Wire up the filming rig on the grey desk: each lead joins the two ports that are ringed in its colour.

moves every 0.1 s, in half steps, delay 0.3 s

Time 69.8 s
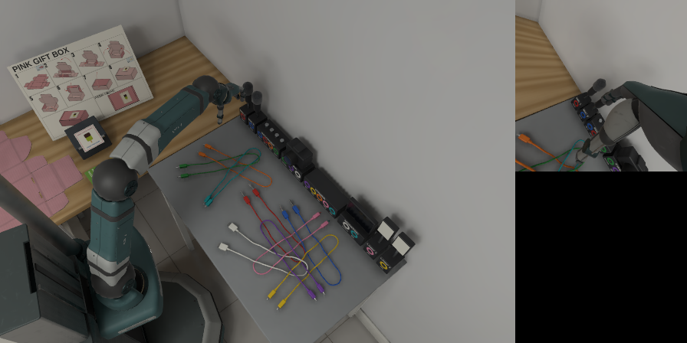C559 R469754464499600501552500585096t515488623i521606624m504606625e413694362

hold
Rm500498500
Ri498500500m500481499
Ri496500500m500456485
Ri495500500m501445462
Rm502459456
Ri498500500
Rm501496487
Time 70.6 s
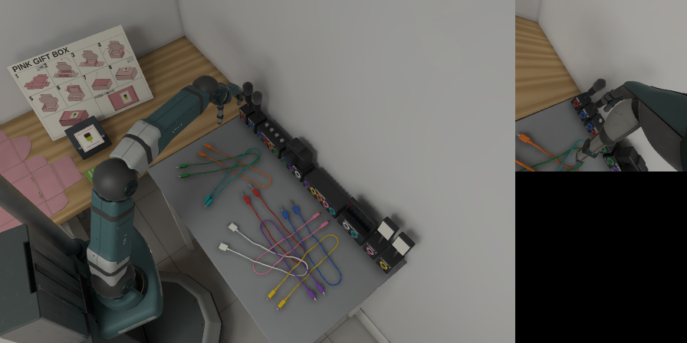C559 R469754464499600501552500585086t515488623i518605624m504573618e413694362

Rm501498493
Rm500500495
R500496500
R500486500e500486500
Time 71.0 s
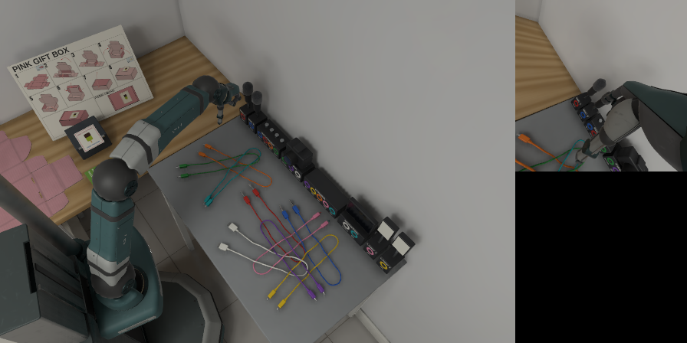C559 R469754464499600501552500585072t515488623i516605624m506544579e413694362

R500470500e500468500
R500456500e500456500
R500446500e500454500
R500444500e500454498
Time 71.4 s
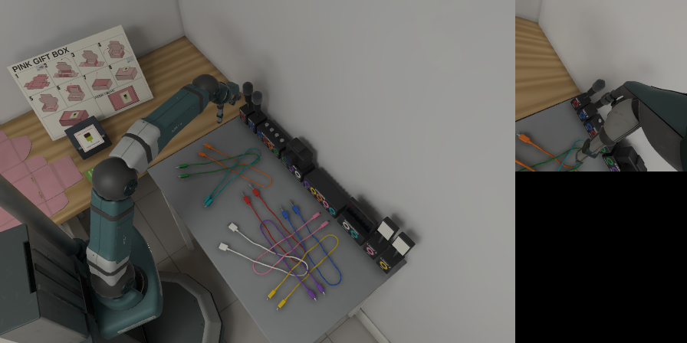C559 R469752464499600501552500585072t515488623i516605624m506544575e413694362

R500450500e500454500
R500454498e500454500
R500456500e500456500
R500456500e500456500
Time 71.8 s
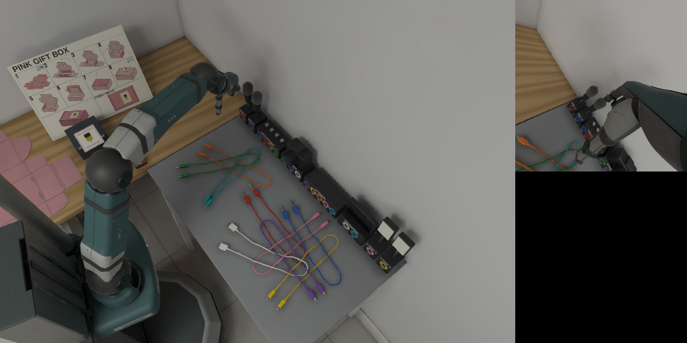C559 R469741464500600501552500585072t515488623i516605624m506544574e413684361

R500458500e500456500
R500456498e500456500
R500458498e500458500
R500460500e500458500
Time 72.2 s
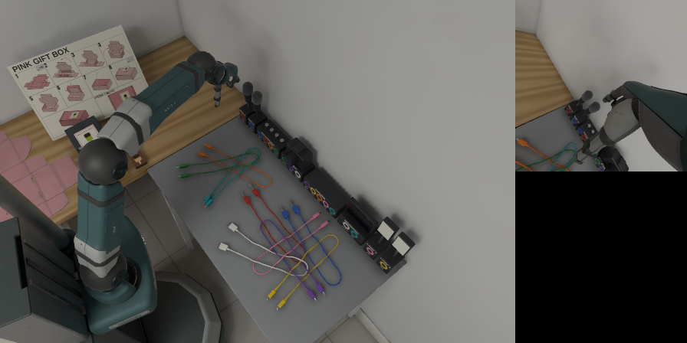C559 R469732464499600501552500585072t515488623i516605624m506544574e413675361

R502468500e500458502
R500480500e500468502
hold
R500500500
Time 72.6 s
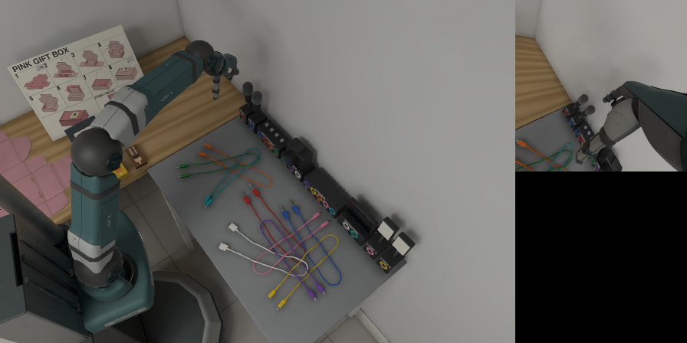C559 R469724464499600501552500585072t515488623i516605624m506544574e413666361

hold
hold
hold
R498504498499506504500t500511501i499489501
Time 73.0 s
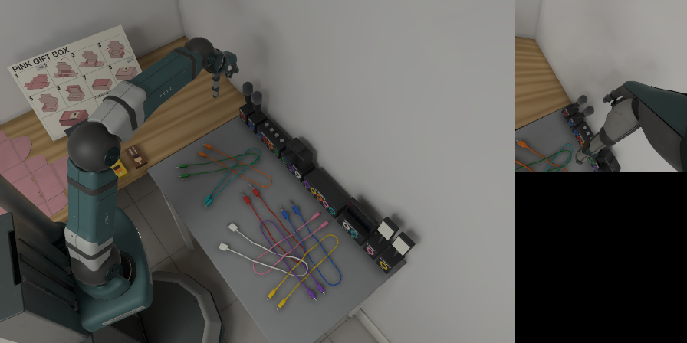C559 R469722464499600501552500585072t515488623i516605624m506544574e413662362

R495514497496512511500
R493522495494516518500t500514501i500486501
R489526494492520520500t500512500i500487500
R486530493491524523500t500513500i500487500
R486534491491528524500t500513500i500488500
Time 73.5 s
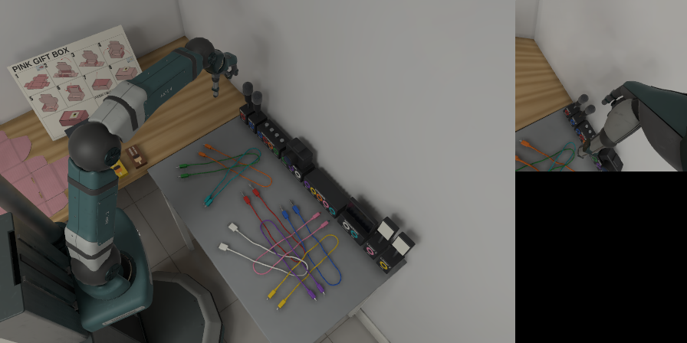C559 R469724464496600500555503583059t515496624i515596625m506544574e413662362

R488534490489530525500t500512500i500488500
R488534490489530523500t500510500i500488500
R486534491488528521500t500509500i500493500
R486534491486528521500t500508500i500495500
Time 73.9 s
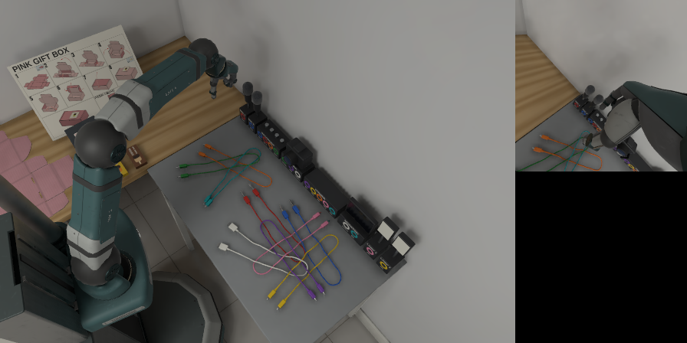C559 R466730462480598496567517572036t515511624i515581625m506544574e415664365

R486534491486530519500t500502499i500495499
R486536491486530519500t501514496i502481495m500500498
R485536489485530518500t500504499i500495499m501500500
R483534489483532516500t501515497i502488497m500500498
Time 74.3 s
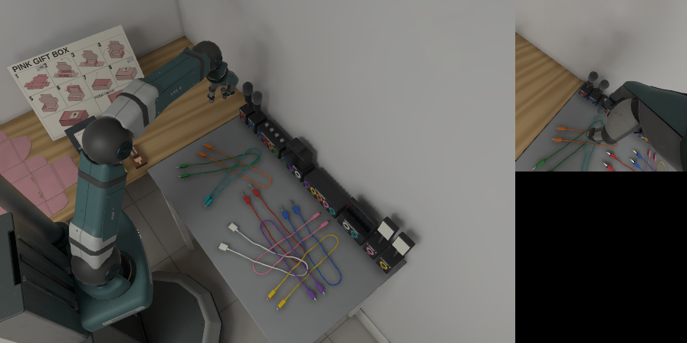C559 R462737460463593493576534555020t515523625i515570625m506544574e417667369

R484536491483532516500t500498501i500504501m500500501
R484536491483532514500t500494502i499508502
R485536489482530512500
R485534489482530512500
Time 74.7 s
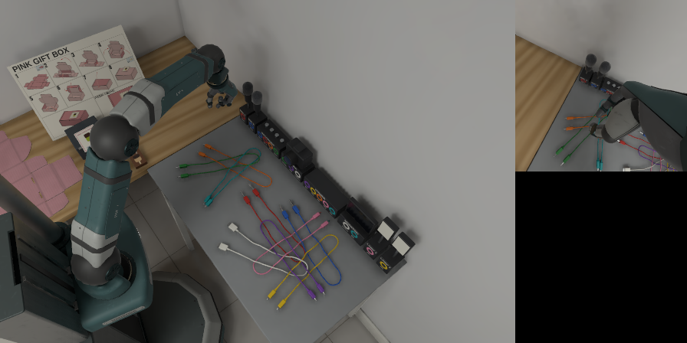C559 R458744458450586494581549533005t516532622i516559623m506544573e419670373

R483536489480532511500
R484536491480532511500
R483538489479532509500
R483536489479530507500
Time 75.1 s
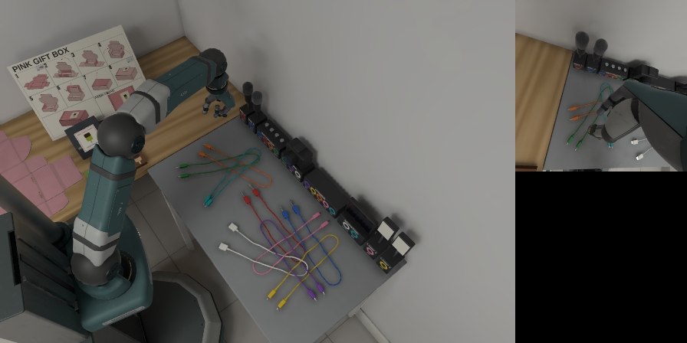C559 R455751456441580496580560507014t516526624i516566625m506544574e420674377

R481536490477530507500
R481536490477530505500
R481536490476530503500
R481536490476530501500
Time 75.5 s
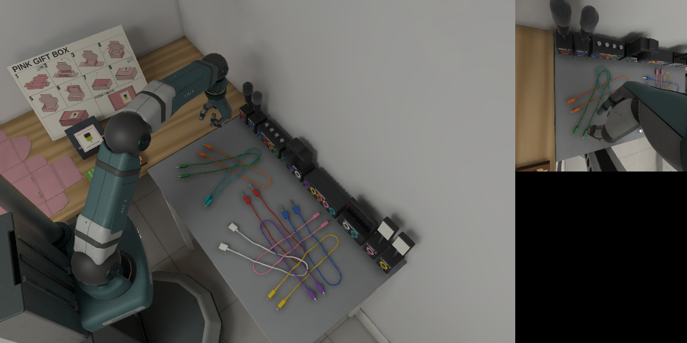C559 R451759454435576499575564480015t516526624i516567625m506544574e422678381

R481536490474528502500
R481536490473528500500
R479536490473528498500
R479536490472526496500
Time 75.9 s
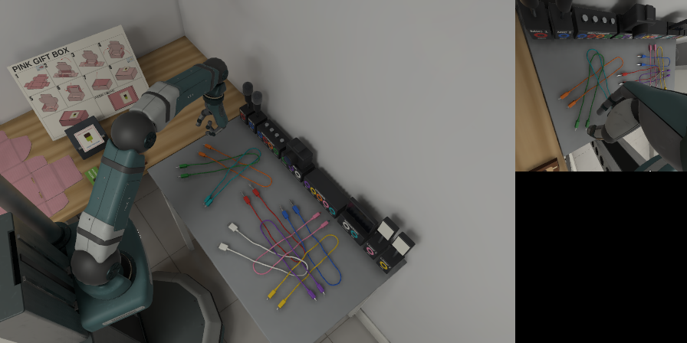C559 R447766452433574500566560454015t516526624i516567625m506544574e423683386

R479536490472526496500
R481536490472526494500
R479534490472524492500
R479534490470522492500
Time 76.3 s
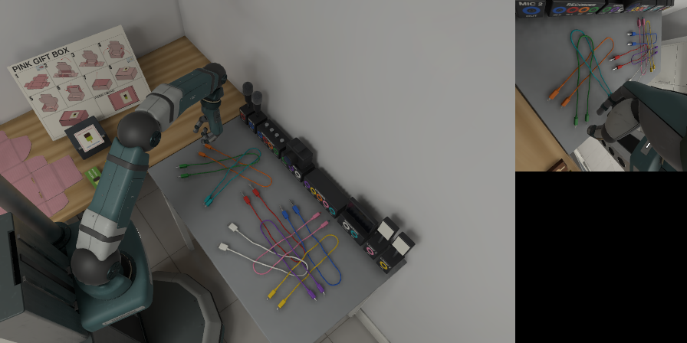C559 R443774450434575500555548432015t516526624i516567625m506544574e423690392

R480536492469522490500
R482536492471522490500
R482532492473518490500
R484528493477514491500
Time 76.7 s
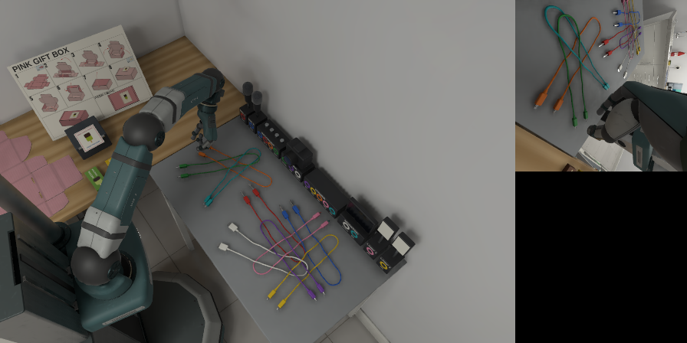C559 R439781448437578495543530415015t516526624i516567625m506544574e423698397

R489522494482512492500
R491516496486508493500
R495510497491506496500
R498508498495504497500
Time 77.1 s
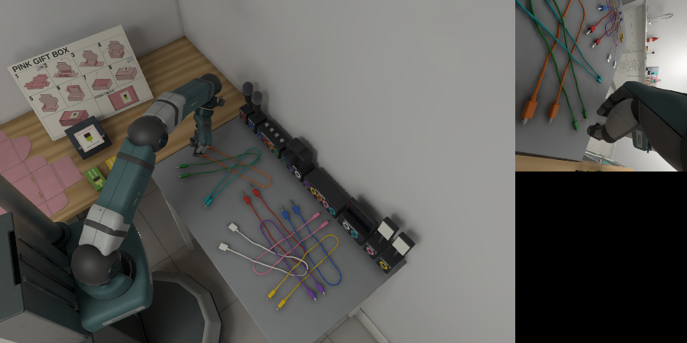C559 R435788446442581488532509406015t516526624i516567625m506544574e422707402

R500502500498502498500
R498500498498500500500
hold
R500500500
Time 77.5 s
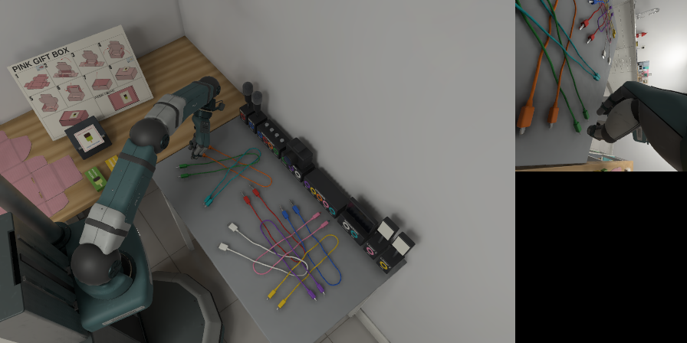C559 R434791446445582485528501404015t516526624i516567625m506544574e422711404

hold
hold
R487514497500498500500
R474530493500496498500
R463544490500494498500
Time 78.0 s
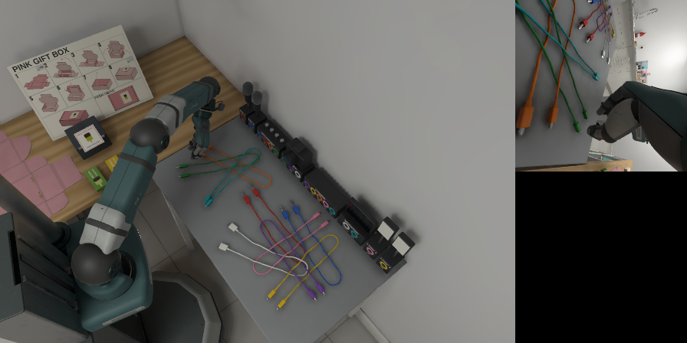C559 R434791446445582484528500404015t516526624i516567625m506544574e422711404

R463548490502494500500
R470544492502494500500
R480536494
R489528496500498500500
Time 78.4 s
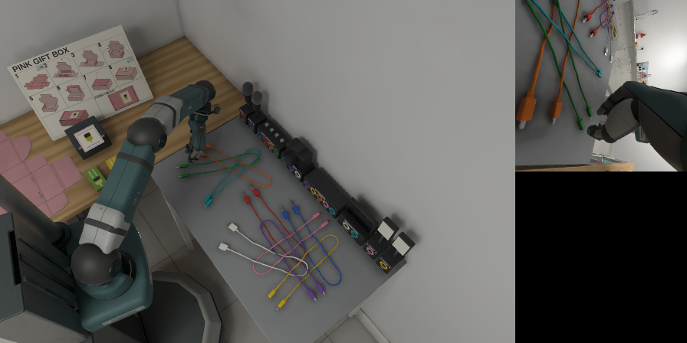C559 R429796445446582482530500405015t516526624i516567625m506544574e420711405

R493522497
R496514499
R498508498
R500504500
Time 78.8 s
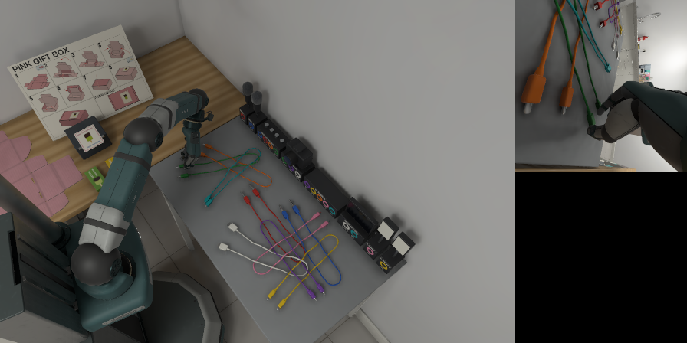C559 R425804443447582481533500406015t516526624i516567625m506544574e417713406

R500502500500500500500
hold
hold
Rt500506500i500496500
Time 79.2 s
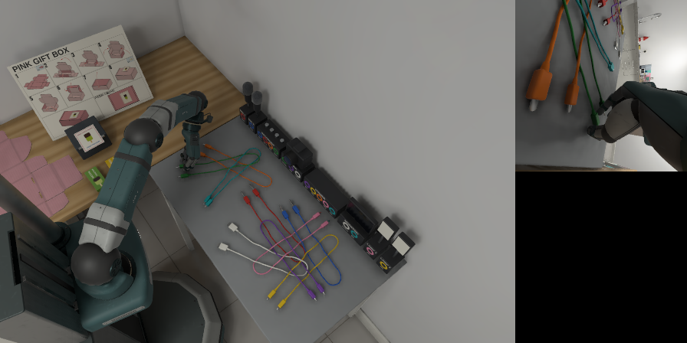C559 R424806443447582481534500406015t515526624i516567625m506544574e417714407

hold
Ri500496500
Rt500505500i500496500
Rt500504500i500496500
Rt500505500i500495500
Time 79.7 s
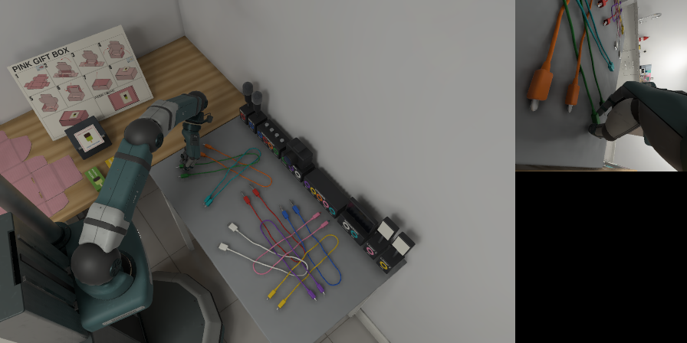C559 R424806443447582481534500406009t515530624i516564625m506544574e417714407

Rt500505500i500495500
Rt500501500i500498500
Rt501510496i502490496m500500499
Rt503520492i504481492m500500497
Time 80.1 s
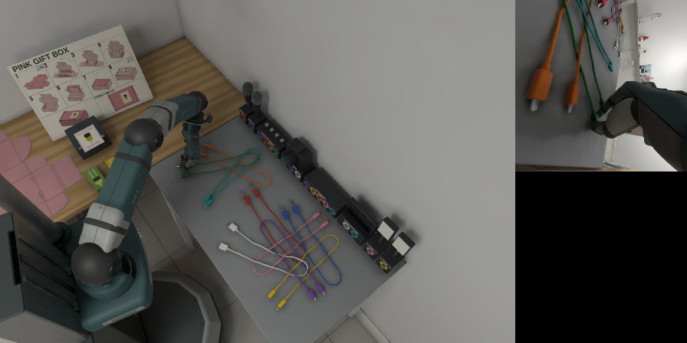C559 R424806443447582481534500406002t515534625i516560626m506544574e417714407

Rt502517494i503484494
Rt502513495i502488495m500500497
Rt502515494i501485494m500500497
Rt502513496i501488496m500500497
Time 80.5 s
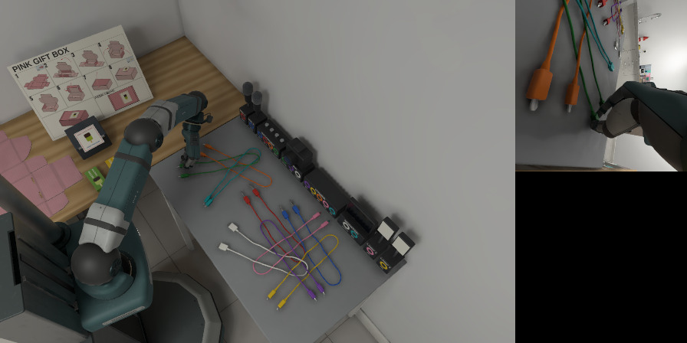C559 R424806443447582481534500406000t515537624i517558625m506544572e417714407

Rt502511496i501489496m500500497
Rm500500497
Rt503512496m500500497
R500488500m500500497
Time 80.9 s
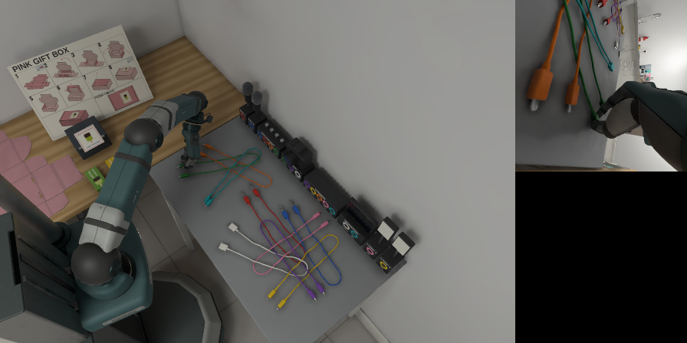C559 R424806443447582481534500406000t514536624i516558625m506544569e417714407

R500464500
R502438498m500500497
R502416498
R504404499503498503500
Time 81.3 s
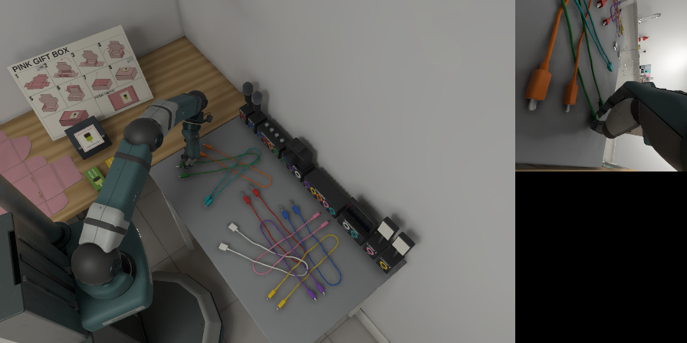C559 R424805443447582481534500406000t515536624i516558625m506544565e417714406

R506402501506496507500
R512412499508492510500t502515495i502487495m500501500
R518428500514488517500t503518494i503484494
R525454501517484521500t503520492i503482492
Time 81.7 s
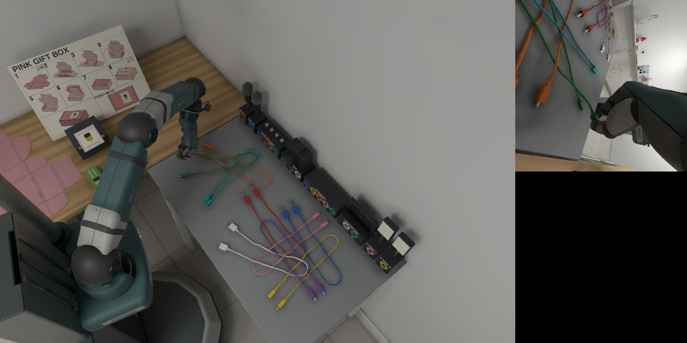C559 R425788443446582482535502406000t515536624i516558625m506544563e416704403

R527478500519482520500t504523491i504479491
R527494500519480520500t503521492i503480492
R527500500521480520500t502513496i502488496m500500499
R527500502520480518500t502511496i502489496
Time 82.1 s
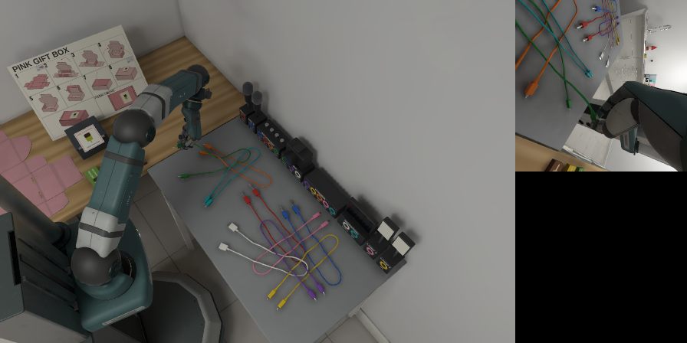C559 R429774443438577484542516411000t515537624i516558625m507545563e417695398

R525500503520480516500
R525502503520478516500
R525502503520478516500
R525502503519478514500
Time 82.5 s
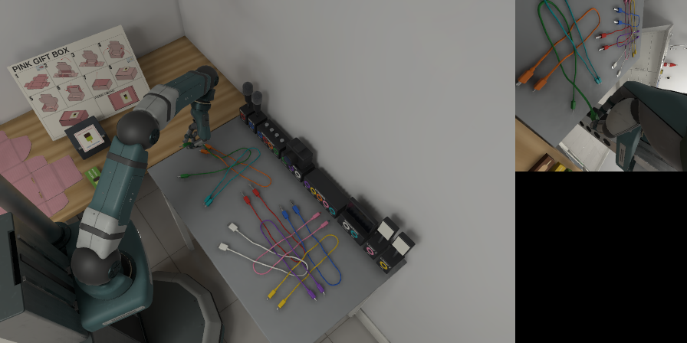C559 R434774443430570485551534421000t515536624i516558625m507545562e421693395

R523500503519476514500
R523500501519476514500
R525500503521476512500
R525502503521474512500
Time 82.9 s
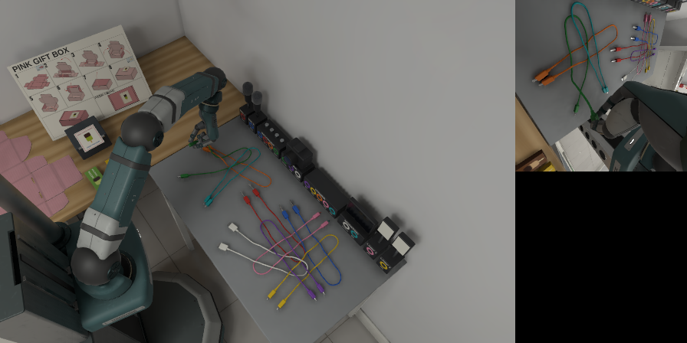C559 R439774444425564483558551436000t515536624i516558625m507545562e424692393

R523500503519474510500
R523500503519474510500
R523500503518474508500
R523500503518474508500
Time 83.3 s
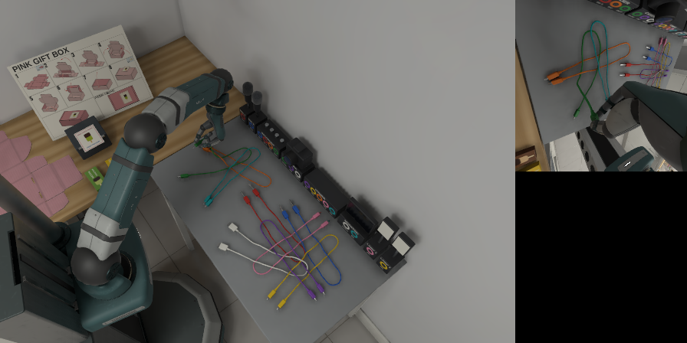C559 R444774444423560478563564455000t515536624i516558625m507545562e426692392

R523500503518472508500
R523500503518472506500
R523500503518472506500
R523500503516472507500
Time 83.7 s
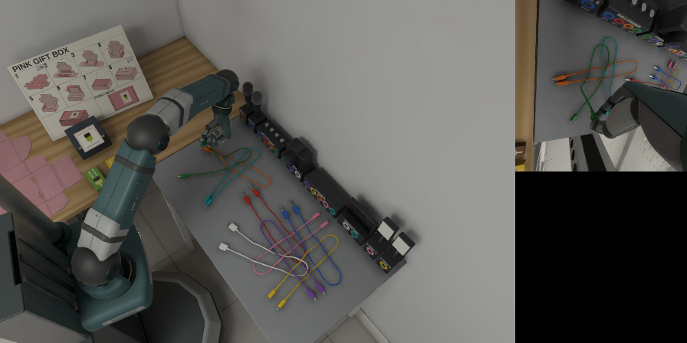C559 R449774445424558471565572476000t515536624i516558625m507545562e428691391

R521500504515470505500
R521500502515470505500
R521498502517470502500
R523498503515470503500
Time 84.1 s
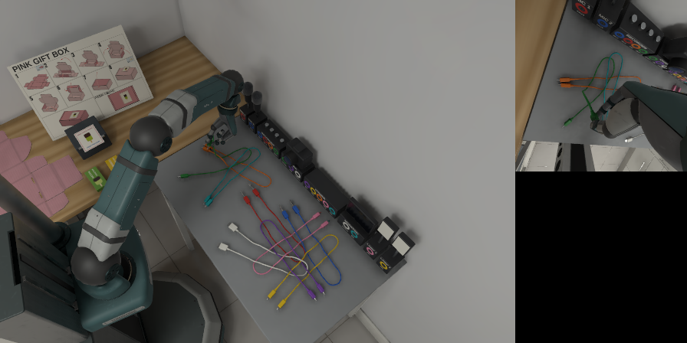C559 R454774445428559462564577499000t515536624i516558625m507545562e430692390

R521498504515470503500
R521500504515470501500
R521498502515470501500
R521498502513470501500
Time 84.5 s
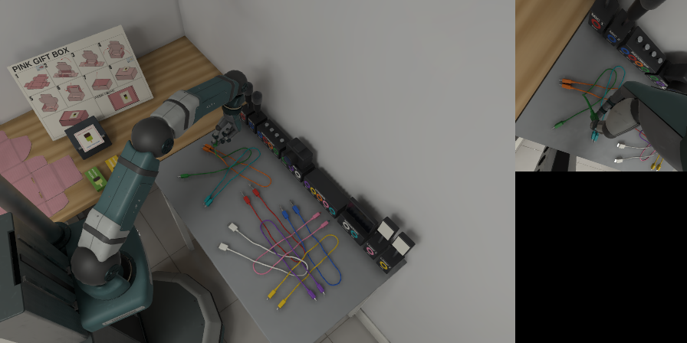C559 R458774445436561454559578521000t515536624i516558625m507545562e431691389

R521498504513468501500
R519498502512468499500
R519498502514470499500
R519498502512470497500
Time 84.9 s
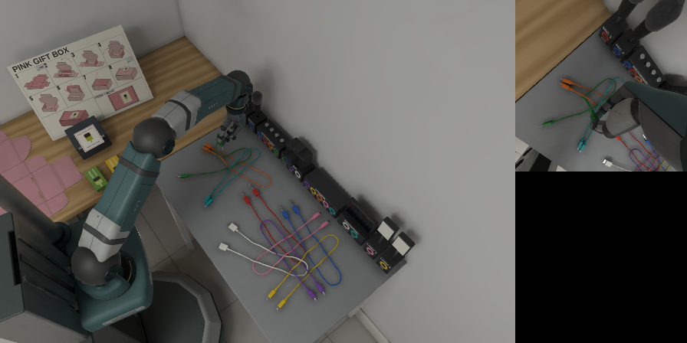C559 R463774446446566447552575541000t515536624i516558625m507545562e432691388

R519498502512468497500
R519500502512468497500
R518498500512468497500
R519498502511468495500
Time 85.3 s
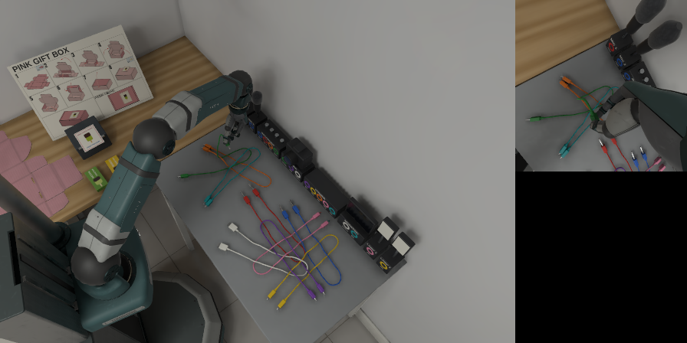C559 R468774446459571442541570558000t515536624i516558625m507545562e432690387

R519498502509468496500
R518498500509468496500t502514495i502486495m500500501
R520498500509468494500t503517494i503483493
R518498500509468494500t503520493i504481492
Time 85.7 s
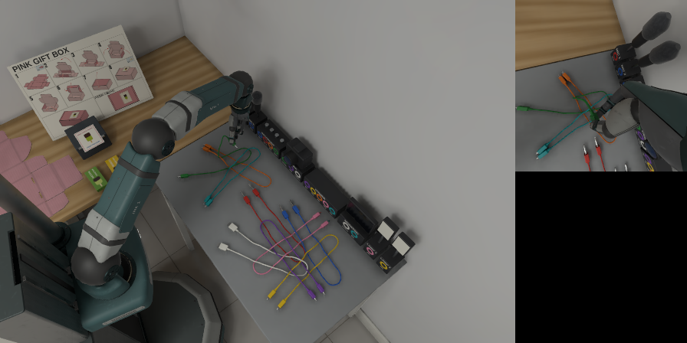C559 R472774446475576441528564571000t515536624i516558625m507545562e432689386

R518500500509468494500t503522491i504478490
R516502500509468494500t503524490i503476489
R516502500508468492500t504525489i502474487
R516504499507468492500t505522491i502477489
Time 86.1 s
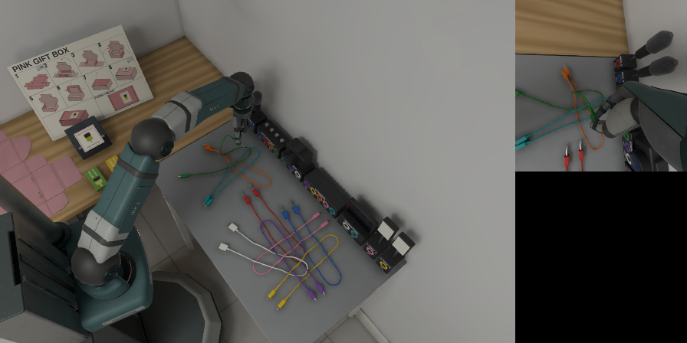C559 R477774447492581442512559580000t516537624i519558625m507545563e432688385

R516508497507468492500t505515495i501484494m500500499
R514512497506468490500t505511496i502490496
R514512497506468490500t504511496
R513514495506468490500t502511496
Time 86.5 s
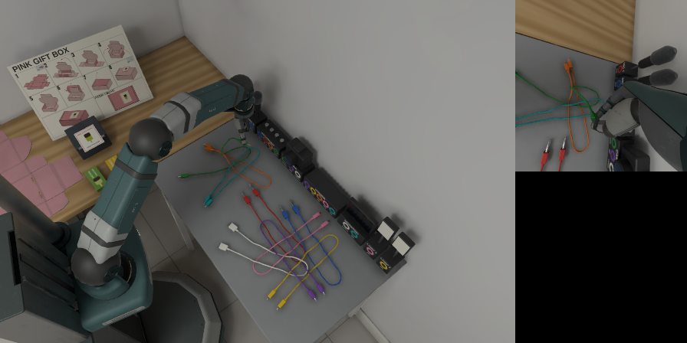C559 R481775447509584446497554584000t514537624i516557625m507545563e432686383

R513516495506468489500
R511518494506468489500
R511518494506468489500
R513518493504470489500
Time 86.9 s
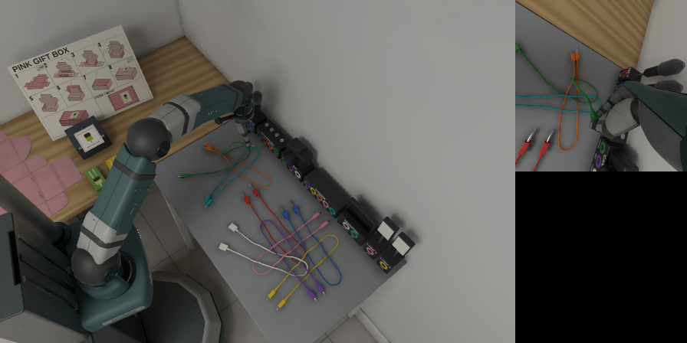C559 R484778446527585454481552583000t517536624i516558625m507545562e431684381

R513520493503470487500
R513520493503470487500
R511520494503470487500
R513520493503470485500
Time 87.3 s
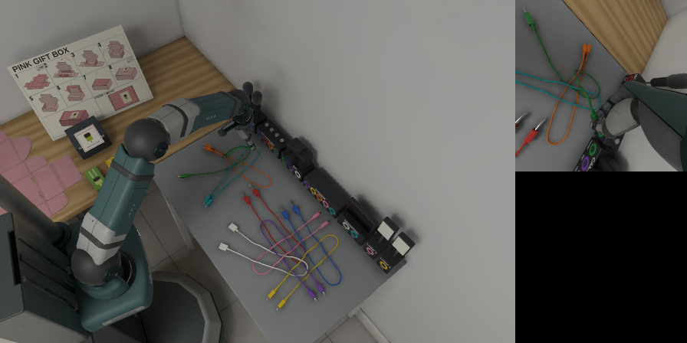C559 R487782445543583465467551579000t516536624i516558625m507545562e431682380

R513520493503468485500
R515522495503470485500
R516528497500470484500
R521534502501472485500
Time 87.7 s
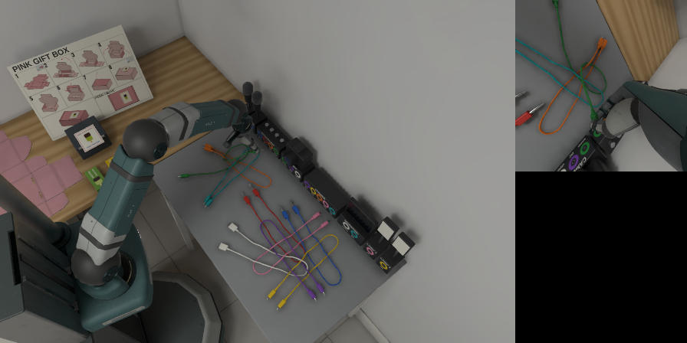C559 R491786444558579478455553572000t516536624i516558625m507545562e431681379

R526540507501478487500
R527542510500486492500
R523536511501494496500
R514524509t500511496m500500501
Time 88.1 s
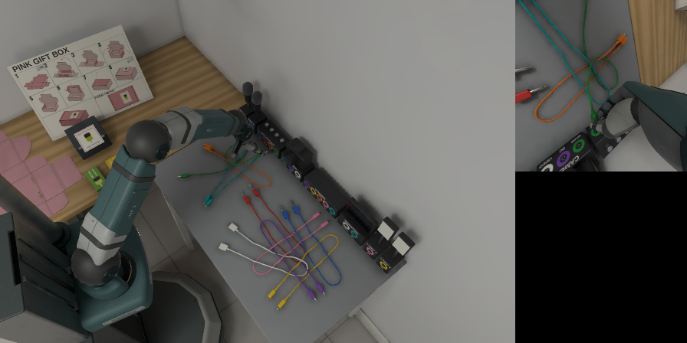C559 R495792445569572491447558562000t517536624i516558625m507545562e432682379

hold
hold
R500500500500498500500
hold
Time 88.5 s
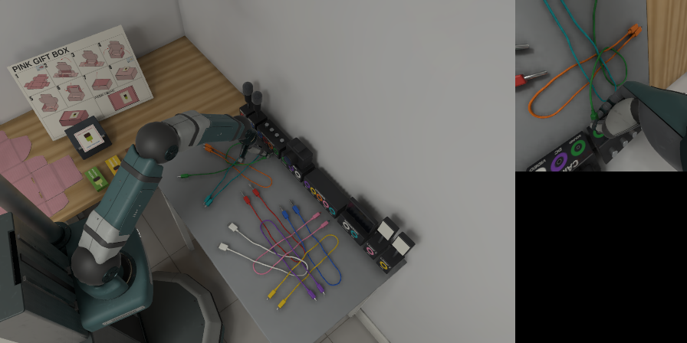C559 R499798447572570494447560560000t516536624i516558625m507545562e436687382

R500500500500500500500
R502502500
R504506501
R505508503
R505506503
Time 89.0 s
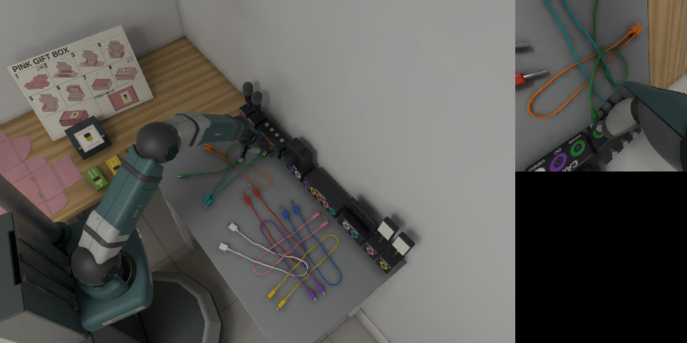C559 R499798447572569495447560560000t516536624i516558625m507545563e436688382

hold
hold
R500500500
hold
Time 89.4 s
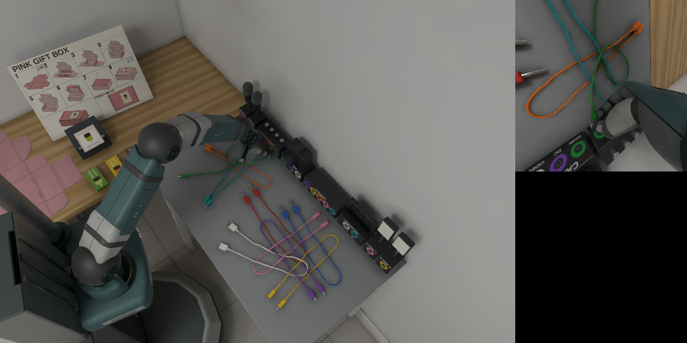C559 R500800448572569494447560560000t516536624i516558625m507545563e436689383

hold
R503500503500496498500
R505502505499492496500
R505502505501492496500
R503500503501494496500
R503498503
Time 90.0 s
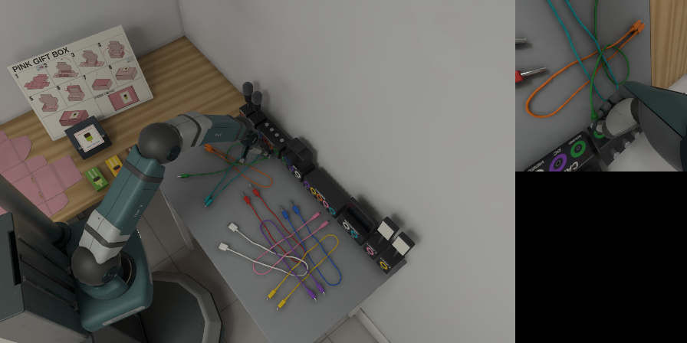C559 R500800448572569495446560559000t516536624i516558625m507545563e436689383

R505500503
R507500505
R507500505
R507500505
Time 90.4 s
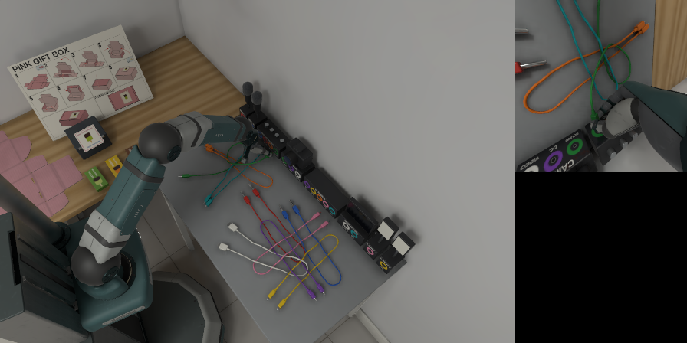C559 R501800449574567498446562557000t516536624i516558625m507545563e437689383

R507500503
R507500505t501512496i502487495
R508500507t501515495i503484494
Rt501517494i503482493
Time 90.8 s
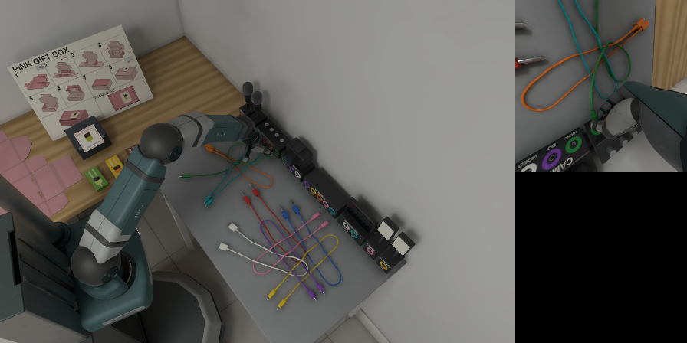C559 R502800450574567498446562557000t516536624i516558625m507545563e437691384

Rt501520492i503479491
Rt500523491i503477490
Rt501525489i504474488
Rt502529486i506471485
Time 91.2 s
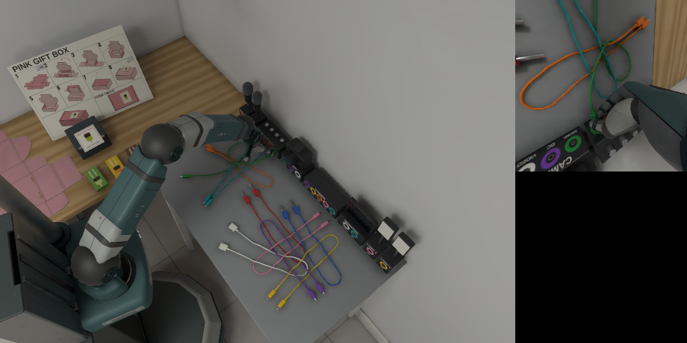C559 R503800450574567498446562557000t517537624i518558625m507545563e438691384

Rt503534482i508466480
Rt503535481i508465479
R507498505
R511498506500500500500
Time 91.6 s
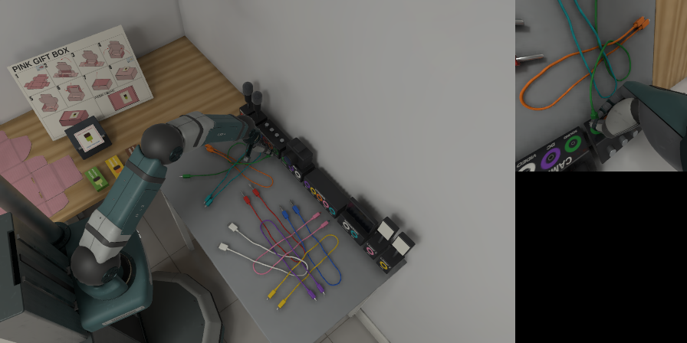C559 R503800450574567498446562557000t517537624i516558625m507545563e438691384

R514498507
R514500507
R514498509
R517498511
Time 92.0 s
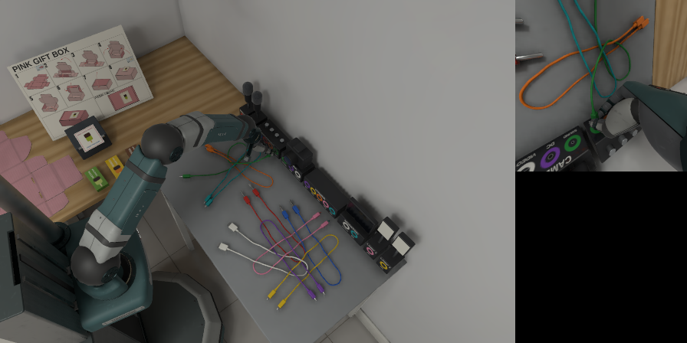C559 R503800451574567498446562557000t517538623i516558625m507545563e438692384

R519498510t501534482i508464479
R521498510t502535481
hold
hold
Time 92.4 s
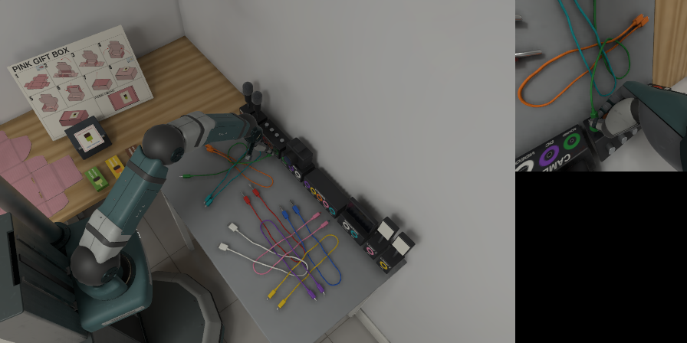C559 R504800451574567498445562556000t519538623i516558625m507545563e438693384

R516500509
hold
R514500507t499527487i505472486
R509502504t499509497i502490497
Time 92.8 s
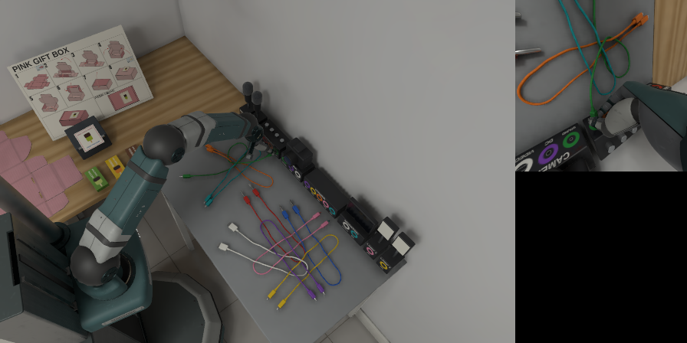C559 R505799452574568497445562556000t521539623i516558625m507545563e439693385

R504502499t500499500i500501500
R502502500t499497500i499503500
hold
R500502498502502500500
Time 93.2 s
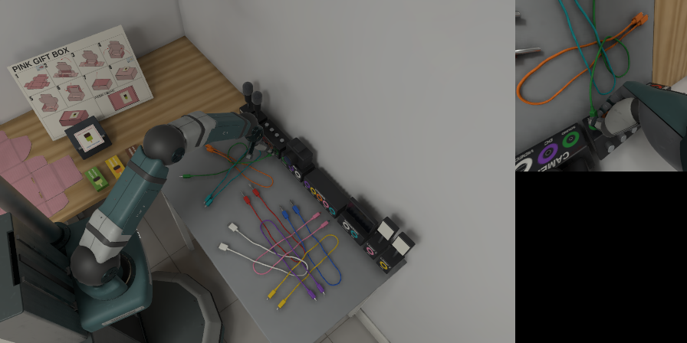C559 R505799452574567498445562556000t522539623i517559625m507545563e438693385

R492502493504502499500
R482500485508506498500
R475500481512508497500i500499500
R478500482510508498500
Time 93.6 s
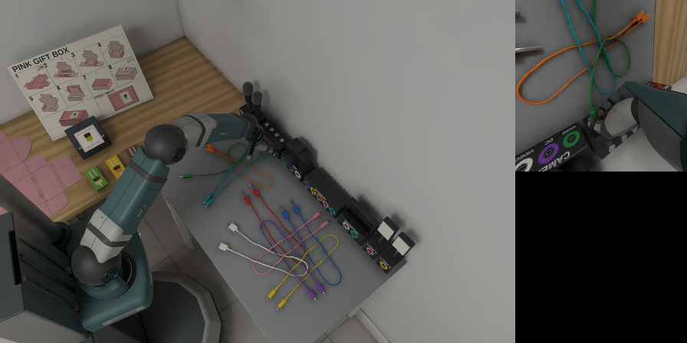C559 R505800452574567498446562557003t521535623i516561625m507545563e438693384

R483500487508506498500
R492500493
Rt498498500m500499503
Rt496497501i499501500m500498504
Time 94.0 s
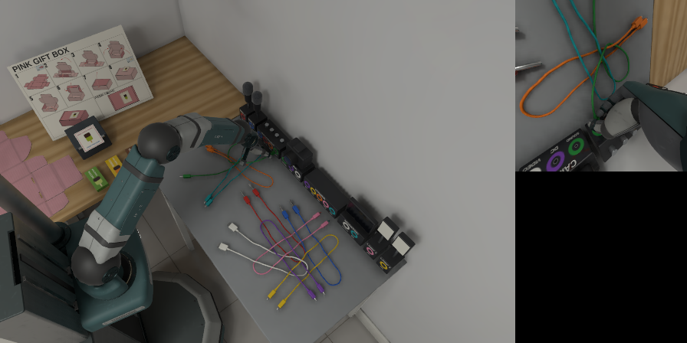C559 R501800449575566499450559564003t521535623i516561625m507545563e436688382

R500500500t496496501m500499507
Rt497497501
Rt498498500
Rt498504500i500496500m499500505
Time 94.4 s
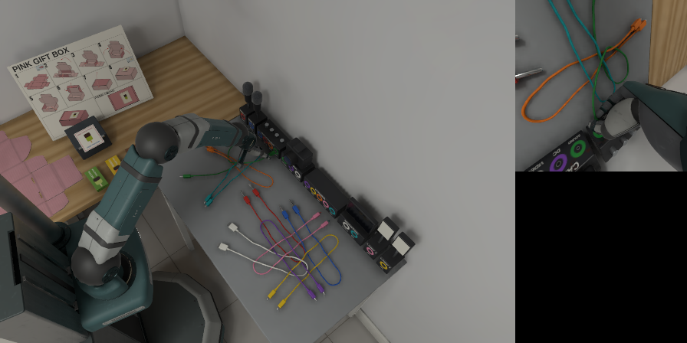C559 R500800448575566499451558565004t519534623i516561625m507544565e436687382

hold
Ri500495500
Rt500504500i501495500
Rt500504500i501495500
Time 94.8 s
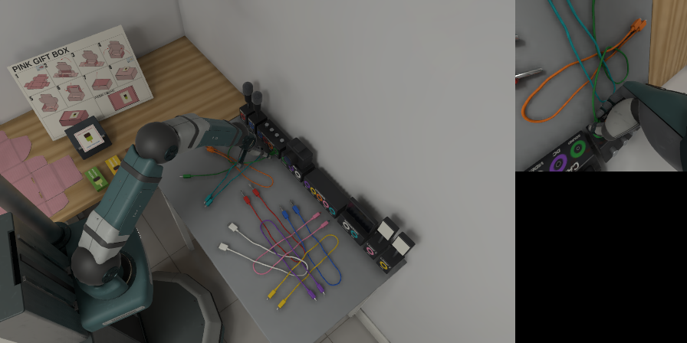C559 R500800448575566499451558565006t516532624i515561625m507543571e436687382

Rt500504500i500500499
Rt500502499i500496499
Rt500507497i501491497m500500498
Rt501512495i502485495m501500497
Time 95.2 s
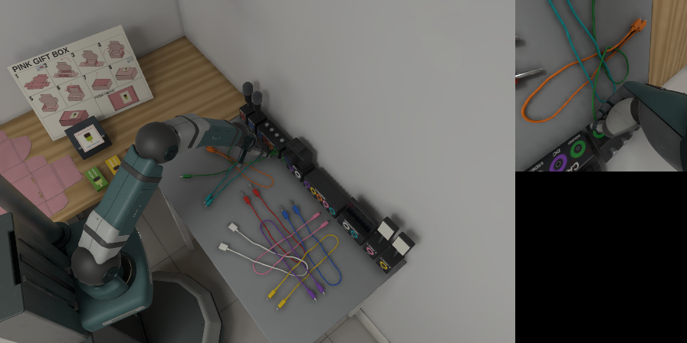C559 R500800448575566499451558565000t515537624i516557626m506543574e436687382

Rt501514495i503484494m501500497
Rt501509497i502490496m500500497
Rt500506499i501493498m500500497
Rt500506498m500500497
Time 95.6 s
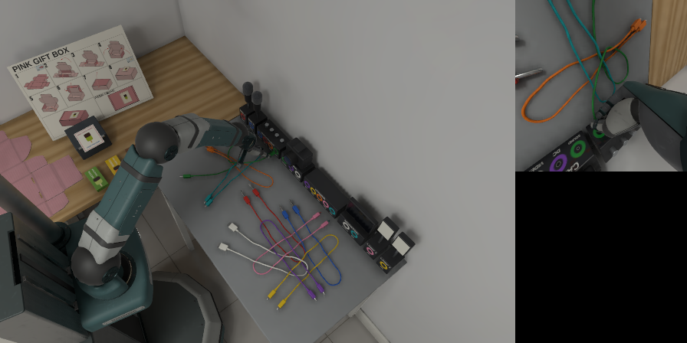C559 R500800448575566499451558565000t515538624i516555625m506543573e436687382

Rm500500497
Rt500507498i501492497m500500497
Rt501509498i502491497m500500497
R504500501t501512496i502488495m500500497
R507500503
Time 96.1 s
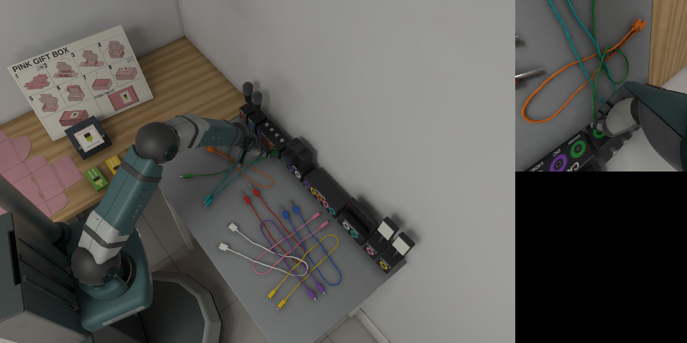C559 R500800448575566499451558565000t515538624i516554626m506544568e435687382

R509500502t501513495i502486494m500501498
R509498504t501516494i503483493
Rt501518493i503481492
Rt501521491i504479490
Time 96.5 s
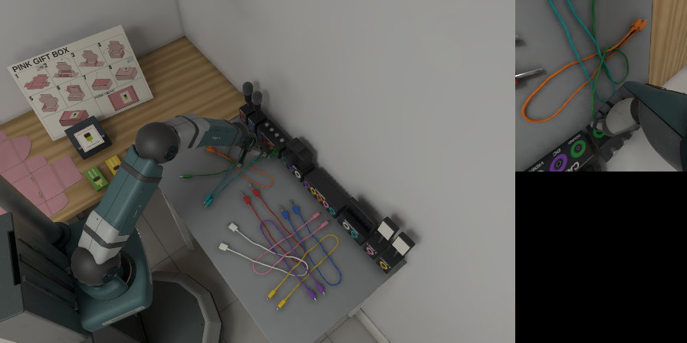C559 R500800448575566499451558565000t516539624i516554625m506544565e436687382

Rt502523490i504476489
Rt501525488i502474486
hold
R510500506t501521491i504479490
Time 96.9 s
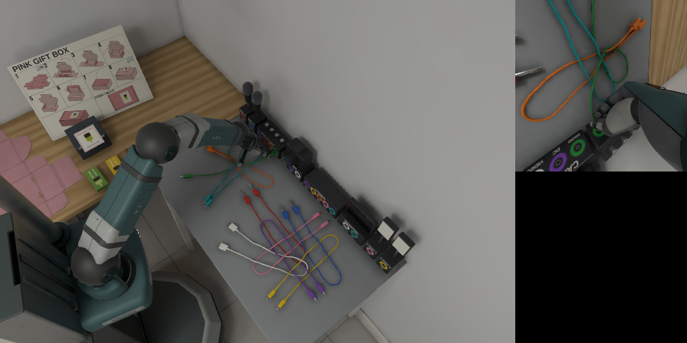C559 R500799448575566499451558565000t518539624i520554626m506545563e436687382

R512500508t501515494i503484493
R517498511t500510497i502489496m500500502
R519498512t499505499i501494498m500500503
R521498514i500495498m500499504
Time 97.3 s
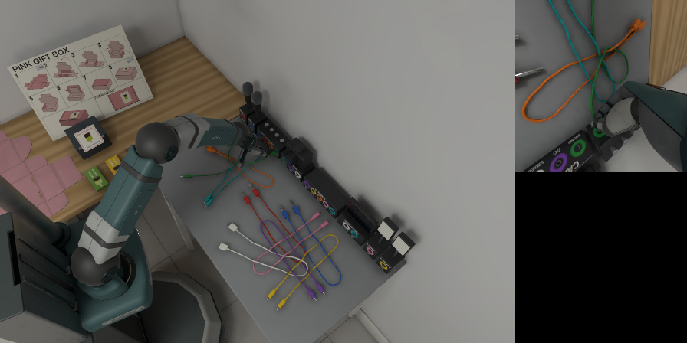C559 R500800448575566498451558565000t516540623i517553625m506545563e436688382

R523500513
R525500513t498506498m500499503
hold
Rm500500502
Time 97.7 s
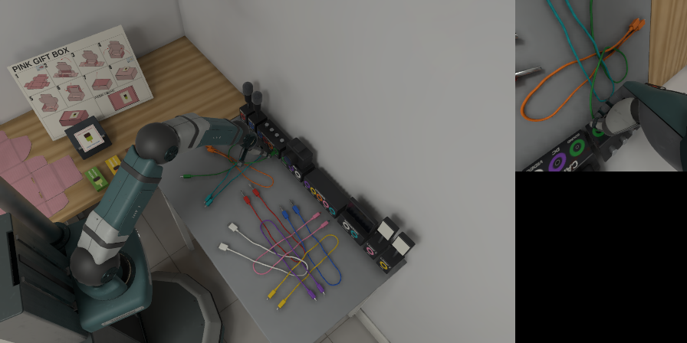C559 R500799448575566498451558565000t518538624i517552625m506544566e436688382

R521500510
hold
R516500507t498504498i500497499m500500501
R504500501500500500500t498497499i499504500m500500502
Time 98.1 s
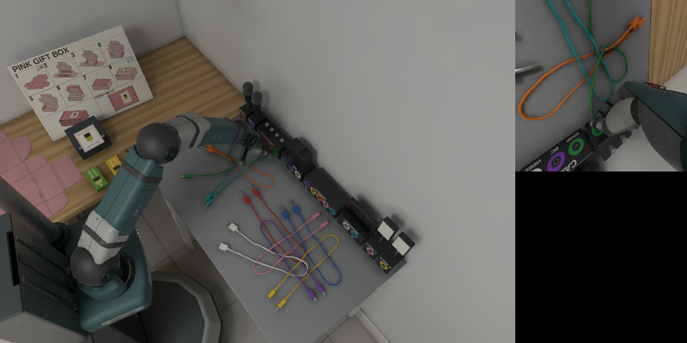C559 R501799449575566498450558565000t517539624i517552625m506543569e436689382

R500500498t498490500i499512501m500500504
Rt498488501i498514501m500500502
R491494498t499489501i499513501m500500502
R474480495500500502500t499495500i499506500
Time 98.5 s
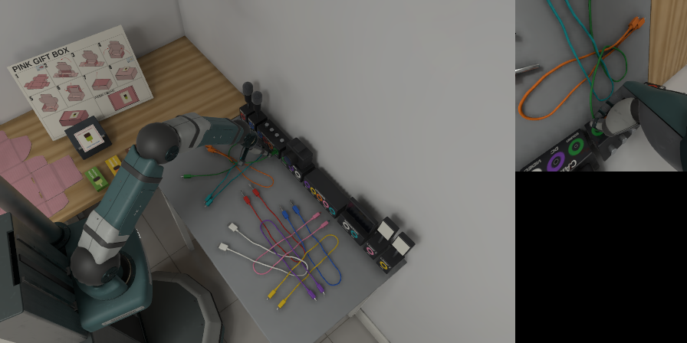C559 R501799449575566498450558565000t517538624i517553625m506543571e436688382

R465468491501506506500t500498500
R470466486503518512500
R482474482501528516500i500499500
R493480477502532518500
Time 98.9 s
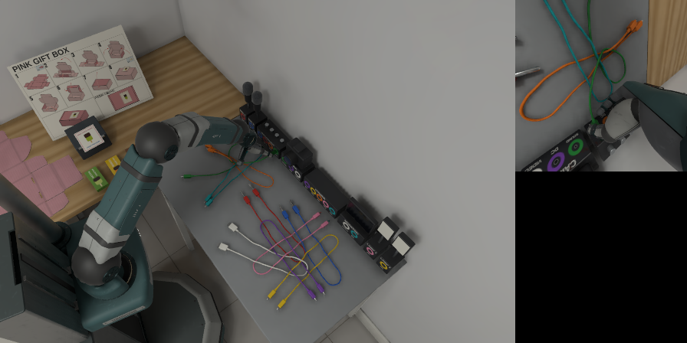C559 R499798448574567498450558565014t515526624i515568626m507543574e435686381

R501484475502534518500
R503488477501536516500
R505488478501536516500
R505488478501536516500
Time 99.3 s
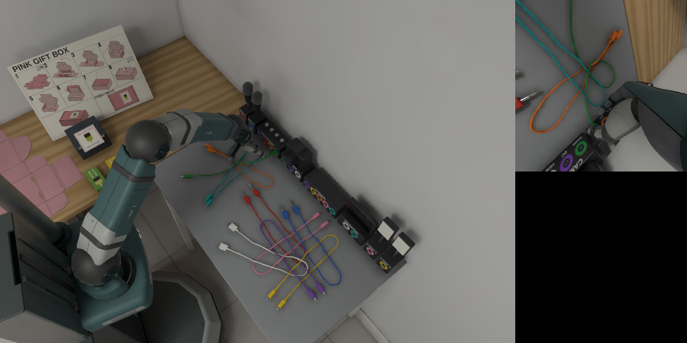C559 R494792445566574487456552573015t515526624i515567625m507543574e432681378

R505488478501536516500
R505490478501536514500
R505490478501536514500
R505490478501536514500
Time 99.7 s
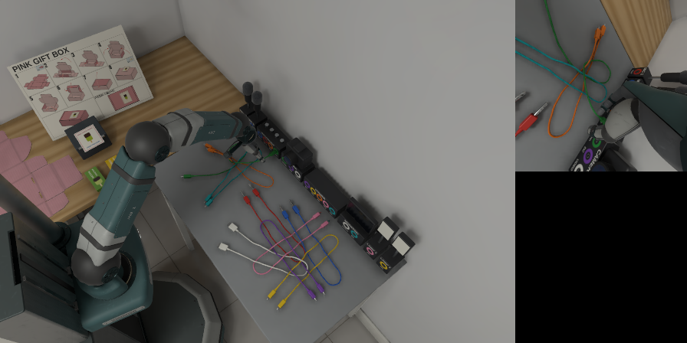C559 R494790439552581473471547584015t515526624i515567625m507543574e433680376

R505492478501536514500
R505492476501538514500
R505492476501538512500
R505492476501536512500
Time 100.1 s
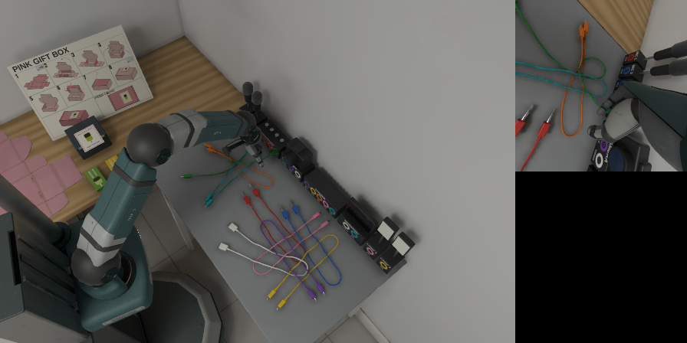C559 R494788435535586463489544589015t515526624i515567625m507543574e434680375

R505494476499536513500
R507496476499536513500
R507496476498538511500
R505496476500538510500
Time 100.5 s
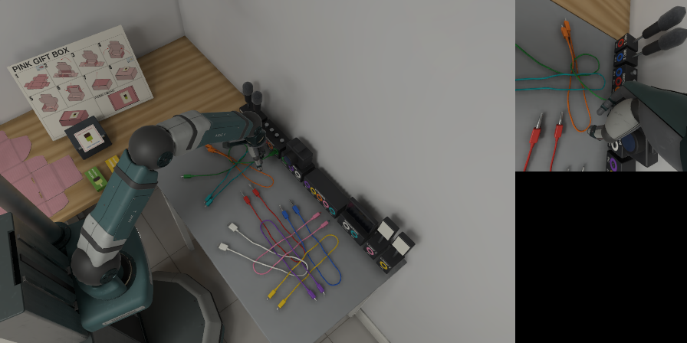C559 R494787430516588456509543590015t515526624i515567625m507543574e436679373

R505496476500538510500
R505496476498536511500
R505496476498536511500
R505496476498538509500
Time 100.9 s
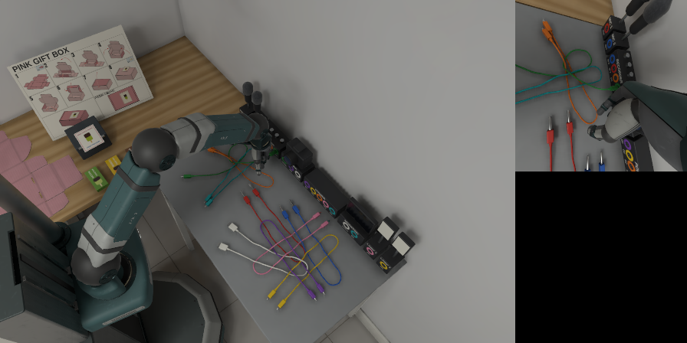C559 R495786425496589454529545584015t515526624i515567625m507543574e437679371

R505496474498538509500
R505496474498538509500
R507496474498538509500
R505496474498538509500
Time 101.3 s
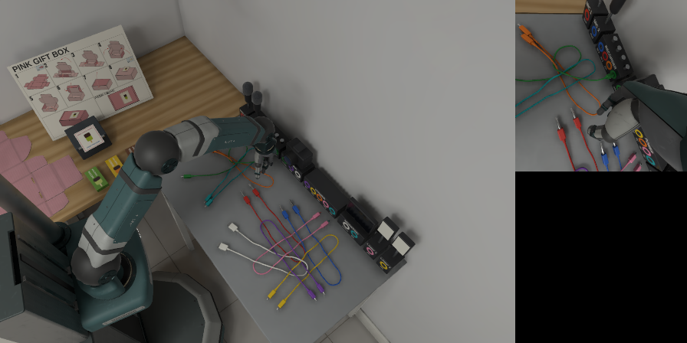C559 R495785420478587456547549574015t515526624i515567625m507543574e439679369

R505496474496538509500
R505496474496538509500
R505496476497536507500
R503496475497538507500
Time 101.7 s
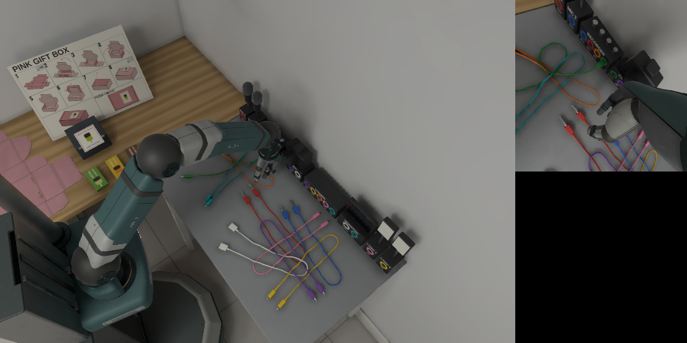C559 R495784415462585463562553558015t515526624i515567625m507543574e441679367

R502496473495538507500
R503496475495538507500
R503496475495538507500
R502496473495538507500
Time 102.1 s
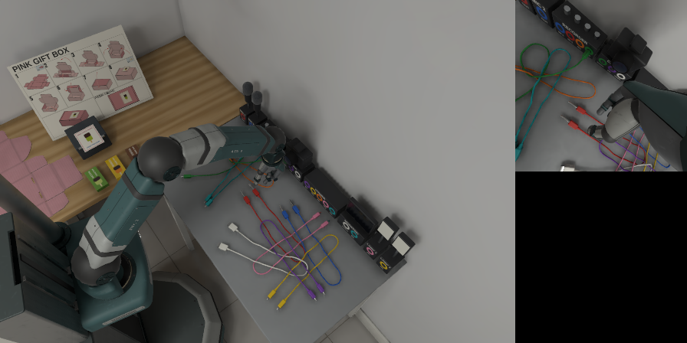C559 R496783410448582474572558538015t515526624i515567625m507543574e442679365

R502496473493538508500
R503496475493538506500
R503496475493538506500
R500496473493536506500
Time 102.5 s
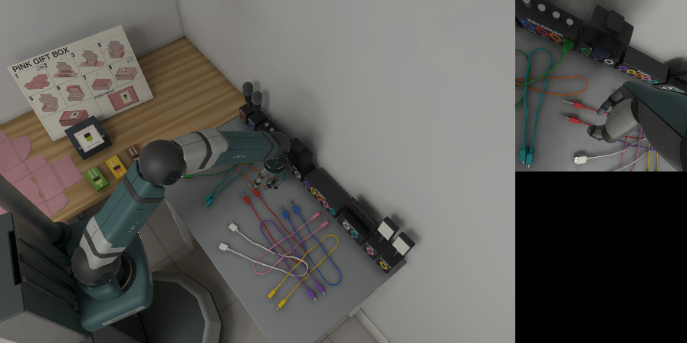C559 R496782405439578487577562515015t515526624i515567625m507543574e443678362

R500496473493536506500
R501496475493538504500
R501496475493538504500
R500496473493538506500
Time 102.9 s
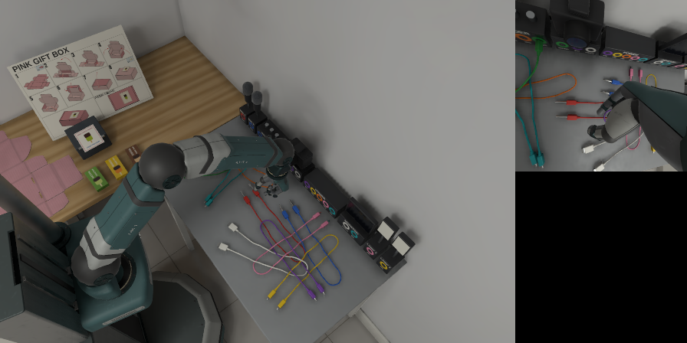C559 R496781400434575501575566491015t515526624i515567625m507543574e444677359

R500496473491536506500
R499496476491536506500
R499496476491538504500
R498496474491538504500
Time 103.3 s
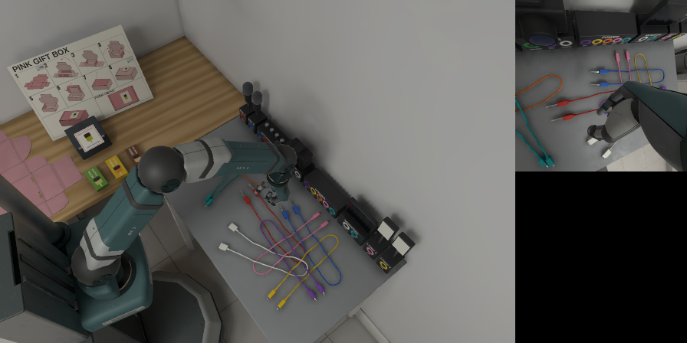C559 R496780395434573515567567468015t515526624i515567625m507543574e444676357

R498496474491536504500
R499496476489536505500
R499494476489536505500
R499494476489536505500
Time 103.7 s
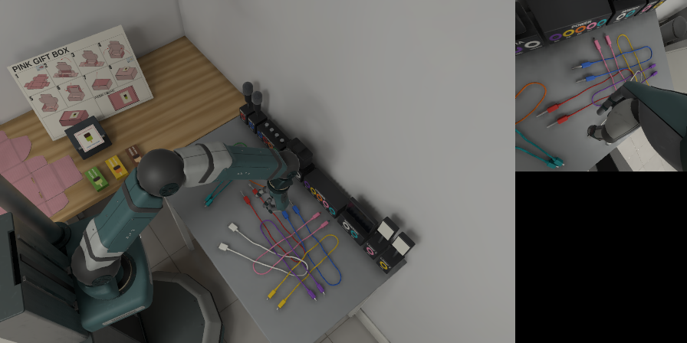C559 R496780390437572528553566447015t515526624i515567625m507543574e444675354

R499496476489536505500
R499496476487538505500
R497496476487538505500
R497494476486536503500
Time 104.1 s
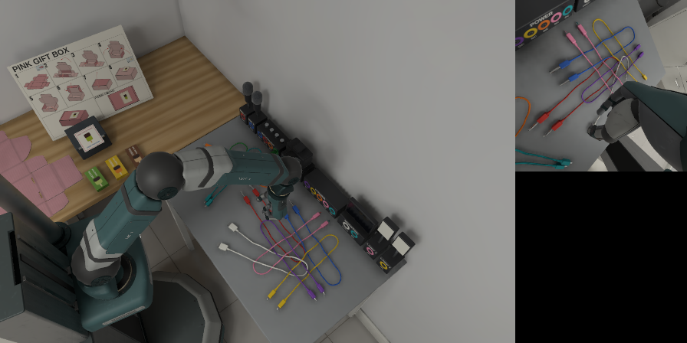C559 R496779385444573539534563431015t515526624i515567625m507543574e444674352

R497494476486536503500
R499494476486536503500
R499496478484534503500
R499496478484534503500
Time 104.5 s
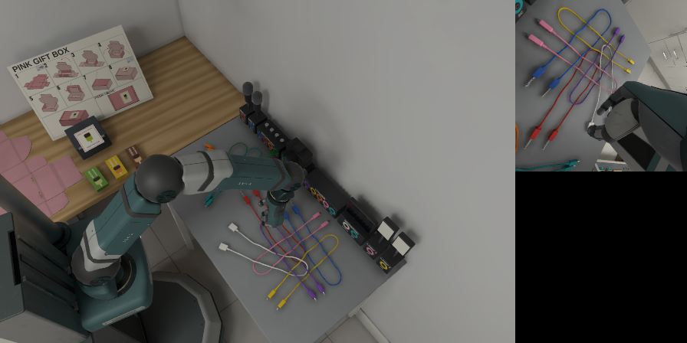C559 R496778380453576546512557419015t515526624i515567625m507543574e444674350

R497496476484536503500
R497494476484536503500
R497494478482534504500
R499496478482534504500
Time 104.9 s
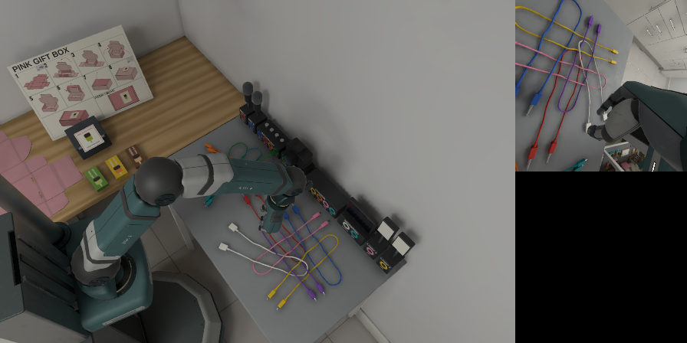C559 R497777375463579549489548413015t515526624i515567625m507543574e445673348

R499498478482534504500
R499498478482534504500
R499498484486526503500
R498500492492514502500
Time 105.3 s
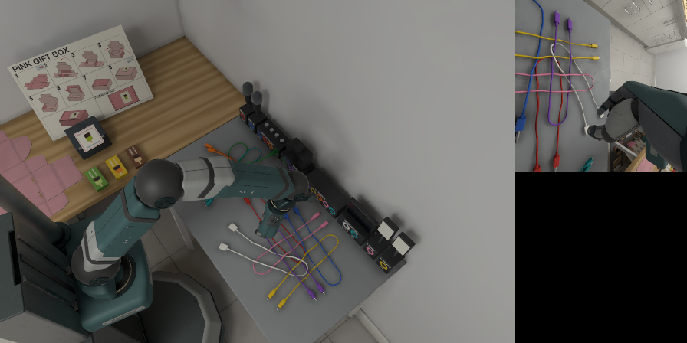C559 R496776370474584547466537414015t515526624i515567625m507543574e445673346

hold
hold
hold
hold
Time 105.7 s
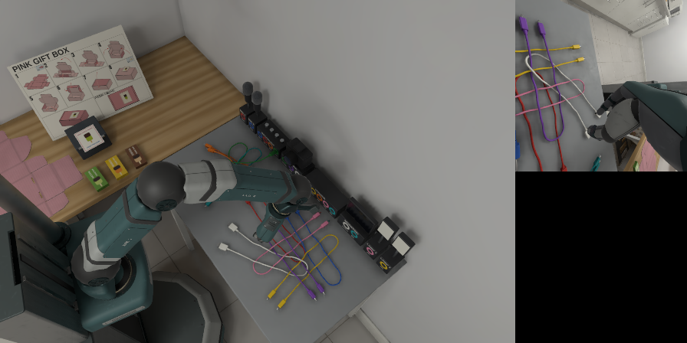C559 R497776367480588543450528418015t515526624i515567625m507543574e446674346

R500500492492512502500
R500500482484526501500
R499500476480534502500
R499500476480534502500
R499500478480532502500
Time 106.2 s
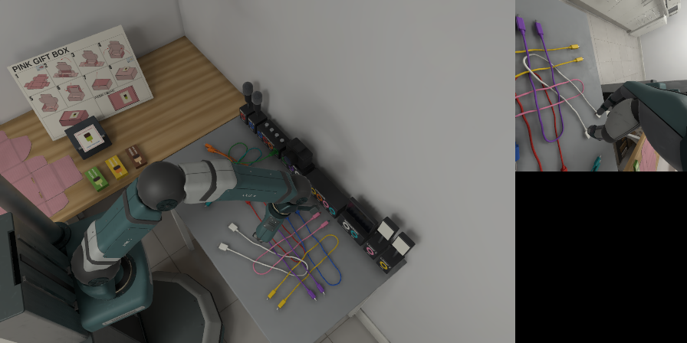C559 R496776366481589542447526419015t515526624i515567625m507543574e446674346

R500500480479532505500
R499500478479532505500
R500500480478532503500
R500500482480528502500
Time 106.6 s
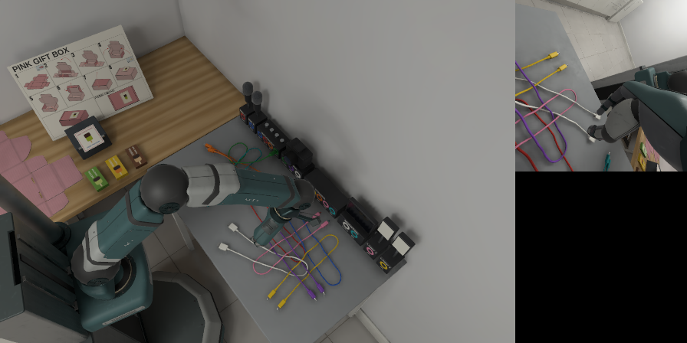C559 R497776361489594532429515432015t515526624i515567625m507543574e448675344

R500500484484524501500
R499500488488516503500
R500500492492510502500
R500500498496506501500
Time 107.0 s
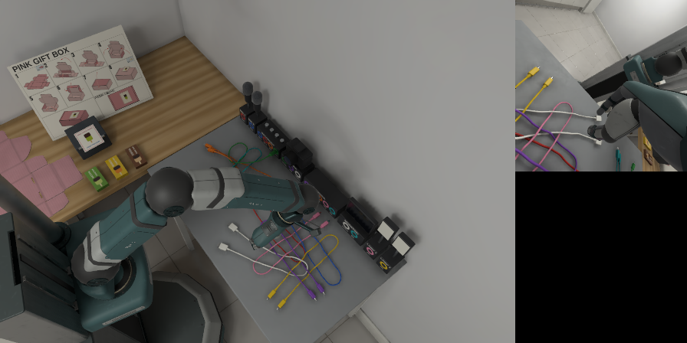C559 R497776356492598520415504448015t515526624i515567625m507543574e450677344

R500500500
hold
R500500500500500500500
hold
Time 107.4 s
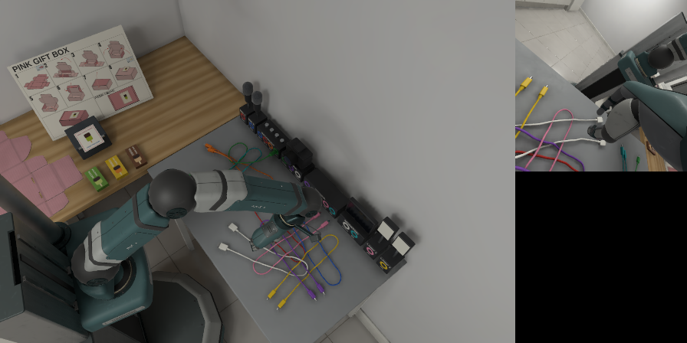C559 R497776354493599514410500456015t515526624i515567625m507543574e451678343

B501500505
B502500514
B504500526
B505500536
R498500502 B507500545
B508500554
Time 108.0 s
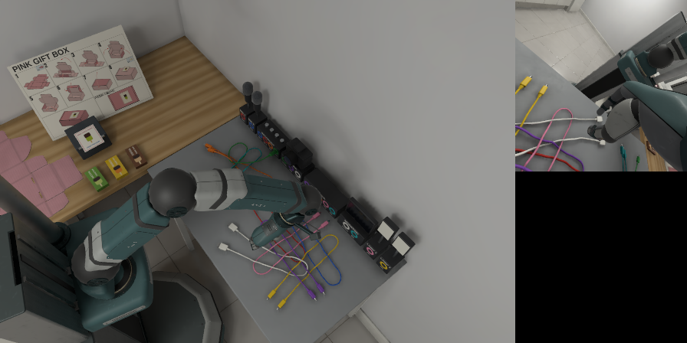C559 R497776355493599514411500454015t515526624i515567625m507543574e451678345

B510501562
R500500502 B511501569
B512501574
R498500502 B512501579
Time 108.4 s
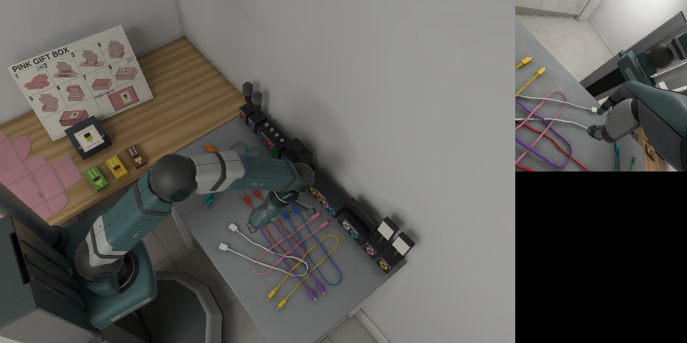C559 R494776371491599513417500444015t515526624i515567625m507543574e450678355

B512501583
B513501584
B513501584
B513501584
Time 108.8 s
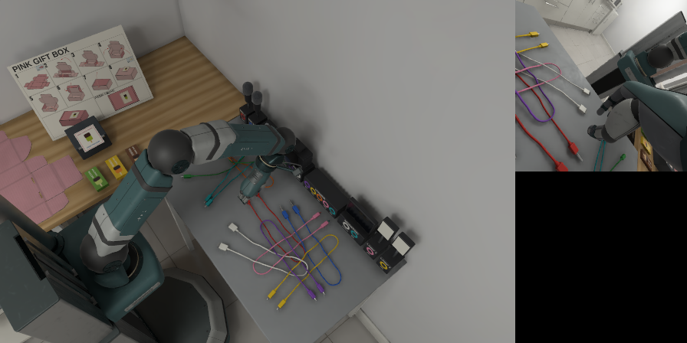C559 R485776397489599511431500428015t515526624i515567625m507543574e446678371

B513501582
B512501578
B511501573
B510501567
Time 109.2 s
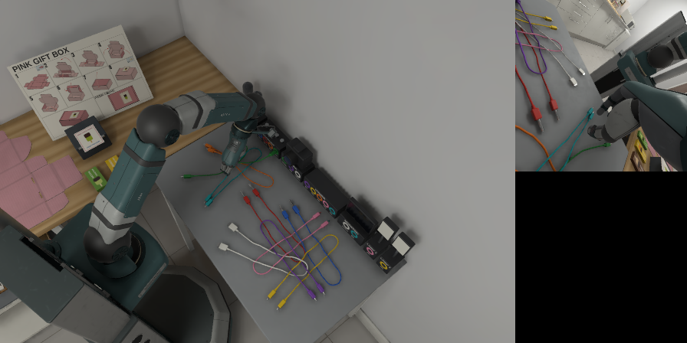C559 R469777423486599507450500413015t515526624i515567625m507543574e436678389

B510501560
R502500500 B508501552
B507501543
B505500533
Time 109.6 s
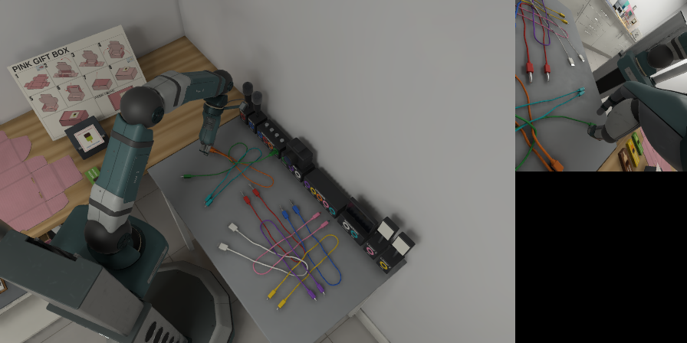C559 R449776442485599504470500405015t515526624i515567625m507543574e425678402

R502500500 B503500523
B502500513
R503498497
hold
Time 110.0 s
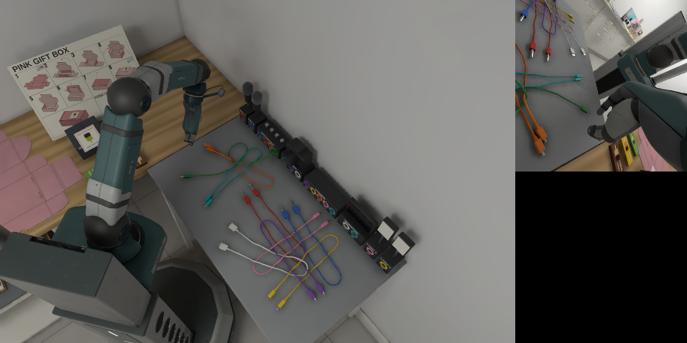C559 R435776451485599502483500401015t515526624i515567625m507543574e417678409

R502500500
hold
hold
R506512511t500501500i500499500
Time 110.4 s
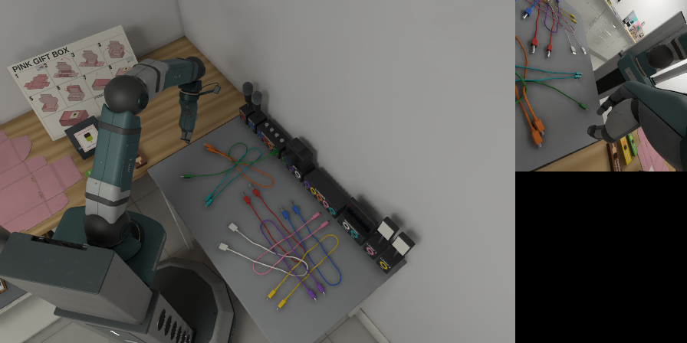C559 R433776453484599502485500401015t515526624i515567625m507543574e416678409

R511524522t501507499i501493499
R518538535500502500500t500503500i500497500
R522544542t501509498i501491498m500500499
R524546544t499499500i499501500m500500501
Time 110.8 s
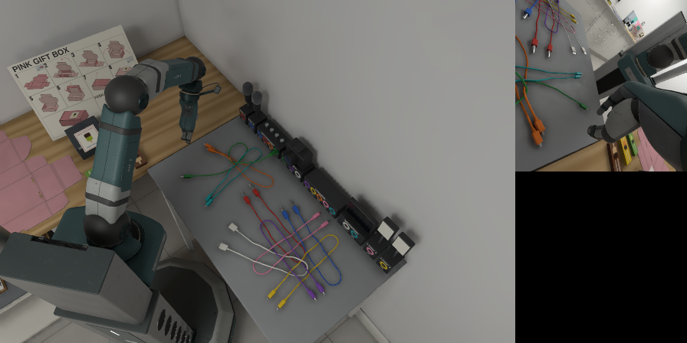C559 R434777454484599502485500401014t515526624i515567625m507543574e416678410

R522542542
R517534533
R513526524502502500500
R510516516
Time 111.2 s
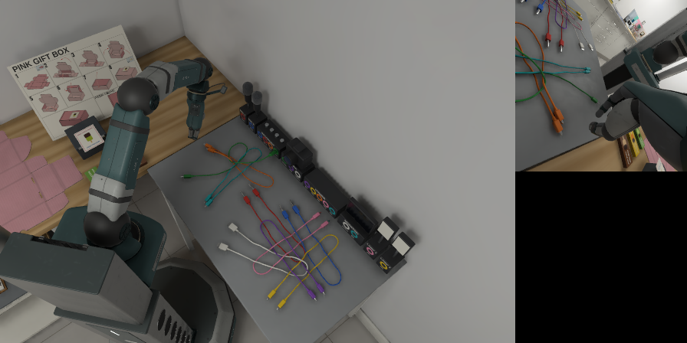C559 R438786462484599502484499401004t516533623i516560624m507543573e420688418

R504510509
R501504506
R500502502500500500500
hold
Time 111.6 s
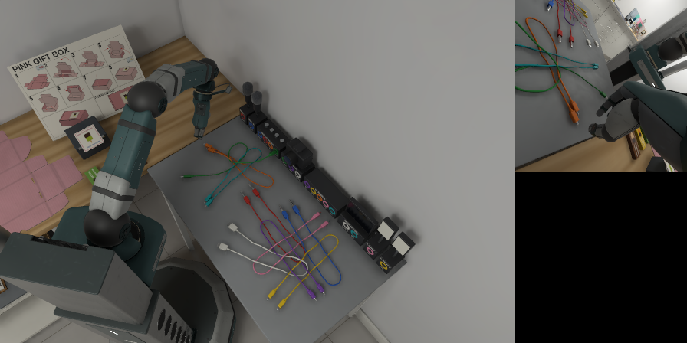C559 R441791467484599502483500401009t515529624i515563625m507543575e422696422

hold
hold
R500522500i500501500
R500544502
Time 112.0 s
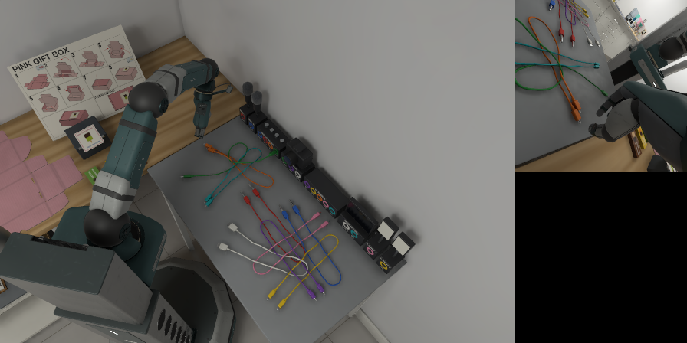C559 R441792468484599503483500401009t515529624i515563625m507543575e422697423

R500552502
R498546502
R498536500
R500526500
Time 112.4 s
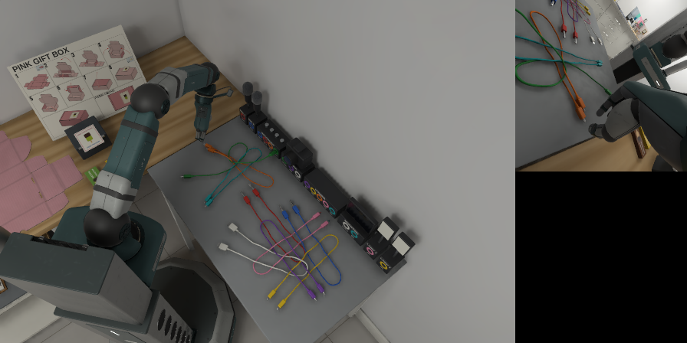C559 R441798468484599502483500401010t515529624i515564625m507543575e422700424

R500516500
R502510498
R505506497
R511502494500502500500
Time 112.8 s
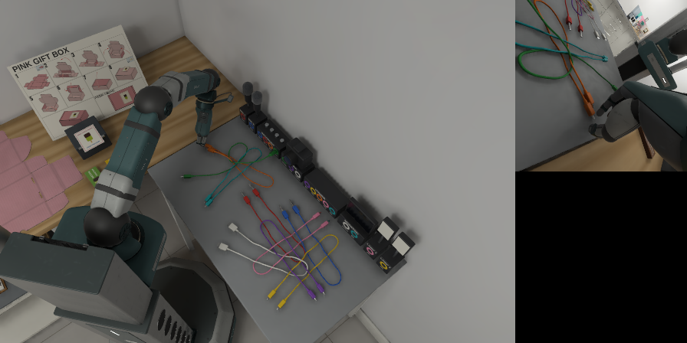C559 R441805468484599502483500401010t515529624i515564625m507543575e423704426

R515500493500504500500
R516500490500506500500
R516500490
R513500493500504500500
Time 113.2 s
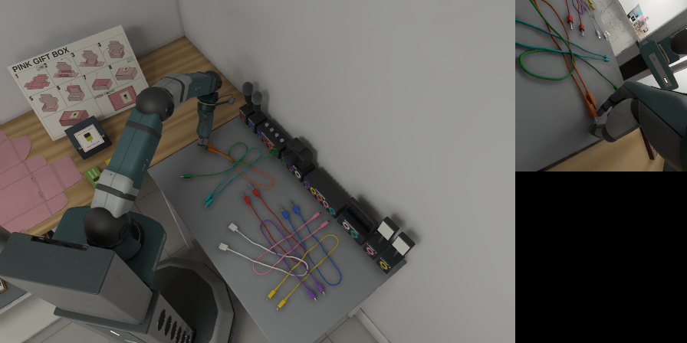C559 R443806467484599503482500402010t515529624i515564625m507543575e424705426

Ri500501501
hold
R500500500
hold
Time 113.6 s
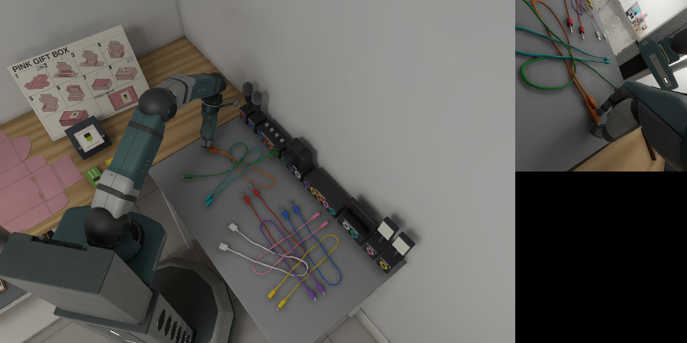C559 R446806466485599503479500402010t515529624i515564625m507543575e426704425

hold
hold
R502500502
R505498503502500500500
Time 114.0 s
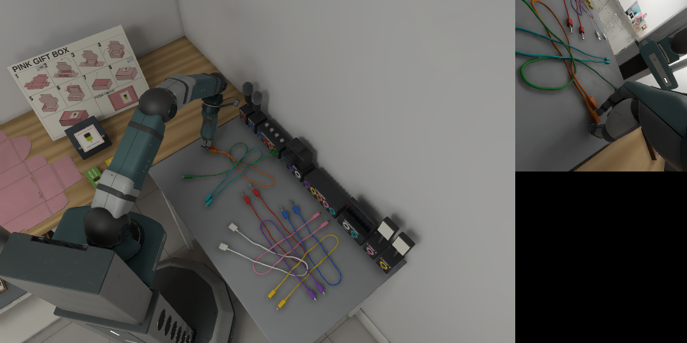C559 R446806466485599503479500402010t515529624i515565626m507543575e426705425

hold
R502500500
hold
hold
Ri500500499
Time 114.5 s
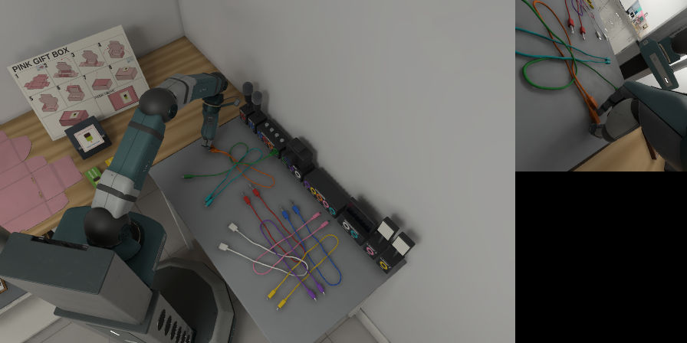C559 R447805466485599504479501402010t515529624i515565626m507543575e427704425

Rt500504501i500493500
Ri500494500
Rt500504500
Rt500506500i501493500
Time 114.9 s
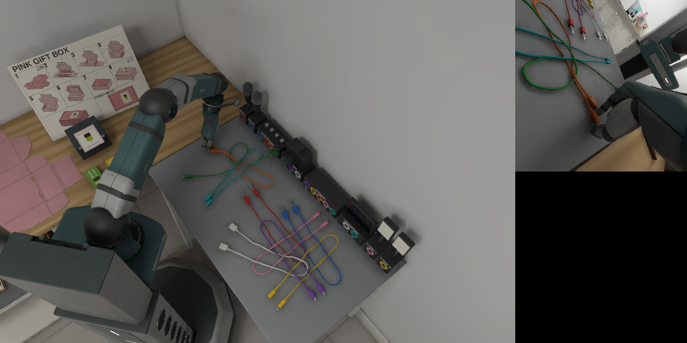C559 R447806466485599504479501402010t515529624i515564625m507543575e427704425

Rt500502499i500497499
Rt501512496i502488495m500500498
Rt502522491i504479490m500500497
Rt503529488i505474487m500500497
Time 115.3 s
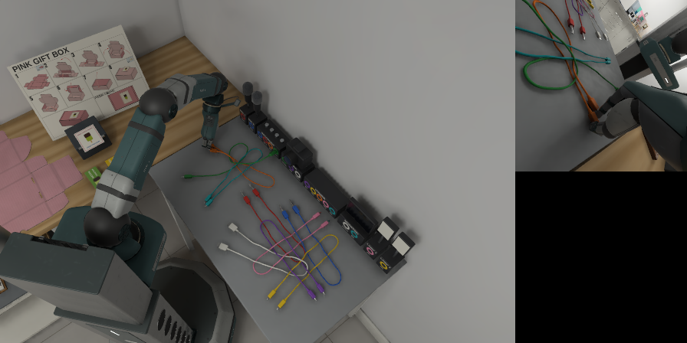C559 R447806466485599504479501402003t515533625i516559627m507543575e427704425

Rt504527488m500500497
Rm500500497
Rt507526489m500500497
Rm500500497
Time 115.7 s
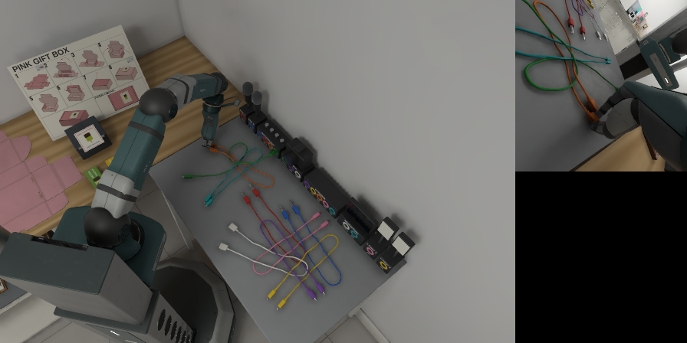C559 R447806466485599504479501402000t513536624i516556625m507544572e427704425

hold
Rt507520492i503480491m500500497
R498500498500496502500t507516495i502484494m500500497
R493500497499492506500t506513496i501487495m500500497
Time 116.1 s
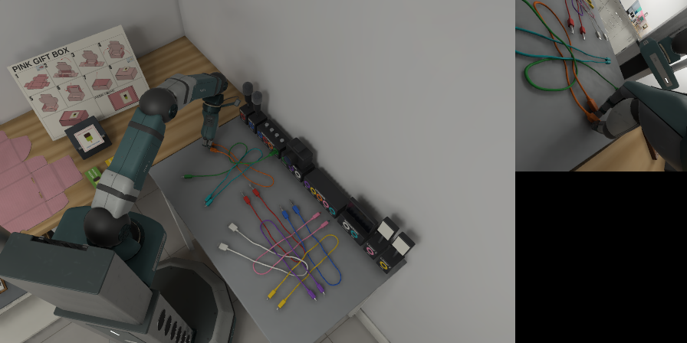C559 R447806466485599504479501402000t512536623i517556625m507544568e427704425

R487500495501486512500t506511497i501489496m500500497
R482502494500480516500t504510497i501491497m500501498
R480502492501474522500t503509497i501492497
R480502492501472524500t502508498i501493498m500501499
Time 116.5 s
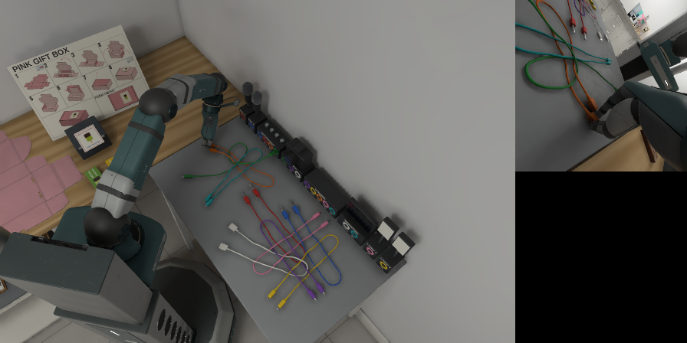C559 R446806466482598503483500401000t515535624i516557625m507544565e426704425

R479502490500472527500
R479502490498472527500t501507498i501493498
R480504492498472527500
R480504494496474529500i501494498
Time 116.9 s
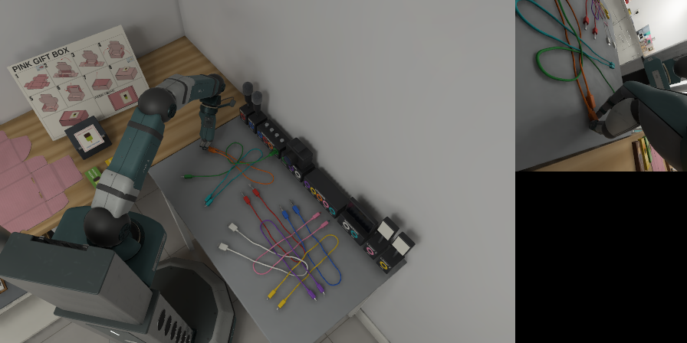C559 R441806464467594499501499400002t517534624i516557625m507545563e426705425

R480504494494474530500t501506498m500500501
R485504495495480526500t500506498
R489504496496486517500
R493502497498492509500
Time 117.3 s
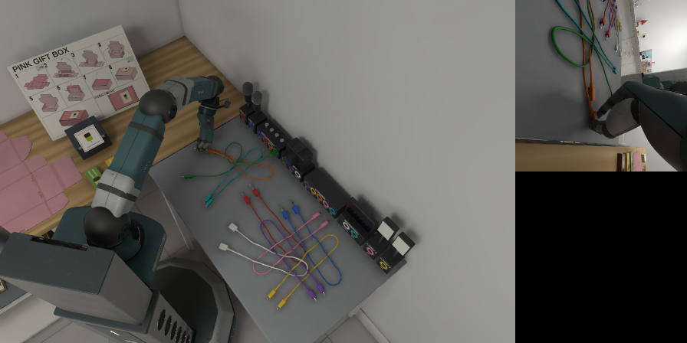C559 R436806462449585488521499402002t517535624i516558625m507545563e425708427

R498502498499496504500
hold
hold
R500500500
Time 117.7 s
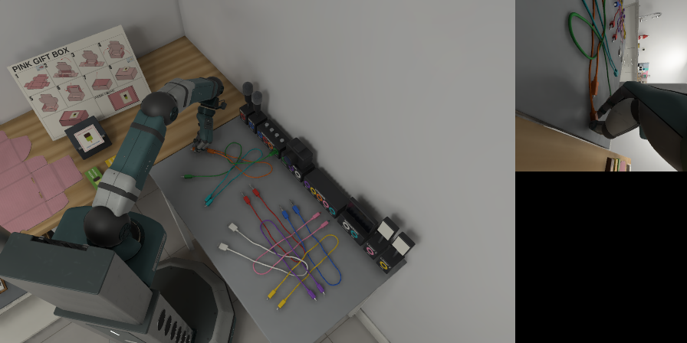C559 R433806461442579482530500405002t517534624i516558625m507545564e425713429

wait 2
Rt501512496i502488495m500499502
R500496500t502521492i504479491
R500478500t502527489i505474488m499500500
R500454500i505474488m500501499
R500428498m500501498
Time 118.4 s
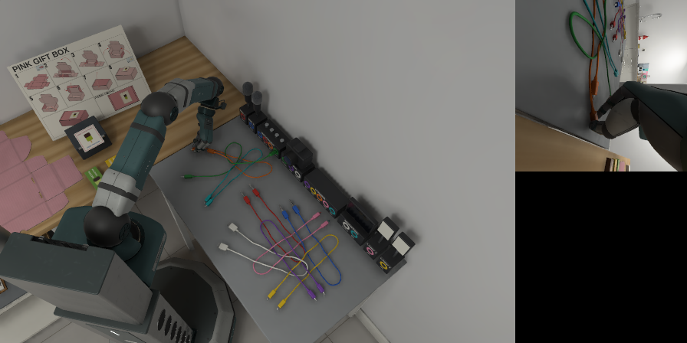C559 R433806461441579481530500405002t517535624i516557625m507545564e425713429

R502412498502498502500i505474487
R503406497505496505500
R505408497508492510500
R507422494514488515500
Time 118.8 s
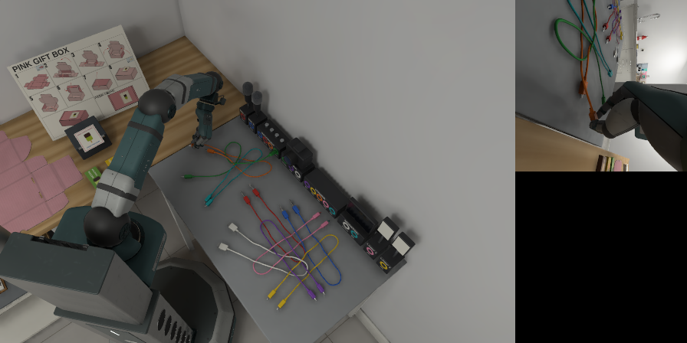C559 R433798461441579482530500405000t516536624i516556625m507545564e424707427

R508438492516484519500
R510458492519482520500
R510474492518482518500
R510482492520482518500
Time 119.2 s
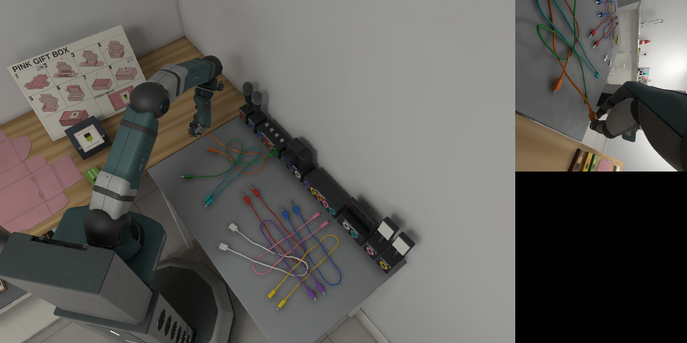C559 R434779460437576483535508407000t516535624i517556625m507545563e423695421

R510484492520480518500
R511484494520480518500
R511486494520478516500
R511486494519478514500
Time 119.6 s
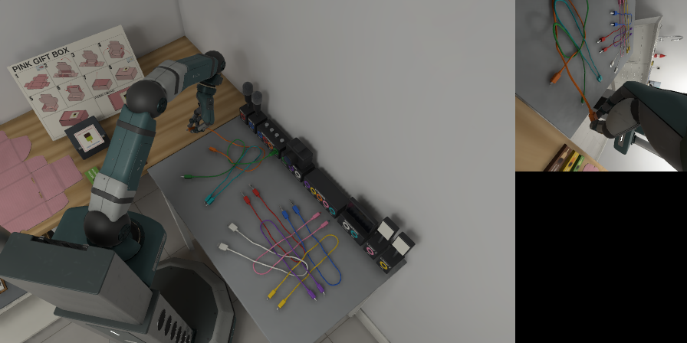C559 R436772458430569485544526414000t515535624i517556625m507545563e424688416

R510488492519478514500
R511490495519478514500
R514492497519478514500
R514492497519478512500
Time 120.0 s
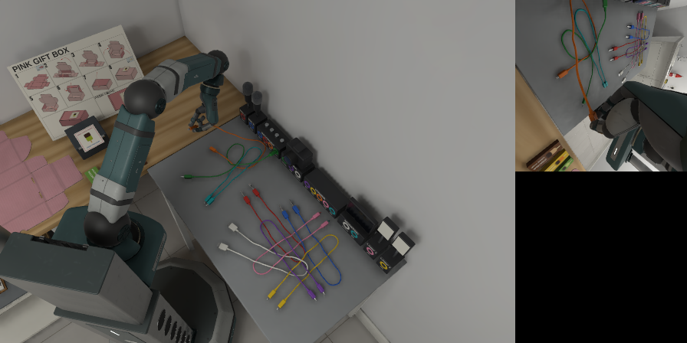C559 R438769457424563483552543427000t515535624i517556625m507545563e425684412

R516494497519476512500
R516498499519476512500
R516500500519476510500
R516500500519476510500
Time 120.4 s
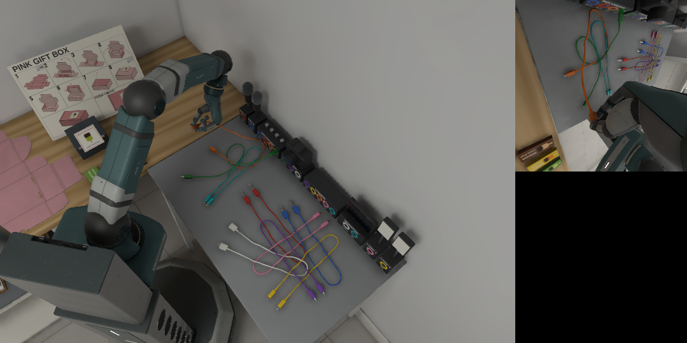C559 R441767456421558479558558443000t515535624i517556625m507545563e425681409

R518500500519474510500
R518500500519474510500
R518500500518474508500
R516500500518474506500
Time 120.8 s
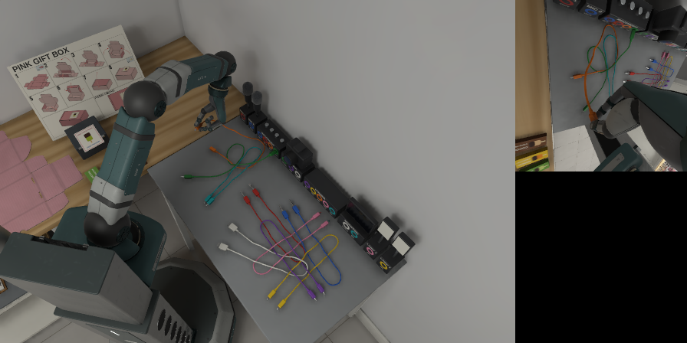C559 R444767455421555473561569462000t515535624i517556625m507545563e426680407

R516500500518472506500
R516500500518472506500
R516500500516472507500
R516500500515472505500
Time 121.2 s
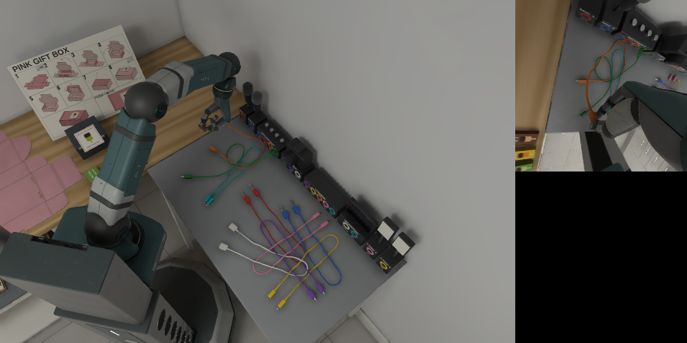C559 R448767455423554465562577483000t515535624i517556625m507545563e428679406

R516500500515472505500
R516498500515470505500
R516498500515470503500t504526488
R515498501515470503500
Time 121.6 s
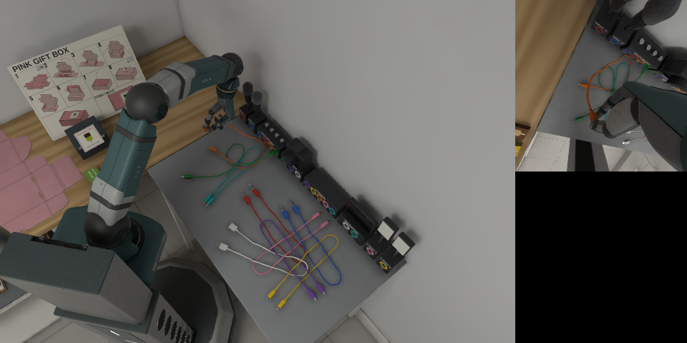C559 R452767455429555456559580505000t515535624i517556625m507545563e428679405

R514500499515472503500
R514500499515470501500
R516500500515470501500
R515498501513470501500
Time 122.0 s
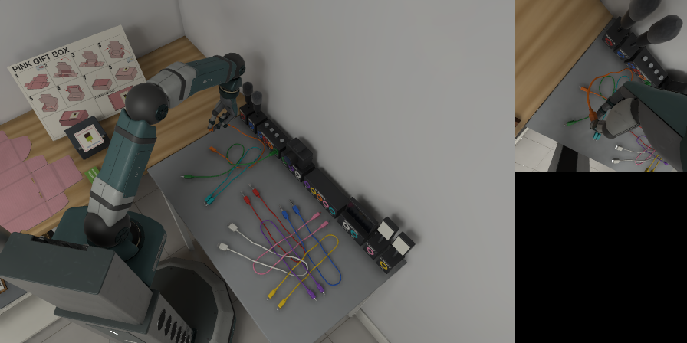C559 R455767455438558448554580526000t516536624i517556625m507545563e429678403

R515500501513470501500
R514500499512470499500
R516502500512470499500
R519504502512468499500
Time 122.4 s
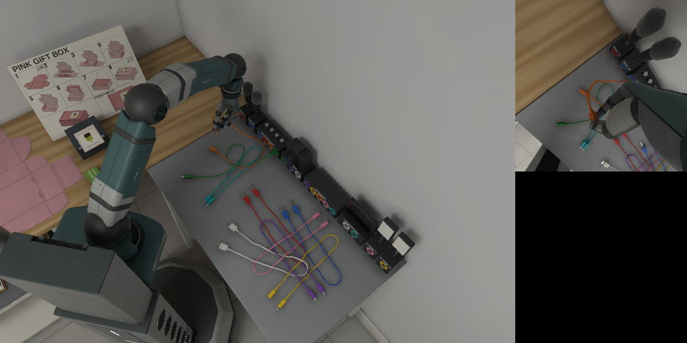C559 R459767454449563442545577544000t516536624i517556625m507545563e429677402

R519508502512468499500
R519510502512470497500
R521510502512470497500
R521512504512468497500
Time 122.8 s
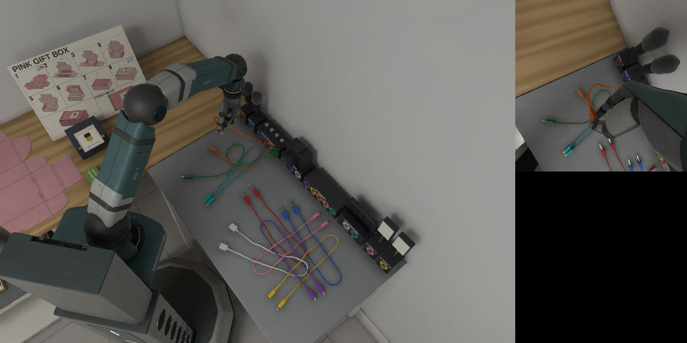C559 R463767454462569438534573560000t516536624i517556625m507545563e429676401

R522516505509468496500
R522516505509470496500
R524516505509470496500
R523514503509468494500
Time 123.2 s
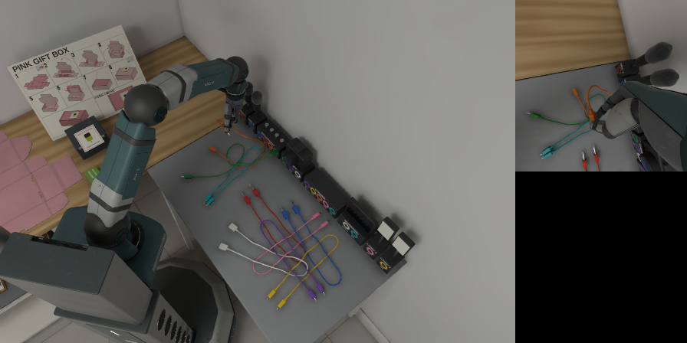C559 R468770455478574437520567572000t516536624i517556625m507545563e429676401

R521516504509468494500
R521514504509468494500
R521516504508468492500
R518516500508468492500
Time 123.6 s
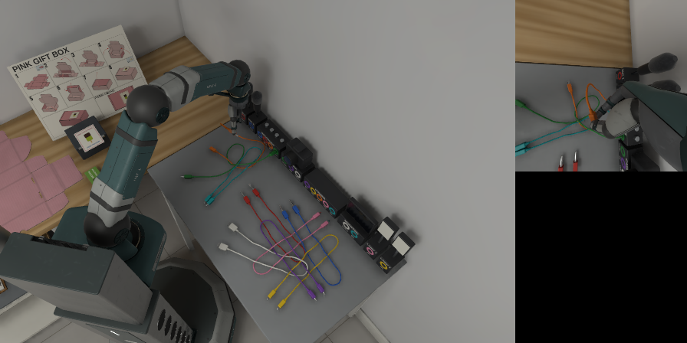C559 R473773456495579439505562579000t516536624i517556625m507545563e430677401

R516514499507468492500
R516514499507470492500
R514514497506470490500
R511514495506468490500
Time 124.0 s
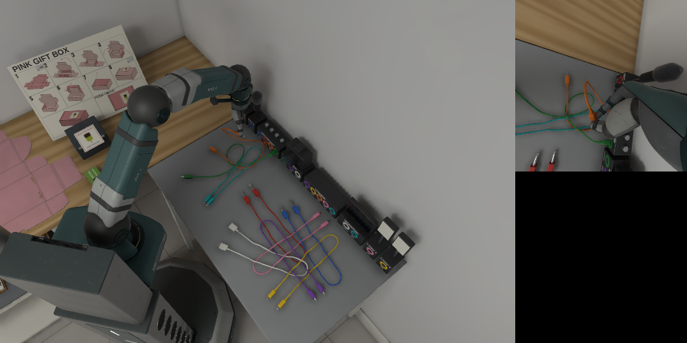C559 R478777457512582444489557581000t516536624i517556625m507545563e431677400

R508514492506468490500
R508514492504470491500
R508514492504470489500
R508514492504468489500
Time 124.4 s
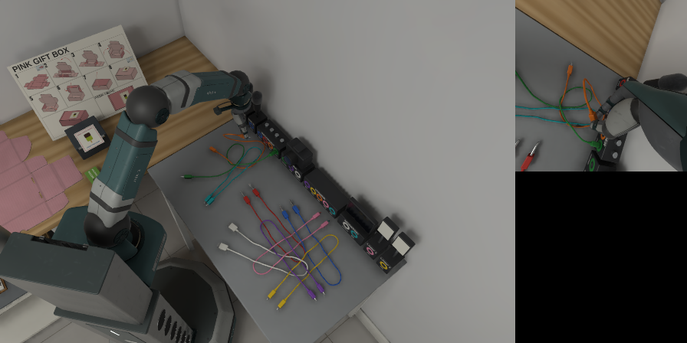C559 R482780457529583453475554580000t516536624i517556625m507545563e430676399

R508514492504468489500
R508514492503470487500
R508514490503470487500
R508514490503470487500t505526489
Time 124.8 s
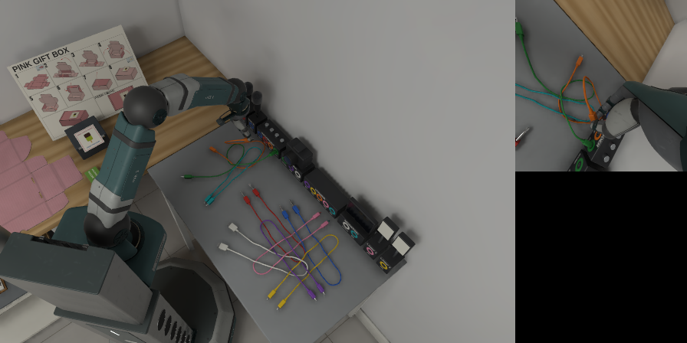C559 R484783455544582463461554574000t516536624i517556625m507545563e430674397

R510516490503470487500
R510516492501470485500
R508514492501472487500
R505510495500482492500
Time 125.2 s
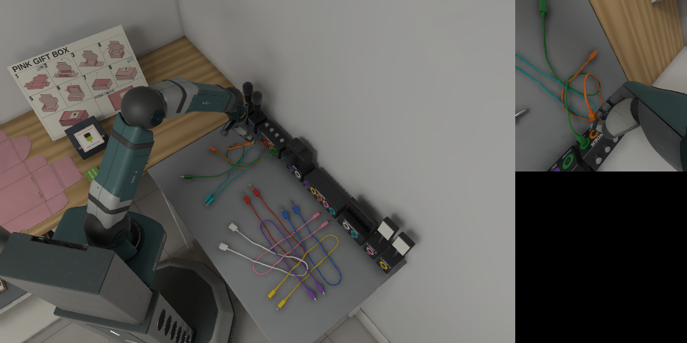C559 R486786454558578477451557566000t516536624i517556625m507545563e429673396

hold
hold
hold
R508510498501488494500
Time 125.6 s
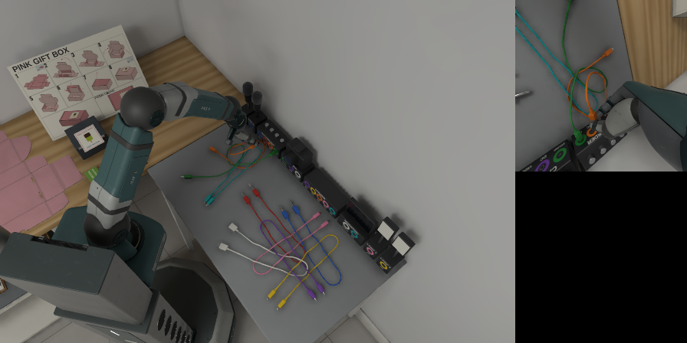C559 R488788453568572489444561557000t516536624i517556625m507545563e429672395

R516522497501478487500
R520534500501476485500
R524540507499482488500
R523538511501490494500
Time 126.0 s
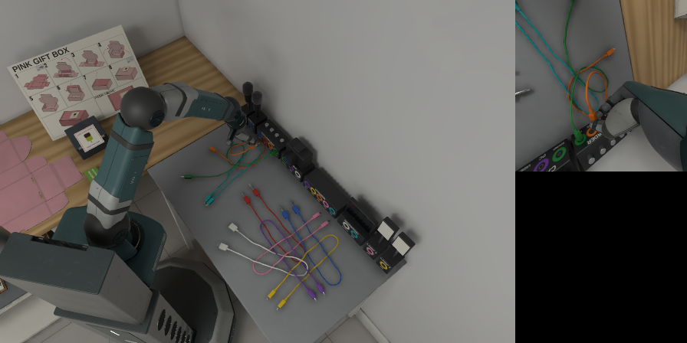C559 R489789453570571491444562555000t516536624i517556625m507545563e429672395

R519530510499496496500
R512520508
R508512507
R505508505
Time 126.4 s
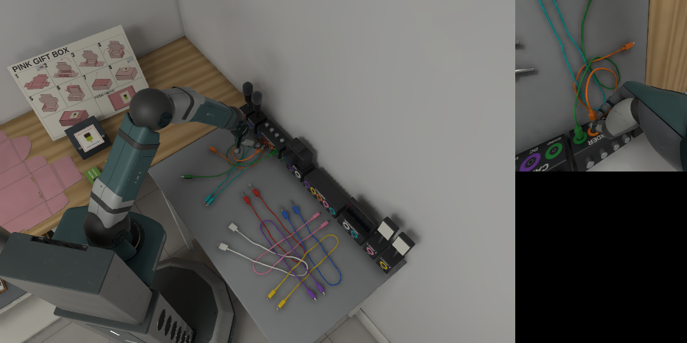C559 R494796454575566501442566548000t516536624i517556625m507545563e433677398

hold
R502502502
hold
hold
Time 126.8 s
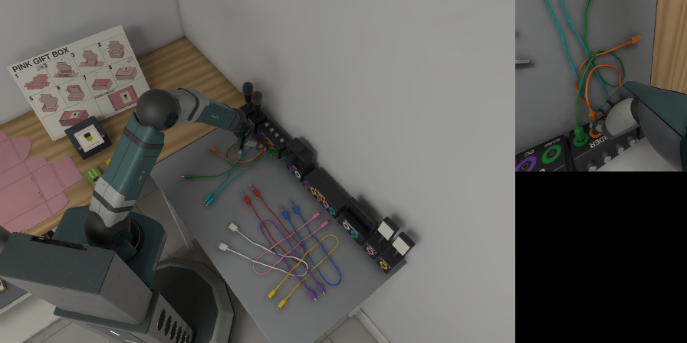C559 R496800456576565501442566547000t516536624i517556625m507545563e435679400

hold
R503500503501510504500
R508498507502518508500
R508498507502520508500
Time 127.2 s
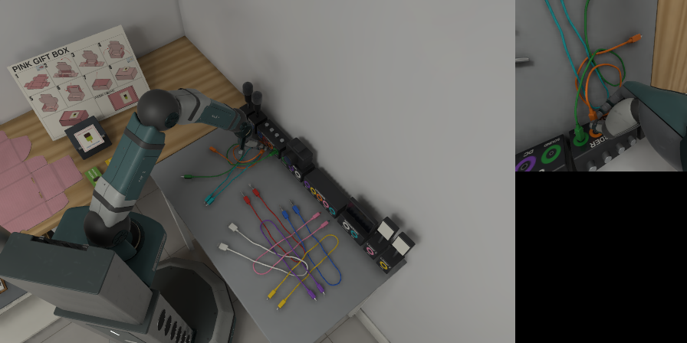C559 R496800456576565501442566547000t516536624i517556625m507545563e436680400

R506498507501514506500
R505500505501508504500
R505500505
R505500503
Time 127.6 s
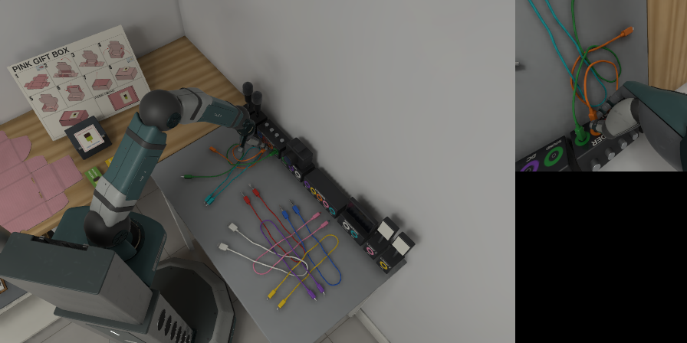C559 R497800457572569494444563554000t516536624i517556625m507545563e436681401

R505498503
R507500505
R507500505
R507500505
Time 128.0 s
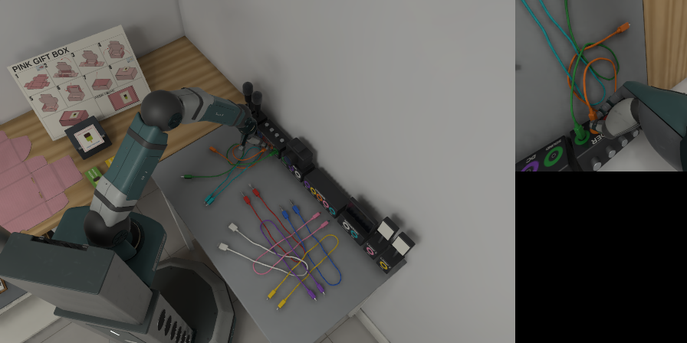C559 R498800458572569493445562555000t516536624i517556625m507545563e437682401

R508500507t502526489
hold
hold
hold
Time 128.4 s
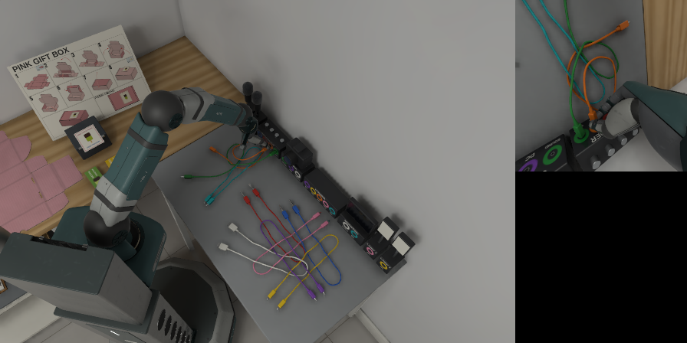C559 R499800458571570492445563555000t517536624i517556625m507545563e437682402

Rt502530486i506470483
Rt503535482i507466479
R507500505t503536481i507465478
R510500506
R512500508
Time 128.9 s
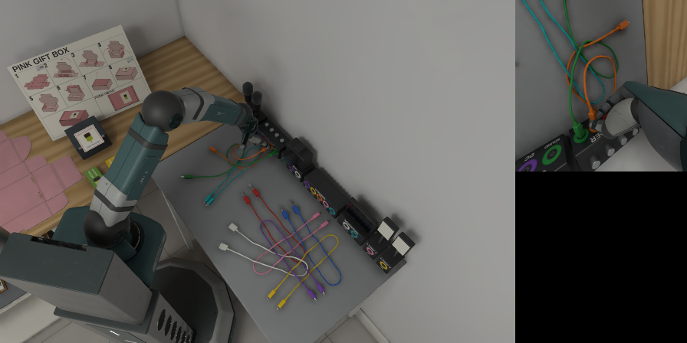C559 R499800458571570492445563555000t518536624i517556625m507545563e438683402

R512500508
R512500508
hold
hold
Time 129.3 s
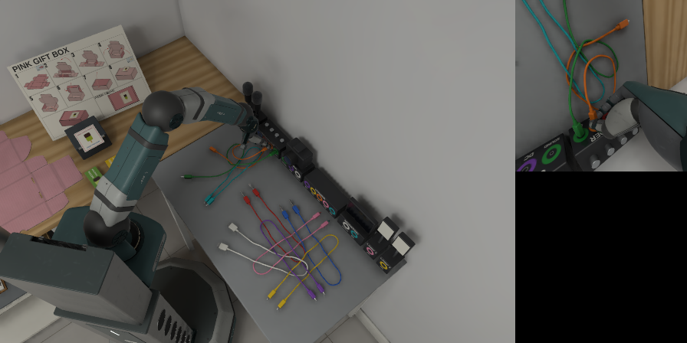C559 R499800459571570492445563555000t518536624i517556625m507545563e438683402

R507502503t501528488i505472485
R504502501t500510497i501490496
R504502501t500499500i500501500
R504500501t500497500i500503500
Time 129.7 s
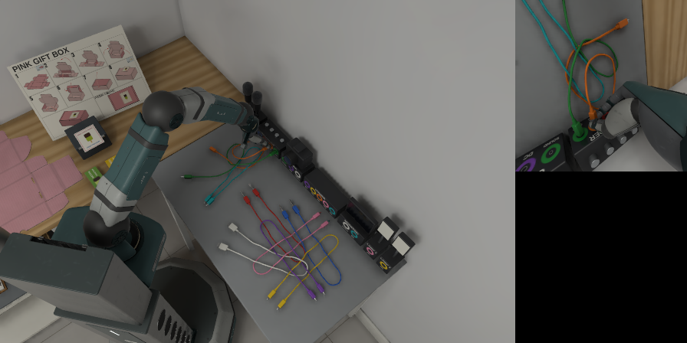C559 R500800459571570492445563555000t518536624i517556625m507545563e438683402

R500500500502500498500t500497500i500503500
R495500495503502497500
R482500483509506496500
R474500475513510495500t499499500m500500502
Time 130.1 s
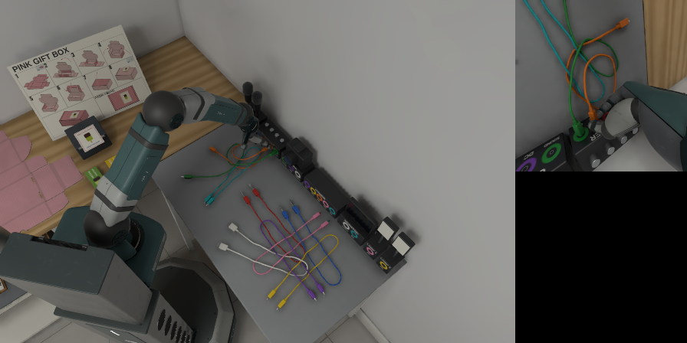C559 R500800459572569493445563555004t518533624i516559625m507545563e438683402

R475500479511508495500i500501500
R484500485507506496500
R492502493m500500502
R497500497502502500500t499500500
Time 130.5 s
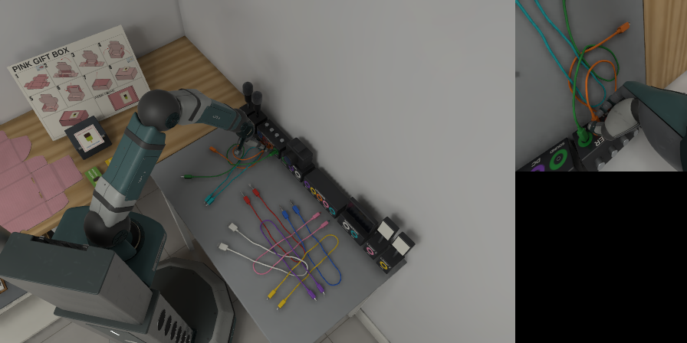C559 R496800455573568494450560562006t518532624i516560625m507545564e436680400

Rt498500500i499501500m500498505
Rm500499504
hold
Rm500500502
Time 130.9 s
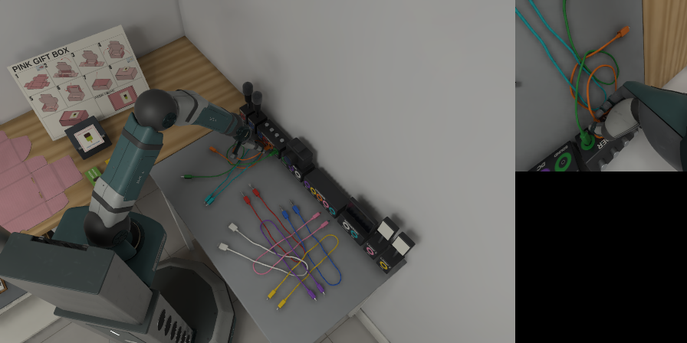C559 R495800454574567494452559565007t517532624i516561625m507545566e435678399

Rm500500502
R502502500
Rm499500502
R502502500m499500502
Rm500500502
Rm500500502
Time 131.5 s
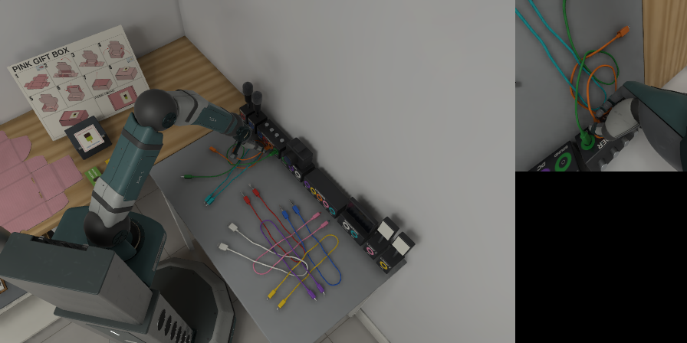C559 R495800454574567494452559565007t516531624i515562625m507544571e435678399

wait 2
Rt499504500i500496500
hold
Ri501496500
Rt500503500i500495500
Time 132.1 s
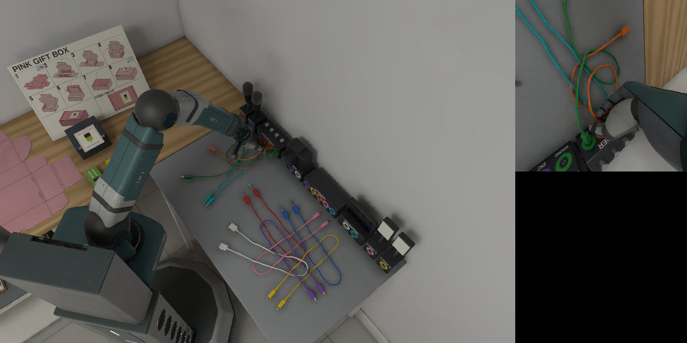C559 R495800454574567494452559565006t516532624i515562625m506543574e435678399

Rt500503500i500496500
Rt500503500i500495500
Rt500502500i500501500
Rt501503499i501495498m500500499
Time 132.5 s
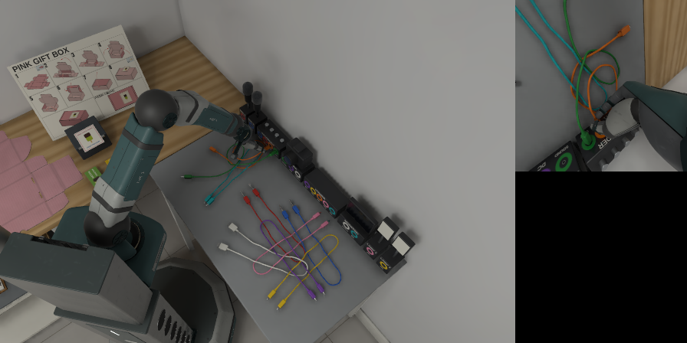C559 R495800454574567494452559565000t515536624i516557626m506544574e435678399

Rt501507497i502491496m500500497
Rt501508497i502490497
Rt500506498i501493498m500500497
Rm500500497
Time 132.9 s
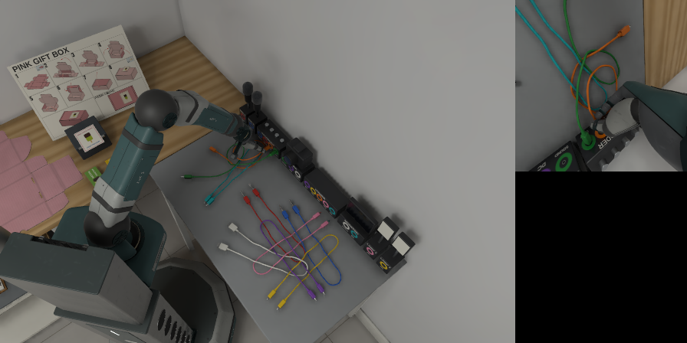C559 R495800454574567494452559565000t515537624i516555625m506544574e435678399

Rm500500497
Rm500500497
hold
R502500502t501510497i502490496m500500497
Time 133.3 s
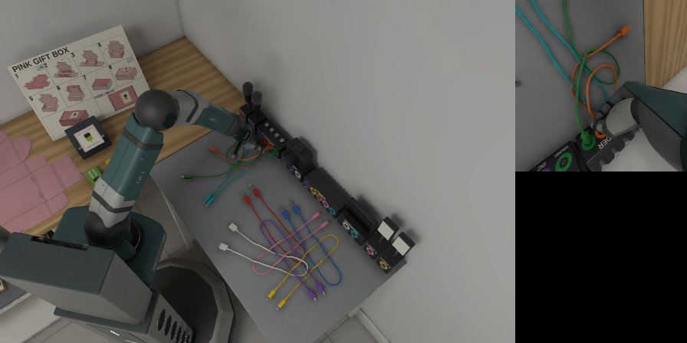C559 R495800454574567494452559565000t515537624i517554625m506544570e435678399

R503498503t501511497i502489496m500500497
R505498505m500500497
R508498507t501514495i502486494m500500497
Rt501517494i503483493m500501498
Rt500516494i502485493
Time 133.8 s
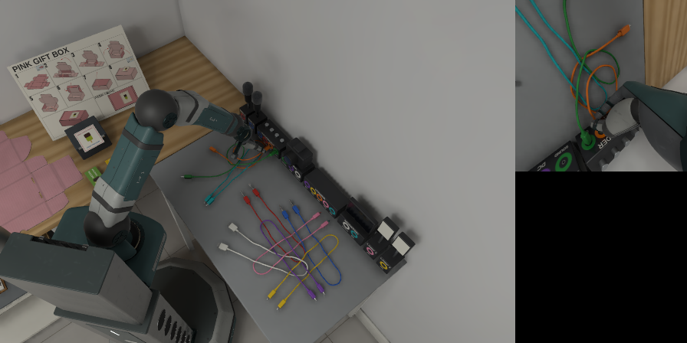C559 R495800454574567494452559565000t516538624i517554625m506544566e435679399

Rt499512496i498488495m500501501
Rt497513495m500500502
Rt499510497i500491497m500499503
Rt499505498i500495498m500499503
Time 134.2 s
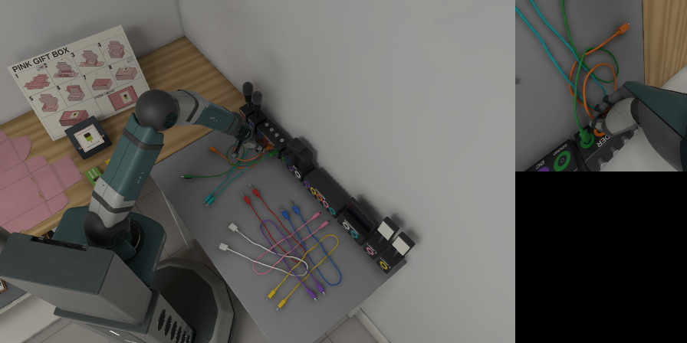C559 R496800455574567494452559565000t519538624i524552625m506545563e435679399

R508498507i501495498m500499503
R510498508t499506498m500500503
R513498512
R513496513
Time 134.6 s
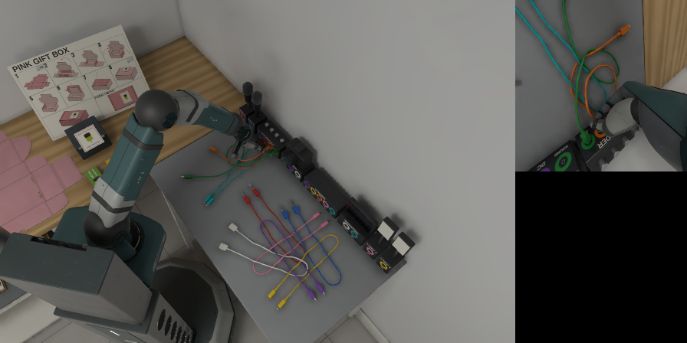C559 R495800454574567494452559565000t517537624i517553625m506544566e435679399

R516496515
R519496514
R521498514
hold
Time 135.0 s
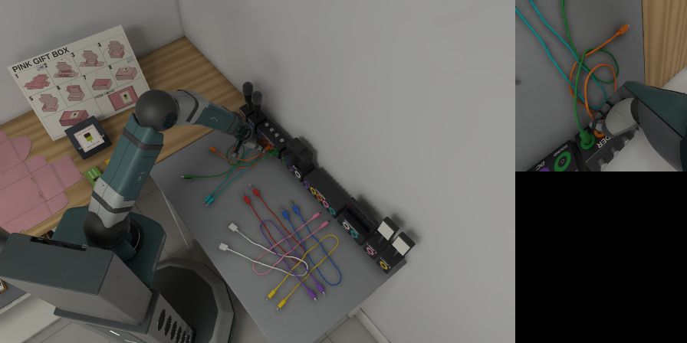C559 R496800455573568493451559564000t517537624i517552625m506544569e435679399

hold
R507500505m500500501
R500500500500500500500t498501499i499501500m500500503
R500500498t498493500i498510501m500500504
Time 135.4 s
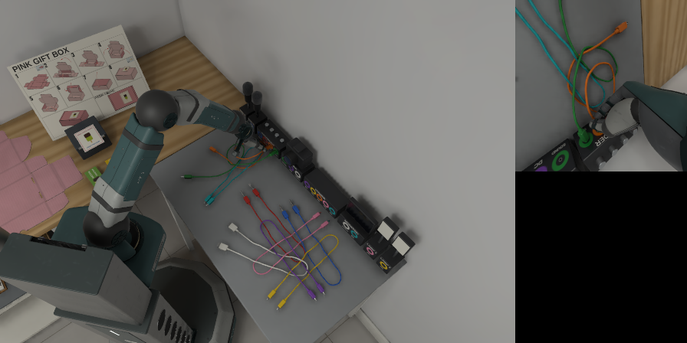C559 R496799455573568493451559564000t518537624i517553625m506544569e436679400

R498498500t498489500i498515500m500500504
R485486499500498500500t498489500i498515500m500500502
R469472497502500502500i499509500m500500501
R464462487507510503500t500498500i500503500
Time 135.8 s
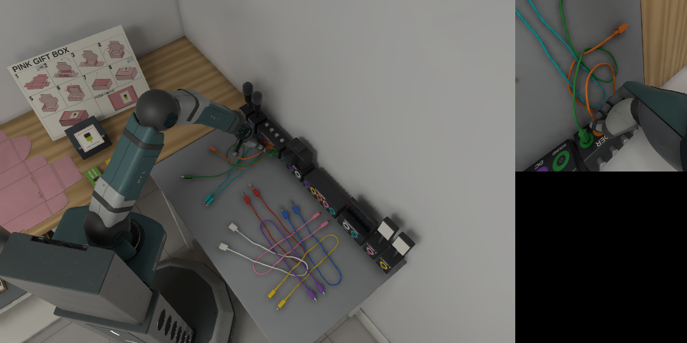C559 R496799455573568493451559564000t516535624i517555625m506544572e435679399

R473462479510522506500
R486468474510530510500i500499500
R498476474512534510500
R502484473512534510500
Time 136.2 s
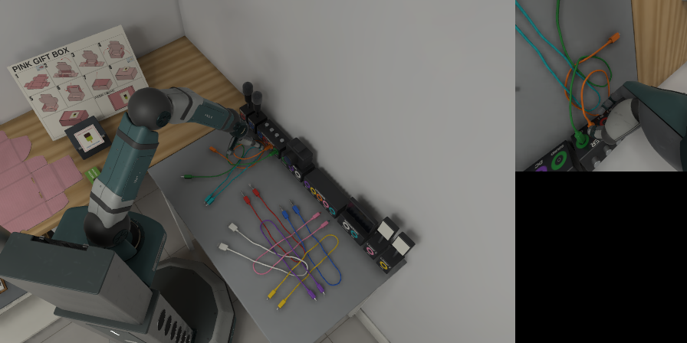C559 R491795454573568493452557567016t515525624i515569625m506544574e431674397

R504488472512536510500
R504488472514536509500
R504490472514536509500
R504492472512534510500
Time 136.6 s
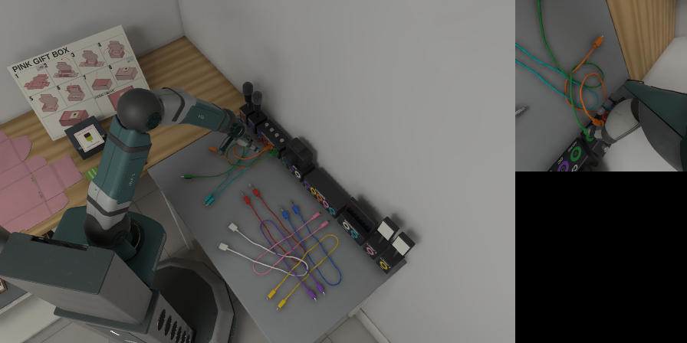C559 R489790449565574484465548580016t515526624i515568625m506544574e428670391

R504494472512534510500
R504494472514534509500
R504494472514536509500
R506494472514536509500
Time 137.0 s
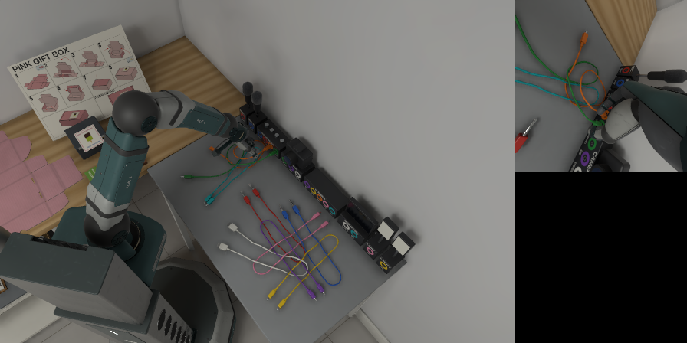C559 R489788443555580476484538591016t515526624i515568625m506544574e428667387

R506496470514534509500
R504496471514534509500
R504494471516534509500
R504494471516534509500
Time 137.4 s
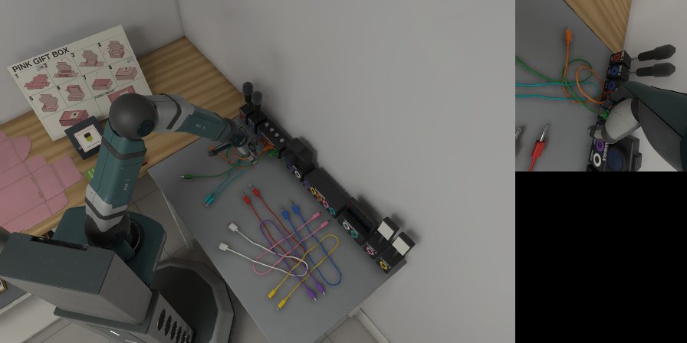C559 R490787437542586472506528596016t515526624i515568625m506544574e427666384

R506494470516534509500
R504496471516534509500
R506496470516534509500
R504496471516534509500
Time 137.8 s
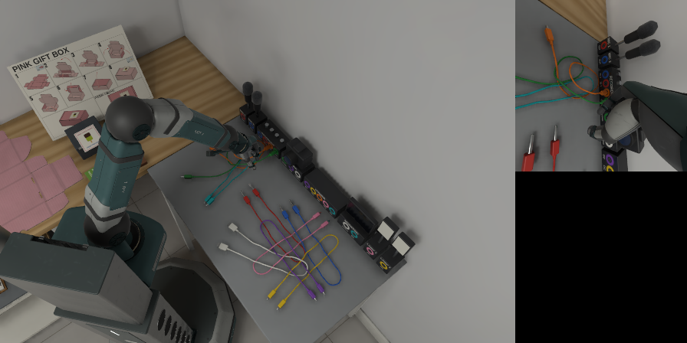C559 R490786431530591473528518594016t515526624i515568625m506544574e426664380

R506498470516534509500
R504500471516534509500
R506502470516534507500
R503504469516534507500
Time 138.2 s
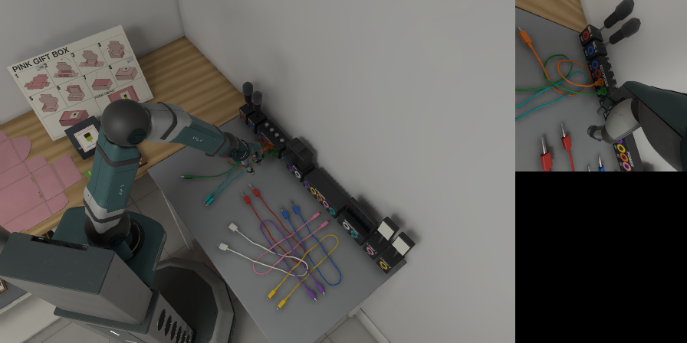C559 R490785426518596478550510586016t515526624i515568625m506544574e426662377

R503506469516534507500
R504506471516530507500
R503506475513526505500
R502506479511520504500
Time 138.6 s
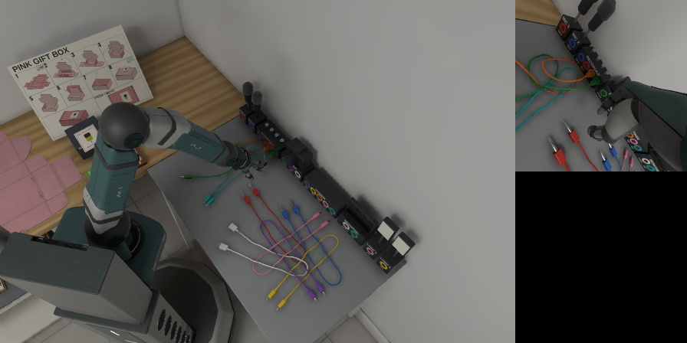C559 R490786420508599487569504572016t515526624i515568625m506544574e425661374

R503506485507516503500
R502504489505510503500
R501502494502506502500
hold
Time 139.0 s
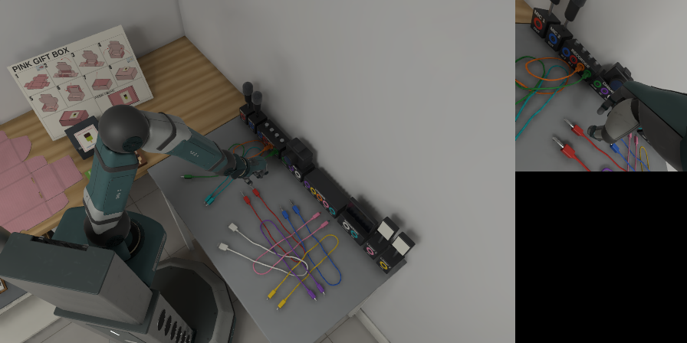C559 R491787415503600496582500558016t515526624i515568625m506544574e426661372

hold
hold
R500520500
R500540498
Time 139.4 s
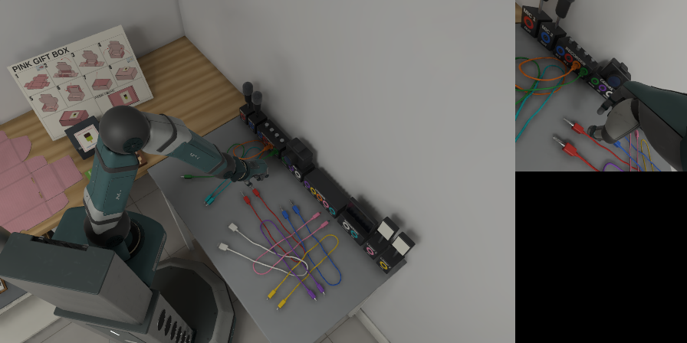C559 R491787414501600498585500553016t515526624i515568625m506544574e426661372

R500556498500502500500
R500558498
R498552498
R498542500500500500500
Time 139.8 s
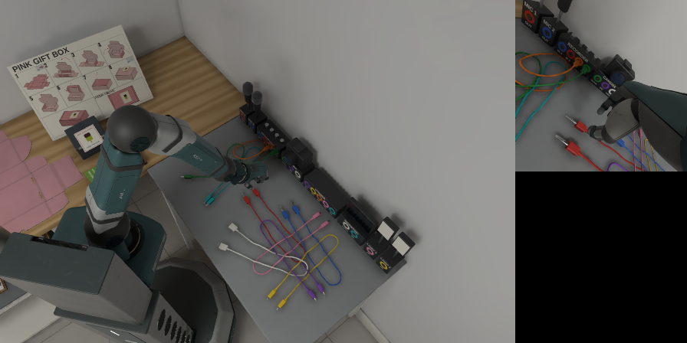C559 R491793414501600498585500553016t515526624i515568625m506544574e429663373

R500530500
R500522500
R500516500
R500508500
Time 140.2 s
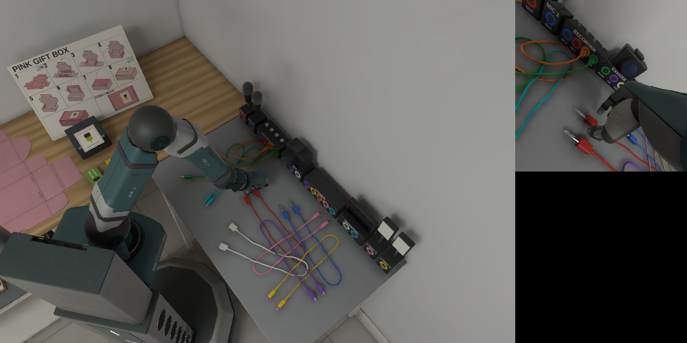C559 R490803414501600499585500553016t515526624i515568625m506544574e437669378

R500504500
hold
hold
hold
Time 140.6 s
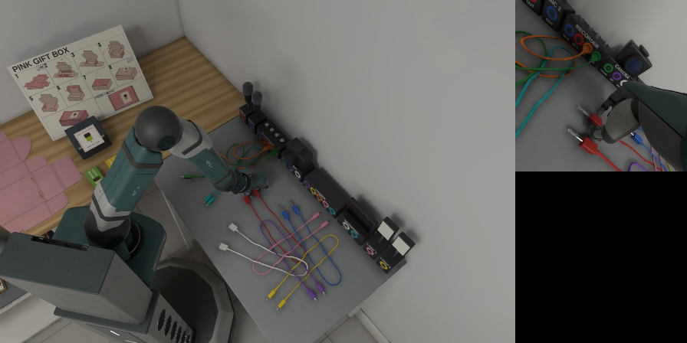C559 R490806414501600499585500553016t515526624i515568625m506544574e440671380

Rt500504500i500496500
hold
Rt500504500i500496500
Rt500503500i500496500
Rt500503500i500496500
Rt500503500i500496500
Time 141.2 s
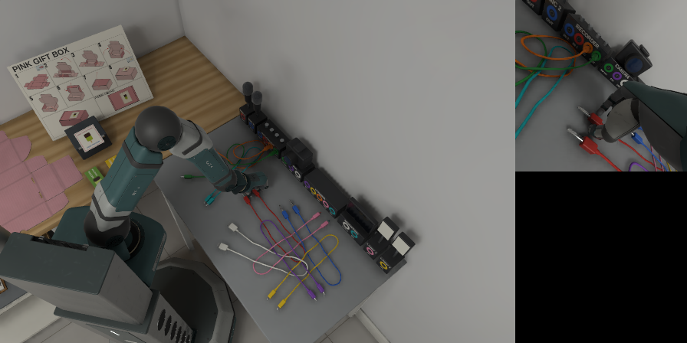C559 R490806414501600499585500553012t515528624i515566625m506544574e440671380

Rt500503500i500496500
Rt500503500i501496500
Rt500504500i501495500
Rt500503499i501496499
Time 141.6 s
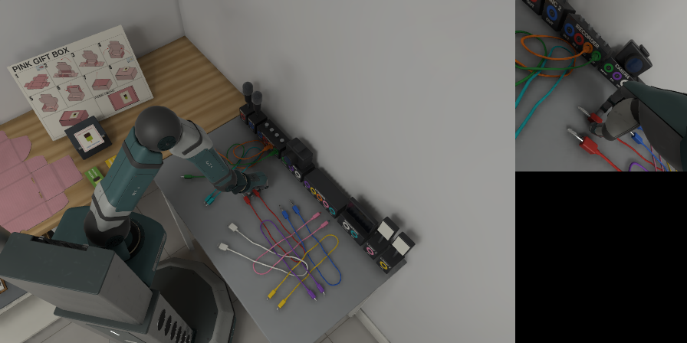C559 R490806414501600499585500553006t515532624i515561625m506544574e440671380

Rt501510497i502490496m500500498
Rt501516494i502484493m500500497
Rt501517494i502484493m500500497
Rt502518494i503484494m500500497
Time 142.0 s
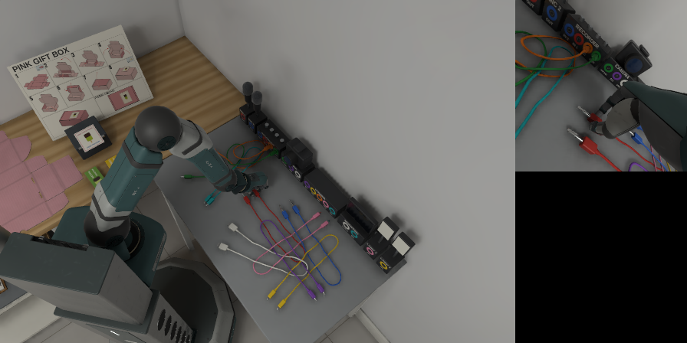C559 R491806414501600499585500553003t515533624i516559626m506544574e440671380

Rt502517494m500500497
Rm500500497
Ri502483493m500500497
Rt502514495i501485494m500500497
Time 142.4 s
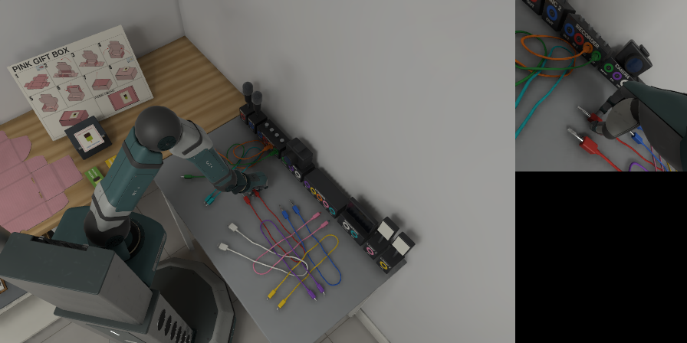C559 R490806414501600499585500553002t515534624i516558625m506544571e440671380

R500500500502504502500t502512496i501487495m500500497
R502500500504506501500t502510497i501489496m500500497
R504500499507512503500t502509498i501491497m500500497
R504500499511518506500t501508498i500492497m500501498
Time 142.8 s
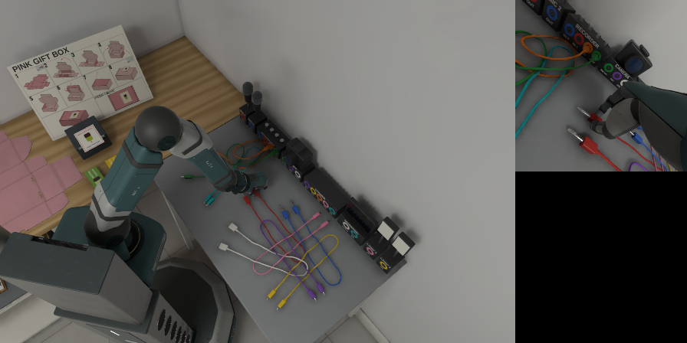C559 R490806414501600499585500553001t515535624i517558625m506544567e440671380

R506500501516524507500t501507498i500493498
R508502500518528508500
R510502498520530508500t501507498i501494498
R510502498522532507500t501506498
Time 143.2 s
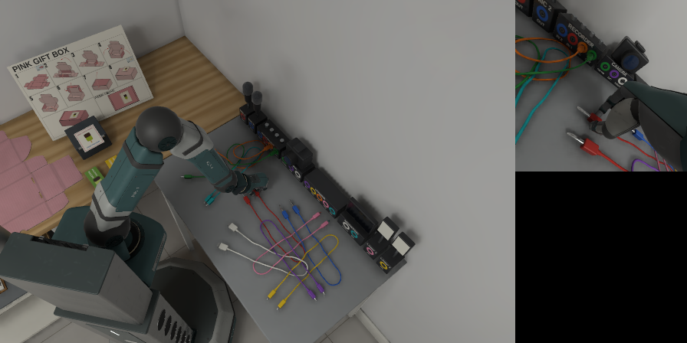C559 R491806414499600504589499546003t516534624i516558625m507545563e441671380

R507502496522530505500
R507502496523530503500
R507504496523530503500
R507504496525528503500i501495499m500500501
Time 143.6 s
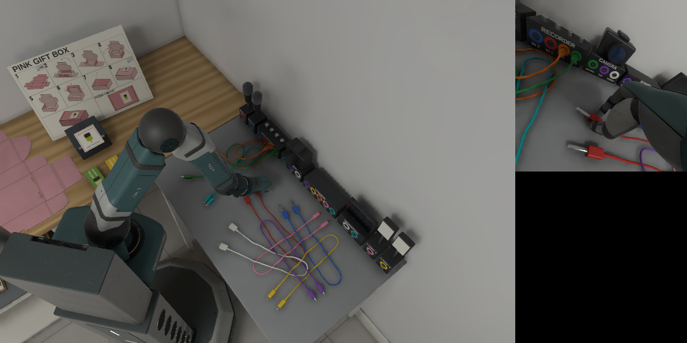C559 R493806414496598518597499526003t516534624i516558625m507545563e442672379

R507504496525528501500
R505504495527526500500
R505504495526526498500
R505504495528526498500
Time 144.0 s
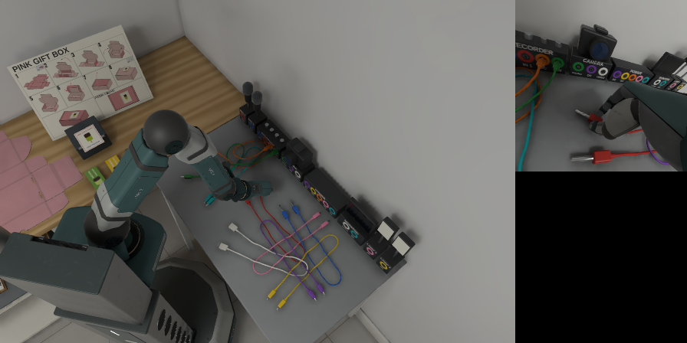C559 R494806414499593535600499505003t516533624i516558625m507545563e444674379

R505506495530524496500
R503506493529522494500
R501508494531520491500
R501508496531520491500
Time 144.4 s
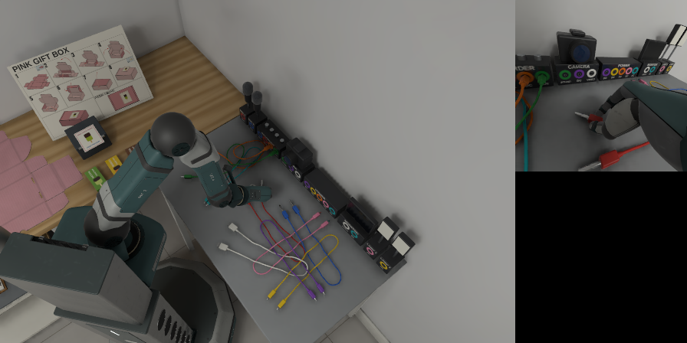C559 R496806414508585552599500486003t516534624i516559626m507545564e448677380

R501508496533518491500
R501508496530516489500
R501506496523510491500
R502506498515506495500
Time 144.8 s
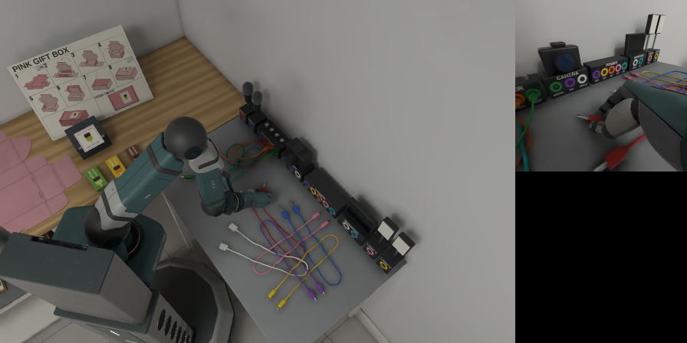C559 R496807413521571567596500471003t516534624i516559626m507545564e454684382

R502504500508504498500
R500502500
hold
hold
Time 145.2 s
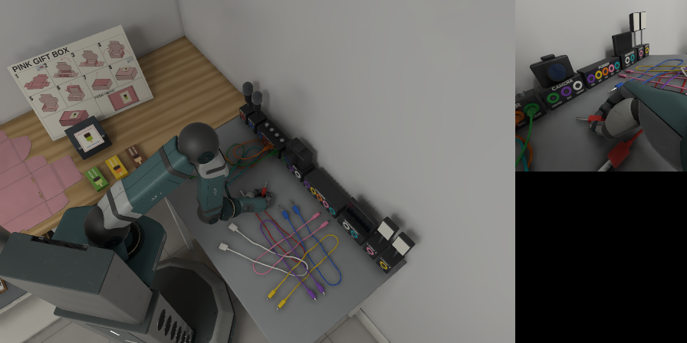C559 R497807413530557576593500463003t517534624i516559626m507545564e459692384

R500500500494498501500
R502500502486494503500
R502498502479492507500
R503498503475490509500t499505499i500494498
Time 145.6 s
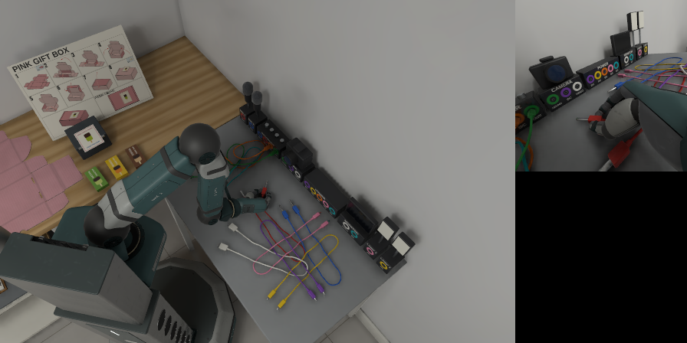C559 R497807413531556577593500463003t517534624i516559626m507545564e459692385

R502498502481492506500i500495498m500499501
hold
R500502500496498501500i501494498
hold
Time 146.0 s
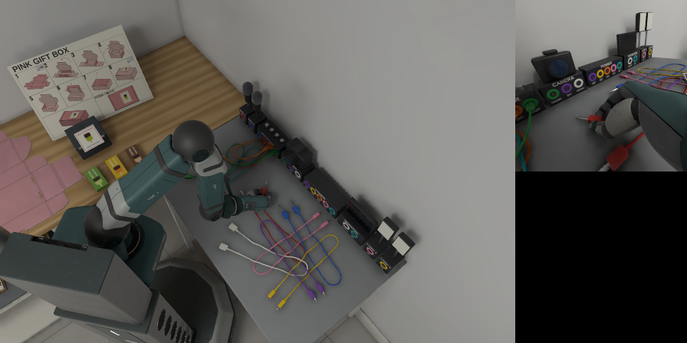C559 R497807413525566571595500468003t517534624i516558625m507545564e456686383

hold
Rt499509497i501492497
R500498500t500517494i503484494m500500501
R500480500t501526489i505475488
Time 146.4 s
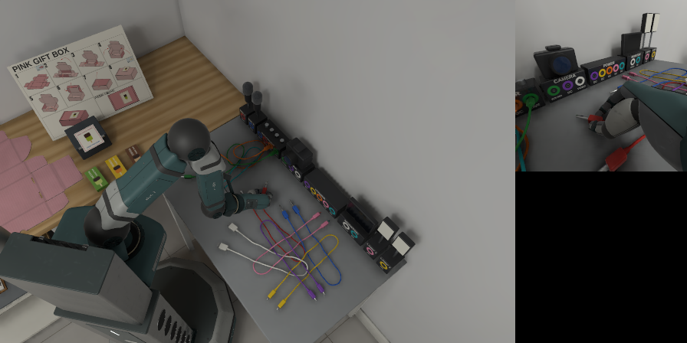C559 R497807413522569568595499470003t517534624i516558625m507544565e454685382

R500454500t501523491i504477490m500501499
R498426502502500500500m500501498
R497410507502500502500
R494408518508502507500t502523491i504477490
R488416529513504512500t503524490i505476489m500500499
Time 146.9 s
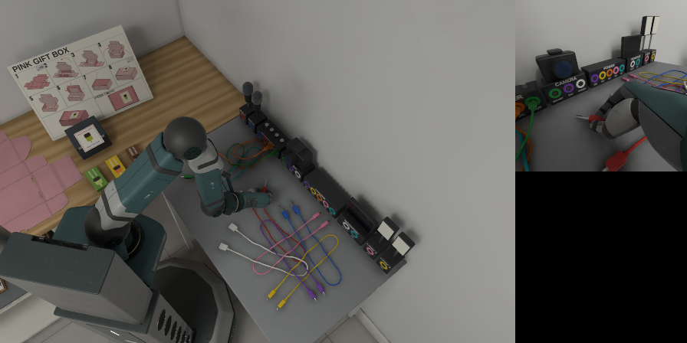C559 R497802413522570568595500470001t516535624i516558625m507544565e451681381

R481440543518506517500t503525489i505475488
R477466552521506522500t503526489i504474487
R474486559524508523500
R474498559524508523500
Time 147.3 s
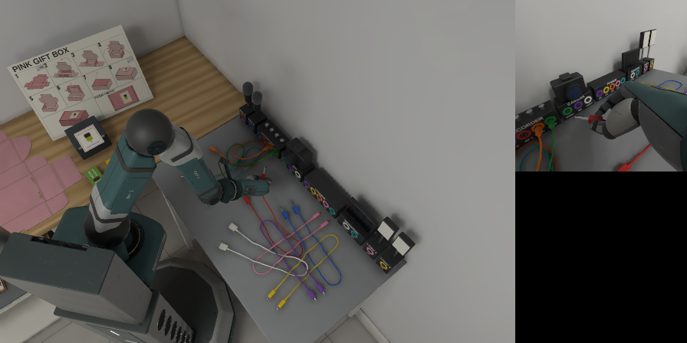C559 R496784416520567572595505468002t515535624i517558625m507545563e435666374

R474502559522508524500
R474504559520508524500
R472502561520508524500
R472504561520510526500
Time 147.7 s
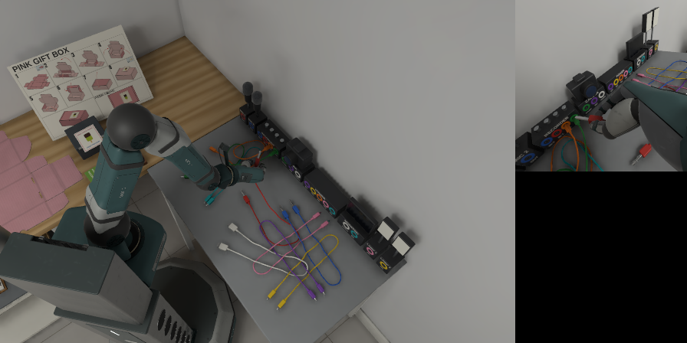C559 R491780428515557581591525466001t515535624i517558625m507545563e428663376

R472502561518510527500
R471502562518510527500
R471500562516512527500
R471502562516512527500
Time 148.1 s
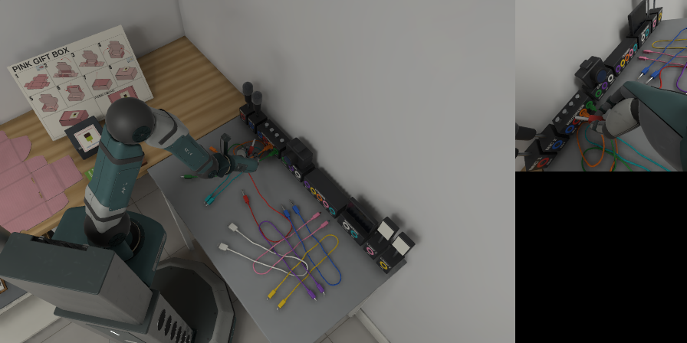C559 R485780440511547588582546465001t515535624i517558625m507545563e427664380

R471504562514512528500
R469506562512514528500
R466510561512514528500
R462514560510514528500t504526489
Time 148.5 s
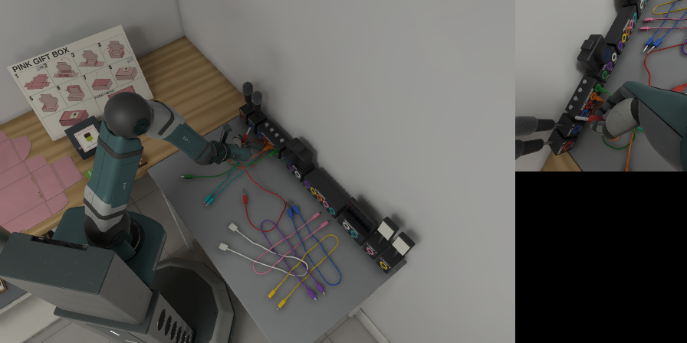C559 R480780453510538592568564465001t515535624i517558625m507545563e425665385

R459522558510514528500
R457528556510516526500
R457540555508516527500
R459548554506516527500
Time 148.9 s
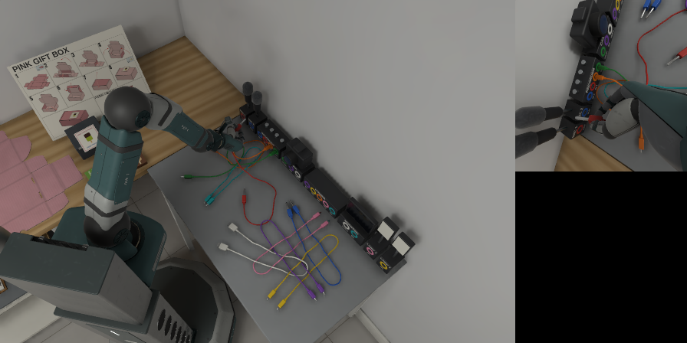C559 R473782465513532594550580466001t515535624i517558625m507545563e423667391

R472552549505514521500
R489550543503512516500
R503542530
R510532518501504504500
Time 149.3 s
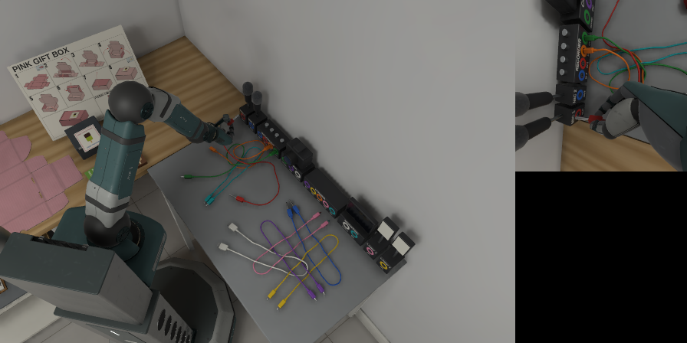C559 R465789477518530594529589466001t515535624i517558625m507545563e422672400

R510522510
R510514506
R505508505
R502504502
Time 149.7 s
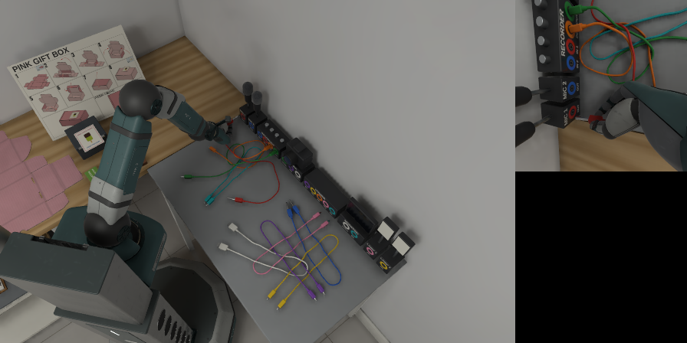C559 R465798483521530593521592466001t515535624i517558625m507545563e424680408

R502502500
hold
R500500500500500500500
R500500500
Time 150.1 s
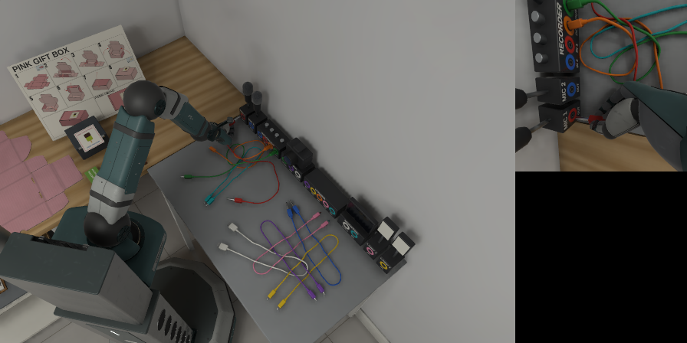C559 R466801485522530593520592466001t515535624i517558625m507545563e425682409

hold
hold
R503500503495502505500
R505498505490504508500
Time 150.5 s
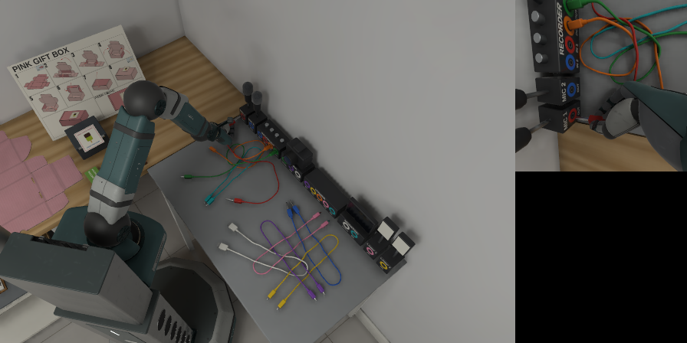C559 R466801485522530593520592466001t515535624i517558625m507545563e425682409

R505496505490504508500
R505498503491502506500
R505500503
R505500503
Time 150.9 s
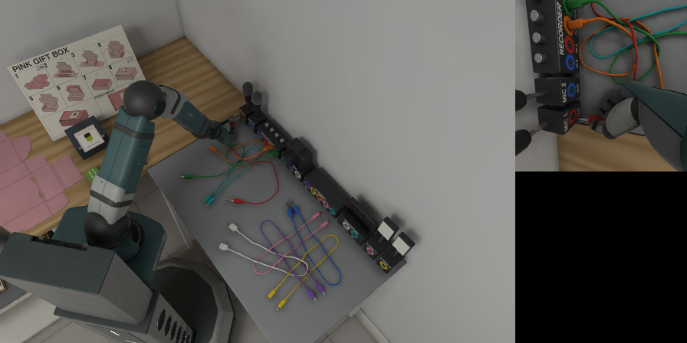C559 R467801485522533592517591463001t515535624i517558625m507545563e425682409

R505500505
R507500505
R507500505
R507498505
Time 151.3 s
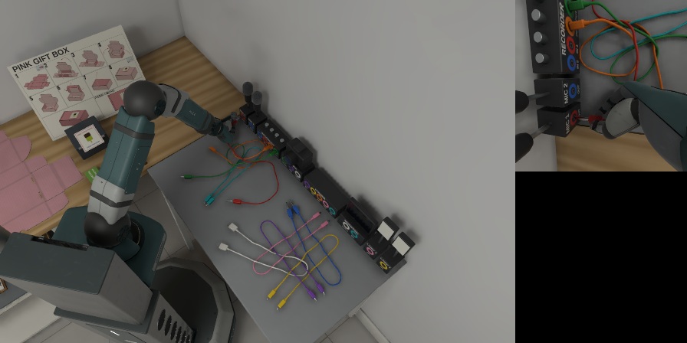C559 R468801486522538590514590459001t515535624i517558625m507545563e426682409

R508498507
R508500507500500500500
R508500507
R507500505
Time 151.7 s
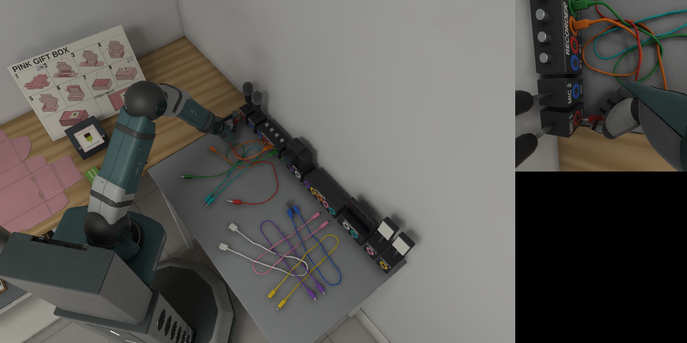C559 R469801487522538590515590459001t515535624i517558625m507545563e426682409

hold
hold
hold
hold
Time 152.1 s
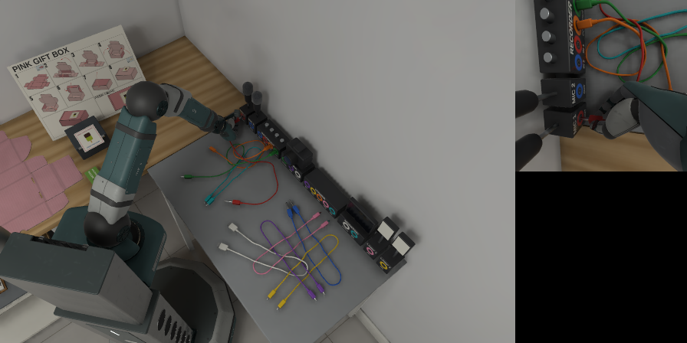C559 R471801488522538590515590459001t515535624i517558625m507545563e427683410

hold
hold
Rt505535483i507466481
Rt505537481i507464479
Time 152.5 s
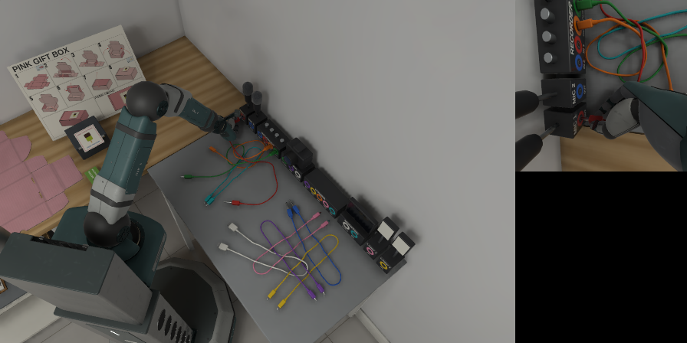C559 R471801488522538590515590459001t515535624i517558625m507545563e427683410

R505500505i507463478
R508500507t506537480i508463478
R510498508500500500500
R510498508
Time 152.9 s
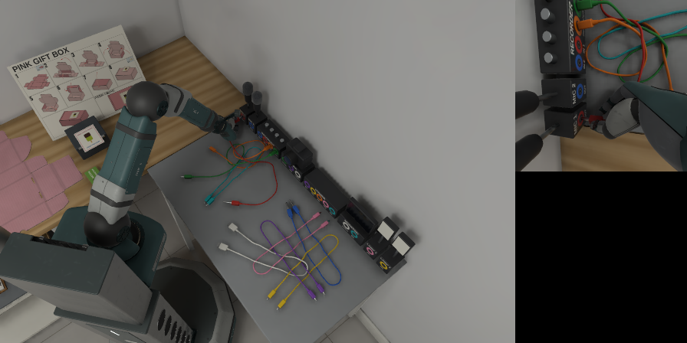C559 R471801488522538590515590459001t514536624i516558625m507545563e427683410

R510498508
R510498510
R513498512
R513498513
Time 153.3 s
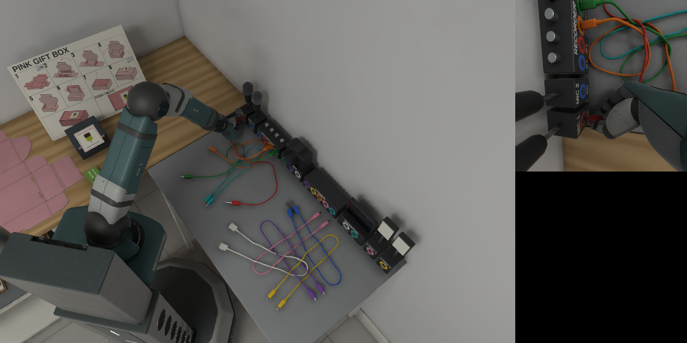C559 R472801489522538590515590458000t514536623i516558625m507545563e427684410

R513498513
R513498513
R516498515
R516498515502500500500
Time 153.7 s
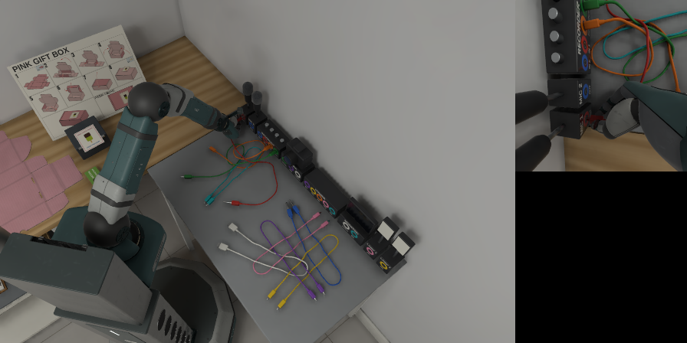C559 R473800490522538590515590458000t514537623i516558625m507545563e428684410

hold
hold
hold
hold
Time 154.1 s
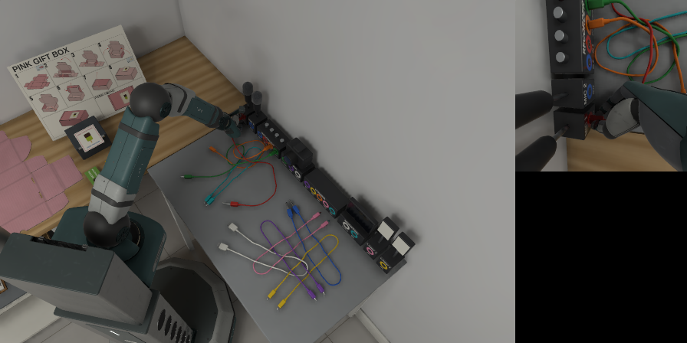C559 R475800491523539589515589458000t513537623i516558625m507545563e428685411

hold
hold
hold
hold
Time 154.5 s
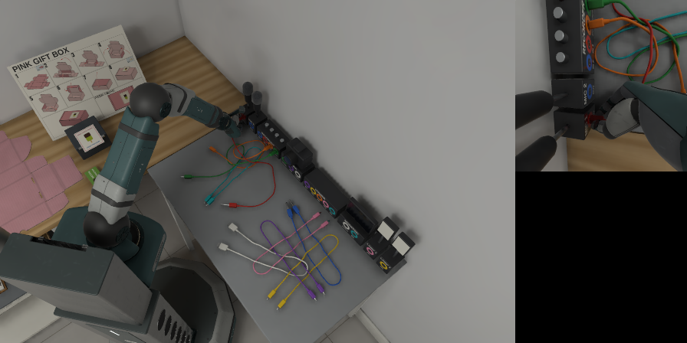C559 R475800491523539589515589458000t513537623i516558625m507545563e428685411

hold
hold
hold
hold
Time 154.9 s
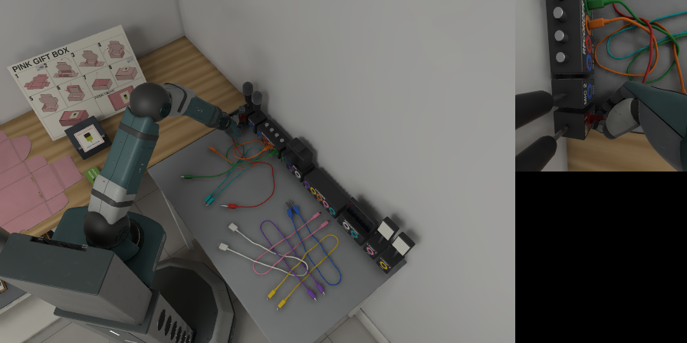C559 R475800491523539589514589458000t513537623i516558625m507545563e428685411

hold
hold
hold
hold
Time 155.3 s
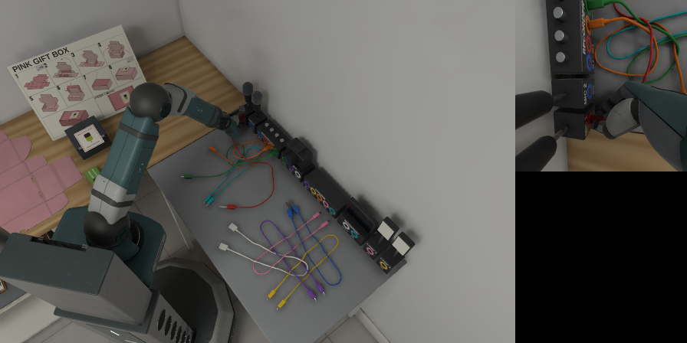C559 R475800491523539589514589458000t513537623i516558625m507545563e428685411

hold
hold
hold
hold
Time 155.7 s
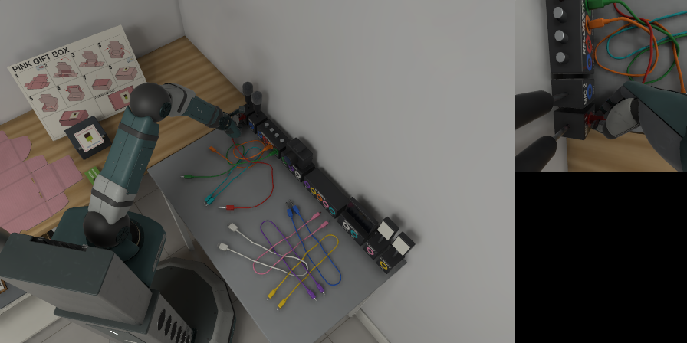C559 R475800491523539589514589458000t513537623i516558625m507545563e428685411

hold
hold
hold
hold
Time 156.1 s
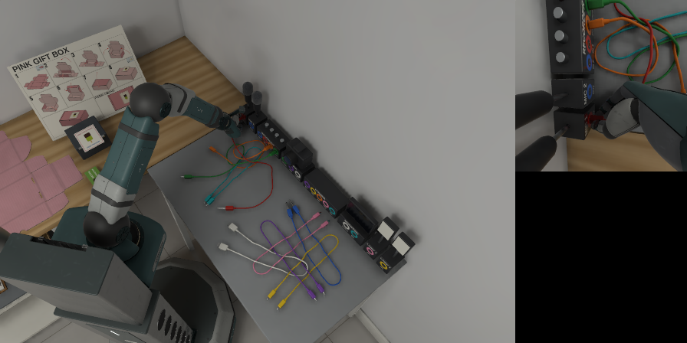C559 R475800491523539589514589458000t513537623i516558625m507545563e428685411

hold
hold
hold
hold
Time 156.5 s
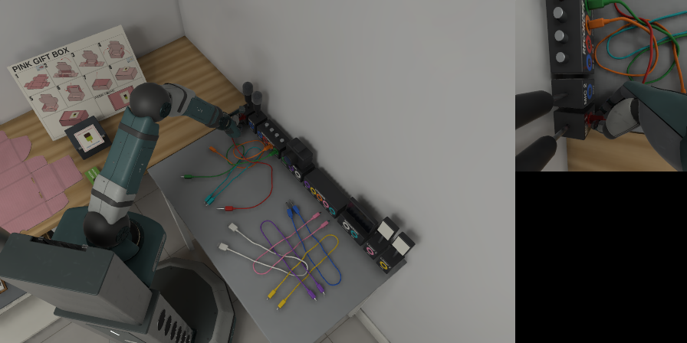C559 R475800491523539589514589458000t513537623i516558625m507545563e428685411

R505498505500500500500t505528487i506470485
R500500500t502510497i502489497
R500500500t500499500i500501500
R499500496t500497500i500503500
R496492482t499496499i499504499
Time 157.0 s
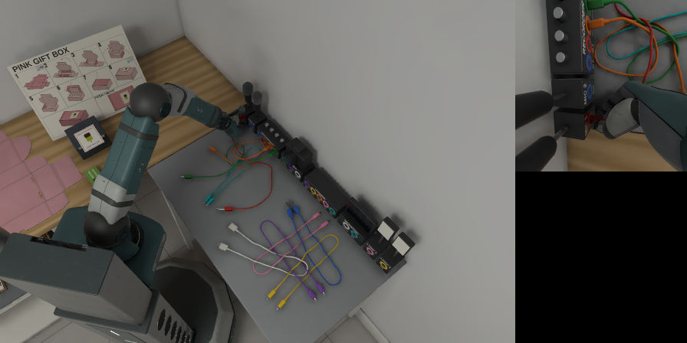C559 R475800491523539589514589458000t513537623i516558625m507545563e428685411

R489482461498502500500t500489500i499510499m500499505
R489464441491502504500t501490501m500499504
R493450430483500508500t502494501i500505500m500499507
R500442426474500512500
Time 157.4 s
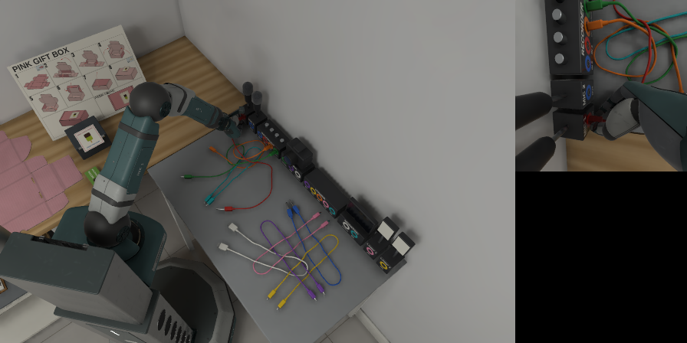C559 R474800489523539589514589458005t513533623i516562625m507545563e428684410

R506440425469500515500m500500506
R508448426467500517500m500499503
R510460426467500519500m500500502
R512472426466500522500m499500502
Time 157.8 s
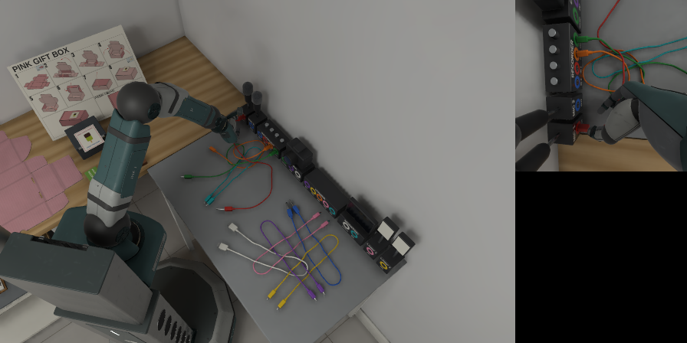C559 R473791476521549585510585448017t515524624i515570625m507544570e425673400

R512480426468500521500
R512486426468500523500
R510490426471502525500
R513492428471502527500
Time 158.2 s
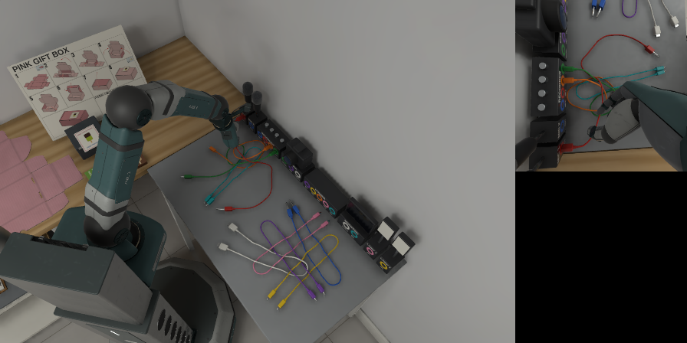C559 R474783460514569571500571430017t515525624i515569625m507543573e424667391

R513494428471502529500
R513494428473504528500
R511494428476504530500
R509494428478506529500
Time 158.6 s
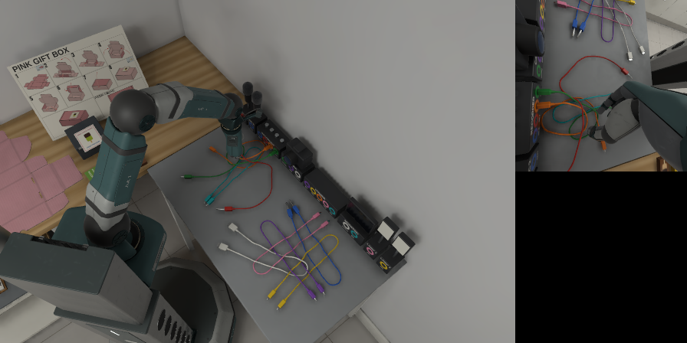C559 R476781444501584555489555417017t515525624i515570625m506543574e427667388

R509496430478506531500
R512502432481506533500
R511510430483508532500
R511520430483510532500
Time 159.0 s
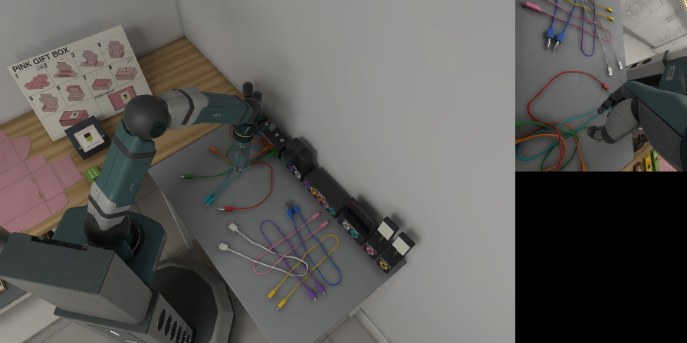C559 R478780428485590540477536410017t515525624i515570625m506543574e434670387

R510528432485510534500
R509534439488508531500
R507536447491508526500
R506530460494508520500
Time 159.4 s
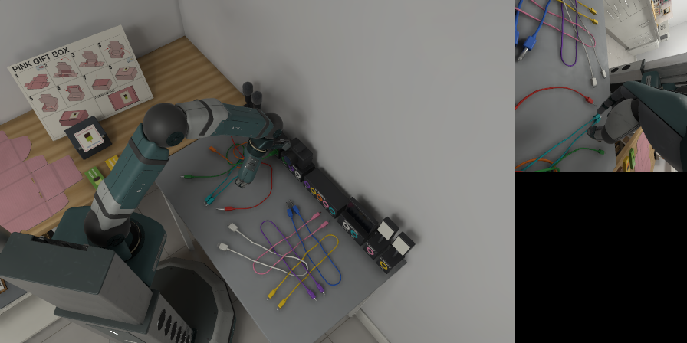C559 R480782413466589530465517408017t515525624i515570625m506543574e444676385

R504524471495506515500
R502516481496504511500
R500510490
R499506496
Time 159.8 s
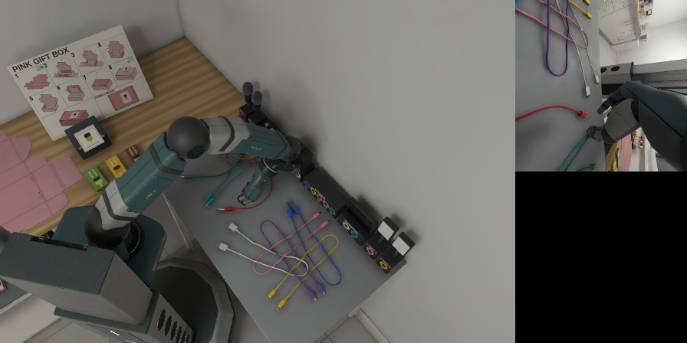C559 R481788401450583527457504410017t515525624i515570625m506543574e455685383

R500502498500500500500
R500500500
hold
hold
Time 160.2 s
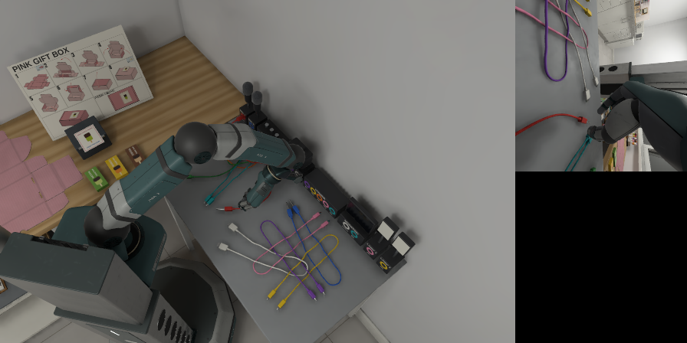C559 R481791398447580527455500411017t515525624i515570625m506543574e458688382

R484514500500498500500t500498500i500501500
R467528499500496502500
R455540500500494502500t500499500
R451544499500494500500
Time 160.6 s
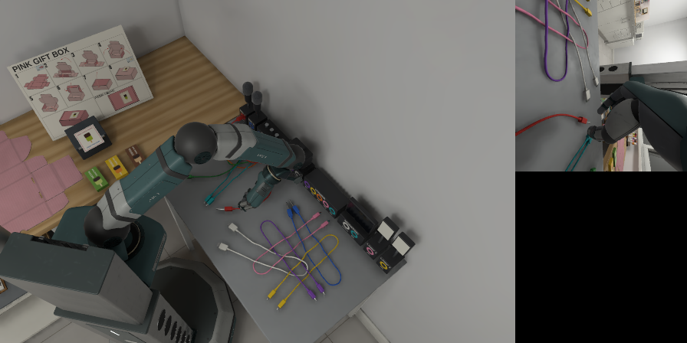C559 R481791398447580527455500411017t515525624i515570625m506543574e458689382

R459542499500494500500
R471536500500496500500
R484530501
R490522502500498500500
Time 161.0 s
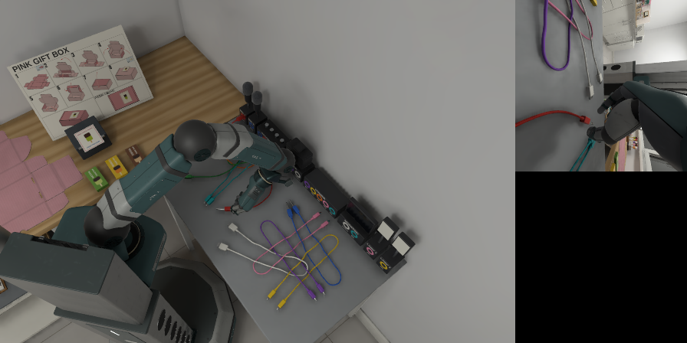C559 R473798398445580525459500409019t515523624i515571625m506543574e457689385

R495514503
R497510503
hold
hold
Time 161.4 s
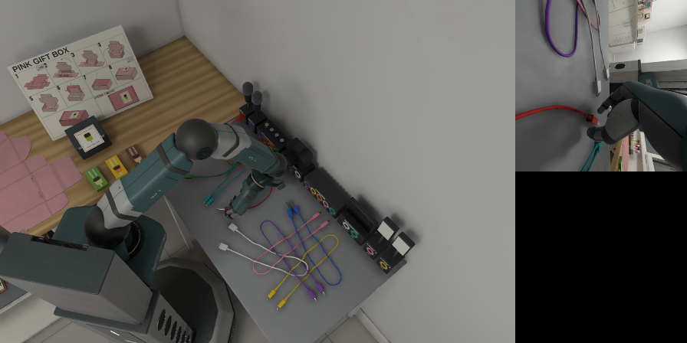C559 R468805398444580523461500408019t515523624i515571625m506543574e457691387

hold
Rt500505500i499497500
hold
Ri500496500
Rt500504500i500496500
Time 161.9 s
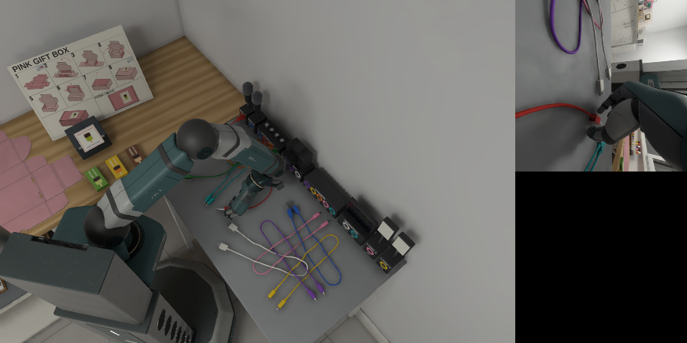C559 R468806398444580523461500408019t515523624i515571625m506543574e458692388

Ri500496500
Rt500503500i500496500
Rt500503500i500496500
Rt500503500i500495500
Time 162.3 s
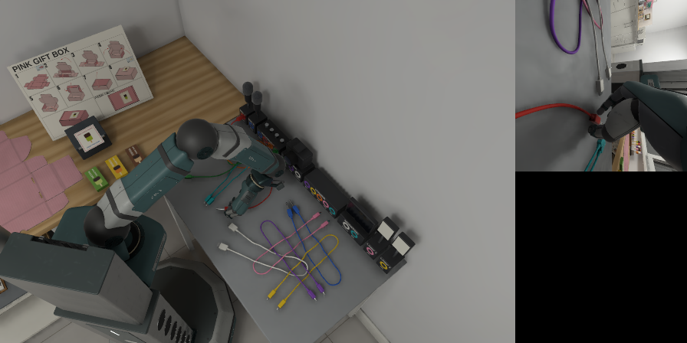C559 R468806398444580523461500408012t515528624i515567625m506543574e458692388

Rt500504500i500495500
Rt500504500i501495500
Rt500504499i501495499
R500500500t502514495i503485494m500500497
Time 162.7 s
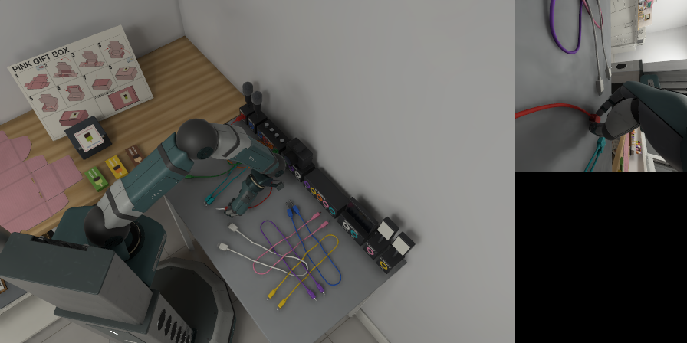C559 R468806398444580523461500408006t515532624i515563625m506543574e458692388

Rt503524490i504476489
Rt503526489i505475488m501500497
Rt502526489i503474488m501500497
Rm500500497
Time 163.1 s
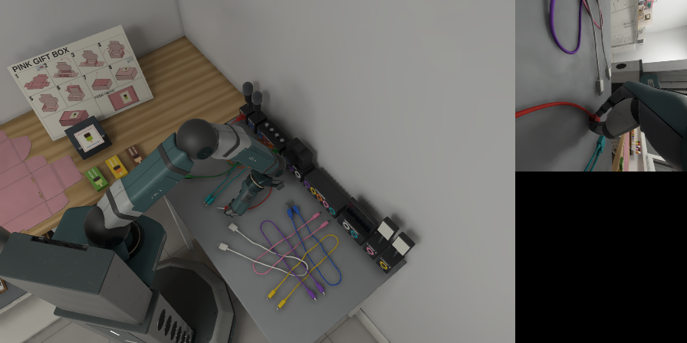C559 R468806398444580523461500408003t515534624i516560625m506543574e457692387

Rt503525489m500500497
Rm500500497
hold
R500488500m500500497
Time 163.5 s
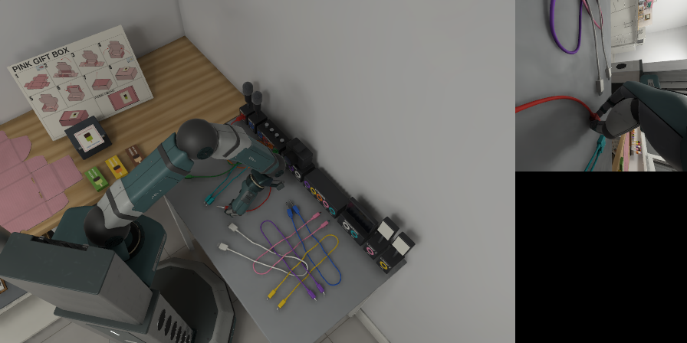C559 R468806398444580523461500408000t516536623i516559625m507543569e458692388

R500466500
R500440500t502524490i504473487m500500497
R500418500
R501406504504496501500
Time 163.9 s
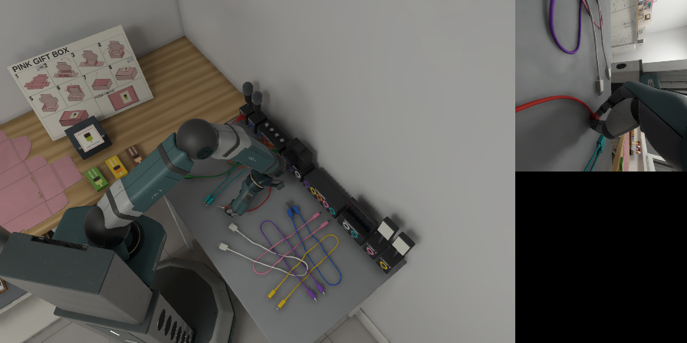C559 R468805398444580523461500408000t516536623i517559625m507544566e457691387

R501406506511490502500m500501499
R504420509517486502500
R507442513521482502500
R507466515525478501500
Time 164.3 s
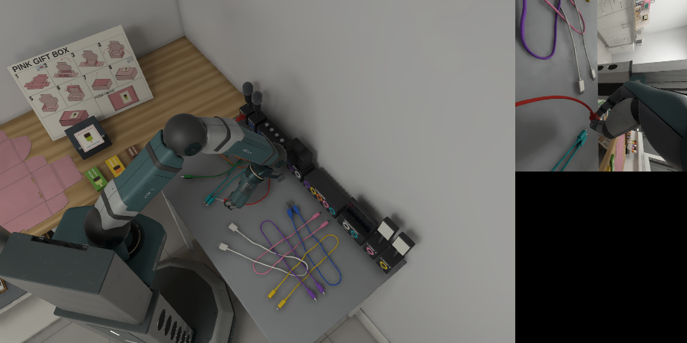C559 R468790398444580524462501407000t516536623i516559625m507544564e451682384

R506484517525478501500
R505494515525478501500
R507500515524476499500
R507502515524476499500
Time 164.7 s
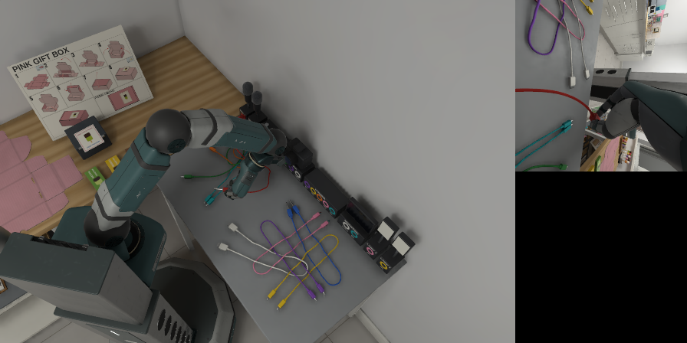C559 R469777401441576528474514405001t516536623i516559625m507545563e444674381

R508502517522476499500
R508500517522476499500
R508500517522476499500
R505500515522474497500
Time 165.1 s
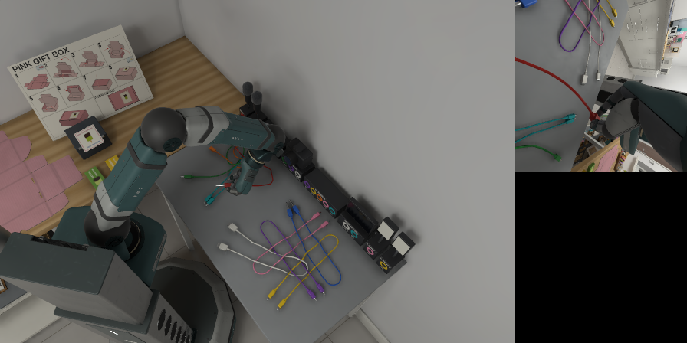C559 R470776404436571530490531406001t516536623i516559625m507545563e443673380

R506500517522474497500
R506500517522474497500
R508502517520474498500
R507502515520474498500
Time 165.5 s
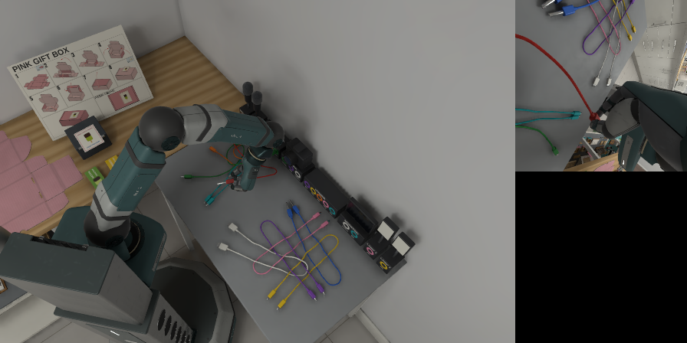C559 R471776408431566529507546411001t516536623i516559625m507545563e441672381

R508500517520474498500
R506498517518472498500
R506500517518472498500
R506500517518472496500
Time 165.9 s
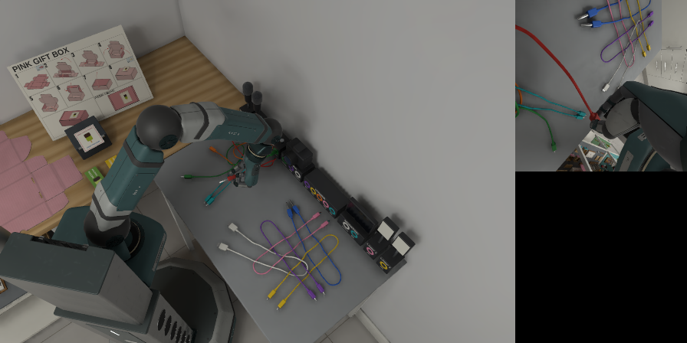C559 R472776411427564525524558422001t516536623i516559625m507545563e440672381

R506500517518472496500
R505500515518472496500
R505500515516472497500
R506500517516472497500
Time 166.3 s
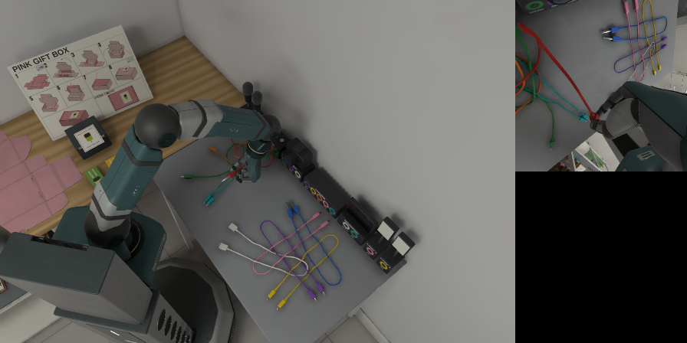C559 R474776415424562518539566437001t516536623i516559625m507545563e439671382

R506500517516470497500
R506500517516470497500
R506500517513470495500
R506498517513470495500
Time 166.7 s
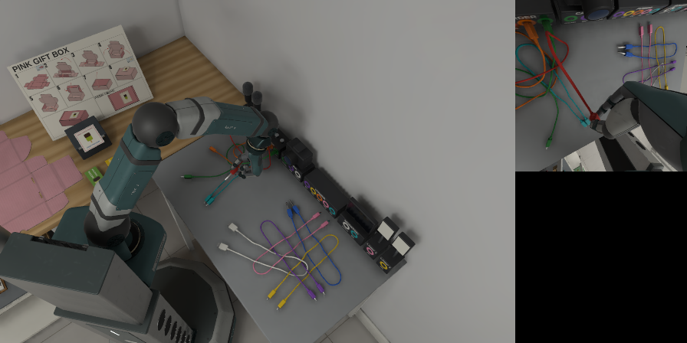C559 R474776418423563509553572454001t516536623i516559625m507545563e438671382

R504498518513470495500
R503500516513470495500
R504500518513470495500
R506500517513470495500
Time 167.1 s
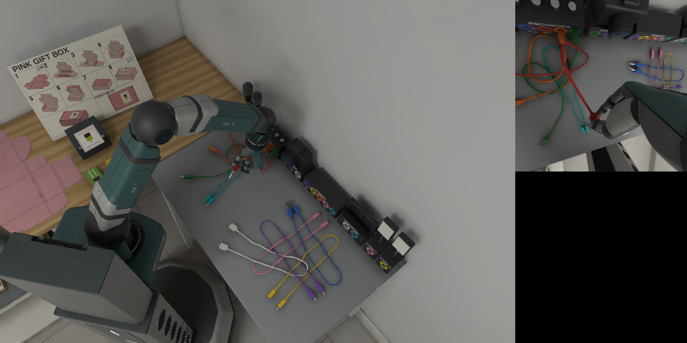C559 R476776422424564498563574474001t516536623i516559625m507545563e437671383

R506498517511470494500
R503498516511470494500
R501498516511470494500
R504498518511468494500
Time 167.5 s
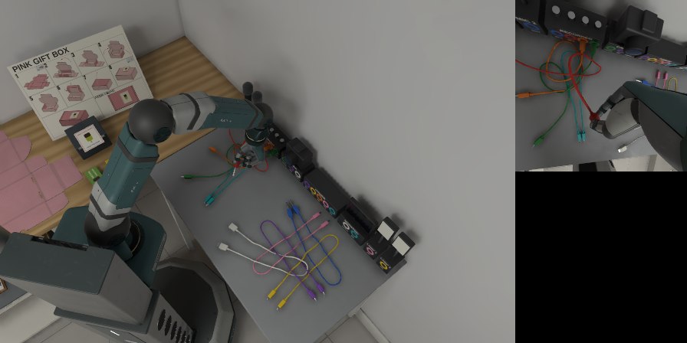C559 R477776425428568488569573495001t516536623i516559625m507545563e436670384

R504498518511468494500
R504500518509470494500
R501500516509470494500
R501500516508468492500
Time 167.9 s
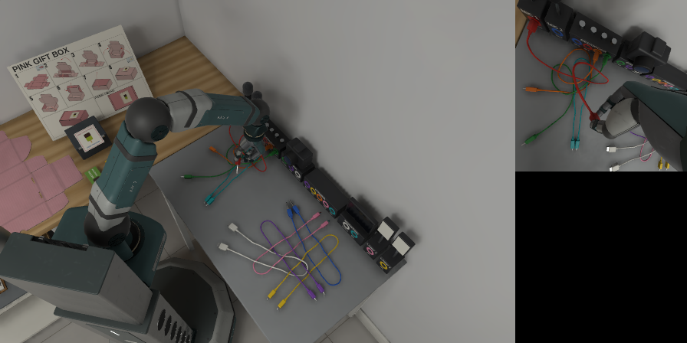C559 R478776428435572478571569517001t516536623i516559625m507545563e434670385

R503498516508468492500
R501498516508470492500
R502498518508470492500
R502500518508468490500
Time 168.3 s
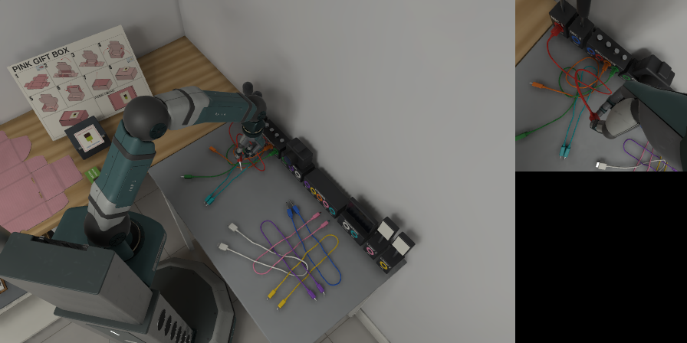C559 R479776431445577469568564537001t516536623i516559625m507545563e433669386

R501498516508468490500t503523490
R501498516506468490500
R501498516506470490500
R501500516506470490500
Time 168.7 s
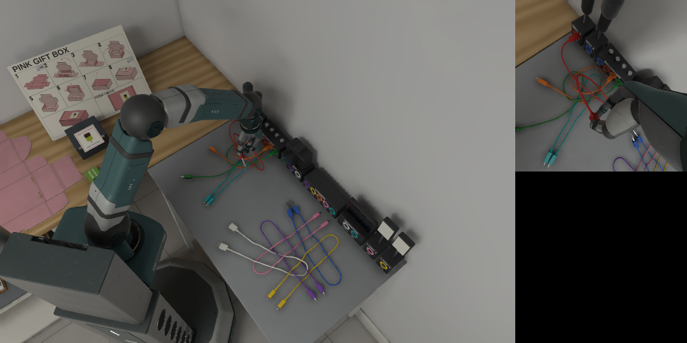C559 R479776435457582462561557555001t516536623i516559625m507545563e431669386

R501500516506470490500
R501500516506468489500
R501500516506468489500
R499500515504468489500
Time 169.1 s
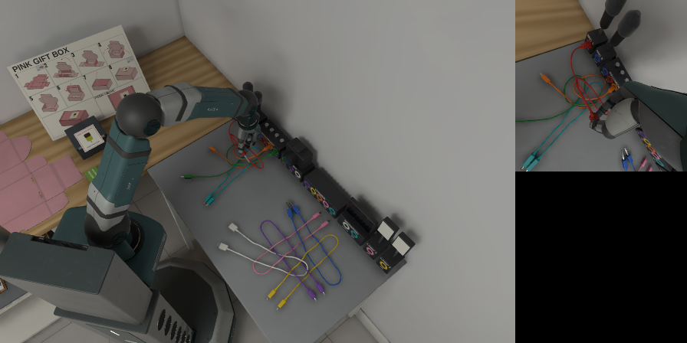C559 R480776438472586458551550570001t517536623i516559625m507545563e430668386

R499502515504470489500
R499504515504470489500
R499506515503470487500
R497506513505470487500
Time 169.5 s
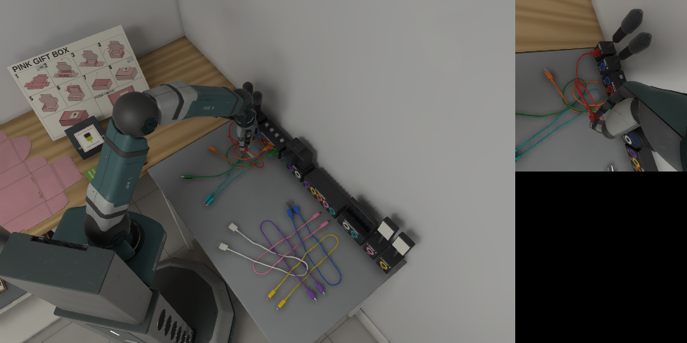C559 R481776441489589456537544582001t517536623i516559625m507545563e428667387

R495508513503470487500
R494510511503468487500
R496514511503470485500
R496514509503470485500
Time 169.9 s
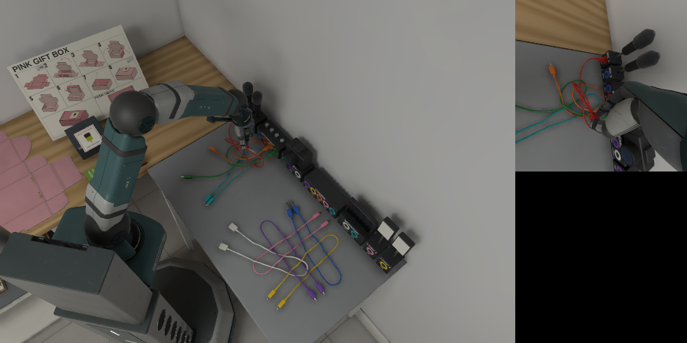C559 R482777444507591458523539589001t517536623i516559625m507545563e426666387

R494514510503470485500
R494514511503470485500
R494516511501470485500
R496516509500472484500
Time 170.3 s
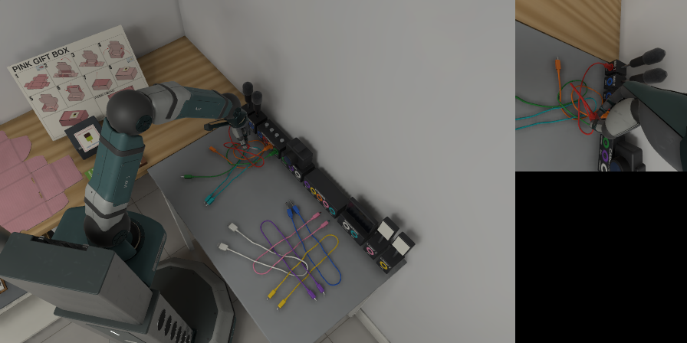C559 R482780446525590463506536593001t517536623i516559625m507545563e425666387

R496516509502472483500
R494516510502472483500
R494516510500470482500
R495512507501476485500
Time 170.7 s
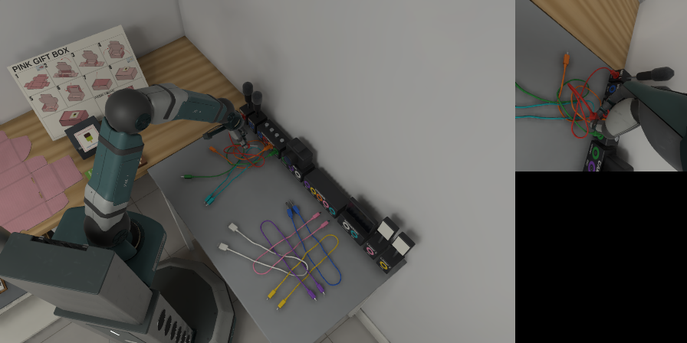C559 R482783449542586471491536593001t517536623i516559625m507545563e424666388

hold
Rt501523491
R500500500
hold
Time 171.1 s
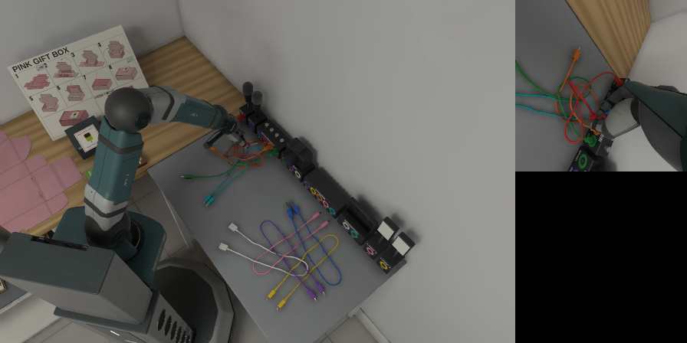C559 R481786451557580481477537590001t517536623i516559625m507545563e424666389

R500504502499494496500
R499512506500484490500
R498520511500476484500
R499524513500472480500
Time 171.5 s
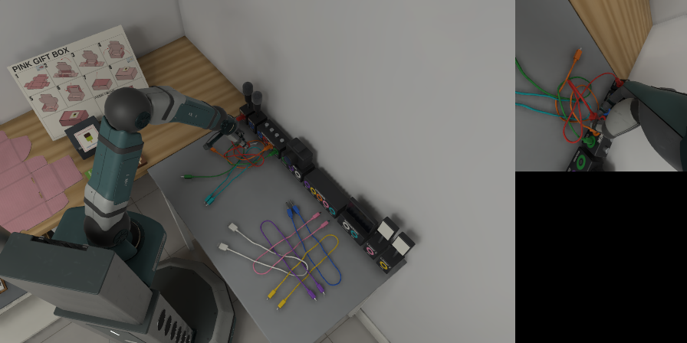C559 R481786451557580482477537590001t517536624i516559625m507545563e424666389

R505530515500474480500
R512538518499480484500
R516540519499486488500
R516534517
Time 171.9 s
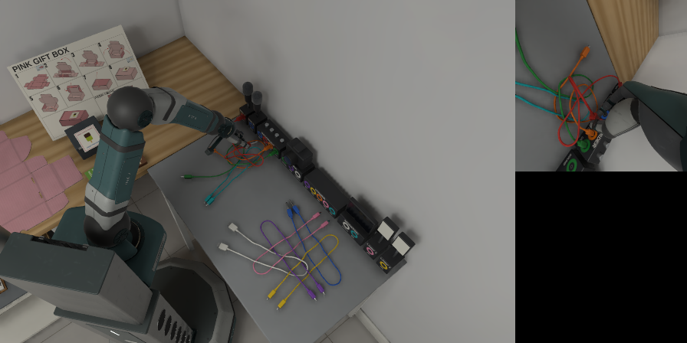C559 R482789453567573491468540586001t517536624i516559625m507545563e424668391

R513524513
R510516508
R505512505
R503506503
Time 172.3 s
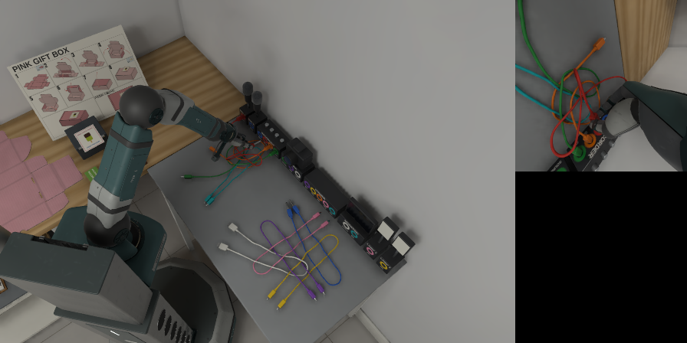C559 R485796457574567498462544582001t517536624i516559625m507545563e429673397

hold
R500502500
hold
hold
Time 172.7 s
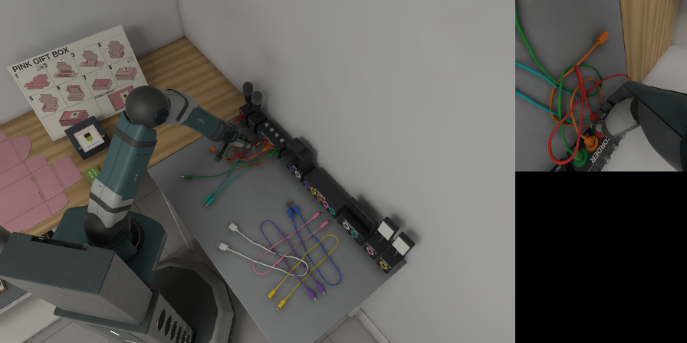C559 R486799458574567498463544582001t517536624i516559625m507545563e430676399

hold
R504500501502498498500
R509500504501496494500
R509502504501494494500t501523490i505472486
R507500503
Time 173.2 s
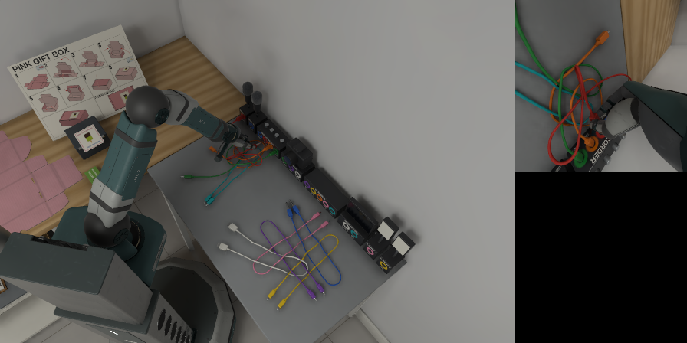C559 R486799458574567498463544582001t517536624i516559625m507545563e430676399

R505500503500498498500
R505500503
R505500505
R507498505
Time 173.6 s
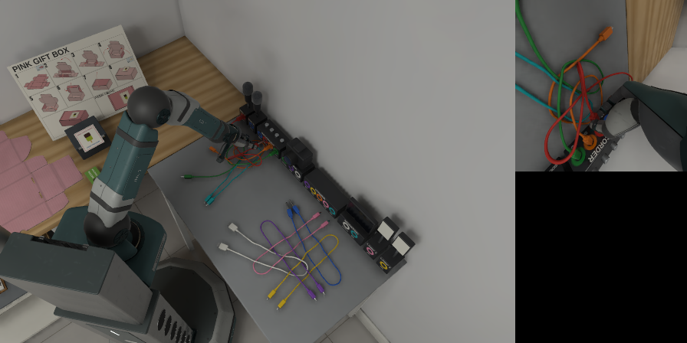C559 R488799459577564500462545581001t517536624i516559625m507545563e431677400

R507498505
R509500504
R510500506
R509500504
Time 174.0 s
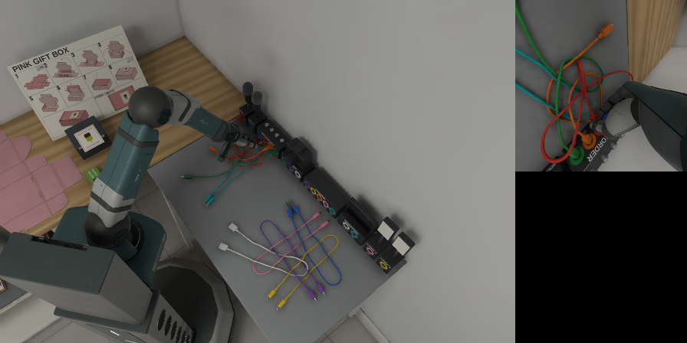C559 R489799460577564501462545581001t517536624i516559625m507545563e431677400

R507498503
R507498503500500498500
R506498501
hold
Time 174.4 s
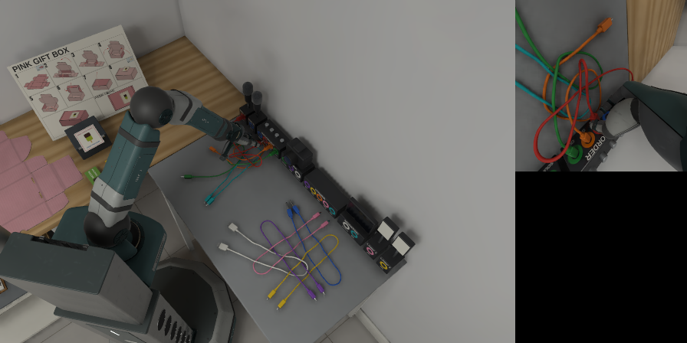C559 R491799461577564500462545580001t516536624i516559625m507545563e432678400

hold
hold
Rt502532484i507465480
R504500501t503534483i508464478
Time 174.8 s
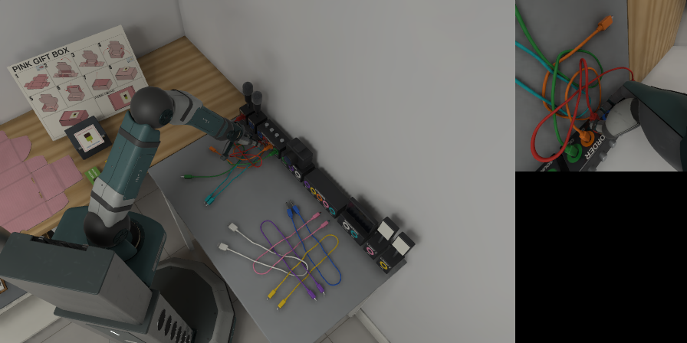C559 R491799461577564501462546580001t516536624i516559625m507545563e432678400

R507500503i508463478
R511498506t503534482
R513498505
R514498507
R514498507
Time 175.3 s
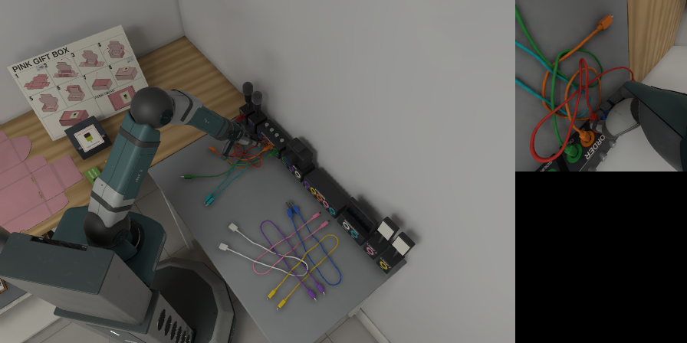C559 R491799461577564500462546580001t516536624i516558625m507545563e432678401

R516498507
R516496507
R518496508
R521496510
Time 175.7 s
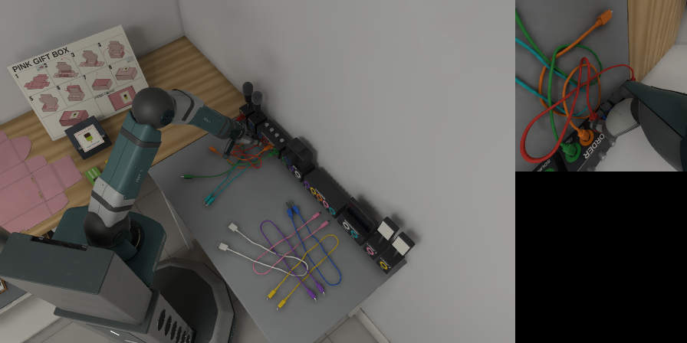C559 R493799462577564500462546580000t516536623i516559625m507545563e433679401

R521496510
R521496510
R521496510
R520496508
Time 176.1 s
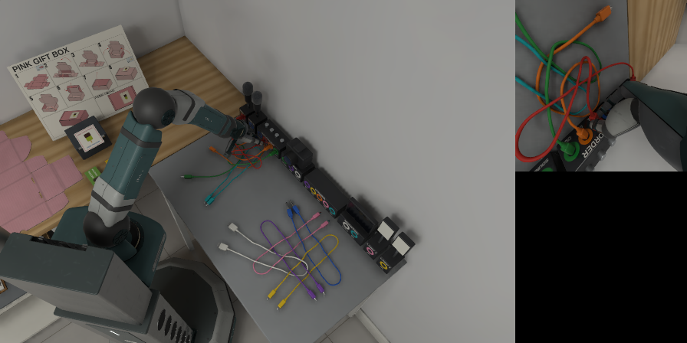C559 R494799463577564500462546580000t517536623i516559625m507545563e433679401

hold
hold
hold
R506498501t501525489i505472486
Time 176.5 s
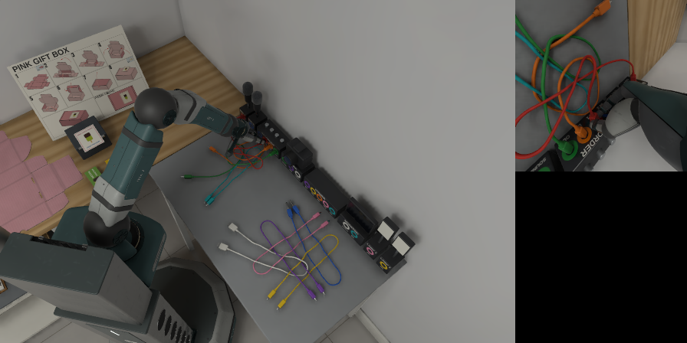C559 R495799464577564500462547580000t517536623i516559625m507545563e434680402

R502498500500500500500t500507498i501491497
R502500500t500499500i500501500
R500496498t500497500i500503500
R485484495t500494500i500505500m500500501
R471470490502500502500t499493500i499506500m500498504
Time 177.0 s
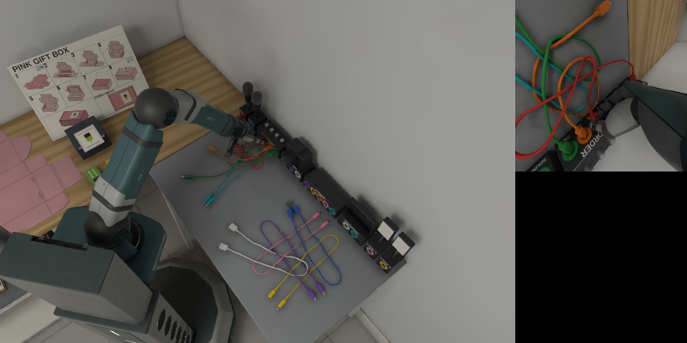C559 R495799464577564500462547580002t517535624i516560625m507545563e434680402

R474454477505508505500i499505500m500499507
R490446465506520511500i499502500m500500508
R511448457509528514500m500500504
R524456452511534514500i500499500m500500502
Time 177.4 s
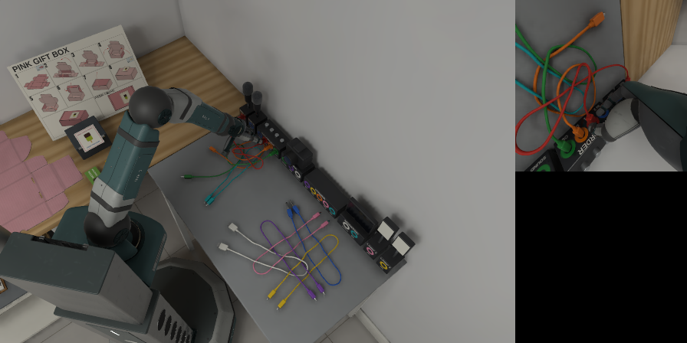C559 R491795463577564500462545580011t516529624i516566625m507543565e432677400

R530466450511536514500t499500501m499500502
R532474452511536514500
R532482452511534512500m500500502
R532486450511534512500m500500502
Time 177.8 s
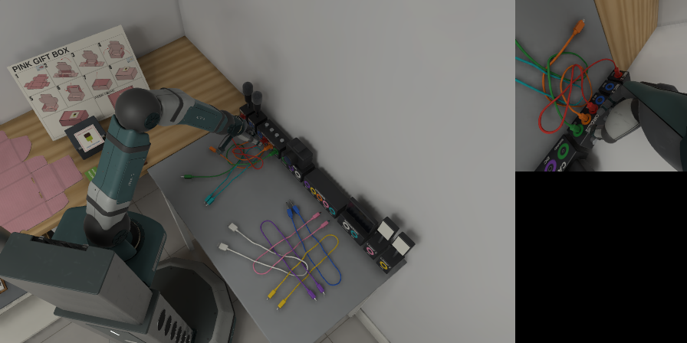C559 R493785454569571490476536590013t516527624i515567625m507543571e428670392

R532492450511534512500
R532494452513536512500
R532496452513536512500
R532498450513536512500
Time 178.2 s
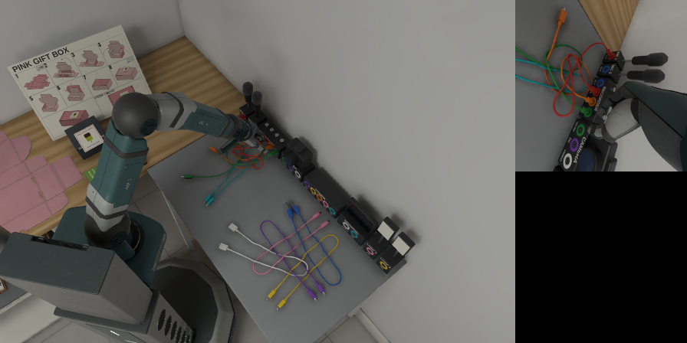C559 R499782443559579480496527596013t515527625i515567625m506543573e428667386

R530498450512534510500
R530498450512534510500
R530498450512536510500
R532498450514536509500
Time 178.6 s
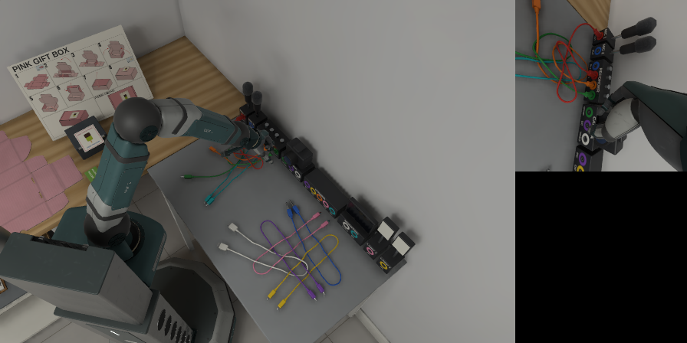C559 R504782434546585475519519596013t515527625i515567625m506543574e430666382

R532496450514536509500
R530496450514534509500
R530498450514534507500
R530500450514534507500
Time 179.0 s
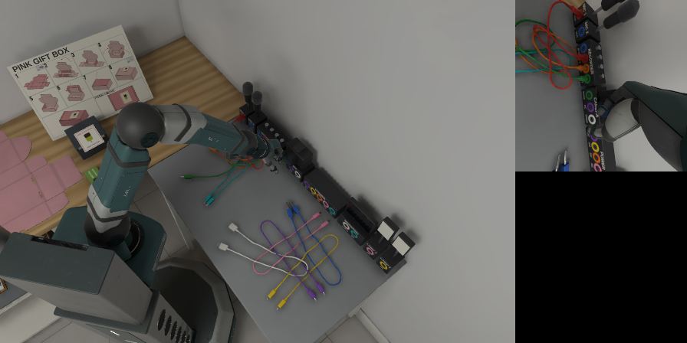C559 R510781424533591473541511590013t515527625i515567625m506543574e432666378

R530502450514534509500
R530506450514536507500
R532510448514536507500
R530516448514534507500
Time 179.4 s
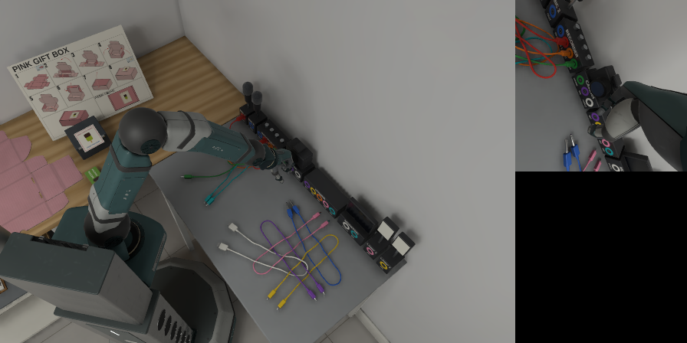C559 R515781414521595476562506578013t515527625i515567625m506543574e434665374

R530520448516534507500
R528526449515534505500
R526528451513532505500
R521528456511528504500
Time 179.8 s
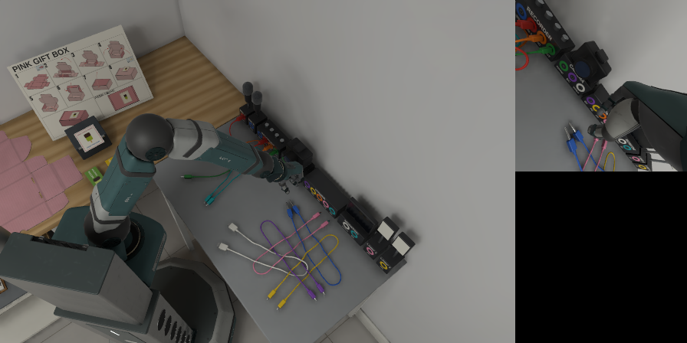C559 R521784404510598482579503561013t515527625i515567625m506543574e438667371

R517522468509522502500
R513518475506516501500
R511512483504510501500
R506508489502506502500
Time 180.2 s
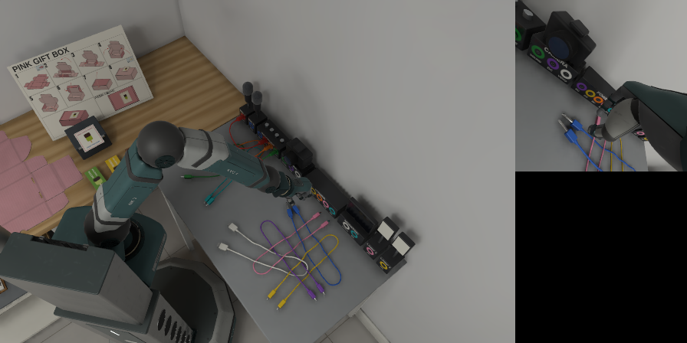C559 R525790396504599491591501542013t515527625i515567625m506543574e443670368

hold
hold
hold
R500522498t500501500i500498500
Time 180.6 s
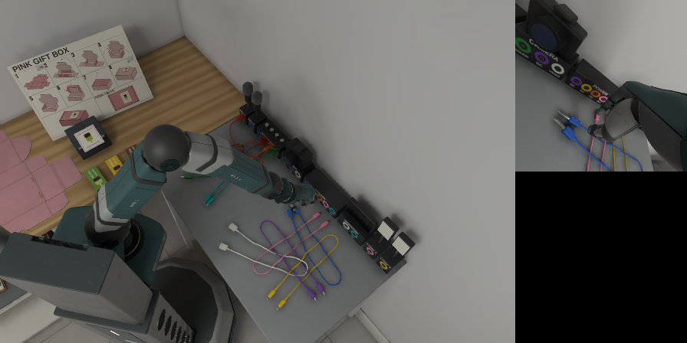C559 R527792393502600493593500536013t515527625i515567625m506543574e446671367

R497544497502502498500
R497554497
R500548498
R500536500
R500526500
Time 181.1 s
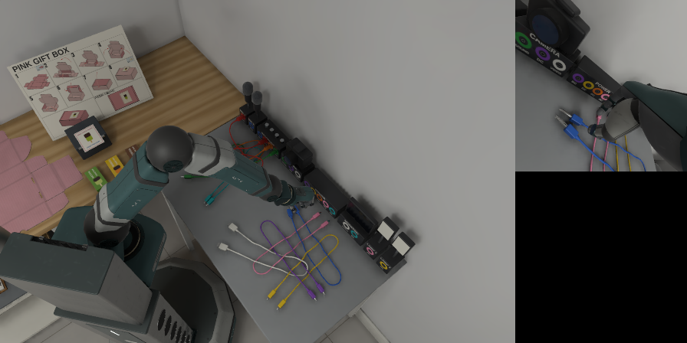C559 R527796392503600494594500535012t515528625i515566625m506543574e448673368

R500516500
R498514500
R497506505500498500500
R494502510
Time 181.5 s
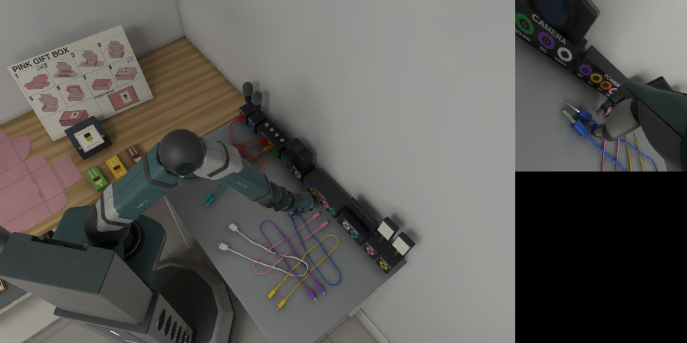C559 R527804392503600494594499535010t514529625i515565625m506543574e453678369

R491500514500496500500
R492500518500496500500
R491500516500496500500
R494500511t501499499
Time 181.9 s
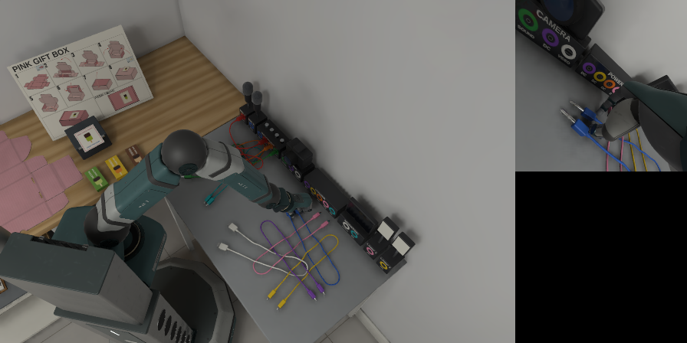C559 R526806393503600494593499536011t515528625i515565625m506543574e454679370

R497498507500498500500
hold
hold
Rt500500501
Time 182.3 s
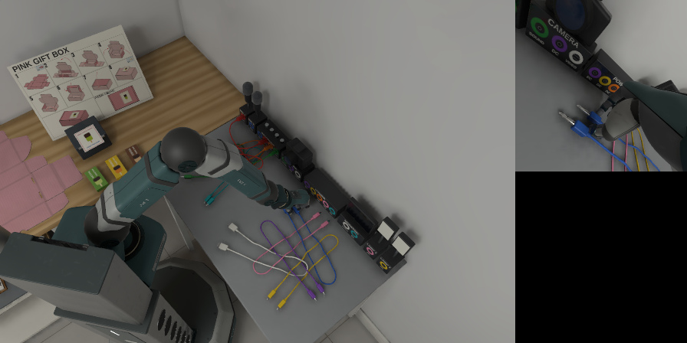C559 R525806396503600494592499538011t515528624i515565625m506543574e453679371

hold
hold
Rt500501500
Rt500502500
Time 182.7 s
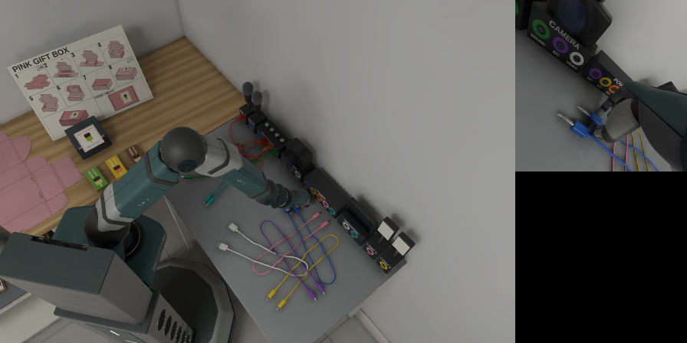C559 R525806396503600494592499539012t515528624i515565625m506543574e453679371

Rt500506500i500495500
hold
Rt500505500i500495500
Rt500505500i500495500
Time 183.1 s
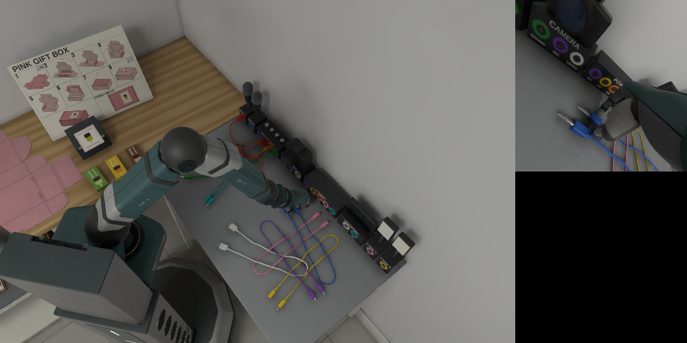C559 R525806396503600494592499539011t515528625i515565625m506543574e453679371

Rt500505500i500498500
Rt500507498i501493498
Rt502517493i503483493m500500497
Rt503526488i505474488
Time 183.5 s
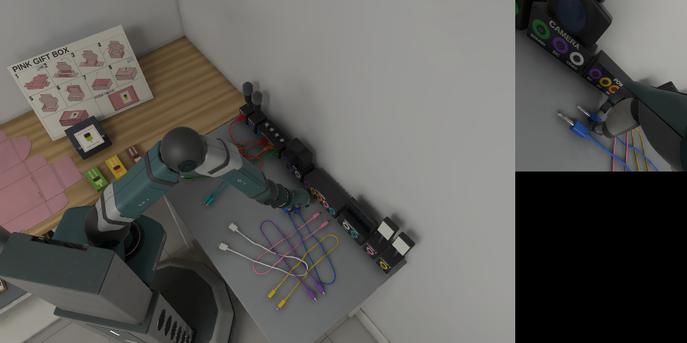C559 R525806396503600494592499538003t515534625i515560626m506543574e453679371

Rt503527487i505473487m500500497
Rt503528488m500500497
Rt503527488i505473487m500500497
Rm500500497
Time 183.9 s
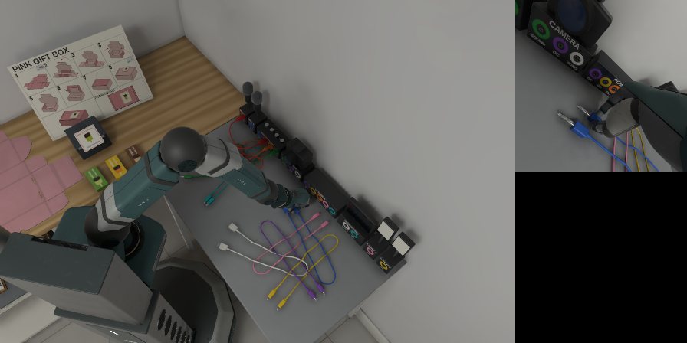C559 R525806396503600494592499538000t515536624i516559625m506543572e453679371

Rm500500497
R500500500502502500500t503521492i504479491m500500497
R500500500502504502500t502517494i503483493m500500497
R502500500507510503500t502514495i498485494m500500497
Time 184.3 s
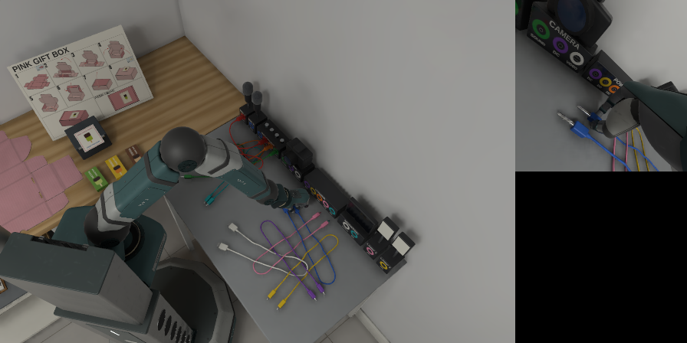C559 R525806396503600494592499538000t515536624i516559625m506543569e453679371

R504502499511516504500t505511497i493488495
R505502497515522505500t507510497i498489496m500501498
R505500497518528506500t505510497i500491497
R505502497522530505500t503509497i500492497m500501499
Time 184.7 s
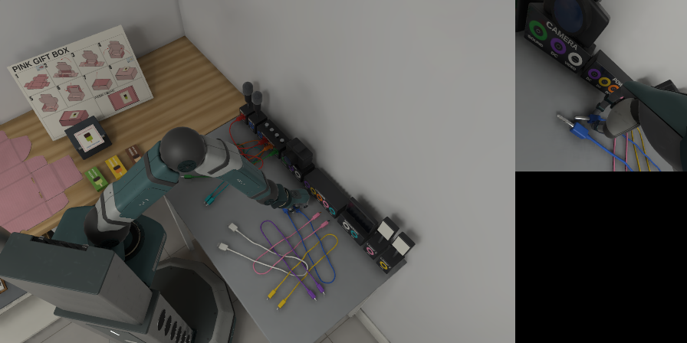C559 R525806397502600496594499535000t512536624i520559625m506543565e453679371

R505502495521532504500i501493498
R505502495523532503500t502508498
R505502495523532501500i501493498
R503504497524530499500t501508498
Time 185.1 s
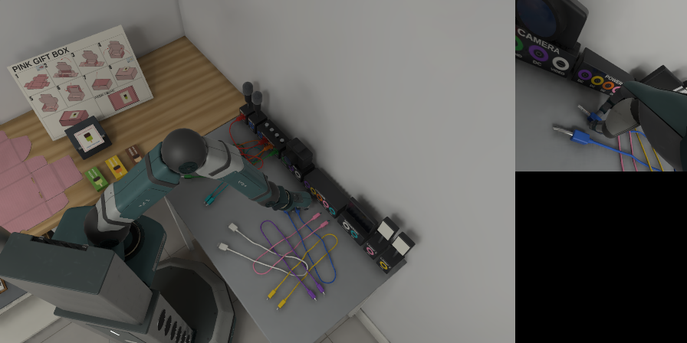C559 R526806397499600508598500517002t516535624i516559625m506545563e454679370

R503504495524530499500
R503504495526530496500t501507498m500500501
R503504495528530496500i501494498
R501506496527528494500
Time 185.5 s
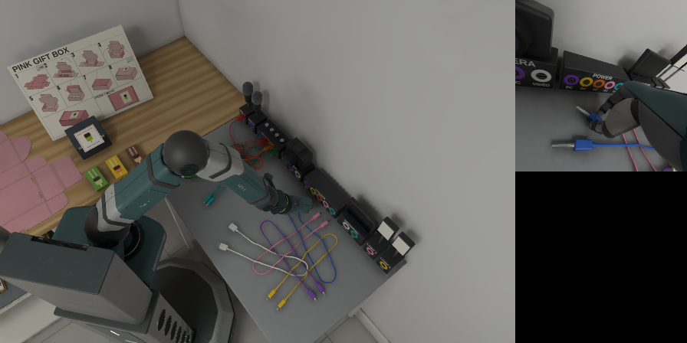C559 R527806396502597525600499495002t517535624i516559625m506545563e455680370

R501506496527526492500
R501506496528526490500
R501506496528524490500
R502506498530522487500
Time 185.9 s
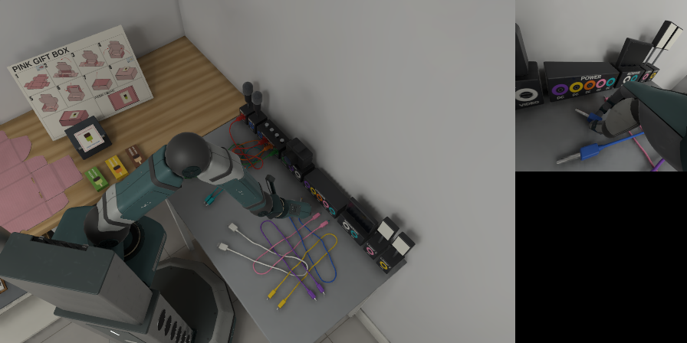C559 R528806396511590542597500474002t517535624i516559625m506545564e456681369

R502506498530522485500
R502506498526516488500
R500504500516510490500
R500504500509506494500t500507498
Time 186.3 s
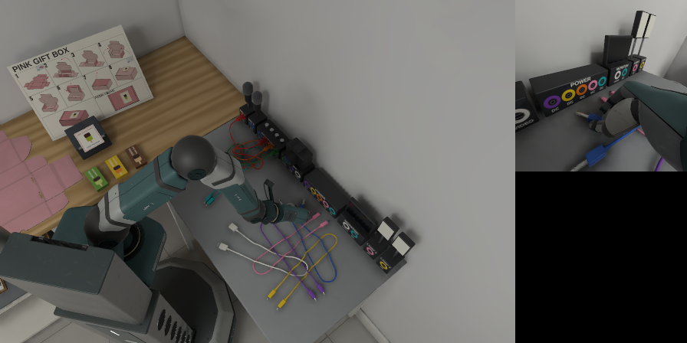C559 R528806396526579556591500458003t517535624i516559625m506545564e459684369

hold
hold
R500502500500500500500
Rt500514496i502487496m500500502
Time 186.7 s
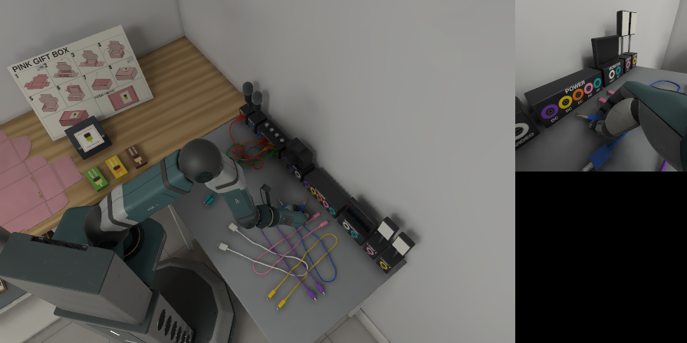C559 R529807396536569563587500450003t517535624i516559625m506545564e462688370

R500498500t501523491i504478491
R500486500t502528488i505473488m500500501
R500470500m500500499
R498448498m500500498
R498434498
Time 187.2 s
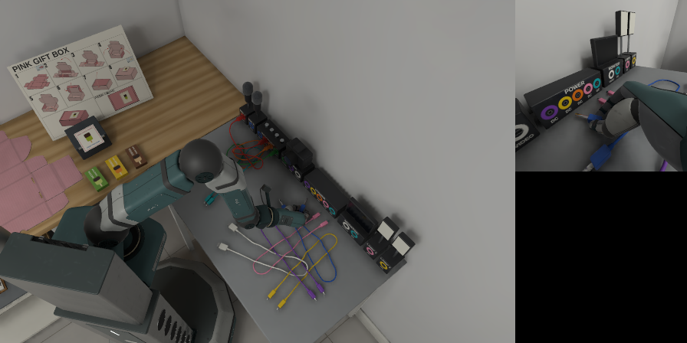C559 R529806396537568563586500450001t516535624i516558625m506545565e462688370

R498424498500500498500i505474487
R500420498502500498500
R499418496501500496500
R499418496501500496500
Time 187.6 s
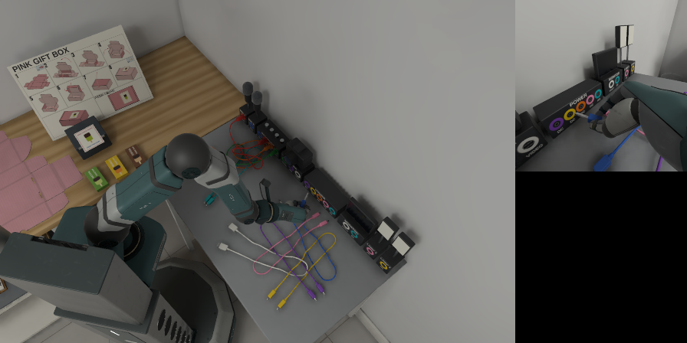C559 R529795396537568563586500450001t516536624i516558625m506545563e456680368

R499418496501500496500
R499418496503502493500
R499418496503502493500
R501418496501500494500
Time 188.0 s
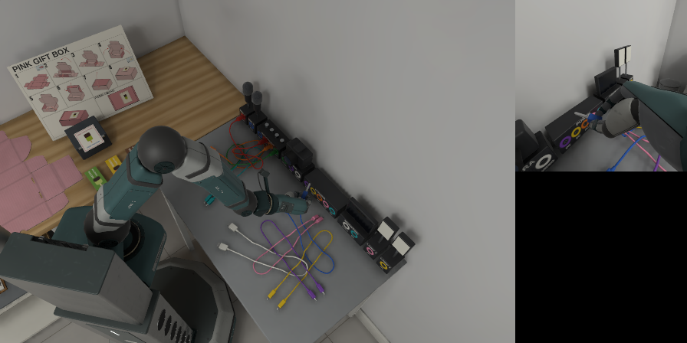C559 R529778395539567563586498449001t516536624i516558625m506545563e444670365

R501418496501500494500
R501418496502500491500
R499418496502502491500
R501418496503502493500
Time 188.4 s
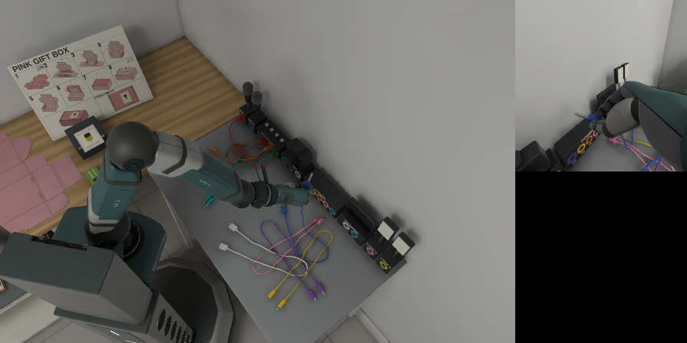C559 R529761394543564564586494449001t516536624i516558625m506545563e432662362

R501418496503502493500
R501420496500500492500
R499428496500500492500
R499438496501500494500
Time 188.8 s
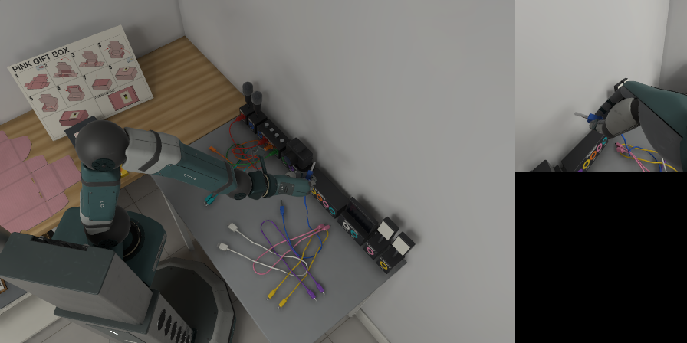C559 R529744393547561565585491448001t516536624i516558625m506545563e419657359

R500454498501500496500
R502466498502500498500
hold
R500494500
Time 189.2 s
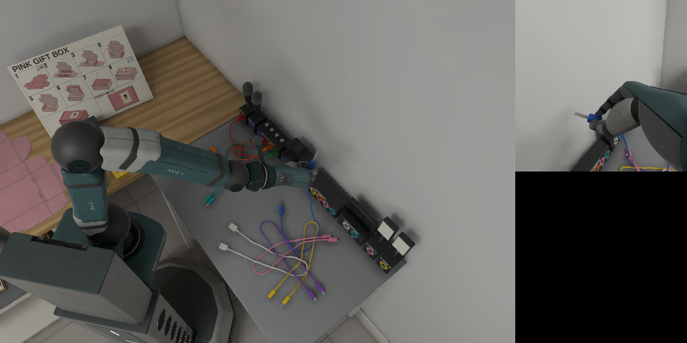C559 R529730392550558565584487447001t516536624i516558625m506545563e409654356

hold
hold
Rt502528488
hold
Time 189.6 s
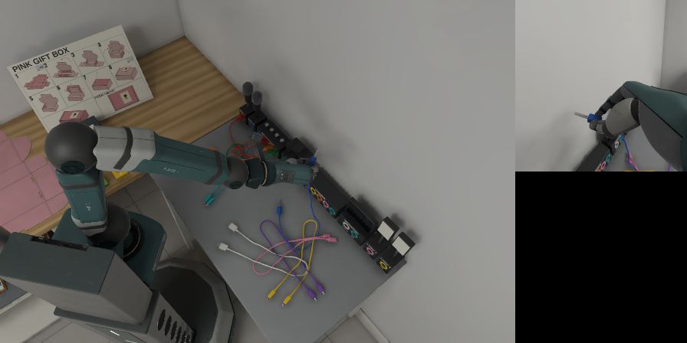C559 R529727392550557565584486447001t516536624i516558625m506545563e407654356

hold
hold
hold
R501486494502502500500
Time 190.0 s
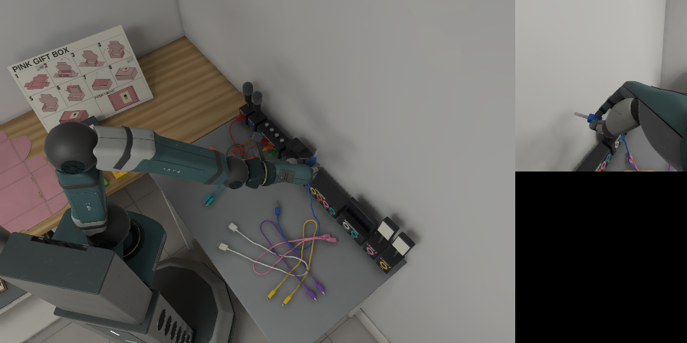C559 R529727392550557565584486447001t516536624i516558625m506545563e407654356

R501470487503504497500
R502452481505506497500
R501442477507508496500
R502430473509508494500
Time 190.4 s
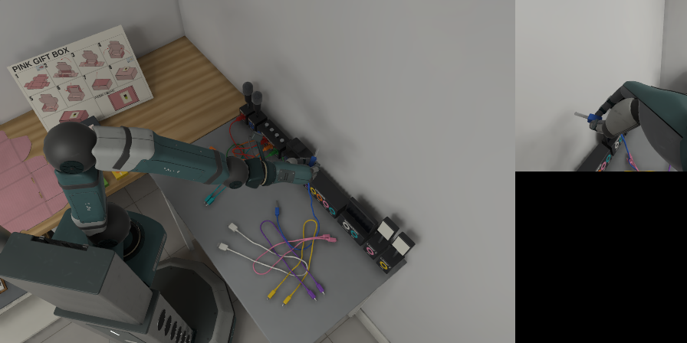C559 R529725391551556565583487446001t516536624i516558625m506545563e406654356

R502424471511510494500
R502420471511510494500
R502422471511510495500
R502420471511510495500
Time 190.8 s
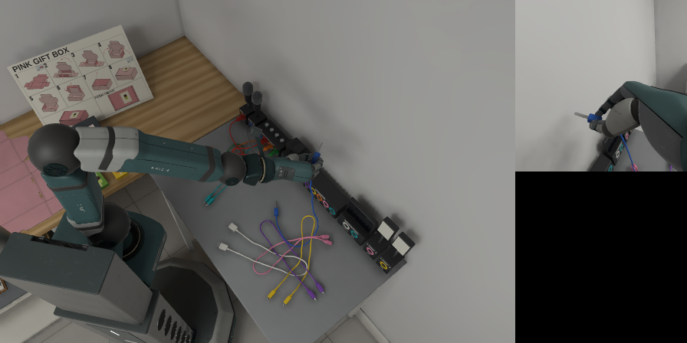C559 R530712387556551565580487441001t516536624i516558625m506545563e400653354

R500420473511508494500
R499418476509508494500
R497418478511508495500
R496418480511508495500
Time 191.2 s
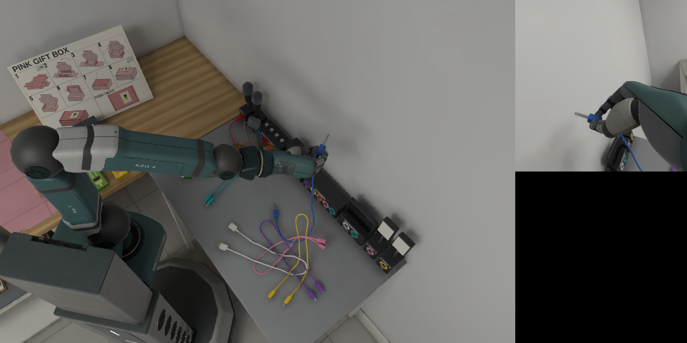C559 R530696381562543565575489435001t516536624i516558625m506545563e393653353

R494418483511506495500
R495418485511506495500
R493418487512506497500
R494416489512506497500
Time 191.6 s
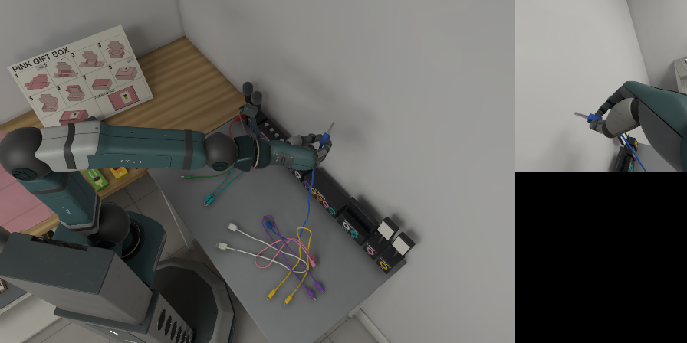C559 R530678377567536565572492431001t516536624i516558625m506545563e387653352

R492416490514504497500
R492418490514504497500
R492418490511504495500
R494424489511504495500
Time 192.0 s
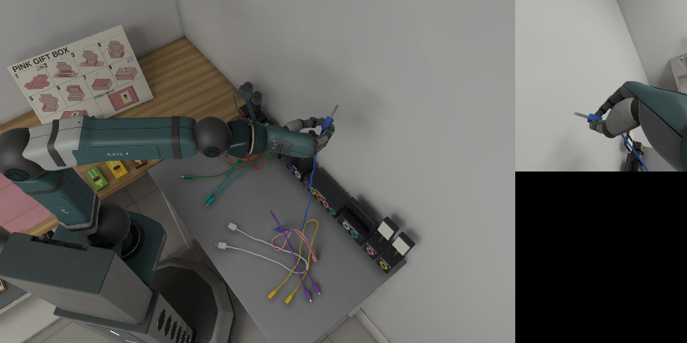C559 R528661374570529566569497428001t516536624i516558625m506545563e384654352

R494434491510504498500
R494450493508502498500
R497464495505502497500
R499482496
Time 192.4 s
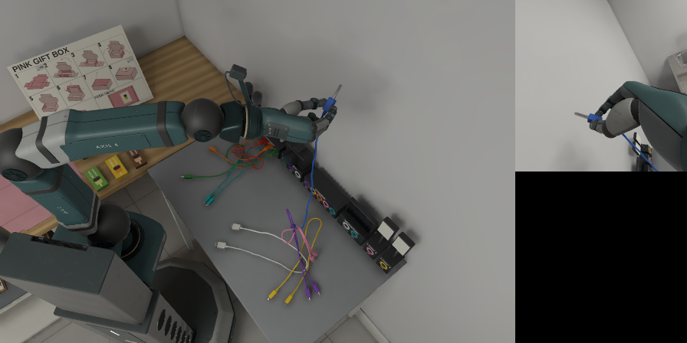C559 R527645372572522566567502426001t516536624i516558625m506545563e383654352

R500494498
hold
hold
hold
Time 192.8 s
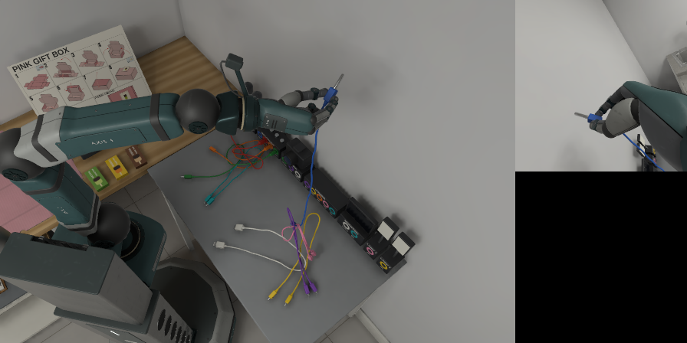C559 R526638371573518565566503425001t516536624i516558625m506545563e383654352

hold
R500500500500500502500
hold
hold
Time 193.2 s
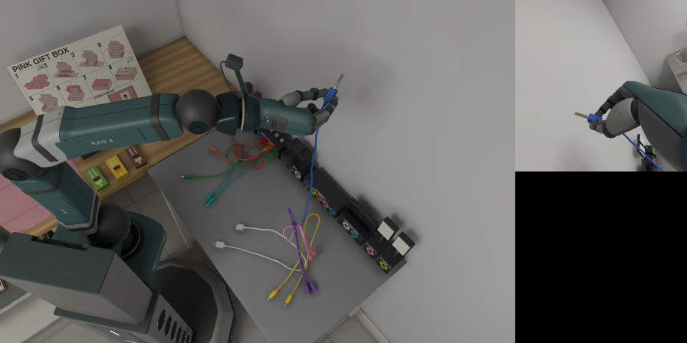C559 R526638371573518565566503425001t516536624i516558625m506545563e383654352

hold
hold
hold
hold
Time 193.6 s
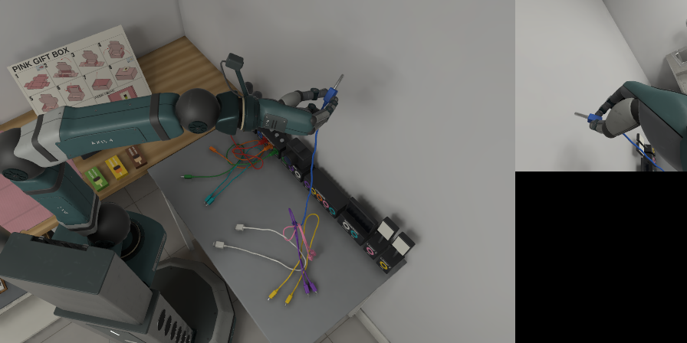C559 R526638371573519565566504425001t516536624i516558625m506545563e383654352

hold
hold
R500476498
R500452498
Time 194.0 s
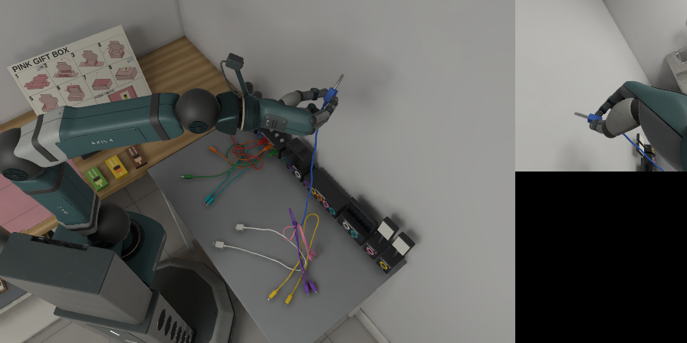C559 R526638371573519565566504425001t516536624i516558625m506545563e383654352

R501436496
R501434496
R502440498500500500500
R502454498
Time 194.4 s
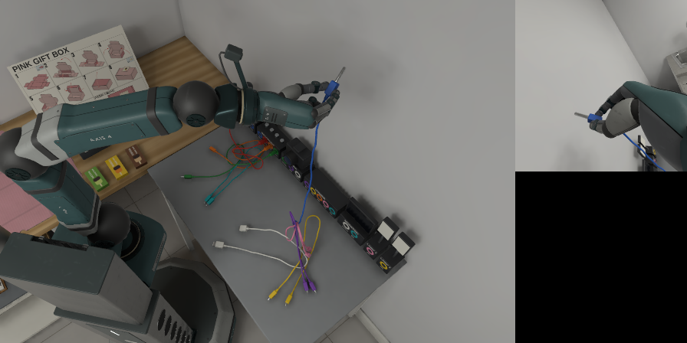C559 R526632371573519565566504425001t516536624i516558625m506545563e384653352

R500474498500500500500
hold
hold
hold
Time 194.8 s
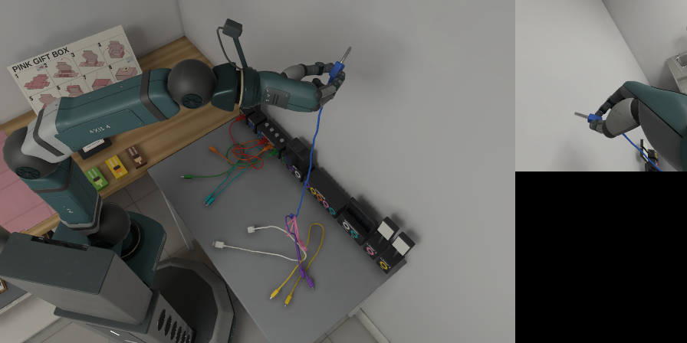C559 R527621371574519565566504425001t516536624i516558625m506545563e389653353

hold
hold
hold
hold
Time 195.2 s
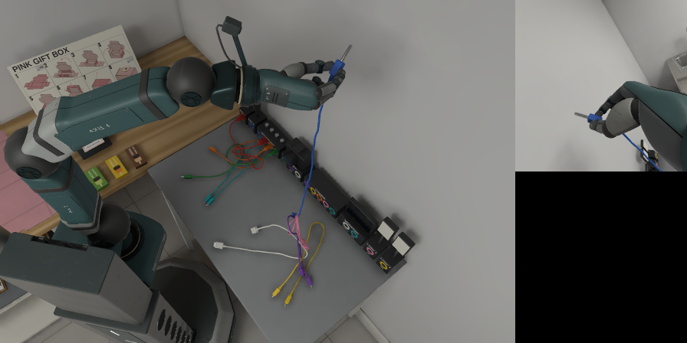C559 R526621370574519565566504425001t516536624i516558625m506545563e389653353

hold
hold
hold
hold
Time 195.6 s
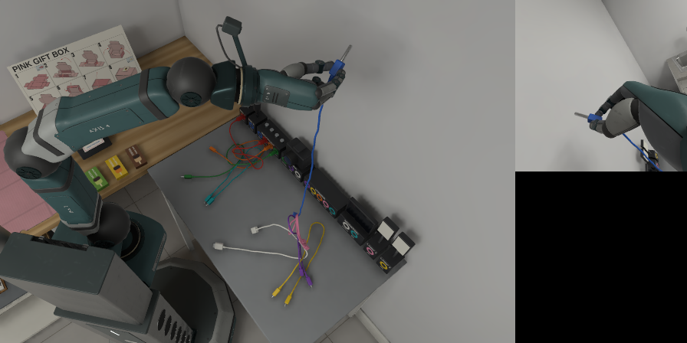C559 R526621370574519565566504425001t516536624i516558625m506545563e389653353

hold
hold
hold
hold
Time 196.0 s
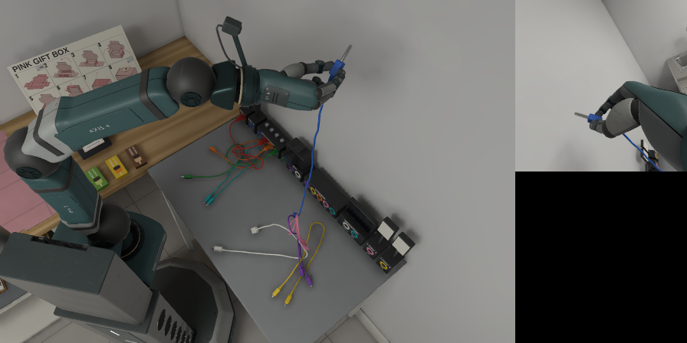C559 R526621370574519565566504425001t516536624i516558625m506545563e389653353

R501508512502498502500
R500518527504494501500
R497528544506492501500
R496536556508490500500
R495542562511488502500
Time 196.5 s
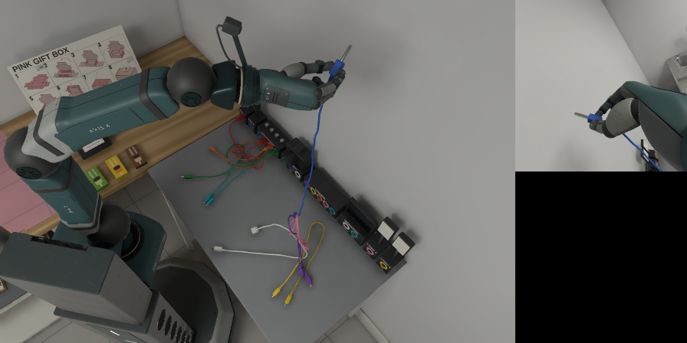C559 R526621371573519565566505425001t516536624i516558625m506545563e389653353

R496544564511488502500
R494546565511488502500
R491548563511488502500
R487552560509488504500
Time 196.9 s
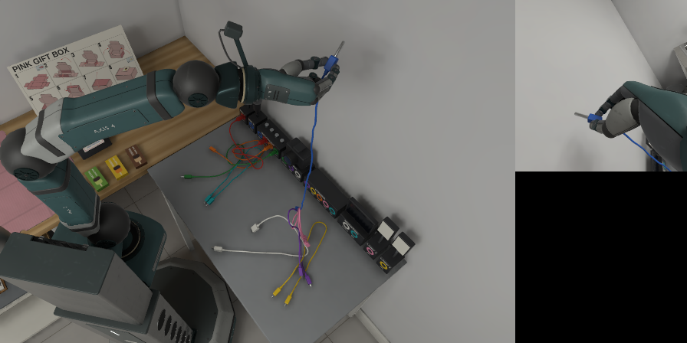C559 R526628382568515571571509430001t516536624i516558625m506545563e387653352

R484554557510488506500
R483556553510490506500
R480560549510490506500
R477562544510492506500
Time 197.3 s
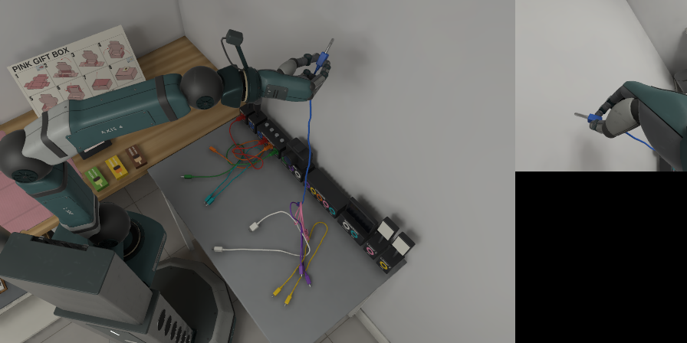C559 R524638394562511578576515437001t516536624i516558625m506545563e386653351

R474562540510492506500
R471564537510492508500
R469564535510492508500
R468566534508492508500
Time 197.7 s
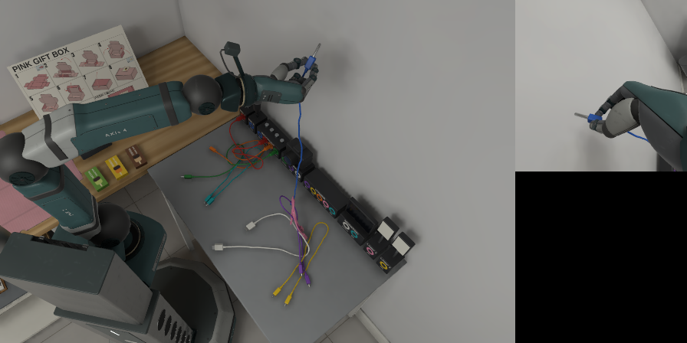C559 R520650404556507582579523444001t516536624i516558625m506545563e384654349

R470566533508492508500
R470566533508492508500
R468566532508492508500
R466564532506492511500
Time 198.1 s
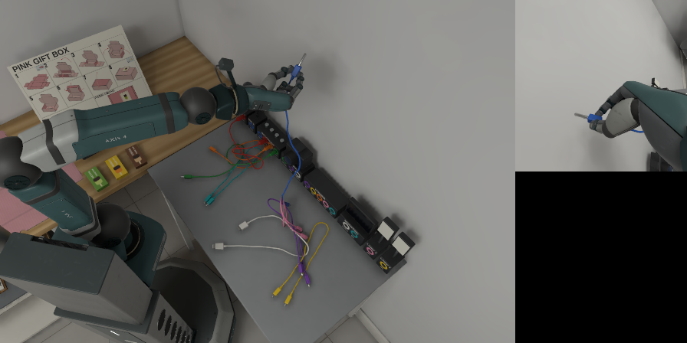C559 R514664411552504586581530450001t516536624i516558625m506545563e381654347

R468564532506492511500
R466564532507492513500
R466564532507492513500
R464562532505492513500
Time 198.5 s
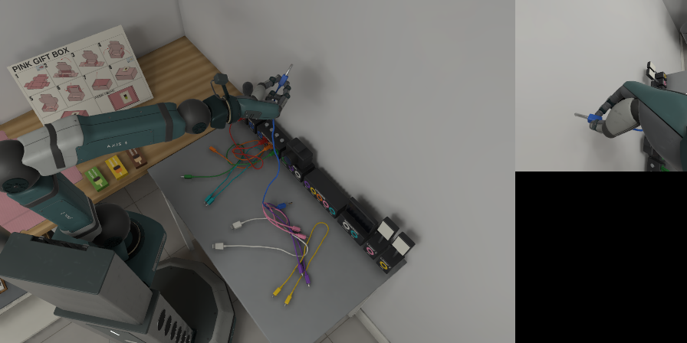C559 R507677418547502588581538456001t516536624i516558625m506545563e380654346

R462562533505492513500
R462560533505492515500
R460560533503492516500
R460560531503492516500
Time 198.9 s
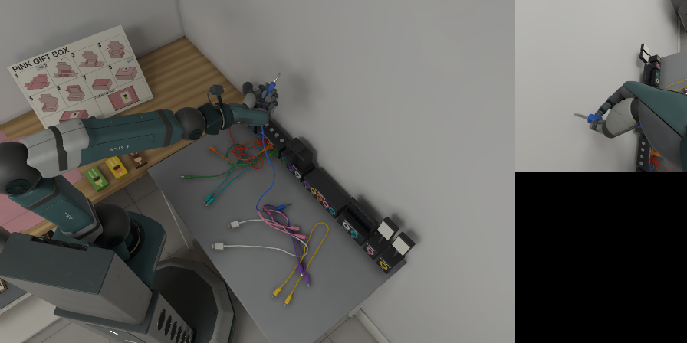C559 R500691424542502591579547462001t516536624i516558625m506545563e381654345

R460560531503492516500
R460560531501492516500
R460560531501492516500
R460560533501492516500
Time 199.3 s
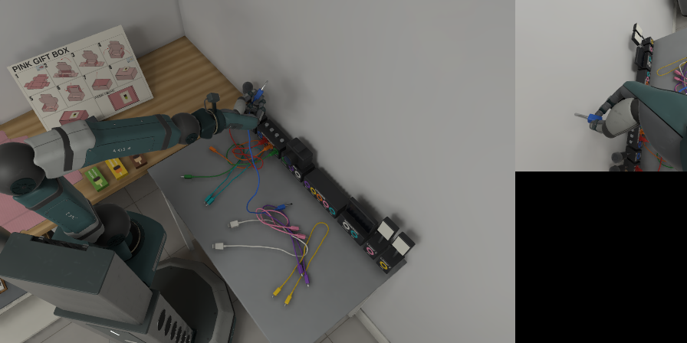C559 R492703430537503593576557467001t516536624i516558625m506545563e383654344

R462558533501494516500
R465554528501494514500
R468546523501494512500
R476534520500496510500
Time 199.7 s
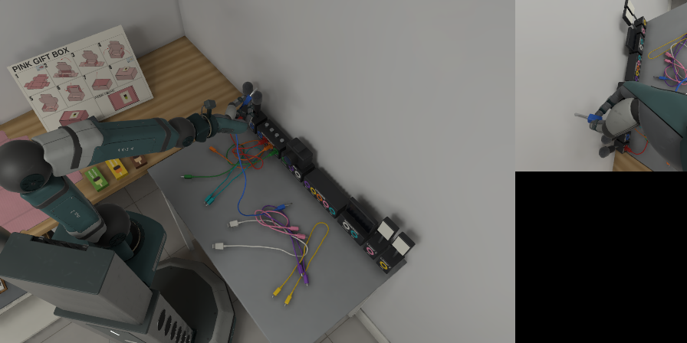C559 R484716437532505595570565472001t516536624i516558625m506545563e386654346

R483524514500496508500
R490512508
hold
hold
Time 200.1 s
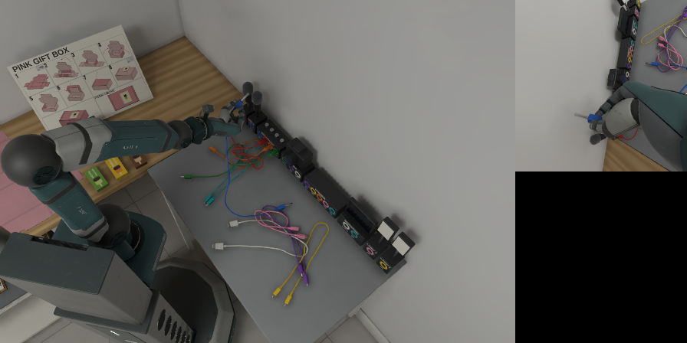C559 R478725442528508596565572475001t516536624i516558625m506545563e390653348

hold
hold
hold
hold
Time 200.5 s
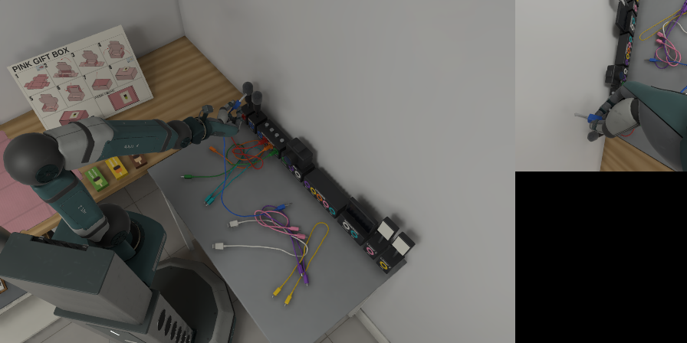C559 R476727443527508596564573476001t516536624i516558625m506545563e391653349

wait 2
R484490510498496502500
R465478520495490505500
R445466528493486508500
R432460535490482510500
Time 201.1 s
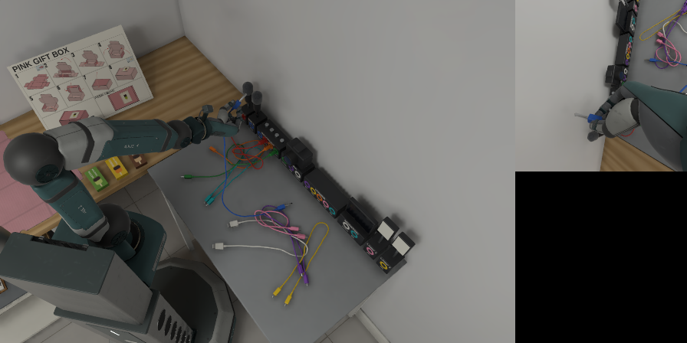C559 R476727443527508596564573476001t516536624i516558625m506545563e391653349

R422454544488480513500
R416450547488478513500
R420452548488478511500
R448470534491486506500
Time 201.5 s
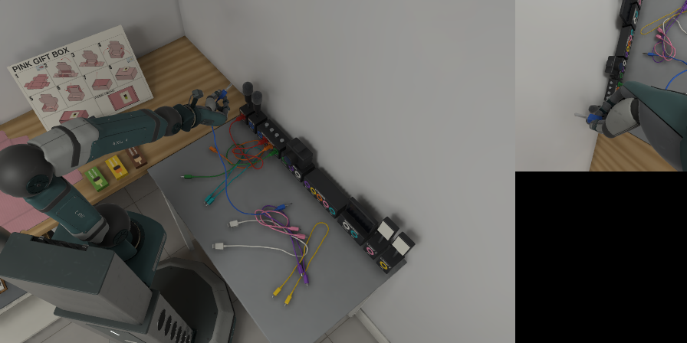C559 R464720449517515597562575478001t516536624i516558625m506545563e387654343

R477488517497494503500
hold
hold
hold
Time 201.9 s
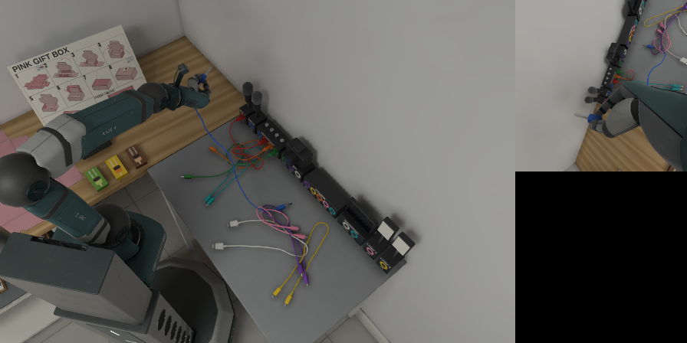C559 R452713456504523597560578479001t516536624i516558625m506545563e386655339

R498500500
hold
R498500500500500500500
hold
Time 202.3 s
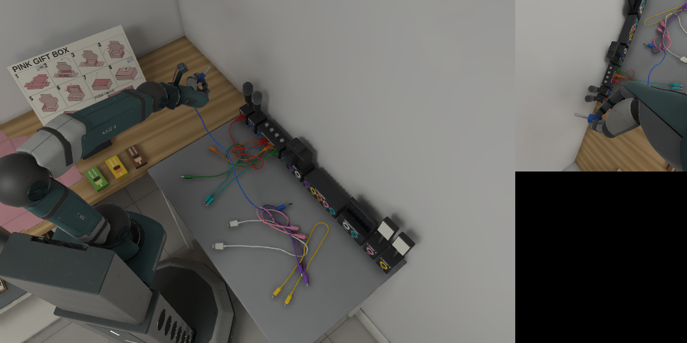C559 R451713457504522597559578480001t516536624i516558625m506545563e386655339

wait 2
R485490516497496503500
R468480532493490506500
R455470549490486508500
R445464557488484509500
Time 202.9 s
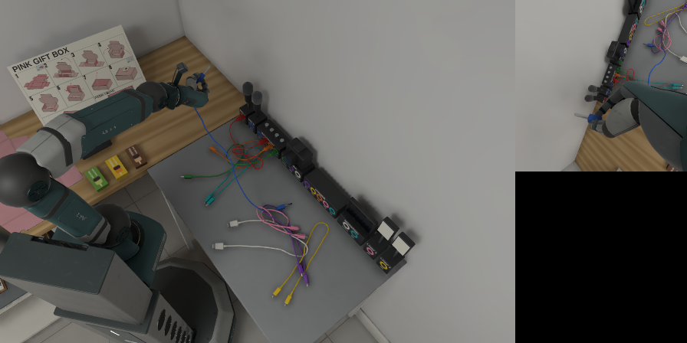C559 R451713457504522597559578480001t516536624i516558625m506545563e386655338

R438462563488484511500
R435460566486484511500
R435460567486484509500
R435460567486484509500
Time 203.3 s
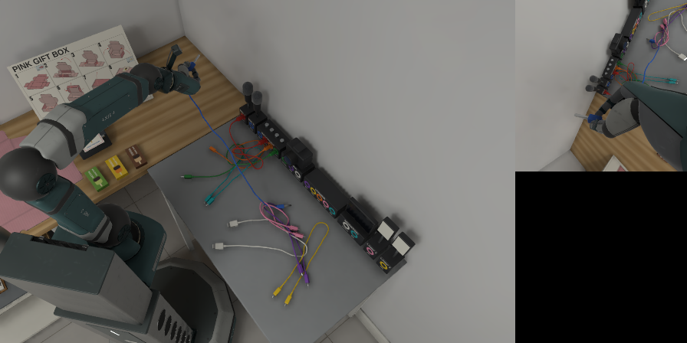C559 R443707465494529596557579480001t516536624i516558625m506545563e390654342

R438464563487486507500
R445468555489488506500
R454474543491492506500
R466480530493494504500
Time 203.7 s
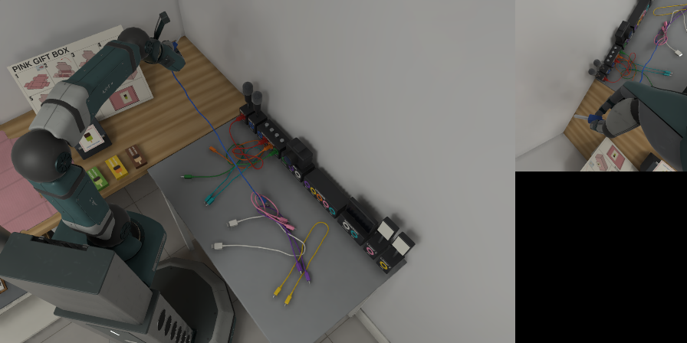C559 R430700479482538591554581477001t515536624i516558625m506545563e394653352

R481488516
R491496506
hold
hold
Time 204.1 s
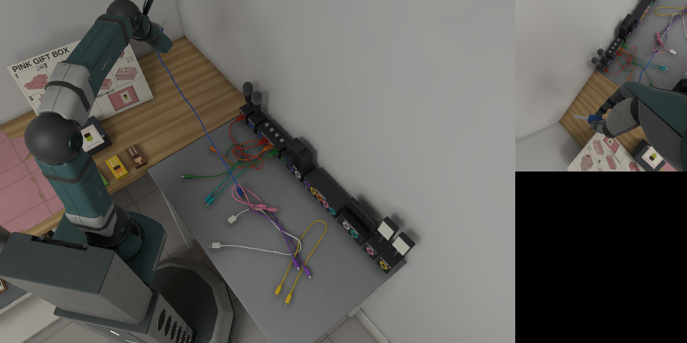C559 R420694487475544586552581474001t515536624i516558625m506545563e397653361

hold
hold
hold
hold
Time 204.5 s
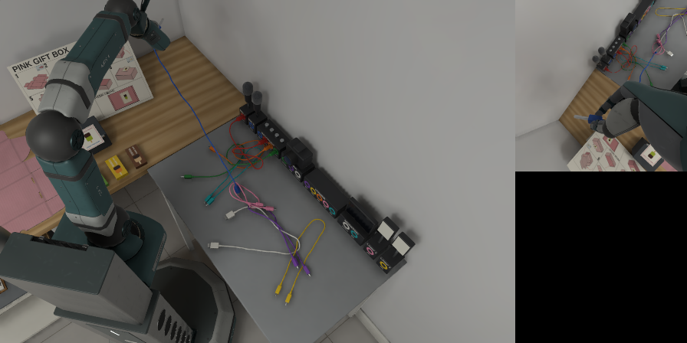C559 R419694488474544586553581474001t514536624i516558625m506545563e397653362

hold
hold
hold
Rt505528488
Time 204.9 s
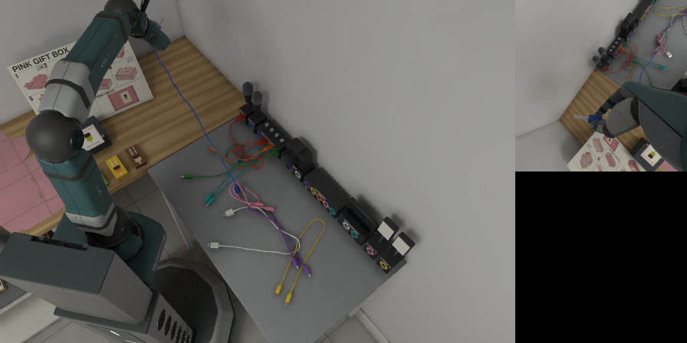C559 R419694488474544586553581474001t514536624i516558625m506545563e397653362

hold
hold
hold
hold
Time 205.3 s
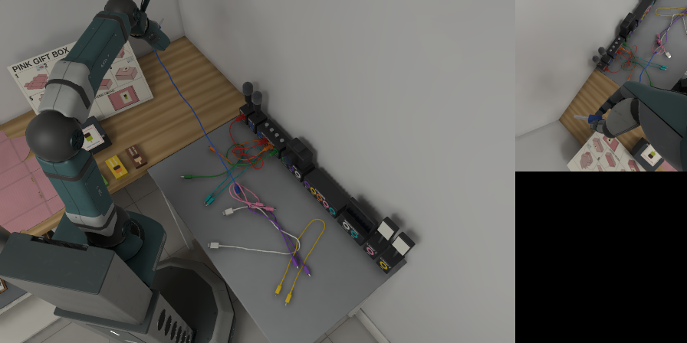C559 R419694488474544586553581475001t514536624i516558625m506545563e397653362

hold
hold
R515488486500504500500
R533476472500508500500
R550464456500512500500
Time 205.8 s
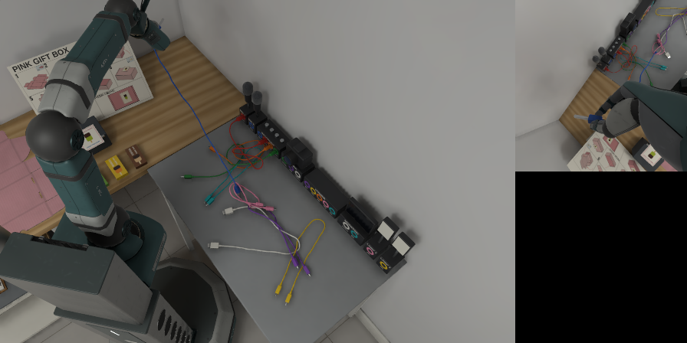C559 R419694488474544586553581475001t515536624i516558625m506545563e397653362

R558456448500516500500
R567450442500518500500
R572448437500520500500
R574450435500522500500t506528488
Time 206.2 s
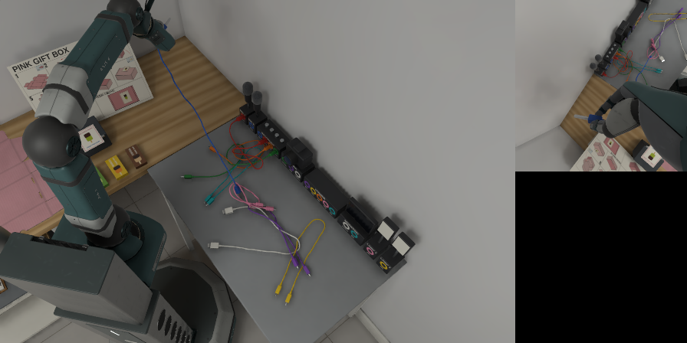C559 R427689482480544588551581471001t515536624i516558625m506545563e396653359

R574450435500522500500
R575450432500522500500
R575452430502522498500
R572456427502524498500
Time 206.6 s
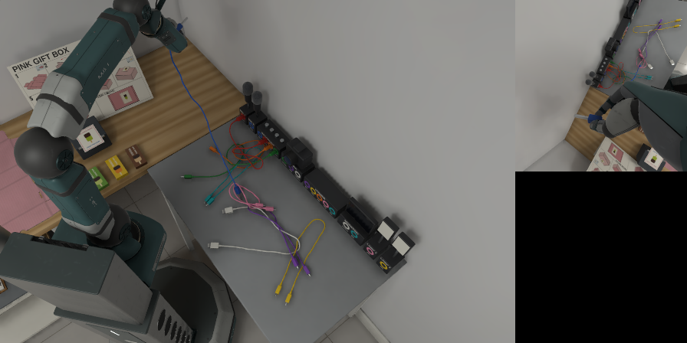C559 R441678469492543590546582465001t516536624i517558625m506545563e394653352

R571458423503524497500
R571460421503526497500
R568464418503526497500
R567466416505526495500
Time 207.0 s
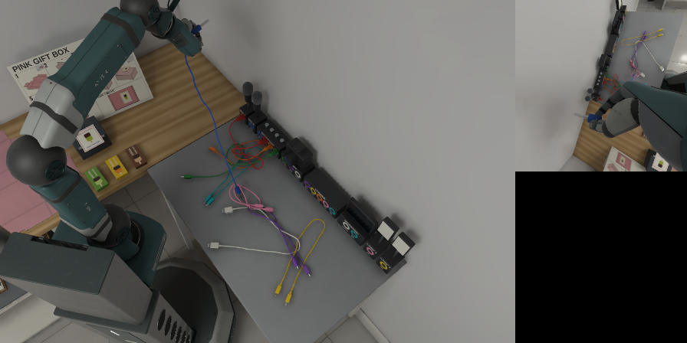C559 R455668455507542590541582459001t517536624i516558625m506545563e392653349

R567466416505526495500
R567462416505528495500
R566460418507528492500
R564450420508526490500
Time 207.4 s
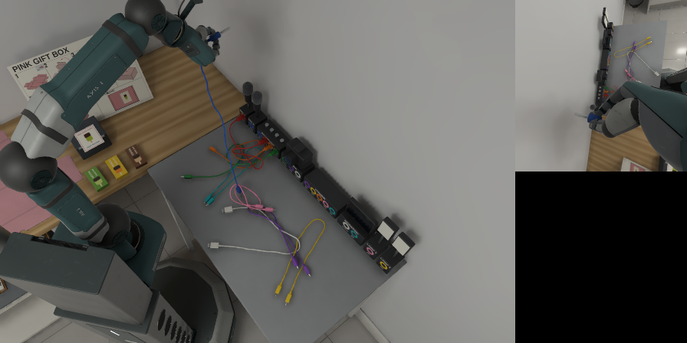C559 R469661439524538589535582455001t517536624i516558625m506545563e388653345

R558442428510524488500
R548438440509520486500
R539438455509514486500
R528442467507510486500
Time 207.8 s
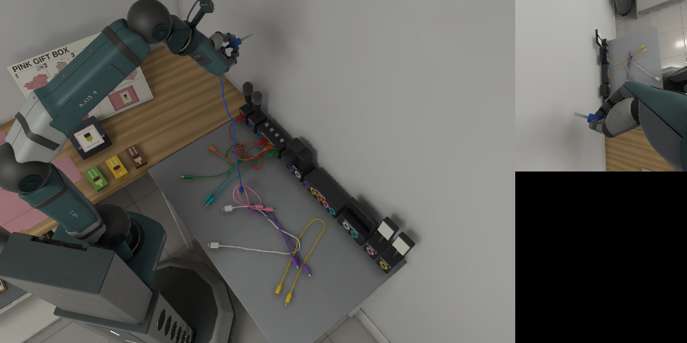C559 R482651423542532585531583453001t517536624i516558625m506545563e385654345

R522452479508508488500
R513464487506506490500
R508474492505504493500
R505486495
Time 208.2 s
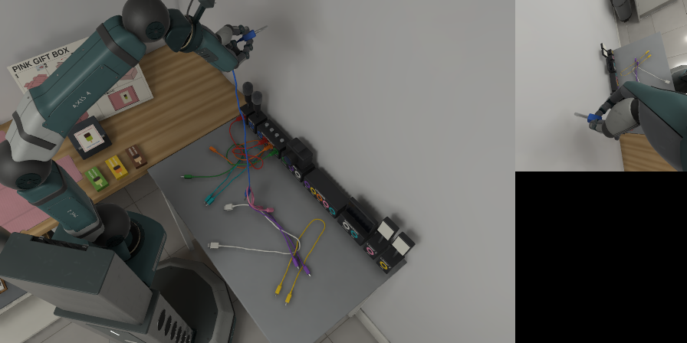C559 R489639415552523582535582455001t517536624i516558625m506545563e385654347

hold
Rt502528488
hold
hold
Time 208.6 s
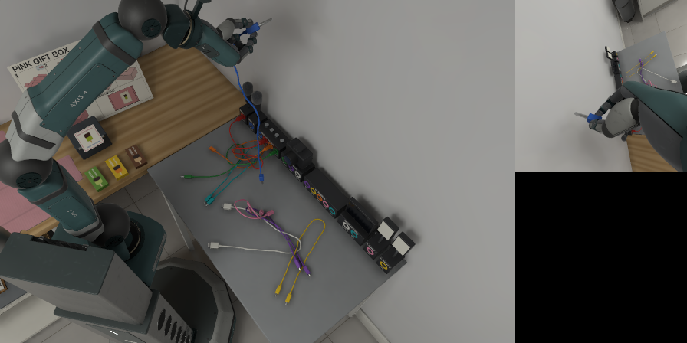C559 R491634413555519581537582456001t517536624i516558625m506545563e385654348

hold
hold
hold
hold
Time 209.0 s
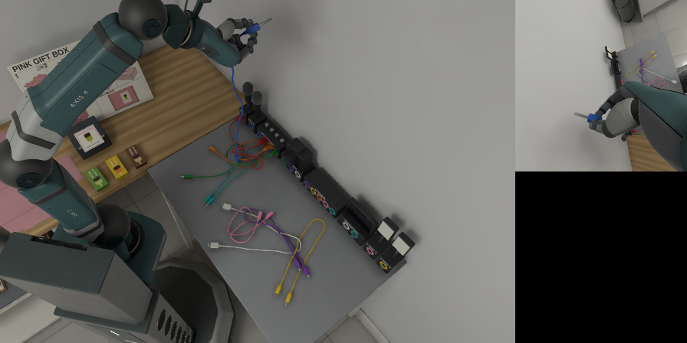C559 R491634413555519581537582456001t517536624i516558625m506545563e385654348

hold
hold
hold
hold
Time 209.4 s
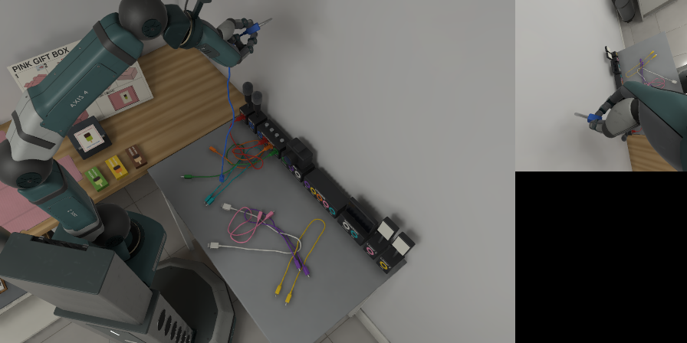C559 R491634413555519581537582456001t517536624i516558625m506545563e385654348

hold
hold
hold
hold
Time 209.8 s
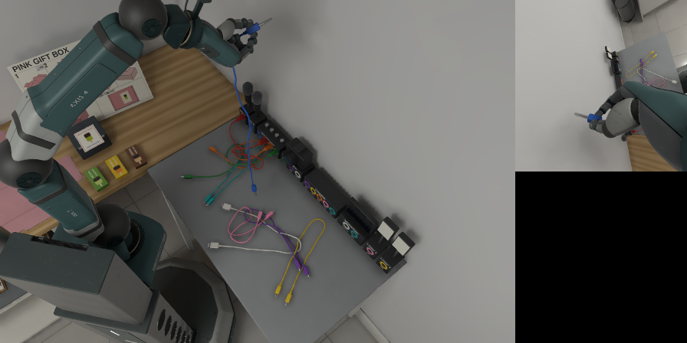C559 R491634413555519581537582456001t517536624i516558625m506545563e385654348

hold
hold
hold
hold
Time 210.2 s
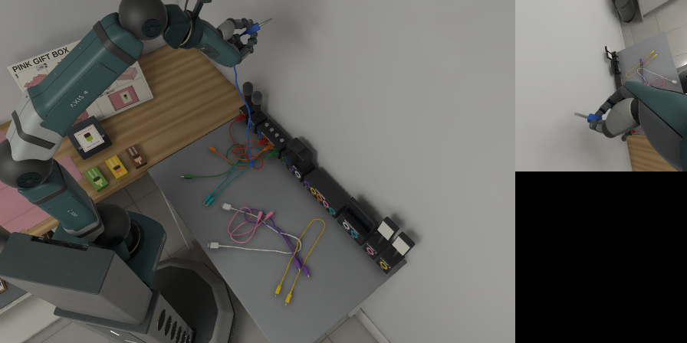C559 R491634413555519581537582456001t517536624i516558625m506545563e385654348

hold
hold
hold
hold
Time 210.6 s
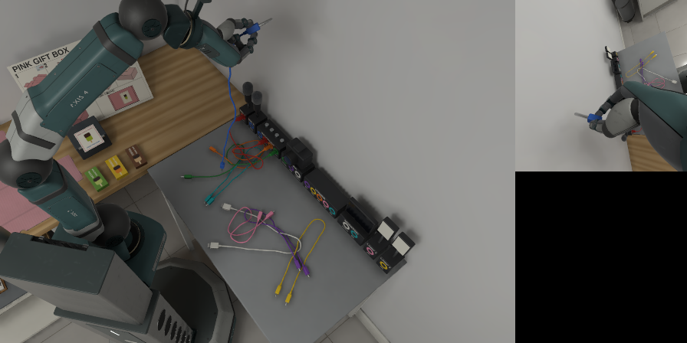C559 R491634413555519581537582456001t517536624i516558625m506545563e385654348

hold
hold
hold
hold
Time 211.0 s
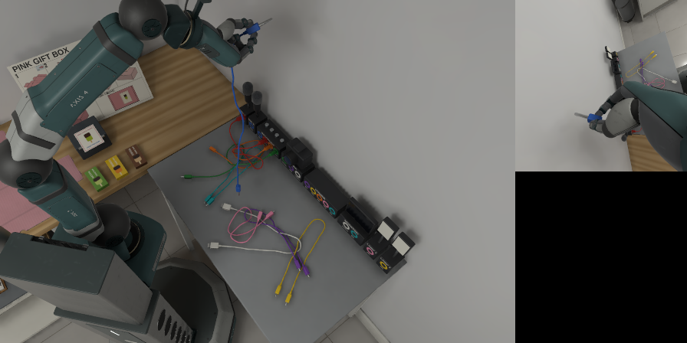C559 R491634413555519581537582456001t517536624i516558625m506545563e385654348

hold
hold
hold
hold
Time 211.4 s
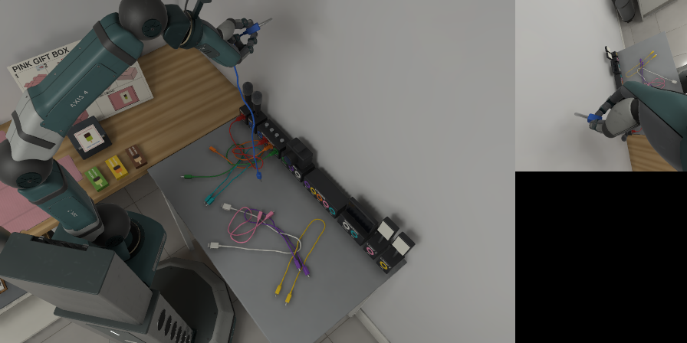C559 R491634413555519581537582456001t517536624i516558625m506545563e385654348

R514506499500502500500
R528514498498504500500
R544524496498506502500
R554530494498508502500
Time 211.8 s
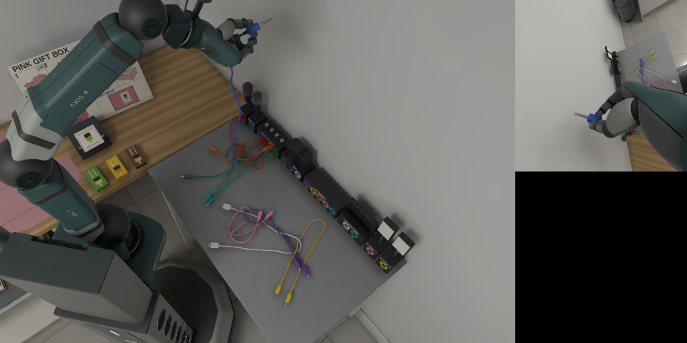C559 R491634413555519581537582456001t517536624i516558625m506545563e385654348

R562542493498508502500
R566552494498508502500
R559568497497506505500
R542576503497504505500
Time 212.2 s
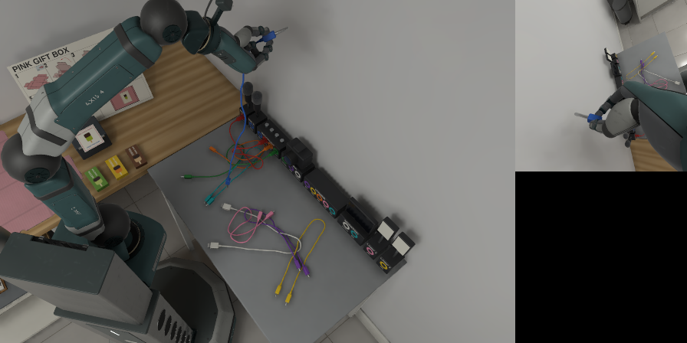C559 R500640412558520579534582454001t517536624i516558625m506545563e389653350

R513582512499500504500
R490582519499496504500
R473582524499494504500
R468580530497492505500
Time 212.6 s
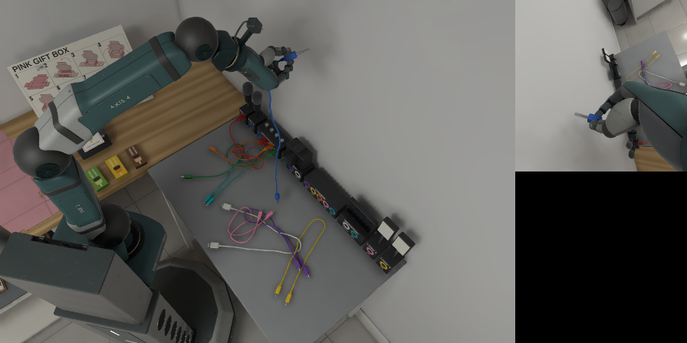C559 R511654413560523576530582451001t517536624i516558625m506545563e394653353

R462578533497490505500
R459576536499490504500
R457574536499490504500
R457572536497488507500
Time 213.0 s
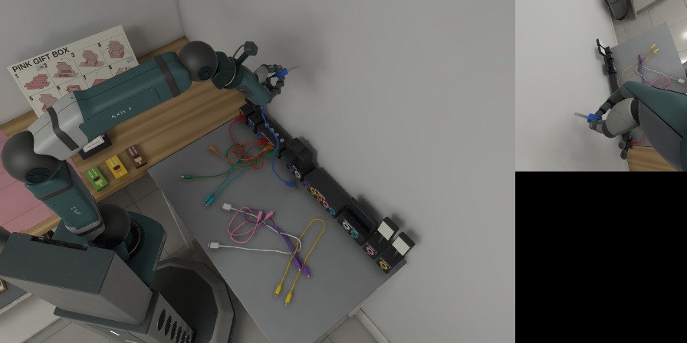C559 R505671418556526579530583452001t517536624i516558625m506545563e389653350

R455572538497488507500
R455572538499488504500
R455572538499488504500
R455572538499488504500
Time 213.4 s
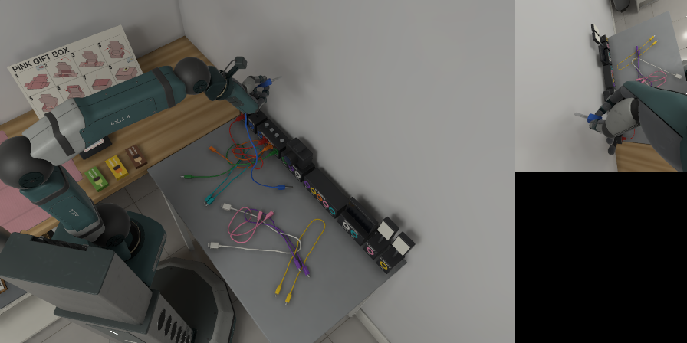C559 R497686425548528583531583454001t517536624i516558625m506545563e386653347

R457574538499488504500
R457574536497488505500
R455574537497488505500
R457574536497488505500
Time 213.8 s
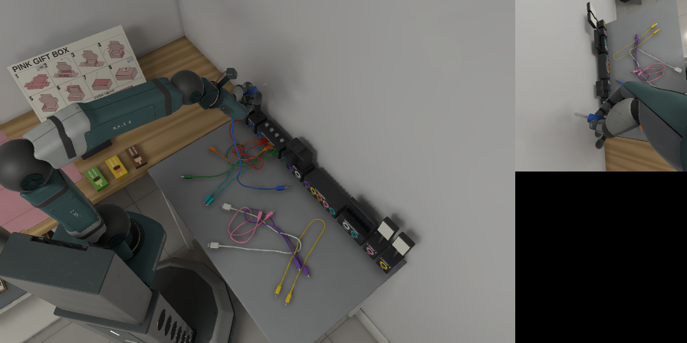C559 R487702433541530586532584456001t517536624i516558625m506545563e386654346

R456576534498488502500
R458576534498488502500
R458576534497488505500
R458576534497488505500
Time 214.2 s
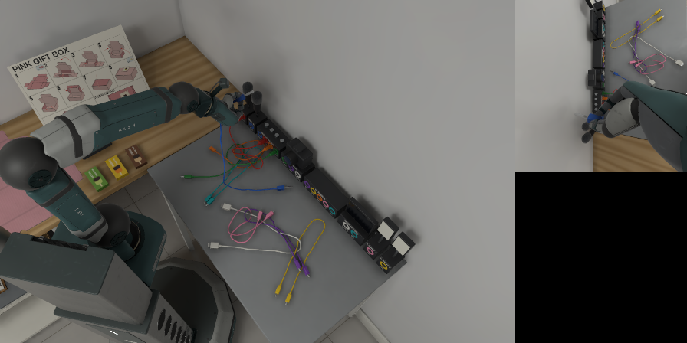C559 R479717440532533589533584457001t517536624i516558625m506545563e388653347

R458578532498488502500
R459576529498488502500
R463572529497490503500
R467566526498490502500
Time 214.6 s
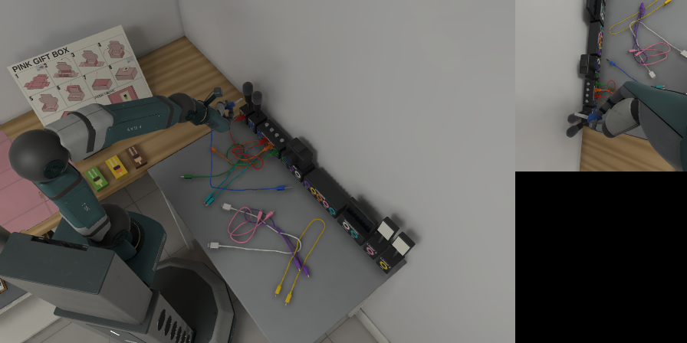C559 R470733447524534591535584459001t517536624i516558625m506545563e393653351

R472554521498492502500t501528488
R477538515498494502500
R488522509
hold
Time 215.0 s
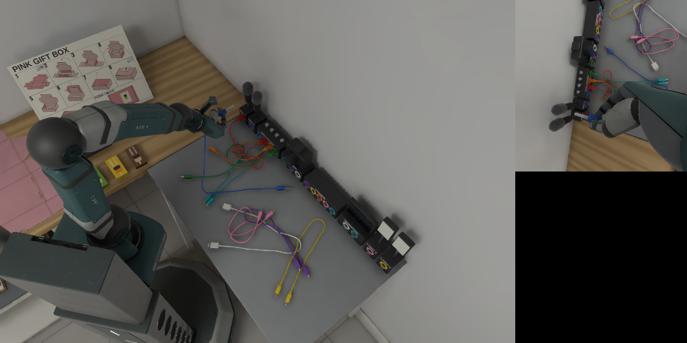C559 R463748452517536592537584460001t517536624i516558625m506545563e398653358

R498500500
hold
hold
R504518507498500500500
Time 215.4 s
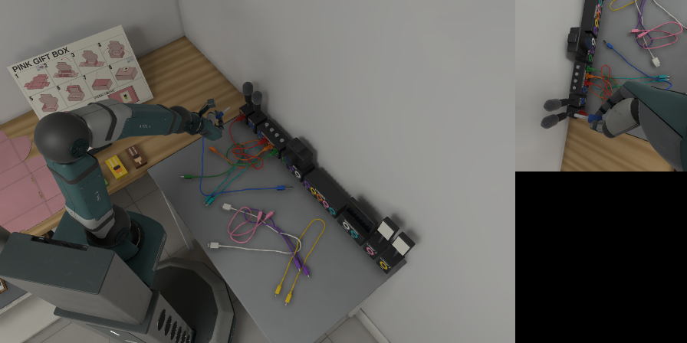C559 R461752454515537592536584460001t515536624i516558625m506545563e400653361

R508540517497500503500
R514564526495500503500
R517574529495500503500
R517580529495500505500t504527488
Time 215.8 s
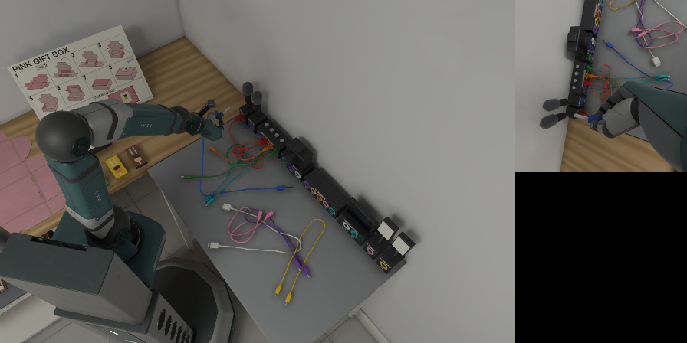C559 R461754455515537592536584460001t515536624i516558625m506545563e401654362

R517580531495502505500
R519580531495502505500
R521580530495500503500
R521578530495500503500
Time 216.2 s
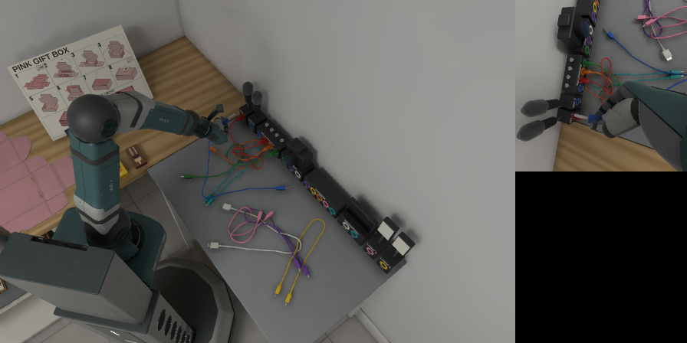C559 R464770461513541590533584457001t515536624i516558625m506545563e410658376

R523576530497502503500
R524568525498502502500
R523558522498502502500
R520542518
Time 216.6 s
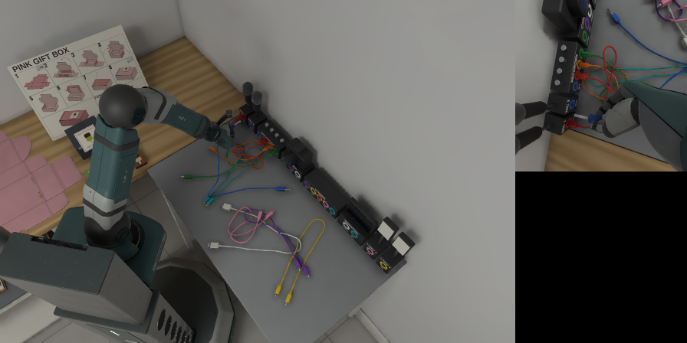C559 R468786468512545588531583454001t515536624i516558625m506545563e420666391

R517528513
R512518508500502500500
R507512505
R505506503
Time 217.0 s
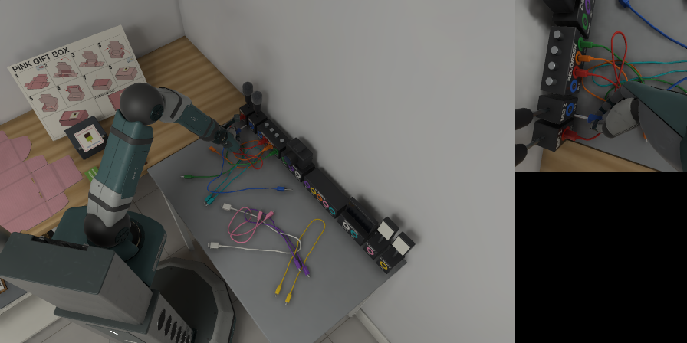C559 R472798472513546588529583452001t516536624i516558625m506545563e427675401

R504504501
hold
hold
hold
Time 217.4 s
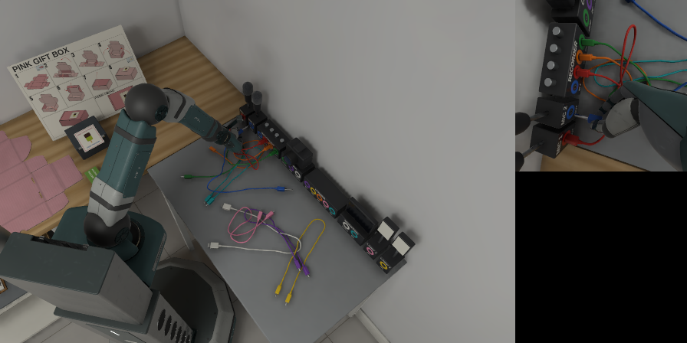C559 R474800473514546588529583452001t516536624i516558625m506545563e429678403

R505500503497500503500
R507498505491500506500
R509498504491500506500
R507498505493500504500
R507500505
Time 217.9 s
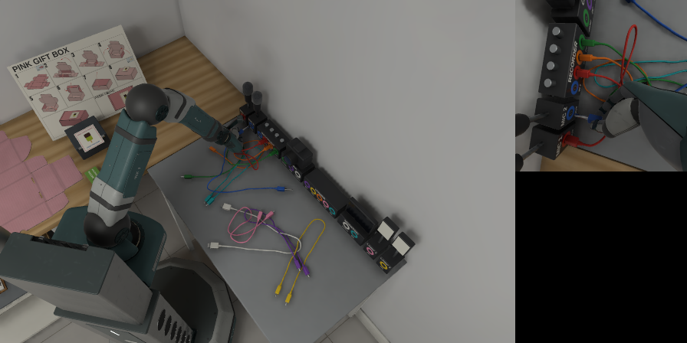C559 R474800473514547587528583451001t516536624i516558625m506545563e429678403

R507500505
R505500503
R505498505
R508498507
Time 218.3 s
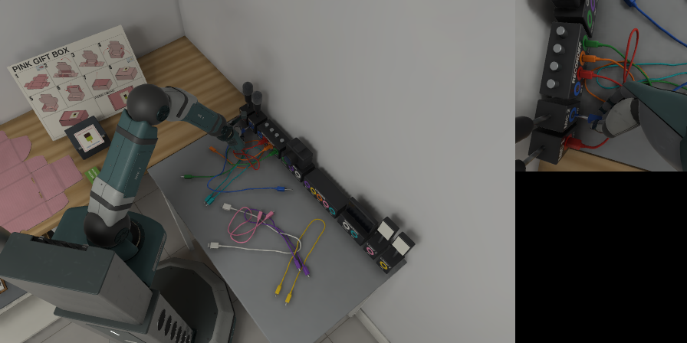C559 R476800474512552585526581447001t516536624i516558625m506545563e430679403

R508500507
R507500505
R507500505
R507498505
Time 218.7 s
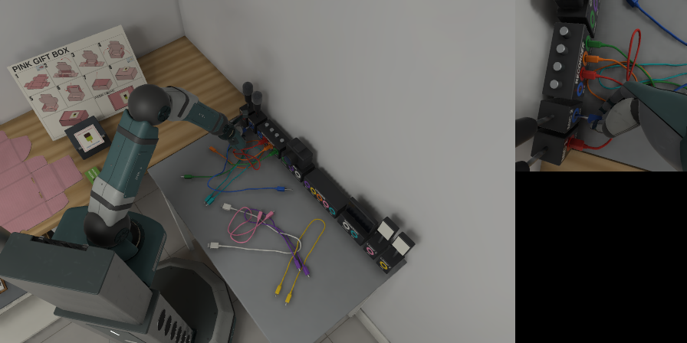C559 R477800475512552585526581447001t516536624i516558625m506545563e430679404

R507500505
hold
hold
hold
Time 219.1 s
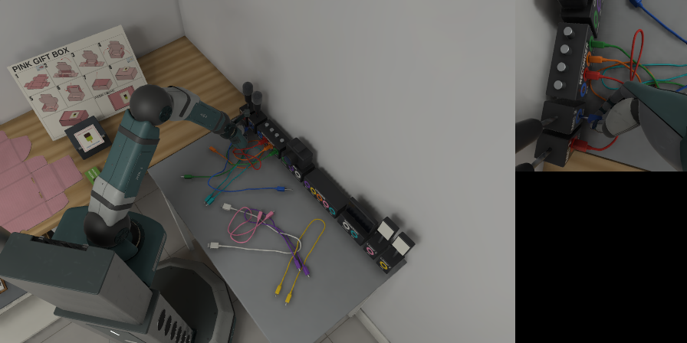C559 R479800476512552585526581447001t516536624i516558625m506545563e431680404

Rt505536481i507465480
Rt505538480i507463479
R505500505t506538479i508463478
R508498508t506538479
R510498510
R513498512
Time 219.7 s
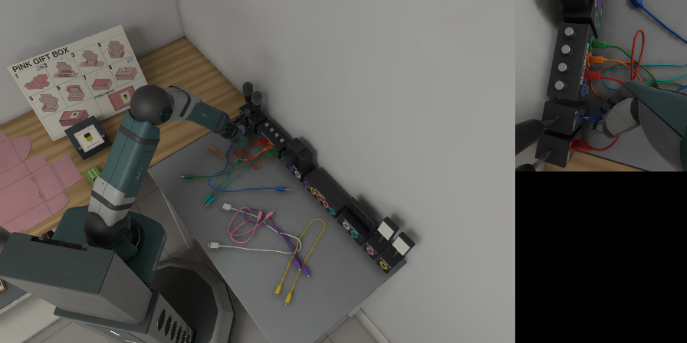C559 R479800476512552585526581447000t515536624i516558625m506545563e431680404

R512498510
R512498510
R513498512
R516498515
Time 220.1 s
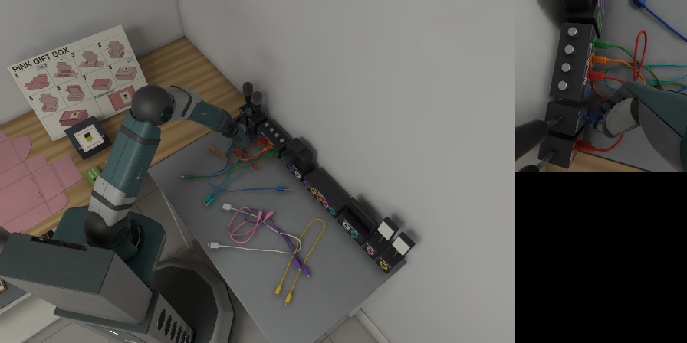C559 R480800477512552584526580446000t514537624i516558625m506545563e431681405

R516496517
R518496518
R520496518
R518498518502500498500
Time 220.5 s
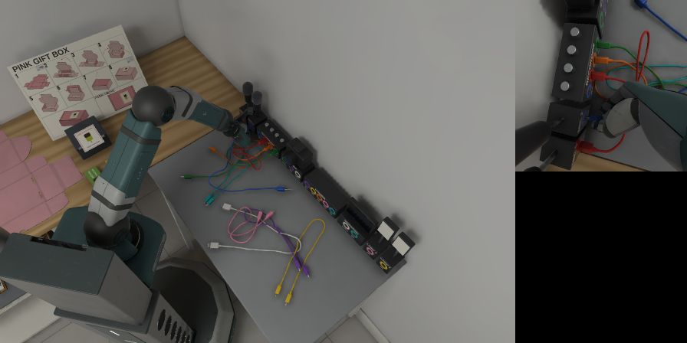C559 R481800478512553584525580446000t513537624i516559625m506545563e432682405

R513498513
hold
hold
R503500505500500500500t506529487i506470485
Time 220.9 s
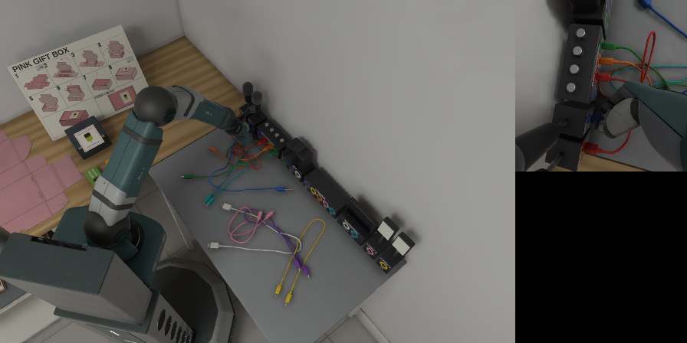C559 R483800479512553584525580446000t511538623i516559625m506545563e433682405

R498500500t502510497i502489497
Rt500499500i500501500
R500498498t500497500i500503500
R496490482t500496499i500505499
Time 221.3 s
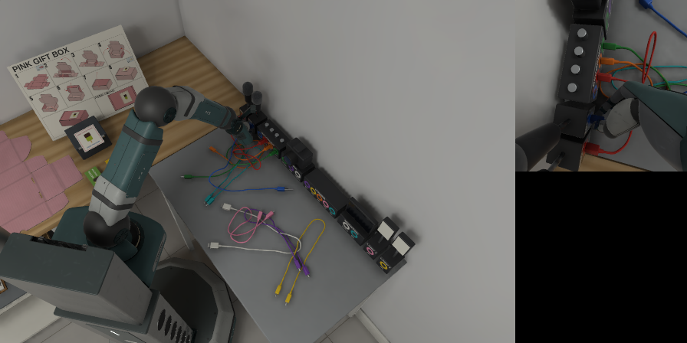C559 R483800480512553584525580446000t511537623i516559625m506545563e433683405

R492478465500498498500t502488500i500509499m500500502
R494466452498490492500t503490501i499508500m500499507
R500460453497480486500t503493501i499504500m500500506
R506464462494472483500m500500506
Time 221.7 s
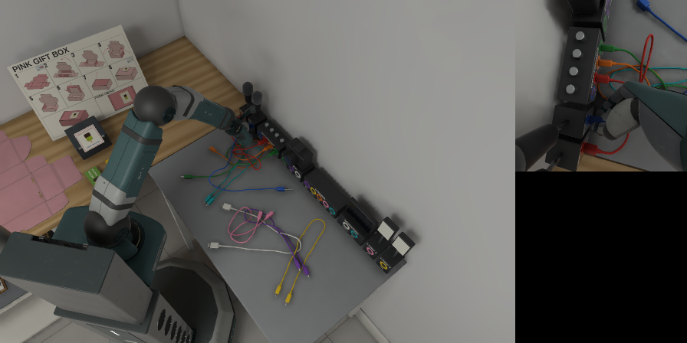C559 R483799477512553584526580446006t511533623i516563625m506545563e432681404

R508468472492468481500t501500500i500499500m500500505
R509470477491468479500i500499500m500499504
R511470477493468479500m500500502
R509474477491468479500m500500501
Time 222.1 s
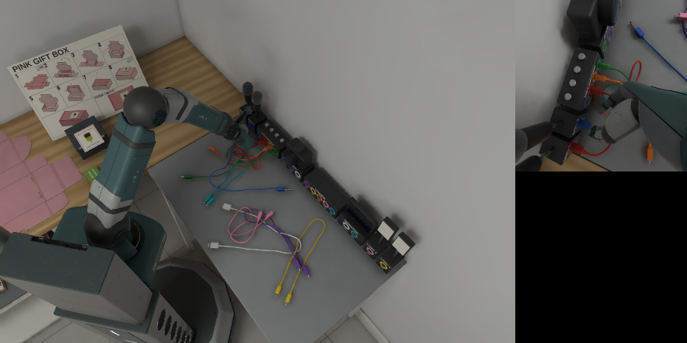C559 R483791469505555584542575449017t515525624i515570625m507544571e430674397

R510478479491470479500
R510484479491470479500
R510486479491470479500
R510490479489470480500
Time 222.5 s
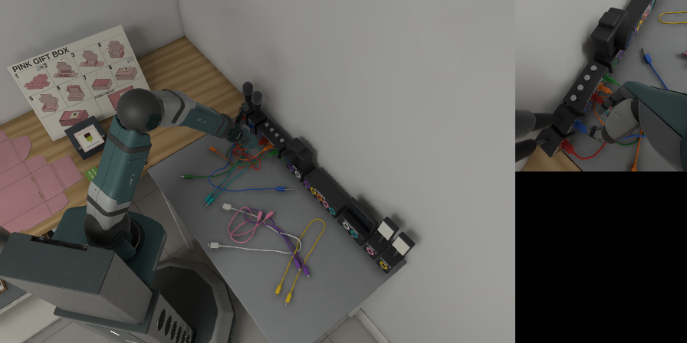C559 R484786464494560580563564456016t515525624i515569625m507543574e429670392

R508492482489470480500
R508496482489470478500
R508498480489470478500
R508498480487472478500
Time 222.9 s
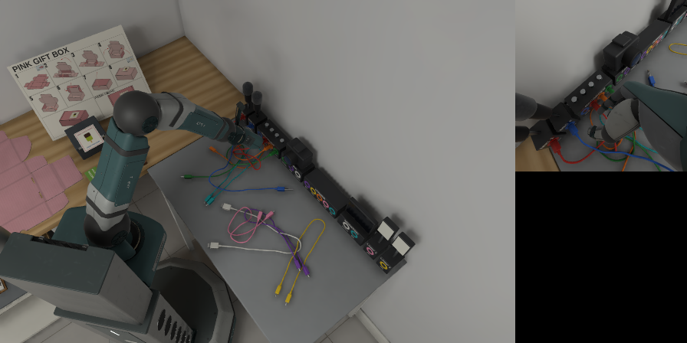C559 R486783459487567574580551468016t515525624i515569625m507543574e428668388

R508498482487472478500
R508498482487472478500
R508498480487472478500
R506496480487472478500
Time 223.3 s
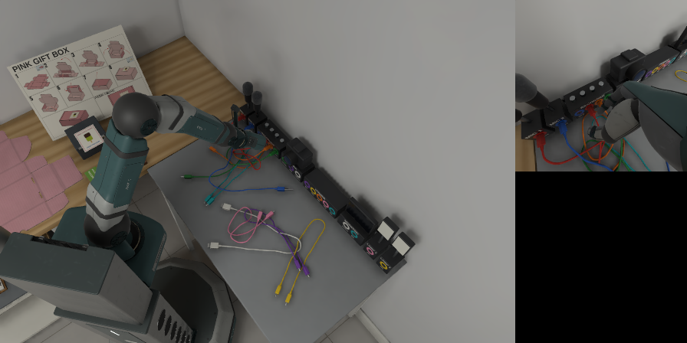C559 R487783455484575564592535483016t515525624i515569625m507543574e428667386

R506498482487472478500
R506498482485472479500
R506498482485472479500
R506498482485474477500
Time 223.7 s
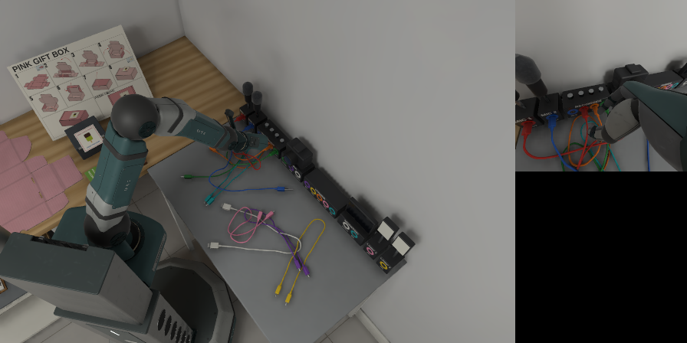C559 R489783451484583554598519500016t515525624i515569625m507543574e428666384

R506498482485474477500
R506498482485474477500
R504498483483474477500
R504498483483474477500
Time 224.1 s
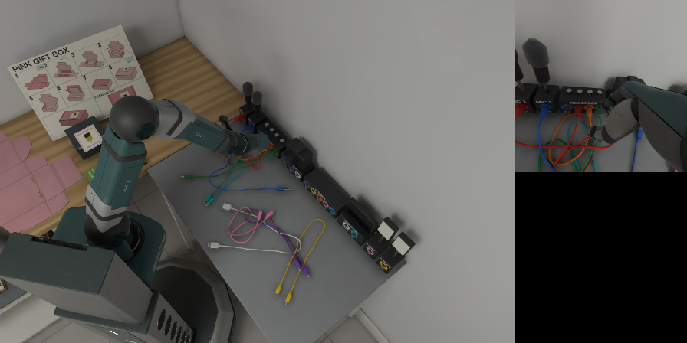C559 R490783447489590541598504518016t515525624i515569625m507543574e428665382

R504500483483474477500
R504500483483476477500
R504500483483476477500
R504498483483476477500
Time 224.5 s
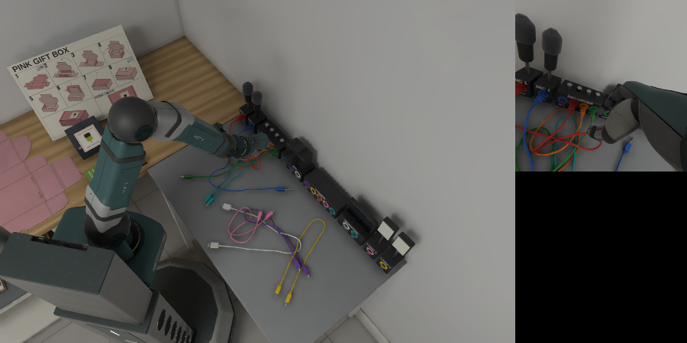C559 R492782443498596529593491536016t515525624i515569625m507543574e428664381

R502498483483476477500
R502500481481476478500
R504500483481476478500
R504500483481476478500
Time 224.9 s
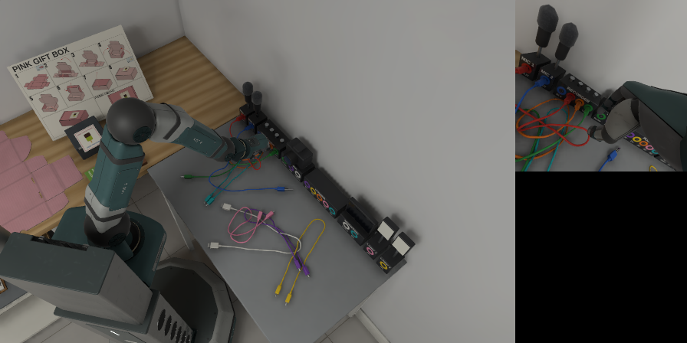C559 R493782438510598517582482554016t515525624i515569625m507543574e427664380

R504500481480476476500
R502502481480478476500
R504504483481478478500
R504508483481478478500
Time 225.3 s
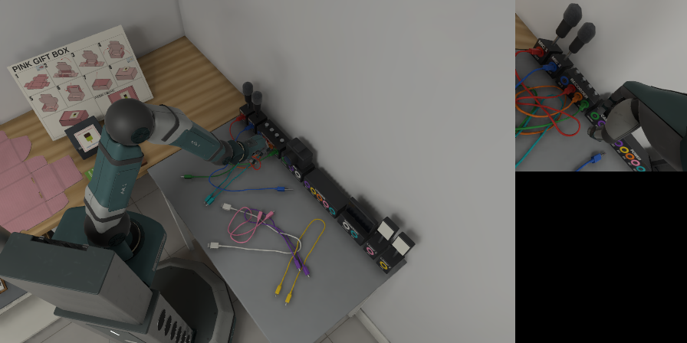C559 R494782434524597507568478570016t515525624i515569625m507543574e427663378

R504512481480478476500
R502516481480478476500
R502520481478478476500
R504522481478480476500
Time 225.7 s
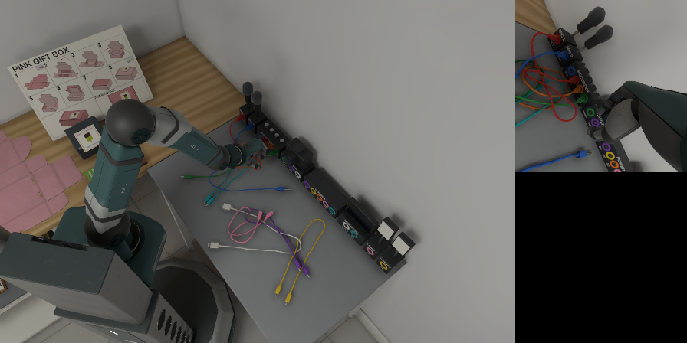C559 R495783430540592498552479583016t515525624i515569625m507543574e427663378

R504524481478480476500
R504526481478480476500
R504528481478480476500
R504526481481482478500
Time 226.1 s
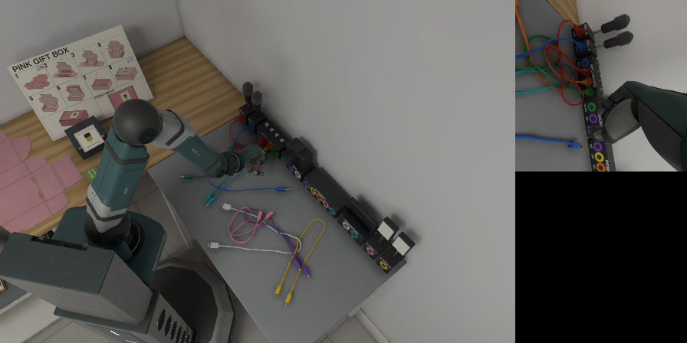C559 R497787426556583492536484592016t515525624i515569625m507543574e430665380

R502524483482486482500
R501518487486488485500
R502512491489492488500
R501508494494494493500
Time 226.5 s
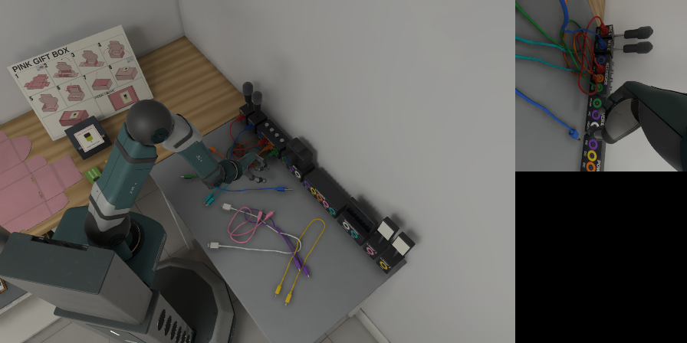C559 R498792422570571489521494598016t515525624i515569625m507543574e435669383

R501504496497498495500
R502502498498498498500
hold
R500500500500500500500
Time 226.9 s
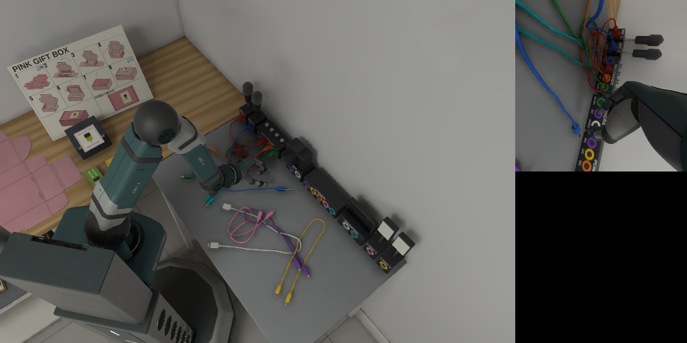C559 R498794421575565488516499599016t515525624i515569625m507543574e438672384

hold
hold
hold
hold
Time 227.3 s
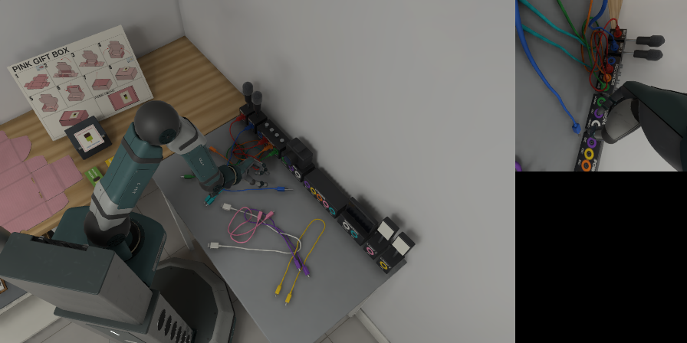C559 R498794420576564488515500599016t515525624i515569625m507543574e439672385

hold
R502500500
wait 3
R514510497500502500500
R529522494500504500500
R541532491500506500500
R543536491500508500500
R535534492
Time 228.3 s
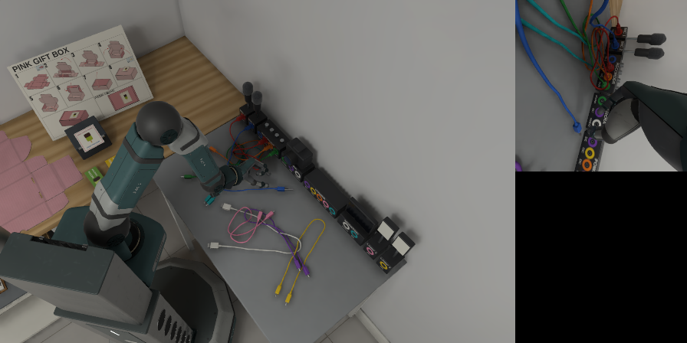C559 R500796420576564487516500599016t515525624i515569625m507543574e440673385

R523530495500504500500
R513524495
R510518498
R506512499
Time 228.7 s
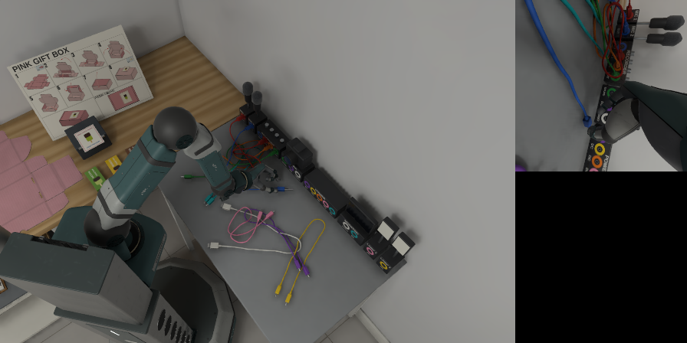C559 R508803418575564484521500598016t515525624i515569625m507543574e447680387

R504508499500500500500
hold
hold
hold
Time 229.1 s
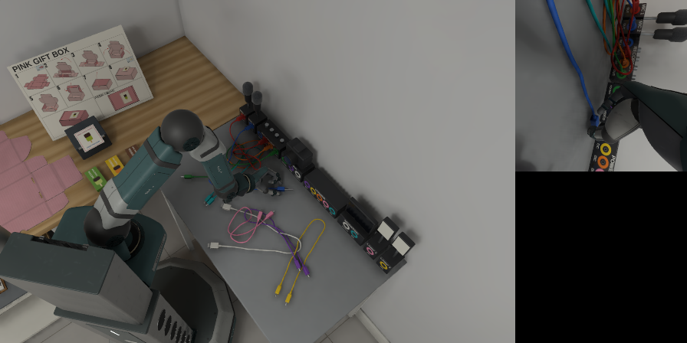C559 R510806418575564483522500598016t515525624i515569625m507543574e450683388

Rt500504500i500496500
hold
Rt500504500i500495500
Rt500504500i500495500
Ri500495500
Rt500503500i500495500
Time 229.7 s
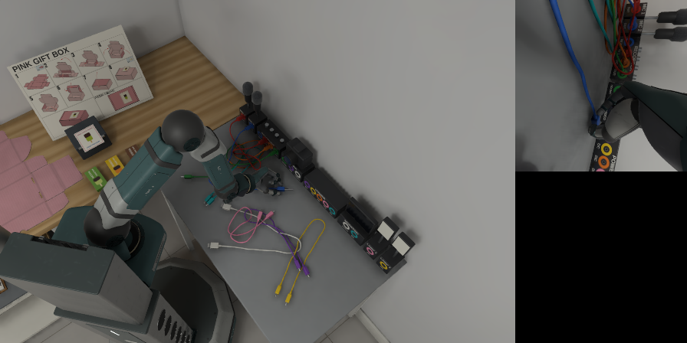C559 R510807418575564483522500598012t515528624i515566625m507543574e451684388

Rt500503500i501495500
Rt500504500i501495500
Rt500499500i500499500
Rt501510497i502489496m500500499
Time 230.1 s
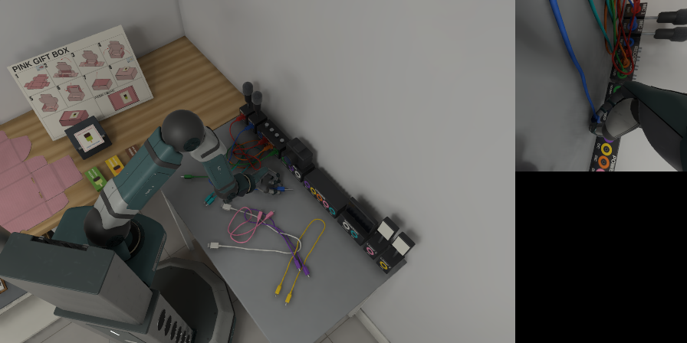C559 R510807418575564483522500598005t515532624i515560626m507543574e451684388

Rt502520492i503480491m500500497
Rt503528488i505474487
Rm500500497
Rt503526489m500500497
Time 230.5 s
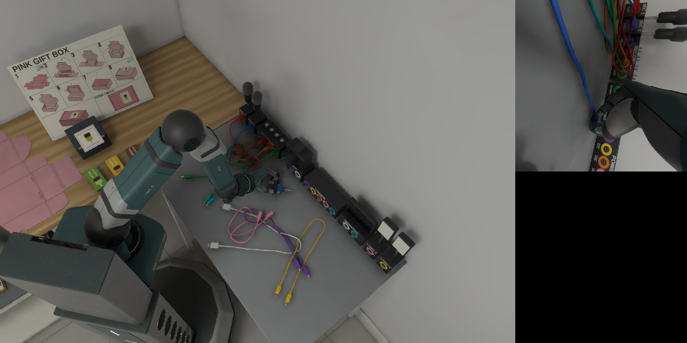C559 R510807418575564483522500598003t515533624i516557625m507543573e451684388

Rm500500497
Rm500500497
hold
R500488500m500500497
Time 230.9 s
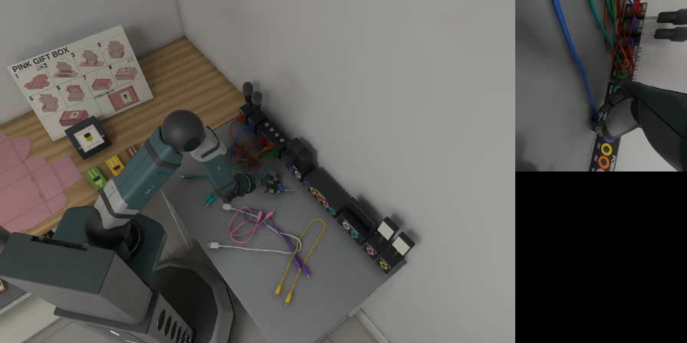C559 R510807418575564483522500598001t515534624i516557625m507544569e451684388

R500466500
R498440500m500500497
R497422503
R490412510496494499500
R482414522490488500500m500501498
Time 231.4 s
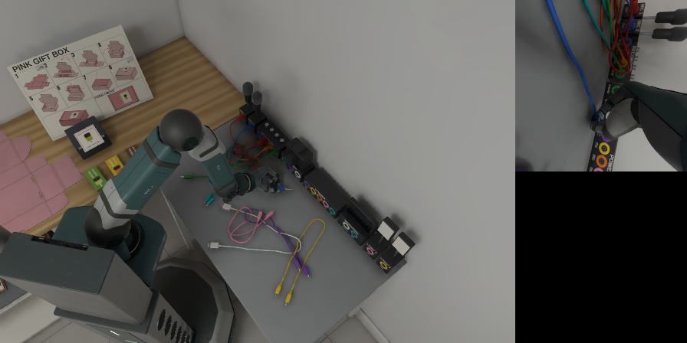C559 R510804418575564483522500598001t515534624i516557625m507544566e449681387

R473428535485482499500
R465450545483478498500
R462470549483474498500
R460486552481474498500
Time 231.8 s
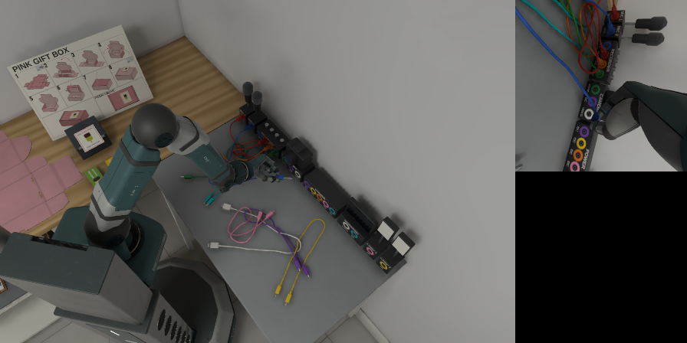C559 R508787420576563484518503598001t515534624i516557625m507544564e436669380

R460496552481472496500
R458500552483472496500
R458502552483474496500
R458504550483474496500
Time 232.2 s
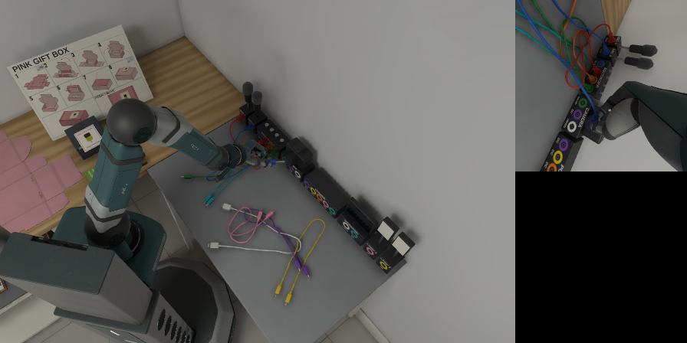C559 R501779430579560490501516599002t515535624i516557625m507545562e427664379

R458506550483472496500
R456510551483472496500
R456514551485472495500
R457520548485472495500
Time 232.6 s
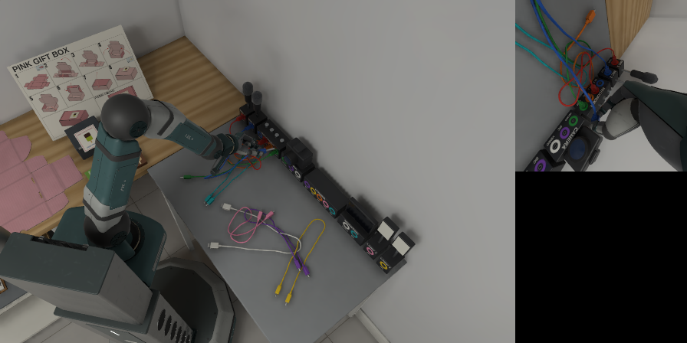C559 R493779440582557498483528594002t515535624i516557625m507545562e424663382

R457532548485472495500
R457546548485472495500
R467556546487476495500
R485558542491484496500
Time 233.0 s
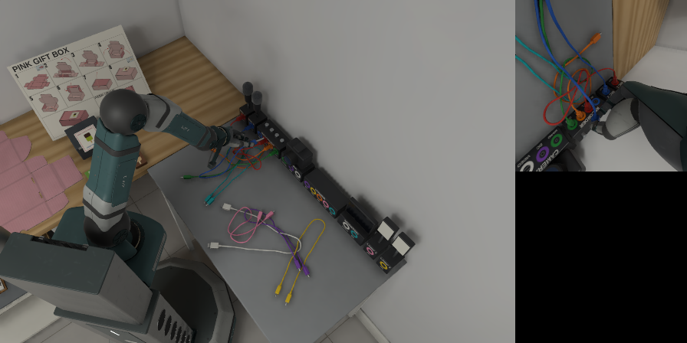C559 R484782450584554508466540585002t515535624i516557625m507545562e422665387

R501552533496492499500
R509538523
R509524514
R508516508500500500500
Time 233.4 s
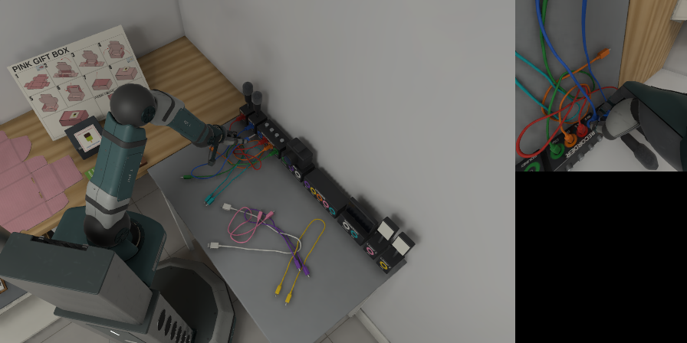C559 R479793460584552516455549574002t515535624i516557625m507545562e425671397

R505510505
R503506503
R500502502
hold
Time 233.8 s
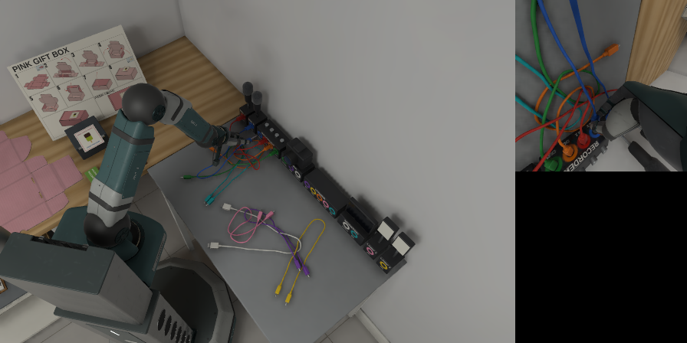C559 R481799463584552517454550573002t515535624i516557625m507545562e428676402

R500500500
hold
hold
R505502505498498500500
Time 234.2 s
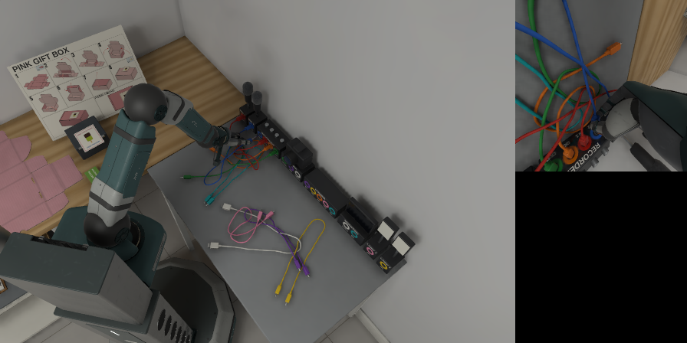C559 R481800464584552517454550573002t515535624i516557625m507545562e428677402

R510504508496498499500t504526489
R510504508
R507502505
R505498503
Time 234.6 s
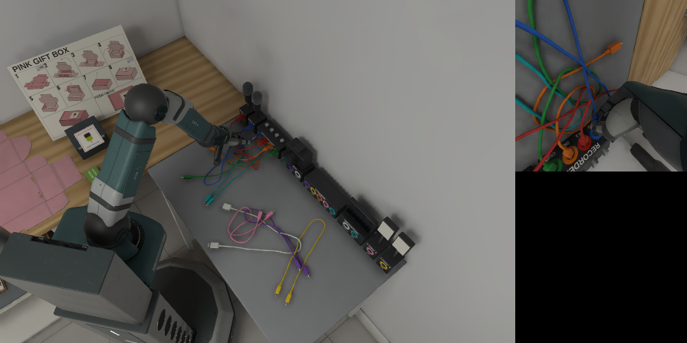C559 R482800464584552517454551573002t515535624i516557625m507545562e429677403

R505498505
R507500505
R507500505
R507500505
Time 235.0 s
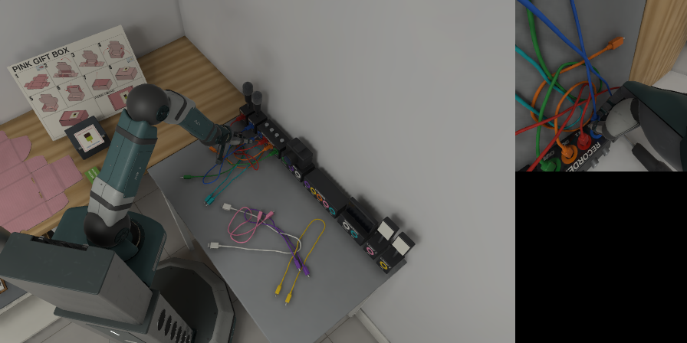C559 R483800465584552516454552572002t515534624i516557625m507545562e429678403

R508498507
R507498505
R507500503
R505500503500500500500
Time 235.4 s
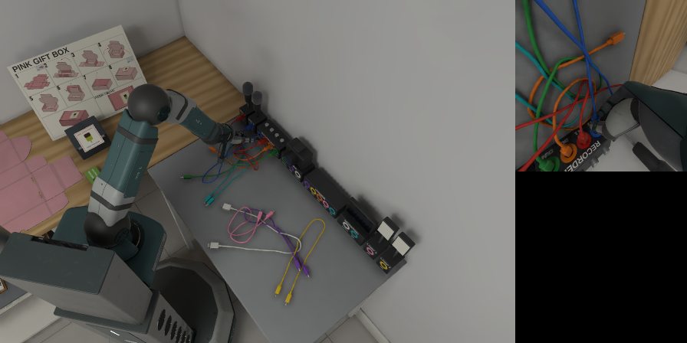C559 R485800466584552516454552572002t515534624i516557625m507545562e430679403

hold
hold
hold
Rt505534483i507467481
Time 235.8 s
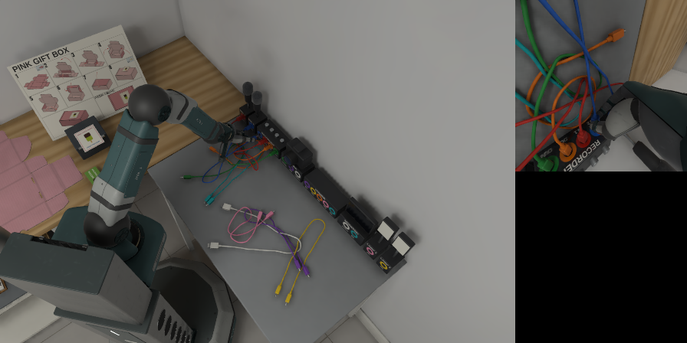C559 R485800467584552516454552572002t516534624i516557625m507545562e430679404

R504500501t505536481i507465479
R507500503i508465479
R510500506t505536481
R512500508
R514498509
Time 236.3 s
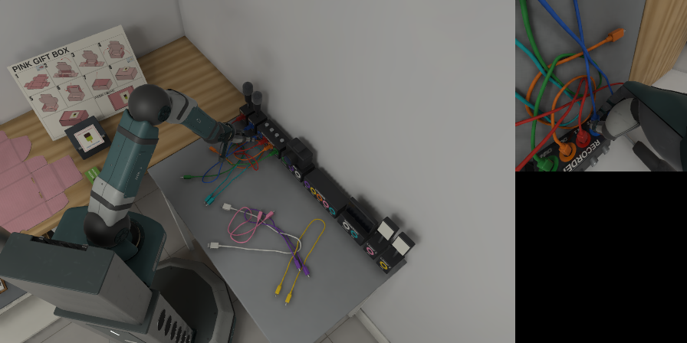C559 R485800467584552516454552572001t516535623i516557625m507545562e430679404

R514500507500500500500
R513498505
R516498509
R519498510
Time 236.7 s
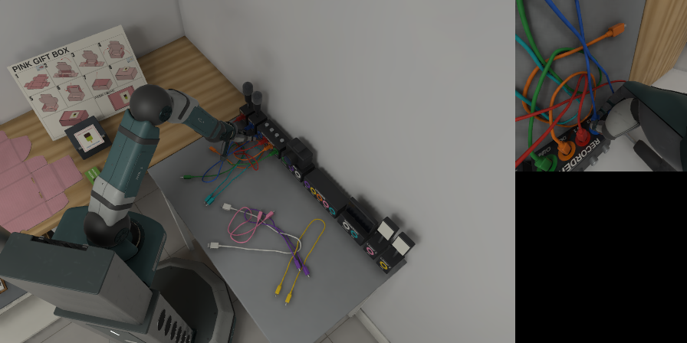C559 R487800468584552516454552572001t516535623i516557625m507545562e431680404

R519498512
R521498512502502498500
R523498513
R523498513
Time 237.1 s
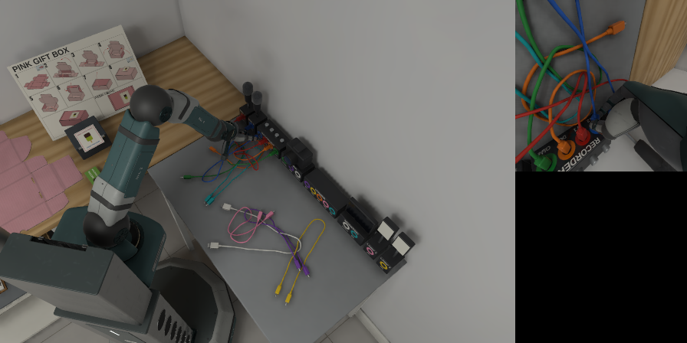C559 R487800468584552515454553571001t517535623i516557625m507545562e431680404

R518498508
hold
hold
R507500503500500500500t502519493i504480492
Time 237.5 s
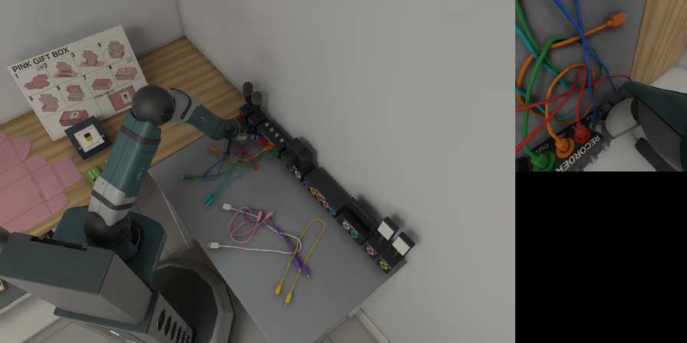C559 R489800470584552515454553571001t517535623i516557625m507545562e432681405

R502500500t500499500i500499500
R502502498t500498500i499502500
R497500497t499496500i496503499
R484490491500500502500i499503499
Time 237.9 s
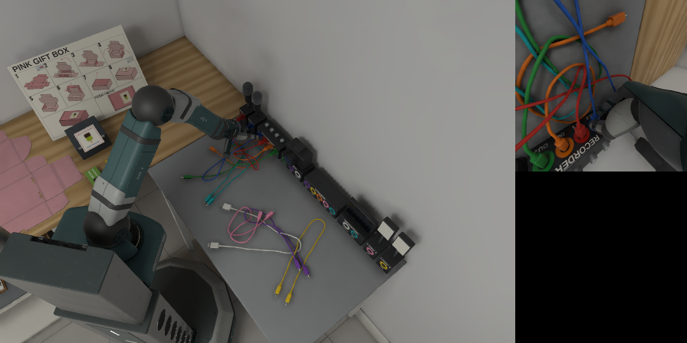C559 R489800470584552515454553571002t518535624i519558626m507545562e432681405

R468478485499500504500t500497500i499502500
R463470473499508513500
R472470467500518518500t500499500i500501500m500500501
R486476466499526523500t499499500i500501500m500499505
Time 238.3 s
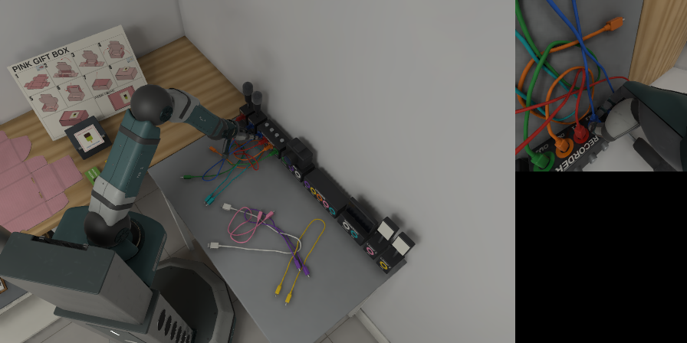C559 R487799469583553515454552571007t517531624i516562625m507545562e431680404

R498480464497530525500t499500501m500497506
R504482464497532525500i500501500m499499507
R509484465499532523500
R509484467499532523500t499500500m500500503
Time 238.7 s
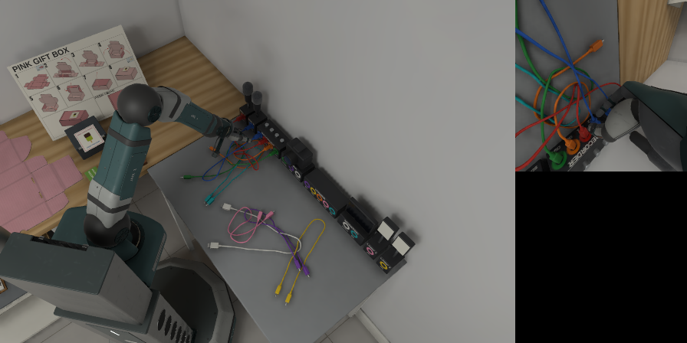C559 R482794462577564504457547577009t516530624i516563625m507544565e427673398

R507486466497532523500m500500502
R509486465496532521500m500500502
R509488465496534521500m500500502
R509488465498534519500m500500502
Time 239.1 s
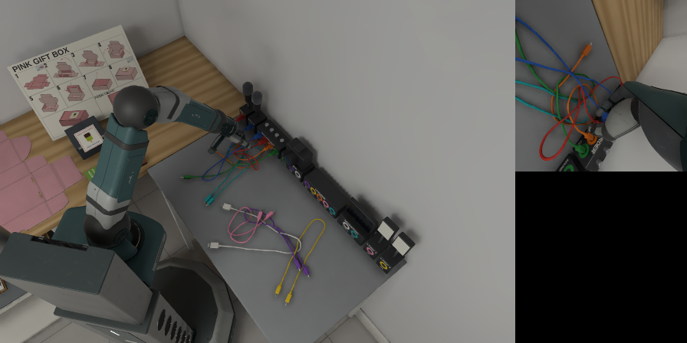C559 R483791454564576487468541585009t516530624i516564625m506543571e426670394

R509488465498534519500m500501502
R509490465496534519500
R509492467496536519500
R509492467496536517500
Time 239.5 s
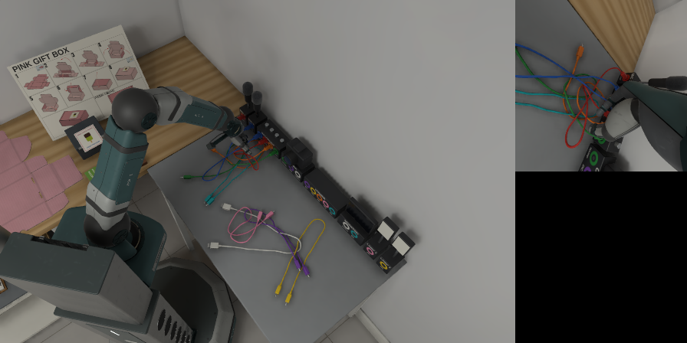C559 R483789447548584473483539590009t515529624i516564625m506543573e427668390

R509492465496536517500
R509494465495534515500
R509496465495536515500
R509496467495536515500
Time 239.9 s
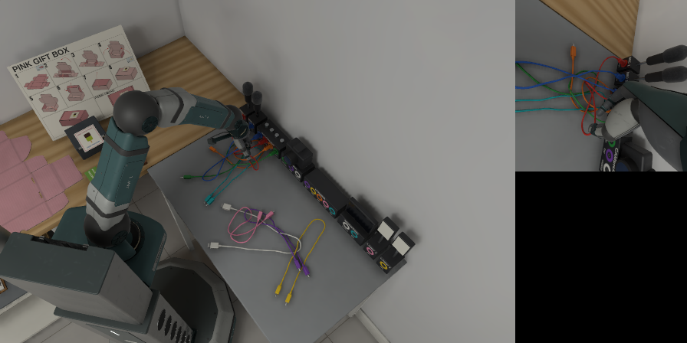C559 R484787439528588461501540591009t515529624i516564625m506543574e428668388

R509494465495536515500
R509494465495536513500
R509494465495536513500
R509496465495536513500
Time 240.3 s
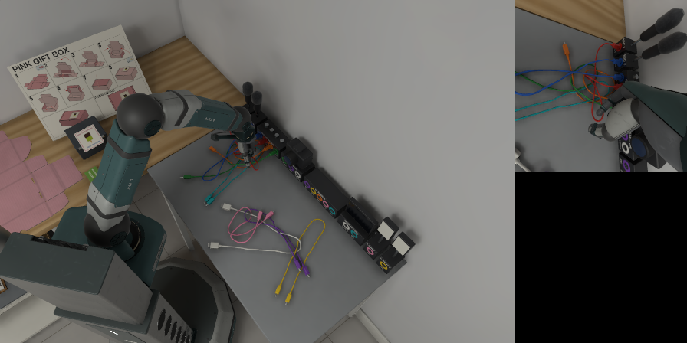C559 R485786432506588454520545587009t515529624i516564625m506543574e430668386

R509496465495536513500
R509496465494536511500
R509496465494538511500
R507496466492538512500
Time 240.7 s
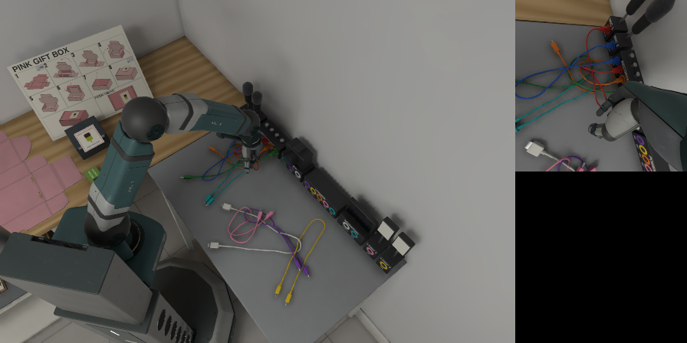C559 R486785425485586452537550578009t515529624i516564625m506543574e433668384

R507496466492536512500
R507496466492536512500
R509496465492536512500
R507498466492536512500
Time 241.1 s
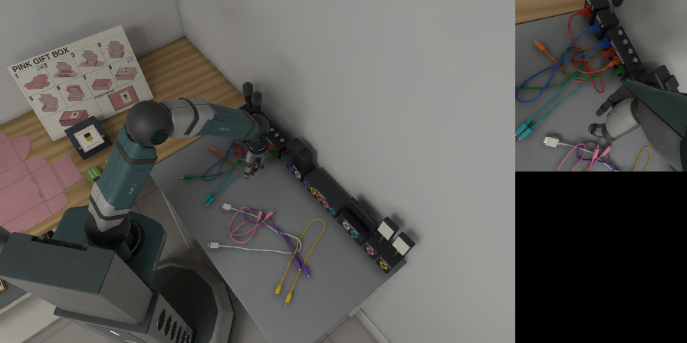C559 R486784418465582455551557564009t515529624i516564625m506543574e435669382

R507498466492536510500
R505496466492538510500
R505496466492538510500
R505496466490536510500
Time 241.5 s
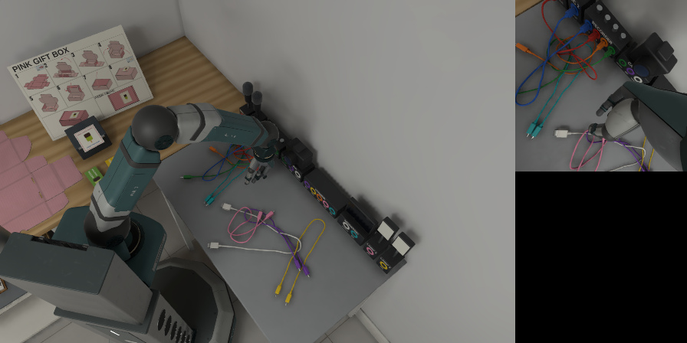C559 R487783411447576462561565546009t515529624i516564625m506543574e439670380

R505496466490536510500
R505496466490536510500
R505496466490536510500
R505498466490536510500
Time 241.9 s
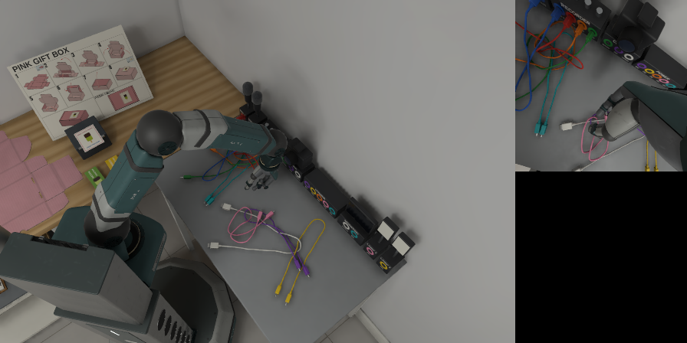C559 R488782404433570473565572524009t515529624i516564625m506543574e441671377

R505498466488536511500
R503496467488536511500
R503496467488536509500
R503496467488536509500
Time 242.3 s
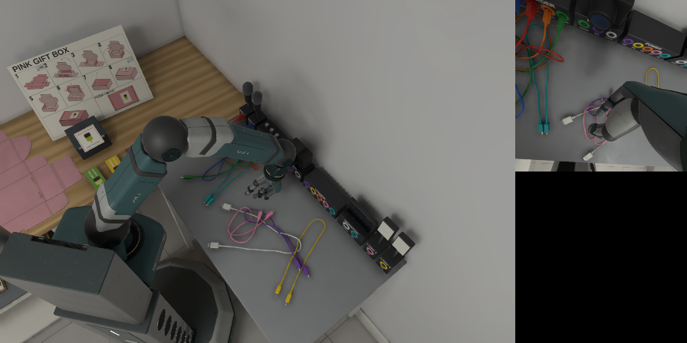C559 R489781397423563487563577501009t515529624i516564625m506543574e444672374

R503496467488536509500
R503496467488534509500
R501496467486534511500
R501496467486536511500
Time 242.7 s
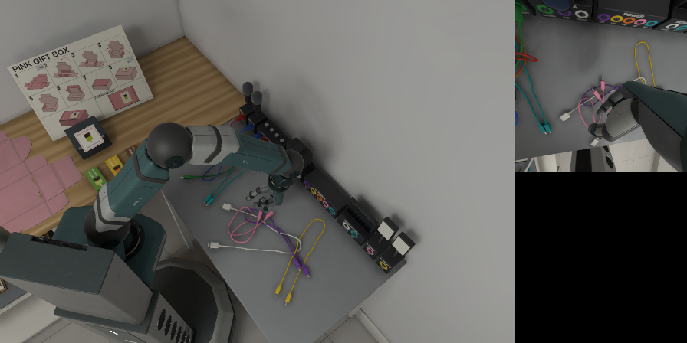C559 R489780390418557503555581479009t515529624i516564625m506543574e447673370

R503498467486536511500
R501496465486534511500
R501496465486534511500
R503496467484534510500
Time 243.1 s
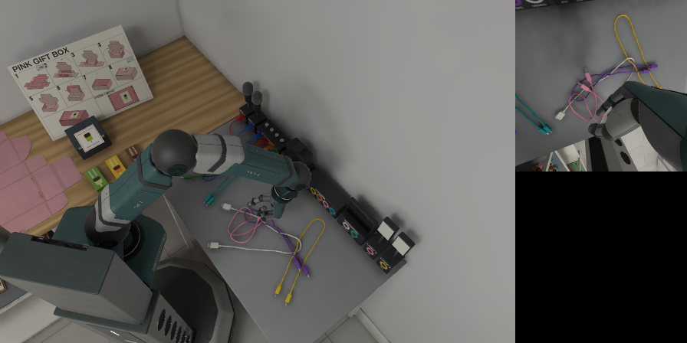C559 R490779384417552519541581458009t515529624i516564625m506543574e450674366

R503496467484534512500
R501496467484534512500
R501496467482534512500
R501494467482532512500
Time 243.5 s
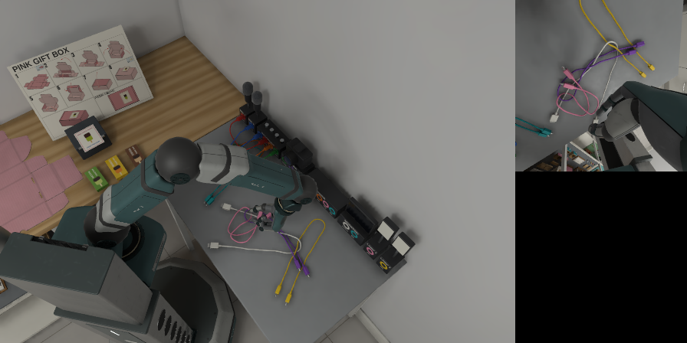C559 R490778376420549534522578442009t515529624i516564625m506543574e452676362

R501496467482532512500
R501496465482532512500
R501496465481532514500
R501496465481530514500
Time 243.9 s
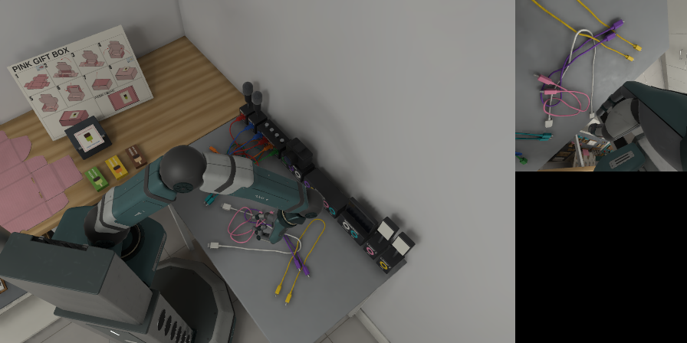C559 R491777370426547547500571430009t515529624i516564625m506543574e455678358

R501498467481530514500
R501498465481530514500
R501498465479530515500
R501500465479530515500
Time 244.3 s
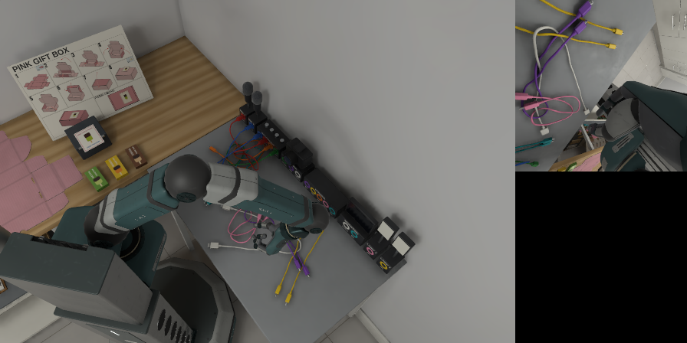C559 R491776362433547557477560424009t515529624i516564625m506543574e457680354

R501500467479528515500
R501500465479528517500
R501502467481526516500
R502502479488516511500
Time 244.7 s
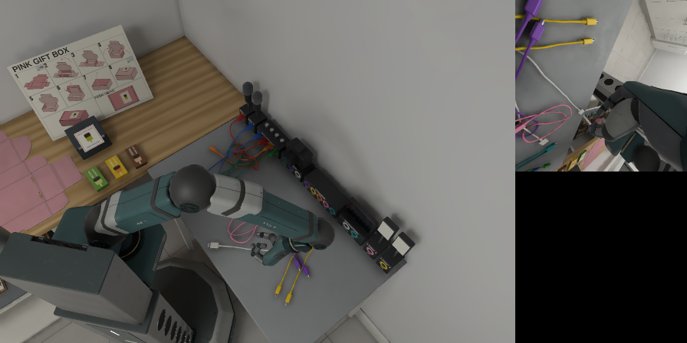C559 R492776355442550564454545423009t515529624i516564625m506543574e460683349

R501500494495506503500
hold
hold
R501500487492510508500
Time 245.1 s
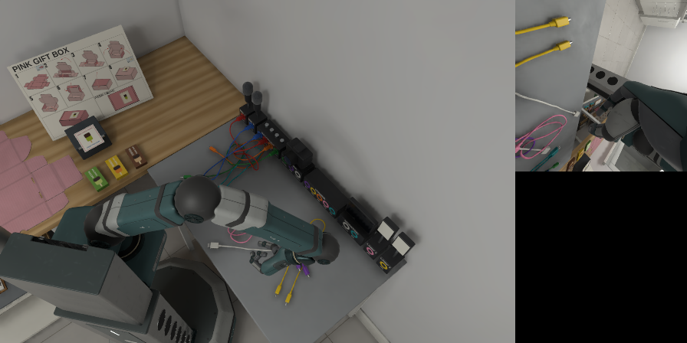C559 R492777349447552567439532427009t515529624i516564625m506543574e462686345

R502500471483522516500
R502502463478526519500
R502502463478526519500
R501500469479522517500
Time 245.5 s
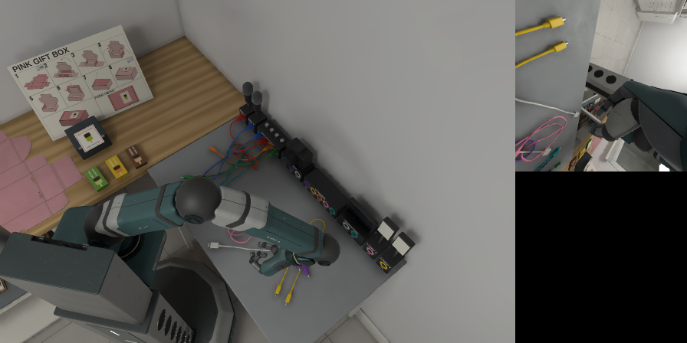C559 R492777348448553567435527429009t515529624i516564625m506543574e463687344

R500500473483518514500
R502500479486512511500
R501500487492508508500
R501500494
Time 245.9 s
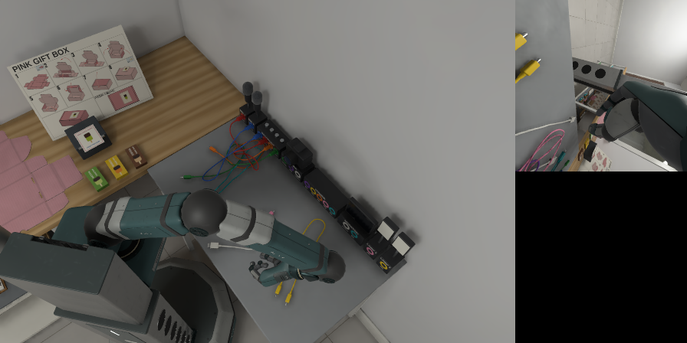C559 R493777340453557567421507439009t515529624i516564625m506543574e465692340

hold
R500500500500500500500
hold
B499500500
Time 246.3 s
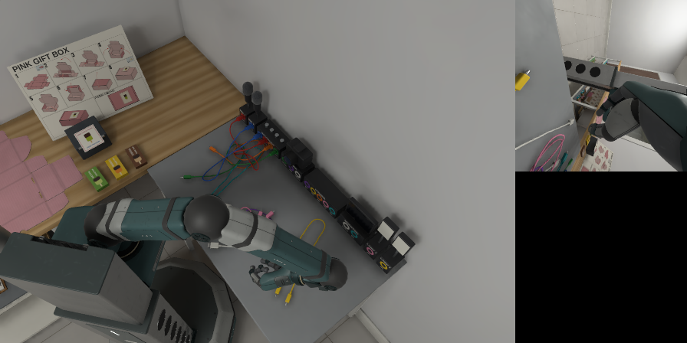C559 R493777338454558567418500443009t515529624i516564625m506543574e466694337

B491500500
B478500500
B467500500
B468500500
B480500499
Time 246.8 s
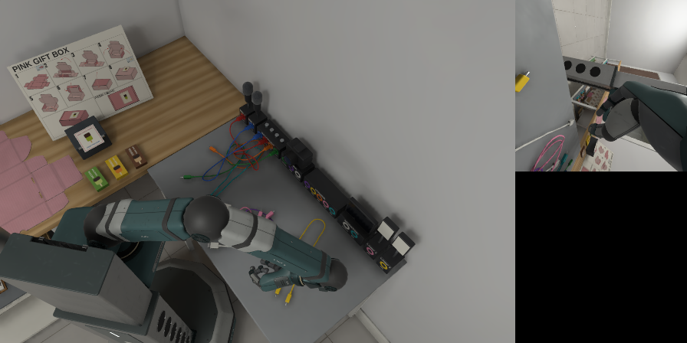C559 R493777337454559566418500443009t515529624i516564625m506543574e466694336

B493500503
B497500512
B493500525
R498500500 B488500536
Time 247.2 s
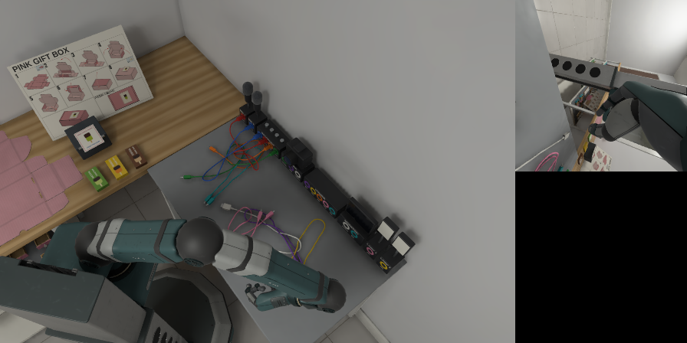C559 R491777325454558567418501443009t515529624i516564625m506543574e464694325

B485499546
B482499556
R500500502 B479499565
B476499570
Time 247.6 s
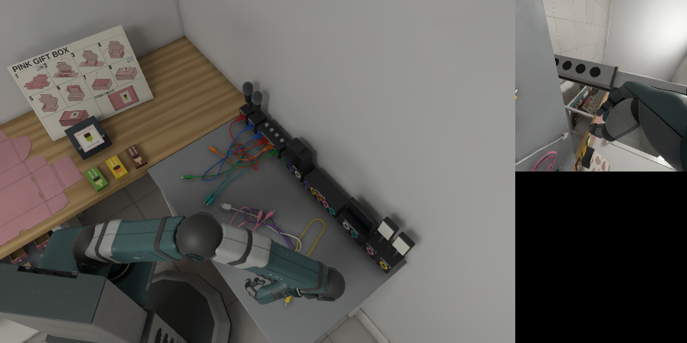C559 R490777330449558563423500437009t515529624i516564625m506543574e463694327

B475498576
B474498580
B473498583
R500500500500500500500 B472498582
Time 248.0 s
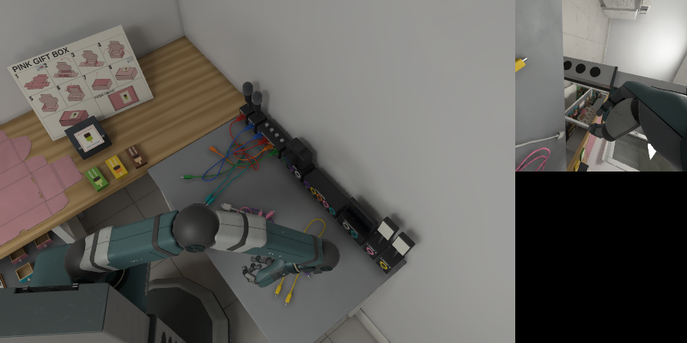C559 R486777340438558552436500423009t515529624i516564625m506543574e461694332

R500500500 B473498581
B474498579
B476498574
B477498568
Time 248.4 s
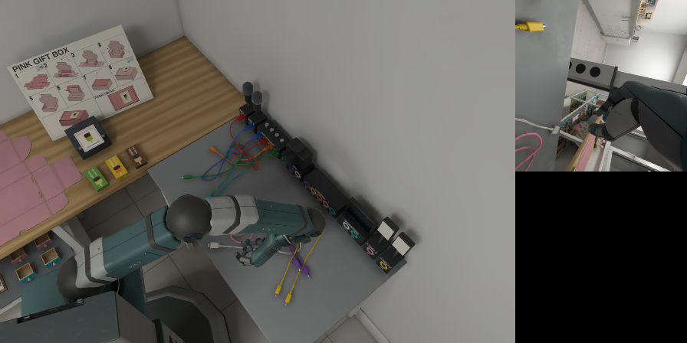C559 R479777351427558536456500410009t515529624i516564625m506543574e457694337

B480499559
B483499551
R502500500 B486499542
B490499532
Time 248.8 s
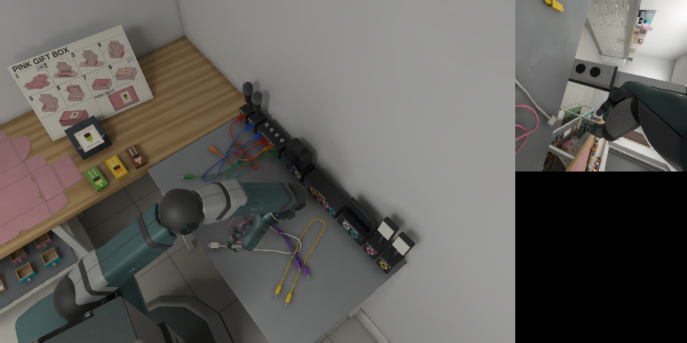C559 R471777360421558520476500403009t515529624i516564625m506543574e452694341

R502500498 B494499520
hold
hold
hold
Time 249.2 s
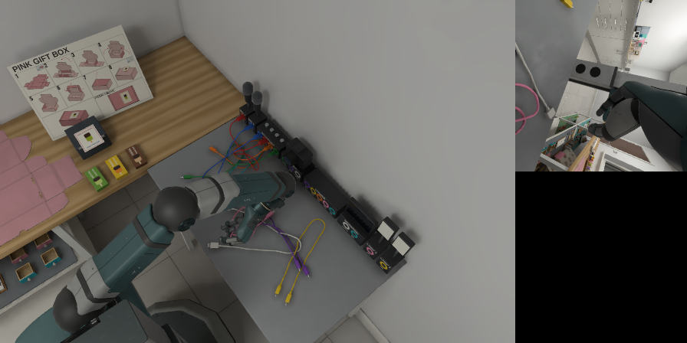C559 R467777363420558511487500401009t515529624i516564625m506543574e449695343

R506520501t500493500i499507500 B500500501
R513540501500502500500
R517560502
R519564502500502498500i500502500
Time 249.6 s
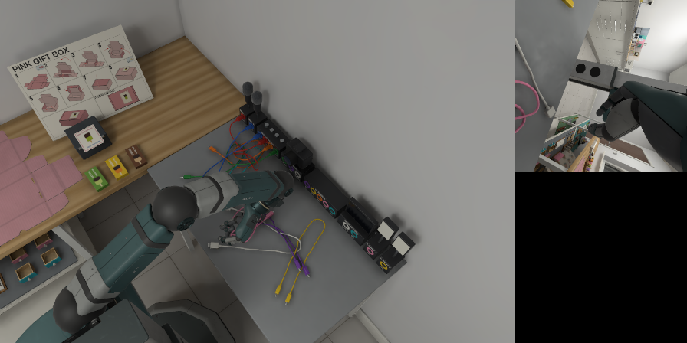C559 R466777363420558511487500401010t515529624i516564625m506543574e449694343

R517558502500502498500
R515544501
R508530500500502500500
R504516501
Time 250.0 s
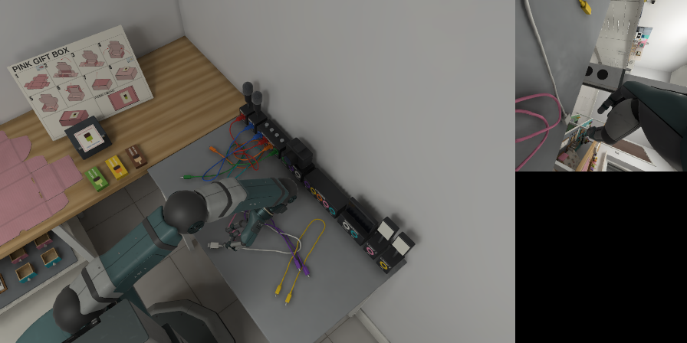C559 R470789364420559512486500401019t515523624i515571625m506544574e453703345

R502508502
hold
hold
hold
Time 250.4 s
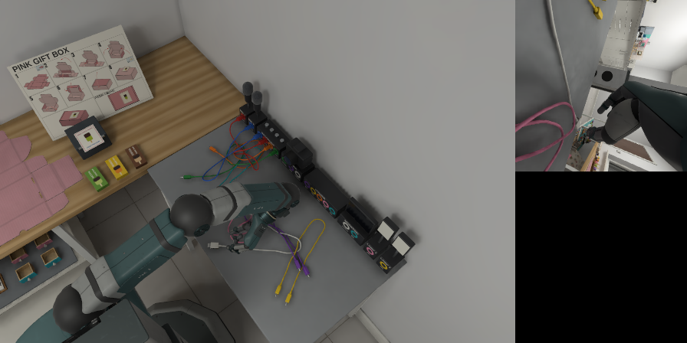C559 R471795364420559512485500401020t515523624i515571625m506544574e455709346

R498496511498500492500
R497494523495502485500
R496490536491502477500
R495488544490504474500
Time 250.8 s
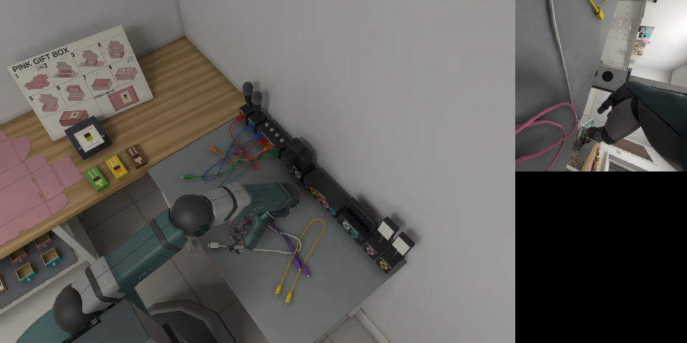C559 R471795364420559512485500401020t515523624i515571625m506544574e455709346

R495486552489504470500
R494484557489506468500
R494484557490508465500
R494484557492510465500
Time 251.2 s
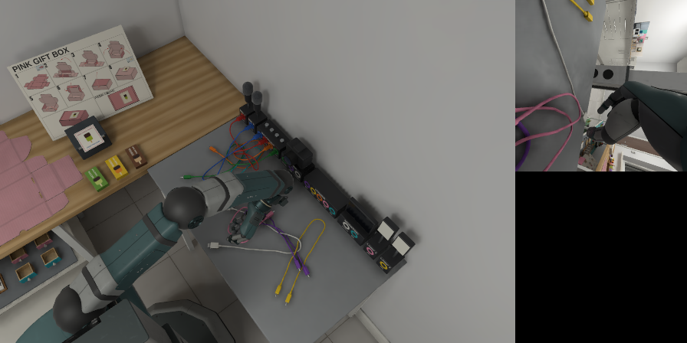C559 R471794372431572509483496402020t515523624i515571625m506544574e451706349

R496486556495512466500
R496486556495512466500
R495488552496514470500
R496488546498512474500
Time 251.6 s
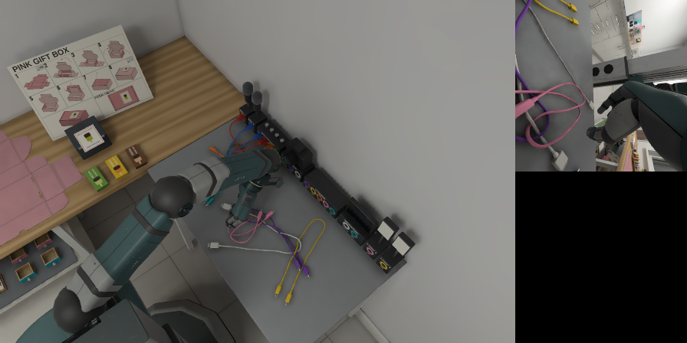C559 R471791384452587507476495403020t515523624i515571625m506544574e445702354

R498492535500510480500
R499494525501508485500
R499496515500506492500
R500498508
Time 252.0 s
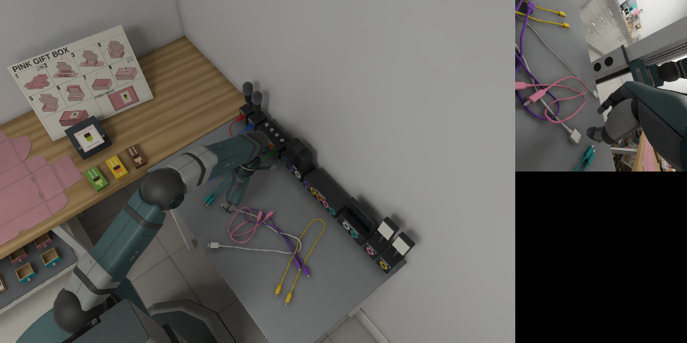C559 R470789395471595509467498406020t515523624i515571625m506544574e439700358

R501500504500502498500
R500500502
hold
hold
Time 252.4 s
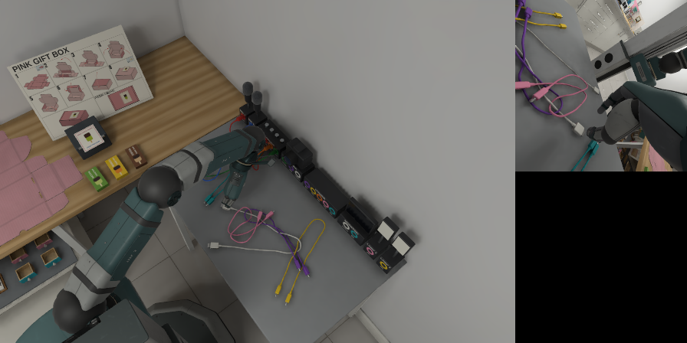C559 R470788398477597509463500407020t515523624i515571625m506544574e438699359

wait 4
R496518501
R493536504500498500500
R489554506500496500500
R488556509
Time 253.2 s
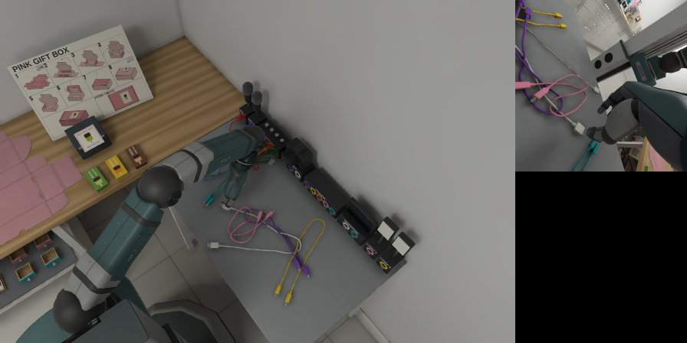C559 R470788398477597509463500407020t515523624i515571625m506544574e438699359

R489552506
R493540504502498500500
R496530501
R498520500
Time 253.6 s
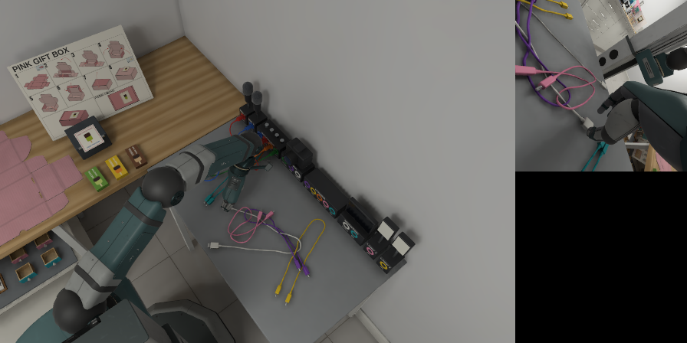C559 R468799400477597508465500406020t515523624i515571625m506544574e438704362

R500514500500500500500
R500508500
R500504500
hold
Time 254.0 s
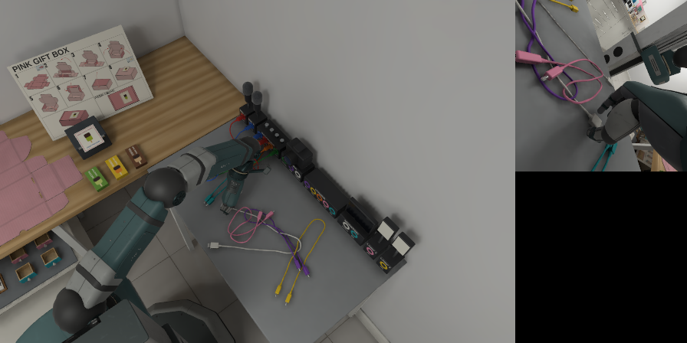C559 R467805400477597509466501406020t515523624i515571625m506544574e438707363

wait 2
Rt500506500i500496500
hold
Ri500495500
Rt500504500i500495500
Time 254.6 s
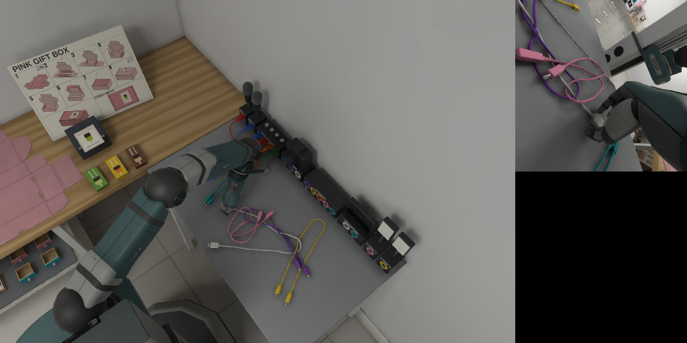C559 R467806400477597509466500406020t515523624i515571625m506544574e438708363

Rt500504500i500495500
Rt500504500i500495500
Rt500504500i500495500
Rt501505498i501494498
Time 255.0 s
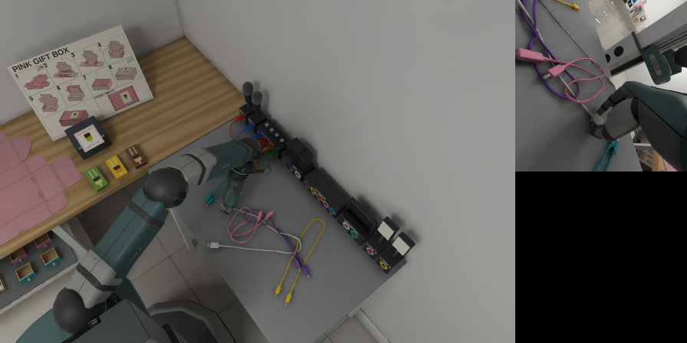C559 R467806400477597509466500406011t515529624i515566625m506544574e438708363

Rt502515495i503484494m500500497
Rt503525490i505476489
Rt503527489i505475489m500500497
Rt503527489i501475488m500500497
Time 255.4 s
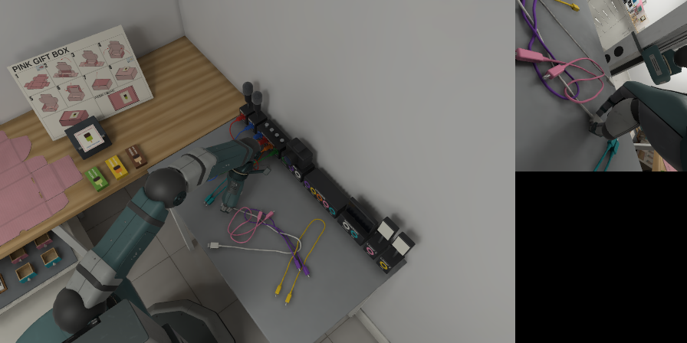C559 R467806400477597509466500406007t515531624i515562625m506544574e438708363

Rt506526490m500500497
Rt507527489i505475489m500500497
Rm500500497
hold
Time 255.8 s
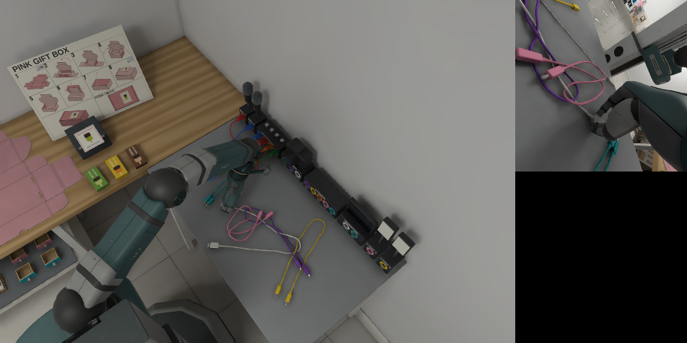C559 R467806400477597509466500406005t513532624i515561625m506544570e438708363

Rt504527489m500500497
R500490500
R500470500t503527489m500500497
R500446500
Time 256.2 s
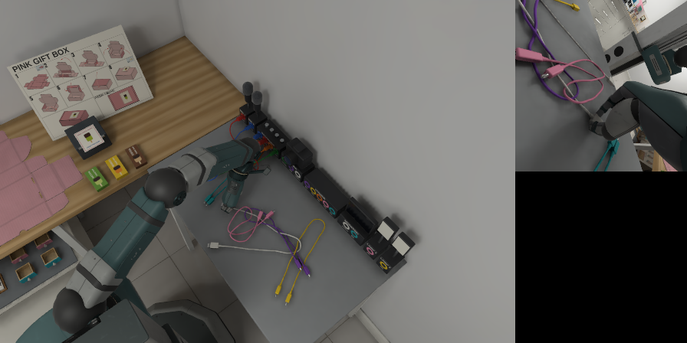C559 R467806400477597509466500406005t516532624i516561625m507544567e438708363

R502424500502498502500
R505416497509492502500m500501499
R511428495515486505500
R518448496520482506500
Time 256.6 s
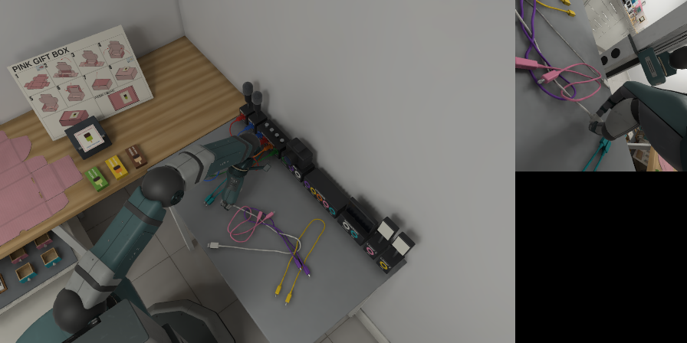C559 R467798400477597509466501406005t516532624i516561625m507544564e438705362

R520472498522480505500
R520488496522478505500
R519498494522478505500
R520502496523478503500
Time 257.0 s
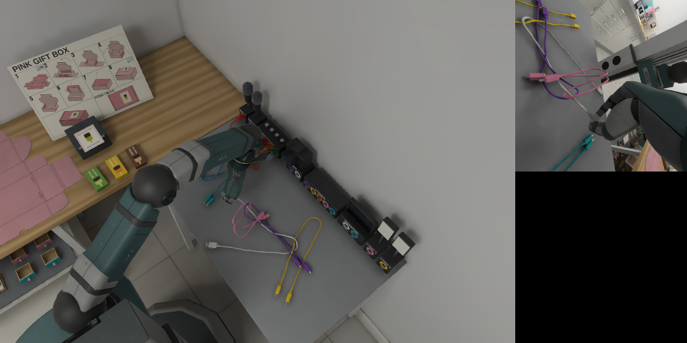C559 R470785400473595518475511404006t516532624i516561625m507545563e436695357

R520502498523478501500
R520500498521476502500
R518502498521476502500
R520502498520476500500
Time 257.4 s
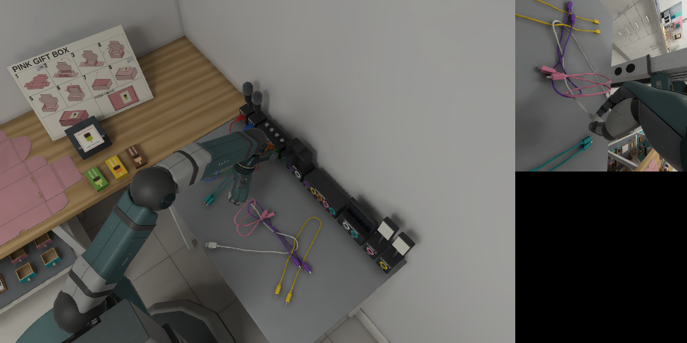C559 R474784399466590528490526404006t516532624i516561625m507545563e436691353

R520502498520476498500
R518502498520474498500
R518502498518474498500
R520502498518474496500
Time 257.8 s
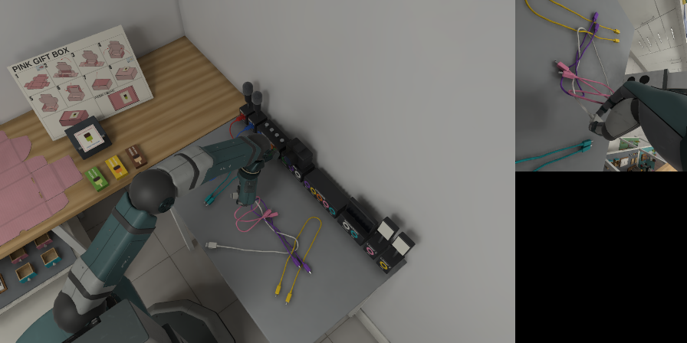C559 R478784399460585534507540408006t516532624i516561625m507545563e437688350

R520502498518474496500
R518502498517472494500
R518500498515472495500
R520500498515472495500
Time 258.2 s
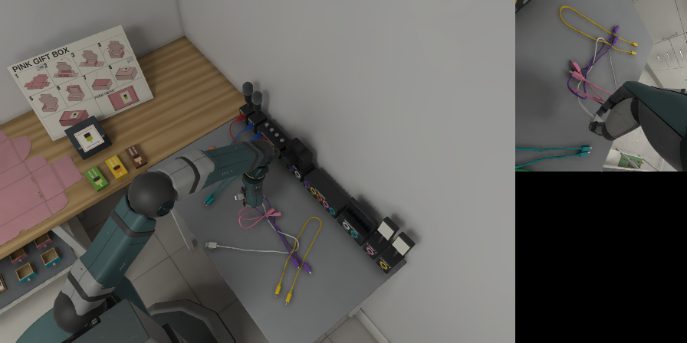C559 R482785398455581537524551417006t516532624i516561625m507545563e438686347

R520502500515474493500
R518502500515474493500
R518502498513472493500
R518500498512472491500
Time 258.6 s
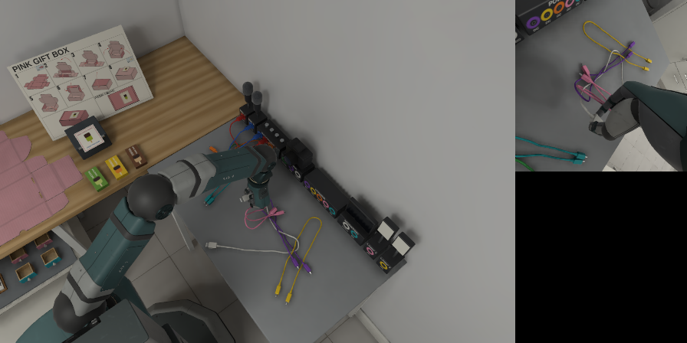C559 R486785398450579536542558430006t516532624i516561625m507545563e438684345

R518500498512472491500
R518500498510472492500
R518500498510472490500
R518500500510472490500
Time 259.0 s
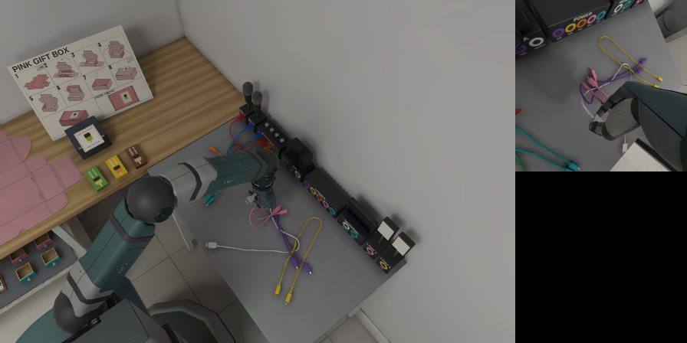C559 R490785397448579534557561446006t516532624i516561625m507545563e439683343

R516500500510472490500
R516502500508472488500
R518502500508470488500
R518500498508470488500
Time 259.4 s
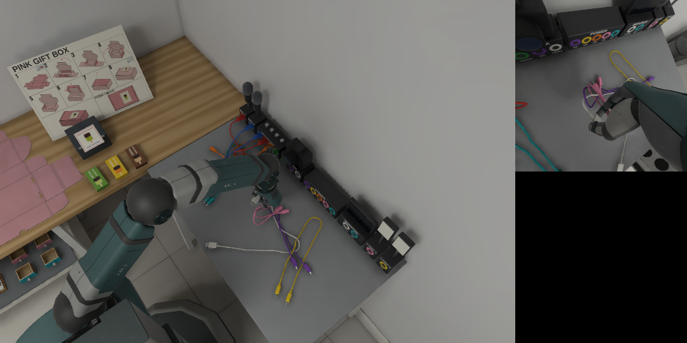C559 R493785397447580528571560463006t516532624i516561625m507545563e439682341

R516500499505472487500
R514500499505472487500
R516500500505472487500
R516500500505472487500
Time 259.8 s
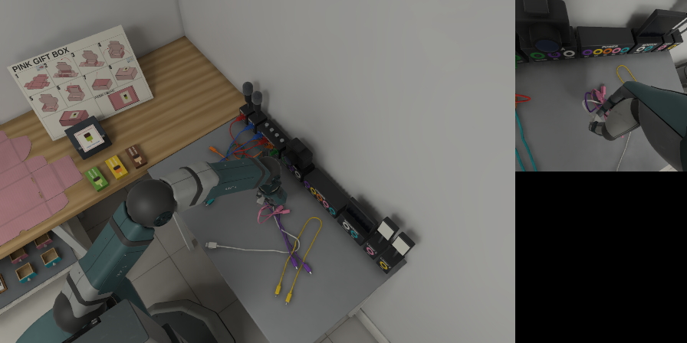C559 R497786396449583521582555482006t516532624i516561625m507545563e439682340

R516500499503472485500
R516500499503472485500
R516498499503472485500
R515498501503472485500
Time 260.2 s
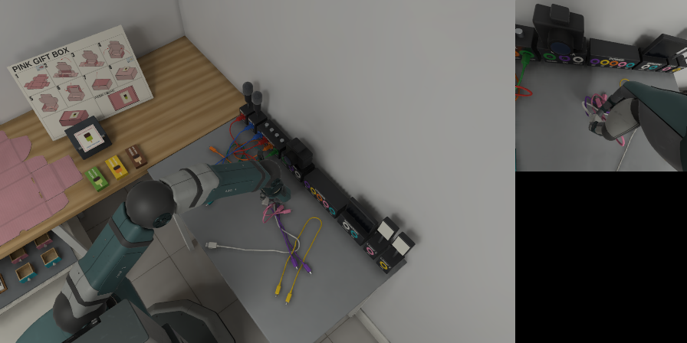C559 R500786396453587514588547502006t516532624i516561625m507545563e439681339

R515500501500472484500
R514500499500472484500
R514500499500474484500
R514500499500474484500
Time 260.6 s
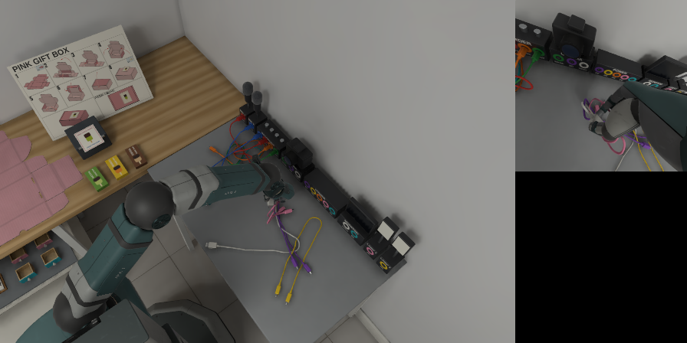C559 R504786396461592506591537520006t516532624i516561625m507545563e439680338

R514502499499474484500
R514502499498474482500
R514500499498474482500
R512500499498474482500
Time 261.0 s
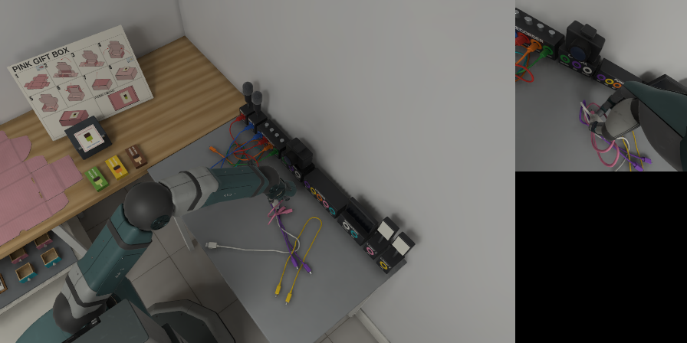C559 R507786395472596500589526538006t516532624i516561625m507545563e439680338

R514500499496474482500
R514500499496474480500
R514500499496474480500
R512502499496476480500
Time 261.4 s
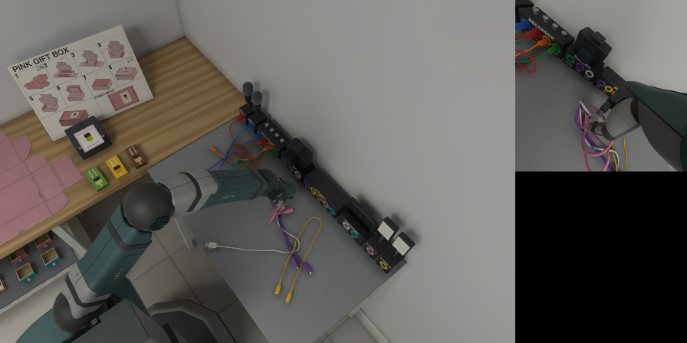C559 R511787395485599494583516554006t516532624i516561625m507545563e439679337

R512504499496476480500
R514510499494476481500
R514520499493476479500
R512536499494478481500
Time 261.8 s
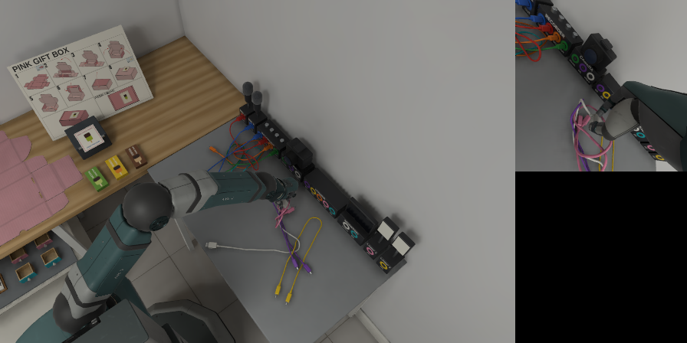C559 R514787395500599489573508568006t516532624i516561625m507545563e439679337

R508558498495482485500
R506570499497488488500
R504566499499494494500
R500548498
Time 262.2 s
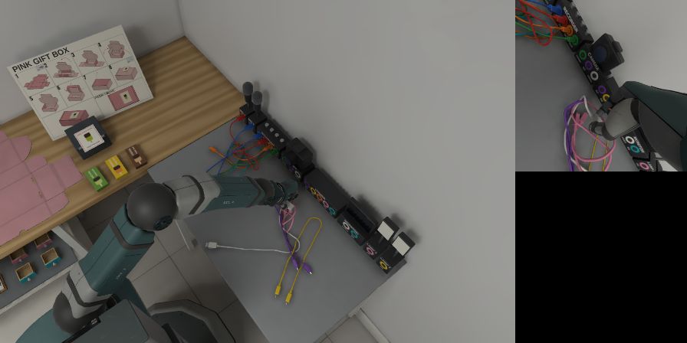C559 R517792394515598486562502579006t516532624i516561625m507545563e440681338

R500530498
R498520498
hold
R500520498
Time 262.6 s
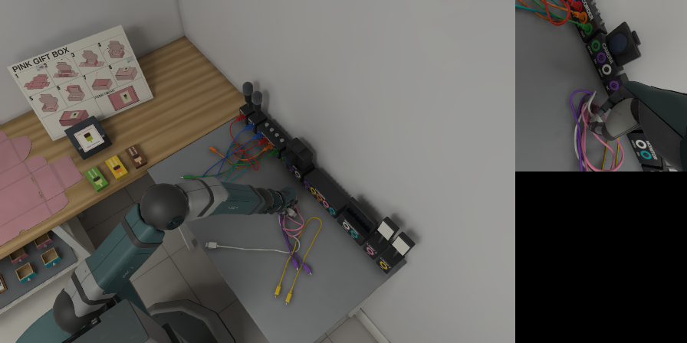C559 R518803394520597486559500581006t516532624i516561625m507545563e445687341

hold
hold
R502502502500500500500
hold
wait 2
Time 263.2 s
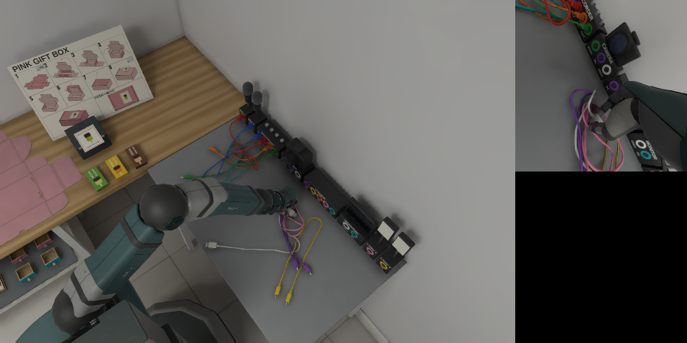C559 R518803394521597486559499581006t516532624i516560624m507545563e445688341

hold
hold
R500500500
hold
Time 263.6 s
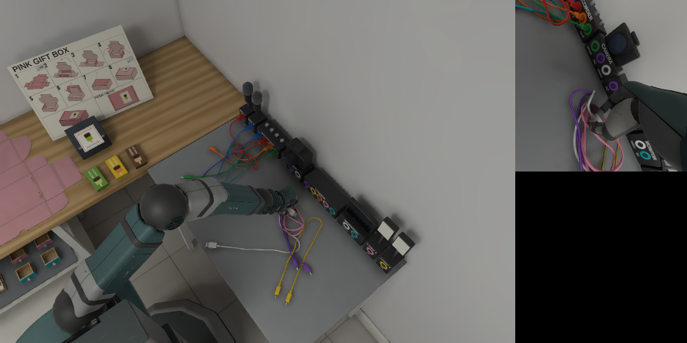C559 R519803395521597486559499581006t516532624i516561625m507545563e445688341

hold
hold
R500500500
hold
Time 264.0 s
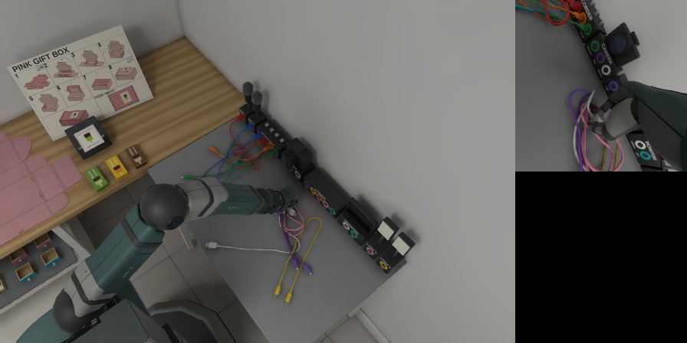C559 R519803395521597486559499581006t516532624i516561625m507545563e445687341

hold
hold
Rt503527489i505474489
Rt502521492i504480492m500500502
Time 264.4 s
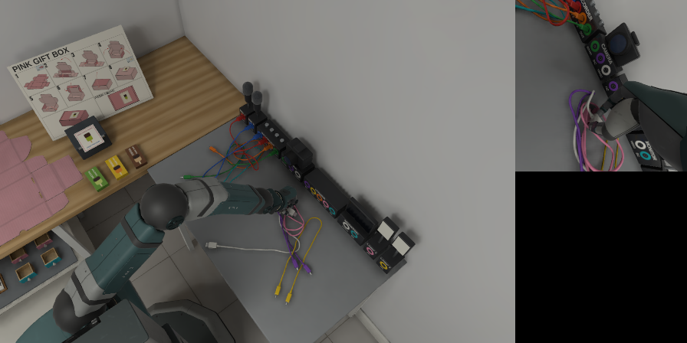C559 R519803395521597486559499581006t516532624i516561625m507545563e445687341

Rt500507498i501494498m500498504
Rt499496500i499504500m500499509
Rt499494500i498506500m500500506
Rt500493500i499506500m500500504
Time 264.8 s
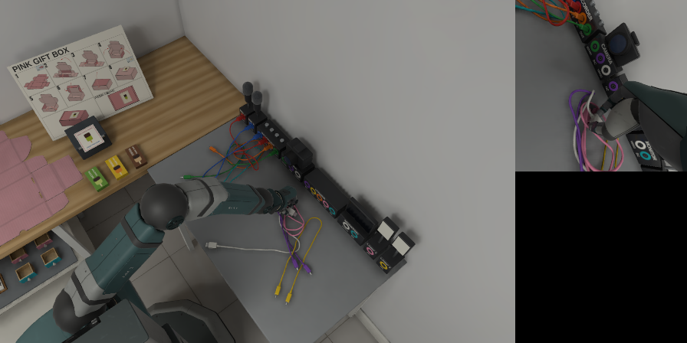C559 R519803395521597486559499581006t516532624i516561625m507545563e445687341

Rt500495501m499500502
Rt500498500i500501500m499500502
Rt500501500m500500503
Rt501506499i501496499m500500501
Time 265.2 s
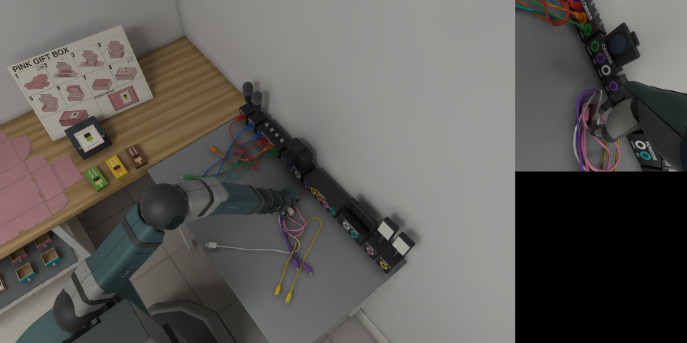C559 R519803395521597486559499581013t515527624i515567625m507544571e445687341

Rt501510498i501491498m500500498
R497496497498500502500t501515496i502486496m500500497
R492490492i501489497m500500497
R492476490t500504499i500496499m500500497
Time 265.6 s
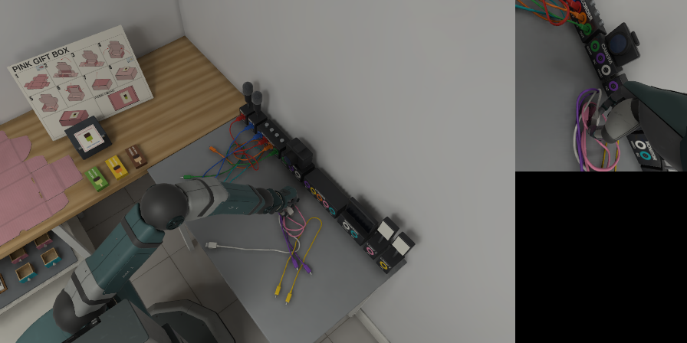C559 R519803395521597486559499581013t515527624i515567625m506543573e445687341

R492462492t500499501i500501501m500500497
R493464495t500498501i500502501m500500497
R495474497
R498486498m500500501
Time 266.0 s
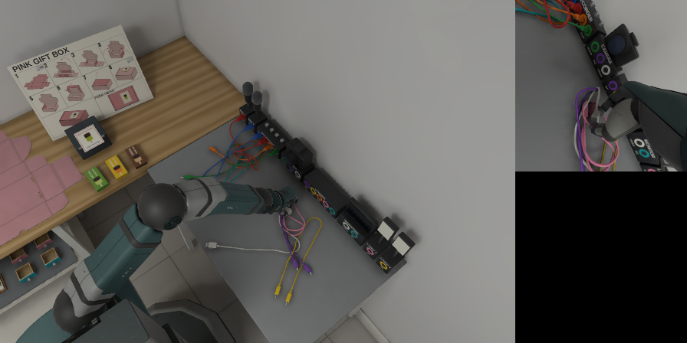C559 R517801393520597485559500581006t515532623i516563624m506543570e443685340

R500492498t500498500m500500503
Ri500501500
R500498500t500498500m500500503
Rt500497500i499502500m500500505
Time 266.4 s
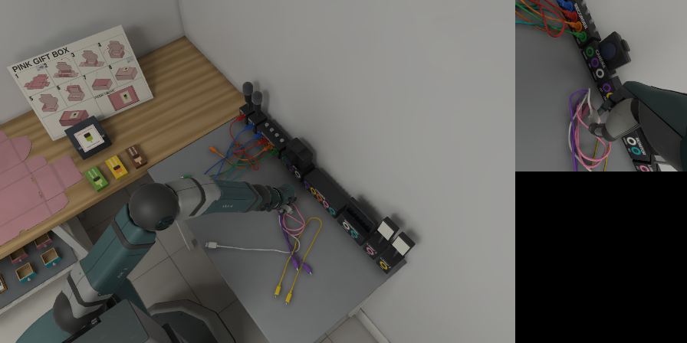C559 R516795393520597485559500581009t515530624i516565625m506543567e441682338

Rm500499503
Rm500500502
Rm500501501
hold
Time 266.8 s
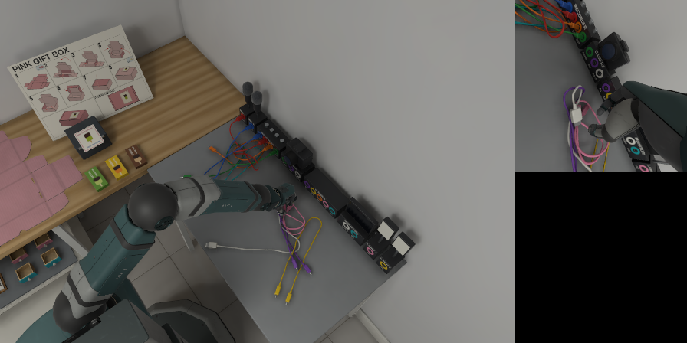C559 R516794393520597485559500581012t515528624i516566625m506543571e441681338

R498500500
hold
hold
hold
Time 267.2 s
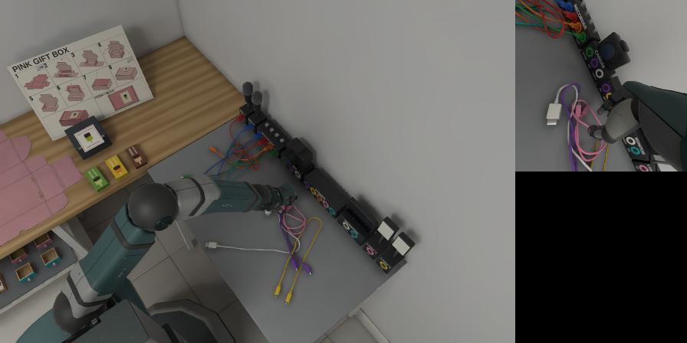C559 R516794393520597485559500581014t515526624i515568625m507543574e441681338

R498494498501506506500t500496500i500503500
R495488495501510512500
R490480492502516518500
R488476490501520522500
R485474489501524524500
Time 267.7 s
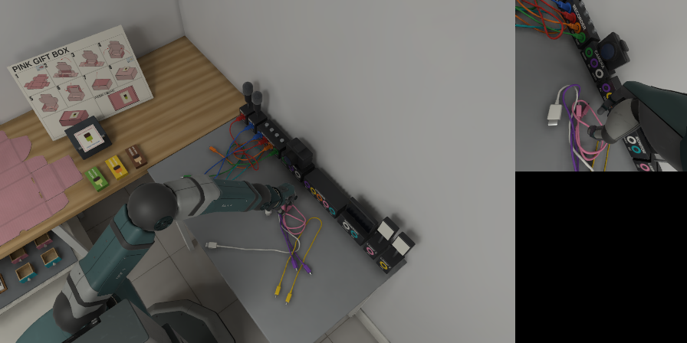C559 R516794392517597485561502579017t515524624i515569625m507544574e440681338

R485474487500526527500
R485474487498528527500
R485476487498528527500
R485480487497528525500
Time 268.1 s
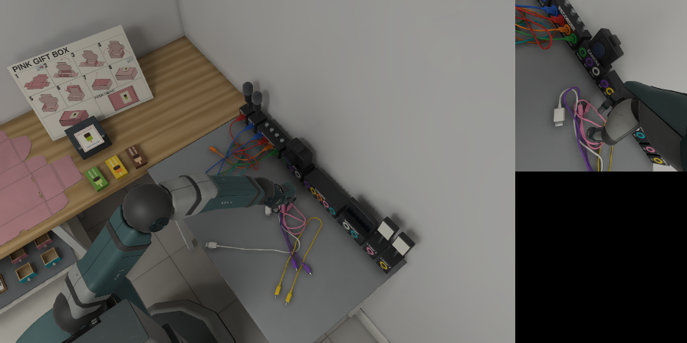C559 R512789390499599485571511570020t515523624i515571625m507544574e439679336

R485484487497530525500
R485488487495530524500
R485492487495530524500
R485496487493530524500
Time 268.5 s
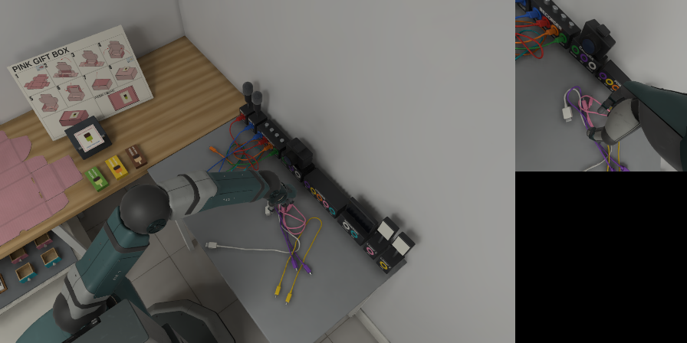C559 R508784388478596486580526554020t515522624i515571625m507544574e438677335

R485500487493530522500
R484502485493530522500
R482500485490530521500
R482502485490532521500
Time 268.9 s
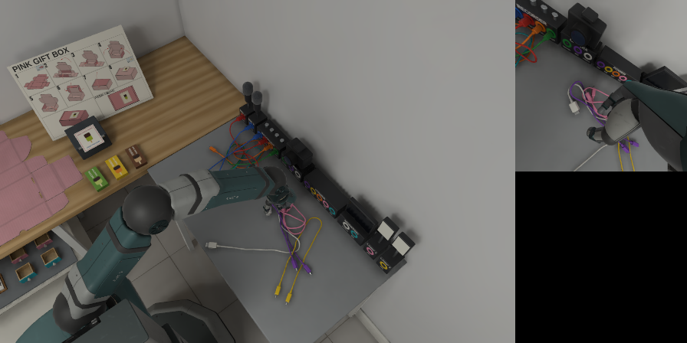C559 R504783385459591489584542534020t515522624i515571625m507544574e439678335

R483502487490532519500
R483502487488530519500
R483500487488530519500
R482502485485530518500
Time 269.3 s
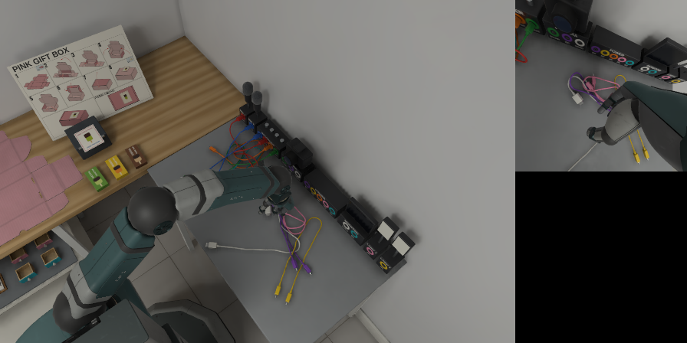C559 R500783382444583495582556512020t515522624i515571625m507544574e441680335

R482502485485530518500
R481502486483530518500
R481502488483530516500
R481502488483530516500
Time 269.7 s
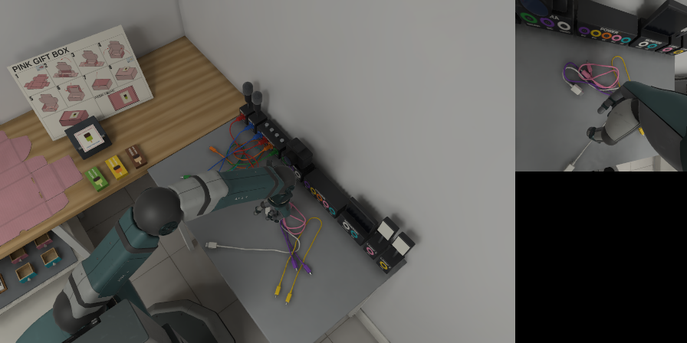C559 R496783380433575501574566489020t515522624i515571625m507544574e443682336

R481502486481530514500
R481502486481530514500
R481502486479530515500
R481502486478528513500
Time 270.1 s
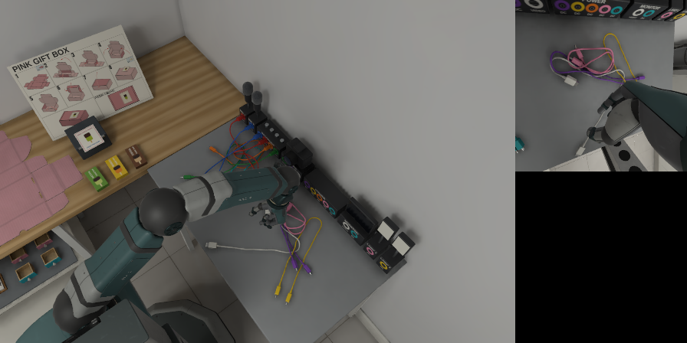C559 R492783377426567508561571466020t515522624i515571625m507544574e445685337

R481500488478528513500
R479500488476526511500
R479502486474526512500
R479502486474526512500
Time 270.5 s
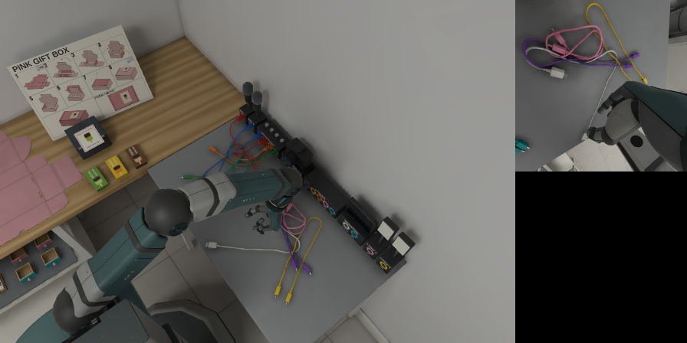C559 R488783375423562514545570444020t515522624i515571625m507544574e447688338

R479502486474526510500
R479504488472524510500
R479506488472522510500
R479510488471522508500
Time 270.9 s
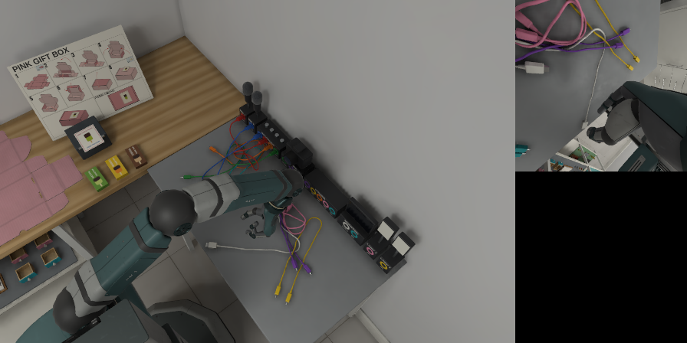C559 R483783372421558519527560425020t515522624i515571625m507544574e449691339

R479512488469522507500
R479518488469520507500
R479524488467518507500
R479526488467518507500
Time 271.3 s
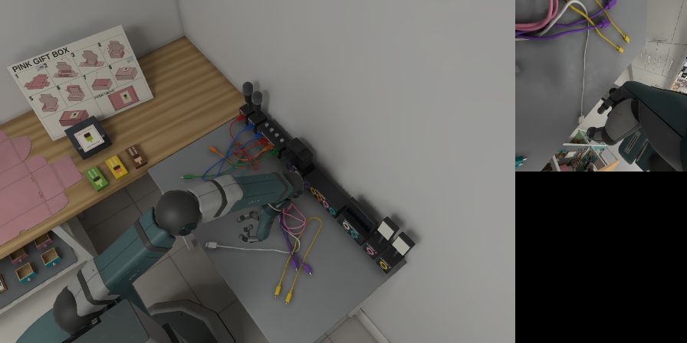C559 R479785369421558520510545411020t515522624i515571625m507544574e450694340

R479528488466516505500
R481526490470514504500
R483524489472512504500
R486518493478508503500
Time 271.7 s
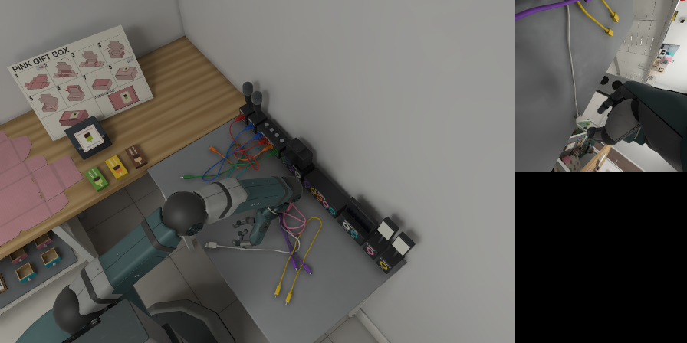C559 R475790367420558518495522403020t515522624i515571625m507544574e453701343

R489514494484506501500
R493510497490504502500
R498506498494502501500
hold
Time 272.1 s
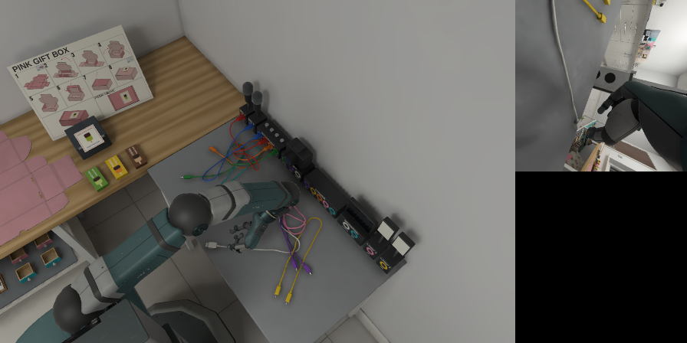C559 R472794365420559513487504401020t515522624i515571625m507544574e455707345

R498500498
hold
hold
hold
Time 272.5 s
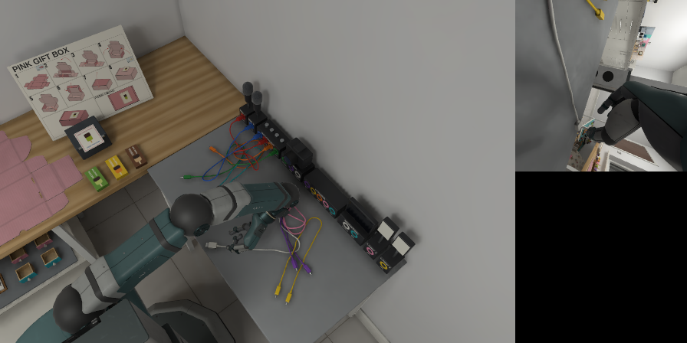C559 R471795364420559512485500401020t515522624i515571625m507544574e455709346

R484510501498498500500
R468520503498494500500
R456528506500492500500
R454532504500492500500
R460532503500492500500
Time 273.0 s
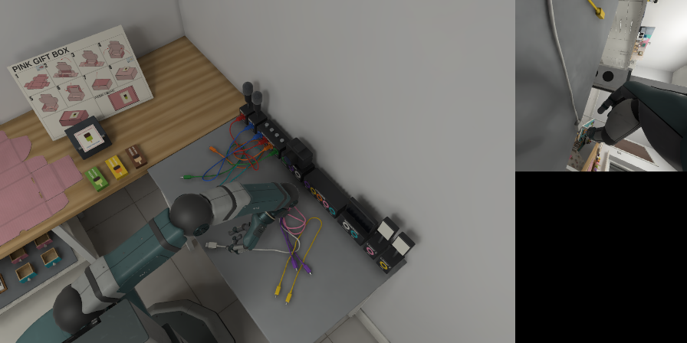C559 R470796364420559512486500401020t515522624i515571625m507544574e455709346

R470528503500494500500
R482522502
R490518500500498500500
R496514499
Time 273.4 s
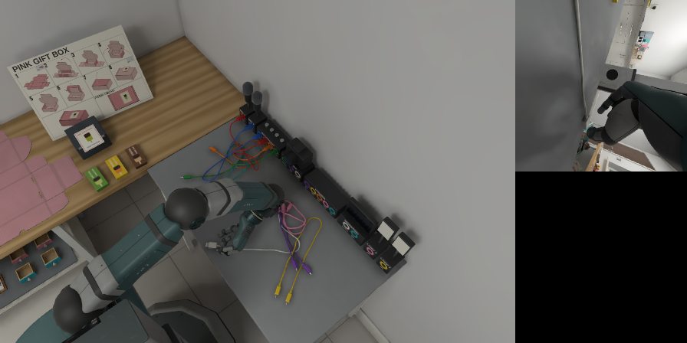C559 R461802365419559507491500400020t515522624i515571625m507544574e452708350

R496510501
R498504500
hold
hold
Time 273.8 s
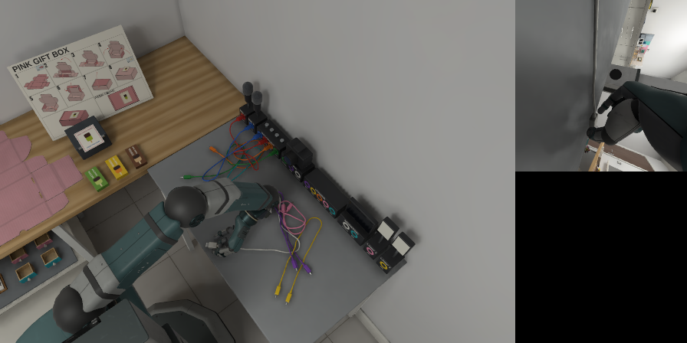C559 R458806365419559505493500400020t515522624i515571625m507544574e451709351

Rt500504500i500496500
hold
Ri500496500
Rt500503500i500496500
Ri500496500
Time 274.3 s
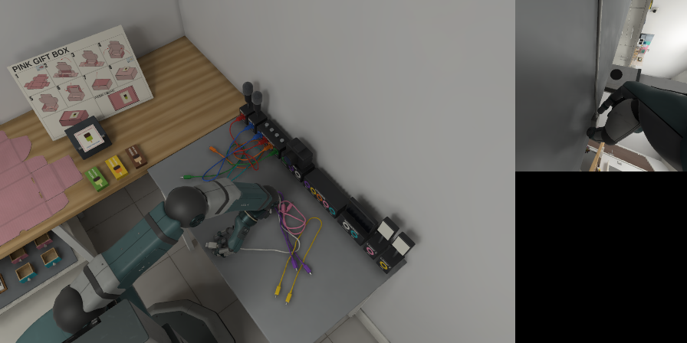C559 R458807365419559505494500400019t515523624i515570625m507544574e451710352

Rt500503500i500496500
Rt500503500i500496500
Rt500503500i500496500
Rt500503500i501495500
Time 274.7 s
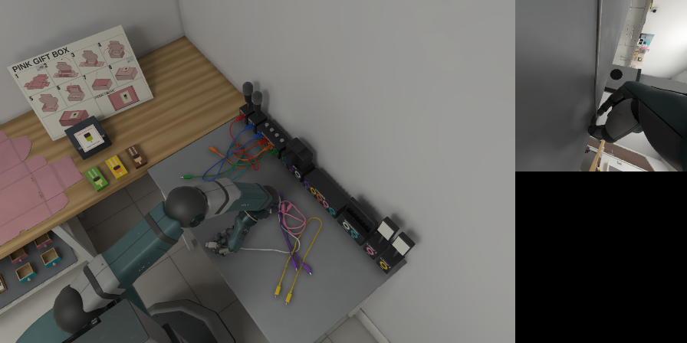C559 R458807365419559505494500400012t515528624i515564625m507544574e451710352

Rt500504499i501495498
Rt501515495i502485494m500500497
Rt502525490i504476489
Rt503527490i505476489m500500497
Ri503475489m500500497
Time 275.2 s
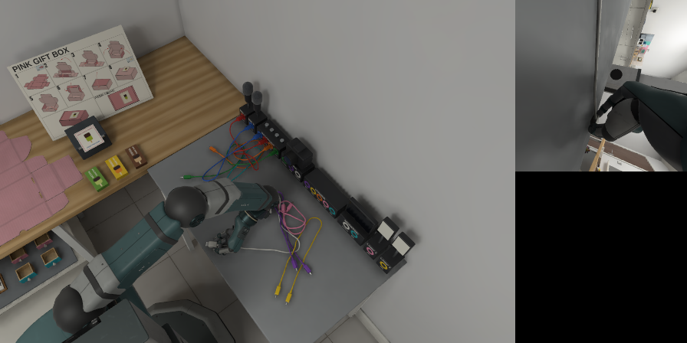C559 R458807365419559505494500400008t515529624i516561626m506544574e451710352

Ri502474488m500500497
Rt505526490i505475489m500500497
Rm500500497
R500488500
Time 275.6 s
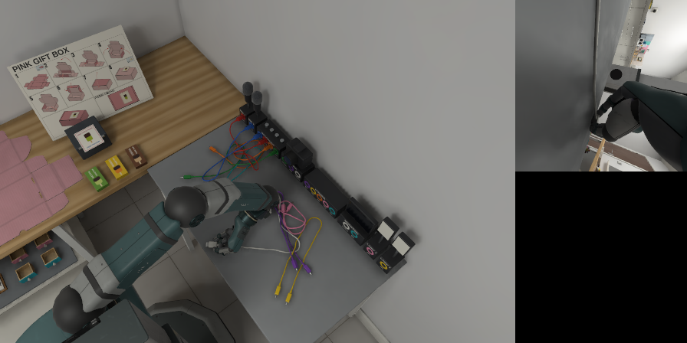C559 R458807365419559505494499400006t514531624i516560625m507544570e451710352

R500466500t504525491i505476490m500500497
R500440500
R500418502502500500500t504524491i505477490m500500497
R503408505506496501500
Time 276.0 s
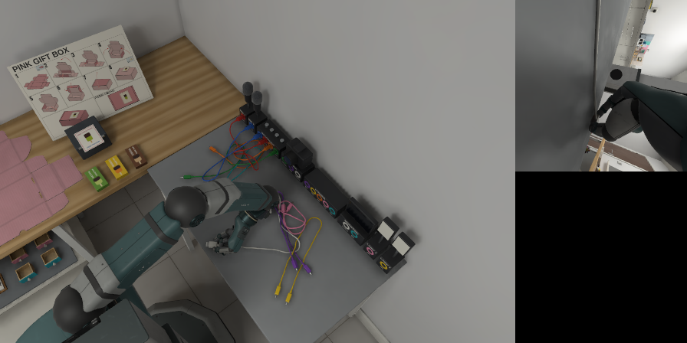C559 R458806365419559505494499400006t515531624i516560625m507544567e451709352

R506410509515494501500
R509426512523490501500
R511450514527488500500
R514474517529486500500
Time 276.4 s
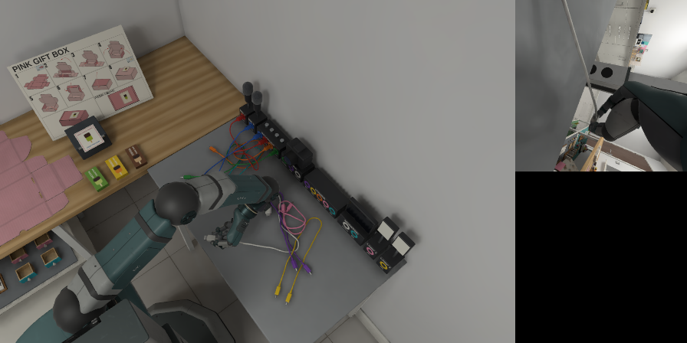C559 R458791366419559506494502400006t516531624i515560625m507544564e447698349

R516490517529484500500
R514498517529484500500
R514498517529482500500
R514500517528482498500
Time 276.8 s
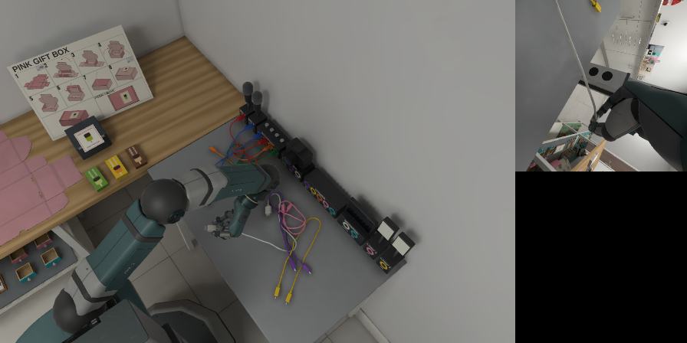C559 R461780369419558509503519402006t516531624i516560625m507544563e443690345

R514500517528482498500
R514500517526482498500
R514500517526480496500
R514500517526480496500
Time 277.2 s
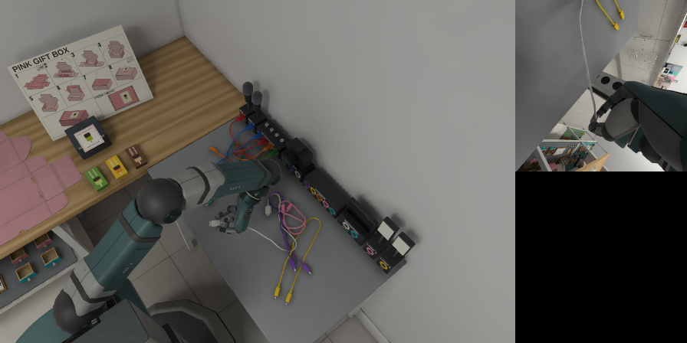C559 R464779372418556510515539409006t516531624i516560625m507544563e442688344

R514500517526480496500
R514500517524478497500
R514500517523478495500
R514498517523478495500
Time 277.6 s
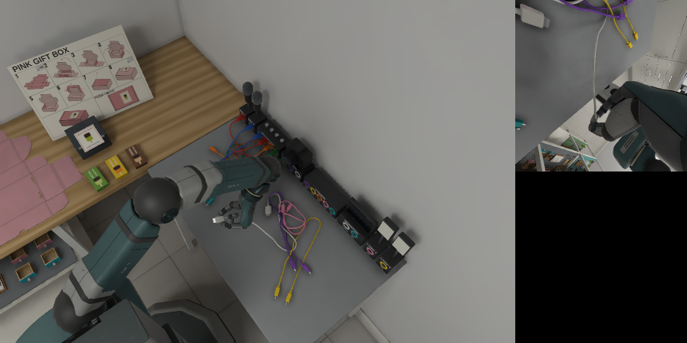C559 R466779376417556509528554421006t516531624i516560625m507544563e441686343

R514498517523476495500
R512500518523476493500t501524491m500501499
R512500518521476493500
R512498518521476493500
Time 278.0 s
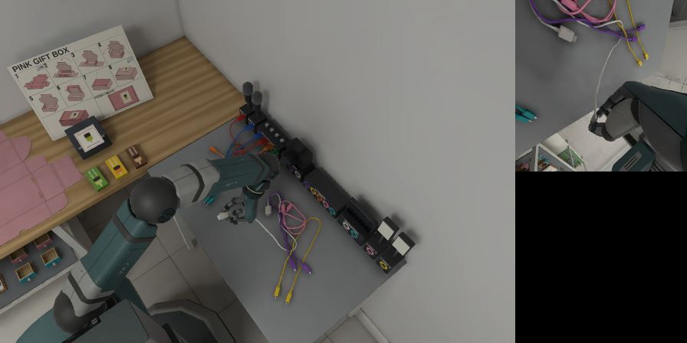C559 R469779380418557505541565437006t516531624i516560625m507544563e440684343

R514498517521474493500
R512498518519474492500
R512500518519474492500
R512500518519474492500
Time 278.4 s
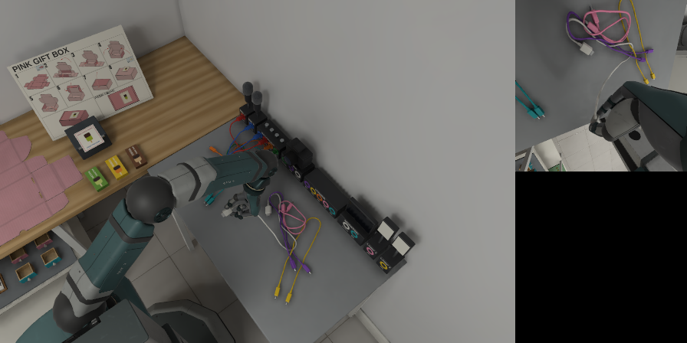C559 R472779383420560500554572456006t515531624i516560625m507545562e438682342

R512498518518474490500
R512498518516474490500
R512498518516474490500
R512498518516474490500
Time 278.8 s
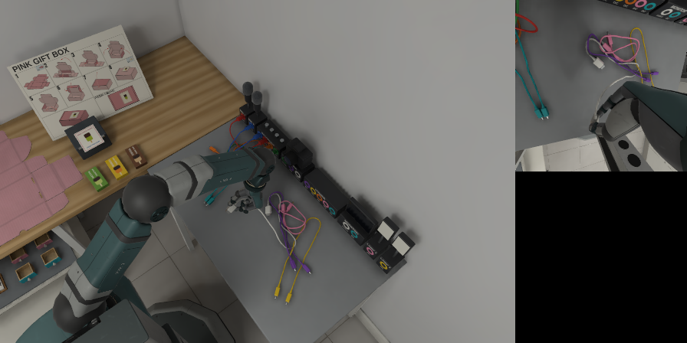C559 R475779387424565493564573477006t515531624i516560625m507545562e437681342

R512498518516472488500
R512498518514472489500
R510498518514472489500
R510498518513474487500
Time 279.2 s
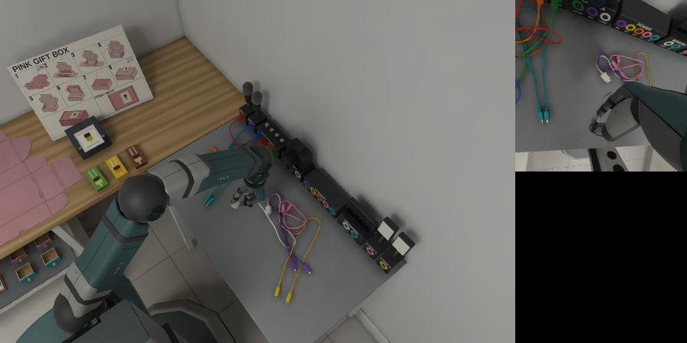C559 R478779390431571487572570499006t515531624i516560625m507545562e435679342

R510498516513474487500t503525491i505475490
R510498516513472487500
R510498518511472485500
R510498518511472485500t503526491i505474489
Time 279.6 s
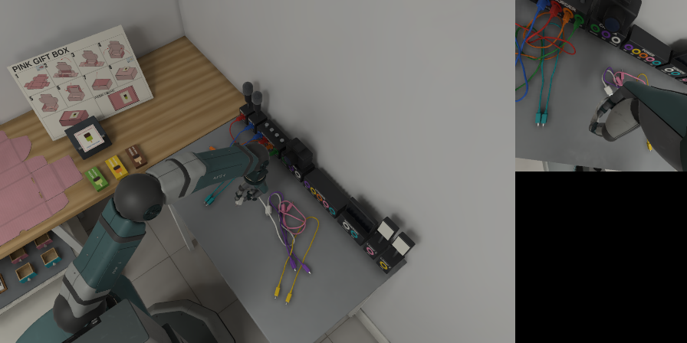C559 R480779394440578482575563520006t515531624i516560625m507545562e434678341

R510498516511472485500
R510498516511472483500
R510498518509474484500
R510498518509474484500t503526490i505473488
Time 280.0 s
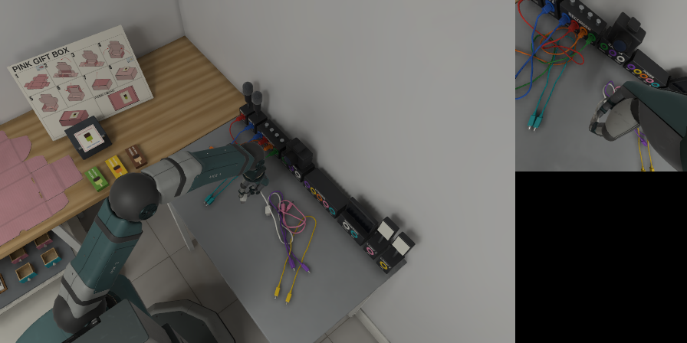C559 R483779397452585478575553540006t515532624i515560626m507545562e432676341

R510498516509472484500
R508498517508472482500
R508498517508474482500
R510500516506474482500
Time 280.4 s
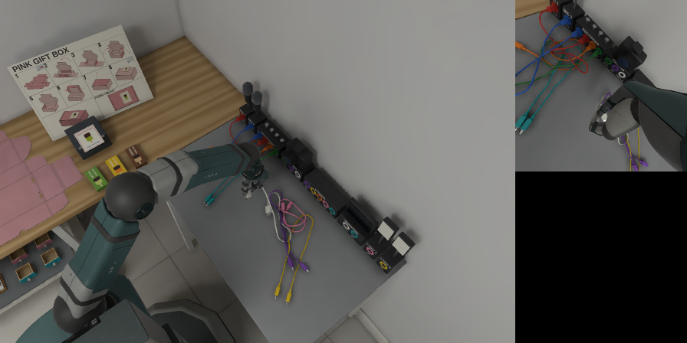C559 R486779401467591476571541558006t515532624i516560626m507545562e430675341

R510500516506474480500
R510500516506474480500
R508500517506474480500
R508498517505474478500
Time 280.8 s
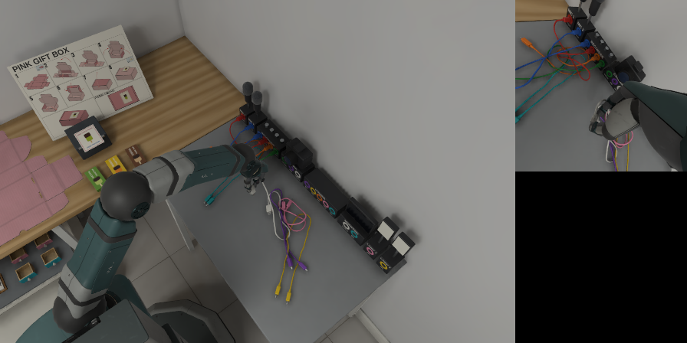C559 R488779404484596476562529573006t515532624i516560626m507545562e429674340

R508498517505476478500
R508500517505476478500
R510500516504476479500
R510502516503476477500
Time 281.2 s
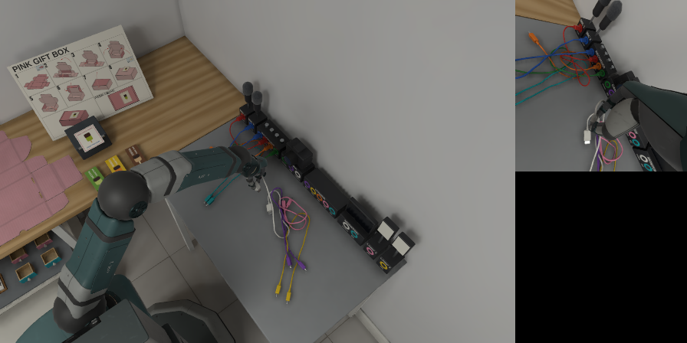C559 R491779408502598478551518584006t515532624i516560626m507545562e428673340

R508500517503476477500
R508500517503478477500
R507500515503478475500
R509502514503478475500
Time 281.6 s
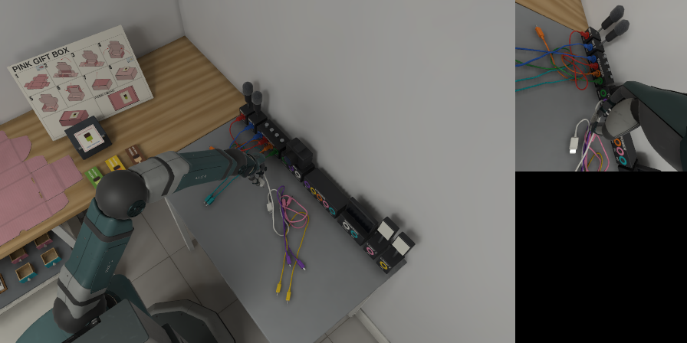C559 R494779411521596483537508592006t515532624i516560626m507545562e427673341

R510502516501478475500
R510502516500480473500
R508502517502480473500
R508502517502480473500
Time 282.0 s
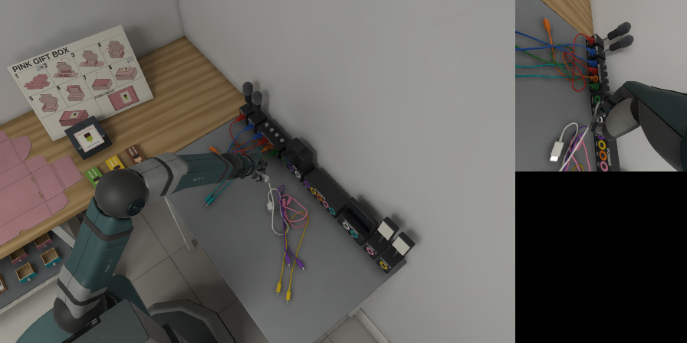C559 R497779415540591489523501597006t515532624i516560626m507545562e426673341

R510504516500482473500
R512504516500482471500
R509502514500482471500
R509502514500484471500
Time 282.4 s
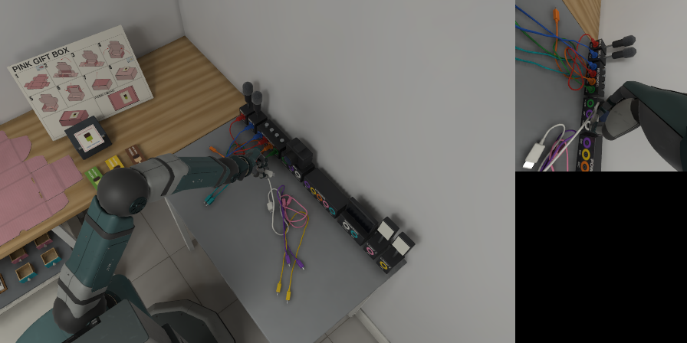C559 R499779418557582497509498600006t515532624i516560626m507545562e427674343

R509504514498486474500
R509504512499488478500
R504502509500492484500
R501502504500496492500
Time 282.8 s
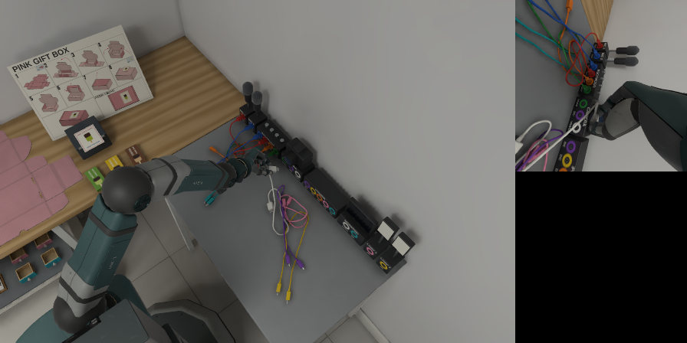C559 R502779422573569504496498600006t515532624i516560626m507545562e428677345

R500500502
hold
hold
hold
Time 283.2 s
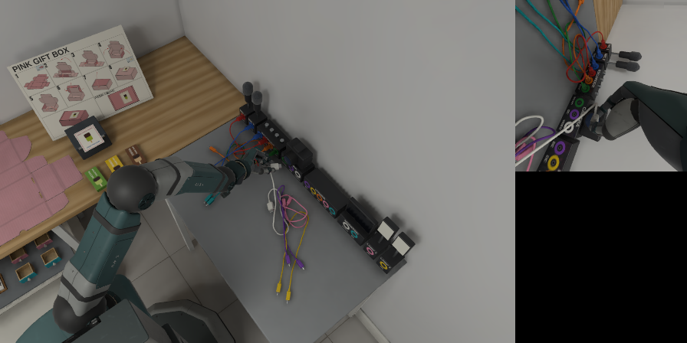C559 R503779424580559509490499599006t515532624i516560626m507545562e429679347

B497500500
B490500500
B479500500
B467500500
B456500500
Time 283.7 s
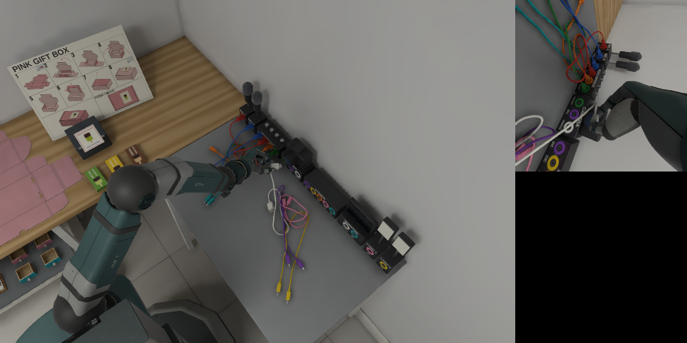C559 R504779424580559509490499599006t515532624i516560626m507545562e429679347

B447500500
B440500500
B435500500
B431500500
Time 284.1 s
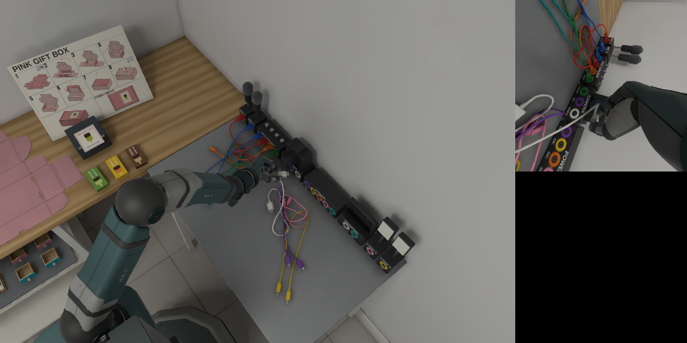C559 R511779414580559509490499599006t515532624i516560626m507545562e437679337

B430500500
B431500500
B434500500
B439500500
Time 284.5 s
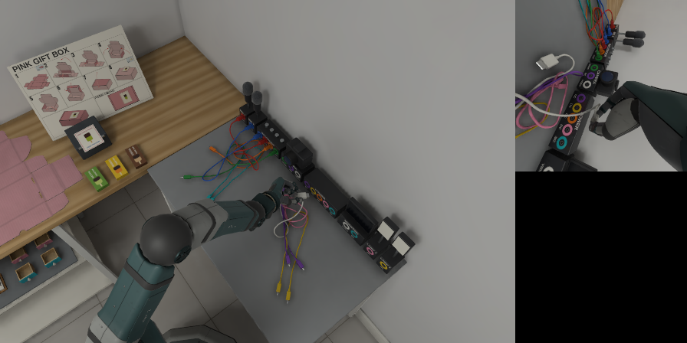C559 R527779393580559509490499599006t515532624i516560626m507545562e452679316

B445500500
B454500500
B464500500
B476500500
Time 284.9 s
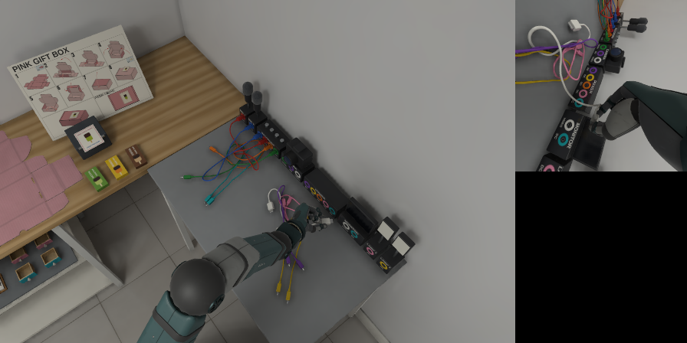C559 R543779371580559509490499599006t515532624i516560626m507545562e469679294

B488500500
hold
hold
hold
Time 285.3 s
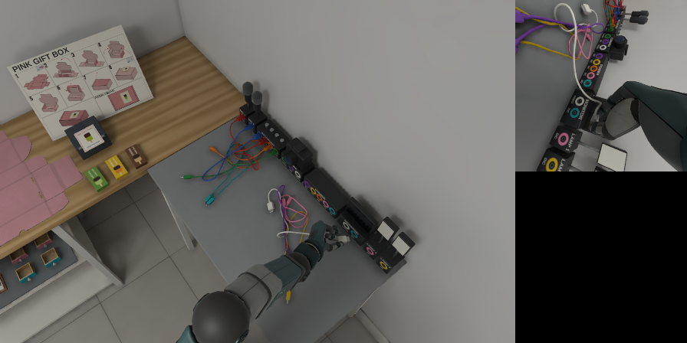C559 R553779358580559509490499599006t515532624i516560626m507545562e478679282

hold
hold
hold
R485504518500496500500
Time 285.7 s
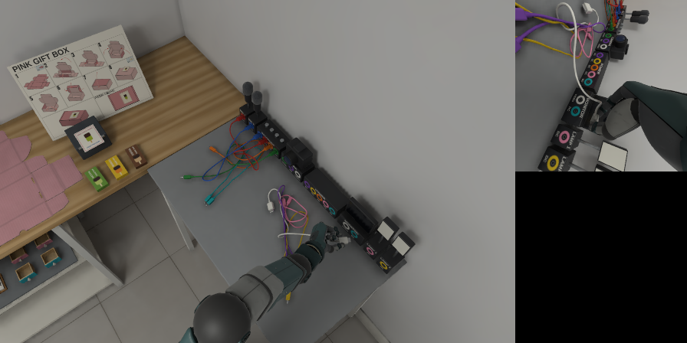C559 R553779358580559509490499599006t515532624i516560626m507545562e479679281

R471508535500492500500
R455512555500488500500
R447514565500486500500
R440516572500484500500
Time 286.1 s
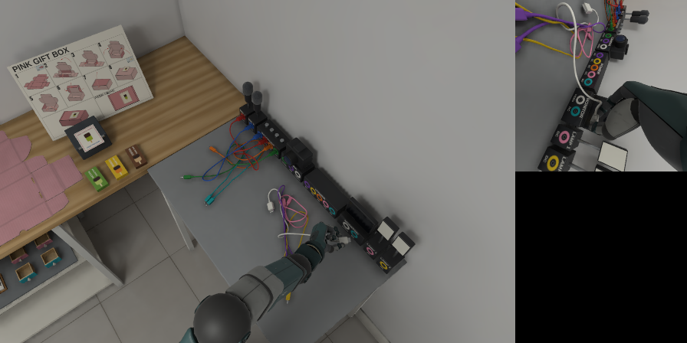C559 R552780359580559509489499599006t515532624i516560626m507545562e479679281

R439516575500484500500
R437516575500484500500
R438516573500484500500
R441516568500486500500
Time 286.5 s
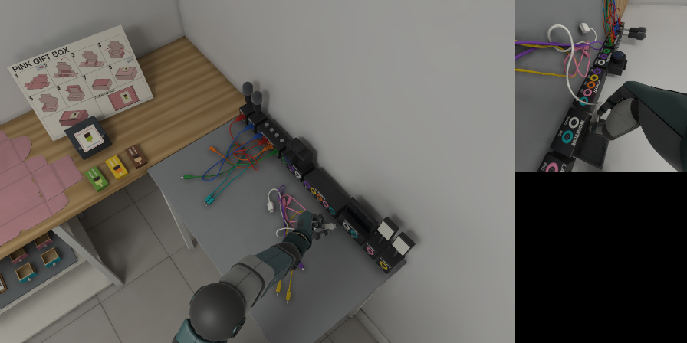C559 R542782372579559517480500598006t515532624i516560626m507545562e476682287

R448514563500488500500
R459508548502490500500
R470506533
R483502516500496500500
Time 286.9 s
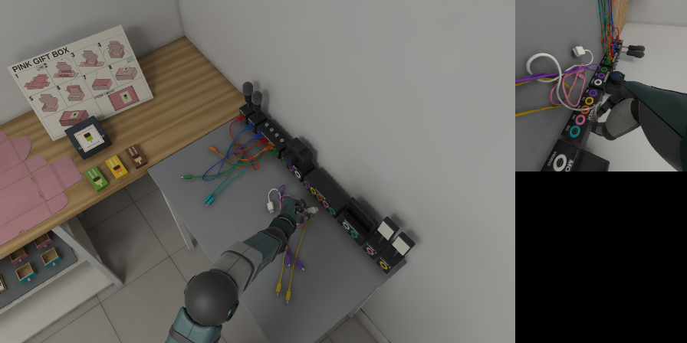C559 R531786387577559525469500595006t515532624i516560626m507545562e472687294

hold
hold
hold
hold
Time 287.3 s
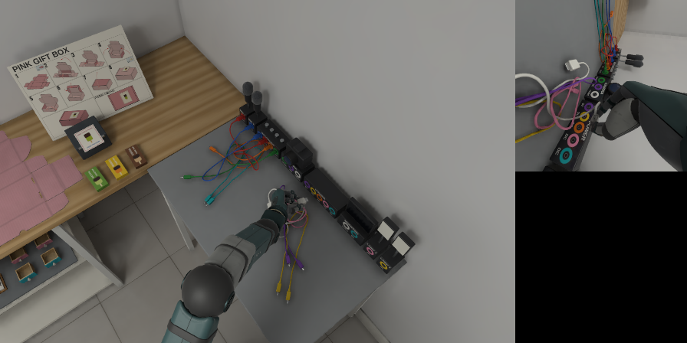C559 R525787394575559529465500594006t515532624i516560626m507545562e470690298

B494500500
R500500500 B484500500
B472500500
B461500500
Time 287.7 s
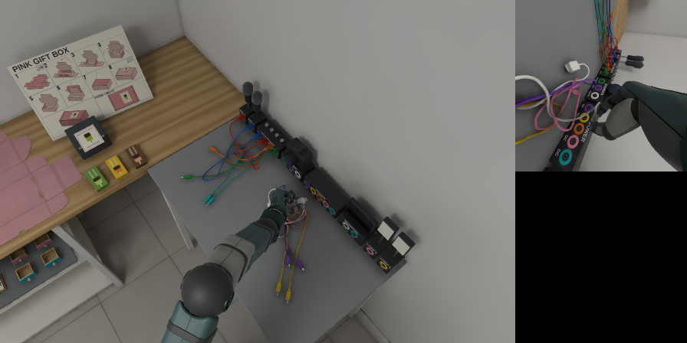C559 R524787394575559529465500593006t515532624i516560626m507545562e470690298

B451500500
B443500499
B436500499
B433500499
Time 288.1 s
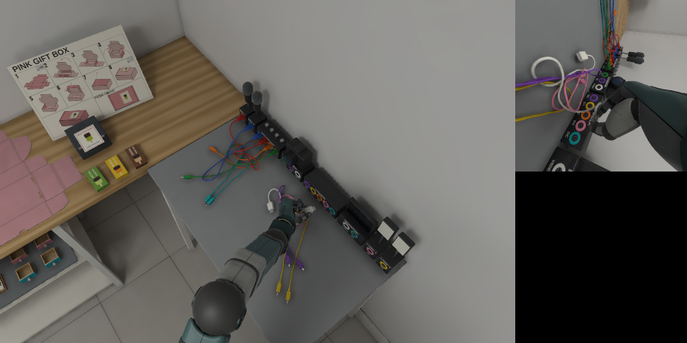C559 R532787384575559529465500594006t515532624i516560626m507545562e476690290

B431500500
B431500500
B433500500
B437500500
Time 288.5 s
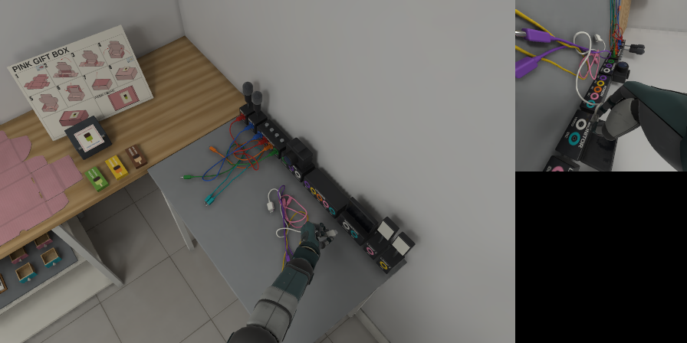C559 R548787363575559529465500594006t515532624i516560626m507545562e491690269

B444500500
B452500500
B462500499
B472500499
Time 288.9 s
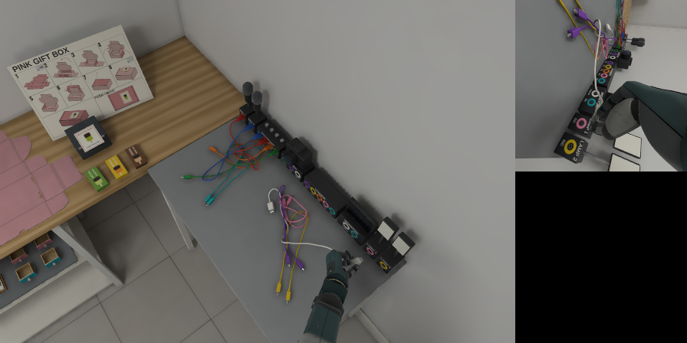C559 R564787341575559529465500594006t515532624i516560626m507545562e508690247

B484500500
hold
hold
hold
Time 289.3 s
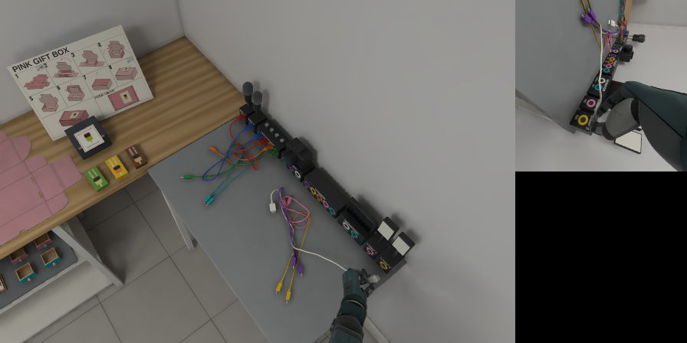C559 R573787329575559529465500594006t515532624i516560626m507545562e518690234

hold
hold
hold
R480490502500496500500
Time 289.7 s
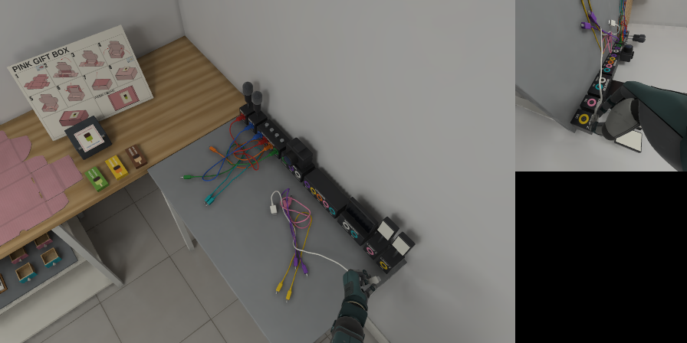C559 R573787329575559529465500594006t515532624i516560626m507545562e519690233

R458482505500494500500
R433476511500490500500
R419478512500488500500
R409484514500486500500
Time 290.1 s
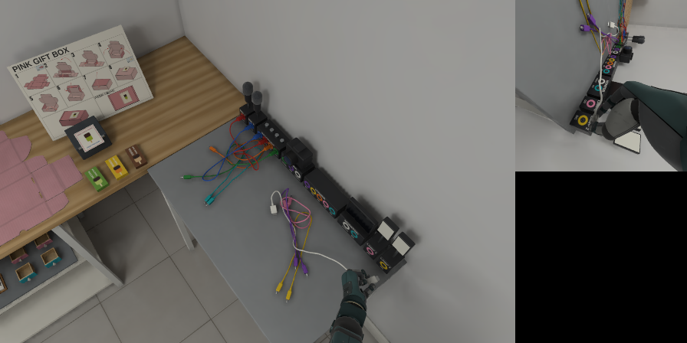C559 R571786329575559530463500593006t515532624i516560626m507545562e518689232

R407490514500484500500
R407494514500484500500
R407498514500484500500
R405500515500484502500
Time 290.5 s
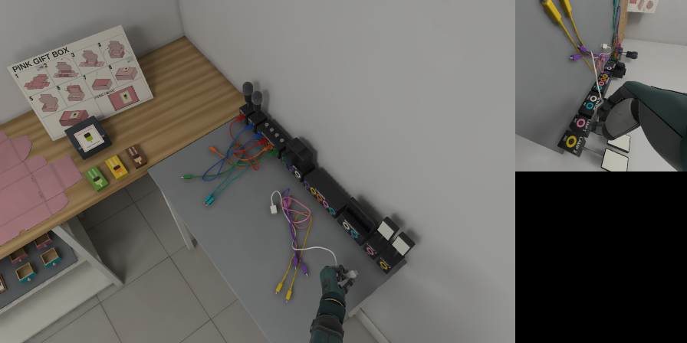C559 R554782332572559536455500589006t515532624i516560626m507545562e511685231

R405502515500484502500
R405506515500484500500
R407512514500484500500
R413516513500486500500
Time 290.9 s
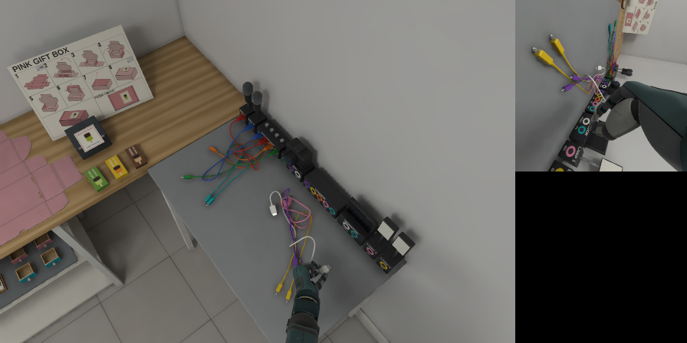C559 R535782335567559544446500584006t515532624i516560626m507545562e504682232

R423520511500488500500
R441520509500490500500
R460516507500494500500
R479508505
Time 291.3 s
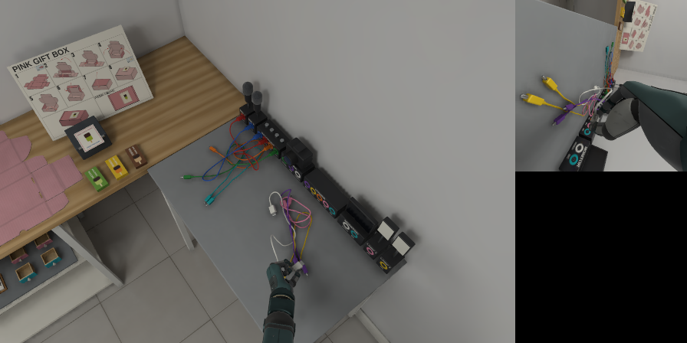C559 R517784338562559551437500578006t515532624i516560626m507545562e497683234

R492502502
R498500500500500500500
hold
B500500499
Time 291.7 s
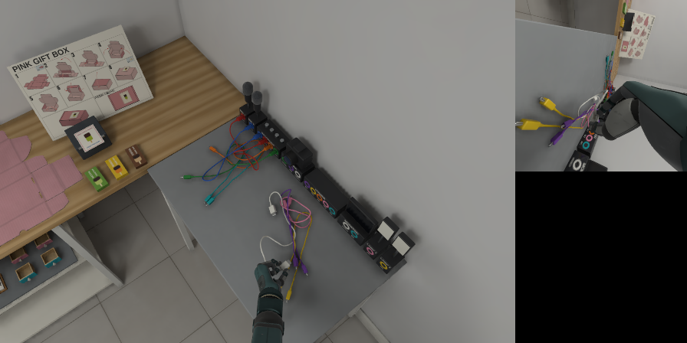C559 R510787340560559554434500575006t515532624i516560626m507545562e494685236

B500500491
B500500475
R502500500 B500500456
R504500499 B500500442
B500500433
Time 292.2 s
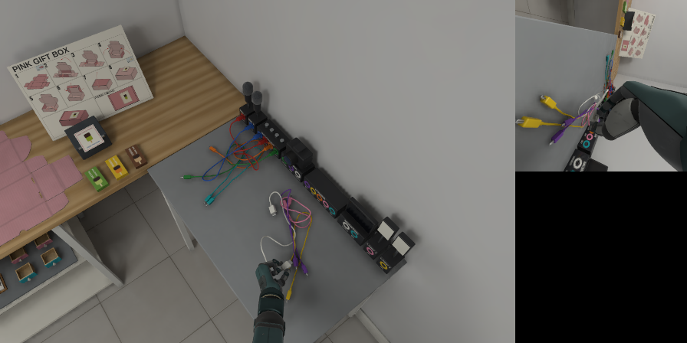C559 R512787339561559553435500576006t515532624i516560626m507545562e494685236

B500500432
B500500435
B500500445
B500500459
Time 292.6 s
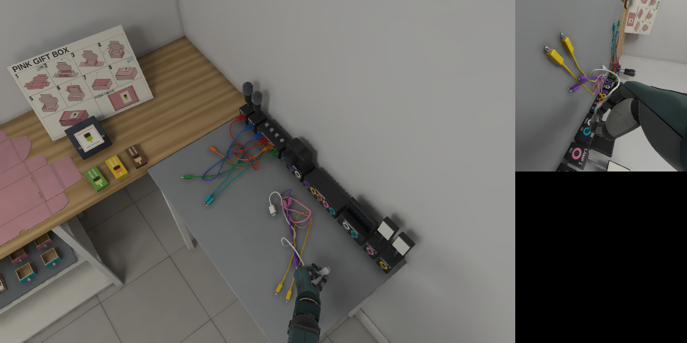C559 R543787334569559542449500586006t515532624i516560626m507545562e506685235

B500500477
hold
R498498500
hold
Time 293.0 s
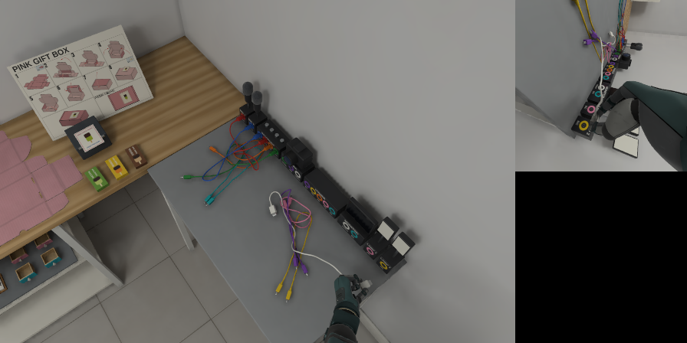C559 R568787326574559531462500592006t515532624i516560626m507545562e519685233

hold
R500500500
hold
hold
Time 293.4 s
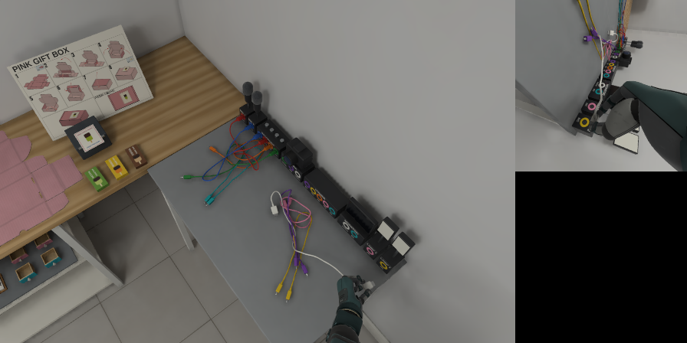C559 R568787325574559531462500592006t515532624i516560626m507545562e519685232

R492500520500498500500
R481500543500494500500
R471500566500492500500
R464500578500490500500
R461500584500490500500
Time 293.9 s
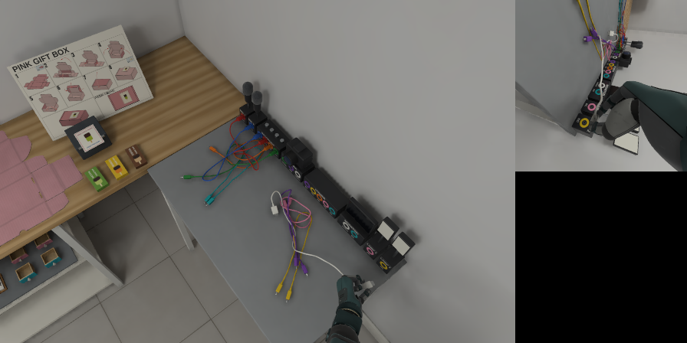C559 R568787327574559532461499592006t515532624i516560626m507545562e519685233

R460502587500490500500
R458504587500490500500
R458506587500490500500
R460512587500492500500
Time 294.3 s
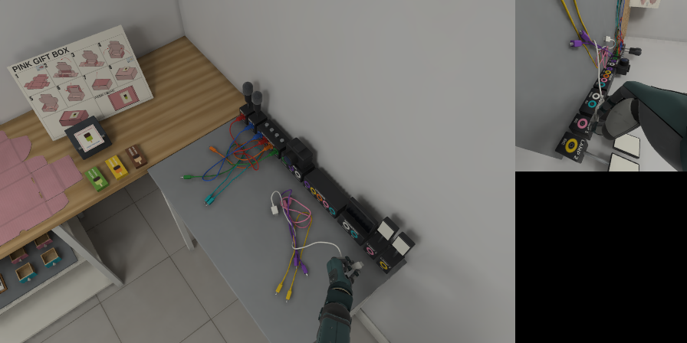C559 R562787342572559536455500589006t515532624i516560626m507545562e517692239

R467522581500492500500
R482534567
R499542549
R511540530
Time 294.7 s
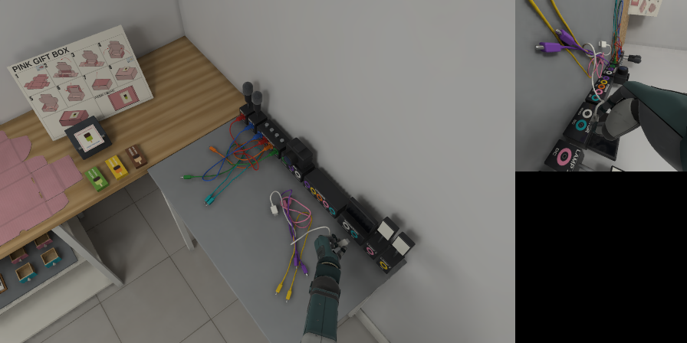C559 R554789360569560540449500586006t515532624i516560626m507545562e514703246

R513532520500502500500
R511520512
R508514507
R505508503
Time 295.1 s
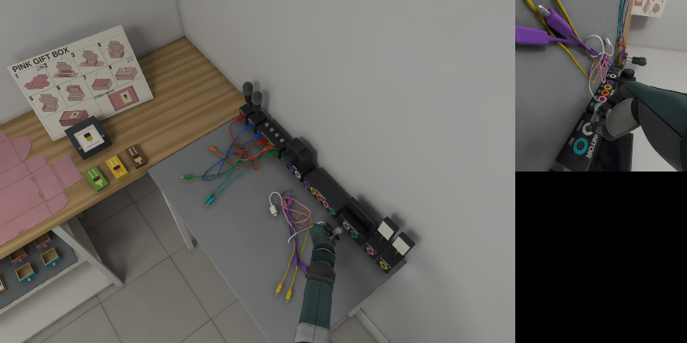C559 R553796371568560542448500585006t515532624i516560626m507545562e514718252

hold
hold
R500500500
hold
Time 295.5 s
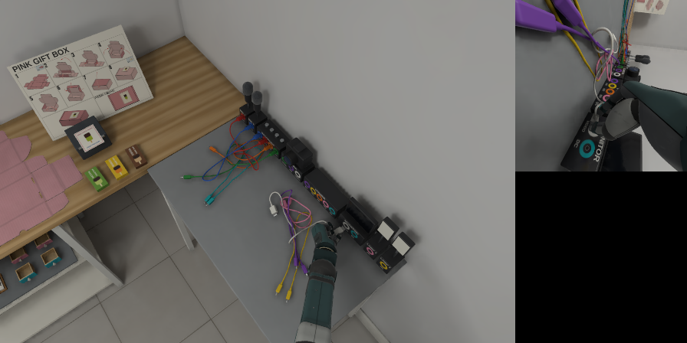C559 R555800373569560541448500586006t515532624i516560626m507545562e515723253

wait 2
R505498505506502501500
R508498508510502500500
R508500508
R508500507
R507500505
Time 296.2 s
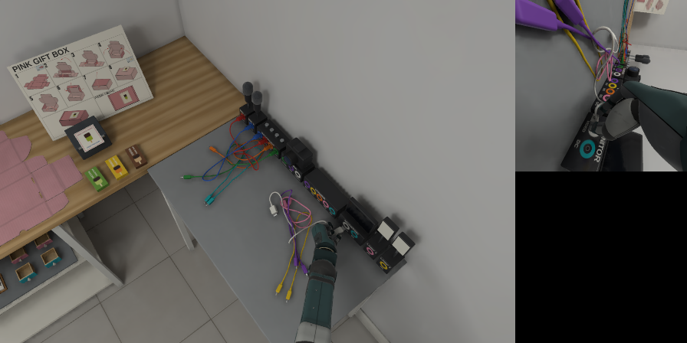C559 R555800373569559542449499586006t515532624i516560626m507545562e515724253

R507500505
R505500503
R507502503500500500500
R509502502
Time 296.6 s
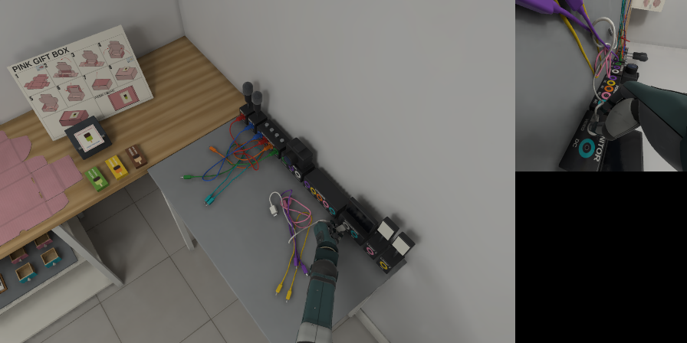C559 R557799375569558543449497586006t515532624i516560626m507545562e515727253

R508502500
R510500498
R509500496500502500500
R509502496
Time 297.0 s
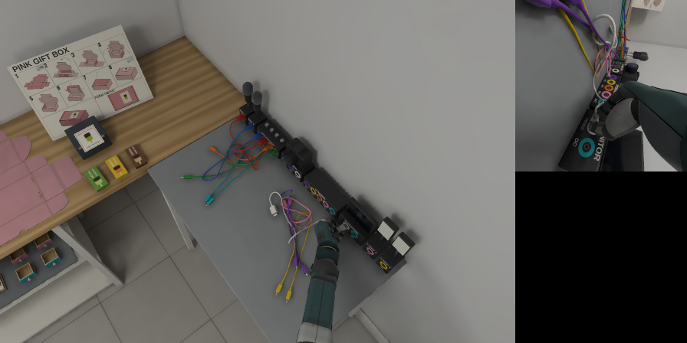C559 R557799375569558543450497586006t516532624i516560626m507545562e516728253

R511502495
hold
R510502500
R508502500
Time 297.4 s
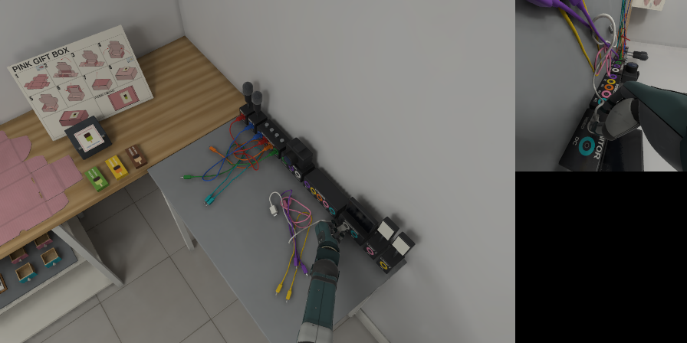C559 R558799375569558543450497586006t515532624i516560626m507545562e516727253

R507502503
hold
R511502504
hold
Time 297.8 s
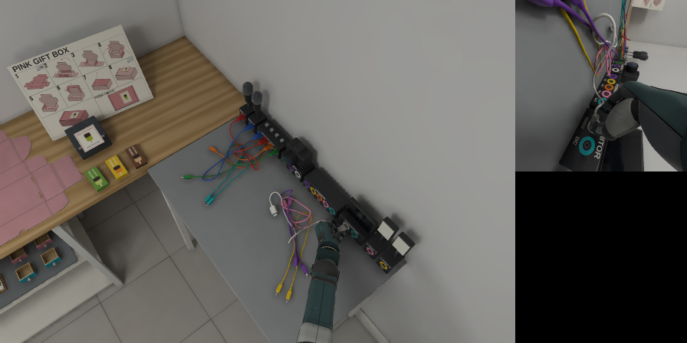C559 R558799375569558543450497586006t515532624i516560626m507545562e516727253

hold
hold
Rt505536483i507464481
Rt505539481i507461478
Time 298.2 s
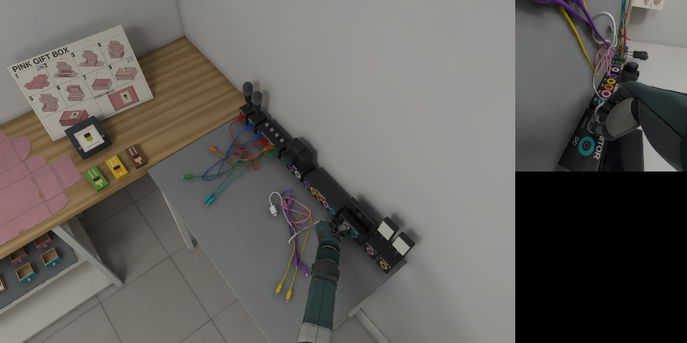C559 R558799375569558542450497586006t515532624i516560626m507545562e516728253

R511502502t506539480
R513502503
R515502505i508461477
R515504505t505539480
R515502505
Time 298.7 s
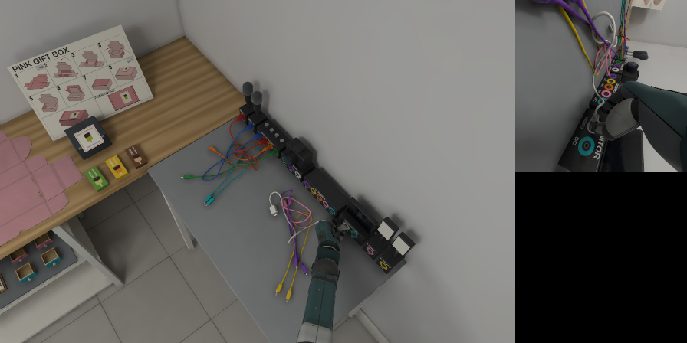C559 R558799375569558542450497586005t515532624i516560626m507545562e516728253

R515502503
hold
hold
R513502503
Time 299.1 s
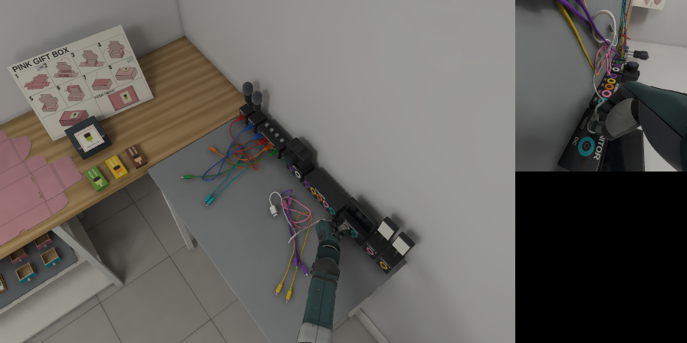C559 R558799376570558542450497587005t517533624i516560626m507545562e516729253

R515502505
R518502506
hold
R518504506
hold
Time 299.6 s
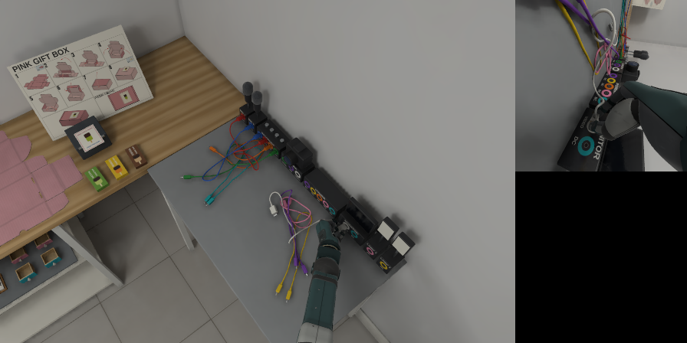C559 R558799376570558542450497587005t517532624i516560626m507545562e516730253

hold
R509502502t503531487i506469485
R500500498t501511497i502489497
R500500498500500500500t500499500i500501500
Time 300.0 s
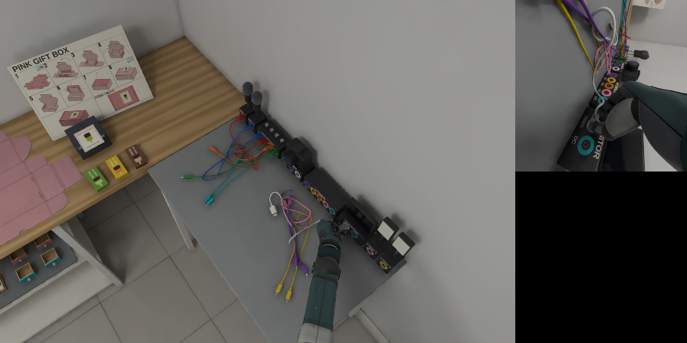C559 R559799376570558542450497587005t516532624i516560625m507545562e516730253

R500498498500500500500t501497500i500503500
R488488490t501495499i500504499
R469474482501498504500t500492499i499508499m500499505
R454462475503502514500t499494500m500499506
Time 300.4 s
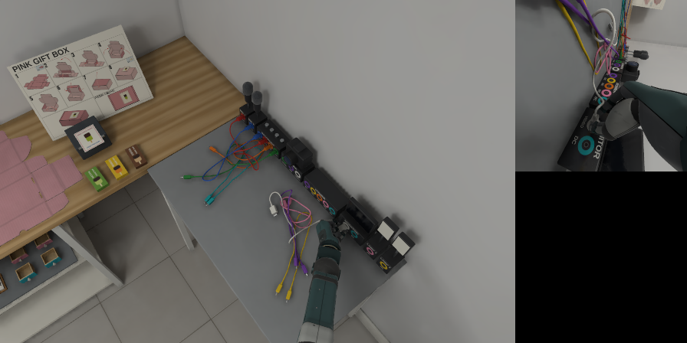C559 R559799376570558542450497586007t515531625i516561626m507545562e516728253

R451456474505508523500t499497500i499504500m499500507
R458458478506512529500m499500506
R466462485507514533500t500501500m500500502
R473468488508516535500m500500502
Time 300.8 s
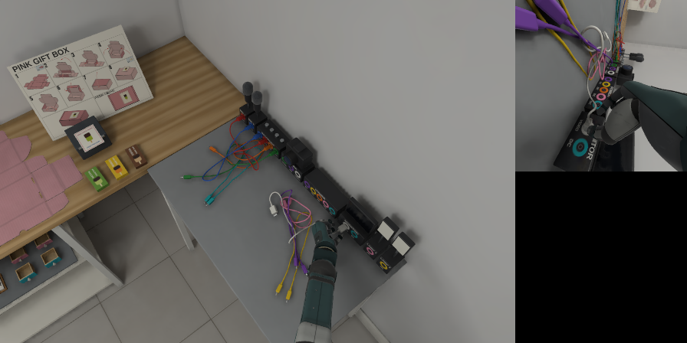C559 R553795372567560543450494586018t516524624i515569625m507544566e514719252

R475474489508516535500m500500502
R475478487507516533500
R473482488507516533500m500500502
R473488488506516536500m500500502
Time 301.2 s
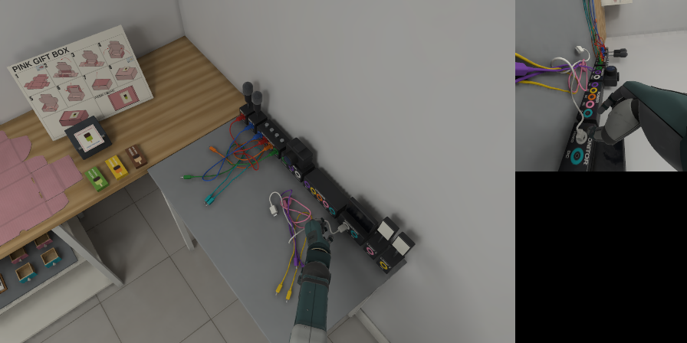C559 R545787369556572541461479590018t515524624i515570625m506544571e511707249

R471492490506516536500
R471496488505516534500
R473494488507516533500
R473496488507516533500
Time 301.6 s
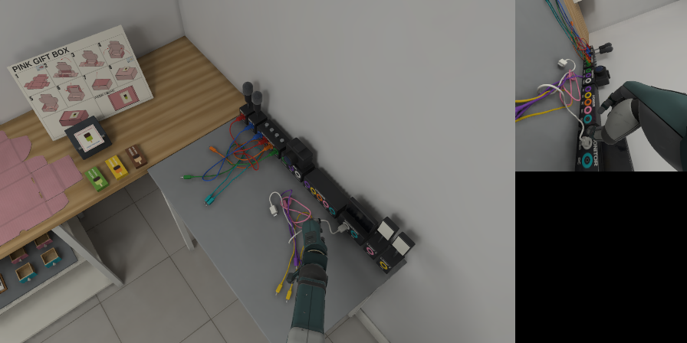C559 R539784366541582539479467592018t515524624i515570625m506544573e510701247

R473496490507516533500
R473496488506516536500
R473496488506516536500
R473496488505516534500
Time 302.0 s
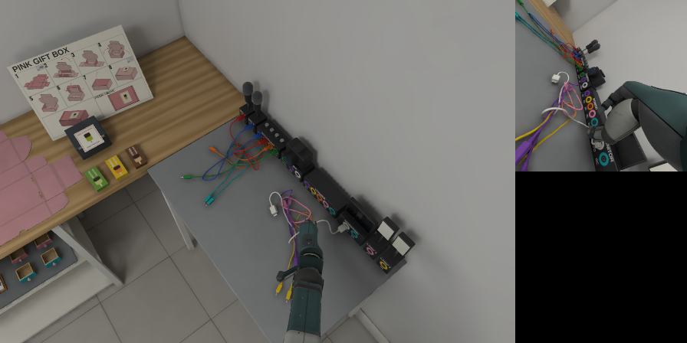C559 R532783364525588540498459591018t515524624i515570625m506544574e508698245

R473496488505516534500
R472498486505516534500
R473496488505516534500
R471498488506516536500
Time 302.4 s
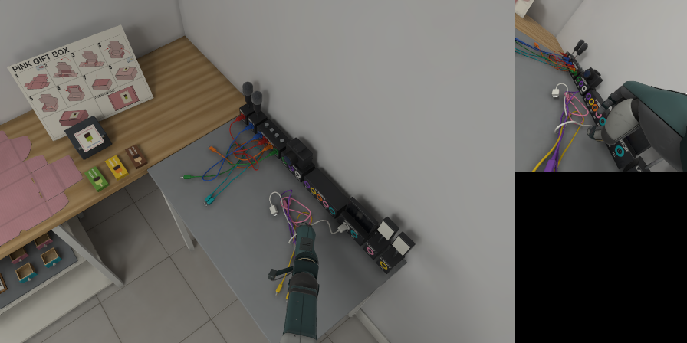C559 R526782361507590542519457588018t515524624i515570625m506544574e506695244

R471500488506516536500
R472498486505516534500
R472498486503516534500
R470502486503516534500
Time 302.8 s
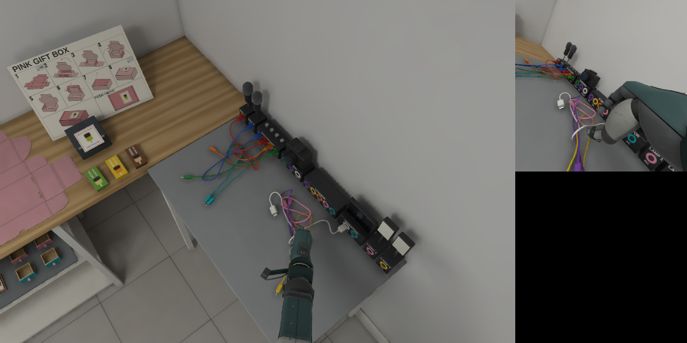C559 R520782359490588546540461583018t515524624i515570625m506544574e505692242

R471508488503516534500
R471512488505516534500
R470514486506516536500
R470522486504516536500
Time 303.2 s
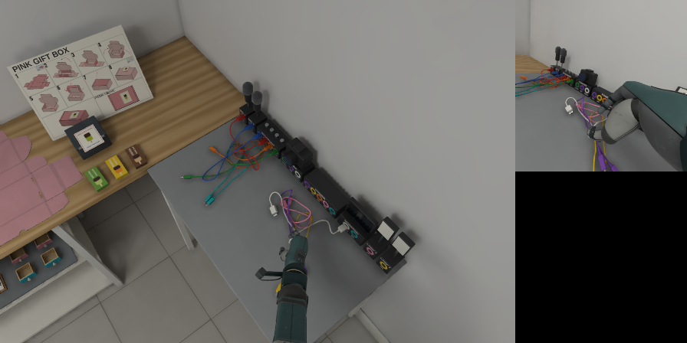C559 R513781356474582551557471577018t515524624i515570625m506544574e503690241

R470524486503514534500
R473524488503512530500
R477522491502510526500
R484516493500508520500
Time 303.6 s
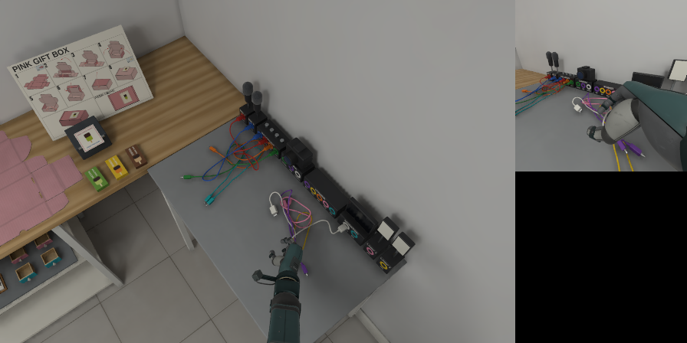C559 R507784354461572557571485568018t515524624i515570625m506544574e501690241

R489510496501506512500
R493504497501502506500
R498502498
hold
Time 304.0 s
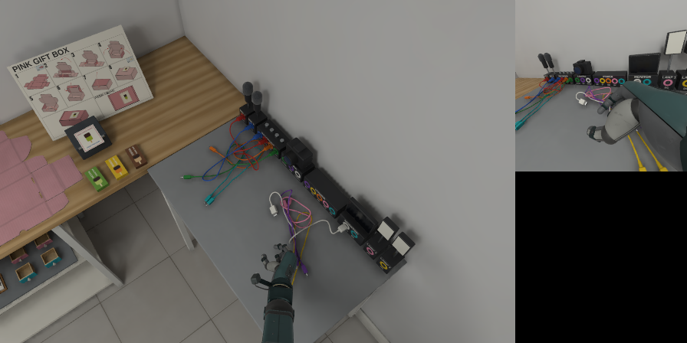C559 R502788352453563562578498562018t515524624i515570625m506544574e500692243

hold
B500500504
B500500517
B500500535
R496500499 B500500552
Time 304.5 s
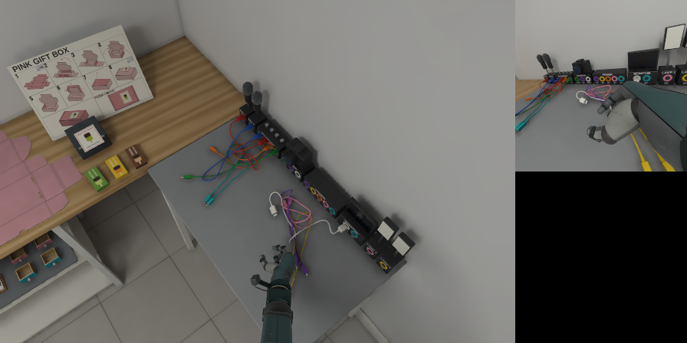C559 R501789351452561563579500561018t515524624i515570625m506544574e499692243

B500500563
R498500500 B500500568
B500500567
B500500559
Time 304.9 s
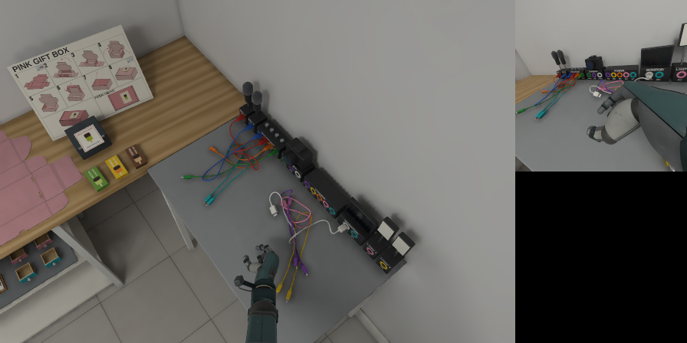C559 R484789351446561558573500568018t515524624i515570625m506544574e492692243

B500500547
R502500500 B500500531
R502500500 B501500513
R504500501 B508500502
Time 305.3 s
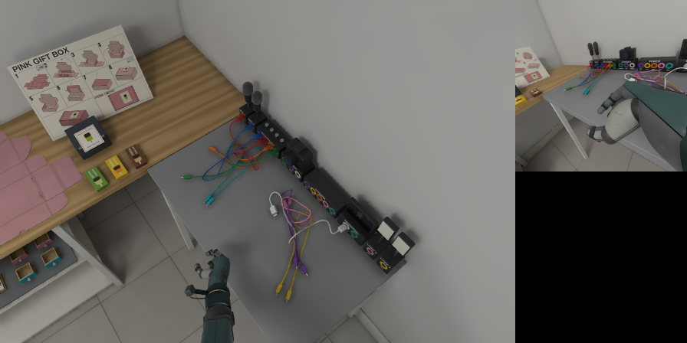C559 R448789345436561547559500581018t515524624i515570625m506544574e476692241

R502500502 B520500498
B534500499
B546500500
B556500501
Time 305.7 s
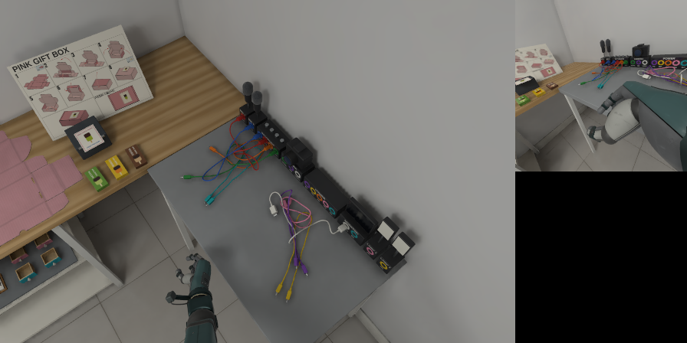C559 R438789343434561544555499584018t515524624i515570625m506544574e471692240

B562500501
B565500502
B565500502
B562500501
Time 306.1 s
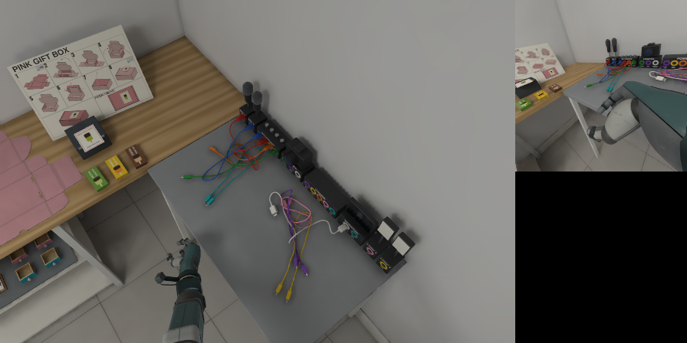C559 R427789357434561544555500584018t515524624i515570625m506544574e460692254

B555500501
B545500501
B533500501
B519500500
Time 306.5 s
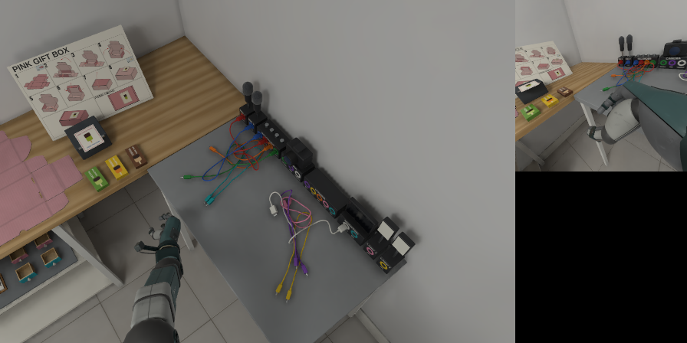C559 R410789378434561543554500584018t515524624i515570625m506544574e444692275

B507500498
B501500489
B499500474
R502500502 B500500458
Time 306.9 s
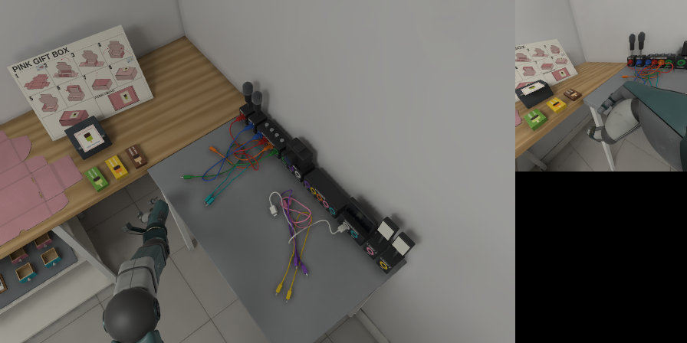C559 R401789390434561543554500584018t515524624i515570625m506544574e435692287

B500500446
B500500436
R502500500 B500500428
B500500423
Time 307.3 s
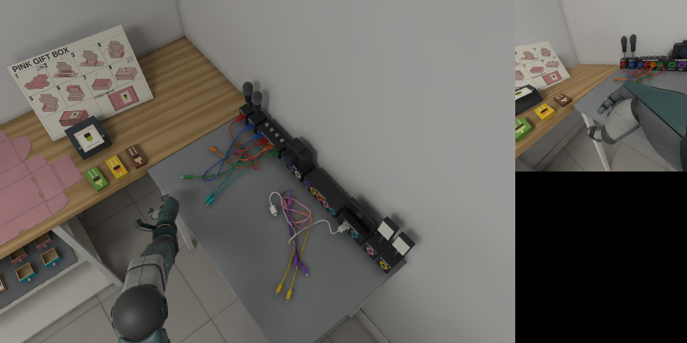C559 R413789394437561547560499580018t515524624i515570625m506544574e440692289

B500500423
B500500426
B500500431
B500500439
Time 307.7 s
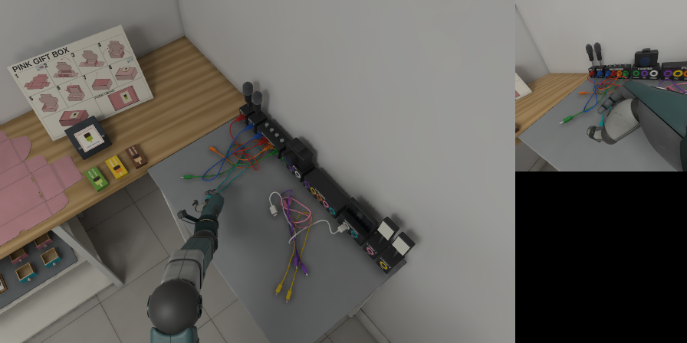C559 R452789399448561559574499567018t515524624i515570625m506544574e457692291

R500500500 B500500451
B500500464
R498500500 B500500480
R498500500
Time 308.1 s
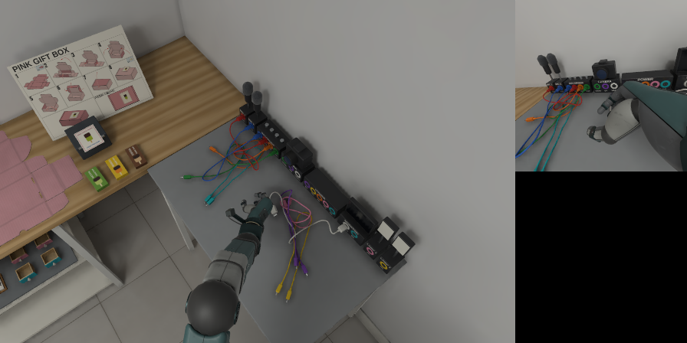C559 R490789397460561568586500551018t515524624i515570625m506544574e474692290

R498500500
hold
R500500500
hold
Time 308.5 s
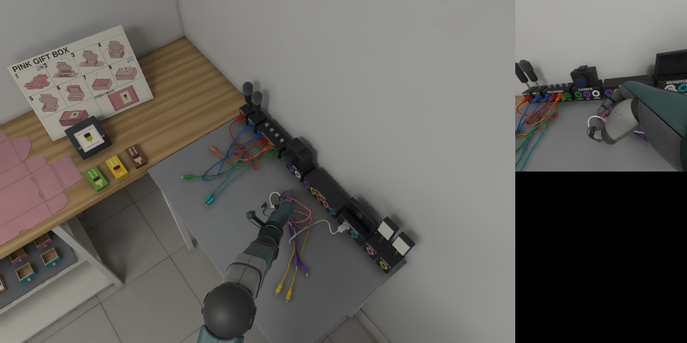C559 R503789395465561571589500545018t515524624i515570625m506544574e480692289

hold
hold
R500514500t500504500i500496500
R498528500
R496542501i500496500
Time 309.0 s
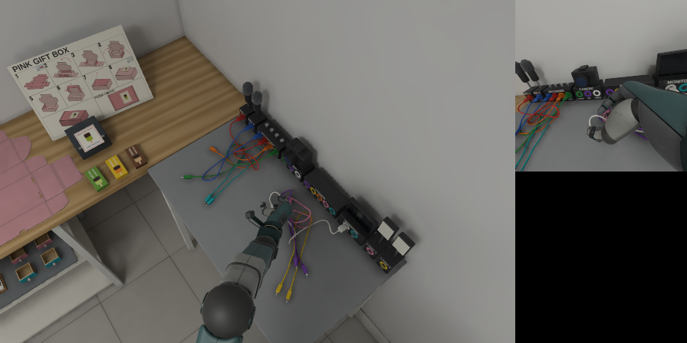C559 R503789395465561571589500545018t515524624i515570625m506544574e480692289

R496544501t500502500i500497500
R500540500t501513497i502486496m500500498
R502532500t500504499i501495499m500500499
R502522500t501513496i502487496m500500498
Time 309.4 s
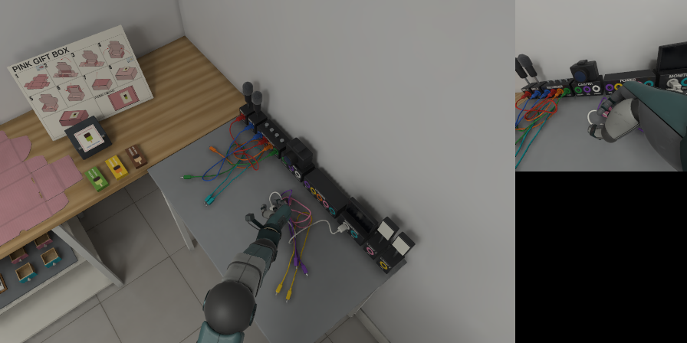C559 R502795395464561571589500545012t516528624i515566625m506544574e480695291

R502514500t499498501i499502501m500500501
R504508501t499493502i498507502
R509504502i498510503m500500502
R509504502
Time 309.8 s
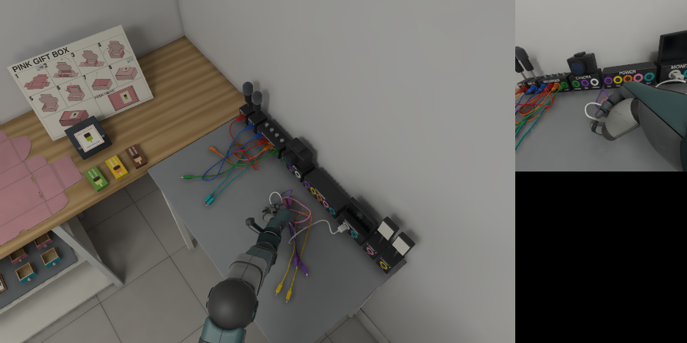C559 R502801395465561571589500545000t516538622i517555622m506544572e481700294

R509506502498502500500
R509506502
R509506502
R507506503
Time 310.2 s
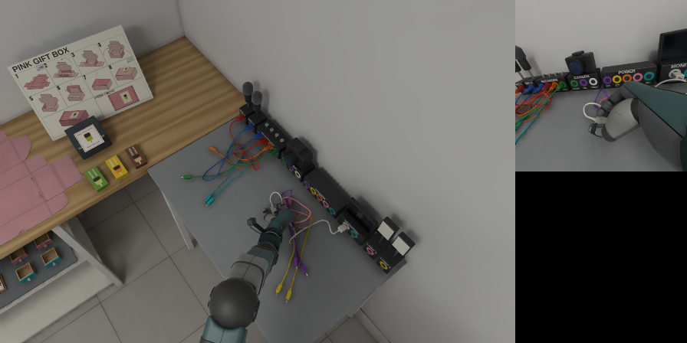C559 R504802395465561571589500545009t515529624i515563625m506544574e482701294

R507506503
R509506502
R509506502500502500500
R506508501
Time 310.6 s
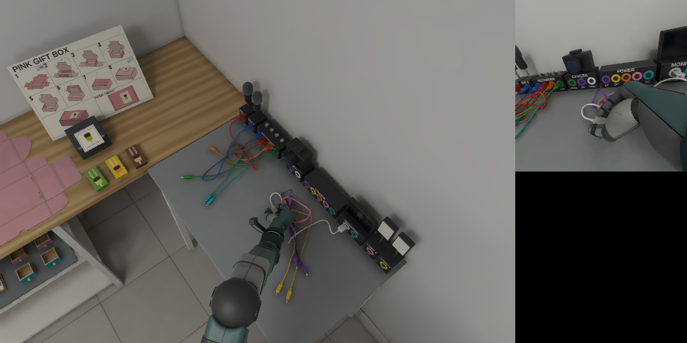C559 R505804396465562571590500544010t515529624i515564625m506544574e483703294

R504510501
R502508500
R502508500
R500506500
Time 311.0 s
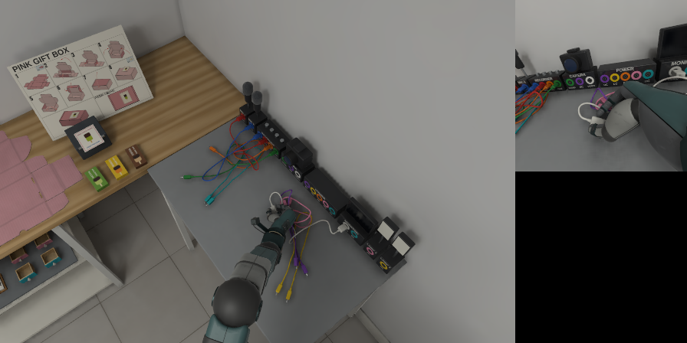C559 R507805396466562571590500543010t515529624i515564625m506544574e483704295

Rt500501500
R500502500i500501500
hold
Rt499501500
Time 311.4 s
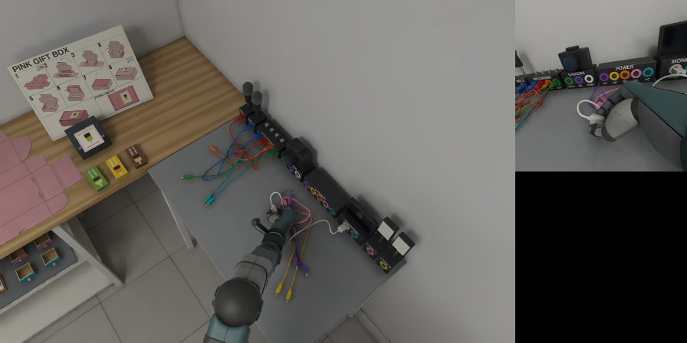C559 R507806396466562571590500543010t515529624i515564625m506544574e484706295

hold
R500500502
R502494502
R505488503i499501500
R509484502t499500500i500501500
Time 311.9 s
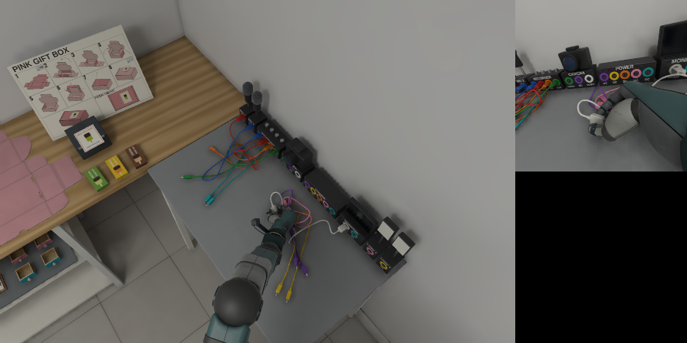C559 R507807396466562571590500543010t516529624i515564625m506544574e484706295

R511484504502502500500
R509484502t500499500
R504484501
R500482500
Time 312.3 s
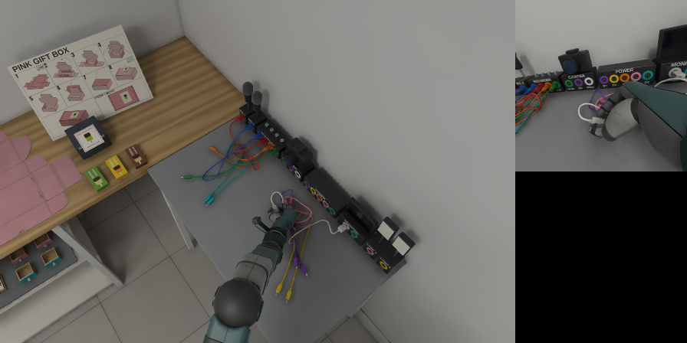C559 R508804397466562571590500543010t515530624i515565625m506544574e484705295

R496482499
R496484499
R496488499
hold
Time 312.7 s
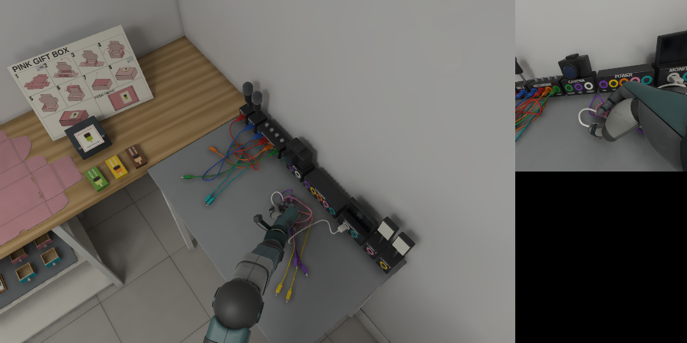C559 R509801397467561572591500542011t515529624i516565625m506544574e484703294

hold
hold
R496502499498500500500t501505500i500496500
R491504498
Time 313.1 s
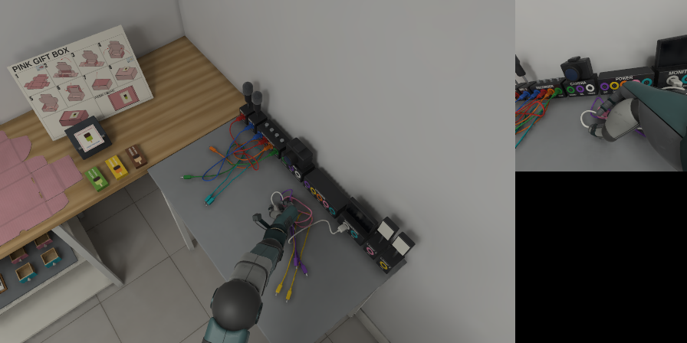C559 R508799397467561572590500543011t515529624i516565625m506544574e483700293

R489508496500498500500t501501500i500499500
R489512496t501509498i501492498m500500498
R493512497t499500500i500499500m499500500
R498510498t500507498i501492498m500500499
R502506500t501513495i502487495m500500497
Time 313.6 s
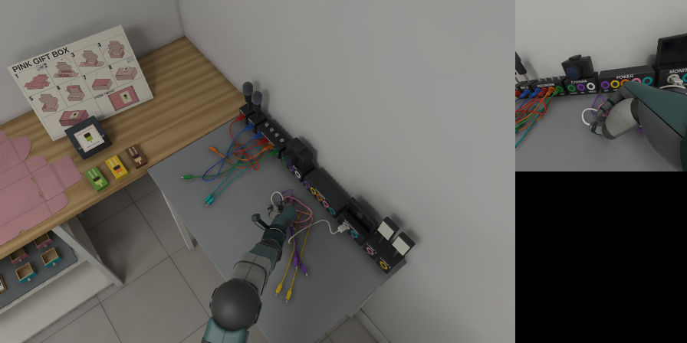C559 R507800396466562571590500543005t515533624i516562625m506544574e483701293

R504504501t500497501i499502501m500500501
R507504503
R509506502m500500502
R509506502500502500500t500497501
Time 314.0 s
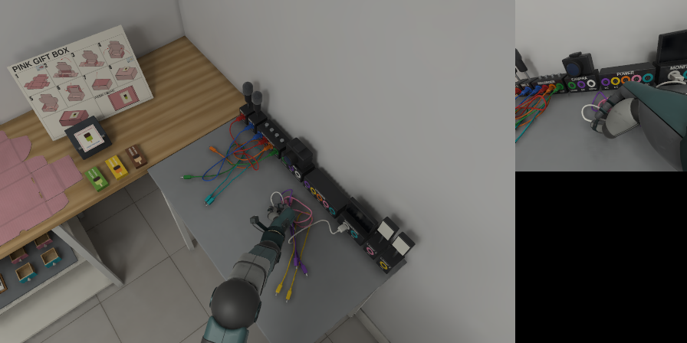C559 R506802396466562571590500544000t516540622i517553623m506544573e483702294

R507504503
R505504503i500501500
R507504503
R506506501
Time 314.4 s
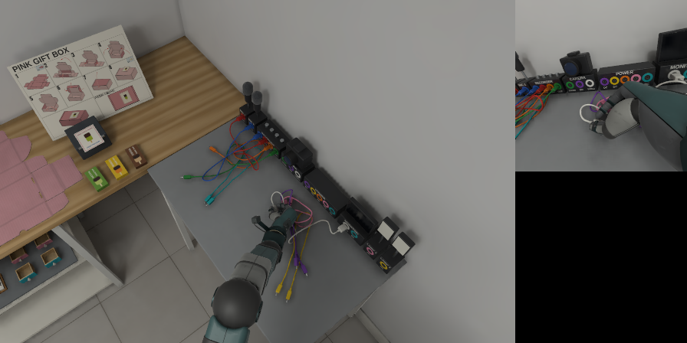C559 R508803397466562571590500543003t515534624i516559625m506544574e483703294

R504506501
R502506502
hold
R502504500t498500500
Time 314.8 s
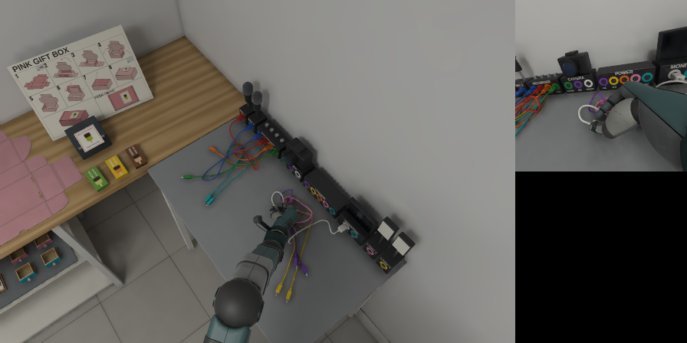C559 R509804397467562571591500543004t515533625i516560625m506544574e484704295

R500504500
Rt497501499
hold
Rt496501499
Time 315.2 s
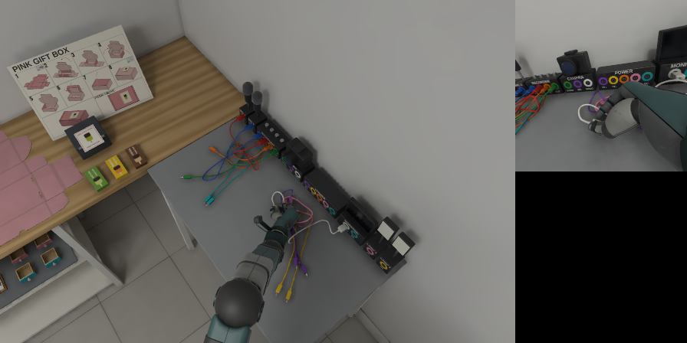C559 R509804397467562571591500542004t517533625i516560625m506544574e484705295

hold
hold
R502502500t496500500i500499500
R502496500t498500500i501495500
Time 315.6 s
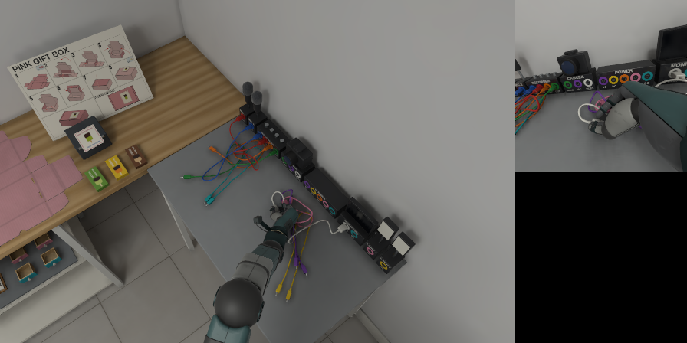C559 R509804397467562571591500542004t517533624i516560625m506544574e484705295

R502490500t498499500
R498484498i500495500
R493482497i500495500
R487486497500498500500t500501500
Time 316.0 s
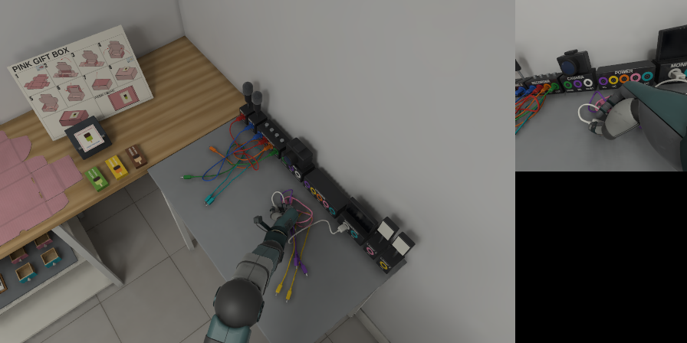C559 R509804397467562571591500542004t516532624i516559626m506544574e484705295

R485494495t501512497i502490496m500500499
R489502496t500505500i500498499m500500501
R496506499t500503500m500500501
R500506500t500502501
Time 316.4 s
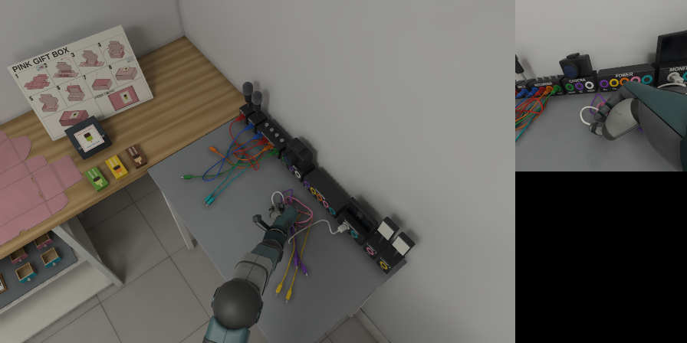C559 R508801397466562571590500543002t515532624i516553626m506544574e483702294

R504506501t500504500
R507506503t500504500m500500499
R507506503t500505500i500499500
R507504503t501507498i501493498
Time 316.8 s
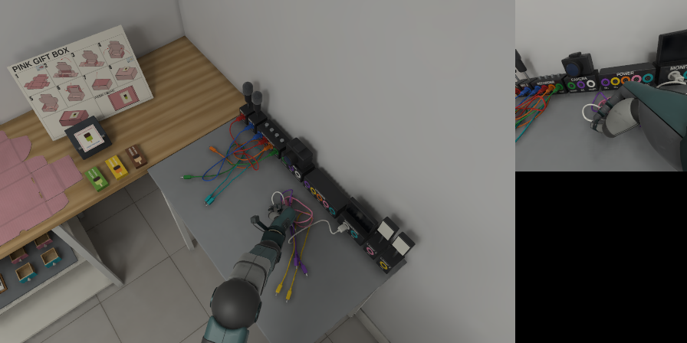C559 R506802396466562571590500543000t515537624i517551625m506544575e483702294

R507504503t503522491i504478490m500500497
R504506501t502517493i503482493
R504508501t501508497i501492497m500500497
Rt501502499i500497499m500500497
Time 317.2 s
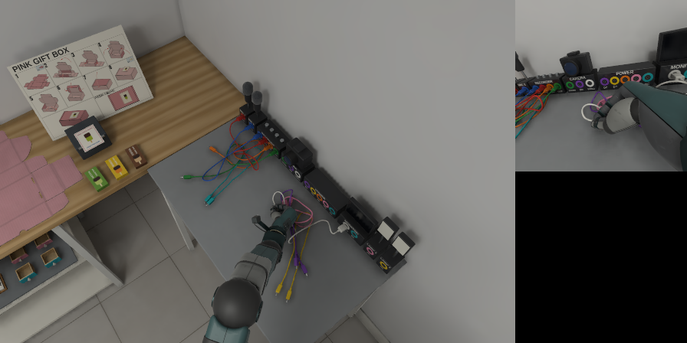C559 R508803397466562571590500543000t515540625i517552626m506544574e483703294

R502508500t501509497i501493497m500500497
R500508500498500500500t501517494i502487495m500500497
Rt502519493i502486494
Rt501518494i502487494
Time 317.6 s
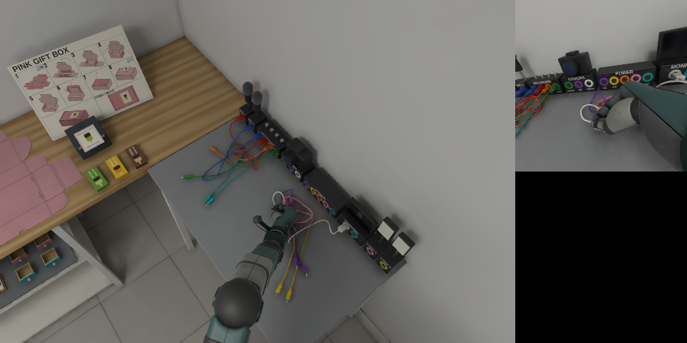C559 R508803397467562571590500543000t515539624i517549625m506544570e484704295

Rt502520493i503485493
Rt504536481i505467480m500500499
Rt505537480i506466479m500501498
hold
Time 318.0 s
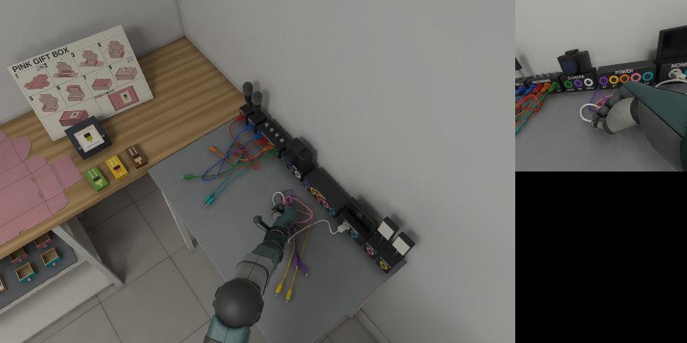C559 R508804397466562571590500543000t515540624i519549625m506544567e484705295

Rt505526488i505476487m500500501
R502506500t503507496i501495496m500499505
R502508500t502493500i499511501m500500506
R502508502t501492500i499510500m500500506
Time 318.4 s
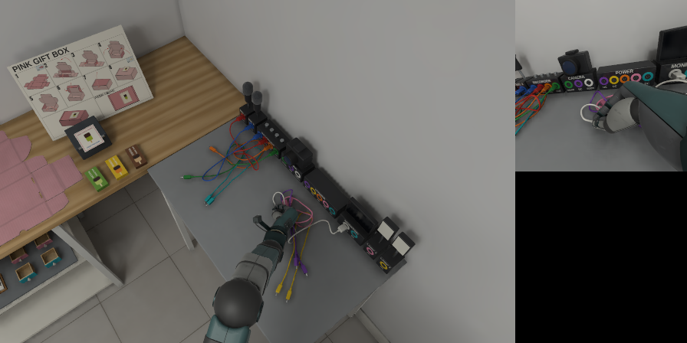C559 R508804397466562571590500543000t514542624i517549625m506545566e484704295

R502508502m500500504
Rt500494501i498509502m500500502
Rt500498500i498509502m500500501
Rt500499500i498510502
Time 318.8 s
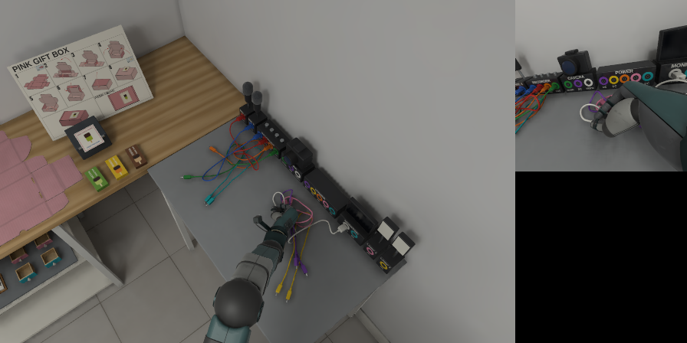C559 R509804397467562571590500543000t515536624i517554624m506544573e484705295

R502508500i497510502
Ri497511503
hold
Ri498507502
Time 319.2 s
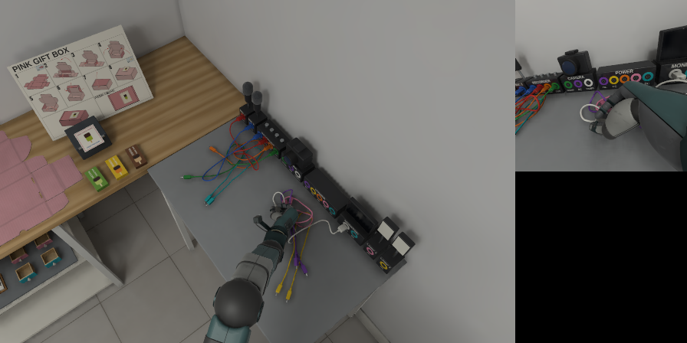C559 R509804397467562571590500543002t515533624i517557624m506544574e484705295

hold
Rt500497500i499503500
Ri499501499
R500504502i499500499
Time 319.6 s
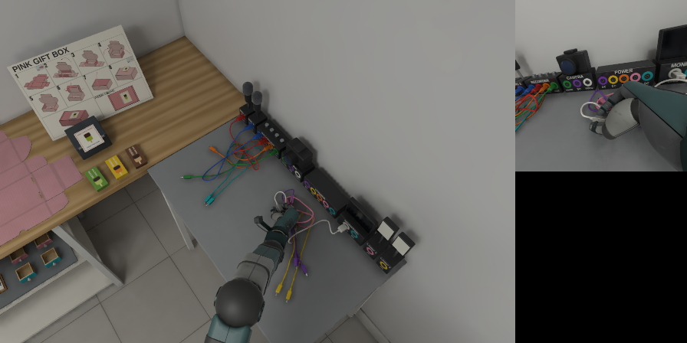C559 R509805397467562571590500543007t515533624i515567627m506544574e484705295

R500504502i499499499
R500506502i499499499
R500506500500500502500i499498499
R498508500
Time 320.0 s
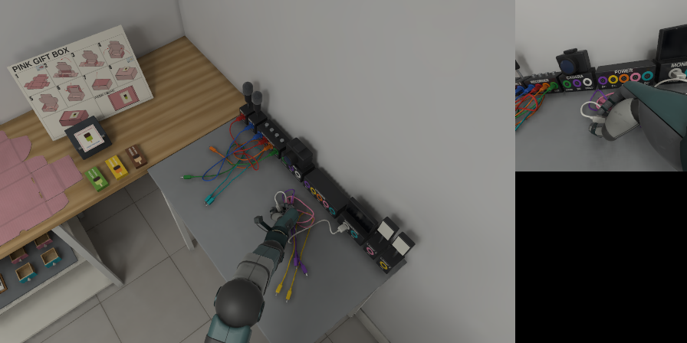C559 R509805397467562571591500543010t515530624i515567626m506544574e484705295

R498508500i499499500
R498510500i499499500
Ri499498500
R498506498t500503499i500496499
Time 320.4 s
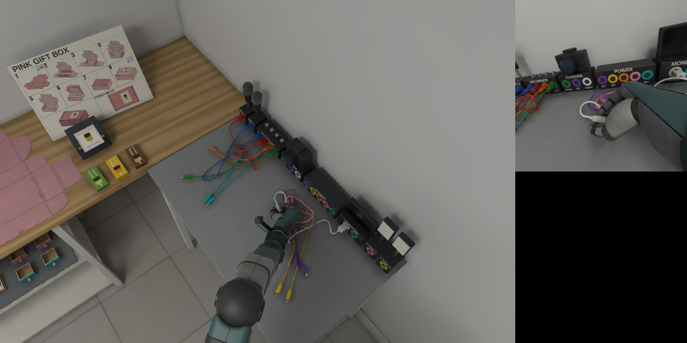C559 R510806398467562571591500542009t515530624i515565625m506544574e484706295

R498506498t501511497i502490497m500500497
Rt501514496i502487496
R500504500m500500497
R500502500500500500500t499503499i500498499m500500497
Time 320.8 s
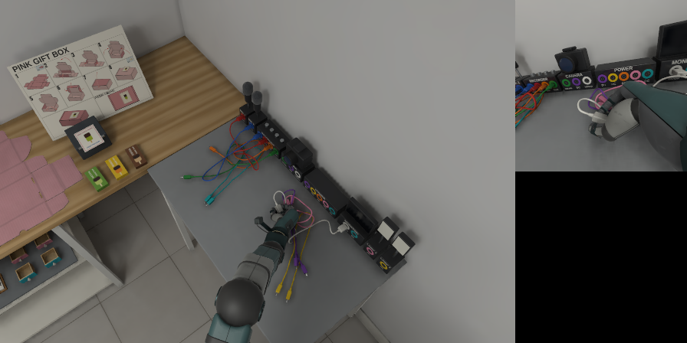C559 R509807397467562571591500542007t516531624i515562625m506544574e485707296

Rt499499501i500501501m500500497
Ri500502501m500500497
Rt499498501i500502501m500500497
Rm500500497
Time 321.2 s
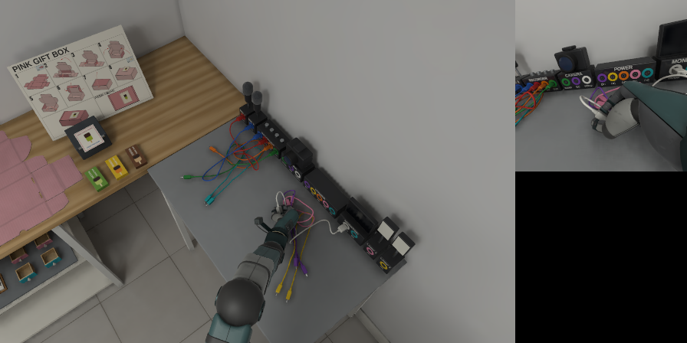C559 R509807397467562571591500542000t517540622i517555623m506544570e485707296

hold
Rt498497501i499502501
R500500500t498496501m500499501
R498496500496498499500i499503501m500499503
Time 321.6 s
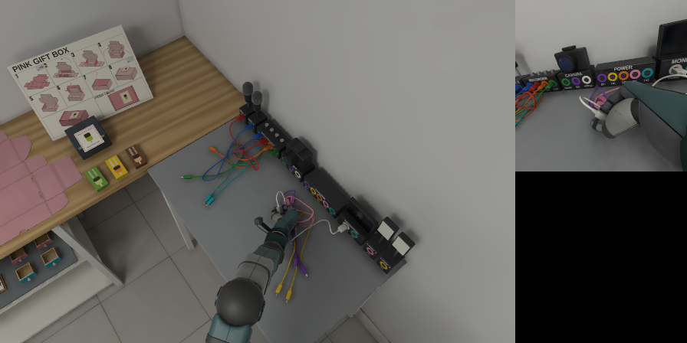C559 R509807397467562571591500542000t517539622i517557624m506545566e485707296

R496492499493496495500t499497501
R494484499490494494500m500500503
R493480497488492492500t500498501m500500503
R491476498486492493500i500501500
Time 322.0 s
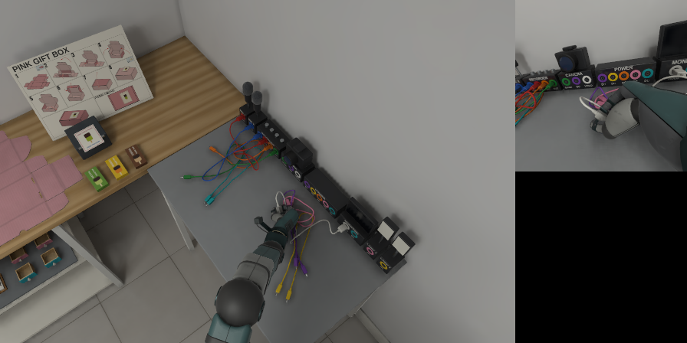C559 R509807397467563570590500543000t516536623i516559625m506544568e484707295

R489482496484490493500m500500502
R487486497486488491500t500498500i500502500
R487492497486488491500
R487496497486488491500m500500501
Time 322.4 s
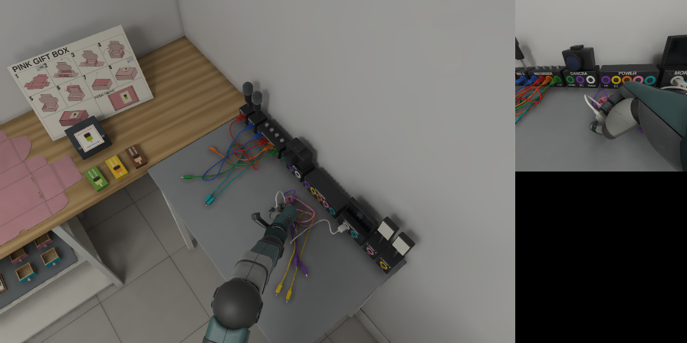C559 R508803396466571562588500548003t515534624i516561625m506543571e483702294

R485498497488488490500
R485498497488488490500i500499500
R485498497488486490500t500502500i500498500m500500499
R485498497486486491500i500497499m500500498
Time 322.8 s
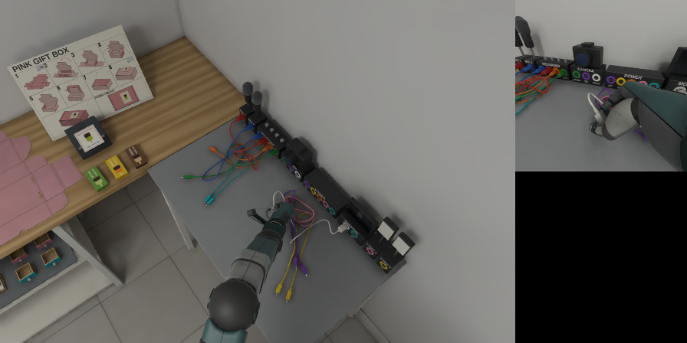C559 R505802395467579552583499555006t515532624i516562625m507543572e482699293

R485498497488486492500t500504500i500497500m500500497
R485498497488486492500t500502500
R485502497488486492500i500499500m500500499
R485508497488486492500m500500501
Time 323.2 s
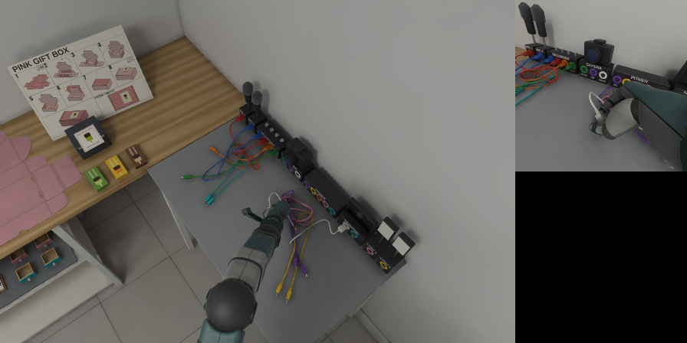C559 R502802394468585541578499563004t515533624i516561625m507543571e481697292

R487514497490486492500
R489516498492488492500m500500502
R491514498495490495500
R494510499497494497500
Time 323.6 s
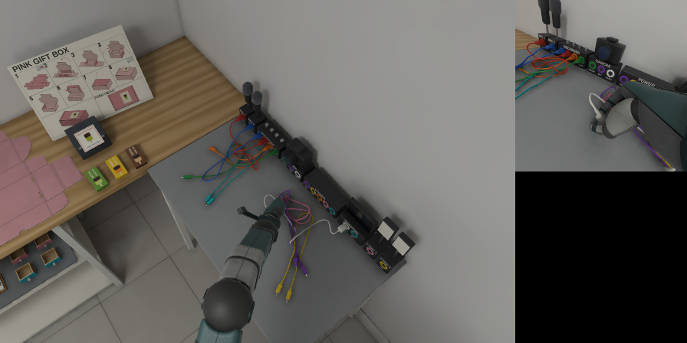C559 R499803393470590530571500570003t515534624i516560625m507543570e479697292

R496506499498496498500
Rm500500501
R498502498500498498500
Rt500499500
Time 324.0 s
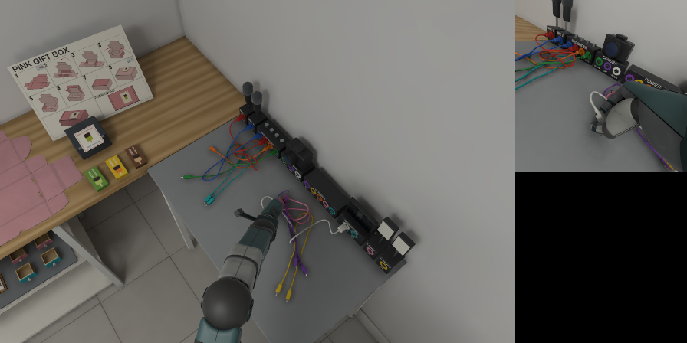C559 R498806393472592526567500574003t515534624i516560625m507543572e479699293

hold
hold
hold
Ri500499500
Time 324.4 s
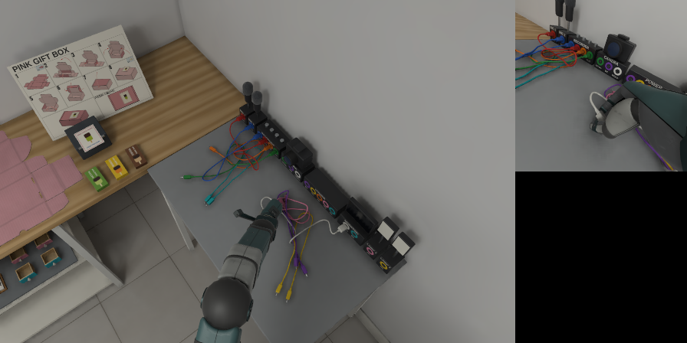C559 R497806392472593525566500575002t516535624i516560625m507543572e479699293

Rt499500500i500500501
R500500500t500499500i500501500
Rt500496500i500504500
Rt500493500i500506499
Rt500488500i500510500m500500501
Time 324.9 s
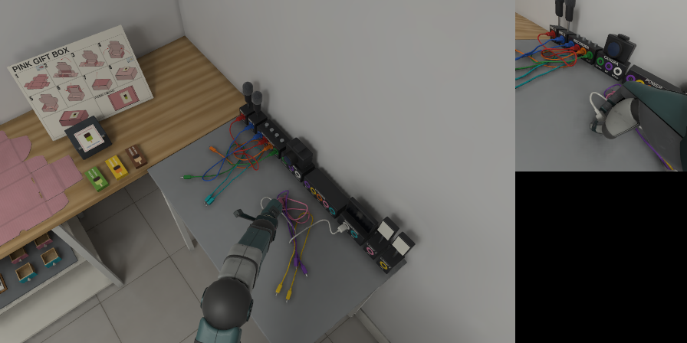C559 R497806392472593525566500575002t516535624i516561625m507543572e479699293

Rt499487500
Rt499489500i499504500
Rt499493500i499501500m499500501
hold
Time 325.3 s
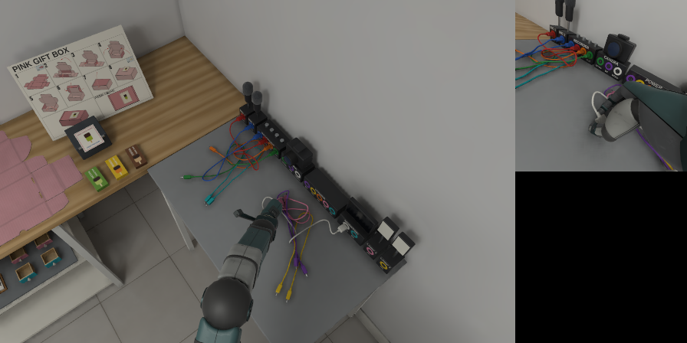C559 R497806392472593525566500575012t516528624i516566625m507543573e479699293

Rt500498501
Rt500500501
Rt501508500i501493499m500500499
Rt501518496i502484496m500500497
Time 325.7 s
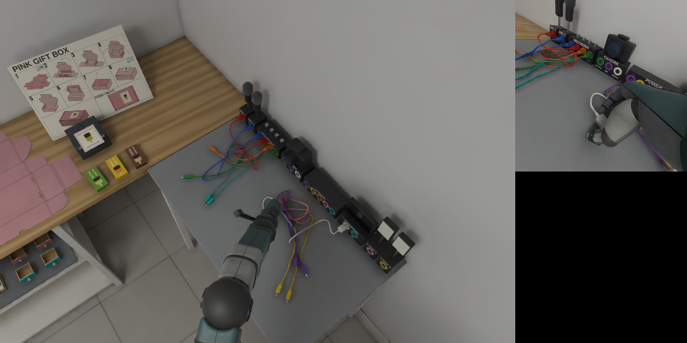C559 R497806392472593525566500575024t515518624i515571625m506543574e479699293

Rt502528492i503475492
Rt499497501i499506502m500500502
Rt499489503i498514504m500500502
Rt500487503i499516503m500500502
Rt500493501i500507500m500500501
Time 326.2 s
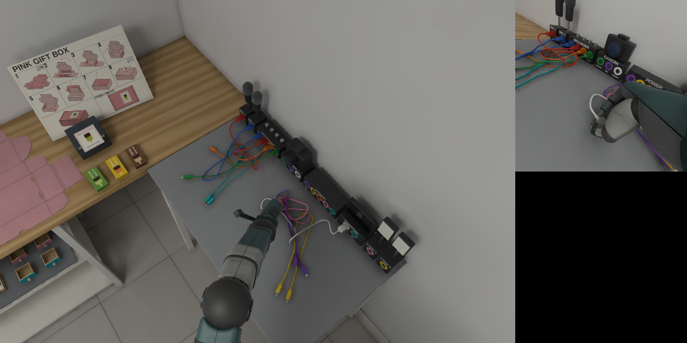C559 R497806392472593525566500575003t516533622i516558622m506543571e479699293

hold
Ri500499500
Ri500498500
R500502500500502502500t500501500
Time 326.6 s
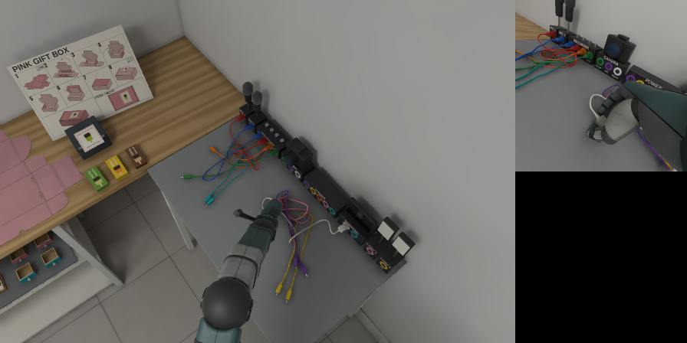C559 R497806392472593525566500575022t515522625i515573626m506543574e479698293

R502502500505504503500t500510498i500492498m500500499
R503502497510508506500t501520495i502483495m500500497
R505502495514514509500t502529491i503475492m500500497
R505500495517518513500t502521493m500500497
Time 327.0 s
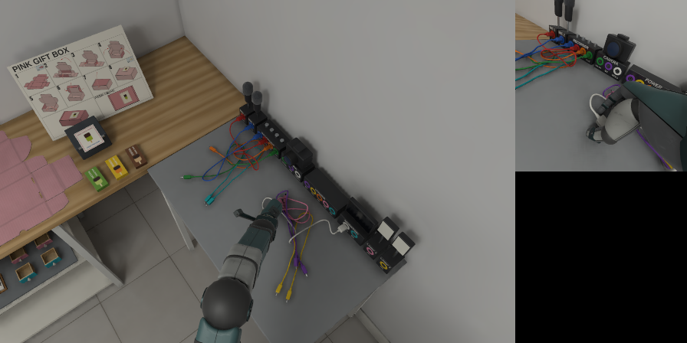C559 R497806392471592525567500574021t515522625i515572625m506543574e479699293

R505500493519518514500t499487503i498510503m500500502
R507502492521518514500t500484503i499512503
R507502494521518514500t500483503i499513503
R507502494520518516500t500493501i500504501m500501502
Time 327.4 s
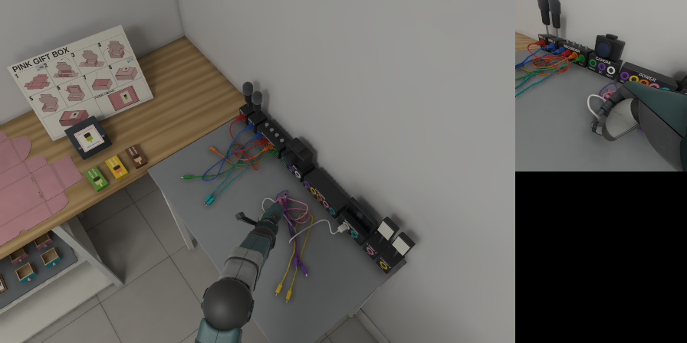C559 R498806392469587538574498567000t515536622i516560623m506543571e479698293

R505504493520518516500i500498500
R505506493522516516500t499502500
R505506495522516516500t499503500
R505506495520514516500t500503500
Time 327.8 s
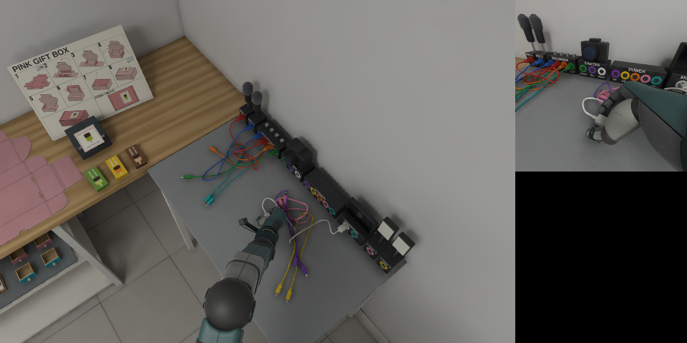C559 R499806391466577554583497556022t515521625i515572626m506543574e480698293

R505506495517512513500t500503500
R503504497512508510500t499503500
R502504498508504507500
hold
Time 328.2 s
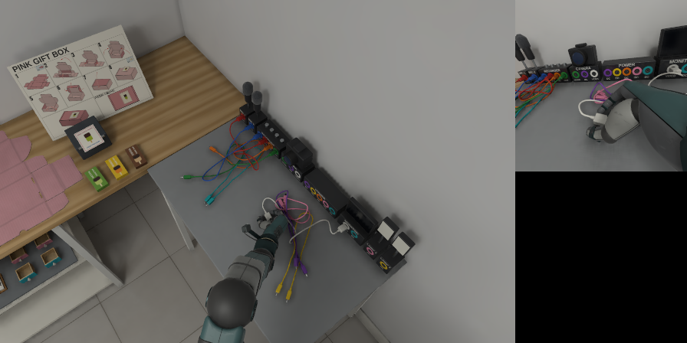C559 R500806391464564568588499547018t515523625i515570626m506544574e481701294

hold
R502502500500500500500t499503499i500497499
Rt499506500i500494500
R504502499
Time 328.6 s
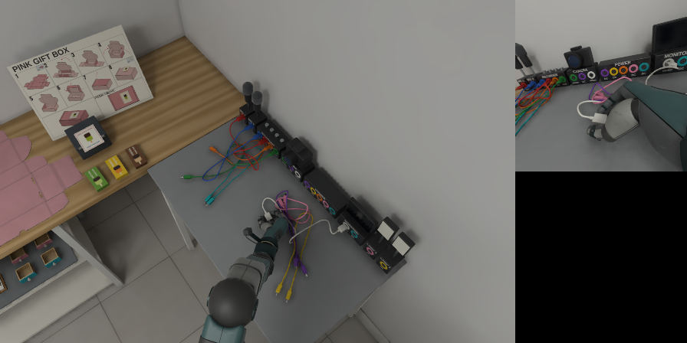C559 R500807390464559572590500544016t516526625i515570626m506544574e481703295

R504500499i500495500
R504502499500500500500t499505500i500494500
R504502499t499506500i500496500
Rt499507498i500494498m500500499
Rt500512496i502489496m500500497
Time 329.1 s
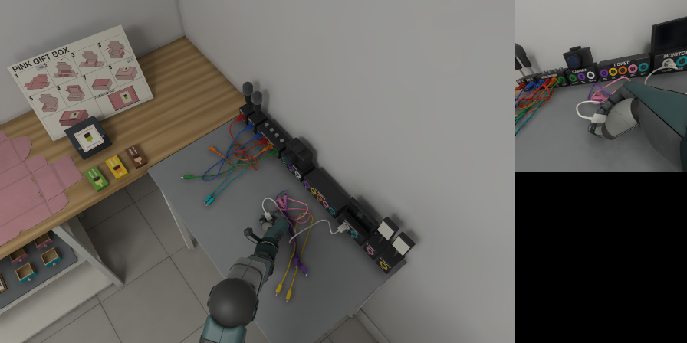C559 R501807390464559573590500544009t516530625i515564626m506544575e481703295

Rt500517494i502484494
Rm500500497
Rt500517494i502484494m500500497
Rt500515495i502485495m500500497
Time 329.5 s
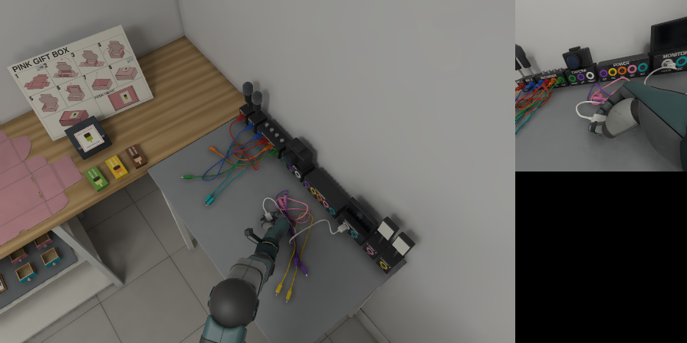C559 R501807390464559573590500544007t516532625i515562626m506544574e482703295

R500500500498498498500t500513496i502487496m500500497
R500500500493498497500t500511497i502489497m500500497
R498500502489494494500t500510497i502490497m500500497
R498498502481490490500t499507498i501493498m500500497
R497498503477486487500t499505499i500495499
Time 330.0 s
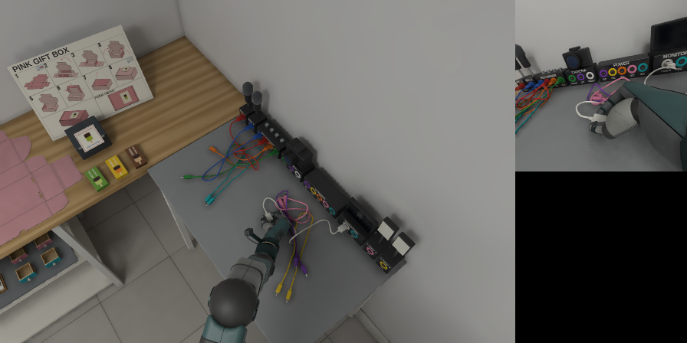C559 R501807390465559572590500544006t516532625i515562625m506544569e482703295

R497498505472484484500m500500499
R497498505471480482500m500500501
R497498505471478482500t499505499m500500502
R497500505473478481500
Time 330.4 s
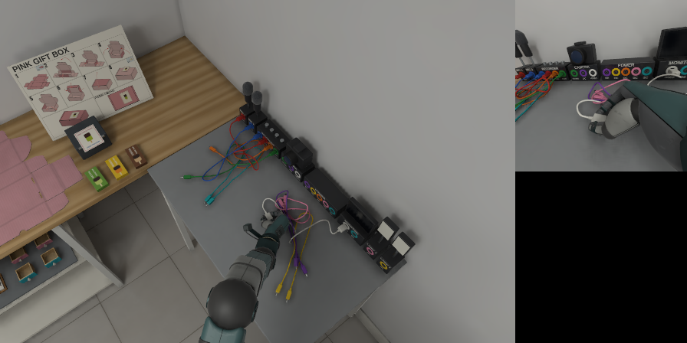C559 R501806390465569563587500549007t516532625i516563626m507544565e481700293

R497500505475476481500
R495500503479476480500t499506498i501493498
R495500503479474480500i501492498
R495500503481472480500t499507498m500500499
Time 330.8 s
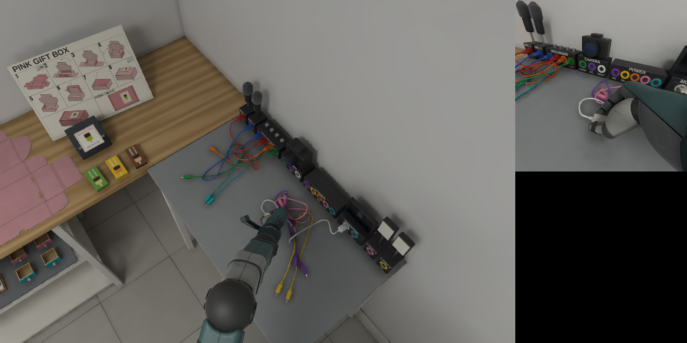C559 R501806390467584542579500562007t516532625i515563626m507544567e480698292

R495500505483472479500t499506498
R495500505486472481500t499504499i501494499
R495500505486472481500t499505499m500500501
R495500503487470480500t499505499
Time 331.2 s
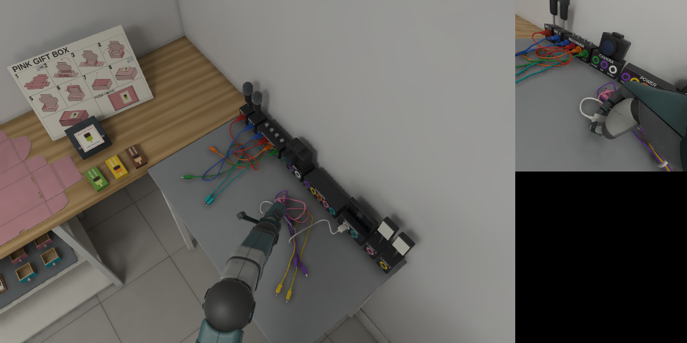C559 R500806390474594524566500575006t516532625i515563626m507544567e480698293

R495500503489468480500
R494500501491468479500
R494500501491468479500
R494500501493468479500
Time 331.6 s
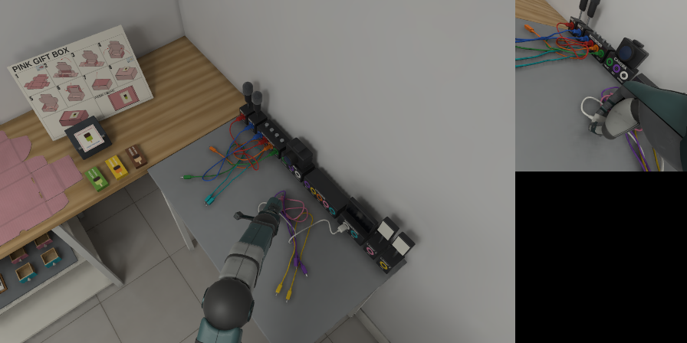C559 R500806390484598509549500587007t516532625i515563626m507544567e479699293

R492502502493468479500
R494502499495470479500
R494502499497470478500
R494502499497470478500
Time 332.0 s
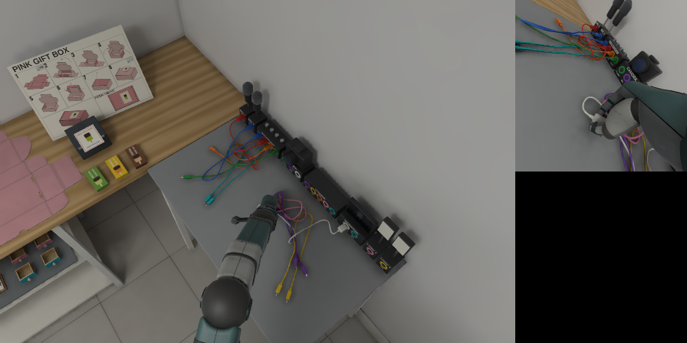C559 R499806391498600501528499596007t516532625i515563626m507544567e478699294

R494502499497470478500
R494502499499470478500i501493498
R493504497501470475500t500506498
R493504497503470475500t500507498i501492497m500500499
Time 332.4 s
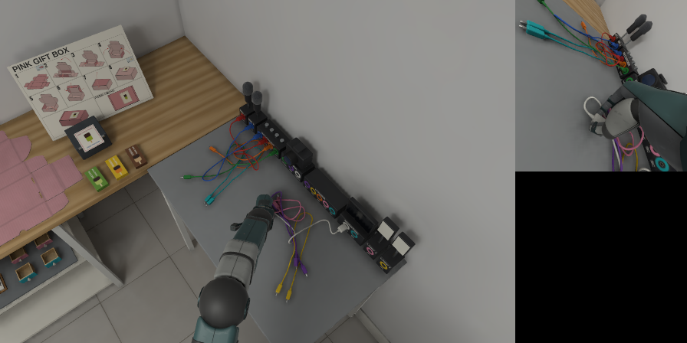C559 R499806390514599500506499600007t515532625i515563626m507544567e477699294

R493504495505470474500t500508498m500500498
R493504497507472474500i501492498
R495504497507474476500
R495506495509474474500t500507498
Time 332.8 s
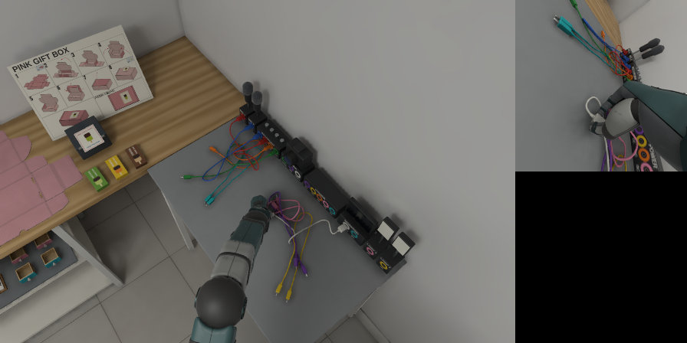C559 R498806390530595505484500599007t515532624i515563626m507544567e476698294

R495506495510474473500
R493506495512476473500
R495506495512478473500
R495506495514478472500
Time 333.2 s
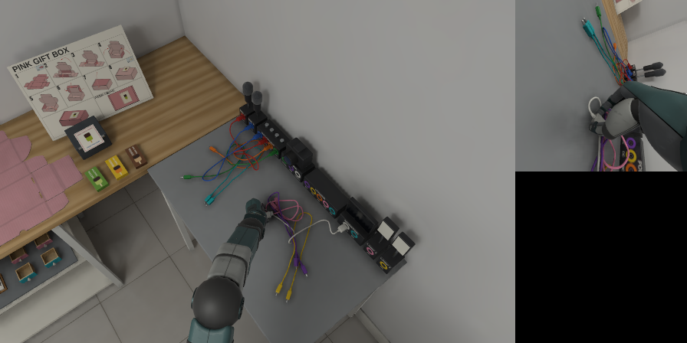C559 R497806390545588517465500594006t515533624i515563626m507544565e474697293

R495508495516480472500
R495508495518482471500
R497508495519484473500
R497506495514488481500
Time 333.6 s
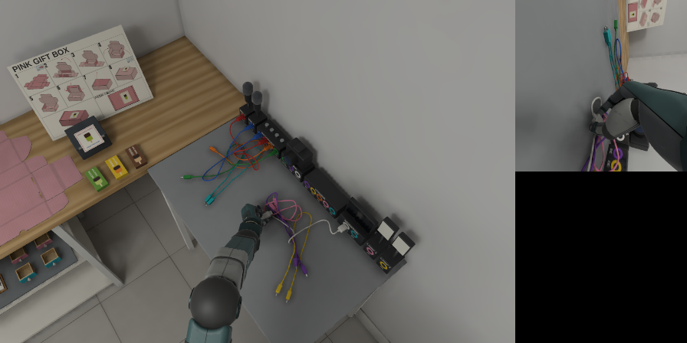C559 R497806390557575533450500586006t515532624i515563626m507544565e473697294

R499504496510494488500
hold
R500502500502498498500
Rt502505499i501494498
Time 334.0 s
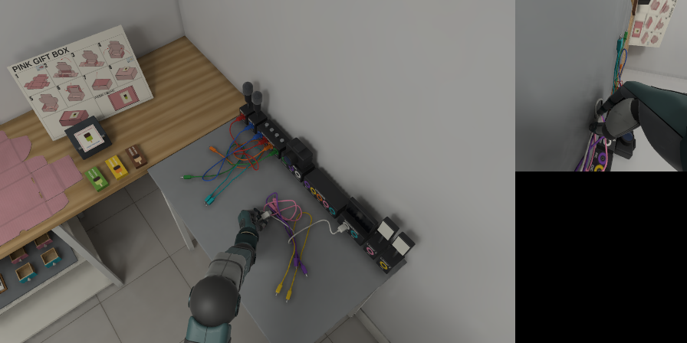C559 R496807389565559548440500580006t515532624i515563626m507544565e473699295

Rt502504499m500500501
R500500500m500500502
hold
Rt502506499
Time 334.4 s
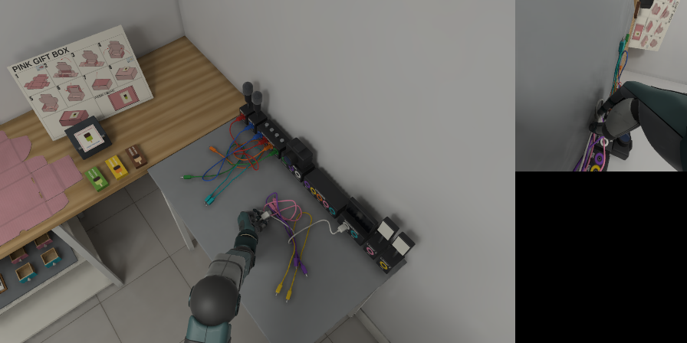C559 R496807389566556550439500579006t515532624i515563626m507544565e473699295

Rt501505499
hold
Rm500500501
hold
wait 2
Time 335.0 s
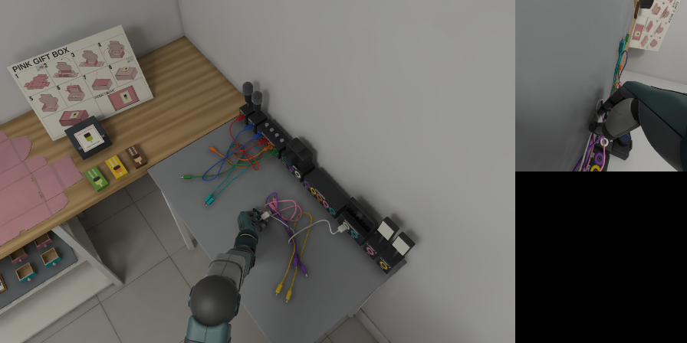C559 R496807389566556550439500579007t515532625i515563625m507544568e473699295

R500498500t502509498i501491498
R498490502498502502500t502513496i502487496m500500498
R499476506497502505500m500500497
R498460511495504507500
R497446515494504510500m500501497
R495442522490506512500
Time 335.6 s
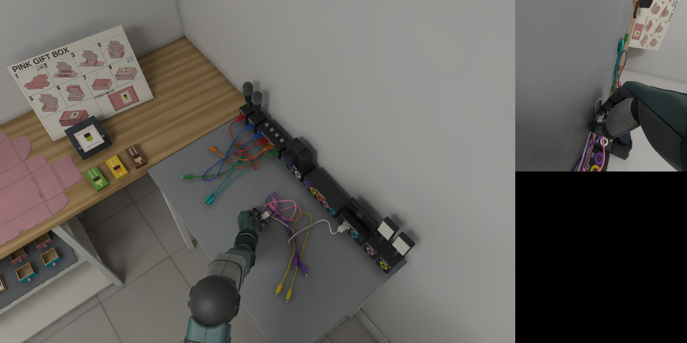C559 R496806389565557550440500580006t516532624i515562625m507544567e472699295

R494440530491506514500t501515495i502485495
R496446540490506512500t502518495i503482494
R496454548492504512500t502520493i504480492
R498472556492504512500t502522492i504478491
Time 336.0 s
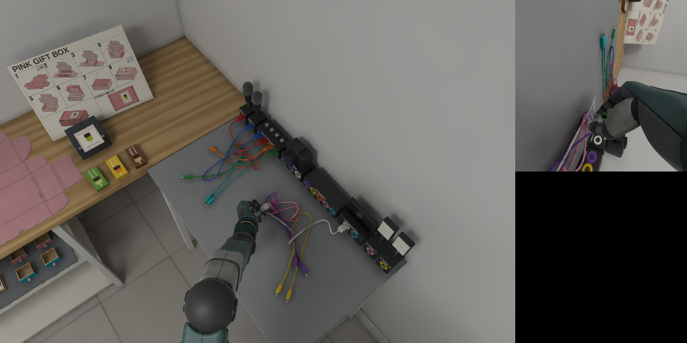C559 R495795393562564544442500581006t516532624i515562625m507545563e472692291

R499490560494504510500t503525490i504475490
R500506555495504507500t503526489i504475489
R501516543
R500516529500502502500t504526490
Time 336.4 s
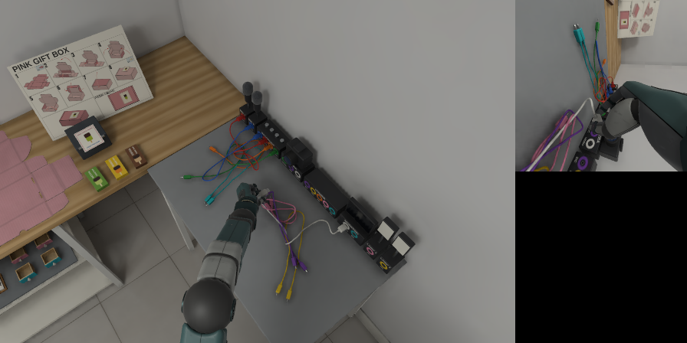C559 R495788403558572538445500584006t516533624i516561625m507545563e471692291

R500510516500500502500
hold
R500500502500500500500
hold
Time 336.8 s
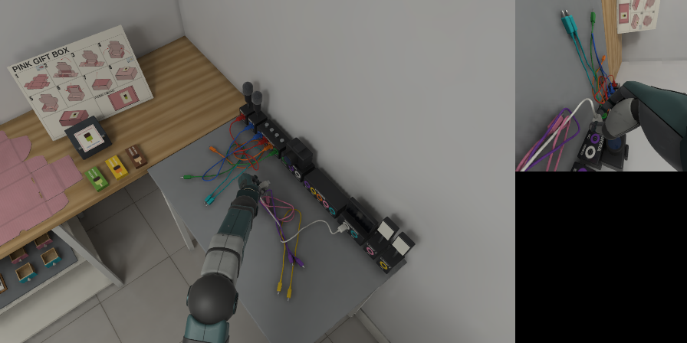C559 R495791411557574536447500584006t516533624i515561625m507545563e471700296

hold
hold
hold
hold
hold
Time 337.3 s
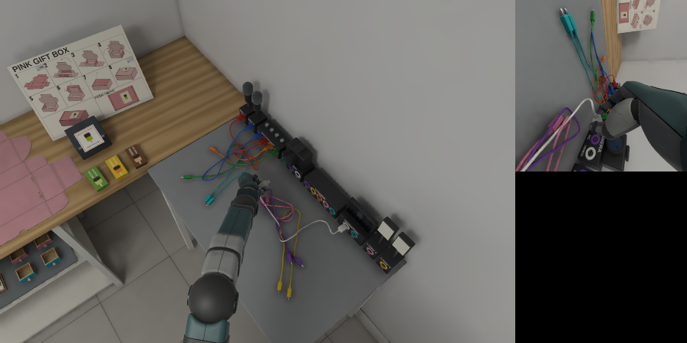C559 R495791411556574536447500585006t516532625i515561625m507545563e471702297

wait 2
R496508501503498497500
R490518502505494493500
R485532505508490490500
R481538508511488485500
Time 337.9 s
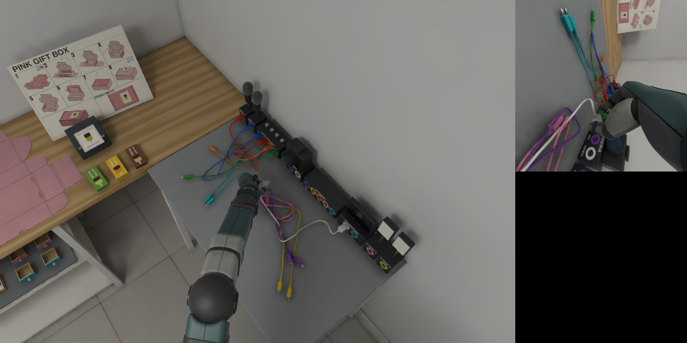C559 R495791411557574536446500584006t516532625i515561625m507545563e471702297

R484546510511488485500
R488548511511488485500
R498542517510492488500
R508532519508496490500
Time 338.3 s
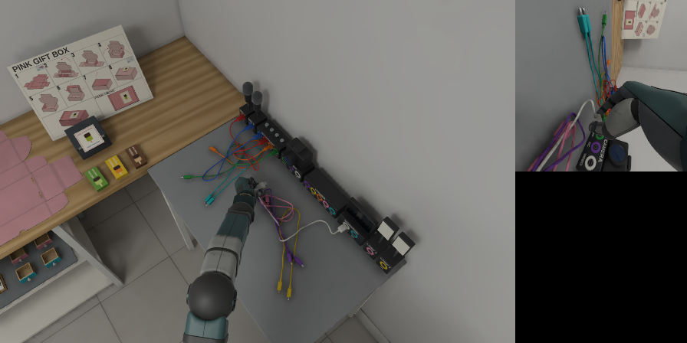C559 R492797413560567544441500581006t516532625i515561625m507545563e470705298

R512522516
R508514510503500497500
R506508507t502527489
R503506503
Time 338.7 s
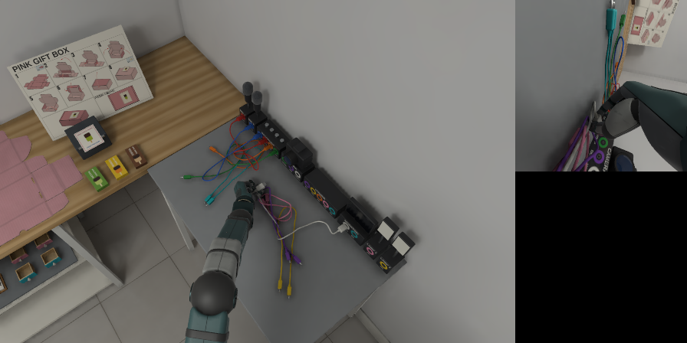C559 R493805416563559551437500578006t516532625i516561625m507545563e470714301

hold
hold
hold
hold
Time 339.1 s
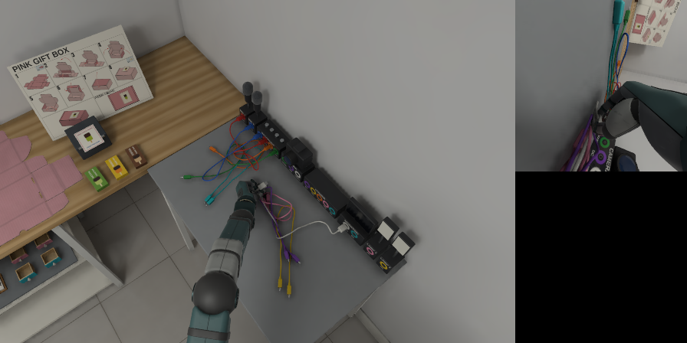C559 R494807418563558551437500578006t514532624i516561625m507545563e471717302

hold
hold
Rt505524491i504478491
Rt505519494i503483494
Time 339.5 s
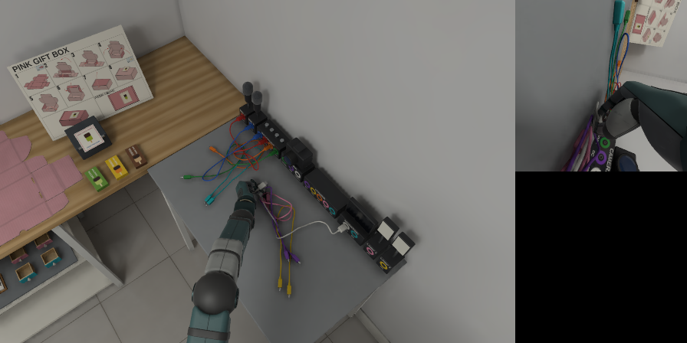C559 R493807418563558551437500578006t512532624i516561625m507545563e471717302

R502502500502500498500t504516495i502486495
R502504500502498498500t504513497i502488497
R500506500501498496500t504512497i502490497
R500504500503498495500t504510498i502491498
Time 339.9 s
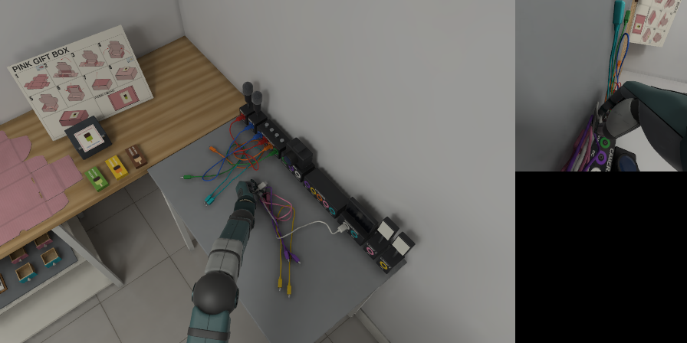C559 R493807418563558551437500578006t512532624i516561625m507545563e471717302

R500506500i501491498
R500506500502498498500t503509498i500492498
Ri501492498
Rm500500501
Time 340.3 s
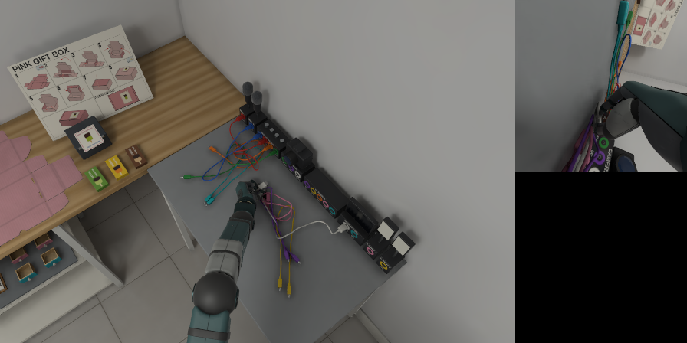C559 R494807418564555553436500577007t513532625i516562625m507545563e471718302

R502506500500500500500i501492498
Rm500500502
R500500500i501493498
Rt503508498
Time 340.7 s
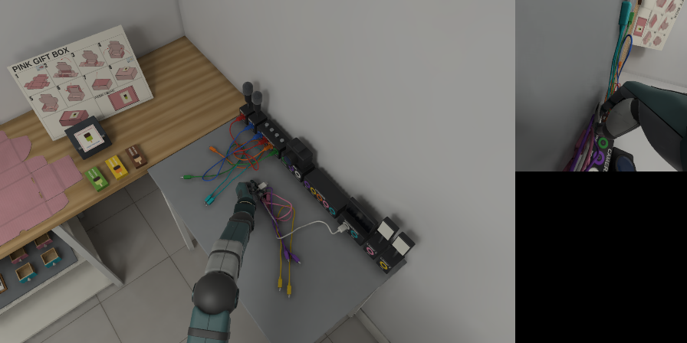C559 R494807418564554554436500577007t513532625i515562626m507545563e471718302

hold
hold
R500500500
hold
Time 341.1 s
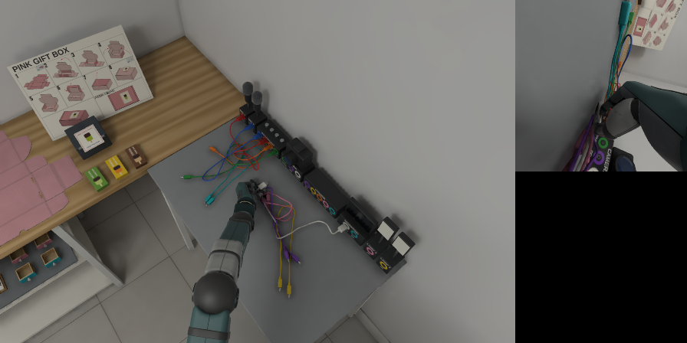C559 R494807418564554554436500577007t513532625i515562626m507545565e471718302

hold
R500500500
hold
R500502500t503507498i501493498m499499501
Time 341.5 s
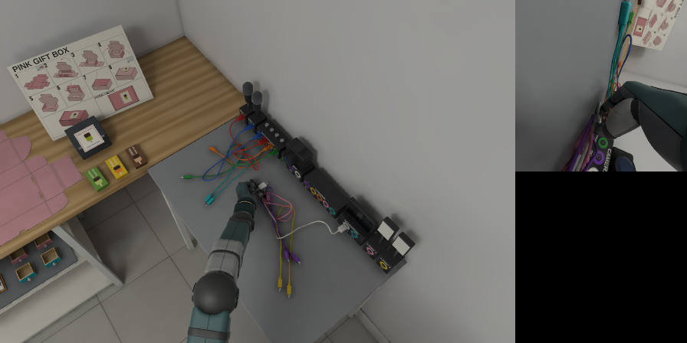C559 R494807418564554554436500577007t513532625i515562626m507545565e471718302

R502506502t502504499i500497499m499501503
R502506502t502500500i500500499m500499506
Rt502499500i500501500m500500504
Rt503500500m500500503
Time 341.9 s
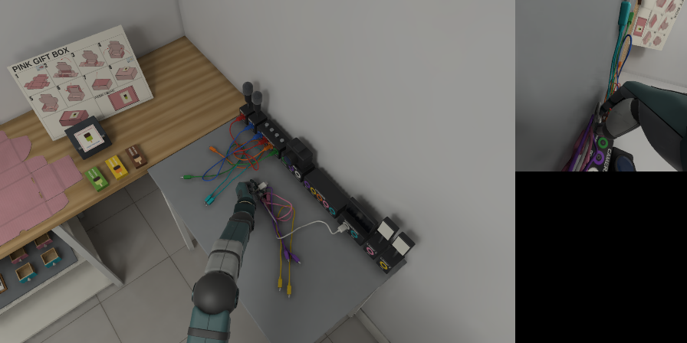C559 R494807418564554554436500577007t513531625i515562626m506544565e471718302

R502504502498502502500t503500499m500500502
R505504503497502505500m500500502
R505504505497502505500m500500502
R505504505497502503500t502501500m500500502
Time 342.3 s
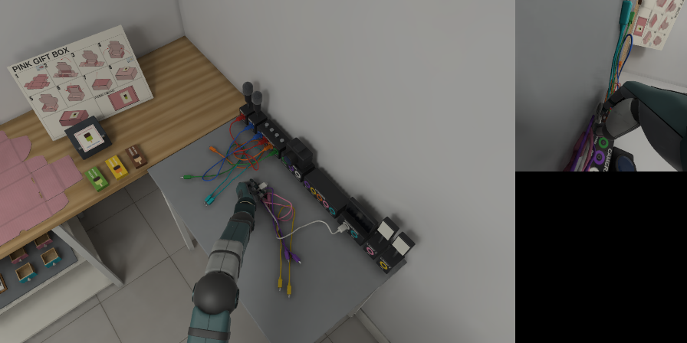C559 R494807418564554554436500577009t514530625i515563625m506544570e471718303

hold
Rm500500502
Rt502501500
Ri500499500
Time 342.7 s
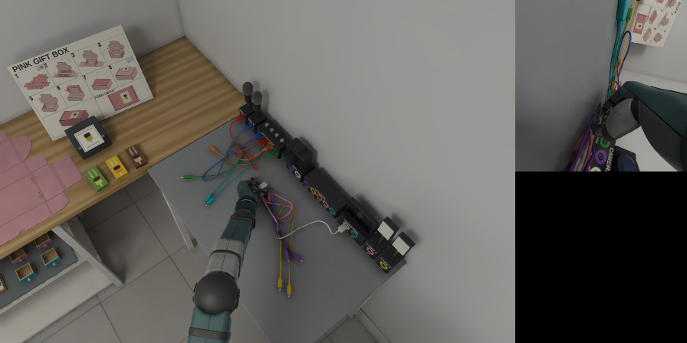C559 R495807418564557552437500578009t515530624i515563625m507544573e471719303

R502504502
R503500503
hold
R502498502t502502500
hold
Rt502502500
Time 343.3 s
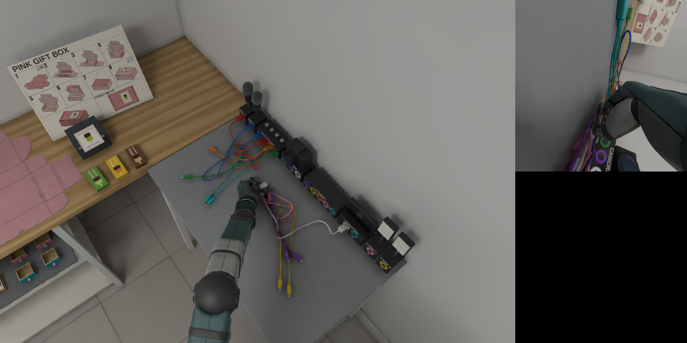C559 R495807419564557552437500578009t515530624i515563626m507544574e471719303

R500500502
hold
Ri500498499
Rt500506499i501493498
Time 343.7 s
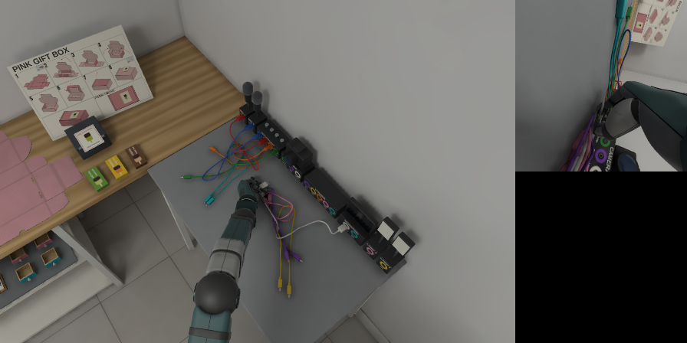C559 R495807419564557551437500578008t516531624i515563626m507544574e471718303

Rt500511497i502488497m500500497
Rt500513496i502487496
Rm500500497
Rm500500497
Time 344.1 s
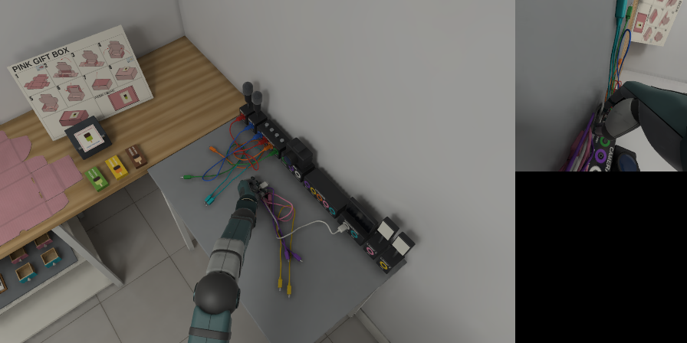C559 R495807419564557551437500578008t516531625i515562625m507544574e471718303

Rm500500497
Rm500500497
hold
Rm500500497
R500494500
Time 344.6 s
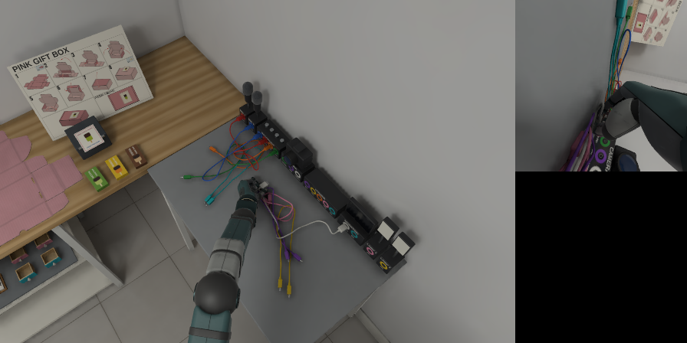C559 R495807419564557551437500578006t515531624i515561625m507544569e471719303

R500472500
R506450501500500498500m500500497
R524434499499500494500
R547436498497500488500
R571460499495500485500
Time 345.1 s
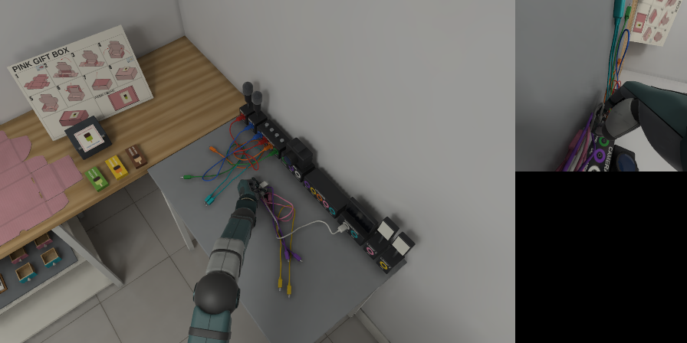C559 R495805419564557551437500578006t515531624i515561625m507544566e471717302

R584492500494502483500
R577518506495502485500
R560530511496502491500
R540532514
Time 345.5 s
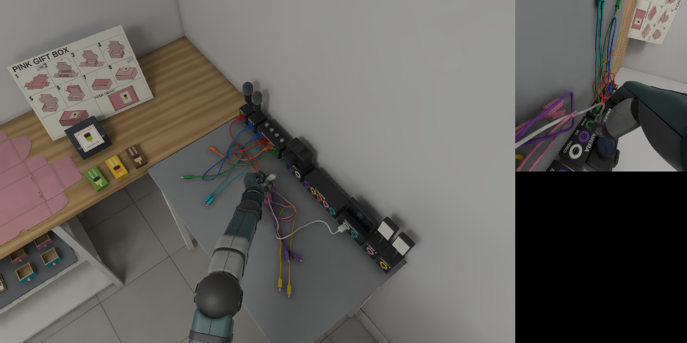C559 R504793419568553550437506578006t515531624i515561625m507544564e474710300

R523528511500502498500
R514518507
R510512506
R505508503
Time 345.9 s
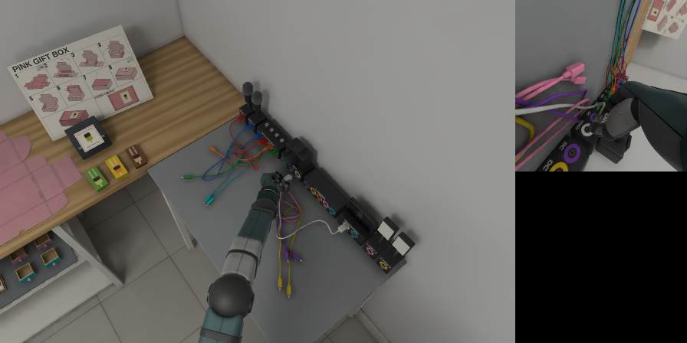C559 R516798420572550548439513578006t515531624i515561625m507544564e479719301

R502506502
hold
hold
hold
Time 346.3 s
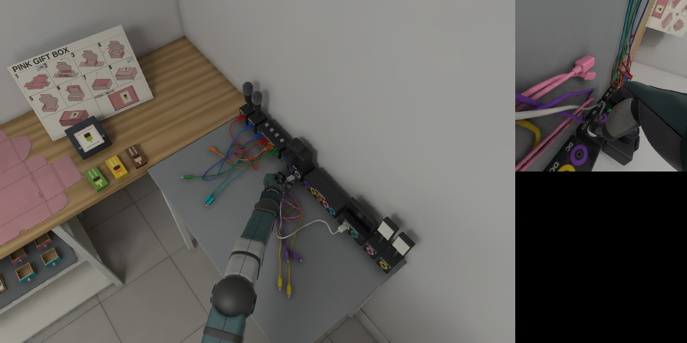C559 R519801422573550547440513579006t515531624i515561625m507544564e480723302

R500500502505502505500
R503500505512506508500
R503500505514508509500
R503500505514506509500
R503502503512506508500
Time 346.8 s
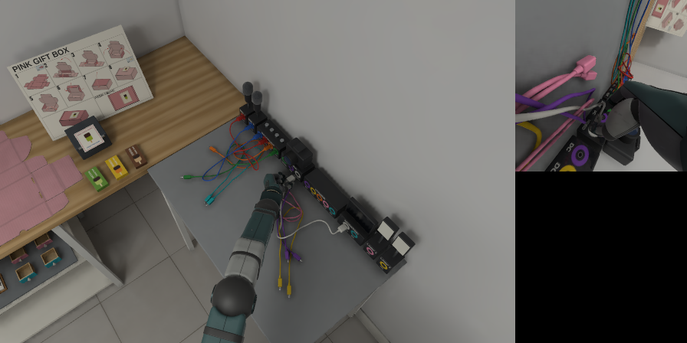C559 R519801422573550547440512579006t515531624i515561625m507544564e480724302

R503502503510504506500
R503500503
R503498503
R505498505
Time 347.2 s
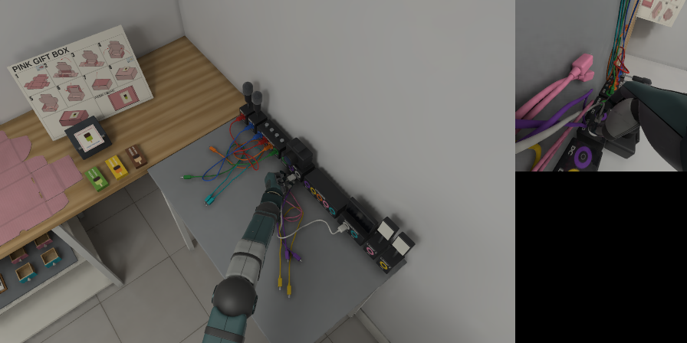C559 R519801423572550549444500583006t515531624i515561625m507544564e481726302

R505500505
R505500505500500500500
R507500505t501515496i502486496m500501499
R509500502t501517494i503484494
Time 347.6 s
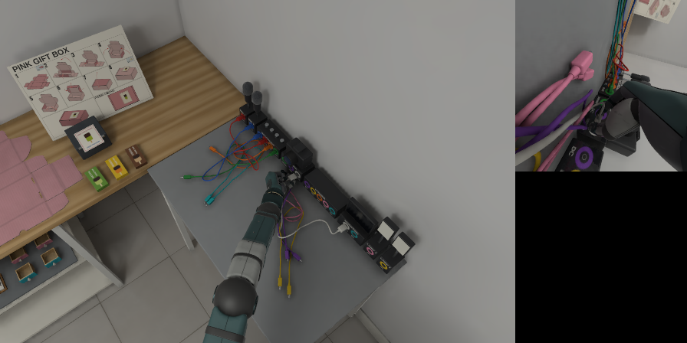C559 R520801424572550549445498583006t515531624i515561625m507544564e481727302

R508500500500502500500t501520493i503481493
R510498498t501522492i504479491
R509498496t501524491i504476490
R506500499t502525490
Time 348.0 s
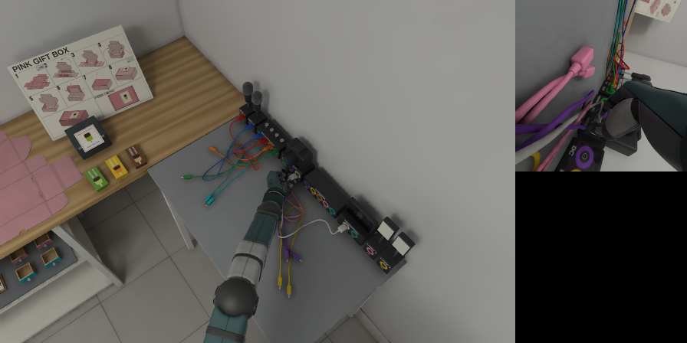C559 R521801424572550549445498583007t516532624i516561625m507545563e481728302

Ri502475489
R501502504
R501500506
hold
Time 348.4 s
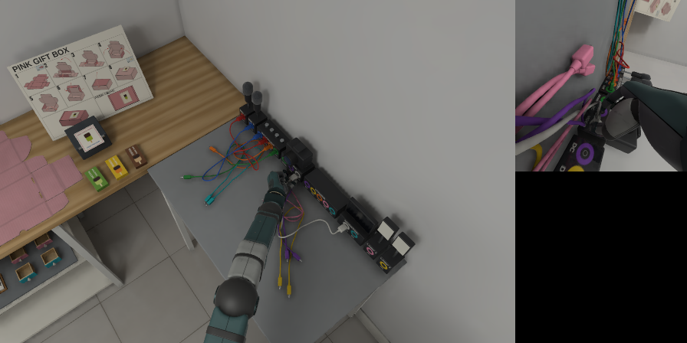C559 R522801424572550548445498584006t516532624i523560625m507545563e481727302

R507498505t504526490i505477490
hold
R507500505
hold
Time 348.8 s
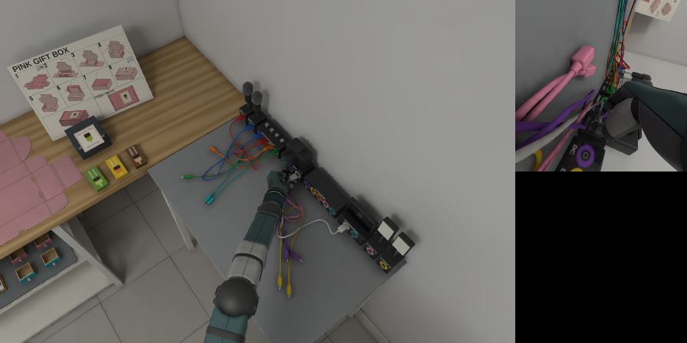C559 R521801424572550548445498584006t515532624i516560625m507545563e481728302

R507498503
Rt502530487i505472487
Rt503537482i507465481
Rt504538481i508464480
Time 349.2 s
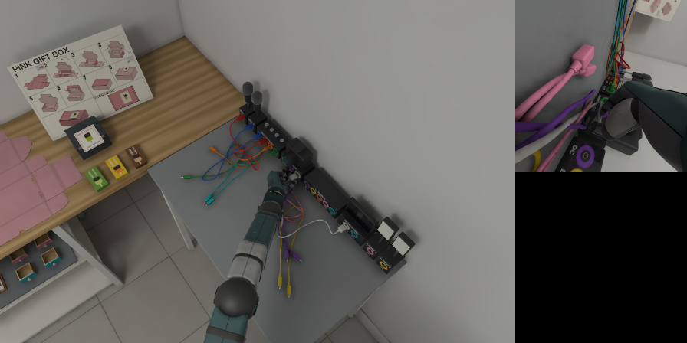C559 R521802424572550548445498584006t516532624i515560625m507545563e481729302

R507500505t504538481
R510498506
R511498506
R514498507
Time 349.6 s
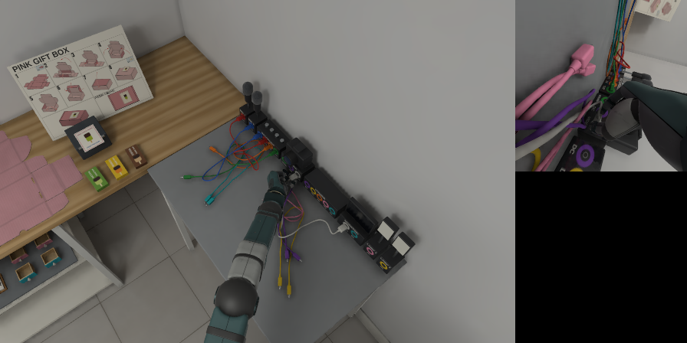C559 R522801424572550548445498584006t516532624i516560625m507545563e481728302

hold
hold
hold
R514498507
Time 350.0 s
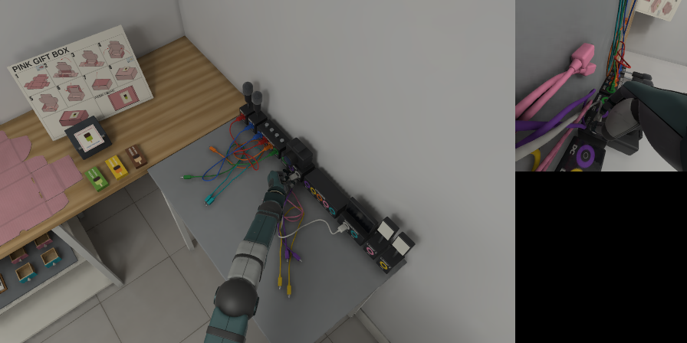C559 R522802425572550548445498584005t517532624i516560625m507545563e481730302

hold
R516496509
R518496508
R518498508
hold
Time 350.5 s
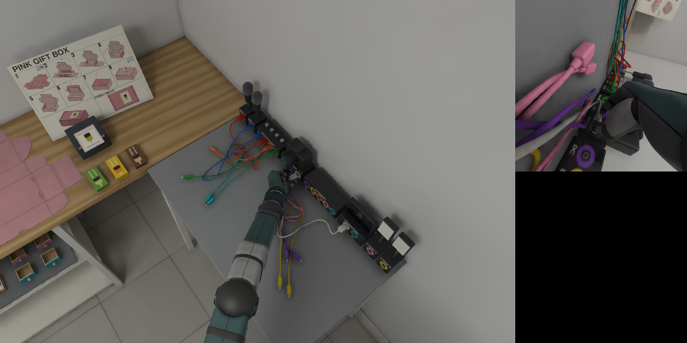C559 R522802425572550548445498584005t517533624i516560625m507545563e482730302

hold
R505500503t502530487i505472486
R500500498t501511497i502490497
R500500498500500500500t500499500i499501500
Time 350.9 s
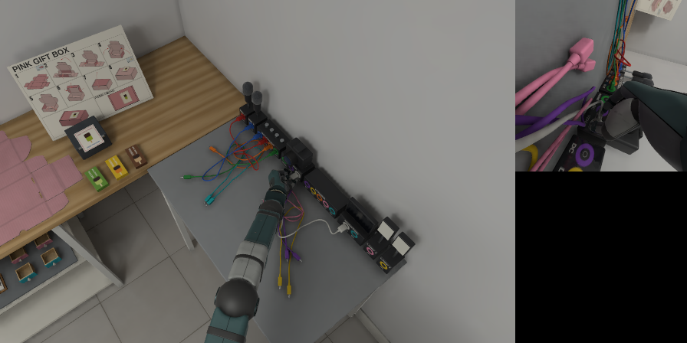C559 R523801425572550548445498584005t517533624i516560625m507545563e482731302

R498498498t500497500i499502500
R484488491500498500500t500495500i499504500
R469478480501498504500t500489500i500510500m500498503
R461464472503502512500t499489500m500499503
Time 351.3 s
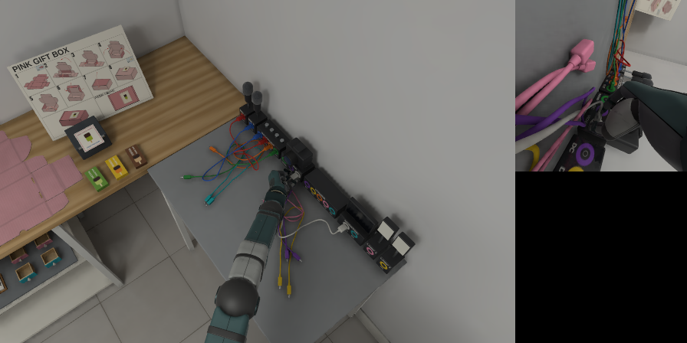C559 R523801425572550548445498584007t516532624i516562625m507545563e482729302

R465456473503506522500t499494500i500505500m499499508
R477458480503512530500t499499500m499500508
R489468486503514534500m500500507
R495476489504516536500m500499503
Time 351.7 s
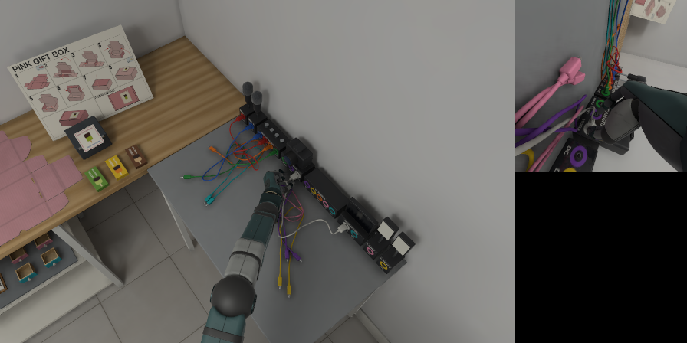C559 R517797422570552549445495583020t516522624i515571625m507544565e480720301

R495480489504518536500t500501500m500500502
R494484489505516534500
R494488489505516534500
R494488491505518534500
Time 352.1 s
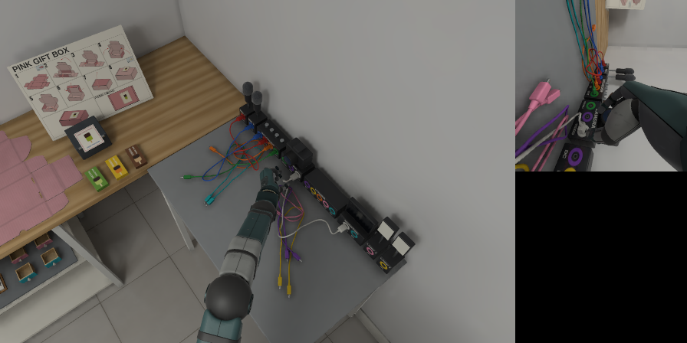C559 R513791418561566544456482588022t515521624i515572625m506543573e479710299

R494490489503518534500
R492490490503518534500
R494490489503518534500
R494492489505518534500
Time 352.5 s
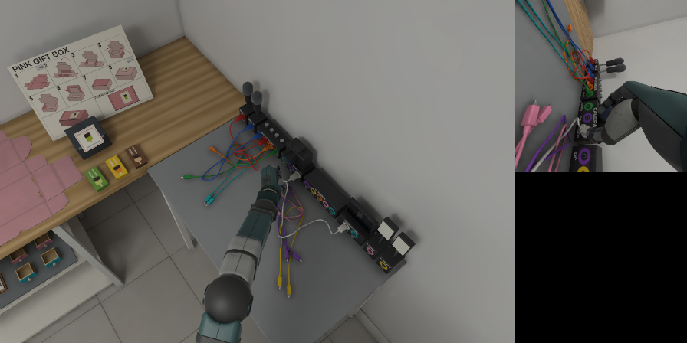C559 R511788416548578540473469591021t515521624i515572625m506543574e479706297

R494494491505518534500
R494496489505518534500
R494498489505518534500
R494500489505518534500
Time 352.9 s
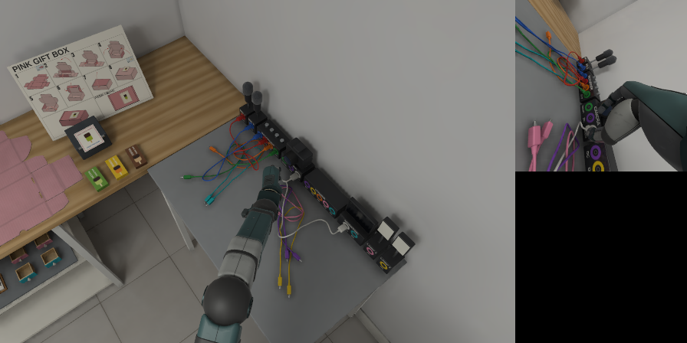C559 R509786413533586538493462592021t515521624i515572625m506543574e479702295

R494504489503520532500
R494506489503520532500
R493508487505520532500
R493508487505520532500
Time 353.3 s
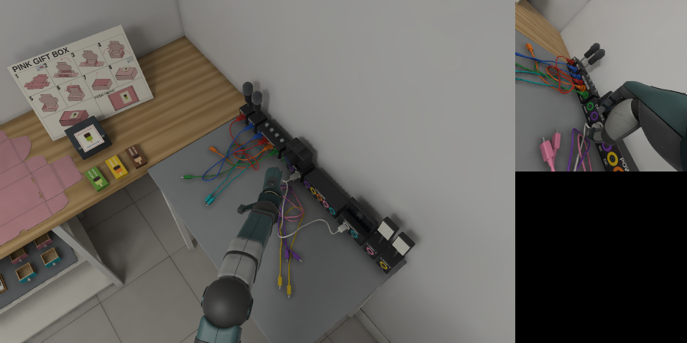C559 R507786411517591538515460590021t515521624i515572625m506543574e479700294

R494508489505520532500
R494508489505520532500
R493508487505520532500
R493508487505520532500
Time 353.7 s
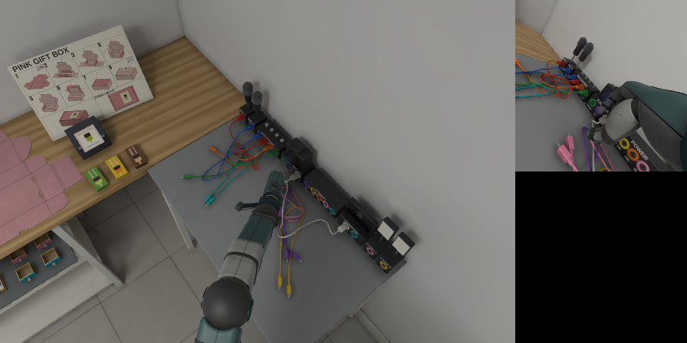C559 R505788409500592540537463585021t515521624i515572625m506543574e479699293

R493508487505520532500
R492508490505522532500
R491510488503522532500
R491510488503522532500
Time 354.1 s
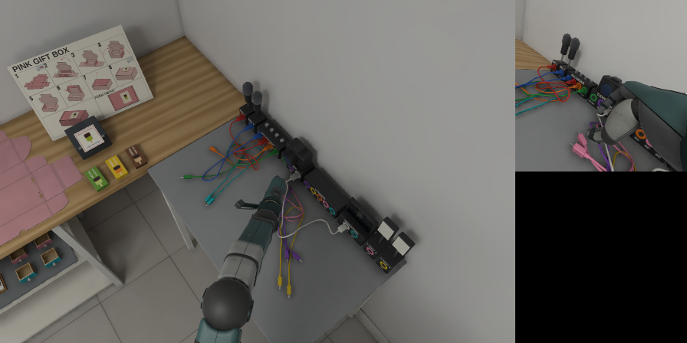C559 R503789406486589544556471577021t515521624i515572625m506543574e479698293

R493510487505520532500
R494508489504520528500
R494508489503516524500
R494506491502514520500
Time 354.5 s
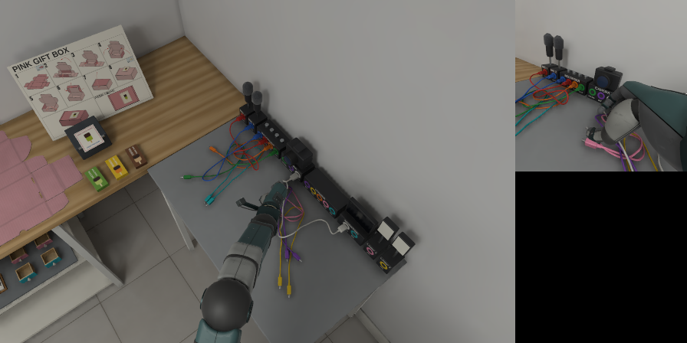C559 R501791404473582550573484567021t515521624i515572625m506543574e479697292

R497504495503510514500
R497502497502506510500
R498502498501504506500
hold
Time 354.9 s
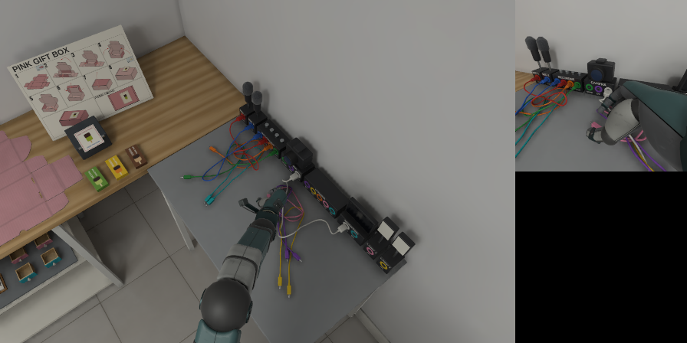C559 R499792402465575556582496557021t515521624i515572625m506543574e478696292

hold
hold
R498508502495496495500t500511500i500489500
R496514509488490492500t501509499i501491499m500500499
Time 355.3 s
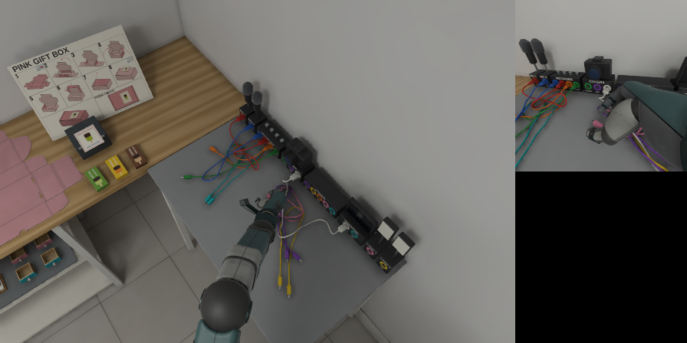C559 R499793402463573558584500554021t515521624i515572625m506543574e478696292

R493520514485486489500t500503500i500496500m500500501
R493522516483484487500t500503500i500497500
R493524516482484485500t499501501m500500501
R493524516483484487500t500503500
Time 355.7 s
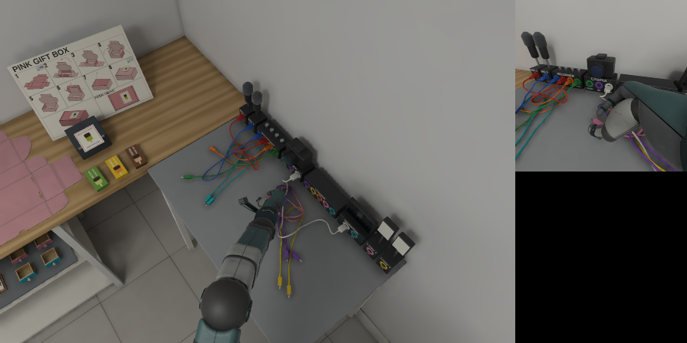C559 R498795403464577553582500557009t516529624i516564625m506543574e478697293

R493524514485486489500t500508498i501491497m500500499
R494526511490488492500t502521493i503479492m500500497
R495526507495492495500t500504499i500495499m500500499
R497522505497496497500t501508497i501494498m500500498
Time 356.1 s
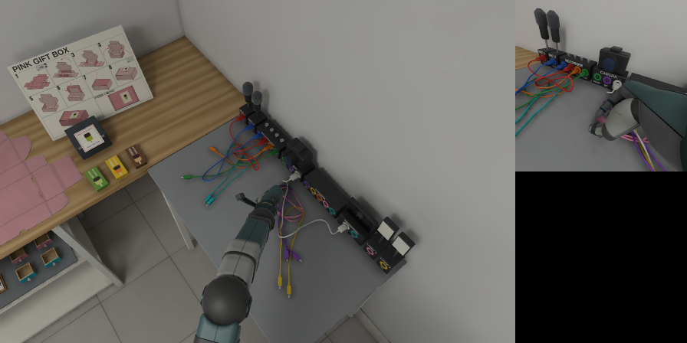C559 R497800406466586538575500566007t515531624i516562625m506543575e478703296

R498516502t499492502i498510503m500500502
R500510500500500500500
R503506497t499493503
R507502494500502500500
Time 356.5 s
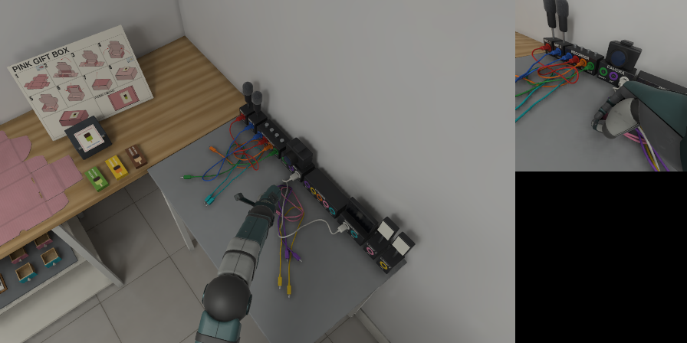C559 R496805407467589533571500570000t516540622i517552623m506543572e478708298

R512500489
R515502486500502500500t499499500
R517502486500504500500t499499500
R515502486
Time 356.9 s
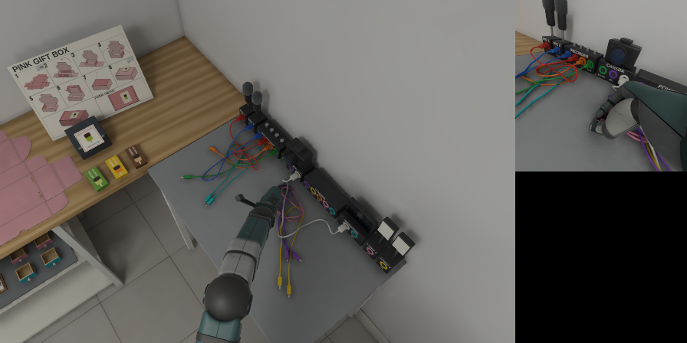C559 R497806406467588533572500570004t516533625i515561625m506544575e478708298

R514502489500502500500
R510502492500502500500t498499500
hold
R502502498
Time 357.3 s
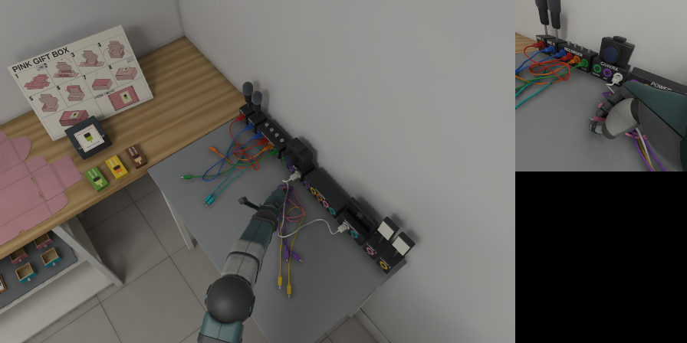C559 R500806404468588534573500568005t516533625i515561625m506544575e479707297

Rt498499500
Ri500501501
hold
Rt497499500
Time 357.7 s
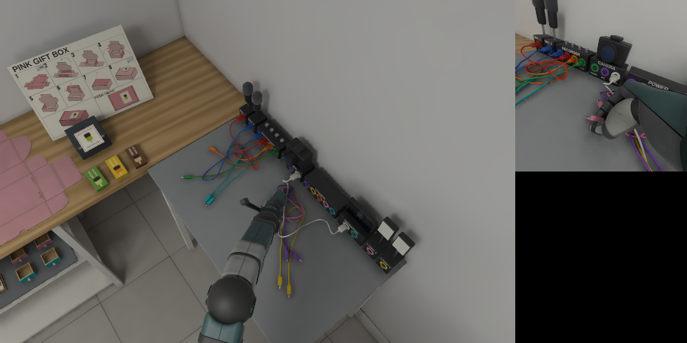C559 R501806403468588535574500568005t516533624i515561625m506544575e480706297

hold
hold
R504502499i500501500
R509502496500502500500
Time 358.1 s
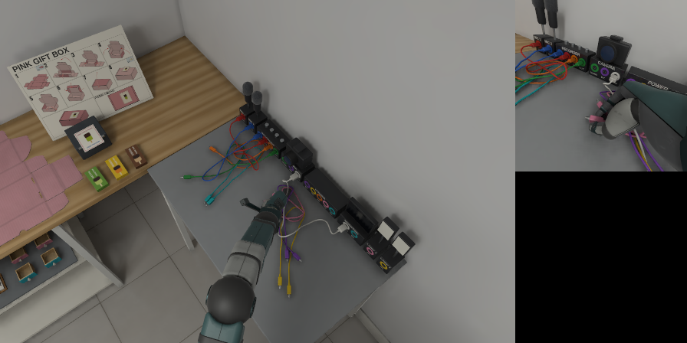C559 R501806403468588535574500568005t515532624i516561626m506544575e480706297

R509502496
hold
Ri499500499
hold
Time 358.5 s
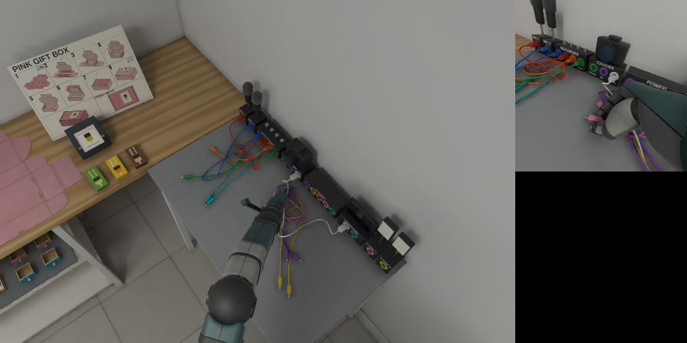C559 R502806402468588535574500567006t515532624i516562626m506544575e480706296

hold
Rt499505500i500496500
Ri500497501
Rt500506500i500496501
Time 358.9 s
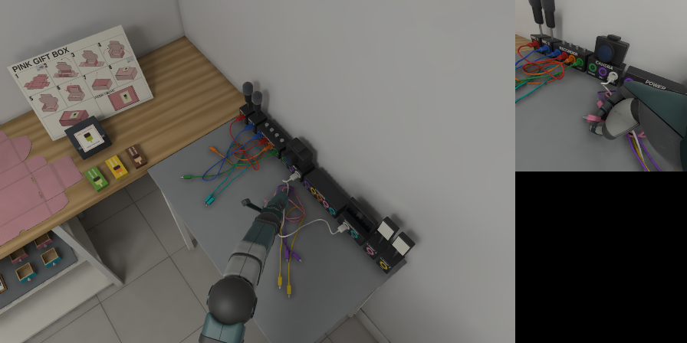C559 R502806402468588535574500567006t515532624i515561625m506544575e481706296

Rt500502499i500499499
Rt500508497i501492497m500500498
Rt501515494i503486494m500500497
Rt501519493i503483493m500500497
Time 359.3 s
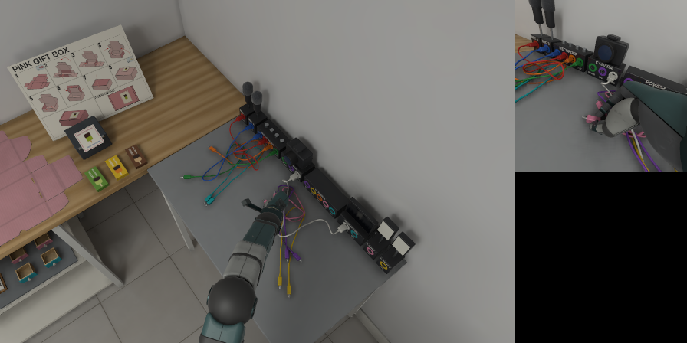C559 R502806402468588535574500567002t515535625i515559626m506544575e481706296

Rt500515495i502486495m500500497
Rt500509497i501491497m500500497
Rt500507498i501493498m500500497
Rm500500497
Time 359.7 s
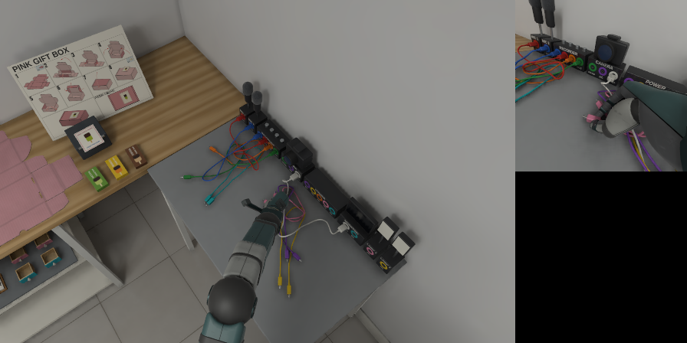C559 R502806402468588535574500567000t516536624i516558625m506544572e481706296

Rm500500497
Rt500506498i501493498m500500497
R500500500500502502500t500505499i501495498m500500497
R500500498503504503500t500504499
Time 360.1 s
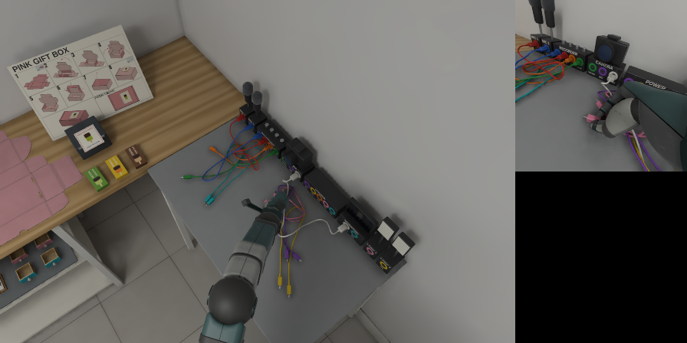C559 R502806402468588535574500567000t516536624i516558625m507544568e481706296

R502502498508508507500t499503499i500496499
R502504498512512510500m500500501
R501504496519516512500i501496499
R501506496524520517500t500505499i501495498
R501508496527522519500i501494498
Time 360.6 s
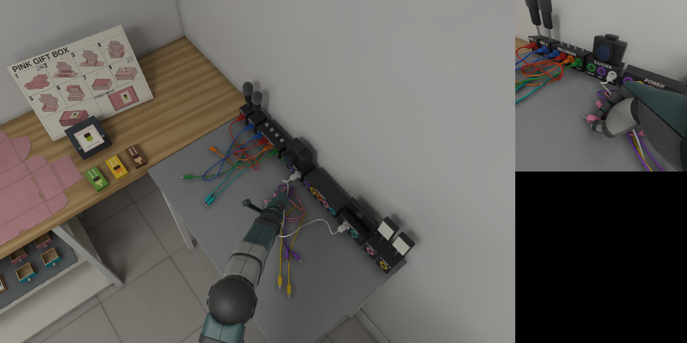C559 R502806402467587538576500565001t516535624i516559625m507544565e481705296

R501510496529520518500
R501508496524514515500t500506498m500500499
R502508498517510511500t500507498i501494498
R500506500510506506500
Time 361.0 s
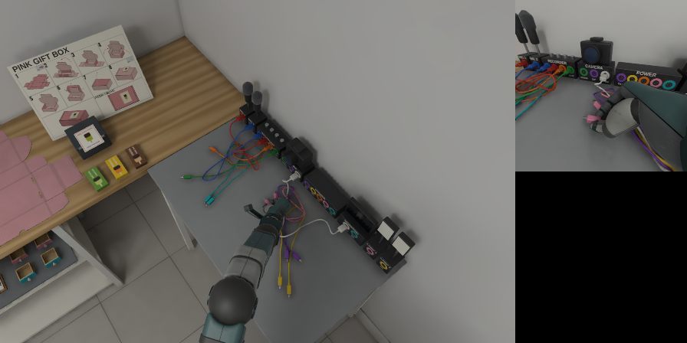C559 R502806402465576555584500554001t515536624i516559625m507544566e481706296

Rm500501499
R500504500t500506498
hold
hold
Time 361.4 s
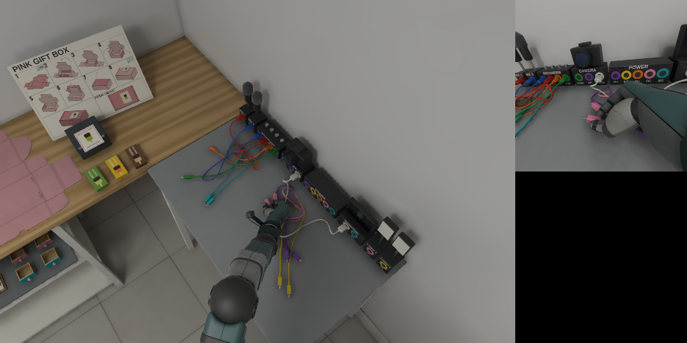C559 R502807401464565567588500548000t516536624i516559625m507544565e481707297

Rt500508497i501491497
R500500500t501517494i503483494m500499501
R500480500t502526489i505474488m500499500
R502456500t502527489m500500499
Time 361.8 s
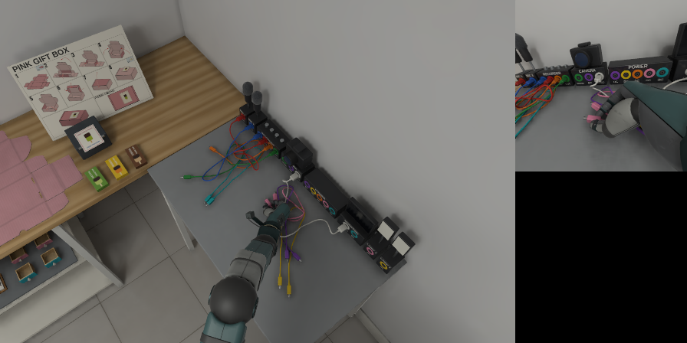C559 R502807401464564567588500547001t516536624i516559625m507545564e481707297

R502430500t502520493i503480492m500501498
R503414497500502502500t501512496i502488496m500501498
R509408494499504504500t501511496
R515410486498508509500
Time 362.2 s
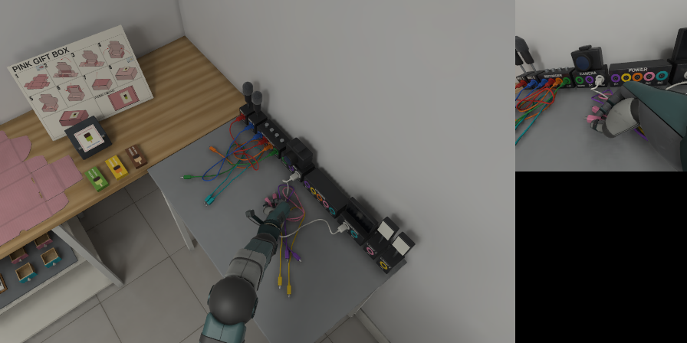C559 R502803401464565567588500547000t515537624i516558625m507544564e481704296

R528424478497514515500
R536442470498518519500
R543464464496520521500
R545482463496522521500
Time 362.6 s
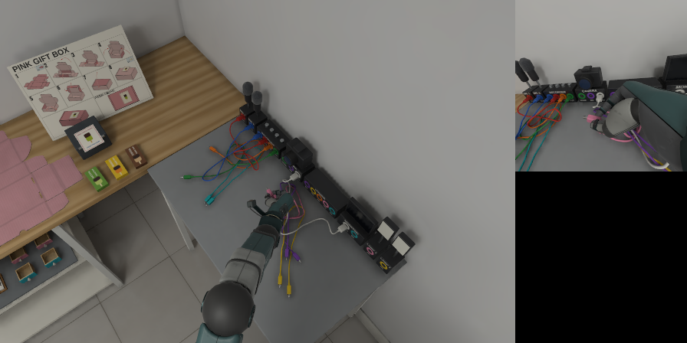C559 R504785400464564568589503545000t515537624i516559625m507545563e480692289

R545494463497524523500
R546500465497524523500
R545502463496524521500
R545502463498524521500
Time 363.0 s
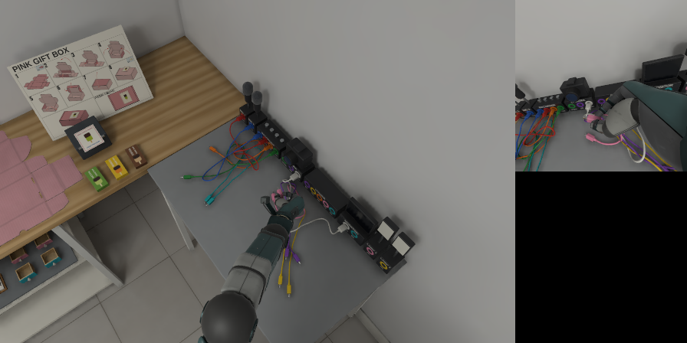C559 R512776393465560572593517532000t515537624i516559625m507545563e481684282

R545502463498524521500
R545502463498524521500
R545500463498524519500
R545500462498524519500
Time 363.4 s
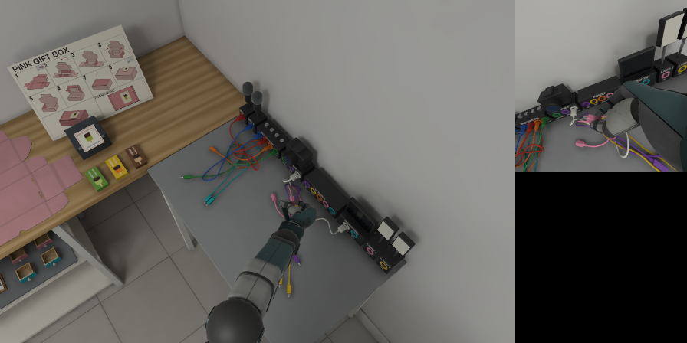C559 R521776386468555577593533515000t515537624i516559625m507545563e484681279

R543500462498526521500
R543502464498526521500
R543500464498526519500
R545500463498526519500
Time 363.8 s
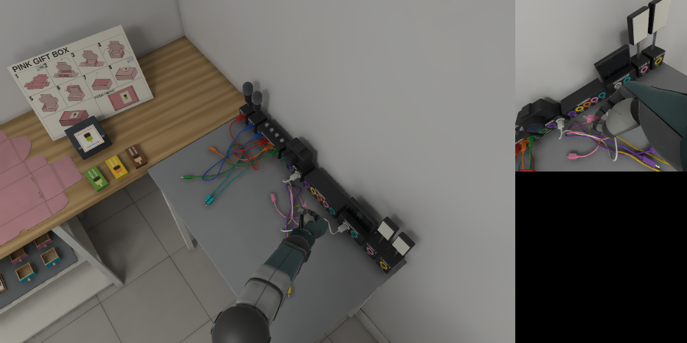C559 R530776379474552582589546499000t515537624i516559625m507545563e487679276

R543500464500526518500
R543502464500526516500
R543506464500526516500
R541508464498526517500
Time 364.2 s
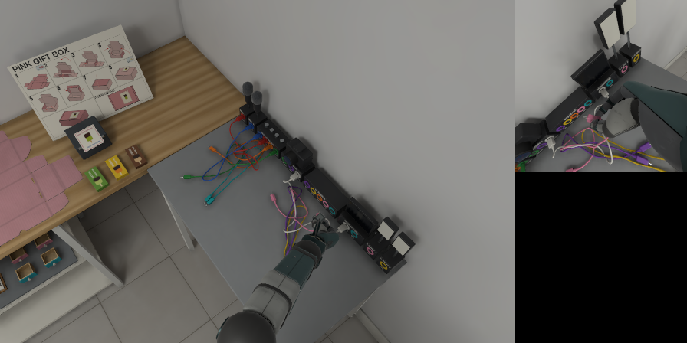C559 R539776371483549585579558482000t515537624i516559625m507545563e490678273

R541512462500528518500
R539514463500528516500
R539520461500528516500
R539524463500528516500
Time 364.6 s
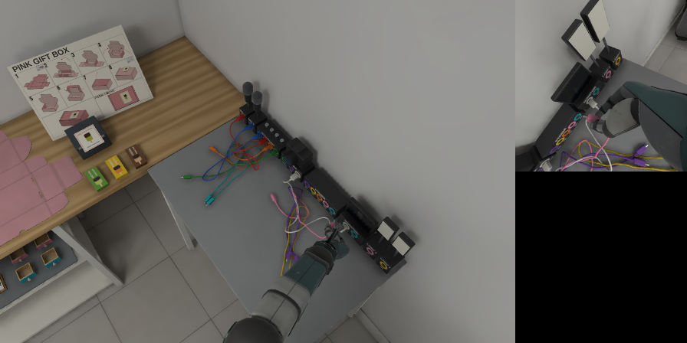C559 R548777364493548588567568469000t515537624i516559625m507545563e492678270

R539532461500528516500
R537536461499528515500t501513496i503486495
R539542463499528515500t501512496i502488495
R542548468499528515500t501513496i502486495
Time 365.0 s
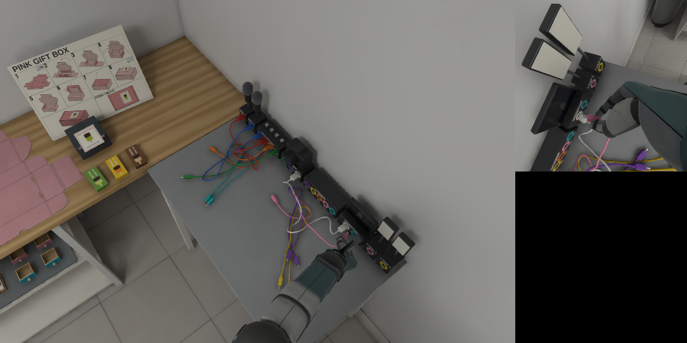C559 R556781357504547588550575457000t515537624i516559625m507545563e496679269

R542550478499524513500t501516494i502484494
R539548489500516508500t501519493i503481493
R531540499499510504500t502522491i504479491
R522532505t502524489i504477489
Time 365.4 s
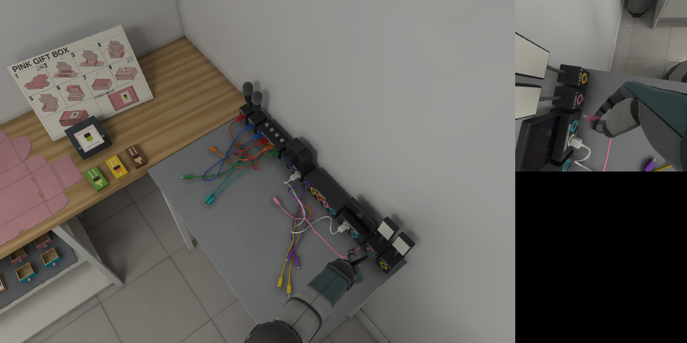C559 R565790350517548586532580449000t516537624i516558625m507545563e501683270

R514520507t502523490i504478490
R509512504t501515494i502485494
R505506503t500511496i499489496
R502504502i500489496
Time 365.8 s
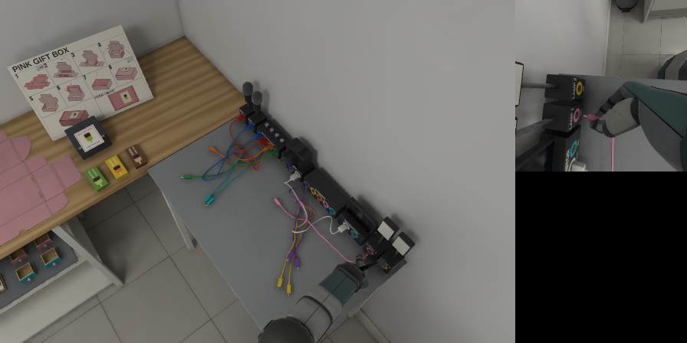C559 R571798349521550584524581446000t516537624i516558625m507545563e506690273

R500502502
hold
R500500500
hold
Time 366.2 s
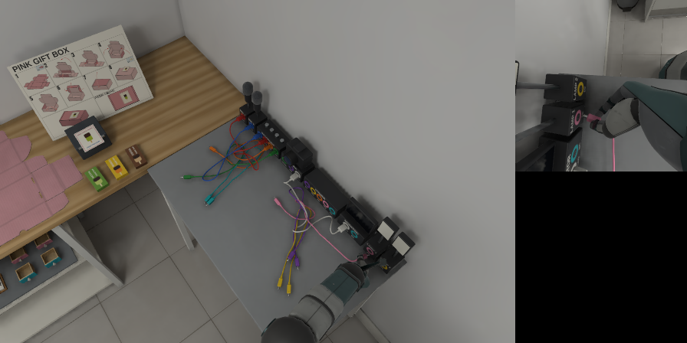C559 R573800350521550584524581446000t515536624i516558625m507545563e507692274

hold
R502498502494494499500
R505496503488486501500
R507496503484482501500
R507496503484482501500
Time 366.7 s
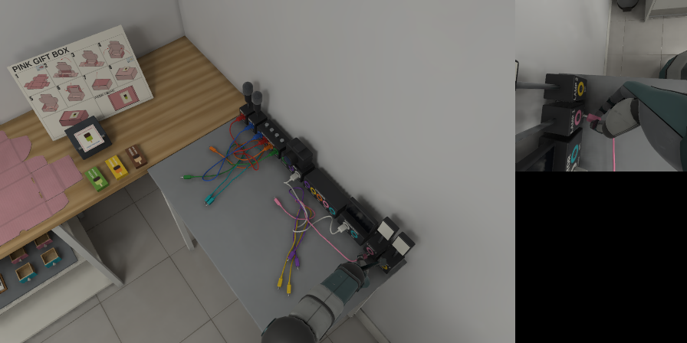C559 R573800350521550584524581446000t515536624i516558625m507545563e507692274

R507496503486480501500
R507496503486482501500
R506498501488484503500
R504498501492488502500
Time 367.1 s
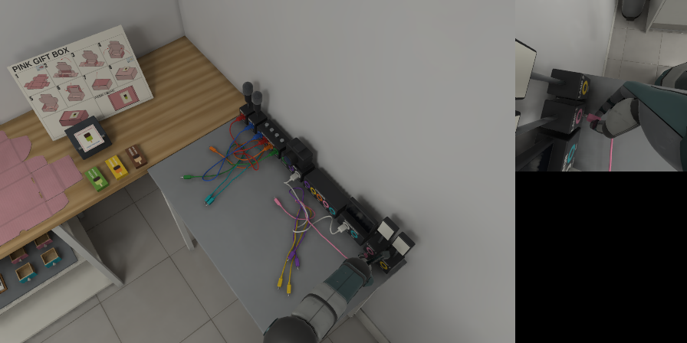C559 R573800350512558581530576442000t515536624i516558625m507545563e508694274

R505498503496494501500
R505498503
R507498505
R507500505
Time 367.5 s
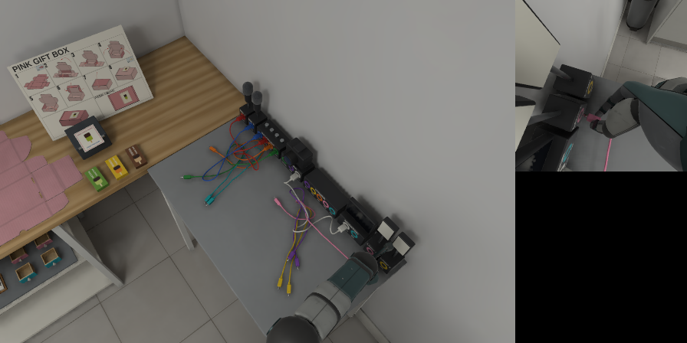C559 R574800351502564577536571439000t515536624i516558625m507545563e510696275

R505500505
R505498505
R507498505t501515495i502485494
R507500505t502517494i503483493
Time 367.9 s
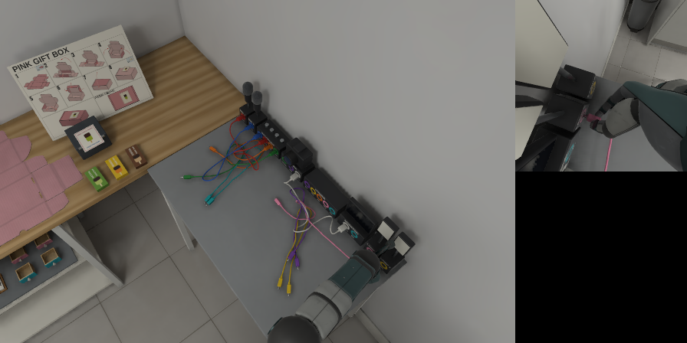C559 R575800352501565576536571439000t515536624i516558625m507545563e510697275

Rt503520492i504480491
R505498503t504523491i504478490
Rt505525489i504476488
Rt505526489i502474487
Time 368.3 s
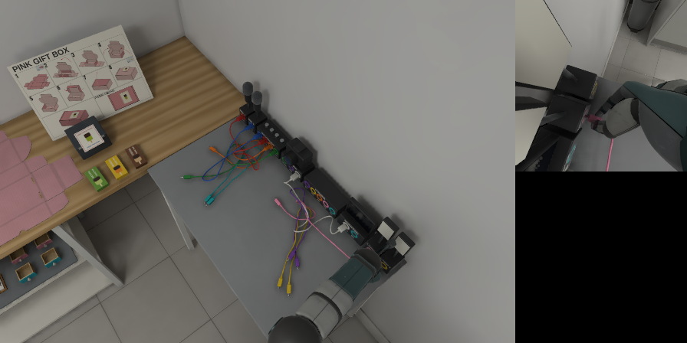C559 R576800352501565576536571439000t514537624i516558625m507545563e511698275

hold
hold
hold
Rt508534482i507467481
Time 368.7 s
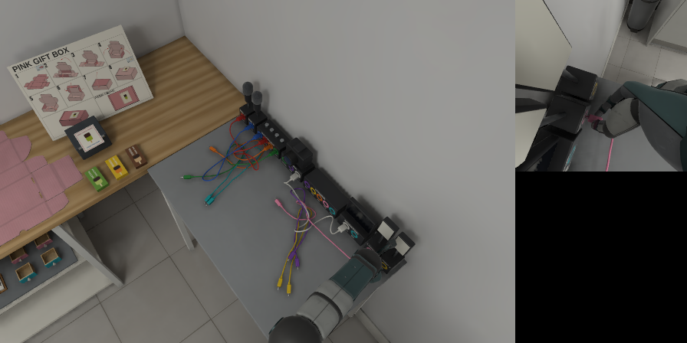C559 R576800352501565576536571439000t513538623i516558625m507545563e511698275

R506500507t508536480i507465479
R506500509
R508498510
R508498510
R508498508
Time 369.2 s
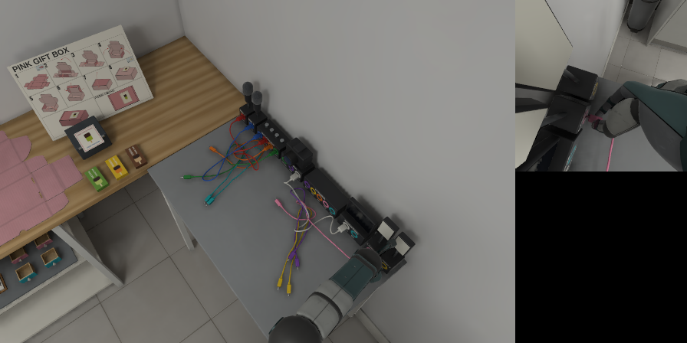C559 R576800352501565576536571439000t512538623i516558625m507545563e511699275

hold
hold
R503498505t505519493i503480492
R500498502t501500500i500499500
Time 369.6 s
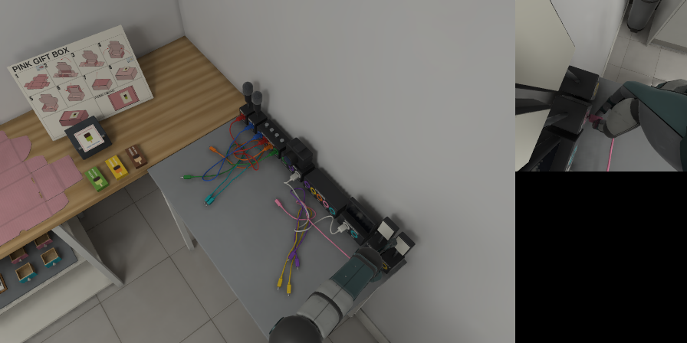C559 R577800353501565576536571439000t512539623i516558625m507545563e511699276

Rt500498500i500502500
R500500502t500496500i500503500
R498500500502502500500
R495502497505504497500
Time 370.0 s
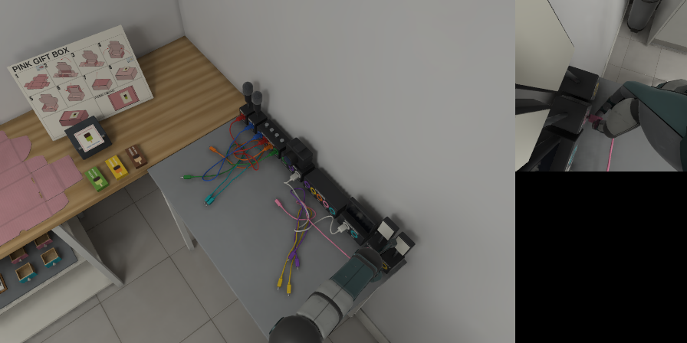C559 R577800352501565576536571439000t512537624i516560626m507545563e511699275

R492502493511508494500i500499500
R488504492517512492500
R486504491521516491500
R486504491523516491500
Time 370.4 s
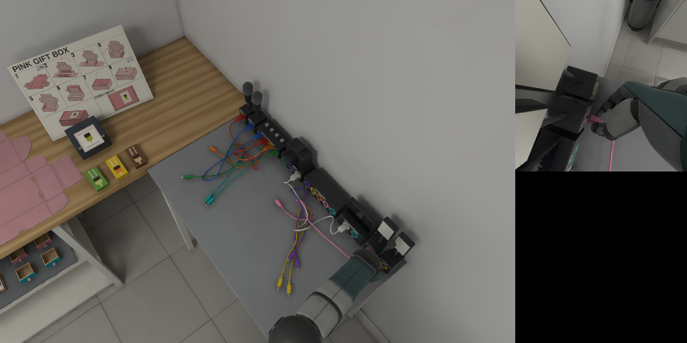C559 R576800353504563578536572440005t512534623i516562625m507545563e511698275

R486504491523514491500
R486504491523514491500
R489504494517510494500t500499500m500500501
R493502495512506497500t502498500i500501500m500500502
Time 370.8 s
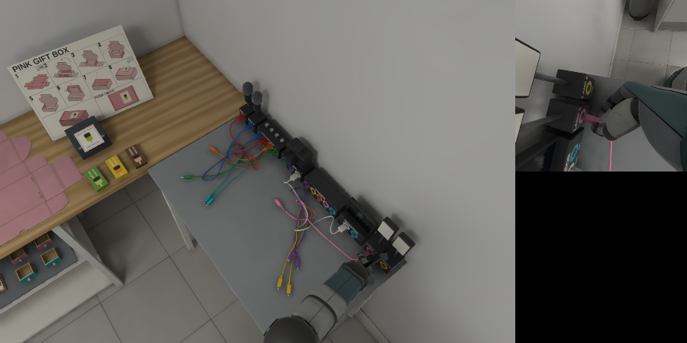C559 R574800351516550585534578448005t512534623i516561625m507545562e508694274

R498502498506504499500m500499507
Rt503498501m500499504
Ri500501500m499499507
Rm499501504
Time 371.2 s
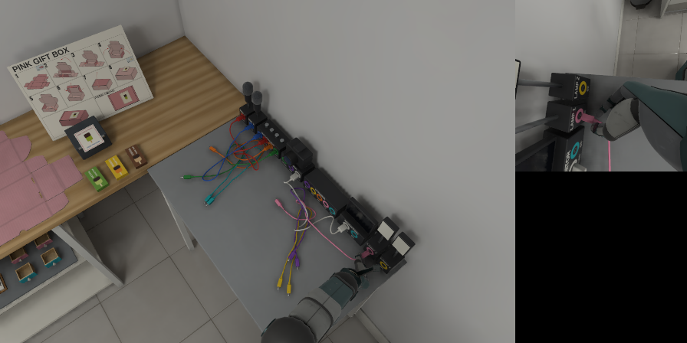C559 R572801350523540589534582454006t513533623i516561625m507545564e507692273

hold
Rm500500502
Rm500500502
R497500503
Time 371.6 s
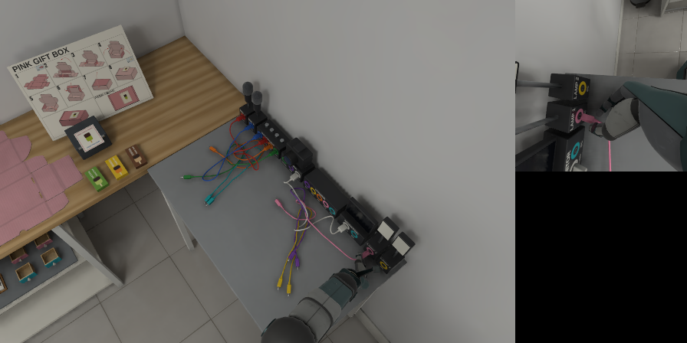C559 R572801350524539589534582454008t515531624i516563625m506544571e507692273

R495502505m500500502
Rm500499501
R498502502m500499501
R498500502
hold
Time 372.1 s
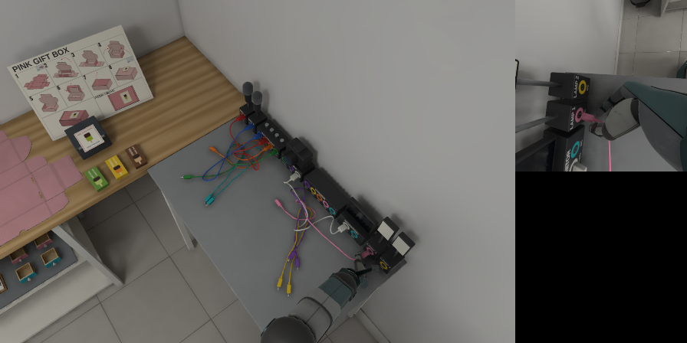C559 R572801350524539589534582455008t515531624i516563625m506544573e507692274

R500500500500500500500
hold
Rt500505500i500495500
hold
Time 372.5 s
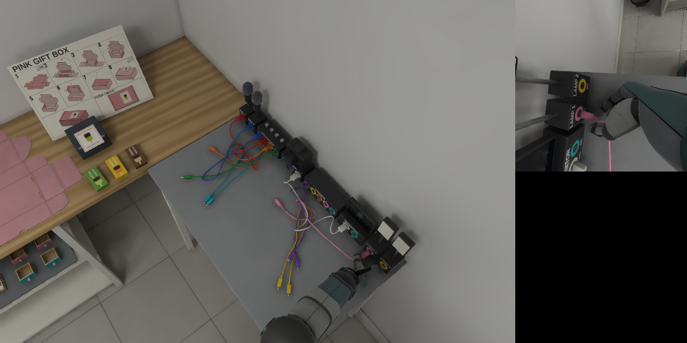C559 R572801351523539589534582455007t515531624i516563625m506543574e507692274

Rt500505500i500495500
Rt500505500i500495500
Rt500505500i501495500
Rt500505500
Rt500506498i501493498m500500499
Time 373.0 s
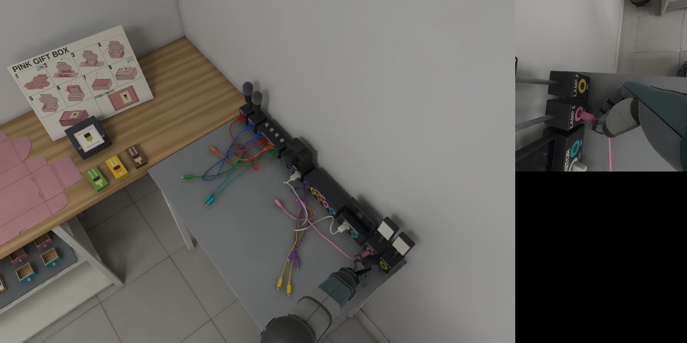C559 R572801351523539589534582455000t515536624i516558626m506543574e507692274

Rt501512496i502486496m500500497
Rt502518494i503481493
Rt502515495i503484494m500500497
Rt501513496i502486495m500500497
Rt501515495i503485494m500500497
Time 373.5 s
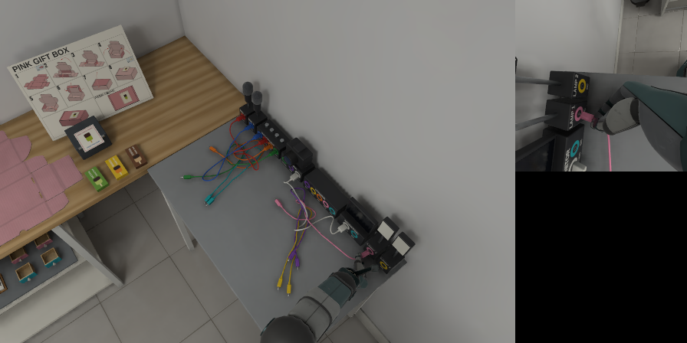C559 R572801351523539589534582455000t515538625i516556626m506543573e507692274

Rt501513495i502486495m500500497
Rt502515495i503484494m500500497
Rt502517494i503483493m500500497
Ri503482493m500500497
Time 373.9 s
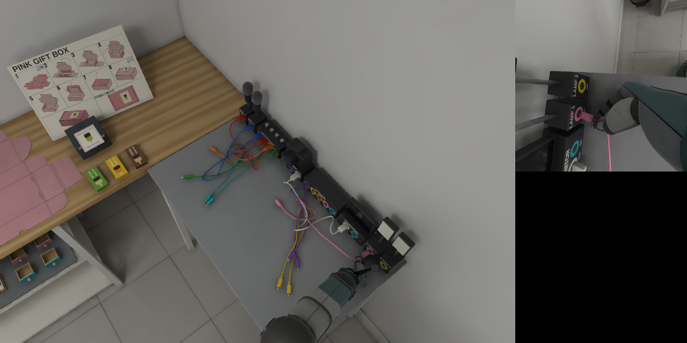C559 R572801351523539589534582455000t515539625i516555626m506544569e507692274

R504496501t502524490i504475489m500500497
R508494500m500501498
R511494502t503526489i505474488m500501498
R511496506t503529487i505471486
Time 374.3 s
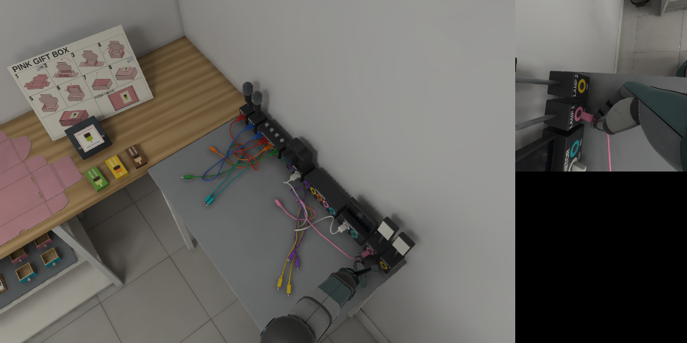C559 R572801351523539589534582455000t515539625i516554626m506544566e507692274

hold
R508496507502500498500i506471485
hold
hold
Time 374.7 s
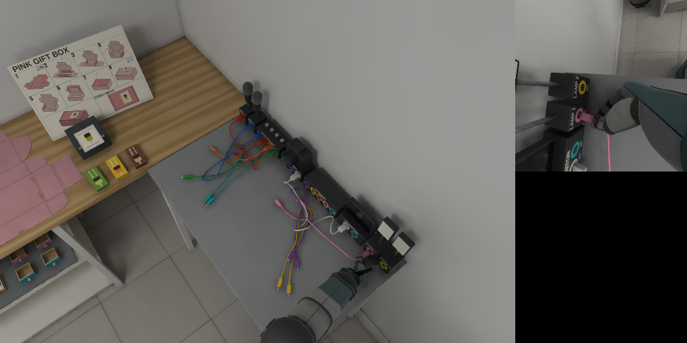C559 R572801350523540589534582454000t514539625i516554626m506545563e507692274

hold
R508496507
R510496506
hold
R510494508
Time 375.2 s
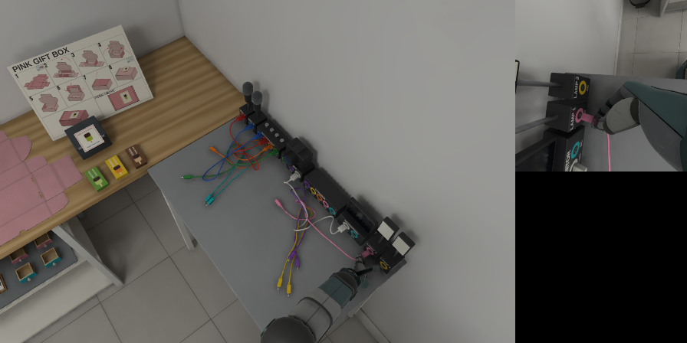C559 R572801350524540589534582454000t514539625i516554626m506545563e507692274

R512494510
R515494511
R516494515
R516494517
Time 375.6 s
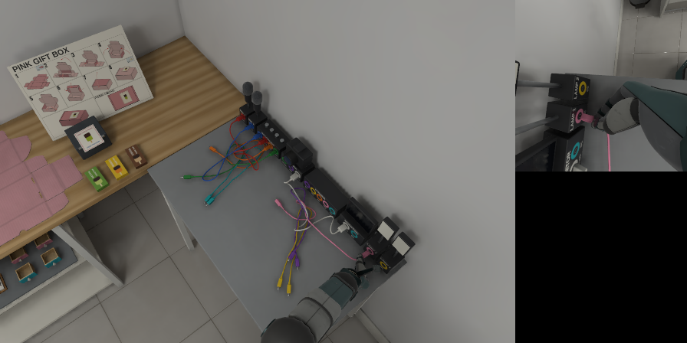C559 R573801350524540589534582454000t514539625i516554626m506545563e507692274

R518494517
R513498513t505528488i506472487
Rt504527488i505473487
hold
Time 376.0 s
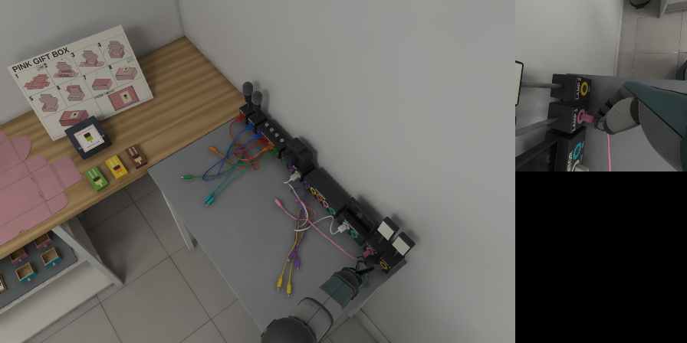C559 R574800351524540588534582454000t514539625i516553626m506545563e508692274

Rt505529487i506470485
Ri506471485
R506498507t504519492i504480491m500500502
R500498502500500500500t503501498i501500498m500499507
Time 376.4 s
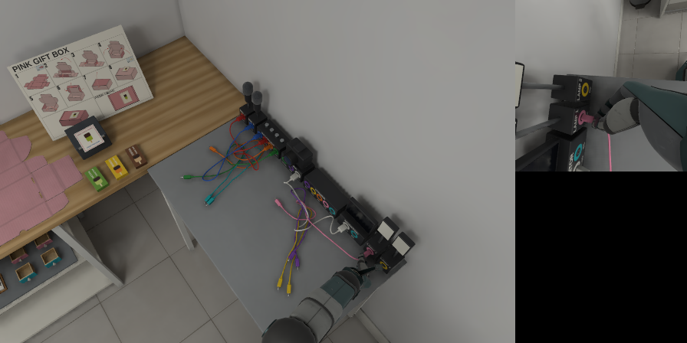C559 R574800350524540588534582454000t513540625i516554626m506545563e508693274

R500500500500500500500t502488500i499514500m500499506
R497498497t502487500i499514500m500499508
R494492481500500498500t501486500i499514499
R488486464497498497500t500494500i499505499
R486480454494490491500t500499500i500501500m500500502
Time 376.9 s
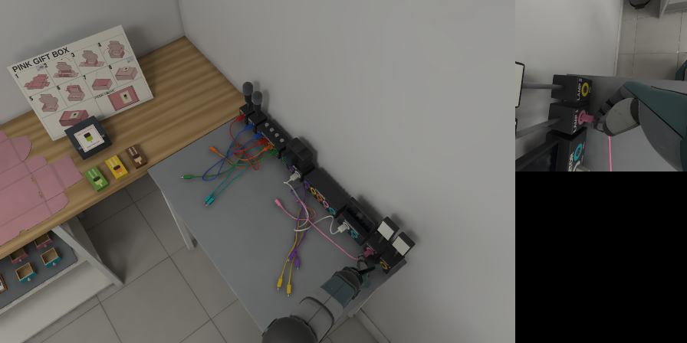C559 R574800350524540588533582454000t515537624i516557625m506544568e508692273

R488482454489482488500
R492486463484476485500i500498500
R496488472484472483500
R499490478484470483500
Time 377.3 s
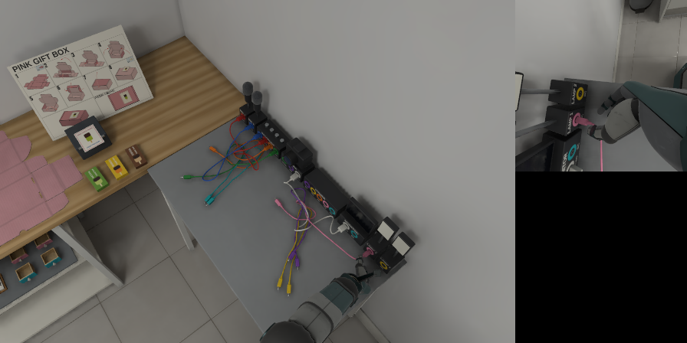C559 R572798344522541588537580453016t515525624i515569625m506543573e506687270

R500492480484470483500
R498494480482470483500
R498492482484470483500
R500492482484472483500
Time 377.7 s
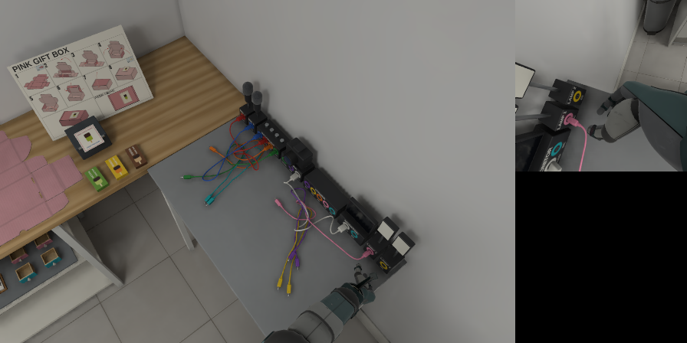C559 R570795338511549587555569454014t515526624i515567625m506543574e506683266

R500492482484472483500
R498492482482470483500
R498492482482470483500
R498492482482470483500
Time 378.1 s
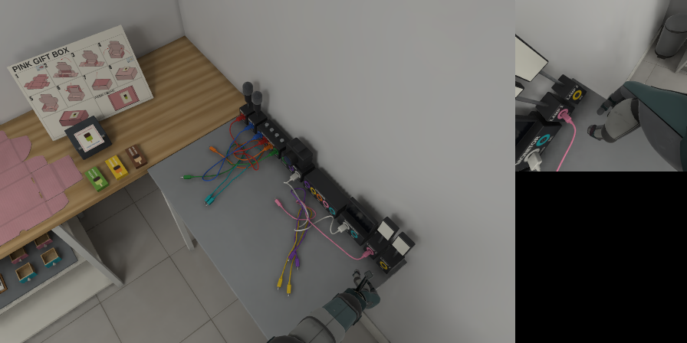C559 R570794333500558581572556459014t515526624i515567625m506543574e505681263

R498492482482470483500
R499492484482470483500
R499492484482472485500
R497492484482472485500
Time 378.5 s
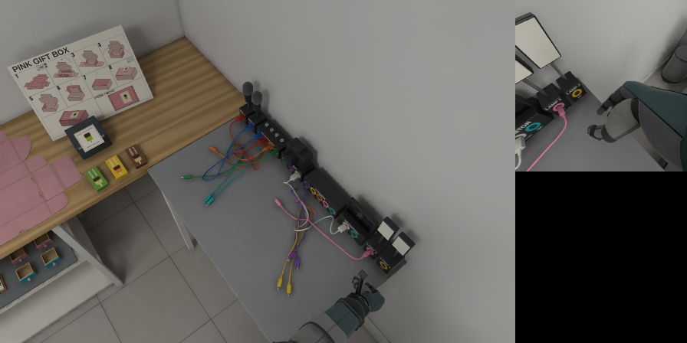C559 R569793329491569572586542470014t515526624i515567625m506543574e505679261

R496492482482470483500
R496492482482470483500
R497494484482470483500
R497494484482470485500
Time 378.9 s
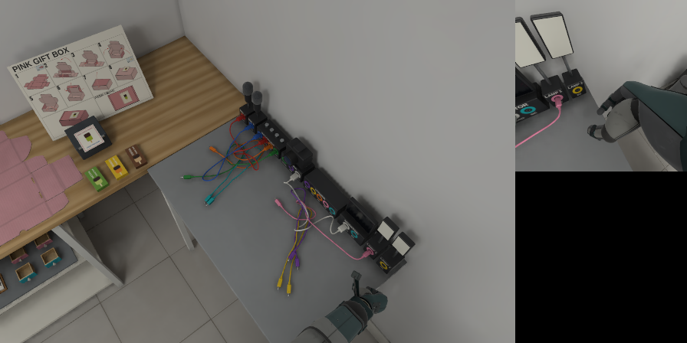C559 R568792325486579560594529484014t515526624i515567625m506543574e504677259

R497492484482472485500
R497492484482472485500
R495494485482470485500
R495494485482470483500
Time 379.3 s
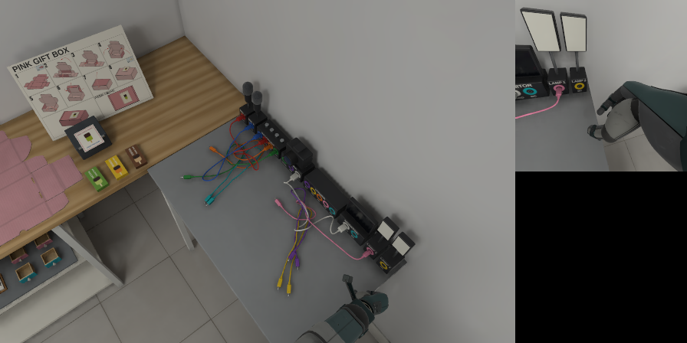C559 R567791321484587546599517503014t515526624i515567625m506543574e503675257

R497492484482470483500
R497492484482470485500
R495494485482472485500
R495496487485474487500
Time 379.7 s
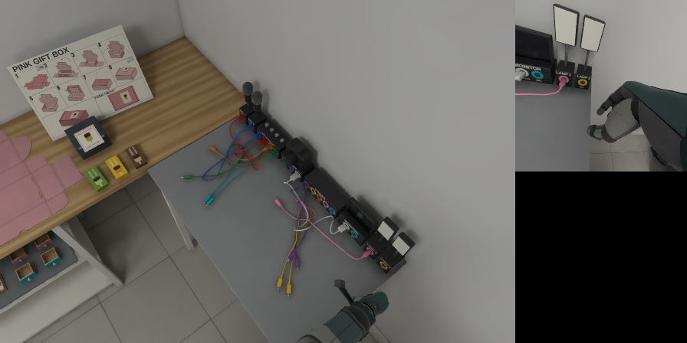C559 R567790317486594531597507522014t515526624i515567625m506543574e502673255

R495496489487478488500
R496496493490484492500
R497498495493490495500
hold
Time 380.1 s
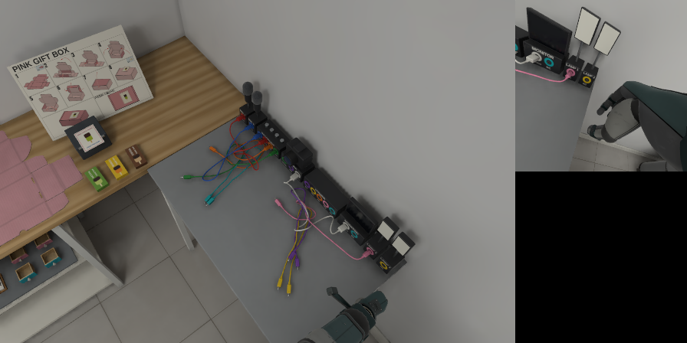C559 R566788314491598517591501541014t515526624i515567625m506543574e500671253

R500500500498498498500
hold
R500500500500500500500
B500500501
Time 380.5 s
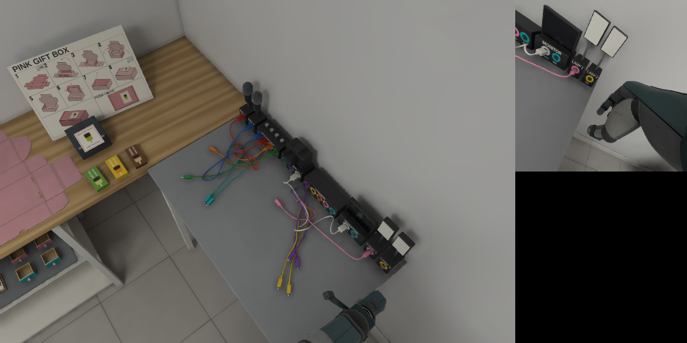C559 R566788312494599511588500548014t515526624i515567625m506543574e500670253

B500500508
B500500521
R498500502 B500500537
B500500550
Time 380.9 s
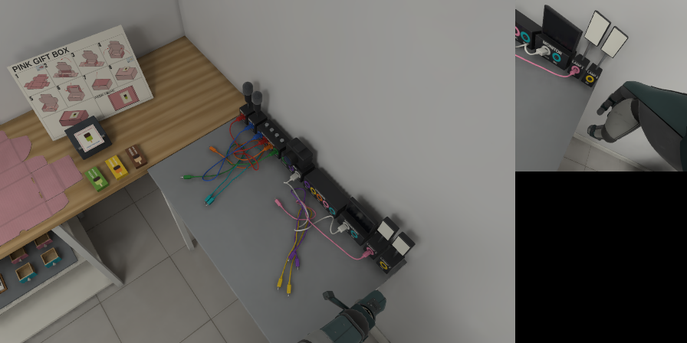C559 R566788312494599511587500549014t515526624i515567625m506543574e500670253

R498500500 B500500562
B500500570
R498500500 B500500575
B500500577
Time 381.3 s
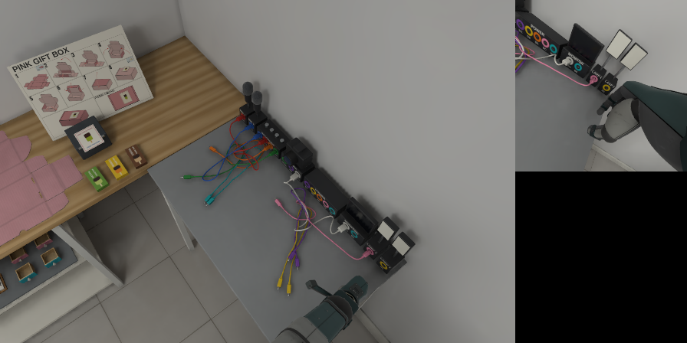C559 R553788324493599510581500558014t515526624i515567625m506543574e495670256

B500500576
B500500571
B500500562
B500500551
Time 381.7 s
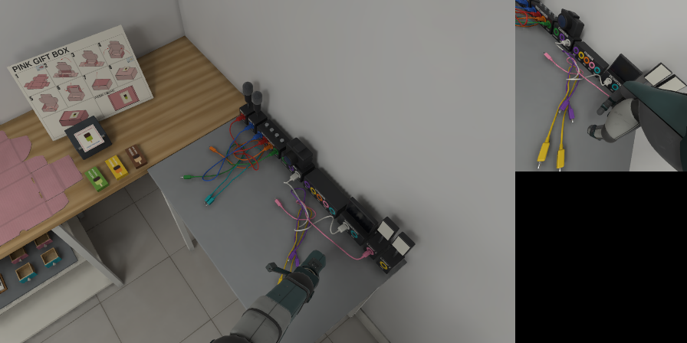C559 R525788341491599509567500575014t515526624i515567625m506543574e484670262

R500500500 B500500538
B500500523
R502500500 B501500509
B505500501
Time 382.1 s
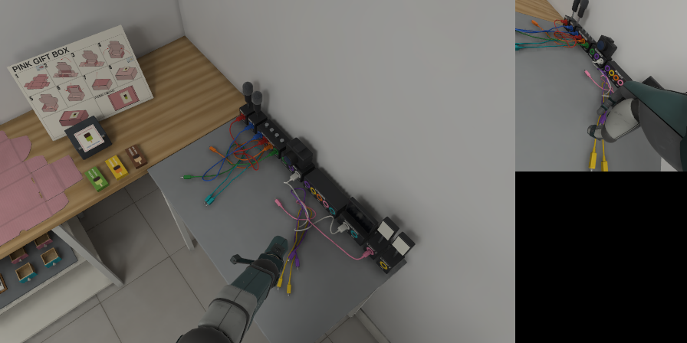C559 R501788350490599507553500585014t515526624i515567625m506543574e473670266

B512500499
R498500502 B521500499
B530500500
B537500500
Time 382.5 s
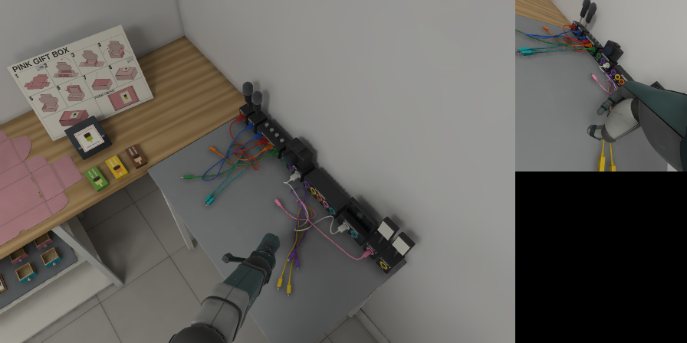C559 R497788351489599507551500586014t515526624i515567625m506543574e470670267

B544500500
R500500500 B551500500
B557500501
B562500501
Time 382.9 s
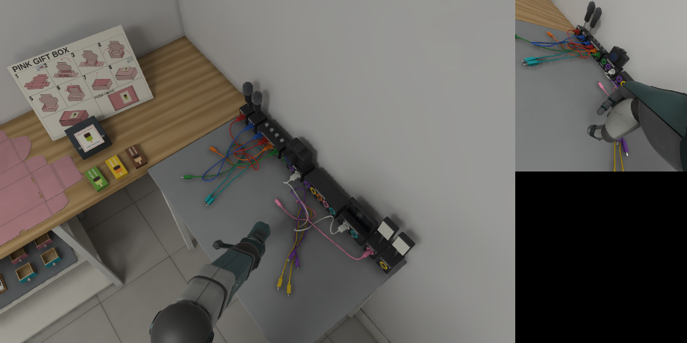C559 R489788362489599507551500586014t515526624i515567625m506543574e463670275

B566500500
B570500500
B573500500
B574500500
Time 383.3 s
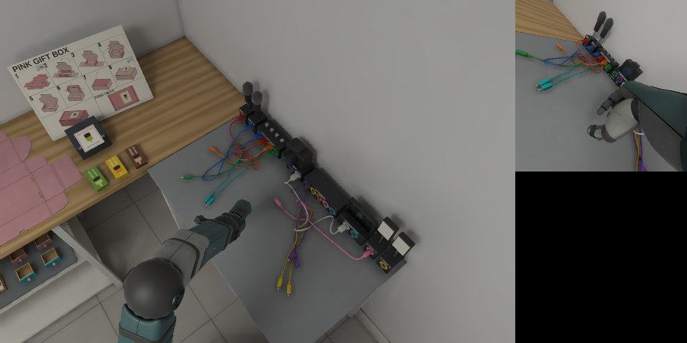C559 R475788381489599507551500586014t515526624i515567625m506543574e450670294

B575500500
B575500500
B574500501
B572500501
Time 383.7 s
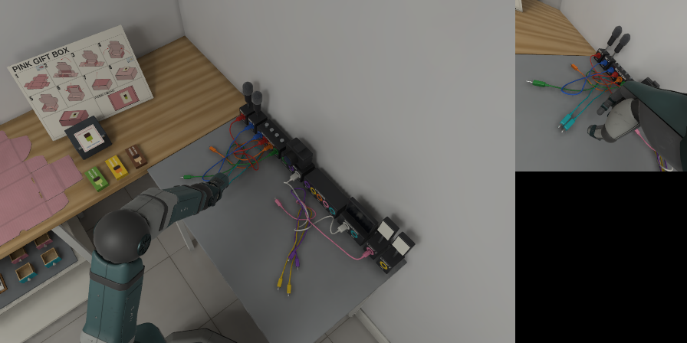C559 R457788405489599507551500586014t515526624i515567625m506543574e432670317

B569500500
B565500500
B561500500
B555500500
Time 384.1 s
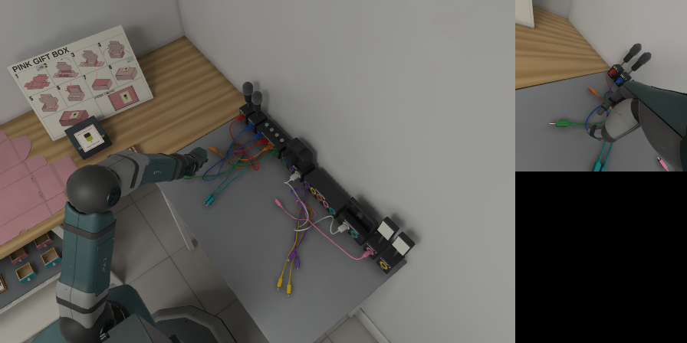C559 R438788430489599507551500586014t515526624i515567625m506543574e413670342

B549500500
B542500500
B536500500
B528500500
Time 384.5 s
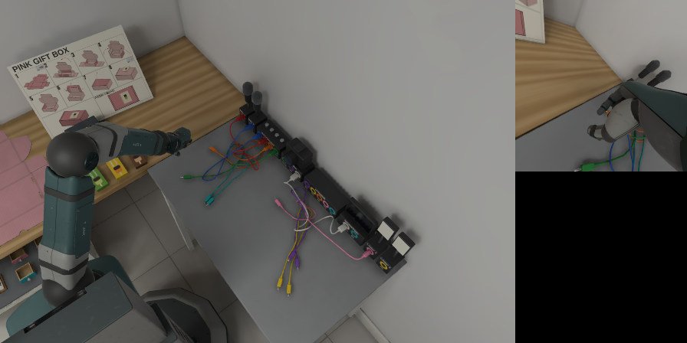C559 R423788449490599507551500586014t515526624i515567625m506543574e398670363

B520500500
B511500500
hold
hold
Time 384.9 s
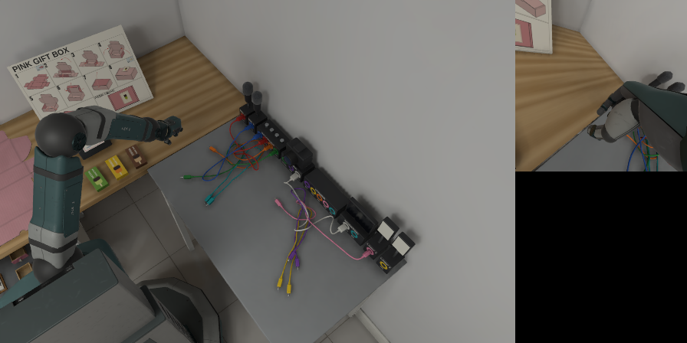C559 R415788461490599507551500586014t515526624i515567625m506543574e389670375

hold
hold
hold
hold
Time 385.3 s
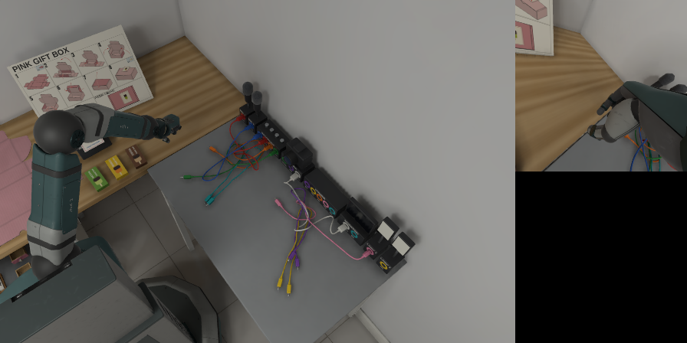C559 R414788462489599507551500586014t515526624i515567625m506543574e387670377

R520500498500504500500
R542500497500508500500
R565500496500512500500
R579500495500514500500
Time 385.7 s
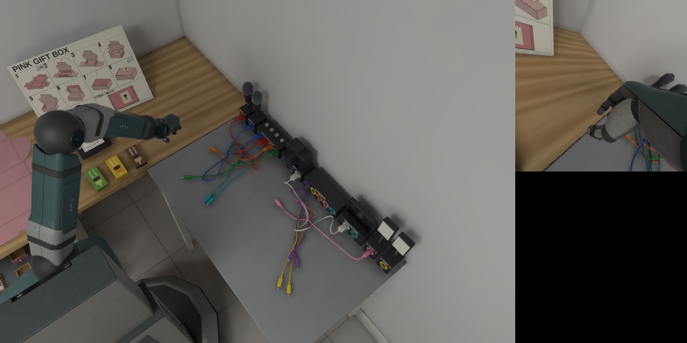C559 R414788462489599507551500586014t515526624i515567625m506543574e387670377

R590500492500516500500
R596498491500518500500
R590500492500516500500
R580498493500514500500
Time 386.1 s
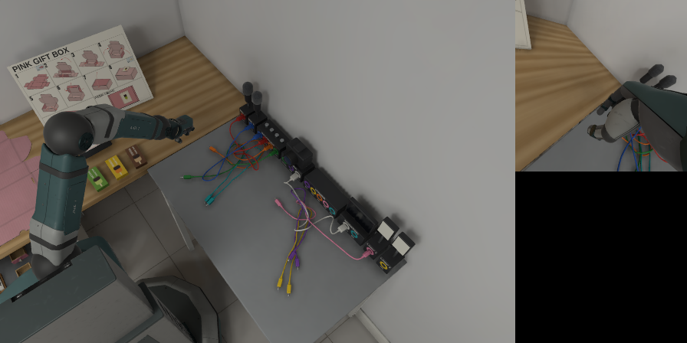C559 R428788461490599508558500581014t515526624i515567625m506543574e392672377

R564500494500510500500
R548500496500508500500
R532500495
R520500496
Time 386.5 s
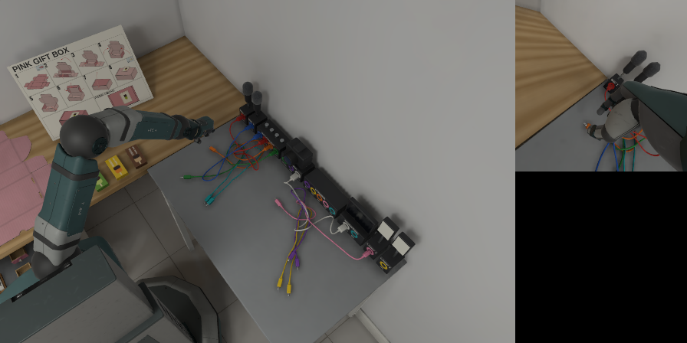C559 R445788460490599508567500574014t515526624i515567625m506543574e399675378

R510500498502502498500
R506500499
R502500500500500500500
hold
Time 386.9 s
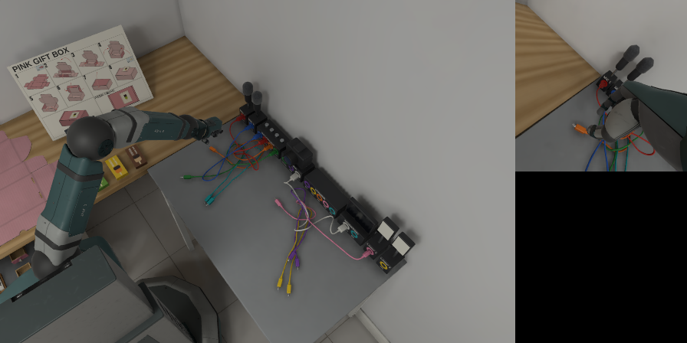C559 R451788459491599508569500572014t515526624i515567625m506543574e402677378

hold
R498516500
R496536501
R495554503
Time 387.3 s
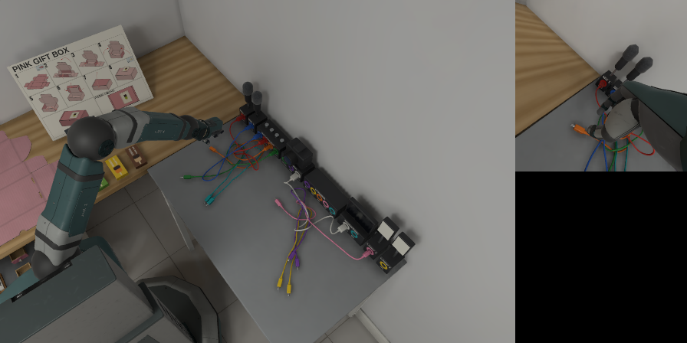C559 R451788459491599509569500572014t515526624i515567625m506543574e402677378

R495560503
R496552501
R496542501
R498530502
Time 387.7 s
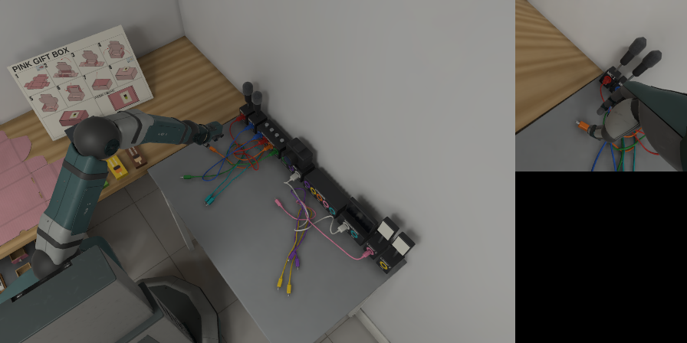C559 R450796460491599509569500572014t515526624i515567625m506543574e403680380

R498522500
R500512500
R500508500
R500504500500500500500
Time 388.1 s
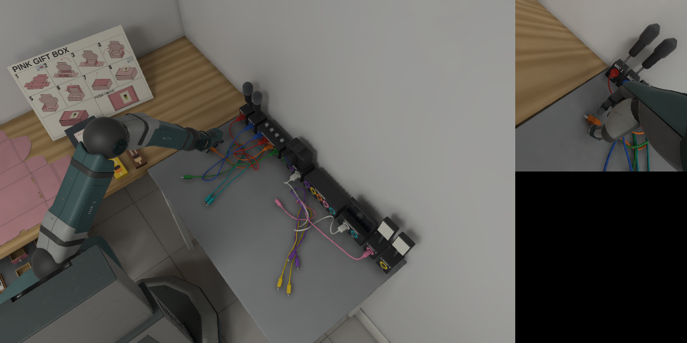C559 R450804460491599509569500572014t515526624i515567625m506543574e406685384

hold
hold
hold
Rt500505500i500496500
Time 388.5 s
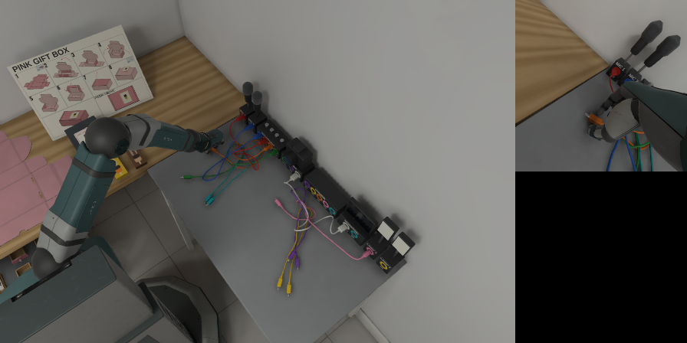C559 R450806460491599509569500572014t515526624i515567625m506543574e406686385

hold
Rt500505500
Rt500504500i500496500
Rt499504500i500496500
Rt499504500i500496500
Rt499504500i500496500
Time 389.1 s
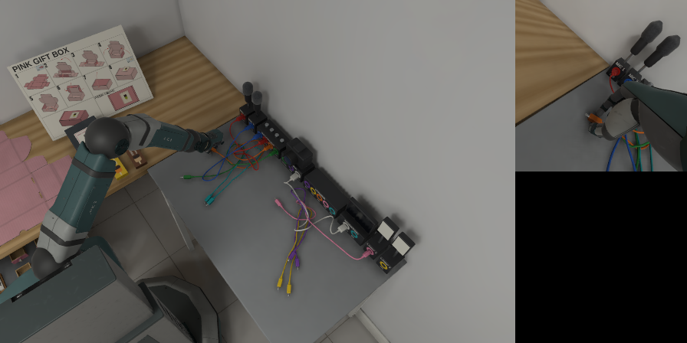C559 R450806460491599509569500572008t516531624i515564625m506543574e406686385

Rt500505500i500496500
Rt500503499i500498499
Rt501509497i501491497m500500498
Rt502515494i503485494m500500497
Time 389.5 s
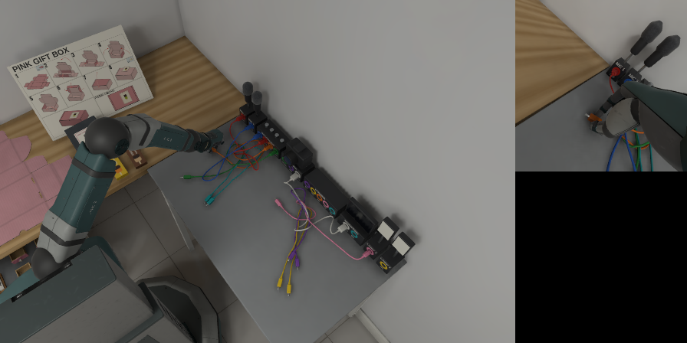C559 R450806460491599509569500572002t515535625i516560625m506543574e406686385

Rt502517493i503483493m500500497
Rt502517493i503483493m500500497
Rt502517494m500500497
Rm500500497
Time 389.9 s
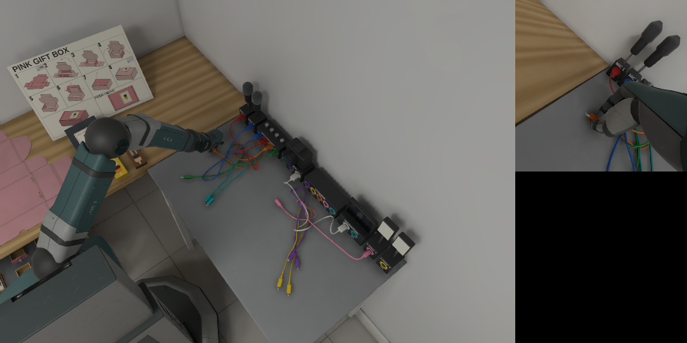C559 R450806460491599509569500572000t515537624i516559625m506543573e406686385

Rm500500497
hold
R500500500502502500500t501514495i502487495m500500497
R500500502502504502500t502512496i502489496m500500497
R502500502505508505500t501510497i501490497m500500497
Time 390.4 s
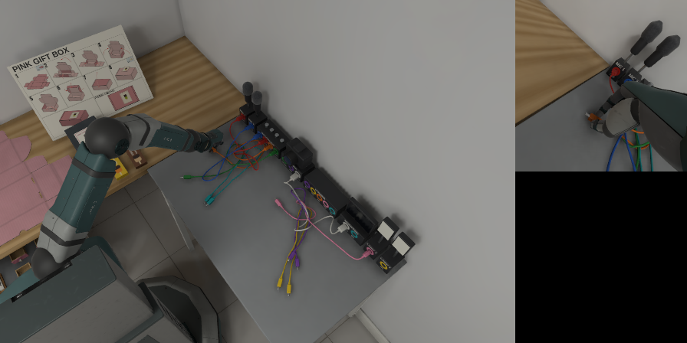C559 R450806460491599509569500572000t515537624i516558625m506544568e406686385

R504500501508514507500t501509497i501491497m500501497
R506502501512520510500t501508498i501492498
R506502501517526513500t501507498
R508502498519528514500i501493498
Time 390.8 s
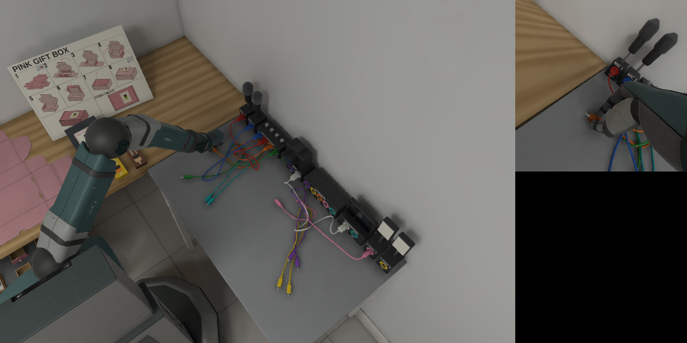C559 R450806460489599512572500569000t515537624i516559625m507544565e406686385

R508502498519530514500t501507498
R508502498521528514500
R508504498523528511500i501494498
R506504499525526511500m500500501
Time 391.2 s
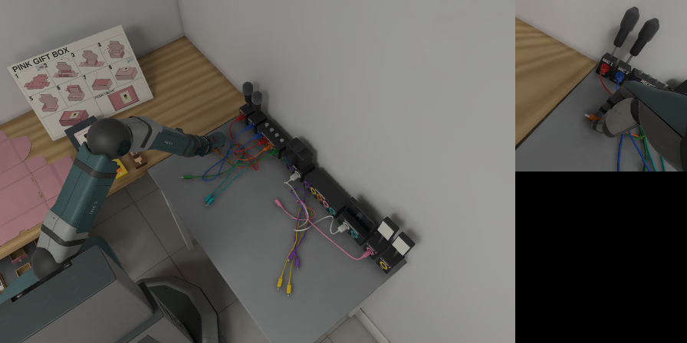C559 R451806461484595526584499555000t515536624i516559625m507545563e407687385

R506506499527526510500t501506498
R505506497527524510500
R505506497529522510500
R505506497530522508500
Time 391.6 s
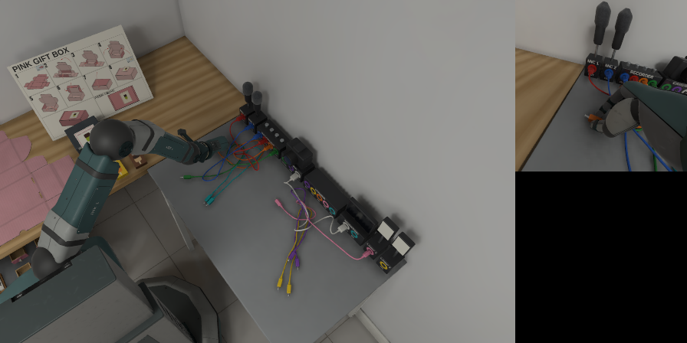C559 R453806461483588545593499538001t515536624i516559625m507545563e408688385

R503506495532520507500
R503508495532518507500
R503508497534516507500
R503508497529514504500
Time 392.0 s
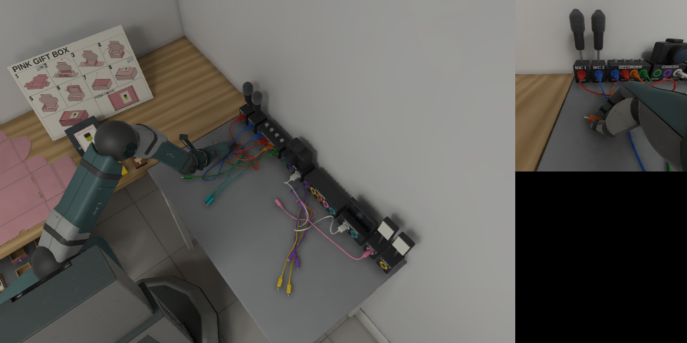C559 R454806461486575565598499522001t515536624i516559625m507545564e410690386

R503506497521508504500
R502504498511504502500
hold
hold
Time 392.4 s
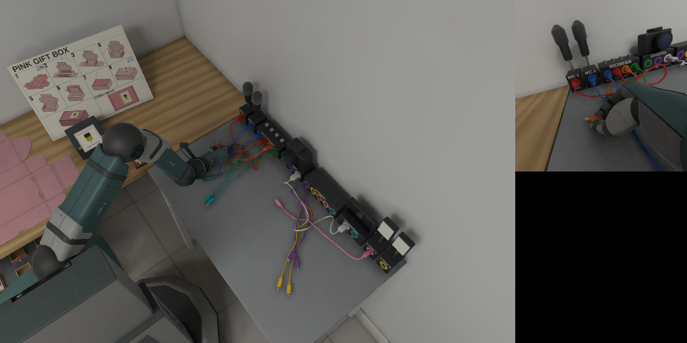C559 R454807461491558581599500512001t516536624i516559625m507545564e412696388

R502502500500500500500
hold
R500502500
hold
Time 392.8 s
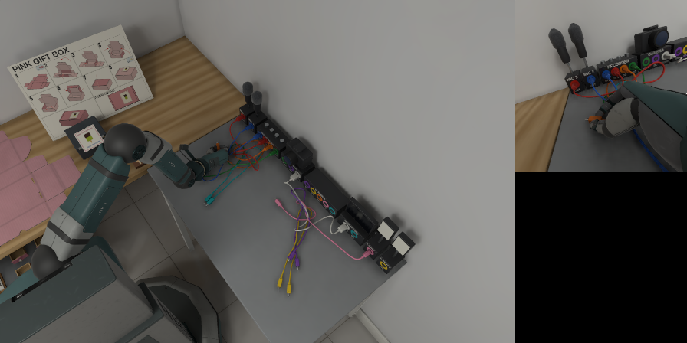C559 R455807461492556582599500510001t516536624i516559625m507545564e413697389

R500502500500500500500t500509497i501492497m500500501
Rt501518494i503483494m500500502
R500500500t503527488i505475488m500500501
R496486499i505474488m500500499
R489470498500498500500t503527488
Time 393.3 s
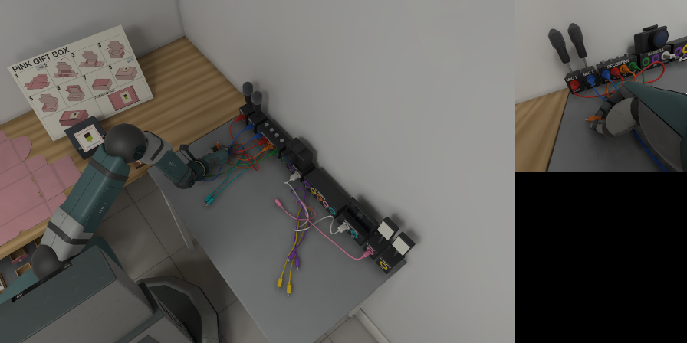C559 R455807461492556583599500510000t516536624i516558625m507545564e413697389

R476454491498498502500
R463446481497498505500t503526488m500500499
R448450466496498509500
R436464453492498512500
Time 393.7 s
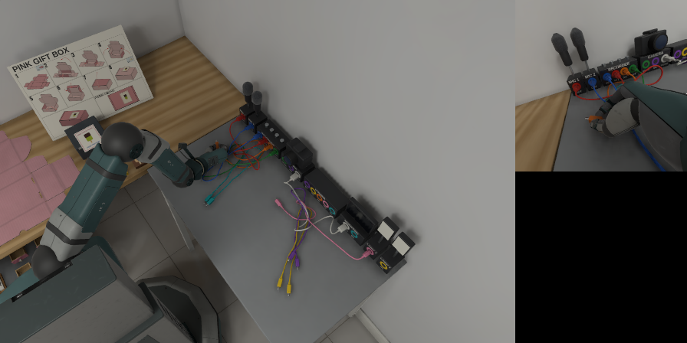C559 R453803461491556583599500511000t516538624i516558625m507545564e412695388

R430478442489500517500
R431488435488502519500
R439494429487506523500
R449496425487510525500
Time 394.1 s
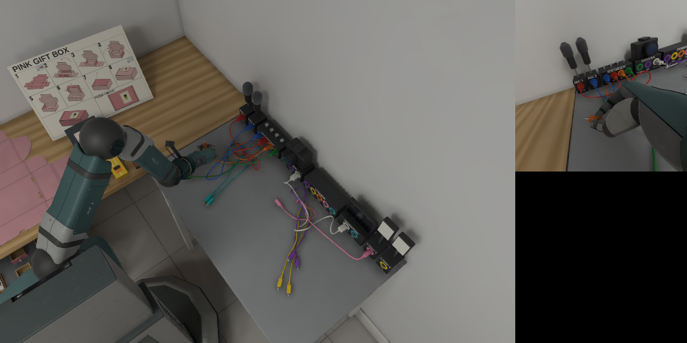C559 R442794453486558580599507512000t516538624i516558625m507545563e405683382

R463494424488514527500
R474494426487518525500
R487496429489520525500
R494496434491522523500
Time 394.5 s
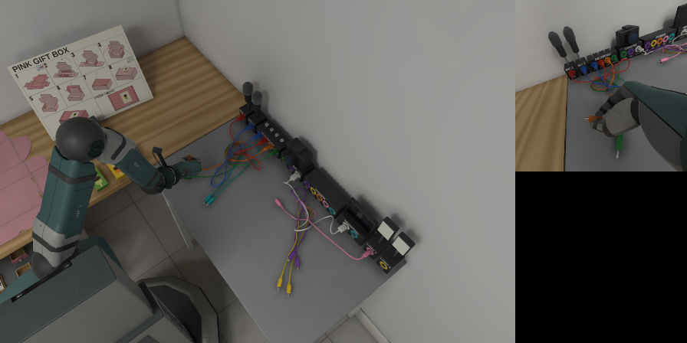C559 R430793438480562576597525505000t516538624i516558625m507545563e399673374

R496496446492520520500
R497498458493516516500
R500500471494510510500
R500498482495506507500
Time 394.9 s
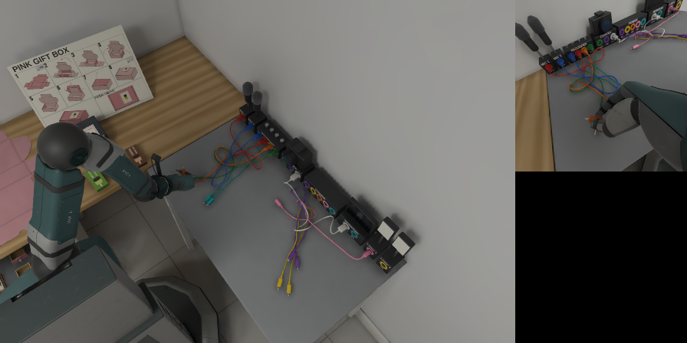C559 R427792423481564575591541489000t516538624i516558625m507545563e395666365

hold
R501500496
hold
hold
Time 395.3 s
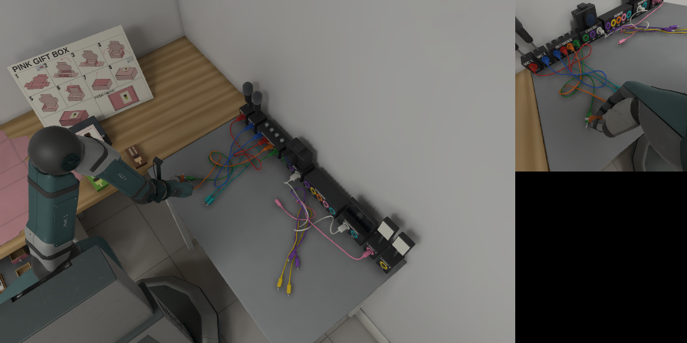C559 R427792418481565574586547481000t516538624i516558625m507545563e393663360

hold
hold
R504498499500502500500
R518490496500508502500
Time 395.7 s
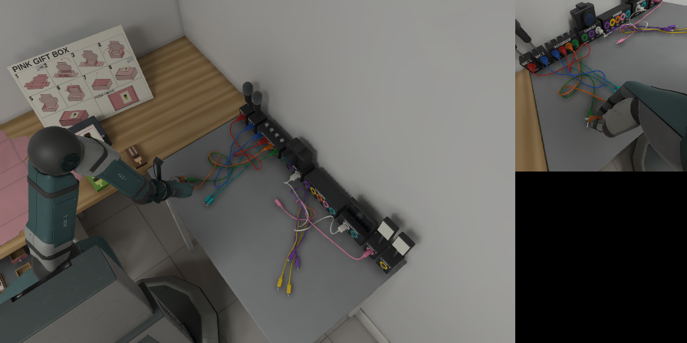C559 R427792418481565574586546481000t516538624i516558625m507545563e393663360

R537482492503514503500
R558474485503522505500
R572468482504528507500
R580466480504530507500
R584468480504528507500
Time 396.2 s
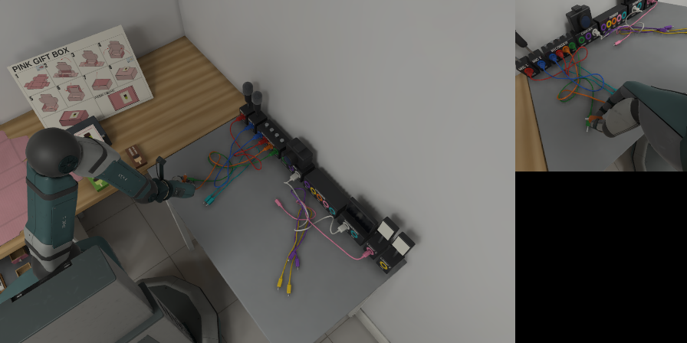C559 R431790417484564575585548477000t516538624i516558625m507545563e393662358

R586474479503528505500
R587478479505528505500
R587482479505528505500
R589486478505526505500
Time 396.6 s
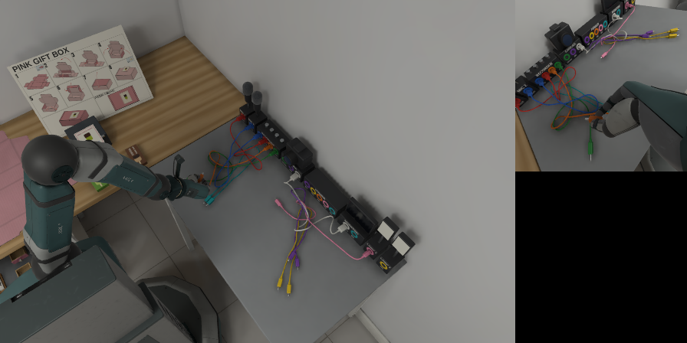C559 R447783414496561579576553462000t516538624i516558625m507545563e394660353

R589492478503524503500
R591496478503522503500
R591500478503522503500
R592502480505522503500
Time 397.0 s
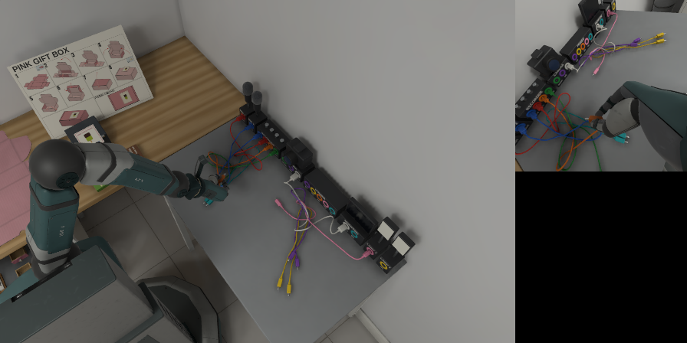C559 R465779410509559581565558451000t516538624i516558625m507545563e398661351

R590504480505520503500
R587504479503520503500
R587506477503518503500
R589510476502518502500
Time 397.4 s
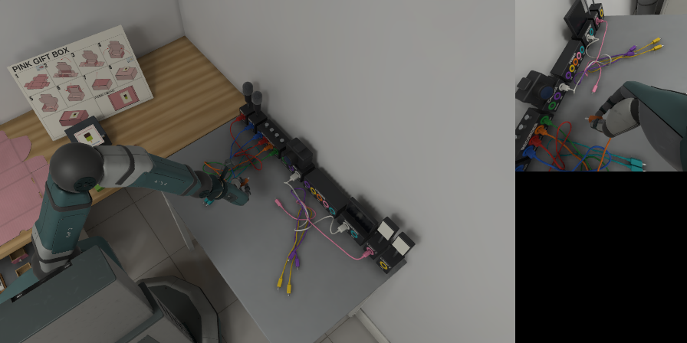C559 R483779407520557580555561443000t516538624i516558625m507545563e406665352

R587514479502516502500
R587518477502516502500
R585524475502514500500
R582530474502512500500
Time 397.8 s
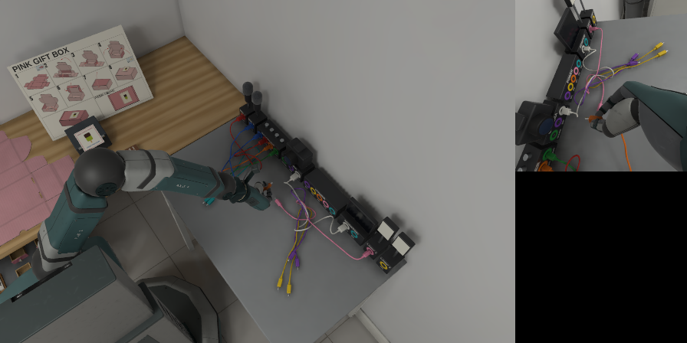C559 R502780403528556578546564438000t516538624i516558625m507545563e416671352

R579538479500510500500
R576544483500508500500
R564548492
R551546499
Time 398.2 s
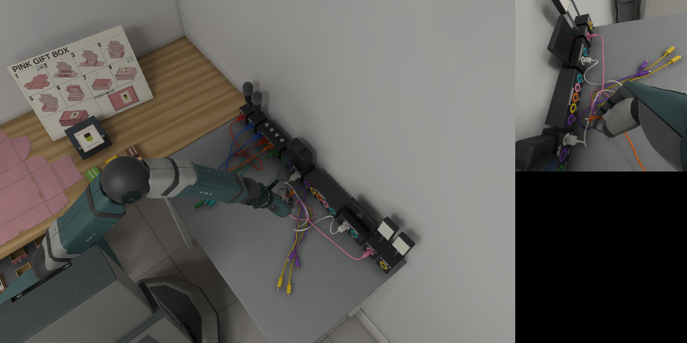C559 R519785398535555576539565435000t516538624i516558625m507545563e426680353

R534536505
R522528507
R512518508
R507512505
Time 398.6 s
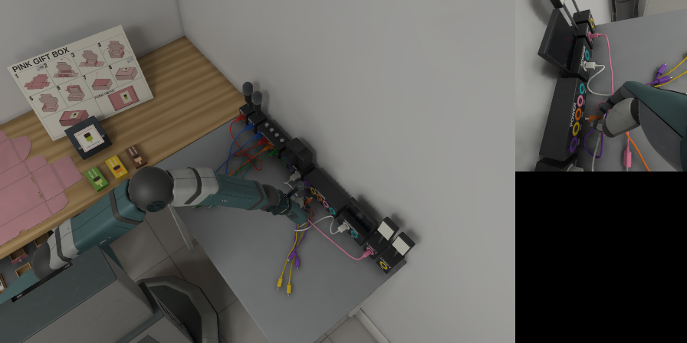C559 R533795397538555574537565433000t516538624i516558625m507545563e436692354

R505506503
R502504502
hold
hold
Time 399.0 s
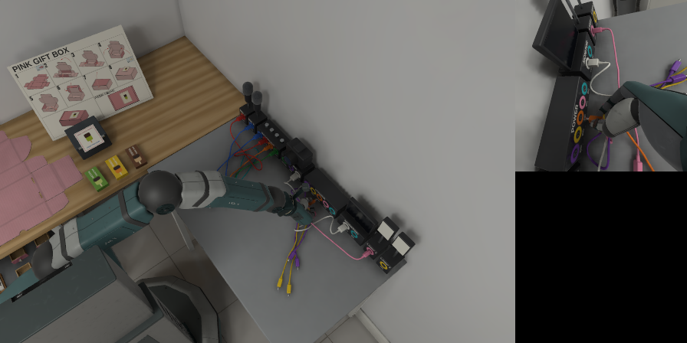C559 R536799398538555574537565433000t516538624i516558625m507545563e439698355

hold
hold
hold
R505500503
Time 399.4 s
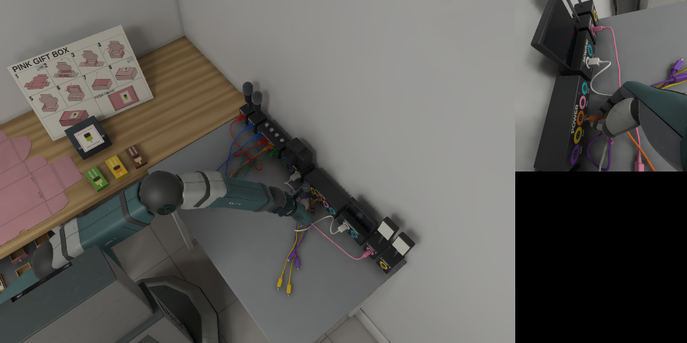C559 R537800399538555575537565433000t516538624i516558625m507545563e439698355

R510500506500498498500
R511500506
R509498504
R505498505
R505500505
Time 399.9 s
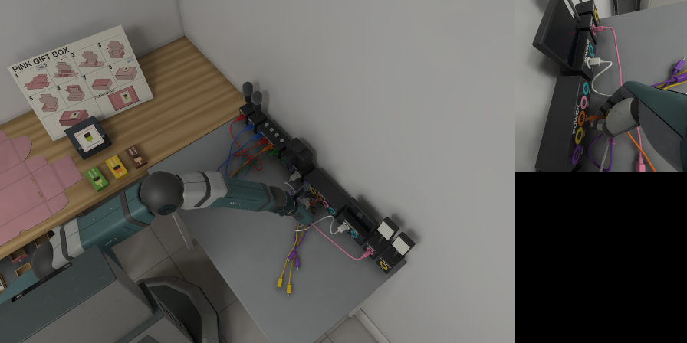C559 R538800399538555575537565434000t516538624i516558625m507545563e439699355

R505500505
R507498505
R507498505
R507500505
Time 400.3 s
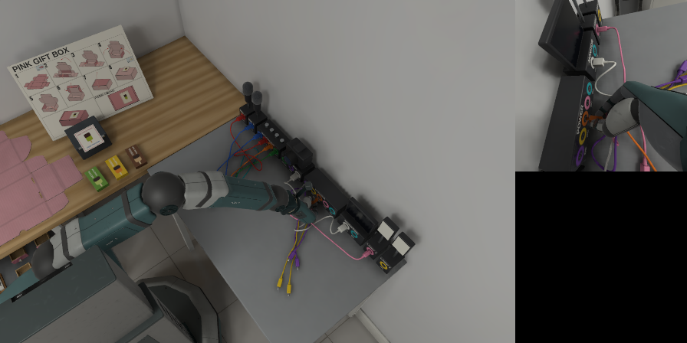C559 R539800400537555575538565434000t516538624i516558625m507545563e440700356

hold
hold
Rt504529486i506469484
Rt506535481i508464479
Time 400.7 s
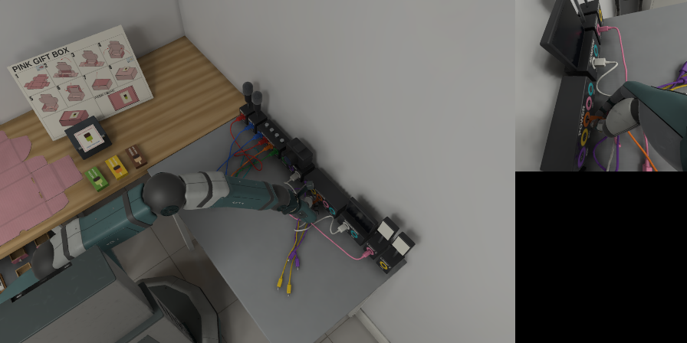C559 R540800400537555575538565434000t515538624i516558625m507545563e440701356

R506498507i508464478
R506496509t506536480
R508496510
R508496510
hold
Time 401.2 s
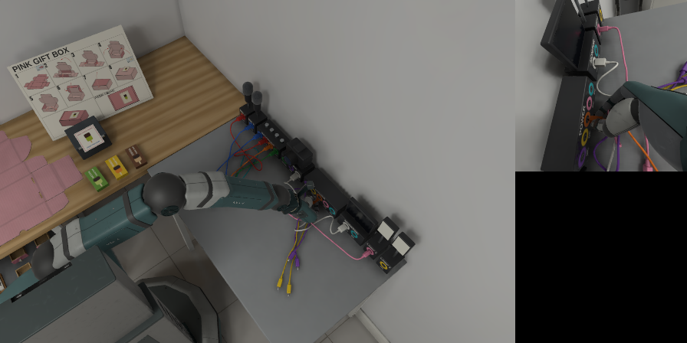C559 R540800401537555575538565434000t515539623i516558625m507545563e440701356

R506498511
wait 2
R503500505t504518493i504480492
R500500502t500499500i500499500
Rt500498500i499502500
R501500504t499496500i498503500
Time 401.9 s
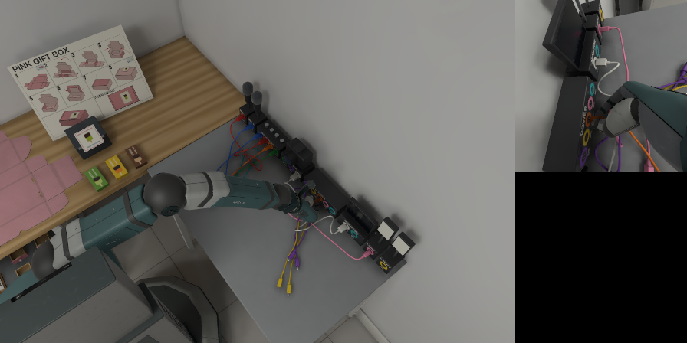C559 R540799401537555575537565434000t514539623i516559625m507545563e441702356

R497502503500498498500
R493502497499498496500
R486502491500496490500t501498500i500499500m500500501
R481504486500494484500t501497501i500499500m500498504
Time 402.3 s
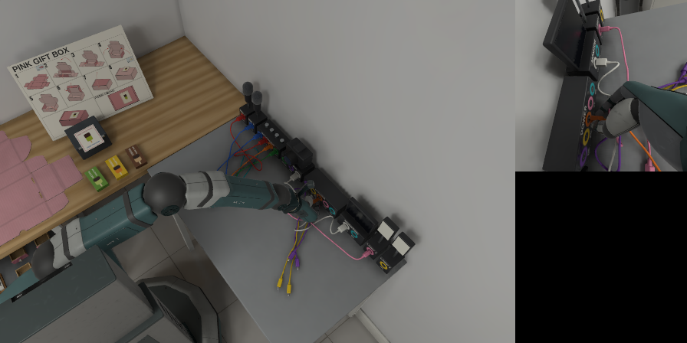C559 R540799401537555575538565434002t514536623i516562626m507545563e440701356

R483504487499494486500m500497504
R488504492498496490500i499500500m500500506
R495502497499498494500m500500504
Rm500500504
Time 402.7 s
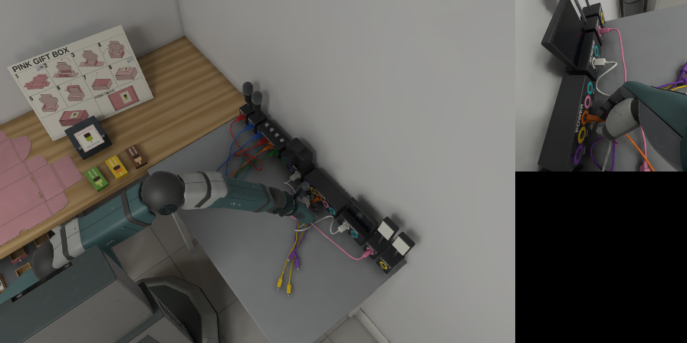C559 R538800400539552576544562435005t514533624i516562626m507544564e439699355

R500500500500500500500m500500502
Rm499500502
Rm499500502
Rm500500503
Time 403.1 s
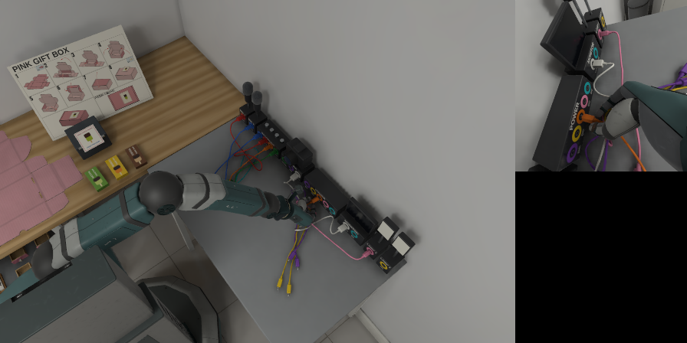C559 R536800399540551577548559436006t514532624i515562626m507543570e439698355

hold
R498498502m500501501
R497498503m500502501
R497500503
R497500503m500501501
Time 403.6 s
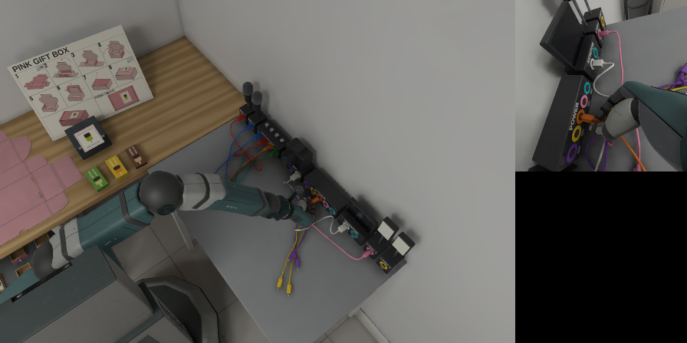C559 R536800399539551577548559436006t514532624i515562626m507542573e439698355

hold
hold
hold
Rt501505500i501494500
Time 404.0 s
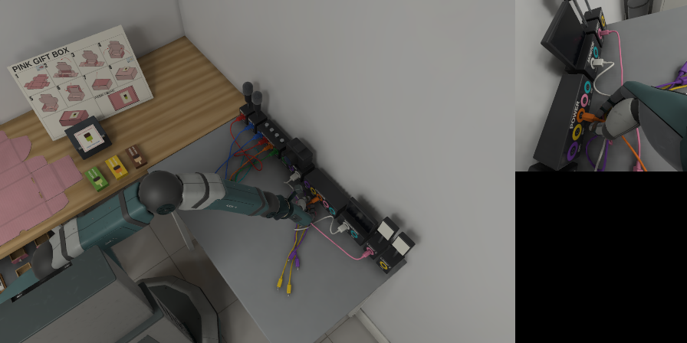C559 R536800399539551577548560436007t514532624i515562626m507544574e439698355

hold
Rt501505500i501494500
Rt500505500i500499500
R500500500t500505500
Rt500505498i501492497m500499499
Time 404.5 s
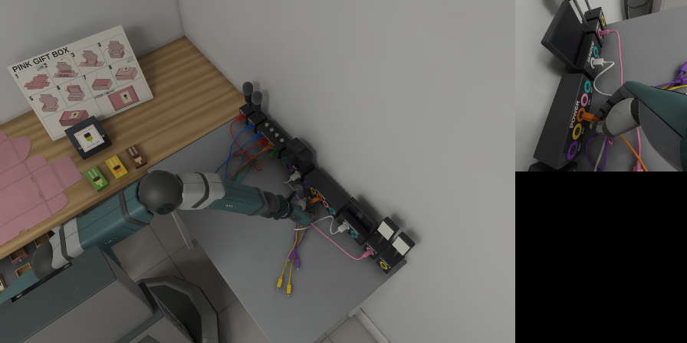C559 R536800399539551577548560436001t515535624i516558626m506544575e439698355

Rt501510496i502485495m500500497
Rt502515494i504480493
Rm500500497
Rt501516494i503481493m500500497
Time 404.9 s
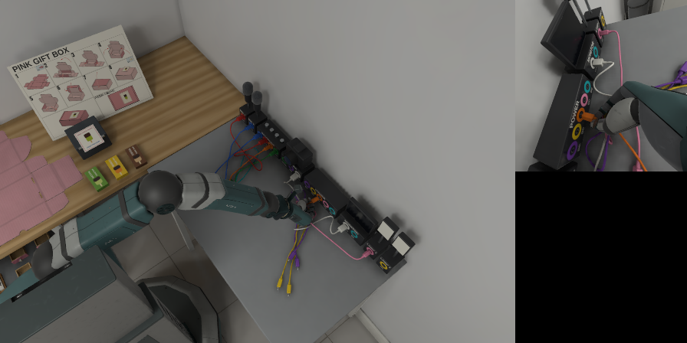C559 R536800399539551577548560436000t515538625i516557626m506544574e439698355

Rt500517493m500500497
Rt500517494m500500497
Rt499512496i497487495m500500497
Rt498507498i495492497m500500497
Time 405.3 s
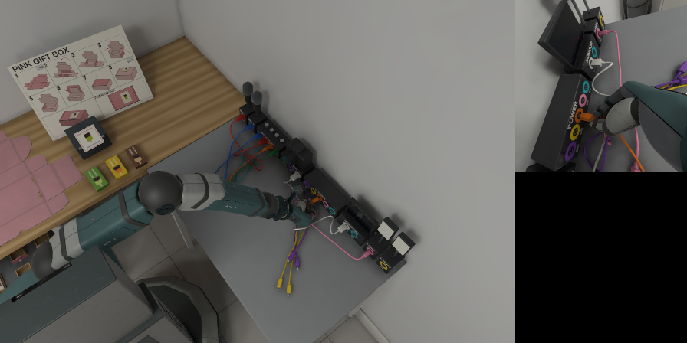C559 R535801398539551576548560436000t517538624i521554626m506544570e439698355

R506498507t499507498m500500499
R508498507t500509498i500490497m500500501
R508498507t501510497i502489496m500500502
R508498508t502512497i502488496
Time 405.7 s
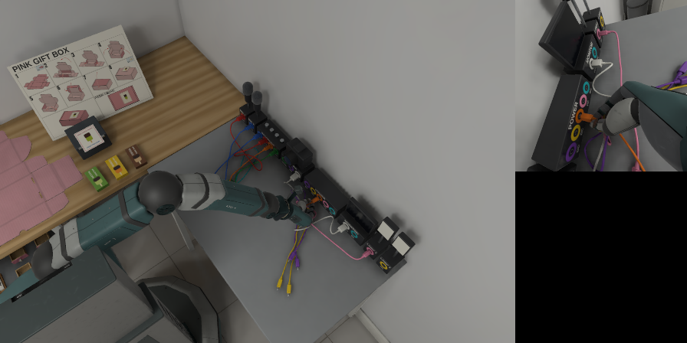C559 R536800398539551577548560436000t515537624i517555626m506544566e439697355

Rt502513496i502486495
Rt502514496
Rt503515495i503484494
Rt503516494i503483493m500500499
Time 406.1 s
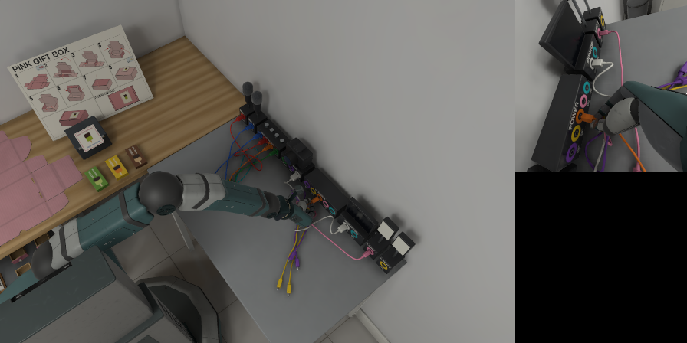C559 R536801398539551576548560436000t514538625i516554626m506544568e439698355

Rt503517494i504482493
R508496510t503518493i504481492
R511494512t502518493i501479492m500500499
R512496516t501517494i498482493
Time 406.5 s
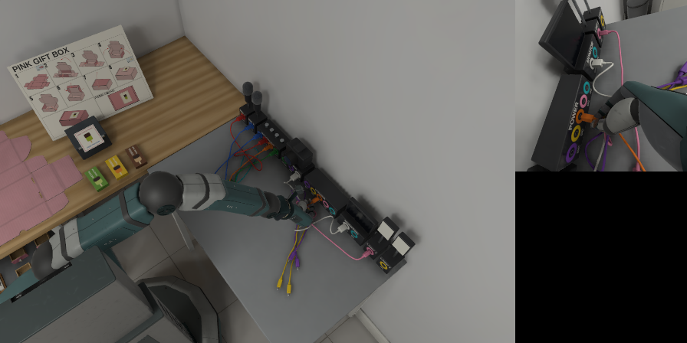C559 R536801398539551576548560436000t514538625i516554626m506544568e439698355

R509498514t504518493i504480492
R512494516502498498500t503519493i501478491
R514494517t503520492i502477490m500500499
R512494518t504521492
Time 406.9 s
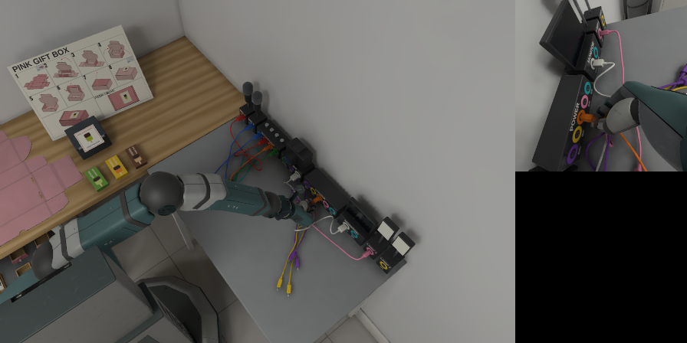C559 R537801399539551576547560435000t515539624i520554627m506544567e439699355

Rt505522491i505475489
hold
Rt505524490i505473488m500501499
hold
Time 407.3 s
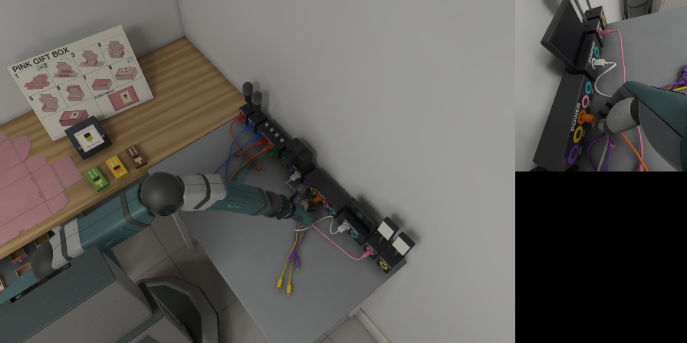C559 R537801399539552576547560436000t512540624i516555626m506544566e440699355

R509494514t505521491i505476489
R504496509t504508496i502490495m500499504
R501496506t503492500i499508500m500498508
Rt502487500i499512499m500499508
R495490497500500500500t502486501i499513499
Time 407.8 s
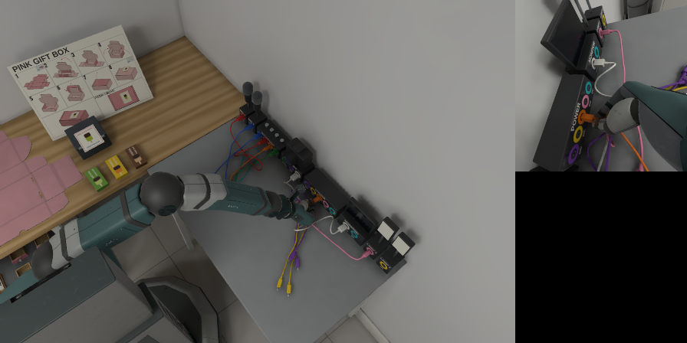C559 R537801399539551576547560436000t512540624i516555626m506545565e440699355

R485482479500502500500t501491501i500510499m500500502
R476470466496498499500t500497500i500504500m500500501
R473460471487488497500i500499500
R474462485480478494500
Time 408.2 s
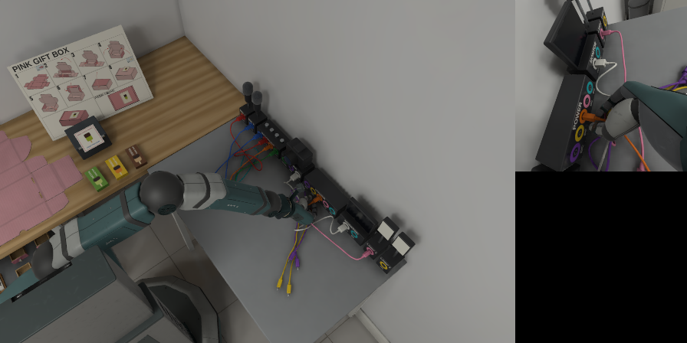C559 R537800399539551577548560436010t515529624i515565625m506543573e439698355

R479470498478472493500
R482478504476470493500
R483482508476468493500
R481488508476468493500
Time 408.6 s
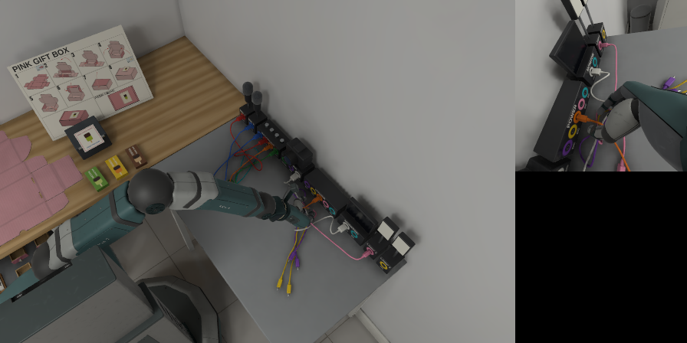C559 R532793394535556575554553435014t515526624i515568625m507543574e435690352

R481488508476468493500
R481490506478470493500
R481490506478470493500
R481490508478468493500
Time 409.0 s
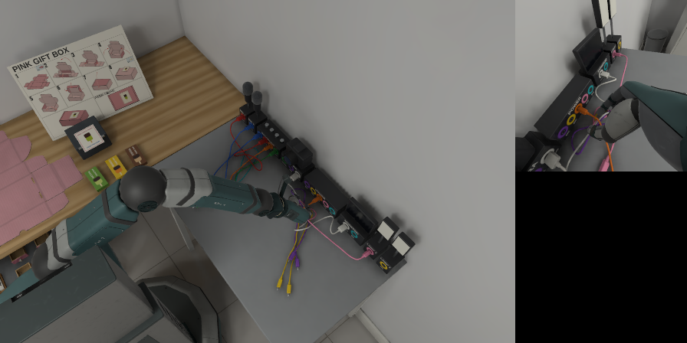C559 R528790395522567571571539441014t515526624i515567625m507543574e432686351

R482492510476468493500
R482494512478468493500
R484494512478468493500
R484494512478468493500
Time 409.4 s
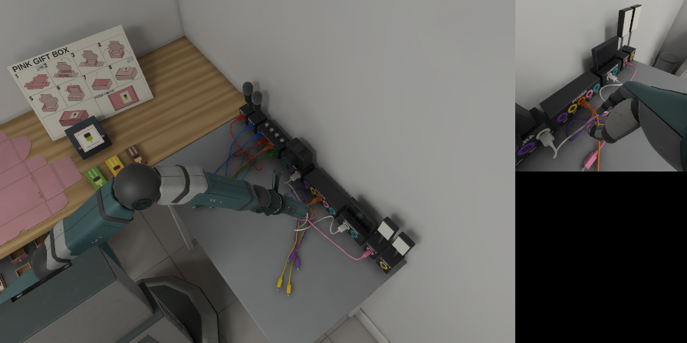C559 R524788395511577563584526453014t515526624i515567625m507543574e430683351

R486496511478468493500
R487498513478468493500
R489498515478468493500
R487498515478466493500
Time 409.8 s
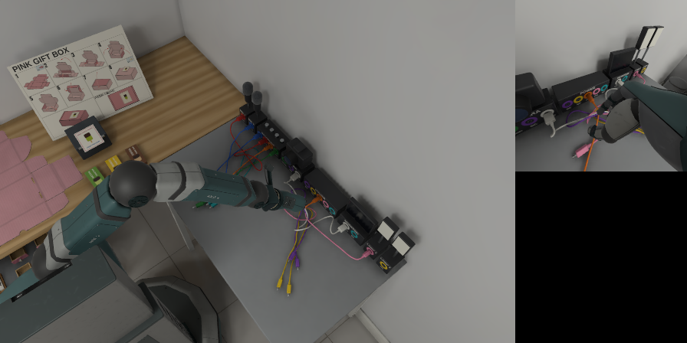C559 R520787397502586551594515471014t515526624i515567625m507543574e428682352

R487500515479466490500
R487500513479468490500
R487500513480468492500
R487500515480468492500
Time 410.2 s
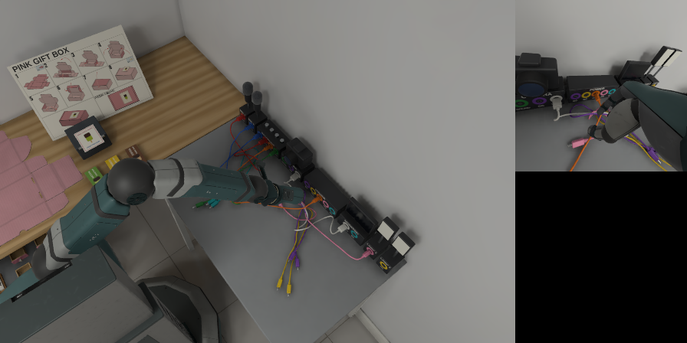C559 R517787399497593536599507492014t515526624i515567625m507543574e427681353

R487500515480466492500
R487500515480468492500
R487500513480468492500
R487500513480468492500
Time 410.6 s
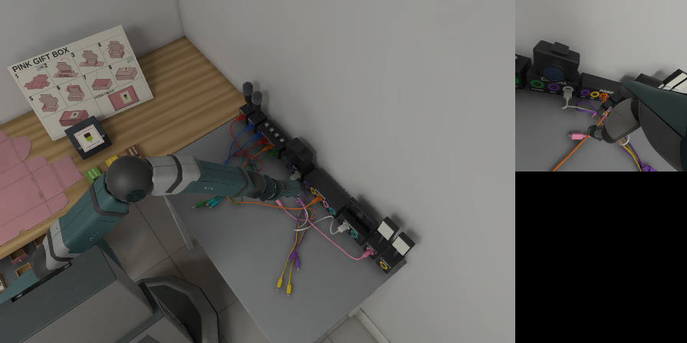C559 R514787401496598521599501515014t515526624i515567625m507543574e426681355

R487500513482472492500
R488500511486476493500
R492500508489482494500
R495500505493488497500
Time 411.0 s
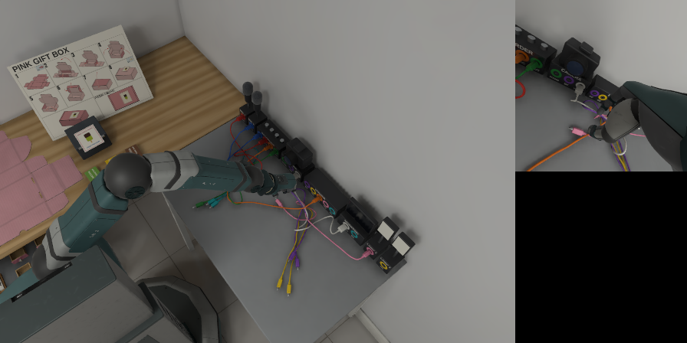C559 R512788403499600505593499537014t515526624i515567625m507543574e425681356

R497500503496494499500
R498500500498496498500
R498500500
hold
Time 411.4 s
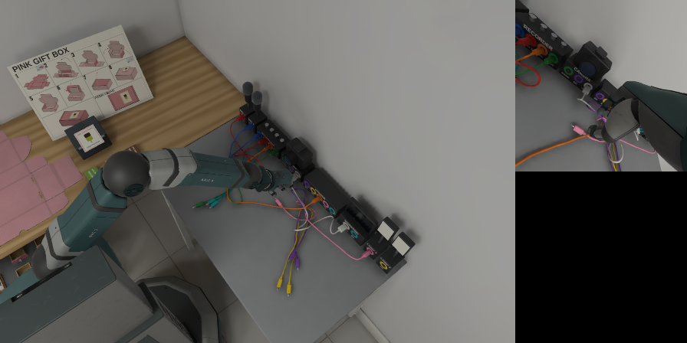C559 R510787405503600497587499550014t515526624i515567625m507543574e424680357

hold
hold
R500518502t500502500i500499500
R498538502t501510498i501490498m500500498
R497556503498500502500t500503500i500497500m499500500
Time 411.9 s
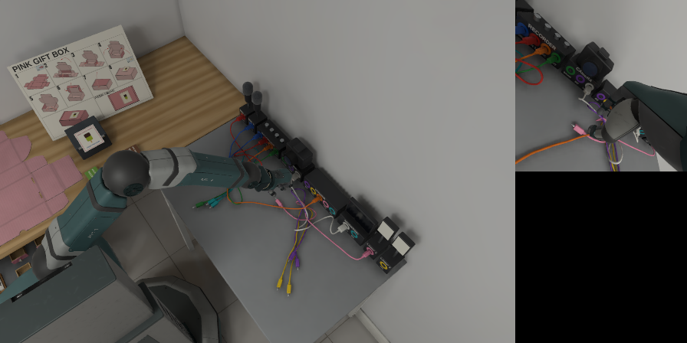C559 R510788405504600496586499552014t515526624i515567625m507543574e424680357

R497560503t501512497i501489497m500500498
R497554503t500501500i500499500m500500501
R498542502t501509497i501491497m500500498
R498530502500500500500t499493502i499507502m500500502
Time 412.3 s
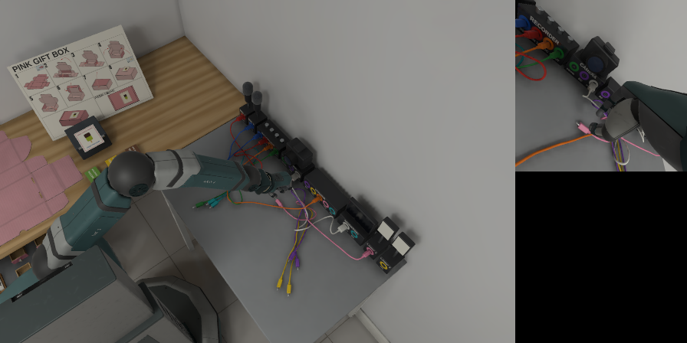C559 R510794405503600496586500552005t516532623i516562624m506543573e427683359

R500522500
R500514500
R500508500
R503504495
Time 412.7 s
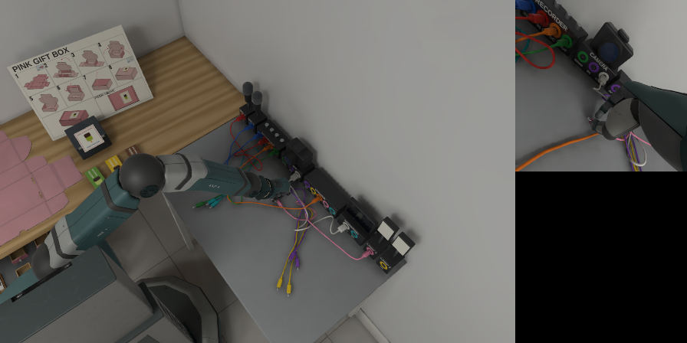C559 R509804406502600496586500552000t516537622i516557623m506543572e430689361

R504502491
R506500490500502500500
R506500490
hold
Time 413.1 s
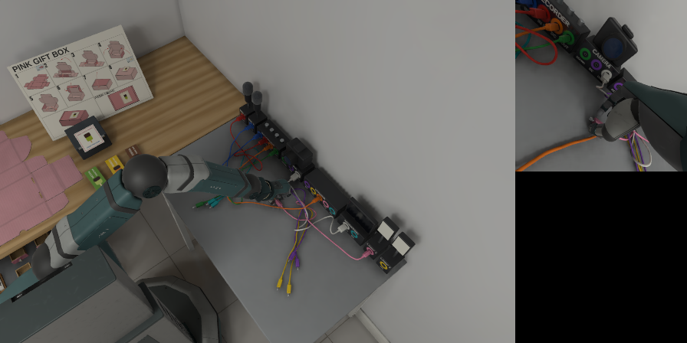C559 R510806405502600496586500552010t515529624i515564625m506543574e431690361

hold
hold
R502500491500502500500
R505500487
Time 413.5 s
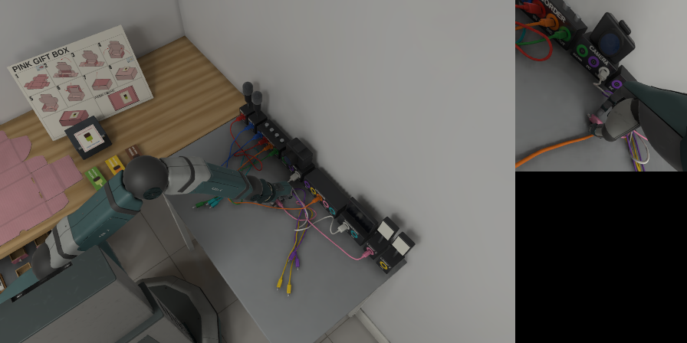C559 R511806404502600496586500551010t515529624i515564625m506543574e431690360

R504500489
hold
hold
hold
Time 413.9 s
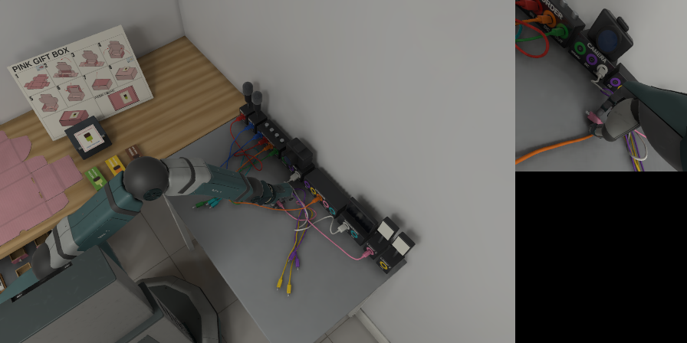C559 R511806402502600495587500550010t515529624i515564625m506543574e432690360

Rt500505500i500496500
hold
Rt500505500i500496500
Rt500501500i499500500
Rt501507498i501493498m500500499
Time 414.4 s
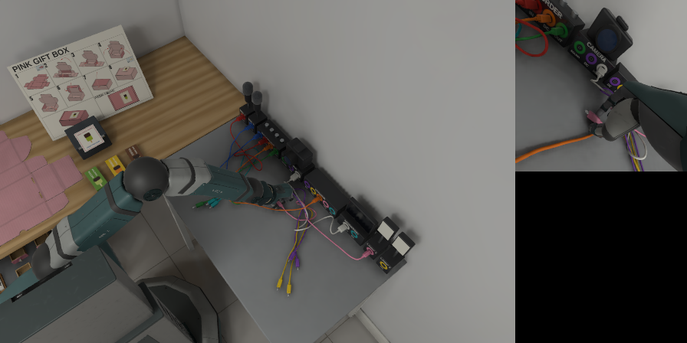C559 R511806402502600495587500550007t515531624i515563625m506543574e432690360

Rt501514495i502486495m500500497
Rt502519493i503481493
Ri503484494m500500497
Rm500500497
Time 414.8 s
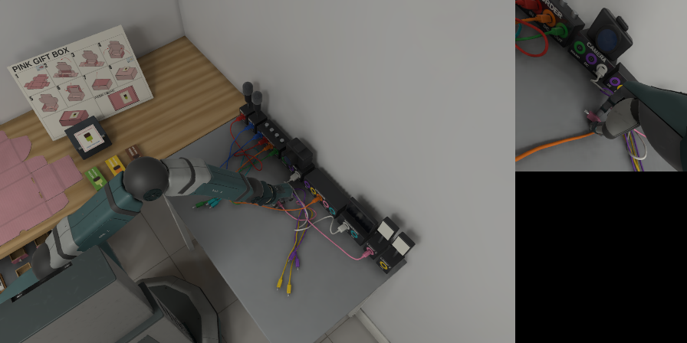C559 R511806402502600495587500550003t515534624i516561625m506543574e432690360

Rm500500497
Rm500500497
Rm500500497
hold
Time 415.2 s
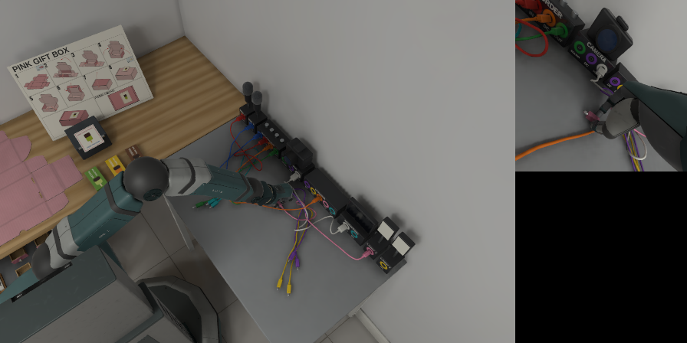C559 R511806402502600495587500550000t515536624i516558624m507543570e432690360

R500500500502502500500t501513496i501489496m500500497
R502500500502504502500t501511497i501491497m500500497
R502500500505508503500t501509498i501492498m500500497
R504500499509514504500t501508497i501493498m500501498
R503500497513522505500t501508497i501494498
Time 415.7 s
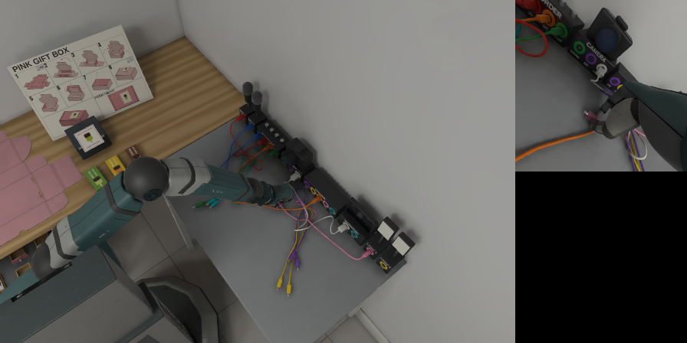C559 R511806402502600496587500549000t515535624i516558624m507544566e432690360

R505500497518528506500t501508498m500501499
R505500497522532507500
R505502497522532505500t501507499i501495499
R505502497522530505500
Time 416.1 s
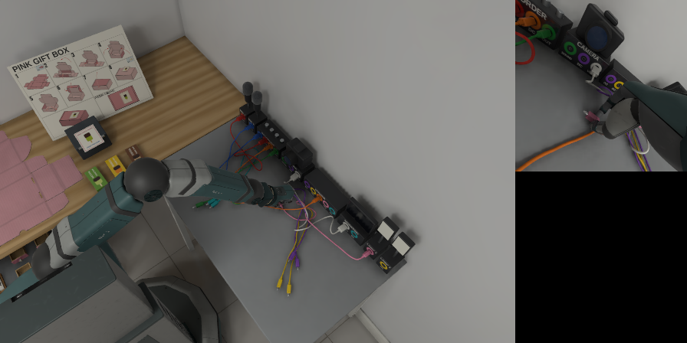C559 R512806402499600504592500539002t515535624i516558625m507545563e432690359

R503502495524530505500
R503504495525530503500m500500501
R503504495525530501500
R503504497525528501500
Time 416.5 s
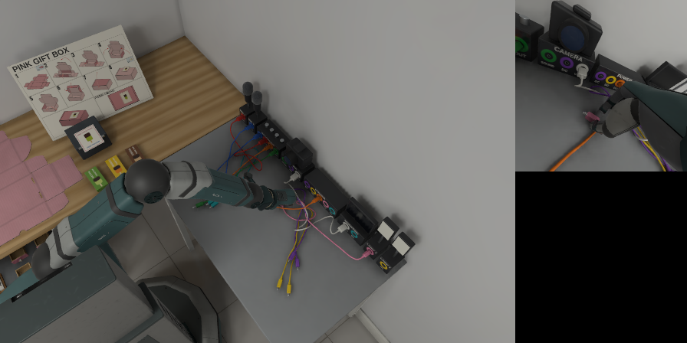C559 R513806402497598520599499517002t515535625i516558625m507545563e433690358

R502504498527528500500
R502506498528528498500
R501506496528526496500
R501508496530524496500
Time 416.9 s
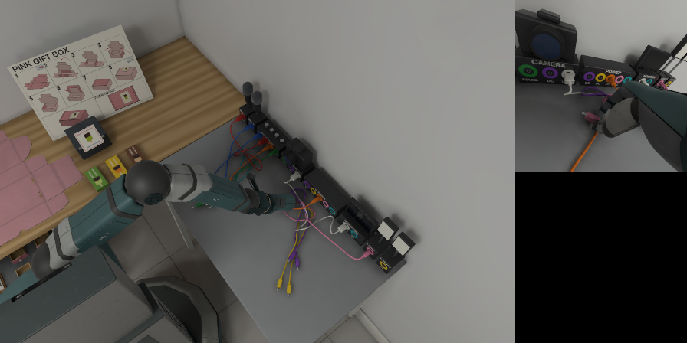C559 R514806402502593538600499496002t515535625i516559625m507545564e433690357

R502508498531524493500
R502508498531522491500
R502508498531520491500
R502510498532518489500
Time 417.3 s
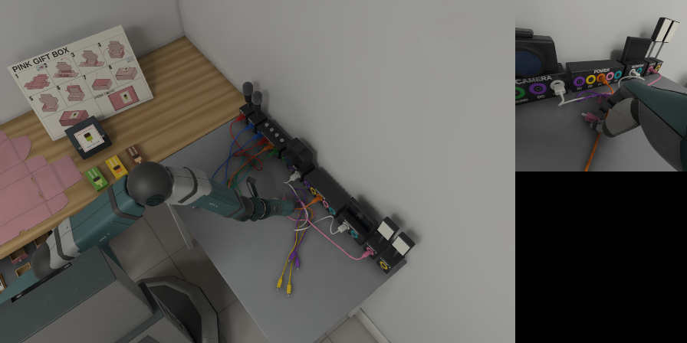C559 R514806402513583555597500477001t515536625i516559625m507545564e434691357

R502510498534516486500
R500510498528514488500
R500508498521508491500t499505498m500500501
R502506500511504495500t499506498i500494498
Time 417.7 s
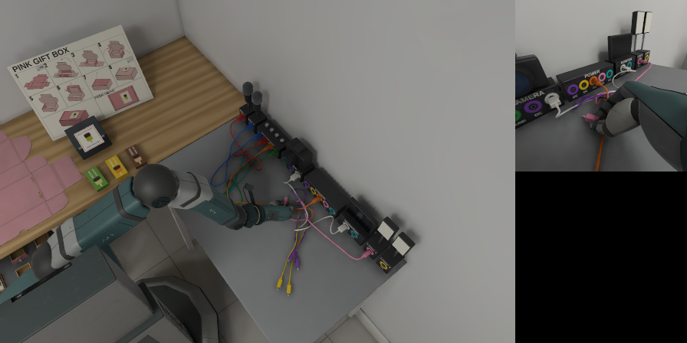C559 R515806402527567569593500464001t516536625i516559625m507545564e436695358

hold
hold
hold
R500500500500500500500
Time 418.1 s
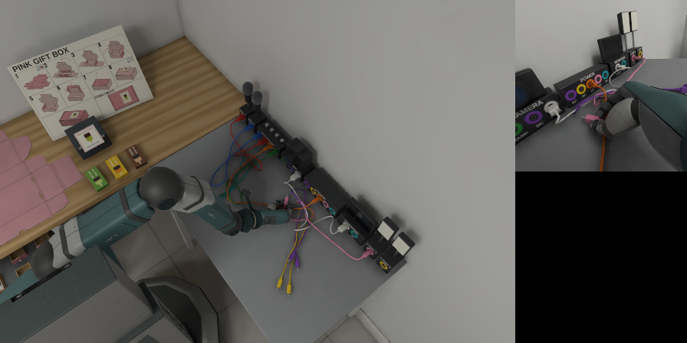C559 R515807402534556576591500459001t516536624i516559625m507545564e438699359

hold
hold
hold
hold
Rt500502499i500498499m500500502
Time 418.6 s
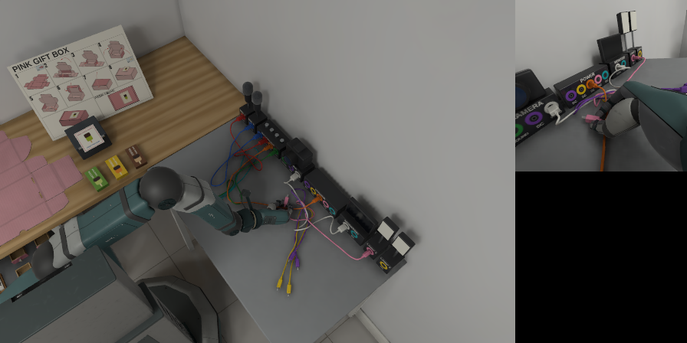C559 R515807402534556576591500458001t515536624i516559625m507545564e438699359

Rt500498500i500502500m500499507
Rt500495500i500504500m500497507
Rm499499507
Rt499495500i499503500
Ri500501500
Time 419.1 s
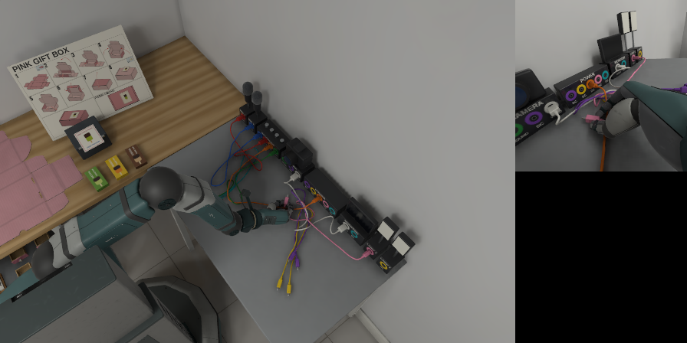C559 R515807402534556576591500458002t516535624i516560625m507544567e438699359

R503502503
R503502505
R504502509
R504502507500498500500t498499501
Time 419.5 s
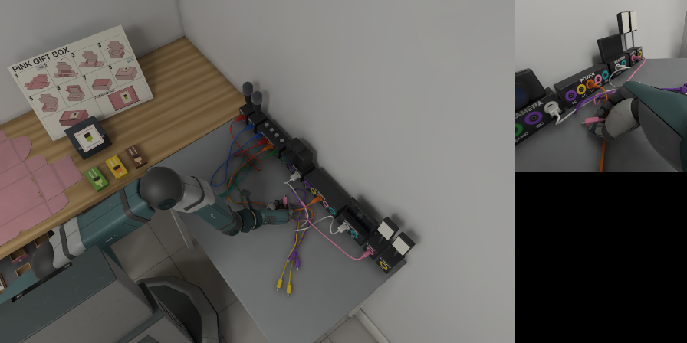C559 R515807402534556576591500458008t516531624i515563625m506543574e438699359

hold
R500502502
Ri499500500
Rt497499500
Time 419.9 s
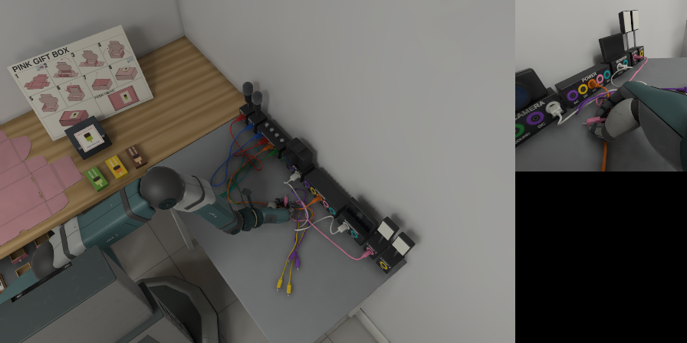C559 R516807403534556576591500459008t516530624i516563625m506543574e438700359

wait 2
Rt498505500i500496501
Rt499505500
Rt499506500i500495500
Rt499507499i501492499
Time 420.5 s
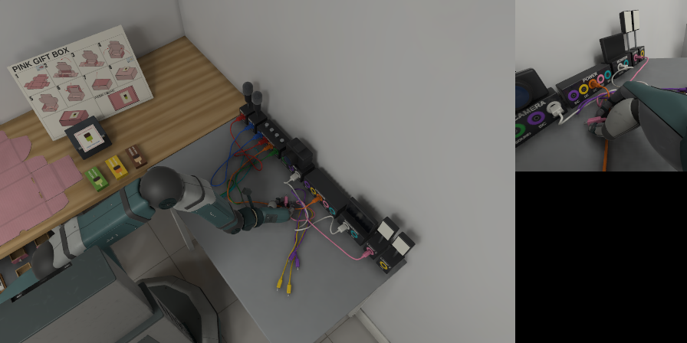C559 R516807404534556576591500459008t516530625i515563625m506543574e438700359

Rt500505498i501493498
Rt501515494i503484494m500500498
Rt502525489i505475488m500500497
Rt502530487i505473487
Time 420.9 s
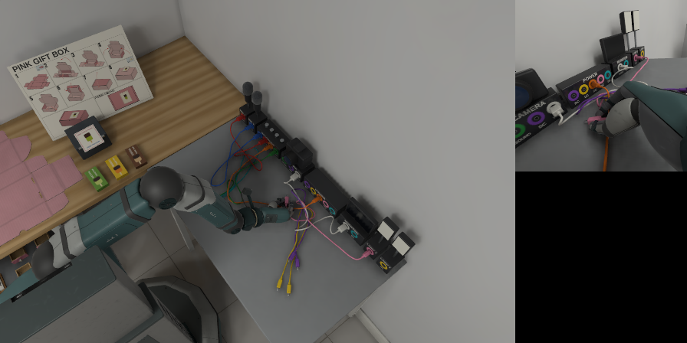C559 R516807404534555576591500459003t516534625i515560626m506543574e438700359

Rm500500497
Rt502528488m500500497
Ri505474487m500500497
Rm500500497
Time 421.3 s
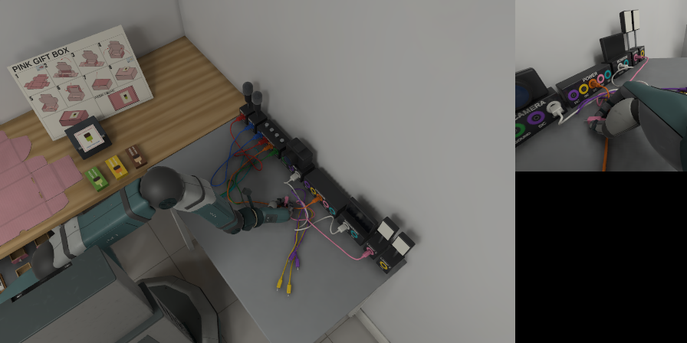C559 R516807404534556576591500459000t517535624i516556625m506543571e438700359

hold
R500494500500500502500t502529487m500500497
R503474505503502505500
R506452509506504511500t501524490i504478490m500500497
R506438507510508516500t500516495i502485495m500500497
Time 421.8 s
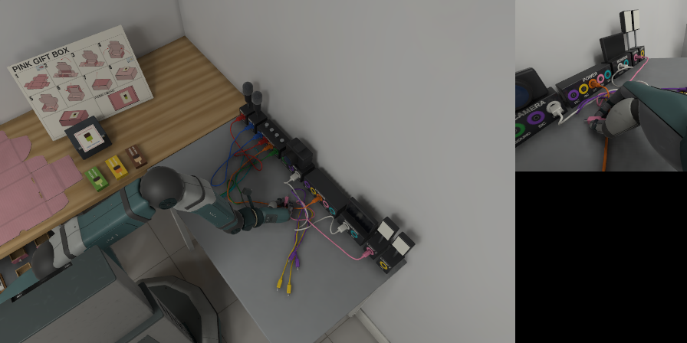C559 R516807404534556576591500459000t517535624i516556625m506544567e438700359

R505438503513510520500t500514496i502488496m500501498
R506446499513512522500
R507456494511514524500i502487495m500501499
R508464490511516524500
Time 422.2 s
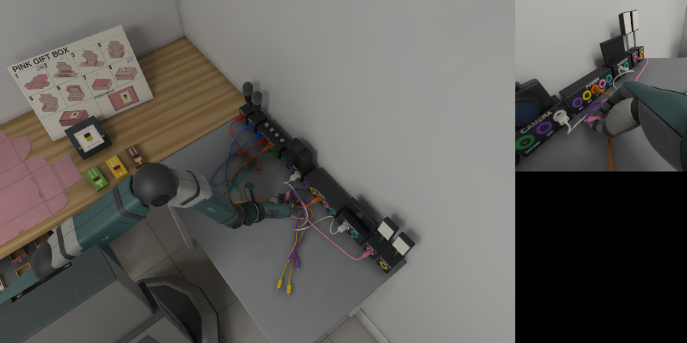C559 R517799405532555577590509457000t516535624i516557625m506544564e435693358

R508470488511516522500
R509478486511516520500
R510484481511518520500t503516495i503486495
R512490479511518520500t503519493i503483493
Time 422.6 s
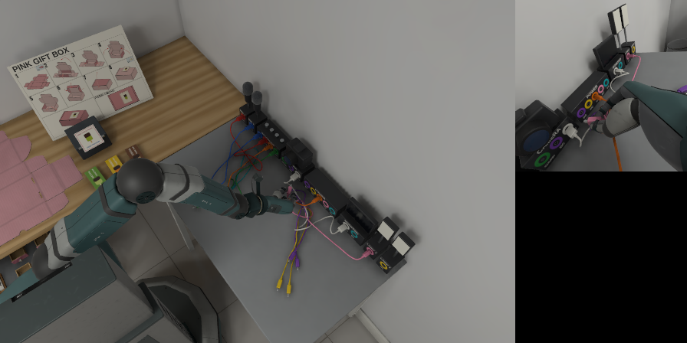C559 R518789404531553579582527449001t515535625i516557626m506545563e429685356

R514492479511520520500t503522492i503480492
R514496479510520518500t503524490i503478490
R513498477508520519500t504527488i505475488
R515500476508520519500t503521492i504480492
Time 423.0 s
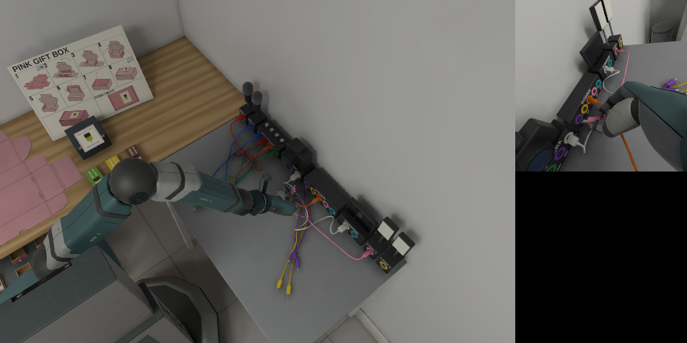C559 R520786401534551579570543443001t515535625i517557626m506545562e428682353

R517502474508520519500t502513496i500487495
R519504473508522519500
R519506475508522519500
R521508475508522517500t503514495
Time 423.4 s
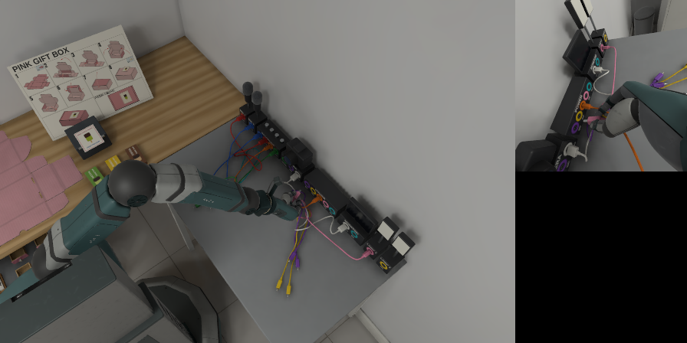C559 R523785396538550578555556437000t515536624i518557626m506545562e428681352

R527512476505520515500
R540524477505518513500
R546538486504514509500
R545546500t501517494i503485494
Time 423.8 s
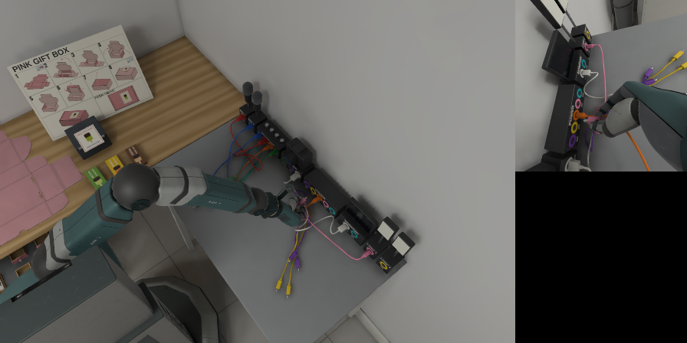C559 R527787391543551575537566434001t515535625i516557626m506545562e430683350

R537544508t501520493i503482493
R527536510t501523491i504479491
R518526508i504480491
R512516508t500515495i502487495
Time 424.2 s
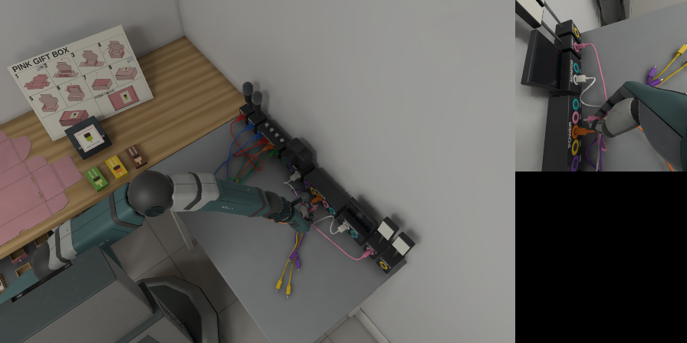C559 R536793389546552572525570433001t517535625i516557625m506545562e436692351

R505510505t500514495i502488495
R502506502i502487495
R502504502
hold
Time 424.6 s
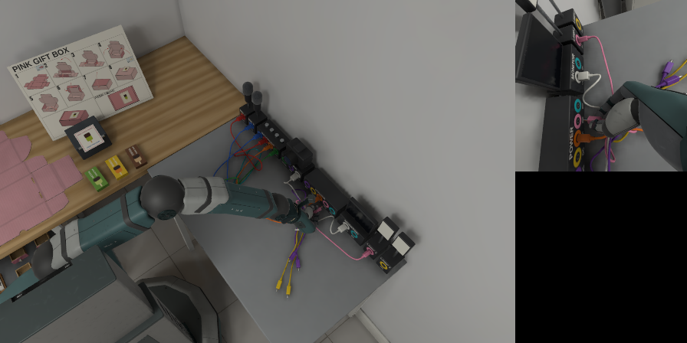C559 R540800391546552572526570433001t517535625i516556625m506545562e440699352

hold
hold
hold
R500500500498498500500
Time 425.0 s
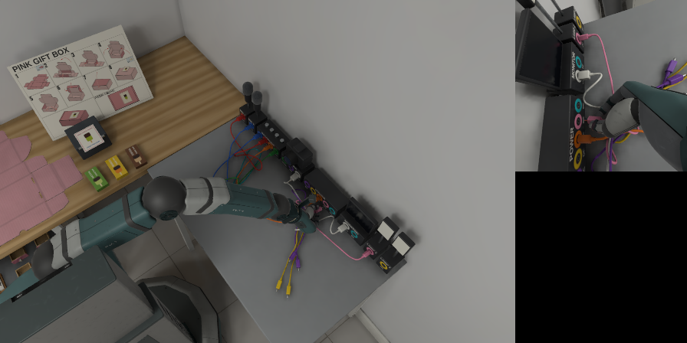C559 R541800391546552572526570433001t517535625i516557625m506545562e441700352

R505500503493490497500
R510498506489484496500
R511498506489484496500
R510498506491488498500
R505500505
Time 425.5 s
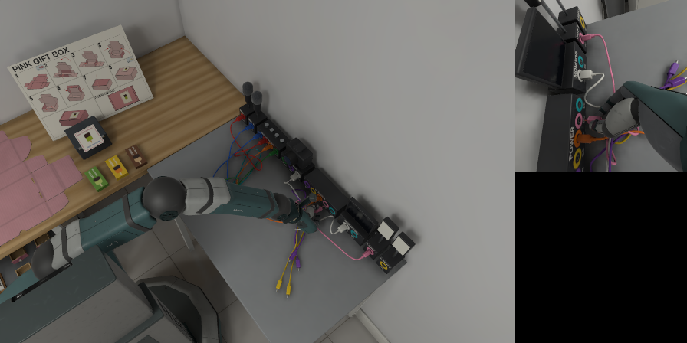C559 R541800392544553572530568432001t517535625i516557625m506545562e441700352

R505500505
R505500505500498500500
R505500505
R505498505
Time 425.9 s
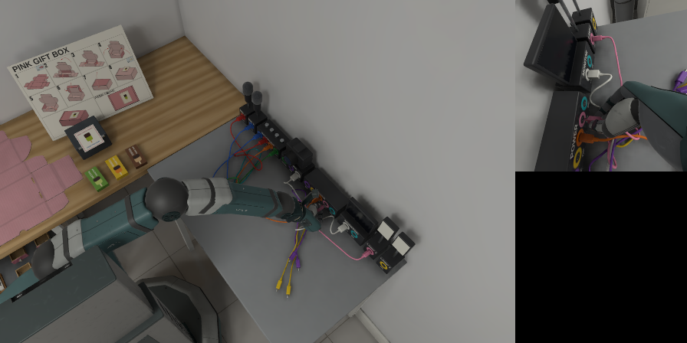C559 R543800393539556573535564432001t517535625i516557625m506545562e442702353

R507498505
R507500505t501518494i503483494
R507500505t502521492i504481492
R507500505t502523491i504478490
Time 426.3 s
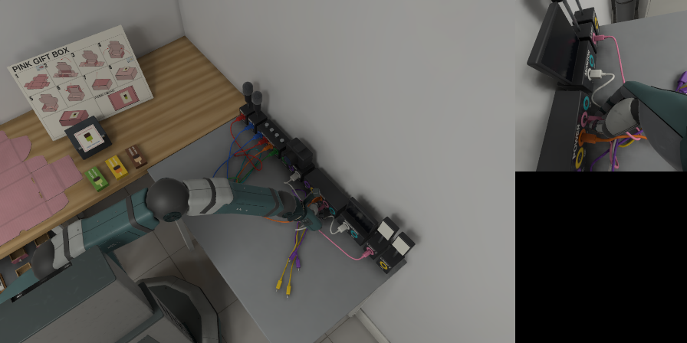C559 R544800394538557573535564432001t516535624i516557625m506545562e442703353

Rt504525490i503475488
Rt507527488i500473486
Rt509529487i503472485
Rt510529487i505472486
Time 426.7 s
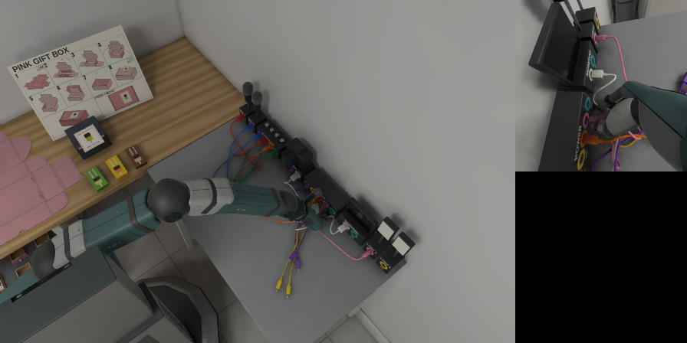C559 R545800394538557573535564432000t512537624i520556625m506545562e443704353

Ri505473486
hold
hold
hold
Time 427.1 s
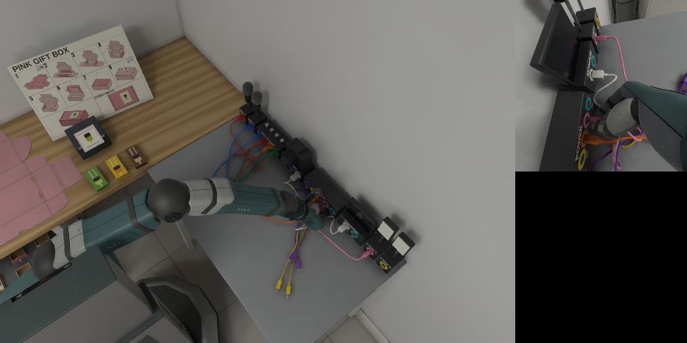C559 R545800394539557573536564432000t512536624i517556625m506545562e443704353

Rt511530486
Rt512537480i507466480
R503500505t512538479i507464478
R506498511t512539479i508464478
R507498513
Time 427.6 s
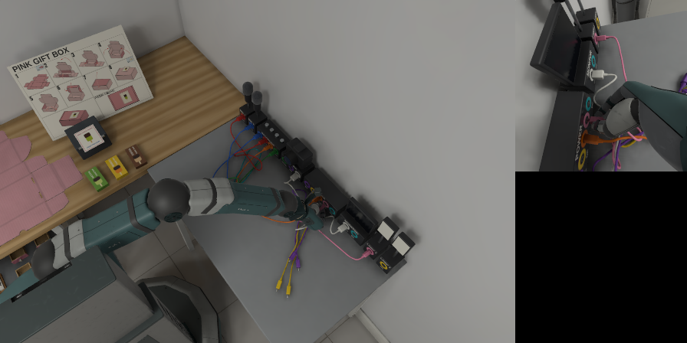C559 R545800394538557573536564432000t512536624i517556625m506545562e443704353

R509498512
R509498512
hold
Rt513539478
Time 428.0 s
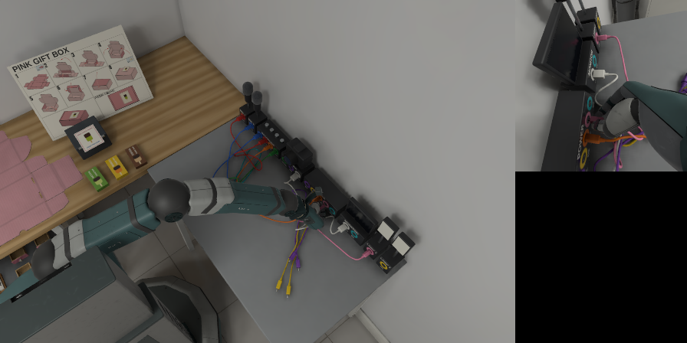C559 R545800395538557573535564432000t513537624i516556625m506545562e443704353

hold
R506500509t511530486i506472486
R503500505t504511497i502490497
R501500504t500499500i500501500
R501502504t500497500i500503500
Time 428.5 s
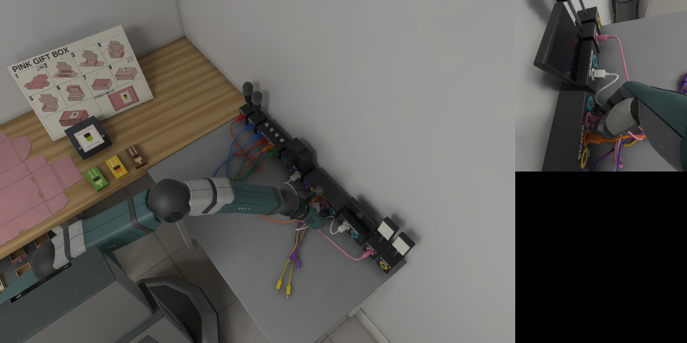C559 R545800395538557573535564432000t513537624i516556625m506545562e443704354

R500502502t500495499i499504499
R498502500500498498500t500496500
R493500497499496494500
R486500491495490489500t501499500m500500502
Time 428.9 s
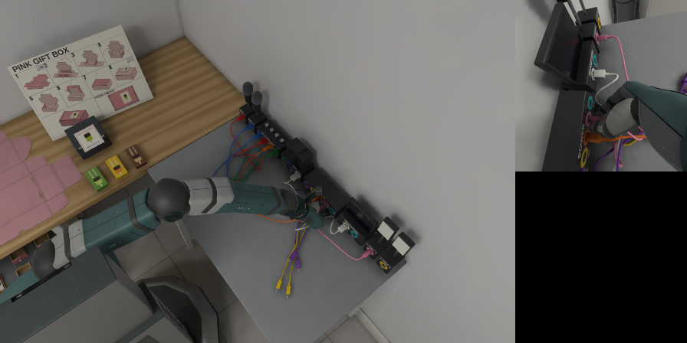C559 R545800395538556573536564432003t513535624i516559626m506545562e443704354

R481500486493486485500t502500500m500499507
R481500486493486487500m500499505
R488500490494490491500m500499508
R495500495
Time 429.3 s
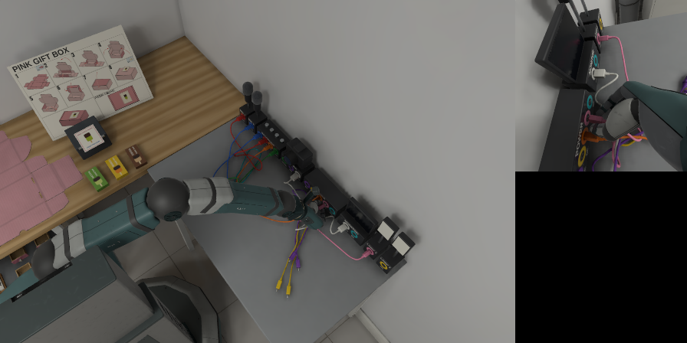C559 R544800395538556574541561432008t513531624i515562625m506545563e442702353

R498500498500498498500m500500505
hold
Rm500500502
hold
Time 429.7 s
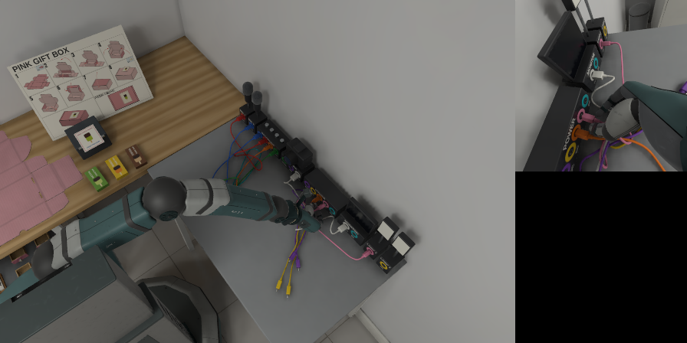C559 R541800392536556574550556433007t514531624i515562625m506543571e441700352

hold
R498500500
hold
R498500502
R498500502
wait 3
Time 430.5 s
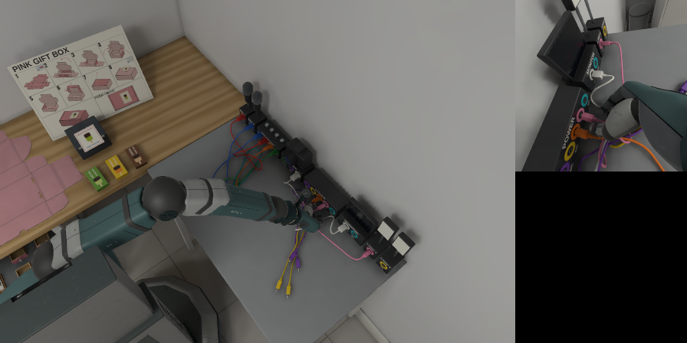C559 R541800392537556574550555433007t514531624i515562625m506543574e441699352

Rt501504501i500497501
hold
Rt501504500i501496500
Rt500506500i501493500
Rt500506500
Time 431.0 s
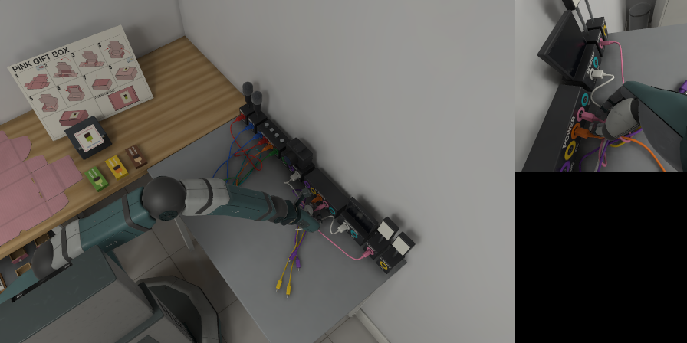C559 R541800393536556574550555433005t515533625i515561626m506543574e441699352

Rt500505500i500499500
Rt500505498i501492498
Rt501513496i502485495m500500498
Rt502518493i504479492m500500497
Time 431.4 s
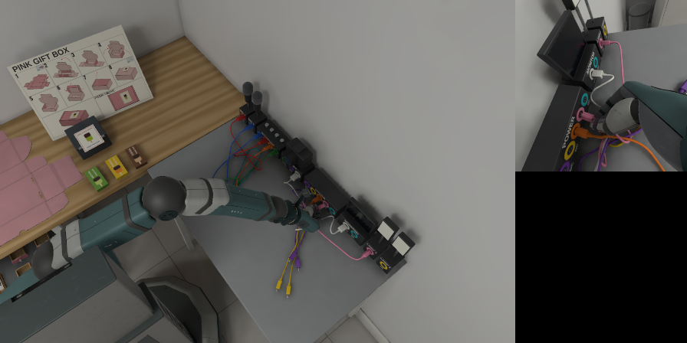C559 R541800393536556574550555433000t515537625i516557627m506543574e441699352

Rt502519493i504479492m500500497
Rm500500497
R503498505m500500497
Rt501516494i503482493m500500497
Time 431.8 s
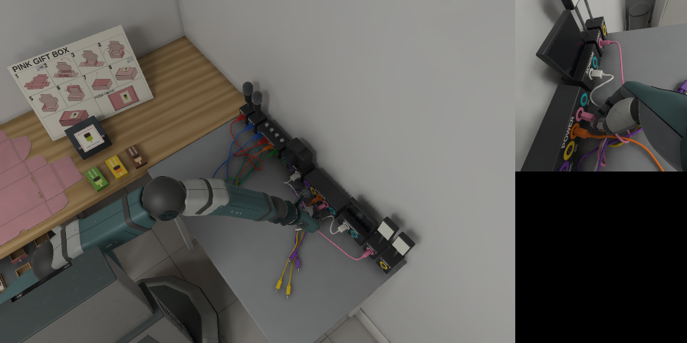C559 R540801392536557574550556433000t516539625i520556627m506543572e441699352

Rt502518493i504481492m500500497
Ri504480492m500500497
R503500503t503526489i505473487m500500497
R507500503t504528487i506471486m500500497
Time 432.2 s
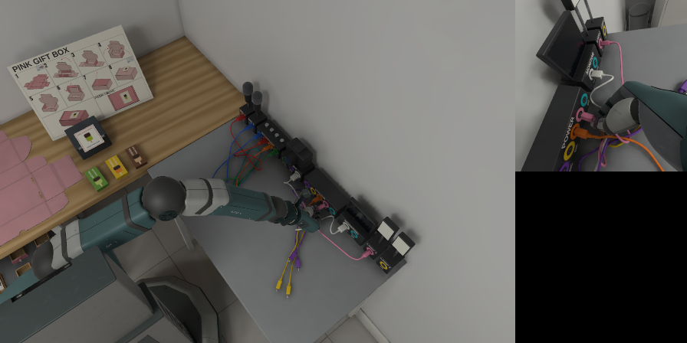C559 R541800392536556574550556433000t515539625i516555626m506543568e441699352

R509500502
R510498506i506471485m500501498
R508498508t504528487
Rm500501499
hold
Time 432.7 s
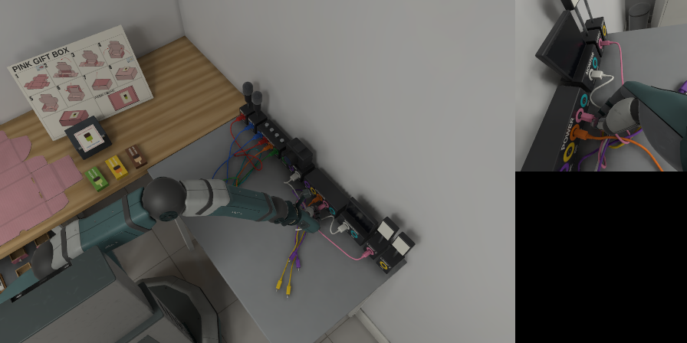C559 R541800392536556574550555433000t514539624i516555626m506544564e441700352

hold
R508498510
R511498512
R514496515
R516494515
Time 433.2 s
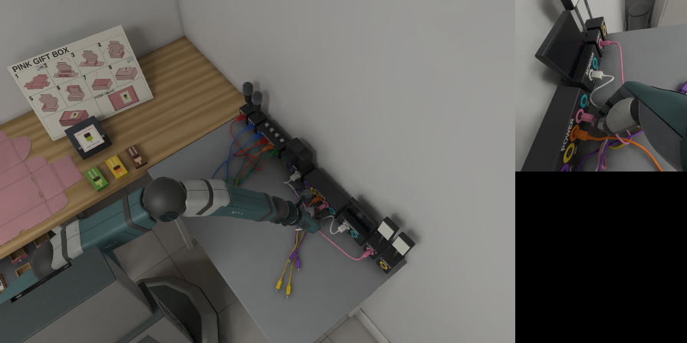C559 R541801392536557574549556433000t514540624i516555626m506545563e441700352

R516494517
R512496516
hold
hold
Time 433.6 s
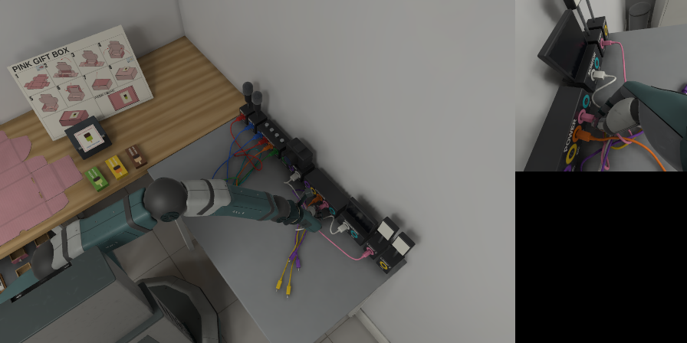C559 R542800393536557574549556433000t514540624i516555626m506545563e441701352

R506498509t505527488i506471486
R500500502500500498500t504518492i504480491m500500502
R498500502t502501498i501498497m500497504
R498498500500500500500t501488500i499511499m500499509
R489486488500502500500t501486500i499513499
R479474472t500486501i499513500m500501506
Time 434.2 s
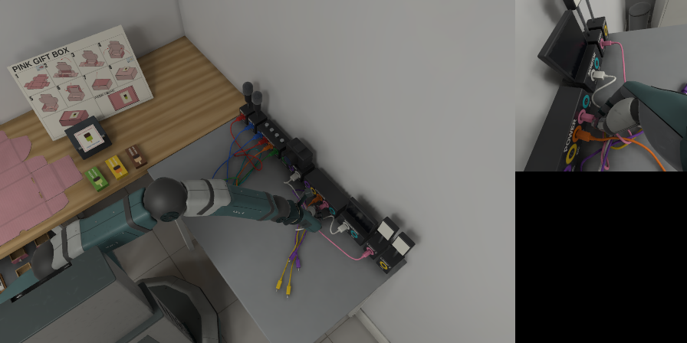C559 R542800393536557574549556433000t514540624i516555626m506545563e441700352

R465460463493494497500t500494500i499505500m500500502
R456452467485484495500t500499500m500500502
R452454478480476494500t500501500
R454462488478472493500
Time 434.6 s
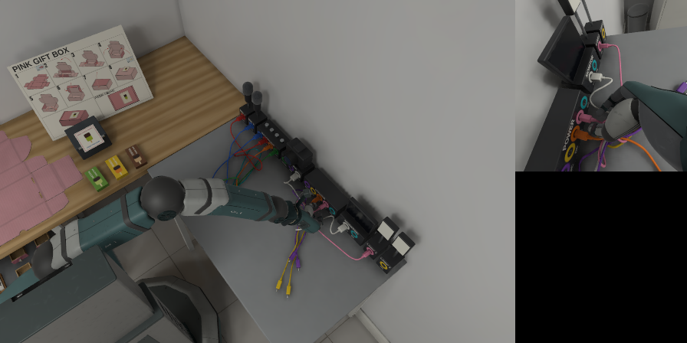C559 R540798390537557574549556433013t515527624i515567625m507544572e440697351

R456474493478470493500
R456480493478470493500
R456484495478470493500
R456488495476470495500
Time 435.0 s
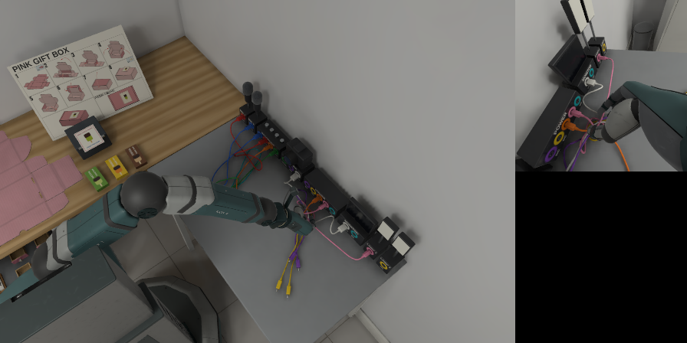C559 R531789385529564571561545435015t515526624i515568625m507543574e433685347

R456490495476470495500
R456490495478470493500
R456492495478470493500
R456492497478470493500
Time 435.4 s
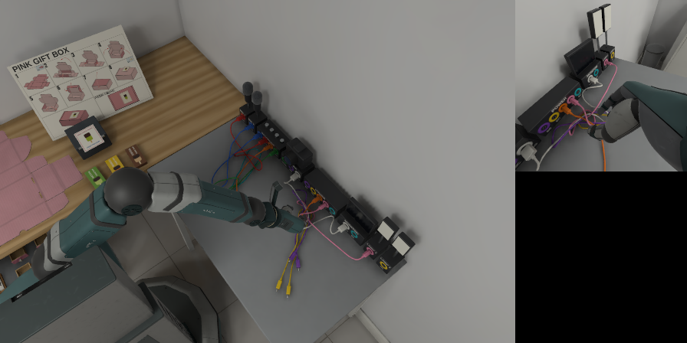C559 R521786383518574565576531443015t515526624i515568625m507543574e427679346

R456492497478470493500
R456494497478470493500
R456496497478468493500
R456500497478468493500
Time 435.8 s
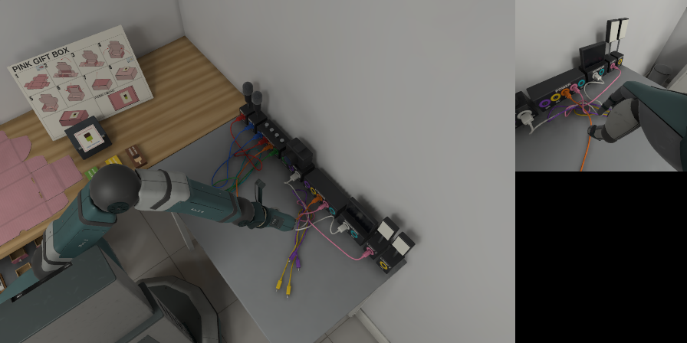C559 R512785381509583555588519457015t515526624i515568625m507543574e422674345

R456506495478470495500
R458510495478470495500
R462516496480474494500
R467518499484478493500
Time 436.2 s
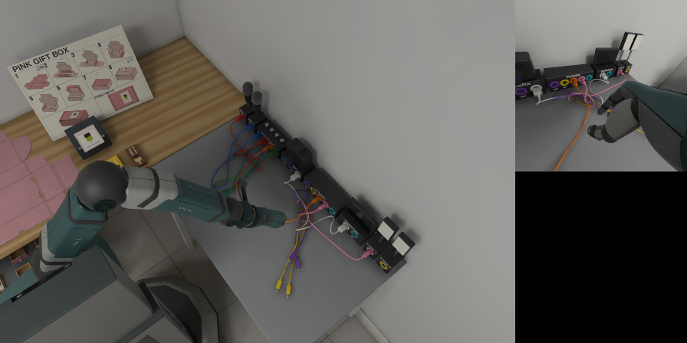C559 R503784380503591542597508476015t515526624i515568625m507543574e417670344

R475514499489484496500
R484510500491488498500
hold
hold
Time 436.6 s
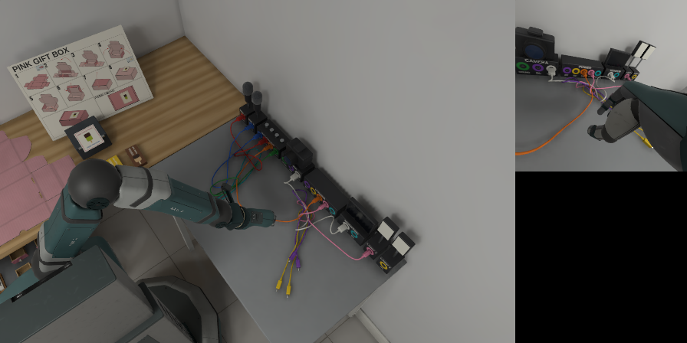C559 R495787378501595530600501494015t515526624i515568625m507543574e414668344

R498500502
hold
B500500499
B500500491
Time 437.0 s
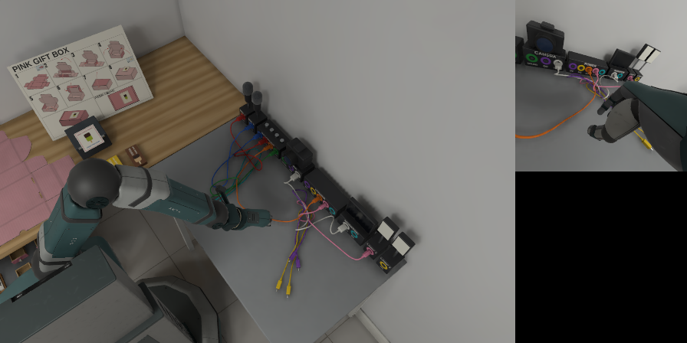C559 R492789378500597526600500499015t515526624i515568625m507543574e414668344

B500500476
R502500498 B500500458
B500500443
B500500433
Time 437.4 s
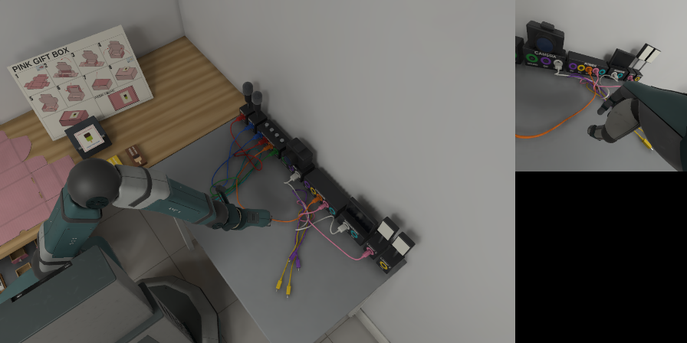C559 R493789377500596526600500499015t515526624i515568625m507543574e414668344

R500500500 B500500429
B500500430
B500500436
B500500447
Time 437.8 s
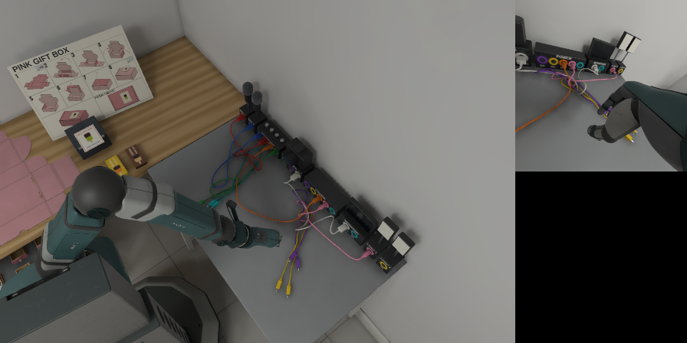C559 R501789359504597526599500484015t515526624i515568625m507543574e418668338

B500500461
B500500478
hold
R500498502
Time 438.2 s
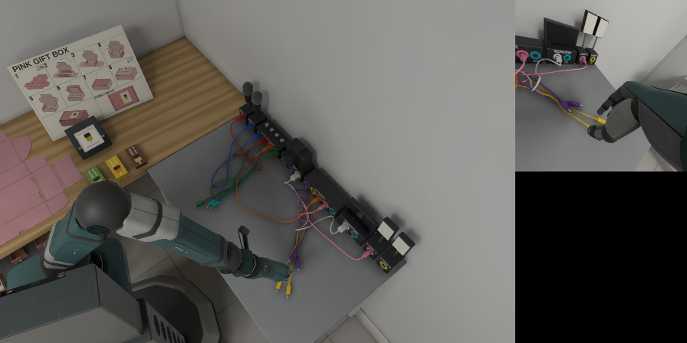C559 R506789336509597525594500466015t515526624i515568625m507543574e421668330

hold
hold
hold
R500518502t500502500i500497500
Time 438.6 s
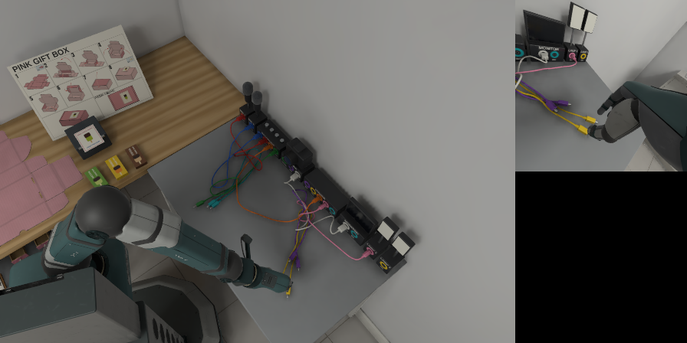C559 R507789331510596524593500462015t515526624i515568625m507543574e422668329

R503536503500498500500t500506499i501495499m500500499
R505552505t500502500i500498500m499500500
R505558505t500508498i501493499m500500499
R503552505500498500500t500499501i500501501m500500501
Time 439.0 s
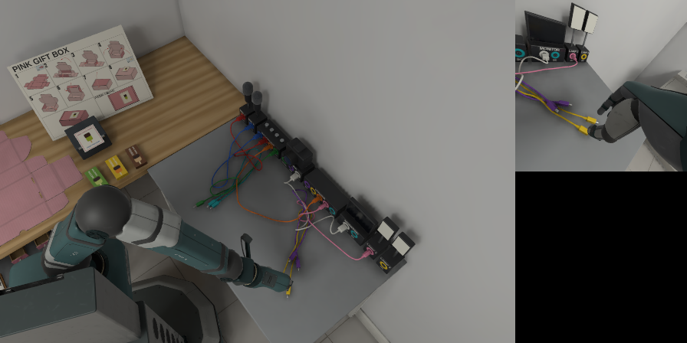C559 R507790331510596524593500462014t515526624i515568625m507543574e423668329

R501540506t501507499i501495499m500500499
R501528504t500496501i500503501m500500501
R500520502
R500514500i499503501
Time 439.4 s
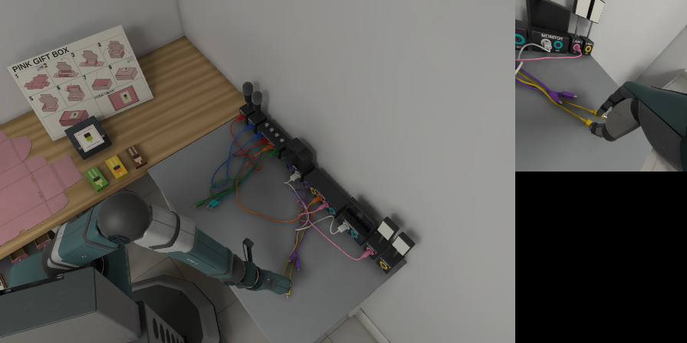C559 R508801332509597524593500463006t515532623i516562625m506543574e430675329

R500510500
hold
hold
hold
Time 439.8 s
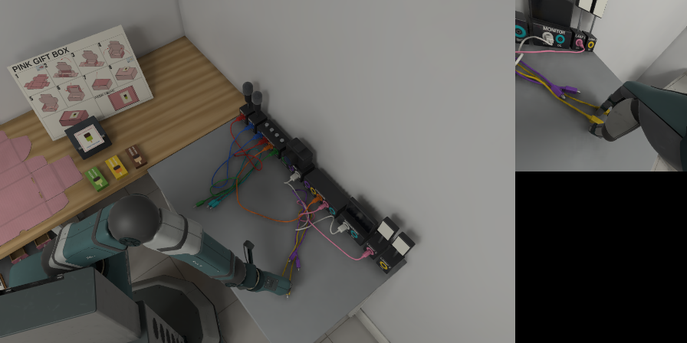C559 R508805333509597524593500464010t515529624i516565625m506543574e434678329

Rt500506500i500495500
hold
Ri501494500
Rt500505500i501494500
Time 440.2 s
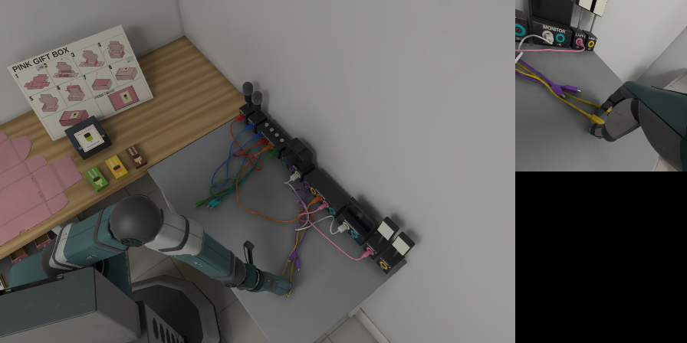C559 R508806333509597524593500464011t515529624i515565626m506543574e434678329

Rt500504500i501494500
Rt500502499i500496499
Rt501509497i502490496m500500498
Rt502516494i503484493m500500497
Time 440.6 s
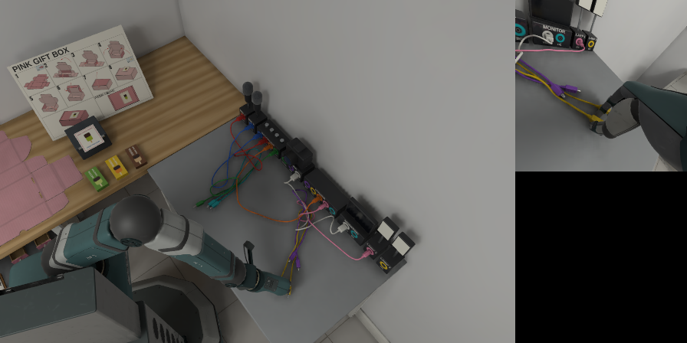C559 R508806333509597524593500464002t515534625i516559626m506543574e434678329

Rt502519493i503483493m500500497
Rt502519493m500500497
Rm500500497
Ri503483493m500500497
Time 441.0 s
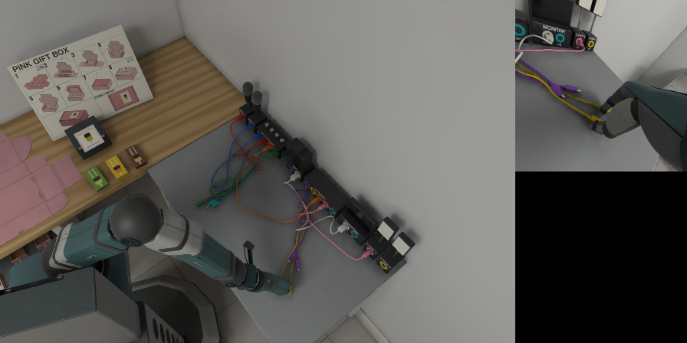C559 R508806333509597524593500464000t515535624i517557625m506543573e434678329

Rm500500497
R500500500498498500500t502514495i502486495m500500497
R500500500498496500500t501512496i500488495m500500497
R500500502494492501500t502510497i500490496m500500497
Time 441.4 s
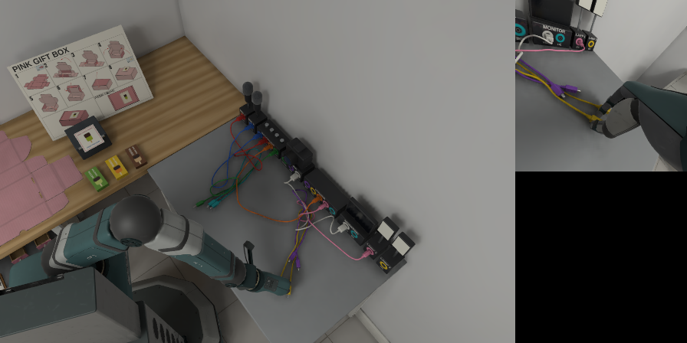C559 R508806333509597524593500464000t515536624i517557625m507544569e434678329

R500500502490486502500t502509498i501491497m500500497
R501498504484480503500i501491497m500501498
R499498504480474504500t501508498i501492498m500501498
R499500506479470505500
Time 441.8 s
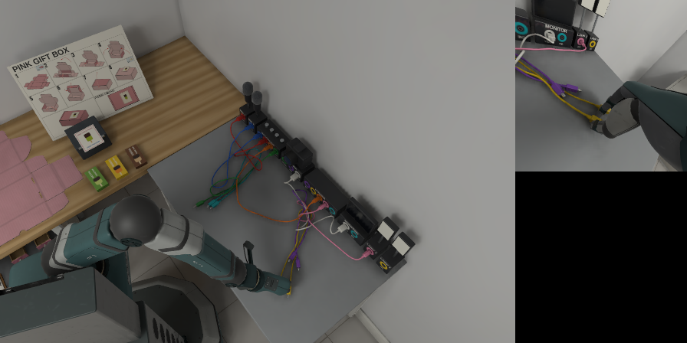C559 R508806333508597522594500466000t515536624i516557625m507544565e434678329

R499502506479468505500t501507498
R499502506478468503500
R499502506478468501500i501492498m500500501
R497502507479470498500
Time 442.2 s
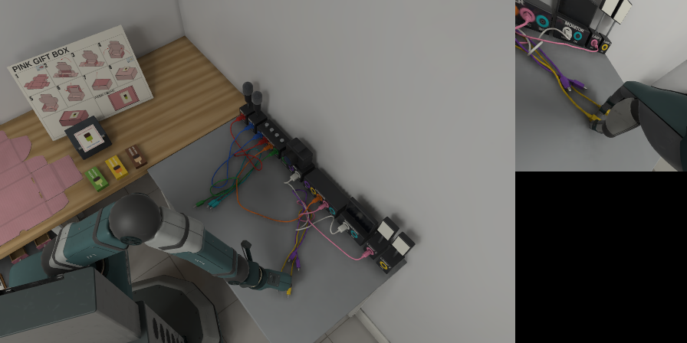C559 R508806333503599511599499483001t516536624i516558626m507545563e434678330

R497502505479470498500t500506498
R497502505477468499500t499506498i501492497
R497504505477468497500
R495504505478470495500i501493497
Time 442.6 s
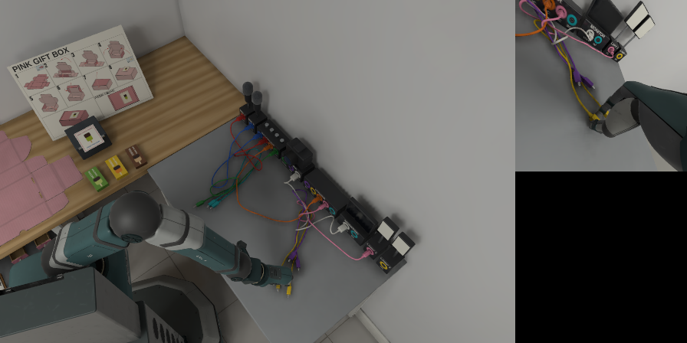C559 R508806334501600495600499506001t517535625i516558626m507545563e434678331

R495504505478470495500
R495504505478470493500
R495504505477470491500
R495504503477472489500
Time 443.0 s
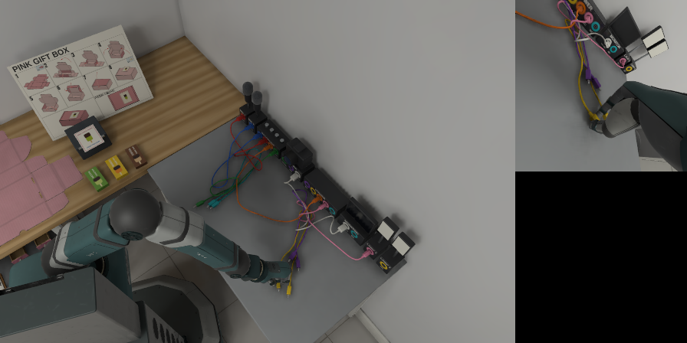C559 R508806334507598480596499528001t517535624i516558626m507545564e434678332

R493506504477472487500
R493506504479474486500
R493506504478474484500
R495506503476474483500
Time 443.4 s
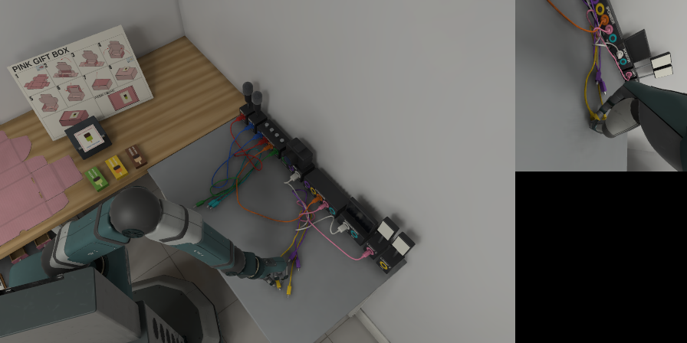C559 R507806334518593467588500548001t516536624i516558625m507545564e434678333

R493506504477476480500
R492508502477478478500
R492508502477480478500
R492508502476480477500
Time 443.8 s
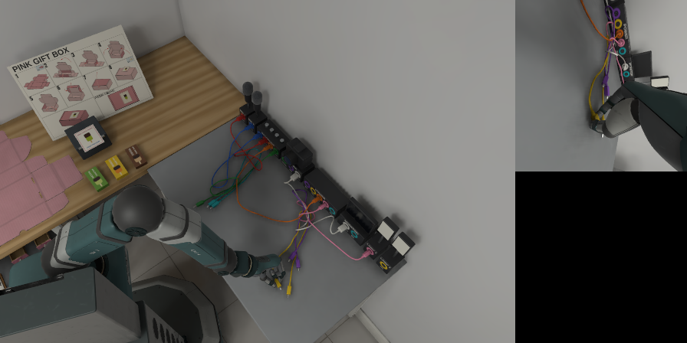C559 R507806335535583457577500563001t516536624i516559626m507545564e435679335

R495508503478482474500
R494508501481486478500
R496506501486492485500
R496504501494496491500
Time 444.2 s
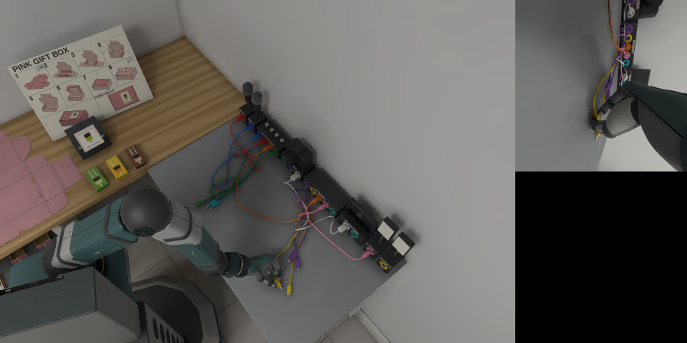C559 R506807335554569451567500574001t516536624i516559626m507545564e438682336

hold
R498502500500500498500
hold
hold
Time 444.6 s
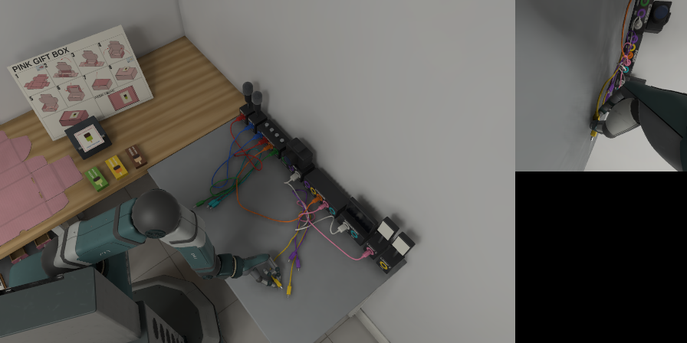C559 R506807335565556449561500579001t515536624i516559626m507545564e441687337

Rt500508498i502489497m500500501
R498498502500500500500t501517494i503481493m500500502
R496482511497496503500t502526489i505472487m500500501
R495462522491490504500t503527488i506472486m500500499
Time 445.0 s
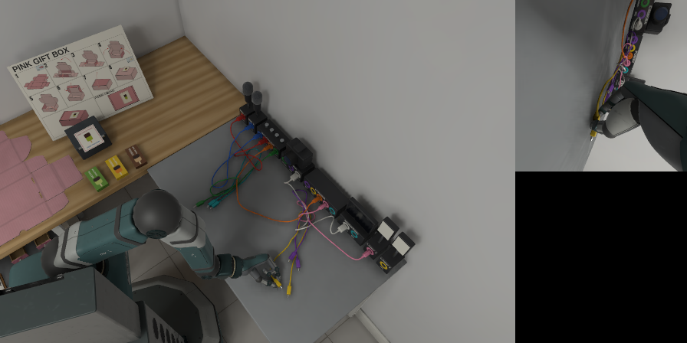C559 R506807335566556449561500579001t515536624i516559626m507545564e442687337

R495442534485484505500
R497434542481480506500t504527488
R498442546479478509500m500500499
R500458545477476509500
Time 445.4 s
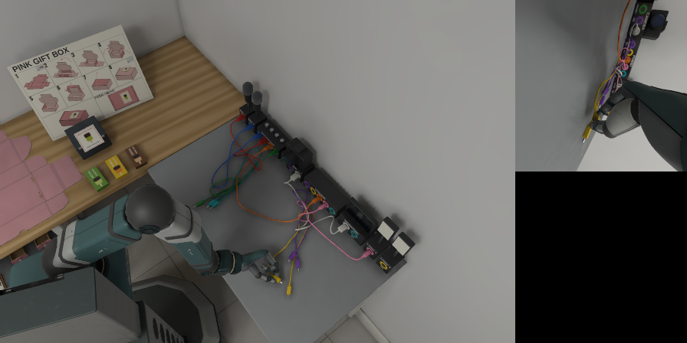C559 R505802338567555450557505582000t514536624i516557625m507545564e439683338

R503472542477476509500
R505480542477476507500
R507486540477476507500
R507492540477476507500
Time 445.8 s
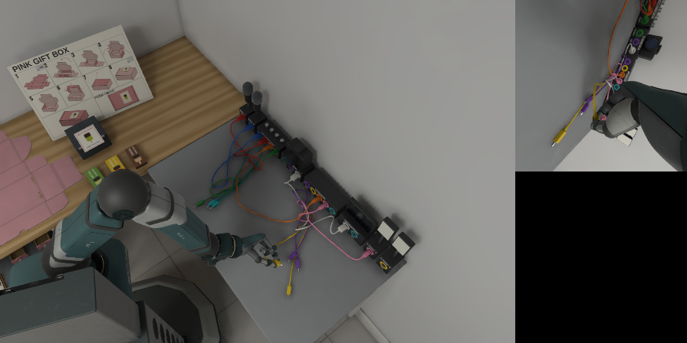C559 R505791347572551453543521588000t514536624i516557625m507545563e428673341

R507494540479476507500
R507496540479476507500
R508494537479476507500
R506494538479474507500
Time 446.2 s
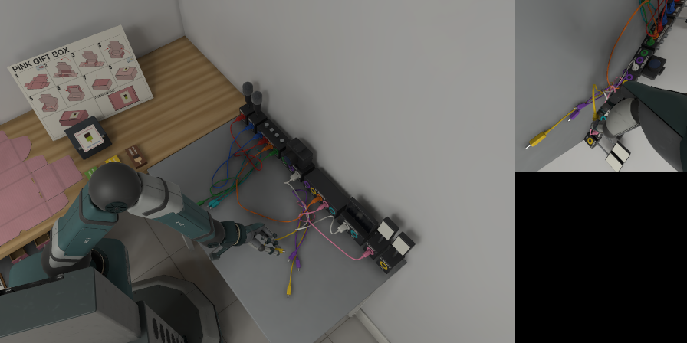C559 R506788355577547457526538589000t514536624i516557625m507545563e424670343

R506494538479474505500t506528488
R507494540479474505500
R508494537479474507500
R508494537479474507500
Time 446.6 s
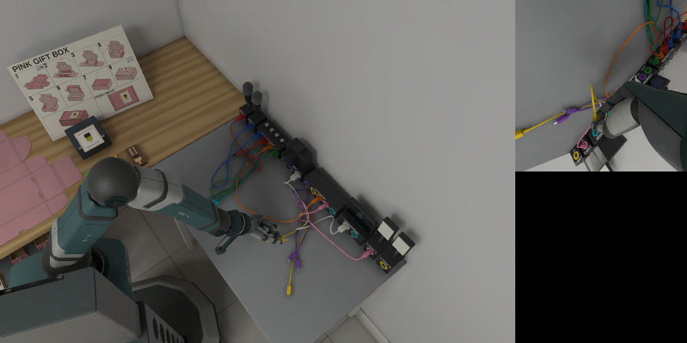C559 R508787363582544464509553585000t513536624i516557625m507545563e422670346

R506496538481474506500
R506494538480474504500
R508494537480474504500
R508494537480472504500
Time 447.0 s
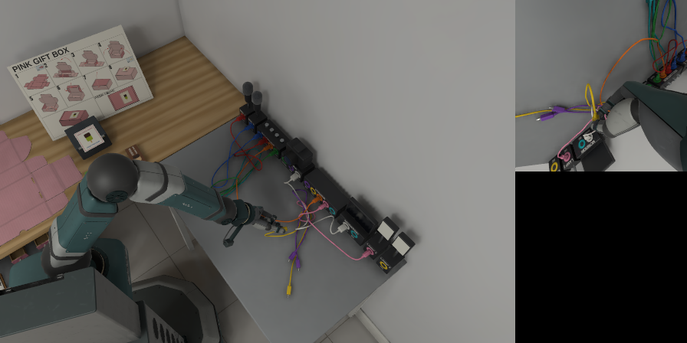C559 R510786371586543472492565575000t514536624i516556625m507545563e422670348

R509496539481472506500
R509496539481472506500
R513498540481472506500
R518500543482472504500
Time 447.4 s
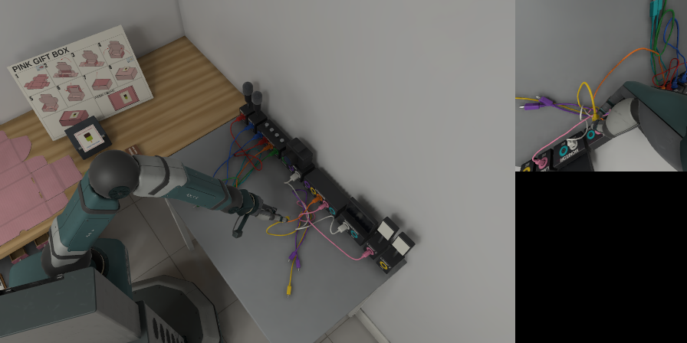C559 R512785379589542483476575562000t514536624i516556625m507545563e422671351

R525508550482472504500
R534516554482472504500t507528487i505474487
R545530558485476505500
R552540558489480505500
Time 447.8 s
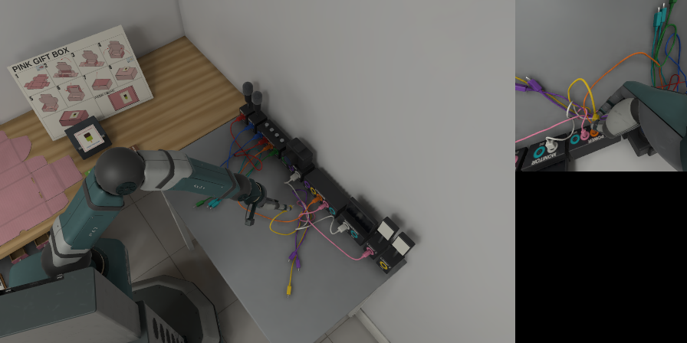C559 R515785388590544495463581545000t514536624i516556625m507545563e424673354

R548546551492486502500
R540544540496490501500
R529538529
R518530518500498498500
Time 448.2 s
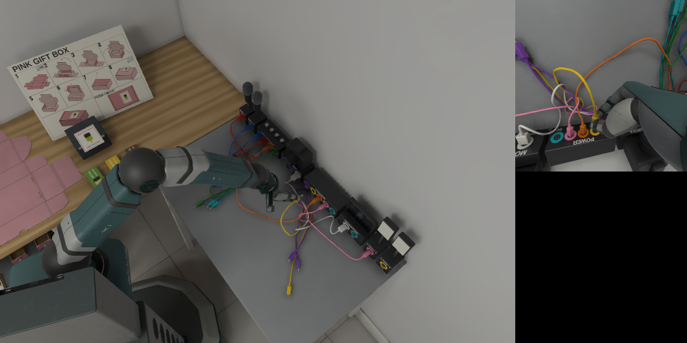C559 R525792400588547505454583530000t515536624i517557625m507545563e431683361

R511520512500498498500t504527488i505472487
R508512507
R505508503
R502506502t505528488i506472486
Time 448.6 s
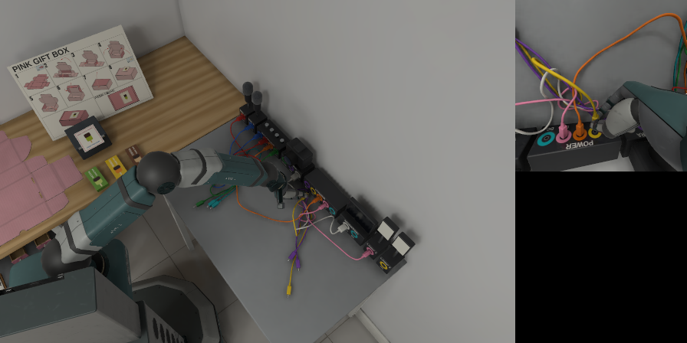C559 R530799405588547507453584527000t515536624i517557625m507545563e437693365

hold
R500500502
hold
hold
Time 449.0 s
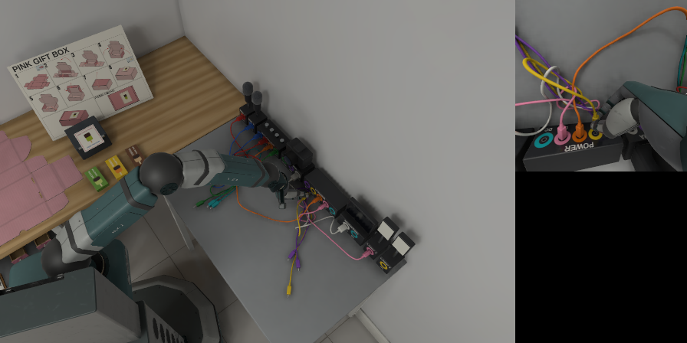C559 R531801406588547508453584527000t514536624i516556626m507545563e438695366

hold
R500500502506510501500
R503500505511518502500
R504502507513520501500
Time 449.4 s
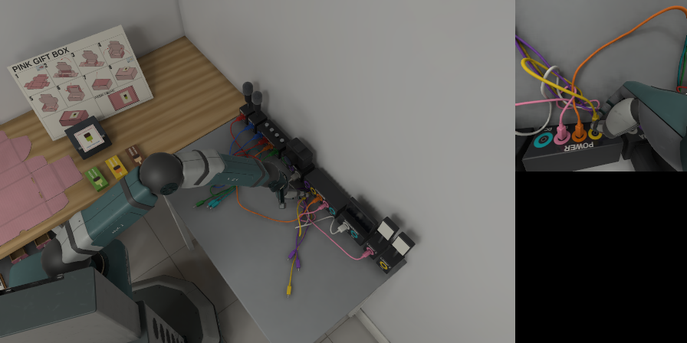C559 R531801406588547508453584527000t514536624i516556626m507545563e438695366

R504502507513520501500
R501500506512518499500
R501498504508512500500
R503500503504506499500
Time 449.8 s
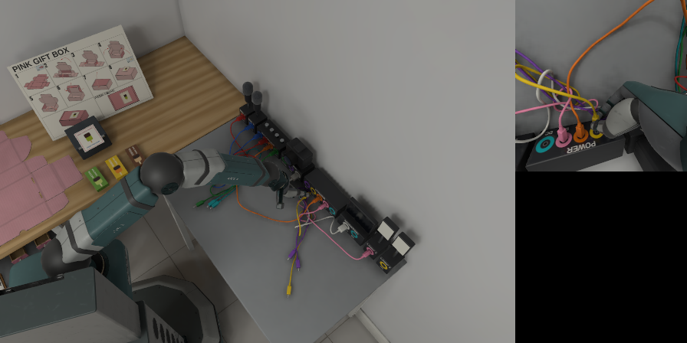C559 R532801407588548501456581538000t514536624i516556626m507545563e439696366

R505500505502502500500
R507500505
R507498505
R505500503
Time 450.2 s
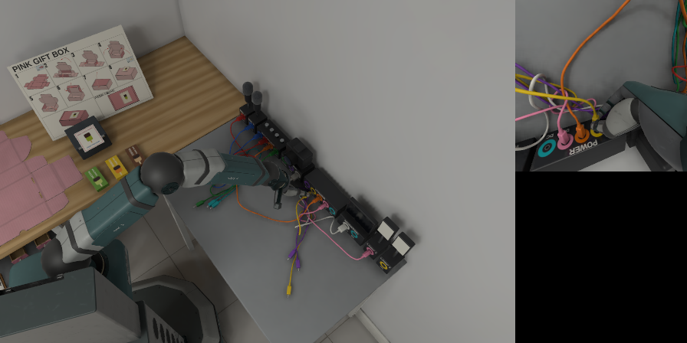C559 R532801407588548497459579545000t514536624i516556626m507545563e439696367

R507500505
R507500505
R508500507
hold
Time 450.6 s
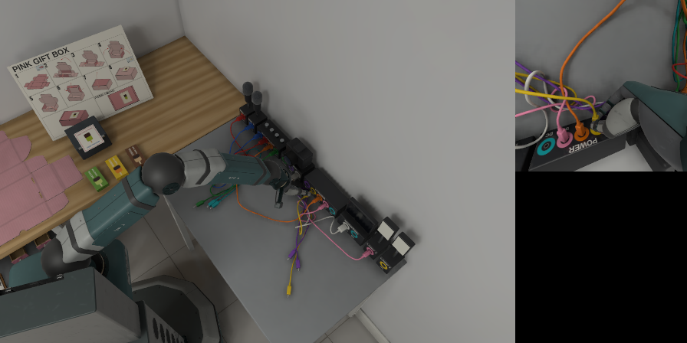C559 R533801408588548497459579545000t514536624i516556625m507545563e439697367

hold
hold
Rt505534484i507468483
R507500503t506539480i508463478
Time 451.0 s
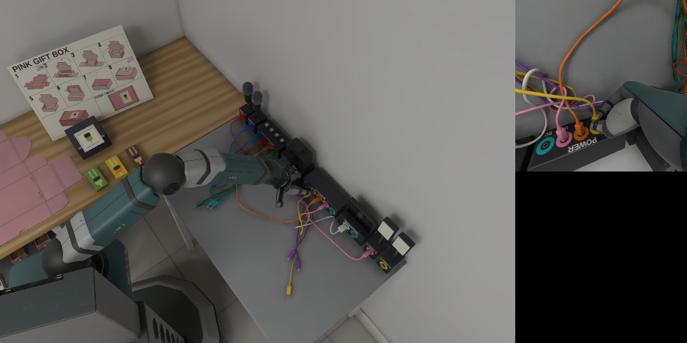C559 R534800409588548497459579545000t515536624i516556625m507545563e439697367

R509500504t506539479i508462477
R512500508t506539479
R514498509i508462476
R516498509
hold
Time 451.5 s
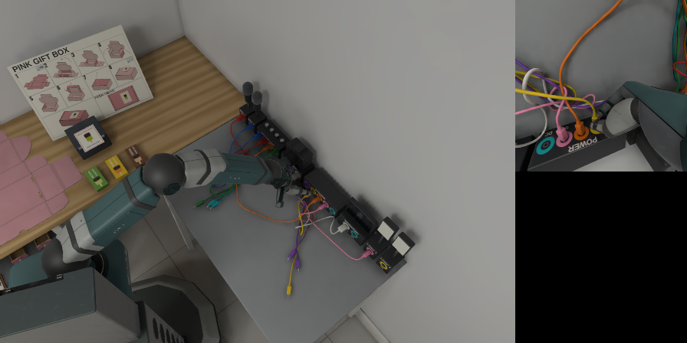C559 R534801409588548497459579545000t515536624i516556625m507545563e439698367

hold
hold
R507500505t505536481i507465479
R502500502t502521491i503480490m500498503
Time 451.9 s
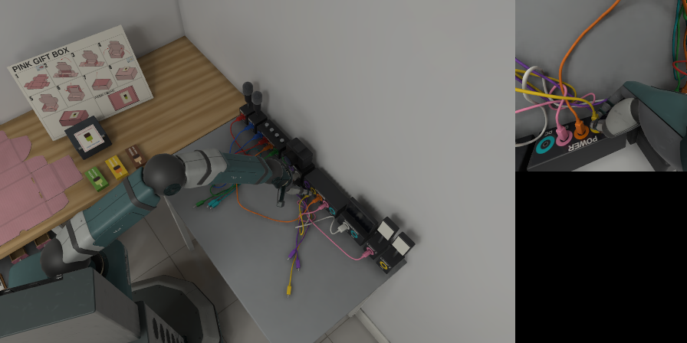C559 R534800409588548497458579545000t515536624i517556626m507545563e440698367

Rt501502498i500499498m500500506
R502502502t500495500i498506500m500500507
R495502497502502500500t500495500i496507500m499500506
R490500494504506499500t500495501m499500502
R485500489506508499500m500500502
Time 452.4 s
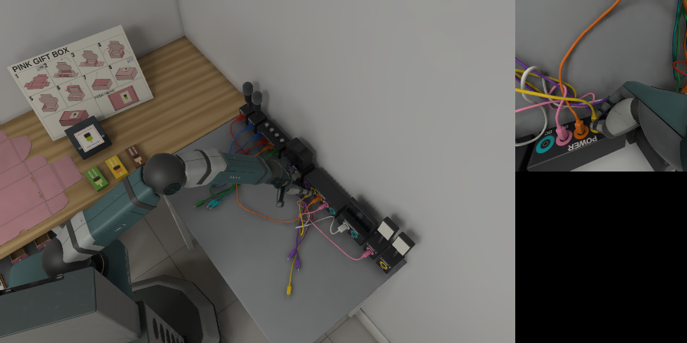C559 R534800409588548497459579545000t515536624i519557625m507543566e439698367

R482500485504508501500t500500501i500501500m500500502
R488500490t500501500i500499500m500500503
R495500495502502500500
hold
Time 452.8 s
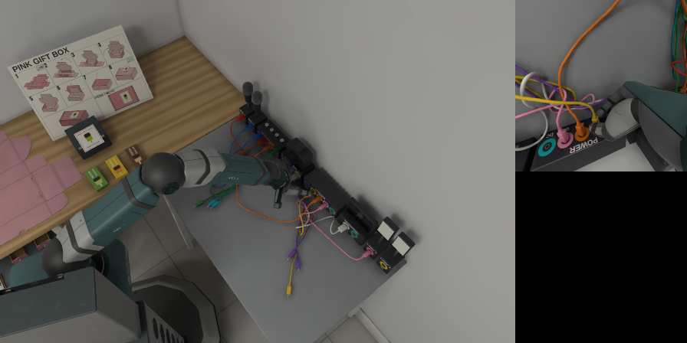C559 R533801408588547495461578549009t515530624i515563625m506544571e439696367

hold
hold
hold
Rt500505500i501496500
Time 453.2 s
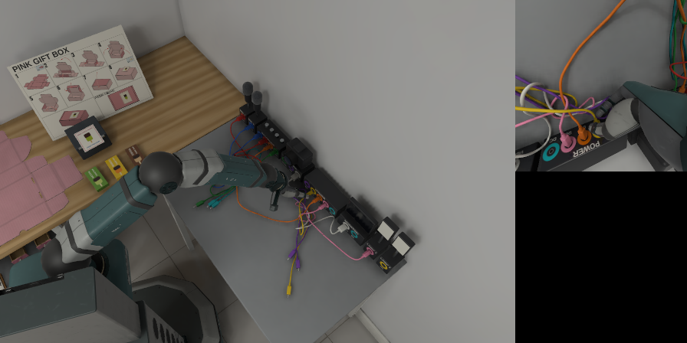C559 R531801406588547494462577551007t515531624i515562625m506544574e438695366

hold
Rt500505500i500495500
Rt500505500i500496500
Rt500500499i500495500
Rt500499500
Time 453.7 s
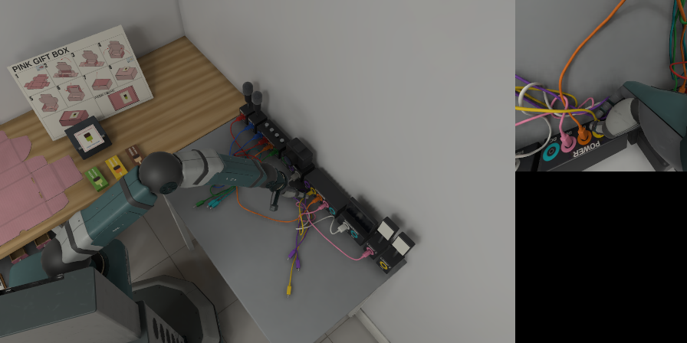C559 R531801406588547494462577551002t515535625i516559625m506544574e438695366

Rt500506498i501494498
Rt500509498i501494497m500500497
Rt500510498i501494498
Ri501494498m500500497
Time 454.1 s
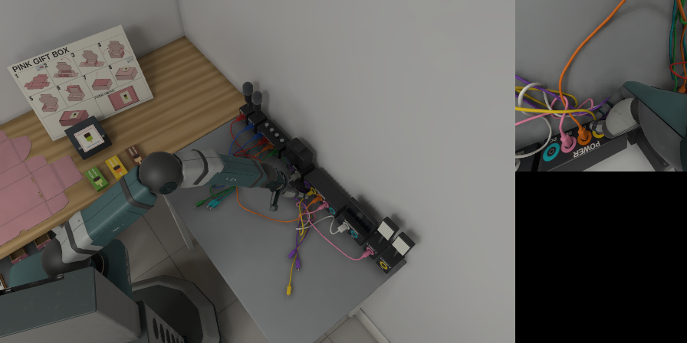C559 R531801406588547494462577551000t515535625i516555626m506544574e438695366

Rm500500497
Rt500509497i501492497m500500497
Rm500500497
R500500502t501510497i502491497m500500497
R503498503t501513496i502488496m500500497
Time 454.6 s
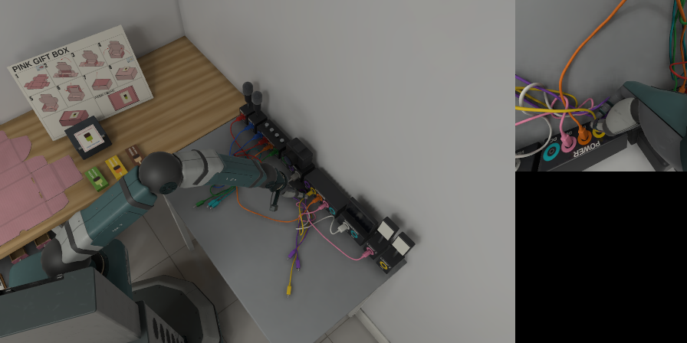C559 R531801406588547494462577551000t515538625i516555625m506544570e438695366

R503498505m500500497
R505498505t501516494i502485494m500500497
R508498507t501517493i503484493
Rt501518493i503483493
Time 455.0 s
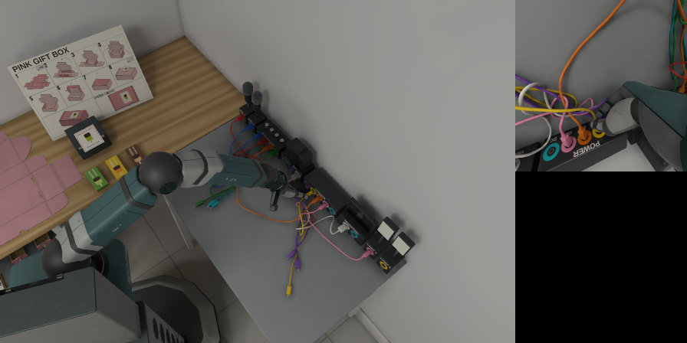C559 R531801406588547494462577551000t516538624i517555625m506544567e438695366

Rt501519492i503482492
Rt501520492i503481492
Ri504480491m500500501
Rt501522491i504479491
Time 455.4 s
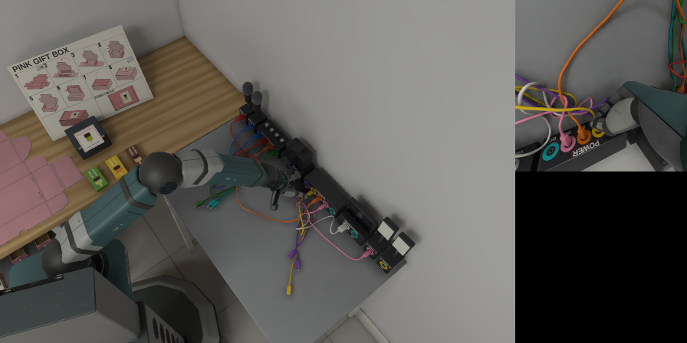C559 R531800407588548494462577551000t517539624i517555625m506544564e438695366

R510498508t501523491i504478490
R514498509
R516498509t501525489i504476488m500500499
R517496511
R519496512t501526488i504474487m500501499
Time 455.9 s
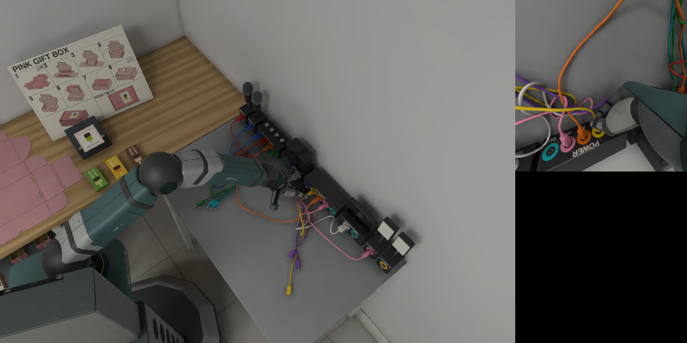C559 R531800407587548494461577551000t517539624i517554625m506544565e438695366

R519496514
hold
hold
hold
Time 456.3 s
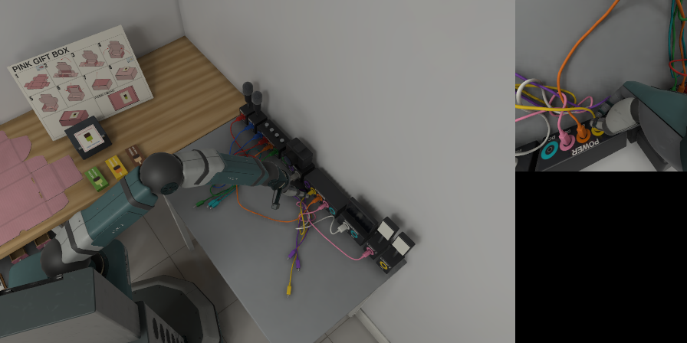C559 R532800407587548493461577551000t517539624i517554625m506545564e439696367

R507498505t501524489i504477489
R500498500500500500500t499511495i501490495m500498503
R498500500t498495499i499505499m500497506
R496498501t499489500i499511500m500499505
R480488500t499488501i499512501m500500504
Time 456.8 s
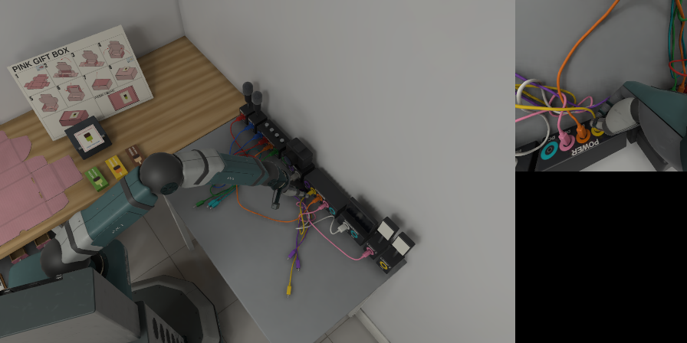C559 R532800407587548494461577551000t517539624i517554625m506545563e439696367

R463478498502502500500i499509501
R457468491509510502500t500497500i500503500m500500502
R464464485513520505500t500501500m500500502
R480466484518528506500i500499500m500500502
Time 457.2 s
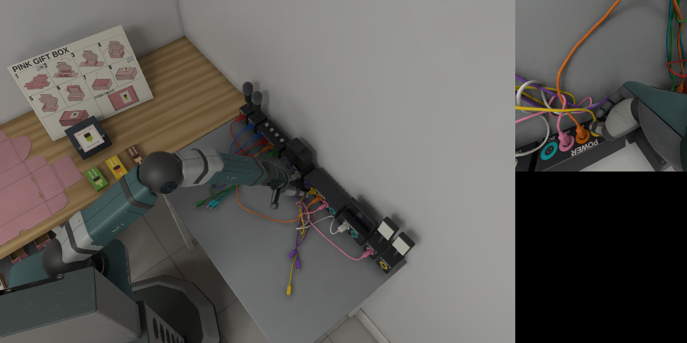C559 R530799407587548494461577551008t515530624i516563625m506543569e437694366

R492474483520532506500t500501500m500500502
R498478482520534506500m500500502
R498482480520534506500
R500486480520534506500
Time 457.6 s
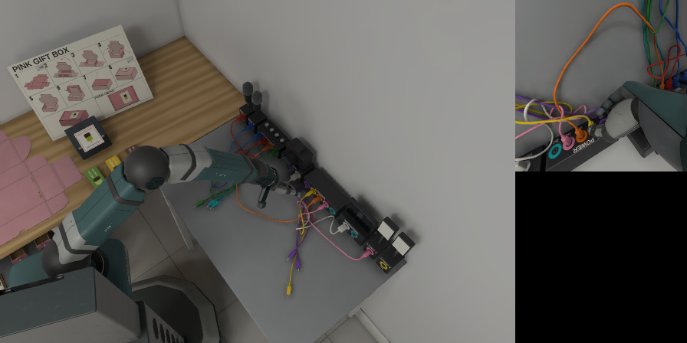C559 R523793405585551487466571561012t515528624i516566625m506543572e432685364

R500488482520534506500
R500490482520532506500
R498492482520532506500
R500492482520532506500
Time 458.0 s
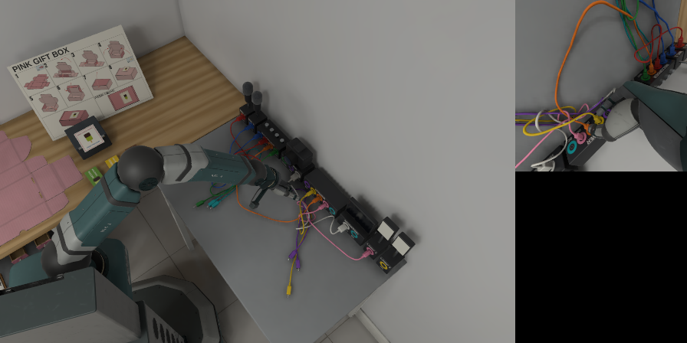C559 R522789400578557475481560578011t515528624i515566625m507543574e430682361

R500492480522532505500
R500492480522534505500
R500492480522532505500
R500492482522532505500
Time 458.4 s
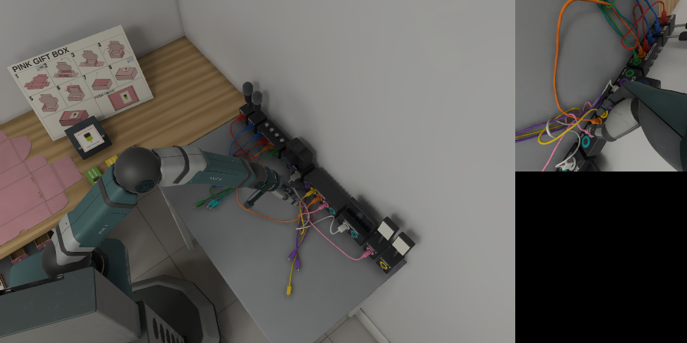C559 R522788396569565467498547588011t515528624i515566625m507543574e430680359

R500494480522532505500
R500492480522532505500
R500492480522532505500
R500494480522532505500
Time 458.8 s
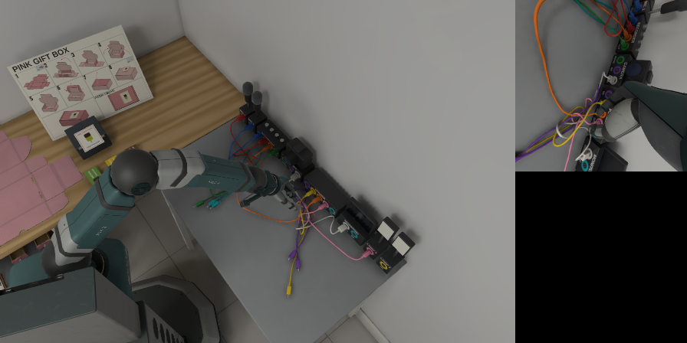C559 R521786392558573463518533593011t515528624i515566625m507543574e429678357

R499494478522532505500
R499494478521532504500
R499494478523530503500
R499498478524532505500
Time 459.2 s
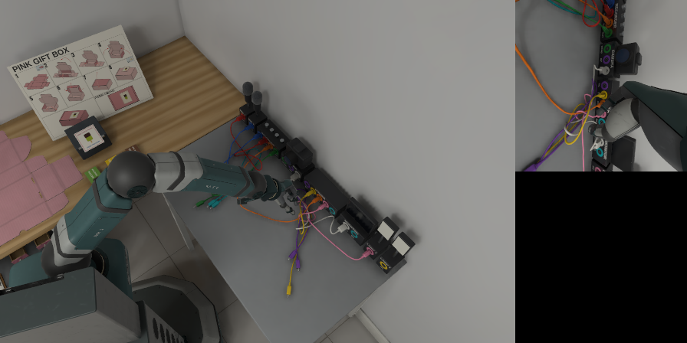C559 R521785388546581463538520590011t515528624i515566625m507543574e428677354

R499498478524532505500
R499500478524530505500
R499500478523530503500
R499500478523530503500
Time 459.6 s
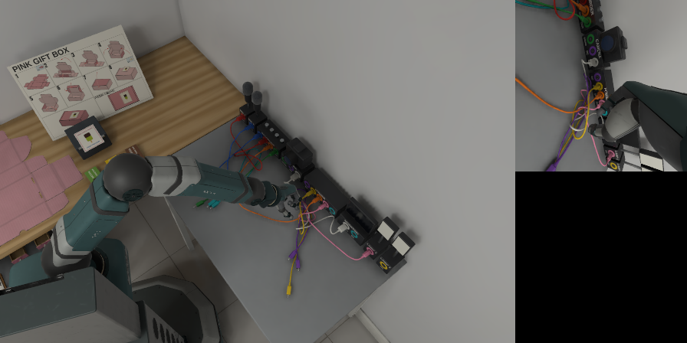C559 R520785384535588468557507582011t515528624i515566625m507543574e427675352

R499502476523530503500
R499504476524530505500
R499504478523530503500
R499504476525530503500
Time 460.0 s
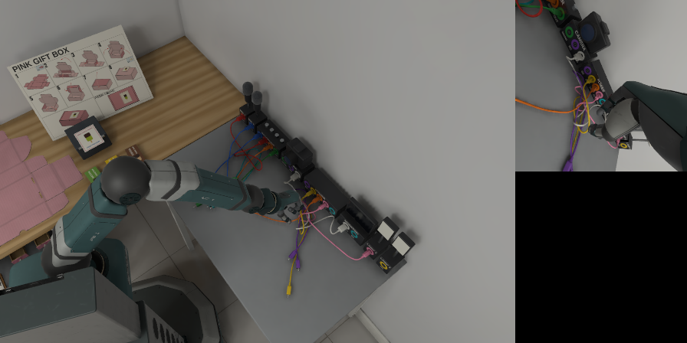C559 R520785380527594477574496567011t515528624i515566625m507543574e427674349

R497502476525530503500
R497502476525530503500
R499504476525530503500
R499504476525530503500
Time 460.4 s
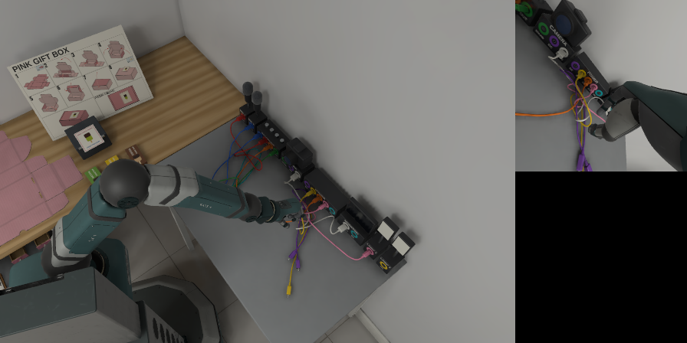C559 R519786375520597489587488549011t515528624i515566625m507543574e427674347

R497504476525530503500
R497504476525530501500
R496504474525528501500
R497504476527528500500
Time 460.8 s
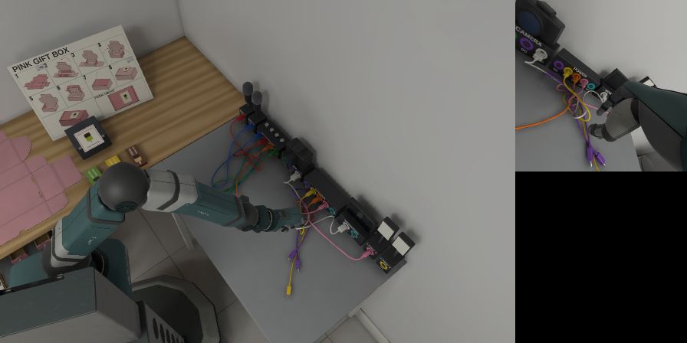C559 R518787371517598503595483526011t515528624i515566625m507543574e427673345

R497504476527528502500
R496506474527528502500
R496506474527528500500
R496506474527528500500
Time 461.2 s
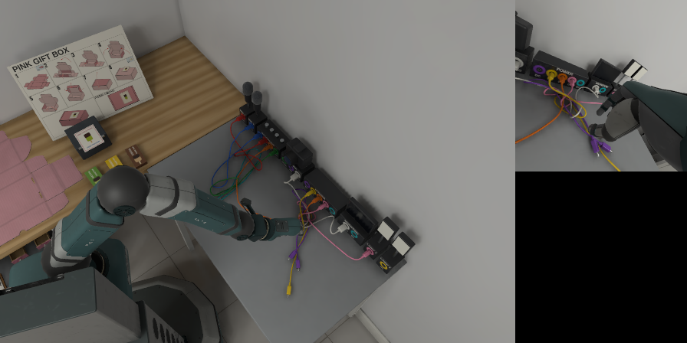C559 R518787367519597518598481502011t515528624i515566625m507543574e427673342

R497506476527528500500
R495506477529528500500
R495506477529528500500
R494506475529526500500
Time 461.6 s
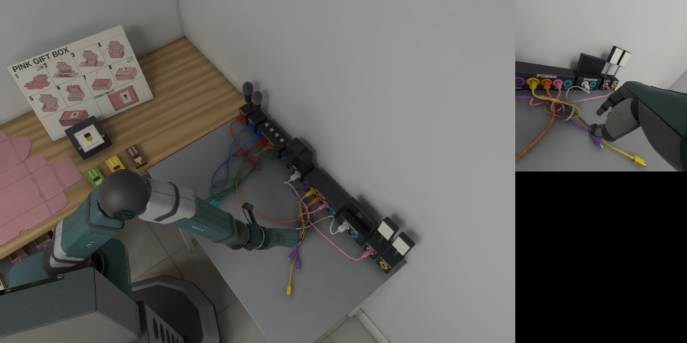C559 R517788363523592532596483479011t515528624i515566625m507543574e428673340

R495506477527526500500
R495506479524524499500
R496506480522520499500
R497504484518516498500
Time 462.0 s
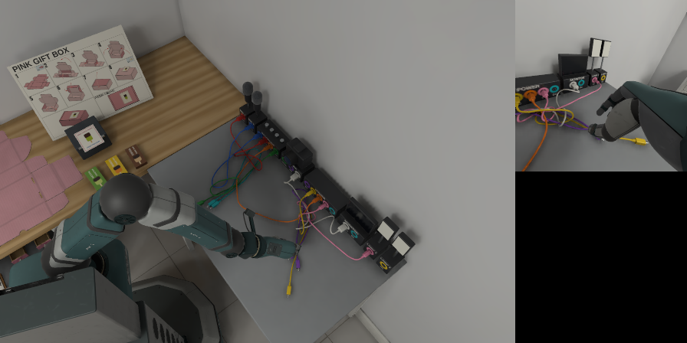C559 R517789358531584545590490457011t515528624i515566625m507543574e429674338

R497504488514512499500
R498502492508508500500
R499500494504504501500
R500500498502502500500
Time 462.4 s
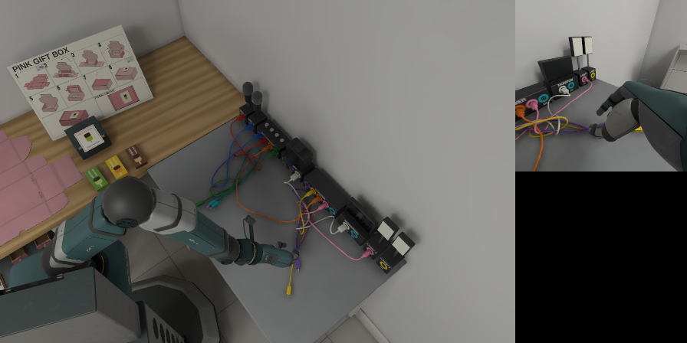C559 R516790355538576553583497444011t515528624i515566625m507543574e430675337

hold
R500500500
hold
hold
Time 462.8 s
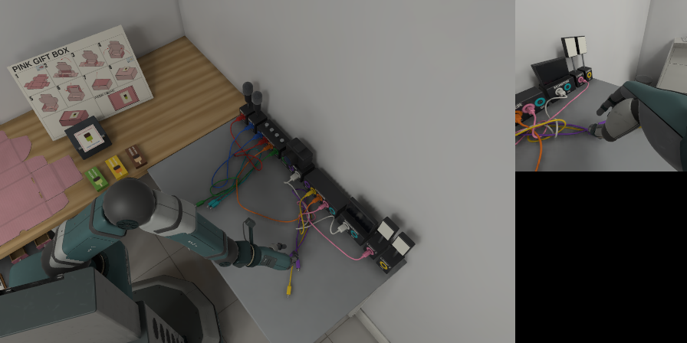C559 R516790354541573555580500440011t515528624i515566625m507543574e431675337

hold
R504516499502502500500t500501500
R504534501503502497500t500506499i500495499
R504552501503502497500t500501500i500499500
R504556501503502497500t501506498i501493498m500500499
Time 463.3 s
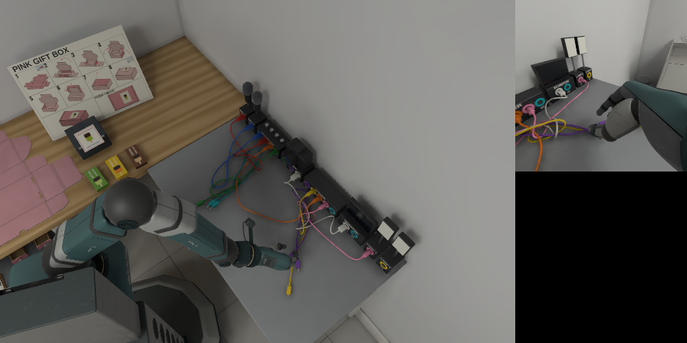C559 R516790354541573555580500440011t515528624i515566625m507543574e431675337

R502550500t500498500i500501500m500501501
R502538500
R500528500i499503501
R500520500
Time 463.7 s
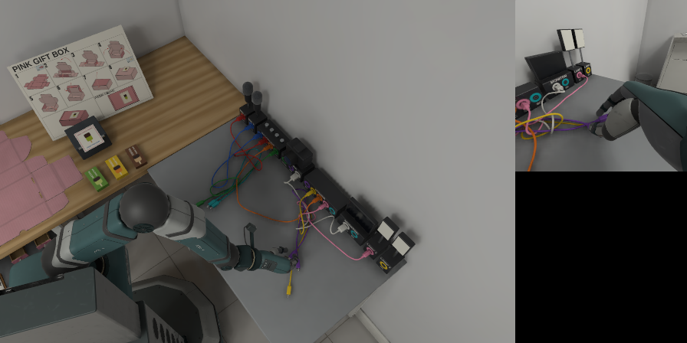C559 R517799354543571556579500439006t515532624i516563625m507543573e437682337

R500514500
R500508500
R502504502
R503504505
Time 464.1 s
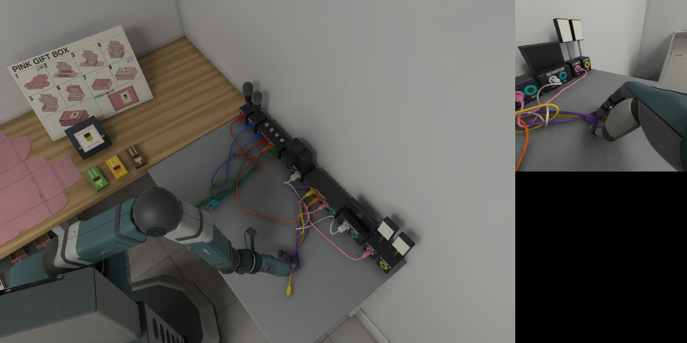C559 R517806354543571556579500439009t515530624i515564625m507544574e442687338

R506504509
R508504510500498500500
R508504510
Ri499502501
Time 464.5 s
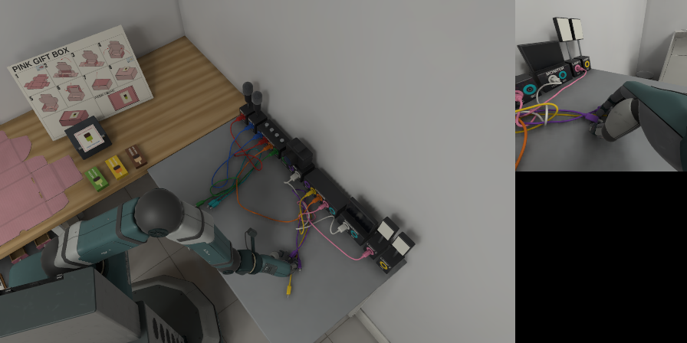C559 R517806354543571556579500439009t515530624i515563625m507544574e442688338

R503502505
hold
R501504506i499503501
hold
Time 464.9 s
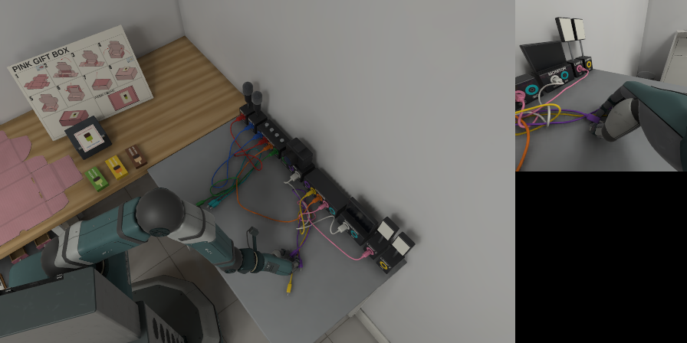C559 R519806355543571556580500440008t515530624i515562625m507544574e443689338

Ri499503501
hold
hold
R504506509500498502500i499503500
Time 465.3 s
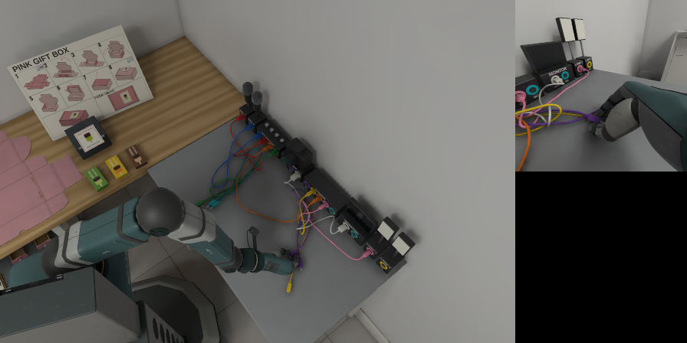C559 R519806356543570556580500440009t515530624i515563626m507544574e443689339

R507508513i499504500
R506508511
hold
R501508506
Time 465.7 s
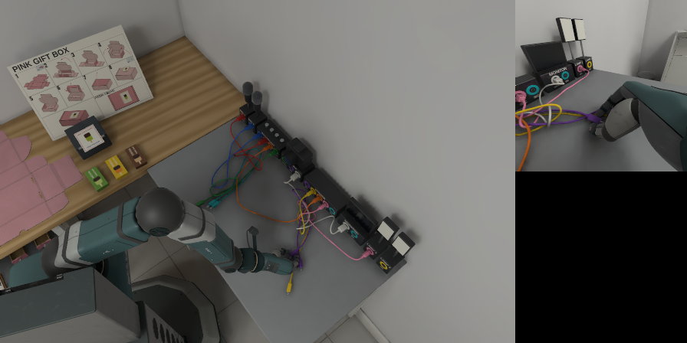C559 R519806356543570557580500440009t515530624i515563626m507544574e443689339

hold
hold
Rt500504501i500497501
hold
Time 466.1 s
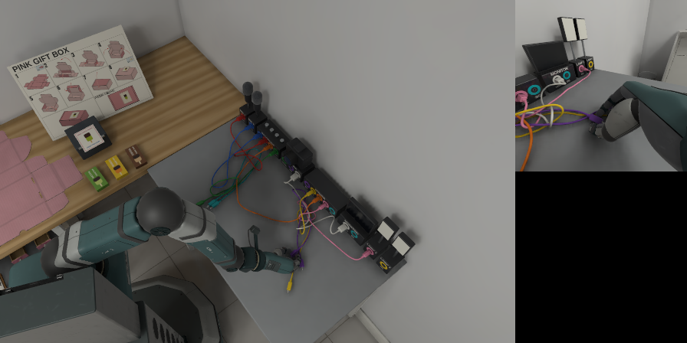C559 R520806357543570557580500440009t515530624i515563625m507544575e443689339

Rt500504500i500496500
Rt500506500i501493500
Rt500508498i501492498m500499499
Rt501518494i503481493m500499497
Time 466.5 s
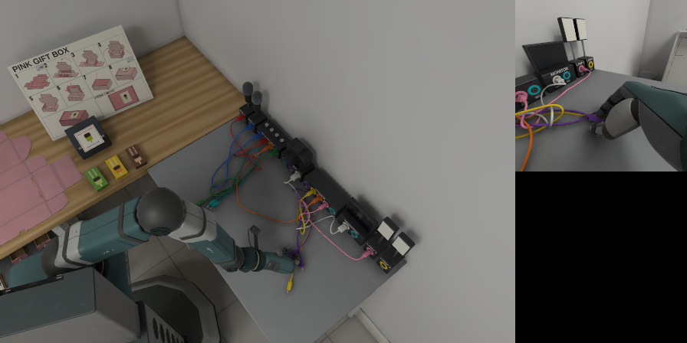C559 R520806357543570557580499440006t515532625i515562626m507544575e443689339

Rt503529488i505470486
Rt503529487i506469485m500500497
Rm500500497
Rm500500497
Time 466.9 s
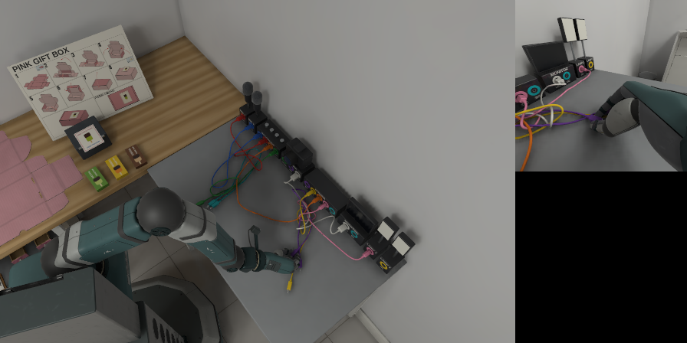C559 R520806357543570557580499440000t515536624i516560626m507543573e443689339

Rm500500497
Rm500500497
hold
R497508505499498504500t502521491i504475489m500500497
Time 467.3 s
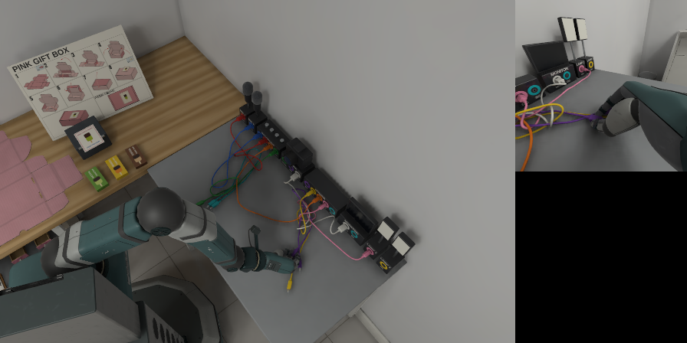C559 R520806357543570557580499440000t515538624i516559626m507543569e443689339

R497506505497498507500t502517494i503479492m500500497
R497506507492494508500t502514495i503482493m500500497
R498506509486490511500t501512496i502484494m500501498
R496506509481484516500t501510497i502485495
R498504511477480517500t501509497i501486495m500501499
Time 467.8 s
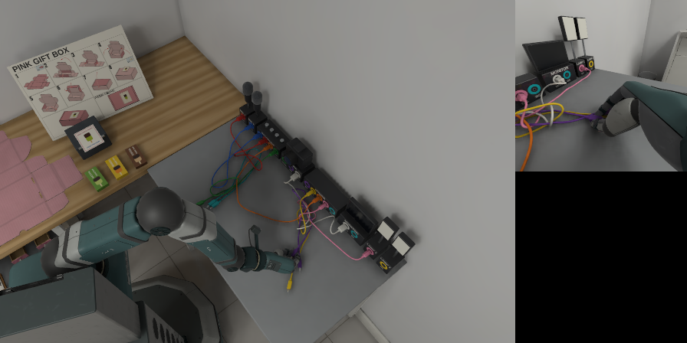C559 R520806357542571556580500441000t515538624i516559626m507544565e443689339

R496504511473478518500t501508497i502487496
R496506511473474518500t501508498
R496506511473474516500t500507498i501488497
R496506511474472514500t500507498
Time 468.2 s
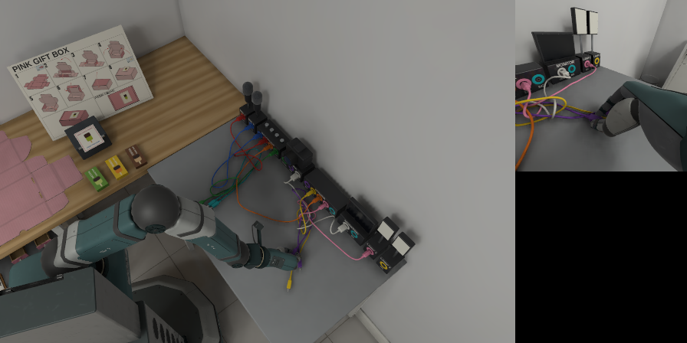C559 R520806358531581550586500449000t515538624i516560626m507545563e440686339

R496506511474472512500
R494508511474470512500
R494508511475470509500m500500501
R494508511475468508500
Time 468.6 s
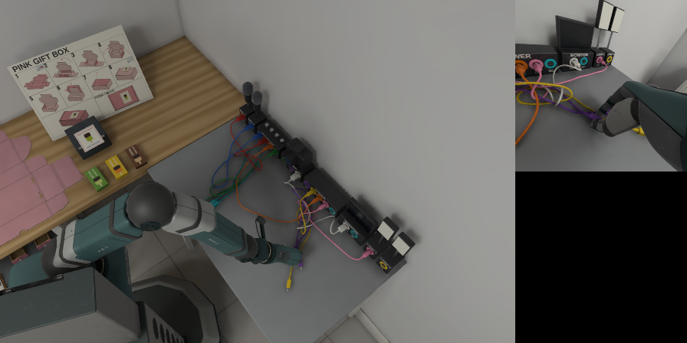C559 R519806358515591538593500465000t516538624i515561627m507545563e439684340

R496506511477468505500
R496506511477468505500
R496506511476468503500
R494506510478468501500
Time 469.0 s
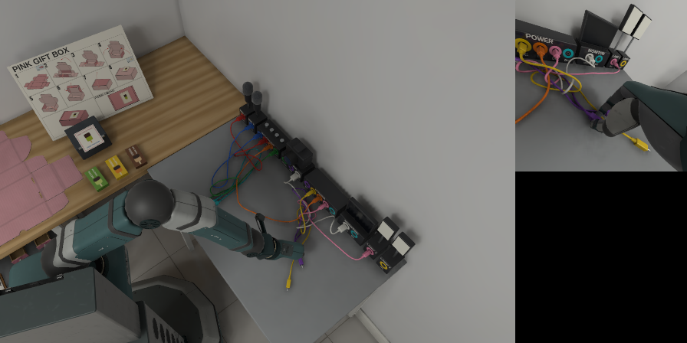C559 R519806359504597523599500485000t516537624i515560627m507545563e438683341

R494506510477468499500
R494506510477466499500
R494506510477466499500
R492508508479468496500
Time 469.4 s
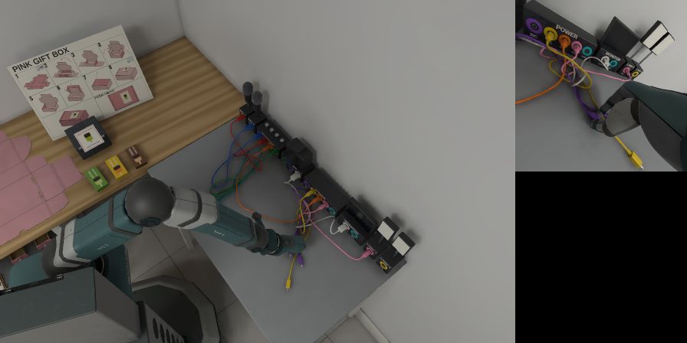C559 R518806360499600507600500507000t516537624i515560627m507545564e438683342

R492508508478468495500
R491508506478468495500
R491508506478468493500
R491508506477468491500
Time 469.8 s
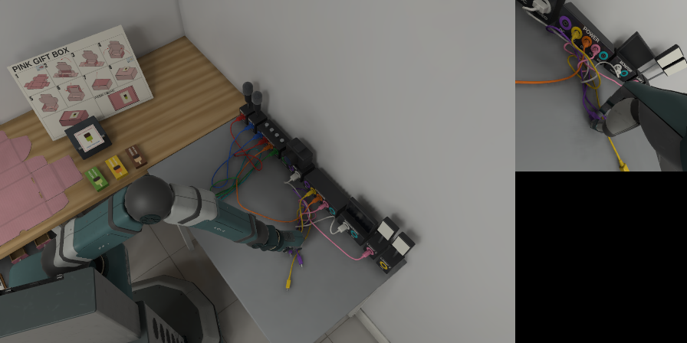C559 R518806361502600492596500529000t516537624i515560627m507545564e438683343

R489510506479468490500
R489510506479468488500
R489510506479470486500
R489510505479470486500
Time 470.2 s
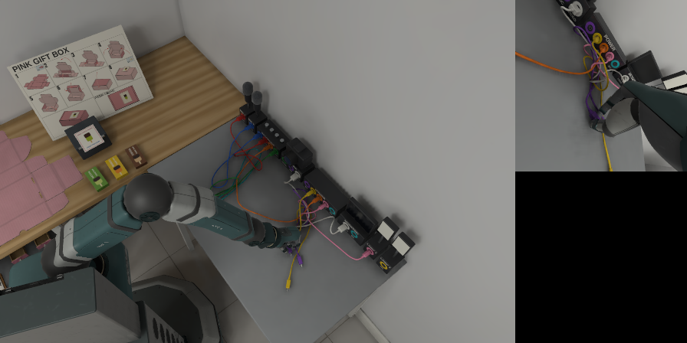C559 R517806361512597479587500549000t516537624i515560627m507545564e437683344

R489510505478472484500
R489510505480472482500
R487512505479474480500
R487512505479474478500
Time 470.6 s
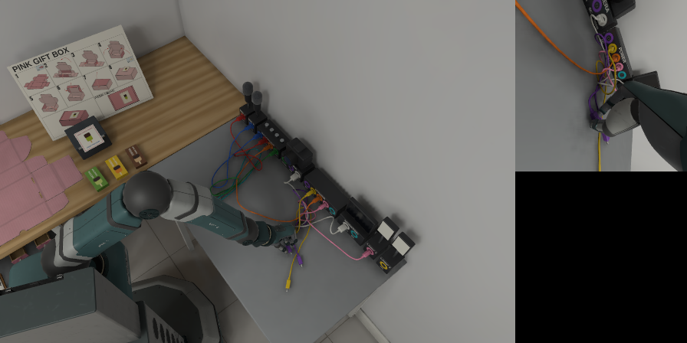C559 R516806362528591469575500566000t516537624i515560627m507545564e436682346

R488512503481476478500
R488512503480478476500
R488512503480480474500
R488512503482482473500
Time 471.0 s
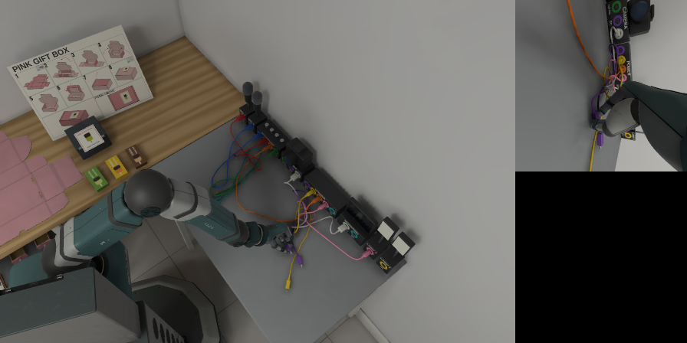C559 R515806362547580464561500579000t516537624i515560627m507545564e437683347

R490512502485486477500
R492510502488490484500
hold
R496506501498498498500
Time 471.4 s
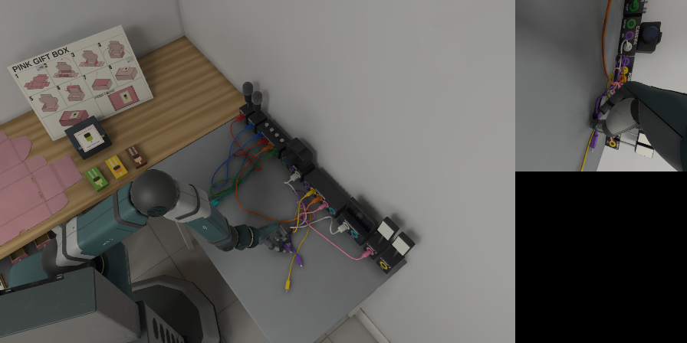C559 R514807363566564462550500587000t516537624i515560627m507545564e439687349

hold
R498506500
hold
hold
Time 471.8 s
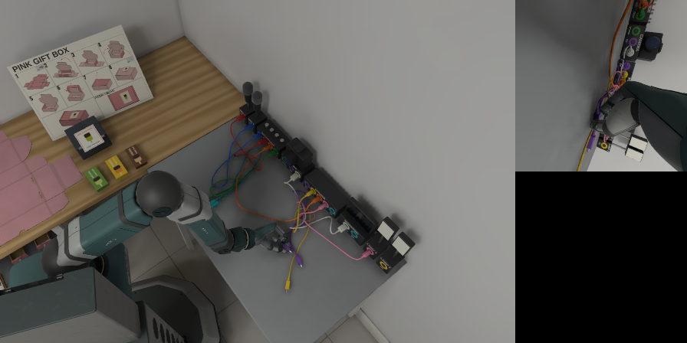C559 R514807363573557462546500589000t515537624i515560627m507545564e441689349

hold
hold
hold
hold
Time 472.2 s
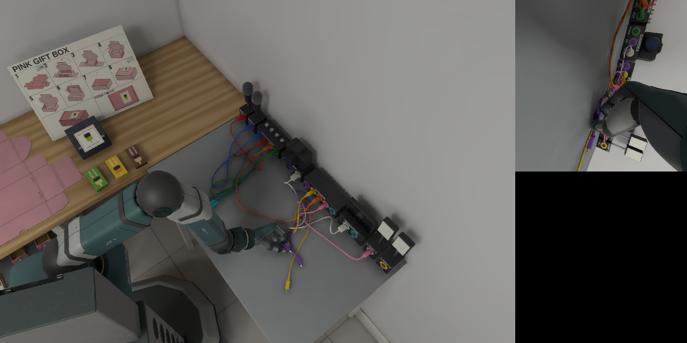C559 R514807363573557462546500589000t515537624i515560627m507545564e441689349

hold
R498504500t501514496i503483494m500500502
R497496503t502523491i505474489
R495484507498498500500t503528487i506469484m499500500
R494466511498496500500t503528487i506469485
R492456518500496500500t502524490i505473488m500500498
R490452529500494500500
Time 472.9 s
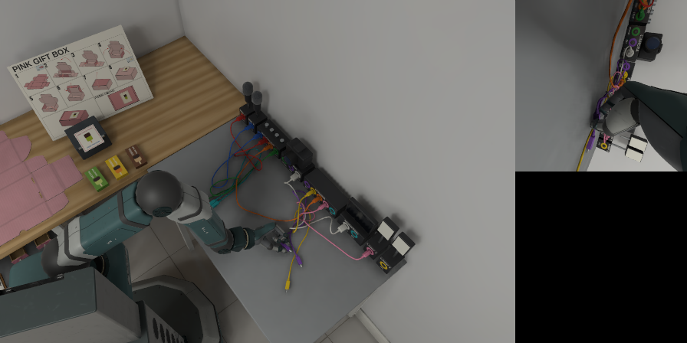C559 R514806363573557462546500589000t516538624i516559626m507545565e441689349

R489454535500492500500
R491462533500492500500t503525489
R491474524
R494484518500496502500
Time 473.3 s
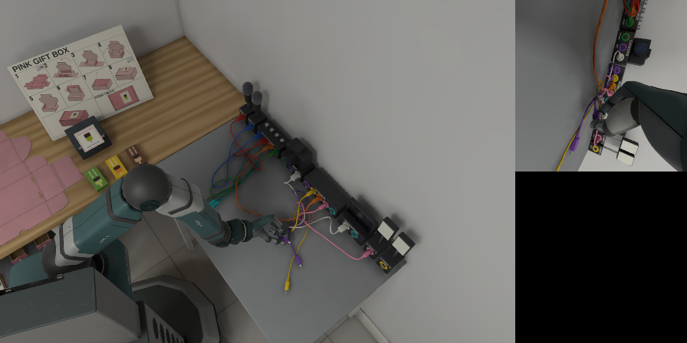C559 R512798368574557465542501591000t515538624i516558626m507545563e435682350

R497488513
R497494507500498500500
hold
hold
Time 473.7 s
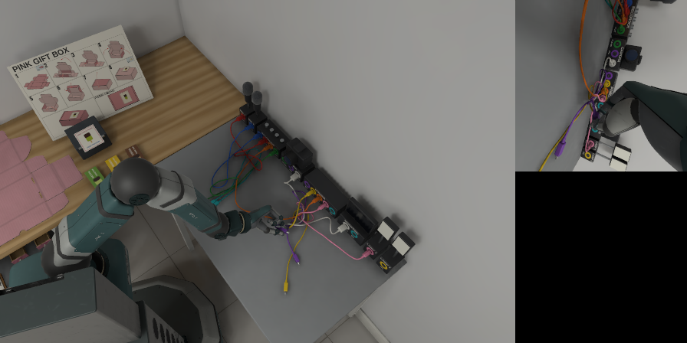C559 R511792372575557467539501592000t514538624i516558626m507545563e430678351

hold
Rt505525489m500500499
hold
hold
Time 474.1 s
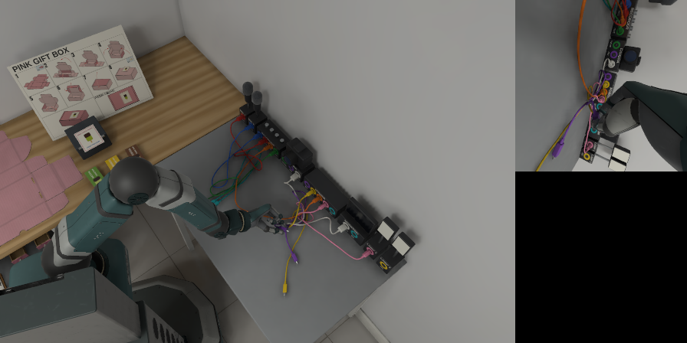C559 R511792373575557468539501592000t514538624i516558626m507545563e430677351

hold
hold
hold
hold
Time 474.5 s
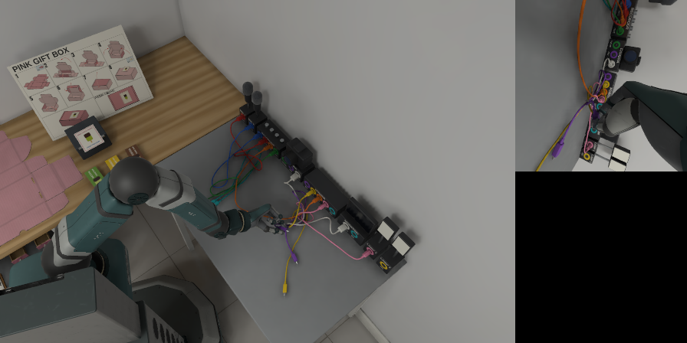C559 R511792373575557468539501592000t515538624i516558626m507545562e430677351

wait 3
R496500511494494501500t506526489
R493498522489490505500t506527488i505472487
R490496531483486506500
R489496533481484506500
R487498536481482506500
R487498536481482506500
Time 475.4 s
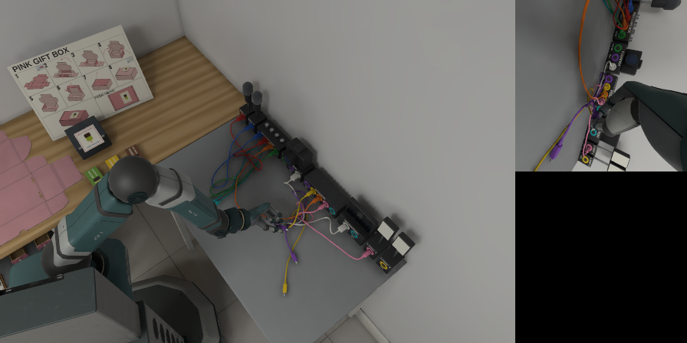C559 R510792375576557468536505593000t516538624i516558626m507545562e429677352

R487496536481480506500
R487496536481480506500
R488496537481480506500
R487498536481480506500
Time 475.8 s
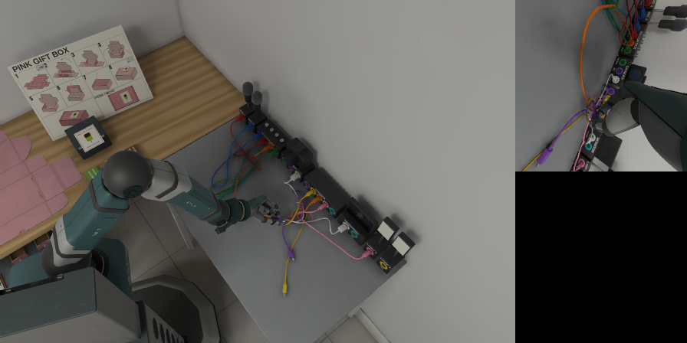C559 R508792382577556470524519595000t518538624i516558626m507545562e426675354

R487498536483480506500
R487496536483480506500t502527487
R487496536483480506500
R487496536483480506500
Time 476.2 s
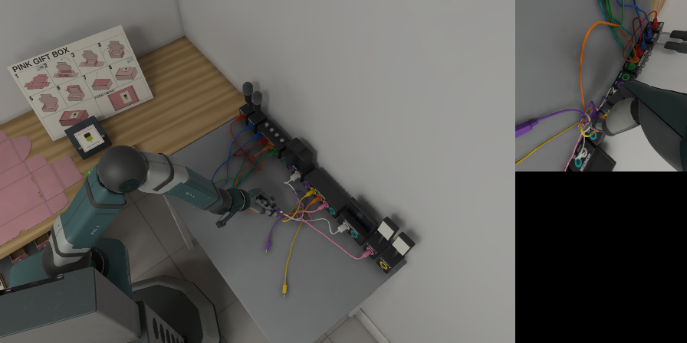C559 R506791389579555473509534594000t518538624i516558626m507545562e424674356

R487496536482480504500
R487498536482480504500
R489498535483480506500t502529486i506469485
R492498537483480506500t502531485i506468484
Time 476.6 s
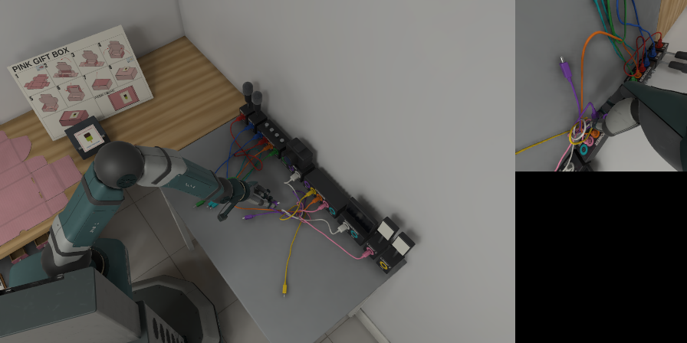C559 R504790396581554477495545589000t517538624i516558626m507545562e422673359

R494496538482478504500
R496498540482478504500i506468484
R499500541483478506500t506531485
R504500544485480505500
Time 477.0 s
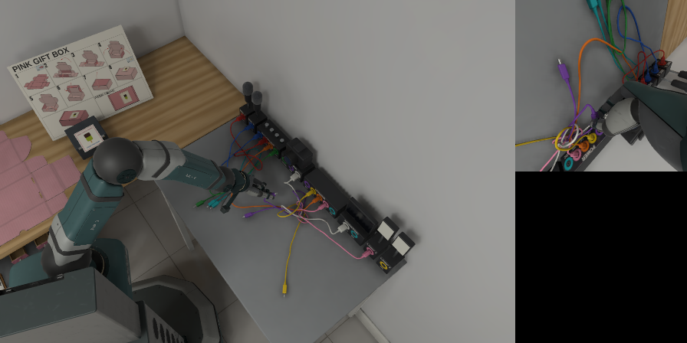C559 R502790403582555482480556581000t516538624i516558626m507545562e421674361

R510500547485480505500
R515502550485478505500
R524506554485478505500
R529512557485478505500t510531485
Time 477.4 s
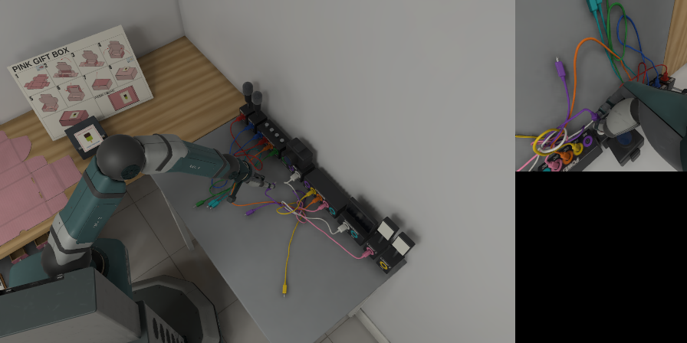C559 R502790411582555489467564569000t512539624i516558626m507545562e421676365

R532522552489482505500
R533530546492488502500
R526530533496494501500
R519526522
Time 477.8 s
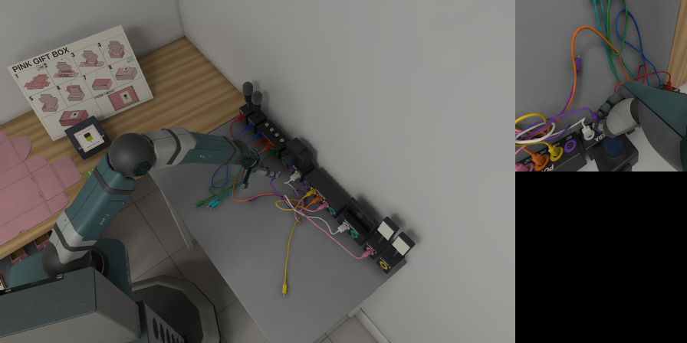C559 R507791422582558495454570555000t512539624i516558626m507545562e425683371

R511520512t511531485
R508514507
R505506505
R503504503
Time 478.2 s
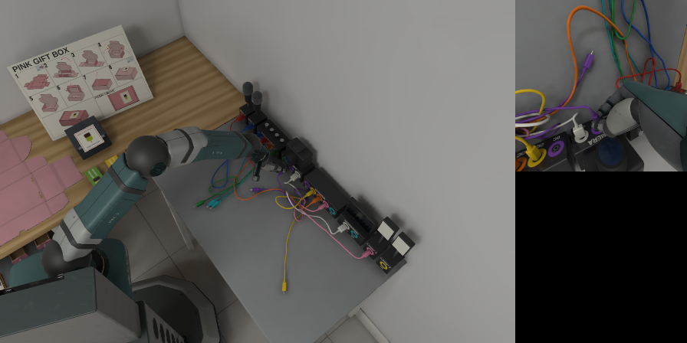C559 R513797430581558497450571550000t513538624i516558626m507545562e430693376

hold
hold
hold
hold
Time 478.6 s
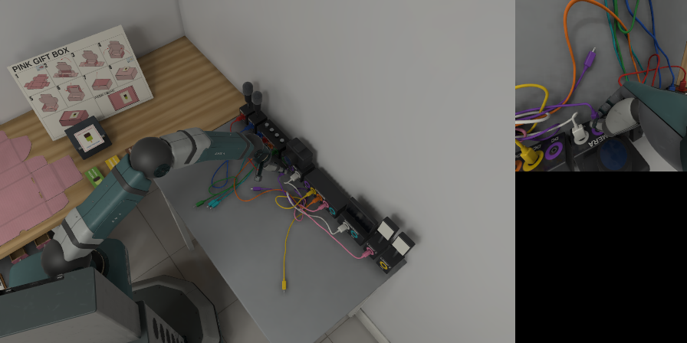C559 R514799431581558497450571550000t518538624i516558626m507545562e431695377

R503500503494502510500
R506498509489506517500t504532485i506469485
R506498509490508519500
R504498507493506514500
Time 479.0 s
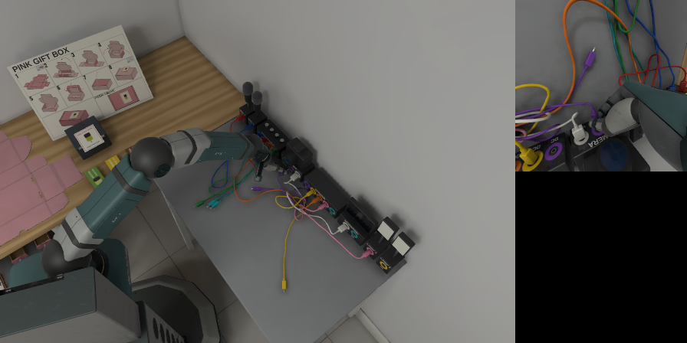C559 R514800431581558497451571550000t519538624i516558626m507545562e431695377

R503498505
R505500505498500502500
R505500505t503532484
R505500505
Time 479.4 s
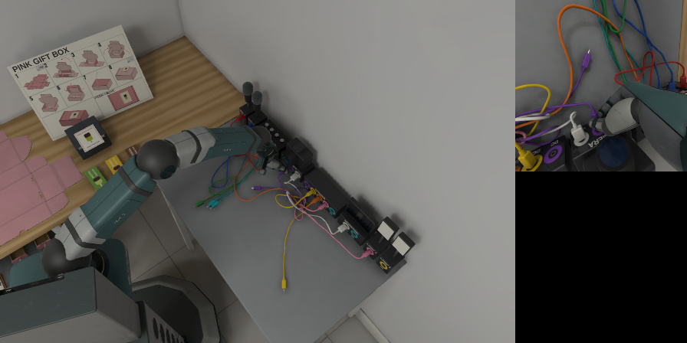C559 R515800432574567490445569547000t519538624i516558626m507545562e433700379

R505498505
R505500505
R508498507
R506498507
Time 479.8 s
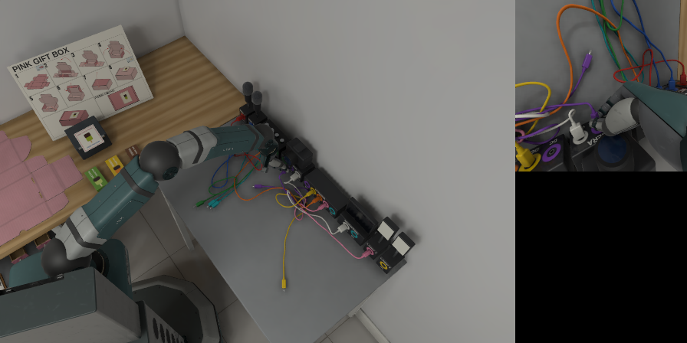C559 R516800433573567489444568547000t518538624i516558626m507545562e434703379

R505500505
Rt502531485
hold
hold
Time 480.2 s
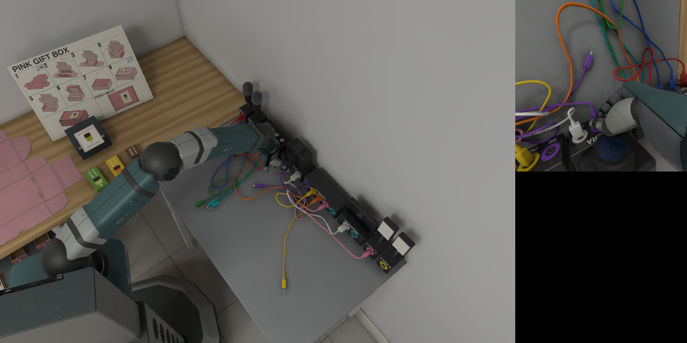C559 R517800433573568489444568546000t519538624i516558626m507545562e435704380

Rt502537479i508462478
R505498505t503539478i509461477
R507498505i509461476
R510498506t502539477
R510498506
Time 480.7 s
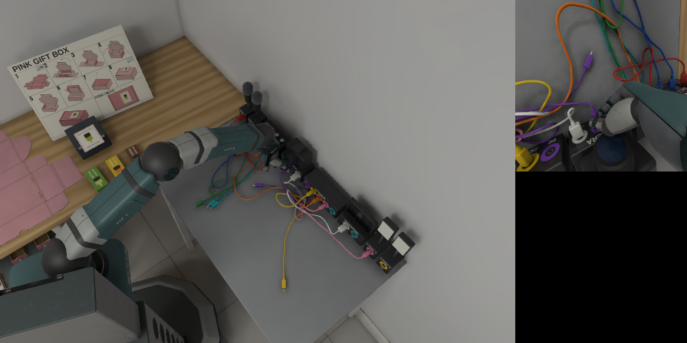C559 R517800433573568489444568546000t519538624i516558626m507545562e435704380

R512498508
hold
hold
hold
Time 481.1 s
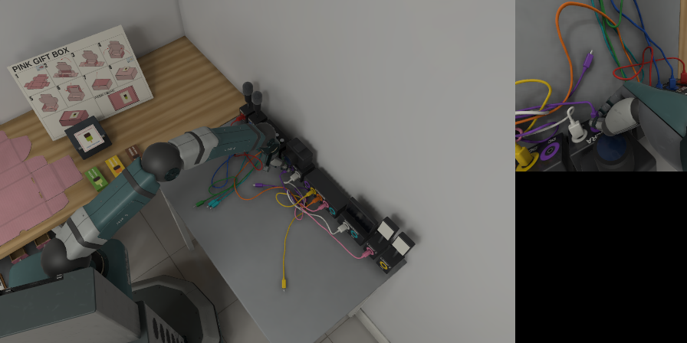C559 R517800434573568489443568546000t519539624i516558626m507545562e435705380

R505496503t499521491i504478491
R502496502t500499500i500499500
Rt500498500i500502500
Rt500496500i499503500
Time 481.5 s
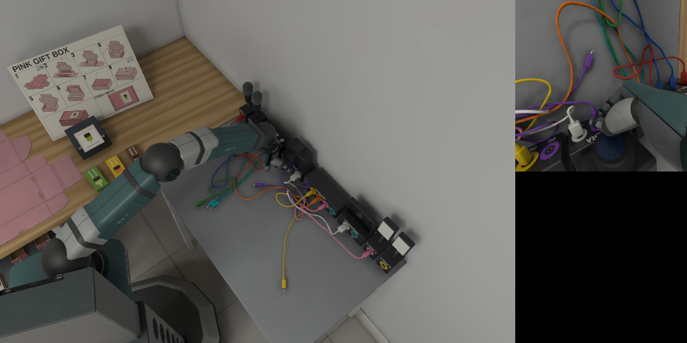C559 R518800434573568489443568546000t520539624i516558626m507545562e435705380

R500500500502500498500t498494500i499505499m500500502
R495502497505500495500t495494500i499504499m500499507
R490502492510498488500t494494500i500501499m500499505
R483502487514496481500t494495500m500498505
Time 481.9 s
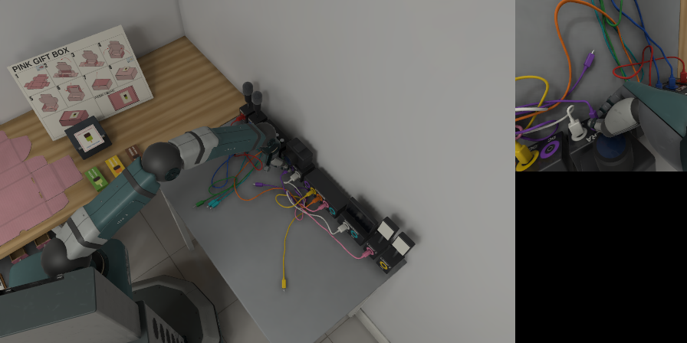C559 R518800434573567489444568547002t521536624i516561627m507545562e435705380

R478504484516496478500t497499500m500500505
R478504484516498478500t500501500i500499500
R483504487511498483500m499501504
R488504490508498488500
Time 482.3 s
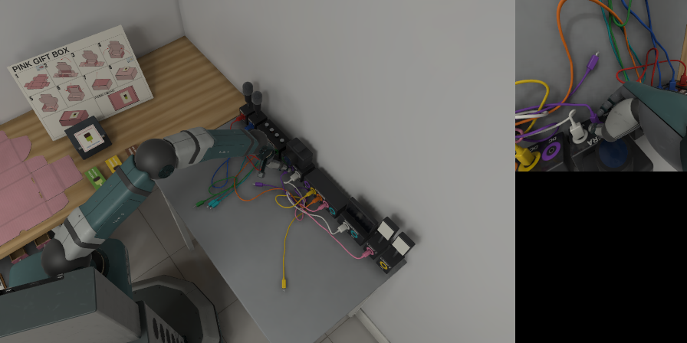C559 R516800432580560495450570551009t515529624i515564625m507543569e433698378

hold
Rm500500501
R500500500
hold
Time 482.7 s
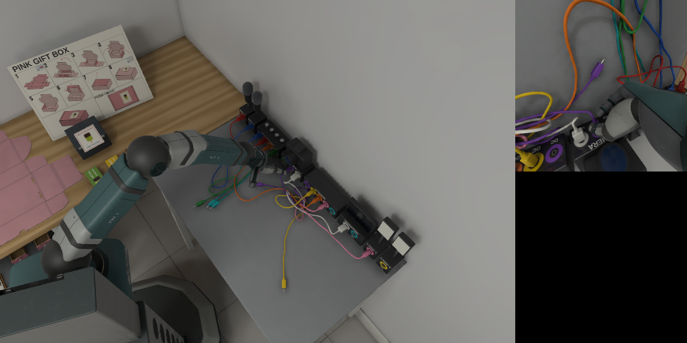C559 R513800430586551501457571556008t515531624i515563626m506544573e430692376

hold
R502500498
R503502497
R505504497
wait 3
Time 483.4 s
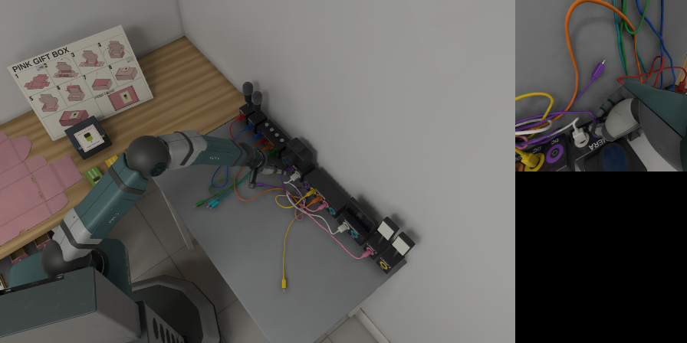C559 R513801430586551501457571556008t515531624i515563626m506543574e430692376

Rt500504500i501495500
hold
Rt500504500i500494500
Rt500504500i500494500
Ri500494500
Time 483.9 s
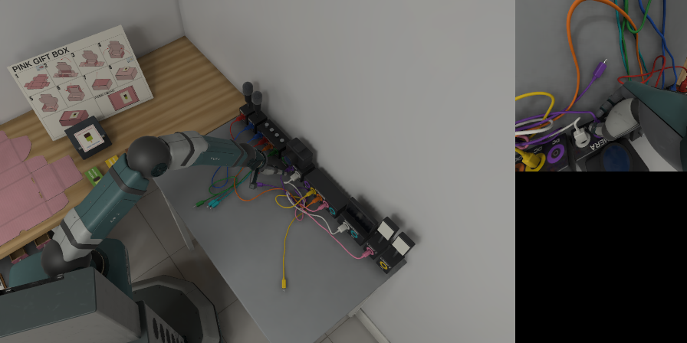C559 R513801430586551501458571556005t515532624i516561626m506543574e430693376

Rt500502500
Rt500505499i501493498m500500499
Rt500508498i501491497m500500497
Ri501491497
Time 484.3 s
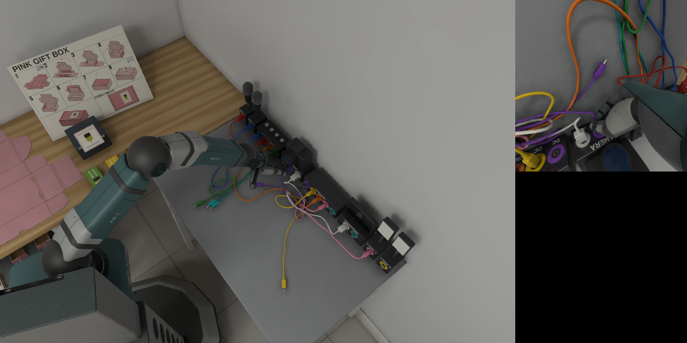C559 R513801430586551501457571556000t515535625i516556626m506543574e430693376

Rt501509498i502491497m500500497
Rm500500497
Rm500500497
Rt500509497i501490497m500500497
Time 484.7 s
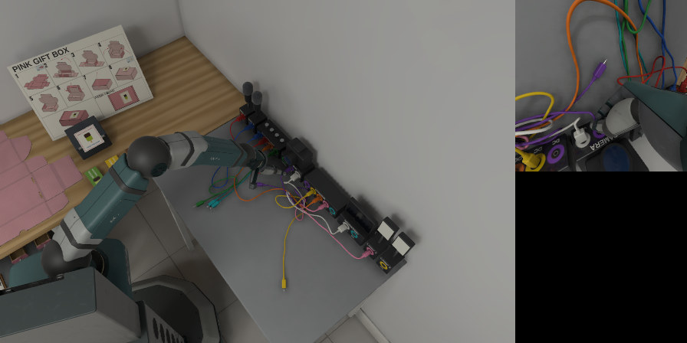C559 R513801430586551501457571556000t515536625i516554626m506544571e430693376

Rm500500497
hold
R502498502t501513496i503486495m500500497
R503496505t501517494i503483493
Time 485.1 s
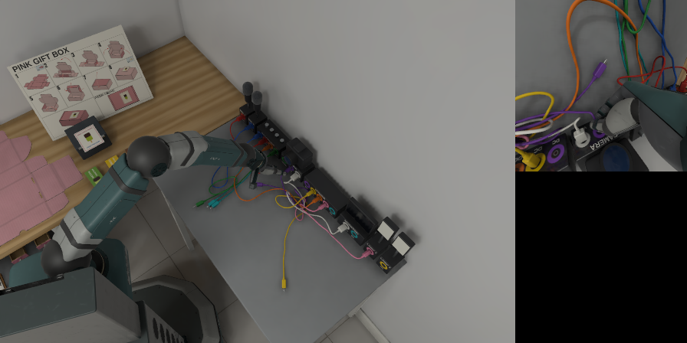C559 R513801430586551501458571556000t516537625i517554626m506544568e430693376

R504496507t501518493i503481492m500501498
R506498507t501519493i502481492
R508498508t502520493i504480492
Rt502521492i504479491
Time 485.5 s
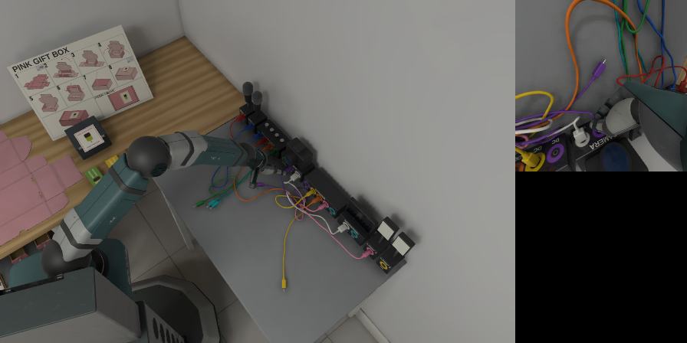C559 R513801430586551501457571556000t516537625i517552626m506544565e430693376

Rt501522491i504478490
Rt501524491i504478490m500500501
Rt502525490i505477489
R508496508t502526489i505476488
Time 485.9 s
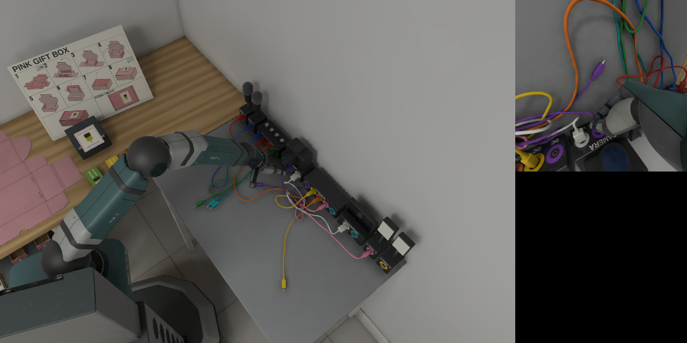C559 R513801430586551500457571556000t516536625i517551626m506545564e430693376

R509496512
R511496514t502528488i505474487m500500499
R515496513
R515496513t502530487i505473486
hold
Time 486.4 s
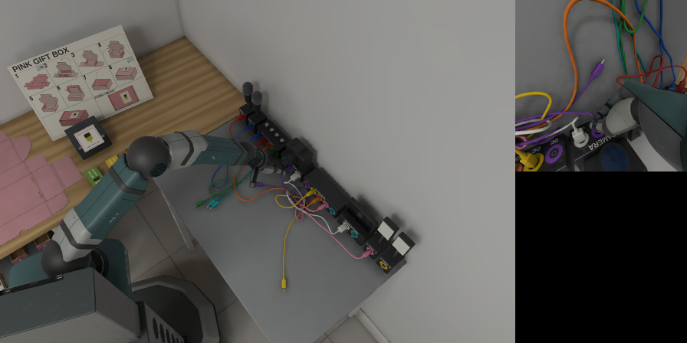C559 R513800430586552500457571556000t517536625i517551625m506545565e430693376

R510498510
hold
hold
R505500503t501526489i504476488
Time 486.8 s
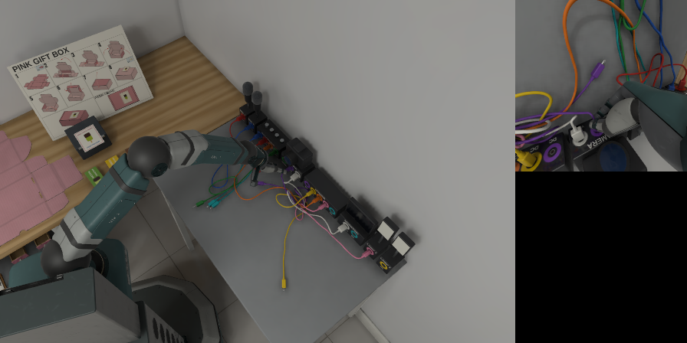C559 R514800431586552500457571556000t517537625i517551626m506545564e430693376

R500500500t500512495i501491495m500499504
R500500500t499496499i499509500m500498508
R498498500500500500500t499490500i498517501m500499508
R481488498t499489500i498516500m500500504
R462480496502502502500i498513499m500500502
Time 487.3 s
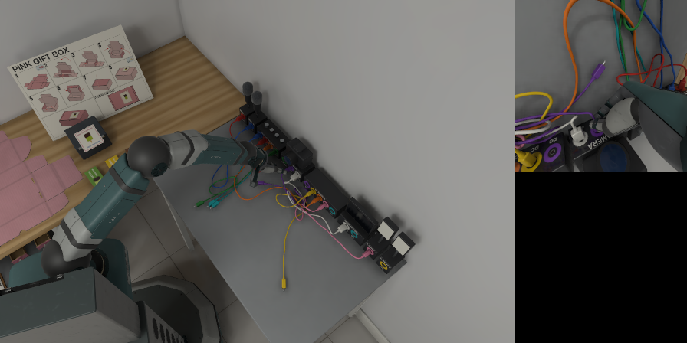C559 R514800431586551501457571556000t516536625i517552626m506544565e430693376

R458476497507510505500t500497500m500500502
R465478499512520510500i500500499
R476484503517528511500t500501500i500497501
R484488503519530512500
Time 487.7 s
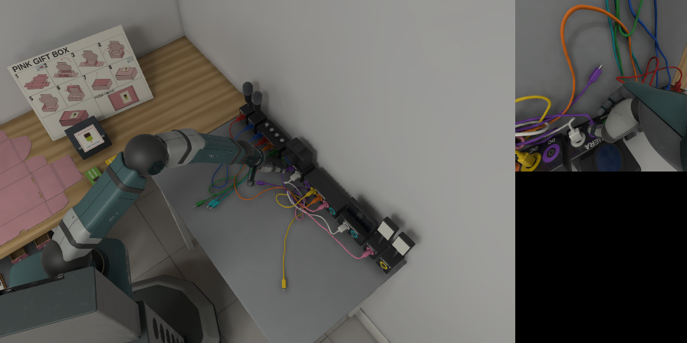C559 R510798431586551501457570556014t515526624i515568625m506543572e428690376

R491490504519530512500
R493492504517530513500
R493492504517530513500
R495492503519532512500
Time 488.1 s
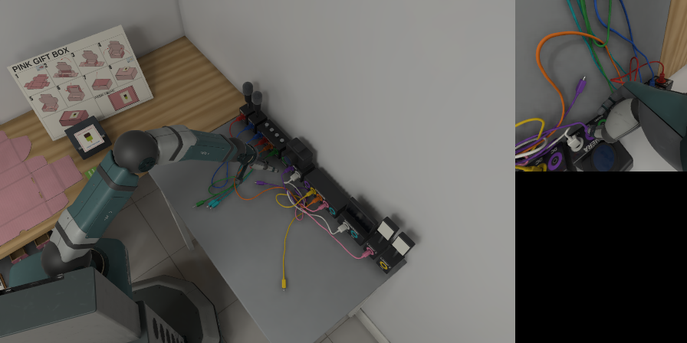C559 R504795431581558493463561571015t515526624i515569626m506543574e425685375

R495492503519532512500
R495492503519530512500
R495492503519530512500
R495494503519530512500
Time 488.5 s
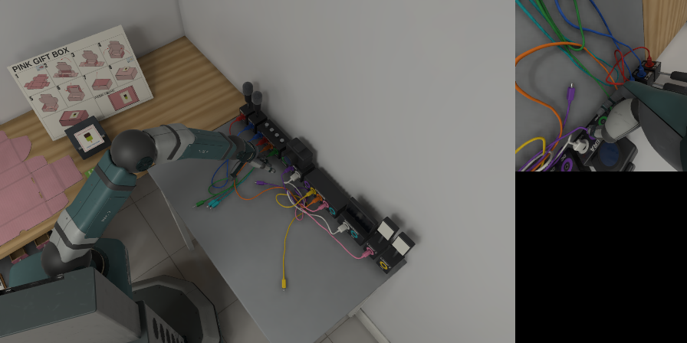C559 R503794431573566483476548584014t515526624i515568626m506543574e424684374

R495494503519530512500
R495492503519530512500
R494492501519530512500
R494492501517530513500
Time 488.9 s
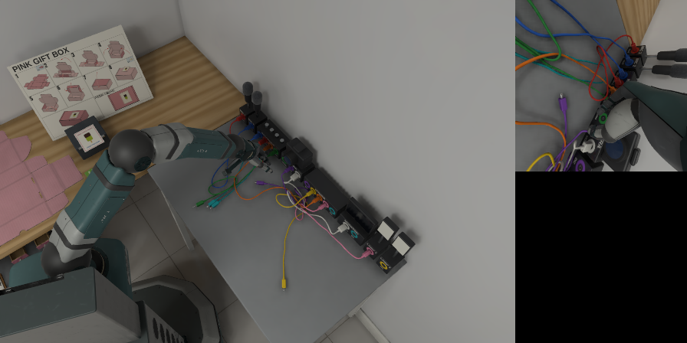C559 R501792431563575478492534594014t515527624i515568626m506543574e423683374

R494492501517530513500
R497492503519530512500
R496494501519530512500
R494494501519530512500
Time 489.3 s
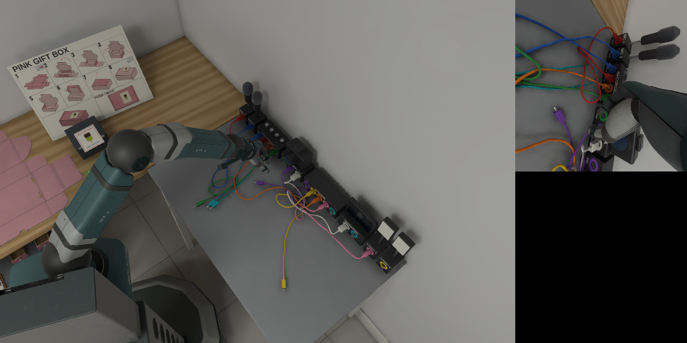C559 R500791432550583476511521597014t515527624i515568626m506543574e422682373

R494492501519530512500
R496492501519530512500
R496494501517526511500
R496496499514522509500
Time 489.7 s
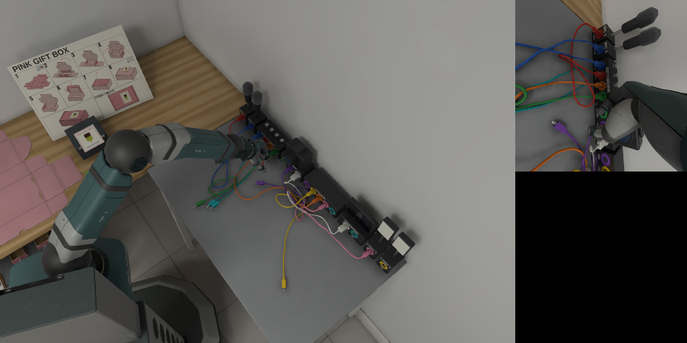C559 R498790432537590479530510595014t515527624i515568626m506543574e422681372

R498496498510516508500
R498498500507512505500
hold
hold
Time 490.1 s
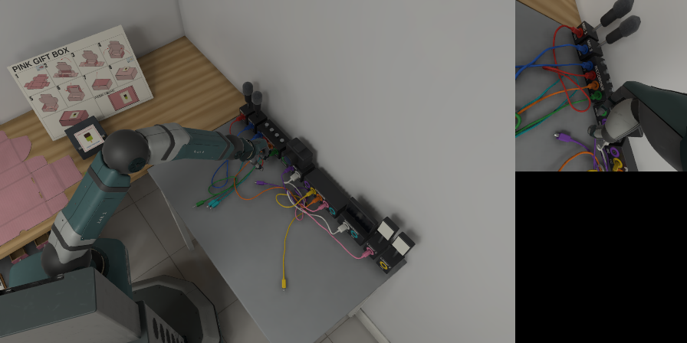C559 R497789432526595485547501588014t515527624i515568626m506543574e421680371

R500498500500500500500
hold
hold
B500500509
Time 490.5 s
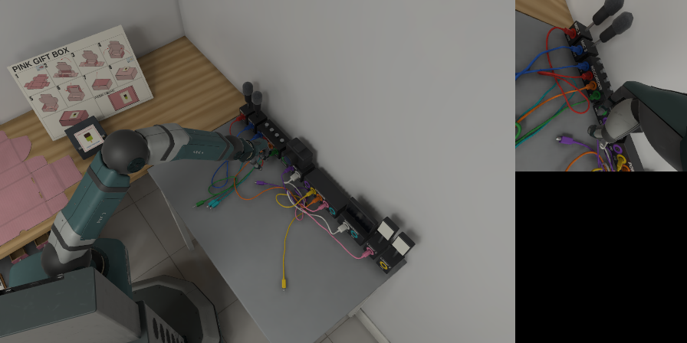C559 R497789433523596487551499586014t515527624i515568626m506543574e421679371

B500500524
R498500500 B500500542
B500500556
R498500500 B500500566
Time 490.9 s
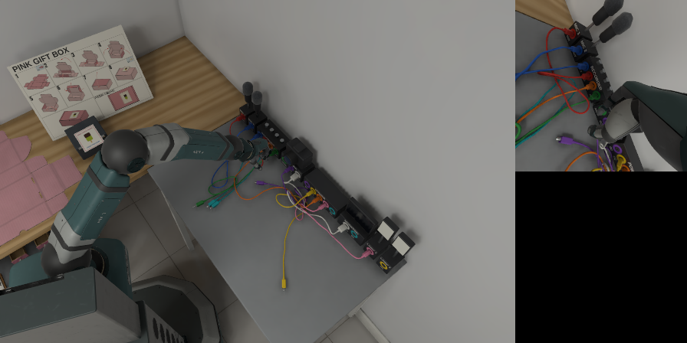C559 R496789433523596487551499586014t515527624i515568626m506543574e421679371

R498500500 B500500571
B500500571
B500500565
B500500555
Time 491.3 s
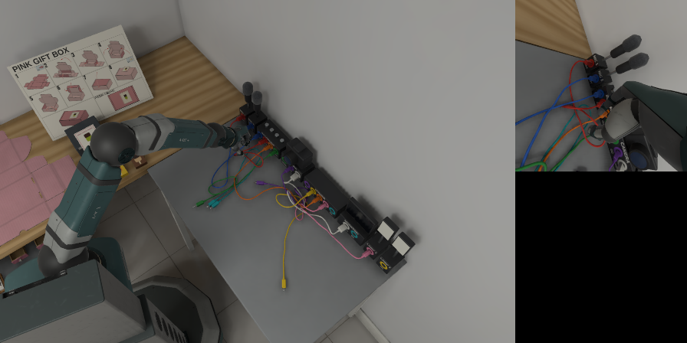C559 R477789449525596490538499593014t515527624i515568626m506543574e412679377

B500500540
R502500500 B500500524
B498500508
R502500500 B490500500
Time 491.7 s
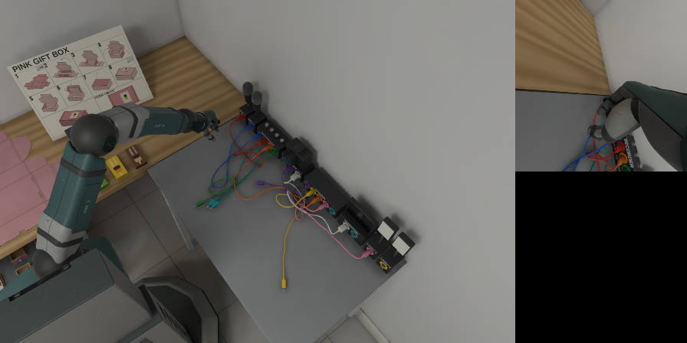C559 R451789466527596495520499598014t515527624i515568626m506543574e401679382

B477500498
B463500499
B451500499
B443500500
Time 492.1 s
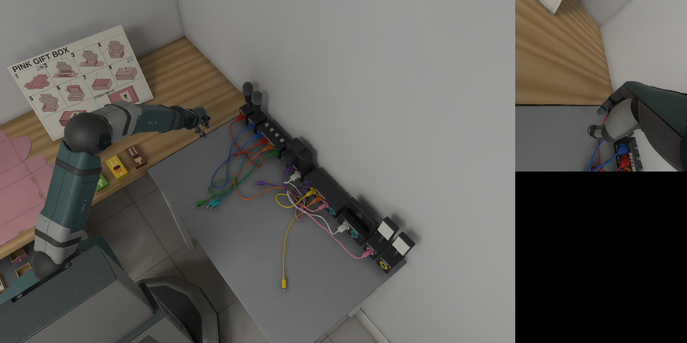C559 R445789468527596496515500599014t515527624i515568626m506543574e399679382

B437500500
B434500500
B433500500
B436500500
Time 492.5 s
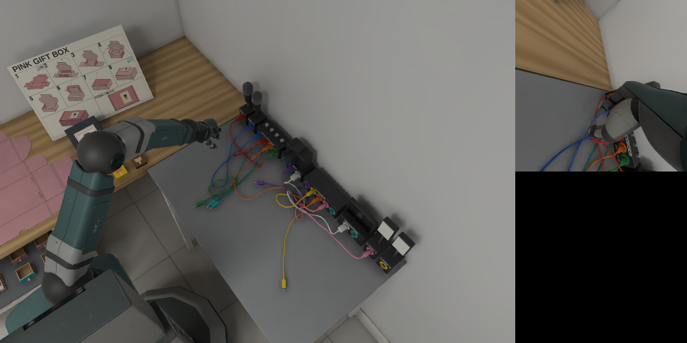C559 R457789453527596496516500599014t515527624i515568626m506543574e410679367

B441500500
B449500500
B459500501
B471500501
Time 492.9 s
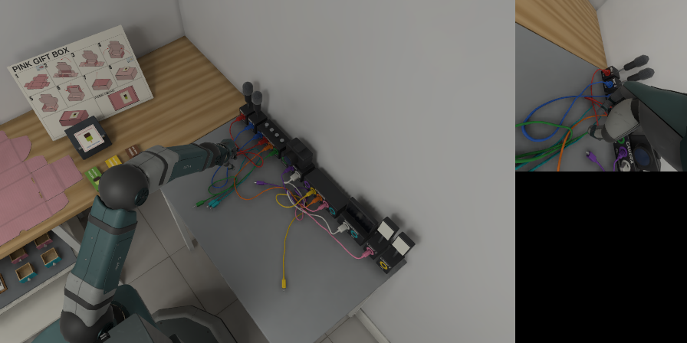C559 R473789431527596496516499599014t515527624i515568626m506543574e426679346

B485500500
hold
hold
hold
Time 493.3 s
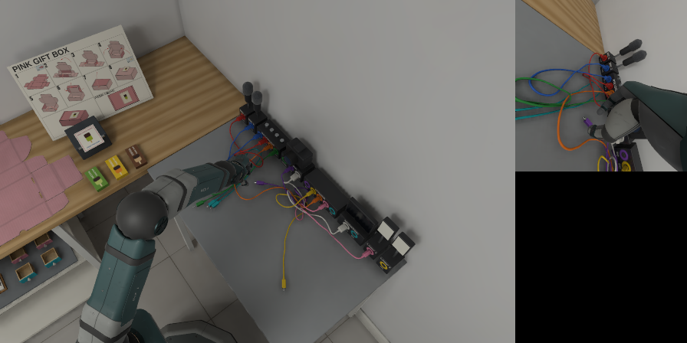C559 R484789417527596497515499599014t515527624i515568626m506543574e437679331

hold
hold
hold
R511500514
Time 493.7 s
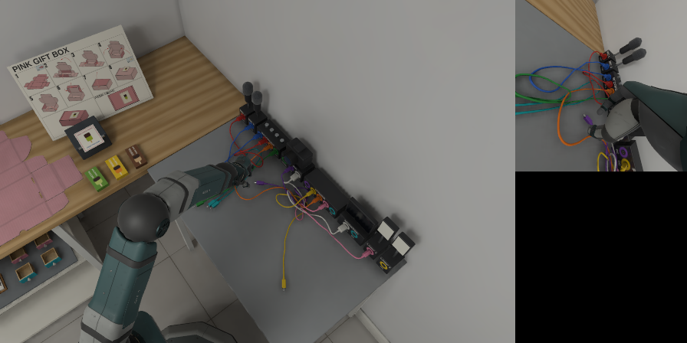C559 R484789416527596496516500599014t515527624i515568626m506543574e438679330

R521500528
R524500534
R521500530500502500500
R515498521
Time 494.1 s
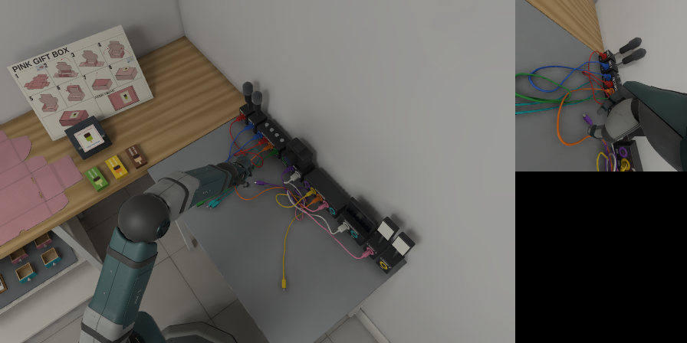C559 R485789417527596496516499599014t515527624i515568626m506543574e438680331

R511500512
R506500507500500500500
hold
hold
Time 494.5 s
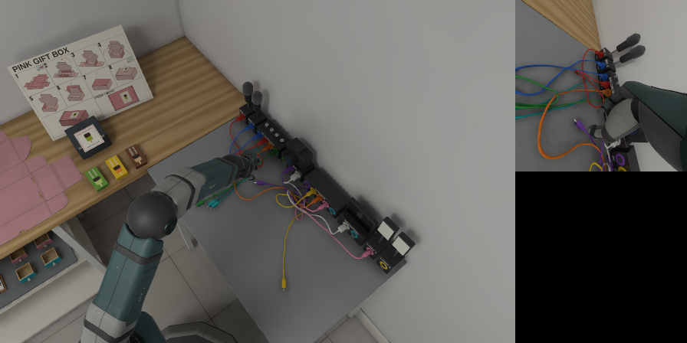C559 R489789423526596496516500599014t515527624i515568626m506543574e440685334

hold
R506516501500502502500t500502500i500495499
R511536502500504502500t500507499i501490498m500501499
R515554501501506504500t500503499i501495499m500501500
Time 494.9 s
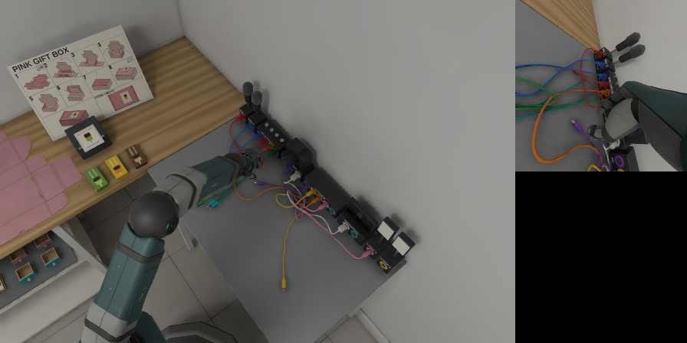C559 R490789424526596496516500599014t515527624i515568626m506543574e440685335

R517556502501506504500t500499500i500502500m500500501
R512550499500506502500t500497501
R508540500t500498501m500500501
R504530499500502500500
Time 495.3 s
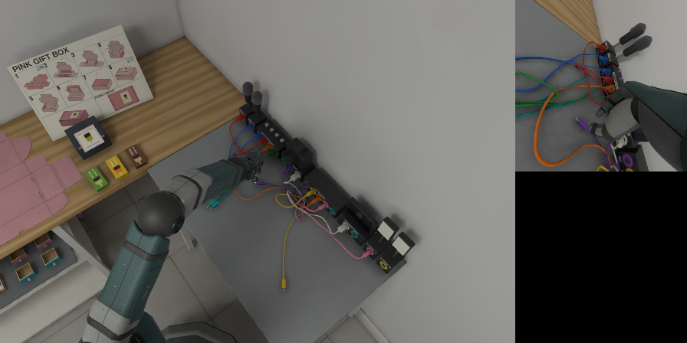C559 R492797424524597495520500598007t515531624i516561624m506544573e443689337

R504522499
R502514500
R502508500
hold
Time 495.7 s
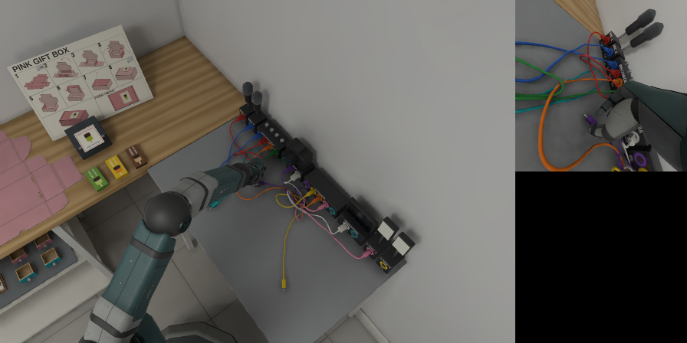C559 R494804424523597494522500598011t515528624i515565625m506544575e445695340

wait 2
Rt500506500i500497501
hold
Rt500506500i500496500
Rt500505500i501493500
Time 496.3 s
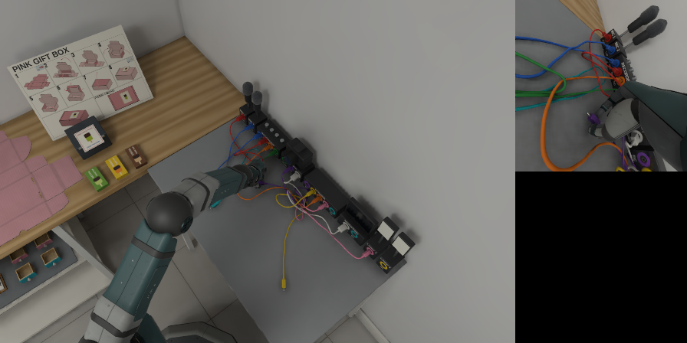C559 R494806424523597494522500598011t515528625i515565625m506544575e446696340

Rt500505500i501493500
Rt500505500i501493500
Rt501504499i501494498
Rt501511496i502488495m500500497
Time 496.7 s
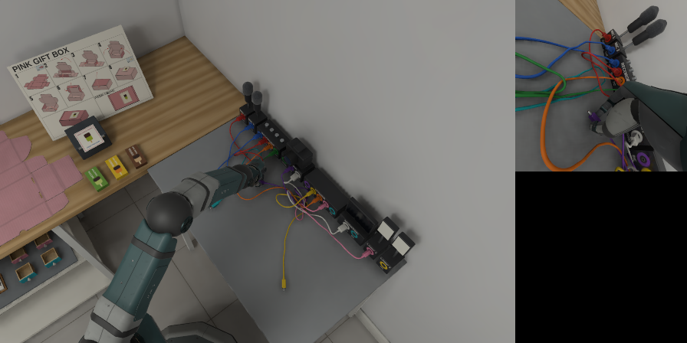C559 R494806424523597495522500598003t515535625i515561626m506544575e446696340

Rt502517493i503482492
Rt502519492i503481492m500500497
Rt501515494i502485494m500500497
Rt501510497i502490497m500500497
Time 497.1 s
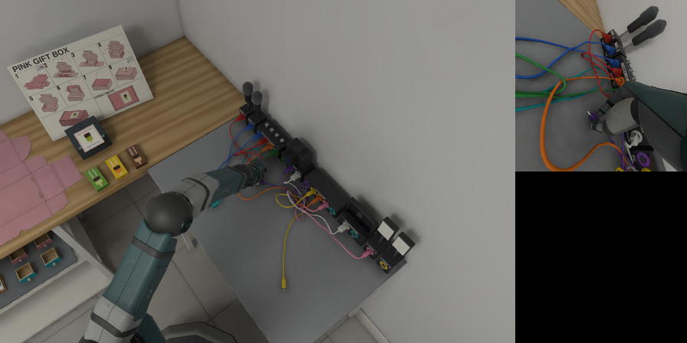C559 R494806424523597495522500598000t515536625i516559626m506544574e446696340

Rt500508498i501492498m500500497
Rm500500497
Rt501509497i501492497m500500497
R500502500500502502500t501507498i501494498m500500497
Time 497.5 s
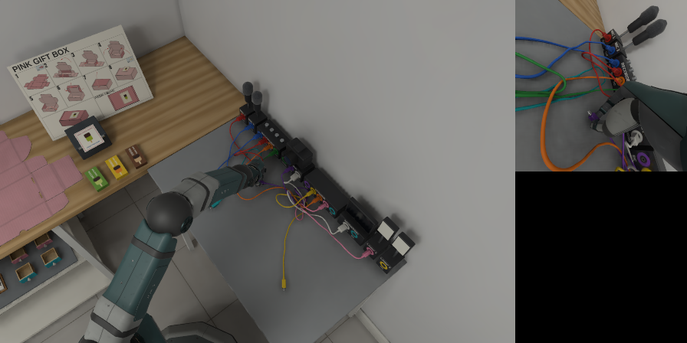C559 R494806424523597495522500598000t515536624i516558626m506544570e446696340

R500500502501504504500t501506498i501495498m500500497
R502500502503508505500t501505499
R504500501504514509500m500501500
R506500501505522515500i501496499m500500502
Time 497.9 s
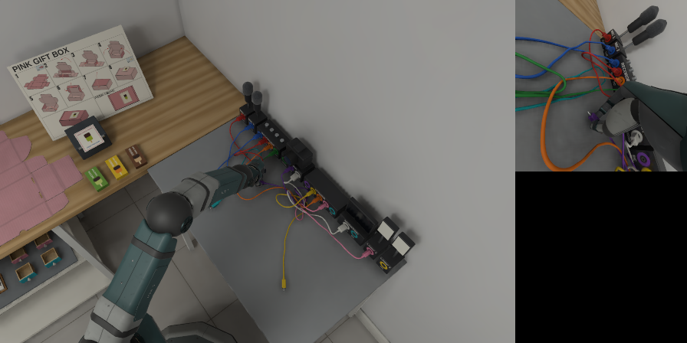C559 R494806424523597495522500597000t515536624i516558626m507544566e446696340

R509500502508528519500
R509502502509532521500i500496499m500499502
R507502503511532520500
R506502501511532520500
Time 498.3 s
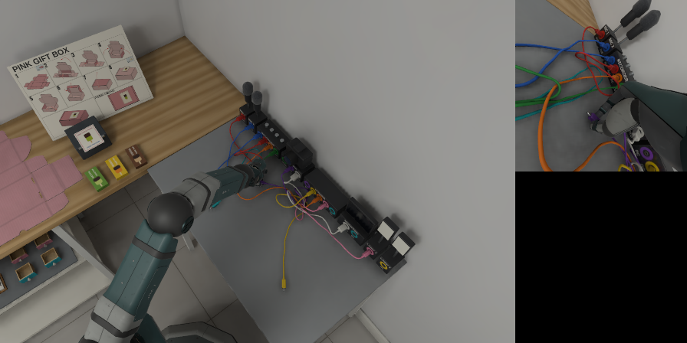C559 R495806424516599495532499595001t515535625i516558626m507545565e446697340

R506502501513532520500
R506502499514532519500t501505498i501495498
R506502499514532519500t501506498i501494498
R508502498516532517500m500501499
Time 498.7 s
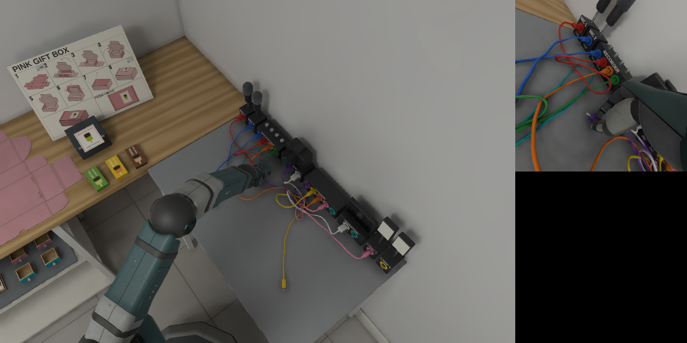C559 R496806425501600501552499585000t515536625i516559626m507544567e448698340

R508502498518532517500t501504499i500496499
R505502497518532517500
R503504497520530516500m500500501
R503504497521530514500t501505499i501495499
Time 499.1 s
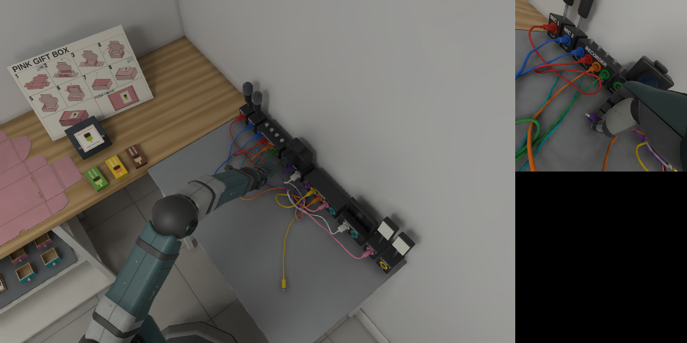C559 R496806426489599513571499571000t515536624i516559625m507544567e448698340

R503504497523528513500i501494498
R504506499525528513500t501506498m500500499
R503506497525526513500t501507498i501493498m500500498
R503508497527526512500
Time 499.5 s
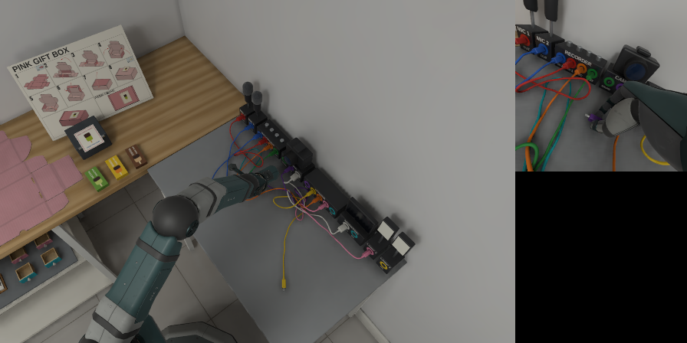C559 R497806426482594530585499553001t515536624i516559626m507544567e449697339

R503508497529524512500m500500498
R502508498531522510500
R502510498533520509500
R502510498535520509500
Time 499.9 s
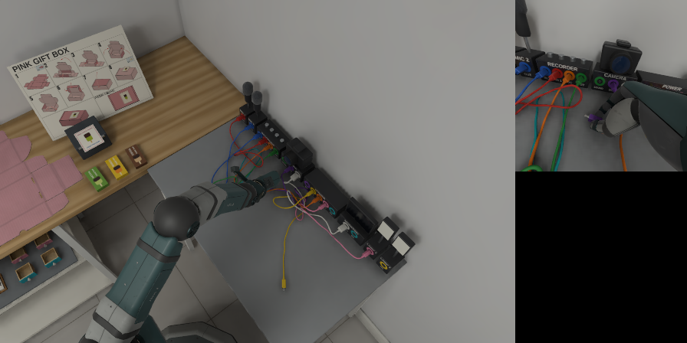C559 R498806426481585550593499536001t515536624i516559626m507544566e450697338

R503510497537518508500
R502510498530514506500
R502508500521508504500
R502506500513504501500
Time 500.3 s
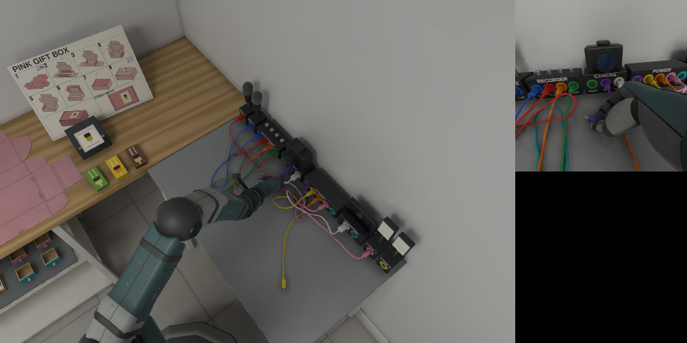C559 R498806426485569571598500521001t516536624i516559626m507544565e451700339

hold
hold
hold
Rt501514495i502487496m500500501
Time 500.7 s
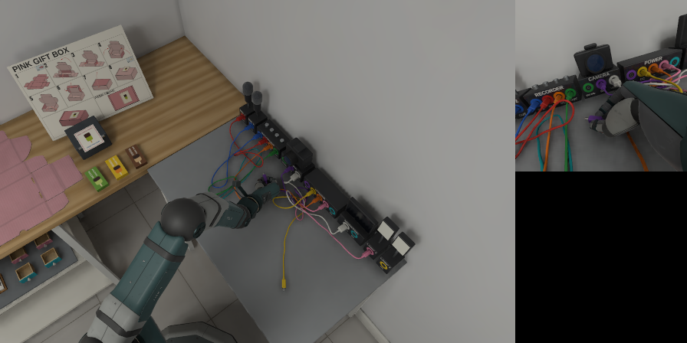C559 R499807426488556582599500514001t516536624i516558626m507544565e452704341

R500500500500500500500t502523491i504479491
R502488498499504506500t503528487i505474487m500500499
R501470496501506514500t502525489i502476488
R502456491502510520500t503517494i497483493m500501498
R504454489503512524500t505512496i500488496m500501498
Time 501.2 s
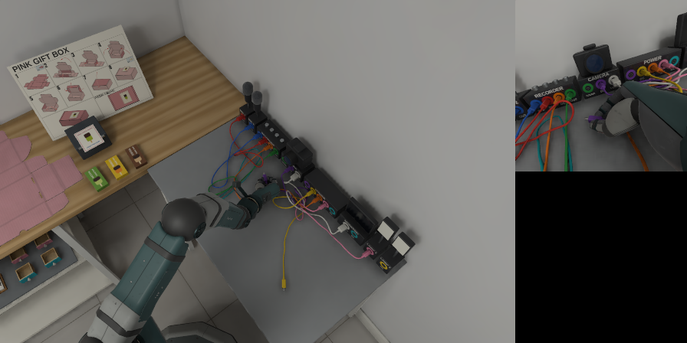C559 R499807426488555583599500514000t516537624i518558626m507544565e452704341

R508462488503514524500
R510470488503516524500
R510476488503516524500i502486495
R508480488503516524500
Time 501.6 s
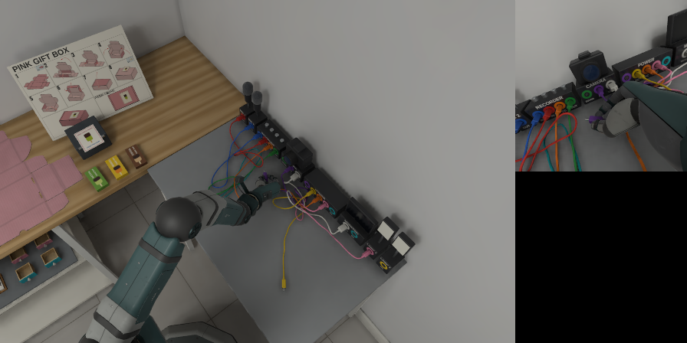C559 R499799425487552584599513507000t514537624i516558626m507545563e450697338

R509486486503516524500
R511490485503518524500
R511492485501518524500
R511494485501518522500
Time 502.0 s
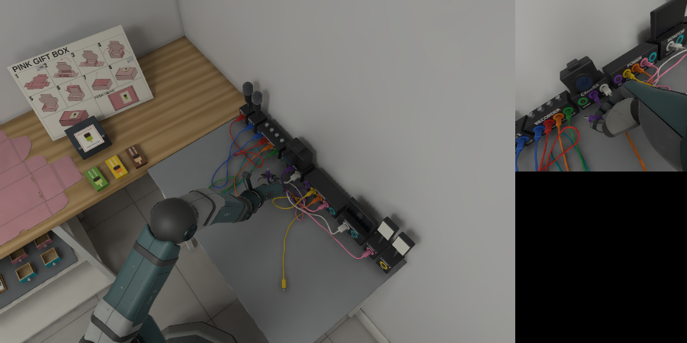C559 R501794422488548587595530497000t516537624i516559626m507545562e449691334

R511492485503518522500
R511494485503520522500
R511494485501520522500
R511494485501520522500
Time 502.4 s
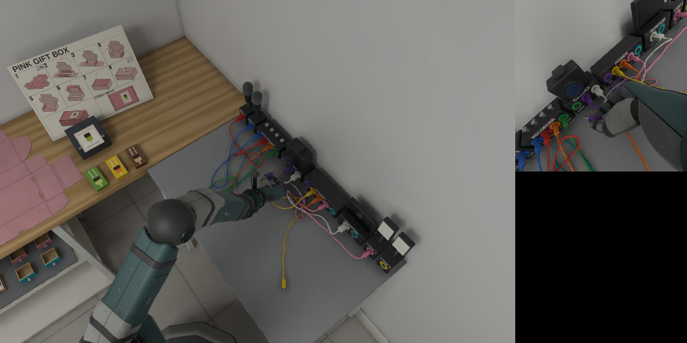C559 R503792420491545589588546486000t516537624i516559626m507545562e449688332

R509492486502520520500
R509492486502520520500
R509494486500520520500
R511494485500522520500
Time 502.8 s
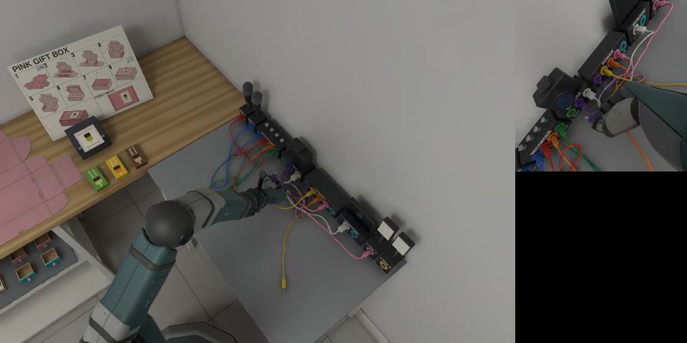C559 R506791417497542591576560475000t516537624i516559626m507545562e449686330

R511494485500522520500
R511494485500522520500
R513494485500522518500
R515496484500522518500
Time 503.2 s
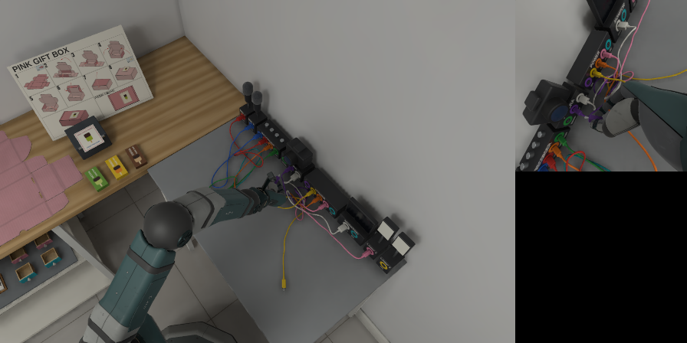C559 R508789414504541591562570466000t516537624i516559626m507545562e449684329

R519498486500522518500
R524502487500524518500
R536512488501524516500
R547522490501524514500
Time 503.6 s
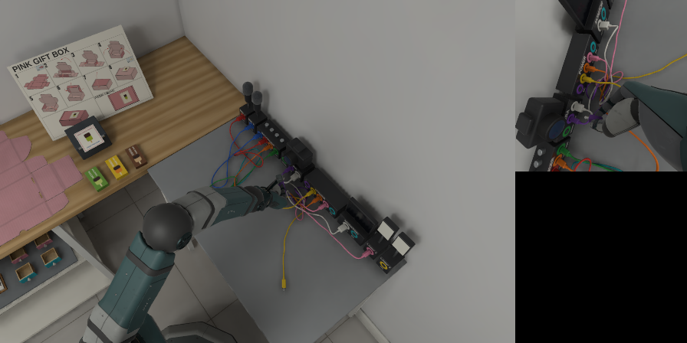C559 R511788411513541590546578458000t516537624i516559626m507545562e449683327

R551534497500520510500
R544542507499514506500t501513495i503484494
R535540511t500516494i503482493
R525530511t501519492i504479491
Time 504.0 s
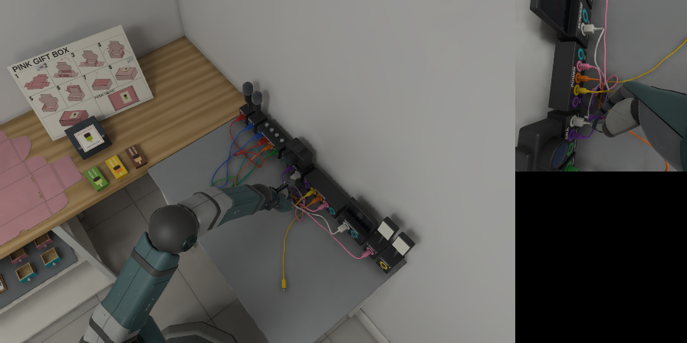C559 R518791408523542588528583452000t517537624i516559626m507545562e452686327

R516520507500502500500t500518493i503481492
R510514506t500519493i503479492
R505508505t501522491i503477490
R503506503t502525489i505474488
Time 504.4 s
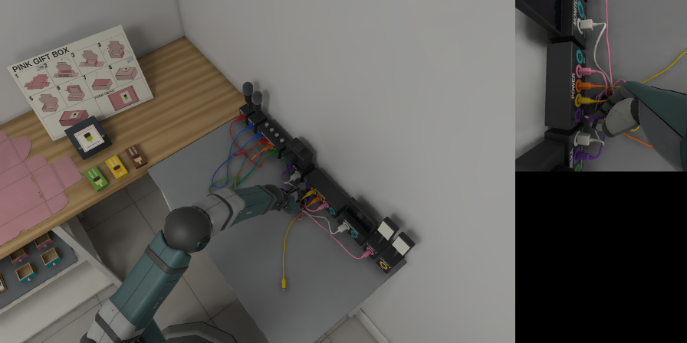C559 R526798410527543586523584451000t517537624i516558626m507545562e457694331

Rt502527488i506472486
hold
hold
R504502507501496496500
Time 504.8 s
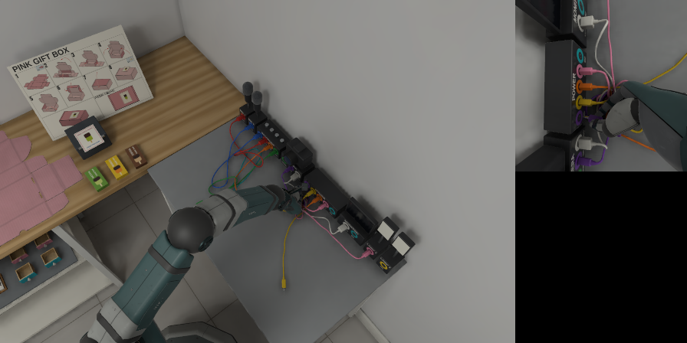C559 R527800411527544586522584450000t517537624i516558626m507545562e458697331

R508504508502492491500
R508502510502490489500
R506502509500492492500
R506500511
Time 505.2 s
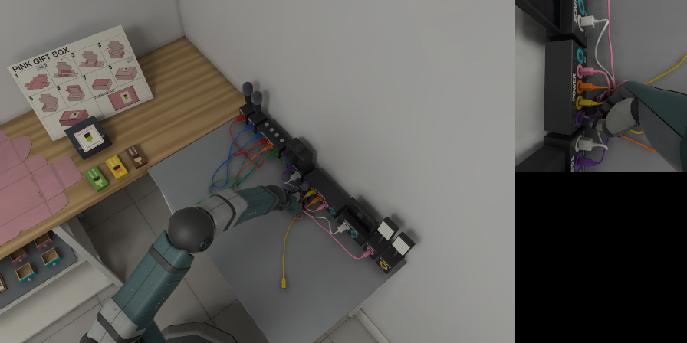C559 R527800411527543586523584451000t517537624i516557625m507545562e458697331

R506498511
R506498511
R509498512
R509498512
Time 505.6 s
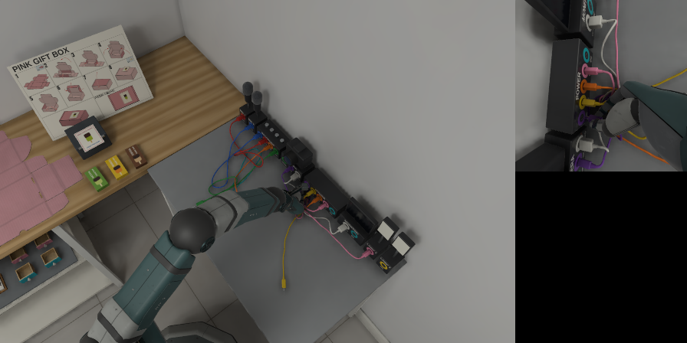C559 R529801412525542587529583452000t517537624i516557625m507545562e459698332

R509496514
R507496515
R509498514
hold
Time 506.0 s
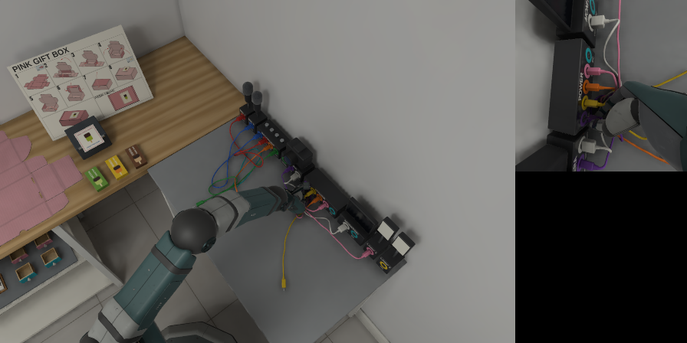C559 R530801412525542587529583452000t516537624i516557625m507545562e459699332

hold
R507496515
hold
hold
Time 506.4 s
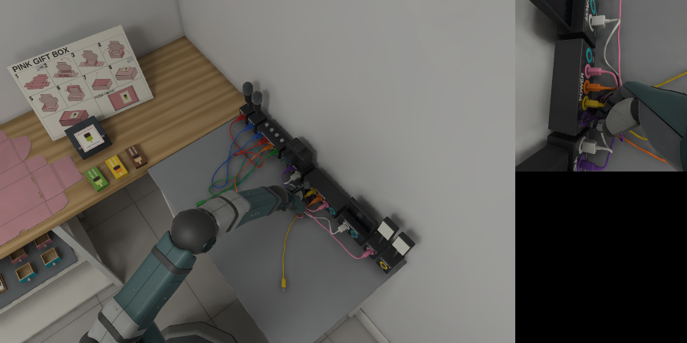C559 R530801413525542587529583452000t515537624i516558625m507545562e460700332

R503496512
R500496510
R498498509
R495496505
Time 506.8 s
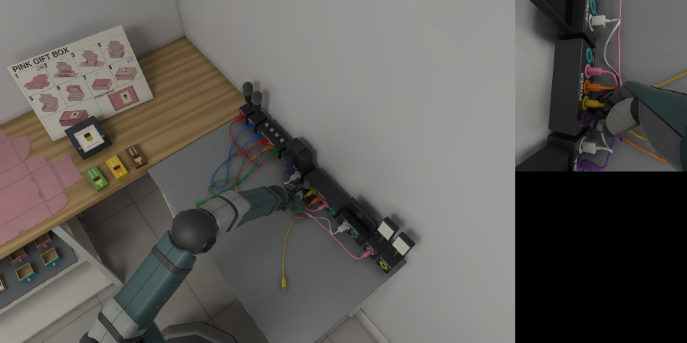C559 R530801413525542587529583452000t515537624i516558625m507545562e460700332

hold
hold
hold
R497498505502500500500
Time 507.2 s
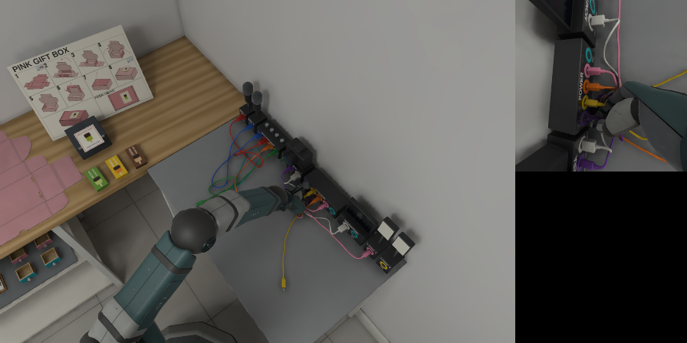C559 R529801413525542587529583452000t516537624i516558625m507545562e459699332

R494498501502502500500
R495498503505506503500
R495500505509512504500
R495502505511516506500
R495502505510516506500
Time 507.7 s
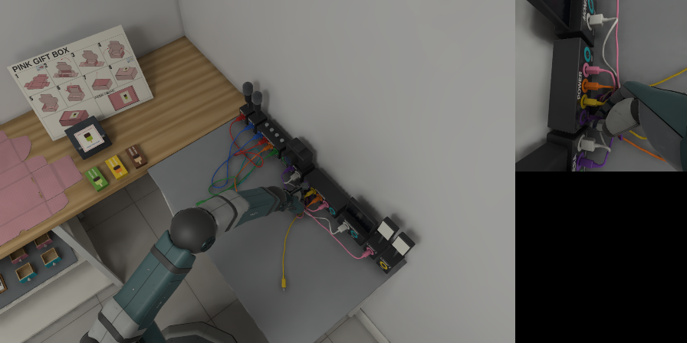C559 R529801412526541587528583453000t516537624i516557625m507545562e459698332

R495502503507512505500
R497502503505508503500
hold
hold
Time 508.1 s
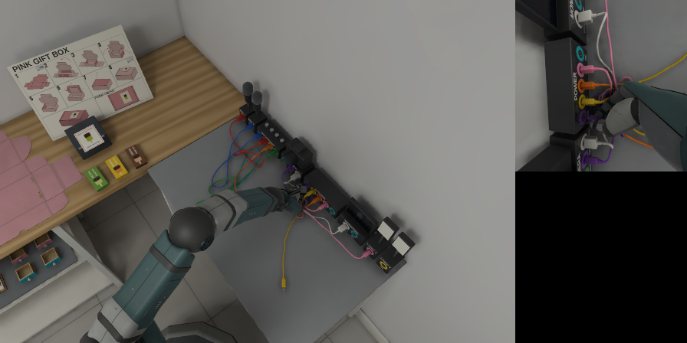C559 R528801413533537587520587456000t516537624i516557625m507545562e458698332

hold
R501502504
R505500505
R508500507
R508500507
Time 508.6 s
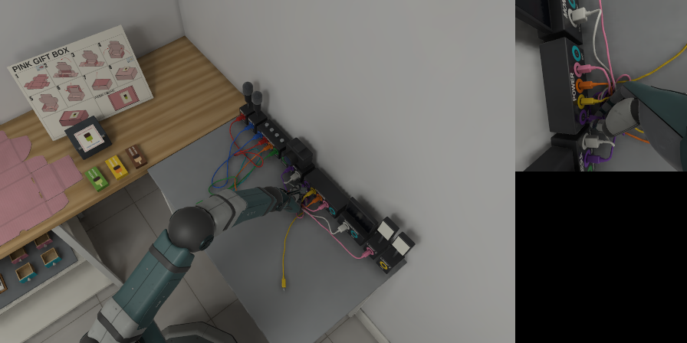C559 R528801413535535587518589457000t516537624i516557625m507545562e458698333

R506500507
R505500505
R507502505
R509502504
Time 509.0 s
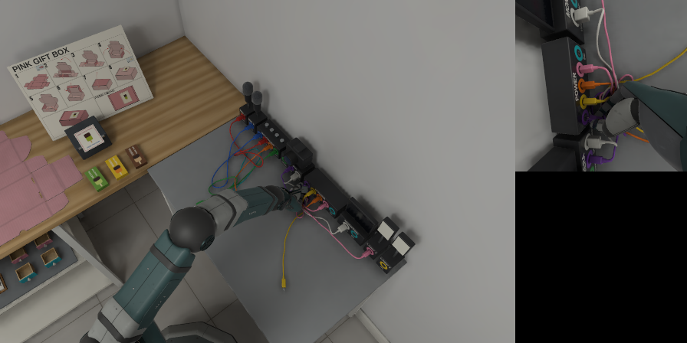C559 R529801414535535587517588457000t516537624i516557625m507545562e458699333

R509500504
R509500504
R509500504
R510500506
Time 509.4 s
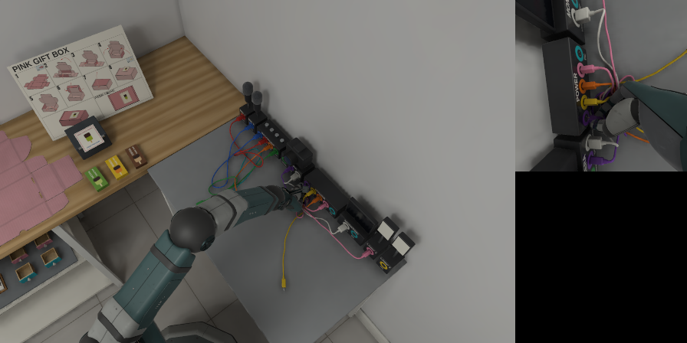C559 R530801414535536587517588457000t515537624i516557625m507545562e459699333

hold
hold
Rt505532485i506468483
Rt506537480i508463478
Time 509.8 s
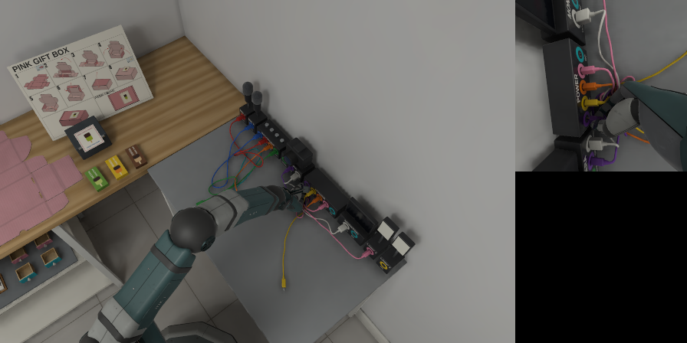C559 R530801414535536586517588456000t514537624i516557625m507545562e459700333

R510500506t507538479
R511498506502500498500i508462477
hold
hold
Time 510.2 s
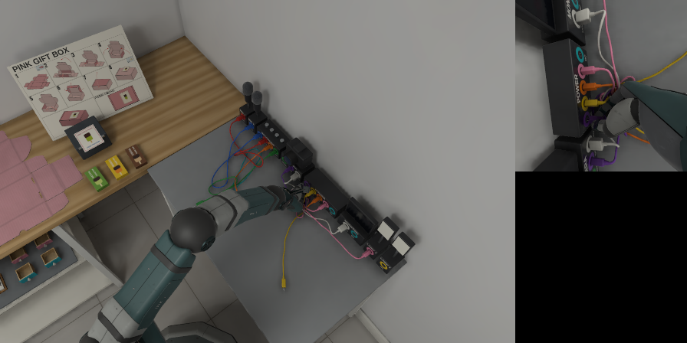C559 R530801414535536586517588456000t513538624i516557625m507545562e459700333

hold
R510498510
R513498512
hold
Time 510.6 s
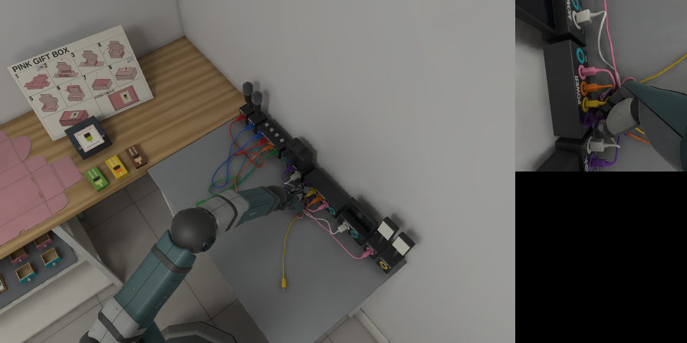C559 R531801413536536586517588456000t512538623i516557625m507545562e459700333

hold
R504500507t509536481
R499502504t507527487i506471485m500499503
R499502504t505509497i502489496
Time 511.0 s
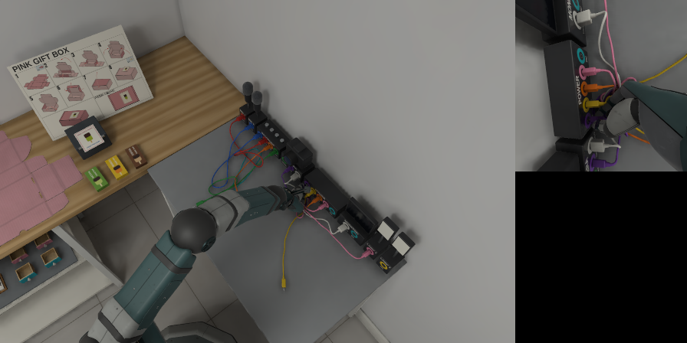C559 R531801414536536586517588456000t511538623i516557625m507545562e459700333

R500500502t504495501i500503500m499497508
R500500502500498498500t503493501i499505500m499499510
R498502498501496496500t503494501i499506500m499500510
R489504494500490490500t502496500i499506500m500502507
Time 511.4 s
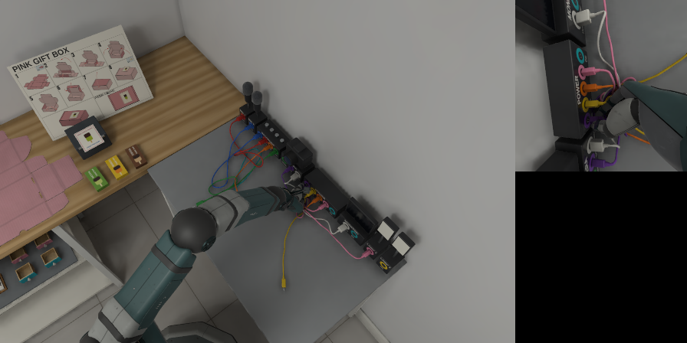C559 R531801413536535586517588457000t512536624i516558625m507544565e459700333

R481506488499484486500t500499500
R481506488499486486500m500502504
R486506491500490490500i499504501m500502503
R490506494t500501500m499503503
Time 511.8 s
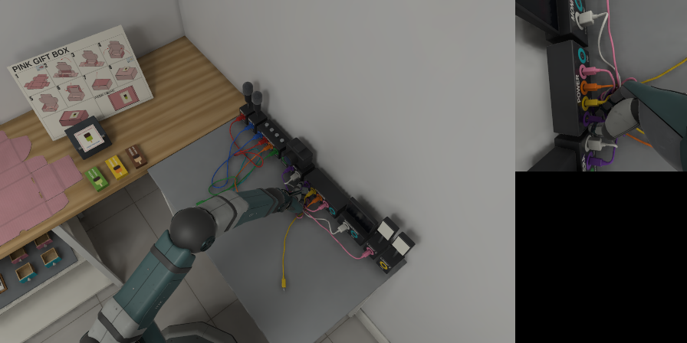C559 R530800413533534588524588458007t516530625i515562625m506542574e459699332

hold
Ri500501500m500502502
Rm500502501
hold
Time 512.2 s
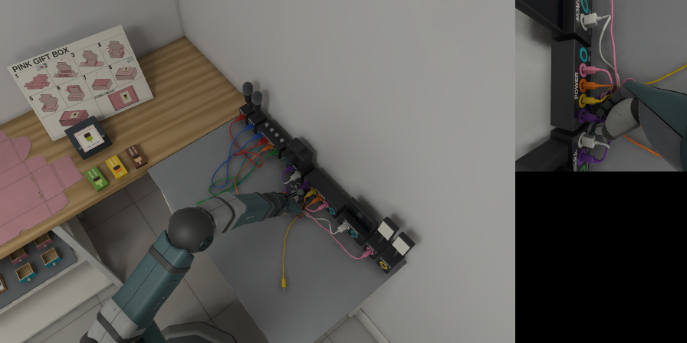C559 R527800412530532590531586459008t515531625i515565626m506543576e458697332

Ri499500500m500502500
Ri499500500
R495508495
R493510495i500499500m500502501
R491510496
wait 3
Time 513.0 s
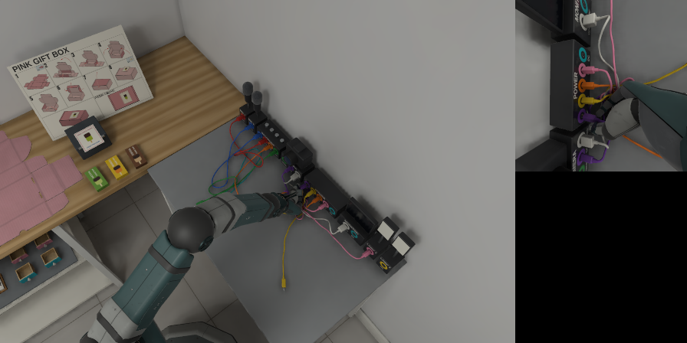C559 R527800412530532590531586459008t515531625i515563625m506544574e458697332

R495508497500500500500t500505500i501496500m500500501
hold
Rt500505500i501495500
Rt500505500i500496500
Rt500505500i500496500m500501501
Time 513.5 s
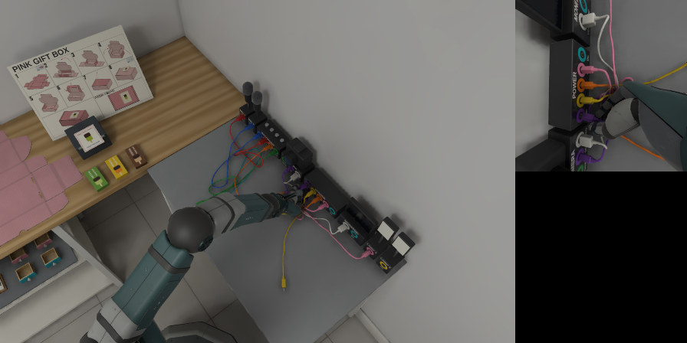C559 R527801411530532590532586459004t515533625i516560625m506543574e458697332

Rt500503499i500497499
Rt501510497i502490497m500501499
Rt501517494i503483494m500500497
Rt501519493i503482493m500500497
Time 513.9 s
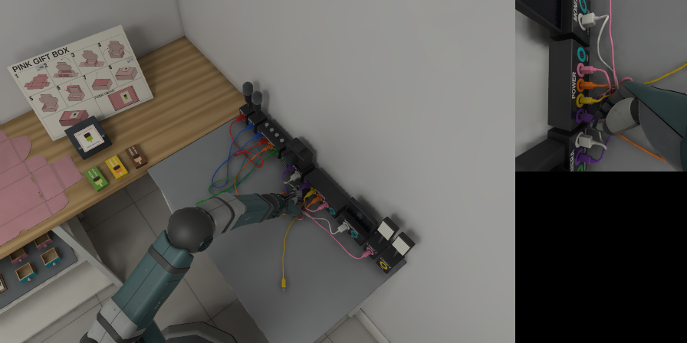C559 R526801411530532590532586459000t515537625i516557626m506543573e458697331

Rm500500497
Rm500500497
Rm500500497
Rm500500497
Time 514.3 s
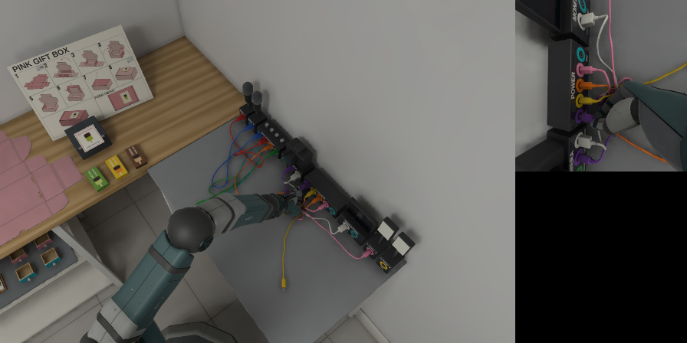C559 R526801411530532590531586459000t516538625i516554625m506542570e458697332

Rt502521491i504480491m500500497
R500502500t503527488i505475488m500501498
R504502501i505474487m500501498
R507502503t503527487
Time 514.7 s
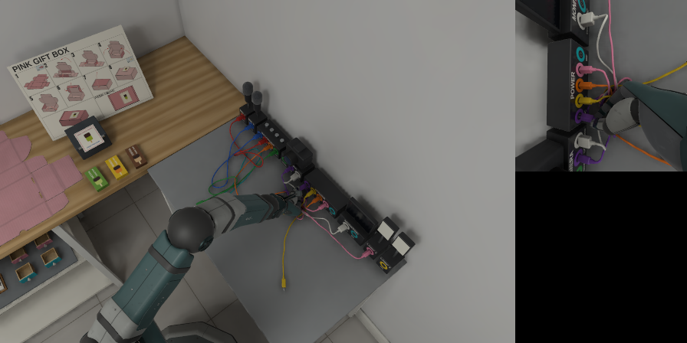C559 R526801411530532590531586459000t516539625i516554625m506542566e458697332

R507500505t503528487m500501499
Rm500502499
hold
hold
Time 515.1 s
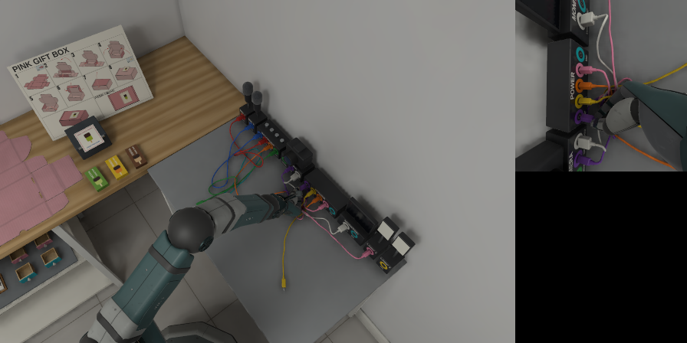C559 R527802411530532590531586459000t515539624i517554625m506543564e458697332

R508498507
R512496510
R515496511
R515494513
R518494515
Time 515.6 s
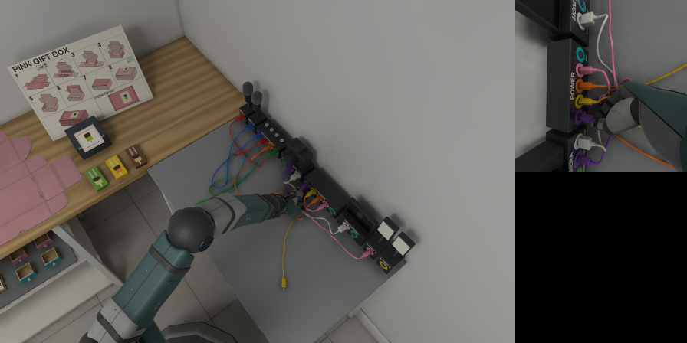C559 R527802411530533590531586459000t515539624i517554625m506545562e458697332

R518494517502500498500
R513496513
hold
hold
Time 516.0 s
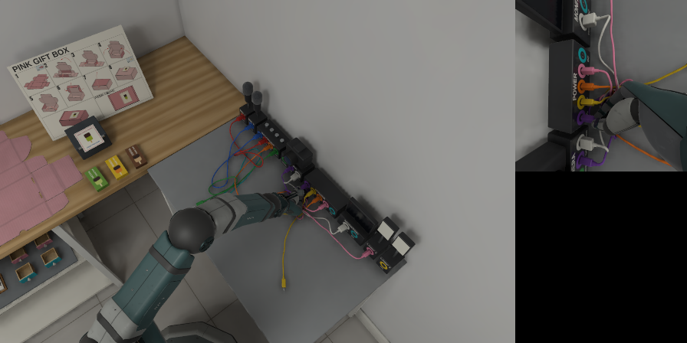C559 R528801412530533590531586458000t514539624i516554625m506545563e459698332

R506500507502500500500t504524489i504478489m500500501
R498504500500500500500t503510495i502491495m500498503
R496504499t501493499i499507499m500499506
R497502497t501488500i498513500m500499507
R492496483t500487501i498515501m500500506
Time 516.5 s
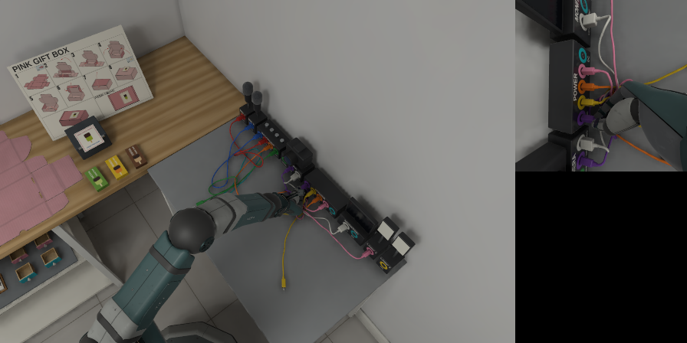C559 R528801411530533590530586458000t514539624i517554625m506545563e459698332

R487492468t500492501i498514502m500500505
R483480450497498497500i498512501m500500505
R483464442494494493500t500501500m500501506
R486454444492490492500t500501500i499506500m500501506
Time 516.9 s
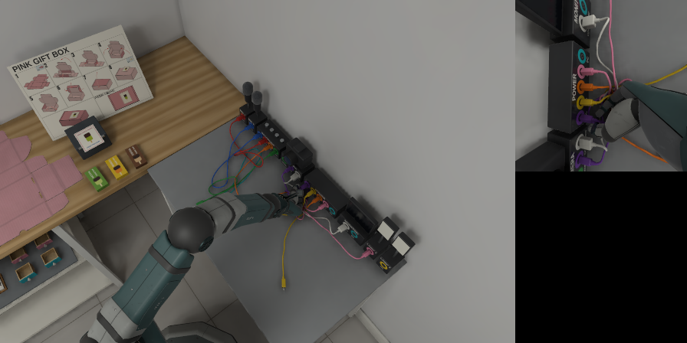C559 R527801410530533589531585458011t515527624i516563625m506543570e458697331

R490450453490488490500i500502500m500501501
R494458464490486490500i500496500
R496468474492488492500i501494500m500500498
R499482486495494495500i501494500
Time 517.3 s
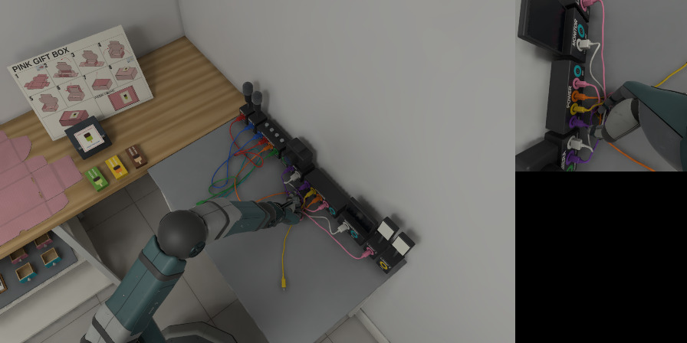C559 R524794399527536589537582456017t515527624i514574625m506544577e456687325

Rm500500499
R500498500
hold
R500498498500500498500
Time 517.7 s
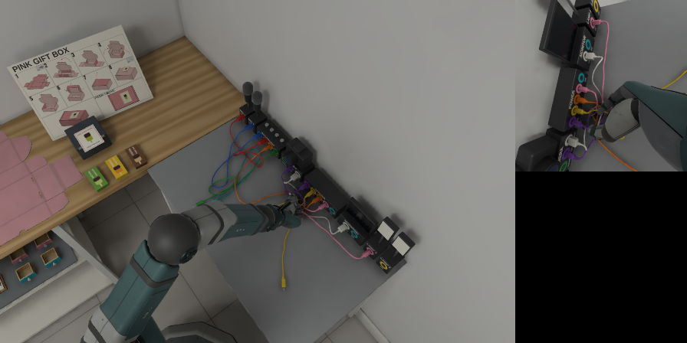C559 R523788394523539589544577455014t515527624i515568625m507544575e453681320

R497494488497494495500
R497486476492490492500
R496480464489484488500
R494476454486482485500
R492478446482478483500
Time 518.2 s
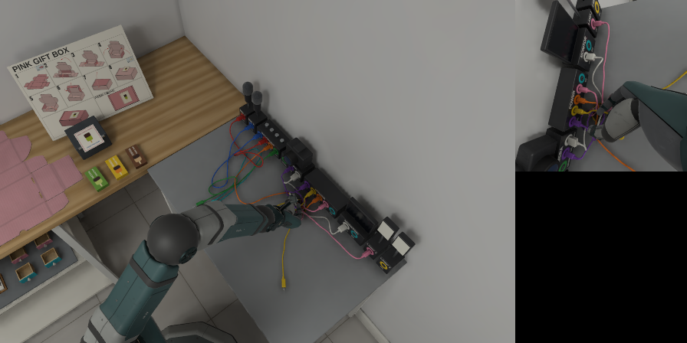C559 R523787393522540589546576455014t515527624i515567625m507544574e453680320

R492480444482476482500
R491486442480476482500
R491492442480476482500
R491496442480476482500
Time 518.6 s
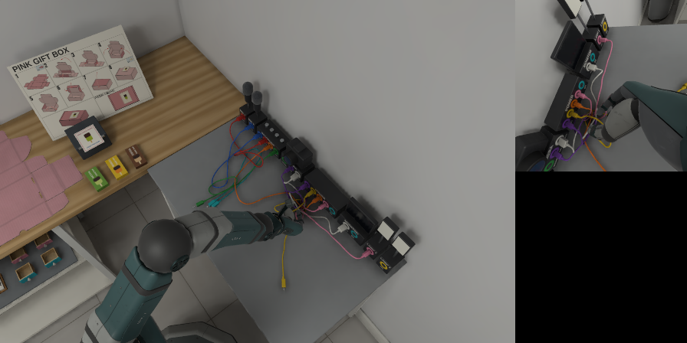C559 R521783384515546587559567454014t515527624i515567625m507544574e450674314

R491498442480478482500
R493498442480478482500
R491500442478476482500
R491500442478476484500
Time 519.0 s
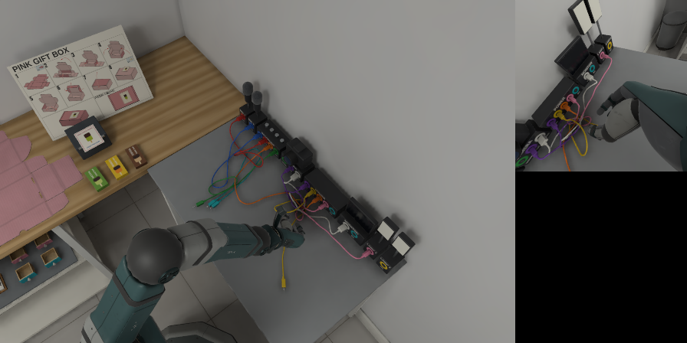C559 R519782372507557582575551457014t515527624i515567625m507544574e448670307

R491500442476478485500
R491498442476478485500
R491500442476476483500
R491502442476478485500
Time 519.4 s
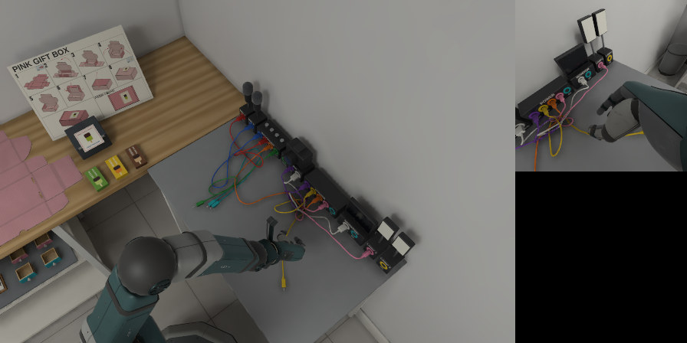C559 R517782360503569573587535464014t515527624i515567625m507544574e446666302

R490506443476478485500
R490510443476478485500
R491516442476478485500
R493518448477480489500
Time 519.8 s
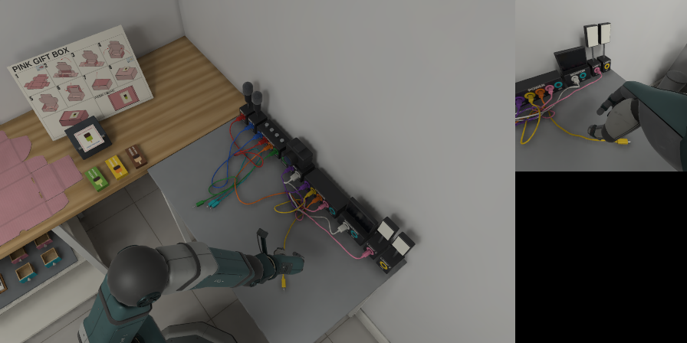C559 R515782348500580560595519475014t515527624i515567625m507544574e444664297

R492520455479484490500
R495518466484486491500
R496516472489490494500
R498510482493494495500
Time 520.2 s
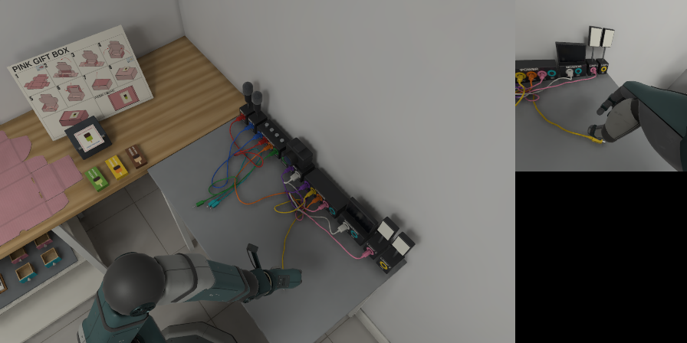C559 R513785336501589546599506487014t515527624i515567625m507544574e444663293

R498506490496496499500
R499504494
R499502496498500500500
hold
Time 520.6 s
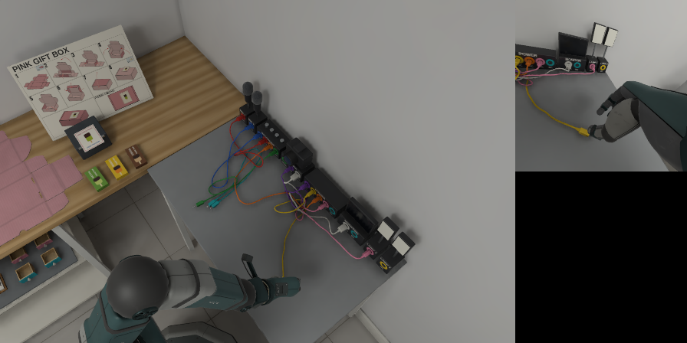C559 R512789330502593538600500495014t515527624i515567625m507544574e445663292

hold
hold
R502516508500498500500
R503534516500496500500
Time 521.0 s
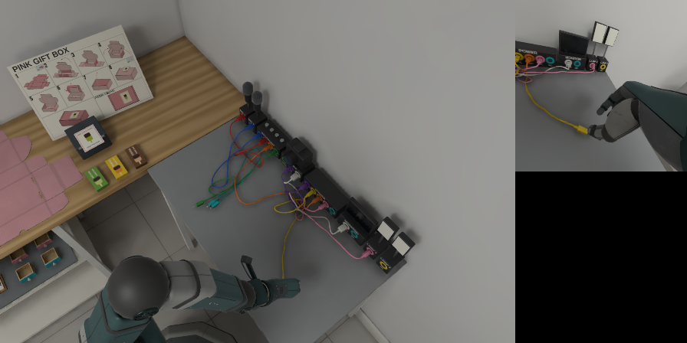C559 R512789329502593537600500495014t515527624i515567625m507544574e445663292

R503550522500494500500
R503554524500494500500
R500550518
R501540512500498500500
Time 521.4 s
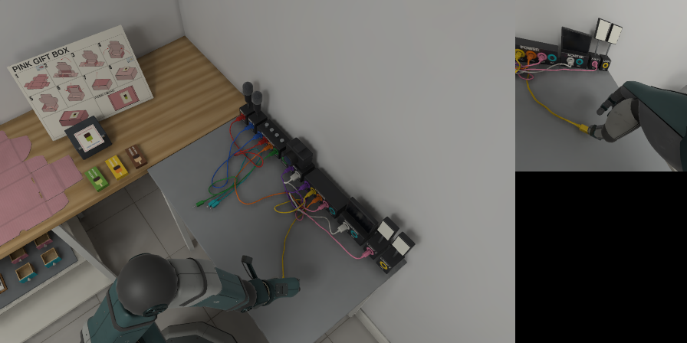C559 R512794331501593536600500497014t515527624i515567625m507544574e448665294

R500528508500498500500
R499520504
R500514502
R500508502
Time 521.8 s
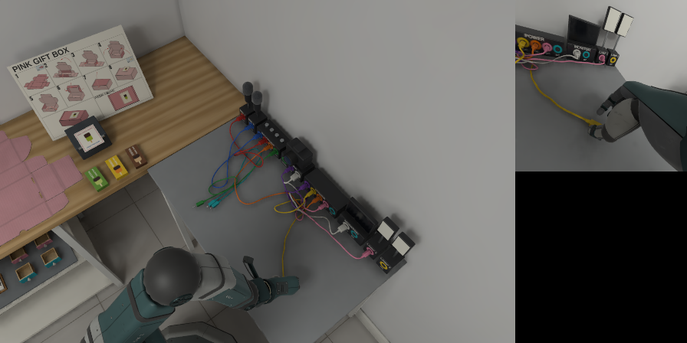C559 R512803334500593536600500500014t515527624i515567625m507544574e457672299

R500504500
hold
hold
Rt500505500i500495500
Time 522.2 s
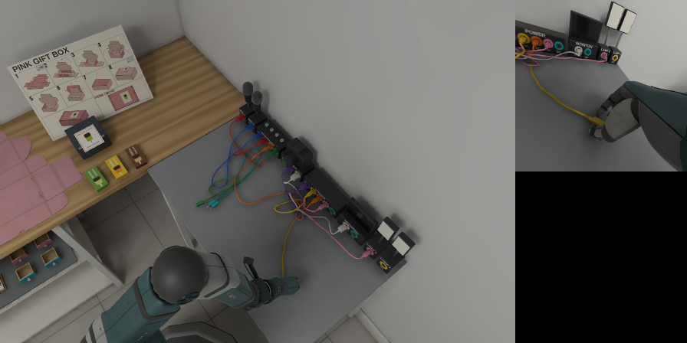C559 R512806335500593536600500500014t515527624i515567625m507544574e459674301

hold
Rt500505500i500495500
Rt500505500i500495500
Rt500504500i501495500
Rt500505500i501495500
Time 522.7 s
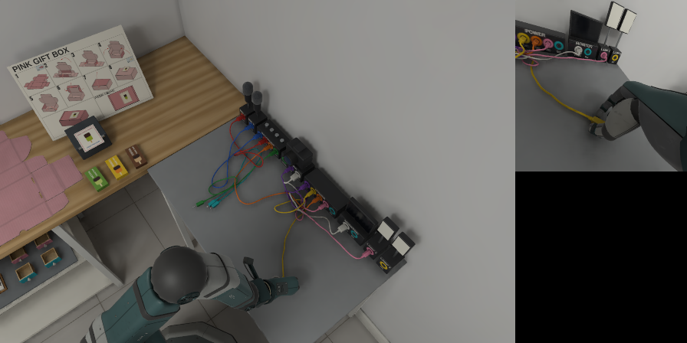C559 R512806335500593536600500500008t515530625i516563626m507544574e459674301

Rt500505500i501494500
Rt500504498i500495498
Rt500511496i501489496m500500497
Rt501516494i502485493
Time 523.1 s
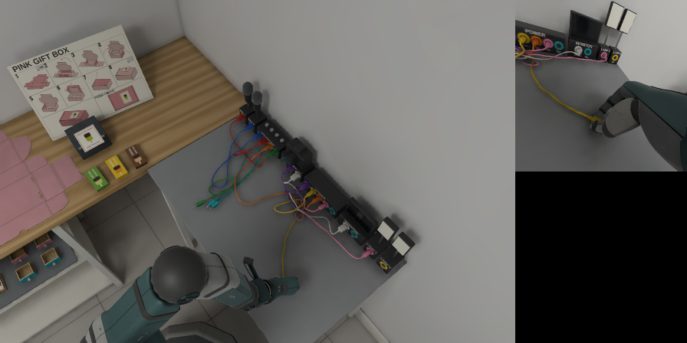C559 R512806335500593536600500500002t516534625i516559626m507544574e459674301

Rt501510497i502491497m500500497
Rt501508498i501493498m500500497
Rm500500497
Rm500500497
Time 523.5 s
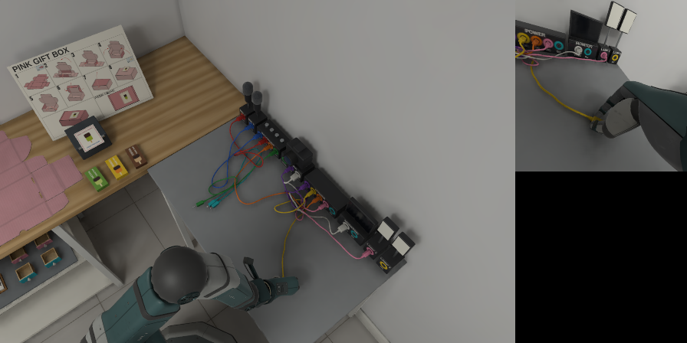C559 R512806335500593536600500500000t515535624i516557625m507544572e459674301

Rm500500497
R500500500498498498500t501506498i501494498m500500497
R500500502498496498500t501505498i501495498m500500497
R503500503494492499500t501504498i501496498
R505500503487486499500t500504499
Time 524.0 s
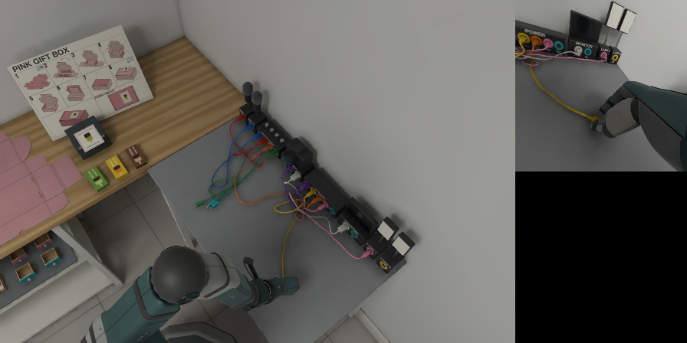C559 R512806335500593536600500500001t515535624i516558626m507544568e459674301

R507498503483480498500t500503499i500497499m500500501
R507498505479474496500m500500502
R508500507477472497500
R508500507476470495500m500500502
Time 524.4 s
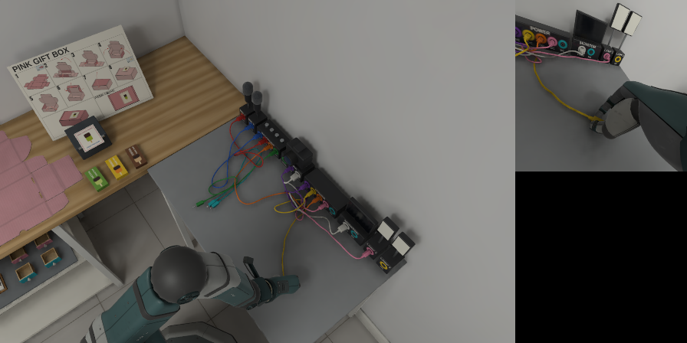C559 R513806335499595531600499506002t516535624i516558625m507544565e459674301

R508500507478470495500
R508500508478468493500
R508500508480468492500
R506500509479468490500
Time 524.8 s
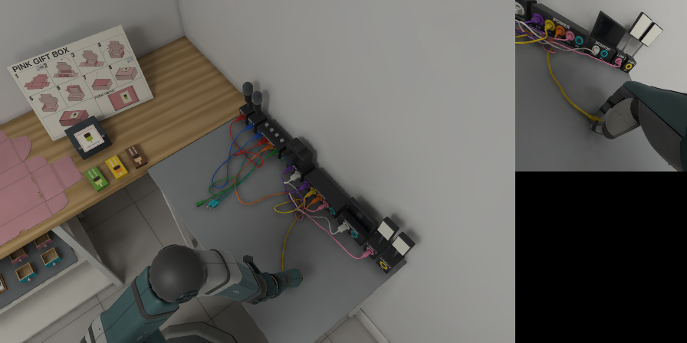C559 R514806336497599516597499525002t516534624i516558625m507544567e458674301

R504502507481468490500
R504502509481468488500
R504502509481468488500
R504502509483470487500
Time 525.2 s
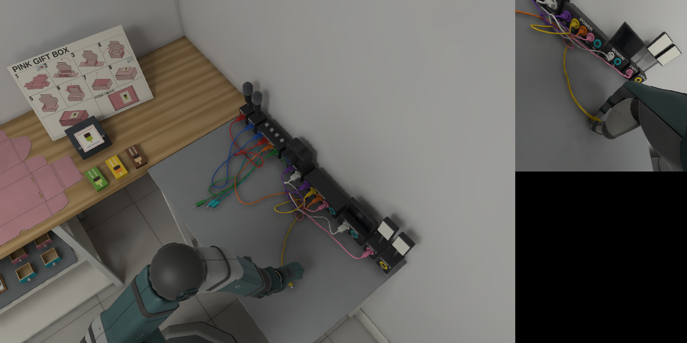C559 R516806337501600500588499547002t516534624i516558625m507544568e458674302

R504502507484470485500
R502502508484470483500t501505499i501496499
R500504508484468481500t501506499m500500499
R500504508484470481500i501495499m500500498
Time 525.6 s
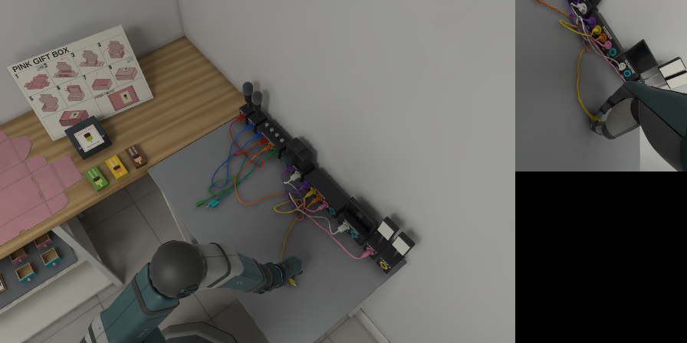C559 R517806338511599488575499566002t515534624i516557625m507544568e458675304

R500504508486470481500
R500506508487472478500t500506498m500500498
R500506508487472476500
R497506507489474476500
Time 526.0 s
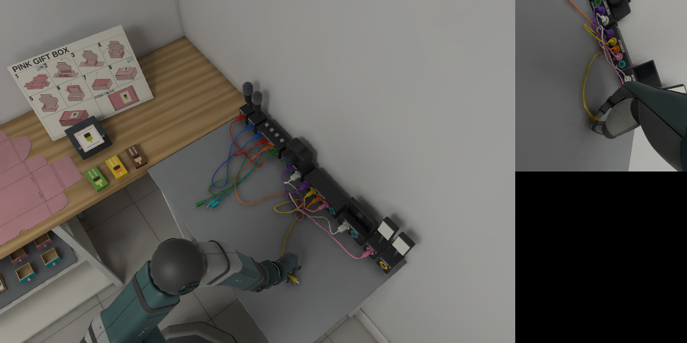C559 R518806339527594481559499581002t516534624i516557625m507544567e458675305

R497508507488474474500
R497508507490476472500
R497508505489476470500
R495508505489478470500
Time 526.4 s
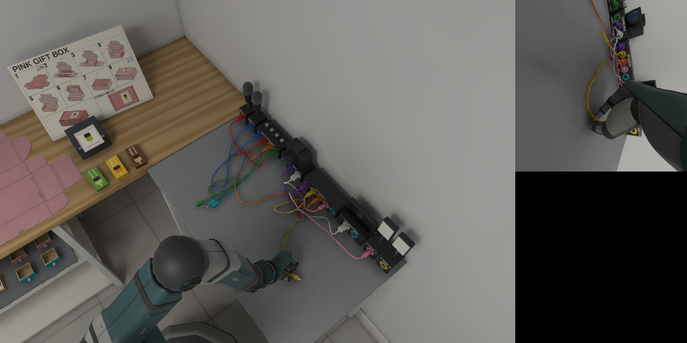C559 R519806340546586479542499591002t516534624i516557625m507544565e459677307

R497508505491480469500
R497510503493482467500
R497508503494486471500
R497506503496490480500
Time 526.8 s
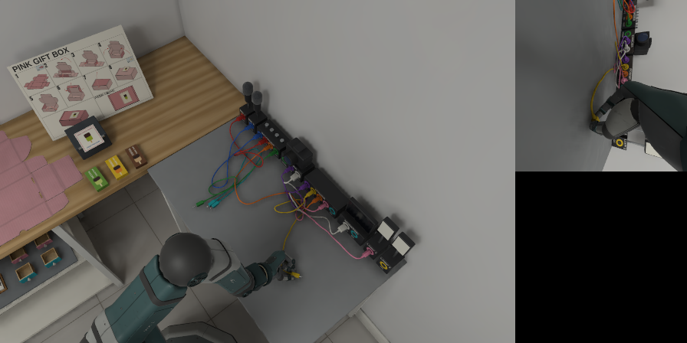C559 R519806342566573483526500597002t515534624i516557625m507544565e461680310

R498504502497496488500
R498504500
Rt502507498m500500499
R498502500500500500500
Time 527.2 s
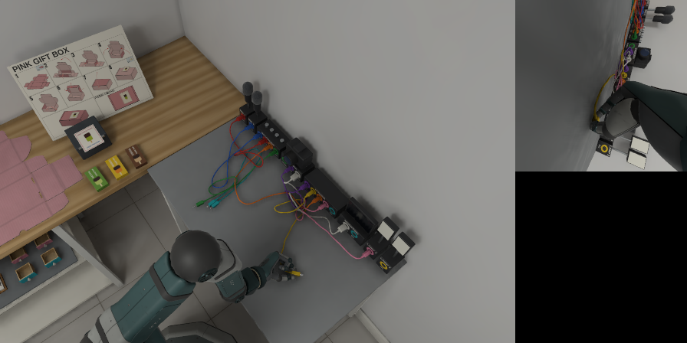C559 R519807342581557487515500599002t515534624i516557625m507544565e464686313

hold
R500502500
hold
Rt502513496i502489495m500500501
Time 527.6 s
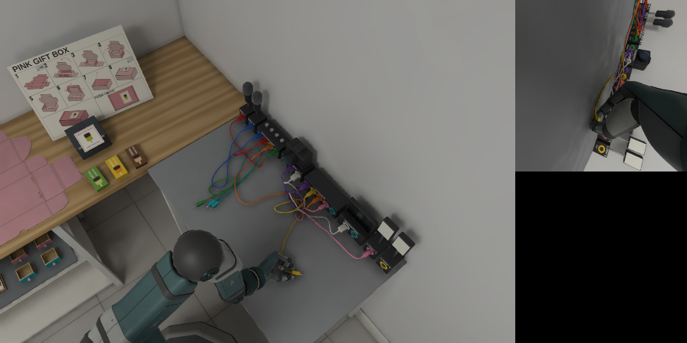C559 R519807342582555488514500599002t515534624i516557625m507544565e465687314

Rt503522492i503480491
R499492504498500502500t504528488i505475487m499500500
R498472511493496506500i505475488m500500498
R497450523487492507500t503524490i504478490m500501498
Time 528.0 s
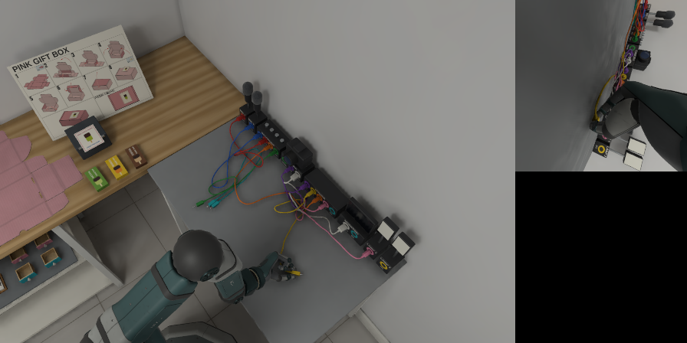C559 R519807343583555488514501599001t515535624i516557625m507544565e465687314

R493432534483486506500t503516494i503485494m500501498
R488432546481482506500t502511497i502489496
R481442555480478504500
R477458562482476502500
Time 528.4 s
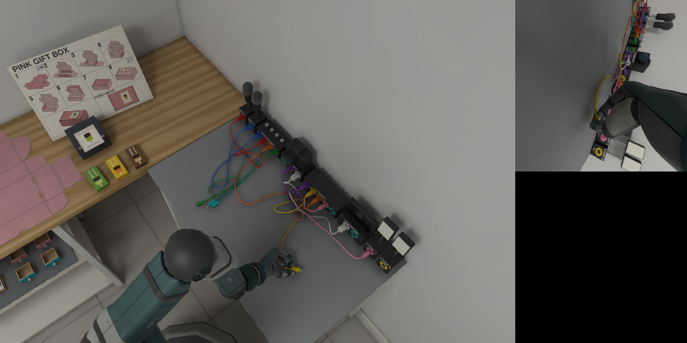C559 R519802345581557488511506599000t516536624i516557625m507545564e460681312

R474472567484474500500t502512496i501489496
R472482568483474498500
R472486570483474498500
R470490570484474500500
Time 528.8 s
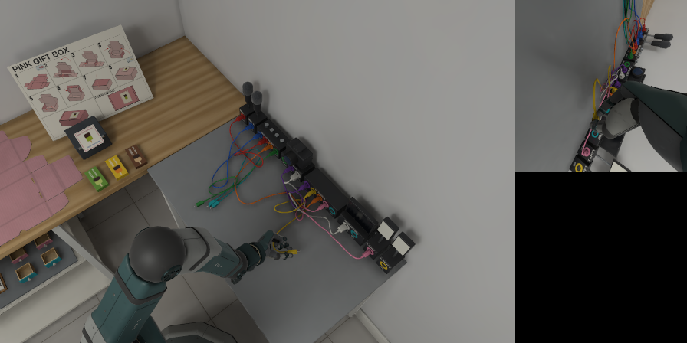C559 R515790356581557491496520598001t516535624i517557625m506545563e448671309

R470494570484474500500
R472500568485476497500t502513495i502487495
R472508561487478497500
R477514552489480498500
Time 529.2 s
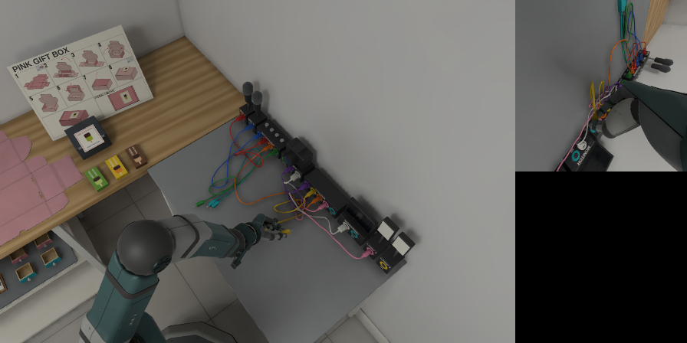C559 R510787370583556500479532593001t516535624i517557625m506545563e443669312

R482516539491486498500t502512497i501489496
R489510525496492499500
R492506512498496500500
hold
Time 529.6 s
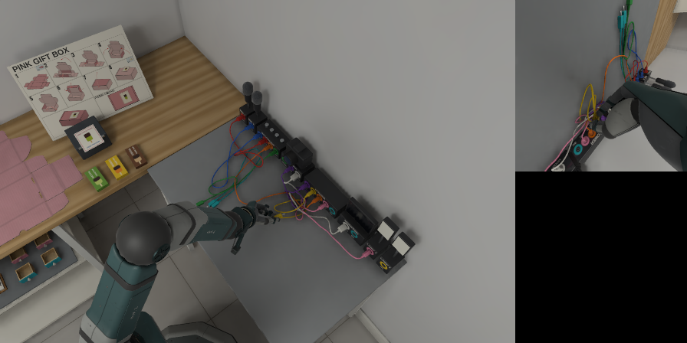C559 R505788382584554507466541584001t516535624i517557625m506545563e442672318

hold
hold
B498500500
B490500500
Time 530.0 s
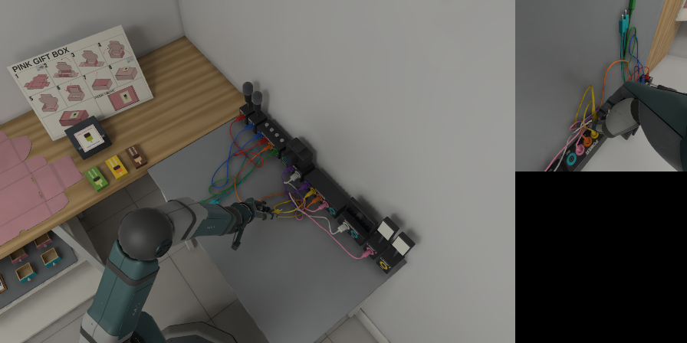C559 R504790385583554509462543582001t516535624i516557625m506545563e442673320

B478500500
B466500499
B457500499
B448500499
B440500499
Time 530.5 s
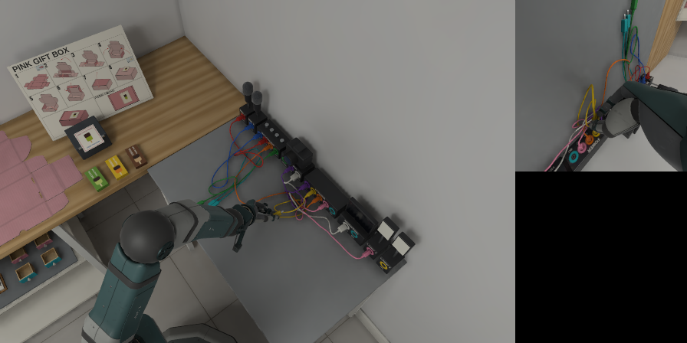C559 R506790383583554509463544582001t516535624i516557625m506545563e444673316

B434500499
B431500499
B430500499
B431500498
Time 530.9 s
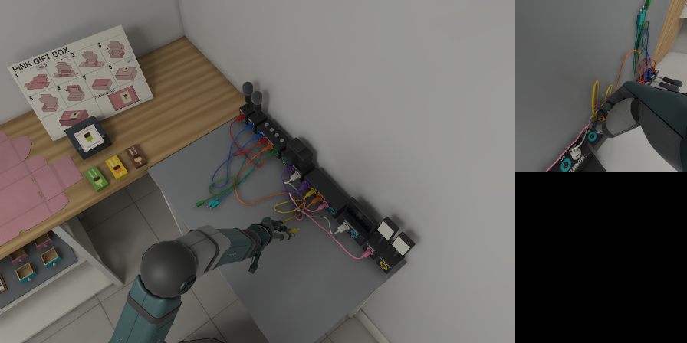C559 R519790366583554509463543582001t516535624i516557625m506545563e457673300

B433500498
B438500498
B444500499
Rt500512496 B453500499
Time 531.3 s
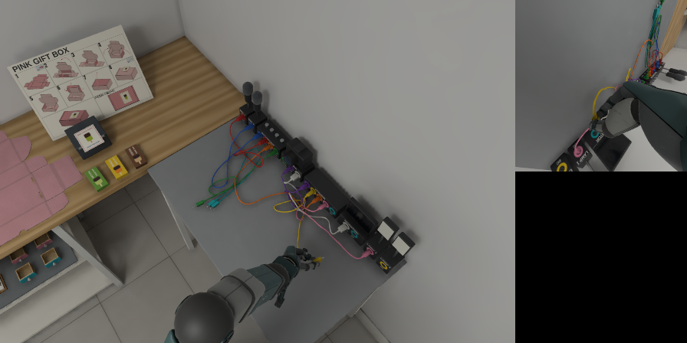C559 R536790343583554509463543582001t517535624i516557625m506545563e474673277

B462500500
B473500500
Rt498510496i502487495 B485500500
hold
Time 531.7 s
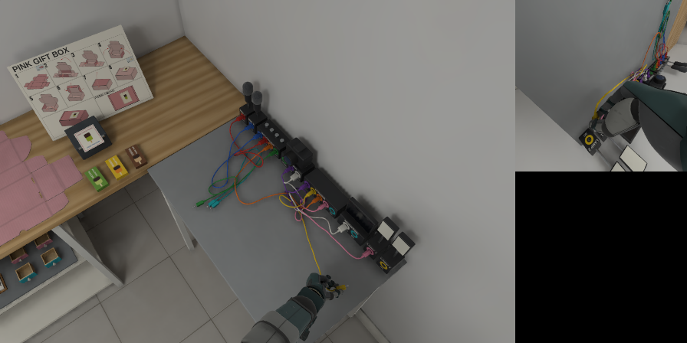C559 R551790323583554509463543582001t518536624i516558625m506545563e488673258

hold
hold
hold
hold
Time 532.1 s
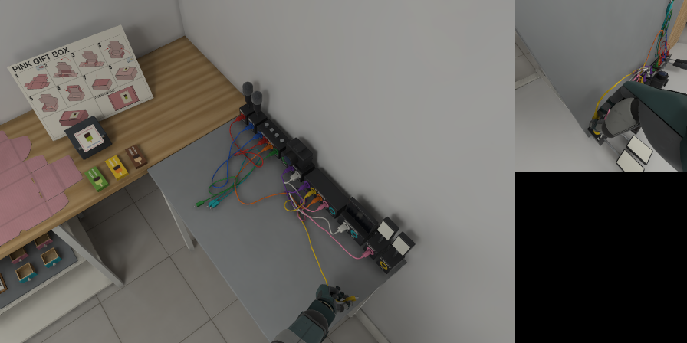C559 R556790317583554509463543582001t517536624i516558625m506545563e493673252

hold
R508500508494496499500
R518500517487492499500
R526502525481488498500
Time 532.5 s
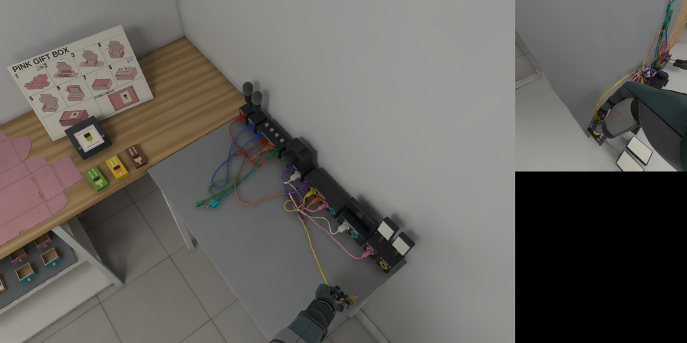C559 R555790317583554509463543582001t517536624i516558625m506545563e493673252

R531504530477484499500
R534502534477482499500
R536502535477482499500
R536502535478482501500t500514495i503485494
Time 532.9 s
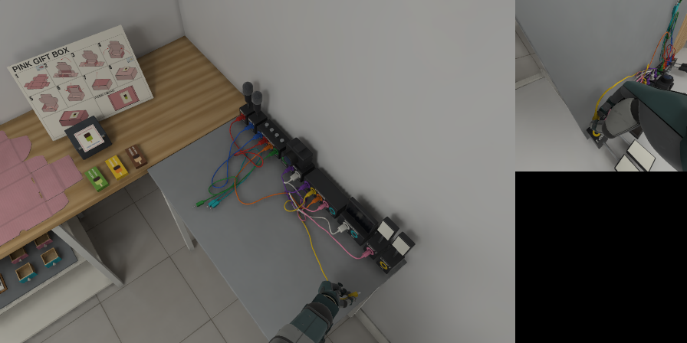C559 R558790320583554509460550577001t516536624i516558625m506545563e494675253

R539504537478482501500t501517494i503482493
R541508538478480501500t502520493i504480492
R543516540478480501500t502522491i504477490
R541524536484484501500t502524490i502475488
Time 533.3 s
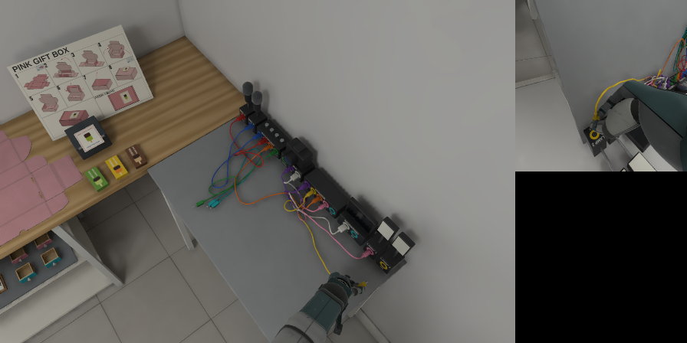C559 R566790327582556510451562562001t516536624i516557625m506545563e498680258

R538530533490490500500t506524489i498475487
R528528525494496501500t510524489
R520524516498498500500t510518493i502481491
R512518510t509512497i501489496m500500499
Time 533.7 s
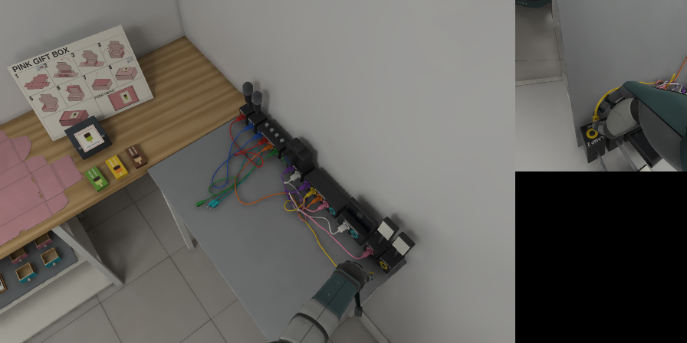C559 R575794335580558512443569545000t510538623i520556625m506545563e504691264

R507512505t507512496i501490496
R503506503t504512496
R500504502
hold
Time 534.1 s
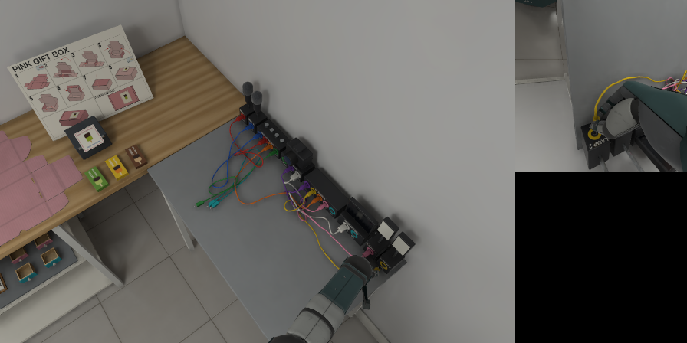C559 R579799339580559512442570542001t515535624i516556625m506545562e507699267

R500500500
hold
hold
R505502503503500497500t500511497m500500501
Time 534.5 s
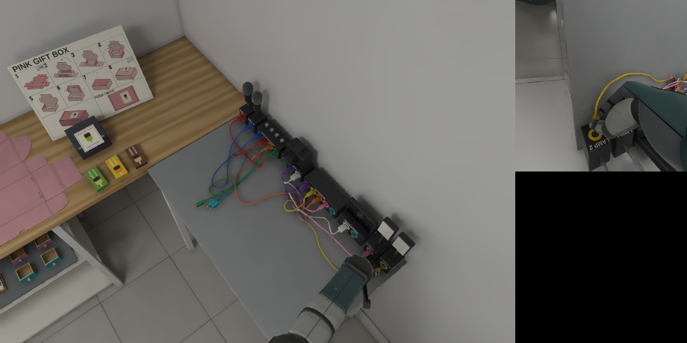C559 R580800340580559512442570542001t517536624i516557625m506545562e507700267

R510502506507502494500
R509502504
R507500505
R505500505
R505500505
R507498505
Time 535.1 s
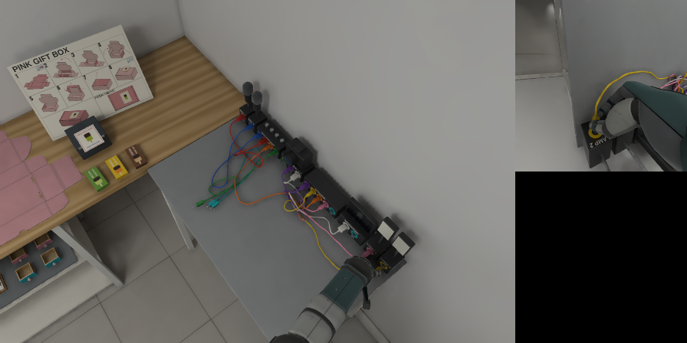C559 R581800341582556513444570545001t517535624i516557625m507545563e508700267

R507498503
R507500505t500515495i502486495
R508502507t501518493i503483493
Rt501520492i504480492
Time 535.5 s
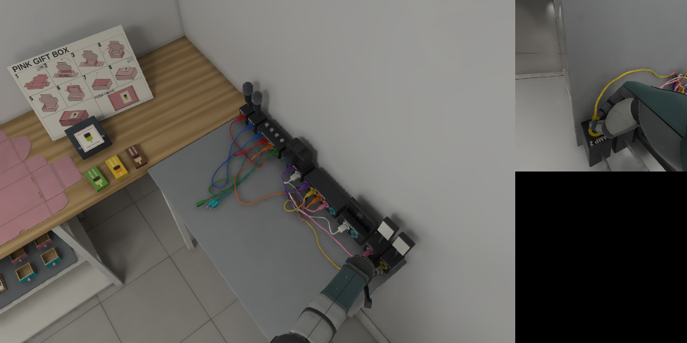C559 R582800341582556513444570545001t517535624i516557625m507545563e508701268

Rt500522491i504478490
Rt500524490i503474488
Rt500525489i499473486
hold
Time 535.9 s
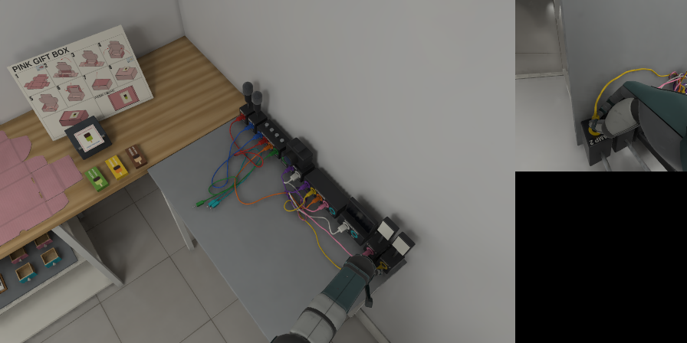C559 R583800342582556513444570545000t518536624i518558625m507545563e509702268

hold
hold
Rt503532483i507465480
R506500507t503534481i508464478
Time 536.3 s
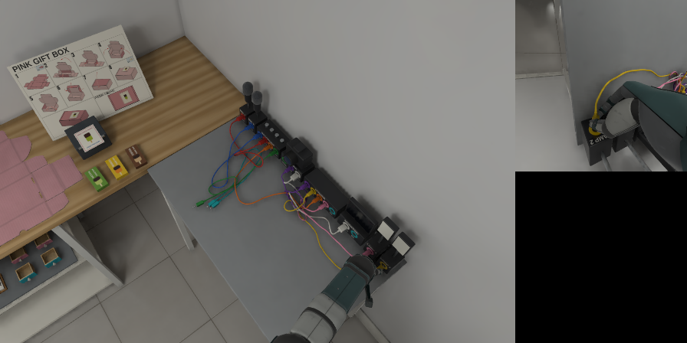C559 R583800342582556513444570545000t517537624i516558625m507545563e509702268

R508498508t503535481
R510498510t502534482i508463478
R514498509
hold
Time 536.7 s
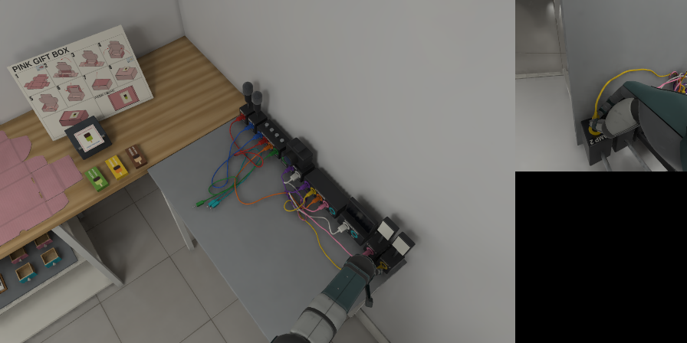C559 R583800342582556513444570545000t518538623i516558625m507545563e509703268

hold
hold
R507498505t500518493i504479491
R502498502t500501500i500499500
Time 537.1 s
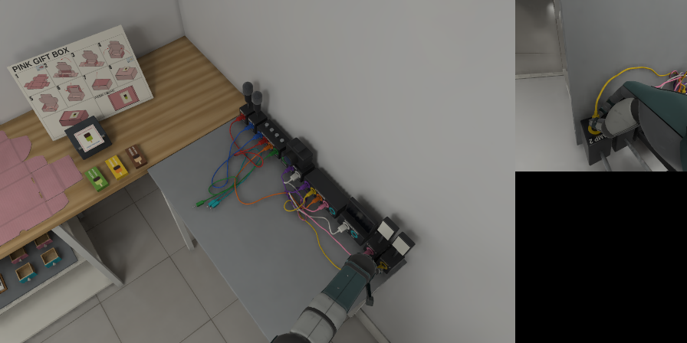C559 R583800343581557513444570544000t519538623i516558625m507545563e509704268

Rt500498500i500502500
R504500501t500496500i500504500
R502500500502500500500
R497500497504502499500
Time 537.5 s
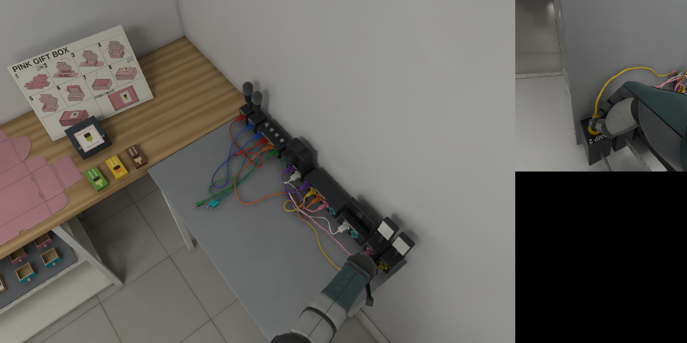C559 R583800342581556513444570544000t519537624i516559626m507545563e509703268

R492500493510508498500t499498500m500500502
R490502492516512497500t498497501m500498507
R488502490518514496500t497497501m500499504
R488502490516512499500m500499506
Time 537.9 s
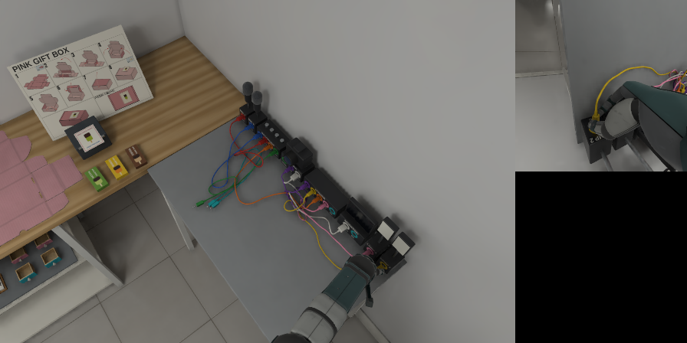C559 R583800342582555513445570547005t519534624i516562625m507545563e509702268

R490502492512510499500t498499500m500500505
R493500495510506500500m500500505
R498498498506504499500i499500500m500500503
R498500500m500500502
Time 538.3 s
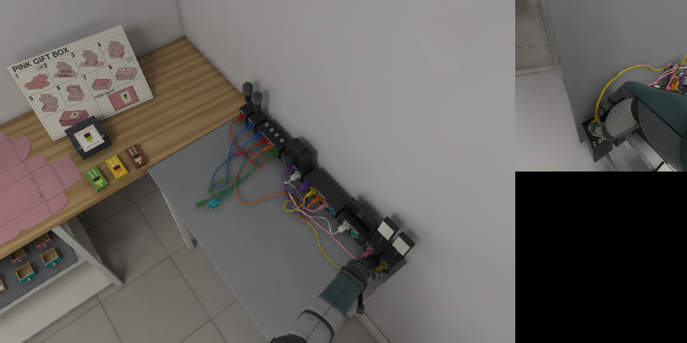C559 R581800340584553512451564559008t516531624i516563626m507544569e507698267

hold
hold
hold
R500502500
R498502500
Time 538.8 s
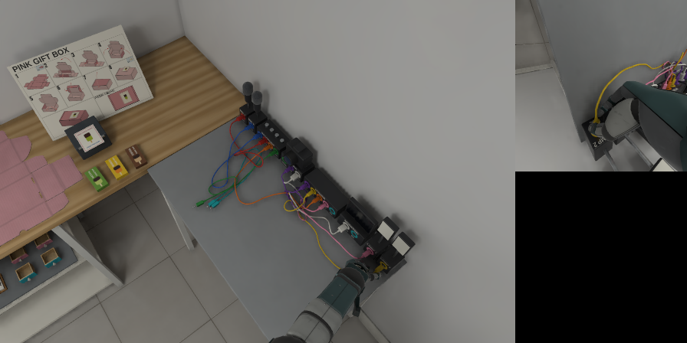C559 R581800340585552512453562563008t515530624i515563626m507544574e507697266

R498502500
R498502500
hold
hold
hold
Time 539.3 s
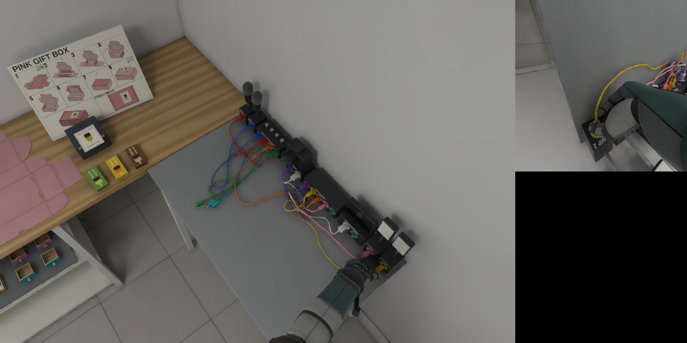C559 R580801340585552512453562562008t515530624i515563626m507544574e507697266

Rt500505500i501494500
hold
Ri501494500
Rt500504500i501494500
Rt500504500i501494500
Rt500504500i501494499
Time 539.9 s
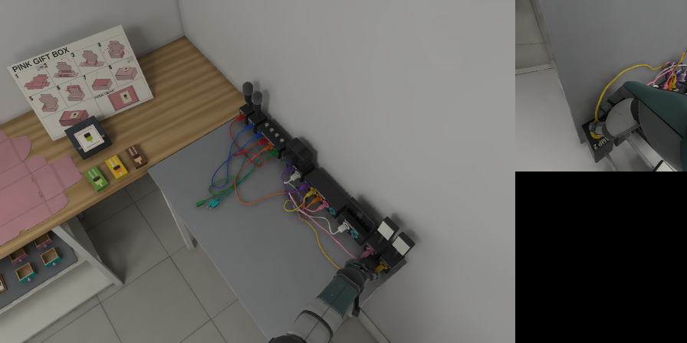C559 R580801340585552512453562562003t515533624i516559626m507544574e507697266

Rt500503499
Rt500510497i501488496m500500498
Rt501516495i502483494m500500497
Rt501517494i503482493m500500497
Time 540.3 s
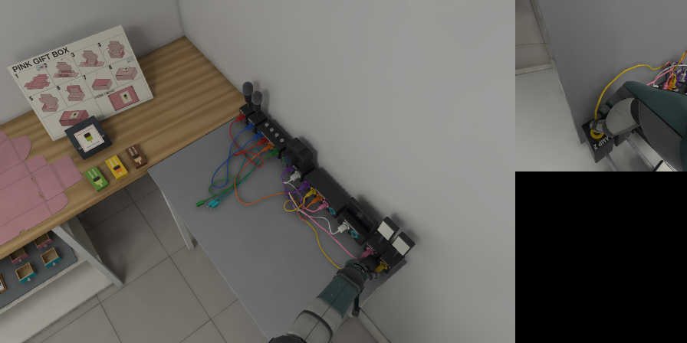C559 R580801340585552512453562562000t516536625i517554626m507544574e507697266

Rt501518494i503482493m500500497
Ri503482493m500500497
Rm500500497
Rt501519493i499482492m500500497
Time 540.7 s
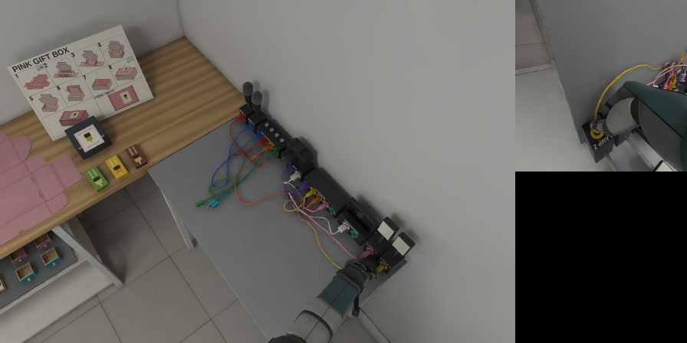C559 R580801340585552512453562562000t515536625i516552626m507544571e507697266

Rt501520493i500481492m500500497
R500498502t502527489i502474487m500500497
R505496503t503529487i504472485m500500497
R507496505t504530487
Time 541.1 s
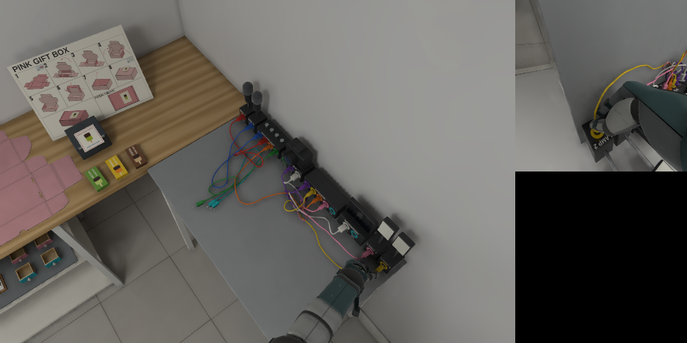C559 R580801340585552512453562563000t515537625i519551626m507544568e507697266

R510498506m500501498
hold
R508498507
hold
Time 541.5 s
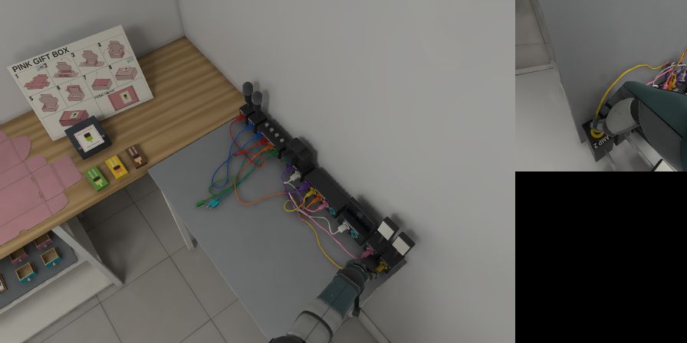C559 R580801340585552512453562562000t514537625i518550625m507544564e507697266

hold
R510498508
R512498510
R517498511
R519498512
hold
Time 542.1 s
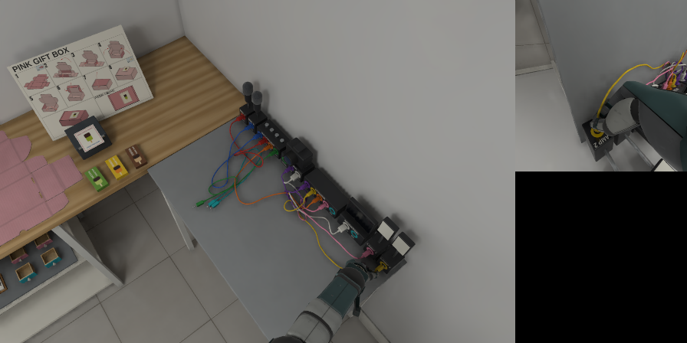C559 R581800340585552512453563562000t515538625i518549625m507545563e507698266

Ri504476487
hold
R501498504
Ri505474486
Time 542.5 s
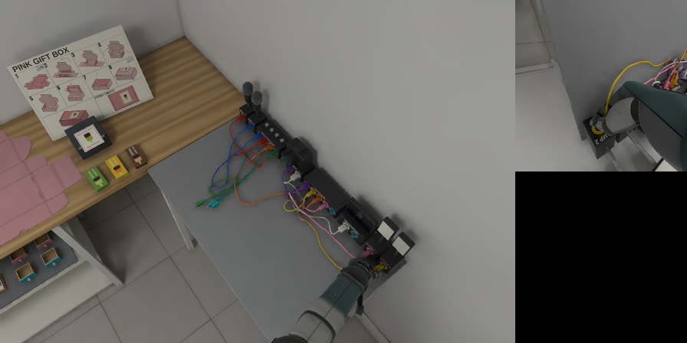C559 R583801341585552511453563562000t517540624i518548625m507545563e508699267

Rt502525489i505475487
R502502498t502526488i505474486
R503504497
R505506497t502524489i505477488
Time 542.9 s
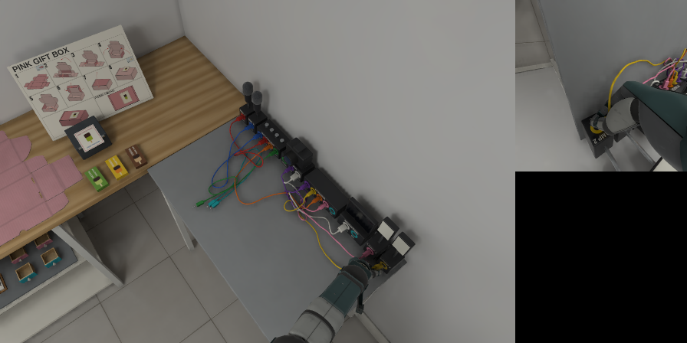C559 R583800341585552512453563562000t517540624i517549625m507545563e508699267

R503508497t500516494i503484493m500501499
R503508495500500500500t500512496i502488495
Rt501515495i503485494
R503502497t501518493i503482492
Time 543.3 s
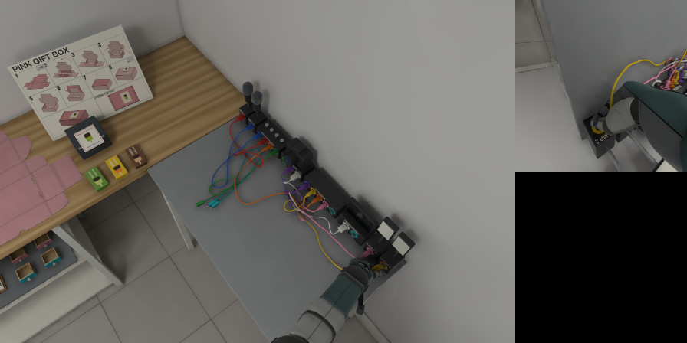C559 R584801341585551511454563562000t516540624i517549625m507545563e508700267

R502502500t501521491i504480490m500499500
R500502500500500500500t502525489i505477488
R500500500t502527488i505475486
Rt503528487i506473485
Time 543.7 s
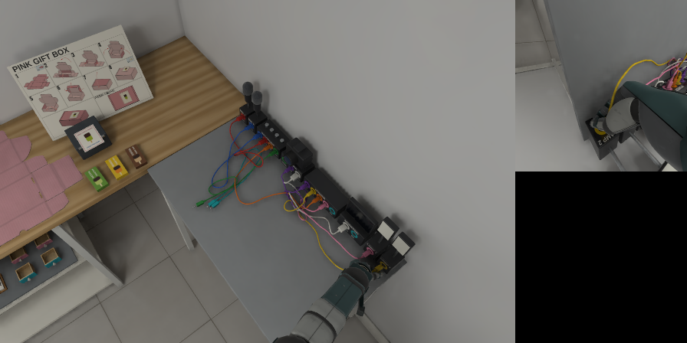C559 R584802340585551511454563562000t516540625i517549625m507546562e509700267

hold
Ri505474486
hold
R502500500
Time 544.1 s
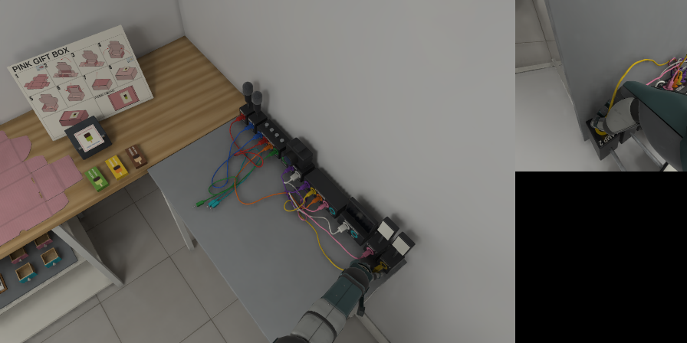C559 R584802340585551511454563562000t515540624i517548625m507545562e509700267

R504502499t502521491i504479490
R504504499t501514495i502487494
R504502499t501515495i502486494
R504502499t502518493i503483492
R502504500500500500500t502520492i501480490
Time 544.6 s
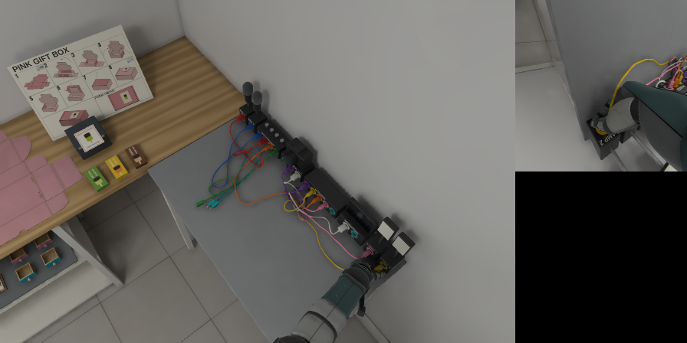C559 R585803340585551511454563562000t515540624i517549625m507545562e509701267

R502506500t502523491i501478489
R500506498t503525489i504475487
R500504498t504528487i505473485
hold
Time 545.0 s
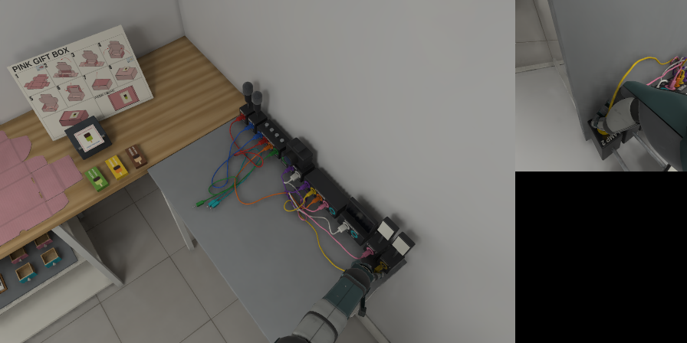C559 R585803340585551511454563562000t515541624i517549625m507545562e509701267

hold
hold
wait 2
R498500498502502500500
R495502497504504501500
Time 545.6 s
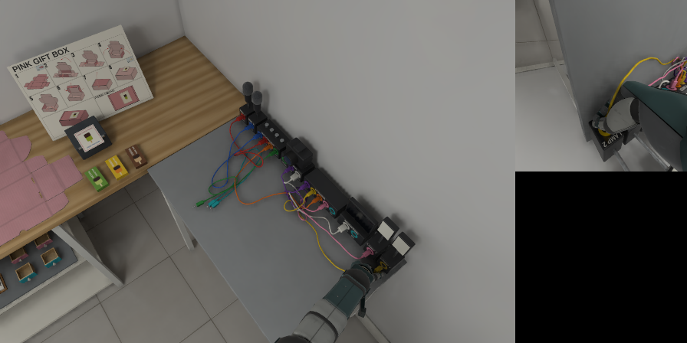C559 R585804340585551511454563562000t513541624i517549625m507545562e509702267

R493502497504506501500t505524489i504476487
R493500497504506501500t504517493i503483492
R493500497506506501500t504518493i503482492
R493500497506506501500t505521491i504479490
R493500497504504501500t505524490i505476488
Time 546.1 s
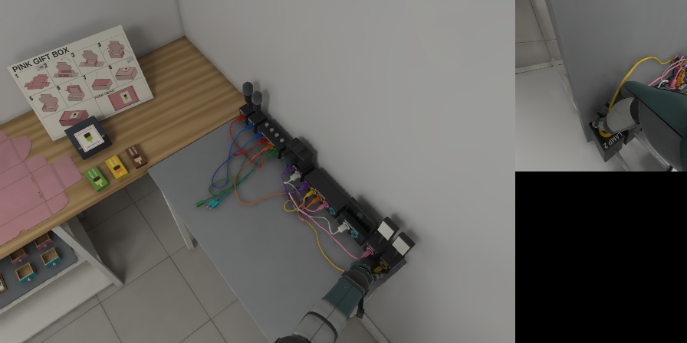C559 R585804339585551510455562565000t513541624i517549625m507545562e509701267

R493500497504504501500t505526489i505475487
R495502497506506501500
R495502497506506501500
R493502495504506501500t503504499i500499500m500499504
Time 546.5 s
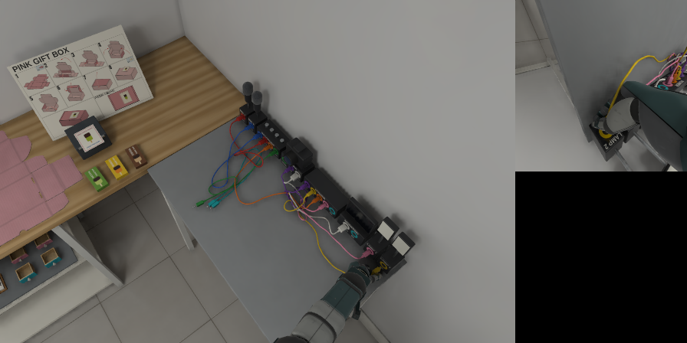C559 R583804339585552509457558569000t513541624i517549625m507545562e509700267

R493500497504504501500m500499506
R493500497504506501500t503510497i501493497m500499507
R493500497506506501500t505527488i505474487m500500502
R493500497506506501500t505528487i506470484m500501498
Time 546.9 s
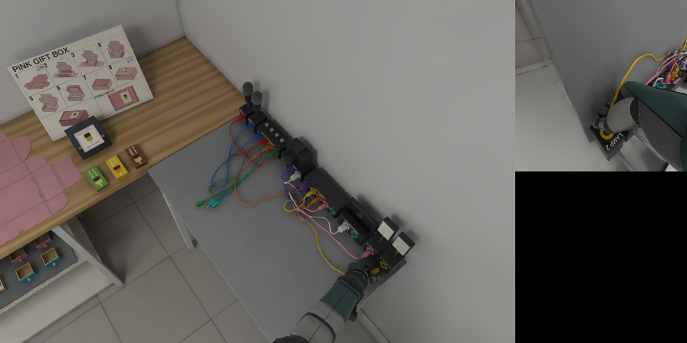C559 R582805338585552508459555573000t513541624i517549625m507544563e508699266

R495500497m500500497
R498500498502502502500m500500497
Ri505474485m500500497
R500500500500500500500
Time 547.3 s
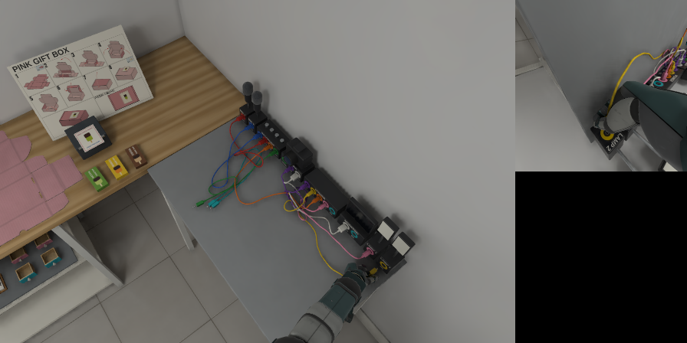C559 R581805337585553507461552576000t512542624i517549625m507544568e508698266

Rm500501498
hold
hold
Rt509524489i504479488
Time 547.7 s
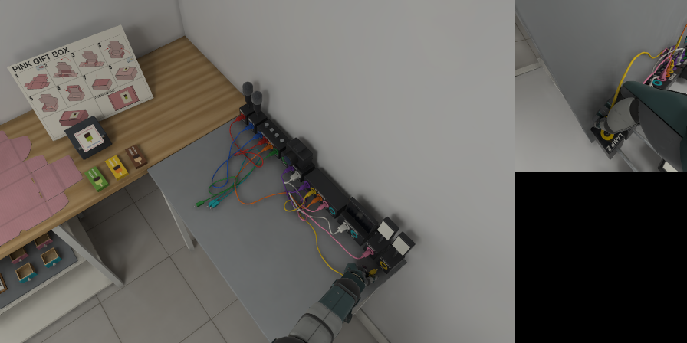C559 R581805337585553507462551577000t510542624i518546624m507544564e508698266

Rt509517492i503487492
hold
hold
Rt509517492
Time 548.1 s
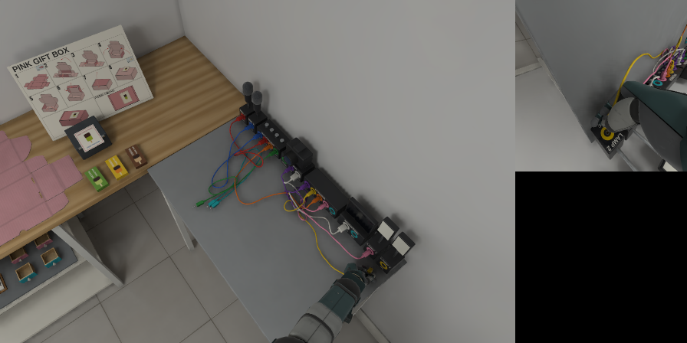C559 R581805337585553507462551577000t509552620i519536619m507545563e508698266

hold
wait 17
R498500500502502502500t508514494i502489493m500500501
R498498500504504501500t507500500i499504501m500499504
R498498500509508502500t506483504i496524506m500497506
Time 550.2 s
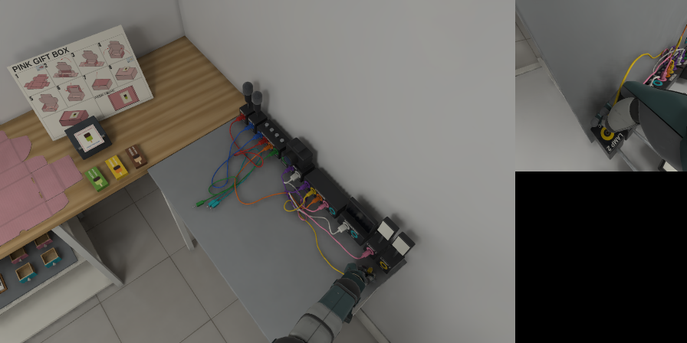C559 R581805337585553507462551577000t509552620i519536620m507545563e508698266

R498498500511510504500t505476504i496528506m500499509
R496498501513510503500i496528505m499500508
R496498501513510503500i496528505m499501507
R494500501513510503500t503492501i498516501
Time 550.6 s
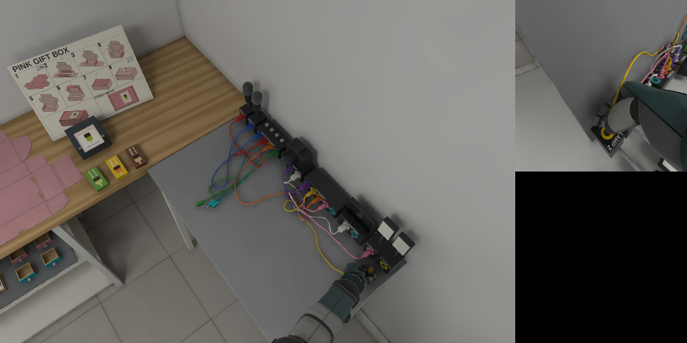C559 R580805337584554506464547581000t508549620i519539619m507543567e508698266

R496500501511510504500i499507501m500500503
R496498501511510504500i500499500m500499500
R496498501513510503500i500496500m500500499
R496498501513510503500m500500498
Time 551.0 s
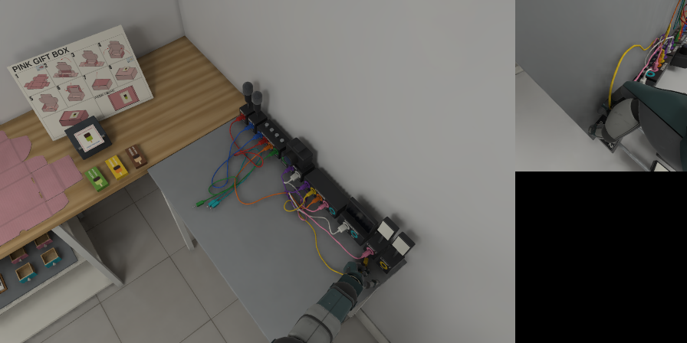C559 R579805337583555505469539587015t514527624i515571625m506544576e507697266

R496500501513510505500i500498500
R496498501513510505500
R496498501513510505500
R496498501513508503500
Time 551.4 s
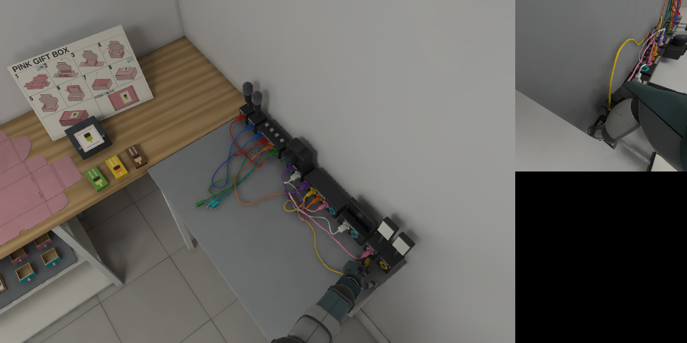C559 R579804337582557504475530592015t515526624i515568625m506544575e507697266

R496498501513508503500
R496498501513508505500
R496498501513510505500
R496500501513508505500
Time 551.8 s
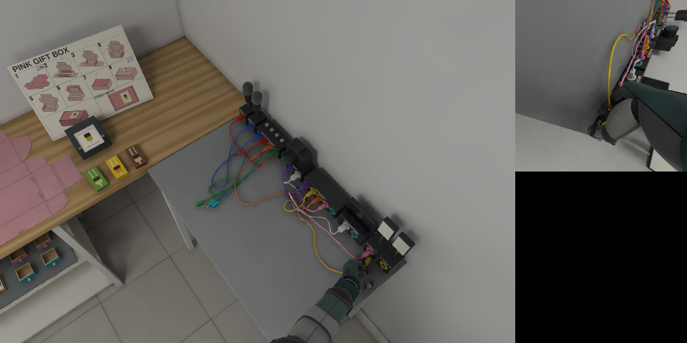C559 R578804338580560504480520596015t515526624i515568625m506544574e507697266

R496500501513508505500
R496498501513508505500
R498498498513508505500
R498498500511506504500
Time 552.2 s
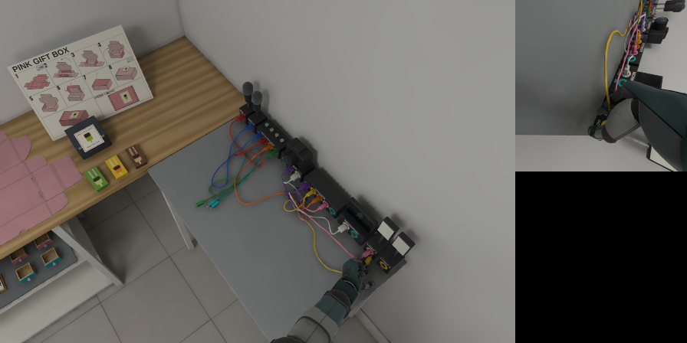C559 R577804338578562505486510598015t515526624i515568625m506544574e507697266

R498500500507504503500
R498500500504502501500
hold
hold
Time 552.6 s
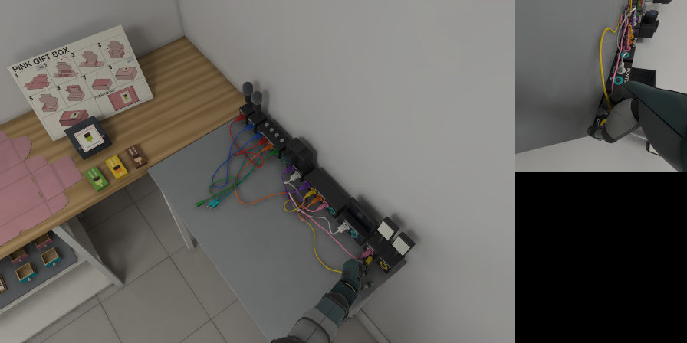C559 R576804338576564506491501600015t515526624i515568625m506544574e507697266

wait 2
R500498498500502502500t500494500i500506500
R497498495499502504500t500489500i500510500
R494498491500504508500
R492500490500504510500
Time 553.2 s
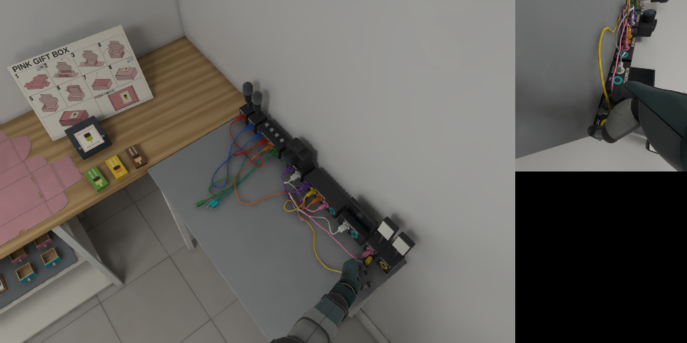C559 R576804338576565507491500600015t515526624i515568625m506544574e507697266

R489500488499506513500i500502500
R489500486499508515500
R488498484500510516500
R489498486500510516500
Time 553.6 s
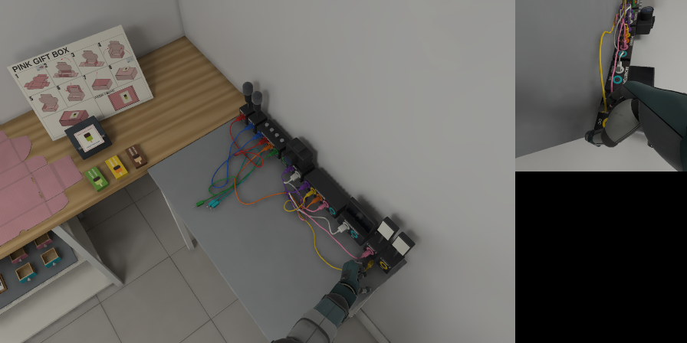C559 R575804336572569504494500600030t515516624i515578625m506544574e507695265

R492498490501510516500
R492500492501512516500
R494500493501512516500
R495498495503512516500
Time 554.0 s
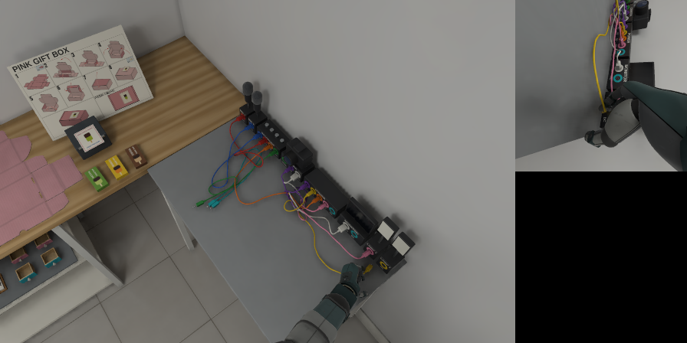C559 R572804333564577500501500600031t515515624i515578625m506544574e506692263

R495498497503512514500
R495500497503512514500
R497500497503512514500
R497500497503512514500
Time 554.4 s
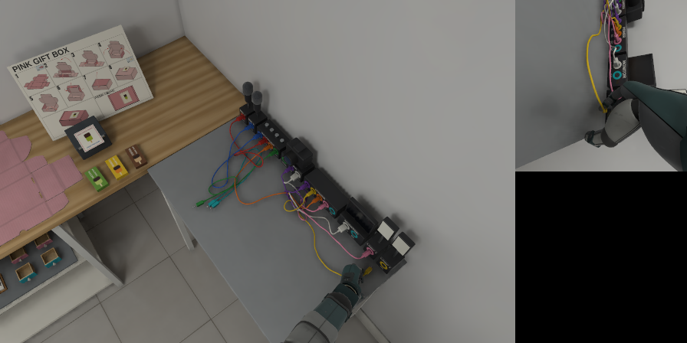C559 R570804332555584496510498600031t515515624i515578625m506544574e505691262

R495500497501512514500
R495500497501512514500
R495500497503514514500
R497500497503514514500
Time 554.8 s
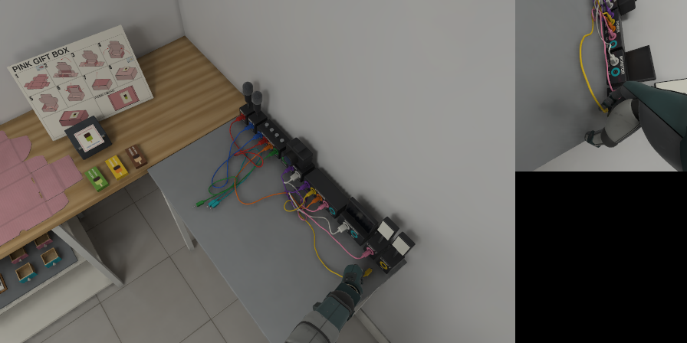C559 R569805331546589494518497598031t515515624i515578625m506544574e505690262

R497500497503514514500
R495500495501512514500
R495500495503514514500
R497500495503514512500
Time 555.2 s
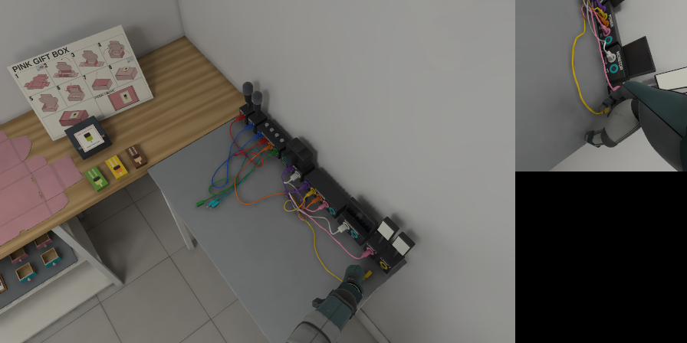C559 R568805330536593492528498596031t515515624i515578625m506544574e505690262

R497500495503514512500
R497500495505514511500
R497500495505514511500
R495500495505514511500
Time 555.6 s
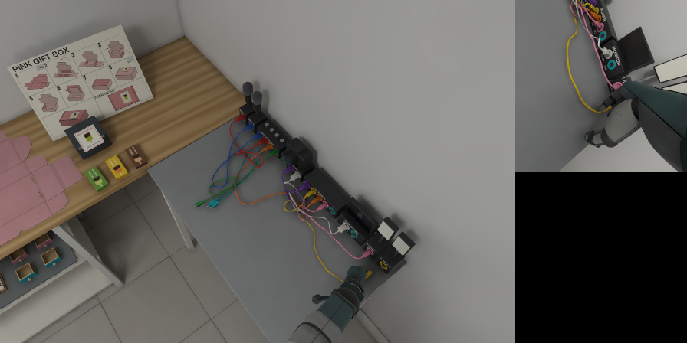C559 R567805329526596490537499593031t515515624i515578625m506544574e506690261

R495500495506516511500
R496500493506516509500
R496500493506516509500
R496500493506514509500
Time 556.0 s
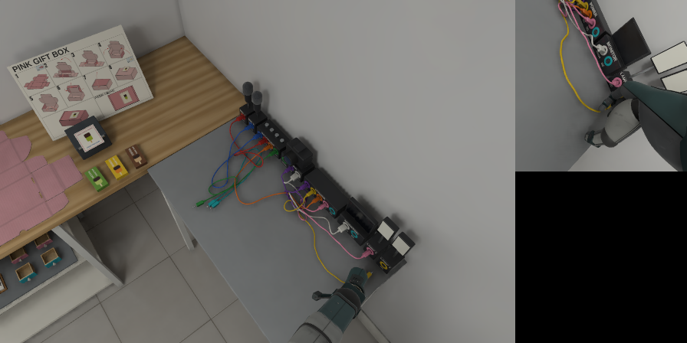C559 R566805328517598491547500588031t515515624i515578625m506544574e506689261

R497500495506514509500
R496500493506516509500
R494502493506516511500
R494502493506516509500
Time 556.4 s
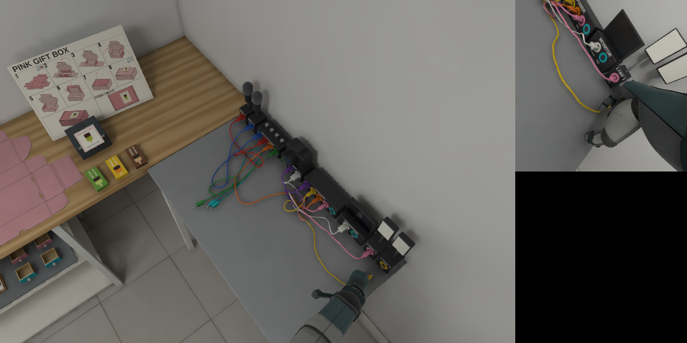C559 R565805327510599494556499583031t515515624i515578625m506544574e506688260

R497500495504512507500
R497500497503508505500
R498500498503506503500
R500500498
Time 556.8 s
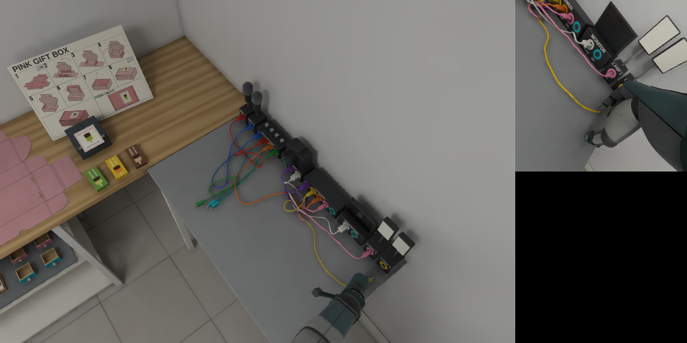C559 R563806326503600498565499576031t515515624i515578625m506544574e506688259

R500500498500502502500
hold
hold
hold
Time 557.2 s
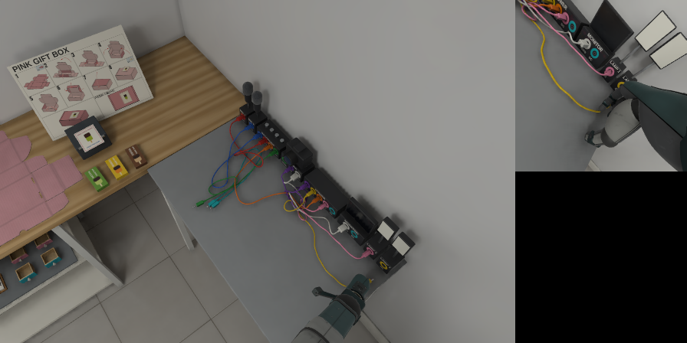C559 R563805325501600500568500573031t515515624i515578625m506544574e506687259

hold
R500490502499494496500t501506500i500495500
R499478506496488491500
R498472509495480487500t500505500i500495500
R498472509494476483500t500504500i500495500
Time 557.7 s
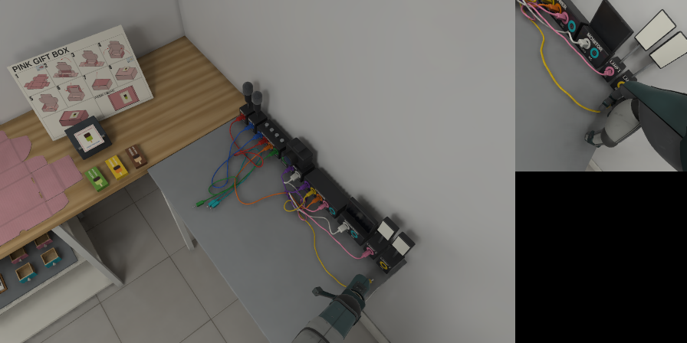C559 R563805325500600500568500573031t515515624i515578625m506544574e506687259

R500482508495474479500t500504500i500495500
R500492508495474477500t500504500i500495500
R500500508495474477500i500496499
R500500508495476477500t500511498i501488497m500500498
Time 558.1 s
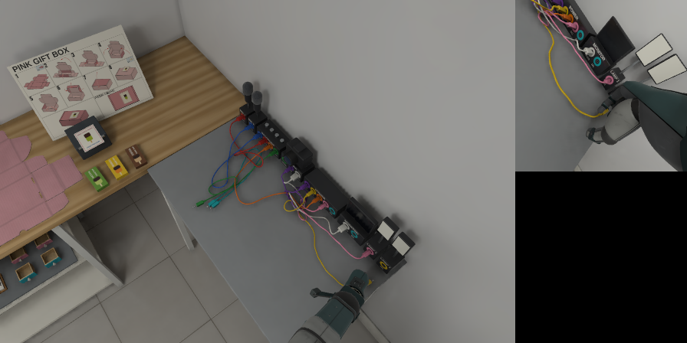C559 R563800327511599497557496582021t515522624i515572626m506544574e504685258

R500500508495476477500t500504499i500495499m500500499
R500500508495476477500t501509498i501492498m500500498
R500502508494476475500t500495501i499506502m500500501
R499502506496478474500
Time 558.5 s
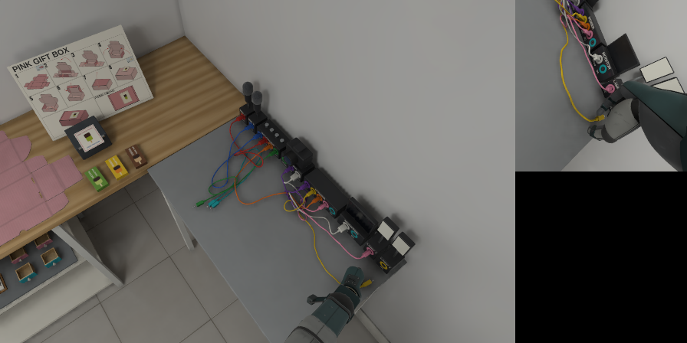C559 R564799328528596497540491591009t515529624i516563624m506544573e503684258

R499502506496478474500
R501502506494478473500m500500501
R501504506492478473500i500501500
R501504506494480473500
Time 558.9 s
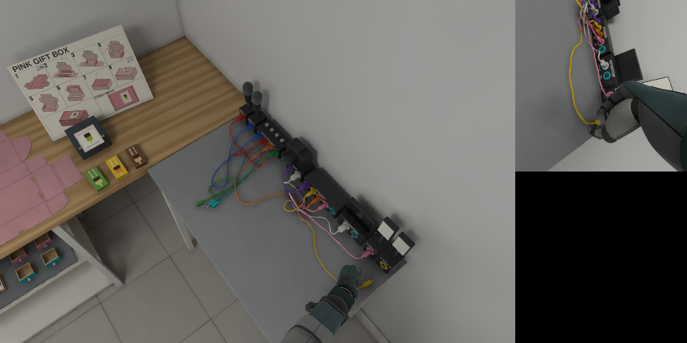C559 R565799330546589500522489597013t515527624i515566626m506543574e502685259

R500502508494480473500
R500502508494480473500
R501502506494482473500
R501504506494482473500
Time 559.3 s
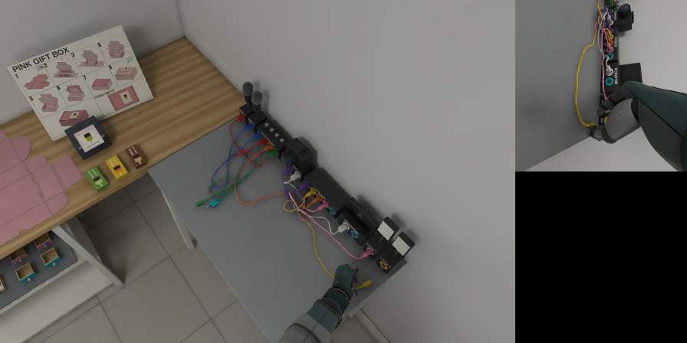C559 R566800331562578504505491599015t515525624i515568626m506544574e502686261

R501504506493486477500
R501502504494488481500
R500500502497494488500
R500500500498496492500
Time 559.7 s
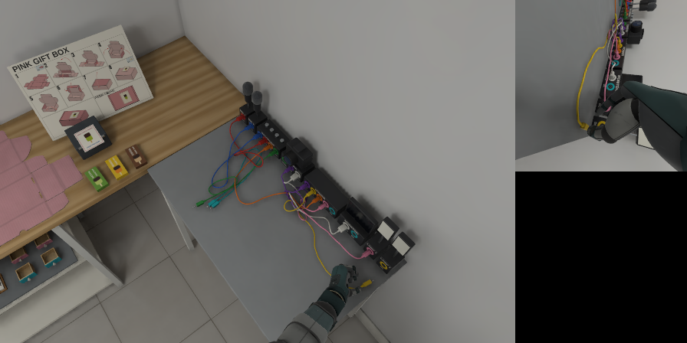C559 R566800333575565509491496600016t515525624i515568626m506544574e502689263

R500500502
hold
hold
hold
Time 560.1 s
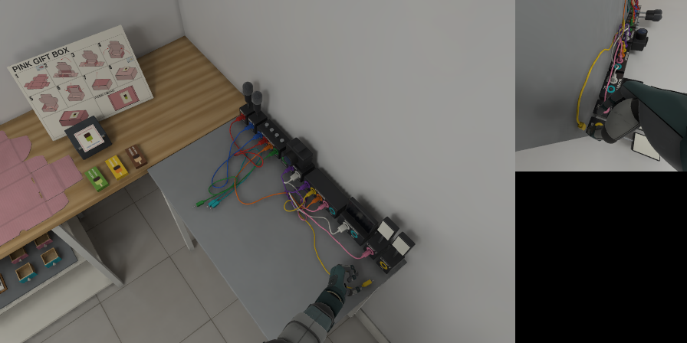C559 R567800334580559512486500599016t515525624i515568626m506544574e503690264

hold
R516508500500504502500t500501500i500498500
R531516503499506504500t500502500i500499500
R535522502499506504500
R528522504500504502500t500501500
R517522502
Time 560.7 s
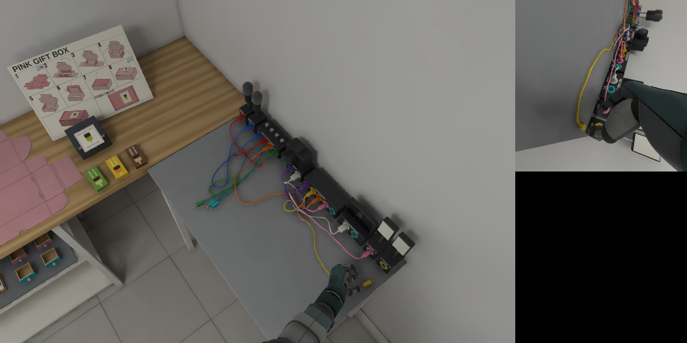C559 R568800334580559511487500599015t515525624i515567626m506544574e503691264

R511518502500502500500
R504512499
R502506500
R500504500
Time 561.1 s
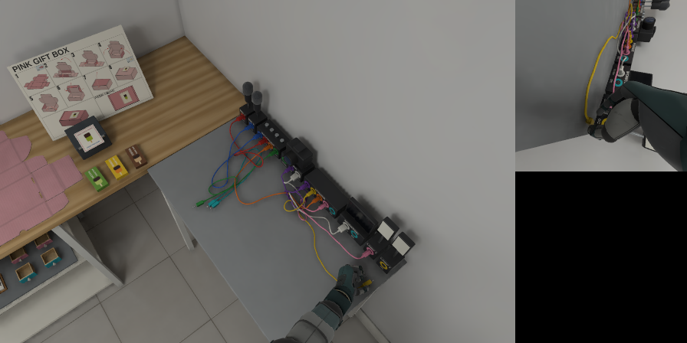C559 R574805334579561508490500599013t515527624i516567626m506544574e507696265

hold
R500500500
hold
Ri499500500
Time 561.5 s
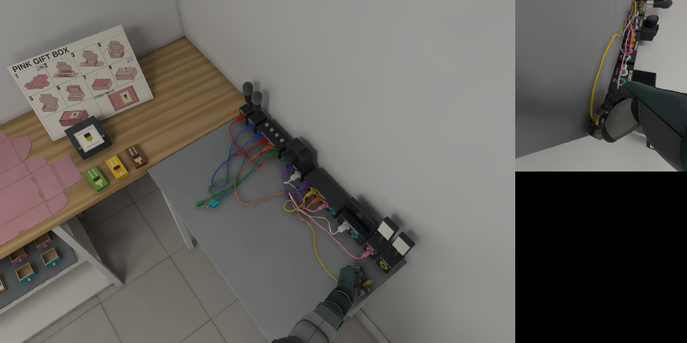C559 R574807334579561508490500600013t515527624i516567626m506544574e507697266

hold
Rt500505500i500494500
hold
Rt500505500i501493500
Rt500504500i501493500
Rt500504500i501494500
Rt500502500i501494500
Rt501510497i502488496m500500499
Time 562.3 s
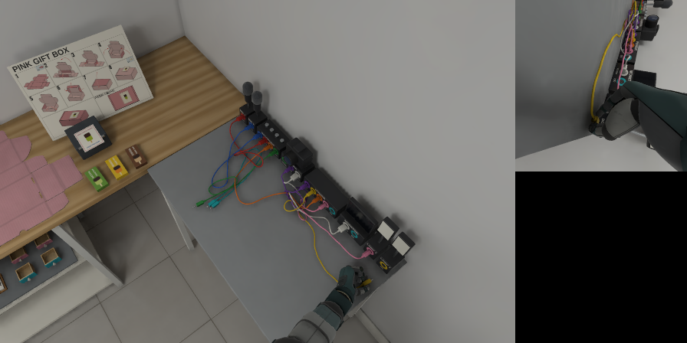C559 R574807334579561508490500600006t515531624i516561626m506543574e507697266

Rt502519493i504479491m500500497
Rt502517494i503483492
Rt501513496i500486494m500500497
Rt502514495i498483493m500500497
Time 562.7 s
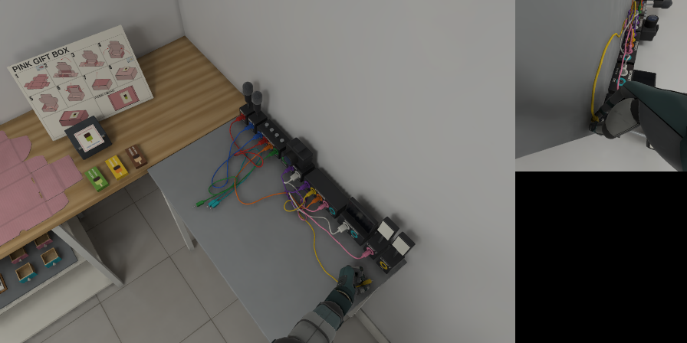C559 R574807334579561508490500600003t515533625i516557627m506543574e507697266

Rt503517493i502480491m500500497
Rt502510496i502487495m500500497
Rt502510497m500500497
Ri502488495m500500497
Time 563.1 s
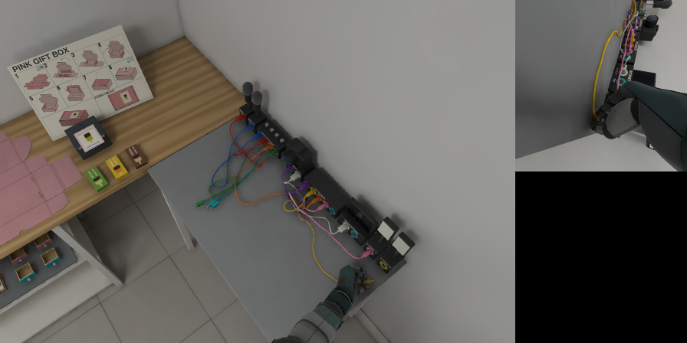C559 R574807334579561508490500600000t515535624i516557626m506544570e507697266

Rm500500497
hold
R503492503495496497500m500500497
R505482505489492494500
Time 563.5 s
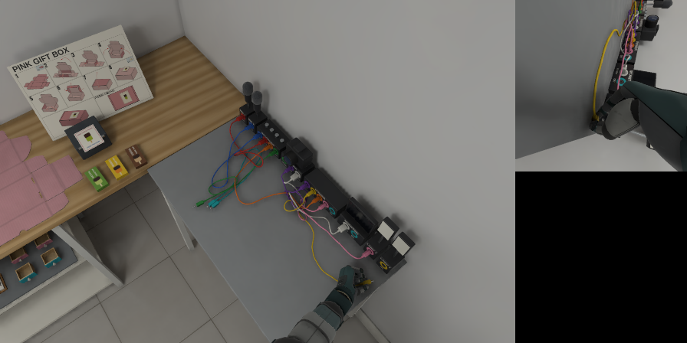C559 R574807334579561508490500600001t516534624i516556625m506544567e507697266

R506474507484490493500
R506472507482488492500
R508476508481488490500
R508482508481488490500
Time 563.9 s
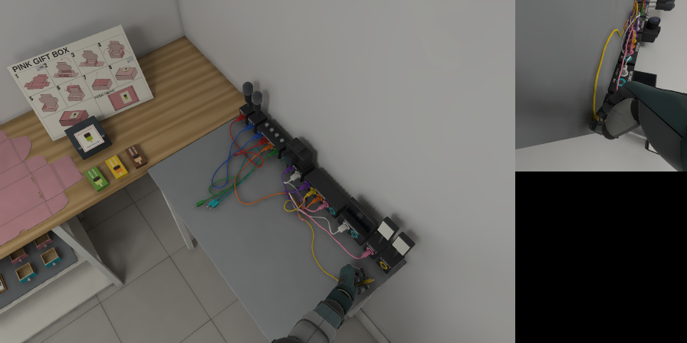C559 R575805335580560508488504599001t516534624i516556625m506544564e507696265

R508488508482486492500
R508496507480486492500
R508500507482486492500
R508502507482486492500
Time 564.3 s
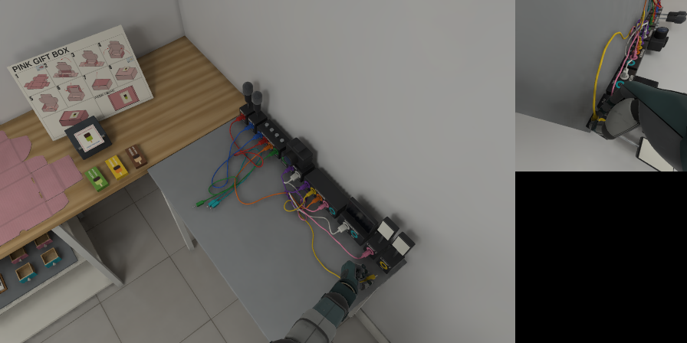C559 R577800336583556507480518596001t516534624i516556625m506544563e506694264

R508502508482486492500
R508502508482486492500
R508502507482486492500
R506502507482486492500t500511496m500501500
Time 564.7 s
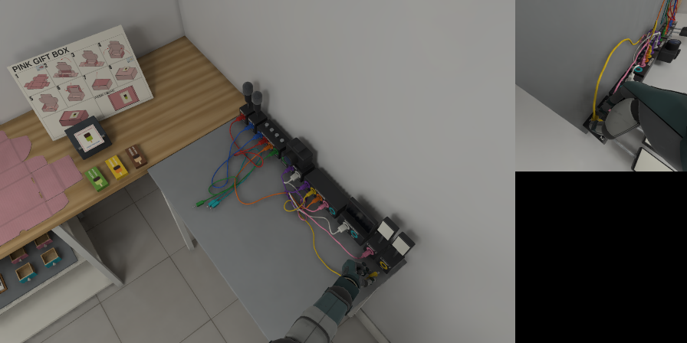C559 R578800338585551508472532591001t516534624i516556625m506544563e506694265

R506502507486488493500
R505502505489490494500
R505500503493494495500
R502498502495496497500
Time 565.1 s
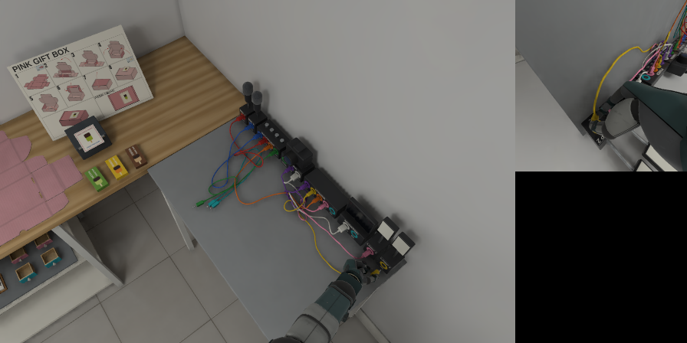C559 R580800340587548511465545582001t516534624i516557625m506544563e506696265

R500500500
R500500500498498500500
hold
hold
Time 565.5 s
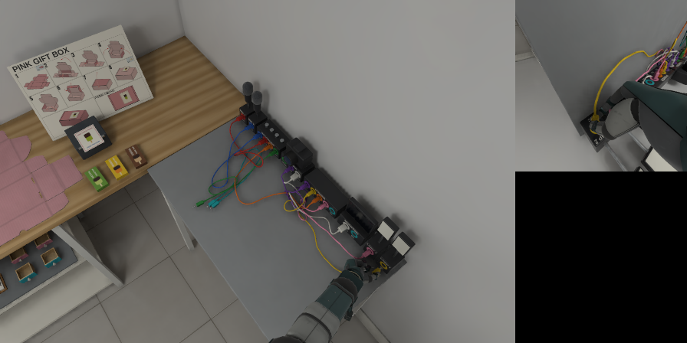C559 R581800340588546513462551577001t516534623i516557625m506545563e506696266

R500500500500500500500
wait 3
R503500503498498498500
R507500505495494497500
R508500507
R505500505
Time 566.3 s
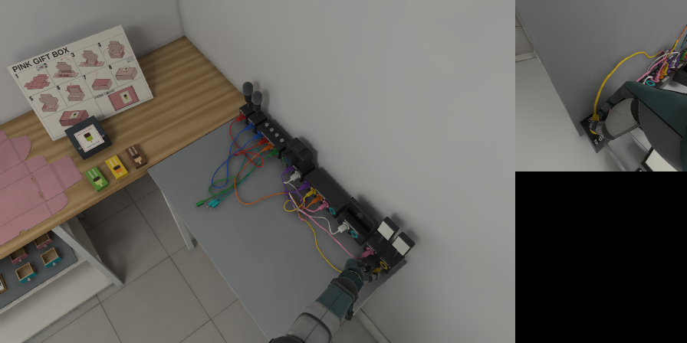C559 R581800341588546513462552577001t516534623i516557625m506545563e507697266

R505500505500500500500
R507498505
R507498503
R505498503
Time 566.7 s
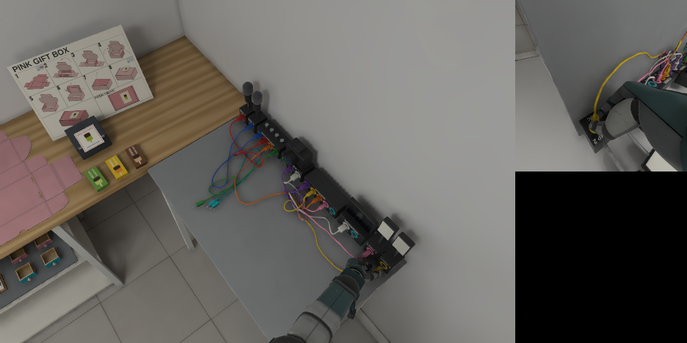C559 R582800342588545514461554574001t516534623i516557625m506545563e507698266

R507498505t500513496i503485494
R509498504t499516495i503482493
Rt500519493i504480491
Rt500522492i504478490
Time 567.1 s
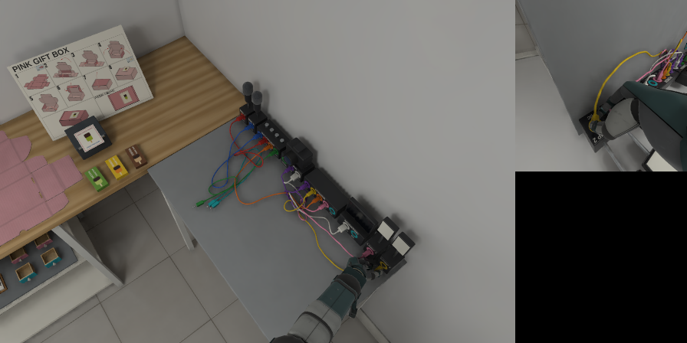C559 R583800342588545514461554574001t516534623i516557625m506545563e507698267

Rt501524490i505475488
Rt501525489i505474487
Rt502529487i506470484
Rt503534483i507465479
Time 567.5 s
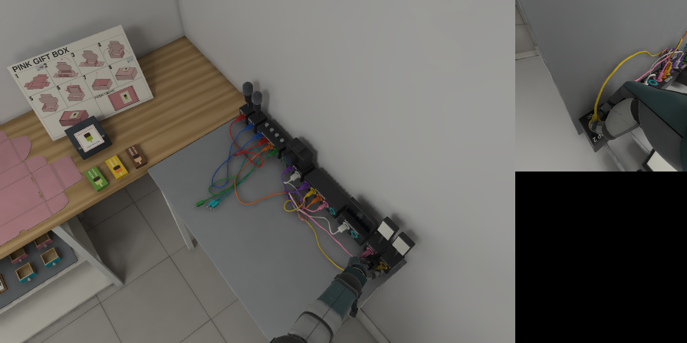C559 R583800343588545514461554574001t516535623i516556625m506545563e507699267

Rt503535482i507464478
R509498504
R513498505
R516498507
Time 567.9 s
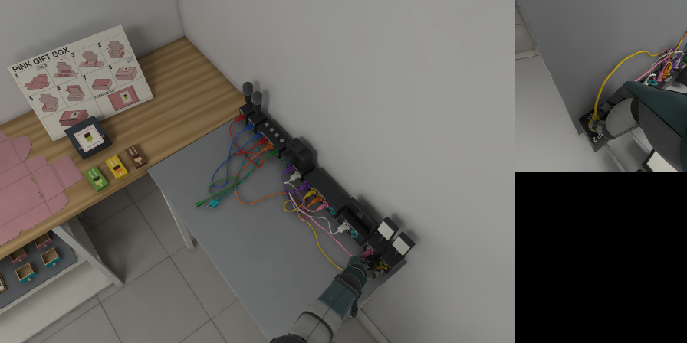C559 R583800343588545514461554574000t516536623i517556625m506545563e507699267

R516498507
R516498507
R515498505502500498500
Rt504535482
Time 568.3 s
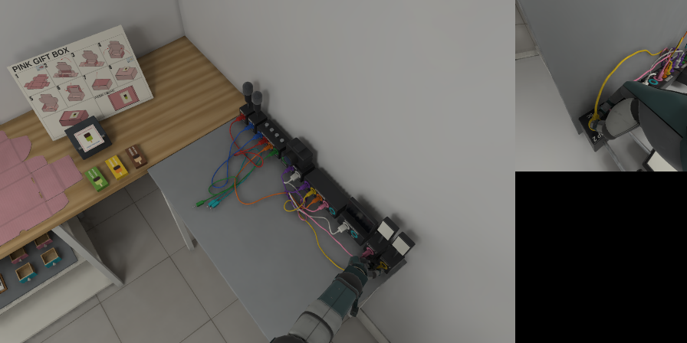C559 R584800343588545514461555574000t516536623i517556625m506545563e508699267

hold
hold
R516498507
R518500508
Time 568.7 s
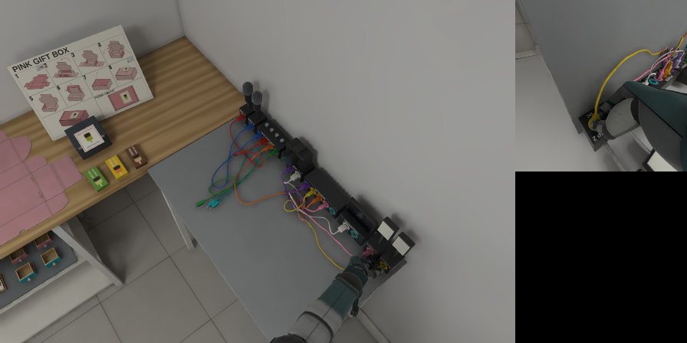C559 R584800343588545514461555574000t516536623i517556625m506545563e508700267

R520498508
R520498508
hold
hold
R507498503500500500500t503527488i505471485
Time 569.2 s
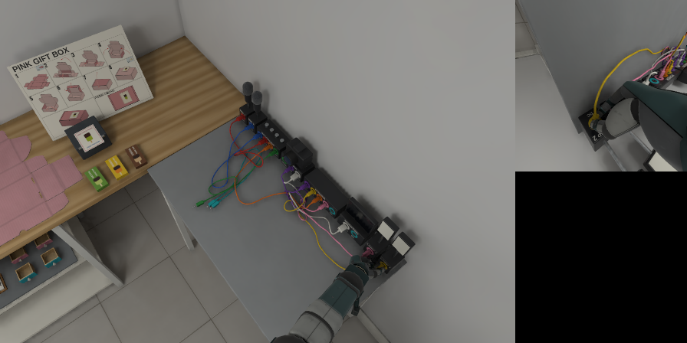C559 R585800344588545514461555574000t516536623i517556625m506545563e508700267

R500500500t501510497i502489496
R498500500t500499500i500501500
R498498498t500497500i499503500
R481490496500498500500t500496500i499504500
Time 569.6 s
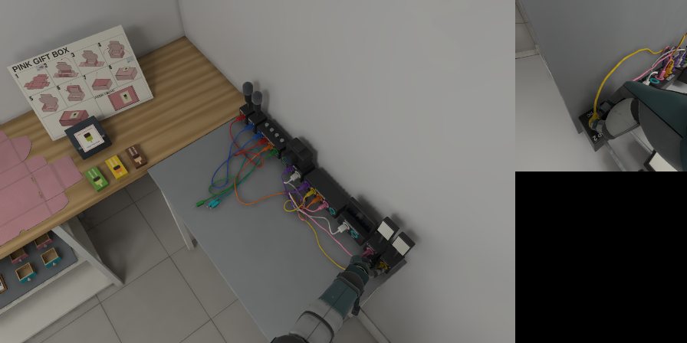C559 R585800344588545514461555574000t516536623i517556625m506545563e508700267

R459480493
R439464493504496501500
R426452498507498503500i500501500m500499503
R417444506511500506500m500498504
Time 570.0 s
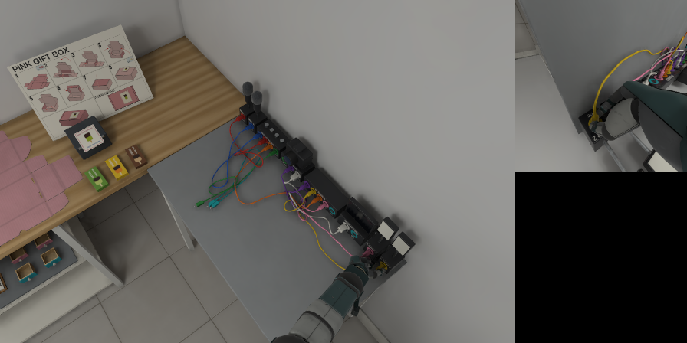C559 R584800343588545514461555574005t516533623i516560625m506545563e507699267

R410444511514502509500t499499501i499501500m500499507
R403454515515502511500i499501500m500500504
R395466517517500513500m500500503
R391476518518500515500m500500502
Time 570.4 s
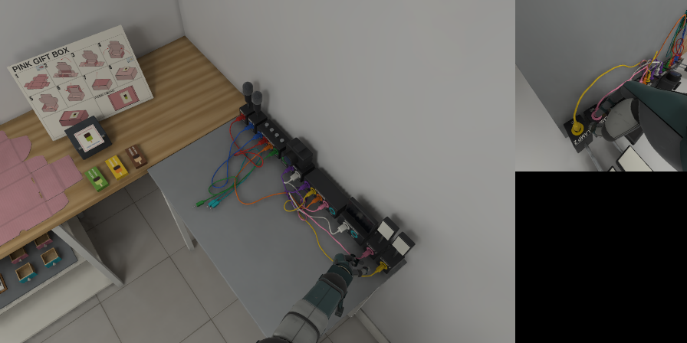C559 R569790343587546518458550576007t516531623i516562626m506544565e499687264

R389482518518500515500m500500502
R390486520518498515500m500500502
R390488520518498517500m500500502
R389492518516498517500m500500502
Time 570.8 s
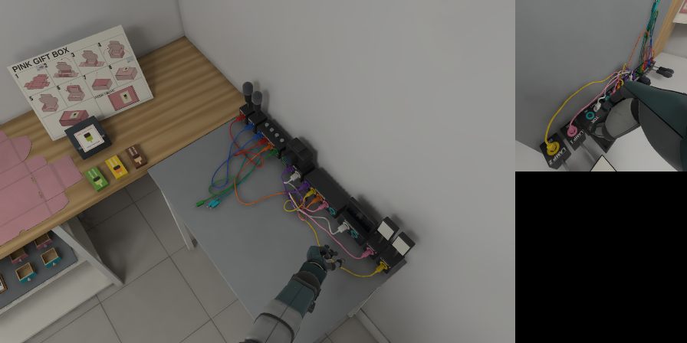C559 R548783346583551523455537581008t515530624i515563626m507543570e489678261

R389496518516496519500m500500502
R389506518516496519500m500501502
R394516519514496519500
R407528516512496516500
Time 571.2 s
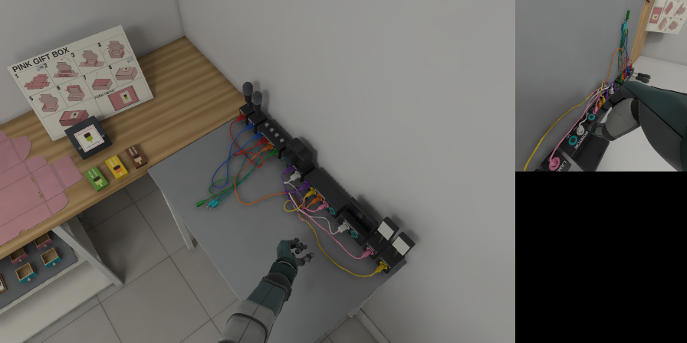C559 R525781350577556531450521584008t515530624i515563626m507543573e480673260

R423532513509496514500
R442528509506496511500
R462520506504498507500
R480510504503498503500
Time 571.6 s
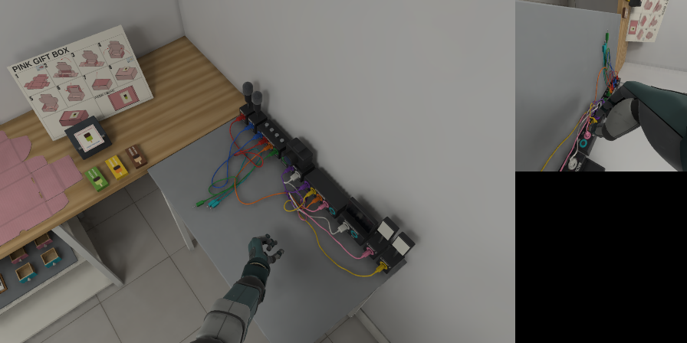C559 R504784354568562539447505584008t515530624i515563626m507544574e473674263

hold
hold
hold
hold
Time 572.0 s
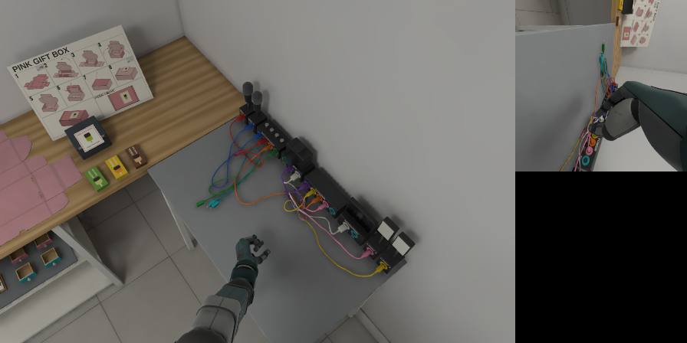C559 R496788356564564542445499584008t515530624i515563626m507544575e471676266

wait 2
R502500500
hold
R502500500500500500500
R500500500
hold
B503500500
B512500500
B526500501
B540500501
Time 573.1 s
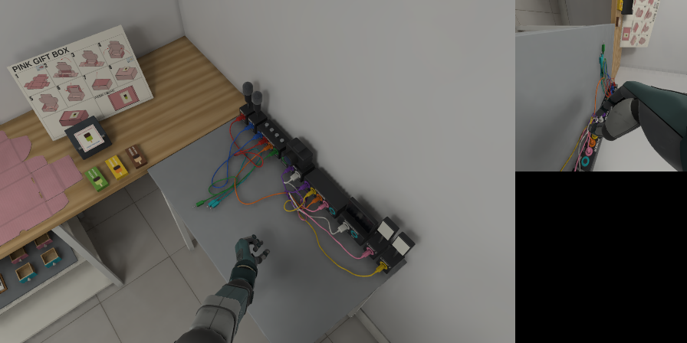C559 R496788356564564542445499584008t515530624i515563626m507544575e471676266

B551500502
B559500502
B564500502
B565500502
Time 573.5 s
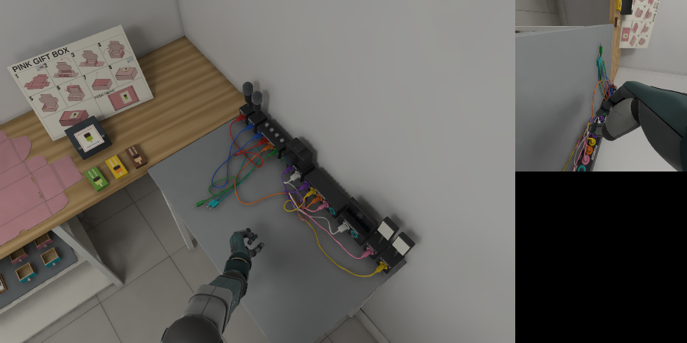C559 R490788363564564543445499583008t515530624i515563626m507544575e465676274

B564500502
B559500502
B550500502
B539500502
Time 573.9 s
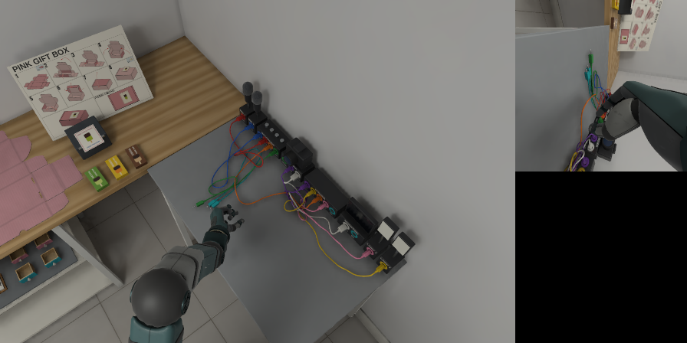C559 R474788384564564543444499583008t515530624i515563626m507544575e450676294

B527500501
B513500500
hold
hold
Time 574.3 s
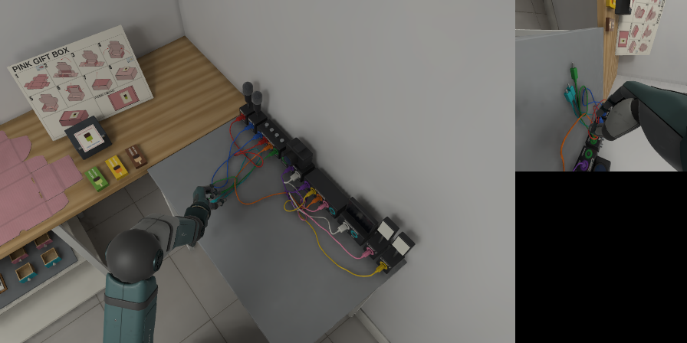C559 R460788401563564543444500583008t515530624i515563626m507544575e436676311

hold
hold
hold
hold
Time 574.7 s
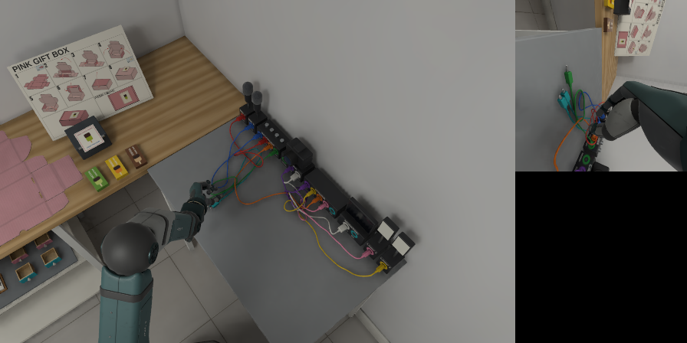C559 R458788403563564543444499583008t515530624i515563626m507544575e434676314

R505518503498502500500t500499500i500501500
R511538506498504502500
R516554509497504503500
R517560511497504503500
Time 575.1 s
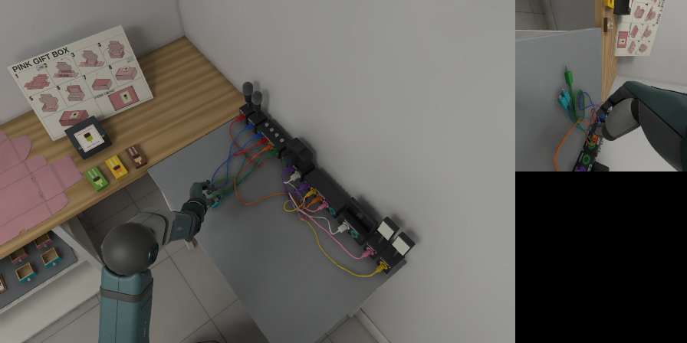C559 R458788403563564543444499583008t515530624i515563626m507544575e434676314

R512554508498504502500
R507544505
R502530502
R500522500
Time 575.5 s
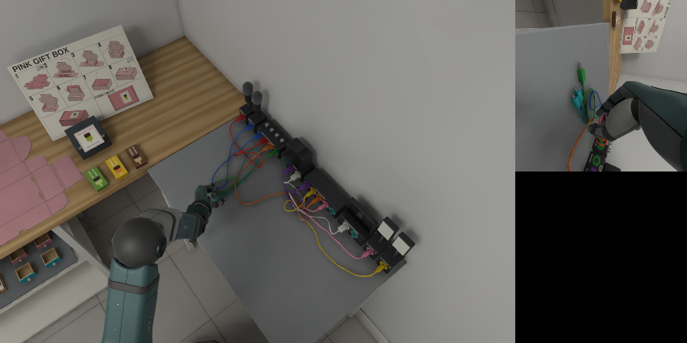C559 R461798405563566540446500584010t515529624i515564626m507544575e437683320

R500514500
R500510498
R499506496
R500502490
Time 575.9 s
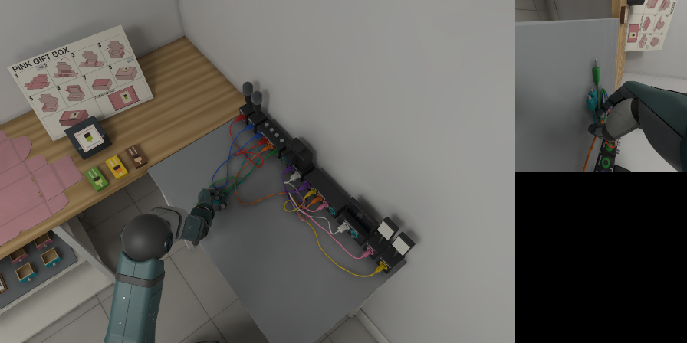C559 R462805406563567540447500585010t515529624i515564626m507544575e438688324

R497500486
R496500482
R492500483
R490500482
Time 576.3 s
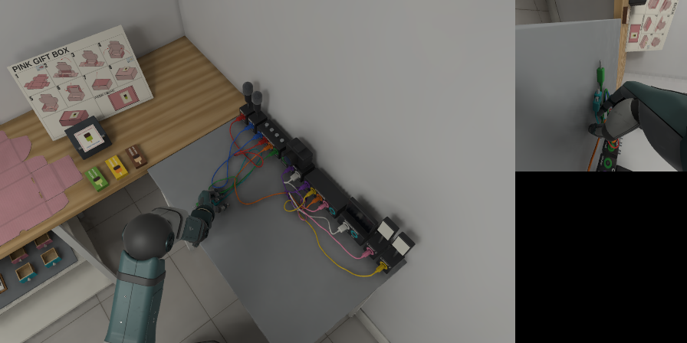C559 R462807405563567540447500585010t515529624i515564626m507544575e438689324

R488500482498498500500
R488500484
R492500490
R492500493i499500499
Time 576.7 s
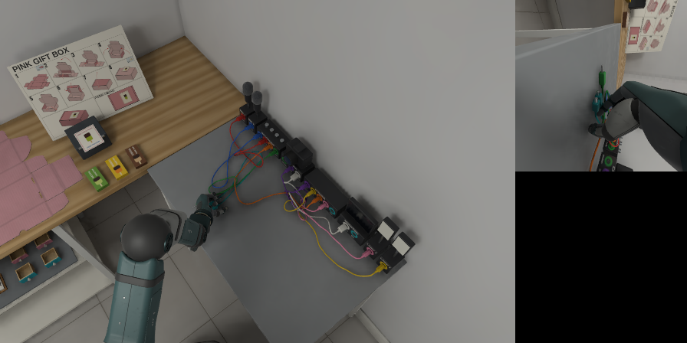C559 R461807401563567540447500585010t515529624i515564626m507544575e438688323

hold
R497500497500500500500
hold
hold
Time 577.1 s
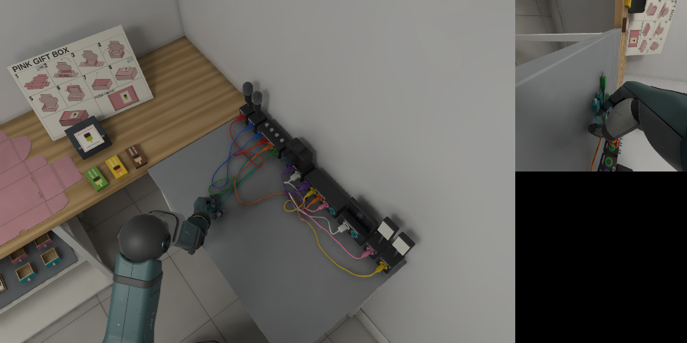C559 R459807399563567540446500584010t515529624i515564625m507544575e437687323

hold
hold
Ri499500501
R498500500
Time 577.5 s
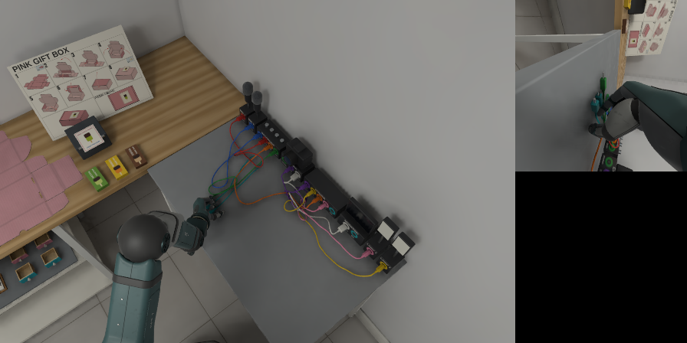C559 R458807398562567540446500584010t515530624i515564625m507544575e437686323

Ri500500501
hold
hold
Ri500500499
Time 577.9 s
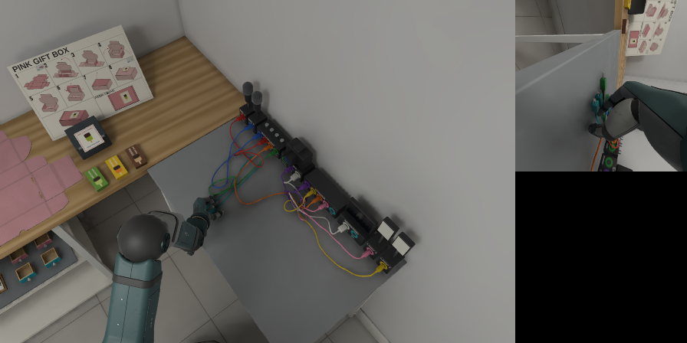C559 R458807398562567540446500584010t515530624i515565626m507544575e437686323

hold
R500500498i500500499
R501500496498502502500
R503500493497504507500
R503500493495506507500
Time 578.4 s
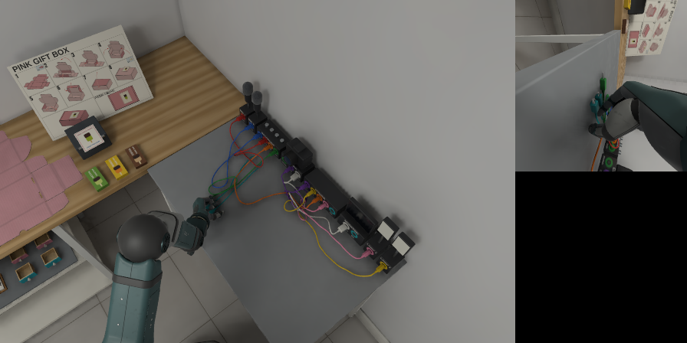C559 R458807399562567540446500584010t515530624i515564625m507544575e437686323

R504500491495506507500
R504500491493506508500
R504500491495506507500
R503500493496506509500i500500501
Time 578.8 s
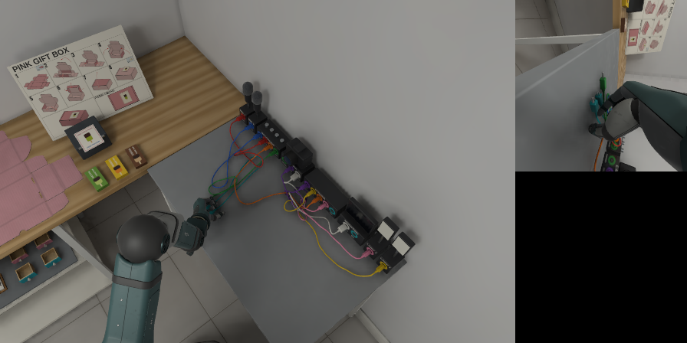C559 R458807397561570537448500585010t515530624i515564625m507544575e437686322

R503500493496506509500t501499500i500499501
R503500493496506509500
R505500493495506507500
R505500493495506507500
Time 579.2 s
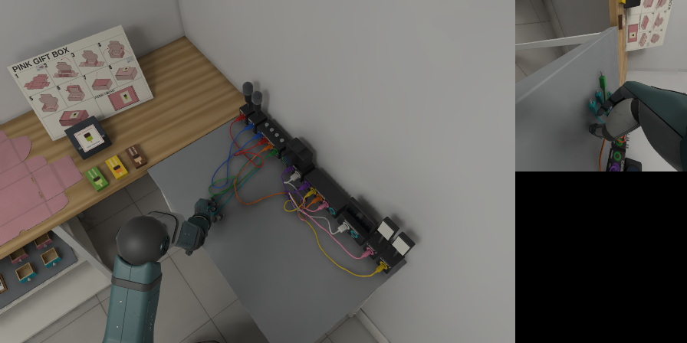C559 R459807395559574533452500588010t514530624i515565625m507544575e437684321

R503500493495506507500t501500500i501497499
R503500493496508509500
R503500493496508509500
R503502493495506507500
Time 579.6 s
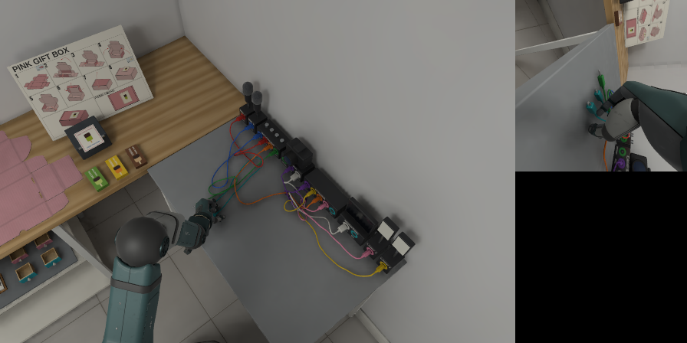C559 R460806394556578528456500590011t515529624i515566626m507544575e438683319

R503502493495506507500
R503502495495506507500
R503502495497506505500
R502502498499504504500
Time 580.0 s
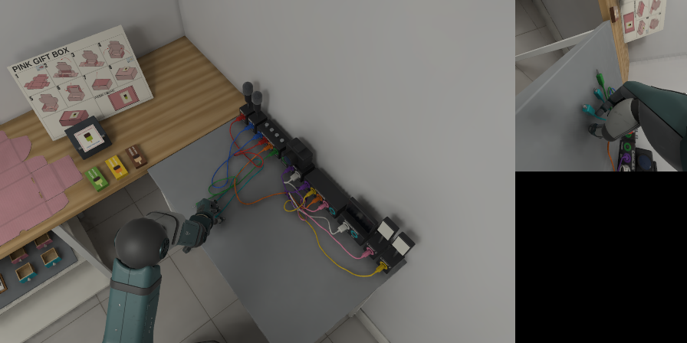C559 R460806392552582523460500592010t515529624i515564625m507544575e438681318

R502502498
hold
hold
Ri500499499
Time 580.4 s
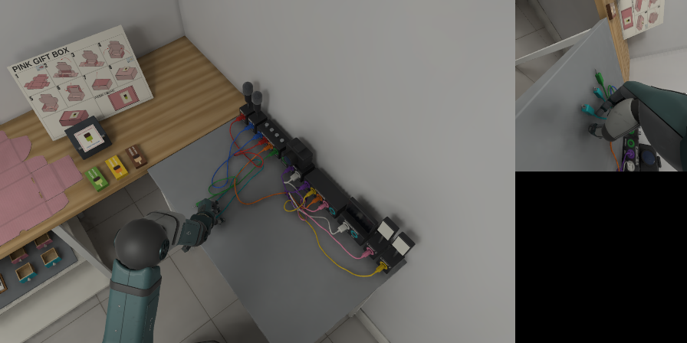C559 R460806392550585520464500593010t515529624i515564625m507544575e438681318

hold
hold
Rt501499501
Rt501496501i500504501
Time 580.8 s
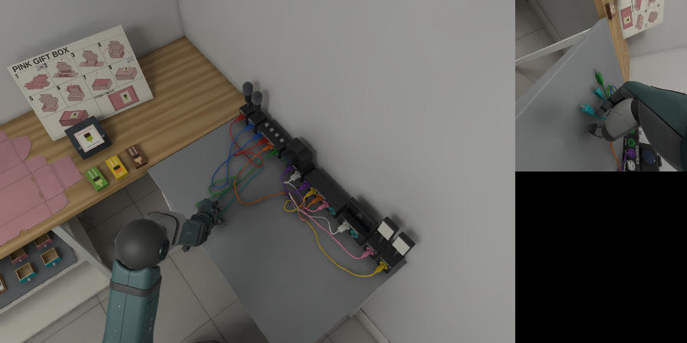C559 R460806391549585519464500593009t515530624i515563625m507544575e438681318

R498494498502496498500t501495501
R493484495505492493500t501494501
R488482492506488489500t500497500
R486490491507488486500t500500499
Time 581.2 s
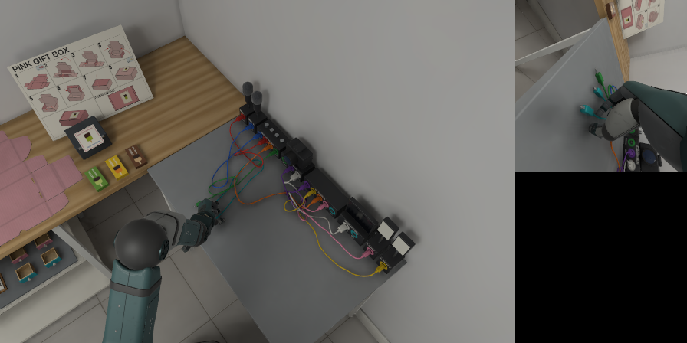C559 R460806391549585519464500593010t515529624i515565625m507544575e438681318

R488498490507488486500
R488502490507488486500
R486502491509486484500
R486502491509486484500
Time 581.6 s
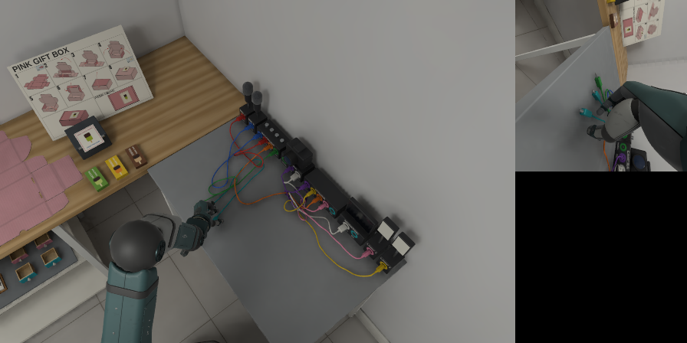C559 R458803390554580527457499590015t516526624i516567625m507544575e437679316

R488504490507488484500
R488504490507488486500
R488506492508490488500
R490512494506492490500
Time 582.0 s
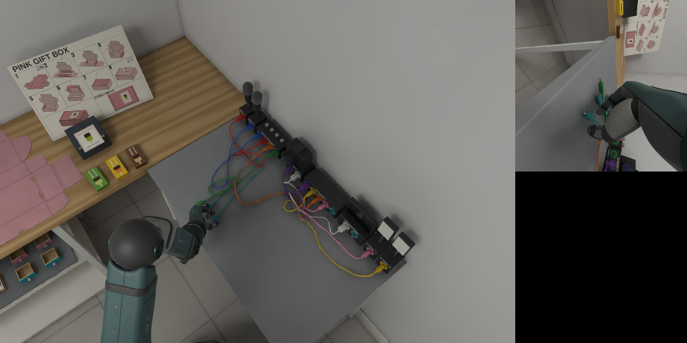C559 R456803388560571536449499586014t516526624i516567625m507544575e436680317

R495514497
R500514498
R500510500
hold
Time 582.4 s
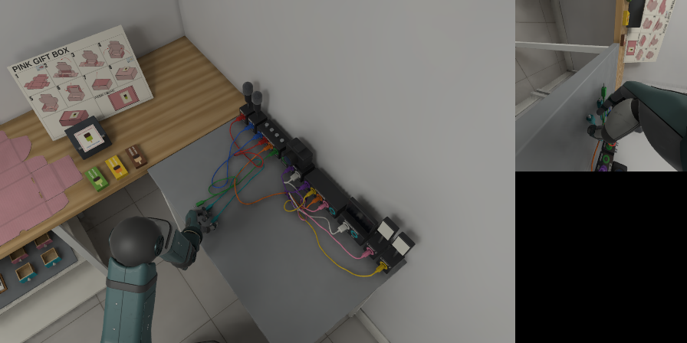C559 R453805387563565543443500582014t516526624i516567625m507544575e435682320

R500504500
hold
hold
R502502500501498496500
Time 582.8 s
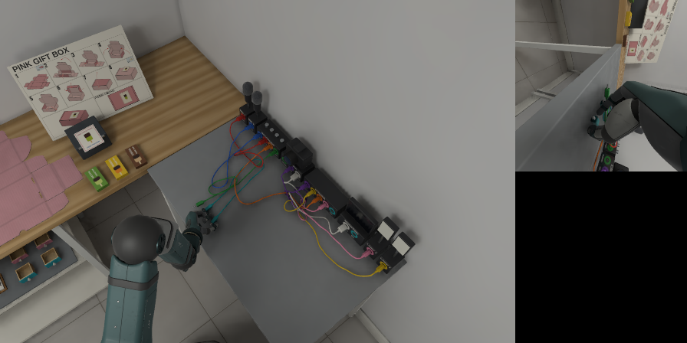C559 R453807387563565543443500582014t515526624i515567625m507544575e435684321

R502502502505496493500t500500501
R504504501507496492500
R505504503505498493500i499501500
R502502502503498495500
hold
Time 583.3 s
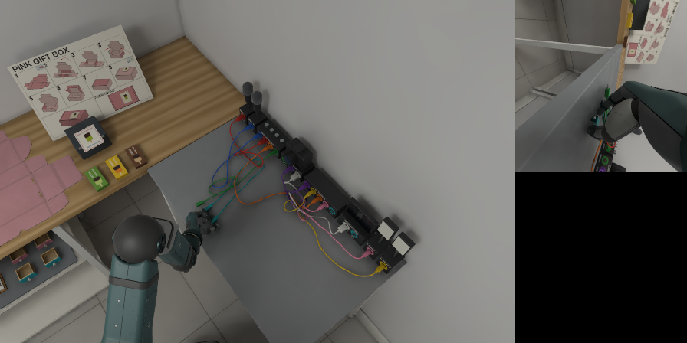C559 R454807387564562546442500581015t515526624i515567625m507544575e435685322

Rt501500499
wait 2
Ri501500500
Rt501504500i501495500
hold
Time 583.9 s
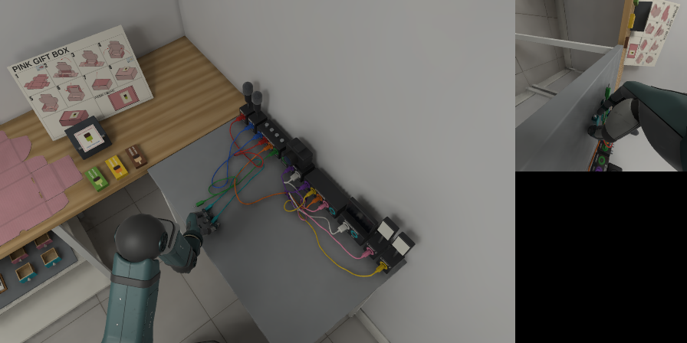C559 R454807387565559548441500581015t515526624i515567625m507544575e436686323

Ri500494500
Rt500503501i500494500
Rt500503501i501494500
Rt500504500i501494500
Rt500506500i501493500
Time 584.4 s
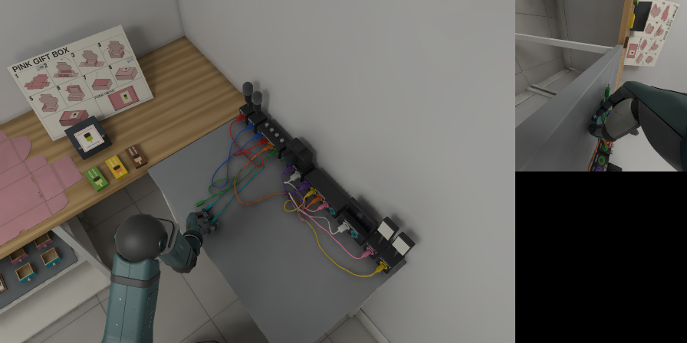C559 R454807387565559548441500581010t515529624i515563626m507544575e436686323

R502502500t500506499i501493499
Rt500504499i501494498
Rt501510496i502487495m500500497
Rt502516494i504481492
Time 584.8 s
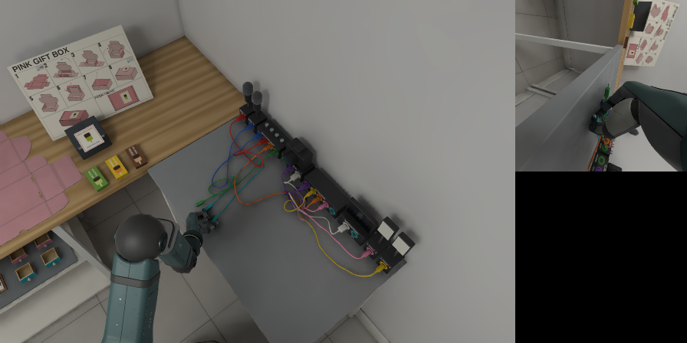C559 R454807388565559548441500581004t515533625i516559627m507544575e435686323

R500502500t502518493i504480491m500500497
Ri503480492m500500497
Rm500500497
Rm500500497
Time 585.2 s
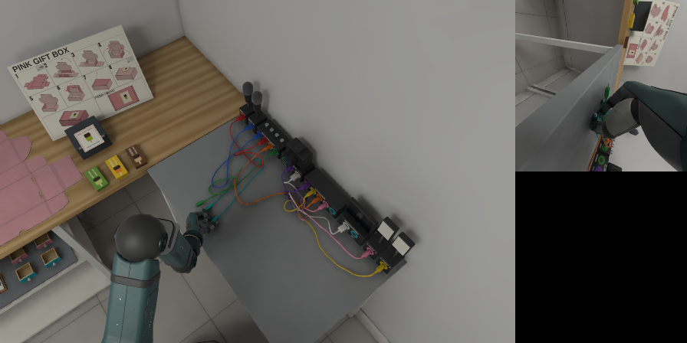C559 R454807388565559548441500581001t515535624i516557626m507544572e436686323

Rt503514496i503483494m500500497
Rt503516495i503481493m500500497
Ri503482493m500500497
R502502502498502502500t502513496i503485494m500500497
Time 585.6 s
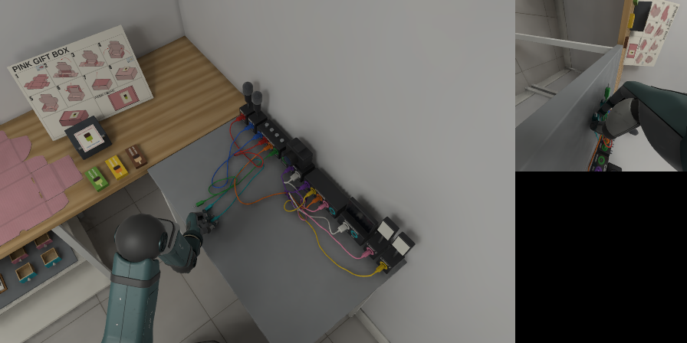C559 R454807388565559548441500581000t515535624i516556626m507544569e436686323

R502500502495502505500t502511497i503487495m500500497
R503500503492506510500t501510497i502489496
R503500503489510517500t501509497i501490496m500501498
R503500505485514524500t501508498
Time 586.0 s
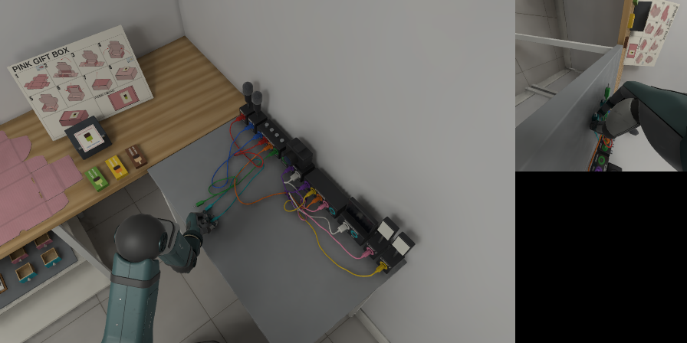C559 R454807388565559548441500581001t515535624i516556626m507544565e436686323

R504500509483518526500i501491497
R504500507484520528500t501507498i501493498
R504500507484522528500t501508498i501493498m500500501
R504500507486524530500
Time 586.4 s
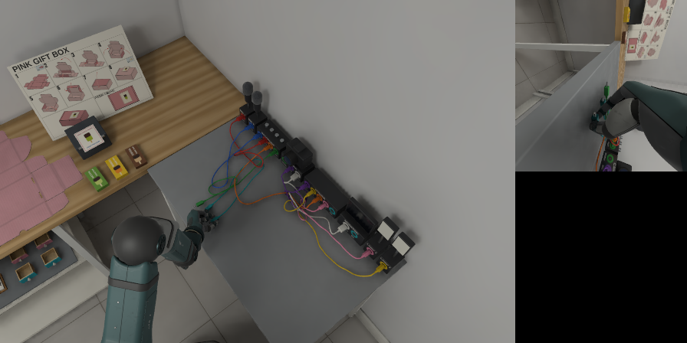C559 R454807388561569539446500584002t515534624i516556626m507545563e435683320

R506502507488526529500
R506502507490526527500
R505502505490526527500
R505502505491528526500
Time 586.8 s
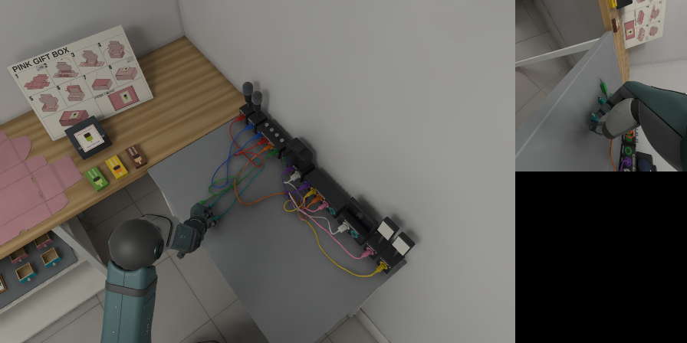C559 R455806389550584523460499591003t515533624i516556626m507545563e436680317

R505502505493530526500
R507504505495530526500
R507504505497530525500
R505504503499532525500
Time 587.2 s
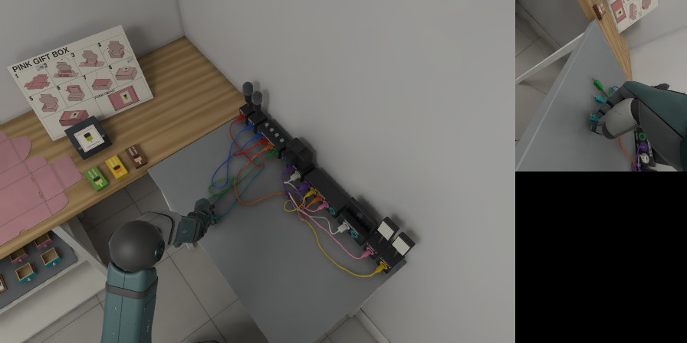C559 R455806389536593509478500597003t515533625i516556626m507545563e437679316

R505504503499532525500
R506504501501532522500
R506504501503532522500t503508498i501494498m500499501
R506504501503532522500
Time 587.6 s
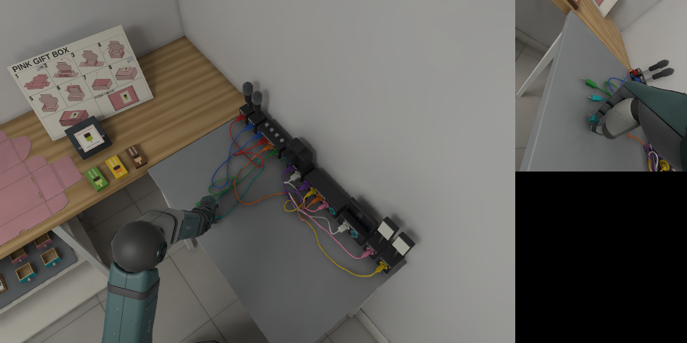C559 R455806390520598501499499600003t515533625i516555626m507545563e438679316

R506504501505532521500
R504504499507532521500
R504504499507532521500
R504504499509532521500
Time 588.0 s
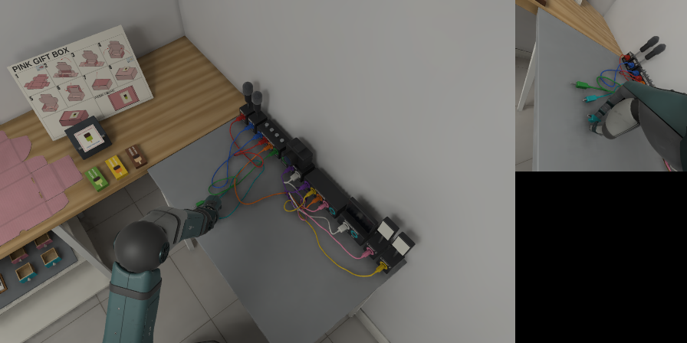C559 R456806390504600500521499598002t515533625i516555626m507544564e439679316

R506504499511532522500
R505504497511532522500
R503504497513532522500
R503504497515530521500
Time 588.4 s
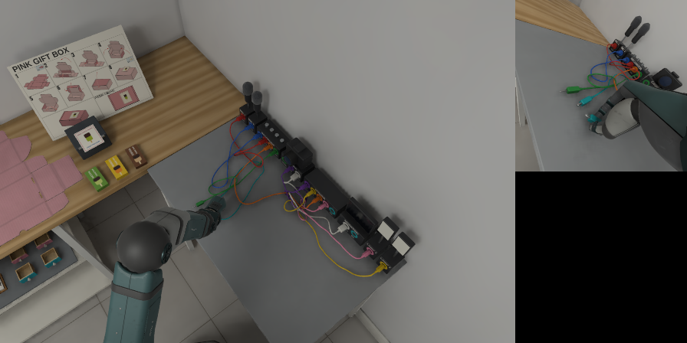C559 R456806390489599506543499591002t515533625i516556626m507544564e440679316

R503506497516530519500
R501506496519528520500
R501506496519528520500
R501508496521526520500
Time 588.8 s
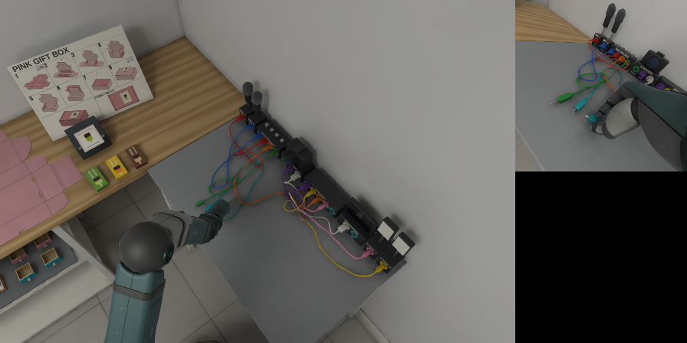C559 R457806390477596518562500579002t515533624i516556626m507544564e441680316

R501508496523526520500
R501508496525524519500
R502510498527524519500
R503510497529522518500
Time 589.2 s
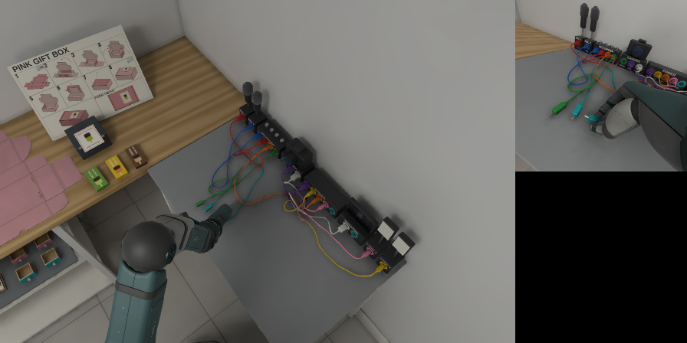C559 R457806390470588536576500565002t515534624i516556626m507544564e442681317

R503510497529520518500
R502510498530518516500
R501510496530516516500
R502510498523512511500
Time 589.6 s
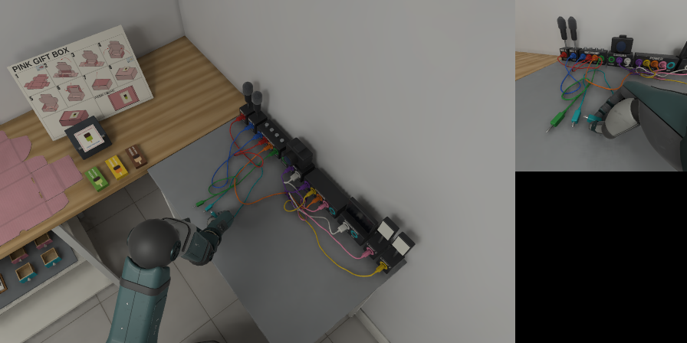C559 R457806390466576556586500552002t516534624i516556626m507544564e443685320

R500508500514506507500
R500506500507504505500
hold
hold
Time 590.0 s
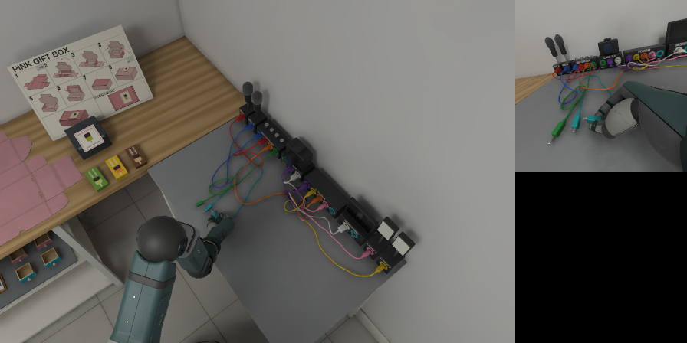C559 R457807390466559573591500542002t517533624i516556626m507544564e445691324

R500500500
hold
hold
hold
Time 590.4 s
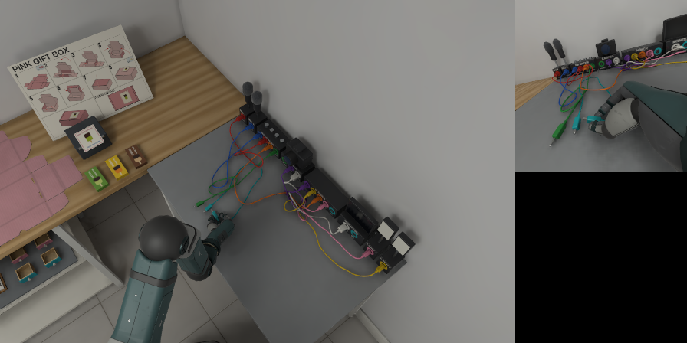C559 R457807390466556575591500541002t517533624i516556626m507544564e445693325

Rt500507498i501494498
Rt500503499i500498499
Rt500499500i500501500
Rt500497500i500503500
Rt500495500i499504500
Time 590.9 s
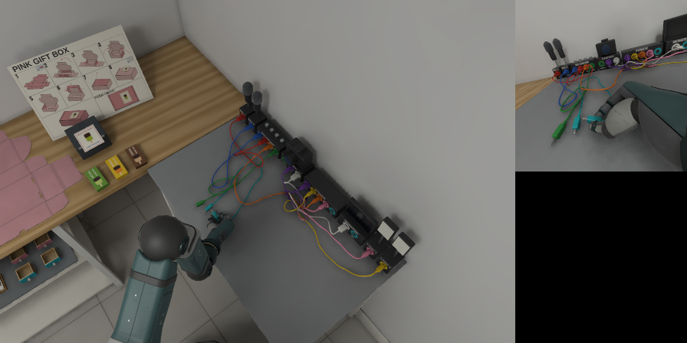C559 R457807390466556575591500541002t516533624i516556626m507544564e445693325

hold
hold
Ri499503500
Ri500503500
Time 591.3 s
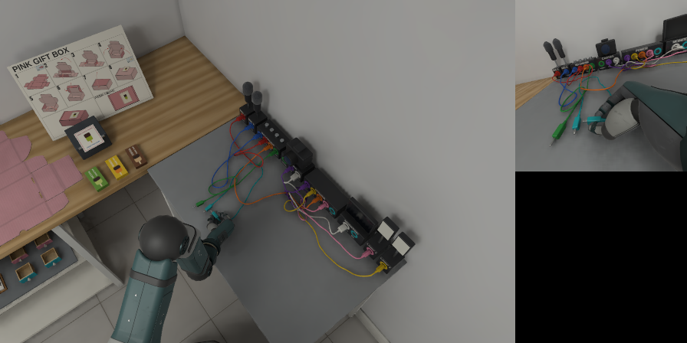C559 R457807390466556575591500541006t516531624i516559626m507544564e445693325

R500502502
R498504502i500503501
R498504502
R498504502500500500500
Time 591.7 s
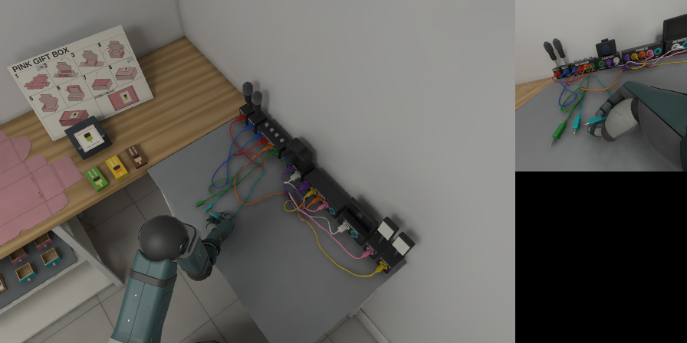C559 R457807390466556575591500541009t516528624i516560625m507544564e445693325

hold
Ri499502500
hold
hold
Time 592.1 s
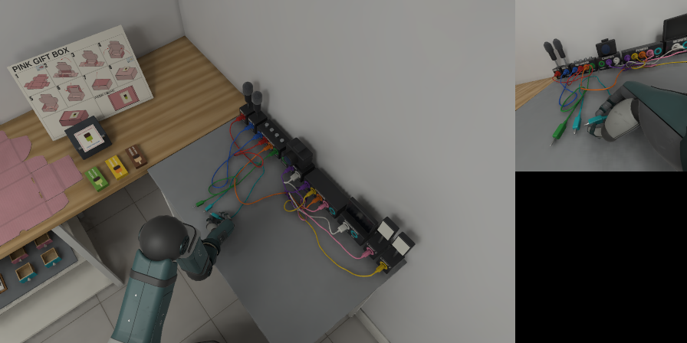C559 R457807390466556576591500541010t517528624i516561626m507544564e445693325

hold
Rt498505500i499497500m499499510
Ri500496500
Rt498506500
R498504502t500506498i501494498m500501502
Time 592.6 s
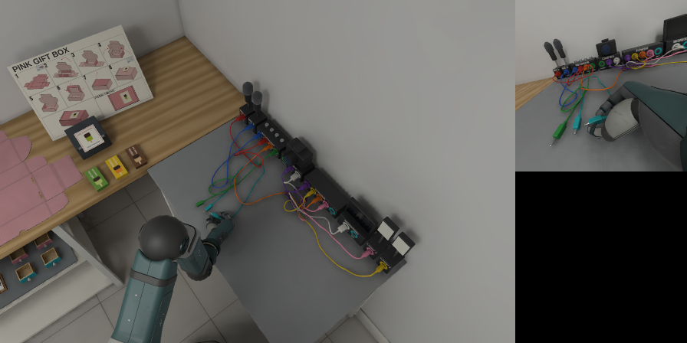C559 R457807391466556576591500541010t517528624i516561625m507544565e445693325

Rt500513496i502487495m500500497
Rt500519493i503481492
Rt500518493m500500497
Rt500519493i503483493m500500497
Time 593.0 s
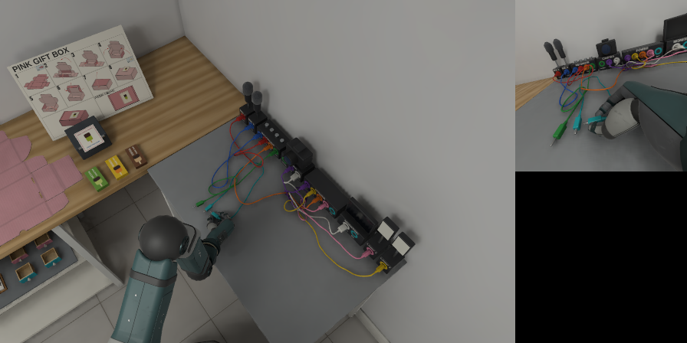C559 R457807391466556575591500541004t517532624i516559625m506544574e445693325

Rm500500497
Rm500500497
Rm500500497
R502492500t500523491i503478490m500500497
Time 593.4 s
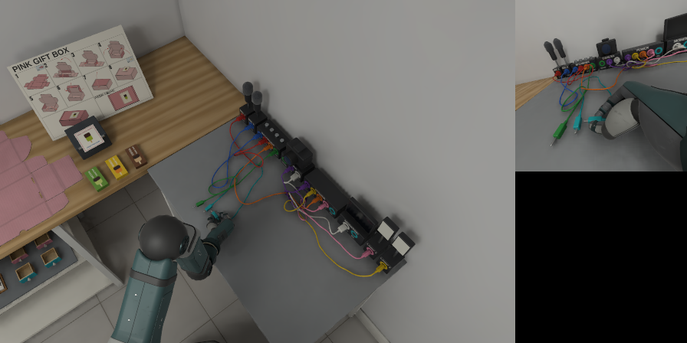C559 R457807391466556575591500541001t517534624i517556624m506544570e445693325

R507472496500502502500t501525490i504477489m500500497
R516450490499506506500t500520492i502481492m500500497
R523432485497512513500t500513496i501489496m500500497
R529430483496516519500t500511497i502491497m500501498
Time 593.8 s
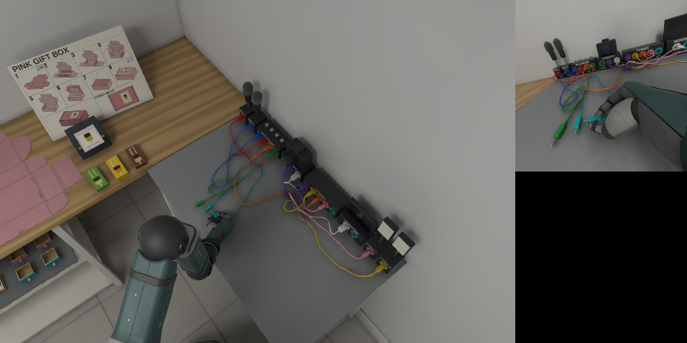C559 R457806391466556575591500541001t517534624i517556624m506544566e445693325

R533442483496518521500
R535458482497520523500
R533470483497520523500
R533476483497520523500
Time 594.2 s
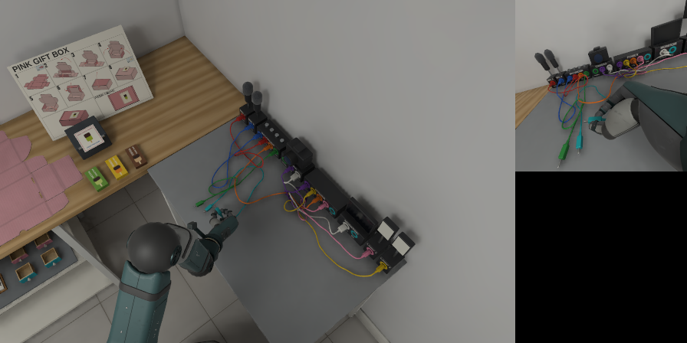C559 R462793388467554577594511533002t517534624i516557625m506544563e444681316

R531482483497520523500
R531486485497522523500
R531488485497522523500
R531488485497522523500
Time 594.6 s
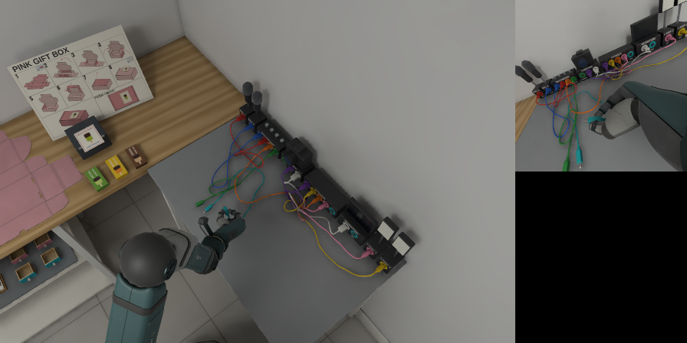C559 R468787384470550581594527518002t517534624i517557625m506545563e444673307

R531488483496522521500
R533488484496522521500
R533490484496522521500
R536492486496524521500
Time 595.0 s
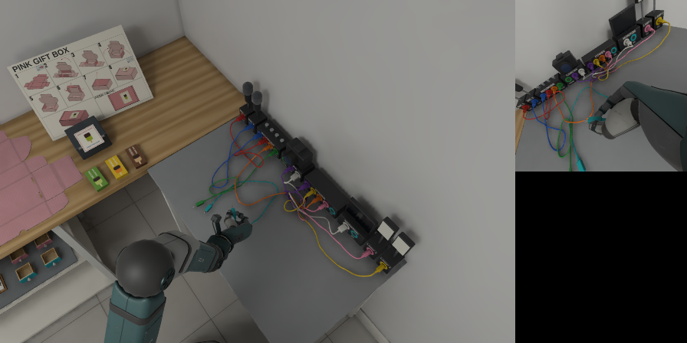C559 R475784382474547584590543503002t517534624i517557625m506545563e445670302

R538494488498524521500
R540496487498524519500
R542496487498524519500
R543498489498526519500
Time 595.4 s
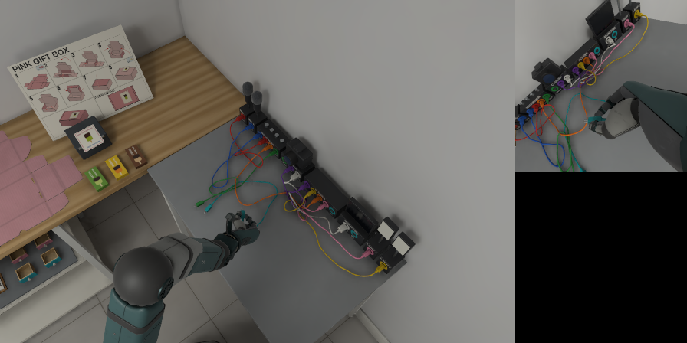C559 R482782379481545587582556488002t517534624i517557625m506545563e445667298

R545500490498526519500
R545502492498526519500
R547502492498526517500
R549504491498526517500
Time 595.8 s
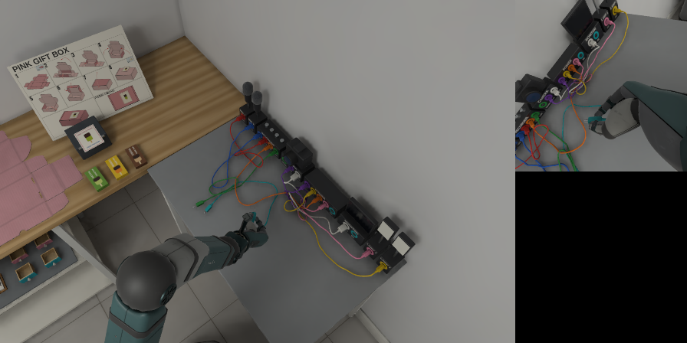C559 R490782376491544589570567474002t517534624i517557625m506545563e447667296

R549504491498526517500
R549506491498526517500t501512496
R549504491498526517500
R551504491500528516500
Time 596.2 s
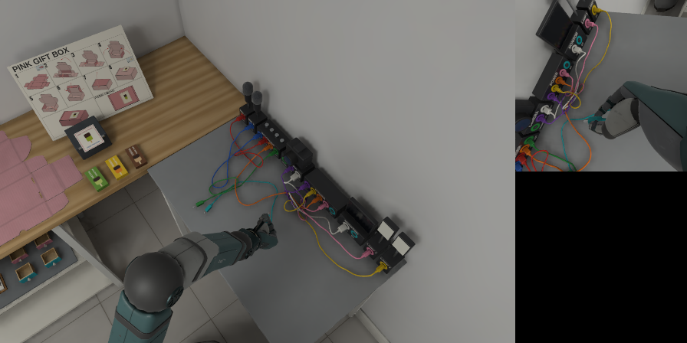C559 R500782375502545589554575461002t517534624i517557625m506545563e450668296

R552504493500528516500
R556506496497528515500
R560508501497526515500t501513496i501489496
R567514508499526515500t501516495i501486495
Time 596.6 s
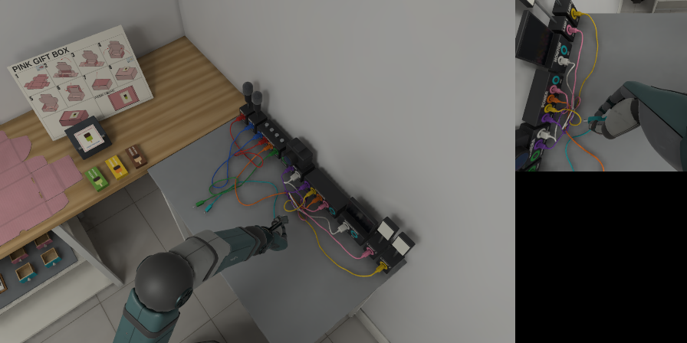C559 R511783373513547588536580452002t517534624i517557625m506545563e454670296

R573518517499526513500t501519493i502484493
R577524526498522511500t502521492i504481492
R579530532499516506500t501523490i504478490
R571536534499510504500t502526489i503475488
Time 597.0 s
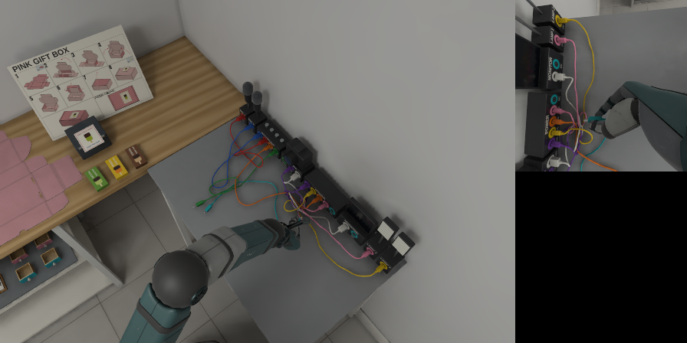C559 R524786374524550583518582446001t518535624i516557625m506545563e460674299

R560538532500508502500t503525489i498475487
R545538527i502475488
R531534520i504476489
R519524512500502500500t501524490i504478490
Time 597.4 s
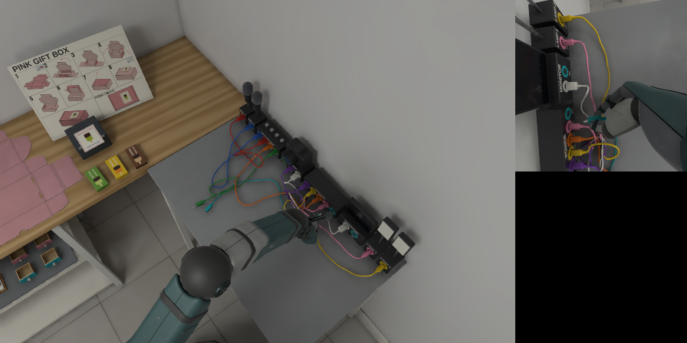C559 R539792381530552580507582444000t516535624i517556625m506545563e469686305

R512516508t500516494i503485494
R507512505t498509497i501490497m500501499
R505506503
R502504502t497512497i501487496
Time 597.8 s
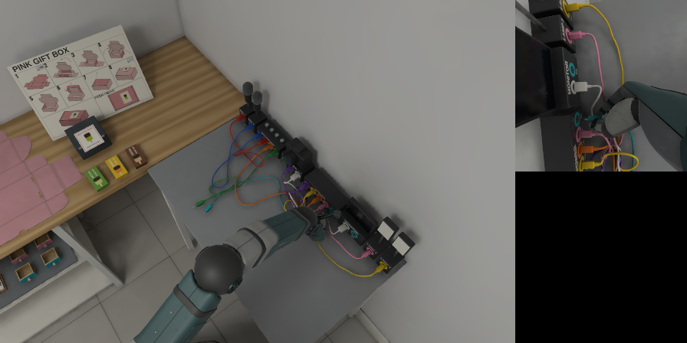C559 R545799385531552579506582444000t519535624i517556625m506545563e474695309

Rt498512496m500500501
hold
hold
R502502500506496490500
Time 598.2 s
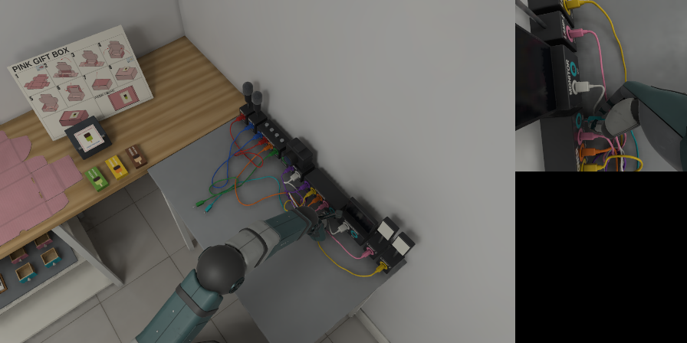C559 R546800386531552579506582444002t518534624i516557625m506546562e475697310

R506504501511494483500
R506504501511494483500
R504502501508496488500
R504502501
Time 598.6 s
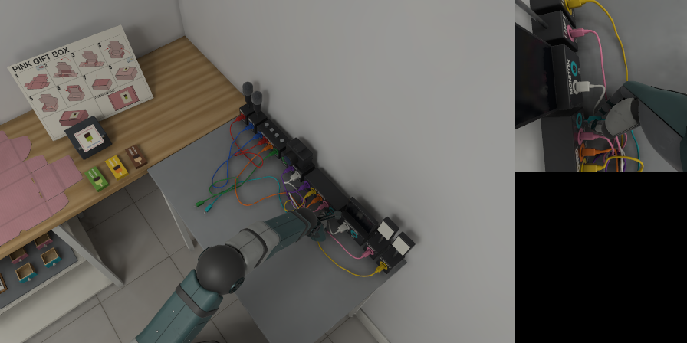C559 R547800386532549581510584446002t518534624i516556626m506545563e475697310

R507500503
R507500505
R505500505
R505500505
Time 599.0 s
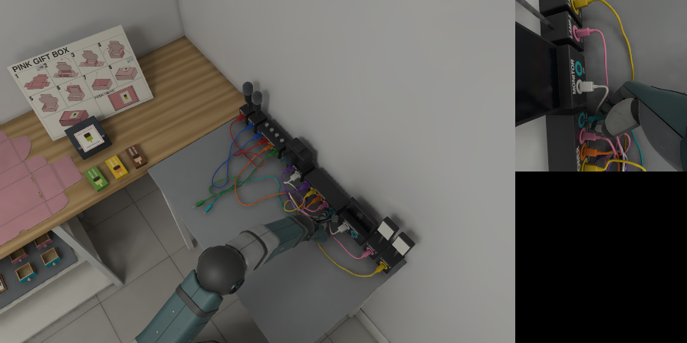C559 R548801386533543584517585450002t518534624i516556626m506545563e475697310

R505500505
R507500505
R507500505t500516495i503484494
Rt501519494i504481492
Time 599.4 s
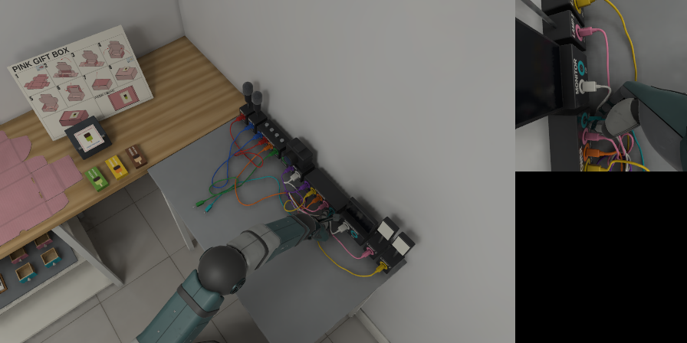C559 R549801387533543584517585450001t517535624i516557626m506545563e476698310

R505500503502500498500t501521492i504478490
Rt502523490i503475488
Rt504525489i500473486
Rt505527489i503472486
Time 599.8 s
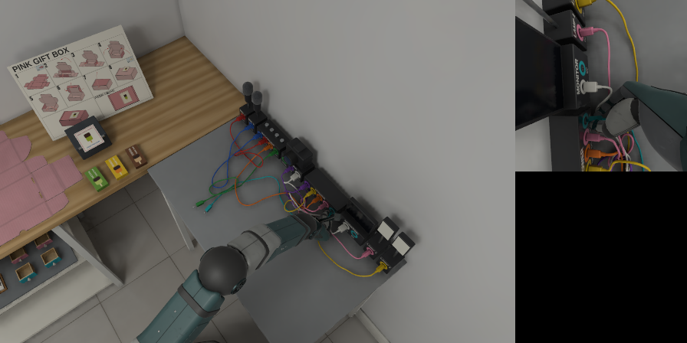C559 R549801387533543584517585450000t515536624i520557626m506546563e476699310

Rt505527488
Rt507535482i507464479
Rt508538480i508462477
R501498506
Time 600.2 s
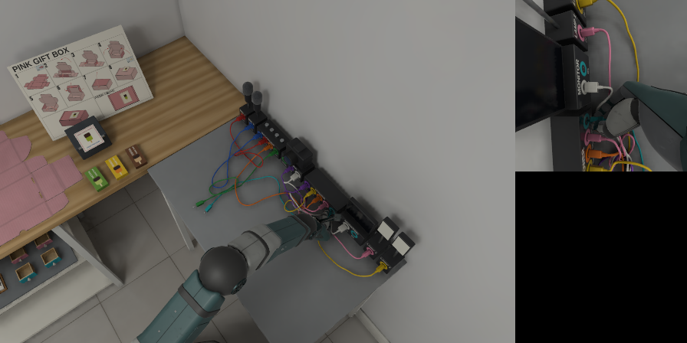C559 R550801387533542584518585451000t513536624i517556626m506546563e476699310

R504494509i508462476
R505494513
R508494517
R510492516
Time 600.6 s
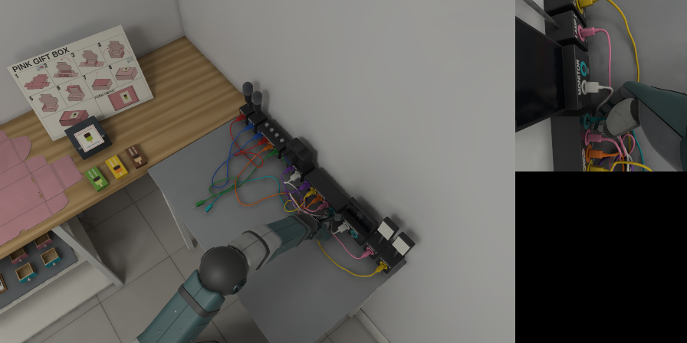C559 R550801387533542584518585451000t512537624i516556626m506546563e476699310

hold
hold
hold
R502496510i508462477
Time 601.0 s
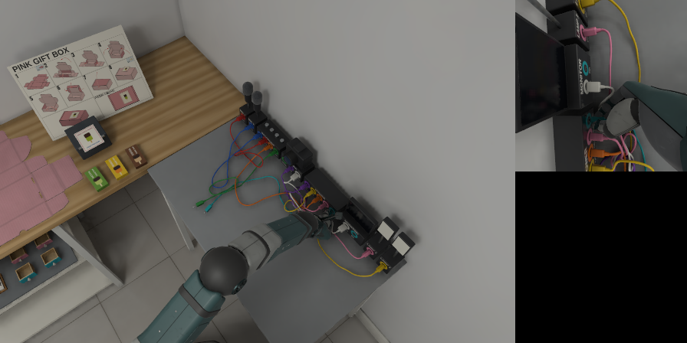C559 R551800388533543584517585450000t511537623i516556626m506546563e476700310

R499498506t507526488i505472485m500499503
Rt504508497i501492496m500499504
R499496506t503495501i499505500m500499509
R497498505502498498500t503493501i498506500m500499508
R494502499503496495500t503493501i499505500
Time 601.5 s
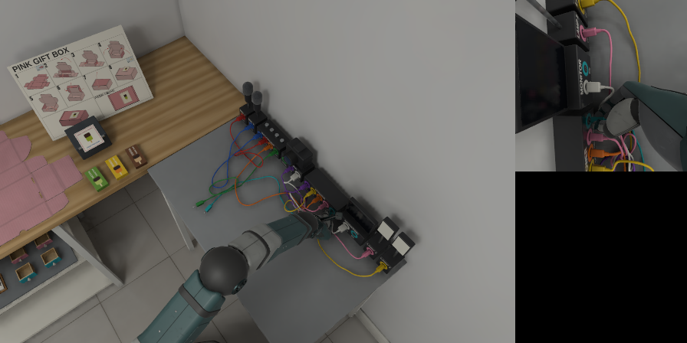C559 R551800388533543584517585450000t512537624i516556626m506545563e476699310

R486506491508494488500t501496501i499504500m500500505
R480506484510492481500t501499500i500502500m500500503
R480504484509492484500t500501500i500499500
R485504489506494489500i500499500
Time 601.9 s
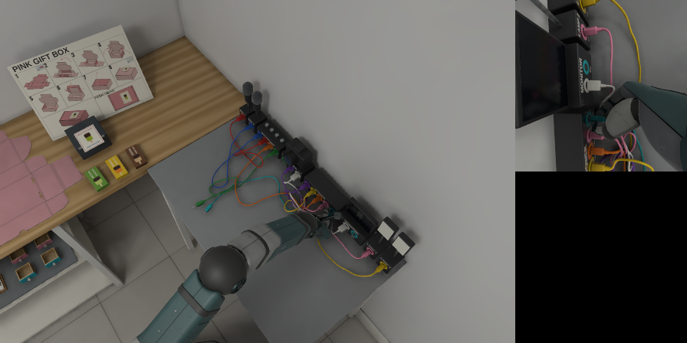C559 R550800388533541585519585451007t515531624i515562625m506544573e476699310

R492502493i500499500m500500499
R497500497502500498500
R500498500
hold
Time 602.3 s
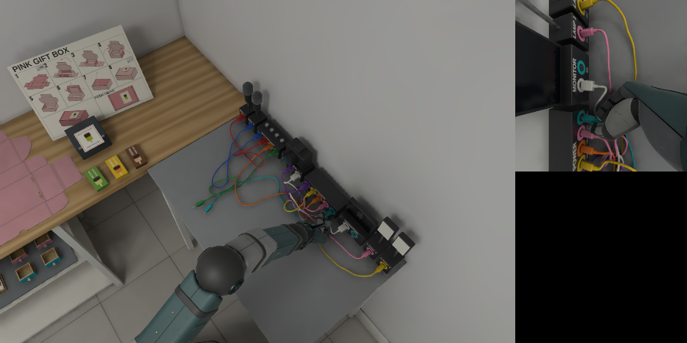C559 R546801386533533589531585458008t515531625i515563625m506543575e475696309

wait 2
R498500502
R497498503
R497496503500500500500
hold
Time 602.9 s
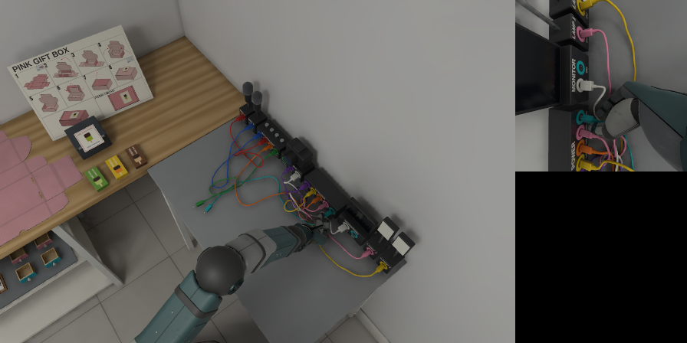C559 R546801385533532589532585458007t515531625i515563625m506543574e475696309

hold
hold
Rt500506500i501495500
hold
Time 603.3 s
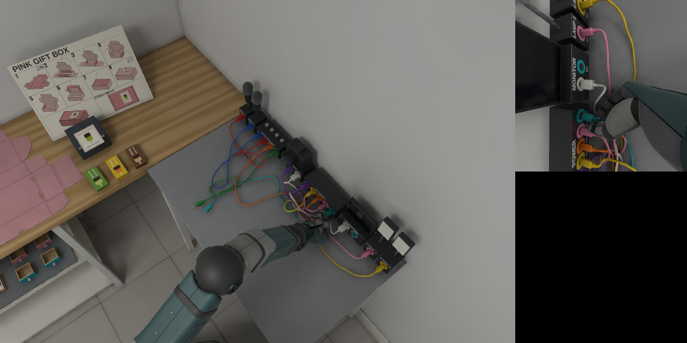C559 R546800386533531589532585458007t515531625i515563625m506543574e474695309

Ri501495500
Rt499505500i500495500
Rt500505500i500499500
Rt500501499i500498499
R500500502t501509497i502490497m500500499
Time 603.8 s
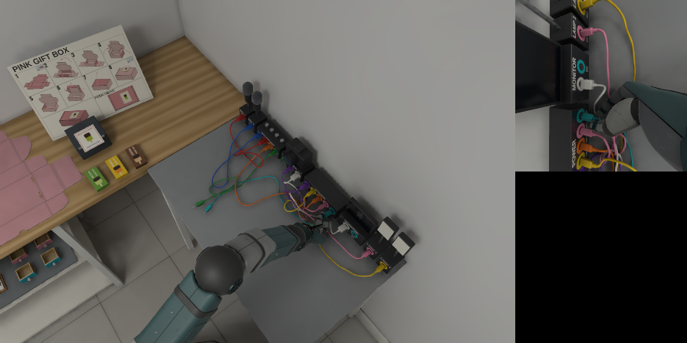C559 R546800386533531589532585458000t515536625i516558626m506543574e474695309

Rt502515495i503483495m500500497
Rt502519493i503480493
Rm500500497
Rm500500497
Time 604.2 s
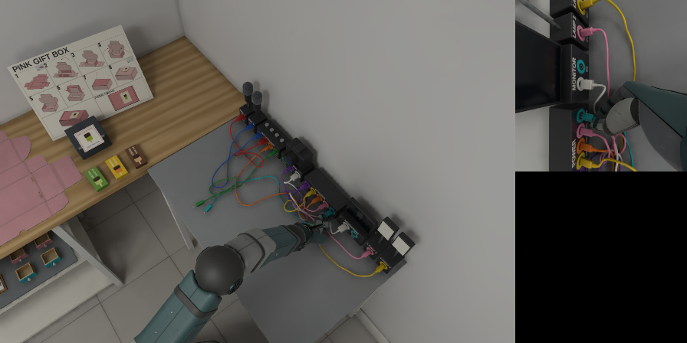C559 R546800386533532589531585458000t515538624i516557626m506544574e474696309

Rm500500497
Rm500500497
hold
Rm500500497
R502500502t503525489i505475488m500500497
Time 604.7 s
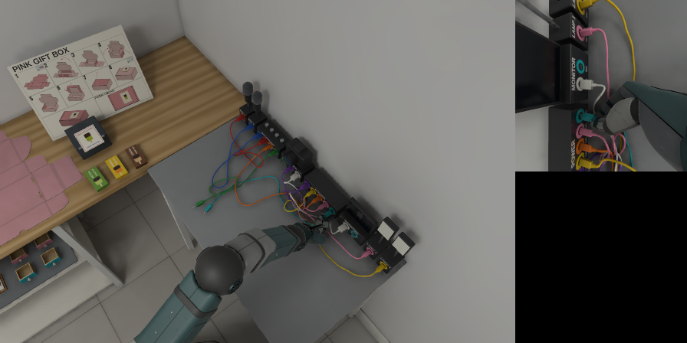C559 R546800386533532589531585458000t515539624i516555626m507544569e474696309

R505502503t503527488i506473487m500500497
R507502505i506473486m500500497
R508498507m500501498
R508498508
R508496508m500501499
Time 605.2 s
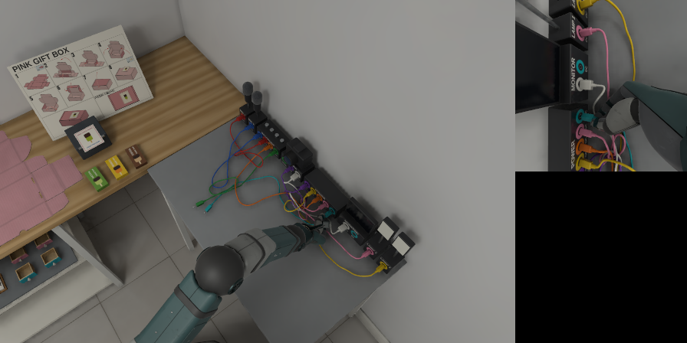C559 R546801386533532589531585458000t515540624i516555626m507544565e475696309

hold
hold
hold
R510496510
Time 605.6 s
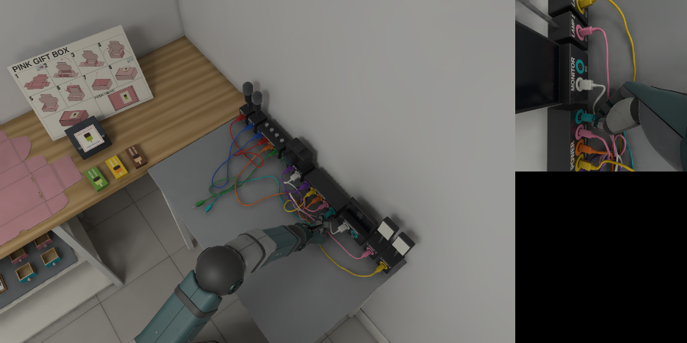C559 R546801386532532589531585458000t515540624i516555626m507545563e475696309

R513496512
R515496513
R516494515
R518494517
R518494517
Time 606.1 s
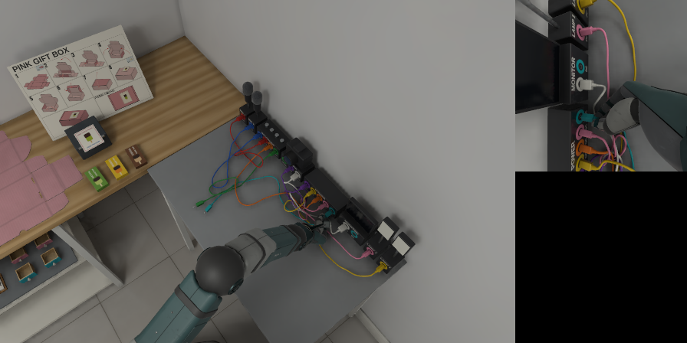C559 R546801386532532589531585458000t514540624i516555626m507545563e475697310

hold
hold
hold
R506496507502500498500t505523490i505476489m500500501
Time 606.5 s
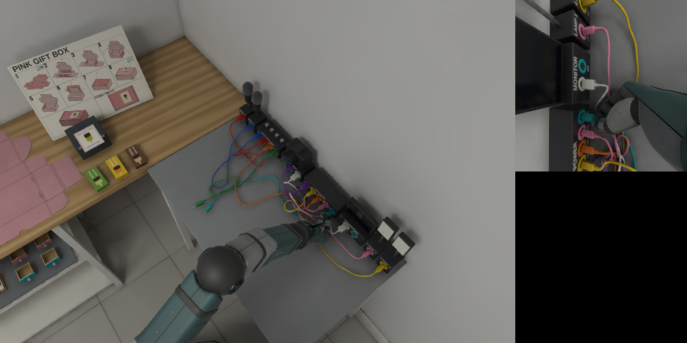C559 R547801387532533589531585457000t514540624i516555625m507545563e475697310

R500498502t503510495i502490495m500501503
R500498500500500500500t502494499i500505499m500497507
R500496498t501488500i499511500m500498510
R490490482t501487501i499511501
R480484465499498496500t500491501i499510501
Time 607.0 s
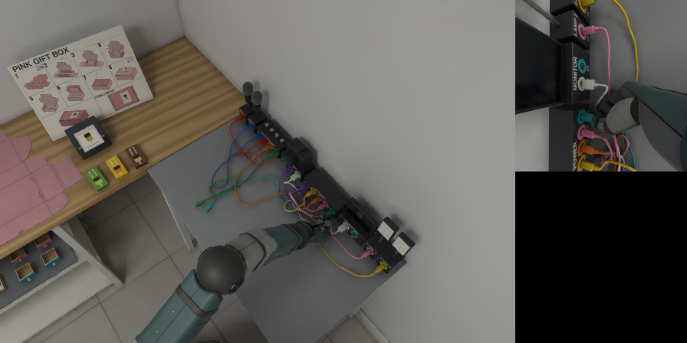C559 R547801387532532589531585458000t514540624i516555625m507545565e475697310

R468472464494490493500t500497500i499503500
R461464474489480488500
R461460490486472485500t500501500i500498500
R464464502486470483500
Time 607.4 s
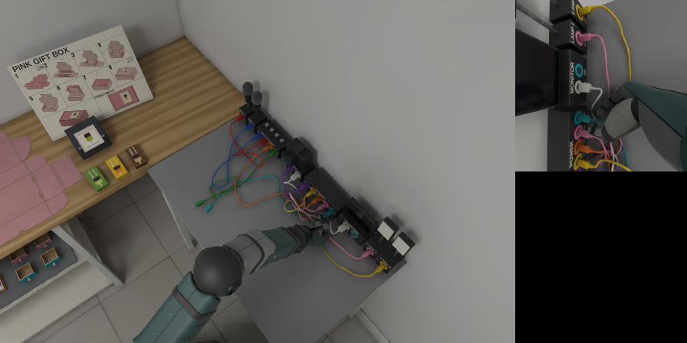C559 R544799382532533589533584457013t515527624i515567626m507543574e474693308

R463470510486470483500
R464476512486468483500
R464482512486468483500
R466484512486468483500
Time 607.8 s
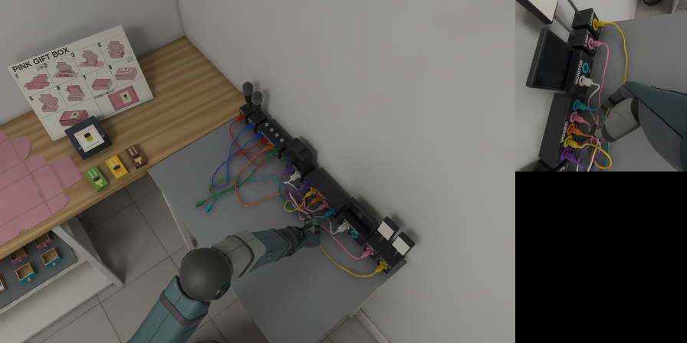C559 R536791380519539590550576457012t515528624i515566625m507543574e469685304

R464488512486468483500
R464490512486468483500
R464492512486468483500
R464494512488470482500
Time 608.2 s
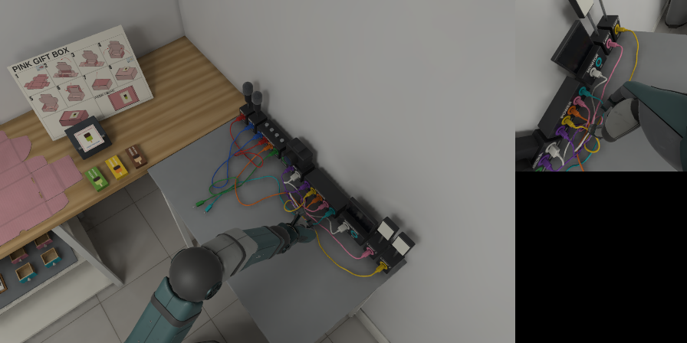C559 R528788382504547588568564463011t515528624i515565625m507543574e465681303

R464492512488470482500
R464492512487468480500
R464492512486468481500
R464492514488470482500
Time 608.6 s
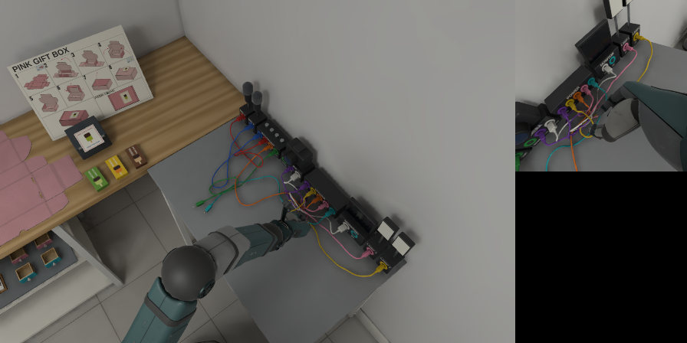C559 R520787384492555583582551474011t515528624i515565625m507543574e462678303

R464492514488470482500
R464492512487468480500
R464494512487468480500
R462494512487468480500
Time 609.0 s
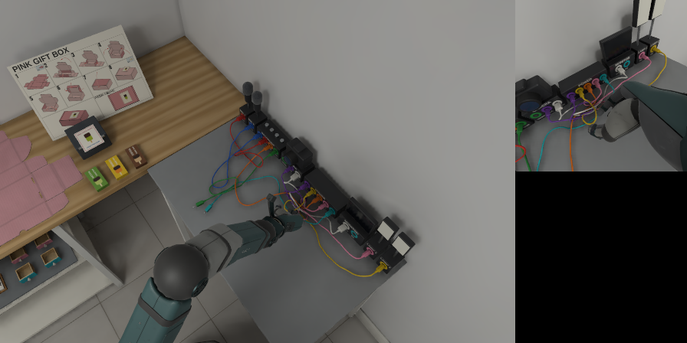C559 R513785387482565574592537490011t515528624i515565625m507543574e459676303

R462494514487470480500
R464494514487470480500
R462496514489470480500
R462496512489468480500
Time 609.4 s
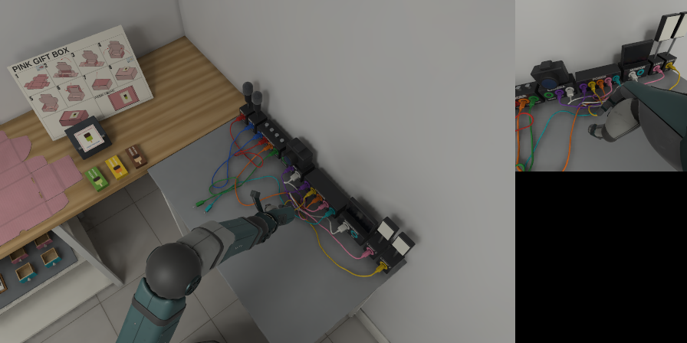C559 R505784388476574563597523509011t515528624i515565625m507543574e456675303

R462498512489468480500
R462500512489470480500
R464502512489470480500
R462502512489468480500
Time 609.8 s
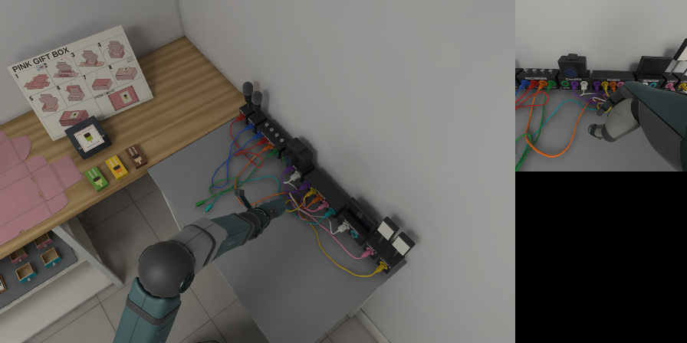C559 R498784390475582551595511529011t515528624i515565625m507543574e453674303

R462504514489470480500
R462506514489470480500
R462506512491470479500
R461504511491470479500
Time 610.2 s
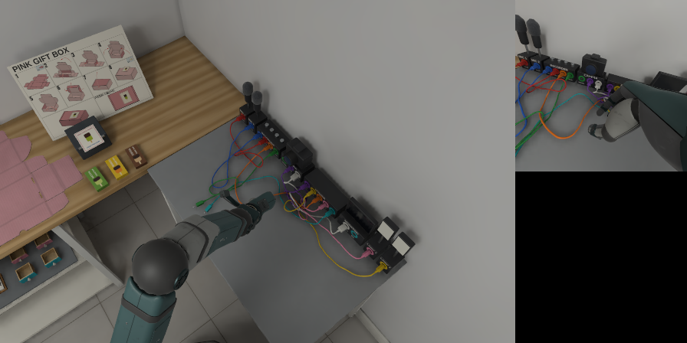C559 R491784392478589539587500549011t515528624i515565625m507543574e450673304

R460504513491468479500
R462506512491468479500
R462506512491468479500
R461506511491470479500
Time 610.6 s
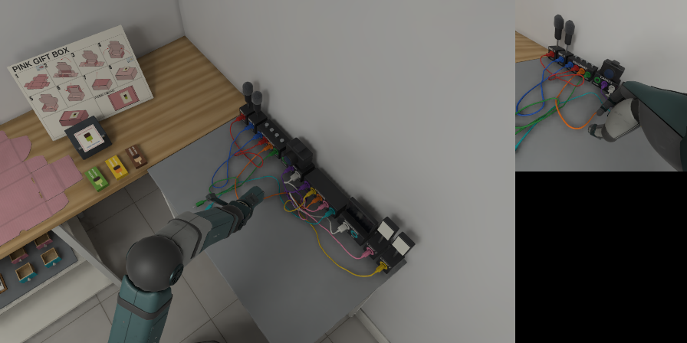C559 R484786394484594529574492567011t515528624i515565625m507543574e448673306

R461506511493468479500
R461506511493468479500
R461506511493470479500
R461506511493470479500
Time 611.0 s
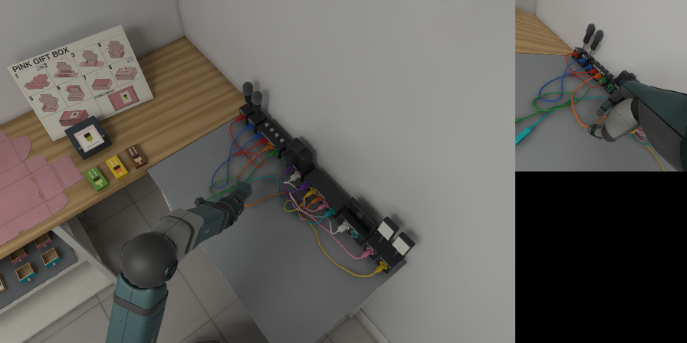C559 R476787396493598520555487582011t515528624i515565625m507543574e445673307

R459508511493468477500
R459508511495468477500
R461506511495470479500
R461506509495470479500
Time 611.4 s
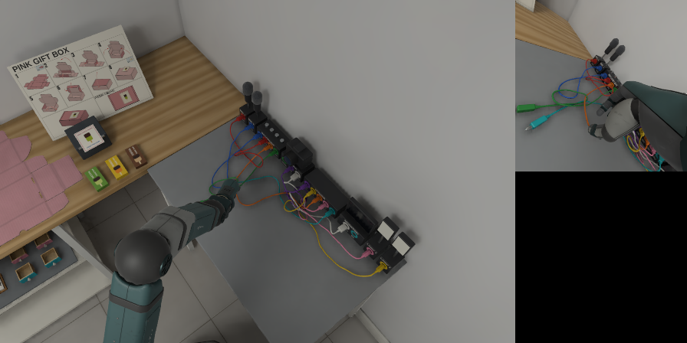C559 R469789398505599515533484593011t515528624i515565625m507543574e442674309

R461508509495470479500
R461508509495470477500
R461508509495470477500
R461508509495470477500
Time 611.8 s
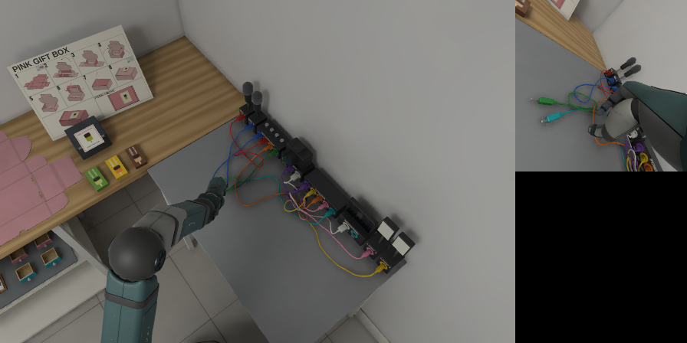C559 R462790400518597514509484598011t515528624i515565625m507543574e439674310

R461508509497470476500
R461506509497470476500
R460506507497470476500
R463508508497470478500
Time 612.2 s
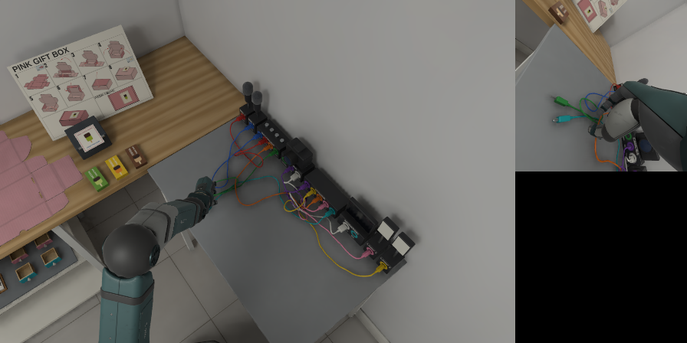C559 R455792402531594516485488598011t515528624i515565625m507543574e435675312

R465508508498472480500
R469508507498476482500
R476504503499482486500
R482504502500486490500
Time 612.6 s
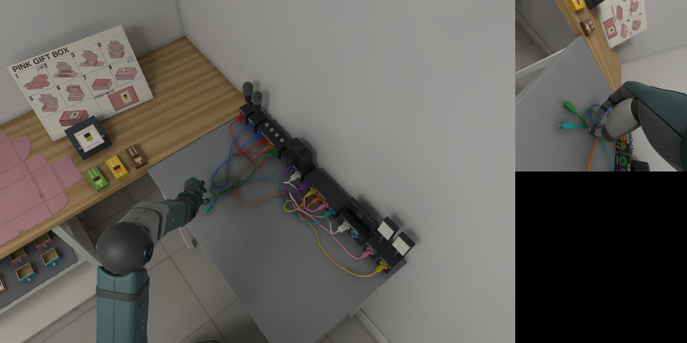C559 R448793404542588522462495593011t515528624i515565625m507543574e432676314

R488502503501492494500
R492502502501494496500
hold
hold
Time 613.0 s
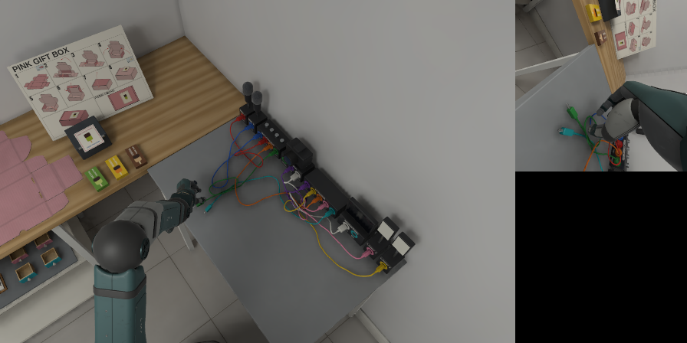C559 R444794405548584527451500587011t515528624i515565625m507543574e430677315

hold
R491518496498500502500t500502499i500497499
R482536492497500505500t500507498i501493498m500500498
R484546491497500505500t500502500i500497500m499500500
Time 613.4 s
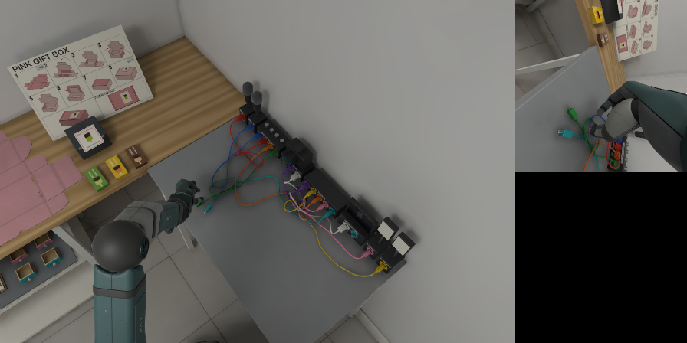C559 R443794405548583528450500586011t515528624i515565625m507543574e429677315

R491542496497502503500t501506499i501494499m500500499
R498534498t501510498i502490497m500500497
R500526502t500497501i500504501m500500501
R502518502
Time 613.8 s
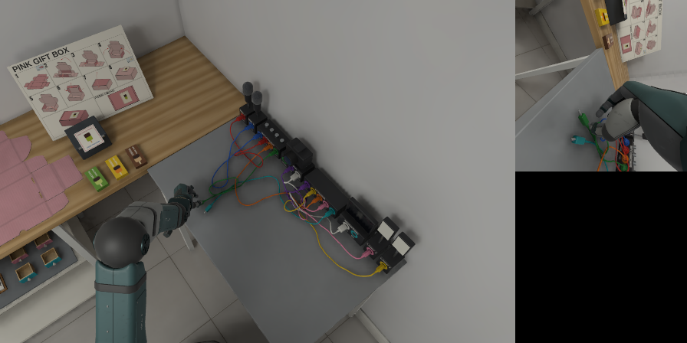C559 R440801404547584527450500587005t515532623i516561625m506543573e429680318

R502512500t500490502i498510502
Rt501492502i499503500
Rt501495501
R500500500t500499500
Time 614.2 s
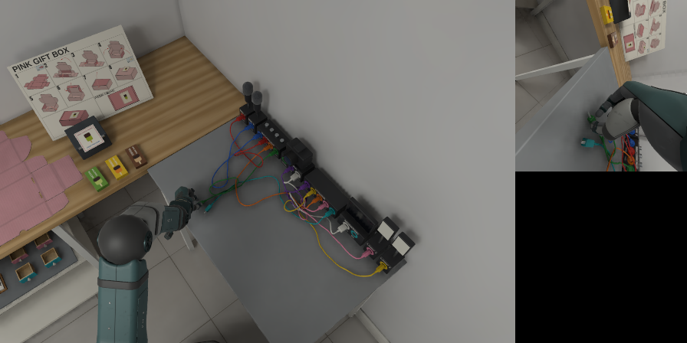C559 R440805403546585526450501587006t514532623i516563625m506543574e429683321

Rt500501500
Rt500502500
Rt500506500i500497501
Rt500506500
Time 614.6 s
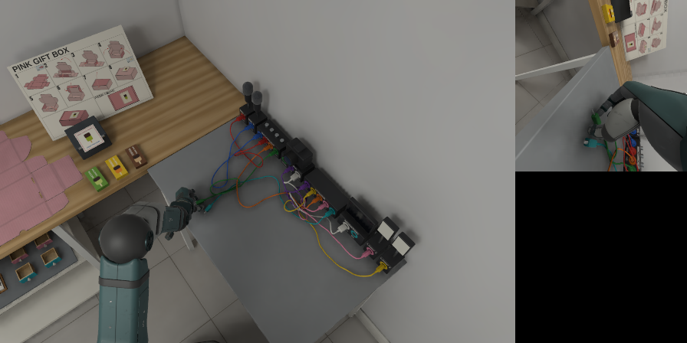C559 R441806404546585526450501587012t515527625i515564625m506543574e429684322

Rt500506500i500495500
Rt500505500i501493500
Rt500505500i501493500
Rt500501500i501496500
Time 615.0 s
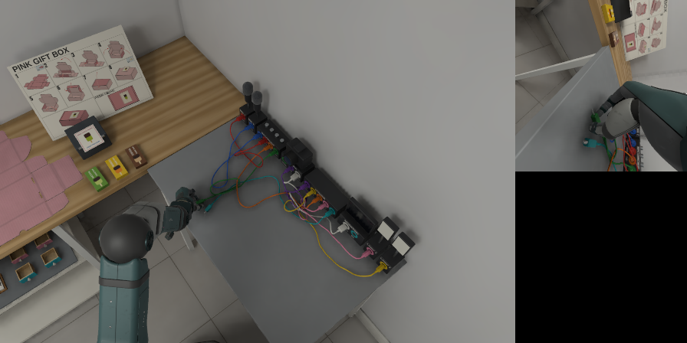C559 R441806404546585526450501587005t515532625i515562626m506543574e429684322

Rt501507497i502492496m500500499
Rt502514495i503485494m500500497
Rt502519493i503481492
Ri503482493m500500497
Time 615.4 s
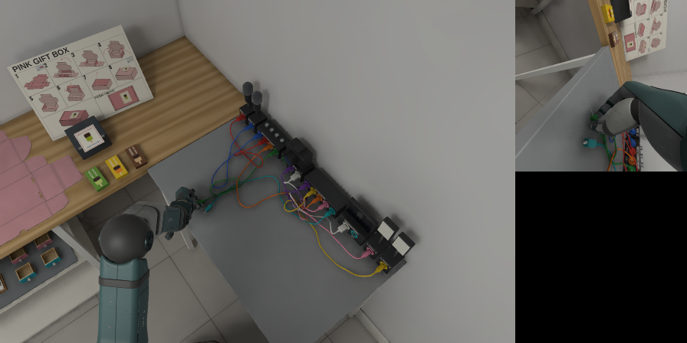C559 R440806404546585526450500587002t515534625i516559627m506543574e429684322

Rt501516494i502485494m500500497
Rt502514495i502487495m500500497
Rt502516494i502485494m500500497
Rt502510497i502490497m500500497
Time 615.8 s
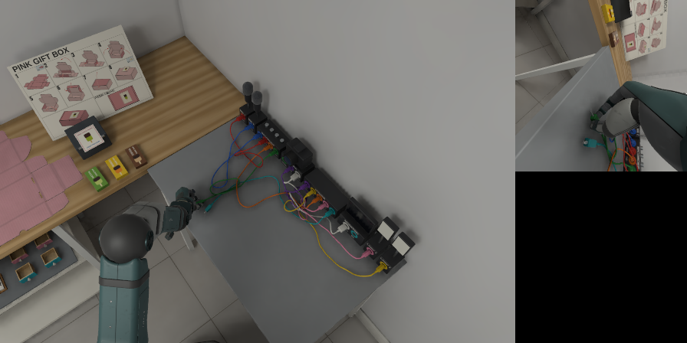C559 R441806404546585526450501587000t515536624i517557626m506543571e429684322

Rt501508498i501492498m500500497
R500502500500502502500t502507498i501493498m500500497
R498502502499504504500m500500497
R501500504497506507500m500501498
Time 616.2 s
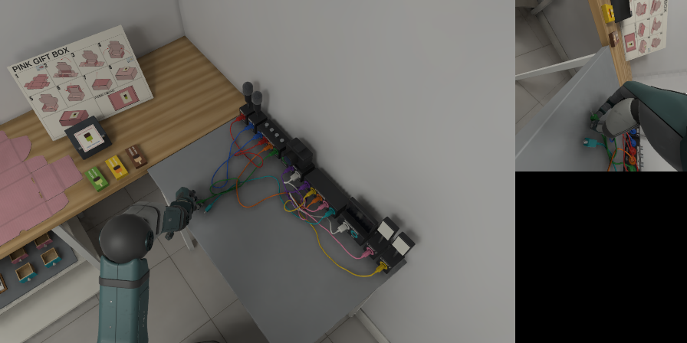C559 R441806404546585526450501587000t515536624i516557626m506544567e429684322

R499500506494512511500
R500500508494518518500
R500500508491522523500t501506499i501496499
R502500508491526524500t501506498m500500501
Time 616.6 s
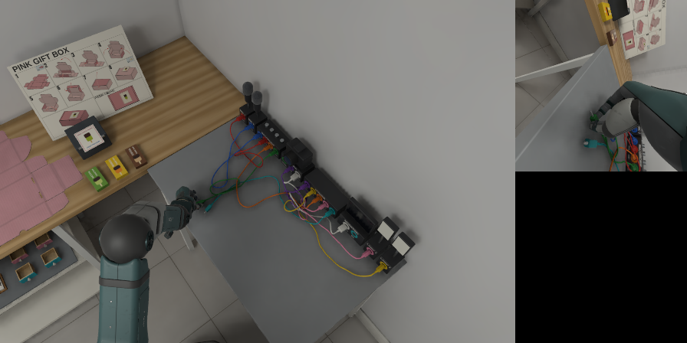C559 R440806404544587523453500588001t515535624i516557626m506544564e429684322

R502500508491528524500i500497499m500500502
R502502508493528524500t501507498i500496498
R502502508495530524500
R502502508495530524500t501507498i501495498
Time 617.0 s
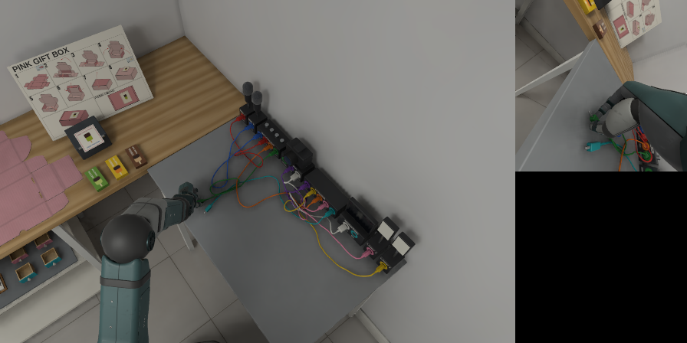C559 R440806405533594512469499595002t515534625i516557626m506545564e430684322

R502500508497530523500t502508498i501494498
R501500506499530523500m500500499
R503502503501530522500
R503502503501532522500
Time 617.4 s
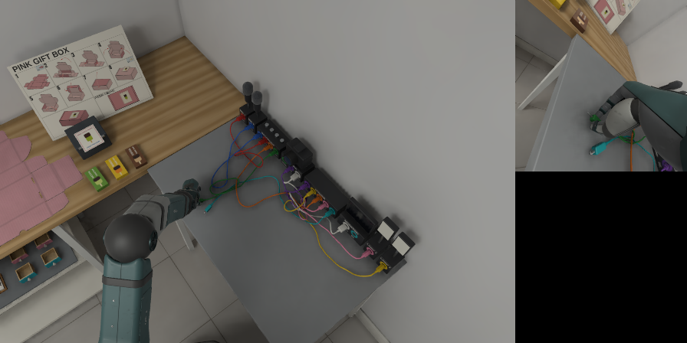C559 R440806406518598502489499599001t515535624i516557625m507545566e431685322

R503500503503532522500
R503502503503532522500
R502502502505530521500t503506499i501495499
R502502502507530521500t503504499i500497499m500500501
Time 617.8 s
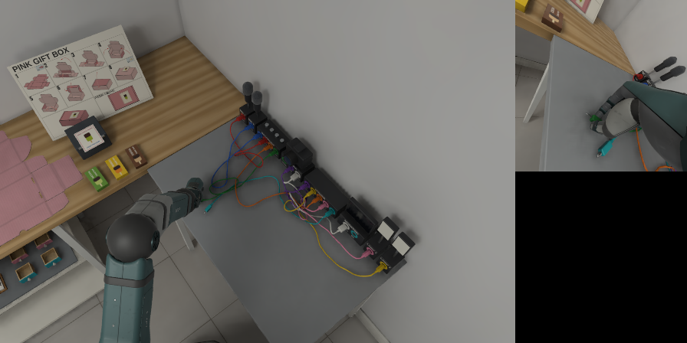C559 R440806407502600501512499599001t514535624i516558625m507545565e432685323

R502502502507530521500m500499502
R502502502509530523500i500496499
R502502500511530522500t502505499m500499502
R502502500511528522500
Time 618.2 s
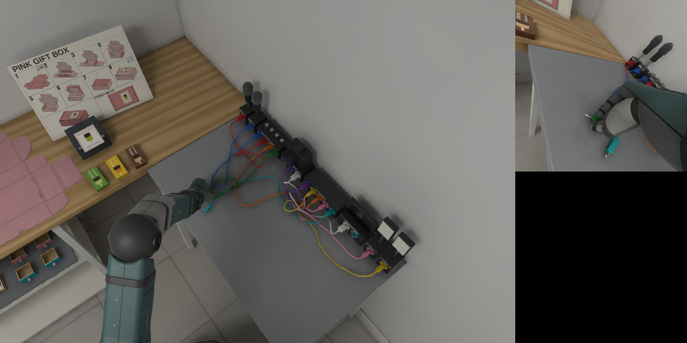C559 R440806408487599506533499594002t515535624i516558625m507545565e433685323

R502504500511528522500t502505499i501494499
R502504500513528522500t502506498i501493498m500501500
R502504498517526521500m500501499
R500506500519526520500t502507498i501492497m500501498
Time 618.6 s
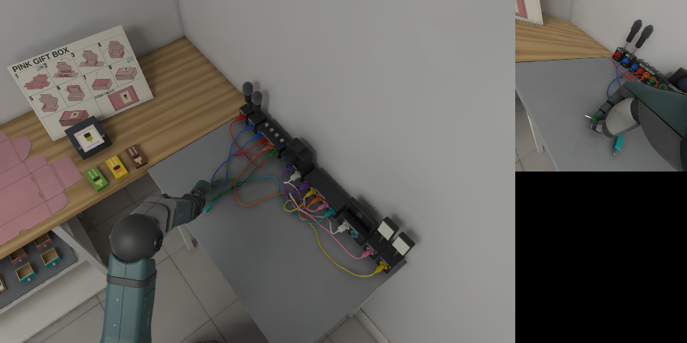C559 R439806408474595517552499585001t515536624i516559626m507543567e433686323

R500506500519524522500i501493498
R500506498519524522500m500500498
R500508498521522522500
R500508500525520521500
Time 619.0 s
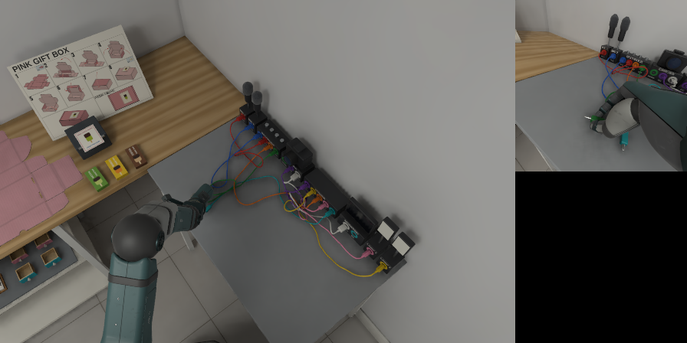C559 R439806409464587534567499574001t515536624i516558626m507545566e434686323

R500508500525518521500
R498510500527516521500
R498510500529514520500
R498508500524512517500
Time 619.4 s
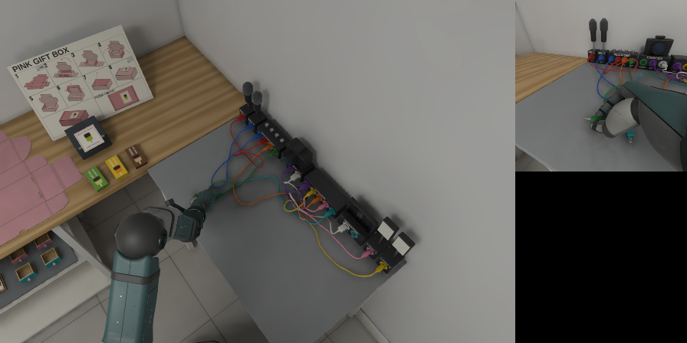C559 R439806409458574553578500563001t516536624i516559626m507545565e434689325

R500508500517508511500
R500506500510504506500
hold
hold
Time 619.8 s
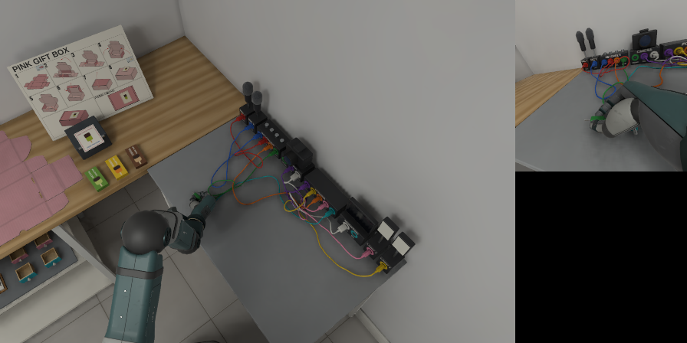C559 R439807410455557569584500555001t516536624i516559626m507545565e435695329

hold
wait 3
Rt501509497i502490496
R500500500500500500500t502517494i503482493m500500501
R507482496498504502500t503527489i505473487
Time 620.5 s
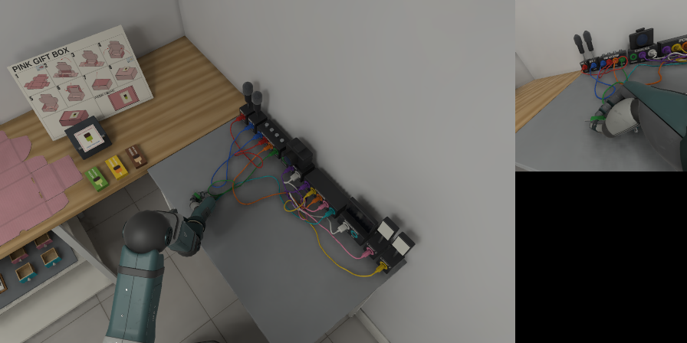C559 R439807410455554571584500554001t516536624i516558626m507545565e435697330

R519462492497506507500t502524490i504475489m500500499
R530442489499512513500t502516494i503483493m500501498
R536438488498516519500t502512496i502487495
R539446489497518523500t502513496i502485495m500500498
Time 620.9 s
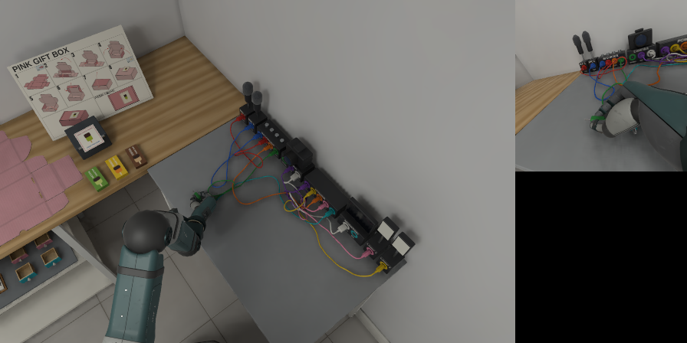C559 R440805409455554571585502553000t516537624i516558625m507544565e435696329

R537458492497518523500t502517494i502483493m500500499
R534470497497518523500t503520493i504480492
R532480497497520525500t503522491i504477490
R530484497497520525500t503525489i503475488
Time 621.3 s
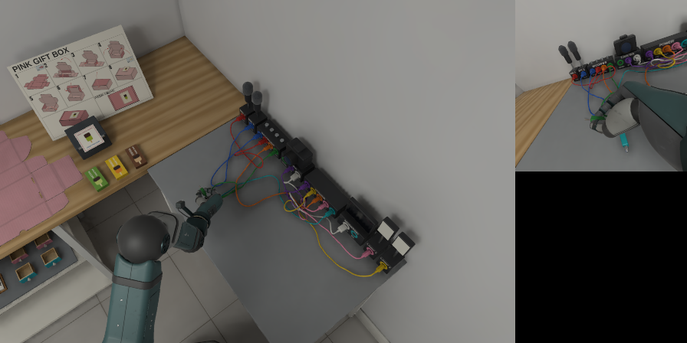C559 R447793407456549576589514542000t516536624i516558626m507545563e437686322

R530486497497520525500t504527488i499472486
R531488499497520523500t507526488
R529488500497520523500i504473486
R528488498497520523500
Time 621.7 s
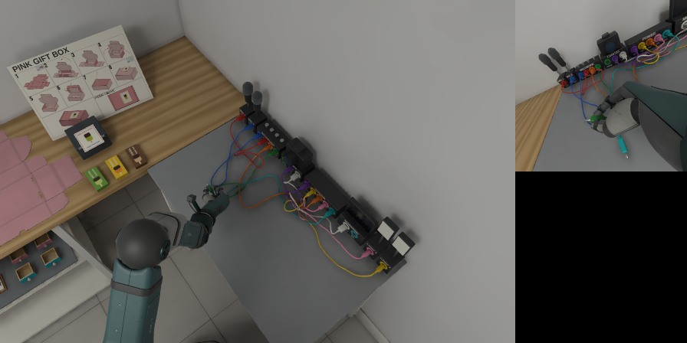C559 R453789407459543581590531530000t513537624i518557626m507545563e439681318

R528488498497520523500
R529488500499520523500
R529490500499520523500
R529492500497520523500
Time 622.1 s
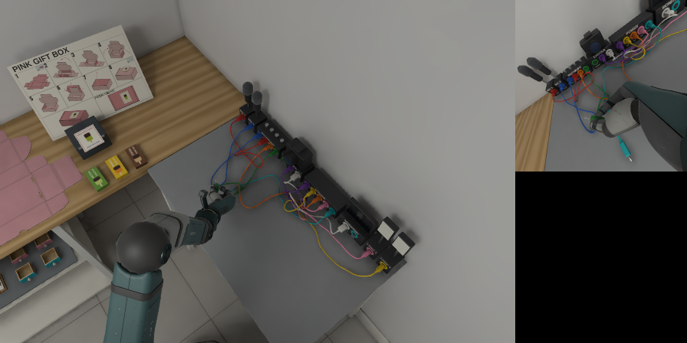C559 R459786407463537585587547516000t517537624i516557625m507545563e440679315

R529490502497522523500t500526488i505473487
R528492504499522523500
R528494504499522523500
R526496507499522523500
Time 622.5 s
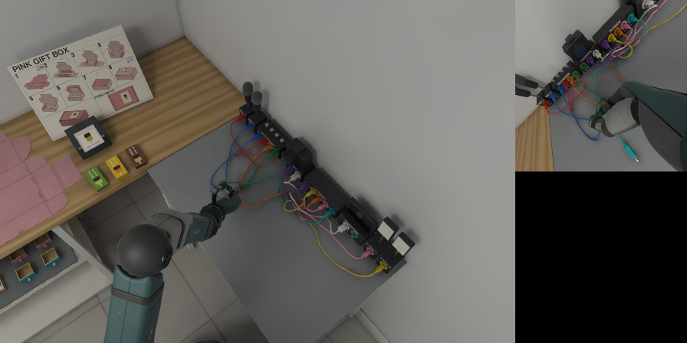C559 R465784407470533590579561503000t520537624i516557625m507545563e441677313

R526498509499522523500
R527500512498522521500
R528502514498522521500t499526488i505472486
R526502515496522521500
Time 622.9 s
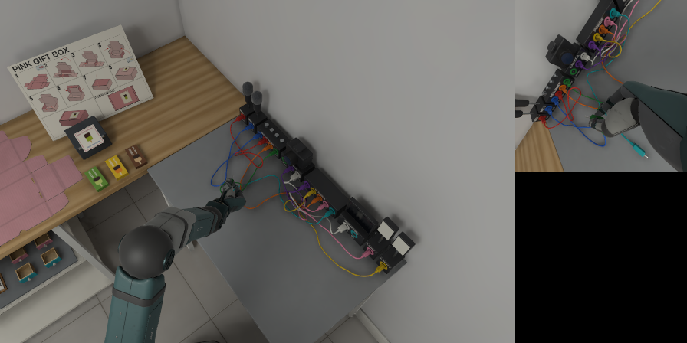C559 R471783409480529593567574492000t519537624i516557626m507545563e442677312

R526504515496522521500
R526504517498524521500
R526504517498524521500
R524504517498524521500
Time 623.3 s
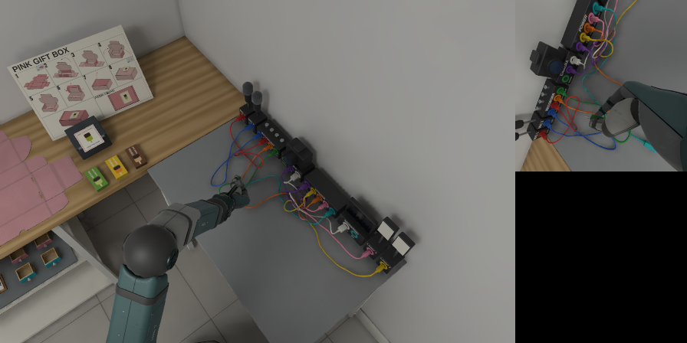C559 R476783412490529595553583481000t518537624i516557625m507545563e444678313

R524504517498524519500
R526504517498524519500
R529504518498524519500t499526489
R529506520498524519500
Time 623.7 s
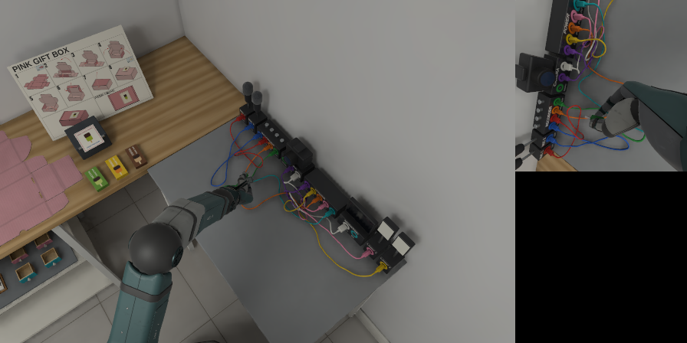C559 R482784415502529596536589473000t518537624i516557625m507545563e445681315

R532506526498524519500
R537512531498526519500
R545516539498526517500
R553528546499522513500t502524490i505475488
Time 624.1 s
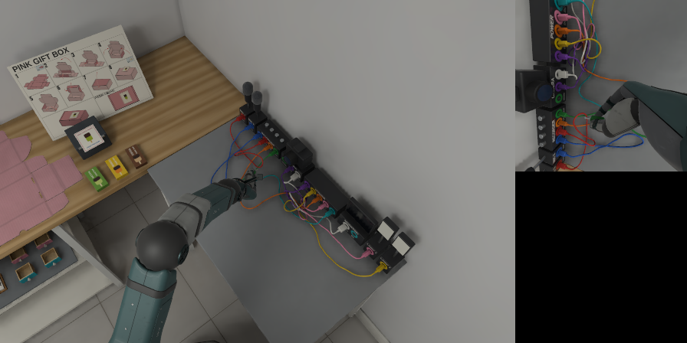C559 R488785419514531594518593467000t516537624i516557625m507545563e447684318

R556536551500516508500t500516494i503482493
R551542544499512506500t500513495i503485494
R542540534501508504500t500516494i503482493
R530534524t501519492i504480491
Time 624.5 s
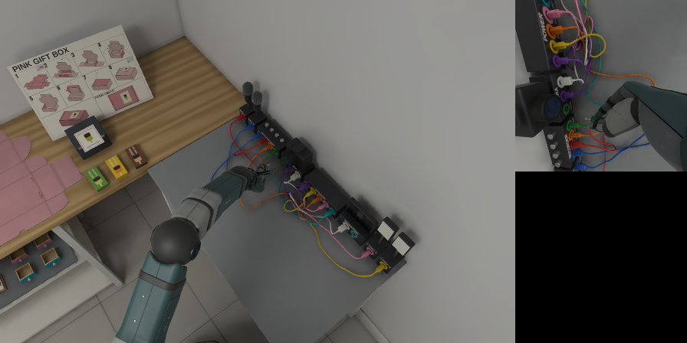C559 R499790428526535590501593464000t515537624i516557625m507545563e451694323

R522528516500502500500t500517494i503483493
R514520509t500512496i501487495
R509514504t502512496
R505508503
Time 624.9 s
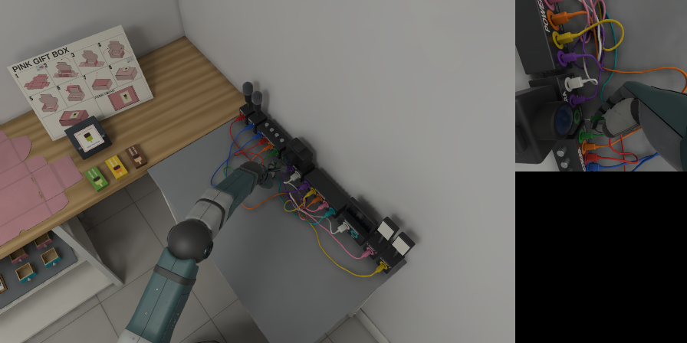C559 R507797435530536589498593463000t515536624i519557626m507545563e456708329

R502504502502500500500
hold
hold
hold
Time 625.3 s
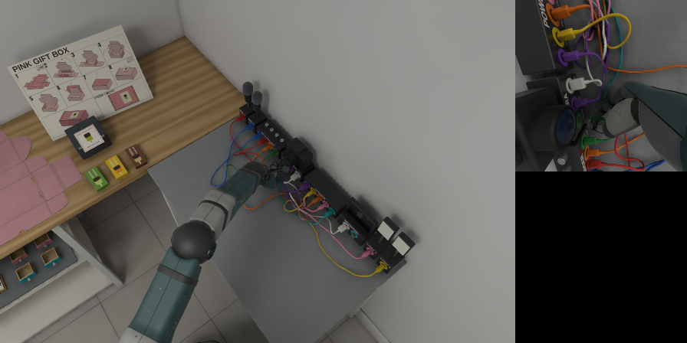C559 R508800436530536588497593463001t514536624i516557625m507545563e457713330

R505500503495494497500
R509500504490486494500
R511500504486482493500
R509500504488482492500
R507500505490486494500
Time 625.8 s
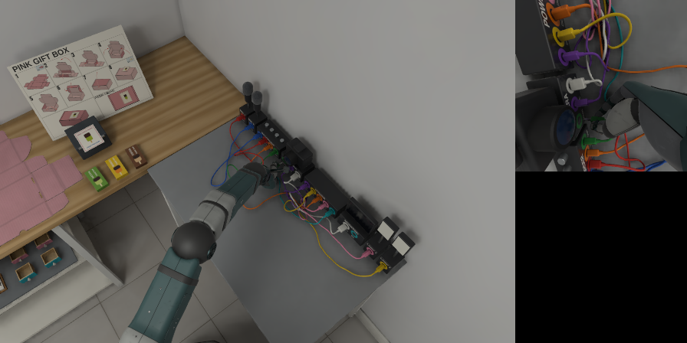C559 R509800436529536589499593463001t514536624i516557625m507545563e457714330

R507500503493488495500
R505500503
R505498503
R505498505t502516495i503484494
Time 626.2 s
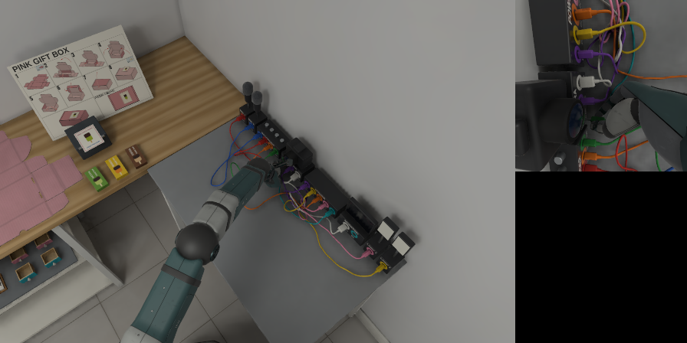C559 R510801437520542588508589456001t514536624i516557625m507545563e459718331

R508498507t503519493i504481492
R508498507t503522492i504479491
R508498507t504524490i503476489
R508498508t504526489i502474487
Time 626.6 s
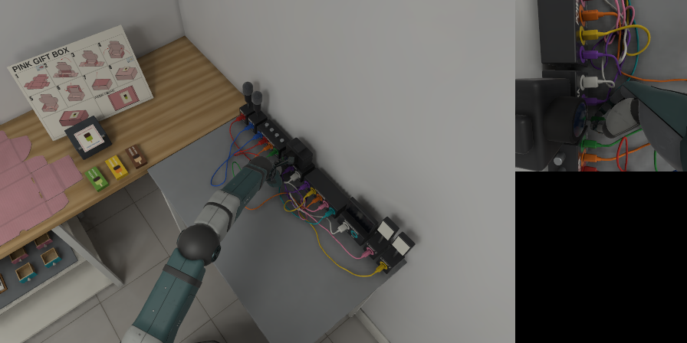C559 R511801437518544588510588454001t514536624i516557625m507545563e459719331

R508500508t505527488i505473487
hold
hold
hold
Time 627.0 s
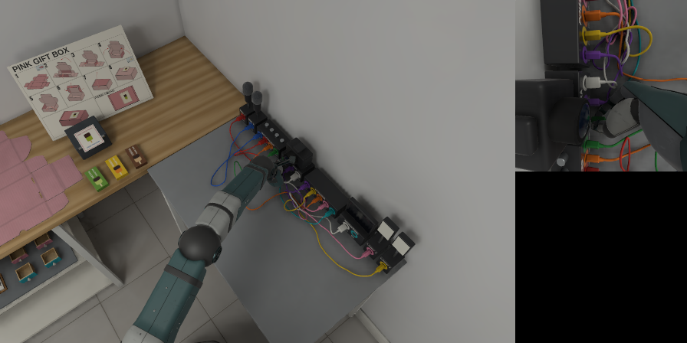C559 R512801438519543588510588454000t513537624i516557625m507545563e460721331

Rt508535482i508465480
Rt508537480i508463478
R506498509
R506496511t509537480
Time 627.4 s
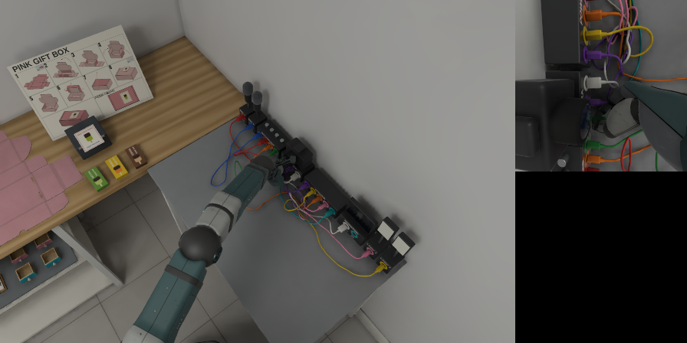C559 R512801438519544588510588454000t512537624i516557625m507545563e460722332

R506494511
R509494512
hold
hold
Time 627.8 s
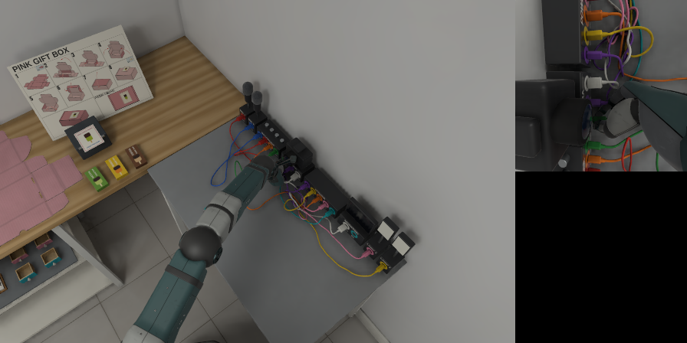C559 R513801438519544588510588454000t510538623i516557625m507545563e460723332

R502496508
R497496505
R497496505i508462477
hold
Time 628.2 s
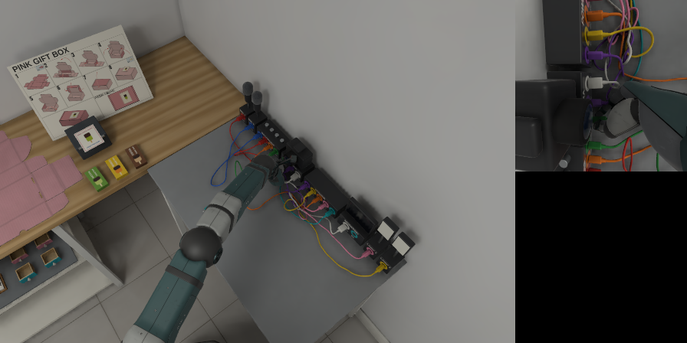C559 R513801438519544588510588454000t510539623i516557625m507545563e460723332

R501494506
R504494507
R506494509
R506494511
hold
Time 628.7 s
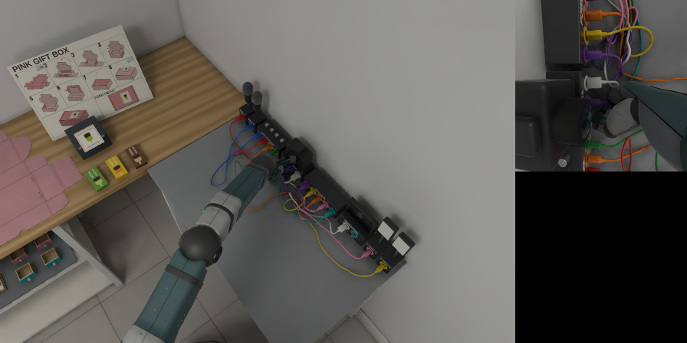C559 R513801438519544588510588454000t511538623i516557625m507545563e460722332

hold
R501496506t509536481
R498498502t508527488i506471485m500500502
Rt505509497i501489496m500499506
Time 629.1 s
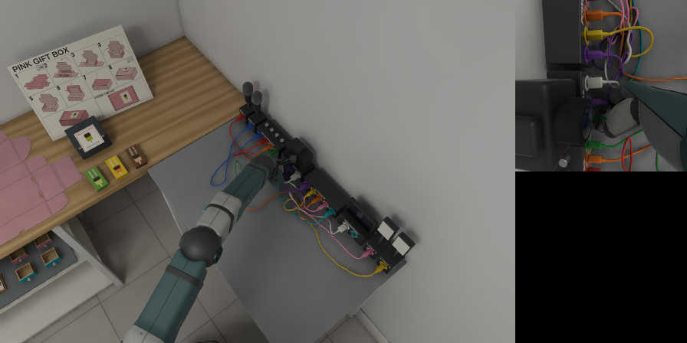C559 R513801438519544588510588454000t511538623i516557625m507545563e460723332

R498498502t504495501i499503500m500497508
R496500501t504493501i500505500m499499508
R494500499504500499500t503493501i499505500
R484502491508500498500t502495500i499504500m500501503
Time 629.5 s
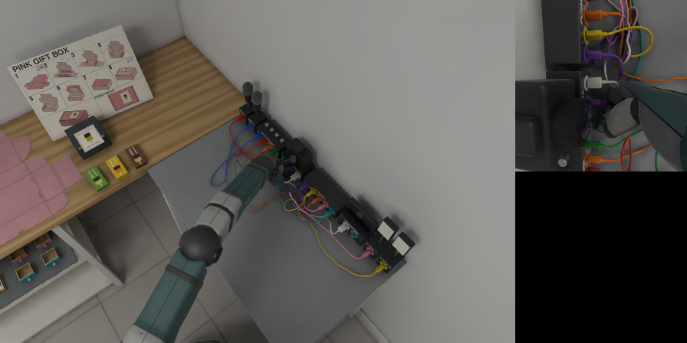C559 R513801438519543588510588454000t512537624i516558625m507545565e460722332

R474500485512502497500t500499500m500500502
R474502485510502498500i500501500
R484500491506502499500i500499500
R493502495t500501500
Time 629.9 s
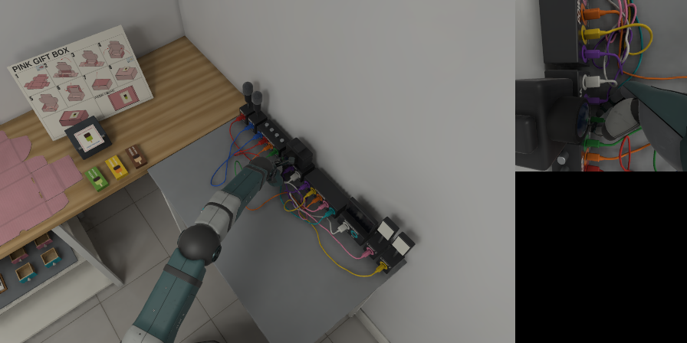C559 R511801438519541589511590457008t516530624i515563625m506544573e459718331

R498498498502500500500
R498500498
hold
hold
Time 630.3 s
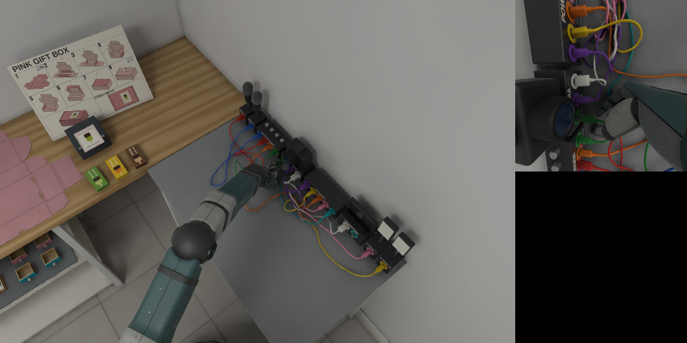C559 R508801436521536591511592461008t515530624i515563625m506543574e457712330

hold
R498498502
hold
R498500502
hold
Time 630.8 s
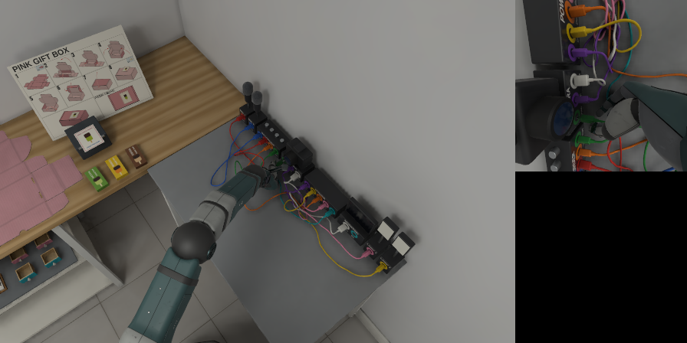C559 R507801435521535591511592462007t515531624i515563625m506543574e457712330

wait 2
Rt500505500i501495500
hold
Rt500505500i501495500
Rt499505500i500495500
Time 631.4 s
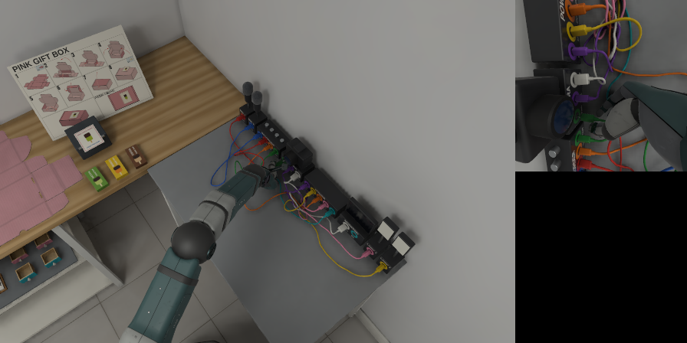C559 R507801436521535591511592462007t515531624i515563625m506543574e457712330

Ri500495500
Rt500503499i500496499
Rt501509497i501491497m500500498
Rt502512496i502488496m500500497
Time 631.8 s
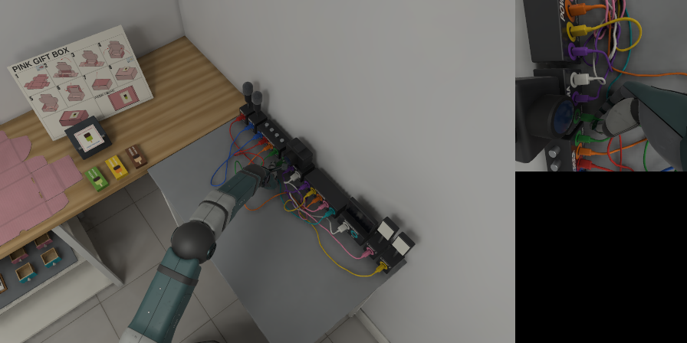C559 R507801436521535591511592462000t515536625i516558626m506543574e457712330

Rm500500497
Rt501509497i501491497m500500497
Rt501509498m500500497
Rm500500497
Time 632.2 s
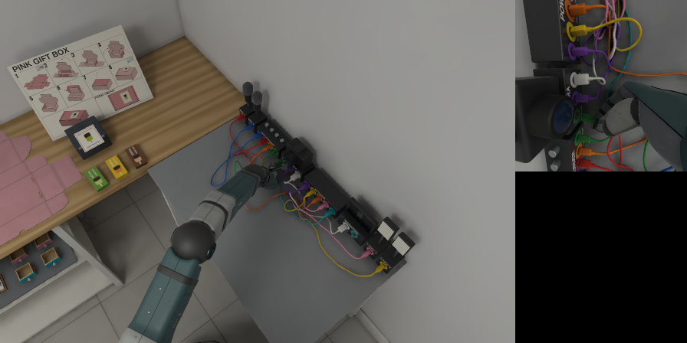C559 R507801436521535591511592462000t515538624i516555626m506543572e457712330

Rm500500497
Rt502513496i502488496m500500497
R504500501t502514495i503486495m500500497
R507500503t502515494i503485494m500500497
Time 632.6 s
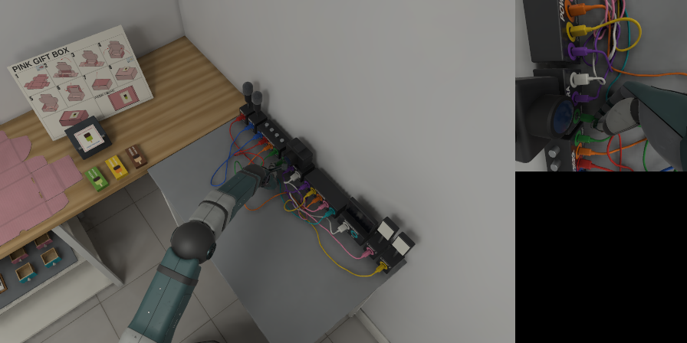C559 R507801436521535591511592462000t515538625i516555626m506544568e457712330

R509500504t502518493i503482492
Rt503520492i503479491m500501498
R505498503t503523491i504477490
Rt504525489i505475488
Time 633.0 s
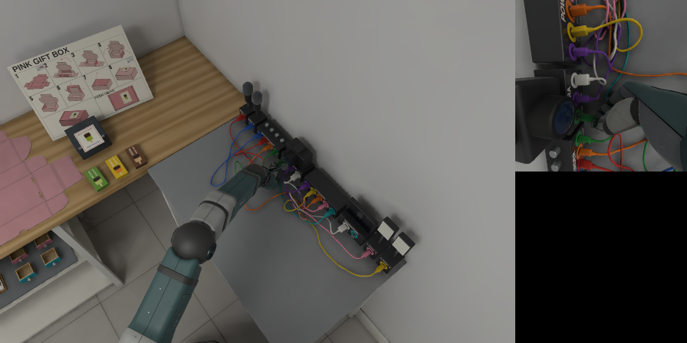C559 R507801436521536591511592462000t515539624i517555626m506544565e457713330

Rt505527488i506472486
hold
R505498503
R508498507
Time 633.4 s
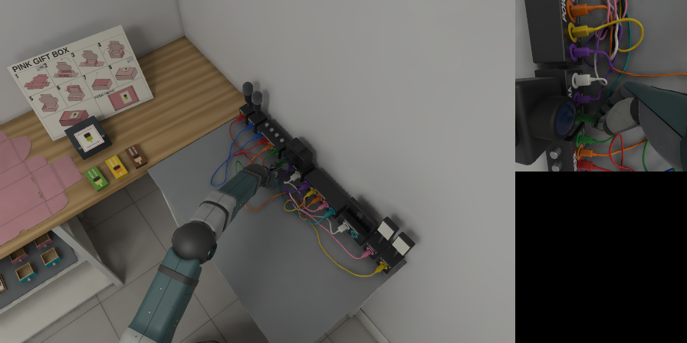C559 R508801436521536591511592462000t514540624i516555626m506545563e457713330

R510498508
R512496510
R515496511
R515496513
R513496513
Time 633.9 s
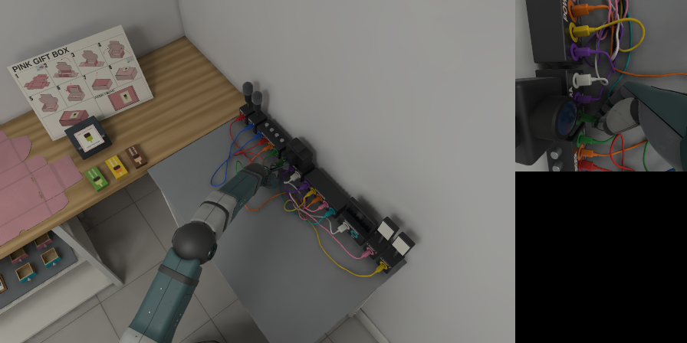C559 R508801436521536591511592461000t513540624i516555626m506545563e458714330

R513494513502500500500
R516494515
hold
hold
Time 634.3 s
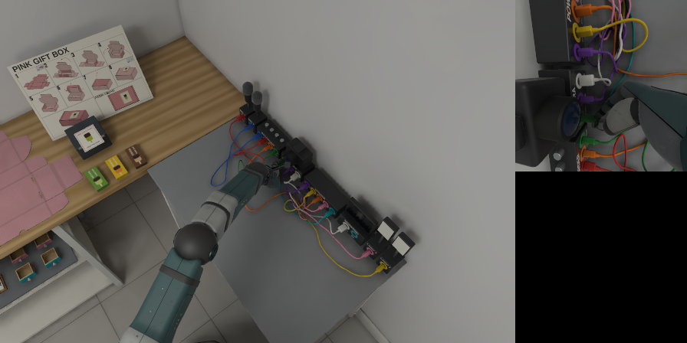C559 R509801437521537591511591461000t513540624i516555626m506545563e458716331

R506498507502500500500
R498498500500500500500t505517493i504480491m500500502
R498500500t503501498i501497497m500497504
R498498498t502489500i499509499m500499506
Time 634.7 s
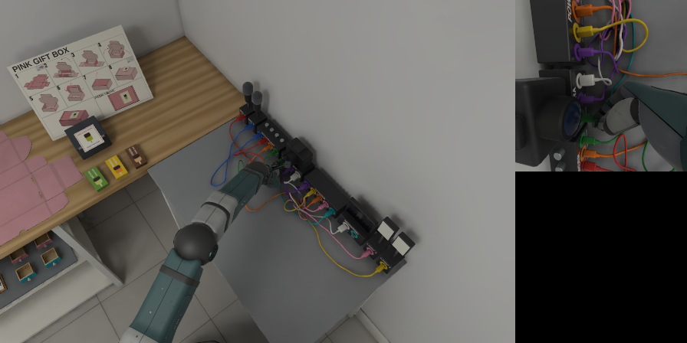C559 R509801437521537591511591460000t513541624i516556626m506545563e458716331

R494492481t501488501i499511500m500500505
R488482462500496498500t501488501i499511501m500500504
R480470455498488492500t500495500i499505500m500500502
R475462460497478486500t500499500i500501500m500500502
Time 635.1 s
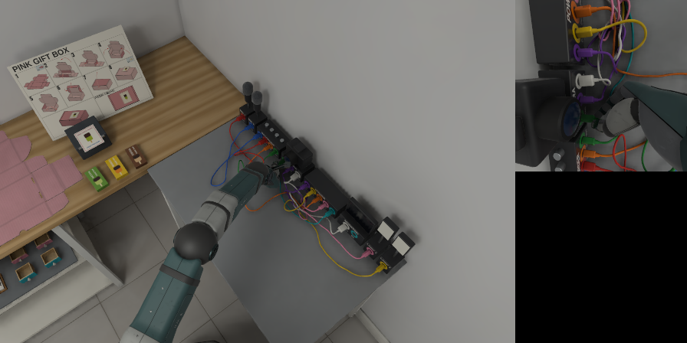C559 R509800437521537591511591460000t514537623i516557625m506543567e458715331

R478462472494470481500i500499500m500500502
R482464482493468479500m500500502
R483470489493468479500m500500502
R482474492493468479500
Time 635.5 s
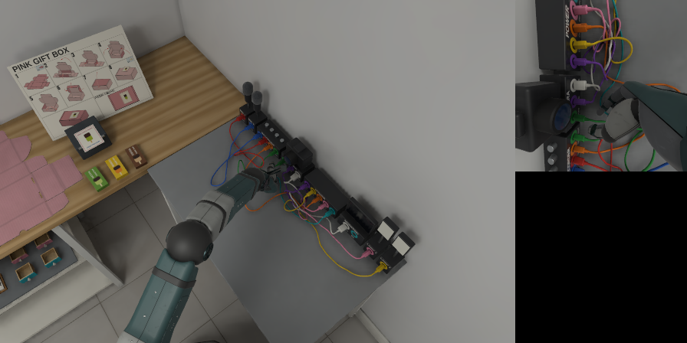C559 R505795429516537592519590461013t515527624i515566625m506543571e456702326

R482480492493468479500
R481484490493468479500
R481488490493468479500
R482490492493468477500
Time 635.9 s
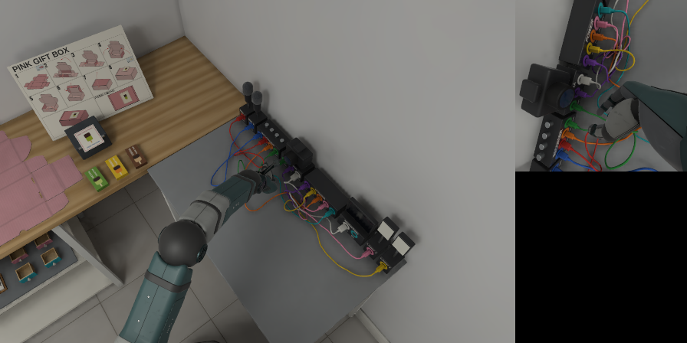C559 R501789426500540592541584464012t515528624i515566625m506543573e454695323

R482492492493468477500
R482492492495468477500
R482494492495468477500
R482492494493468477500
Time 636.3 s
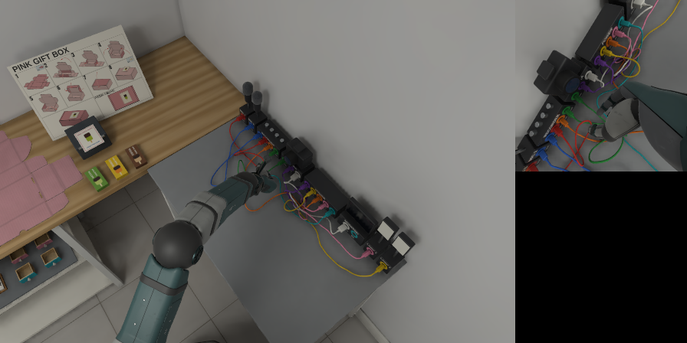C559 R497786424486545588561574472012t515528624i515566625m506543574e453691320

R482492494493470477500
R480494492493470479500
R480492492493470477500
R480492492493468477500
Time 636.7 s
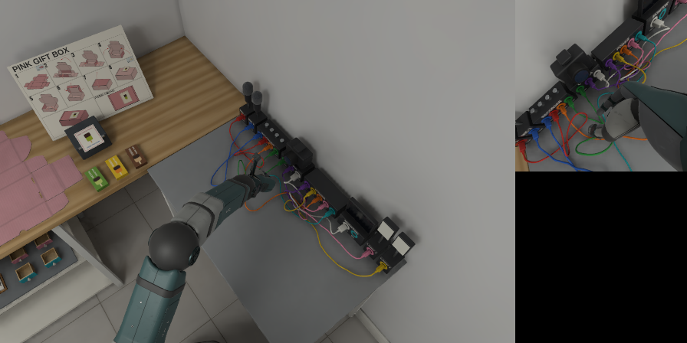C559 R493785422474553581577561485012t515528624i515566625m506543574e452688319

R480494492493468477500
R480492494495470477500
R480492494495470477500
R478494493493470477500
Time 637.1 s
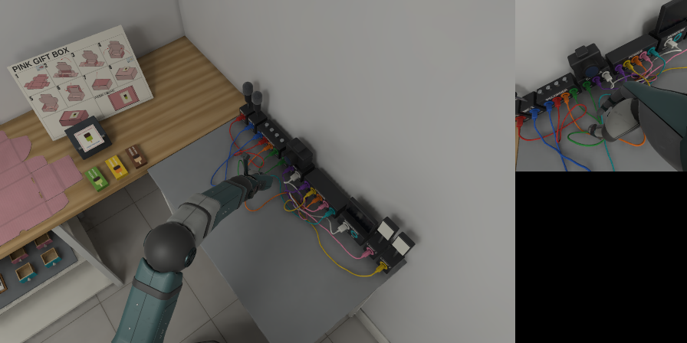C559 R488784420467561571588547500012t515528624i515566625m506543574e451685317

R478494493493468477500
R478494495492468475500
R480496494494470475500
R480500492495470477500
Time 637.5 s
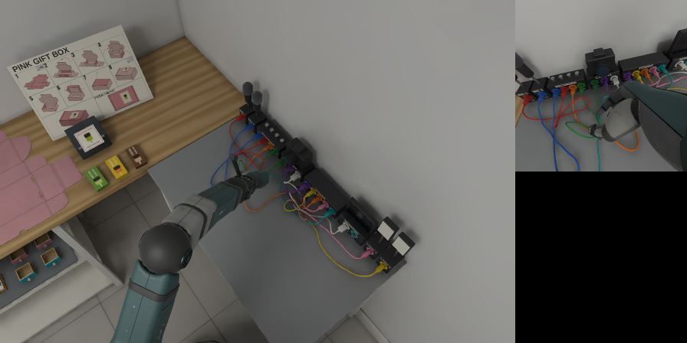C559 R484783418463570561593532519012t515528624i515566625m506543574e449683316

R478502493493470477500
R478502495493470477500
R478504495494470475500
R478504493494470475500
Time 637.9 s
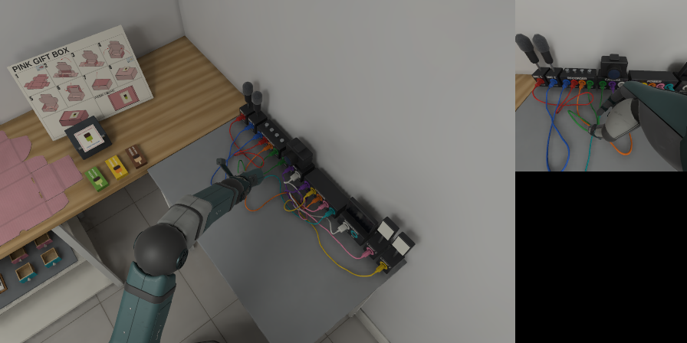C559 R480783416464579549591517538012t515528624i515566625m506543574e447681315

R476506493494470475500
R476506493494470475500
R478506495494470475500
R478504495492470475500
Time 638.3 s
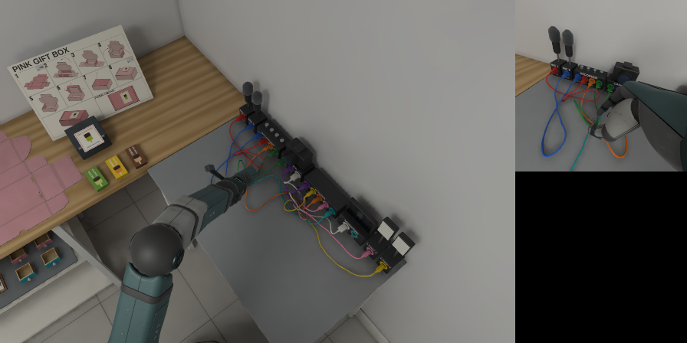C559 R476783414470587538582504556012t515528624i515566625m506543574e446680314

R476506493493472477500
R476506493494472475500
R478506493496470474500
R477506491494470475500
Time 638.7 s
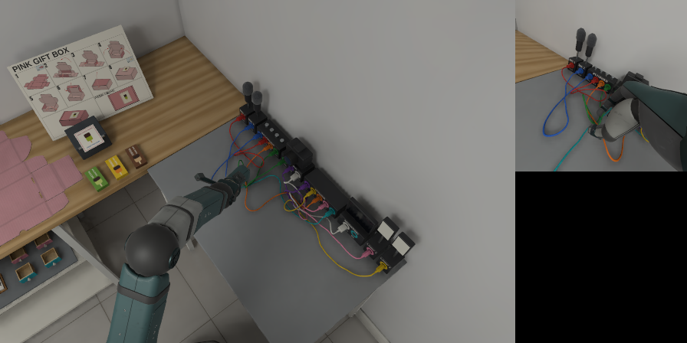C559 R472785412479594528568493573012t515528624i515566625m506543574e444679314

R476506493494472475500
R476508493494472475500
R476508491496470474500
R476508491496470474500
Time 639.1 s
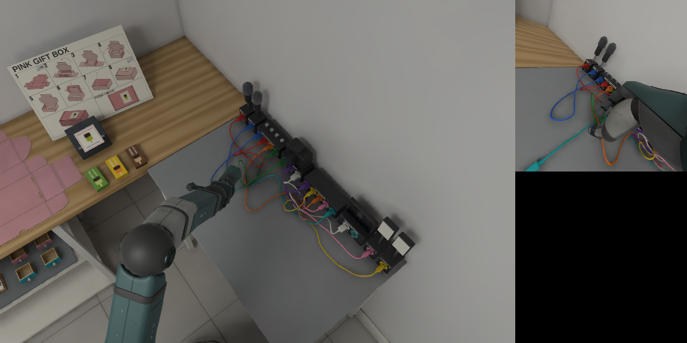C559 R468786410492597522549485586012t515528624i515566625m506543574e442678314

R476506491496472474500
R478506493496472474500
R478506493496472472500
R477508491496472472500
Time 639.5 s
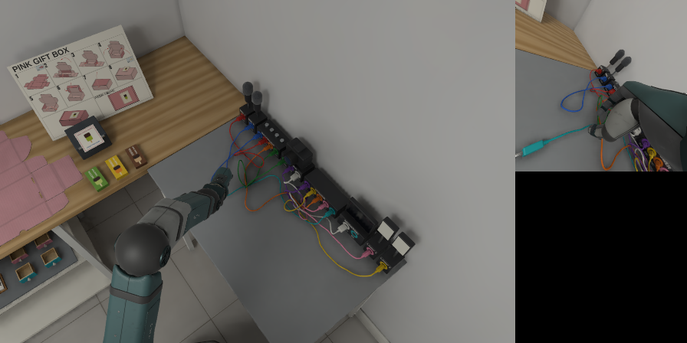C559 R464788409506598518527481594012t515528624i515566625m506543574e440677314

R476508491496472474500
R477510491496472474500
R477508491496472472500
R477508489496472472500
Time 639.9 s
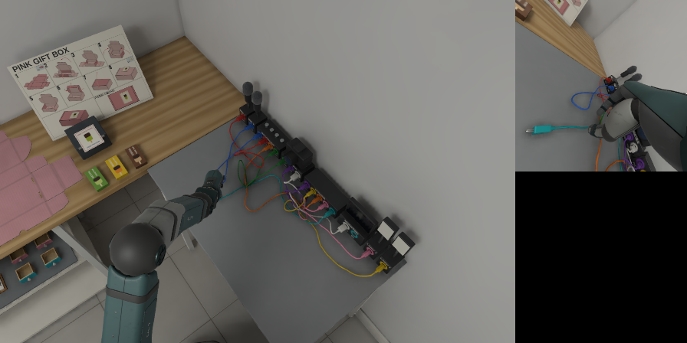C559 R460789407521596519503480598012t515528624i515566625m506543574e438677313

R477508489498472472500
R477510491498472472500
R477510491498472472500
R477510489498474474500
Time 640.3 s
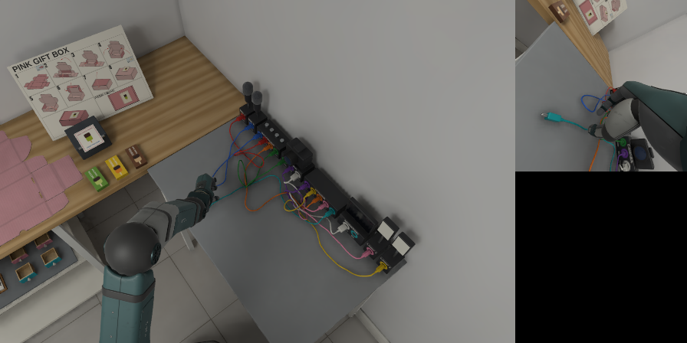C559 R456791405536591522480485597012t515528624i515566625m506543574e435676314

R479508488499476476500
R482508492499478478500
R487506495498484482500
R491504496499488488500
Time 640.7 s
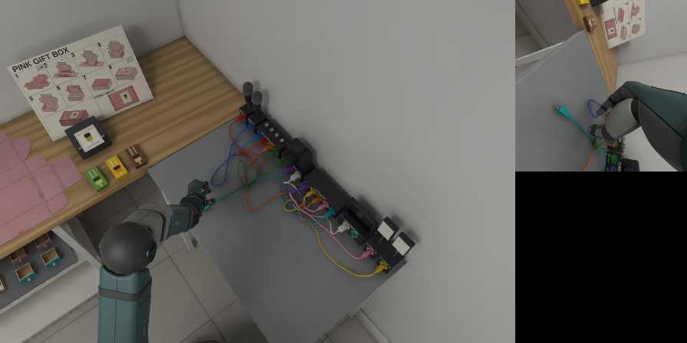C559 R452793403548583529459492591012t515528624i515566625m506543574e433676314

R493502497500492492500
R495502497
R498502498500498498500
hold
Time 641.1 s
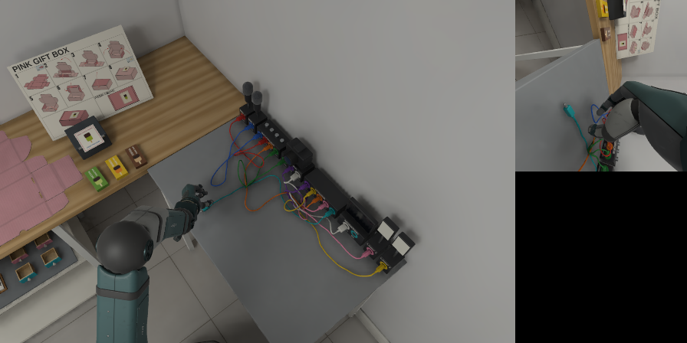C559 R450793402555576535447499585012t515528624i515566625m506543574e432676315

hold
hold
hold
R492518492500498500500
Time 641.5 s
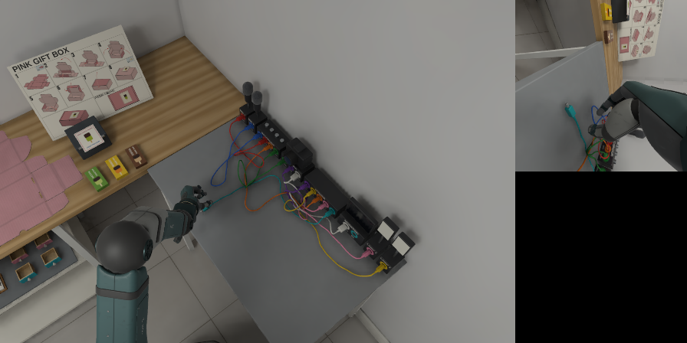C559 R449794402556575536445500584012t515528624i515566625m506543574e431677315

R484538485
R484548485500496500500
R490544490
R497534497
R502526500500500500500
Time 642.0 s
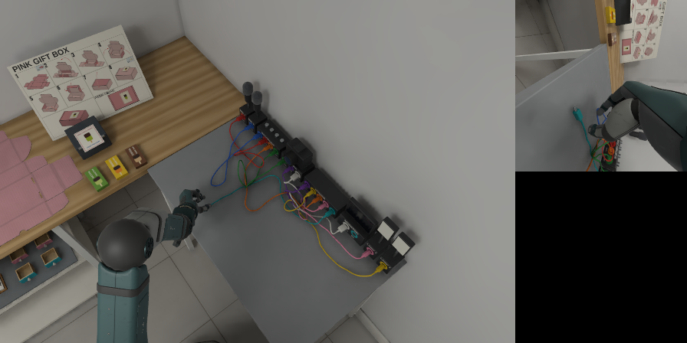C559 R447799400555575537444500583012t515528624i515566625m506543574e431678316

R504518501
R502510502
hold
R500502500
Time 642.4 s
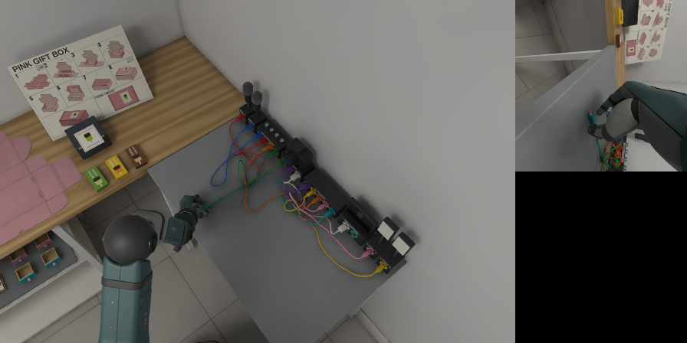C559 R447806399555574537444500583012t515528624i515566625m506543574e431683321

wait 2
Rt500505500i500495500
hold
Rt500505500i500494500
Rt500505500i501494500m500500501
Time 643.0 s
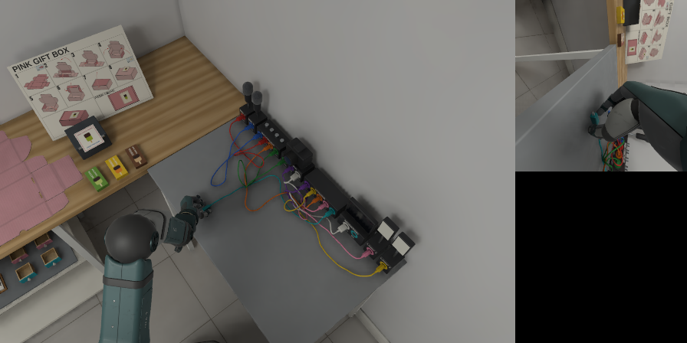C559 R447806399556574537444500583012t515528624i515566625m506543574e432684322

Rt500505500i501494500
Rt500505500i501494500
Rt501504498i501495498
R502500500500500500500t501510496i502488495m500500497
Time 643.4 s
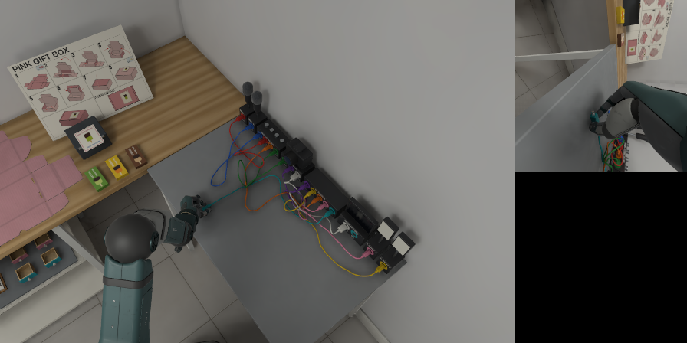C559 R447806399556574537444500583003t515533625i515560626m506543574e432684322

Rt502517493i503482492
R500500500t501513496i502487495m500500497
Rt500508498i501493498m500500497
Rm500500497
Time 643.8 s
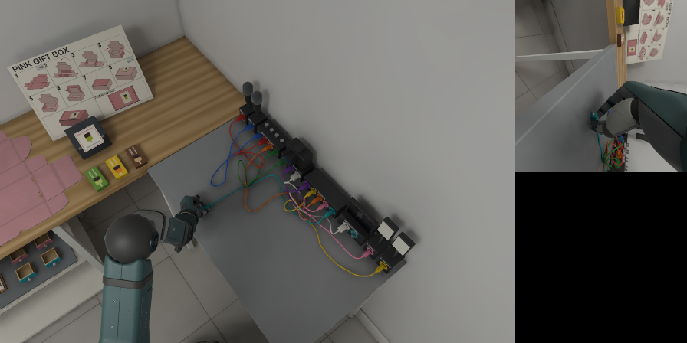C559 R447806399556574537444500583000t515535624i516558626m506543574e432684322

Rt501508498m500500497
Rm500500497
hold
Rm500500497
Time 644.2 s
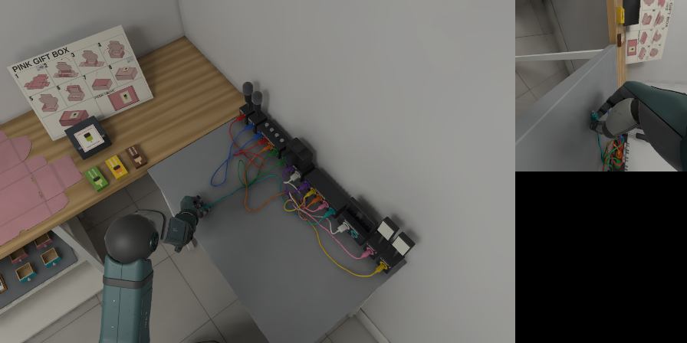C559 R447806399556574537444500583000t515535624i516558626m507543570e432684322

hold
Rm500500497
hold
hold
R500500500498502502500t501506498i501493498m500501499
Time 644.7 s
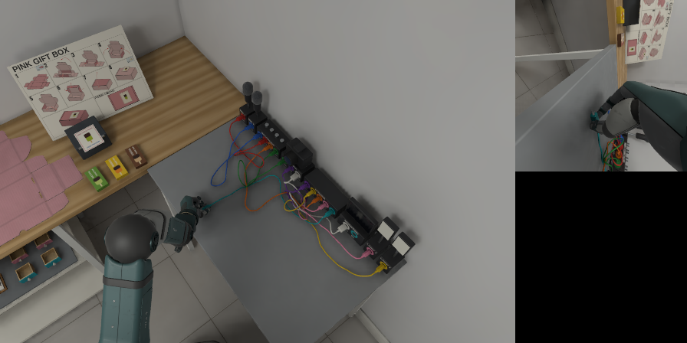C559 R447806399556574537444500583000t515535624i516558626m507544565e432684322

R500500502497504505500t501505498i501494498m500501500
R501498504494508511500t501504499i501495499m500501501
R501498506491514516500t500504499i500496499m500500502
R502498508489518523500t500504499m500500503
R502498510487522525500m500499503
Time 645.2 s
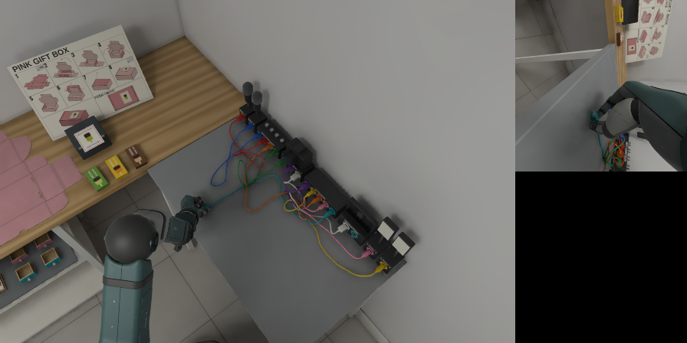C559 R447806399554576535445500584001t515535624i516558626m507544564e432684322

R504498509488526527500
R504498509488526527500i501497499
R504500507490528527500
R504500507491528526500
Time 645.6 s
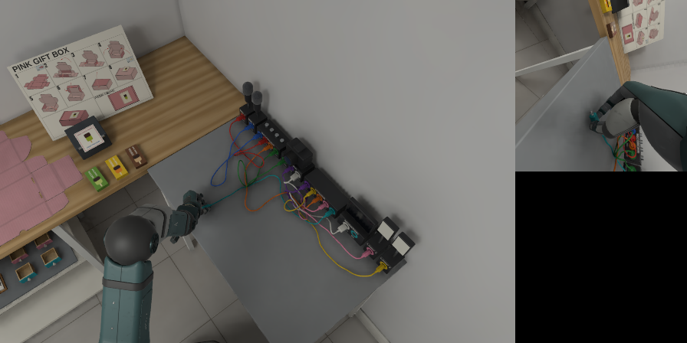C559 R447806400545587522458499591002t515534624i516557626m507544567e432683321

R505500505493530526500
R506500507495530524500t501505499i500496499
R505500505497530523500i500497499
R505500505499532523500i500496499
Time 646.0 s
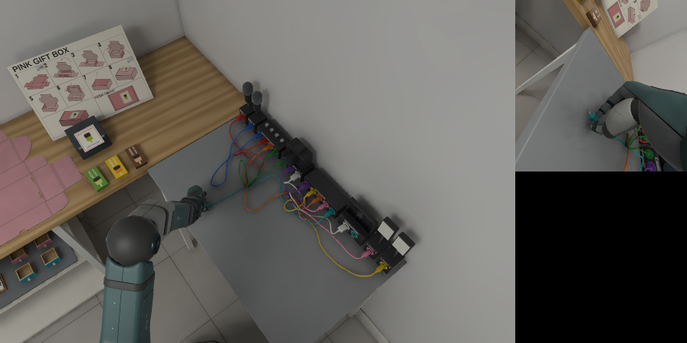C559 R447806401531595508477499597001t515534624i516557626m507544567e433683320

R505500503499532525500i500497499
R505500503501532522500t501504499
R505500503503532522500
R504502501503532522500
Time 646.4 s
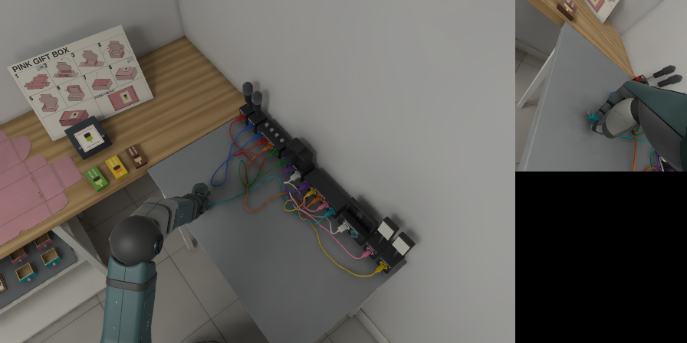C559 R447806402514599501499499600001t515534624i516558626m507544567e434683320

R506502501505532521500
R506500501507532521500
R504500501507532521500
R504502499509532523500
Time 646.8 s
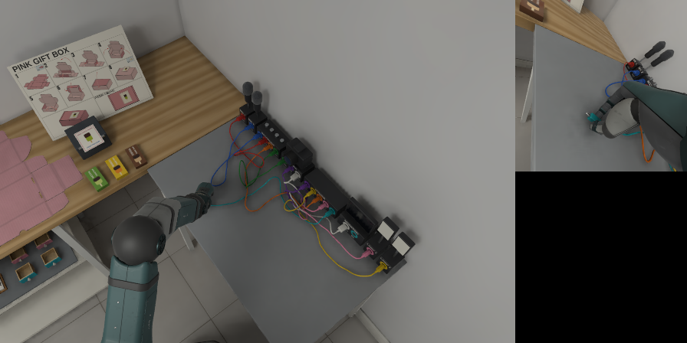C559 R448806402498600501522500598001t515534624i516558626m507544568e435683321

R504502499511532522500
R504502499511530522500
R504502499513530520500
R503502497515530521500
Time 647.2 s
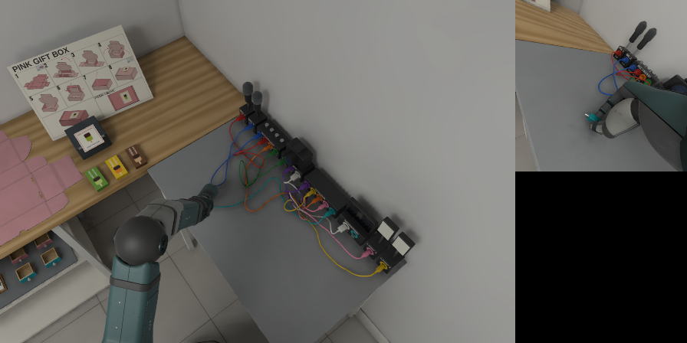C559 R448806403483598509544499590002t515534624i516558626m507544568e436684320

R503504497517528521500
R503504497517528521500
R503504497519526520500
R502506498521526520500
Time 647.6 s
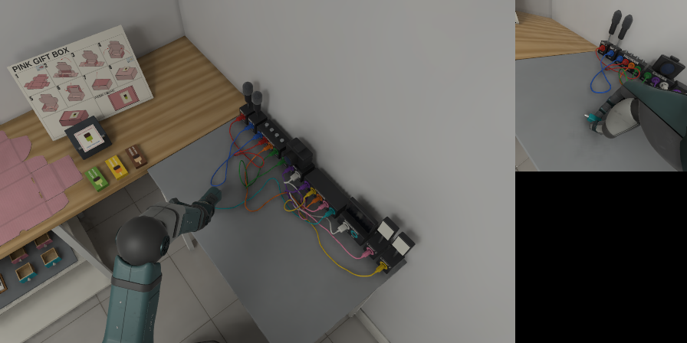C559 R448806403472593523562499578001t515535624i516558626m507544568e437684320

R502506498523524520500t501505498i501495498
R502506500525522521500t501506498i501494498m500500499
R502508498527520521500t501507498i501493498m500501498
R502508498529518518500
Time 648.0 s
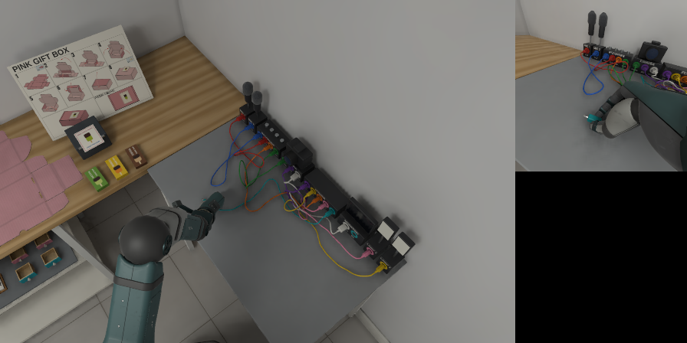C559 R448806403464584541576500565001t515535624i516558626m507544568e438685321

R500508498531516518500m500500498
R500508500531514518500
R500508500523510513500
R500506500514506509500
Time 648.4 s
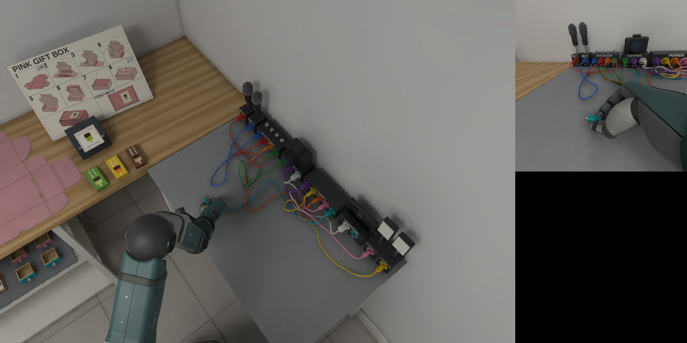C559 R449806403461568562584500554001t516535624i516558626m507545566e439689324

R500504500507504505500
hold
hold
Rt500509498i501491497
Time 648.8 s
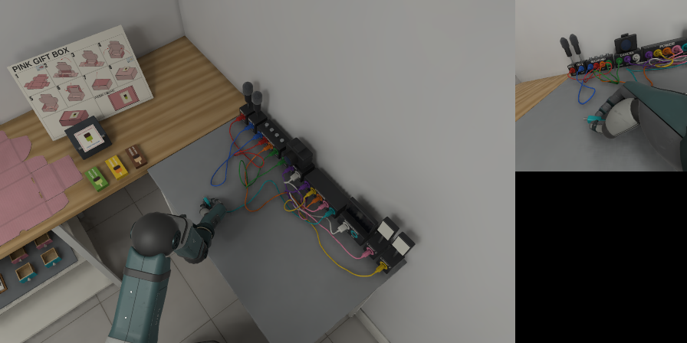C559 R449807404460555573588500548001t516535624i516558626m507544565e440695328

R502498500t501517494i503483493
R508484488500502500500t502525490i505475489
R515468476498504502500t502522491i504478490m500501499
R530456459499510504500t502514495i503485495m500501498
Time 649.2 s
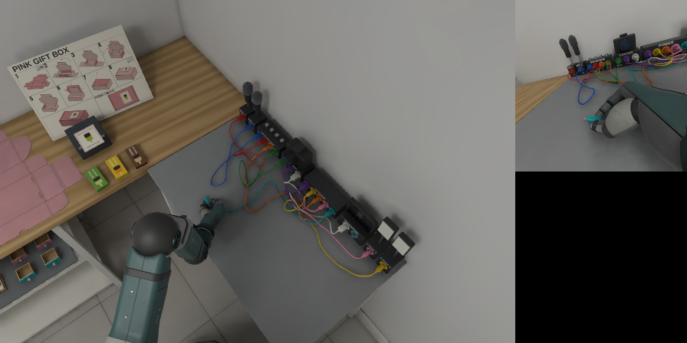C559 R449807404460554574588500547001t516535624i516557626m507544565e440696328

R541454446497514507500t502511496i502489496
R550462438496518509500
R553470435496520511500t501514495i501485494
R555480435496522511500t502517494i502483493
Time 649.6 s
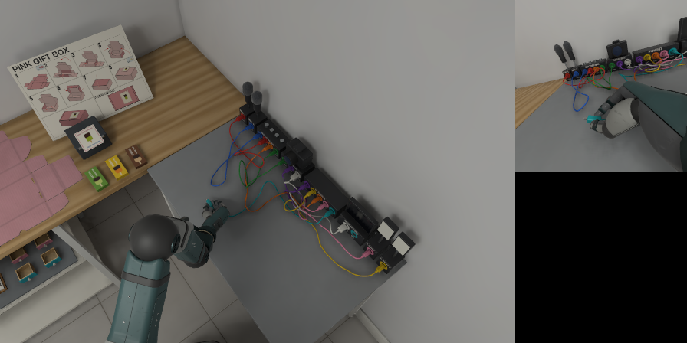C559 R453800397463554575590502543000t515536624i517557626m507545564e441690324

R557484434496522511500t502519493i503481492
R559486434497524513500t502518494i503483493
R560486436497526515500t502519493i503481492
R559486442496526517500t503522492i504479491
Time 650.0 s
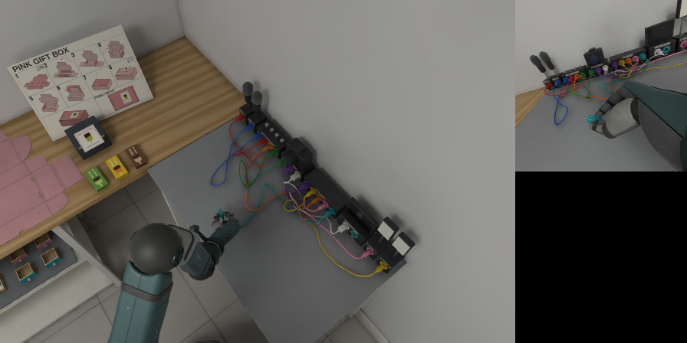C559 R464794384469553579595511530000t515536624i516557625m507545563e446681315

R558486446496526517500t503520493i504481492
R555486451496526517500t503521492i504479491
R554486455498526517500t502519493i502480492
R551486462498524517500t503521492i500478490
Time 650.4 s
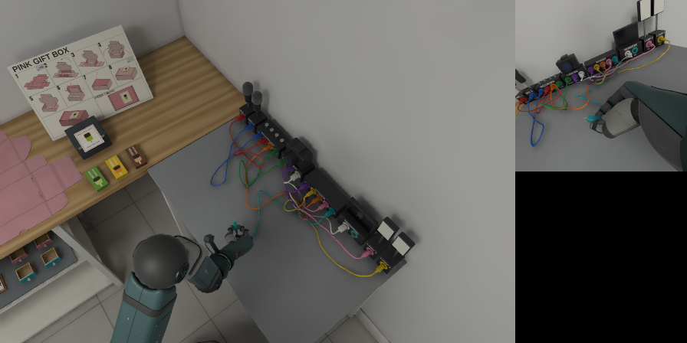C559 R476791372478552582597522512000t516536624i516557625m507545563e450675307

R550486465498524519500t503514495i502485494m500500499
R548484469498524519500t502511497i502488496
R547484471498524519500
R547484471498524519500
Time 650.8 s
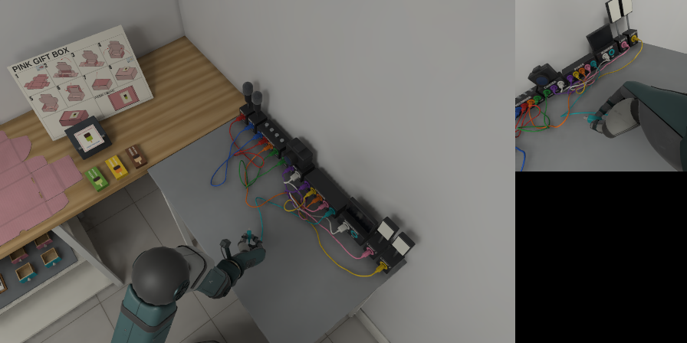C559 R487789363486551585594535495000t515536624i516557626m507545563e452670299

R547486473498526519500
R550486475498526519500
R550488477498526519500
R551488479500524518500
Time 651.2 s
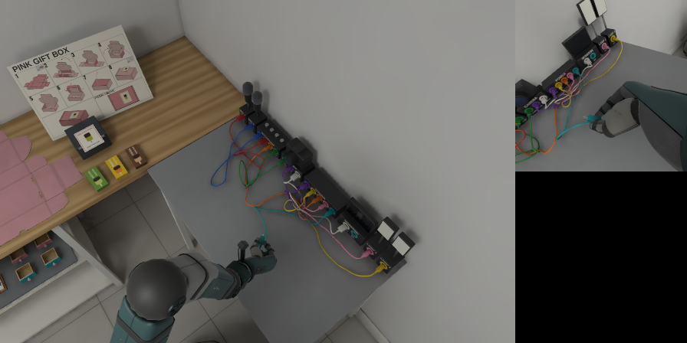C559 R496785358494550586586547479001t516536624i516557626m507545562e452667292

R551490481500524518500
R556494484500526518500
R559496487500526518500
R561498491500524516500t501513495i502487495
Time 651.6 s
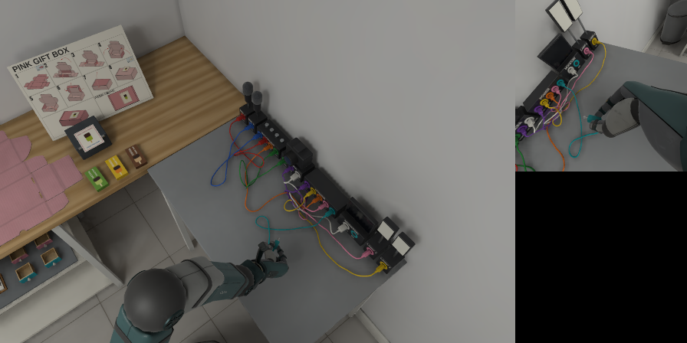C559 R507783353502550586573558464001t516536625i516557626m507545562e453664288

R564500492500524516500t501512496i502488496
R567504496500526518500t501514495i502486494
R569506499500526518500t502517494i503483493m500500501
R575508504500526518500t502519493i504481492
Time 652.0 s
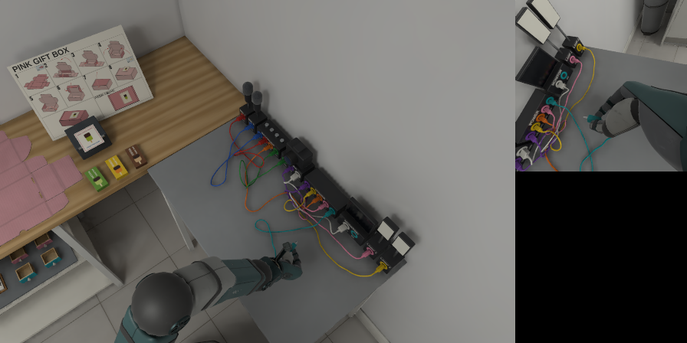C559 R519782351511551585558566452001t516536624i516557626m507545562e455665286

R579510507500524516500t502522491i504479491
R583516515499520515500t502524490i503476489
R581520523498518511500t503524490i502475488
R578528530500512508500
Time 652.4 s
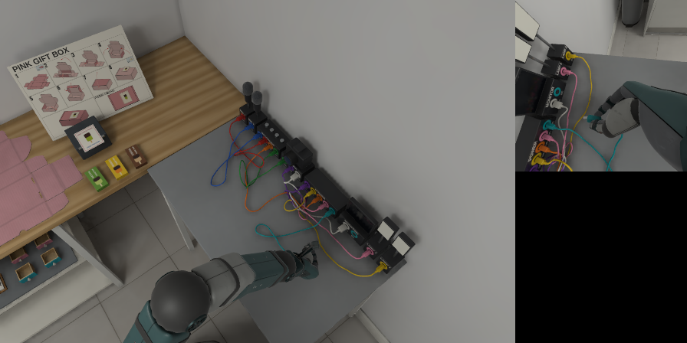C559 R534784352520553582538573443000t516536624i519557626m507545563e462669288

R571534536501508504500
R561540534
R547540529500502500500
R533534519
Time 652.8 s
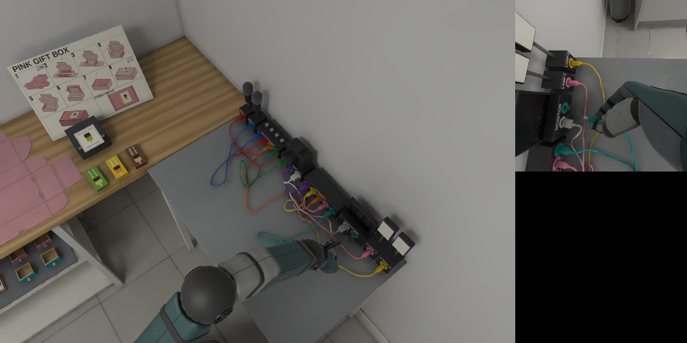C559 R550789357525556579526575439000t515536624i516557625m507545563e472679293

R523528513
R514518509t503522491i504478490
R507512505t502514495i502486495m500500499
R505508503t502511496i502489496
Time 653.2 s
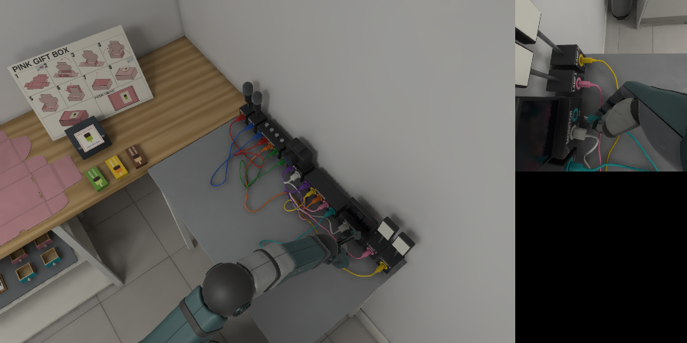C559 R559796363525556579525575439000t515536624i516557625m507545563e480690298

Rt501511497i502487496
hold
R500500500
Rt500513496
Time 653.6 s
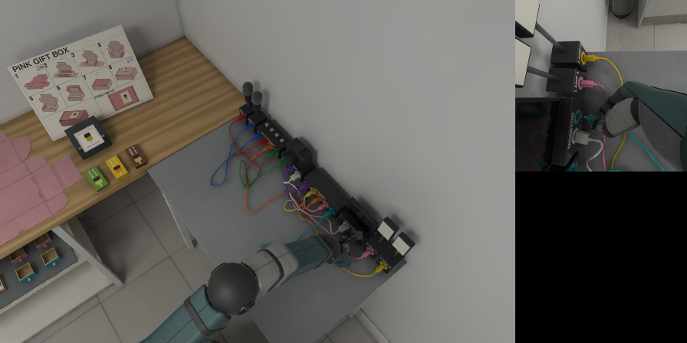C559 R561799364525556579525575439001t516536624i516557626m507545562e482694300

hold
hold
hold
hold
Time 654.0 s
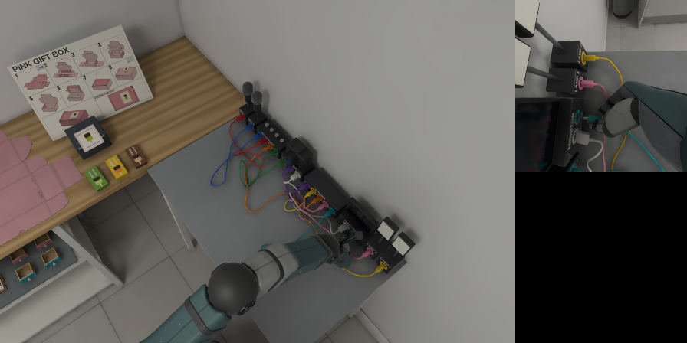C559 R561799364525556579525575439001t515535625i517557626m507545562e482694300

R502500500
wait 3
R507502505495494503500
R512504508489488505500
R514506507489488506500
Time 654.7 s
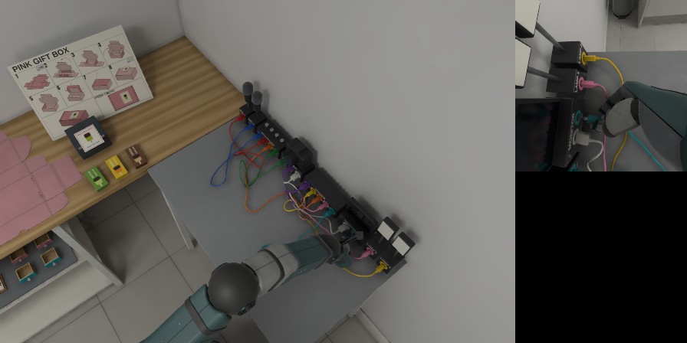C559 R561799364526556579525575439001t515535625i517557626m507545562e482694300

R510504506493492504500
R507502503497496503500
R505500503498498500500
R507498505
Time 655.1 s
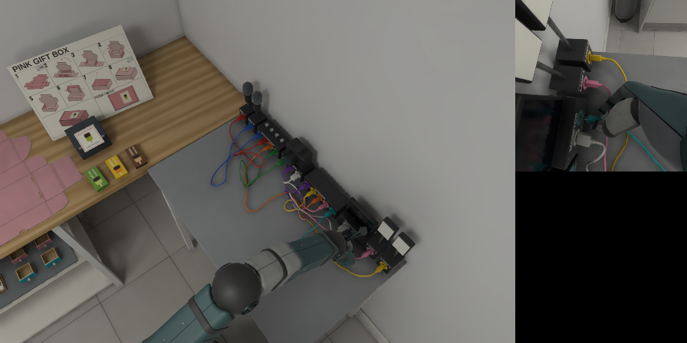C559 R563800365519561577527572436001t515535625i517557626m507545562e483697301

R505498505
R505500505
R507500505t502514495i501485494
R508500507t502517494i502483493m499500501
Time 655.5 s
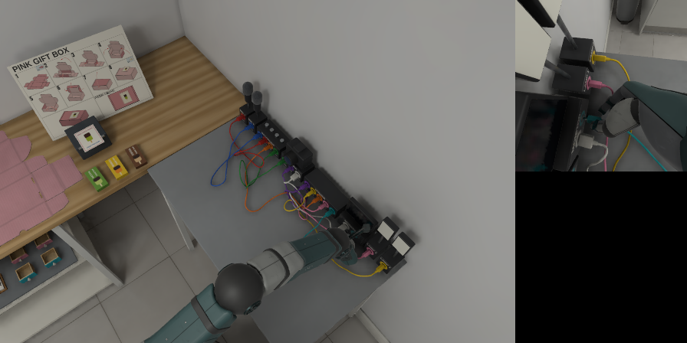C559 R564800366517563576528571435001t515535625i517557626m507545562e484699301

R508500507t503519493i503480492
R507500505t504522492i504478491
Rt505524491i505475489
Rt506526489i506473487
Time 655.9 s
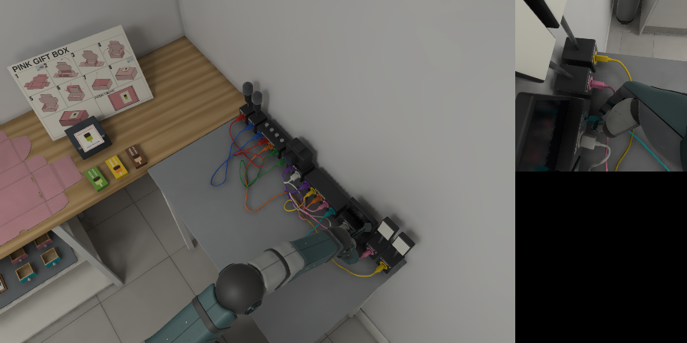C559 R565800366517563576527571435000t513536624i516557626m507545562e485700301

Ri505472487
Rt507530487i507468484
Rt508537480i508462477
Rt508538479i508461476
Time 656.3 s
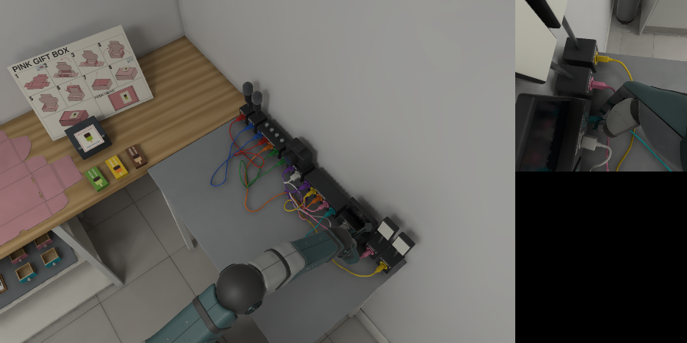C559 R566801366517563576527571435000t512537624i516557626m506545563e485701301

R506498507t509538479i509460476
R506496509
R507496513
R509496512i509459475
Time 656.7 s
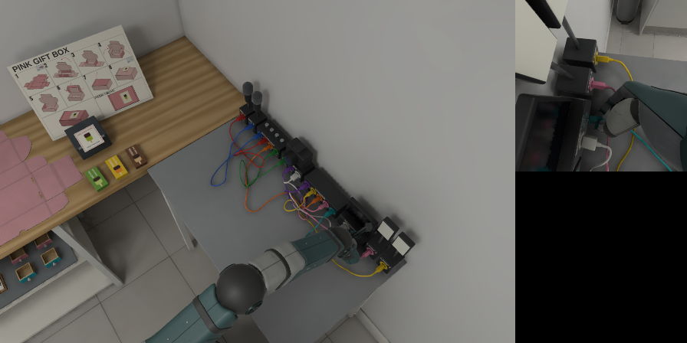C559 R566801366517563576527571435000t511539623i516557626m506545563e485701301

R509496512
hold
hold
hold
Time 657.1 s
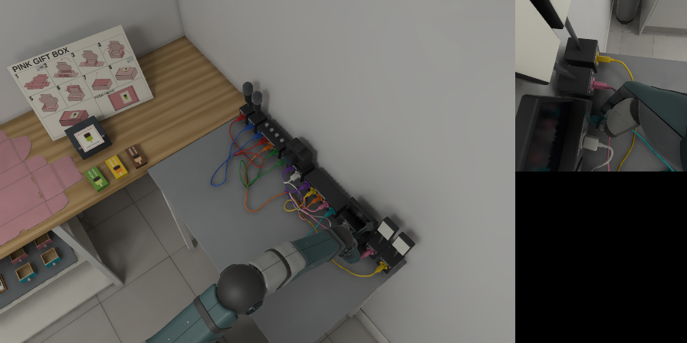C559 R566800367517563576527571435000t509540623i516558626m506545563e485702302

R502496510t511534482i508460476
R500494508t511533483i508460477
R498492511t511532484i508461478
R499490513
R501492514
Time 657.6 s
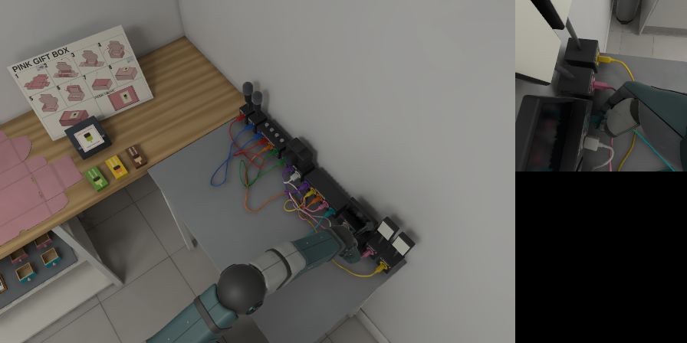C559 R566800367517563576527571435000t509541622i516559626m506545563e485702302

R505492515t509531484i508461479
hold
hold
hold
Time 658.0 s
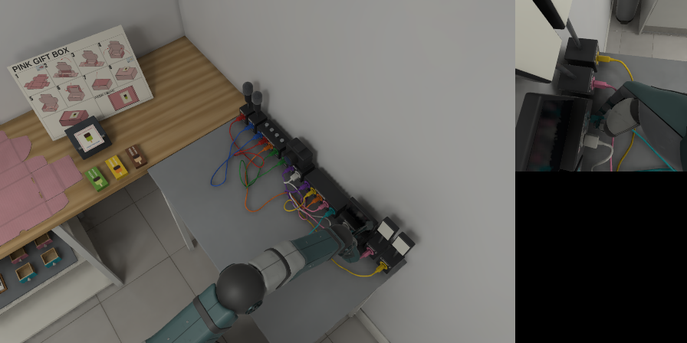C559 R566800367516563576527571435000t510540623i516559627m506545563e485701302

R507496515t509534481i509457475
R510496516t510535480i510456474
R508494517
Rt511534481
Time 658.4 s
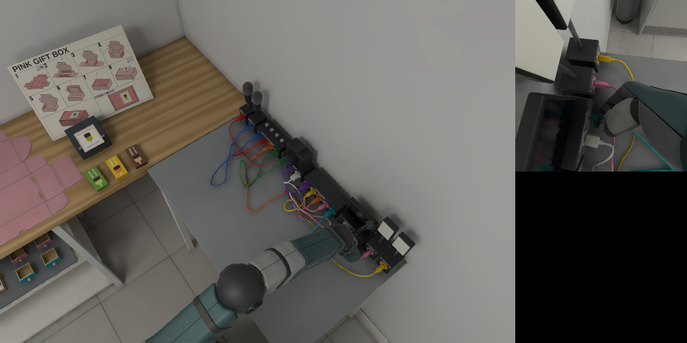C559 R566799368516563576527571435000t510541623i515560627m506545563e485702302

hold
hold
R504498509t506518493i505475491
R501500504t500499500i500499500
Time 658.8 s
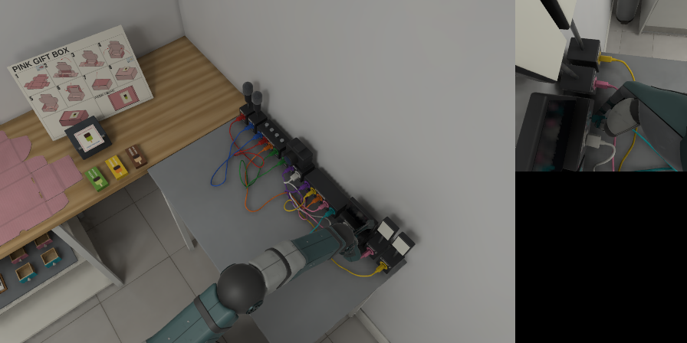C559 R567799368516563576527571435000t509543622i515561627m506545563e485702302

Rt500498500i500502500
Rt501496500i500503500
R498502502502500498500t503492501i500505499m500500502
R495502497505500495500t505490502i500502498m500499506
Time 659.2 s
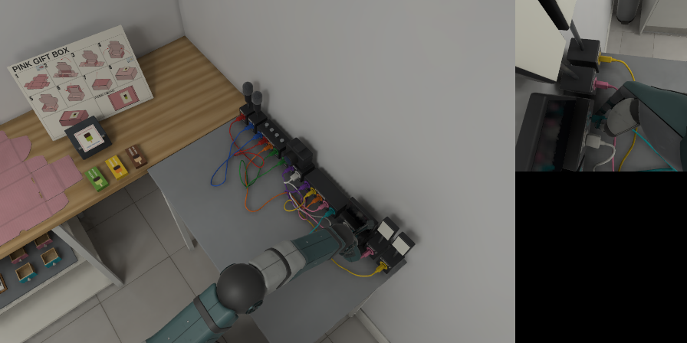C559 R567799368517563576527571435000t508541622i515562627m506545563e485702302

R488504492510502488500t505493501i500500498m500499504
R485504489515502482500t504497501i500498499m500498505
R482504485516504480500i500498500m500499504
R482506485516504480500i500498500m500499505
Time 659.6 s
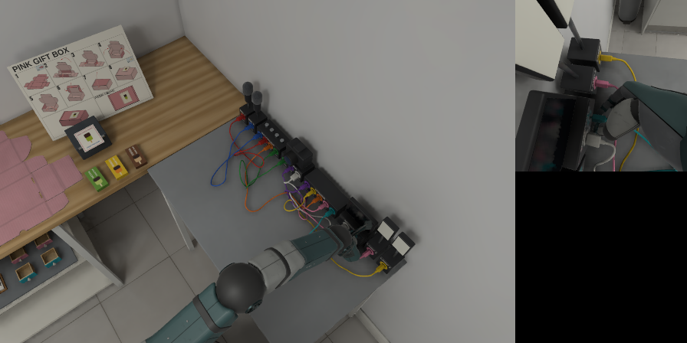C559 R566800368519561577529572437008t512533624i515566626m506544567e485701302

R485506489513502485500m500500504
R490504492508502490500m500501505
R495502495505502495500
Rm500502504
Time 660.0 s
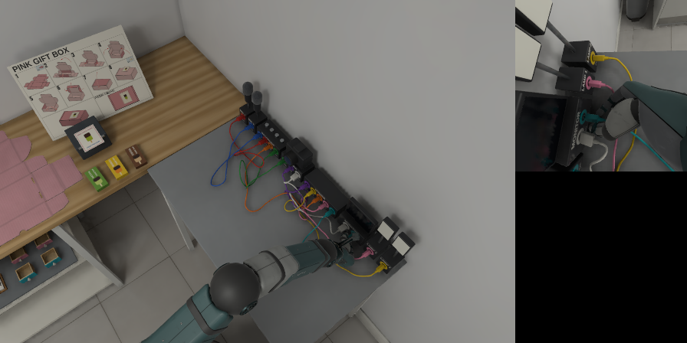C559 R563800366528548583538574445007t515531624i515564626m506542572e483696300

hold
hold
R498504498m500501500
R495506497
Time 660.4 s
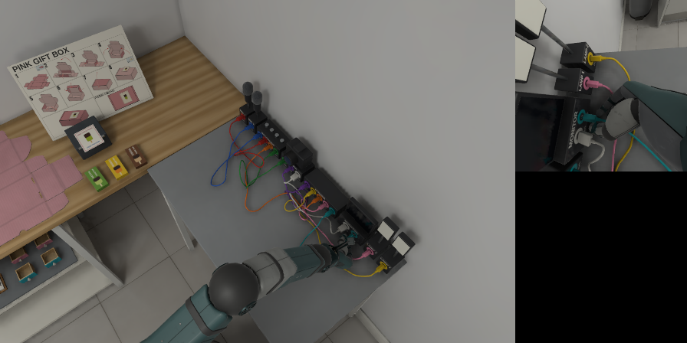C559 R563800365530545584540574447008t515531624i515563625m506544576e482695300

Rm500500499
R495504497
Rm501500499
Rm501500499
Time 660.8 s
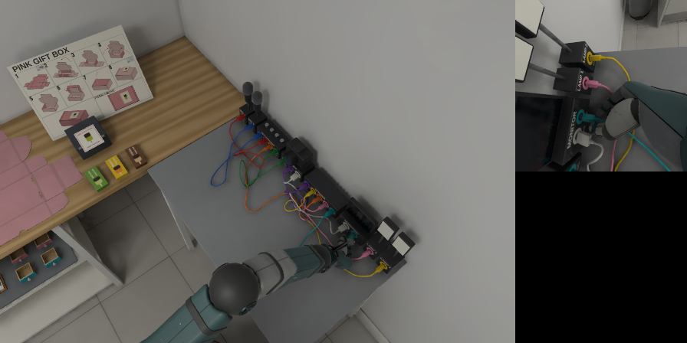C559 R562801365530545584541574447008t515531624i515563625m506544576e482695300

Rm501500499
hold
Rt500504500i500495500
hold
Rt500504500i500495500
Rt501504500i501495500
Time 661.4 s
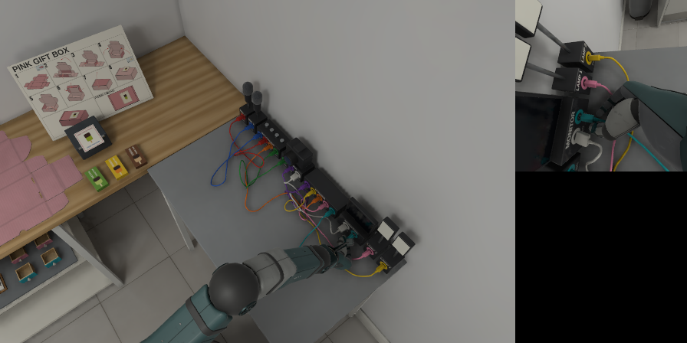C559 R562801364530545584541574446007t515531624i515563625m507544574e482695300

Rt500504500i500495500
Rt500504500i501494500
R498500500t500503499i501496498
Rt501509497i502489496m500500498
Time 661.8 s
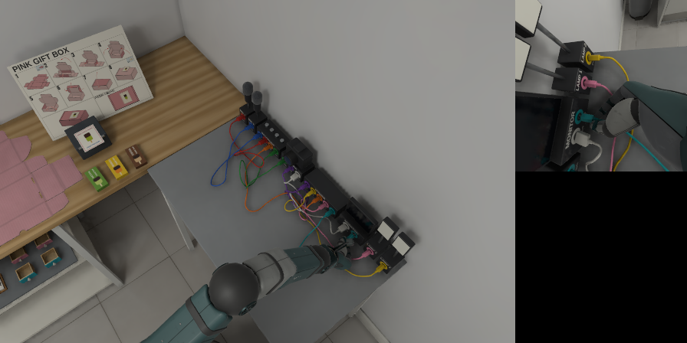C559 R562801364530545584541574446000t515536624i516557626m507544574e482695300

Rt501511497i502488496m500500497
Rt501512497i502488496m500500497
Rt501512496i502487495m500500497
Rt501513496i502486495m500500497
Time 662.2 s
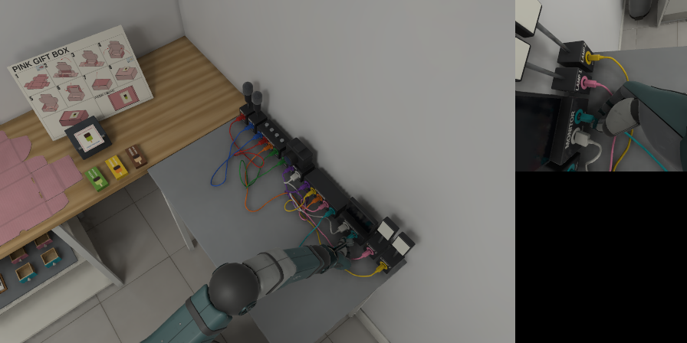C559 R562801364530545584540574446000t515537624i516555626m507544573e482695300

Rt501514495i502485494m500500497
Rt502515495i503484494m500500497
R501498504t502516494i503483493
R503494505m500501497
R506494507t501513496i502486495
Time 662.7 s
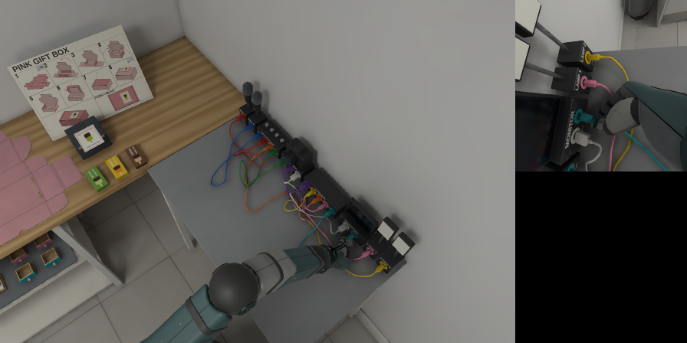C559 R562801364530545584540574446000t515538625i516554626m506544569e482695300

R508494507t502516494i503483493m500501498
Rt502519493i504480492m500501498
Rt503521492i505478490
Rt503522491i505477489
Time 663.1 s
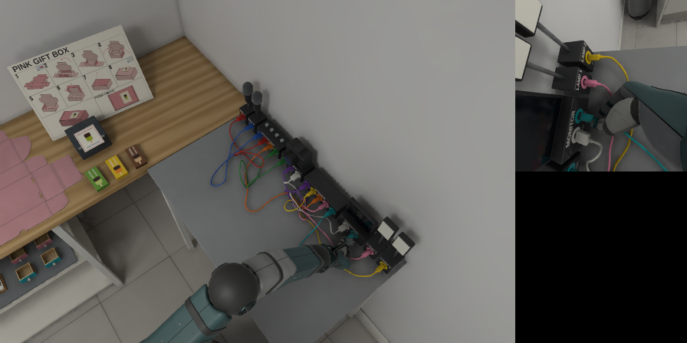C559 R562801365529545584540574446000t515538624i516554626m506544565e482695300

Rt503523491i505476489
R508498508t503524490i505475488
R508496510i505474488
R511496512t503525489i505473487
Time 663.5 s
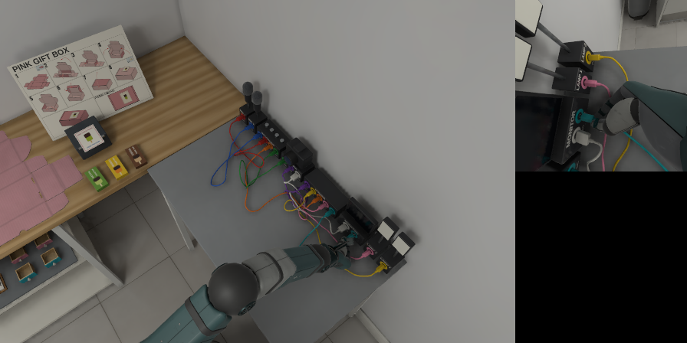C559 R562801365529545584540574446000t515539624i516554626m506545563e482695300

R513494513t504526488i506472486
R516494515
R518492518
R518492518
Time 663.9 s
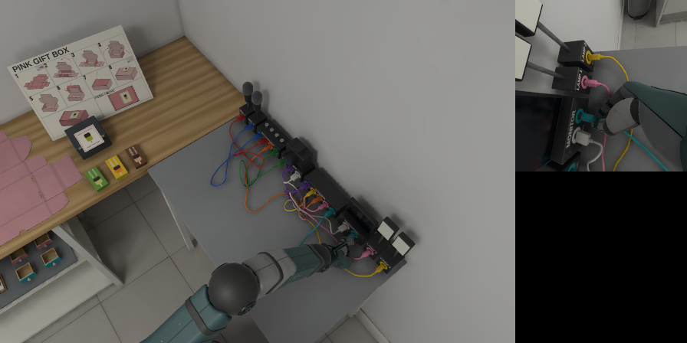C559 R562801365529545584539574446000t514539624i516554626m506545563e482695300

R518490518
hold
hold
R506498507502500498500t504523490i505474488
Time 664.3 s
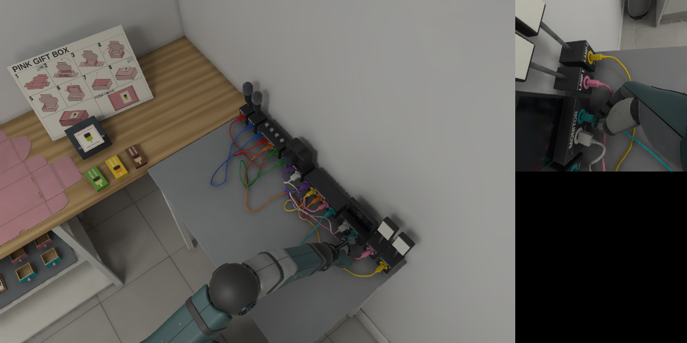C559 R563801365529546584539574446000t514539624i516554626m506545563e482696300

R500500500500500500500t502509496i502489495m500500502
R498500500t501493500i500506499m500499506
R498498498t500488500i499513499m500499506
R491490486t500487500i499514499m500499505
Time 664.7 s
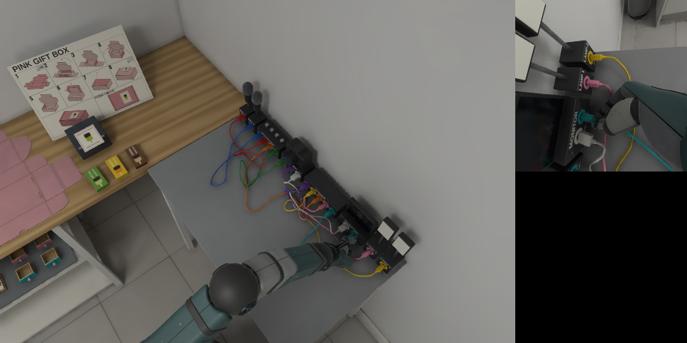C559 R563801365529546584539574446000t514539624i516555626m506545563e482695300

R485478469500502500500i499511500m500500502
R477460460500504500500t500497500i499506500m500500502
R470442457m500500502
R465426463500502500500i499500501m500500502
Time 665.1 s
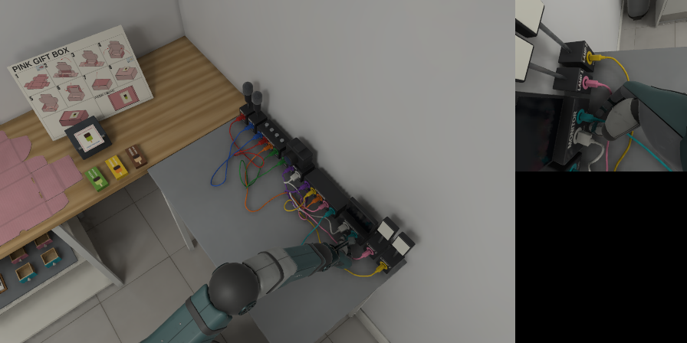C559 R562800364529546584539574446010t515529624i516564625m506544569e482694299

R464420467i500498501m500500502
R470426476
R476442483500500500500m500500502
R483458489
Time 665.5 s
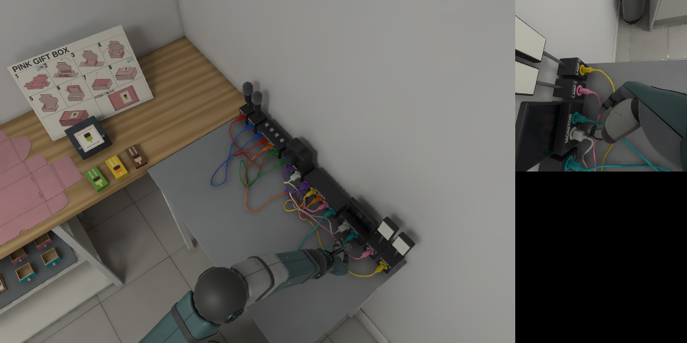C559 R556789356531546583538574445016t515526624i515570625m507544572e476682293

R489472494
R493484497
R496494499
hold
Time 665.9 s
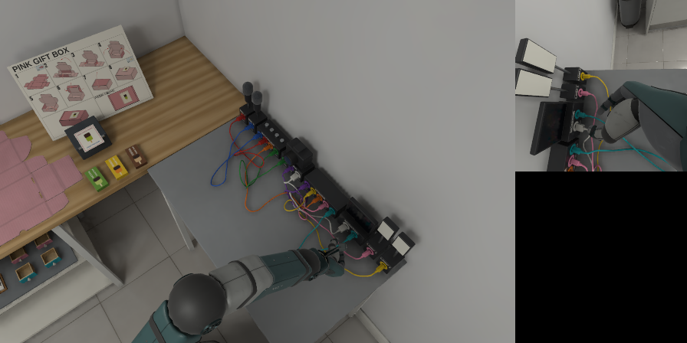C559 R551777352532546583538574445015t515526624i515568626m507544574e468673288

R500498500
hold
hold
hold
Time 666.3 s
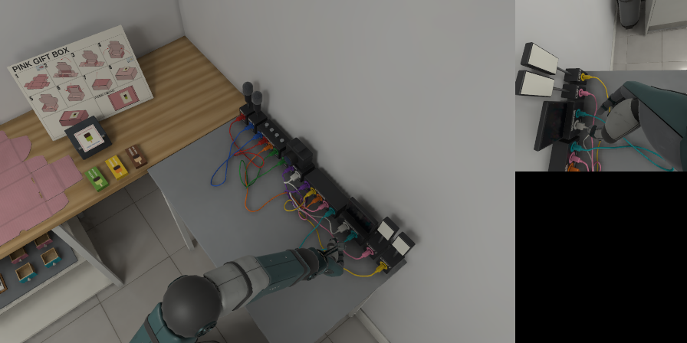C559 R550775351531546583538574445015t515526624i515568626m507544574e466671287

hold
hold
hold
hold
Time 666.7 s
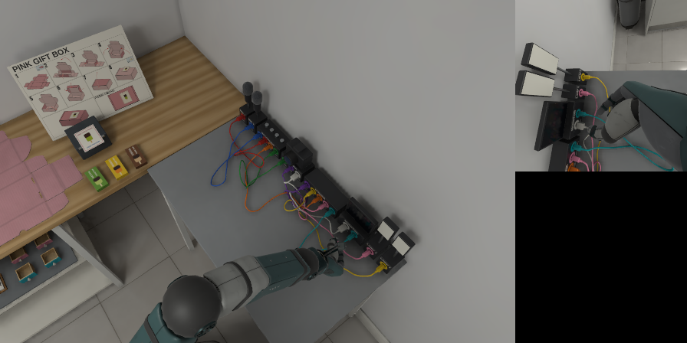C559 R550774351531546583538574445015t515526624i515568626m507544574e466671287

hold
hold
hold
hold
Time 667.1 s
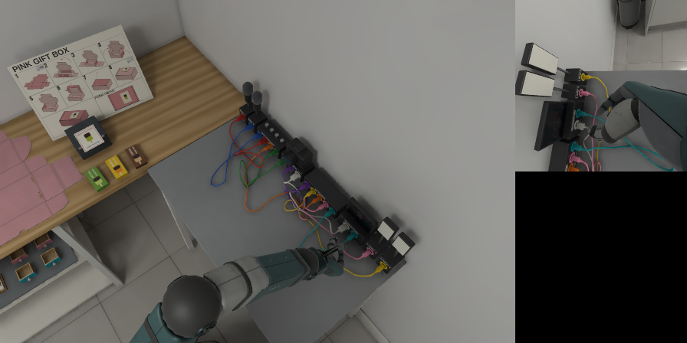C559 R550774351531546583538574445015t515526624i515568626m507544574e466671287

done
